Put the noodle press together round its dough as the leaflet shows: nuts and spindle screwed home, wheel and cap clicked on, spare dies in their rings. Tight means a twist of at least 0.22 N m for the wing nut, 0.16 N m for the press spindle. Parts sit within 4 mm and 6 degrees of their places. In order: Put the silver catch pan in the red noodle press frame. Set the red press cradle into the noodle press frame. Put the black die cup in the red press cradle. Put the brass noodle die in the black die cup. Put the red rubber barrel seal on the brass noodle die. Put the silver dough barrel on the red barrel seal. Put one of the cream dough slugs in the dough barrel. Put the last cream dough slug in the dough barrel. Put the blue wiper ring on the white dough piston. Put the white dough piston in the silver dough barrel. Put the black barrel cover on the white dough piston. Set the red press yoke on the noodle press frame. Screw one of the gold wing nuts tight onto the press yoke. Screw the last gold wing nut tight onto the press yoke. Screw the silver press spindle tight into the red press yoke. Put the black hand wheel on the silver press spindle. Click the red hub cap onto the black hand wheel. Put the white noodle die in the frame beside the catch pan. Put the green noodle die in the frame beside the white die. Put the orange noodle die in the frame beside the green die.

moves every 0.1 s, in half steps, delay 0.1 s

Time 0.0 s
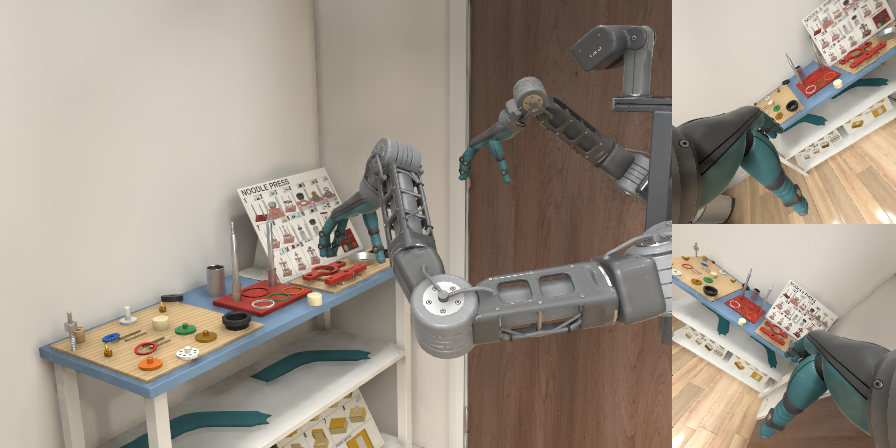C514 R588581690501600500420501561096t515488623i521606624m504606625r487607622e681584685 L505599599500600500580500440096t515512623i521394624m504394625r487393622e534599507

hold
R496492487 L507496493
R492482471500498502500 L521492483
R487470448501494504500 L532488472
R485462431501494506500 L543484464
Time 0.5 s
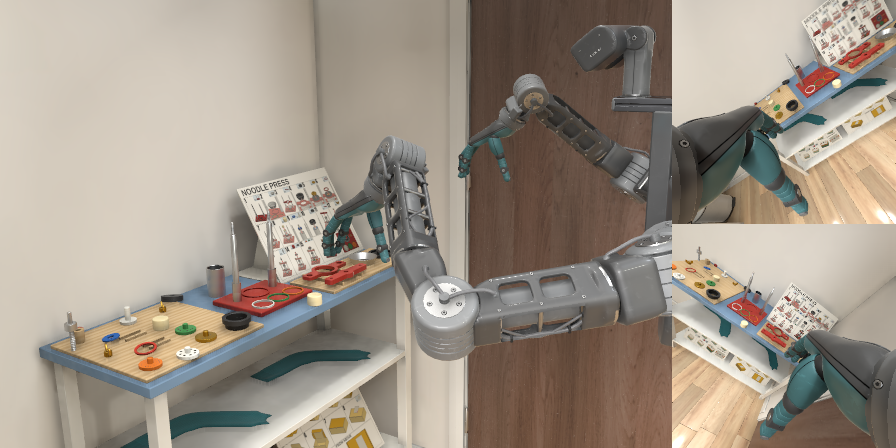C514 R586577684499600500419499559096t515488623i521606624m504606625r487607622e678583685 L509597596500600500580501440096t515512623i521394624m504394625r487393622e534599504

R489456420503494506500 L543484464
R498454413503492506500e483460494 L539486469
R511454409501490508500e497458495 L528490476
R523456410501490508500e507452495 L518492484
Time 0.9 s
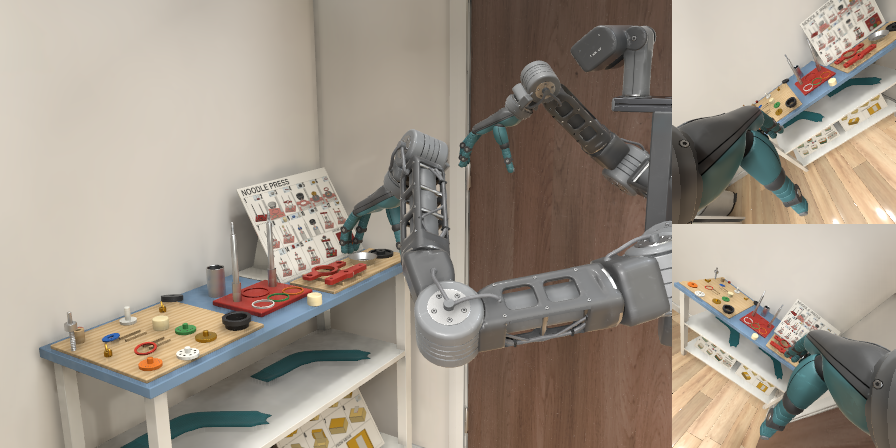C514 R585567666494600502416494554096t515488623i521606624m504606625r487607622e674576683 L517594589499600500580501440096t515512623i521394624m504394625r487393622e535599499

R532460412501490508500e513456496 L509496491
R542462415503490508500e521454495
R550466418503490508500e525460495
R558468419501490508500e531456492
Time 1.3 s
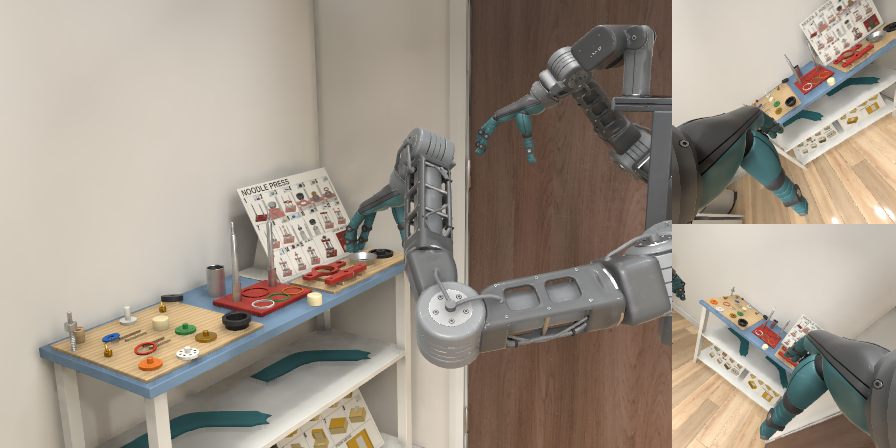C514 R593559647487599504413487548096t515488623i521606624m504606625r487607622e678566682 L518594587500600500580500440096t515512623i521394624m504394625r487393622e535599498

R563468424501490506500e529462494
R567470426501490506500e525468493
R570470429501490508500e536464491
R574472433501492508500e540464489
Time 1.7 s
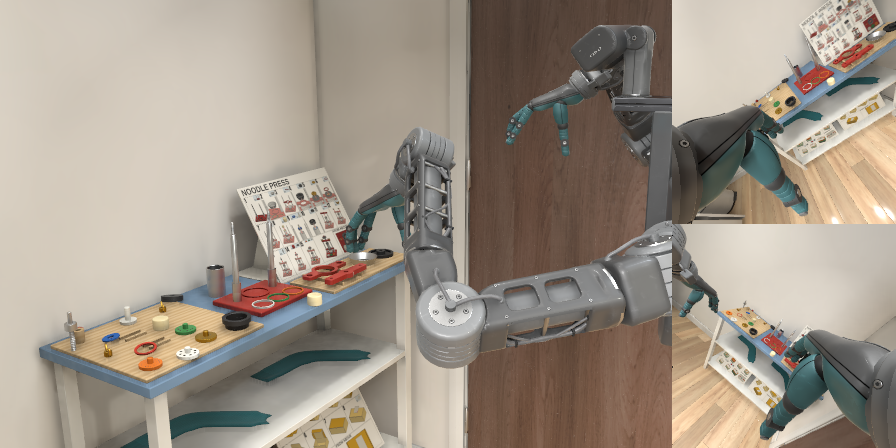C514 R607552631480598504411481541096t515488623i521606624m504606625r487607622e685558681 L518594588500600500580500440096t515512623i521394624m504394625r487393622e535599498

R577472436501490508500
R579474440501490508500
R582474445503490508500
R588476450503488508500
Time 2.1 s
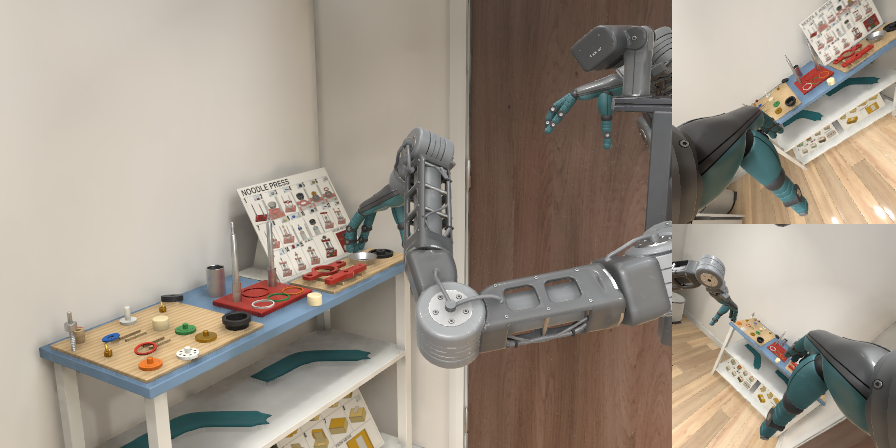C514 R622547619474597504410474535096t515488623i521606624m504606625r487607622e690554679 L518594588500600500580500440096t515512623i521394624m504394625r487393622e535599498

R593476458503488508500
R595476467503486508500
R597478481503486510500
R601482500502484512500
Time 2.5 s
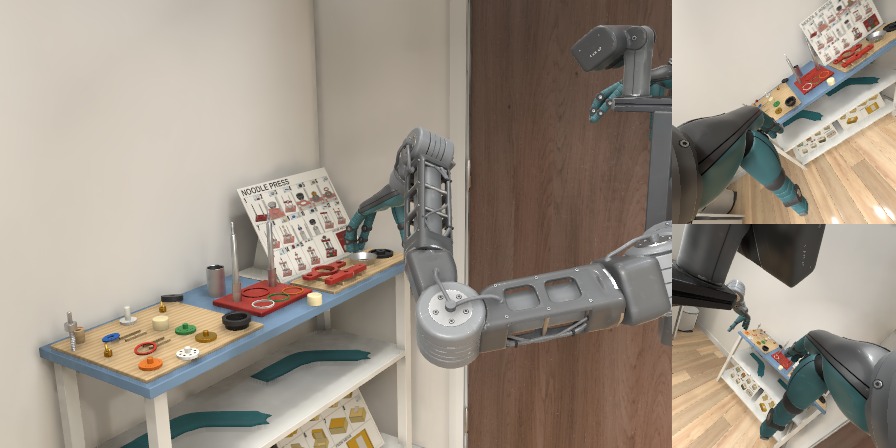C514 R644541610465594504410465525096t515488623i521606624m504606625r487607622e702552678 L518593588500600500580500440096t515512623i521394624m504394625r487393622e535599498

R596490521504484513500
R583496542502484512500
R566500548503486510500
R504498503502498498500 L505502509
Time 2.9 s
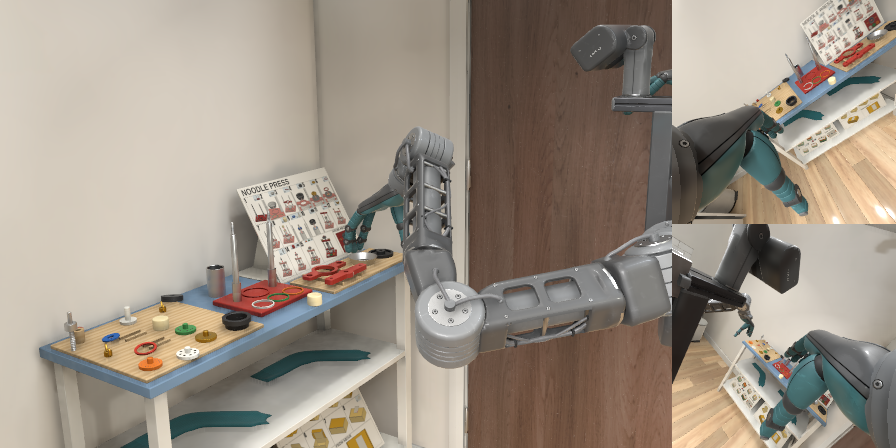C514 R656540612459591503410459518096t515488623i521606624m504606625r487607622e712561678 L518594587500600500580500440096t515512623i521394624m504394625r487393622e535599498

R502500498
hold
hold
hold
hold
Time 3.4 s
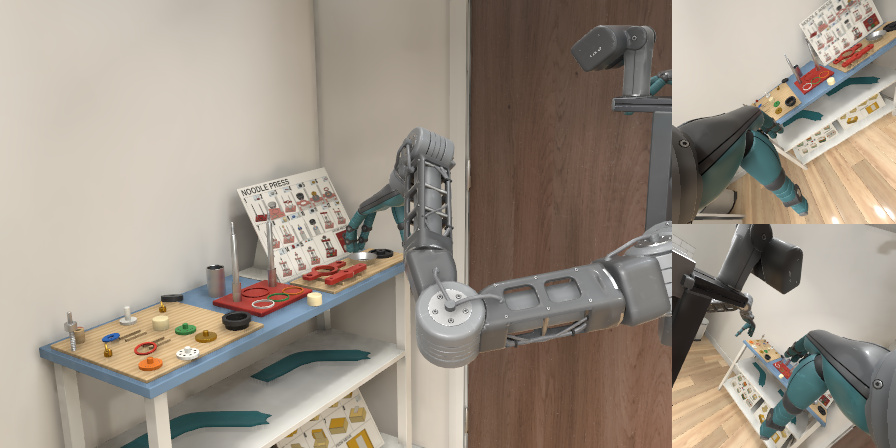C514 R656540611459591503410459517096t515488623i521606624m504606625r487607622e712560678 L518593588500600500580500440096t515512623i521394624m504394625r487393622e535599499

R499498504
R495498505
R489500507
R485502508498498498500
R480502511499498496500e479504507
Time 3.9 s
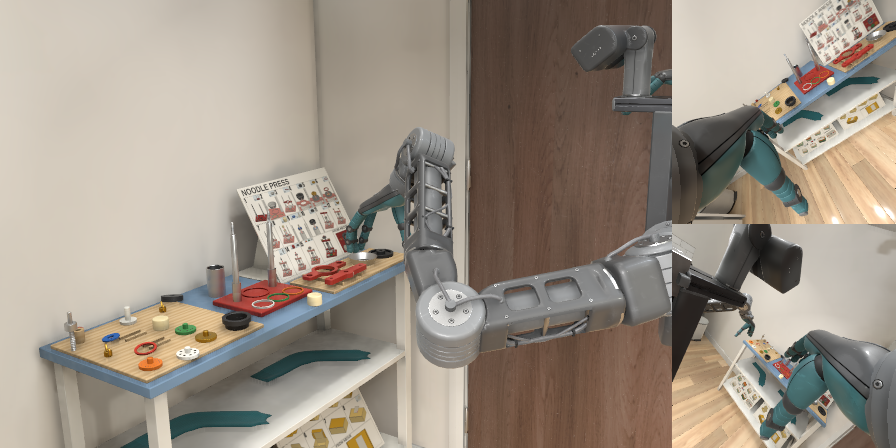C514 R654540612460591503410460516096t515488623i521606624m504606625r487607622e712561678 L518594588500600500580500440096t515512623i521394624m504394625r487393622e535599499

R474502513499498496500e473504508
R470504512497498495500e470508510
R466506513497498495500e472512510
R461508517497498495500e470514510
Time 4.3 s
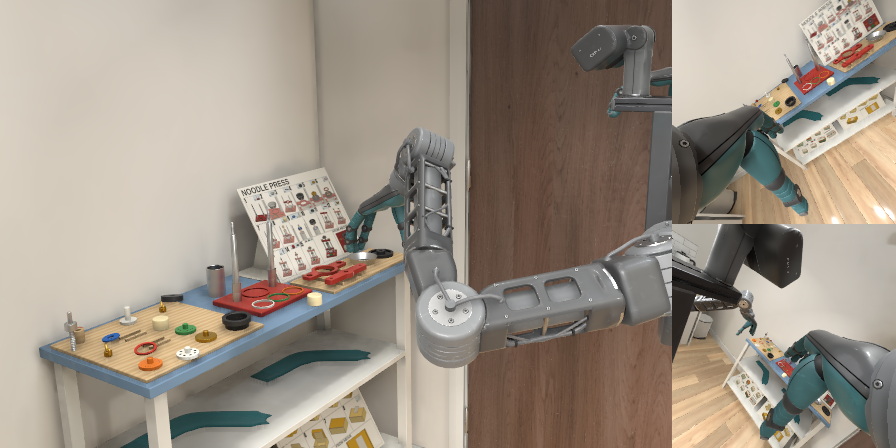C514 R648542615463593500408464516096t515488623i521606624m504606625r487607622e705562681 L518594588500600500580500440096t515512623i521394624m504394625r487393622e535599499

R457512518495496495500e468522512
R453516518493496495500e466528513
R449520519493496495500e462530511
R447522521493496495500e458534510
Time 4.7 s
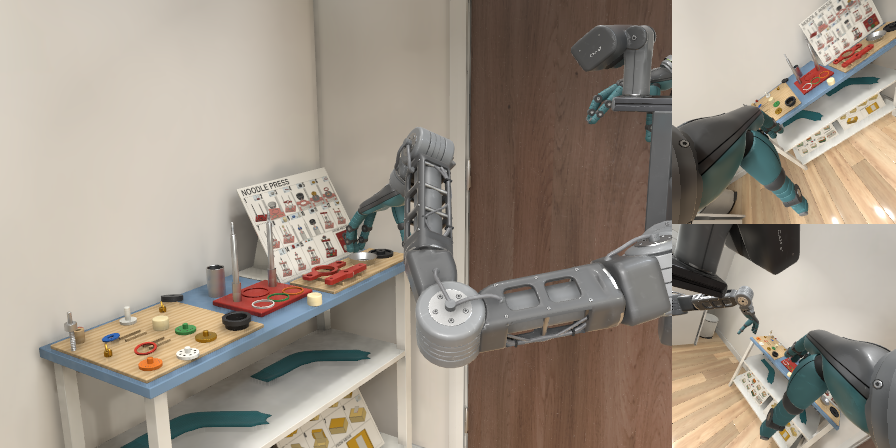C514 R638545619467594494406468514096t515488623i521606624m504606625r487607622e698568683 L518594588500600500580500440096t515512623i521394624m504394625r487393622e535598499

R443526520493496493500e454536510
R440532522493496493500e454542508
R440540522491496493500e455552506
R440546522489498494500e459562504
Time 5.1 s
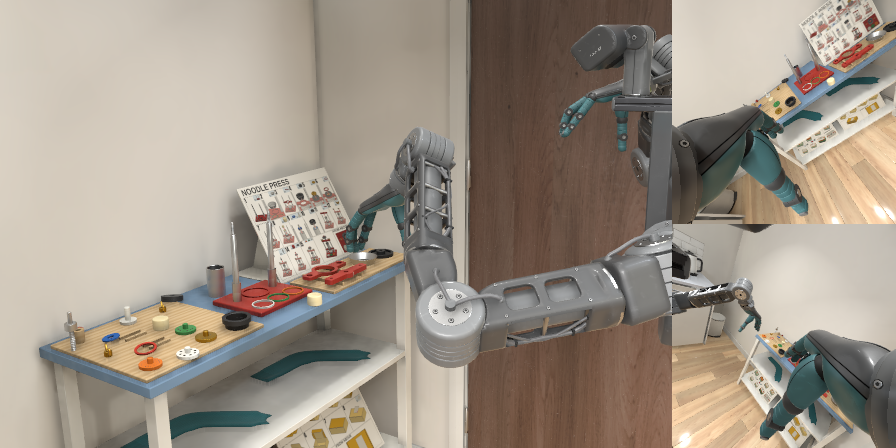C514 R626552624473595487404475513096t515488623i521606624m504606625r487607622e688577685 L518594588500600500580500440096t515512623i521394624m504394625r487393622e535598499

R439550520489498494500e460564500 Le500498500
R439554520487498492500e464566497
R441562520487498492500e465578493
R443568518487500494500e469584488
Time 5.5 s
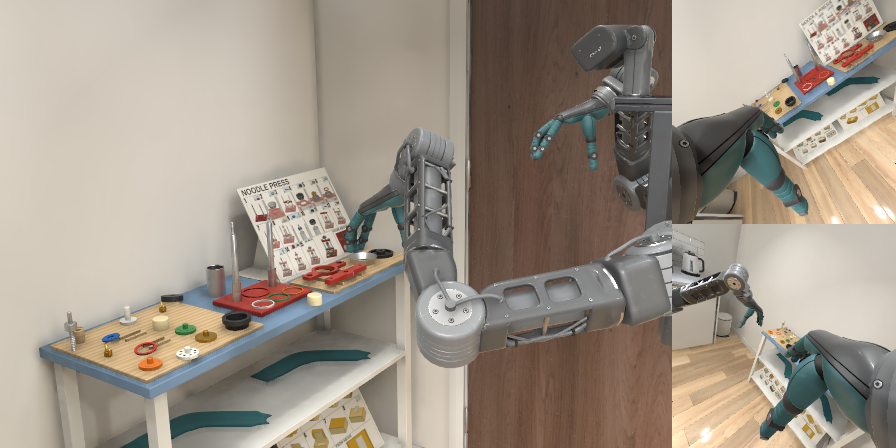C514 R613564628478595477403481514096t515488623i521606624m504606625r487607622e680593685 L518594588500600500580500440096t515512623i521394624m504394625r487393622e535598499

R445574515485500492500e474586482
R448580513485500492500e481588477
R452584512485502492500e486590472
R456588510483504492500e491590464
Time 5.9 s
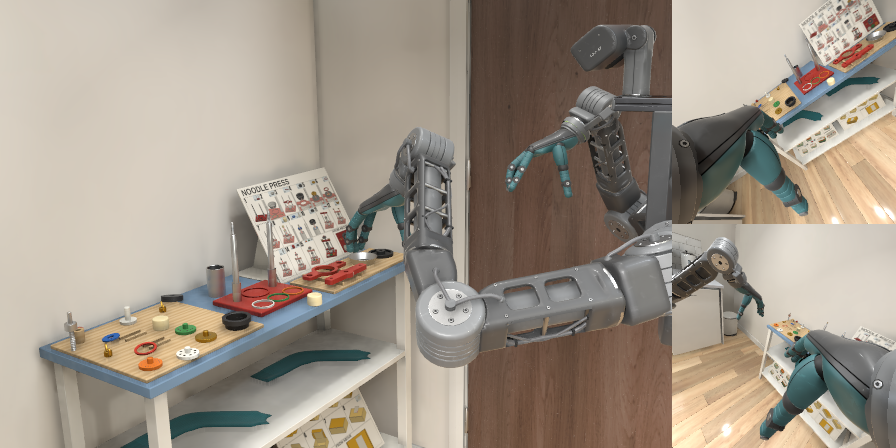C514 R602581630484593466402489516096t515488623i521606624m504606625r487607622e675612680 L518594588500600500580500440096t515512623i521394624m504394625r487393622e535598499

R461592507483506492500e498590459
R467596504485506490500e504588454
R474598500485506490500e509586449
R478600499485508490500e516582444
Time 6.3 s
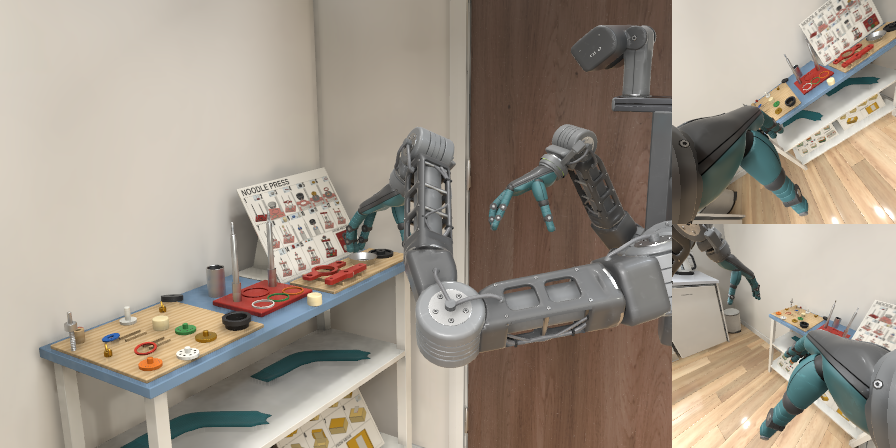C514 R595599631488589456402497520096t515488623i521606624m504606625r487607622e675626673 L518593588500600500580500440096t515512623i521394624m504394625r487393622e535598499

R484600496485508490500e522578441
R491600495486508488500e527572437
R497600492486510488500e531566434
R502598488488510486500e534560432
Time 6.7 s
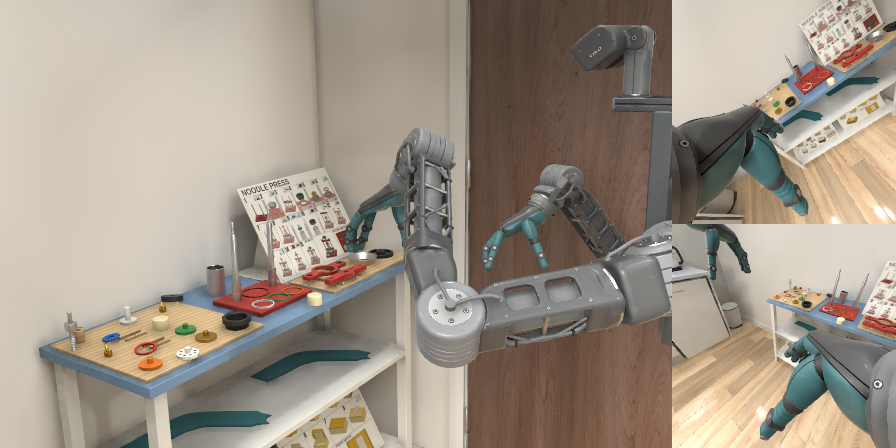C514 R592624629493583445404509526096t515488623i521606624m504606625r487607622e681647656 L518593588500600500580500440096t515512623i521394624m504394625r487393622e535598499

R506596485488510486500e536552432
R510592483490510486500e538546433
R516588484490510486500e540540433
R521584483490510486500e539534435
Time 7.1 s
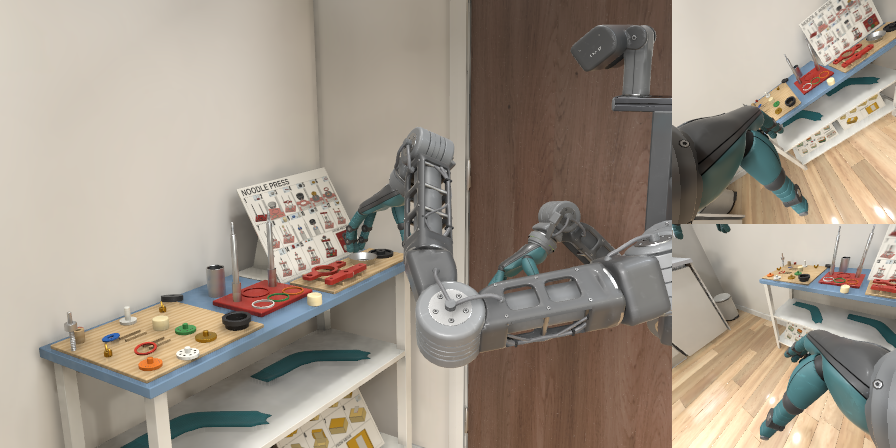C514 R595644625497579438408522532096t515488623i521606624m504606625r487607622e689658641 L518594588500600500580500440096t515512623i521394624m504394625r487393622e535598499

R523578481492508487500e539528437
R523572481494508487500e535522440
R525566481494508487500e534516444
R525560481494508487500e533512448
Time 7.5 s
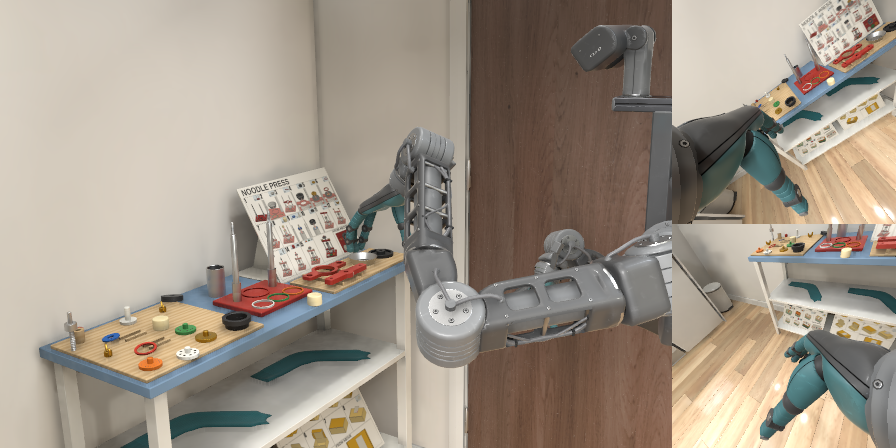C514 R599658621500575434412531536096t515488623i521606624m504606625r487607622e695662630 L518593588500600500580500440096t515512623i521394624m504394625r487393622e535598499

R525554481493506489500e529508452
R525548483495504489500e526506457
R522540485497504492500e523504465
R520534487497504492500e520502470
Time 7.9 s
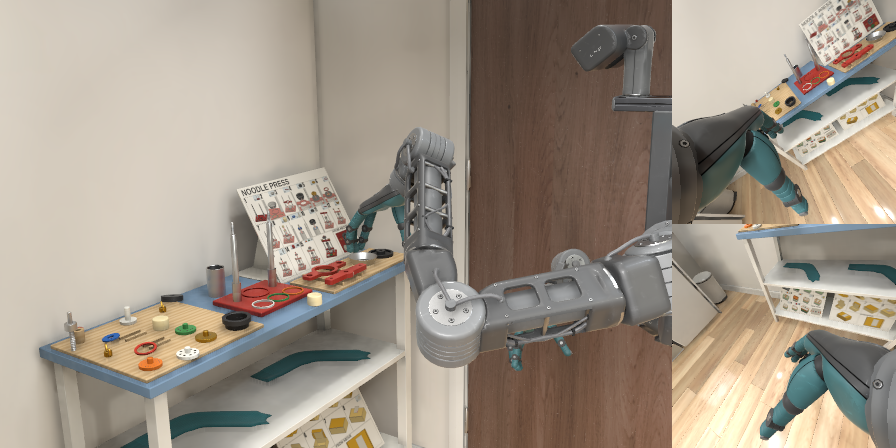C514 R605669617503572431416540538096t515488623i521606624m504606625r487607622e702664620 L518594588500600500580500440096t515512623i521394624m504394625r487393622e535598499

R516528488497504494500e516502474
R511520491499502496500e513500482
R509514495501502496500e508500487
hold
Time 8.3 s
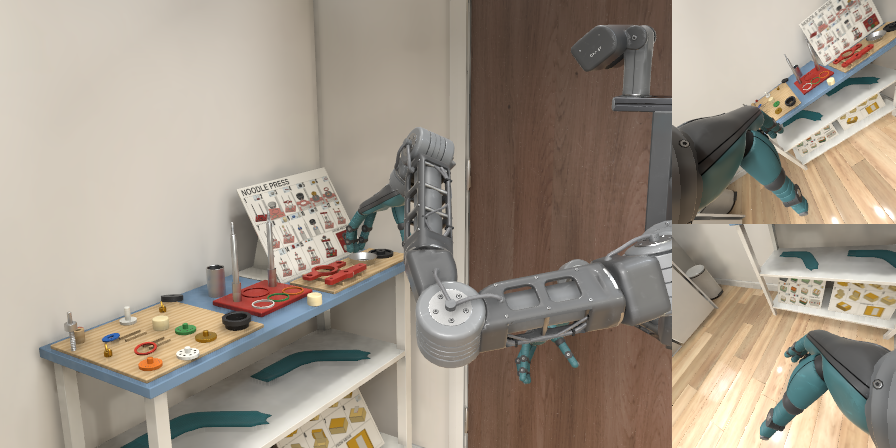C514 R608675615505571430419544539096t515488623i521606624m504606625r487607622e706664614 L518593588500600500580500440096t515512623i521394624m504394625r487393622e535598499

R502502498
hold
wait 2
R500496500 L500496500
R500490500e500490500 L500488500e500490500
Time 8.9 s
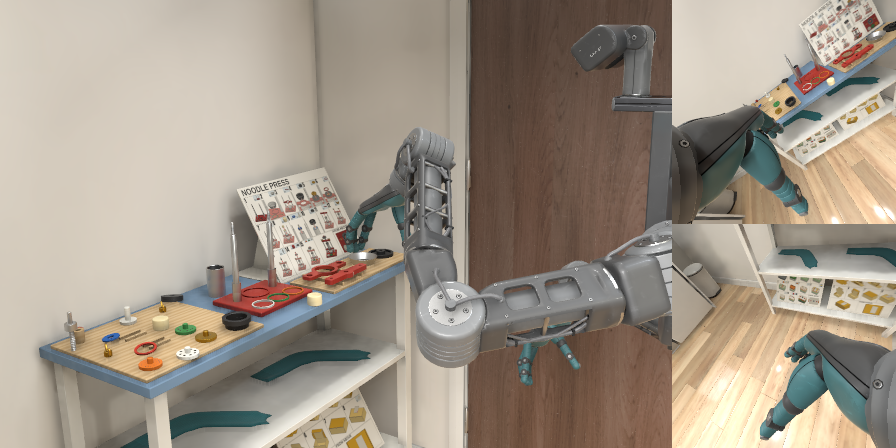C514 R609675615505571430420545539096t515488623i521606624m504606625r487607622e706664613 L518593588500600500580500440096t515512623i521394624m504394625r487393622e535598499

R500478500e500476500 L500478500e500478500
R500468500e500464500 L500468500e500466498
R500458500e500460502 L500460500e500460500
R500450500e497458504 L500450500e499456504
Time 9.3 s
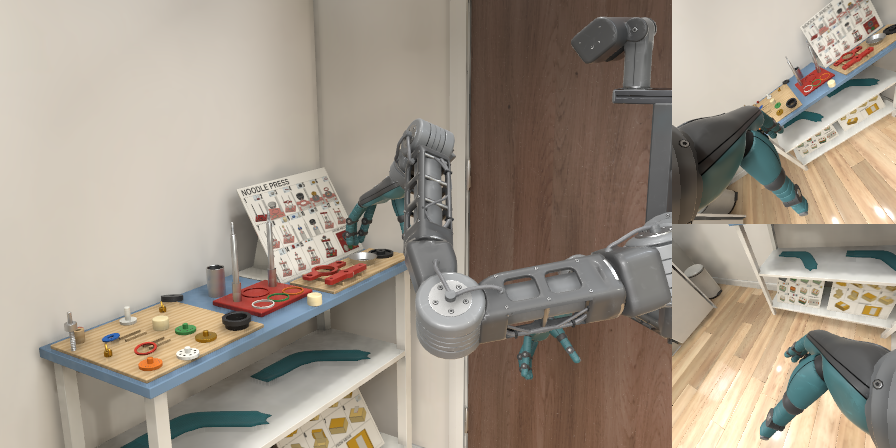C514 R609669615505571430420545539096t515488623i521606624m504606625r487607622e706657614 L518588588500600500580500440096t515512623i521394624m504394625r487393622e535592499

R500448500e495458503 L500448500e499454506
R500454500e498458502 L500454500e500456502
R500458500e498458500 L500458500e500458500
R500460500e500458500 L500460500e500458500
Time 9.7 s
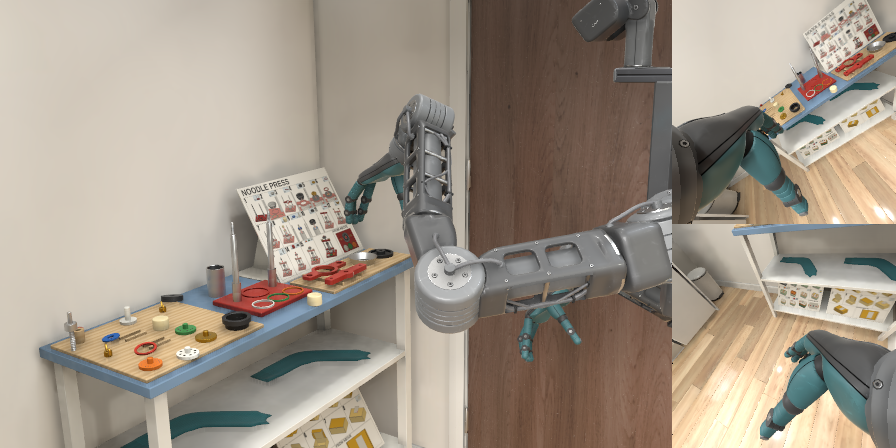C514 R609658615505571430420545539096t515488623i521606624m504606625r487607622e705648614 L518577588500600500580500440096t515512623i521394624m504394625r487393622e534582499

R500458500e500458500 L500458500e500458500
R500460500e500458500 L500460500e500460498
R500460500e500458500 L500460500e500460498
R500458500e500458500 L500458500e500458500
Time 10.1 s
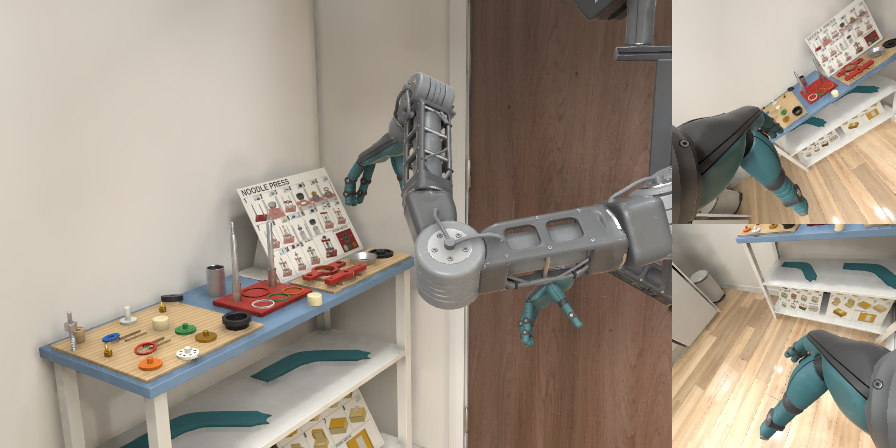C514 R609649615505571430420545539096t515488623i521606624m504606625r487607622e706639614 L518568588500600500580500440096t515512623i521394624m504394625r487393622e534573499

R500456500e500458500 L500458500e500458500
R500458500e500458500 L500458500e500458500
R500460500e500458500 L500460500e500458498
R500462500e500458500 L500460500e500460498
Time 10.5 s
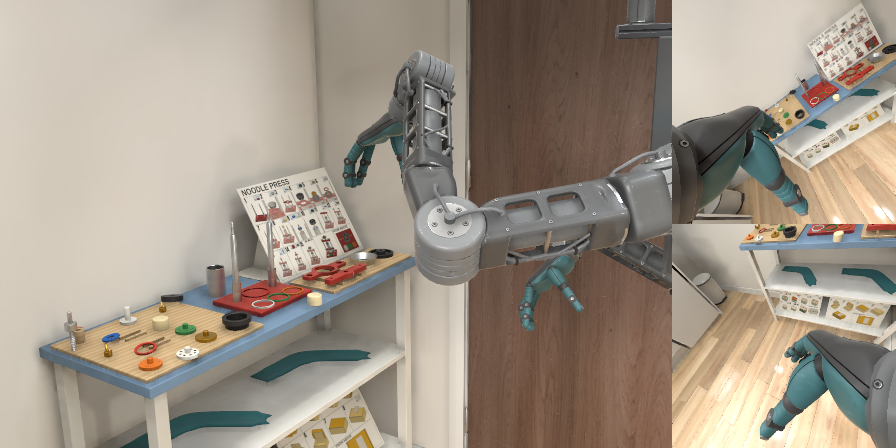C514 R609640615505571430420545539096t515488623i521606624m504606625r487607622e705630614 L518559588500600500580500440096t515512623i521394624m504394625r487393622e534564499

R500460500e500458500 L500460500e500460500
R500458500e500458500 L500458500e500460500
R500458500e500458500 L500458500e500458500
R500460500e500458500 L500460500e500460498
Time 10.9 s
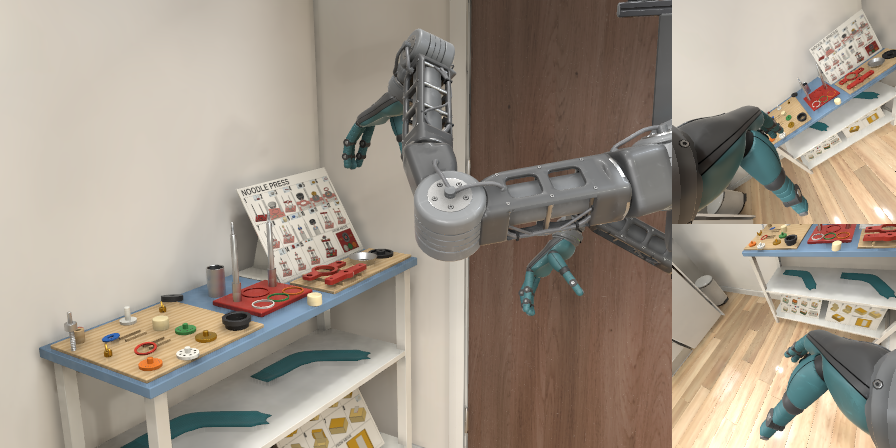C514 R609631615505571430420545539096t515488623i521606624m504606625r487607622e706621614 L518550588500600500580500440096t515512623i521394624m504394625r487393622e534555499

R500466500e503458496 L500468500e501462496
R500478500e503464494 L500478500e501470494
R500488500e503480496 L500488500
hold
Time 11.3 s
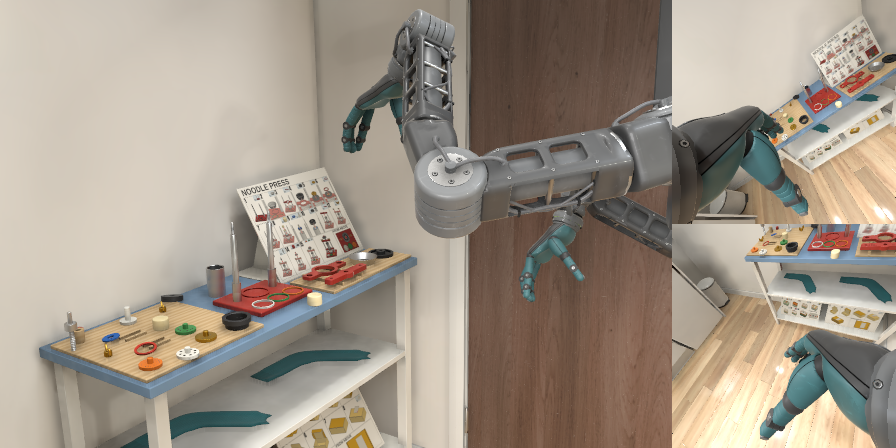C514 R609625615505571430420545539096t515488623i521606624m504606625r487607622e706614613 L518544588500600500580500440096t515512623i521394624m504394625r487393622e535548498

hold
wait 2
R500500500
B500500497
B500500489
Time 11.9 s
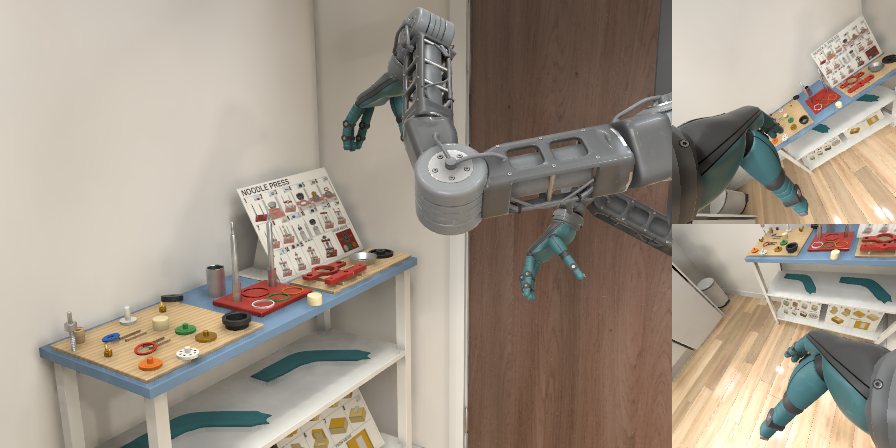C514 R609625615505571430420544539096t515488623i521606624m504606625r487607622e706614613 L518544588500600500580500440096t515512623i521394624m504394625r487393622e534548499

B500500477
B500500465
B500500455
B500500446
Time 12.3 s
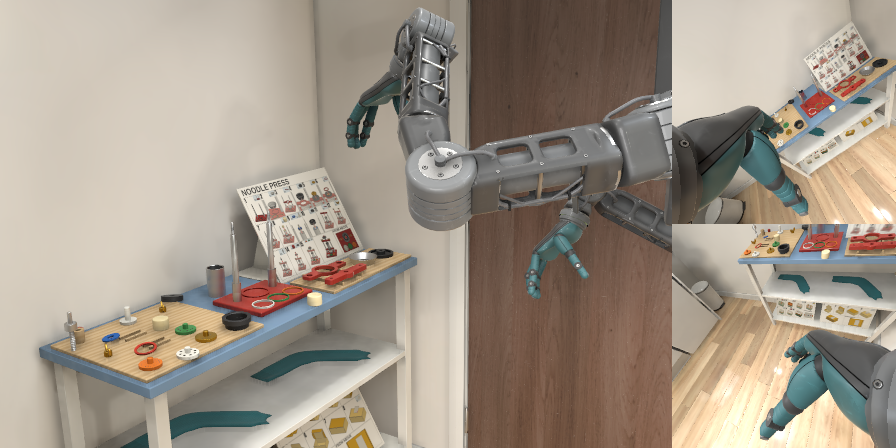C514 R613625618500571429422545544096t515488623i521606624m504606625r487607622e710614610 L521544597500600500576500435096t515512623i521394624m504394625r487393622e532548507

B500500437
B500500431
B500500426
B500500423
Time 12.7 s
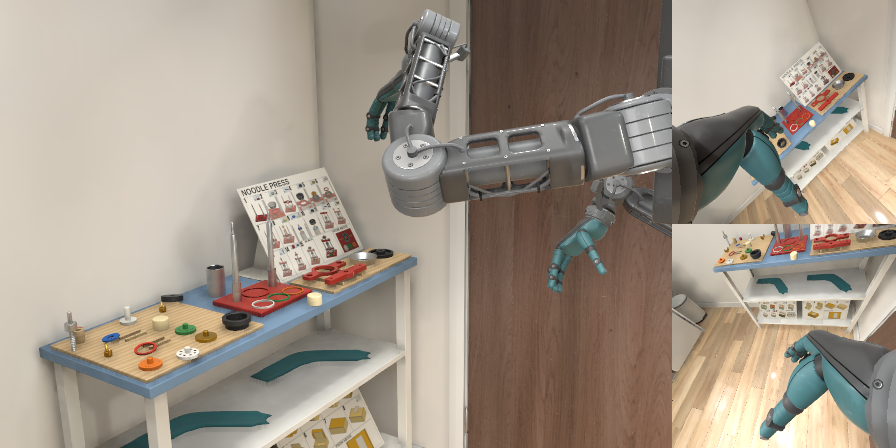C514 R628625626485571431433544560096t515488623i521606624m504606625r487607622e723614596 L534544625500600500560500420096t515512623i521394624m504394625r487393622e525548538

B500500422
B500500422
B500500424
B500500429
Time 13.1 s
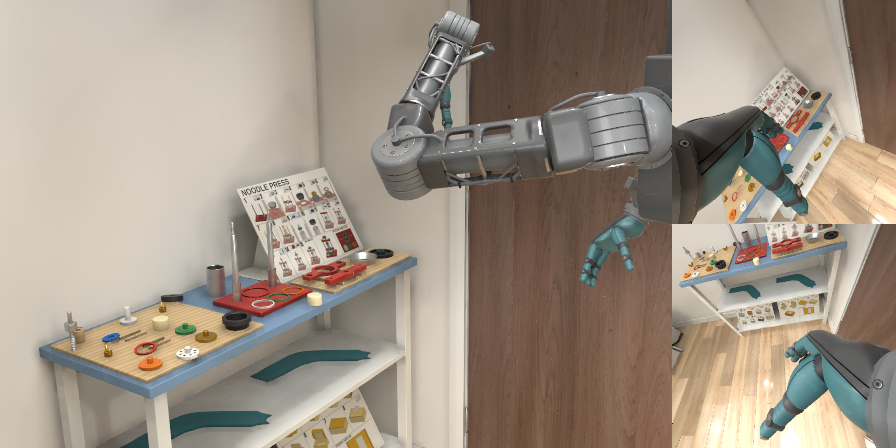C514 R648625632470571436449544574096t515488623i521606624m504606625r487607622e733614580 L555543652500600500540500408096t515512623i521394624m504394625r487393622e527548570

B500500435
B500500442
B500500450
B500500460
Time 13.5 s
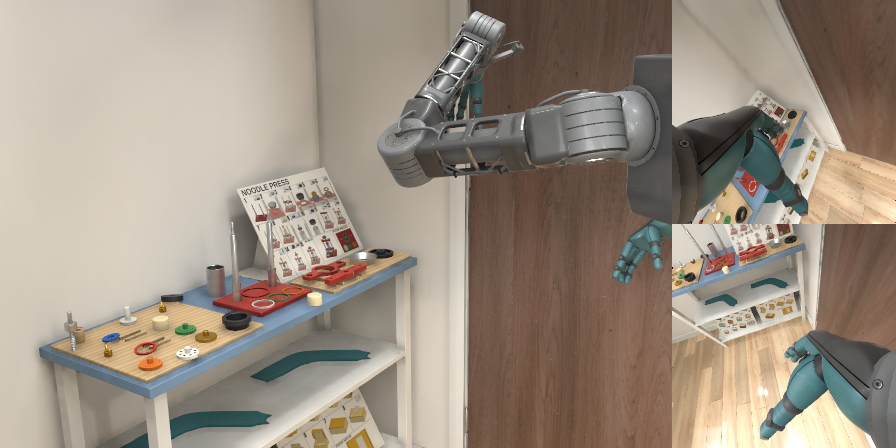C514 R664625632458571443464544582096t515488623i521606624m504606625r487607622e737614567 L577544670500600500522500402096t515512623i521394624m504394625r487393622e533548594

B500500470
B500500482
hold
B504503499
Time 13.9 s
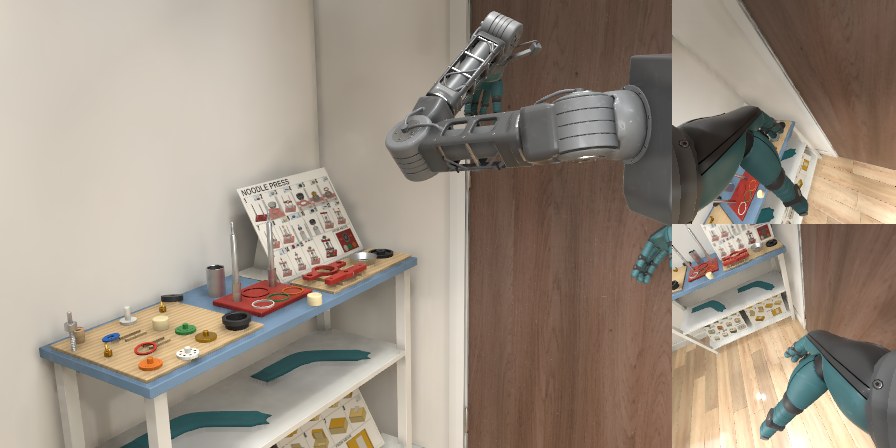C514 R670625632454571447471544585096t515488623i521606624m504606625r487607622e738614562 L587543676500600500514500401096t515512623i521394624m504394625r487393622e536548601

B509509501
B516516500
B522522500
B528528500
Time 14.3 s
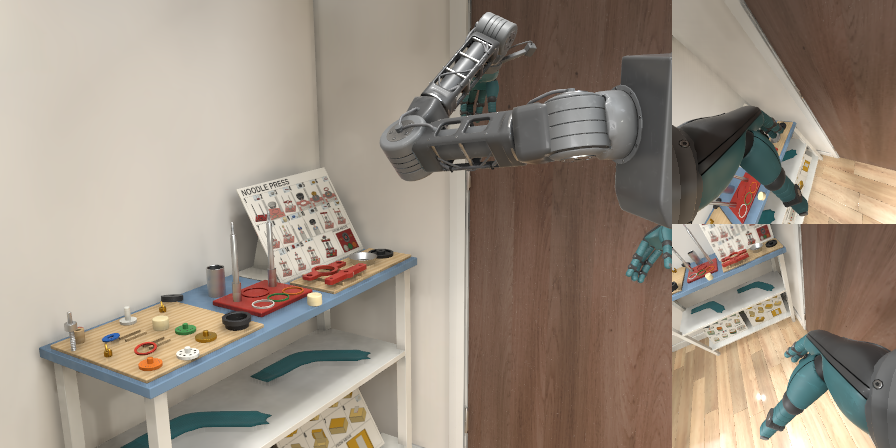C514 R665625636454571446470545584096t515488623i521606624m504606625r487607622e731614567 L581544680500600500514500401096t515512623i521394624m504394625r487393622e529548606

B533533500
B538537500
B541541500
B544544500
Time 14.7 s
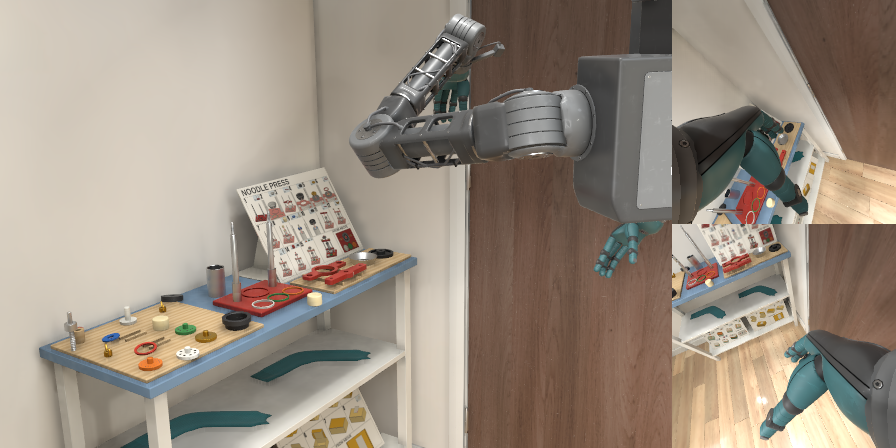C514 R648625649454571447470545585096t515488623i521606624m504606625r487607622e713614581 L564544693500600500514500401096t515512623i521394624m504394625r487393622e511548620

B547546500
B549548500
B550550500
B550550500
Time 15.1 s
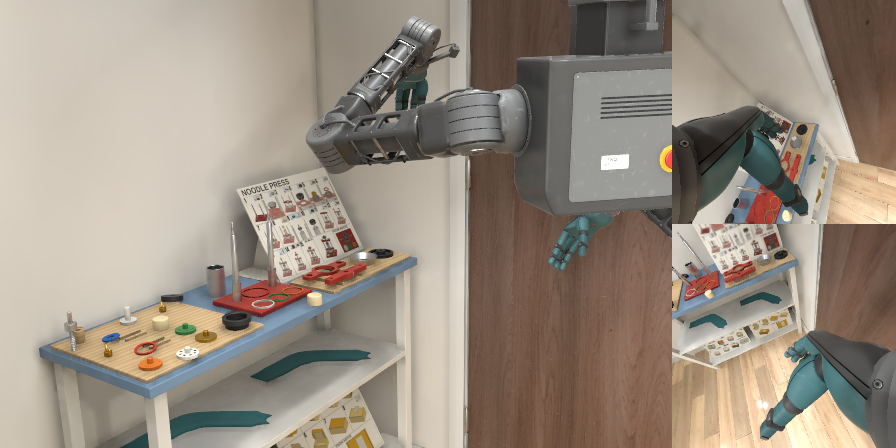C514 R625625666454571447470544585096t515488623i521606624m504606625r487607622e690614599 L541544711500600500514500401096t515512623i521394624m504394625r487393622e487548638

B549548501
B547546501
B545544500
B542542500
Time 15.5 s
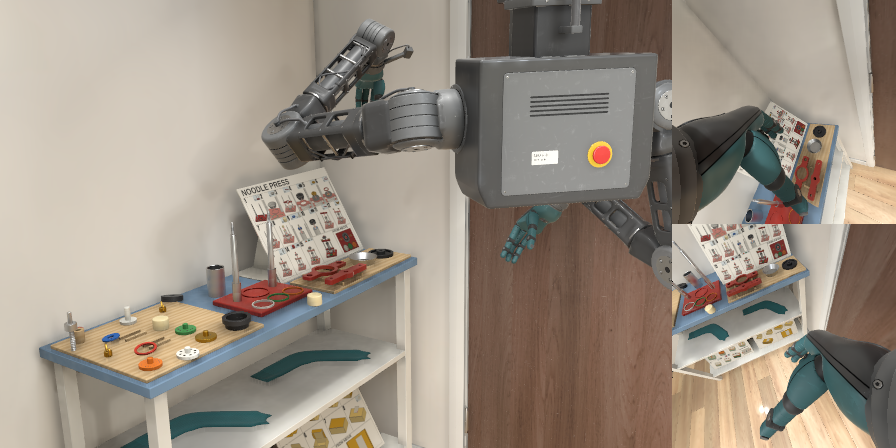C514 R601625684454571446470545584096t515488623i521606624m504606625r487607622e667614617 L517543728500600500515500401096t515512623i521394624m504394625r487393622e464548655

B538538500
B534533500
B528528500
B523523500
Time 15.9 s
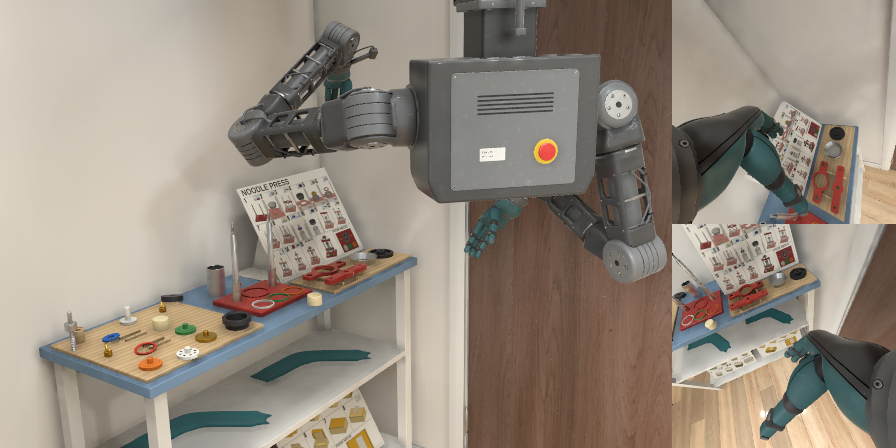C514 R583625698454571447470544584096t515488623i521606624m504606625r487607622e650614629 L499543742500600500515500401096t515512623i521394624m504394625r487393622e447548668

B517516500
B511510500
B504505500
hold
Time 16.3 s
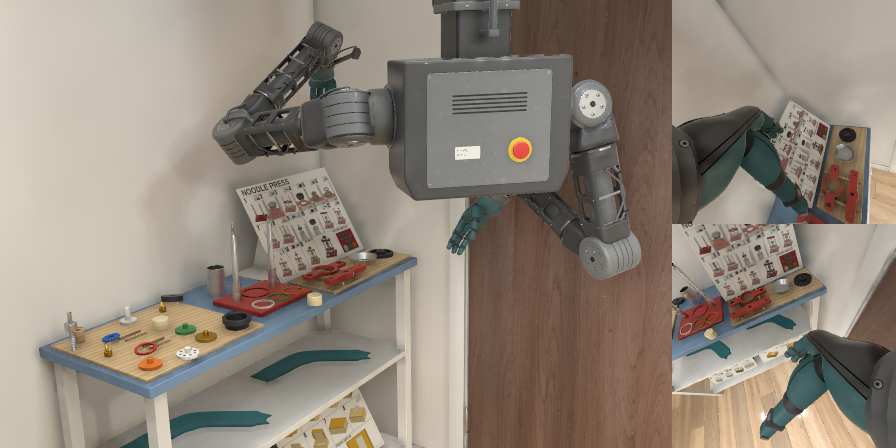C514 R576625703454571446470545584096t515488623i521606624m504606625r487607622e644614634 L492543748500600500515500401096t515512623i521394624m504394625r487393622e441548672

hold
hold
hold
hold
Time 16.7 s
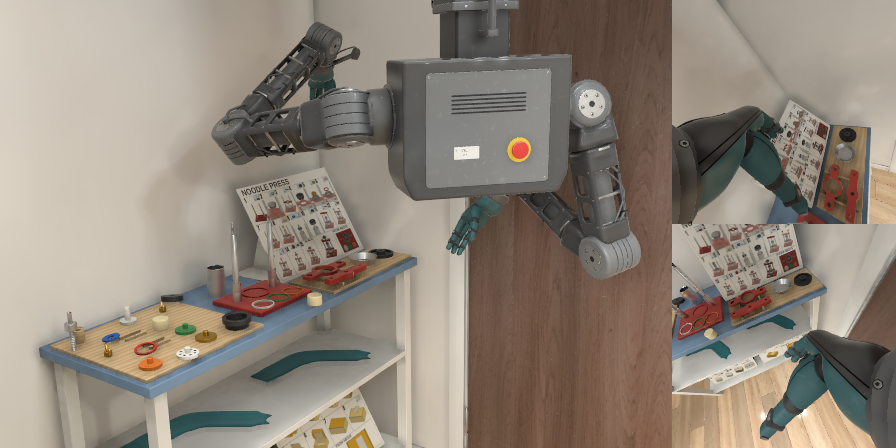C514 R576625703454571446470545584096t515488623i521606624m504606625r487607622e644614633 L492543747500600500515500401096t515512623i521394624m504394625r487393622e441548672

hold
L505522509
L510546516
L515568522500498500500
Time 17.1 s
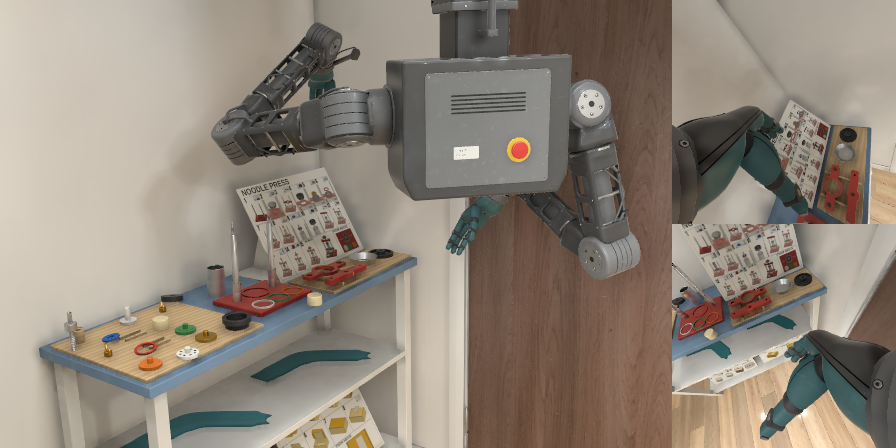C514 R576625703454571446470545584096t515488623i521606624m504606625r487607622e644614633 L493547749500600500515500401096t515512623i521394624m504394625r487393622e442550672

L516582528
L520592533500498500500
L521596535500498500500
L521598535500498500500
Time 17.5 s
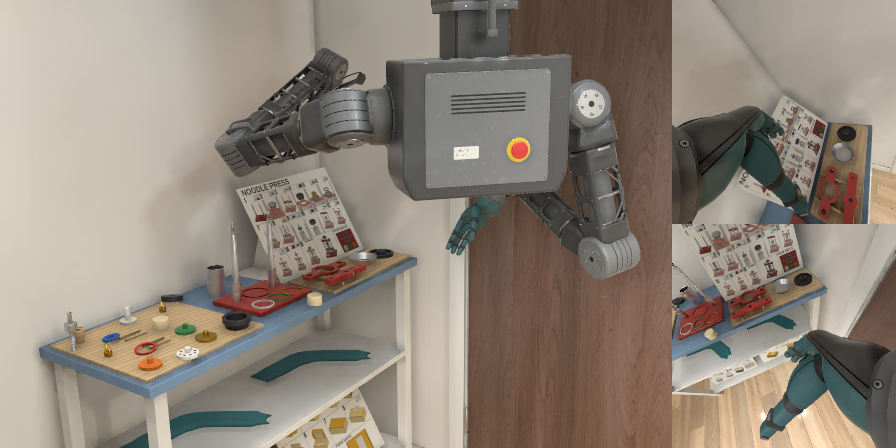C514 R576625703454571446470545584096t515488623i521606624m504606625r487607622e644614633 L497565755500600500516500401096t515512623i521394624m504394625r487393622e444559672

L519598535
L521598535502498500500e518532502
L521598535502496500500
L521598535
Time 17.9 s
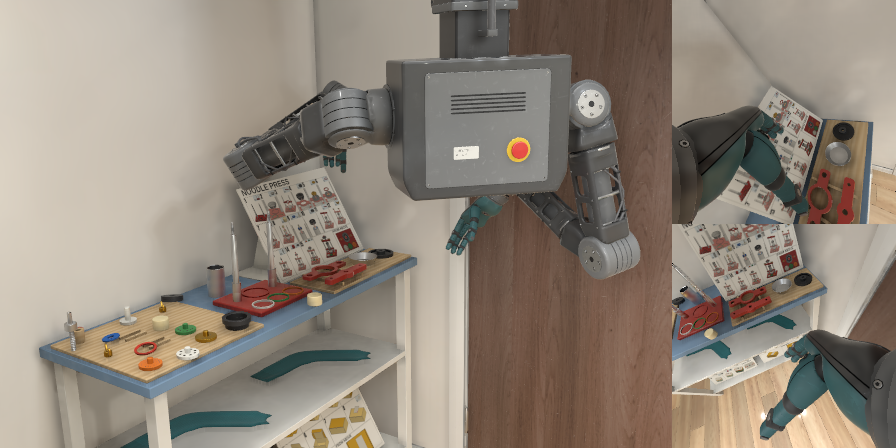C514 R576625703454571446470545584096t515488623i521606624m504606625r487607622e644614633 L501586763500600500518500402096t515512623i521394624m504394625r487393622e449566673

L521596535500498500500
L521596535
L519598535502498500500
L519598535502496500500e535526511
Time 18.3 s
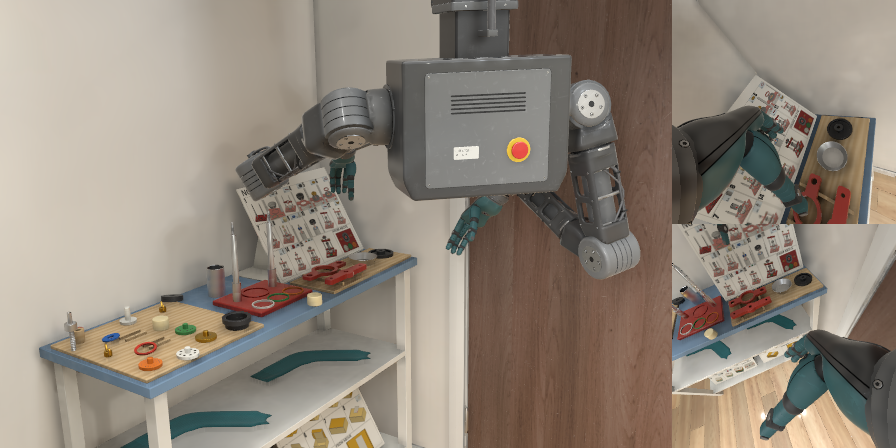C514 R576625703454571446470545584096t515488623i521606624m504606625r487607622e644614633 L506607771500600499519500402096t515512623i521394624m504394625r487393622e456574675

L522598533
L521594535
L519596535500498498500
L518590531
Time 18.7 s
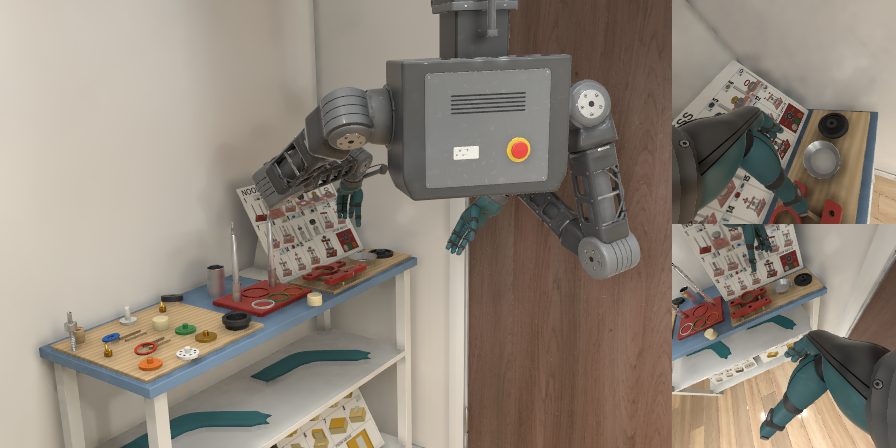C514 R576625703454571446470545584096t515488623i521606624m504606625r487607622e644614633 L510628778500600499521500402096t515512623i521394624m504394625r487393622e466579678

L516576528502498500500
L513558522502498500500
L510542516
L505524509
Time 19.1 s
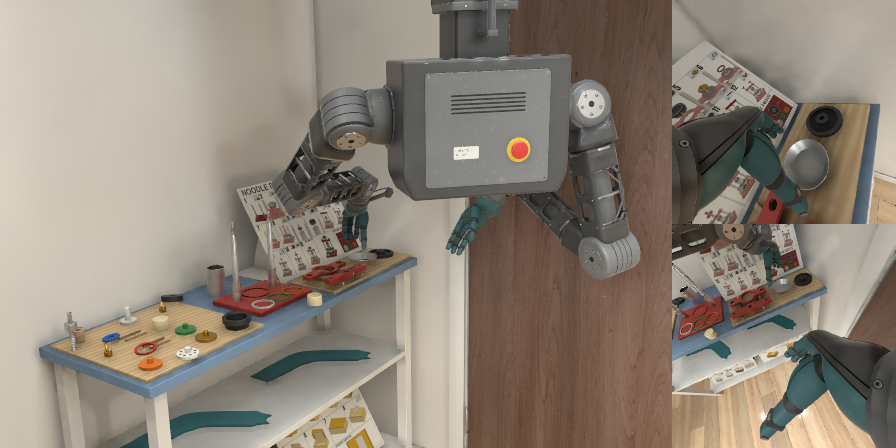C514 R576625703454571446470545584096t515488623i521606624m504606625r487607622e644614633 L513642783500600499522499402096t515512623i521394624m504394625r487393622e474582680

L501510504
hold
hold
hold
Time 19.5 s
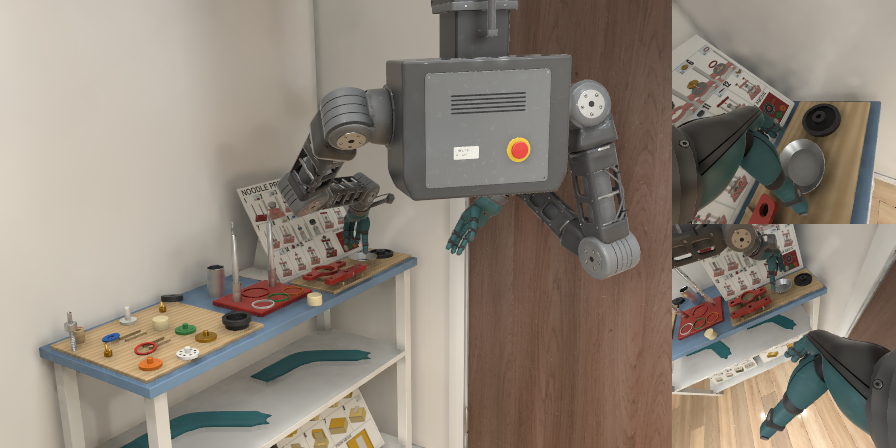C514 R576625703454571446470545584096t515488623i521606624m504606625r487607622e644614633 L514646785500600500522500402096t515512623i521394624m504394625r487393622e477583681

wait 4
Li501500500r500508501
Li502500500m501500500r500538496
Li502500500m502500500r502563471
Lr502554450
Lr503528454
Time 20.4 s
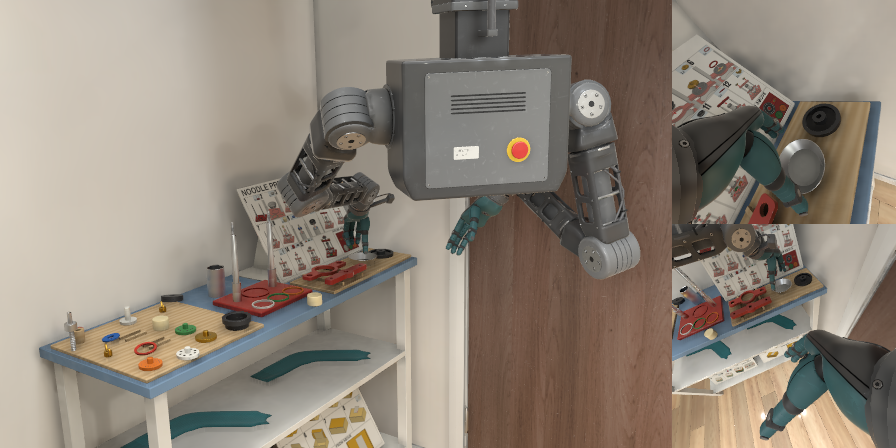C514 R576625703454571446470545584096t515488623i521606624m504606625r487607622e644614633 L514646785500600500522500403096t515512623i523394624m505394625r488447606e476583681

Lr501505473
hold
Lr500499495
L502504500500498500500
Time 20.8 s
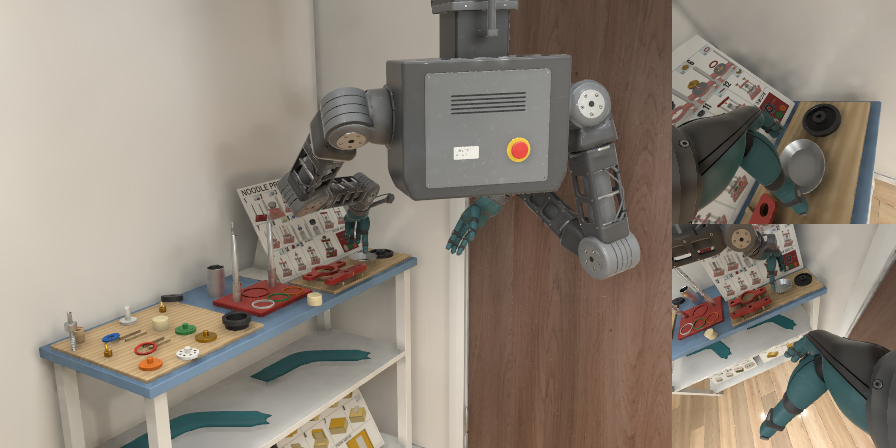C514 R576625703454571446470545584096t515488623i521606624m504606625r487607622e644614633 L514646785500600500522500403096t515512623i523394624m506394625r490460568e476583681

L504512501
L508522501
L506532503
L506532503
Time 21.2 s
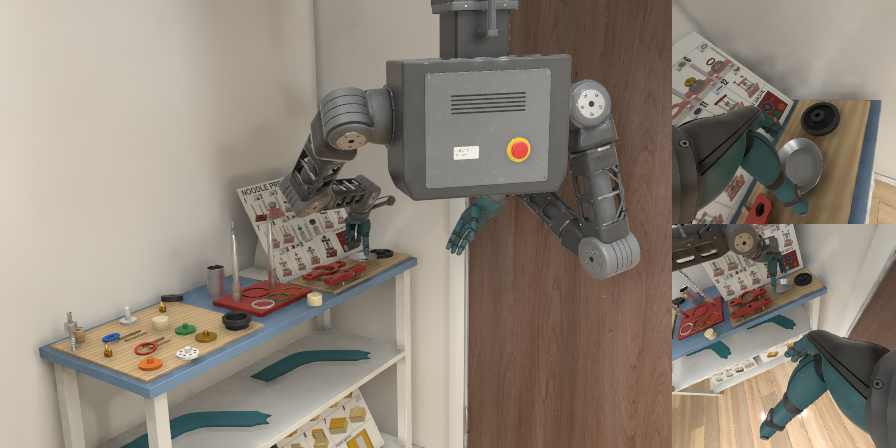C514 R576625703454571446470545584096t515488623i521606624m504606625r487607622e644614633 L515649785500600500523500403096t515512623i523394624m506394625r490460566e479584681

L502528500
L500520500
L500514500
L500506500
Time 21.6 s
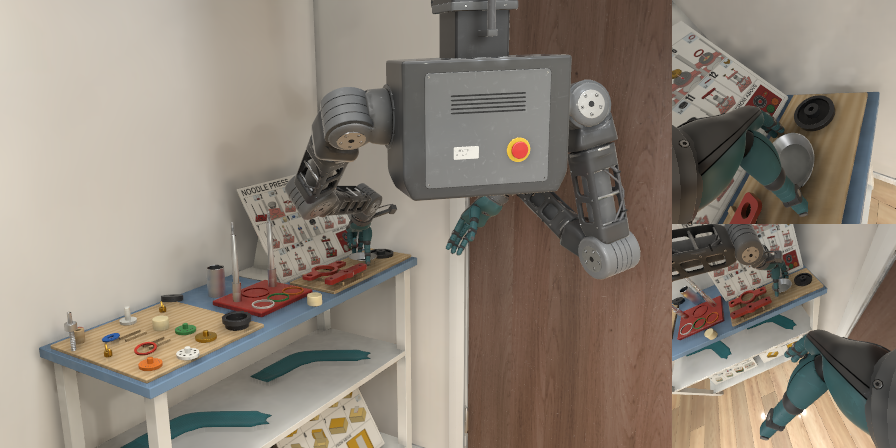C514 R576625703454571446470545584096t515488623i521606624m504606625r487607622e644614633 L515655785500600500523500403096t515512623i523394624m506394625r490460566e482585681

L500502500
hold
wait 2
Lt500495501i501508501m500505500
hold
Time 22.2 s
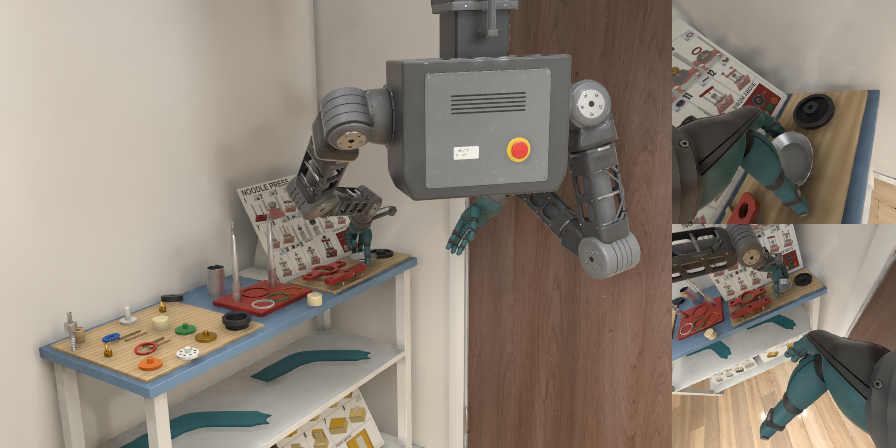C514 R576625703454571446470545584096t515488623i521606624m504606625r487607622e644614633 L515655785500600500523500403096t515511623i523397625m506395625r490460566e482585681

Li500507501m500505500
Lt500493500i500505500m500505500
Li500505500m500505500
Lt500494500i500504500m500505500
Li500501500m500505500
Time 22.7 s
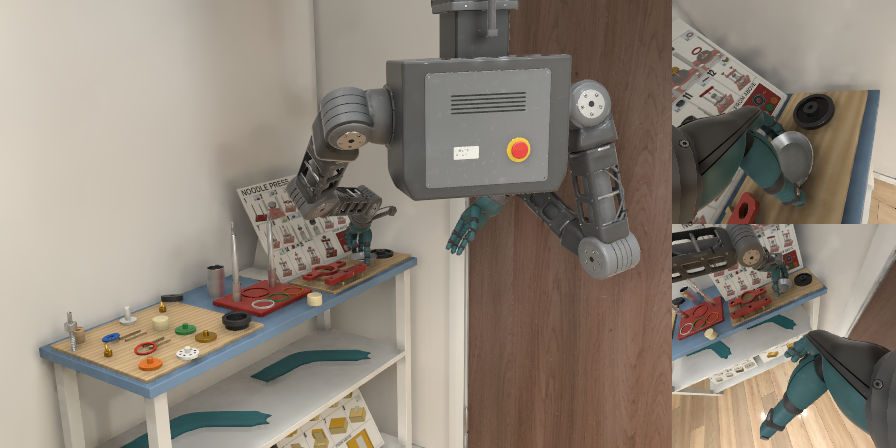C514 R576625703454571446470545584096t515488623i521606624m504606625r487607622e644614633 L515655785500600500523500403083t515502624i524406625m506403625r490460566e482585681

Lt500499500i500499500m500505500
Lm501505500
Lm501505500
Lm500505500
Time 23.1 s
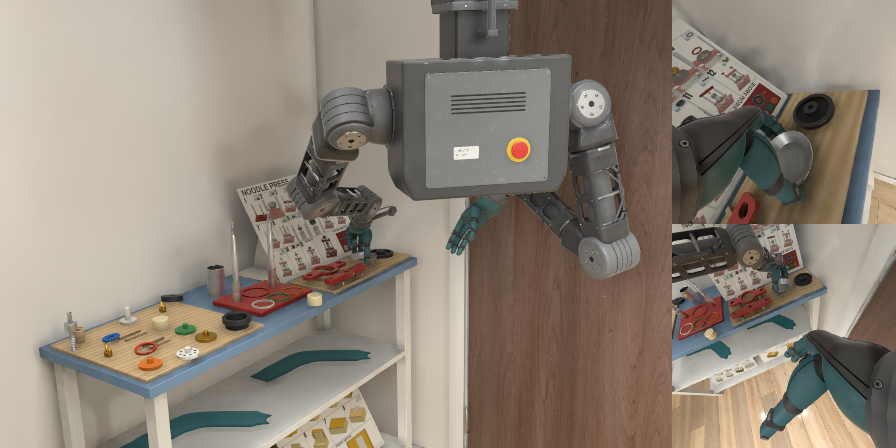C514 R576625703454571446470545584096t515488623i521606624m504606625r487607622e644614633 L515655785500600500523500403080t515502624i524405625m506409625r490460566e482585681

Lt500494501i500502500m500501500
Lt500488501i500504501m500502500r500500498
Lt500484501i499506501m500505500r500500497
Lt500485501i499507501m500507500r500500497
Li499508500m500508499r500500497
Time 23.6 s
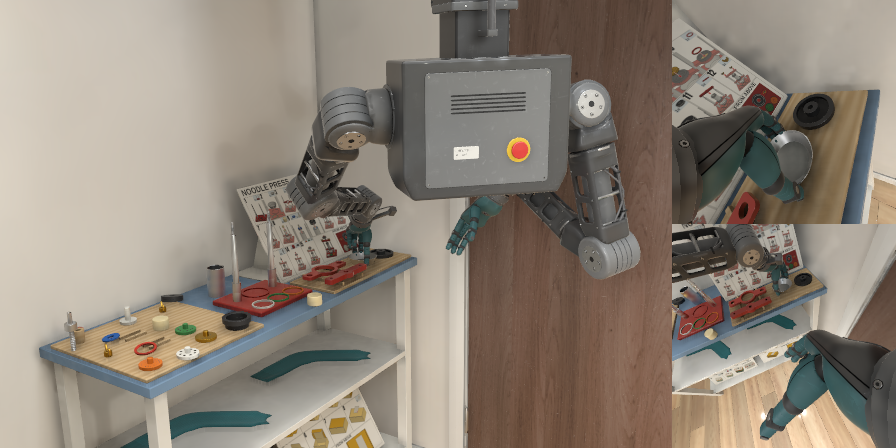C514 R576625703454571446470545584096t515488623i521606624m504606625r487607622e644614633 L515655785500600500523500403076t515498624i524406626m506409625r490460564e482585681

Lr500500497
L500494500e494494503
L500484500r500499497e488492502
L495470495e478494497
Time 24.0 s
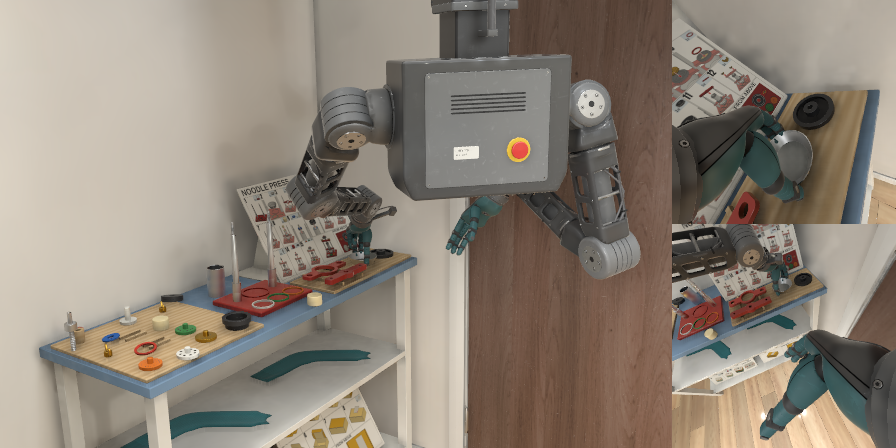C514 R576625703454571446470545584096t515488623i521606624m504606625r487607622e644614633 L516655785500600500523500403075t515499624i524407625m506410625r490460561e481584681

L489460488500498500500e469494492
L476462472500496500500r500499498
L458468450500494500500
L445480428500492500500
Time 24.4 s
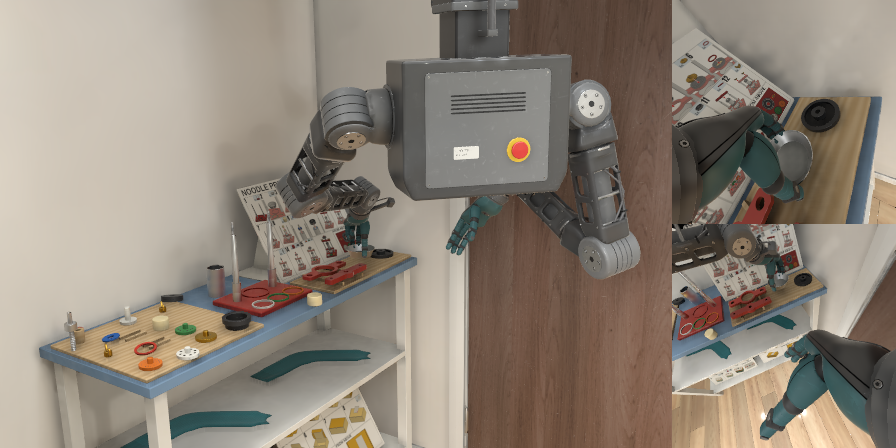C514 R576625703454571447470544584096t515488623i521606624m504606625r487607622e644614633 L512647781500600500525500403075t515499625i524407625m506410625r490458558e470584676

L441488417500492500500r500499499
L441494415498492500500
L439500415498490500500
L437502415498490500500e431486430
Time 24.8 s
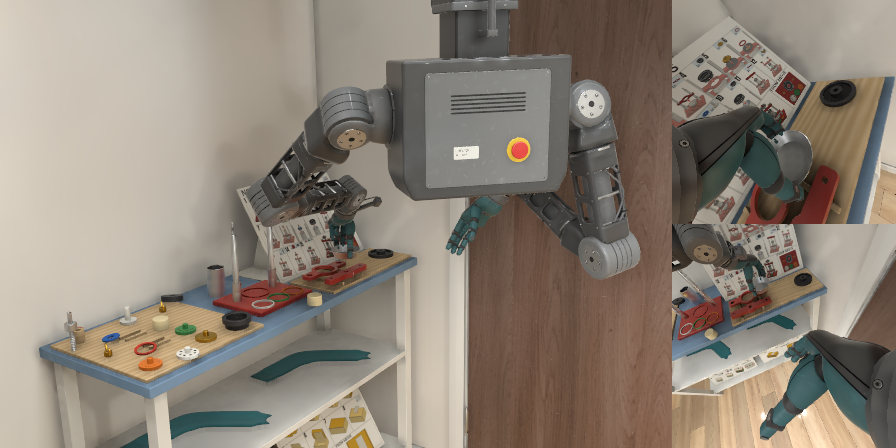C514 R576625703454571446470545584096t515488623i521606624m504606625r487607622e644614633 L499644763500600501531501405075t515499625i524407625m506410625r490457556e454585661

L437502413498490500500
L437500413498490500500
L439502413500490500500
L441502413500492500500
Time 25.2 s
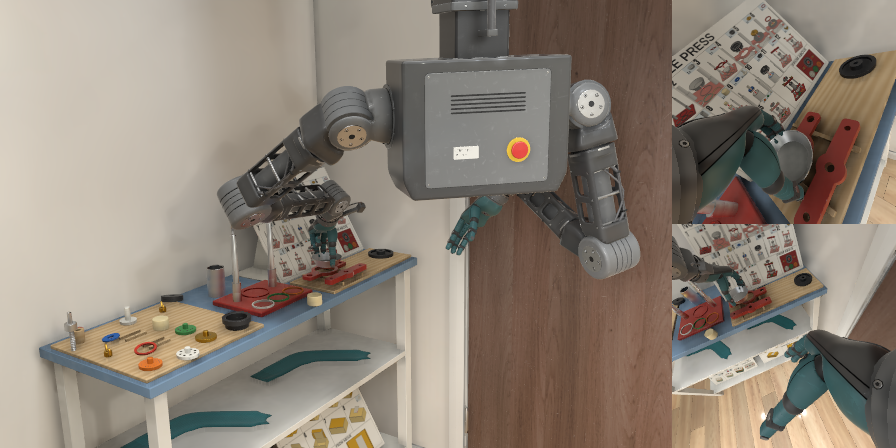C514 R576625703454571446470545584096t515488623i521606624m504606625r487607622e644614633 L485644744500600500538500408075t515499625i524407625m506410625r490457556e440580645

L442502411498492500500
L439502413498492500500
L437502415500490500500
L432504422500490500500
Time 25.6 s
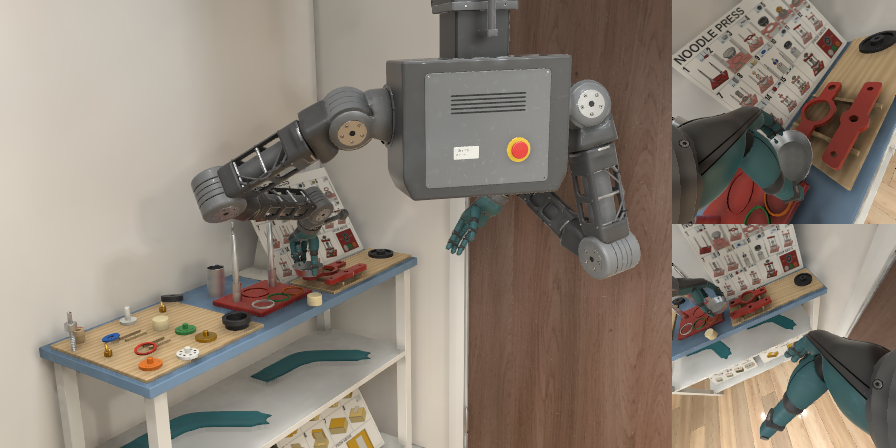C514 R576625703454571446470545584096t515488623i521606624m504606625r487607622e644614633 L474645728500600500543500410075t515499625i524407625m506410625r490457556e432573633

L422506433498490500500
L413506456498490500500
L405508487500490500500
L411508514500490500500
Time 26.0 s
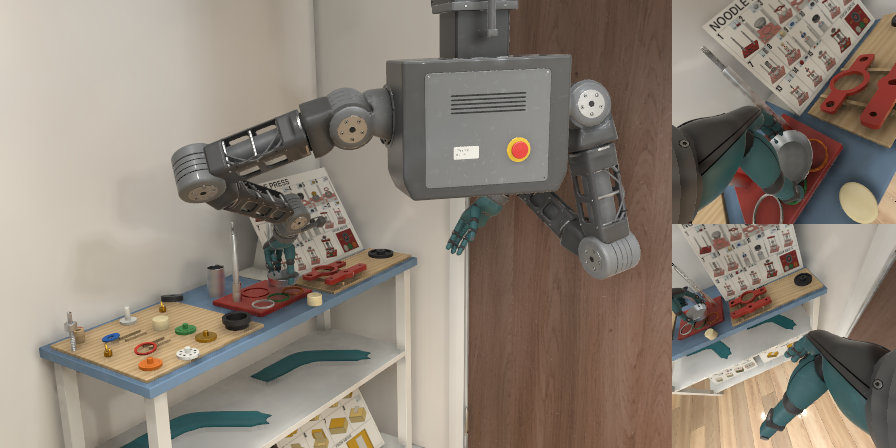C514 R576625703454571446470545584096t515488623i521606624m504606625r487607622e644614633 L455646713500600500551500414075t515499625i524407625m506410625r490457556e425557621

L427504530
L449506531500496500500e500502514
L471514520
L488516511500498500500
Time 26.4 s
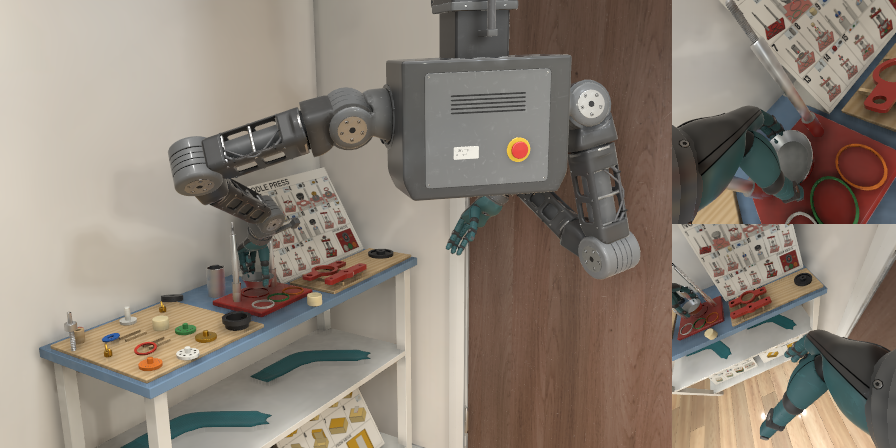C514 R576625703454571446470545584096t515488623i521606624m504606625r487607622e644614633 L440648719500600500555500416075t515499625i524407625m506410625r490457556e425557623

L498512502
hold
hold
hold
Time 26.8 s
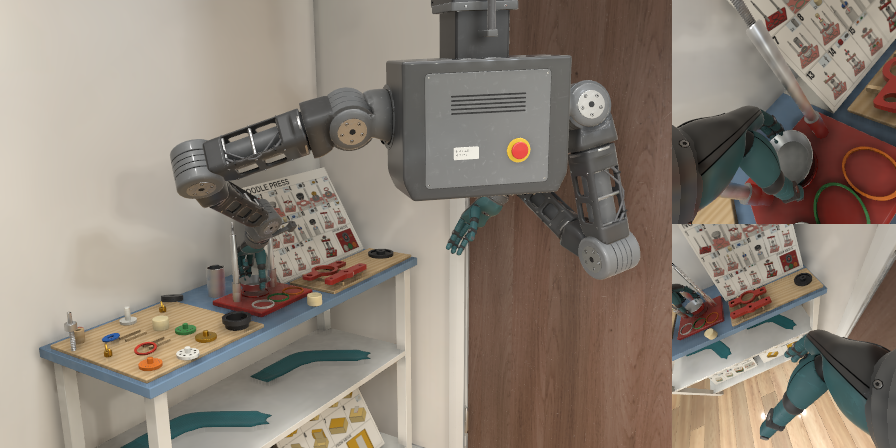C514 R576625703454571446470545584096t515488623i521606624m504606625r487607622e644614634 L440650719500600500555500417075t515499625i524407625m506410625r490457556e425558623

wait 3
L500502500
L500506500498500498500
L500510502
L500508502
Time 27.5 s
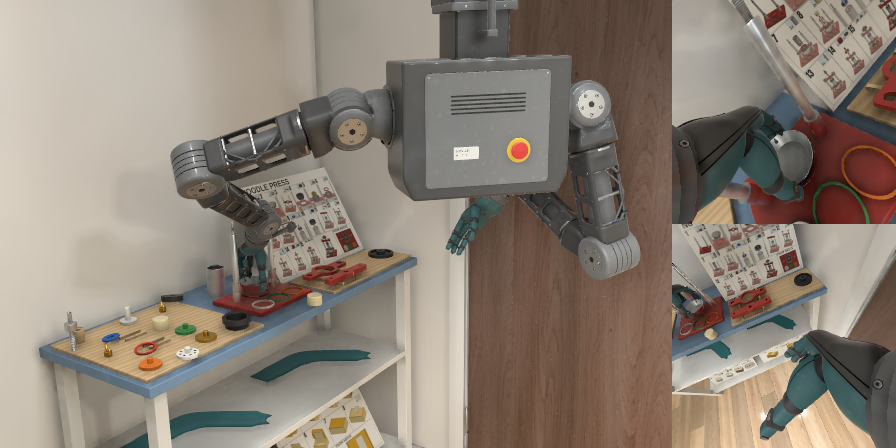C514 R576625703454571446470545584096t515488623i521606624m504606625r487607622e644614634 L440651720501600499555499417075t515499625i524407625m506410625r490457556e425559623

L500506500
L500506500
L500508500
L500508500
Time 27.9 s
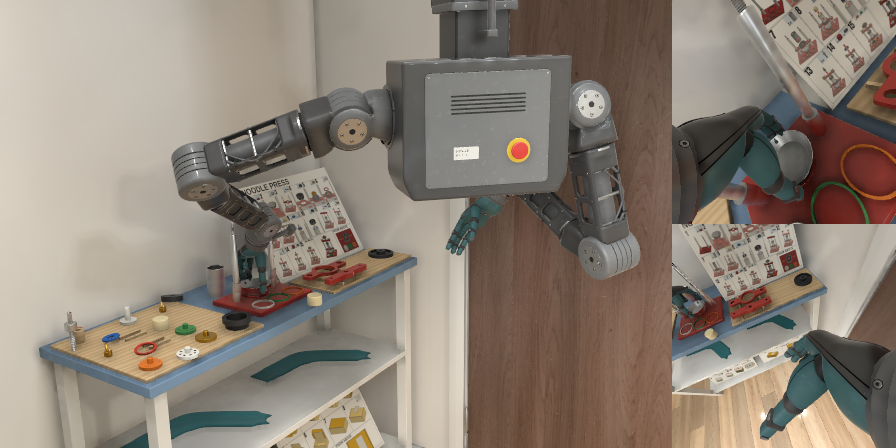C514 R576625703454571446470545584096t515488623i521606624m504606625r487607622e644614633 L440653720501600499555499417075t515499625i524407625m506410625r490457556e425560624

L500506500
L500506500
L500506500
L500506500
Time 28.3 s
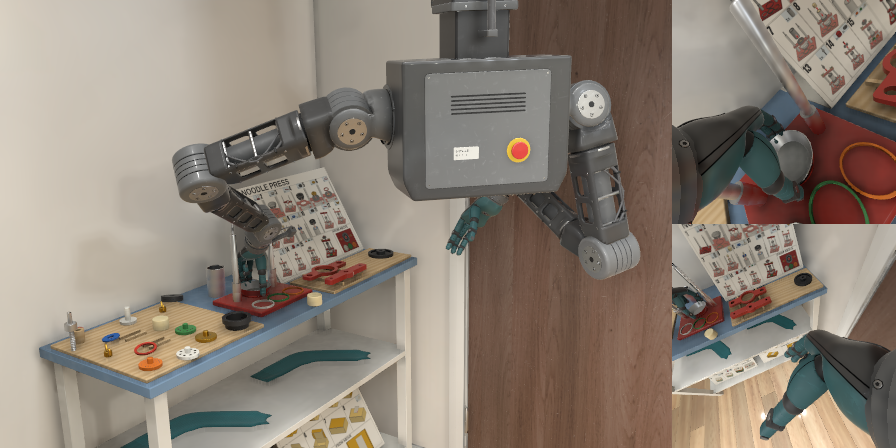C514 R576625703454571446470545584096t515488623i521606624m504606625r487607622e644614634 L440654720501600499555499416075t515499624i524407625m506410625r490457556e426561624

L500508498t502487500i499507501m500506500
L500508498
L500506500
hold
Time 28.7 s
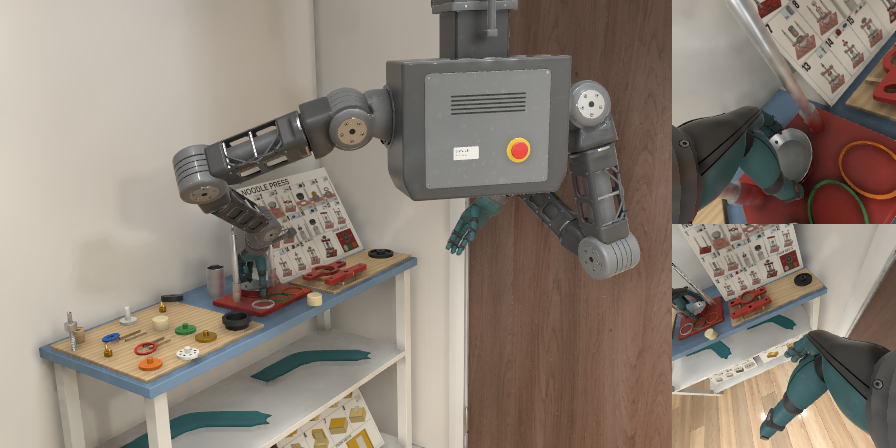C514 R575625703454571446470545584096t515488623i521606624m504606625r487607622e644614633 L440655720501600500555499416073t516498624i524408625m506412625r490457556e426561624

hold
L500500498
hold
hold
Lt500488501i500507501m500504500
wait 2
Lt500494501i500504501m500502500
Lt501500500i499500500m500501500
Lt500502500i500498500m500498500
Lt500504500i500496500m500496500
Lt500510500i500491500m500487500r500501502
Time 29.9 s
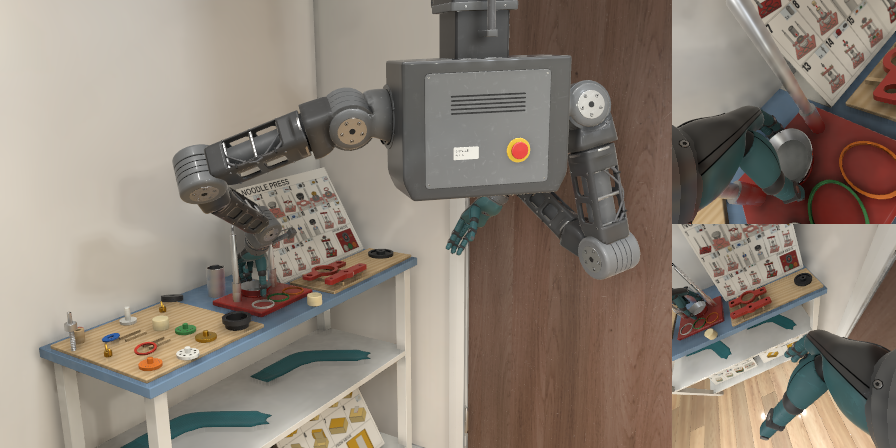C514 R576625703454571446470545584096t515488623i521606624m504606625r487607622e644614634 L440655720501600499555499417078t516500624i524404625m506410625r490457556e426561624

Lt500513498i499491499m500480499r500501505
Lt500509499i499493499m500480499r500502506
Li500499499m500486498r500502506
Lt499500500i500499500m500499500r500501505
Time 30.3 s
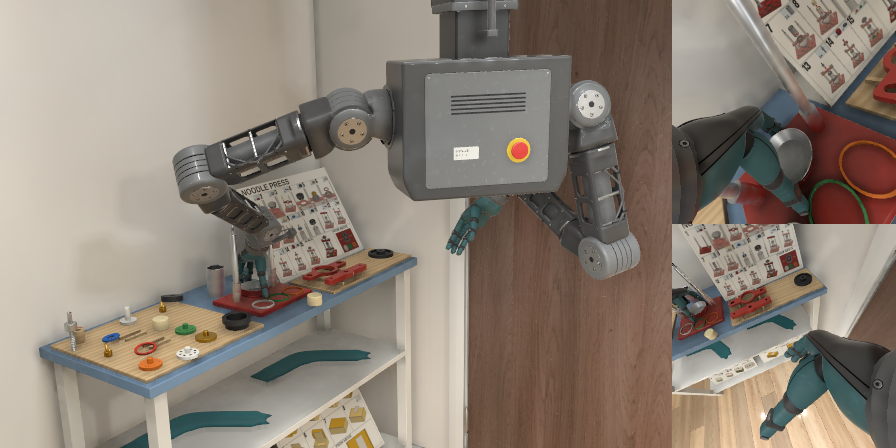C514 R576625703454571446470545584096t515488623i521606624m504606625r487607622e644614634 L440655719501600499555499417096t516513623i523395624m506388624r490459563e426561624

Lm500506501
hold
hold
L500486500
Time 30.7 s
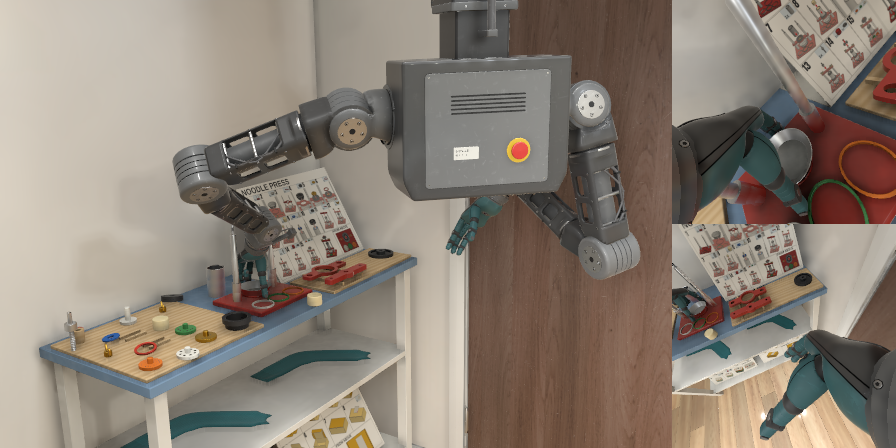C514 R576625703454571446470545584096t515488623i521606624m504606625r487607622e644614634 L440655720501600499555499417096t515512623i523395624m506393625r490460566e426561624

L502470498m500502500
L513456494
L528452486
L555466469
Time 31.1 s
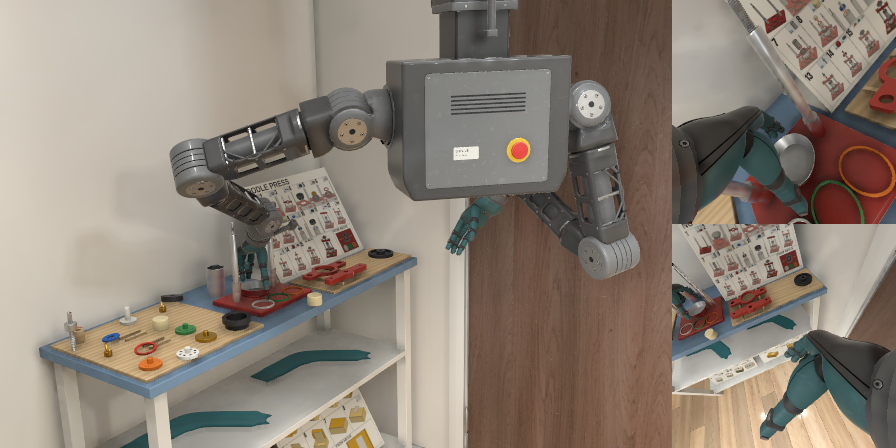C514 R576625703454571446470545584096t515488623i521606624m504606625r487607622e644614634 L443646718501600500555499417096t515512623i523395624m506395625r490460566e424556622

L578484460
L594498479
L596502509
L587502544
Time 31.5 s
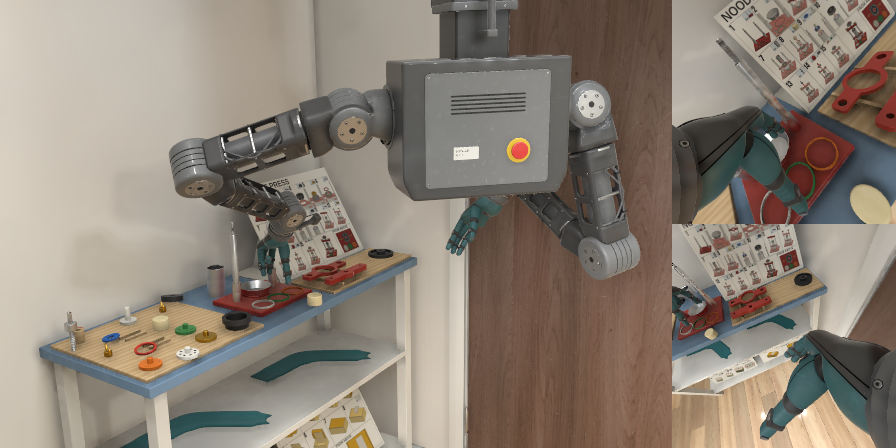C514 R576625703454571446470545584096t515488623i521606624m504606625r487607622e644614634 L461645714501600499555499417096t515512623i523395624m506395625r490460566e426561623

L571500572
L554500590e541568570
L543502597e544554577
L539504598502502500500
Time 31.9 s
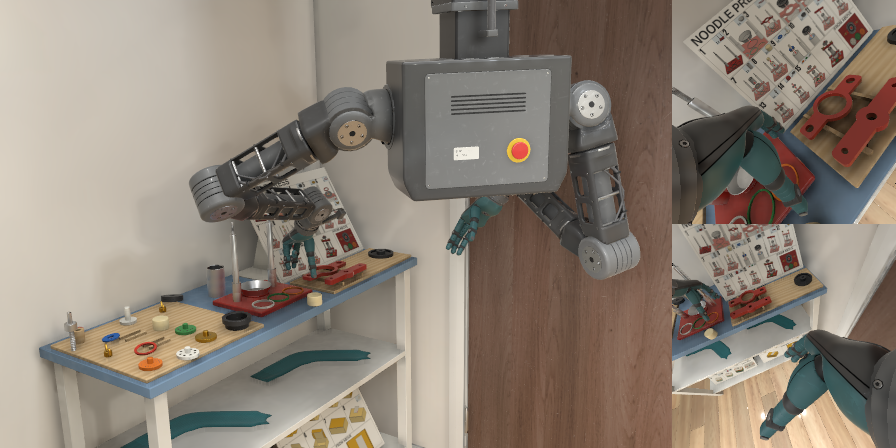C514 R576625703454571446470545584096t515488623i521606624m504606625r487607622e644614634 L473645729501600499555499417096t515512623i523395624m506395625r490460566e432573634

L539506596
L536504588502500502500
L534502577
L526502560
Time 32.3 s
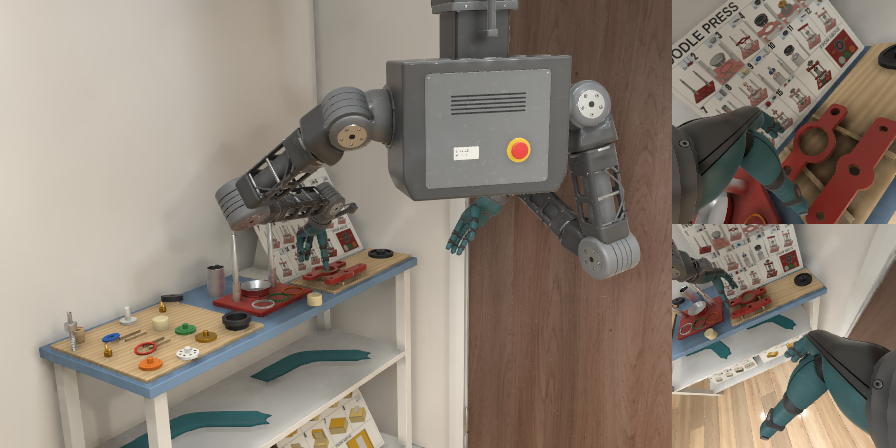C514 R576625703454571446470545584096t515488623i521606624m504606625r487607622e644614634 L482646751501600499555499416096t515512623i523395624m506395625r490460566e447584653

L516502543
L507502523
L503500508
hold
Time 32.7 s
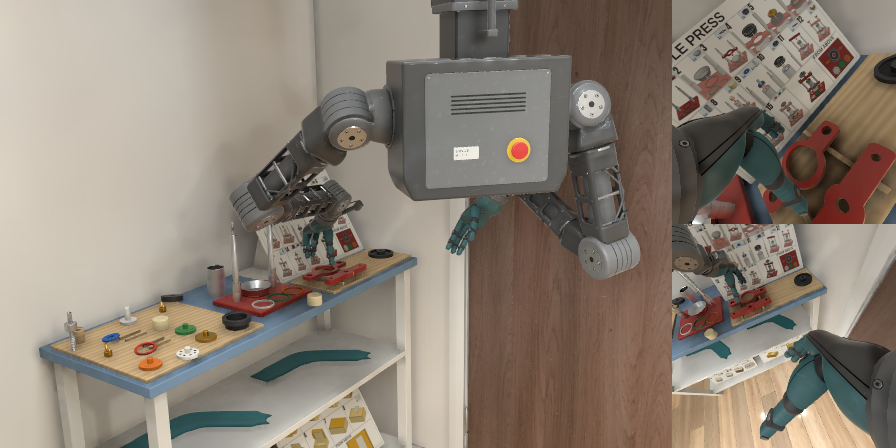C514 R576625703454571446470545584096t515488623i521606624m504606625r487607622e644614634 L485646757500600500555500416096t515512623i523395624m506395625r490460566e451585658

hold
hold
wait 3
L504508503t500495501i500507501m500505500
L507518505
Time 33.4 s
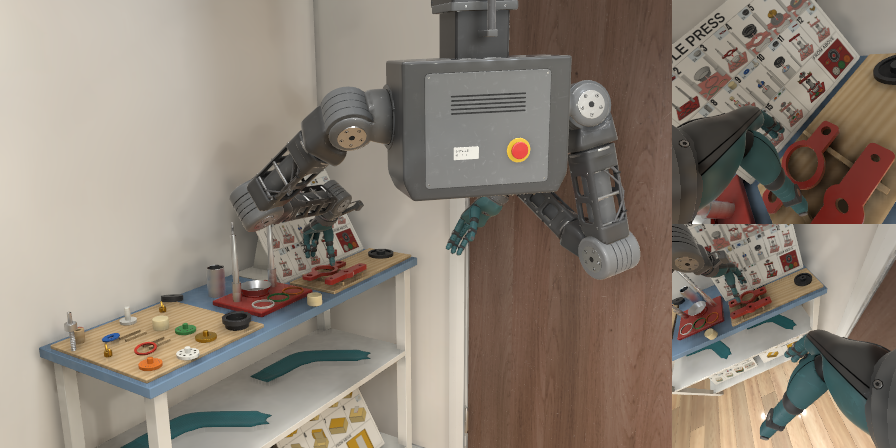C514 R576625703454571446470545584096t515488623i521606624m504606625r487607622e644614633 L485646757500600500555500416096t515512623i523395624m506395625r490460566e451585658

L509526507t500495501m500505500
L509526507t500494501m500502500
L506522503t500498500e507502507
L502516500
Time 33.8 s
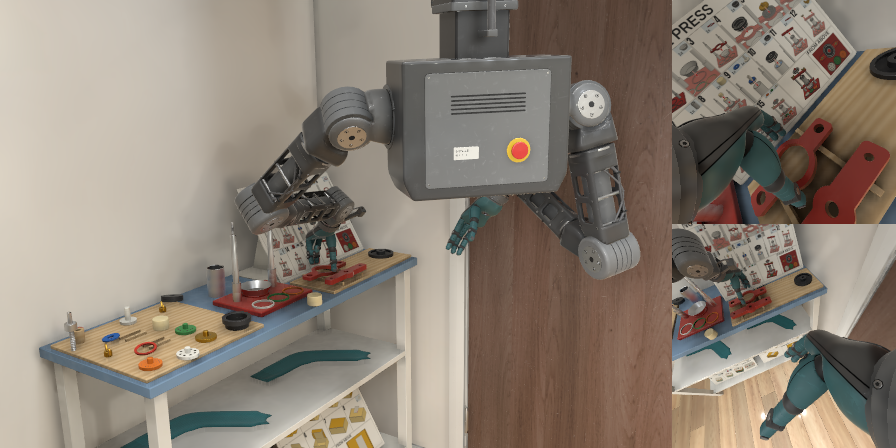C514 R576625703454571446470545584096t515488623i521606624m504606625r487607622e644614633 L487652758500600500555500416087t515504625i523402625m506401625r490460566e454587659

hold
L500502500t500501500
hold
hold
L500502500500498500500
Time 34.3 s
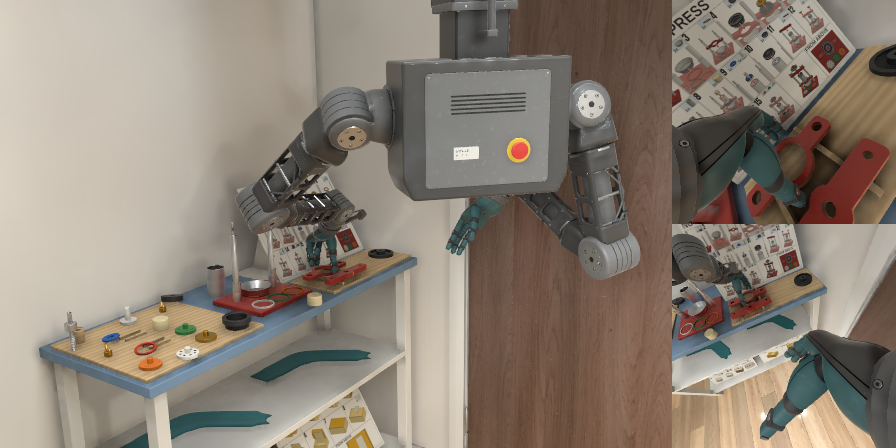C514 R576625703454571446470545584096t515488623i521606624m504606625r487607622e644614634 L486653758500600500555500416089t515505624i523402625m506401625r490460566e454587659

L500506500
L500508500
L500508500
L500508500
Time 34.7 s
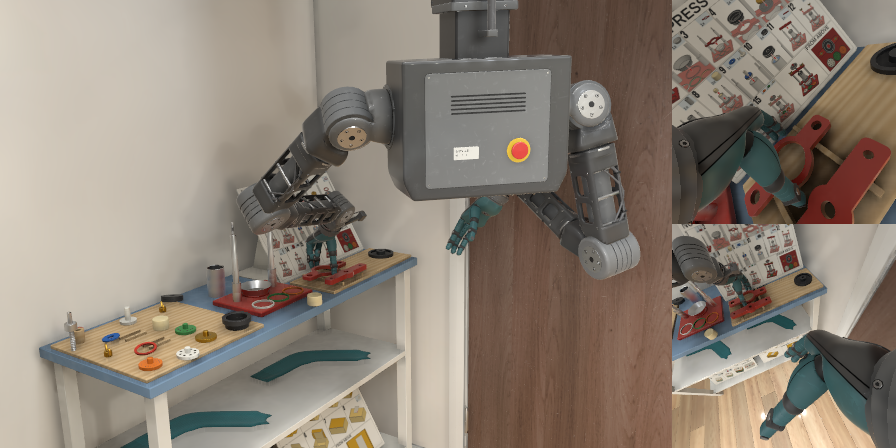C514 R576625703454571446470545584096t515488623i521606624m504606625r487607622e644614634 L486654758500600500555500417089t515505624i523402625m506401625r490460566e454587659

L500506500
L500506500
L500506500
L500506500
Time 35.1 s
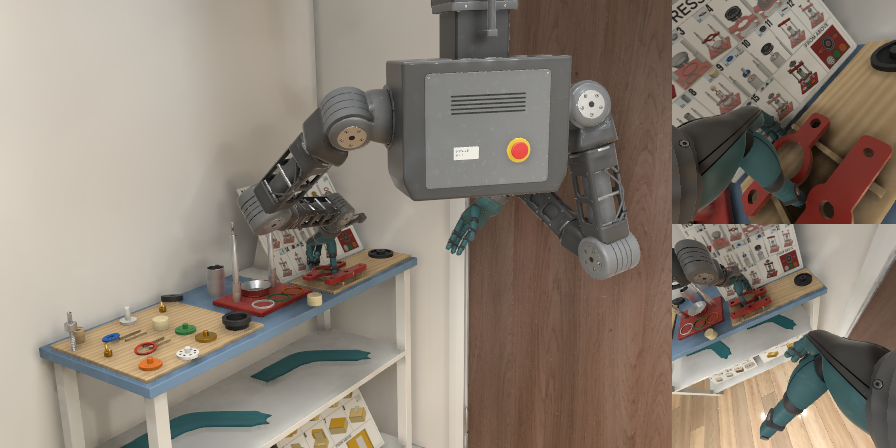C514 R576625703454571446470545584096t515488623i521606624m504606625r487607622e644614634 L486656758500600500555500417089t515505624i523402625m506401625r490460566e455588659

L500504500
L500502500
L500500500
L500498500
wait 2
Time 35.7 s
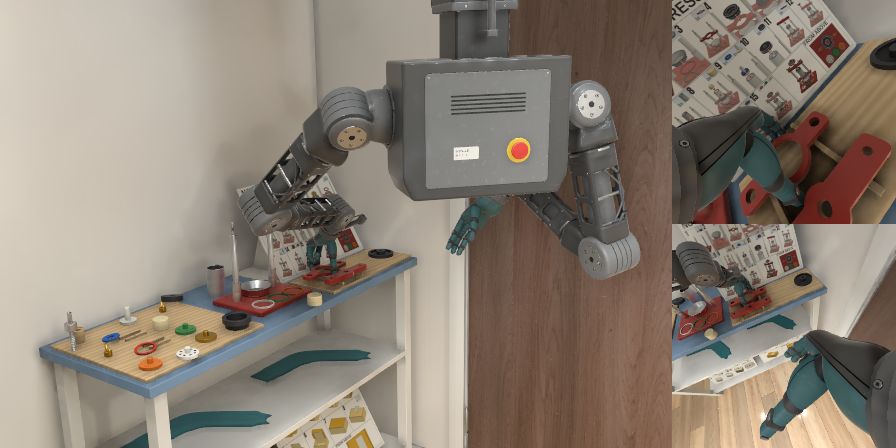C514 R576625703454571446470545584096t515488623i521606624m504606625r487607622e644614634 L486656758500600500555500417089t515505624i523402625m506401625r490460566e455588659

hold
Lt500495500i500505500m500505500
hold
Li500505500m500505500
Lt500496500i500504500m500505500
Lt500496500i500505500m500505500
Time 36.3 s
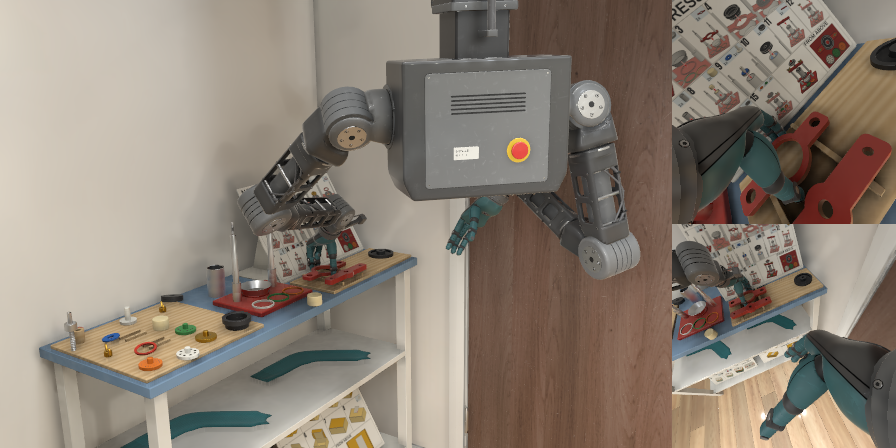C514 R576625703454571446470545584096t515488623i521606624m504606625r487607622e644614634 L486656758500600500555500417078t515500624i523407625m506406625r490460566e455588659

Lt500496500i500505500m500505500
Lt500501500i501500500m501505500
Lm501505500
Lt500496500i500502500m500501500
Lt501486500i499506500m500503499r500500498
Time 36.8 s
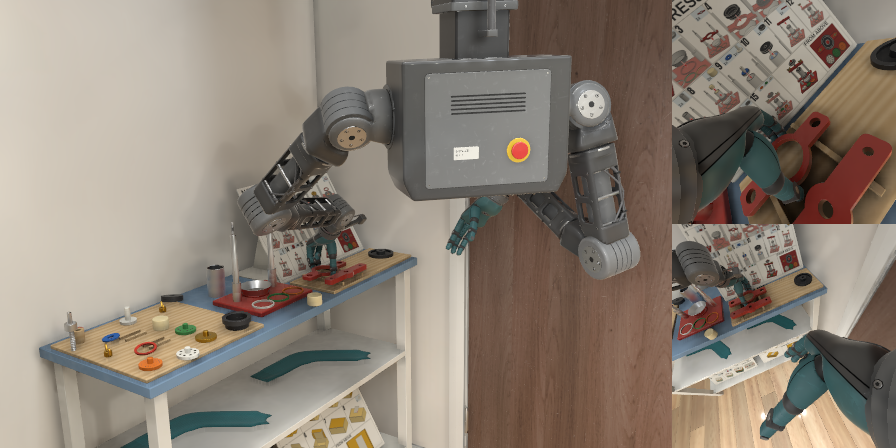C514 R576625703454571446470545584096t515488623i521606624m504606625r487607622e644614634 L486656758500600500555500417074t515500624i524410625m507412625r490460566e455588659

Lt501478500i499510500m499507499r500500497
Lt501478499i499511500m500510499
Lt501478499i499512500m500511499r500500497
Lm500511499r500500497
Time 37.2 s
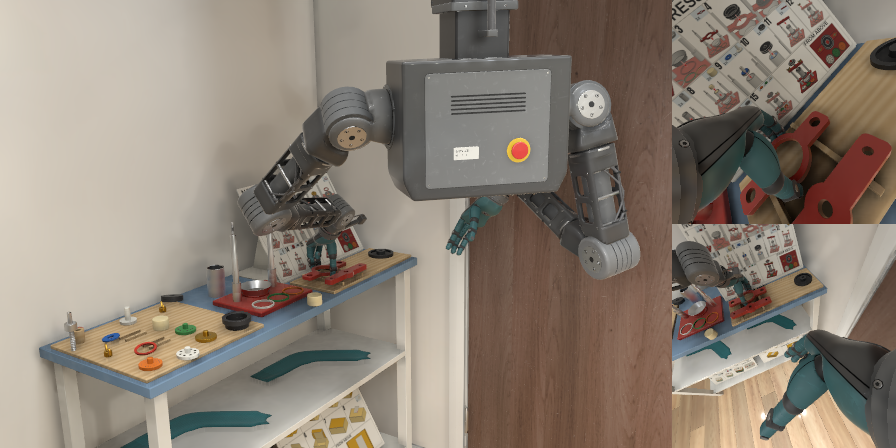C514 R576625703454571446470545584096t515488623i521606624m504606625r487607622e644614634 L486656758500600500555500417070t515496624i524411625m506412625r490460562e455588659

hold
Li500512500r500499497
hold
L500494500
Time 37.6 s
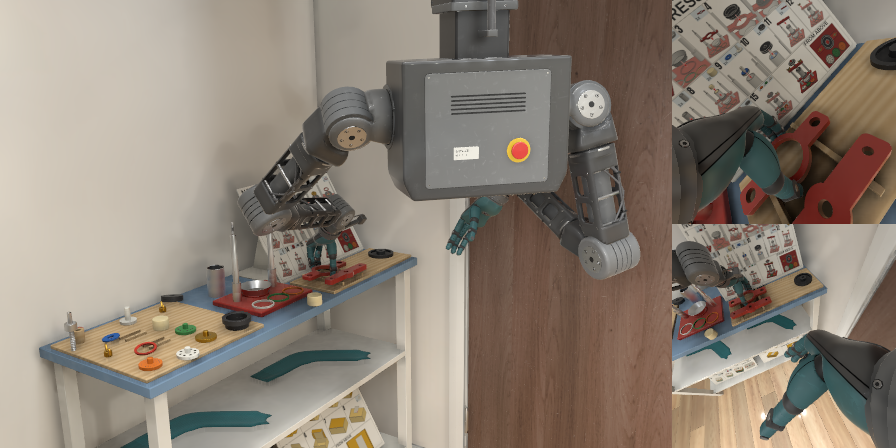C514 R576625703454571446470545584096t515488623i521606624m504606625r487607622e644614634 L486656758500600500555500417070t515496624i524411625m506412625r490459559e455588659

L500484500r500499498
L498468498
L495456493
L486444484t501479499i499514500m500509499r500499499
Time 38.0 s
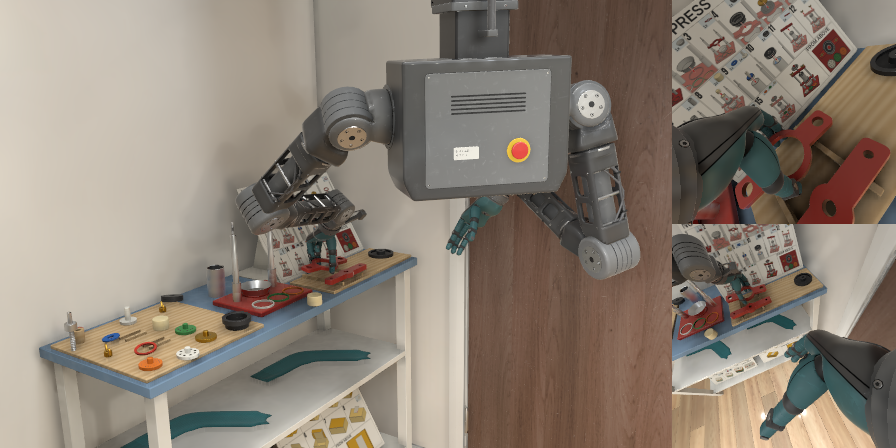C514 R576625703454571446470545584096t515488623i521606624m504606625r487607622e644614633 L486650757500600500555500417060t514491625i525412625m506421624r490458557e453587659

L474434470t502480498i498517499m500506499r500499499
L467426459e448464467
L464420455e446458464
L464416455500500500500t503479498i498514500m500502500e447454460
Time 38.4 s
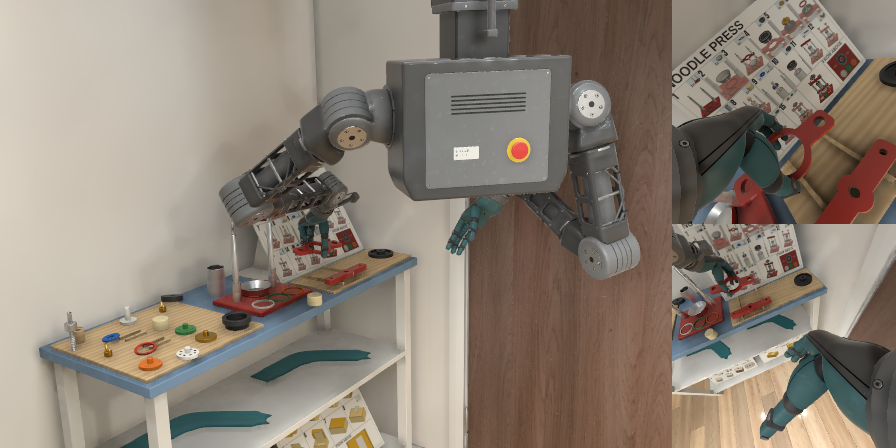C514 R576625703454571446470545584096t515488623i521606624m504606625r487607622e644614633 L481637751500600500555500417058t514492625i524414625m506424624r490457556e445582654

L464418453
L464416453
L464416455
L464414457
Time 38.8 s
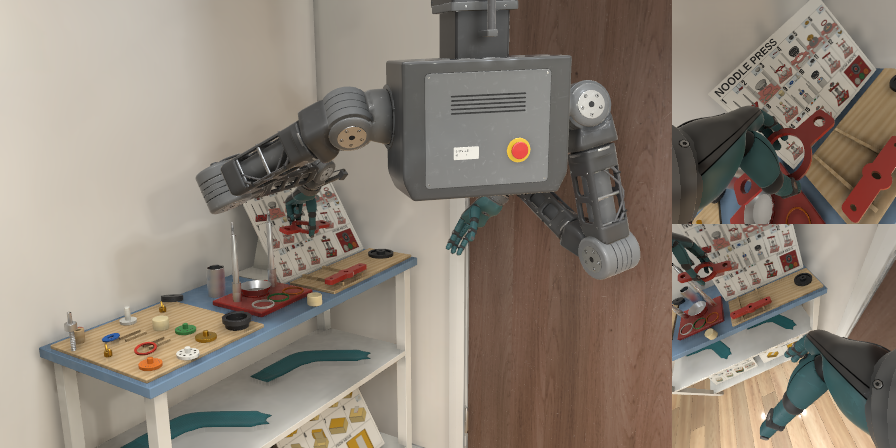C514 R576625703454571446470545584096t515488623i521606624m504606625r487607622e644614633 L472617739500600501555501417058t514492625i524414625m506423624r490457556e432569643

L462416456
L451422457
L437434457
L425454457500500500500
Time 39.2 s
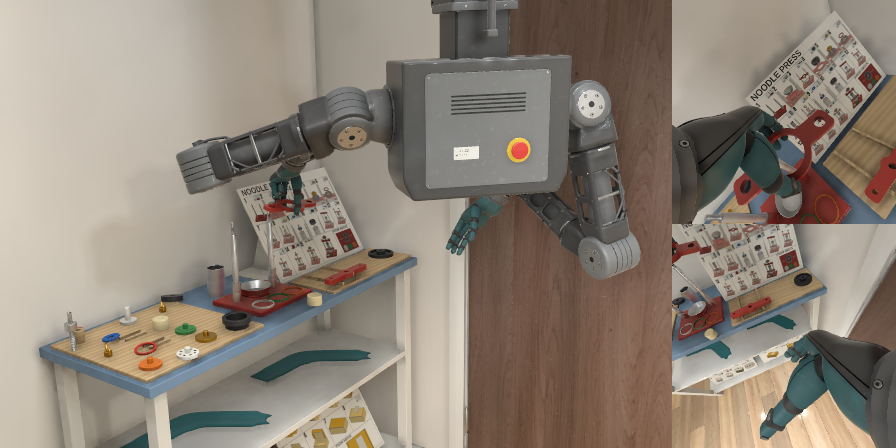C514 R576625703454571446470545584096t515488623i521606624m504606625r487607622e644614633 L461600730500600501555501417058t514492625i524414625m506423624r490457556e425555631

L417478460
L418494462
L428500468
L447504475
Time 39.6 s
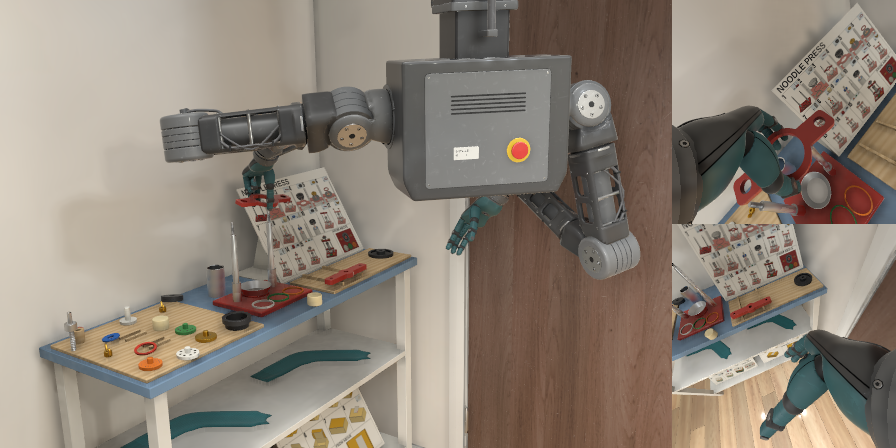C514 R576625703454571446470545584096t515488623i521606624m504606625r487607622e644614633 L446597722500600501555501417058t514492625i524414625m506423624r490457556e422541620

L470512486
L487514494
L496510497
Lt504479498
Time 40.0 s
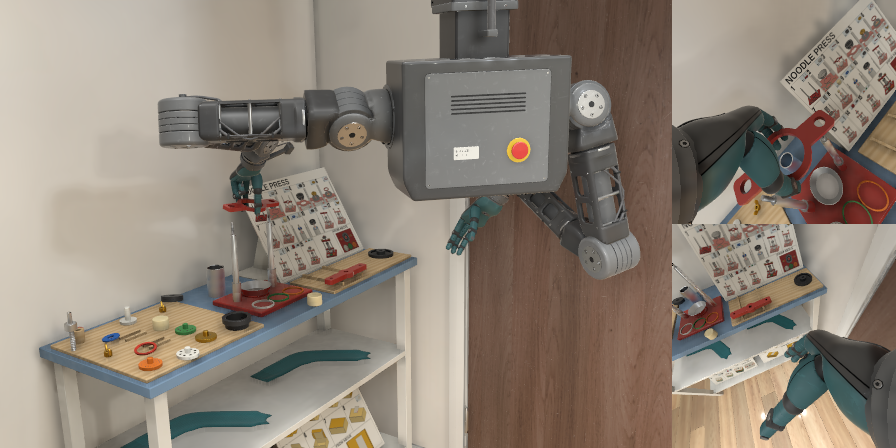C514 R576625703454571446470545584096t515488623i521606624m504606625r487607622e644614633 L440600720500600501555501417058t514492625i524414625m506423624r490457556e422534614

hold
hold
hold
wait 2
L498500498501500494500
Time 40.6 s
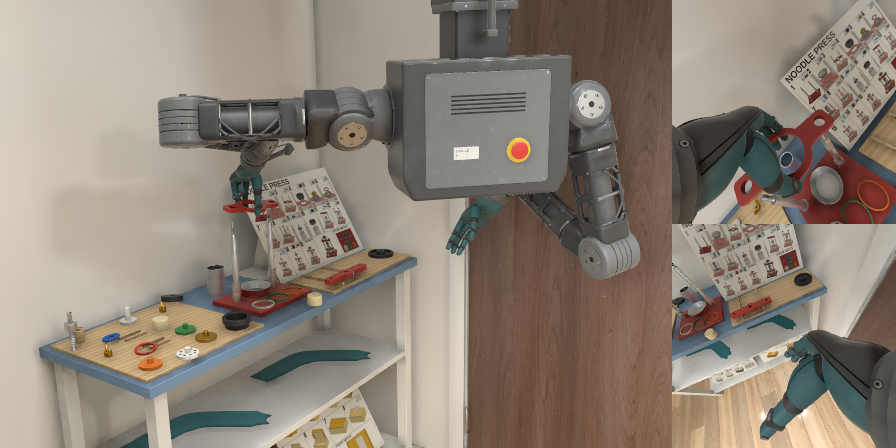C514 R576625703454571446470545584096t515488623i521606624m504606625r487607622e644614633 L440600719500600501555501417058t516492625i524414625m506423624r490457556e422533614

L499500496504498486500
L497498494505498480500
L497498494505498478500
L495498493504498482500
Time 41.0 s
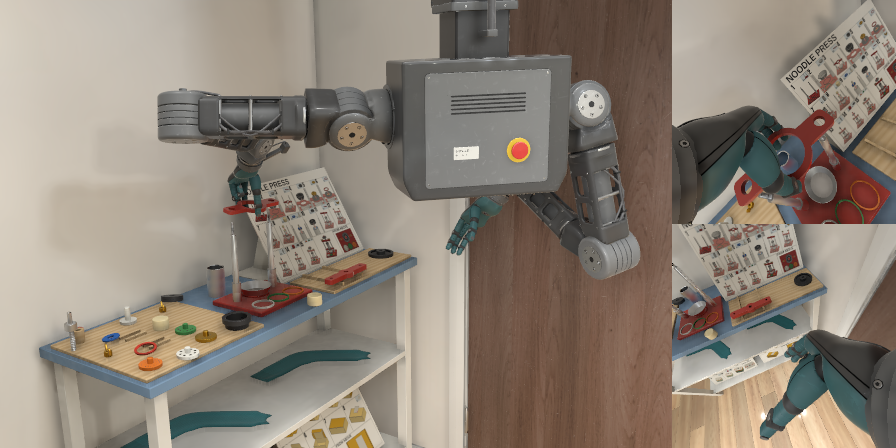C514 R576625703454571446470545584096t515488623i521606624m504606625r487607622e644614633 L440600719511599503556496417058t516492625i524414625m506423624r490457556e422528611

L497500494504498488500
L500500498503500492500t501479498
hold
L500498500500500500500
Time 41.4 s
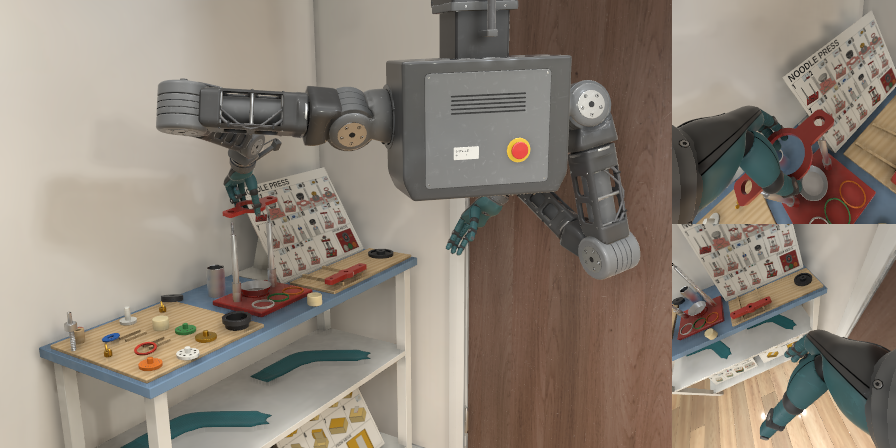C514 R576625703454571446470545584096t515488623i521606624m504606625r487607622e644614633 L440600718519598505556494417058t515492625i524414625m506423624r490457556e423526610

hold
hold
L498504500
L498508500498498500500
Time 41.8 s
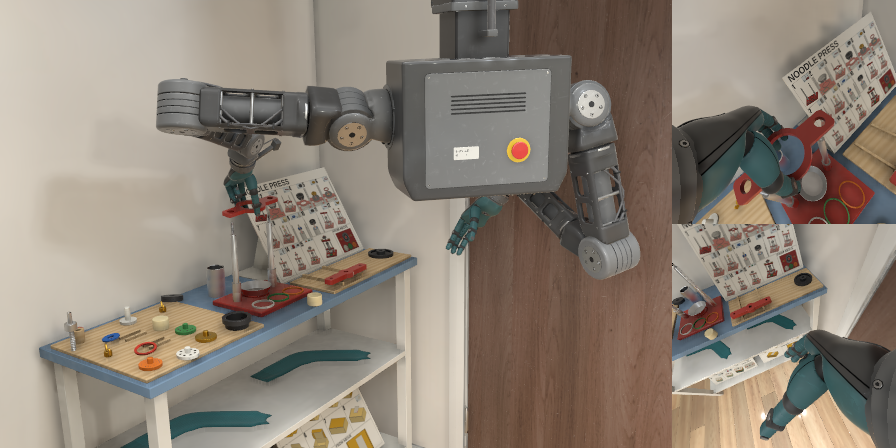C514 R576625703454571446470545584096t515488623i521606624m504606625r487607622e644614633 L440600718518598505556494417058t514492625i524414625m506423624r490457556e423526610

L500512498
L500512500
L500512500
L500510500
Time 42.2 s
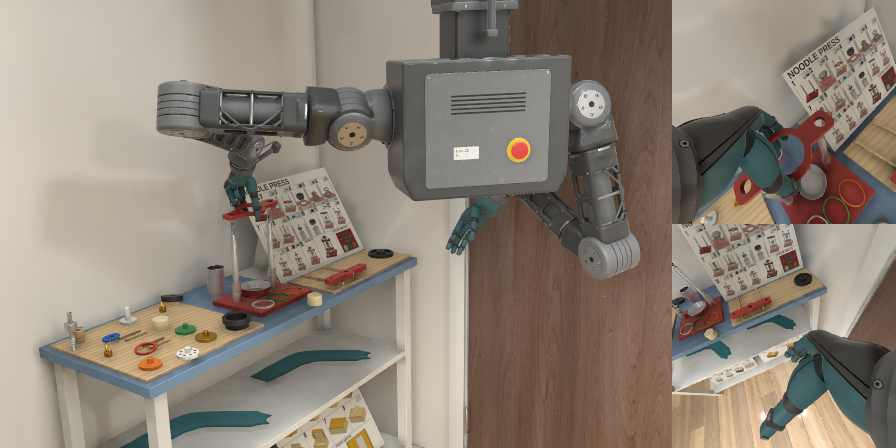C514 R576625703454571446470545584096t515488623i521606624m504606625r487607622e644614633 L440603718519598505557493418058t514492625i524414625m506423624r490457556e423527610

L500508500
L498506500
L498506500t504479498
L500506500
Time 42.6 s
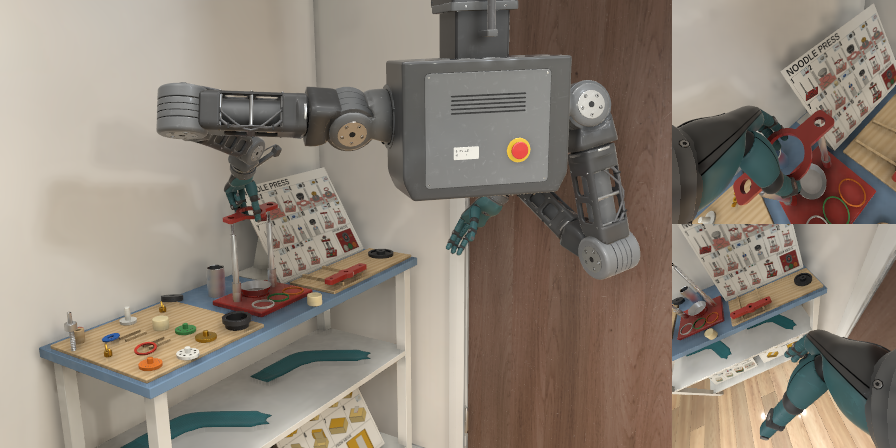C514 R576625703454571446470545584096t515488623i521606624m504606625r487607622e644614633 L440605718518598505557493418058t514492625i524414625m506423624r490457556e422528611

L500508500
L500510500
L500510500
L500510500
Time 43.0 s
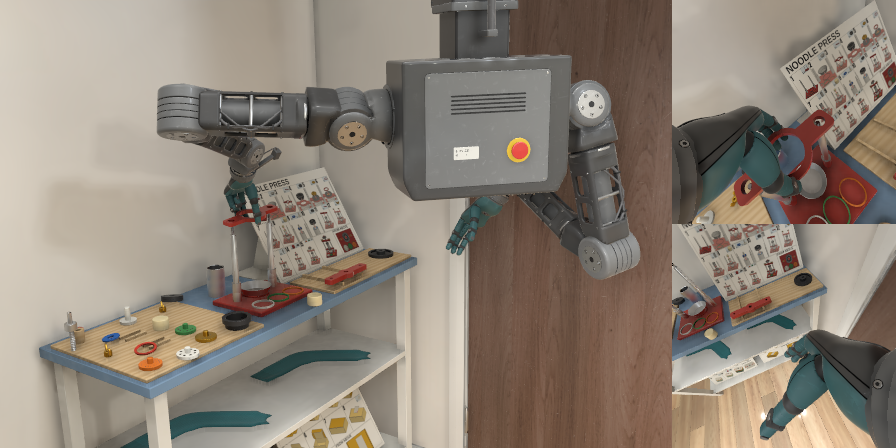C514 R576625703454571446470545584096t515488623i521606624m504606625r487607622e644614633 L440607717518598505557493418058t515492625i524414625m506423624r490457556e422528611

L500510500
L500510500
L500512500
L500512500
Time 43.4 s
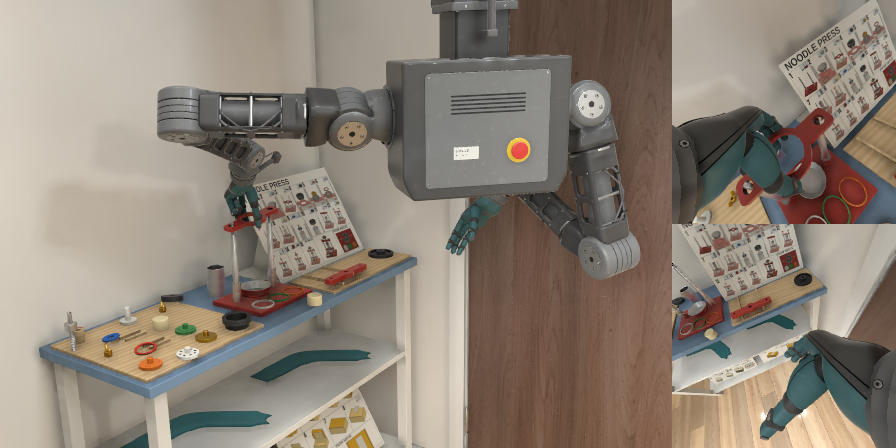C514 R576625703454571446470545584096t515488623i521606624m504606625r487607622e644614633 L440609718519598505557493418058t516492625i524414625m506423624r490457556e422530612

L500512500t501479498
L500512500
L500514498
L500514500
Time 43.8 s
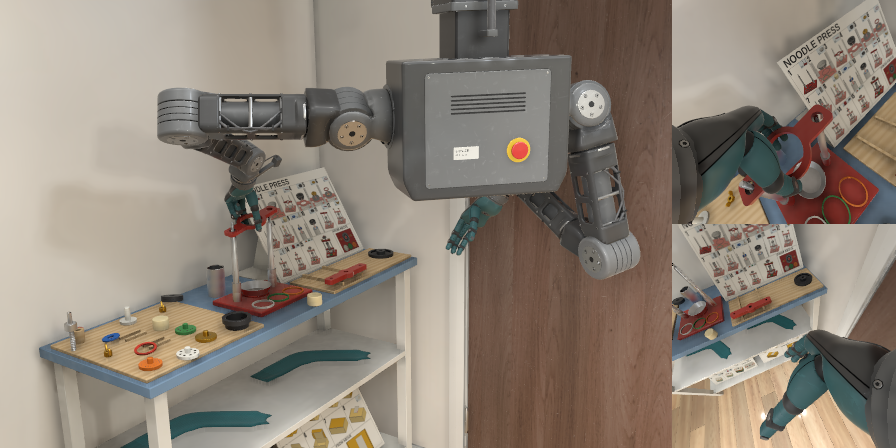C514 R576625703454571446470545584096t515488623i521606624m504606625r487607622e644614633 L440611718519598505557493418056t516491625i523415625m506425624r490457556e422531612

L500514500
L500498500
Lt499481498i500510500m500501500
hold
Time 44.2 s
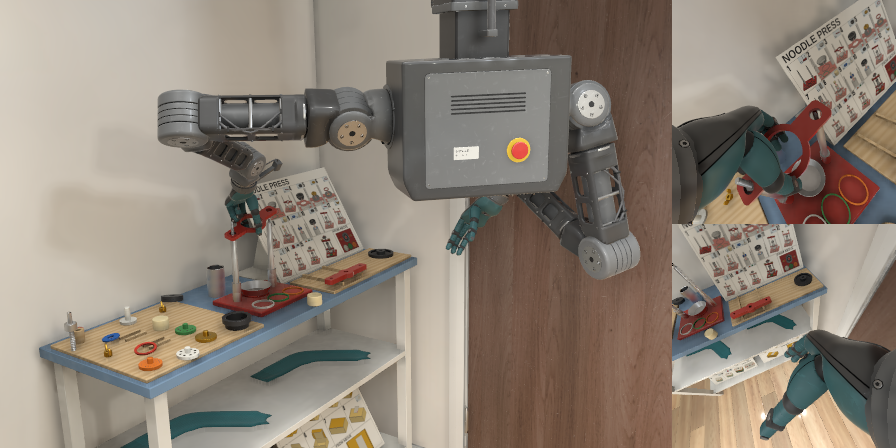C514 R576625703454571446470545584096t515488623i521606624m504606625r487607622e644614633 L440613717519598504557493418054t516490625i523417625m506425624r490457556e422531612

hold
hold
hold
L497488504
L499480504t499481498
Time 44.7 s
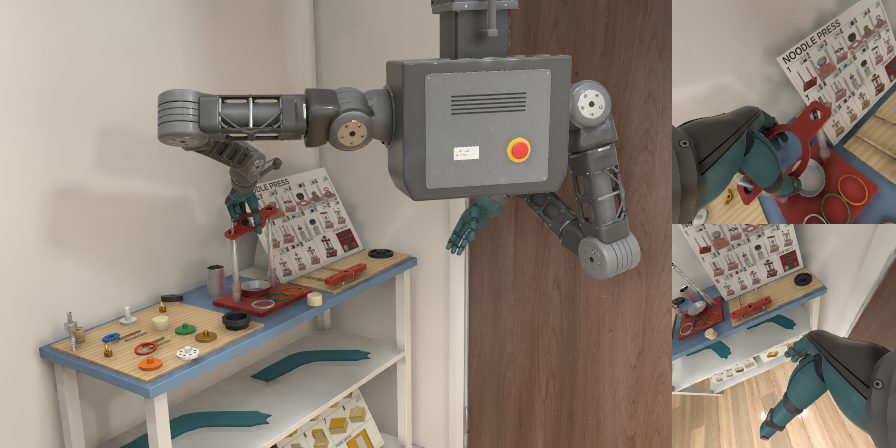C514 R576625703454571446470545584096t515488623i521606624m504606625r487607622e644614634 L440612717519598504557493418053t516490624i523417625m506426624r490457556e422531612

L499482504
L500490502
L500496500
hold
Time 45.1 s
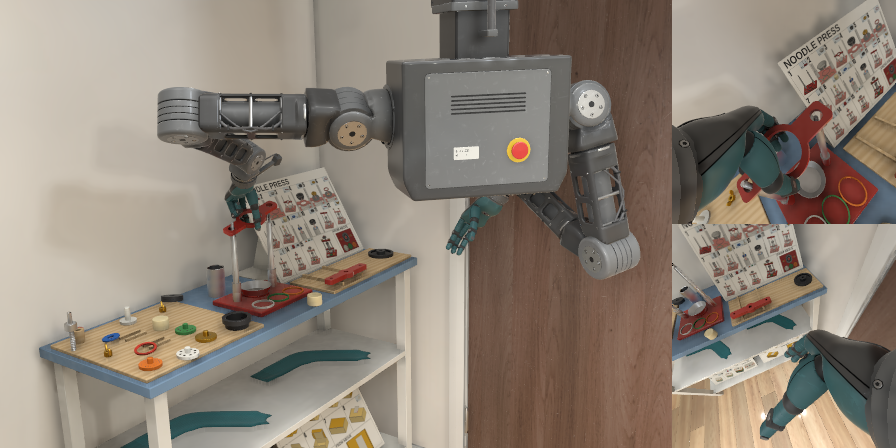C514 R576625703454571446470545584096t515488623i521606624m504606625r487607622e644614633 L440610717519598505557493418053t514489624i524417625m506426624r490457556e422530612

hold
Lt501486499i499508500
Lt500495500i500503500
Lt500501500i500499500m500499500
Lt500503500i500497500m500496500
Lt500504500i500495500m500494500
Lt501516500i500484500m500479501r500502504
Lt501518499i500484500m500475501r500501505
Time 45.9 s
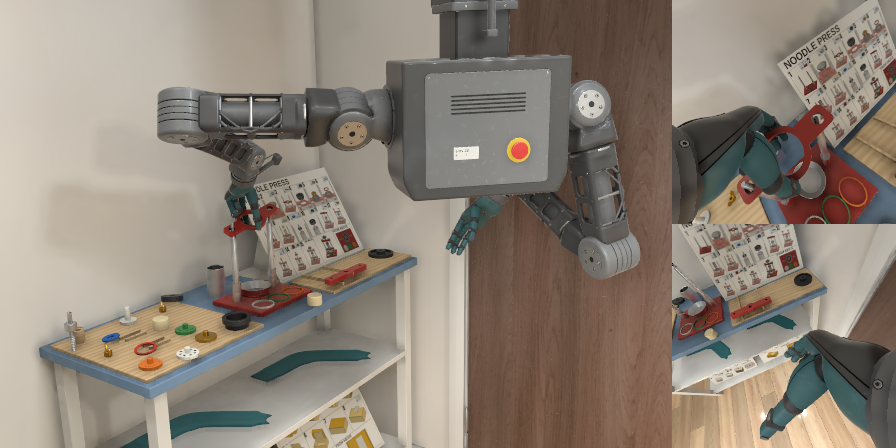C514 R576625703454571446470545584096t515488623i521606624m504606625r487607622e644614633 L440610718518598505557493418063t513494624i524412625m506421624r490457556e422530612

Lt501512499i499490500r500501505
Li500496500m500491500r500501506
Li500499500
Lr500501504
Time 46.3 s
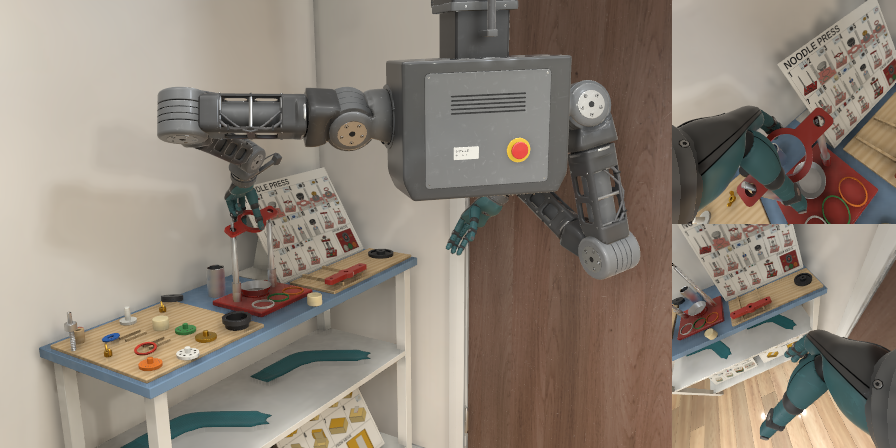C514 R576625703454571446470545584096t515488623i521606624m504606625r487607622e644614633 L440610718518598505557493418096t514510624i524397625m506398625r490459563e422530612

hold
hold
L500500500505500507500
L500498500510500514500
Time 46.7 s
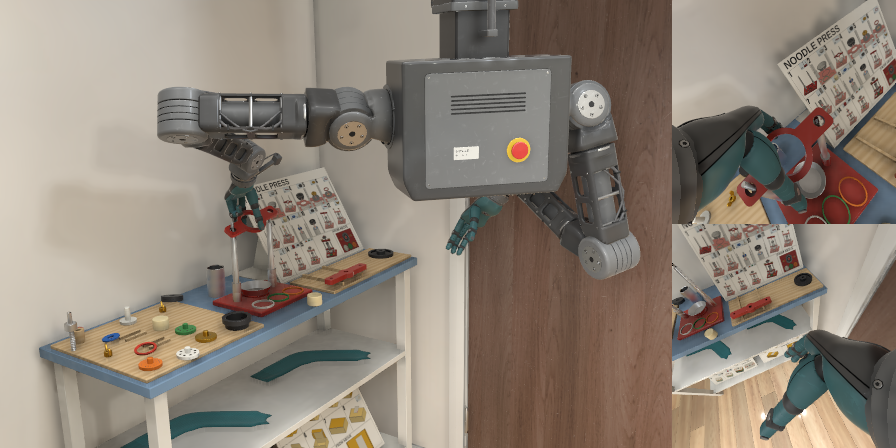C514 R576625703454571446470545584096t515488623i521606624m504606625r487607622e644614633 L440610718517598506557496418096t514509624i524397625m506397625r490460566e422530612

L500496500514500518500
L502496500517500521500
L504496499519500523500
L504496499519500525500
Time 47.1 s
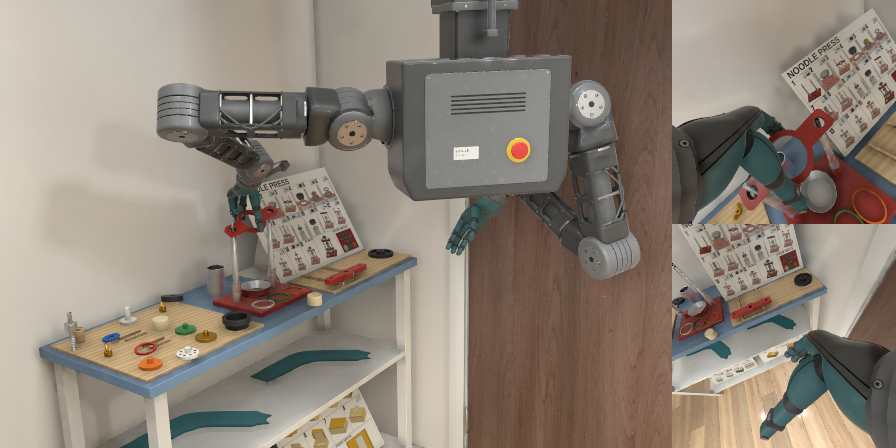C514 R576625703454571446470545584096t515488623i521606624m504606625r487607622e644614633 L440609718504599517557511418096t514509624i524397625m506397625r490460566e422528611

L504496499519500525500
L506498497519500525500
L506500497519500523500
L506500497519500523500
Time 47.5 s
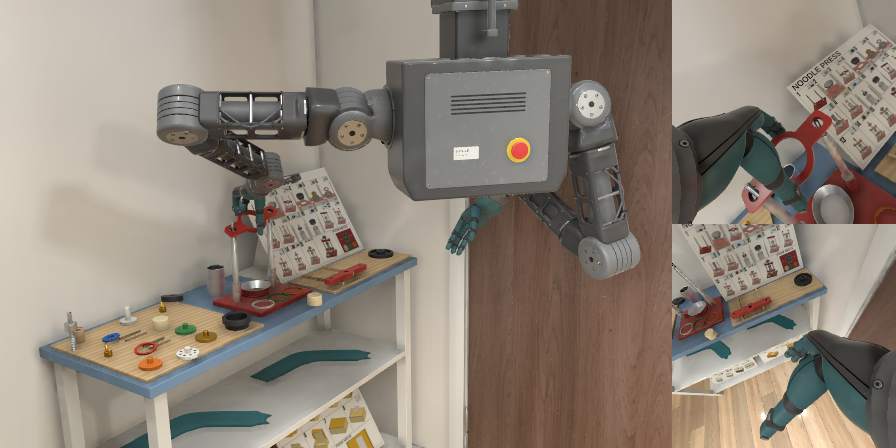C514 R576625703454571446470545584096t515488623i521606624m504606625r487607622e644614634 L440608718484593532552536422096t514509624i524397625m506397625r490460566e422530611

L506500497519500525500
L506498499517500525500
L504500499514500518500
L502500498511500512500
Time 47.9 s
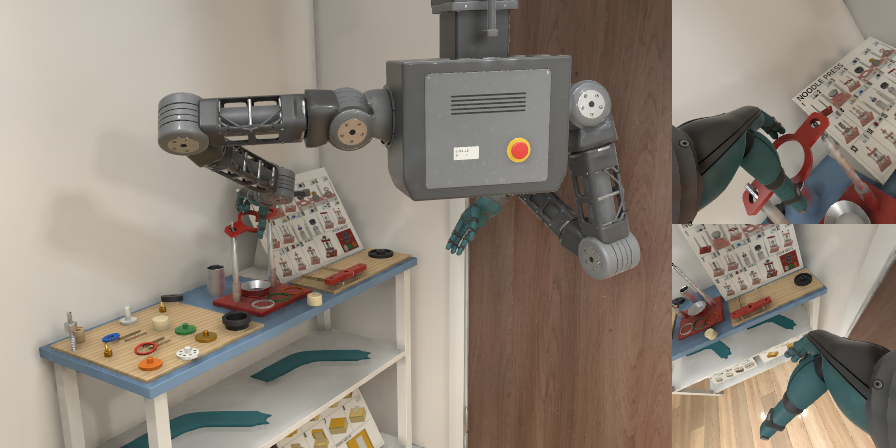C514 R576625703454571446470545584096t515488623i521606624m504606625r487607622e644614634 L441607718470585544545553428096t514509624i524397625m506397625r490460566e422535613

L502500500
hold
hold
hold
hold
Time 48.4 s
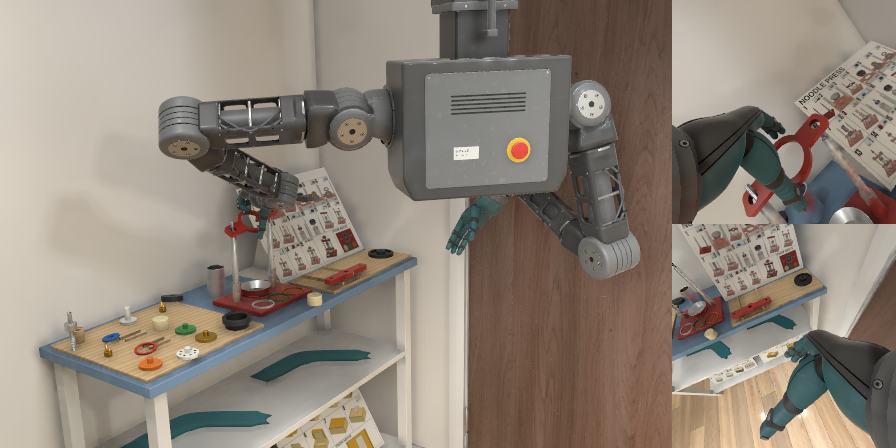C514 R576625703454571446470545584096t515488623i521606624m504606625r487607622e644614633 L441607718468583545544556429096t514509624i524397625m506397625r490460566e422536613

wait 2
Lt501494500i500506500m500505500
hold
Lt500494500i500505500m500505500
Lt500495500i500505500m500505500
Lt500493500i500505500m500505500
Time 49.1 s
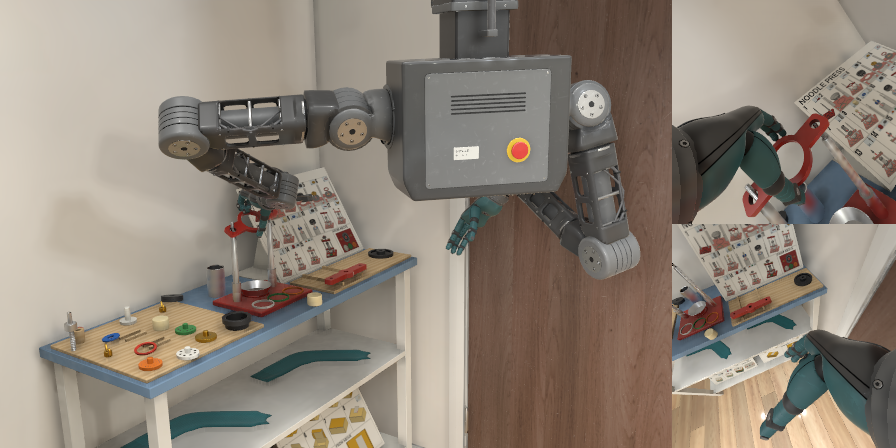C514 R576625703454571446470545584096t515488623i521606624m504606625r487607622e644614633 L441607718468583545544556429084t515503624i524404625m506403625r490460566e422536613

Li500505500m500505500
Lt500494500i500505500m500505500
Lt500499500i500505500m500505500
Li500505500m500505500
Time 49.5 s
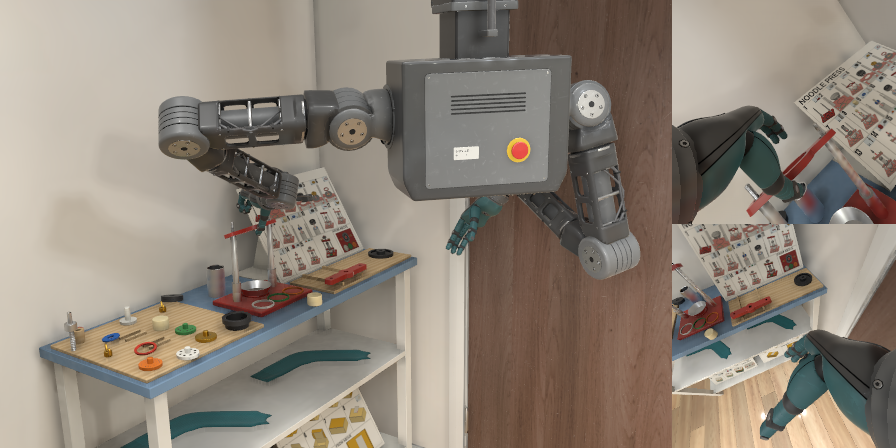C514 R576625703454571446470545584096t515488623i521606624m504606625r487607622e644614633 L441607718468583545544556429070t515496624i524412625m506410625r490460566e422536613

Li500505500m500505500
Li500505500m500505500
Li500505500m500505500
Li500505500m500505500
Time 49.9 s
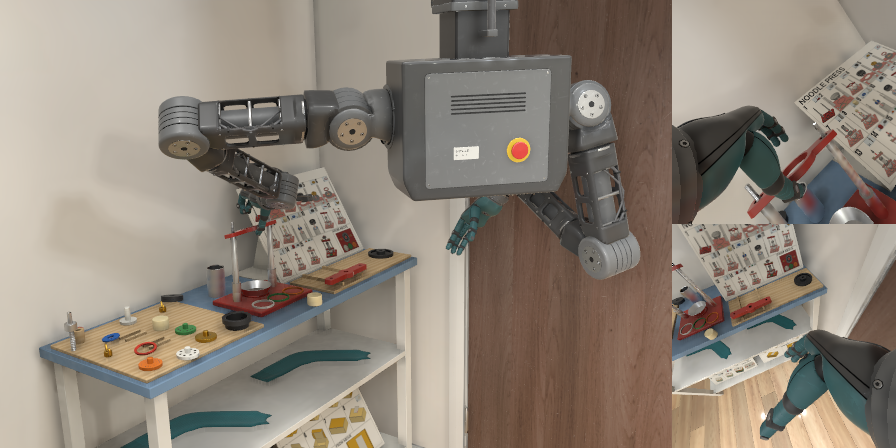C514 R576625703454571446470545584096t515488623i521606624m504606625r487607622e644614633 L441607718468583545544556429065t515497624i524418625m506416625r490460566e422536613

Li500505500m500505500
Li500505500m500505500
Li500505500m500505500
Li500505500m500505500
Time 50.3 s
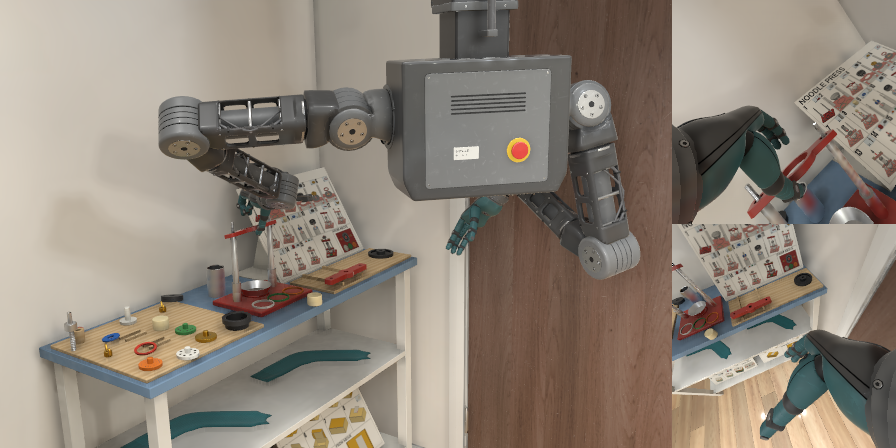C514 R576625703454571446470545584096t515488623i521606624m504606625r487607622e644614633 L441607718468583545544556429059t515497624i524424625m506423625r490460566e422536613

Li500505500m500505500
Li500505500m500505500
Li500505500m500505500
Li500505500m500505500
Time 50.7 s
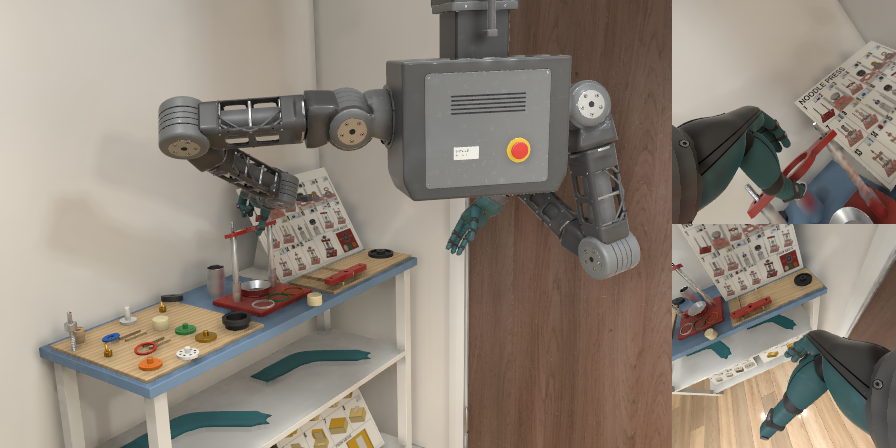C514 R576625703454571446470545584096t515488623i521606624m504606625r487607622e644614633 L441607718468583545544556429052t515497624i524430625m506429625r490460566e422536613

Li500505500m500505500
Li500505500m500505500
Li500505500m500505500
Li500505500m500505500
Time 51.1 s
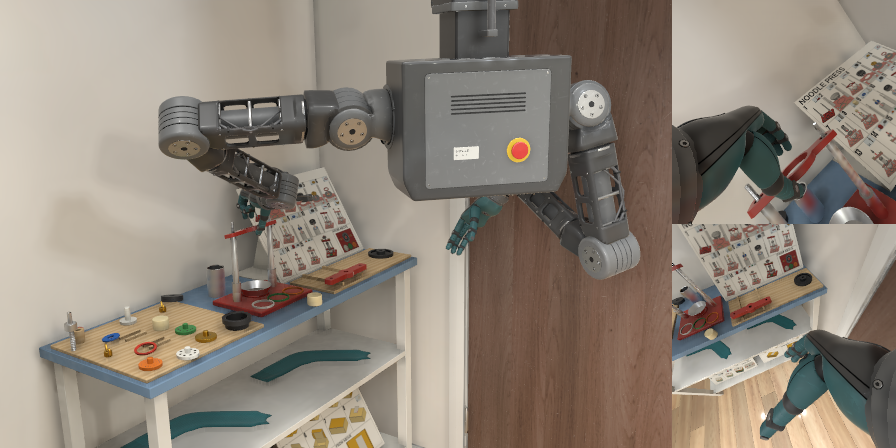C514 R576625703454571446470545584096t515488623i521606624m504606625r487607622e644614633 L441607718468583545544556429046t515497624i524436625m506435625r490460566e422536613

Li500505500m500505500
Li500505500m500505500
Li500505500m500505500
Li500505500m500505500
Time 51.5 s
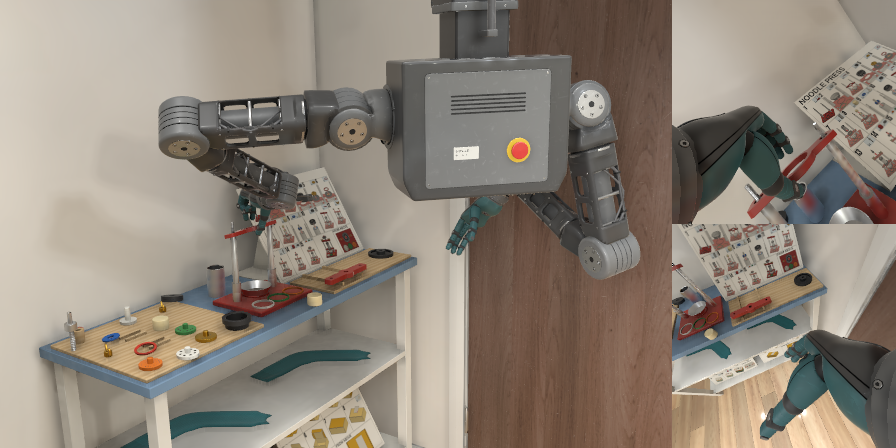C514 R576625703454571446470545584096t515488623i521606624m504606625r487607622e644614633 L441607718468583545544556429040t515497624i524442626m506441625r490460566e422536613

Li500506500m500505500
Li500506500m500505500
Lm500505500
Lt500489500i499503498m500502498
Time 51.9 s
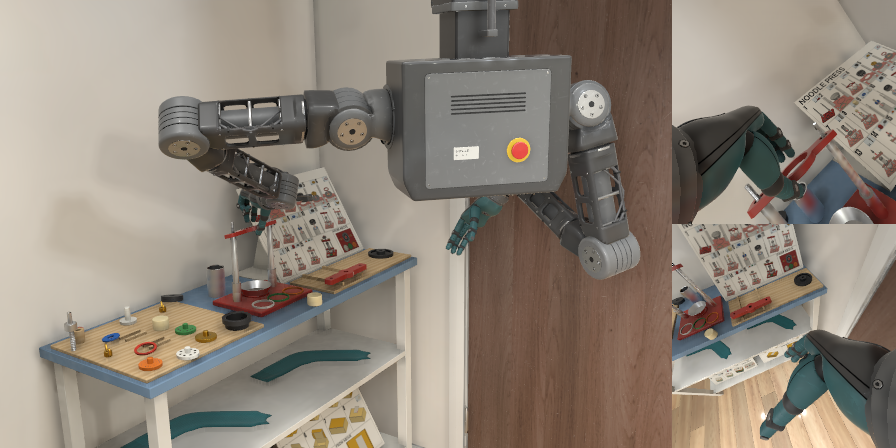C514 R576625703454571446470545584096t515488623i521606624m504606625r487607622e644614633 L441607718468583545544556429034t515497624i524449626m506447626r490460566e422536613

Lt500480499i498506497m500505497r500500497
Lt501473498i498508496m500507496
Lr500500497
Lt501480497i498508498m499509498r500500497
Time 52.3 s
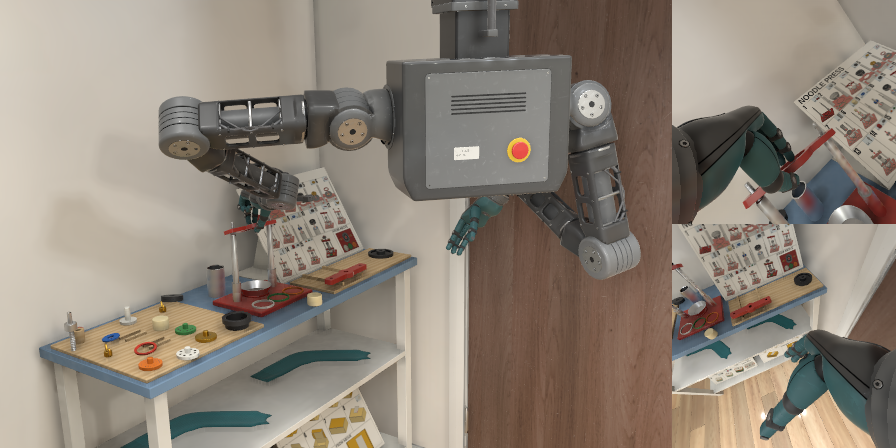C514 R576625703454571446470545584096t515488623i521606624m504606625r487607622e644614633 L441607718468583545544555429007t516478624i522457622m506454622r490460563e422536613

Lt500485497m499508499r500500497
Lt500486497r500500497
Lt500486497m500503499r500499497
Lt500487497m500500499
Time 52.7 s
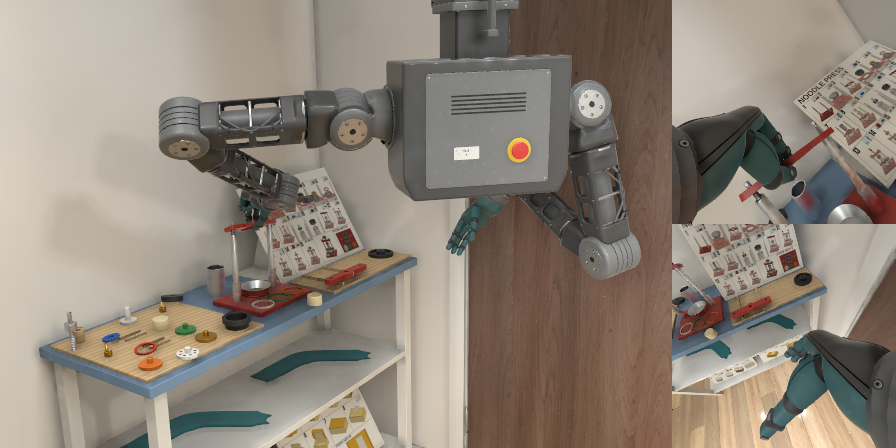C514 R576625703454571446470545584096t515488623i521606624m504606625r487607622e644614633 L441608717468583545544555429000t516474623i521460622m505461621r490460560e422536613

Lt500490498i500501500m500499501r500499497
Lt500493499i500499501m501498502r500499498
Lt500495499i500499500m501498501
Lt500496500m501498501r500499499
Lt500497500i501498501
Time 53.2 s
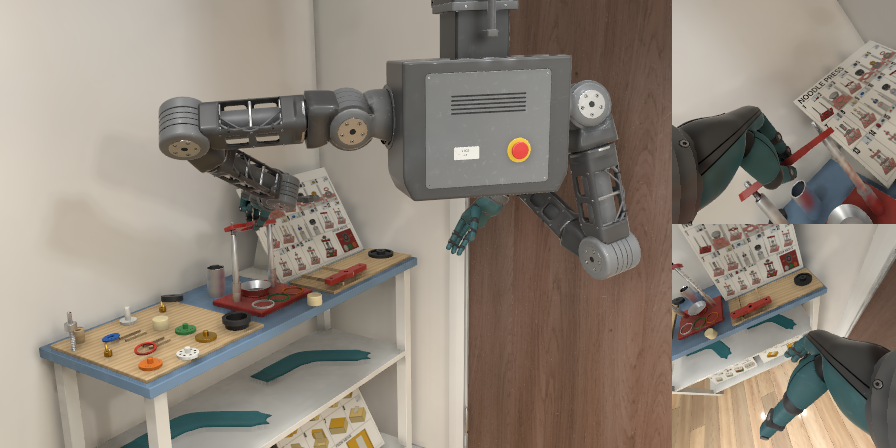C514 R576625703454571446470545584096t515488623i521606624m504606625r487607622e644614634 L441608717468583545544555429000t516475623i521459622m506459623r490458557e422536613

Lm500498501
Lt500496499i501498501r500500501
L498500502498500498500t499496499
L500500500500500500500
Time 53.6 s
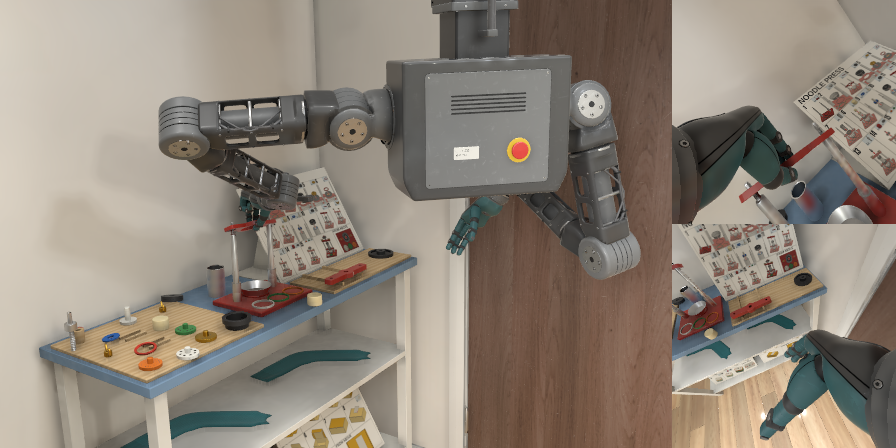C514 R576625703454571446470545584096t515488623i521606624m504606625r487607622e644614633 L441608718468583545544555429004t516476624i522457623m506457623r490457556e422536613

Lr500500501
hold
L498498502
hold
hold
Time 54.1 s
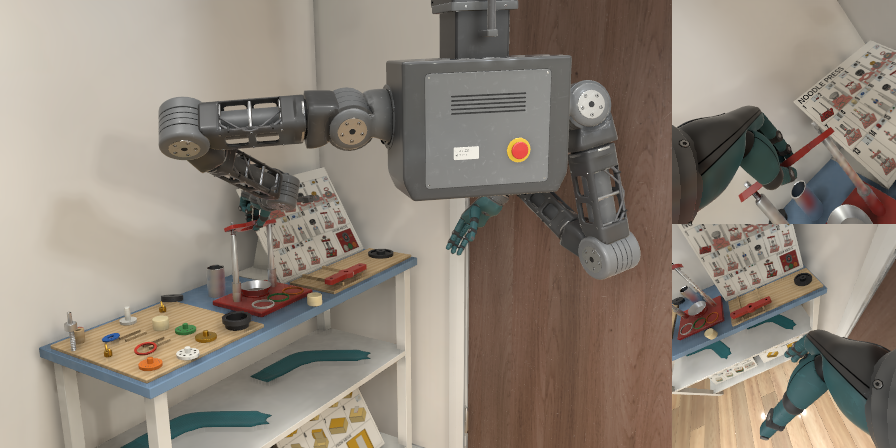C514 R576625703454571446470545584096t515488623i521606624m504606625r487607622e644614633 L441608718468583545544555429004t516476624i522456623m506457623r490457558e422536613

L500502500496500497500r500501501
L500504500493500495500
L500506498491500493500t500498500
L500508498491500491500t500498500
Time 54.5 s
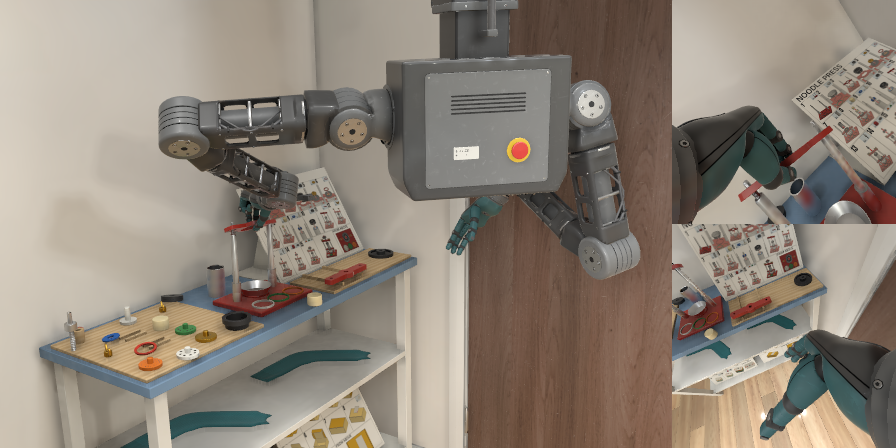C514 R576625703454571446470545584096t515488623i521606624m504606625r487607622e644614633 L442609717471586542545551427003t515475624i522456623m506457623r490458558e422535613

L502508498491500491500
L502508498491498493500
L502508498491498493500
L502508498491500493500i500498501m500498501
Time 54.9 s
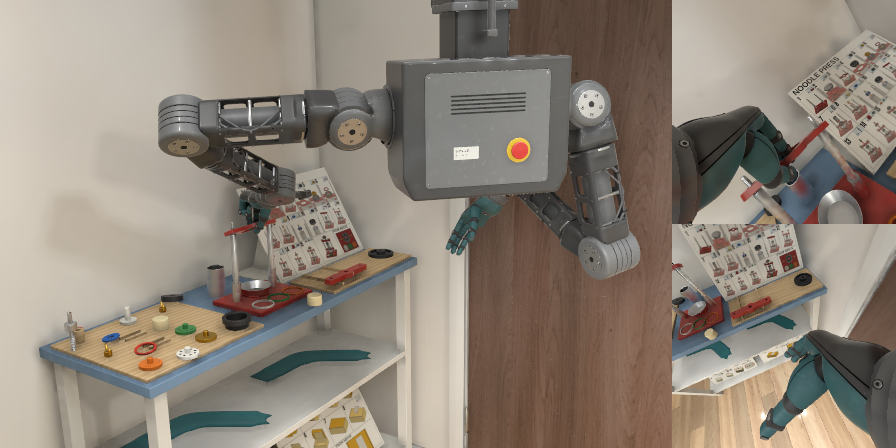C514 R576625703454571446470545584096t515488623i521606624m504606625r487607622e644614633 L442610717475590536549544425002t515474624i522456623m506457623r490458558e422535613

L502508498491500493500t500501500i500499500m500499501
L503508496491500493500i500501500r500500501
L502508498493500493500i501497501m500496500
L500504498495500495500r500500502
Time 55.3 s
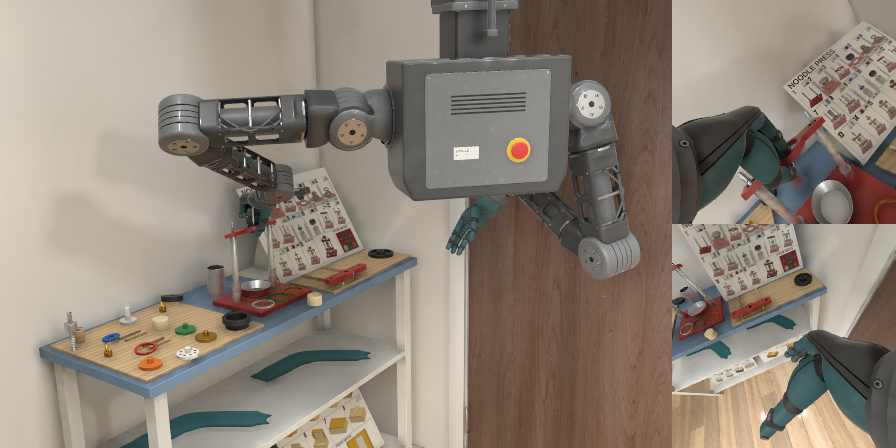C514 R576625703454571446470545584096t515488623i521606624m504606625r487607622e644614633 L443613716480593530551536422005t515475624i523455624m506455624r490458559e422534613

hold
Lt500499500i500499500
hold
Lt500498501i500498501m500498501r500502506
Lt500492501
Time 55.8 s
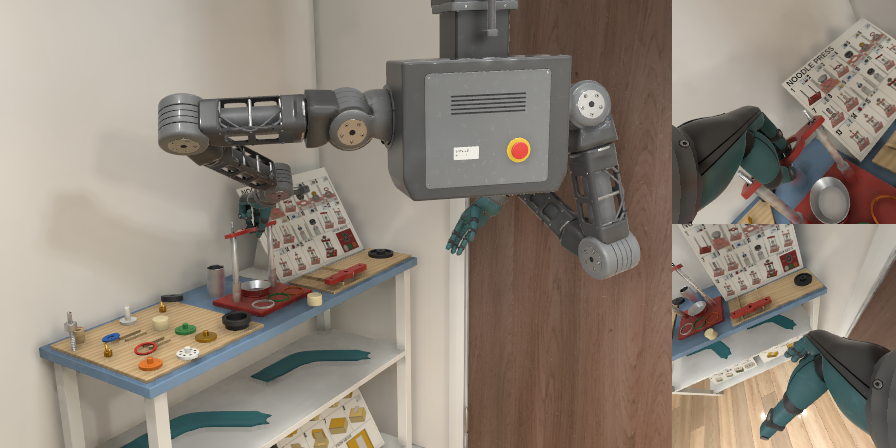C514 R576625703454571446470545584096t515488623i521606624m504606625r487607622e644614633 L443613716481594529551534421008t515474624i523451625m506451624r490459562e422534613

Lr500501504
L500502500t500495499i500502499m500501500
L498506502t500493498i499504499m500502499r500499498
L498512502r500500497
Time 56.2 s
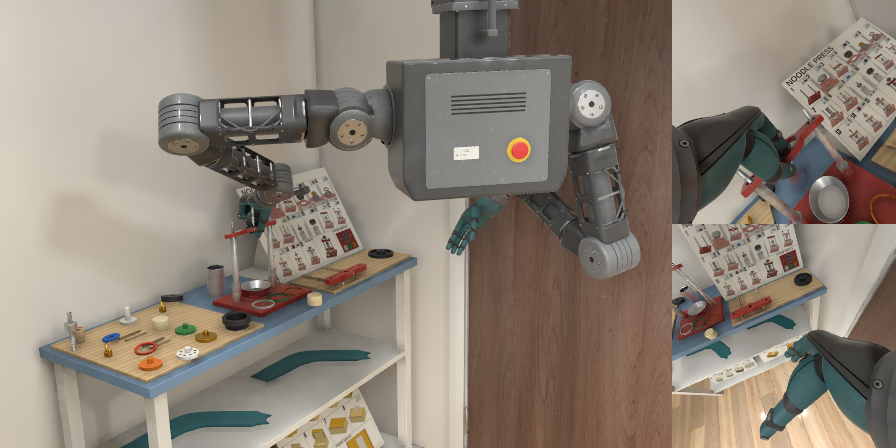C514 R576625703454571446470545584096t515488623i521606624m504606625r487607622e644614633 L443613716481594529551534421003t515470624i523452625m506451625r490460565e422534613

L498516502t500493498i500503499m500503499r500500497
L500520500t500496499r500500497
L500524500r500500497
L500528500t500498500r500499498
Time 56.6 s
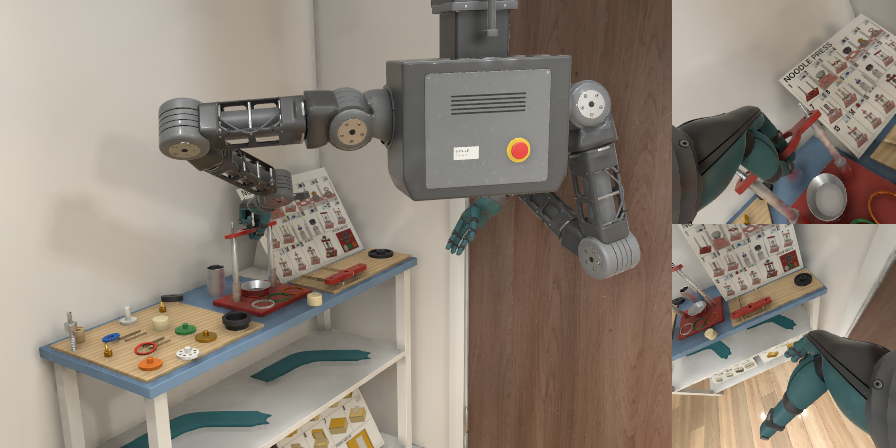C514 R576625703454571446470545584096t515488623i521606624m504606625r487607622e644614633 L443617716481594529551534421000t515465623i523454624m506454624r490460562e422536614

L500532500r500499498
L498534500t500497499
L500534500t500497499m500501500
L500532500
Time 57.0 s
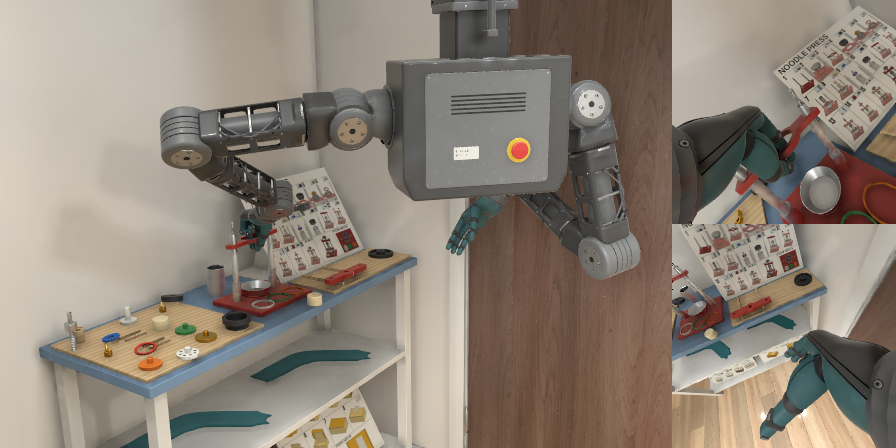C514 R576625703454571446470545584096t515488623i521606624m504606625r487607622e644614633 L443625716481594529551534421000t515465623i524454624m506454624r490459560e422542615

L498532500
L498532500
L500532500
L500532500
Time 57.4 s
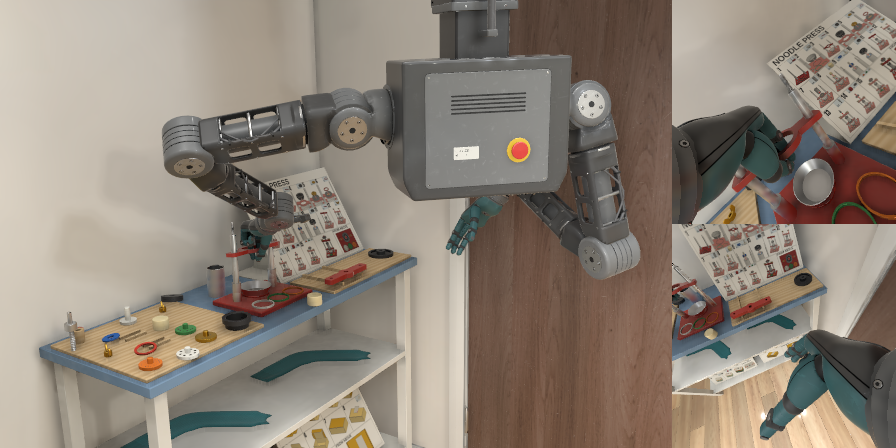C514 R576625703454571446470545584096t515488623i521606624m504606625r487607622e644614634 L443632716481594529551534421000t515465623i524454624m506454624r490459559e422547617

L500534500
L500534500
L500532500
L498530502
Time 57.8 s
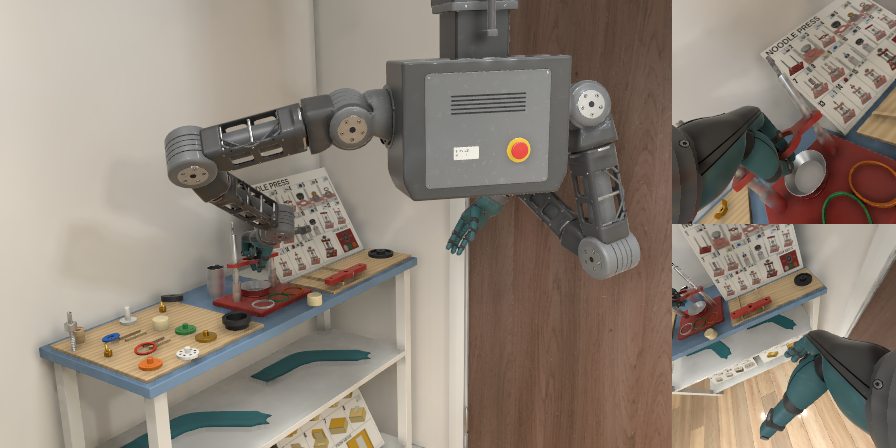C514 R576625703454571446470545584096t515488623i521606624m504606625r487607622e644614634 L443639716481594529551534421000t515465623i524454624m506454624r490459559e423552618

L500528500
L500522500
L500518500
L500514500
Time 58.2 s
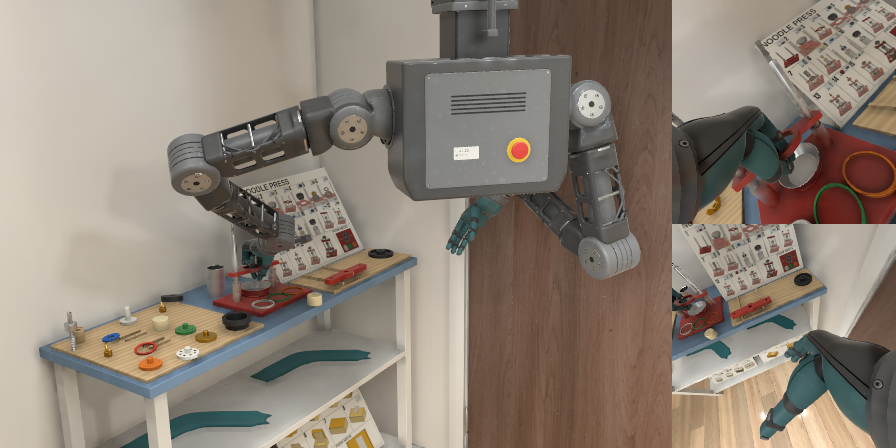C514 R576625703454571446470545584096t515488623i521606624m504606625r487607622e644614634 L443645716481594529551534421000t515465623i524454624m506454624r490459559e424556619

L498510500
hold
hold
L500500502r500499499
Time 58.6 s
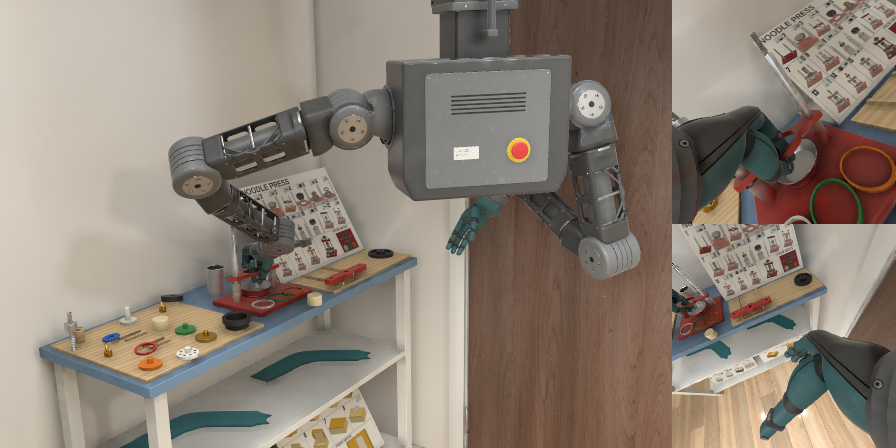C514 R576625703454571446470545584096t515488623i521606624m504606625r487607622e644614633 L442646716481594529551534421000t515465623i524454624m506454624r490459559e424557619

hold
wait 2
Lt500502500i501495501m501494501r500501501
Lt500512501i503482503m501481502r500502504
Lt500521501i501470502m500470502r500501506
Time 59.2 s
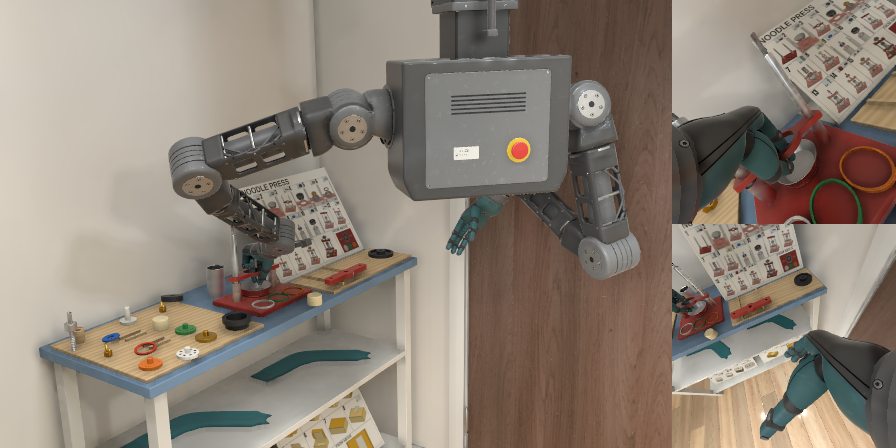C514 R576625703454571446470545584096t515488623i521606624m504606625r487607622e644614633 L443646716481594529551534421000t515466623i524452625m506451624r490458559e425557619

Lt500521501i500471501m500471501r500501506
Lt500515500i498482499m499481499
Lt500506500i499491499
Lt500501500i499496499
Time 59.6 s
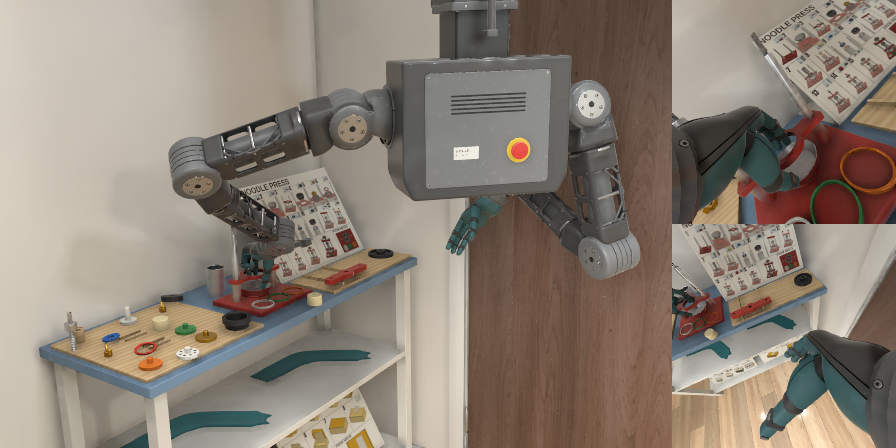C514 R576625703454571446470545584096t515488623i521606624m504606625r487607622e644614633 L442646716481594529551534421053t515489625i524421626m506420625r490460566e425557619

hold
hold
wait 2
L500484500t500509500i500491500m500491500
L500466500t500515500i500485500m500485500
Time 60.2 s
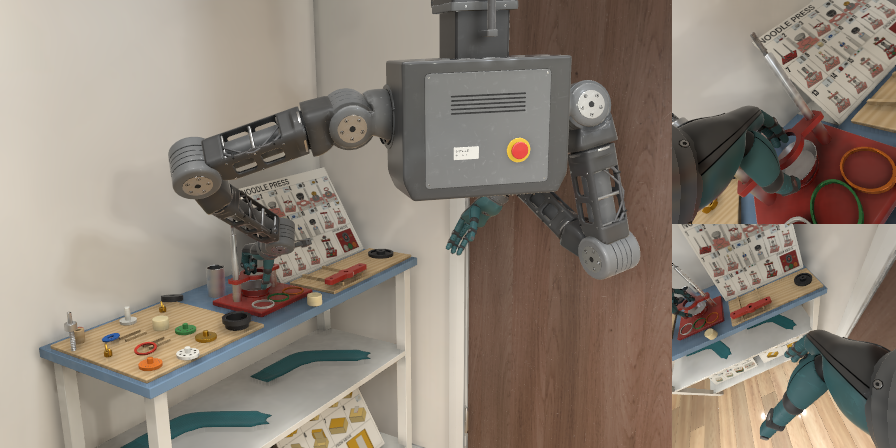C514 R576625703454571446470545584096t515488623i521606624m504606625r487607622e644614633 L443646716481594529551534421056t515489625i524418625m506418625r490460566e424556619

L500448500
L505442495498500500500
L523462467494504497500
L535494434489506492500
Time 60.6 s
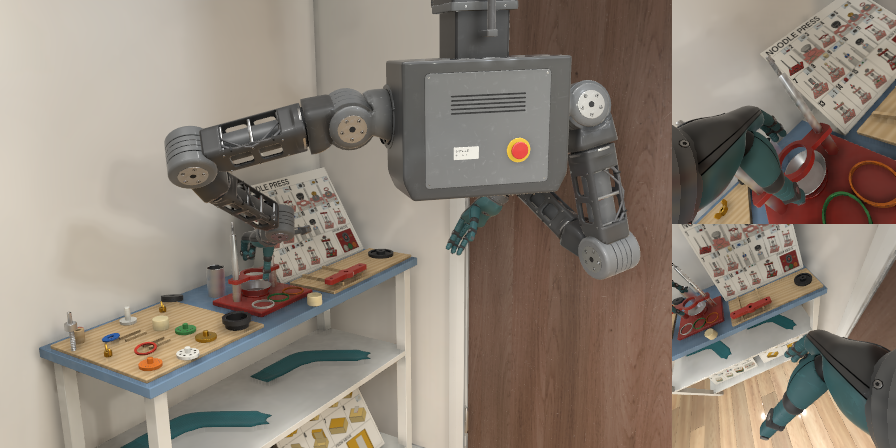C514 R576625703454571446470545584096t515488623i521606624m504606625r487607622e644614633 L443635715482594528551534421085t515503625i524403625m506403625r490460566e423547616

L520514412485508490500
L493518404485508490500
L471518401483508492500
L461518404483508492500
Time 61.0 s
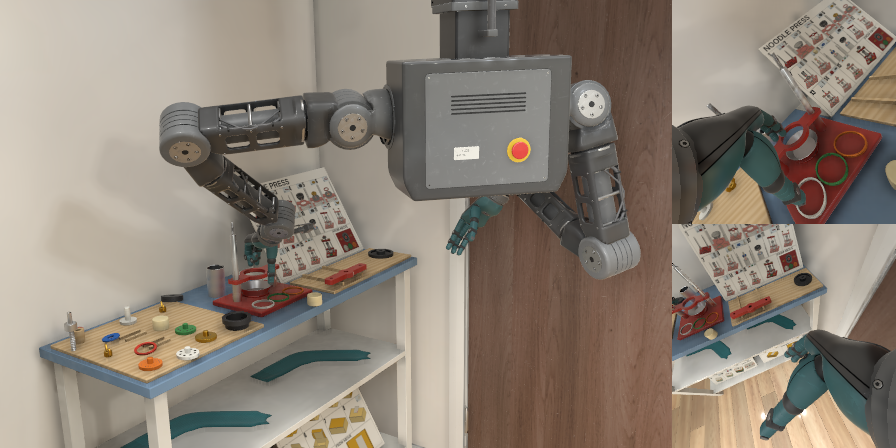C514 R576625703454571446470545584096t515488623i521606624m504606625r487607622e644614633 L446638695489598519548522415085t515504625i524403625m506403625r490460566e422532611

L459520405483510490500
L459520405483510490500
L462518412485508492500
L466514425487506494500
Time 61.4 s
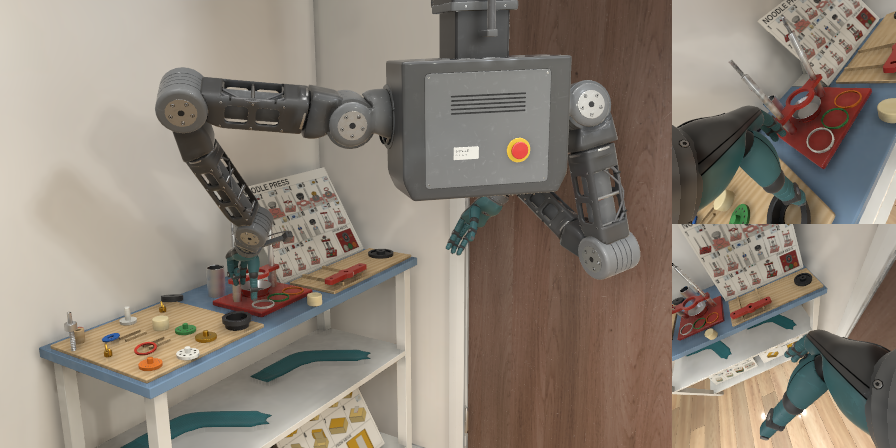C514 R576625703454571446470545584096t515488623i521606624m504606625r487607622e644614633 L437642674497600507543508410085t515504625i524403625m506403625r490460566e424518608

L474512442488504496500
L481508459490504497500
L489504476
L495502491
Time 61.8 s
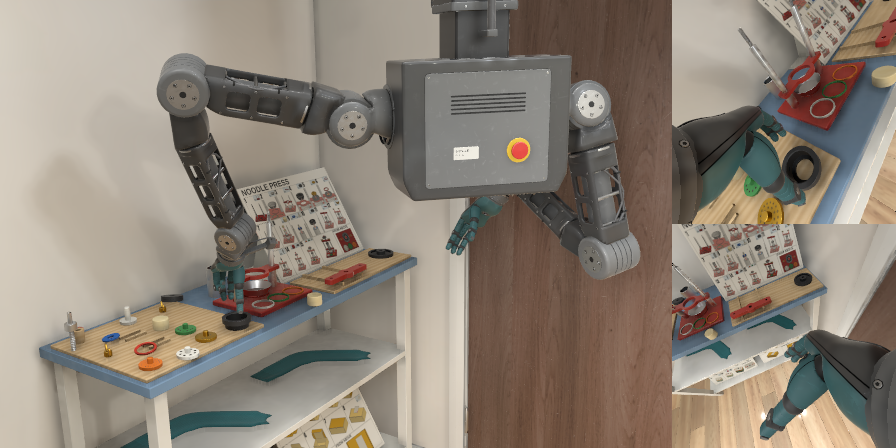C514 R576625703454571446470545584096t515488623i521606624m504606625r487607622e644614633 L432644663500600500540500408085t515504625i524403625m506403625r490460566e425514607

hold
hold
hold
hold
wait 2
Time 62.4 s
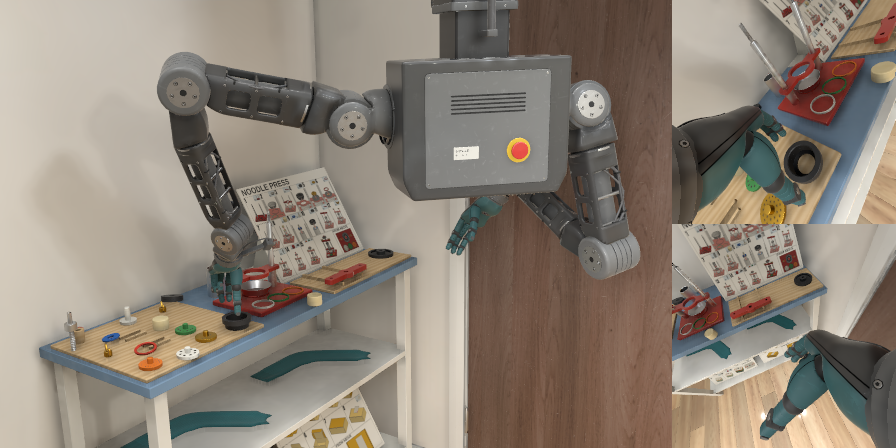C514 R576625703454571446470545584096t515488623i521606624m504606625r487607622e644614633 L432645662500600500540500408085t515504625i524403625m506403625r490460566e425514607

L503508505
L507516507
L509526509502502498500
L507530509
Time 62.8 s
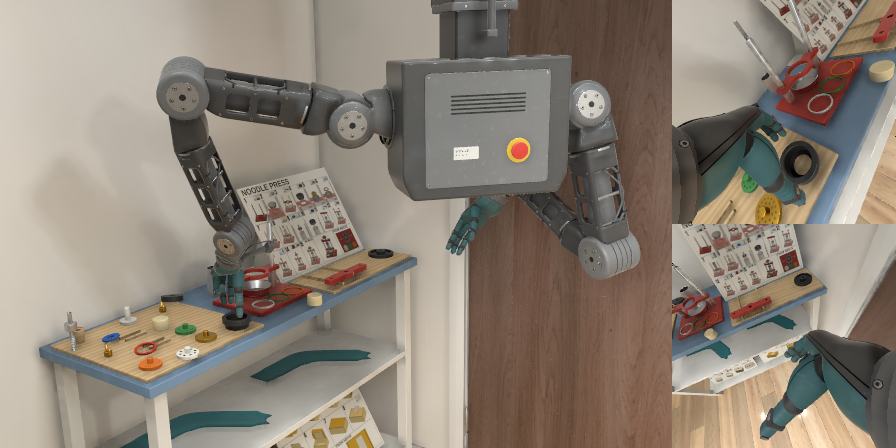C514 R576625703454571446470545584096t515488623i521606624m504606625r487607622e644614633 L433648663500600500539500408085t515504625i524403625m506403625r490460566e424518608

L505528507
L502524502
L500516500
L500510500
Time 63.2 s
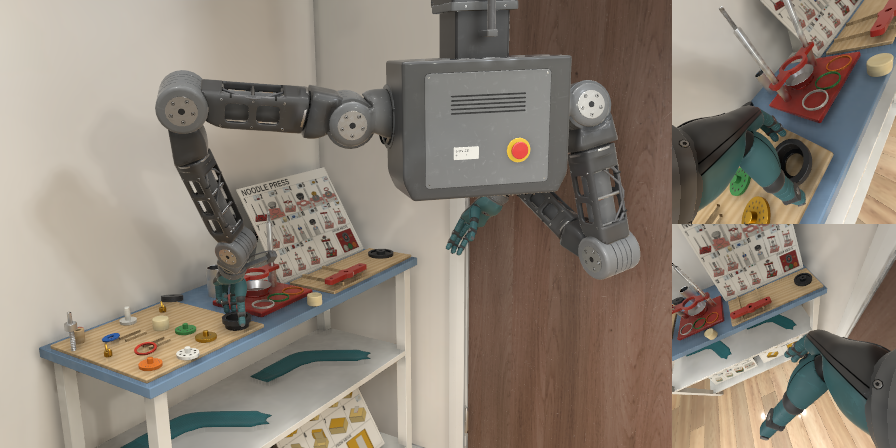C514 R576625703454571446470545584096t515488623i521606624m504606625r487607622e644614634 L434653664501600501539500408085t515504625i524403625m506403625r490460566e423523608

hold
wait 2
Lt500496500i500505500m500505500
hold
Lt500496500i500505500m500505500
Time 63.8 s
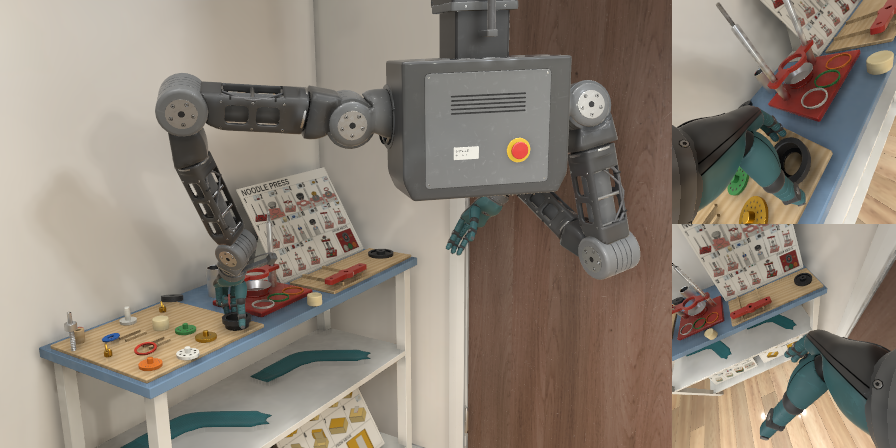C514 R576625703454571446470545584096t515488623i521606624m504606625r487607622e644614633 L434654664501600501539500408081t515502625i524406625m506406625r490460566e423524609

Lt500496500i500505500m500505500
Lt500496500i500505500m500505500
Lt500496500i500505500m500505500
Lt500496500i500505500m500505500
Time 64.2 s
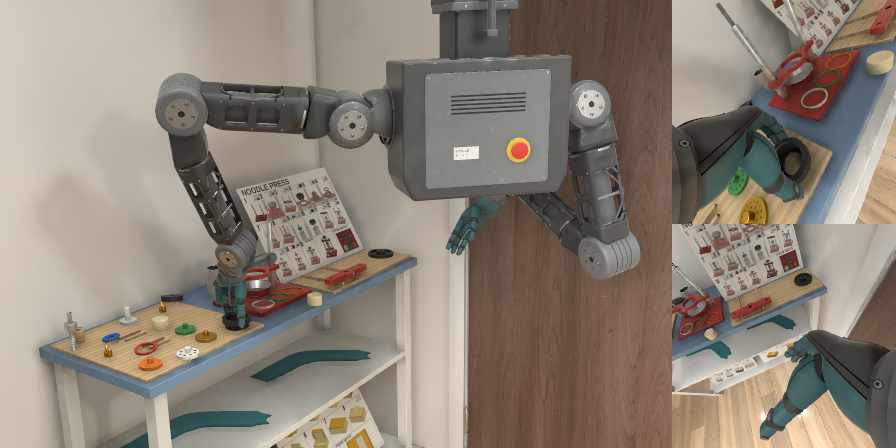C514 R576625703454571446470545584096t515488623i521606624m504606625r487607622e644614633 L434654664501600501539500408071t515497625i524412625m506411625r490460566e423524609

Lt500496500i500505500m500505500
Lt500501500i500501500m500505500
Lt500498500i500501500m500501500
Lt500491500i500503500m500502500r500500499
Lt500484500i500506500m500504500r500500497
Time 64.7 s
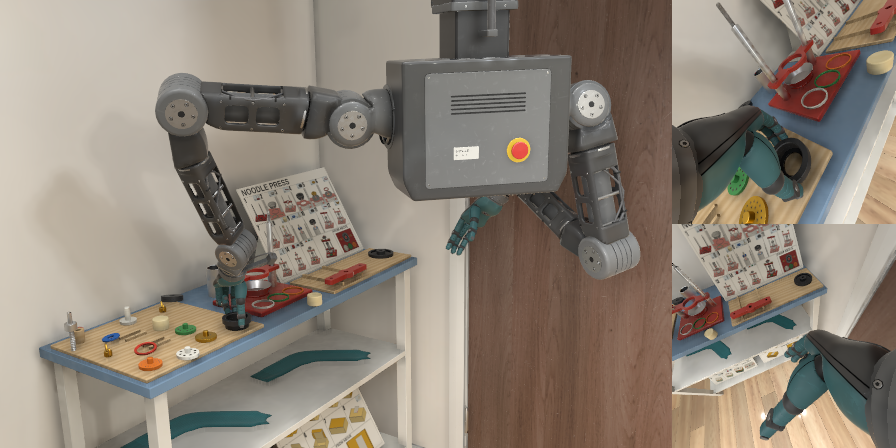C514 R576625703454571446470545584096t515488623i521606624m504606625r487607622e644614633 L434654664500600501539500408065t515496624i524415625m506416625r490460566e423524609

Lt500484500i499507500m500506499
Li499509500m500508499r500500497
Lt501486499r500500497
hold
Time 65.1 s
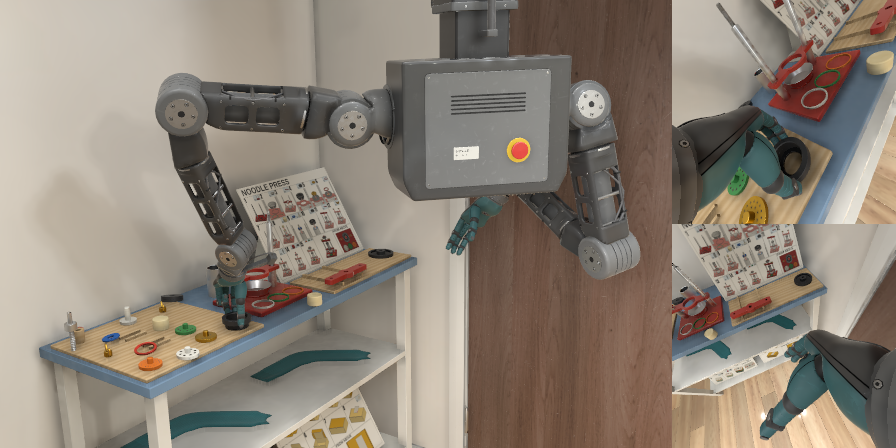C514 R576625703454571446470545584096t515488623i521606624m504606625r487607622e644614633 L434653664500600501539501408063t515494625i524416626m506416625r490460562e423524609

Lt501485499r500500497
hold
Lr500499497
hold
hold
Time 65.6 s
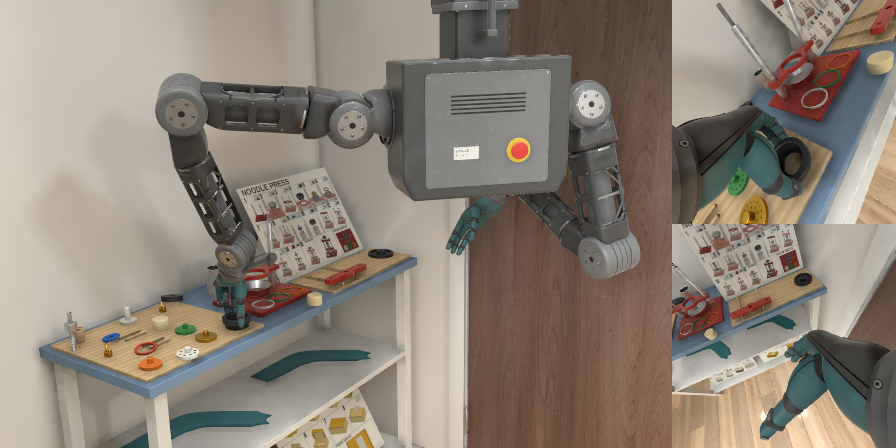C514 R576625703454571446470545584096t515488623i521606624m504606625r487607622e644614633 L434653664500600501539501408063t515494624i524416626m506416625r490459558e423524609

L500490500r500499498
L502478502
L505468509500498500500
L509462521500494500500
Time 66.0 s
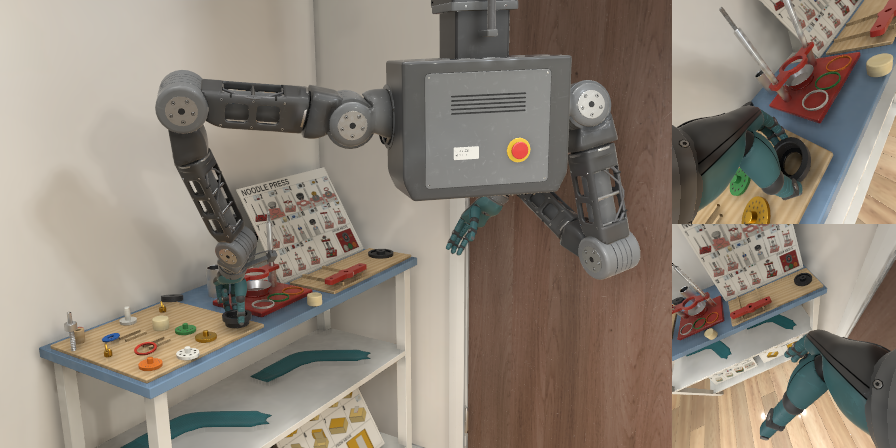C514 R576625703454571446470545584096t515488623i521606624m504606625r487607622e644614633 L434650665500600501539500408063t515494624i524416626m506416625r490458556e424520608

L520462547500488500500
L533468569502482500500
L539468582502478500500
L541466584500478500500
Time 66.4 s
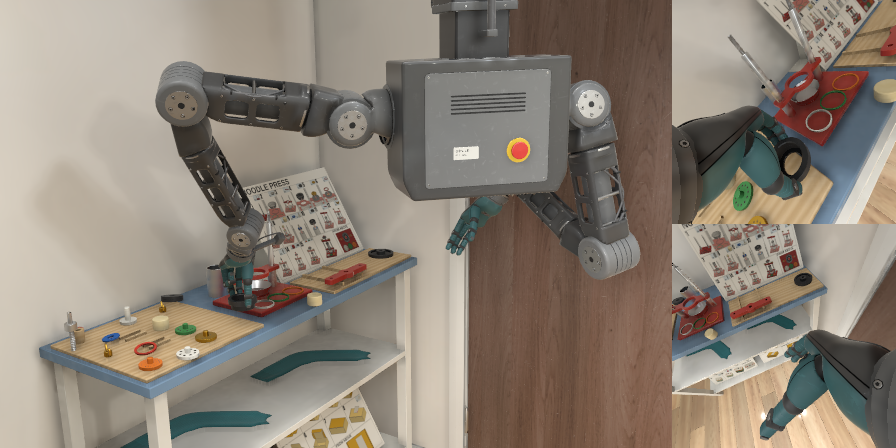C514 R576625703454571446470545584096t515488623i521606624m504606625r487607622e644614633 L439643676500600502549501413063t515494624i524416626m506416625r490458556e423521610

L541464586500478500500
L540464588500476500500
L534468591500476500500
L521474594500478500500
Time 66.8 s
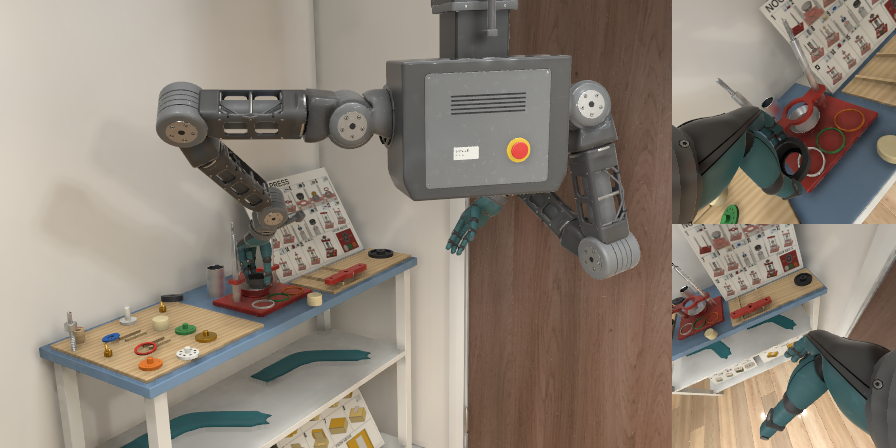C514 R576625703454571446470545584096t515488623i521606624m504606625r487607622e644614634 L448635695500600501563501423063t515494624i524416626m506416625r490458556e422537614

L497482594500478500500
L476490589500478502500
L460496571500480502500
L457502549502484500500
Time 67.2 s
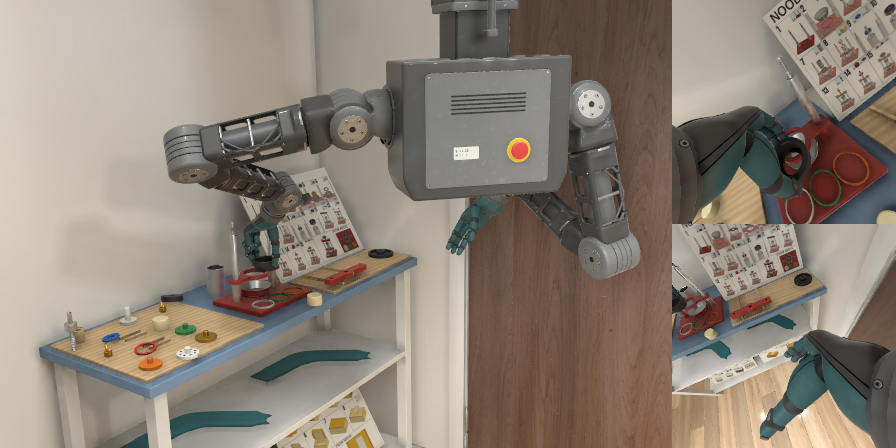C514 R576625703454571446470545584096t515488623i521606624m504606625r487607622e644614634 L446632714500600501575500434063t515494624i524416626m506416625r490458556e424555621

L464510527502488500500
L480516513
L493512505e501502506
hold
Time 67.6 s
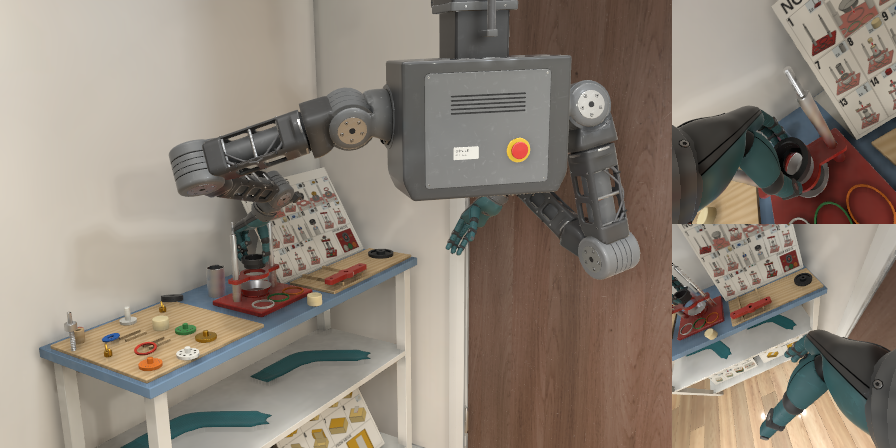C514 R576625703454571446470545584096t515488623i521606624m504606625r487607622e644614633 L440634720500600501580500439063t515494624i524416626m506416625r490458556e425558624

L498500500
hold
hold
hold
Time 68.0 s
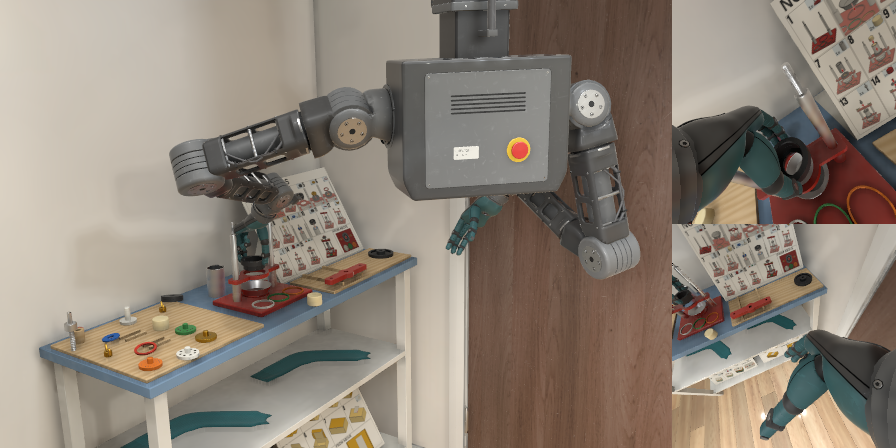C514 R576625703454571446470545584096t515488623i521606624m504606625r487607622e644614633 L440634720500600501580501439063t515494624i524416626m506416625r490458556e425558624

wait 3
L500502500
L500506500498500502500
L500510500
L500508502
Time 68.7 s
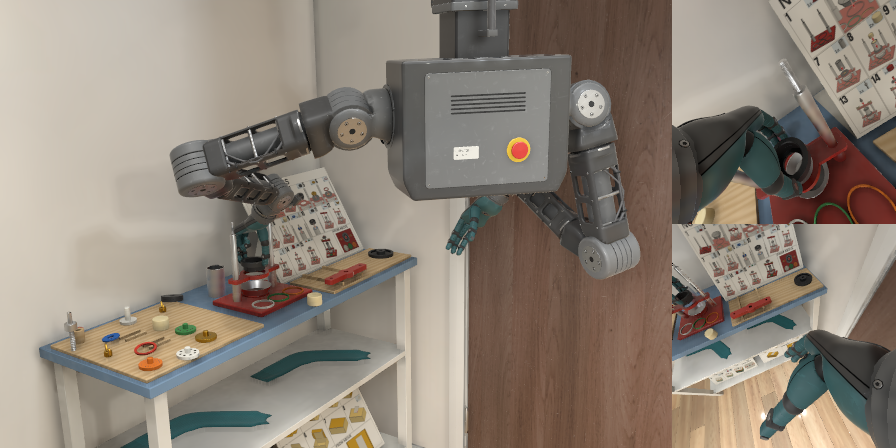C514 R576625703454571446470545584096t515488623i521606624m504606625r487607622e644614633 L440635720499600500580501439063t515494624i524416626m506416625r490458556e425558624

L498508500
L500508500
L500508500
L500506500
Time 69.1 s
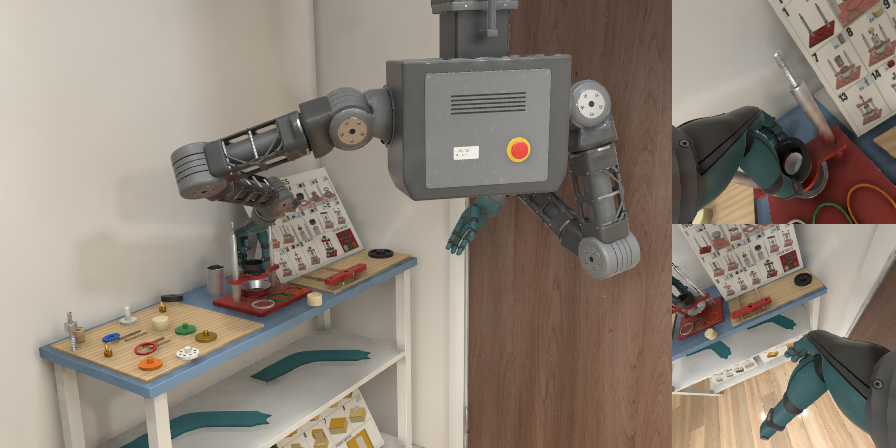C514 R576625703454571446470545584096t515488623i521606624m504606625r487607622e644614633 L440637720499600500580501439063t515494624i524416626m506416625r490458556e425559624

L500506500
L500508500
L500510500
L500508500
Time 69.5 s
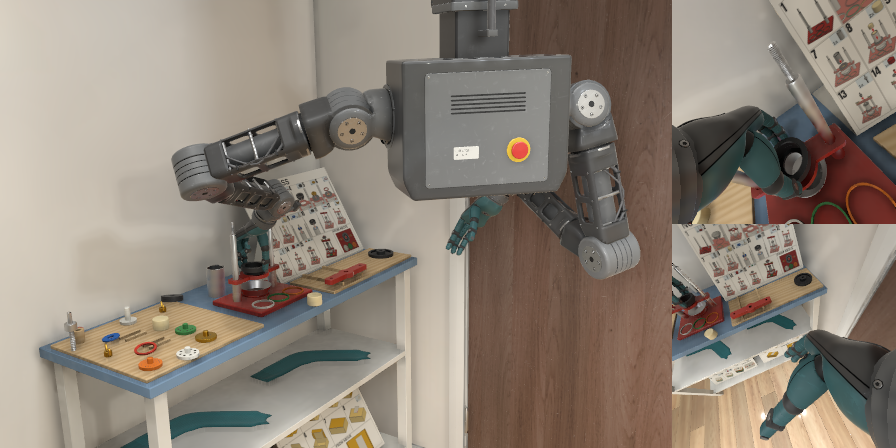C514 R576625703454571446470545584096t515488623i521606624m504606625r487607622e644614633 L440639720499600500580501440063t515494624i524416626m506416625r490458556e426560625

L500506500
L500506500
L500508500
L500508500
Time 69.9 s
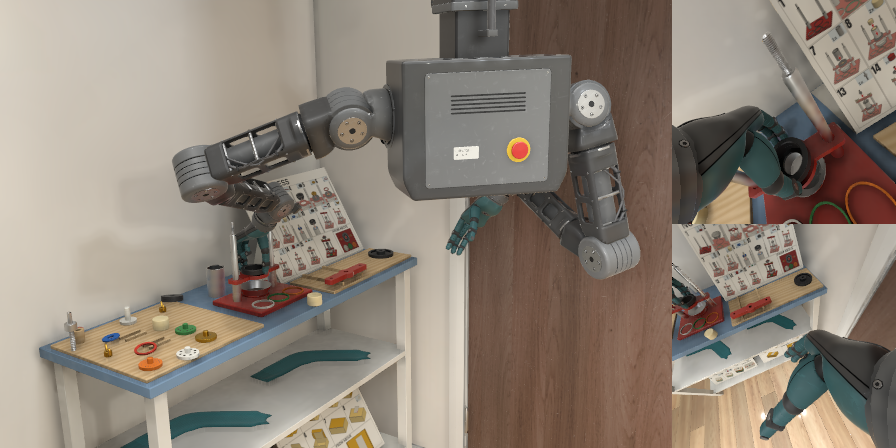C514 R576625703454571446470545584096t515488623i521606624m504606625r487607622e644614633 L440640720499600500580501439062t515494624i524416626m506417625r490458556e426561625

L500508500
L500500500
hold
hold
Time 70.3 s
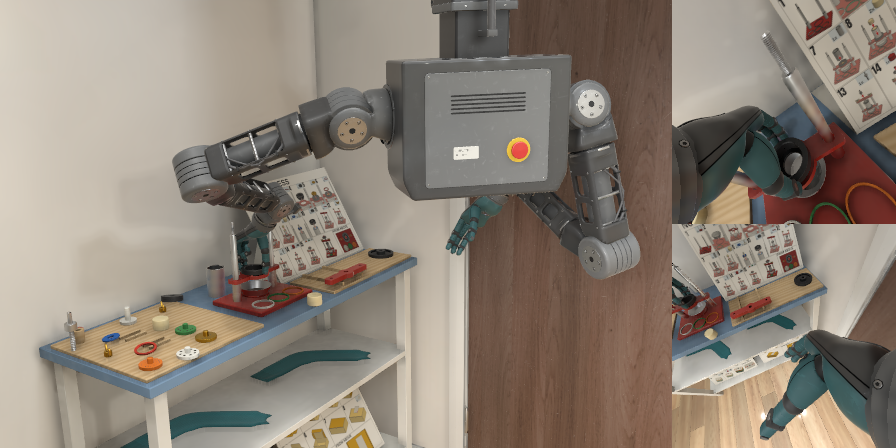C514 R576625703454571446470545584096t515488623i521606624m504606625r487607622e644614633 L440640720499600500580501439063t515494624i524416626m506417625r490458556e426561625

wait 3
Lt501491500i499504499m500503499r500499500
Lt500499500i500501500m500501500r500499500
Lt500502500i500498500m500498500r500501500
Lt500504500i500496500m500496500r500501500
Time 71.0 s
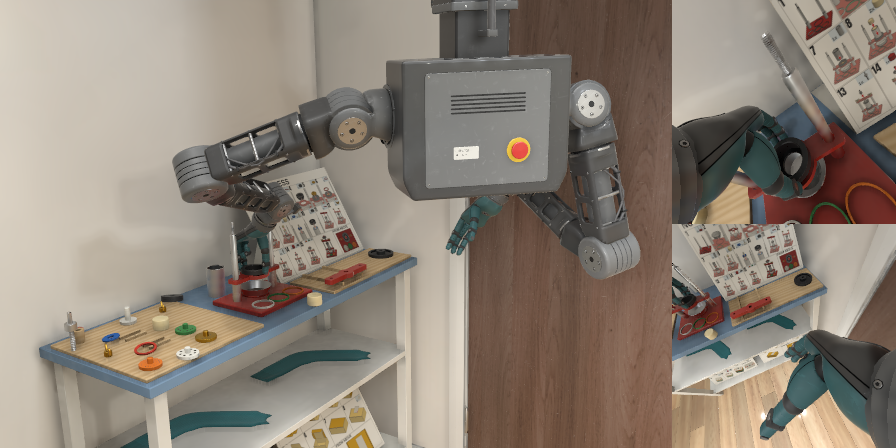C514 R576625703454571446470545584096t515488623i521606624m504606625r487607622e644614633 L440640720499600500580501439064t515495624i524415625m506416625r490457556e426561625

Lt500508500i500490500m500488500r500501502
Lt500511500i500487500m500486500r500501505
Lt500506500r500500507
Lm501496500r500501506
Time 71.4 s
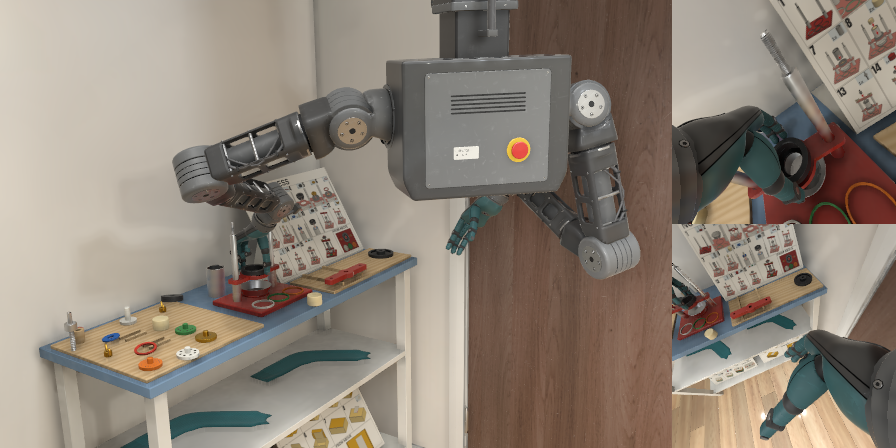C514 R576625703454571446470545584096t515488623i521606624m504606625r487607622e644614633 L440640720499600500580501439087t515506624i524403626m506404625r490459559e426561625

Lr500501505
hold
Lr500500502
hold
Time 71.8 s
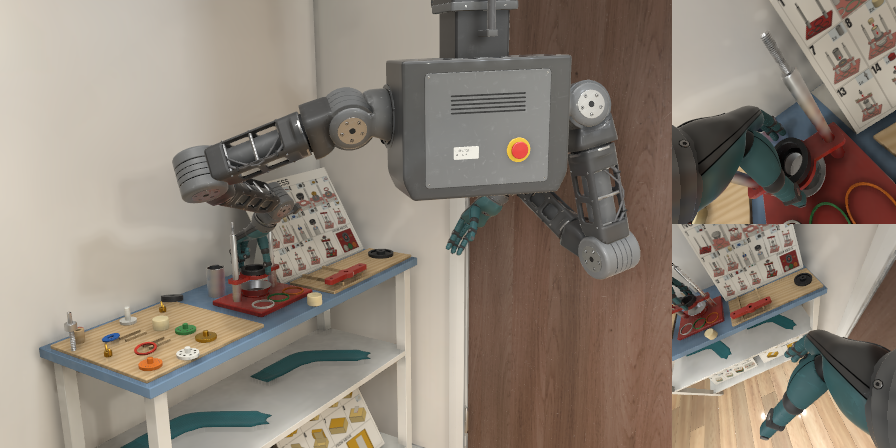C514 R576625703454571446470545584096t515488623i521606624m504606625r487607622e644614633 L440640720499600500580501439089t515505624i524401625m507402625r490460565e426561625

hold
L500486500
L504472499
L515464492
L529466480
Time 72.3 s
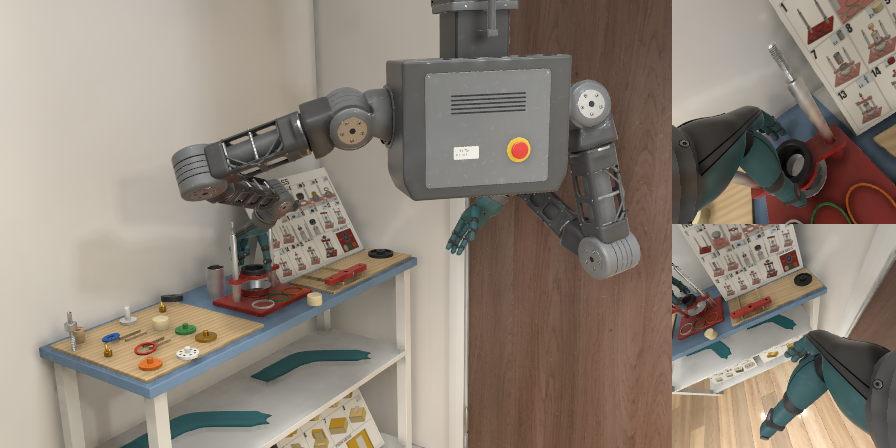C514 R576625703454571446470545584096t515488623i521606624m504606625r487607622e644614633 L440637720499600500580501439089t515505624i524401625m507402625r490460566e426560624

L544478456
L550490432
L534502412498498498500
L511506405
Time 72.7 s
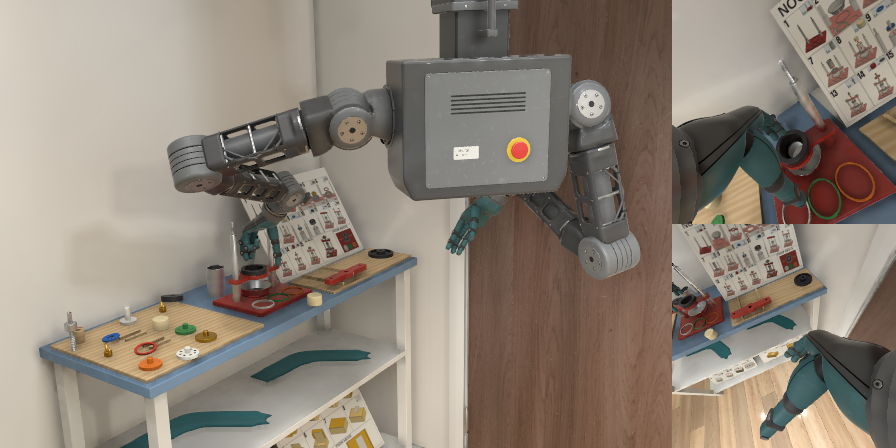C514 R576625703454571446470545584096t515488623i521606624m504606625r487607622e644614633 L449632708499600501580501440089t515505624i524401625m507402625r490460566e423551619

L485510405
L468514409
L456516411
L449518414
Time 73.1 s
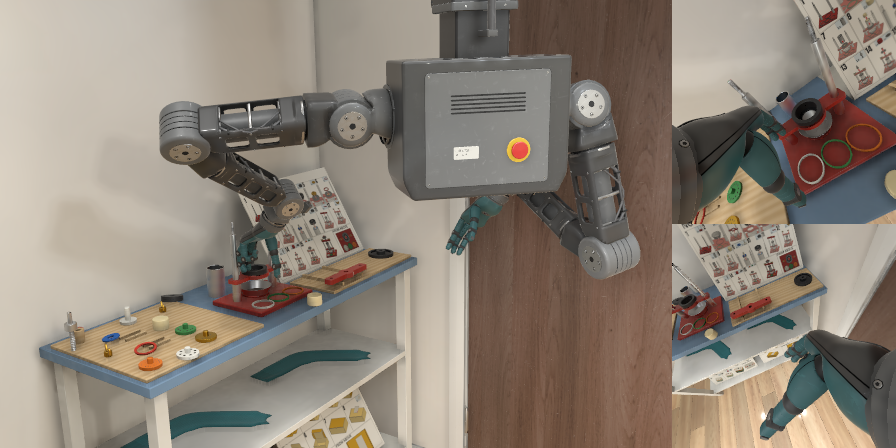C514 R576625703454571446470545584096t515488623i521606624m504606625r487607622e644614633 L445635688500600500580500440089t515505624i524401625m507402625r490460566e422530612

L445520416
L445520418
L447520416
L449520416
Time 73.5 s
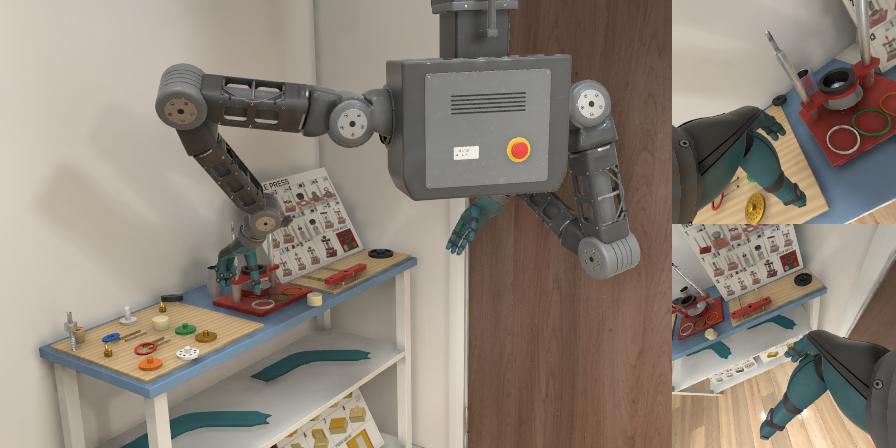C514 R576625703454571446470545584096t515488623i521606624m504606625r487607622e644614633 L434639670500600500580500440089t515505624i524401625m507402625r490460566e424516611

L449520416
L449520416498498500500
L452518423
L459516434
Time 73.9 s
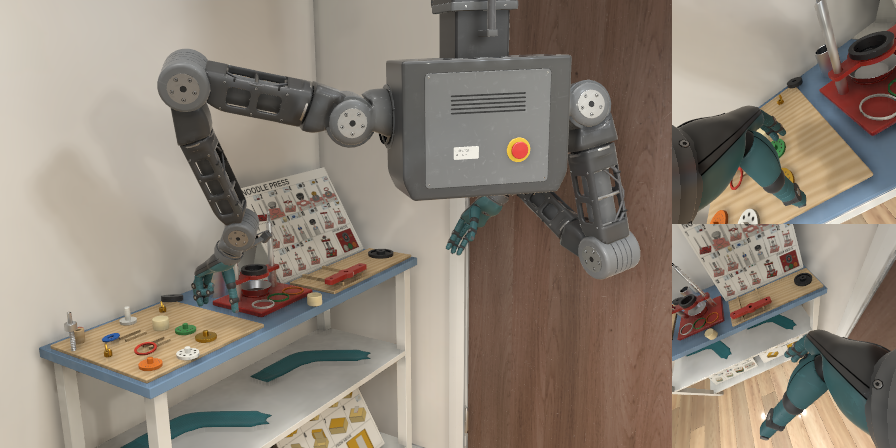C514 R576625703454571446470545584096t515488623i521606624m504606625r487607622e644614633 L422644652500600500580500441089t515505624i524401625m507402625r490460566e426511609

L469512449
L477508462
L487504480
L495502493
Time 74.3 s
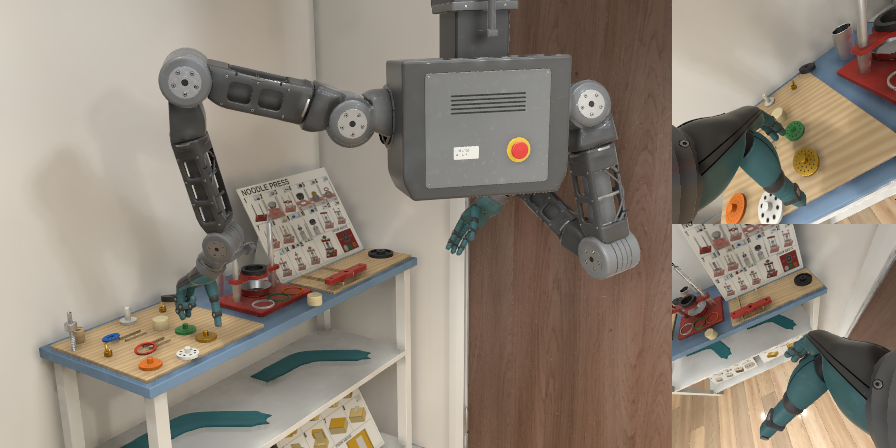C514 R576625703454571446470545584096t515488623i521606624m504606625r487607622e644614633 L416646643500600500580500441089t515505624i524401625m507402625r490460566e426511608

hold
hold
L500500500
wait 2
L503508508t500488500i500512500m500512500
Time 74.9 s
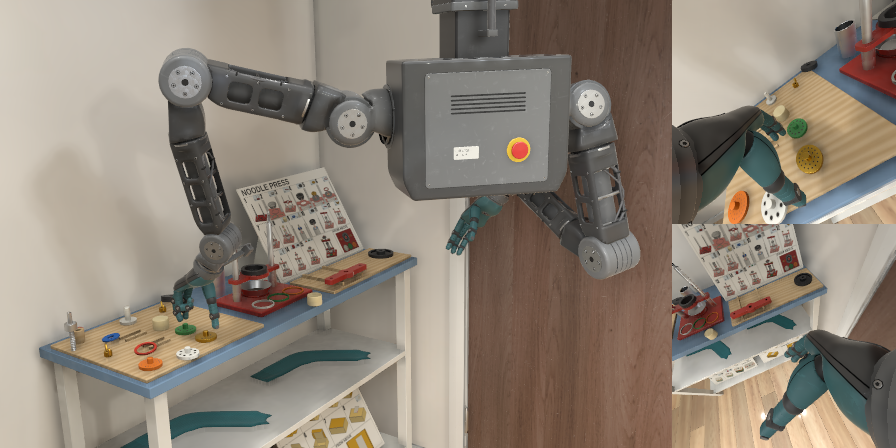C514 R576625703454571446470545584096t515488623i521606624m504606625r487607622e644614633 L416646642500600500580500441089t515505624i524401625m507402625r490460566e426511607

L507516519502502500500
L509522523t500489500i500511500m500512500
L509524523t500489500i500511500m500512500
L506522515502500500500t500489500i500511500m500512500
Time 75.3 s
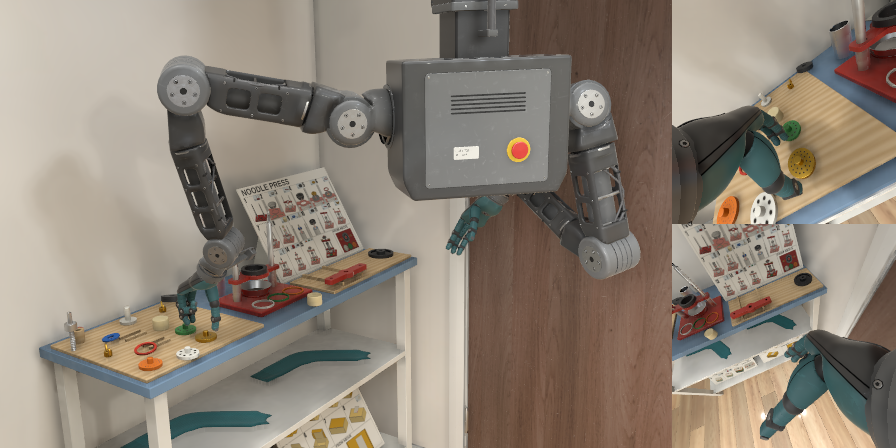C514 R576625703454571446470545584096t515488623i521606624m504606625r487607622e644614633 L417650646500600500580500440060t515491625i524416626m507417625r490460566e425516608

L501518506t500490500i500511500m500512500
L500510500t500491500i500511500
Lt500491500i500506500m500505500
Lt500497500i500505500m500504500
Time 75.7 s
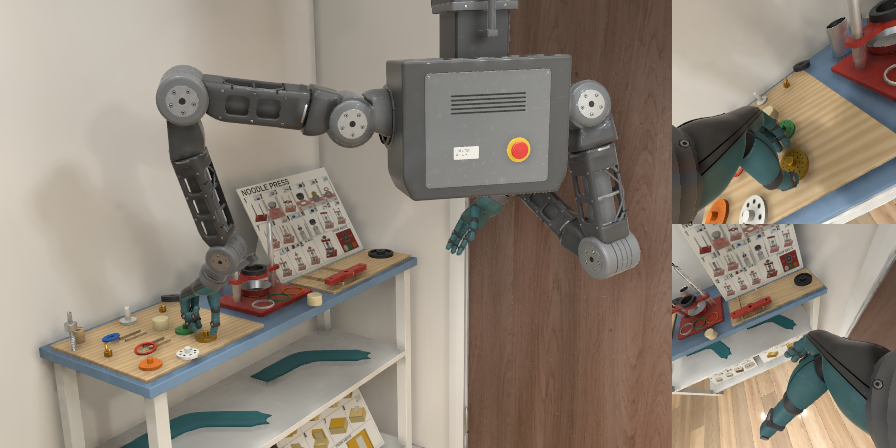C514 R576625703454571446470545584096t515488623i521606624m504606625r487607622e644614633 L418653647500600501580501440035t515479625i524429626m507428625r490460566e424519608

Lt500496500
Lt500497499i500504499m500503499
L500504500i500502499
L500508500500500502500t500499500i500499500m499500500
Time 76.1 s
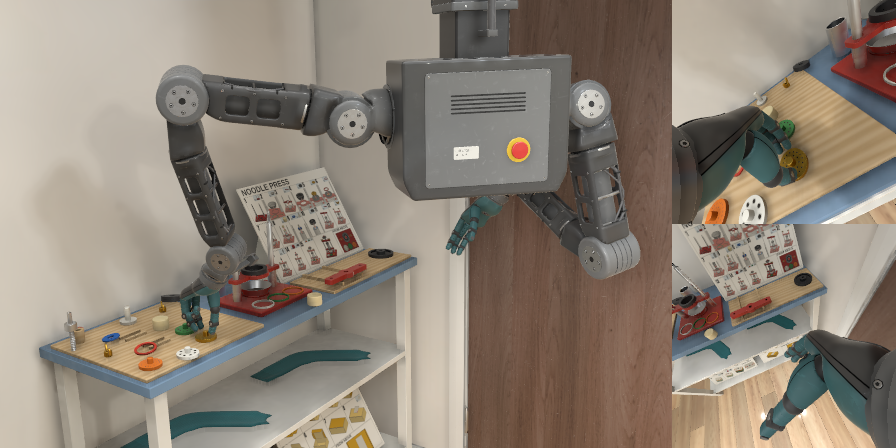C514 R576625703454571446470545584096t515488623i521606624m504606625r487607622e644614633 L418653647500600501580501440027t515475624i524433625m506432625r490460566e424519608

L500508500i500498500m500499500
L500506500
L498504500
L498506500
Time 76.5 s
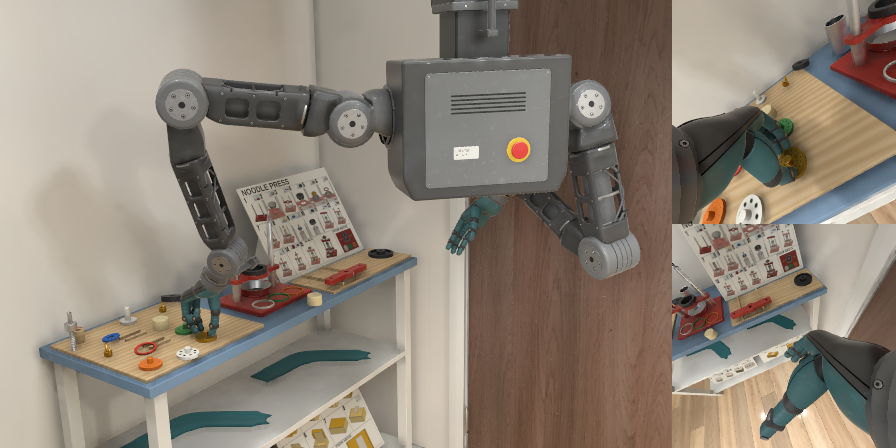C514 R576625703454571446470545584096t515488623i521606624m504606625r487607622e644614633 L418655647499600501580501440029t515475625i524431625m506431625r490460566e424521608

L500506500
L500500500
hold
hold
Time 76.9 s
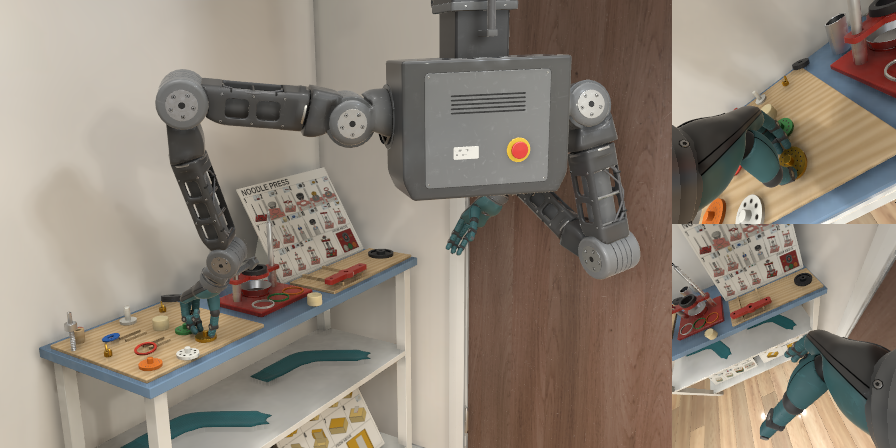C514 R576625703454571446470545584096t515488623i521606624m504606625r487607622e644614633 L418655647499600501580501440029t515475625i524431625m506431625r490460566e424521608

hold
Lt499500500
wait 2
L502500500
L502498500
L500498500
hold
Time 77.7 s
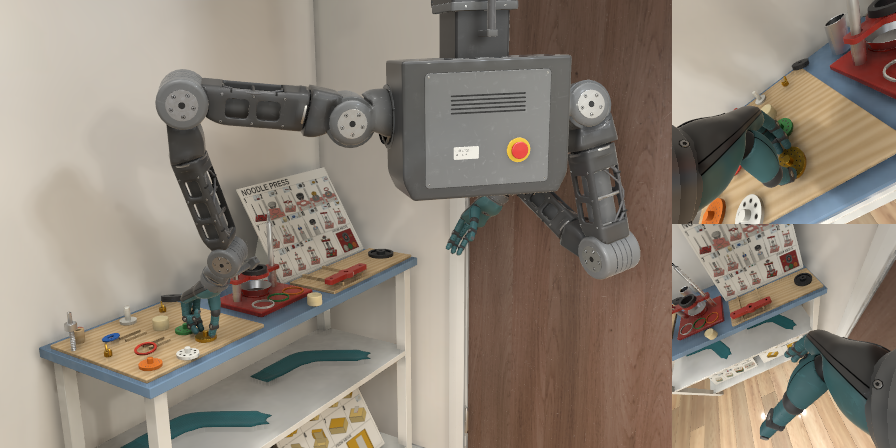C514 R576625703454571446470545584096t515488623i521606624m504606625r487607622e644614633 L418654647499600501580501440029t515475625i524431625m506431625r490460566e424521608

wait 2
Lt500494500i500504501m500504501
hold
Li500505500m500505500
Lt500495500i500507500m500506500
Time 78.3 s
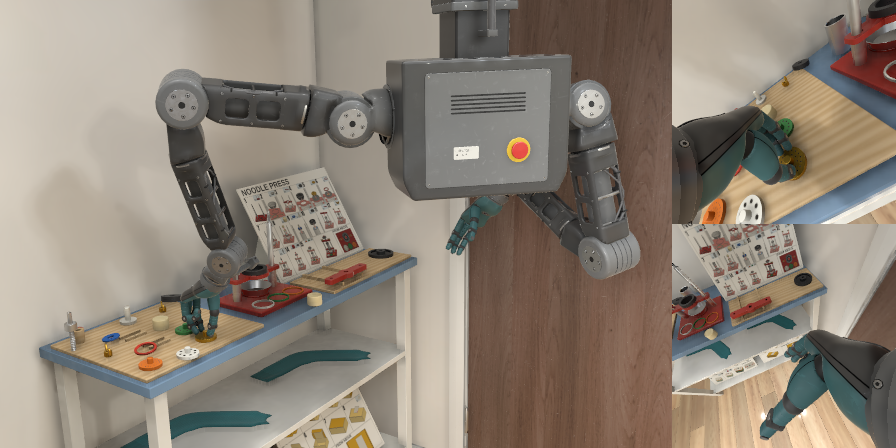C514 R576625703454571446470545584096t515488623i521606624m504606625r487607622e644614633 L418654647499600501580501440021t515470625i524434626m506435626r490460566e424521608

Lt500495500i500507500m500506500
Lt500495500i500506500m500505500
Lt500501500i500507500m500506500
Lt500502500i500507500m500506500
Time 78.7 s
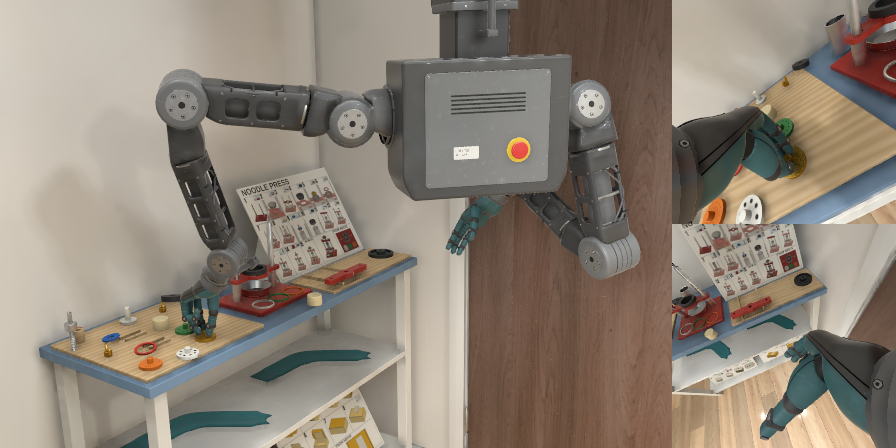C514 R576625703454571446470545584096t515488623i521606624m504606625r487607622e644614633 L418654647499600501580501440008t515466625i524443626m506442626r490460566e424521608

Li500502500m500506500
Lt500497499i499503498m500501499
Lt501492498i499504498m500501498r500500499
Lt501489497i499506498m500502498r500500497
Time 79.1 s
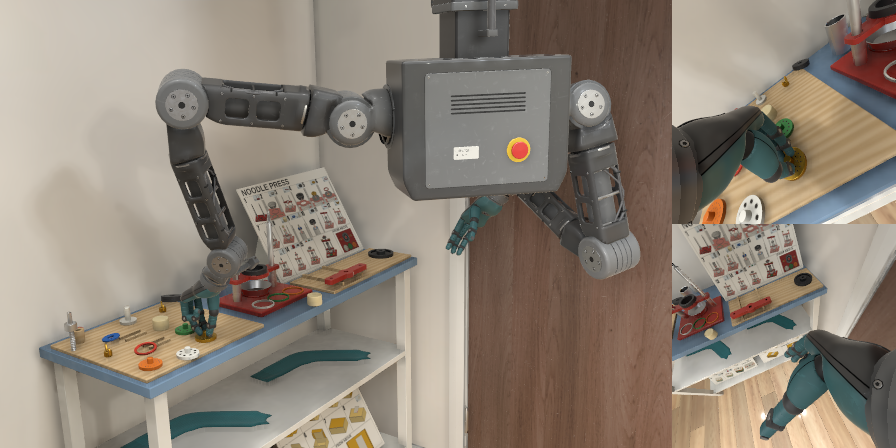C514 R576625703454571446470545584096t515488623i521606624m504606625r487607622e644614633 L418654647499600501580501440007t515468625i524446626m507446625r490460566e424521608

Li499505499
Lr500500497
Lt501492498m499503499r500500497
hold
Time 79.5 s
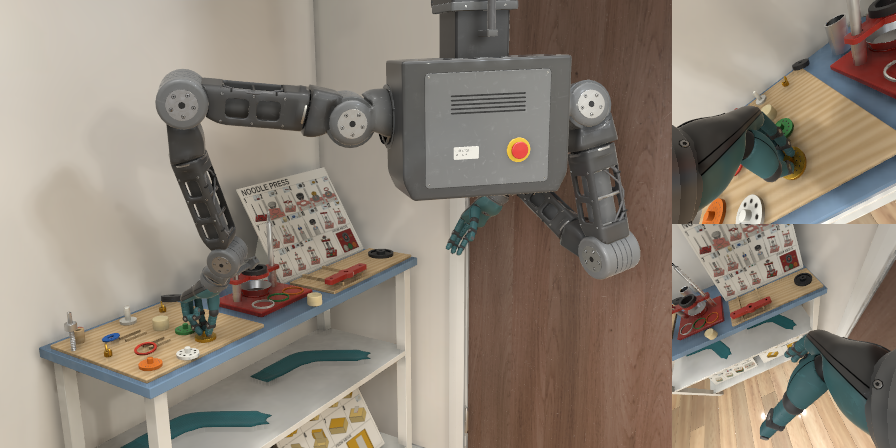C514 R576625703454571446470545584096t515488623i521606624m504606625r487607622e644614633 L418654647499600501580501440005t514466624i524446626m507446625r490460562e424521608

Lr500500497
hold
Lr500499497
hold
hold
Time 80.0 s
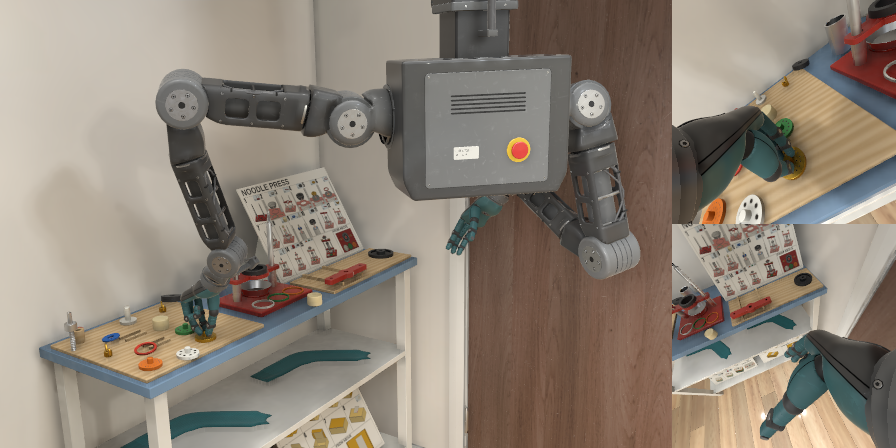C514 R576625703454571446470545584096t515488623i521606624m504606625r487607622e644614633 L418654647499600501580501440004t514466624i524446626m506446625r490459558e424521608

L500488500i499505498r500499499
L500478502
L503468508
L511462522
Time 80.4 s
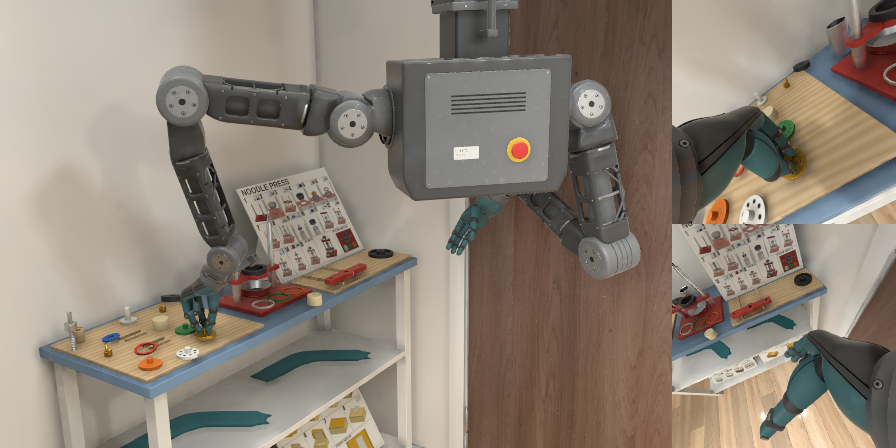C514 R576625703454571446470545584096t515488623i521606624m504606625r487607622e644614633 L418651647499600501580502440004t514465624i524446626m506446625r490458557e424517608

L524464544t502491498i498506498r500499499
L537472566t502490497m500503498
L545476581t502489496i498507497m500504498
L548476587
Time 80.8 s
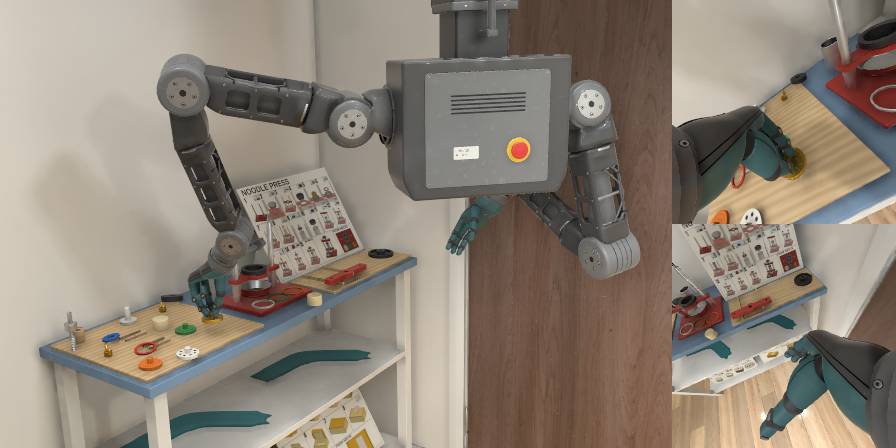C514 R576625703454571446470545584096t515488623i521606624m504606625r487607622e644614633 L424644658499600501580501440004t514465624i524446626m506446625r490457556e425516609

L546474589t502490497
L544474589500502498500
L544474589
L546474587
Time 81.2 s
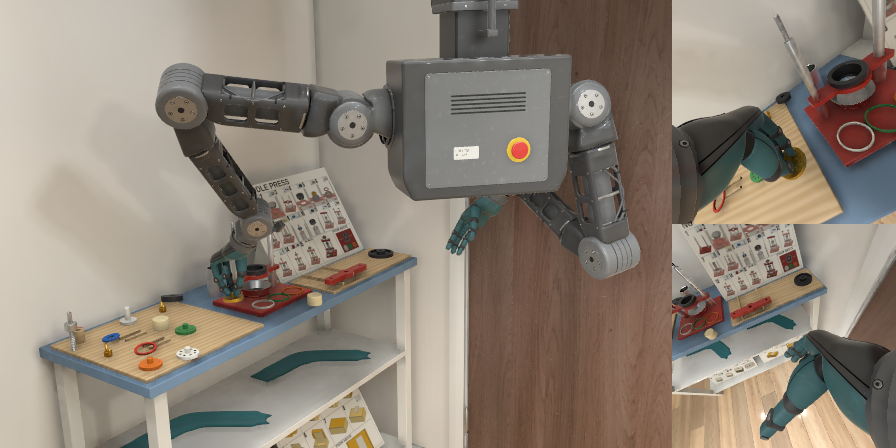C514 R576625703454571446470545584096t515488623i521606624m504606625r487607622e644614633 L434639677500600501580501439003t514465624i524446626m506447625r490457556e423524611

L551474586
L553474586
L548474587
L540476590
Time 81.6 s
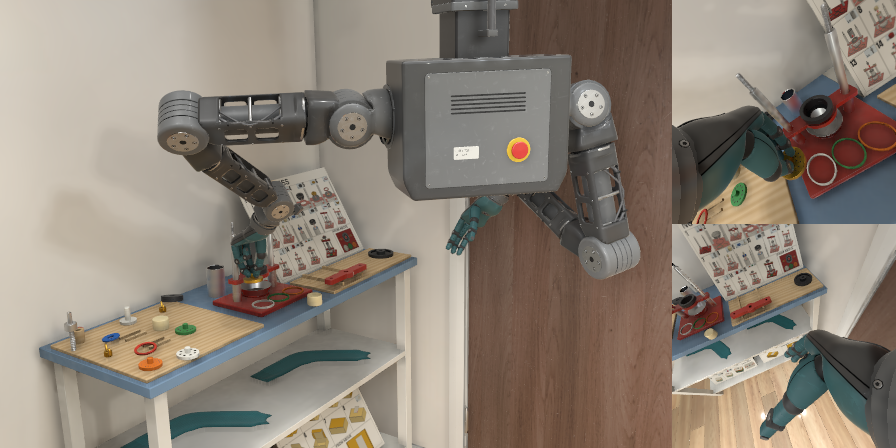C514 R576625703454571446470545584096t515488623i521606624m504606625r487607622e644614633 L444634693500600501580501439003t514465624i524446626m506447625r490457556e422536613

L516480591
L488486587
L464492570
L455498548
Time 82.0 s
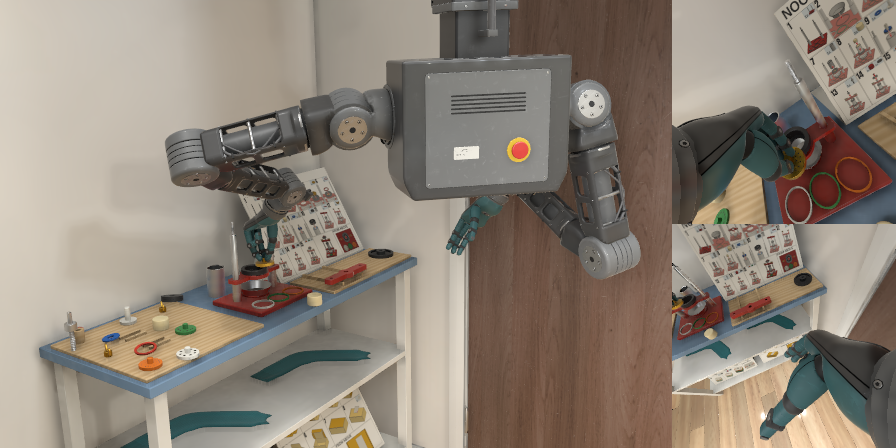C514 R576625703454571446470545584096t515488623i521606624m504606625r487607622e644614633 L447630714500600500580500439003t514465624i524446626m506447625r490457556e424555622

L464508525
L480514511
L494512503
L498506502
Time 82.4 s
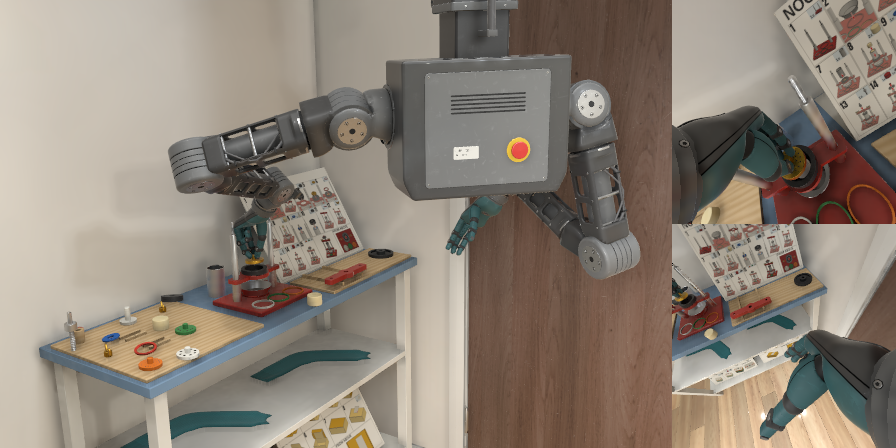C514 R576625703454571446470545584096t515488623i521606624m504606625r487607622e644614633 L440631719500600501580500439003t514465624i525446626m506447625r490457556e425557623

hold
hold
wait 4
L500502500
L500506500502500500500
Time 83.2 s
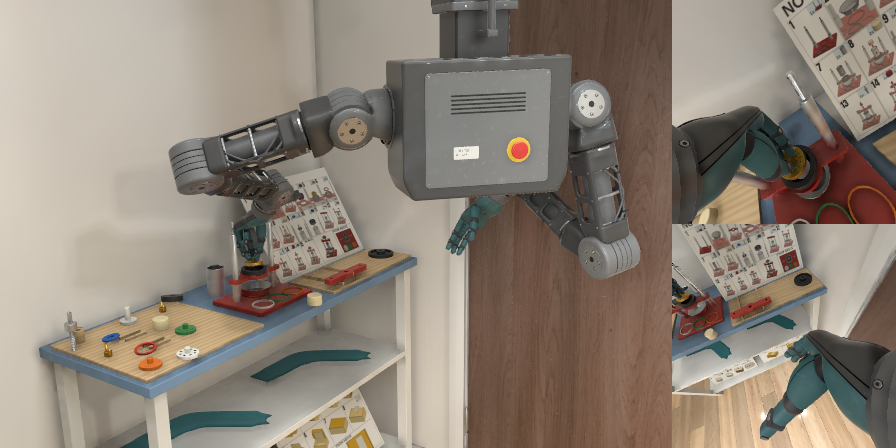C514 R576625703454571446470545584096t515488623i521606624m504606625r487607622e644614633 L440632720500600501580501439003t514465624i525446626m506447625r490457556e425557623

L502508500t502489497i497508497m500502499
L500508500
L500506502
L498506500
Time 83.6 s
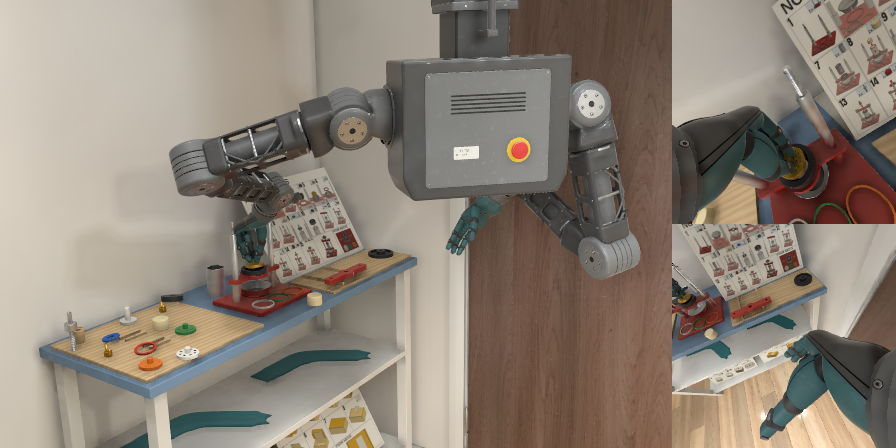C514 R576625703454571446470545584096t515488623i521606624m504606625r487607622e644614633 L440634720500600502580501439003t514464624i524446626m506446625r490457556e425558623

L498506500
L500506500
L502506500
L500510500
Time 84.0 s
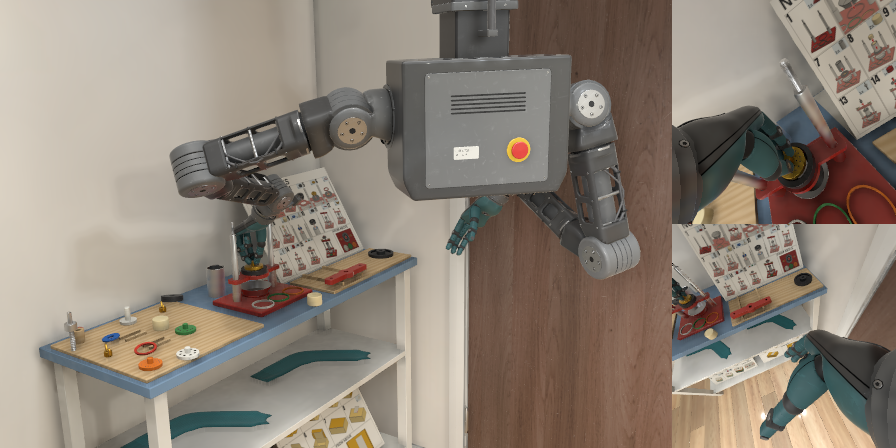C514 R576625703454571446470545584096t515488623i521606624m504606625r487607622e644614633 L440635720500600502580501439003t514464624i524446626m506446625r490457556e425559624

L500512500
L500512500
L500510500
L500510500
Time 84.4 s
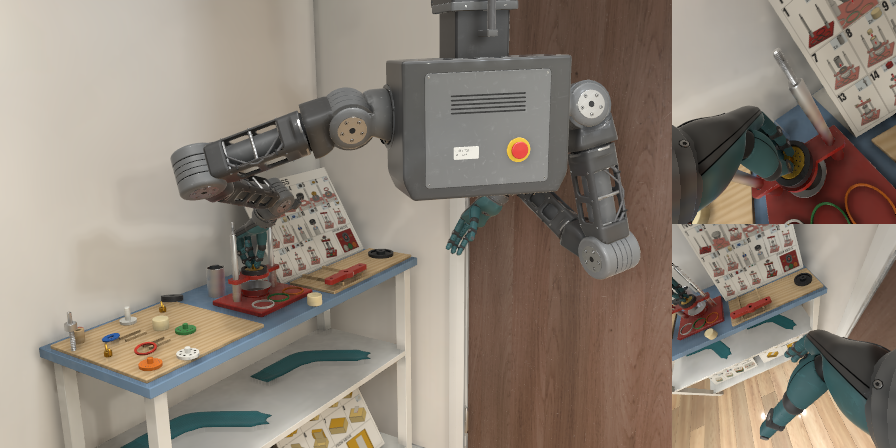C514 R576625703454571446470545584096t515488623i521606624m504606625r487607622e644614633 L440638720500600502580501439003t514464624i524446626m506446625r490457556e426560624

L500510500
L500508500
L500506500
L500506500
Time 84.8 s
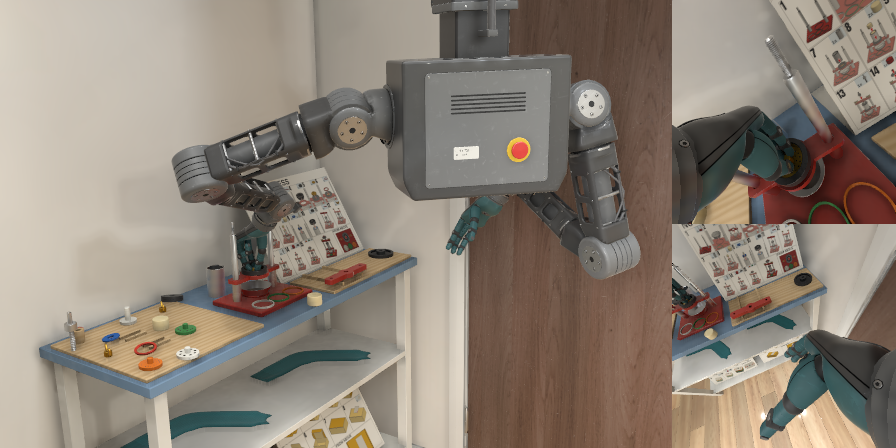C514 R576625703454571446470545584096t515488623i521606624m504606625r487607622e644614633 L440640720500600502580501439003t514464624i524446626m506446625r490457556e426561624

L500506500
L500500500
hold
hold
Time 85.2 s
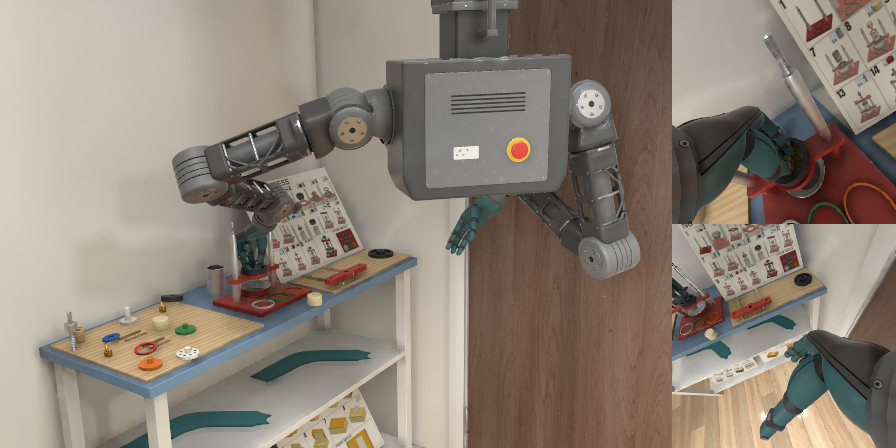C514 R576625703454571446470545584096t515488623i521606624m504606625r487607622e644614633 L440640720500600502580501439003t514465624i524446626m506446625r490457556e426561624

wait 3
Lt501492498i499506498m500502500
Lt500498500i500502500m500501500
Lt500501500i500499500m500499500
Lt500503500i500496500m500496500
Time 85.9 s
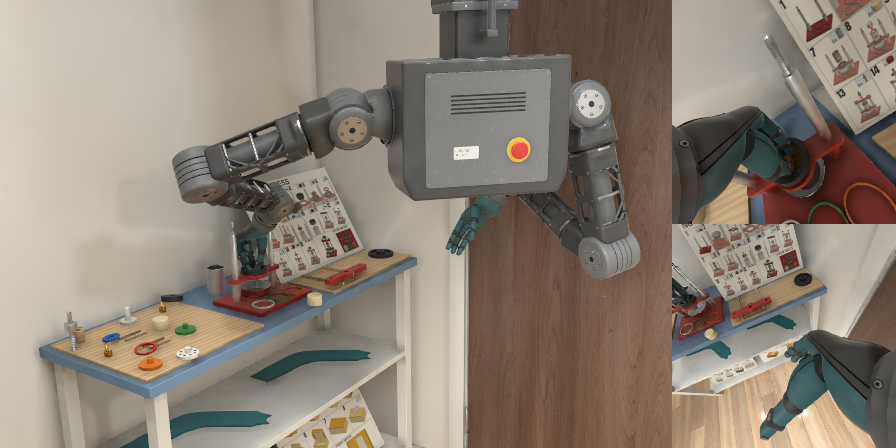C514 R576625703454571446470545584096t515488623i521606624m504606625r487607622e644614633 L440640720500600502580501439004t514465625i524446626m506446625r490457556e426561624

Lt500505500i500493500m500493500
Lt501505499i499490499m500491500r500502505
Lt501502500i499493499m500490501r500503506
Li500498499m501491501r500502507
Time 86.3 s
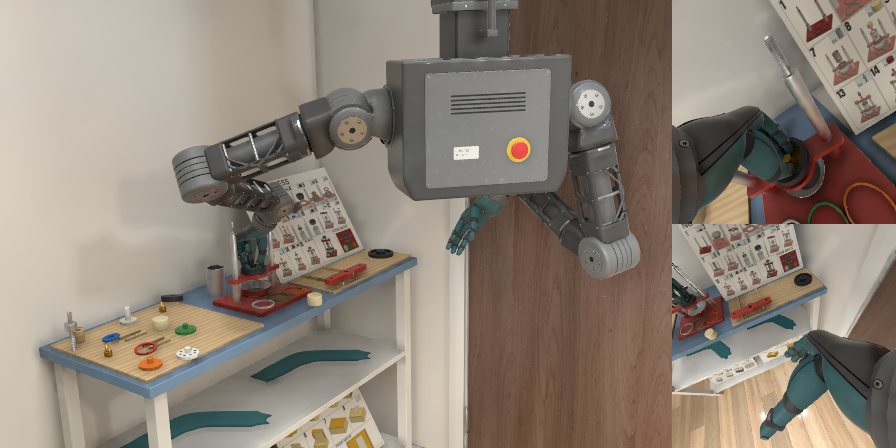C514 R576625703454571446470545584096t515488623i521606624m504606625r487607622e644614633 L440640720500600502580501439014t514469624i524437626m506441624r490458558e426561624

Lm501492502r500501505
Lt501500500i500499500m501495502r500500504
Lt501496499i500501500m500500501r500500502
Lt501492498i499503499m500503500r500500497
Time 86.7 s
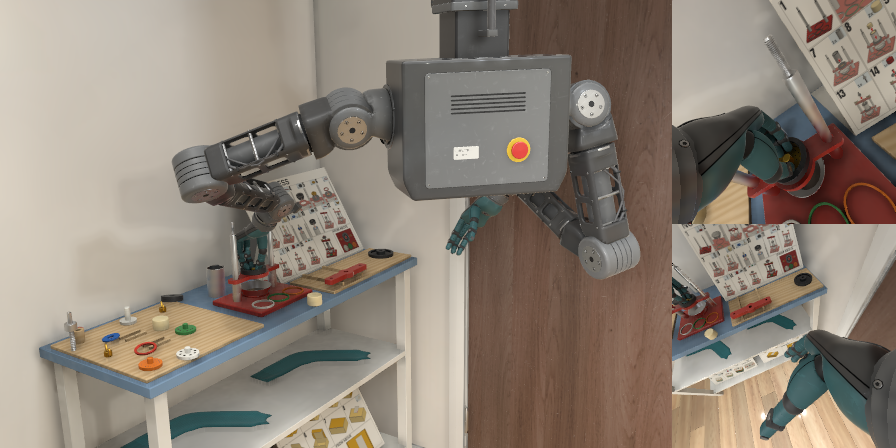C514 R576625703454571446470545584096t515488623i521606624m504606625r487607622e644614633 L440640720500600502580501439015t515467624i524436625m506438624r490460565e426561624

Lt501491498i499504499r500500497
L500498498t499505501i500500501m500498501r500500502
L500484500t499509502m500497502
L502470498t499510502i501499501m500497502r500500503
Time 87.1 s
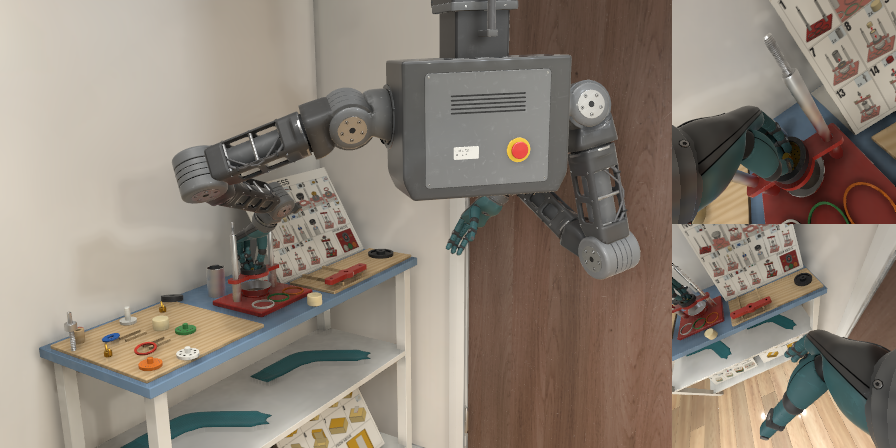C514 R576625703454571446470545584096t515488623i521606624m504606625r487607622e644614633 L440639720500600502580501439011t515464623i523438625m506439624r490460564e426560624

L520466489502498500500t500504501m500499501
L538472471502496498500t500499500
L548486442500494498500t500498500
L542496417502492498500
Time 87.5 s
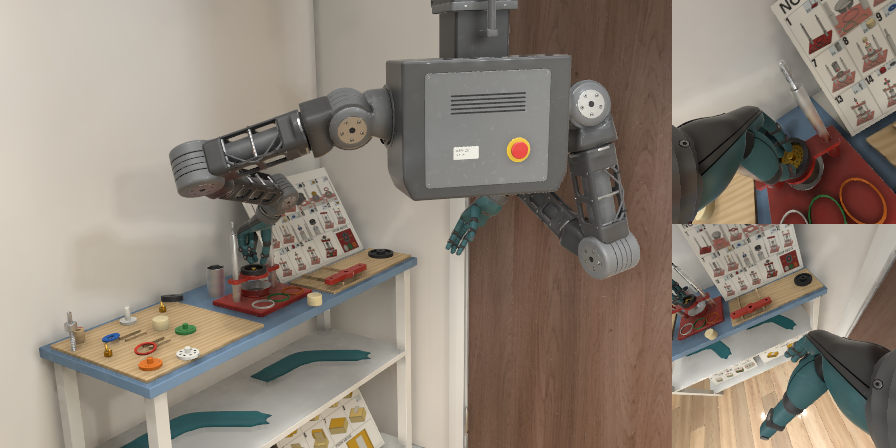C514 R576625703454571446470545584096t515488623i521606624m504606625r487607622e644614633 L446633715500600503581502441018t515470625i524437626m506437626r490460566e424556621

L520506402503492496500m500501499
L492512398503492496500
L465514402503490496500
L448512408503490496500
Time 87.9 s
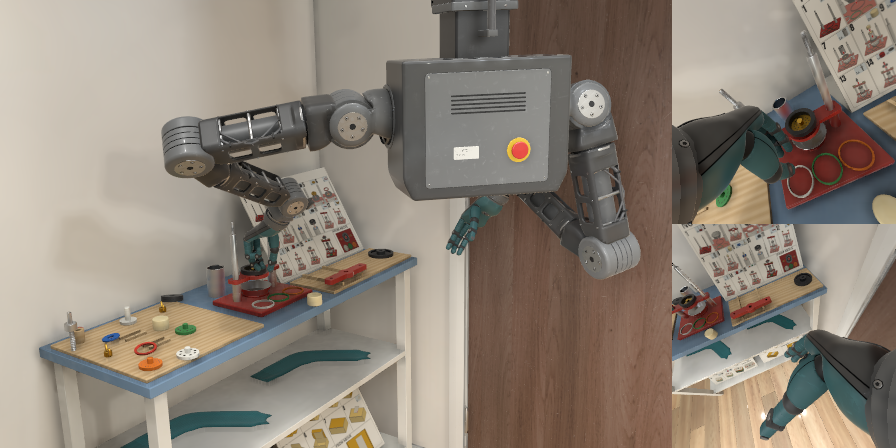C514 R576625703454571446470545584096t515488623i521606624m504606625r487607622e644614633 L448635694502600505584501446016t515469625i524437626m506438625r490460566e422537614

L435512414500490498500
L428516419500490498500
L426518423503492496500
L422518425503492496500
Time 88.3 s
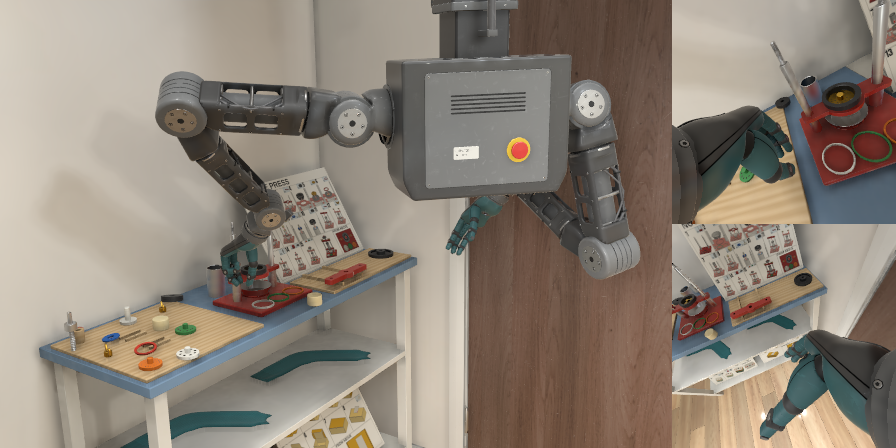C514 R576625703454571446470545584096t515488623i521606624m504606625r487607622e644614633 L436637678503600507588501452016t515469625i524437626m506438625r490460566e423522612

L424520425502490498500
L426520423502490498500
L428520421502490498500
L428518419502490498500
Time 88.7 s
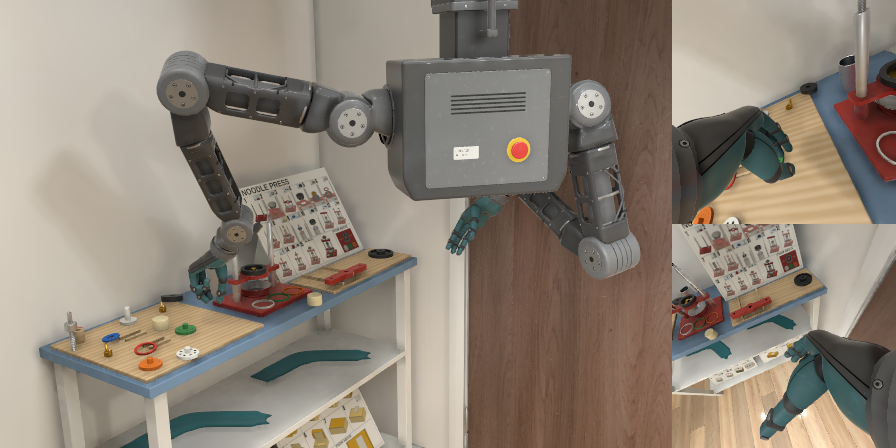C514 R576625703454571446470545584096t515488623i521606624m504606625r487607622e644614633 L417642660505599510591500459016t515469625i524437626m506438625r490460566e425512609

L428516419504492499500e506496473
L428512419504492499500e508504457
L428512419502490498500e509510447
L430514424502490498500e510518443
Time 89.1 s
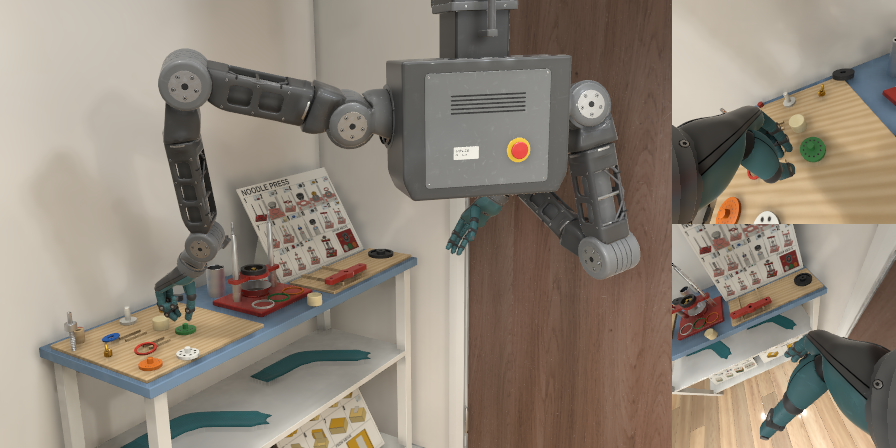C514 R576625703454571446470545584096t515488623i521606624m504606625r487607622e644614633 L401646643506599513594499465016t515469625i524437626m506438625r490460566e427513601

L435518430502492500500e510530441
L446522440502494500500e512536441
L462524456502494498500e511536453
L474520470e509530465
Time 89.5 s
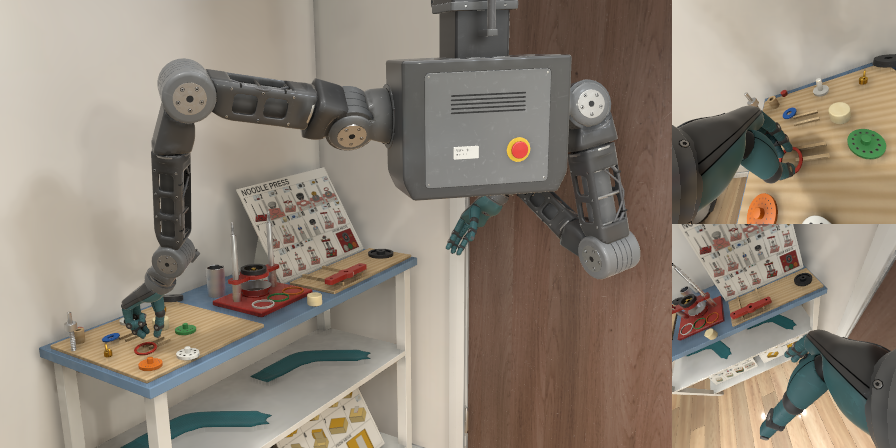C514 R576625703454571446470545584096t515488623i521606624m504606625r487607622e644614633 L388650629506599515595499470016t515469625i524437626m506438625r490460566e429520589

L486512484e508520475
L495504493
hold
L500500500
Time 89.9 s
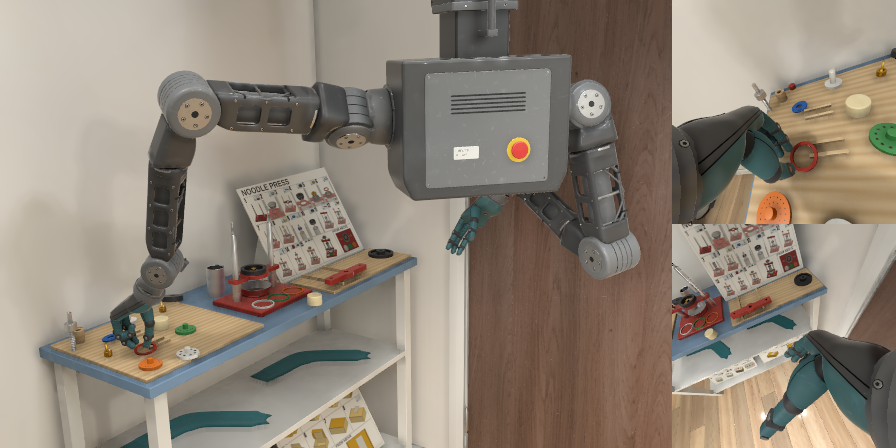C514 R576625703454571446470545584096t515488623i521606624m504606625r487607622e644614633 L386652626506599515596499471016t515469625i524437626m506438625r490460566e430522586

hold
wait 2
Lt500506501i499493502m499504497
Lt500519502i499481502m499515484
Lt500531501i495468501m499517467
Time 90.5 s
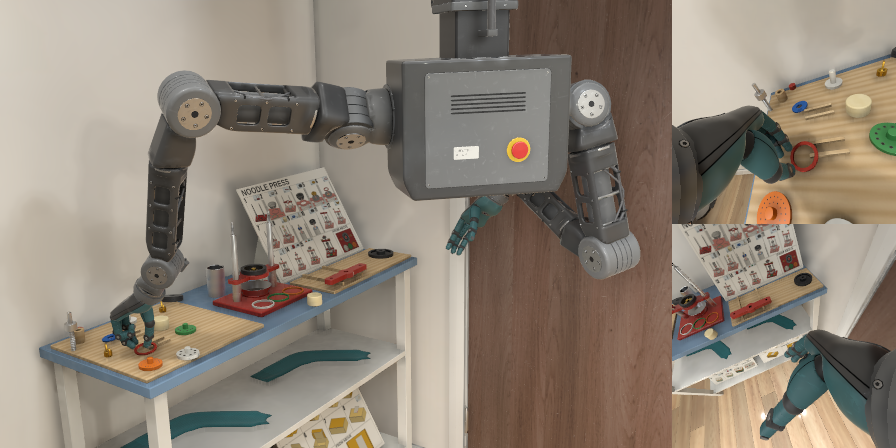C514 R576625703454571446470545584096t515488623i521606624m504606625r487607622e644614633 L386652626506599515596499471023t515475626i523429628m506444620r490460566e430522586

Lt500533498i493470498m500512463
Lt501523497i493477496m500503469
Lt501515497i496488496m501500484
Li498494498m501501492
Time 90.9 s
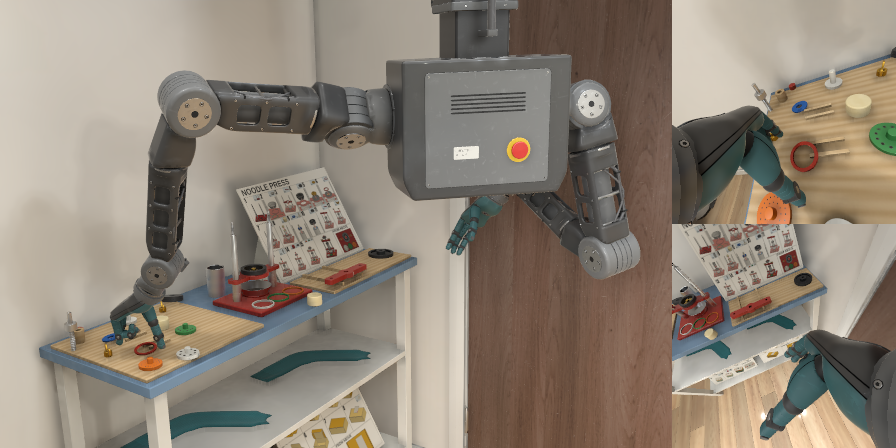C514 R576625703454571446470545584096t515488623i521606624m504606625r487607622e644614633 L386652626506599515596499471067t515509624i516398625m506456578r490460566e430522586

Lt500504499m501501496
hold
Lt500494501i500508501
Lt500488501i500511501
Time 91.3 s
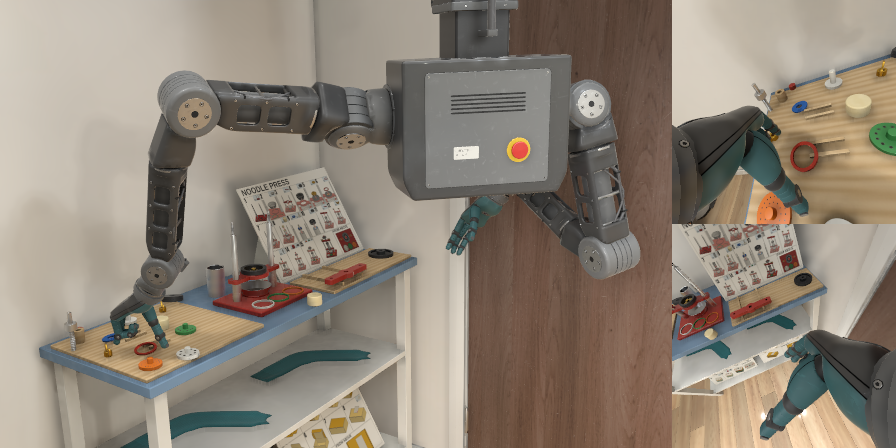C514 R576625703454571446470545584096t515488623i521606624m504606625r487607622e644614633 L386652626506599515596499471069t515511623i515397625m507457574r490460566e430522586

Lt500487501i500513501
Lt500489498i500513491
Lt500489492i500513486
Lt500487484i501510484
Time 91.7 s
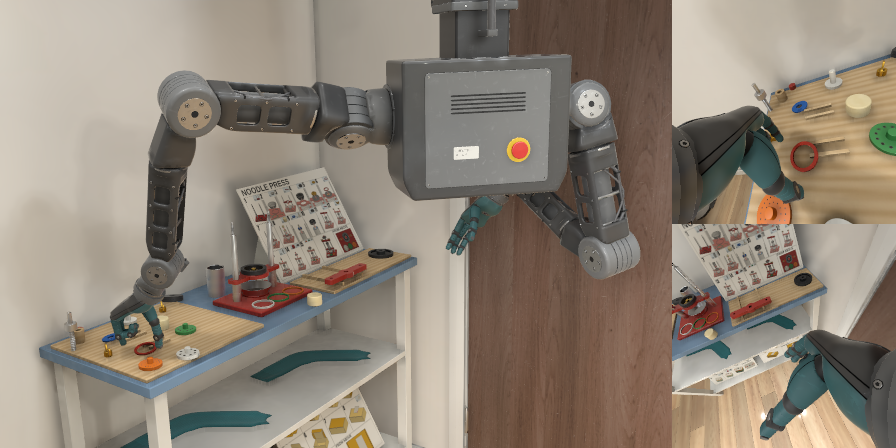C514 R576625703454571446470545584096t515488623i521606624m504606625r487607622e644614633 L386652626506599515596499471042t516494622i515417618m507457574r490460566e430522586

Lt501490492i500500502
Lt499494497i500504500m500500497r500500498
Lt500499496i500501497m499500500r499500500
Lt499499497i500503495m499500500r500500499
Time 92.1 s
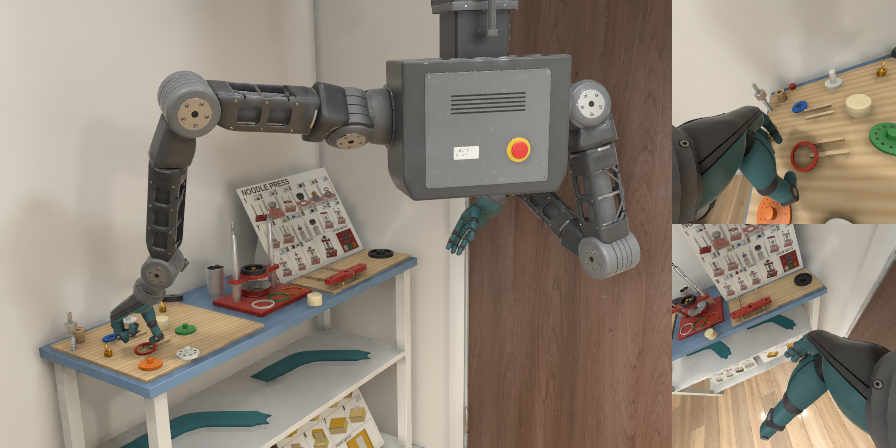C514 R576625703454571446470545584096t515488623i521606624m504606625r487607622e644614633 L386652626506599515596499471029t516484613i516423612m506457573r490460565e430522586

Lt500497497i500503498m500500498r500500498
Lt500502501i500499500m500500501r500500501
Lt500499500i500501499m501500500r501500500
Lt500503500i500498500m500500502r500500502
Lt500498499i500502499m500500499r500500499
Lt500496499i500504499m500500497r500500497
Lt500495499i501505499
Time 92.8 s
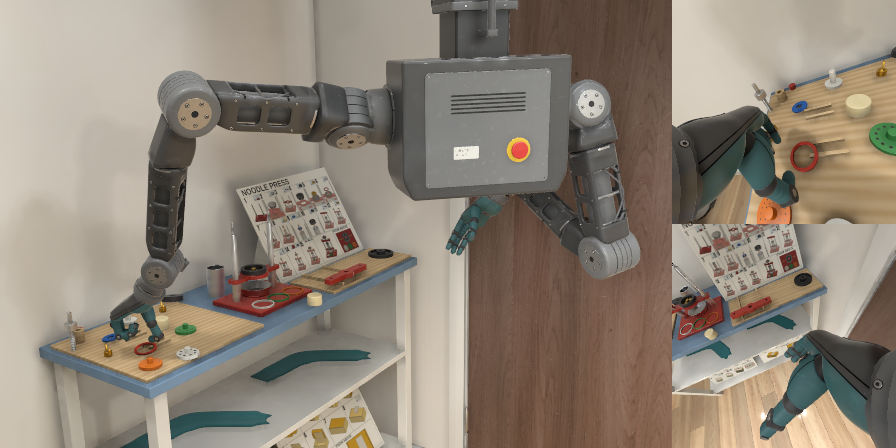C514 R576625703454571446470545584096t515488623i521606624m504606625r487607622e644614633 L386652626506599515596499471029t516484610i516423610m506457573r490460565e430522586

Lt500502499i500496500m500500502r500500502
L500502502t501504498i500495498
L501508510502500502500t500504498
L501514518e495518503
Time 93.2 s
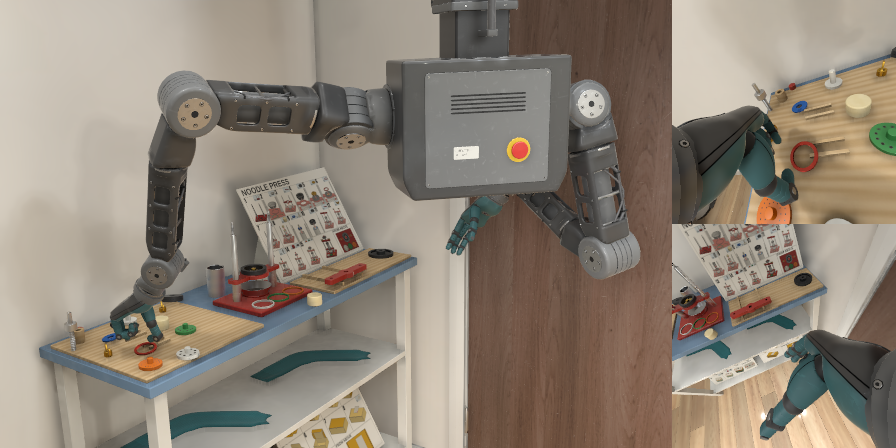C514 R576625703454571446470545584096t515488623i521606624m504606625r487607622e644614633 L386652626506599515596499471029t516484608i516422608m506457574r490460566e430523586

L502522527502500502500e493526507
L502528529501500504500
L503528521
L501526510
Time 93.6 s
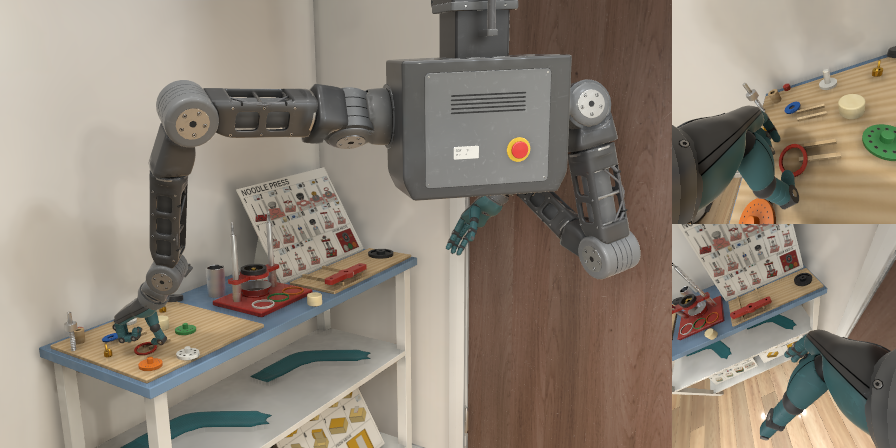C514 R576625703454571446470545584096t515488623i521606624m504606625r487607622e644614633 L386657632503599517596502471031t516485607i516421607m506457574r490460566e428528589

L500518502
L500510500
hold
hold
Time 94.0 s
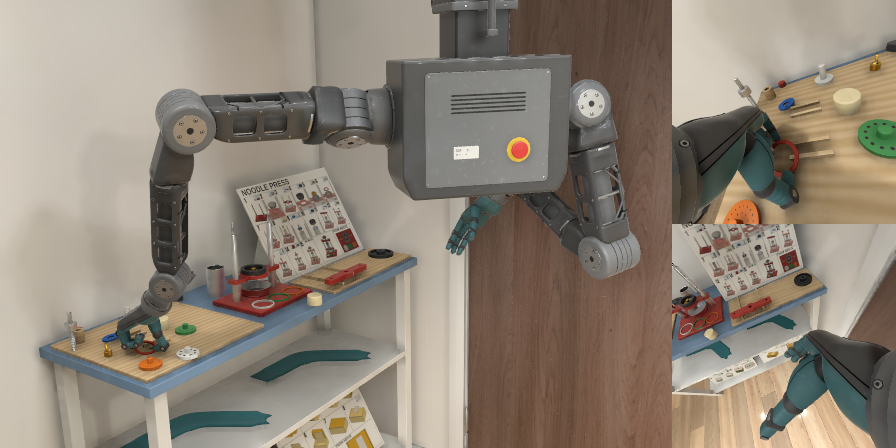C514 R576625703454571446470545584096t515488623i521606624m504606625r487607622e644614633 L386661633503599517596502471031t516485607i516421607m506457574r490460566e427530591

Li500502500
Li500505500
hold
Li500505500
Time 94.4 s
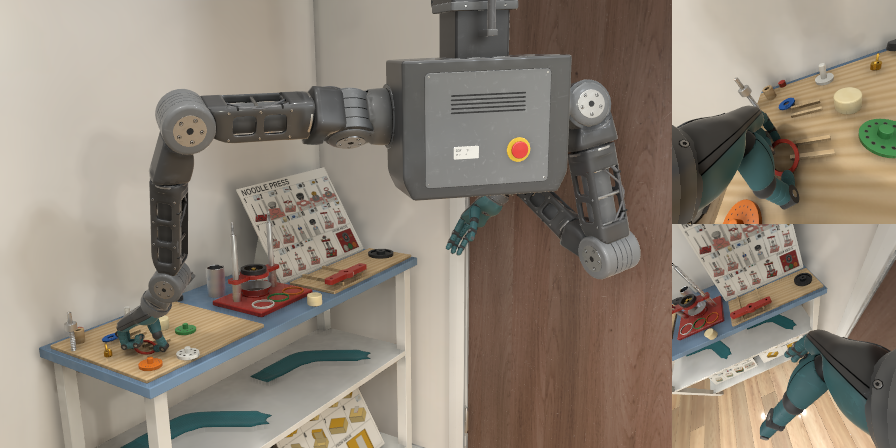C514 R576625703454571446470545584096t515488623i521606624m504606625r487607622e644614633 L386661633503599517596502471030t516485607i516423607m506457574r490460566e427530591

Li500505500
Li500505500
Li500505500
Li500505500
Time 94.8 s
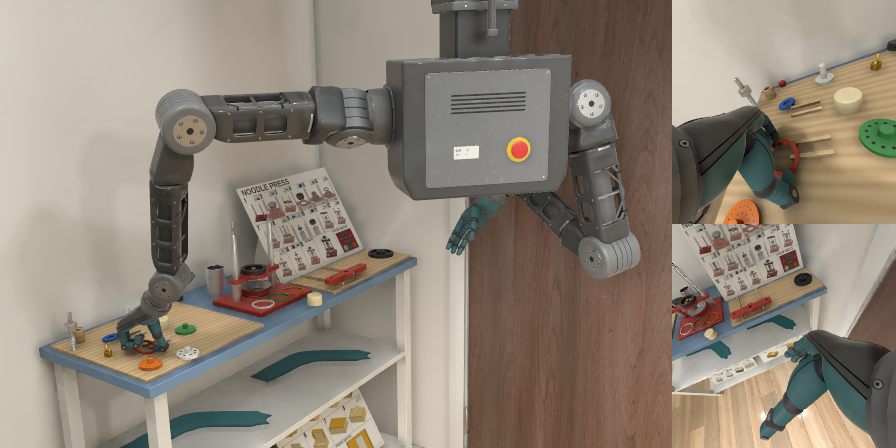C514 R576625703454571446470545584096t515488623i521606624m504606625r487607622e644614633 L386661632503599517596502471026t516485607i517430608m506457574r490460566e427530591

Li500505500
Li500505500
Li501505500
Li501505500
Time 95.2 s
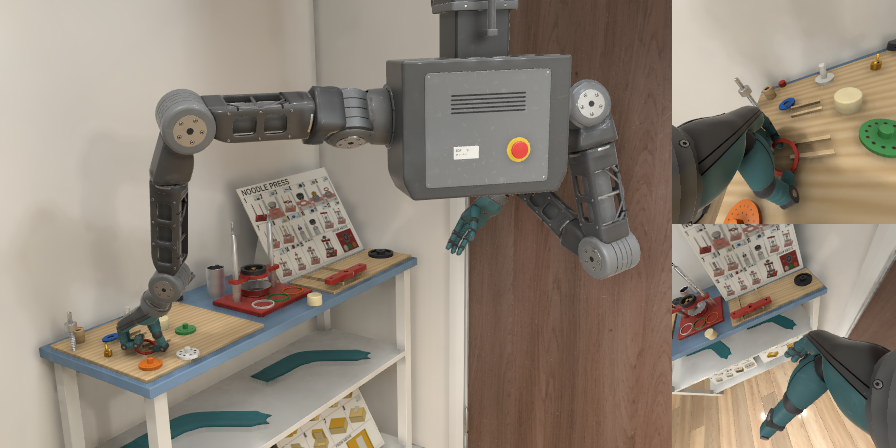C514 R576625703454571446470545584096t515488623i521606624m504606625r487607622e644614633 L386661632503599517596502471024t516485607i517435608m506457574r490460566e427530591

Li501506500
Li500506499
Li500506499
Lt500498500i500504499
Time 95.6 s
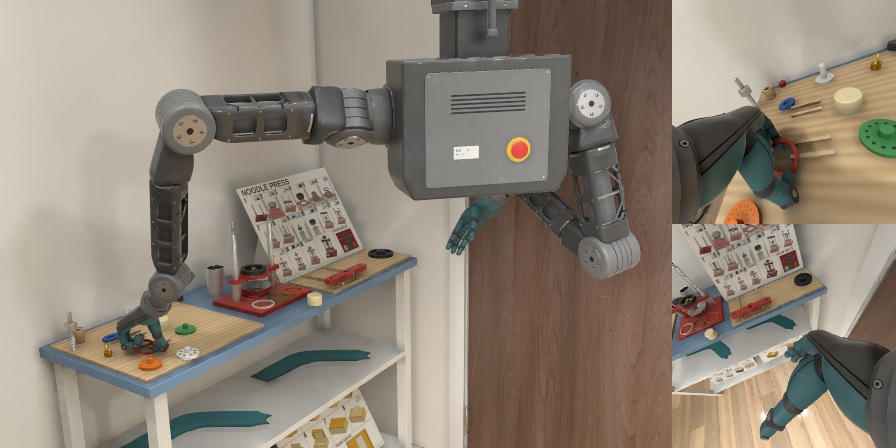C514 R576625703454571446470545584096t515488623i521606624m504606625r487607622e644614633 L386661632503599517596502471022t516485607i518439609m506457574r490460566e427530591

L502502500t500499500i497478498
Li497474497
Li498474496
Li500493499
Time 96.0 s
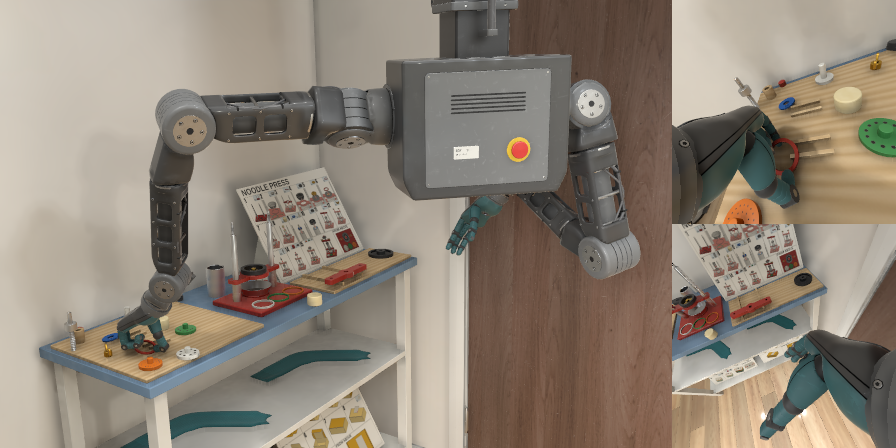C514 R576625703454571446470545584096t515488623i521606624m504606625r487607622e644614633 L386661632503599517596502471031t516484607i516420607m506457574r490460566e427530591

Li500504501
Li500507502
Li500505501
hold
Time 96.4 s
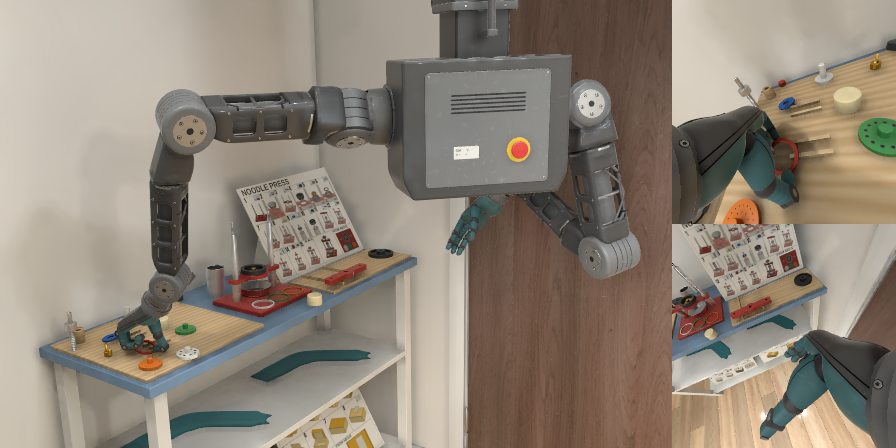C514 R576625703454571446470545584096t515488623i521606624m504606625r487607622e644614633 L386661632503599517596502471031t516484607i516420607m506457574r490460566e427530591

hold
L500494500
L500482500
L498472498498500500500
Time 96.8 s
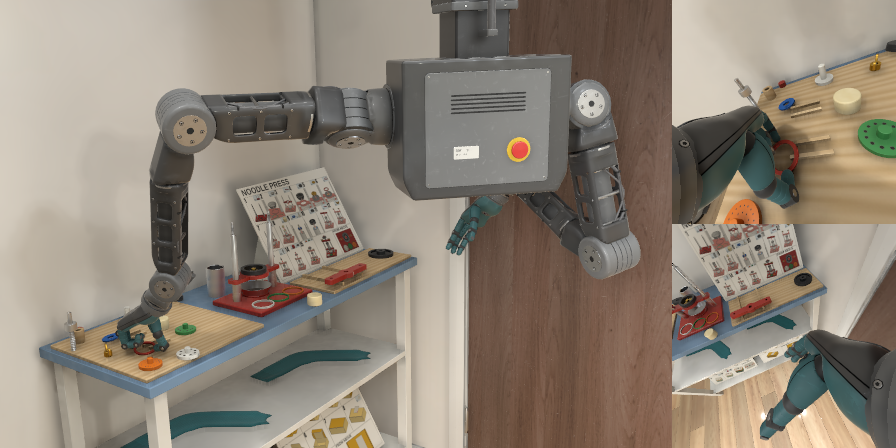C514 R576625703454571446470545584096t515488623i521606624m504606625r487607622e644614633 L386660633503599517596502471030t516484607i516421608m506457574r490460566e427530591

L498464498496502501500
L497468492492508503500
L496480485487514506500
L494488483485516508500
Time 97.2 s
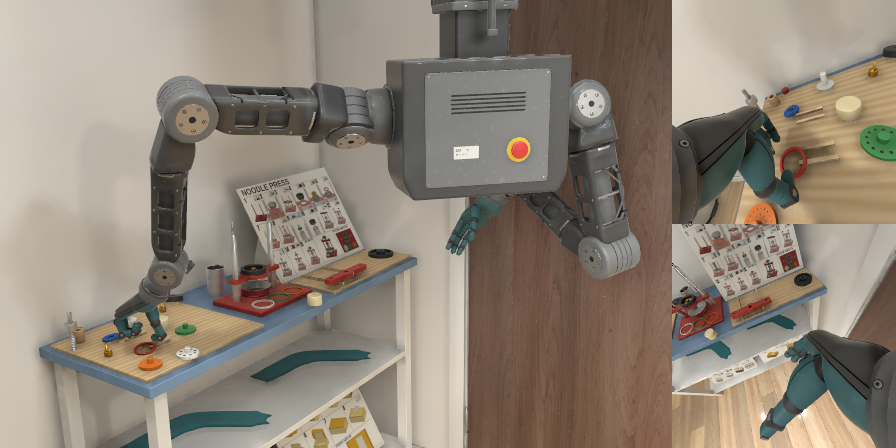C514 R576625703454571446470545584096t515488623i521606624m504606625r487607622e644614633 L385653630501599510594502466030t516484607i516421608m506457574r490460566e429524588

L496494485485516508500
L496496487487512506500
L497498492491508505500
L499498494495506503500
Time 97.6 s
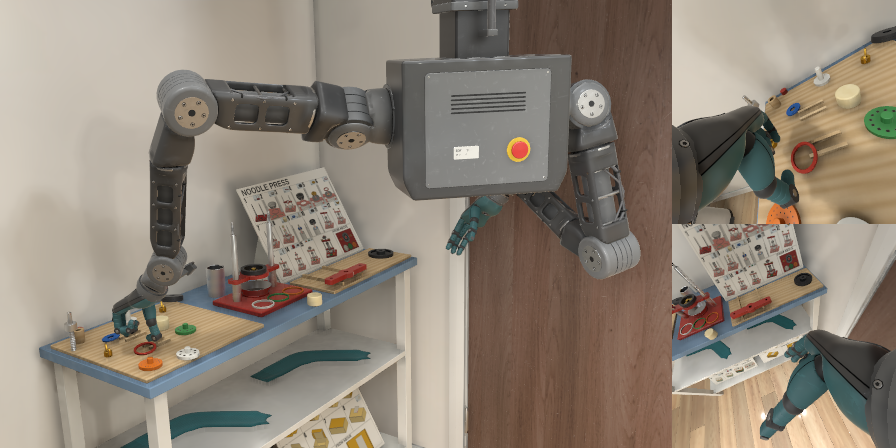C514 R576625703454571446470545584096t515488623i521606624m504606625r487607622e644614633 L384652627497600501590503457030t516484607i516421608m506457574r490460566e429522589

hold
hold
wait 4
L501508508
L504516517
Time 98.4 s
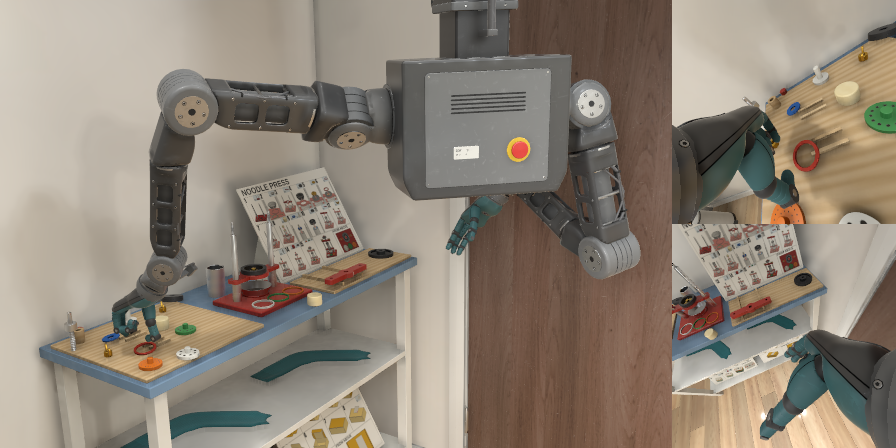C514 R576625703454571446470545584096t515488623i521606624m504606625r487607622e644614633 L384652627496600500590504456030t516484607i516421608m506457574r490460566e429522589

L507524523502502500500
L507528523
L505528519
L501526508
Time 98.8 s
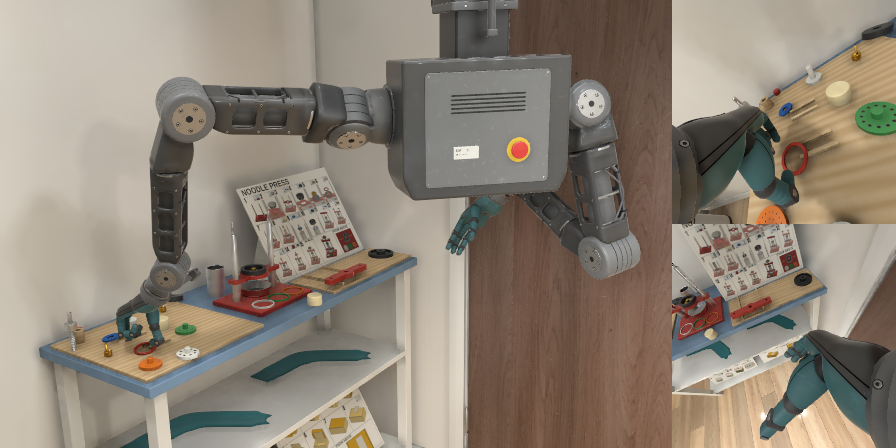C514 R576625703454571446470545584096t515488623i521606624m504606625r487607622e644614633 L386657632496600501589504455030t516484607i516421608m506457574r490460566e426527594

L500518500
L500510500
L500506500
Lt500501500
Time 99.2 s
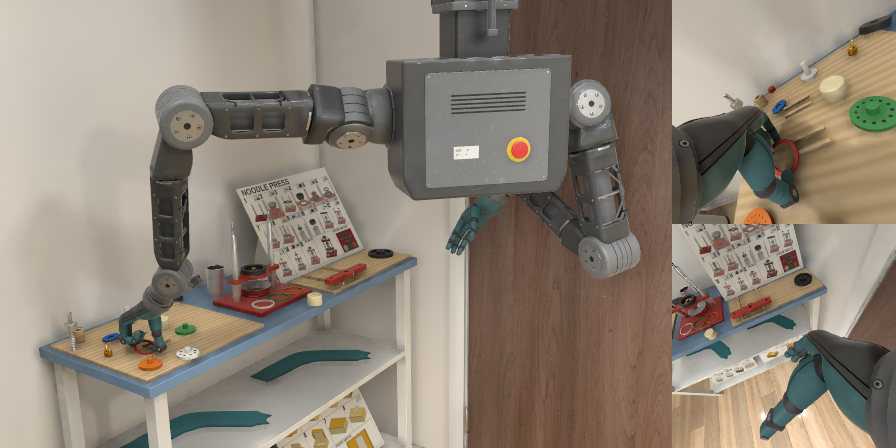C514 R575625703454571446470545584096t515488623i521606624m504606625r487607622e644614633 L386660632496600501589504455030t516484607i516421608m506457574r490460566e426529595

hold
hold
hold
hold
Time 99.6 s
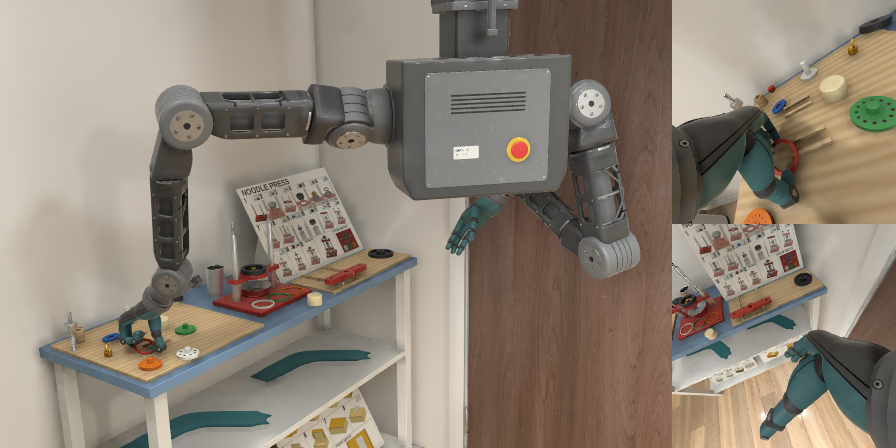C514 R575625703454571446470545584096t515488623i521606624m504606625r487607622e644614633 L386660632496600501589504455030t516484607i516421608m506457574r490460566e426529595

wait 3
L502494500
L500480498
L497466492498500502500
L494460483494500503500
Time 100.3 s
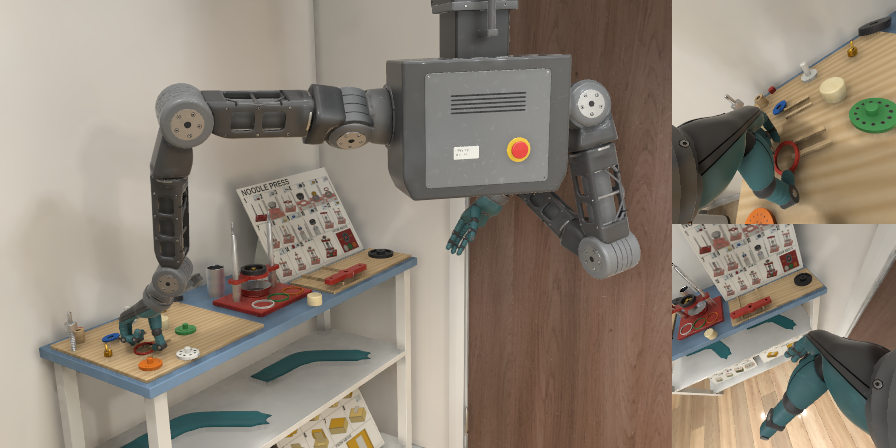C514 R576625703454571446470545584096t515488623i521606624m504606625r487607622e644614633 L386658632496600501589504455031t516485607i516421608m506457574r490460566e427525593

L493472477489500505500
L493486477490498503500
L496496485494498501500
L499498494498500502500
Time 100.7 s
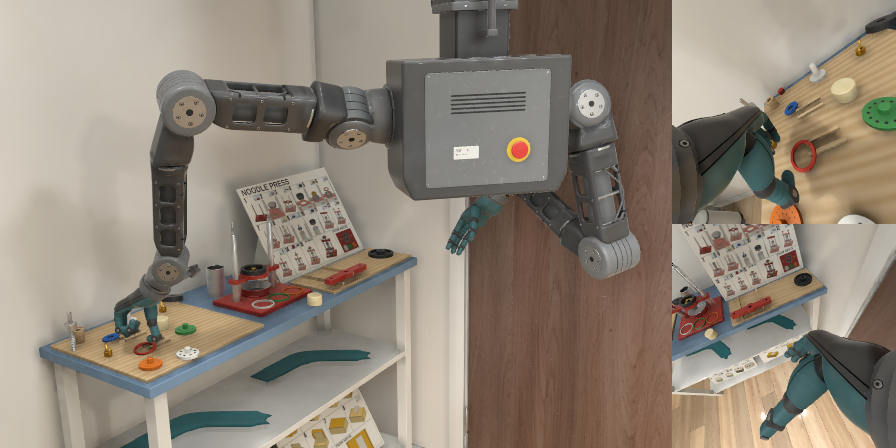C514 R576625703454571446470545584096t515488623i521606624m504606625r487607622e644614633 L384653627494600495589503455031t516485607i516421608m506457574r490460566e428522592

hold
hold
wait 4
L503508508
L504514517
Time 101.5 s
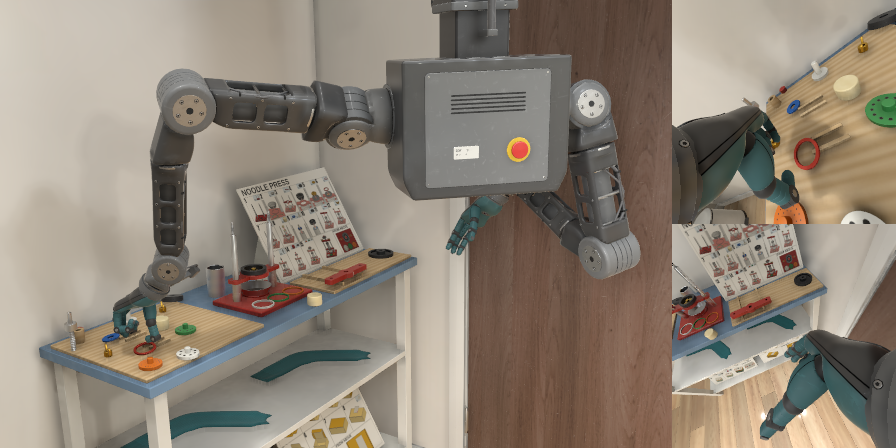C514 R576625703454571446470545584096t515488623i521606624m504606625r487607622e644614633 L384652627493600494589504455031t516485607i516421608m506457574r490460566e428522592

L507522525
L507526525
L505528519
L501526508
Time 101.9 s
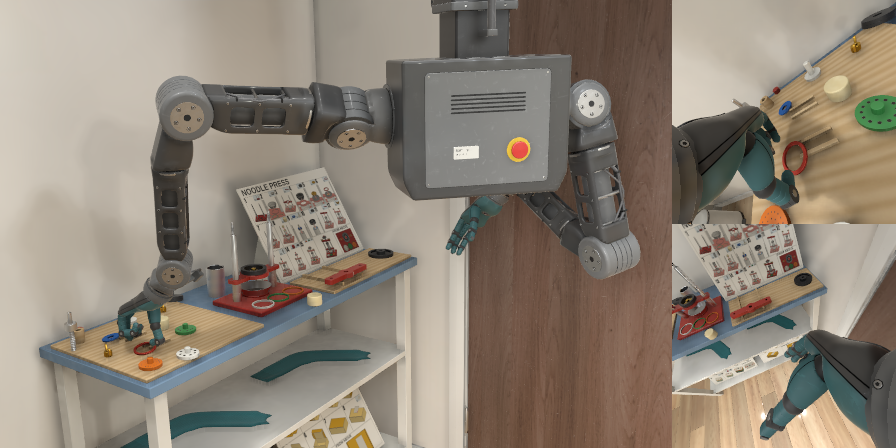C514 R576625703454571446470545584096t515488623i521606624m504606625r487607622e644614633 L385657632493600494589503455031t516485607i516421608m506457574r490460566e426527596

L500518502
L500510500
L500504500
hold
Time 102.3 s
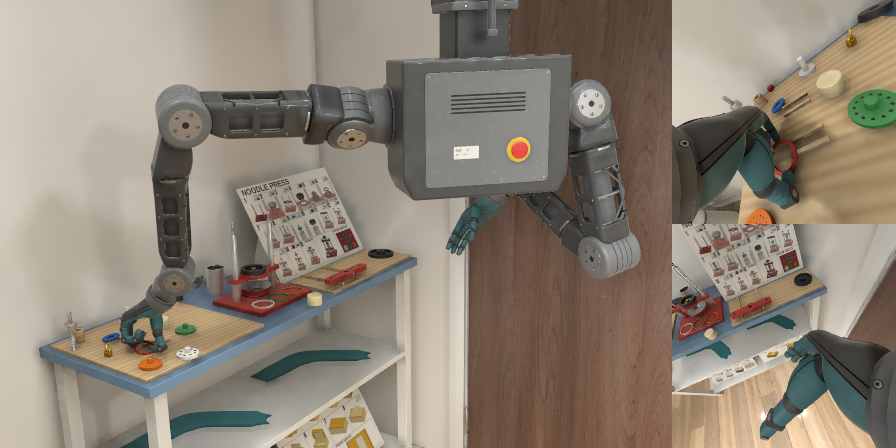C514 R576625703454571446470545584096t515488623i521606624m504606625r487607622e644614633 L386661632493600494589503455031t516485607i516421608m506457574r490460566e425529598

hold
Li501505500
hold
Li500505500
Li500505500
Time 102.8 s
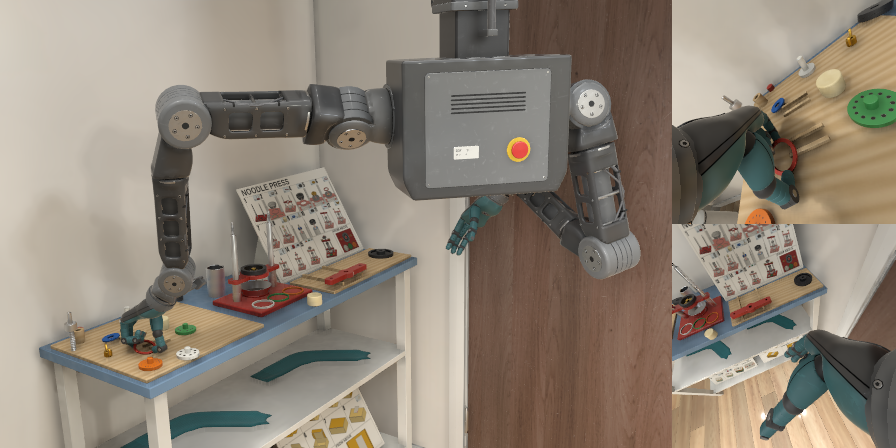C514 R576625703454571446470545584096t515488623i521606624m504606625r487607622e644614633 L386661632493600494589503455028t516485607i517426608m506457574r490460566e425529598

Li500505500
Li501505500
Li501505500
Li500505500
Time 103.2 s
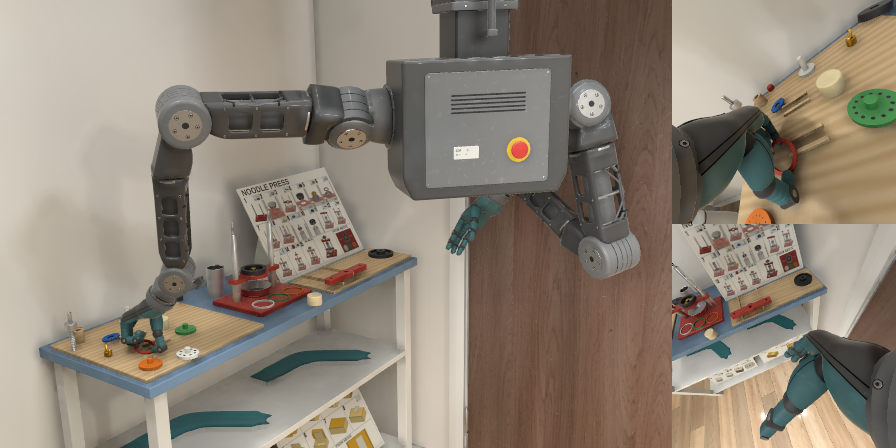C514 R576625703454571446470545584096t515488623i521606624m504606625r487607622e644614633 L386661632493600494589503455026t516485607i517431608m506457574r490460566e425529598

Li500505500
Li500505500
Li501505500
Li501505500
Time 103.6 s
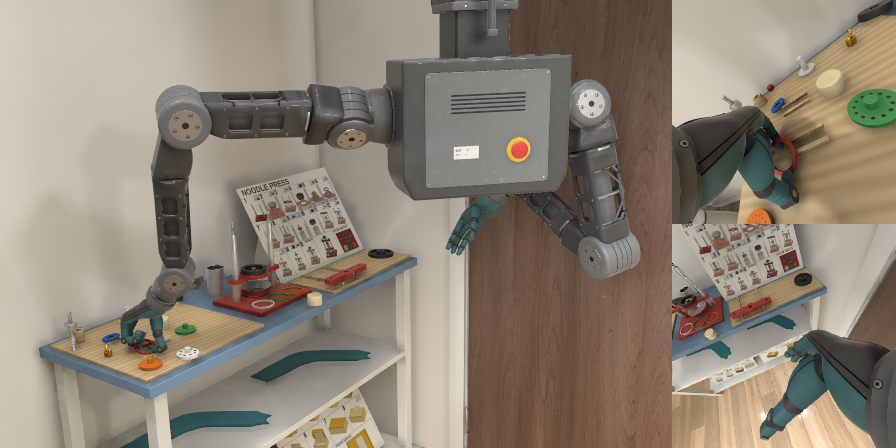C514 R576625703454571446470545584096t515488623i521606624m504606625r487607622e644614633 L386661632493600494589503455023t516485607i518437608m506457574r490460566e425529598

Li501505500
Li500505500
Li500506500
Lt500499500i497477498
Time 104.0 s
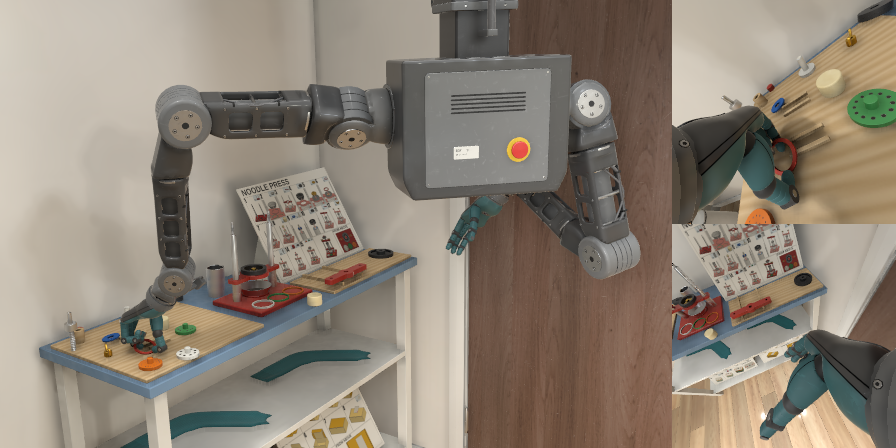C514 R576625703454571446470545584096t515488623i521606624m504606625r487607622e644614633 L386661632493600494589503455020t516485607i518442609m506457574r490460566e425529598

Li497473497
Li497475496
Li499495499
Li500503501
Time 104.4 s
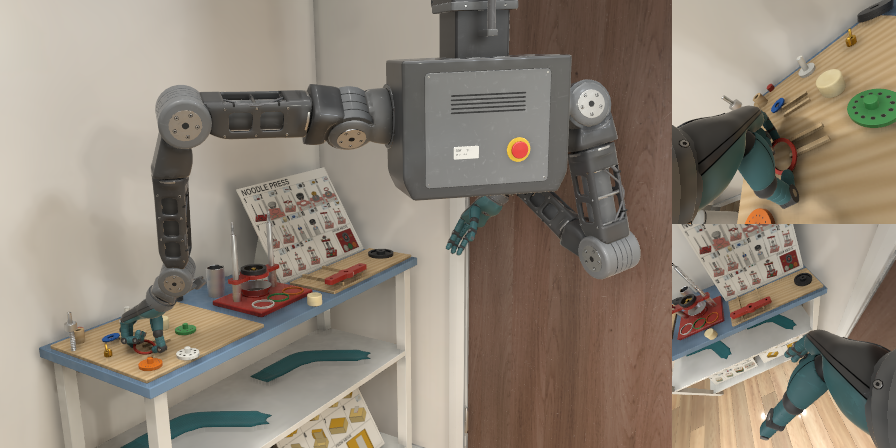C514 R576625703454571446470545584096t515488623i521606624m504606625r487607622e644614633 L386661632493600494589503455032t516484607i515416606m506457574r490460566e425529598

Li500505502
Lt500501500i500503501
hold
hold
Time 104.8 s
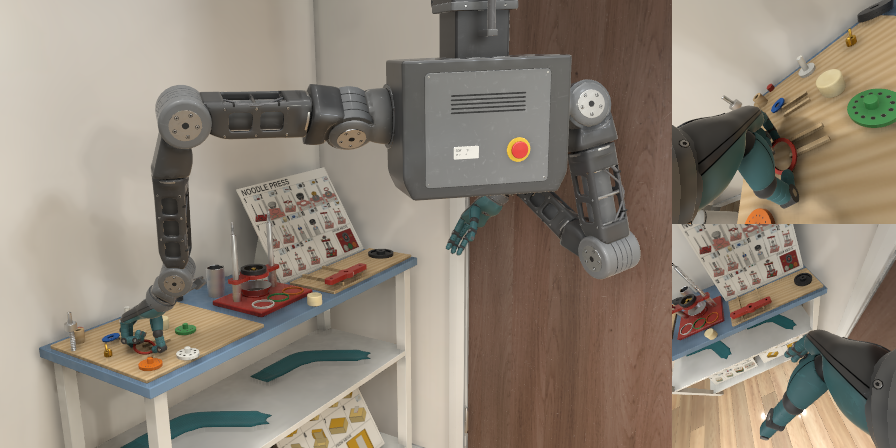C514 R576625703454571446470545584096t515488623i521606624m504606625r487607622e644614633 L386661632493600494589504455030t516484607i516421608m506457574r490460566e425529598

L500488500
L500474500500502500500
L497464494498506502500
L496462487495510505500
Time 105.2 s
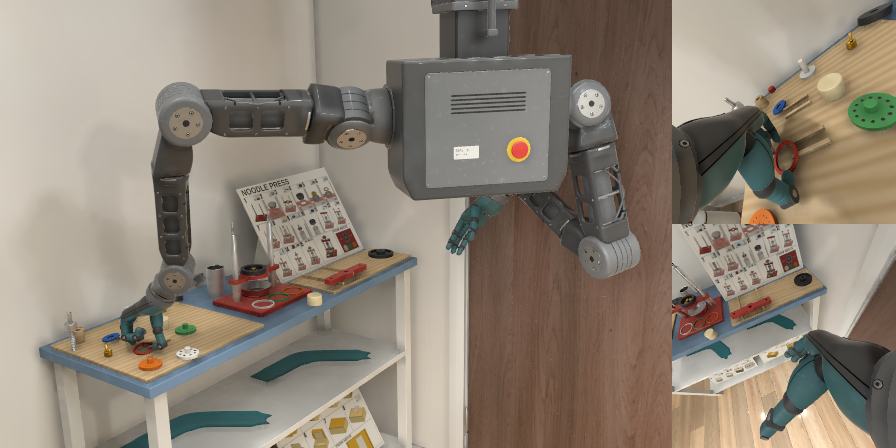C514 R576625703454571446470545584096t515488623i521606624m504606625r487607622e644614633 L386657632493600494589504454031t516485607i516422608m506457574r490460566e426525595

L492472483493516507500
L491486481493520507500
L492494483493516507500
L494496487495512505500
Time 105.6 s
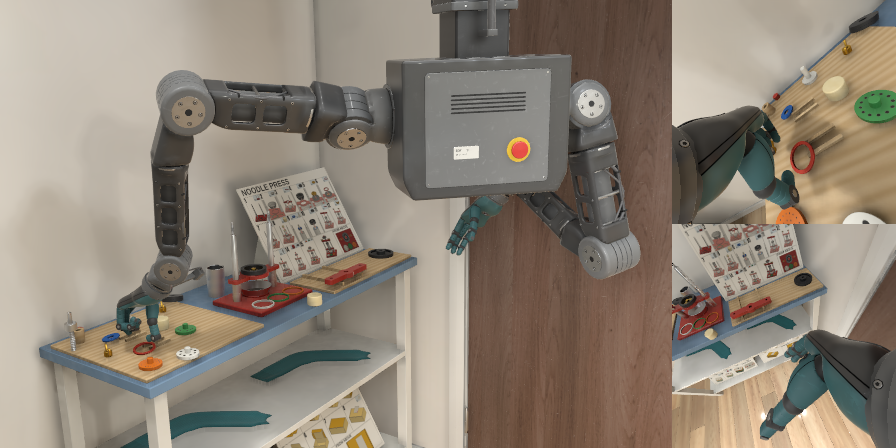C514 R576625703454571446470545584096t515488623i521606624m504606625r487607622e644614633 L384652628486599490583506444031t516485607i516422608m506457574r490460566e428522592

hold
L498500498
hold
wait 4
L503506506
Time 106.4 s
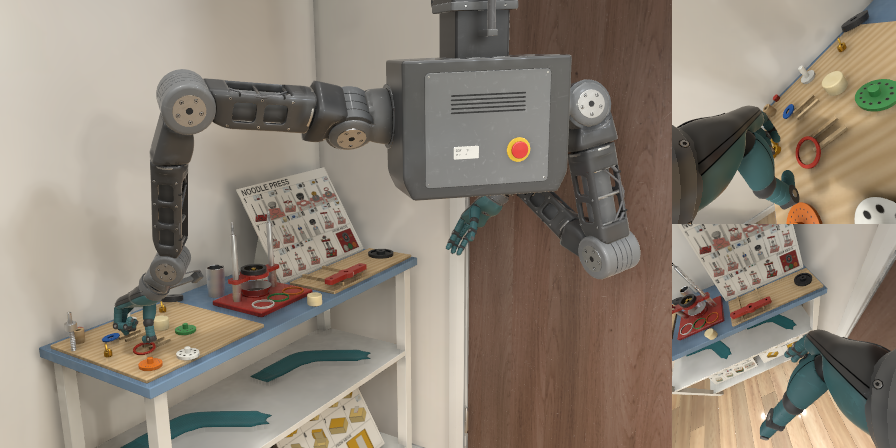C514 R576625703454571446470545584096t515488623i521606624m504606625r487607622e644614633 L383652627484598489580506441031t516485607i516422608m506457574r490460566e428521592

L506514515
L509524523502502500500
L511528524
L508528517
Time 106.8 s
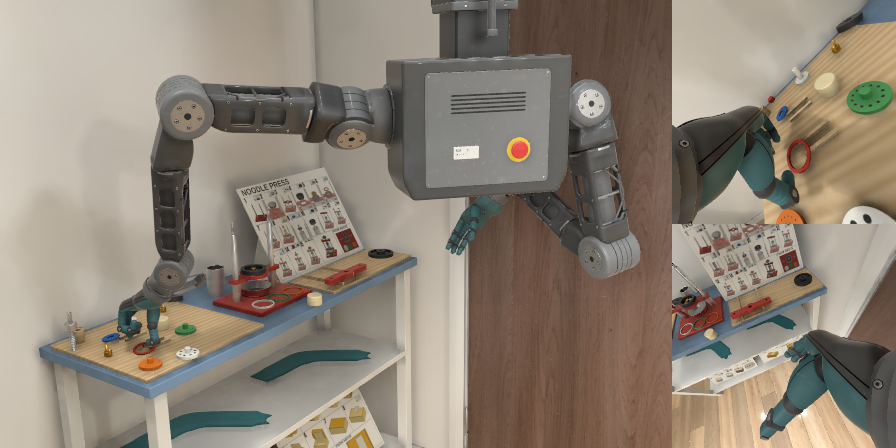C514 R576625703454571446470545584096t515488623i521606624m504606625r487607622e644614633 L385656631484598490580507440031t516485607i516422608m506457574r490460566e426526595

L503526508
L500520502
L500512500
hold
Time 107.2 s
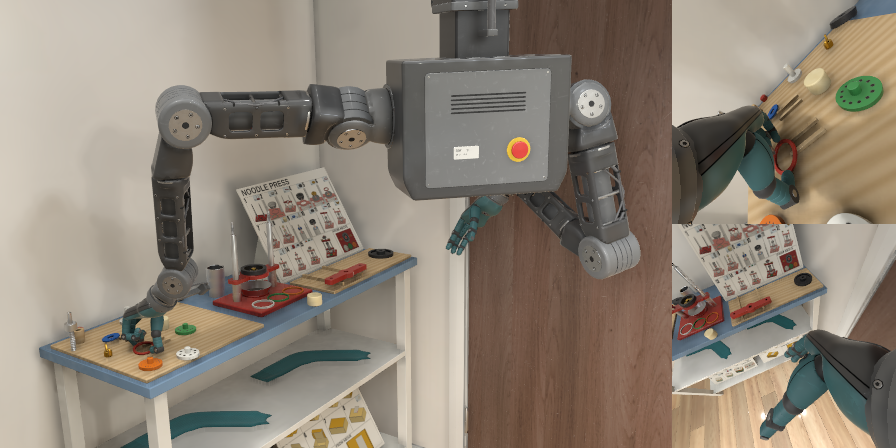C514 R576625703454571446470545584096t515488623i521606624m504606625r487607622e644614633 L385661632484598490580507440031t516485607i516422608m506457574r490460566e425529598

hold
hold
Lt501495499i501505500
hold
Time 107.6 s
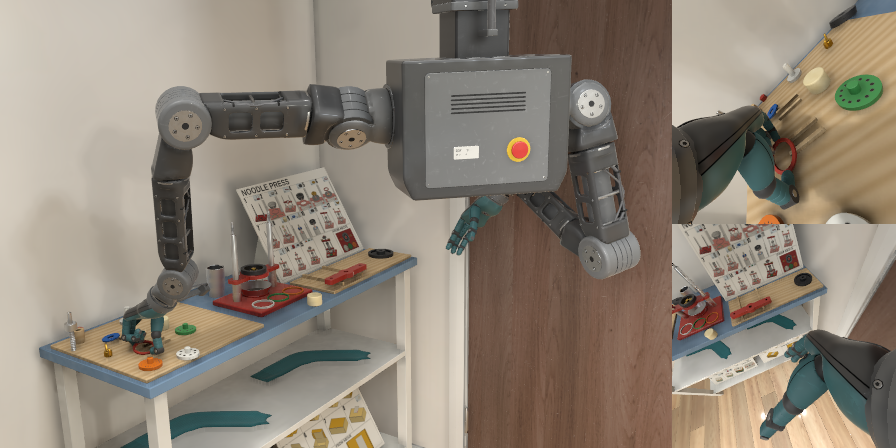C514 R576625703454571446470545584096t515488623i521606624m504606625r487607622e644614633 L385661632484598490580507440029t516484607i516422608m506457574r490460566e425529598

Lt500496500i500502500
Lt500498500i500502499m500500499r500500499
Lt500497500i500503499m500500497r500500497
hold
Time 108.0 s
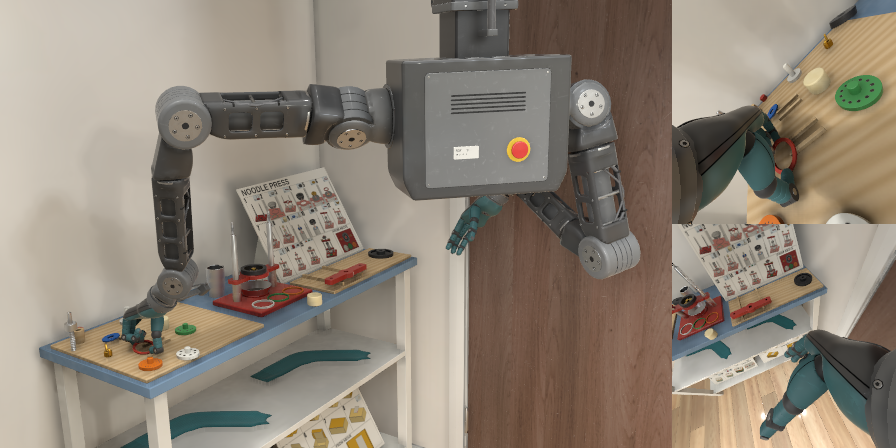C514 R576625703454571446470545584096t515488623i521606624m504606625r487607622e644614633 L385661632484598490580507440027t516483607i516424607m506457573r490460565e425529598

Lt501496499i501505499m500500497r500500497
Lm500500497r500500497
Lt500496499i500503500m500500497r500500497
Li500502500m500500497r500500497
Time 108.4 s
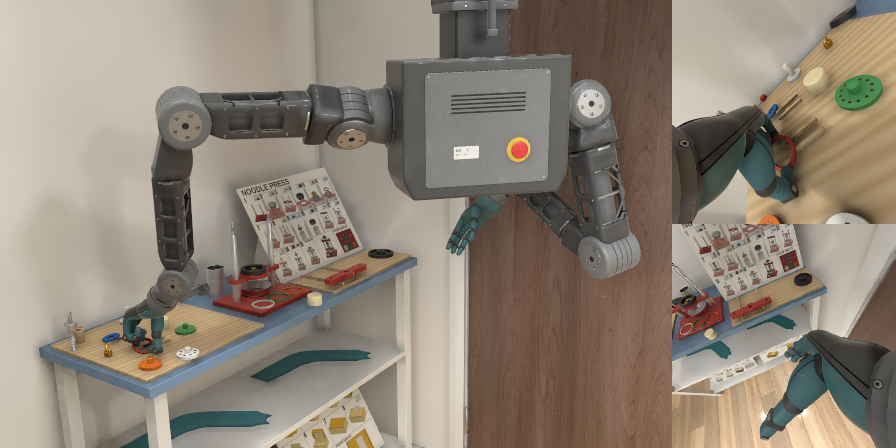C514 R576625703454571446470545584096t515488623i521606624m504606625r487607622e644614633 L385661632484598490580507440021t517479606i517429606m506457569r490460561e425529598

Lm500500497r500499497
Lt500497500i500503500m500500497
Lt501497500
Lt501496500m500499498r500499499
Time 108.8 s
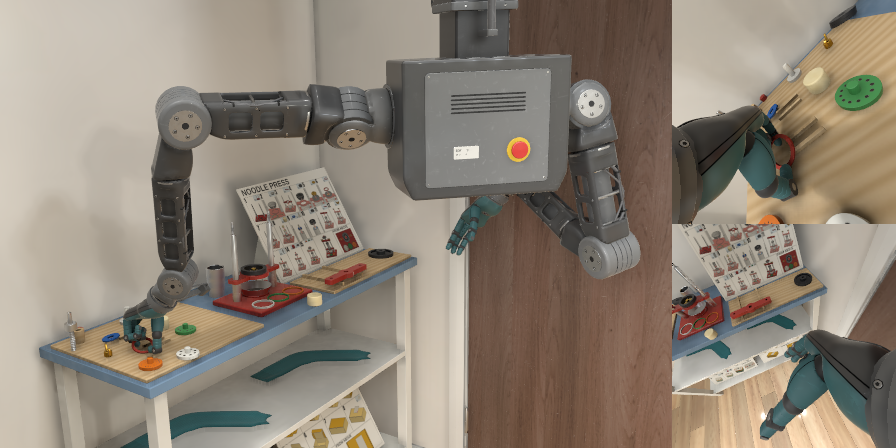C514 R576625703454571446470545584096t515488623i521606624m504606625r487607622e644614633 L385661632484598490580507440018t516477606i517431607m506456566r490459558e425529598

Lt501496499i501503499
Lt500497499i500501499r500499500
Lt499502500i499497500m500501503r500501503
Lt498507502i498491501m500500505r500502507
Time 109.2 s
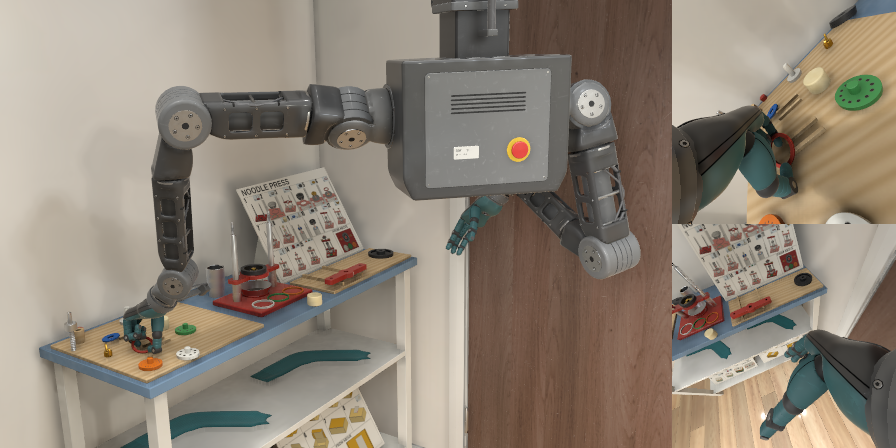C514 R576625703454571446470545584096t515488623i521606624m504606625r487607622e644614633 L385661632484598490580507440017t517476606i517431607m506456565r490458558e425529598

Lt498508502i499491501m500501508r500502507
Lt500507500i499492500m500500507r500501505
Li499495500m500501506
Lm500500504
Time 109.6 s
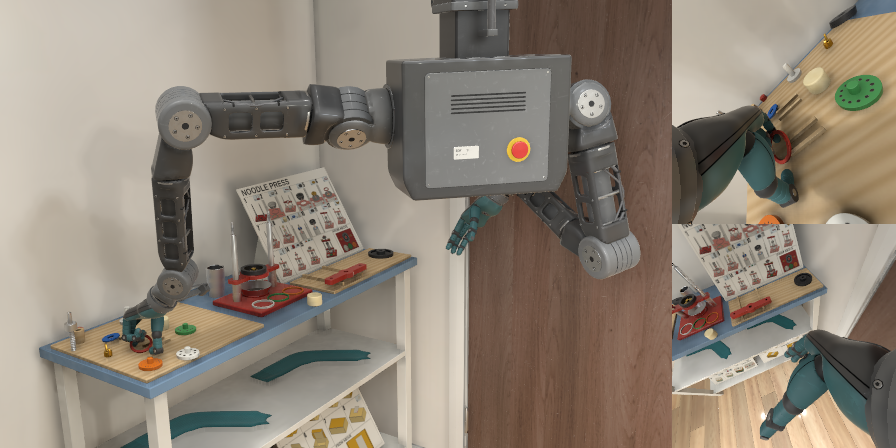C514 R576625703454571446470545584096t515488623i521606624m504606625r487607622e644614633 L385661632484598490580507440030t516484607i516421607m506457574r490460565e425529598

hold
Li500501500m500499499
Li500502500m500500498
hold
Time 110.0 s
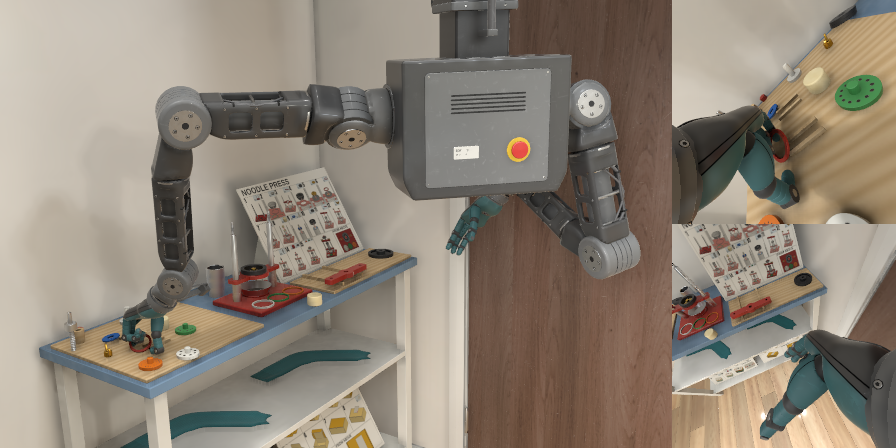C514 R576625703454571446470545584096t515488623i521606624m504606625r487607622e644614633 L385661632484598490580507440031t516484607i516420608m506456575r490460566e425529598

hold
hold
hold
hold
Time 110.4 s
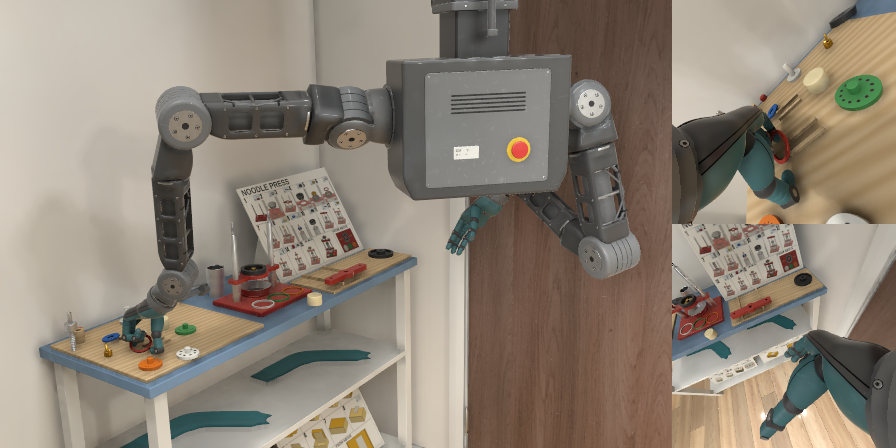C514 R576625703454571446470545584096t515488623i521606624m504606625r487607622e644614633 L385661632484598490580507440030t516484607i516421608m506457574r490460566e425529598

hold
hold
hold
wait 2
L500486500
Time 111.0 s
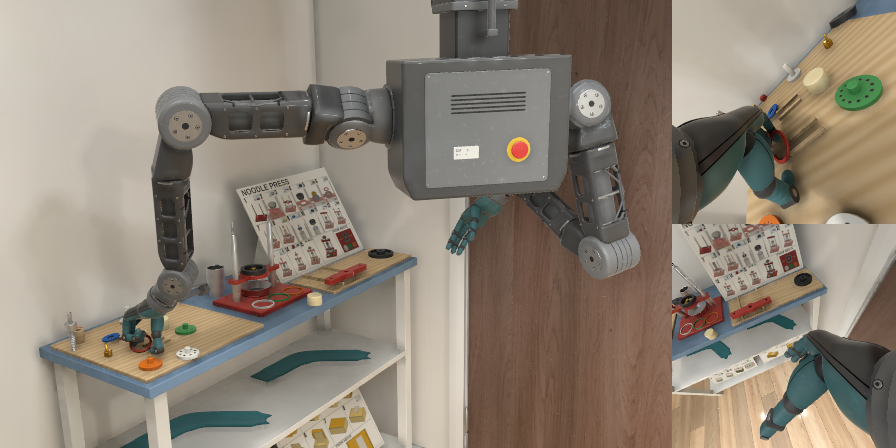C514 R576625703454571446470545584096t515488623i521606624m504606625r487607622e644614633 L385661632484598490580507440030t516484607i516421608m506457574r490460566e425529598

L500472500
L496466497506502497500
L497470495513504492500
L495476493520508487500
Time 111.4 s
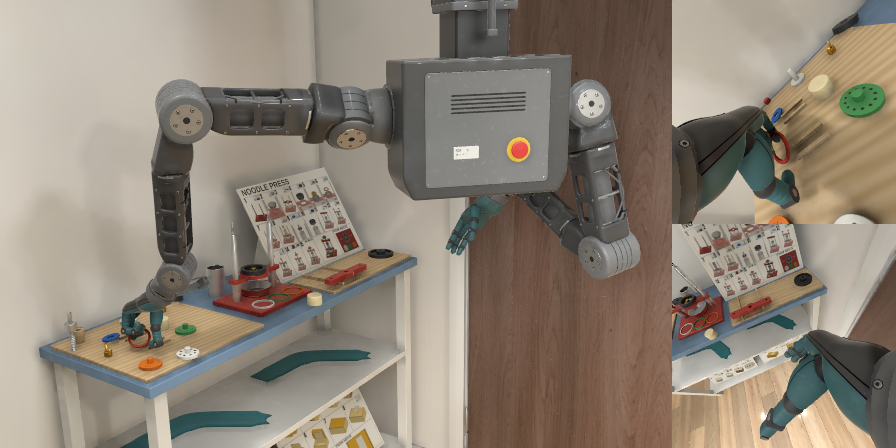C514 R576625703454571446470545584096t515488623i521606624m504606625r487607622e644614633 L385655632486599493579507439030t516484607i516421608m506457574r490460566e427524593

L493484489523510483500
L493490489518510486500e527520437
L495494493511506491500e529526439
L499500496509504493500m500499500
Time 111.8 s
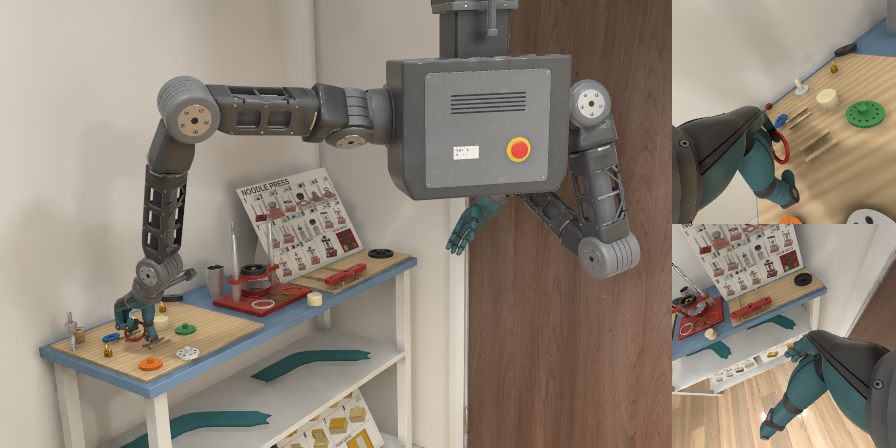C514 R576625703454571446470545584096t515488623i521606624m504606625r487607622e644614633 L384652631495600507576508435030t516484607i516421608m506457574r490460566e432527581

L492494499509504495500e542540431
Re500498500 L484484498506504497500e565566410
L495492495507502495500e581598408
L509512493510502489500e593626424
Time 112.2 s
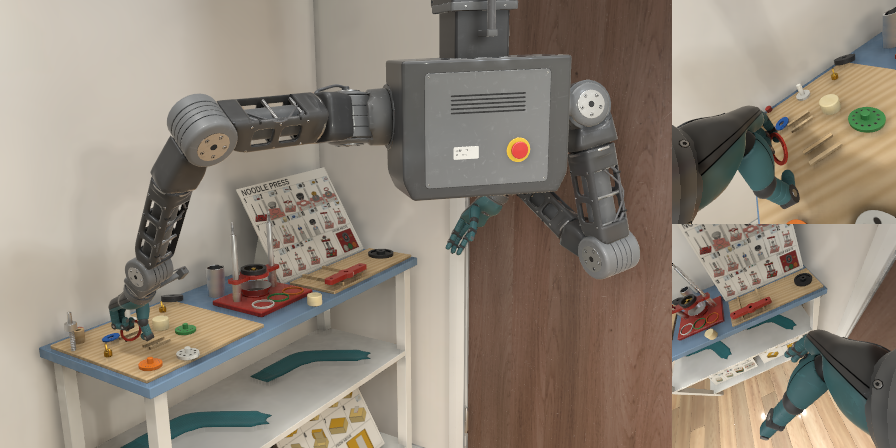C514 R575625703454571446470545584096t515488623i521606624m504606625r487607622e644614633 L382650631499599513574509434031t516484607i516421608m506456574r490460566e445540564

L509518493514506484500e597646453
L504508499521510481500i500501499
L498500498523512481500m500501500e537582507
L493496495523510483500e508546515
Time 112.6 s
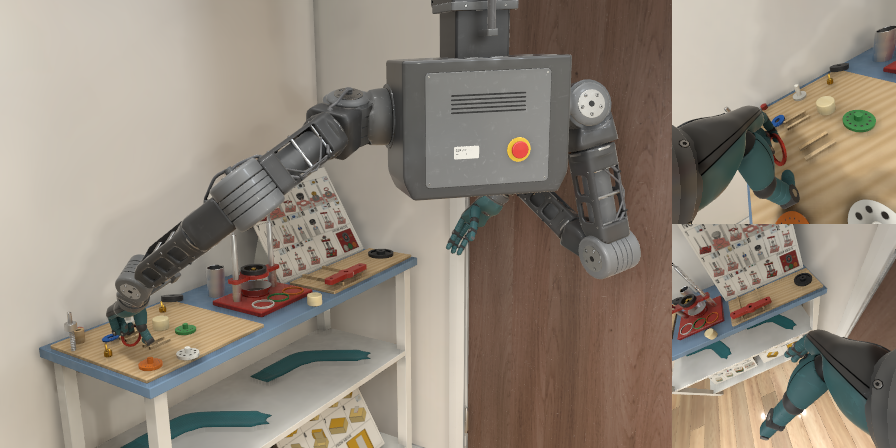C514 R576625703454571446470545584096t515488623i521606624m504606625r487607622e644614633 L384652629512596524572508431030t516484607i516422607m506456574r490460566e460566559

L493496495518508486500e496524516
L494498497512506489500e492512515
Lm499500500
L498500500502500498500i500500501e492494503
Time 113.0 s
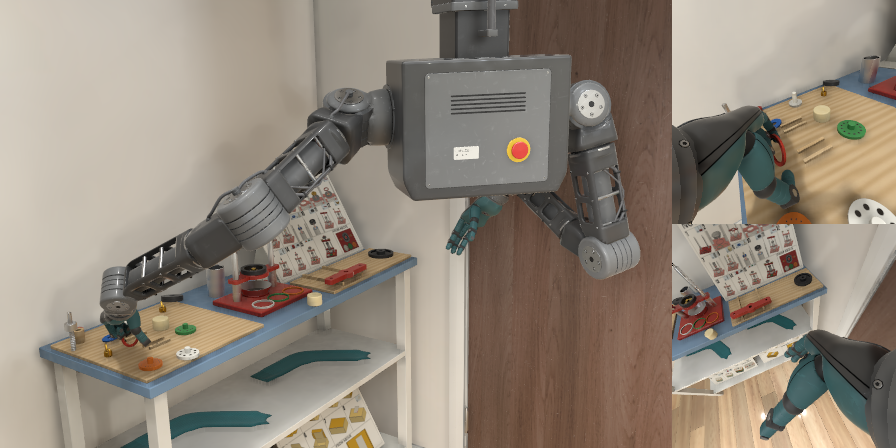C514 R576625703454571446470544584096t515488623i521606624m504606625r487607622e644614633 L383652629523591534569509428030t516484607i516422607m506457574r490460566e459569561

hold
L498498500500500500500
hold
L500500500i500499500
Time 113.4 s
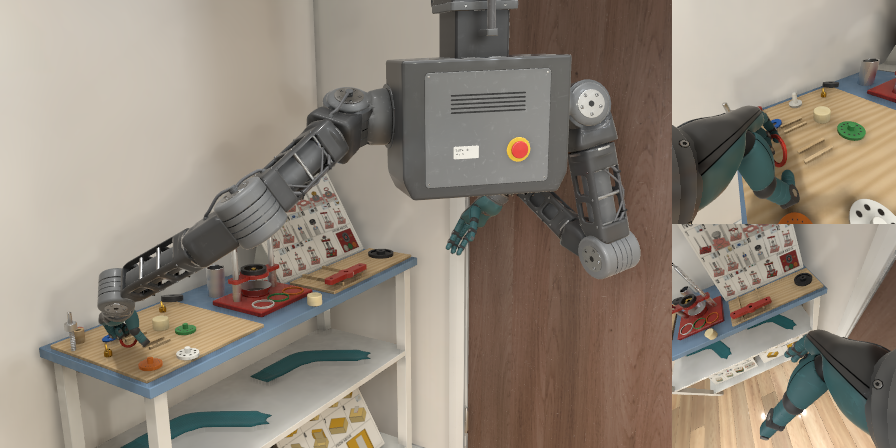C514 R576625703454571446470545584096t515488623i521606624m504606625r487607622e644614633 L383652629523591534569509428030t516484607i516422608m505457574r490460566e458568561

hold
Lm501499500
hold
hold
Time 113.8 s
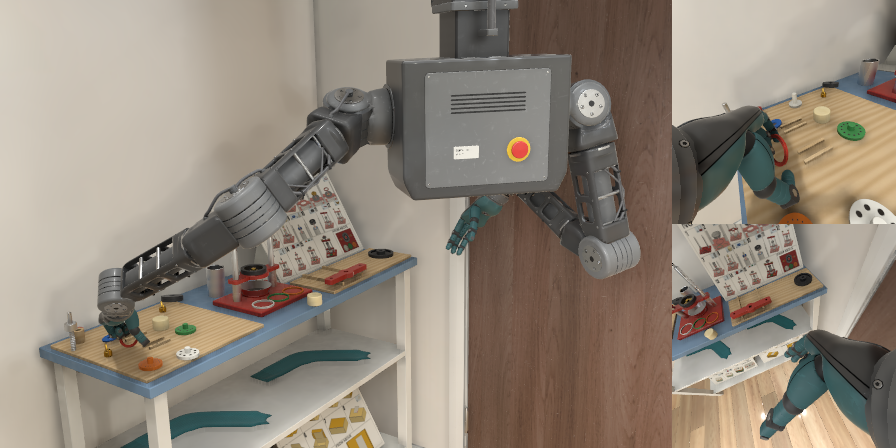C514 R576625703454571446470545584096t515488623i521606624m504606625r487607622e644614633 L383652629523591534569509428031t516484607i516421608m506456574r490460566e458568561

hold
hold
hold
Lm500501500
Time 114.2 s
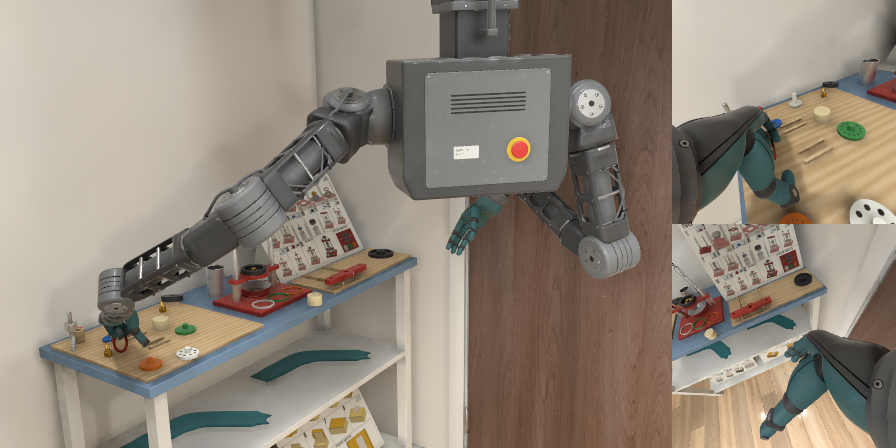C514 R576625703454571446470545584096t515488623i521606624m504606625r487607622e644614633 L383652629523591534569509428031t516484607i516421608m506456574r490460566e458568561

hold
hold
hold
L500486500
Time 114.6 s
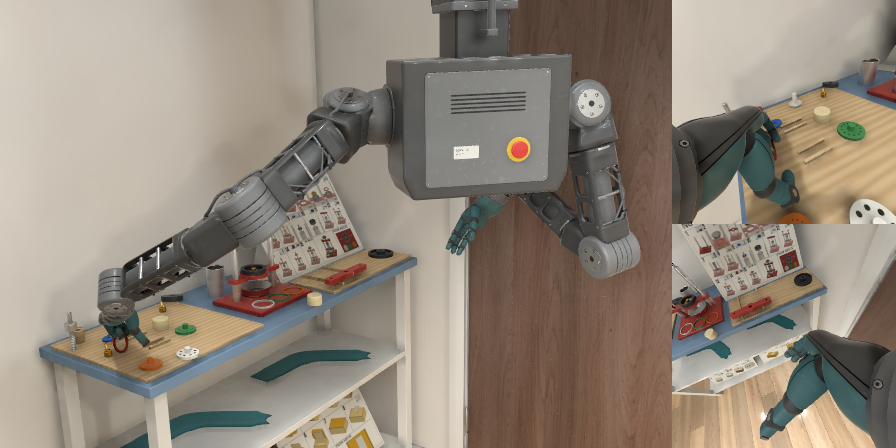C514 R576625703454571446470545584096t515488623i521606624m504606625r487607622e644614633 L383652629523591534569509428030t516484607i516421608m506457574r490460566e458568561

L500474500500502500500e493472489
L492480503495506505500e480466497
L485494508488512511500
L480506511484518516500
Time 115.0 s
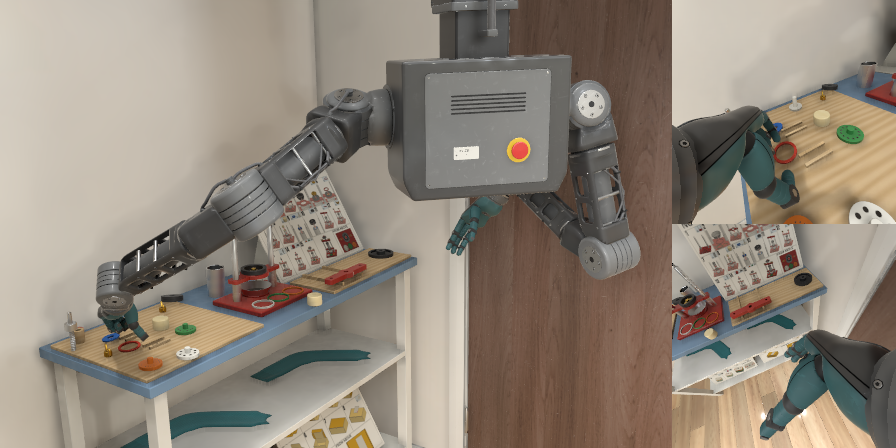C514 R576625703454571446470545584096t515488623i521606624m504606625r487607622e644614633 L381648629522593531566509426030t516484607i516421608m506457574r490460566e455562561

L478514511479522519500
L476514511479524519500
L476514511479524519500
L476514511481520520500
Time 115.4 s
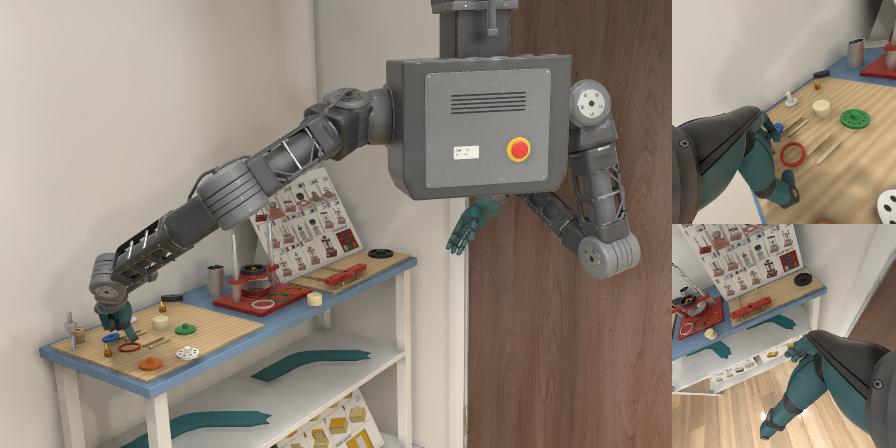C514 R576625703454571446470545584096t515488623i521606624m504606625r487607622e644614633 L376651631512598514552506415030t516484607i516421608m506457574r490460566e448560566

L481512509483518518500e481500518
L485510506486514512500e490502513
L489506505491510509500
L494504503495506505500
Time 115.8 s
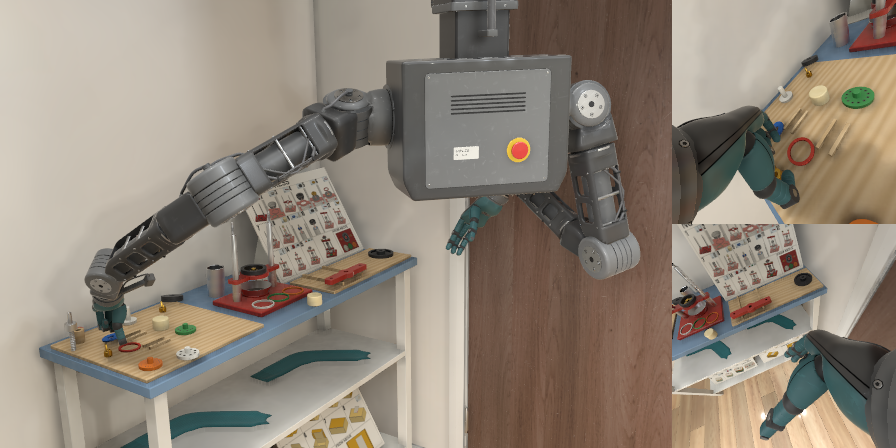C514 R576625703454571446470545584096t515488623i521606624m504606625r487607622e644614633 L372654632502600502541501409030t516484607i516421608m506457574r490460566e445560569

hold
hold
hold
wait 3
L504502503498492502500
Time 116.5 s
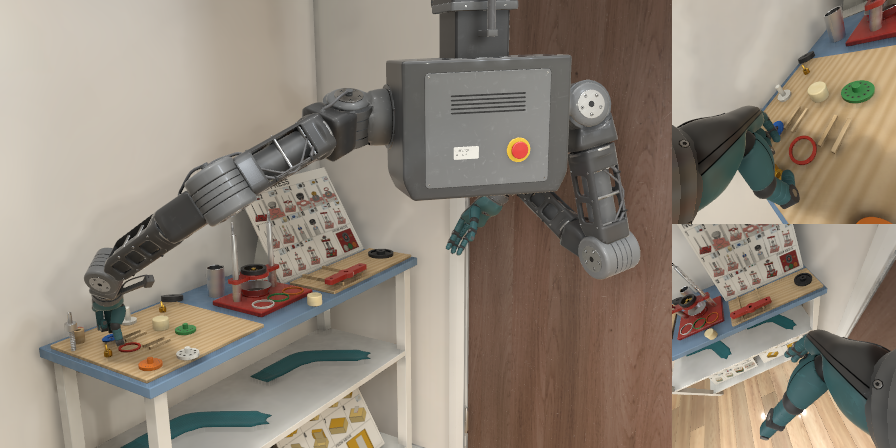C514 R576625703454571446470545584096t515488623i521606624m504606625r487607622e644614633 L371654633500600501539501408030t516484607i516421608m506457574r490460566e444560570

L505506507497482504500
L507508509497474504500
L509508511497470504500
L507508509497474504500e464438525
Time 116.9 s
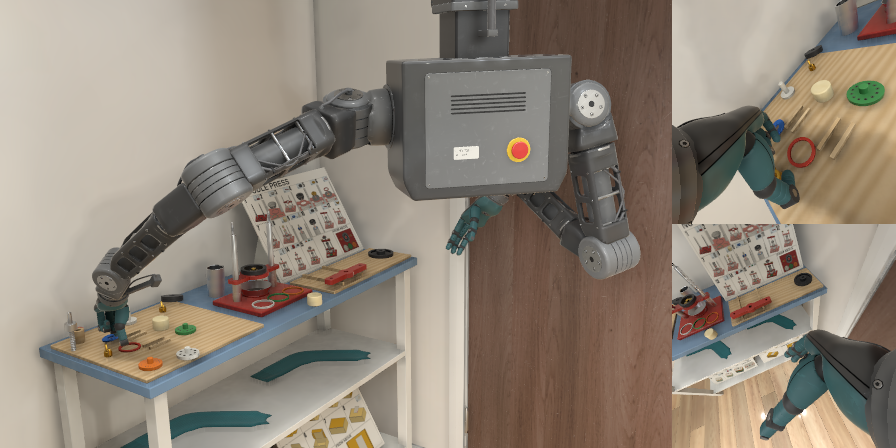C514 R576625703454571446470545584096t515488623i521606624m504606625r487607622e644614633 L373655634498600499552500415030t516484607i516421608m506457574r490460566e440551571

L503504506497482504500e468446530
L501502504497486504500
L503500506500488502500
Re500498500 L505502509500488502500e460444571
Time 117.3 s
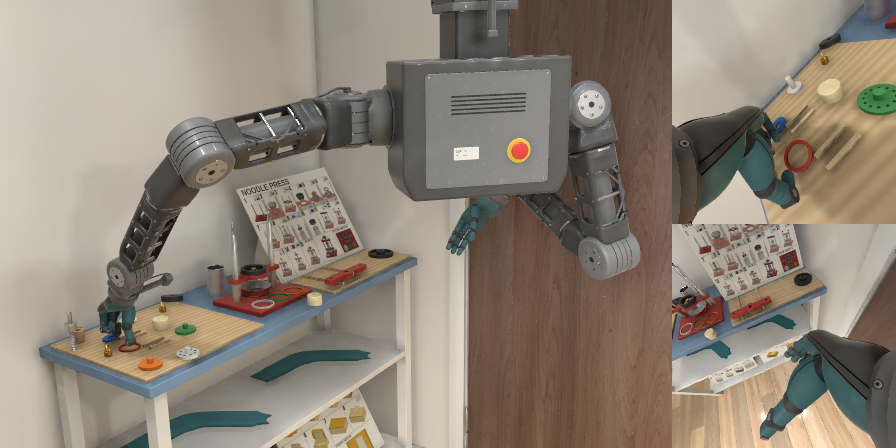C514 R576625703454571446470545584096t515488623i521606624m504606625r487607622e644614634 L374656635496600497563500423030t516484607i516421608m506457574r490460566e432537581

Re500498498 L507508507500484502500e466456572
L507510507498482502500
L507512507498482502500
L506514503498486502500
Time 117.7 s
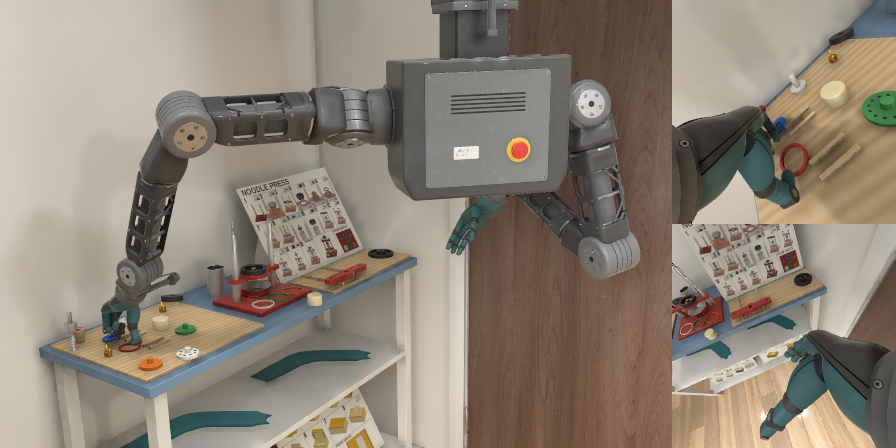C514 R576625703454571446470544584096t515488623i521606624m504606625r487607622e644614633 L375657637495600496572501431030t516484607i516421608m506457574r490460566e426531595

L504512501498492502500
L500506500
hold
hold
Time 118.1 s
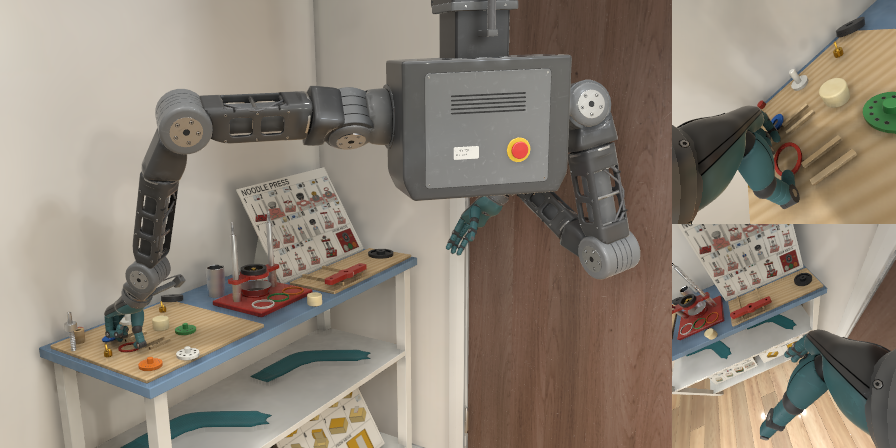C514 R576625703454571446470545584096t515488623i521606624m504606625r487607622e644614633 L376659638494600495576501435030t516484607i516421608m506457574r490460566e425531597

hold
L500504500
L500508500502500498500
L502508500
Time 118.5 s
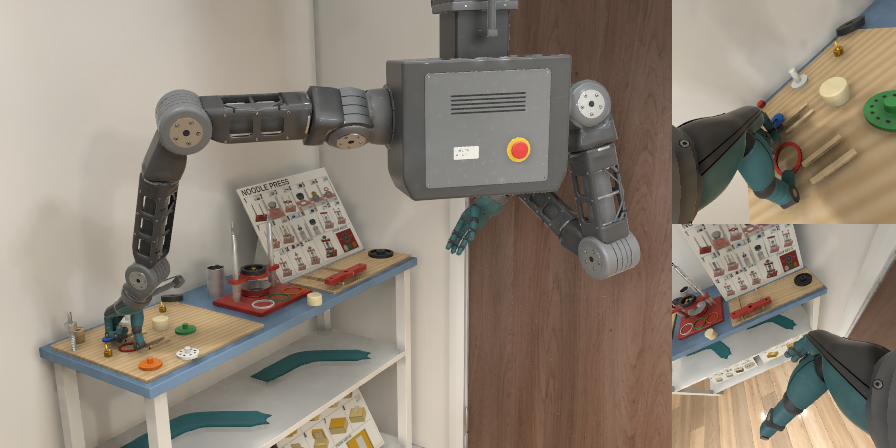C514 R576625703454571446470545584096t515488623i521606624m504606625r487607622e644614633 L376660637495600495576501435030t516484607i516421608m506457574r490460566e425531597

L500506500
L500500500
hold
hold
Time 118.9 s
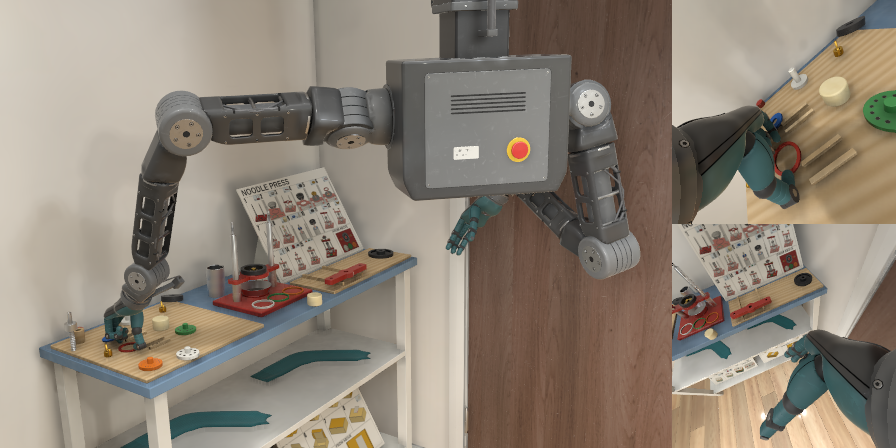C514 R576625703454571446470545584096t515488623i521606624m504606625r487607622e644614633 L376660637496600496576501435030t516484607i516421608m506457574r490460566e425532597

hold
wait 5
Lt500495500i500505500
hold
hold
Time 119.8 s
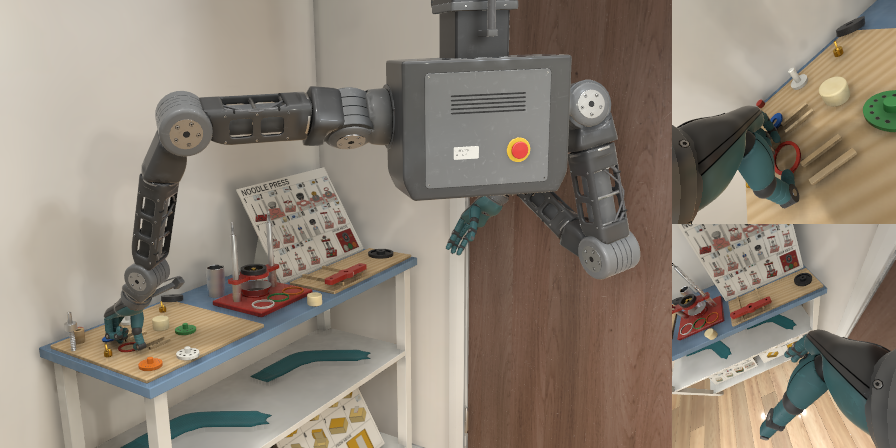C514 R576625703454571446470545584096t515488623i521606624m504606625r487607622e644614633 L376660638495600496576501435025t516481607i516425608m506457574r490460566e425532597

Lt501496500i501505500
Li501505500
Li501505500
Li500505500
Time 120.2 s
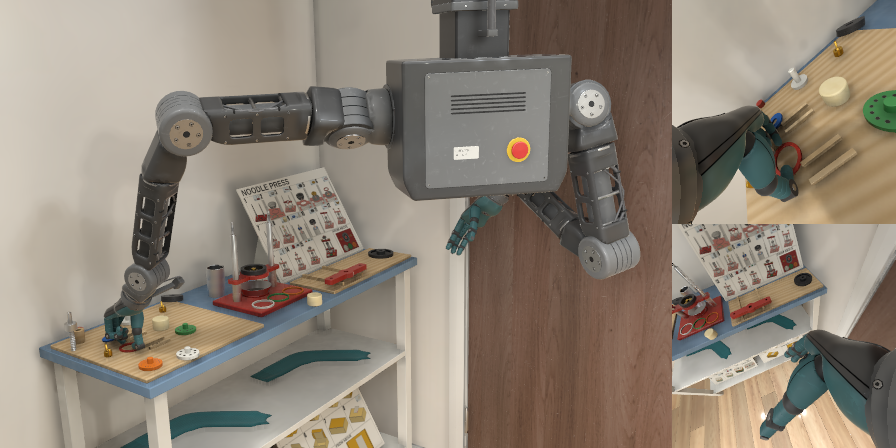C514 R576625703454571446470545584096t515488623i521606624m504606625r487607622e644614633 L376660638495600496576501435019t517477607i517430608m506457574r490460566e425532597

Lt500498500i500505500
Lt500497500i500505500
Lt501496500i501505500
Lt501496500i501505500
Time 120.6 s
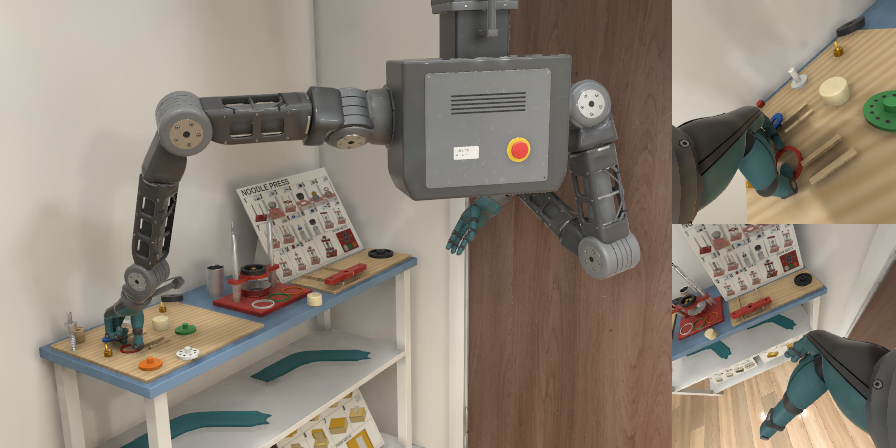C514 R576625703454571446470545584096t515488623i521606624m504606625r487607622e644614633 L376660638495600496576501435013t517474607i518436608m506457574r490460566e425532597

Lt501496500i501505500
Lt500496500i500505500
Lt500496499i500505500
Lt500496499i501505500
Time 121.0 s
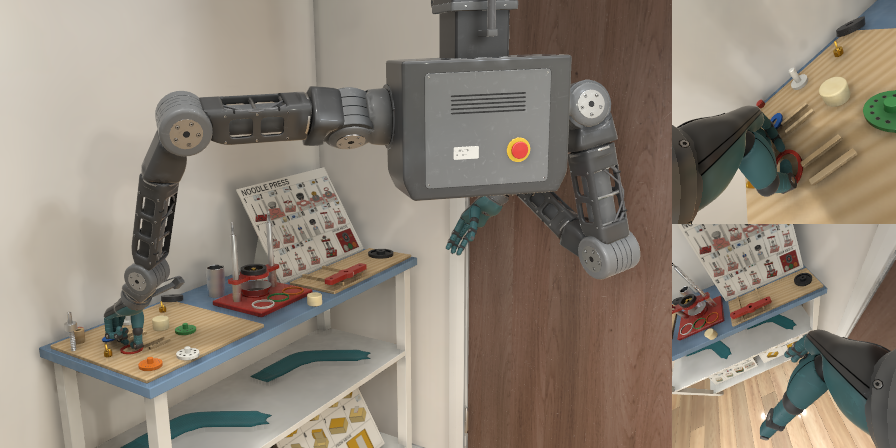C514 R576625703454571446470545584096t515488623i521606624m504606625r487607622e644614633 L376660638495600496576501435005t518469607i518442608m506457574r490460566e425532597

Lt500496500i501505500
Lt500496500i501506499
Lt500496500
hold
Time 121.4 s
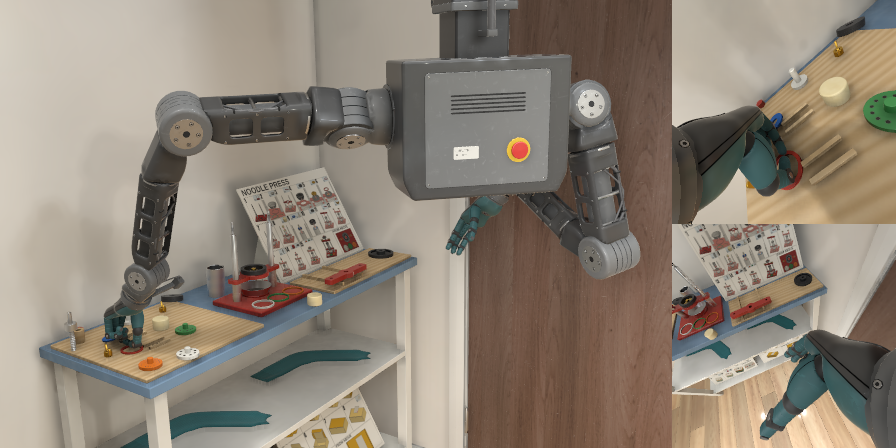C514 R576625703454571446470545584096t515488623i521606624m504606625r487607622e644614633 L376660637495600496576501435000t518465607i519447608m506457574r490460566e425532597

Lt500497500i500501500
L500502500t500497500
Lt500496500
L500504500t500495499
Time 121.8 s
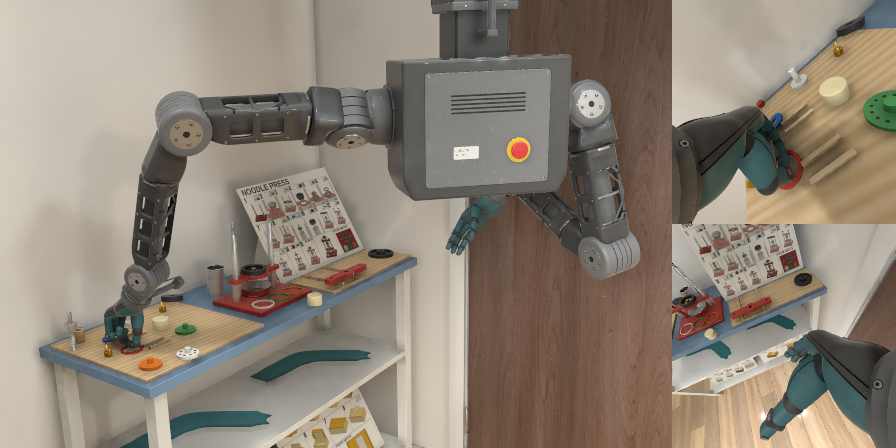C514 R576625703454571446470545584096t515488623i521606624m504606625r487607622e644614633 L376660638495600496576501435000t518462607i519449607m506457574r490460566e425532597

Lt500499499
Lt500497498i500503499m500500498r500499499
Lt501496497m500500497r500500497
Li501503499m500500497r500500497
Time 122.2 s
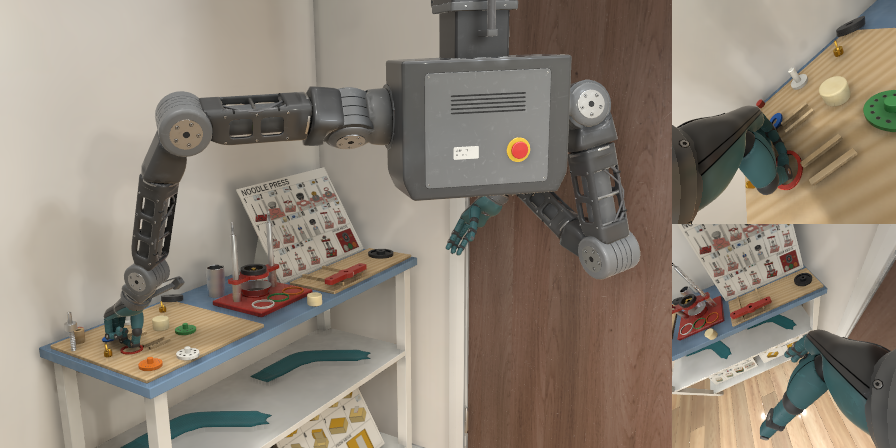C514 R576625703454571446470545584096t515488623i521606624m504606625r487607622e644614633 L375661638495600496576501435000t517461606i519450607m506457572r490460564e425532597

L502502498m500500497r500500497
Lm500500497r500500497
L502500500m500500497r500500497
L502492500m500500497r500500497
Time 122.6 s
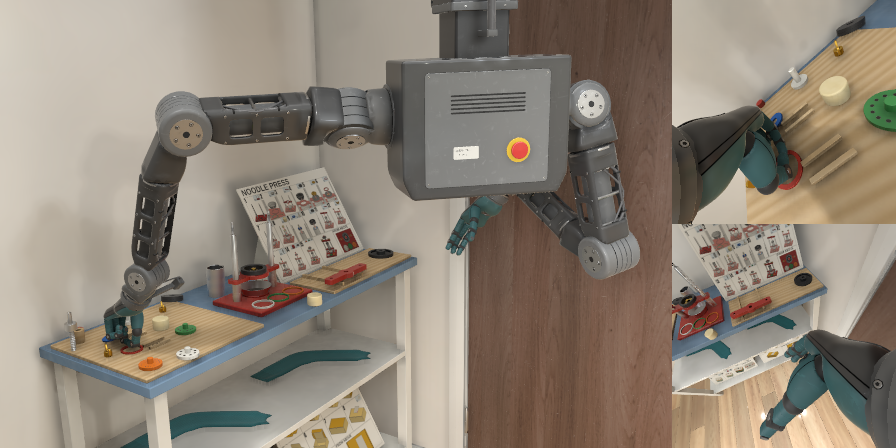C514 R576625703454571446470545584096t515488623i521606624m504606625r487607622e644614633 L376661637495600496576501435000t518460606i520450607m507457569r490460560e425532597

L502488500500504500500m500500497r500499498
L501488496500510500500r500499498
L503494492502514498500m500499498r500499499
L505498493503518496500r500499499
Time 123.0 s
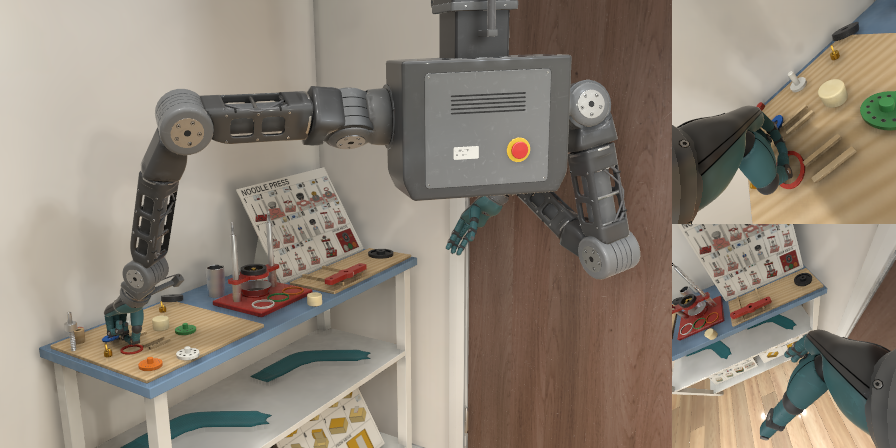C514 R576625703454571446470545584096t515488623i521606624m504606625r487607622e644614633 L376658637495600497571501430000t518460606i520450607m507457566r490459558e426531593

L503498492503518496500m500499499r500499499
L503498492502512498500
L503498494500510498500
L501496496500510500500
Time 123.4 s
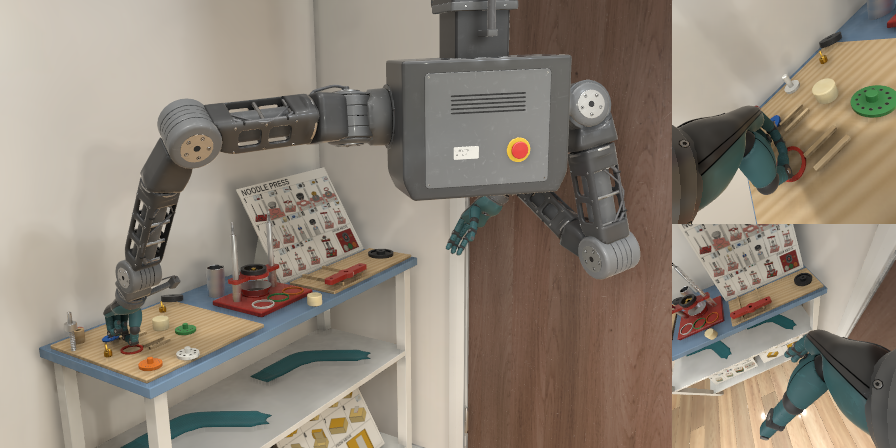C514 R576625703454571446470544584096t515488623i521606624m504606625r487607622e644614633 L376658636497600498564501423000t518460606i520450607m507456565r490458557e432538580

L507504495502510498500
L510506497503514496500
L512504500503518494500
L504500499503514496500
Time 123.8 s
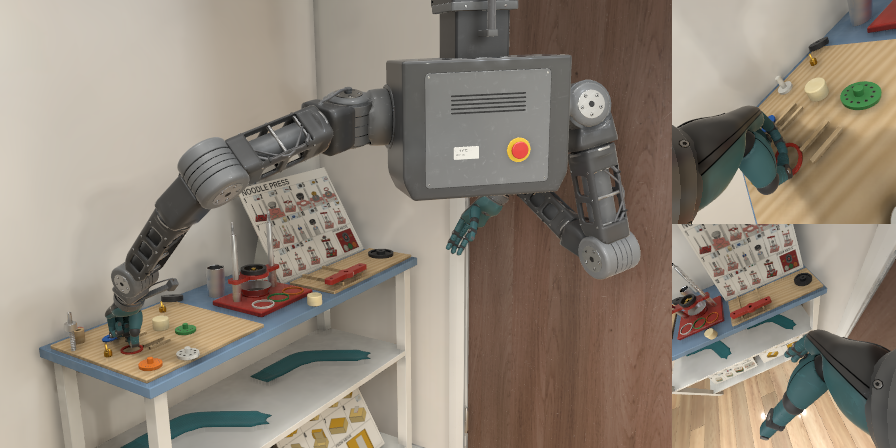C514 R576625703454571446470545584096t515488623i521606624m504606625r487607622e644614633 L378659635499600499555500417000t518460606i520450607m507456565r490458557e444555568

L500498498502506498500
L500498500502502500500
hold
hold
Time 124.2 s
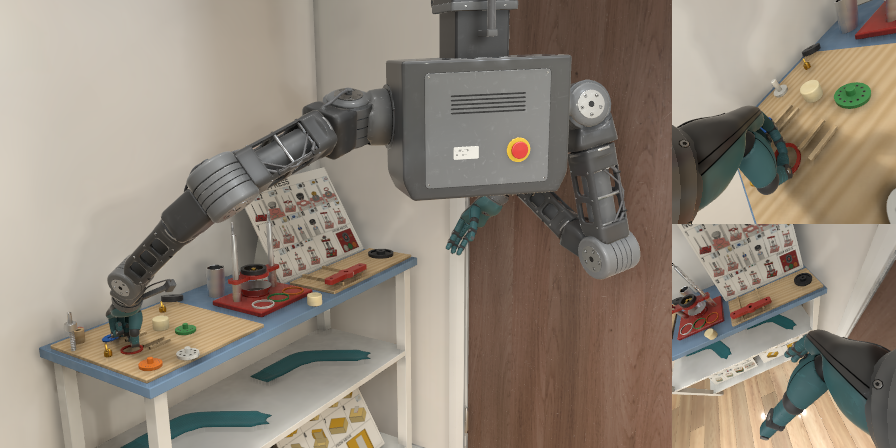C514 R576625703454571446470545584096t515488623i521606624m504606625r487607622e644614633 L378659634499600501553501415000t518460606i520450607m507456565r490458557e446558567

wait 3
Lt500502501i499499500m500500501r500500502
Lt498514504i497485503m500501505r500501505
Lt497524505i497476504m500502508r500502508
Lt498521503i496473503m500501508r500502507
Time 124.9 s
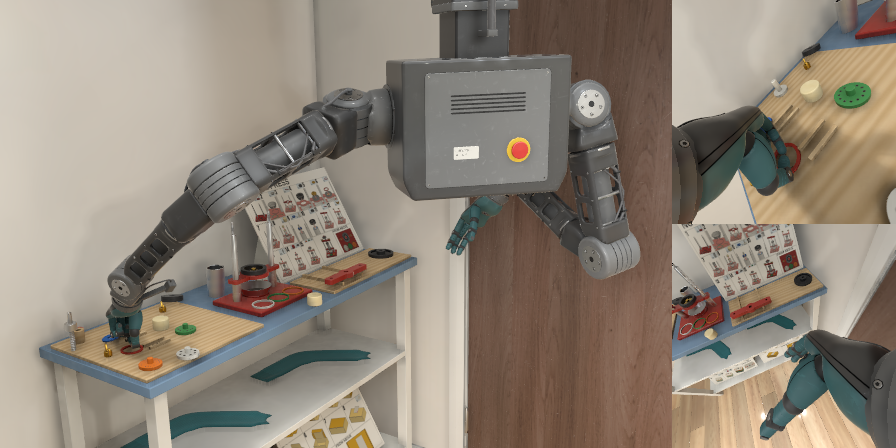C514 R576625703454571446470545584096t515488623i521606624m504606625r487607622e644614633 L378659634499600501553501415011t516473610i518436610m507457569r490459562e446558567

Lt499513501
Lt500506499
hold
hold
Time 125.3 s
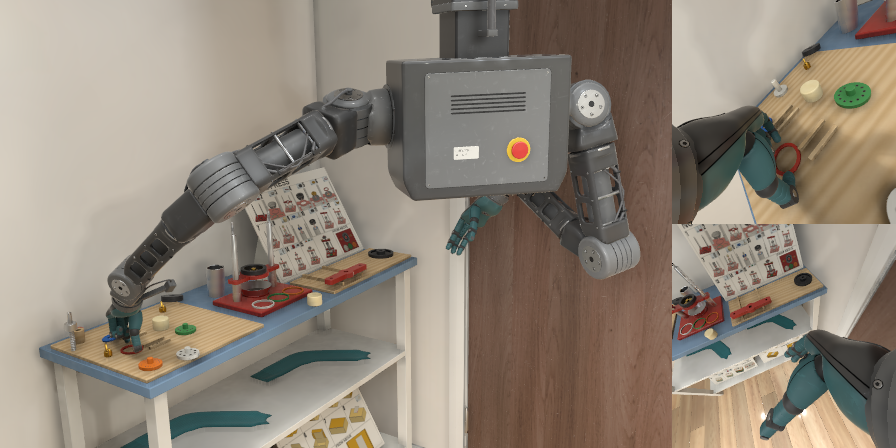C514 R576625703454571446470545584096t515488623i521606624m504606625r487607622e644614633 L378659634499600501553501415033t515487610i515419611m507457574r490460566e446558567

Lt500501500
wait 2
L496502501t500499500i500502500
L494502503t500496499i500504499m500500498r500499498
L496504501t500499500i500502500m500499500r500499500
L498504500t500497500i500503499m500500498r500500498
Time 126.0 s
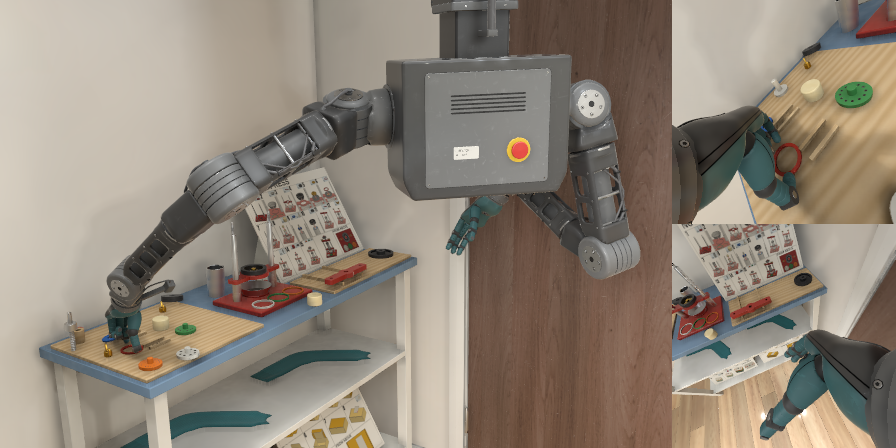C514 R576625703454571446470545584096t515488623i521606624m504606625r487607622e644614633 L378659635499600500553501415030t515485610i515422611m507457573r490460565e446558568

L500504500t500497500m500500497r500500497
Li500502499
L500500500498500500500m500500497r500500497
Lm500500497r500500497
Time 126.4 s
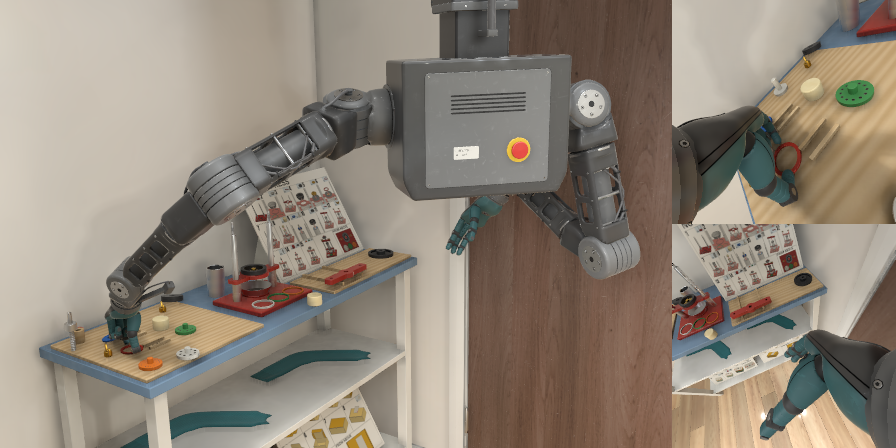C514 R576625703454571446470545584096t515488623i521606624m504606625r487607622e644614633 L378660635499600500553501415027t515482610i516424610m507457571r490459562e446559568

Lm500500497
Lt500503500i500498500m500500505r500500505
L500502500t500501500i500501499m500500504r500500504
L500504502502500498500t501504499i500497499m500500506r500500505
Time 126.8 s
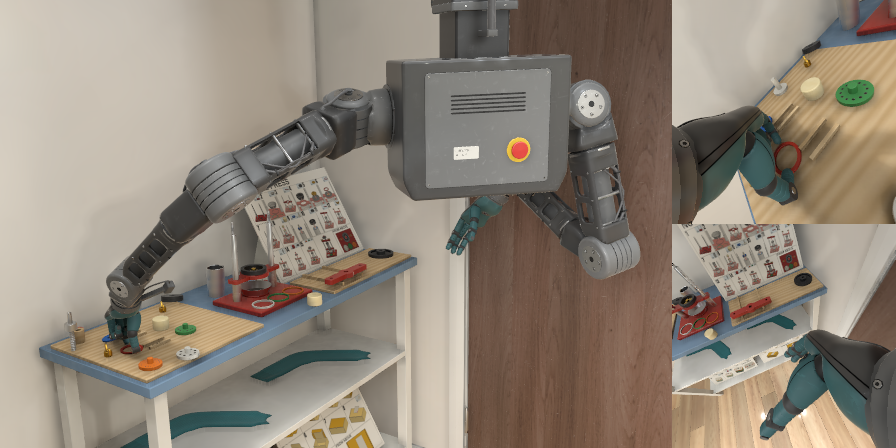C514 R576625703454571446470545584096t515488623i521606624m504606625r487607622e644614633 L378660634500600500553500415028t515483610i516423610m507457571r490460563e445558568

L500504502
L500504500t500502499
L500504498
L500504498
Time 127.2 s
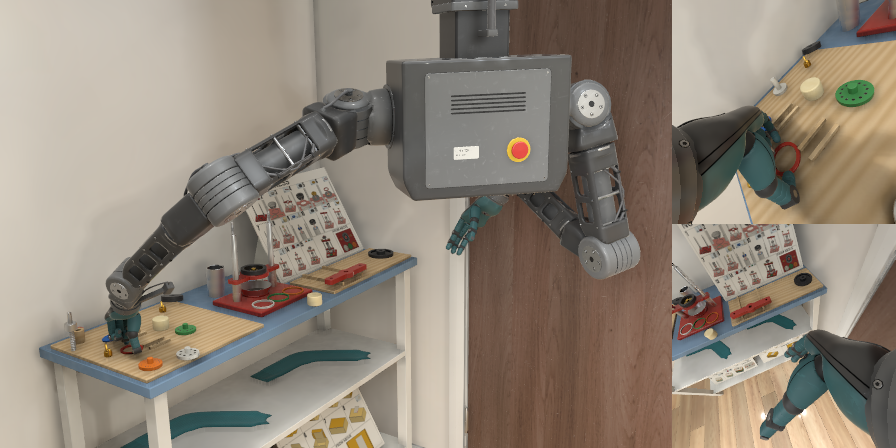C514 R576625703454571446470545584096t515488623i521606624m504606625r487607622e644614633 L377660635500600501553500415031t516485609i516421609m507457574r490460566e446560568

L500504500
L500504500
L500506500
L500500500
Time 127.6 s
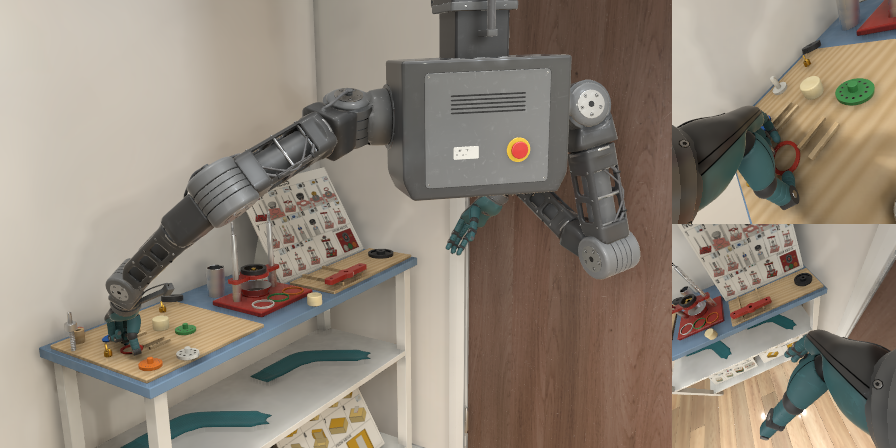C514 R575625703454571446470545584096t515488623i521606624m504606625r487607622e644614633 L377661635500600501553500415031t516485608i516421608m507457575r490460566e446560568

hold
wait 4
L500502500t501495498i501505499
L500504500
hold
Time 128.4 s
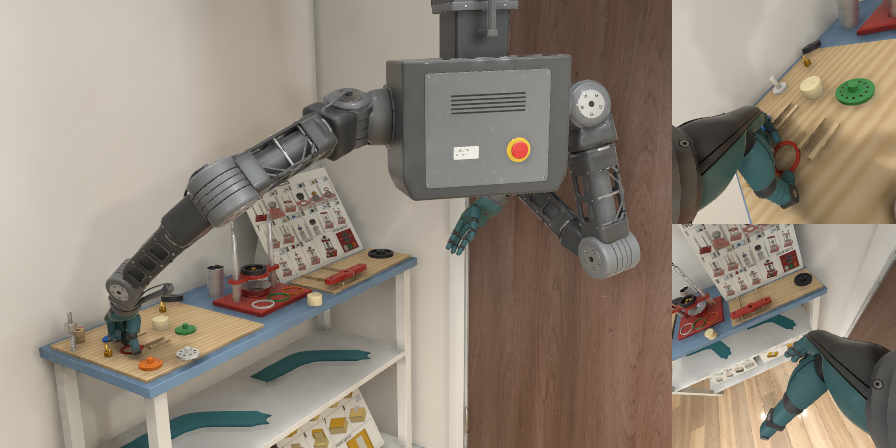C514 R576625703454571446470545584096t515488623i521606624m504606625r487607622e644614633 L377661635500600501553500415027t516483607i517424608m507457575r490460566e446560569

L502504500t500498499i500501499
Lt500496499i500504499m500500498r500500498
Lm500500497r500500497
Lm500500497
Lm500500497r500500497
Lm500500497r500500497
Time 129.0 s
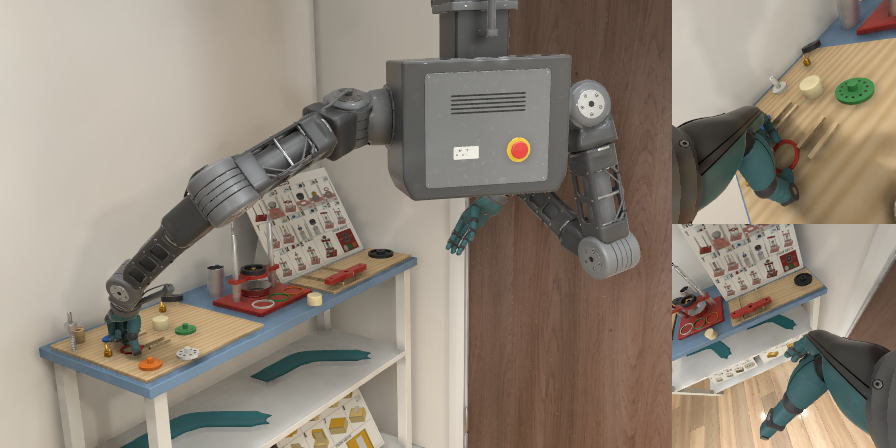C514 R575625703454571446470545584096t515488623i521606624m504606625r487607622e644614633 L377661635500600501553500415027t516482606i516424607m507457572r490460563e446560569

hold
Lm500500497r500500497
hold
L500502500m500500497r500499498
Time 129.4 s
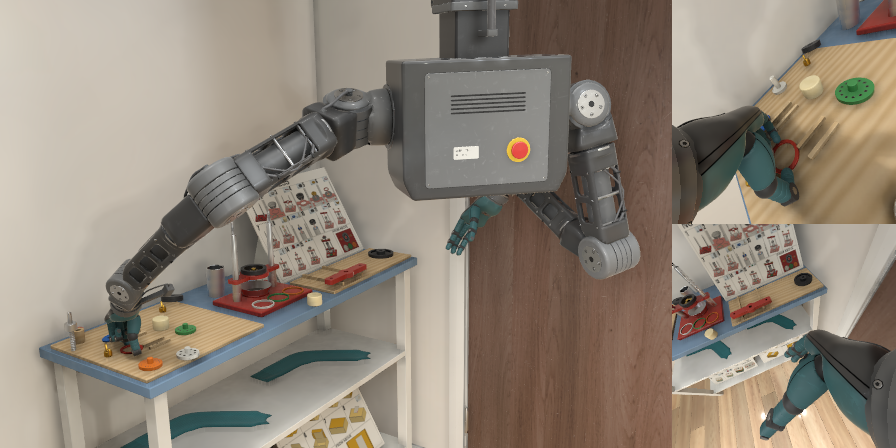C514 R575625703454571446470545584096t515488623i521606624m504606625r487607622e644614633 L377661635500600501553500415027t516482606i516424607m507457568r490459559e446560569

L500496500
L502488500
L502476502m500499498r500499499
L503468505
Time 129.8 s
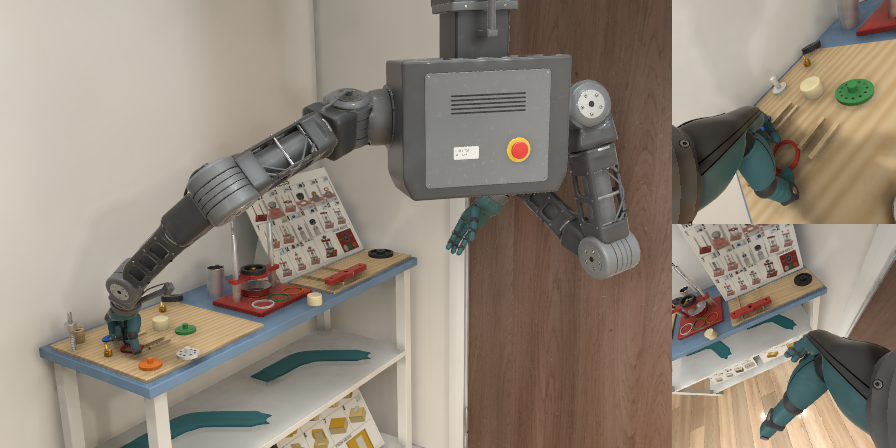C514 R576625703454571446470545584096t515488623i521606624m504606625r487607622e644614633 L378659635500600501553500415026t516482607i516424608m507457566r490459558e445558568

L516470514
L527478522498498500500
L525488522e478454511
L518494517500498500500e489474507
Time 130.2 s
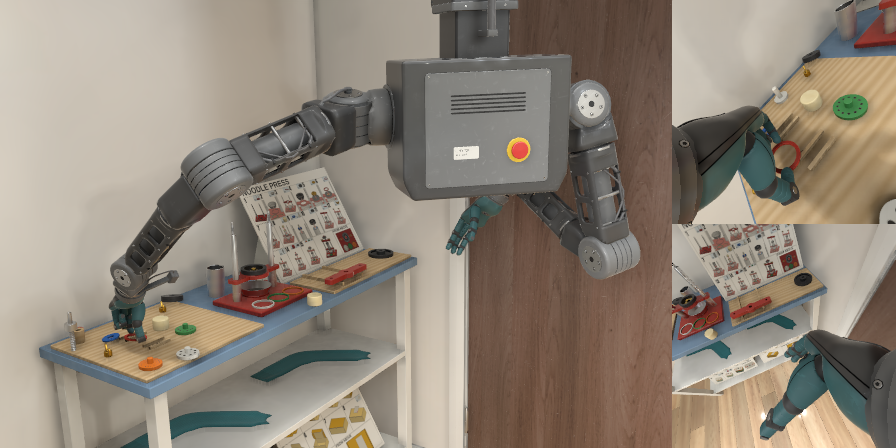C514 R576625703454571446470545584096t515488623i521606624m504606625r487607622e644614633 L382654638500600500554500416027t517482607i516424608m507456564r490458557e442547568

L514498512e491482507
L512496512e491480507
L511496510e488480511
L511496508e488478511
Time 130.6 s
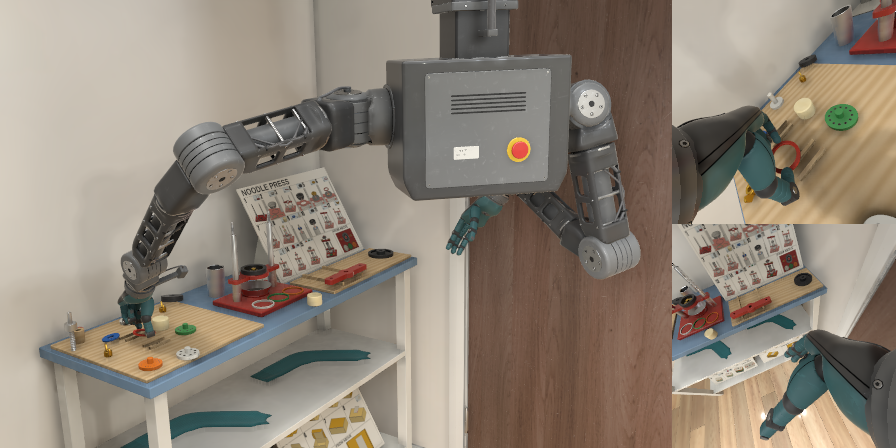C514 R576625703454571446470545584096t515488623i521606624m504606625r487607622e644614633 L384653640500600500554500416027t517482607i516424608m507456564r490458557e440544570

L505488509500500502500e474450529
Re500500500 L503486510e458428557
L516498514e453432576
L530506520500498498500e461446575
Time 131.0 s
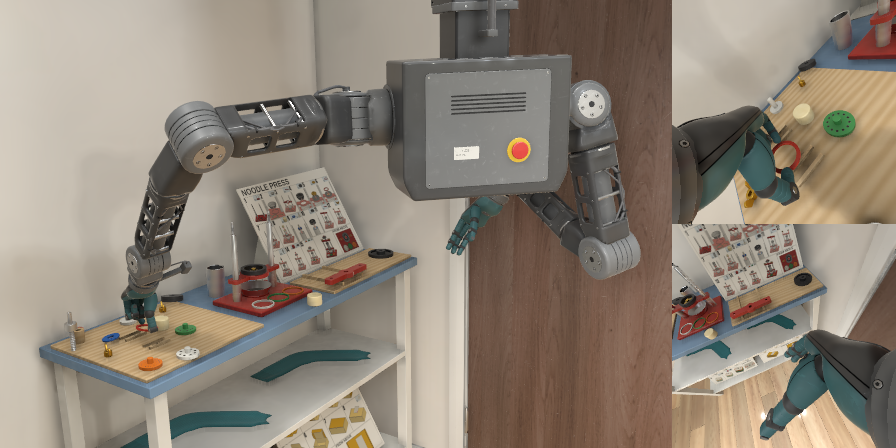C514 R576625703454571446470545584096t515488623i521606624m504606625r487607622e644614633 L386651642499600500554500416027t517482607i516424608m507456564r490458557e434534577

L535502525
L533496527500498500500
L533494527500498500500e490482529
L541492536500498500500e492482525
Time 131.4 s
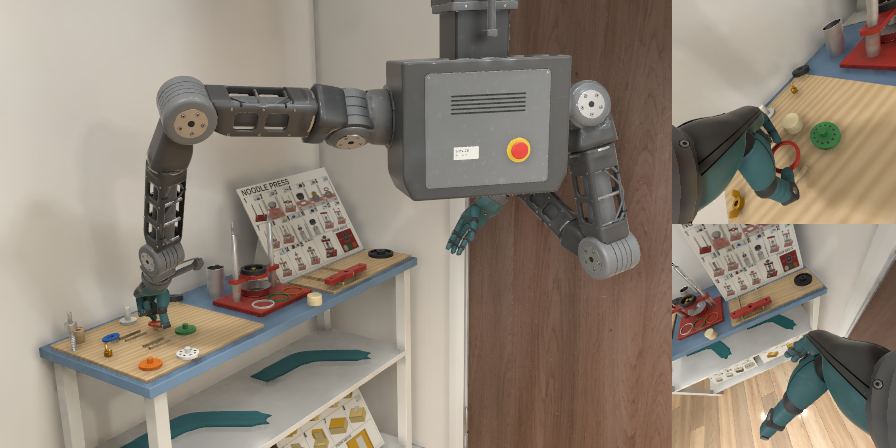C514 R575625703454571446470545584096t515488623i521606624m504606625r487607622e644614633 L394651648500600500556500417027t517482607i516424608m507456564r490458557e428524591

L557488552500496500500
L572486562500496500500
L578484565500496500500
L578482565500496500500
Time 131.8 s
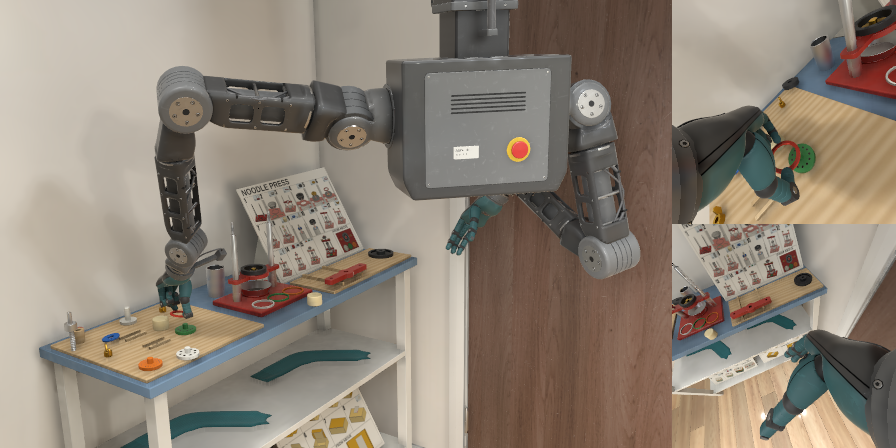C514 R576625703454571446470545584096t515488623i521606624m504606625r487607622e644614633 L407648659500600500558501418027t517482607i516424608m507456564r490458557e426520599

L580482564500494500500
L580482564
L582482564500496500500
L582480564500496500500
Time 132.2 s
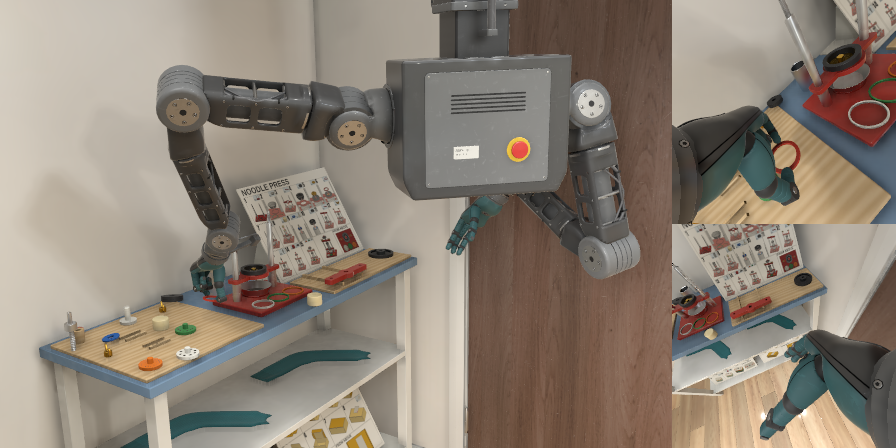C514 R576625703454571446470545584096t515488623i521606624m504606625r487607622e644614633 L424644673499600500561501420027t517482607i516424608m507456564r490458557e424523604

L580480566500496500500
L573482569500496500500
L569484574500494500500t498497499i501505498
L561484581
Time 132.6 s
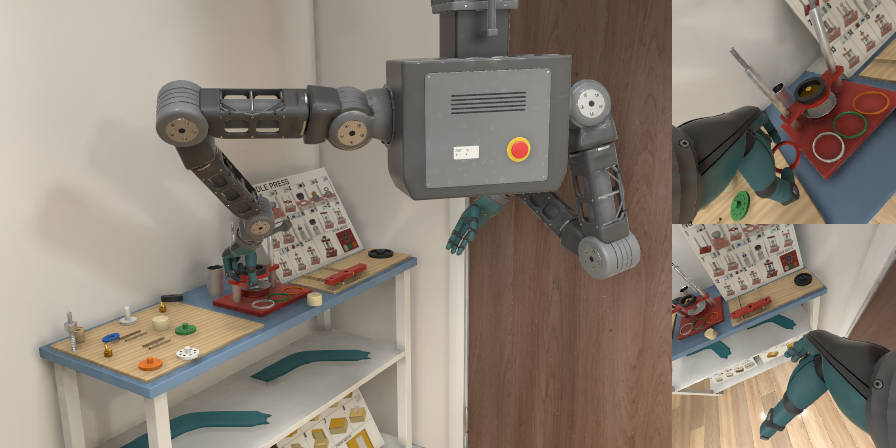C514 R576625703454571446470545584096t515488623i521606624m504606625r487607622e644614633 L441640687499600500563500423027t517482607i516424608m507456564r490458557e422533610

L546486589502496500500
L524488590502496500500
L502490585500496500500
L482494572500496500500
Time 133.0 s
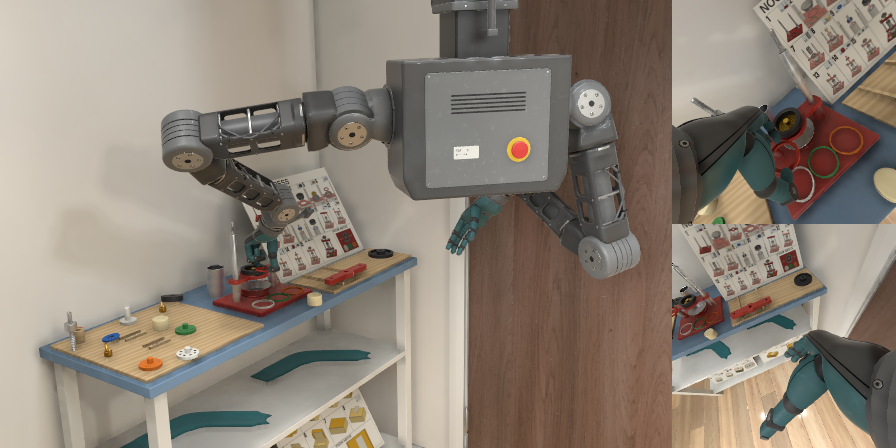C514 R576625703454571446470545584096t515488623i521606624m504606625r487607622e644614633 L449637706500600500566501425027t515481607i516424607m507456564r490458557e422547620

L468498558502496500500
L464502543
L465504532500498500500
L471506520
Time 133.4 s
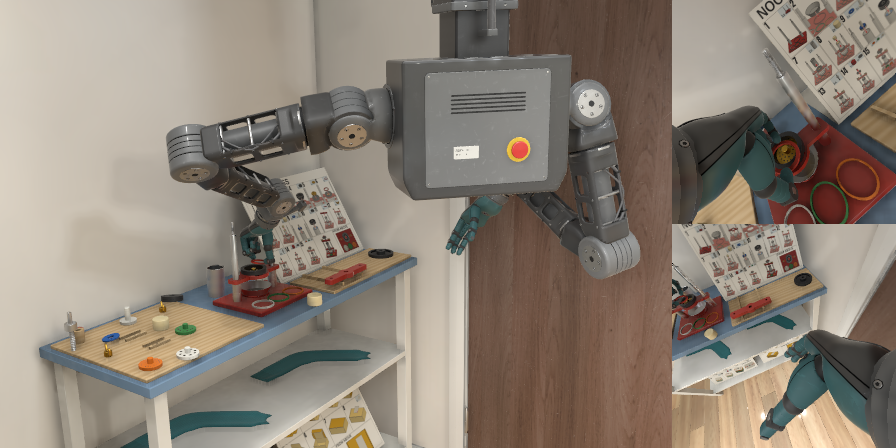C514 R576625703454571446470545584096t515488623i521606624m504606625r487607622e644614633 L443637717500600500568501426027t515481607i516424607m507456564r490458557e423551624

L484512510
L494514503
L498510500
hold
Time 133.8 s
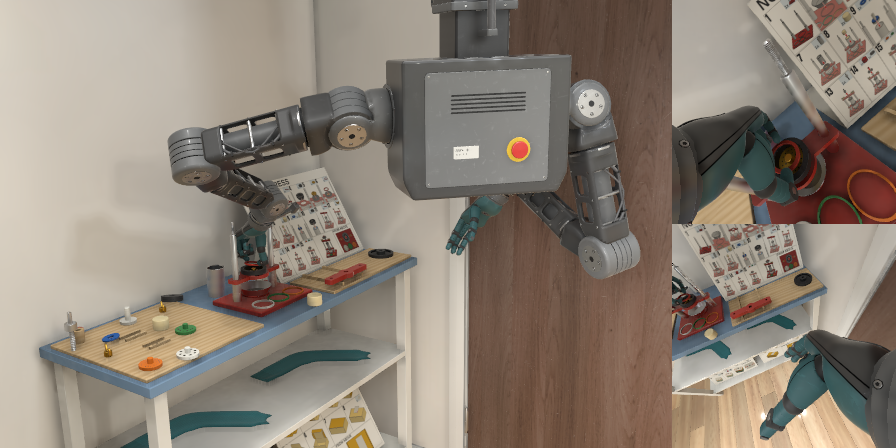C514 R576625703454571446470545584096t515488623i521606624m504606625r487607622e644614633 L440639720500600500568500427027t515481607i516424607m507456564r490458557e424552625

hold
hold
Lt501497500
hold
hold
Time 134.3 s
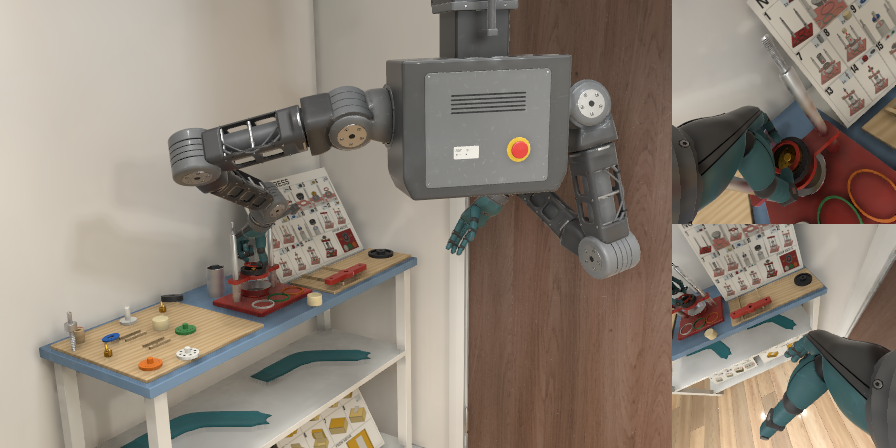C514 R576625703454571446470545584096t515488623i521606624m504606625r487607622e644614633 L440639720499600500568501427027t516482607i516424607m507456564r490458557e424552625

L500504500502500498500
L500508500505500493500
L500510498505500493500
L498508500
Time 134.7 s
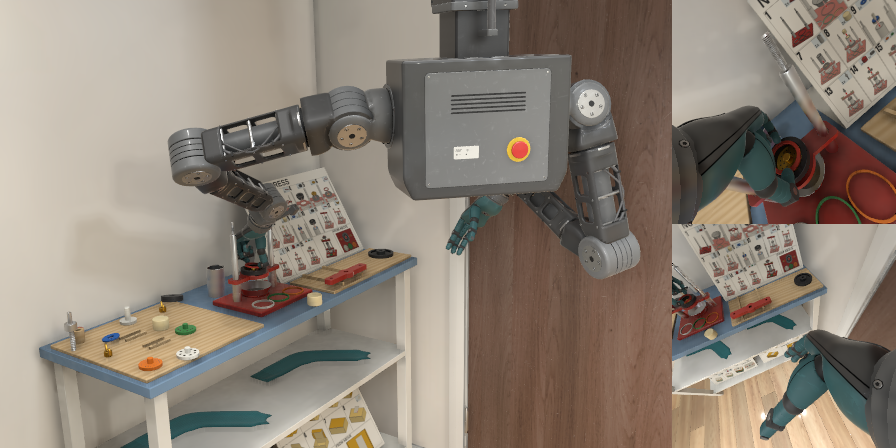C514 R576625703454571446470545584096t515488623i521606624m504606625r487607622e644614633 L440641720503600503568500427027t516482607i516425607m507456564r490458557e423552624

L500506500
hold
hold
L500502500
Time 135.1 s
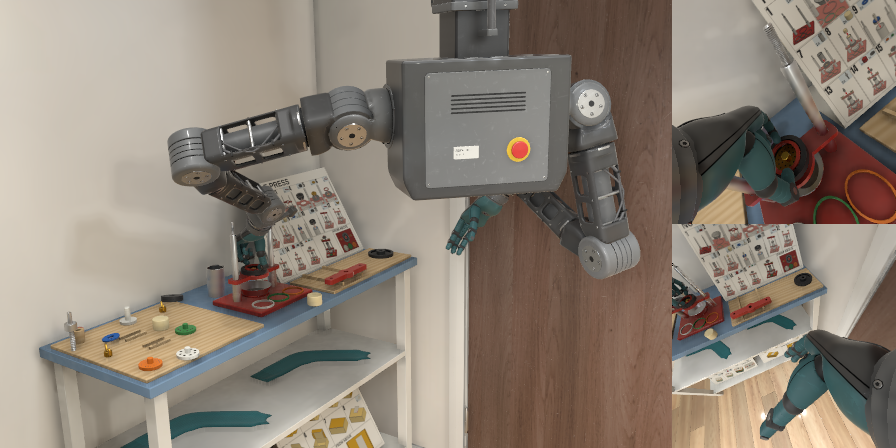C514 R576625703454571446470545584096t515488623i521606624m504606625r487607622e644614633 L440641720503600503568500427027t516482607i516425607m507456564r490458557e423552624

Lt499496499
L500500500
hold
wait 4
Li500503500
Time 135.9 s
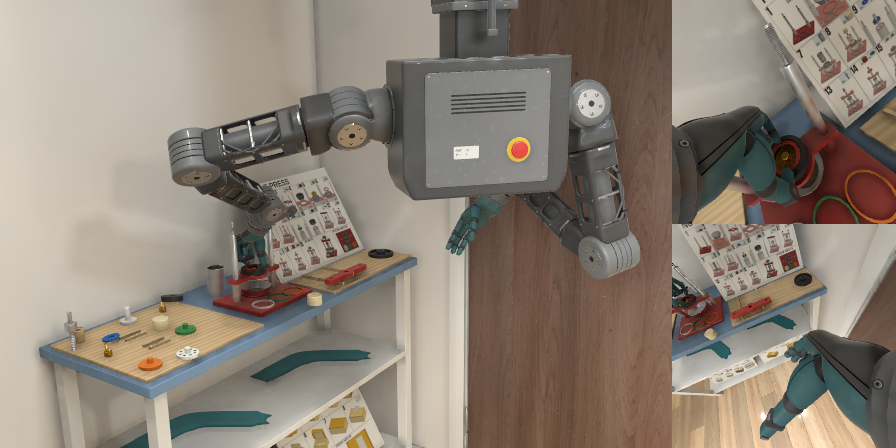C514 R576625703454571446470545584096t515488623i521606624m504606625r487607622e644614633 L440641720503600503568500427027t516482607i516424607m507456564r490458557e423552624

Lt500499500i500501500
Lt500501500i500499500
Lt500503501i500497501
Lt499505503i499495505
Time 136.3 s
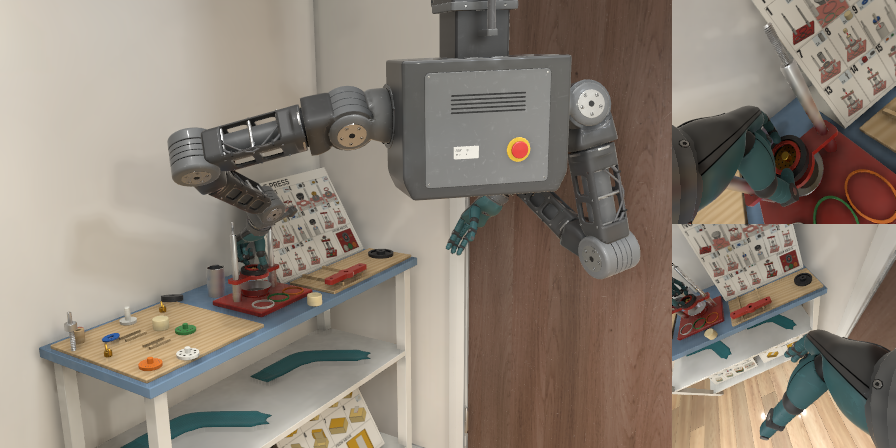C514 R576625703454571446470545584096t515488623i521606624m504606625r487607622e644614633 L440641720503600503568500427028t516483607i516423607m507456564r490458557e423552624

Lt498511512i499492514m500501504r500501504
Lt498513514i500492513m500500506r500501505
Lt499510510i500491510m500501507r500502506
L505518491498500498500t498505504i500492504m500500506r500501505
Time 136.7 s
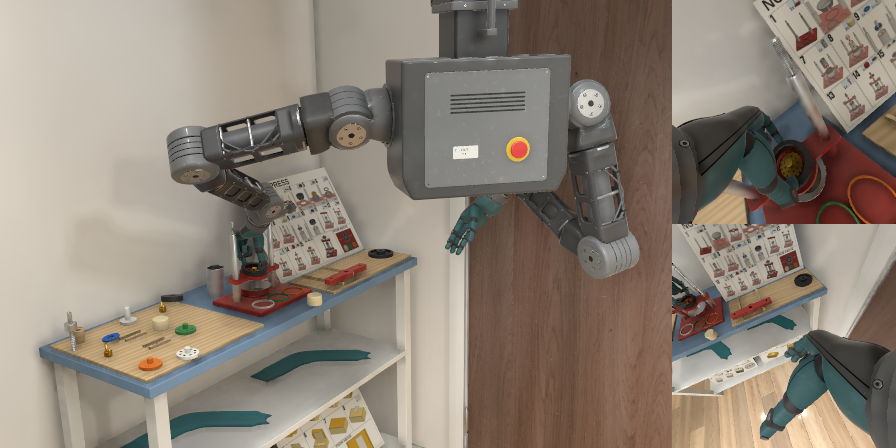C514 R575625703454571447470544585096t515488623i521606624m504606625r487607622e644614633 L439639721503600504568501427040t514491620i516414622m507456570r490459562e423551624

L508522489t499503501i499497501
Lt499502500i499500499r500500502
Lm500500501
Lt500501499r500500501
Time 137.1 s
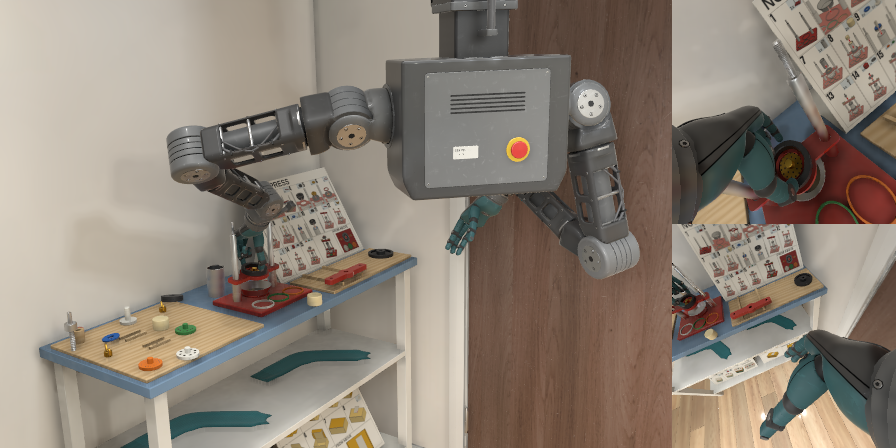C514 R575625703454571446470544584096t515488623i521606624m504606625r487607622e644614633 L439639721504600503568499427041t513491619i515413622m507457574r490460565e423551624

Lt500501500
Lt500501500
Lt500501501
L503498496
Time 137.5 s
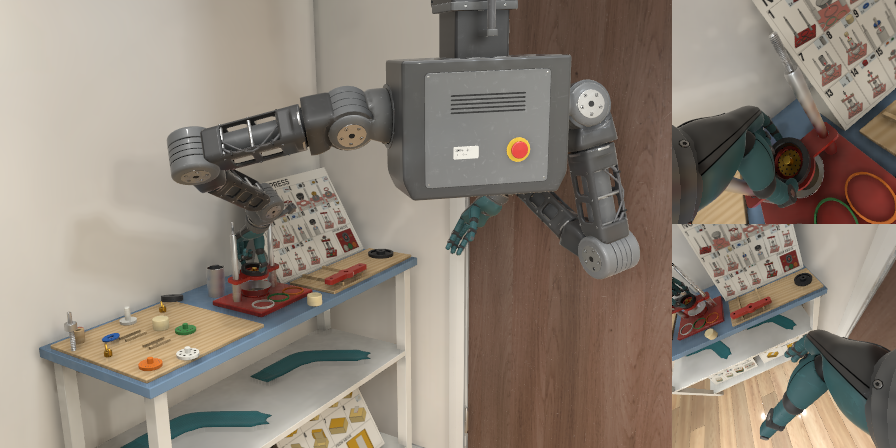C514 R575625703454571446470544584096t515488623i521606624m504606625r487607622e644614633 L440640720504600503568499427042t513491619i515412621m507457574r490460566e423551624

L503484496t501500500
L499474508502508502500
L495472520500516502500t502502501
L486476526500526502500
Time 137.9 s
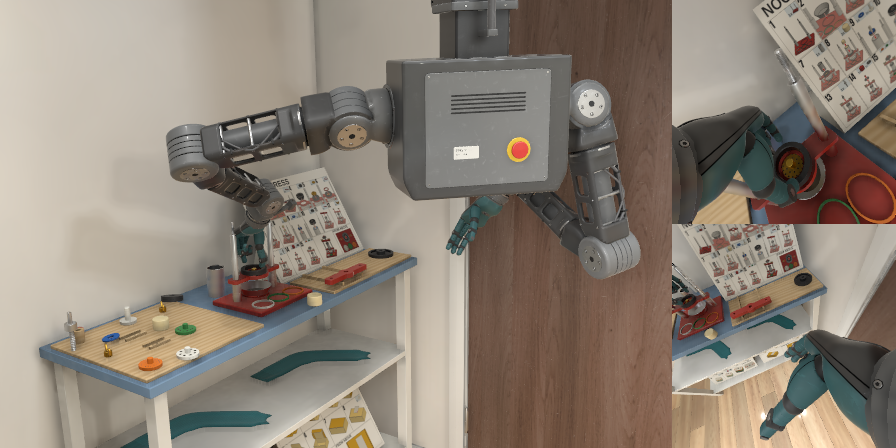C514 R576625703454571446470545584096t515488623i521606624m504606625r487607622e644614633 L440636722504600503564500423042t514492619i515412621m507457574r490460566e423549623

L476480527500534502500t501502502
L469484522500536500500t500501501
L465488517500536500500
L464492515500536502500
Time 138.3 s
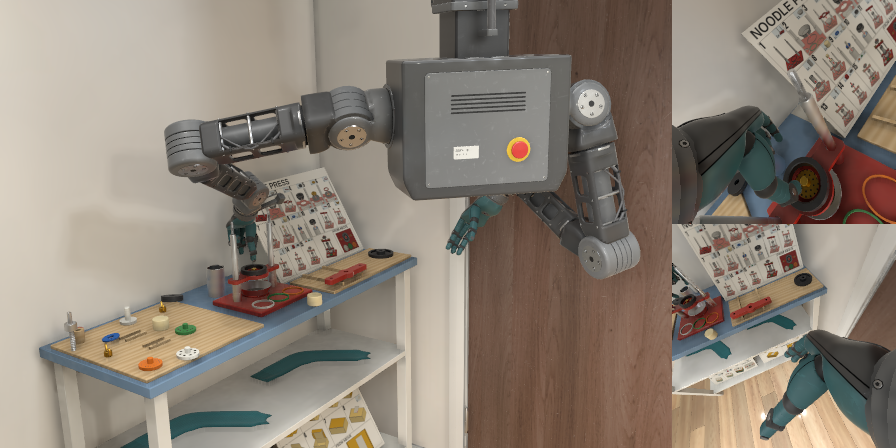C514 R576625703454571446470544584096t515488623i521606624m504606625r487607622e644614633 L435632726503600501545500411044t515494621i515412621m507457574r490460566e423547623

L462496511500536502500
L462500509500538502500
L462502509500538502500
L462504509500536502500
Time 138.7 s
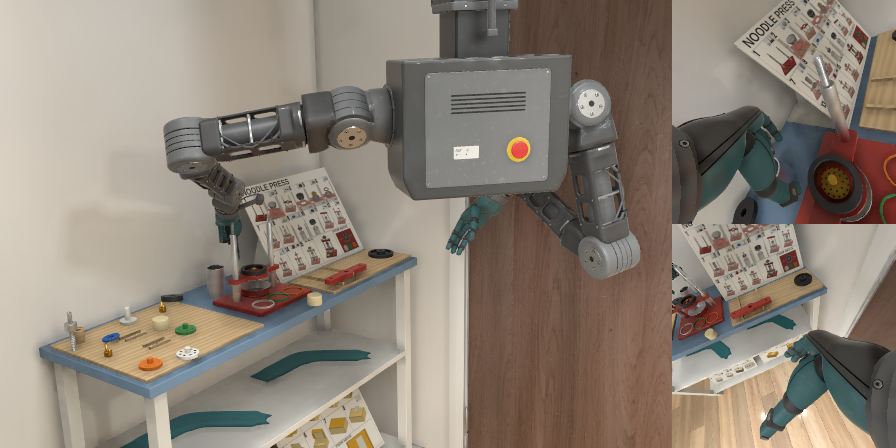C514 R576625703454571446470545584096t515488623i521606624m504606625r487607622e644614633 L425632729502600500515500401044t515494621i515412621m507457574r490460566e422546622

L463506507500536502500
L461506505500538502500
L461504507502538502500
L461506507502536502500
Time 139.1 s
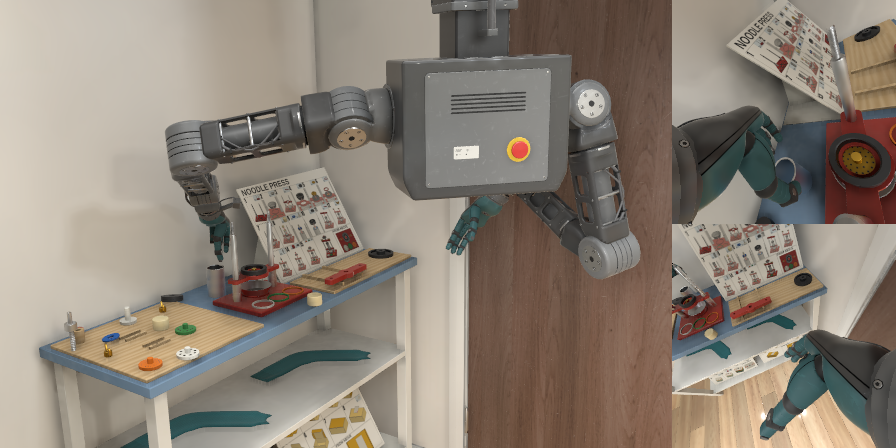C514 R576625703454571446470545584096t515488623i521606624m504606625r487607622e644614633 L417633730501600500488500401044t515494621i515412621m507457574r490460566e423548625

L463508507500536502500
L467508508500534502500
L471506506502532502500
L477506503500526502500
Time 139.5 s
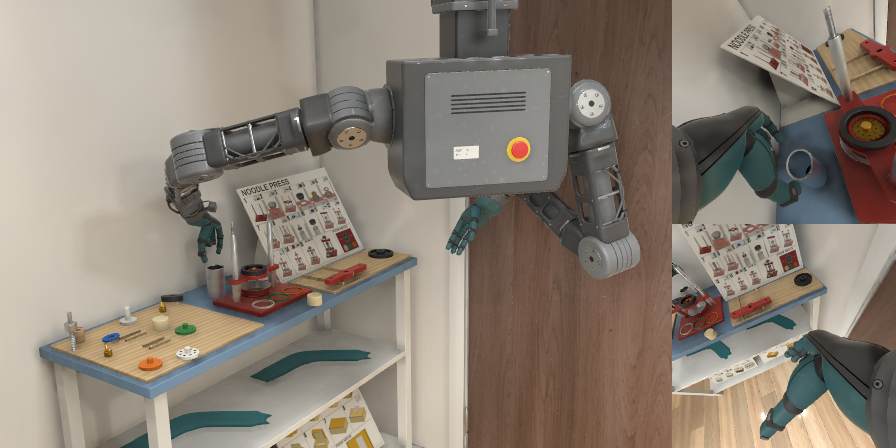C514 R576625703454571446470545584096t515488623i521606624m504606625r487607622e644614633 L410634732500600501463500407044t515494621i515412621m507457574r490460566e425554631

L484504502500518500500
L490502503500510500500
hold
hold
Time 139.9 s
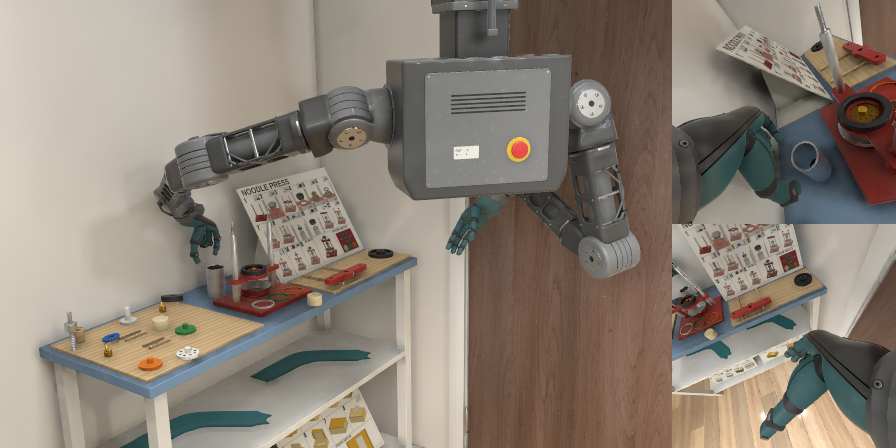C514 R576625703454571446470545584096t515488623i521606624m504606625r487607622e644614633 L407635732500600501455500411044t515494621i515412621m507457574r490460566e426557634

L500500500
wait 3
Lt500502501i501498502m499500504
Lt501507502i503493503m499496520
Lt503513503i505489504m498481540
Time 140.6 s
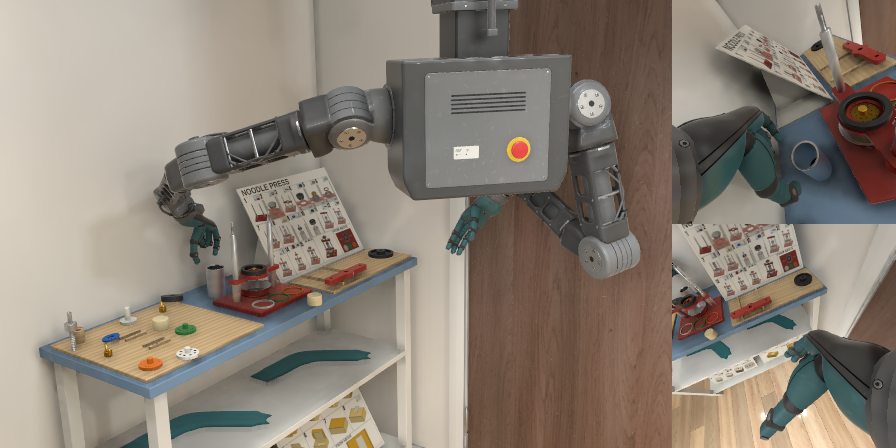C514 R576625703454571446470545584096t515488623i521606624m504606625r487607622e644614633 L407635732499600500455500411048t515497622i516409623m506457581r490460566e426557634

Lt502515501i506486501m500451544
Lt502510501i506492501m500442530
Lt498505499i504495499m502464511
Lm501480501
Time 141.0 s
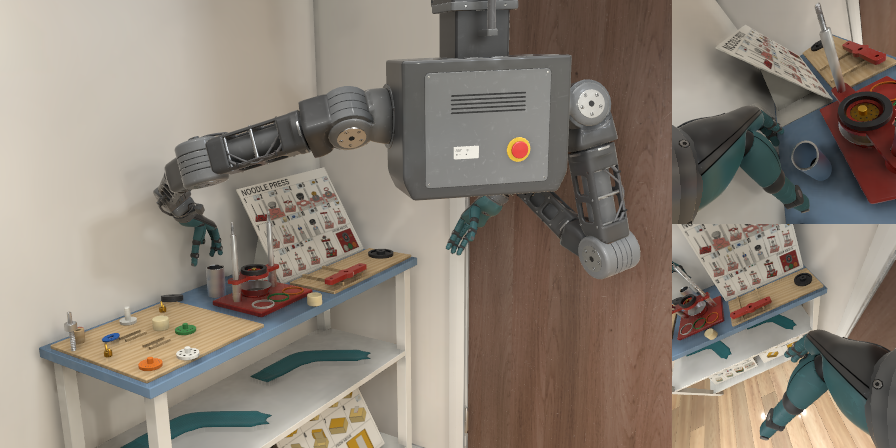C514 R576625703454571446470545584096t515488623i521606624m504606625r487607622e644614633 L407635732499600500455500411096t517512623i523396625m505401626r490460566e426557634

Lm501492499
Lt499500500
L502500500t500492502i500504501m500504500
L510504497t500485502i500512501m500512500
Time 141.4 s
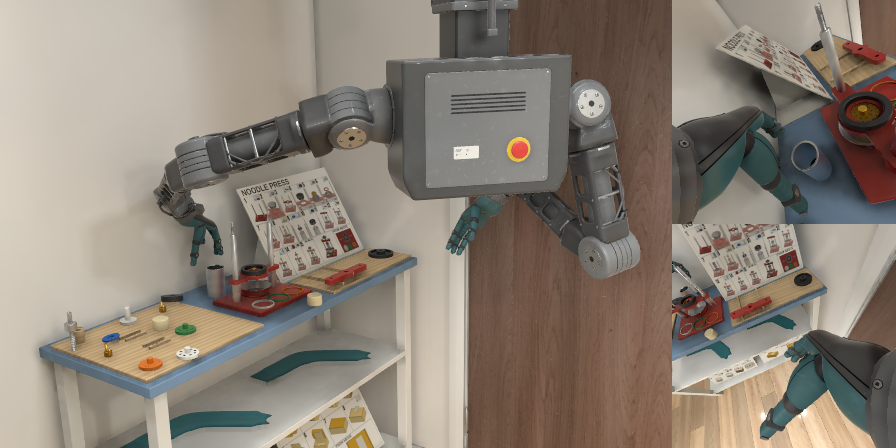C514 R576625703454571446470545584096t515488623i521606624m504606625r487607622e644614633 L407635732499600500455500411096t515510623i523397625m506395625r490460566e426557634

L521512495t500486501m500512500
L525524493t500490500m500511500
L523534493t500498500i501506499m500505500
L515536496t500498500i500502500m500505500e503510505
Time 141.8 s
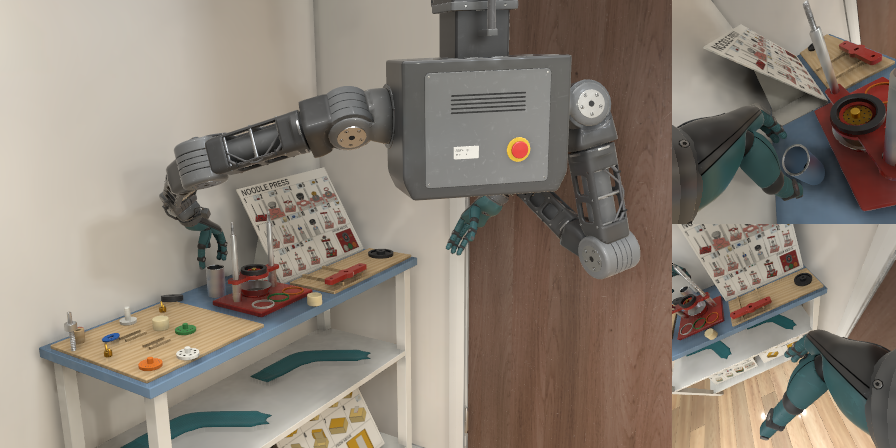C514 R576625703454571446470545584096t515488623i521606624m504606625r487607622e644614633 L412640731499600500455500411071t515495625i523409626m506409625r490460566e426557633

L504532499i500503500m500503500e505510511
L498522502i500499500m500501500
L500514500t500494500i500502500m500502500r500500497
L500506500t500501500i500498500m500501500r499500500
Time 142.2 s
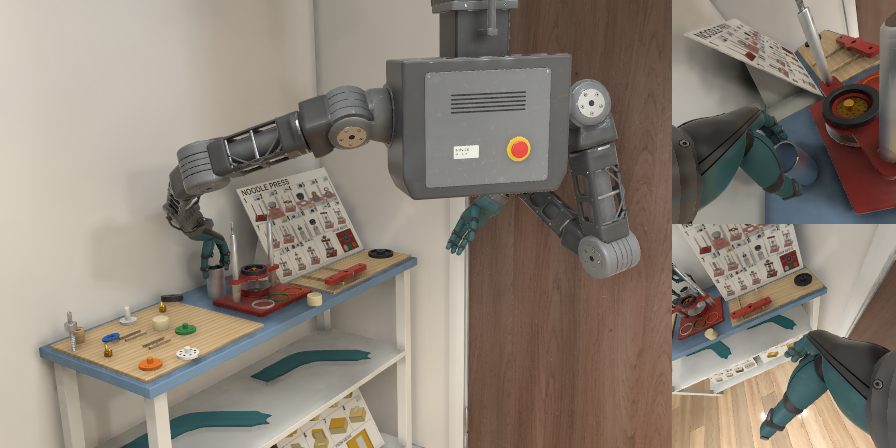C514 R576625703454571446470545584096t515488623i521606624m504606625r487607622e644614633 L413645731500600500455500411067t515493625i524411626m506412625r490460566e427559634

L500502500t500496500i500501500m500503500r500500499
Lt500500499i500499500m500501500r500500502
Lt500495500i500502500m500503500r500500499
Lt500498500i500503500m500505500r500500501
Lt500495500m500505500
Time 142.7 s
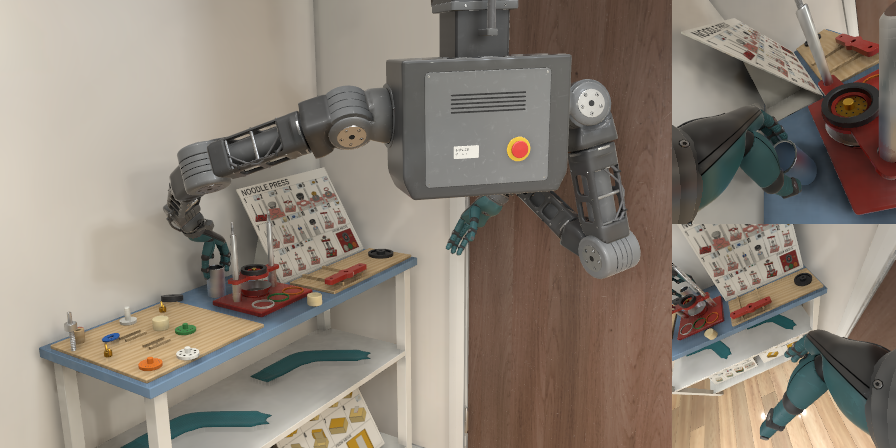C514 R576625703454571446470545584096t515488623i521606624m504606625r487607622e644614633 L413645731499600500455500411062t515490624i524412626m506415625r490460565e427559634

Li500503500m500505500
Lt500496500i500503500m500505500
Lt500496500i500503500m500505500
Li500503500m500505500
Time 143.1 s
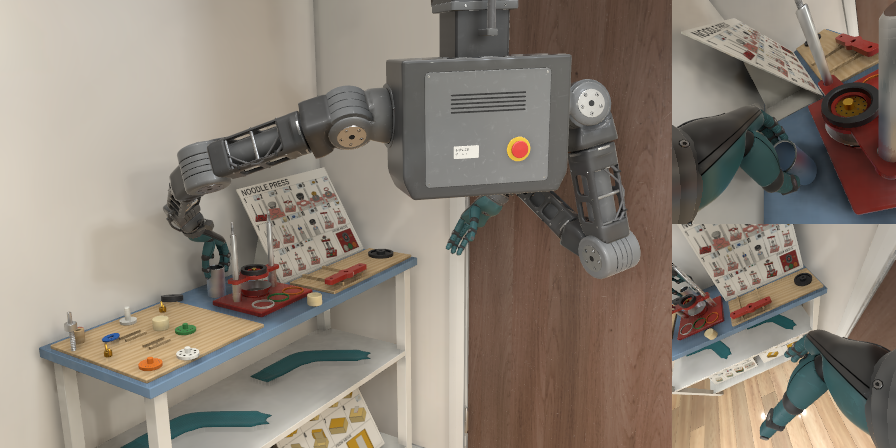C514 R576625703454571446470545584096t515488623i521606624m504606625r487607622e644614633 L413645731499600500455500411052t515486624i523416626m506421626r490460566e427559634

Lt500496500i500504500m500505500
Lt500501500i500504500m500501500
Li500504500
Li500505500
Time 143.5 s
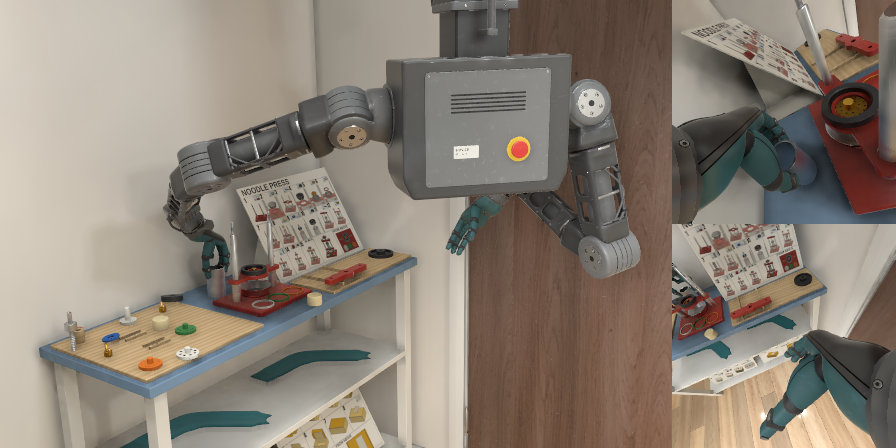C514 R576625703454571446470545584096t515488623i521606624m504606625r487607622e644614633 L413645731499600500455500411048t515485625i523420626m506424626r490460566e427559634

Li500505500
Li500506500
Lt500498500i500502500m500502500
Lt500490499i500504499m500505499r500500499
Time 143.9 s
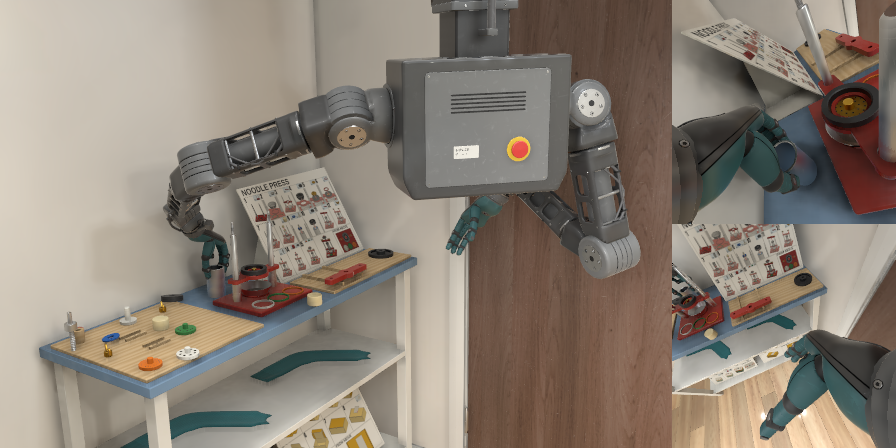C514 R576625703454571446470545584096t515488623i521606624m504606625r487607622e644614633 L413645731499600500455500411047t515486625i524425626m506424626r490460566e427559634

Lt501483498i499507499m500507498r500500497
Lt501481497i499509498m500508497
Lt502481497i499510498m500509498r500500497
Li499511498m500509498r500500497
L500490500i499510498
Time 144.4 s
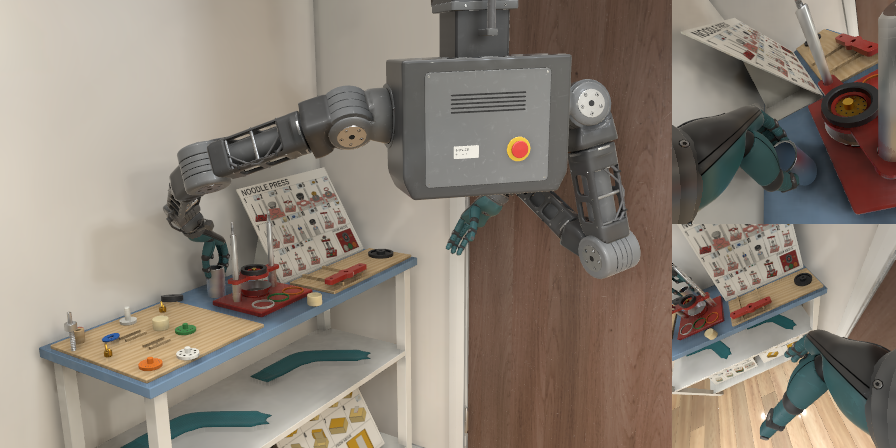C514 R576625703454571446470545584096t515488623i521606624m504606625r487607622e644614633 L413645731499600500455500411043t515484624i524425626m506426625r490460563e427559634

L500478500r500500497
L504462501500496498500
L510448499500492498500r500499497
L523438495500484500500
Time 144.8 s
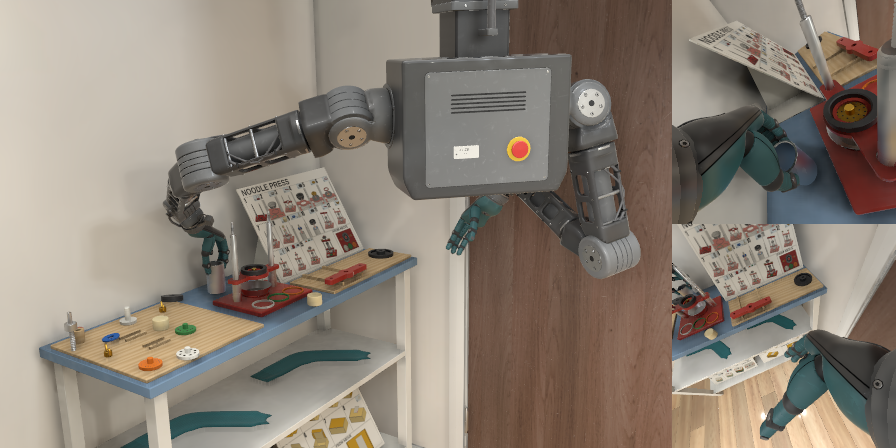C514 R576625703454571446470545584096t515488623i521606624m504606625r487607622e644614633 L413639731500600500457500410043t515484625i524426625m506427625r490460559e425555631

L536430489500474500500
L546426486500468498500r500499498
L553426485500466498500
L564444478500464498500
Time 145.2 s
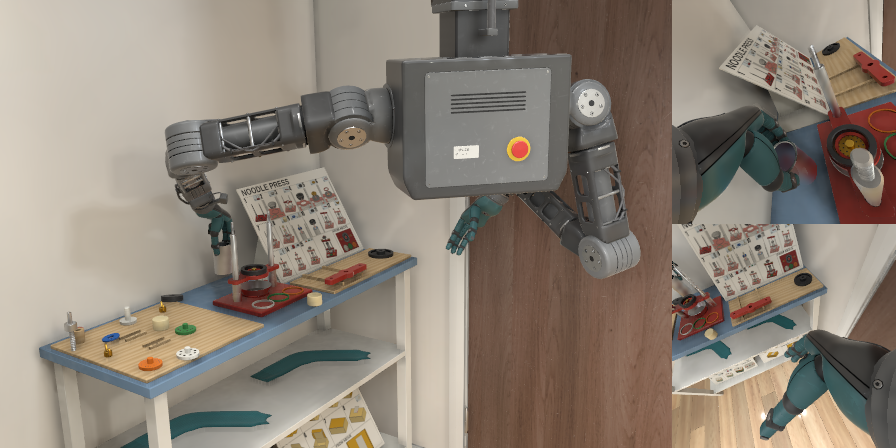C514 R576625703454571446470545584096t515488623i521606624m504606625r487607622e644614633 L420626729500600500473500404043t515484625i524426625m506427625r490459557e422546623

L573470470498466498500
L571492465498470498500
L561500468500474498500
L539510477500482498500
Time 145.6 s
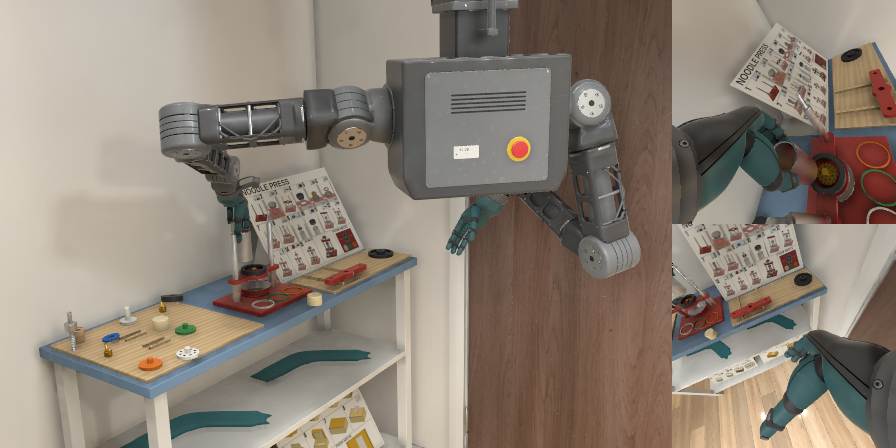C514 R576625703454571446470545584096t515488623i521606624m504606625r487607622e644614633 L436619722500600500499500400043t515484625i524426625m506427625r490458556e422536614

L520518487
L509516495
L504508499500498500500
hold
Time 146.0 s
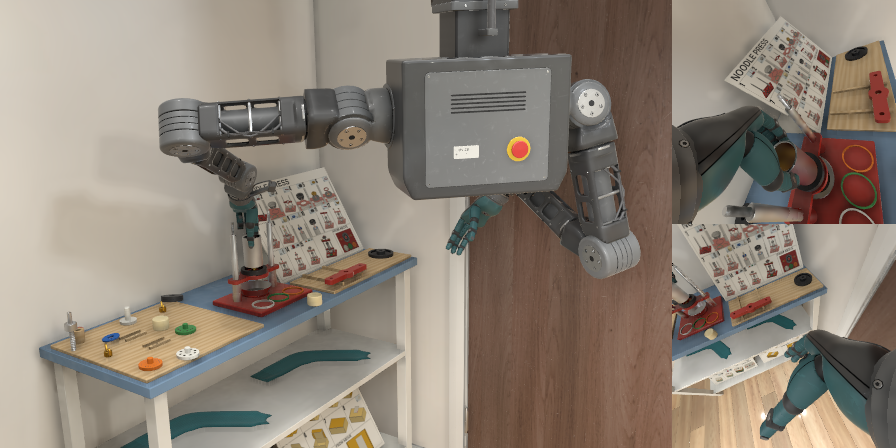C514 R576625703454571446470545584096t515488623i521606624m504606625r487607622e644614633 L440622719501600500505500400043t515484625i524426625m506427625r490458556e422536614

hold
L498498502
hold
hold
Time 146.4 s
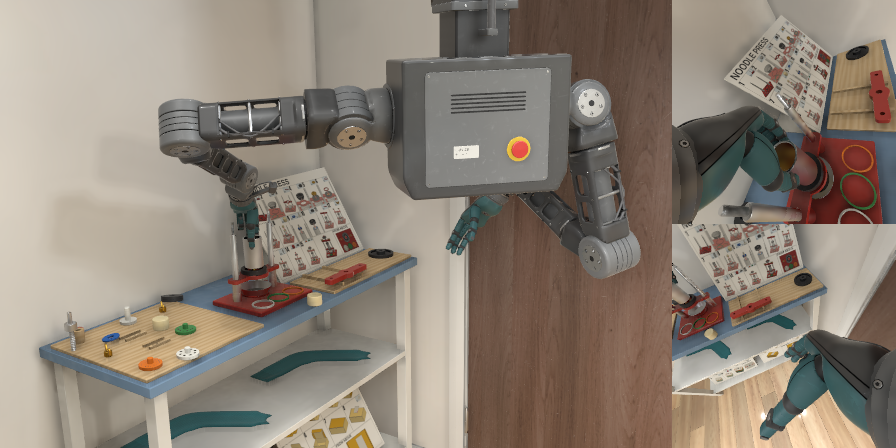C514 R576625703454571446470545584096t515488623i521606624m504606625r487607622e644614633 L440622719500600500506500400043t515484625i524426625m506427625r490458556e422536614

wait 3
L500500502498500502500
L501504506495500503500
L501506508495500503500
L501506504497500504500
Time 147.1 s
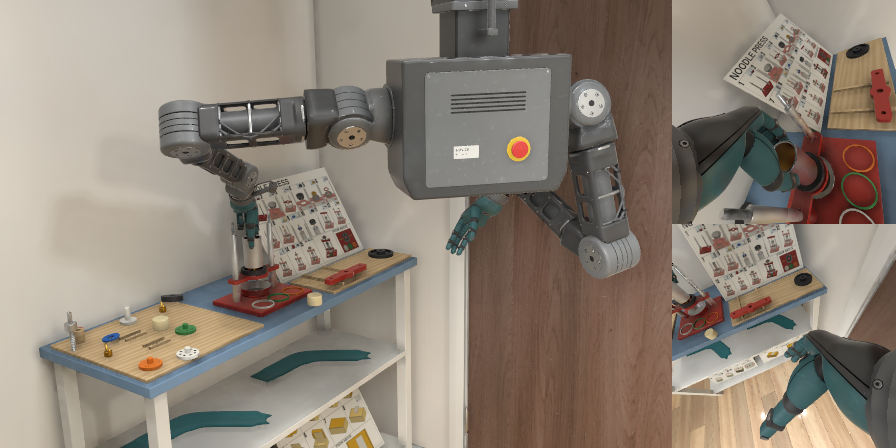C514 R576625703454571446470545584096t515488623i521606624m504606625r487607622e644614633 L440622720499600498506498400043t515484625i524426625m506427625r490458556e422538616

L500506500
L500508500
L500508500
L500506500
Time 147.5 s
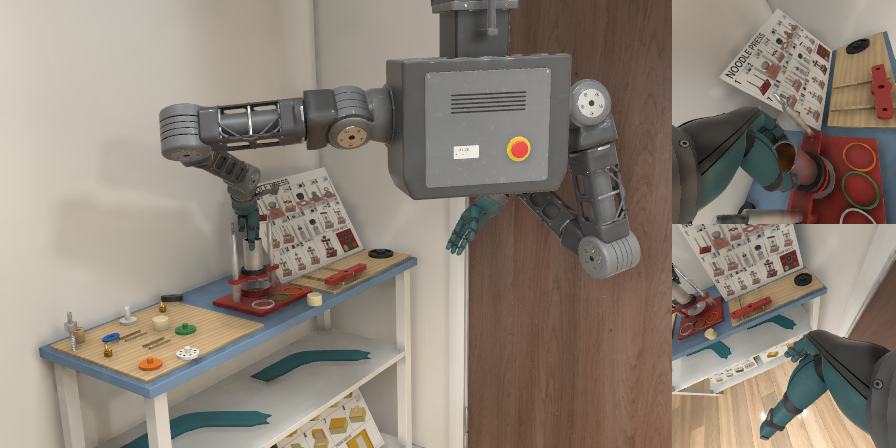C514 R576625703454571446470545584096t515488623i521606624m504606625r487607622e644614633 L440624720498600498506498400043t515484625i524426625m506427625r490458556e422539616

L498506500
L500506500
L500506500
L500506500
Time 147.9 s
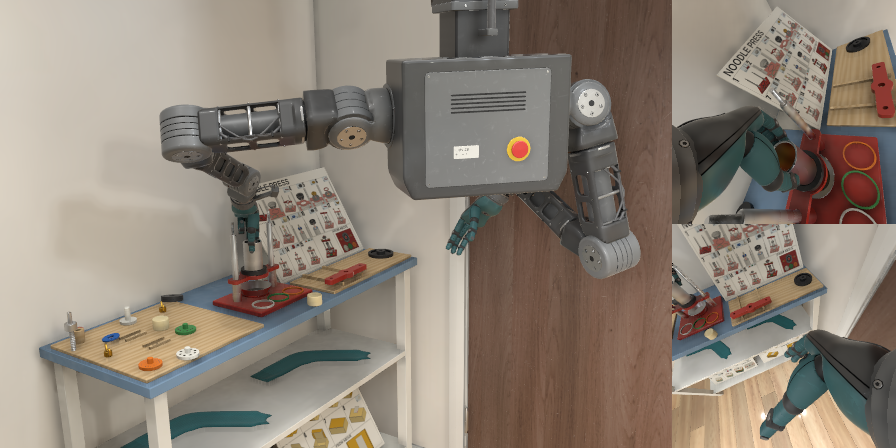C514 R576625703454571446470545584096t515488623i521606624m504606625r487607622e644614633 L440625720498600498506498400043t515484625i524426625m506427625r490458556e422539617

L500506500
L500508500
L500500500
hold
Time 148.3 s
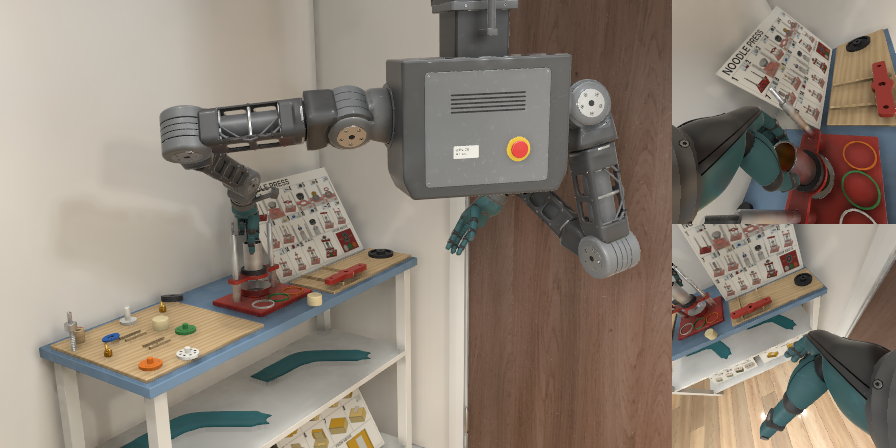C514 R575625703454571446470544584096t515488623i521606624m504606625r487607622e644614633 L440626720498600498506498400043t515484625i524426625m506427625r490458556e422539617

hold
hold
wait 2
Lt500481497i499508499m500507498r500499500
Lt500491499i500504500m500503499
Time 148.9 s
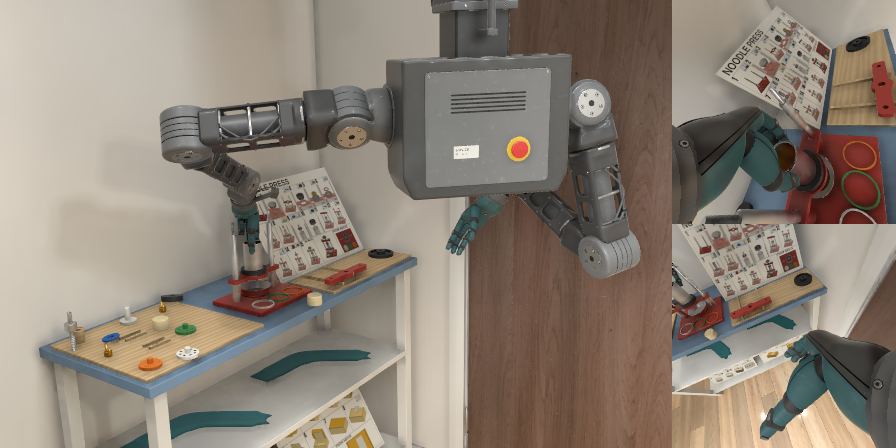C514 R576625703454571446470545584096t515488623i521606624m504606625r487607622e644614633 L440626720498600498506498400043t515484625i524426625m506427625r490458556e422540617

Lt500501500i500499500m500499500r500501500
Lt500503500i500498500m500498500r500501500
Lt500504500i500496500m500496500
Lt500510500i500488500m500487500r500501503
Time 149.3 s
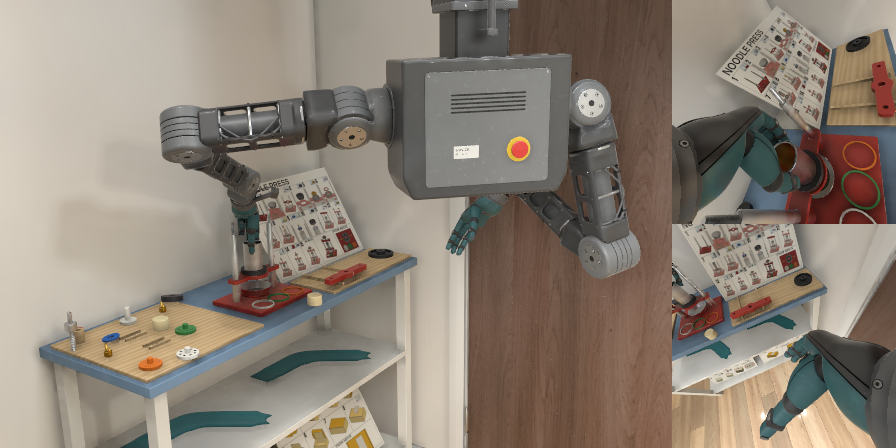C514 R576625703454571446470545584096t515488623i521606624m504606625r487607622e644614633 L440626720498600498506498400048t515487625i524423626m506424625r490458556e422540617

Lt500510500i500488500m500487500r500501505
Lt500506500r500501505
Lr500501506
Lr500500505
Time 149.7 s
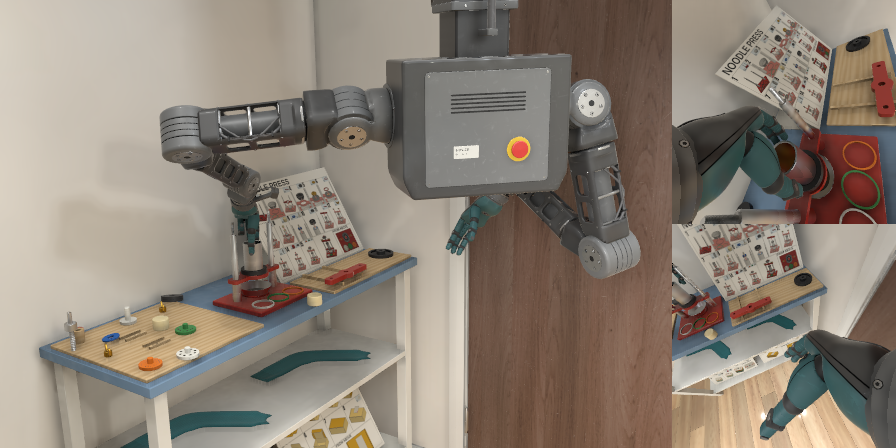C514 R576625703454571446470545584096t515488623i521606624m504606625r487607622e644614633 L440626720498600498506498400069t515496625i524412626m506412625r490460562e422540617

Lr500500504
hold
hold
L500486500
L500470498
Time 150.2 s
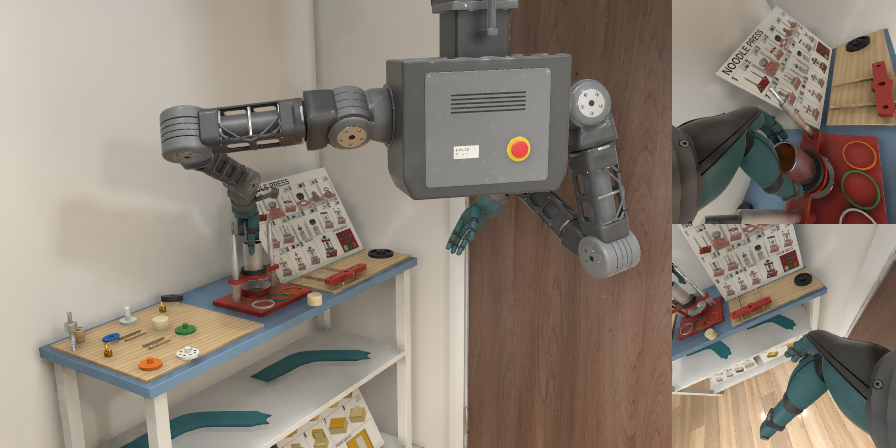C514 R576625703454571446470545584096t515488623i521606624m504606625r487607622e644614633 L440626720498600497506498400069t515496625i524412626m506411625r490460566e422539617

L501454496
L506448489
L531462468500500498500
L555484449
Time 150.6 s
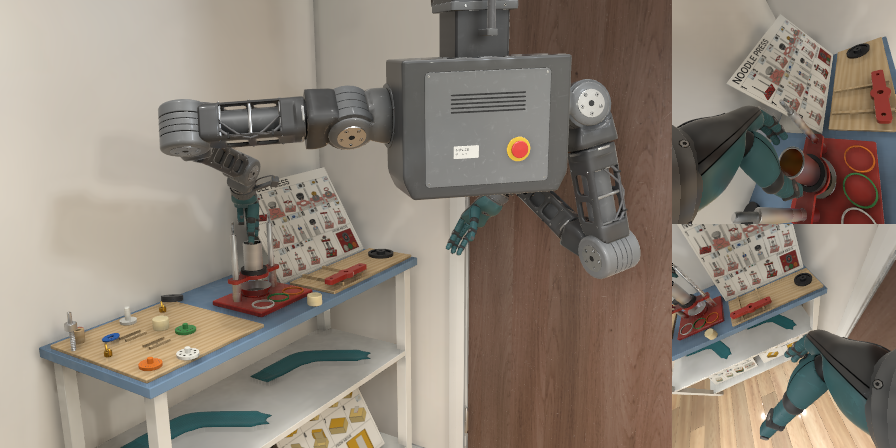C514 R576625703454571446470545584096t515488623i521606624m504606625r487607622e644614633 L441616718498600498506498400069t515496625i524412626m506411625r490460566e422533612

L573516456500500498500
L578540474
L573560484502500498500
L563572484
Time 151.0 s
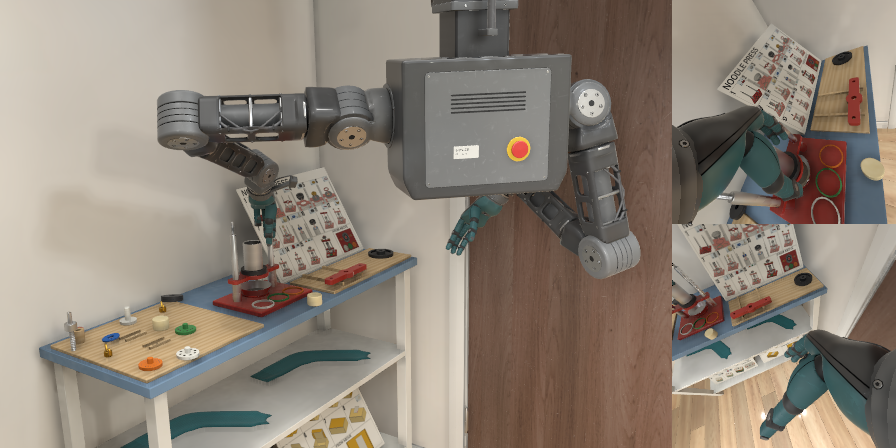C514 R576625703454571446470545584096t515488623i521606624m504606625r487607622e644614633 L457620710499600499506499400069t515496625i524412626m506411625r490460566e422535613

L559580482
L559578480500502498500
L553570481
L546562486
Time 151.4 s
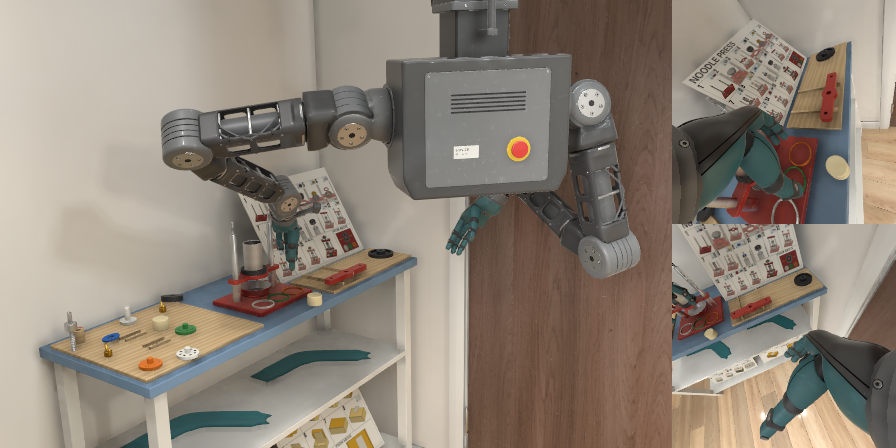C514 R576625703454571446470545584096t515488623i521606624m504606625r487607622e644614633 L469637706500600499505499400069t515496625i524412626m506411625r490460566e422546619

L536548491502500498500
L525534491
L515518494
L506508499
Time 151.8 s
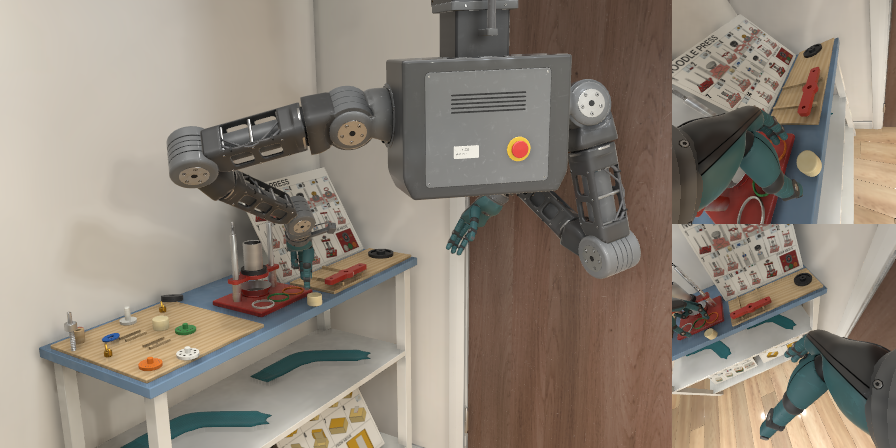C514 R576625703454571446470545584096t515488623i521606624m504606625r487607622e644614633 L476647704501600500505500400069t515496625i524412626m506411625r490460566e424553621

hold
hold
hold
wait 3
L506508503t500497500i500504500m500505500
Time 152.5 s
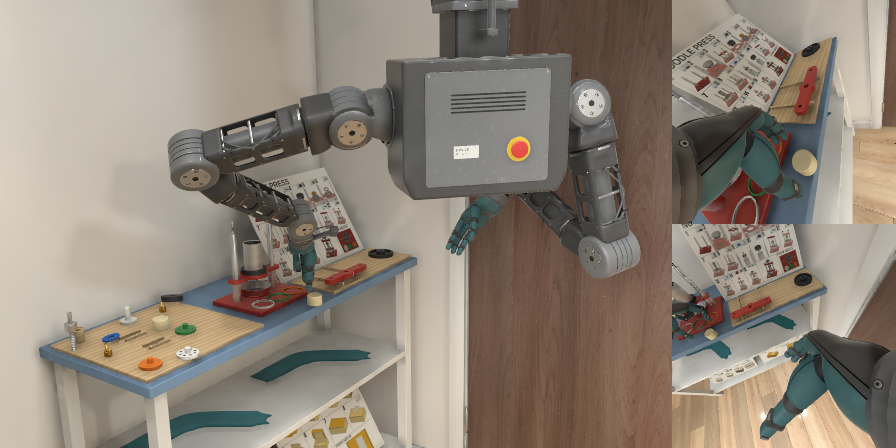C514 R576625703454571446470545584096t515488623i521606624m504606625r487607622e644614633 L477647704501600500505500400069t515496625i524412626m506411625r490460566e424553621

L512516504500498502500
L516526504t500497500i500504500m500505500
L514534502t500497500i500504500m500503500
L508534501t500497500
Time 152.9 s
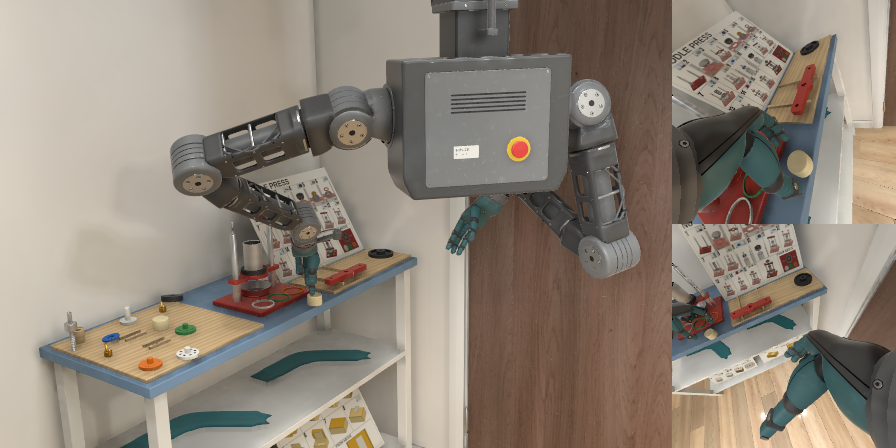C514 R576625703454571446470545584096t515488623i521606624m504606625r487607622e644614633 L479651705500600500506500400062t515493625i524416626m506417625r490460566e425559624

L502528500t500497500
L500518500t500497500m500501500
L500510500t500497500i500502500m500503500
Li500501500m500501500
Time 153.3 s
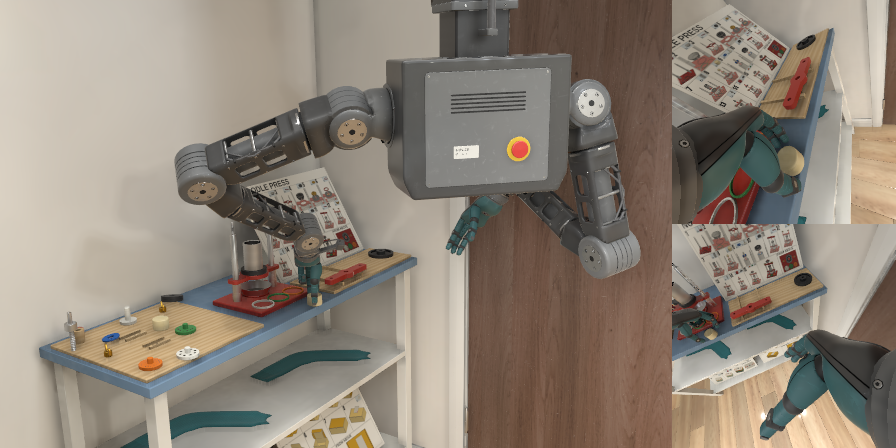C514 R576625703454571446470545584096t515488623i521606624m504606625r487607622e644614633 L480656705500600500506500400056t515489625i524418626m506418625r490460566e426561624

Lt500495500i500503500m500503500
Lt500500499i500499500m500499500
Lt500501500
Lt500496500i500505500m500505500
Li500505500m500505500
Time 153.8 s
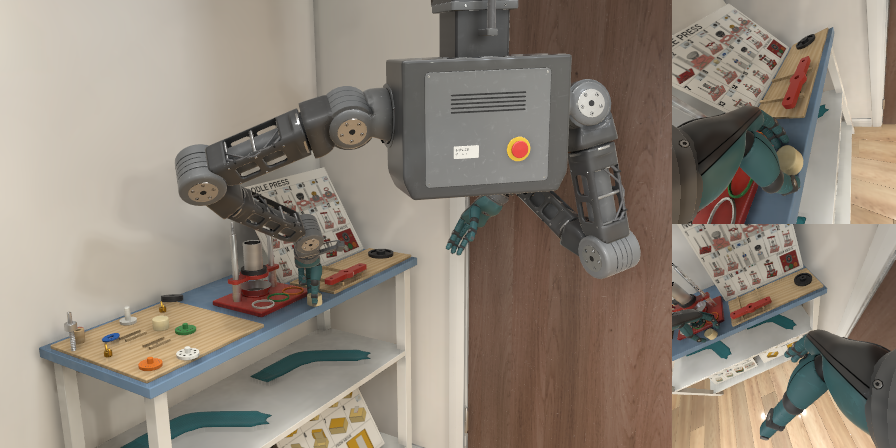C514 R576625703454571446470545584096t515488623i521606624m504606625r487607622e644614633 L480657705500600500506500400052t515487625i524420626m506420625r490460566e426561624

Li500505500m500505500
Lt500495500i500506500m500505500
Li500506500m500505500
Lt500496500i500506500m500505500
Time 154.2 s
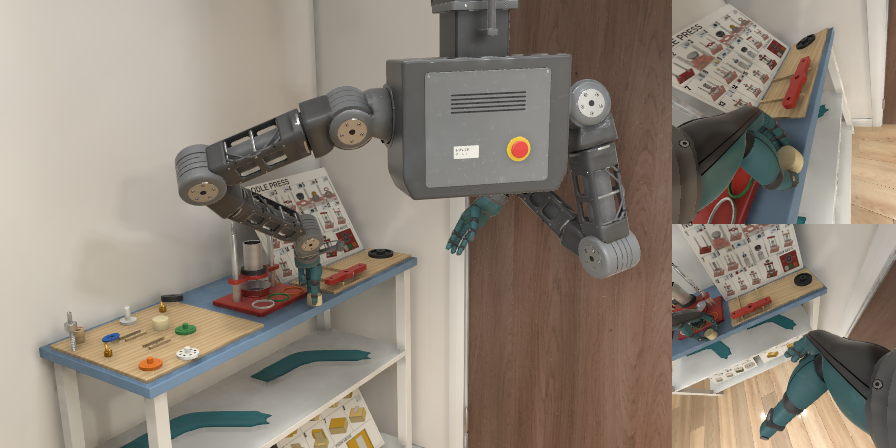C514 R576625703454571446470545584096t515488623i521606624m504606625r487607622e644614633 L480657705500600500506500400037t515480625i524428626m506428625r490460566e426561624

Lt500496500i500506500m500505500
Lt500499500i500501500m500505500
Lm500505500
Lt500494499i499504499m500501499
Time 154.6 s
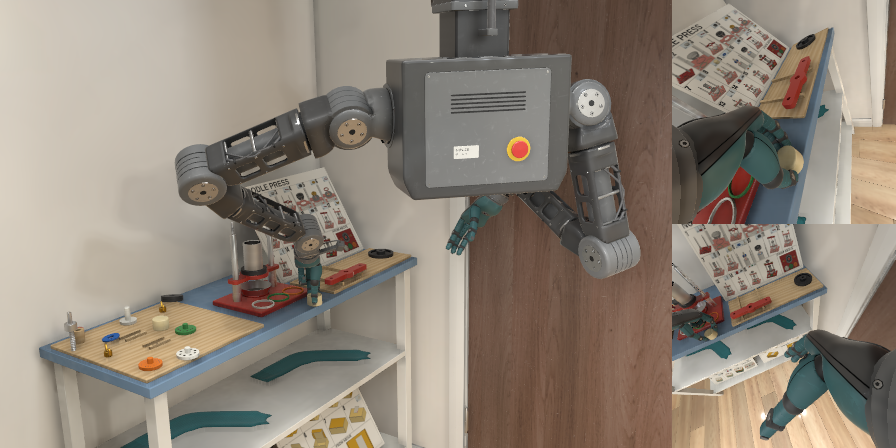C514 R576625703454571446470545584096t515488623i521606624m504606625r487607622e644614633 L480657705500600500506500400034t515480625i524430626m506432626r490460566e426561624

Lt500488497i499507498m500503498r500500498
Lt500487497r500500497
Lt501488498m500504499
Li499507499m500505499r500500497
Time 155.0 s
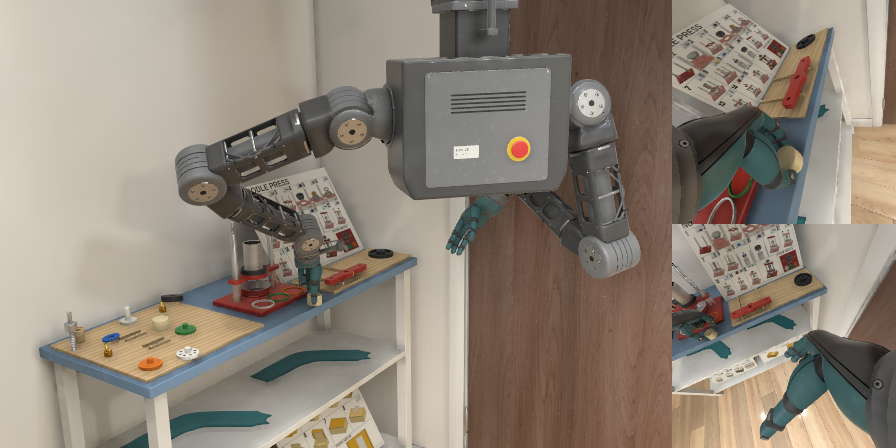C514 R576625703454571446470545584096t515488623i521606624m504606625r487607622e644614633 L480657705500600500506500400032t515478624i524431625m506431625r490460563e426561624

Lr500500497
Lm500505498
Lt502488497r500499497
Lt502487497m500505498
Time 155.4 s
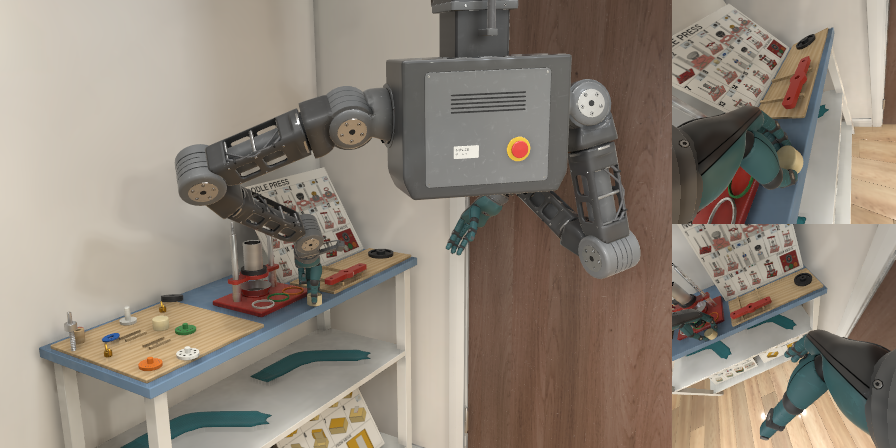C514 R576625703454571446470545584096t515488623i521606624m504606625r487607622e644614633 L480657705500600500506500400032t515478624i524431626m506432625r490459560e426561624

L500490500r500499497
L498478500i499508498
L494464501r500499498
L487454504t501486497
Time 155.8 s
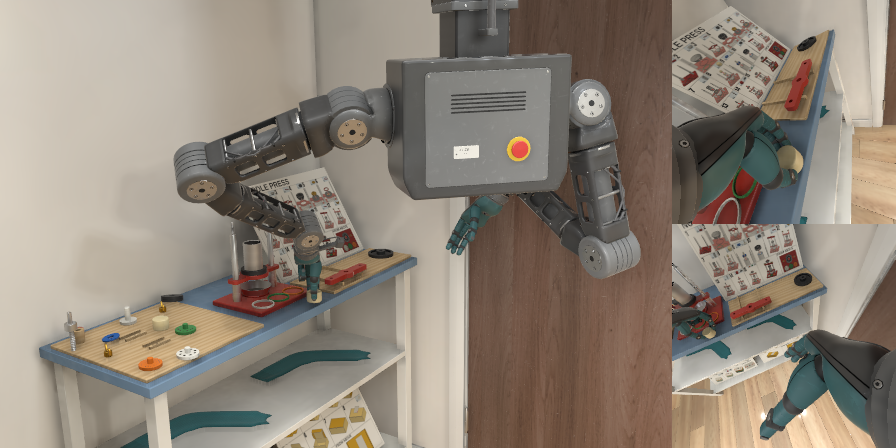C514 R576625703454571446470545584096t515488623i521606624m504606625r487607622e644614633 L479654705500600500506500400031t515478624i524431626m506432625r490458557e426560624

L473442508m500506498r500499499
L456434510r500499499
L446430513498500500500
L442426514t501485497
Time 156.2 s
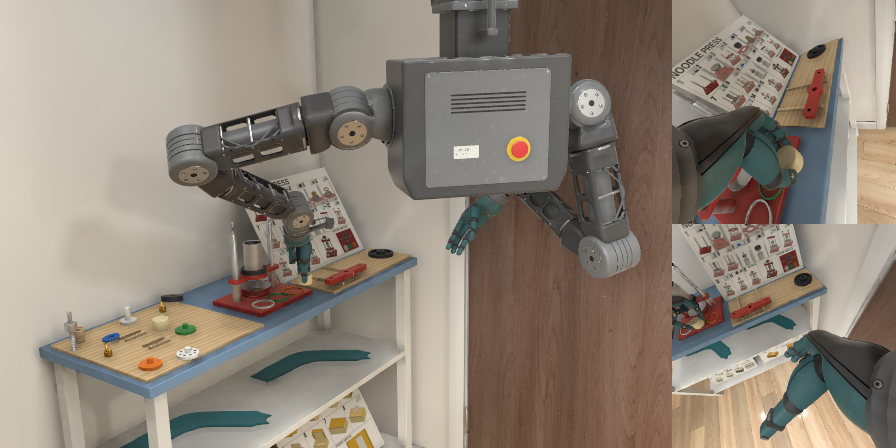C514 R576625703454571446470545584096t515488623i521606624m504606625r487607622e644614633 L471639707500600500506500400031t515478624i524432626m506432625r490457556e423547619

L442424514i499509498
L442424514
L442422514
L442424514
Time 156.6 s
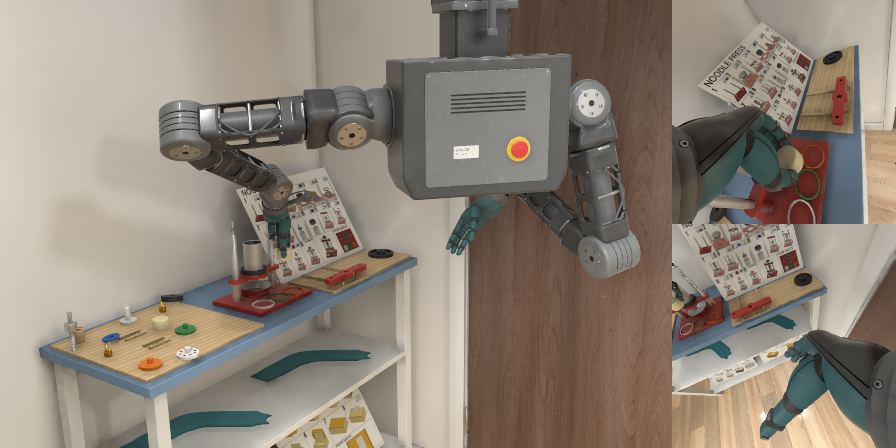C514 R576625703454571446470545584096t515488623i521606624m504606625r487607622e644614633 L458622710500600499506499400031t515478624i524432626m506432625r490457556e422535613

L433438519
L429456529
L437478536
L450494538
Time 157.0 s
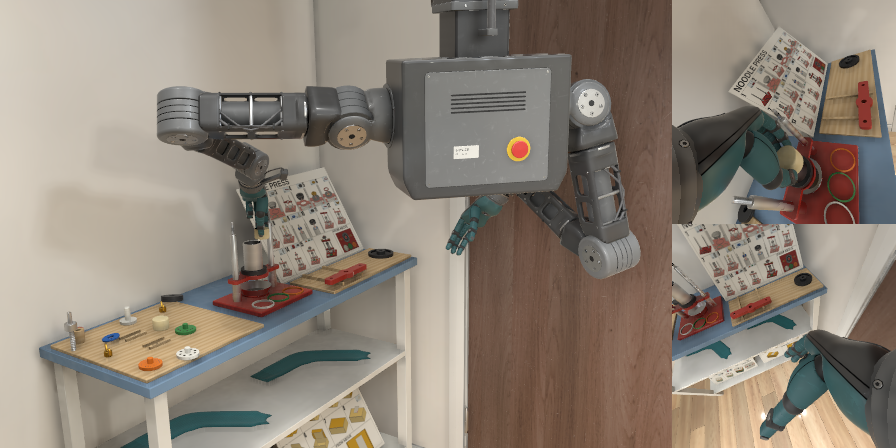C514 R575625703454571446470545584096t515488623i521606624m504606625r487607622e644614633 L444612716500600499506499400031t515478624i524432626m506432625r490457556e422530610

L472508528
L488516516
L495514505
hold
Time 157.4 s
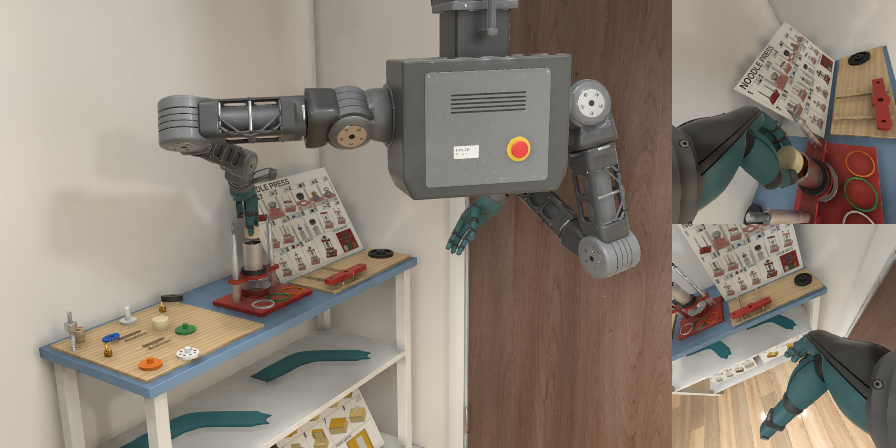C514 R576625703454571446470545584096t515488623i521606624m504606625r487607622e644614633 L440614720500600499506499400031t515478624i524432626m506432625r490457556e422534613

hold
L500500500
hold
Lt503485497
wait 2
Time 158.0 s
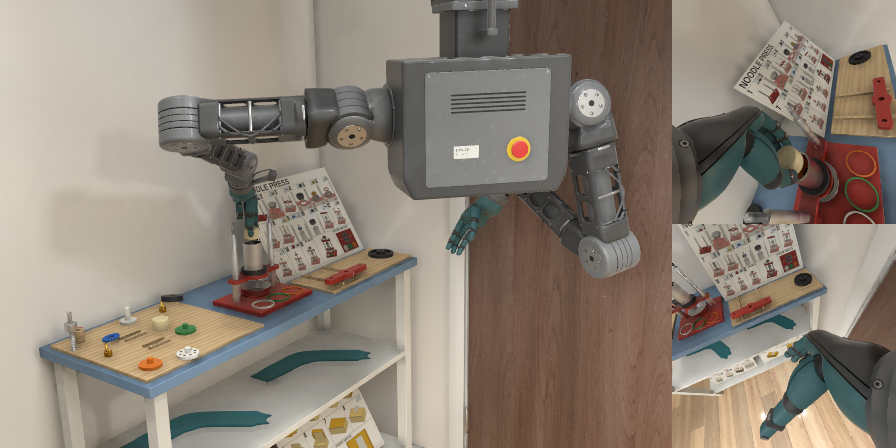C514 R576625703454571446470545584096t515488623i521606624m504606625r487607622e644614633 L440615720500600499506499400031t516478624i524432626m506432625r490457556e422534613

hold
hold
L500502500502500500500
L500506500
L500510498502500498500
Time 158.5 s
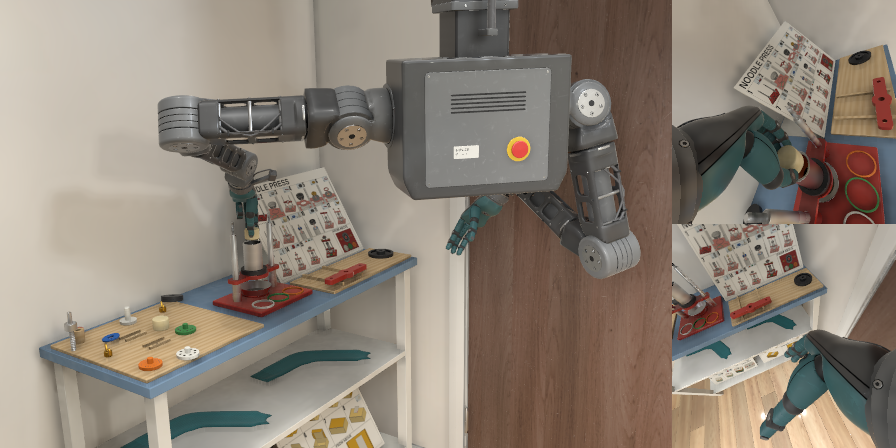C514 R576625703454571446470545584096t515488623i521606624m504606625r487607622e644614633 L440615720500600500506500400031t516478624i524432626m506432625r490457556e422534613

L498510498
L498508500
L500506500
L500506500
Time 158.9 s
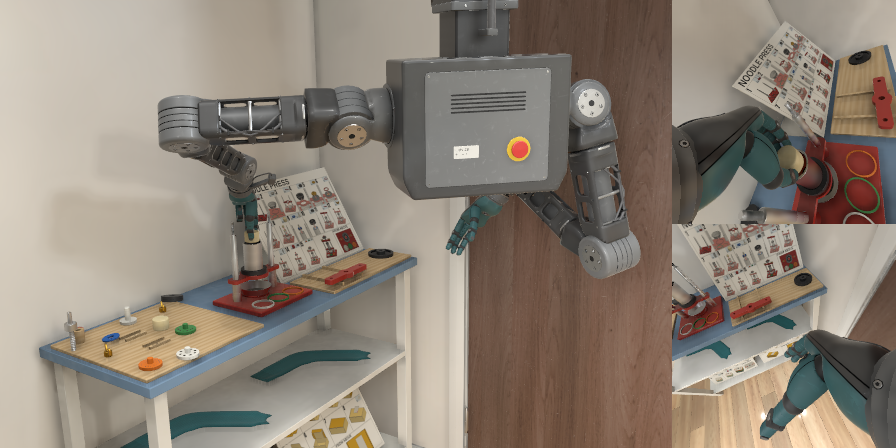C514 R576625703454571446470545584096t515488623i521606624m504606625r487607622e644614633 L440617720500600501506501400031t516478624i524432626m506432625r490457556e422534613

L500508500
L500508500t500485497
L500506500
L500504500
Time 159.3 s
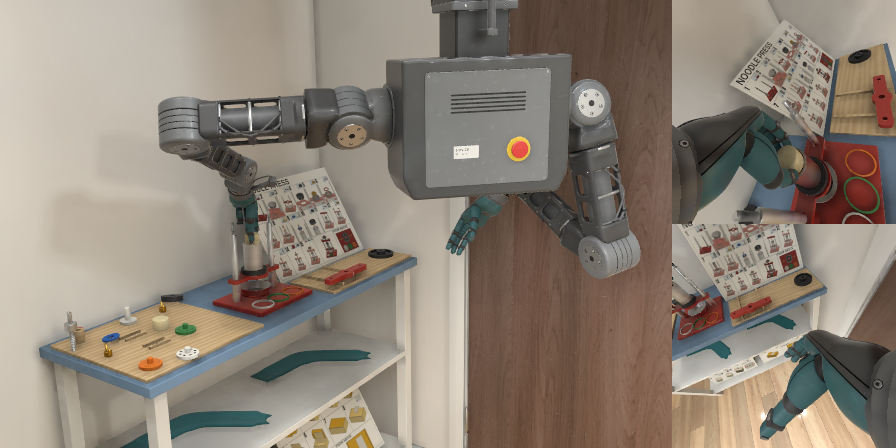C514 R576625703454571446470545584096t515488623i521606624m504606625r487607622e644614633 L440618720500600501506501400031t516478624i524432626m506432625r490457556e422535614

L500504500
hold
hold
hold
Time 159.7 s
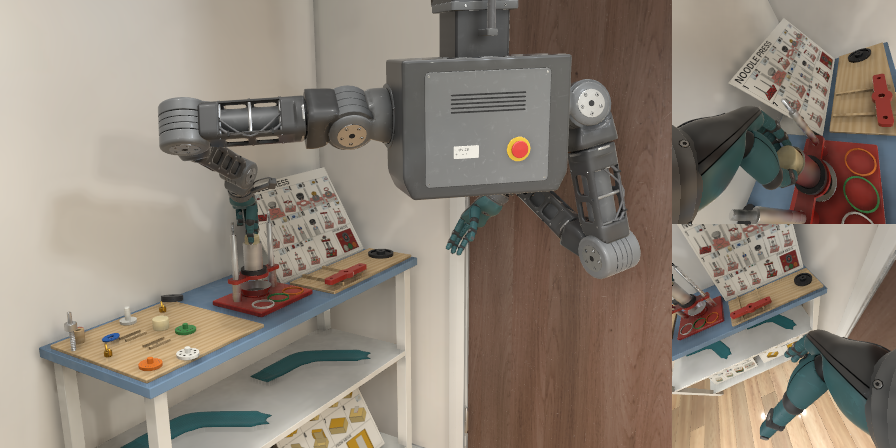C514 R576625703454571446470545584096t515488623i521606624m504606625r487607622e644614633 L440619720500600501506501400031t515478624i524432626m506432625r490457556e422535614

Lt501492499i499505499m500503499
Lt501500500i500501500m500501500
Lt500502500i500498500m500498500
Lt500504500i500495500m500495500
Lt500509500i500487500m500488500r500501502
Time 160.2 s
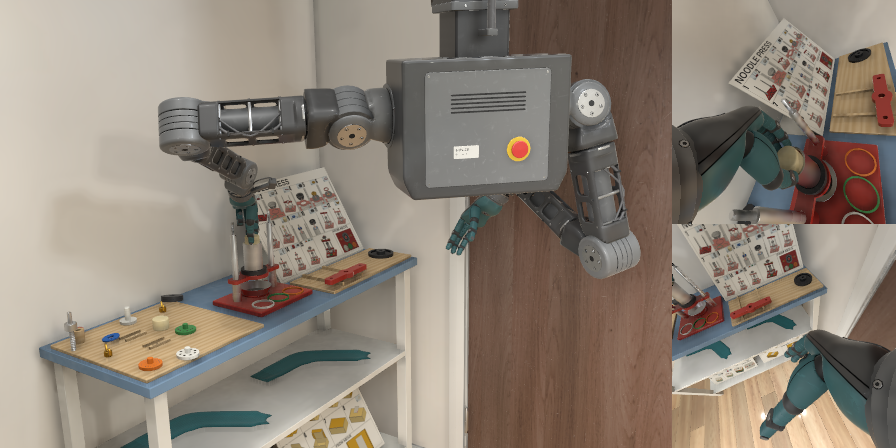C514 R576625703454571446470545584096t515488623i521606624m504606625r487607622e644614633 L440619720500600501506501400035t515481624i525430626m506431625r490457556e422535614

Lm500489500r500501505
Lt500504500i499493500m500493500r500501505
Li499499499r500501505
Lr500501505
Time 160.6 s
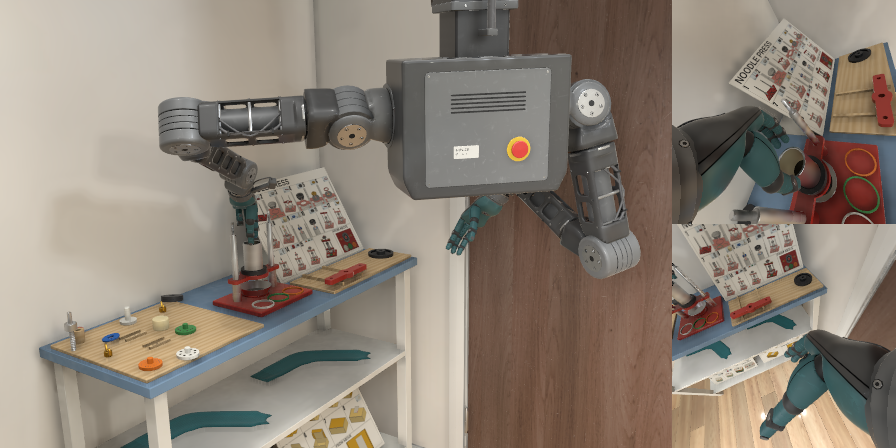C514 R576625703454571446470545584096t515488623i521606624m504606625r487607622e644614633 L440619720500600501506501400053t515488625i524419626m506419625r490458561e422535614

Lr500501505
Lr500501503
hold
hold
L500486500
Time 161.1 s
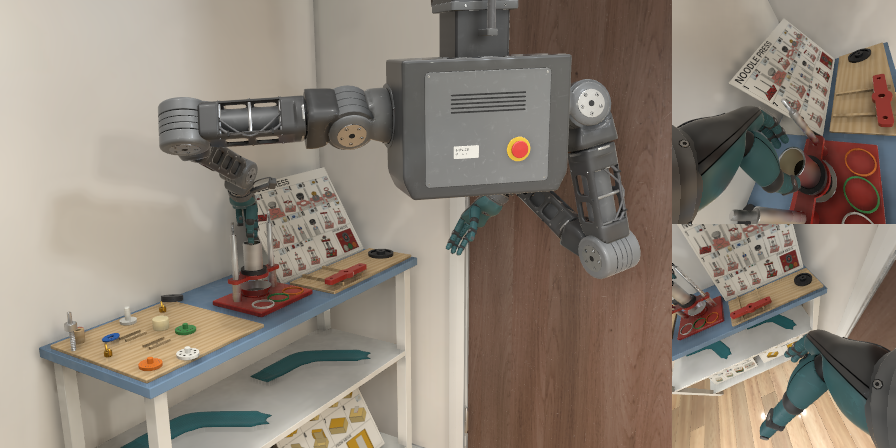C514 R576625703454571446470545584096t515488623i521606624m504606625r487607622e644614633 L440619720500600501506501400053t515487625i524419625m506419625r490460566e422535614

L500470500
L497458492
L493454477
L476462452e510452455
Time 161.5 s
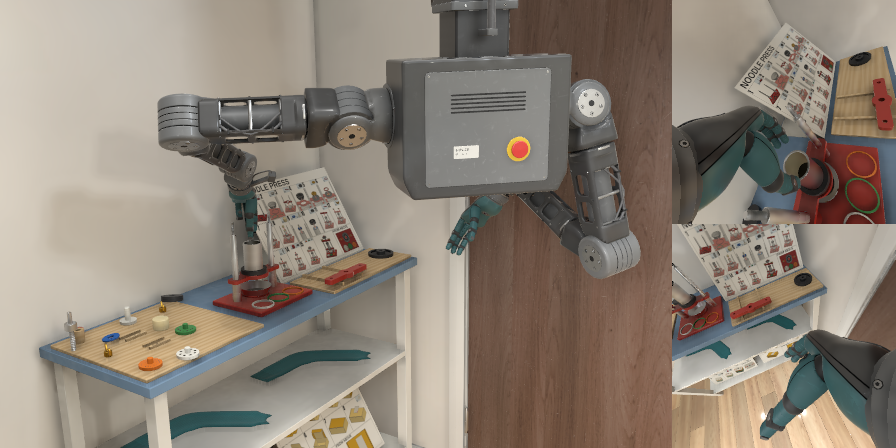C514 R576625703454571446470545584096t515488623i521606624m504606625r487607622e644614633 L440614719500600501506501400053t515487625i524419625m506419625r490460566e422532612

L454474435e516442442
L434494434
L425512445
L422530453
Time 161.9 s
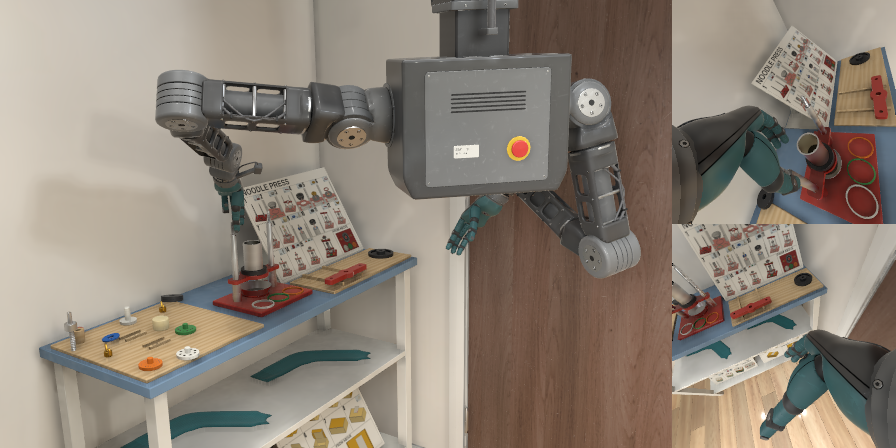C514 R576625703454571446470545584096t515488623i521606624m504606625r487607622e644613633 L429609706500600501506501400053t515487625i524419625m506419625r490460566e426519600

L424542453
L430550448
L437554445500500502500
L441554441
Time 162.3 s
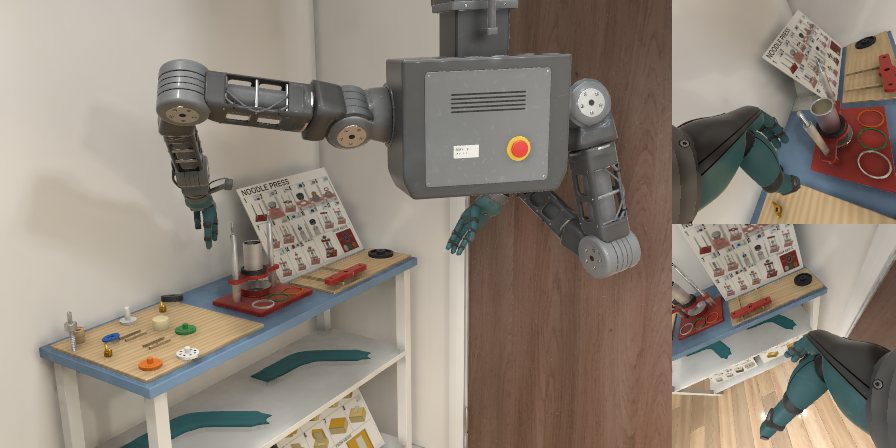C514 R576625703454571446470545584096t515488623i521606624m504606625r487607622e644613633 L415616697501600501506501400053t515487625i524419625m506419625r490460566e426518599

L446554438
L447552434
L447550434498500502500
L444550436
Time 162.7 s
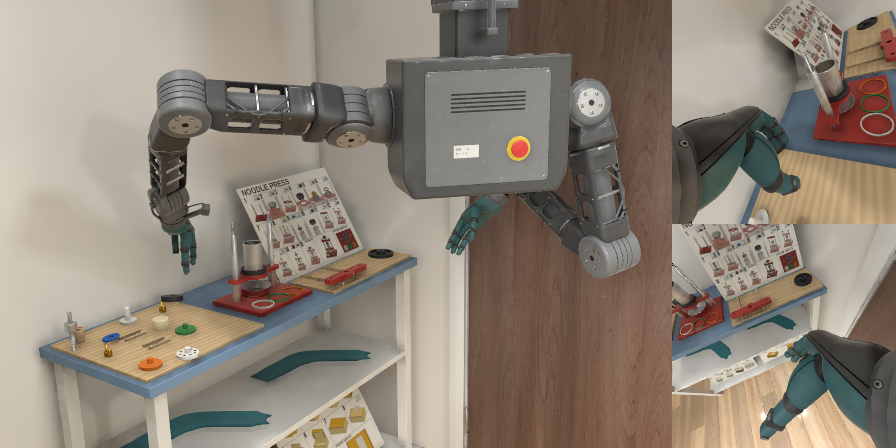C514 R576625703454571446470545584096t515488623i521606624m504606625r487607622e644613633 L402628684500600501506501400053t515487625i524419625m506419625r490460566e427524594

L444552438
L451550445
L456544452
L465534461
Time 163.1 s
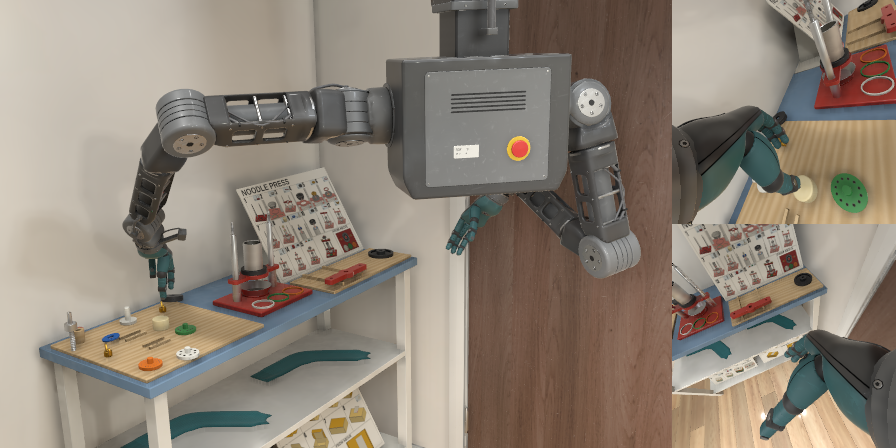C514 R576625703454571446470545584096t515488623i521606624m504606625r487607622e644613633 L389640670500600500506500400053t515487625i524419625m506419625r490460566e427534590

L476524470
L486514484
hold
hold
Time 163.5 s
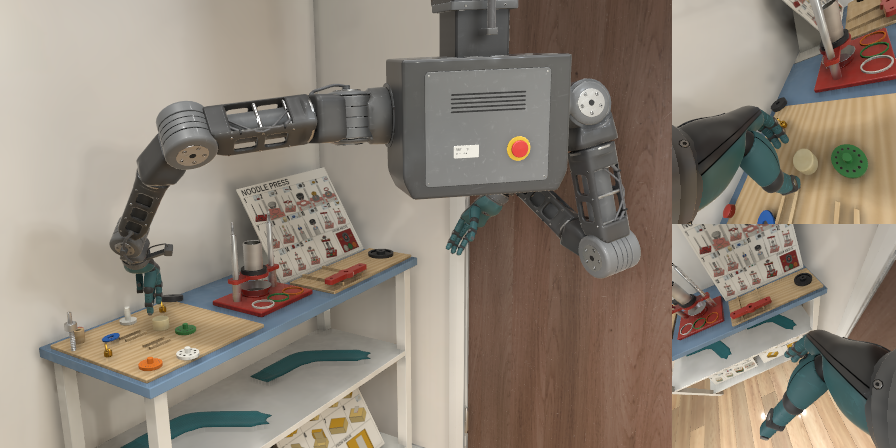C514 R576625703454571446470545584096t515488623i521606624m504606625r487607622e644613633 L385644664500600500506500400053t515487625i524419625m506419625r490460566e427537590

L500500498
hold
L500500500
hold
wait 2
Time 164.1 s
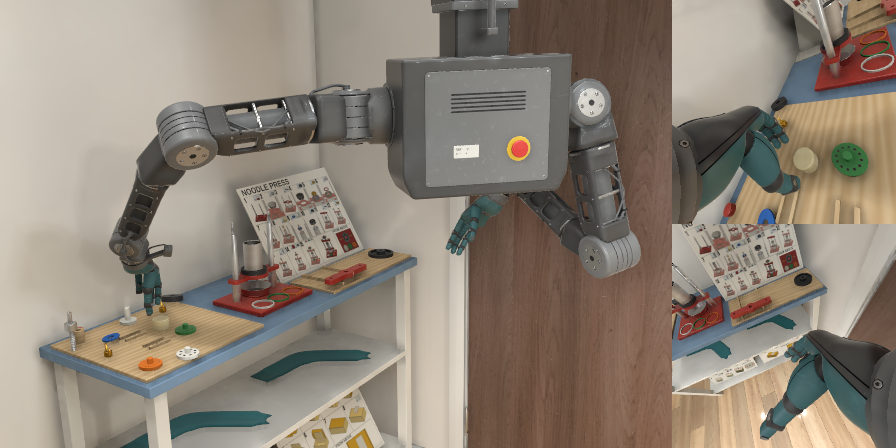C514 R576625703454571446470545584096t515488623i521606624m504606625r487607622e644613633 L384644664500600500506500400053t515487625i524419625m506419625r490460566e428537590

hold
L508508503
L513518506500502498500
L517528508
L515534506e499526506
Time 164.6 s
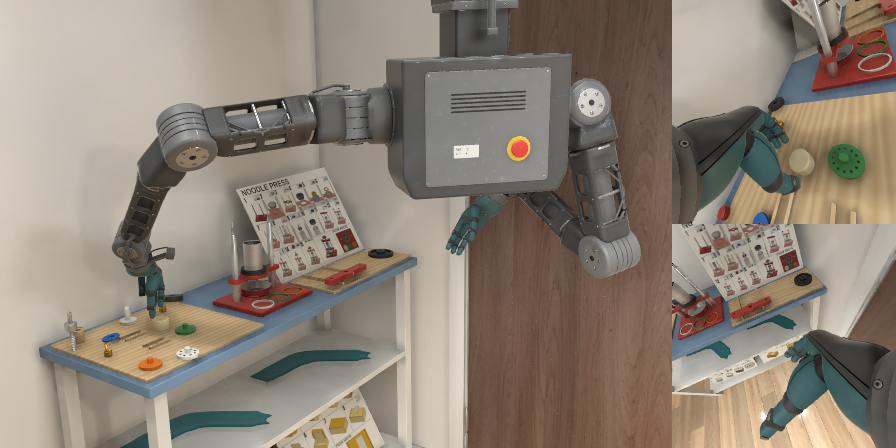C514 R576625703454571446470545584096t515488623i521606624m504606625r487607622e644613633 L387648665501600500505500400053t515487625i524419625m506419625r490460566e427539591

L510534503e502528502
L504528503
L500518502
L500512500
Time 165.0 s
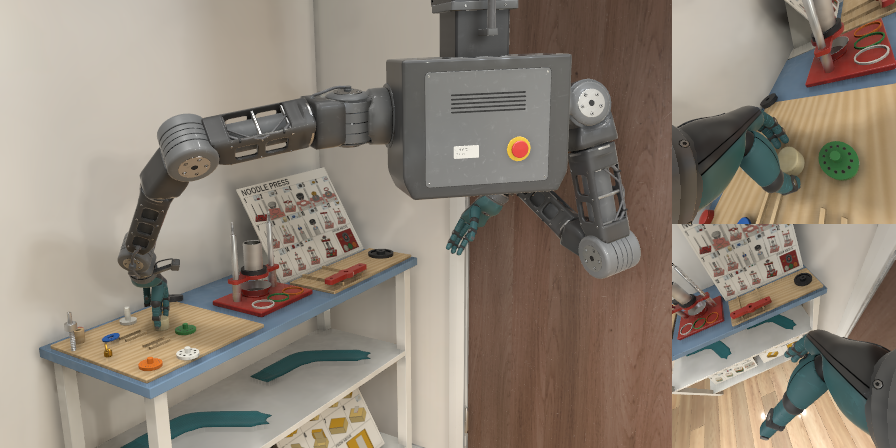C514 R576625703454571446470544584096t515488623i521606624m504606625r487607622e644614633 L388654666501600500505500400053t515487625i524419625m506419625r490460566e427543593

L500506498
hold
hold
Lt500495500i500505500m500505500
hold
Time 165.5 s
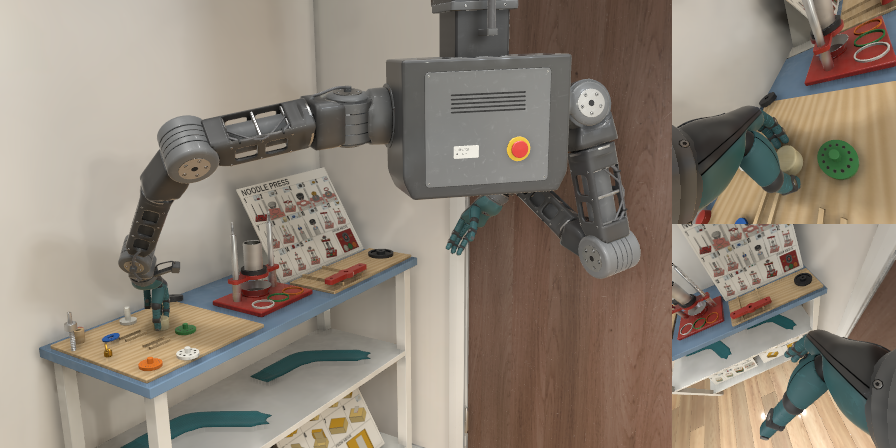C514 R576625703454571446470545584096t515488623i521606624m504606625r487607622e644614633 L388655666500600500505500400051t515487625i524420625m506420625r490460566e427544593

Lt500495500m500505500
Lt500496500i500504500m500505500
Lt500496500i500504500m500505500
Lt500496500i500504500m500505500
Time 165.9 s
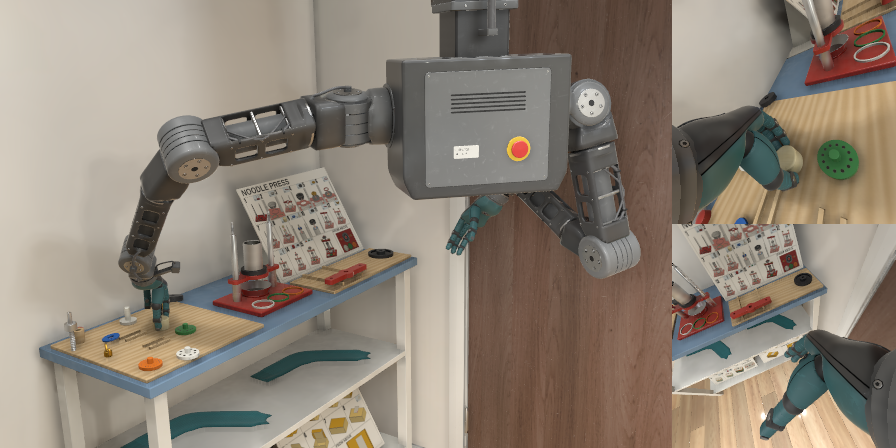C514 R576625703454571446470545584096t515488623i521606624m504606625r487607622e644614633 L388655666500600500505500400039t515481625i524426625m506427625r490460566e427544593

Lt500496500i500504500m500505500
Lt500495500i500504500m500505500
Lt499500500i500504500m500500499
Lt500497499i500501500m500502499
Lt500491498i500502500m500504499r500500499
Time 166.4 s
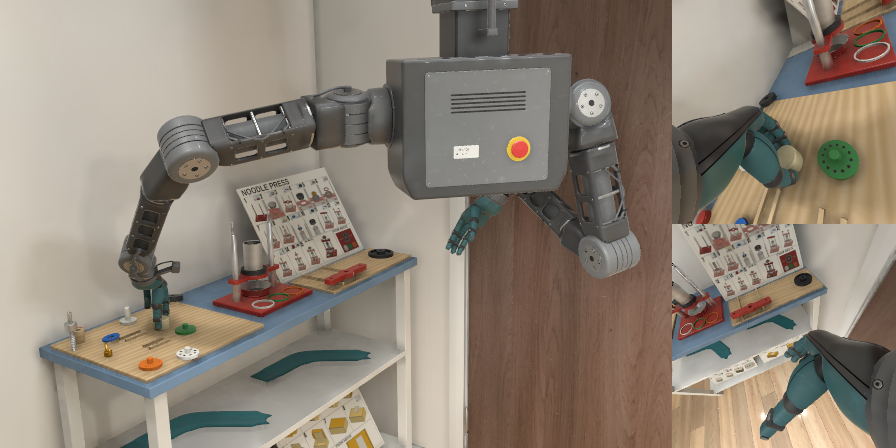C514 R576625703454571446470545584096t515488623i521606624m504606625r487607622e644614633 L388655666500600500505500400034t515480625i524430625m506430625r490460566e427544593

Lt501485497i499504499m500506499r500500497
Lt501489498i499503499m500505499
Lt501489498i499505499m500506498r500500497
Lr500500497
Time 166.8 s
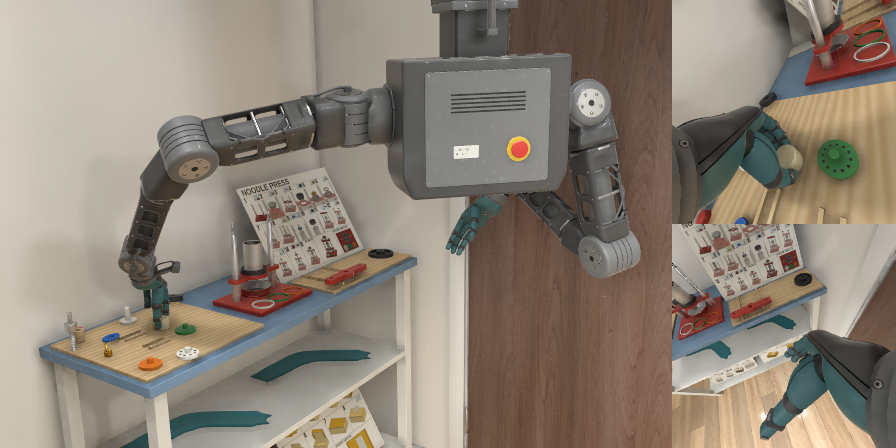C514 R576625703454571446470545584096t515488623i521606624m504606625r487607622e644614633 L388655666500600500505500400032t515477624i523430625m506431625r490460563e427544593

hold
Lt500488498r500500497
Lm500507498r500499497
hold
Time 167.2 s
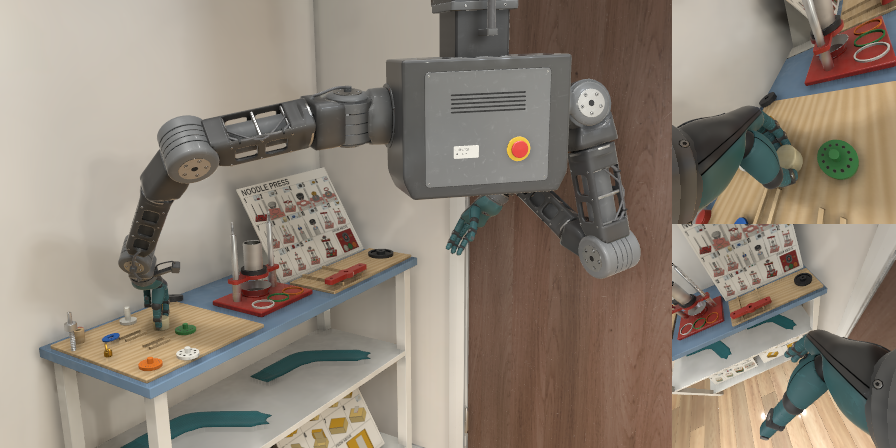C514 R576625703454571446470545584096t515488623i521606624m504606625r487607622e644614633 L388655666500600500505500400032t515477624i523430625m506431625r490460559e427544593

Lt501487497i500506499r500499498
Lr500499498
hold
Lt501486497r500499499
hold
L500498500
L500490500m500508498
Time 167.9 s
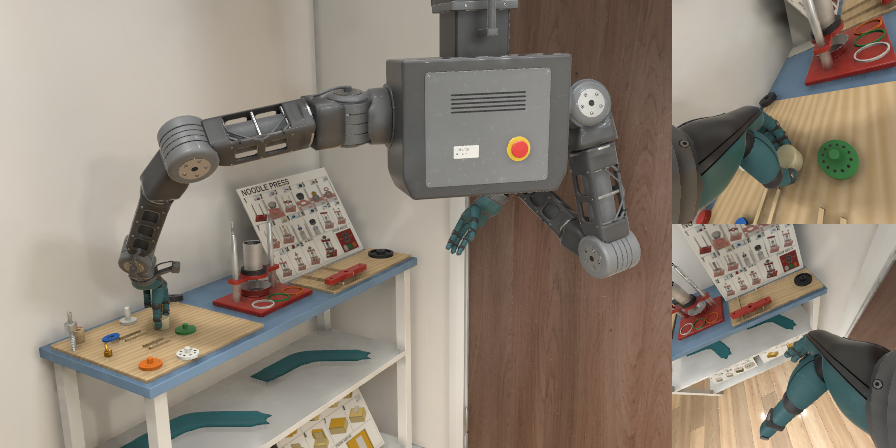C514 R576625703454571446470545584096t515488623i521606624m504606625r487607622e644614633 L388655666500600500505500400032t515477624i524430625m506431625r490457556e427544593

L502478502t501485497i499507499
L507466509i499507498
L513458522
L524454544
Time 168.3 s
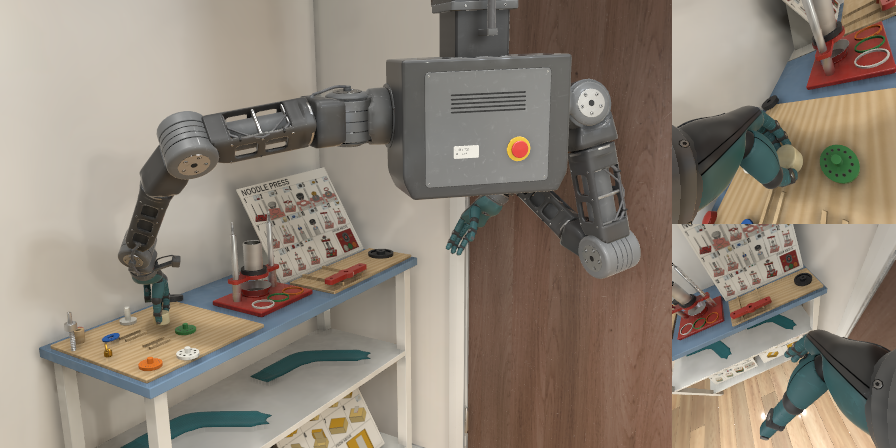C514 R576625703454571446470545584096t515488623i521606624m504606625r487607622e644614633 L389649667500600500505500400031t515477624i524431625m507431626r490457556e427539591

L536454563
L544452577502502500500
L547450581
L552448580
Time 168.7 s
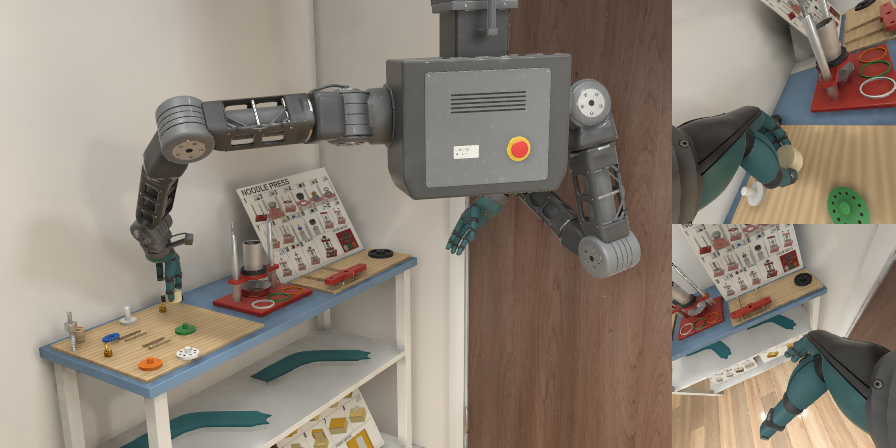C514 R576625703454571446470545584096t515488623i521606624m504606625r487607622e644614633 L397639681500600501505501400031t515477624i524431625m507431626r490457556e425532596

L554448580500500498500
L551448582e492496525
L547448583
L545446585
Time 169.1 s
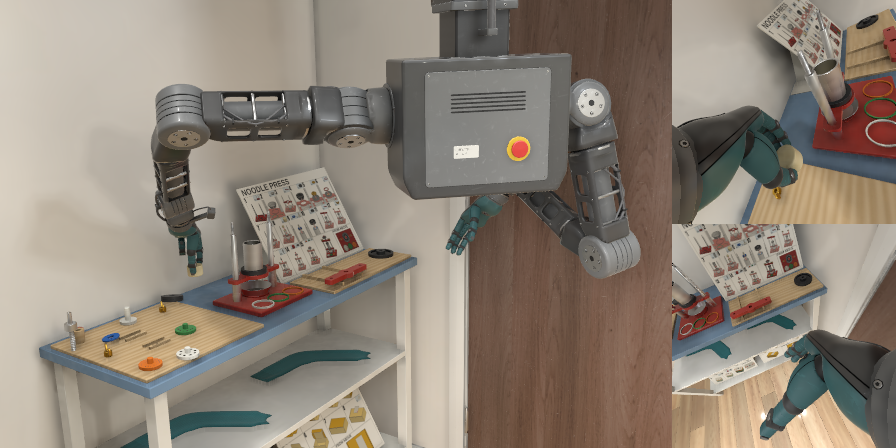C514 R576625703454571446470545584096t515488623i521606624m504606625r487607622e644613633 L409628698500600501504501400031t515477624i524431625m507431626r490457556e424530602

L543448583
L547448583
L556450576
L571462554
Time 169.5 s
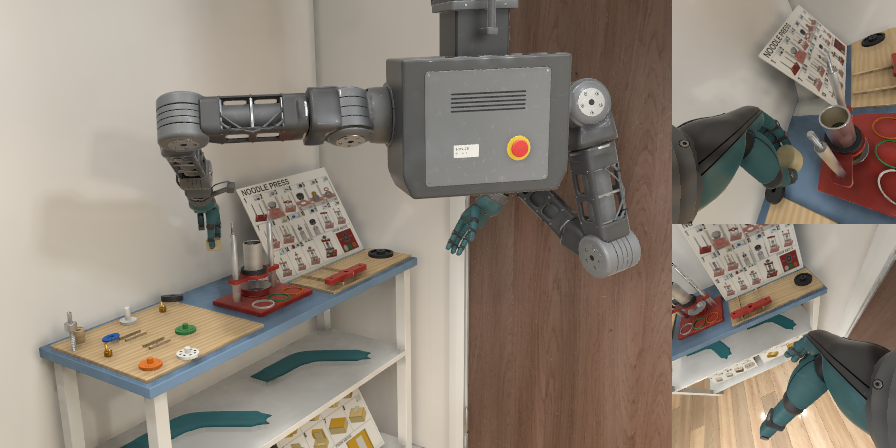C514 R576625703454571446470545584096t515488623i521606624m504606625r487607622e644613633 L419616716500600501505501400031t515477624i524431625m507431626r490457556e422533610

L582474532
L582488507
L568498489t502485497m499508497
L545510484
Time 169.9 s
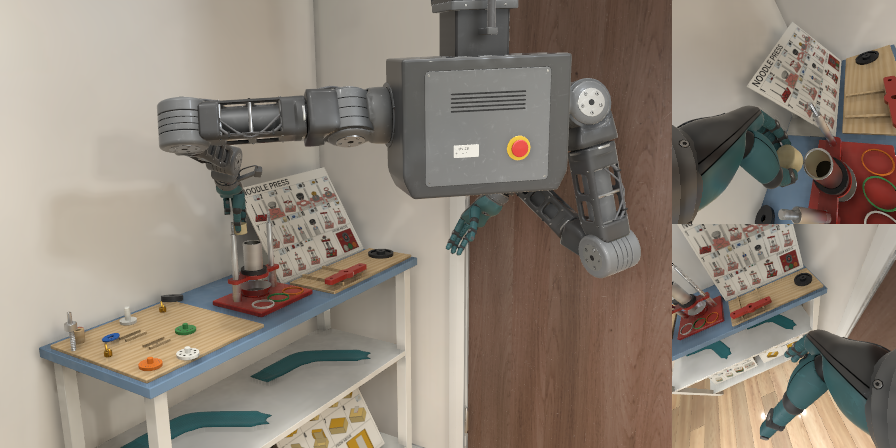C514 R576625703454571446470545584096t515488623i521606624m504606625r487607622e644613633 L436612721500600501505501400031t515477624i524431625m507431626r490457556e422534612

L524518489500502498500
L511514495
L502508498
L500502500
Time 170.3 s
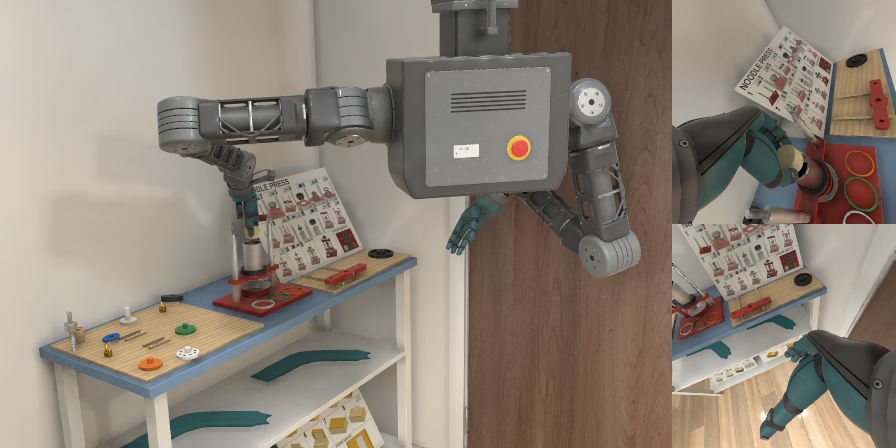C514 R576625703454571446470545584096t515488623i521606624m504606625r487607622e644613633 L440614719501600501504501400031t516477625i524430625m506432625r490457556e422534611

hold
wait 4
L500502502
L498506502
L496510501500500502500
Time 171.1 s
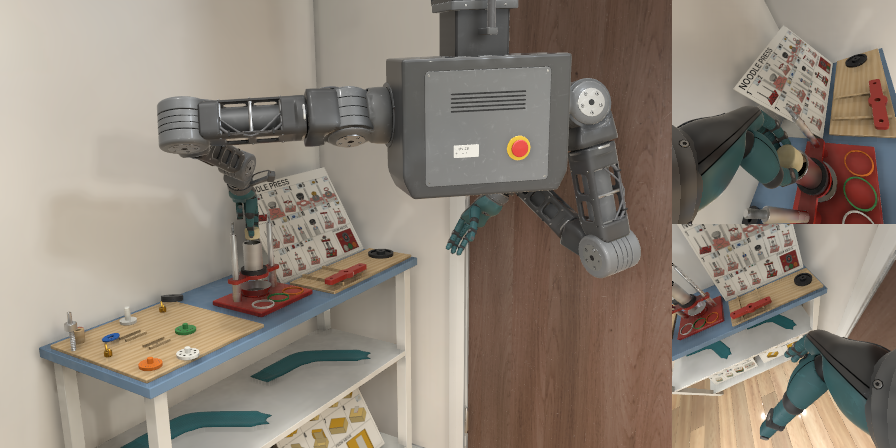C514 R576625703454571446470545584096t515488623i521606624m504606625r487607622e644613633 L440615719501600501504501400031t516477625i524430625m506432625r490457556e422534612

L498508502
L500506502
L500506500
L498508500
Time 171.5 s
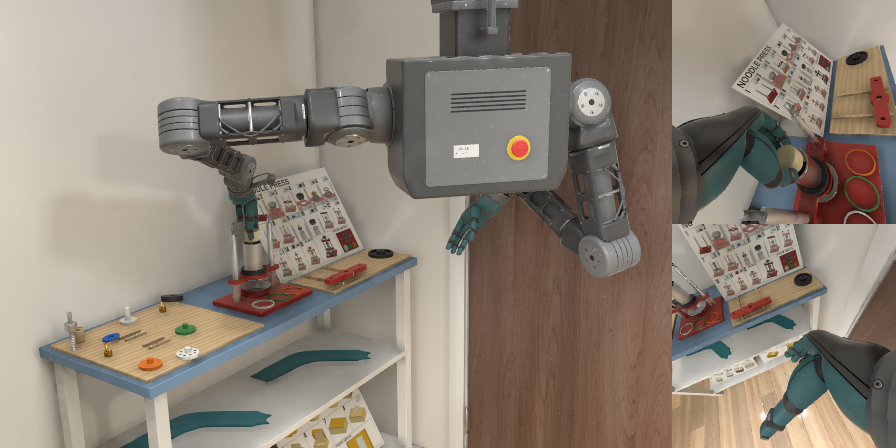C514 R576625703454571446470545584096t515488623i521606624m504606625r487607622e644613633 L440617720500600501504501400031t516477625i524430625m506432625r490457556e422535613

L498506500
L500506500
L500508500
L500508500
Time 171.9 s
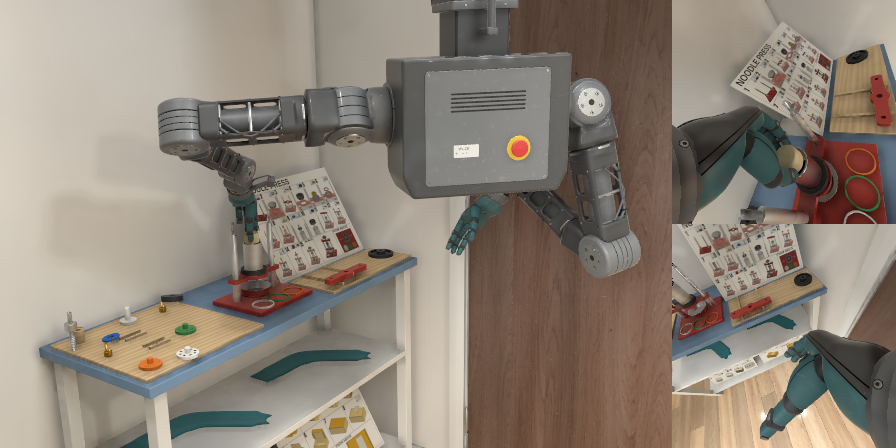C514 R576625703454571446470545584096t515488623i521606624m504606625r487607622e644613633 L440618720500600501504501400031t516477625i524430625m506432625r490457556e422536613

Lt500485497i498507499m500507498
L502502500
hold
hold
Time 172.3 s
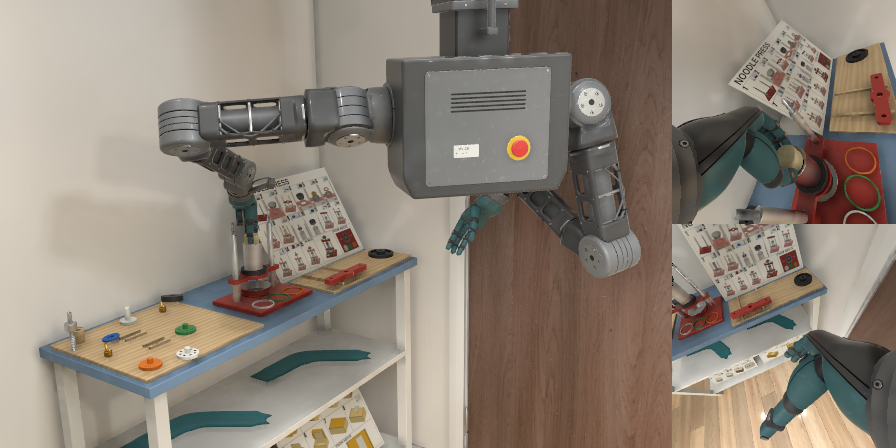C514 R576625703454571446470545584096t515488623i521606624m504606625r487607622e644613633 L440619720500600501504501400031t516477625i523430625m506431625r490457556e422536613

hold
Lt500490498i499505499m500505499
Lt500498500i500501500m500501500
Lt500502500i500498500m500499500
Lt500504500i500496500m500496500
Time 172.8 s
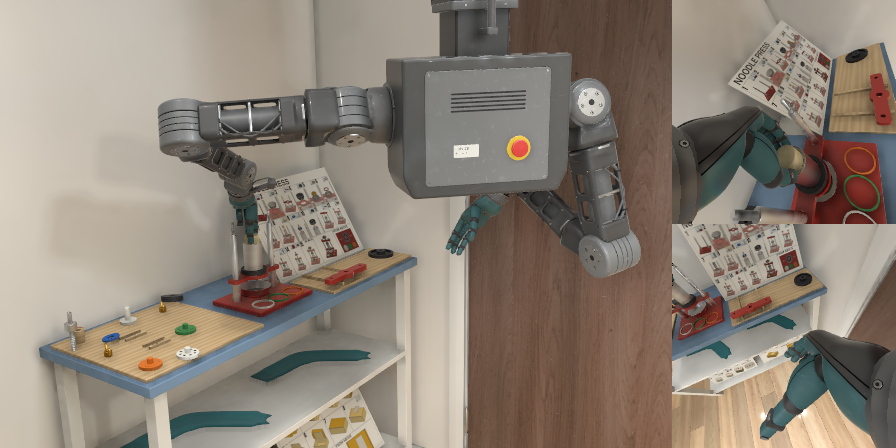C514 R576625703454571446470545584096t515488623i521606624m504606625r487607622e644613633 L440619720500600501504501400034t516479625i523429626m506430626r490457556e422536613

Lt500506500i500493500m500492500r500500501
Lt500509500i500491500m500489500r500501505
Lt500506500r500503506
Lm500496500r500502507
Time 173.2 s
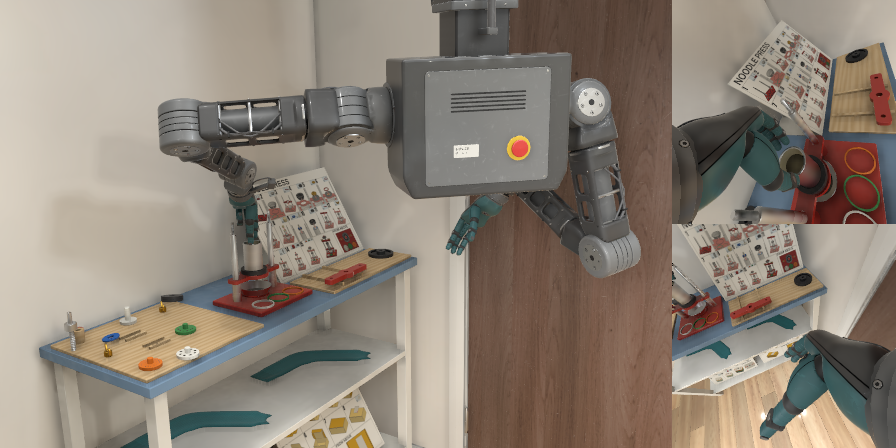C514 R576625703454571446470545584096t515488623i521606624m504606625r487607622e644613633 L440619720500600501504501400052t516487625i523420626m506420626r490459560e422536613

Lr500501505
Lr500500504
hold
hold
hold
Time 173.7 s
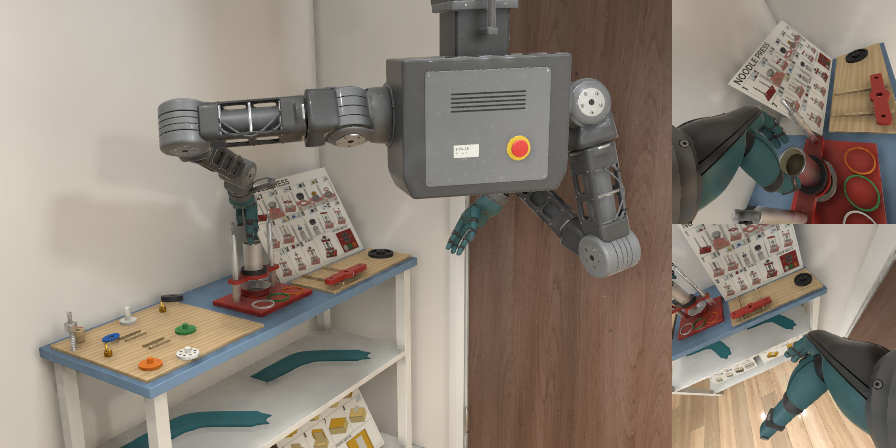C514 R576625703454571446470545584096t515488623i521606624m504606625r487607622e644613633 L440619720500600501504501400053t515488625i523419626m506419626r490460566e422536613

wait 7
Le498500500
Le498500500
Le498498500
Le498498500
Le498500500
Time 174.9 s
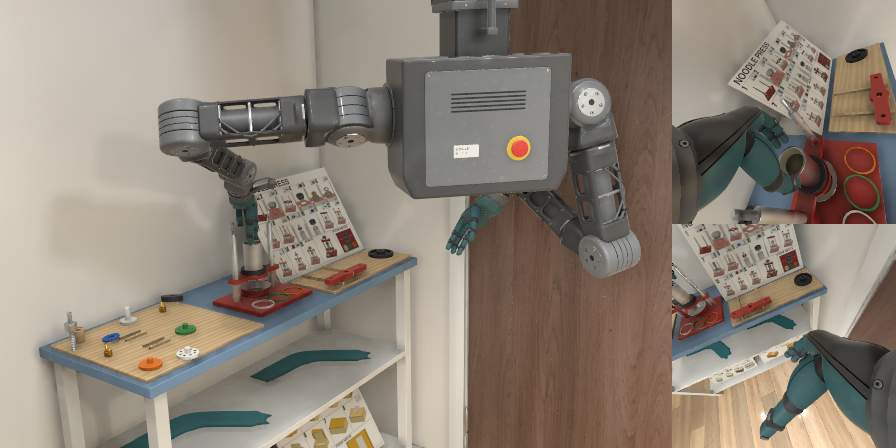C514 R576625703454571446470545584096t515488623i521606624m504606625r487607622e644613633 L440619720500600501504501400053t515488625i523419626m506419626r490460566e422535613

Le498500500
L500500500e498500500
Le498498500
Le498500500
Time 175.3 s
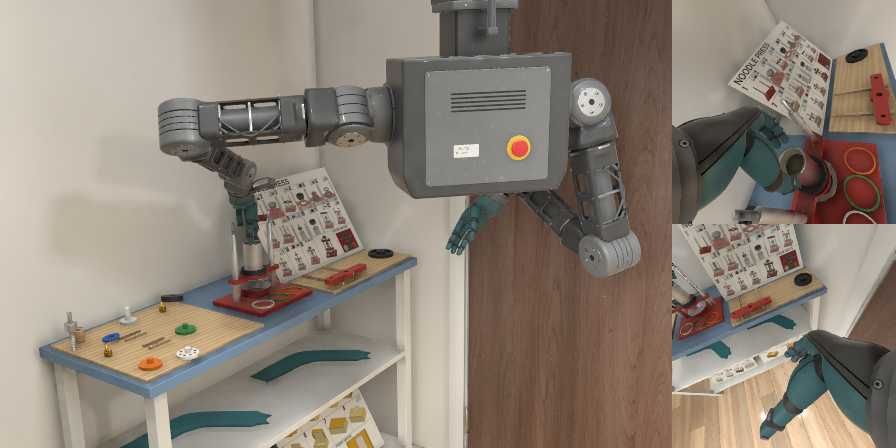C514 R576625703454571446470545584096t515488623i521606624m504606625r487607622e644613633 L440619720500600501504501400053t515488625i523419626m506419626r490460566e422536613

Le498500500
Le498500500
Le498498500
Le498498500
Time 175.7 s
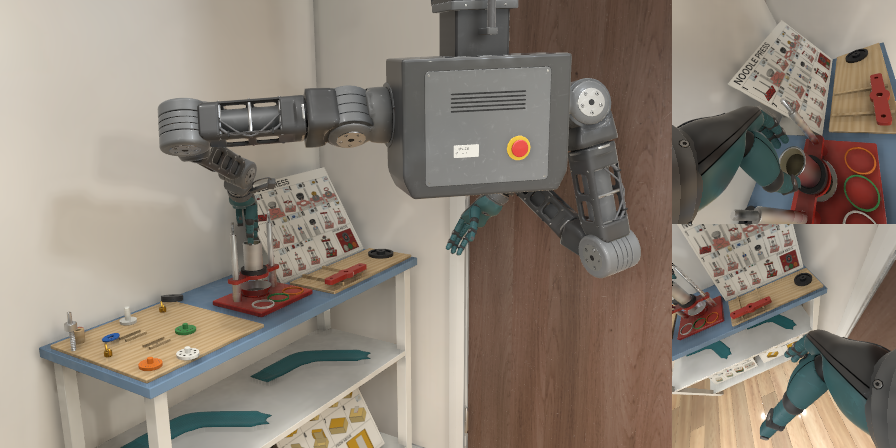C514 R576625703454571446470545584096t515488623i521606624m504606625r487607622e644613633 L440619720500600501504501400053t515488625i523419626m506419626r490460566e422535614

Re500500500 Le502420543
L498500500e503402551
L508496503e507388568
L522480515e510380576
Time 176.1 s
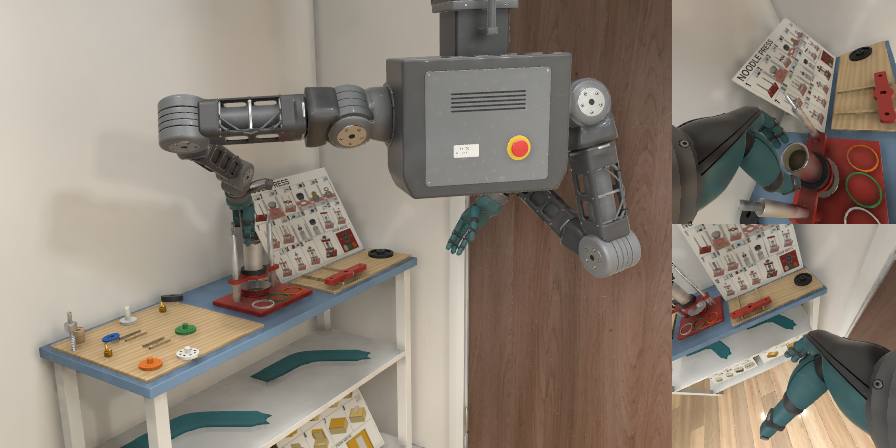C514 R576625703454571446470545584096t515488623i521606624m504606625r487607622e644614633 L436620717500600501508501400053t516487625i523419626m506419626r490460566e422531612

L538464519
L546450514
L541442498
L503454460499506496500
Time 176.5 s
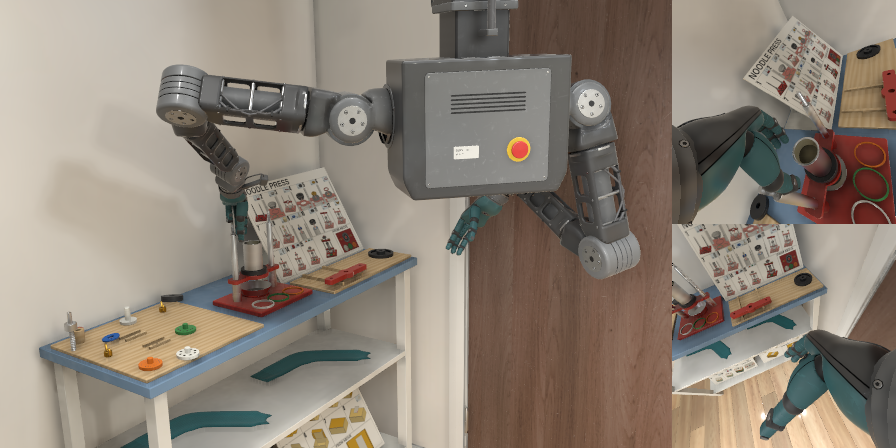C514 R576625703454571446470545584096t515488623i521606624m504606625r487607622e644614633 L437612717499600501506502400053t516487625i523419626m506419626r490460566e426509620

L451476431498498498500
L423500431498496500500
L413518444500496500500
L412532449e513480540
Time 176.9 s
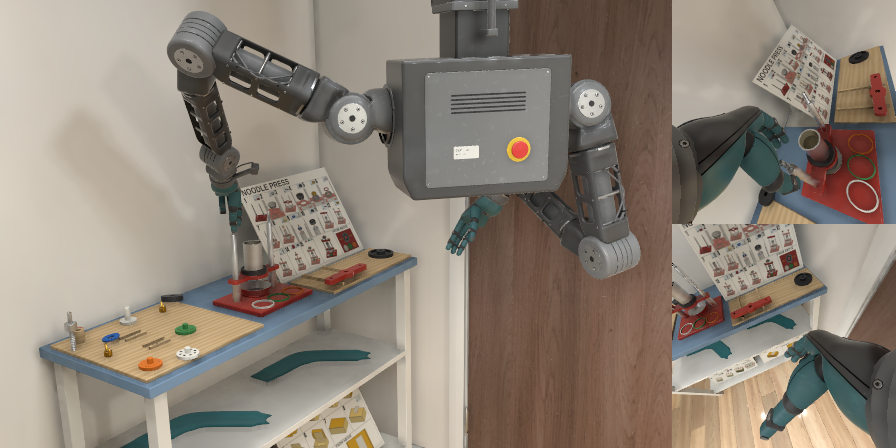C514 R576625703454571446470545584096t515488623i521606624m504606625r487607622e644614633 L429608706500600501506501400053t516487625i523419626m506419626r490460566e432495620

L414540450498498500500e499502534
L418546448498496500500e487522518
L423550443e481534505
L430550438500498500500e480538497
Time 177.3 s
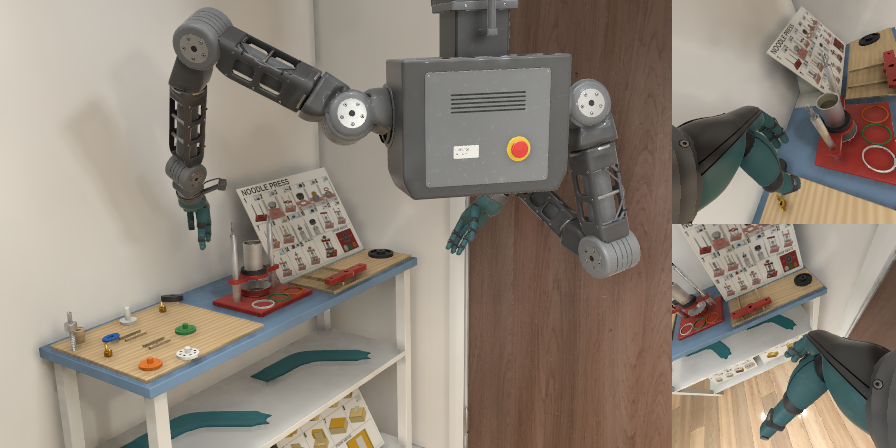C514 R576625703454571446470544584096t515488623i521606624m504606625r487607622e644614633 L408618694501600500508500400053t516487625i523419626m506419626r490460566e431496627

L432548436500498500500e479542491
L435548432498496500500e479544489
L435546430e481544489
L435546430e481548489
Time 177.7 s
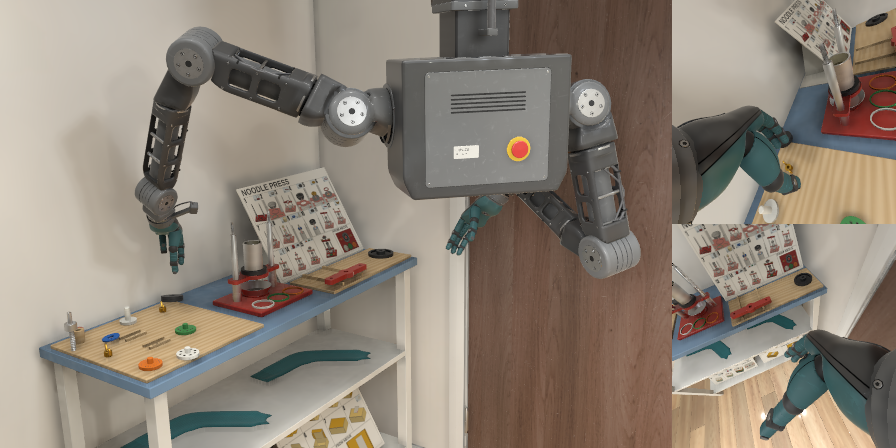C514 R576625703454571446470545584096t515488623i521606624m504606625r487607622e644614633 L393628680502600500510500401053t516487625i523419626m506419626r490460566e427505626

L433544432500498500500e481552489
L430544434500496500500e481560489
L428546438
L427546441500496502500
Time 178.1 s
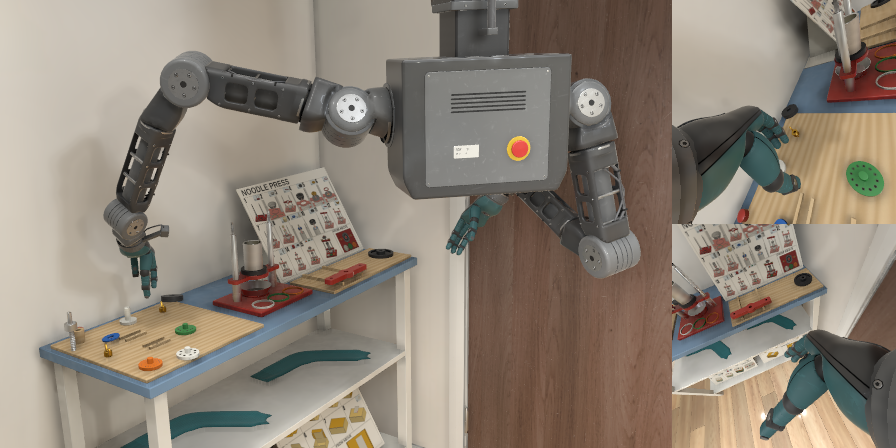C514 R576625703454571446470545584096t515488623i521606624m504606625r487607622e644614633 L378638665502600500512500401053t516487625i523419626m506419626r490460566e423518623

L427546445
L434546449
L446542454500498500500
L459532462
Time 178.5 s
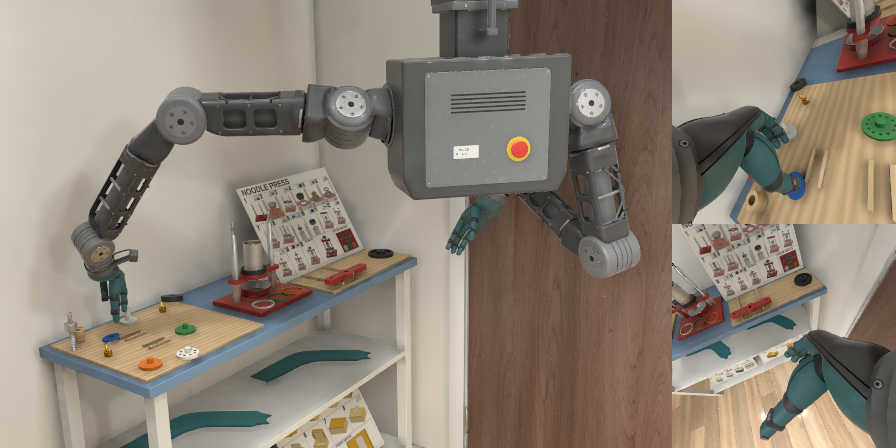C514 R576625703454571446470545584096t515488623i521606624m504606625r487607622e644614633 L364648654502600500513499401053t516487625i523419626m506419626r490460566e422537614

L472524472500498502500
L484514486
hold
hold
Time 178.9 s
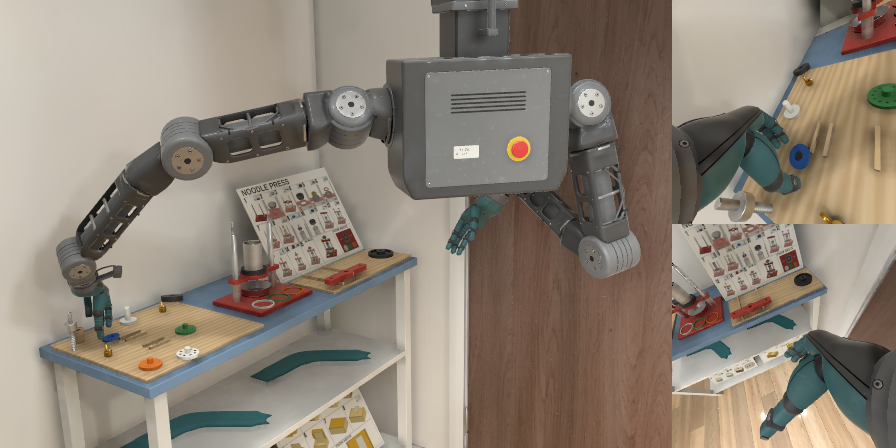C514 R576625703454571446470545584096t515488623i521606624m504606625r487607622e644614633 L358652648502600500514500401053t516487625i523419626m506419626r490460566e423546609

L500500500498500500500m501500499
L500500500t499501500i500499500m500502499
Lt499506501i498492501m499511496
Lt499515500i495483500m499527480
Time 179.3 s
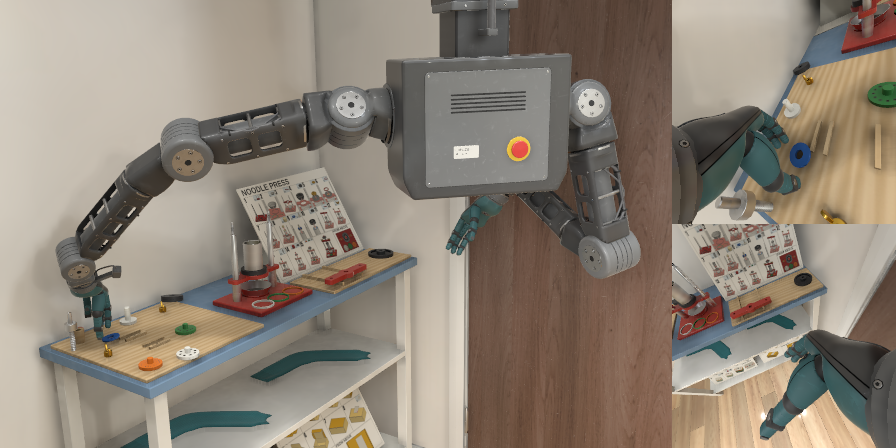C514 R576625703454571446470545584096t515488623i521606624m504606625r487607622e644614633 L358652648502600499514499401053t515488625i523419626m506420625r490460566e423546609

Lt500521499i494480499m500532461
Lt501518497i494484497m501524460
Lm501510471
Lt500504499
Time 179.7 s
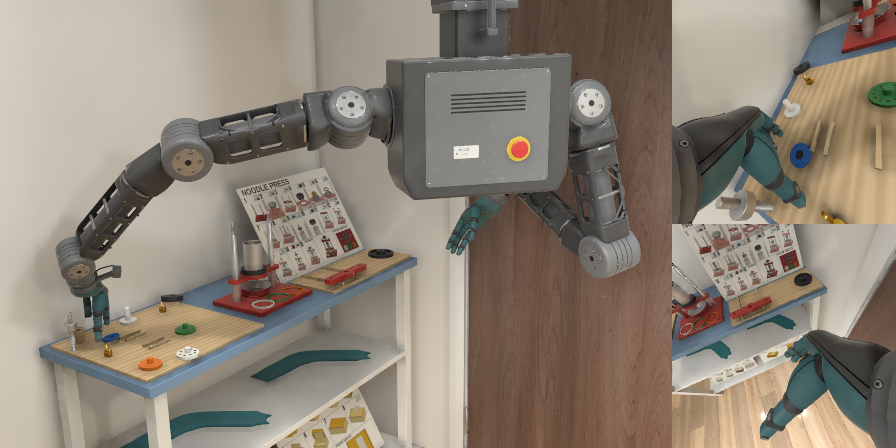C514 R576625703454571446470545584096t515488623i521606624m504606625r487607622e644614633 L358652648502600499514499401069t515510623i516397625m506455584r490460566e423546609

Lm500501494
Lt500501500m500500498
hold
Lt500499500i500501500
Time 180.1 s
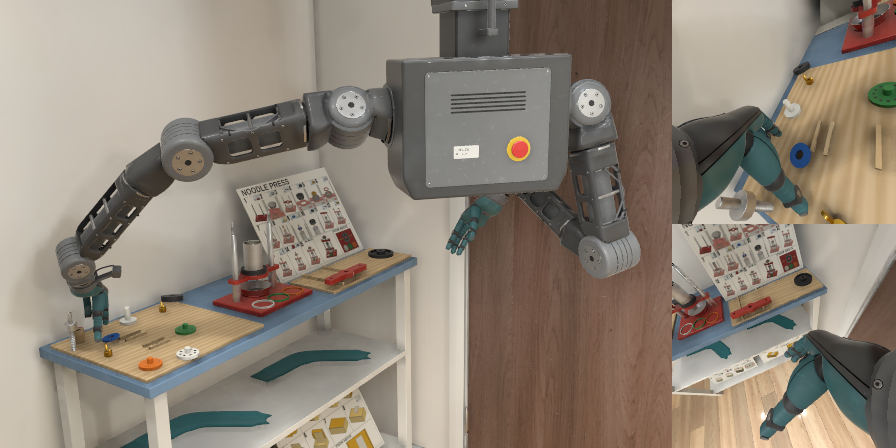C514 R576625703454571446470545584096t515488623i521606624m504606625r487607622e644614633 L358652648502600499514499401069t515512623i515399625m506456575r490460566e423546609

Lt500488502i500512501
Lt500489501
Lt500487500i500508499
Lt500489494i500507490
Lt500488487i500510484
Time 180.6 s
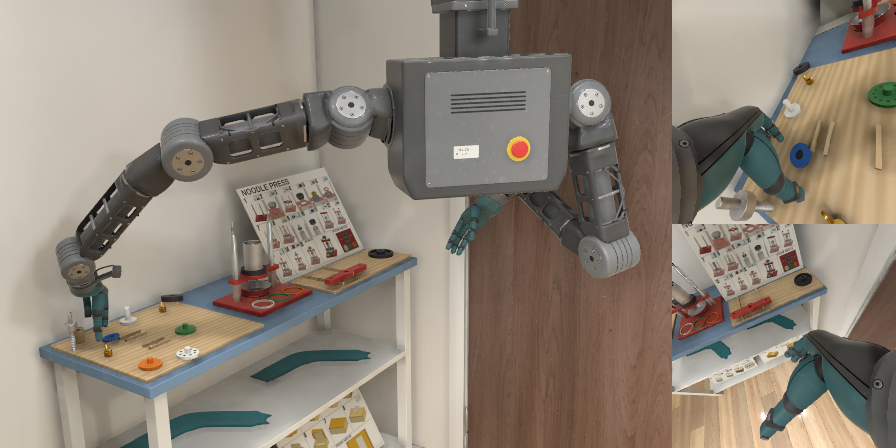C514 R576625703454571446470545584096t515488623i521606624m504606625r487607622e644614633 L358652649502600499514499401046t515496623i515413624m506456575r490460566e423546609

Lt500488484i500510484
Lt500496491i500503493
Lt500498496i500499500
Lt500497498i500502500m500500499r500500499
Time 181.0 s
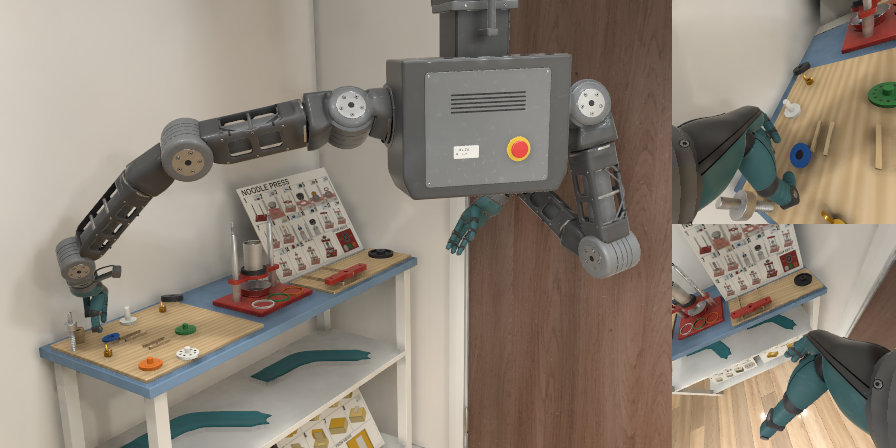C514 R576625703454571446470545584096t515488623i521606624m504606625r487607622e644614633 L358652649502600499514499401033t516486610i515421610m506456575r490460566e423546609

Lt500498499i500501499r500500501
Lt500497500i501503498r500500499
Lt500501500i500499500r500500501
Lt500498499i500502500r500500499
Lt500495498i500505499m500500497r500500497
Lt501492498i501507498
Lt501493497i501507496m500500497r500500497
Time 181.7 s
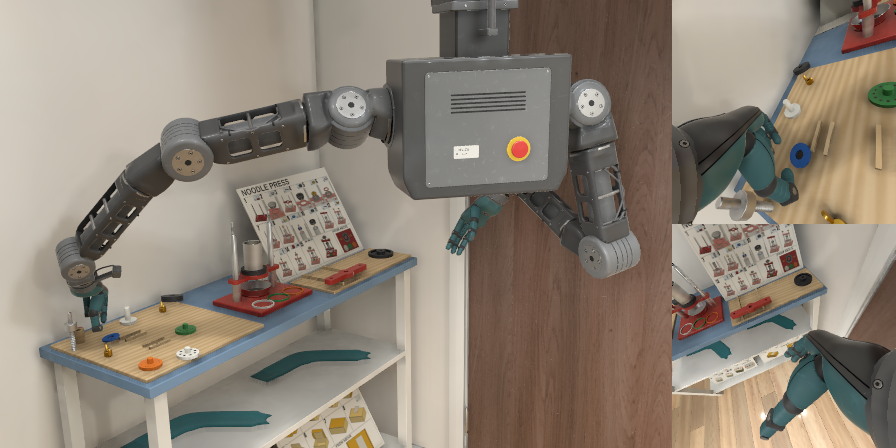C514 R576625703454571446470545584096t515488623i521606624m504606625r487607622e644614633 L358652649502600499514499401022t516479607i516427608m506456571r490460563e423546609

Lt500504500i499495500m500500503r500500503
hold
Li499494501
Li500498500
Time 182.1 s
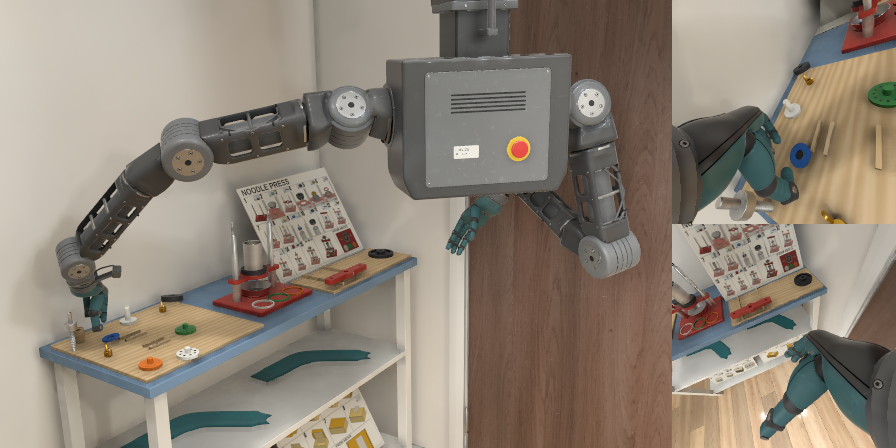C514 R576625703454571446470545584096t515488623i521606624m504606625r487607622e644614633 L358652649502600499514499401028t516482607i516423608m506456574r490460566e423546609

L502504502t500501500
L507510505502500500500
L513516506502500502500
L515520508
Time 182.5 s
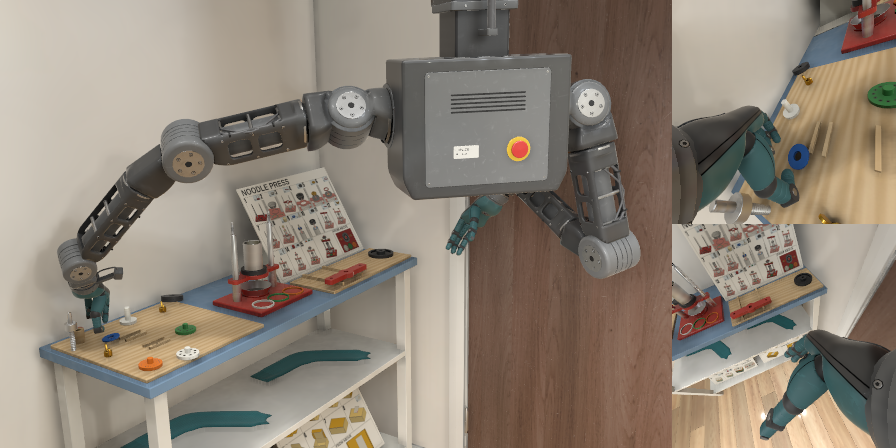C514 R576625703454571446470545584096t515488623i521606624m504606625r487607622e644614633 L359654649502600500514500401029t516483607i516423608m506456574r490460566e423546609

L513520510502500502500
L509520507
L506518503
L502512500
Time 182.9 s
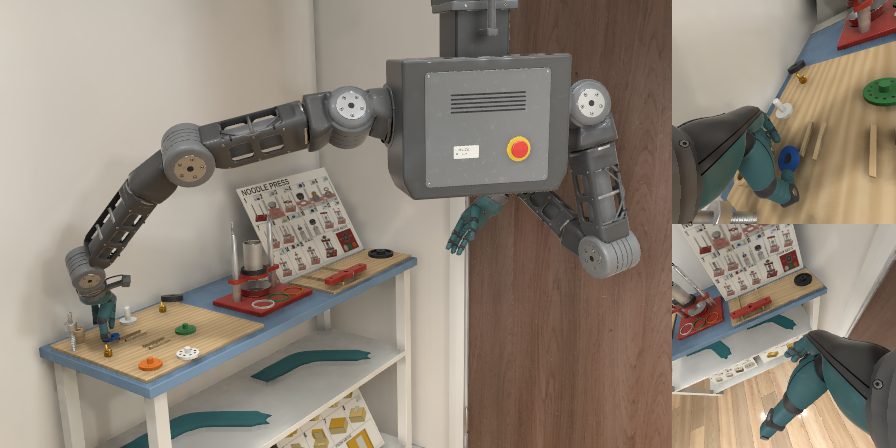C514 R576625703454571446470545584096t515488623i521606624m504606625r487607622e644614633 L362658651500600501514501401029t516483607i516423608m506456574r490460566e424549608

L500506500
hold
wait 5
L500502500
L500506500
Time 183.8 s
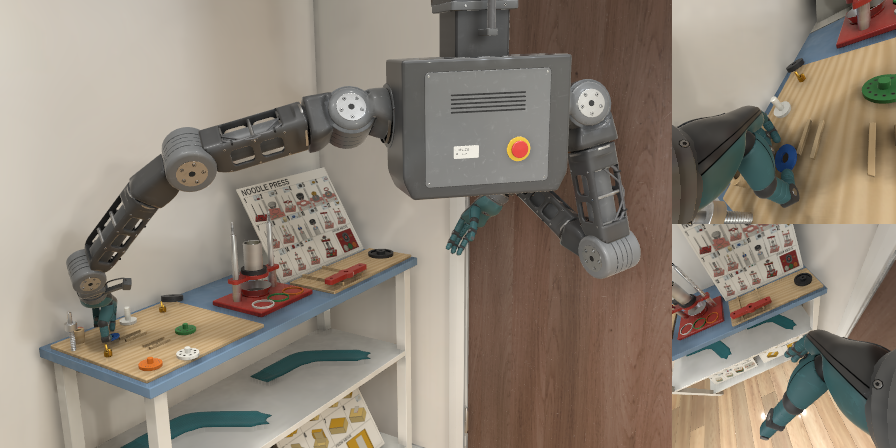C514 R576625703454571446470545584096t515488623i521606624m504606625r487607622e644614633 L362659651500600501514501401029t516483607i516423608m506456574r490460566e424551607

L500508500
L500508500
L500506500
L500506498
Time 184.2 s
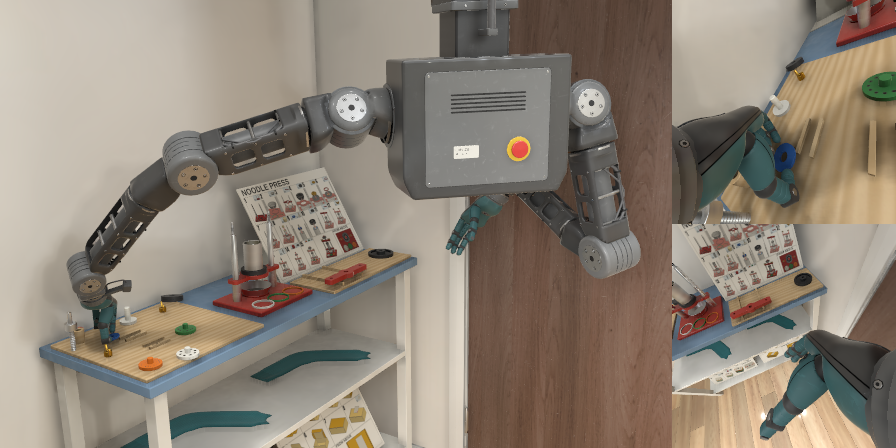C514 R576625703454571446470545584096t515488623i521606624m504606625r487607622e644614633 L362661651500600501514501401029t516483607i516423608m506456574r490460566e425553607

L500504500
L500504500
hold
L500502500
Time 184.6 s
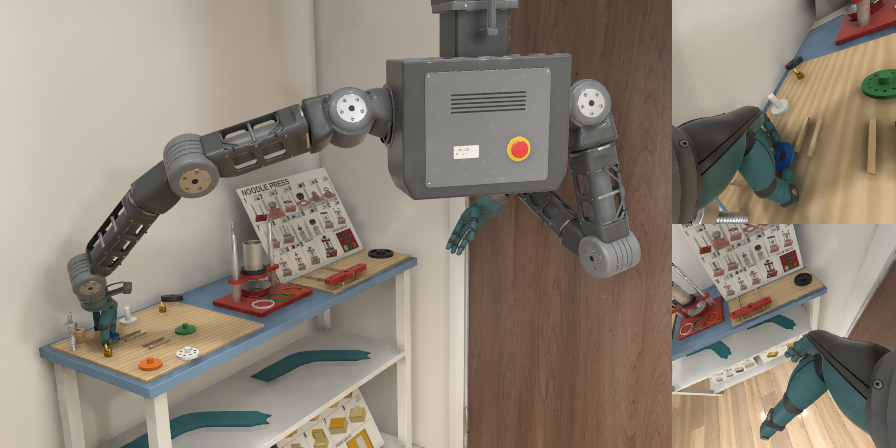C514 R576625703454571446470545584096t515488623i521606624m504606625r487607622e644614633 L362661651500600501514501401029t516483607i516423608m506456574r490460566e425554607

hold
L500500500
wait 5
Lt500499500i500502500
Lt500494500i500505500
Lt501494500
Li501505500
Lt500502500i500501500
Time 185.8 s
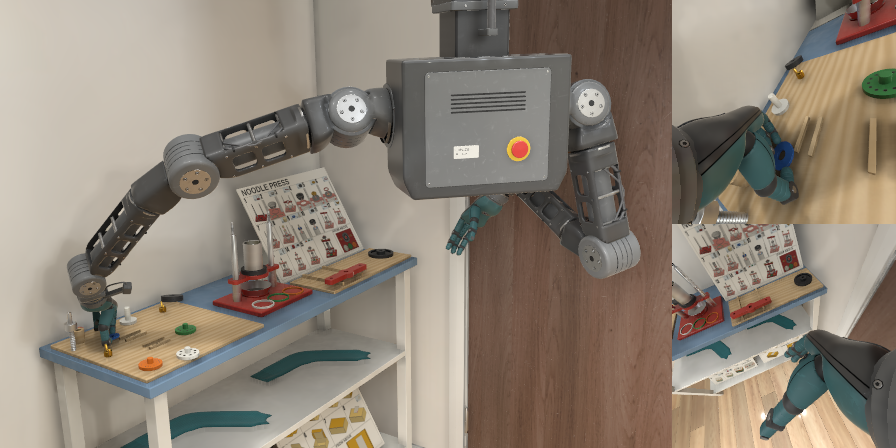C514 R576625703454571446470545584096t515488623i521606624m504606625r487607622e644614633 L362662651500600501514501401023t516479607i516426608m506456574r490460566e425554607

Lt499501499i500502499m500500499r500500499
Lt500498499i501503499m500500497r500500497
hold
Lt501496499i501503499m500500497r500500497
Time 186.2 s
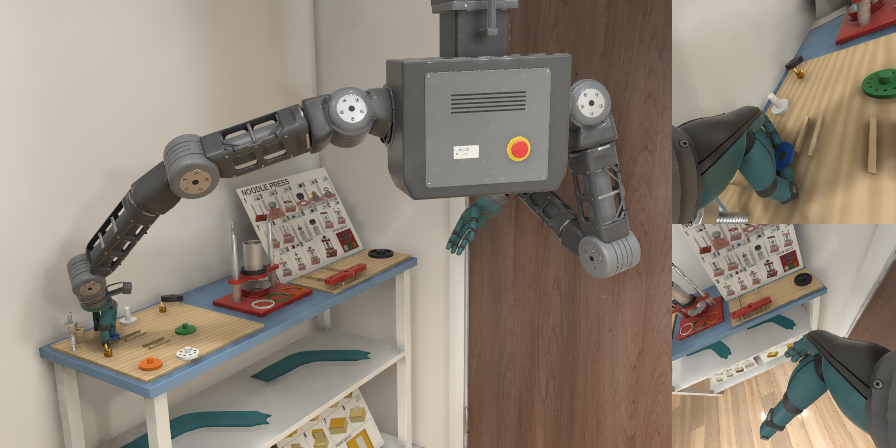C514 R576625703454571446470545584096t515488623i521606624m504606625r487607622e644614633 L362662651500600501514501401022t516479606i517428607m506456572r490460564e425554607

Li500504499m500500497r500500497
Lt500496499m500500497
Lm500500497r500500497
Lm500500497r500499497
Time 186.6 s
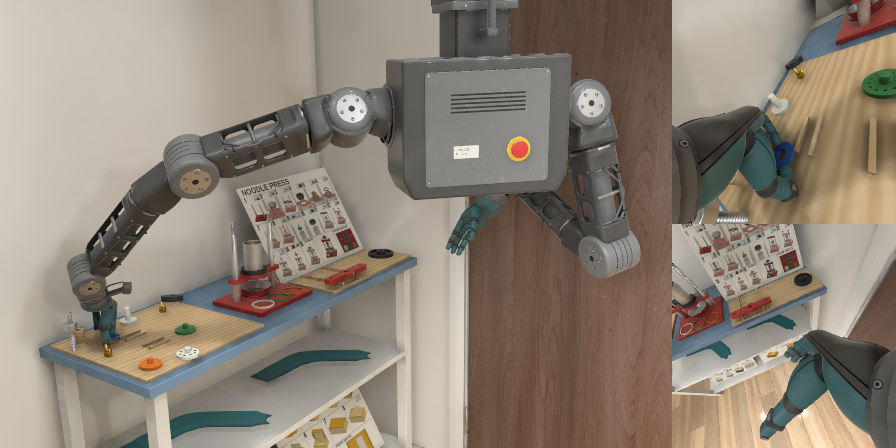C514 R576625703454571446470545584096t515488623i521606624m504606625r487607622e644614633 L362661651500600501514501401021t517478606i517429607m506456569r490460561e425554607

Lm500500497
L500496500
L500490500m500499498r500499499
L500480500
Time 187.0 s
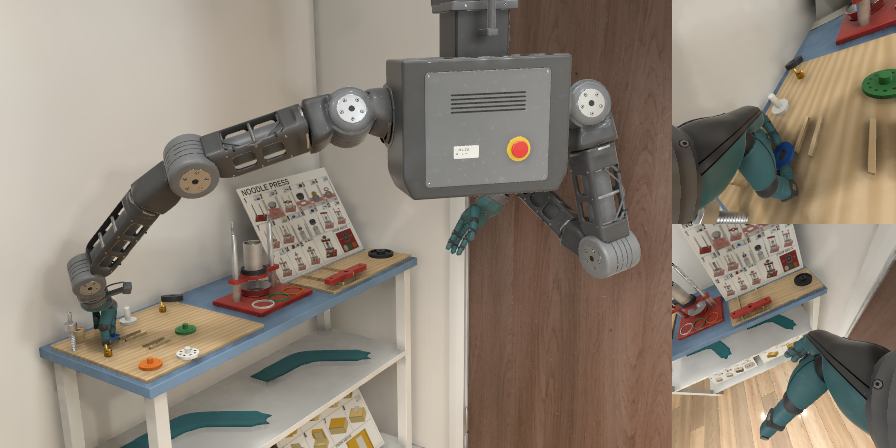C514 R576625703454571446470545584096t515488623i521606624m504606625r487607622e644614633 L362661651500600501514501401020t516478606i517428608m506456565r490459558e425553607

L500470500
L500468512502500502500
L500470526501500506500
L502470541503500508500
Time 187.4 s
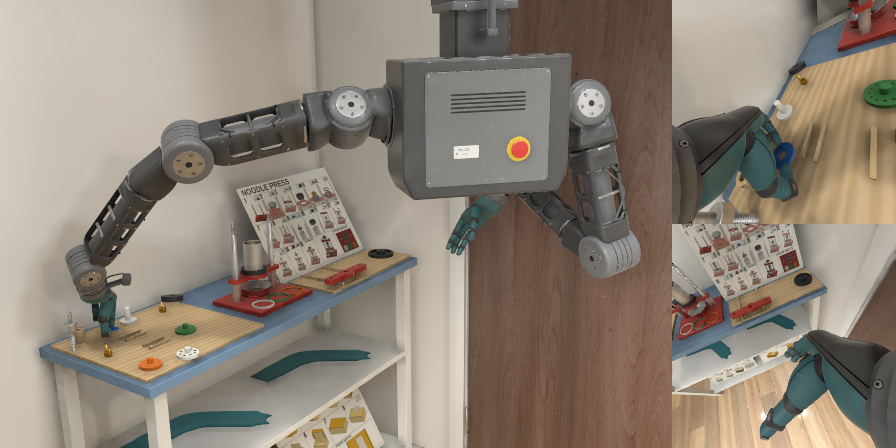C514 R576625703454571446470545584096t515488623i521606624m504606625r487607622e644614633 L362655653499600501515502401021t516478606i517428608m506455564r490458558e423543610

L501470553505500511500
L502470559505500511500
L503472563505500511500
L506480561504498513500
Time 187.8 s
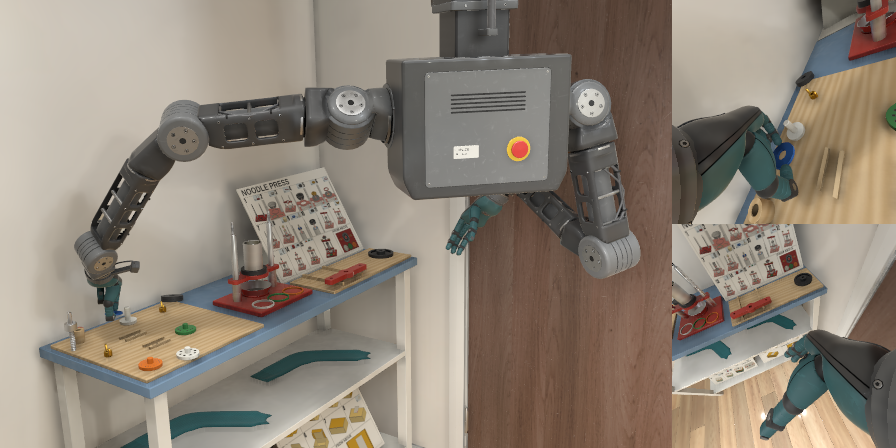C514 R576625703454571446470545584096t515488623i521606624m504606625r487607622e644614633 L362649664491600504514505401021t516478606i517428608m506455564r490458558e422535616

L508494556505498511500
L510502546503500508500
L509508536503500506500
L507510525
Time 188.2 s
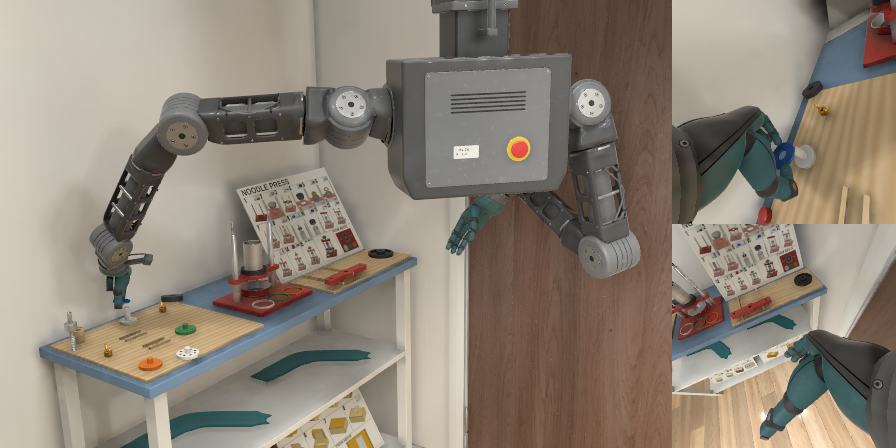C514 R576625703454571446470545584096t515488623i521606624m504606625r487607622e644614633 L364647675483598506515509401021t516478606i517428608m506455564r490458558e422535616

L505516511502500502500
L500512502
L498508500
hold
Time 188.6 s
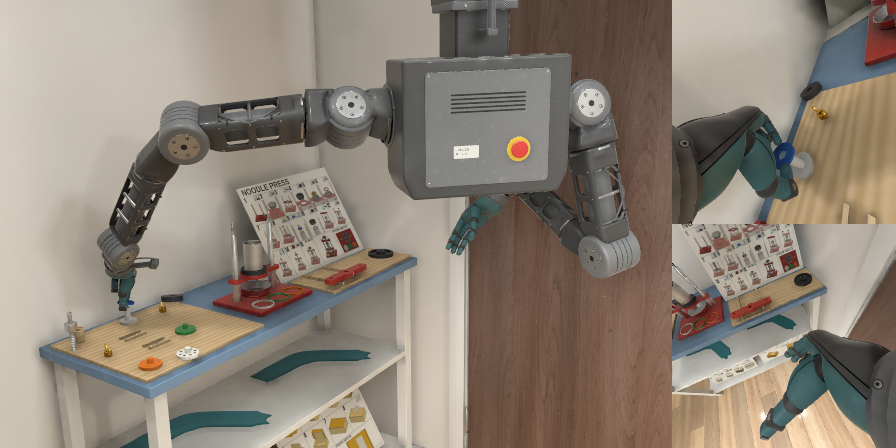C514 R576625703454571446470545584096t515488623i521606624m504606625r487607622e644614633 L364650678482598507514510402021t516478606i517428608m506455564r490458558e422538614

L500500500
hold
hold
hold
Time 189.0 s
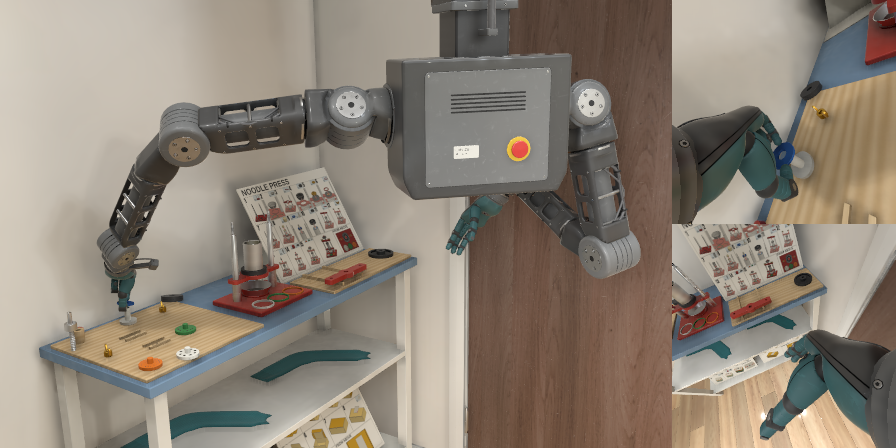C514 R576625703454571446470545584096t515488623i521606624m504606625r487607622e644614633 L364650678482598508514510402021t516478606i517428608m506455564r490458558e422539614

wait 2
L500500500503500494500
L502502498508500489500t501498500i501505498
L503502494510500485500
L503502496512500486500
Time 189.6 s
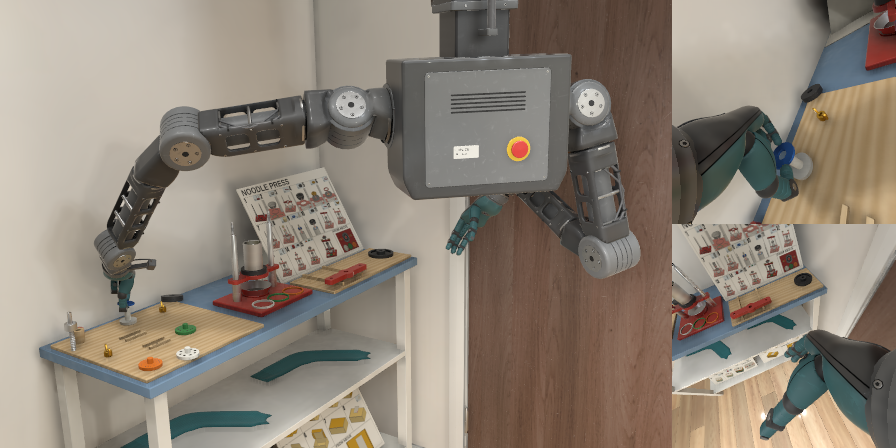C514 R576625703454571446470545584096t515488623i521606624m504606625r487607622e644614633 L365650677489599512515514402021t517478606i517429607m506455564r490458558e422542612

L502500498510500487500
L503502496505500491500
hold
hold
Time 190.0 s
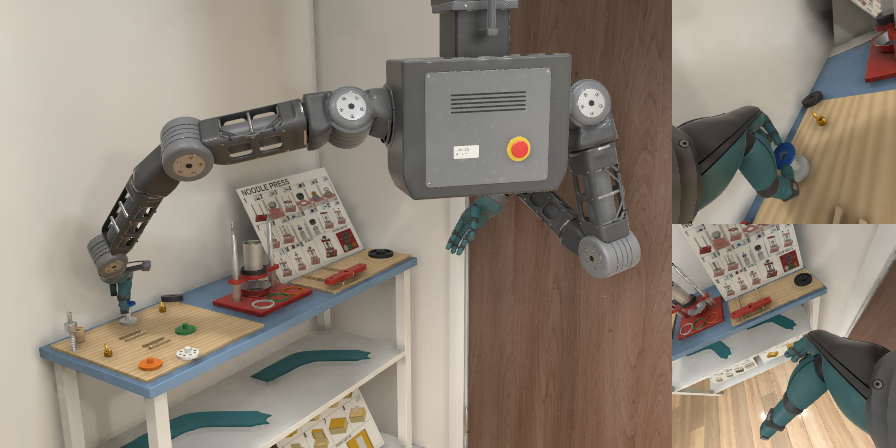C514 R576625703454571446470545584096t515488623i521606624m504606625r487607622e644614633 L365650677495598517516517403021t517478606i517429607m506455564r490458558e423546610

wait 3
L500498502
hold
Lt499497500
hold
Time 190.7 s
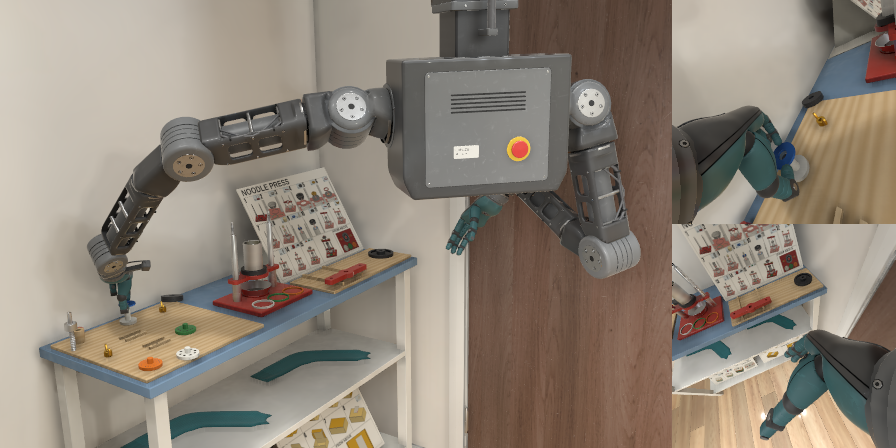C514 R576625703454571446470545584096t515488623i521606624m504606625r487607622e644614633 L365650677495598517516517403021t517478606i517429607m506455564r490458558e423546610

hold
hold
hold
hold
L498502500
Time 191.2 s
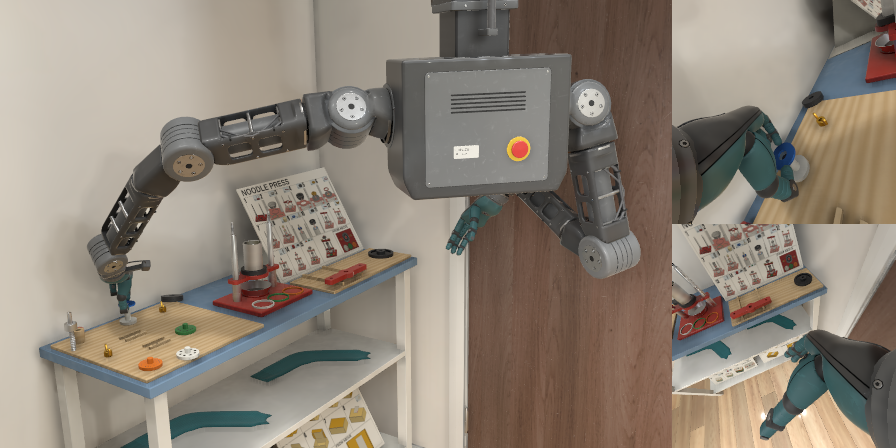C514 R576625703454571446470545584096t515488623i521606624m504606625r487607622e644614633 L365650677495598517516517403021t517478607i517429607m506455564r490458558e423546610

L498504500498500498500
L500506498499500496500
L502508498
L500508498
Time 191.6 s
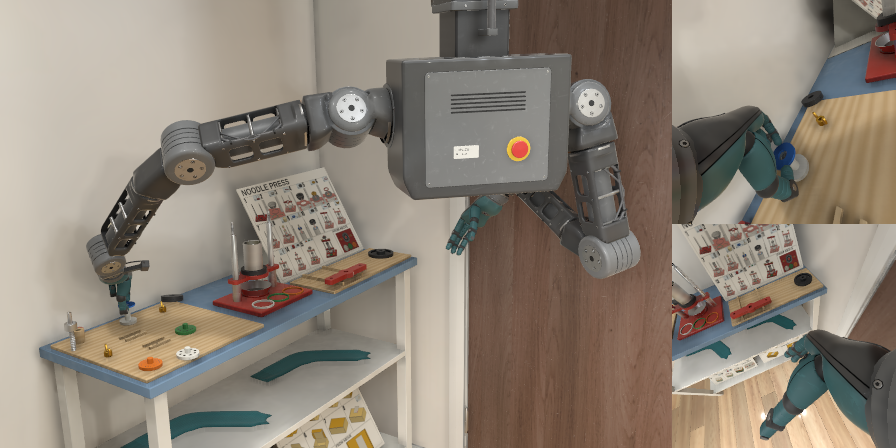C514 R576625703454571446470545584096t515488623i521606624m504606625r487607622e644614633 L365651677497599516517516403021t517479607i517429607m506455564r490458558e423548610

L500506502
L500508502
L500512500
L502500498
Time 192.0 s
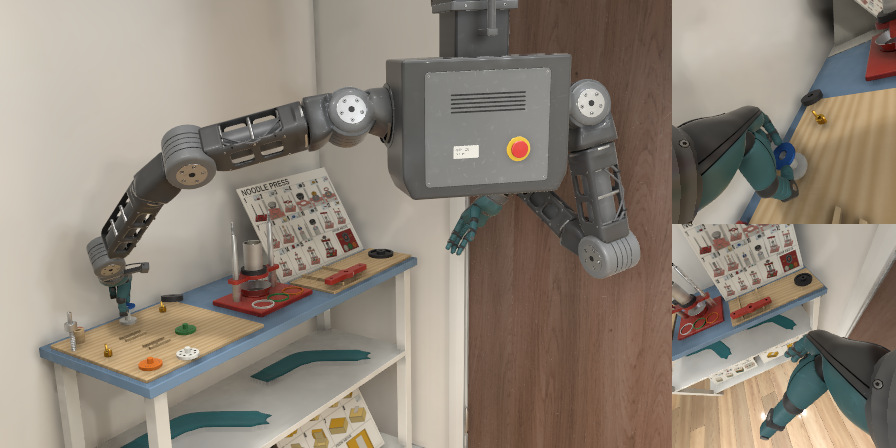C514 R575625703454571446470544584096t515488623i521606624m504606625r487607622e644614633 L365652678497599517516517403021t517479607i517429606m506455564r490458558e424550610

hold
hold
hold
hold
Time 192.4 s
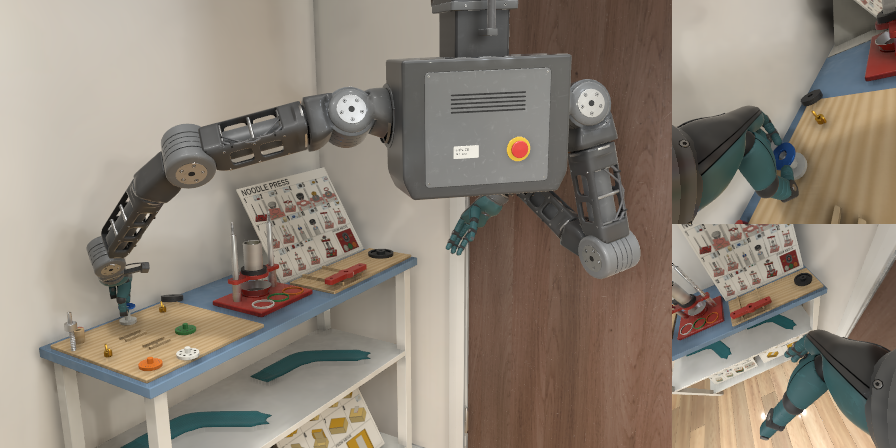C514 R576625703454571446470545584096t515488623i521606624m504606625r487607622e644614633 L365652677497599516517516403022t517479607i517429607m506455564r490458558e424549610

hold
L500498500
L500496500
L500496502
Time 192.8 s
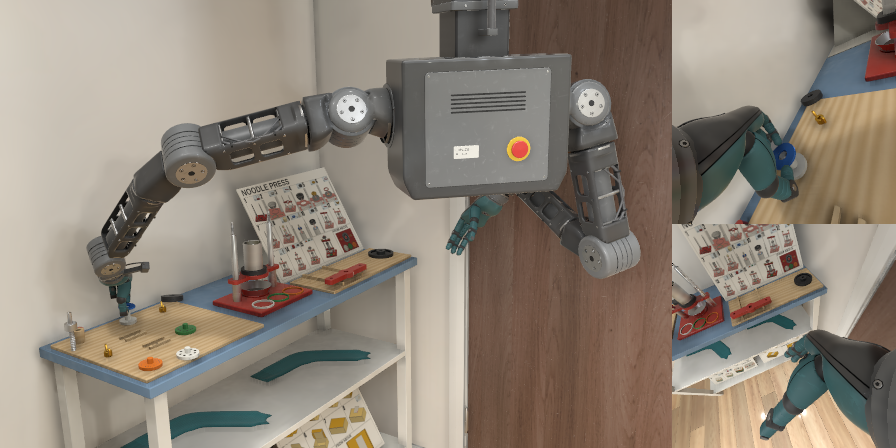C514 R576625703454571446470545584096t515488623i521606624m504606625r487607622e644614633 L365651677497599516517516403022t517479607i517429607m506455564r490458558e424549610

L498496502
hold
hold
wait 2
L500504502
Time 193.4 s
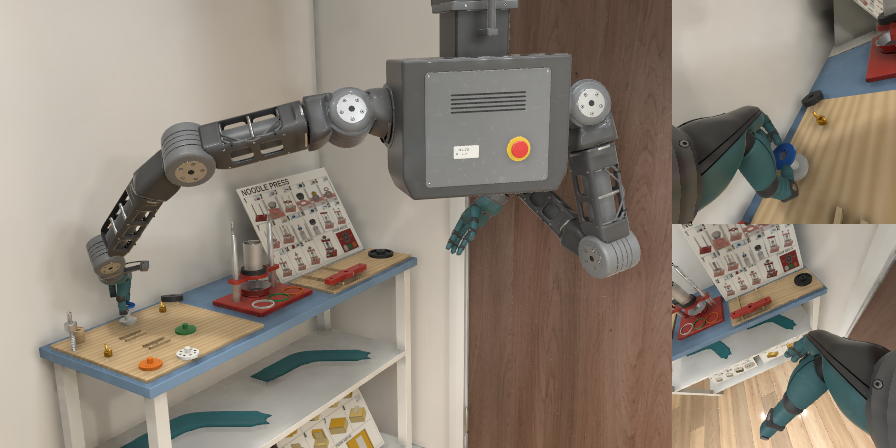C514 R576625703454571446470545584096t515488623i521606624m504606625r487607622e644614633 L365651678497599516517516403022t517479607i517429607m506455564r490458558e423548610

L500506502
L500506500
L500506498
L500506500
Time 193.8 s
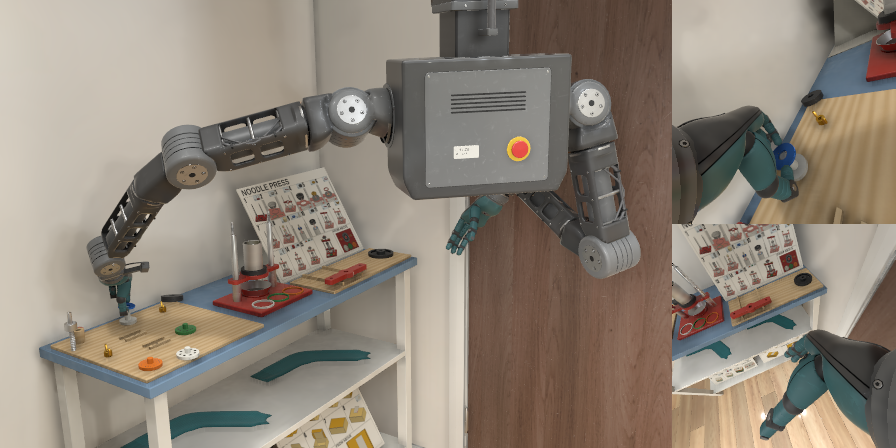C514 R576625703454571446470545584096t515488623i521606624m504606625r487607622e644614633 L365652678497599516517516403022t517479607i517429607m506455564r490458558e424550610

L500508500
L500498500
L500494500
hold
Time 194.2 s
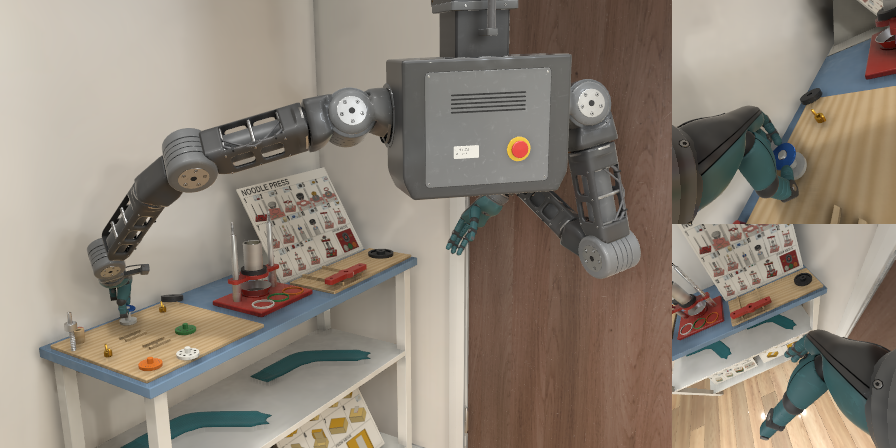C514 R576625703454571446470545584096t515488623i521606624m504606625r487607622e644614633 L365653678497599516517516403022t517479607i517429607m506455564r490458558e424551610

hold
hold
hold
hold
L500502500
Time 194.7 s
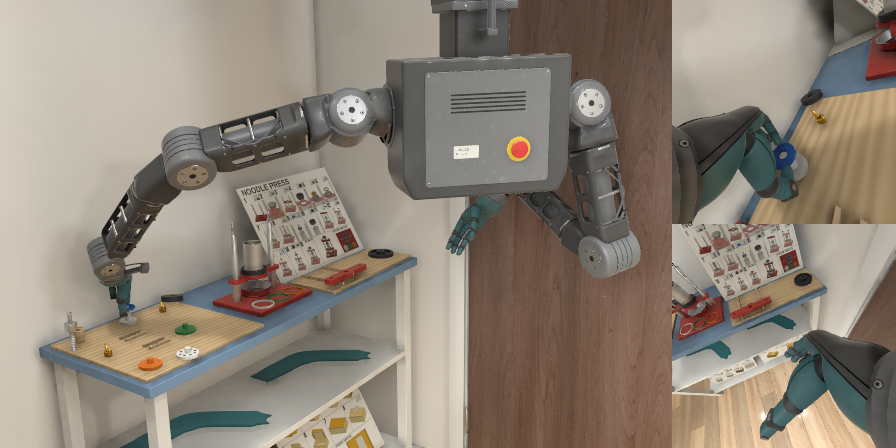C514 R576625703454571446470545584096t515488623i521606624m504606625r487607622e644614633 L365652678497599516517516403022t517479607i517429607m506455564r490458558e424550610

L500504500
L500506500
L500506500
L500508500
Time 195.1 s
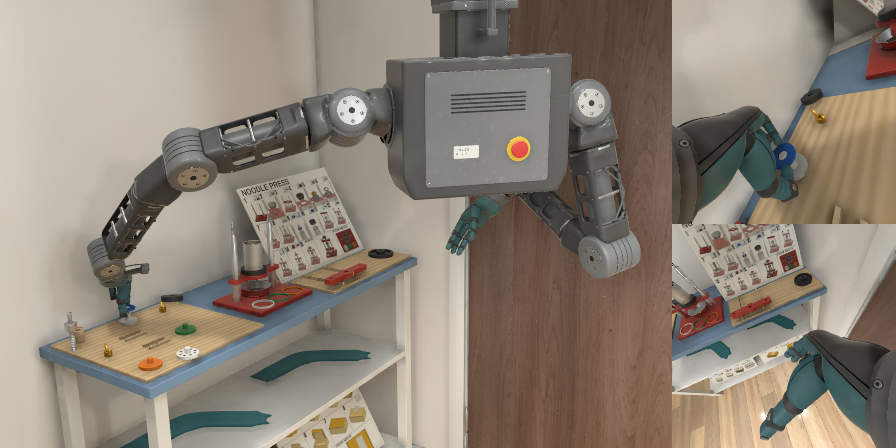C514 R576625703454571446470545584096t515488623i521606624m504606625r487607622e644614633 L365653678497599516516516403022t517479607i517429607m506455564r490458558e424552610

L500508500
L500508500
L500508500
L500510500
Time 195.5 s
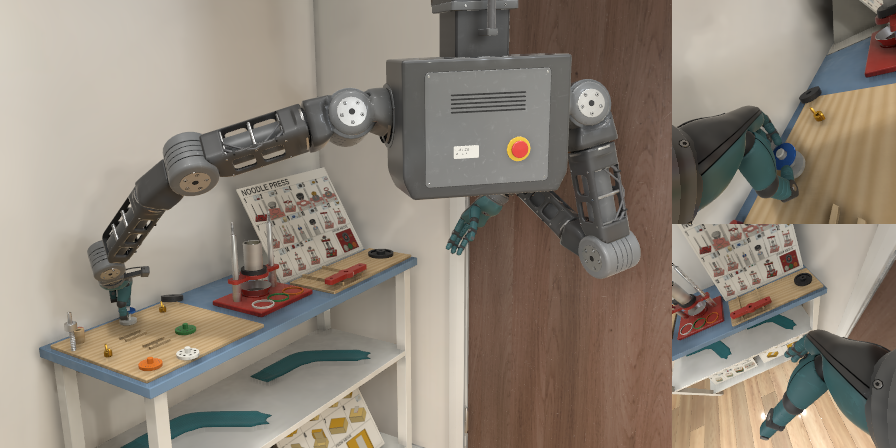C514 R576625703454571446470545584096t515488623i521606624m504606625r487607622e644614633 L365655678497599516517516403022t517479607i517429607m506455564r490458558e425554610

L500510498
Lt500496498i500504499
L500500500
hold
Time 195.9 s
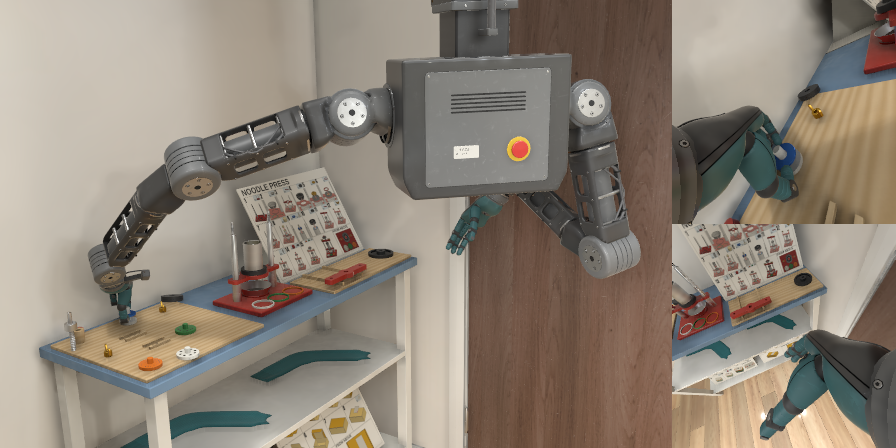C514 R576625703454571446470545584096t515488623i521606624m504606625r487607622e644614633 L365656678497599516517516403021t517478607i517429607m506455564r490458558e425555610

hold
hold
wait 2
Lt500499500i500502500
Lt500500501i500501500
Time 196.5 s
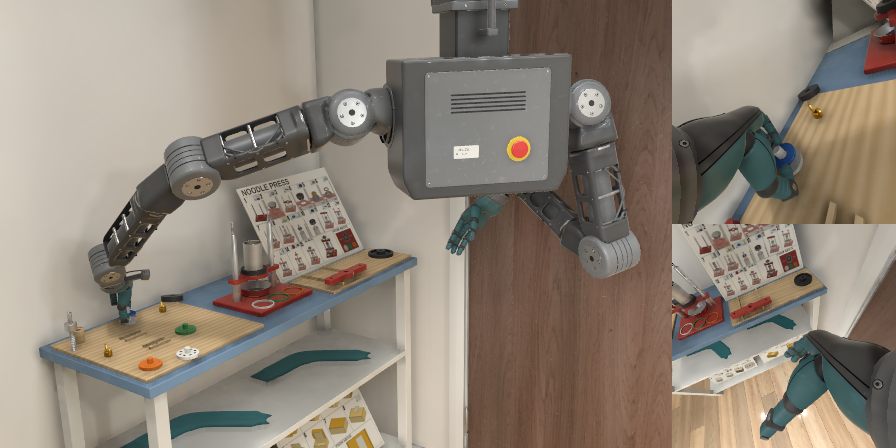C514 R576625703454571446470545584096t515488623i521606624m504606625r487607622e644614633 L365656678497599516517516403021t517478606i517428608m506455564r490458558e425555610

Lt500502500i500498500
Lt499504500i500496499
Lt499504500
Lm500501503r500501502
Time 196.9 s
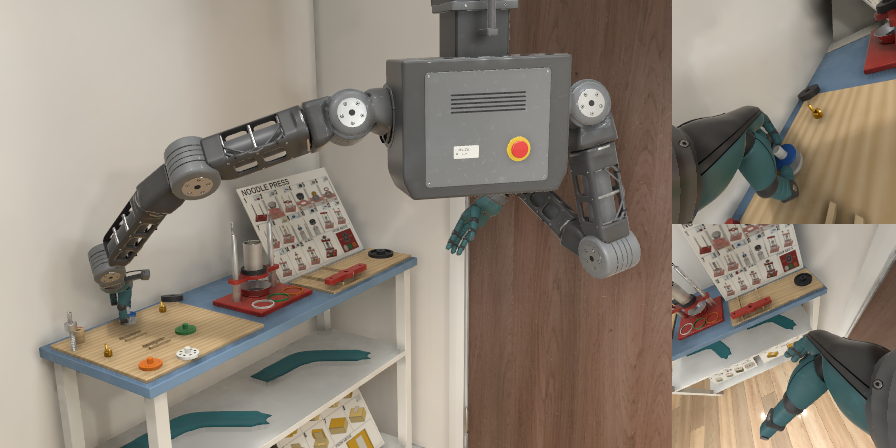C514 R576625703454571446470545584096t515488623i521606624m504606625r487607622e644614633 L365656678497599516517516403024t517480606i517426608m506455564r490458558e425555610

Li499499500m500501505r500501505
Lm500500506r500501506
Lm500500506r500501505
Lm500500505r500501504
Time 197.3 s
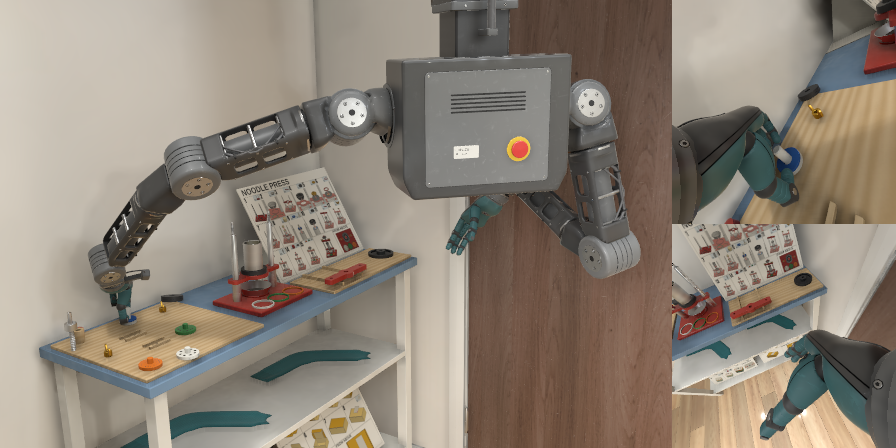C514 R576625703454571446470545584096t515488623i521606624m504606625r487607622e644614633 L365656678497599516517516403027t516483607i516424607m506456570r490459563e425555610

hold
hold
hold
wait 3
L500488498
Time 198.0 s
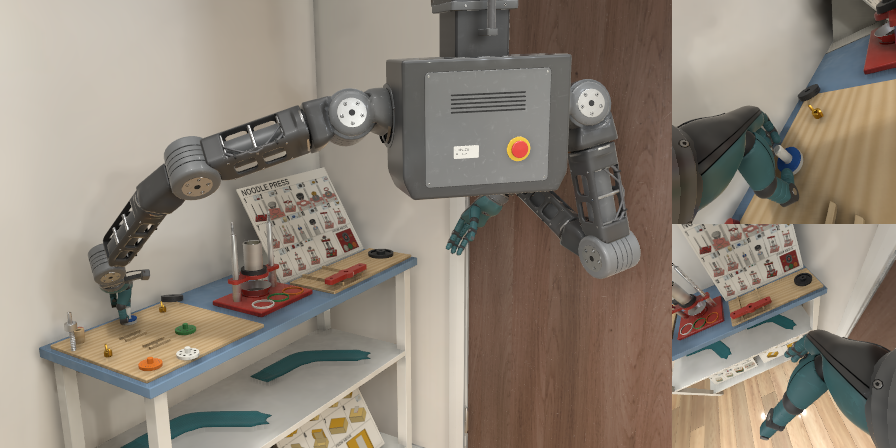C514 R576625703454571446470545584096t515488623i521606624m504606625r487607622e644614633 L365656678497599516517516403027t516483607i516424607m506456574r490460566e425555610

L500476498498500500500
L496464499494498499500
L496456499490496499500
L498454498486494496500
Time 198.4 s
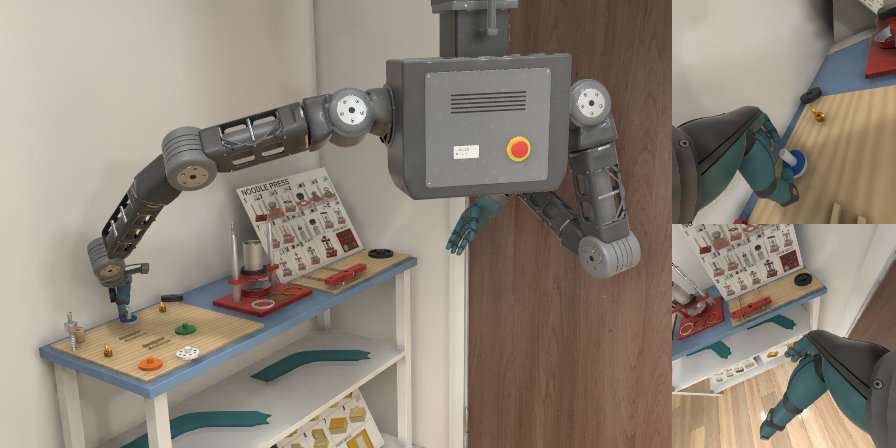C514 R576625703454571446470545584096t515488623i521606624m504606625r487607622e644614633 L364650677497599513518514403027t516483607i516424607m506456574r490460566e423545611

L499458496482492496500
L499466496484494496500
L498476498488496496500
L498488498492498499500
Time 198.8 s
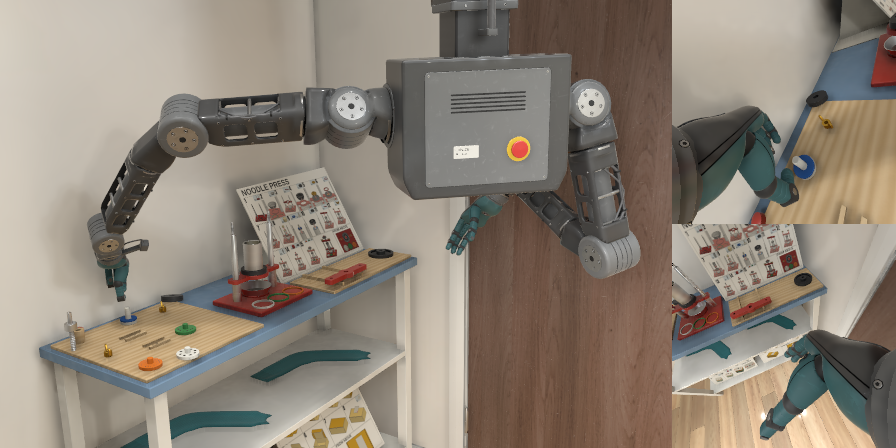C514 R576625703454571446470545584096t515488623i521606624m504606625r487607622e644614633 L364643676499600503522503403027t516483607i516424607m506456574r490460566e422534617

hold
hold
hold
Lt500501501i500498502m500500501
Lt502505508i500492511m499499512
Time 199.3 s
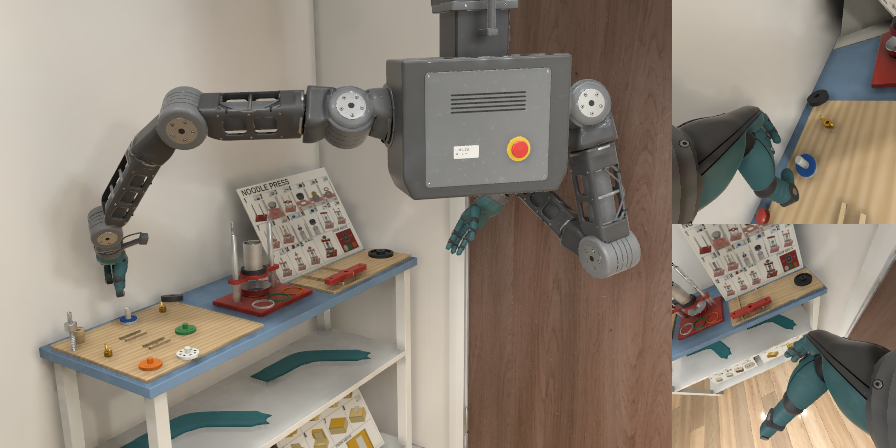C514 R576625703454571446470545584096t515488623i521606624m504606625r487607622e644614633 L364641676499600500523500403028t516483607i516423608m506456574r490460566e422531618

Lt502514516i501482517m499486535
Lt500523515i505476513m499463546
Lt498524508i507481506m501443537
Lt500516501i504493501m501452516
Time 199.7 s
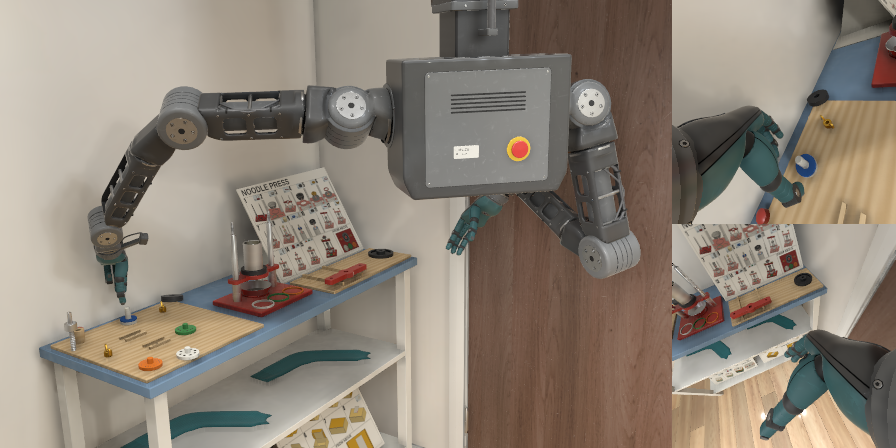C514 R576625703454571446470545584096t515488623i521606624m504606625r487607622e644614633 L364641676499600500523500403080t516505624i520397624m505422623r490460566e422531618

Lt499507499i503497500m501472502
L500498500m501489499
hold
Lt499500500
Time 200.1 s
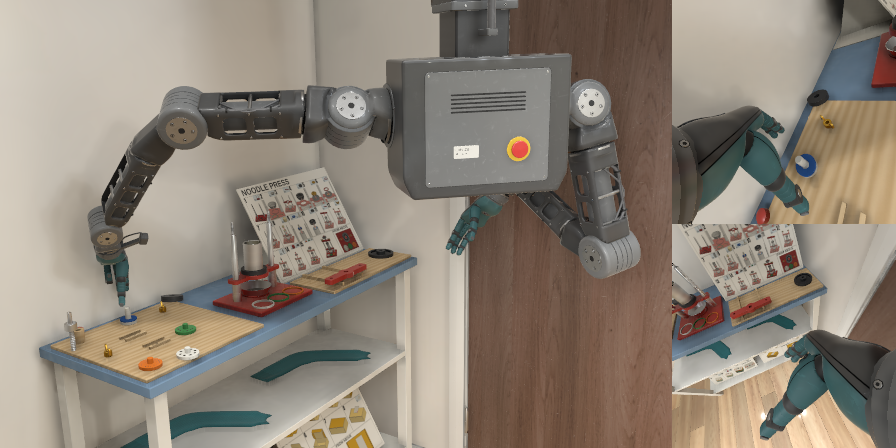C514 R576625703454571446470545584096t515488623i521606624m504606625r487607622e644614633 L364641676499600500523500403096t516512623i523394624m506394625r490460566e422531618

L502506502t499484501i501511501m500512500
L505512507500500498500t499489501i501512501
L507522507t500486500i500512500m500512500
L507528509t500489500i500511500m500512500
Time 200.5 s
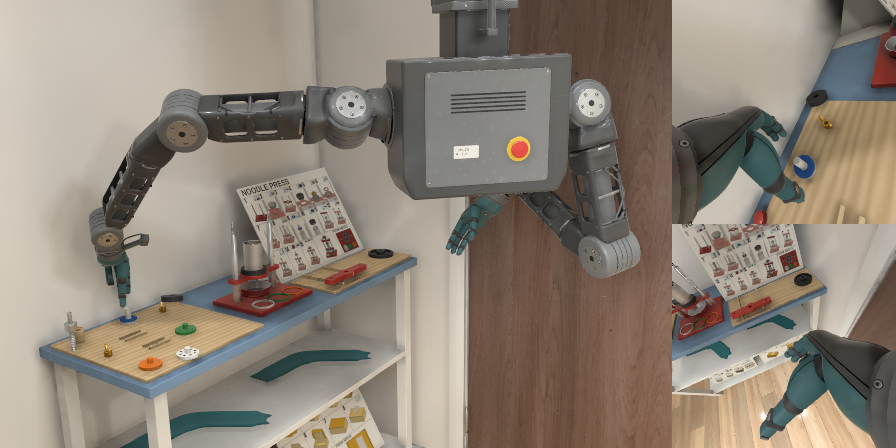C514 R576625703454571446470545584096t515488623i521606624m504606625r487607622e644614633 L365644677500600500523500403078t515499624i524407625m506405625r490460566e422534617

L505528507t500487500i500512500m500512500
L500524502t500485500i500512500m500512500
L498522500t500488500i500511500m500512500e509566461
L500518502t500490500i500512500m500512500
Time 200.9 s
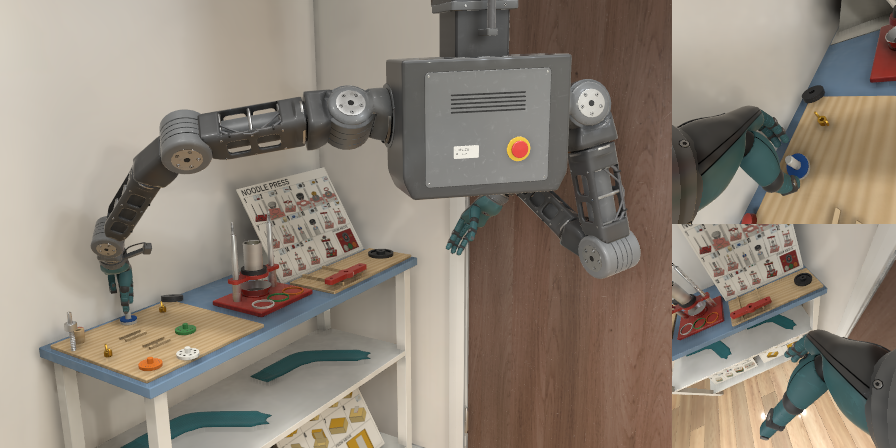C514 R576625703454571446470545584096t515488623i521606624m504606625r487607622e644614633 L365649678501600500523500403047t515483624i524422626m506420625r490460566e423546610

L500512498t500501500i500501500m500501500
Lt501495499i500503499m500503499r500499498
Lt500497500i500503500m500504500r500499500
Lm500505500r500500501
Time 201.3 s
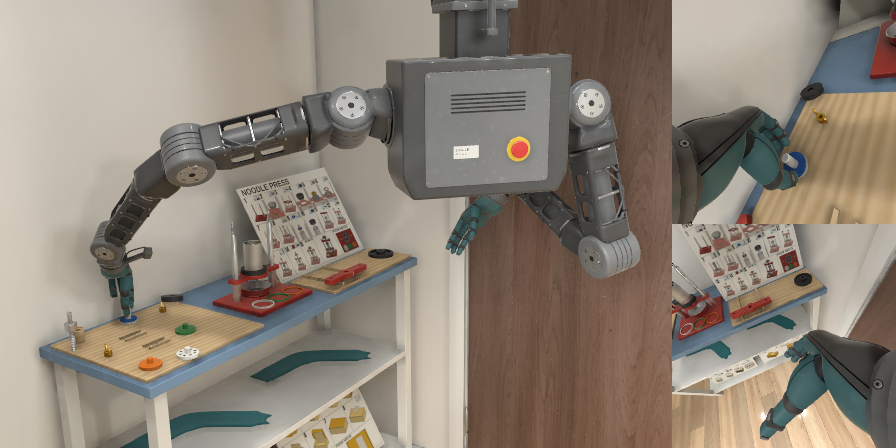C514 R576625703454571446470545584096t515488623i521606624m504606625r487607622e644614633 L365650678500600500523500403035t515477624i524428625m506427625r490459565e424549609

Lt500501500i500500501m500500501
Lt500495499i500503499m500502499r500500499
Lt500496500i500506500m500505500r500500499
Lr500501500
Lt500498500i500504500m500504500r500500501
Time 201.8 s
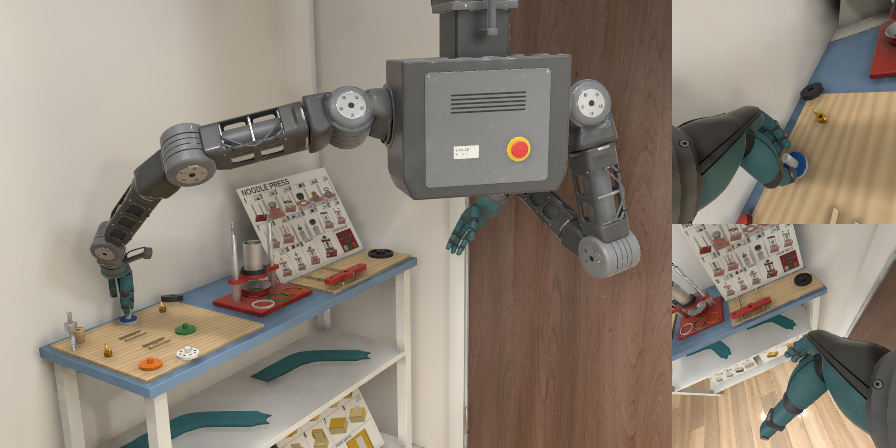C514 R576625703454571446470545584096t515488623i521606624m504606625r487607622e644614633 L365650678500600500523500403026t515473624i524433625m506432625r490460565e424549609

Lt500497500i500506500m500505500
Lt500497500i500506500m500505500
Lt500497500i500505500m500505500
Lt500497500i500506500m500505500
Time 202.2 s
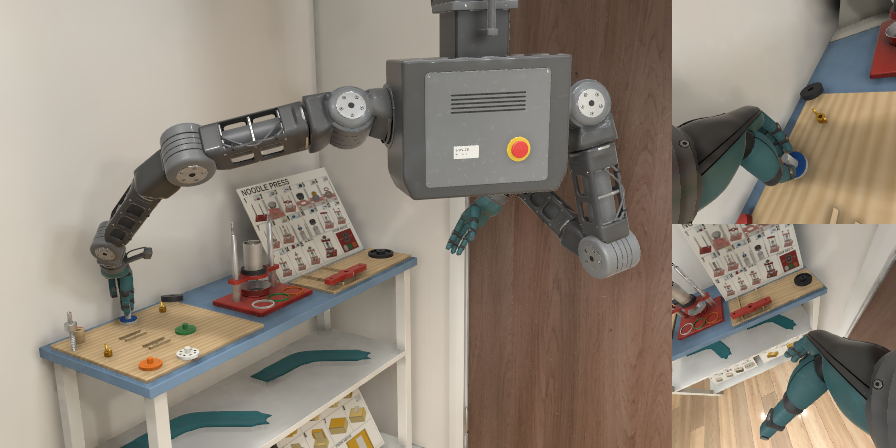C514 R576625703454571446470545584096t515488623i521606624m504606625r487607622e644614633 L365650678500600500523500403017t515470624i524440626m506438625r490460566e424549609

Lt500496500i500506500m500505500
Li500506500m500505500
Lt500496500i500506499m500505500
Lt500501500i499501499m500505500
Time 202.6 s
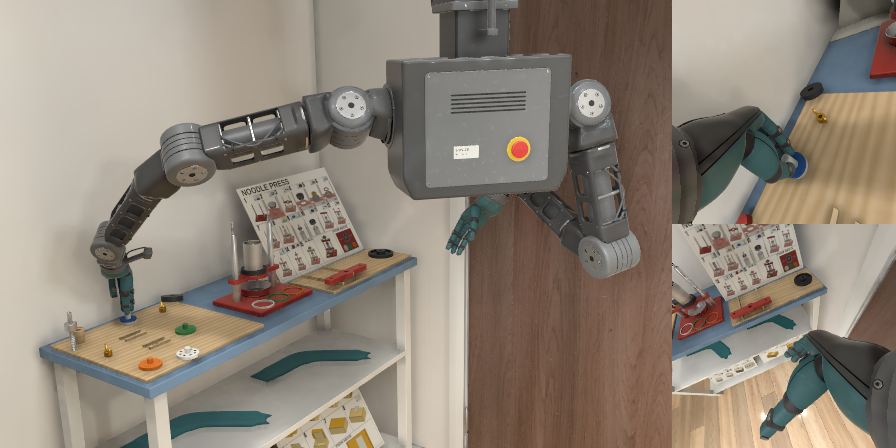C514 R576625703454571446470545584096t515488623i521606624m504606625r487607622e644614633 L365650678500600500523500403009t515468624i524445626m506443625r490460566e424549609

Lt500499499i499503499m500501499
Lt500493498i499504498m500501498r500500499
Lt501488497i499506498m500502498r500500497
Lt501490498i499505499
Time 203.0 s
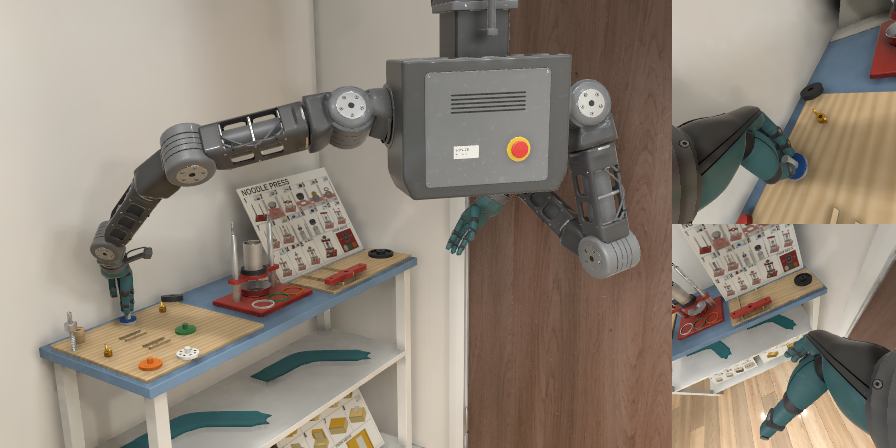C514 R576625703454571446470545584096t515488623i521606624m504606625r487607622e644614633 L365650678500600500523500403007t515468624i524447625m507445625r490460566e424549609

Lm499504499r500500497
Lr500500497
Li498505498
Lt502491498m500504498r500500497
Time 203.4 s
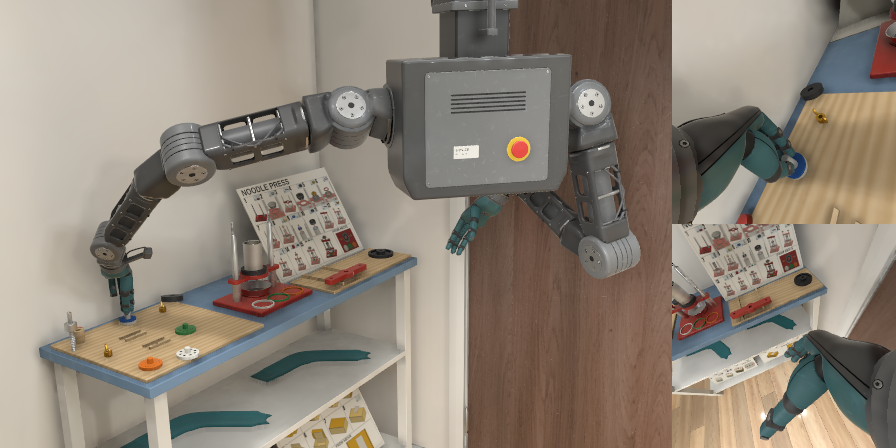C514 R576625703454571446470545584096t515488623i521606624m504606625r487607622e644614633 L365650678500600500523500403006t514467624i524447626m506445625r490460562e424549609

hold
L500498500t502490497r500499497
L498488500i499506498r500499497
L502480502
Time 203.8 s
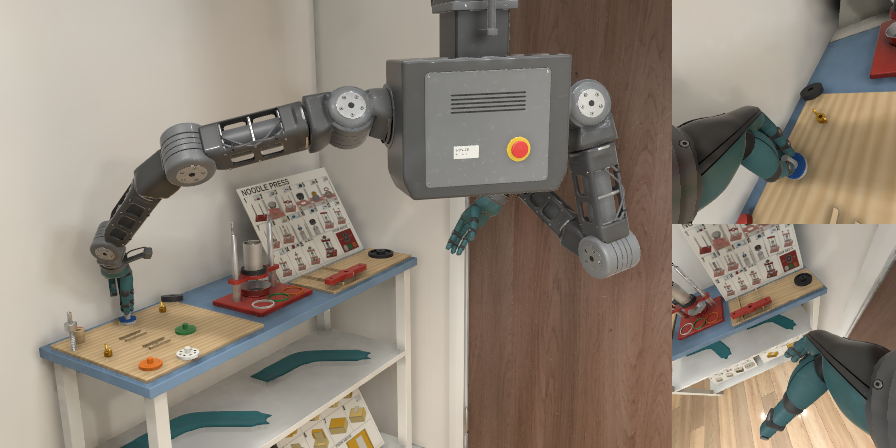C514 R576625703454571446470545584096t515488623i521606624m504606625r487607622e644614633 L365650678500600500523500403006t515467624i524447626m506445625r490459558e423547609

L509480507500500498500r500499498e499486490
L511478508t502490497m500505498e506504471
L508476503r500499499e506502471
L518470513t502489497e504496472
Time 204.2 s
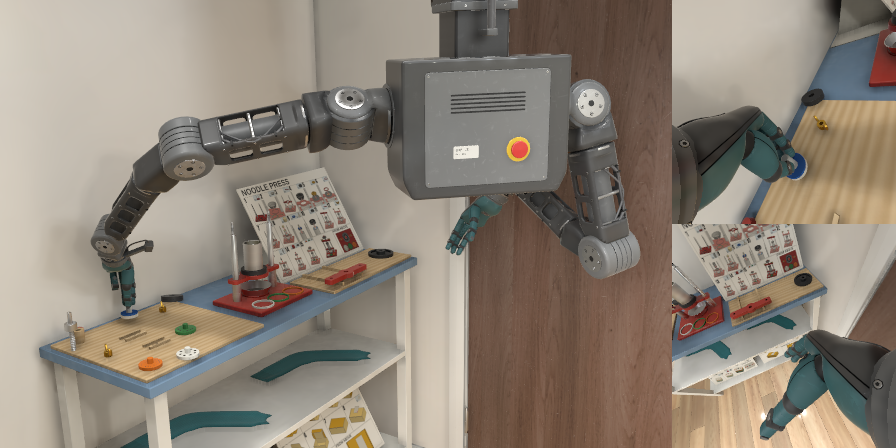C514 R576625703454571446470545584096t515488623i521606624m504606625r487607622e644614633 L367645679501600500523500403005t515466624i524447626m506445625r490458556e424545605

L542466534r500499500e507498467
L560462547i498507497e509502465
L568456552m499505497e511506465
L570454552e510510471
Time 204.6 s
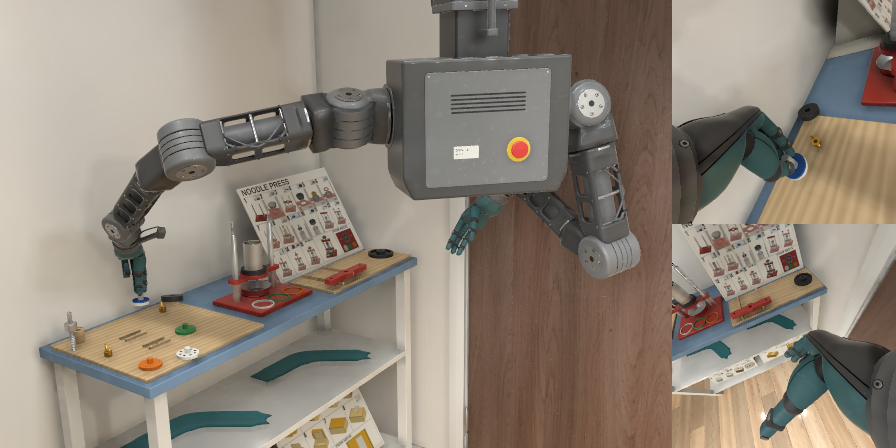C514 R576625703454571446470545584096t515488623i521606624m504606625r487607622e644614633 L375639685501600500523500403005t515466624i524447626m507445625r490457556e425545600

L572456552e509516479
L561464543e508518485
L539478528e505514493
L519488511498500500500e507522493
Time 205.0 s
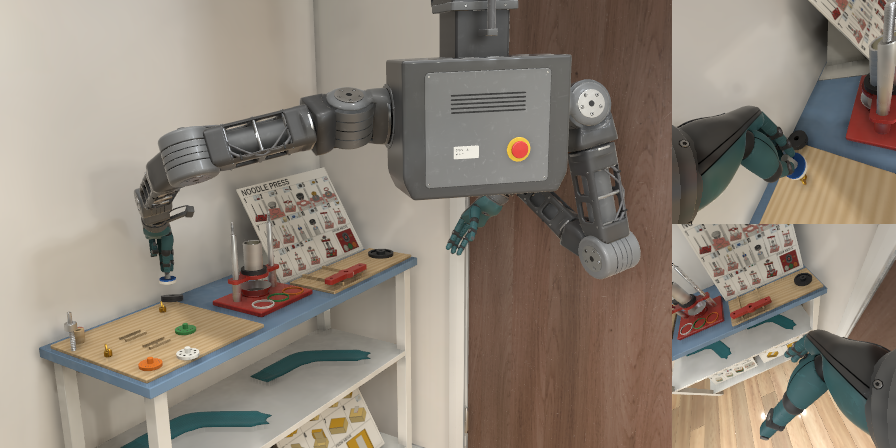C514 R576625703454571446470545584096t515488623i521606624m504606625r487607622e644614633 L390629696501600501523500403005t515466624i524447626m506446625r490457556e427549595

L511488506e518554486
L516490512e530586488
L522494517e531584496
L520492517e524564505
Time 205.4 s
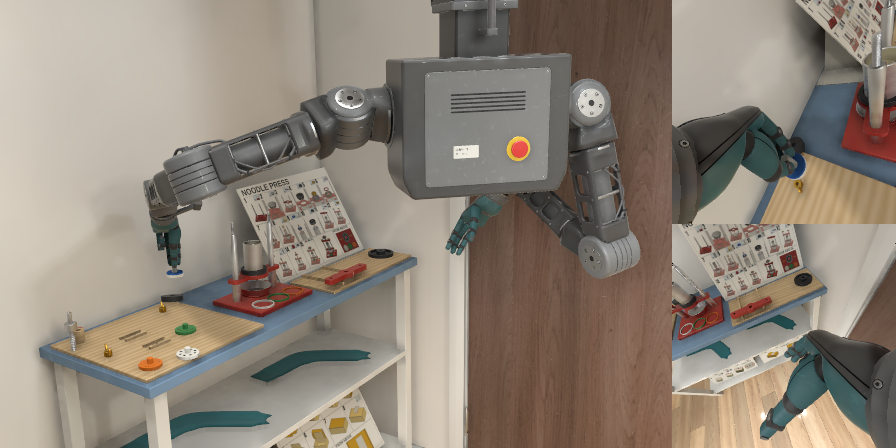C514 R576625703454571446470545584096t515488623i521606624m504606625r487607622e644613633 L394627698501600500523500403005t515466624i524447626m506446625r490457556e432563593

L516490512e522550505
L516490512e522546505
L531482522e534572519
L551468539e553602544
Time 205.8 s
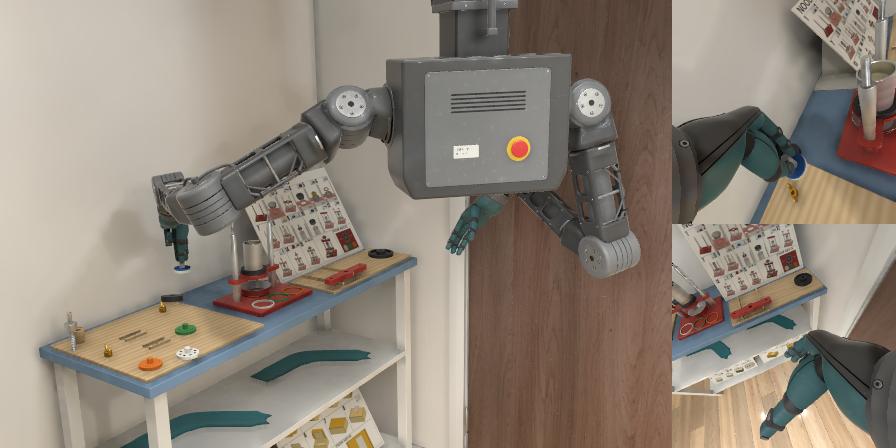C514 R576625703454571446470545584096t515488623i521606624m504606625r487607622e644614633 L398625701501600500523500403005t515466624i524447626m506445625r490457556e438576595

L565460553e561608567
L569456558e561592581
L569456554e561578587
L574456551e563564587
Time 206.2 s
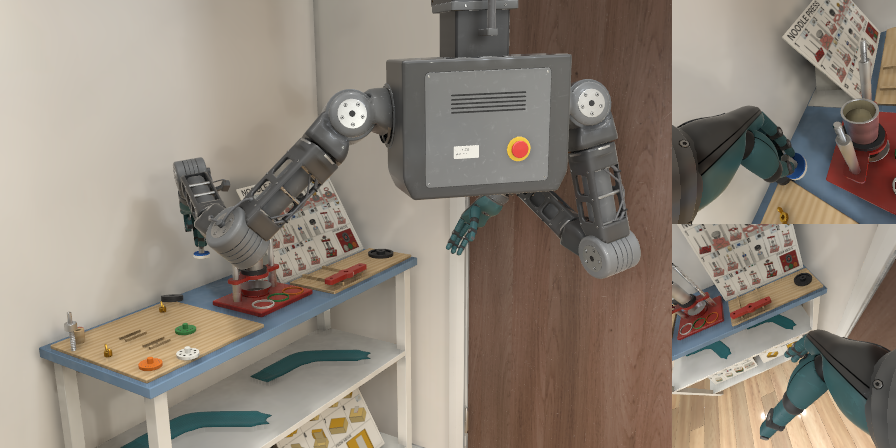C514 R576625703454571446470545584096t515488623i521606624m504606625r487607622e644614633 L412616712501600500523500403005t515466624i524447626m506445625r490457556e451596612

L581462541500500500500e566554580
L586468532e572546566
L584480518e570538550
L574490508e562530531
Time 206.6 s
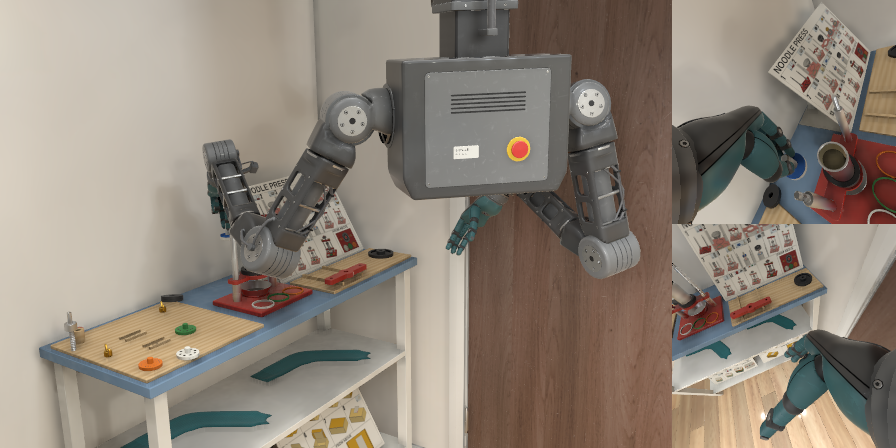C514 R576625703454571446470545584096t515488623i521606624m504606625r487607622e644614633 L430608720501600501523500403005t515466624i524447626m506445625r490457556e466607626

L554502501e547520513
L533514498e529512498
L514516498e515506492
L504510501
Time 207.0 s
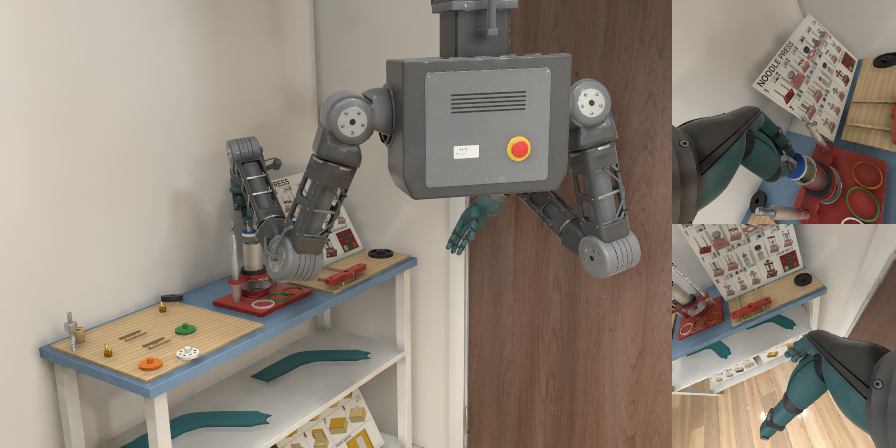C514 R576625703454571446470545584096t515488623i521606624m504606625r487607622e644614633 L440609720501600500523500403005t515466624i524447626m506445625r490457556e473610627

Lm500504499
hold
hold
hold
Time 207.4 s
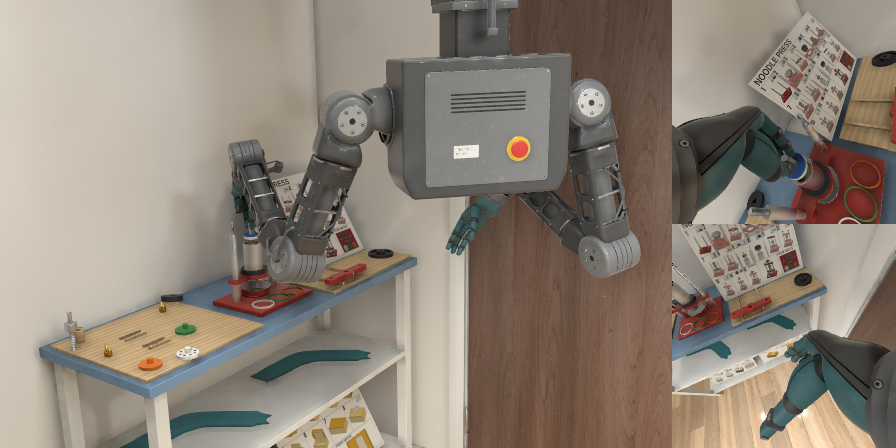C514 R576625703454571446470545584096t515488623i521606624m504606625r487607622e644613633 L440610720501600500523500403005t515466624i524447626m506445625r490457556e473610627

hold
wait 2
L498502500499500496500
L496506499498500488500
L496508499498500486500
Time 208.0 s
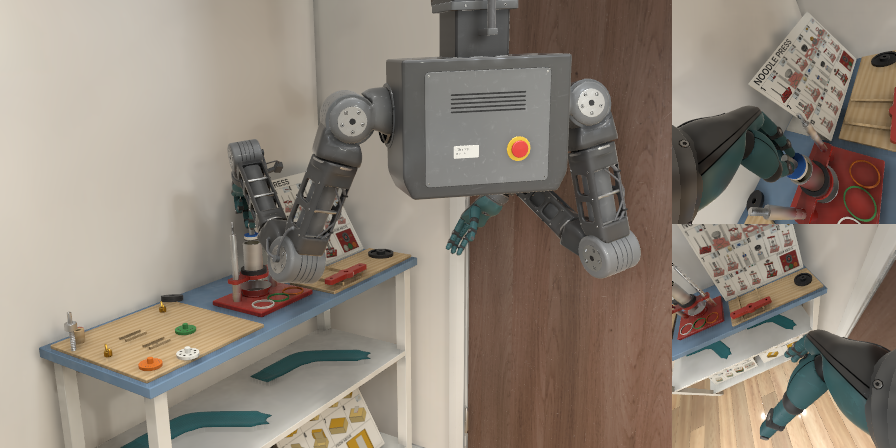C514 R576625703454571446470545584096t515488623i521606624m504606625r487607622e644613633 L440610720502600500523499403005t515466624i524447626m506445625r490457556e473610627

L498508500
L500510500
L500508500
L500506500
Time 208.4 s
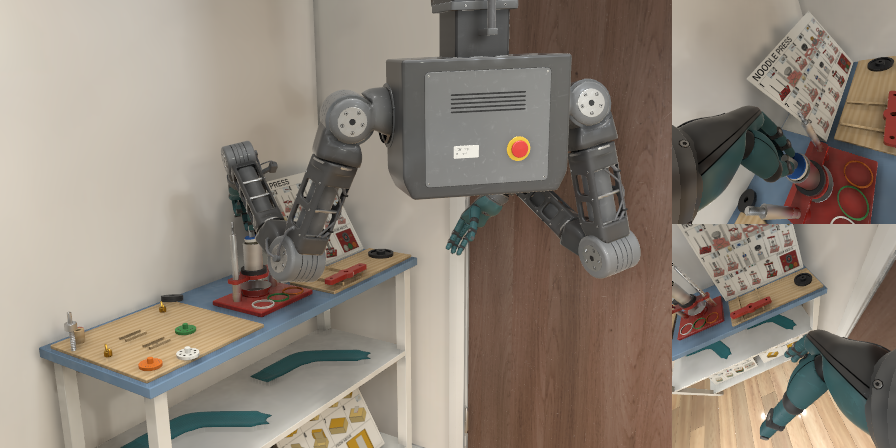C514 R576625703454571446470545584096t515488623i521606624m504606625r487607622e644613633 L440612720508600499523497403005t515466624i524447626m506445625r490457556e474610628

L500506500
L500508500
L500510500
L500512500
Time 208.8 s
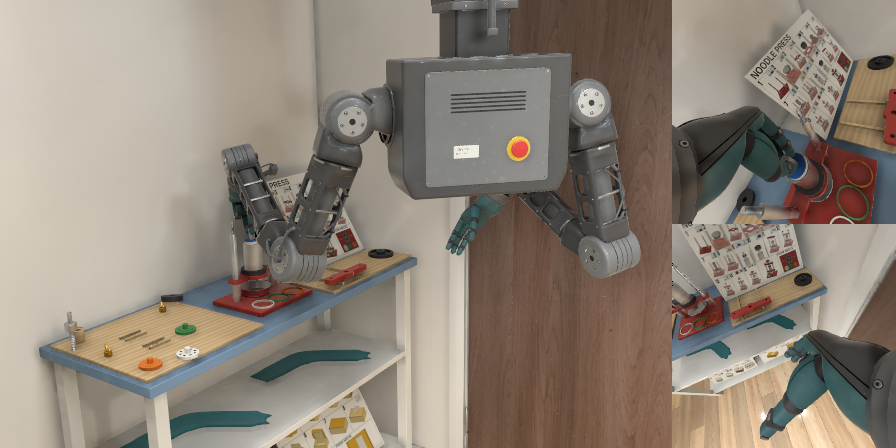C514 R576625703454571446470545584096t515488623i521606624m504606625r487607622e644613633 L439614720508600499523497403005t515466624i524447626m506445626r490457556e474610628

L500514498
L502512500
L500508500
L500506500
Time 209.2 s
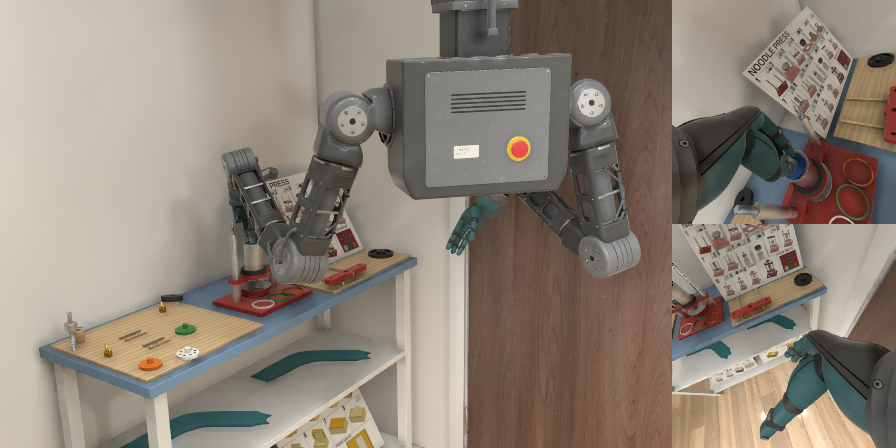C514 R576625703454571446470545584096t515488623i521606624m504606625r487607622e644613633 L440616720508600499523497403005t515466624i524447626m506445626r490457556e475610627

L500506500t502489496m500505497
L500508500
L500508500
L500508498
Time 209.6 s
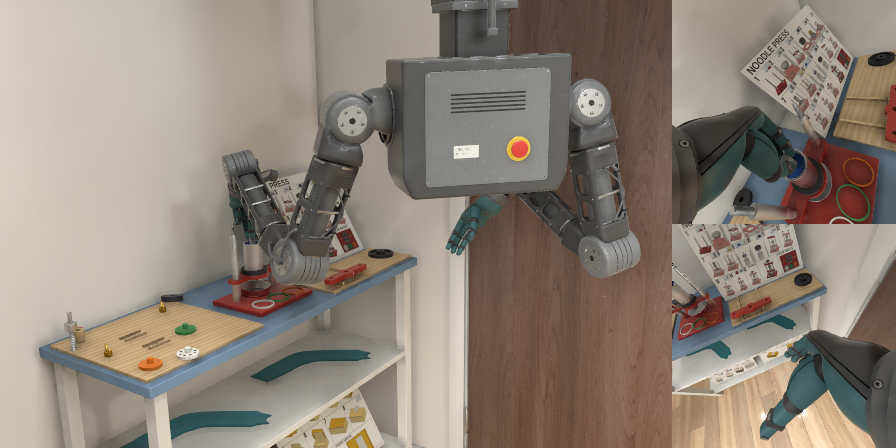C514 R576625703454571446470545584096t515488623i521606624m504606625r487607622e644613633 L439618720508600499523497403005t515466624i524448625m506445625r490457556e475611626

hold
L500500500
hold
hold
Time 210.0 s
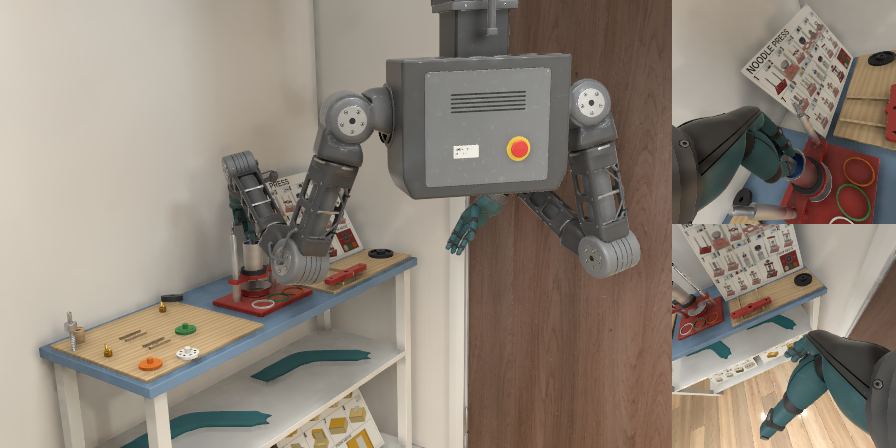C514 R576625703454571446470545584096t515488623i521606624m504606625r487607622e644613633 L439618720508600499523497403005t515466624i524448625m506445625r490457556e475611626

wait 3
Lt502491498i499504499m500503499
Lt501497499i499501499m500501499
Lt500501500i500499500m500499500
L502502498t500503500i500497500m500497500
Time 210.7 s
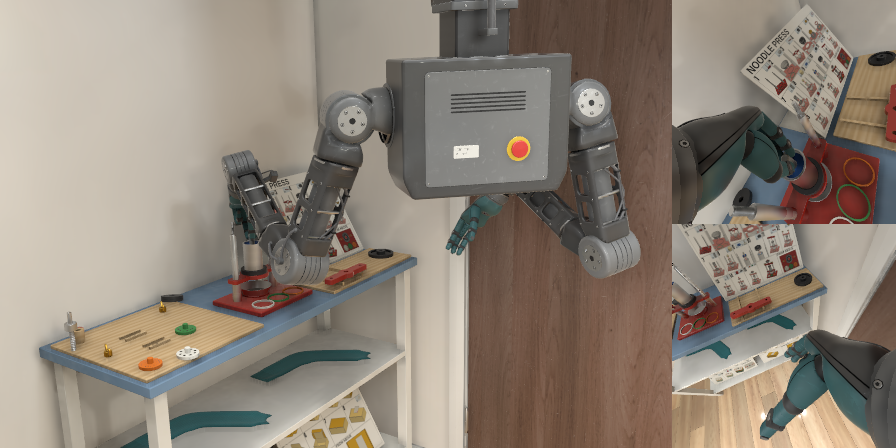C514 R576625703454571446470545584096t515488623i521606624m504606625r487607622e644613633 L439618720508600499523497403006t515467624i524447626m506445625r490457556e475611626

Lt500505500i500495500m500495500
L500500500t500510500i499488499m500487500r500502504
Lt500507500i500487499r500501505
Lt500502500i500491500m500493500r500501505
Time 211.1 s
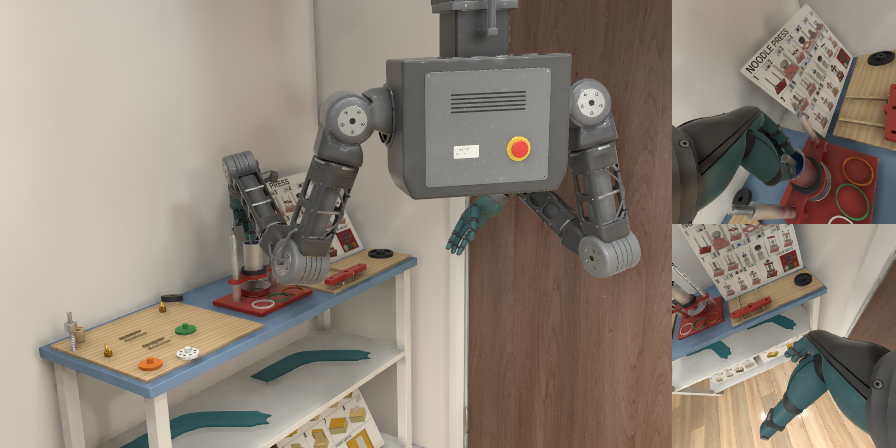C514 R576625703454571446470545584096t515488623i521606624m504606625r487607622e644613633 L440618720508600499523497403017t515473624i524441625m506439625r490457557e476611626

Lr500501505
Lm500500501r500501505
Lr500501504
hold
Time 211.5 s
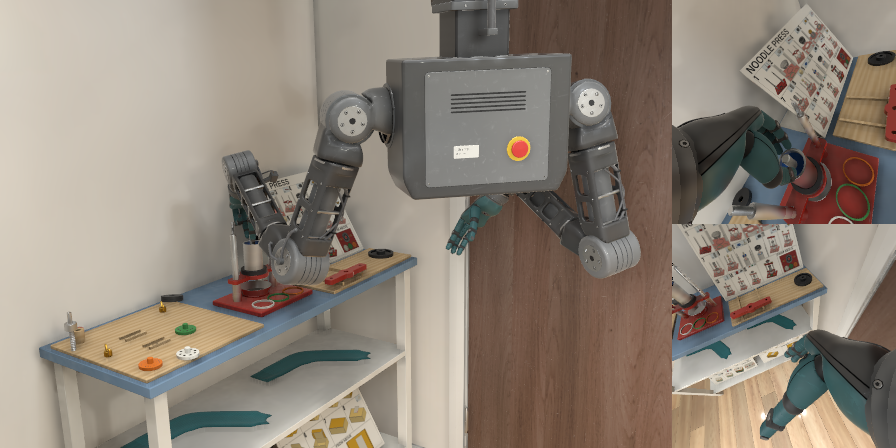C514 R576625703454571446470545584096t515488623i521606624m504606625r487607622e644613633 L439618720508600499523497403028t515475624i524432625m506432625r490459565e475611626

hold
L500486500
L500470498
L495456489503500505500
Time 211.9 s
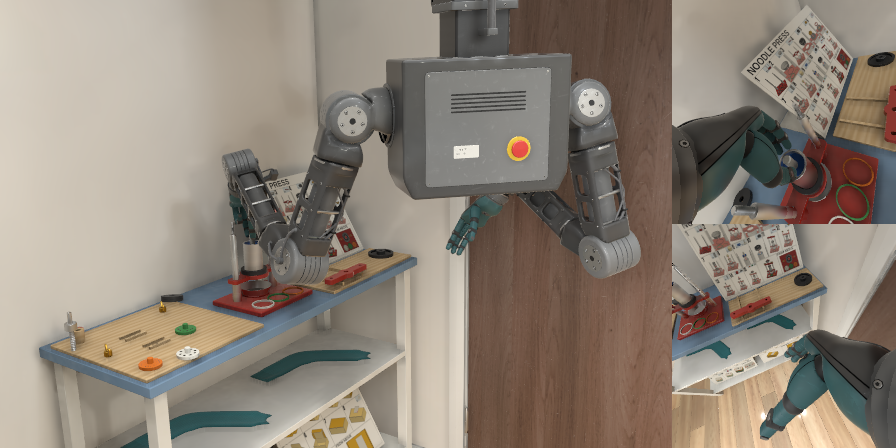C514 R576625703454571446470545584096t515488623i521606624m504606625r487607622e644613633 L440615720508600499523497403028t515475624i524432625m506432626r490460566e475610627

L493452477509500511500
L488452456513500520500
L482454439517500527500
L473460436518500531500
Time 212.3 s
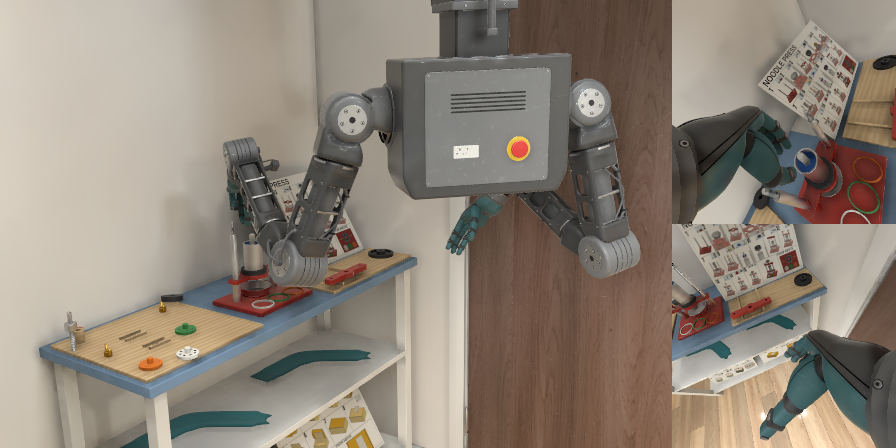C514 R576625703454571446470545584096t515488623i521606624m504606625r487607622e644613633 L436604711494600508523509403027t515475624i524432625m506432626r490460566e475611619

L464468442520500531500
L455480449520500531500
L448490454520500531500
L445498456520500531500
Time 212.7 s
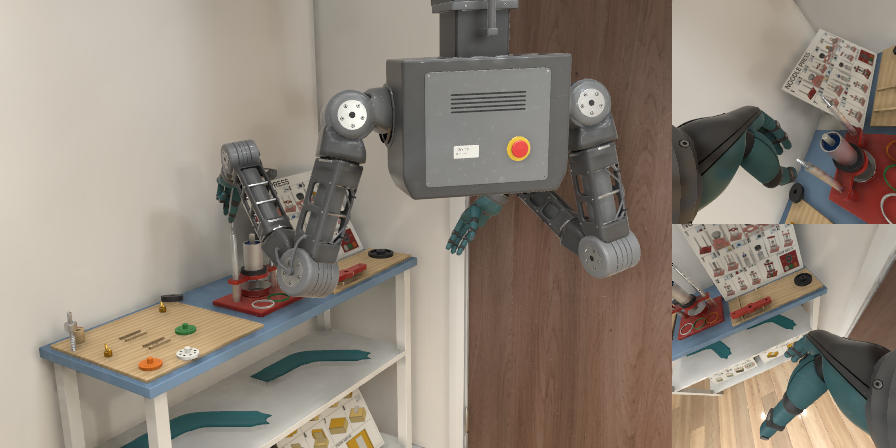C514 R576625703454571446470545584096t515488623i521606624m504606625r487607622e644613633 L427599702474594521519526405027t515475624i524432625m506432626r490460566e480611608

L445500456520500531500e539494439
L448502454520500531500e539490437
L450502451520500531500e541486439
L455502449520500531500e539482439
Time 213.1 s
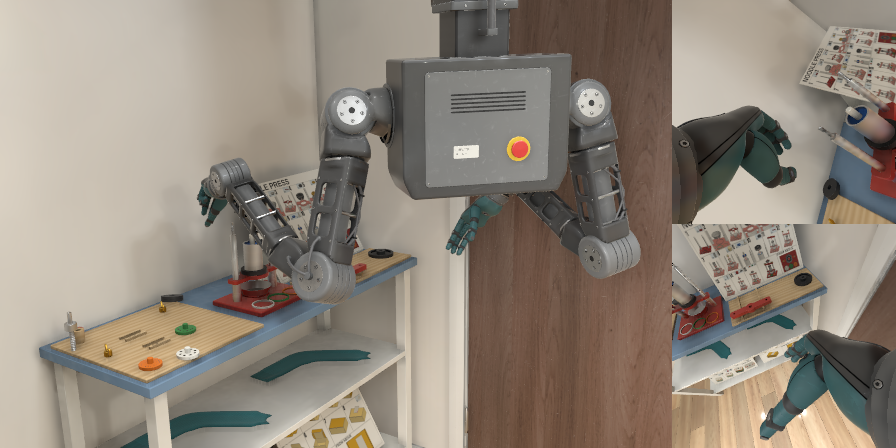C514 R576625703454571446470545584096t515488623i521606624m504606625r487607622e644613633 L414598691451580536510546412027t515475624i524432625m506432626r490460566e490609592

L457500448520500531500e521466420
L456500450520500531500e497448403
L456500454520500529500e481436404
L461500460517500525500e471432417
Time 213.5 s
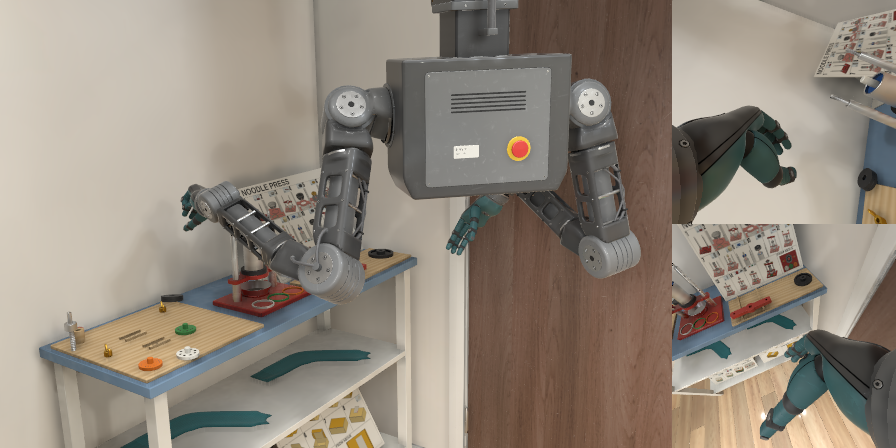C514 R576625703454571446470545584096t515488623i521606624m504606625r487607622e644613633 L404598681436561547497559419027t515475624i524432625m506432626r490460566e491599573

L470500470513498520500e465434433
L479502479510498514500e477458461
L488502486507500509500e494484485
L495500495e500498498
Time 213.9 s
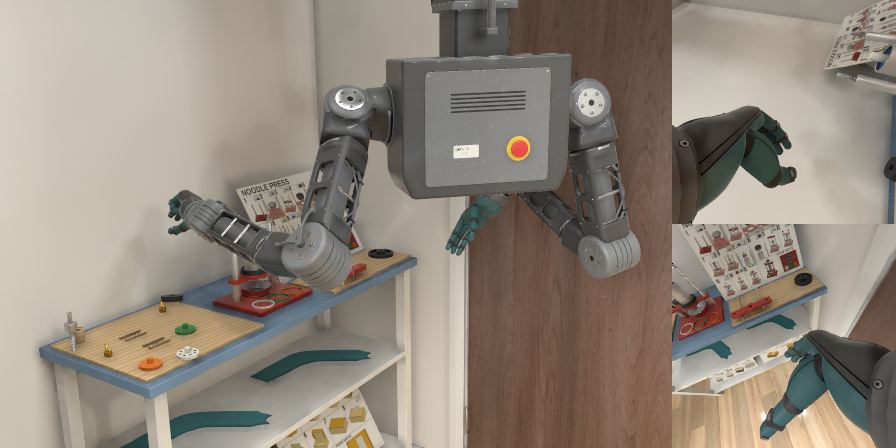C514 R576625703454571446470545584096t515488623i521606624m504606625r487607622e644613633 L398597676429550550491564424027t515475624i524432625m506432626r490460566e486590563

Le502502500
L500498500
hold
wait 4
L496498501502498502500
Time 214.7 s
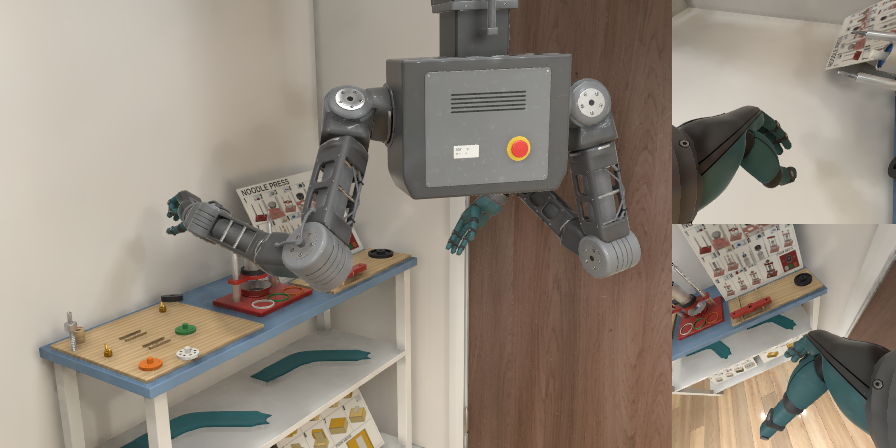C514 R576625703454571446470545584096t515488623i521606624m504606625r487607622e644613633 L398597675429549550491565424027t515475624i524432625m506432626r490460566e486590563

L494494503e495502503
L491492505504498503500e490500501
L489492507505496505500e492502503
L487492506505494507500e493504507
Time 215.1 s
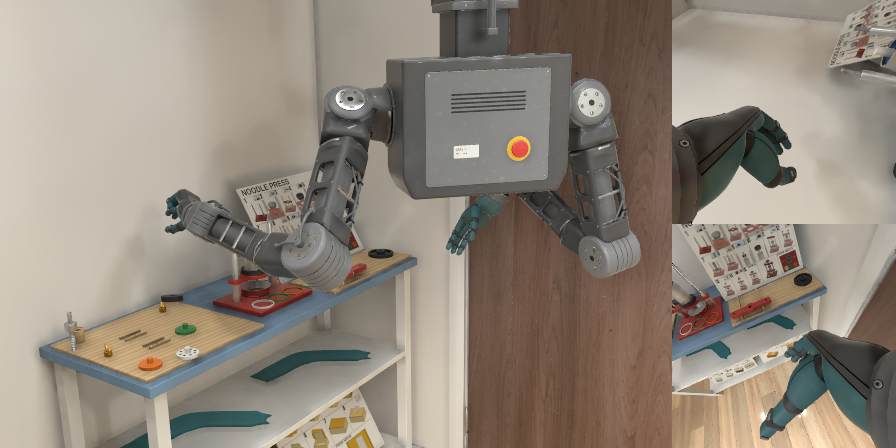C514 R576625703454571446470545584096t515488623i521606624m504606625r487607622e644614633 L396596676427547550491566425027t515475624i524432625m506432626r490460566e485591564

L485490506505494507500e491504509
L479490505505492505500e488506511
L477492505505490505500e486506512
L475494505503490505500e486506512
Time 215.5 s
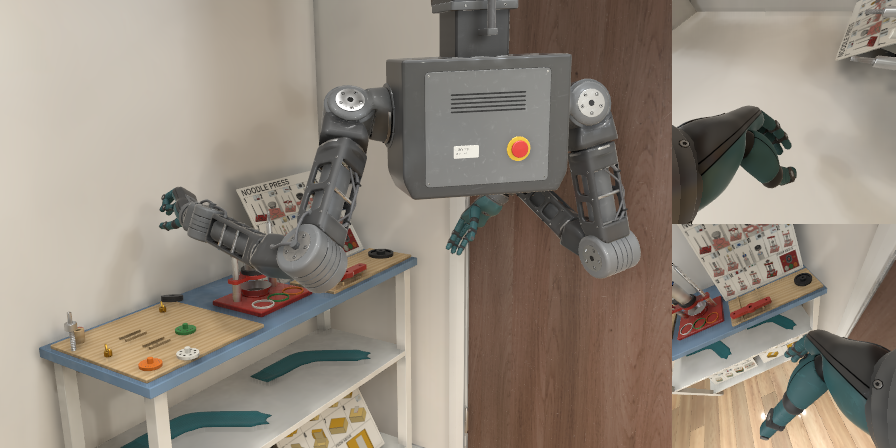C514 R576625703454571446470545584096t515488623i521606624m504606625r487607622e644614633 L392594677423542548492569428027t515475624i524432625m506432626r490460566e483592567

L471500504501488504500e484506514
L469502504500486502500e484506514
L469508502496486499500e484506514
L469516502492486499500e482506516
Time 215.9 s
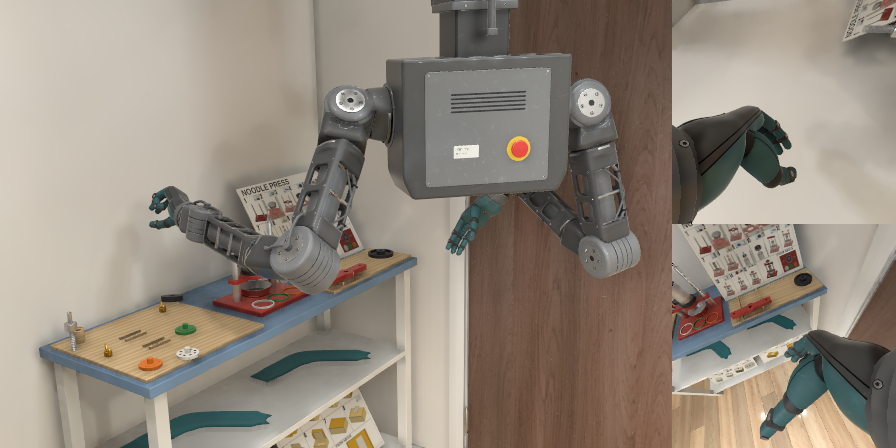C514 R576625703454571446470545584096t515488623i521606624m504606625r487607622e644613633 L386594678418540541498569428027t515475624i524432625m506432626r490460566e479593570

L469522502490486497500e482506516
L473528504487486494500e479506517
L477534507483490492500e479504517
L483542510479494489500e479504517
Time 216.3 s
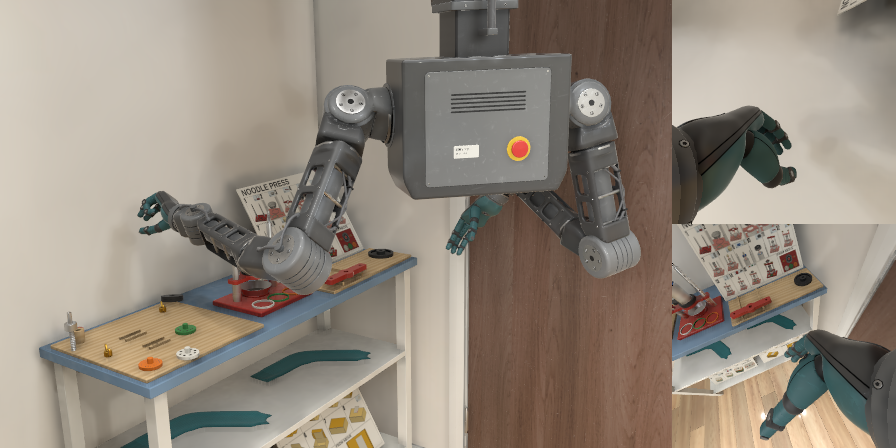C514 R576625703454571446470545584096t515488623i521606624m504606625r487607622e644613633 L380599678416546529507562422027t515475624i524432625m506432626r490460566e475594573

L488544511475498489500e479502517
L494548513473502488500e477502517
L500550516471506488500e475500517
L507552519469512488500e476498515
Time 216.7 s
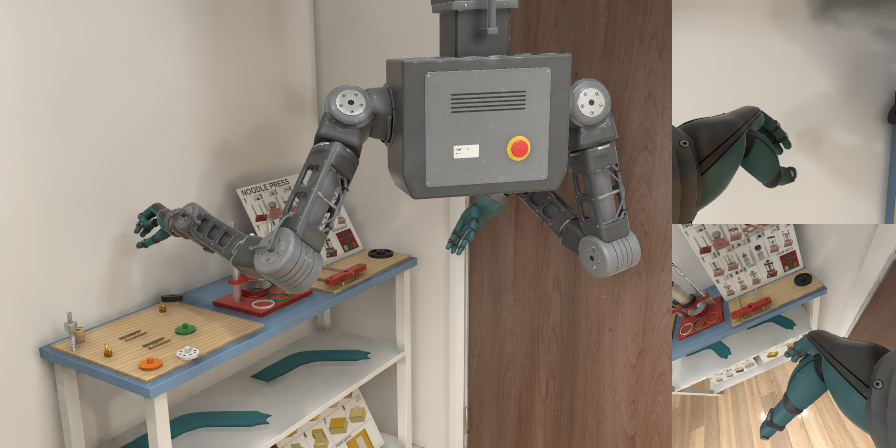C514 R576625703454571446470545584096t515488623i521606624m504606625r487607622e644613633 L378610681420557519512546412027t515475624i524432625m506432626r490460566e470595577

L513550520469518488500e476496515
L517548521469522490500e476494513
L522544519471526490500e476494511
L526538520473530492500e476494511
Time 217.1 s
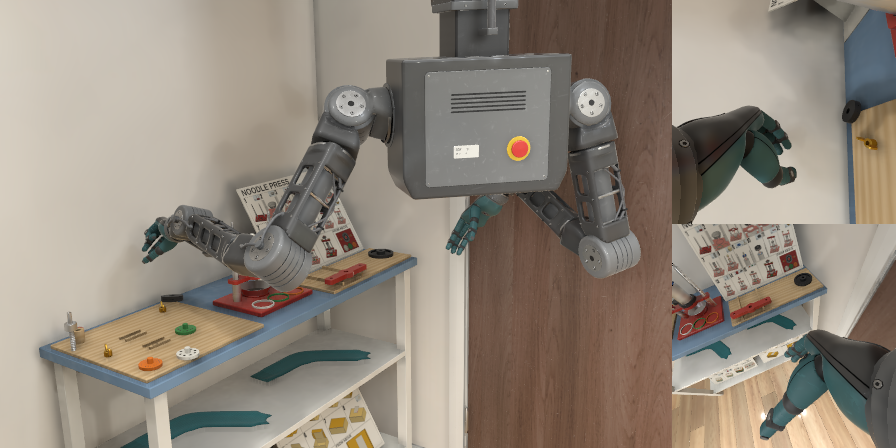C514 R576625703454571446470545584096t515488623i521606624m504606625r487607622e644613633 L381621685427567515502524403027t515475624i524432625m506432626r490460566e466594580

L528532520477532493500e476492511
L528528520481532493500e479492509
L528524518482532496500e481492509
L528520516486532496500e483492508
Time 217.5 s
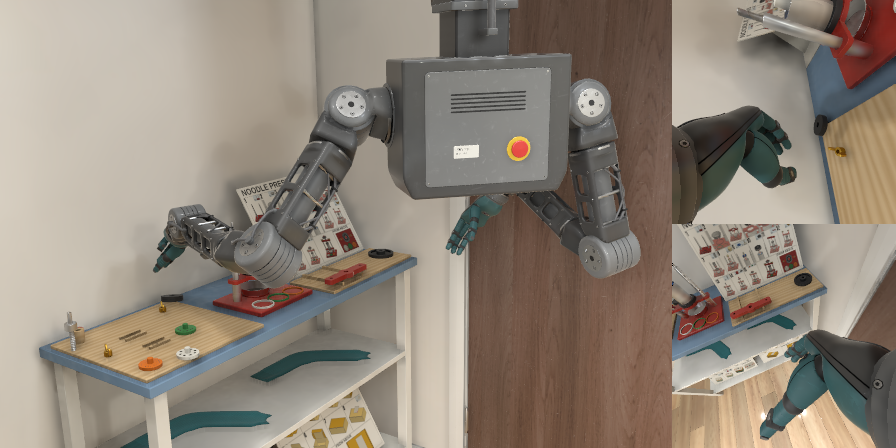C514 R576625703454571446470545584096t515488623i521606624m504606625r487607622e644613633 L387628689435573520480508402027t515475624i524432625m506432626r490460566e461593582

L526514516490530497500e483492508
L524510515492528499500e485494506
L522508513494524499500e487494506
L519506511496520499500e489494505
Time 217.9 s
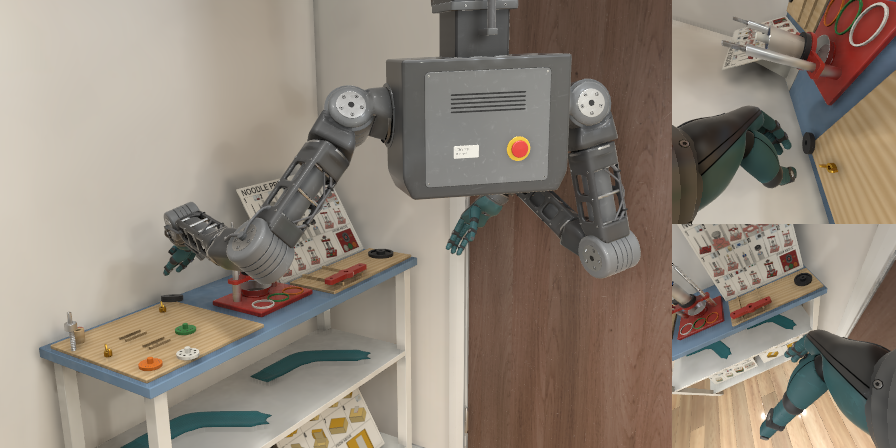C514 R576625703454571446470545584096t515488623i521606624m504606625r487607622e644613633 L393631693441576528459501409027t515475624i524432625m506432626r490460566e458591584

L515502508498516498500e491496505
L511500506498514498500e493498505
L507500505498510500500
hold
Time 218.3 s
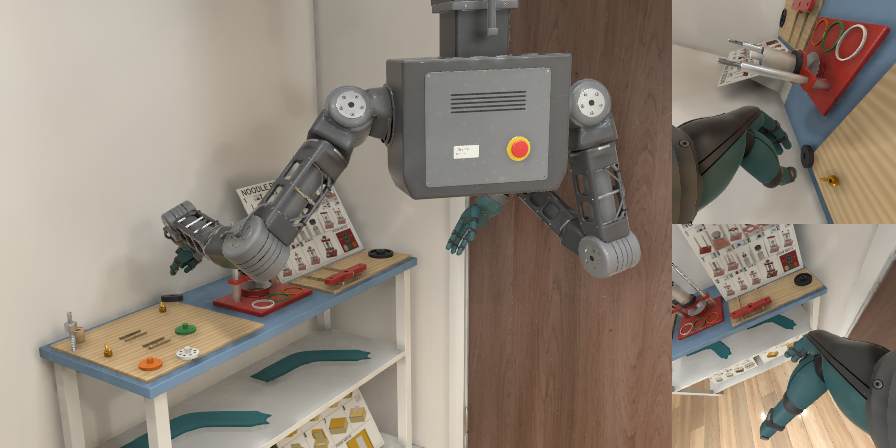C514 R576625703454571446470545584096t515488623i521606624m504606625r487607622e644613633 L397632695445577533448500415027t515475624i524432625m506432626r490460566e457591585

hold
hold
L492508513496504497500
L484518530491508495500
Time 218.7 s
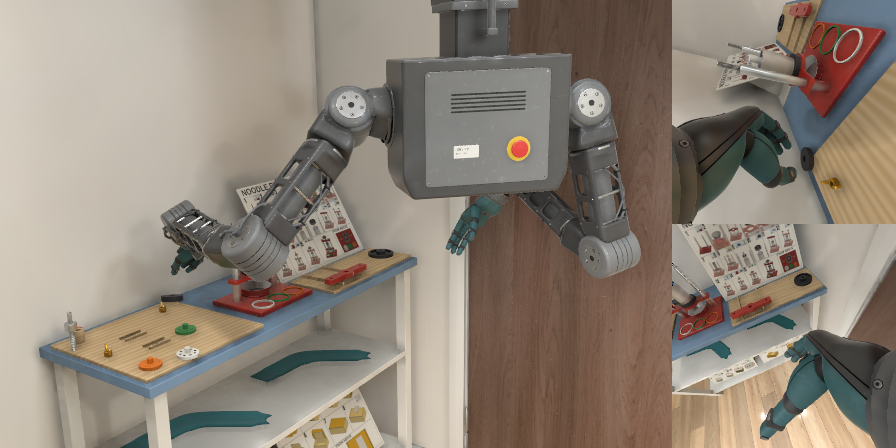C514 R576625703454571446470545584096t515488623i521606624m504606625r487607622e644613633 L397633696446578533446499416027t515475624i524432625m506432626r490460566e455590586

L474524545485512492500
L469532552481514489500
L464534558477516489500
L463536560477518489500
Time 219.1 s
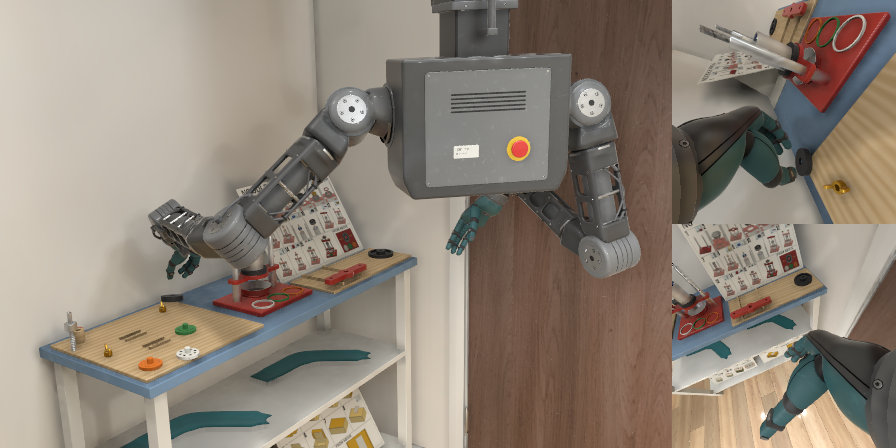C514 R576625703454571446470545584096t515488623i521606624m504606625r487607622e644613633 L391640707455585527438492422027t515475624i524432625m506432626r490460566e443586603

L464532556479516491500
L469528546481514491500
L477522537485510492500
L482514528490508497500
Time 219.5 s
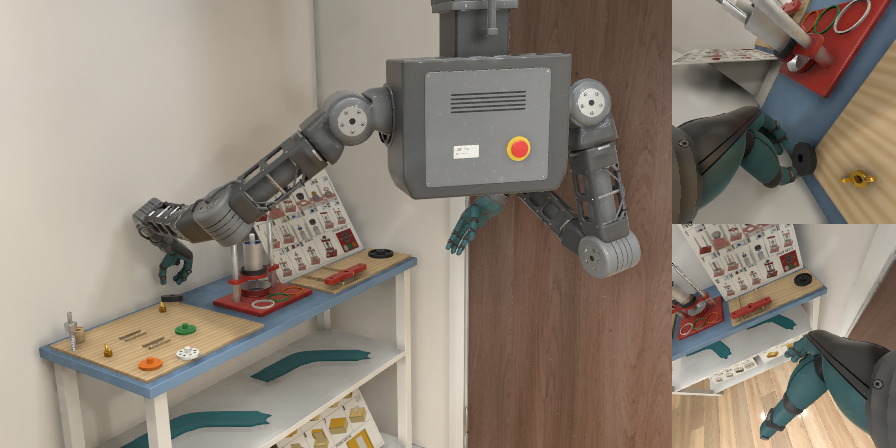C514 R576625703454571447470544584096t515488623i521606624m504606625r487607622e644613633 L384646717464591520429487431027t515475624i524432625m506432626r490460566e437582626

L492508515494504499500
L497504506
hold
L500500500500500500500
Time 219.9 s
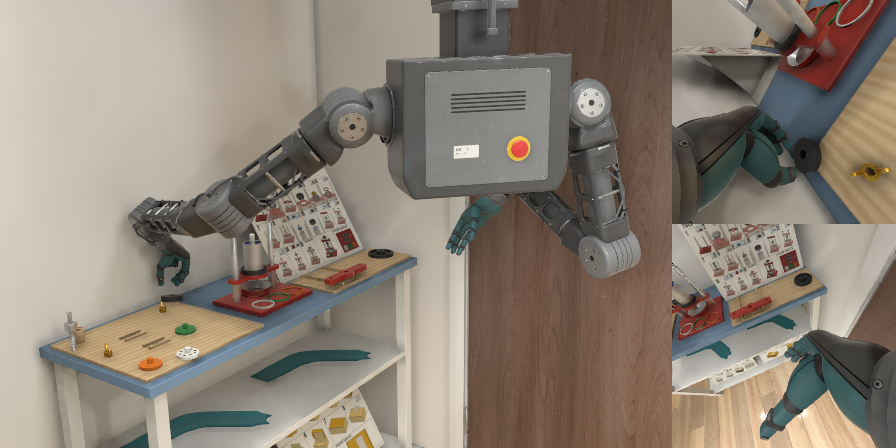C514 R576625703454571446470545584096t515488623i521606624m504606625r487607622e644613633 L383647719465592518427485433027t515475624i524432625m506432626r490460566e437581631

L500500500
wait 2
Lt500504501i499494501m500504497
Lt499515503i497482503m499517486
Lt500528501i496472501m499522470
Lt500531498i495470497m500519459
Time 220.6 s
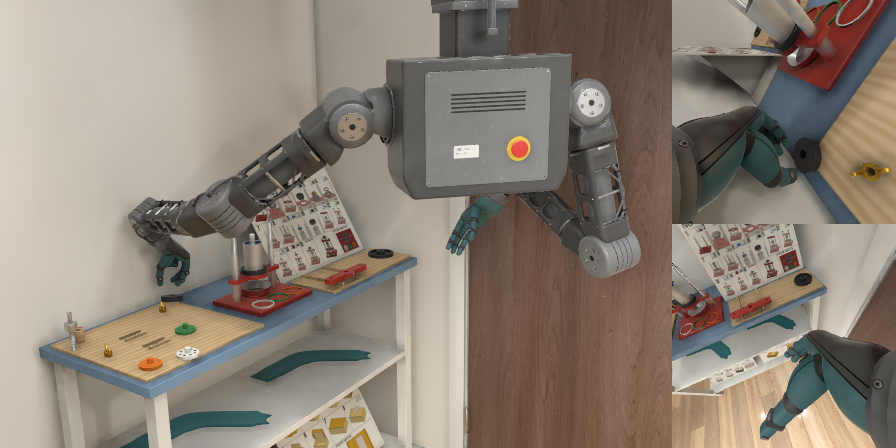C514 R576625703454571446470545584096t515488623i521606624m504606625r487607622e644613633 L383647719465592518427485433037t514484626i522420628m505444617r490460566e437581631

Lt501523496i494480495m501508465
Li495490497m501502483
Lm501501494
Lm500500497
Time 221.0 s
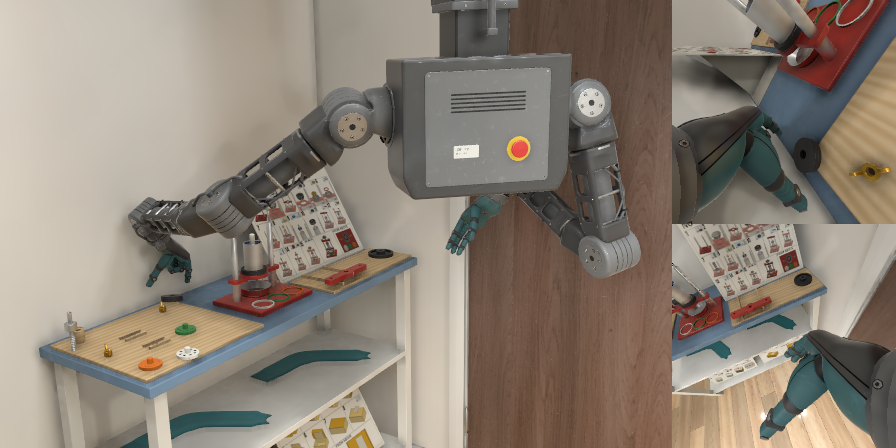C514 R576625703454571446470545584096t515488623i521606624m504606625r487607622e644613633 L383647719465592518427485433071t515511623i516394624m506457577r490460566e437581631

hold
hold
hold
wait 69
L504510499t500496501i500502501
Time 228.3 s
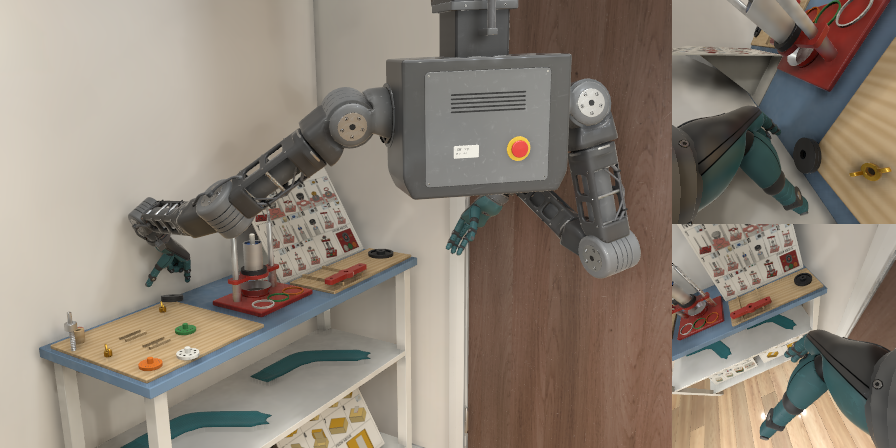C514 R576625703454571446470545584096t515488623i521606624m504606625r487607622e644613633 L383647719465592518427485433071t515512623i515394624m506457575r490460566e437581631

L508522497t500489502i500511502
L511530495
L508532497t500492501
L502526500t500495500i500504500
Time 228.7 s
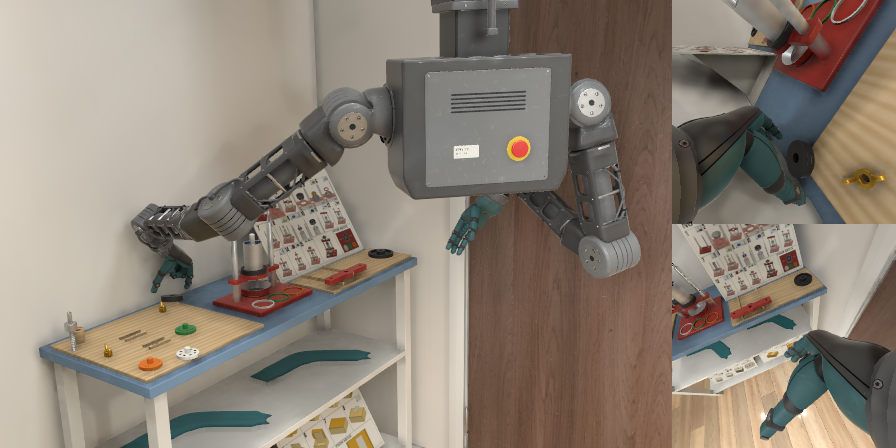C514 R576625703454571446470545584096t515488623i521606624m504606625r487607622e644613633 L385653718465592518427485433056t516502625i515405626m506457575r490460566e439583631

L500516500i500503500
L500508500m500500499
Lt500493500i500507500m500500497r500500498
Lt500498500i500501500m500500499r500501500
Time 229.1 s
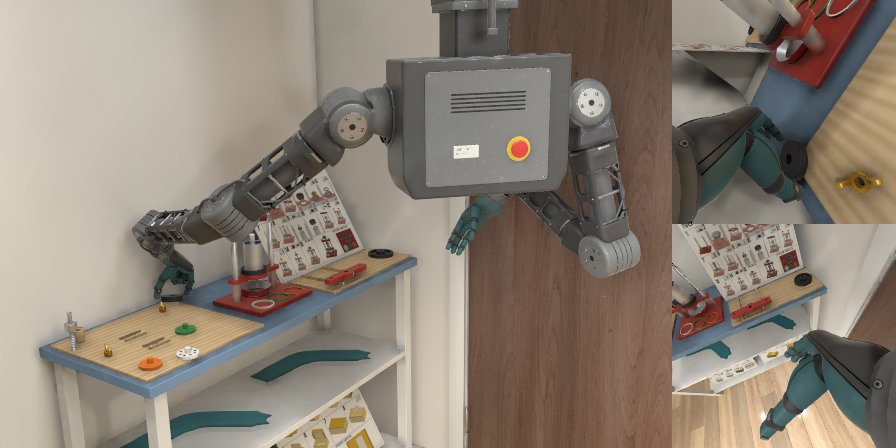C514 R576625703454571446470545584096t515488623i521606624m504606625r487607622e644613633 L385655718465592518427485433049t516497625i515410626m506457573r490460565e440584633

Lt500493500i500505500m500500499r500500499
Lt500503500i500497500m500500502r500500501
L500504500
L500506500r500500501
L500506502
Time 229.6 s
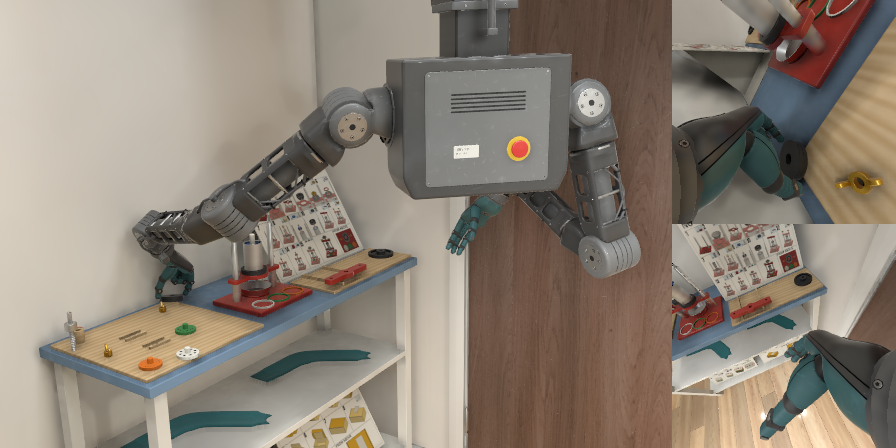C514 R576625703454571446470545584096t515488623i521606624m504606625r487607622e644613633 L385656718465592518427485433049t516497625i515410626m506457574r490460566e440584633

L500506502
L500506500
L500506500
L500506500
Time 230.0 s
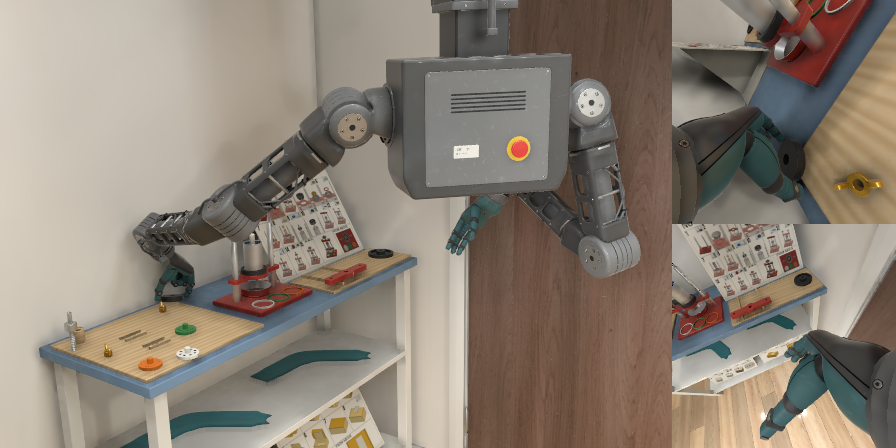C514 R576625703454571446470545584096t515488623i521606624m504606625r487607622e644613633 L385657718465592518427485433050t515498625i515409626m506457574r490460566e440584634

L500500500
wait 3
Li500499499
hold
hold
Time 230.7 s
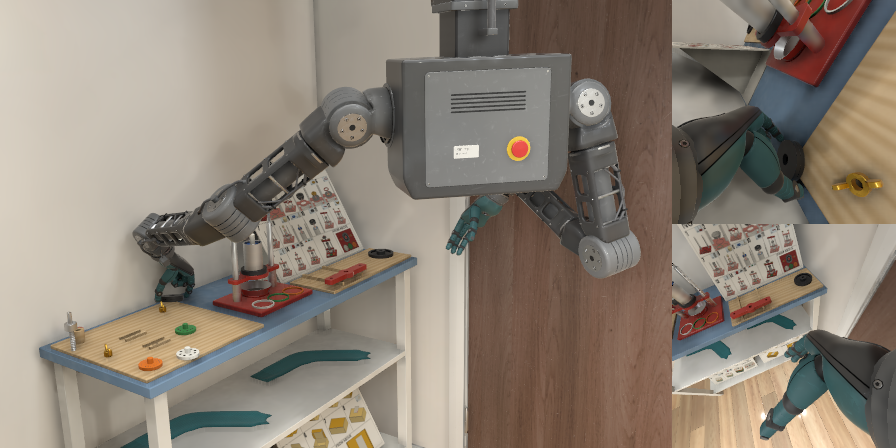C514 R576625703454571446470545584096t515488623i521606624m504606625r487607622e644613633 L385657719465592518427485433050t515498625i515408625m506457574r490460566e440584634

L500498500
hold
L500498500
hold
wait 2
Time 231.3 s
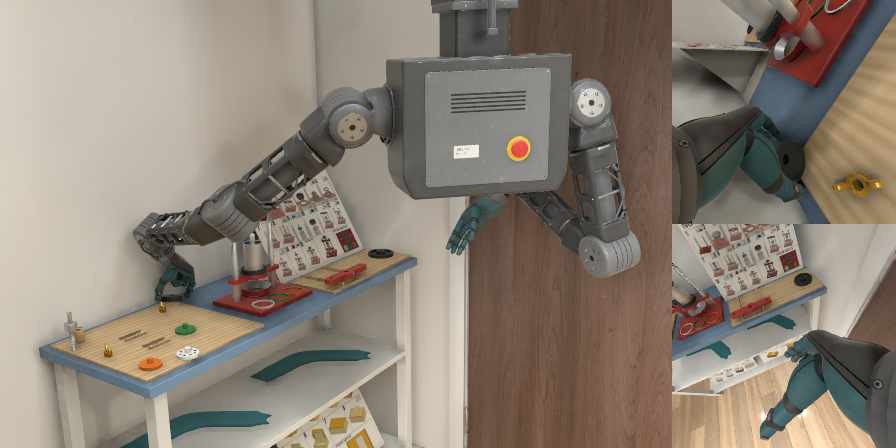C514 R576625703454571446470545584096t515488623i521606624m504606625r487607622e644613633 L385657719465592518427485433050t515498625i515408625m506457574r490460566e440584634

Lt500496500i500507501
hold
Li500506500
Lt500496500i500504500
Li500504500
Lt500497500i500505500
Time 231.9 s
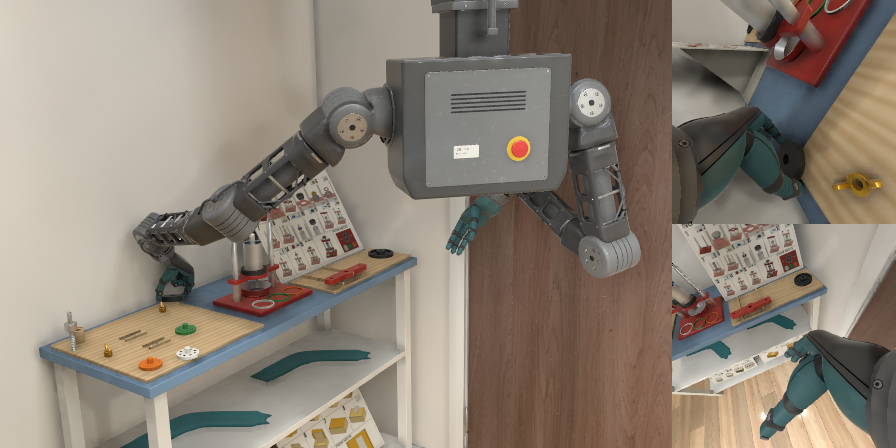C514 R576625703454571446470545584096t515488623i521606624m504606625r487607622e644613633 L385657719465592518427485433042t516493625i515416625m506457574r490460566e440584634

Lt500497500i500505500
Lt500497500i500505500
Lt500496500i500501500
Lt500497500i500503500m500500499
Lt500493500i501508499m500500497r500500498
Lt500491500i501511499r500500497
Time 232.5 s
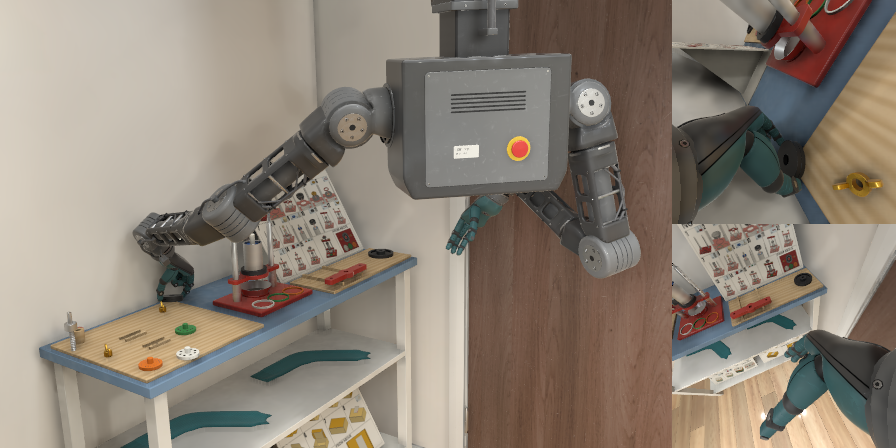C514 R576625703454571446470545584096t515488623i521606624m504606625r487607622e644613633 L385657719465592518427485433036t515490625i515420626m506457574r490460566e440584634

Lm500500497
Lt500489499i500511499m500500497r500500497
Lt501489499m500500497r500500497
Lm500500497
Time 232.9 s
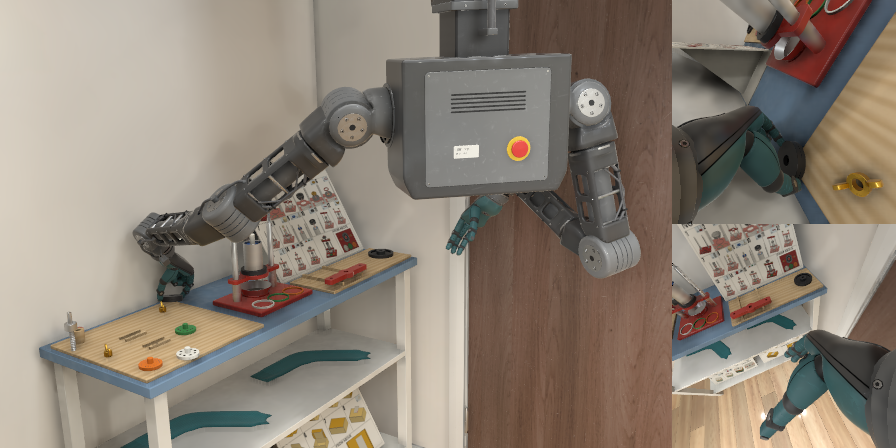C514 R576625703454571446470545584096t515488623i521606624m504606625r487607622e644613633 L385657719465592518427485433035t515490625i515422626m506456570r490460562e440584634

Lm500500497r500500497
hold
Lm500500497r500499497
hold
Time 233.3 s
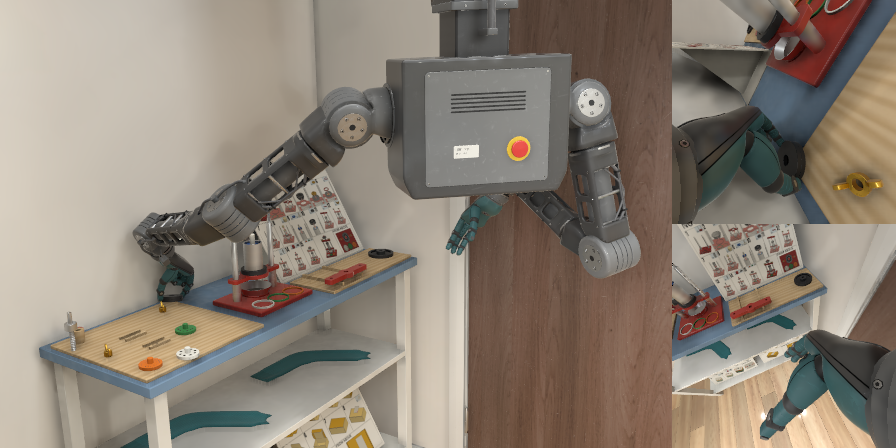C514 R576625703454571446470545584096t515488623i521606624m504606625r487607622e644613633 L385657719465592518427485433035t515489625i514422626m506456566r490459558e440584634

hold
Lt500489499m500499498r500499499
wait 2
L500488500r500499499
L500478500
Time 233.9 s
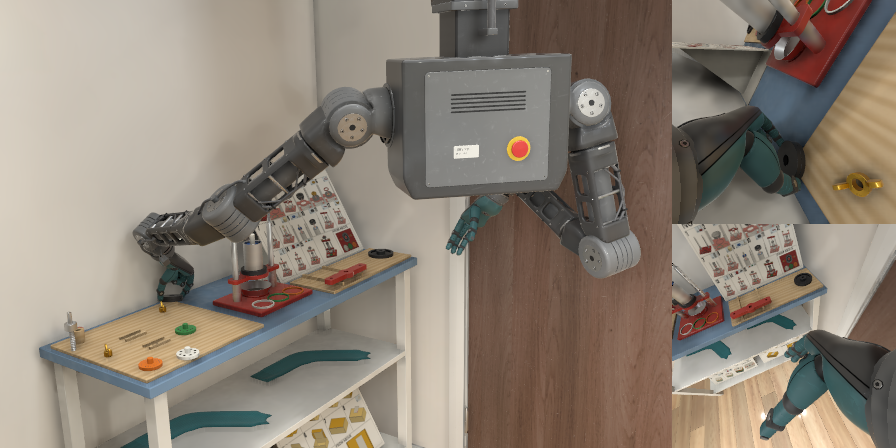C514 R576625703454571446470545584096t515488623i521606624m504606625r487607622e644613633 L385656719465592518427486433035t515489625i514422626m506455563r490458556e440584633

L501468492
L509464481502500498500
L524472459506502499500
L537484436512502498500
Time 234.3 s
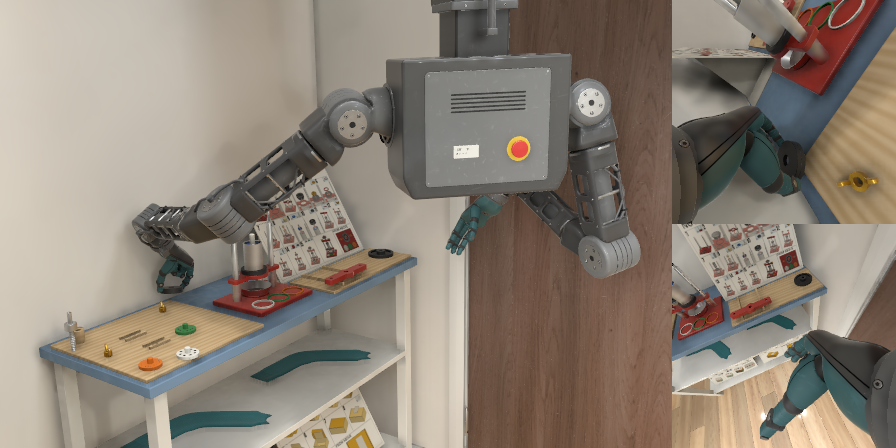C514 R576625703454571446470545584096t515488623i521606624m504606625r487607622e644613633 L386650716465592519427486433035t515489625i514422626m506455563r490457556e438583628

L545496419514500498500
L548502414514500498500
L548506416514500498500
L544506417514500500500
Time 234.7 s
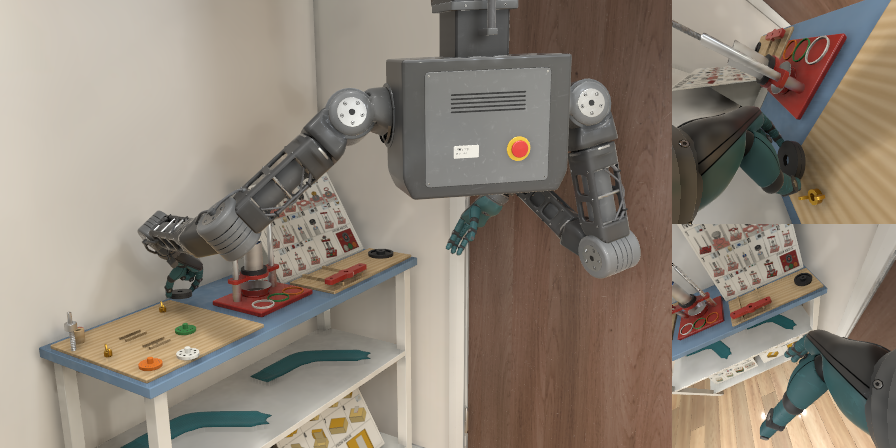C514 R576625703454571446470545584096t515488623i521606624m504606625r487607622e644613633 L397649697466589530427495432035t515489625i514422626m506455563r490457556e445586598

L536508426512500500500
L530512442510500499500
L519518464
L510522483504500501500
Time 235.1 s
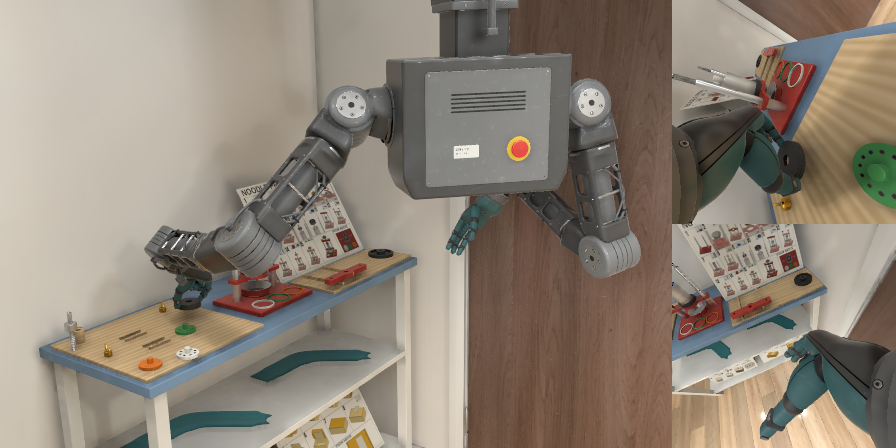C514 R576625703454571446470545584096t515488623i521606624m504606625r487607622e644613633 L404651684466587536427500431035t515489625i514422626m506455563r490457556e455589585

L503516494502500500500
hold
hold
hold
hold
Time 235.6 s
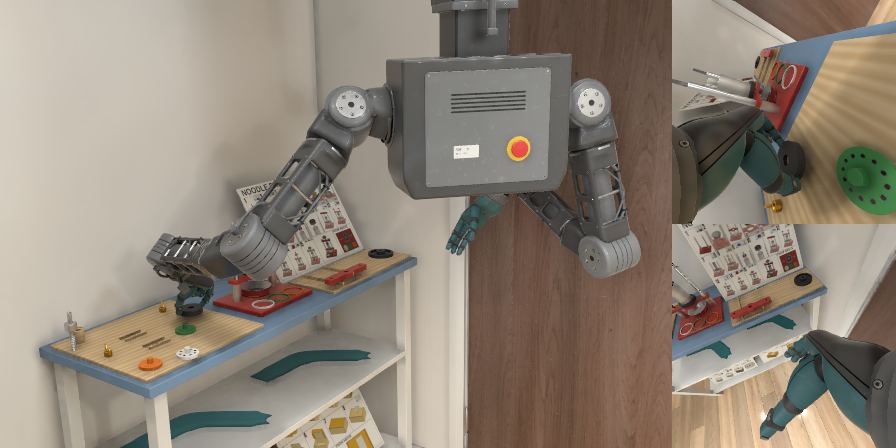C514 R576625703454571446470545584096t515488623i521606624m504606625r487607622e644613633 L404653683466586537427501431035t515489625i514422626m506455563r490457556e456590585

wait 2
L500502502500500498500t499490499i502511498
L500506502499500496500
L500508502499500496500
L500508502498500498500
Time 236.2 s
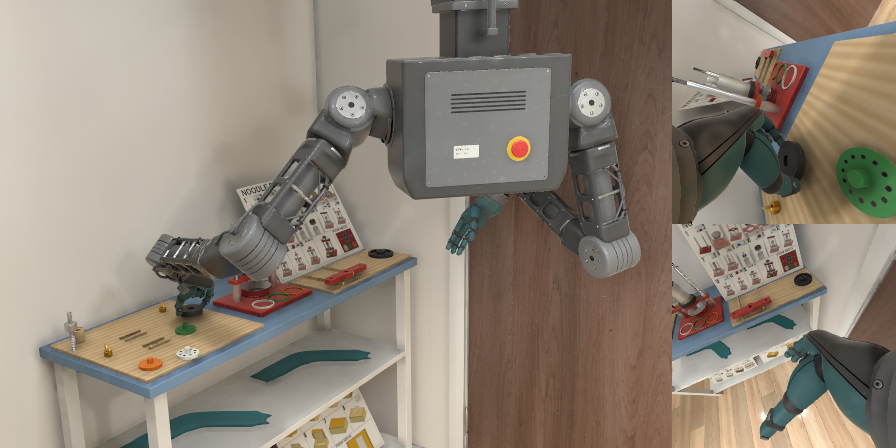C514 R576625703454571446470545584096t515488623i521606624m504606625r487607622e644613633 L404654684468587537427502432036t514490624i516423625m506455563r490457556e455590586

L500508500
L500506500
L500506500
L500506500t502489499i501509499
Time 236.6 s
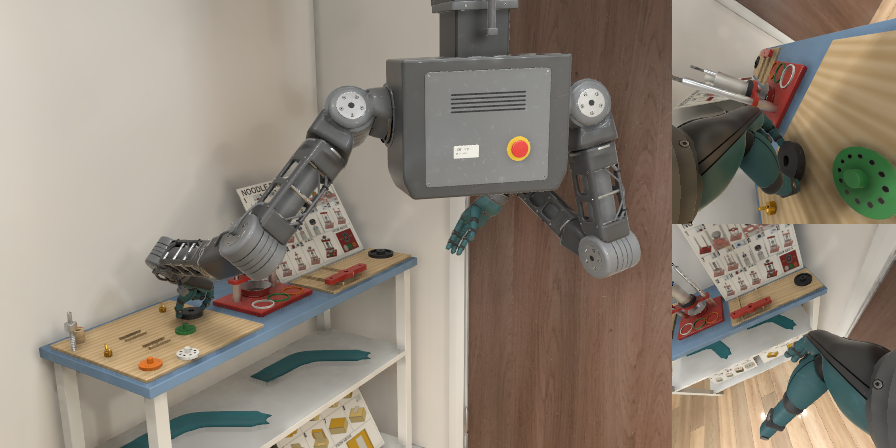C514 R576625703454571446470545584096t515488623i521606624m504606625r487607622e644613633 L404656684468588536427502432036t514490624i516423625m506455563r490457556e455591587

L500504500
L500506500
L500508500
L500500500
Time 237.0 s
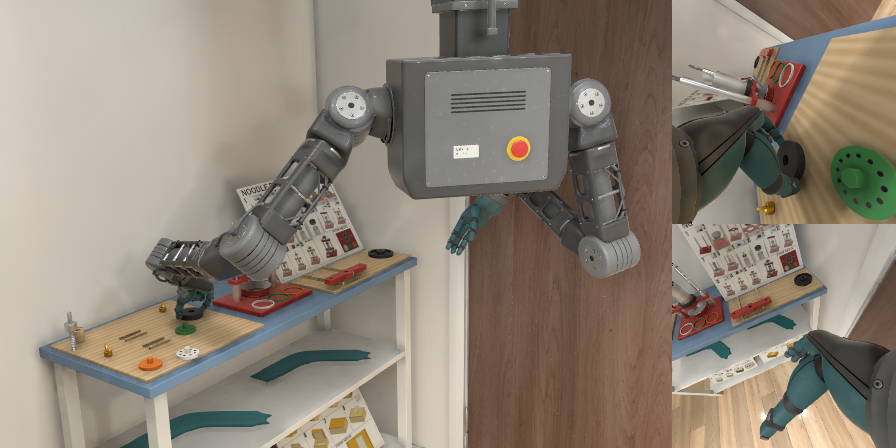C514 R575625703454571446470545584096t515488623i521606624m504606625r487607622e644613633 L404656684468588536427502432036t514490624i516423625m506455563r490457556e455591587

hold
L500500500
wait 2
Lt502488500i500509499
Lt502492500i500507499
Lt500498500i500502500
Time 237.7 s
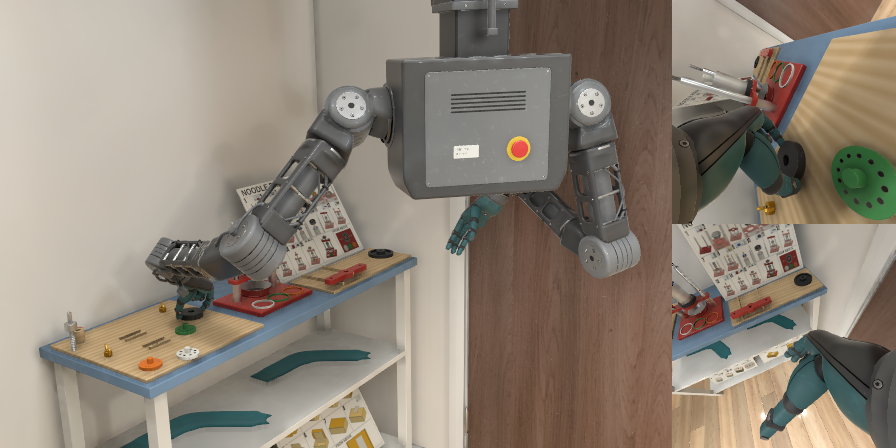C514 R576625703454571446470545584096t515488623i521606624m504606625r487607622e644613633 L404656684468588536427502432036t515490624i515422625m506455563r490457556e455591587

Lt500502500i501499500
Lt500504500i501497500
Lt500505500i500494500m500500501
Lt500507500i499489500m500501505r500502505
Lt500503500i499492500m500502507r500501505
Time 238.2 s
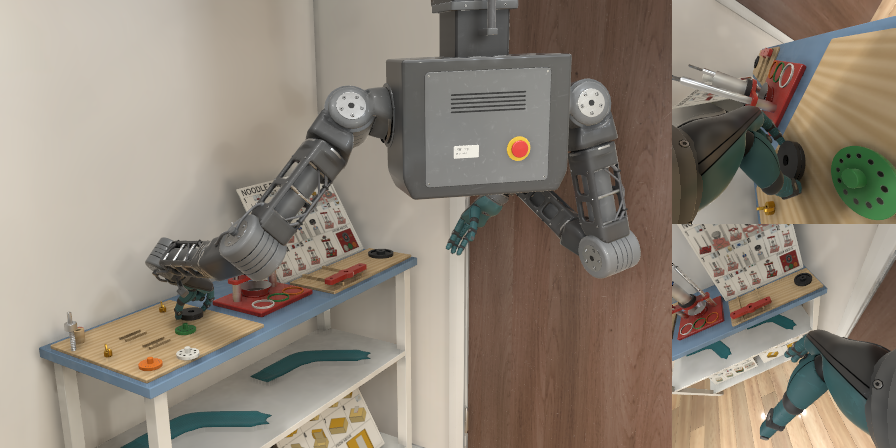C514 R576625703454571446470545584096t515488623i521606624m504606625r487607622e644613633 L404656684468588536427502432043t515494624i516417625m506456564r490457556e455591587

Lm500501507r500500506
Li500499500m500500506r500501505
Lt500499500r500501505
Lr500501503
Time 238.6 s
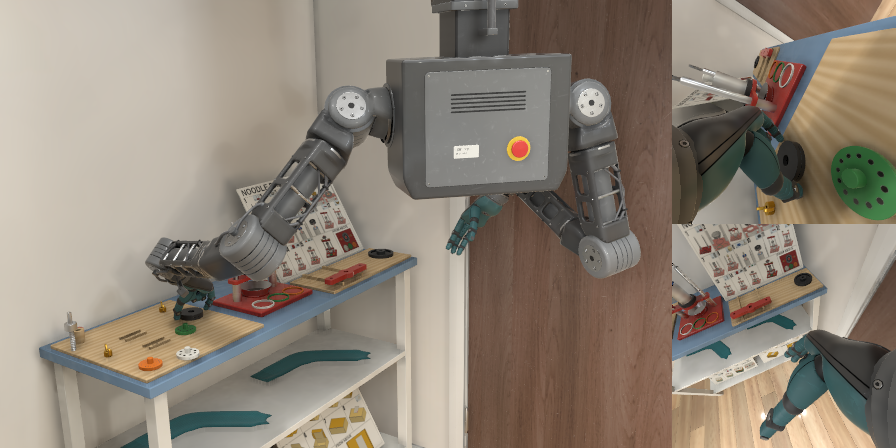C514 R576625703454571446470545584096t515488623i521606624m504606625r487607622e644613633 L404656684468588536427502432048t515497624i515411625m506457572r490459563e455591587

Lm500500501
hold
L502498500r500500501
L502486500
L500474500
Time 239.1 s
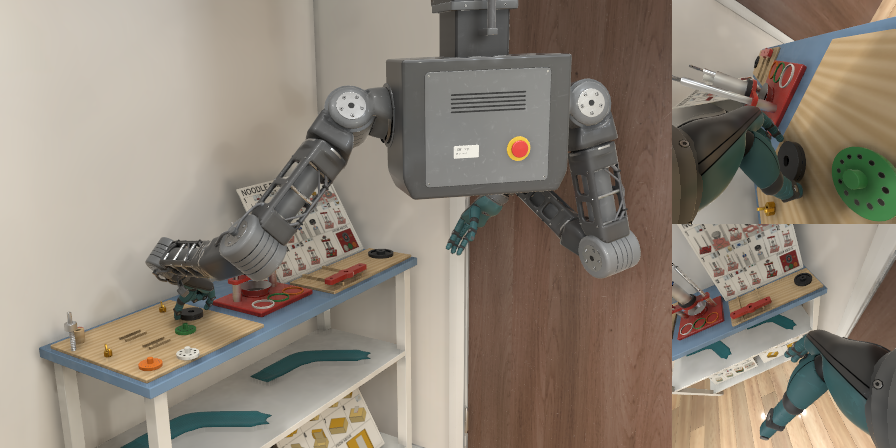C514 R576625703454571446470545584096t515488623i521606624m504606625r487607622e644613633 L404655684468588536427502431047t515496624i515411625m506457574r490459566e455591586

L496470499499496496500
L494474501495490491500
L492482503490482484500
L489490505487478480500
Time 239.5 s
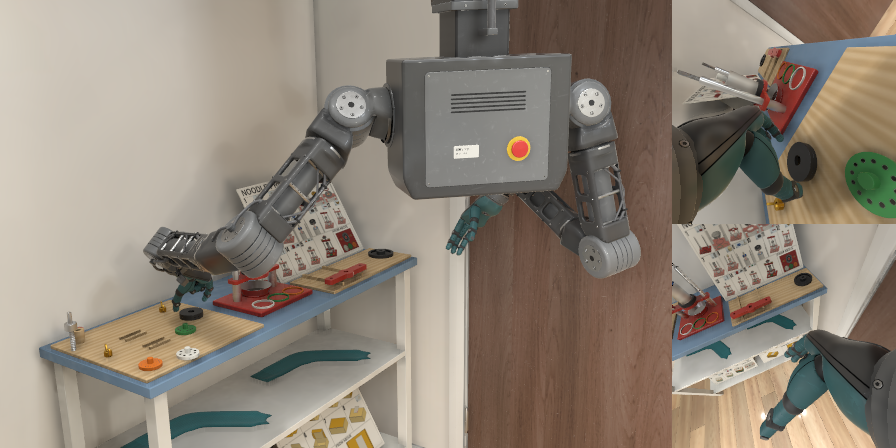C514 R576625703454571446470545584096t515488623i521606624m504606625r487607622e644613633 L404650684470590532431503428047t515496624i515411625m506457574r490459566e454589585

L487494504487476480500
L490496503489476480500
L490496503487476480500
L487496504487478480500
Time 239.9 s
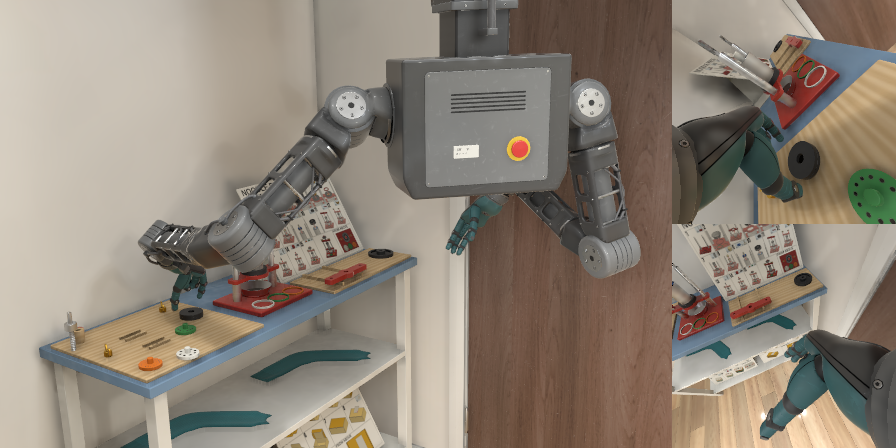C514 R576625703454571446470545584096t515488623i521606624m504606625r487607622e644613633 L401649684482597516448505415047t515496624i515411625m506457574r490459566e449586589

L485494504486478482500
L488496502486476482500
L490496503488478482500
L492496503490482484500
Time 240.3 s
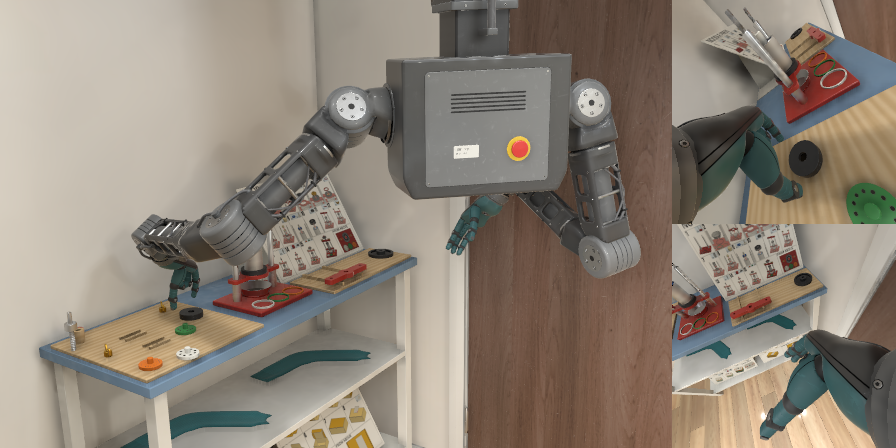C514 R576625703454571446470545584096t515488623i521606624m504606625r487607622e644613633 L399648684494600505463502407047t515496624i515411625m506457574r490459566e445584593

L492498501493486489500
L494498501495490491500
hold
hold
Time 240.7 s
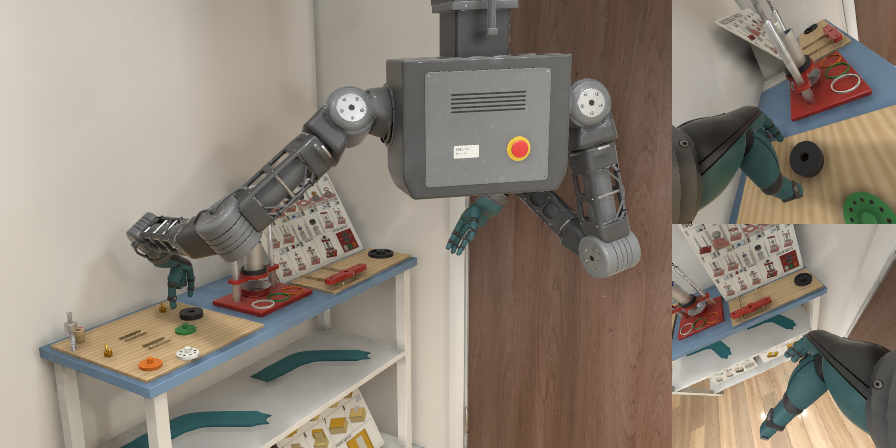C514 R576625703454571446470545584096t515488623i521606624m504606625r487607622e644613633 L398648685500600500471500404047t515496624i515411625m506457574r490459566e443583595

L500502500500500500500
hold
L500500500
hold
hold
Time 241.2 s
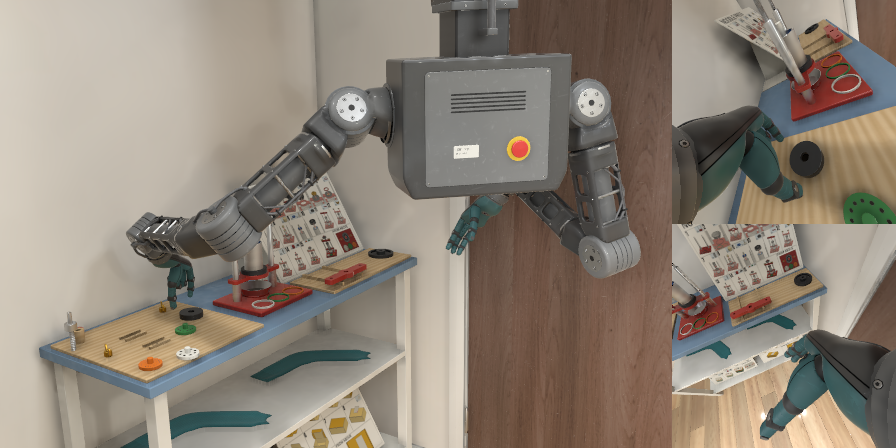C514 R576625703454571446470545584096t515488623i521606624m504606625r487607622e644613633 L398648684500600500471500404047t515496624i515411625m506457574r490459566e443583595

Lt500502501i501497501m500500506
Lt500507500i504491500m499495523
Lt500512500i506488500m499473544
Lt500513498i506488498m500449544
Li505493498m501443526
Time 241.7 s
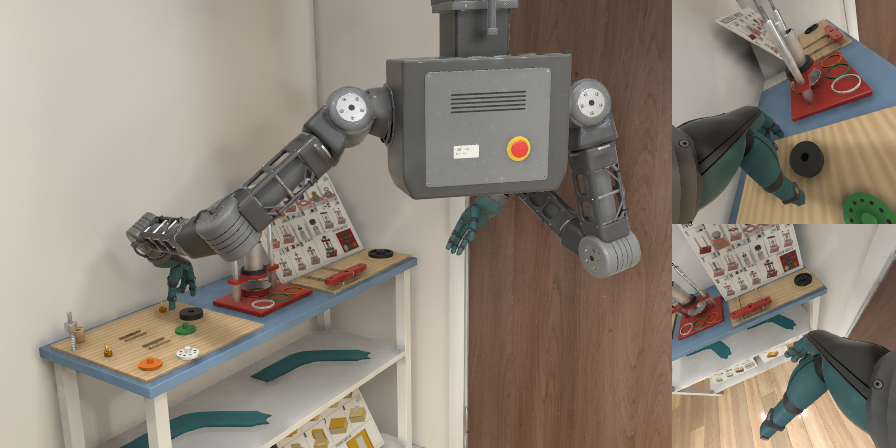C514 R576625703454571446470545584096t515488623i521606624m504606625r487607622e644613633 L398648684500600500471500404078t515508624i521397625m505433618r490459566e443583595

Lm501465506
Lm501483500
hold
Lm500496500
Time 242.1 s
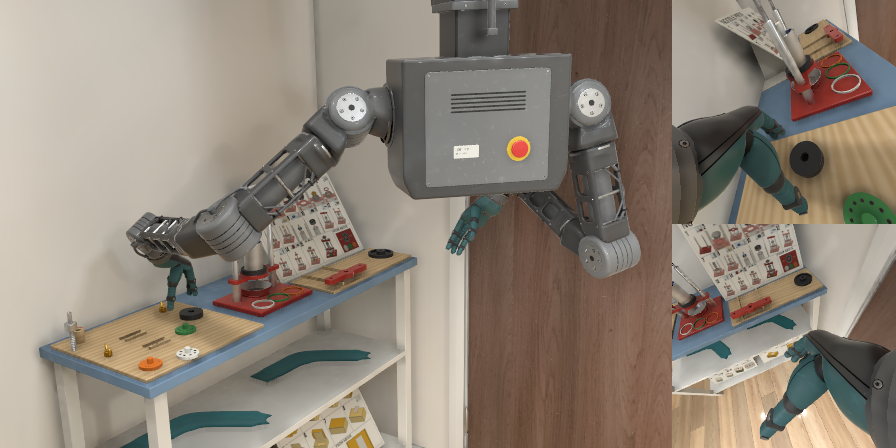C514 R576625703454571446470545584096t515488623i521606624m504606625r487607622e644613633 L398648684500600500471501404096t515512623i523399626m506395626r490459566e443583595

hold
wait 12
L510506499t500490502i500505500m500509500
L518514499i500509500m500512500
L525522497500498500500t500491501m500512500
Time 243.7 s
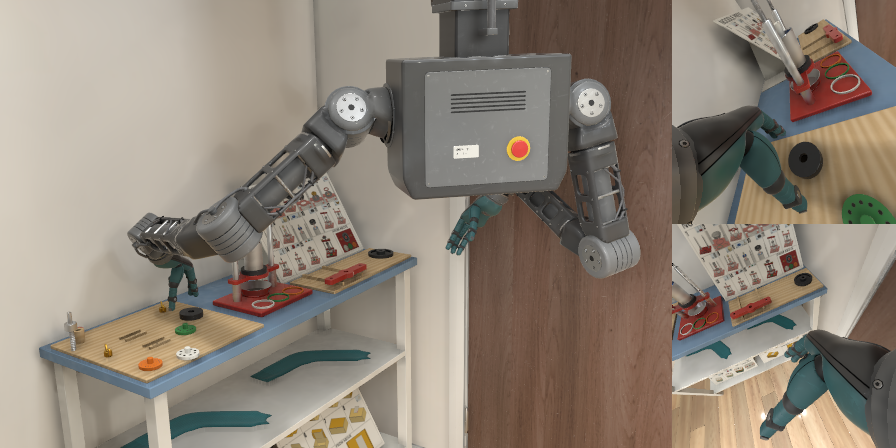C514 R576625703454571446470545584096t515488623i521606624m504606625r487607622e644613633 L400649684500600500471500404087t515505624i523405627m506401625r490459566e444584594

L522526499t500495500m500505500
L512522500t500497500m500504500
L504516501t500499500i500498500m500501500
L500510500t500494501i500502500m500504500r500500498
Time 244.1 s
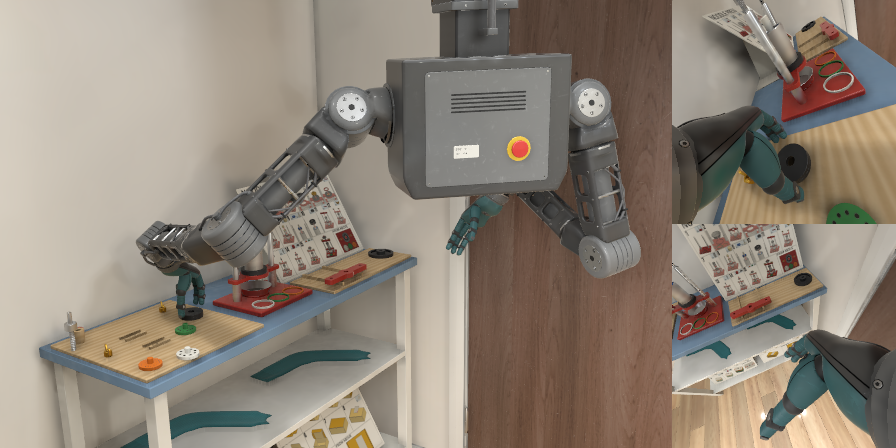C514 R576625703454571446470545584096t515488623i521606624m504606625r487607622e644613633 L403654684500600500471500404077t515500625i523407626m506408625r490459566e446586593

Lt500498500i501500500m500501500r500501500
Lt500494500i500503500m500503500r500500498
Lt500503499i500498499m500499500r500500501
Lt500498500i500501500m500502500r500499500
L500502500t500503500i500499500m500499500r500500501
L500506500500502500500t500501500
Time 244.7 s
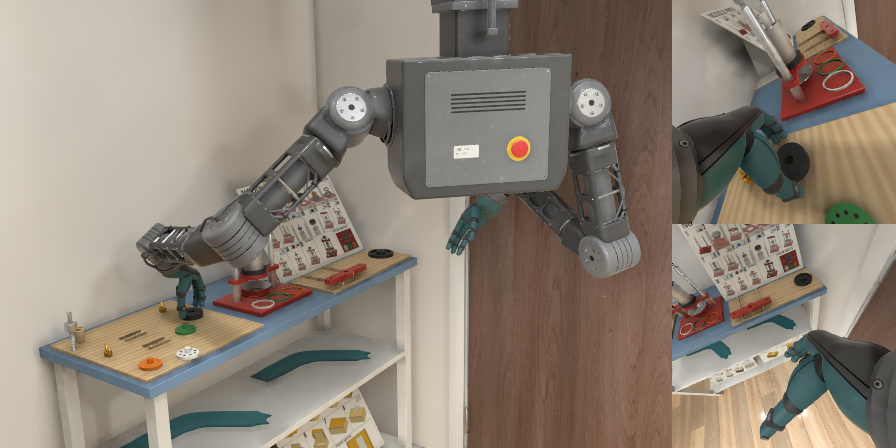C514 R576625703454571446470545584096t515488623i521606624m504606625r487607622e644613633 L403655684500600500471501404072t515496625i524408626m506410625r490459566e446586593

L500508500
L500508500
L500506498
L500506500i500501500
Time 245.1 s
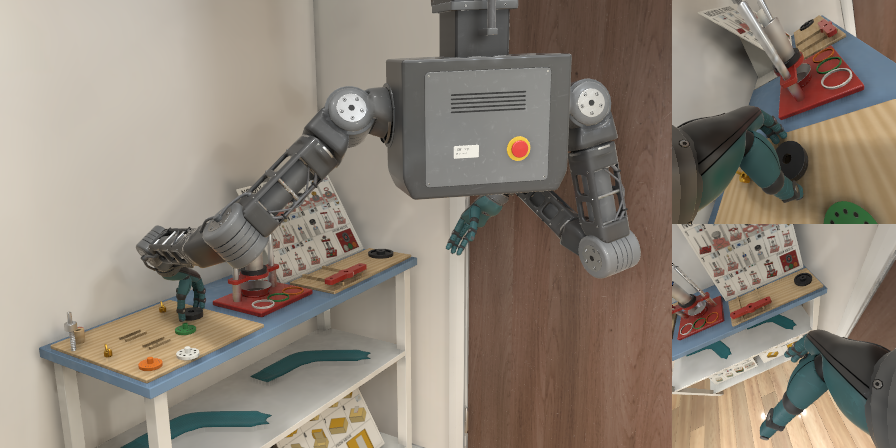C514 R576625703454571446470545584096t515488623i521606624m504606625r487607622e644613633 L403656684500600500471501404074t515498624i524408626m506409625r490460566e447587594

L500506500
L500506500
L500500500m500499500
hold
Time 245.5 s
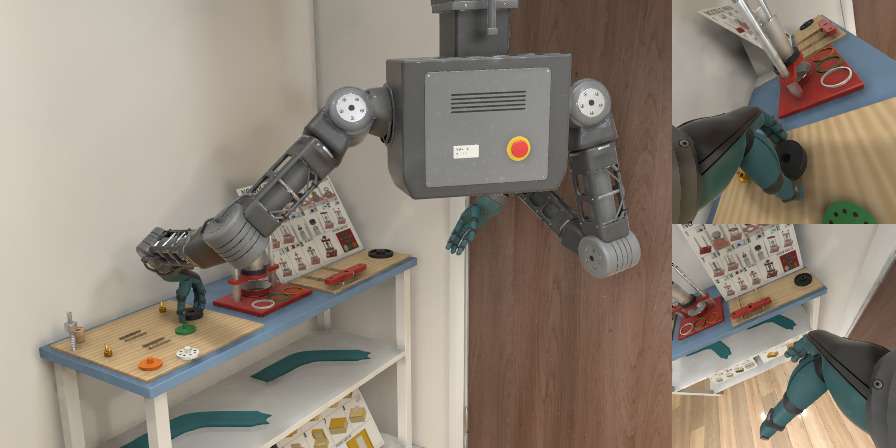C514 R576625703454571446470545584096t515488623i521606624m504606625r487607622e644613633 L403657684500600501471501404074t515498624i524409626m506409625r490460566e447587594

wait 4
Lm501499501
L500498500
hold
hold
Lt500496500i500504500m499504500
hold
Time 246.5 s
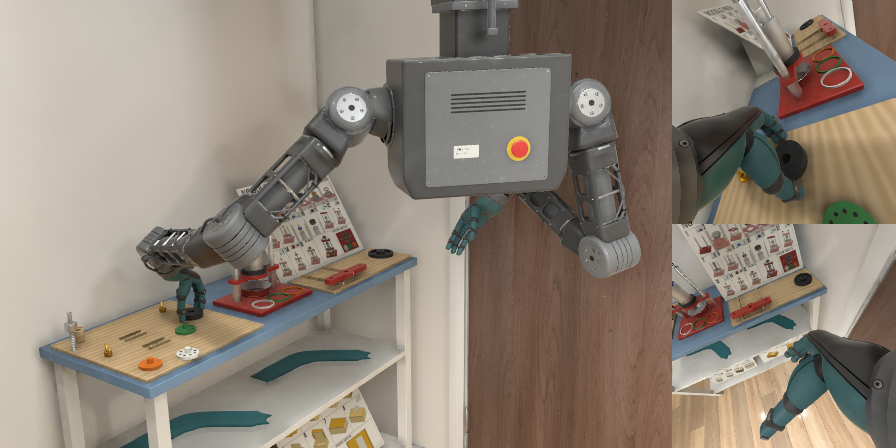C514 R576625703454571446470545584096t515488623i521606624m504606625r487607622e644613633 L403656684500600501471501404074t515498624i524409626m507408626r490460566e447587594

Lt500496500i500504500m499505499
Lt500496500i500504500m500505500
Lt500496500i500504500m500505500
Lt500496500i500504500m500505500
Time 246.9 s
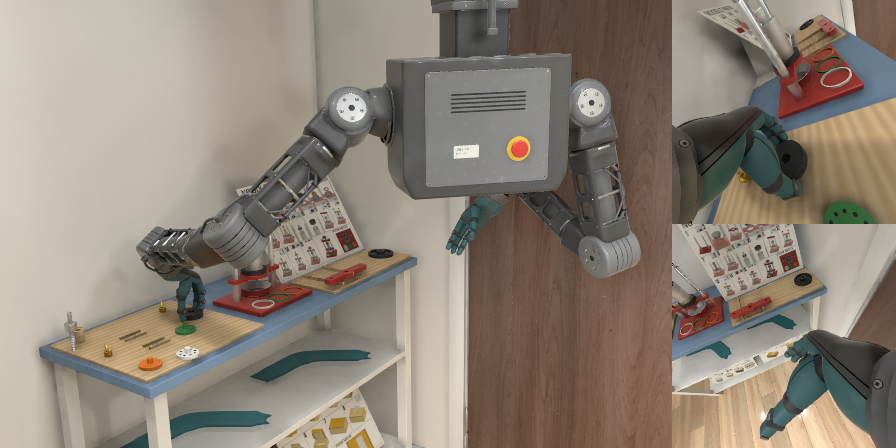C514 R576625703454571446470545584096t515488623i521606624m504606625r487607622e644613633 L403656684500600500471501404063t515493624i524414626m506414626r490460566e447587594

Lt500496500i500504500m500505500
Lt500496500i500505500m500505500
Lt500496500i500505500m500505500
Lt500501500i500501500m500501500
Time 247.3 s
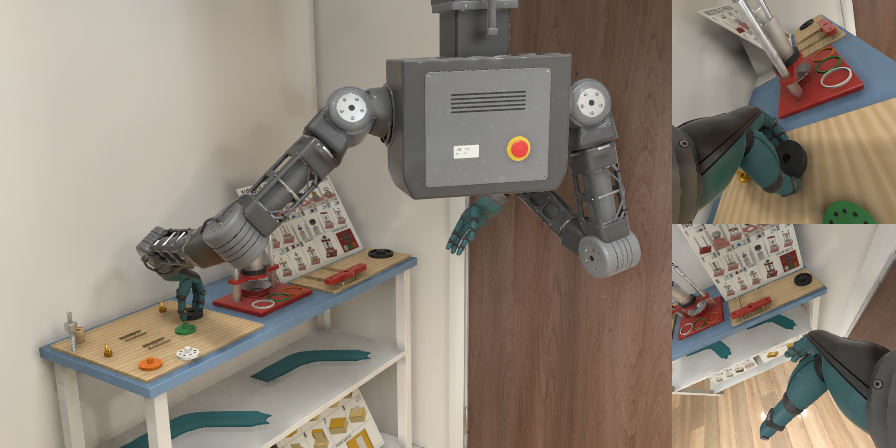C514 R576625703454571446470545584096t515488623i521606624m504606625r487607622e644613633 L403656684500600500471501404055t515489624i524419626m506420626r490460566e447587594

Lt500495500i500501500m500502499
Lt501488499i500504499m500504498r500500497
Lt501484498i499506499m500507498
Lr500500497
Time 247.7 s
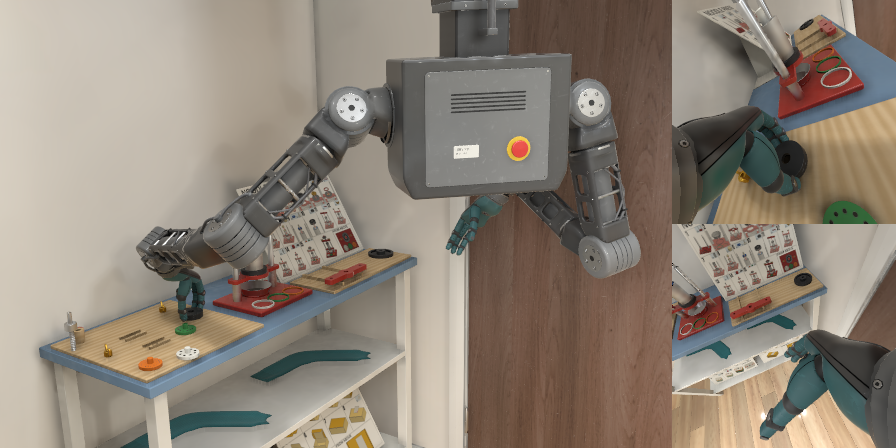C514 R576625703454571446470545584096t515488623i521606624m504606625r487607622e644613633 L403656684500600500471501404052t515488624i524420625m506421625r490459564e447587594

Lt500485498i499508499m500509499r500500497
hold
Lr500500497
Lr500499497
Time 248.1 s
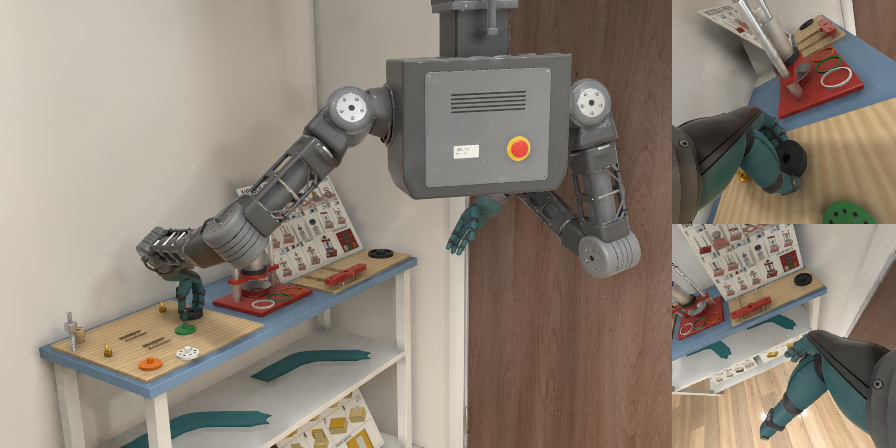C514 R576625703454571446470545584096t515488623i521606624m504606625r487607622e644613633 L403656684500600500471501404052t515488624i524420625m506421625r490459560e447587594

hold
Lm500508498r500499497
hold
L500498500
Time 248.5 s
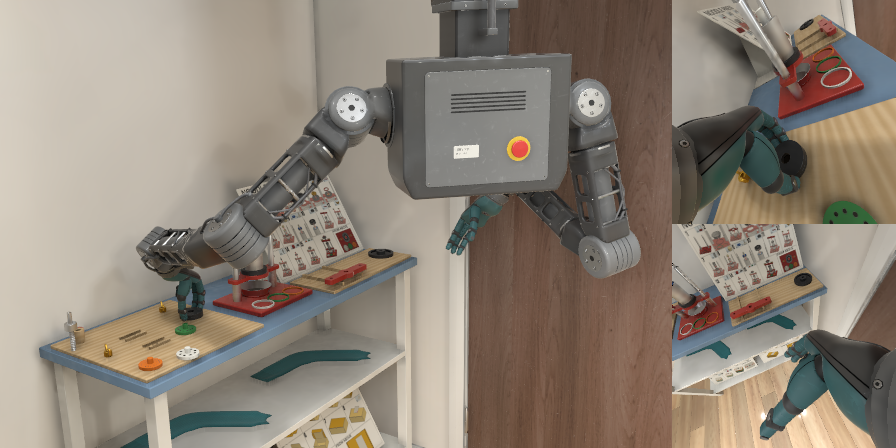C514 R576625703454571446470545584096t515488623i521606624m504606625r487607622e644613633 L403656684500600501471501404052t515488624i524420625m506421625r490458557e447587594

L500488500r500499499
L500478500
L503466506500498500500
L508456517500496500500
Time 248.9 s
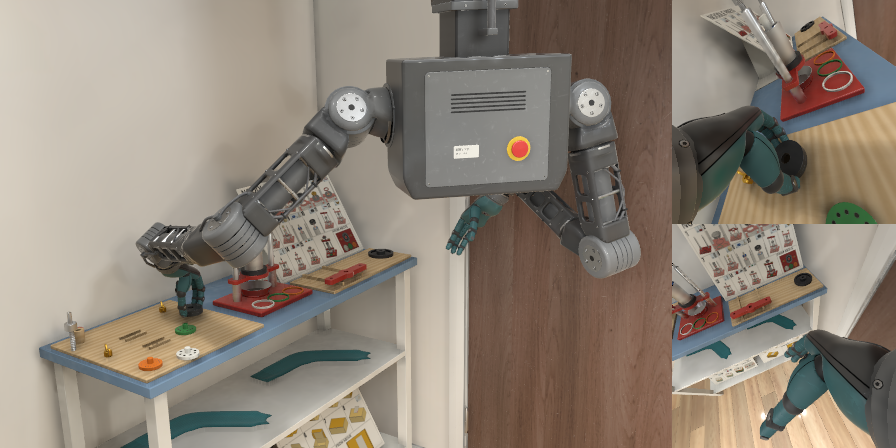C514 R576625703454571446470545584096t515488623i521606624m504606625r487607622e644613633 L403652685500600501471501404052t515488624i524420625m506421625r490457556e446586593

L515448536500494500500
L525444552500490500500
L532440563500488500500
L535436565500488500500
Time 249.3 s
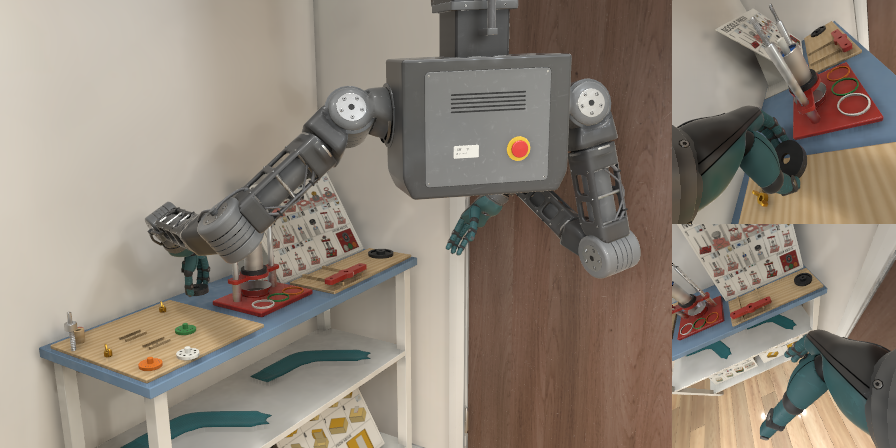C514 R576625703454571446470545584096t515488623i521606624m504606625r487607622e644613633 L408640695500600500478500403052t515488624i524420625m506421625r490457556e443583594

L535434567500486500500
L535434569500486500500
L535434571502488500500
L533434569502488500500
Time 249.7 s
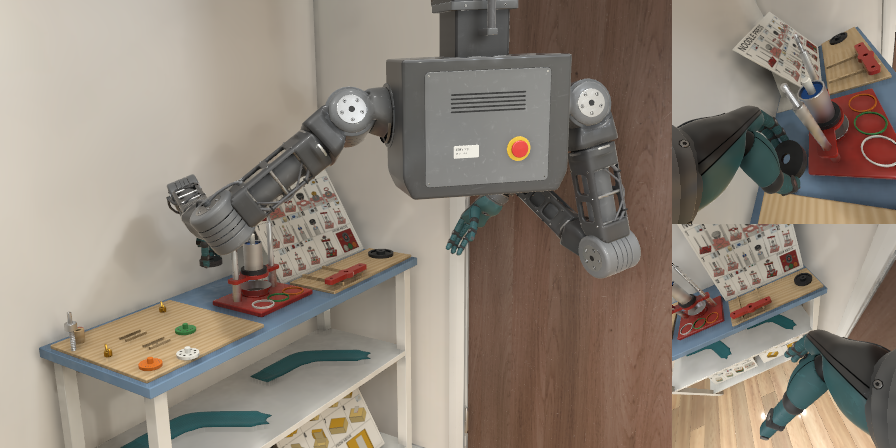C514 R576625703454571446470545584096t515488623i521606624m504606625r487607622e644613633 L416626710499600500488500401052t515488624i524420625m506421625r490457556e439580601

L535436565500486498500
L542438560500486498500
L559442542500486500500
L572454520500486500500
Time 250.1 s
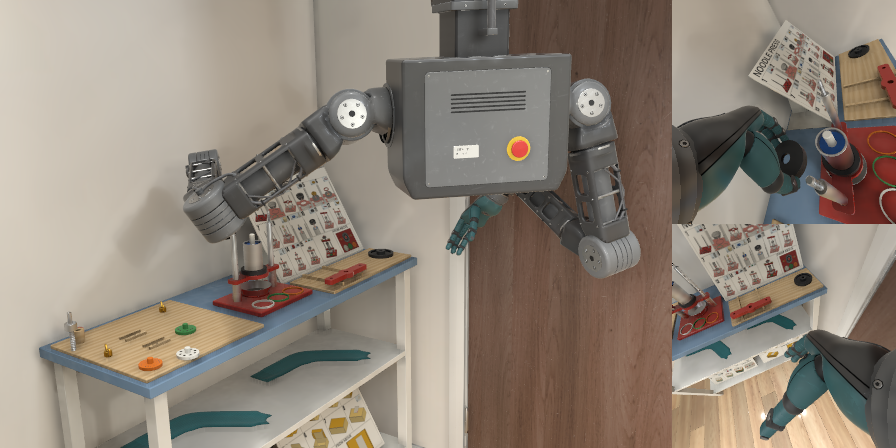C514 R575625703454571446470544584096t515488623i521606624m504606625r487607622e644613633 L426612722500600500498500400052t515488624i524421625m506421625r490457556e434577609

L573472498500490500500
L562486486502492500500
L540504485500494500500
L521514493
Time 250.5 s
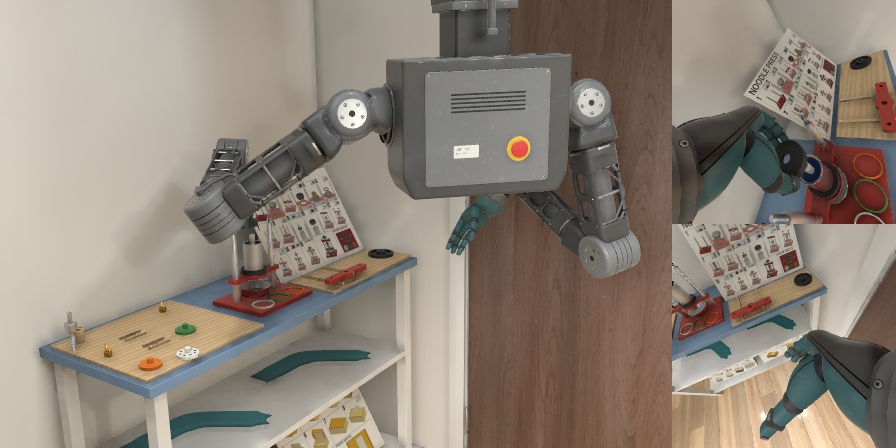C514 R576625703454571446470545584096t515488623i521606624m504606625r487607622e644613633 L438608720499600501505501400052t515488624i524421625m506421625r490457556e435578608

L506512497
L502506498500500498500
hold
hold
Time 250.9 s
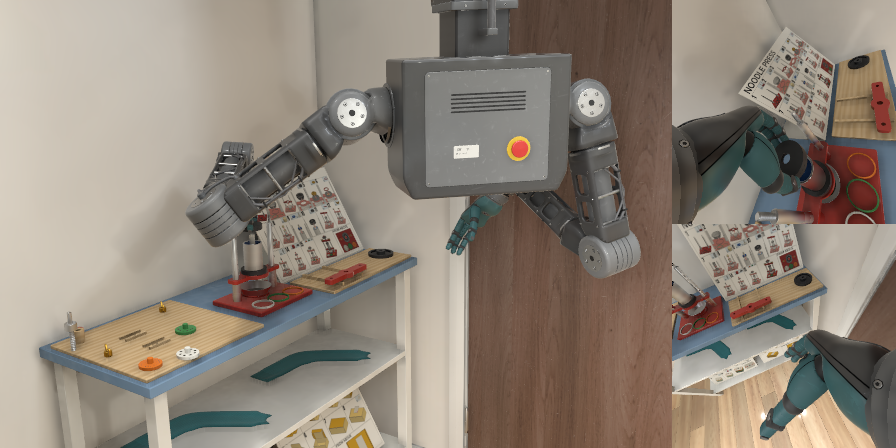C514 R576625703454571446470545584096t515488623i521606624m504606625r487607622e644613633 L440610720500600500505500400052t515488624i524421625m506421625r490457556e436579607

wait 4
L500502500
L500508500498500502500
L500510500
L500508502
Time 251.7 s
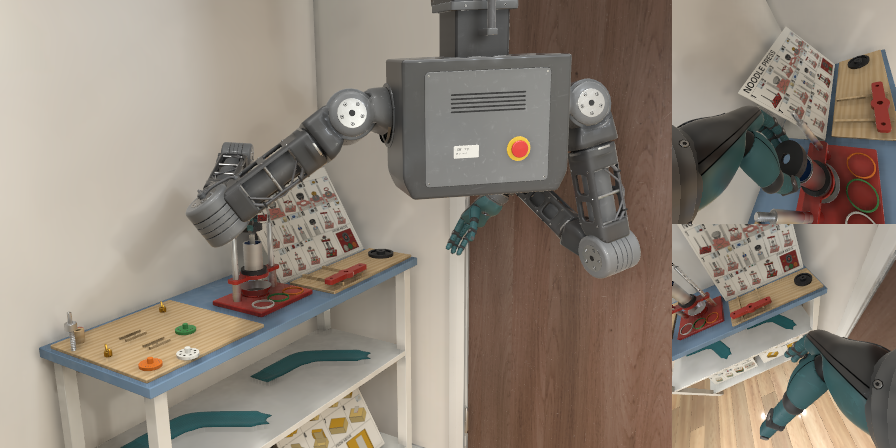C514 R576625703454571446470545584096t515488623i521606624m504606625r487607622e644613633 L440612720500600500505500400052t515488624i524421625m506421625r490457556e436579607

L500508500
L500508500
L500506500
L500506500
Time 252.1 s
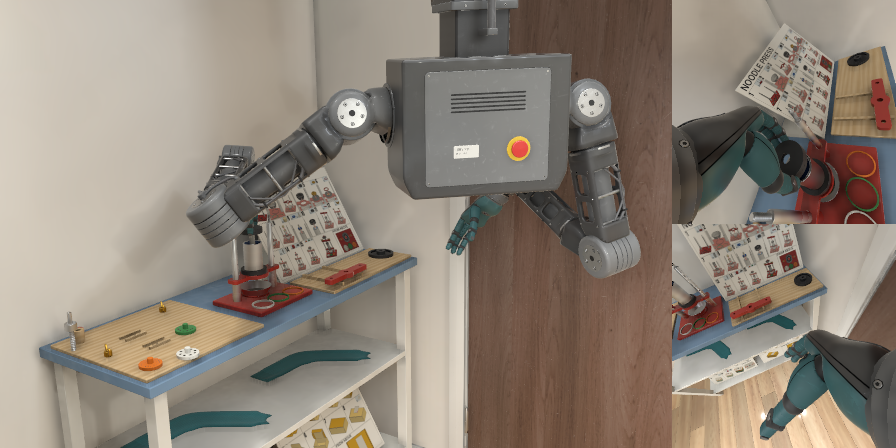C514 R576625703454571446470545584096t515488623i521606624m504606625r487607622e644613633 L440613720499600499505499400052t515488624i524421625m506421625r490457556e437580607

L500508500
L500510500
L500510500
L500512500
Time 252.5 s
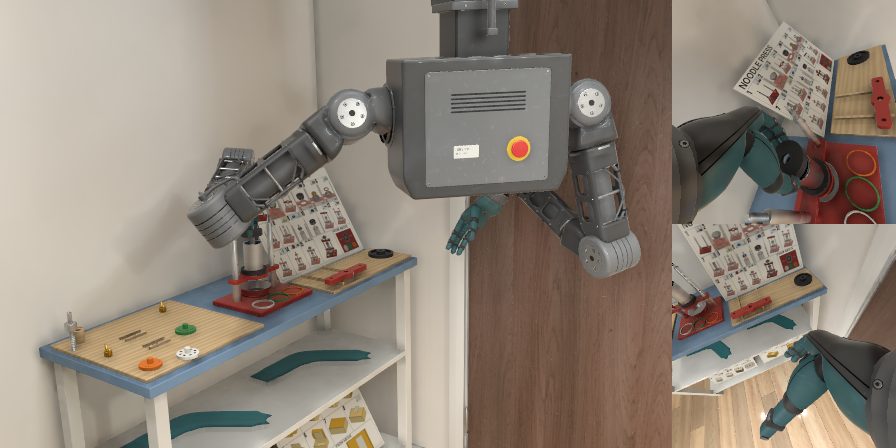C514 R576625703454571446470545584096t515488623i521606624m504606625r487607622e644613633 L440615720499600500505500400052t515488624i524421625m506421625r490457556e437580607

L500512500
L500512500
L500512500
L500512500
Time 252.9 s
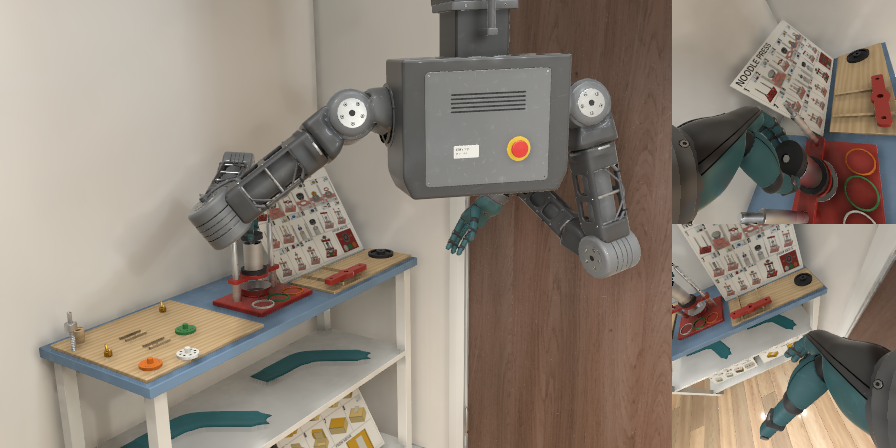C514 R576625703454571446470545584096t515488623i521606624m504606625r487607622e644613633 L440618720500600499505500400052t515488624i524421625m506421625r490457556e438581606

L500510500
L500508500
L500506500
L500506500
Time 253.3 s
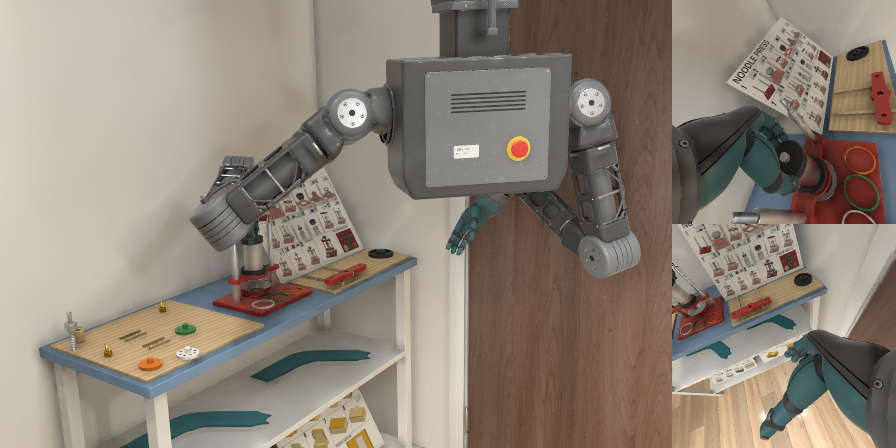C514 R576625703454571446470545584096t515488623i521606624m504606625r487607622e644613633 L440620720499600499505499400052t515488624i524421625m506421625r490457556e438581606

L500506500
L500506500
L500506500
L500506500
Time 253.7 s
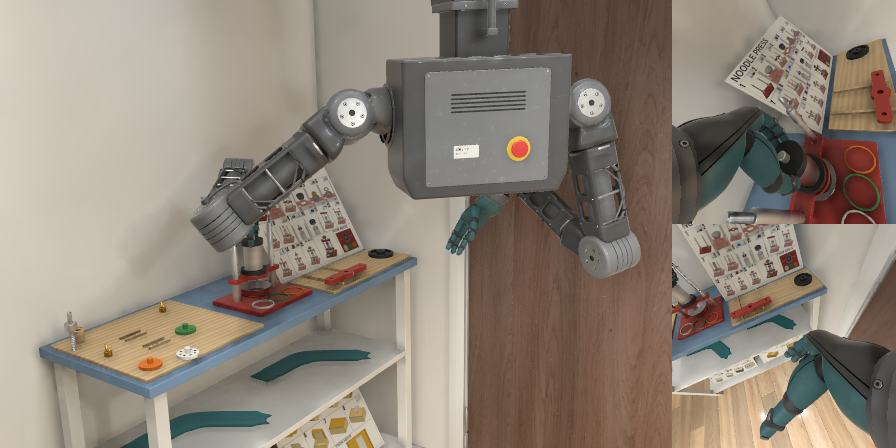C514 R576625703454571446470545584096t515488623i521606624m504606625r487607622e644613633 L440621720499600500505500400052t515488624i524421625m506421625r490457556e439582606

L500506500
L500506500
L500506498
L500506498
hold
hold
L500500500500500500500
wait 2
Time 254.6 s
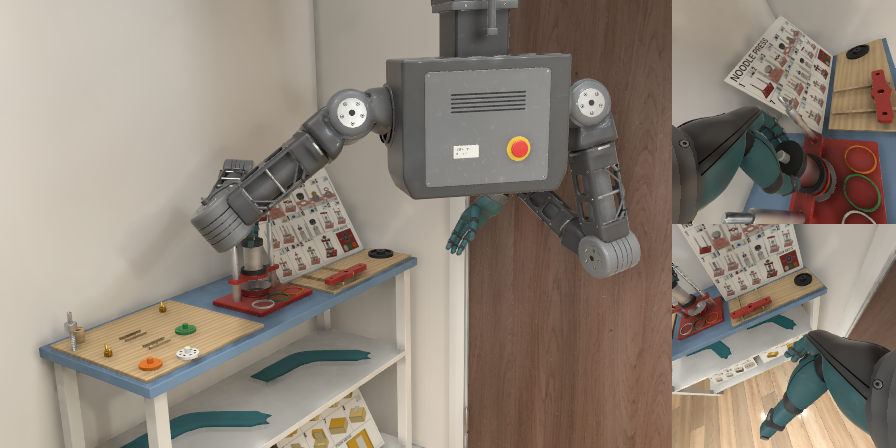C514 R576625703454571446470545584096t515488623i521606624m504606625r487607622e644613633 L440621720499600500505500400052t515488624i524421625m506422625r490457556e439582606

hold
L500500500
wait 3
Lt500489499i500504500m500505499
Lt500497500i500501500m500501500
Lt500501500i500499500m500499500
Lt500503500i500497500m500497500
Lt500505500i500494500m500494500
Lt500513500i500487500m500486500r500502505
Lt500509500i500489500m500489500r500501505
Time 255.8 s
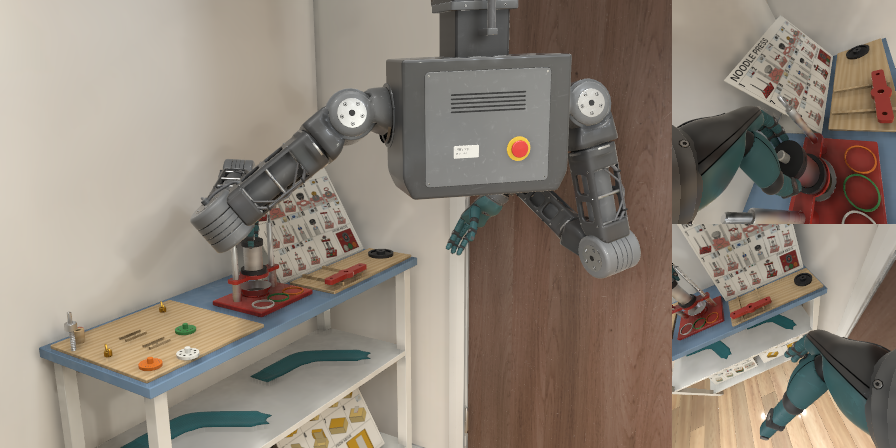C514 R576625703454571446470545584096t515488623i521606624m504606625r487607622e644613633 L440621720499600500505500400066t515495624i524413625m506414625r490458557e439582606

Lt500505500i500494500r500501505
Lr500501505
Lr500501505
hold
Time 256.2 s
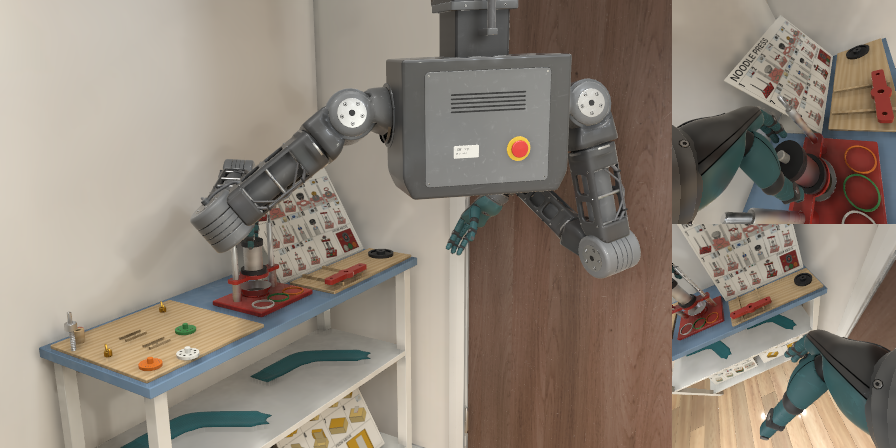C514 R576625703454571446470545584096t515488623i521606624m504606625r487607622e644613633 L440621720499600500505500400078t515500624i524407625m506407625r490460564e439582606

hold
L500490500
L501476496
L508462487500496500500
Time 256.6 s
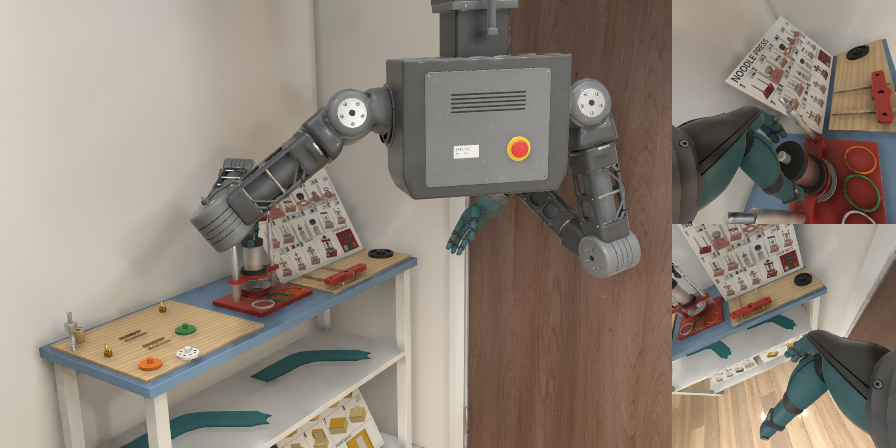C514 R576625703454571446470545584096t515488623i521606624m504606625r487607622e644613633 L440619720499600500505500400078t515500624i524407625m506407625r490460566e438581606

L519456476498490500500
L547470466498480500500
L573490466500472500500
L587514486500468500500
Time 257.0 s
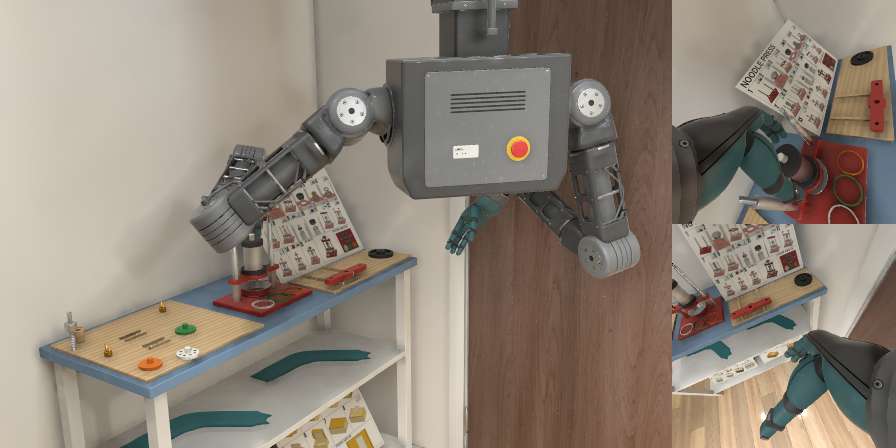C514 R575625703454571446470545584096t515488623i521606624m504606625r487607622e644613633 L449613713499600499519500402078t515500624i524407625m506407625r490460566e441583602

L587534512500470500500
L580544533500470500500
L577548543500470498500
L574550551500472498500
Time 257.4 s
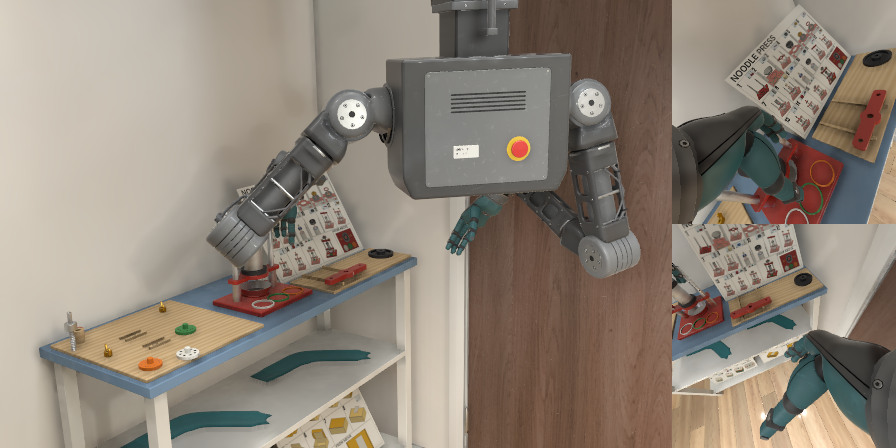C514 R576625703454571446470545584096t515488623i521606624m504606625r487607622e644613633 L467621719500600500541500409078t515500624i524407625m506407625r490460566e448594612

L570552552500472500500
L570552552500470502500
L570552552500468500500
L570552552500470500500
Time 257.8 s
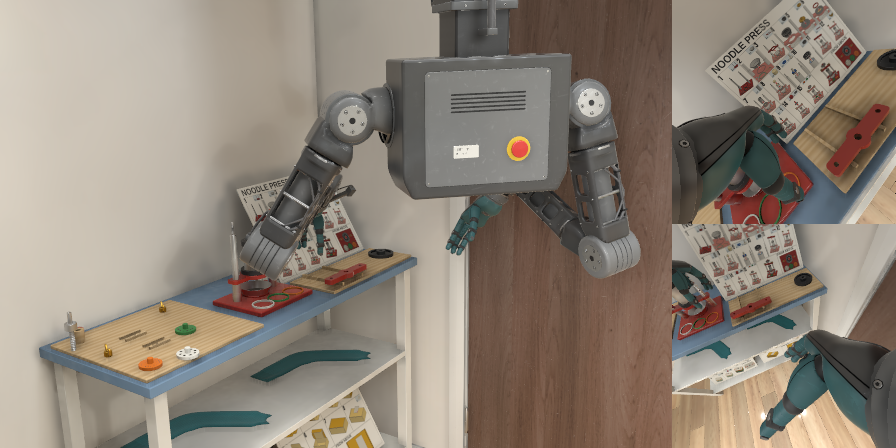C514 R576625703454571446470545584096t515488623i521606624m504606625r487607622e644613633 L482633730500600499561499421078t515500624i524407625m506407625r490460566e464605627

L568550552500470500500
L562546547502474500500
L555540542502478500500
L542532532500482500500
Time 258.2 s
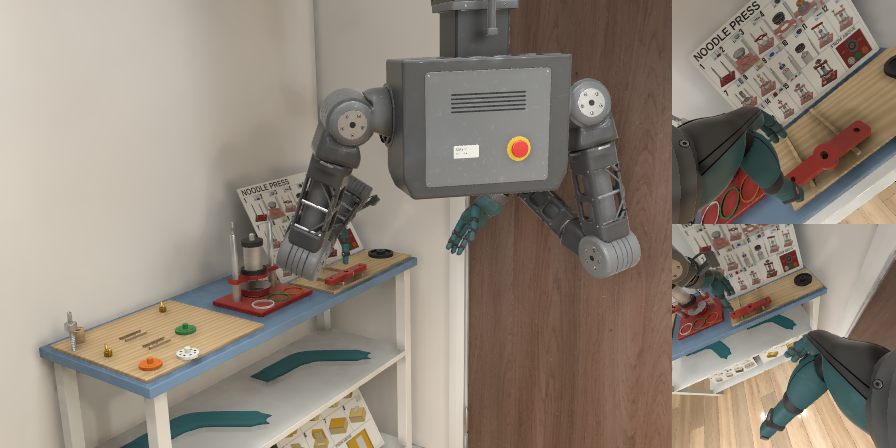C514 R576625703454571446470545584096t515488623i521606624m504606625r487607622e644613633 L495643740501600500576499435078t515500624i524407625m506407625r490460566e480610640

L529524524500486500500
L514514512500492502500
L506506503
hold
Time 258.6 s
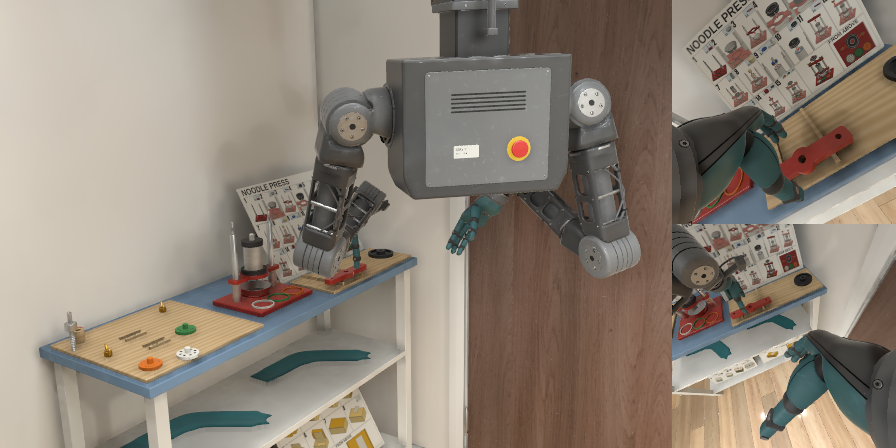C514 R576625703454571446470545584096t515488623i521606624m504606625r487607622e644613633 L500646743500600499580500440078t515500624i524407625m506407625r490460566e486610644

hold
hold
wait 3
L503506506t500488500i500511500m500511500
L507512511500498498500t500496500i500503500m500502500
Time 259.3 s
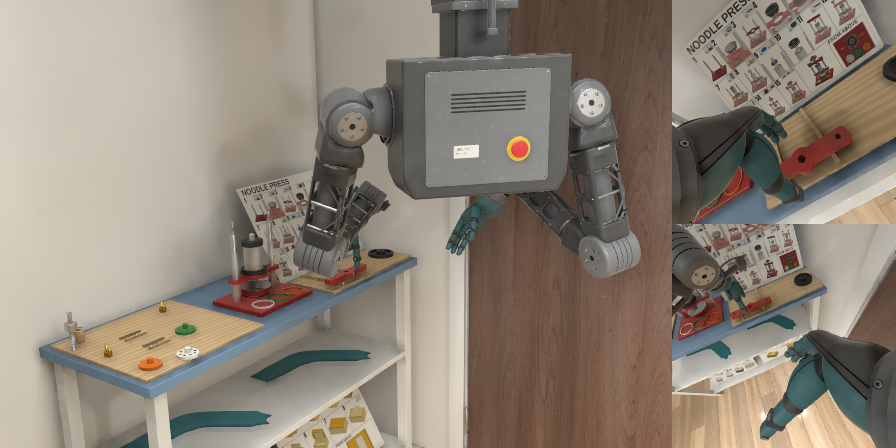C514 R576625703454571446470545584096t515488623i521606624m504606625r487607622e644613633 L500647744500600499580500440073t515498624i524410625m506409625r490460566e486610644

L508520513t500497500i500504500m500503500e503498510
L506526513t500496500i500505500m500505500e492494513
L503528508502500500500t500496500i500505500m500505500e486494510
L499524504t500496500i500504500m500505500e487494504
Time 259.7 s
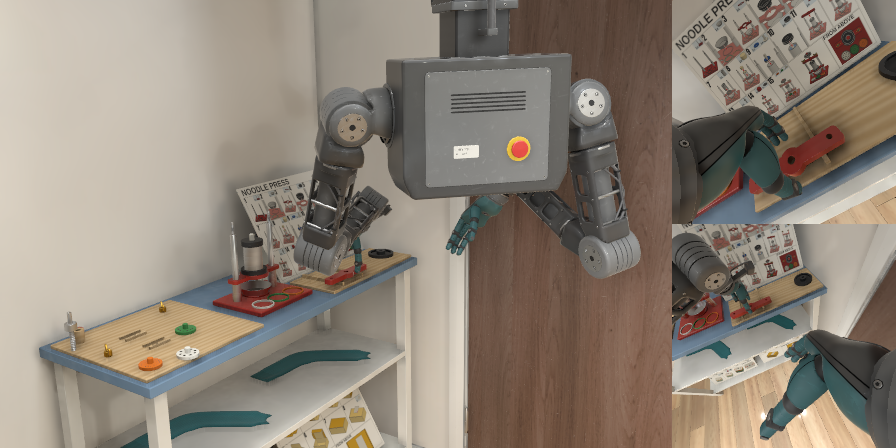C514 R576625703454571446470545584096t515488623i521606624m504606625r487607622e644613633 L501652747501600500580499441059t515491625i524417625m506416625r490460566e485609647

L500516498500500500500t500499500m500501500e492498501
L500510498t500494500i500504500m500504500r500500499
Lt500498500i500501500m500501500r500500501
Lt500495500i500503500m500503500r500500499
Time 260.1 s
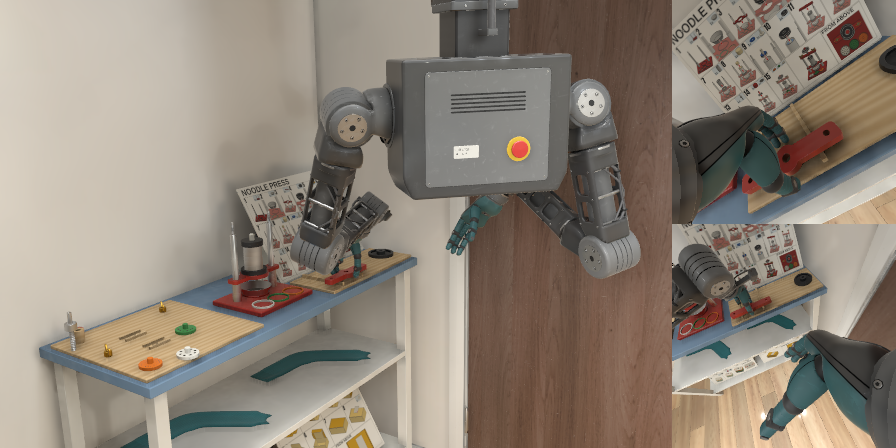C514 R576625703454571446470545584096t515488623i521606624m504606625r487607622e644614633 L501654746501600500580500441052t515487625i524420625m506419625r490460565e484609647

Lt500501500i500499500m500499500r500500501
hold
Lt500496500i500505500m500505500
Li500505500m500505500
Li500505500m500505500
Lt500495500i500505500m500505500
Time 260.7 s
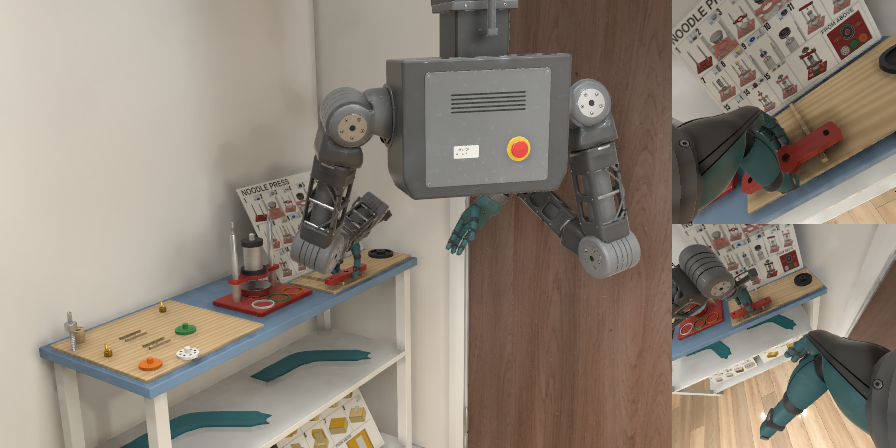C514 R576625703454571446470545584096t515488623i521606624m504606625r487607622e644614633 L501654746501600500580499441044t515483625i524424625m506423625r490460566e484609647

Li500505500m500505500
Lt500496500i500505500m500505500
Lt500501500i500505500m500505500
Li500501500m500505500
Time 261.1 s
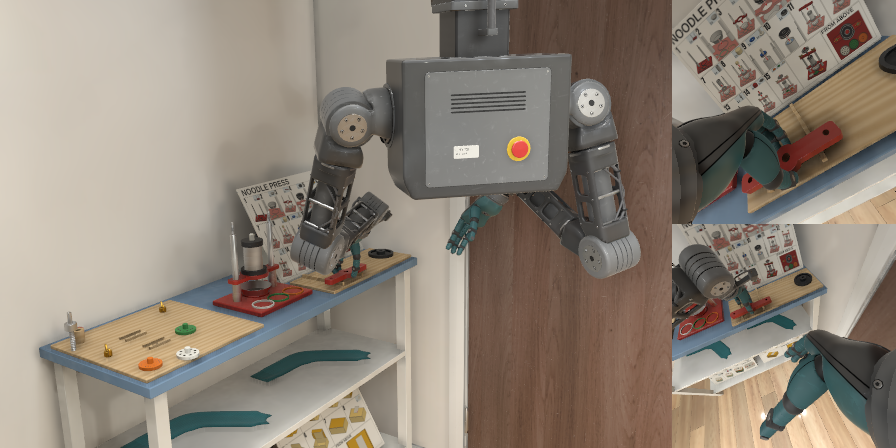C514 R576625703454571446470545584096t515488623i521606624m504606625r487607622e644614633 L501654746501600500580499441037t515481625i524428626m506429625r490460566e484609647

Lt500494499i499503499m500501499
Lt501484497i499505498m500503498r500500498
Lt502478495i499508498m500506497r500500497
Lt502484497i499507499m500506498
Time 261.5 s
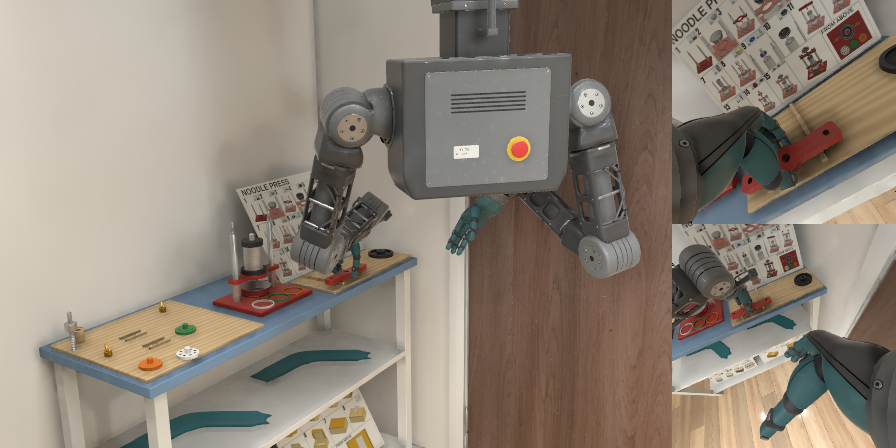C514 R576625703454571446470545584096t515488623i521606624m504606625r487607622e644614633 L501654746501600500580499441035t515479624i524429625m506430625r490460565e484609647

Lr500500497
Lt501486497i499508498r500500497
hold
Lr500500497
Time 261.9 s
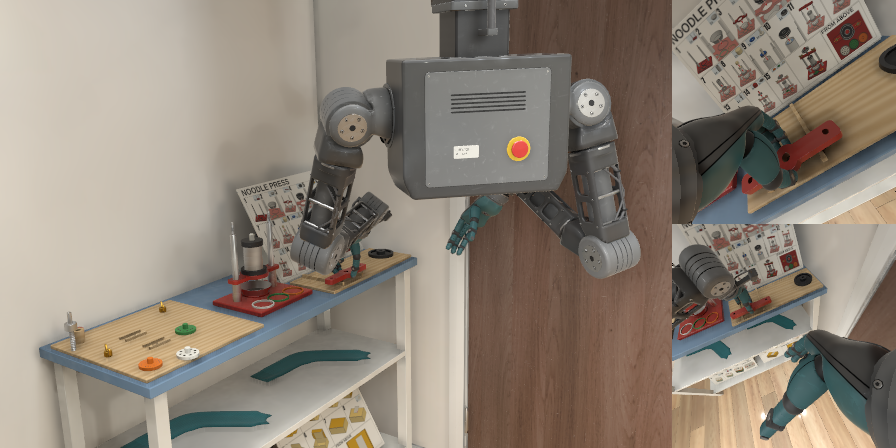C514 R576625703454571446470545584096t515488623i521606624m504606625r487607622e644614633 L501654746501600500580500441034t515479624i524429625m506430625r490460561e484609647

hold
hold
Lr500499497
hold
hold
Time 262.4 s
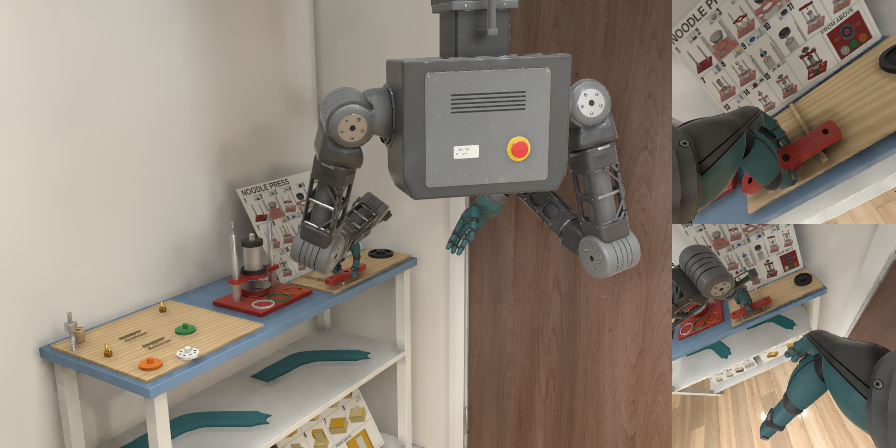C514 R576625703454571446470545584096t515488623i521606624m504606625r487607622e644614633 L501654746501600500580500441034t515479624i524429625m506430625r490459557e484609647

L500488500r500499499
L498476500
L492462497
L485452492
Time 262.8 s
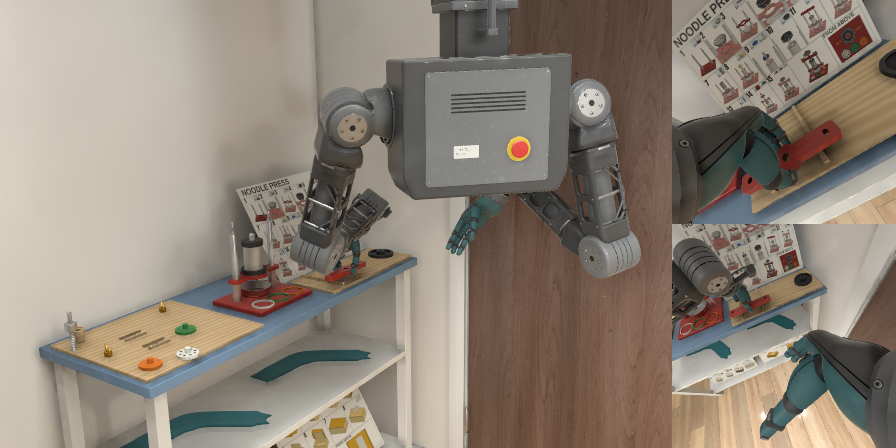C514 R576625703454571446470545584096t515488623i521606624m504606625r487607622e644614633 L501650746501600500580500441034t515479624i524429625m506430625r490458556e484609647

L469444479t501484497i499509498m500507498r500499500
L454438469t501482496i499510498m500508498
L443434462t501480495i499511498m500509497
L441430462e449488473
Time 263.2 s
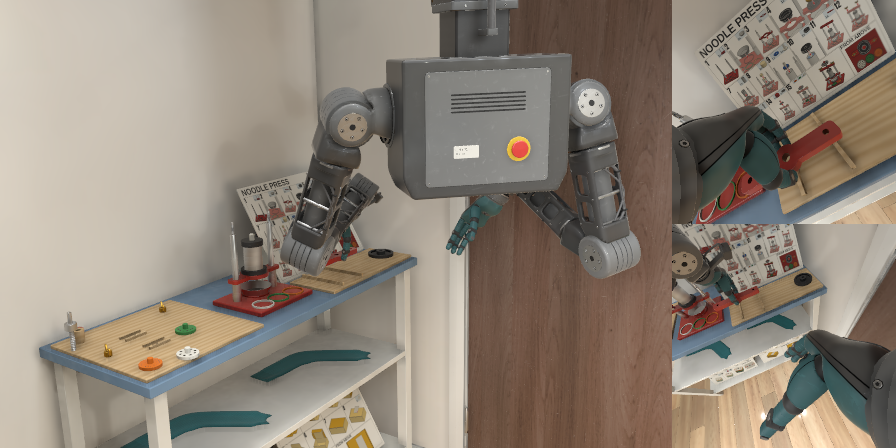C514 R576625703454571446470545584096t515488623i521606624m504606625r487607622e644614633 L492637740501600500580500441034t515479624i524429625m506430625r490457556e476608642

L441428460t502480495e449484475
L439426459e453484475
L439428459
L439428459
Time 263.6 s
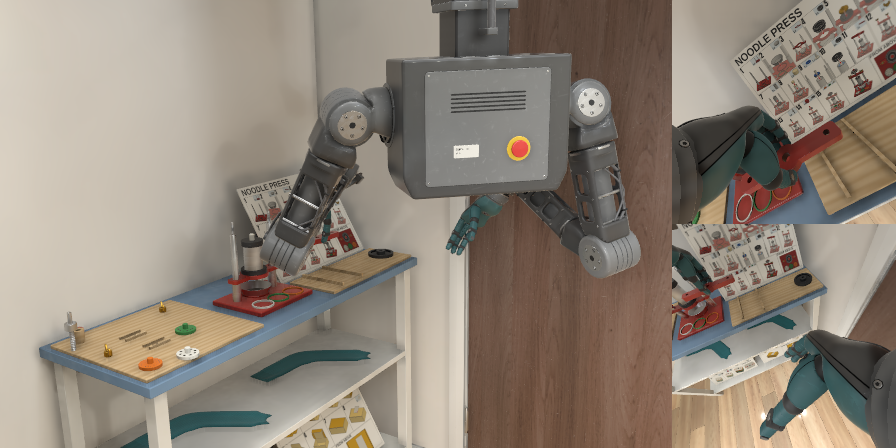C514 R576625703454571446470545584096t515488623i521606624m504606625r487607622e644613633 L479621731501600500580500440034t515479624i524429625m506430625r490457556e466605636

L437430461
L432430464
L427434470
L423440475
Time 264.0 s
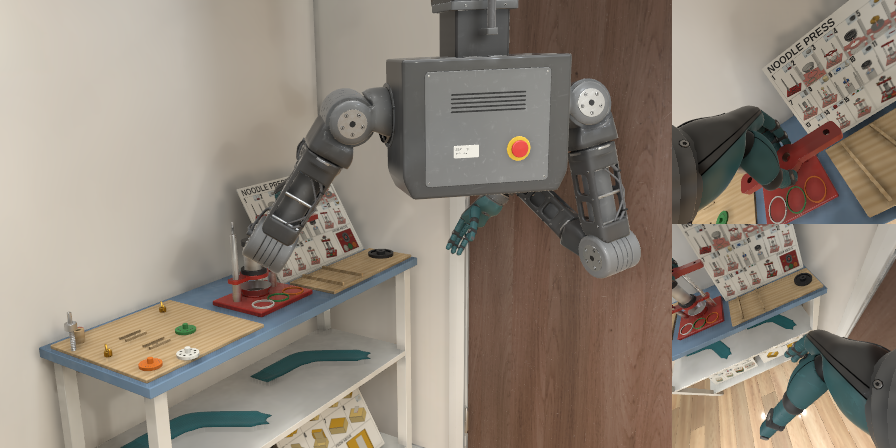C514 R576625703454571446470545584096t515488623i521606624m504606625r487607622e644613633 L464606723501600500580500440034t515479624i524429625m506430625r490457556e458601631

L416450482
L413460488e462474483
L420474491500500502500
L432486495
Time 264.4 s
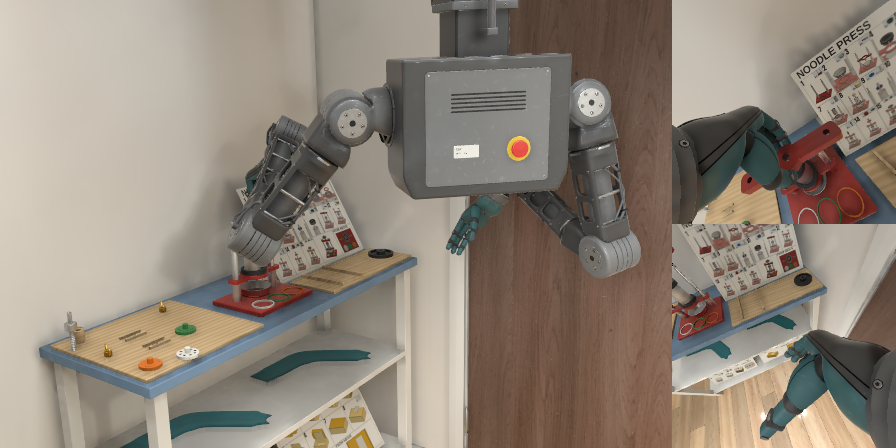C514 R575625703454571446470544584096t515488623i521606624m504606625r487607622e644613633 L446598720500600500580500440034t515479624i524429625m506430625r490457556e450596628

L456502498
L476512499
L492512499
L498506500
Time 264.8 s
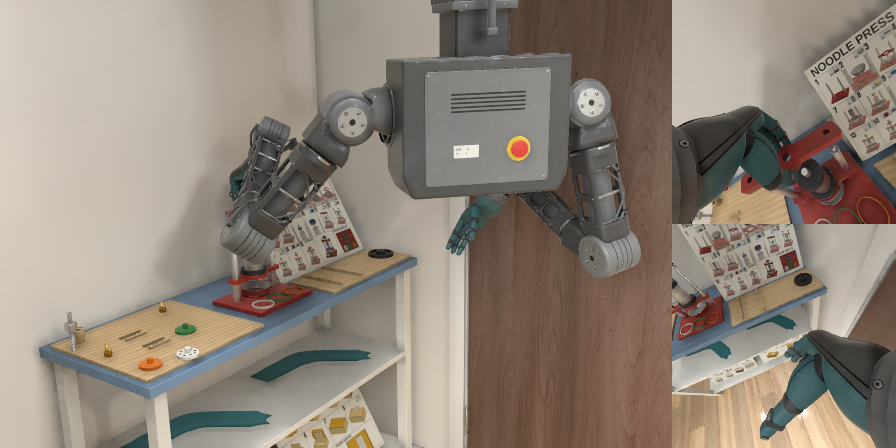C514 R576625703454571446470545584096t515488623i521606624m504606625r487607622e644613633 L440599720500600500580500440034t515479624i524429625m506430625r490457556e449595625

hold
hold
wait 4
L500500500
L500506498502502500500
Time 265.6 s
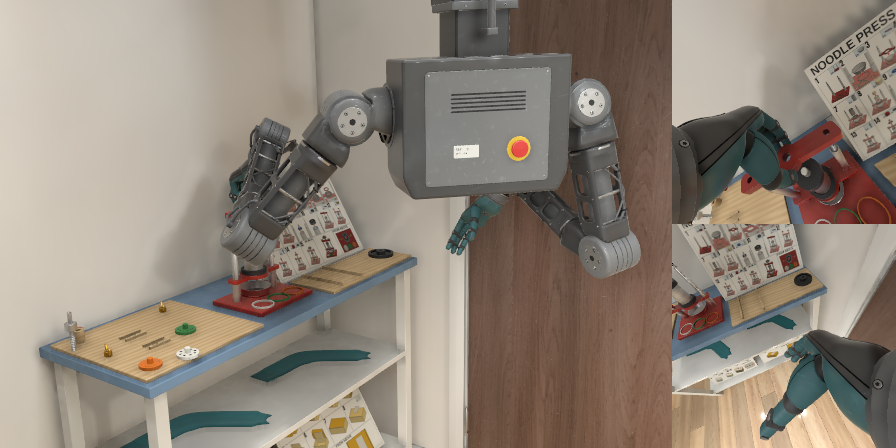C514 R576625703454571446470545584096t515488623i521606624m504606625r487607622e644613633 L440600720500600500580500440034t515479624i524429625m506430625r490457556e449595625

L501508496504502501500
L501508496
L500506500
L500506502
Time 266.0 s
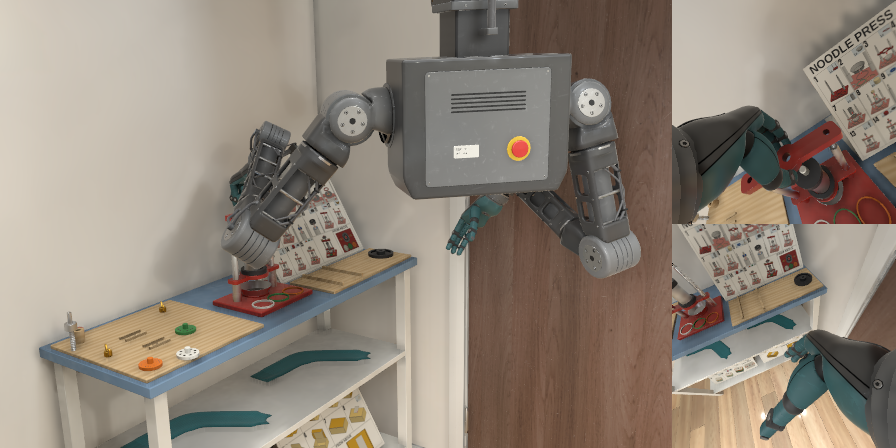C514 R576625703454571446470545584096t515488623i521606624m504606625r487607622e644613633 L440602719500600502580501440034t515479624i524429625m506430625r490457556e450596623

L500506500
L500506500
L498508500
L500512500
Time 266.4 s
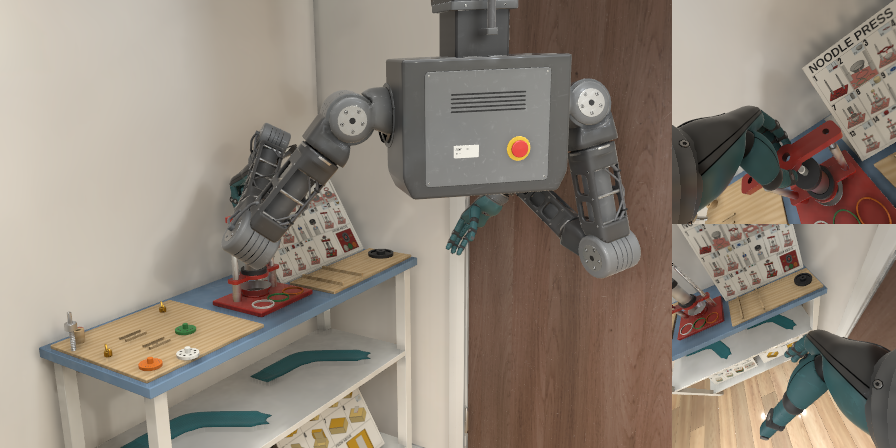C514 R576625703454571446470545584096t515488623i521606624m504606625r487607622e644613633 L440602719500600502580502440034t515479624i524430625m506431625r490457556e451596622

L500498500
Lt503479495m500507498
L500500500
hold
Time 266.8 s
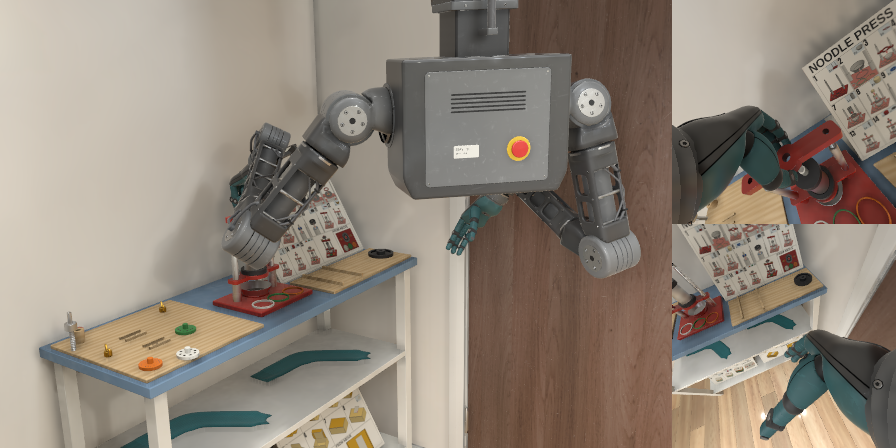C514 R576625703454571446470545584096t515488623i521606624m504606625r487607622e644613633 L440602719500600502580501440034t515479624i524430625m506431625r490457556e450596623

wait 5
L500496498
L500494498
L498494500500502500500
L496494499500504500500
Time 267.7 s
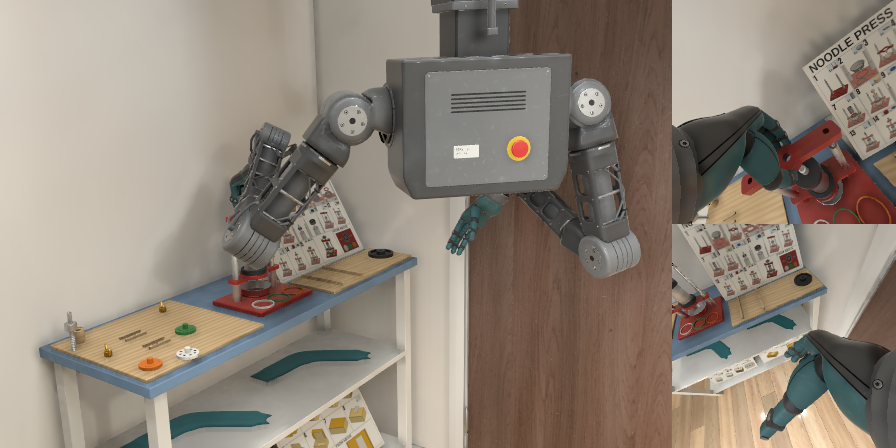C514 R576625703454571446470545584096t515488623i521606624m504606625r487607622e644613633 L440602719500600502579501439034t515479624i524430626m506431625r490457556e450596623

hold
L500498498
hold
hold
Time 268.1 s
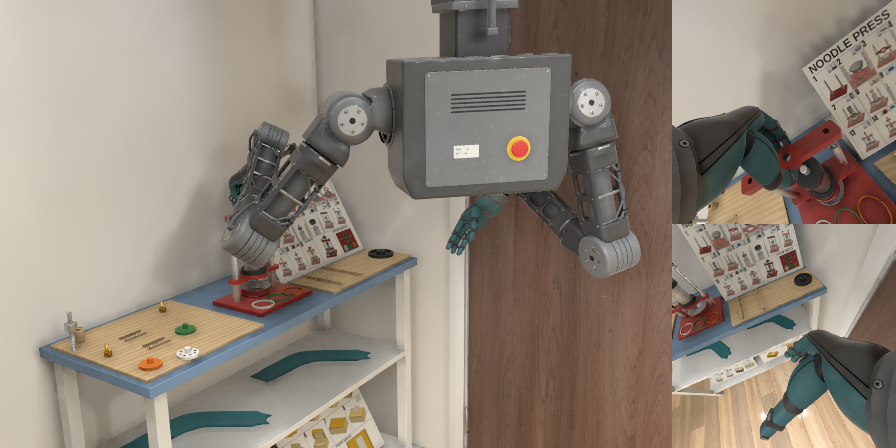C514 R576625703454571446470545584096t515488623i521606624m504606625r487607622e644613633 L440601719500600502579501438034t515479624i524429626m506431625r490457556e450596622

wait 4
L498500502500502500500
L498502502
hold
L500502500
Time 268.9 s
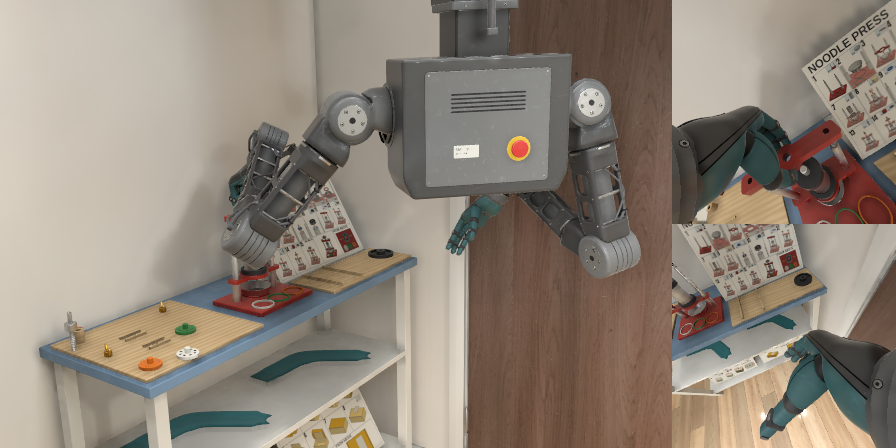C514 R576625703454571446470545584096t515488623i521606624m504606625r487607622e644613633 L439602719500600501578501438034t515479624i524429626m506431625r490457556e450596622

L500504500
L500506500t503480496i498512497
L500506500
L500506500
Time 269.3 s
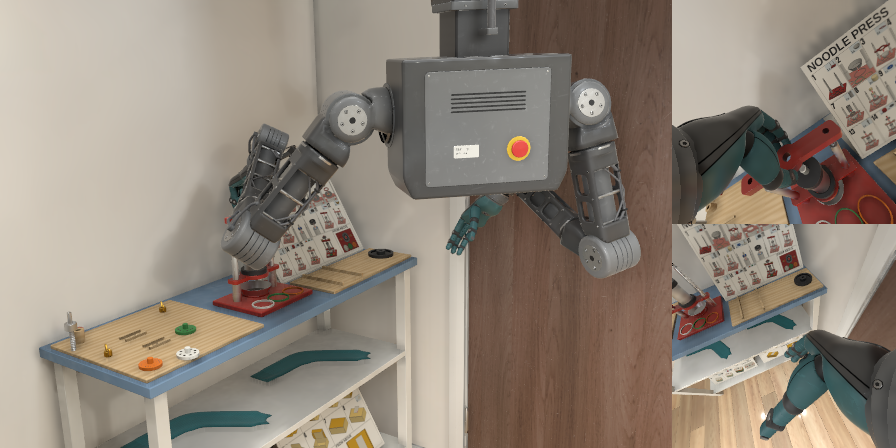C514 R576625703454571446470545584096t515488623i521606624m504606625r487607622e644613633 L439603719500600502578501438034t516479624i524429626m506431625r490457556e450596621

L500508500
L500510500
L500510500
L500510500
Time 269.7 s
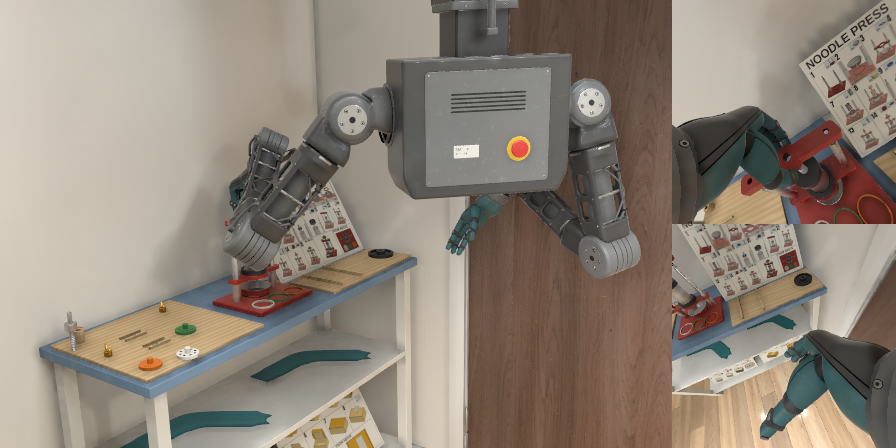C514 R576625703454571446470545584096t515488623i521606624m504606625r487607622e644613633 L439605719500600501578501438034t516479624i524429626m506431625r490457556e451597620

L500510500
L500510500
L500510500
L500510500
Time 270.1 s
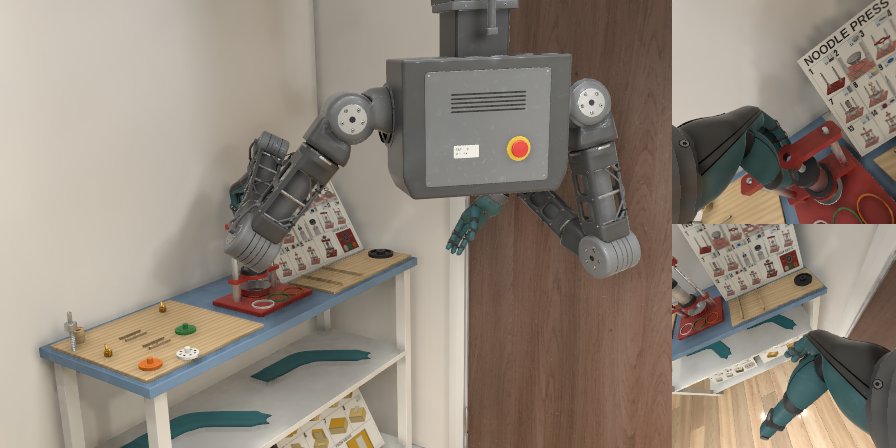C514 R576625703454571446470545584096t515488623i521606624m504606625r487607622e644613633 L439607719500600501578501438034t516479624i524429626m506431625r490457556e451597620

L500508500t501480495
L500506500
L500506500
L500506500
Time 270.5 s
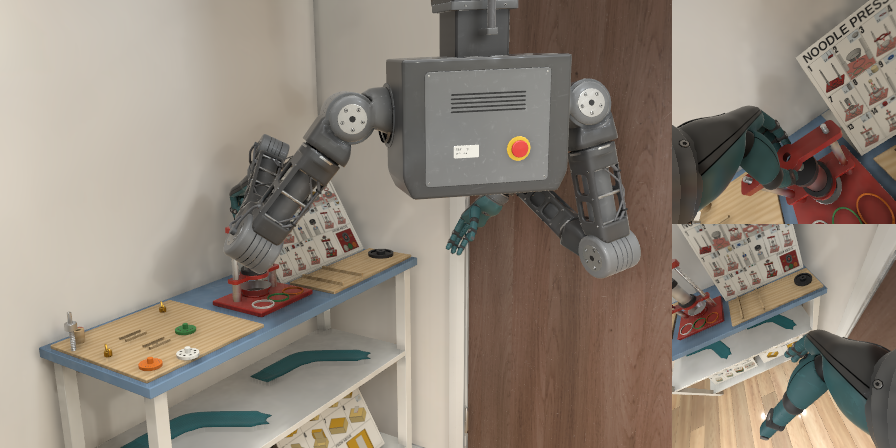C514 R576625703454571446470545584096t515488623i521606624m504606625r487607622e644613633 L439610719500600502578501438034t515479624i524429626m506431625r490457556e452598619

L500506500
L500506500
L500506500
L500506500
hold
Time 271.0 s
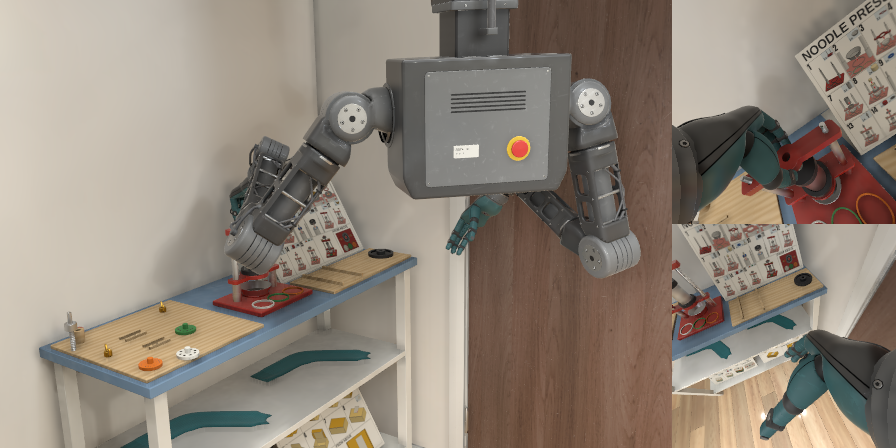C514 R576625703454571446470545584096t515488623i521606624m504606625r487607622e644613633 L439610719500600502578501438034t515479624i524430625m506431625r490457556e452598618

hold
hold
hold
hold
L500500500
hold
L500500500
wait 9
Lt501484497i499509498m500506499
Lt500494499i500504499m500502499
Lt500501500i500499500m500499500
Lt500503500i500497500m500497500
Lt500505500i500495500m500495500
Lt500510500i499488500m500488500r500502504
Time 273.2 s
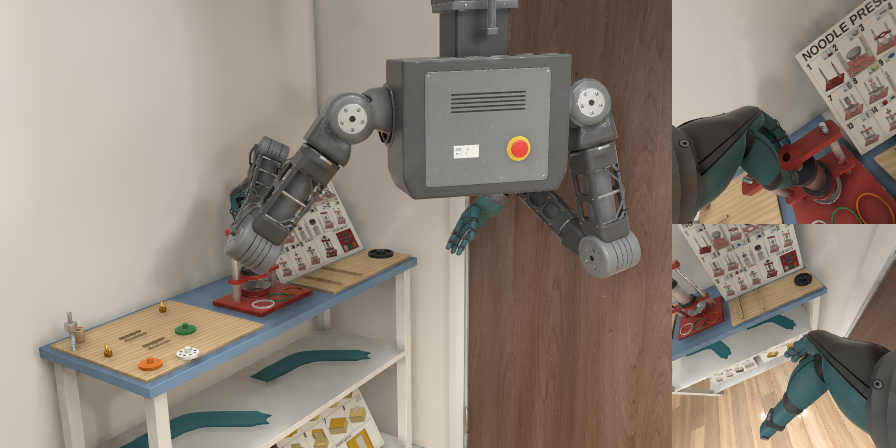C514 R576625703454571446470545584096t515488623i521606624m504606625r487607622e644613633 L439610719500600502578501438039t515482624i524427625m506428625r490457556e452598618

Lt500507500i499491500m500490500r500503506
Lt500504500m500494500r500503507
Lr500501506
hold
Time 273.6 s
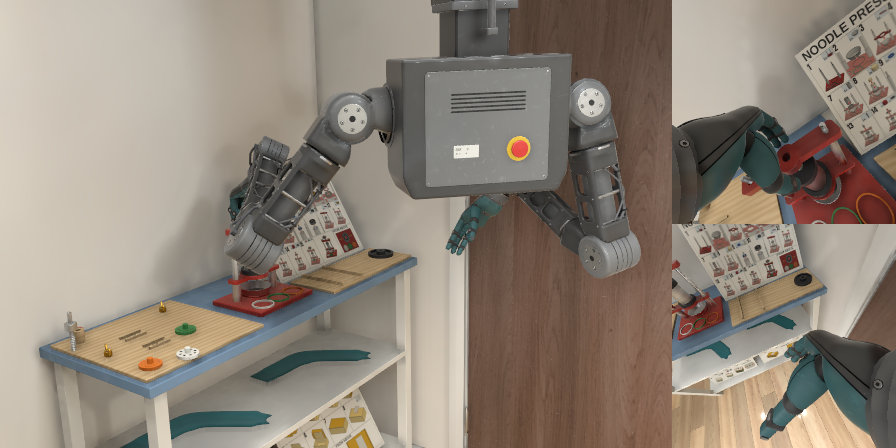C514 R576625703454571446470545584096t515488623i521606624m504606625r487607622e644613633 L439610719500600502578501438056t515489625i524418626m506418625r490460562e452598618

Lt500499500
Lr500500501
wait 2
L500490500
L498480500
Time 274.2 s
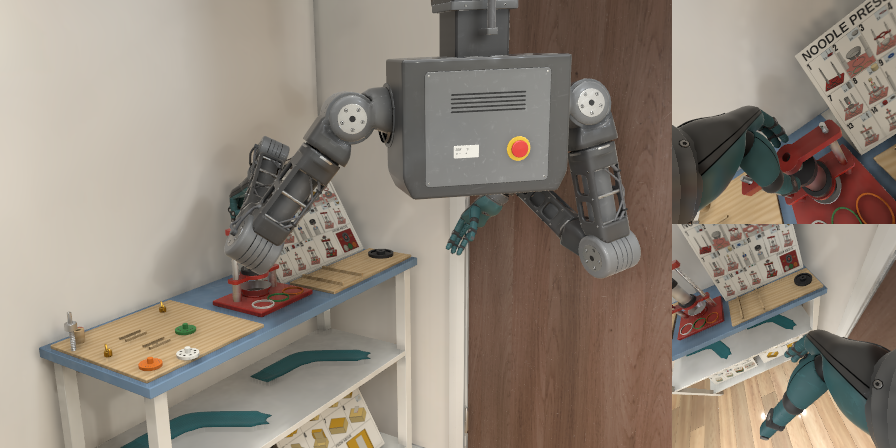C514 R576625703454571446470545584096t515488623i521606624m504606625r487607622e644613633 L439610719500600501578501438055t515488624i524417626m506418625r490460566e452598619

L484468498500496500500
L467466493500490500500
L439474492500482500500
L414490492500476500500
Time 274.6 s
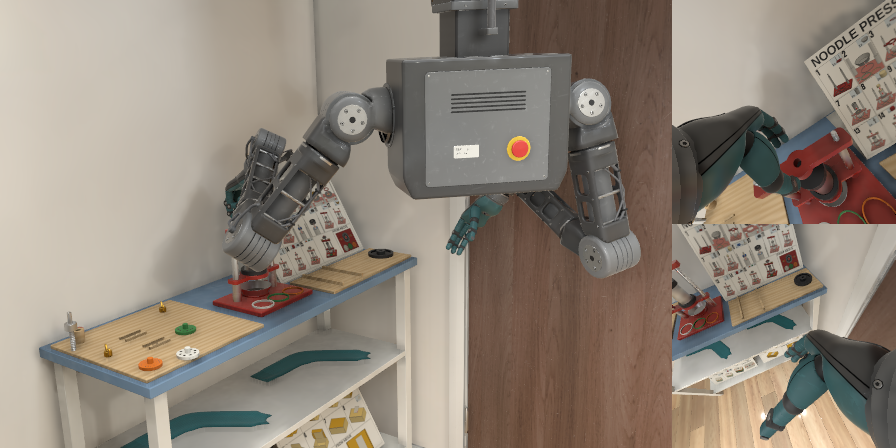C514 R576625703454571446470545584096t515488623i521606624m504606625r487607622e644613633 L436604718500600502580501440055t515488624i524417626m506418625r490460566e451597620

L405510487500472500500
L408526479500470500500
L419546471500470500500
L432560464500470500500e507506479
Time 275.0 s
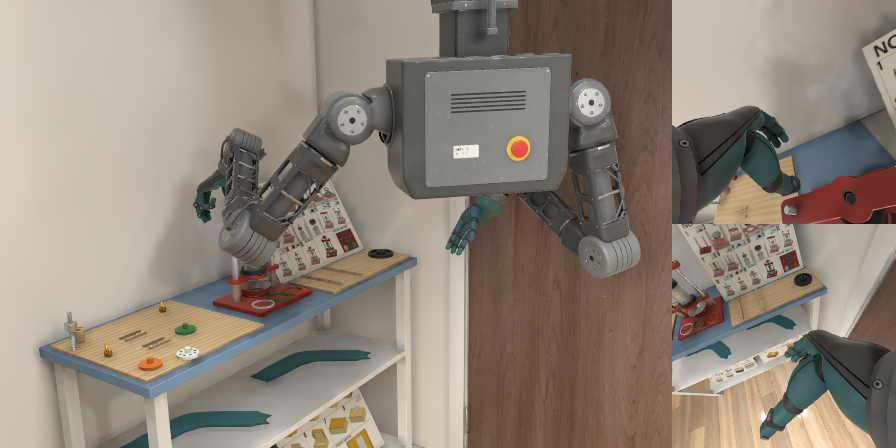C514 R576625703454571446470545584096t515488623i521606624m504606625r487607622e644613633 L414607715500600502592500460055t515488624i524417626m506418625r490460566e450596620

L443570460498470502500e510508475
L445572458498470502500e515510478
L447574458500472500500e519512482
L447574458500472500500e516512488
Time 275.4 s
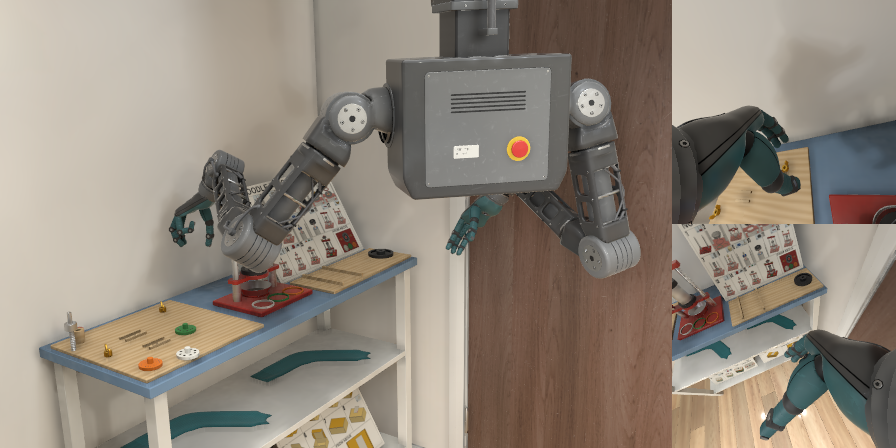C514 R576625703454571446470544584096t515488623i521606624m504606625r487607622e644613633 L402622706500600501598500481055t515488624i524417626m506418625r490460566e453598616

L445574458500470502500e513510494
L445570460500470502500
L451564463500474500500
L458556468500478500500
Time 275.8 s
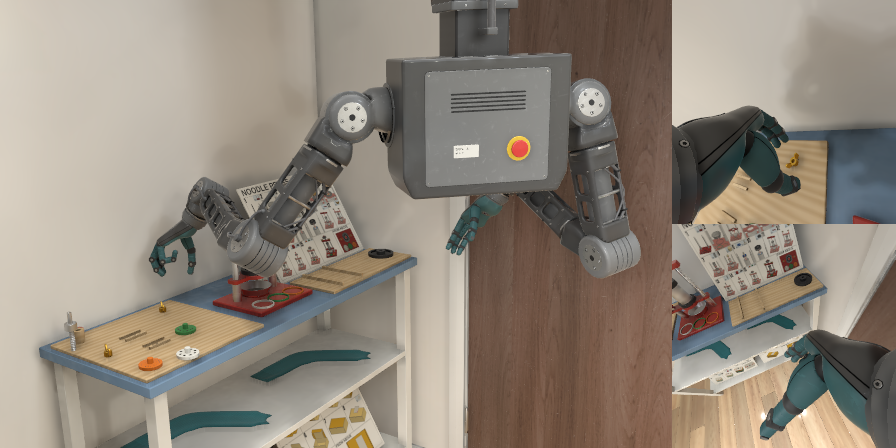C514 R576625703454571446470545584096t515488623i521606624m504606625r487607622e644613633 L390638697500600501600500503055t515488624i524417626m506418625r490460566e455600616

L467546473500482500500
L476532483500486502500
L485516490500492502500
L494506497
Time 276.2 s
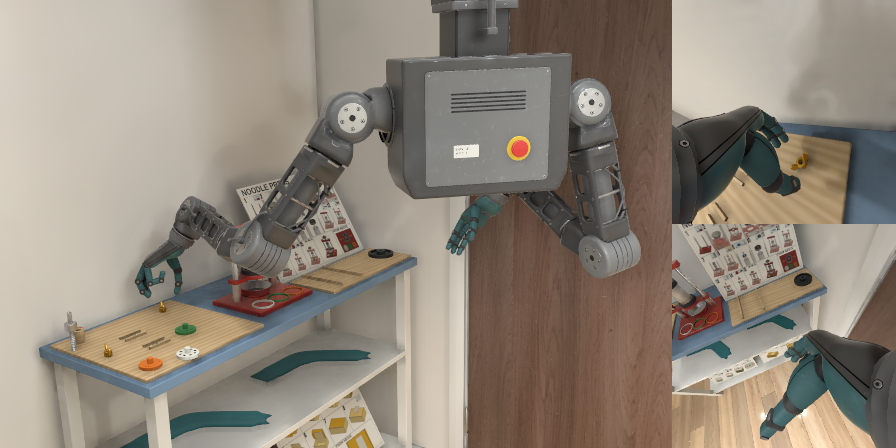C514 R576625703454571446470545584096t515488623i521606624m504606625r487607622e644613633 L383647693500600501599500515055t515488624i524417626m506418625r490460566e456600617

hold
hold
hold
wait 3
L500502502500492500500t500488500i500512500m500512500
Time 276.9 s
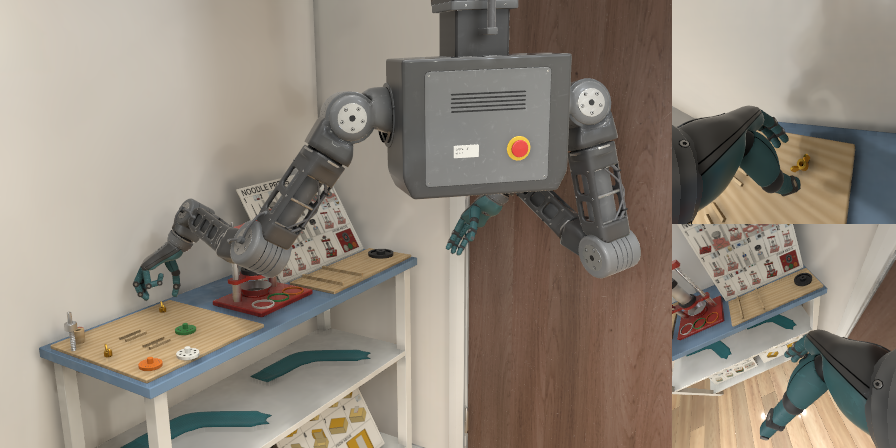C514 R576625703454571446470545584096t515488623i521606624m504606625r487607622e644613633 L383647692500600501599500516055t515488624i524417626m506418625r490460566e456600617

L499506504500484500500
L501510508500476500500t500498500i500504500m500503500
L499514508500472500500t500494499i500502499m500502499r500500499
L499520508500478500500t500498500i500502500m500502500r500500501
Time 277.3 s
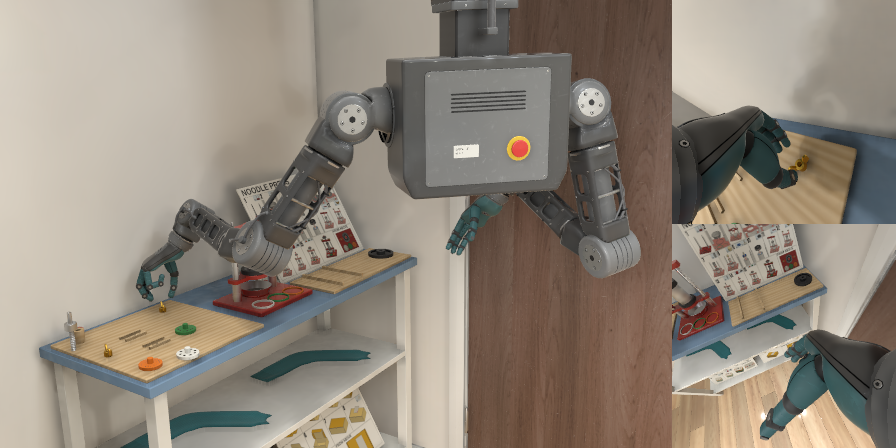C514 R576625703454571446470545584096t515488623i521606624m504606625r487607622e644613633 L383648693500600501596500529039t515480625i524426626m506427625r490460566e457601624

L499524504500486500500t501494499i500505499m500504499r500499500
L500524500t501489498i499508499m500507499r500499498
L500520500t500501500i500499500m500499500r500499500
L500512500t500496499i500501500m500501500r500501500
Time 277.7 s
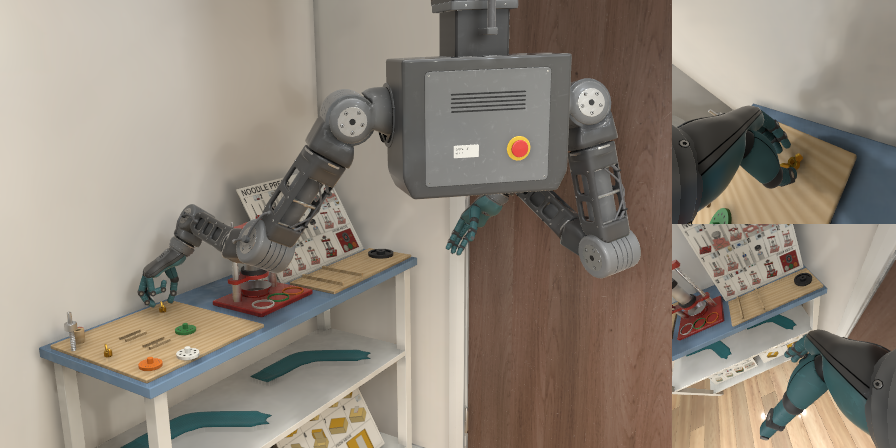C514 R576625703454571446470545584096t515488623i521606624m504606625r487607622e644613633 L383653694500600501593500537024t516471623i523433625m506432624r490459565e458602627

Lt499506501i501497501m500497501r500501502
Lm500499501
hold
hold
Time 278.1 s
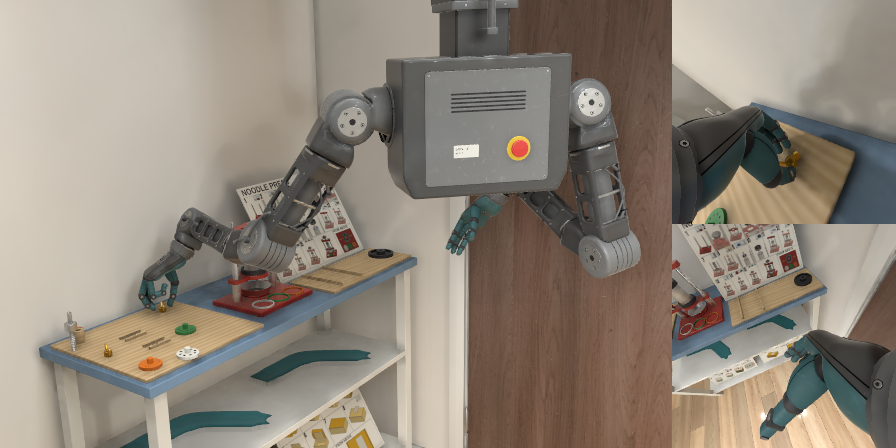C514 R576625703454571446470545584096t515488623i521606624m504606625r487607622e644613633 L383654694500600501593500537031t515476624i524430626m506430625r490460566e458602627

L500502502
L500506502
L500508502
L500506500
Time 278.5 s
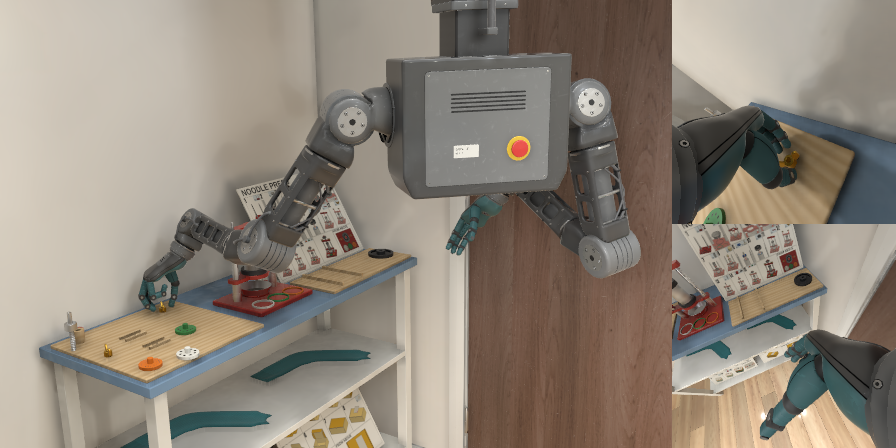C514 R576625703454571446470545584096t515488623i521606624m504606625r487607622e644613633 L383655694500600501593500537032t515477624i524430626m506430625r490460566e458602628

L500506500
L500506498
L500506500
L500504500
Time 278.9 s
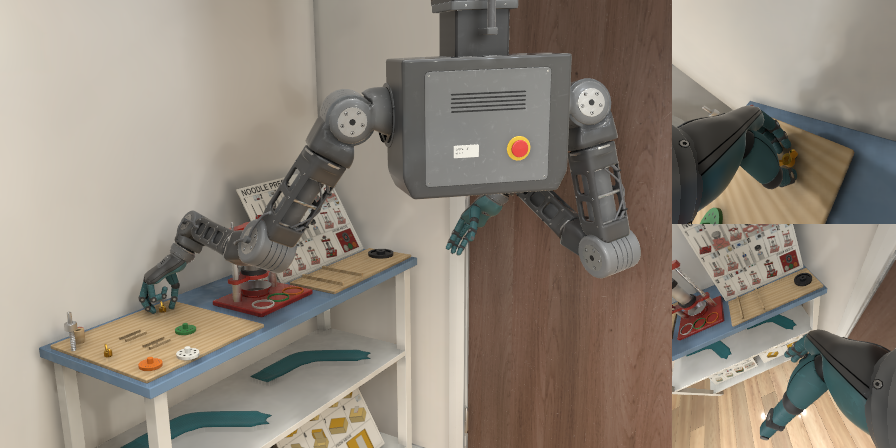C514 R576625703454571446470545584096t515488623i521606624m504606625r487607622e644613633 L383656694500600501593500537032t515477624i524430626m506430625r490460566e458602628

L500500500
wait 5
Li499500500
L500498500
hold
L500498500
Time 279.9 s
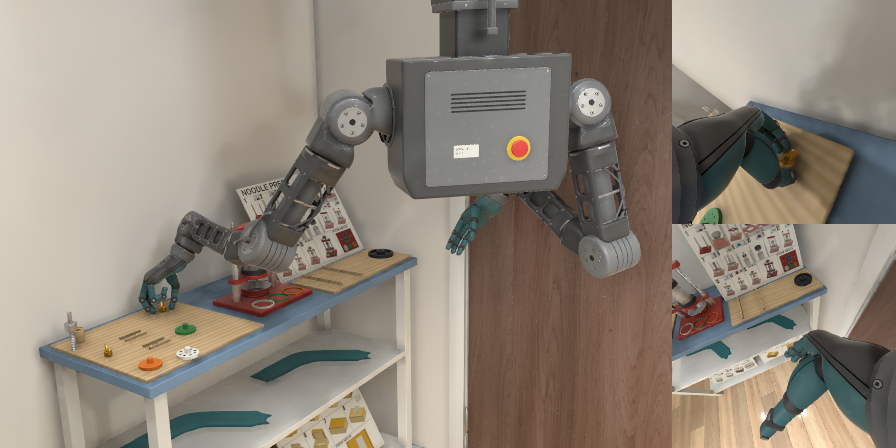C514 R576625703454571446470545584096t515488623i521606624m504606625r487607622e644613633 L383656694500600501593500537032t515477624i523430626m506430625r490460566e458602628

Li501500500
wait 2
Lt500495500i500506500m500505500
hold
Li500506500m500505500
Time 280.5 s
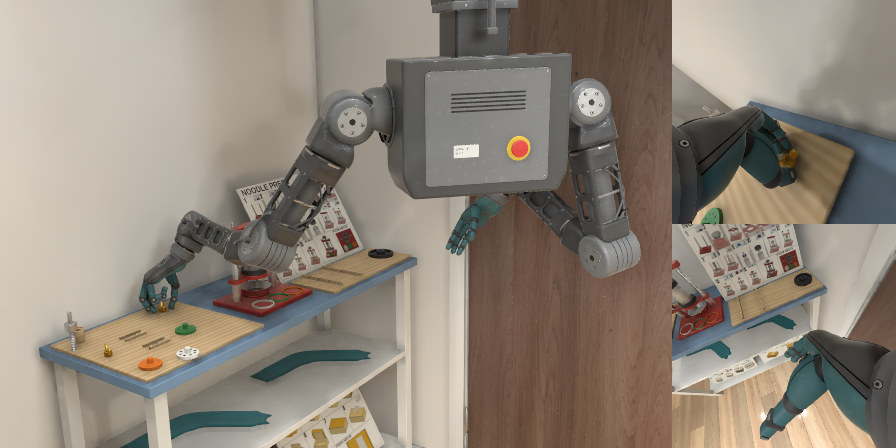C514 R576625703454571446470545584096t515488623i521606624m504606625r487607622e644613633 L383656694500600501593500537025t515474624i524434626m506433625r490460566e458602628

Lt500496500i500506500m500505500
Lt500496500i500506500m500505500
Lt500496500i500506500m500505500
Lt500496500i500506500m500505500
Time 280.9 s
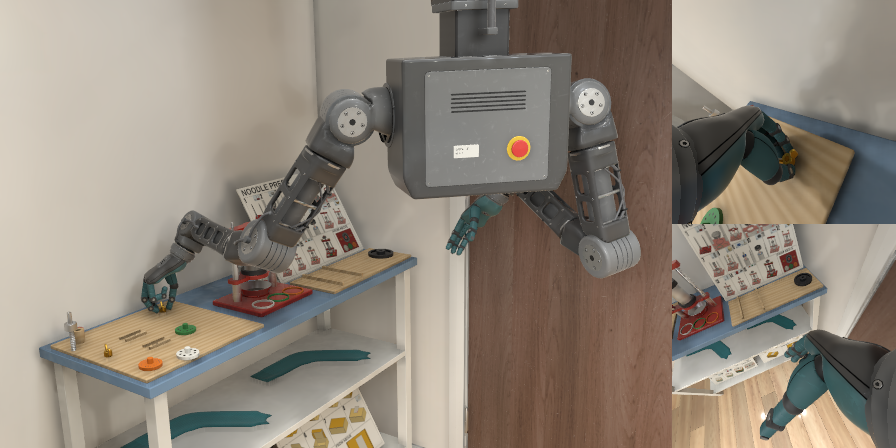C514 R576625703454571446470545584096t515488623i521606624m504606625r487607622e644613633 L383656694500600501593500537014t515469624i524441626m506439625r490460566e458602628

Lt500501500i500501500m500505500
Lm500505500
Lt501495499i499505499m500502499r500500499
Lt501486497i498508498m500503498r500500498
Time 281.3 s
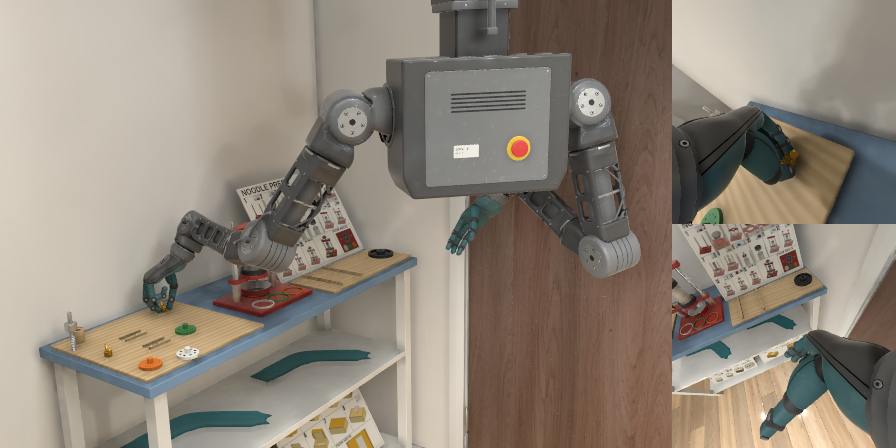C514 R576625703454571446470545584096t515488623i521606624m504606625r487607622e644613633 L383656694500600501593500537013t515471625i524442626m506443626r490460566e458602628

Lt501485496r500500497
Lt501485496i498508497m500505498r500500497
Lt502485495i498509496m499506497r500500497
Lr500500497
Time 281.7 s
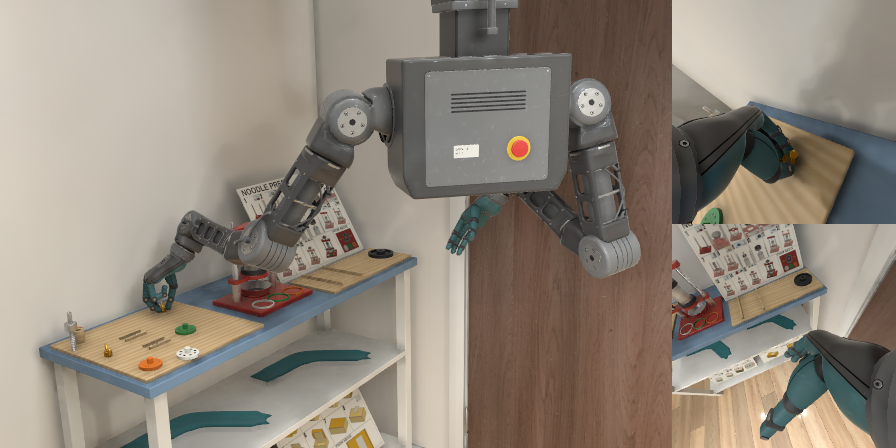C514 R576625703454571446470545584096t515488623i521606624m504606625r487607622e644613633 L383656694500600501593500537010t514468624i524443626m506443625r490460563e458602628

Lt503485495r500500497
Li498510497r500500497
L500494500
L500484500r500499497
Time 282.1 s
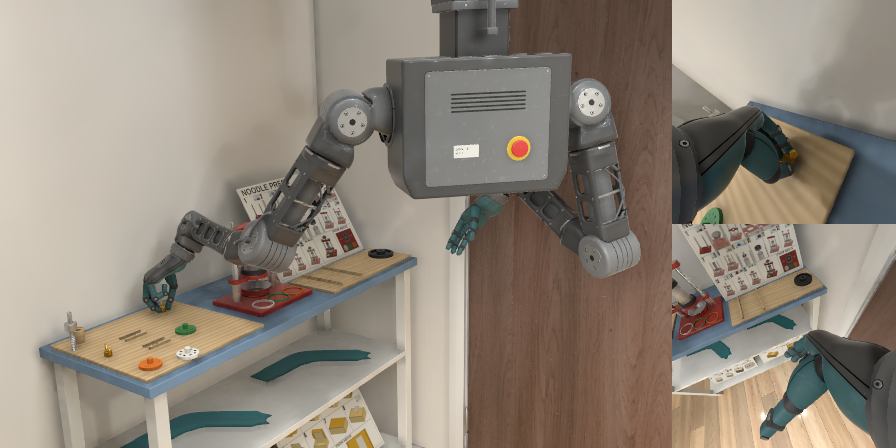C514 R576625703454571446470545584096t515488623i521606624m504606625r487607622e644613633 L383656694500600501593500537009t514467624i524443626m506443625r490460559e458602628

L502470500i498511496
L508458503500504502500t503485495
L521448507498512500500m500506497r500499499
L539440509498522500500
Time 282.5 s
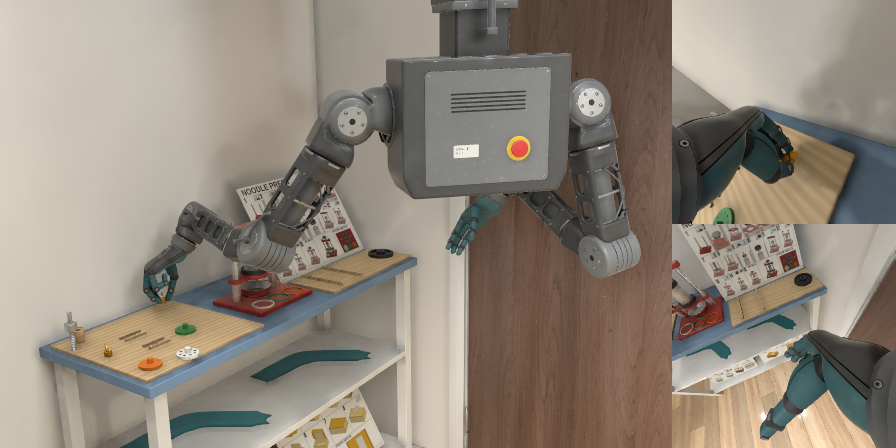C514 R576625703454571446470545584096t515488623i521606624m504606625r487607622e644613633 L385647695500600500594500534009t514467624i524443626m506443625r490459557e458602625

L551432513500528500500t503484495i497512495r500499499
L557428514500532500500t503483495m500507497r500499499
L557424514498532498500t504481494i497513495e492494469
L557422514498532498500e487490474
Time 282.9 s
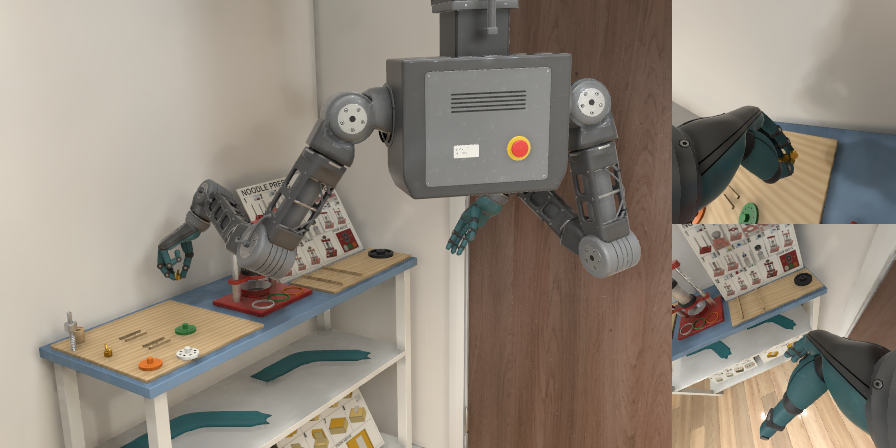C514 R576625703454571446470545584096t515488623i521606624m504606625r487607622e644613633 L397632698499600500599501512008t514467624i524444626m506443625r490457556e458602618

L556420516500534498500
L558422516500534498500m500508496
L561424514500534500500
L561424514498534500500
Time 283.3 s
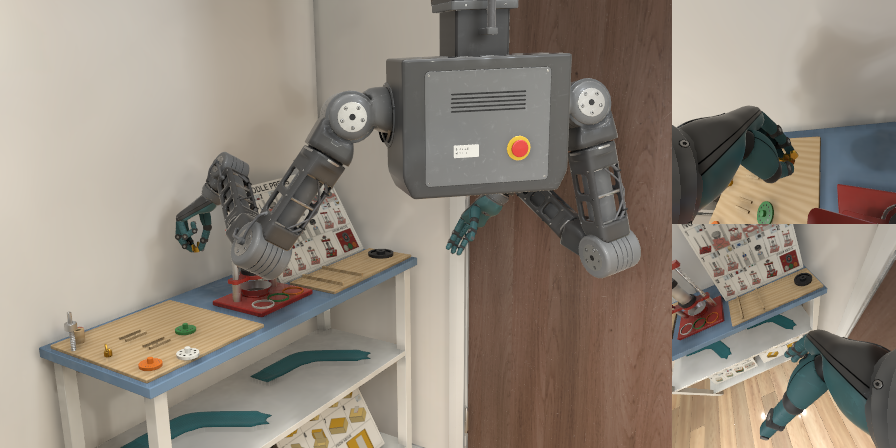C514 R576625703454571446470545584096t515488623i521606624m504606625r487607622e644613633 L409615701499600500599501486008t514467624i525444626m506443625r490457556e456600614

L558426516498532498500
L558426518500530498500e478486513
L558438518500528500500e480486513
L556458516500524500500
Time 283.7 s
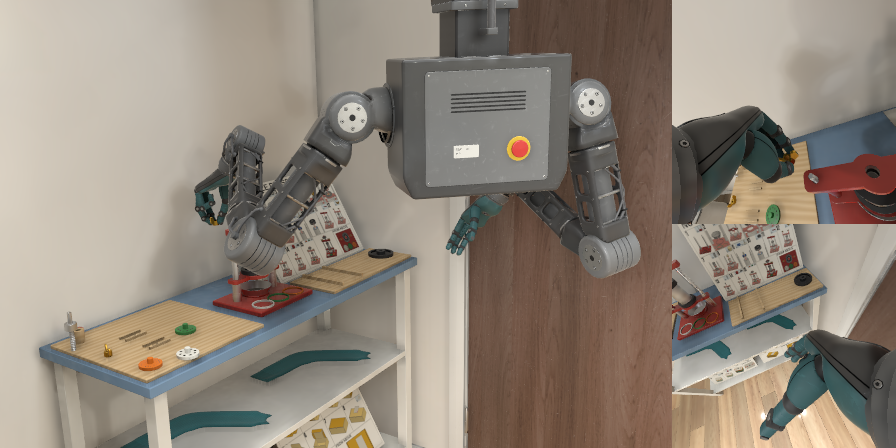C514 R575625703454571446470545584096t515488623i521606624m504606625r487607622e644613633 L422600704499600500593501464008t514467624i525444626m507443625r490457556e452597616

L547482513500518498500
L529504508498510498500
L512512504498504498500
L502510500500502500500
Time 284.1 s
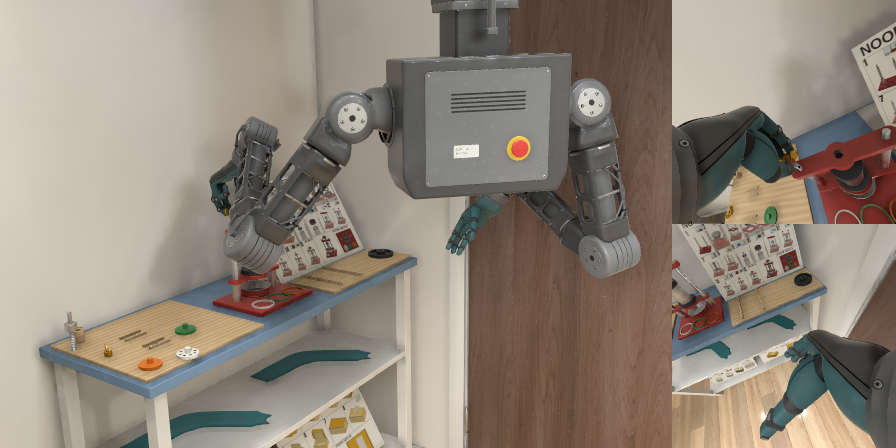C514 R576625703454571446470545584096t515488623i521606624m504606625r487607622e644613633 L429598706500600499590500456008t514467624i525444626m507443625r490457556e452598617

L500504500
hold
hold
Lt505481493i496513494
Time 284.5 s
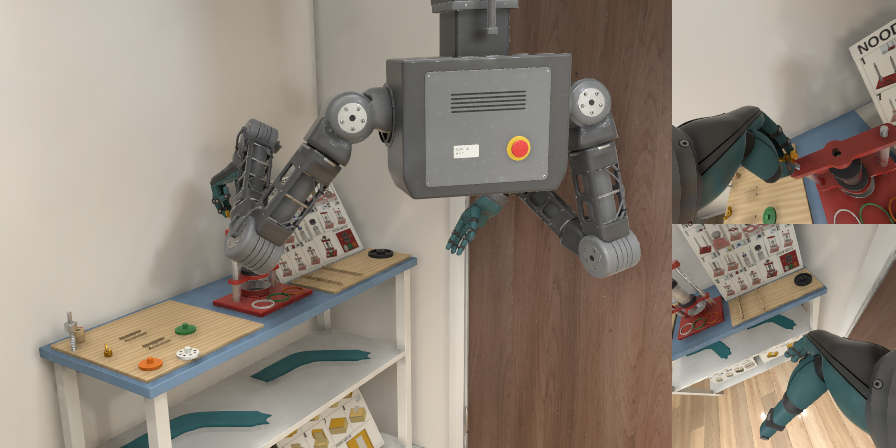C514 R576625703454571446470545584096t515488623i521606624m504606625r487607622e644613633 L429599706499600499589500455008t514467624i525444626m507443625r490457556e452598616

hold
hold
hold
hold
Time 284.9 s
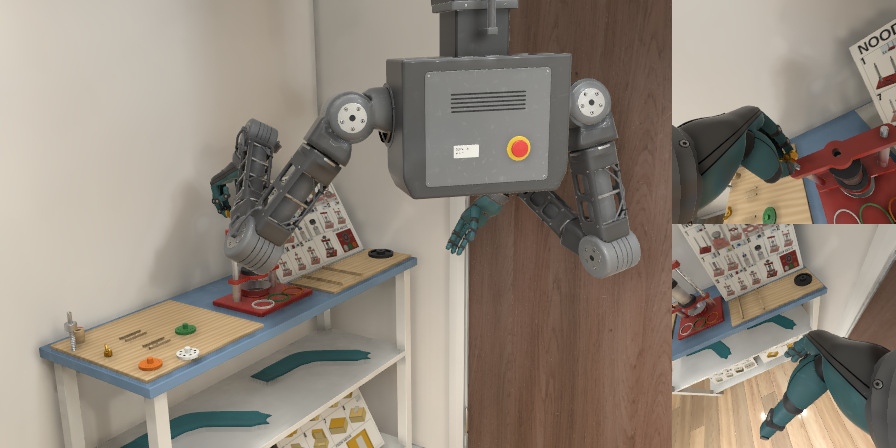C514 R576625703454571446470545584096t515488623i521606624m504606625r487607622e644613633 L429599706499600499589500455008t515467624i524443626m507443625r490457556e452598616

hold
L500506498502500500500
L499510496502500498500
L499512496
L498508498
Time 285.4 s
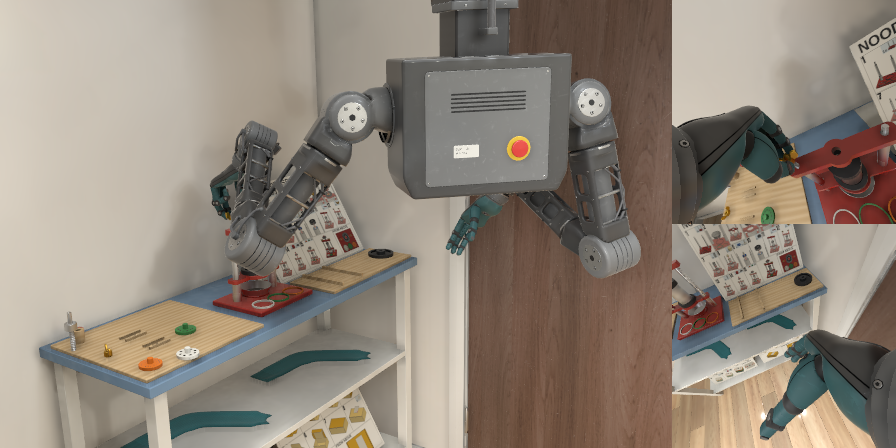C514 R576625703454571446470545584096t515488623i521606624m504606625r487607622e644613633 L429600705500600500589500455008t515467624i524443626m507443625r490457556e453598615

L500504500
hold
hold
L500500500
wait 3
Li497514495m499507497
hold
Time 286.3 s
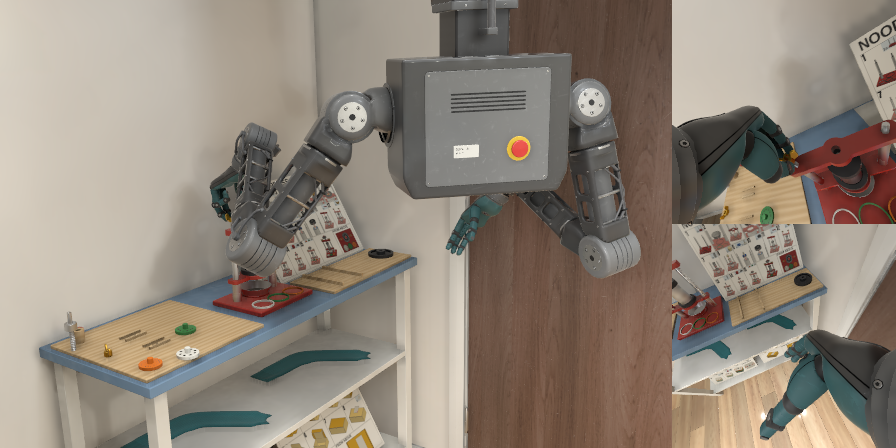C514 R576625703454571446470545584096t515488623i521606624m504606625r487607622e644613633 L429601705500600500589500455008t515467624i524443626m506443625r490457556e454599615

hold
L500502500
L500504500502500502500t503482494
L500506500t502488496i498512495m500504498r500499500
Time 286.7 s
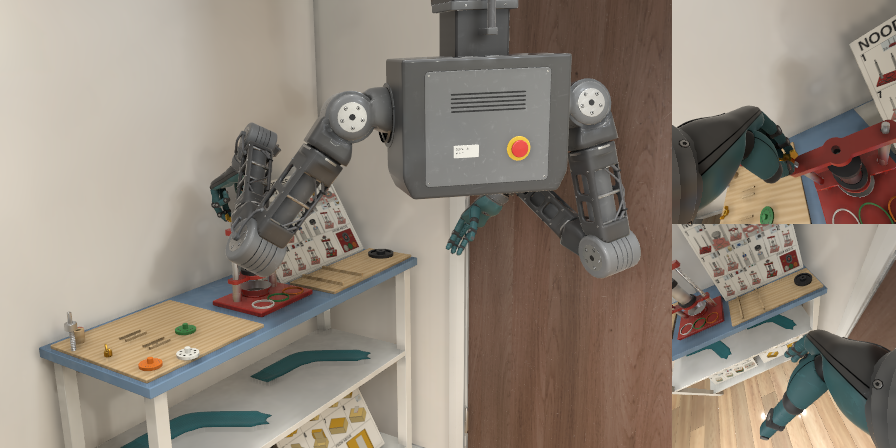C514 R576625703454571446470545584096t515488623i521606624m504606625r487607622e644613633 L429601705500600501589500455008t515466624i524443626m506443625r490457556e454599614

L500506500
L500508500
L500510500i498510496
L500510500
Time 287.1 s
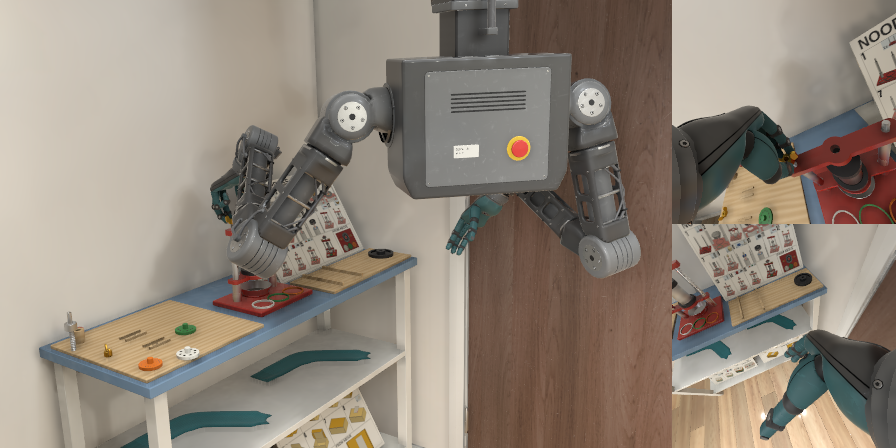C514 R576625703454571446470545584096t515488623i521606624m504606625r487607622e644613633 L429603705499600501589501455009t514468624i524444625m506443625r490456556e454599613

L498508500
L500508500
L500508498
L500508498
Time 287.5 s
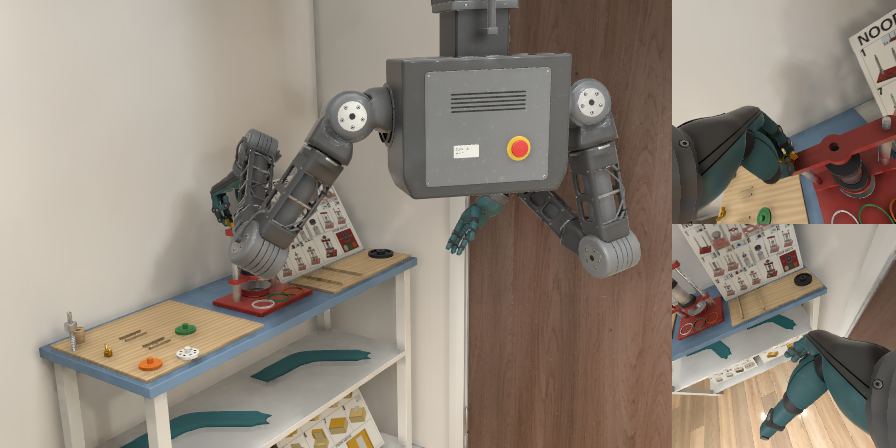C514 R576625703454571446470545584096t515488623i521606624m504606625r487607622e644613633 L429605705499600501589501455009t514468624i525444625m506443625r490456556e455600612

L500500500t504484495i497511496m500505498
Lt504483495
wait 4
L498500498t504486496i496510496m500504499
hold
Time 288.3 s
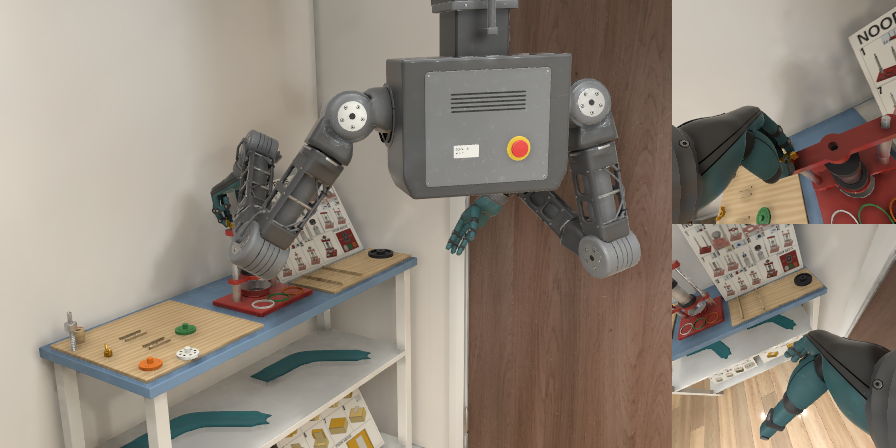C514 R576625703454571446470545584096t515488623i521606624m504606625r487607622e644613633 L429605705499600501589501455008t515467624i525444626m506443625r490456556e455600612

hold
Lt504483494i497512495m500505497
Lt504481494i497513495m500506497
Lt504480493
L500500498500502500500
L500500498500514500500
L498500498498532500500
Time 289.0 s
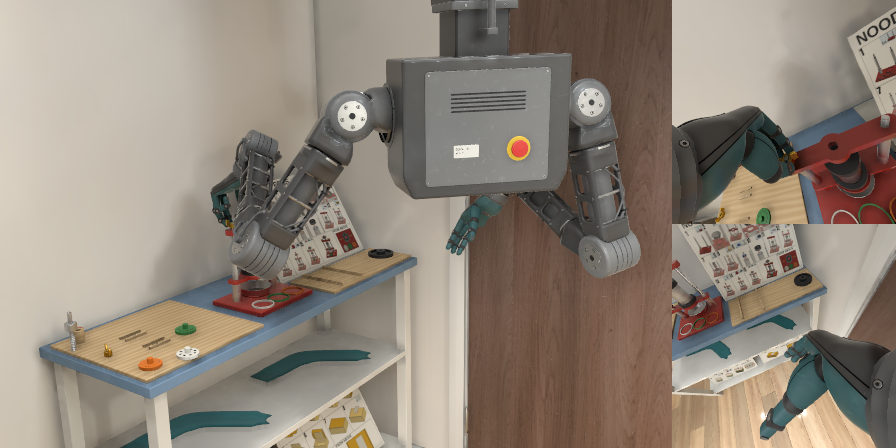C514 R576625703454571446470544584096t515488623i521606624m504606625r487607622e644613633 L429605705499600501587501451009t515467624i523443626m507443625r490456556e455599611

L498502498498556500500
L498502500500576500500
L500500498500586500500
L500500498500582500500t501481494i497515494
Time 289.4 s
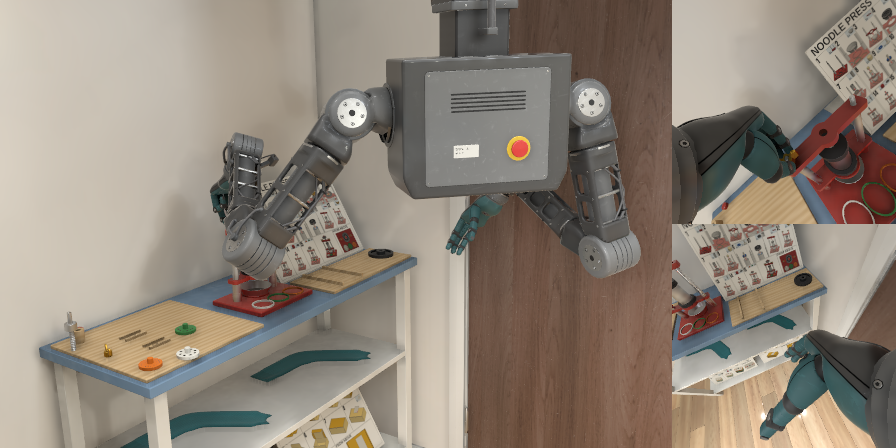C514 R576625703454571446470545584096t515488623i521606624m504606625r487607622e644613633 L429605705499600501552501415009t517467624i523443626m506444625r490456556e452595602

L500500498500550500500
L500500498500518500500
hold
hold
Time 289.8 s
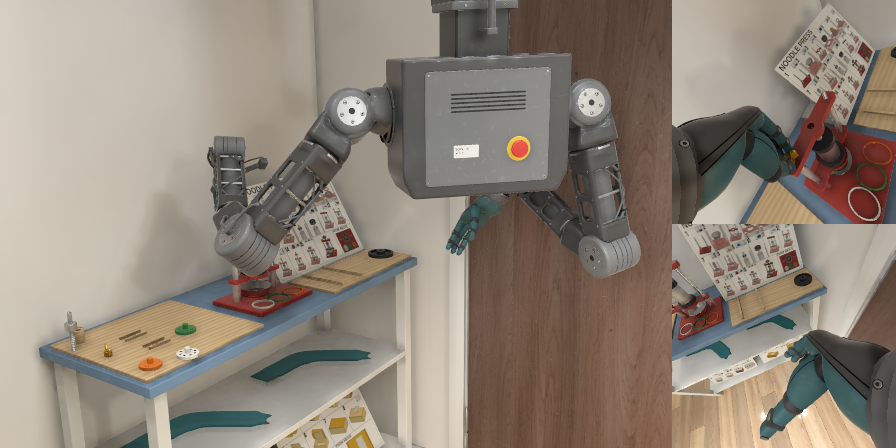C514 R576625703454571446470545584096t515488623i521606624m504606625r487607622e644613633 L429605705499600501532501405009t516467624i523443626m506443625r490456556e451593600

L500500498500500500500t500486496i498512496m500505498
Lt500495499i499504499m500502500
Lt500501500i500499500m500499500
Lt500503500i499497500m500497500
L500502500t500505499i500496499m500495499
Lt500516499i501482498m500483499r500502504
Lt499518500i500480498m500476499r500503506
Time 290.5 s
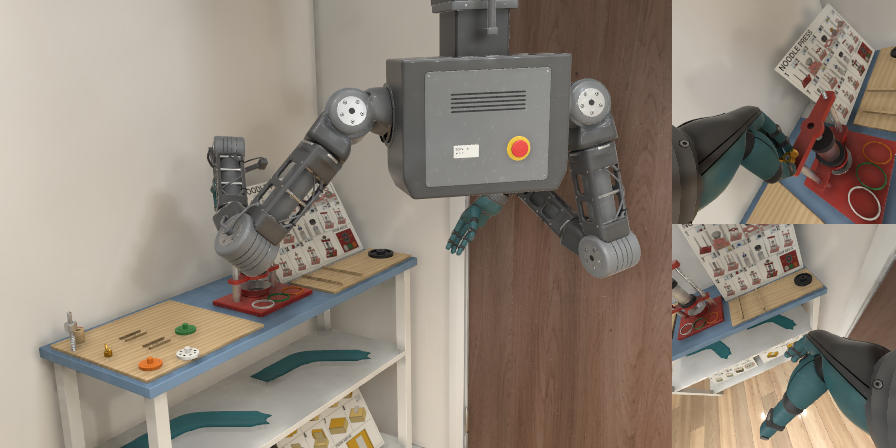C514 R576625703454571446470545584096t515488623i521606624m504606625r487607622e644613633 L429605705499600501532501405017t516471624i524438626m506439625r490456556e451593600

Lt499514500i499483499m500482500r500502507
Lt499506500i499493500m500493500r500501506
hold
Li501501500r500501503
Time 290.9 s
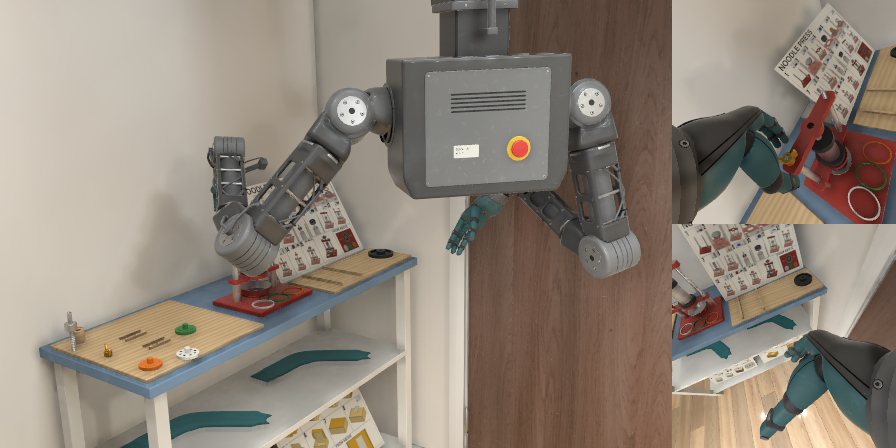C514 R576625703454571446470545584096t515488623i521606624m504606625r487607622e644613633 L429605705499600501532501405053t515487624i523419625m507419625r490459564e451593600

hold
L498500502i500501500r500500501
L494500515
L490500527
L485500522
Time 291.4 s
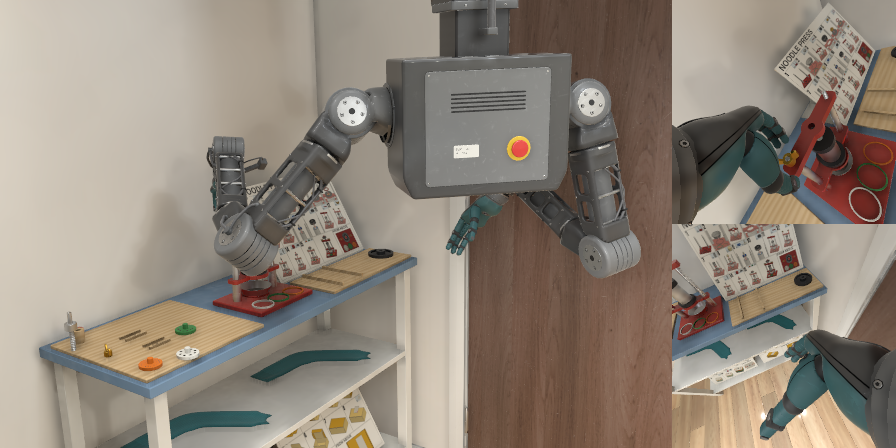C514 R576625703454571446470545584096t515488623i521606624m504606625r487607622e644613633 L428605707499600501532501405052t515487624i524420625m507419625r490460566e449592603

L479500509
L479500505
L480500511
L485500518
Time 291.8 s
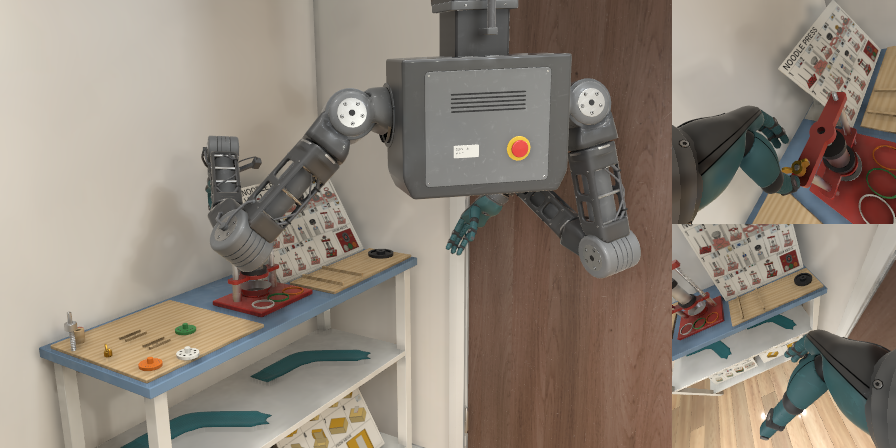C514 R576625703454571446470545584096t515488623i521606624m504606625r487607622e644613633 L424605710499600501532501405052t515487624i523420625m507419625r490460566e447591605

L491500521
L499500524
L505500523t500495500
L513500520
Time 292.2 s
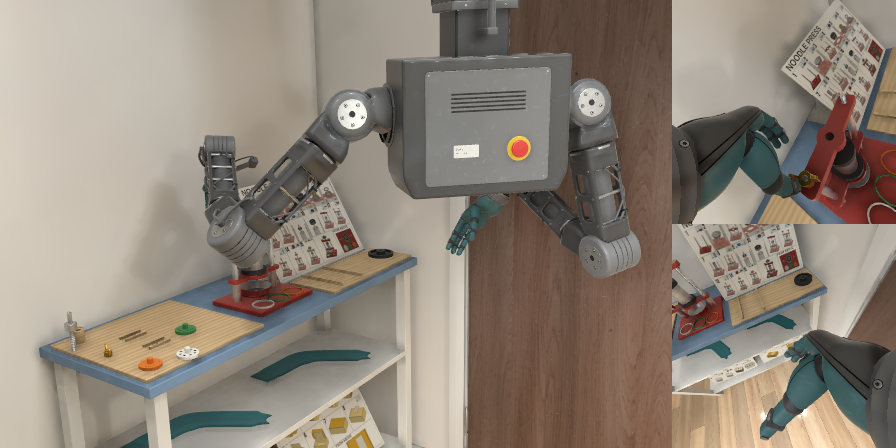C514 R576625703454571446470545584096t515488623i521606624m504606625r487607622e644613633 L423605714499600501532501405056t514491624i523420625m507419625r490460566e445591609

L520500517t503493500
L525500510
L528502502t507495501
L529502494t509497501
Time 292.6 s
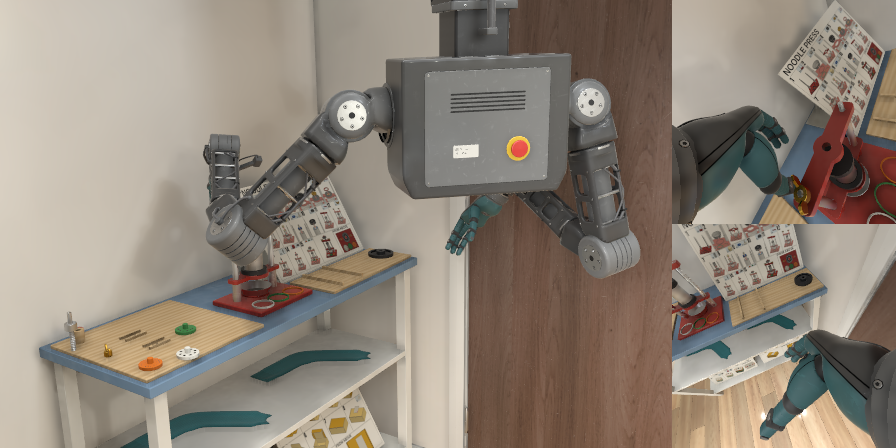C514 R575625703454571446470545584096t515488623i521606624m504606625r487607622e644613633 L425605717499600501531501405051t509485624i523420625m507419625r490460566e445591610

L526502485t509501501
L519504480t509504501
L513506476t508507501
L504504472t505509501
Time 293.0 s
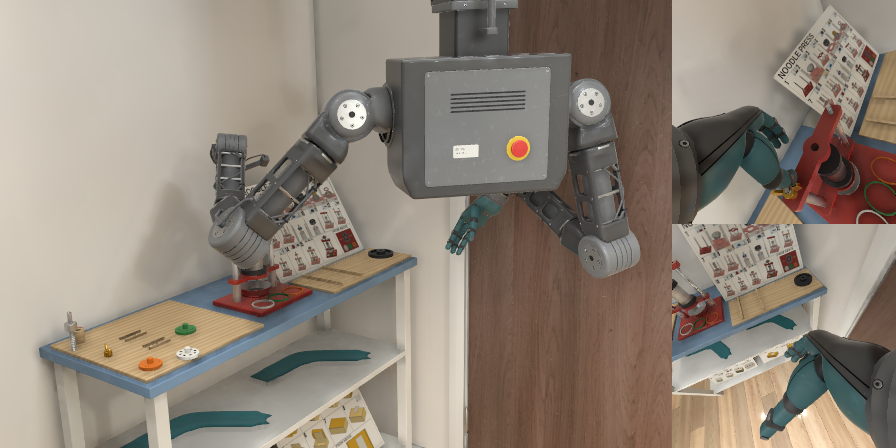C514 R576625703454571447470544584096t515488623i521606624m504606625r487607622e644613633 L430605715499600501531502405044t518479624i523420625m507419625r490460566e447592607

L496502473t502510500
L487502480t498509500
L480502487t496507500
L476500495t494504500
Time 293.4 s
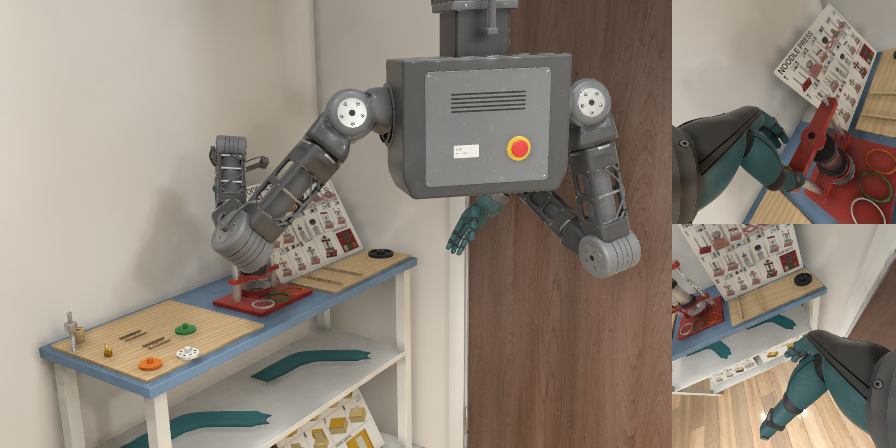C514 R576625703454571446470545584096t515488623i521606624m504606625r487607622e644613633 L429605710499600501532501405053t522488625i523420625m507419625r490460566e449592604

L476500501t493502500
L477500507t492501499
L480498513t492499499
L487498520t493496499
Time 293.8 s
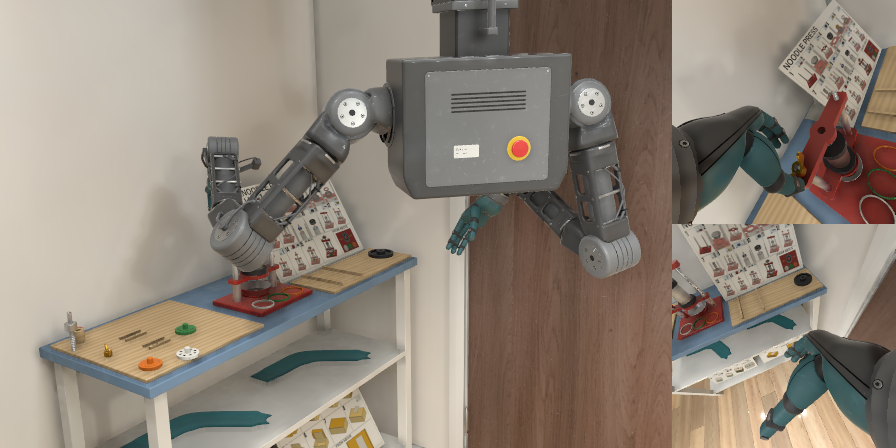C514 R576625703454571446470545584096t515488623i521606624m504606625r487607622e644613633 L424606710500600501532501405058t517493624i523420625m507419625r490460566e447591605

L493500523t495494500
L501500524t497493500
L509500523t499492500
L516500518t501492500
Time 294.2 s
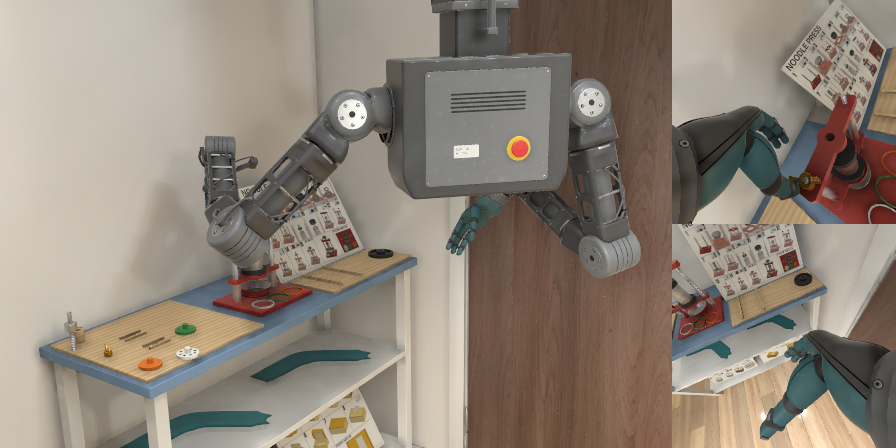C514 R576625703454571446470545584096t515488623i521606624m504606625r487607622e644613633 L423606715499600501532501405057t511492624i523420625m507419625r490460566e445591609

L520500513t503492500
L525500506t506493500
L529500498t508495501
L528502490t509498501
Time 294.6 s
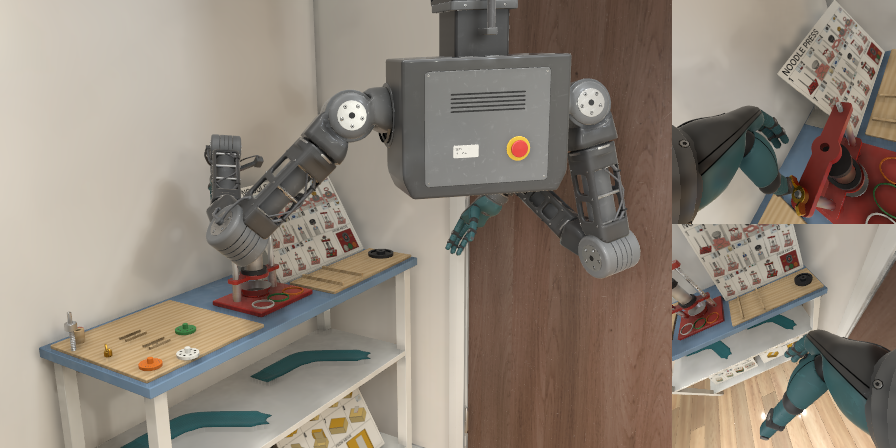C514 R575625703454571446470545584096t515488623i521606624m504606625r487607622e644613633 L427605717499600501531501405048t508483623i523420625m507419625r490460566e446591610

L523504483t510502501
L517504478t509505501
L510506475t508509501
L500504474t505511501
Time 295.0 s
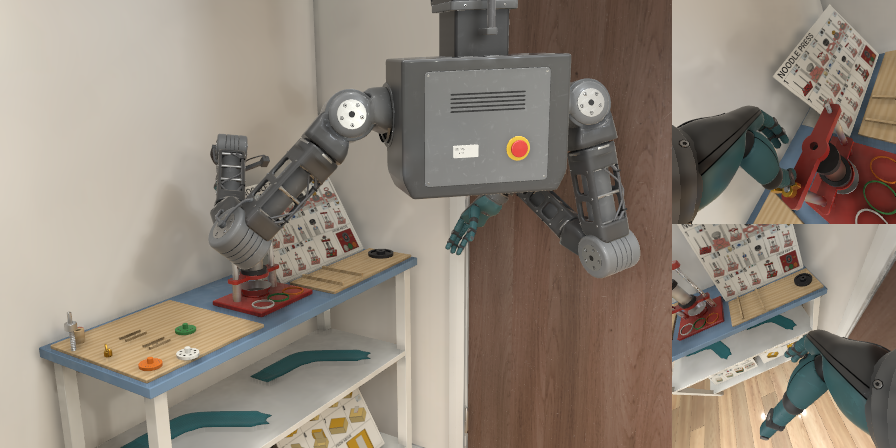C514 R576625703454571447470544584096t515488623i521606624m504606625r487607622e644613633 L430605714499600501531502405043t517478624i523420625m507419625r490460566e447592606

L489504474t501511501
L484502482t498509500
L479500489t496507500
L476500497t494504500
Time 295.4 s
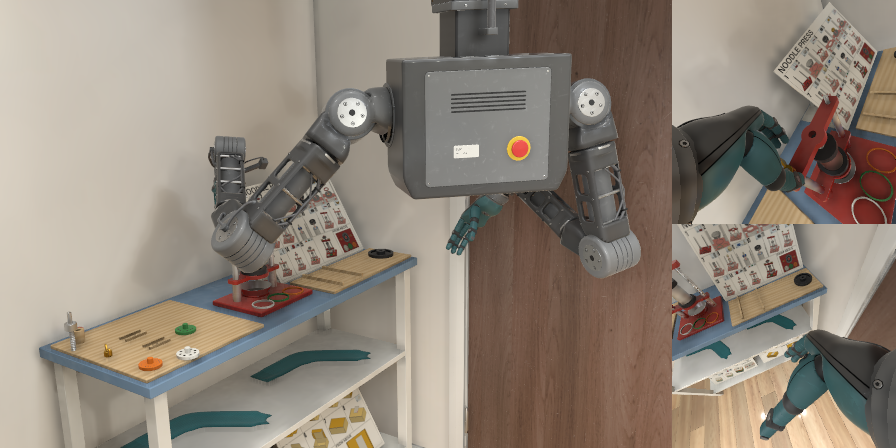C514 R576625703454571446470545584096t515488623i521606624m504606625r487607622e644613633 L428606710499600501532501405053t522488625i523420625m507419625r490460566e448592603

L476500501t493502500
L484500502t492500499
Lt493498499
Lt494496499
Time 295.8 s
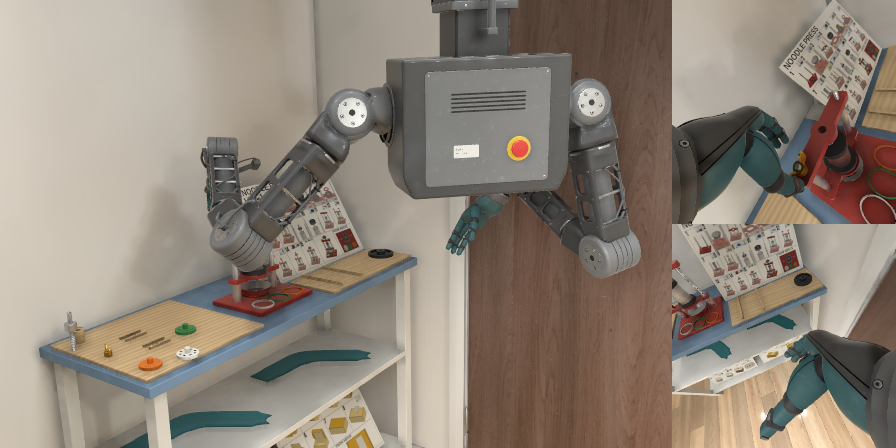C514 R576625703454571446470545584096t515488623i521606624m504606625r487607622e644613633 L424606710499600501532501405058t516492624i523420625m507419625r490460566e448592604

Lt496495500
Lt497494500
Lt499494500
Lt500494500
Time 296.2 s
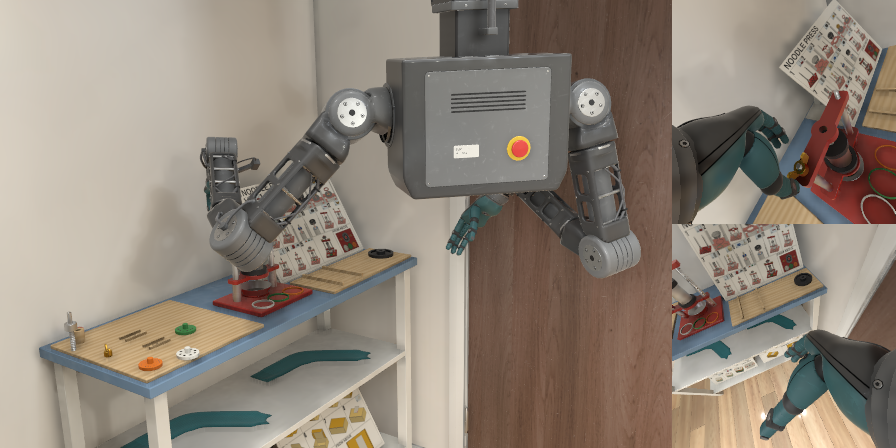C514 R576625703454571446470545584096t515488623i521606624m504606625r487607622e644613633 L424606710499600501532501405056t512490624i523420625m507419625r490460566e448592604

L495500507t501494500
L490500515t501494500
L491498523t502493500
L495500524
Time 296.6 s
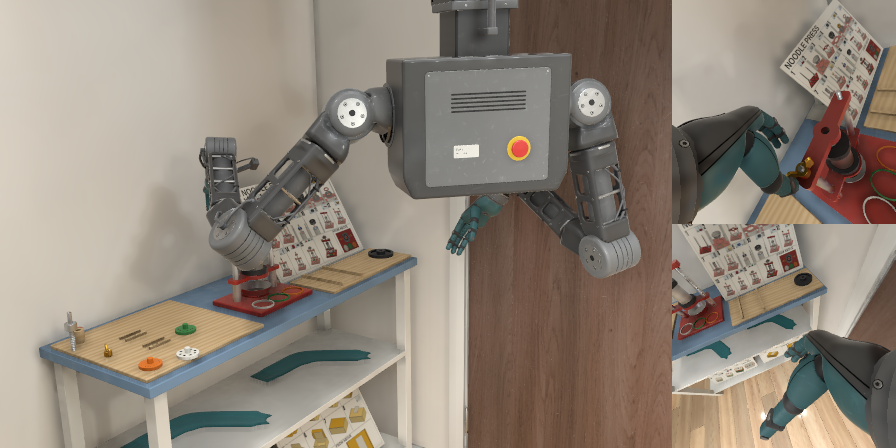C514 R576625703454571446470545584096t515488623i521606624m504606625r487607622e644613633 L423606711499600501532501405054t512488624i523420625m507419625r490460566e447591605

L503500523t502494500e488490516
L511500522t502494500
L518500519t503495500
L522500513
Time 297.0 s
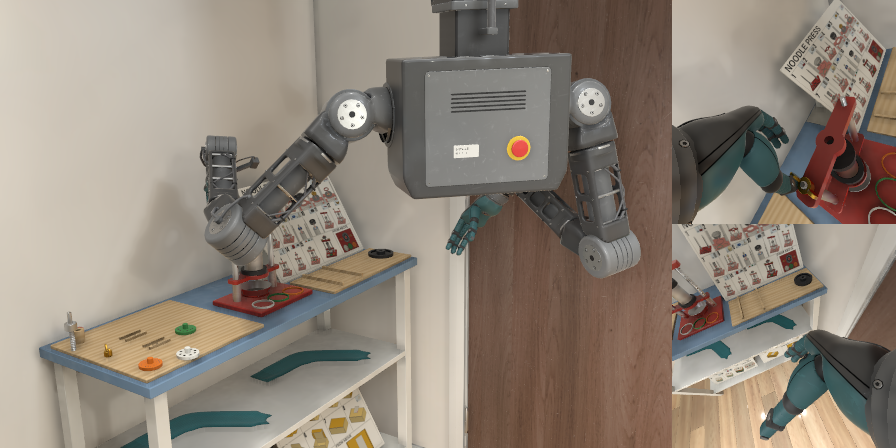C514 R575625703454571446470545584096t515488623i521606624m504606625r487607622e644613633 L424606716499600501532501405051t512486624i523420625m507419625r490460566e445590609

L525500506t505497500
L527500498
L524502489t506500500
L521504481t506502500
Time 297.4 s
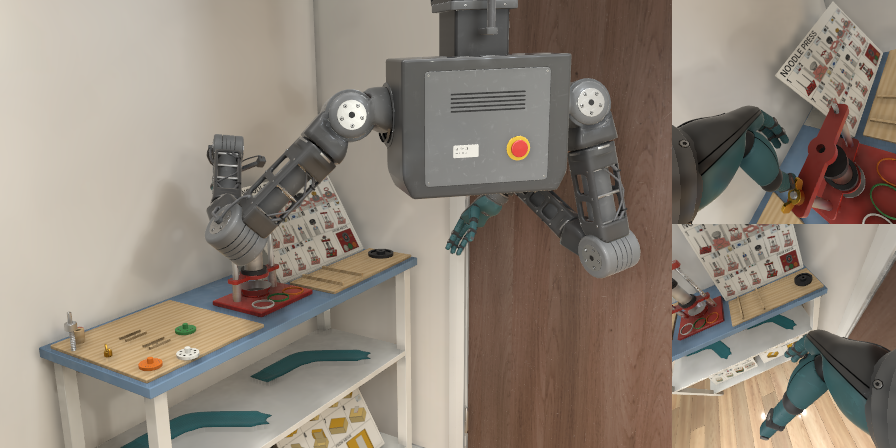C514 R575625703454571446470545584096t515488623i521606624m504606625r487607622e644613633 L428605717499600501531502405046t512481624i523420625m507419625r490460566e445590609

L515504476t507505501
L508504473t505508501
L498504473t503510501
L489504476t499509500
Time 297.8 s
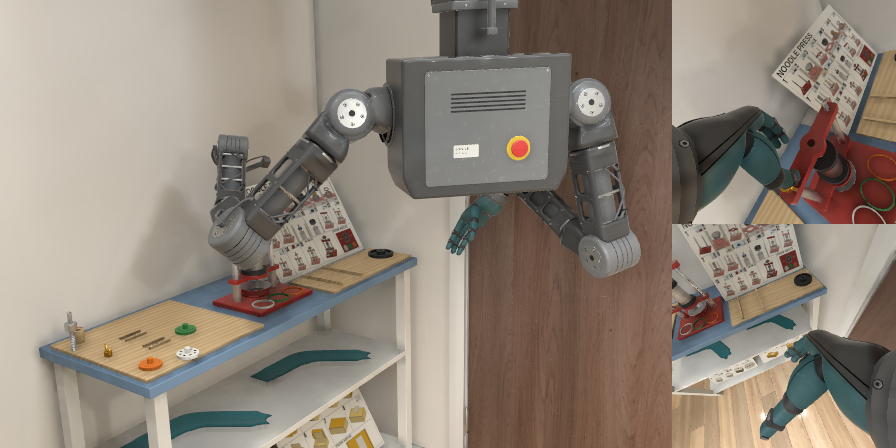C514 R576625703454571446470545584096t515488623i521606624m504606625r487607622e644613633 L430605712499600501532501405047t520482624i523420625m507419625r490460566e447591605

L482502483t497508500
L477500491t495506500
L476500497t494504500
L475500503t494502500
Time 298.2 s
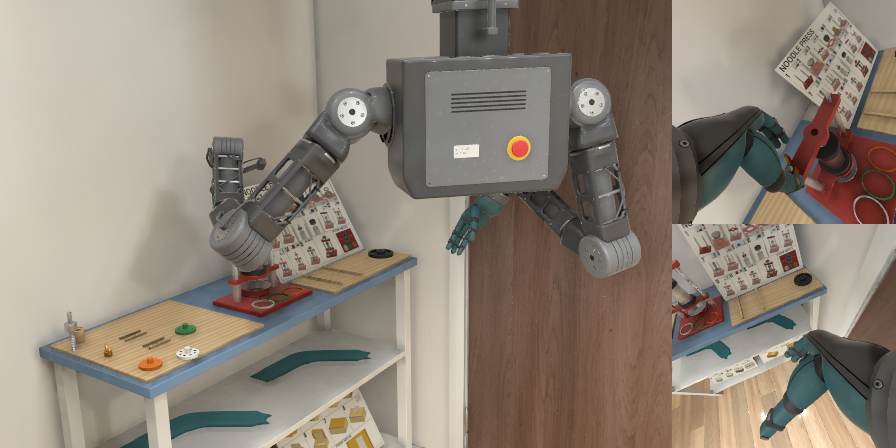C514 R576625703454571446470545584096t515488623i521606624m504606625r487607622e644613633 L427606709499600501532501405055t520490625i523420625m507419625r490460566e448591603

L478500511t493499500
L483500520t494497500
L491500523t495495500
L499500524
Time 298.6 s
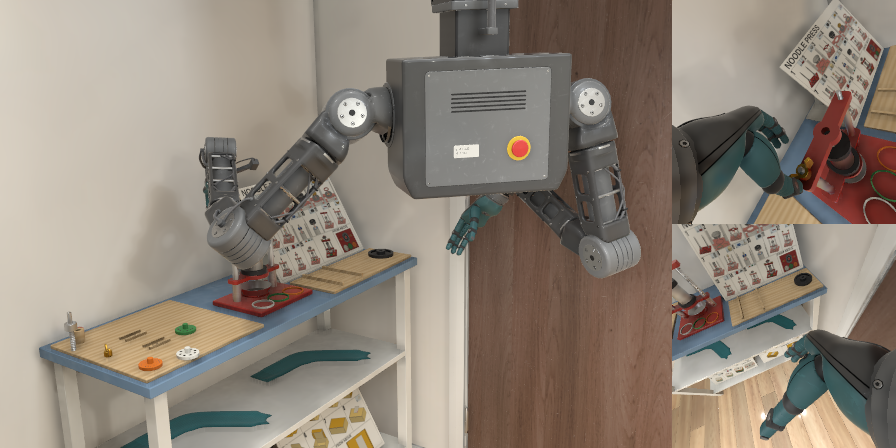C514 R576625703454571446470545584096t515488623i521606624m504606625r487607622e644613633 L423606712500600501532501405058t515493625i523420625m507419625r490460566e446590606

L507498523t498493499
L513498520t499492499
L518500517t502491499
L525500510t504492500
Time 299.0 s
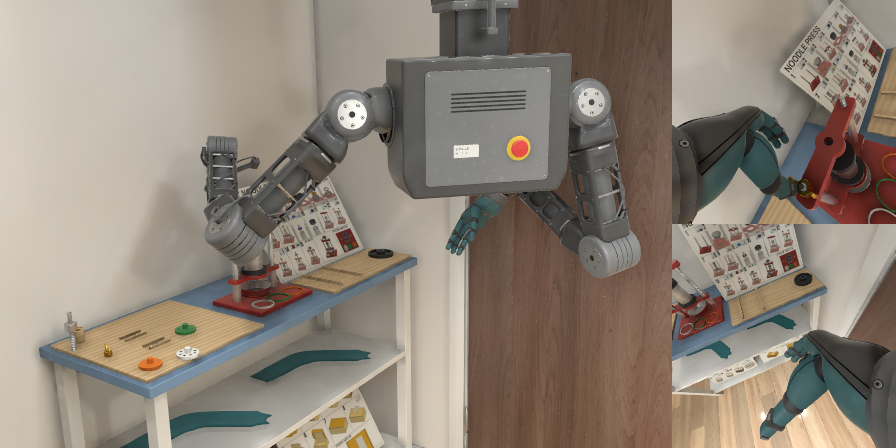C514 R575625703454571446470545584096t515488623i521606624m504606625r487607622e644613633 L424606716499600501532501405054t509489624i523420625m507419625r490460566e445590609

L526500502t507494501
L527502494t509496501
L524502487t510500501
L521504481t510503501
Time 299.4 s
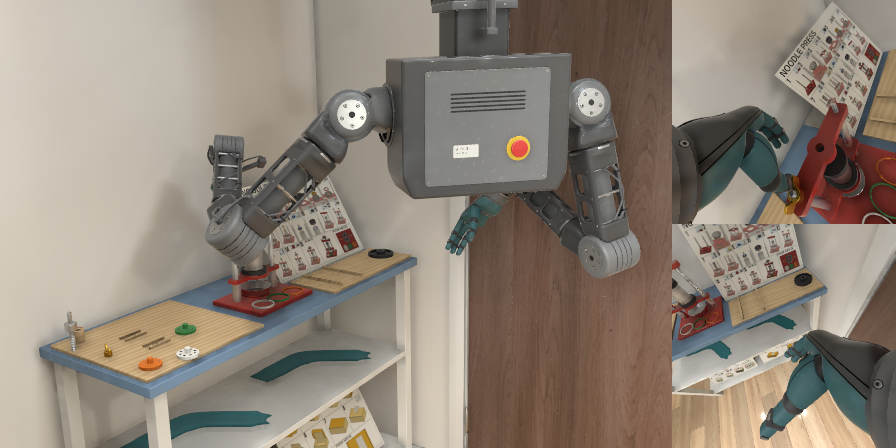C514 R575625703454571446470544584096t515488623i521606624m504606625r487607622e644613633 L428606716499600501531502405044t510479623i523420625m507419625r490460566e446591608

L513504476t510507501
L506506473t508511501
L498506473t504513501
L487504476t500511501
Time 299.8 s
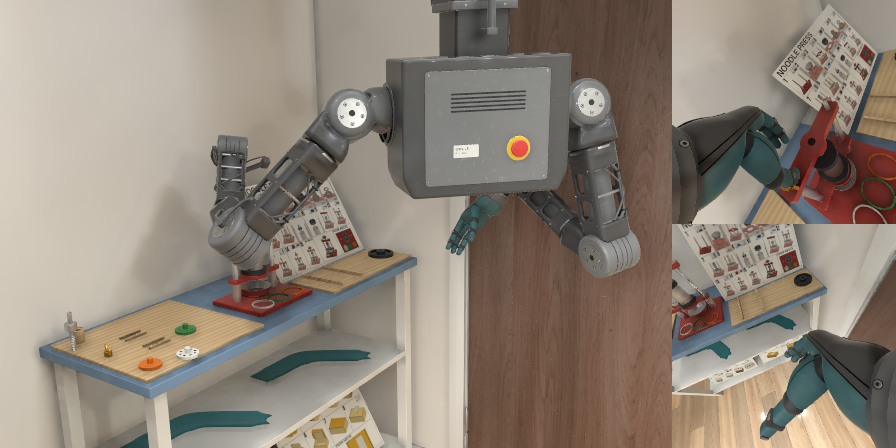C514 R576625703454571446470545584096t515488623i521606624m504606625r487607622e644613633 L430606712499600501531502405046t522481624i523420625m507419625r490460566e448591604

L480500485t496509500
L477500493t495506500
L477500489500490500500t493503500
L481500477500476500500t492501500
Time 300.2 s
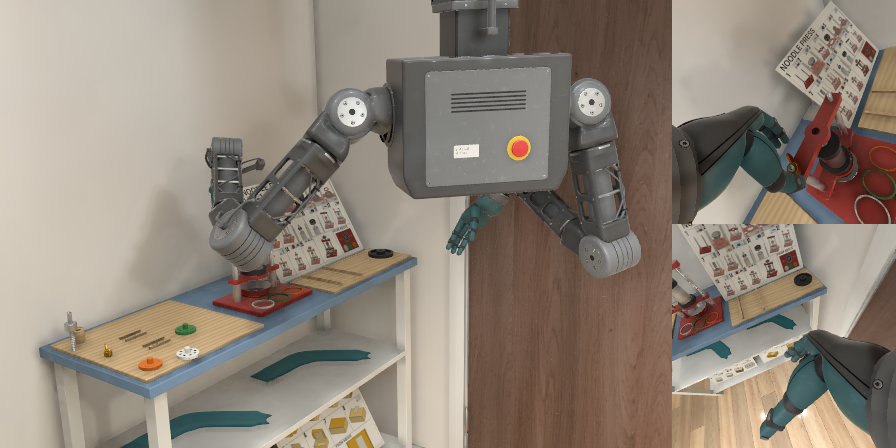C514 R576625703454571446470545584096t515488623i521606624m504606625r487607622e644613633 L426606709499600501533501405057t521491624i523420625m507419625r490460566e448591602

L493500475500470500500t492498500
L509500479500468500500t497496500
L516500486500466500500t500496500
L519500495500466500500
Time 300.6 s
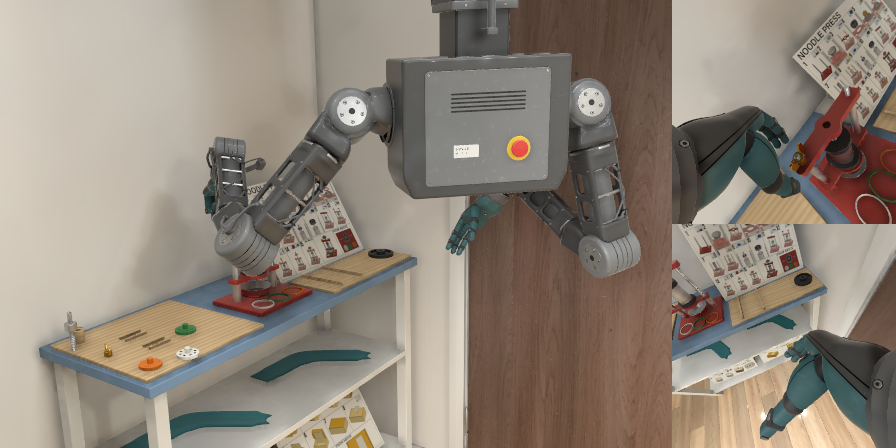C514 R576625703454571446470545584096t515488623i521606624m504606625r487607622e644613633 L425606704499600501553501415055t514490625i523420625m507419625r490460566e452594601

L518500504500468500500t501498500
L515500508500468500500
L511498508500476500500t501499500
hold
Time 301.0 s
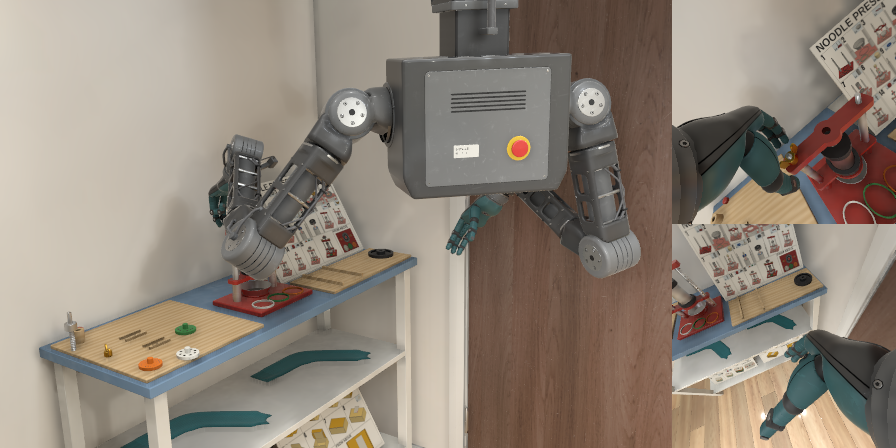C514 R576625703454571446470545584096t515488623i521606624m504606625r487607622e644613633 L429606705499600501572501431053t514487625i523420625m507419625r490460566e454597605

hold
hold
hold
hold
L500502500500490500500
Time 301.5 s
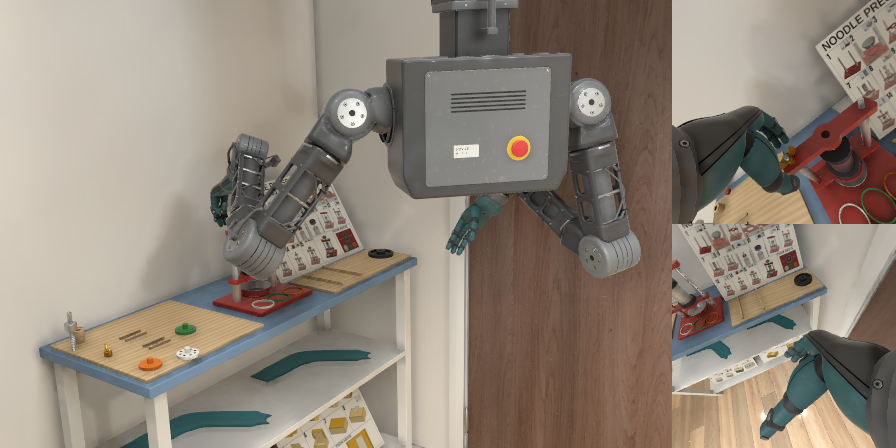C514 R576625703454571446470545584096t515488623i521606624m504606625r487607622e644613633 L429606705499600501573501432052t515487625i523420625m507419625r490460566e453597605

L500502500500478500500e498502514
L500502502500474500500
L498500502500474500500
L500500500500478500500
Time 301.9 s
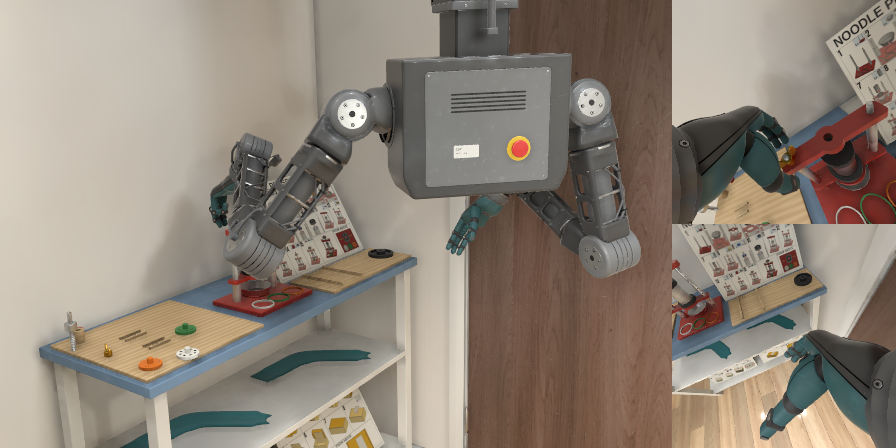C514 R576625703454571446470545584096t515488623i521606624m504606625r487607622e644613633 L429606705499600501583501444052t515487625i523420625m507419625r490460566e454598609

L500500500500482500500
hold
hold
hold
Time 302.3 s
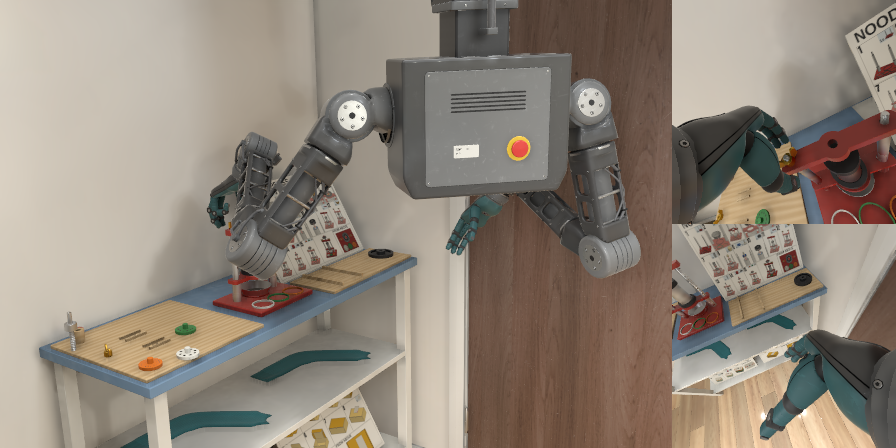C514 R576625703454571446470545584096t515488623i521606624m504606625r487607622e644613633 L429606705499600501588501453052t515487625i523420625m507419625r490460566e454599611

Lt500495500i500505500m500505500
hold
Lt500495500i500505500
Lt500496500i500504500m500504500
Lt500496500i500504500m500504500
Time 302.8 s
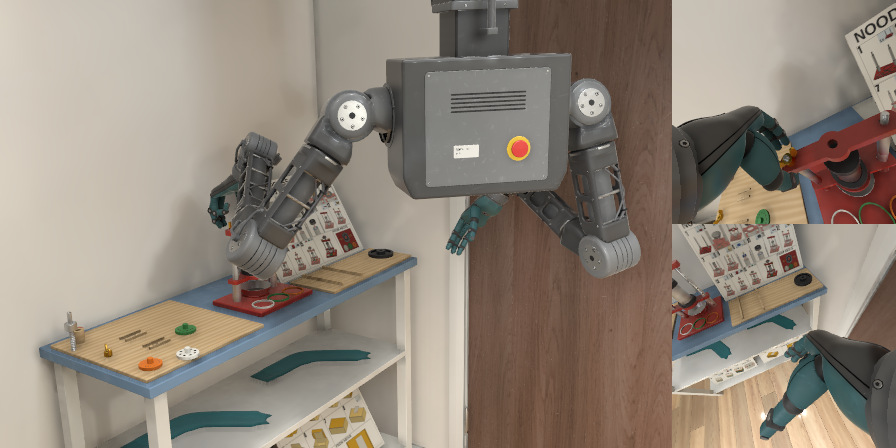C514 R576625703454571446470545584096t515488623i521606624m504606625r487607622e644613633 L429606705499600501588501453042t515482625i523425625m506424625r490460566e454598611

Lt500496500i500504500m500504500
Lt500496500i500504500m500504500
Lt500495499i500504500m500504500
Lt500495499i500504500m500504500
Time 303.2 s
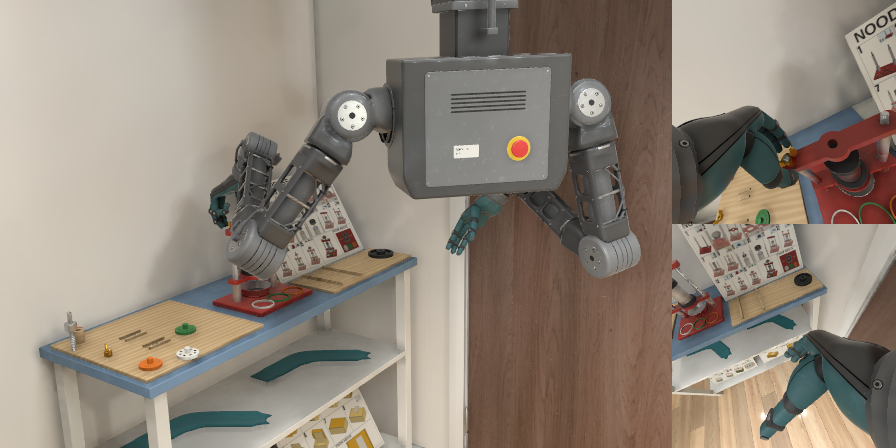C514 R576625703454571446470545584096t515488623i521606624m504606625r487607622e644613633 L429606705499600501588501453032t515477625i523430625m506429625r490460566e454598611

Lt500496500i500504500m500504500
Li500504500m500504500
Lt500497500i500504500m500504500
Lt500496500i500504500m500504500
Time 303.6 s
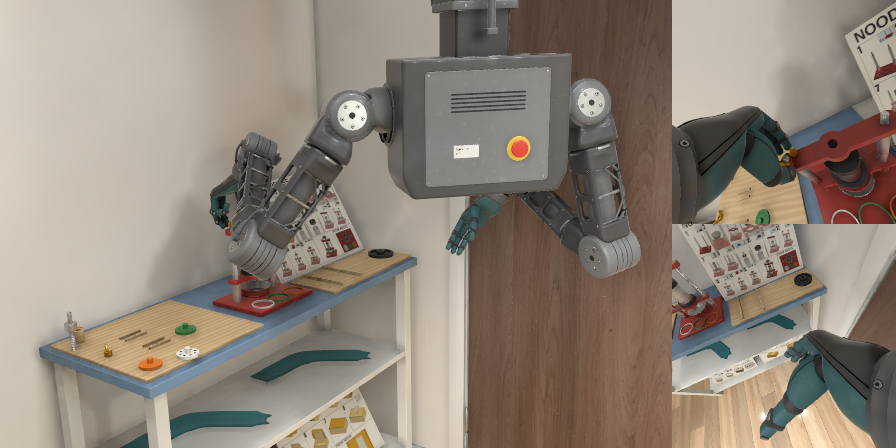C514 R576625703454571446470545584096t515488623i521606624m504606625r487607622e644613633 L429606705499600501588501453023t515473624i523435625m506435625r490460566e454598611

Lt500496500i500504500m500504500
Lt500496500i500504500m500504500
Lt500496500i500504500m500504500
Lt500501500i500504500m500504500
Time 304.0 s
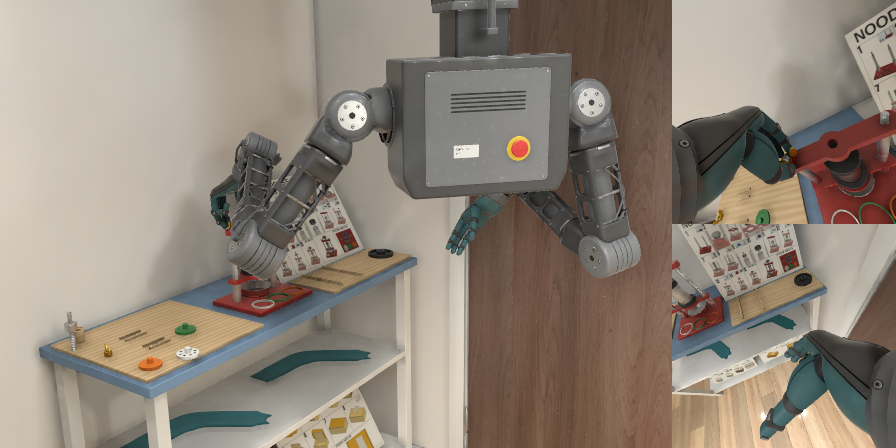C514 R576625703454571446470545584096t515488623i521606624m504606625r487607622e644613633 L429606705499600501588501453014t515469624i523440625m506439625r490460566e454598611

Li500501500m500504500
L500500500500504500500m500504500
L500500500500514500500i500499500m500505500
L500500500500526500500t500497500i500502500m500501500
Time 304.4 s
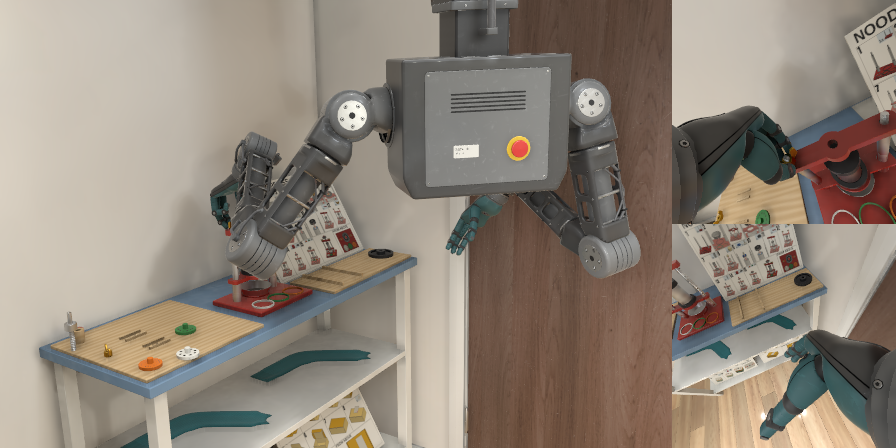C514 R576625703454571446470545584096t515488623i521606624m504606625r487607622e644613633 L429606705499600501587501451013t515470624i524441626m506444625r490460566e454598610

L502500500500538500500t500493499i500504499m500502499r500500499
L502502498500548500500m500501499r500500497
L500502500500554500500m500502499
L500500500500558500500t500495498i499504498m500503498r500500497
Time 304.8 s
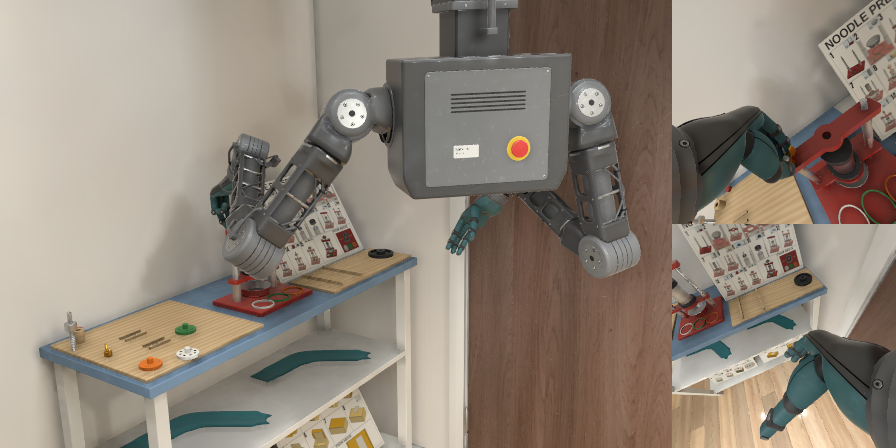C514 R576625703454571446470545584096t515488623i521606624m504606625r487607622e644613633 L429606705499600501568501427010t516468624i524441626m507444625r490460564e452595603

L500500500500560500500t500494498i499505498r500500497
L500500500500560500500
L500500498500558500500t499493498r500500497
L500500498500558500500
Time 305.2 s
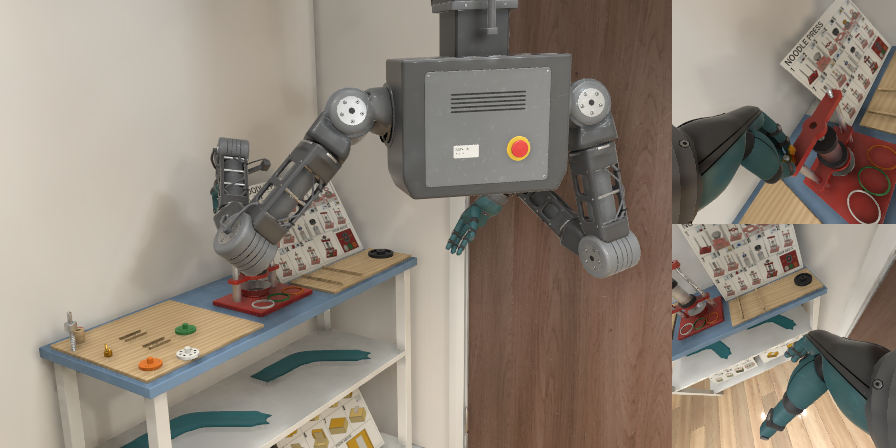C514 R576625703454571446470545584096t515488623i521606624m504606625r487607622e644613633 L429606706499600501530501405010t516468624i524441625m507445625r490460561e449591598

L502500498500560500500r500499497
L500500498500560502500t499492498i498507498m499504498
L500500498500560500500t499491498m499505498r500499498
L500500498498560500500r500499498
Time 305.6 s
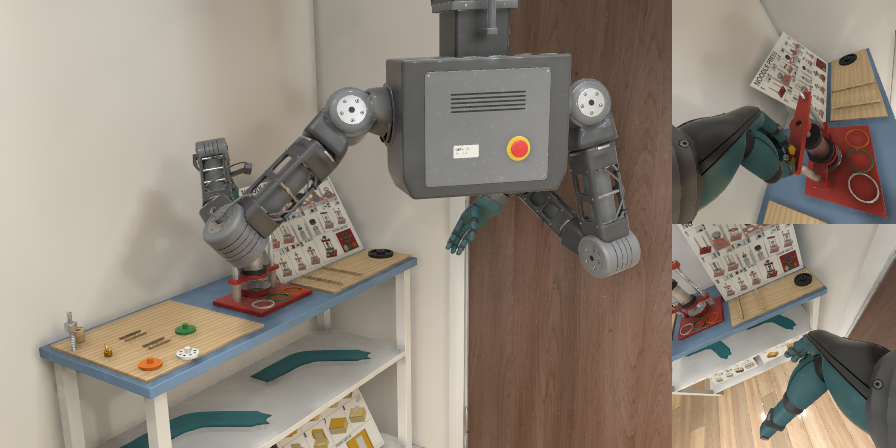C514 R576625703454571446470544584096t515488623i521606624m504606625r487607622e644613633 L429606706499600502486501401009t516467624i524441626m506444625r490459558e444586599

L500500498498560500500
L500500498498560502500i499508497m500504498r500499499
L500500498498562502500
L500502498498562500500
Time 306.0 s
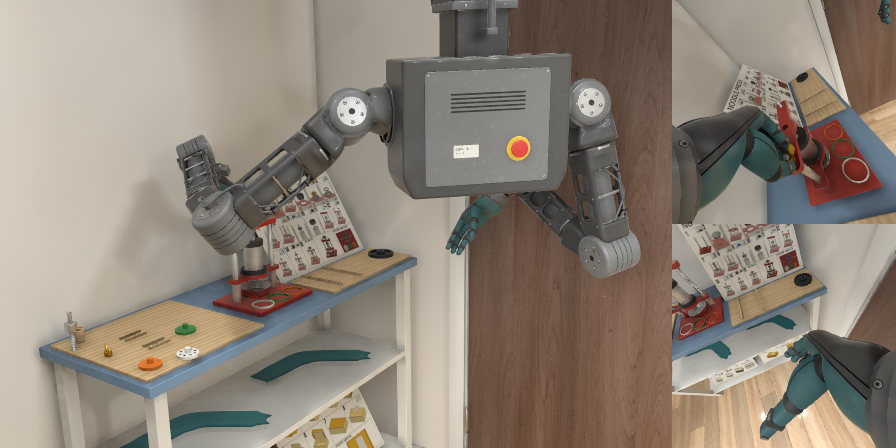C514 R576625703454571446470544584096t515488623i521606624m504606625r487607622e644613633 L429606706499600502444501417009t517467624i523440626m506445625r490458556e437580605

L501502496498560500500
L501502496498560502500t496491497i499508498m500502499
L501502494498562502500
L501502492496562499500
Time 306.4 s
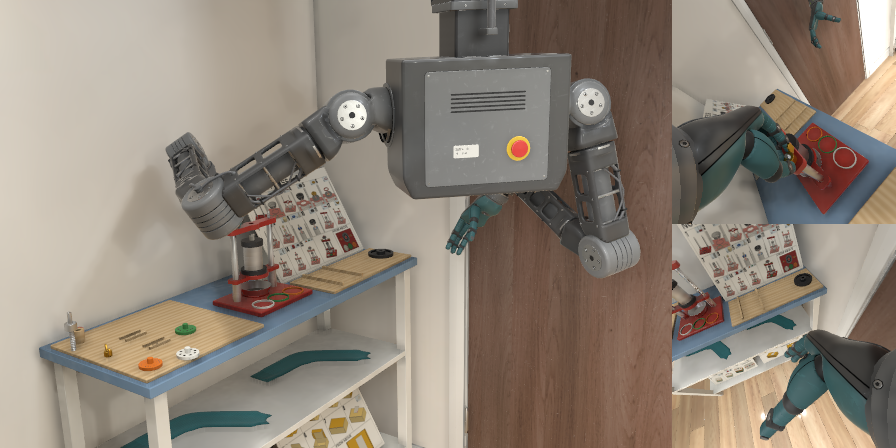C514 R576625703454571447470544585096t515488623i521606624m504606625r487607622e644613633 L429606706499600502414500449009t517467624i523438626m506447624r490457556e432574614

L501502492496562501500t497492497m500499500
L501502492496562501500e483468548
L501502492496562501500t494492497i500511497m500499501e480456544
L499502490496554501500e483456536
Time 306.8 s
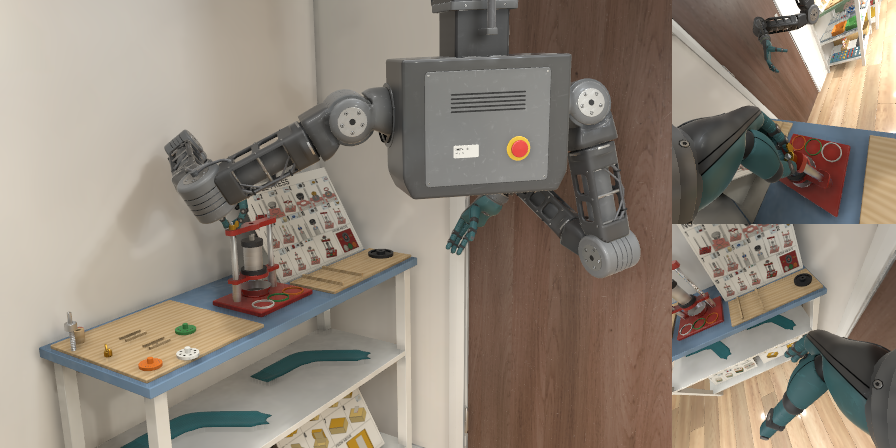C514 R576625703454571447470544585096t515488623i521606624m504606625r487607622e644613633 L429606707500600502400500491011t519468624i522437627m506446624r490457556e428567624

L497502490496538501500t497489497m500503499e490472525
L495504489496528501500e496484518
L499500496500496500500e501502496
hold
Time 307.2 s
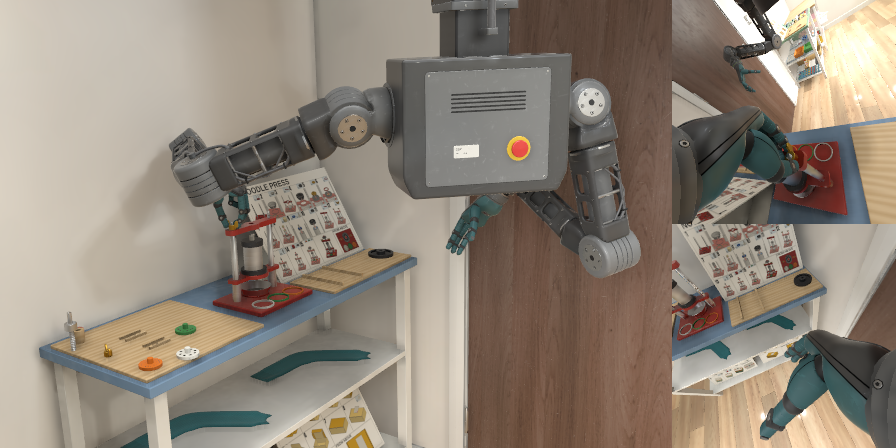C514 R576625703454571447470544585096t515488623i521606624m504606625r487607622e644613633 L430606707501600503401500515010t523468624i522437627m506448623r490457556e427563627

hold
hold
hold
L500500498500500500500
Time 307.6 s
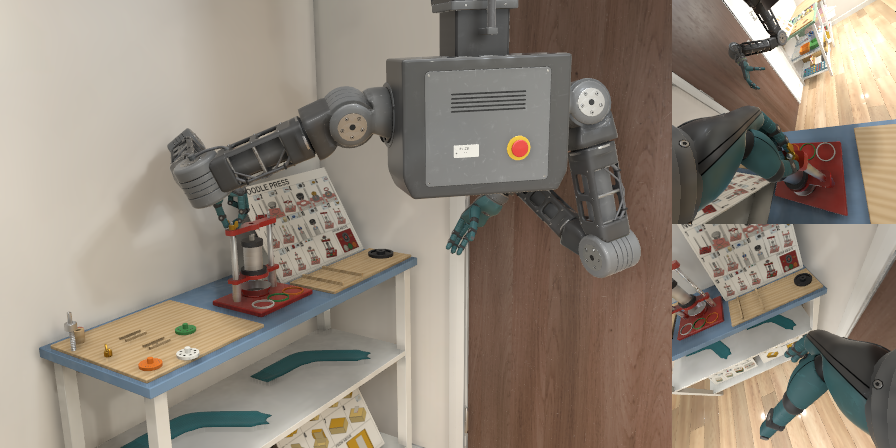C514 R576625703454571446470544584096t515488623i521606624m504606625r487607622e644613633 L430606707501600504400501508009t522468624i523438627m506449623r490457556e427564626

hold
hold
hold
L500500500500500500500
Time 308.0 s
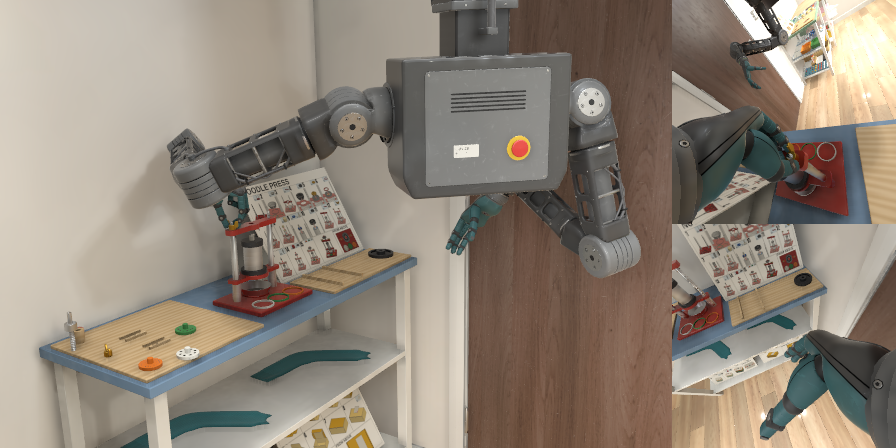C514 R576625703454571446470545584096t515488623i521606624m504606625r487607622e644613633 L430606707501600504400501507009t522468624i523438627m506449623r490457556e427564626

hold
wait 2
Lt494488497i499511497m500501500r500499500
Lt494493498i500507498m500497501r500500501
Lt493505499i501495499m501484502r500501505
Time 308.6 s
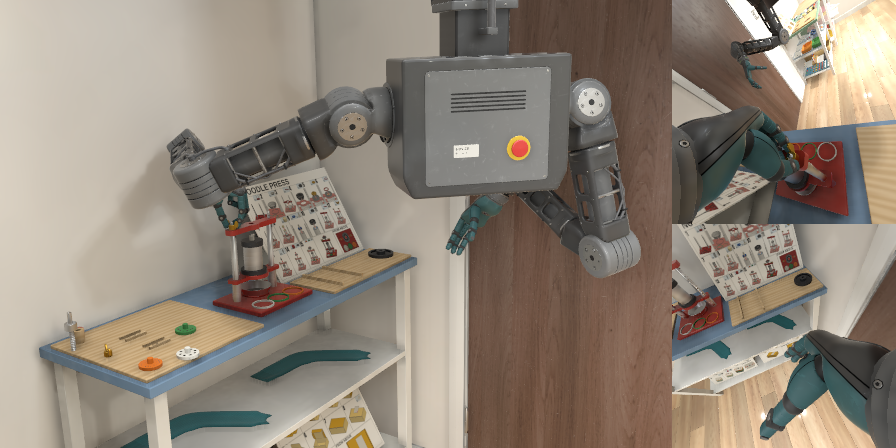C514 R576625703454571446470545584096t515488623i521606624m504606625r487607622e644613633 L430606707501600505400501506009t523468625i523438627m506449623r490457556e427564626

Lt492516500i500487499m500474502r500503509
Lt492518500i501483499m500479501r500502508
Lt493518500i500483499m500485500r500501505
Lt497509499i500491499r500500502
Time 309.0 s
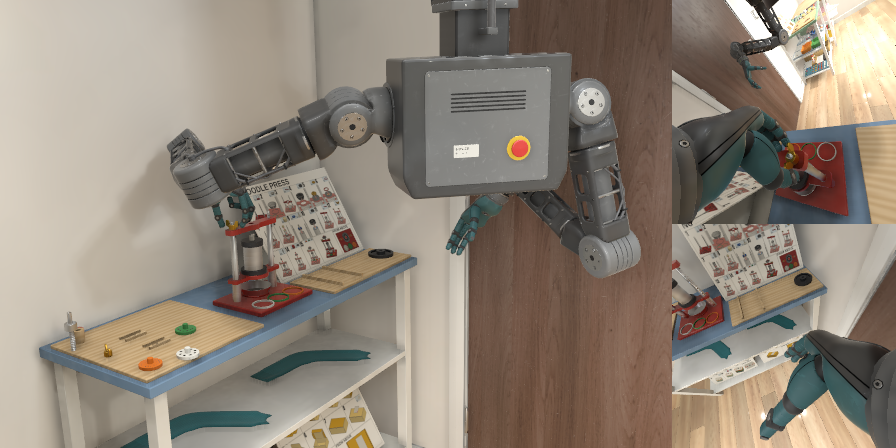C514 R576625703454571446470545584096t515488623i521606624m504606625r487607622e644613633 L430606707501600504400501507048t515485624i524422625m506423625r490460565e427564626

Lt500502500i500498500
hold
hold
L500486498496504501500
L499470494495502503500t500499500e492478501
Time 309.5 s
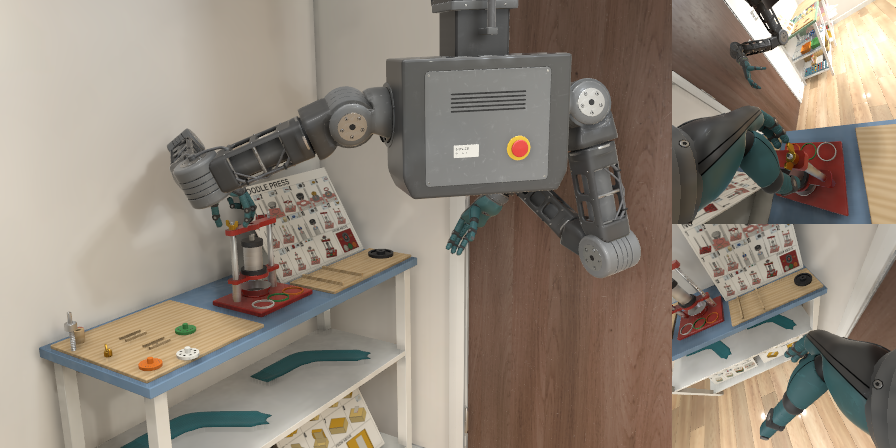C514 R576625703454571446470545584096t515488623i521606624m504606625r487607622e644613633 L430606707501600504400501507053t515487624i524419625m506420625r490460566e427564626

L497464490498496502500e486464484
L497470481500488500500e486464470
L495486475500480500500e490470456
L494502471500476500500e495482449
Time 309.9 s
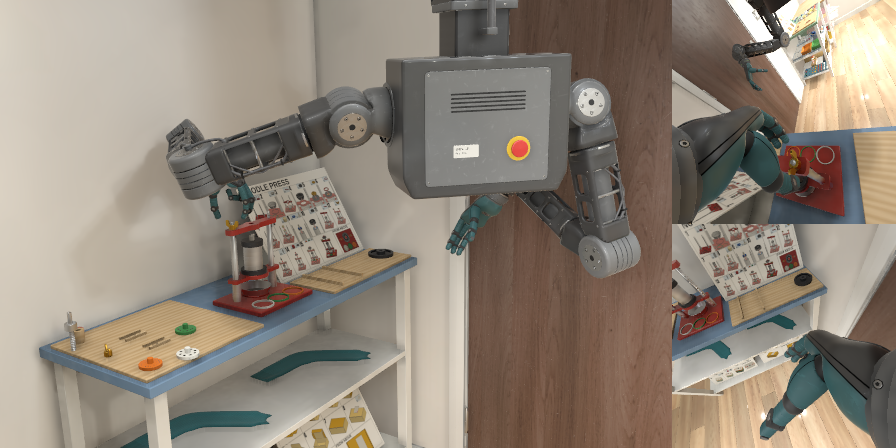C514 R576625703454571446470545584096t515488623i521606624m504606625r487607622e644613633 L429599704500600503400500502052t515487624i524420625m506420625r490460566e425556621

L492510467500474500500e503504448
L491512462500468500500e514530441
L487514460500464500500
L484516457500462500500
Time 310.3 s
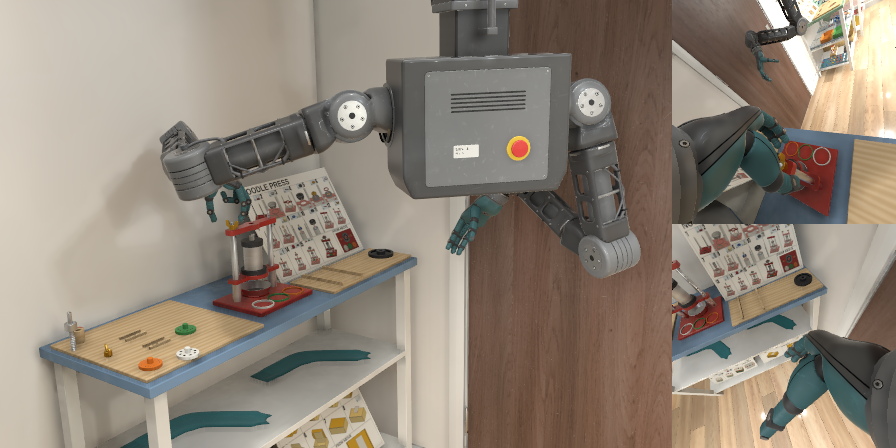C514 R576625703454571446470544584096t515488623i521606624m504606625r487607622e644613633 L427601697499600502402499480052t515487624i524420625m506420625r490460566e427561608

L481516459500462502500
L481516463500462502500
L482516467500464500500
L480516467500464500500
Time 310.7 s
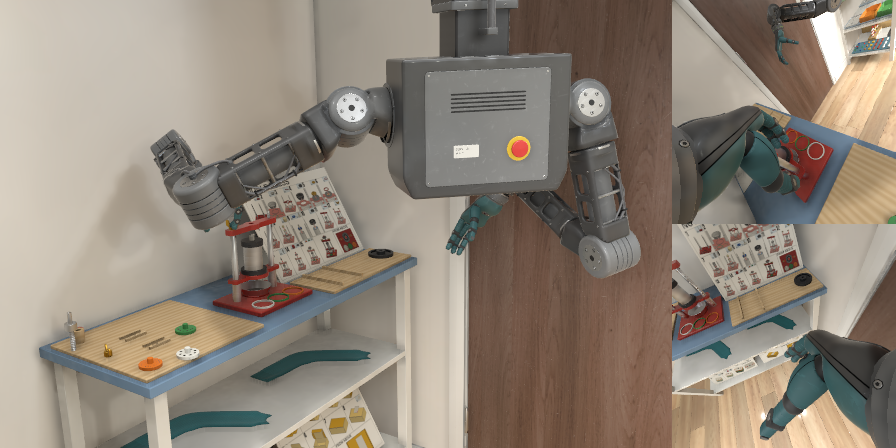C514 R576625703454571446470545584096t515488623i521606624m504606625r487607622e644613633 L424604689498600502410499456052t515487624i524420625m506420625r490460566e433570600

L480518467500464502500
L480518469500462502500
L478516471500462500500
L476516472500464500500
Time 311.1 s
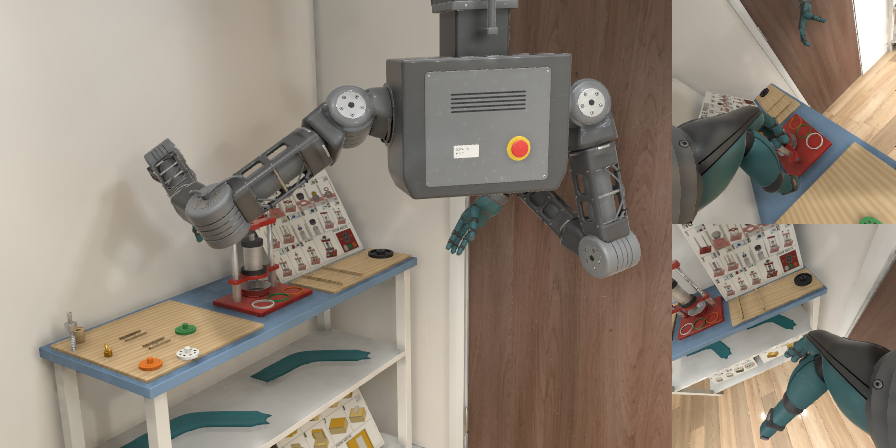C514 R576625703454571446470545584096t515488623i521606624m504606625r487607622e644613633 L419608681497600501428499430052t515487624i524420625m506420625r490460566e442578589

L476518472500464500500
L478516473500462500500e529510468
L476516472500462502500e528510470
L473516474500464502500
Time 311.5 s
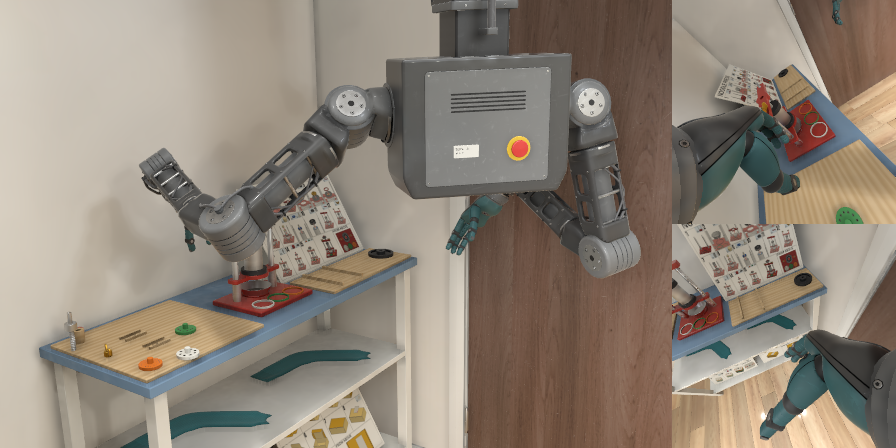C514 R576625703454571446470545584096t515488623i521606624m504606625r487607622e644613633 L413612675497600500451499413052t515487624i524420625m506420625r490460566e448581582

L475516474500464500500
L476516472500462500500
L474518472500462500500
L475516474500464502500
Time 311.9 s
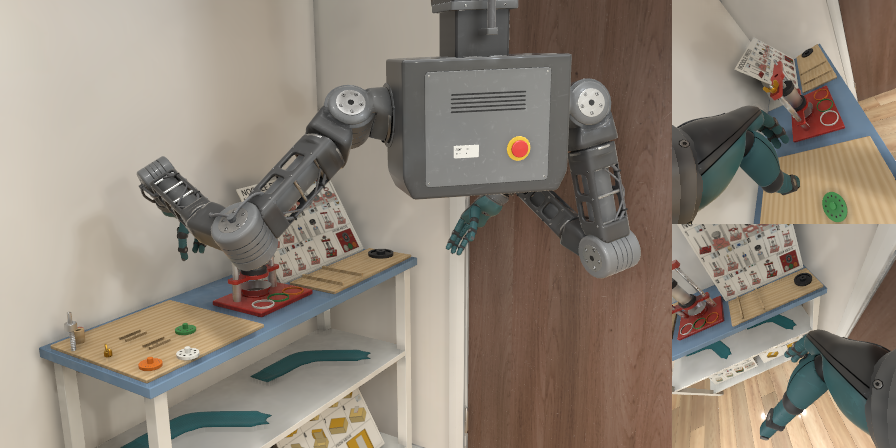C514 R576625703454571446470545584096t515488623i521606624m504606625r487607622e644613633 L408615669497600499477499403052t515487624i524420625m506420625r490460566e455584578

L475516474500464502500
L475516474500462500500
L477514477500468500500
L486508486500482502500
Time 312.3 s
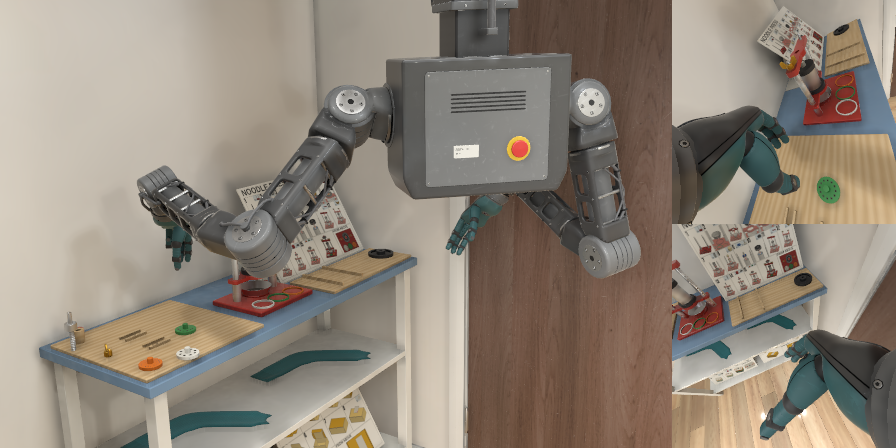C514 R576625703454571446470545584096t515488623i521606624m504606625r487607622e644613633 L402619664497600498505498400052t515487624i524420625m506420625r490460566e461587575

hold
hold
L491506489500486500500
L481514477500470500500
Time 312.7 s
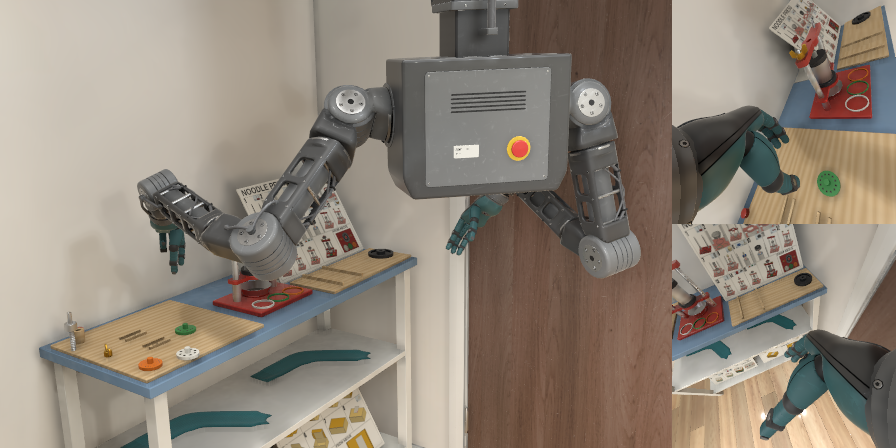C514 R576625703454571446470545584096t515488623i521606624m504606625r487607622e644613633 L401620663496600498511499401052t515487624i524420625m506420625r490460566e462588574

L476518472502462500500
L474516472502462500500
L474516472500462500500
L476516472500462502500
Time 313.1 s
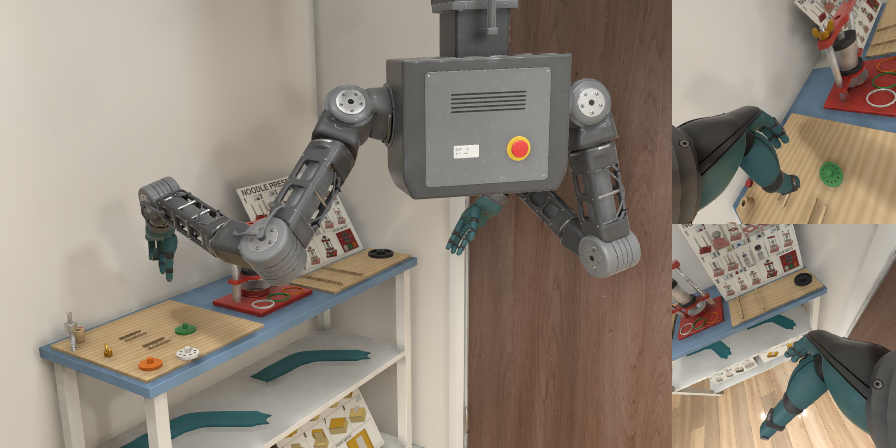C514 R576625703454571446470545584096t515488623i521606624m504606625r487607622e644613633 L396623657497600498534499406052t515487624i524420625m506420625r490460566e467590573

L478516473500462502500
L478516471500464500500
L476516470500464500500
L476518472500462502500
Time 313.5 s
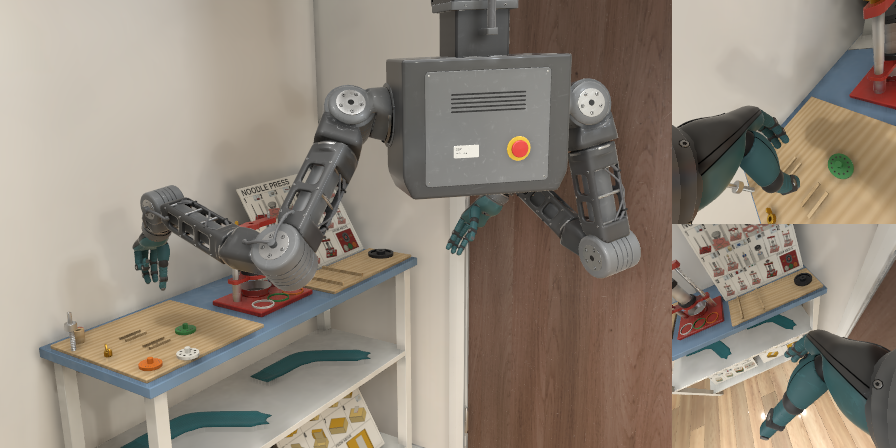C514 R576625703454571446470545584096t515488623i521606624m504606625r487607622e644613633 L390627650498600498562499421052t515487624i524420625m506420625r490460566e472594574

L476518472500462502500
L478518473500464500500
L476516472500464500500
L476516472500462502500
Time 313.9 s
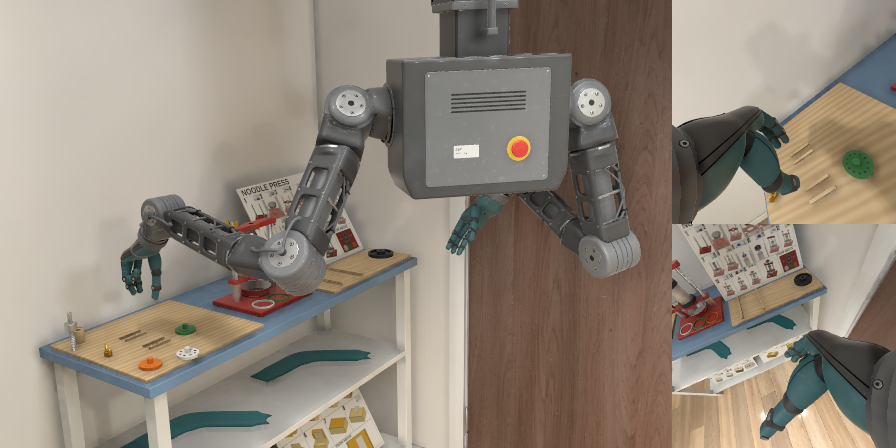C514 R576625703454571446470545584096t515488623i521606624m504606625r487607622e644613633 L385631644499600497581500442052t515487624i524420625m506420625r490460566e476597577

L476516472500462502500
L476516470500464502500
L476516472502464502500
L476516472502462500500
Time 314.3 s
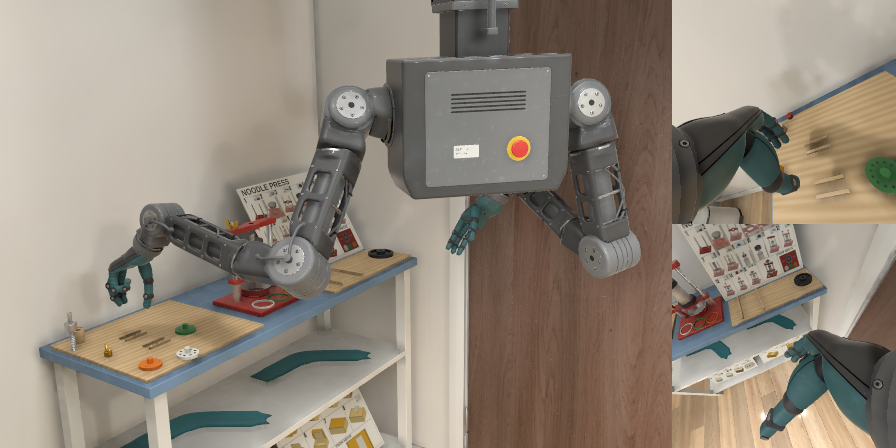C514 R576625703454571446470545584096t515488623i521606624m504606625r487607622e644613633 L379634638498600497594501467052t515487624i524420625m506420625r490460566e478601582

L476516472500462500500
L473514474500462502500
L475516474500462502500
L476516472500464502500
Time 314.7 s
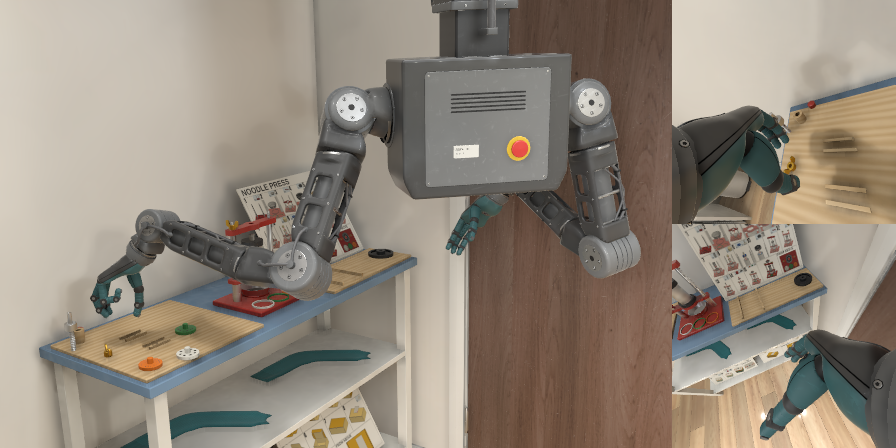C514 R576625703454571446470545584096t515488623i521606624m504606625r487607622e644613633 L375637633499600498600501492052t515487624i524420625m506420625r490460566e478604587

L476516472500464500500
L476516472500464500500
L477514477500466502500
L481514477500470502500
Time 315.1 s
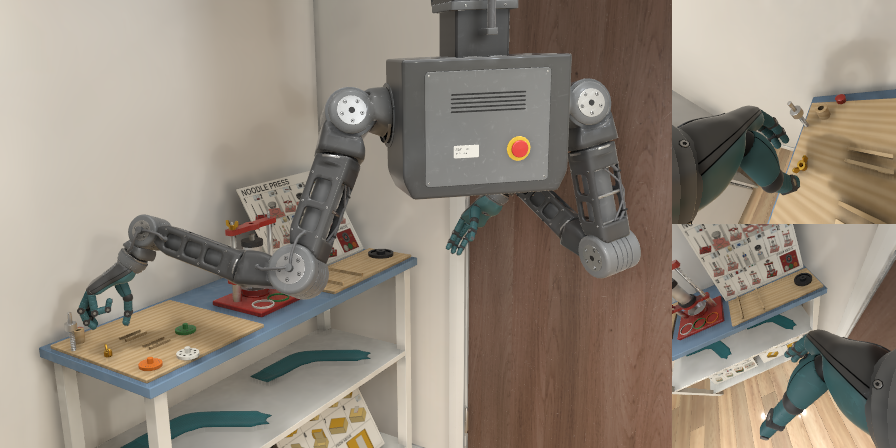C514 R576625703454571446470544584096t515488623i521606624m504606625r487607622e644613633 L369641626499600498597501522052t515487624i524420625m506420625r490460566e475606595

L484510482500476502500
L490506486500484500500
L495504493500492500500
hold
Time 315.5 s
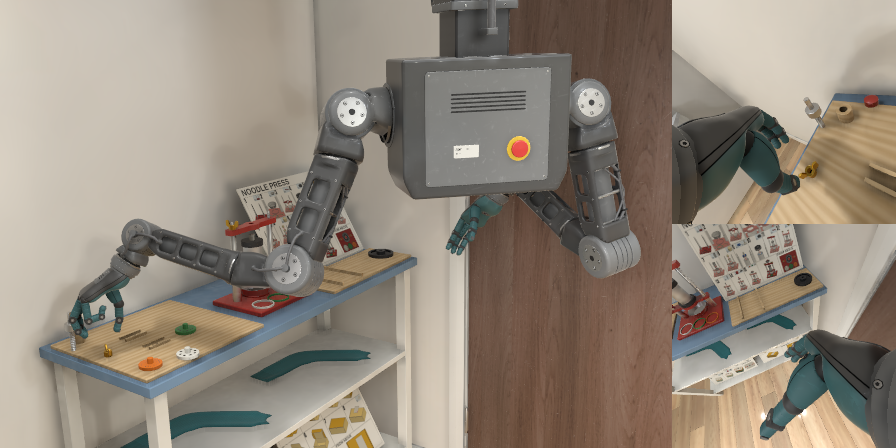C514 R576625703454571446470545584096t515488623i521606624m504606625r487607622e644613633 L366643623499600499593501537052t515487624i524420625m506420625r490460566e473607598

hold
L500500500498500500500
hold
hold
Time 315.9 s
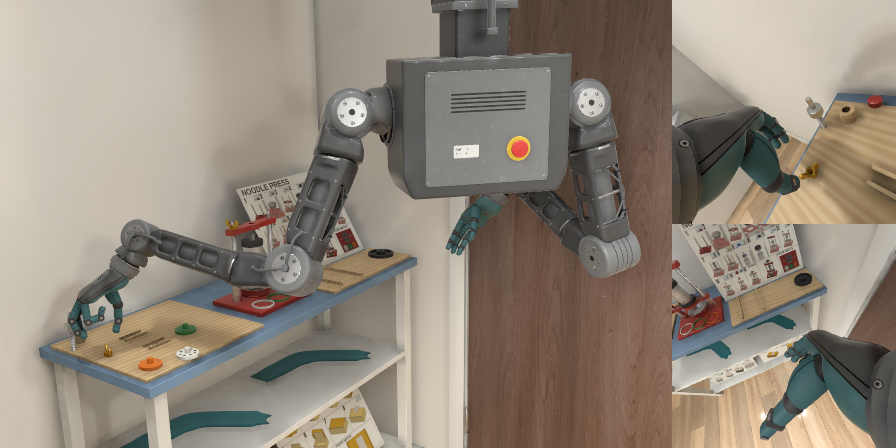C514 R576625703454571446470545584096t515488623i521606624m504606625r487607622e644613633 L366643623499600498593502538052t515487624i524420625m506420625r490460566e473607598

L501510504502494500500t500494500i500506500m500506500e497498504
L503520510502488498500t500498500i500501500m500501500
L506528515502482498500t500493500i499503500m500503500r500500499
L506532517502478498500t500496500i500505500m500504500r500500501
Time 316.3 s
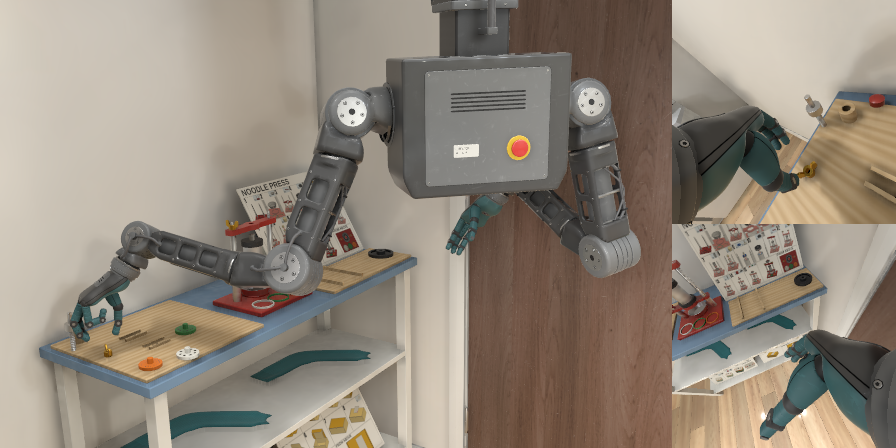C514 R576625703454571446470545584096t515488623i521606624m504606625r487607622e644613633 L366646624500600499590501543046t515483624i524422625m506422625r490460566e473607601

L506536513502484498500t500496500i500505500
L503534506t500496500i500505500m500505500r500500501
L502526502500498500500t500499500i500501500m500500501
L500518500t500495499i500503499m500502499r500500499
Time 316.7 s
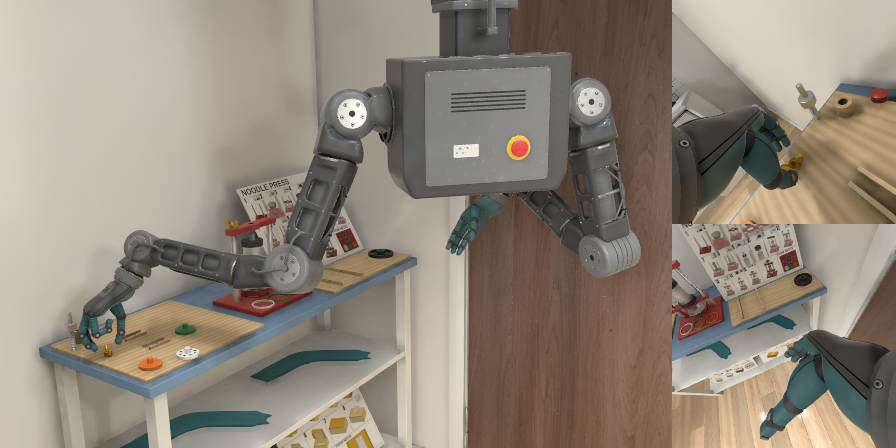C514 R576625703454571446470545584096t515488623i521606624m504606625r487607622e644613633 L367653626501600500586499552035t515478624i524428625m506428625r490460566e473608605

Lt500498500i500502500m500502500
Lt500497500i500502500
L500500500t500494499i500503500m500503500r500500498
Lt500501500i500500501m500501500r500500501
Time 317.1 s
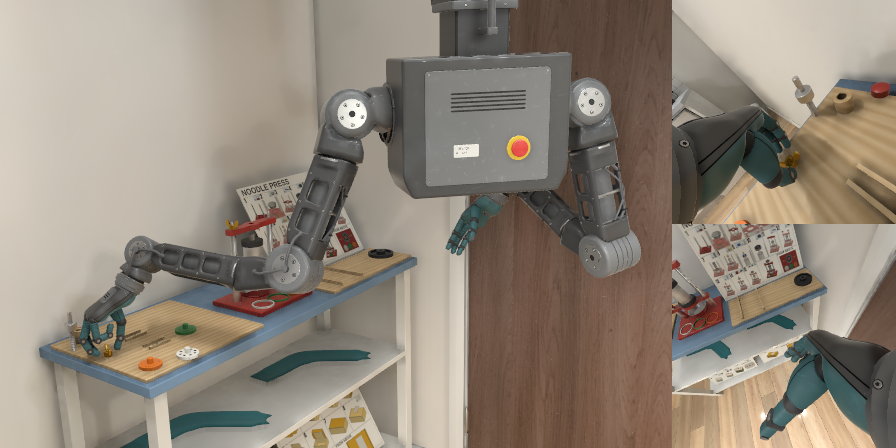C514 R576625703454571446470545584096t515488623i521606624m504606625r487607622e644613633 L367655626500600500585500552030t515475624i524430625m506429625r490460566e473608605

Li500499500r500500501
L500504500
L502506500498500500500
L502508500
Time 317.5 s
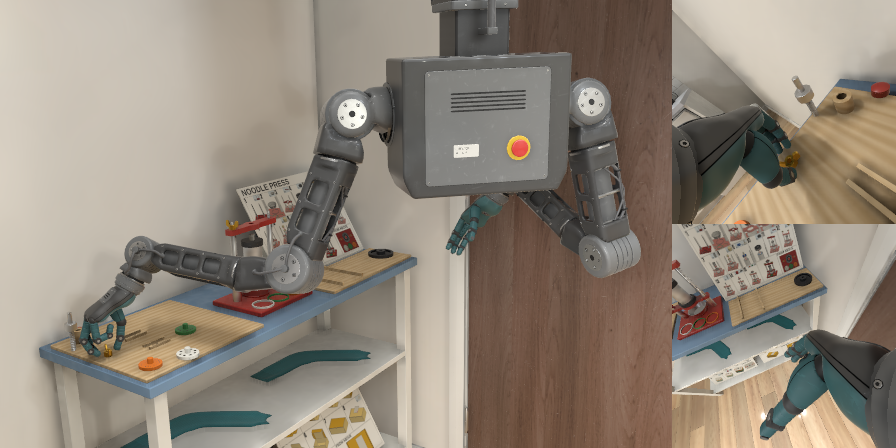C514 R576625703454571446470545584096t515488623i521606624m504606625r487607622e644613633 L367655626500600500585500552031t515476624i524430625m506430625r490460566e474608605

L500506500
L500506500
L500506502
L500506500
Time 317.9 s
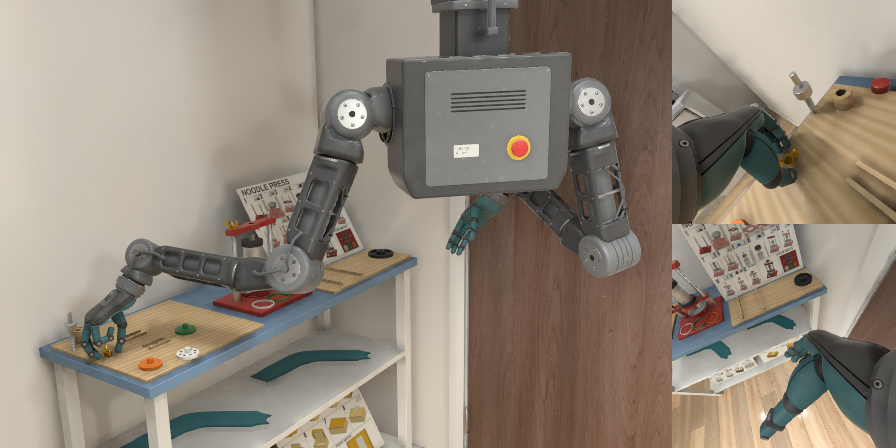C514 R576625703454571446470545584096t515488623i521606624m504606625r487607622e644613633 L367657626501600499585500552031t515476624i524430625m506430625r490460566e474608606

L500500500
hold
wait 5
L500498500
hold
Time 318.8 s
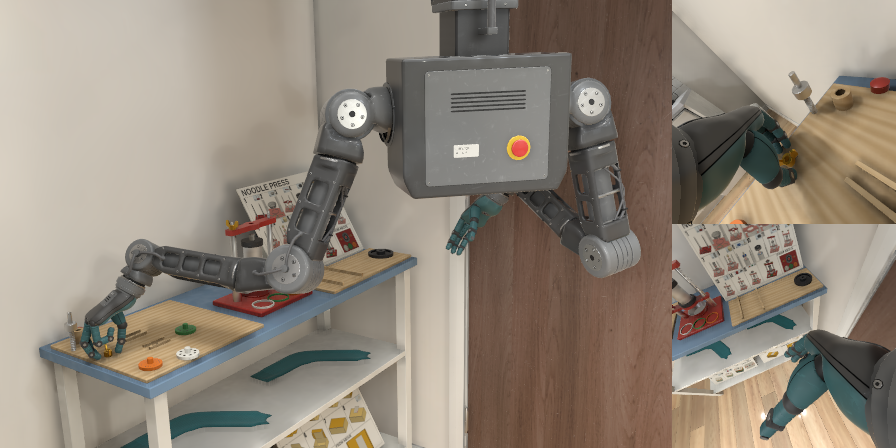C514 R576625703454571446470545584096t515488623i521606624m504606625r487607622e644613633 L367657626501600499585500552031t515477624i524430625m506430625r490460566e474608606

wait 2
Lt500495500i500504500m500504500
hold
Li500504500m500505500
Lt500496500i500504500m500505500
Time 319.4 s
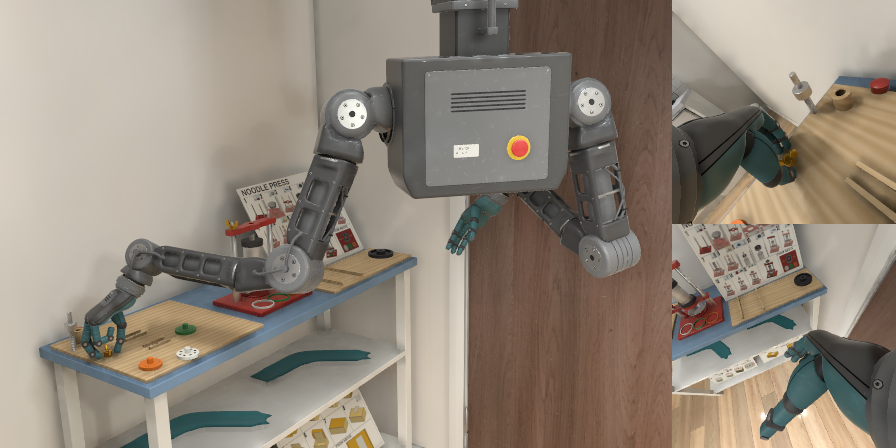C514 R576625703454571446470545584096t515488623i521606624m504606625r487607622e644613633 L367657626501600499585500552024t515473624i524433625m506434625r490460566e474608606

Li500504500m500504500
Lt500497500i500505500m500505500
Lt500496500i500505500m500505500
Li500505500m500505500
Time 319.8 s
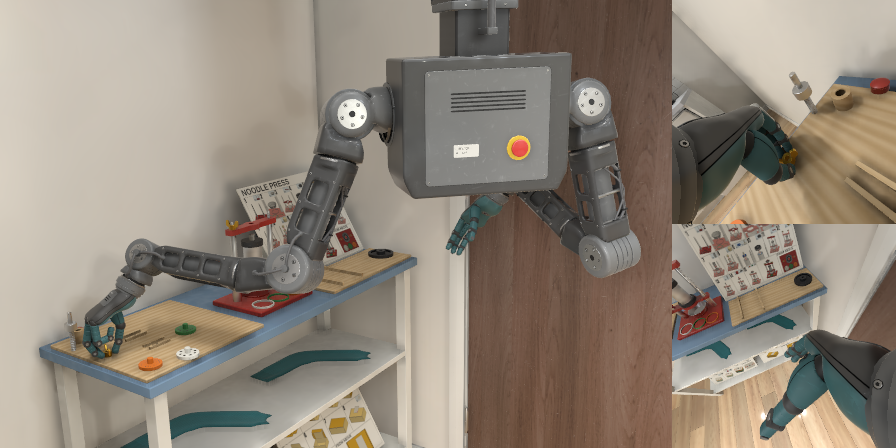C514 R576625703454571446470545584096t515488623i521606624m504606625r487607622e644613633 L367657626501600499585500552015t515469624i524438625m506439625r490460566e474608606

Lt500496500i500505500m500505500
Lt500497499i500502499m500501499
Lt501489496i499504498m500504497r500500498
Lt502481493i498507497m499507496r500500497
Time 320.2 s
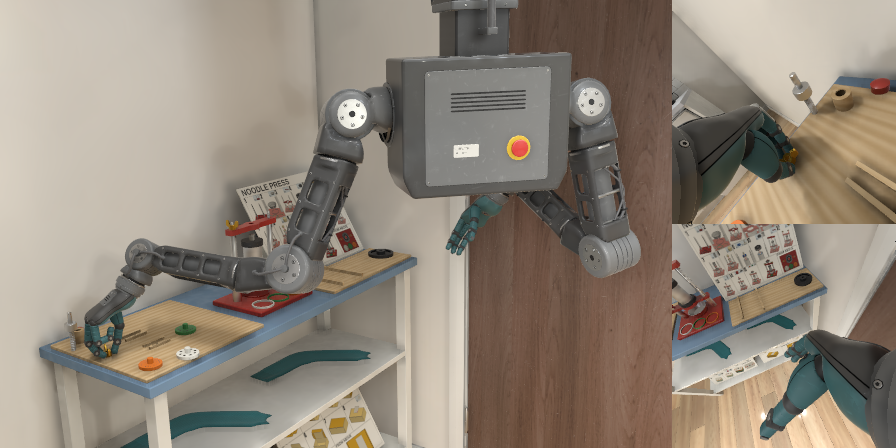C514 R576625703454571446470545584096t515488623i521606624m504606625r487607622e644613633 L367656626500600499585500552012t515468625i524441626m506442626r490460566e474608606

Lt502481493i498509497m499508496
Li498511496r500500497
Li498512496r500500497
Lm500506498
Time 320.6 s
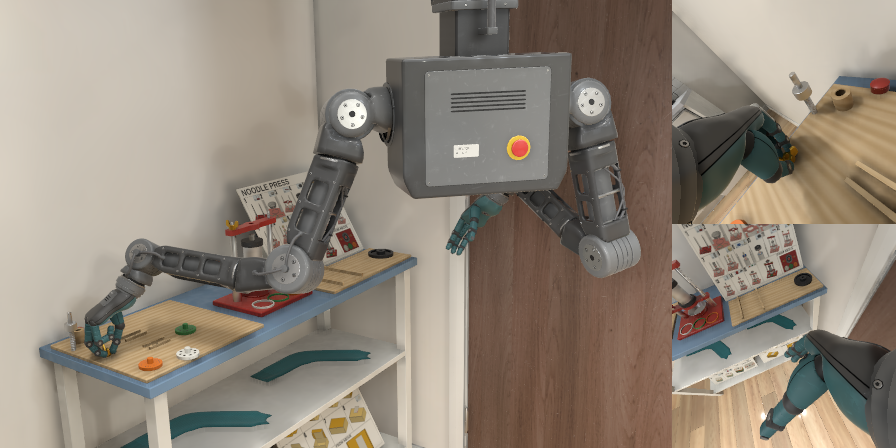C514 R576625703454571446470545584096t515488623i521606624m504606625r487607622e644613633 L367657626501600499585500552008t515465623i524440625m506444624r490460562e474608606

Lr500500497
hold
hold
L500488500r500499498
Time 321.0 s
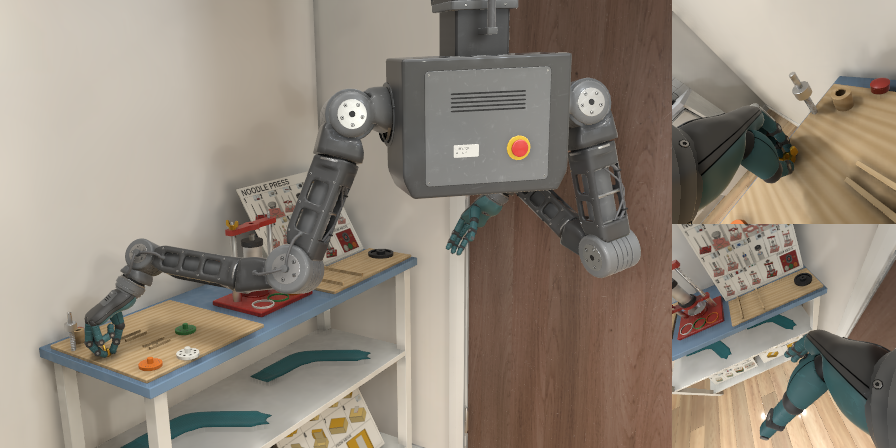C514 R576625703454571446470545584096t515488623i521606624m504606625r487607622e644613633 L367657626501600499585500552008t515465623i524440626m506444624r490460559e474608606

L502476500
L505464509500504500500
L513458520500506500500r500499498
L527454540500510500500
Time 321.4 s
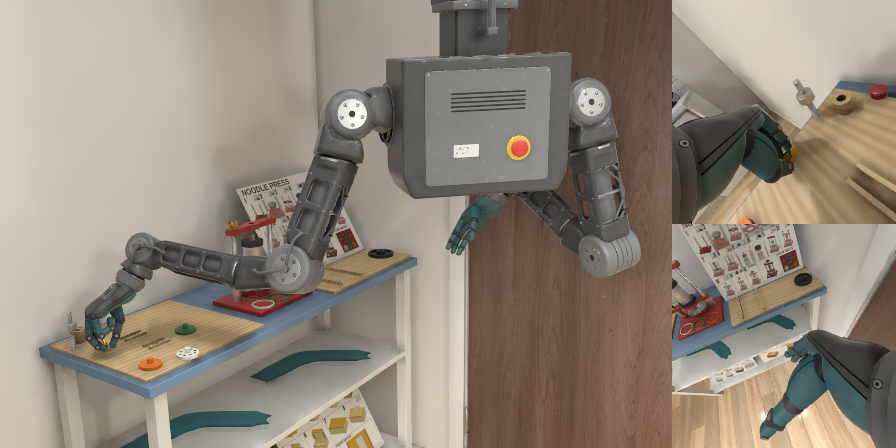C514 R576625703454571446470545584096t515488623i521606624m504606625r487607622e644613633 L368652627500600499586500551008t515465623i524440626m506444624r490459557e474608605

L540452558500516500500
L547448571500520498500
L550446576500520498500
L550444578500520500500e509504505
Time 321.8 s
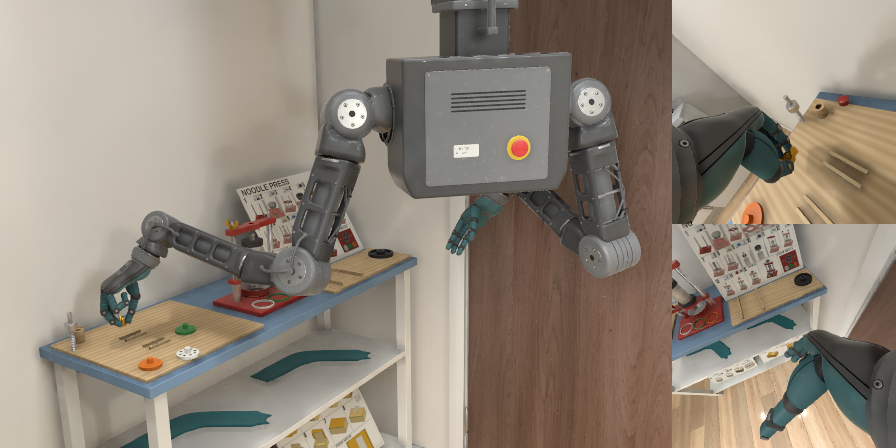C514 R576625703454571446470545584096t515488623i521606624m504606625r487607622e644613633 L377640640500600499592500540007t515465623i524440626m506444624r490458556e478610606

L552446576500520500500e505502505
L552448576500522498500e501502510
L552448578502522498500e498502518
L550446576502520500500e493502521
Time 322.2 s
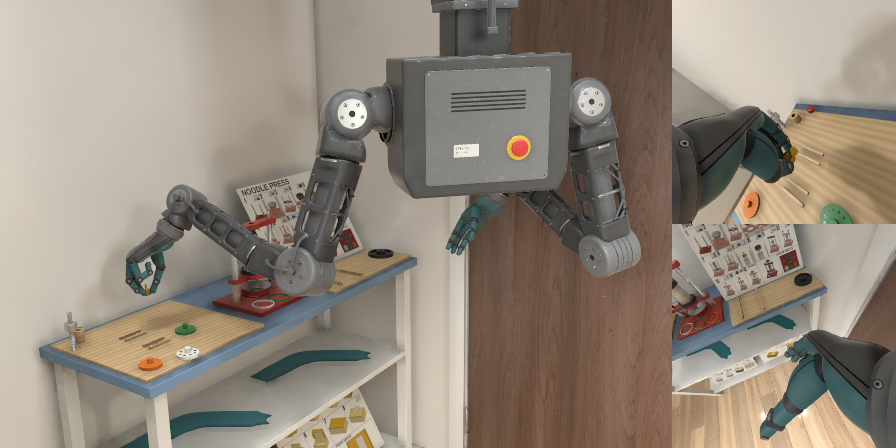C514 R576625703454571446470545584096t515488623i521606624m504606625r487607622e644613633 L388628657500600499597500525007t515465623i524440626m506444624r490458556e479611608

L550444576500520500500e489500525
L550442576500520498500i497513495r500499500e484498530
L550442576500520498500e479496533
L550444576500522500500
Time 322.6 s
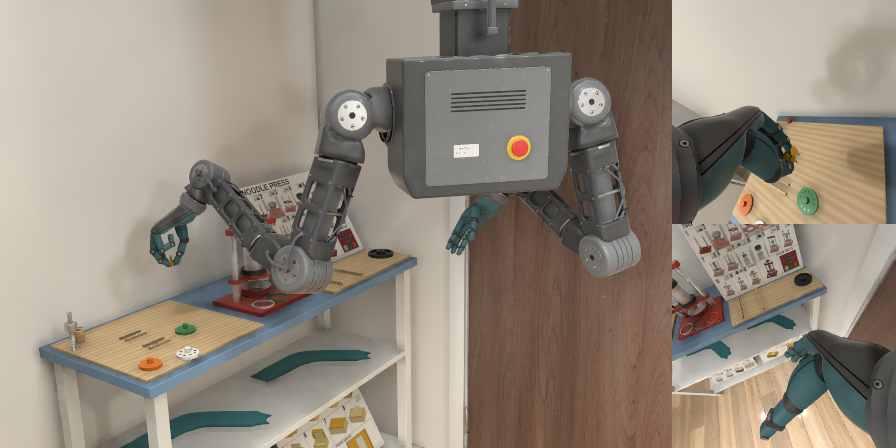C514 R576625703454571446470545584096t515488623i521606624m504606625r487607622e644613633 L400616673500600500600500510007t515465623i524440625m506445624r490457556e475610615

L550444576500522500500
L550444576500520498500
L552446578502520498500
L556452578502522500500
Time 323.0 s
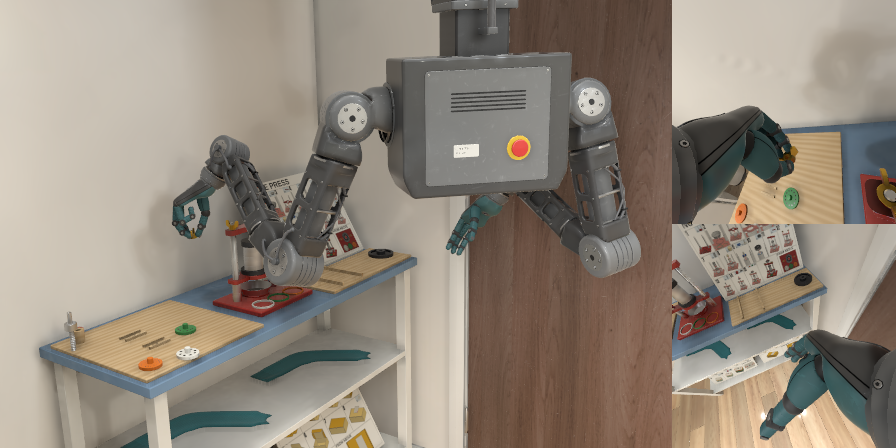C514 R576625703454571446470545584096t515488623i521606624m504606625r487607622e644613633 L411604690500600500600500494007t515465623i524440625m506445624r490457556e471608625

L560460577500522500500
L564470577500520500500
L568478578500520498500
L572488579500522498500e504492545
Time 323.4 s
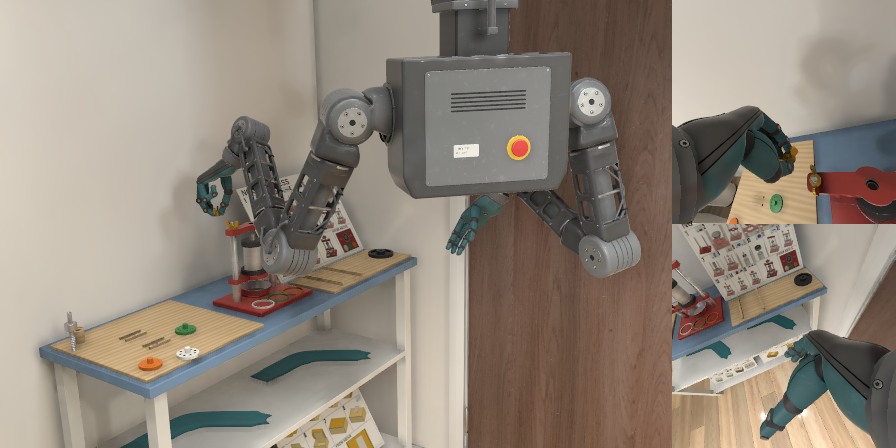C514 R575625703454571446470545584096t515488623i521606624m504606625r487607622e644613633 L424596707499600500598501478007t515465623i524440625m506445624r490457556e470606637

L574498577502522500500t501484495m500504498e509494540
L575506573502520500500
L573508569500518498500
L564506561500516498500
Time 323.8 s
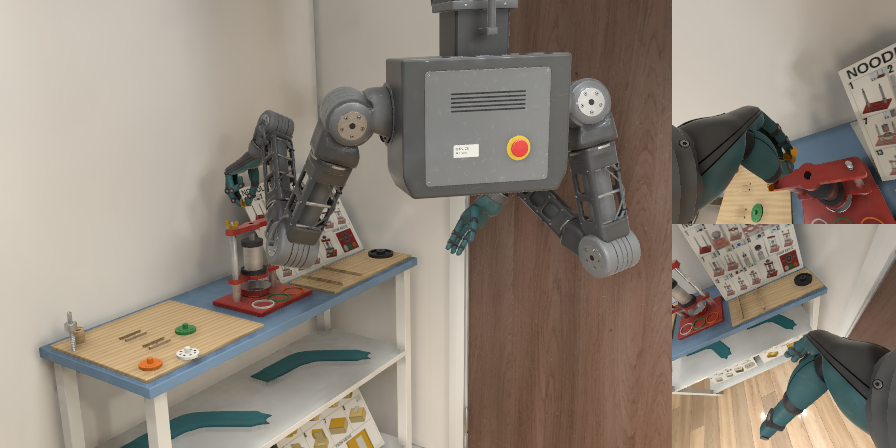C514 R576625703454571446470545584096t515488623i521606624m504606625r487607622e644613633 L441595723499600500593501464008t515465624i524440625m506445624r490457556e473605645

L552504550502514500500
L534510533502510500500
L518514519
L507512507500502498500
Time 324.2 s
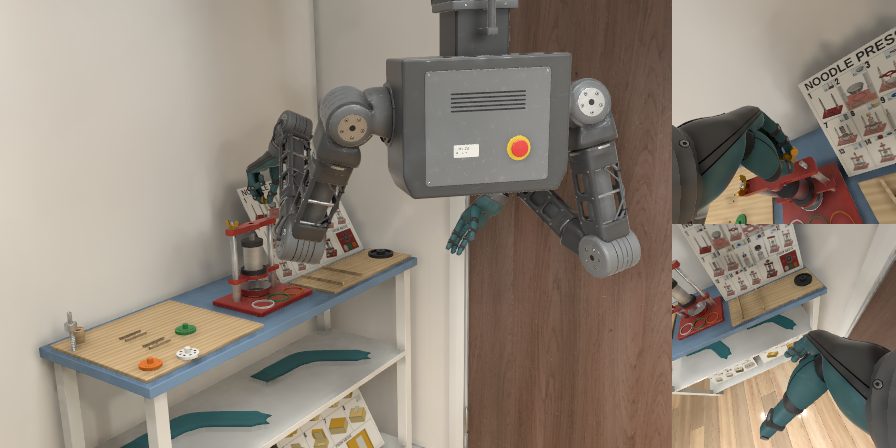C514 R576625703454571446470545584096t515488623i521606624m504606625r487607622e644613633 L450597732499600501590501456008t515465624i524440625m506445624r490457556e476605649

L502506500
hold
hold
hold
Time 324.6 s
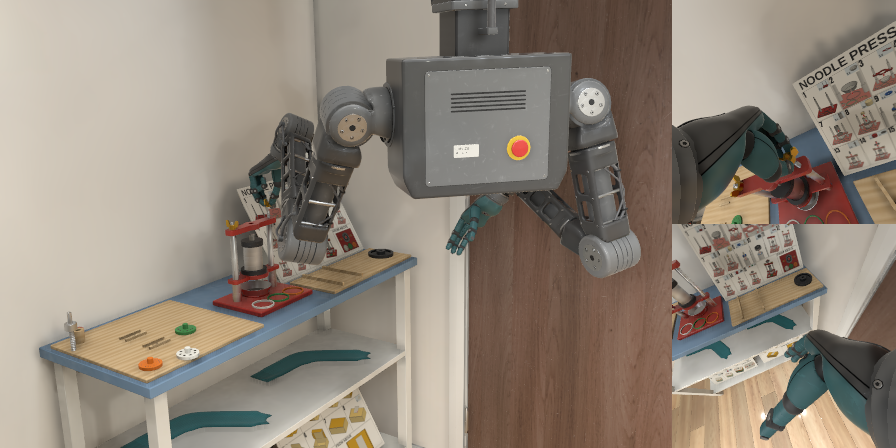C514 R576625703454571446470545584096t515488623i521606624m504606625r487607622e644613633 L451598733500600501589500455008t515465624i524440625m506445624r490457556e476605649

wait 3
L500502500
L500508500500500502500
L500512500498500502500
L500512500
L498508502
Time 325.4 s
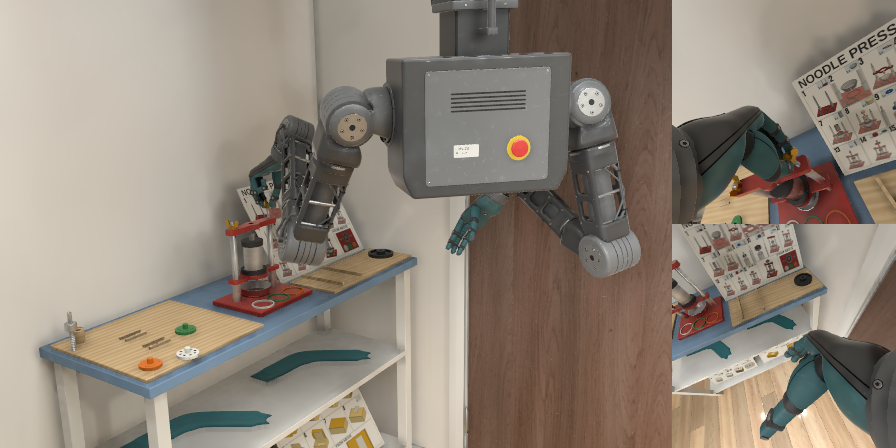C514 R576625703454571446470545584096t515488623i521606624m504606625r487607622e644613633 L451600733499600500589501455008t515465624i524440625m506445624r490457556e476606648

L500508500
L500508500
L500506500
L498508500
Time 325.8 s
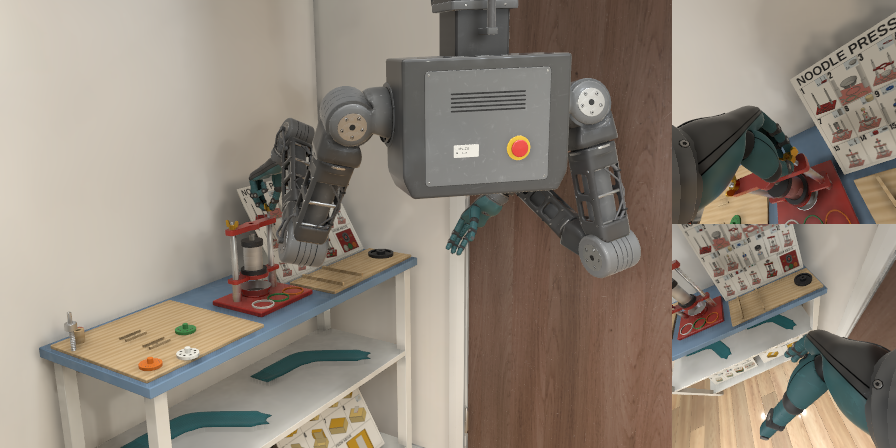C514 R576625703454571446470545584096t515488623i521606624m504606625r487607622e644613633 L451602733499600500589501455008t515465624i524440625m506445624r490457556e477606647

L500510500
L500510500
L500508500
L500508500
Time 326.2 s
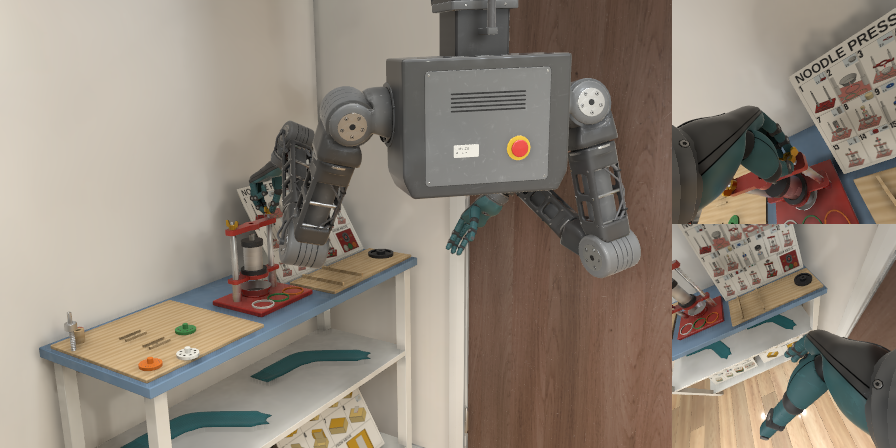C514 R576625703454571446470545584096t515488623i521606624m504606625r487607622e644613633 L450604733499600500589501455008t515465624i524440625m506445624r490457556e477607646

L500508500
L500506500
L500506500
L500506500t503484494i498514495m500503499
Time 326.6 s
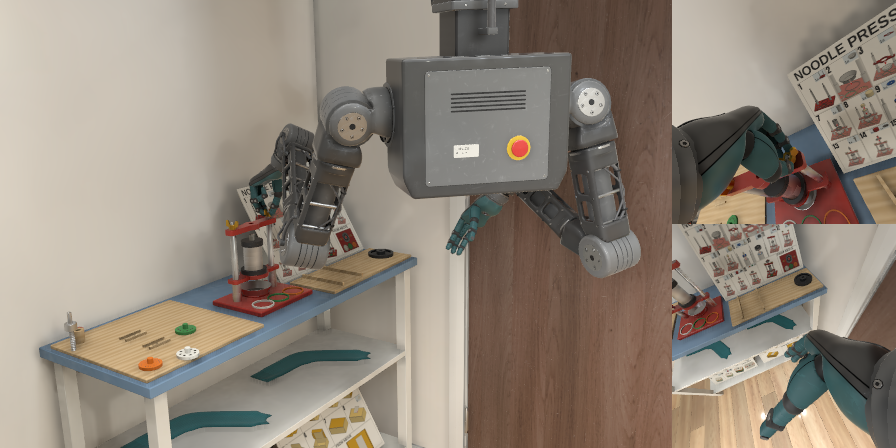C514 R576625703454571446470545584096t515488623i521606624m504606625r487607622e644613633 L450605733499600500589501455008t515465624i524441625m506445624r490457556e477607645

L500500500
hold
hold
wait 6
L502500500500516500500
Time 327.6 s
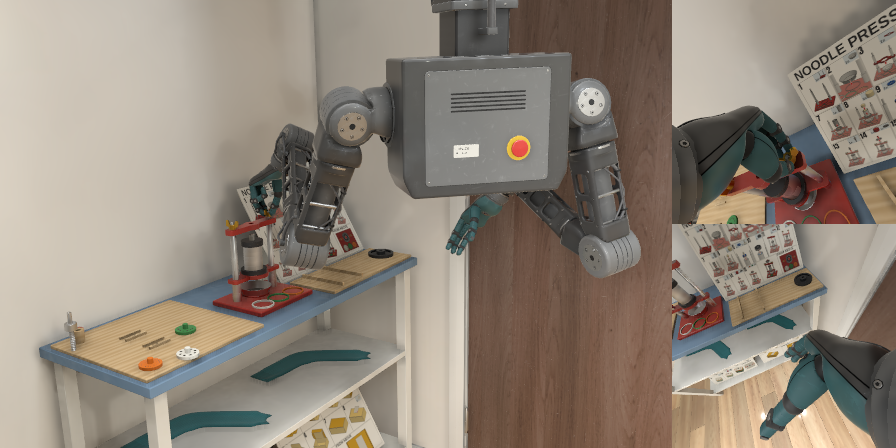C514 R576625703454571446470545584096t515488623i521606624m504606625r487607622e644613633 L450605733499600500589501455007t515465624i525441625m506445624r490457556e477607645

L502500500500534500500
L502500500500558500500
L502500500500576500500
L502502500498584498500
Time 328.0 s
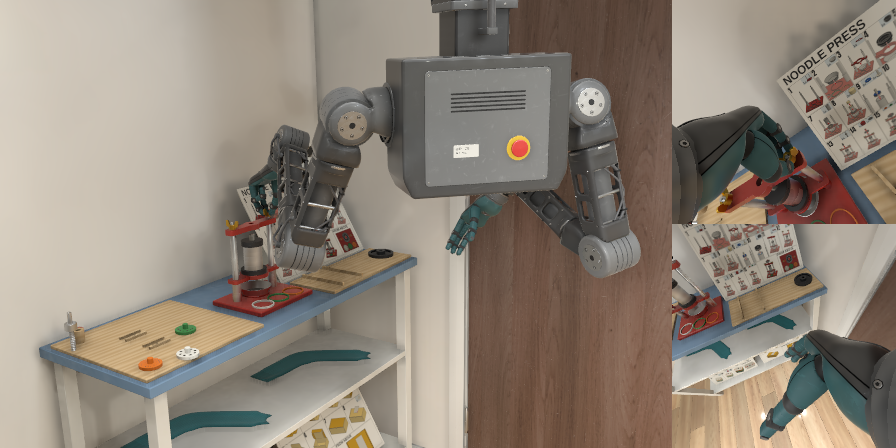C514 R575625703454571446470545584096t515488623i521606624m504606625r487607622e644613633 L450605733499600500571501429007t515465624i525441625m506444625r490457556e472607638

L502500500498580498500
L502500500500552498500
Lt504484495i496514494
L504500499
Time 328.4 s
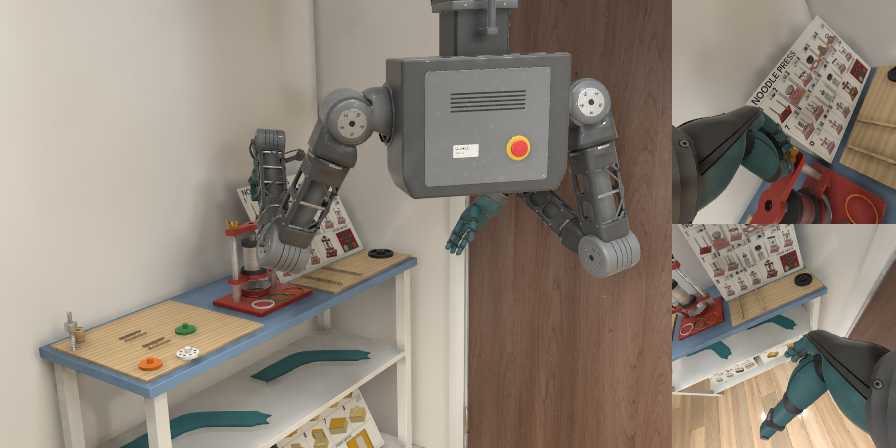C514 R575625703454571446470545584096t515488623i521606624m504606625r487607622e644613633 L450605733499600500531500405007t515465624i525441625m506444625r490457556e466605634

hold
L500500500500500500500
hold
hold
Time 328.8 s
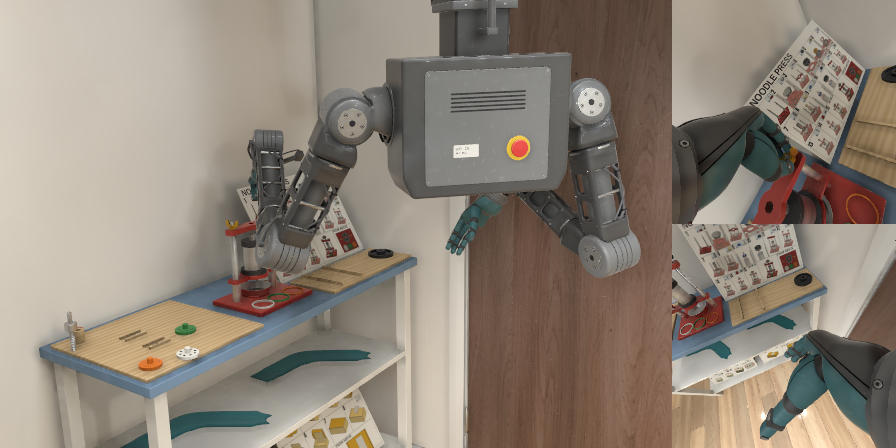C514 R576625703454571446470545584096t515488623i521606624m504606625r487607622e644613633 L450605733499600501530501405008t515465624i523440625m506444625r490457556e466605634

hold
Lt503486495i499513495m500502499
Lt501494498i499505498m500501499
Lt500501500i500499500m500499500
Lt500503500i499497500m500497500
Lt500505500i499496500m500495500
Lt500514500i500486500m500483500r500502504
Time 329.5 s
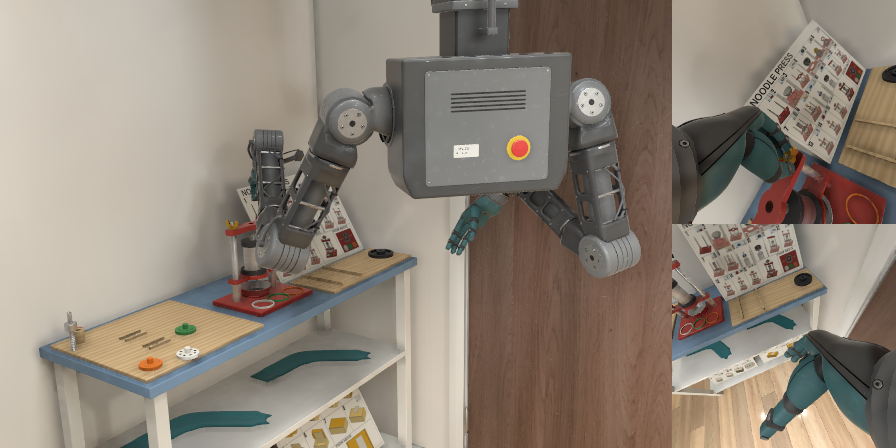C514 R576625703454571446470545584096t515488623i521606624m504606625r487607622e644613633 L450605733499600500531501405014t515468624i523437625m506441625r490457556e466605634

Lt500519500i500480500m500478500r500501505
Lt500515500i501486500m500481500r500501505
Lm500491500r500501506
hold
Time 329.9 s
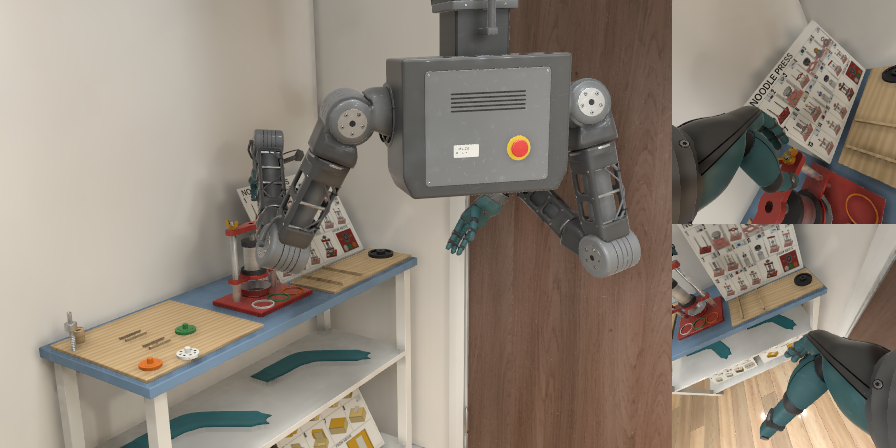C514 R576625703454571446470545584096t515488623i521606624m504606625r487607622e644613633 L450605733499600500531501405051t515486624i523420625m506419625r490459562e466605634

Lr500501504
hold
hold
L498502514
L494502531
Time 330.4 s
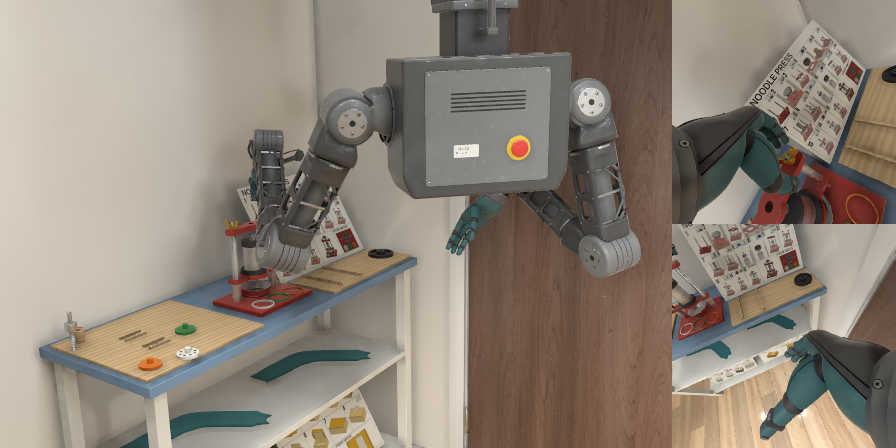C514 R576625703454571446470545584096t515488623i521606624m504606625r487607622e644613633 L450605733499600500531501405052t515487624i524420625m506419625r490460566e466605635

L486500528
L478500513
L477502505
L481500509
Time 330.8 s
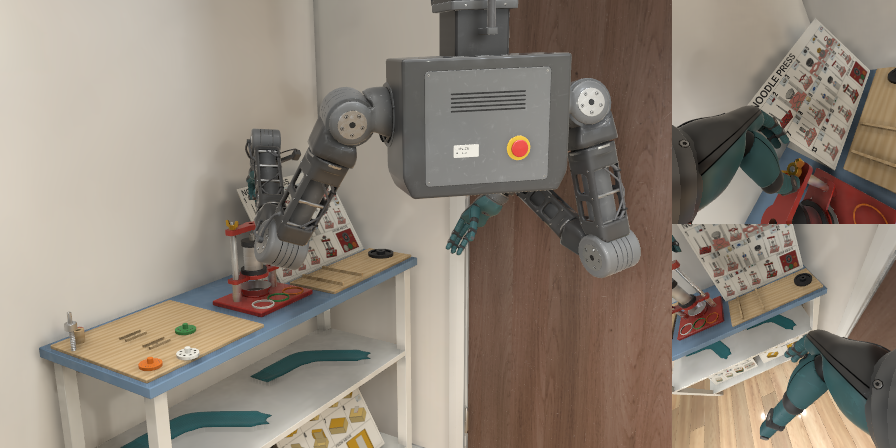C514 R576625703454571446470545584096t515488623i521606624m504606625r487607622e644613633 L447606738499600500531500405052t515487624i524420625m506419625r490460566e464604638

L485498518
L489500521
L497500524
L505500525t500494501
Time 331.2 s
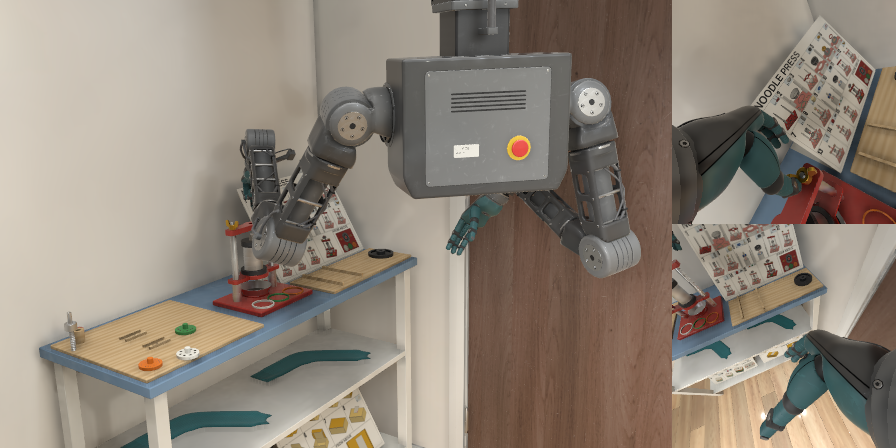C514 R576625703454571446470545584096t515488623i521606624m504606625r487607622e644613633 L444606741499600500531500405057t515491624i524420625m506419625r490460566e464602641

L513500522t501493501
L520500519t503492501
L527500512t505493500
L530500504t506495500
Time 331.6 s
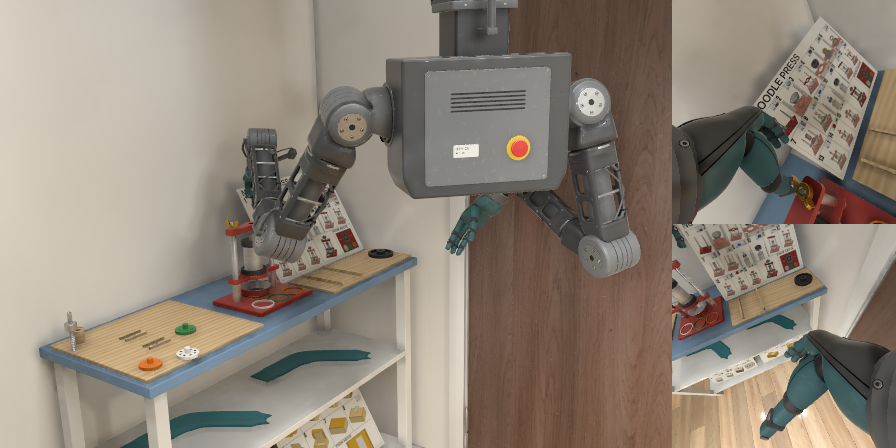C514 R575625703454571446470545584096t515488623i521606624m504606625r487607622e644613633 L445605745499600500531500405053t511488625i524420625m506419625r490460566e464602644

L527502496t507497500
L526502487t507500500
L521504481t507502500
L515504476t506505500
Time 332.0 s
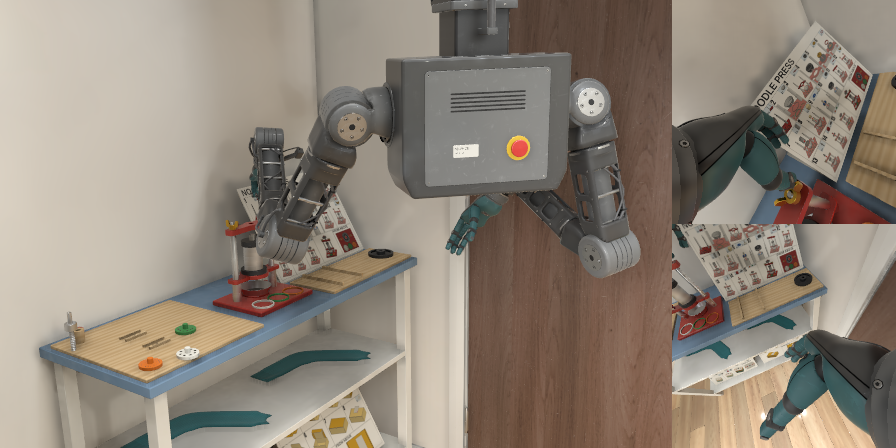C514 R575625703454571446470544584096t515488623i521606624m504606625r487607622e644613633 L450605744499600501531501405045t513480624i524420625m506419625r490460566e466603643

L506504475t504507500
L495504475t501508500
L487502480t499507500
L482500485t497506500
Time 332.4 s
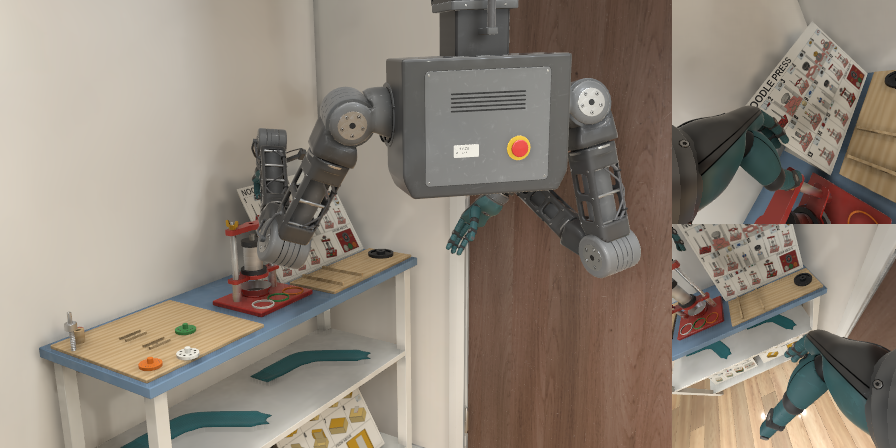C514 R576625703454571446470545584096t515488623i521606624m504606625r487607622e644613633 L451606739499600500531501405050t521484624i524420625m506419625r490460566e466604638

L477500493t496505500
L474500498t495504500
L475500505t494502500
L478500513t493500500
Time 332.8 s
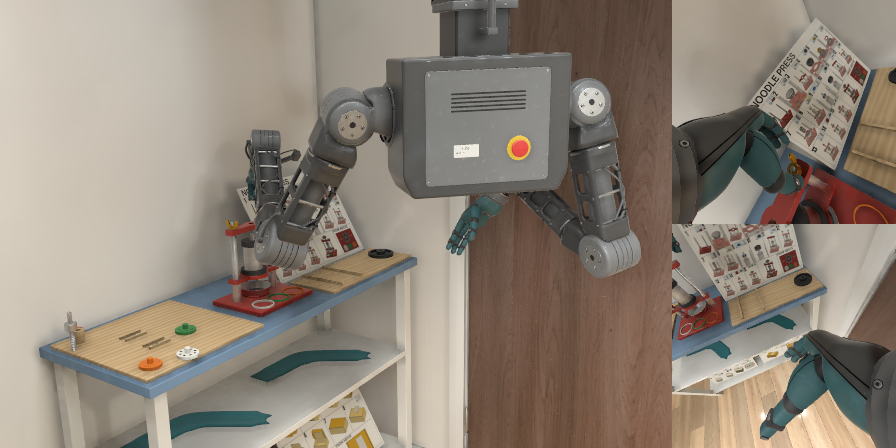C514 R576625703454571446470545584096t515488623i521606624m504606625r487607622e644613633 L447606738499600500531500405056t520491624i524420625m506419625r490460566e464603638

L485498520t493498500
L493498523500500500500t494496500
L499500524t495494500
L507500525t497492500
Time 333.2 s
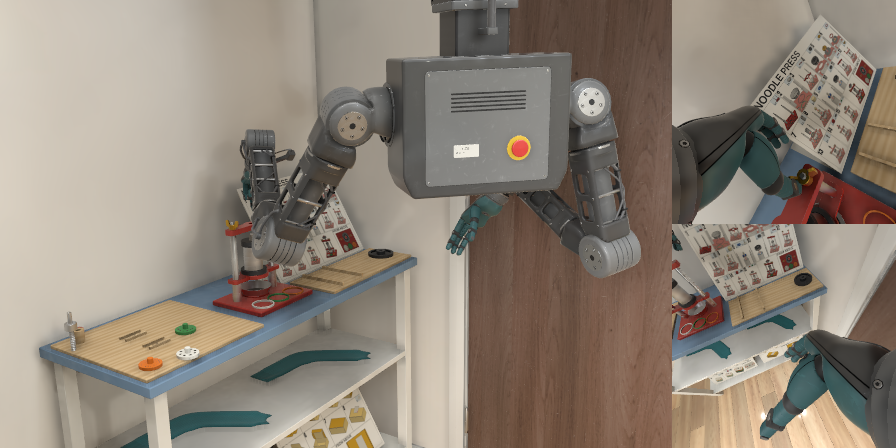C514 R576625703454571446470545584096t515488623i521606624m504606625r487607622e644613633 L444606742499600500531500405059t513493624i524420625m506419625r490460566e464602642

L515500520t500491500
L522498515t503491500
L525500508t505492500
L528500502t508494501
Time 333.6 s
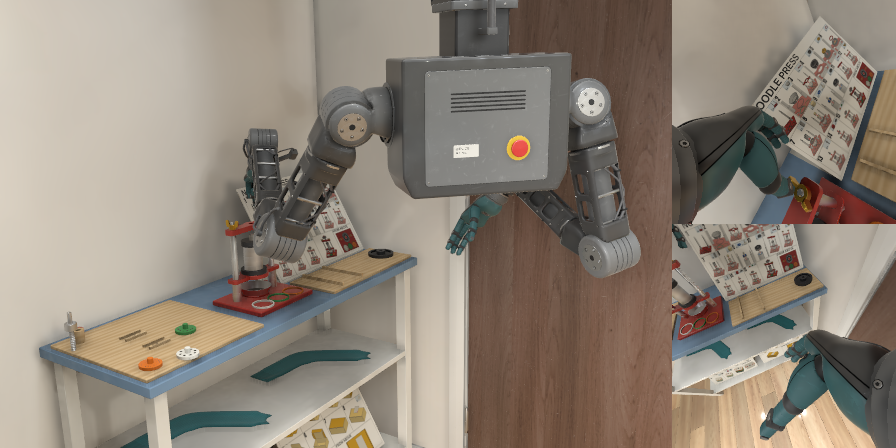C514 R575625703454571446470545584096t515488623i521606624m504606625r487607622e644613633 L447606745499600500531500405052t508486624i524420625m506419625r490460566e465602644

L527502492t509497501
L524502485t510500501
L517504478t509503501
L511504475t508506501
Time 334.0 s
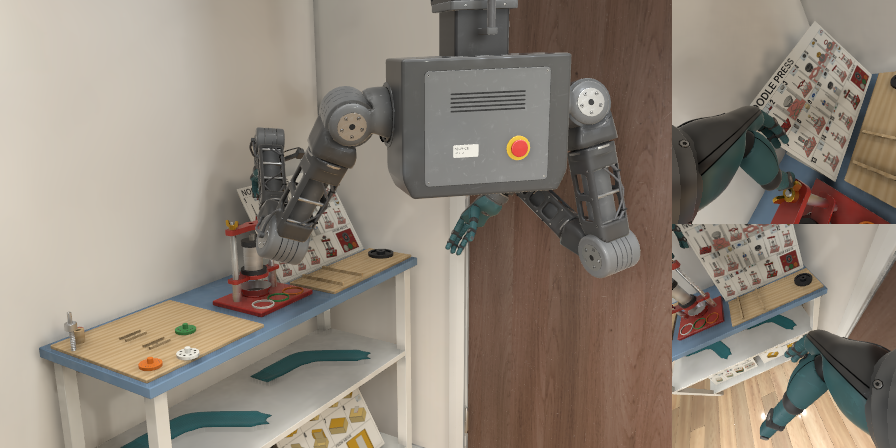C514 R575625703454571446470544584096t515488623i521606624m504606625r487607622e644613633 L451605744499600500531501405044t514479624i524420625m506419625r490460566e466603642

L502504474t505508500
L493504477t501508500
L484502482t498508500
L480500487t496506500
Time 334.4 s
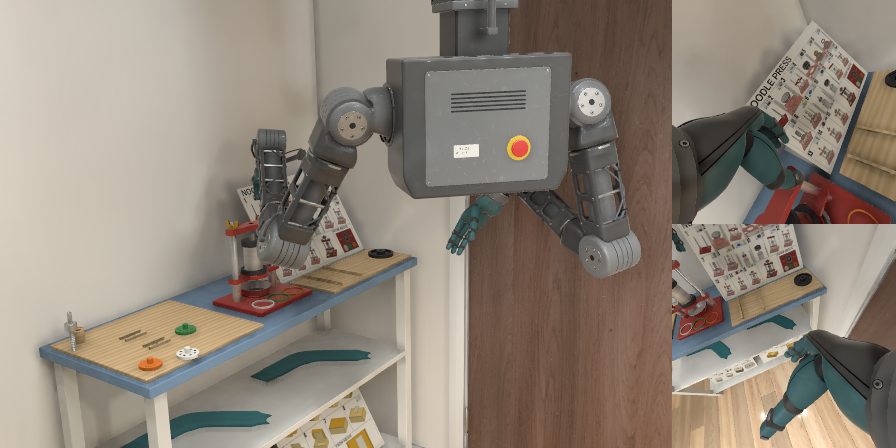C514 R576625703454571446470545584096t515488623i521606624m504606625r487607622e644613633 L451606739499600500531500405049t521484625i524420625m506419625r490460566e466604639

L475500494t495505500
L476500501t494503500
L479500509t493502499
L480498515t493499499
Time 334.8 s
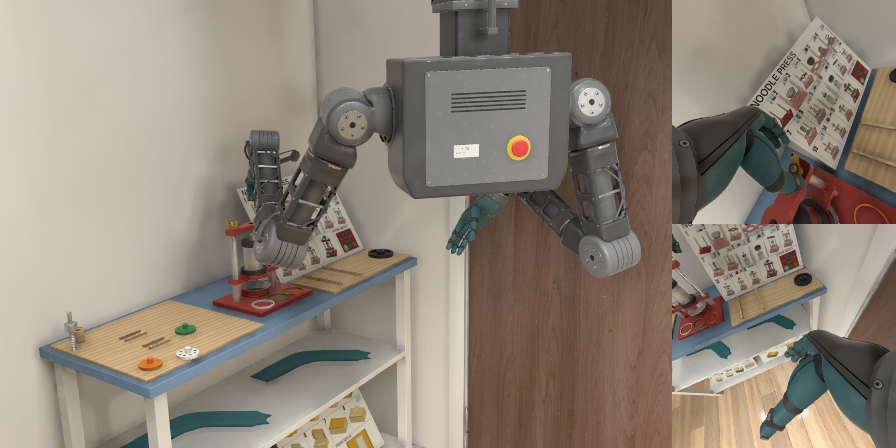C514 R576625703454571446470545584096t515488623i521606624m504606625r487607622e644613633 L446606738499600500531500405056t520491625i524420625m506419625r490460566e464603638

L486498514t493497499
Lt494494500
Lt496493500
Lt498493500
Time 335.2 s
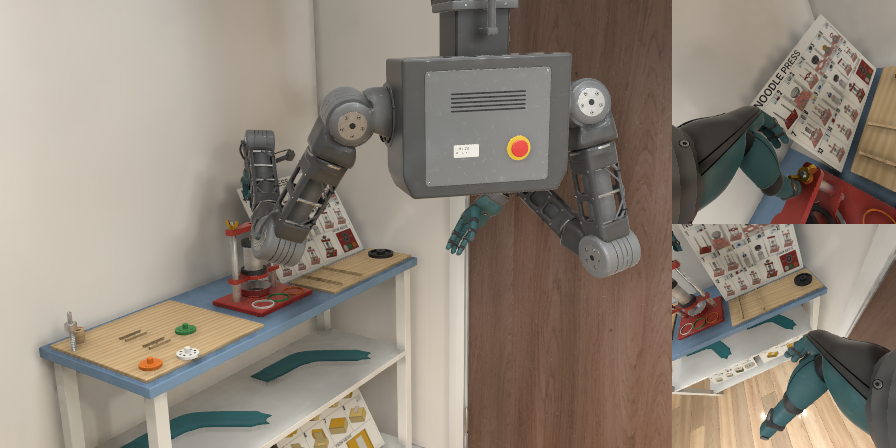C514 R576625703454571446470545584096t515488623i521606624m504606625r487607622e644613633 L444606740499600500531500405057t513492624i524420625m506419625r490460566e464603640

Lt499493500
Lt500493500
Lt501493500
L499500506
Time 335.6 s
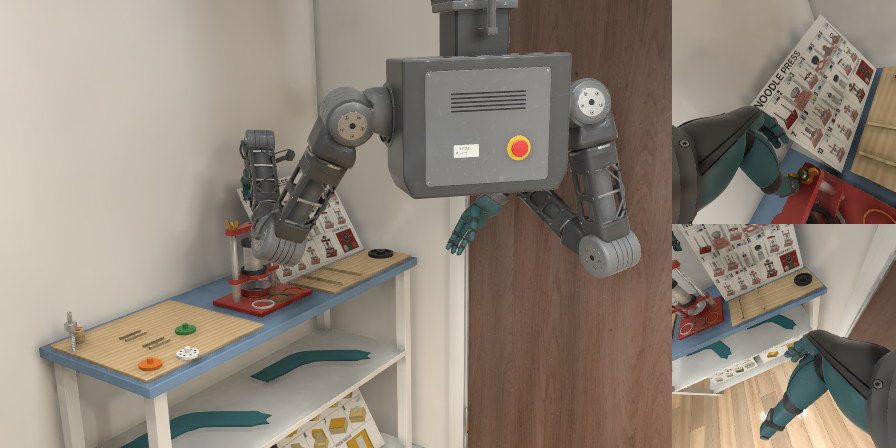C514 R576625703454571446470545584096t515488623i521606624m504606625r487607622e644613633 L444606740499600500531500405053t512488624i524420625m506419625r490460566e464603640

L500500514t502494500
L503500523t502495500
L509500523t503495500
L515500520
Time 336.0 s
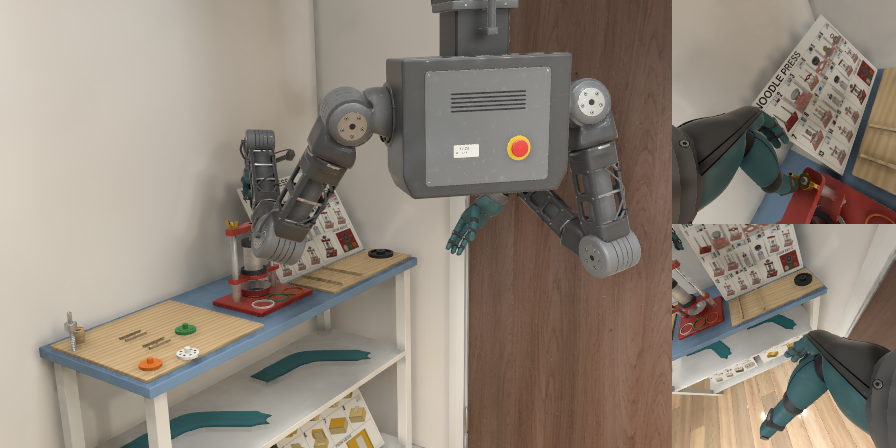C514 R576625703454571446470545584096t515488623i521606624m504606625r487607622e644613633 L444606743499600500531500405052t512487624i524420625m506419625r490460566e464602643

L520500513t504495500
L525500508
L526502500t505498500
L525502491
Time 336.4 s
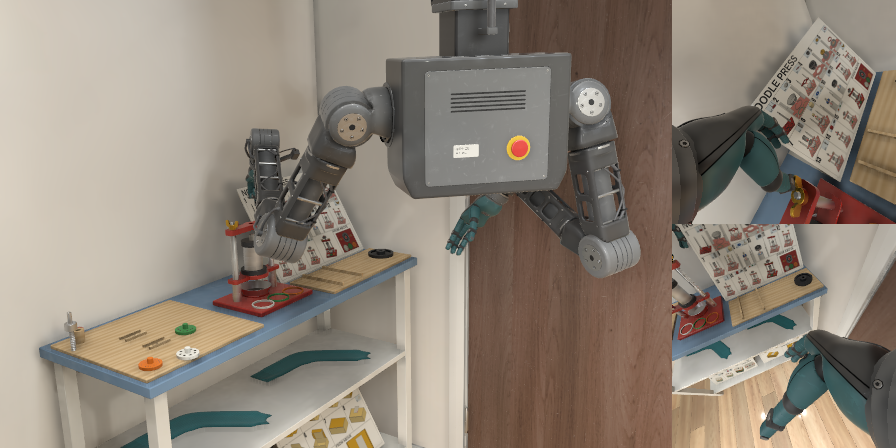C514 R575625703454571446470545584096t515488623i521606624m504606625r487607622e644613633 L447606745499600500531500405049t512483624i524420625m506419625r490460566e465602644

L523502483t506502500
L517504478t505504501
L510504475t504507501
L500504474t502508501
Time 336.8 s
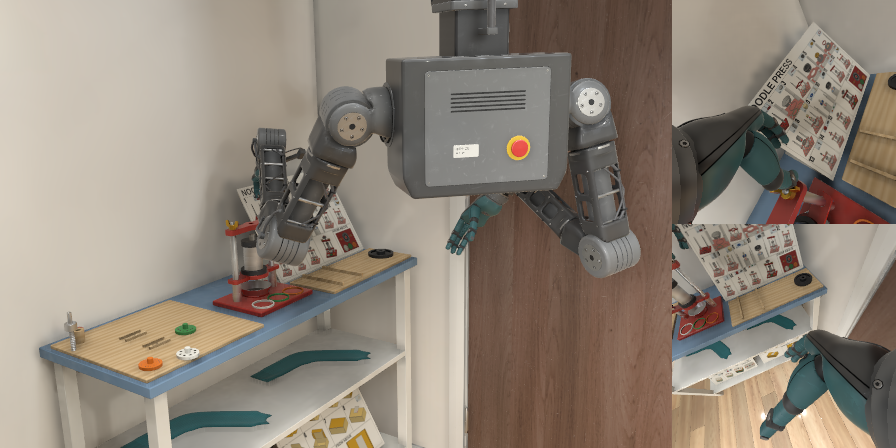C514 R576625703454571446470545584096t515488623i521606624m504606625r487607622e644613633 L452606742499600500531501405046t518480624i524420625m506419625r490460566e466604641

L489502476t500508500
L484502482t498507500
L480500487t496505500
L475500494t495504500
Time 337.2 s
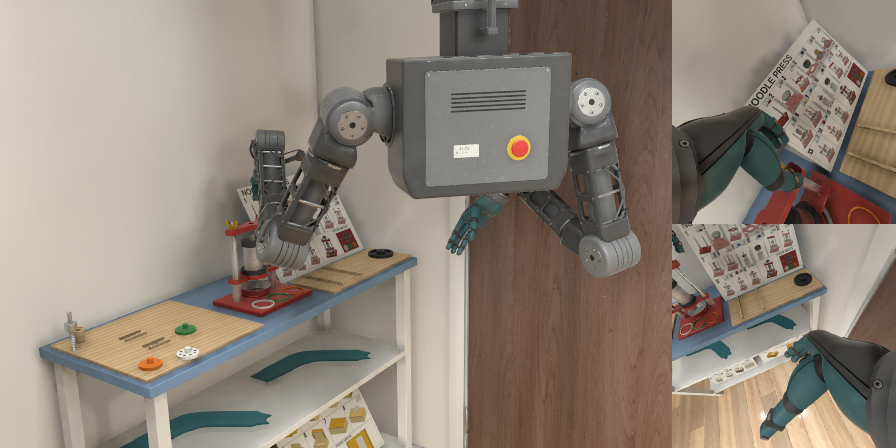C514 R576625703454571446470545584096t515488623i521606624m504606625r487607622e644613633 L450606738499600500531500405053t520487625i524420625m506419625r490460566e465604637

L473500502
L478500511t494501499
L481498518t493498499
L487498520
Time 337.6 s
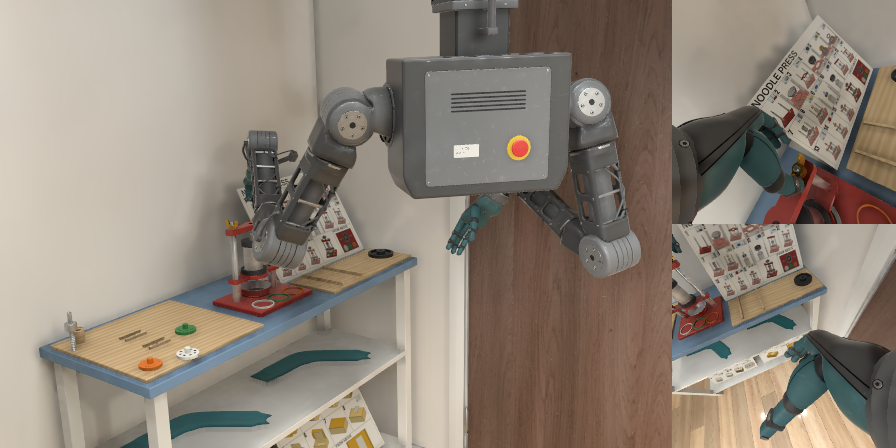C514 R576625703454571446470545584096t515488623i521606624m504606625r487607622e644613633 L445606739499600500531500405058t518493624i524420625m506419625r490460566e464603639

L495498524t495494500
L503500525t497492500
L511500524t499491500
L518500519t501491500
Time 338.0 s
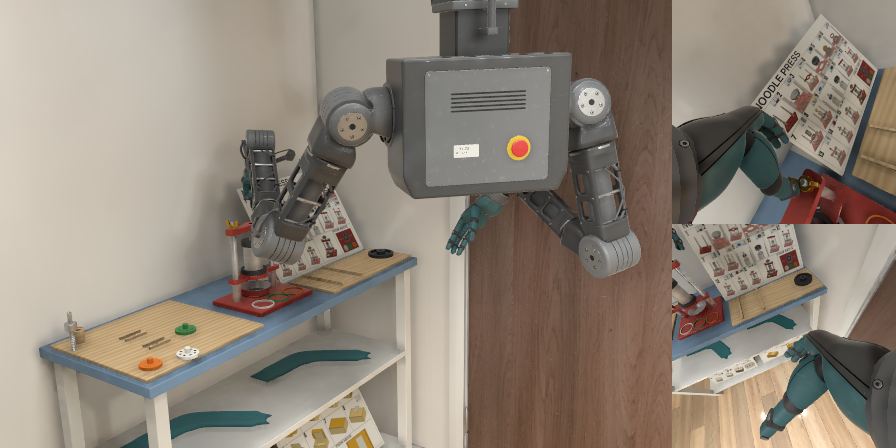C514 R576625703454571446470545584096t515488623i521606624m504606625r487607622e644613633 L444606743499600500531500405057t510492624i524420625m506419625r490460566e464602643

L525500511t504491500
L528500504t506493500
L527500496t508495500
L526502489t509498501
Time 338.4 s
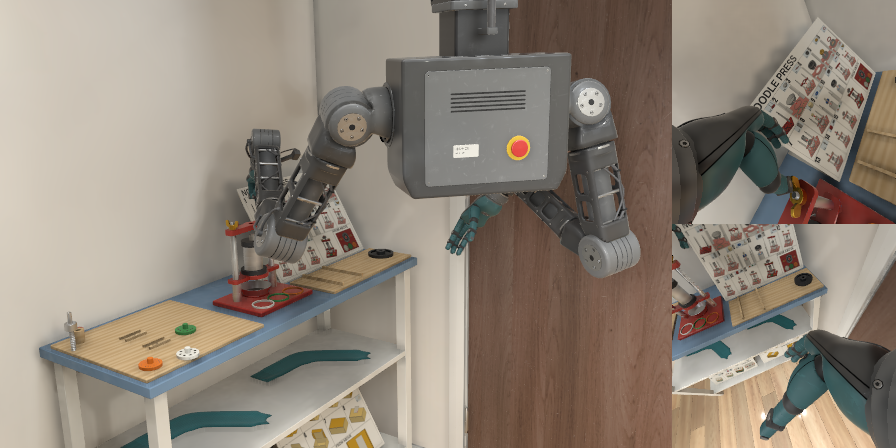C514 R575625703454571446470545584096t515488623i521606624m504606625r487607622e644613633 L448606745499600500531501405048t509482623i524420625m506419625r490460566e465602643

L523504483t509502501
L517504478t509505501
L508504475t507508501
L498504473t504509501
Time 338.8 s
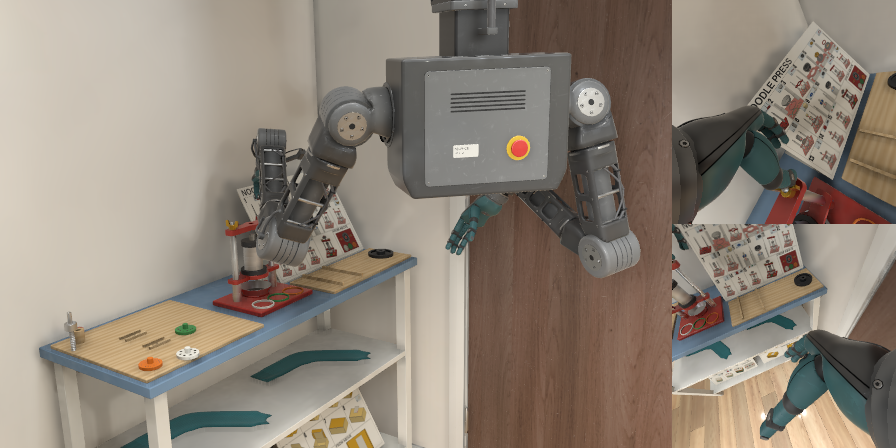C514 R576625703454571446470544584096t515488623i521606624m504606625r487607622e644613633 L452606742499600500531501405045t518479624i524420625m506419625r490460566e466604640

L487502478t501509501
L482502483t498508500
L477500491t496506500
L477500491500494500500t494504500
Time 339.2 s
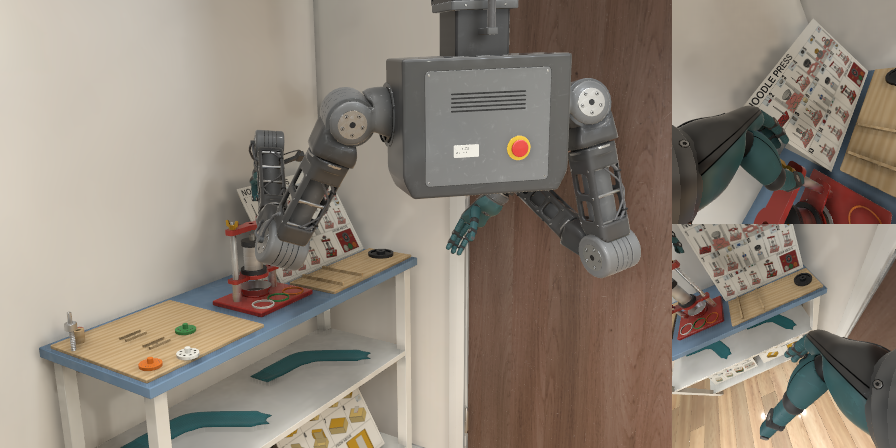C514 R576625703454571446470545584096t515488623i521606624m504606625r487607622e644613633 L449606738499600500531500405053t522487625i524420625m506419625r490460566e465604637

L480500481500480500500t493503500
L487500474500470500500t493500500
L497500475500468500500t494498499
L508500483500468500500t499497500
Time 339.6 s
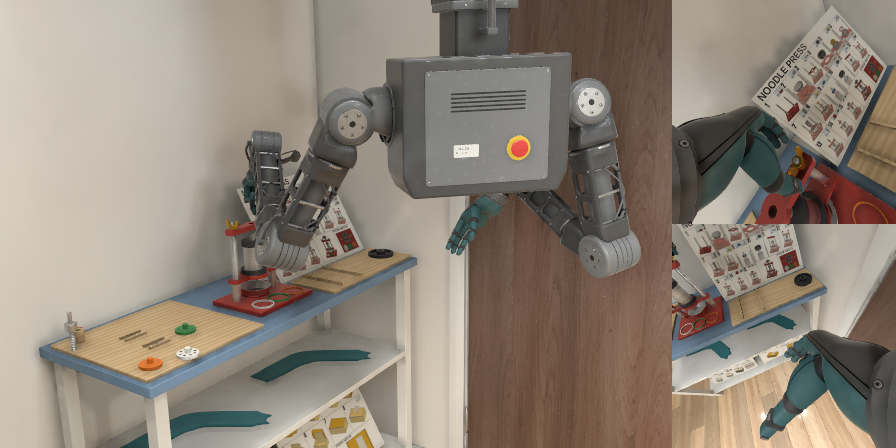C514 R576625703454571446470545584096t515488623i521606624m504606625r487607622e644613633 L445606734499600500546500411056t515490625i524420625m506419625r490460566e467605635

L513500492500466500500t501497500
L512500498500466502500
L512500502500468502500
L512500502500468500500
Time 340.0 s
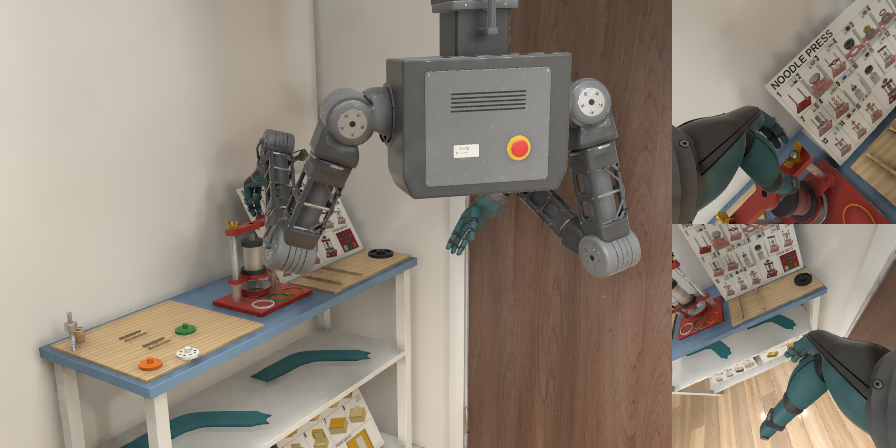C514 R576625703454571446470545584096t515488623i521606624m504606625r487607622e644613633 L447606732499600500565501424053t515488625i524420625m506419625r490460566e470607636

L512500504500466500500
L509500505500466500500
L507500507500468500500
L505500507500474500500
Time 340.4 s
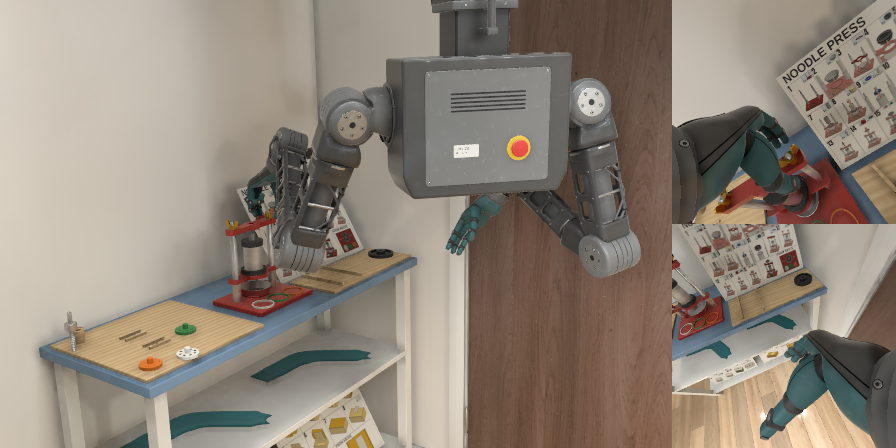C514 R576625703454571446470545584096t515488623i521606624m504606625r487607622e644613633 L450606733499600500583501445053t515487625i524420625m506419625r490460566e476608643

L503500505500486500500
hold
L500500500
hold
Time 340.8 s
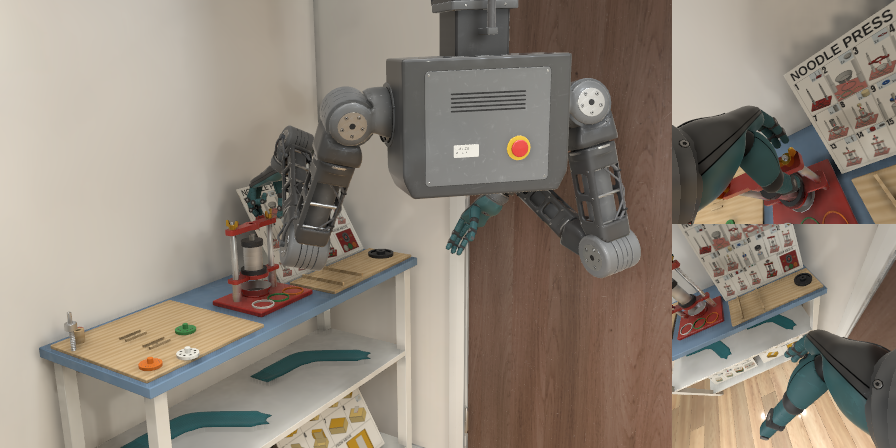C514 R576625703454571446470545584096t515488623i521606624m504606625r487607622e644613633 L451606733499600500588501453053t515487625i524420625m506419625r490460566e477607645

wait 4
Lt500495500i500505500m500504501
hold
Li500505500m500505500
Lt500496500i500505500m500505500
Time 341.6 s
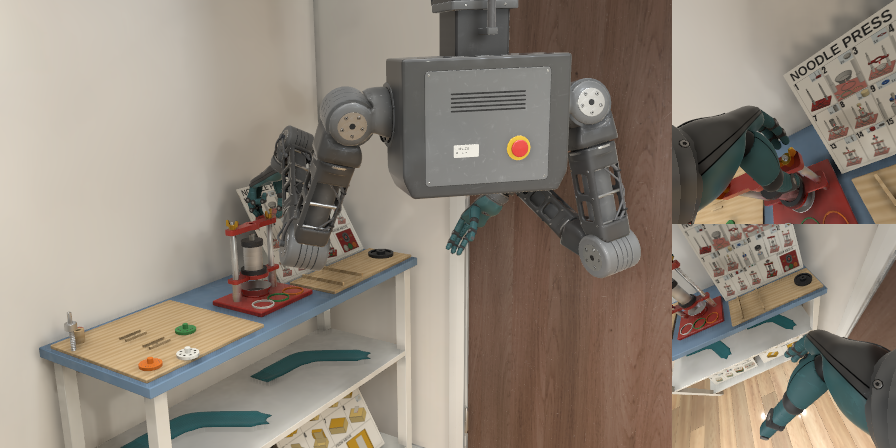C514 R576625703454571446470545584096t515488623i521606624m504606625r487607622e644613633 L451606733499600500588501452045t515483625i524424626m506423626r490460566e477607645

Lt500496500i500505500m500505500
Lt500496500i500505500m500505500
Lt500496500i500505500m500505500
Lt500495500i500505500m500505500
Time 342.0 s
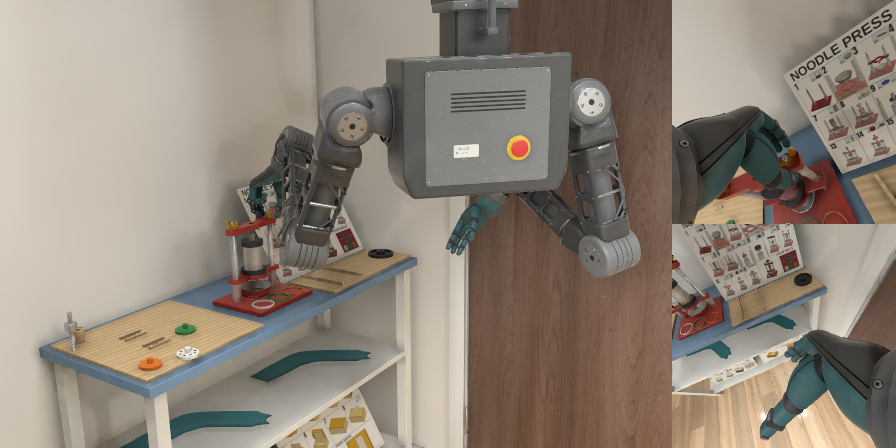C514 R576625703454571446470545584096t515488623i521606624m504606625r487607622e644613633 L451606733499600500588501452035t515479625i524430626m506429625r490460566e477607645

Lt500495500i500505500m500505500
Lt500495500i500506500m500505500
Lt500495500i500506500m500505500
Lt500495500i500506500m500505500
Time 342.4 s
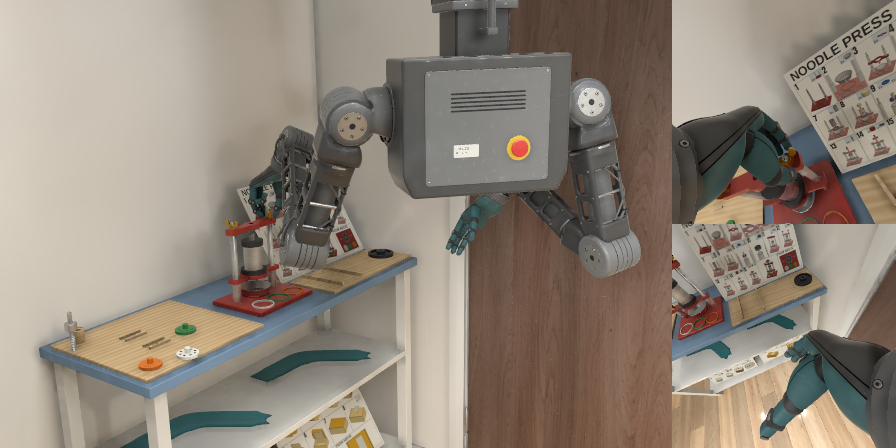C514 R576625703454571446470545584096t515488623i521606624m504606625r487607622e644613633 L451606733499600500588501452023t515474625i524437626m506435625r490460566e477607645

Lt500495500i500506500m500505500
Lt500495500i500506500m500505500
Lt500495500i500501500m500505500
Lt500499499i500500499m500506499
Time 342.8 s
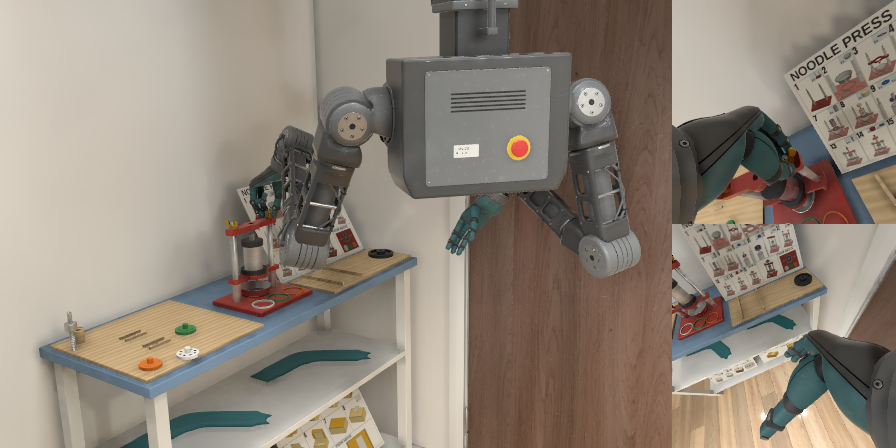C514 R576625703454571446470545584096t515488623i521606624m504606625r487607622e644613633 L451606734499600500588501452012t515469625i524442626m506441626r490460566e477607645

L500500500500504500500t500495499i499504499m500502499
L500500500500514500500t501491497i499508498m500503498r500500498
L500500498500526500500t501490497r500500497
L500500498500536500500t501490497m500504498
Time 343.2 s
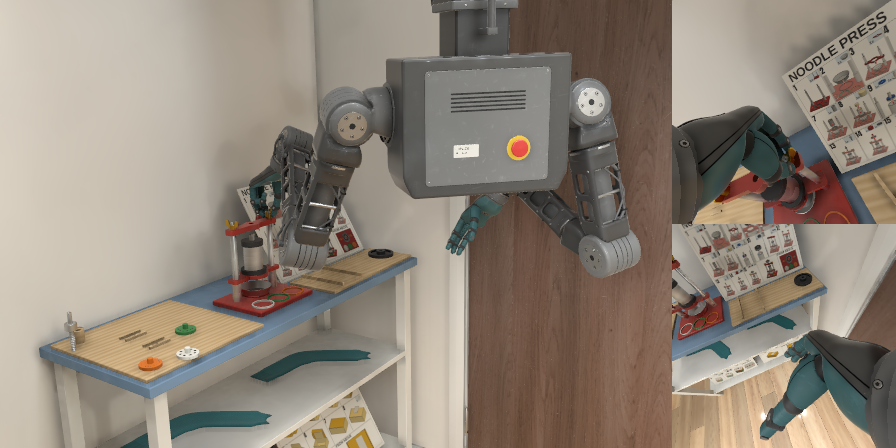C514 R576625703454571446470545584096t515488623i521606624m504606625r487607622e644613633 L450606734499600500586501448010t515468625i524443626m506442626r490460565e477607644

L500500500498546500500r500500497
L500500500498554500500t500491498r500500497
L500500500500558500500
L500500500500560500500r500500497
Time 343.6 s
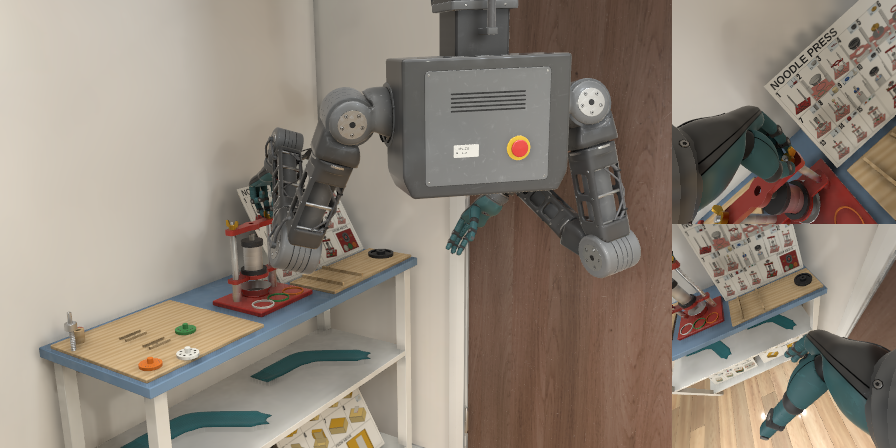C514 R576625703454571446470545584096t515488623i521606624m504606625r487607622e644613633 L450606733499600500560500420009t516467625i524443626m506442625r490460561e470607637

L500500500500560498500
L500500500500560498500r500499497
L500500500500560500500i498507498
L500500500500558500500
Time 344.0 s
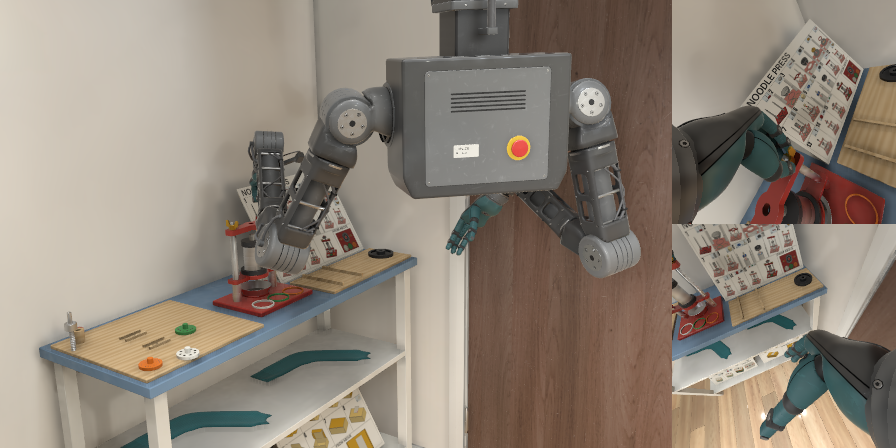C514 R576625703454571446470545584096t515488623i521606624m504606625r487607622e644613633 L450606734499600500524500403009t516467625i524443626m506443625r490459558e465605633

L500500498500558498500t499491497r500499499
L500500498498560498500
L502502498498560500500t497490497i499509497r500499499
L502502498500560500500t497489497
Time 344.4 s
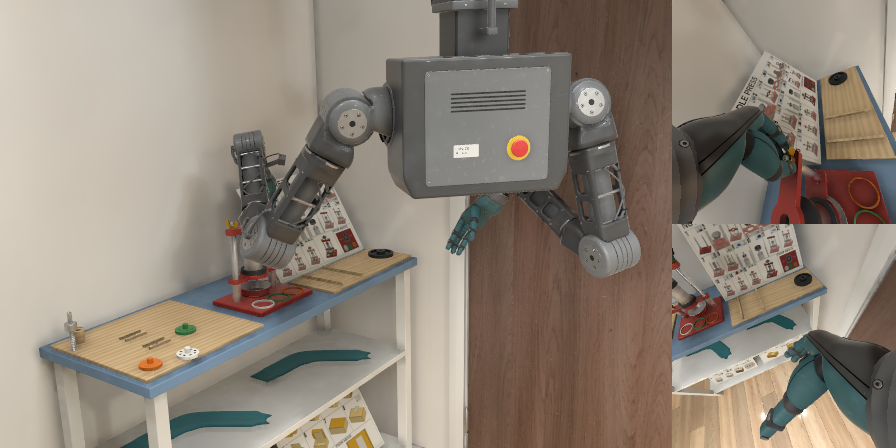C514 R576625703454571446470544584096t515488623i521606624m504606625r487607622e644613633 L450606734499600500475500403010t518467625i524441627m506443625r490458556e456599634

L502502498500560500500t497488496
L502502498498562500500e479476531
L502502498496562499500t496487496
L503502496498562500500t494488496i498511496
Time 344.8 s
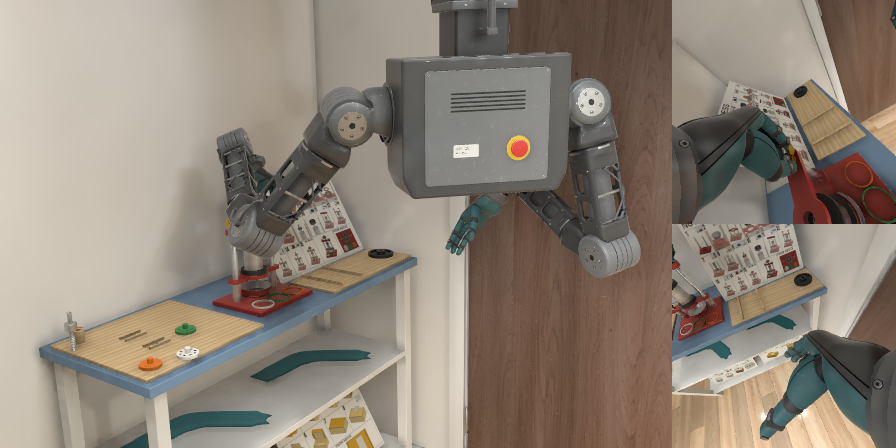C514 R575625703454571447470544584096t515488623i521606624m504606625r487607622e644613633 L450606734499600501435500424010t519468625i524440627m506445624r490457556e451594639

L503502494498562500500
L503502494496562499500t492487496m500499500e479464537
L503502494496554499500e472458528
L501504492498540500500t494488496m500502499e474464515
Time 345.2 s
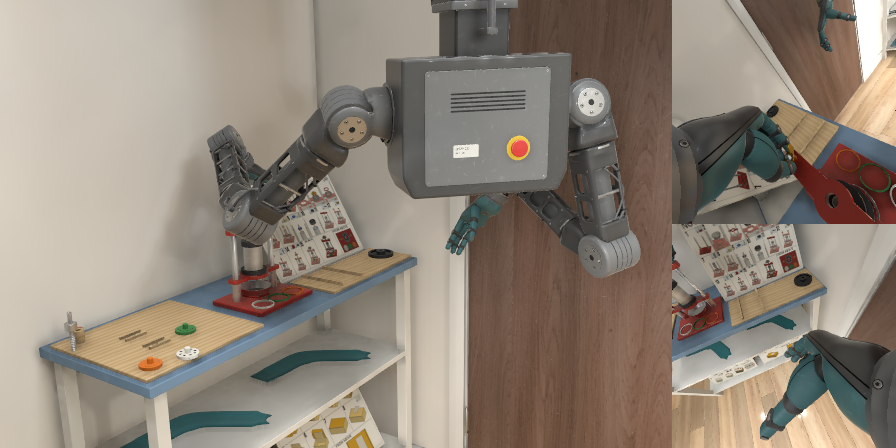C514 R575625703454571447470544585096t515488623i521606624m504606625r487607622e644613633 L450606735499600501409500459011t518468625i523439627m506445624r490457556e446586646

L501504492498528500500e481472509
L501504492496524501500e484476510
L501504490496522501500e486478510
L500502498500492500500e507510495
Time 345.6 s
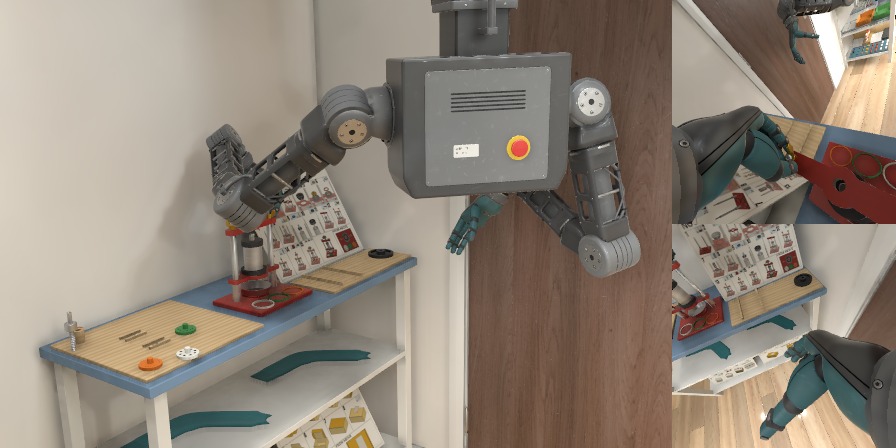C514 R576625703454571447470544585096t515488623i521606624m504606625r487607622e644613633 L450606735499600502403500475011t520468625i523438627m506447623r490457556e443582648

hold
L501502496
hold
hold
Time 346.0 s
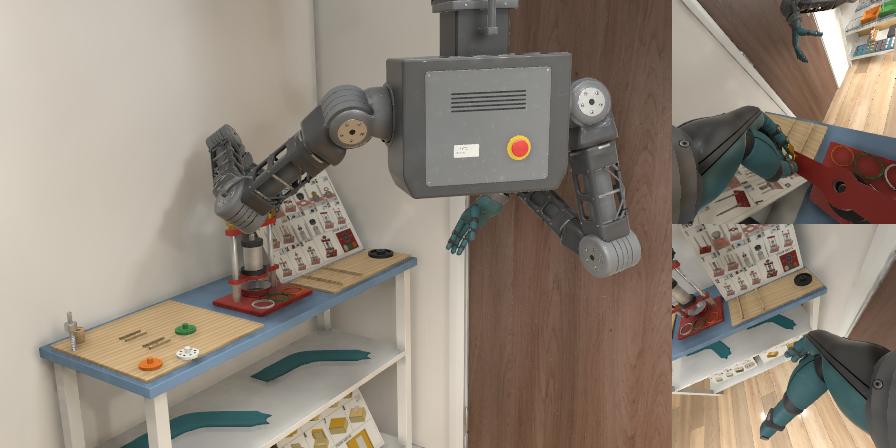C514 R576625703454571446470544584096t515488623i521606624m504606625r487607622e644613633 L450606735500600502404500471010t519468625i524438627m506447623r490457556e444583647

Lt496494498i500506498
Lt501500500i500501500
Lt500502500i500498500m500498500
Lt499504500i500496500m500495500
Lt498510500i500489499m500487501r500501502
Lt496523499i500482498m500479502r500501505
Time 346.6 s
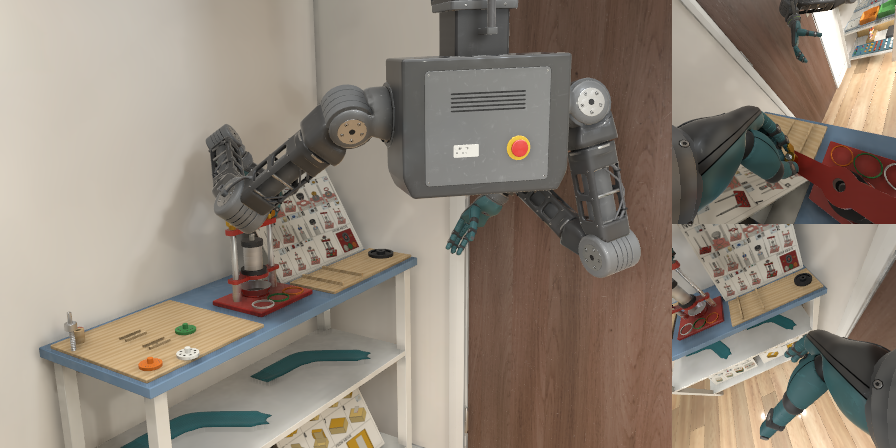C514 R576625703454571446470545584096t515488623i521606624m504606625r487607622e644613633 L450606735499600502404500471017t520471625i523435627m506444623r490457556e444583647

L500500498t496516500i500480497m500479502r500502507
Lt497508499i500490498r500502506
Li500499500r500501505
Lm500498500
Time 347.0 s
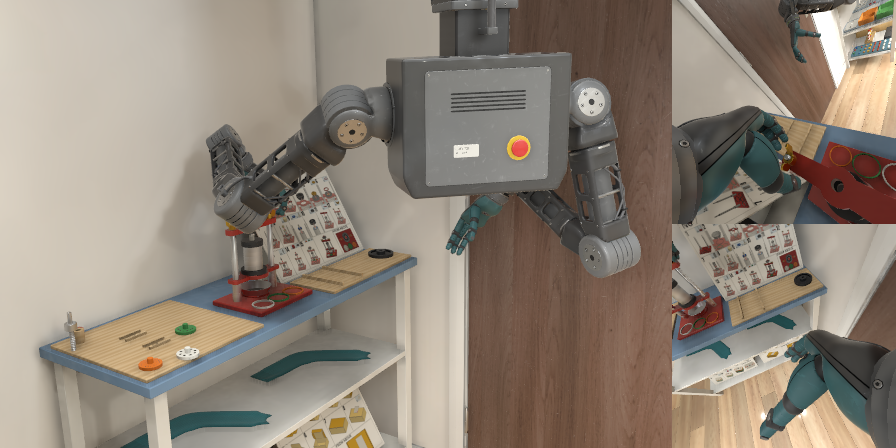C514 R576625703454571446470545584096t515488623i521606624m504606625r487607622e644613633 L450606734499600502404500472054t516488624i523416624m506422625r490460563e444583647

Lt500499500i500503501m500499500
Lm500499500
hold
hold
L500484500
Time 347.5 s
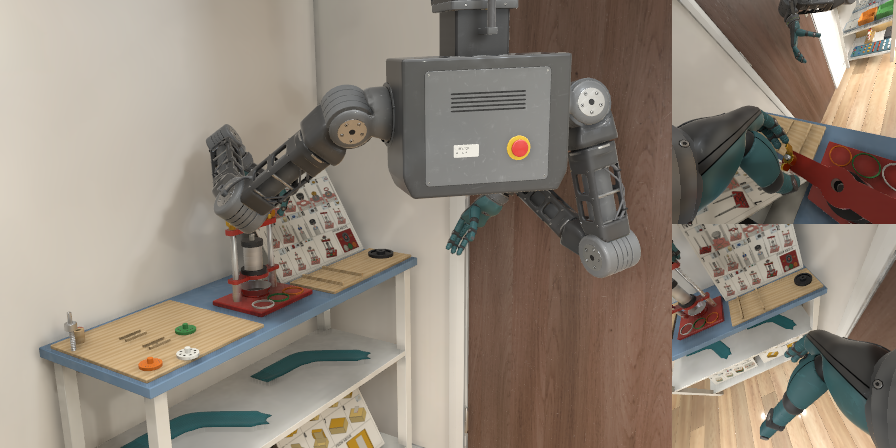C514 R576625703454571446470545584096t515488623i521606624m504606625r487607622e644613633 L450606734499600502404500472052t515487624i523420626m506420625r490460565e444583647

L498468500e486482498
L489458492500494500500e472472486
L476458481500488500500e473478474
L455472461500478498500
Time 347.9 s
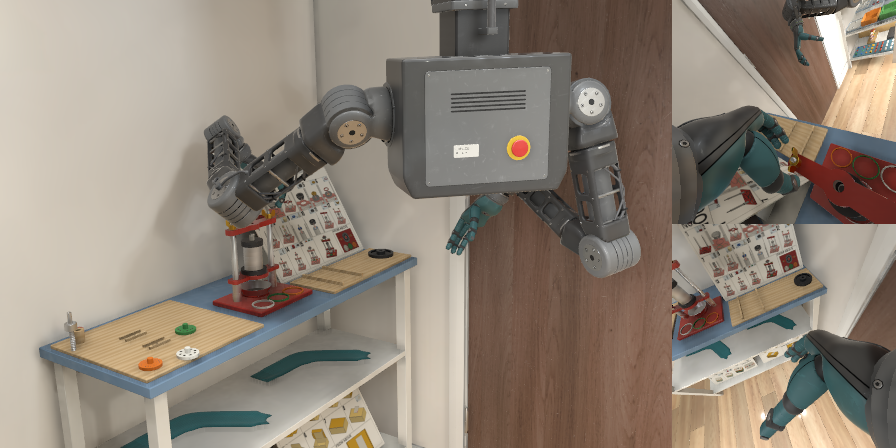C514 R575625703454571446470545584096t515488623i521606624m504606625r487607622e644613633 L448598732499600502405499468052t515486624i523420626m506420625r490460565e440579645

L436490449500468498500
L427508441498462500500
L427516443498462500500
L427522443500464500500
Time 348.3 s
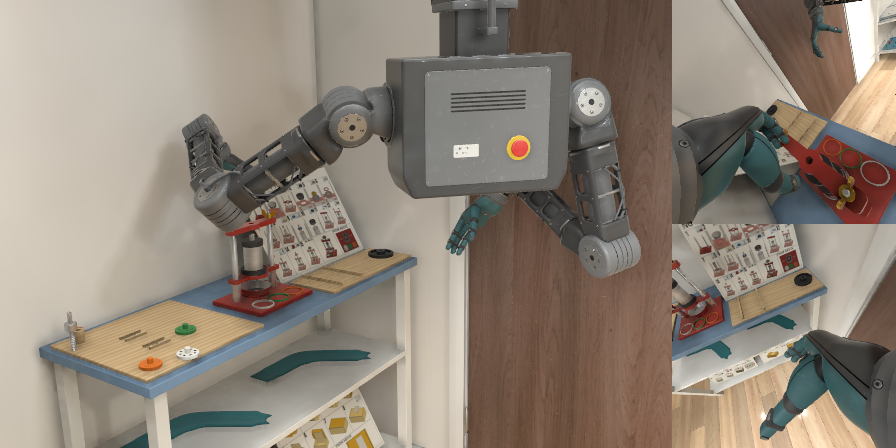C514 R576625703454571446470545584096t515488623i521606624m504606625r487607622e644613633 L433598721500600501417500444052t515486624i523420626m506420625r490460565e435578629

L427526441500464500500
L428528438500462500500
L430526438500462500500
L432524438498464500500
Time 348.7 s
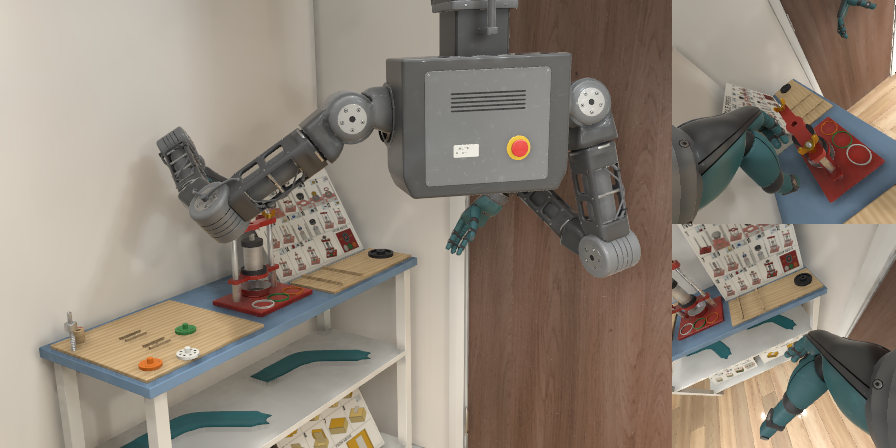C514 R576625703454571446470545584096t515488623i521606624m504606625r487607622e644613633 L417604708500600501436501423052t515486624i523420626m506420625r490460565e437581614

L432522436498464500500
L434520436500464502500
L436522435500464502500
L436520435498462500500
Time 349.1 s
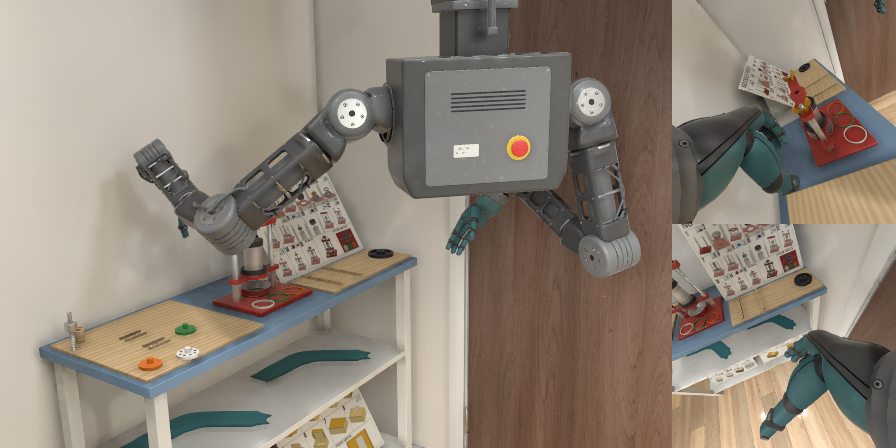C514 R576625703454571446470545584096t515488623i521606624m504606625r487607622e644613633 L403609694500600501459501409052t515486624i523420626m506420625r490460565e441585604

L435520432498462500500
L435520432498464500500
L436522435500464502500
L436524435500464502500
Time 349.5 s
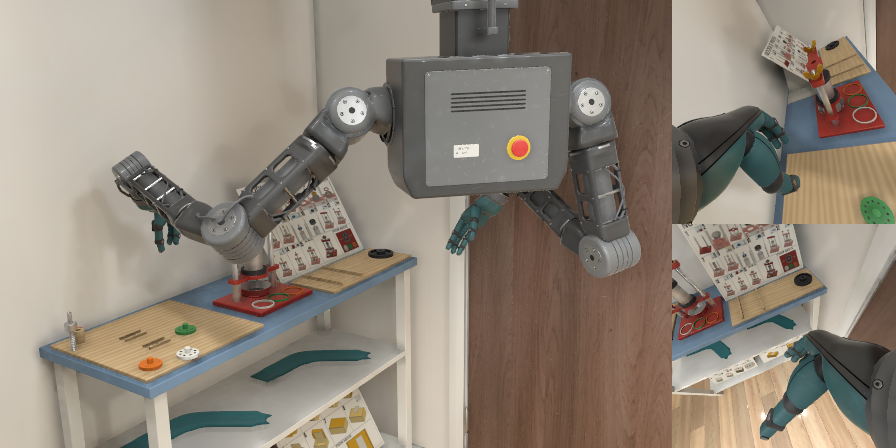C514 R576625703454571446470545584096t515488623i521606624m504606625r487607622e644613633 L389613679500600500486500401052t515486624i523420626m506420625r490460565e446587598

L436524435500464500500
L434524434498462500500
L434524434498462502500
L436524435500464502500
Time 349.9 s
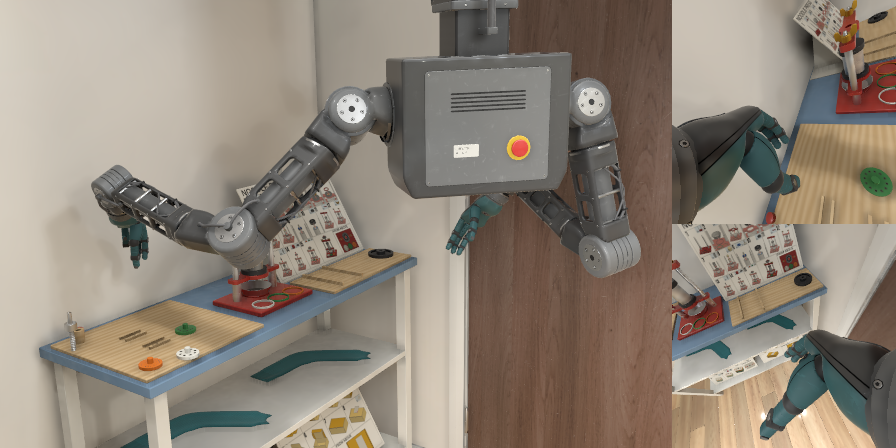C514 R576625703454571446470545584096t515488623i521606624m504606625r487607622e644613633 L374618665500600500514500401052t515486624i523420626m506420625r490460565e448588594

L434524434500464500500
L434524434500462500500
L434520434500464502500
L436520435498464502500
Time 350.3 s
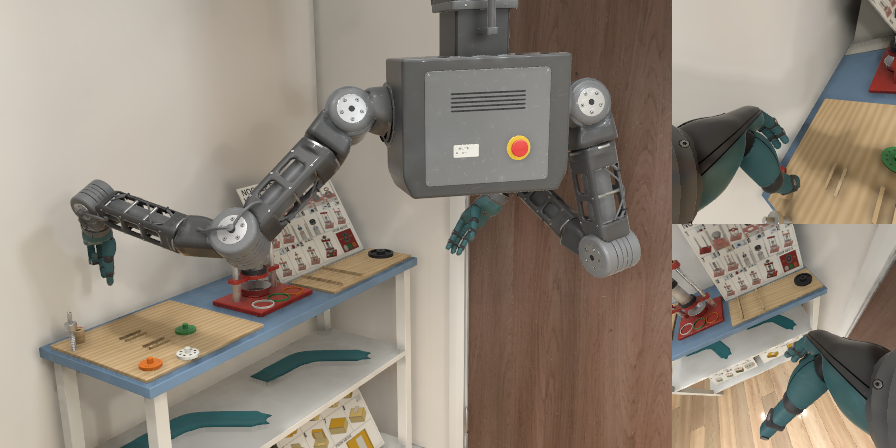C514 R576625703454571446470545584096t515488623i521606624m504606625r487607622e644613633 L360624651501600501541500409052t515486624i523420626m506420625r490460565e448588593

L436518435498464500500
L441516441500466500500
L449516448500470502500
L459514460500476502500
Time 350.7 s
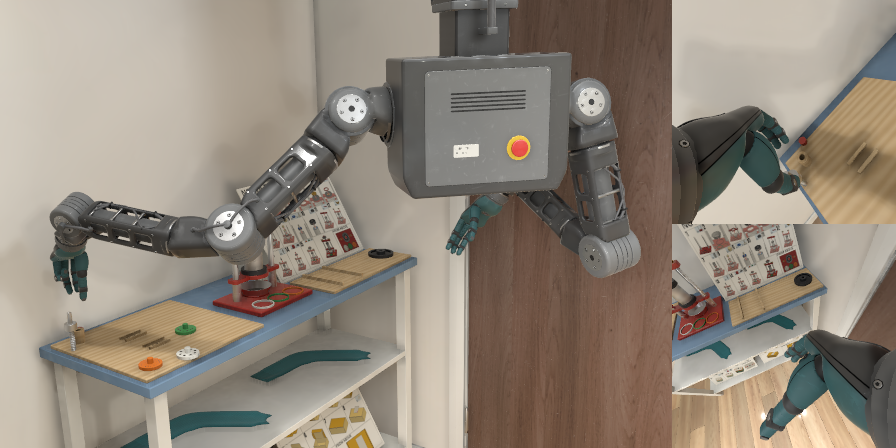C514 R576625703454571446470545584096t515488623i521606624m504606625r487607622e644613633 L347628638501600500562500422052t515486624i523420626m506420625r490460565e446586594

L470510472500484502500
L484506484498492502500
L495502493
L500500500500498500500
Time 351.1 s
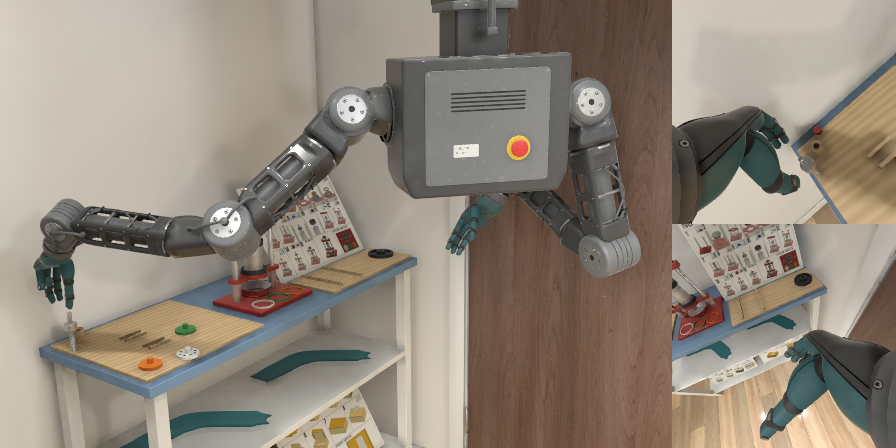C514 R576625703454571446470545584096t515488623i521606624m504606625r487607622e644613633 L343629634501600500568500427052t515486624i523420626m506420625r490460565e444584595

hold
L500500500
hold
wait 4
L505510509500500502500t500497500i500501500m500501500
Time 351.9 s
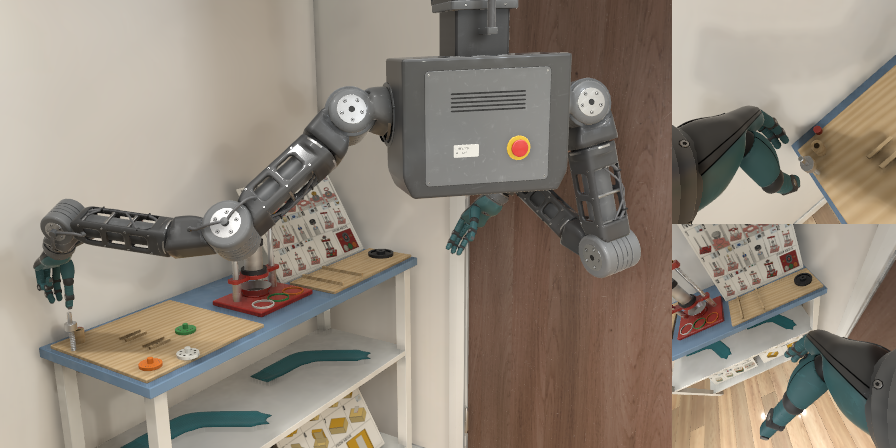C514 R576625703454571446470545584096t515488623i521606624m504606625r487607622e644613633 L343629634501600500569500427052t515486624i523420626m506420625r490460565e445584595

L510524517t500493500i500504500m500503500r500500499
L512542516t500498500i500501500m500501500r500500501
L507552509t500494500i500504500m500504500r500500499
L502550502t499502500i501500500m500501500r500500501
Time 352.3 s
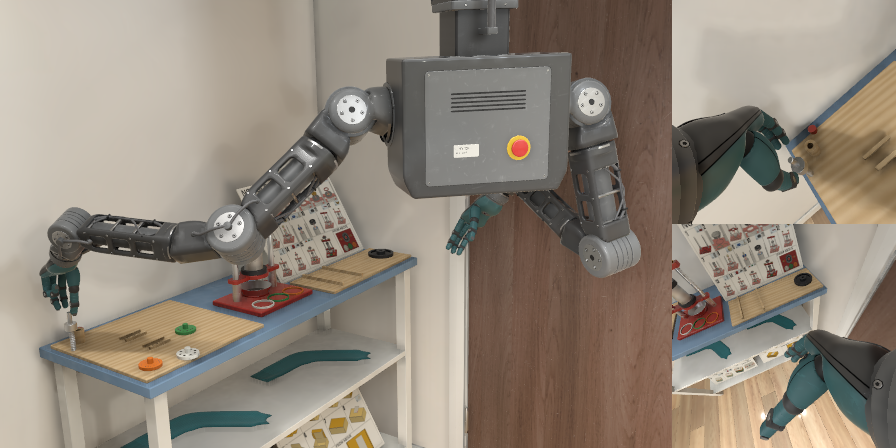C514 R576625703454571446470545584096t515488623i521606624m504606625r487607622e644613633 L345637637500600500569500427045t515482624i523422626m506422625r490460566e447587596

L500542500m501500500
L500528500i500499500m500498500
L500516500t500502500m500499500
hold
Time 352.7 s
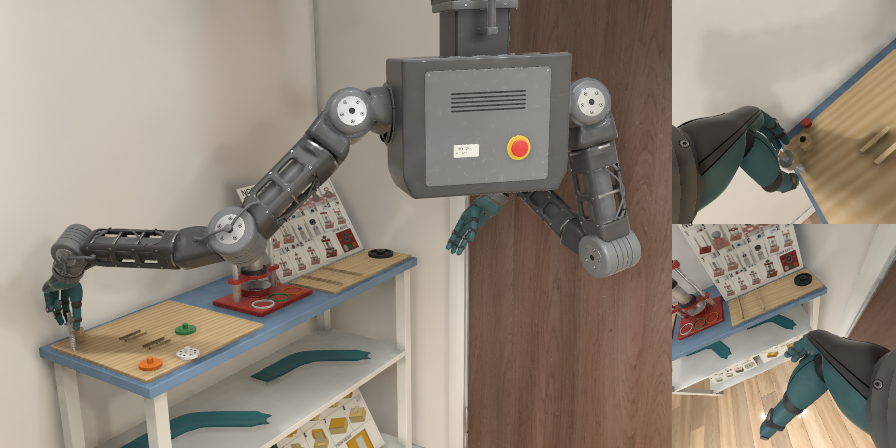C514 R576625703454571446470545584096t515488623i521606624m504606625r487607622e644613633 L345644637500600500569500427047t515484624i524422626m506422625r490460566e447588598

hold
L500500500
hold
Lt500495500i500505500m500505500
hold
Li500506500m500505500
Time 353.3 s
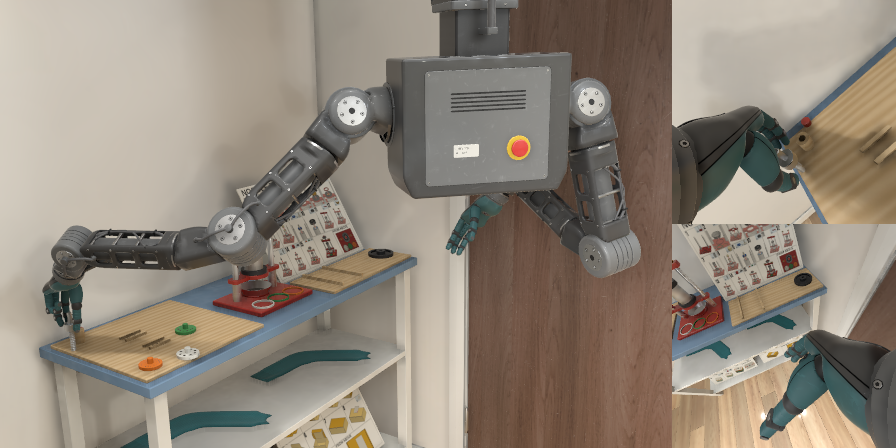C514 R576625703454571446470545584096t515488623i521606624m504606625r487607622e644613633 L345644637500600500569500427040t515481624i524426626m506425625r490460566e447588598

Lt500496500i500506500m500505500
Li500506500m500505500
Lt500497500i500506500m500505500
Lt500496500i500506500m500505500
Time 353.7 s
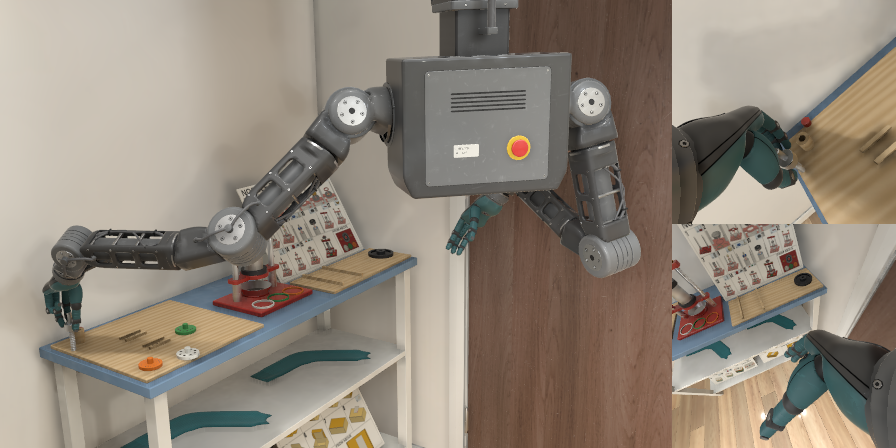C514 R576625703454571446470545584096t515488623i521606624m504606625r487607622e644613633 L345644637500600500569500427031t515478624i524432626m506431625r490460566e447588598

Lt500496500i500506500m500505500
Lt500496500i500506500m500505500
Lt500501500i500501500m500505500
Lm500505500
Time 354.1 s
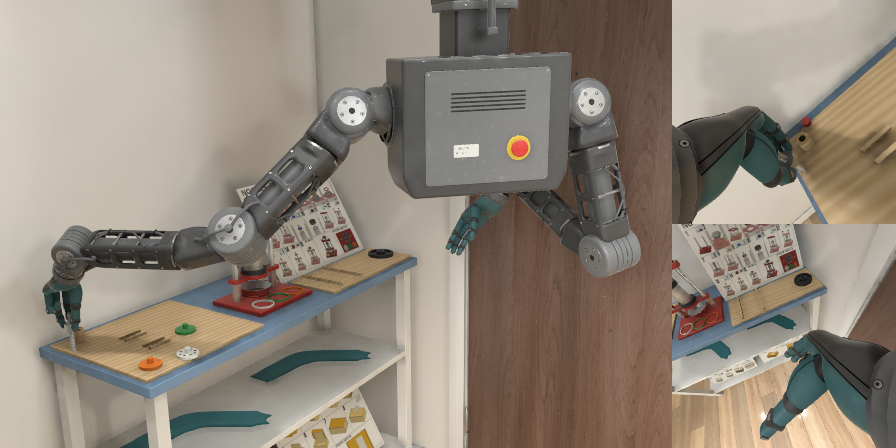C514 R576625703454571446470545584096t515488623i521606624m504606625r487607622e644613633 L345644637500600500569500427023t515476625i524438626m506437625r490460566e447588598

Lt500497500i500504499m500501500
Lt501490499i499506499m500501499r500500499
Lt501490498m500500499r500500497
Lt501490498m500502499
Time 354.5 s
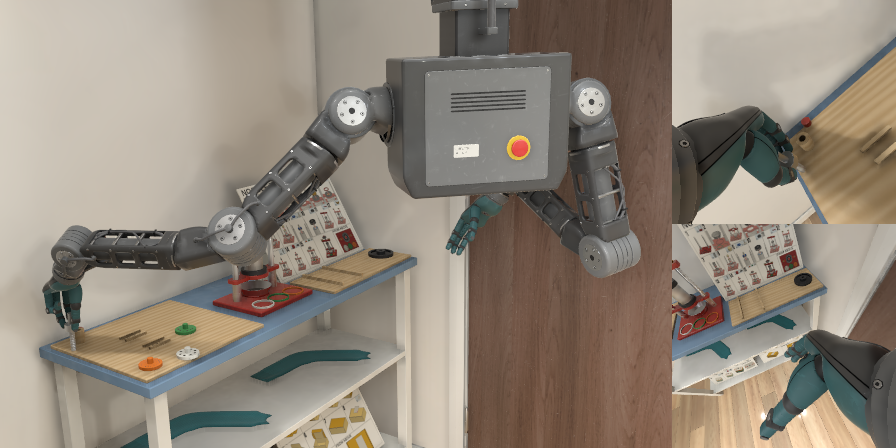C514 R576625703454571446470545584096t515488623i521606624m504606625r487607622e644613633 L345644637500600500569500427022t515475625i524438626m506437625r490460565e447588598

Li499506498m500503499r500500497
Lm500504498r500500497
Li499507497
Lt501491498i499507498r500500497
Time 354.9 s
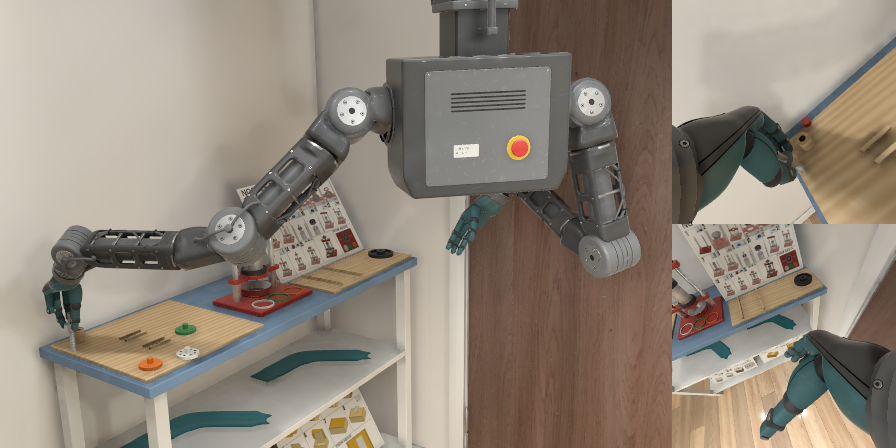C514 R576625703454571446470545584096t515488623i521606624m504606625r487607622e644613633 L345644637500600500569500427021t515475625i524439626m506438625r490460561e447588598

L500498500t501490498r500500497
L500488500
L502476500r500499498
L510464503r500499498
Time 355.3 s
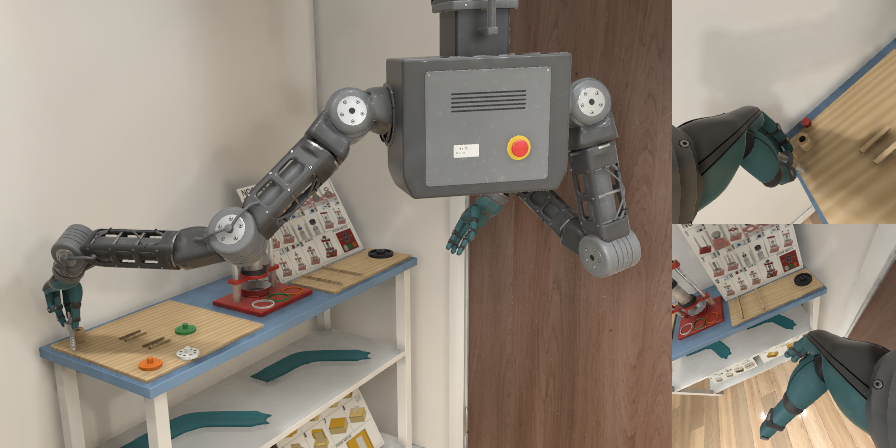C514 R576625703454571446470545584096t515488623i521606624m504606625r487607622e644613633 L345641637500600500569500427021t515475625i524439626m507438625r490460558e447588597

L521456509500498500500t501489498
L541454526500496500500t501488497i499508498m500504499r500499499
L559456542500494500500
L567458558500494500500r500498499
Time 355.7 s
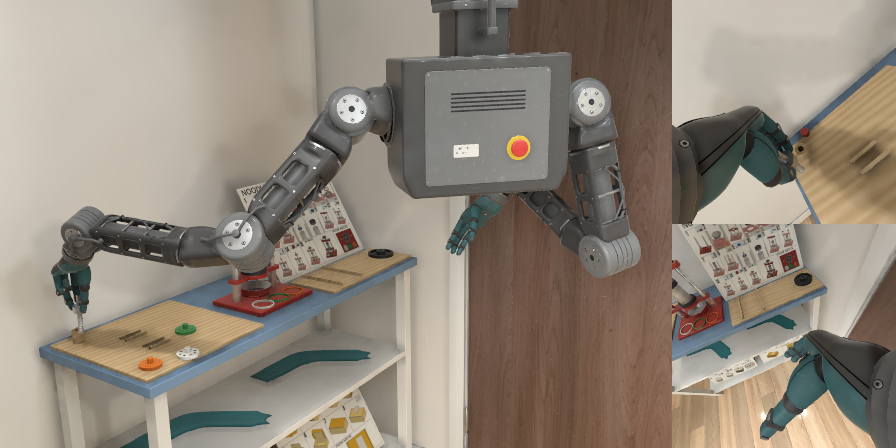C514 R576625703454571446470545584096t515488623i521606624m504606625r487607622e644613633 L354632642499600500571500429021t515474624i525439626m507437625r490458556e453592593

L567460570500494500500t502488497i498508497m499505498
L564460576500492500500
L564460577500492498500
L566460576500492498500
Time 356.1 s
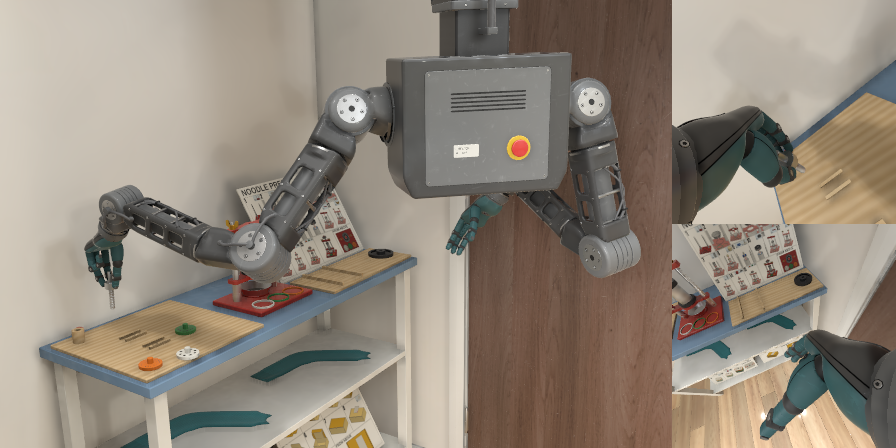C514 R576625703454571446470545584096t515488623i521606624m504606625r487607622e644613633 L368623657499600500575500434021t515474624i524439626m506438625r490457556e459596593

L567460574500494500500
L569460572500494500500
L569458570500492498500
L569458570500492498500
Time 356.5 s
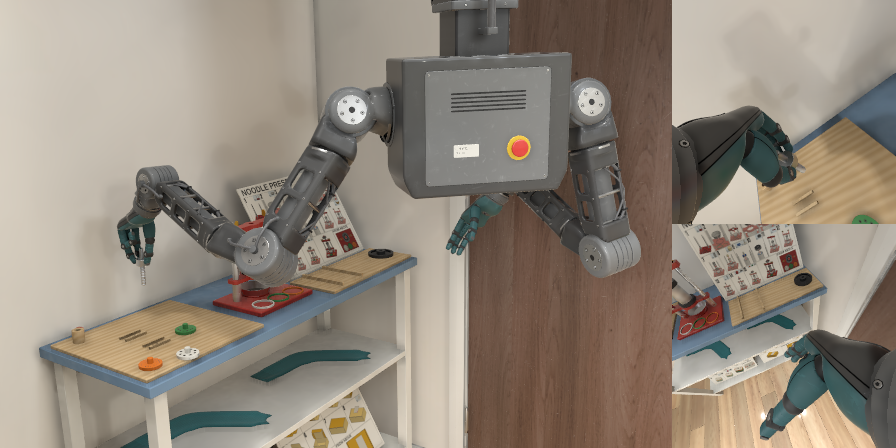C514 R576625703454571446470545584096t515488623i521606624m504606625r487607622e644613633 L383614673499600499578500438021t515474624i524439626m506438625r490457556e460599597

L569458570500494500500
L569458570500494500500
L569458572500492500500
L567458574500492500500
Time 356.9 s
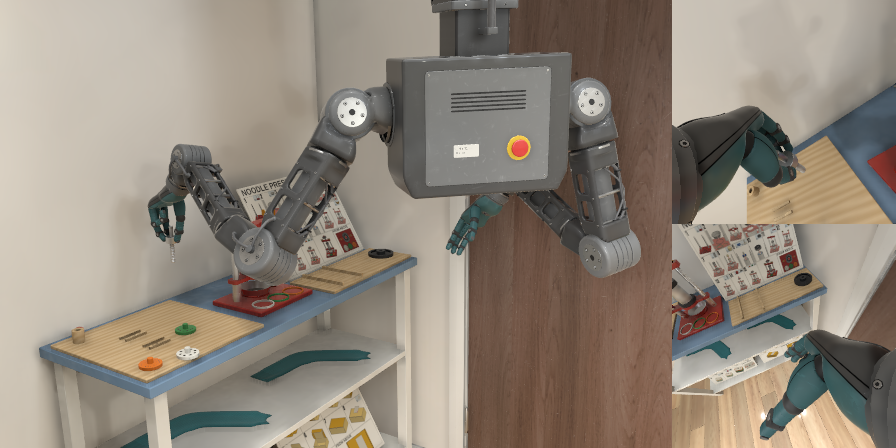C514 R576625703454571446470545584096t515488623i521606624m504606625r487607622e644613633 L398606688499600499582501443021t515474624i524439626m506438625r490457556e459600604

L564458576500492498500
L564458576500494498500
L564460576500494500500
L569462572500492500500
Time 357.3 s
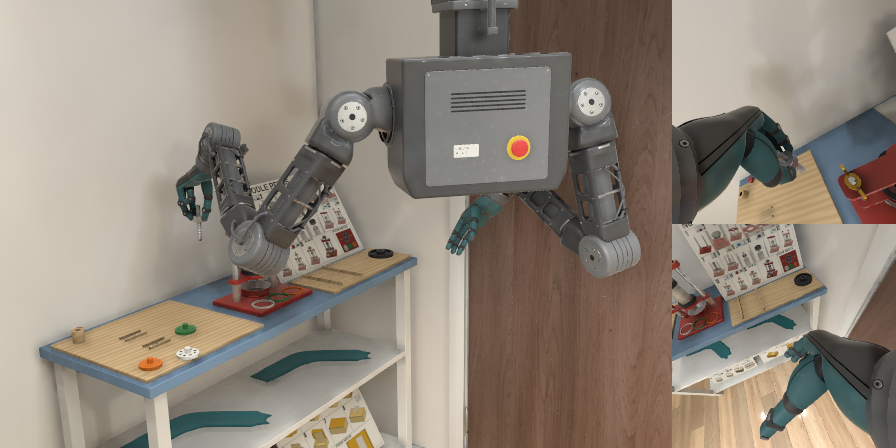C514 R576625703454571446470545584096t515488623i521606624m504606625r487607622e644613633 L413597704499600499585501447021t515474624i524439626m506438625r490457556e454599618

L573464569500492500500
L578468561500494500500
L582474552502494498500
L578484533502494498500
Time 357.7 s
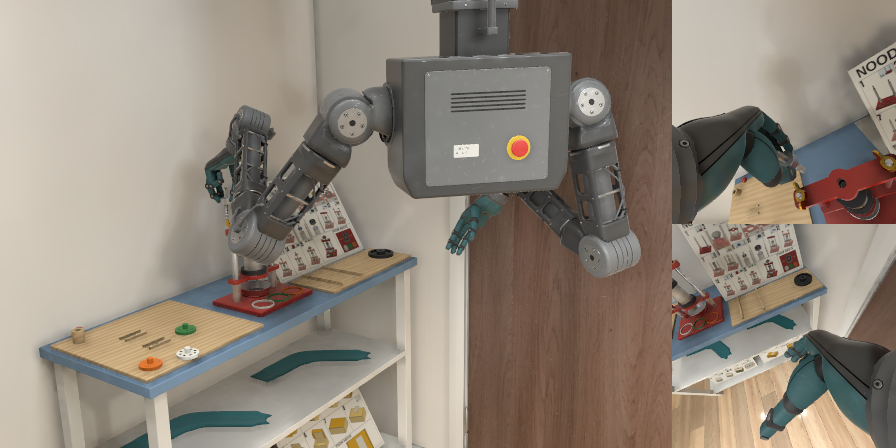C514 R576625703454571446470545584096t515488623i521606624m504606625r487607622e644613633 L429590717499600500588501452021t515474624i524439626m506438625r490457556e453597633

L568496518500494500500e510502528
L548508507
L524514501
L510512499
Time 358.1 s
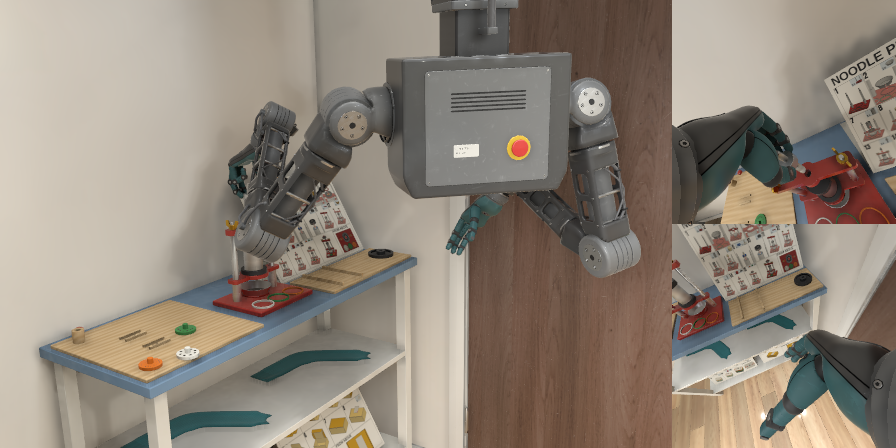C514 R576625703454571446470545584096t515488623i521606624m504606625r487607622e644613633 L440591719498600500589501455021t515474624i524439626m506438625r490457556e456598636

L502506500
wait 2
L500500500
Li498509497m500503499
hold
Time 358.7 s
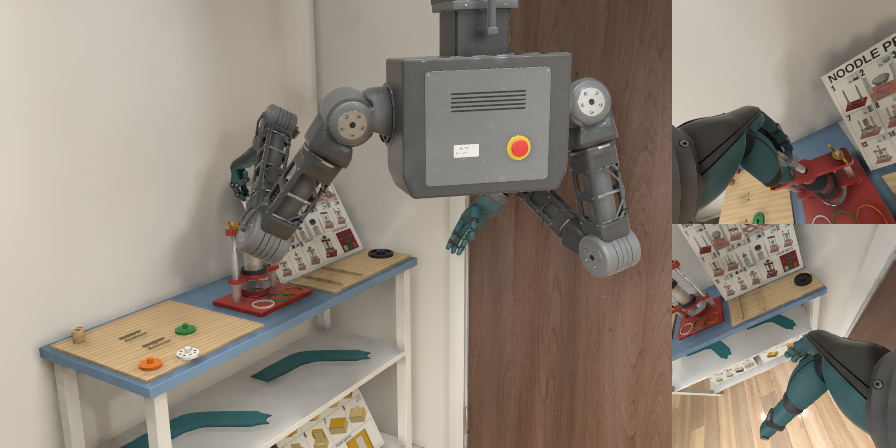C514 R576625703454571446470545584096t515488623i521606624m504606625r487607622e644613633 L441592719499600500589501455021t515474624i524439626m506438625r490457556e456599636

hold
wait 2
L498498502
L496498501500498498500
hold
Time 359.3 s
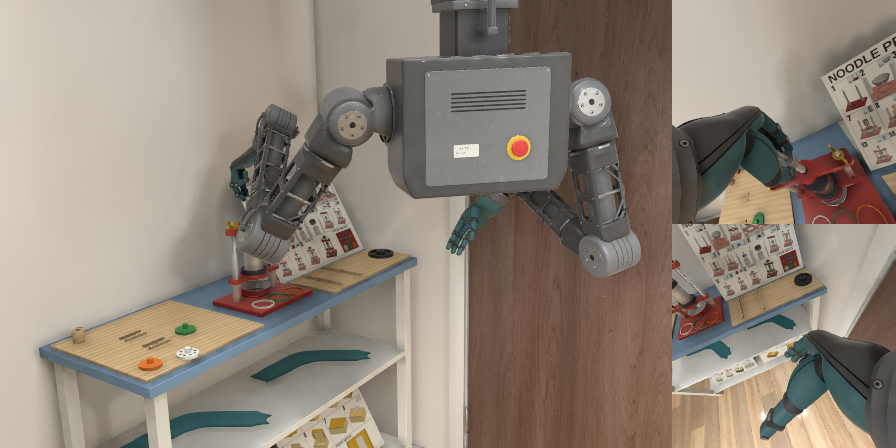C514 R576625703454571446470545584096t515488623i521606624m504606625r487607622e644613633 L440592720499600500589501455021t515474624i524439626m506438625r490457556e456599636

hold
hold
L500502502502502500500
L500506502
L500508500
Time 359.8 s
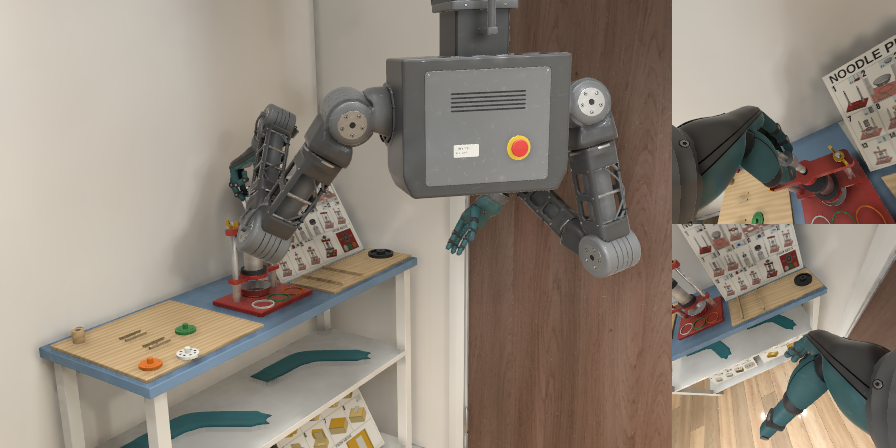C514 R576625703454571446470545584096t515488623i521606624m504606625r487607622e644613633 L440592720500600501589501455021t515474624i524439626m506438625r490457556e456599635

L500508500
L500506500500500502500
L500506500
L500506500
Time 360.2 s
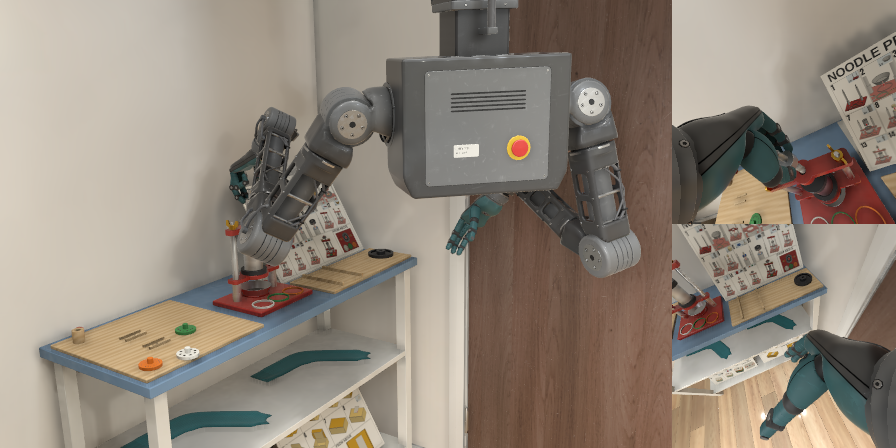C514 R576625703454571446470545584096t515488623i521606624m504606625r487607622e644613633 L440594720499600501589501455021t515474624i524439626m506438625r490457556e457599634

L500508500
L500506500
L500506500
L502506500
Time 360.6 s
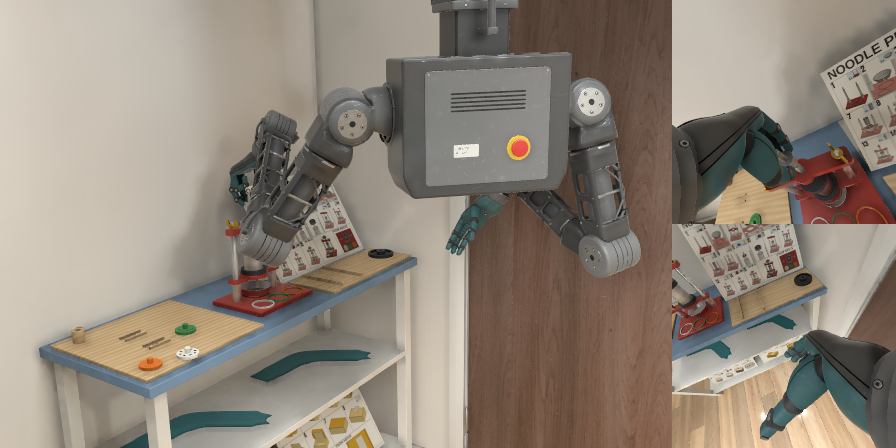C514 R575625703454571446470545584096t515488623i521606624m504606625r487607622e644613633 L440595720499600501589501455020t515473624i524439626m506437625r490457556e457600634

L500500500
L502500500
hold
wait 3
L502500500500502500500
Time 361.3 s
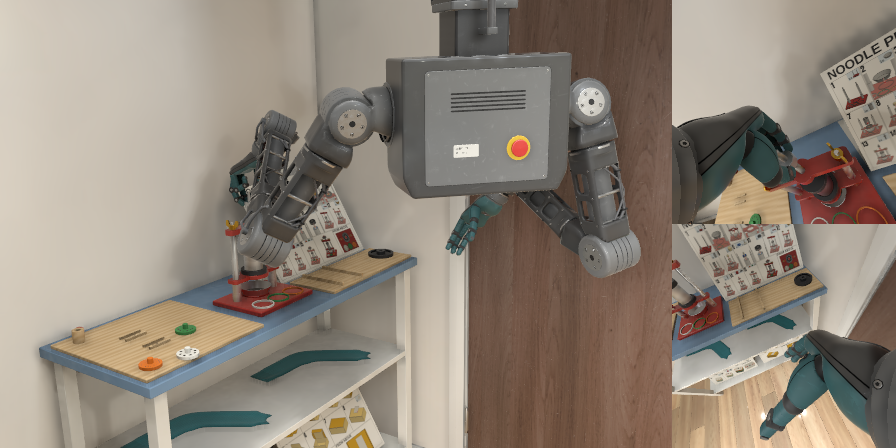C514 R575625703454571446470545584096t515488623i521606624m504606625r487607622e644613633 L440595720499600501589501455020t515473624i524439626m506437625r490457556e457600634

L502500502500512500500
L502500502500528500500
L502502500500560500500
L502502500500590500500
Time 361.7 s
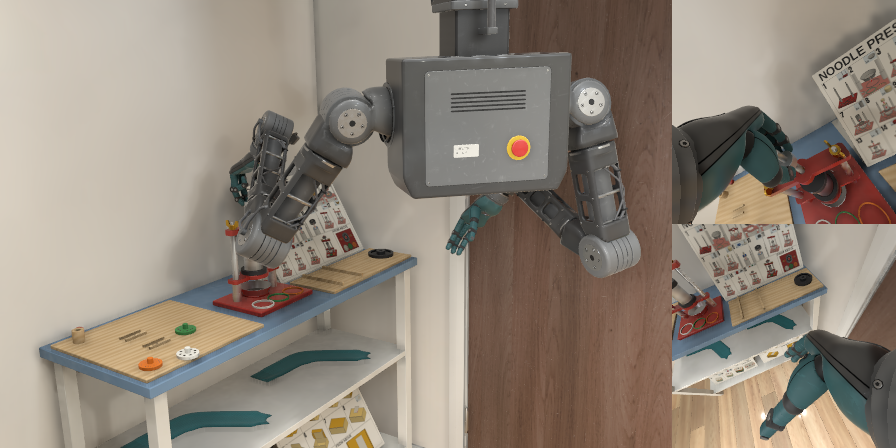C514 R576625703454571446470545584096t515488623i521606624m504606625r487607622e644613633 L440595720499600500576501435020t515474624i524439626m506437625r490457556e455599629

L502502500500602500500
L502502500498604500500
L502502500498606500500
L500502500500606498500e468472496
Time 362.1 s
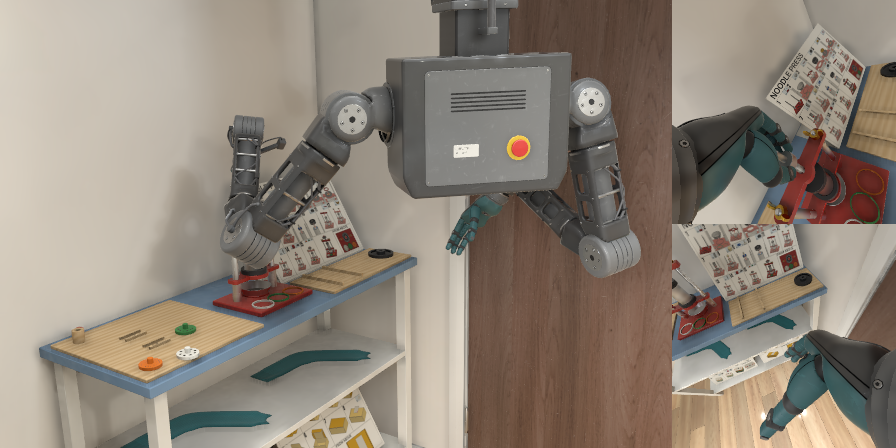C514 R576625703454571446470545584096t515488623i521606624m504606625r487607622e644613633 L440595720498600500508500400020t515474624i524439626m506438625r490457556e448594620

L500502498500604498500
L500502498500604500500
L500502500498606500500t500488497e467460546
L500502500498606500500
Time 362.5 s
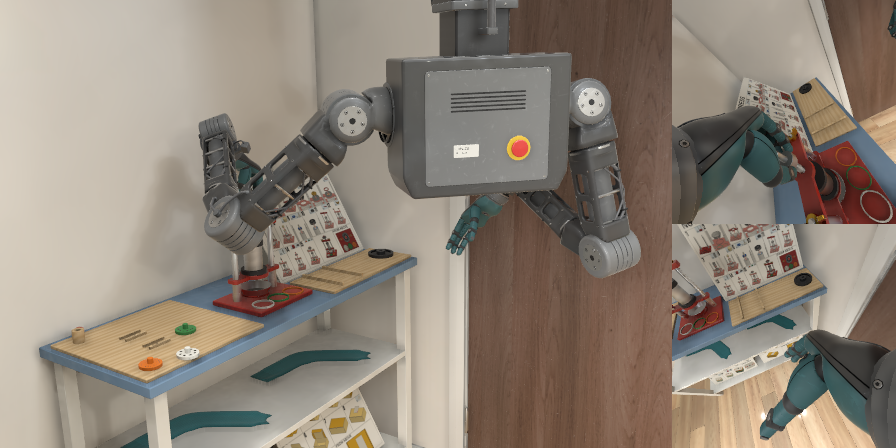C514 R576625703454571446470545584096t515488623i521606624m504606625r487607622e644613633 L441595720499600501435500424020t516474624i524439626m506438625r490457556e441586625

L500502500498606500500e450424552
L500502500498606500500e445404549
L496502499498604500500t498487497i499507498m501502499e467420564
L498502502498602500500e484434571
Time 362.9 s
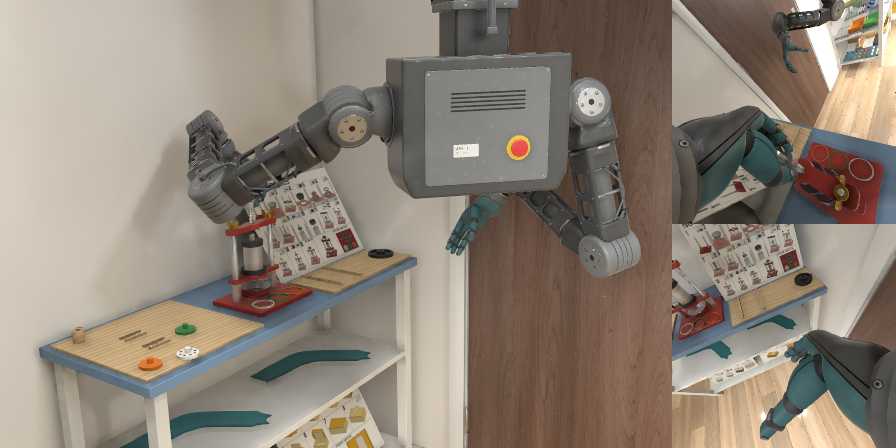C514 R575625703454571446470545584096t515488623i521606624m504606625r487607622e644613633 L441595719499600501400499492020t516474624i524439626m506438625r490457556e432570637

L498500502500584502500e492448559
L498500502500566502500e496458544
L500502502500558502500e493450535
L498502502498550502500e492446527
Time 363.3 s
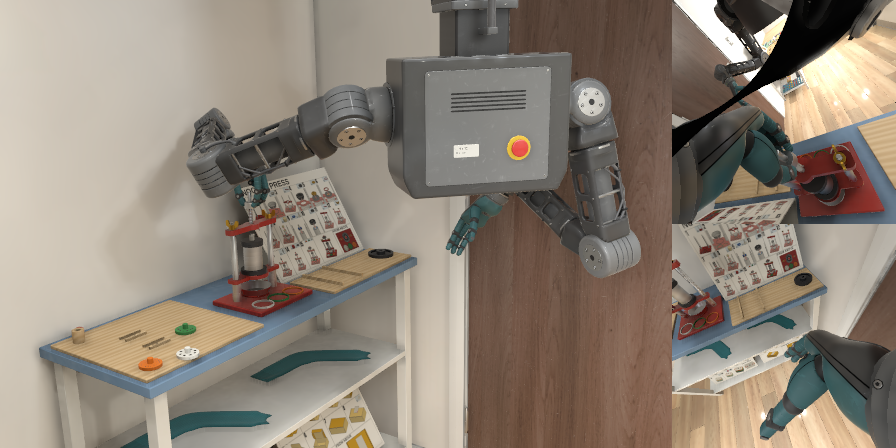C514 R576625703454571446470545584096t515488623i521606624m504606625r487607622e644613633 L441595719500600501411499545020t516474624i524439626m507437625r490457556e430559647

L498502502498528502500
hold
Lt498490498i498510497m500505498
hold
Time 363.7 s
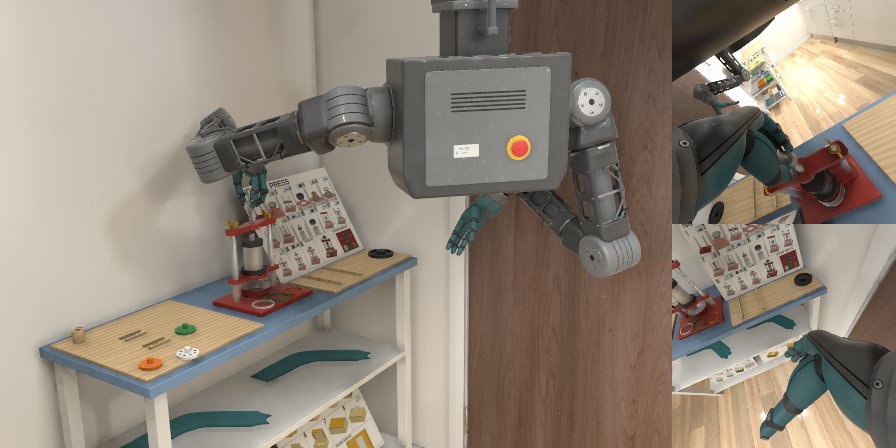C514 R576625703454571446470545584096t515488623i521606624m504606625r487607622e644613633 L440595719500600501417500556020t515473624i524439626m507437625r490457556e430555649

L500498500500500500500
hold
L500500502
hold
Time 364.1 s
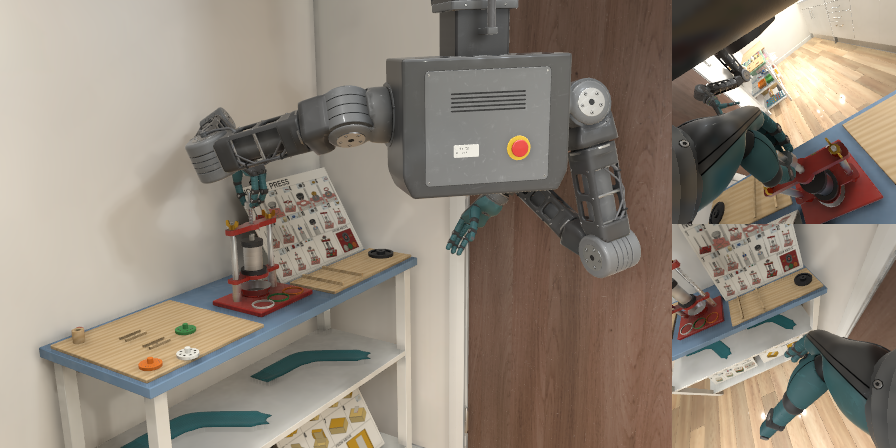C514 R576625703454571446470545584096t515488623i521606624m504606625r487607622e644613633 L440595719501600501417500556020t514474624i524439626m507437625r490457556e430555649

L500498500500500500500
Lt501489497
hold
hold
L500500502499488504500t501491498i498507498e495492493
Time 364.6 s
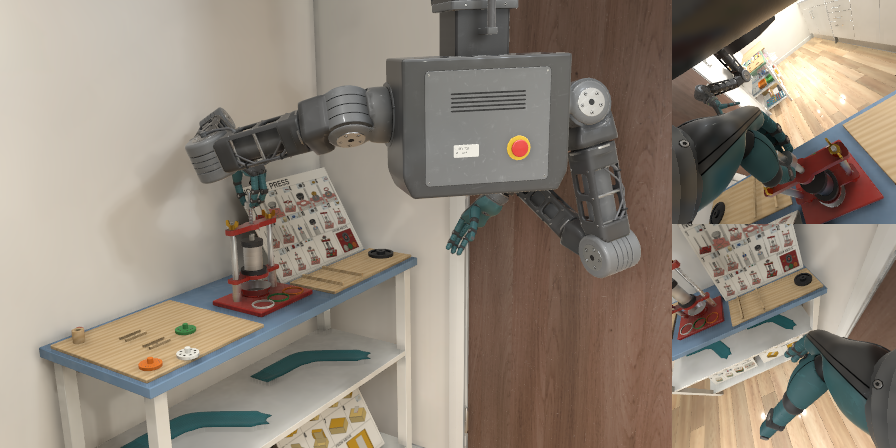C514 R576625703454571446470545584096t515488623i521606624m504606625r487607622e644613633 L440595719501600501417500556020t514474624i524440626m507437625r490457556e430555649

L499502504499472504500t500496499i499503499m500502499e489482480
L499502504500442502500t500501500i500499500m500499500
L499502504502412500500t500503500i500497500m500497500
L498502502502398500500t500505500i500496500m500496500
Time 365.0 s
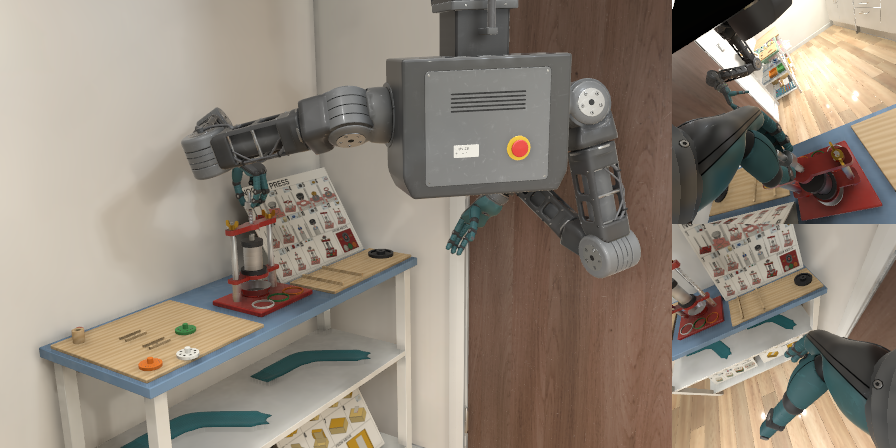C514 R576625703454571446470545584096t515488623i521606624m504606625r487607622e644613633 L440596719499600500404499528023t514474624i525437626m507435625r490457556e426552640

L498500500502396498500t500507500i500489499m500493500r500502504
L498500500502396498500t501503500i499489499m499494500r500503506
L498500498502398498500t501500500i499494499r500502507
L500498498502402498500i499500500r500501506
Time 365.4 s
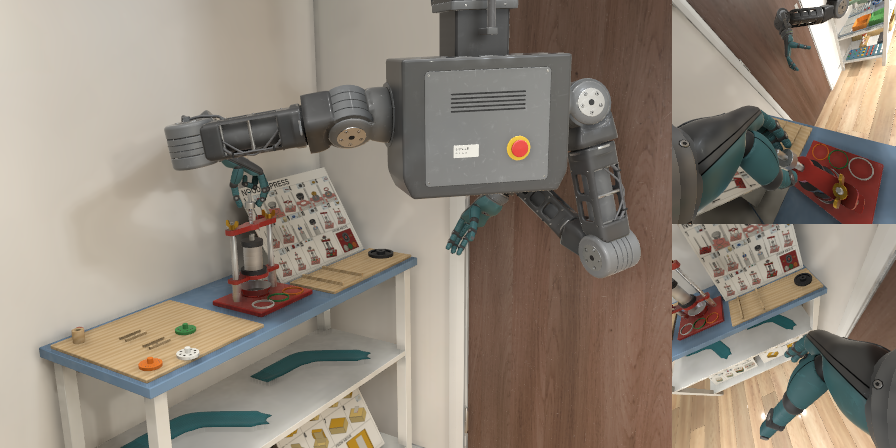C514 R576625703454571446470545584096t515488623i521606624m504606625r487607622e644613633 L440596720498600500412499453037t514480624i524426625m507428625r490459560e422540620

L500500500502408498500r500500504
L500500500502418498500
L502500498502428498500r500500501
L502500498502434500500r500500501e505472478
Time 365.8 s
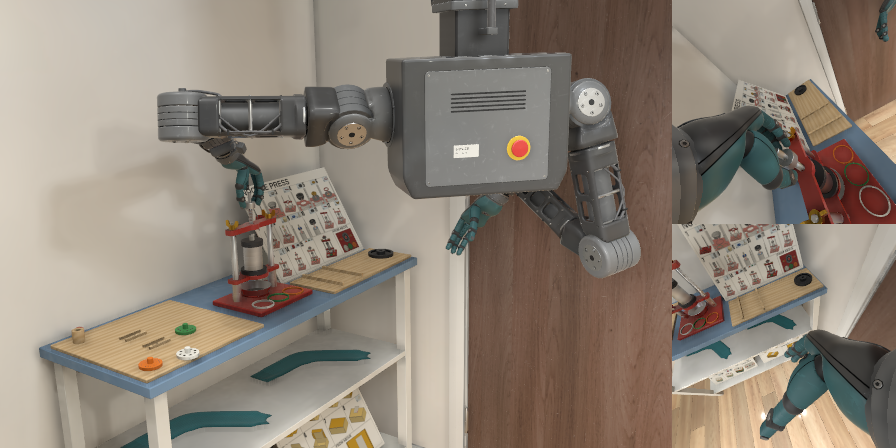C514 R576625703454571446470545584096t515488623i521606624m504606625r487607622e644613633 L440596720499600500458500409036t515479624i523428625m506428625r490460565e422527611

L500500500502436500500
L500500500502436500500
L502500500500436498500
L502500500500432498500
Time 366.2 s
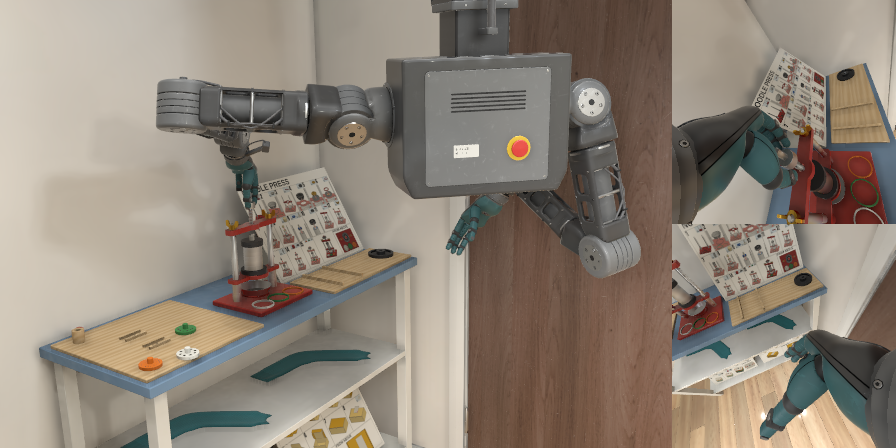C514 R576625703454571446470545584096t515488623i521606624m504606625r487607622e644613633 L440596719499600500499500400036t515479624i523428625m506428625r490460566e423525609

L500500502500420500500
L500500502502408500500
L500498502502402500500
L500500500500398500500
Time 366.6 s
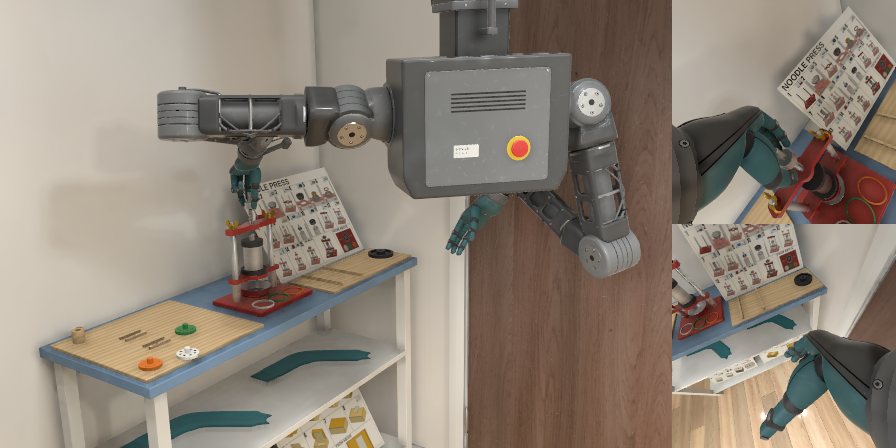C514 R576625703454571446470545584096t515488623i521606624m504606625r487607622e644613633 L440596720500600501562501421036t515479624i523428625m506428625r490460566e422536617

L500500500500396500500e513598593
L502502500500408502500
L502500500498444502500
hold
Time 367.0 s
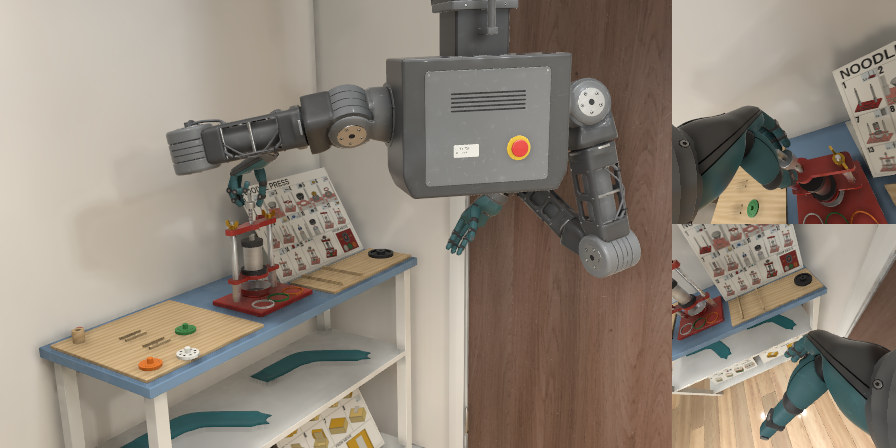C514 R576625703454571446470545584096t515488623i521606624m504606625r487607622e644613633 L440595720499600502598501479036t515479624i523428625m506428625r490460566e424552632

hold
hold
L502502500
hold
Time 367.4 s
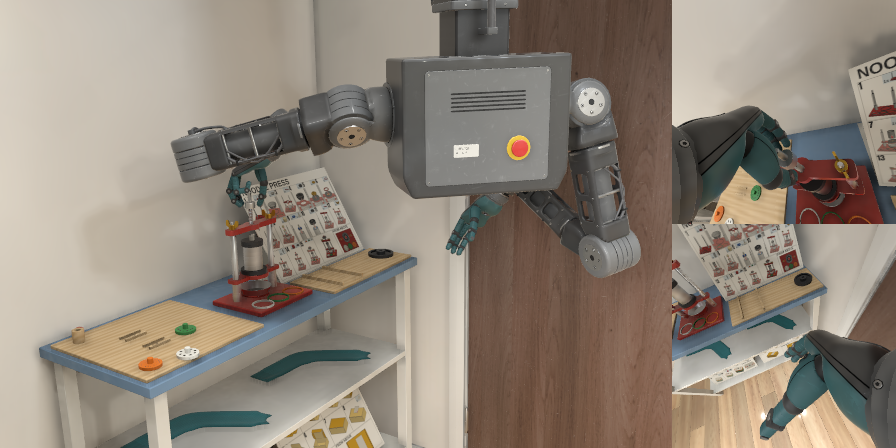C514 R576625703454571446470545584096t515488623i521606624m504606625r487607622e644613633 L440596720499600501598501482036t515479624i523428625m506428625r490460566e425553633

L500502500
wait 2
Lt500499500i500501500m500501500
Lt500496500i500505500m500505500
L500500500500502500500
Lt500496500i500505500m500505500
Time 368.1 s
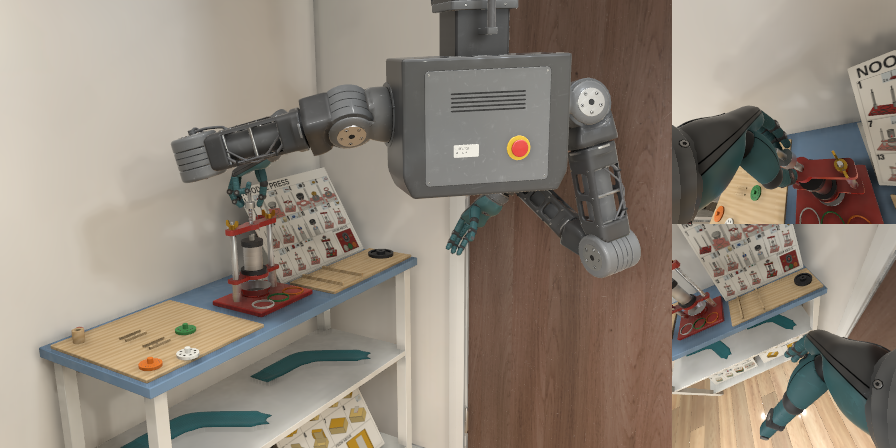C514 R576625703454571446470545584096t515488623i521606624m504606625r487607622e644613633 L440596720499600501598501482029t515476624i523432625m506432625r490460566e425553633

L500500500500502500500t500496500i500505500m500505500
L500500500500504500500i500505500m500505500
L500500500500508500500t500496500i500505500m500501500
L502500500500518500500t500497499i500502499m500501499
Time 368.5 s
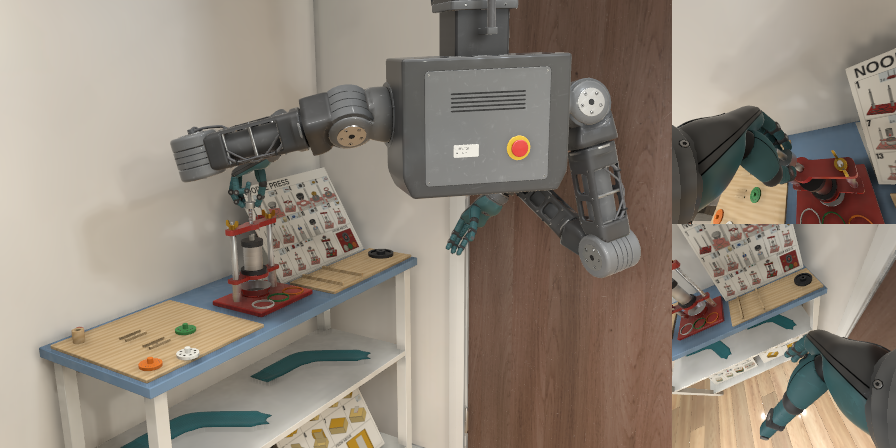C514 R575625703454571446470545584096t515488623i521606624m504606625r487607622e644613633 L440596720499600501598501478023t515473624i524435626m506435626r490460566e424552632

L502502500500534500500t500492498i499504498m500504498r500500498
L500502500500562500500t501487496i499507497m500507497r500500497
L500500500500586500500
L500500498500598500500t501487497m500507498r500500497
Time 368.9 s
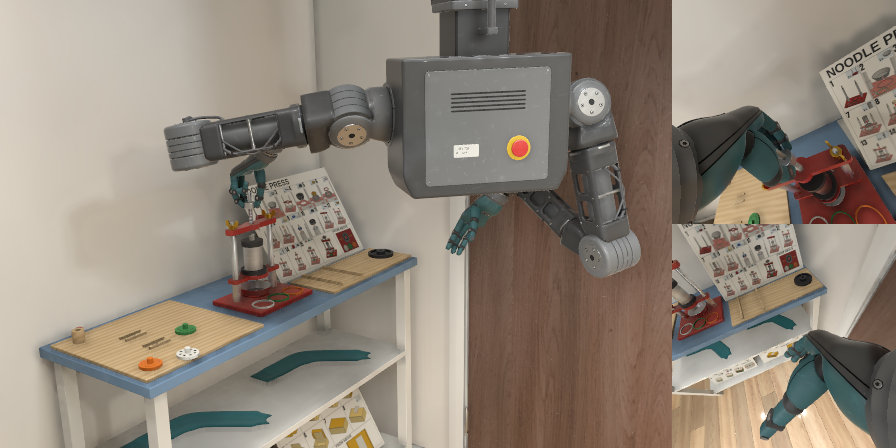C514 R576625703454571446470545584096t515488623i521606624m504606625r487607622e644613633 L440596720499600501585501447021t515472624i524436625m506435625r490460564e423546625

L500500500500600500500r500500497
L500500500500592498500
L500500498500582498500r500500497
L500500500500576500500
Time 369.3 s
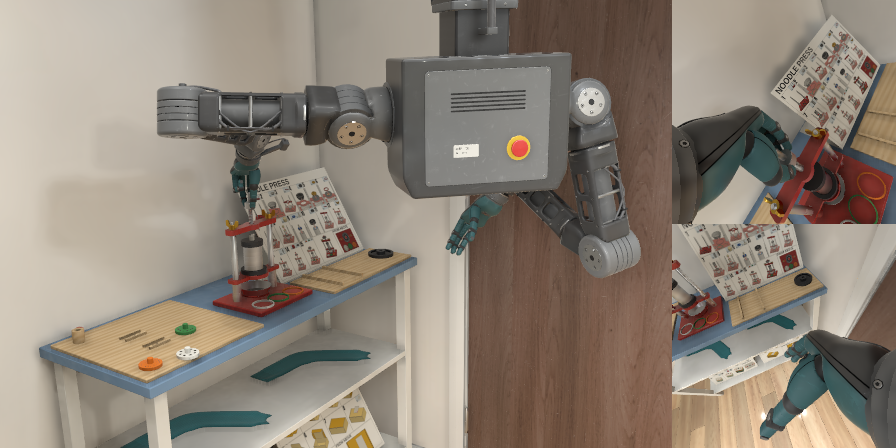C514 R575625703454571446470545584096t515488623i521606624m504606625r487607622e644613633 L440596719499600500523501403021t516472624i524436625m506436625r490459560e423526610

L500500500500570500500
L500500500500566500500r500499498
L500500502500564500500
L500500502500566500500
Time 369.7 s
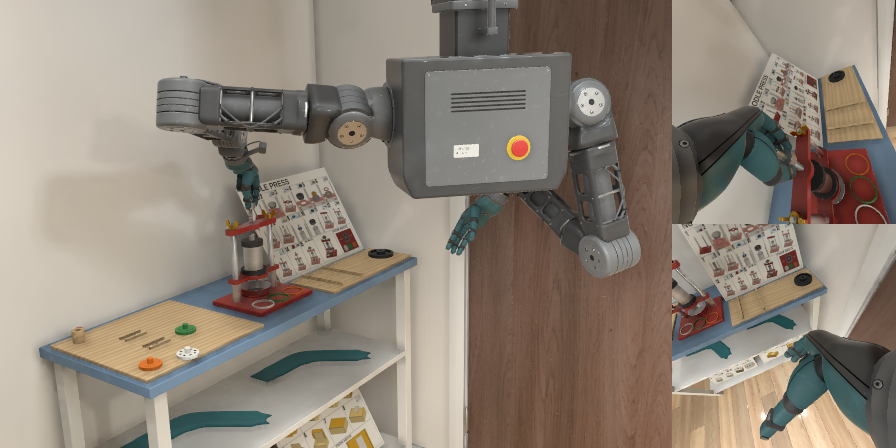C514 R576625703454571446470545584096t515488623i521606624m504606625r487607622e644613633 L440596719499600501473500404021t516472624i524436625m506436625r490459557e423526610

L500500500500570500500t500487496r500499499
L500500500498576500500
L500500500498588500500
L500500500498598500500r499499499
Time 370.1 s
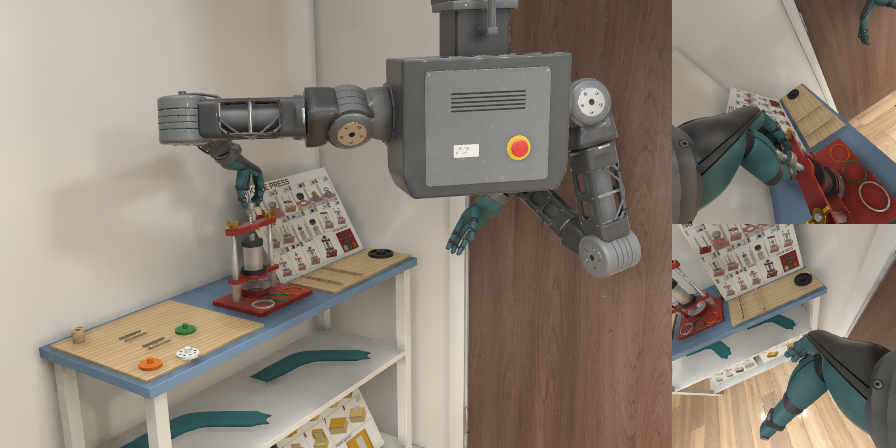C514 R576625703454571446470545584096t515488623i521606624m504606625r487607622e644613633 L440596719499600501425500434021t516472624i524436625m506436625r490458557e422536617

L502500500498602502500e509578584
L502502500498602502500
L502502500498602502500
L502502500498602502500
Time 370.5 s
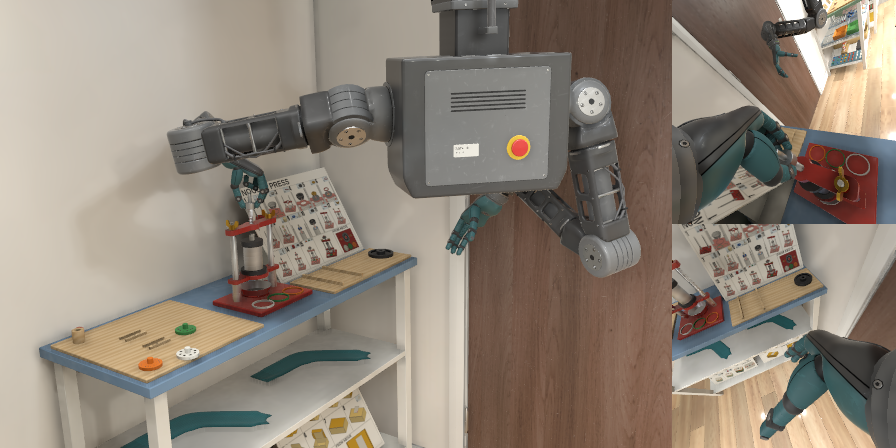C514 R575625703454571446470545584096t515488623i521606624m504606625r487607622e644613633 L440596719500600502400500503021t516472624i524436625m506436625r489457556e425551635

L502502500497602504500e528522589
L502500500497582504500e519496567
L500500500498542502500
L500500500498514502500t497486496i499506499m500504498
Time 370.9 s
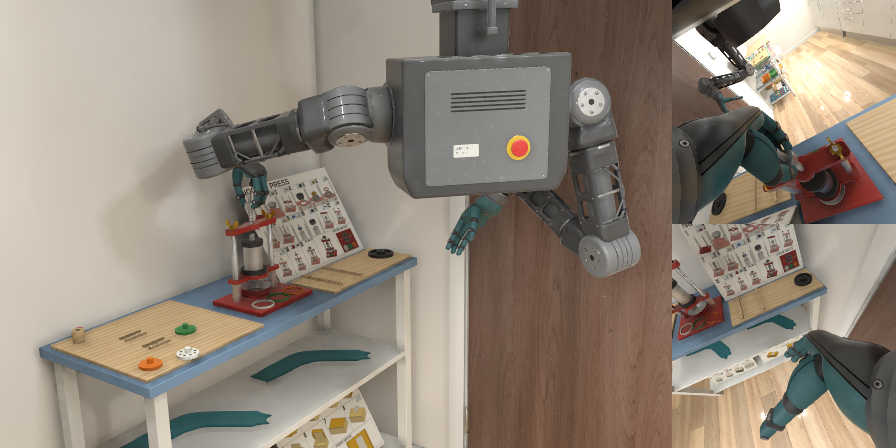C514 R576625703454571446470545584096t515488623i521606624m504606625r487607622e644613633 L440596720500600502416499555021t517472624i524436625m506437625r489457556e429553648

hold
hold
L502500500500488502500t499492498i499503499m500503499
L502500500500470502500t501499500i500500499m500501500
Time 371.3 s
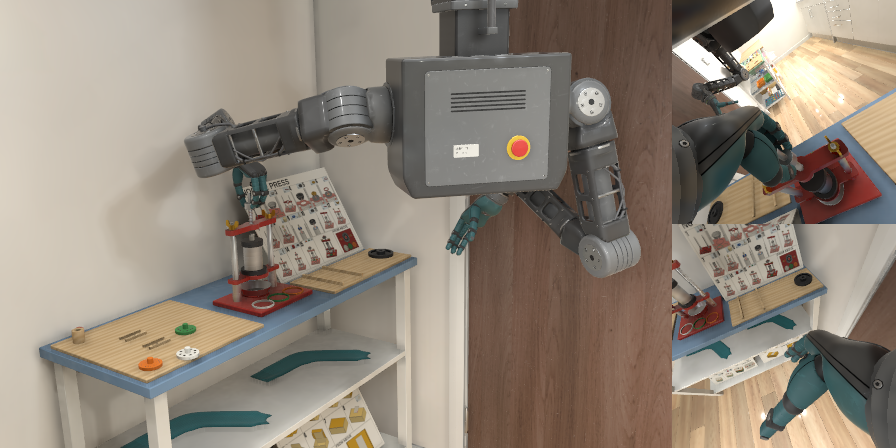C514 R575625703454571446470545584096t515488623i521606624m504606625r487607622e644613633 L440596719499600501416499554021t516472624i524436625m506436625r489457556e429553648

L500500500500440500500t501502500i500498500m500498500
L500500500500414500500t501504500i500496500m500496500
L498500498500400500500t501505500i500494500m500492500r500501502
L498500498502396500500t500505500i500494500r500501505
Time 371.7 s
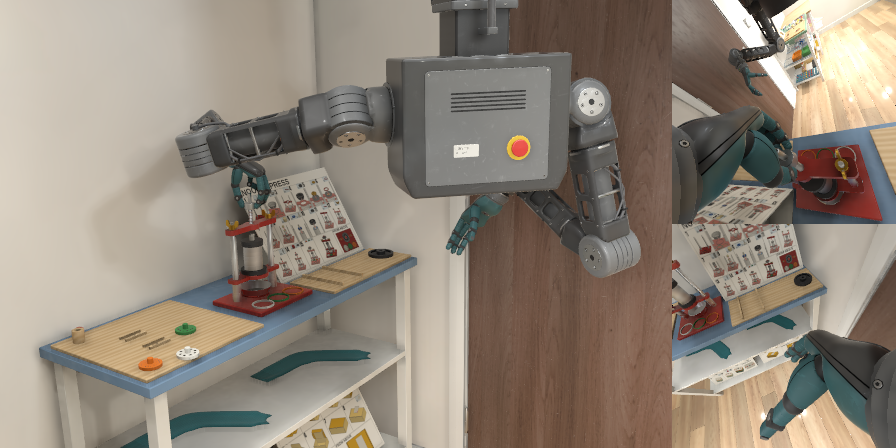C514 R576625703454571446470545584096t515488623i521606624m504606625r487607622e644613633 L441597720499600500400499500029t516477624i524432625m506432625r489457556e424549635

L498498500502396498500t499502500
L498498500502398498500t499500500r501501505
L498498500502402498500r501501505
L498500498502408500500
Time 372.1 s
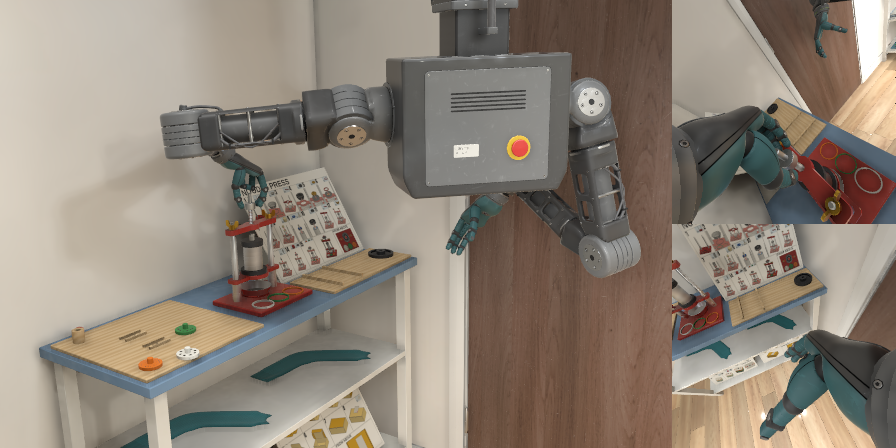C514 R576625703454571446470545584096t515488623i521606624m504606625r487607622e644613633 L440596720499600500427499431035t515479624i524428625m506428625r490459563e422536617

L500500498502418500500r500501503
L500500498502428498500e505464466
L500500498502434498500
L500498500502436500500
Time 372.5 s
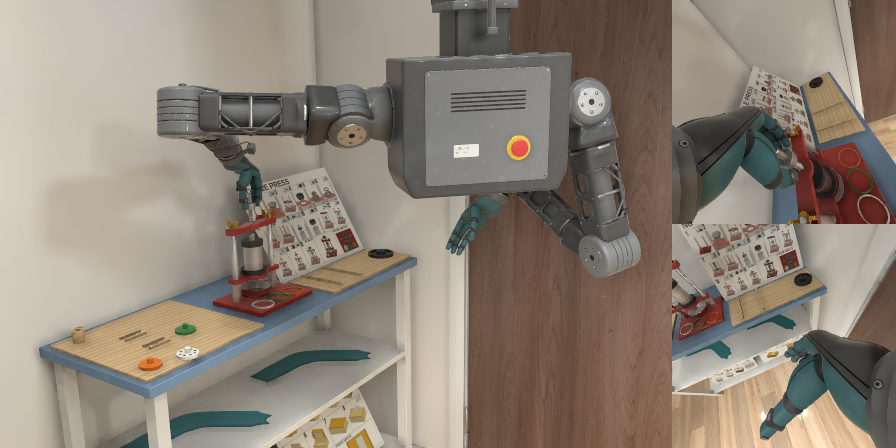C514 R576625703454571446470545584096t515488623i521606624m504606625r487607622e644613633 L440596719499600500476500403035t515478624i524428625m506428625r490460566e423527609

L502500500500436500500
L502500500500434500500
L500500500502428500500
L500500500502418500500
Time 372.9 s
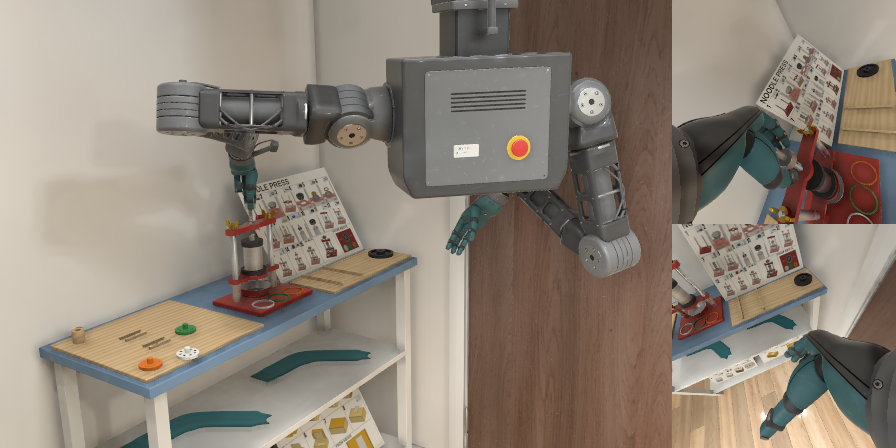C514 R576625703454571446470545584096t515488623i521606624m504606625r487607622e644613633 L440596719499600500525500403035t515478624i524428625m506428625r490460566e422527610

L500500502502408500500
L500498502502402500500
L500498502500398500500
L500500500500396500500
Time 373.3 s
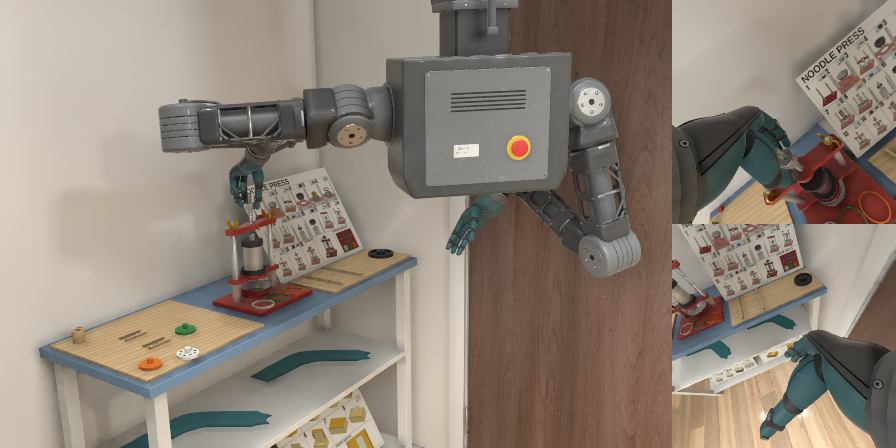C514 R576625703454571446470545584096t515488623i521606624m504606625r487607622e644613633 L440596719500600501582501443035t515478624i524428625m506428625r490460566e422541621

L502500500500410500500e517574583
L502502498498448502500
hold
L500502500498498500500
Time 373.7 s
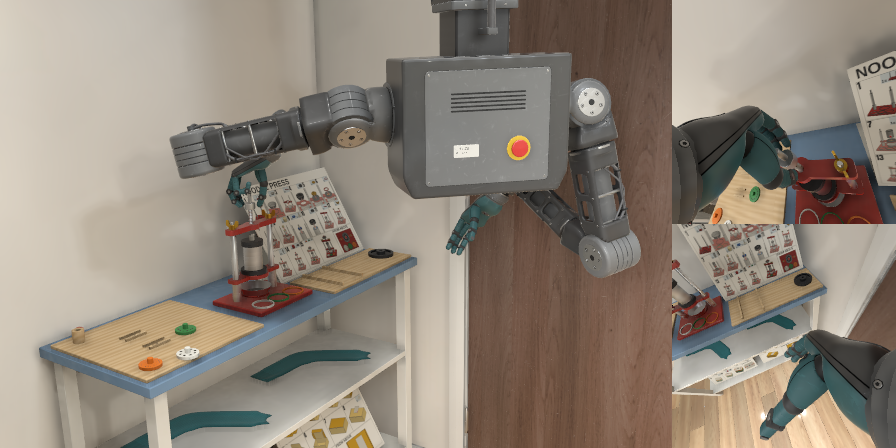C514 R576625703454571446470545584096t515488623i521606624m504606625r487607622e644613633 L440596719499600501598502482035t515478624i524428625m506428625r490460566e424551633

hold
L500500500t500495500i500504500m500504500
hold
Li500504500m500504500
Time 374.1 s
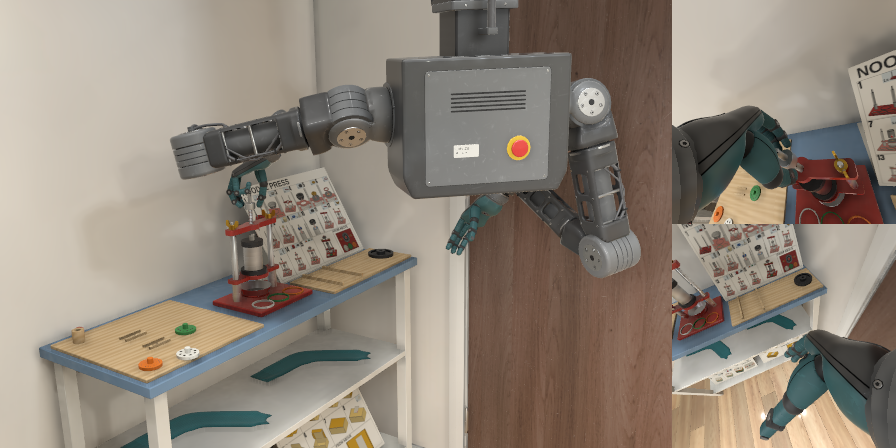C514 R576625703454571446470545584096t515488623i521606624m504606625r487607622e644613633 L440596719499600501598501482029t516475624i524431625m506431625r490460566e424551633

L500500500500502500500t499496500i500504500m500504500
L500500500500504500500t499496500i500504500m500504500
L500500500500504500500t500501500i500504500m500504500
L500500500500508500500i500504500m500505500
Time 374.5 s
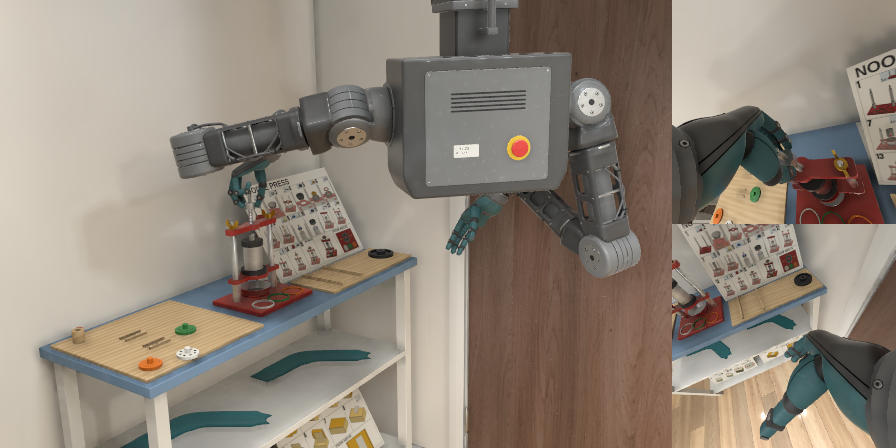C514 R576625703454571446470545584096t515488623i521606624m504606625r487607622e644613633 L440596719499600501598501480023t515473625i524435625m506435625r490460566e424551632

L500502500500520500500t500495499i499501500m500501500
L500502500498540500500t501489498i499503499m500503499r500500498
L500502500498568500500t501484496i499505498m500505497r500500497
L500500500500590500500i499507498
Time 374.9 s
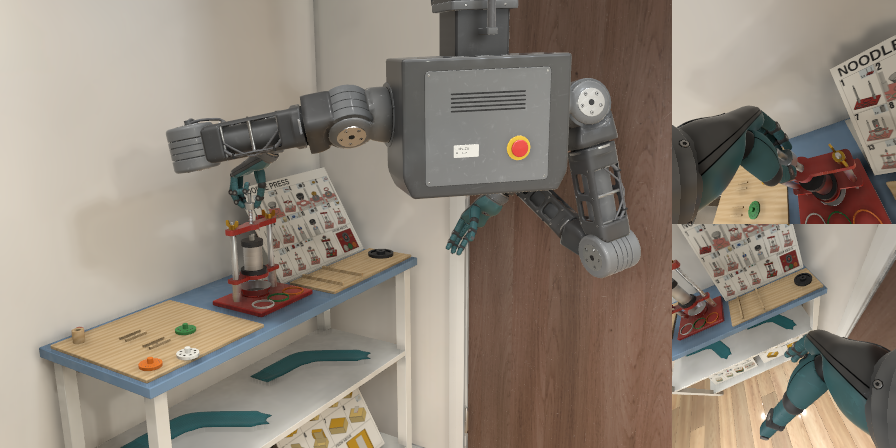C514 R576625703454571446470545584096t515488623i521606624m504606625r487607622e644613633 L440596720499600500588501452021t516472624i524436625m506436625r490460564e422544625

L500500498500600500500t500485496i499507498m500507497r500500497
L500500498500598500500r500500497
L498500500500588498500
L498500500500582498500r500500497
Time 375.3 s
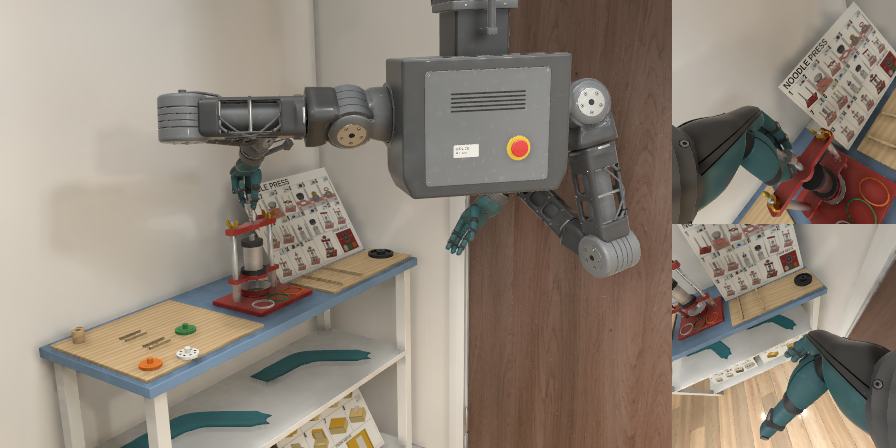C514 R576625703454571446470545584096t515488623i521606624m504606625r487607622e644613633 L440596719498600500542501409020t516471624i524436625m506436625r490460561e422531613

L498500500500574498500
L498500500500568500500
L498498500502566500500t499487496r500499498
L498500500500566500500
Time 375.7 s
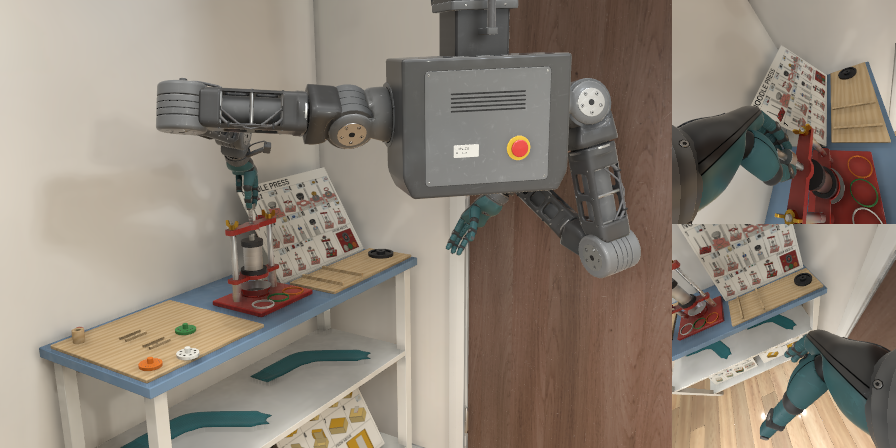C514 R576625703454571446470545584096t515488623i521606624m504606625r487607622e644613633 L440597719498600501483500402020t516471624i524436625m507436625r490459558e423526609

L498500500500566500500
L498500500498568500500r500499499
L498500500498578500500
L500500500498590500500
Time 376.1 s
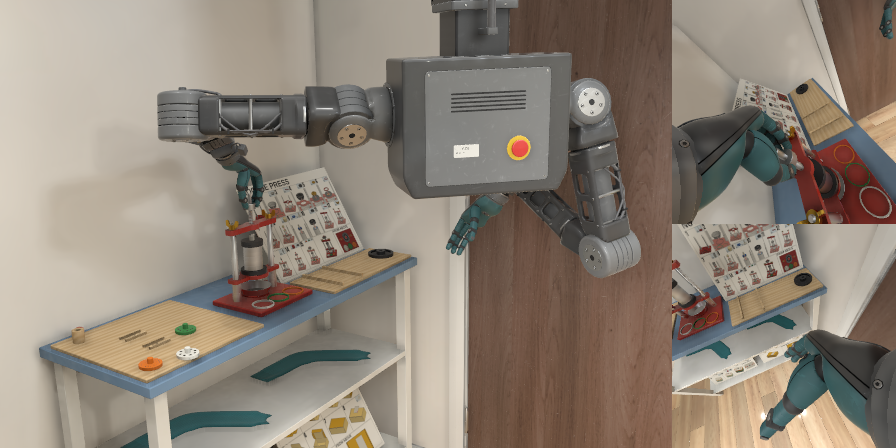C514 R576625703454571446470545584096t515488623i521606624m504606625r487607622e644613633 L440597719498600501442500419020t516471624i524436625m507436625r490458556e422530612

L500500500498598500500
L500500500498602500500e508572586
L500500500498602500500
L500500500498602502500
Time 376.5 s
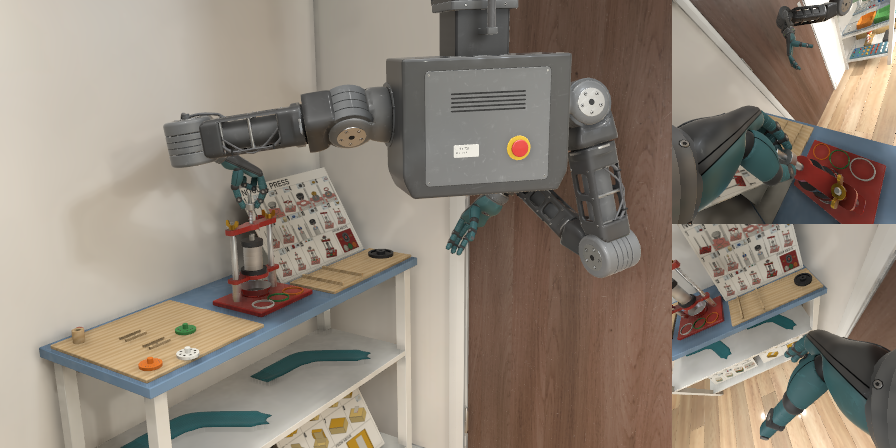C514 R576625703454571446470545584096t515488623i521606624m504606625r487607622e644613633 L440597719500600502401500487020t516471624i524436625m507436625r490458556e423547631

L500500500495600503500
L500500500495600503500e528520589
L500500500496576501500
L500500500498536502500
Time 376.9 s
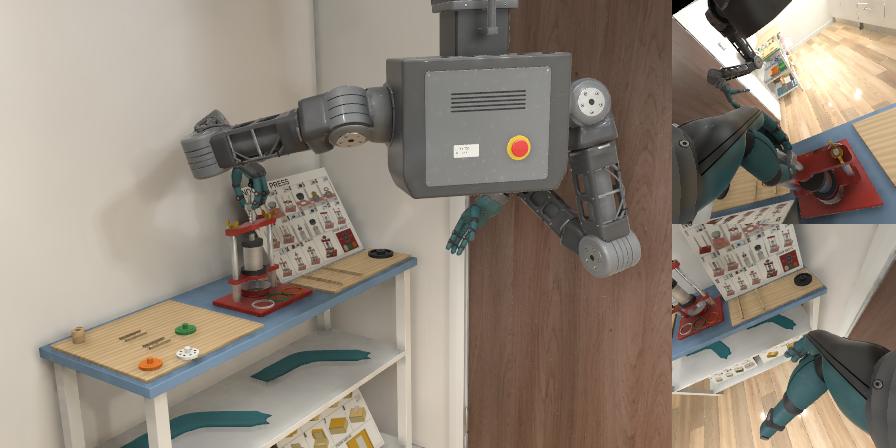C514 R576625703454571446470545584096t515488623i521606624m504606625r487607622e644613633 L440597719500600501415499552020t516471624i524436625m507436625r490458556e429553648

hold
Lt498491498i499504499m499505499r500499499
hold
hold
Lm500505498
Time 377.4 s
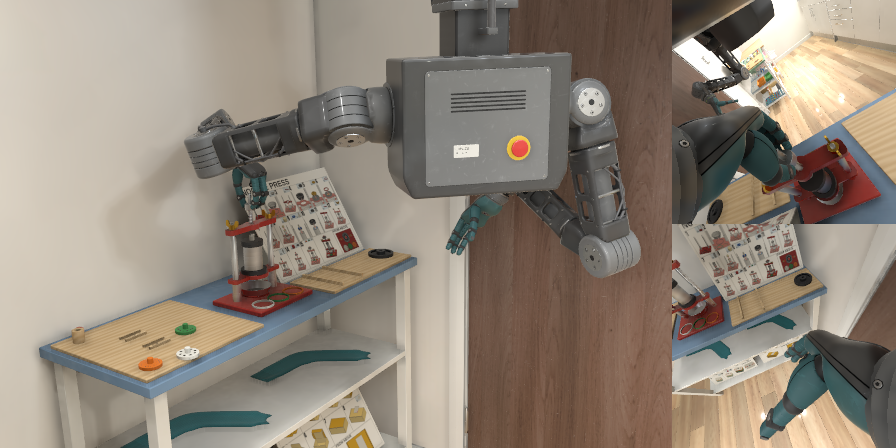C514 R576625703454571446470545584096t515488623i521606624m504606625r487607622e644613633 L440597719499600501417499555021t515472624i523436625m506436625r490457555e429553649

L500498500
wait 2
L500500500500488500500t499493498i500503499m500503499
L500500500500472500500t500498500i500501500m500501500
L500500500500440500500t500501500i500499500m500499500e482484455
L500500502502410500500t501503500i500496500m500497500
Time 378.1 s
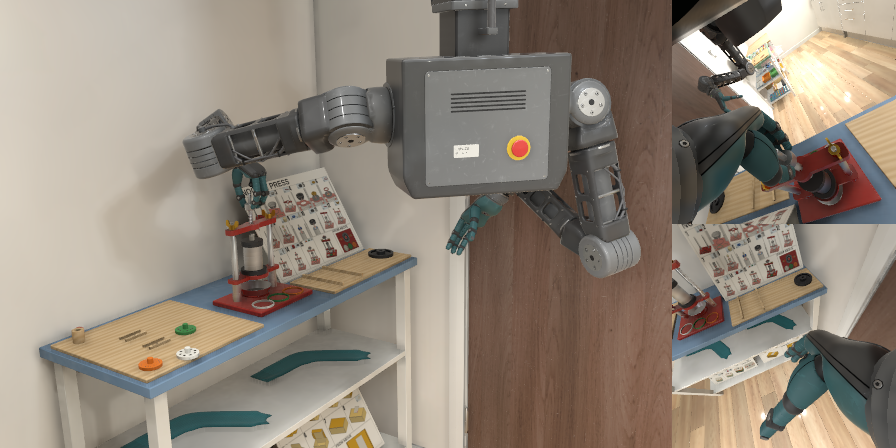C514 R576625703454571446470545584096t515488623i521606624m504606625r487607622e644613633 L440597719499600501412499547022t514472624i524436625m506435625r490457555e428553647

L498500500502396498500t501505500i500494500m500494500r500500501
L498500500502394498500t501505500i500493500m500493500r500502505
L498498500502392498500i500496500m500496500r500503506
L498498500502394498500r500503507
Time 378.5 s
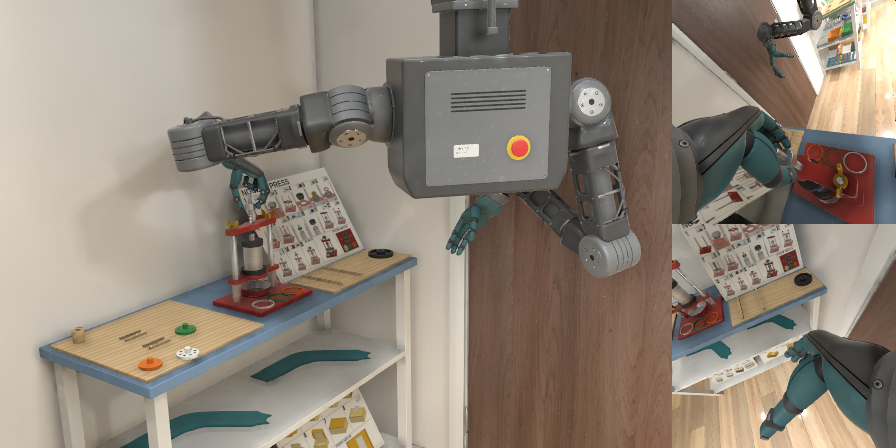C514 R576625703454571446470545584096t515488623i521606624m504606625r487607622e644613633 L440597720498600500405498468034t515478624i524429625m506429625r490458558e422542624

L500498498502402498500r500501506
L500500498502410498500
L500500500502418498500
L502500500502428500500
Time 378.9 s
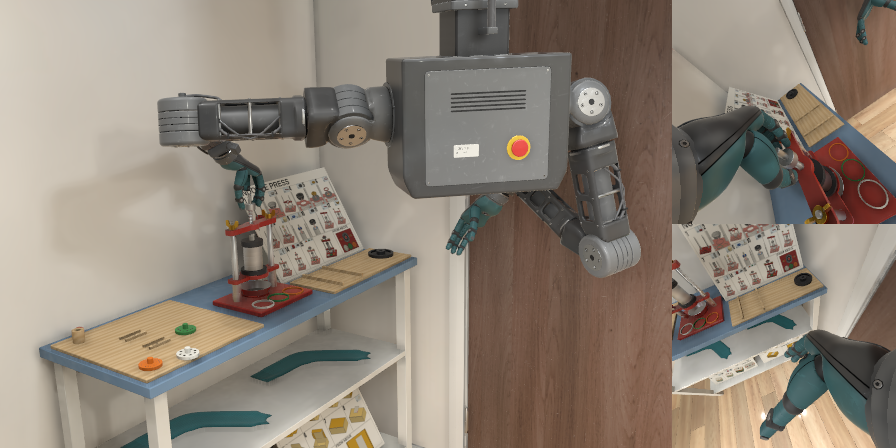C514 R576625703454571446470545584096t515488623i521606624m504606625r487607622e644613633 L440597719499600500450499413035t515479624i524428625m506428625r490460565e422529611

L502500500502434500500r500500501e504478482
L502500500502436500500
L502500498502436498500
L500500500502434498500
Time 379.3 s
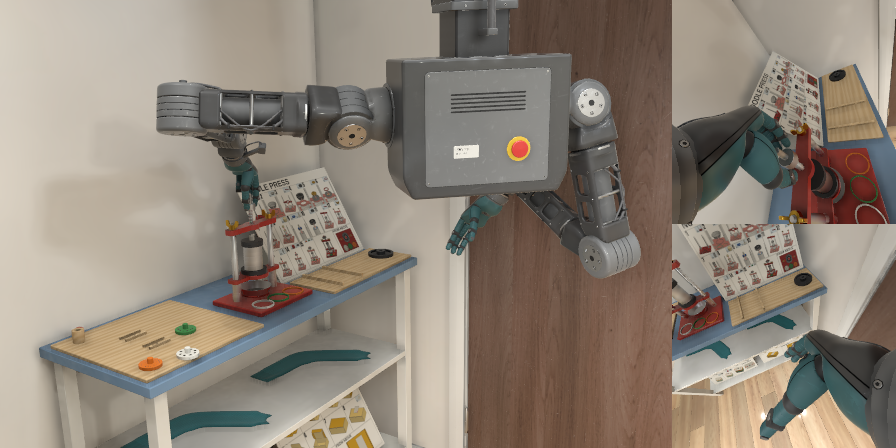C514 R576625703454571446470545584096t515488623i521606624m504606625r487607622e644613633 L440597719499600500497500400035t515479624i524428625m506428625r490460566e423526609

L500500500500430500500
L500500502500418500500
L500500502502406500500
L500500502502398500500
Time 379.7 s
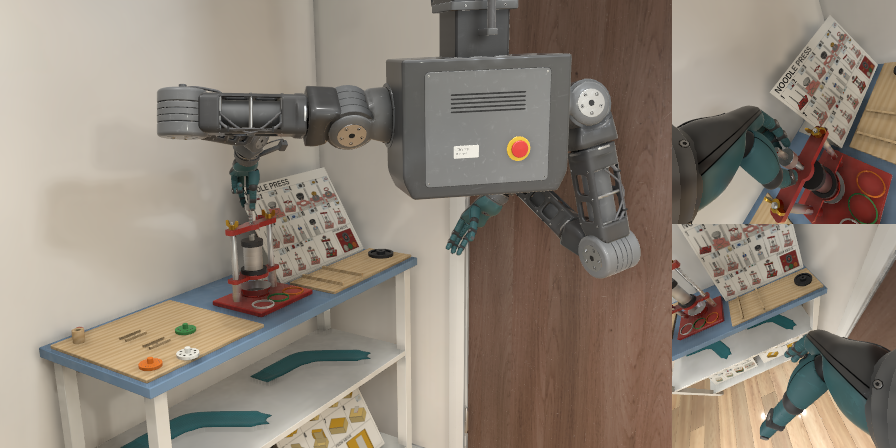C514 R576625703454571446470545584096t515488623i521606624m504606625r487607622e644613633 L440597719499600500552501414035t515479624i524428625m506428625r490460566e422533615

L500500502500394500500e504588585
L500500500500392500500
L502500500500398502500
L502504498498434502500
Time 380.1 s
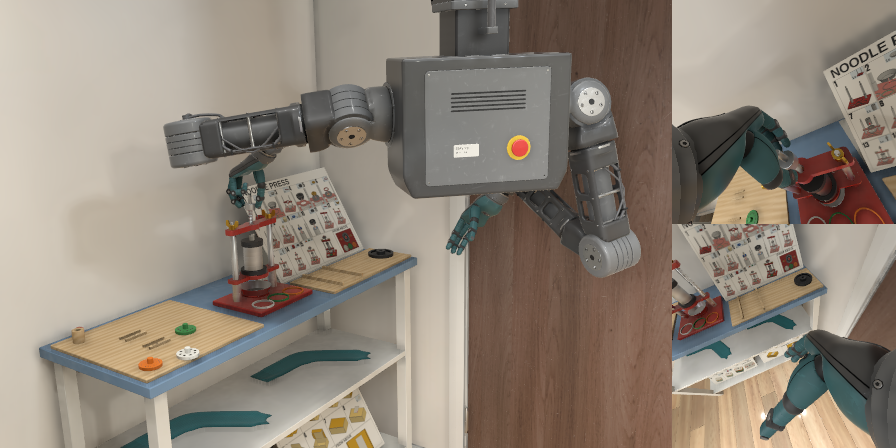C514 R576625703454571446470545584096t515488623i521606624m504606625r487607622e644613633 L440596720500600502597501476035t515479624i524428625m506428625r490460566e424551633

L502500500496474499500
hold
hold
L502502500500502500500t500495500i500504500m501505500
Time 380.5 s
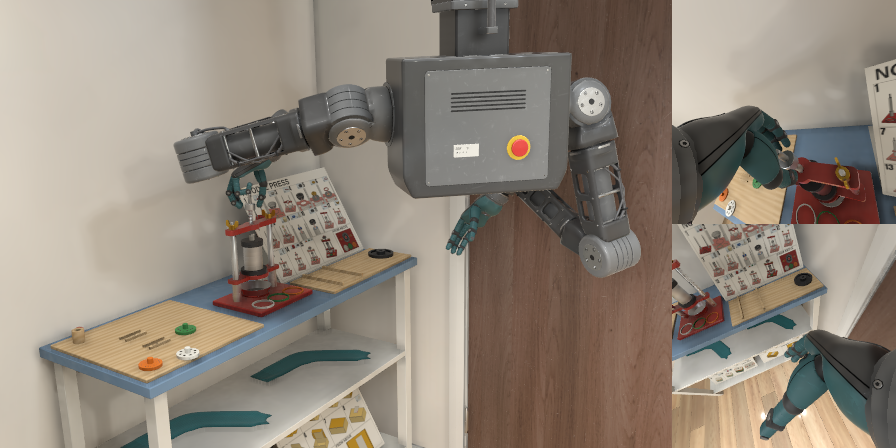C514 R576625703454571446470545584096t515488623i521606624m504606625r487607622e644613633 L440596719499600501600501496035t515479624i524428625m506428625r490460566e426554636

hold
L500502500500502500500t500495500i500504500m500505500
L500500500t500495500i500504500m500505500
L500500500500504500500t500501500i500504500m500505500
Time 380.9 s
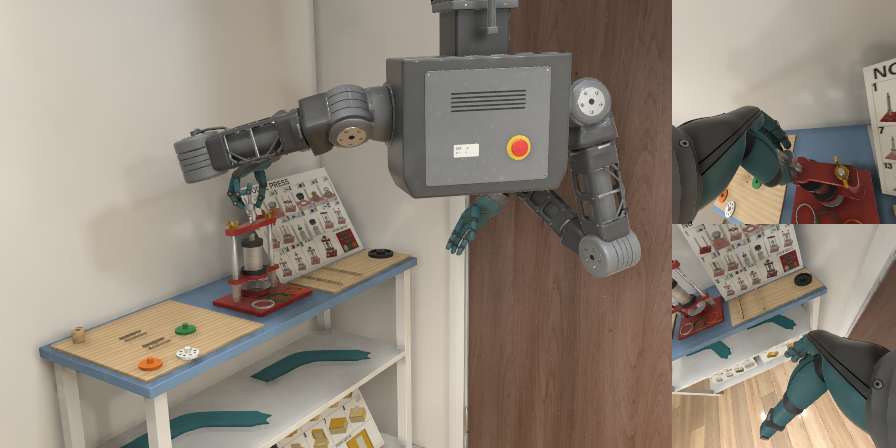C514 R576625703454571446470545584096t515488623i521606624m504606625r487607622e644613633 L440597720499600501600501495026t515474625i524432625m506433625r490460566e426554636

L498500500500508500500t500501500i500504500m500505500
L500500500500518500500i500505500m500500499
L500500500500534500500i500505500
L500500500500562500500t500497500i500501500m500502500
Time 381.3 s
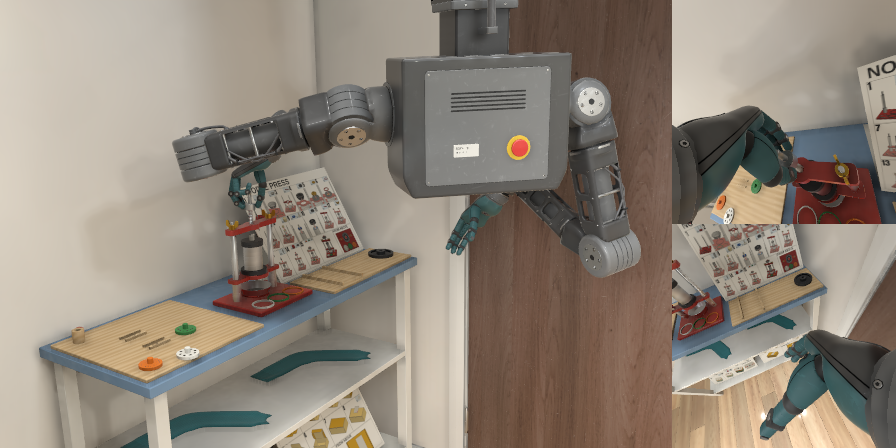C514 R576625703454571446470545584096t515488623i521606624m504606625r487607622e644613633 L440596720499600501599501484024t515475625i524437626m506436625r490460566e424551632

L500500498498586500500t500492498i499502499m500505499r500500499
L500500498498598500500t501487497i499504498m500508498r500500497
L500500498500600500500t501484496i499507497m500508497
L500500498500596500500t500486496r500500497
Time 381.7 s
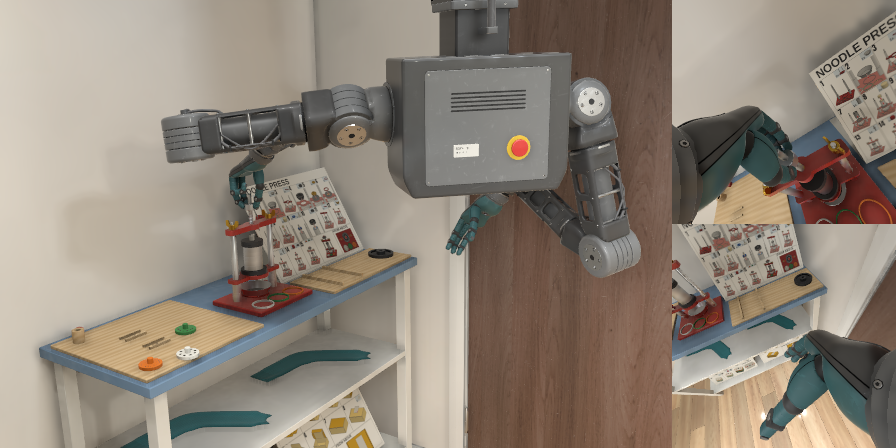C514 R576625703454571446470545584096t515488623i521606624m504606625r487607622e644613633 L440597720499600500570501429021t516473624i524437625m507437625r490460564e422535616

L500500498500590498500t499486496i499508498r500500497
L500500498500582498500m499508497e506464469
L500500498500572498500i498509498r500500497
L500500500500566498500
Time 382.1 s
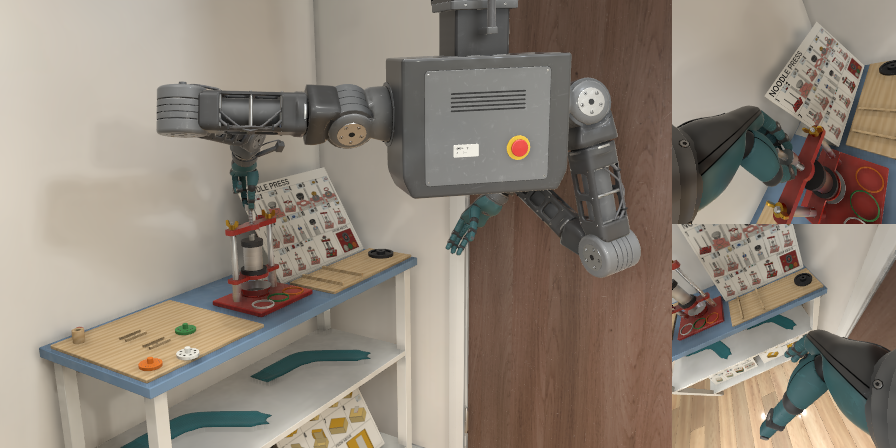C514 R576625703454571446470545584096t515488623i521606624m504606625r487607622e644613633 L440597720498600500513500401020t516472624i525436625m506437625r490460561e423527609

L498500500500564500500r500499497
L498500500500564500500
L498500500500564500500
L498500498498570500500r500499498
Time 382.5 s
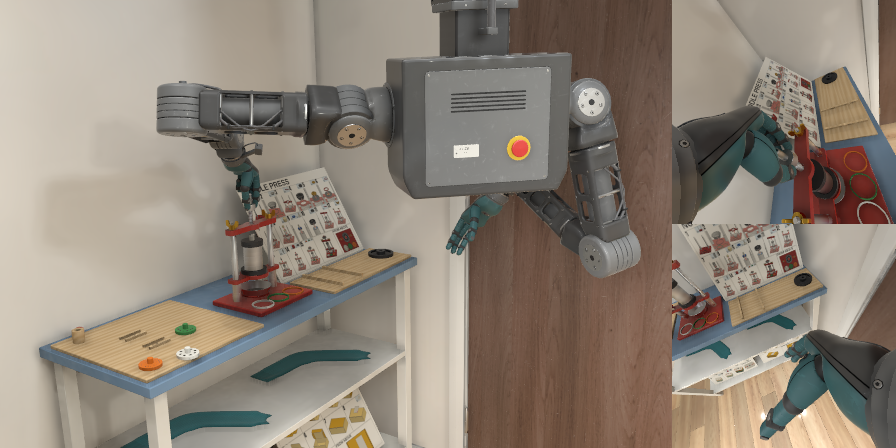C514 R576625703454571446470544584096t515488623i521606624m504606625r487607622e644613633 L440597720499600501466500406020t516472624i524436626m506437625r490459558e422529611

L498500498498582500500
L498500500498592500500
L498500500498596500500t499487497r500499499
L498500500498600502500
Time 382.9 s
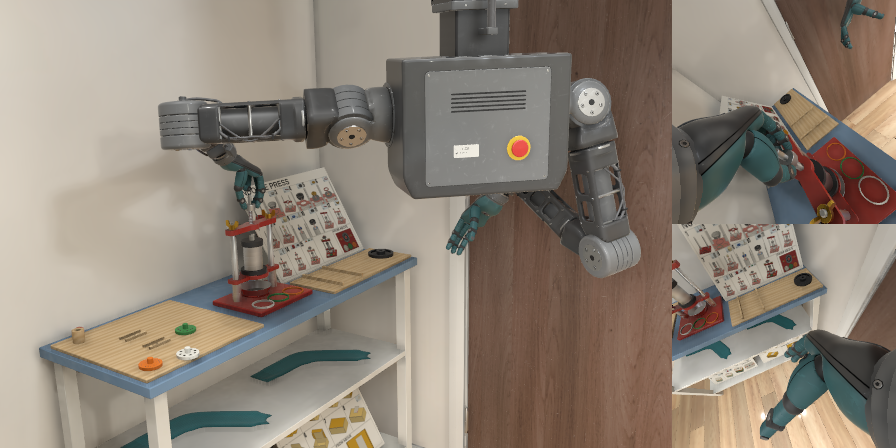C514 R576625703454571446470545584096t515488623i521606624m504606625r487607622e644613633 L440597720499600501418500443020t516472624i524436626m506437625r490458556e422541622

L498500498498602502500e515560593
L498502500498602502500
L498502500496600501500
L498500500496584501500
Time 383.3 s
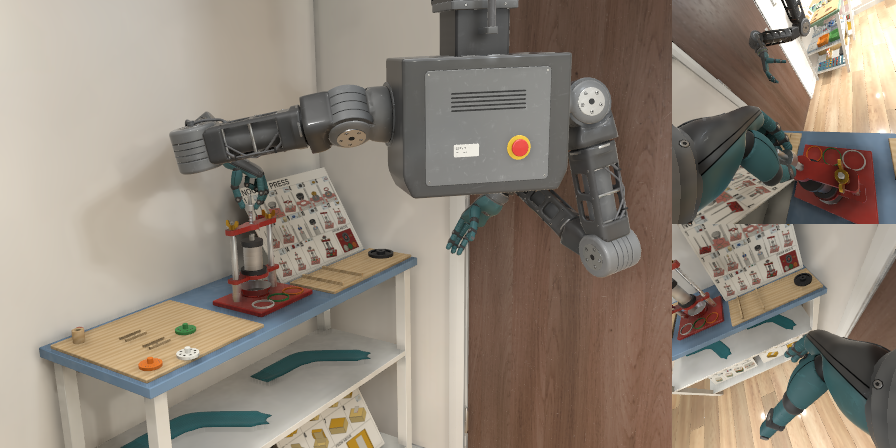C514 R576625703454571446470545584096t515488623i521606624m504606625r487607622e644613633 L440597720499600502401499515020t515472624i524436626m506437626r490457555e426552641

L498500500498548502500
hold
hold
hold
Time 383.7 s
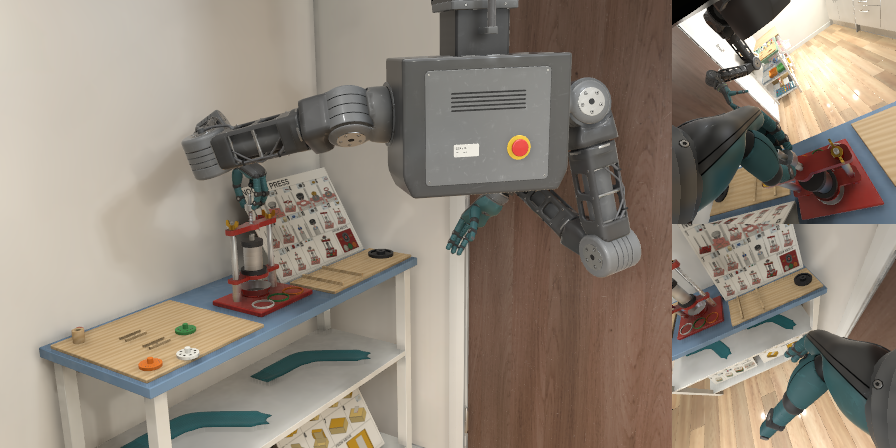C514 R576625703454571446470545584096t515488623i521606624m504606625r487607622e644613633 L440597720500600501410499544020t515472624i524437626m506437626r490457555e428553646

L498500500498488502500t499492498i499505499m500506498
L498500500500472500500t500499500i500501500m500501500
L496500499500442500500t500502500i500498500m500498500
L498502500500416500500t501504500i500496500m500496500e476470428
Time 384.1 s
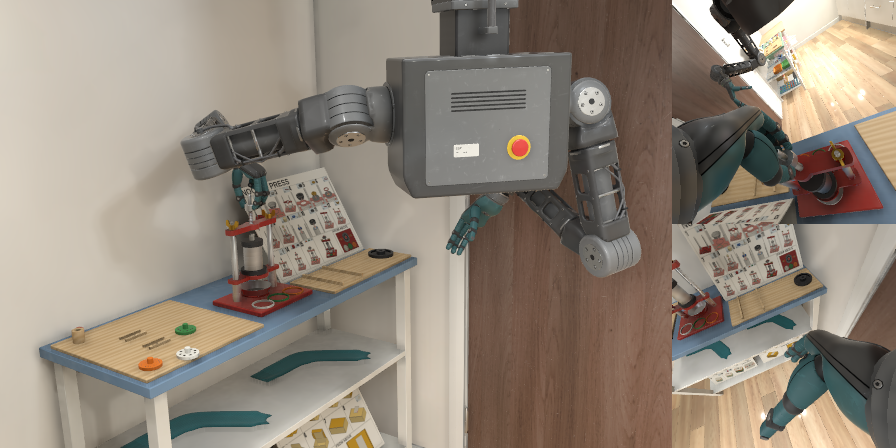C514 R576625703454571446470545584096t515488623i521606624m504606625r487607622e644613633 L440597720499600501405499530022t514473625i524436626m506436626r490457555e426552641

L498500500500404500500t501507500i500492500m500492500r500501502
L498498500502400500500t501505500i499492499m500492499r500501505
L500500500502400498500t500502500i500496499m500495499r500501505
L500500498502402498500m500499500r500501506
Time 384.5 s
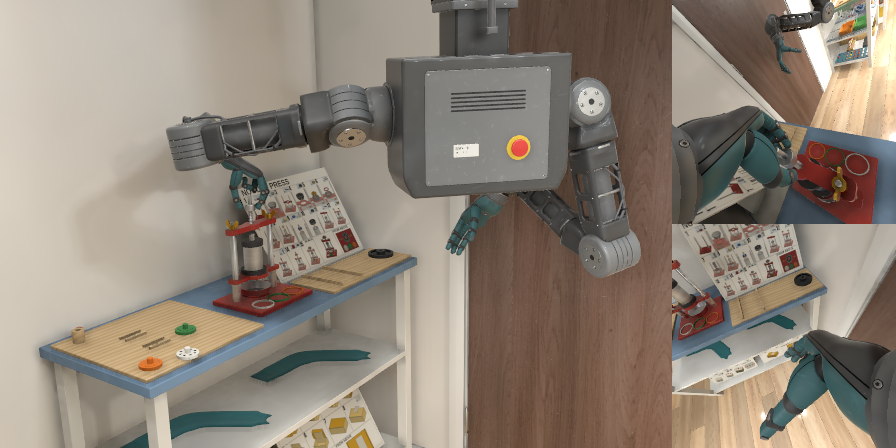C514 R576625703454571446470545584096t515488623i521606624m504606625r487607622e644613633 L440597720498600500408498461036t515479624i524428625m506428625r490458559e422541623

L502500498502406498500i500501500m500501500r500501505
L502498500502412498500r500501505
L502498500505422497500
L502500500504432499500
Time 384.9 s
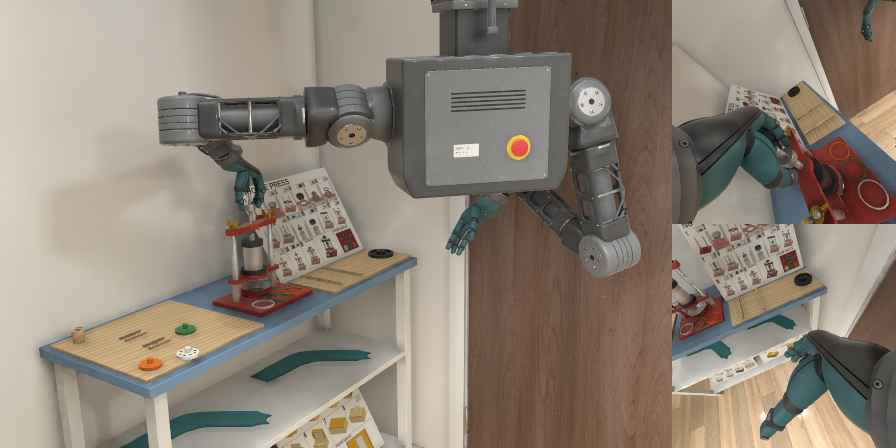C514 R576625703454571446470545584096t515488623i521606624m504606625r487607622e644613633 L440597719498600500452499412035t515478624i524428625m506428625r490460565e422529611

L502500498502436498500e504482484
L502500500500436498500
L502498500500436498500
L502500500500434500500
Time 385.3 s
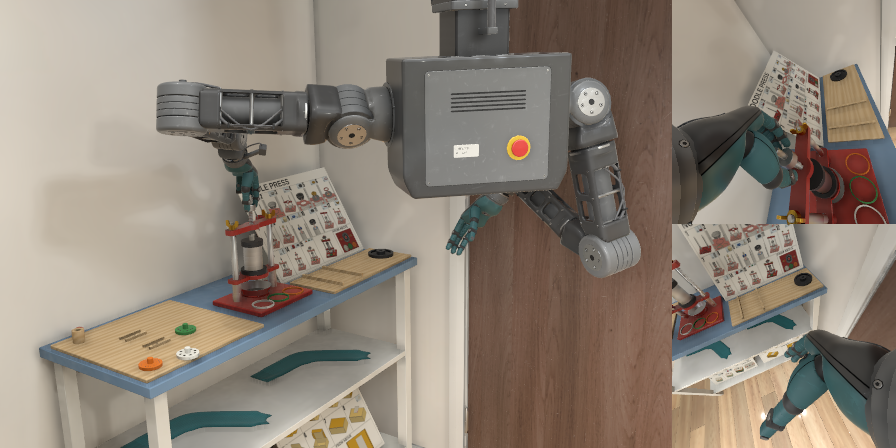C514 R576625703454571446470545584096t515488623i521606624m504606625r487607622e644613633 L440597719499600500499500400035t515478624i524428625m506428625r490460566e423526609

L500500502502428500500
L500500502502418500500
L500500502502408500500
L500500502500404500500
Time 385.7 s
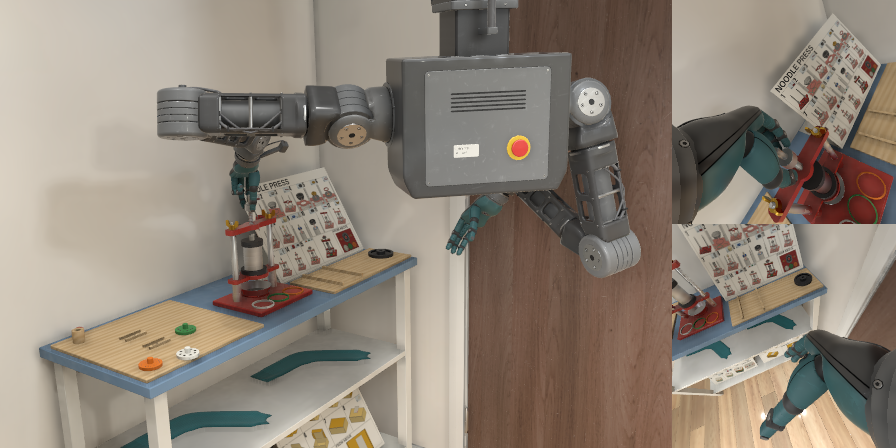C514 R576625703454571446470545584096t515488623i521606624m504606625r487607622e644613633 L440597719499600501553501415035t515478624i524428625m506428625r490460566e422534615

L502500500500402500500
L502502500500402500500
L502502500500420500500
L502500500498458502500
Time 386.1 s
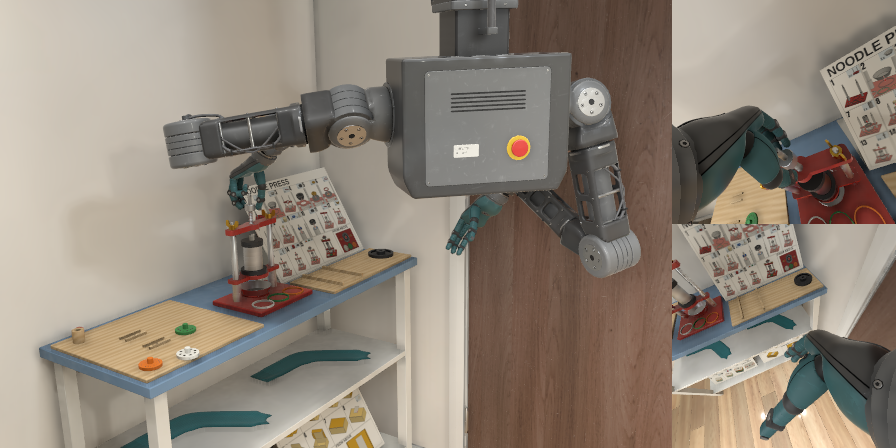C514 R576625703454571446470545584096t515488623i521606624m504606625r487607622e644613633 L440597720500600502595501470035t515478624i524428625m506428625r490460566e424550630

hold
hold
hold
Lt500495500i500504500m500505500
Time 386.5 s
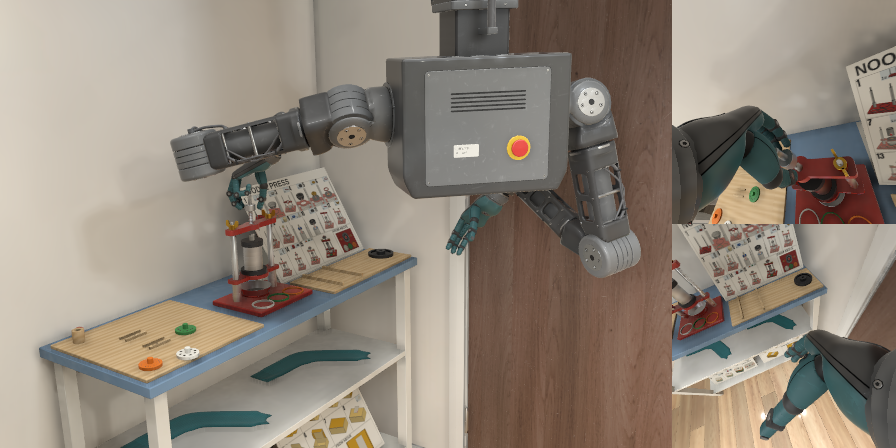C514 R576625703454571446470545584096t515488623i521606624m504606625r487607622e644613633 L440597720499600501598502481035t515478624i524428625m506428625r490460566e425552632

hold
L500502500500502500500t500495500i500504500m500505500
L500502500500504500500t500495500i500504500m500505500
L500500498500504500500t500495500i500504500m500505500
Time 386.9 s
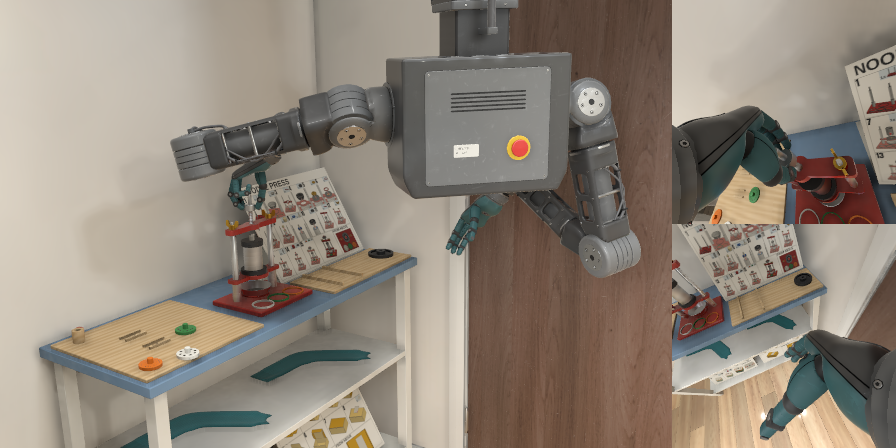C514 R576625703454571446470545584096t515488623i521606624m504606625r487607622e644613633 L440598720499600501598502479025t515473625i524433625m506434625r490460566e424552632

L500500500500506500500t500501500i500504500m500505500
L500500500500518500500t500498499i500499500m500501499
L500500500498536500500t500492498i500502499m500503498r500500499
L500500500498562500500t501486497i499504499m500504498r500500497
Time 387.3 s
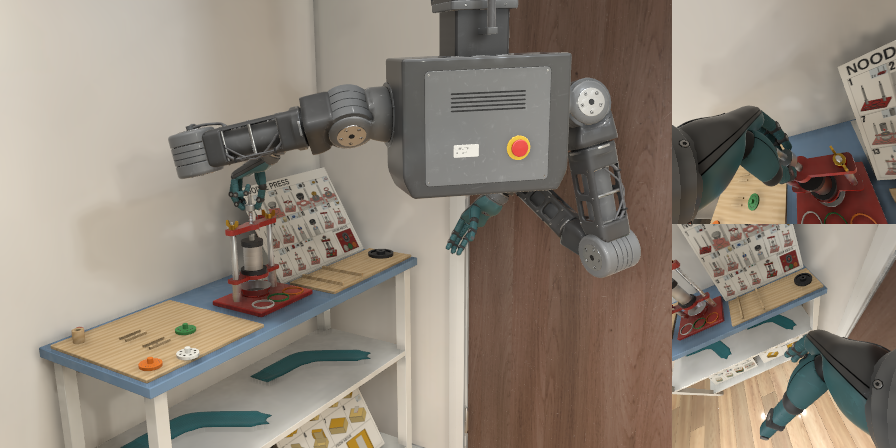C514 R576625703454571446470545584096t515488623i521606624m504606625r487607622e644613633 L440597719499600501595502470023t515473625i524434625m506436626r490460566e424551630

L500500500500586498500t500489497
L498500500500598498500t501489497m500505498r500500497
L500500500500598500500t500488497i499505499m500506498r500500497
L500498500500590500500t500486496i499506498
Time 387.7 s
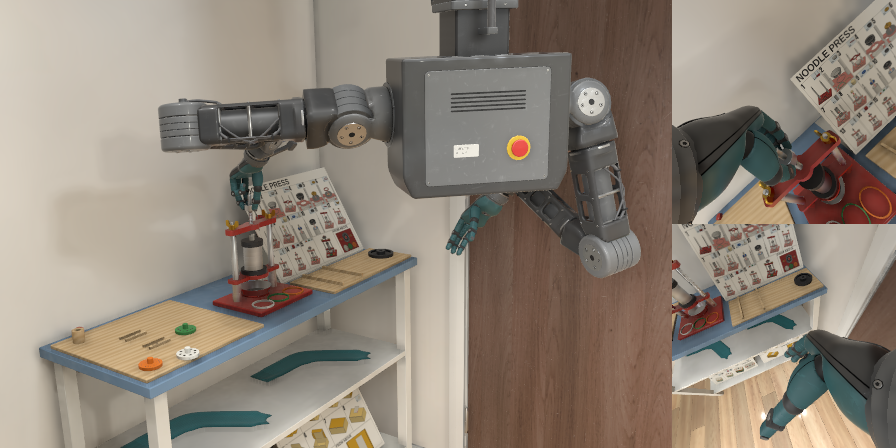C514 R576625703454571446470545584096t515488623i521606624m504606625r487607622e644613633 L440598719498600500551501414021t516471624i523435625m506436625r490460562e422532614

L500500500500580498500m500506498r500500497
L500500500500572498500
L500500500500566498500r500499497e502494488
L500498500500564500500
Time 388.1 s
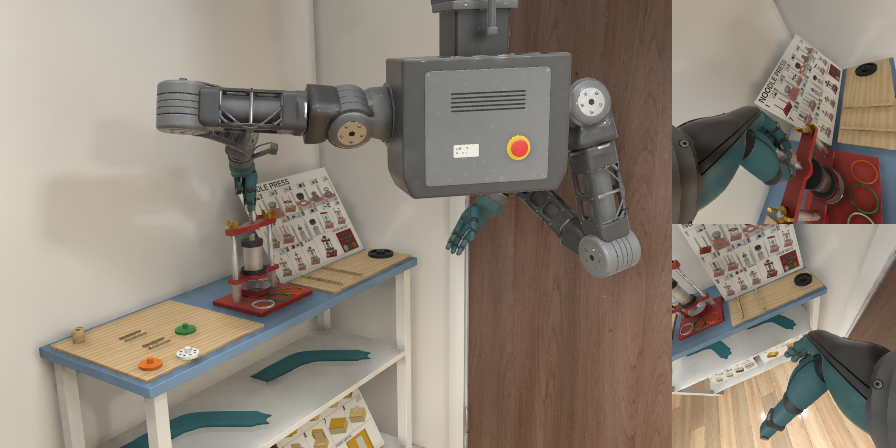C514 R576625703454571446470545584096t515488623i521606624m504606625r487607622e644613633 L440598719499600500498500400020t516471624i523435625m506436625r490459559e423526609

L500498502502564500500
L500500502500566500500r500499498
L500500500500568500500
L500500500500574500500
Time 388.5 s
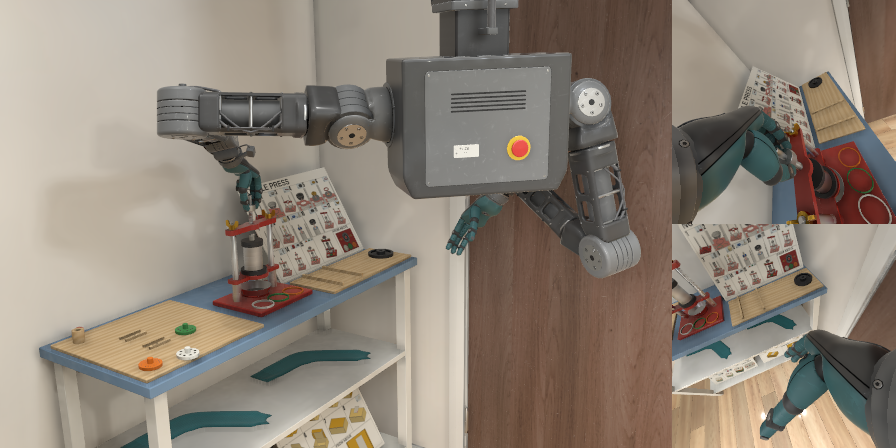C514 R576625703454571446470545584096t515488623i521606624m504606625r487607622e644613633 L440598719499600501452500413020t516471624i523435625m506436625r490458556e422530612

L500500500498586502500
L500500500498596502500
L502500500498600500500
L502500500498600502500
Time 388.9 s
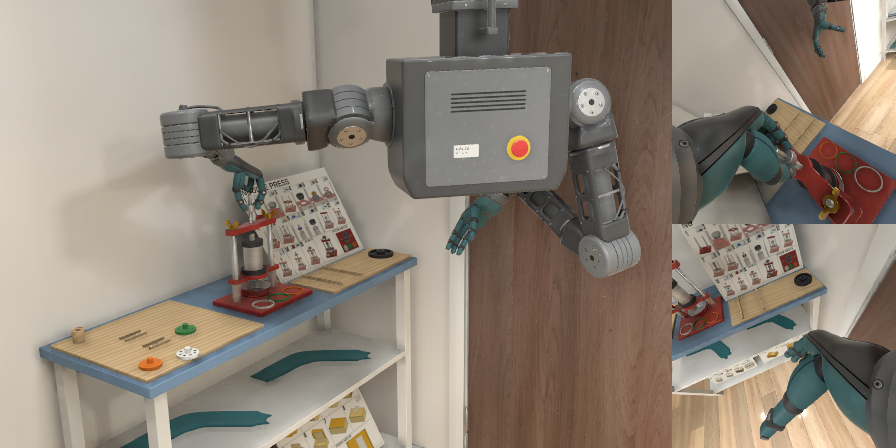C514 R576625703454571446470545584096t515488623i521606624m504606625r487607622e644613633 L440598719499600501407500463020t516471624i523435625m506436625r490458556e422544625

L502500500498600502500
L502502500498600502500e525538594
L502502500498602502500
L500500498497590504500t499486496r500499500
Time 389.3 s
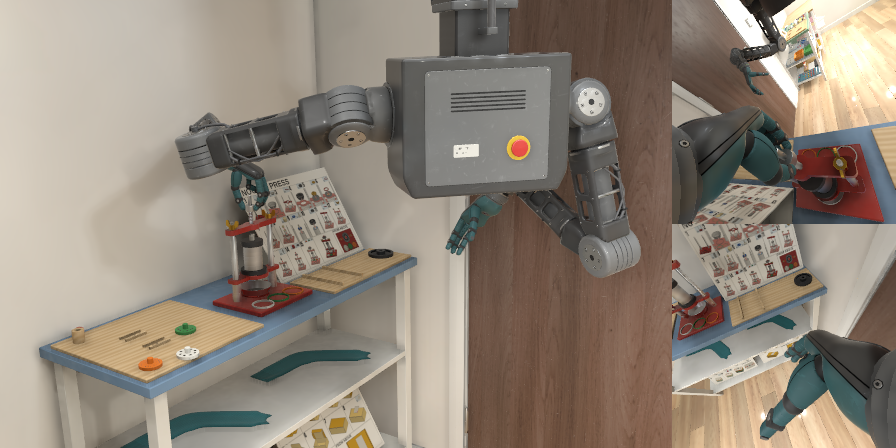C514 R575625703454571446470545584096t515488623i521606624m504606625r487607622e644613633 L440598720500600502407500536020t516471624i523435625m506436625r490458556e427553644

L500500498497550504500e513502538
L500500498498516502500
L500500498
hold
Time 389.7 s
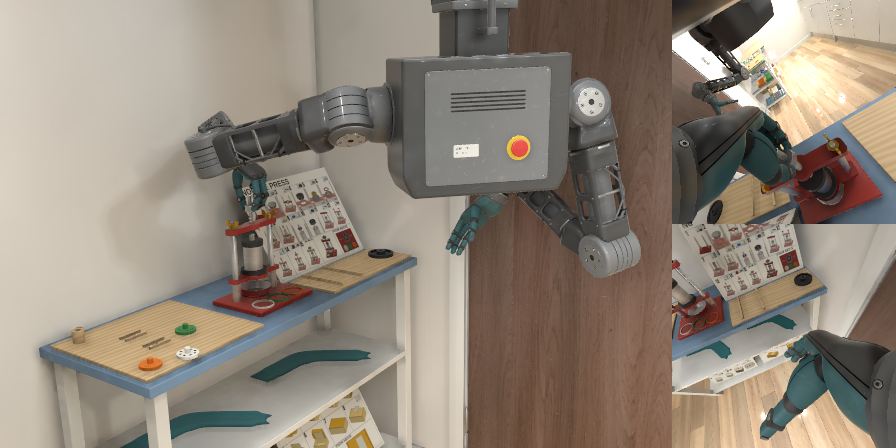C514 R576625703454571446470545584096t515488623i521606624m504606625r487607622e644613633 L440598720500600501417500556020t515471624i523435625m506436625r490457556e429553649

L500500498500496502500t499491498i500504500m500504499
L500500498500486502500t500498500i500501500m500501500
L500500498500466502500t500501500i500498500m500498500
L500502500500436502500t500503500i500496500m500496500
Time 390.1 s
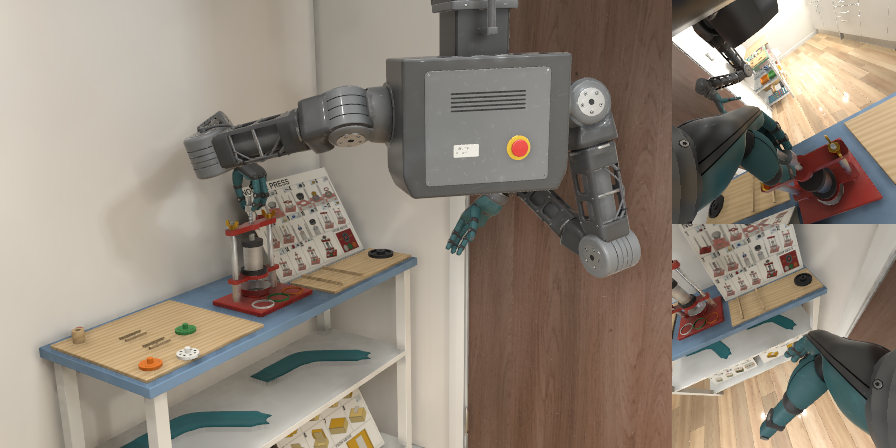C514 R576625703454571446470544584096t515488623i521606624m504606625r487607622e644613633 L440598719499600501411499545023t514473625i524435625m506435625r490457556e428553646

L498502500500410500500t501505500i500493500m500493500r500501501
L498500498502398500500t501505500i500495500r500502505
L498498498502396500500r500501505
L498498500502398498500t500501500r500501505
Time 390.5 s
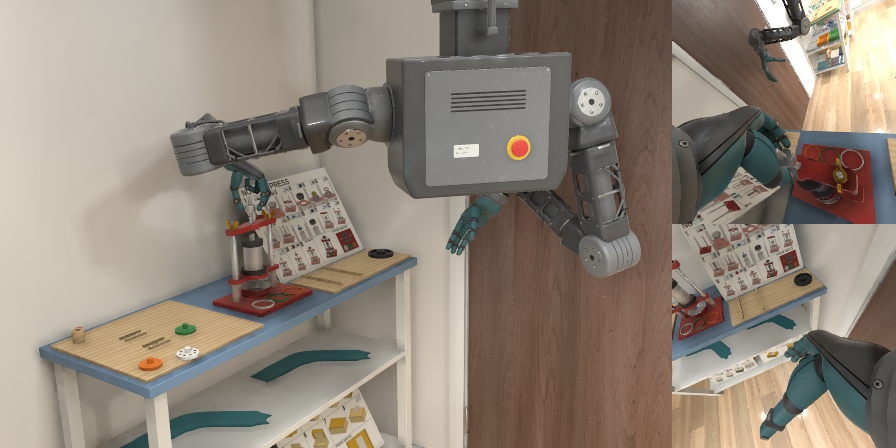C514 R576625703454571446470545584096t515488623i521606624m504606625r487607622e644613633 L440598719498600500401498486034t515478625i524429625m506429625r490459559e424549634

L498500500502400498500m501499500r500501505
L498500500502404498500r500501505
L500500500504408499500
L500500500504420501500
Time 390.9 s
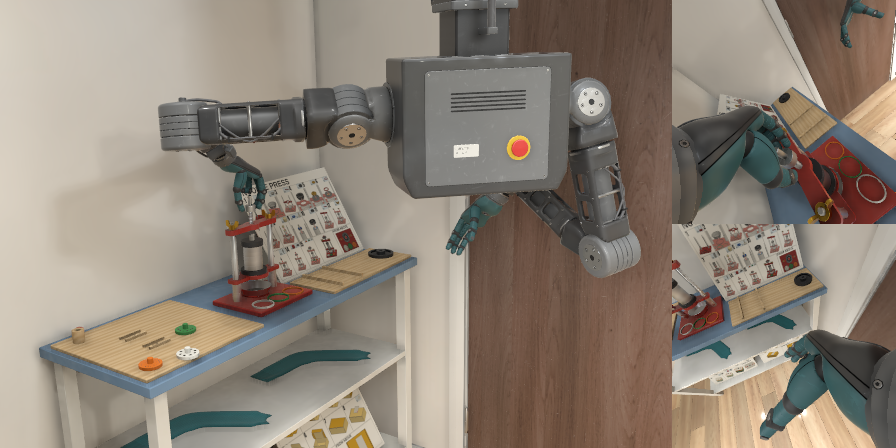C514 R576625703454571446470545584096t515488623i521606624m504606625r487607622e644613633 L440598720499600500442499418035t515478625i524429625m507428626r490460566e422532614

L502500498502430500500e504468470
L502498498502436498500
L500498500502438498500
L500502498500436500500
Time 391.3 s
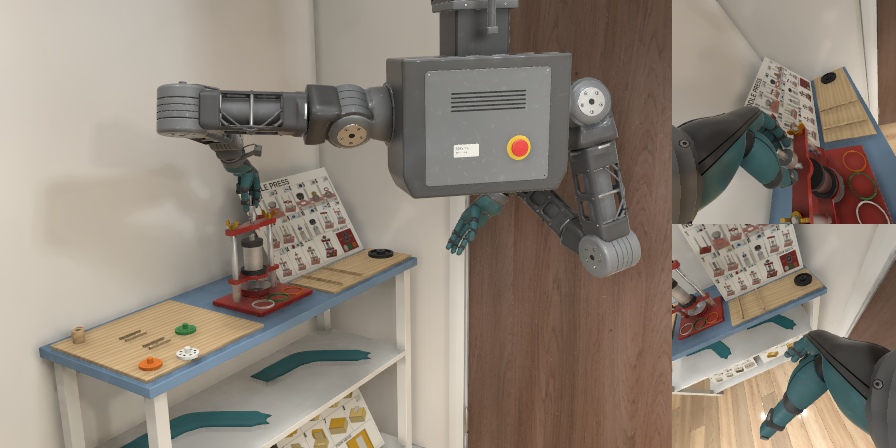C514 R576625703454571446470545584096t515488623i521606624m504606625r487607622e644613633 L440598719499600500488500401035t515478625i524429625m507428626r490460566e423526609

L502500500500436500500
L502500500500430500500
L500500502502420500500
L500498502502412500500
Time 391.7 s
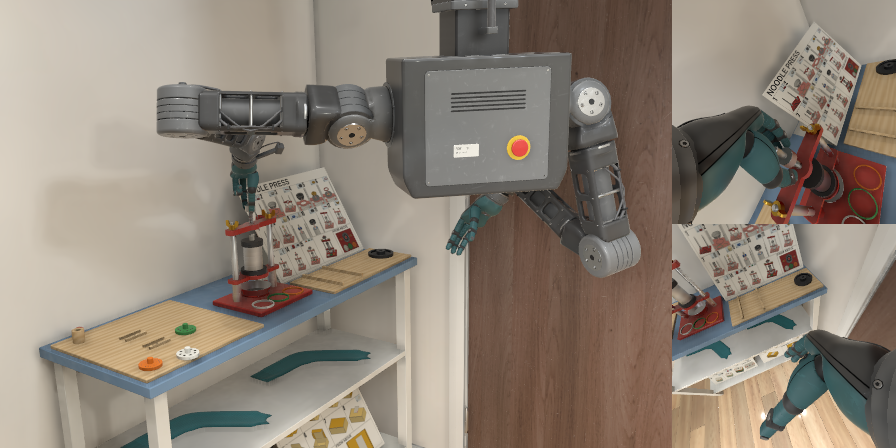C514 R576625703454571446470545584096t515488623i521606624m504606625r487607622e644613633 L440598719499600500540501408035t515478625i524429625m507428626r490460566e422530612

L500498502502406500500
L500500502500400500500
L500502500500398500500
L502502500500410500500
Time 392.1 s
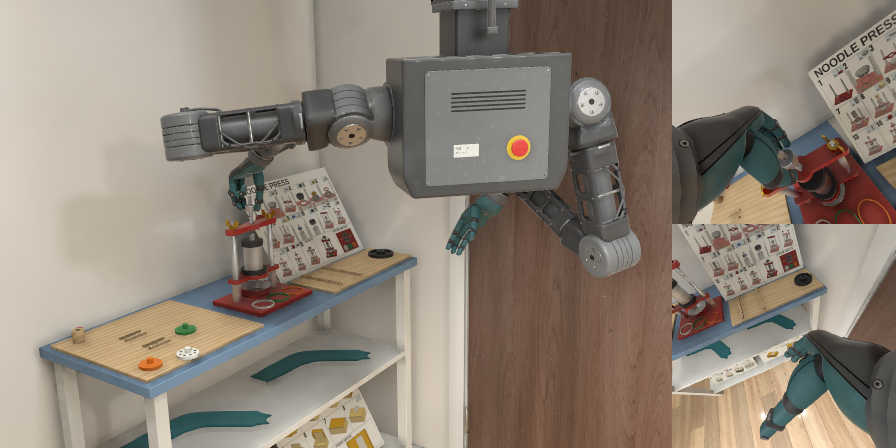C514 R576625703454571446470545584096t515488623i521606624m504606625r487607622e644613633 L440598719500600502591501458035t515478625i524429625m507428626r490460566e423546625

L502500500498448502500
hold
L500502498498498500500
hold
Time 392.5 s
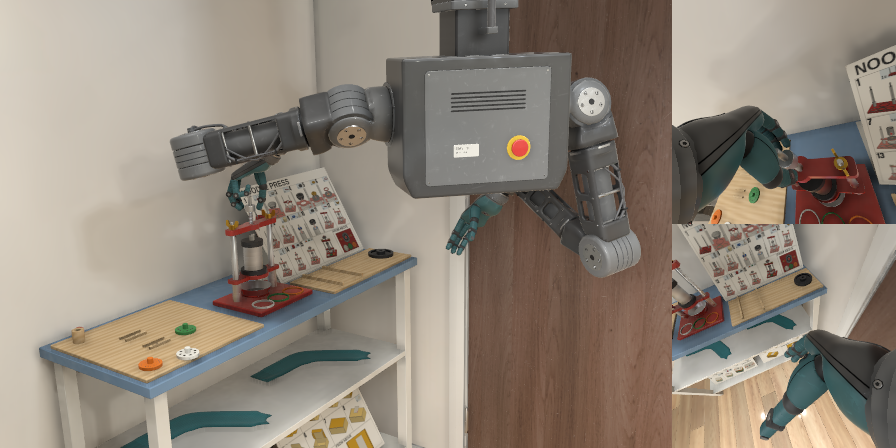C514 R576625703454571446470545584096t515488623i521606624m504606625r487607622e644613633 L440598719499600501598501480035t515478625i524429625m507428626r490460566e424552632

hold
Lt500494500i500504500m500506500
hold
L500500500500502500500t500494500i500504500m500506500
L500500500500504500500t500495500i500504500m500506500
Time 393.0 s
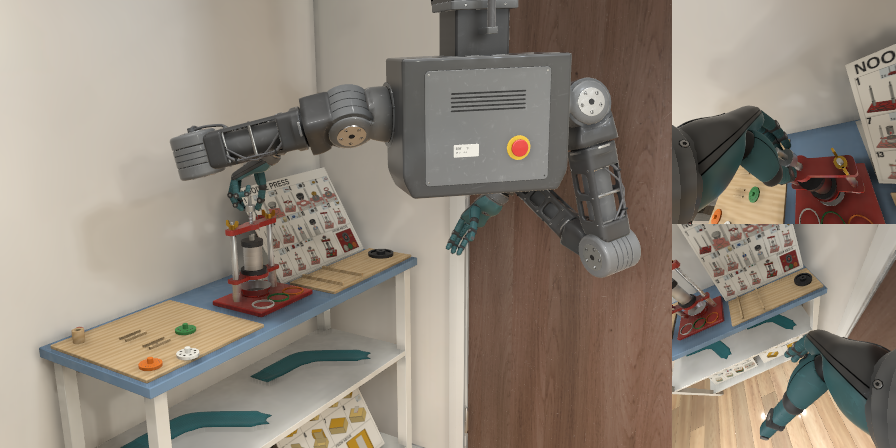C514 R576625703454571446470545584096t515488623i521606624m504606625r487607622e644613633 L440598719499600501598501480025t515473625i524432625m507434626r490460566e424552632

L498500500500504500500t500500499i500504501m500506500
L500500500500506500500i500504500m500501499
L500500500500518500500t500500499i500505500
L500500500500534500500t500497500i500502500m500503499
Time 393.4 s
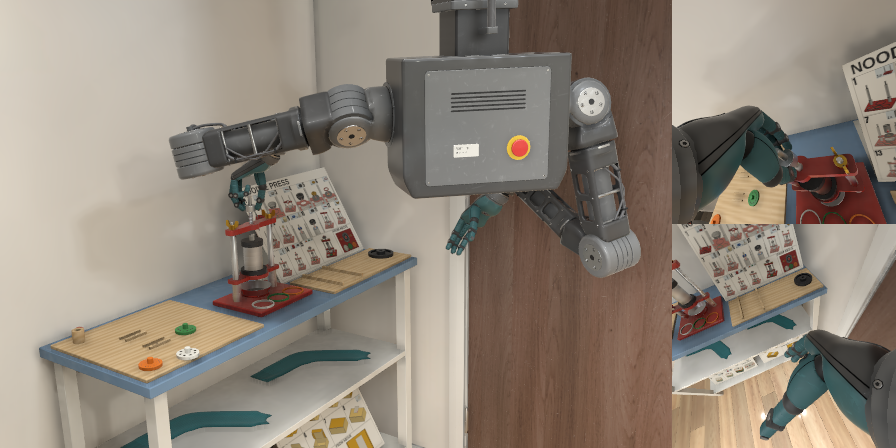C514 R576625703454571446470545584096t515488623i521606624m504606625r487607622e644613633 L440598719499600501596501473024t515474624i524436626m507435625r490460566e424550630

L500500500500562500500t500492499i499504499m500507499r500500499
L500502498498586500500t501487497i499506498m499507498r500500497
L500500498498598500500
L500500498500598500500t499487497i499506498m500507498r500500497
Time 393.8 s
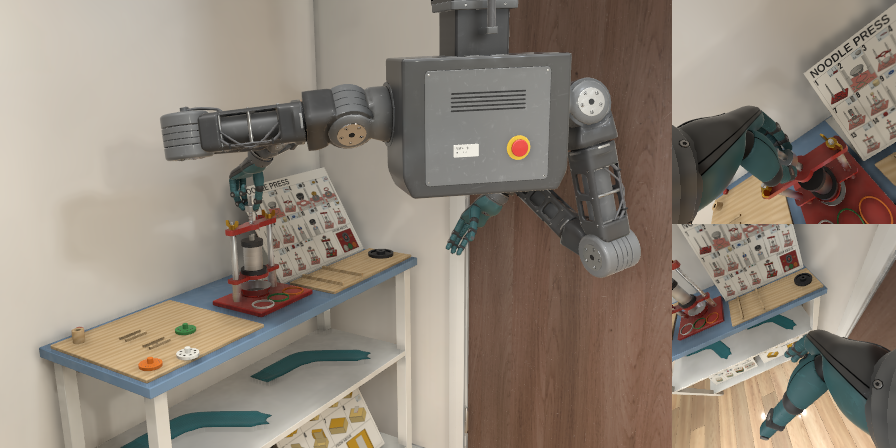C514 R576625703454571446470545584096t515488623i521606624m504606625r487607622e644613633 L440598720499600500566501425021t517473624i524436626m506438625r490460563e422536617

L500500498500590500500t499486496i499507497m500507497r500500497
L500500498500580498500i499508497m500508497e506460469
L500500498500574498500t498487496r500500497
L500500498500568498500
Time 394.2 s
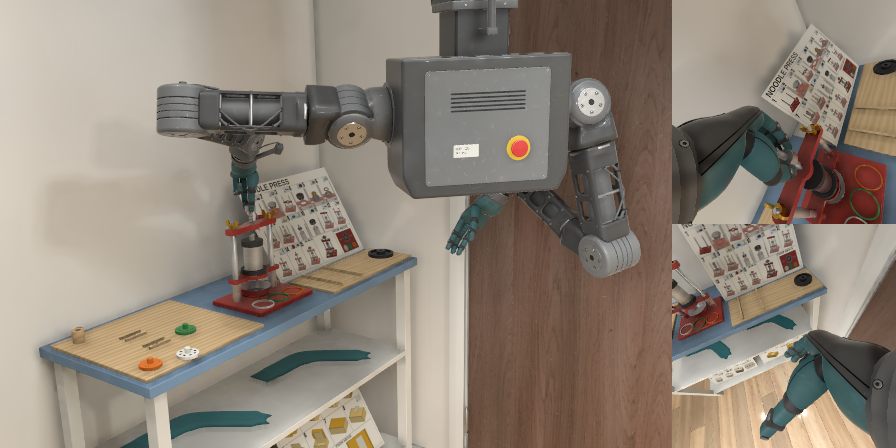C514 R576625703454571446470545584096t515488623i521606624m504606625r487607622e644613633 L440598719499600500510500400020t516472624i524436625m506437626r490460560e423526609

L500500500500564500500r500499497
L498500500500562500500
L498500498500564500500
L498500498498568500500r500499498
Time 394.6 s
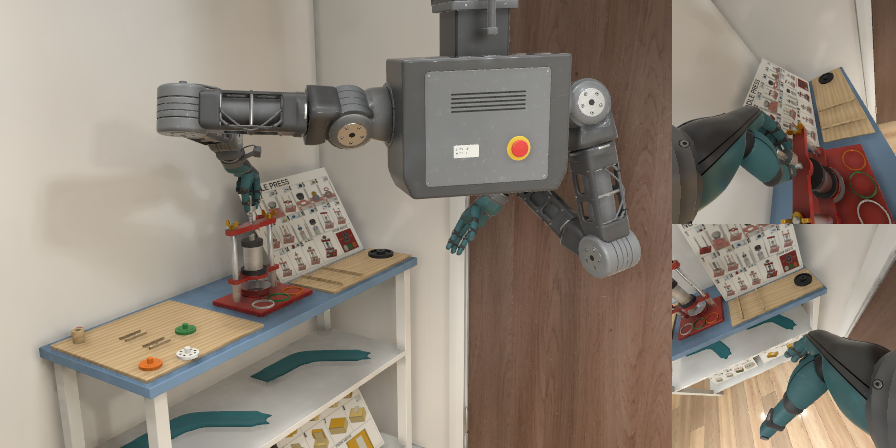C514 R576625703454571447470544584096t515488623i521606624m504606625r487607622e644613633 L440598720498600501463500407020t516472624i524436625m506437626r490459557e422528611

L498500498498574500500
L498500498498584500500
L498500498498594500500
L498500500498600500500e505568577
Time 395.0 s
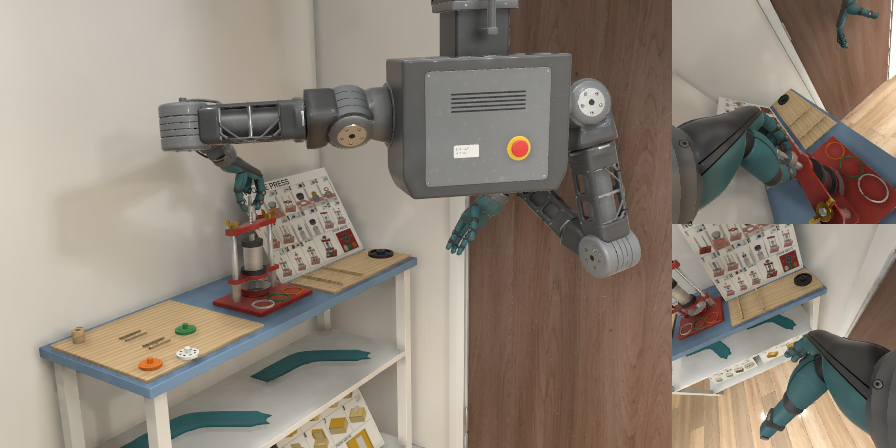C514 R576625703454571446470545584096t515488623i521606624m504606625r487607622e644613633 L440598720499600502416500446020t515472624i524436625m506437626r490458556e422540620

L498502498498602502500
L500502498498600502500t500489497i498508498m500509496r500499500
L498502498496600501500t500490498i499507499
L498502498497600504500t500491498i499506499m500508497
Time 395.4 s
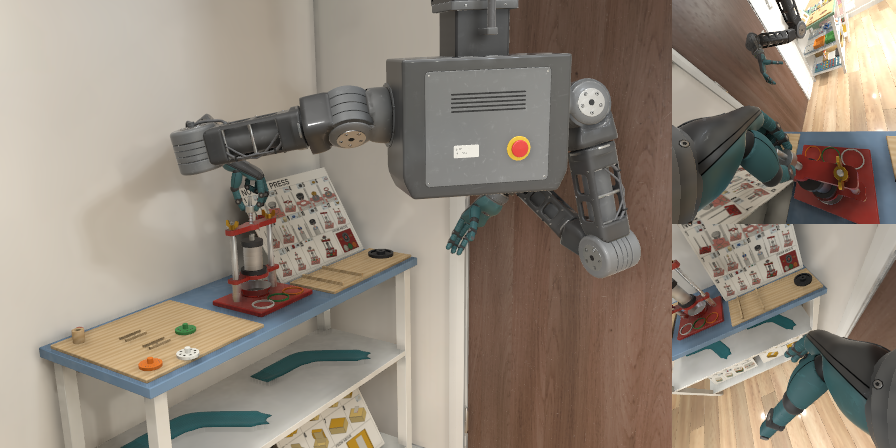C514 R576625703454571446470545584096t515488623i521606624m504606625r487607622e644613633 L440598719500600502402500518020t515472624i524436625m506437625r490457556e426551639

L498500500497588504500t500490498
L498500500498550502500t500488497i499507498
Lt500487497m500509497
Lt500486496m500509496
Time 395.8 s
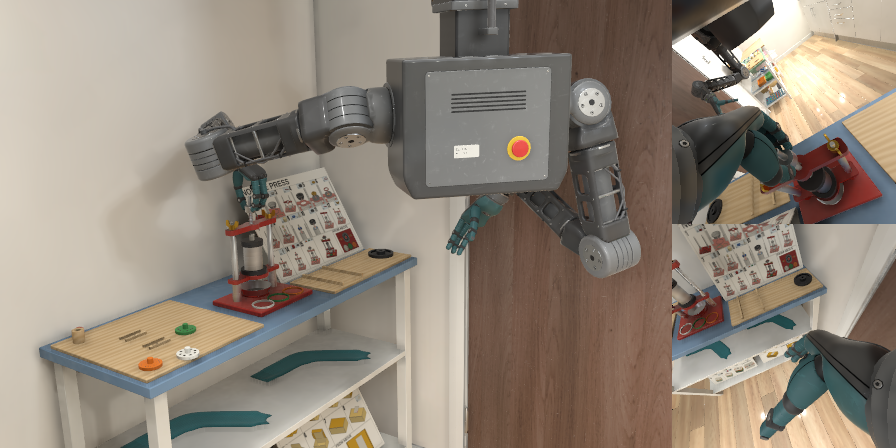C514 R576625703454571446470545584096t515488623i521606624m504606625r487607622e644613633 L440598719500600501417499556020t514472624i524437626m506437626r490457556e429554649

Li498507498
L498500498500496502500t501491498i499505499m500506498
L498500498500486500500t500498500i500501500m500501500
L498500500500466500500t500502500i500498500m500498500
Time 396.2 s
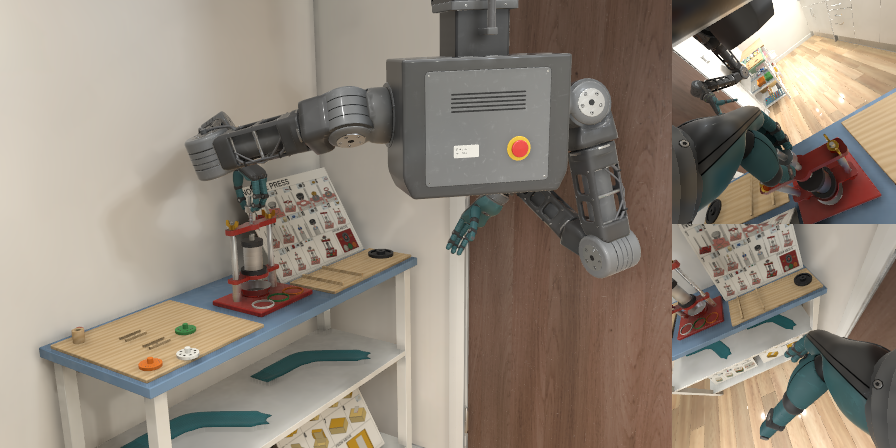C514 R576625703454571446470545584096t515488623i521606624m504606625r487607622e644613633 L440598719499600501415499553021t514473624i524436626m507436626r490457556e429554648

L498502500500432500500t500503500i500496500m500497500
L498502500502404500500t501506500i500492500m500493500r500501501e471470417
L498500498502394500500t501506500i500492499m500492499r500502505
L500498500502392498500t501503500i500496499r500501505
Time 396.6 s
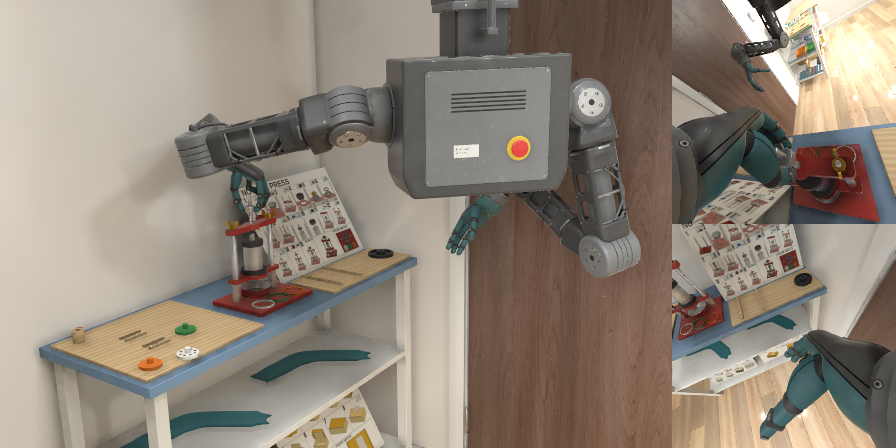C514 R575625703454571446470545584096t515488623i521606624m504606625r487607622e644613633 L440599719498600500400498494034t514478624i524429626m507429626r490458557e424549634

L502498500502392498500m500498500r500501505
L502496500502394498500t500499500m500501500r500501505
L502496500505402497500r500501505
L502498500505410497500
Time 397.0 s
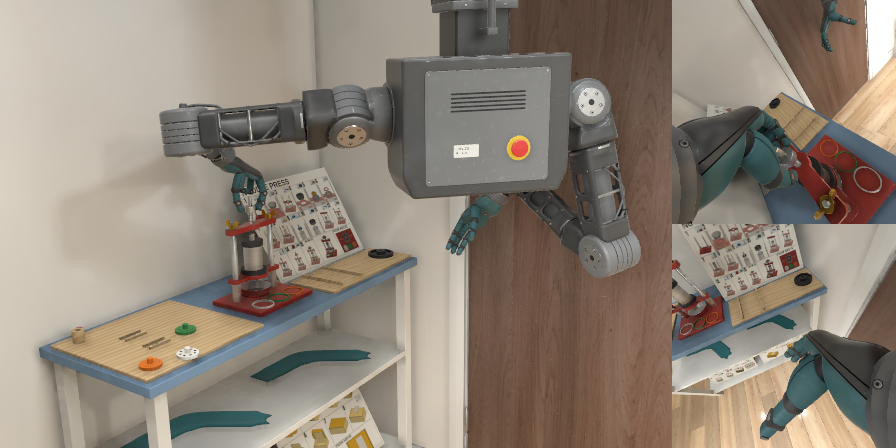C514 R576625703454571446470545584096t515488623i521606624m504606625r487607622e644613633 L440599719498600499426498433036t515479624i524428625m507427625r490459563e422539619

L502498498502418498500
L504498499502428498500
L504498501504434499500
L502500500502436498500
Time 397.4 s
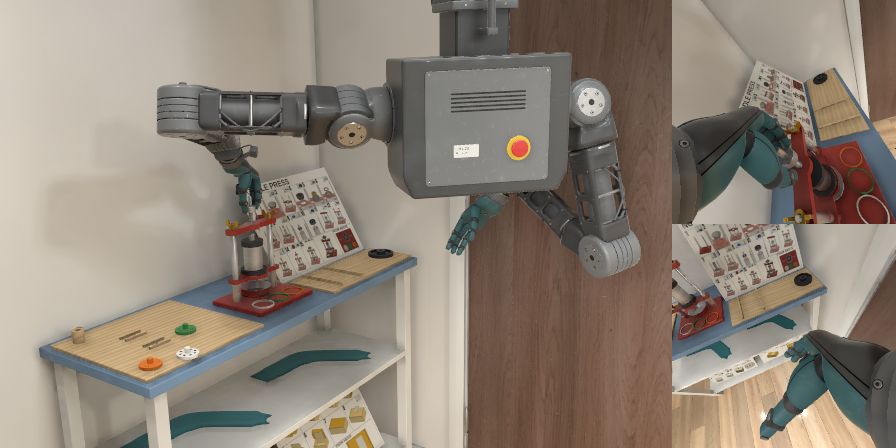C514 R576625703454571446470545584096t515488623i521606624m504606625r487607622e644613633 L440598719498600500481500402035t515478624i524428625m507428625r490459566e423526610

L502500500502436498500
L502498500502434500500
L502500500500430500500
L500500502500416500500
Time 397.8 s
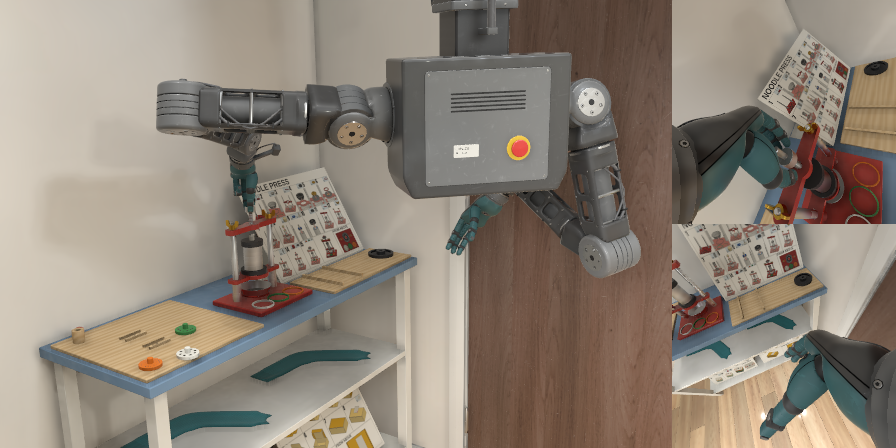C514 R576625703454571446470545584096t515488623i521606624m504606625r487607622e644613633 L440599719499600500530500405035t515478624i524428625m507428625r490459566e422527611

L500500502502404500500
L500498502502398500500
L502498502502394500500e507594584
L502500500500394500500
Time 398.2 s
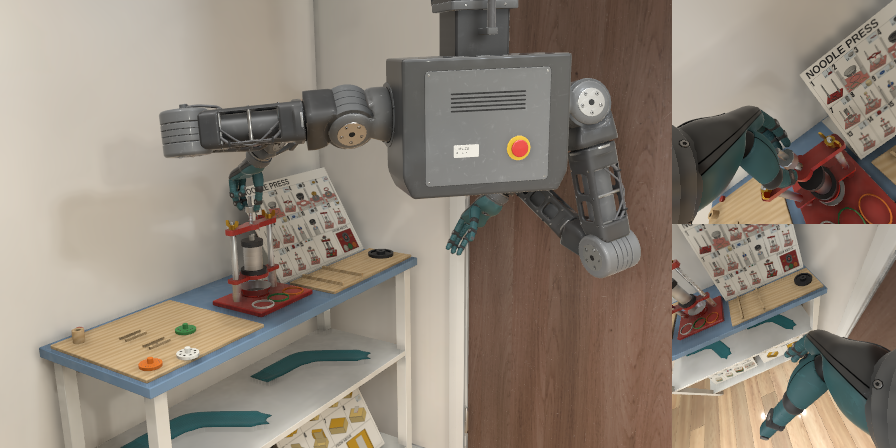C514 R576625703454571446470545584096t515488623i521606624m504606625r487607622e644613633 L440598719500600502587501450035t515478624i524428625m507428625r490459566e422544623

L502500500498404500500
L502502498498442500500
L502502500498480502500
hold
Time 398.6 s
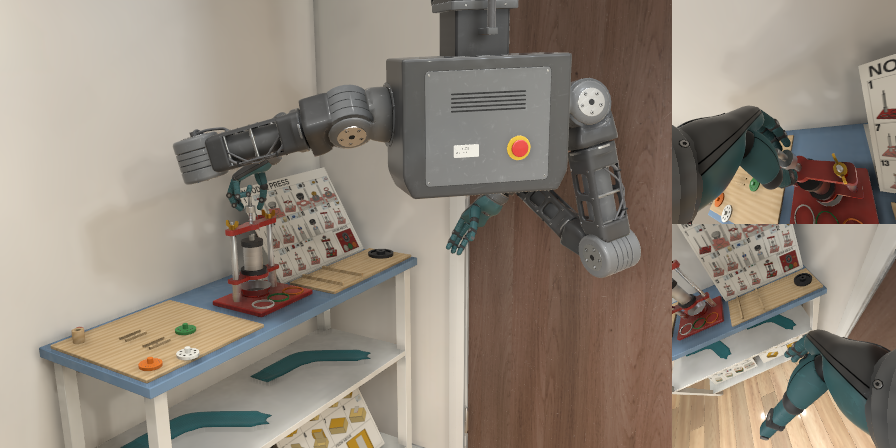C514 R576625703454571446470545584096t515488623i521606624m504606625r487607622e644613633 L440598719499600502600501494035t515478624i524428625m507428625r490459566e425554635

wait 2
Lt500499500m500501500
Lt500495500i499504500m500505500
L500500500500502500500
Lt500496500m500505500
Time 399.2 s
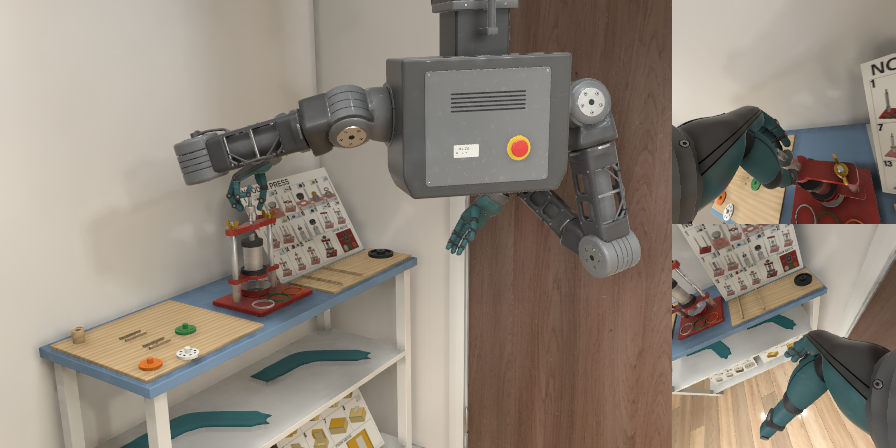C514 R576625703454571446470545584096t515488623i521606624m504606625r487607622e644613633 L440598719499600501600501493030t515476624i524430625m507431625r490459566e426555635

L500500500500502500500t500496500i500503500m500505500
L500500500500504500500t500501500i500503501m500505500
L500500500500508500500i500503501m500505500
L500500498500518500500i500504500m499500500
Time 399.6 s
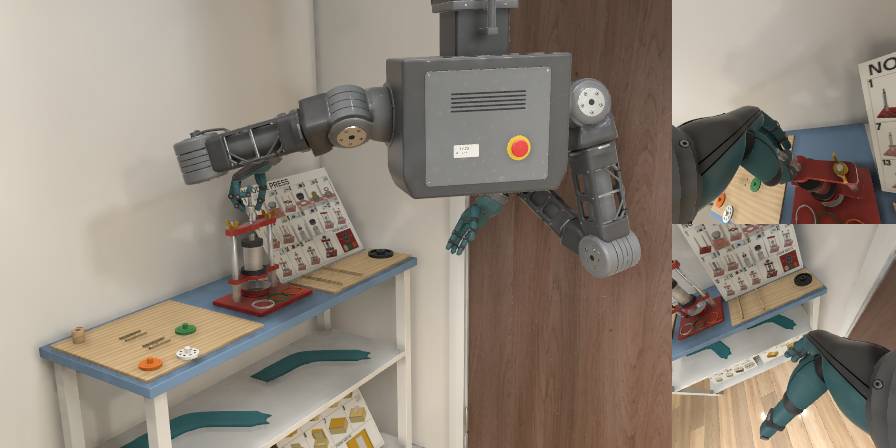C514 R576625703454571446470545584096t515488623i521606624m504606625r487607622e644613633 L440598719499600501600501491025t515474625i523434626m507435626r490459566e425554634

L500502500498534500500i500506500
L500502500498562500500i500504500
L500500500500586500500t500494499i500503499m500504499
L500500498500598500500t501489498i499505498m500507498r500500497
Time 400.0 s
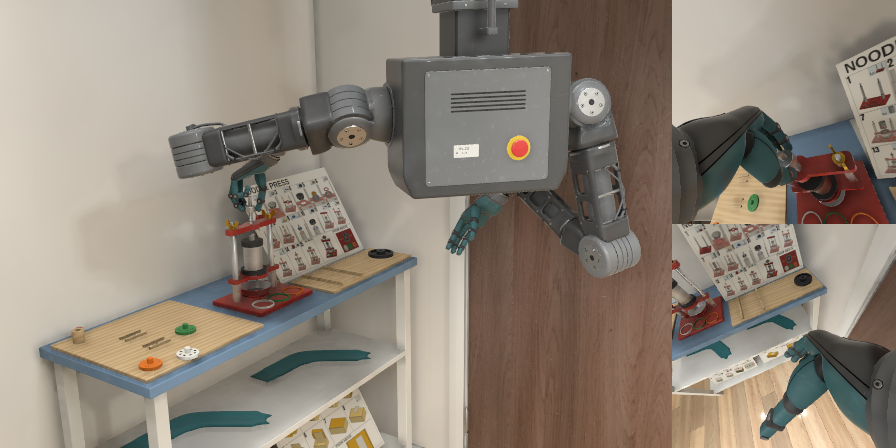C514 R576625703454571446470544584096t515488623i521606624m504606625r487607622e644613633 L440598720498600500590502457024t515475624i524437626m506435626r490459566e422544624

L502500498500598498500t501484496i499507497m500508497
L500498498500592498500t501486496r500500497
L500498498500588498500t500486496i499509497m500507497r500500497
L500500498500580498500m500508497
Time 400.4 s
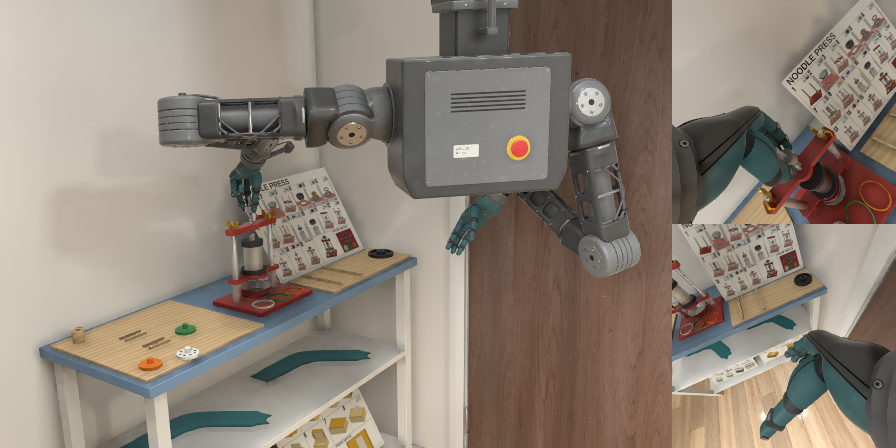C514 R576625703454571446470545584096t515488623i521606624m504606625r487607622e644613633 L440599719498600500541501409020t516472624i524436626m506437625r490459563e422528611

L500498498500570500500t500488497r500500497
L500498498500566500500r500500497
L500498500500564500500
L500498500500564498500r500499497
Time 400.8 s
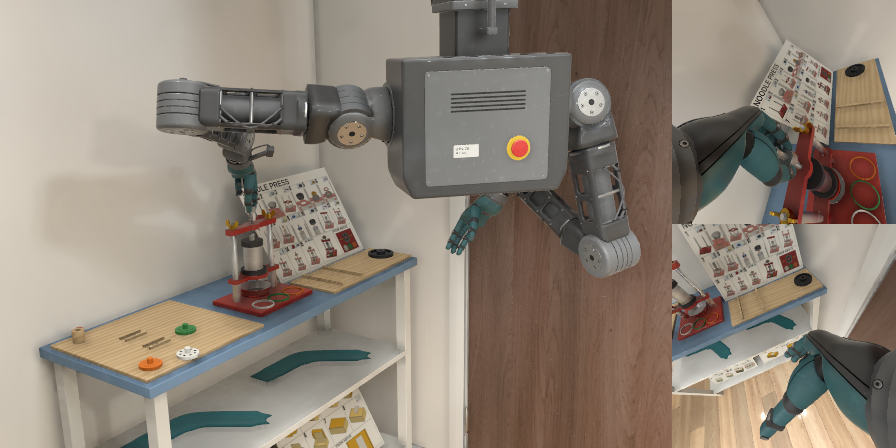C514 R576625703454571446470544584096t515488623i521606624m504606625r487607622e644613633 L440599719498600501489500401020t516472624i524436626m506437625r490459559e423526610

L500498500498564498500
L498500498498570500500
L498500498498580500500t500490498i498508498m500507498r500499499
L500500498498588500500t500488497i498509498m500508497
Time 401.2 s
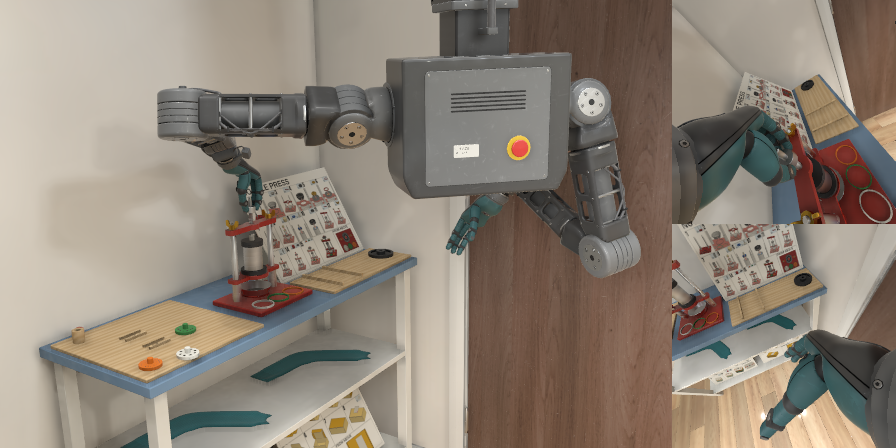C514 R576625703454571447470544584096t515488623i521606624m504606625r487607622e644613633 L440599720499600501442500419020t516472624i524436625m506437625r490458556e422534615

L500500498498594500500r499499499
L500500498498598500500i499510497e509572582
L498500498498600502500
L498500498498600502500t500490497i499508497m500507497
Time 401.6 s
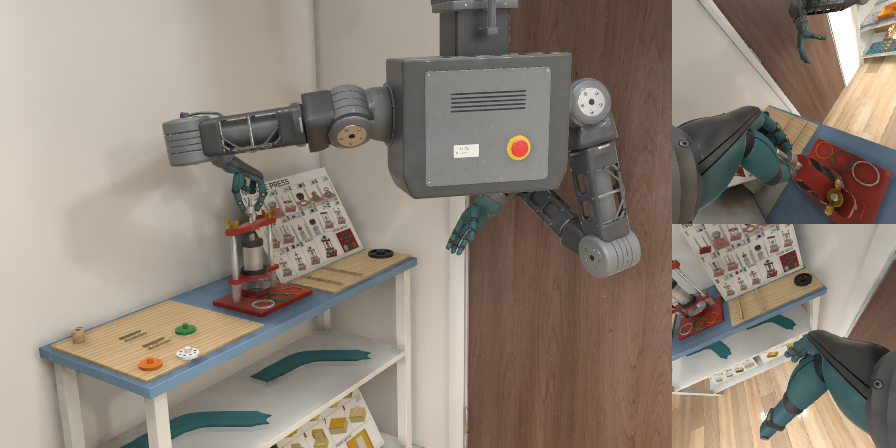C514 R576625703454571447470544584096t515488623i521606624m504606625r487607622e644613633 L440599720500600501403500476020t515472624i524436626m506437626r489457555e424548631

L498500498498600502500t500492498i499506498
L498500498498588502500
L498500498498550502500t501490497i499507498
Lt501490498
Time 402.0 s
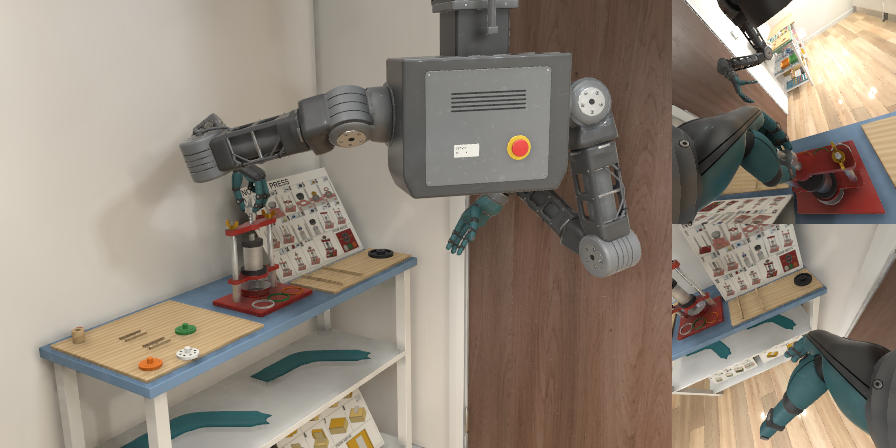C514 R576625703454571446470545584096t515488623i521606624m504606625r487607622e644613633 L440599720500600501409499541021t515473624i524437625m506438625r489457555e428555646

Lm500506498
Lt501489497i498507498m500507497
L498500500500500500500t501487497
hold
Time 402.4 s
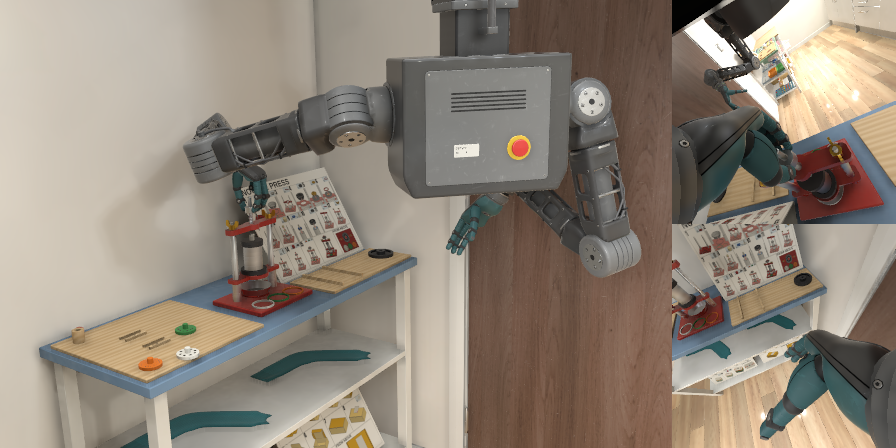C514 R576625703454571446470545584096t515488623i521606624m504606625r487607622e644613633 L440599720500600501410499544020t515473624i524437625m506437625r489457555e429555646

hold
Lm500508497
L500500500500496500500t501491498i499506499m500506498
L498500500500486502500t500497499i500502499m500502499
L498500498500472502500t500501500i500499500m500499500
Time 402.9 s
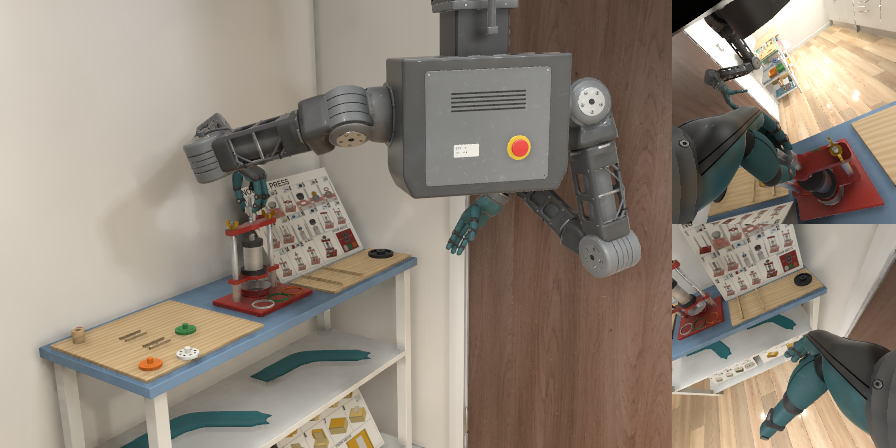C514 R576625703454571446470545584096t515488623i521606624m504606625r487607622e644613633 L440599720499600501409499540021t514473624i524436626m506437625r489457555e428555645

L498500498500444500500t500503500i500497500m500497500
L498500500500416500500t501505500i500495500m500495500
L498500500502404500500t501507500i500492500m500492500r500502505
L500498500502402498500t501503500i500494500m500493499r501501505
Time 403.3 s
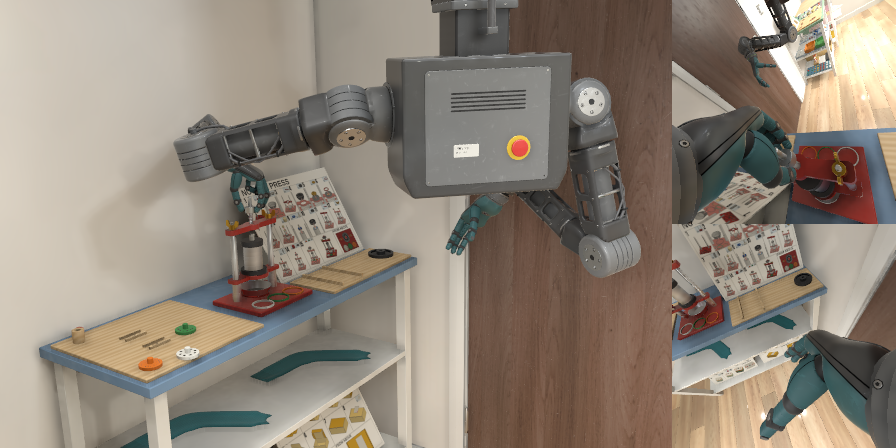C514 R576625703454571446470545584096t515488623i521606624m504606625r487607622e644613633 L440599719498600500401498488032t515478624i524431626m506431626r489458556e424550632

L500498500502400498500i500497500m500497500r501501505
L500498500502402498500r500501506
L502498500504406499500r500501505
L502498498504412499500r500501504
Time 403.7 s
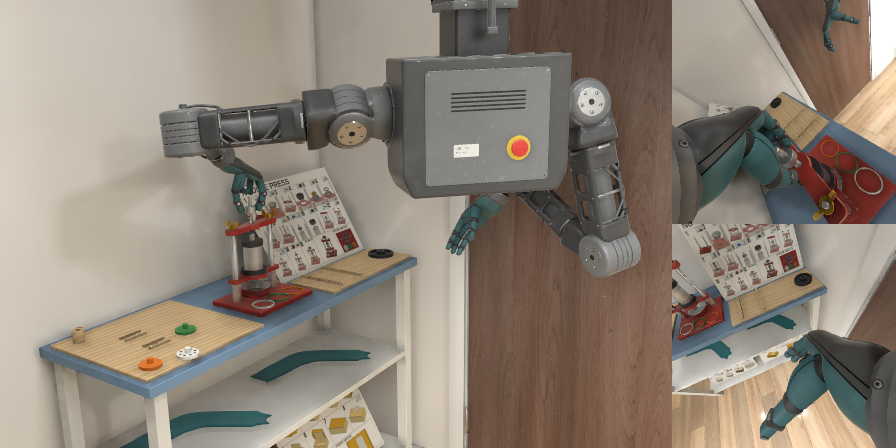C514 R576625703454571446470545584096t515488623i521606624m504606625r487607622e644613633 L440599719498600500433498426036t515478624i524428626m506428625r490460564e422535616

L504500499505422497500
L504498501503432496500e505460476
L504498501502438498500
L502500500502438500500
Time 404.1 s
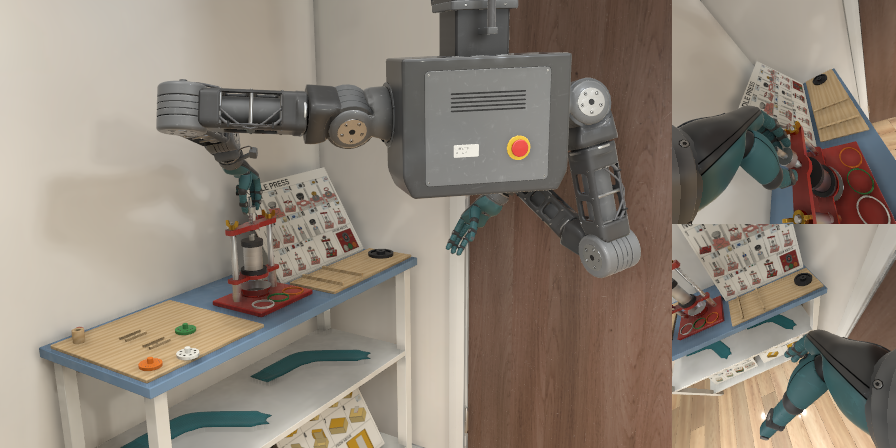C514 R576625703454571446470545584096t515488623i521606624m504606625r487607622e644613633 L440599719499600500480500402036t515478624i524428626m506428625r490460566e423525610

L502500498500438500500
L502500500500438498500
L500500502502432500500
L500500502502420500500
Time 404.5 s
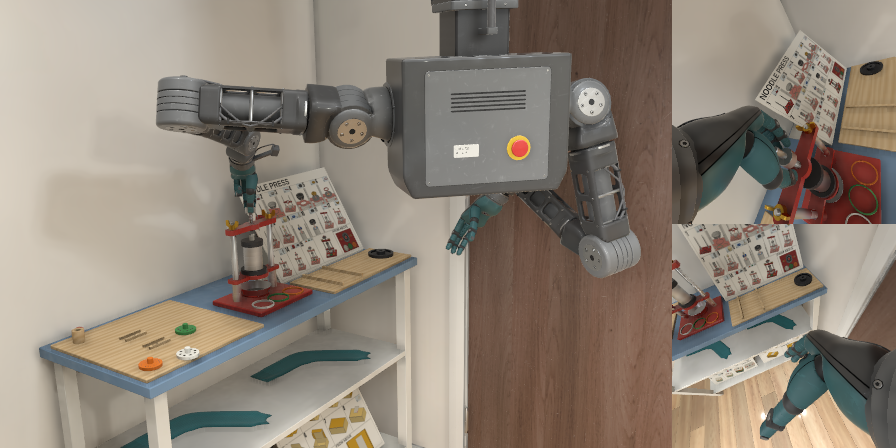C514 R576625703454571446470545584096t515488623i521606624m504606625r487607622e644613633 L440599719499600500527500404036t515478624i524428626m506428625r490460566e422526611

L500498502502410500500
L500500500500404500500
L500500500500402500500e505602569
L502500500500402500500
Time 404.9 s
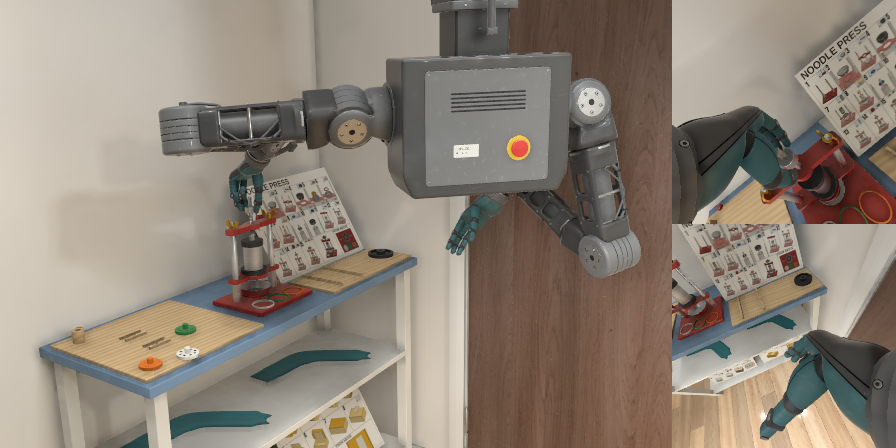C514 R576625703454571446470545584096t515488623i521606624m504606625r487607622e644613633 L440599719500600501583501444036t515478624i524428626m506428625r490460566e422543621

L502500500500418500500
L502504498498456502500
L500502498498486502500
L500502500
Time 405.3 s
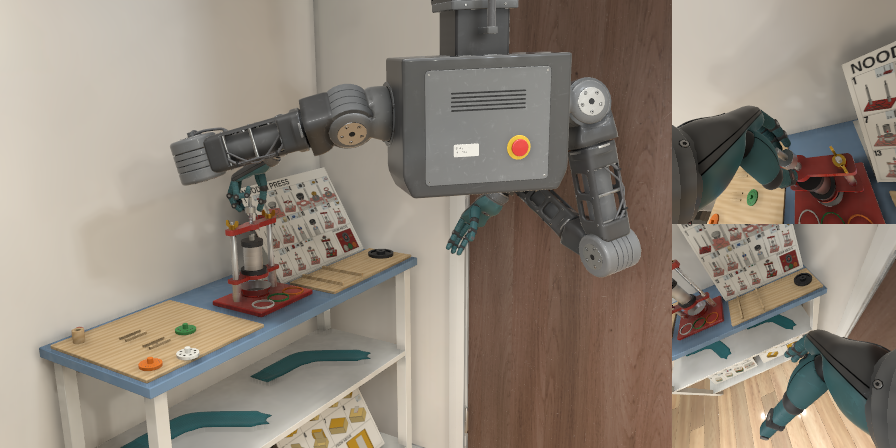C514 R576625703454571446470545584096t515488623i521606624m504606625r487607622e644613633 L440599719499600501598502478036t515478624i524428626m506428625r490460566e425554631

hold
Lt500495500i500506500m500505500
L500500500498502500500
Li500506500m500506500
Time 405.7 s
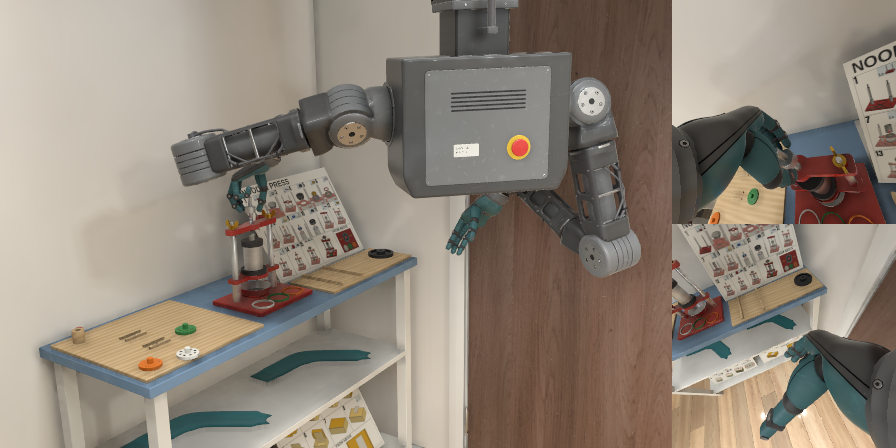C514 R576625703454571446470545584096t515488623i521606624m504606625r487607622e644613633 L440599719499600501598502478031t515476624i524431626m506430626r490460566e425554631

L500500500500502500500t500496500i500506500m500506500
L500500500500504500500t500496500i500506500m500505500
L500500500500504500500t500501500i500504500m500506500
L500500498500510500500t500496499i499503499m500502499
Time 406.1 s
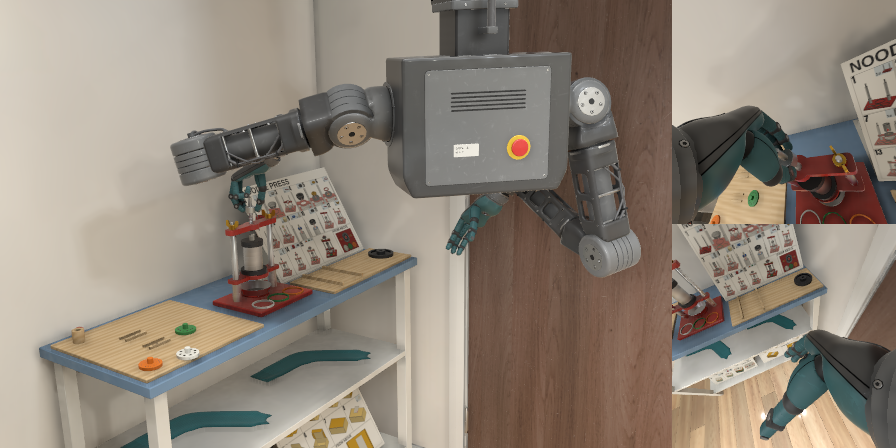C514 R576625703454571446470545584096t515488623i521606624m504606625r487607622e644613633 L440599719499600501597501476023t515474625i525436626m506436626r490460566e425554631

L500500498500522500500t501490498i498505498m500504498r500499498
L500502498500542500500t501484496i498507498m499506497r500500497
L500502500500570500500i499508497r500500497
L500500500498590500500t500485496i499509497m500507497r500500497
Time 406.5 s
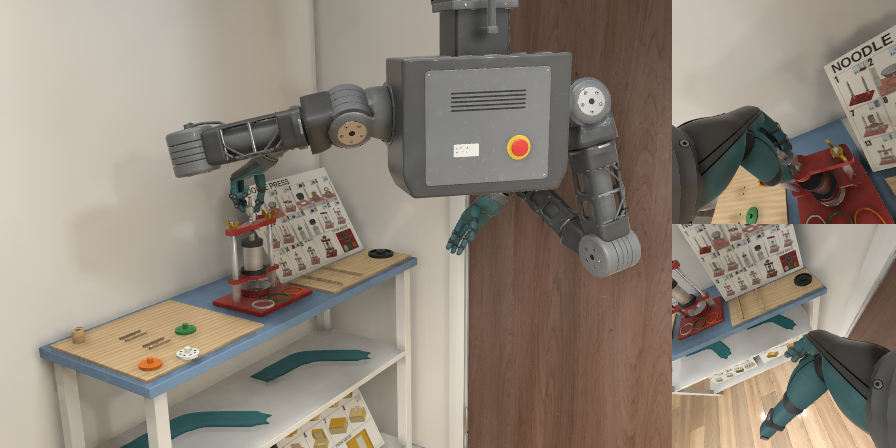C514 R576625703454571446470545584096t515488623i521606624m504606625r487607622e644613633 L440599719499600501584502446020t516472624i524436626m506437625r490460563e422545623

L500500498498598500500r500500497
L500500498500596498500
L500500498500584498500r500499497
L500500498500576498500
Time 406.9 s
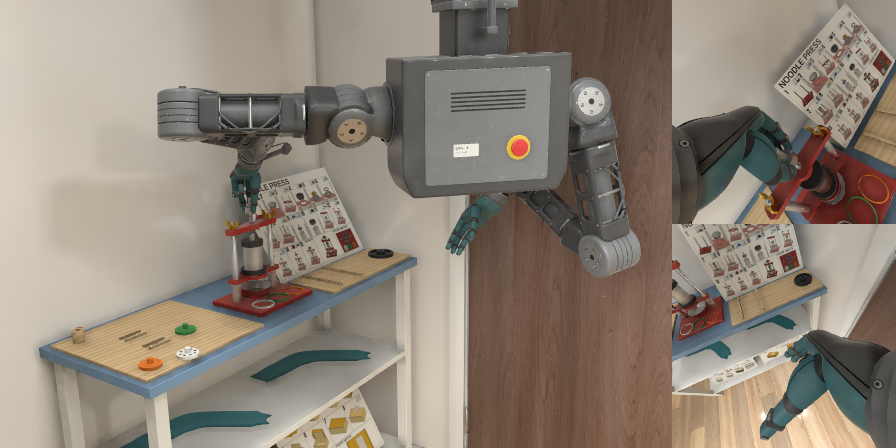C514 R575625703454571446470545584096t515488623i521606624m504606625r487607622e644613633 L440599719499600500531501405020t516472624i524436625m507437625r490459560e422527612

L500500498500570498500
L498500498500564500500t500486496r500499498
L498500498500560500500
L498500500500560500500
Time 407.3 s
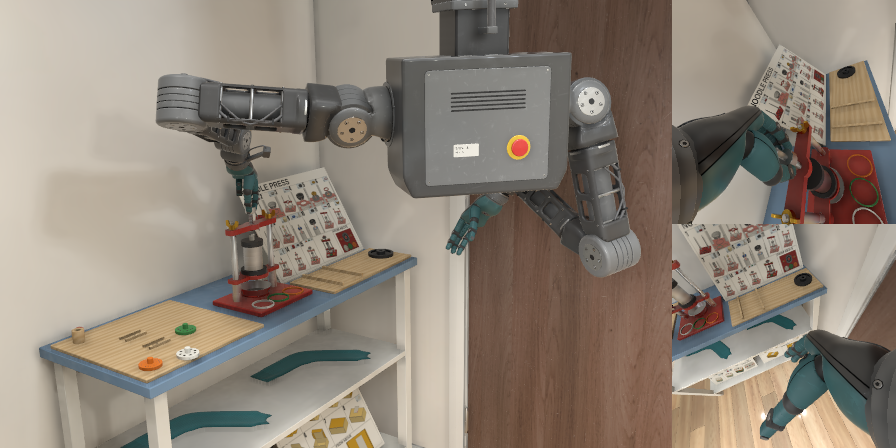C514 R576625703454571446470545584096t515488623i521606624m504606625r487607622e644613633 L440599719499600501483500401020t516471624i524436626m507436625r490458557e423524610

L498500500500564500500m499508497r500499499
L498500498498568500500
L498500500498574500500
L498502500498586500500
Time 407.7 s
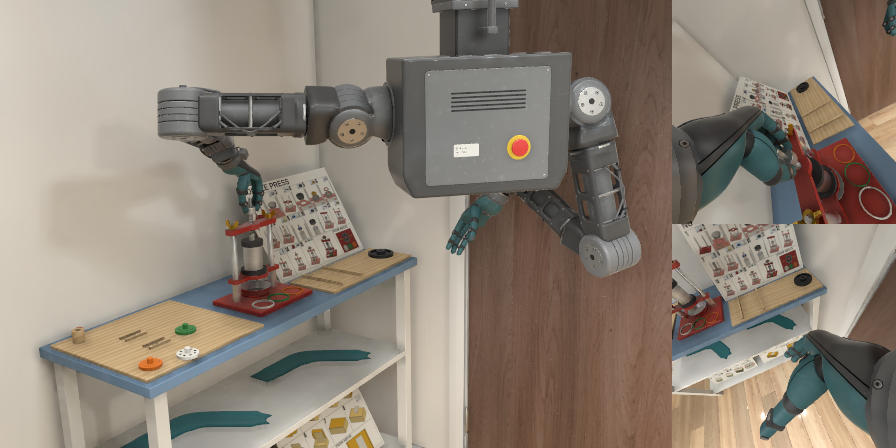C514 R576625703454571446470545584096t515488623i521606624m504606625r487607622e644613633 L440599719499600501438500422020t516471624i524436626m506436625r490457556e422532615

L500500500498596500500
L500500498498600500500
L500502498498600502500
L500502500498600502500e525560594
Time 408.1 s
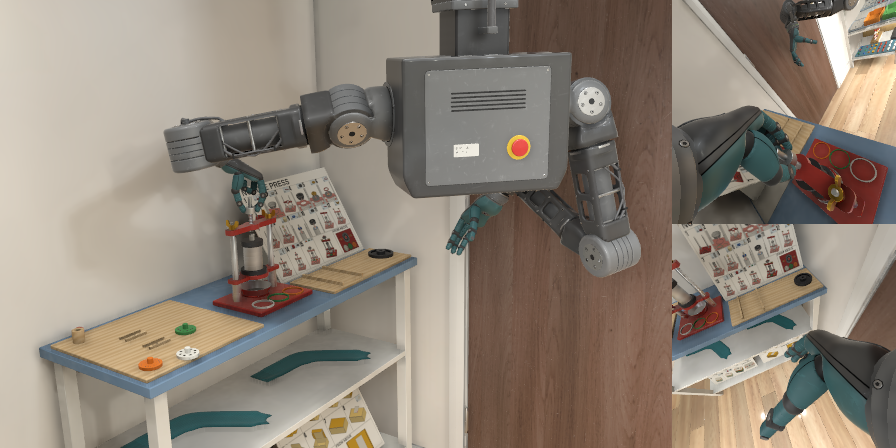C514 R576625703454571446470545584096t515488623i521606624m504606625r487607622e644613633 L440599719499600502401499483020t515471624i524436625m506436625r490457556e424551630

L500502500498600502500
L500502500498600502500e528520589
L500500500498584502500t499487496e521500569
L500500500498546502500
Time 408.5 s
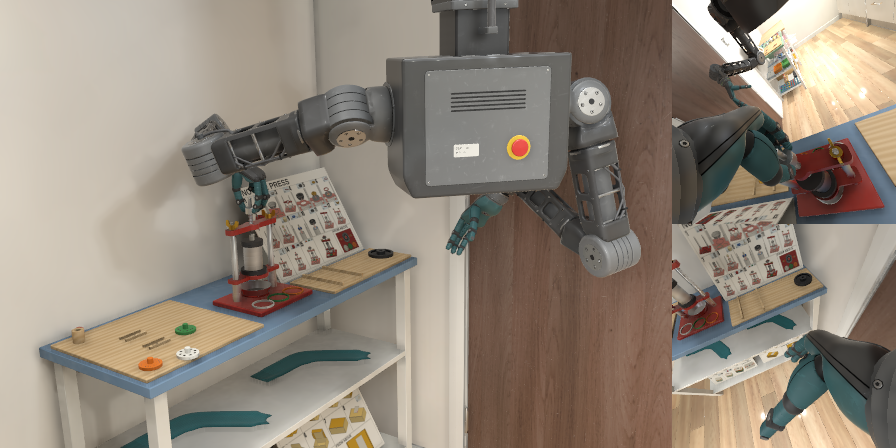C514 R576625703454571446470545584096t515488623i521606624m504606625r487607622e644613633 L440599719500600502414499551020t515472624i524437625m506437625r490457556e429556647

hold
hold
L500500500500488502500t500488497i499507498m500506498
L500500500500472500500t500495499i500503499m500503499
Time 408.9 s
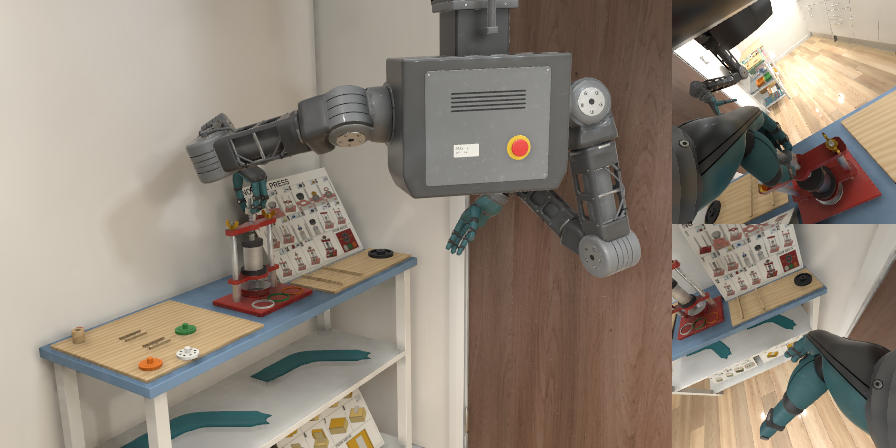C514 R576625703454571446470545584096t515488623i521606624m504606625r487607622e644613633 L440599719499600501415499553020t514472624i524437625m506437625r490457556e430555648

L498500500500442500500t500501500i500499500m500499500
L498500500500414500500t501503500i500497500m500497500e473476430
L498500500502400500500t501505500i499495500m500496500
L498500500502398498500t501506500i499492500m500493500r500501504
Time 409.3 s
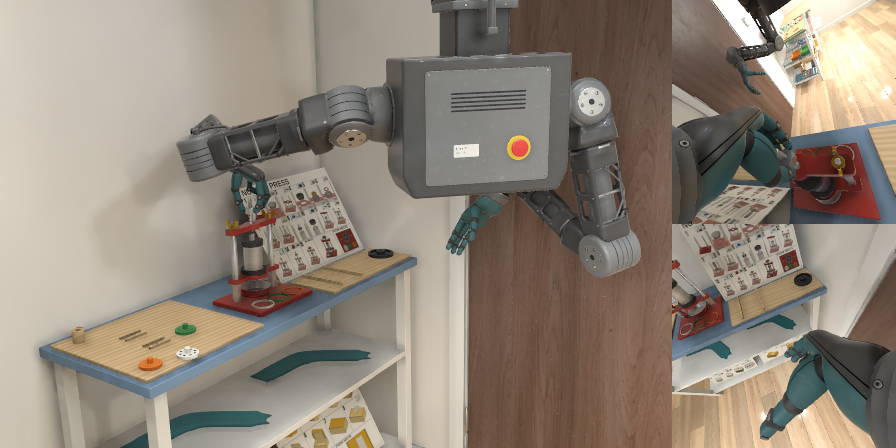C514 R576625703454571446470545584096t515488623i521606624m504606625r487607622e644613633 L440599719498600500400498500027t514475624i524434625m506433626r490457556e425551635

L500500500502398498500t501503500i499492500m500493500r500502506
L500500500502400498500i500496500m501496500r500503507
L500498500502404498500m501500500r500501505
L500498500502406498500i500501500r500501504
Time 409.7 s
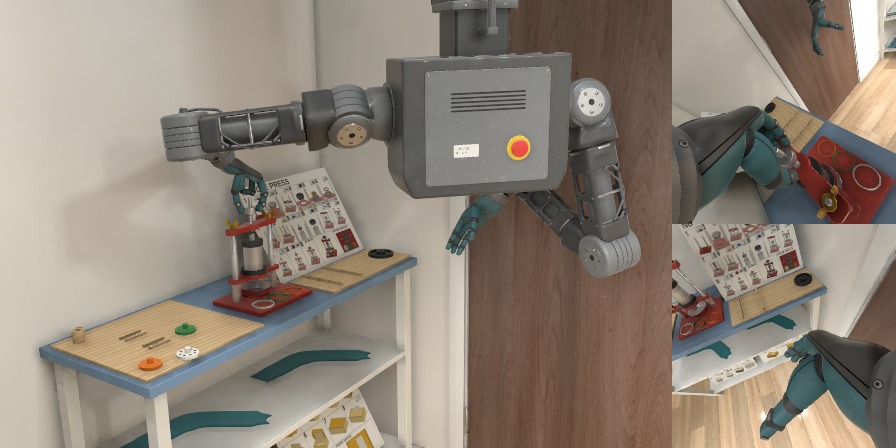C514 R576625703454571446470545584096t515488623i521606624m504606625r487607622e644613633 L440600719499600500426499433036t515478624i524427625m506427626r490460563e422537618

L502498500504418499500i500501500
L502500498504432499500
L502502498502438500500
L502500500500438500500
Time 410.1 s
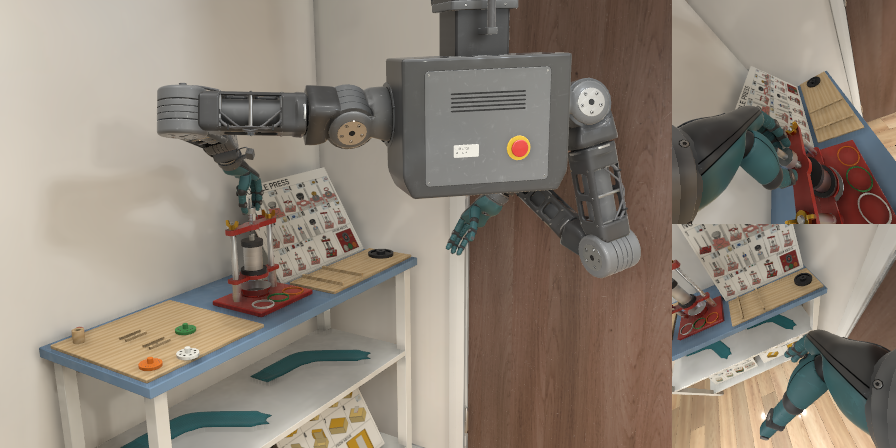C514 R576625703454571446470545584096t515488623i521606624m504606625r487607622e644613633 L440600719499600500473500404035t515478624i524428625m507428626r490460566e422526611

L502500500500438498500
L500500500502438498500
L500500500502434500500
L502500502500424500500
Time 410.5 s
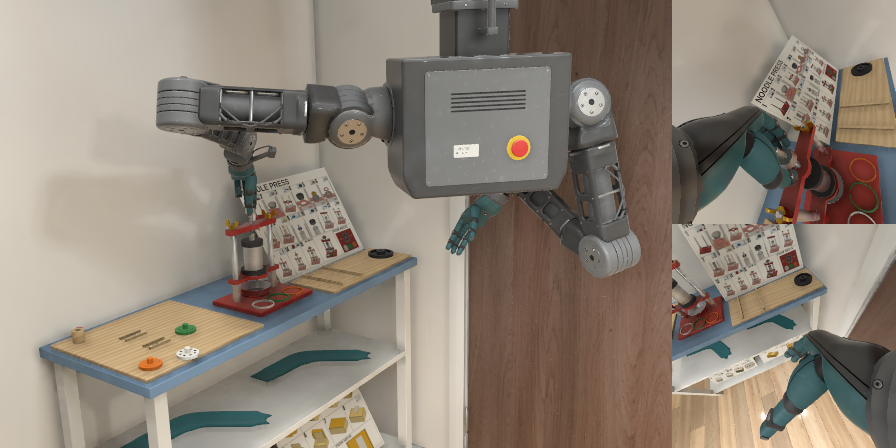C514 R576625703454571446470545584096t515488623i521606624m504606625r487607622e644613633 L440600719499600500519500402035t515478624i524428625m507428626r490460566e423526610

L502498502502414500500
L500498502502406500500
L498500502500400500500
L500500502500398500500e509604578
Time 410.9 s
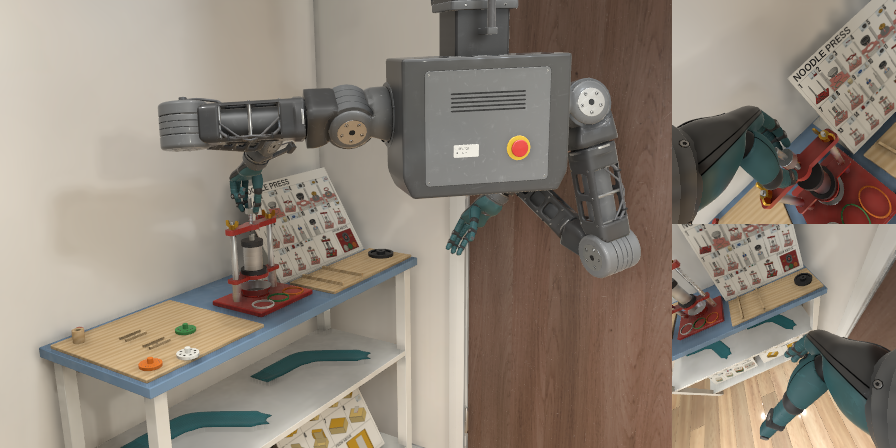C514 R576625703454571446470545584096t515488623i521606624m504606625r487607622e644613633 L440599720500600501577501436035t515478624i524428625m507428626r490460566e422541620

L502502500500406500500
L502502498498442502500
L502502498498478502500
hold
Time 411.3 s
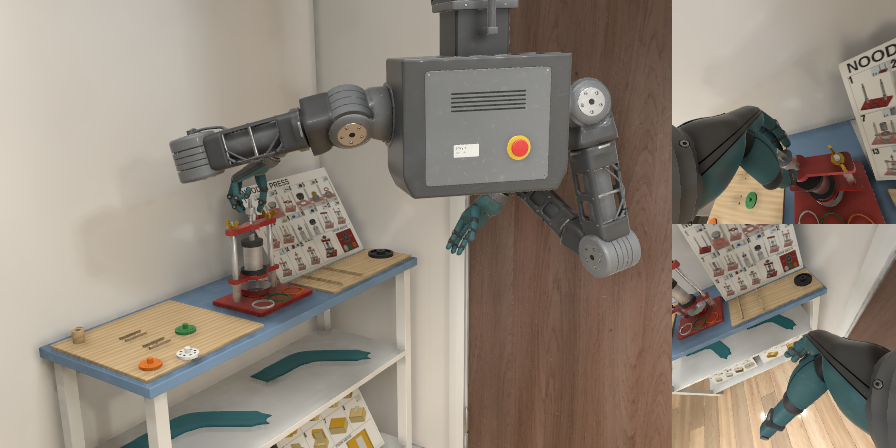C514 R576625703454571446470545584096t515488623i521606624m504606625r487607622e644613633 L440599720499600502597502476035t515478624i524428625m507428626r490460566e425553631

L500502500498500500500
Lt500496500i500505500m500506500
hold
L500500500500502500500t500496500i500505500m500506500
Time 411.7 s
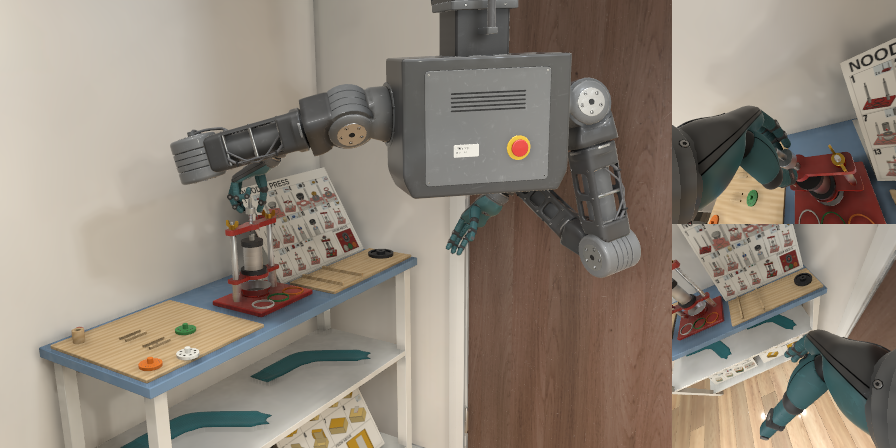C514 R576625703454571446470545584096t515488623i521606624m504606625r487607622e644613633 L440599720499600501597501476028t515475624i524432625m507433626r490460566e425554631

L500500500500504500500t500496500i500505500m500506500
Li500505500m500506500
L500500500500504500500t500501500i500505500m500500499
L500500500500506500500t500499500i500501500m500503499
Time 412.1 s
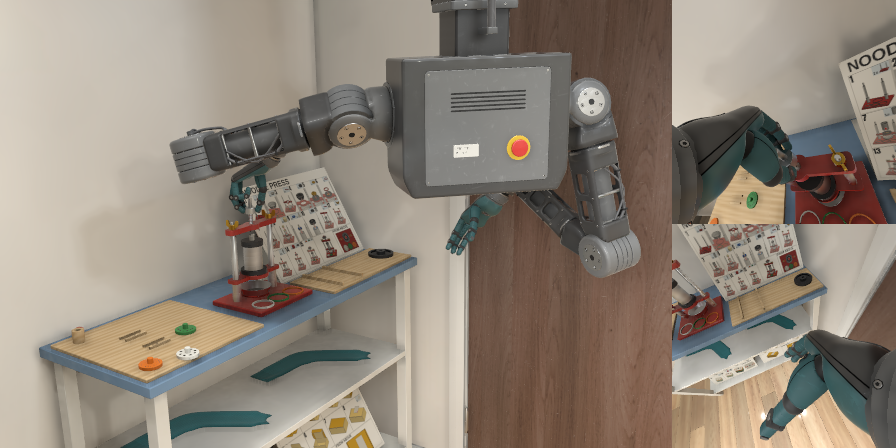C514 R576625703454571446470545584096t515488623i521606624m504606625r487607622e644613633 L440599720499600501597502474023t515474624i524436626m507436626r490460566e424553630

L502500498500518500500t501487497i499505498m499508497r500499499
L502500500500534500500t502476493i498510496m499513495r500500497
L500502500498562500500i498511496
L500500500498586500500r500500497
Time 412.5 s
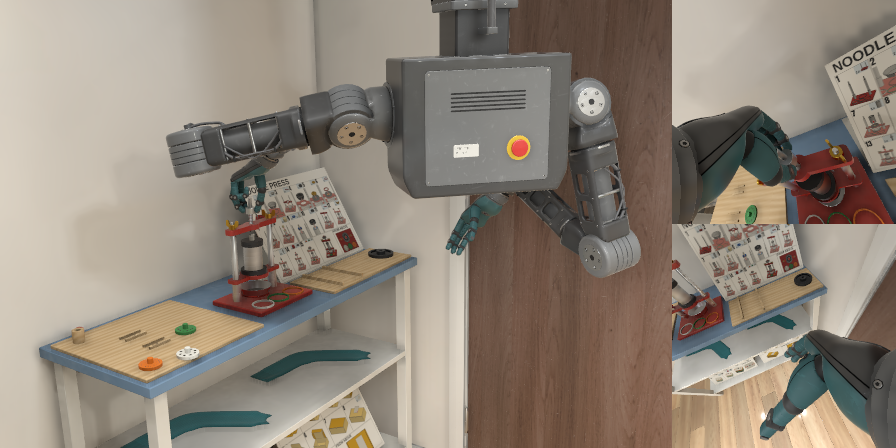C514 R576625703454571446470545584096t515488623i521606624m504606625r487607622e644613633 L440600720499600500586501449020t516472624i524437625m506437625r490460563e423546624

L500500498500596500500t501477492i498511497m500512495r500500497
L500500498500596498500t500474490i498513496m500514494
L500500498500588498500t501471489i498514495m499515493r500500497
L500500498500576498500t501470488i498516494m499516492
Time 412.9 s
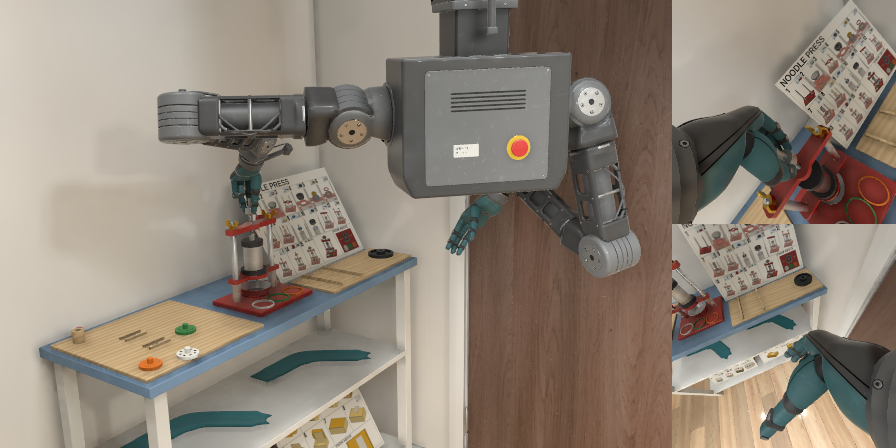C514 R575625703454571446470545584096t515488623i521606624m504606625r487607622e644613633 L440600720499600500534501406019t517471624i524437625m506437625r490460560e422528612

L500500500500570500500r500499497
L500500500500566500500t500471488
L498500500500562500500
L498500500500562500500i497515495m500516493r500499499
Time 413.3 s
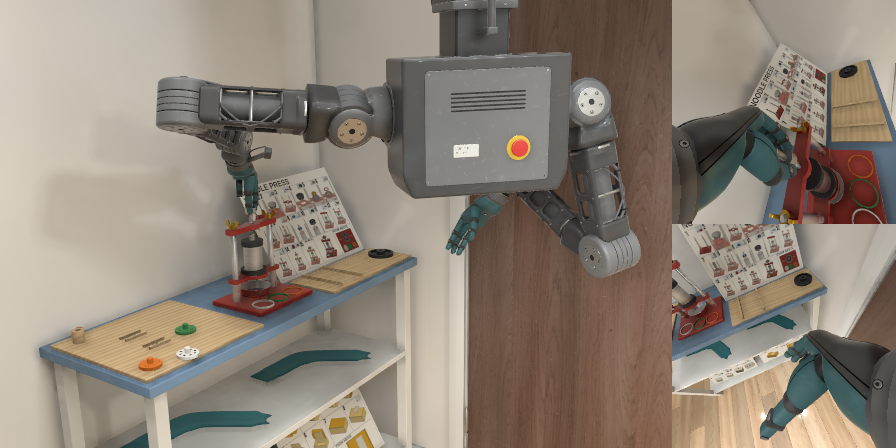C514 R576625703454571446470545584096t515488623i521606624m504606625r487607622e644613633 L440600720499600501485500401019t517471624i524437625m506437625r490459557e423525610

L498500500500564500500
L498500500498568500500
L498500500498574500500r500499499
L500502500498586502500
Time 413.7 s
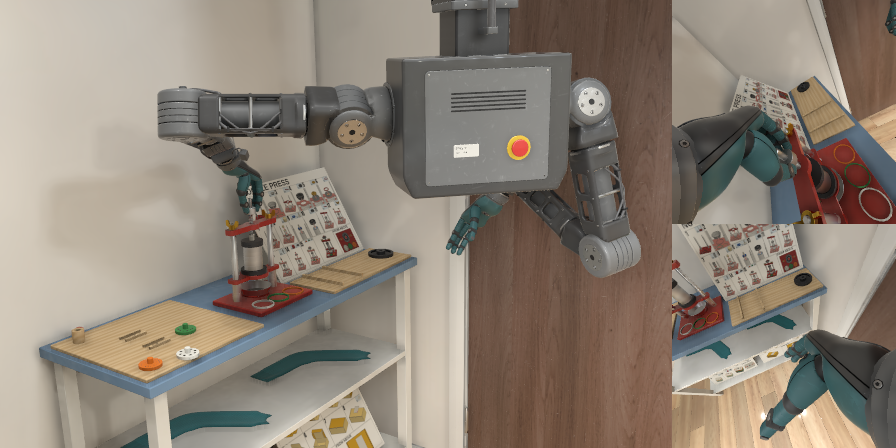C514 R576625703454571446470545584096t515488623i521606624m504606625r487607622e644613633 L440600720499600501438500421019t517471624i523437625m507437626r490458556e422533614

L500502500498596502500
L500502500498600502500e509580578
L500502500498600502500
L500502500498600502500
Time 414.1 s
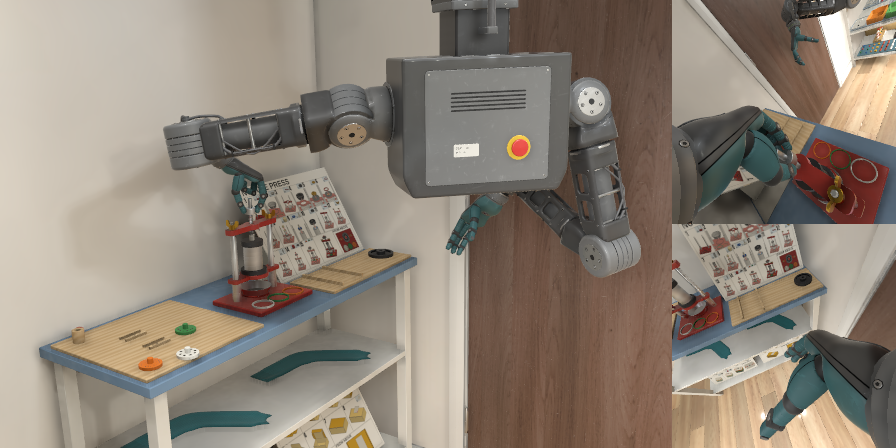C514 R576625703454571446470545584096t515488623i521606624m504606625r487607622e644613633 L440600719499600502402500482019t517471624i523437625m507437626r490457556e423549630

L500502500498598502500
L500502500497598504500t499471488
L500502500497588504500e524510574
L500500502495552503500
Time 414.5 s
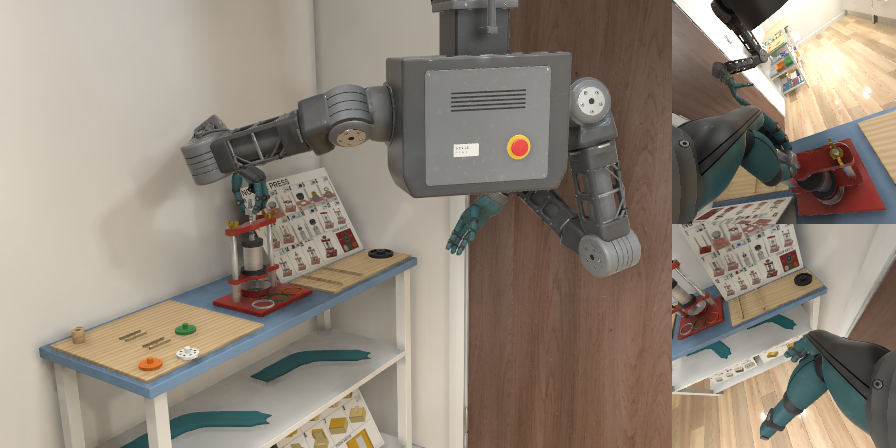C514 R576625703454571446470545584096t515488623i521606624m504606625r487607622e644613633 L440600719500600502413499549019t516472624i523437625m507437625r490457556e429555647

hold
hold
L500500500500500502500
hold
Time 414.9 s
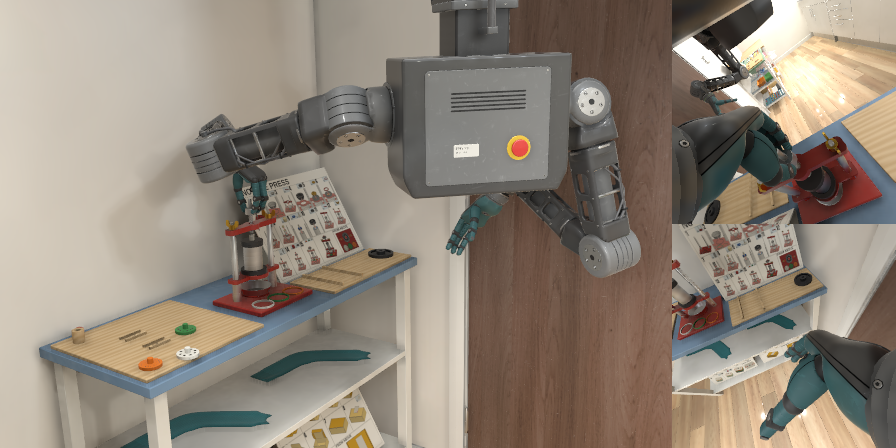C514 R576625703454571446470545584096t515488623i521606624m504606625r487607622e644613633 L440600719500600501417499556019t516471624i523437625m507437625r490457556e430555649

Lt499471488m499515493
L500500502500496502500t499482494i499509497m499509496
L500500502500486502500t500496499i500502499m500502499
L500500502500468500500t500502500i500498500m500499500
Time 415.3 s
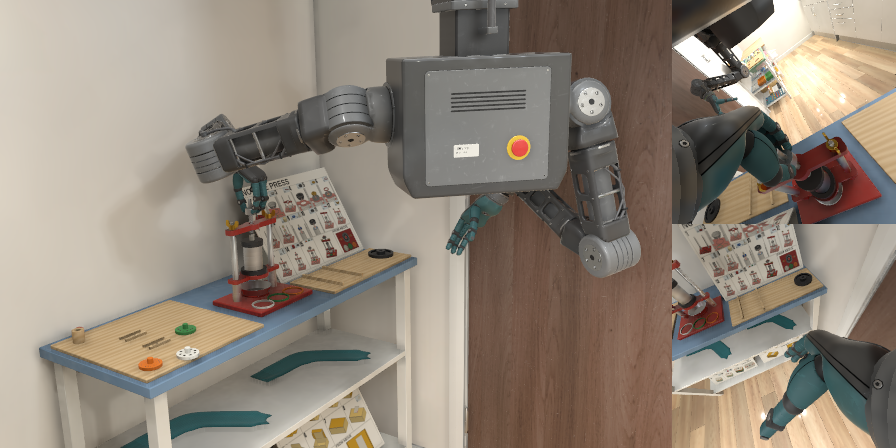C514 R576625703454571446470545584096t515488623i521606624m504606625r487607622e644613633 L440600719499600501414499552020t515472624i524437625m507436626r490457556e429555648

L500502500502438500500t501503500i499496500m500497500
L498502500502412500500t500506500i499494500m500493500r500500501e472474423
L496500497500402500500t500507500i500493500m500492500r500501505
L498498500502400498500t499504500m500495500r500503506
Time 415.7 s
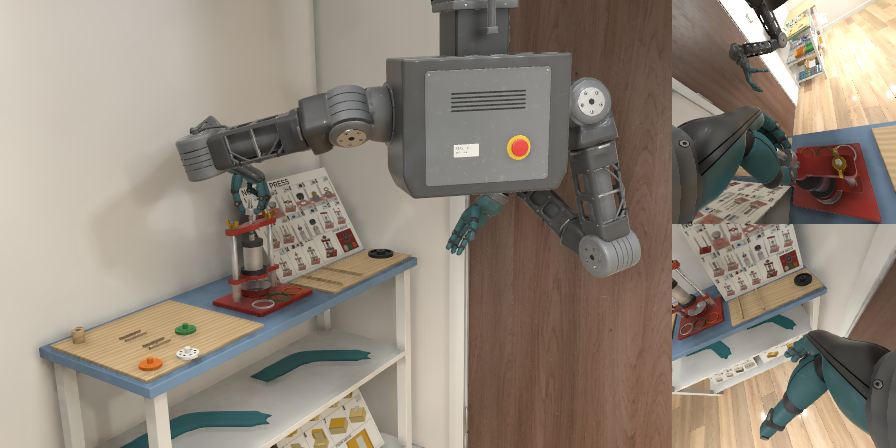C514 R576625703454571446470545584096t515488623i521606624m504606625r487607622e644613633 L440600720498600500400498497033t516478624i523430625m507430626r490458557e425551635

L500498500502400498500t499501500i500498500r500502507
L498498498502400498500r500501505
L498500498502402498500t500499500r500500504
L500500498502406498500
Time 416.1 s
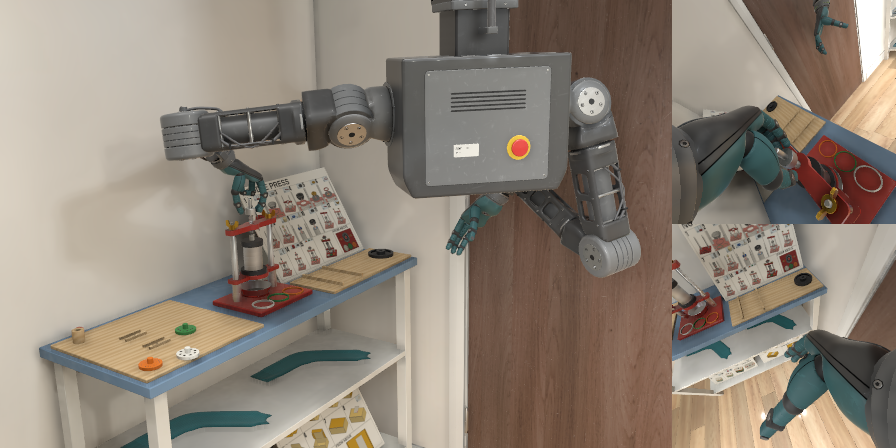C514 R576625703454571446470545584096t515488623i521606624m504606625r487607622e644613633 L440600719499600500428499430036t515479624i523428625m507428626r490460565e422536617

L502500500502420498500
L502500500502432500500
L500500500502438500500
L500498498502438500500
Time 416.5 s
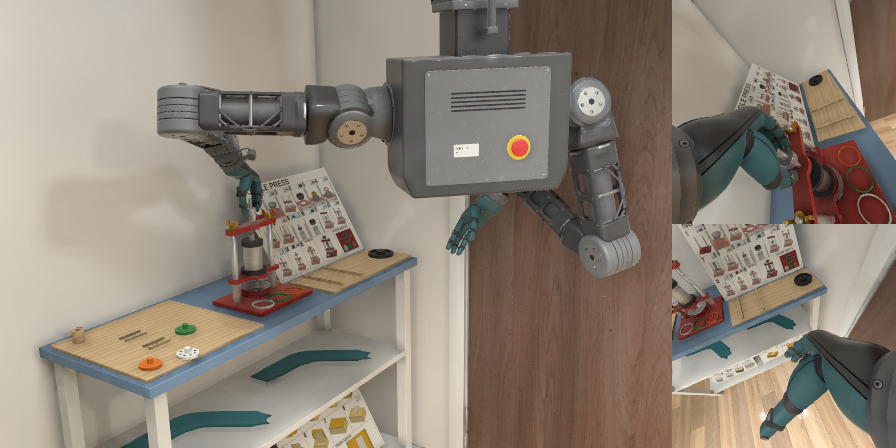C514 R576625703454571446470545584096t515488623i521606624m504606625r487607622e644613633 L440600720499600500475500403035t515479624i523428625m507428626r490460566e422526611

L502500498500438498500e501494492
L502500500500438498500
L502500502502432500500
L500500500502424500500
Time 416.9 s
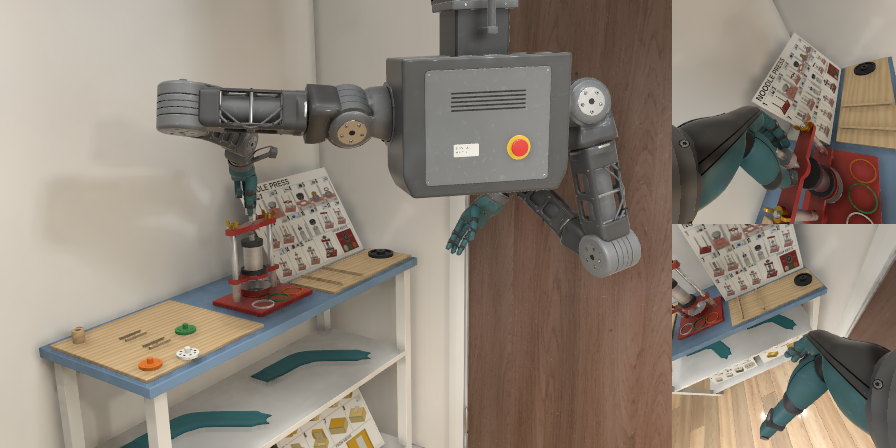C514 R576625703454571446470545584096t515488623i521606624m504606625r487607622e644613633 L440600719499600500522500403035t515479624i523428625m507428626r490460566e422527611

L500498502502416500500
L500498502500408500500
L500500502500402500500
L500502500500400500500
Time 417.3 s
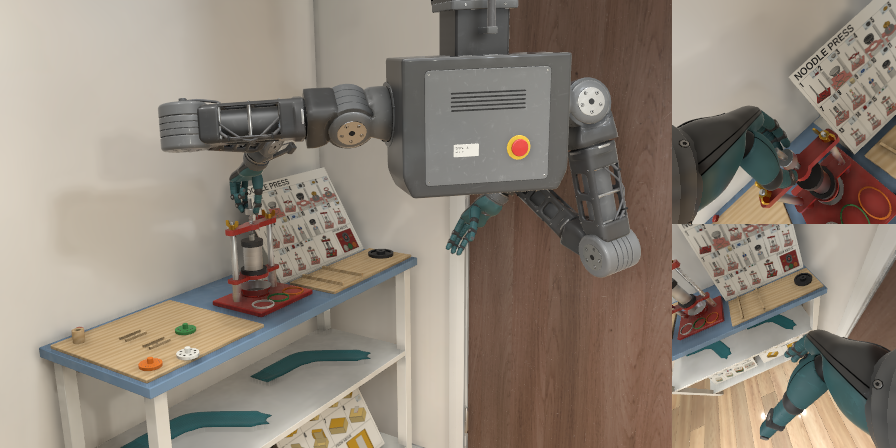C514 R576625703454571446470545584096t515488623i521606624m504606625r487607622e644613633 L440600720500600501578501438035t515479624i523428625m507428626r490460566e422541620

L500502498500414500500
L502500498498452502500
hold
hold
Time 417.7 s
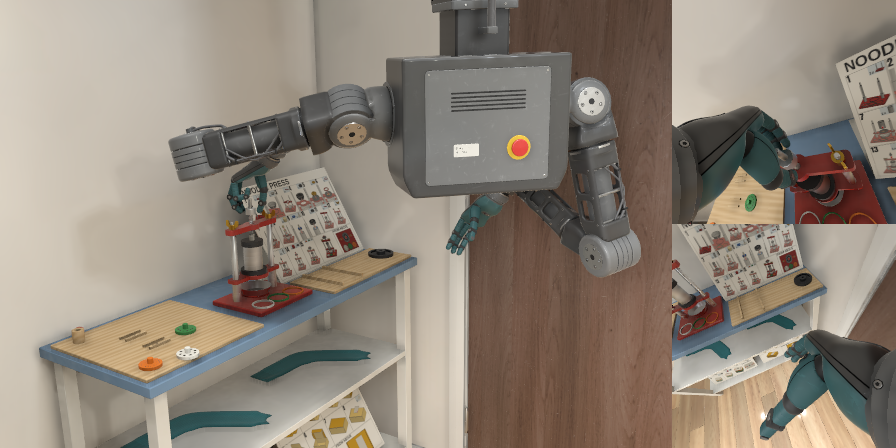C514 R576625703454571446470545584096t515488623i521606624m504606625r487607622e644613633 L440600719499600501596502473035t515479624i523428625m507428626r490460566e424552630

L500502500
Lt500496500i501505500m499506499
hold
L500502500500502500500t500496500i500505500m500505500
Lt500497500i500505500m500504500
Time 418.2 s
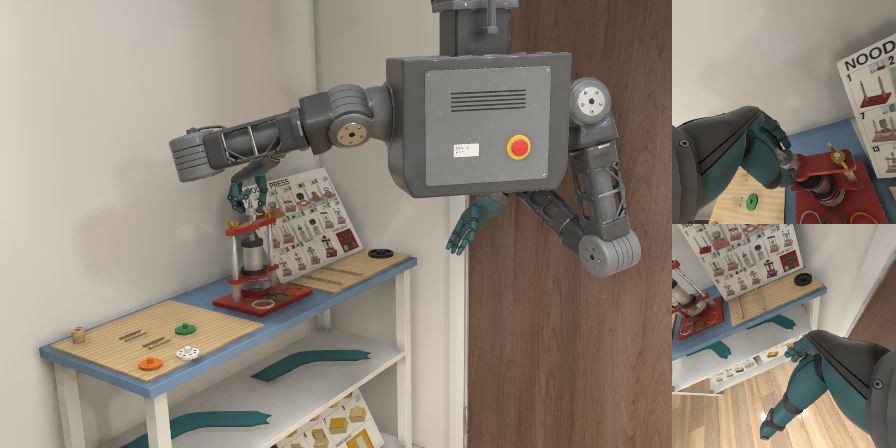C514 R576625703454571446470545584096t515488623i521606624m504606625r487607622e644613633 L440600719499600501596501473027t515475624i524433625m506433625r490460566e424552630

L500500500500504500500t500497500i500505500m500504500
L500500500500504500500t500497500i500505500m500505500
L500500500500510500500i499502499m500501499
L500500500500522500500t501485496i498507497m500506497r500500498
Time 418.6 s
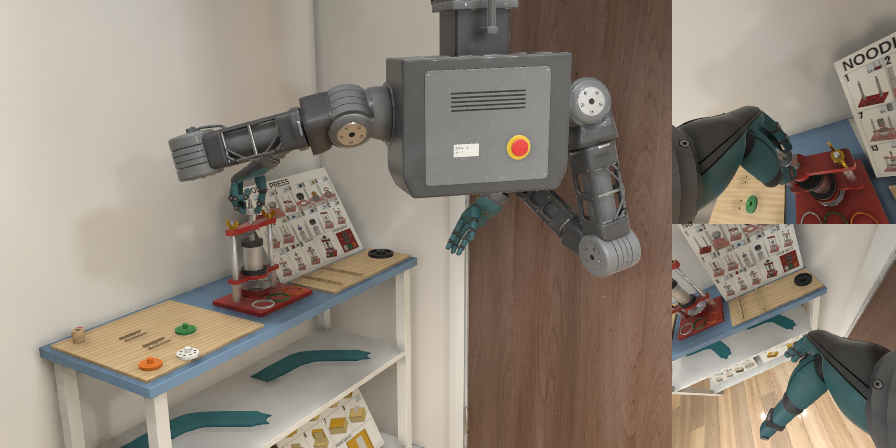C514 R576625703454571446470545584096t515488623i521606624m504606625r487607622e644613633 L440600720499600501595502470023t515474624i524436626m506436626r490460566e424551629

L500500498500538500500t502473491i498512496m499511495r500500497
L500500498500556500500t503469488i498515495m499514494
L500498500500568500500i498517494m499515494r500500497
L498498500500572500500t502470488r500500497
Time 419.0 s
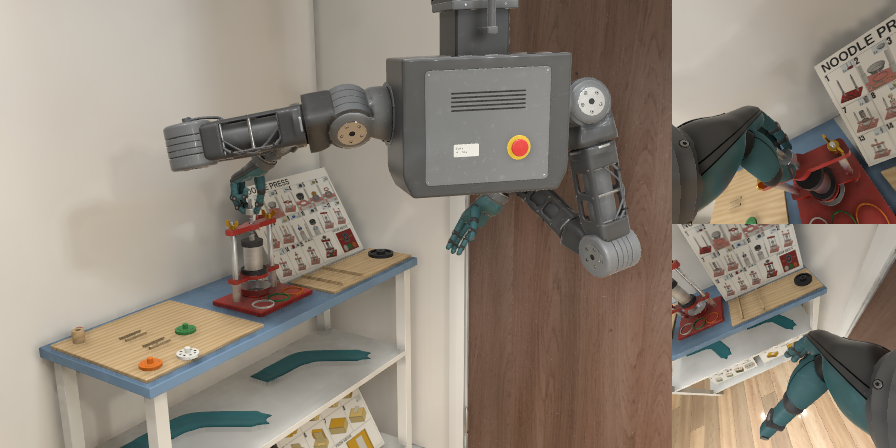C514 R576625703454571446470545584096t515488623i521606624m504606625r487607622e644613633 L440600719498600501580502440019t516471624i524436625m505437624r490460563e422540620

L498498500500574500500
L500498500498574500500r500500497
L500500500498572498500
L500500500500572498500
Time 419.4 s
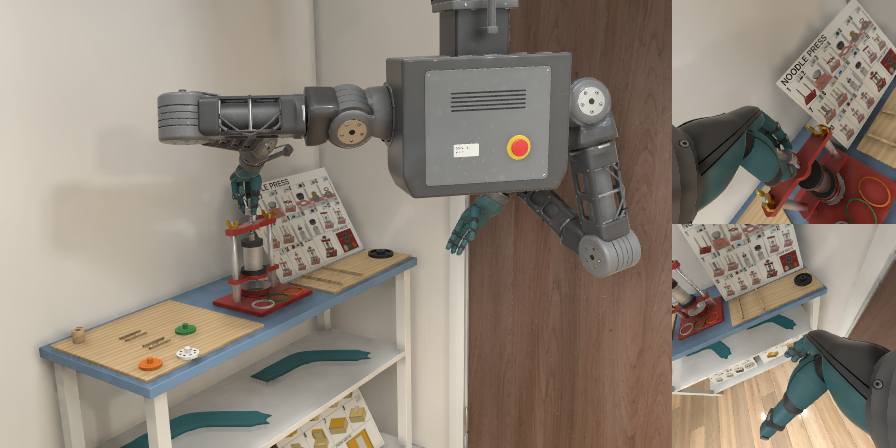C514 R576625703454571446470545584096t515488623i521606624m504606625r487607622e644613633 L440600719498600500537501407019t516471624i524436625m505438625r490460559e422528612

L500498498500570500500t501470488i497517494m501514494r500499498
L498498498500564500500e501496492
L498500500500562500500
L498500500500562500500r500499499
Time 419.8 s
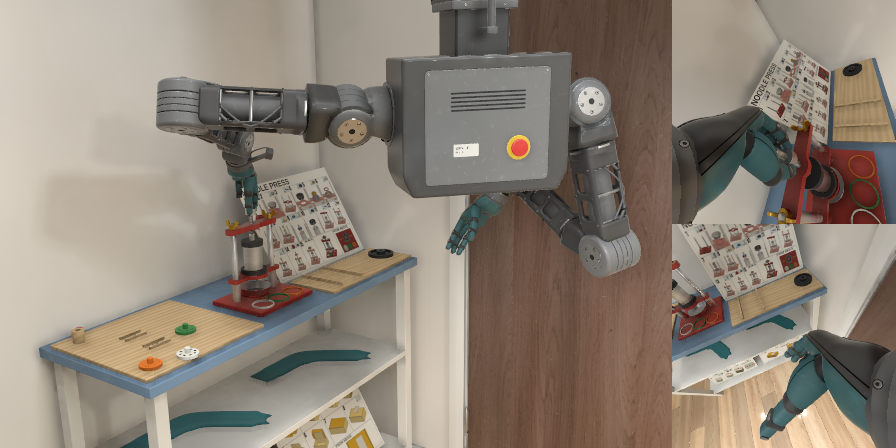C514 R576625703454571446470544584096t515488623i521606624m504606625r487607622e644613633 L440600719499600501488500401019t516471624i524436625m506437625r490459557e422526610

L498500500498562500500
L500500500498566500500
L500498500498570500500r500499499
L500498498498572500500
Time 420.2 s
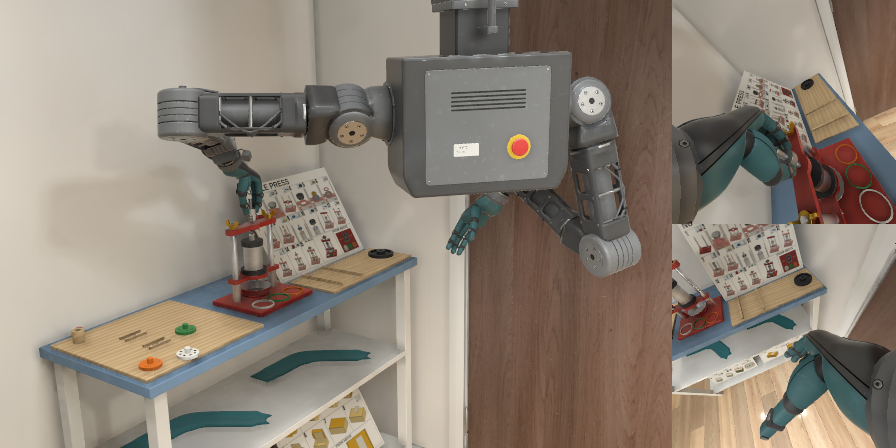C514 R576625703454571446470545584096t515488623i521606624m504606625r487607622e644613633 L440600720499600501443500418019t516471624i524436625m506437625r490458556e422533615

L500500498498574500500
L500500500498574500500
L500500498498574502500
L500500498498574502500
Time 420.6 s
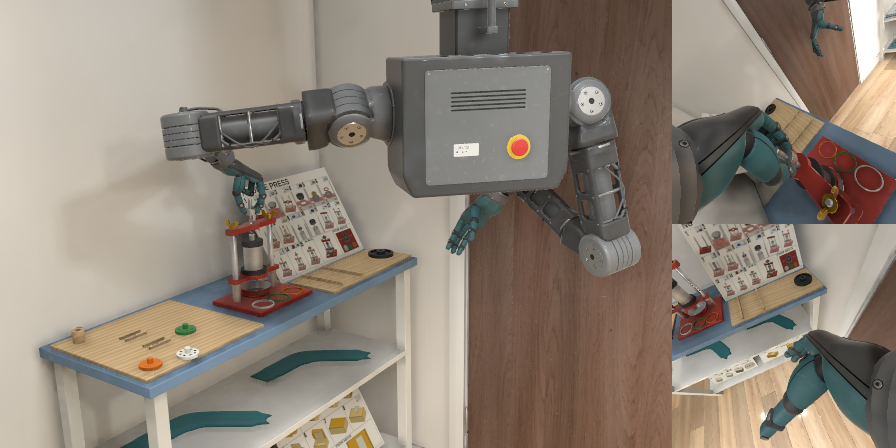C514 R576625703454571446470545584096t515488623i521606624m504606625r487607622e644613633 L440600720500600501409500459019t517471624i524436625m506437625r490457556e423545626

L500500498498572502500
L499500496498562502500t497470488
L499500496498544502500
L500500498500486500500t492470488m500512494
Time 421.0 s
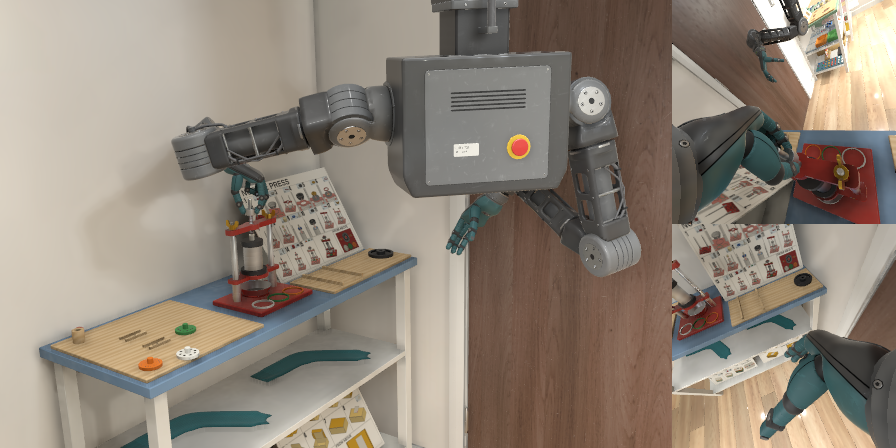C514 R576625703454571447470544585096t515488623i521606624m504606625r487607622e644613633 L440600720500600502400500506018t522471624i523436625m506439625r490457556e426553637

hold
hold
L500500502
Lt494471487
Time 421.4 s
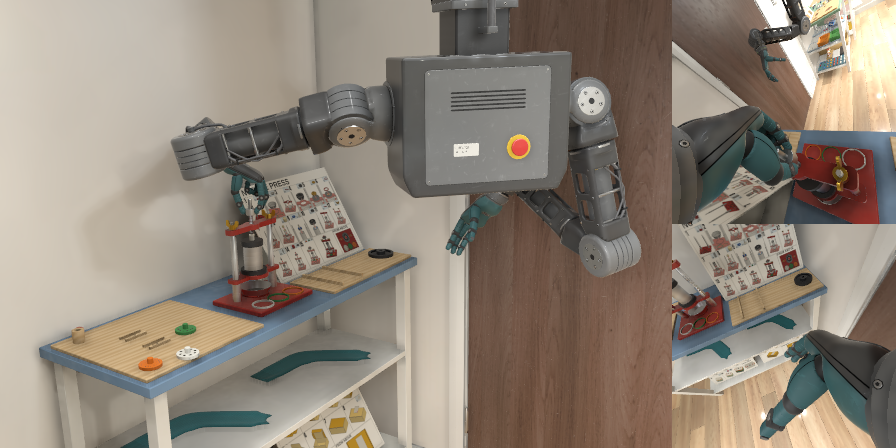C514 R576625703454571446470545584096t515488623i521606624m504606625r487607622e644613633 L440600720500600502400500496019t519471624i524436625m506438625r490457556e425552634

Lt496480493i499511496m500509496
Lt499495499i500503499m500502499
Lt500501500i500498500m500498500
Lt499503500i499496500m500496500
Lt499506500i499494500m500493500r500500501
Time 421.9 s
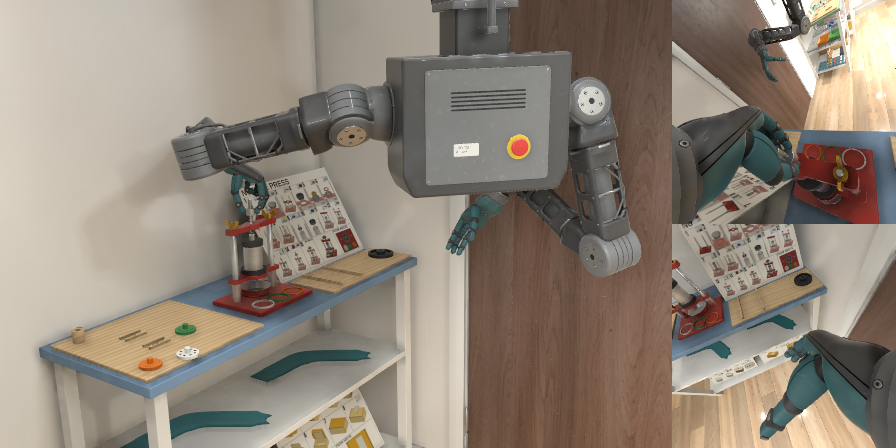C514 R576625703454571446470545584096t515488623i521606624m504606625r487607622e644613633 L440600720500600502400500496023t520473624i524434625m506435625r490457556e425552634

Lt497509500i499490500m500489500r500501505
Lt497507500i500494500m500492500r500503506
Lt497503500m500496500r500503507
Lt498500500r500501505
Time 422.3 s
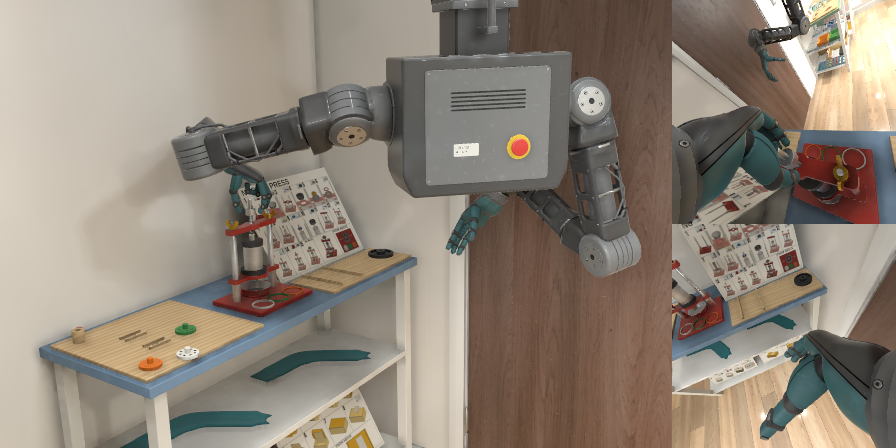C514 R576625703454571446470545584096t515488623i521606624m504606625r487607622e644613633 L440600720500600502400500496040t517481624i523426625m506426625r490460562e425552634

Lr500500504
hold
hold
L500484500
L500466500
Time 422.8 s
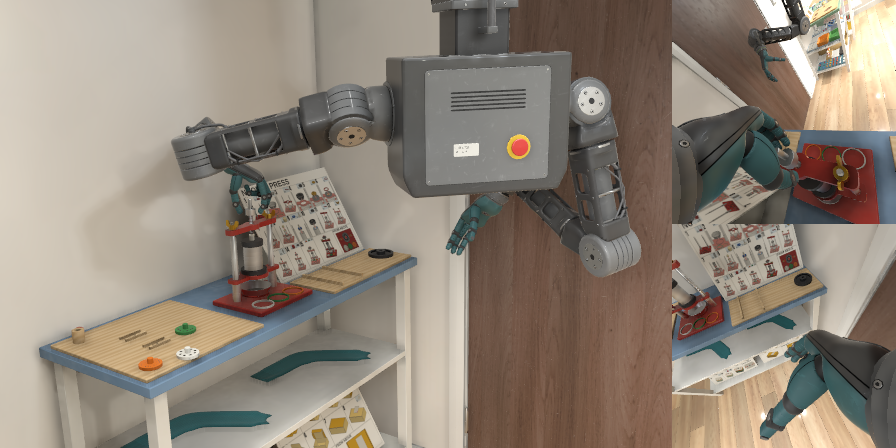C514 R576625703454571446470545584096t515488623i521606624m504606625r487607622e644613633 L440600720500600502400500496039t516480624i523426625m506426625r490460566e425551634

L500446500
L506436501500498500500
L530448504500486500500
L554472505498472500500
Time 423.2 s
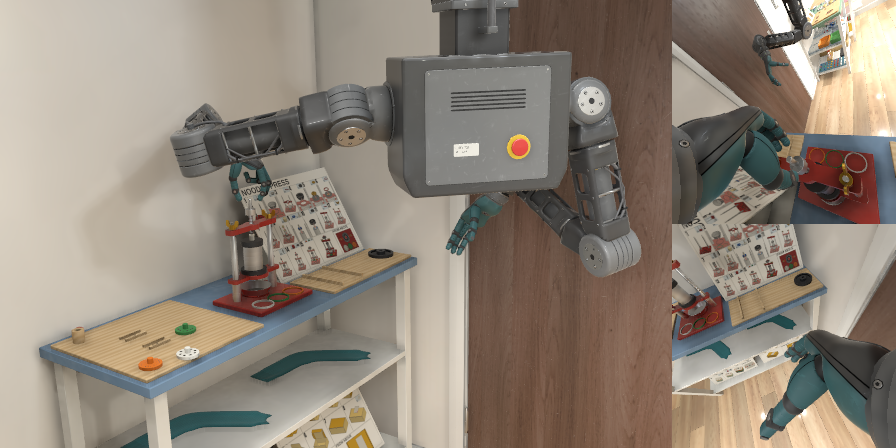C514 R576625703454571446470545584096t515488623i521606624m504606625r487607622e644613633 L441588720499600502400500494039t516480624i523426625m506426625r490460566e424549633

L570496508498466500500
L574508508500464500500
L574514508500462498500
L576518508500462498500
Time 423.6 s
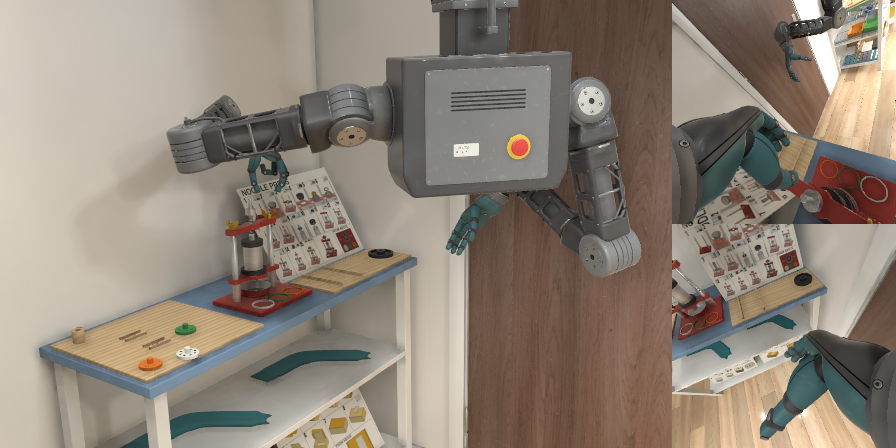C514 R576625703454571446470545584096t515488623i521606624m504606625r487607622e644613633 L456587722499600501405499469039t516480624i523426625m506426625r490460566e423546629

L575520510500462498500
L575518510502462498500
L574516508502462500500
L574518508500462500500e502502512
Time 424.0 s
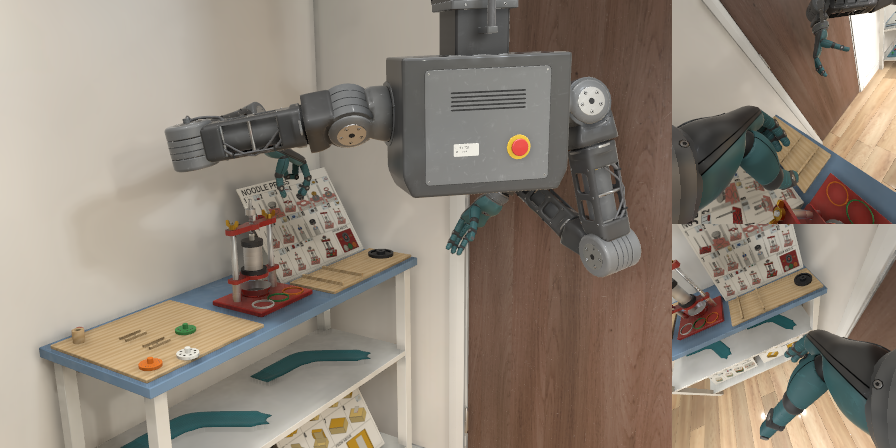C514 R576625703454571446470545584096t515488623i521606624m504606625r487607622e644613633 L472591724499600501418500443039t516480624i523426625m506426625r490460566e423547628

L576518508500462498500e504512517
L575516510500462498500e507526523
L576518508500462500500
L576516508500462500500
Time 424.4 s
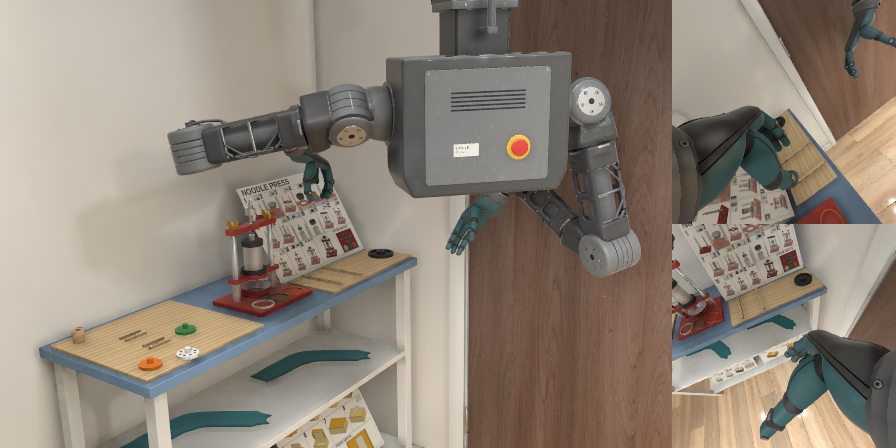C514 R576625703454571446470545584096t515488623i521606624m504606625r487607622e644613633 L489595725499600500437499422039t516480624i523426625m506426625r490460566e425552633

L576516508500462498500
L574518508500462500500
L573516510500464500500
L571514510500464500500
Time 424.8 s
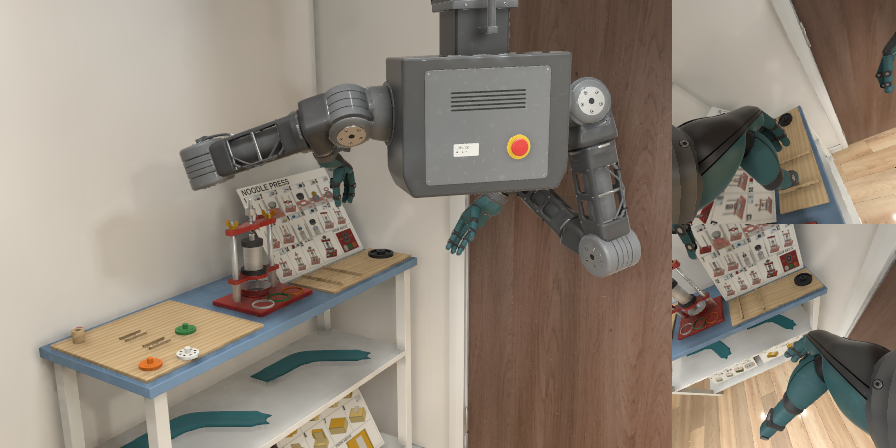C514 R576625703454571446470545584096t515488623i521606624m504606625r487607622e644613633 L505599727499600500461499408039t516480624i523426625m506426625r490460566e431563644

L559512508502470500500
L548510505502476500500
L532508502500484500500
L520504503500490500500
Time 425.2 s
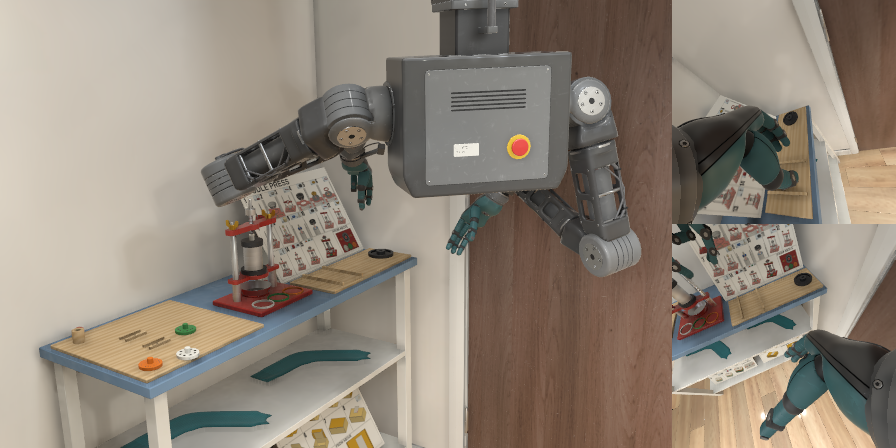C514 R576625703454571446470545584096t515488623i521606624m504606625r487607622e644613633 L517601729500600500481500402039t516480624i523426625m506426625r490460566e439571653

L508502501
L502502500
hold
hold
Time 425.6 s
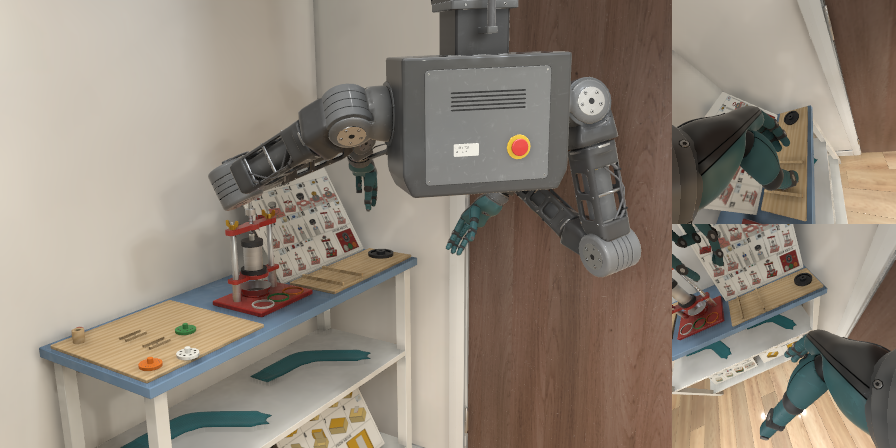C514 R576625703454571446470545584096t515488623i521606624m504606625r487607622e644613633 L519602729500600500484500401039t516480624i523426625m506426625r490460566e440572655

B501500500
B506506500
B516516500
B527526500
B535534500
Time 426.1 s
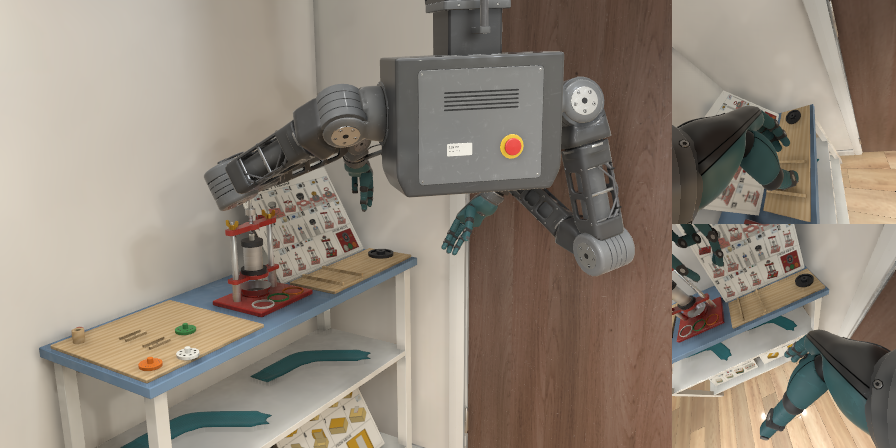C514 R571625706454571446470545584096t515488623i521606624m504606625r487607622e641613635 L514602732500600500484500401039t516480624i523426625m506426625r490460566e437572657

B539539500
B540540500
B537536500
B530529500
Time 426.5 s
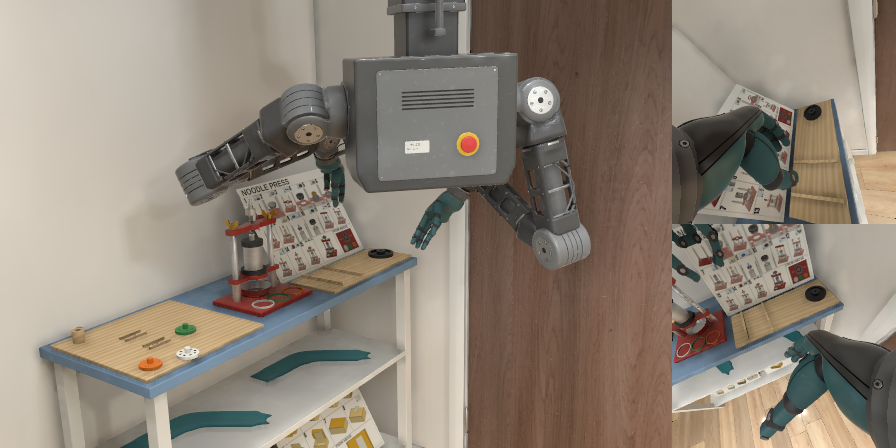C514 R549625723454571447470544585096t515488623i521606624m504606625r487607622e618613652 L493602749500600500484500401039t516480624i523426625m506426625r490460566e414572674

B520520500
B509510500
hold
hold
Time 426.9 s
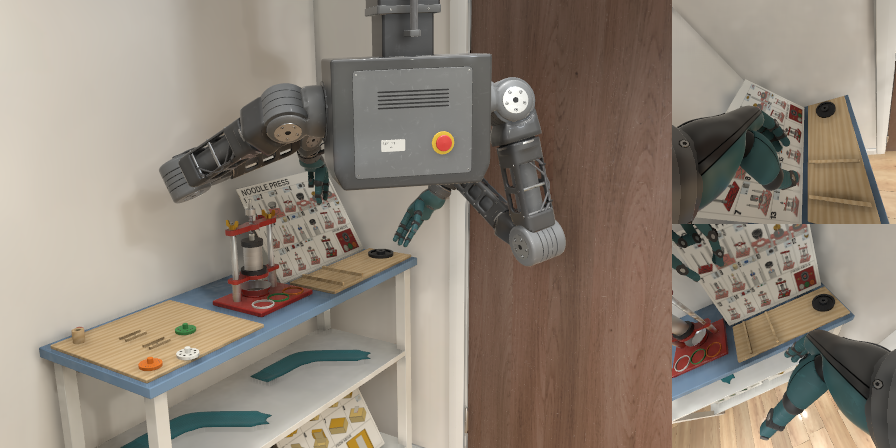C514 R543625727454571446470545584096t515488623i521606624m504606625r487607622e612613657 L486602753500600500484500401039t516480624i523426625m506426625r490460566e408572679

hold
hold
hold
hold
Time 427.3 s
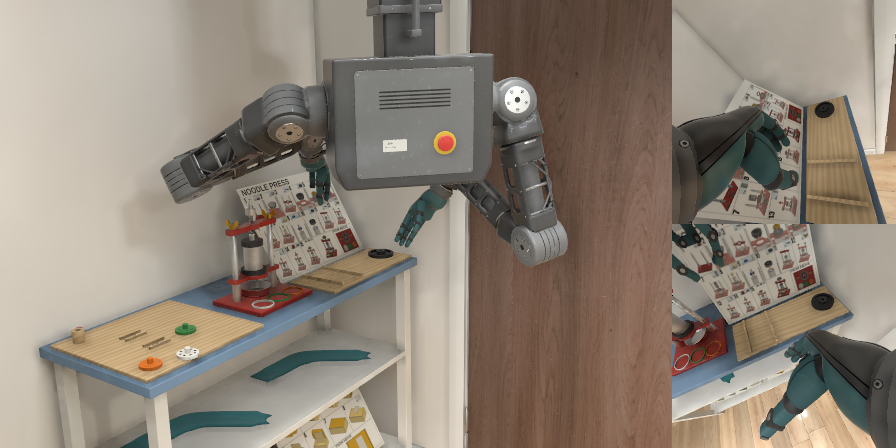C514 R544625727454571446470545584096t515488623i521606624m504606625r487607622e612613657 L487602753500600500484500401039t516480624i523426625m506426625r490460566e408572678

L514494516500502500500t499510500i500490500m500490500
L527486536t499522500i500478500m500478500
L543478554500504500500t500524500i500474500m500474500
L550474565500506500500t500519500
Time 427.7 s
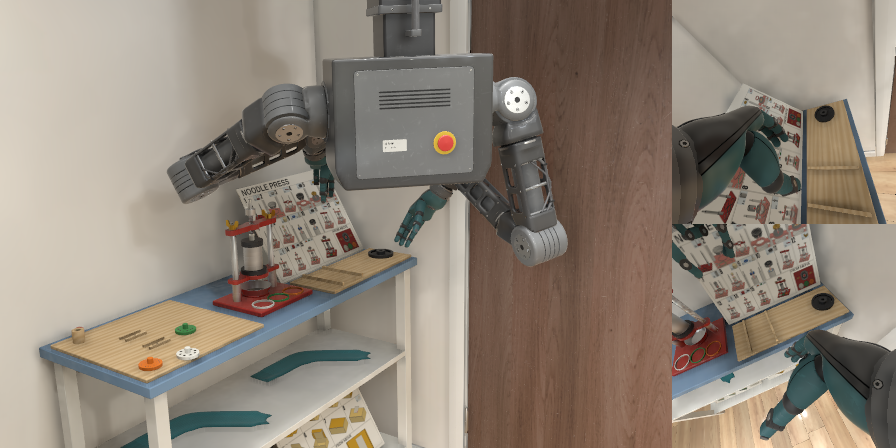C514 R544625727454571446470545584096t515488623i521606624m504606625r487607622e612613657 L492599760500600500482500402078t515499625i524405626m506406626r490460566e414574686

L555472572500506500500
L558470577500506500500
L560470577502506500500
L560470577502506500500
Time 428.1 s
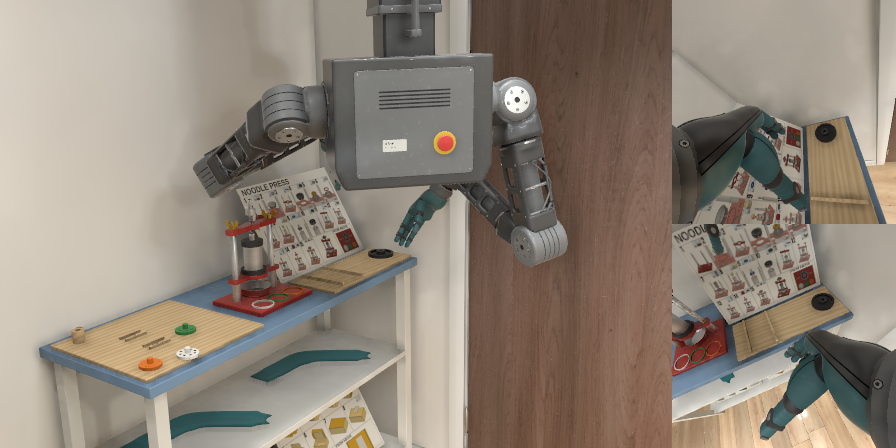C514 R544625727454571446470545584096t515488623i521606624m504606625r487607622e612613657 L503594774500600499478499402095t515508624i524398625m506398625r490460566e424573698

L558476575
L557480570500504498500
L550492563502506498500
L543506556502506500500e548480531
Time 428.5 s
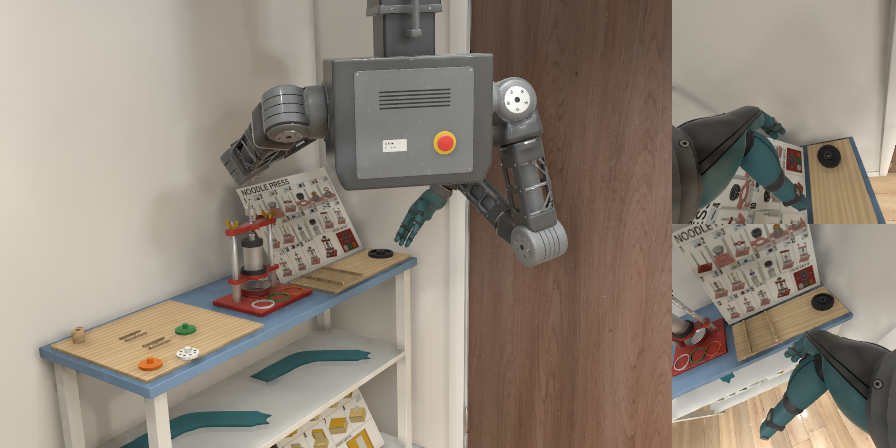C514 R544625727454571446470545584096t515488623i521606624m504606625r487607622e612613657 L516589789500600499475499403095t515508624i524398625m506398625r490460566e440569711

L538524550502500500500
L532536543502494498500
L526552532500490498500
L519566525500486500500
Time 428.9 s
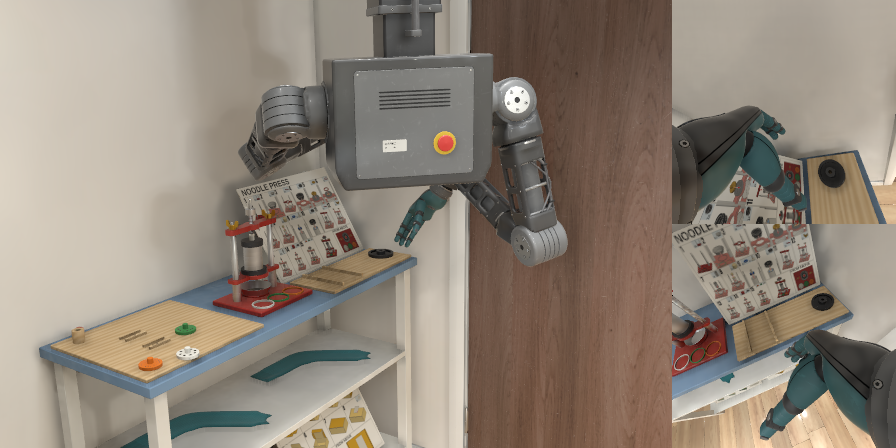C514 R544625727454571446470545584096t515488623i521606624m504606625r487607622e612613657 L524595800500600500476500403095t515508624i524398625m506398625r490460566e450567716

L512580518502484500500
L509590511502484500500
L505600507502484500500
L505600507502484500500
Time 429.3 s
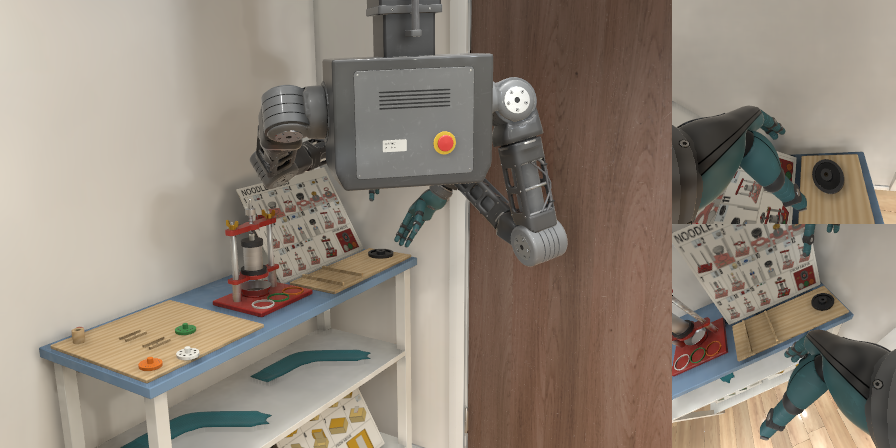C514 R544625727454571446470545584096t515488623i521606624m504606625r487607622e612613657 L526613803500600499487499401095t515508624i524398625m506398625r490460566e458572715

L503602506500484500500e530526488
L505600505500484500500e534520491
L503592505502486500500
L503580505502488500500
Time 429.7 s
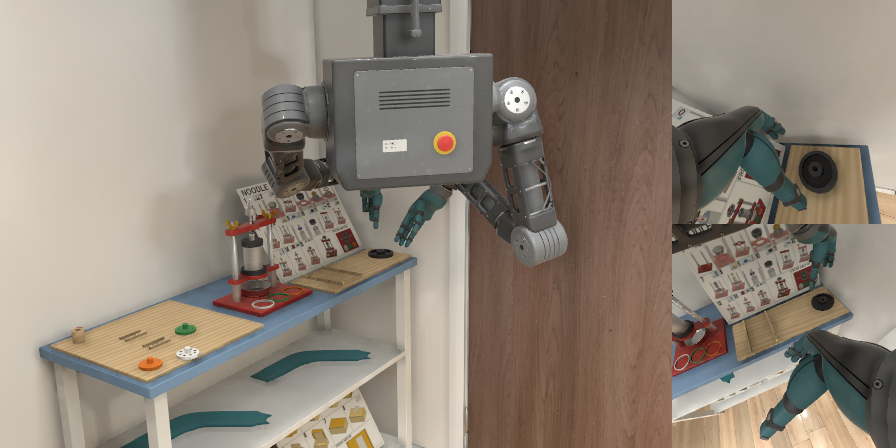C514 R544625727454571446470545584096t515488623i521606624m504606625r487607622e612613657 L527637805500600500500500400095t515508624i524398625m506398625r490460566e467579712

L504564503500490500500
L502544502500492500500e522500501
L500524502e507492505
Le499492506
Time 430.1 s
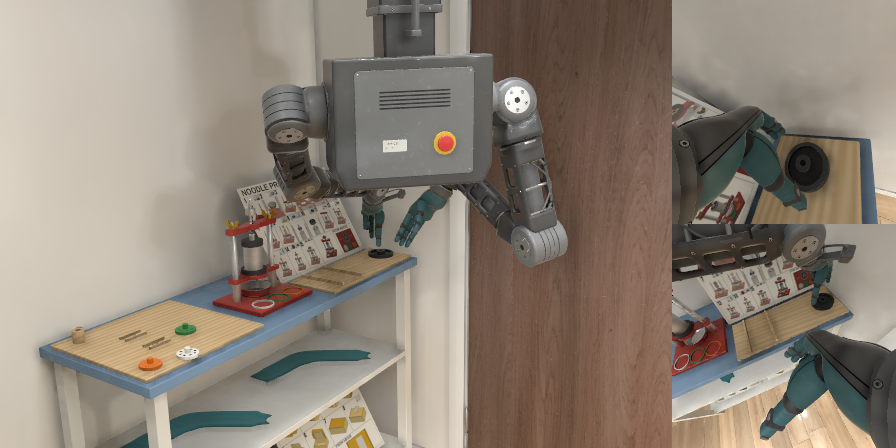C514 R544625727454571446470545584096t515488623i521606624m504606625r487607622e612613657 L528647805500600500506500400095t515508624i524398625m506398625r490460566e472579712

L500500502
hold
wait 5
L506508497
L515518496e514494502
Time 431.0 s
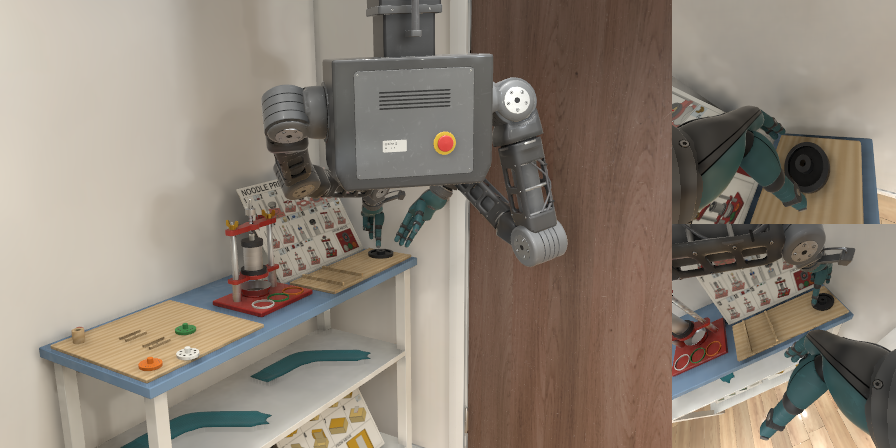C514 R544625727454571446470545584096t515488623i521606624m504606625r487607622e612613657 L528647806500600500506500400095t515508624i524398625m506398625r490460566e472579712

L517526496e520488505
L512524500502500498500e518490504
L506522499e514494504
L502516500e510496503
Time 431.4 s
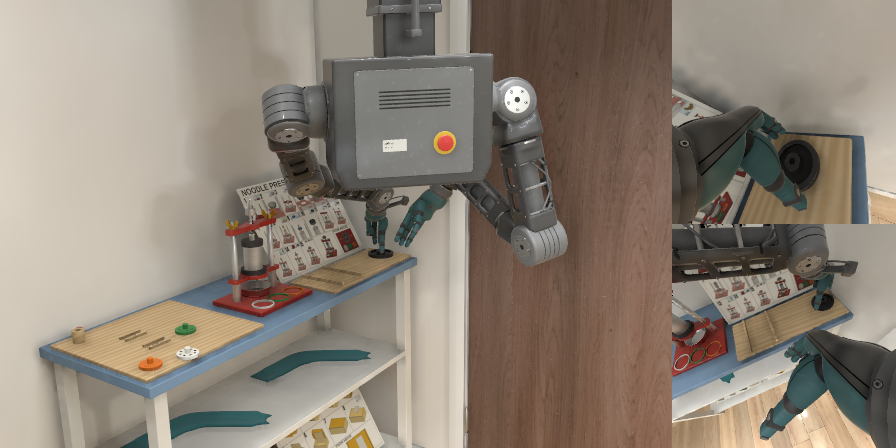C514 R544625727454571446470545584096t515488623i521606624m504606625r487607622e612612657 L531653805500600500506500400095t515508624i524398625m506398625r490460566e476577713

L500508500e503498505
L500502500
hold
hold
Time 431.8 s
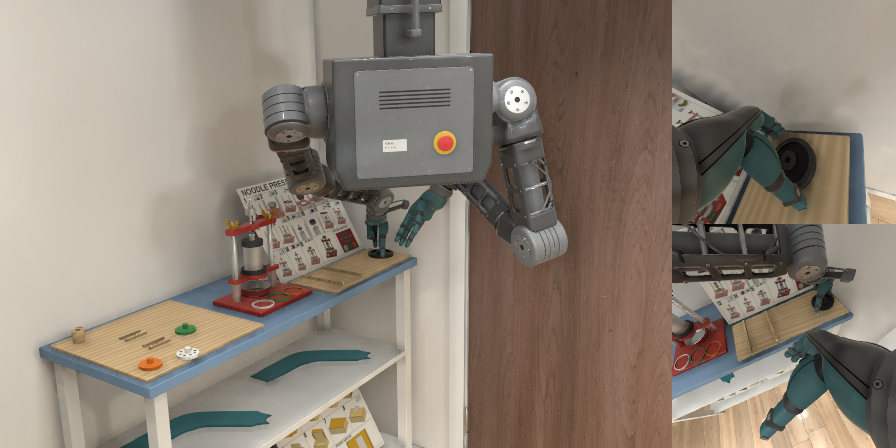C514 R544625727454571446470545584096t515488623i521606624m504606625r487607622e612613657 L531654805500600500506500400095t515508624i524398625m506398625r490460566e476577713

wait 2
L500502500
L502506500
L502508500498500502500
L500508500
L498506500500500500500
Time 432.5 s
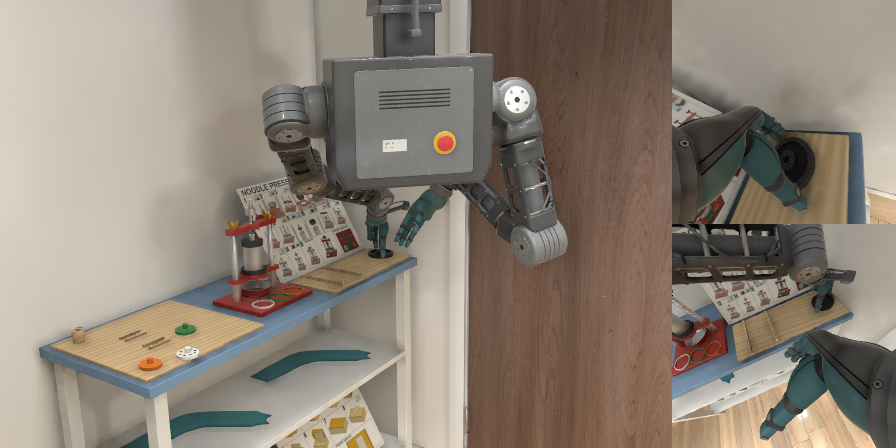C514 R544625727454571446470545584096t515488623i521606624m504606625r487607622e612613657 L531655805500600500506500400095t515508624i524398625m506398625r490460566e478577713

L498506500
L500506500
L502506500
L500506498
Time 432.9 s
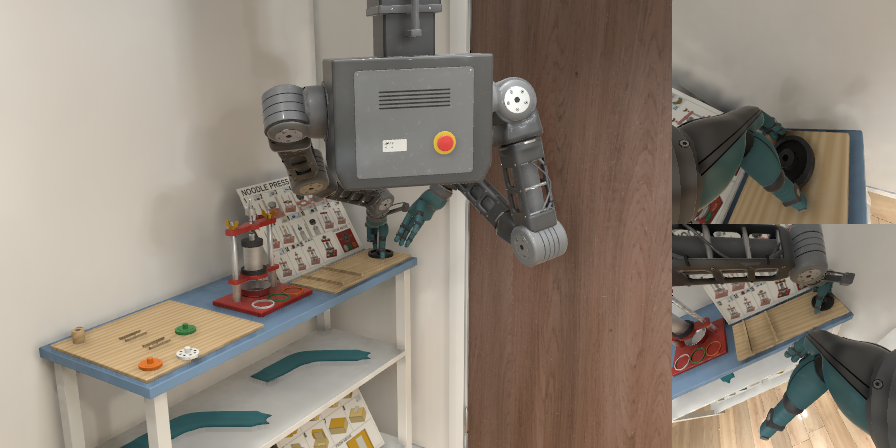C514 R544625727454571446470545584096t515488623i521606624m504606625r487607622e612613657 L531656805500600500506500400095t515508624i524398625m506399625r490460566e479577713

L500500498
hold
hold
hold
Lm501499500
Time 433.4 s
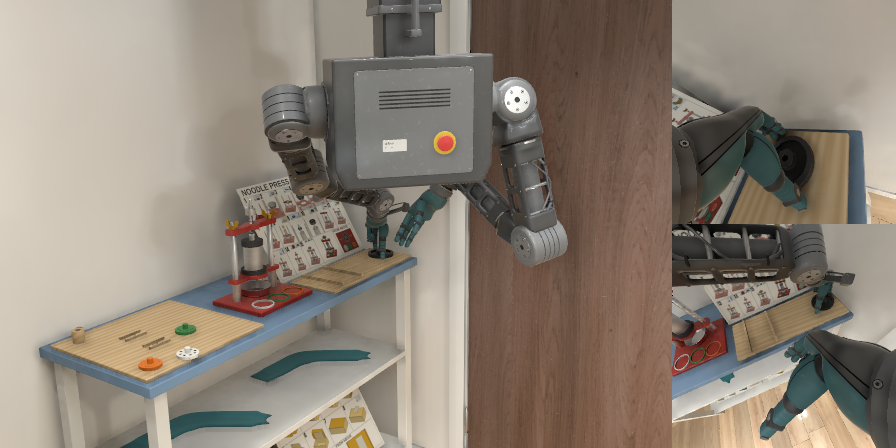C514 R544625727454571446470545584096t515488623i521606624m504606625r487607622e612613657 L531656805500600500506500400095t515508624i524398625m506398625r490460566e479577713

hold
L502500498
L502498498
hold
Lm500501500
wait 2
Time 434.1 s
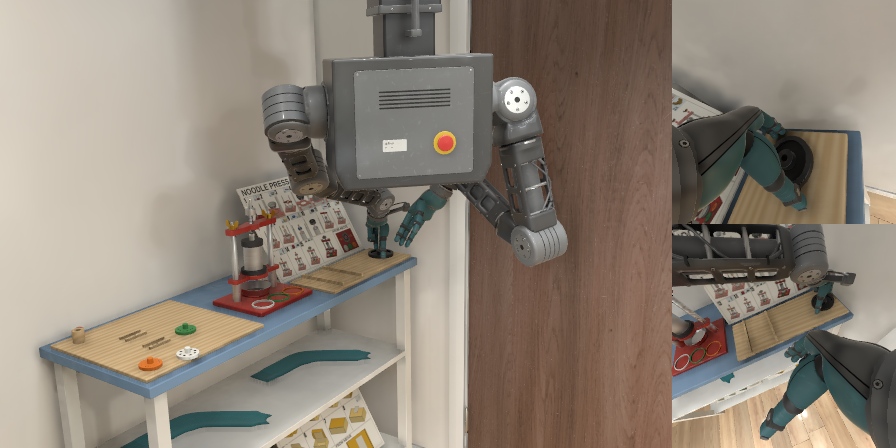C514 R544625727454571446470545584096t515488623i521606624m504606625r487607622e612613657 L531656805500600500506500400095t515508624i524398625m507398625r490460566e478577713

Lt500494500i500505500m499506500
hold
Lt500494500i500504500m500505500
Lt500495500i500504500m500505500
Lt500494500i500504500m500505500
Lt500494500i500504500m500505500
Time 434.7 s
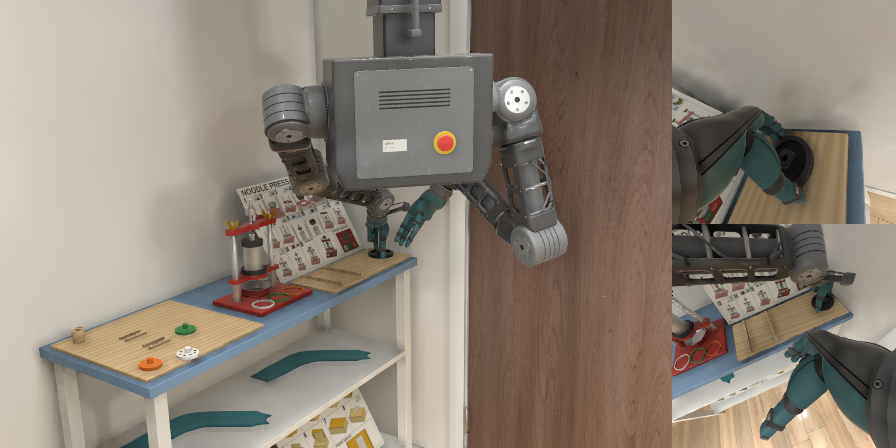C514 R544625727454571446470545584096t515488623i521606624m504606625r487607622e612613657 L531656805500600500506500400079t515500624i523405626m506406625r490460566e478577713

Lt500494500i500504500m500505500
Lt500498500i500499500m500501500
Lt500490500i500503500m500504500r500500499
Lt501480500i500508501m500508500r500500497
Lt501474499i499512501m500512499
Lt501476499r500500497
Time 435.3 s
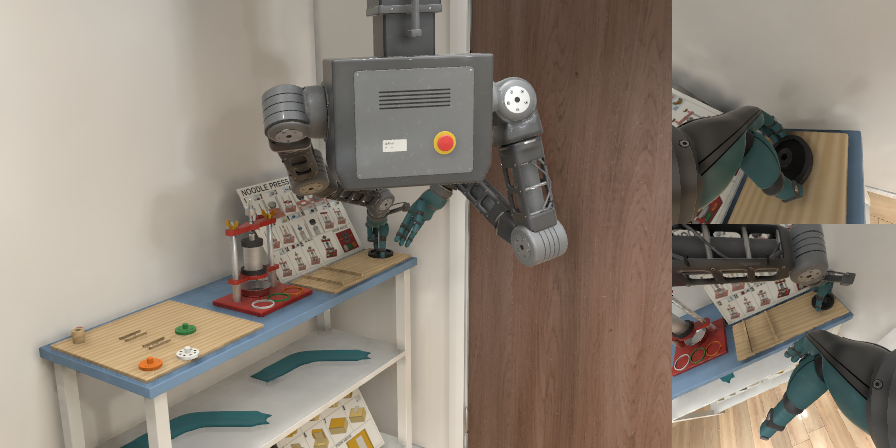C514 R544625727454571446470545584096t515488623i521606624m504606625r487607622e612613657 L531656805500600500506500400072t515495624i524407626m506408625r490460564e478577713

Lt501476498i499513500m500514498r500500497
Lm500514499
Lr500500497
hold
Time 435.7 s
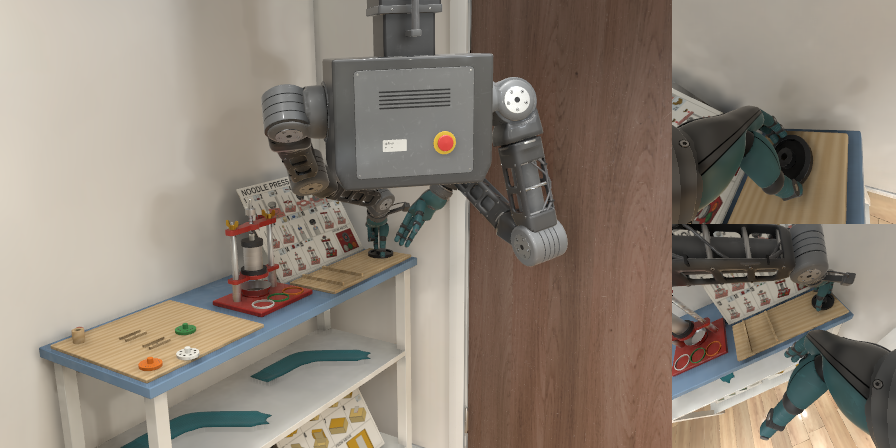C514 R544625727454571446470545584096t515488623i521606624m504606625r487607622e612613657 L531656805500600500506500400072t515495624i524408625m506409625r490460560e478577713

Lt501475498r500499497
hold
hold
Lr500499499
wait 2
L500488500r500499499
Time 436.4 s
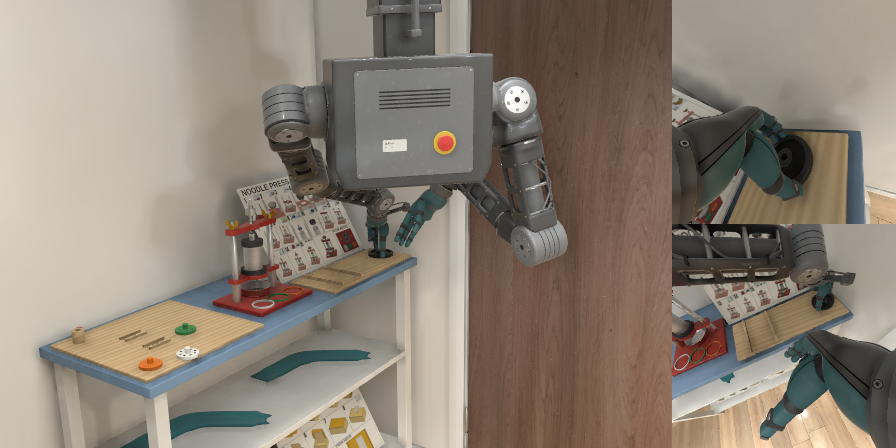C514 R544625727454571446470545584096t515488623i521606624m504606625r487607622e612613657 L531656805500600500506500400072t515495624i524408625m506409625r490458557e478577713

L498474500
L492460501500502500500e464486511
L486450500500506500500e450482513
L476434501500512500500e434478511
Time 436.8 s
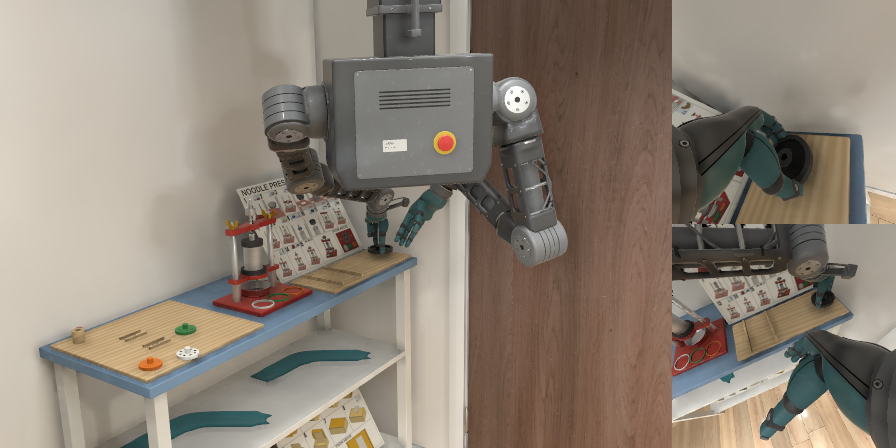C514 R544625727454571446470545584096t515488623i521606624m504606625r487607622e612613657 L530651805500600500505500400072t515495624i524408625m506409625r490457556e474576714

L465424501500516500500
L459414504500520500500
L457408506498522500500
L452408499498522500500
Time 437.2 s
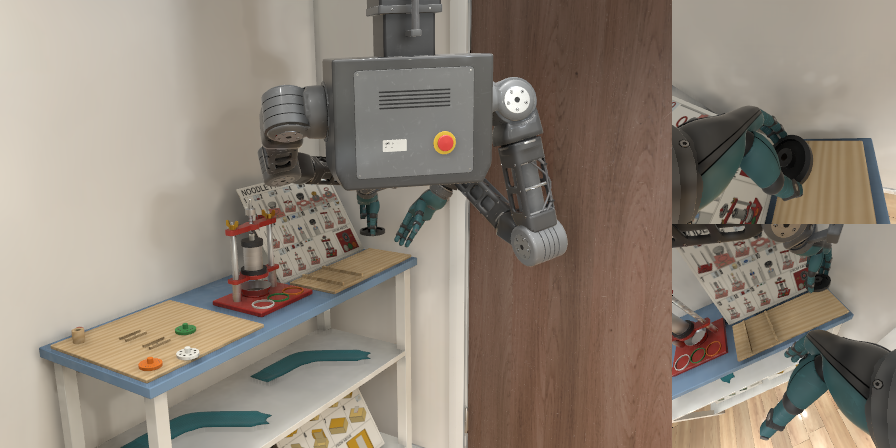C514 R544625727454571446470545584096t515488623i521606624m504606625r487607622e612613657 L523633805500600500492500400072t515495624i524408625m506409625r490457556e455569716

L448410493500524500500e422460495
L442418478500524500500e415460486
L440426465498526500500
L436440451498526500500
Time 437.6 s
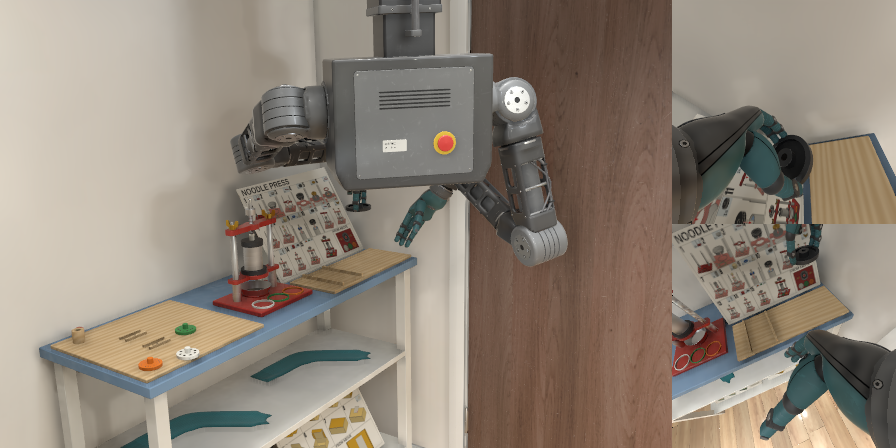C514 R544625727454571447470544584096t515488623i521606624m504606625r487607622e612613657 L511614802500600501474501403071t515495624i524408625m506409625r490457556e437561713

L434452440498524500500
L433462432498524498500
L435470426498524498500
L436476423498522500500
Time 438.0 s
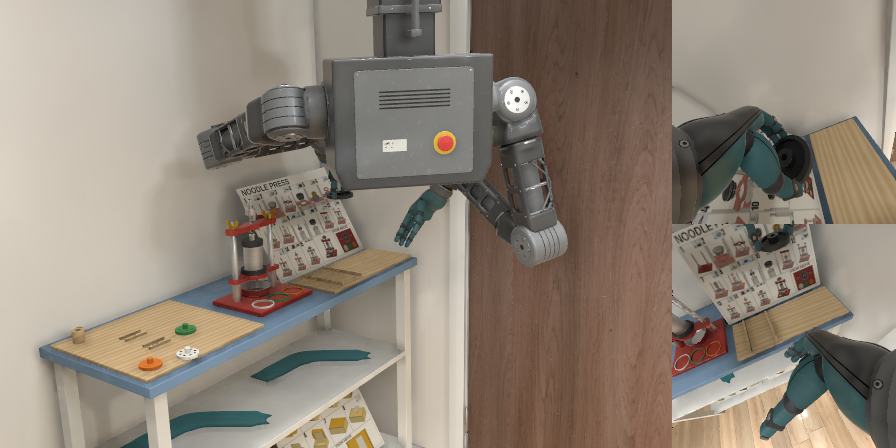C514 R544625727454571446470545584096t515488623i521606624m504606625r487607622e612613657 L497604789500600501457501410071t515495624i524408625m506409625r490457556e418557702

L436480421498522500500e427476429
L436482421498522500500
L434482420498522500500
L436482421498524500500
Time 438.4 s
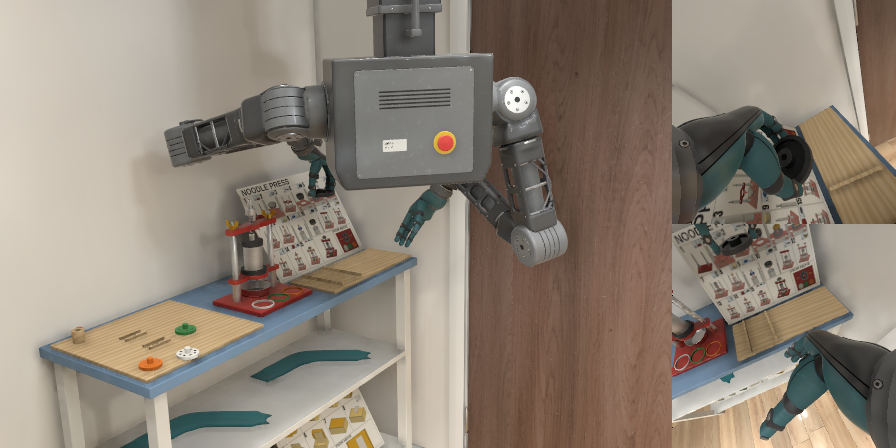C514 R544625727454571446470544584096t515488623i521606624m504606625r487607622e612612657 L483599772500600501442500418071t515495624i524408625m506409625r490457556e403552685

L436480423498524500500
L434476424498522500500
L434474424498522500500
L434474424498524498500
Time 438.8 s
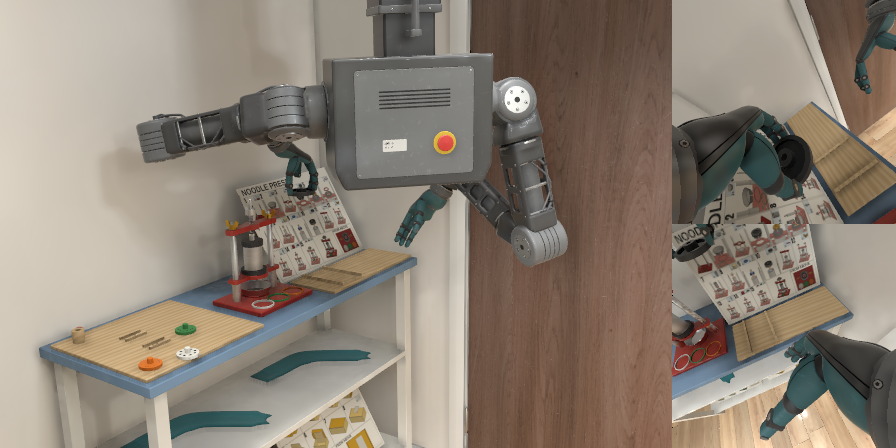C514 R544625727454571446470545584096t515488623i521606624m504606625r487607622e612612657 L469594755499600501429500430071t515495624i524408625m506409625r490457556e393546666

L434474424498524498500
L433472426500522500500
L434474424498522500500
L436480424498522500500
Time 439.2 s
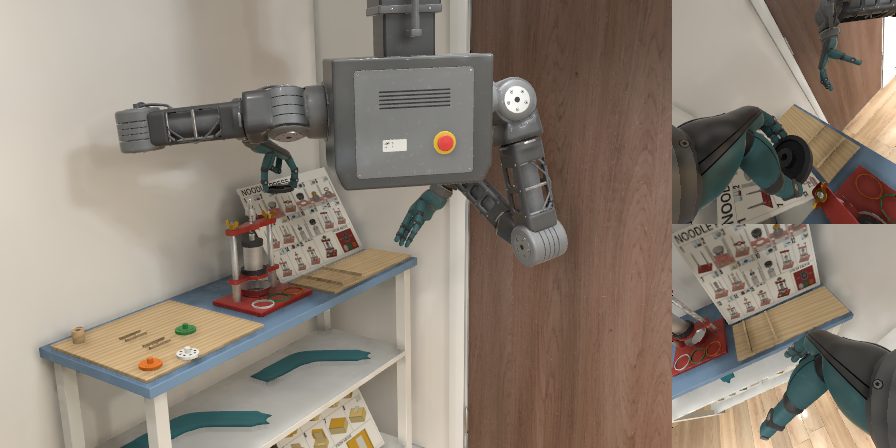C514 R544625727454571446470545584096t515488623i521606624m504606625r487607622e612612657 L455588738500600501418501443071t515495624i524408625m506409625r490457556e390536646

L438484425498522500500
L447490432498520500500
L457496444498516500500
L473508464498510500500
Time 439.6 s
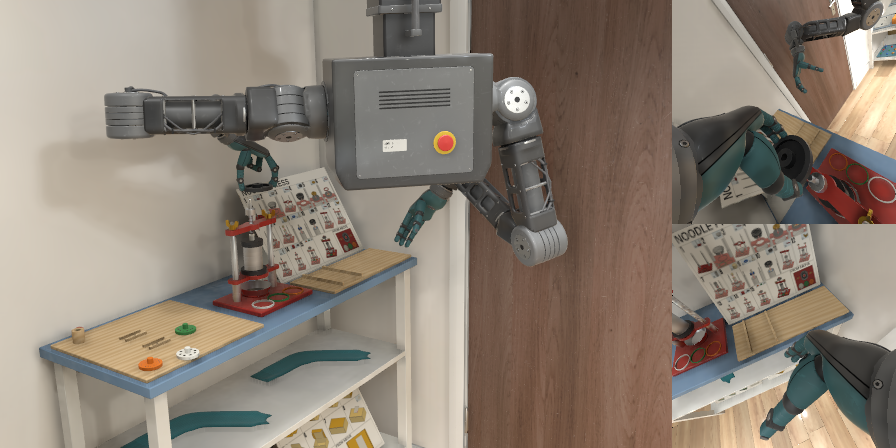C514 R544625727454571446470545584096t515488623i521606624m504606625r487607622e612612657 L444585724500600501410500456071t515495624i524408625m506409625r490457556e391529632

L484516482498506500500
L493514493
hold
hold
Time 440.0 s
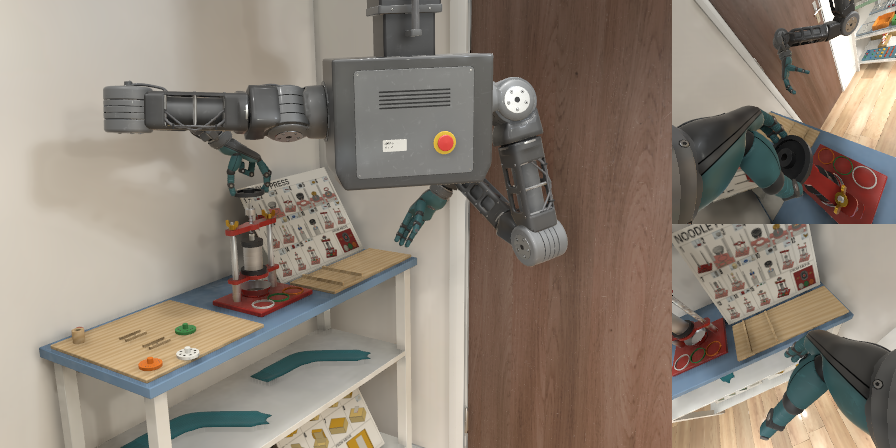C514 R544625727454571446470545584096t515488623i521606624m504606625r487607622e612612657 L440588719500600500408500461071t515495624i524408625m506409625r490457556e392527628

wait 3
Li498512501m501513499
hold
hold
L500504500502500500500
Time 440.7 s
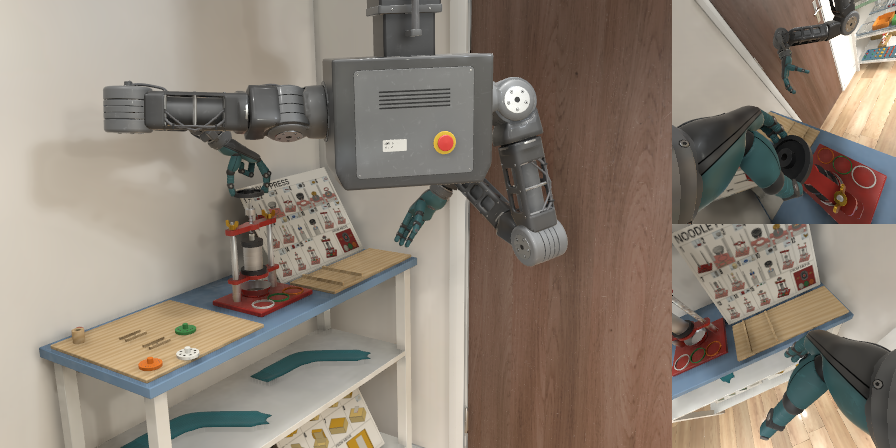C514 R544625727454571446470545584096t515488623i521606624m504606625r487607622e612612657 L440587719500600500408500461072t515495624i524408626m507409625r490457556e392527628

L500508500506500501500
L500510498
L502508498502500498500
L502508500
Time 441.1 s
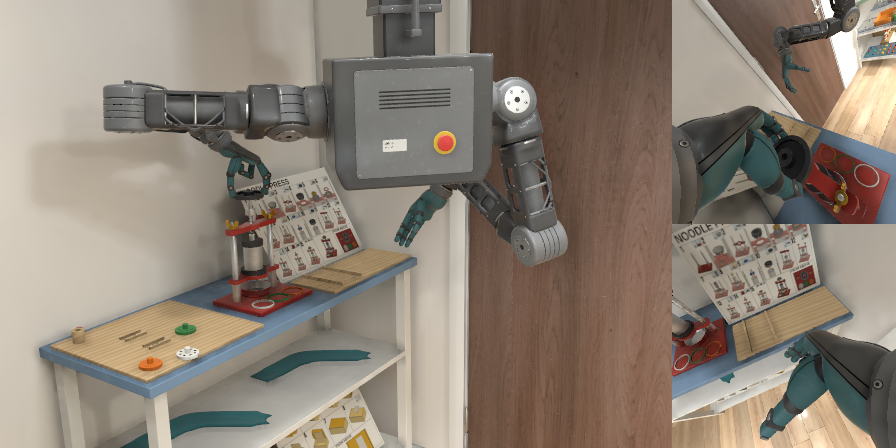C514 R544625727454571446470545584096t515488623i521606624m504606625r487607622e612612657 L440589719500600503408501460072t515495624i524408626m507409625r490457556e392527627

L500506500
L500506500
L500506500
L500506500
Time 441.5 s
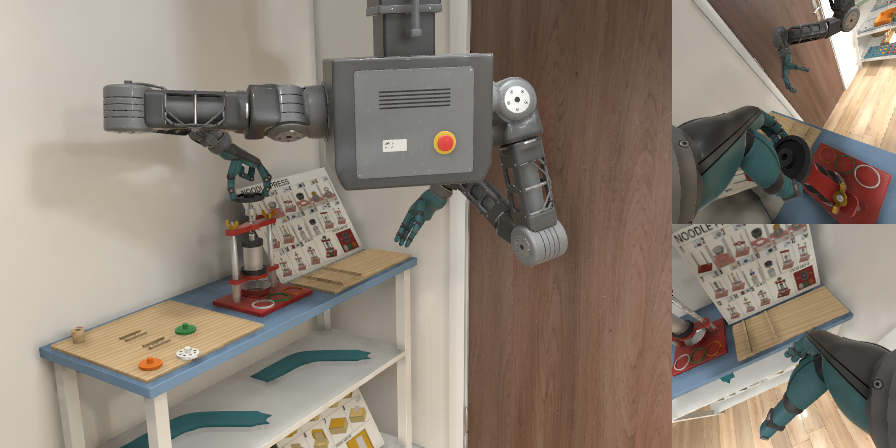C514 R544625727454571446470545584096t515488623i521606624m504606625r487607622e612612657 L440591719501600503408502461072t515495624i524408626m507409625r490457556e392527627

hold
hold
hold
L500502500
L500506500
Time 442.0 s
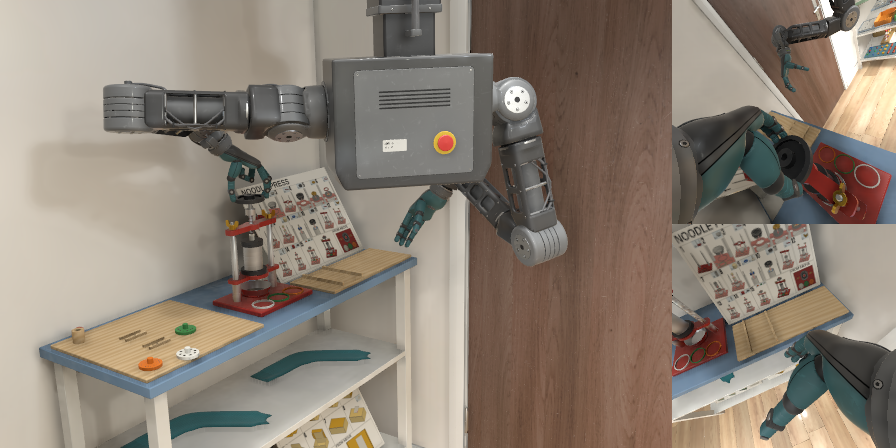C514 R544625727454571446470545584096t515488623i521606624m504606625r487607622e612612657 L440591719501600503408502461072t515495624i524408626m507409625r490457556e392527627

L498510500500500502500
L498512500
L500512500
L500512500
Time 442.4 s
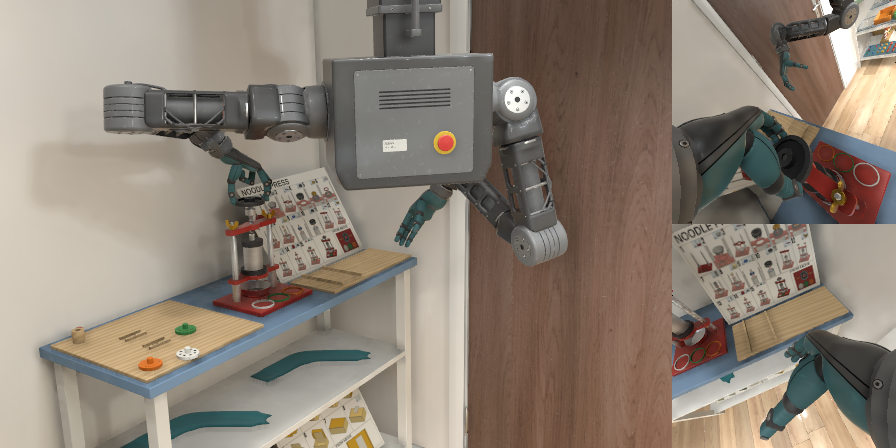C514 R544625727454571446470545584096t515488623i521606624m504606625r487607622e612612657 L440594719500600503408501461071t515495624i524408626m507409625r490457556e392527628

L498510500
L498508498
L498506498
L500506500
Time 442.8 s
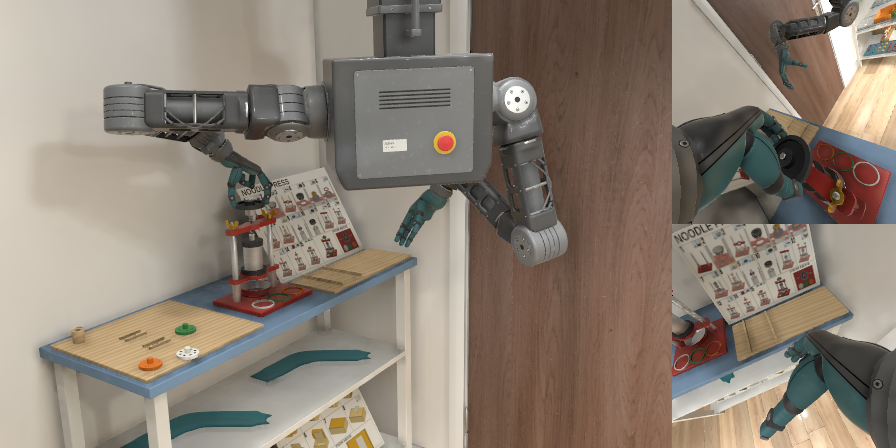C514 R544625727454571446470545584096t515488623i521606624m504606625r487607622e612612657 L440595719500600503408501461071t515495624i524408626m507408625r490457556e392527628

L500506500
L498506500
L498506500
L500506500
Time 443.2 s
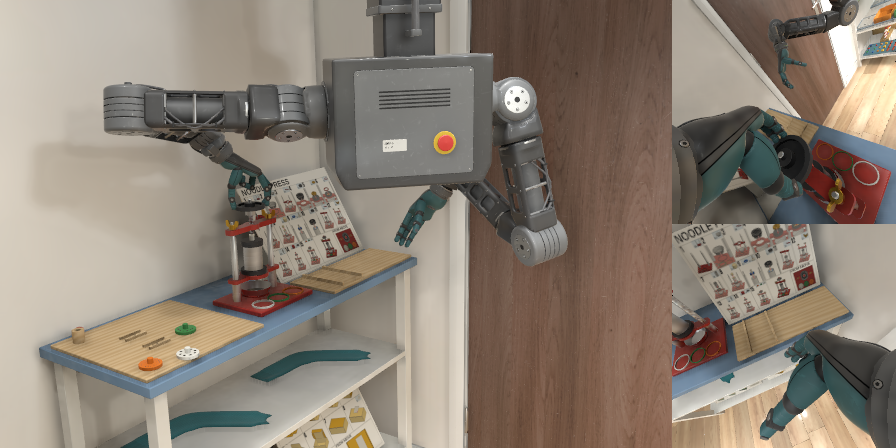C514 R544625727454571446470545584096t515488623i521606624m504606625r487607622e612612657 L440596719500600503408501461071t515495624i524408626m507408625r490457556e392527628

L500508500
L498510500
L498512498
L498514498
L500500500
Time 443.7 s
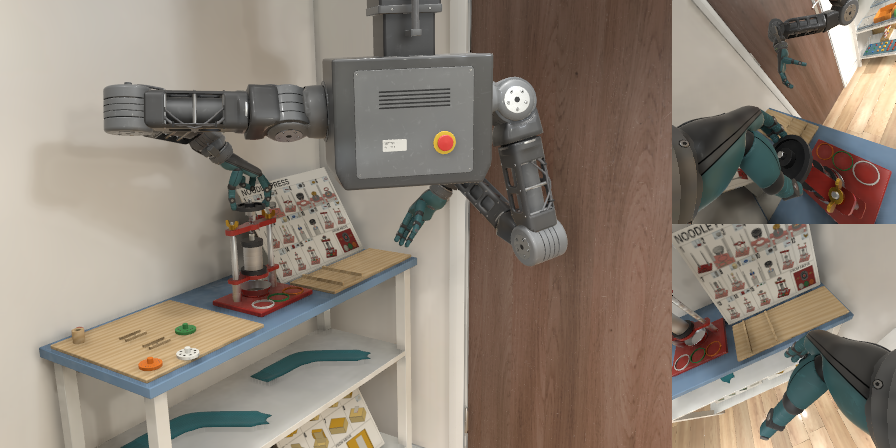C514 R544625727454571446470544584096t515488623i521606624m504606625r487607622e612612657 L440597719500600503408501461071t515495624i524408626m507408625r490457556e392527628

hold
hold
hold
hold
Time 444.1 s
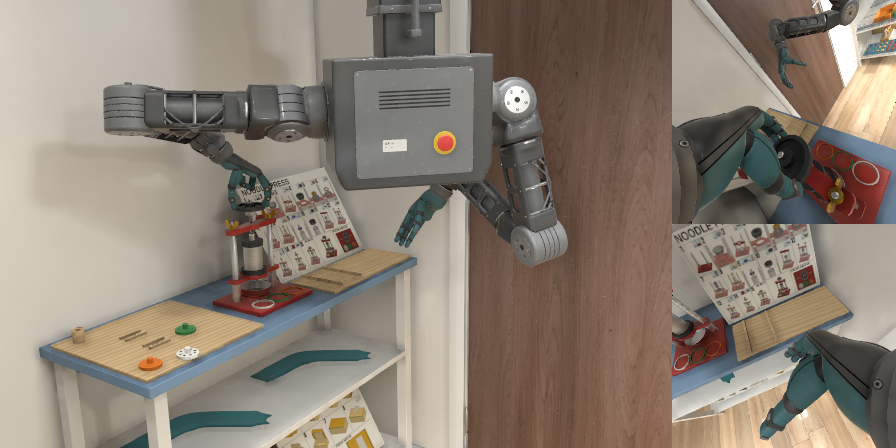C514 R544625727454571446470545584096t515488623i521606624m504606625r487607622e612613657 L440597719500600503408501461071t515495624i524408626m507408625r490457556e391528628

hold
L498498498
L498494498
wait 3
L500500500
hold
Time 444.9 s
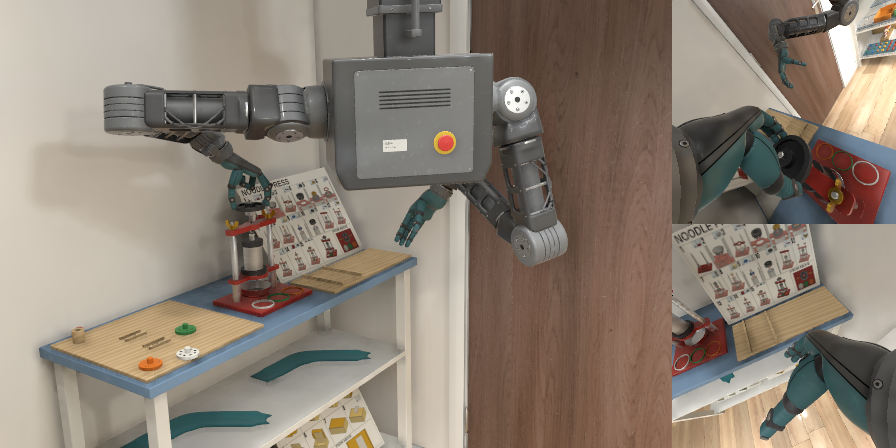C514 R544625727454571446470545584096t515488623i521606624m504606625r487607622e612612657 L440596719500600503408501460071t515495624i524408626m507408626r490457556e392527628

hold
Lt503476498i498514500m500514498
Lt501486499i499508500m500509499
Lt500498500i500501500m500501500
Lt500502500i500498500m500498500
Lt500503500i500496500m500496500
Lt500510500i500493500m500492500r500501502
Lt500514499i500489499m500487500r500501505
Lt500510499i500493499m500493500r500501505
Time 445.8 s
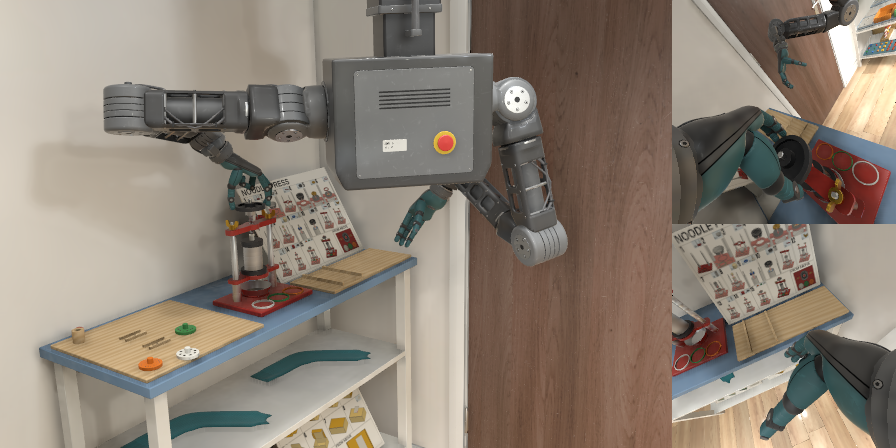C514 R544625727454571446470545584096t515488623i521606624m504606625r487607622e612612657 L440596719500600503408501461086t515503624i524401626m506401626r490458557e392527628

Li500498500r500501506
Lr500501505
Lr500501504
hold
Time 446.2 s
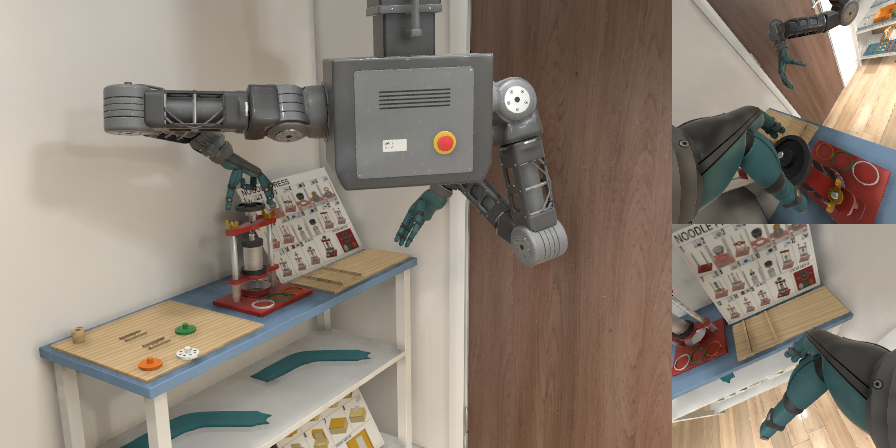C514 R544625727454571446470545584096t515488623i521606624m504606625r487607622e612612657 L440596719500600503408501461096t515510623i524396625m506396626r490459564e392527628

Lr500500501
Lr500500501
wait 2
L498482500
L496466497
L485456492502498500500
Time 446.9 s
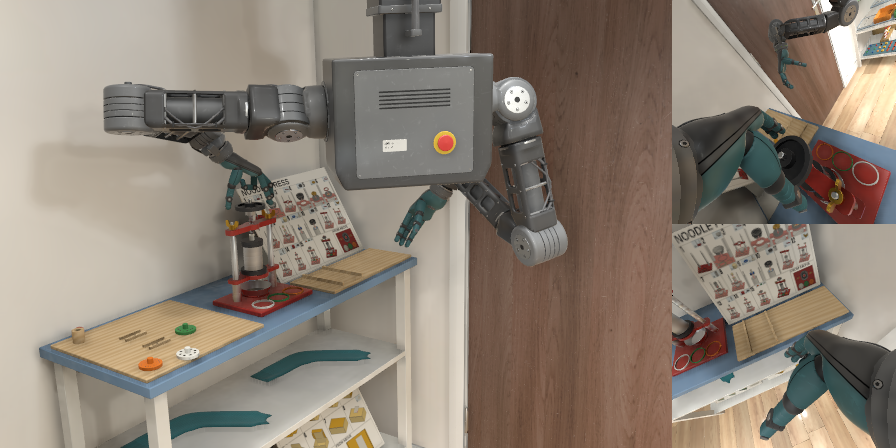C514 R544625727454571446470545584096t515488623i521606624m504606625r487607622e612612657 L440594719500600503408501460096t515510623i524397625m506396626r490460566e392526627

L470456484
L442468468504494503500
L421486457506492503500
L412510448506490503500
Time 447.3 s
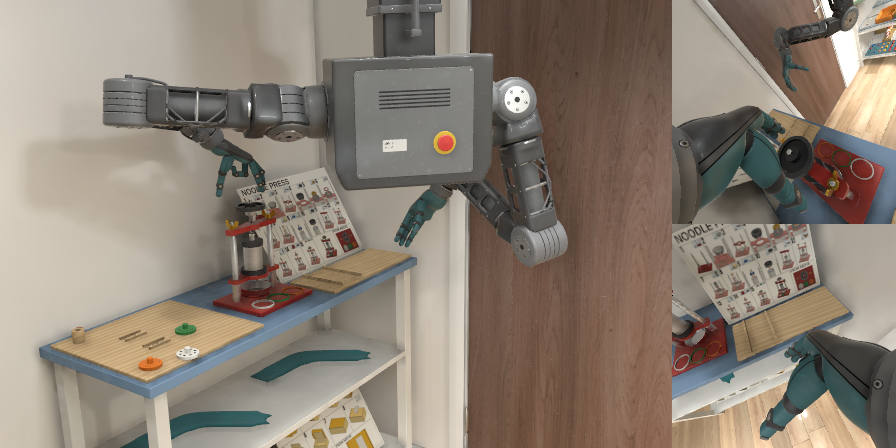C514 R544625727454571446470544584096t515488623i521606624m504606625r487607622e612612657 L430586714498600505410501457096t515510623i524397625m506396626r490460566e396520616

L414530448507490505500
L420544449507490505500
L424552451507490505500
L426558451505490505500
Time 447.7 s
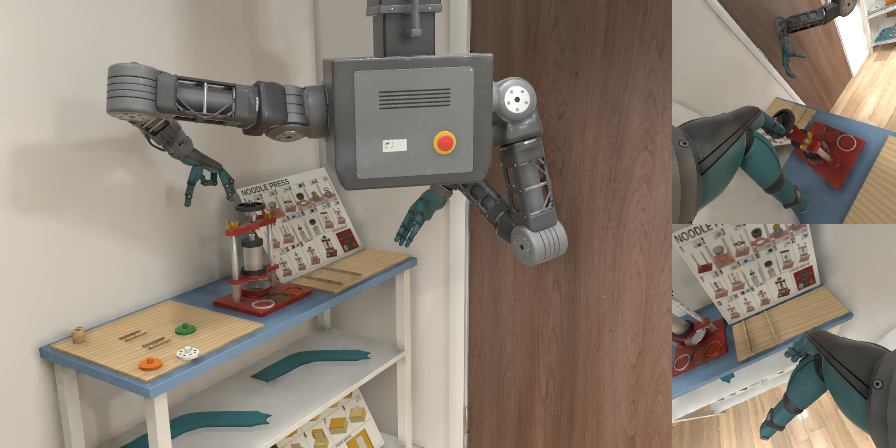C514 R544625727454571446470545584096t515488623i521606624m504606625r487607622e612612657 L412593703495599511413501451096t515510623i524397625m506396626r490460566e402517605

L428560452505490505500
L428560452507490505500
L428558452505490507500
L428558452505490507500
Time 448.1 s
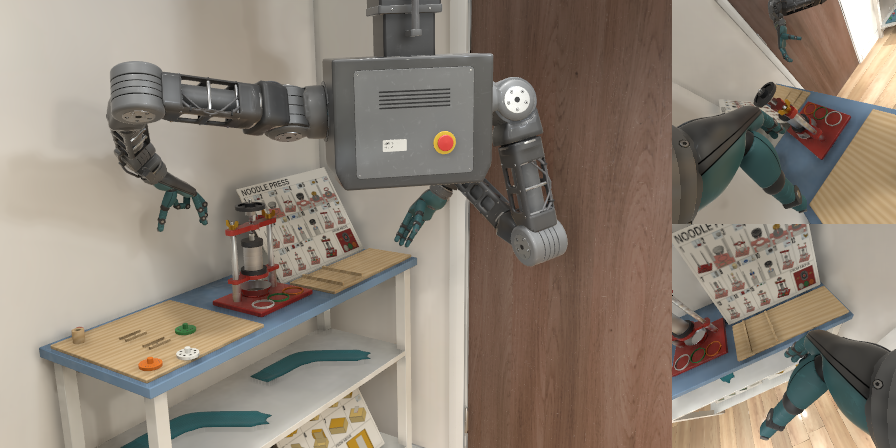C514 R544625727454571446470545584096t515488623i521606624m504606625r487607622e612612657 L396606693491598515417501445096t515510623i524397625m506396626r490460566e404518600

L426558451505490505500
L426556451507490505500
L426556451507490507500
L426556451505490507500
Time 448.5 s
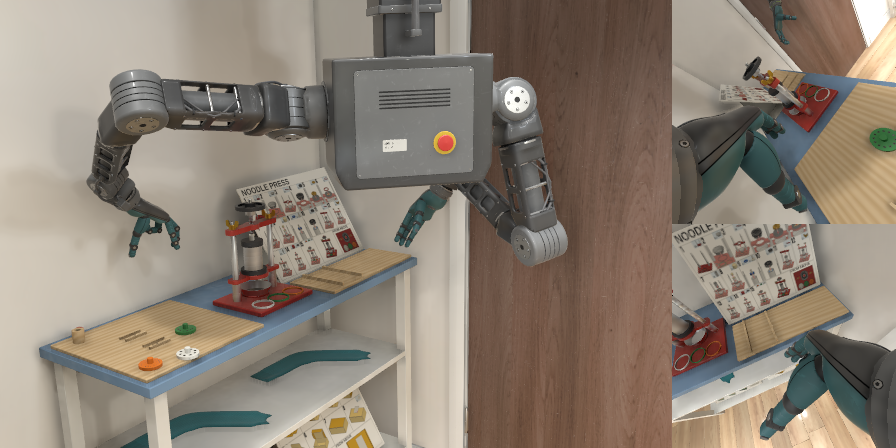C514 R544625727454571446470545584096t515488623i521606624m504606625r487607622e612612657 L380618683487597520421502439096t515510623i524397625m506396626r490460566e405524598

L426556451505490507500
L426556451505490507500
Re500500502 L428556450505490507500e500554498
L428556452505492507500e505570497
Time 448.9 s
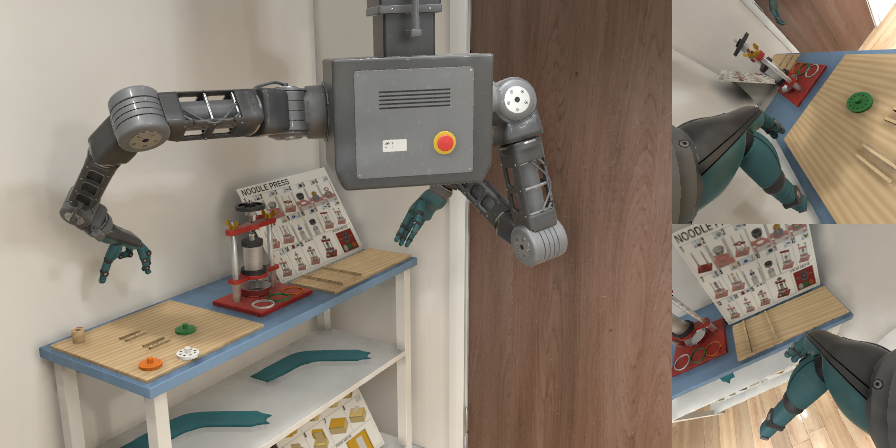C514 R544625727454571446470545584096t515488623i521606624m504606625r487607622e612613657 L363631673481596522426501433096t515510623i524397625m506396626r490460566e404534598

L430556452505490507500e506578499
L435552457503490506500e507574505
L443546462503492506500e509572509
L455536472503494506500e509560509
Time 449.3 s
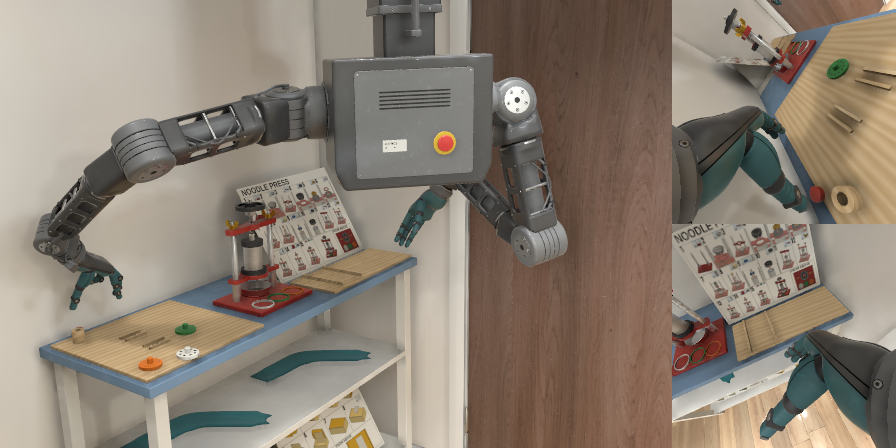C514 R544625727454571446470545584096t515488623i521606624m504606625r487607622e612612657 L348642663476594525430501428096t515510623i524397625m506396626r490460566e405550600

L469526479501496504500e507546509
L482514487e505528507
L493504495500498500500e506516501
hold
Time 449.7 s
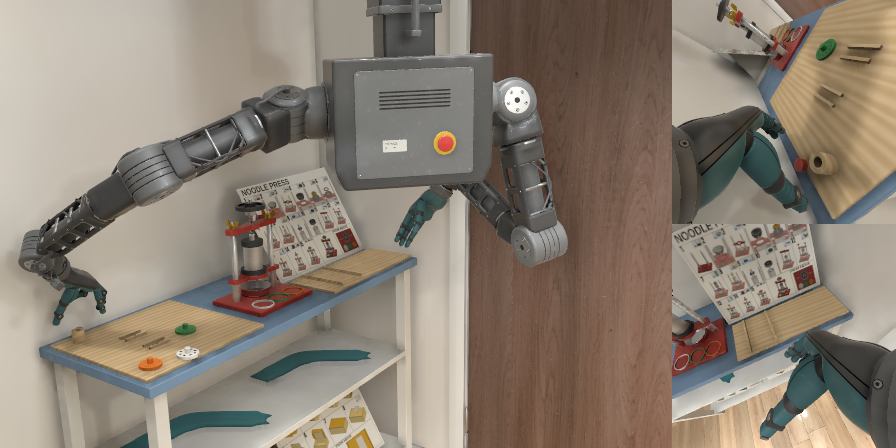C514 R544625727454571446470544584096t515488623i521606624m504606625r487607622e612613657 L342647659473593525432500427096t515510623i524397625m506396626r490460566e407558601

L500500500
hold
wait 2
Li498500500m500507500
Lt500501500i496499499m499530494
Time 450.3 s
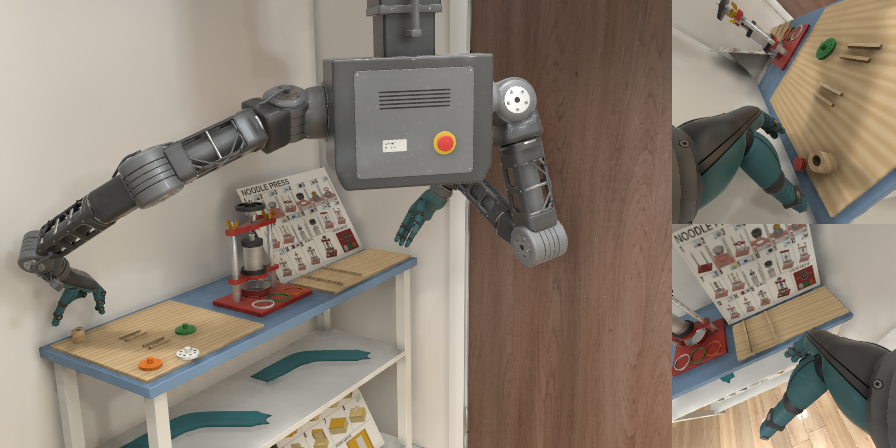C514 R544625727454571446470545584096t515488623i521606624m504606625r487607622e612613657 L342647659473593525432500426096t515510623i524397625m506398626r490460566e407558601

Lt500502500i493498499m499552473
Lt500502500i493498499m500548456
Li496496499m498528460
Lm500510479
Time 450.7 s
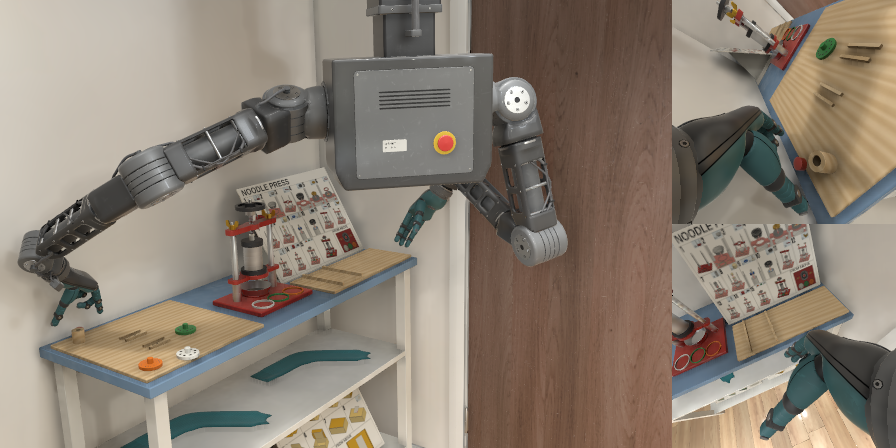C514 R544625727454571446470545584096t515488623i521606624m504606625r487607622e612613657 L342647659473593525432500426072t515512623i517396624m505454585r490460566e407558601

Li498499499m501502494
Lm501501495
hold
hold
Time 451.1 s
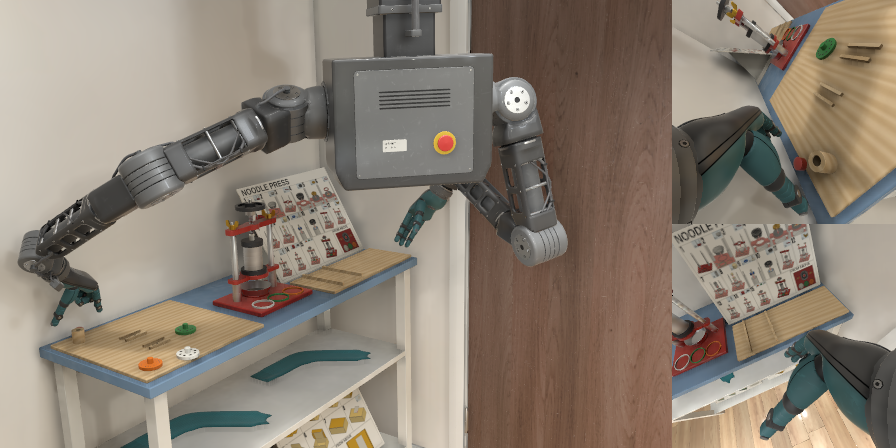C514 R544625727454571446470545584096t515488623i521606624m504606625r487607622e612613657 L342647659473593525432500426069t515512623i515399625m506456576r490460566e407558601

Li500496499
Lm500500499
hold
hold
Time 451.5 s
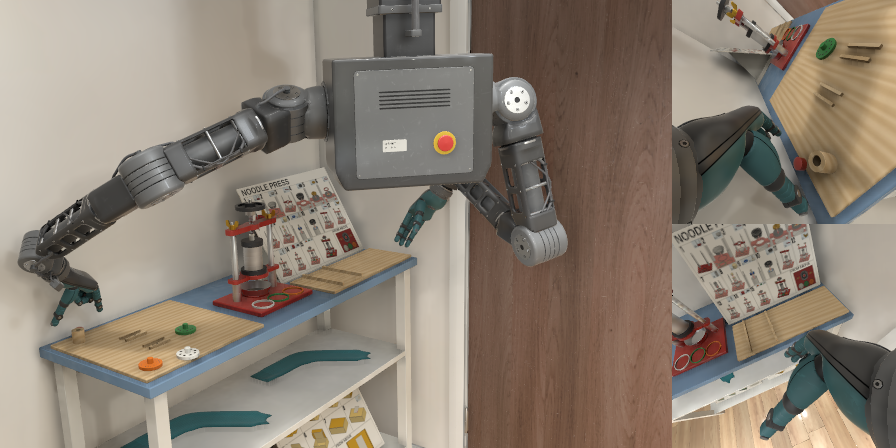C514 R544625727454571446470545584096t515488623i521606624m504606625r487607622e612613657 L342647659473593525432500426071t515512623i515396624m506457574r490460566e407558601

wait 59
L497510506500500502500t500492501i500505501
L492520511t500484501i500512501e500522514
L492524515502502502500t500485501i500512501e501536520
L494528511t500488500i500508499e505538521
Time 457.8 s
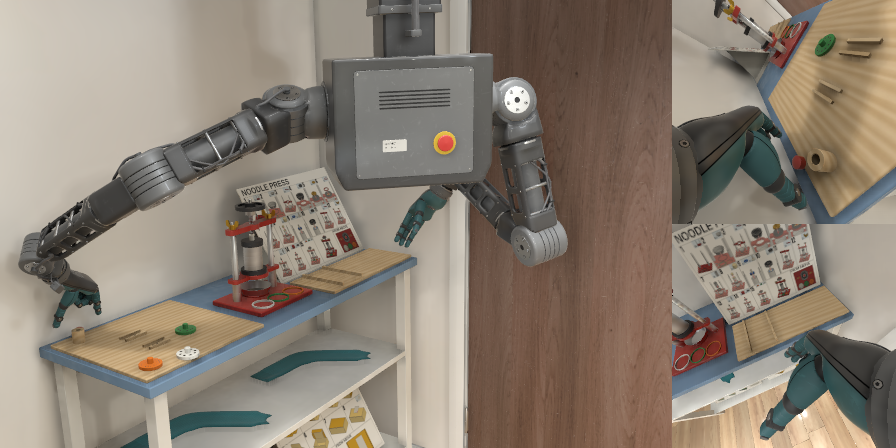C514 R544625727454571446470545584096t515488623i521606624m504606625r487607622e612613657 L341650661472593525432500426054t515501624i515405626m506457574r490460566e407562604

L497524506t500487500i500509499e504530517
L500518502t500486500i500511500e505522509
L500510500t500488500i500512500
Lt500490500i500512500
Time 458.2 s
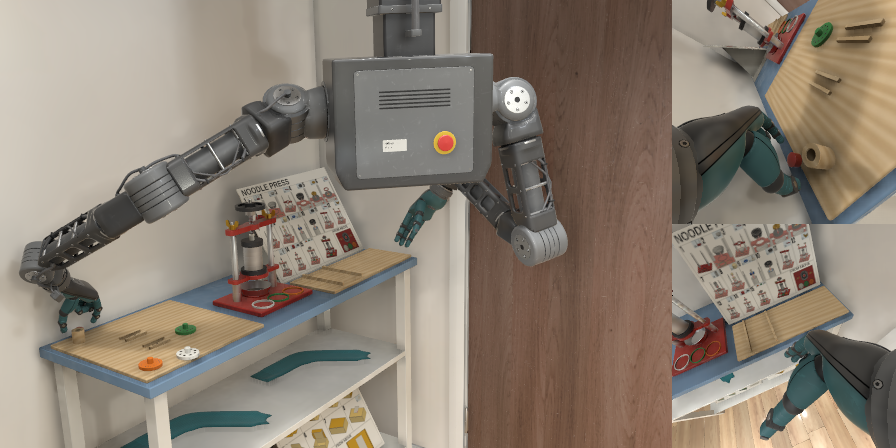C514 R544625727454571446470545584096t515488623i521606624m504606625r487607622e612613657 L341654662472592526432500427033t515485625i515418625m506457574r490460566e408567606

Lt500501500i500502500
Lt501493499i501509499m500500498r500500498
Lt500501500i500502500m500499500r500501500
Lt501491498i501510498m500500499r500500499
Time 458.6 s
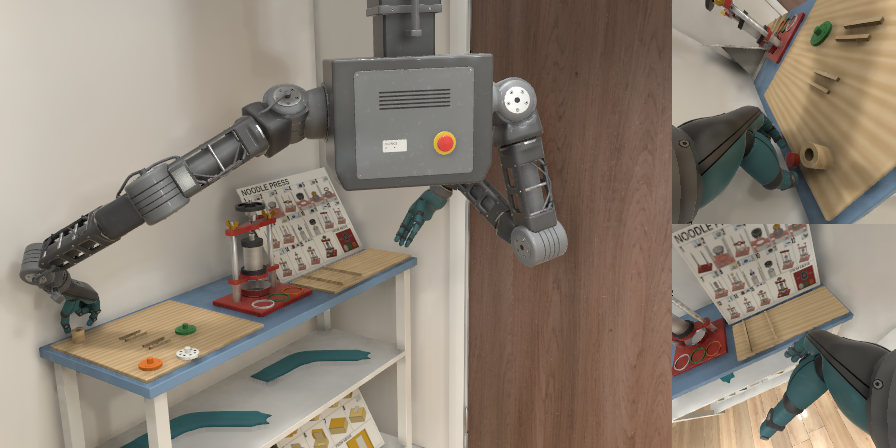C514 R544625727454571446470545584096t515488623i521606624m504606625r487607622e612613657 L341654662472592526432500427021t515478624i515427625m506457573r490460565e408567606

Lt500501500i500499500m500500501r500500501
L500502500t500492499i500507499m500500499r500499499
L500506500t499503501i499497501m500500501r500500501e503510505
L500506500500498500500t500495499i500506499m500500499r500500499e508518503
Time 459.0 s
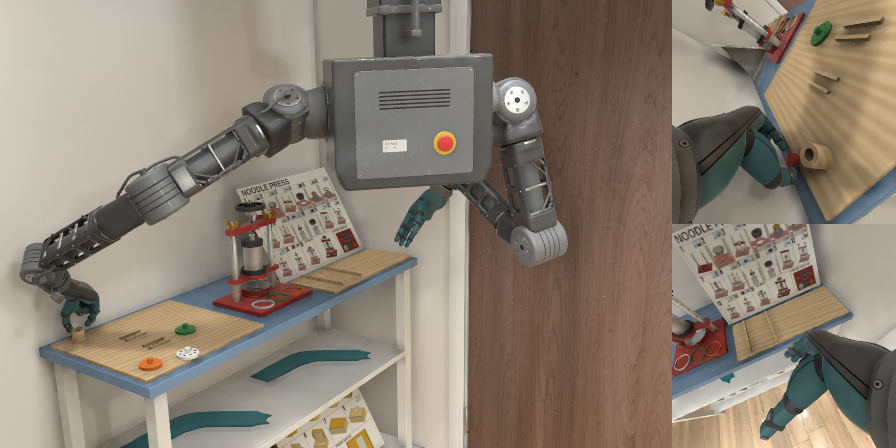C514 R544625727454571446470545584096t515488623i521606624m504606625r487607622e612613657 L340655662472592526432500427014t515474624i516432624m506456573r490460565e408568606

L500506502t500504501i500497501m500500501r500500501e506516503
L500506500e503512505
L500506500e503512505
L502506500e506512503
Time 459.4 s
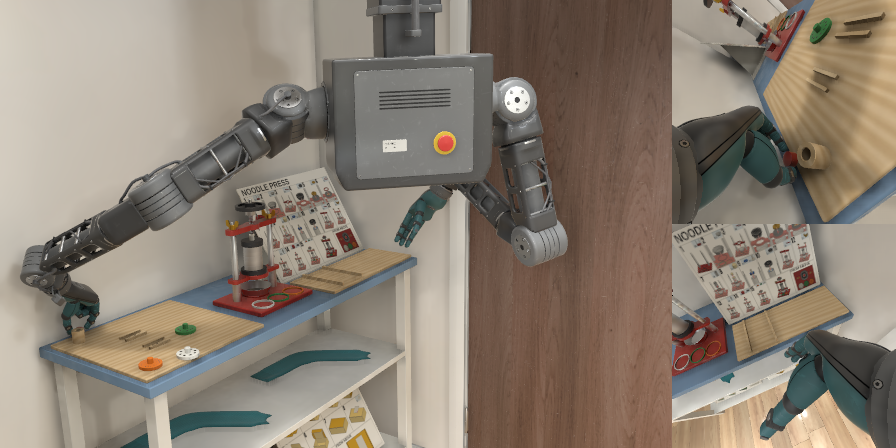C514 R544625727454571446470545584096t515488623i521606624m504606625r487607622e612612657 L340656662472592526433500426018t515477624i515430625m506456574r490460566e409571607

L502506500e503514505
L500506500e503512506
L500500500e498498500
Li499499500
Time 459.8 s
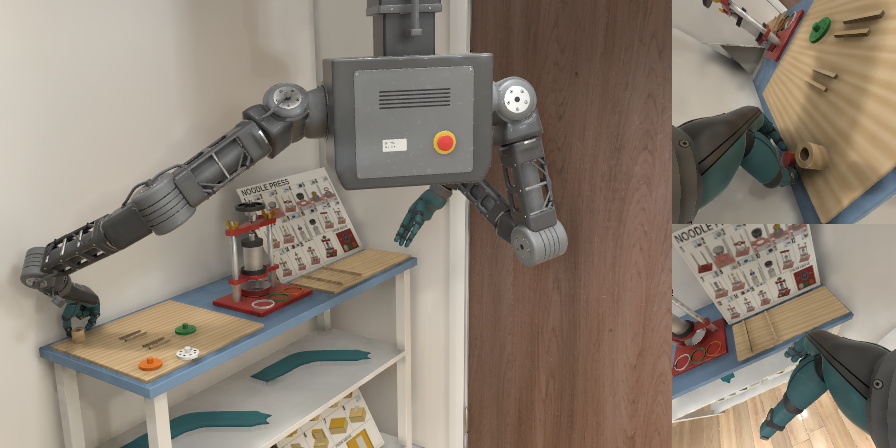C514 R544625727454571446470545584096t515488623i521606624m504606625r487607622e612612657 L341657662472592526432500426019t515477625i515430625m506456574r490460566e410573608

hold
hold
hold
hold
L500496500
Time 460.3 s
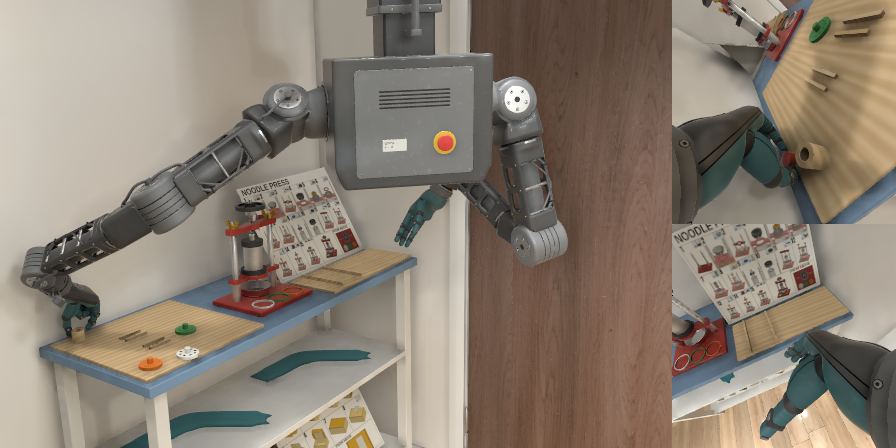C514 R544625727454571446470545584096t515488623i521606624m504606625r487607622e612612657 L340657662472592526432500426020t515477625i515429625m506456574r490460566e410572608

L500492500e503504496
Le504508499
hold
hold
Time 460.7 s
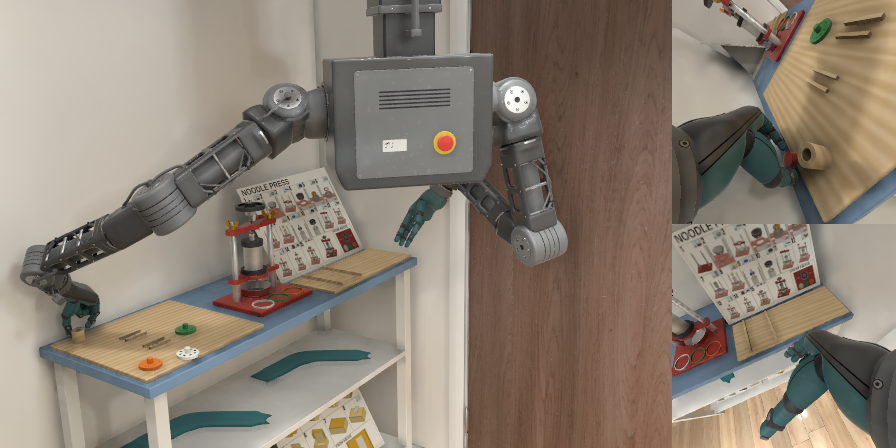C514 R544625727454571446470545584096t515488623i521606624m504606625r487607622e612612657 L340656662472592526433500426020t515477625i515429625m506456574r490460566e410573607

hold
Lt500494500i500505500
hold
Lt500494500i500505500
Lt500495500i501505500
Lt500495500i501505500
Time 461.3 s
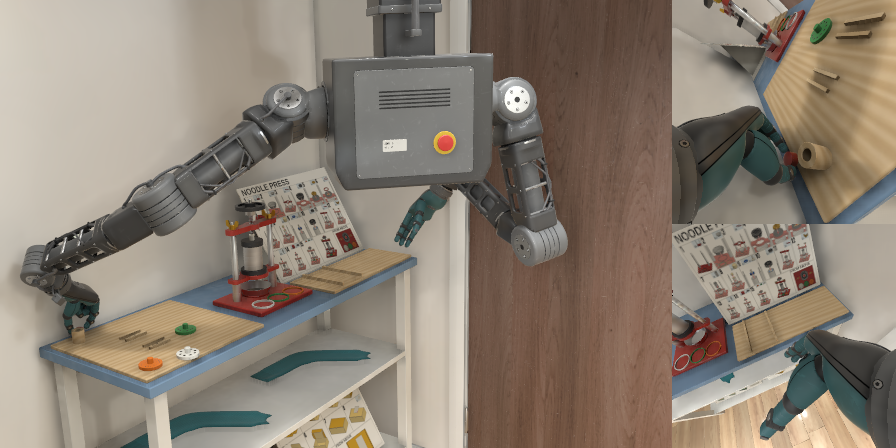C514 R544625727454571446470545584096t515488623i521606624m504606625r487607622e612612657 L340656662472592526432500426011t515471625i515434625m506456574r490460566e410573607

Lt500495500i501505500
Lt500497499i500503499
Lt501493498i501507498m500500498r500500497
Lm500500497
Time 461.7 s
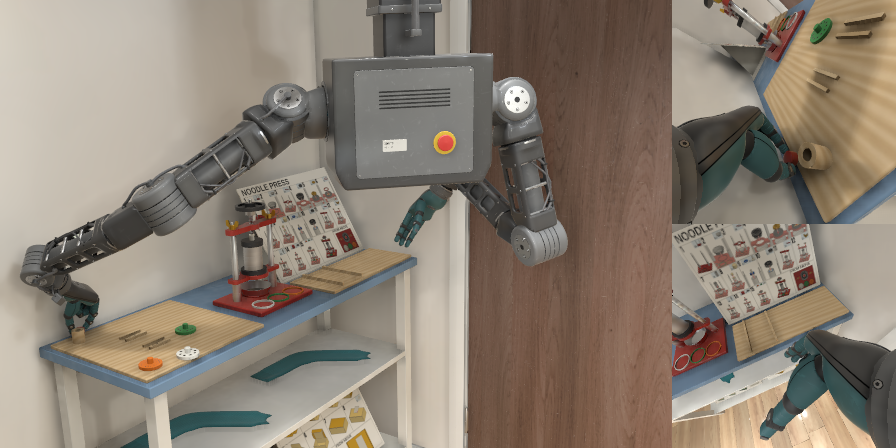C514 R544625727454571446470545584096t515488623i521606624m504606625r487607622e612612657 L340655662472592526432500426008t515470625i516436626m506456574r490460566e410573607

Lt501491498i501508498m500500497r500500497
Lm500500497r500500497
Lm500500497
Lm500500497r500500497
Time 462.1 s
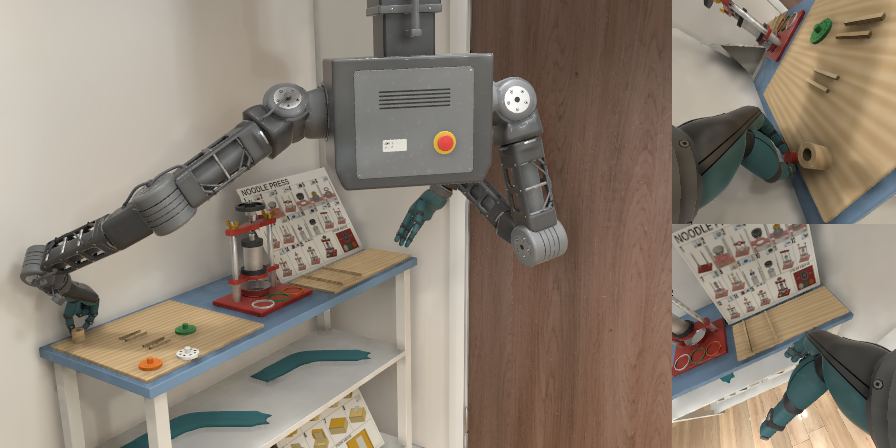C514 R544625727454571446470545584096t515488623i521606624m504606625r487607622e612612657 L340656662472592526432500426007t515469625i516436626m507456570r490459562e410573607

hold
Lm500500497r500499497
hold
hold
Lm500499498r500499499
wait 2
L500490500
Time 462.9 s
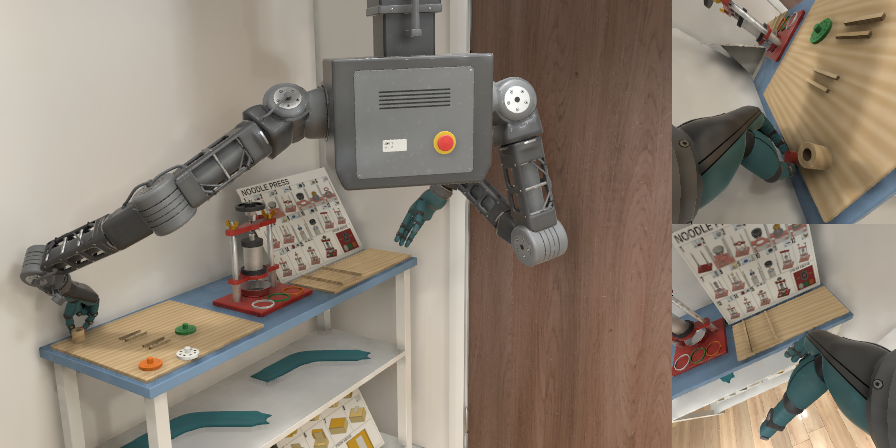C514 R544625727454571446470545584096t515488623i521606624m504606625r487607622e612612657 L340655662472592526432500426008t515469625i515436626m507455564r490458557e410573607

L502478500
L508466503500504500500
L519458511500506498500
L539454522500512498500
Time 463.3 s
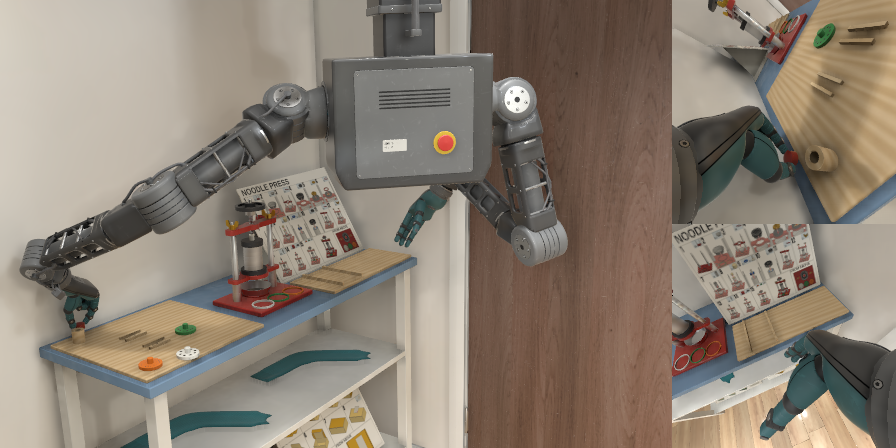C514 R544625727454571446470545584096t515488623i521606624m504606625r487607622e612612657 L341651662472592526432500427008t515469625i515436626m507455564r490458557e411571604

L558454530500520500500
L569454538500524500500
L573450544500524498500
L573446544500524498500
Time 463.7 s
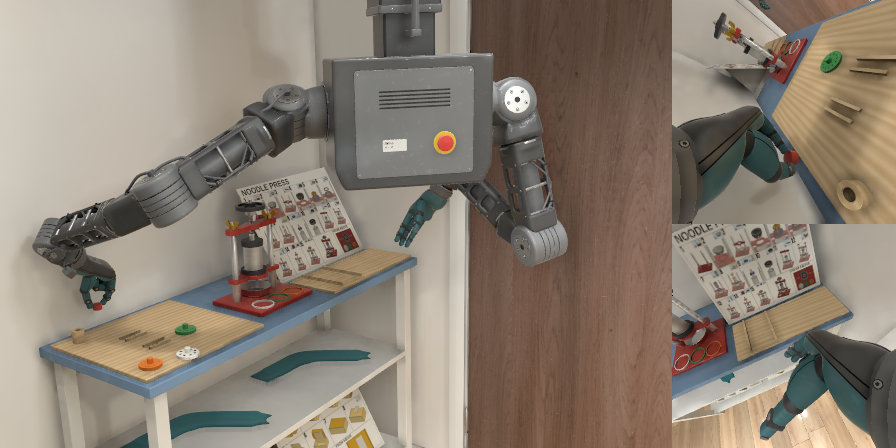C514 R544625727454571446470545584096t515488623i521606624m504606625r487607622e612612657 L355640670476592530421499438008t515469625i515436626m507455564r490458557e414565595

L575446545500526500500
L575448545502526498500
L575448545502526498500
L573448544500526498500
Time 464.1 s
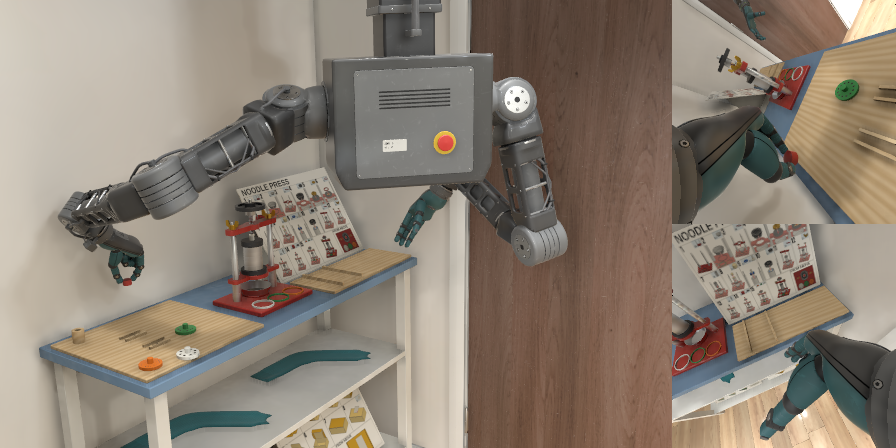C514 R544625727454571446470545584096t515488623i521606624m504606625r487607622e612612657 L371628679482592534411500454008t515469625i515436626m507455564r490458557e415560592

L573446544500524498500
L575446545500524498500
L575448543500526500500
L575448545500526500500
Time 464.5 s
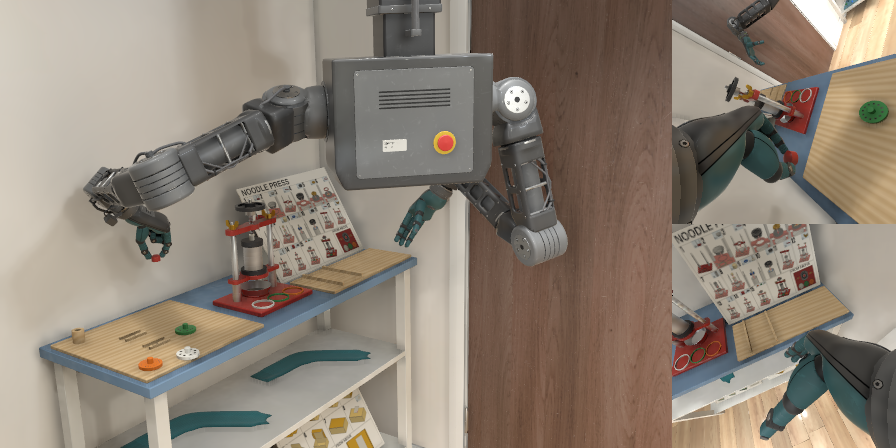C514 R544625727454571446470545584096t515488623i521606624m504606625r487607622e612612657 L386618688488593536405500469008t515469625i515436626m507455564r490458557e413557592

L575448545500526498500e479492521
L575448545500526498500e476492525
L573446544500524498500e474492531
L573446544500524498500
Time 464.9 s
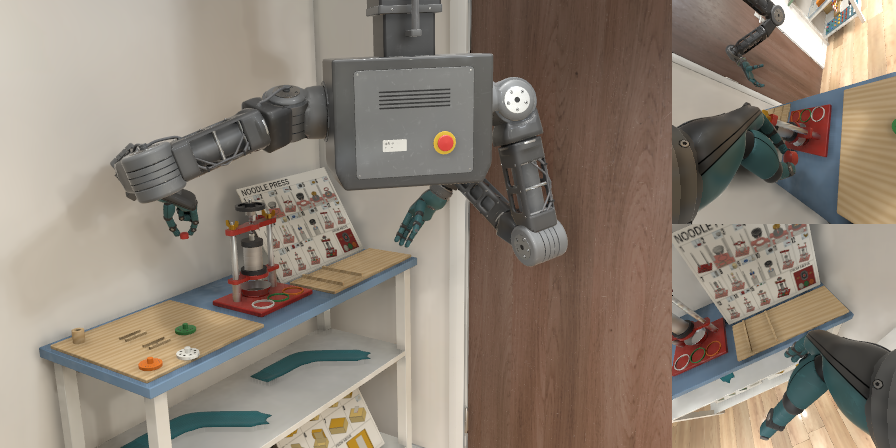C514 R544625727454571446470545584096t515488623i521606624m504606625r487607622e612612657 L405605698496593537400499490008t515469625i515436626m507455564r490458557e407553598

L575448545500526498500
L575448545500526500500
L574448547502524500500
L575450545502524498500e465478562
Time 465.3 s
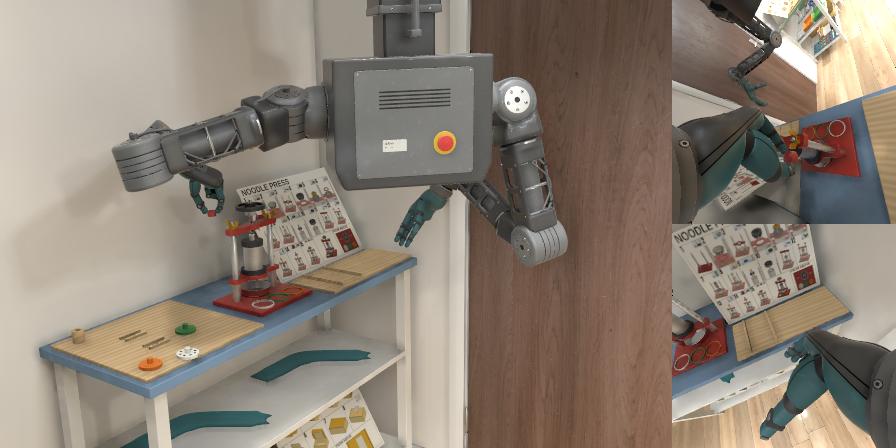C514 R544625727454571446470545584096t515488623i521606624m504606625r487607622e612613657 L419595706502593537400499507008t515469625i515436626m507455564r490458557e401550606

L573456544500524498500e466478570
L565466539500522500500
L554478534500516500500
L535496521500510498500
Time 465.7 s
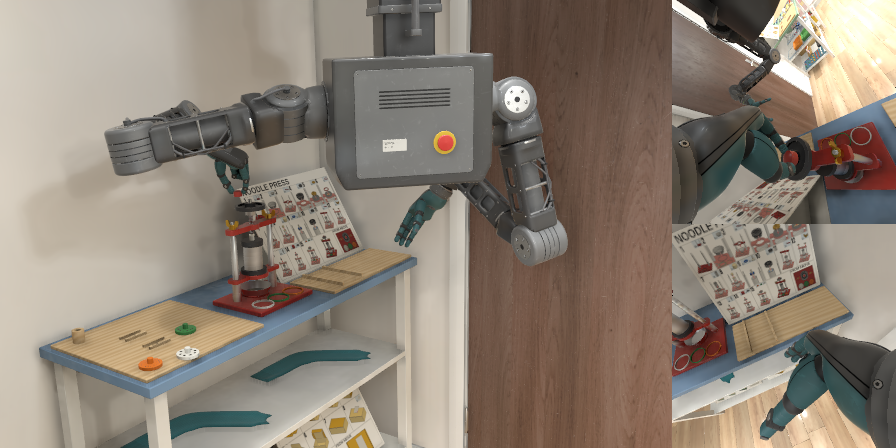C514 R544625727454571446470545584096t515488623i521606624m504606625r487607622e612612657 L436585717509593537403499525008t515469625i515436626m507455564r490458557e393543623

L519508511500506498500
L508510503
hold
hold
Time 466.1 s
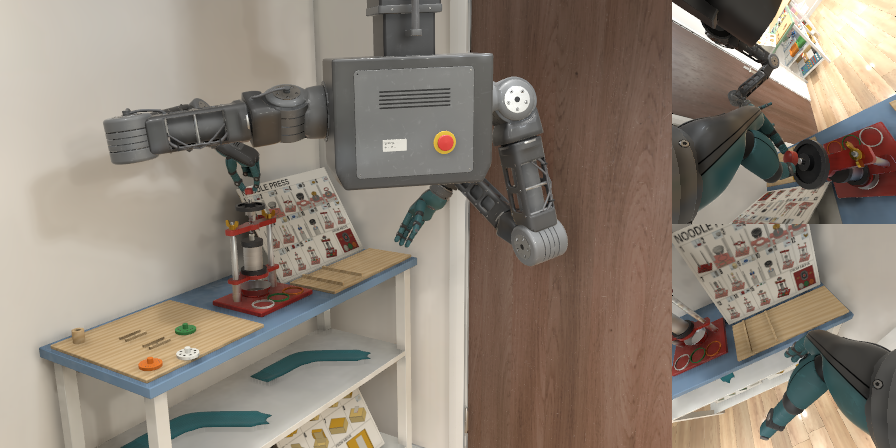C514 R544625727454571446470545584096t515488623i521606624m504606625r487607622e612612657 L440586719511593536404500529008t515469625i515436626m507455564r490458557e392541626

hold
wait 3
L499506504
L499512506
L499512504
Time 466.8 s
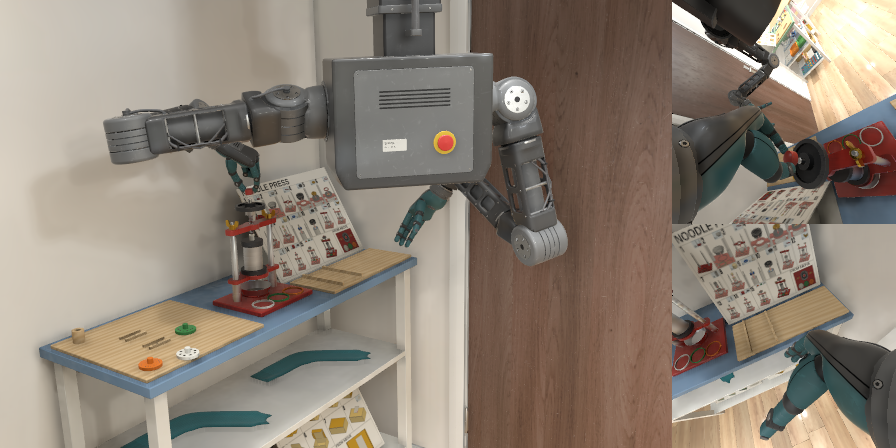C514 R544625727454571446470545584096t515488623i521606624m504606625r487607622e612612657 L440587719511593536404500529008t515469625i515436626m507455564r490458557e392541626

L500510500
hold
hold
hold
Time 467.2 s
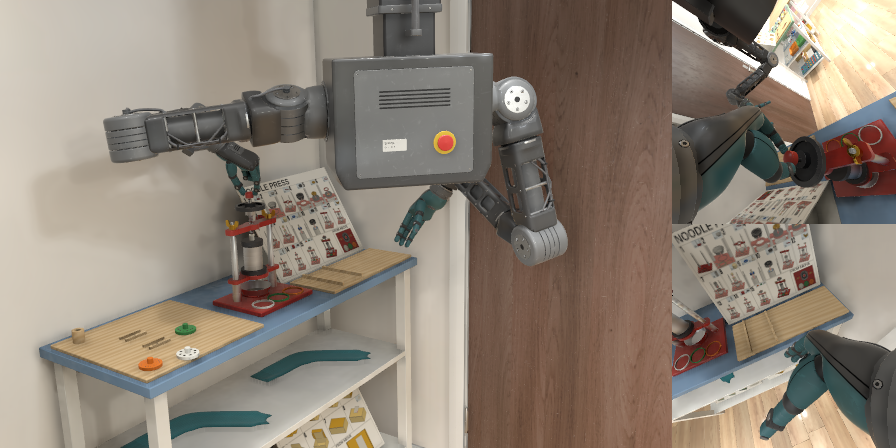C514 R544625727454571446470545584096t515488623i521606624m504606625r487607622e612612657 L440588719511593536404500529008t515469625i515436626m507455564r490458557e392541626

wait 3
L500502500
L502504500
L502504500
L500504500
L500504500
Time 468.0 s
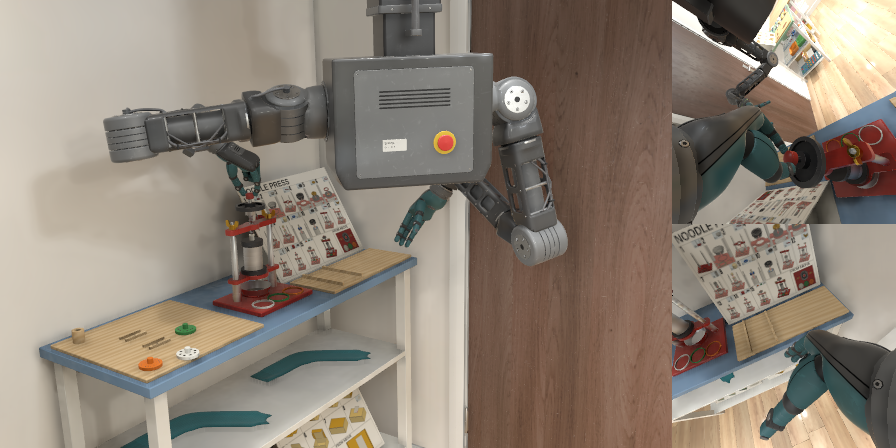C514 R544625727454571446470545584096t515488623i521606624m504606625r487607622e612612657 L440589720511593536404500529008t515469625i515436626m507455564r490458557e392541627

L500504500
L500504500
L500506500
L500506502
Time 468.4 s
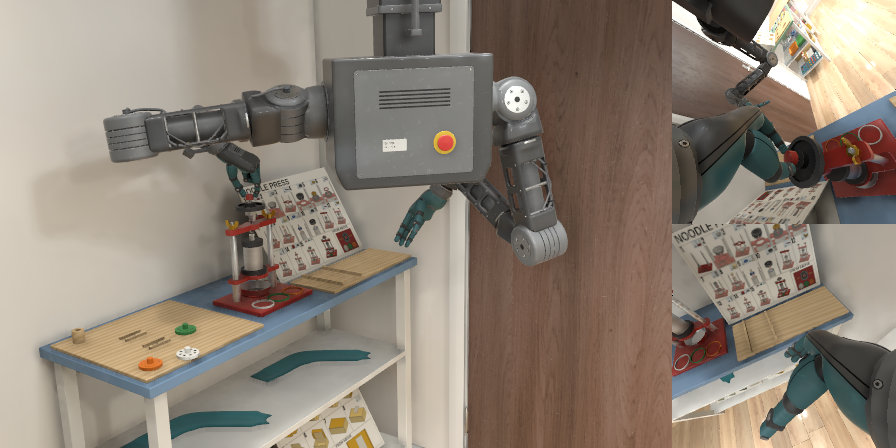C514 R544625727454571446470545584096t515488623i521606624m504606625r487607622e612612657 L440590720511593536404500529008t515469625i515436626m507455564r490458557e392541627

L500504502
L500504500
hold
L500502500
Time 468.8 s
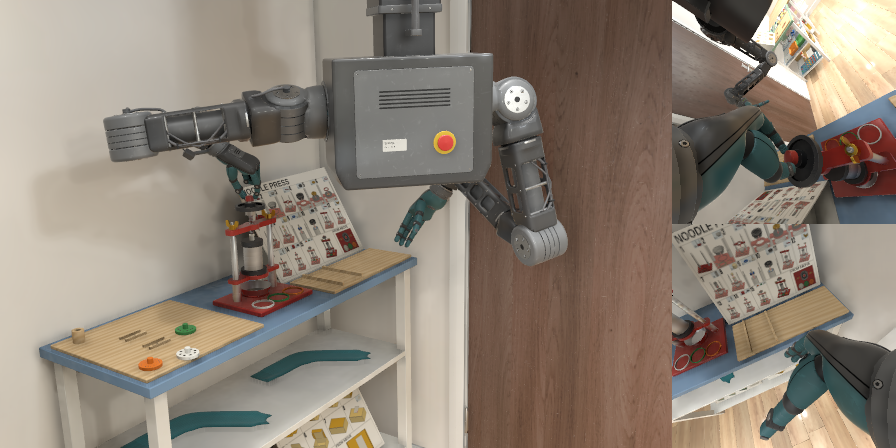C514 R544625727454571446470545584096t515488623i521606624m504606625r487607622e612612657 L440591720511593536404500529008t516469625i515436626m507455564r490458557e392541627

hold
hold
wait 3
Lt500496499i500504499
Lt499500500i500501500
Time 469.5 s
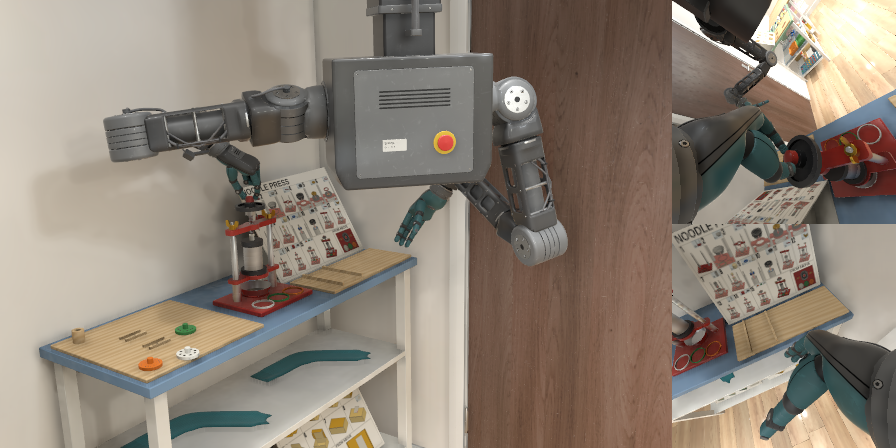C514 R544625727454571446470545584096t515488623i521606624m504606625r487607622e612612657 L440591720511593536404500529008t516469625i515436626m507455564r490458557e392541627

Lt500502500i500498500
Lt500504500i500496500
Lt500509500i500492500m500500502r500501502
Lt500507500i500494500m500501505r500501505
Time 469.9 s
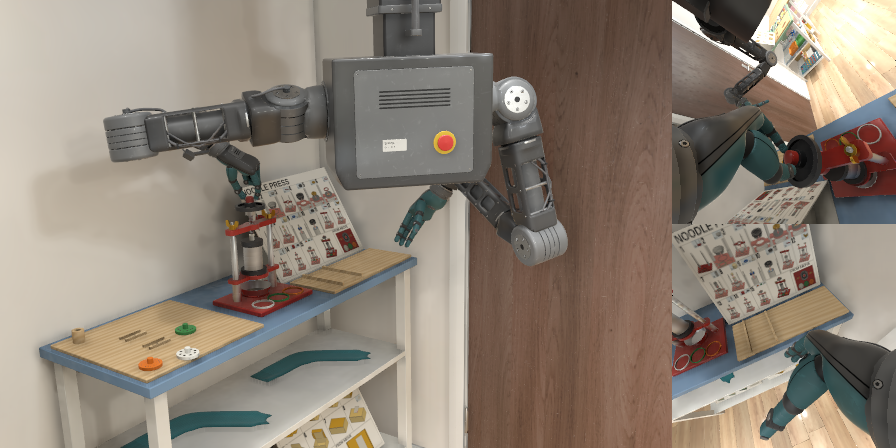C514 R544625727454571446470545584096t515488623i521606624m504606625r487607622e612612657 L440591720511593536404500529015t515473625i515432626m507455565r490458558e392541627

Li500497500m500500506r500502506
Lm500500506r500501505
Lm499501505r500501504
Lm499500502
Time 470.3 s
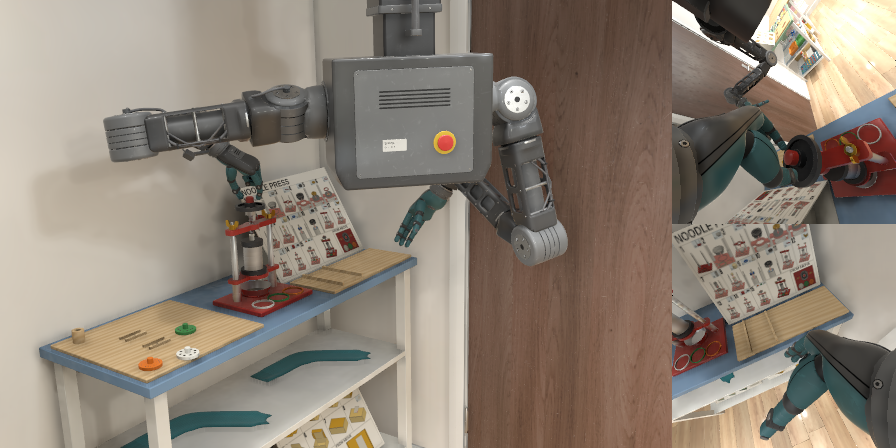C514 R544625727454571446470545584096t515488623i521606624m504606625r487607622e612612657 L440591720511593536404500529020t515478625i515429626m507456572r490460564e392541627

Lt500499500m500500502
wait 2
L500492500
L500482500
L502482500494500503500
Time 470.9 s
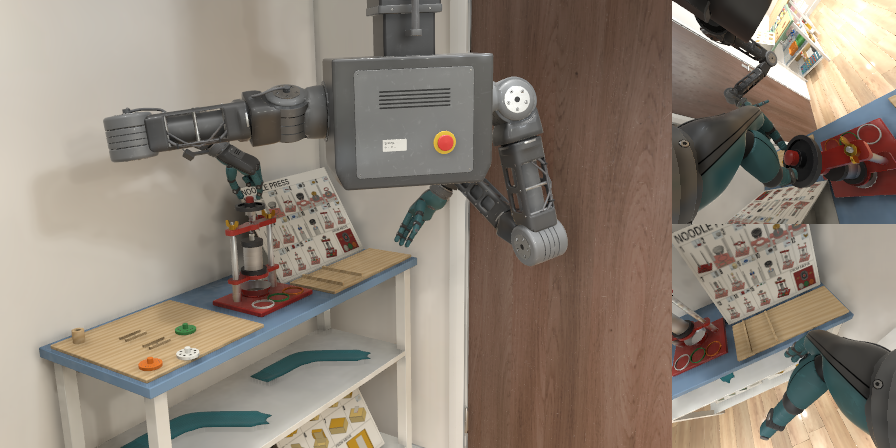C514 R544625727454571446470545584096t515488623i521606624m504606625r487607622e612612657 L440591720511593536404500529019t515477625i515429626m507456574r490460566e392541627

L502488502483500506500
L501492504475500507500
L501492504471500508500
L500494502471500508500
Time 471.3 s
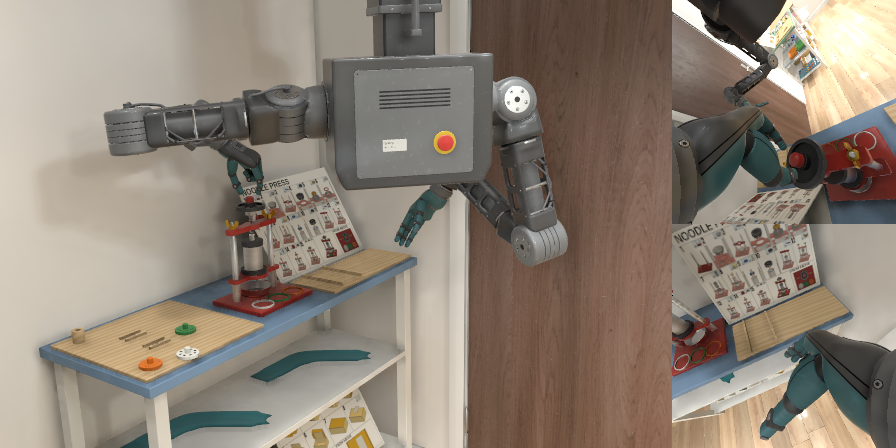C514 R544625727454571446470545584096t515488623i521606624m504606625r487607622e612612657 L440587720507597523404500529019t515477625i515429626m507456574r490460566e390536636

L502494502473500508500
L502496502477500507500
L502498502483500506500
L500498500490500503500
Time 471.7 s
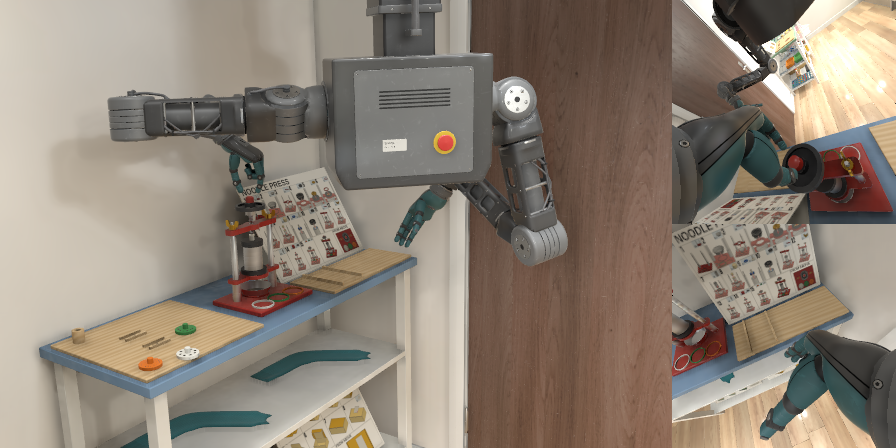C514 R544625727454571446470545584096t515488623i521606624m504606625r487607622e612612657 L440586719501600505404500529019t515477625i515429626m507456574r490460566e390532645

L500500500494500501500
hold
hold
hold
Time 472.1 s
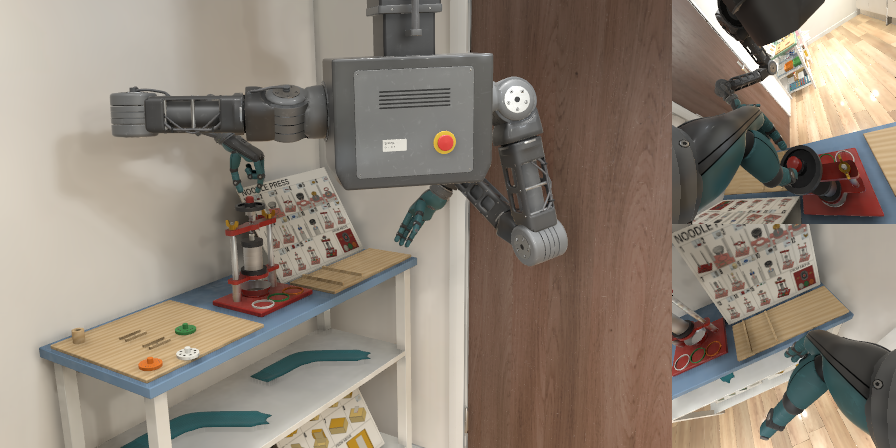C514 R544625727454571446470545584096t515488623i521606624m504606625r487607622e612612657 L440586719500600501404500529019t515477625i515429626m507456574r490460566e390531646

Lt500494500i500506500
L500498500
L498498500t500494500i500506500
Lt499494500i500506500
L500502502t499495500i500506500
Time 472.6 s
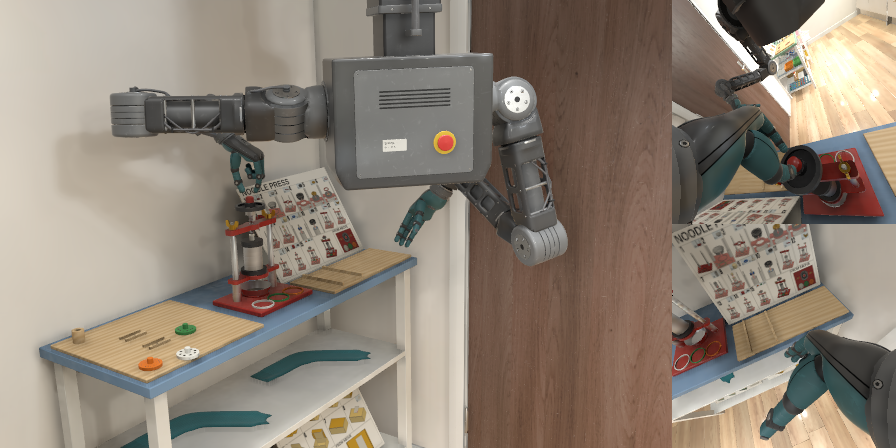C514 R544625727454571446470545584096t515488623i521606624m504606625r487607622e612612657 L440586719500600501404500529011t516471625i515434626m507456574r490460566e390531646

L500504502t500494500i501507500
L500506500t500494500i501507500
L500508498t500494500i501507500
L500508500t500494499i501507499
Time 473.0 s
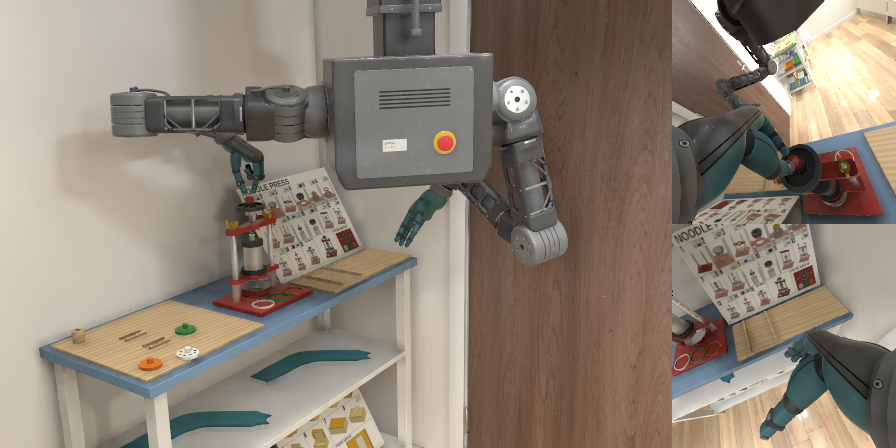C514 R544625727454571446470545584096t515488623i521606624m504606625r487607622e612612657 L440587719500600501404500529000t515464625i516443626m507456574r490460566e390531646

L500506500t500495499i500505499
L500504500t501494498i501506498m500501499
L500506500t501492497i501508497m500500497r500500497
L500506500m500500497
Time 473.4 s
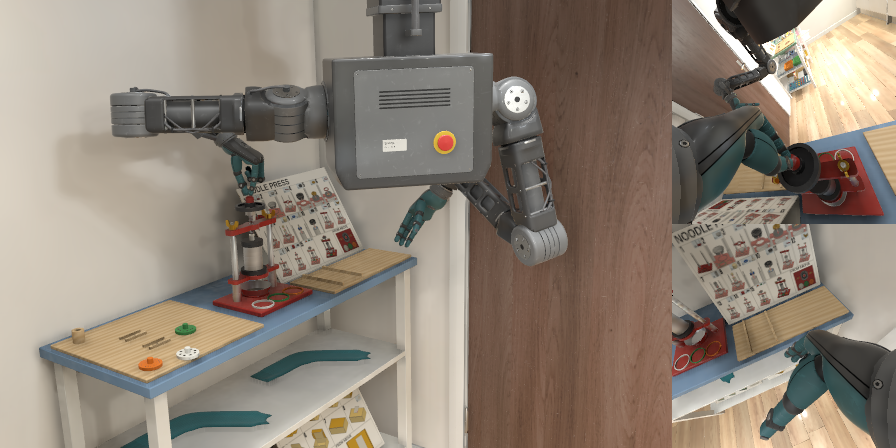C514 R544625727454571446470545584096t515488623i521606624m504606625r487607622e612612657 L440588719500600501404500529000t515460624i517447626m507456574r490460566e390531646

L500506500m500500497r500500497
L500508500m500500497r500500497
L500510500m500500497r500500497
L498512500i501507498m500500497r500500497
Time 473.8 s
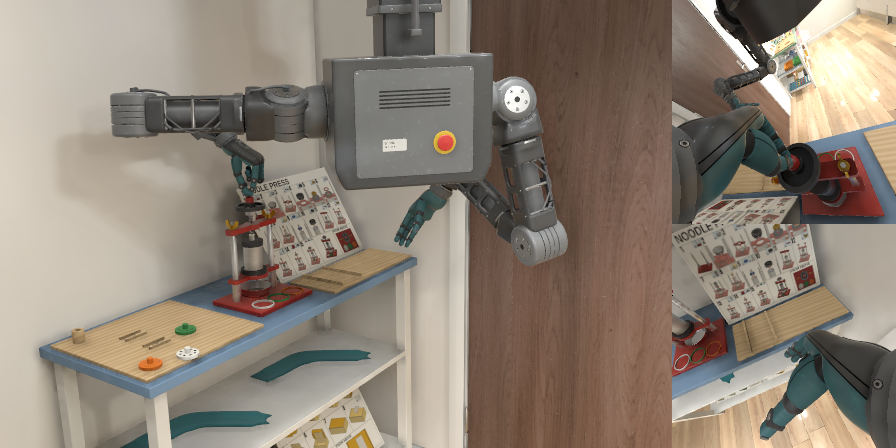C514 R544625727454571446470545584096t515488623i521606624m504606625r487607622e612612657 L440589719500600501404500529000t515459624i517448625m507456569r490460561e390531646

L498514500m500500497r500499498
L500500500500500500500m500500497r500499498
Lr500499499
Lm500499498r500499499
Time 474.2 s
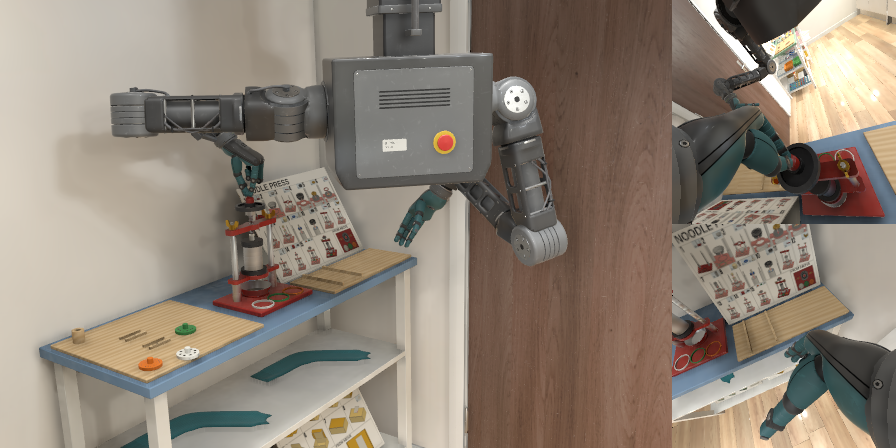C514 R544625727454571446470545584096t515488623i521606624m504606625r487607622e612612657 L440589719501600501404501529000t515459624i517449625m507456566r490459558e390531646

Lr500499499
Lr500499499
hold
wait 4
L498480502
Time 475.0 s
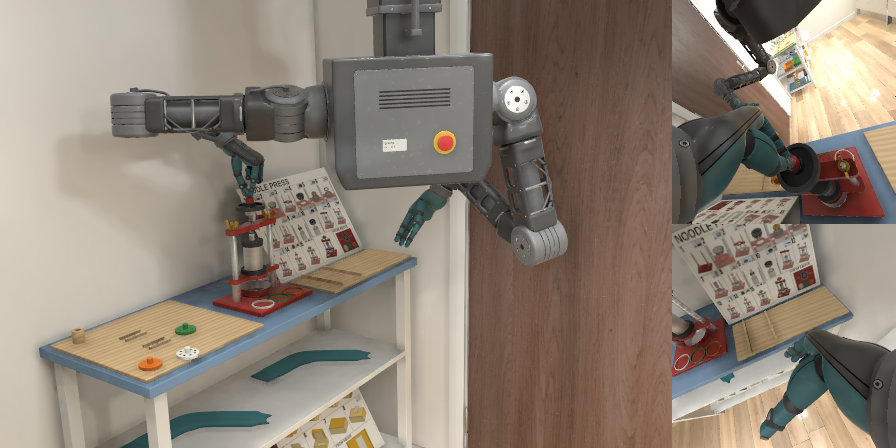C514 R544625727454571446470545584096t515488623i521606624m504606625r487607622e612612657 L440589719501600501404500529000t515459624i517449625m507455564r490458557e390531646

L499460508
L499454520
L500460530
L500470528
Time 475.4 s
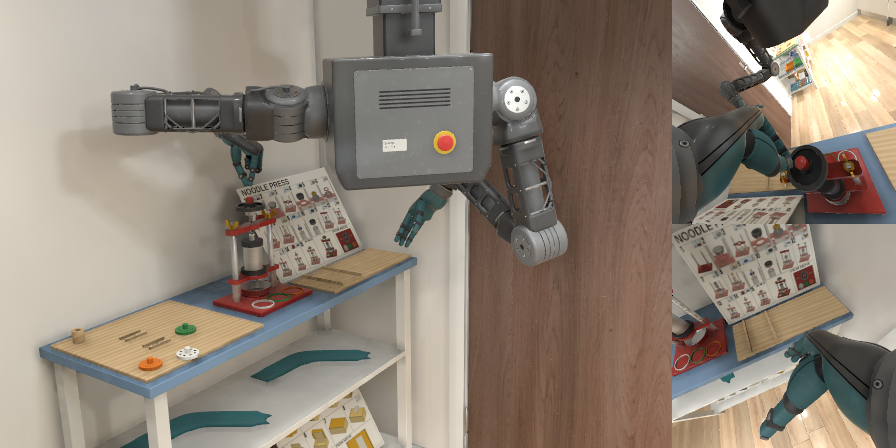C514 R544625727454571446470545584096t515488623i521606624m504606625r487607622e612612657 L440580723501600501404500529000t515459624i517449625m507455564r490458557e390529650

L501482518
L501492508
hold
hold
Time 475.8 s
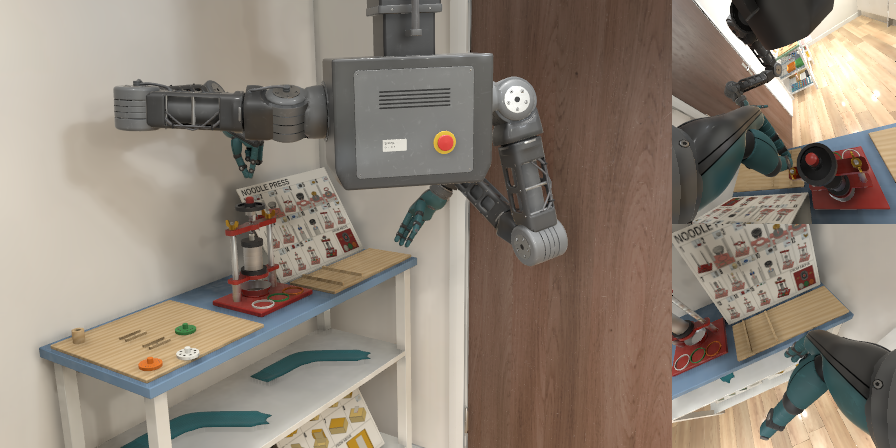C514 R544625727454571446470545584096t515488623i521606624m504606625r487607622e612612657 L440578726501600501404500529000t515459624i517449625m507455564r490458557e390528652

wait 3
Le498512500
hold
Re500500500 Le500518500
hold
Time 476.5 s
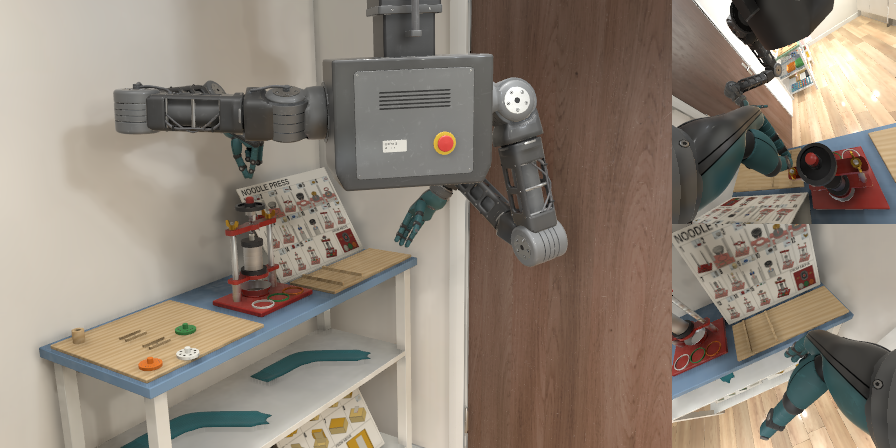C514 R544625727454571446470544584096t515488623i521606624m504606625r487607622e612613657 L440578726500600501404500529000t515459624i517449625m507455564r490458557e390530652

Re500498500 Le500518500
hold
Re500498500 Le500516500
hold
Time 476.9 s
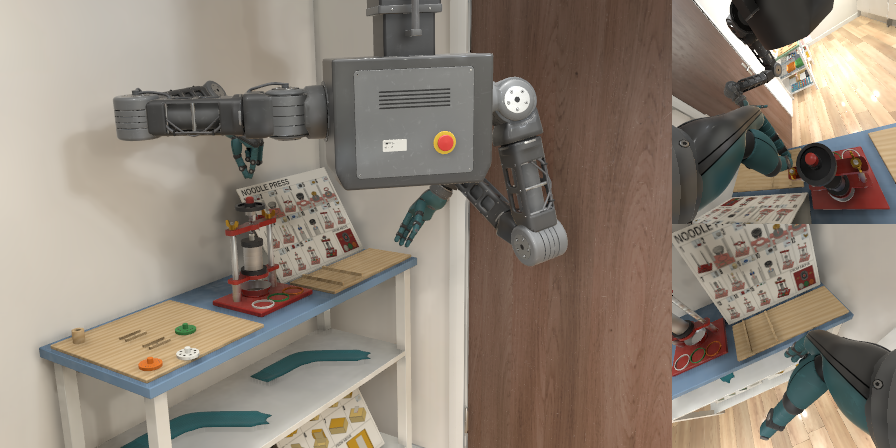C514 R544625727454571446470545584096t515488623i521606624m504606625r487607622e612612657 L440578726500600501404500529000t515459624i517449625m507455564r490458557e390533652

Re500500498 Le500516500
hold
Re502500500 Le500518500
Le502518502
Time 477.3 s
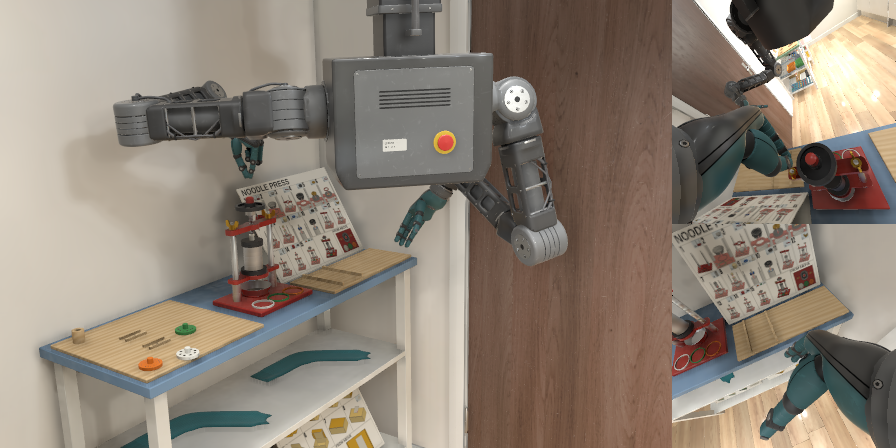C514 R544625727454571446470545584096t515488623i521606624m504606625r487607622e612612657 L440578726500600501404500529000t515459624i517449625m507455564r490458557e390537652

Le502520500
Le502518502
Le502522500
Le503526505
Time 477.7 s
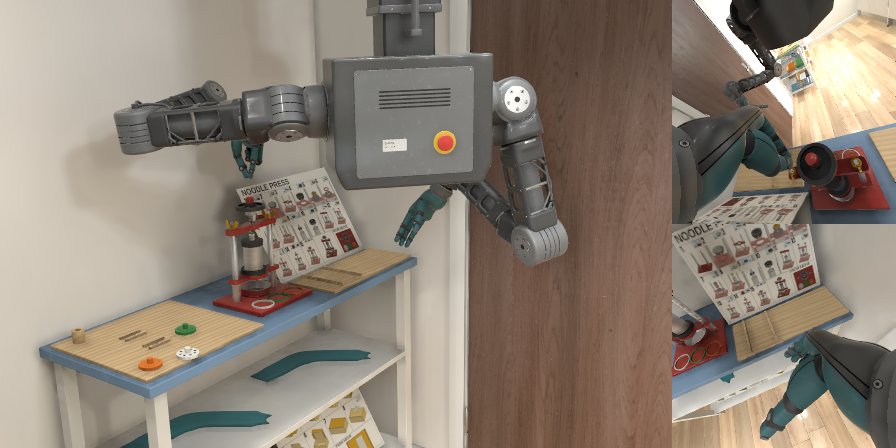C514 R544625727454571446470545584096t515488623i521606624m504606625r487607622e613612657 L440578726501600501404500529000t515459624i517449625m507455564r490458557e390541653

Le503524505
Le504526503
Le506536503
Le509540509
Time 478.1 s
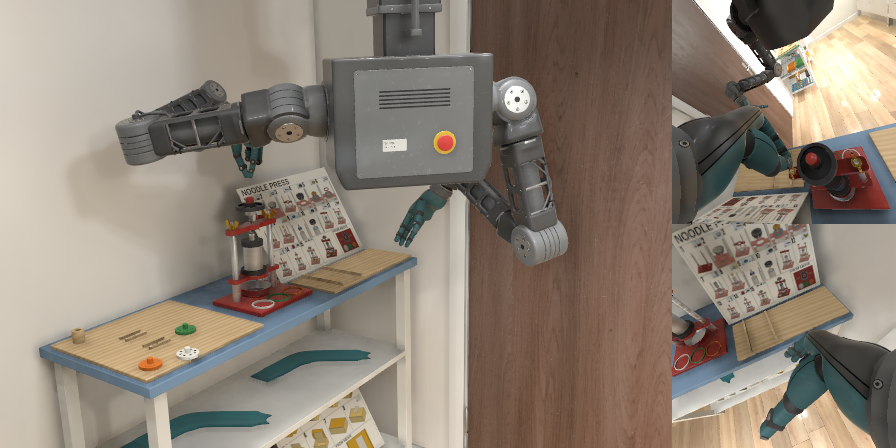C514 R544625727454571446470545584096t515488623i521606624m504606625r487607622e613612657 L440578726501600501404500529000t515459624i517449625m507455564r490458557e391547653

Le511544510
Le514550512
Le518556515
L502500500e522562515
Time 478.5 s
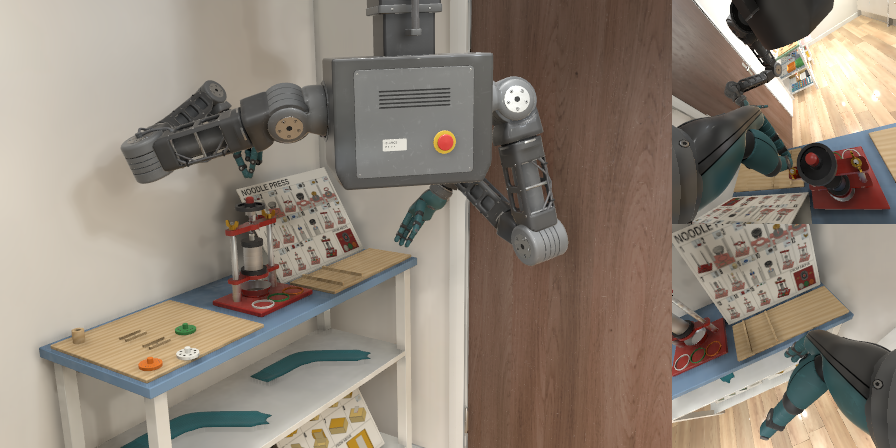C514 R544625727454571446470545584096t515488623i521606624m504606625r487607622e613612657 L440578726501600501404500529000t515459624i517449625m507455564r490458557e394558656

Le524554519
hold
hold
hold
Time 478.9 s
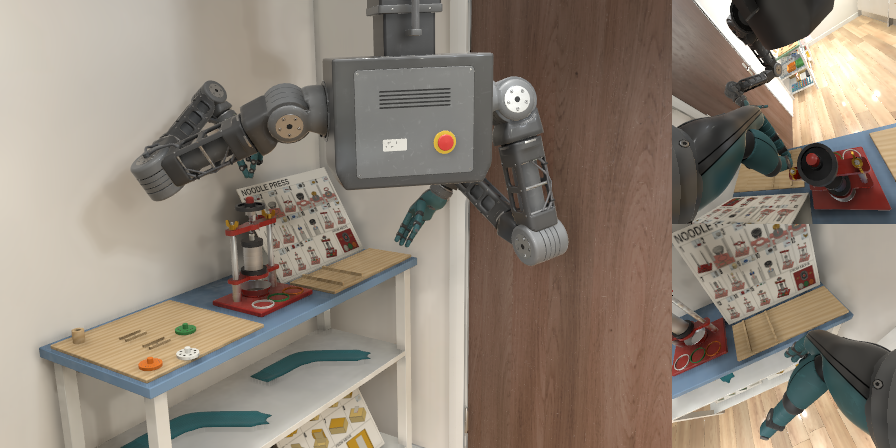C514 R544625727454571446470545584096t515488623i521606624m504606625r487607622e613612657 L440578726501600501404500529000t515459624i517449625m507455564r490458557e397565658

B499498500
B493492500
B483484500
L503502496 B473474500
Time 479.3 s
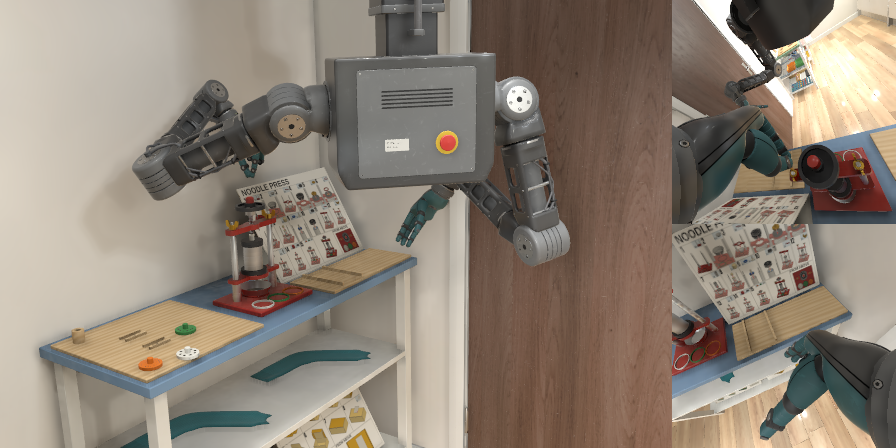C514 R547625725454571447470544584096t515488623i521606624m504606625r487607622e616612654 L443578723500600501404500529000t515459624i517449625m507455564r490458557e401565655

B466466500
B461461501
B457458501
B455456500
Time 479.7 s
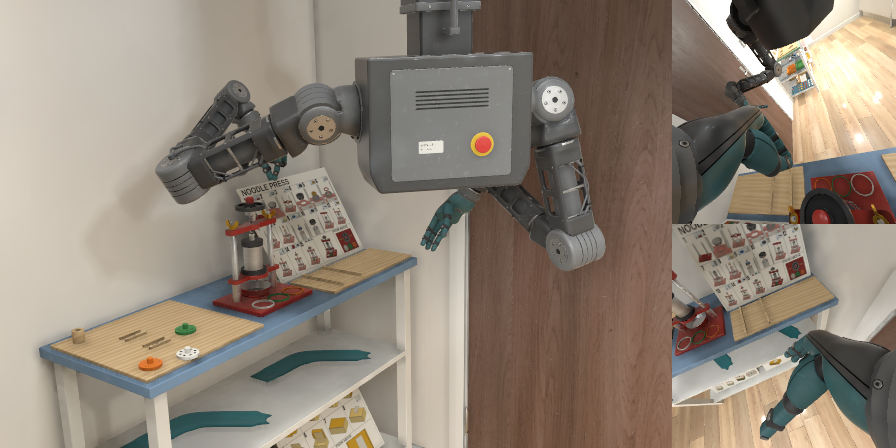C514 R565625710454571446470545584096t515488623i521606624m504606625r487607622e635612640 L462578709500600501404500529000t515459624i517449625m507455564r490458557e419565641

B456456500
B458459500
B463464501
B469469501
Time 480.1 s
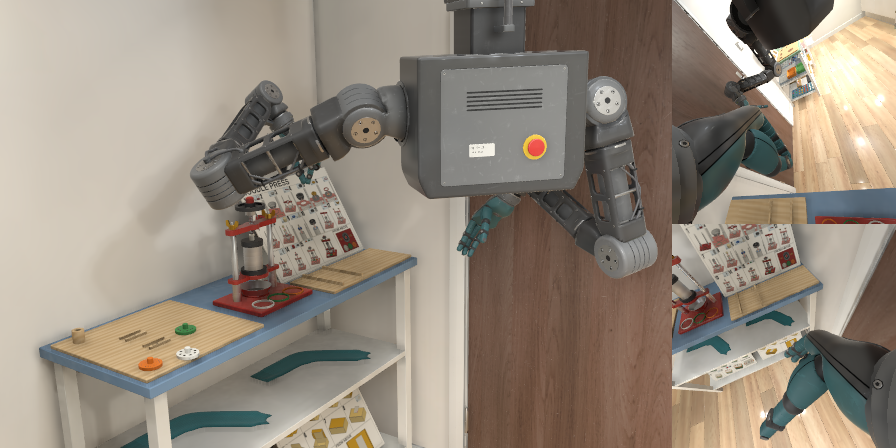C514 R584625696454571446470545584096t515488623i521606624m504606625r487607622e651612628 L480578695501600501404500529000t515459624i517449625m507455564r490458557e435565629

B477477500
B486486500
hold
hold
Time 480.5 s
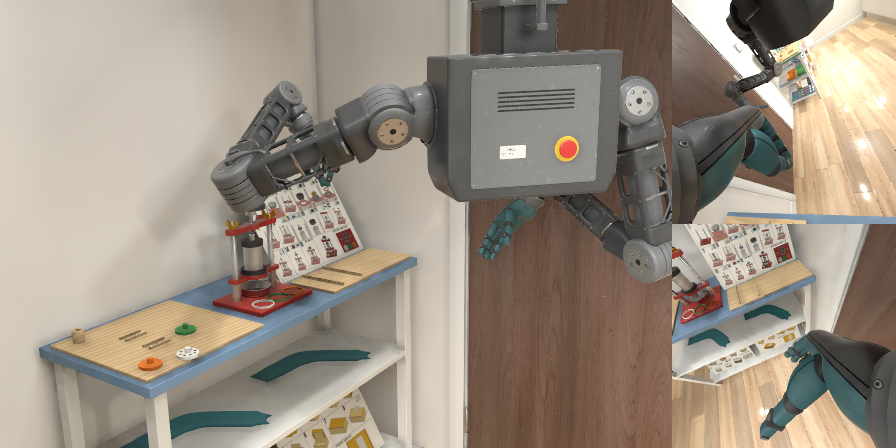C514 R594625689454571446470545584096t515488623i521606624m504606625r487607622e663612619 L491578687501600501404500529000t515459624i517449625m507455564r490458557e447565620

hold
hold
hold
hold
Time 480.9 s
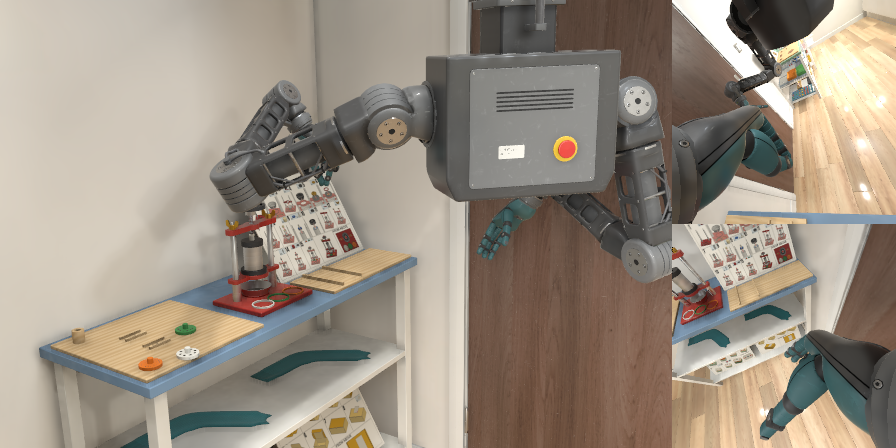C514 R593625689454571446470545584096t515488623i521606624m504606625r487607622e663612620 L490578688500600501404500529000t515459624i517449625m507455564r490458557e447565620

L498502498500498500500
L487512490500492500500e486478468
L474522480500484500500e480464443
L465526473500482500500e481462431
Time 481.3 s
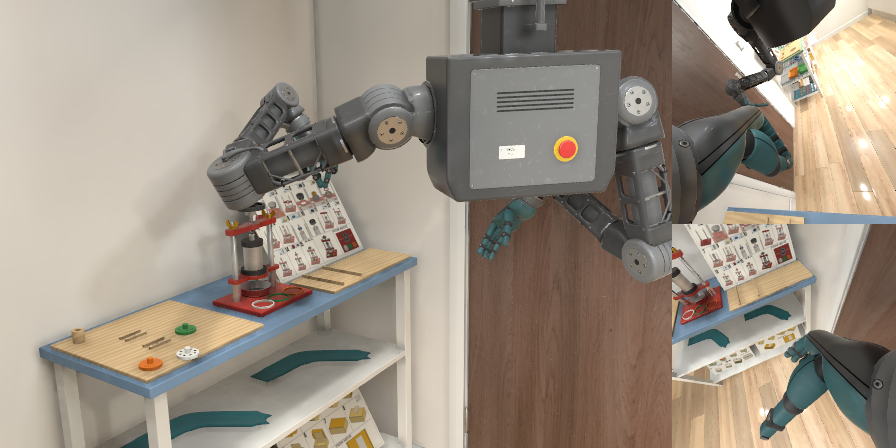C514 R594625689454571446470545584096t515488623i521606624m504606625r487607622e663612620 L487580686500600501403500523000t515459624i517449625m507455564r490458557e445561613

L465528473500480500500e484454429
L469528476500480500500e491464436
L463532473500478500500e508512443
L456538466500474500500e525556437
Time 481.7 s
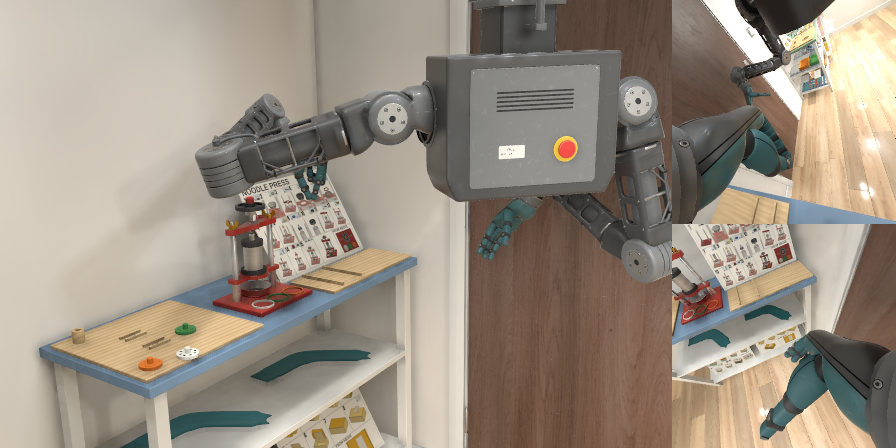C514 R593625689454571446470544584096t515488623i521606624m504606625r487607622e663612619 L480586680500600501400500507000t515459624i517449625m507455564r490458557e444556599

L449544459500470500500
L444548454498466500500
L440552453498464502500
L440552451498464502500
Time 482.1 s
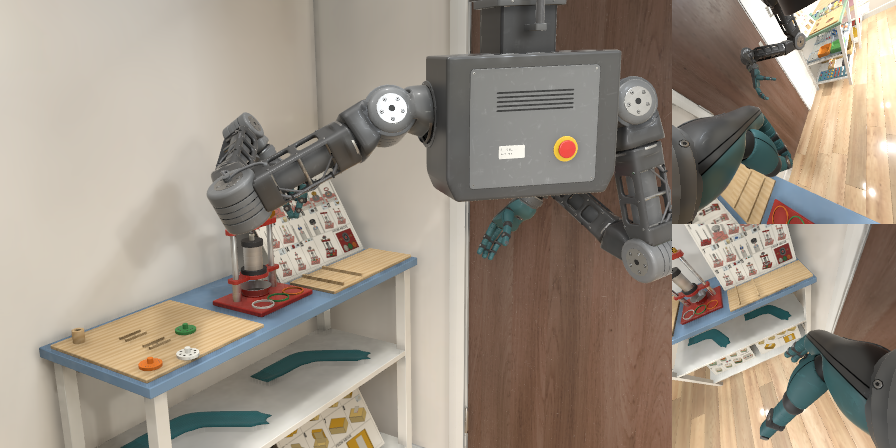C514 R594625689454571446470545584096t515488623i521606624m504606625r487607622e663612620 L468597671501600501402501482000t515459624i517449625m507455564r490458557e453572585

L440550451500464502500
L440552453500464502500
L440552453500464502500
L440550453500464500500
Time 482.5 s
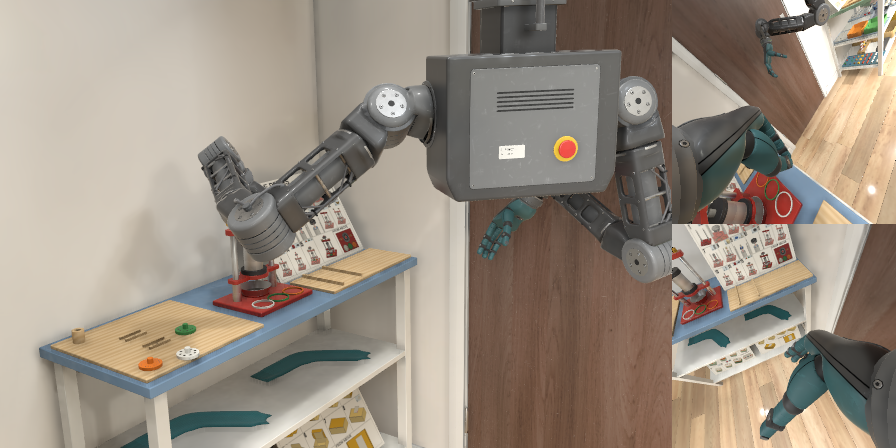C514 R594625689454571446470545584096t515488623i521606624m504606625r487607622e663612620 L454608660500600501410501456000t515459624i517449625m507455564r490458557e464580573

L440550451500464500500
L442552454498464502500
L440552453498464502500
L440550453500462502500e532508474
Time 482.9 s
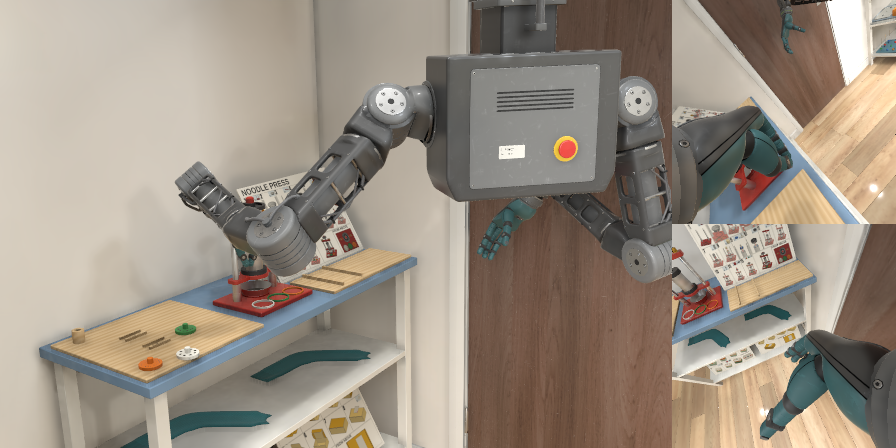C514 R594625689454571446470545584096t515488623i521606624m504606625r487607622e663612619 L441619650500600500425500433000t515459624i517449625m507455564r490458557e472584566

L440550451500464502500
L440552451500464500500
L440552453500464500500
L440550453500464502500
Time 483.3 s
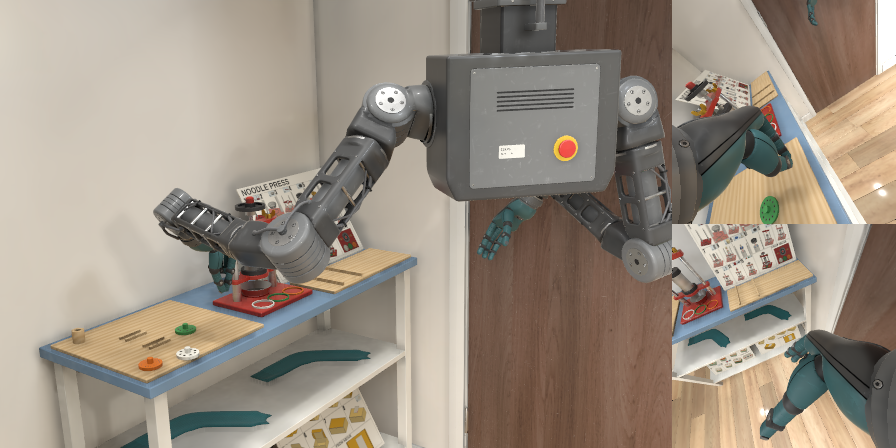C514 R594625689454571446470545584096t515488623i521606624m504606625r487607622e663612619 L428630640501600500446501416000t515459624i517449625m507455564r490458557e478586563

L440550453500464502500
L440552453500462502500
L444550456498464502500
L449544459498468502500
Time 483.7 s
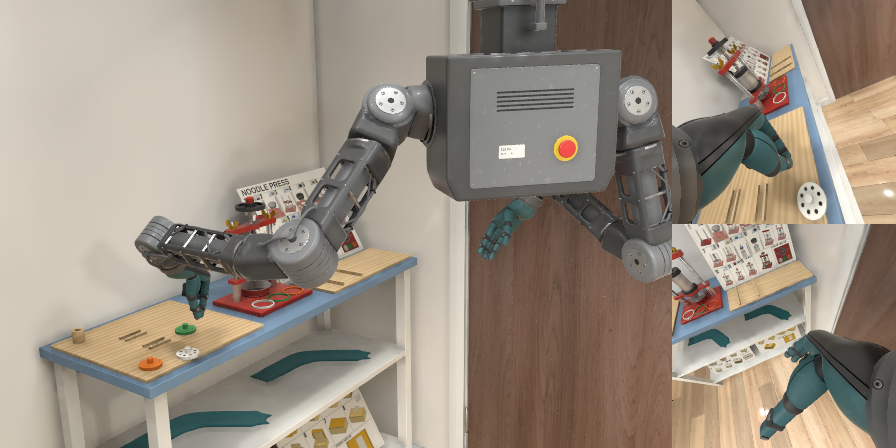C514 R594625689454571446470545584096t515488623i521606624m504606625r487607622e663612619 L415642630500600500471500404000t515459624i517449625m507455564r490458557e481588563

L454536465500474502500
L465528473500480502500
L476520483500486500500
L487510492500492500500
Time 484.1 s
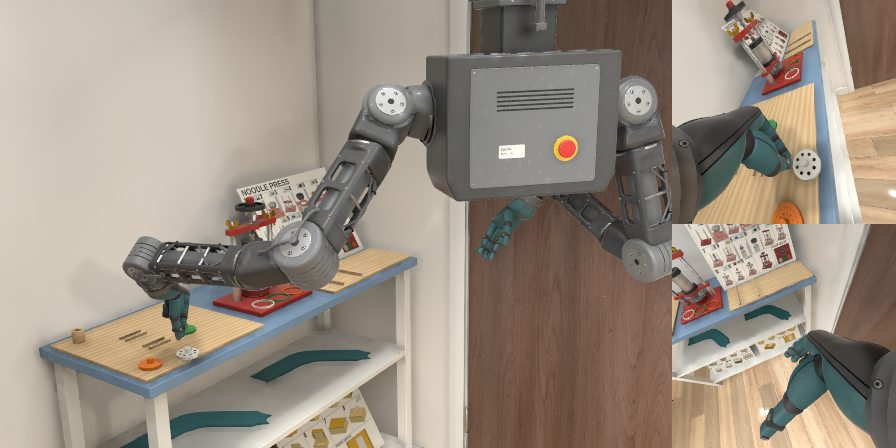C514 R594625689454571446470545584096t515488623i521606624m504606625r487607622e663612619 L407648624501600500487500401000t515459624i517449625m507455564r490458557e481590564

L496502497
hold
hold
hold
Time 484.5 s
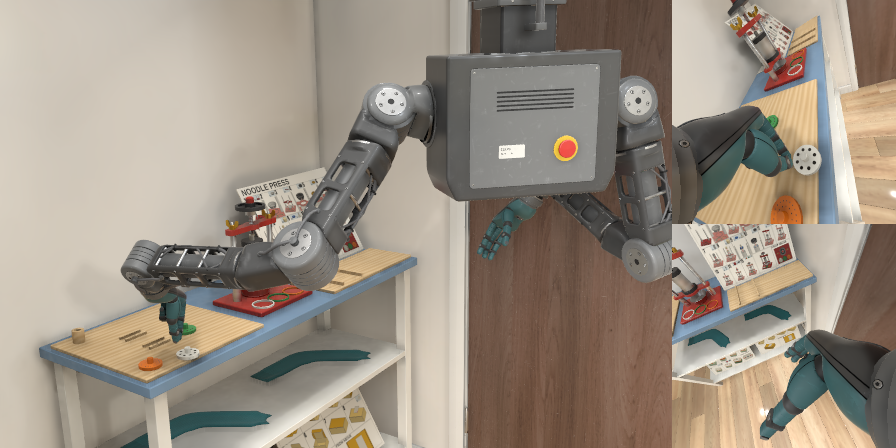C514 R594625689454571446470545584096t515488623i521606624m504606625r487607622e663612619 L407648623500600500488500401000t515459624i517449625m507455564r490458557e481590564

Lt501494498i501504498
Lt500503501i500493501m499502508
Lt499524504i500473504m499501530r500501502
Lt499537503i503457502m498473554r500501505
Lt501544499i506457498m500447551r500502508
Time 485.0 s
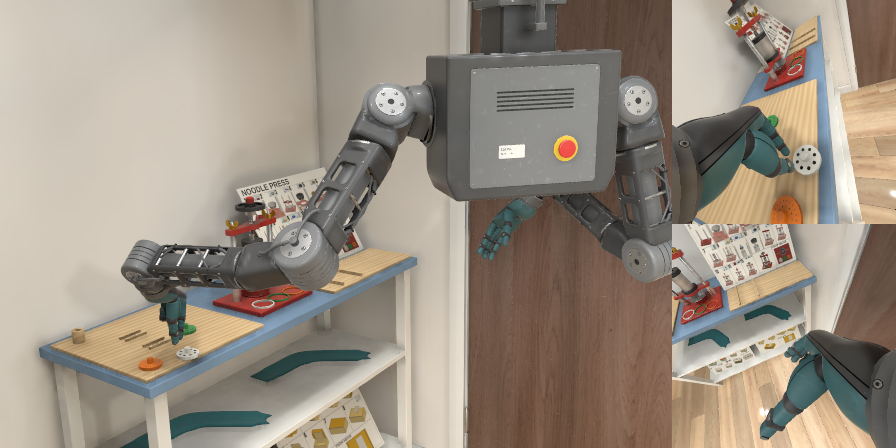C514 R594625689454571446470545584096t515488623i521606624m504606625r487607622e663612619 L407648623500600500488500401025t514479628i517423629m505455596r490459559e481590564

Lt501531496i506473496m501444529
Lt501519495i504486496r500501504
Lt500509497i502494498m501482499
Lt500504499m500491500r500500501
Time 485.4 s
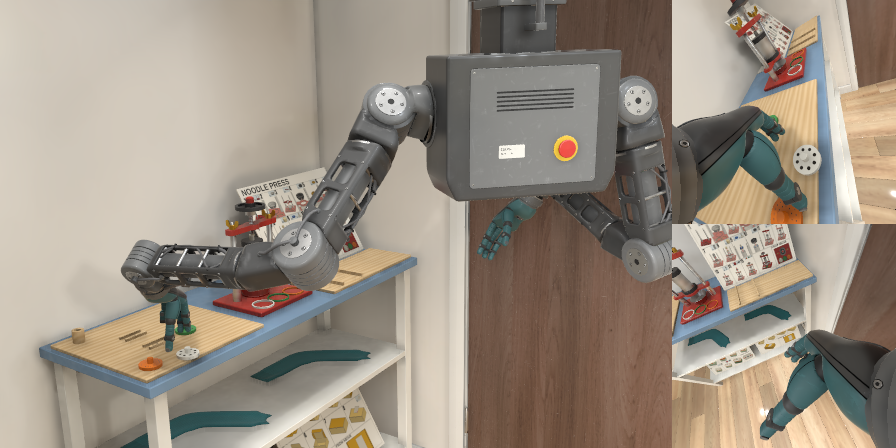C514 R594625689454571446470545584096t515488623i521606624m504606625r487607622e663612619 L407648623500600500488500401096t515511623i523398625m506399625r490460566e481590564

hold
hold
hold
L508504501t500495502i500504501m500505500
L518508500t500488502i500511501m500512500
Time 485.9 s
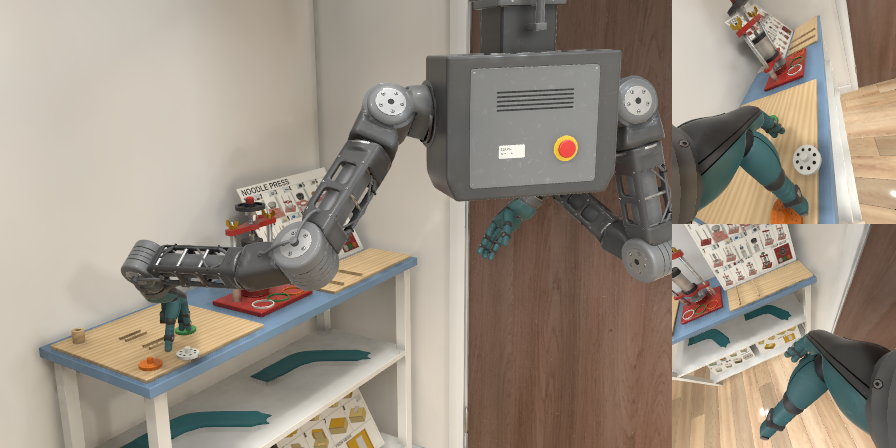C514 R594625689454571446470545584096t515488623i521606624m504606625r487607622e663612619 L407648623500600500488500401096t515512623i523397625m506394626r490460566e481590564

L524512501500500502500t500488501i501510500
L522514501t500489500m500511500
L514514500t500493500i500506499m500512500
L504512501i500510500m500512500
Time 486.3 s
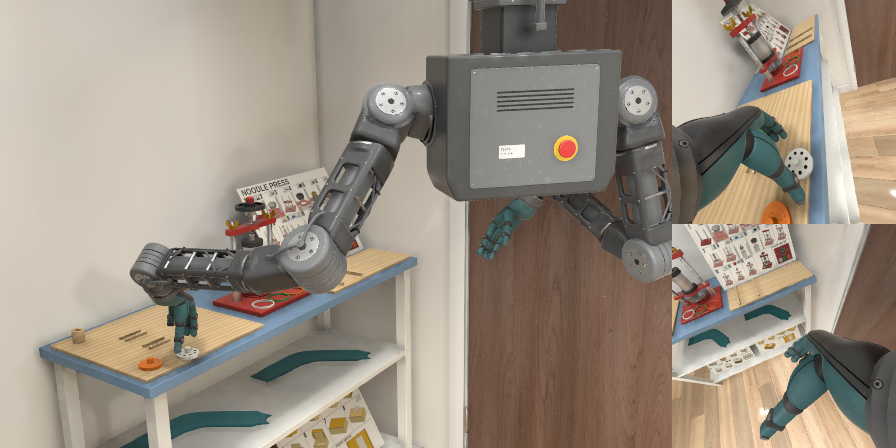C514 R594625689454571446470545584096t515488623i521606624m504606625r487607622e663612619 L411651623499600500488500401075t515498627i524408626m506408626r490460566e485591563

L500508500t500497498i500511500m500512500
Lt500492500i500511500m500512500
Lt500490500i500511500m500512500
Lt500489500i500511500m500506500
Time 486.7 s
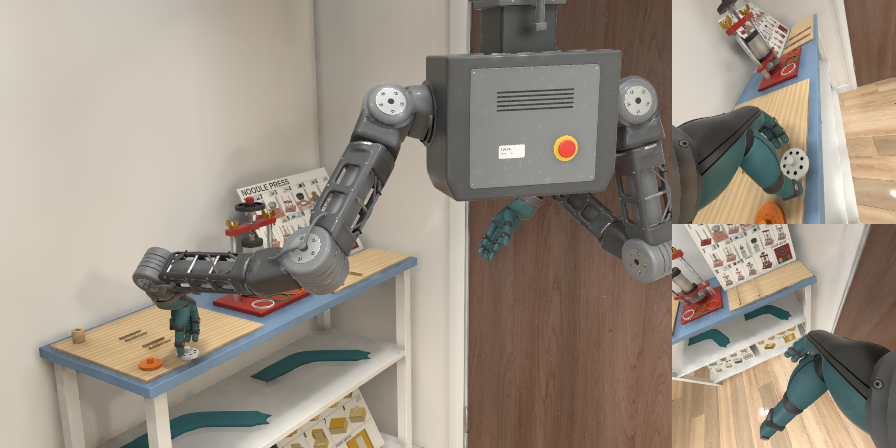C514 R594625689454571446470545584096t515488623i521606624m504606625r487607622e663612619 L412653623499600500488500401054t515491625i524422626m506423626r490460566e485592563

Lt500490500i500506500m500506500
Lt500490500i500504500
L500500502t500499499i500503499m500503499
L498500502t500495499i500505499m500504499r500499498
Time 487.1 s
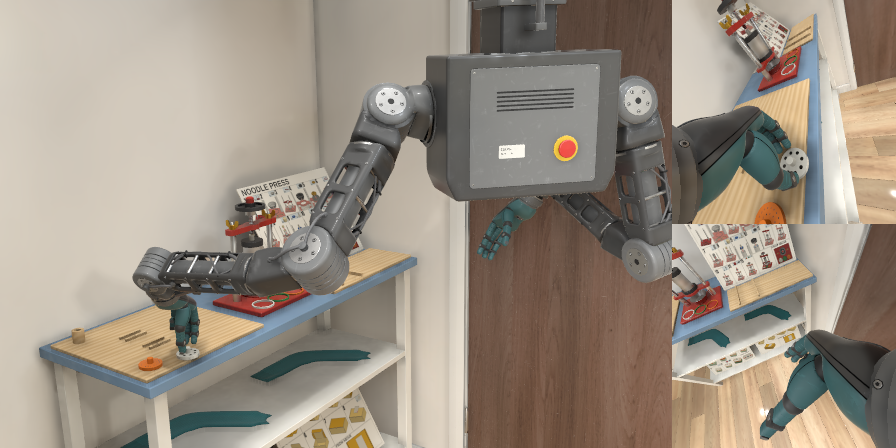C514 R594625689454571446470545584096t515488623i521606624m504606625r487607622e663612619 L412652623499600500488500401035t515481625i524430626m506430626r490460566e485592563

Lt500498500i500501500m500501500r500499500
Lt500493500i500502500m500502500r500500499
Lt500497500i500498500m500498500r500500501
hold
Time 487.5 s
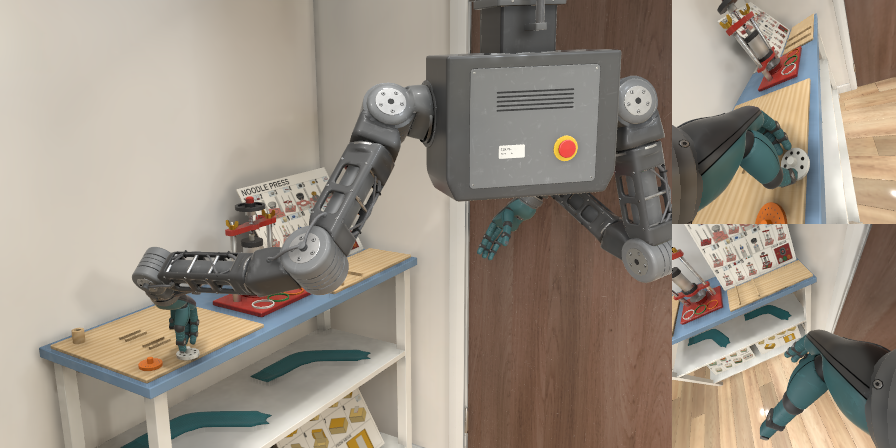C514 R594625689454571446470545584096t515488623i521606624m504606625r487607622e663612619 L411652624499600500488500401027t516475624i524434625m506433625r490459565e485591563

Lr500500501
L502504498
L502508498502500500500
L502508500
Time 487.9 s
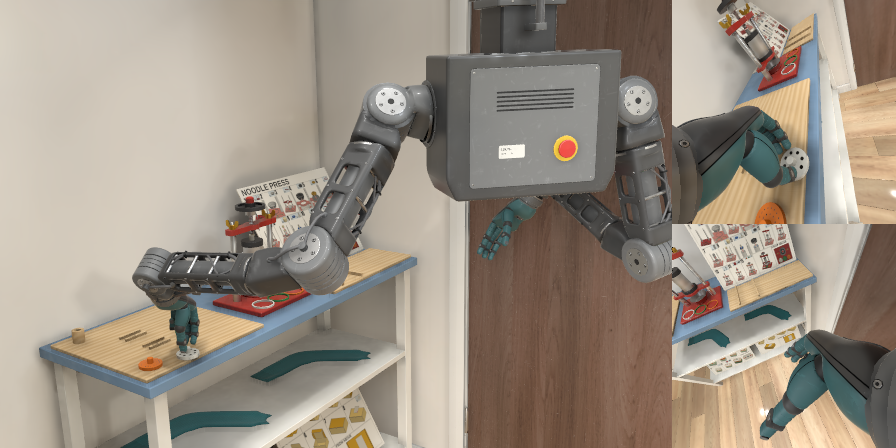C514 R594625689454571446470545584096t515488623i521606624m504606625r487607622e663612619 L412653623499600500488500401028t516474624i524432625m506431625r490459566e485592563

L500506500
L500506500
L500506500
L500506500
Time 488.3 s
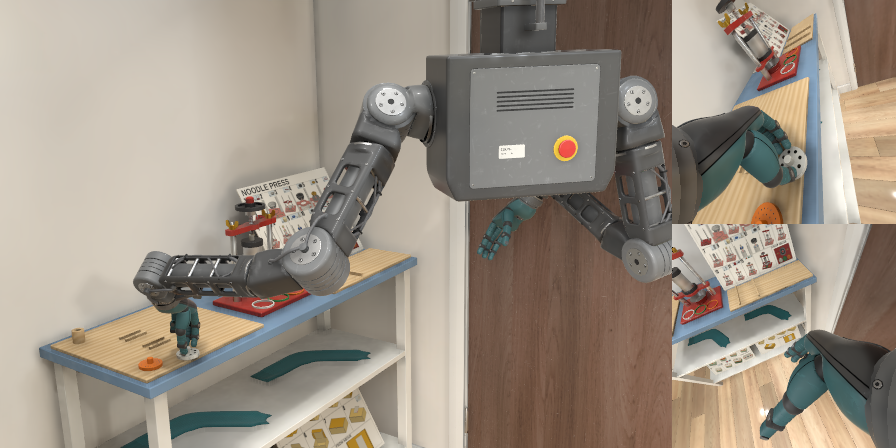C514 R594625689454571446470545584096t515488623i521606624m504606625r487607622e663612619 L412654624499600501488501401028t516474624i524432625m506431625r490460566e486592564

L500506500
L500500500t499501500
hold
hold
hold
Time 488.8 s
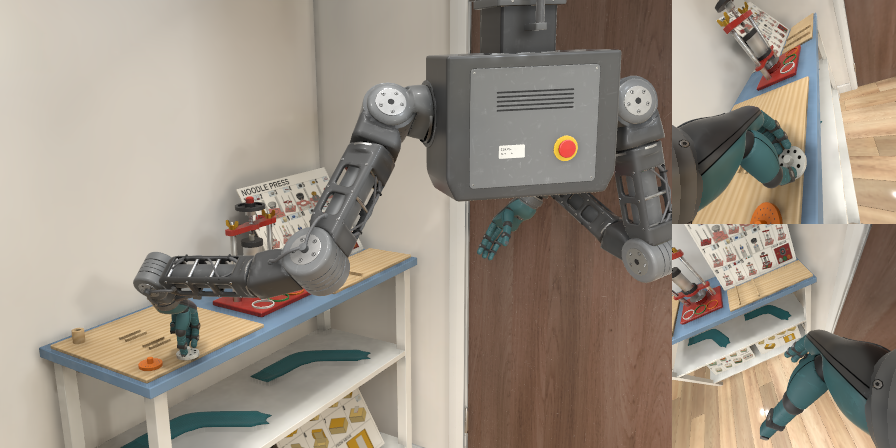C514 R594625689454571446470545584096t515488623i521606624m504606625r487607622e663612619 L412655624499600501488501401028t515475624i524432625m506431625r490460566e485592564

hold
hold
L500498500
hold
L500498500
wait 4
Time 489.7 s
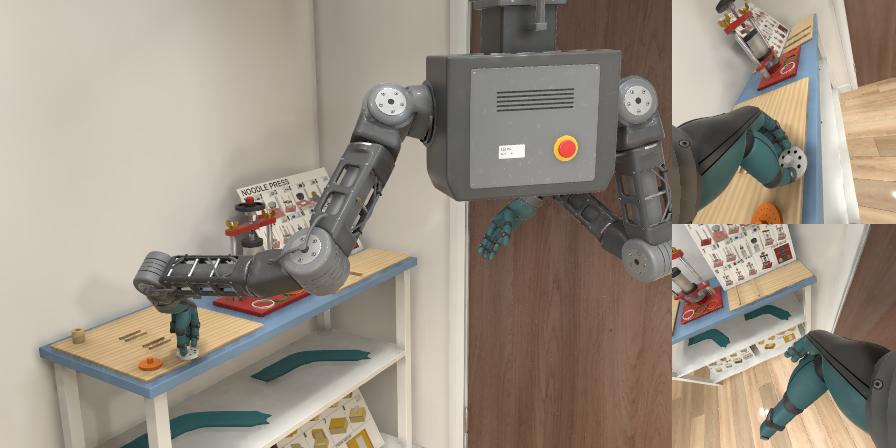C514 R594625689454571446470545584096t515488623i521606624m504606625r487607622e663612619 L412654624499600501488501401029t515475624i524432625m506431625r490460566e485592564

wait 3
Lt500496500i500504500m500504500
hold
Li500504500m500504500
Lt500497500i500504500m500504500
Lt500497500i500504500m500504500
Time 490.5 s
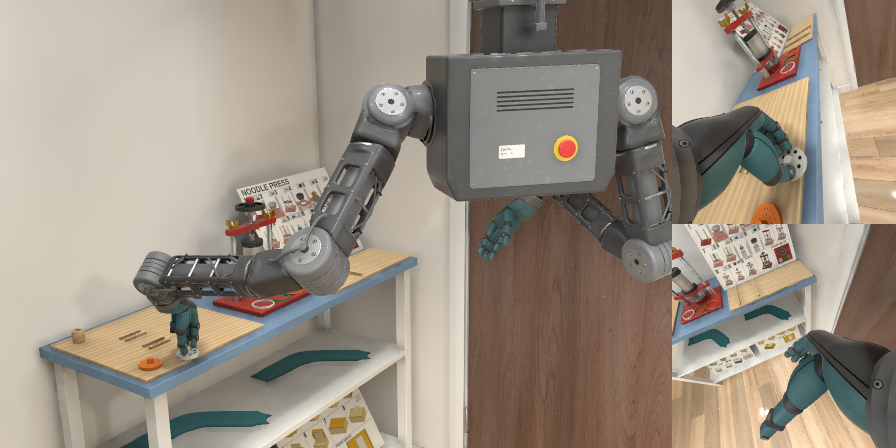C514 R594625689454571446470545584096t515488623i521606624m504606625r487607622e663612619 L412654624499600501488501401021t515471624i524436625m506435625r490460566e485592564

Lt500497500i500504500m500504500
Lt500497500i500504500m500504500
Lt500497500i500504500m500504500
Lt500497500i500504500m500504500
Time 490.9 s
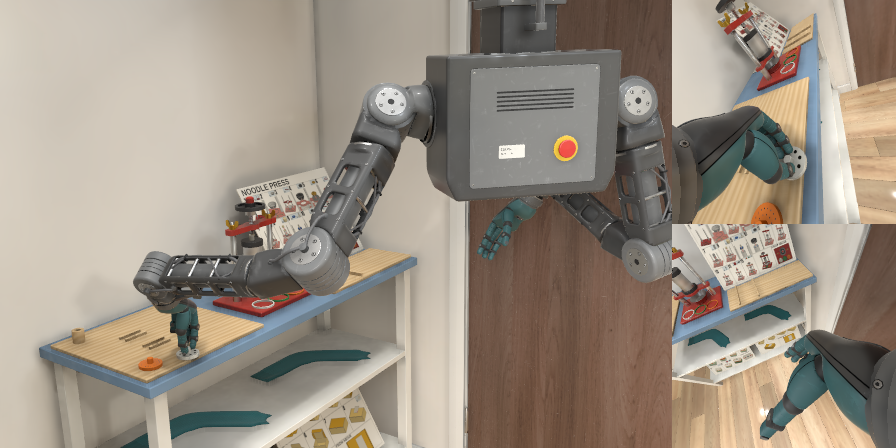C514 R594625689454571446470545584096t515488623i521606624m504606625r487607622e663612619 L412654624499600501488501401011t515467624i524442625m506441625r490460566e485592564

Lt500496500i500504500m500504500
Li500505500m500504500
Lt500501500i499500500m500505500
Li499499500m500505500
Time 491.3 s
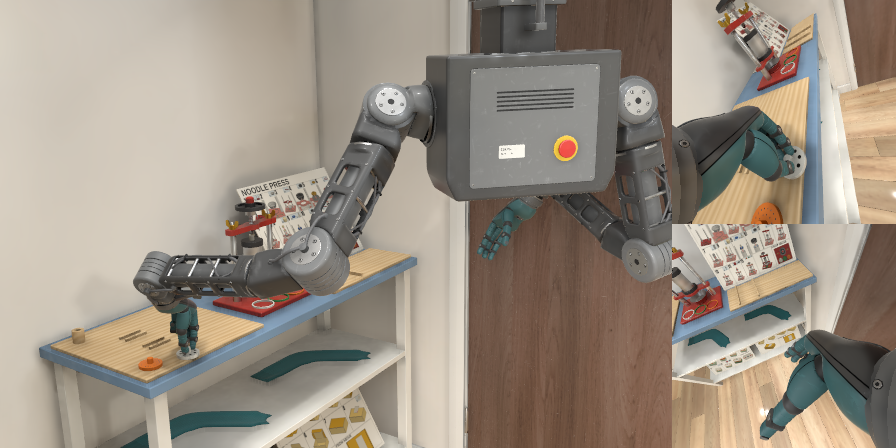C514 R594625689454571446470545584096t515488623i521606624m504606625r487607622e663612619 L412654624499600501488501401006t515466625i524444626m506445625r490460566e485592564

Lt500496499i499503499m500500499
Lt501489497i499506498m500500498r500500498
Lt500490498i500505499m500499499r500500497
Lm500502499
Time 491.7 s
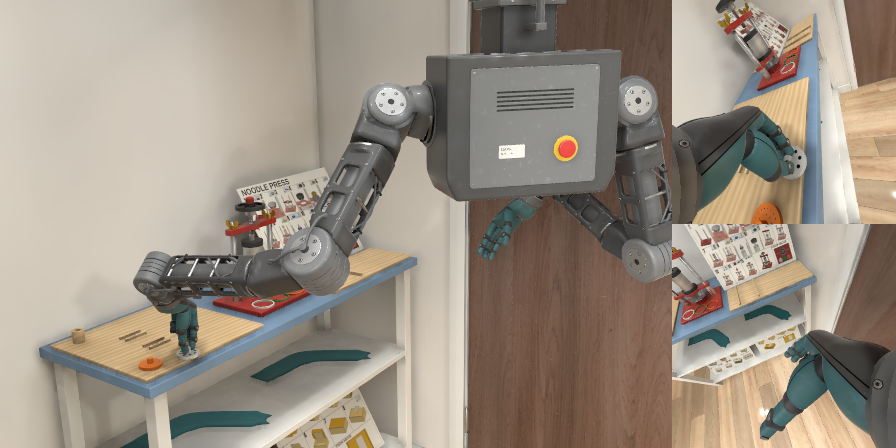C514 R594625689454571446470545584096t515488623i521606624m504606625r487607622e663612619 L412654624499600501488501401005t515465624i524444626m506445625r490459564e485592564

Lt501492498i499506498m500503499r500500497
Lr500500497
Lt502492498
Lr500500497
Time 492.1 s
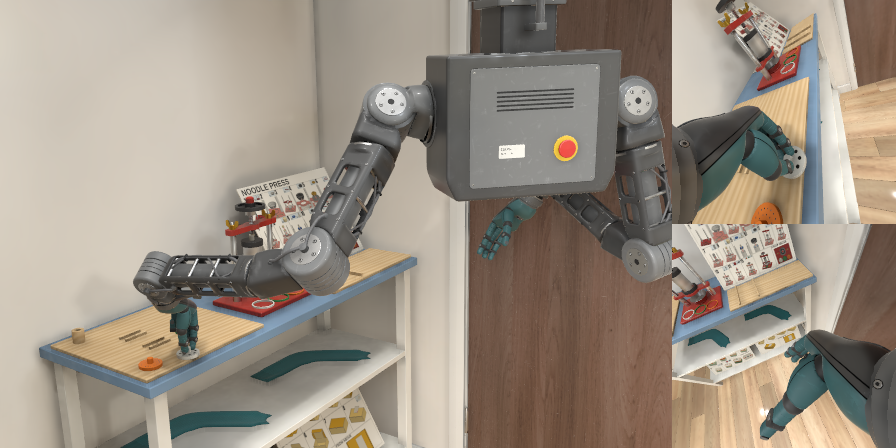C514 R594625689454571446470545584096t515488623i521606624m504606625r487607622e663612619 L412654624499600501488501401004t515464624i524445626m506446625r490459561e485592564

L500494498
L502484498
L503476505500498500500r500499498
L506470515500494500500
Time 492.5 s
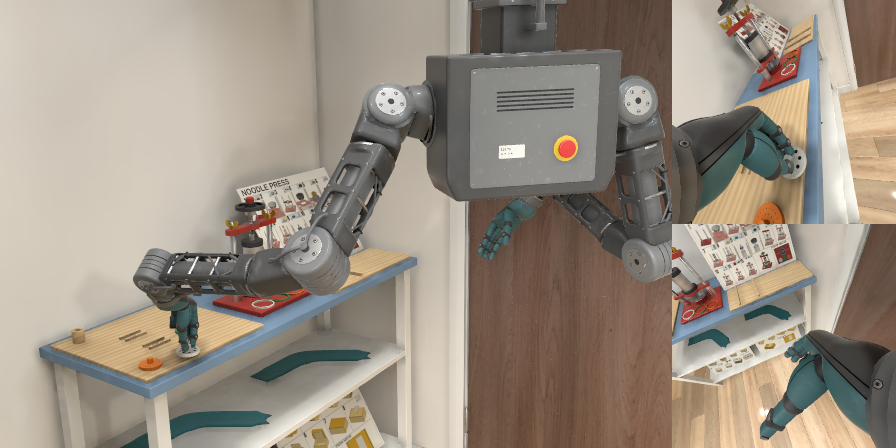C514 R594625689454571446470545584096t515488623i521606624m504606625r487607622e663612619 L412651624499600501489501401004t515464624i524445626m506446625r490459559e486592563

L513474534500486498500
L525488556500478498500r500499498
L536498574500470500500
L541498584500466500500
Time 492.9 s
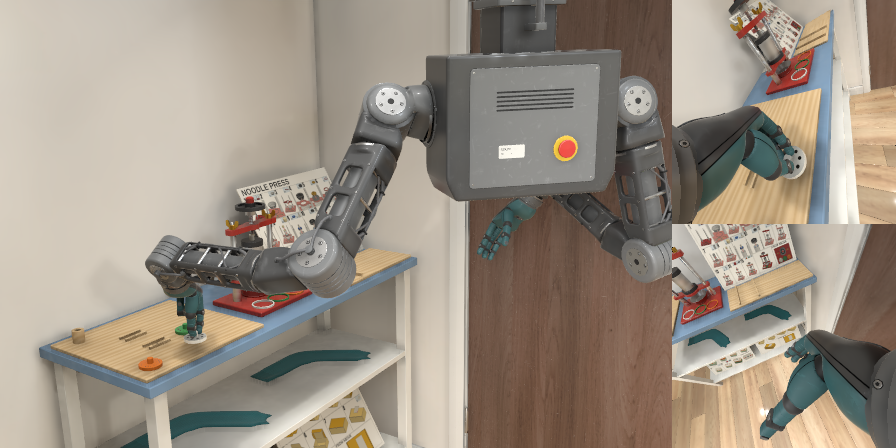C514 R594625689454571446470545584096t515488623i521606624m504606625r487607622e663612619 L417648635500600500504500400004t515464624i524445626m506446625r490458556e490594563

L541498586500466500500t503491497i498506498r500499500
L539498586502466500500t503490497i498507498m500504499
L541498586502464500500t503489496i498508497m500504498
L541498586500464500500e534538549
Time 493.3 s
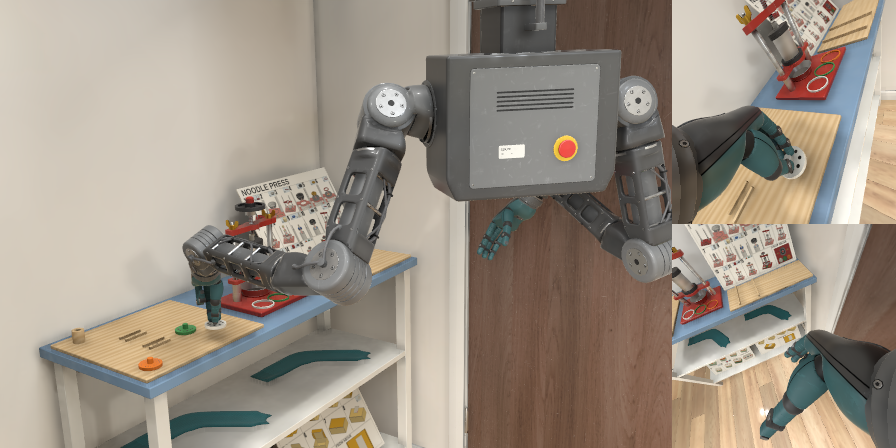C514 R594625689454571446470545584096t515488623i521606624m504606625r487607622e663612619 L426648653500600500530500405004t516464624i524444626m506446625r490457556e497601569

L541496586500464500500e536540560
L541496586500466500500e534536561
L541498586500466500500e517524553
L539498586500464500500e502516547
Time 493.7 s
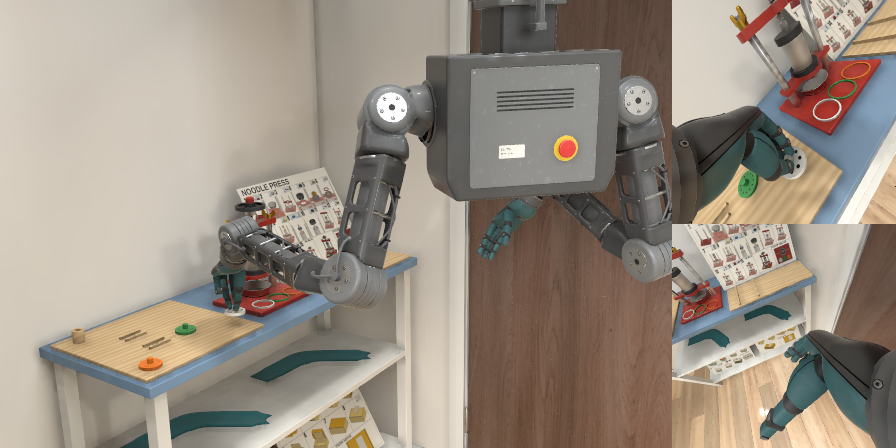C514 R594625689454571446470545584096t515488623i521606624m504606625r487607622e663612619 L435647672500600500554500416004t516464624i524445626m506446625r490457556e503608581

L539498584500464500500e497514548
L539498584500466500500e493512553
L536498578500470500500e500512559
L529498565500474500500e497508552
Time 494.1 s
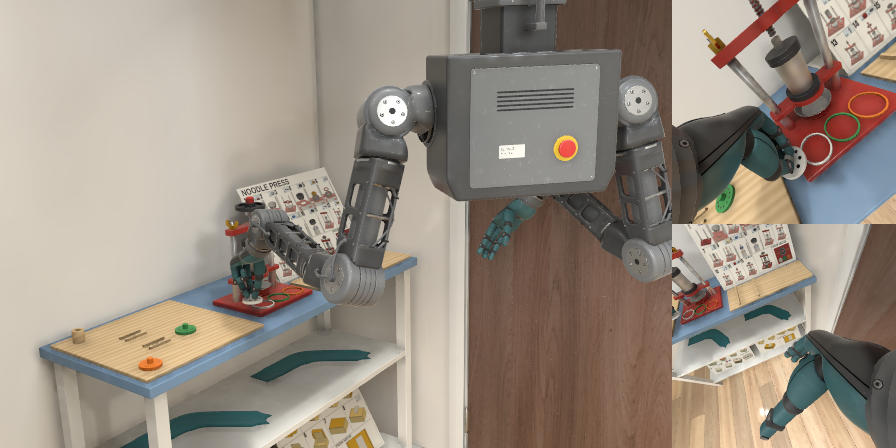C514 R594625689454571446470545584096t515488623i521606624m504606625r487607622e663612619 L443647690500600500574500432004t516464624i524445626m506446624r490457556e502611593

L524504548500480500500e491504535
L513512526500488502500e495502520
L507514511
L503510505500498500500
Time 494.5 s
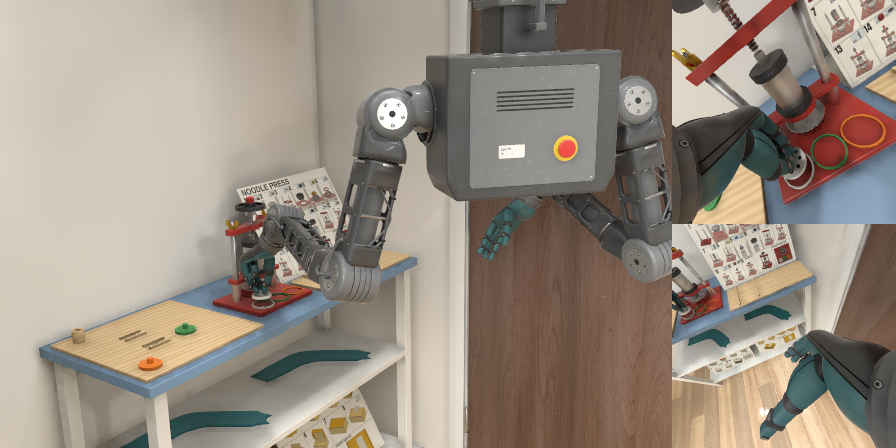C514 R594625689454571446470545584096t515488623i521606624m504606625r487607622e663612619 L446648697499600500580500440004t516464624i524445626m506446624r490457556e502611598

hold
L498502500
hold
hold
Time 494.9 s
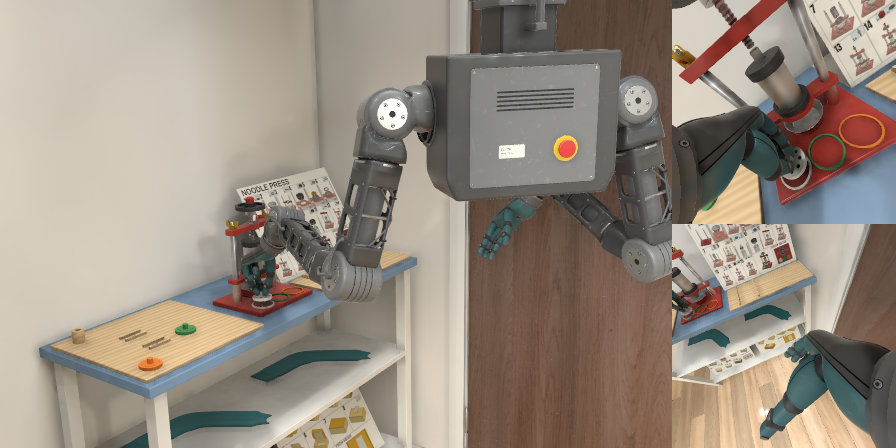C514 R594625689454571446470545584096t515488623i521606624m504606625r487607622e663612619 L446649697500600500580500441004t516464624i524445626m506446624r490457556e502612599

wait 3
Li498509497m500502500
hold
hold
L503498492502500498500t503489497m499503498
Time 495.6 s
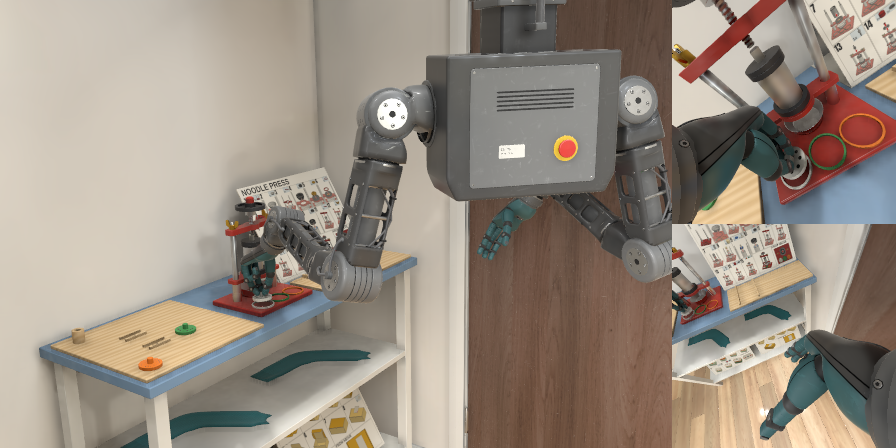C514 R594625689454571446470545584096t515488623i521606624m504606625r487607622e663612619 L446649697500600500580500441004t516464624i524445626m507446625r490457556e502612599

L504498486
L501500490
hold
hold
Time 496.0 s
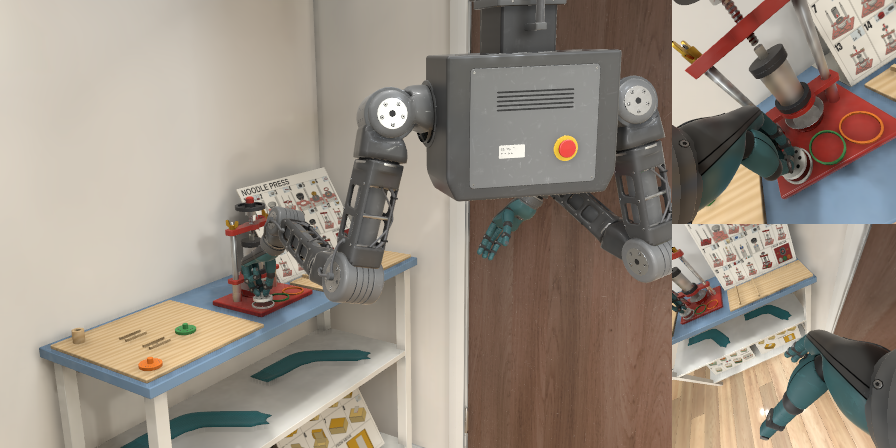C514 R594625689454571446470545584096t515488623i521606624m504606625r487607622e663612619 L447649695500600501580500441003t516464624i525445626m506447624r490457556e502611597

hold
L500502498
L500506500i497510496m500501500
L500510498
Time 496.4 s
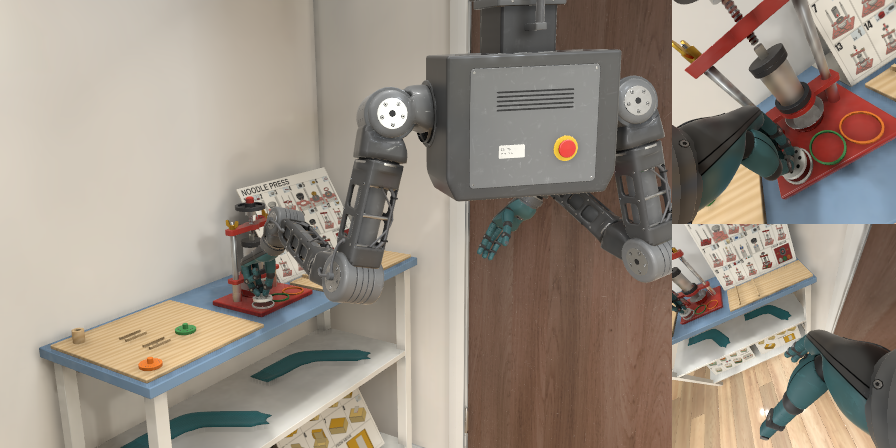C514 R594625689454571446470545584096t515488623i521606624m504606625r487607622e663612619 L447649695500600501580500441003t516464624i524445626m506447624r490457556e503611597

L500510500502500502500
L498508500
L500506500500500500500
L500506500
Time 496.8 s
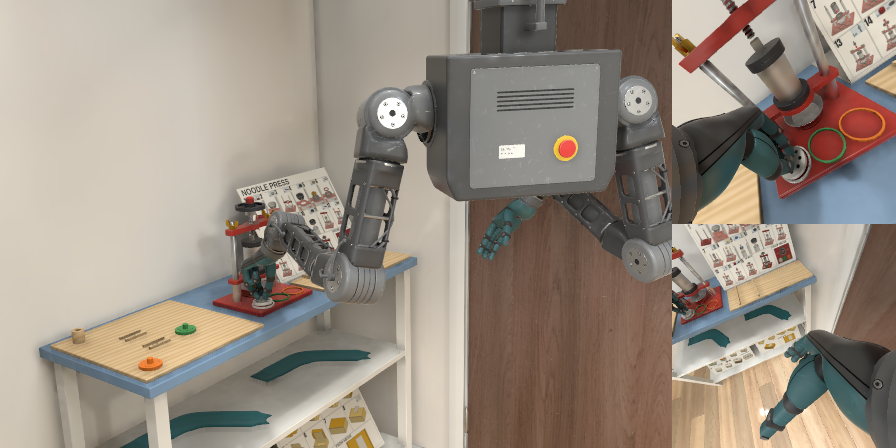C514 R594625689454571446470545584096t515488623i521606624m504606625r487607622e663612619 L446651695500600501580501441003t516464624i524445626m506447625r490457556e503612596

L500506500
L500506500
L500508500
L500500500
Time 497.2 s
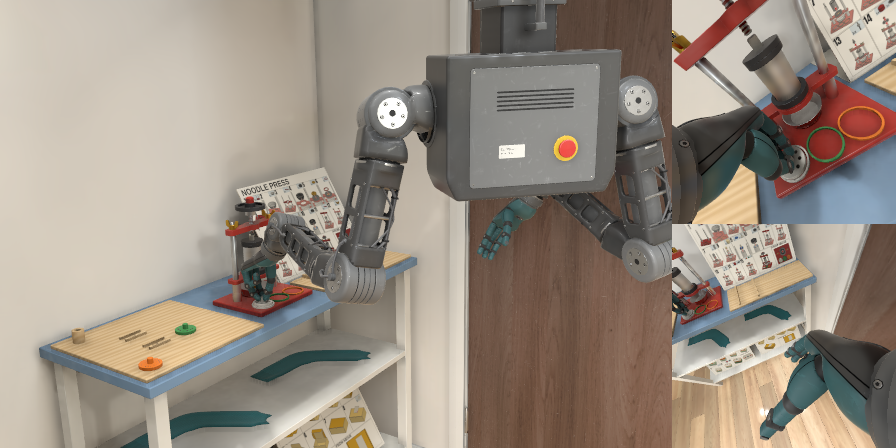C514 R594625689454571446470545584096t515488623i521606624m504606625r487607622e663612619 L447652695500600501580501441003t516464624i524445626m506447625r490457556e503612596

hold
hold
L498498500
hold
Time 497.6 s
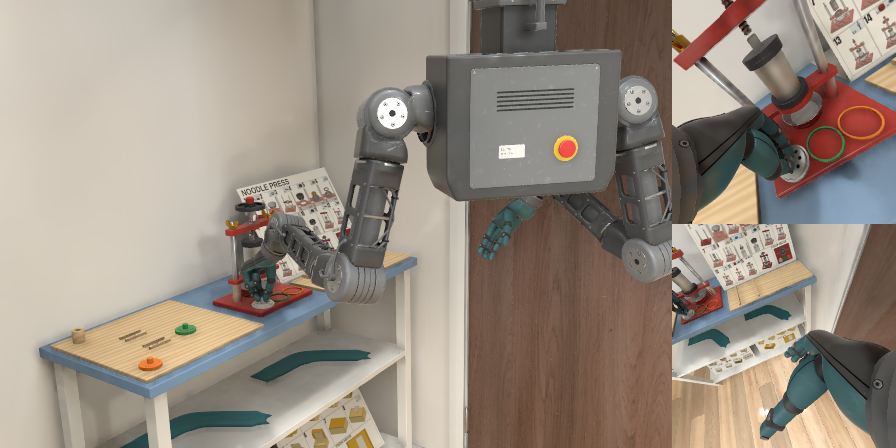C514 R594625689454571446470545584096t515488623i521606624m504606625r487607622e663612619 L447652695500600501580501441003t516464624i524445626m506447625r490457556e503612596

hold
L500500500t502491497i498508497
Lt501496499i499504499m501500500
Lt500501500i500499500m500499500
Lt500503500i500497500m500497500
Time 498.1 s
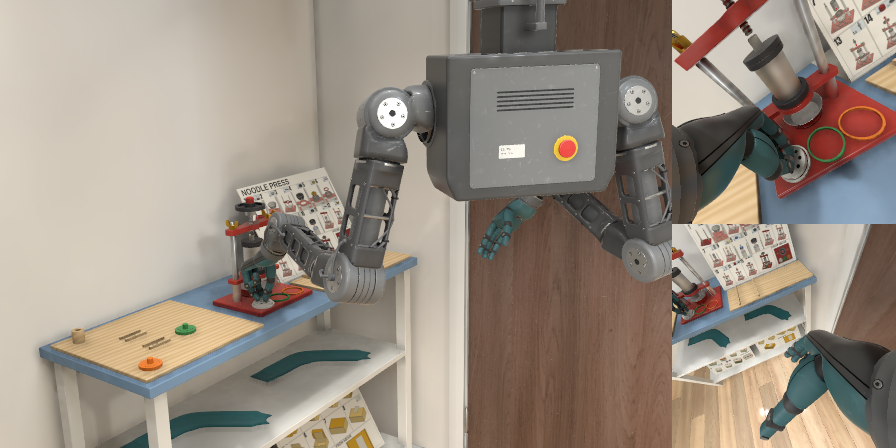C514 R594625689454571446470545584096t515488623i521606624m504606625r487607622e663612619 L446652695500600501580501441004t516464624i524444626m506447625r490457556e503612596

Lt500505500i500496500m500495500
Lt500511500i501488499m500486500r500502504
Lt500508500i500489499r500501505
Lt500504500i499493499m500492500r500501505
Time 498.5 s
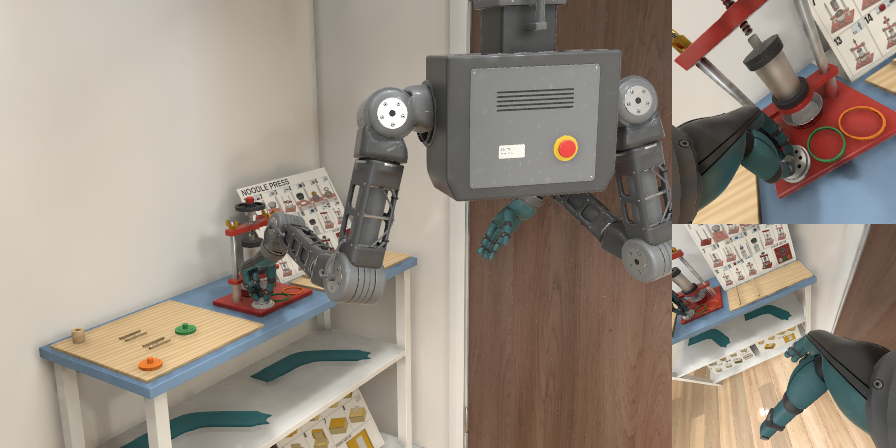C514 R594625689454571446470545584096t515488623i521606624m504606625r487607622e663612619 L446652695500600501580501441021t516472624i525436626m506437625r490458558e503612596

Lr500501505
Lr500501505
Li500501500r500501504
hold
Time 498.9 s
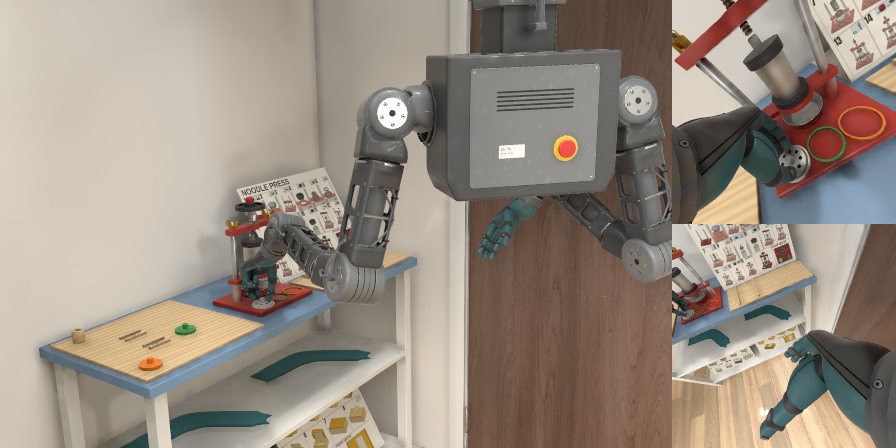C514 R594625689454571446470545584096t515488623i521606624m504606625r487607622e663612619 L446652695500600501580501441027t516474624i523432625m506432625r490459565e503612596

hold
L500486500
L499474496
L492470483500496500500
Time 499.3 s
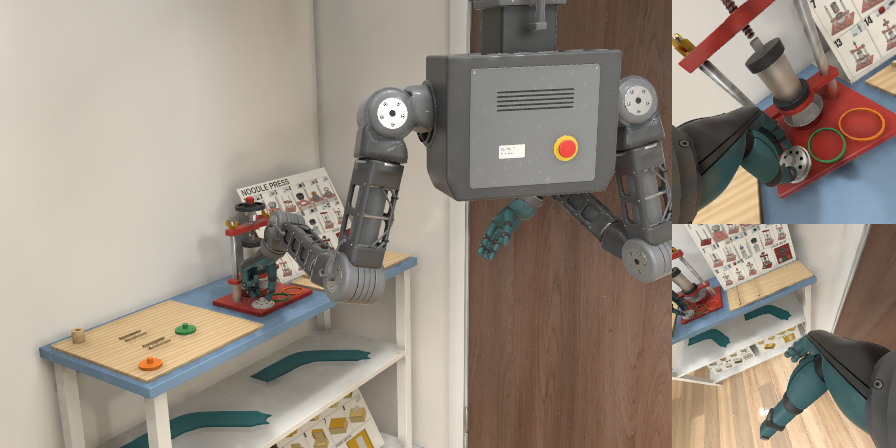C514 R594625689454571446470545584096t515488623i521606624m504606625r487607622e663612619 L447650695500600501580501441026t516474624i524433625m506432625r490460566e503612596

L481478465500490500500
L461488448500484500500
L440498437498478500500
L428504434498476500500
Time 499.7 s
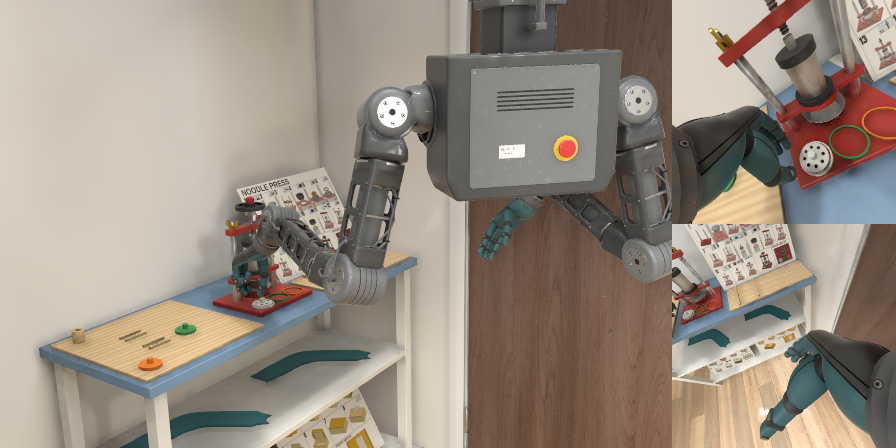C514 R594625689454571446470545584096t515488623i521606624m504606625r487607622e663612619 L438646684500600501587501450026t516474624i524433625m506432625r490460566e503611592

L424506433500476500500
L426504433500476500500
L426504433498474500500
L426504435498474500500
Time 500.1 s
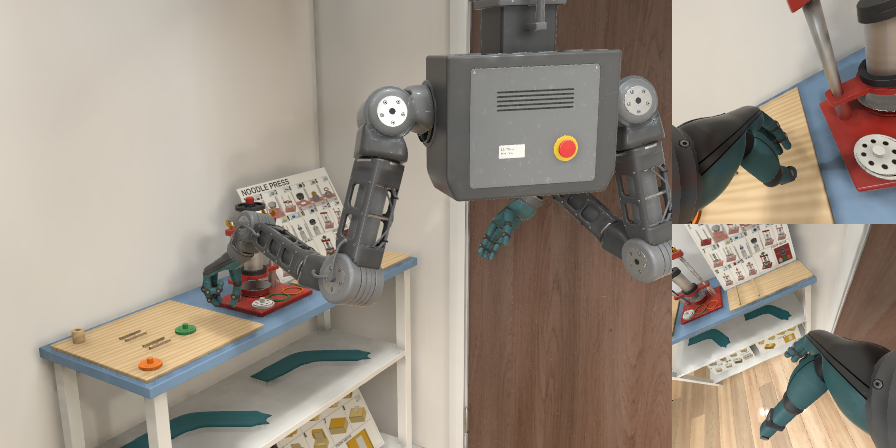C514 R594625689454571446470545584096t515488623i521606624m504606625r487607622e663612619 L424647672500600501593500464026t516474624i524433625m506432625r490460566e502610590

L426504435500476502500e479492493
L434504440500478502500
L443502448498480500500
L455502461500486500500
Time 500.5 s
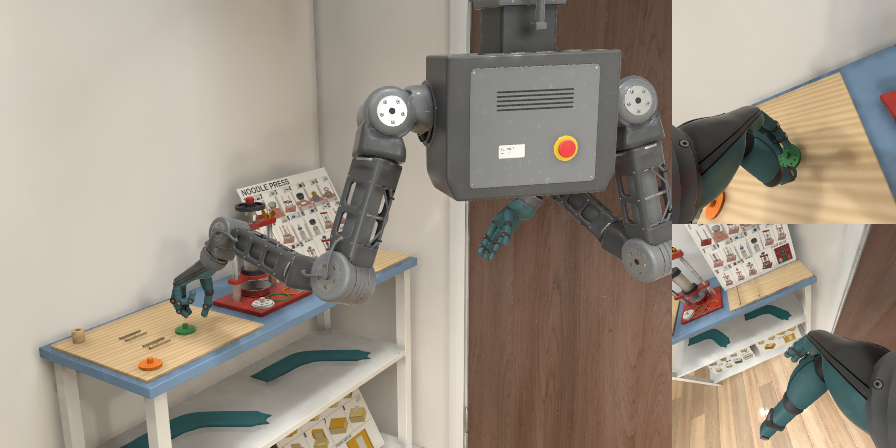C514 R594625689454571446470545584096t515488623i521606624m504606625r487607622e663612619 L408648657500600500599500483026t516474624i524433625m506432625r490460566e497608589

L466500471500490500500
L482502481
hold
L500500500500498502500
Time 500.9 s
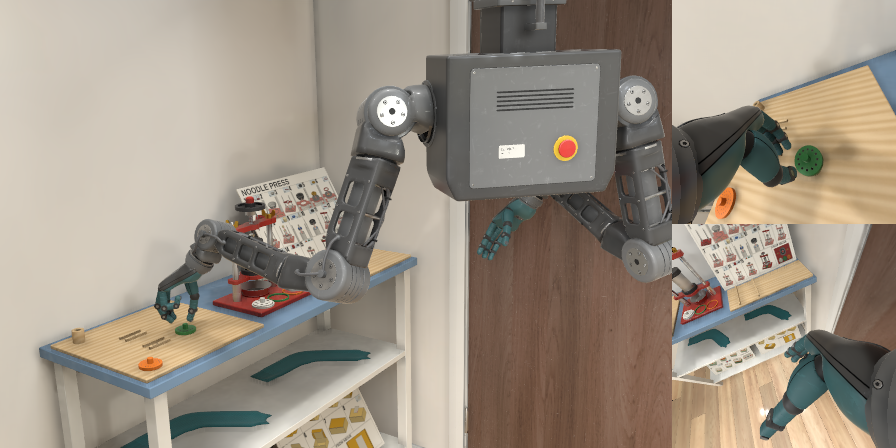C514 R594625689454571446470545584096t515488623i521606624m504606625r487607622e663612619 L403648653501600500599500488026t516474624i524433625m506432625r490460566e495608589

L500500500
hold
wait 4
L501504510
L503508521
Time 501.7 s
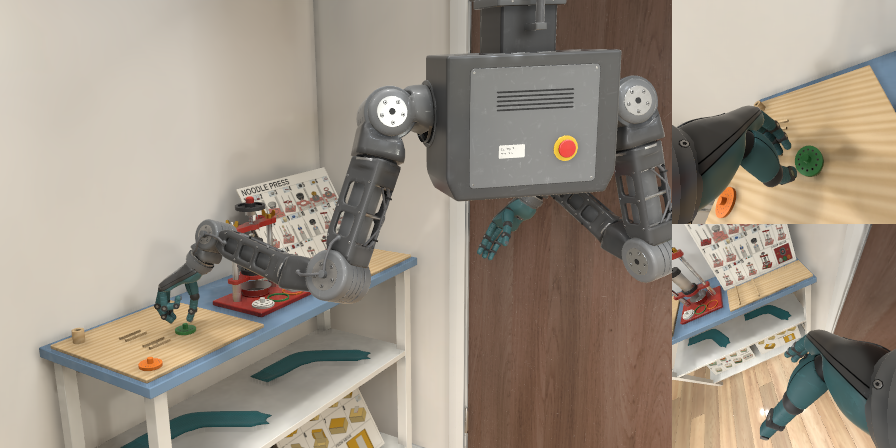C514 R594625689454571446470545584096t515488623i521606624m504606625r487607622e663612619 L403649653500600500599500489026t516474624i524433625m506432625r490460566e495608590

L505512525
L503514523
L502516514
L499514506
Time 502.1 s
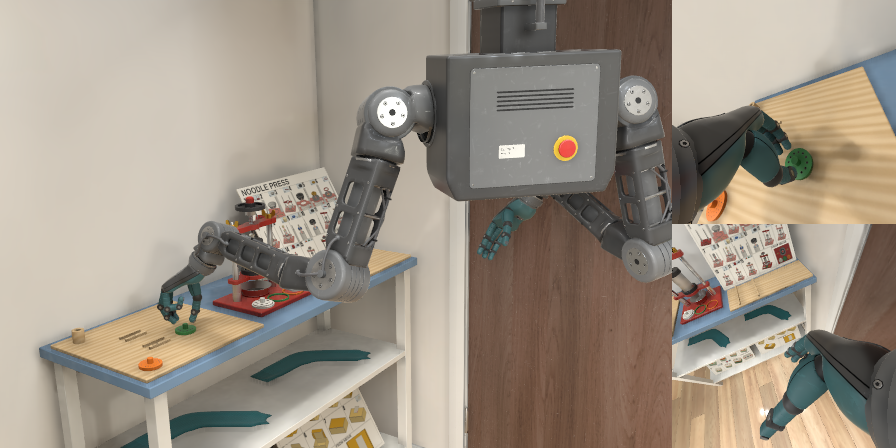C514 R594625689454571446470545584096t515488623i521606624m504606625r487607622e663612619 L404651658500600500599500488026t516474624i524433625m506432625r490460566e495609593

L500508500
hold
hold
L500502500
L500506500498500498500
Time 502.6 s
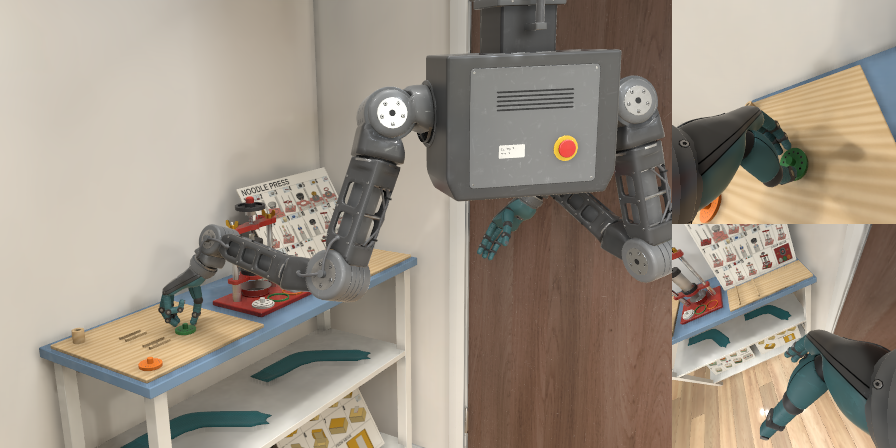C514 R594625689454571446470545584096t515488623i521606624m504606625r487607622e663612619 L404653658500600500599500489026t516474624i524433625m506432625r490460566e495609593

L500508500
L498506500500500500500
L500506500
L500506500
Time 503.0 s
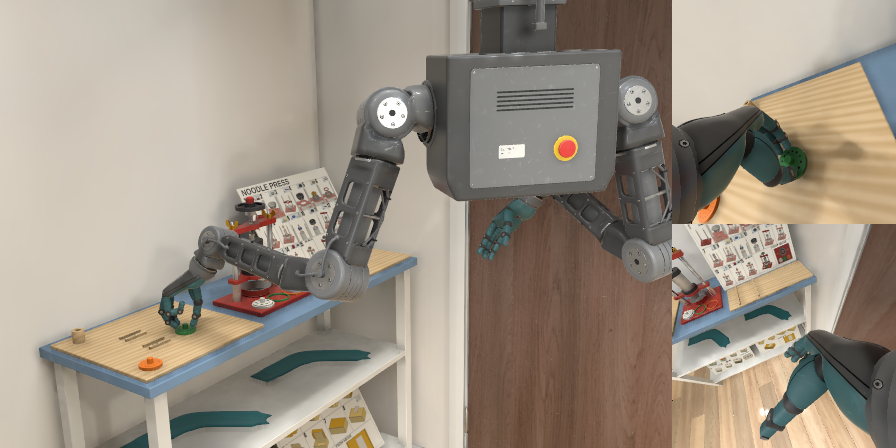C514 R594625689454571446470545584096t515488623i521606624m504606625r487607622e663612619 L404654658500600500599500488026t516474624i524433625m506432625r490460566e495609593

L500506500
L500506500
L500500500t500499500
hold
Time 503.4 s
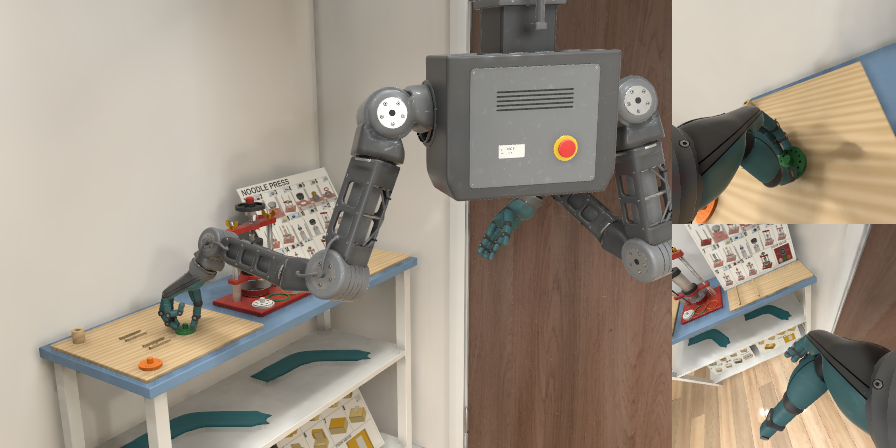C514 R593625689454571446470545584096t515488623i521606624m504606625r487607622e663612619 L403655659500600500599500489027t515475624i524433625m506432625r490460566e495609593

hold
hold
Lt499500500
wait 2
L502498498
hold
L500498500
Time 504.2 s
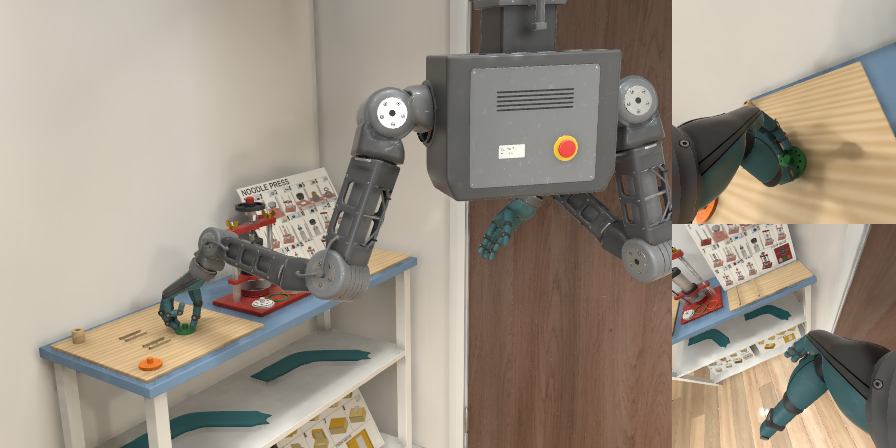C514 R594625689454571446470545584096t515488623i521606624m504606625r487607622e663612619 L404654658500600500599500489026t515474624i524433625m506432625r490460566e495609593

hold
hold
hold
Lt500495500i500504500m500504500
hold
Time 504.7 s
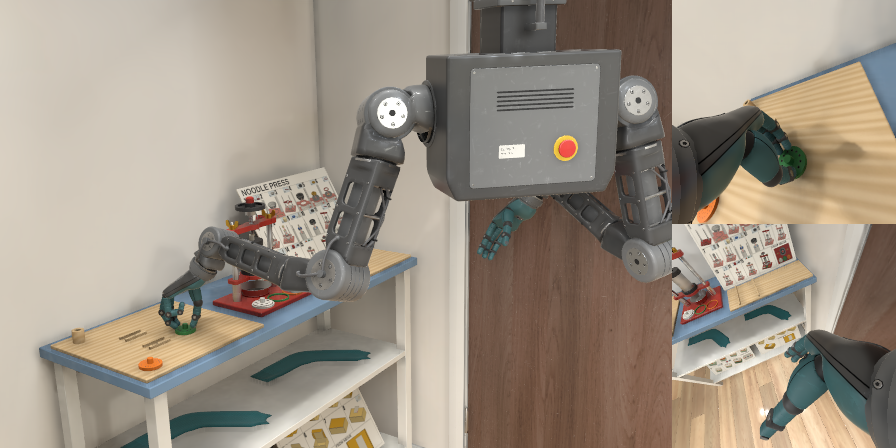C514 R594625689454571446470545584096t515488623i521606624m504606625r487607622e663612619 L404654658500600500599500489025t515473624i524433625m506433625r490460566e495609593

Lt500495500i500504500m500504500
Lt500496500i500504500m500504500
Lt500496500i500504500m500504500
Lt500496500i500504500m500504500
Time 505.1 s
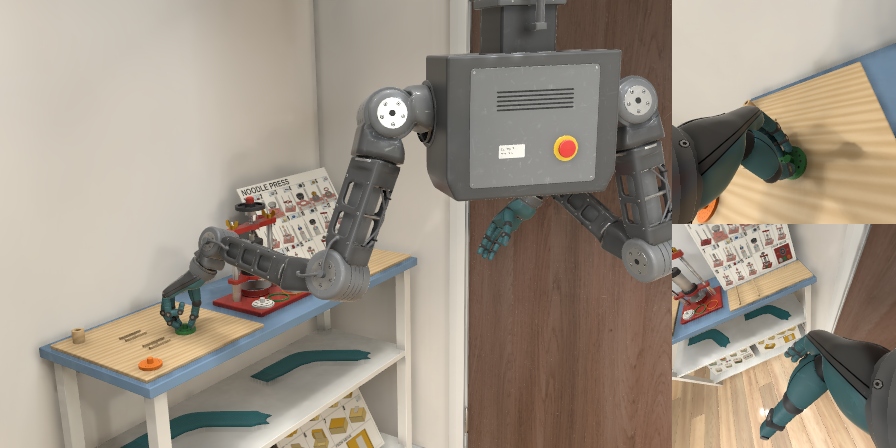C514 R594625689454571446470545584096t515488623i521606624m504606625r487607622e663612619 L404654658500600500599500489013t515467624i524439625m506439625r490460566e495609593

Lt500495500i500504500m500504500
Lt500495500i500504500m500504500
Lt500497500i500505500m500504500
Lt500501500i500500499m500504500
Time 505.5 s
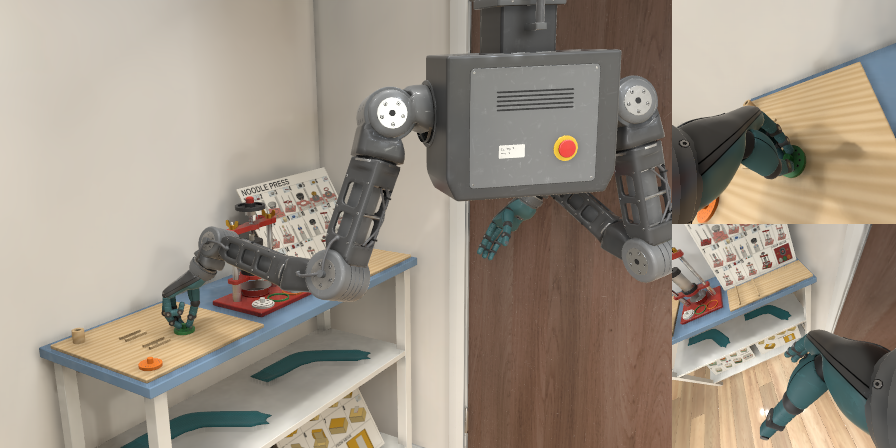C514 R594625689454571446470545584096t515488623i521606624m504606625r487607622e663612619 L404654658500600500599500489006t515464625i524442626m506443625r490460566e495609593

Lt501497499i500502499m501500500
Lt501492498i499503499m500501499r500500499
Lt501487496i499505499m500502498r500500497
Lt501490497
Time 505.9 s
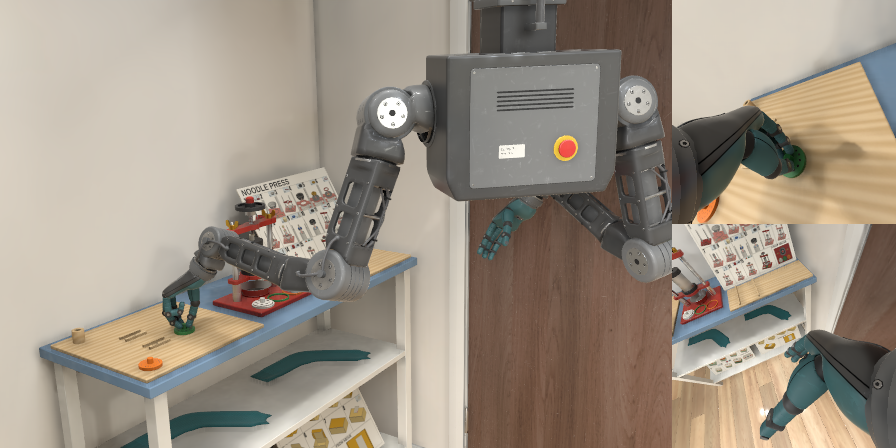C514 R594625689454571446470545584096t515488623i521606624m504606625r487607622e663612619 L404654658500600500599500489005t515463625i524442626m506443625r490460565e495609593

Lm500504498r500500497
Lr500500497
hold
Lr500500497
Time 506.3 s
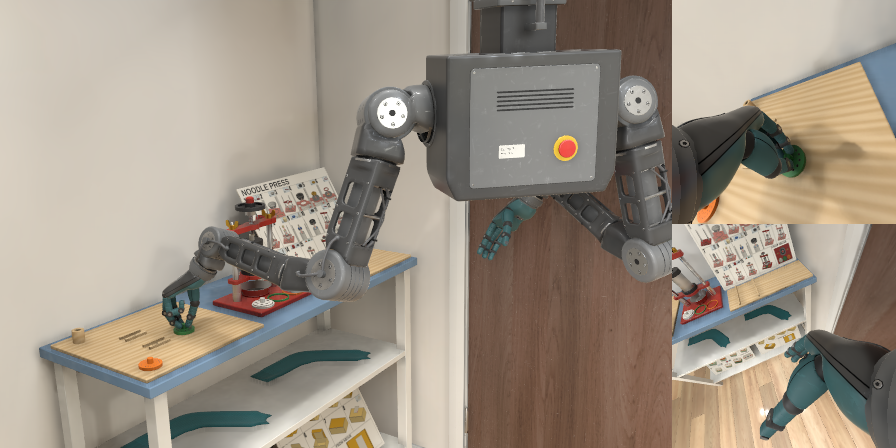C514 R594625689454571446470545584096t515488623i521606624m504606625r487607622e663612619 L404654658500600500599500489004t515462624i524442626m507444625r490460561e495609593

hold
L500498500r500499497
L500490500
L502480502
L507470507500498500500r500499499
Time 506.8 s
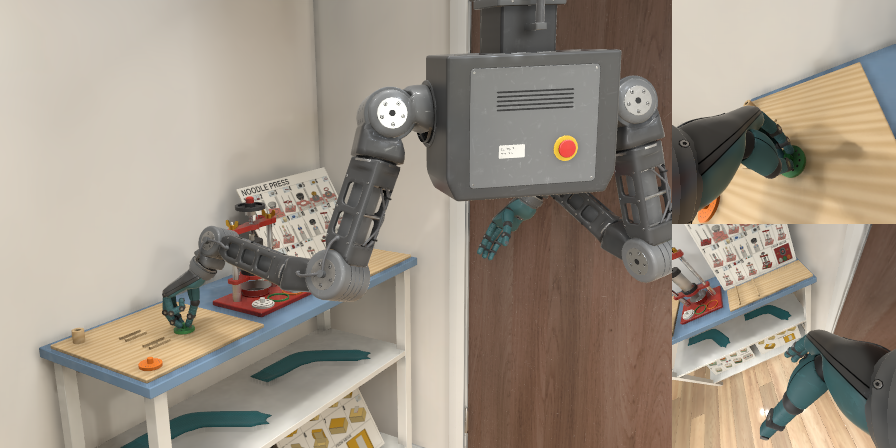C514 R594625689454571446470545584096t515488623i521606624m504606625r487607622e663612619 L404653658500600500599500489004t515462624i524442626m507444625r490459558e495609593

L516468516500496500500
L538478533500490500500
L556490550500484500500
L568496560500480500500e527512538
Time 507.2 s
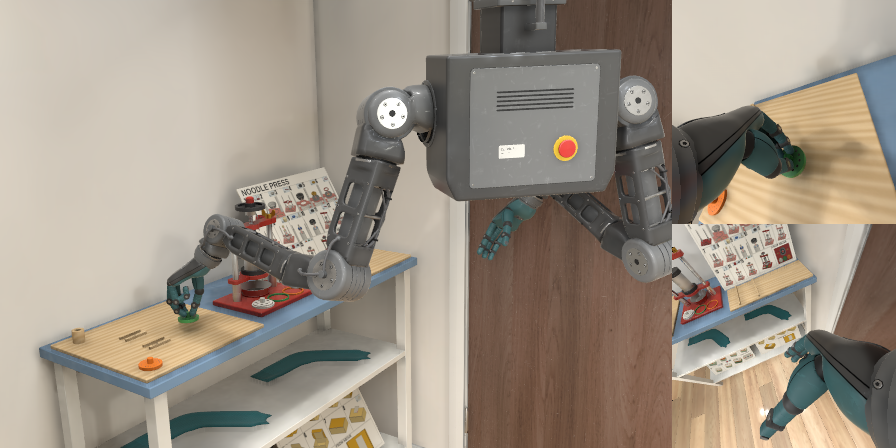C514 R593625689454571446470545584096t515488623i521606624m504606625r487607622e663612619 L410647663500600500600500494004t515462624i524442626m507444625r490458557e499611598

L572496562500480500500e510506528
L572494564500480500500e504504527
L572494564498480500500t502490497i498506498r500499499e498500530
L574494567500480500500t502489497i498507498m499505498e499500538
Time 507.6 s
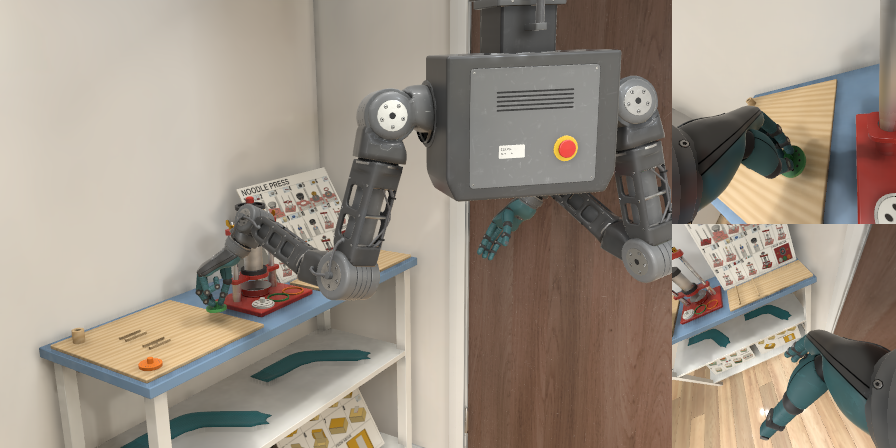C514 R594625689454571446470545584096t515488623i521606624m504606625r487607622e663612619 L425646677500600500600500509004t515462624i524442626m507444625r490458557e500612604

L570494564500480500500t502488496e494498542
L570494564500480498500e505500553
L570494566500480500500i499508497e502496557
L570500566500480500500e502494559
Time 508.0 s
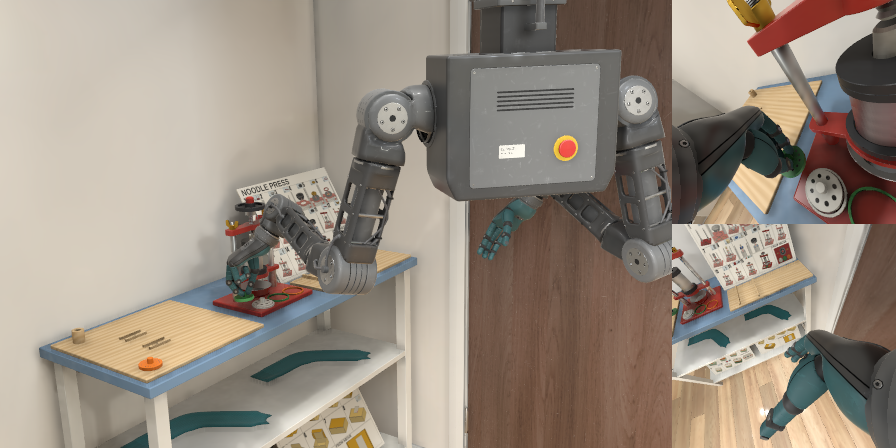C514 R593625689454571446470545584096t515488623i521606624m504606625r487607622e663612619 L441645691500600500597500525003t515461624i524442626m506445624r490457556e501611615

L562504561500482500500e514494562
L553506558500484498500e524494562
L542508548500488498500e521492553
L524514532500492500500
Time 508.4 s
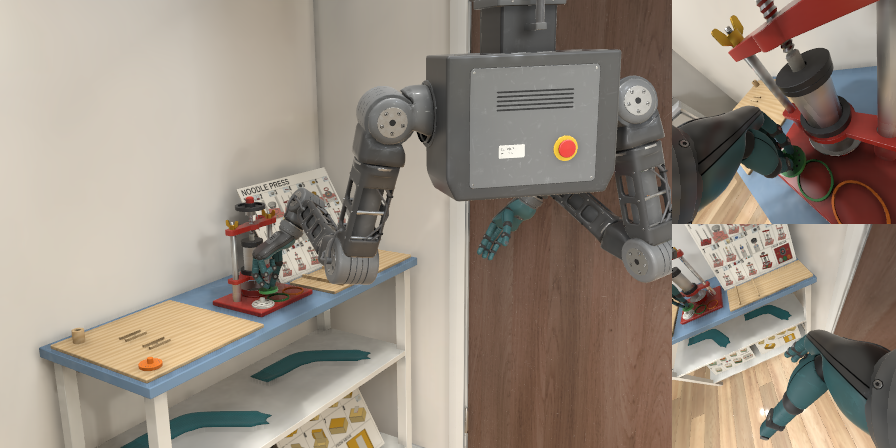C514 R594625689454571446470545584096t515488623i521606624m504606625r487607622e663612619 L454646704500600500593500537002t515461624i525442626m506445624r490457556e504610627

L512518516
L503514505
L500506500
hold
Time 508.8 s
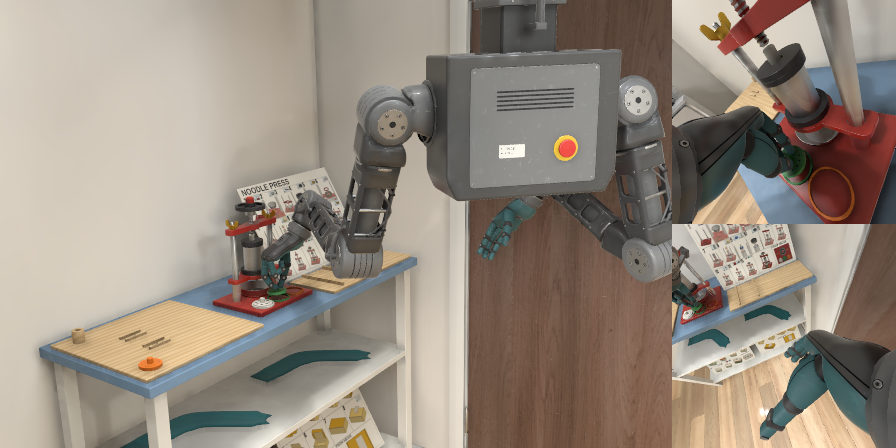C514 R594625689454571446470545584096t515488623i521606624m504606625r487607622e663612619 L456649707500600500592500539002t515461624i525442626m506445624r490457556e506609629

hold
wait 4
L500502500t502490497i497509497m500502499
L504506501
L506508499502500498500
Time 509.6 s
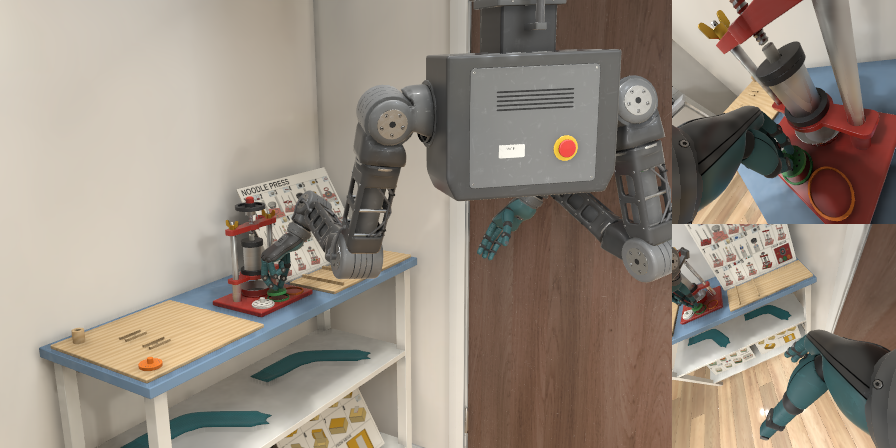C514 R594625689454571446470545584096t515488623i521606624m504606625r487607622e663612619 L456649707500600500592500539002t515461624i524442626m506445624r490457556e506609629

L504508499
L500508500
L500508502
L500506500
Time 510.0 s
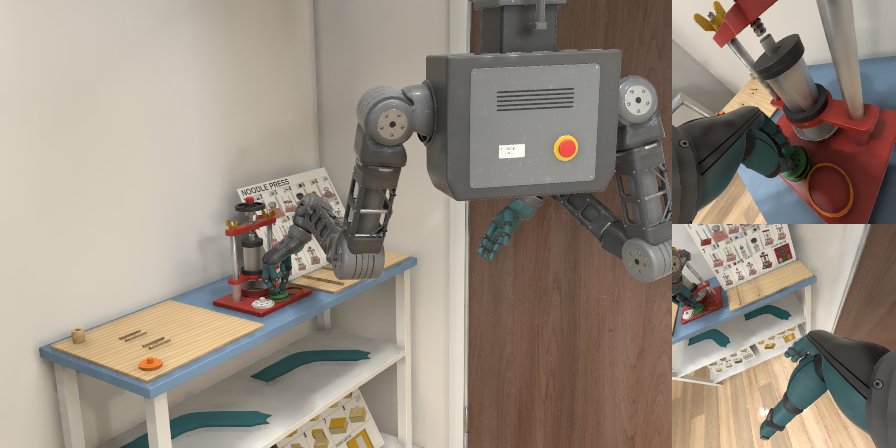C514 R594625689454571446470545584096t515488623i521606624m504606625r487607622e663612619 L457651707501600501592499539003t515461624i524442626m506445624r490457556e506610629

L500506500
L500508500
L500508500
L500508498
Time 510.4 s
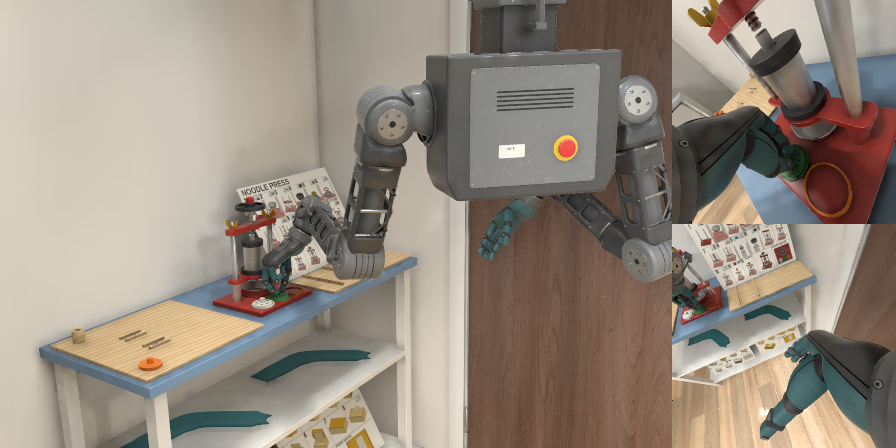C514 R594625689454571446470545584096t515488623i521606624m504606625r487607622e663612619 L457652707501600501592499539003t515462624i524442626m506445624r490457556e506610629

L500508498
L500500500
hold
L500500500
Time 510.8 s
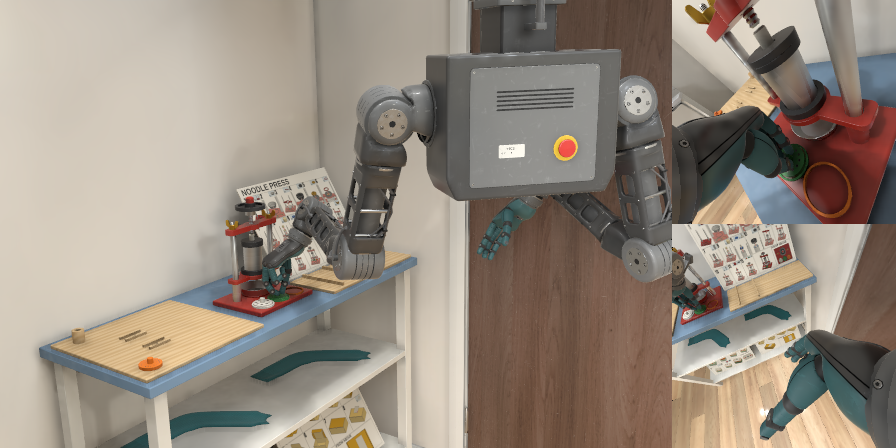C514 R594625689454571446470545584096t515488623i521606624m504606625r487607622e663612619 L457652707500600501592499539003t514462625i524443626m506446624r490457556e507610629

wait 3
Lt501494498i499505498m500501500
Lt500499500i500501500m500501500
Lt500502500i500498500m500498500
Lt500504500i500496500m500496500
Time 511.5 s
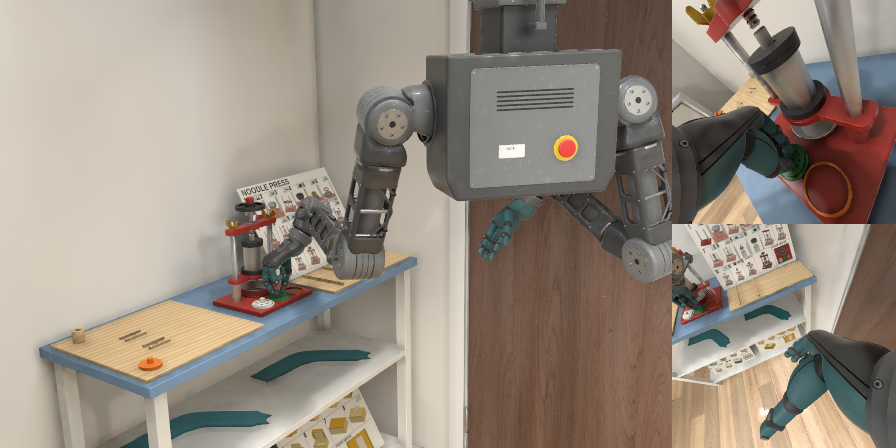C514 R594625689454571446470545584096t515488623i521606624m504606625r487607622e663612619 L457652707500600501592499539005t514463625i524441626m505445624r490457556e507610629

Lt500510499i500491499m500489500r500501502
Lt501511499i500489499m500485500r500501505
Lt501508500i500494500m501491501r500501505
Lm501497501r500501505
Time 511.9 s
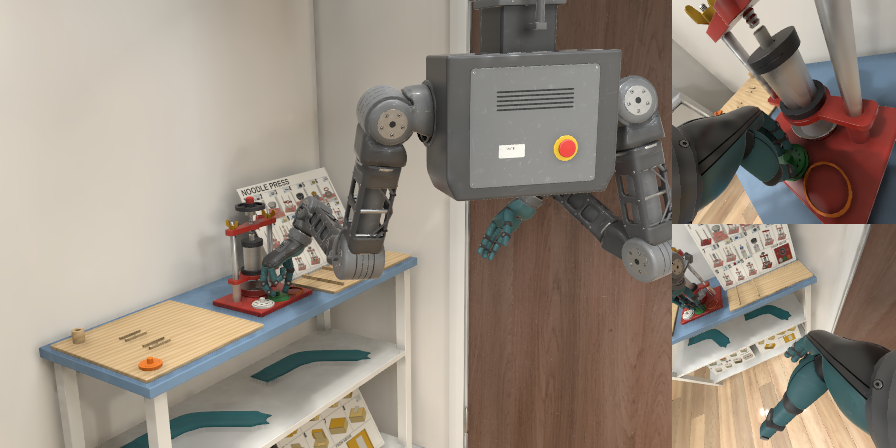C514 R594625689454571446470545584096t515488623i521606624m504606625r487607622e663612619 L457653707501600501592499539027t515474624i524431625m506431625r490458560e507610629

Lr500501505
Li500501500r500501504
Lt500499500r500501503
hold
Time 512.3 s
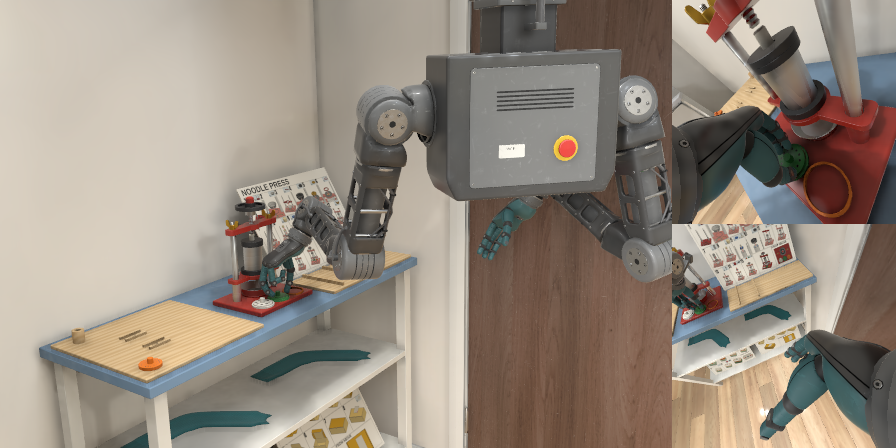C514 R594625689454571446470545584096t515488623i521606624m504606625r487607622e663612619 L457653707501600501592499539027t515475624i524432626m506432625r490459565e507610629

hold
L502486500
L499472496
L488470482500502500500
L477476462500506500500
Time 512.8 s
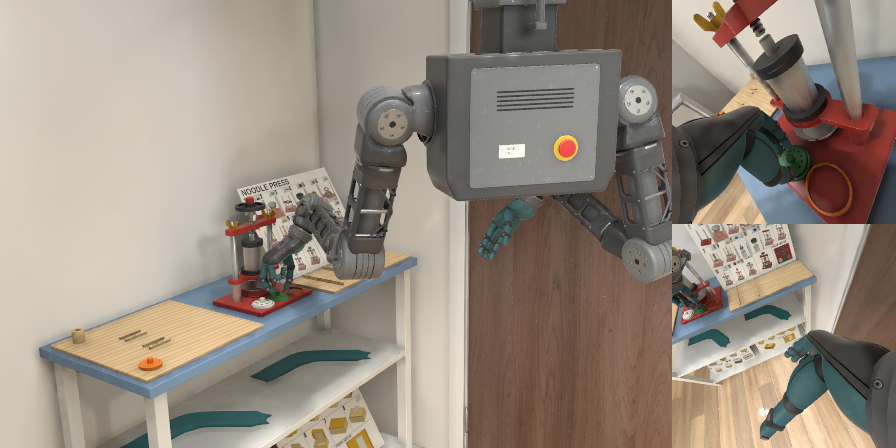C514 R594625689454571446470545584096t515488623i521606624m504606625r487607622e663612619 L457650707501600501592499539026t515474624i524432626m506432625r490460566e506610629

L462488436500512500500
L451498418500516500500
L446502412498518500500
L446502412500518502500
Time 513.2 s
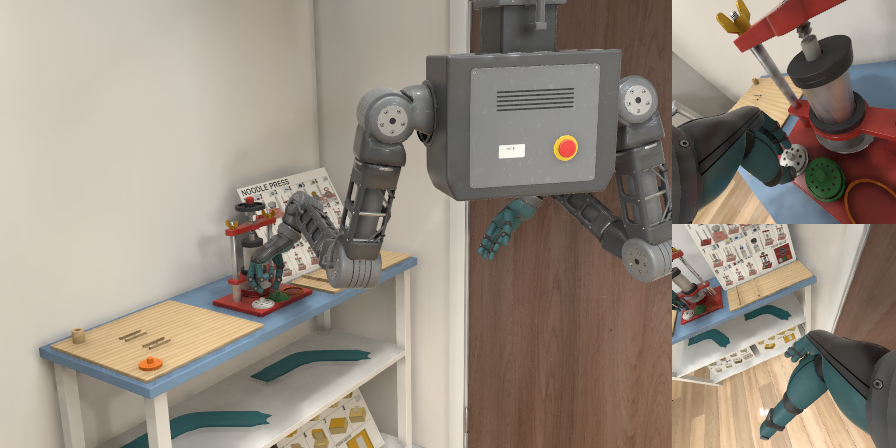C514 R594625689454571446470545584096t515488623i521606624m504606625r487607622e663612619 L447647692501600501595499530026t515474624i524432626m506432625r490460566e502612611

L446502412500518502500e477492406
L446502410500516500500e478486408
L444500411500516500500
L446502412500518500500
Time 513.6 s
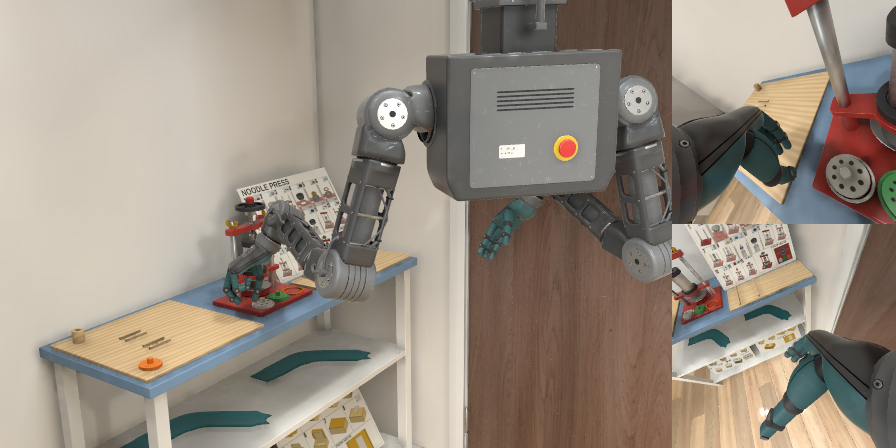C514 R594625689454571446470545584096t515488623i521606624m504606625r487607622e663612619 L435647673500600501598500518026t515474624i524432626m506432625r490460566e498609591

L446502412500518500500
L446502412500516500500
L446502412500516500500
L446502412500516500500e492462426
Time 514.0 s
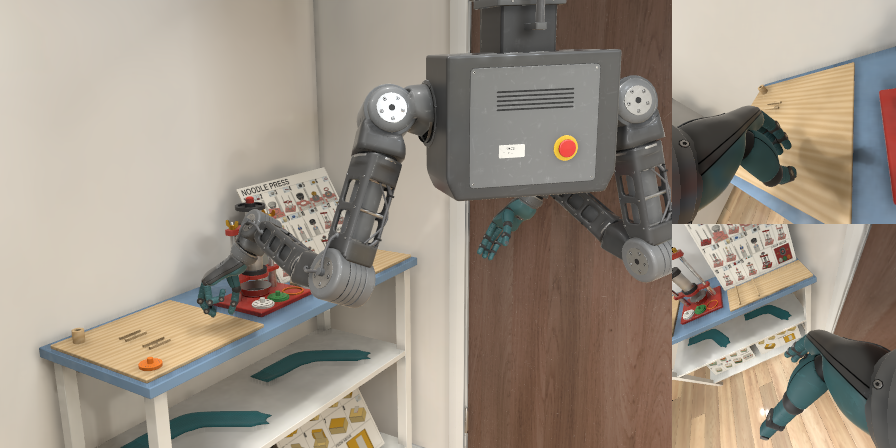C514 R594625689454571446470545584096t515488623i521606624m504606625r487607622e663612619 L423647654500600501600500504026t515474624i524432626m506432625r490460566e497603575

L446502410500518500500
L446502412500518502500
L446502412500516502500
L446502412500516500500
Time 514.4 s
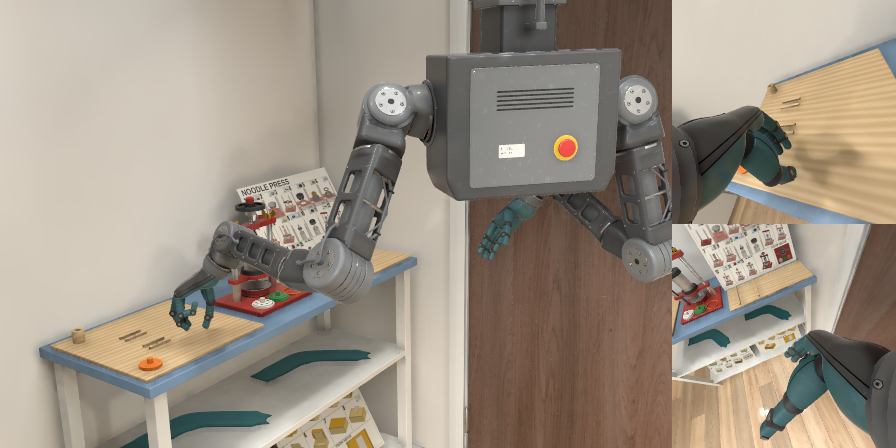C514 R594625689454571446470545584096t515488623i521606624m504606625r487607622e663612619 L413648637500600501600500493026t515474624i524432626m506432625r490460566e495597564

L444500409500516500500
L446500412500516500500
L451502418500516500500
L457502429500514502500
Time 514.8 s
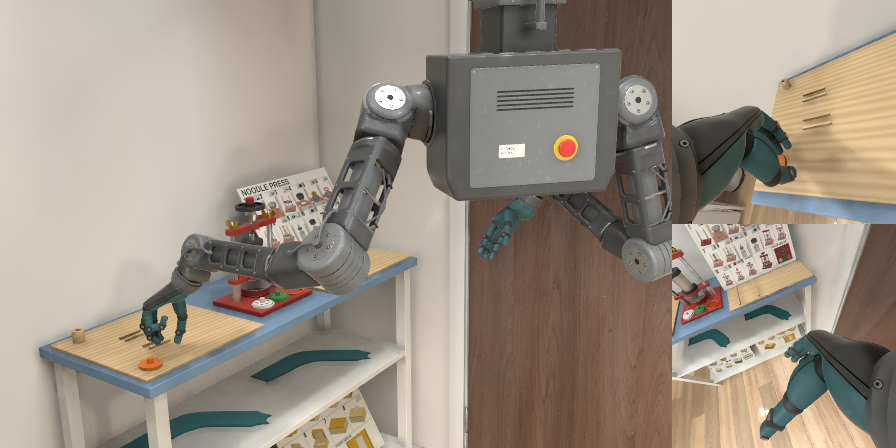C514 R594625689454571446470545584096t515488623i521606624m504606625r487607622e663612619 L400648616500600500598500479026t515474624i524432626m506432625r490460566e492585552

L467500445500510502500e492478483
L477500461500506500500e501496496
L487502478500504500500e504504503
L495502491
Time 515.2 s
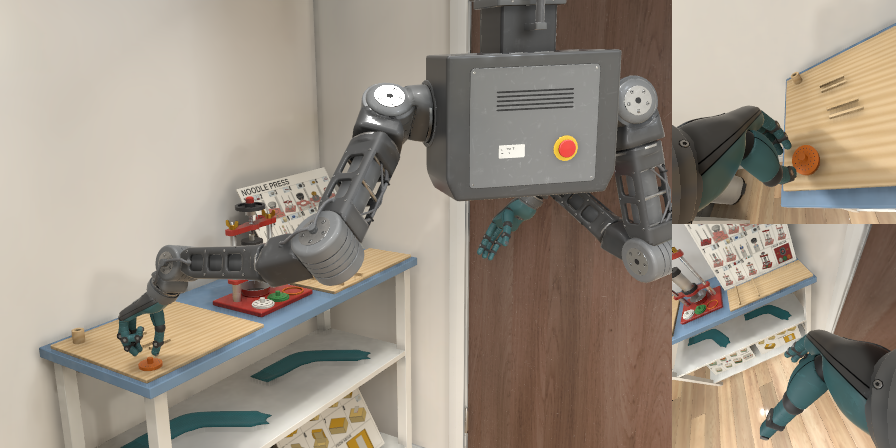C514 R594625689454571446470545584096t515488623i521606624m504606625r487607622e663612619 L393648605500600500596500472026t515474624i524432626m506432625r490460566e491583550

hold
L500500500
hold
hold
hold
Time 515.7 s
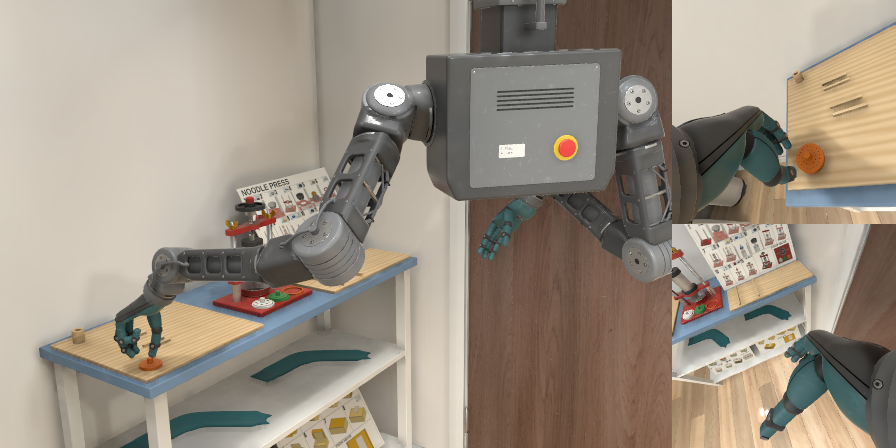C514 R594625689454571446470545584096t515488623i521606624m504606625r487607622e663612619 L393648605500600500596500471026t515474624i524432626m506432625r490460566e491583550

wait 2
L503504510
L505508523
L506512531
L504514529
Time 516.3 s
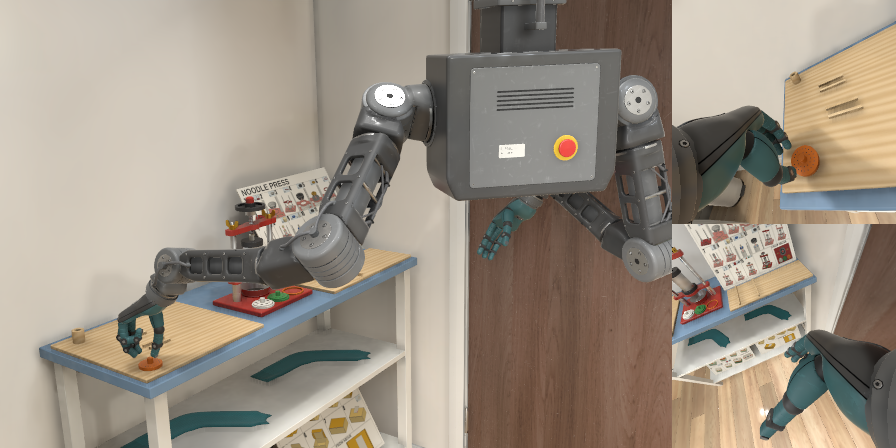C514 R594625689454571446470545584096t515488623i521606624m504606625r487607622e663612619 L393650609500600500596500471026t515474624i524432626m506432625r490460566e491585552

L502514516
L501514506
hold
hold
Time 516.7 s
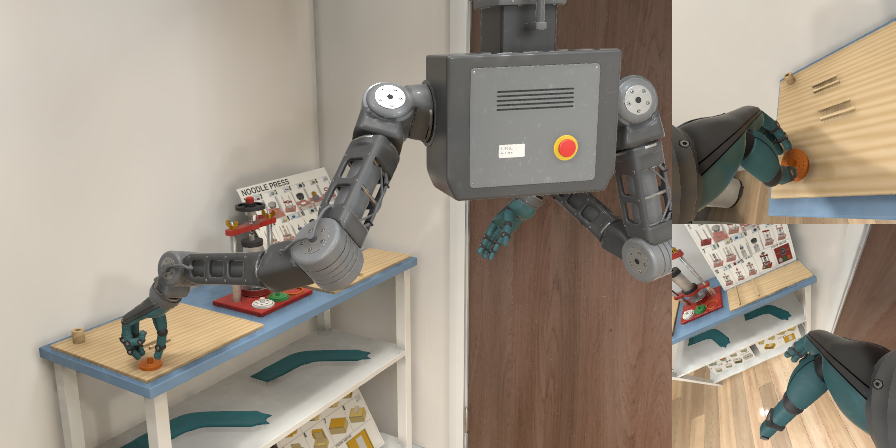C514 R594625689454571446470545584096t515488623i521606624m504606625r487607622e663612619 L394653611500600500596500471026t515474624i524432626m506432625r490460566e491586553

L500500500
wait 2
L500504498
L498508498
L500508500
L500506502
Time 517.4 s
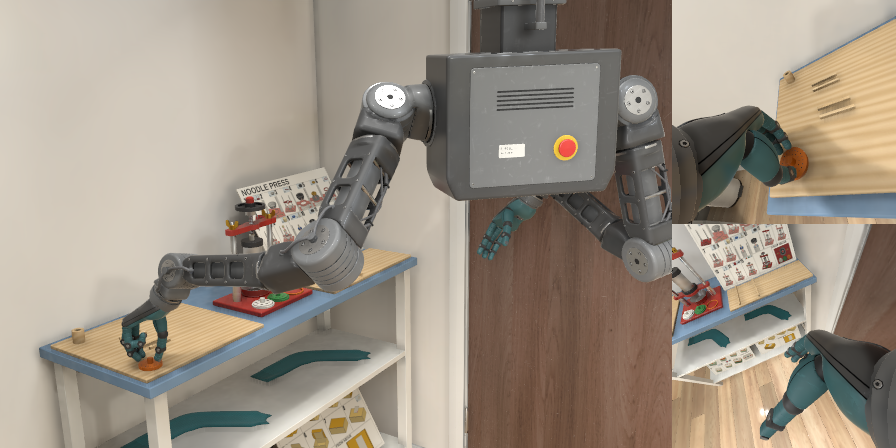C514 R594625689454571446470545584096t515488623i521606624m504606625r487607622e663612619 L394654611500600500596500471026t515474624i524432626m506432625r490460566e491587554

L500506500
L500506498
L500506498
L500500500
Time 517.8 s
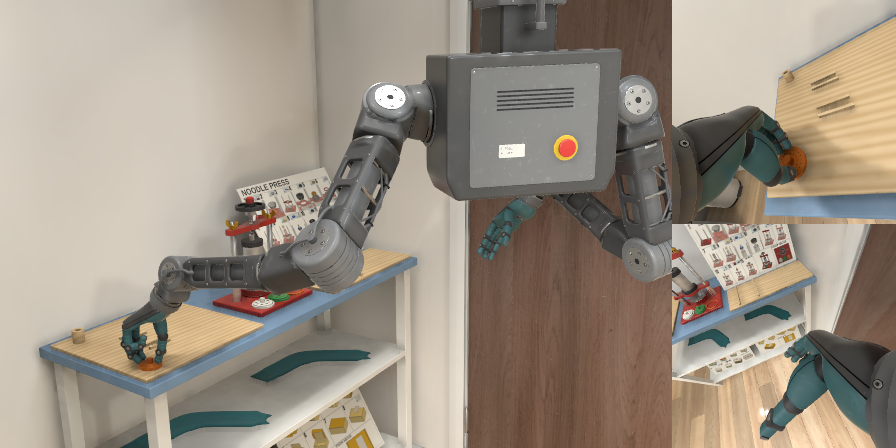C514 R593625689454571446470545584096t515488623i521606624m504606625r487607622e663612619 L394655611500600500596500471027t515474624i524432626m506432625r490460566e491587554

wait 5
L500498498
hold
L500498500
hold
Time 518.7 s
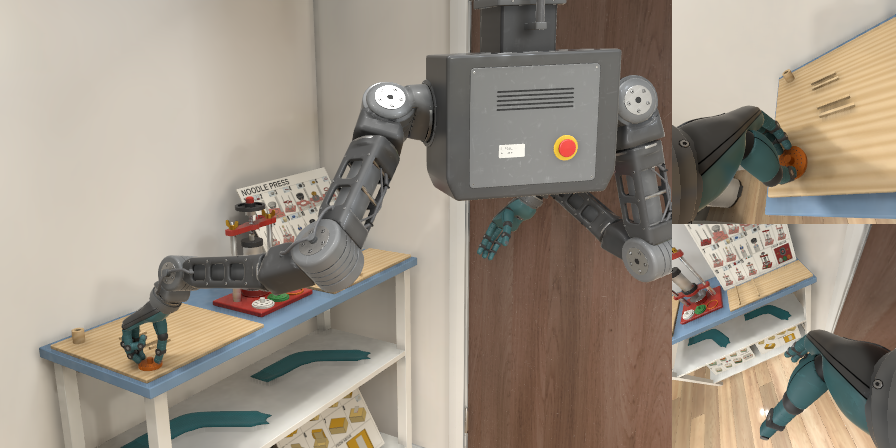C514 R594625689454571446470545584096t515488623i521606624m504606625r487607622e663612619 L394654611500600500596500471026t515474624i524432626m506432625r490460566e491587554

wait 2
Lt500495500i500506500m500505500
hold
Lt500495500i500506500m500505500
Lt500496500i500506500m500505500
Lt500496500i500506500m500505500
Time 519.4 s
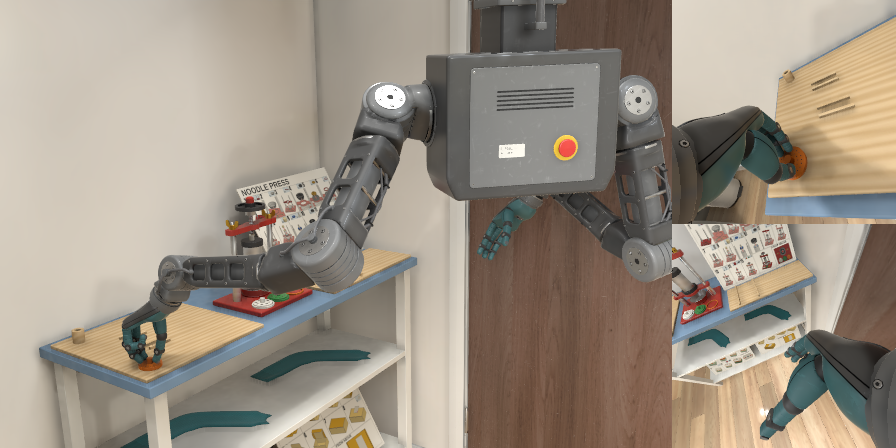C514 R594625689454571446470545584096t515488623i521606624m504606625r487607622e663612619 L394654611500600500596500471015t515469624i524439626m506438625r490460566e491587554

Lt500496500i500506500m500505500
Lt500495500i500506500m500505500
Lt499500500i500502500m500505500
Li499501499m500506500
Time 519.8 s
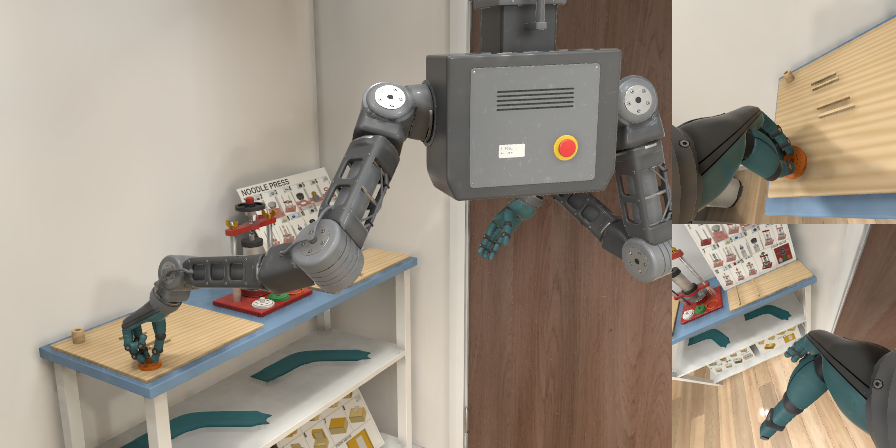C514 R594625689454571446470545584096t515488623i521606624m504606625r487607622e663612619 L394654611500600500596500471006t515466625i525444626m506444626r490460566e491587554

Lt500496498i499505498m500501499
Lt501490497i499506498m500501498r500500499
Lt502487497i499506499m499501498r500500497
Lt502489497m499503498
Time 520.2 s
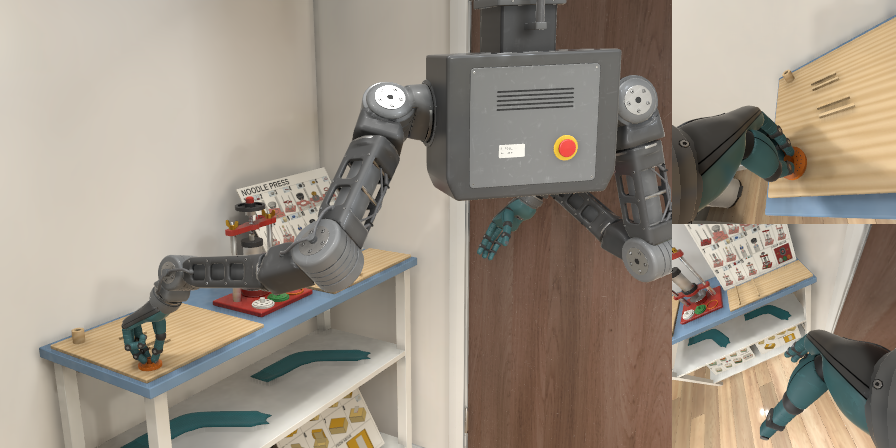C514 R594625689454571446470545584096t515488623i521606624m504606625r487607622e663612619 L394654611500600500596500471005t514465624i524446626m507445625r490460565e491587554

Li498506498r500500497
Lr500500497
Li498507497
Lr500500497
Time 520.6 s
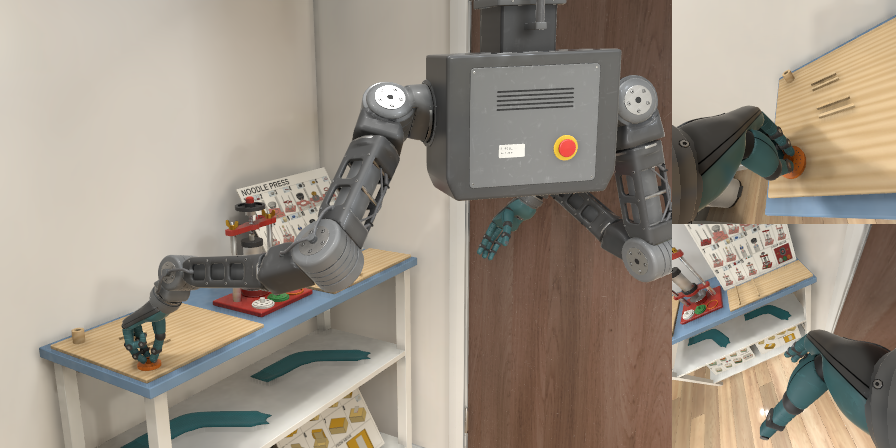C514 R594625689454571446470545584096t515488623i521606624m504606625r487607622e663612619 L394654611500600500596500471003t514464624i524445626m506446625r490460561e491587554

L500494500
L500484500t502490497r500499497
L503474506
L512470518i498508497r500499498
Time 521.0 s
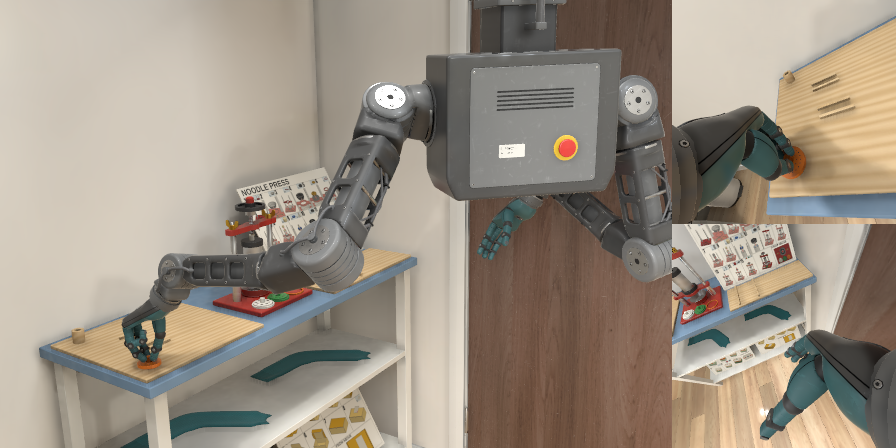C514 R594625689454571446470545584096t515488623i521606624m504606625r487607622e663612619 L394652611500600500596500471003t514464624i524445626m506446625r490459558e491586553

L525476536
L542486558r499499499
L554494578
L560498589
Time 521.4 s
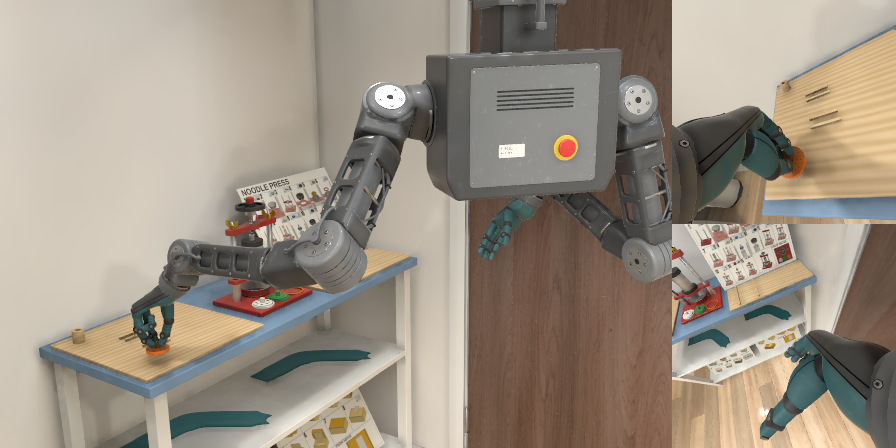C514 R594625689454571446470545584096t515488623i521606624m504606625r487607622e663612619 L401648620500600500596501471003t514464624i524445626m506446625r490458556e494590555

L562498591t502489497i498508497m500504499r500499499
L564498590t502488497i498509497e506528533
L564498590
L564496590m500504498
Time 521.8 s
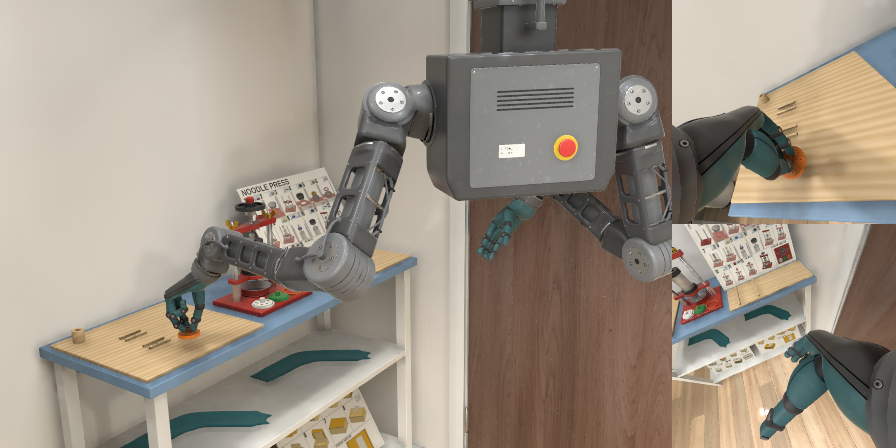C514 R594625689454571446470545584096t515488623i521606624m504606625r487607622e663612619 L415647640499600500596501472003t514464624i525445626m506446625r489457556e496596563

L564496590t503488496
L562498589
L562498589e499528554
L562498591t503490497i497508497m500503499e496526558
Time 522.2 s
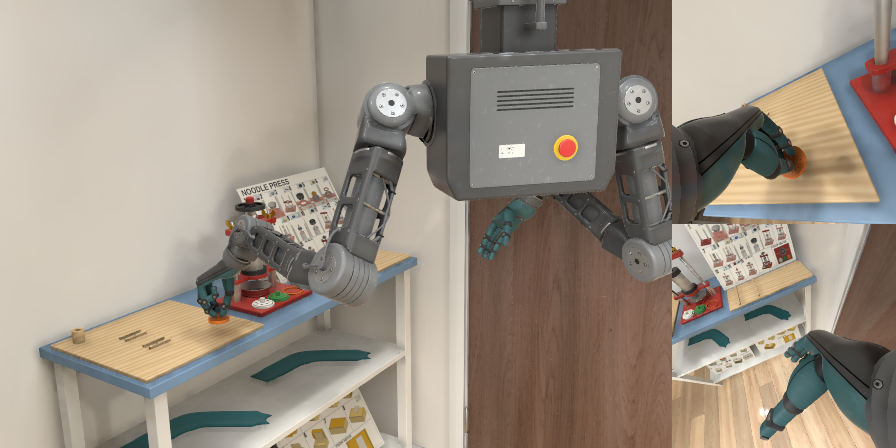C514 R594625689454571446470545584096t515488623i521606624m504606625r487607622e663612619 L427647657499600500596501472002t514463624i525446626m506446625r490457555e497602571

L562496591t503489496m500503498e499526564
L562496591t503488496i497509496m500504498e503524569
L564498590
L564498590
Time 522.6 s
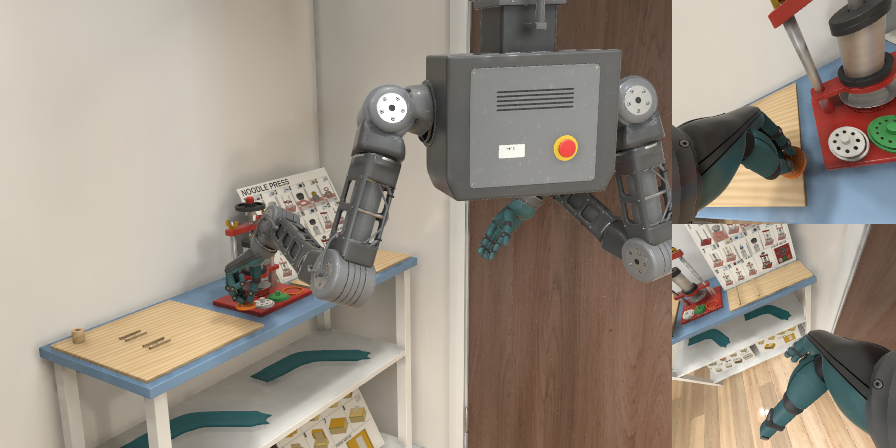C514 R594625689454571446470545584096t515488623i521606624m504606625r487607622e663612619 L442646679499600500596501472003t515463624i525445626m506446625r490457555e498608588

L564498590
L565498588
L562500589
L558502591
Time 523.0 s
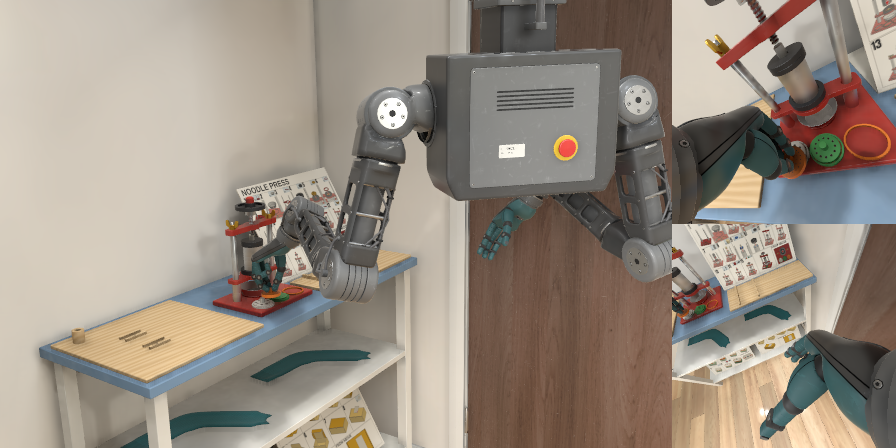C514 R594625689454571446470545584096t515488623i521606624m504606625r487607622e663612619 L456645698500600500596500472003t515463624i525445626m506446625r490457555e502612605

L545502587e505498579
L528504577e481490568
L512508558e473486549
L503516535e486492530
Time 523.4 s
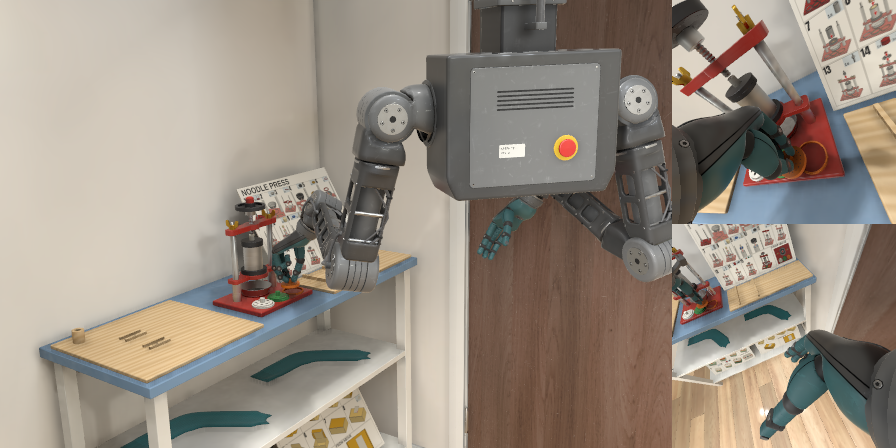C514 R594625689454571446470545584096t515488623i521606624m504606625r487607622e663612619 L465646716500600500596500472003t515463624i525445626m506446625r490457555e500610619

L502516516
L501510504
hold
hold
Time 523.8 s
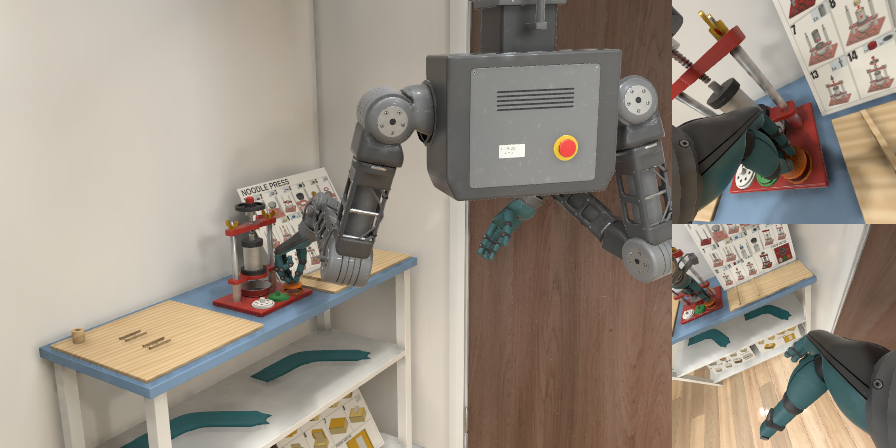C514 R594625689454571446470545584096t515488623i521606624m504606625r487607622e663612619 L465649719500600500596500472003t515463624i525445626m506446625r490457555e500610621

hold
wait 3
L500504500
L500508500
L500510500
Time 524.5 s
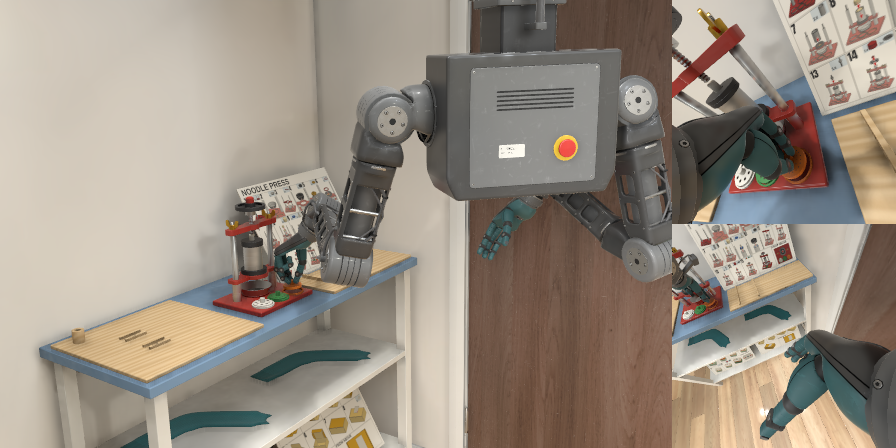C514 R594625689454571446470545584096t515488623i521606624m504606625r487607622e663612619 L465650719500600500596500472003t515463624i525445626m506446625r490457555e500610621

L500508500
L500506500
L500506500
L500508500
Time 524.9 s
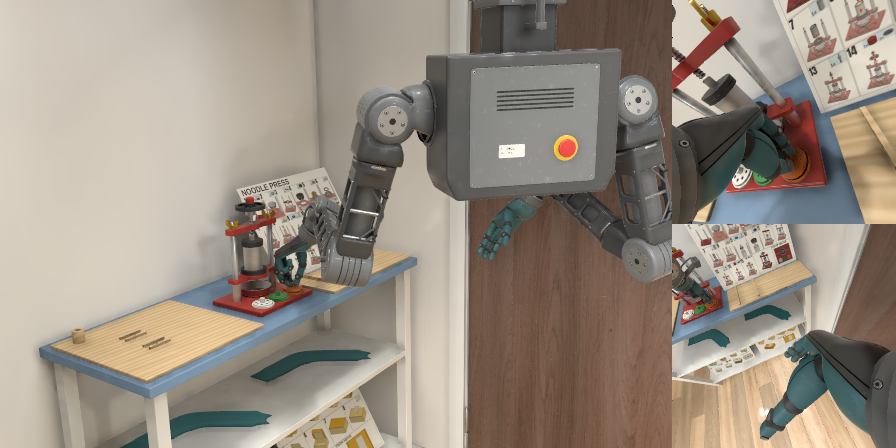C514 R594625689454571446470545584096t515488623i521606624m504606625r487607622e663612619 L465651719500600500596500472003t515463624i525445626m506446625r490457555e500610620

L500508500
L500506500
L500506500
L500508500
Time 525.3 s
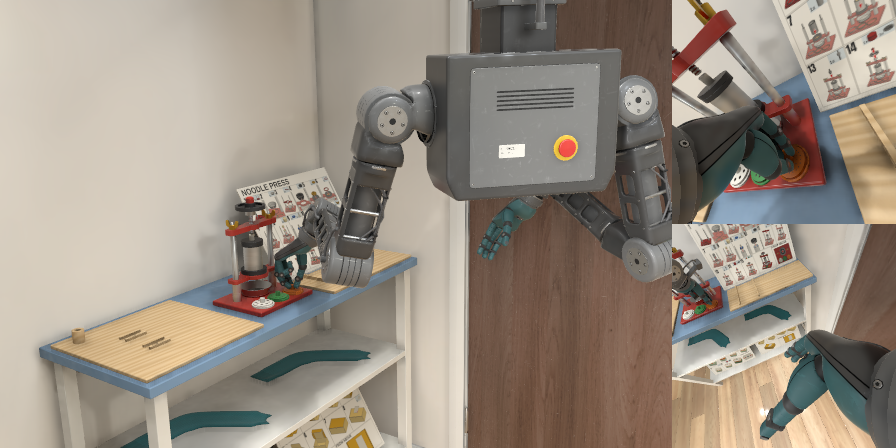C514 R594625689454571446470545584096t515488623i521606624m504606625r487607622e663612619 L465652719500600500596500472003t515463624i525445626m506446625r490457555e500610620

L500508500t503490497i497509497m500502499
L500500498t503488496
hold
L500500500
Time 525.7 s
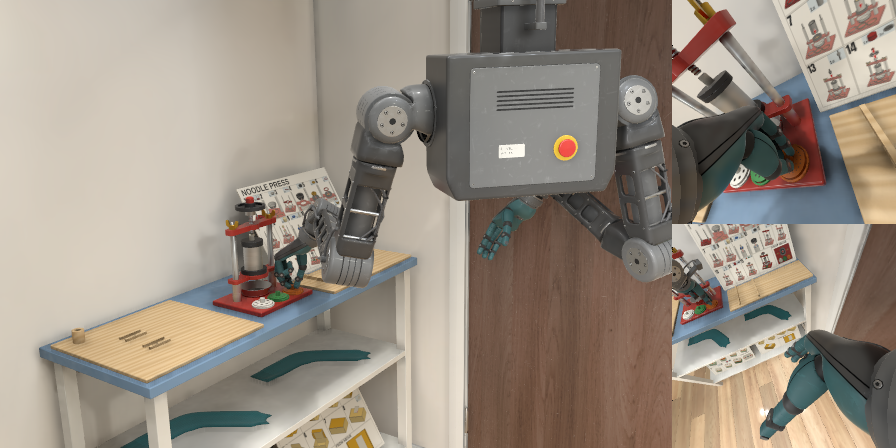C514 R594625689454571446470545584096t515488623i521606624m504606625r487607622e663612619 L465652719500600500596500472003t515464624i524445626m506446625r490457555e501610620

Lm500503499
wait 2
Lt502494498i499505498m500501499
Lt499500500i500501500m500500499
Lt500502500i500498500m500498500
Lt500504500i500496500m500495500
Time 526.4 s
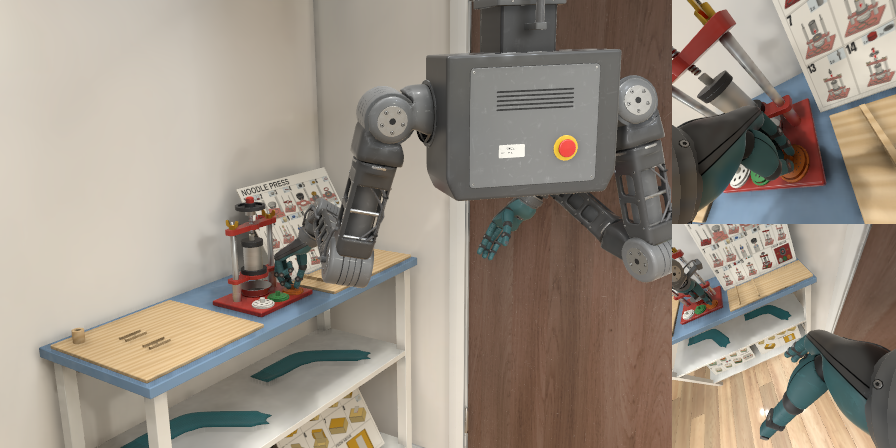C514 R594625689454571446470545584096t515488623i521606624m504606625r487607622e663612619 L465652719500600500596500472005t514465624i524444626m506445624r490457555e501610620

Lt501510500i500487500m500488501r500501502
Lt501510500i500485500m500487501r500501505
Lt500506500i499491499m500492500r500501506
Lt500501500i499499499m500497500r500501505
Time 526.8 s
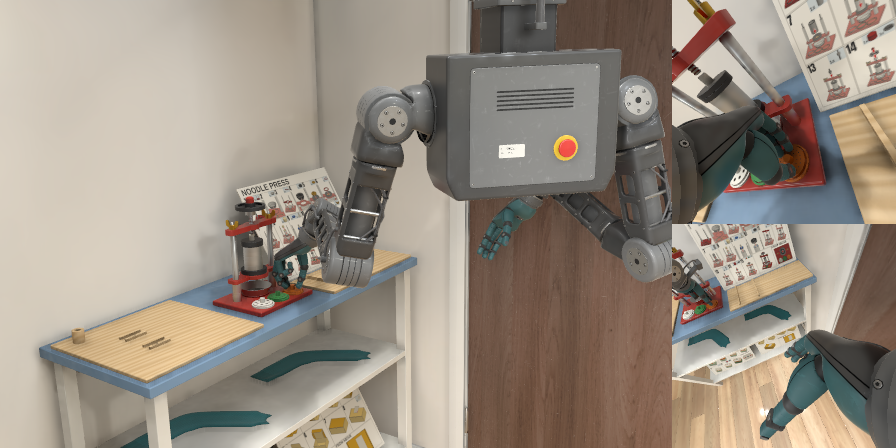C514 R594625689454571446470545584096t515488623i521606624m504606625r487607622e663612619 L465653719500600500596500472024t515473625i524433626m506435625r490458558e501610620

Lr500501505
Lr500501504
hold
hold
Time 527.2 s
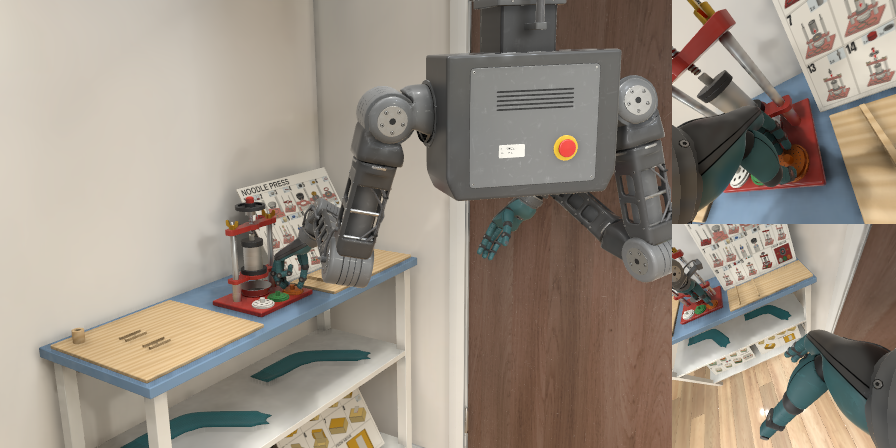C514 R594625689454571446470545584096t515488623i521606624m504606625r487607622e663612619 L465653719500600500596500472027t515474624i523432625m506432625r490459565e501610620

L500486500
L504470499500502500500r500501501
L523460497500506500500
L545462496500514500500
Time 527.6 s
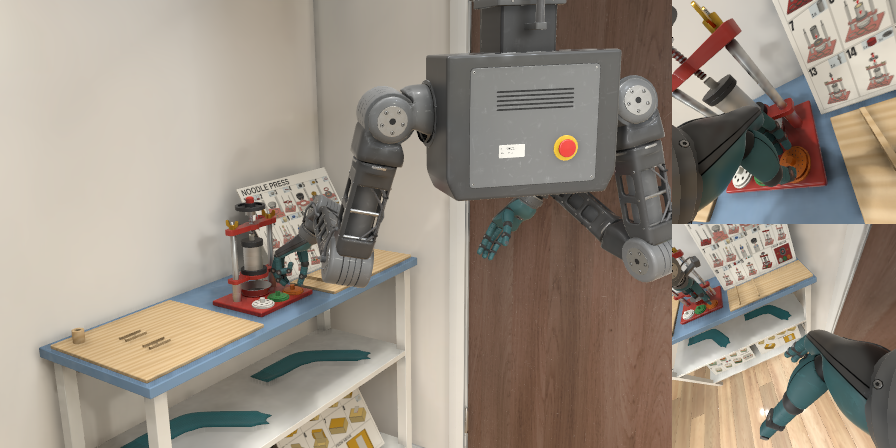C514 R594625689454571446470545584096t515488623i521606624m504606625r487607622e663612619 L466648719500600500596500471027t515474625i523432625m506432625r490460566e501610620

L575464494500522500500
L596466493498528500500
L604466492498530500500e513506480
L602466492500530500500
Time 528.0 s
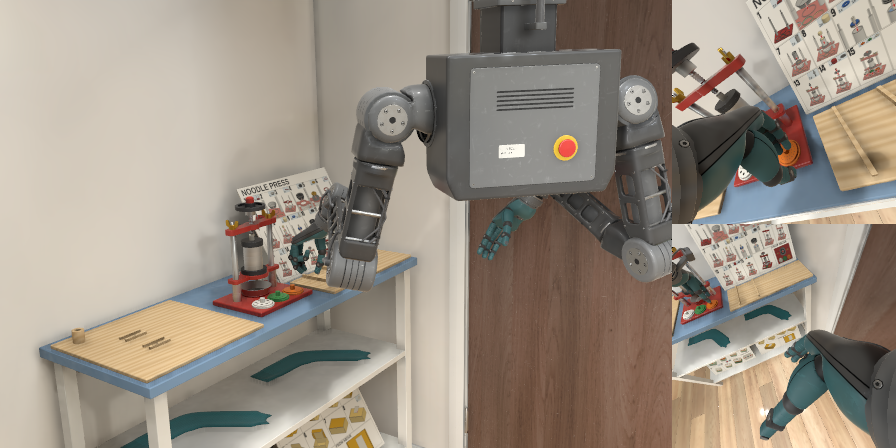C514 R594625689454571446470545584096t515488623i521606624m504606625r487607622e663612619 L483640718500600500589500454027t515474625i523432625m506432625r490460566e504612615

L594468493500528498500
L583472495498526498500e499500496
L563478497500520500500e490498501
L543484498500514500500e496498501
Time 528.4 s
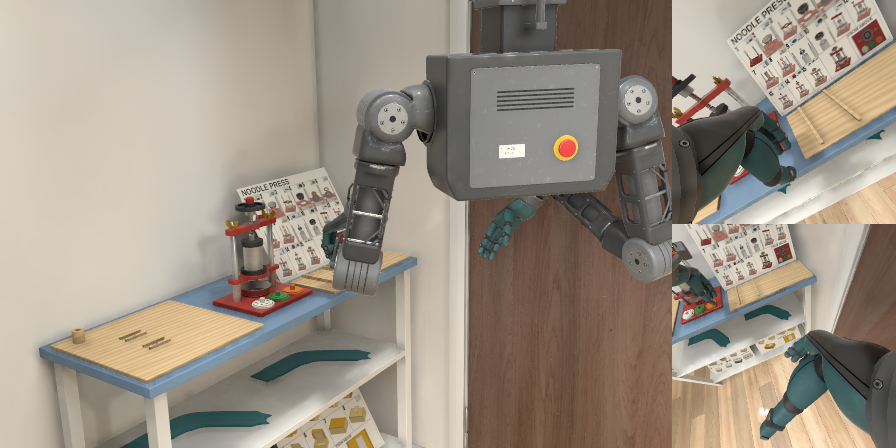C514 R594625689454571446470545584096t515488623i521606624m504606625r487607622e663612619 L502634716499600500578501437027t515474625i523432625m506432625r490460566e504612614

L527492498
L512496500
L502500500
L500500500500502500500
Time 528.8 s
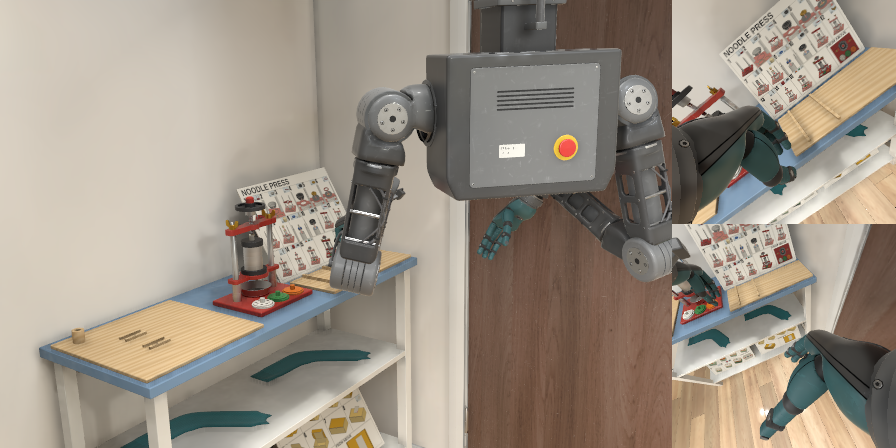C514 R594625689454571446470545584096t515488623i521606624m504606625r487607622e663612619 L507632716500600500575500434027t515474625i523432625m506432625r490460566e505612614

hold
hold
Lt500506500i500494500m500494500
Lt500518500i500482500m500483500
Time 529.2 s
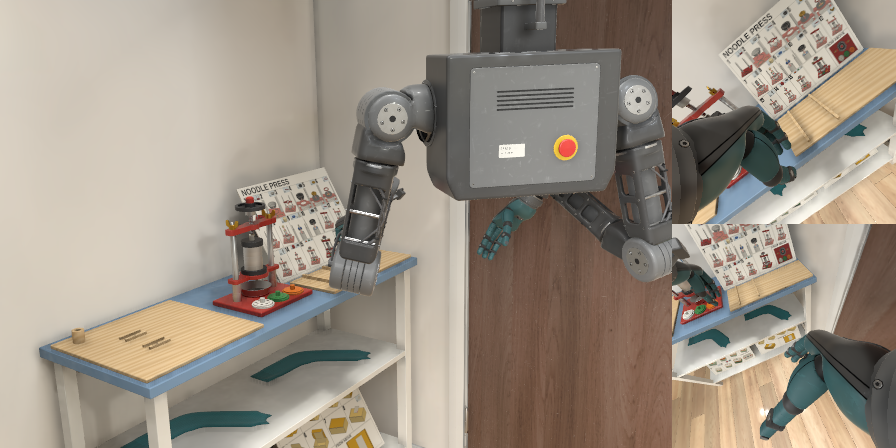C514 R594625689454571446470545584096t515488623i521606624m504606625r487607622e663612619 L507632716500600500575500433029t515475625i523431625m506431625r490460566e504612614

Lt500529500i500471500m500473500
Lt500531499i500469499m500468500
Lt500522498
hold
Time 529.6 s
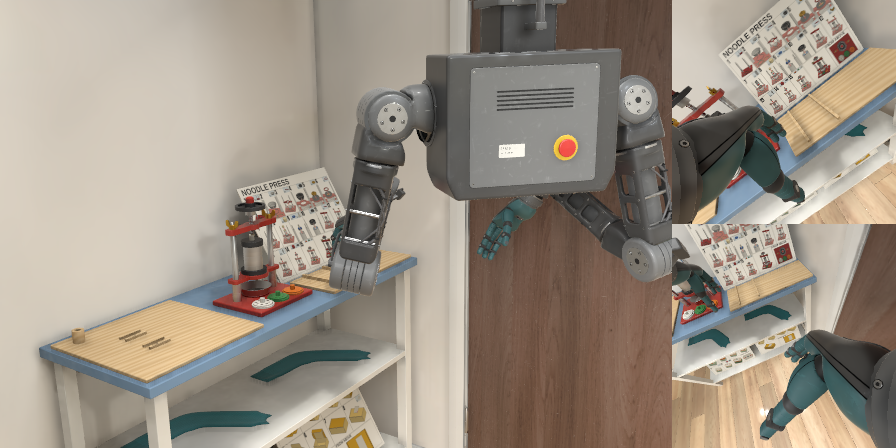C514 R594625689454571446470545584096t515488623i521606624m504606625r487607622e663612619 L507632716500600500575500433096t515509624i524396625m506396626r490460566e504612614

hold
hold
hold
hold
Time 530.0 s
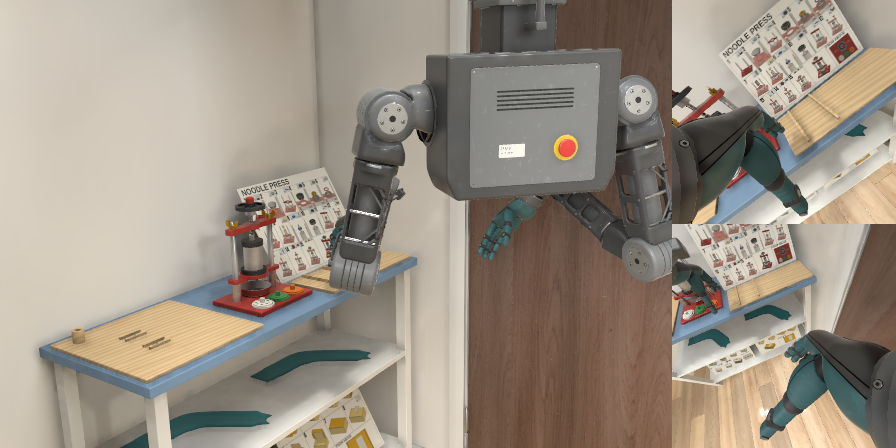C514 R594625689454571446470545584096t515488623i521606624m504606625r487607622e663612619 L507632716500600500575500433096t515512623i524395624m506394625r490460566e504612614

hold
hold
hold
hold
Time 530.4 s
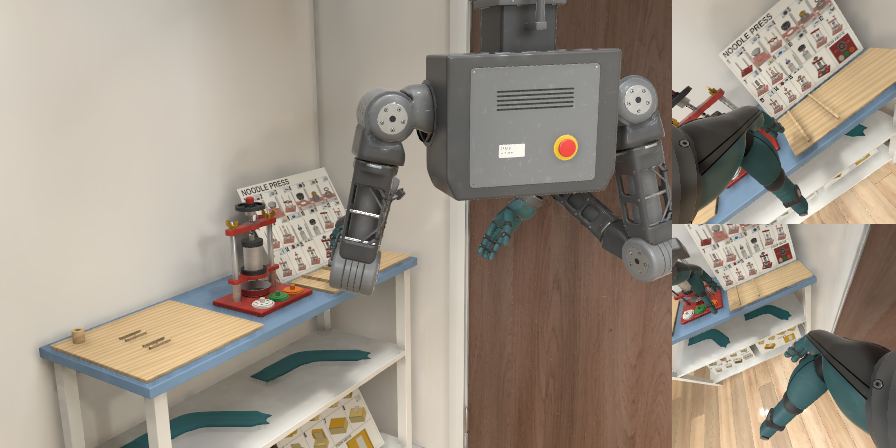C514 R594625689454571446470545584096t515488623i521606624m504606625r487607622e663612619 L507632716500600500575500433096t515512623i524395624m506394625r490460566e504612614

done
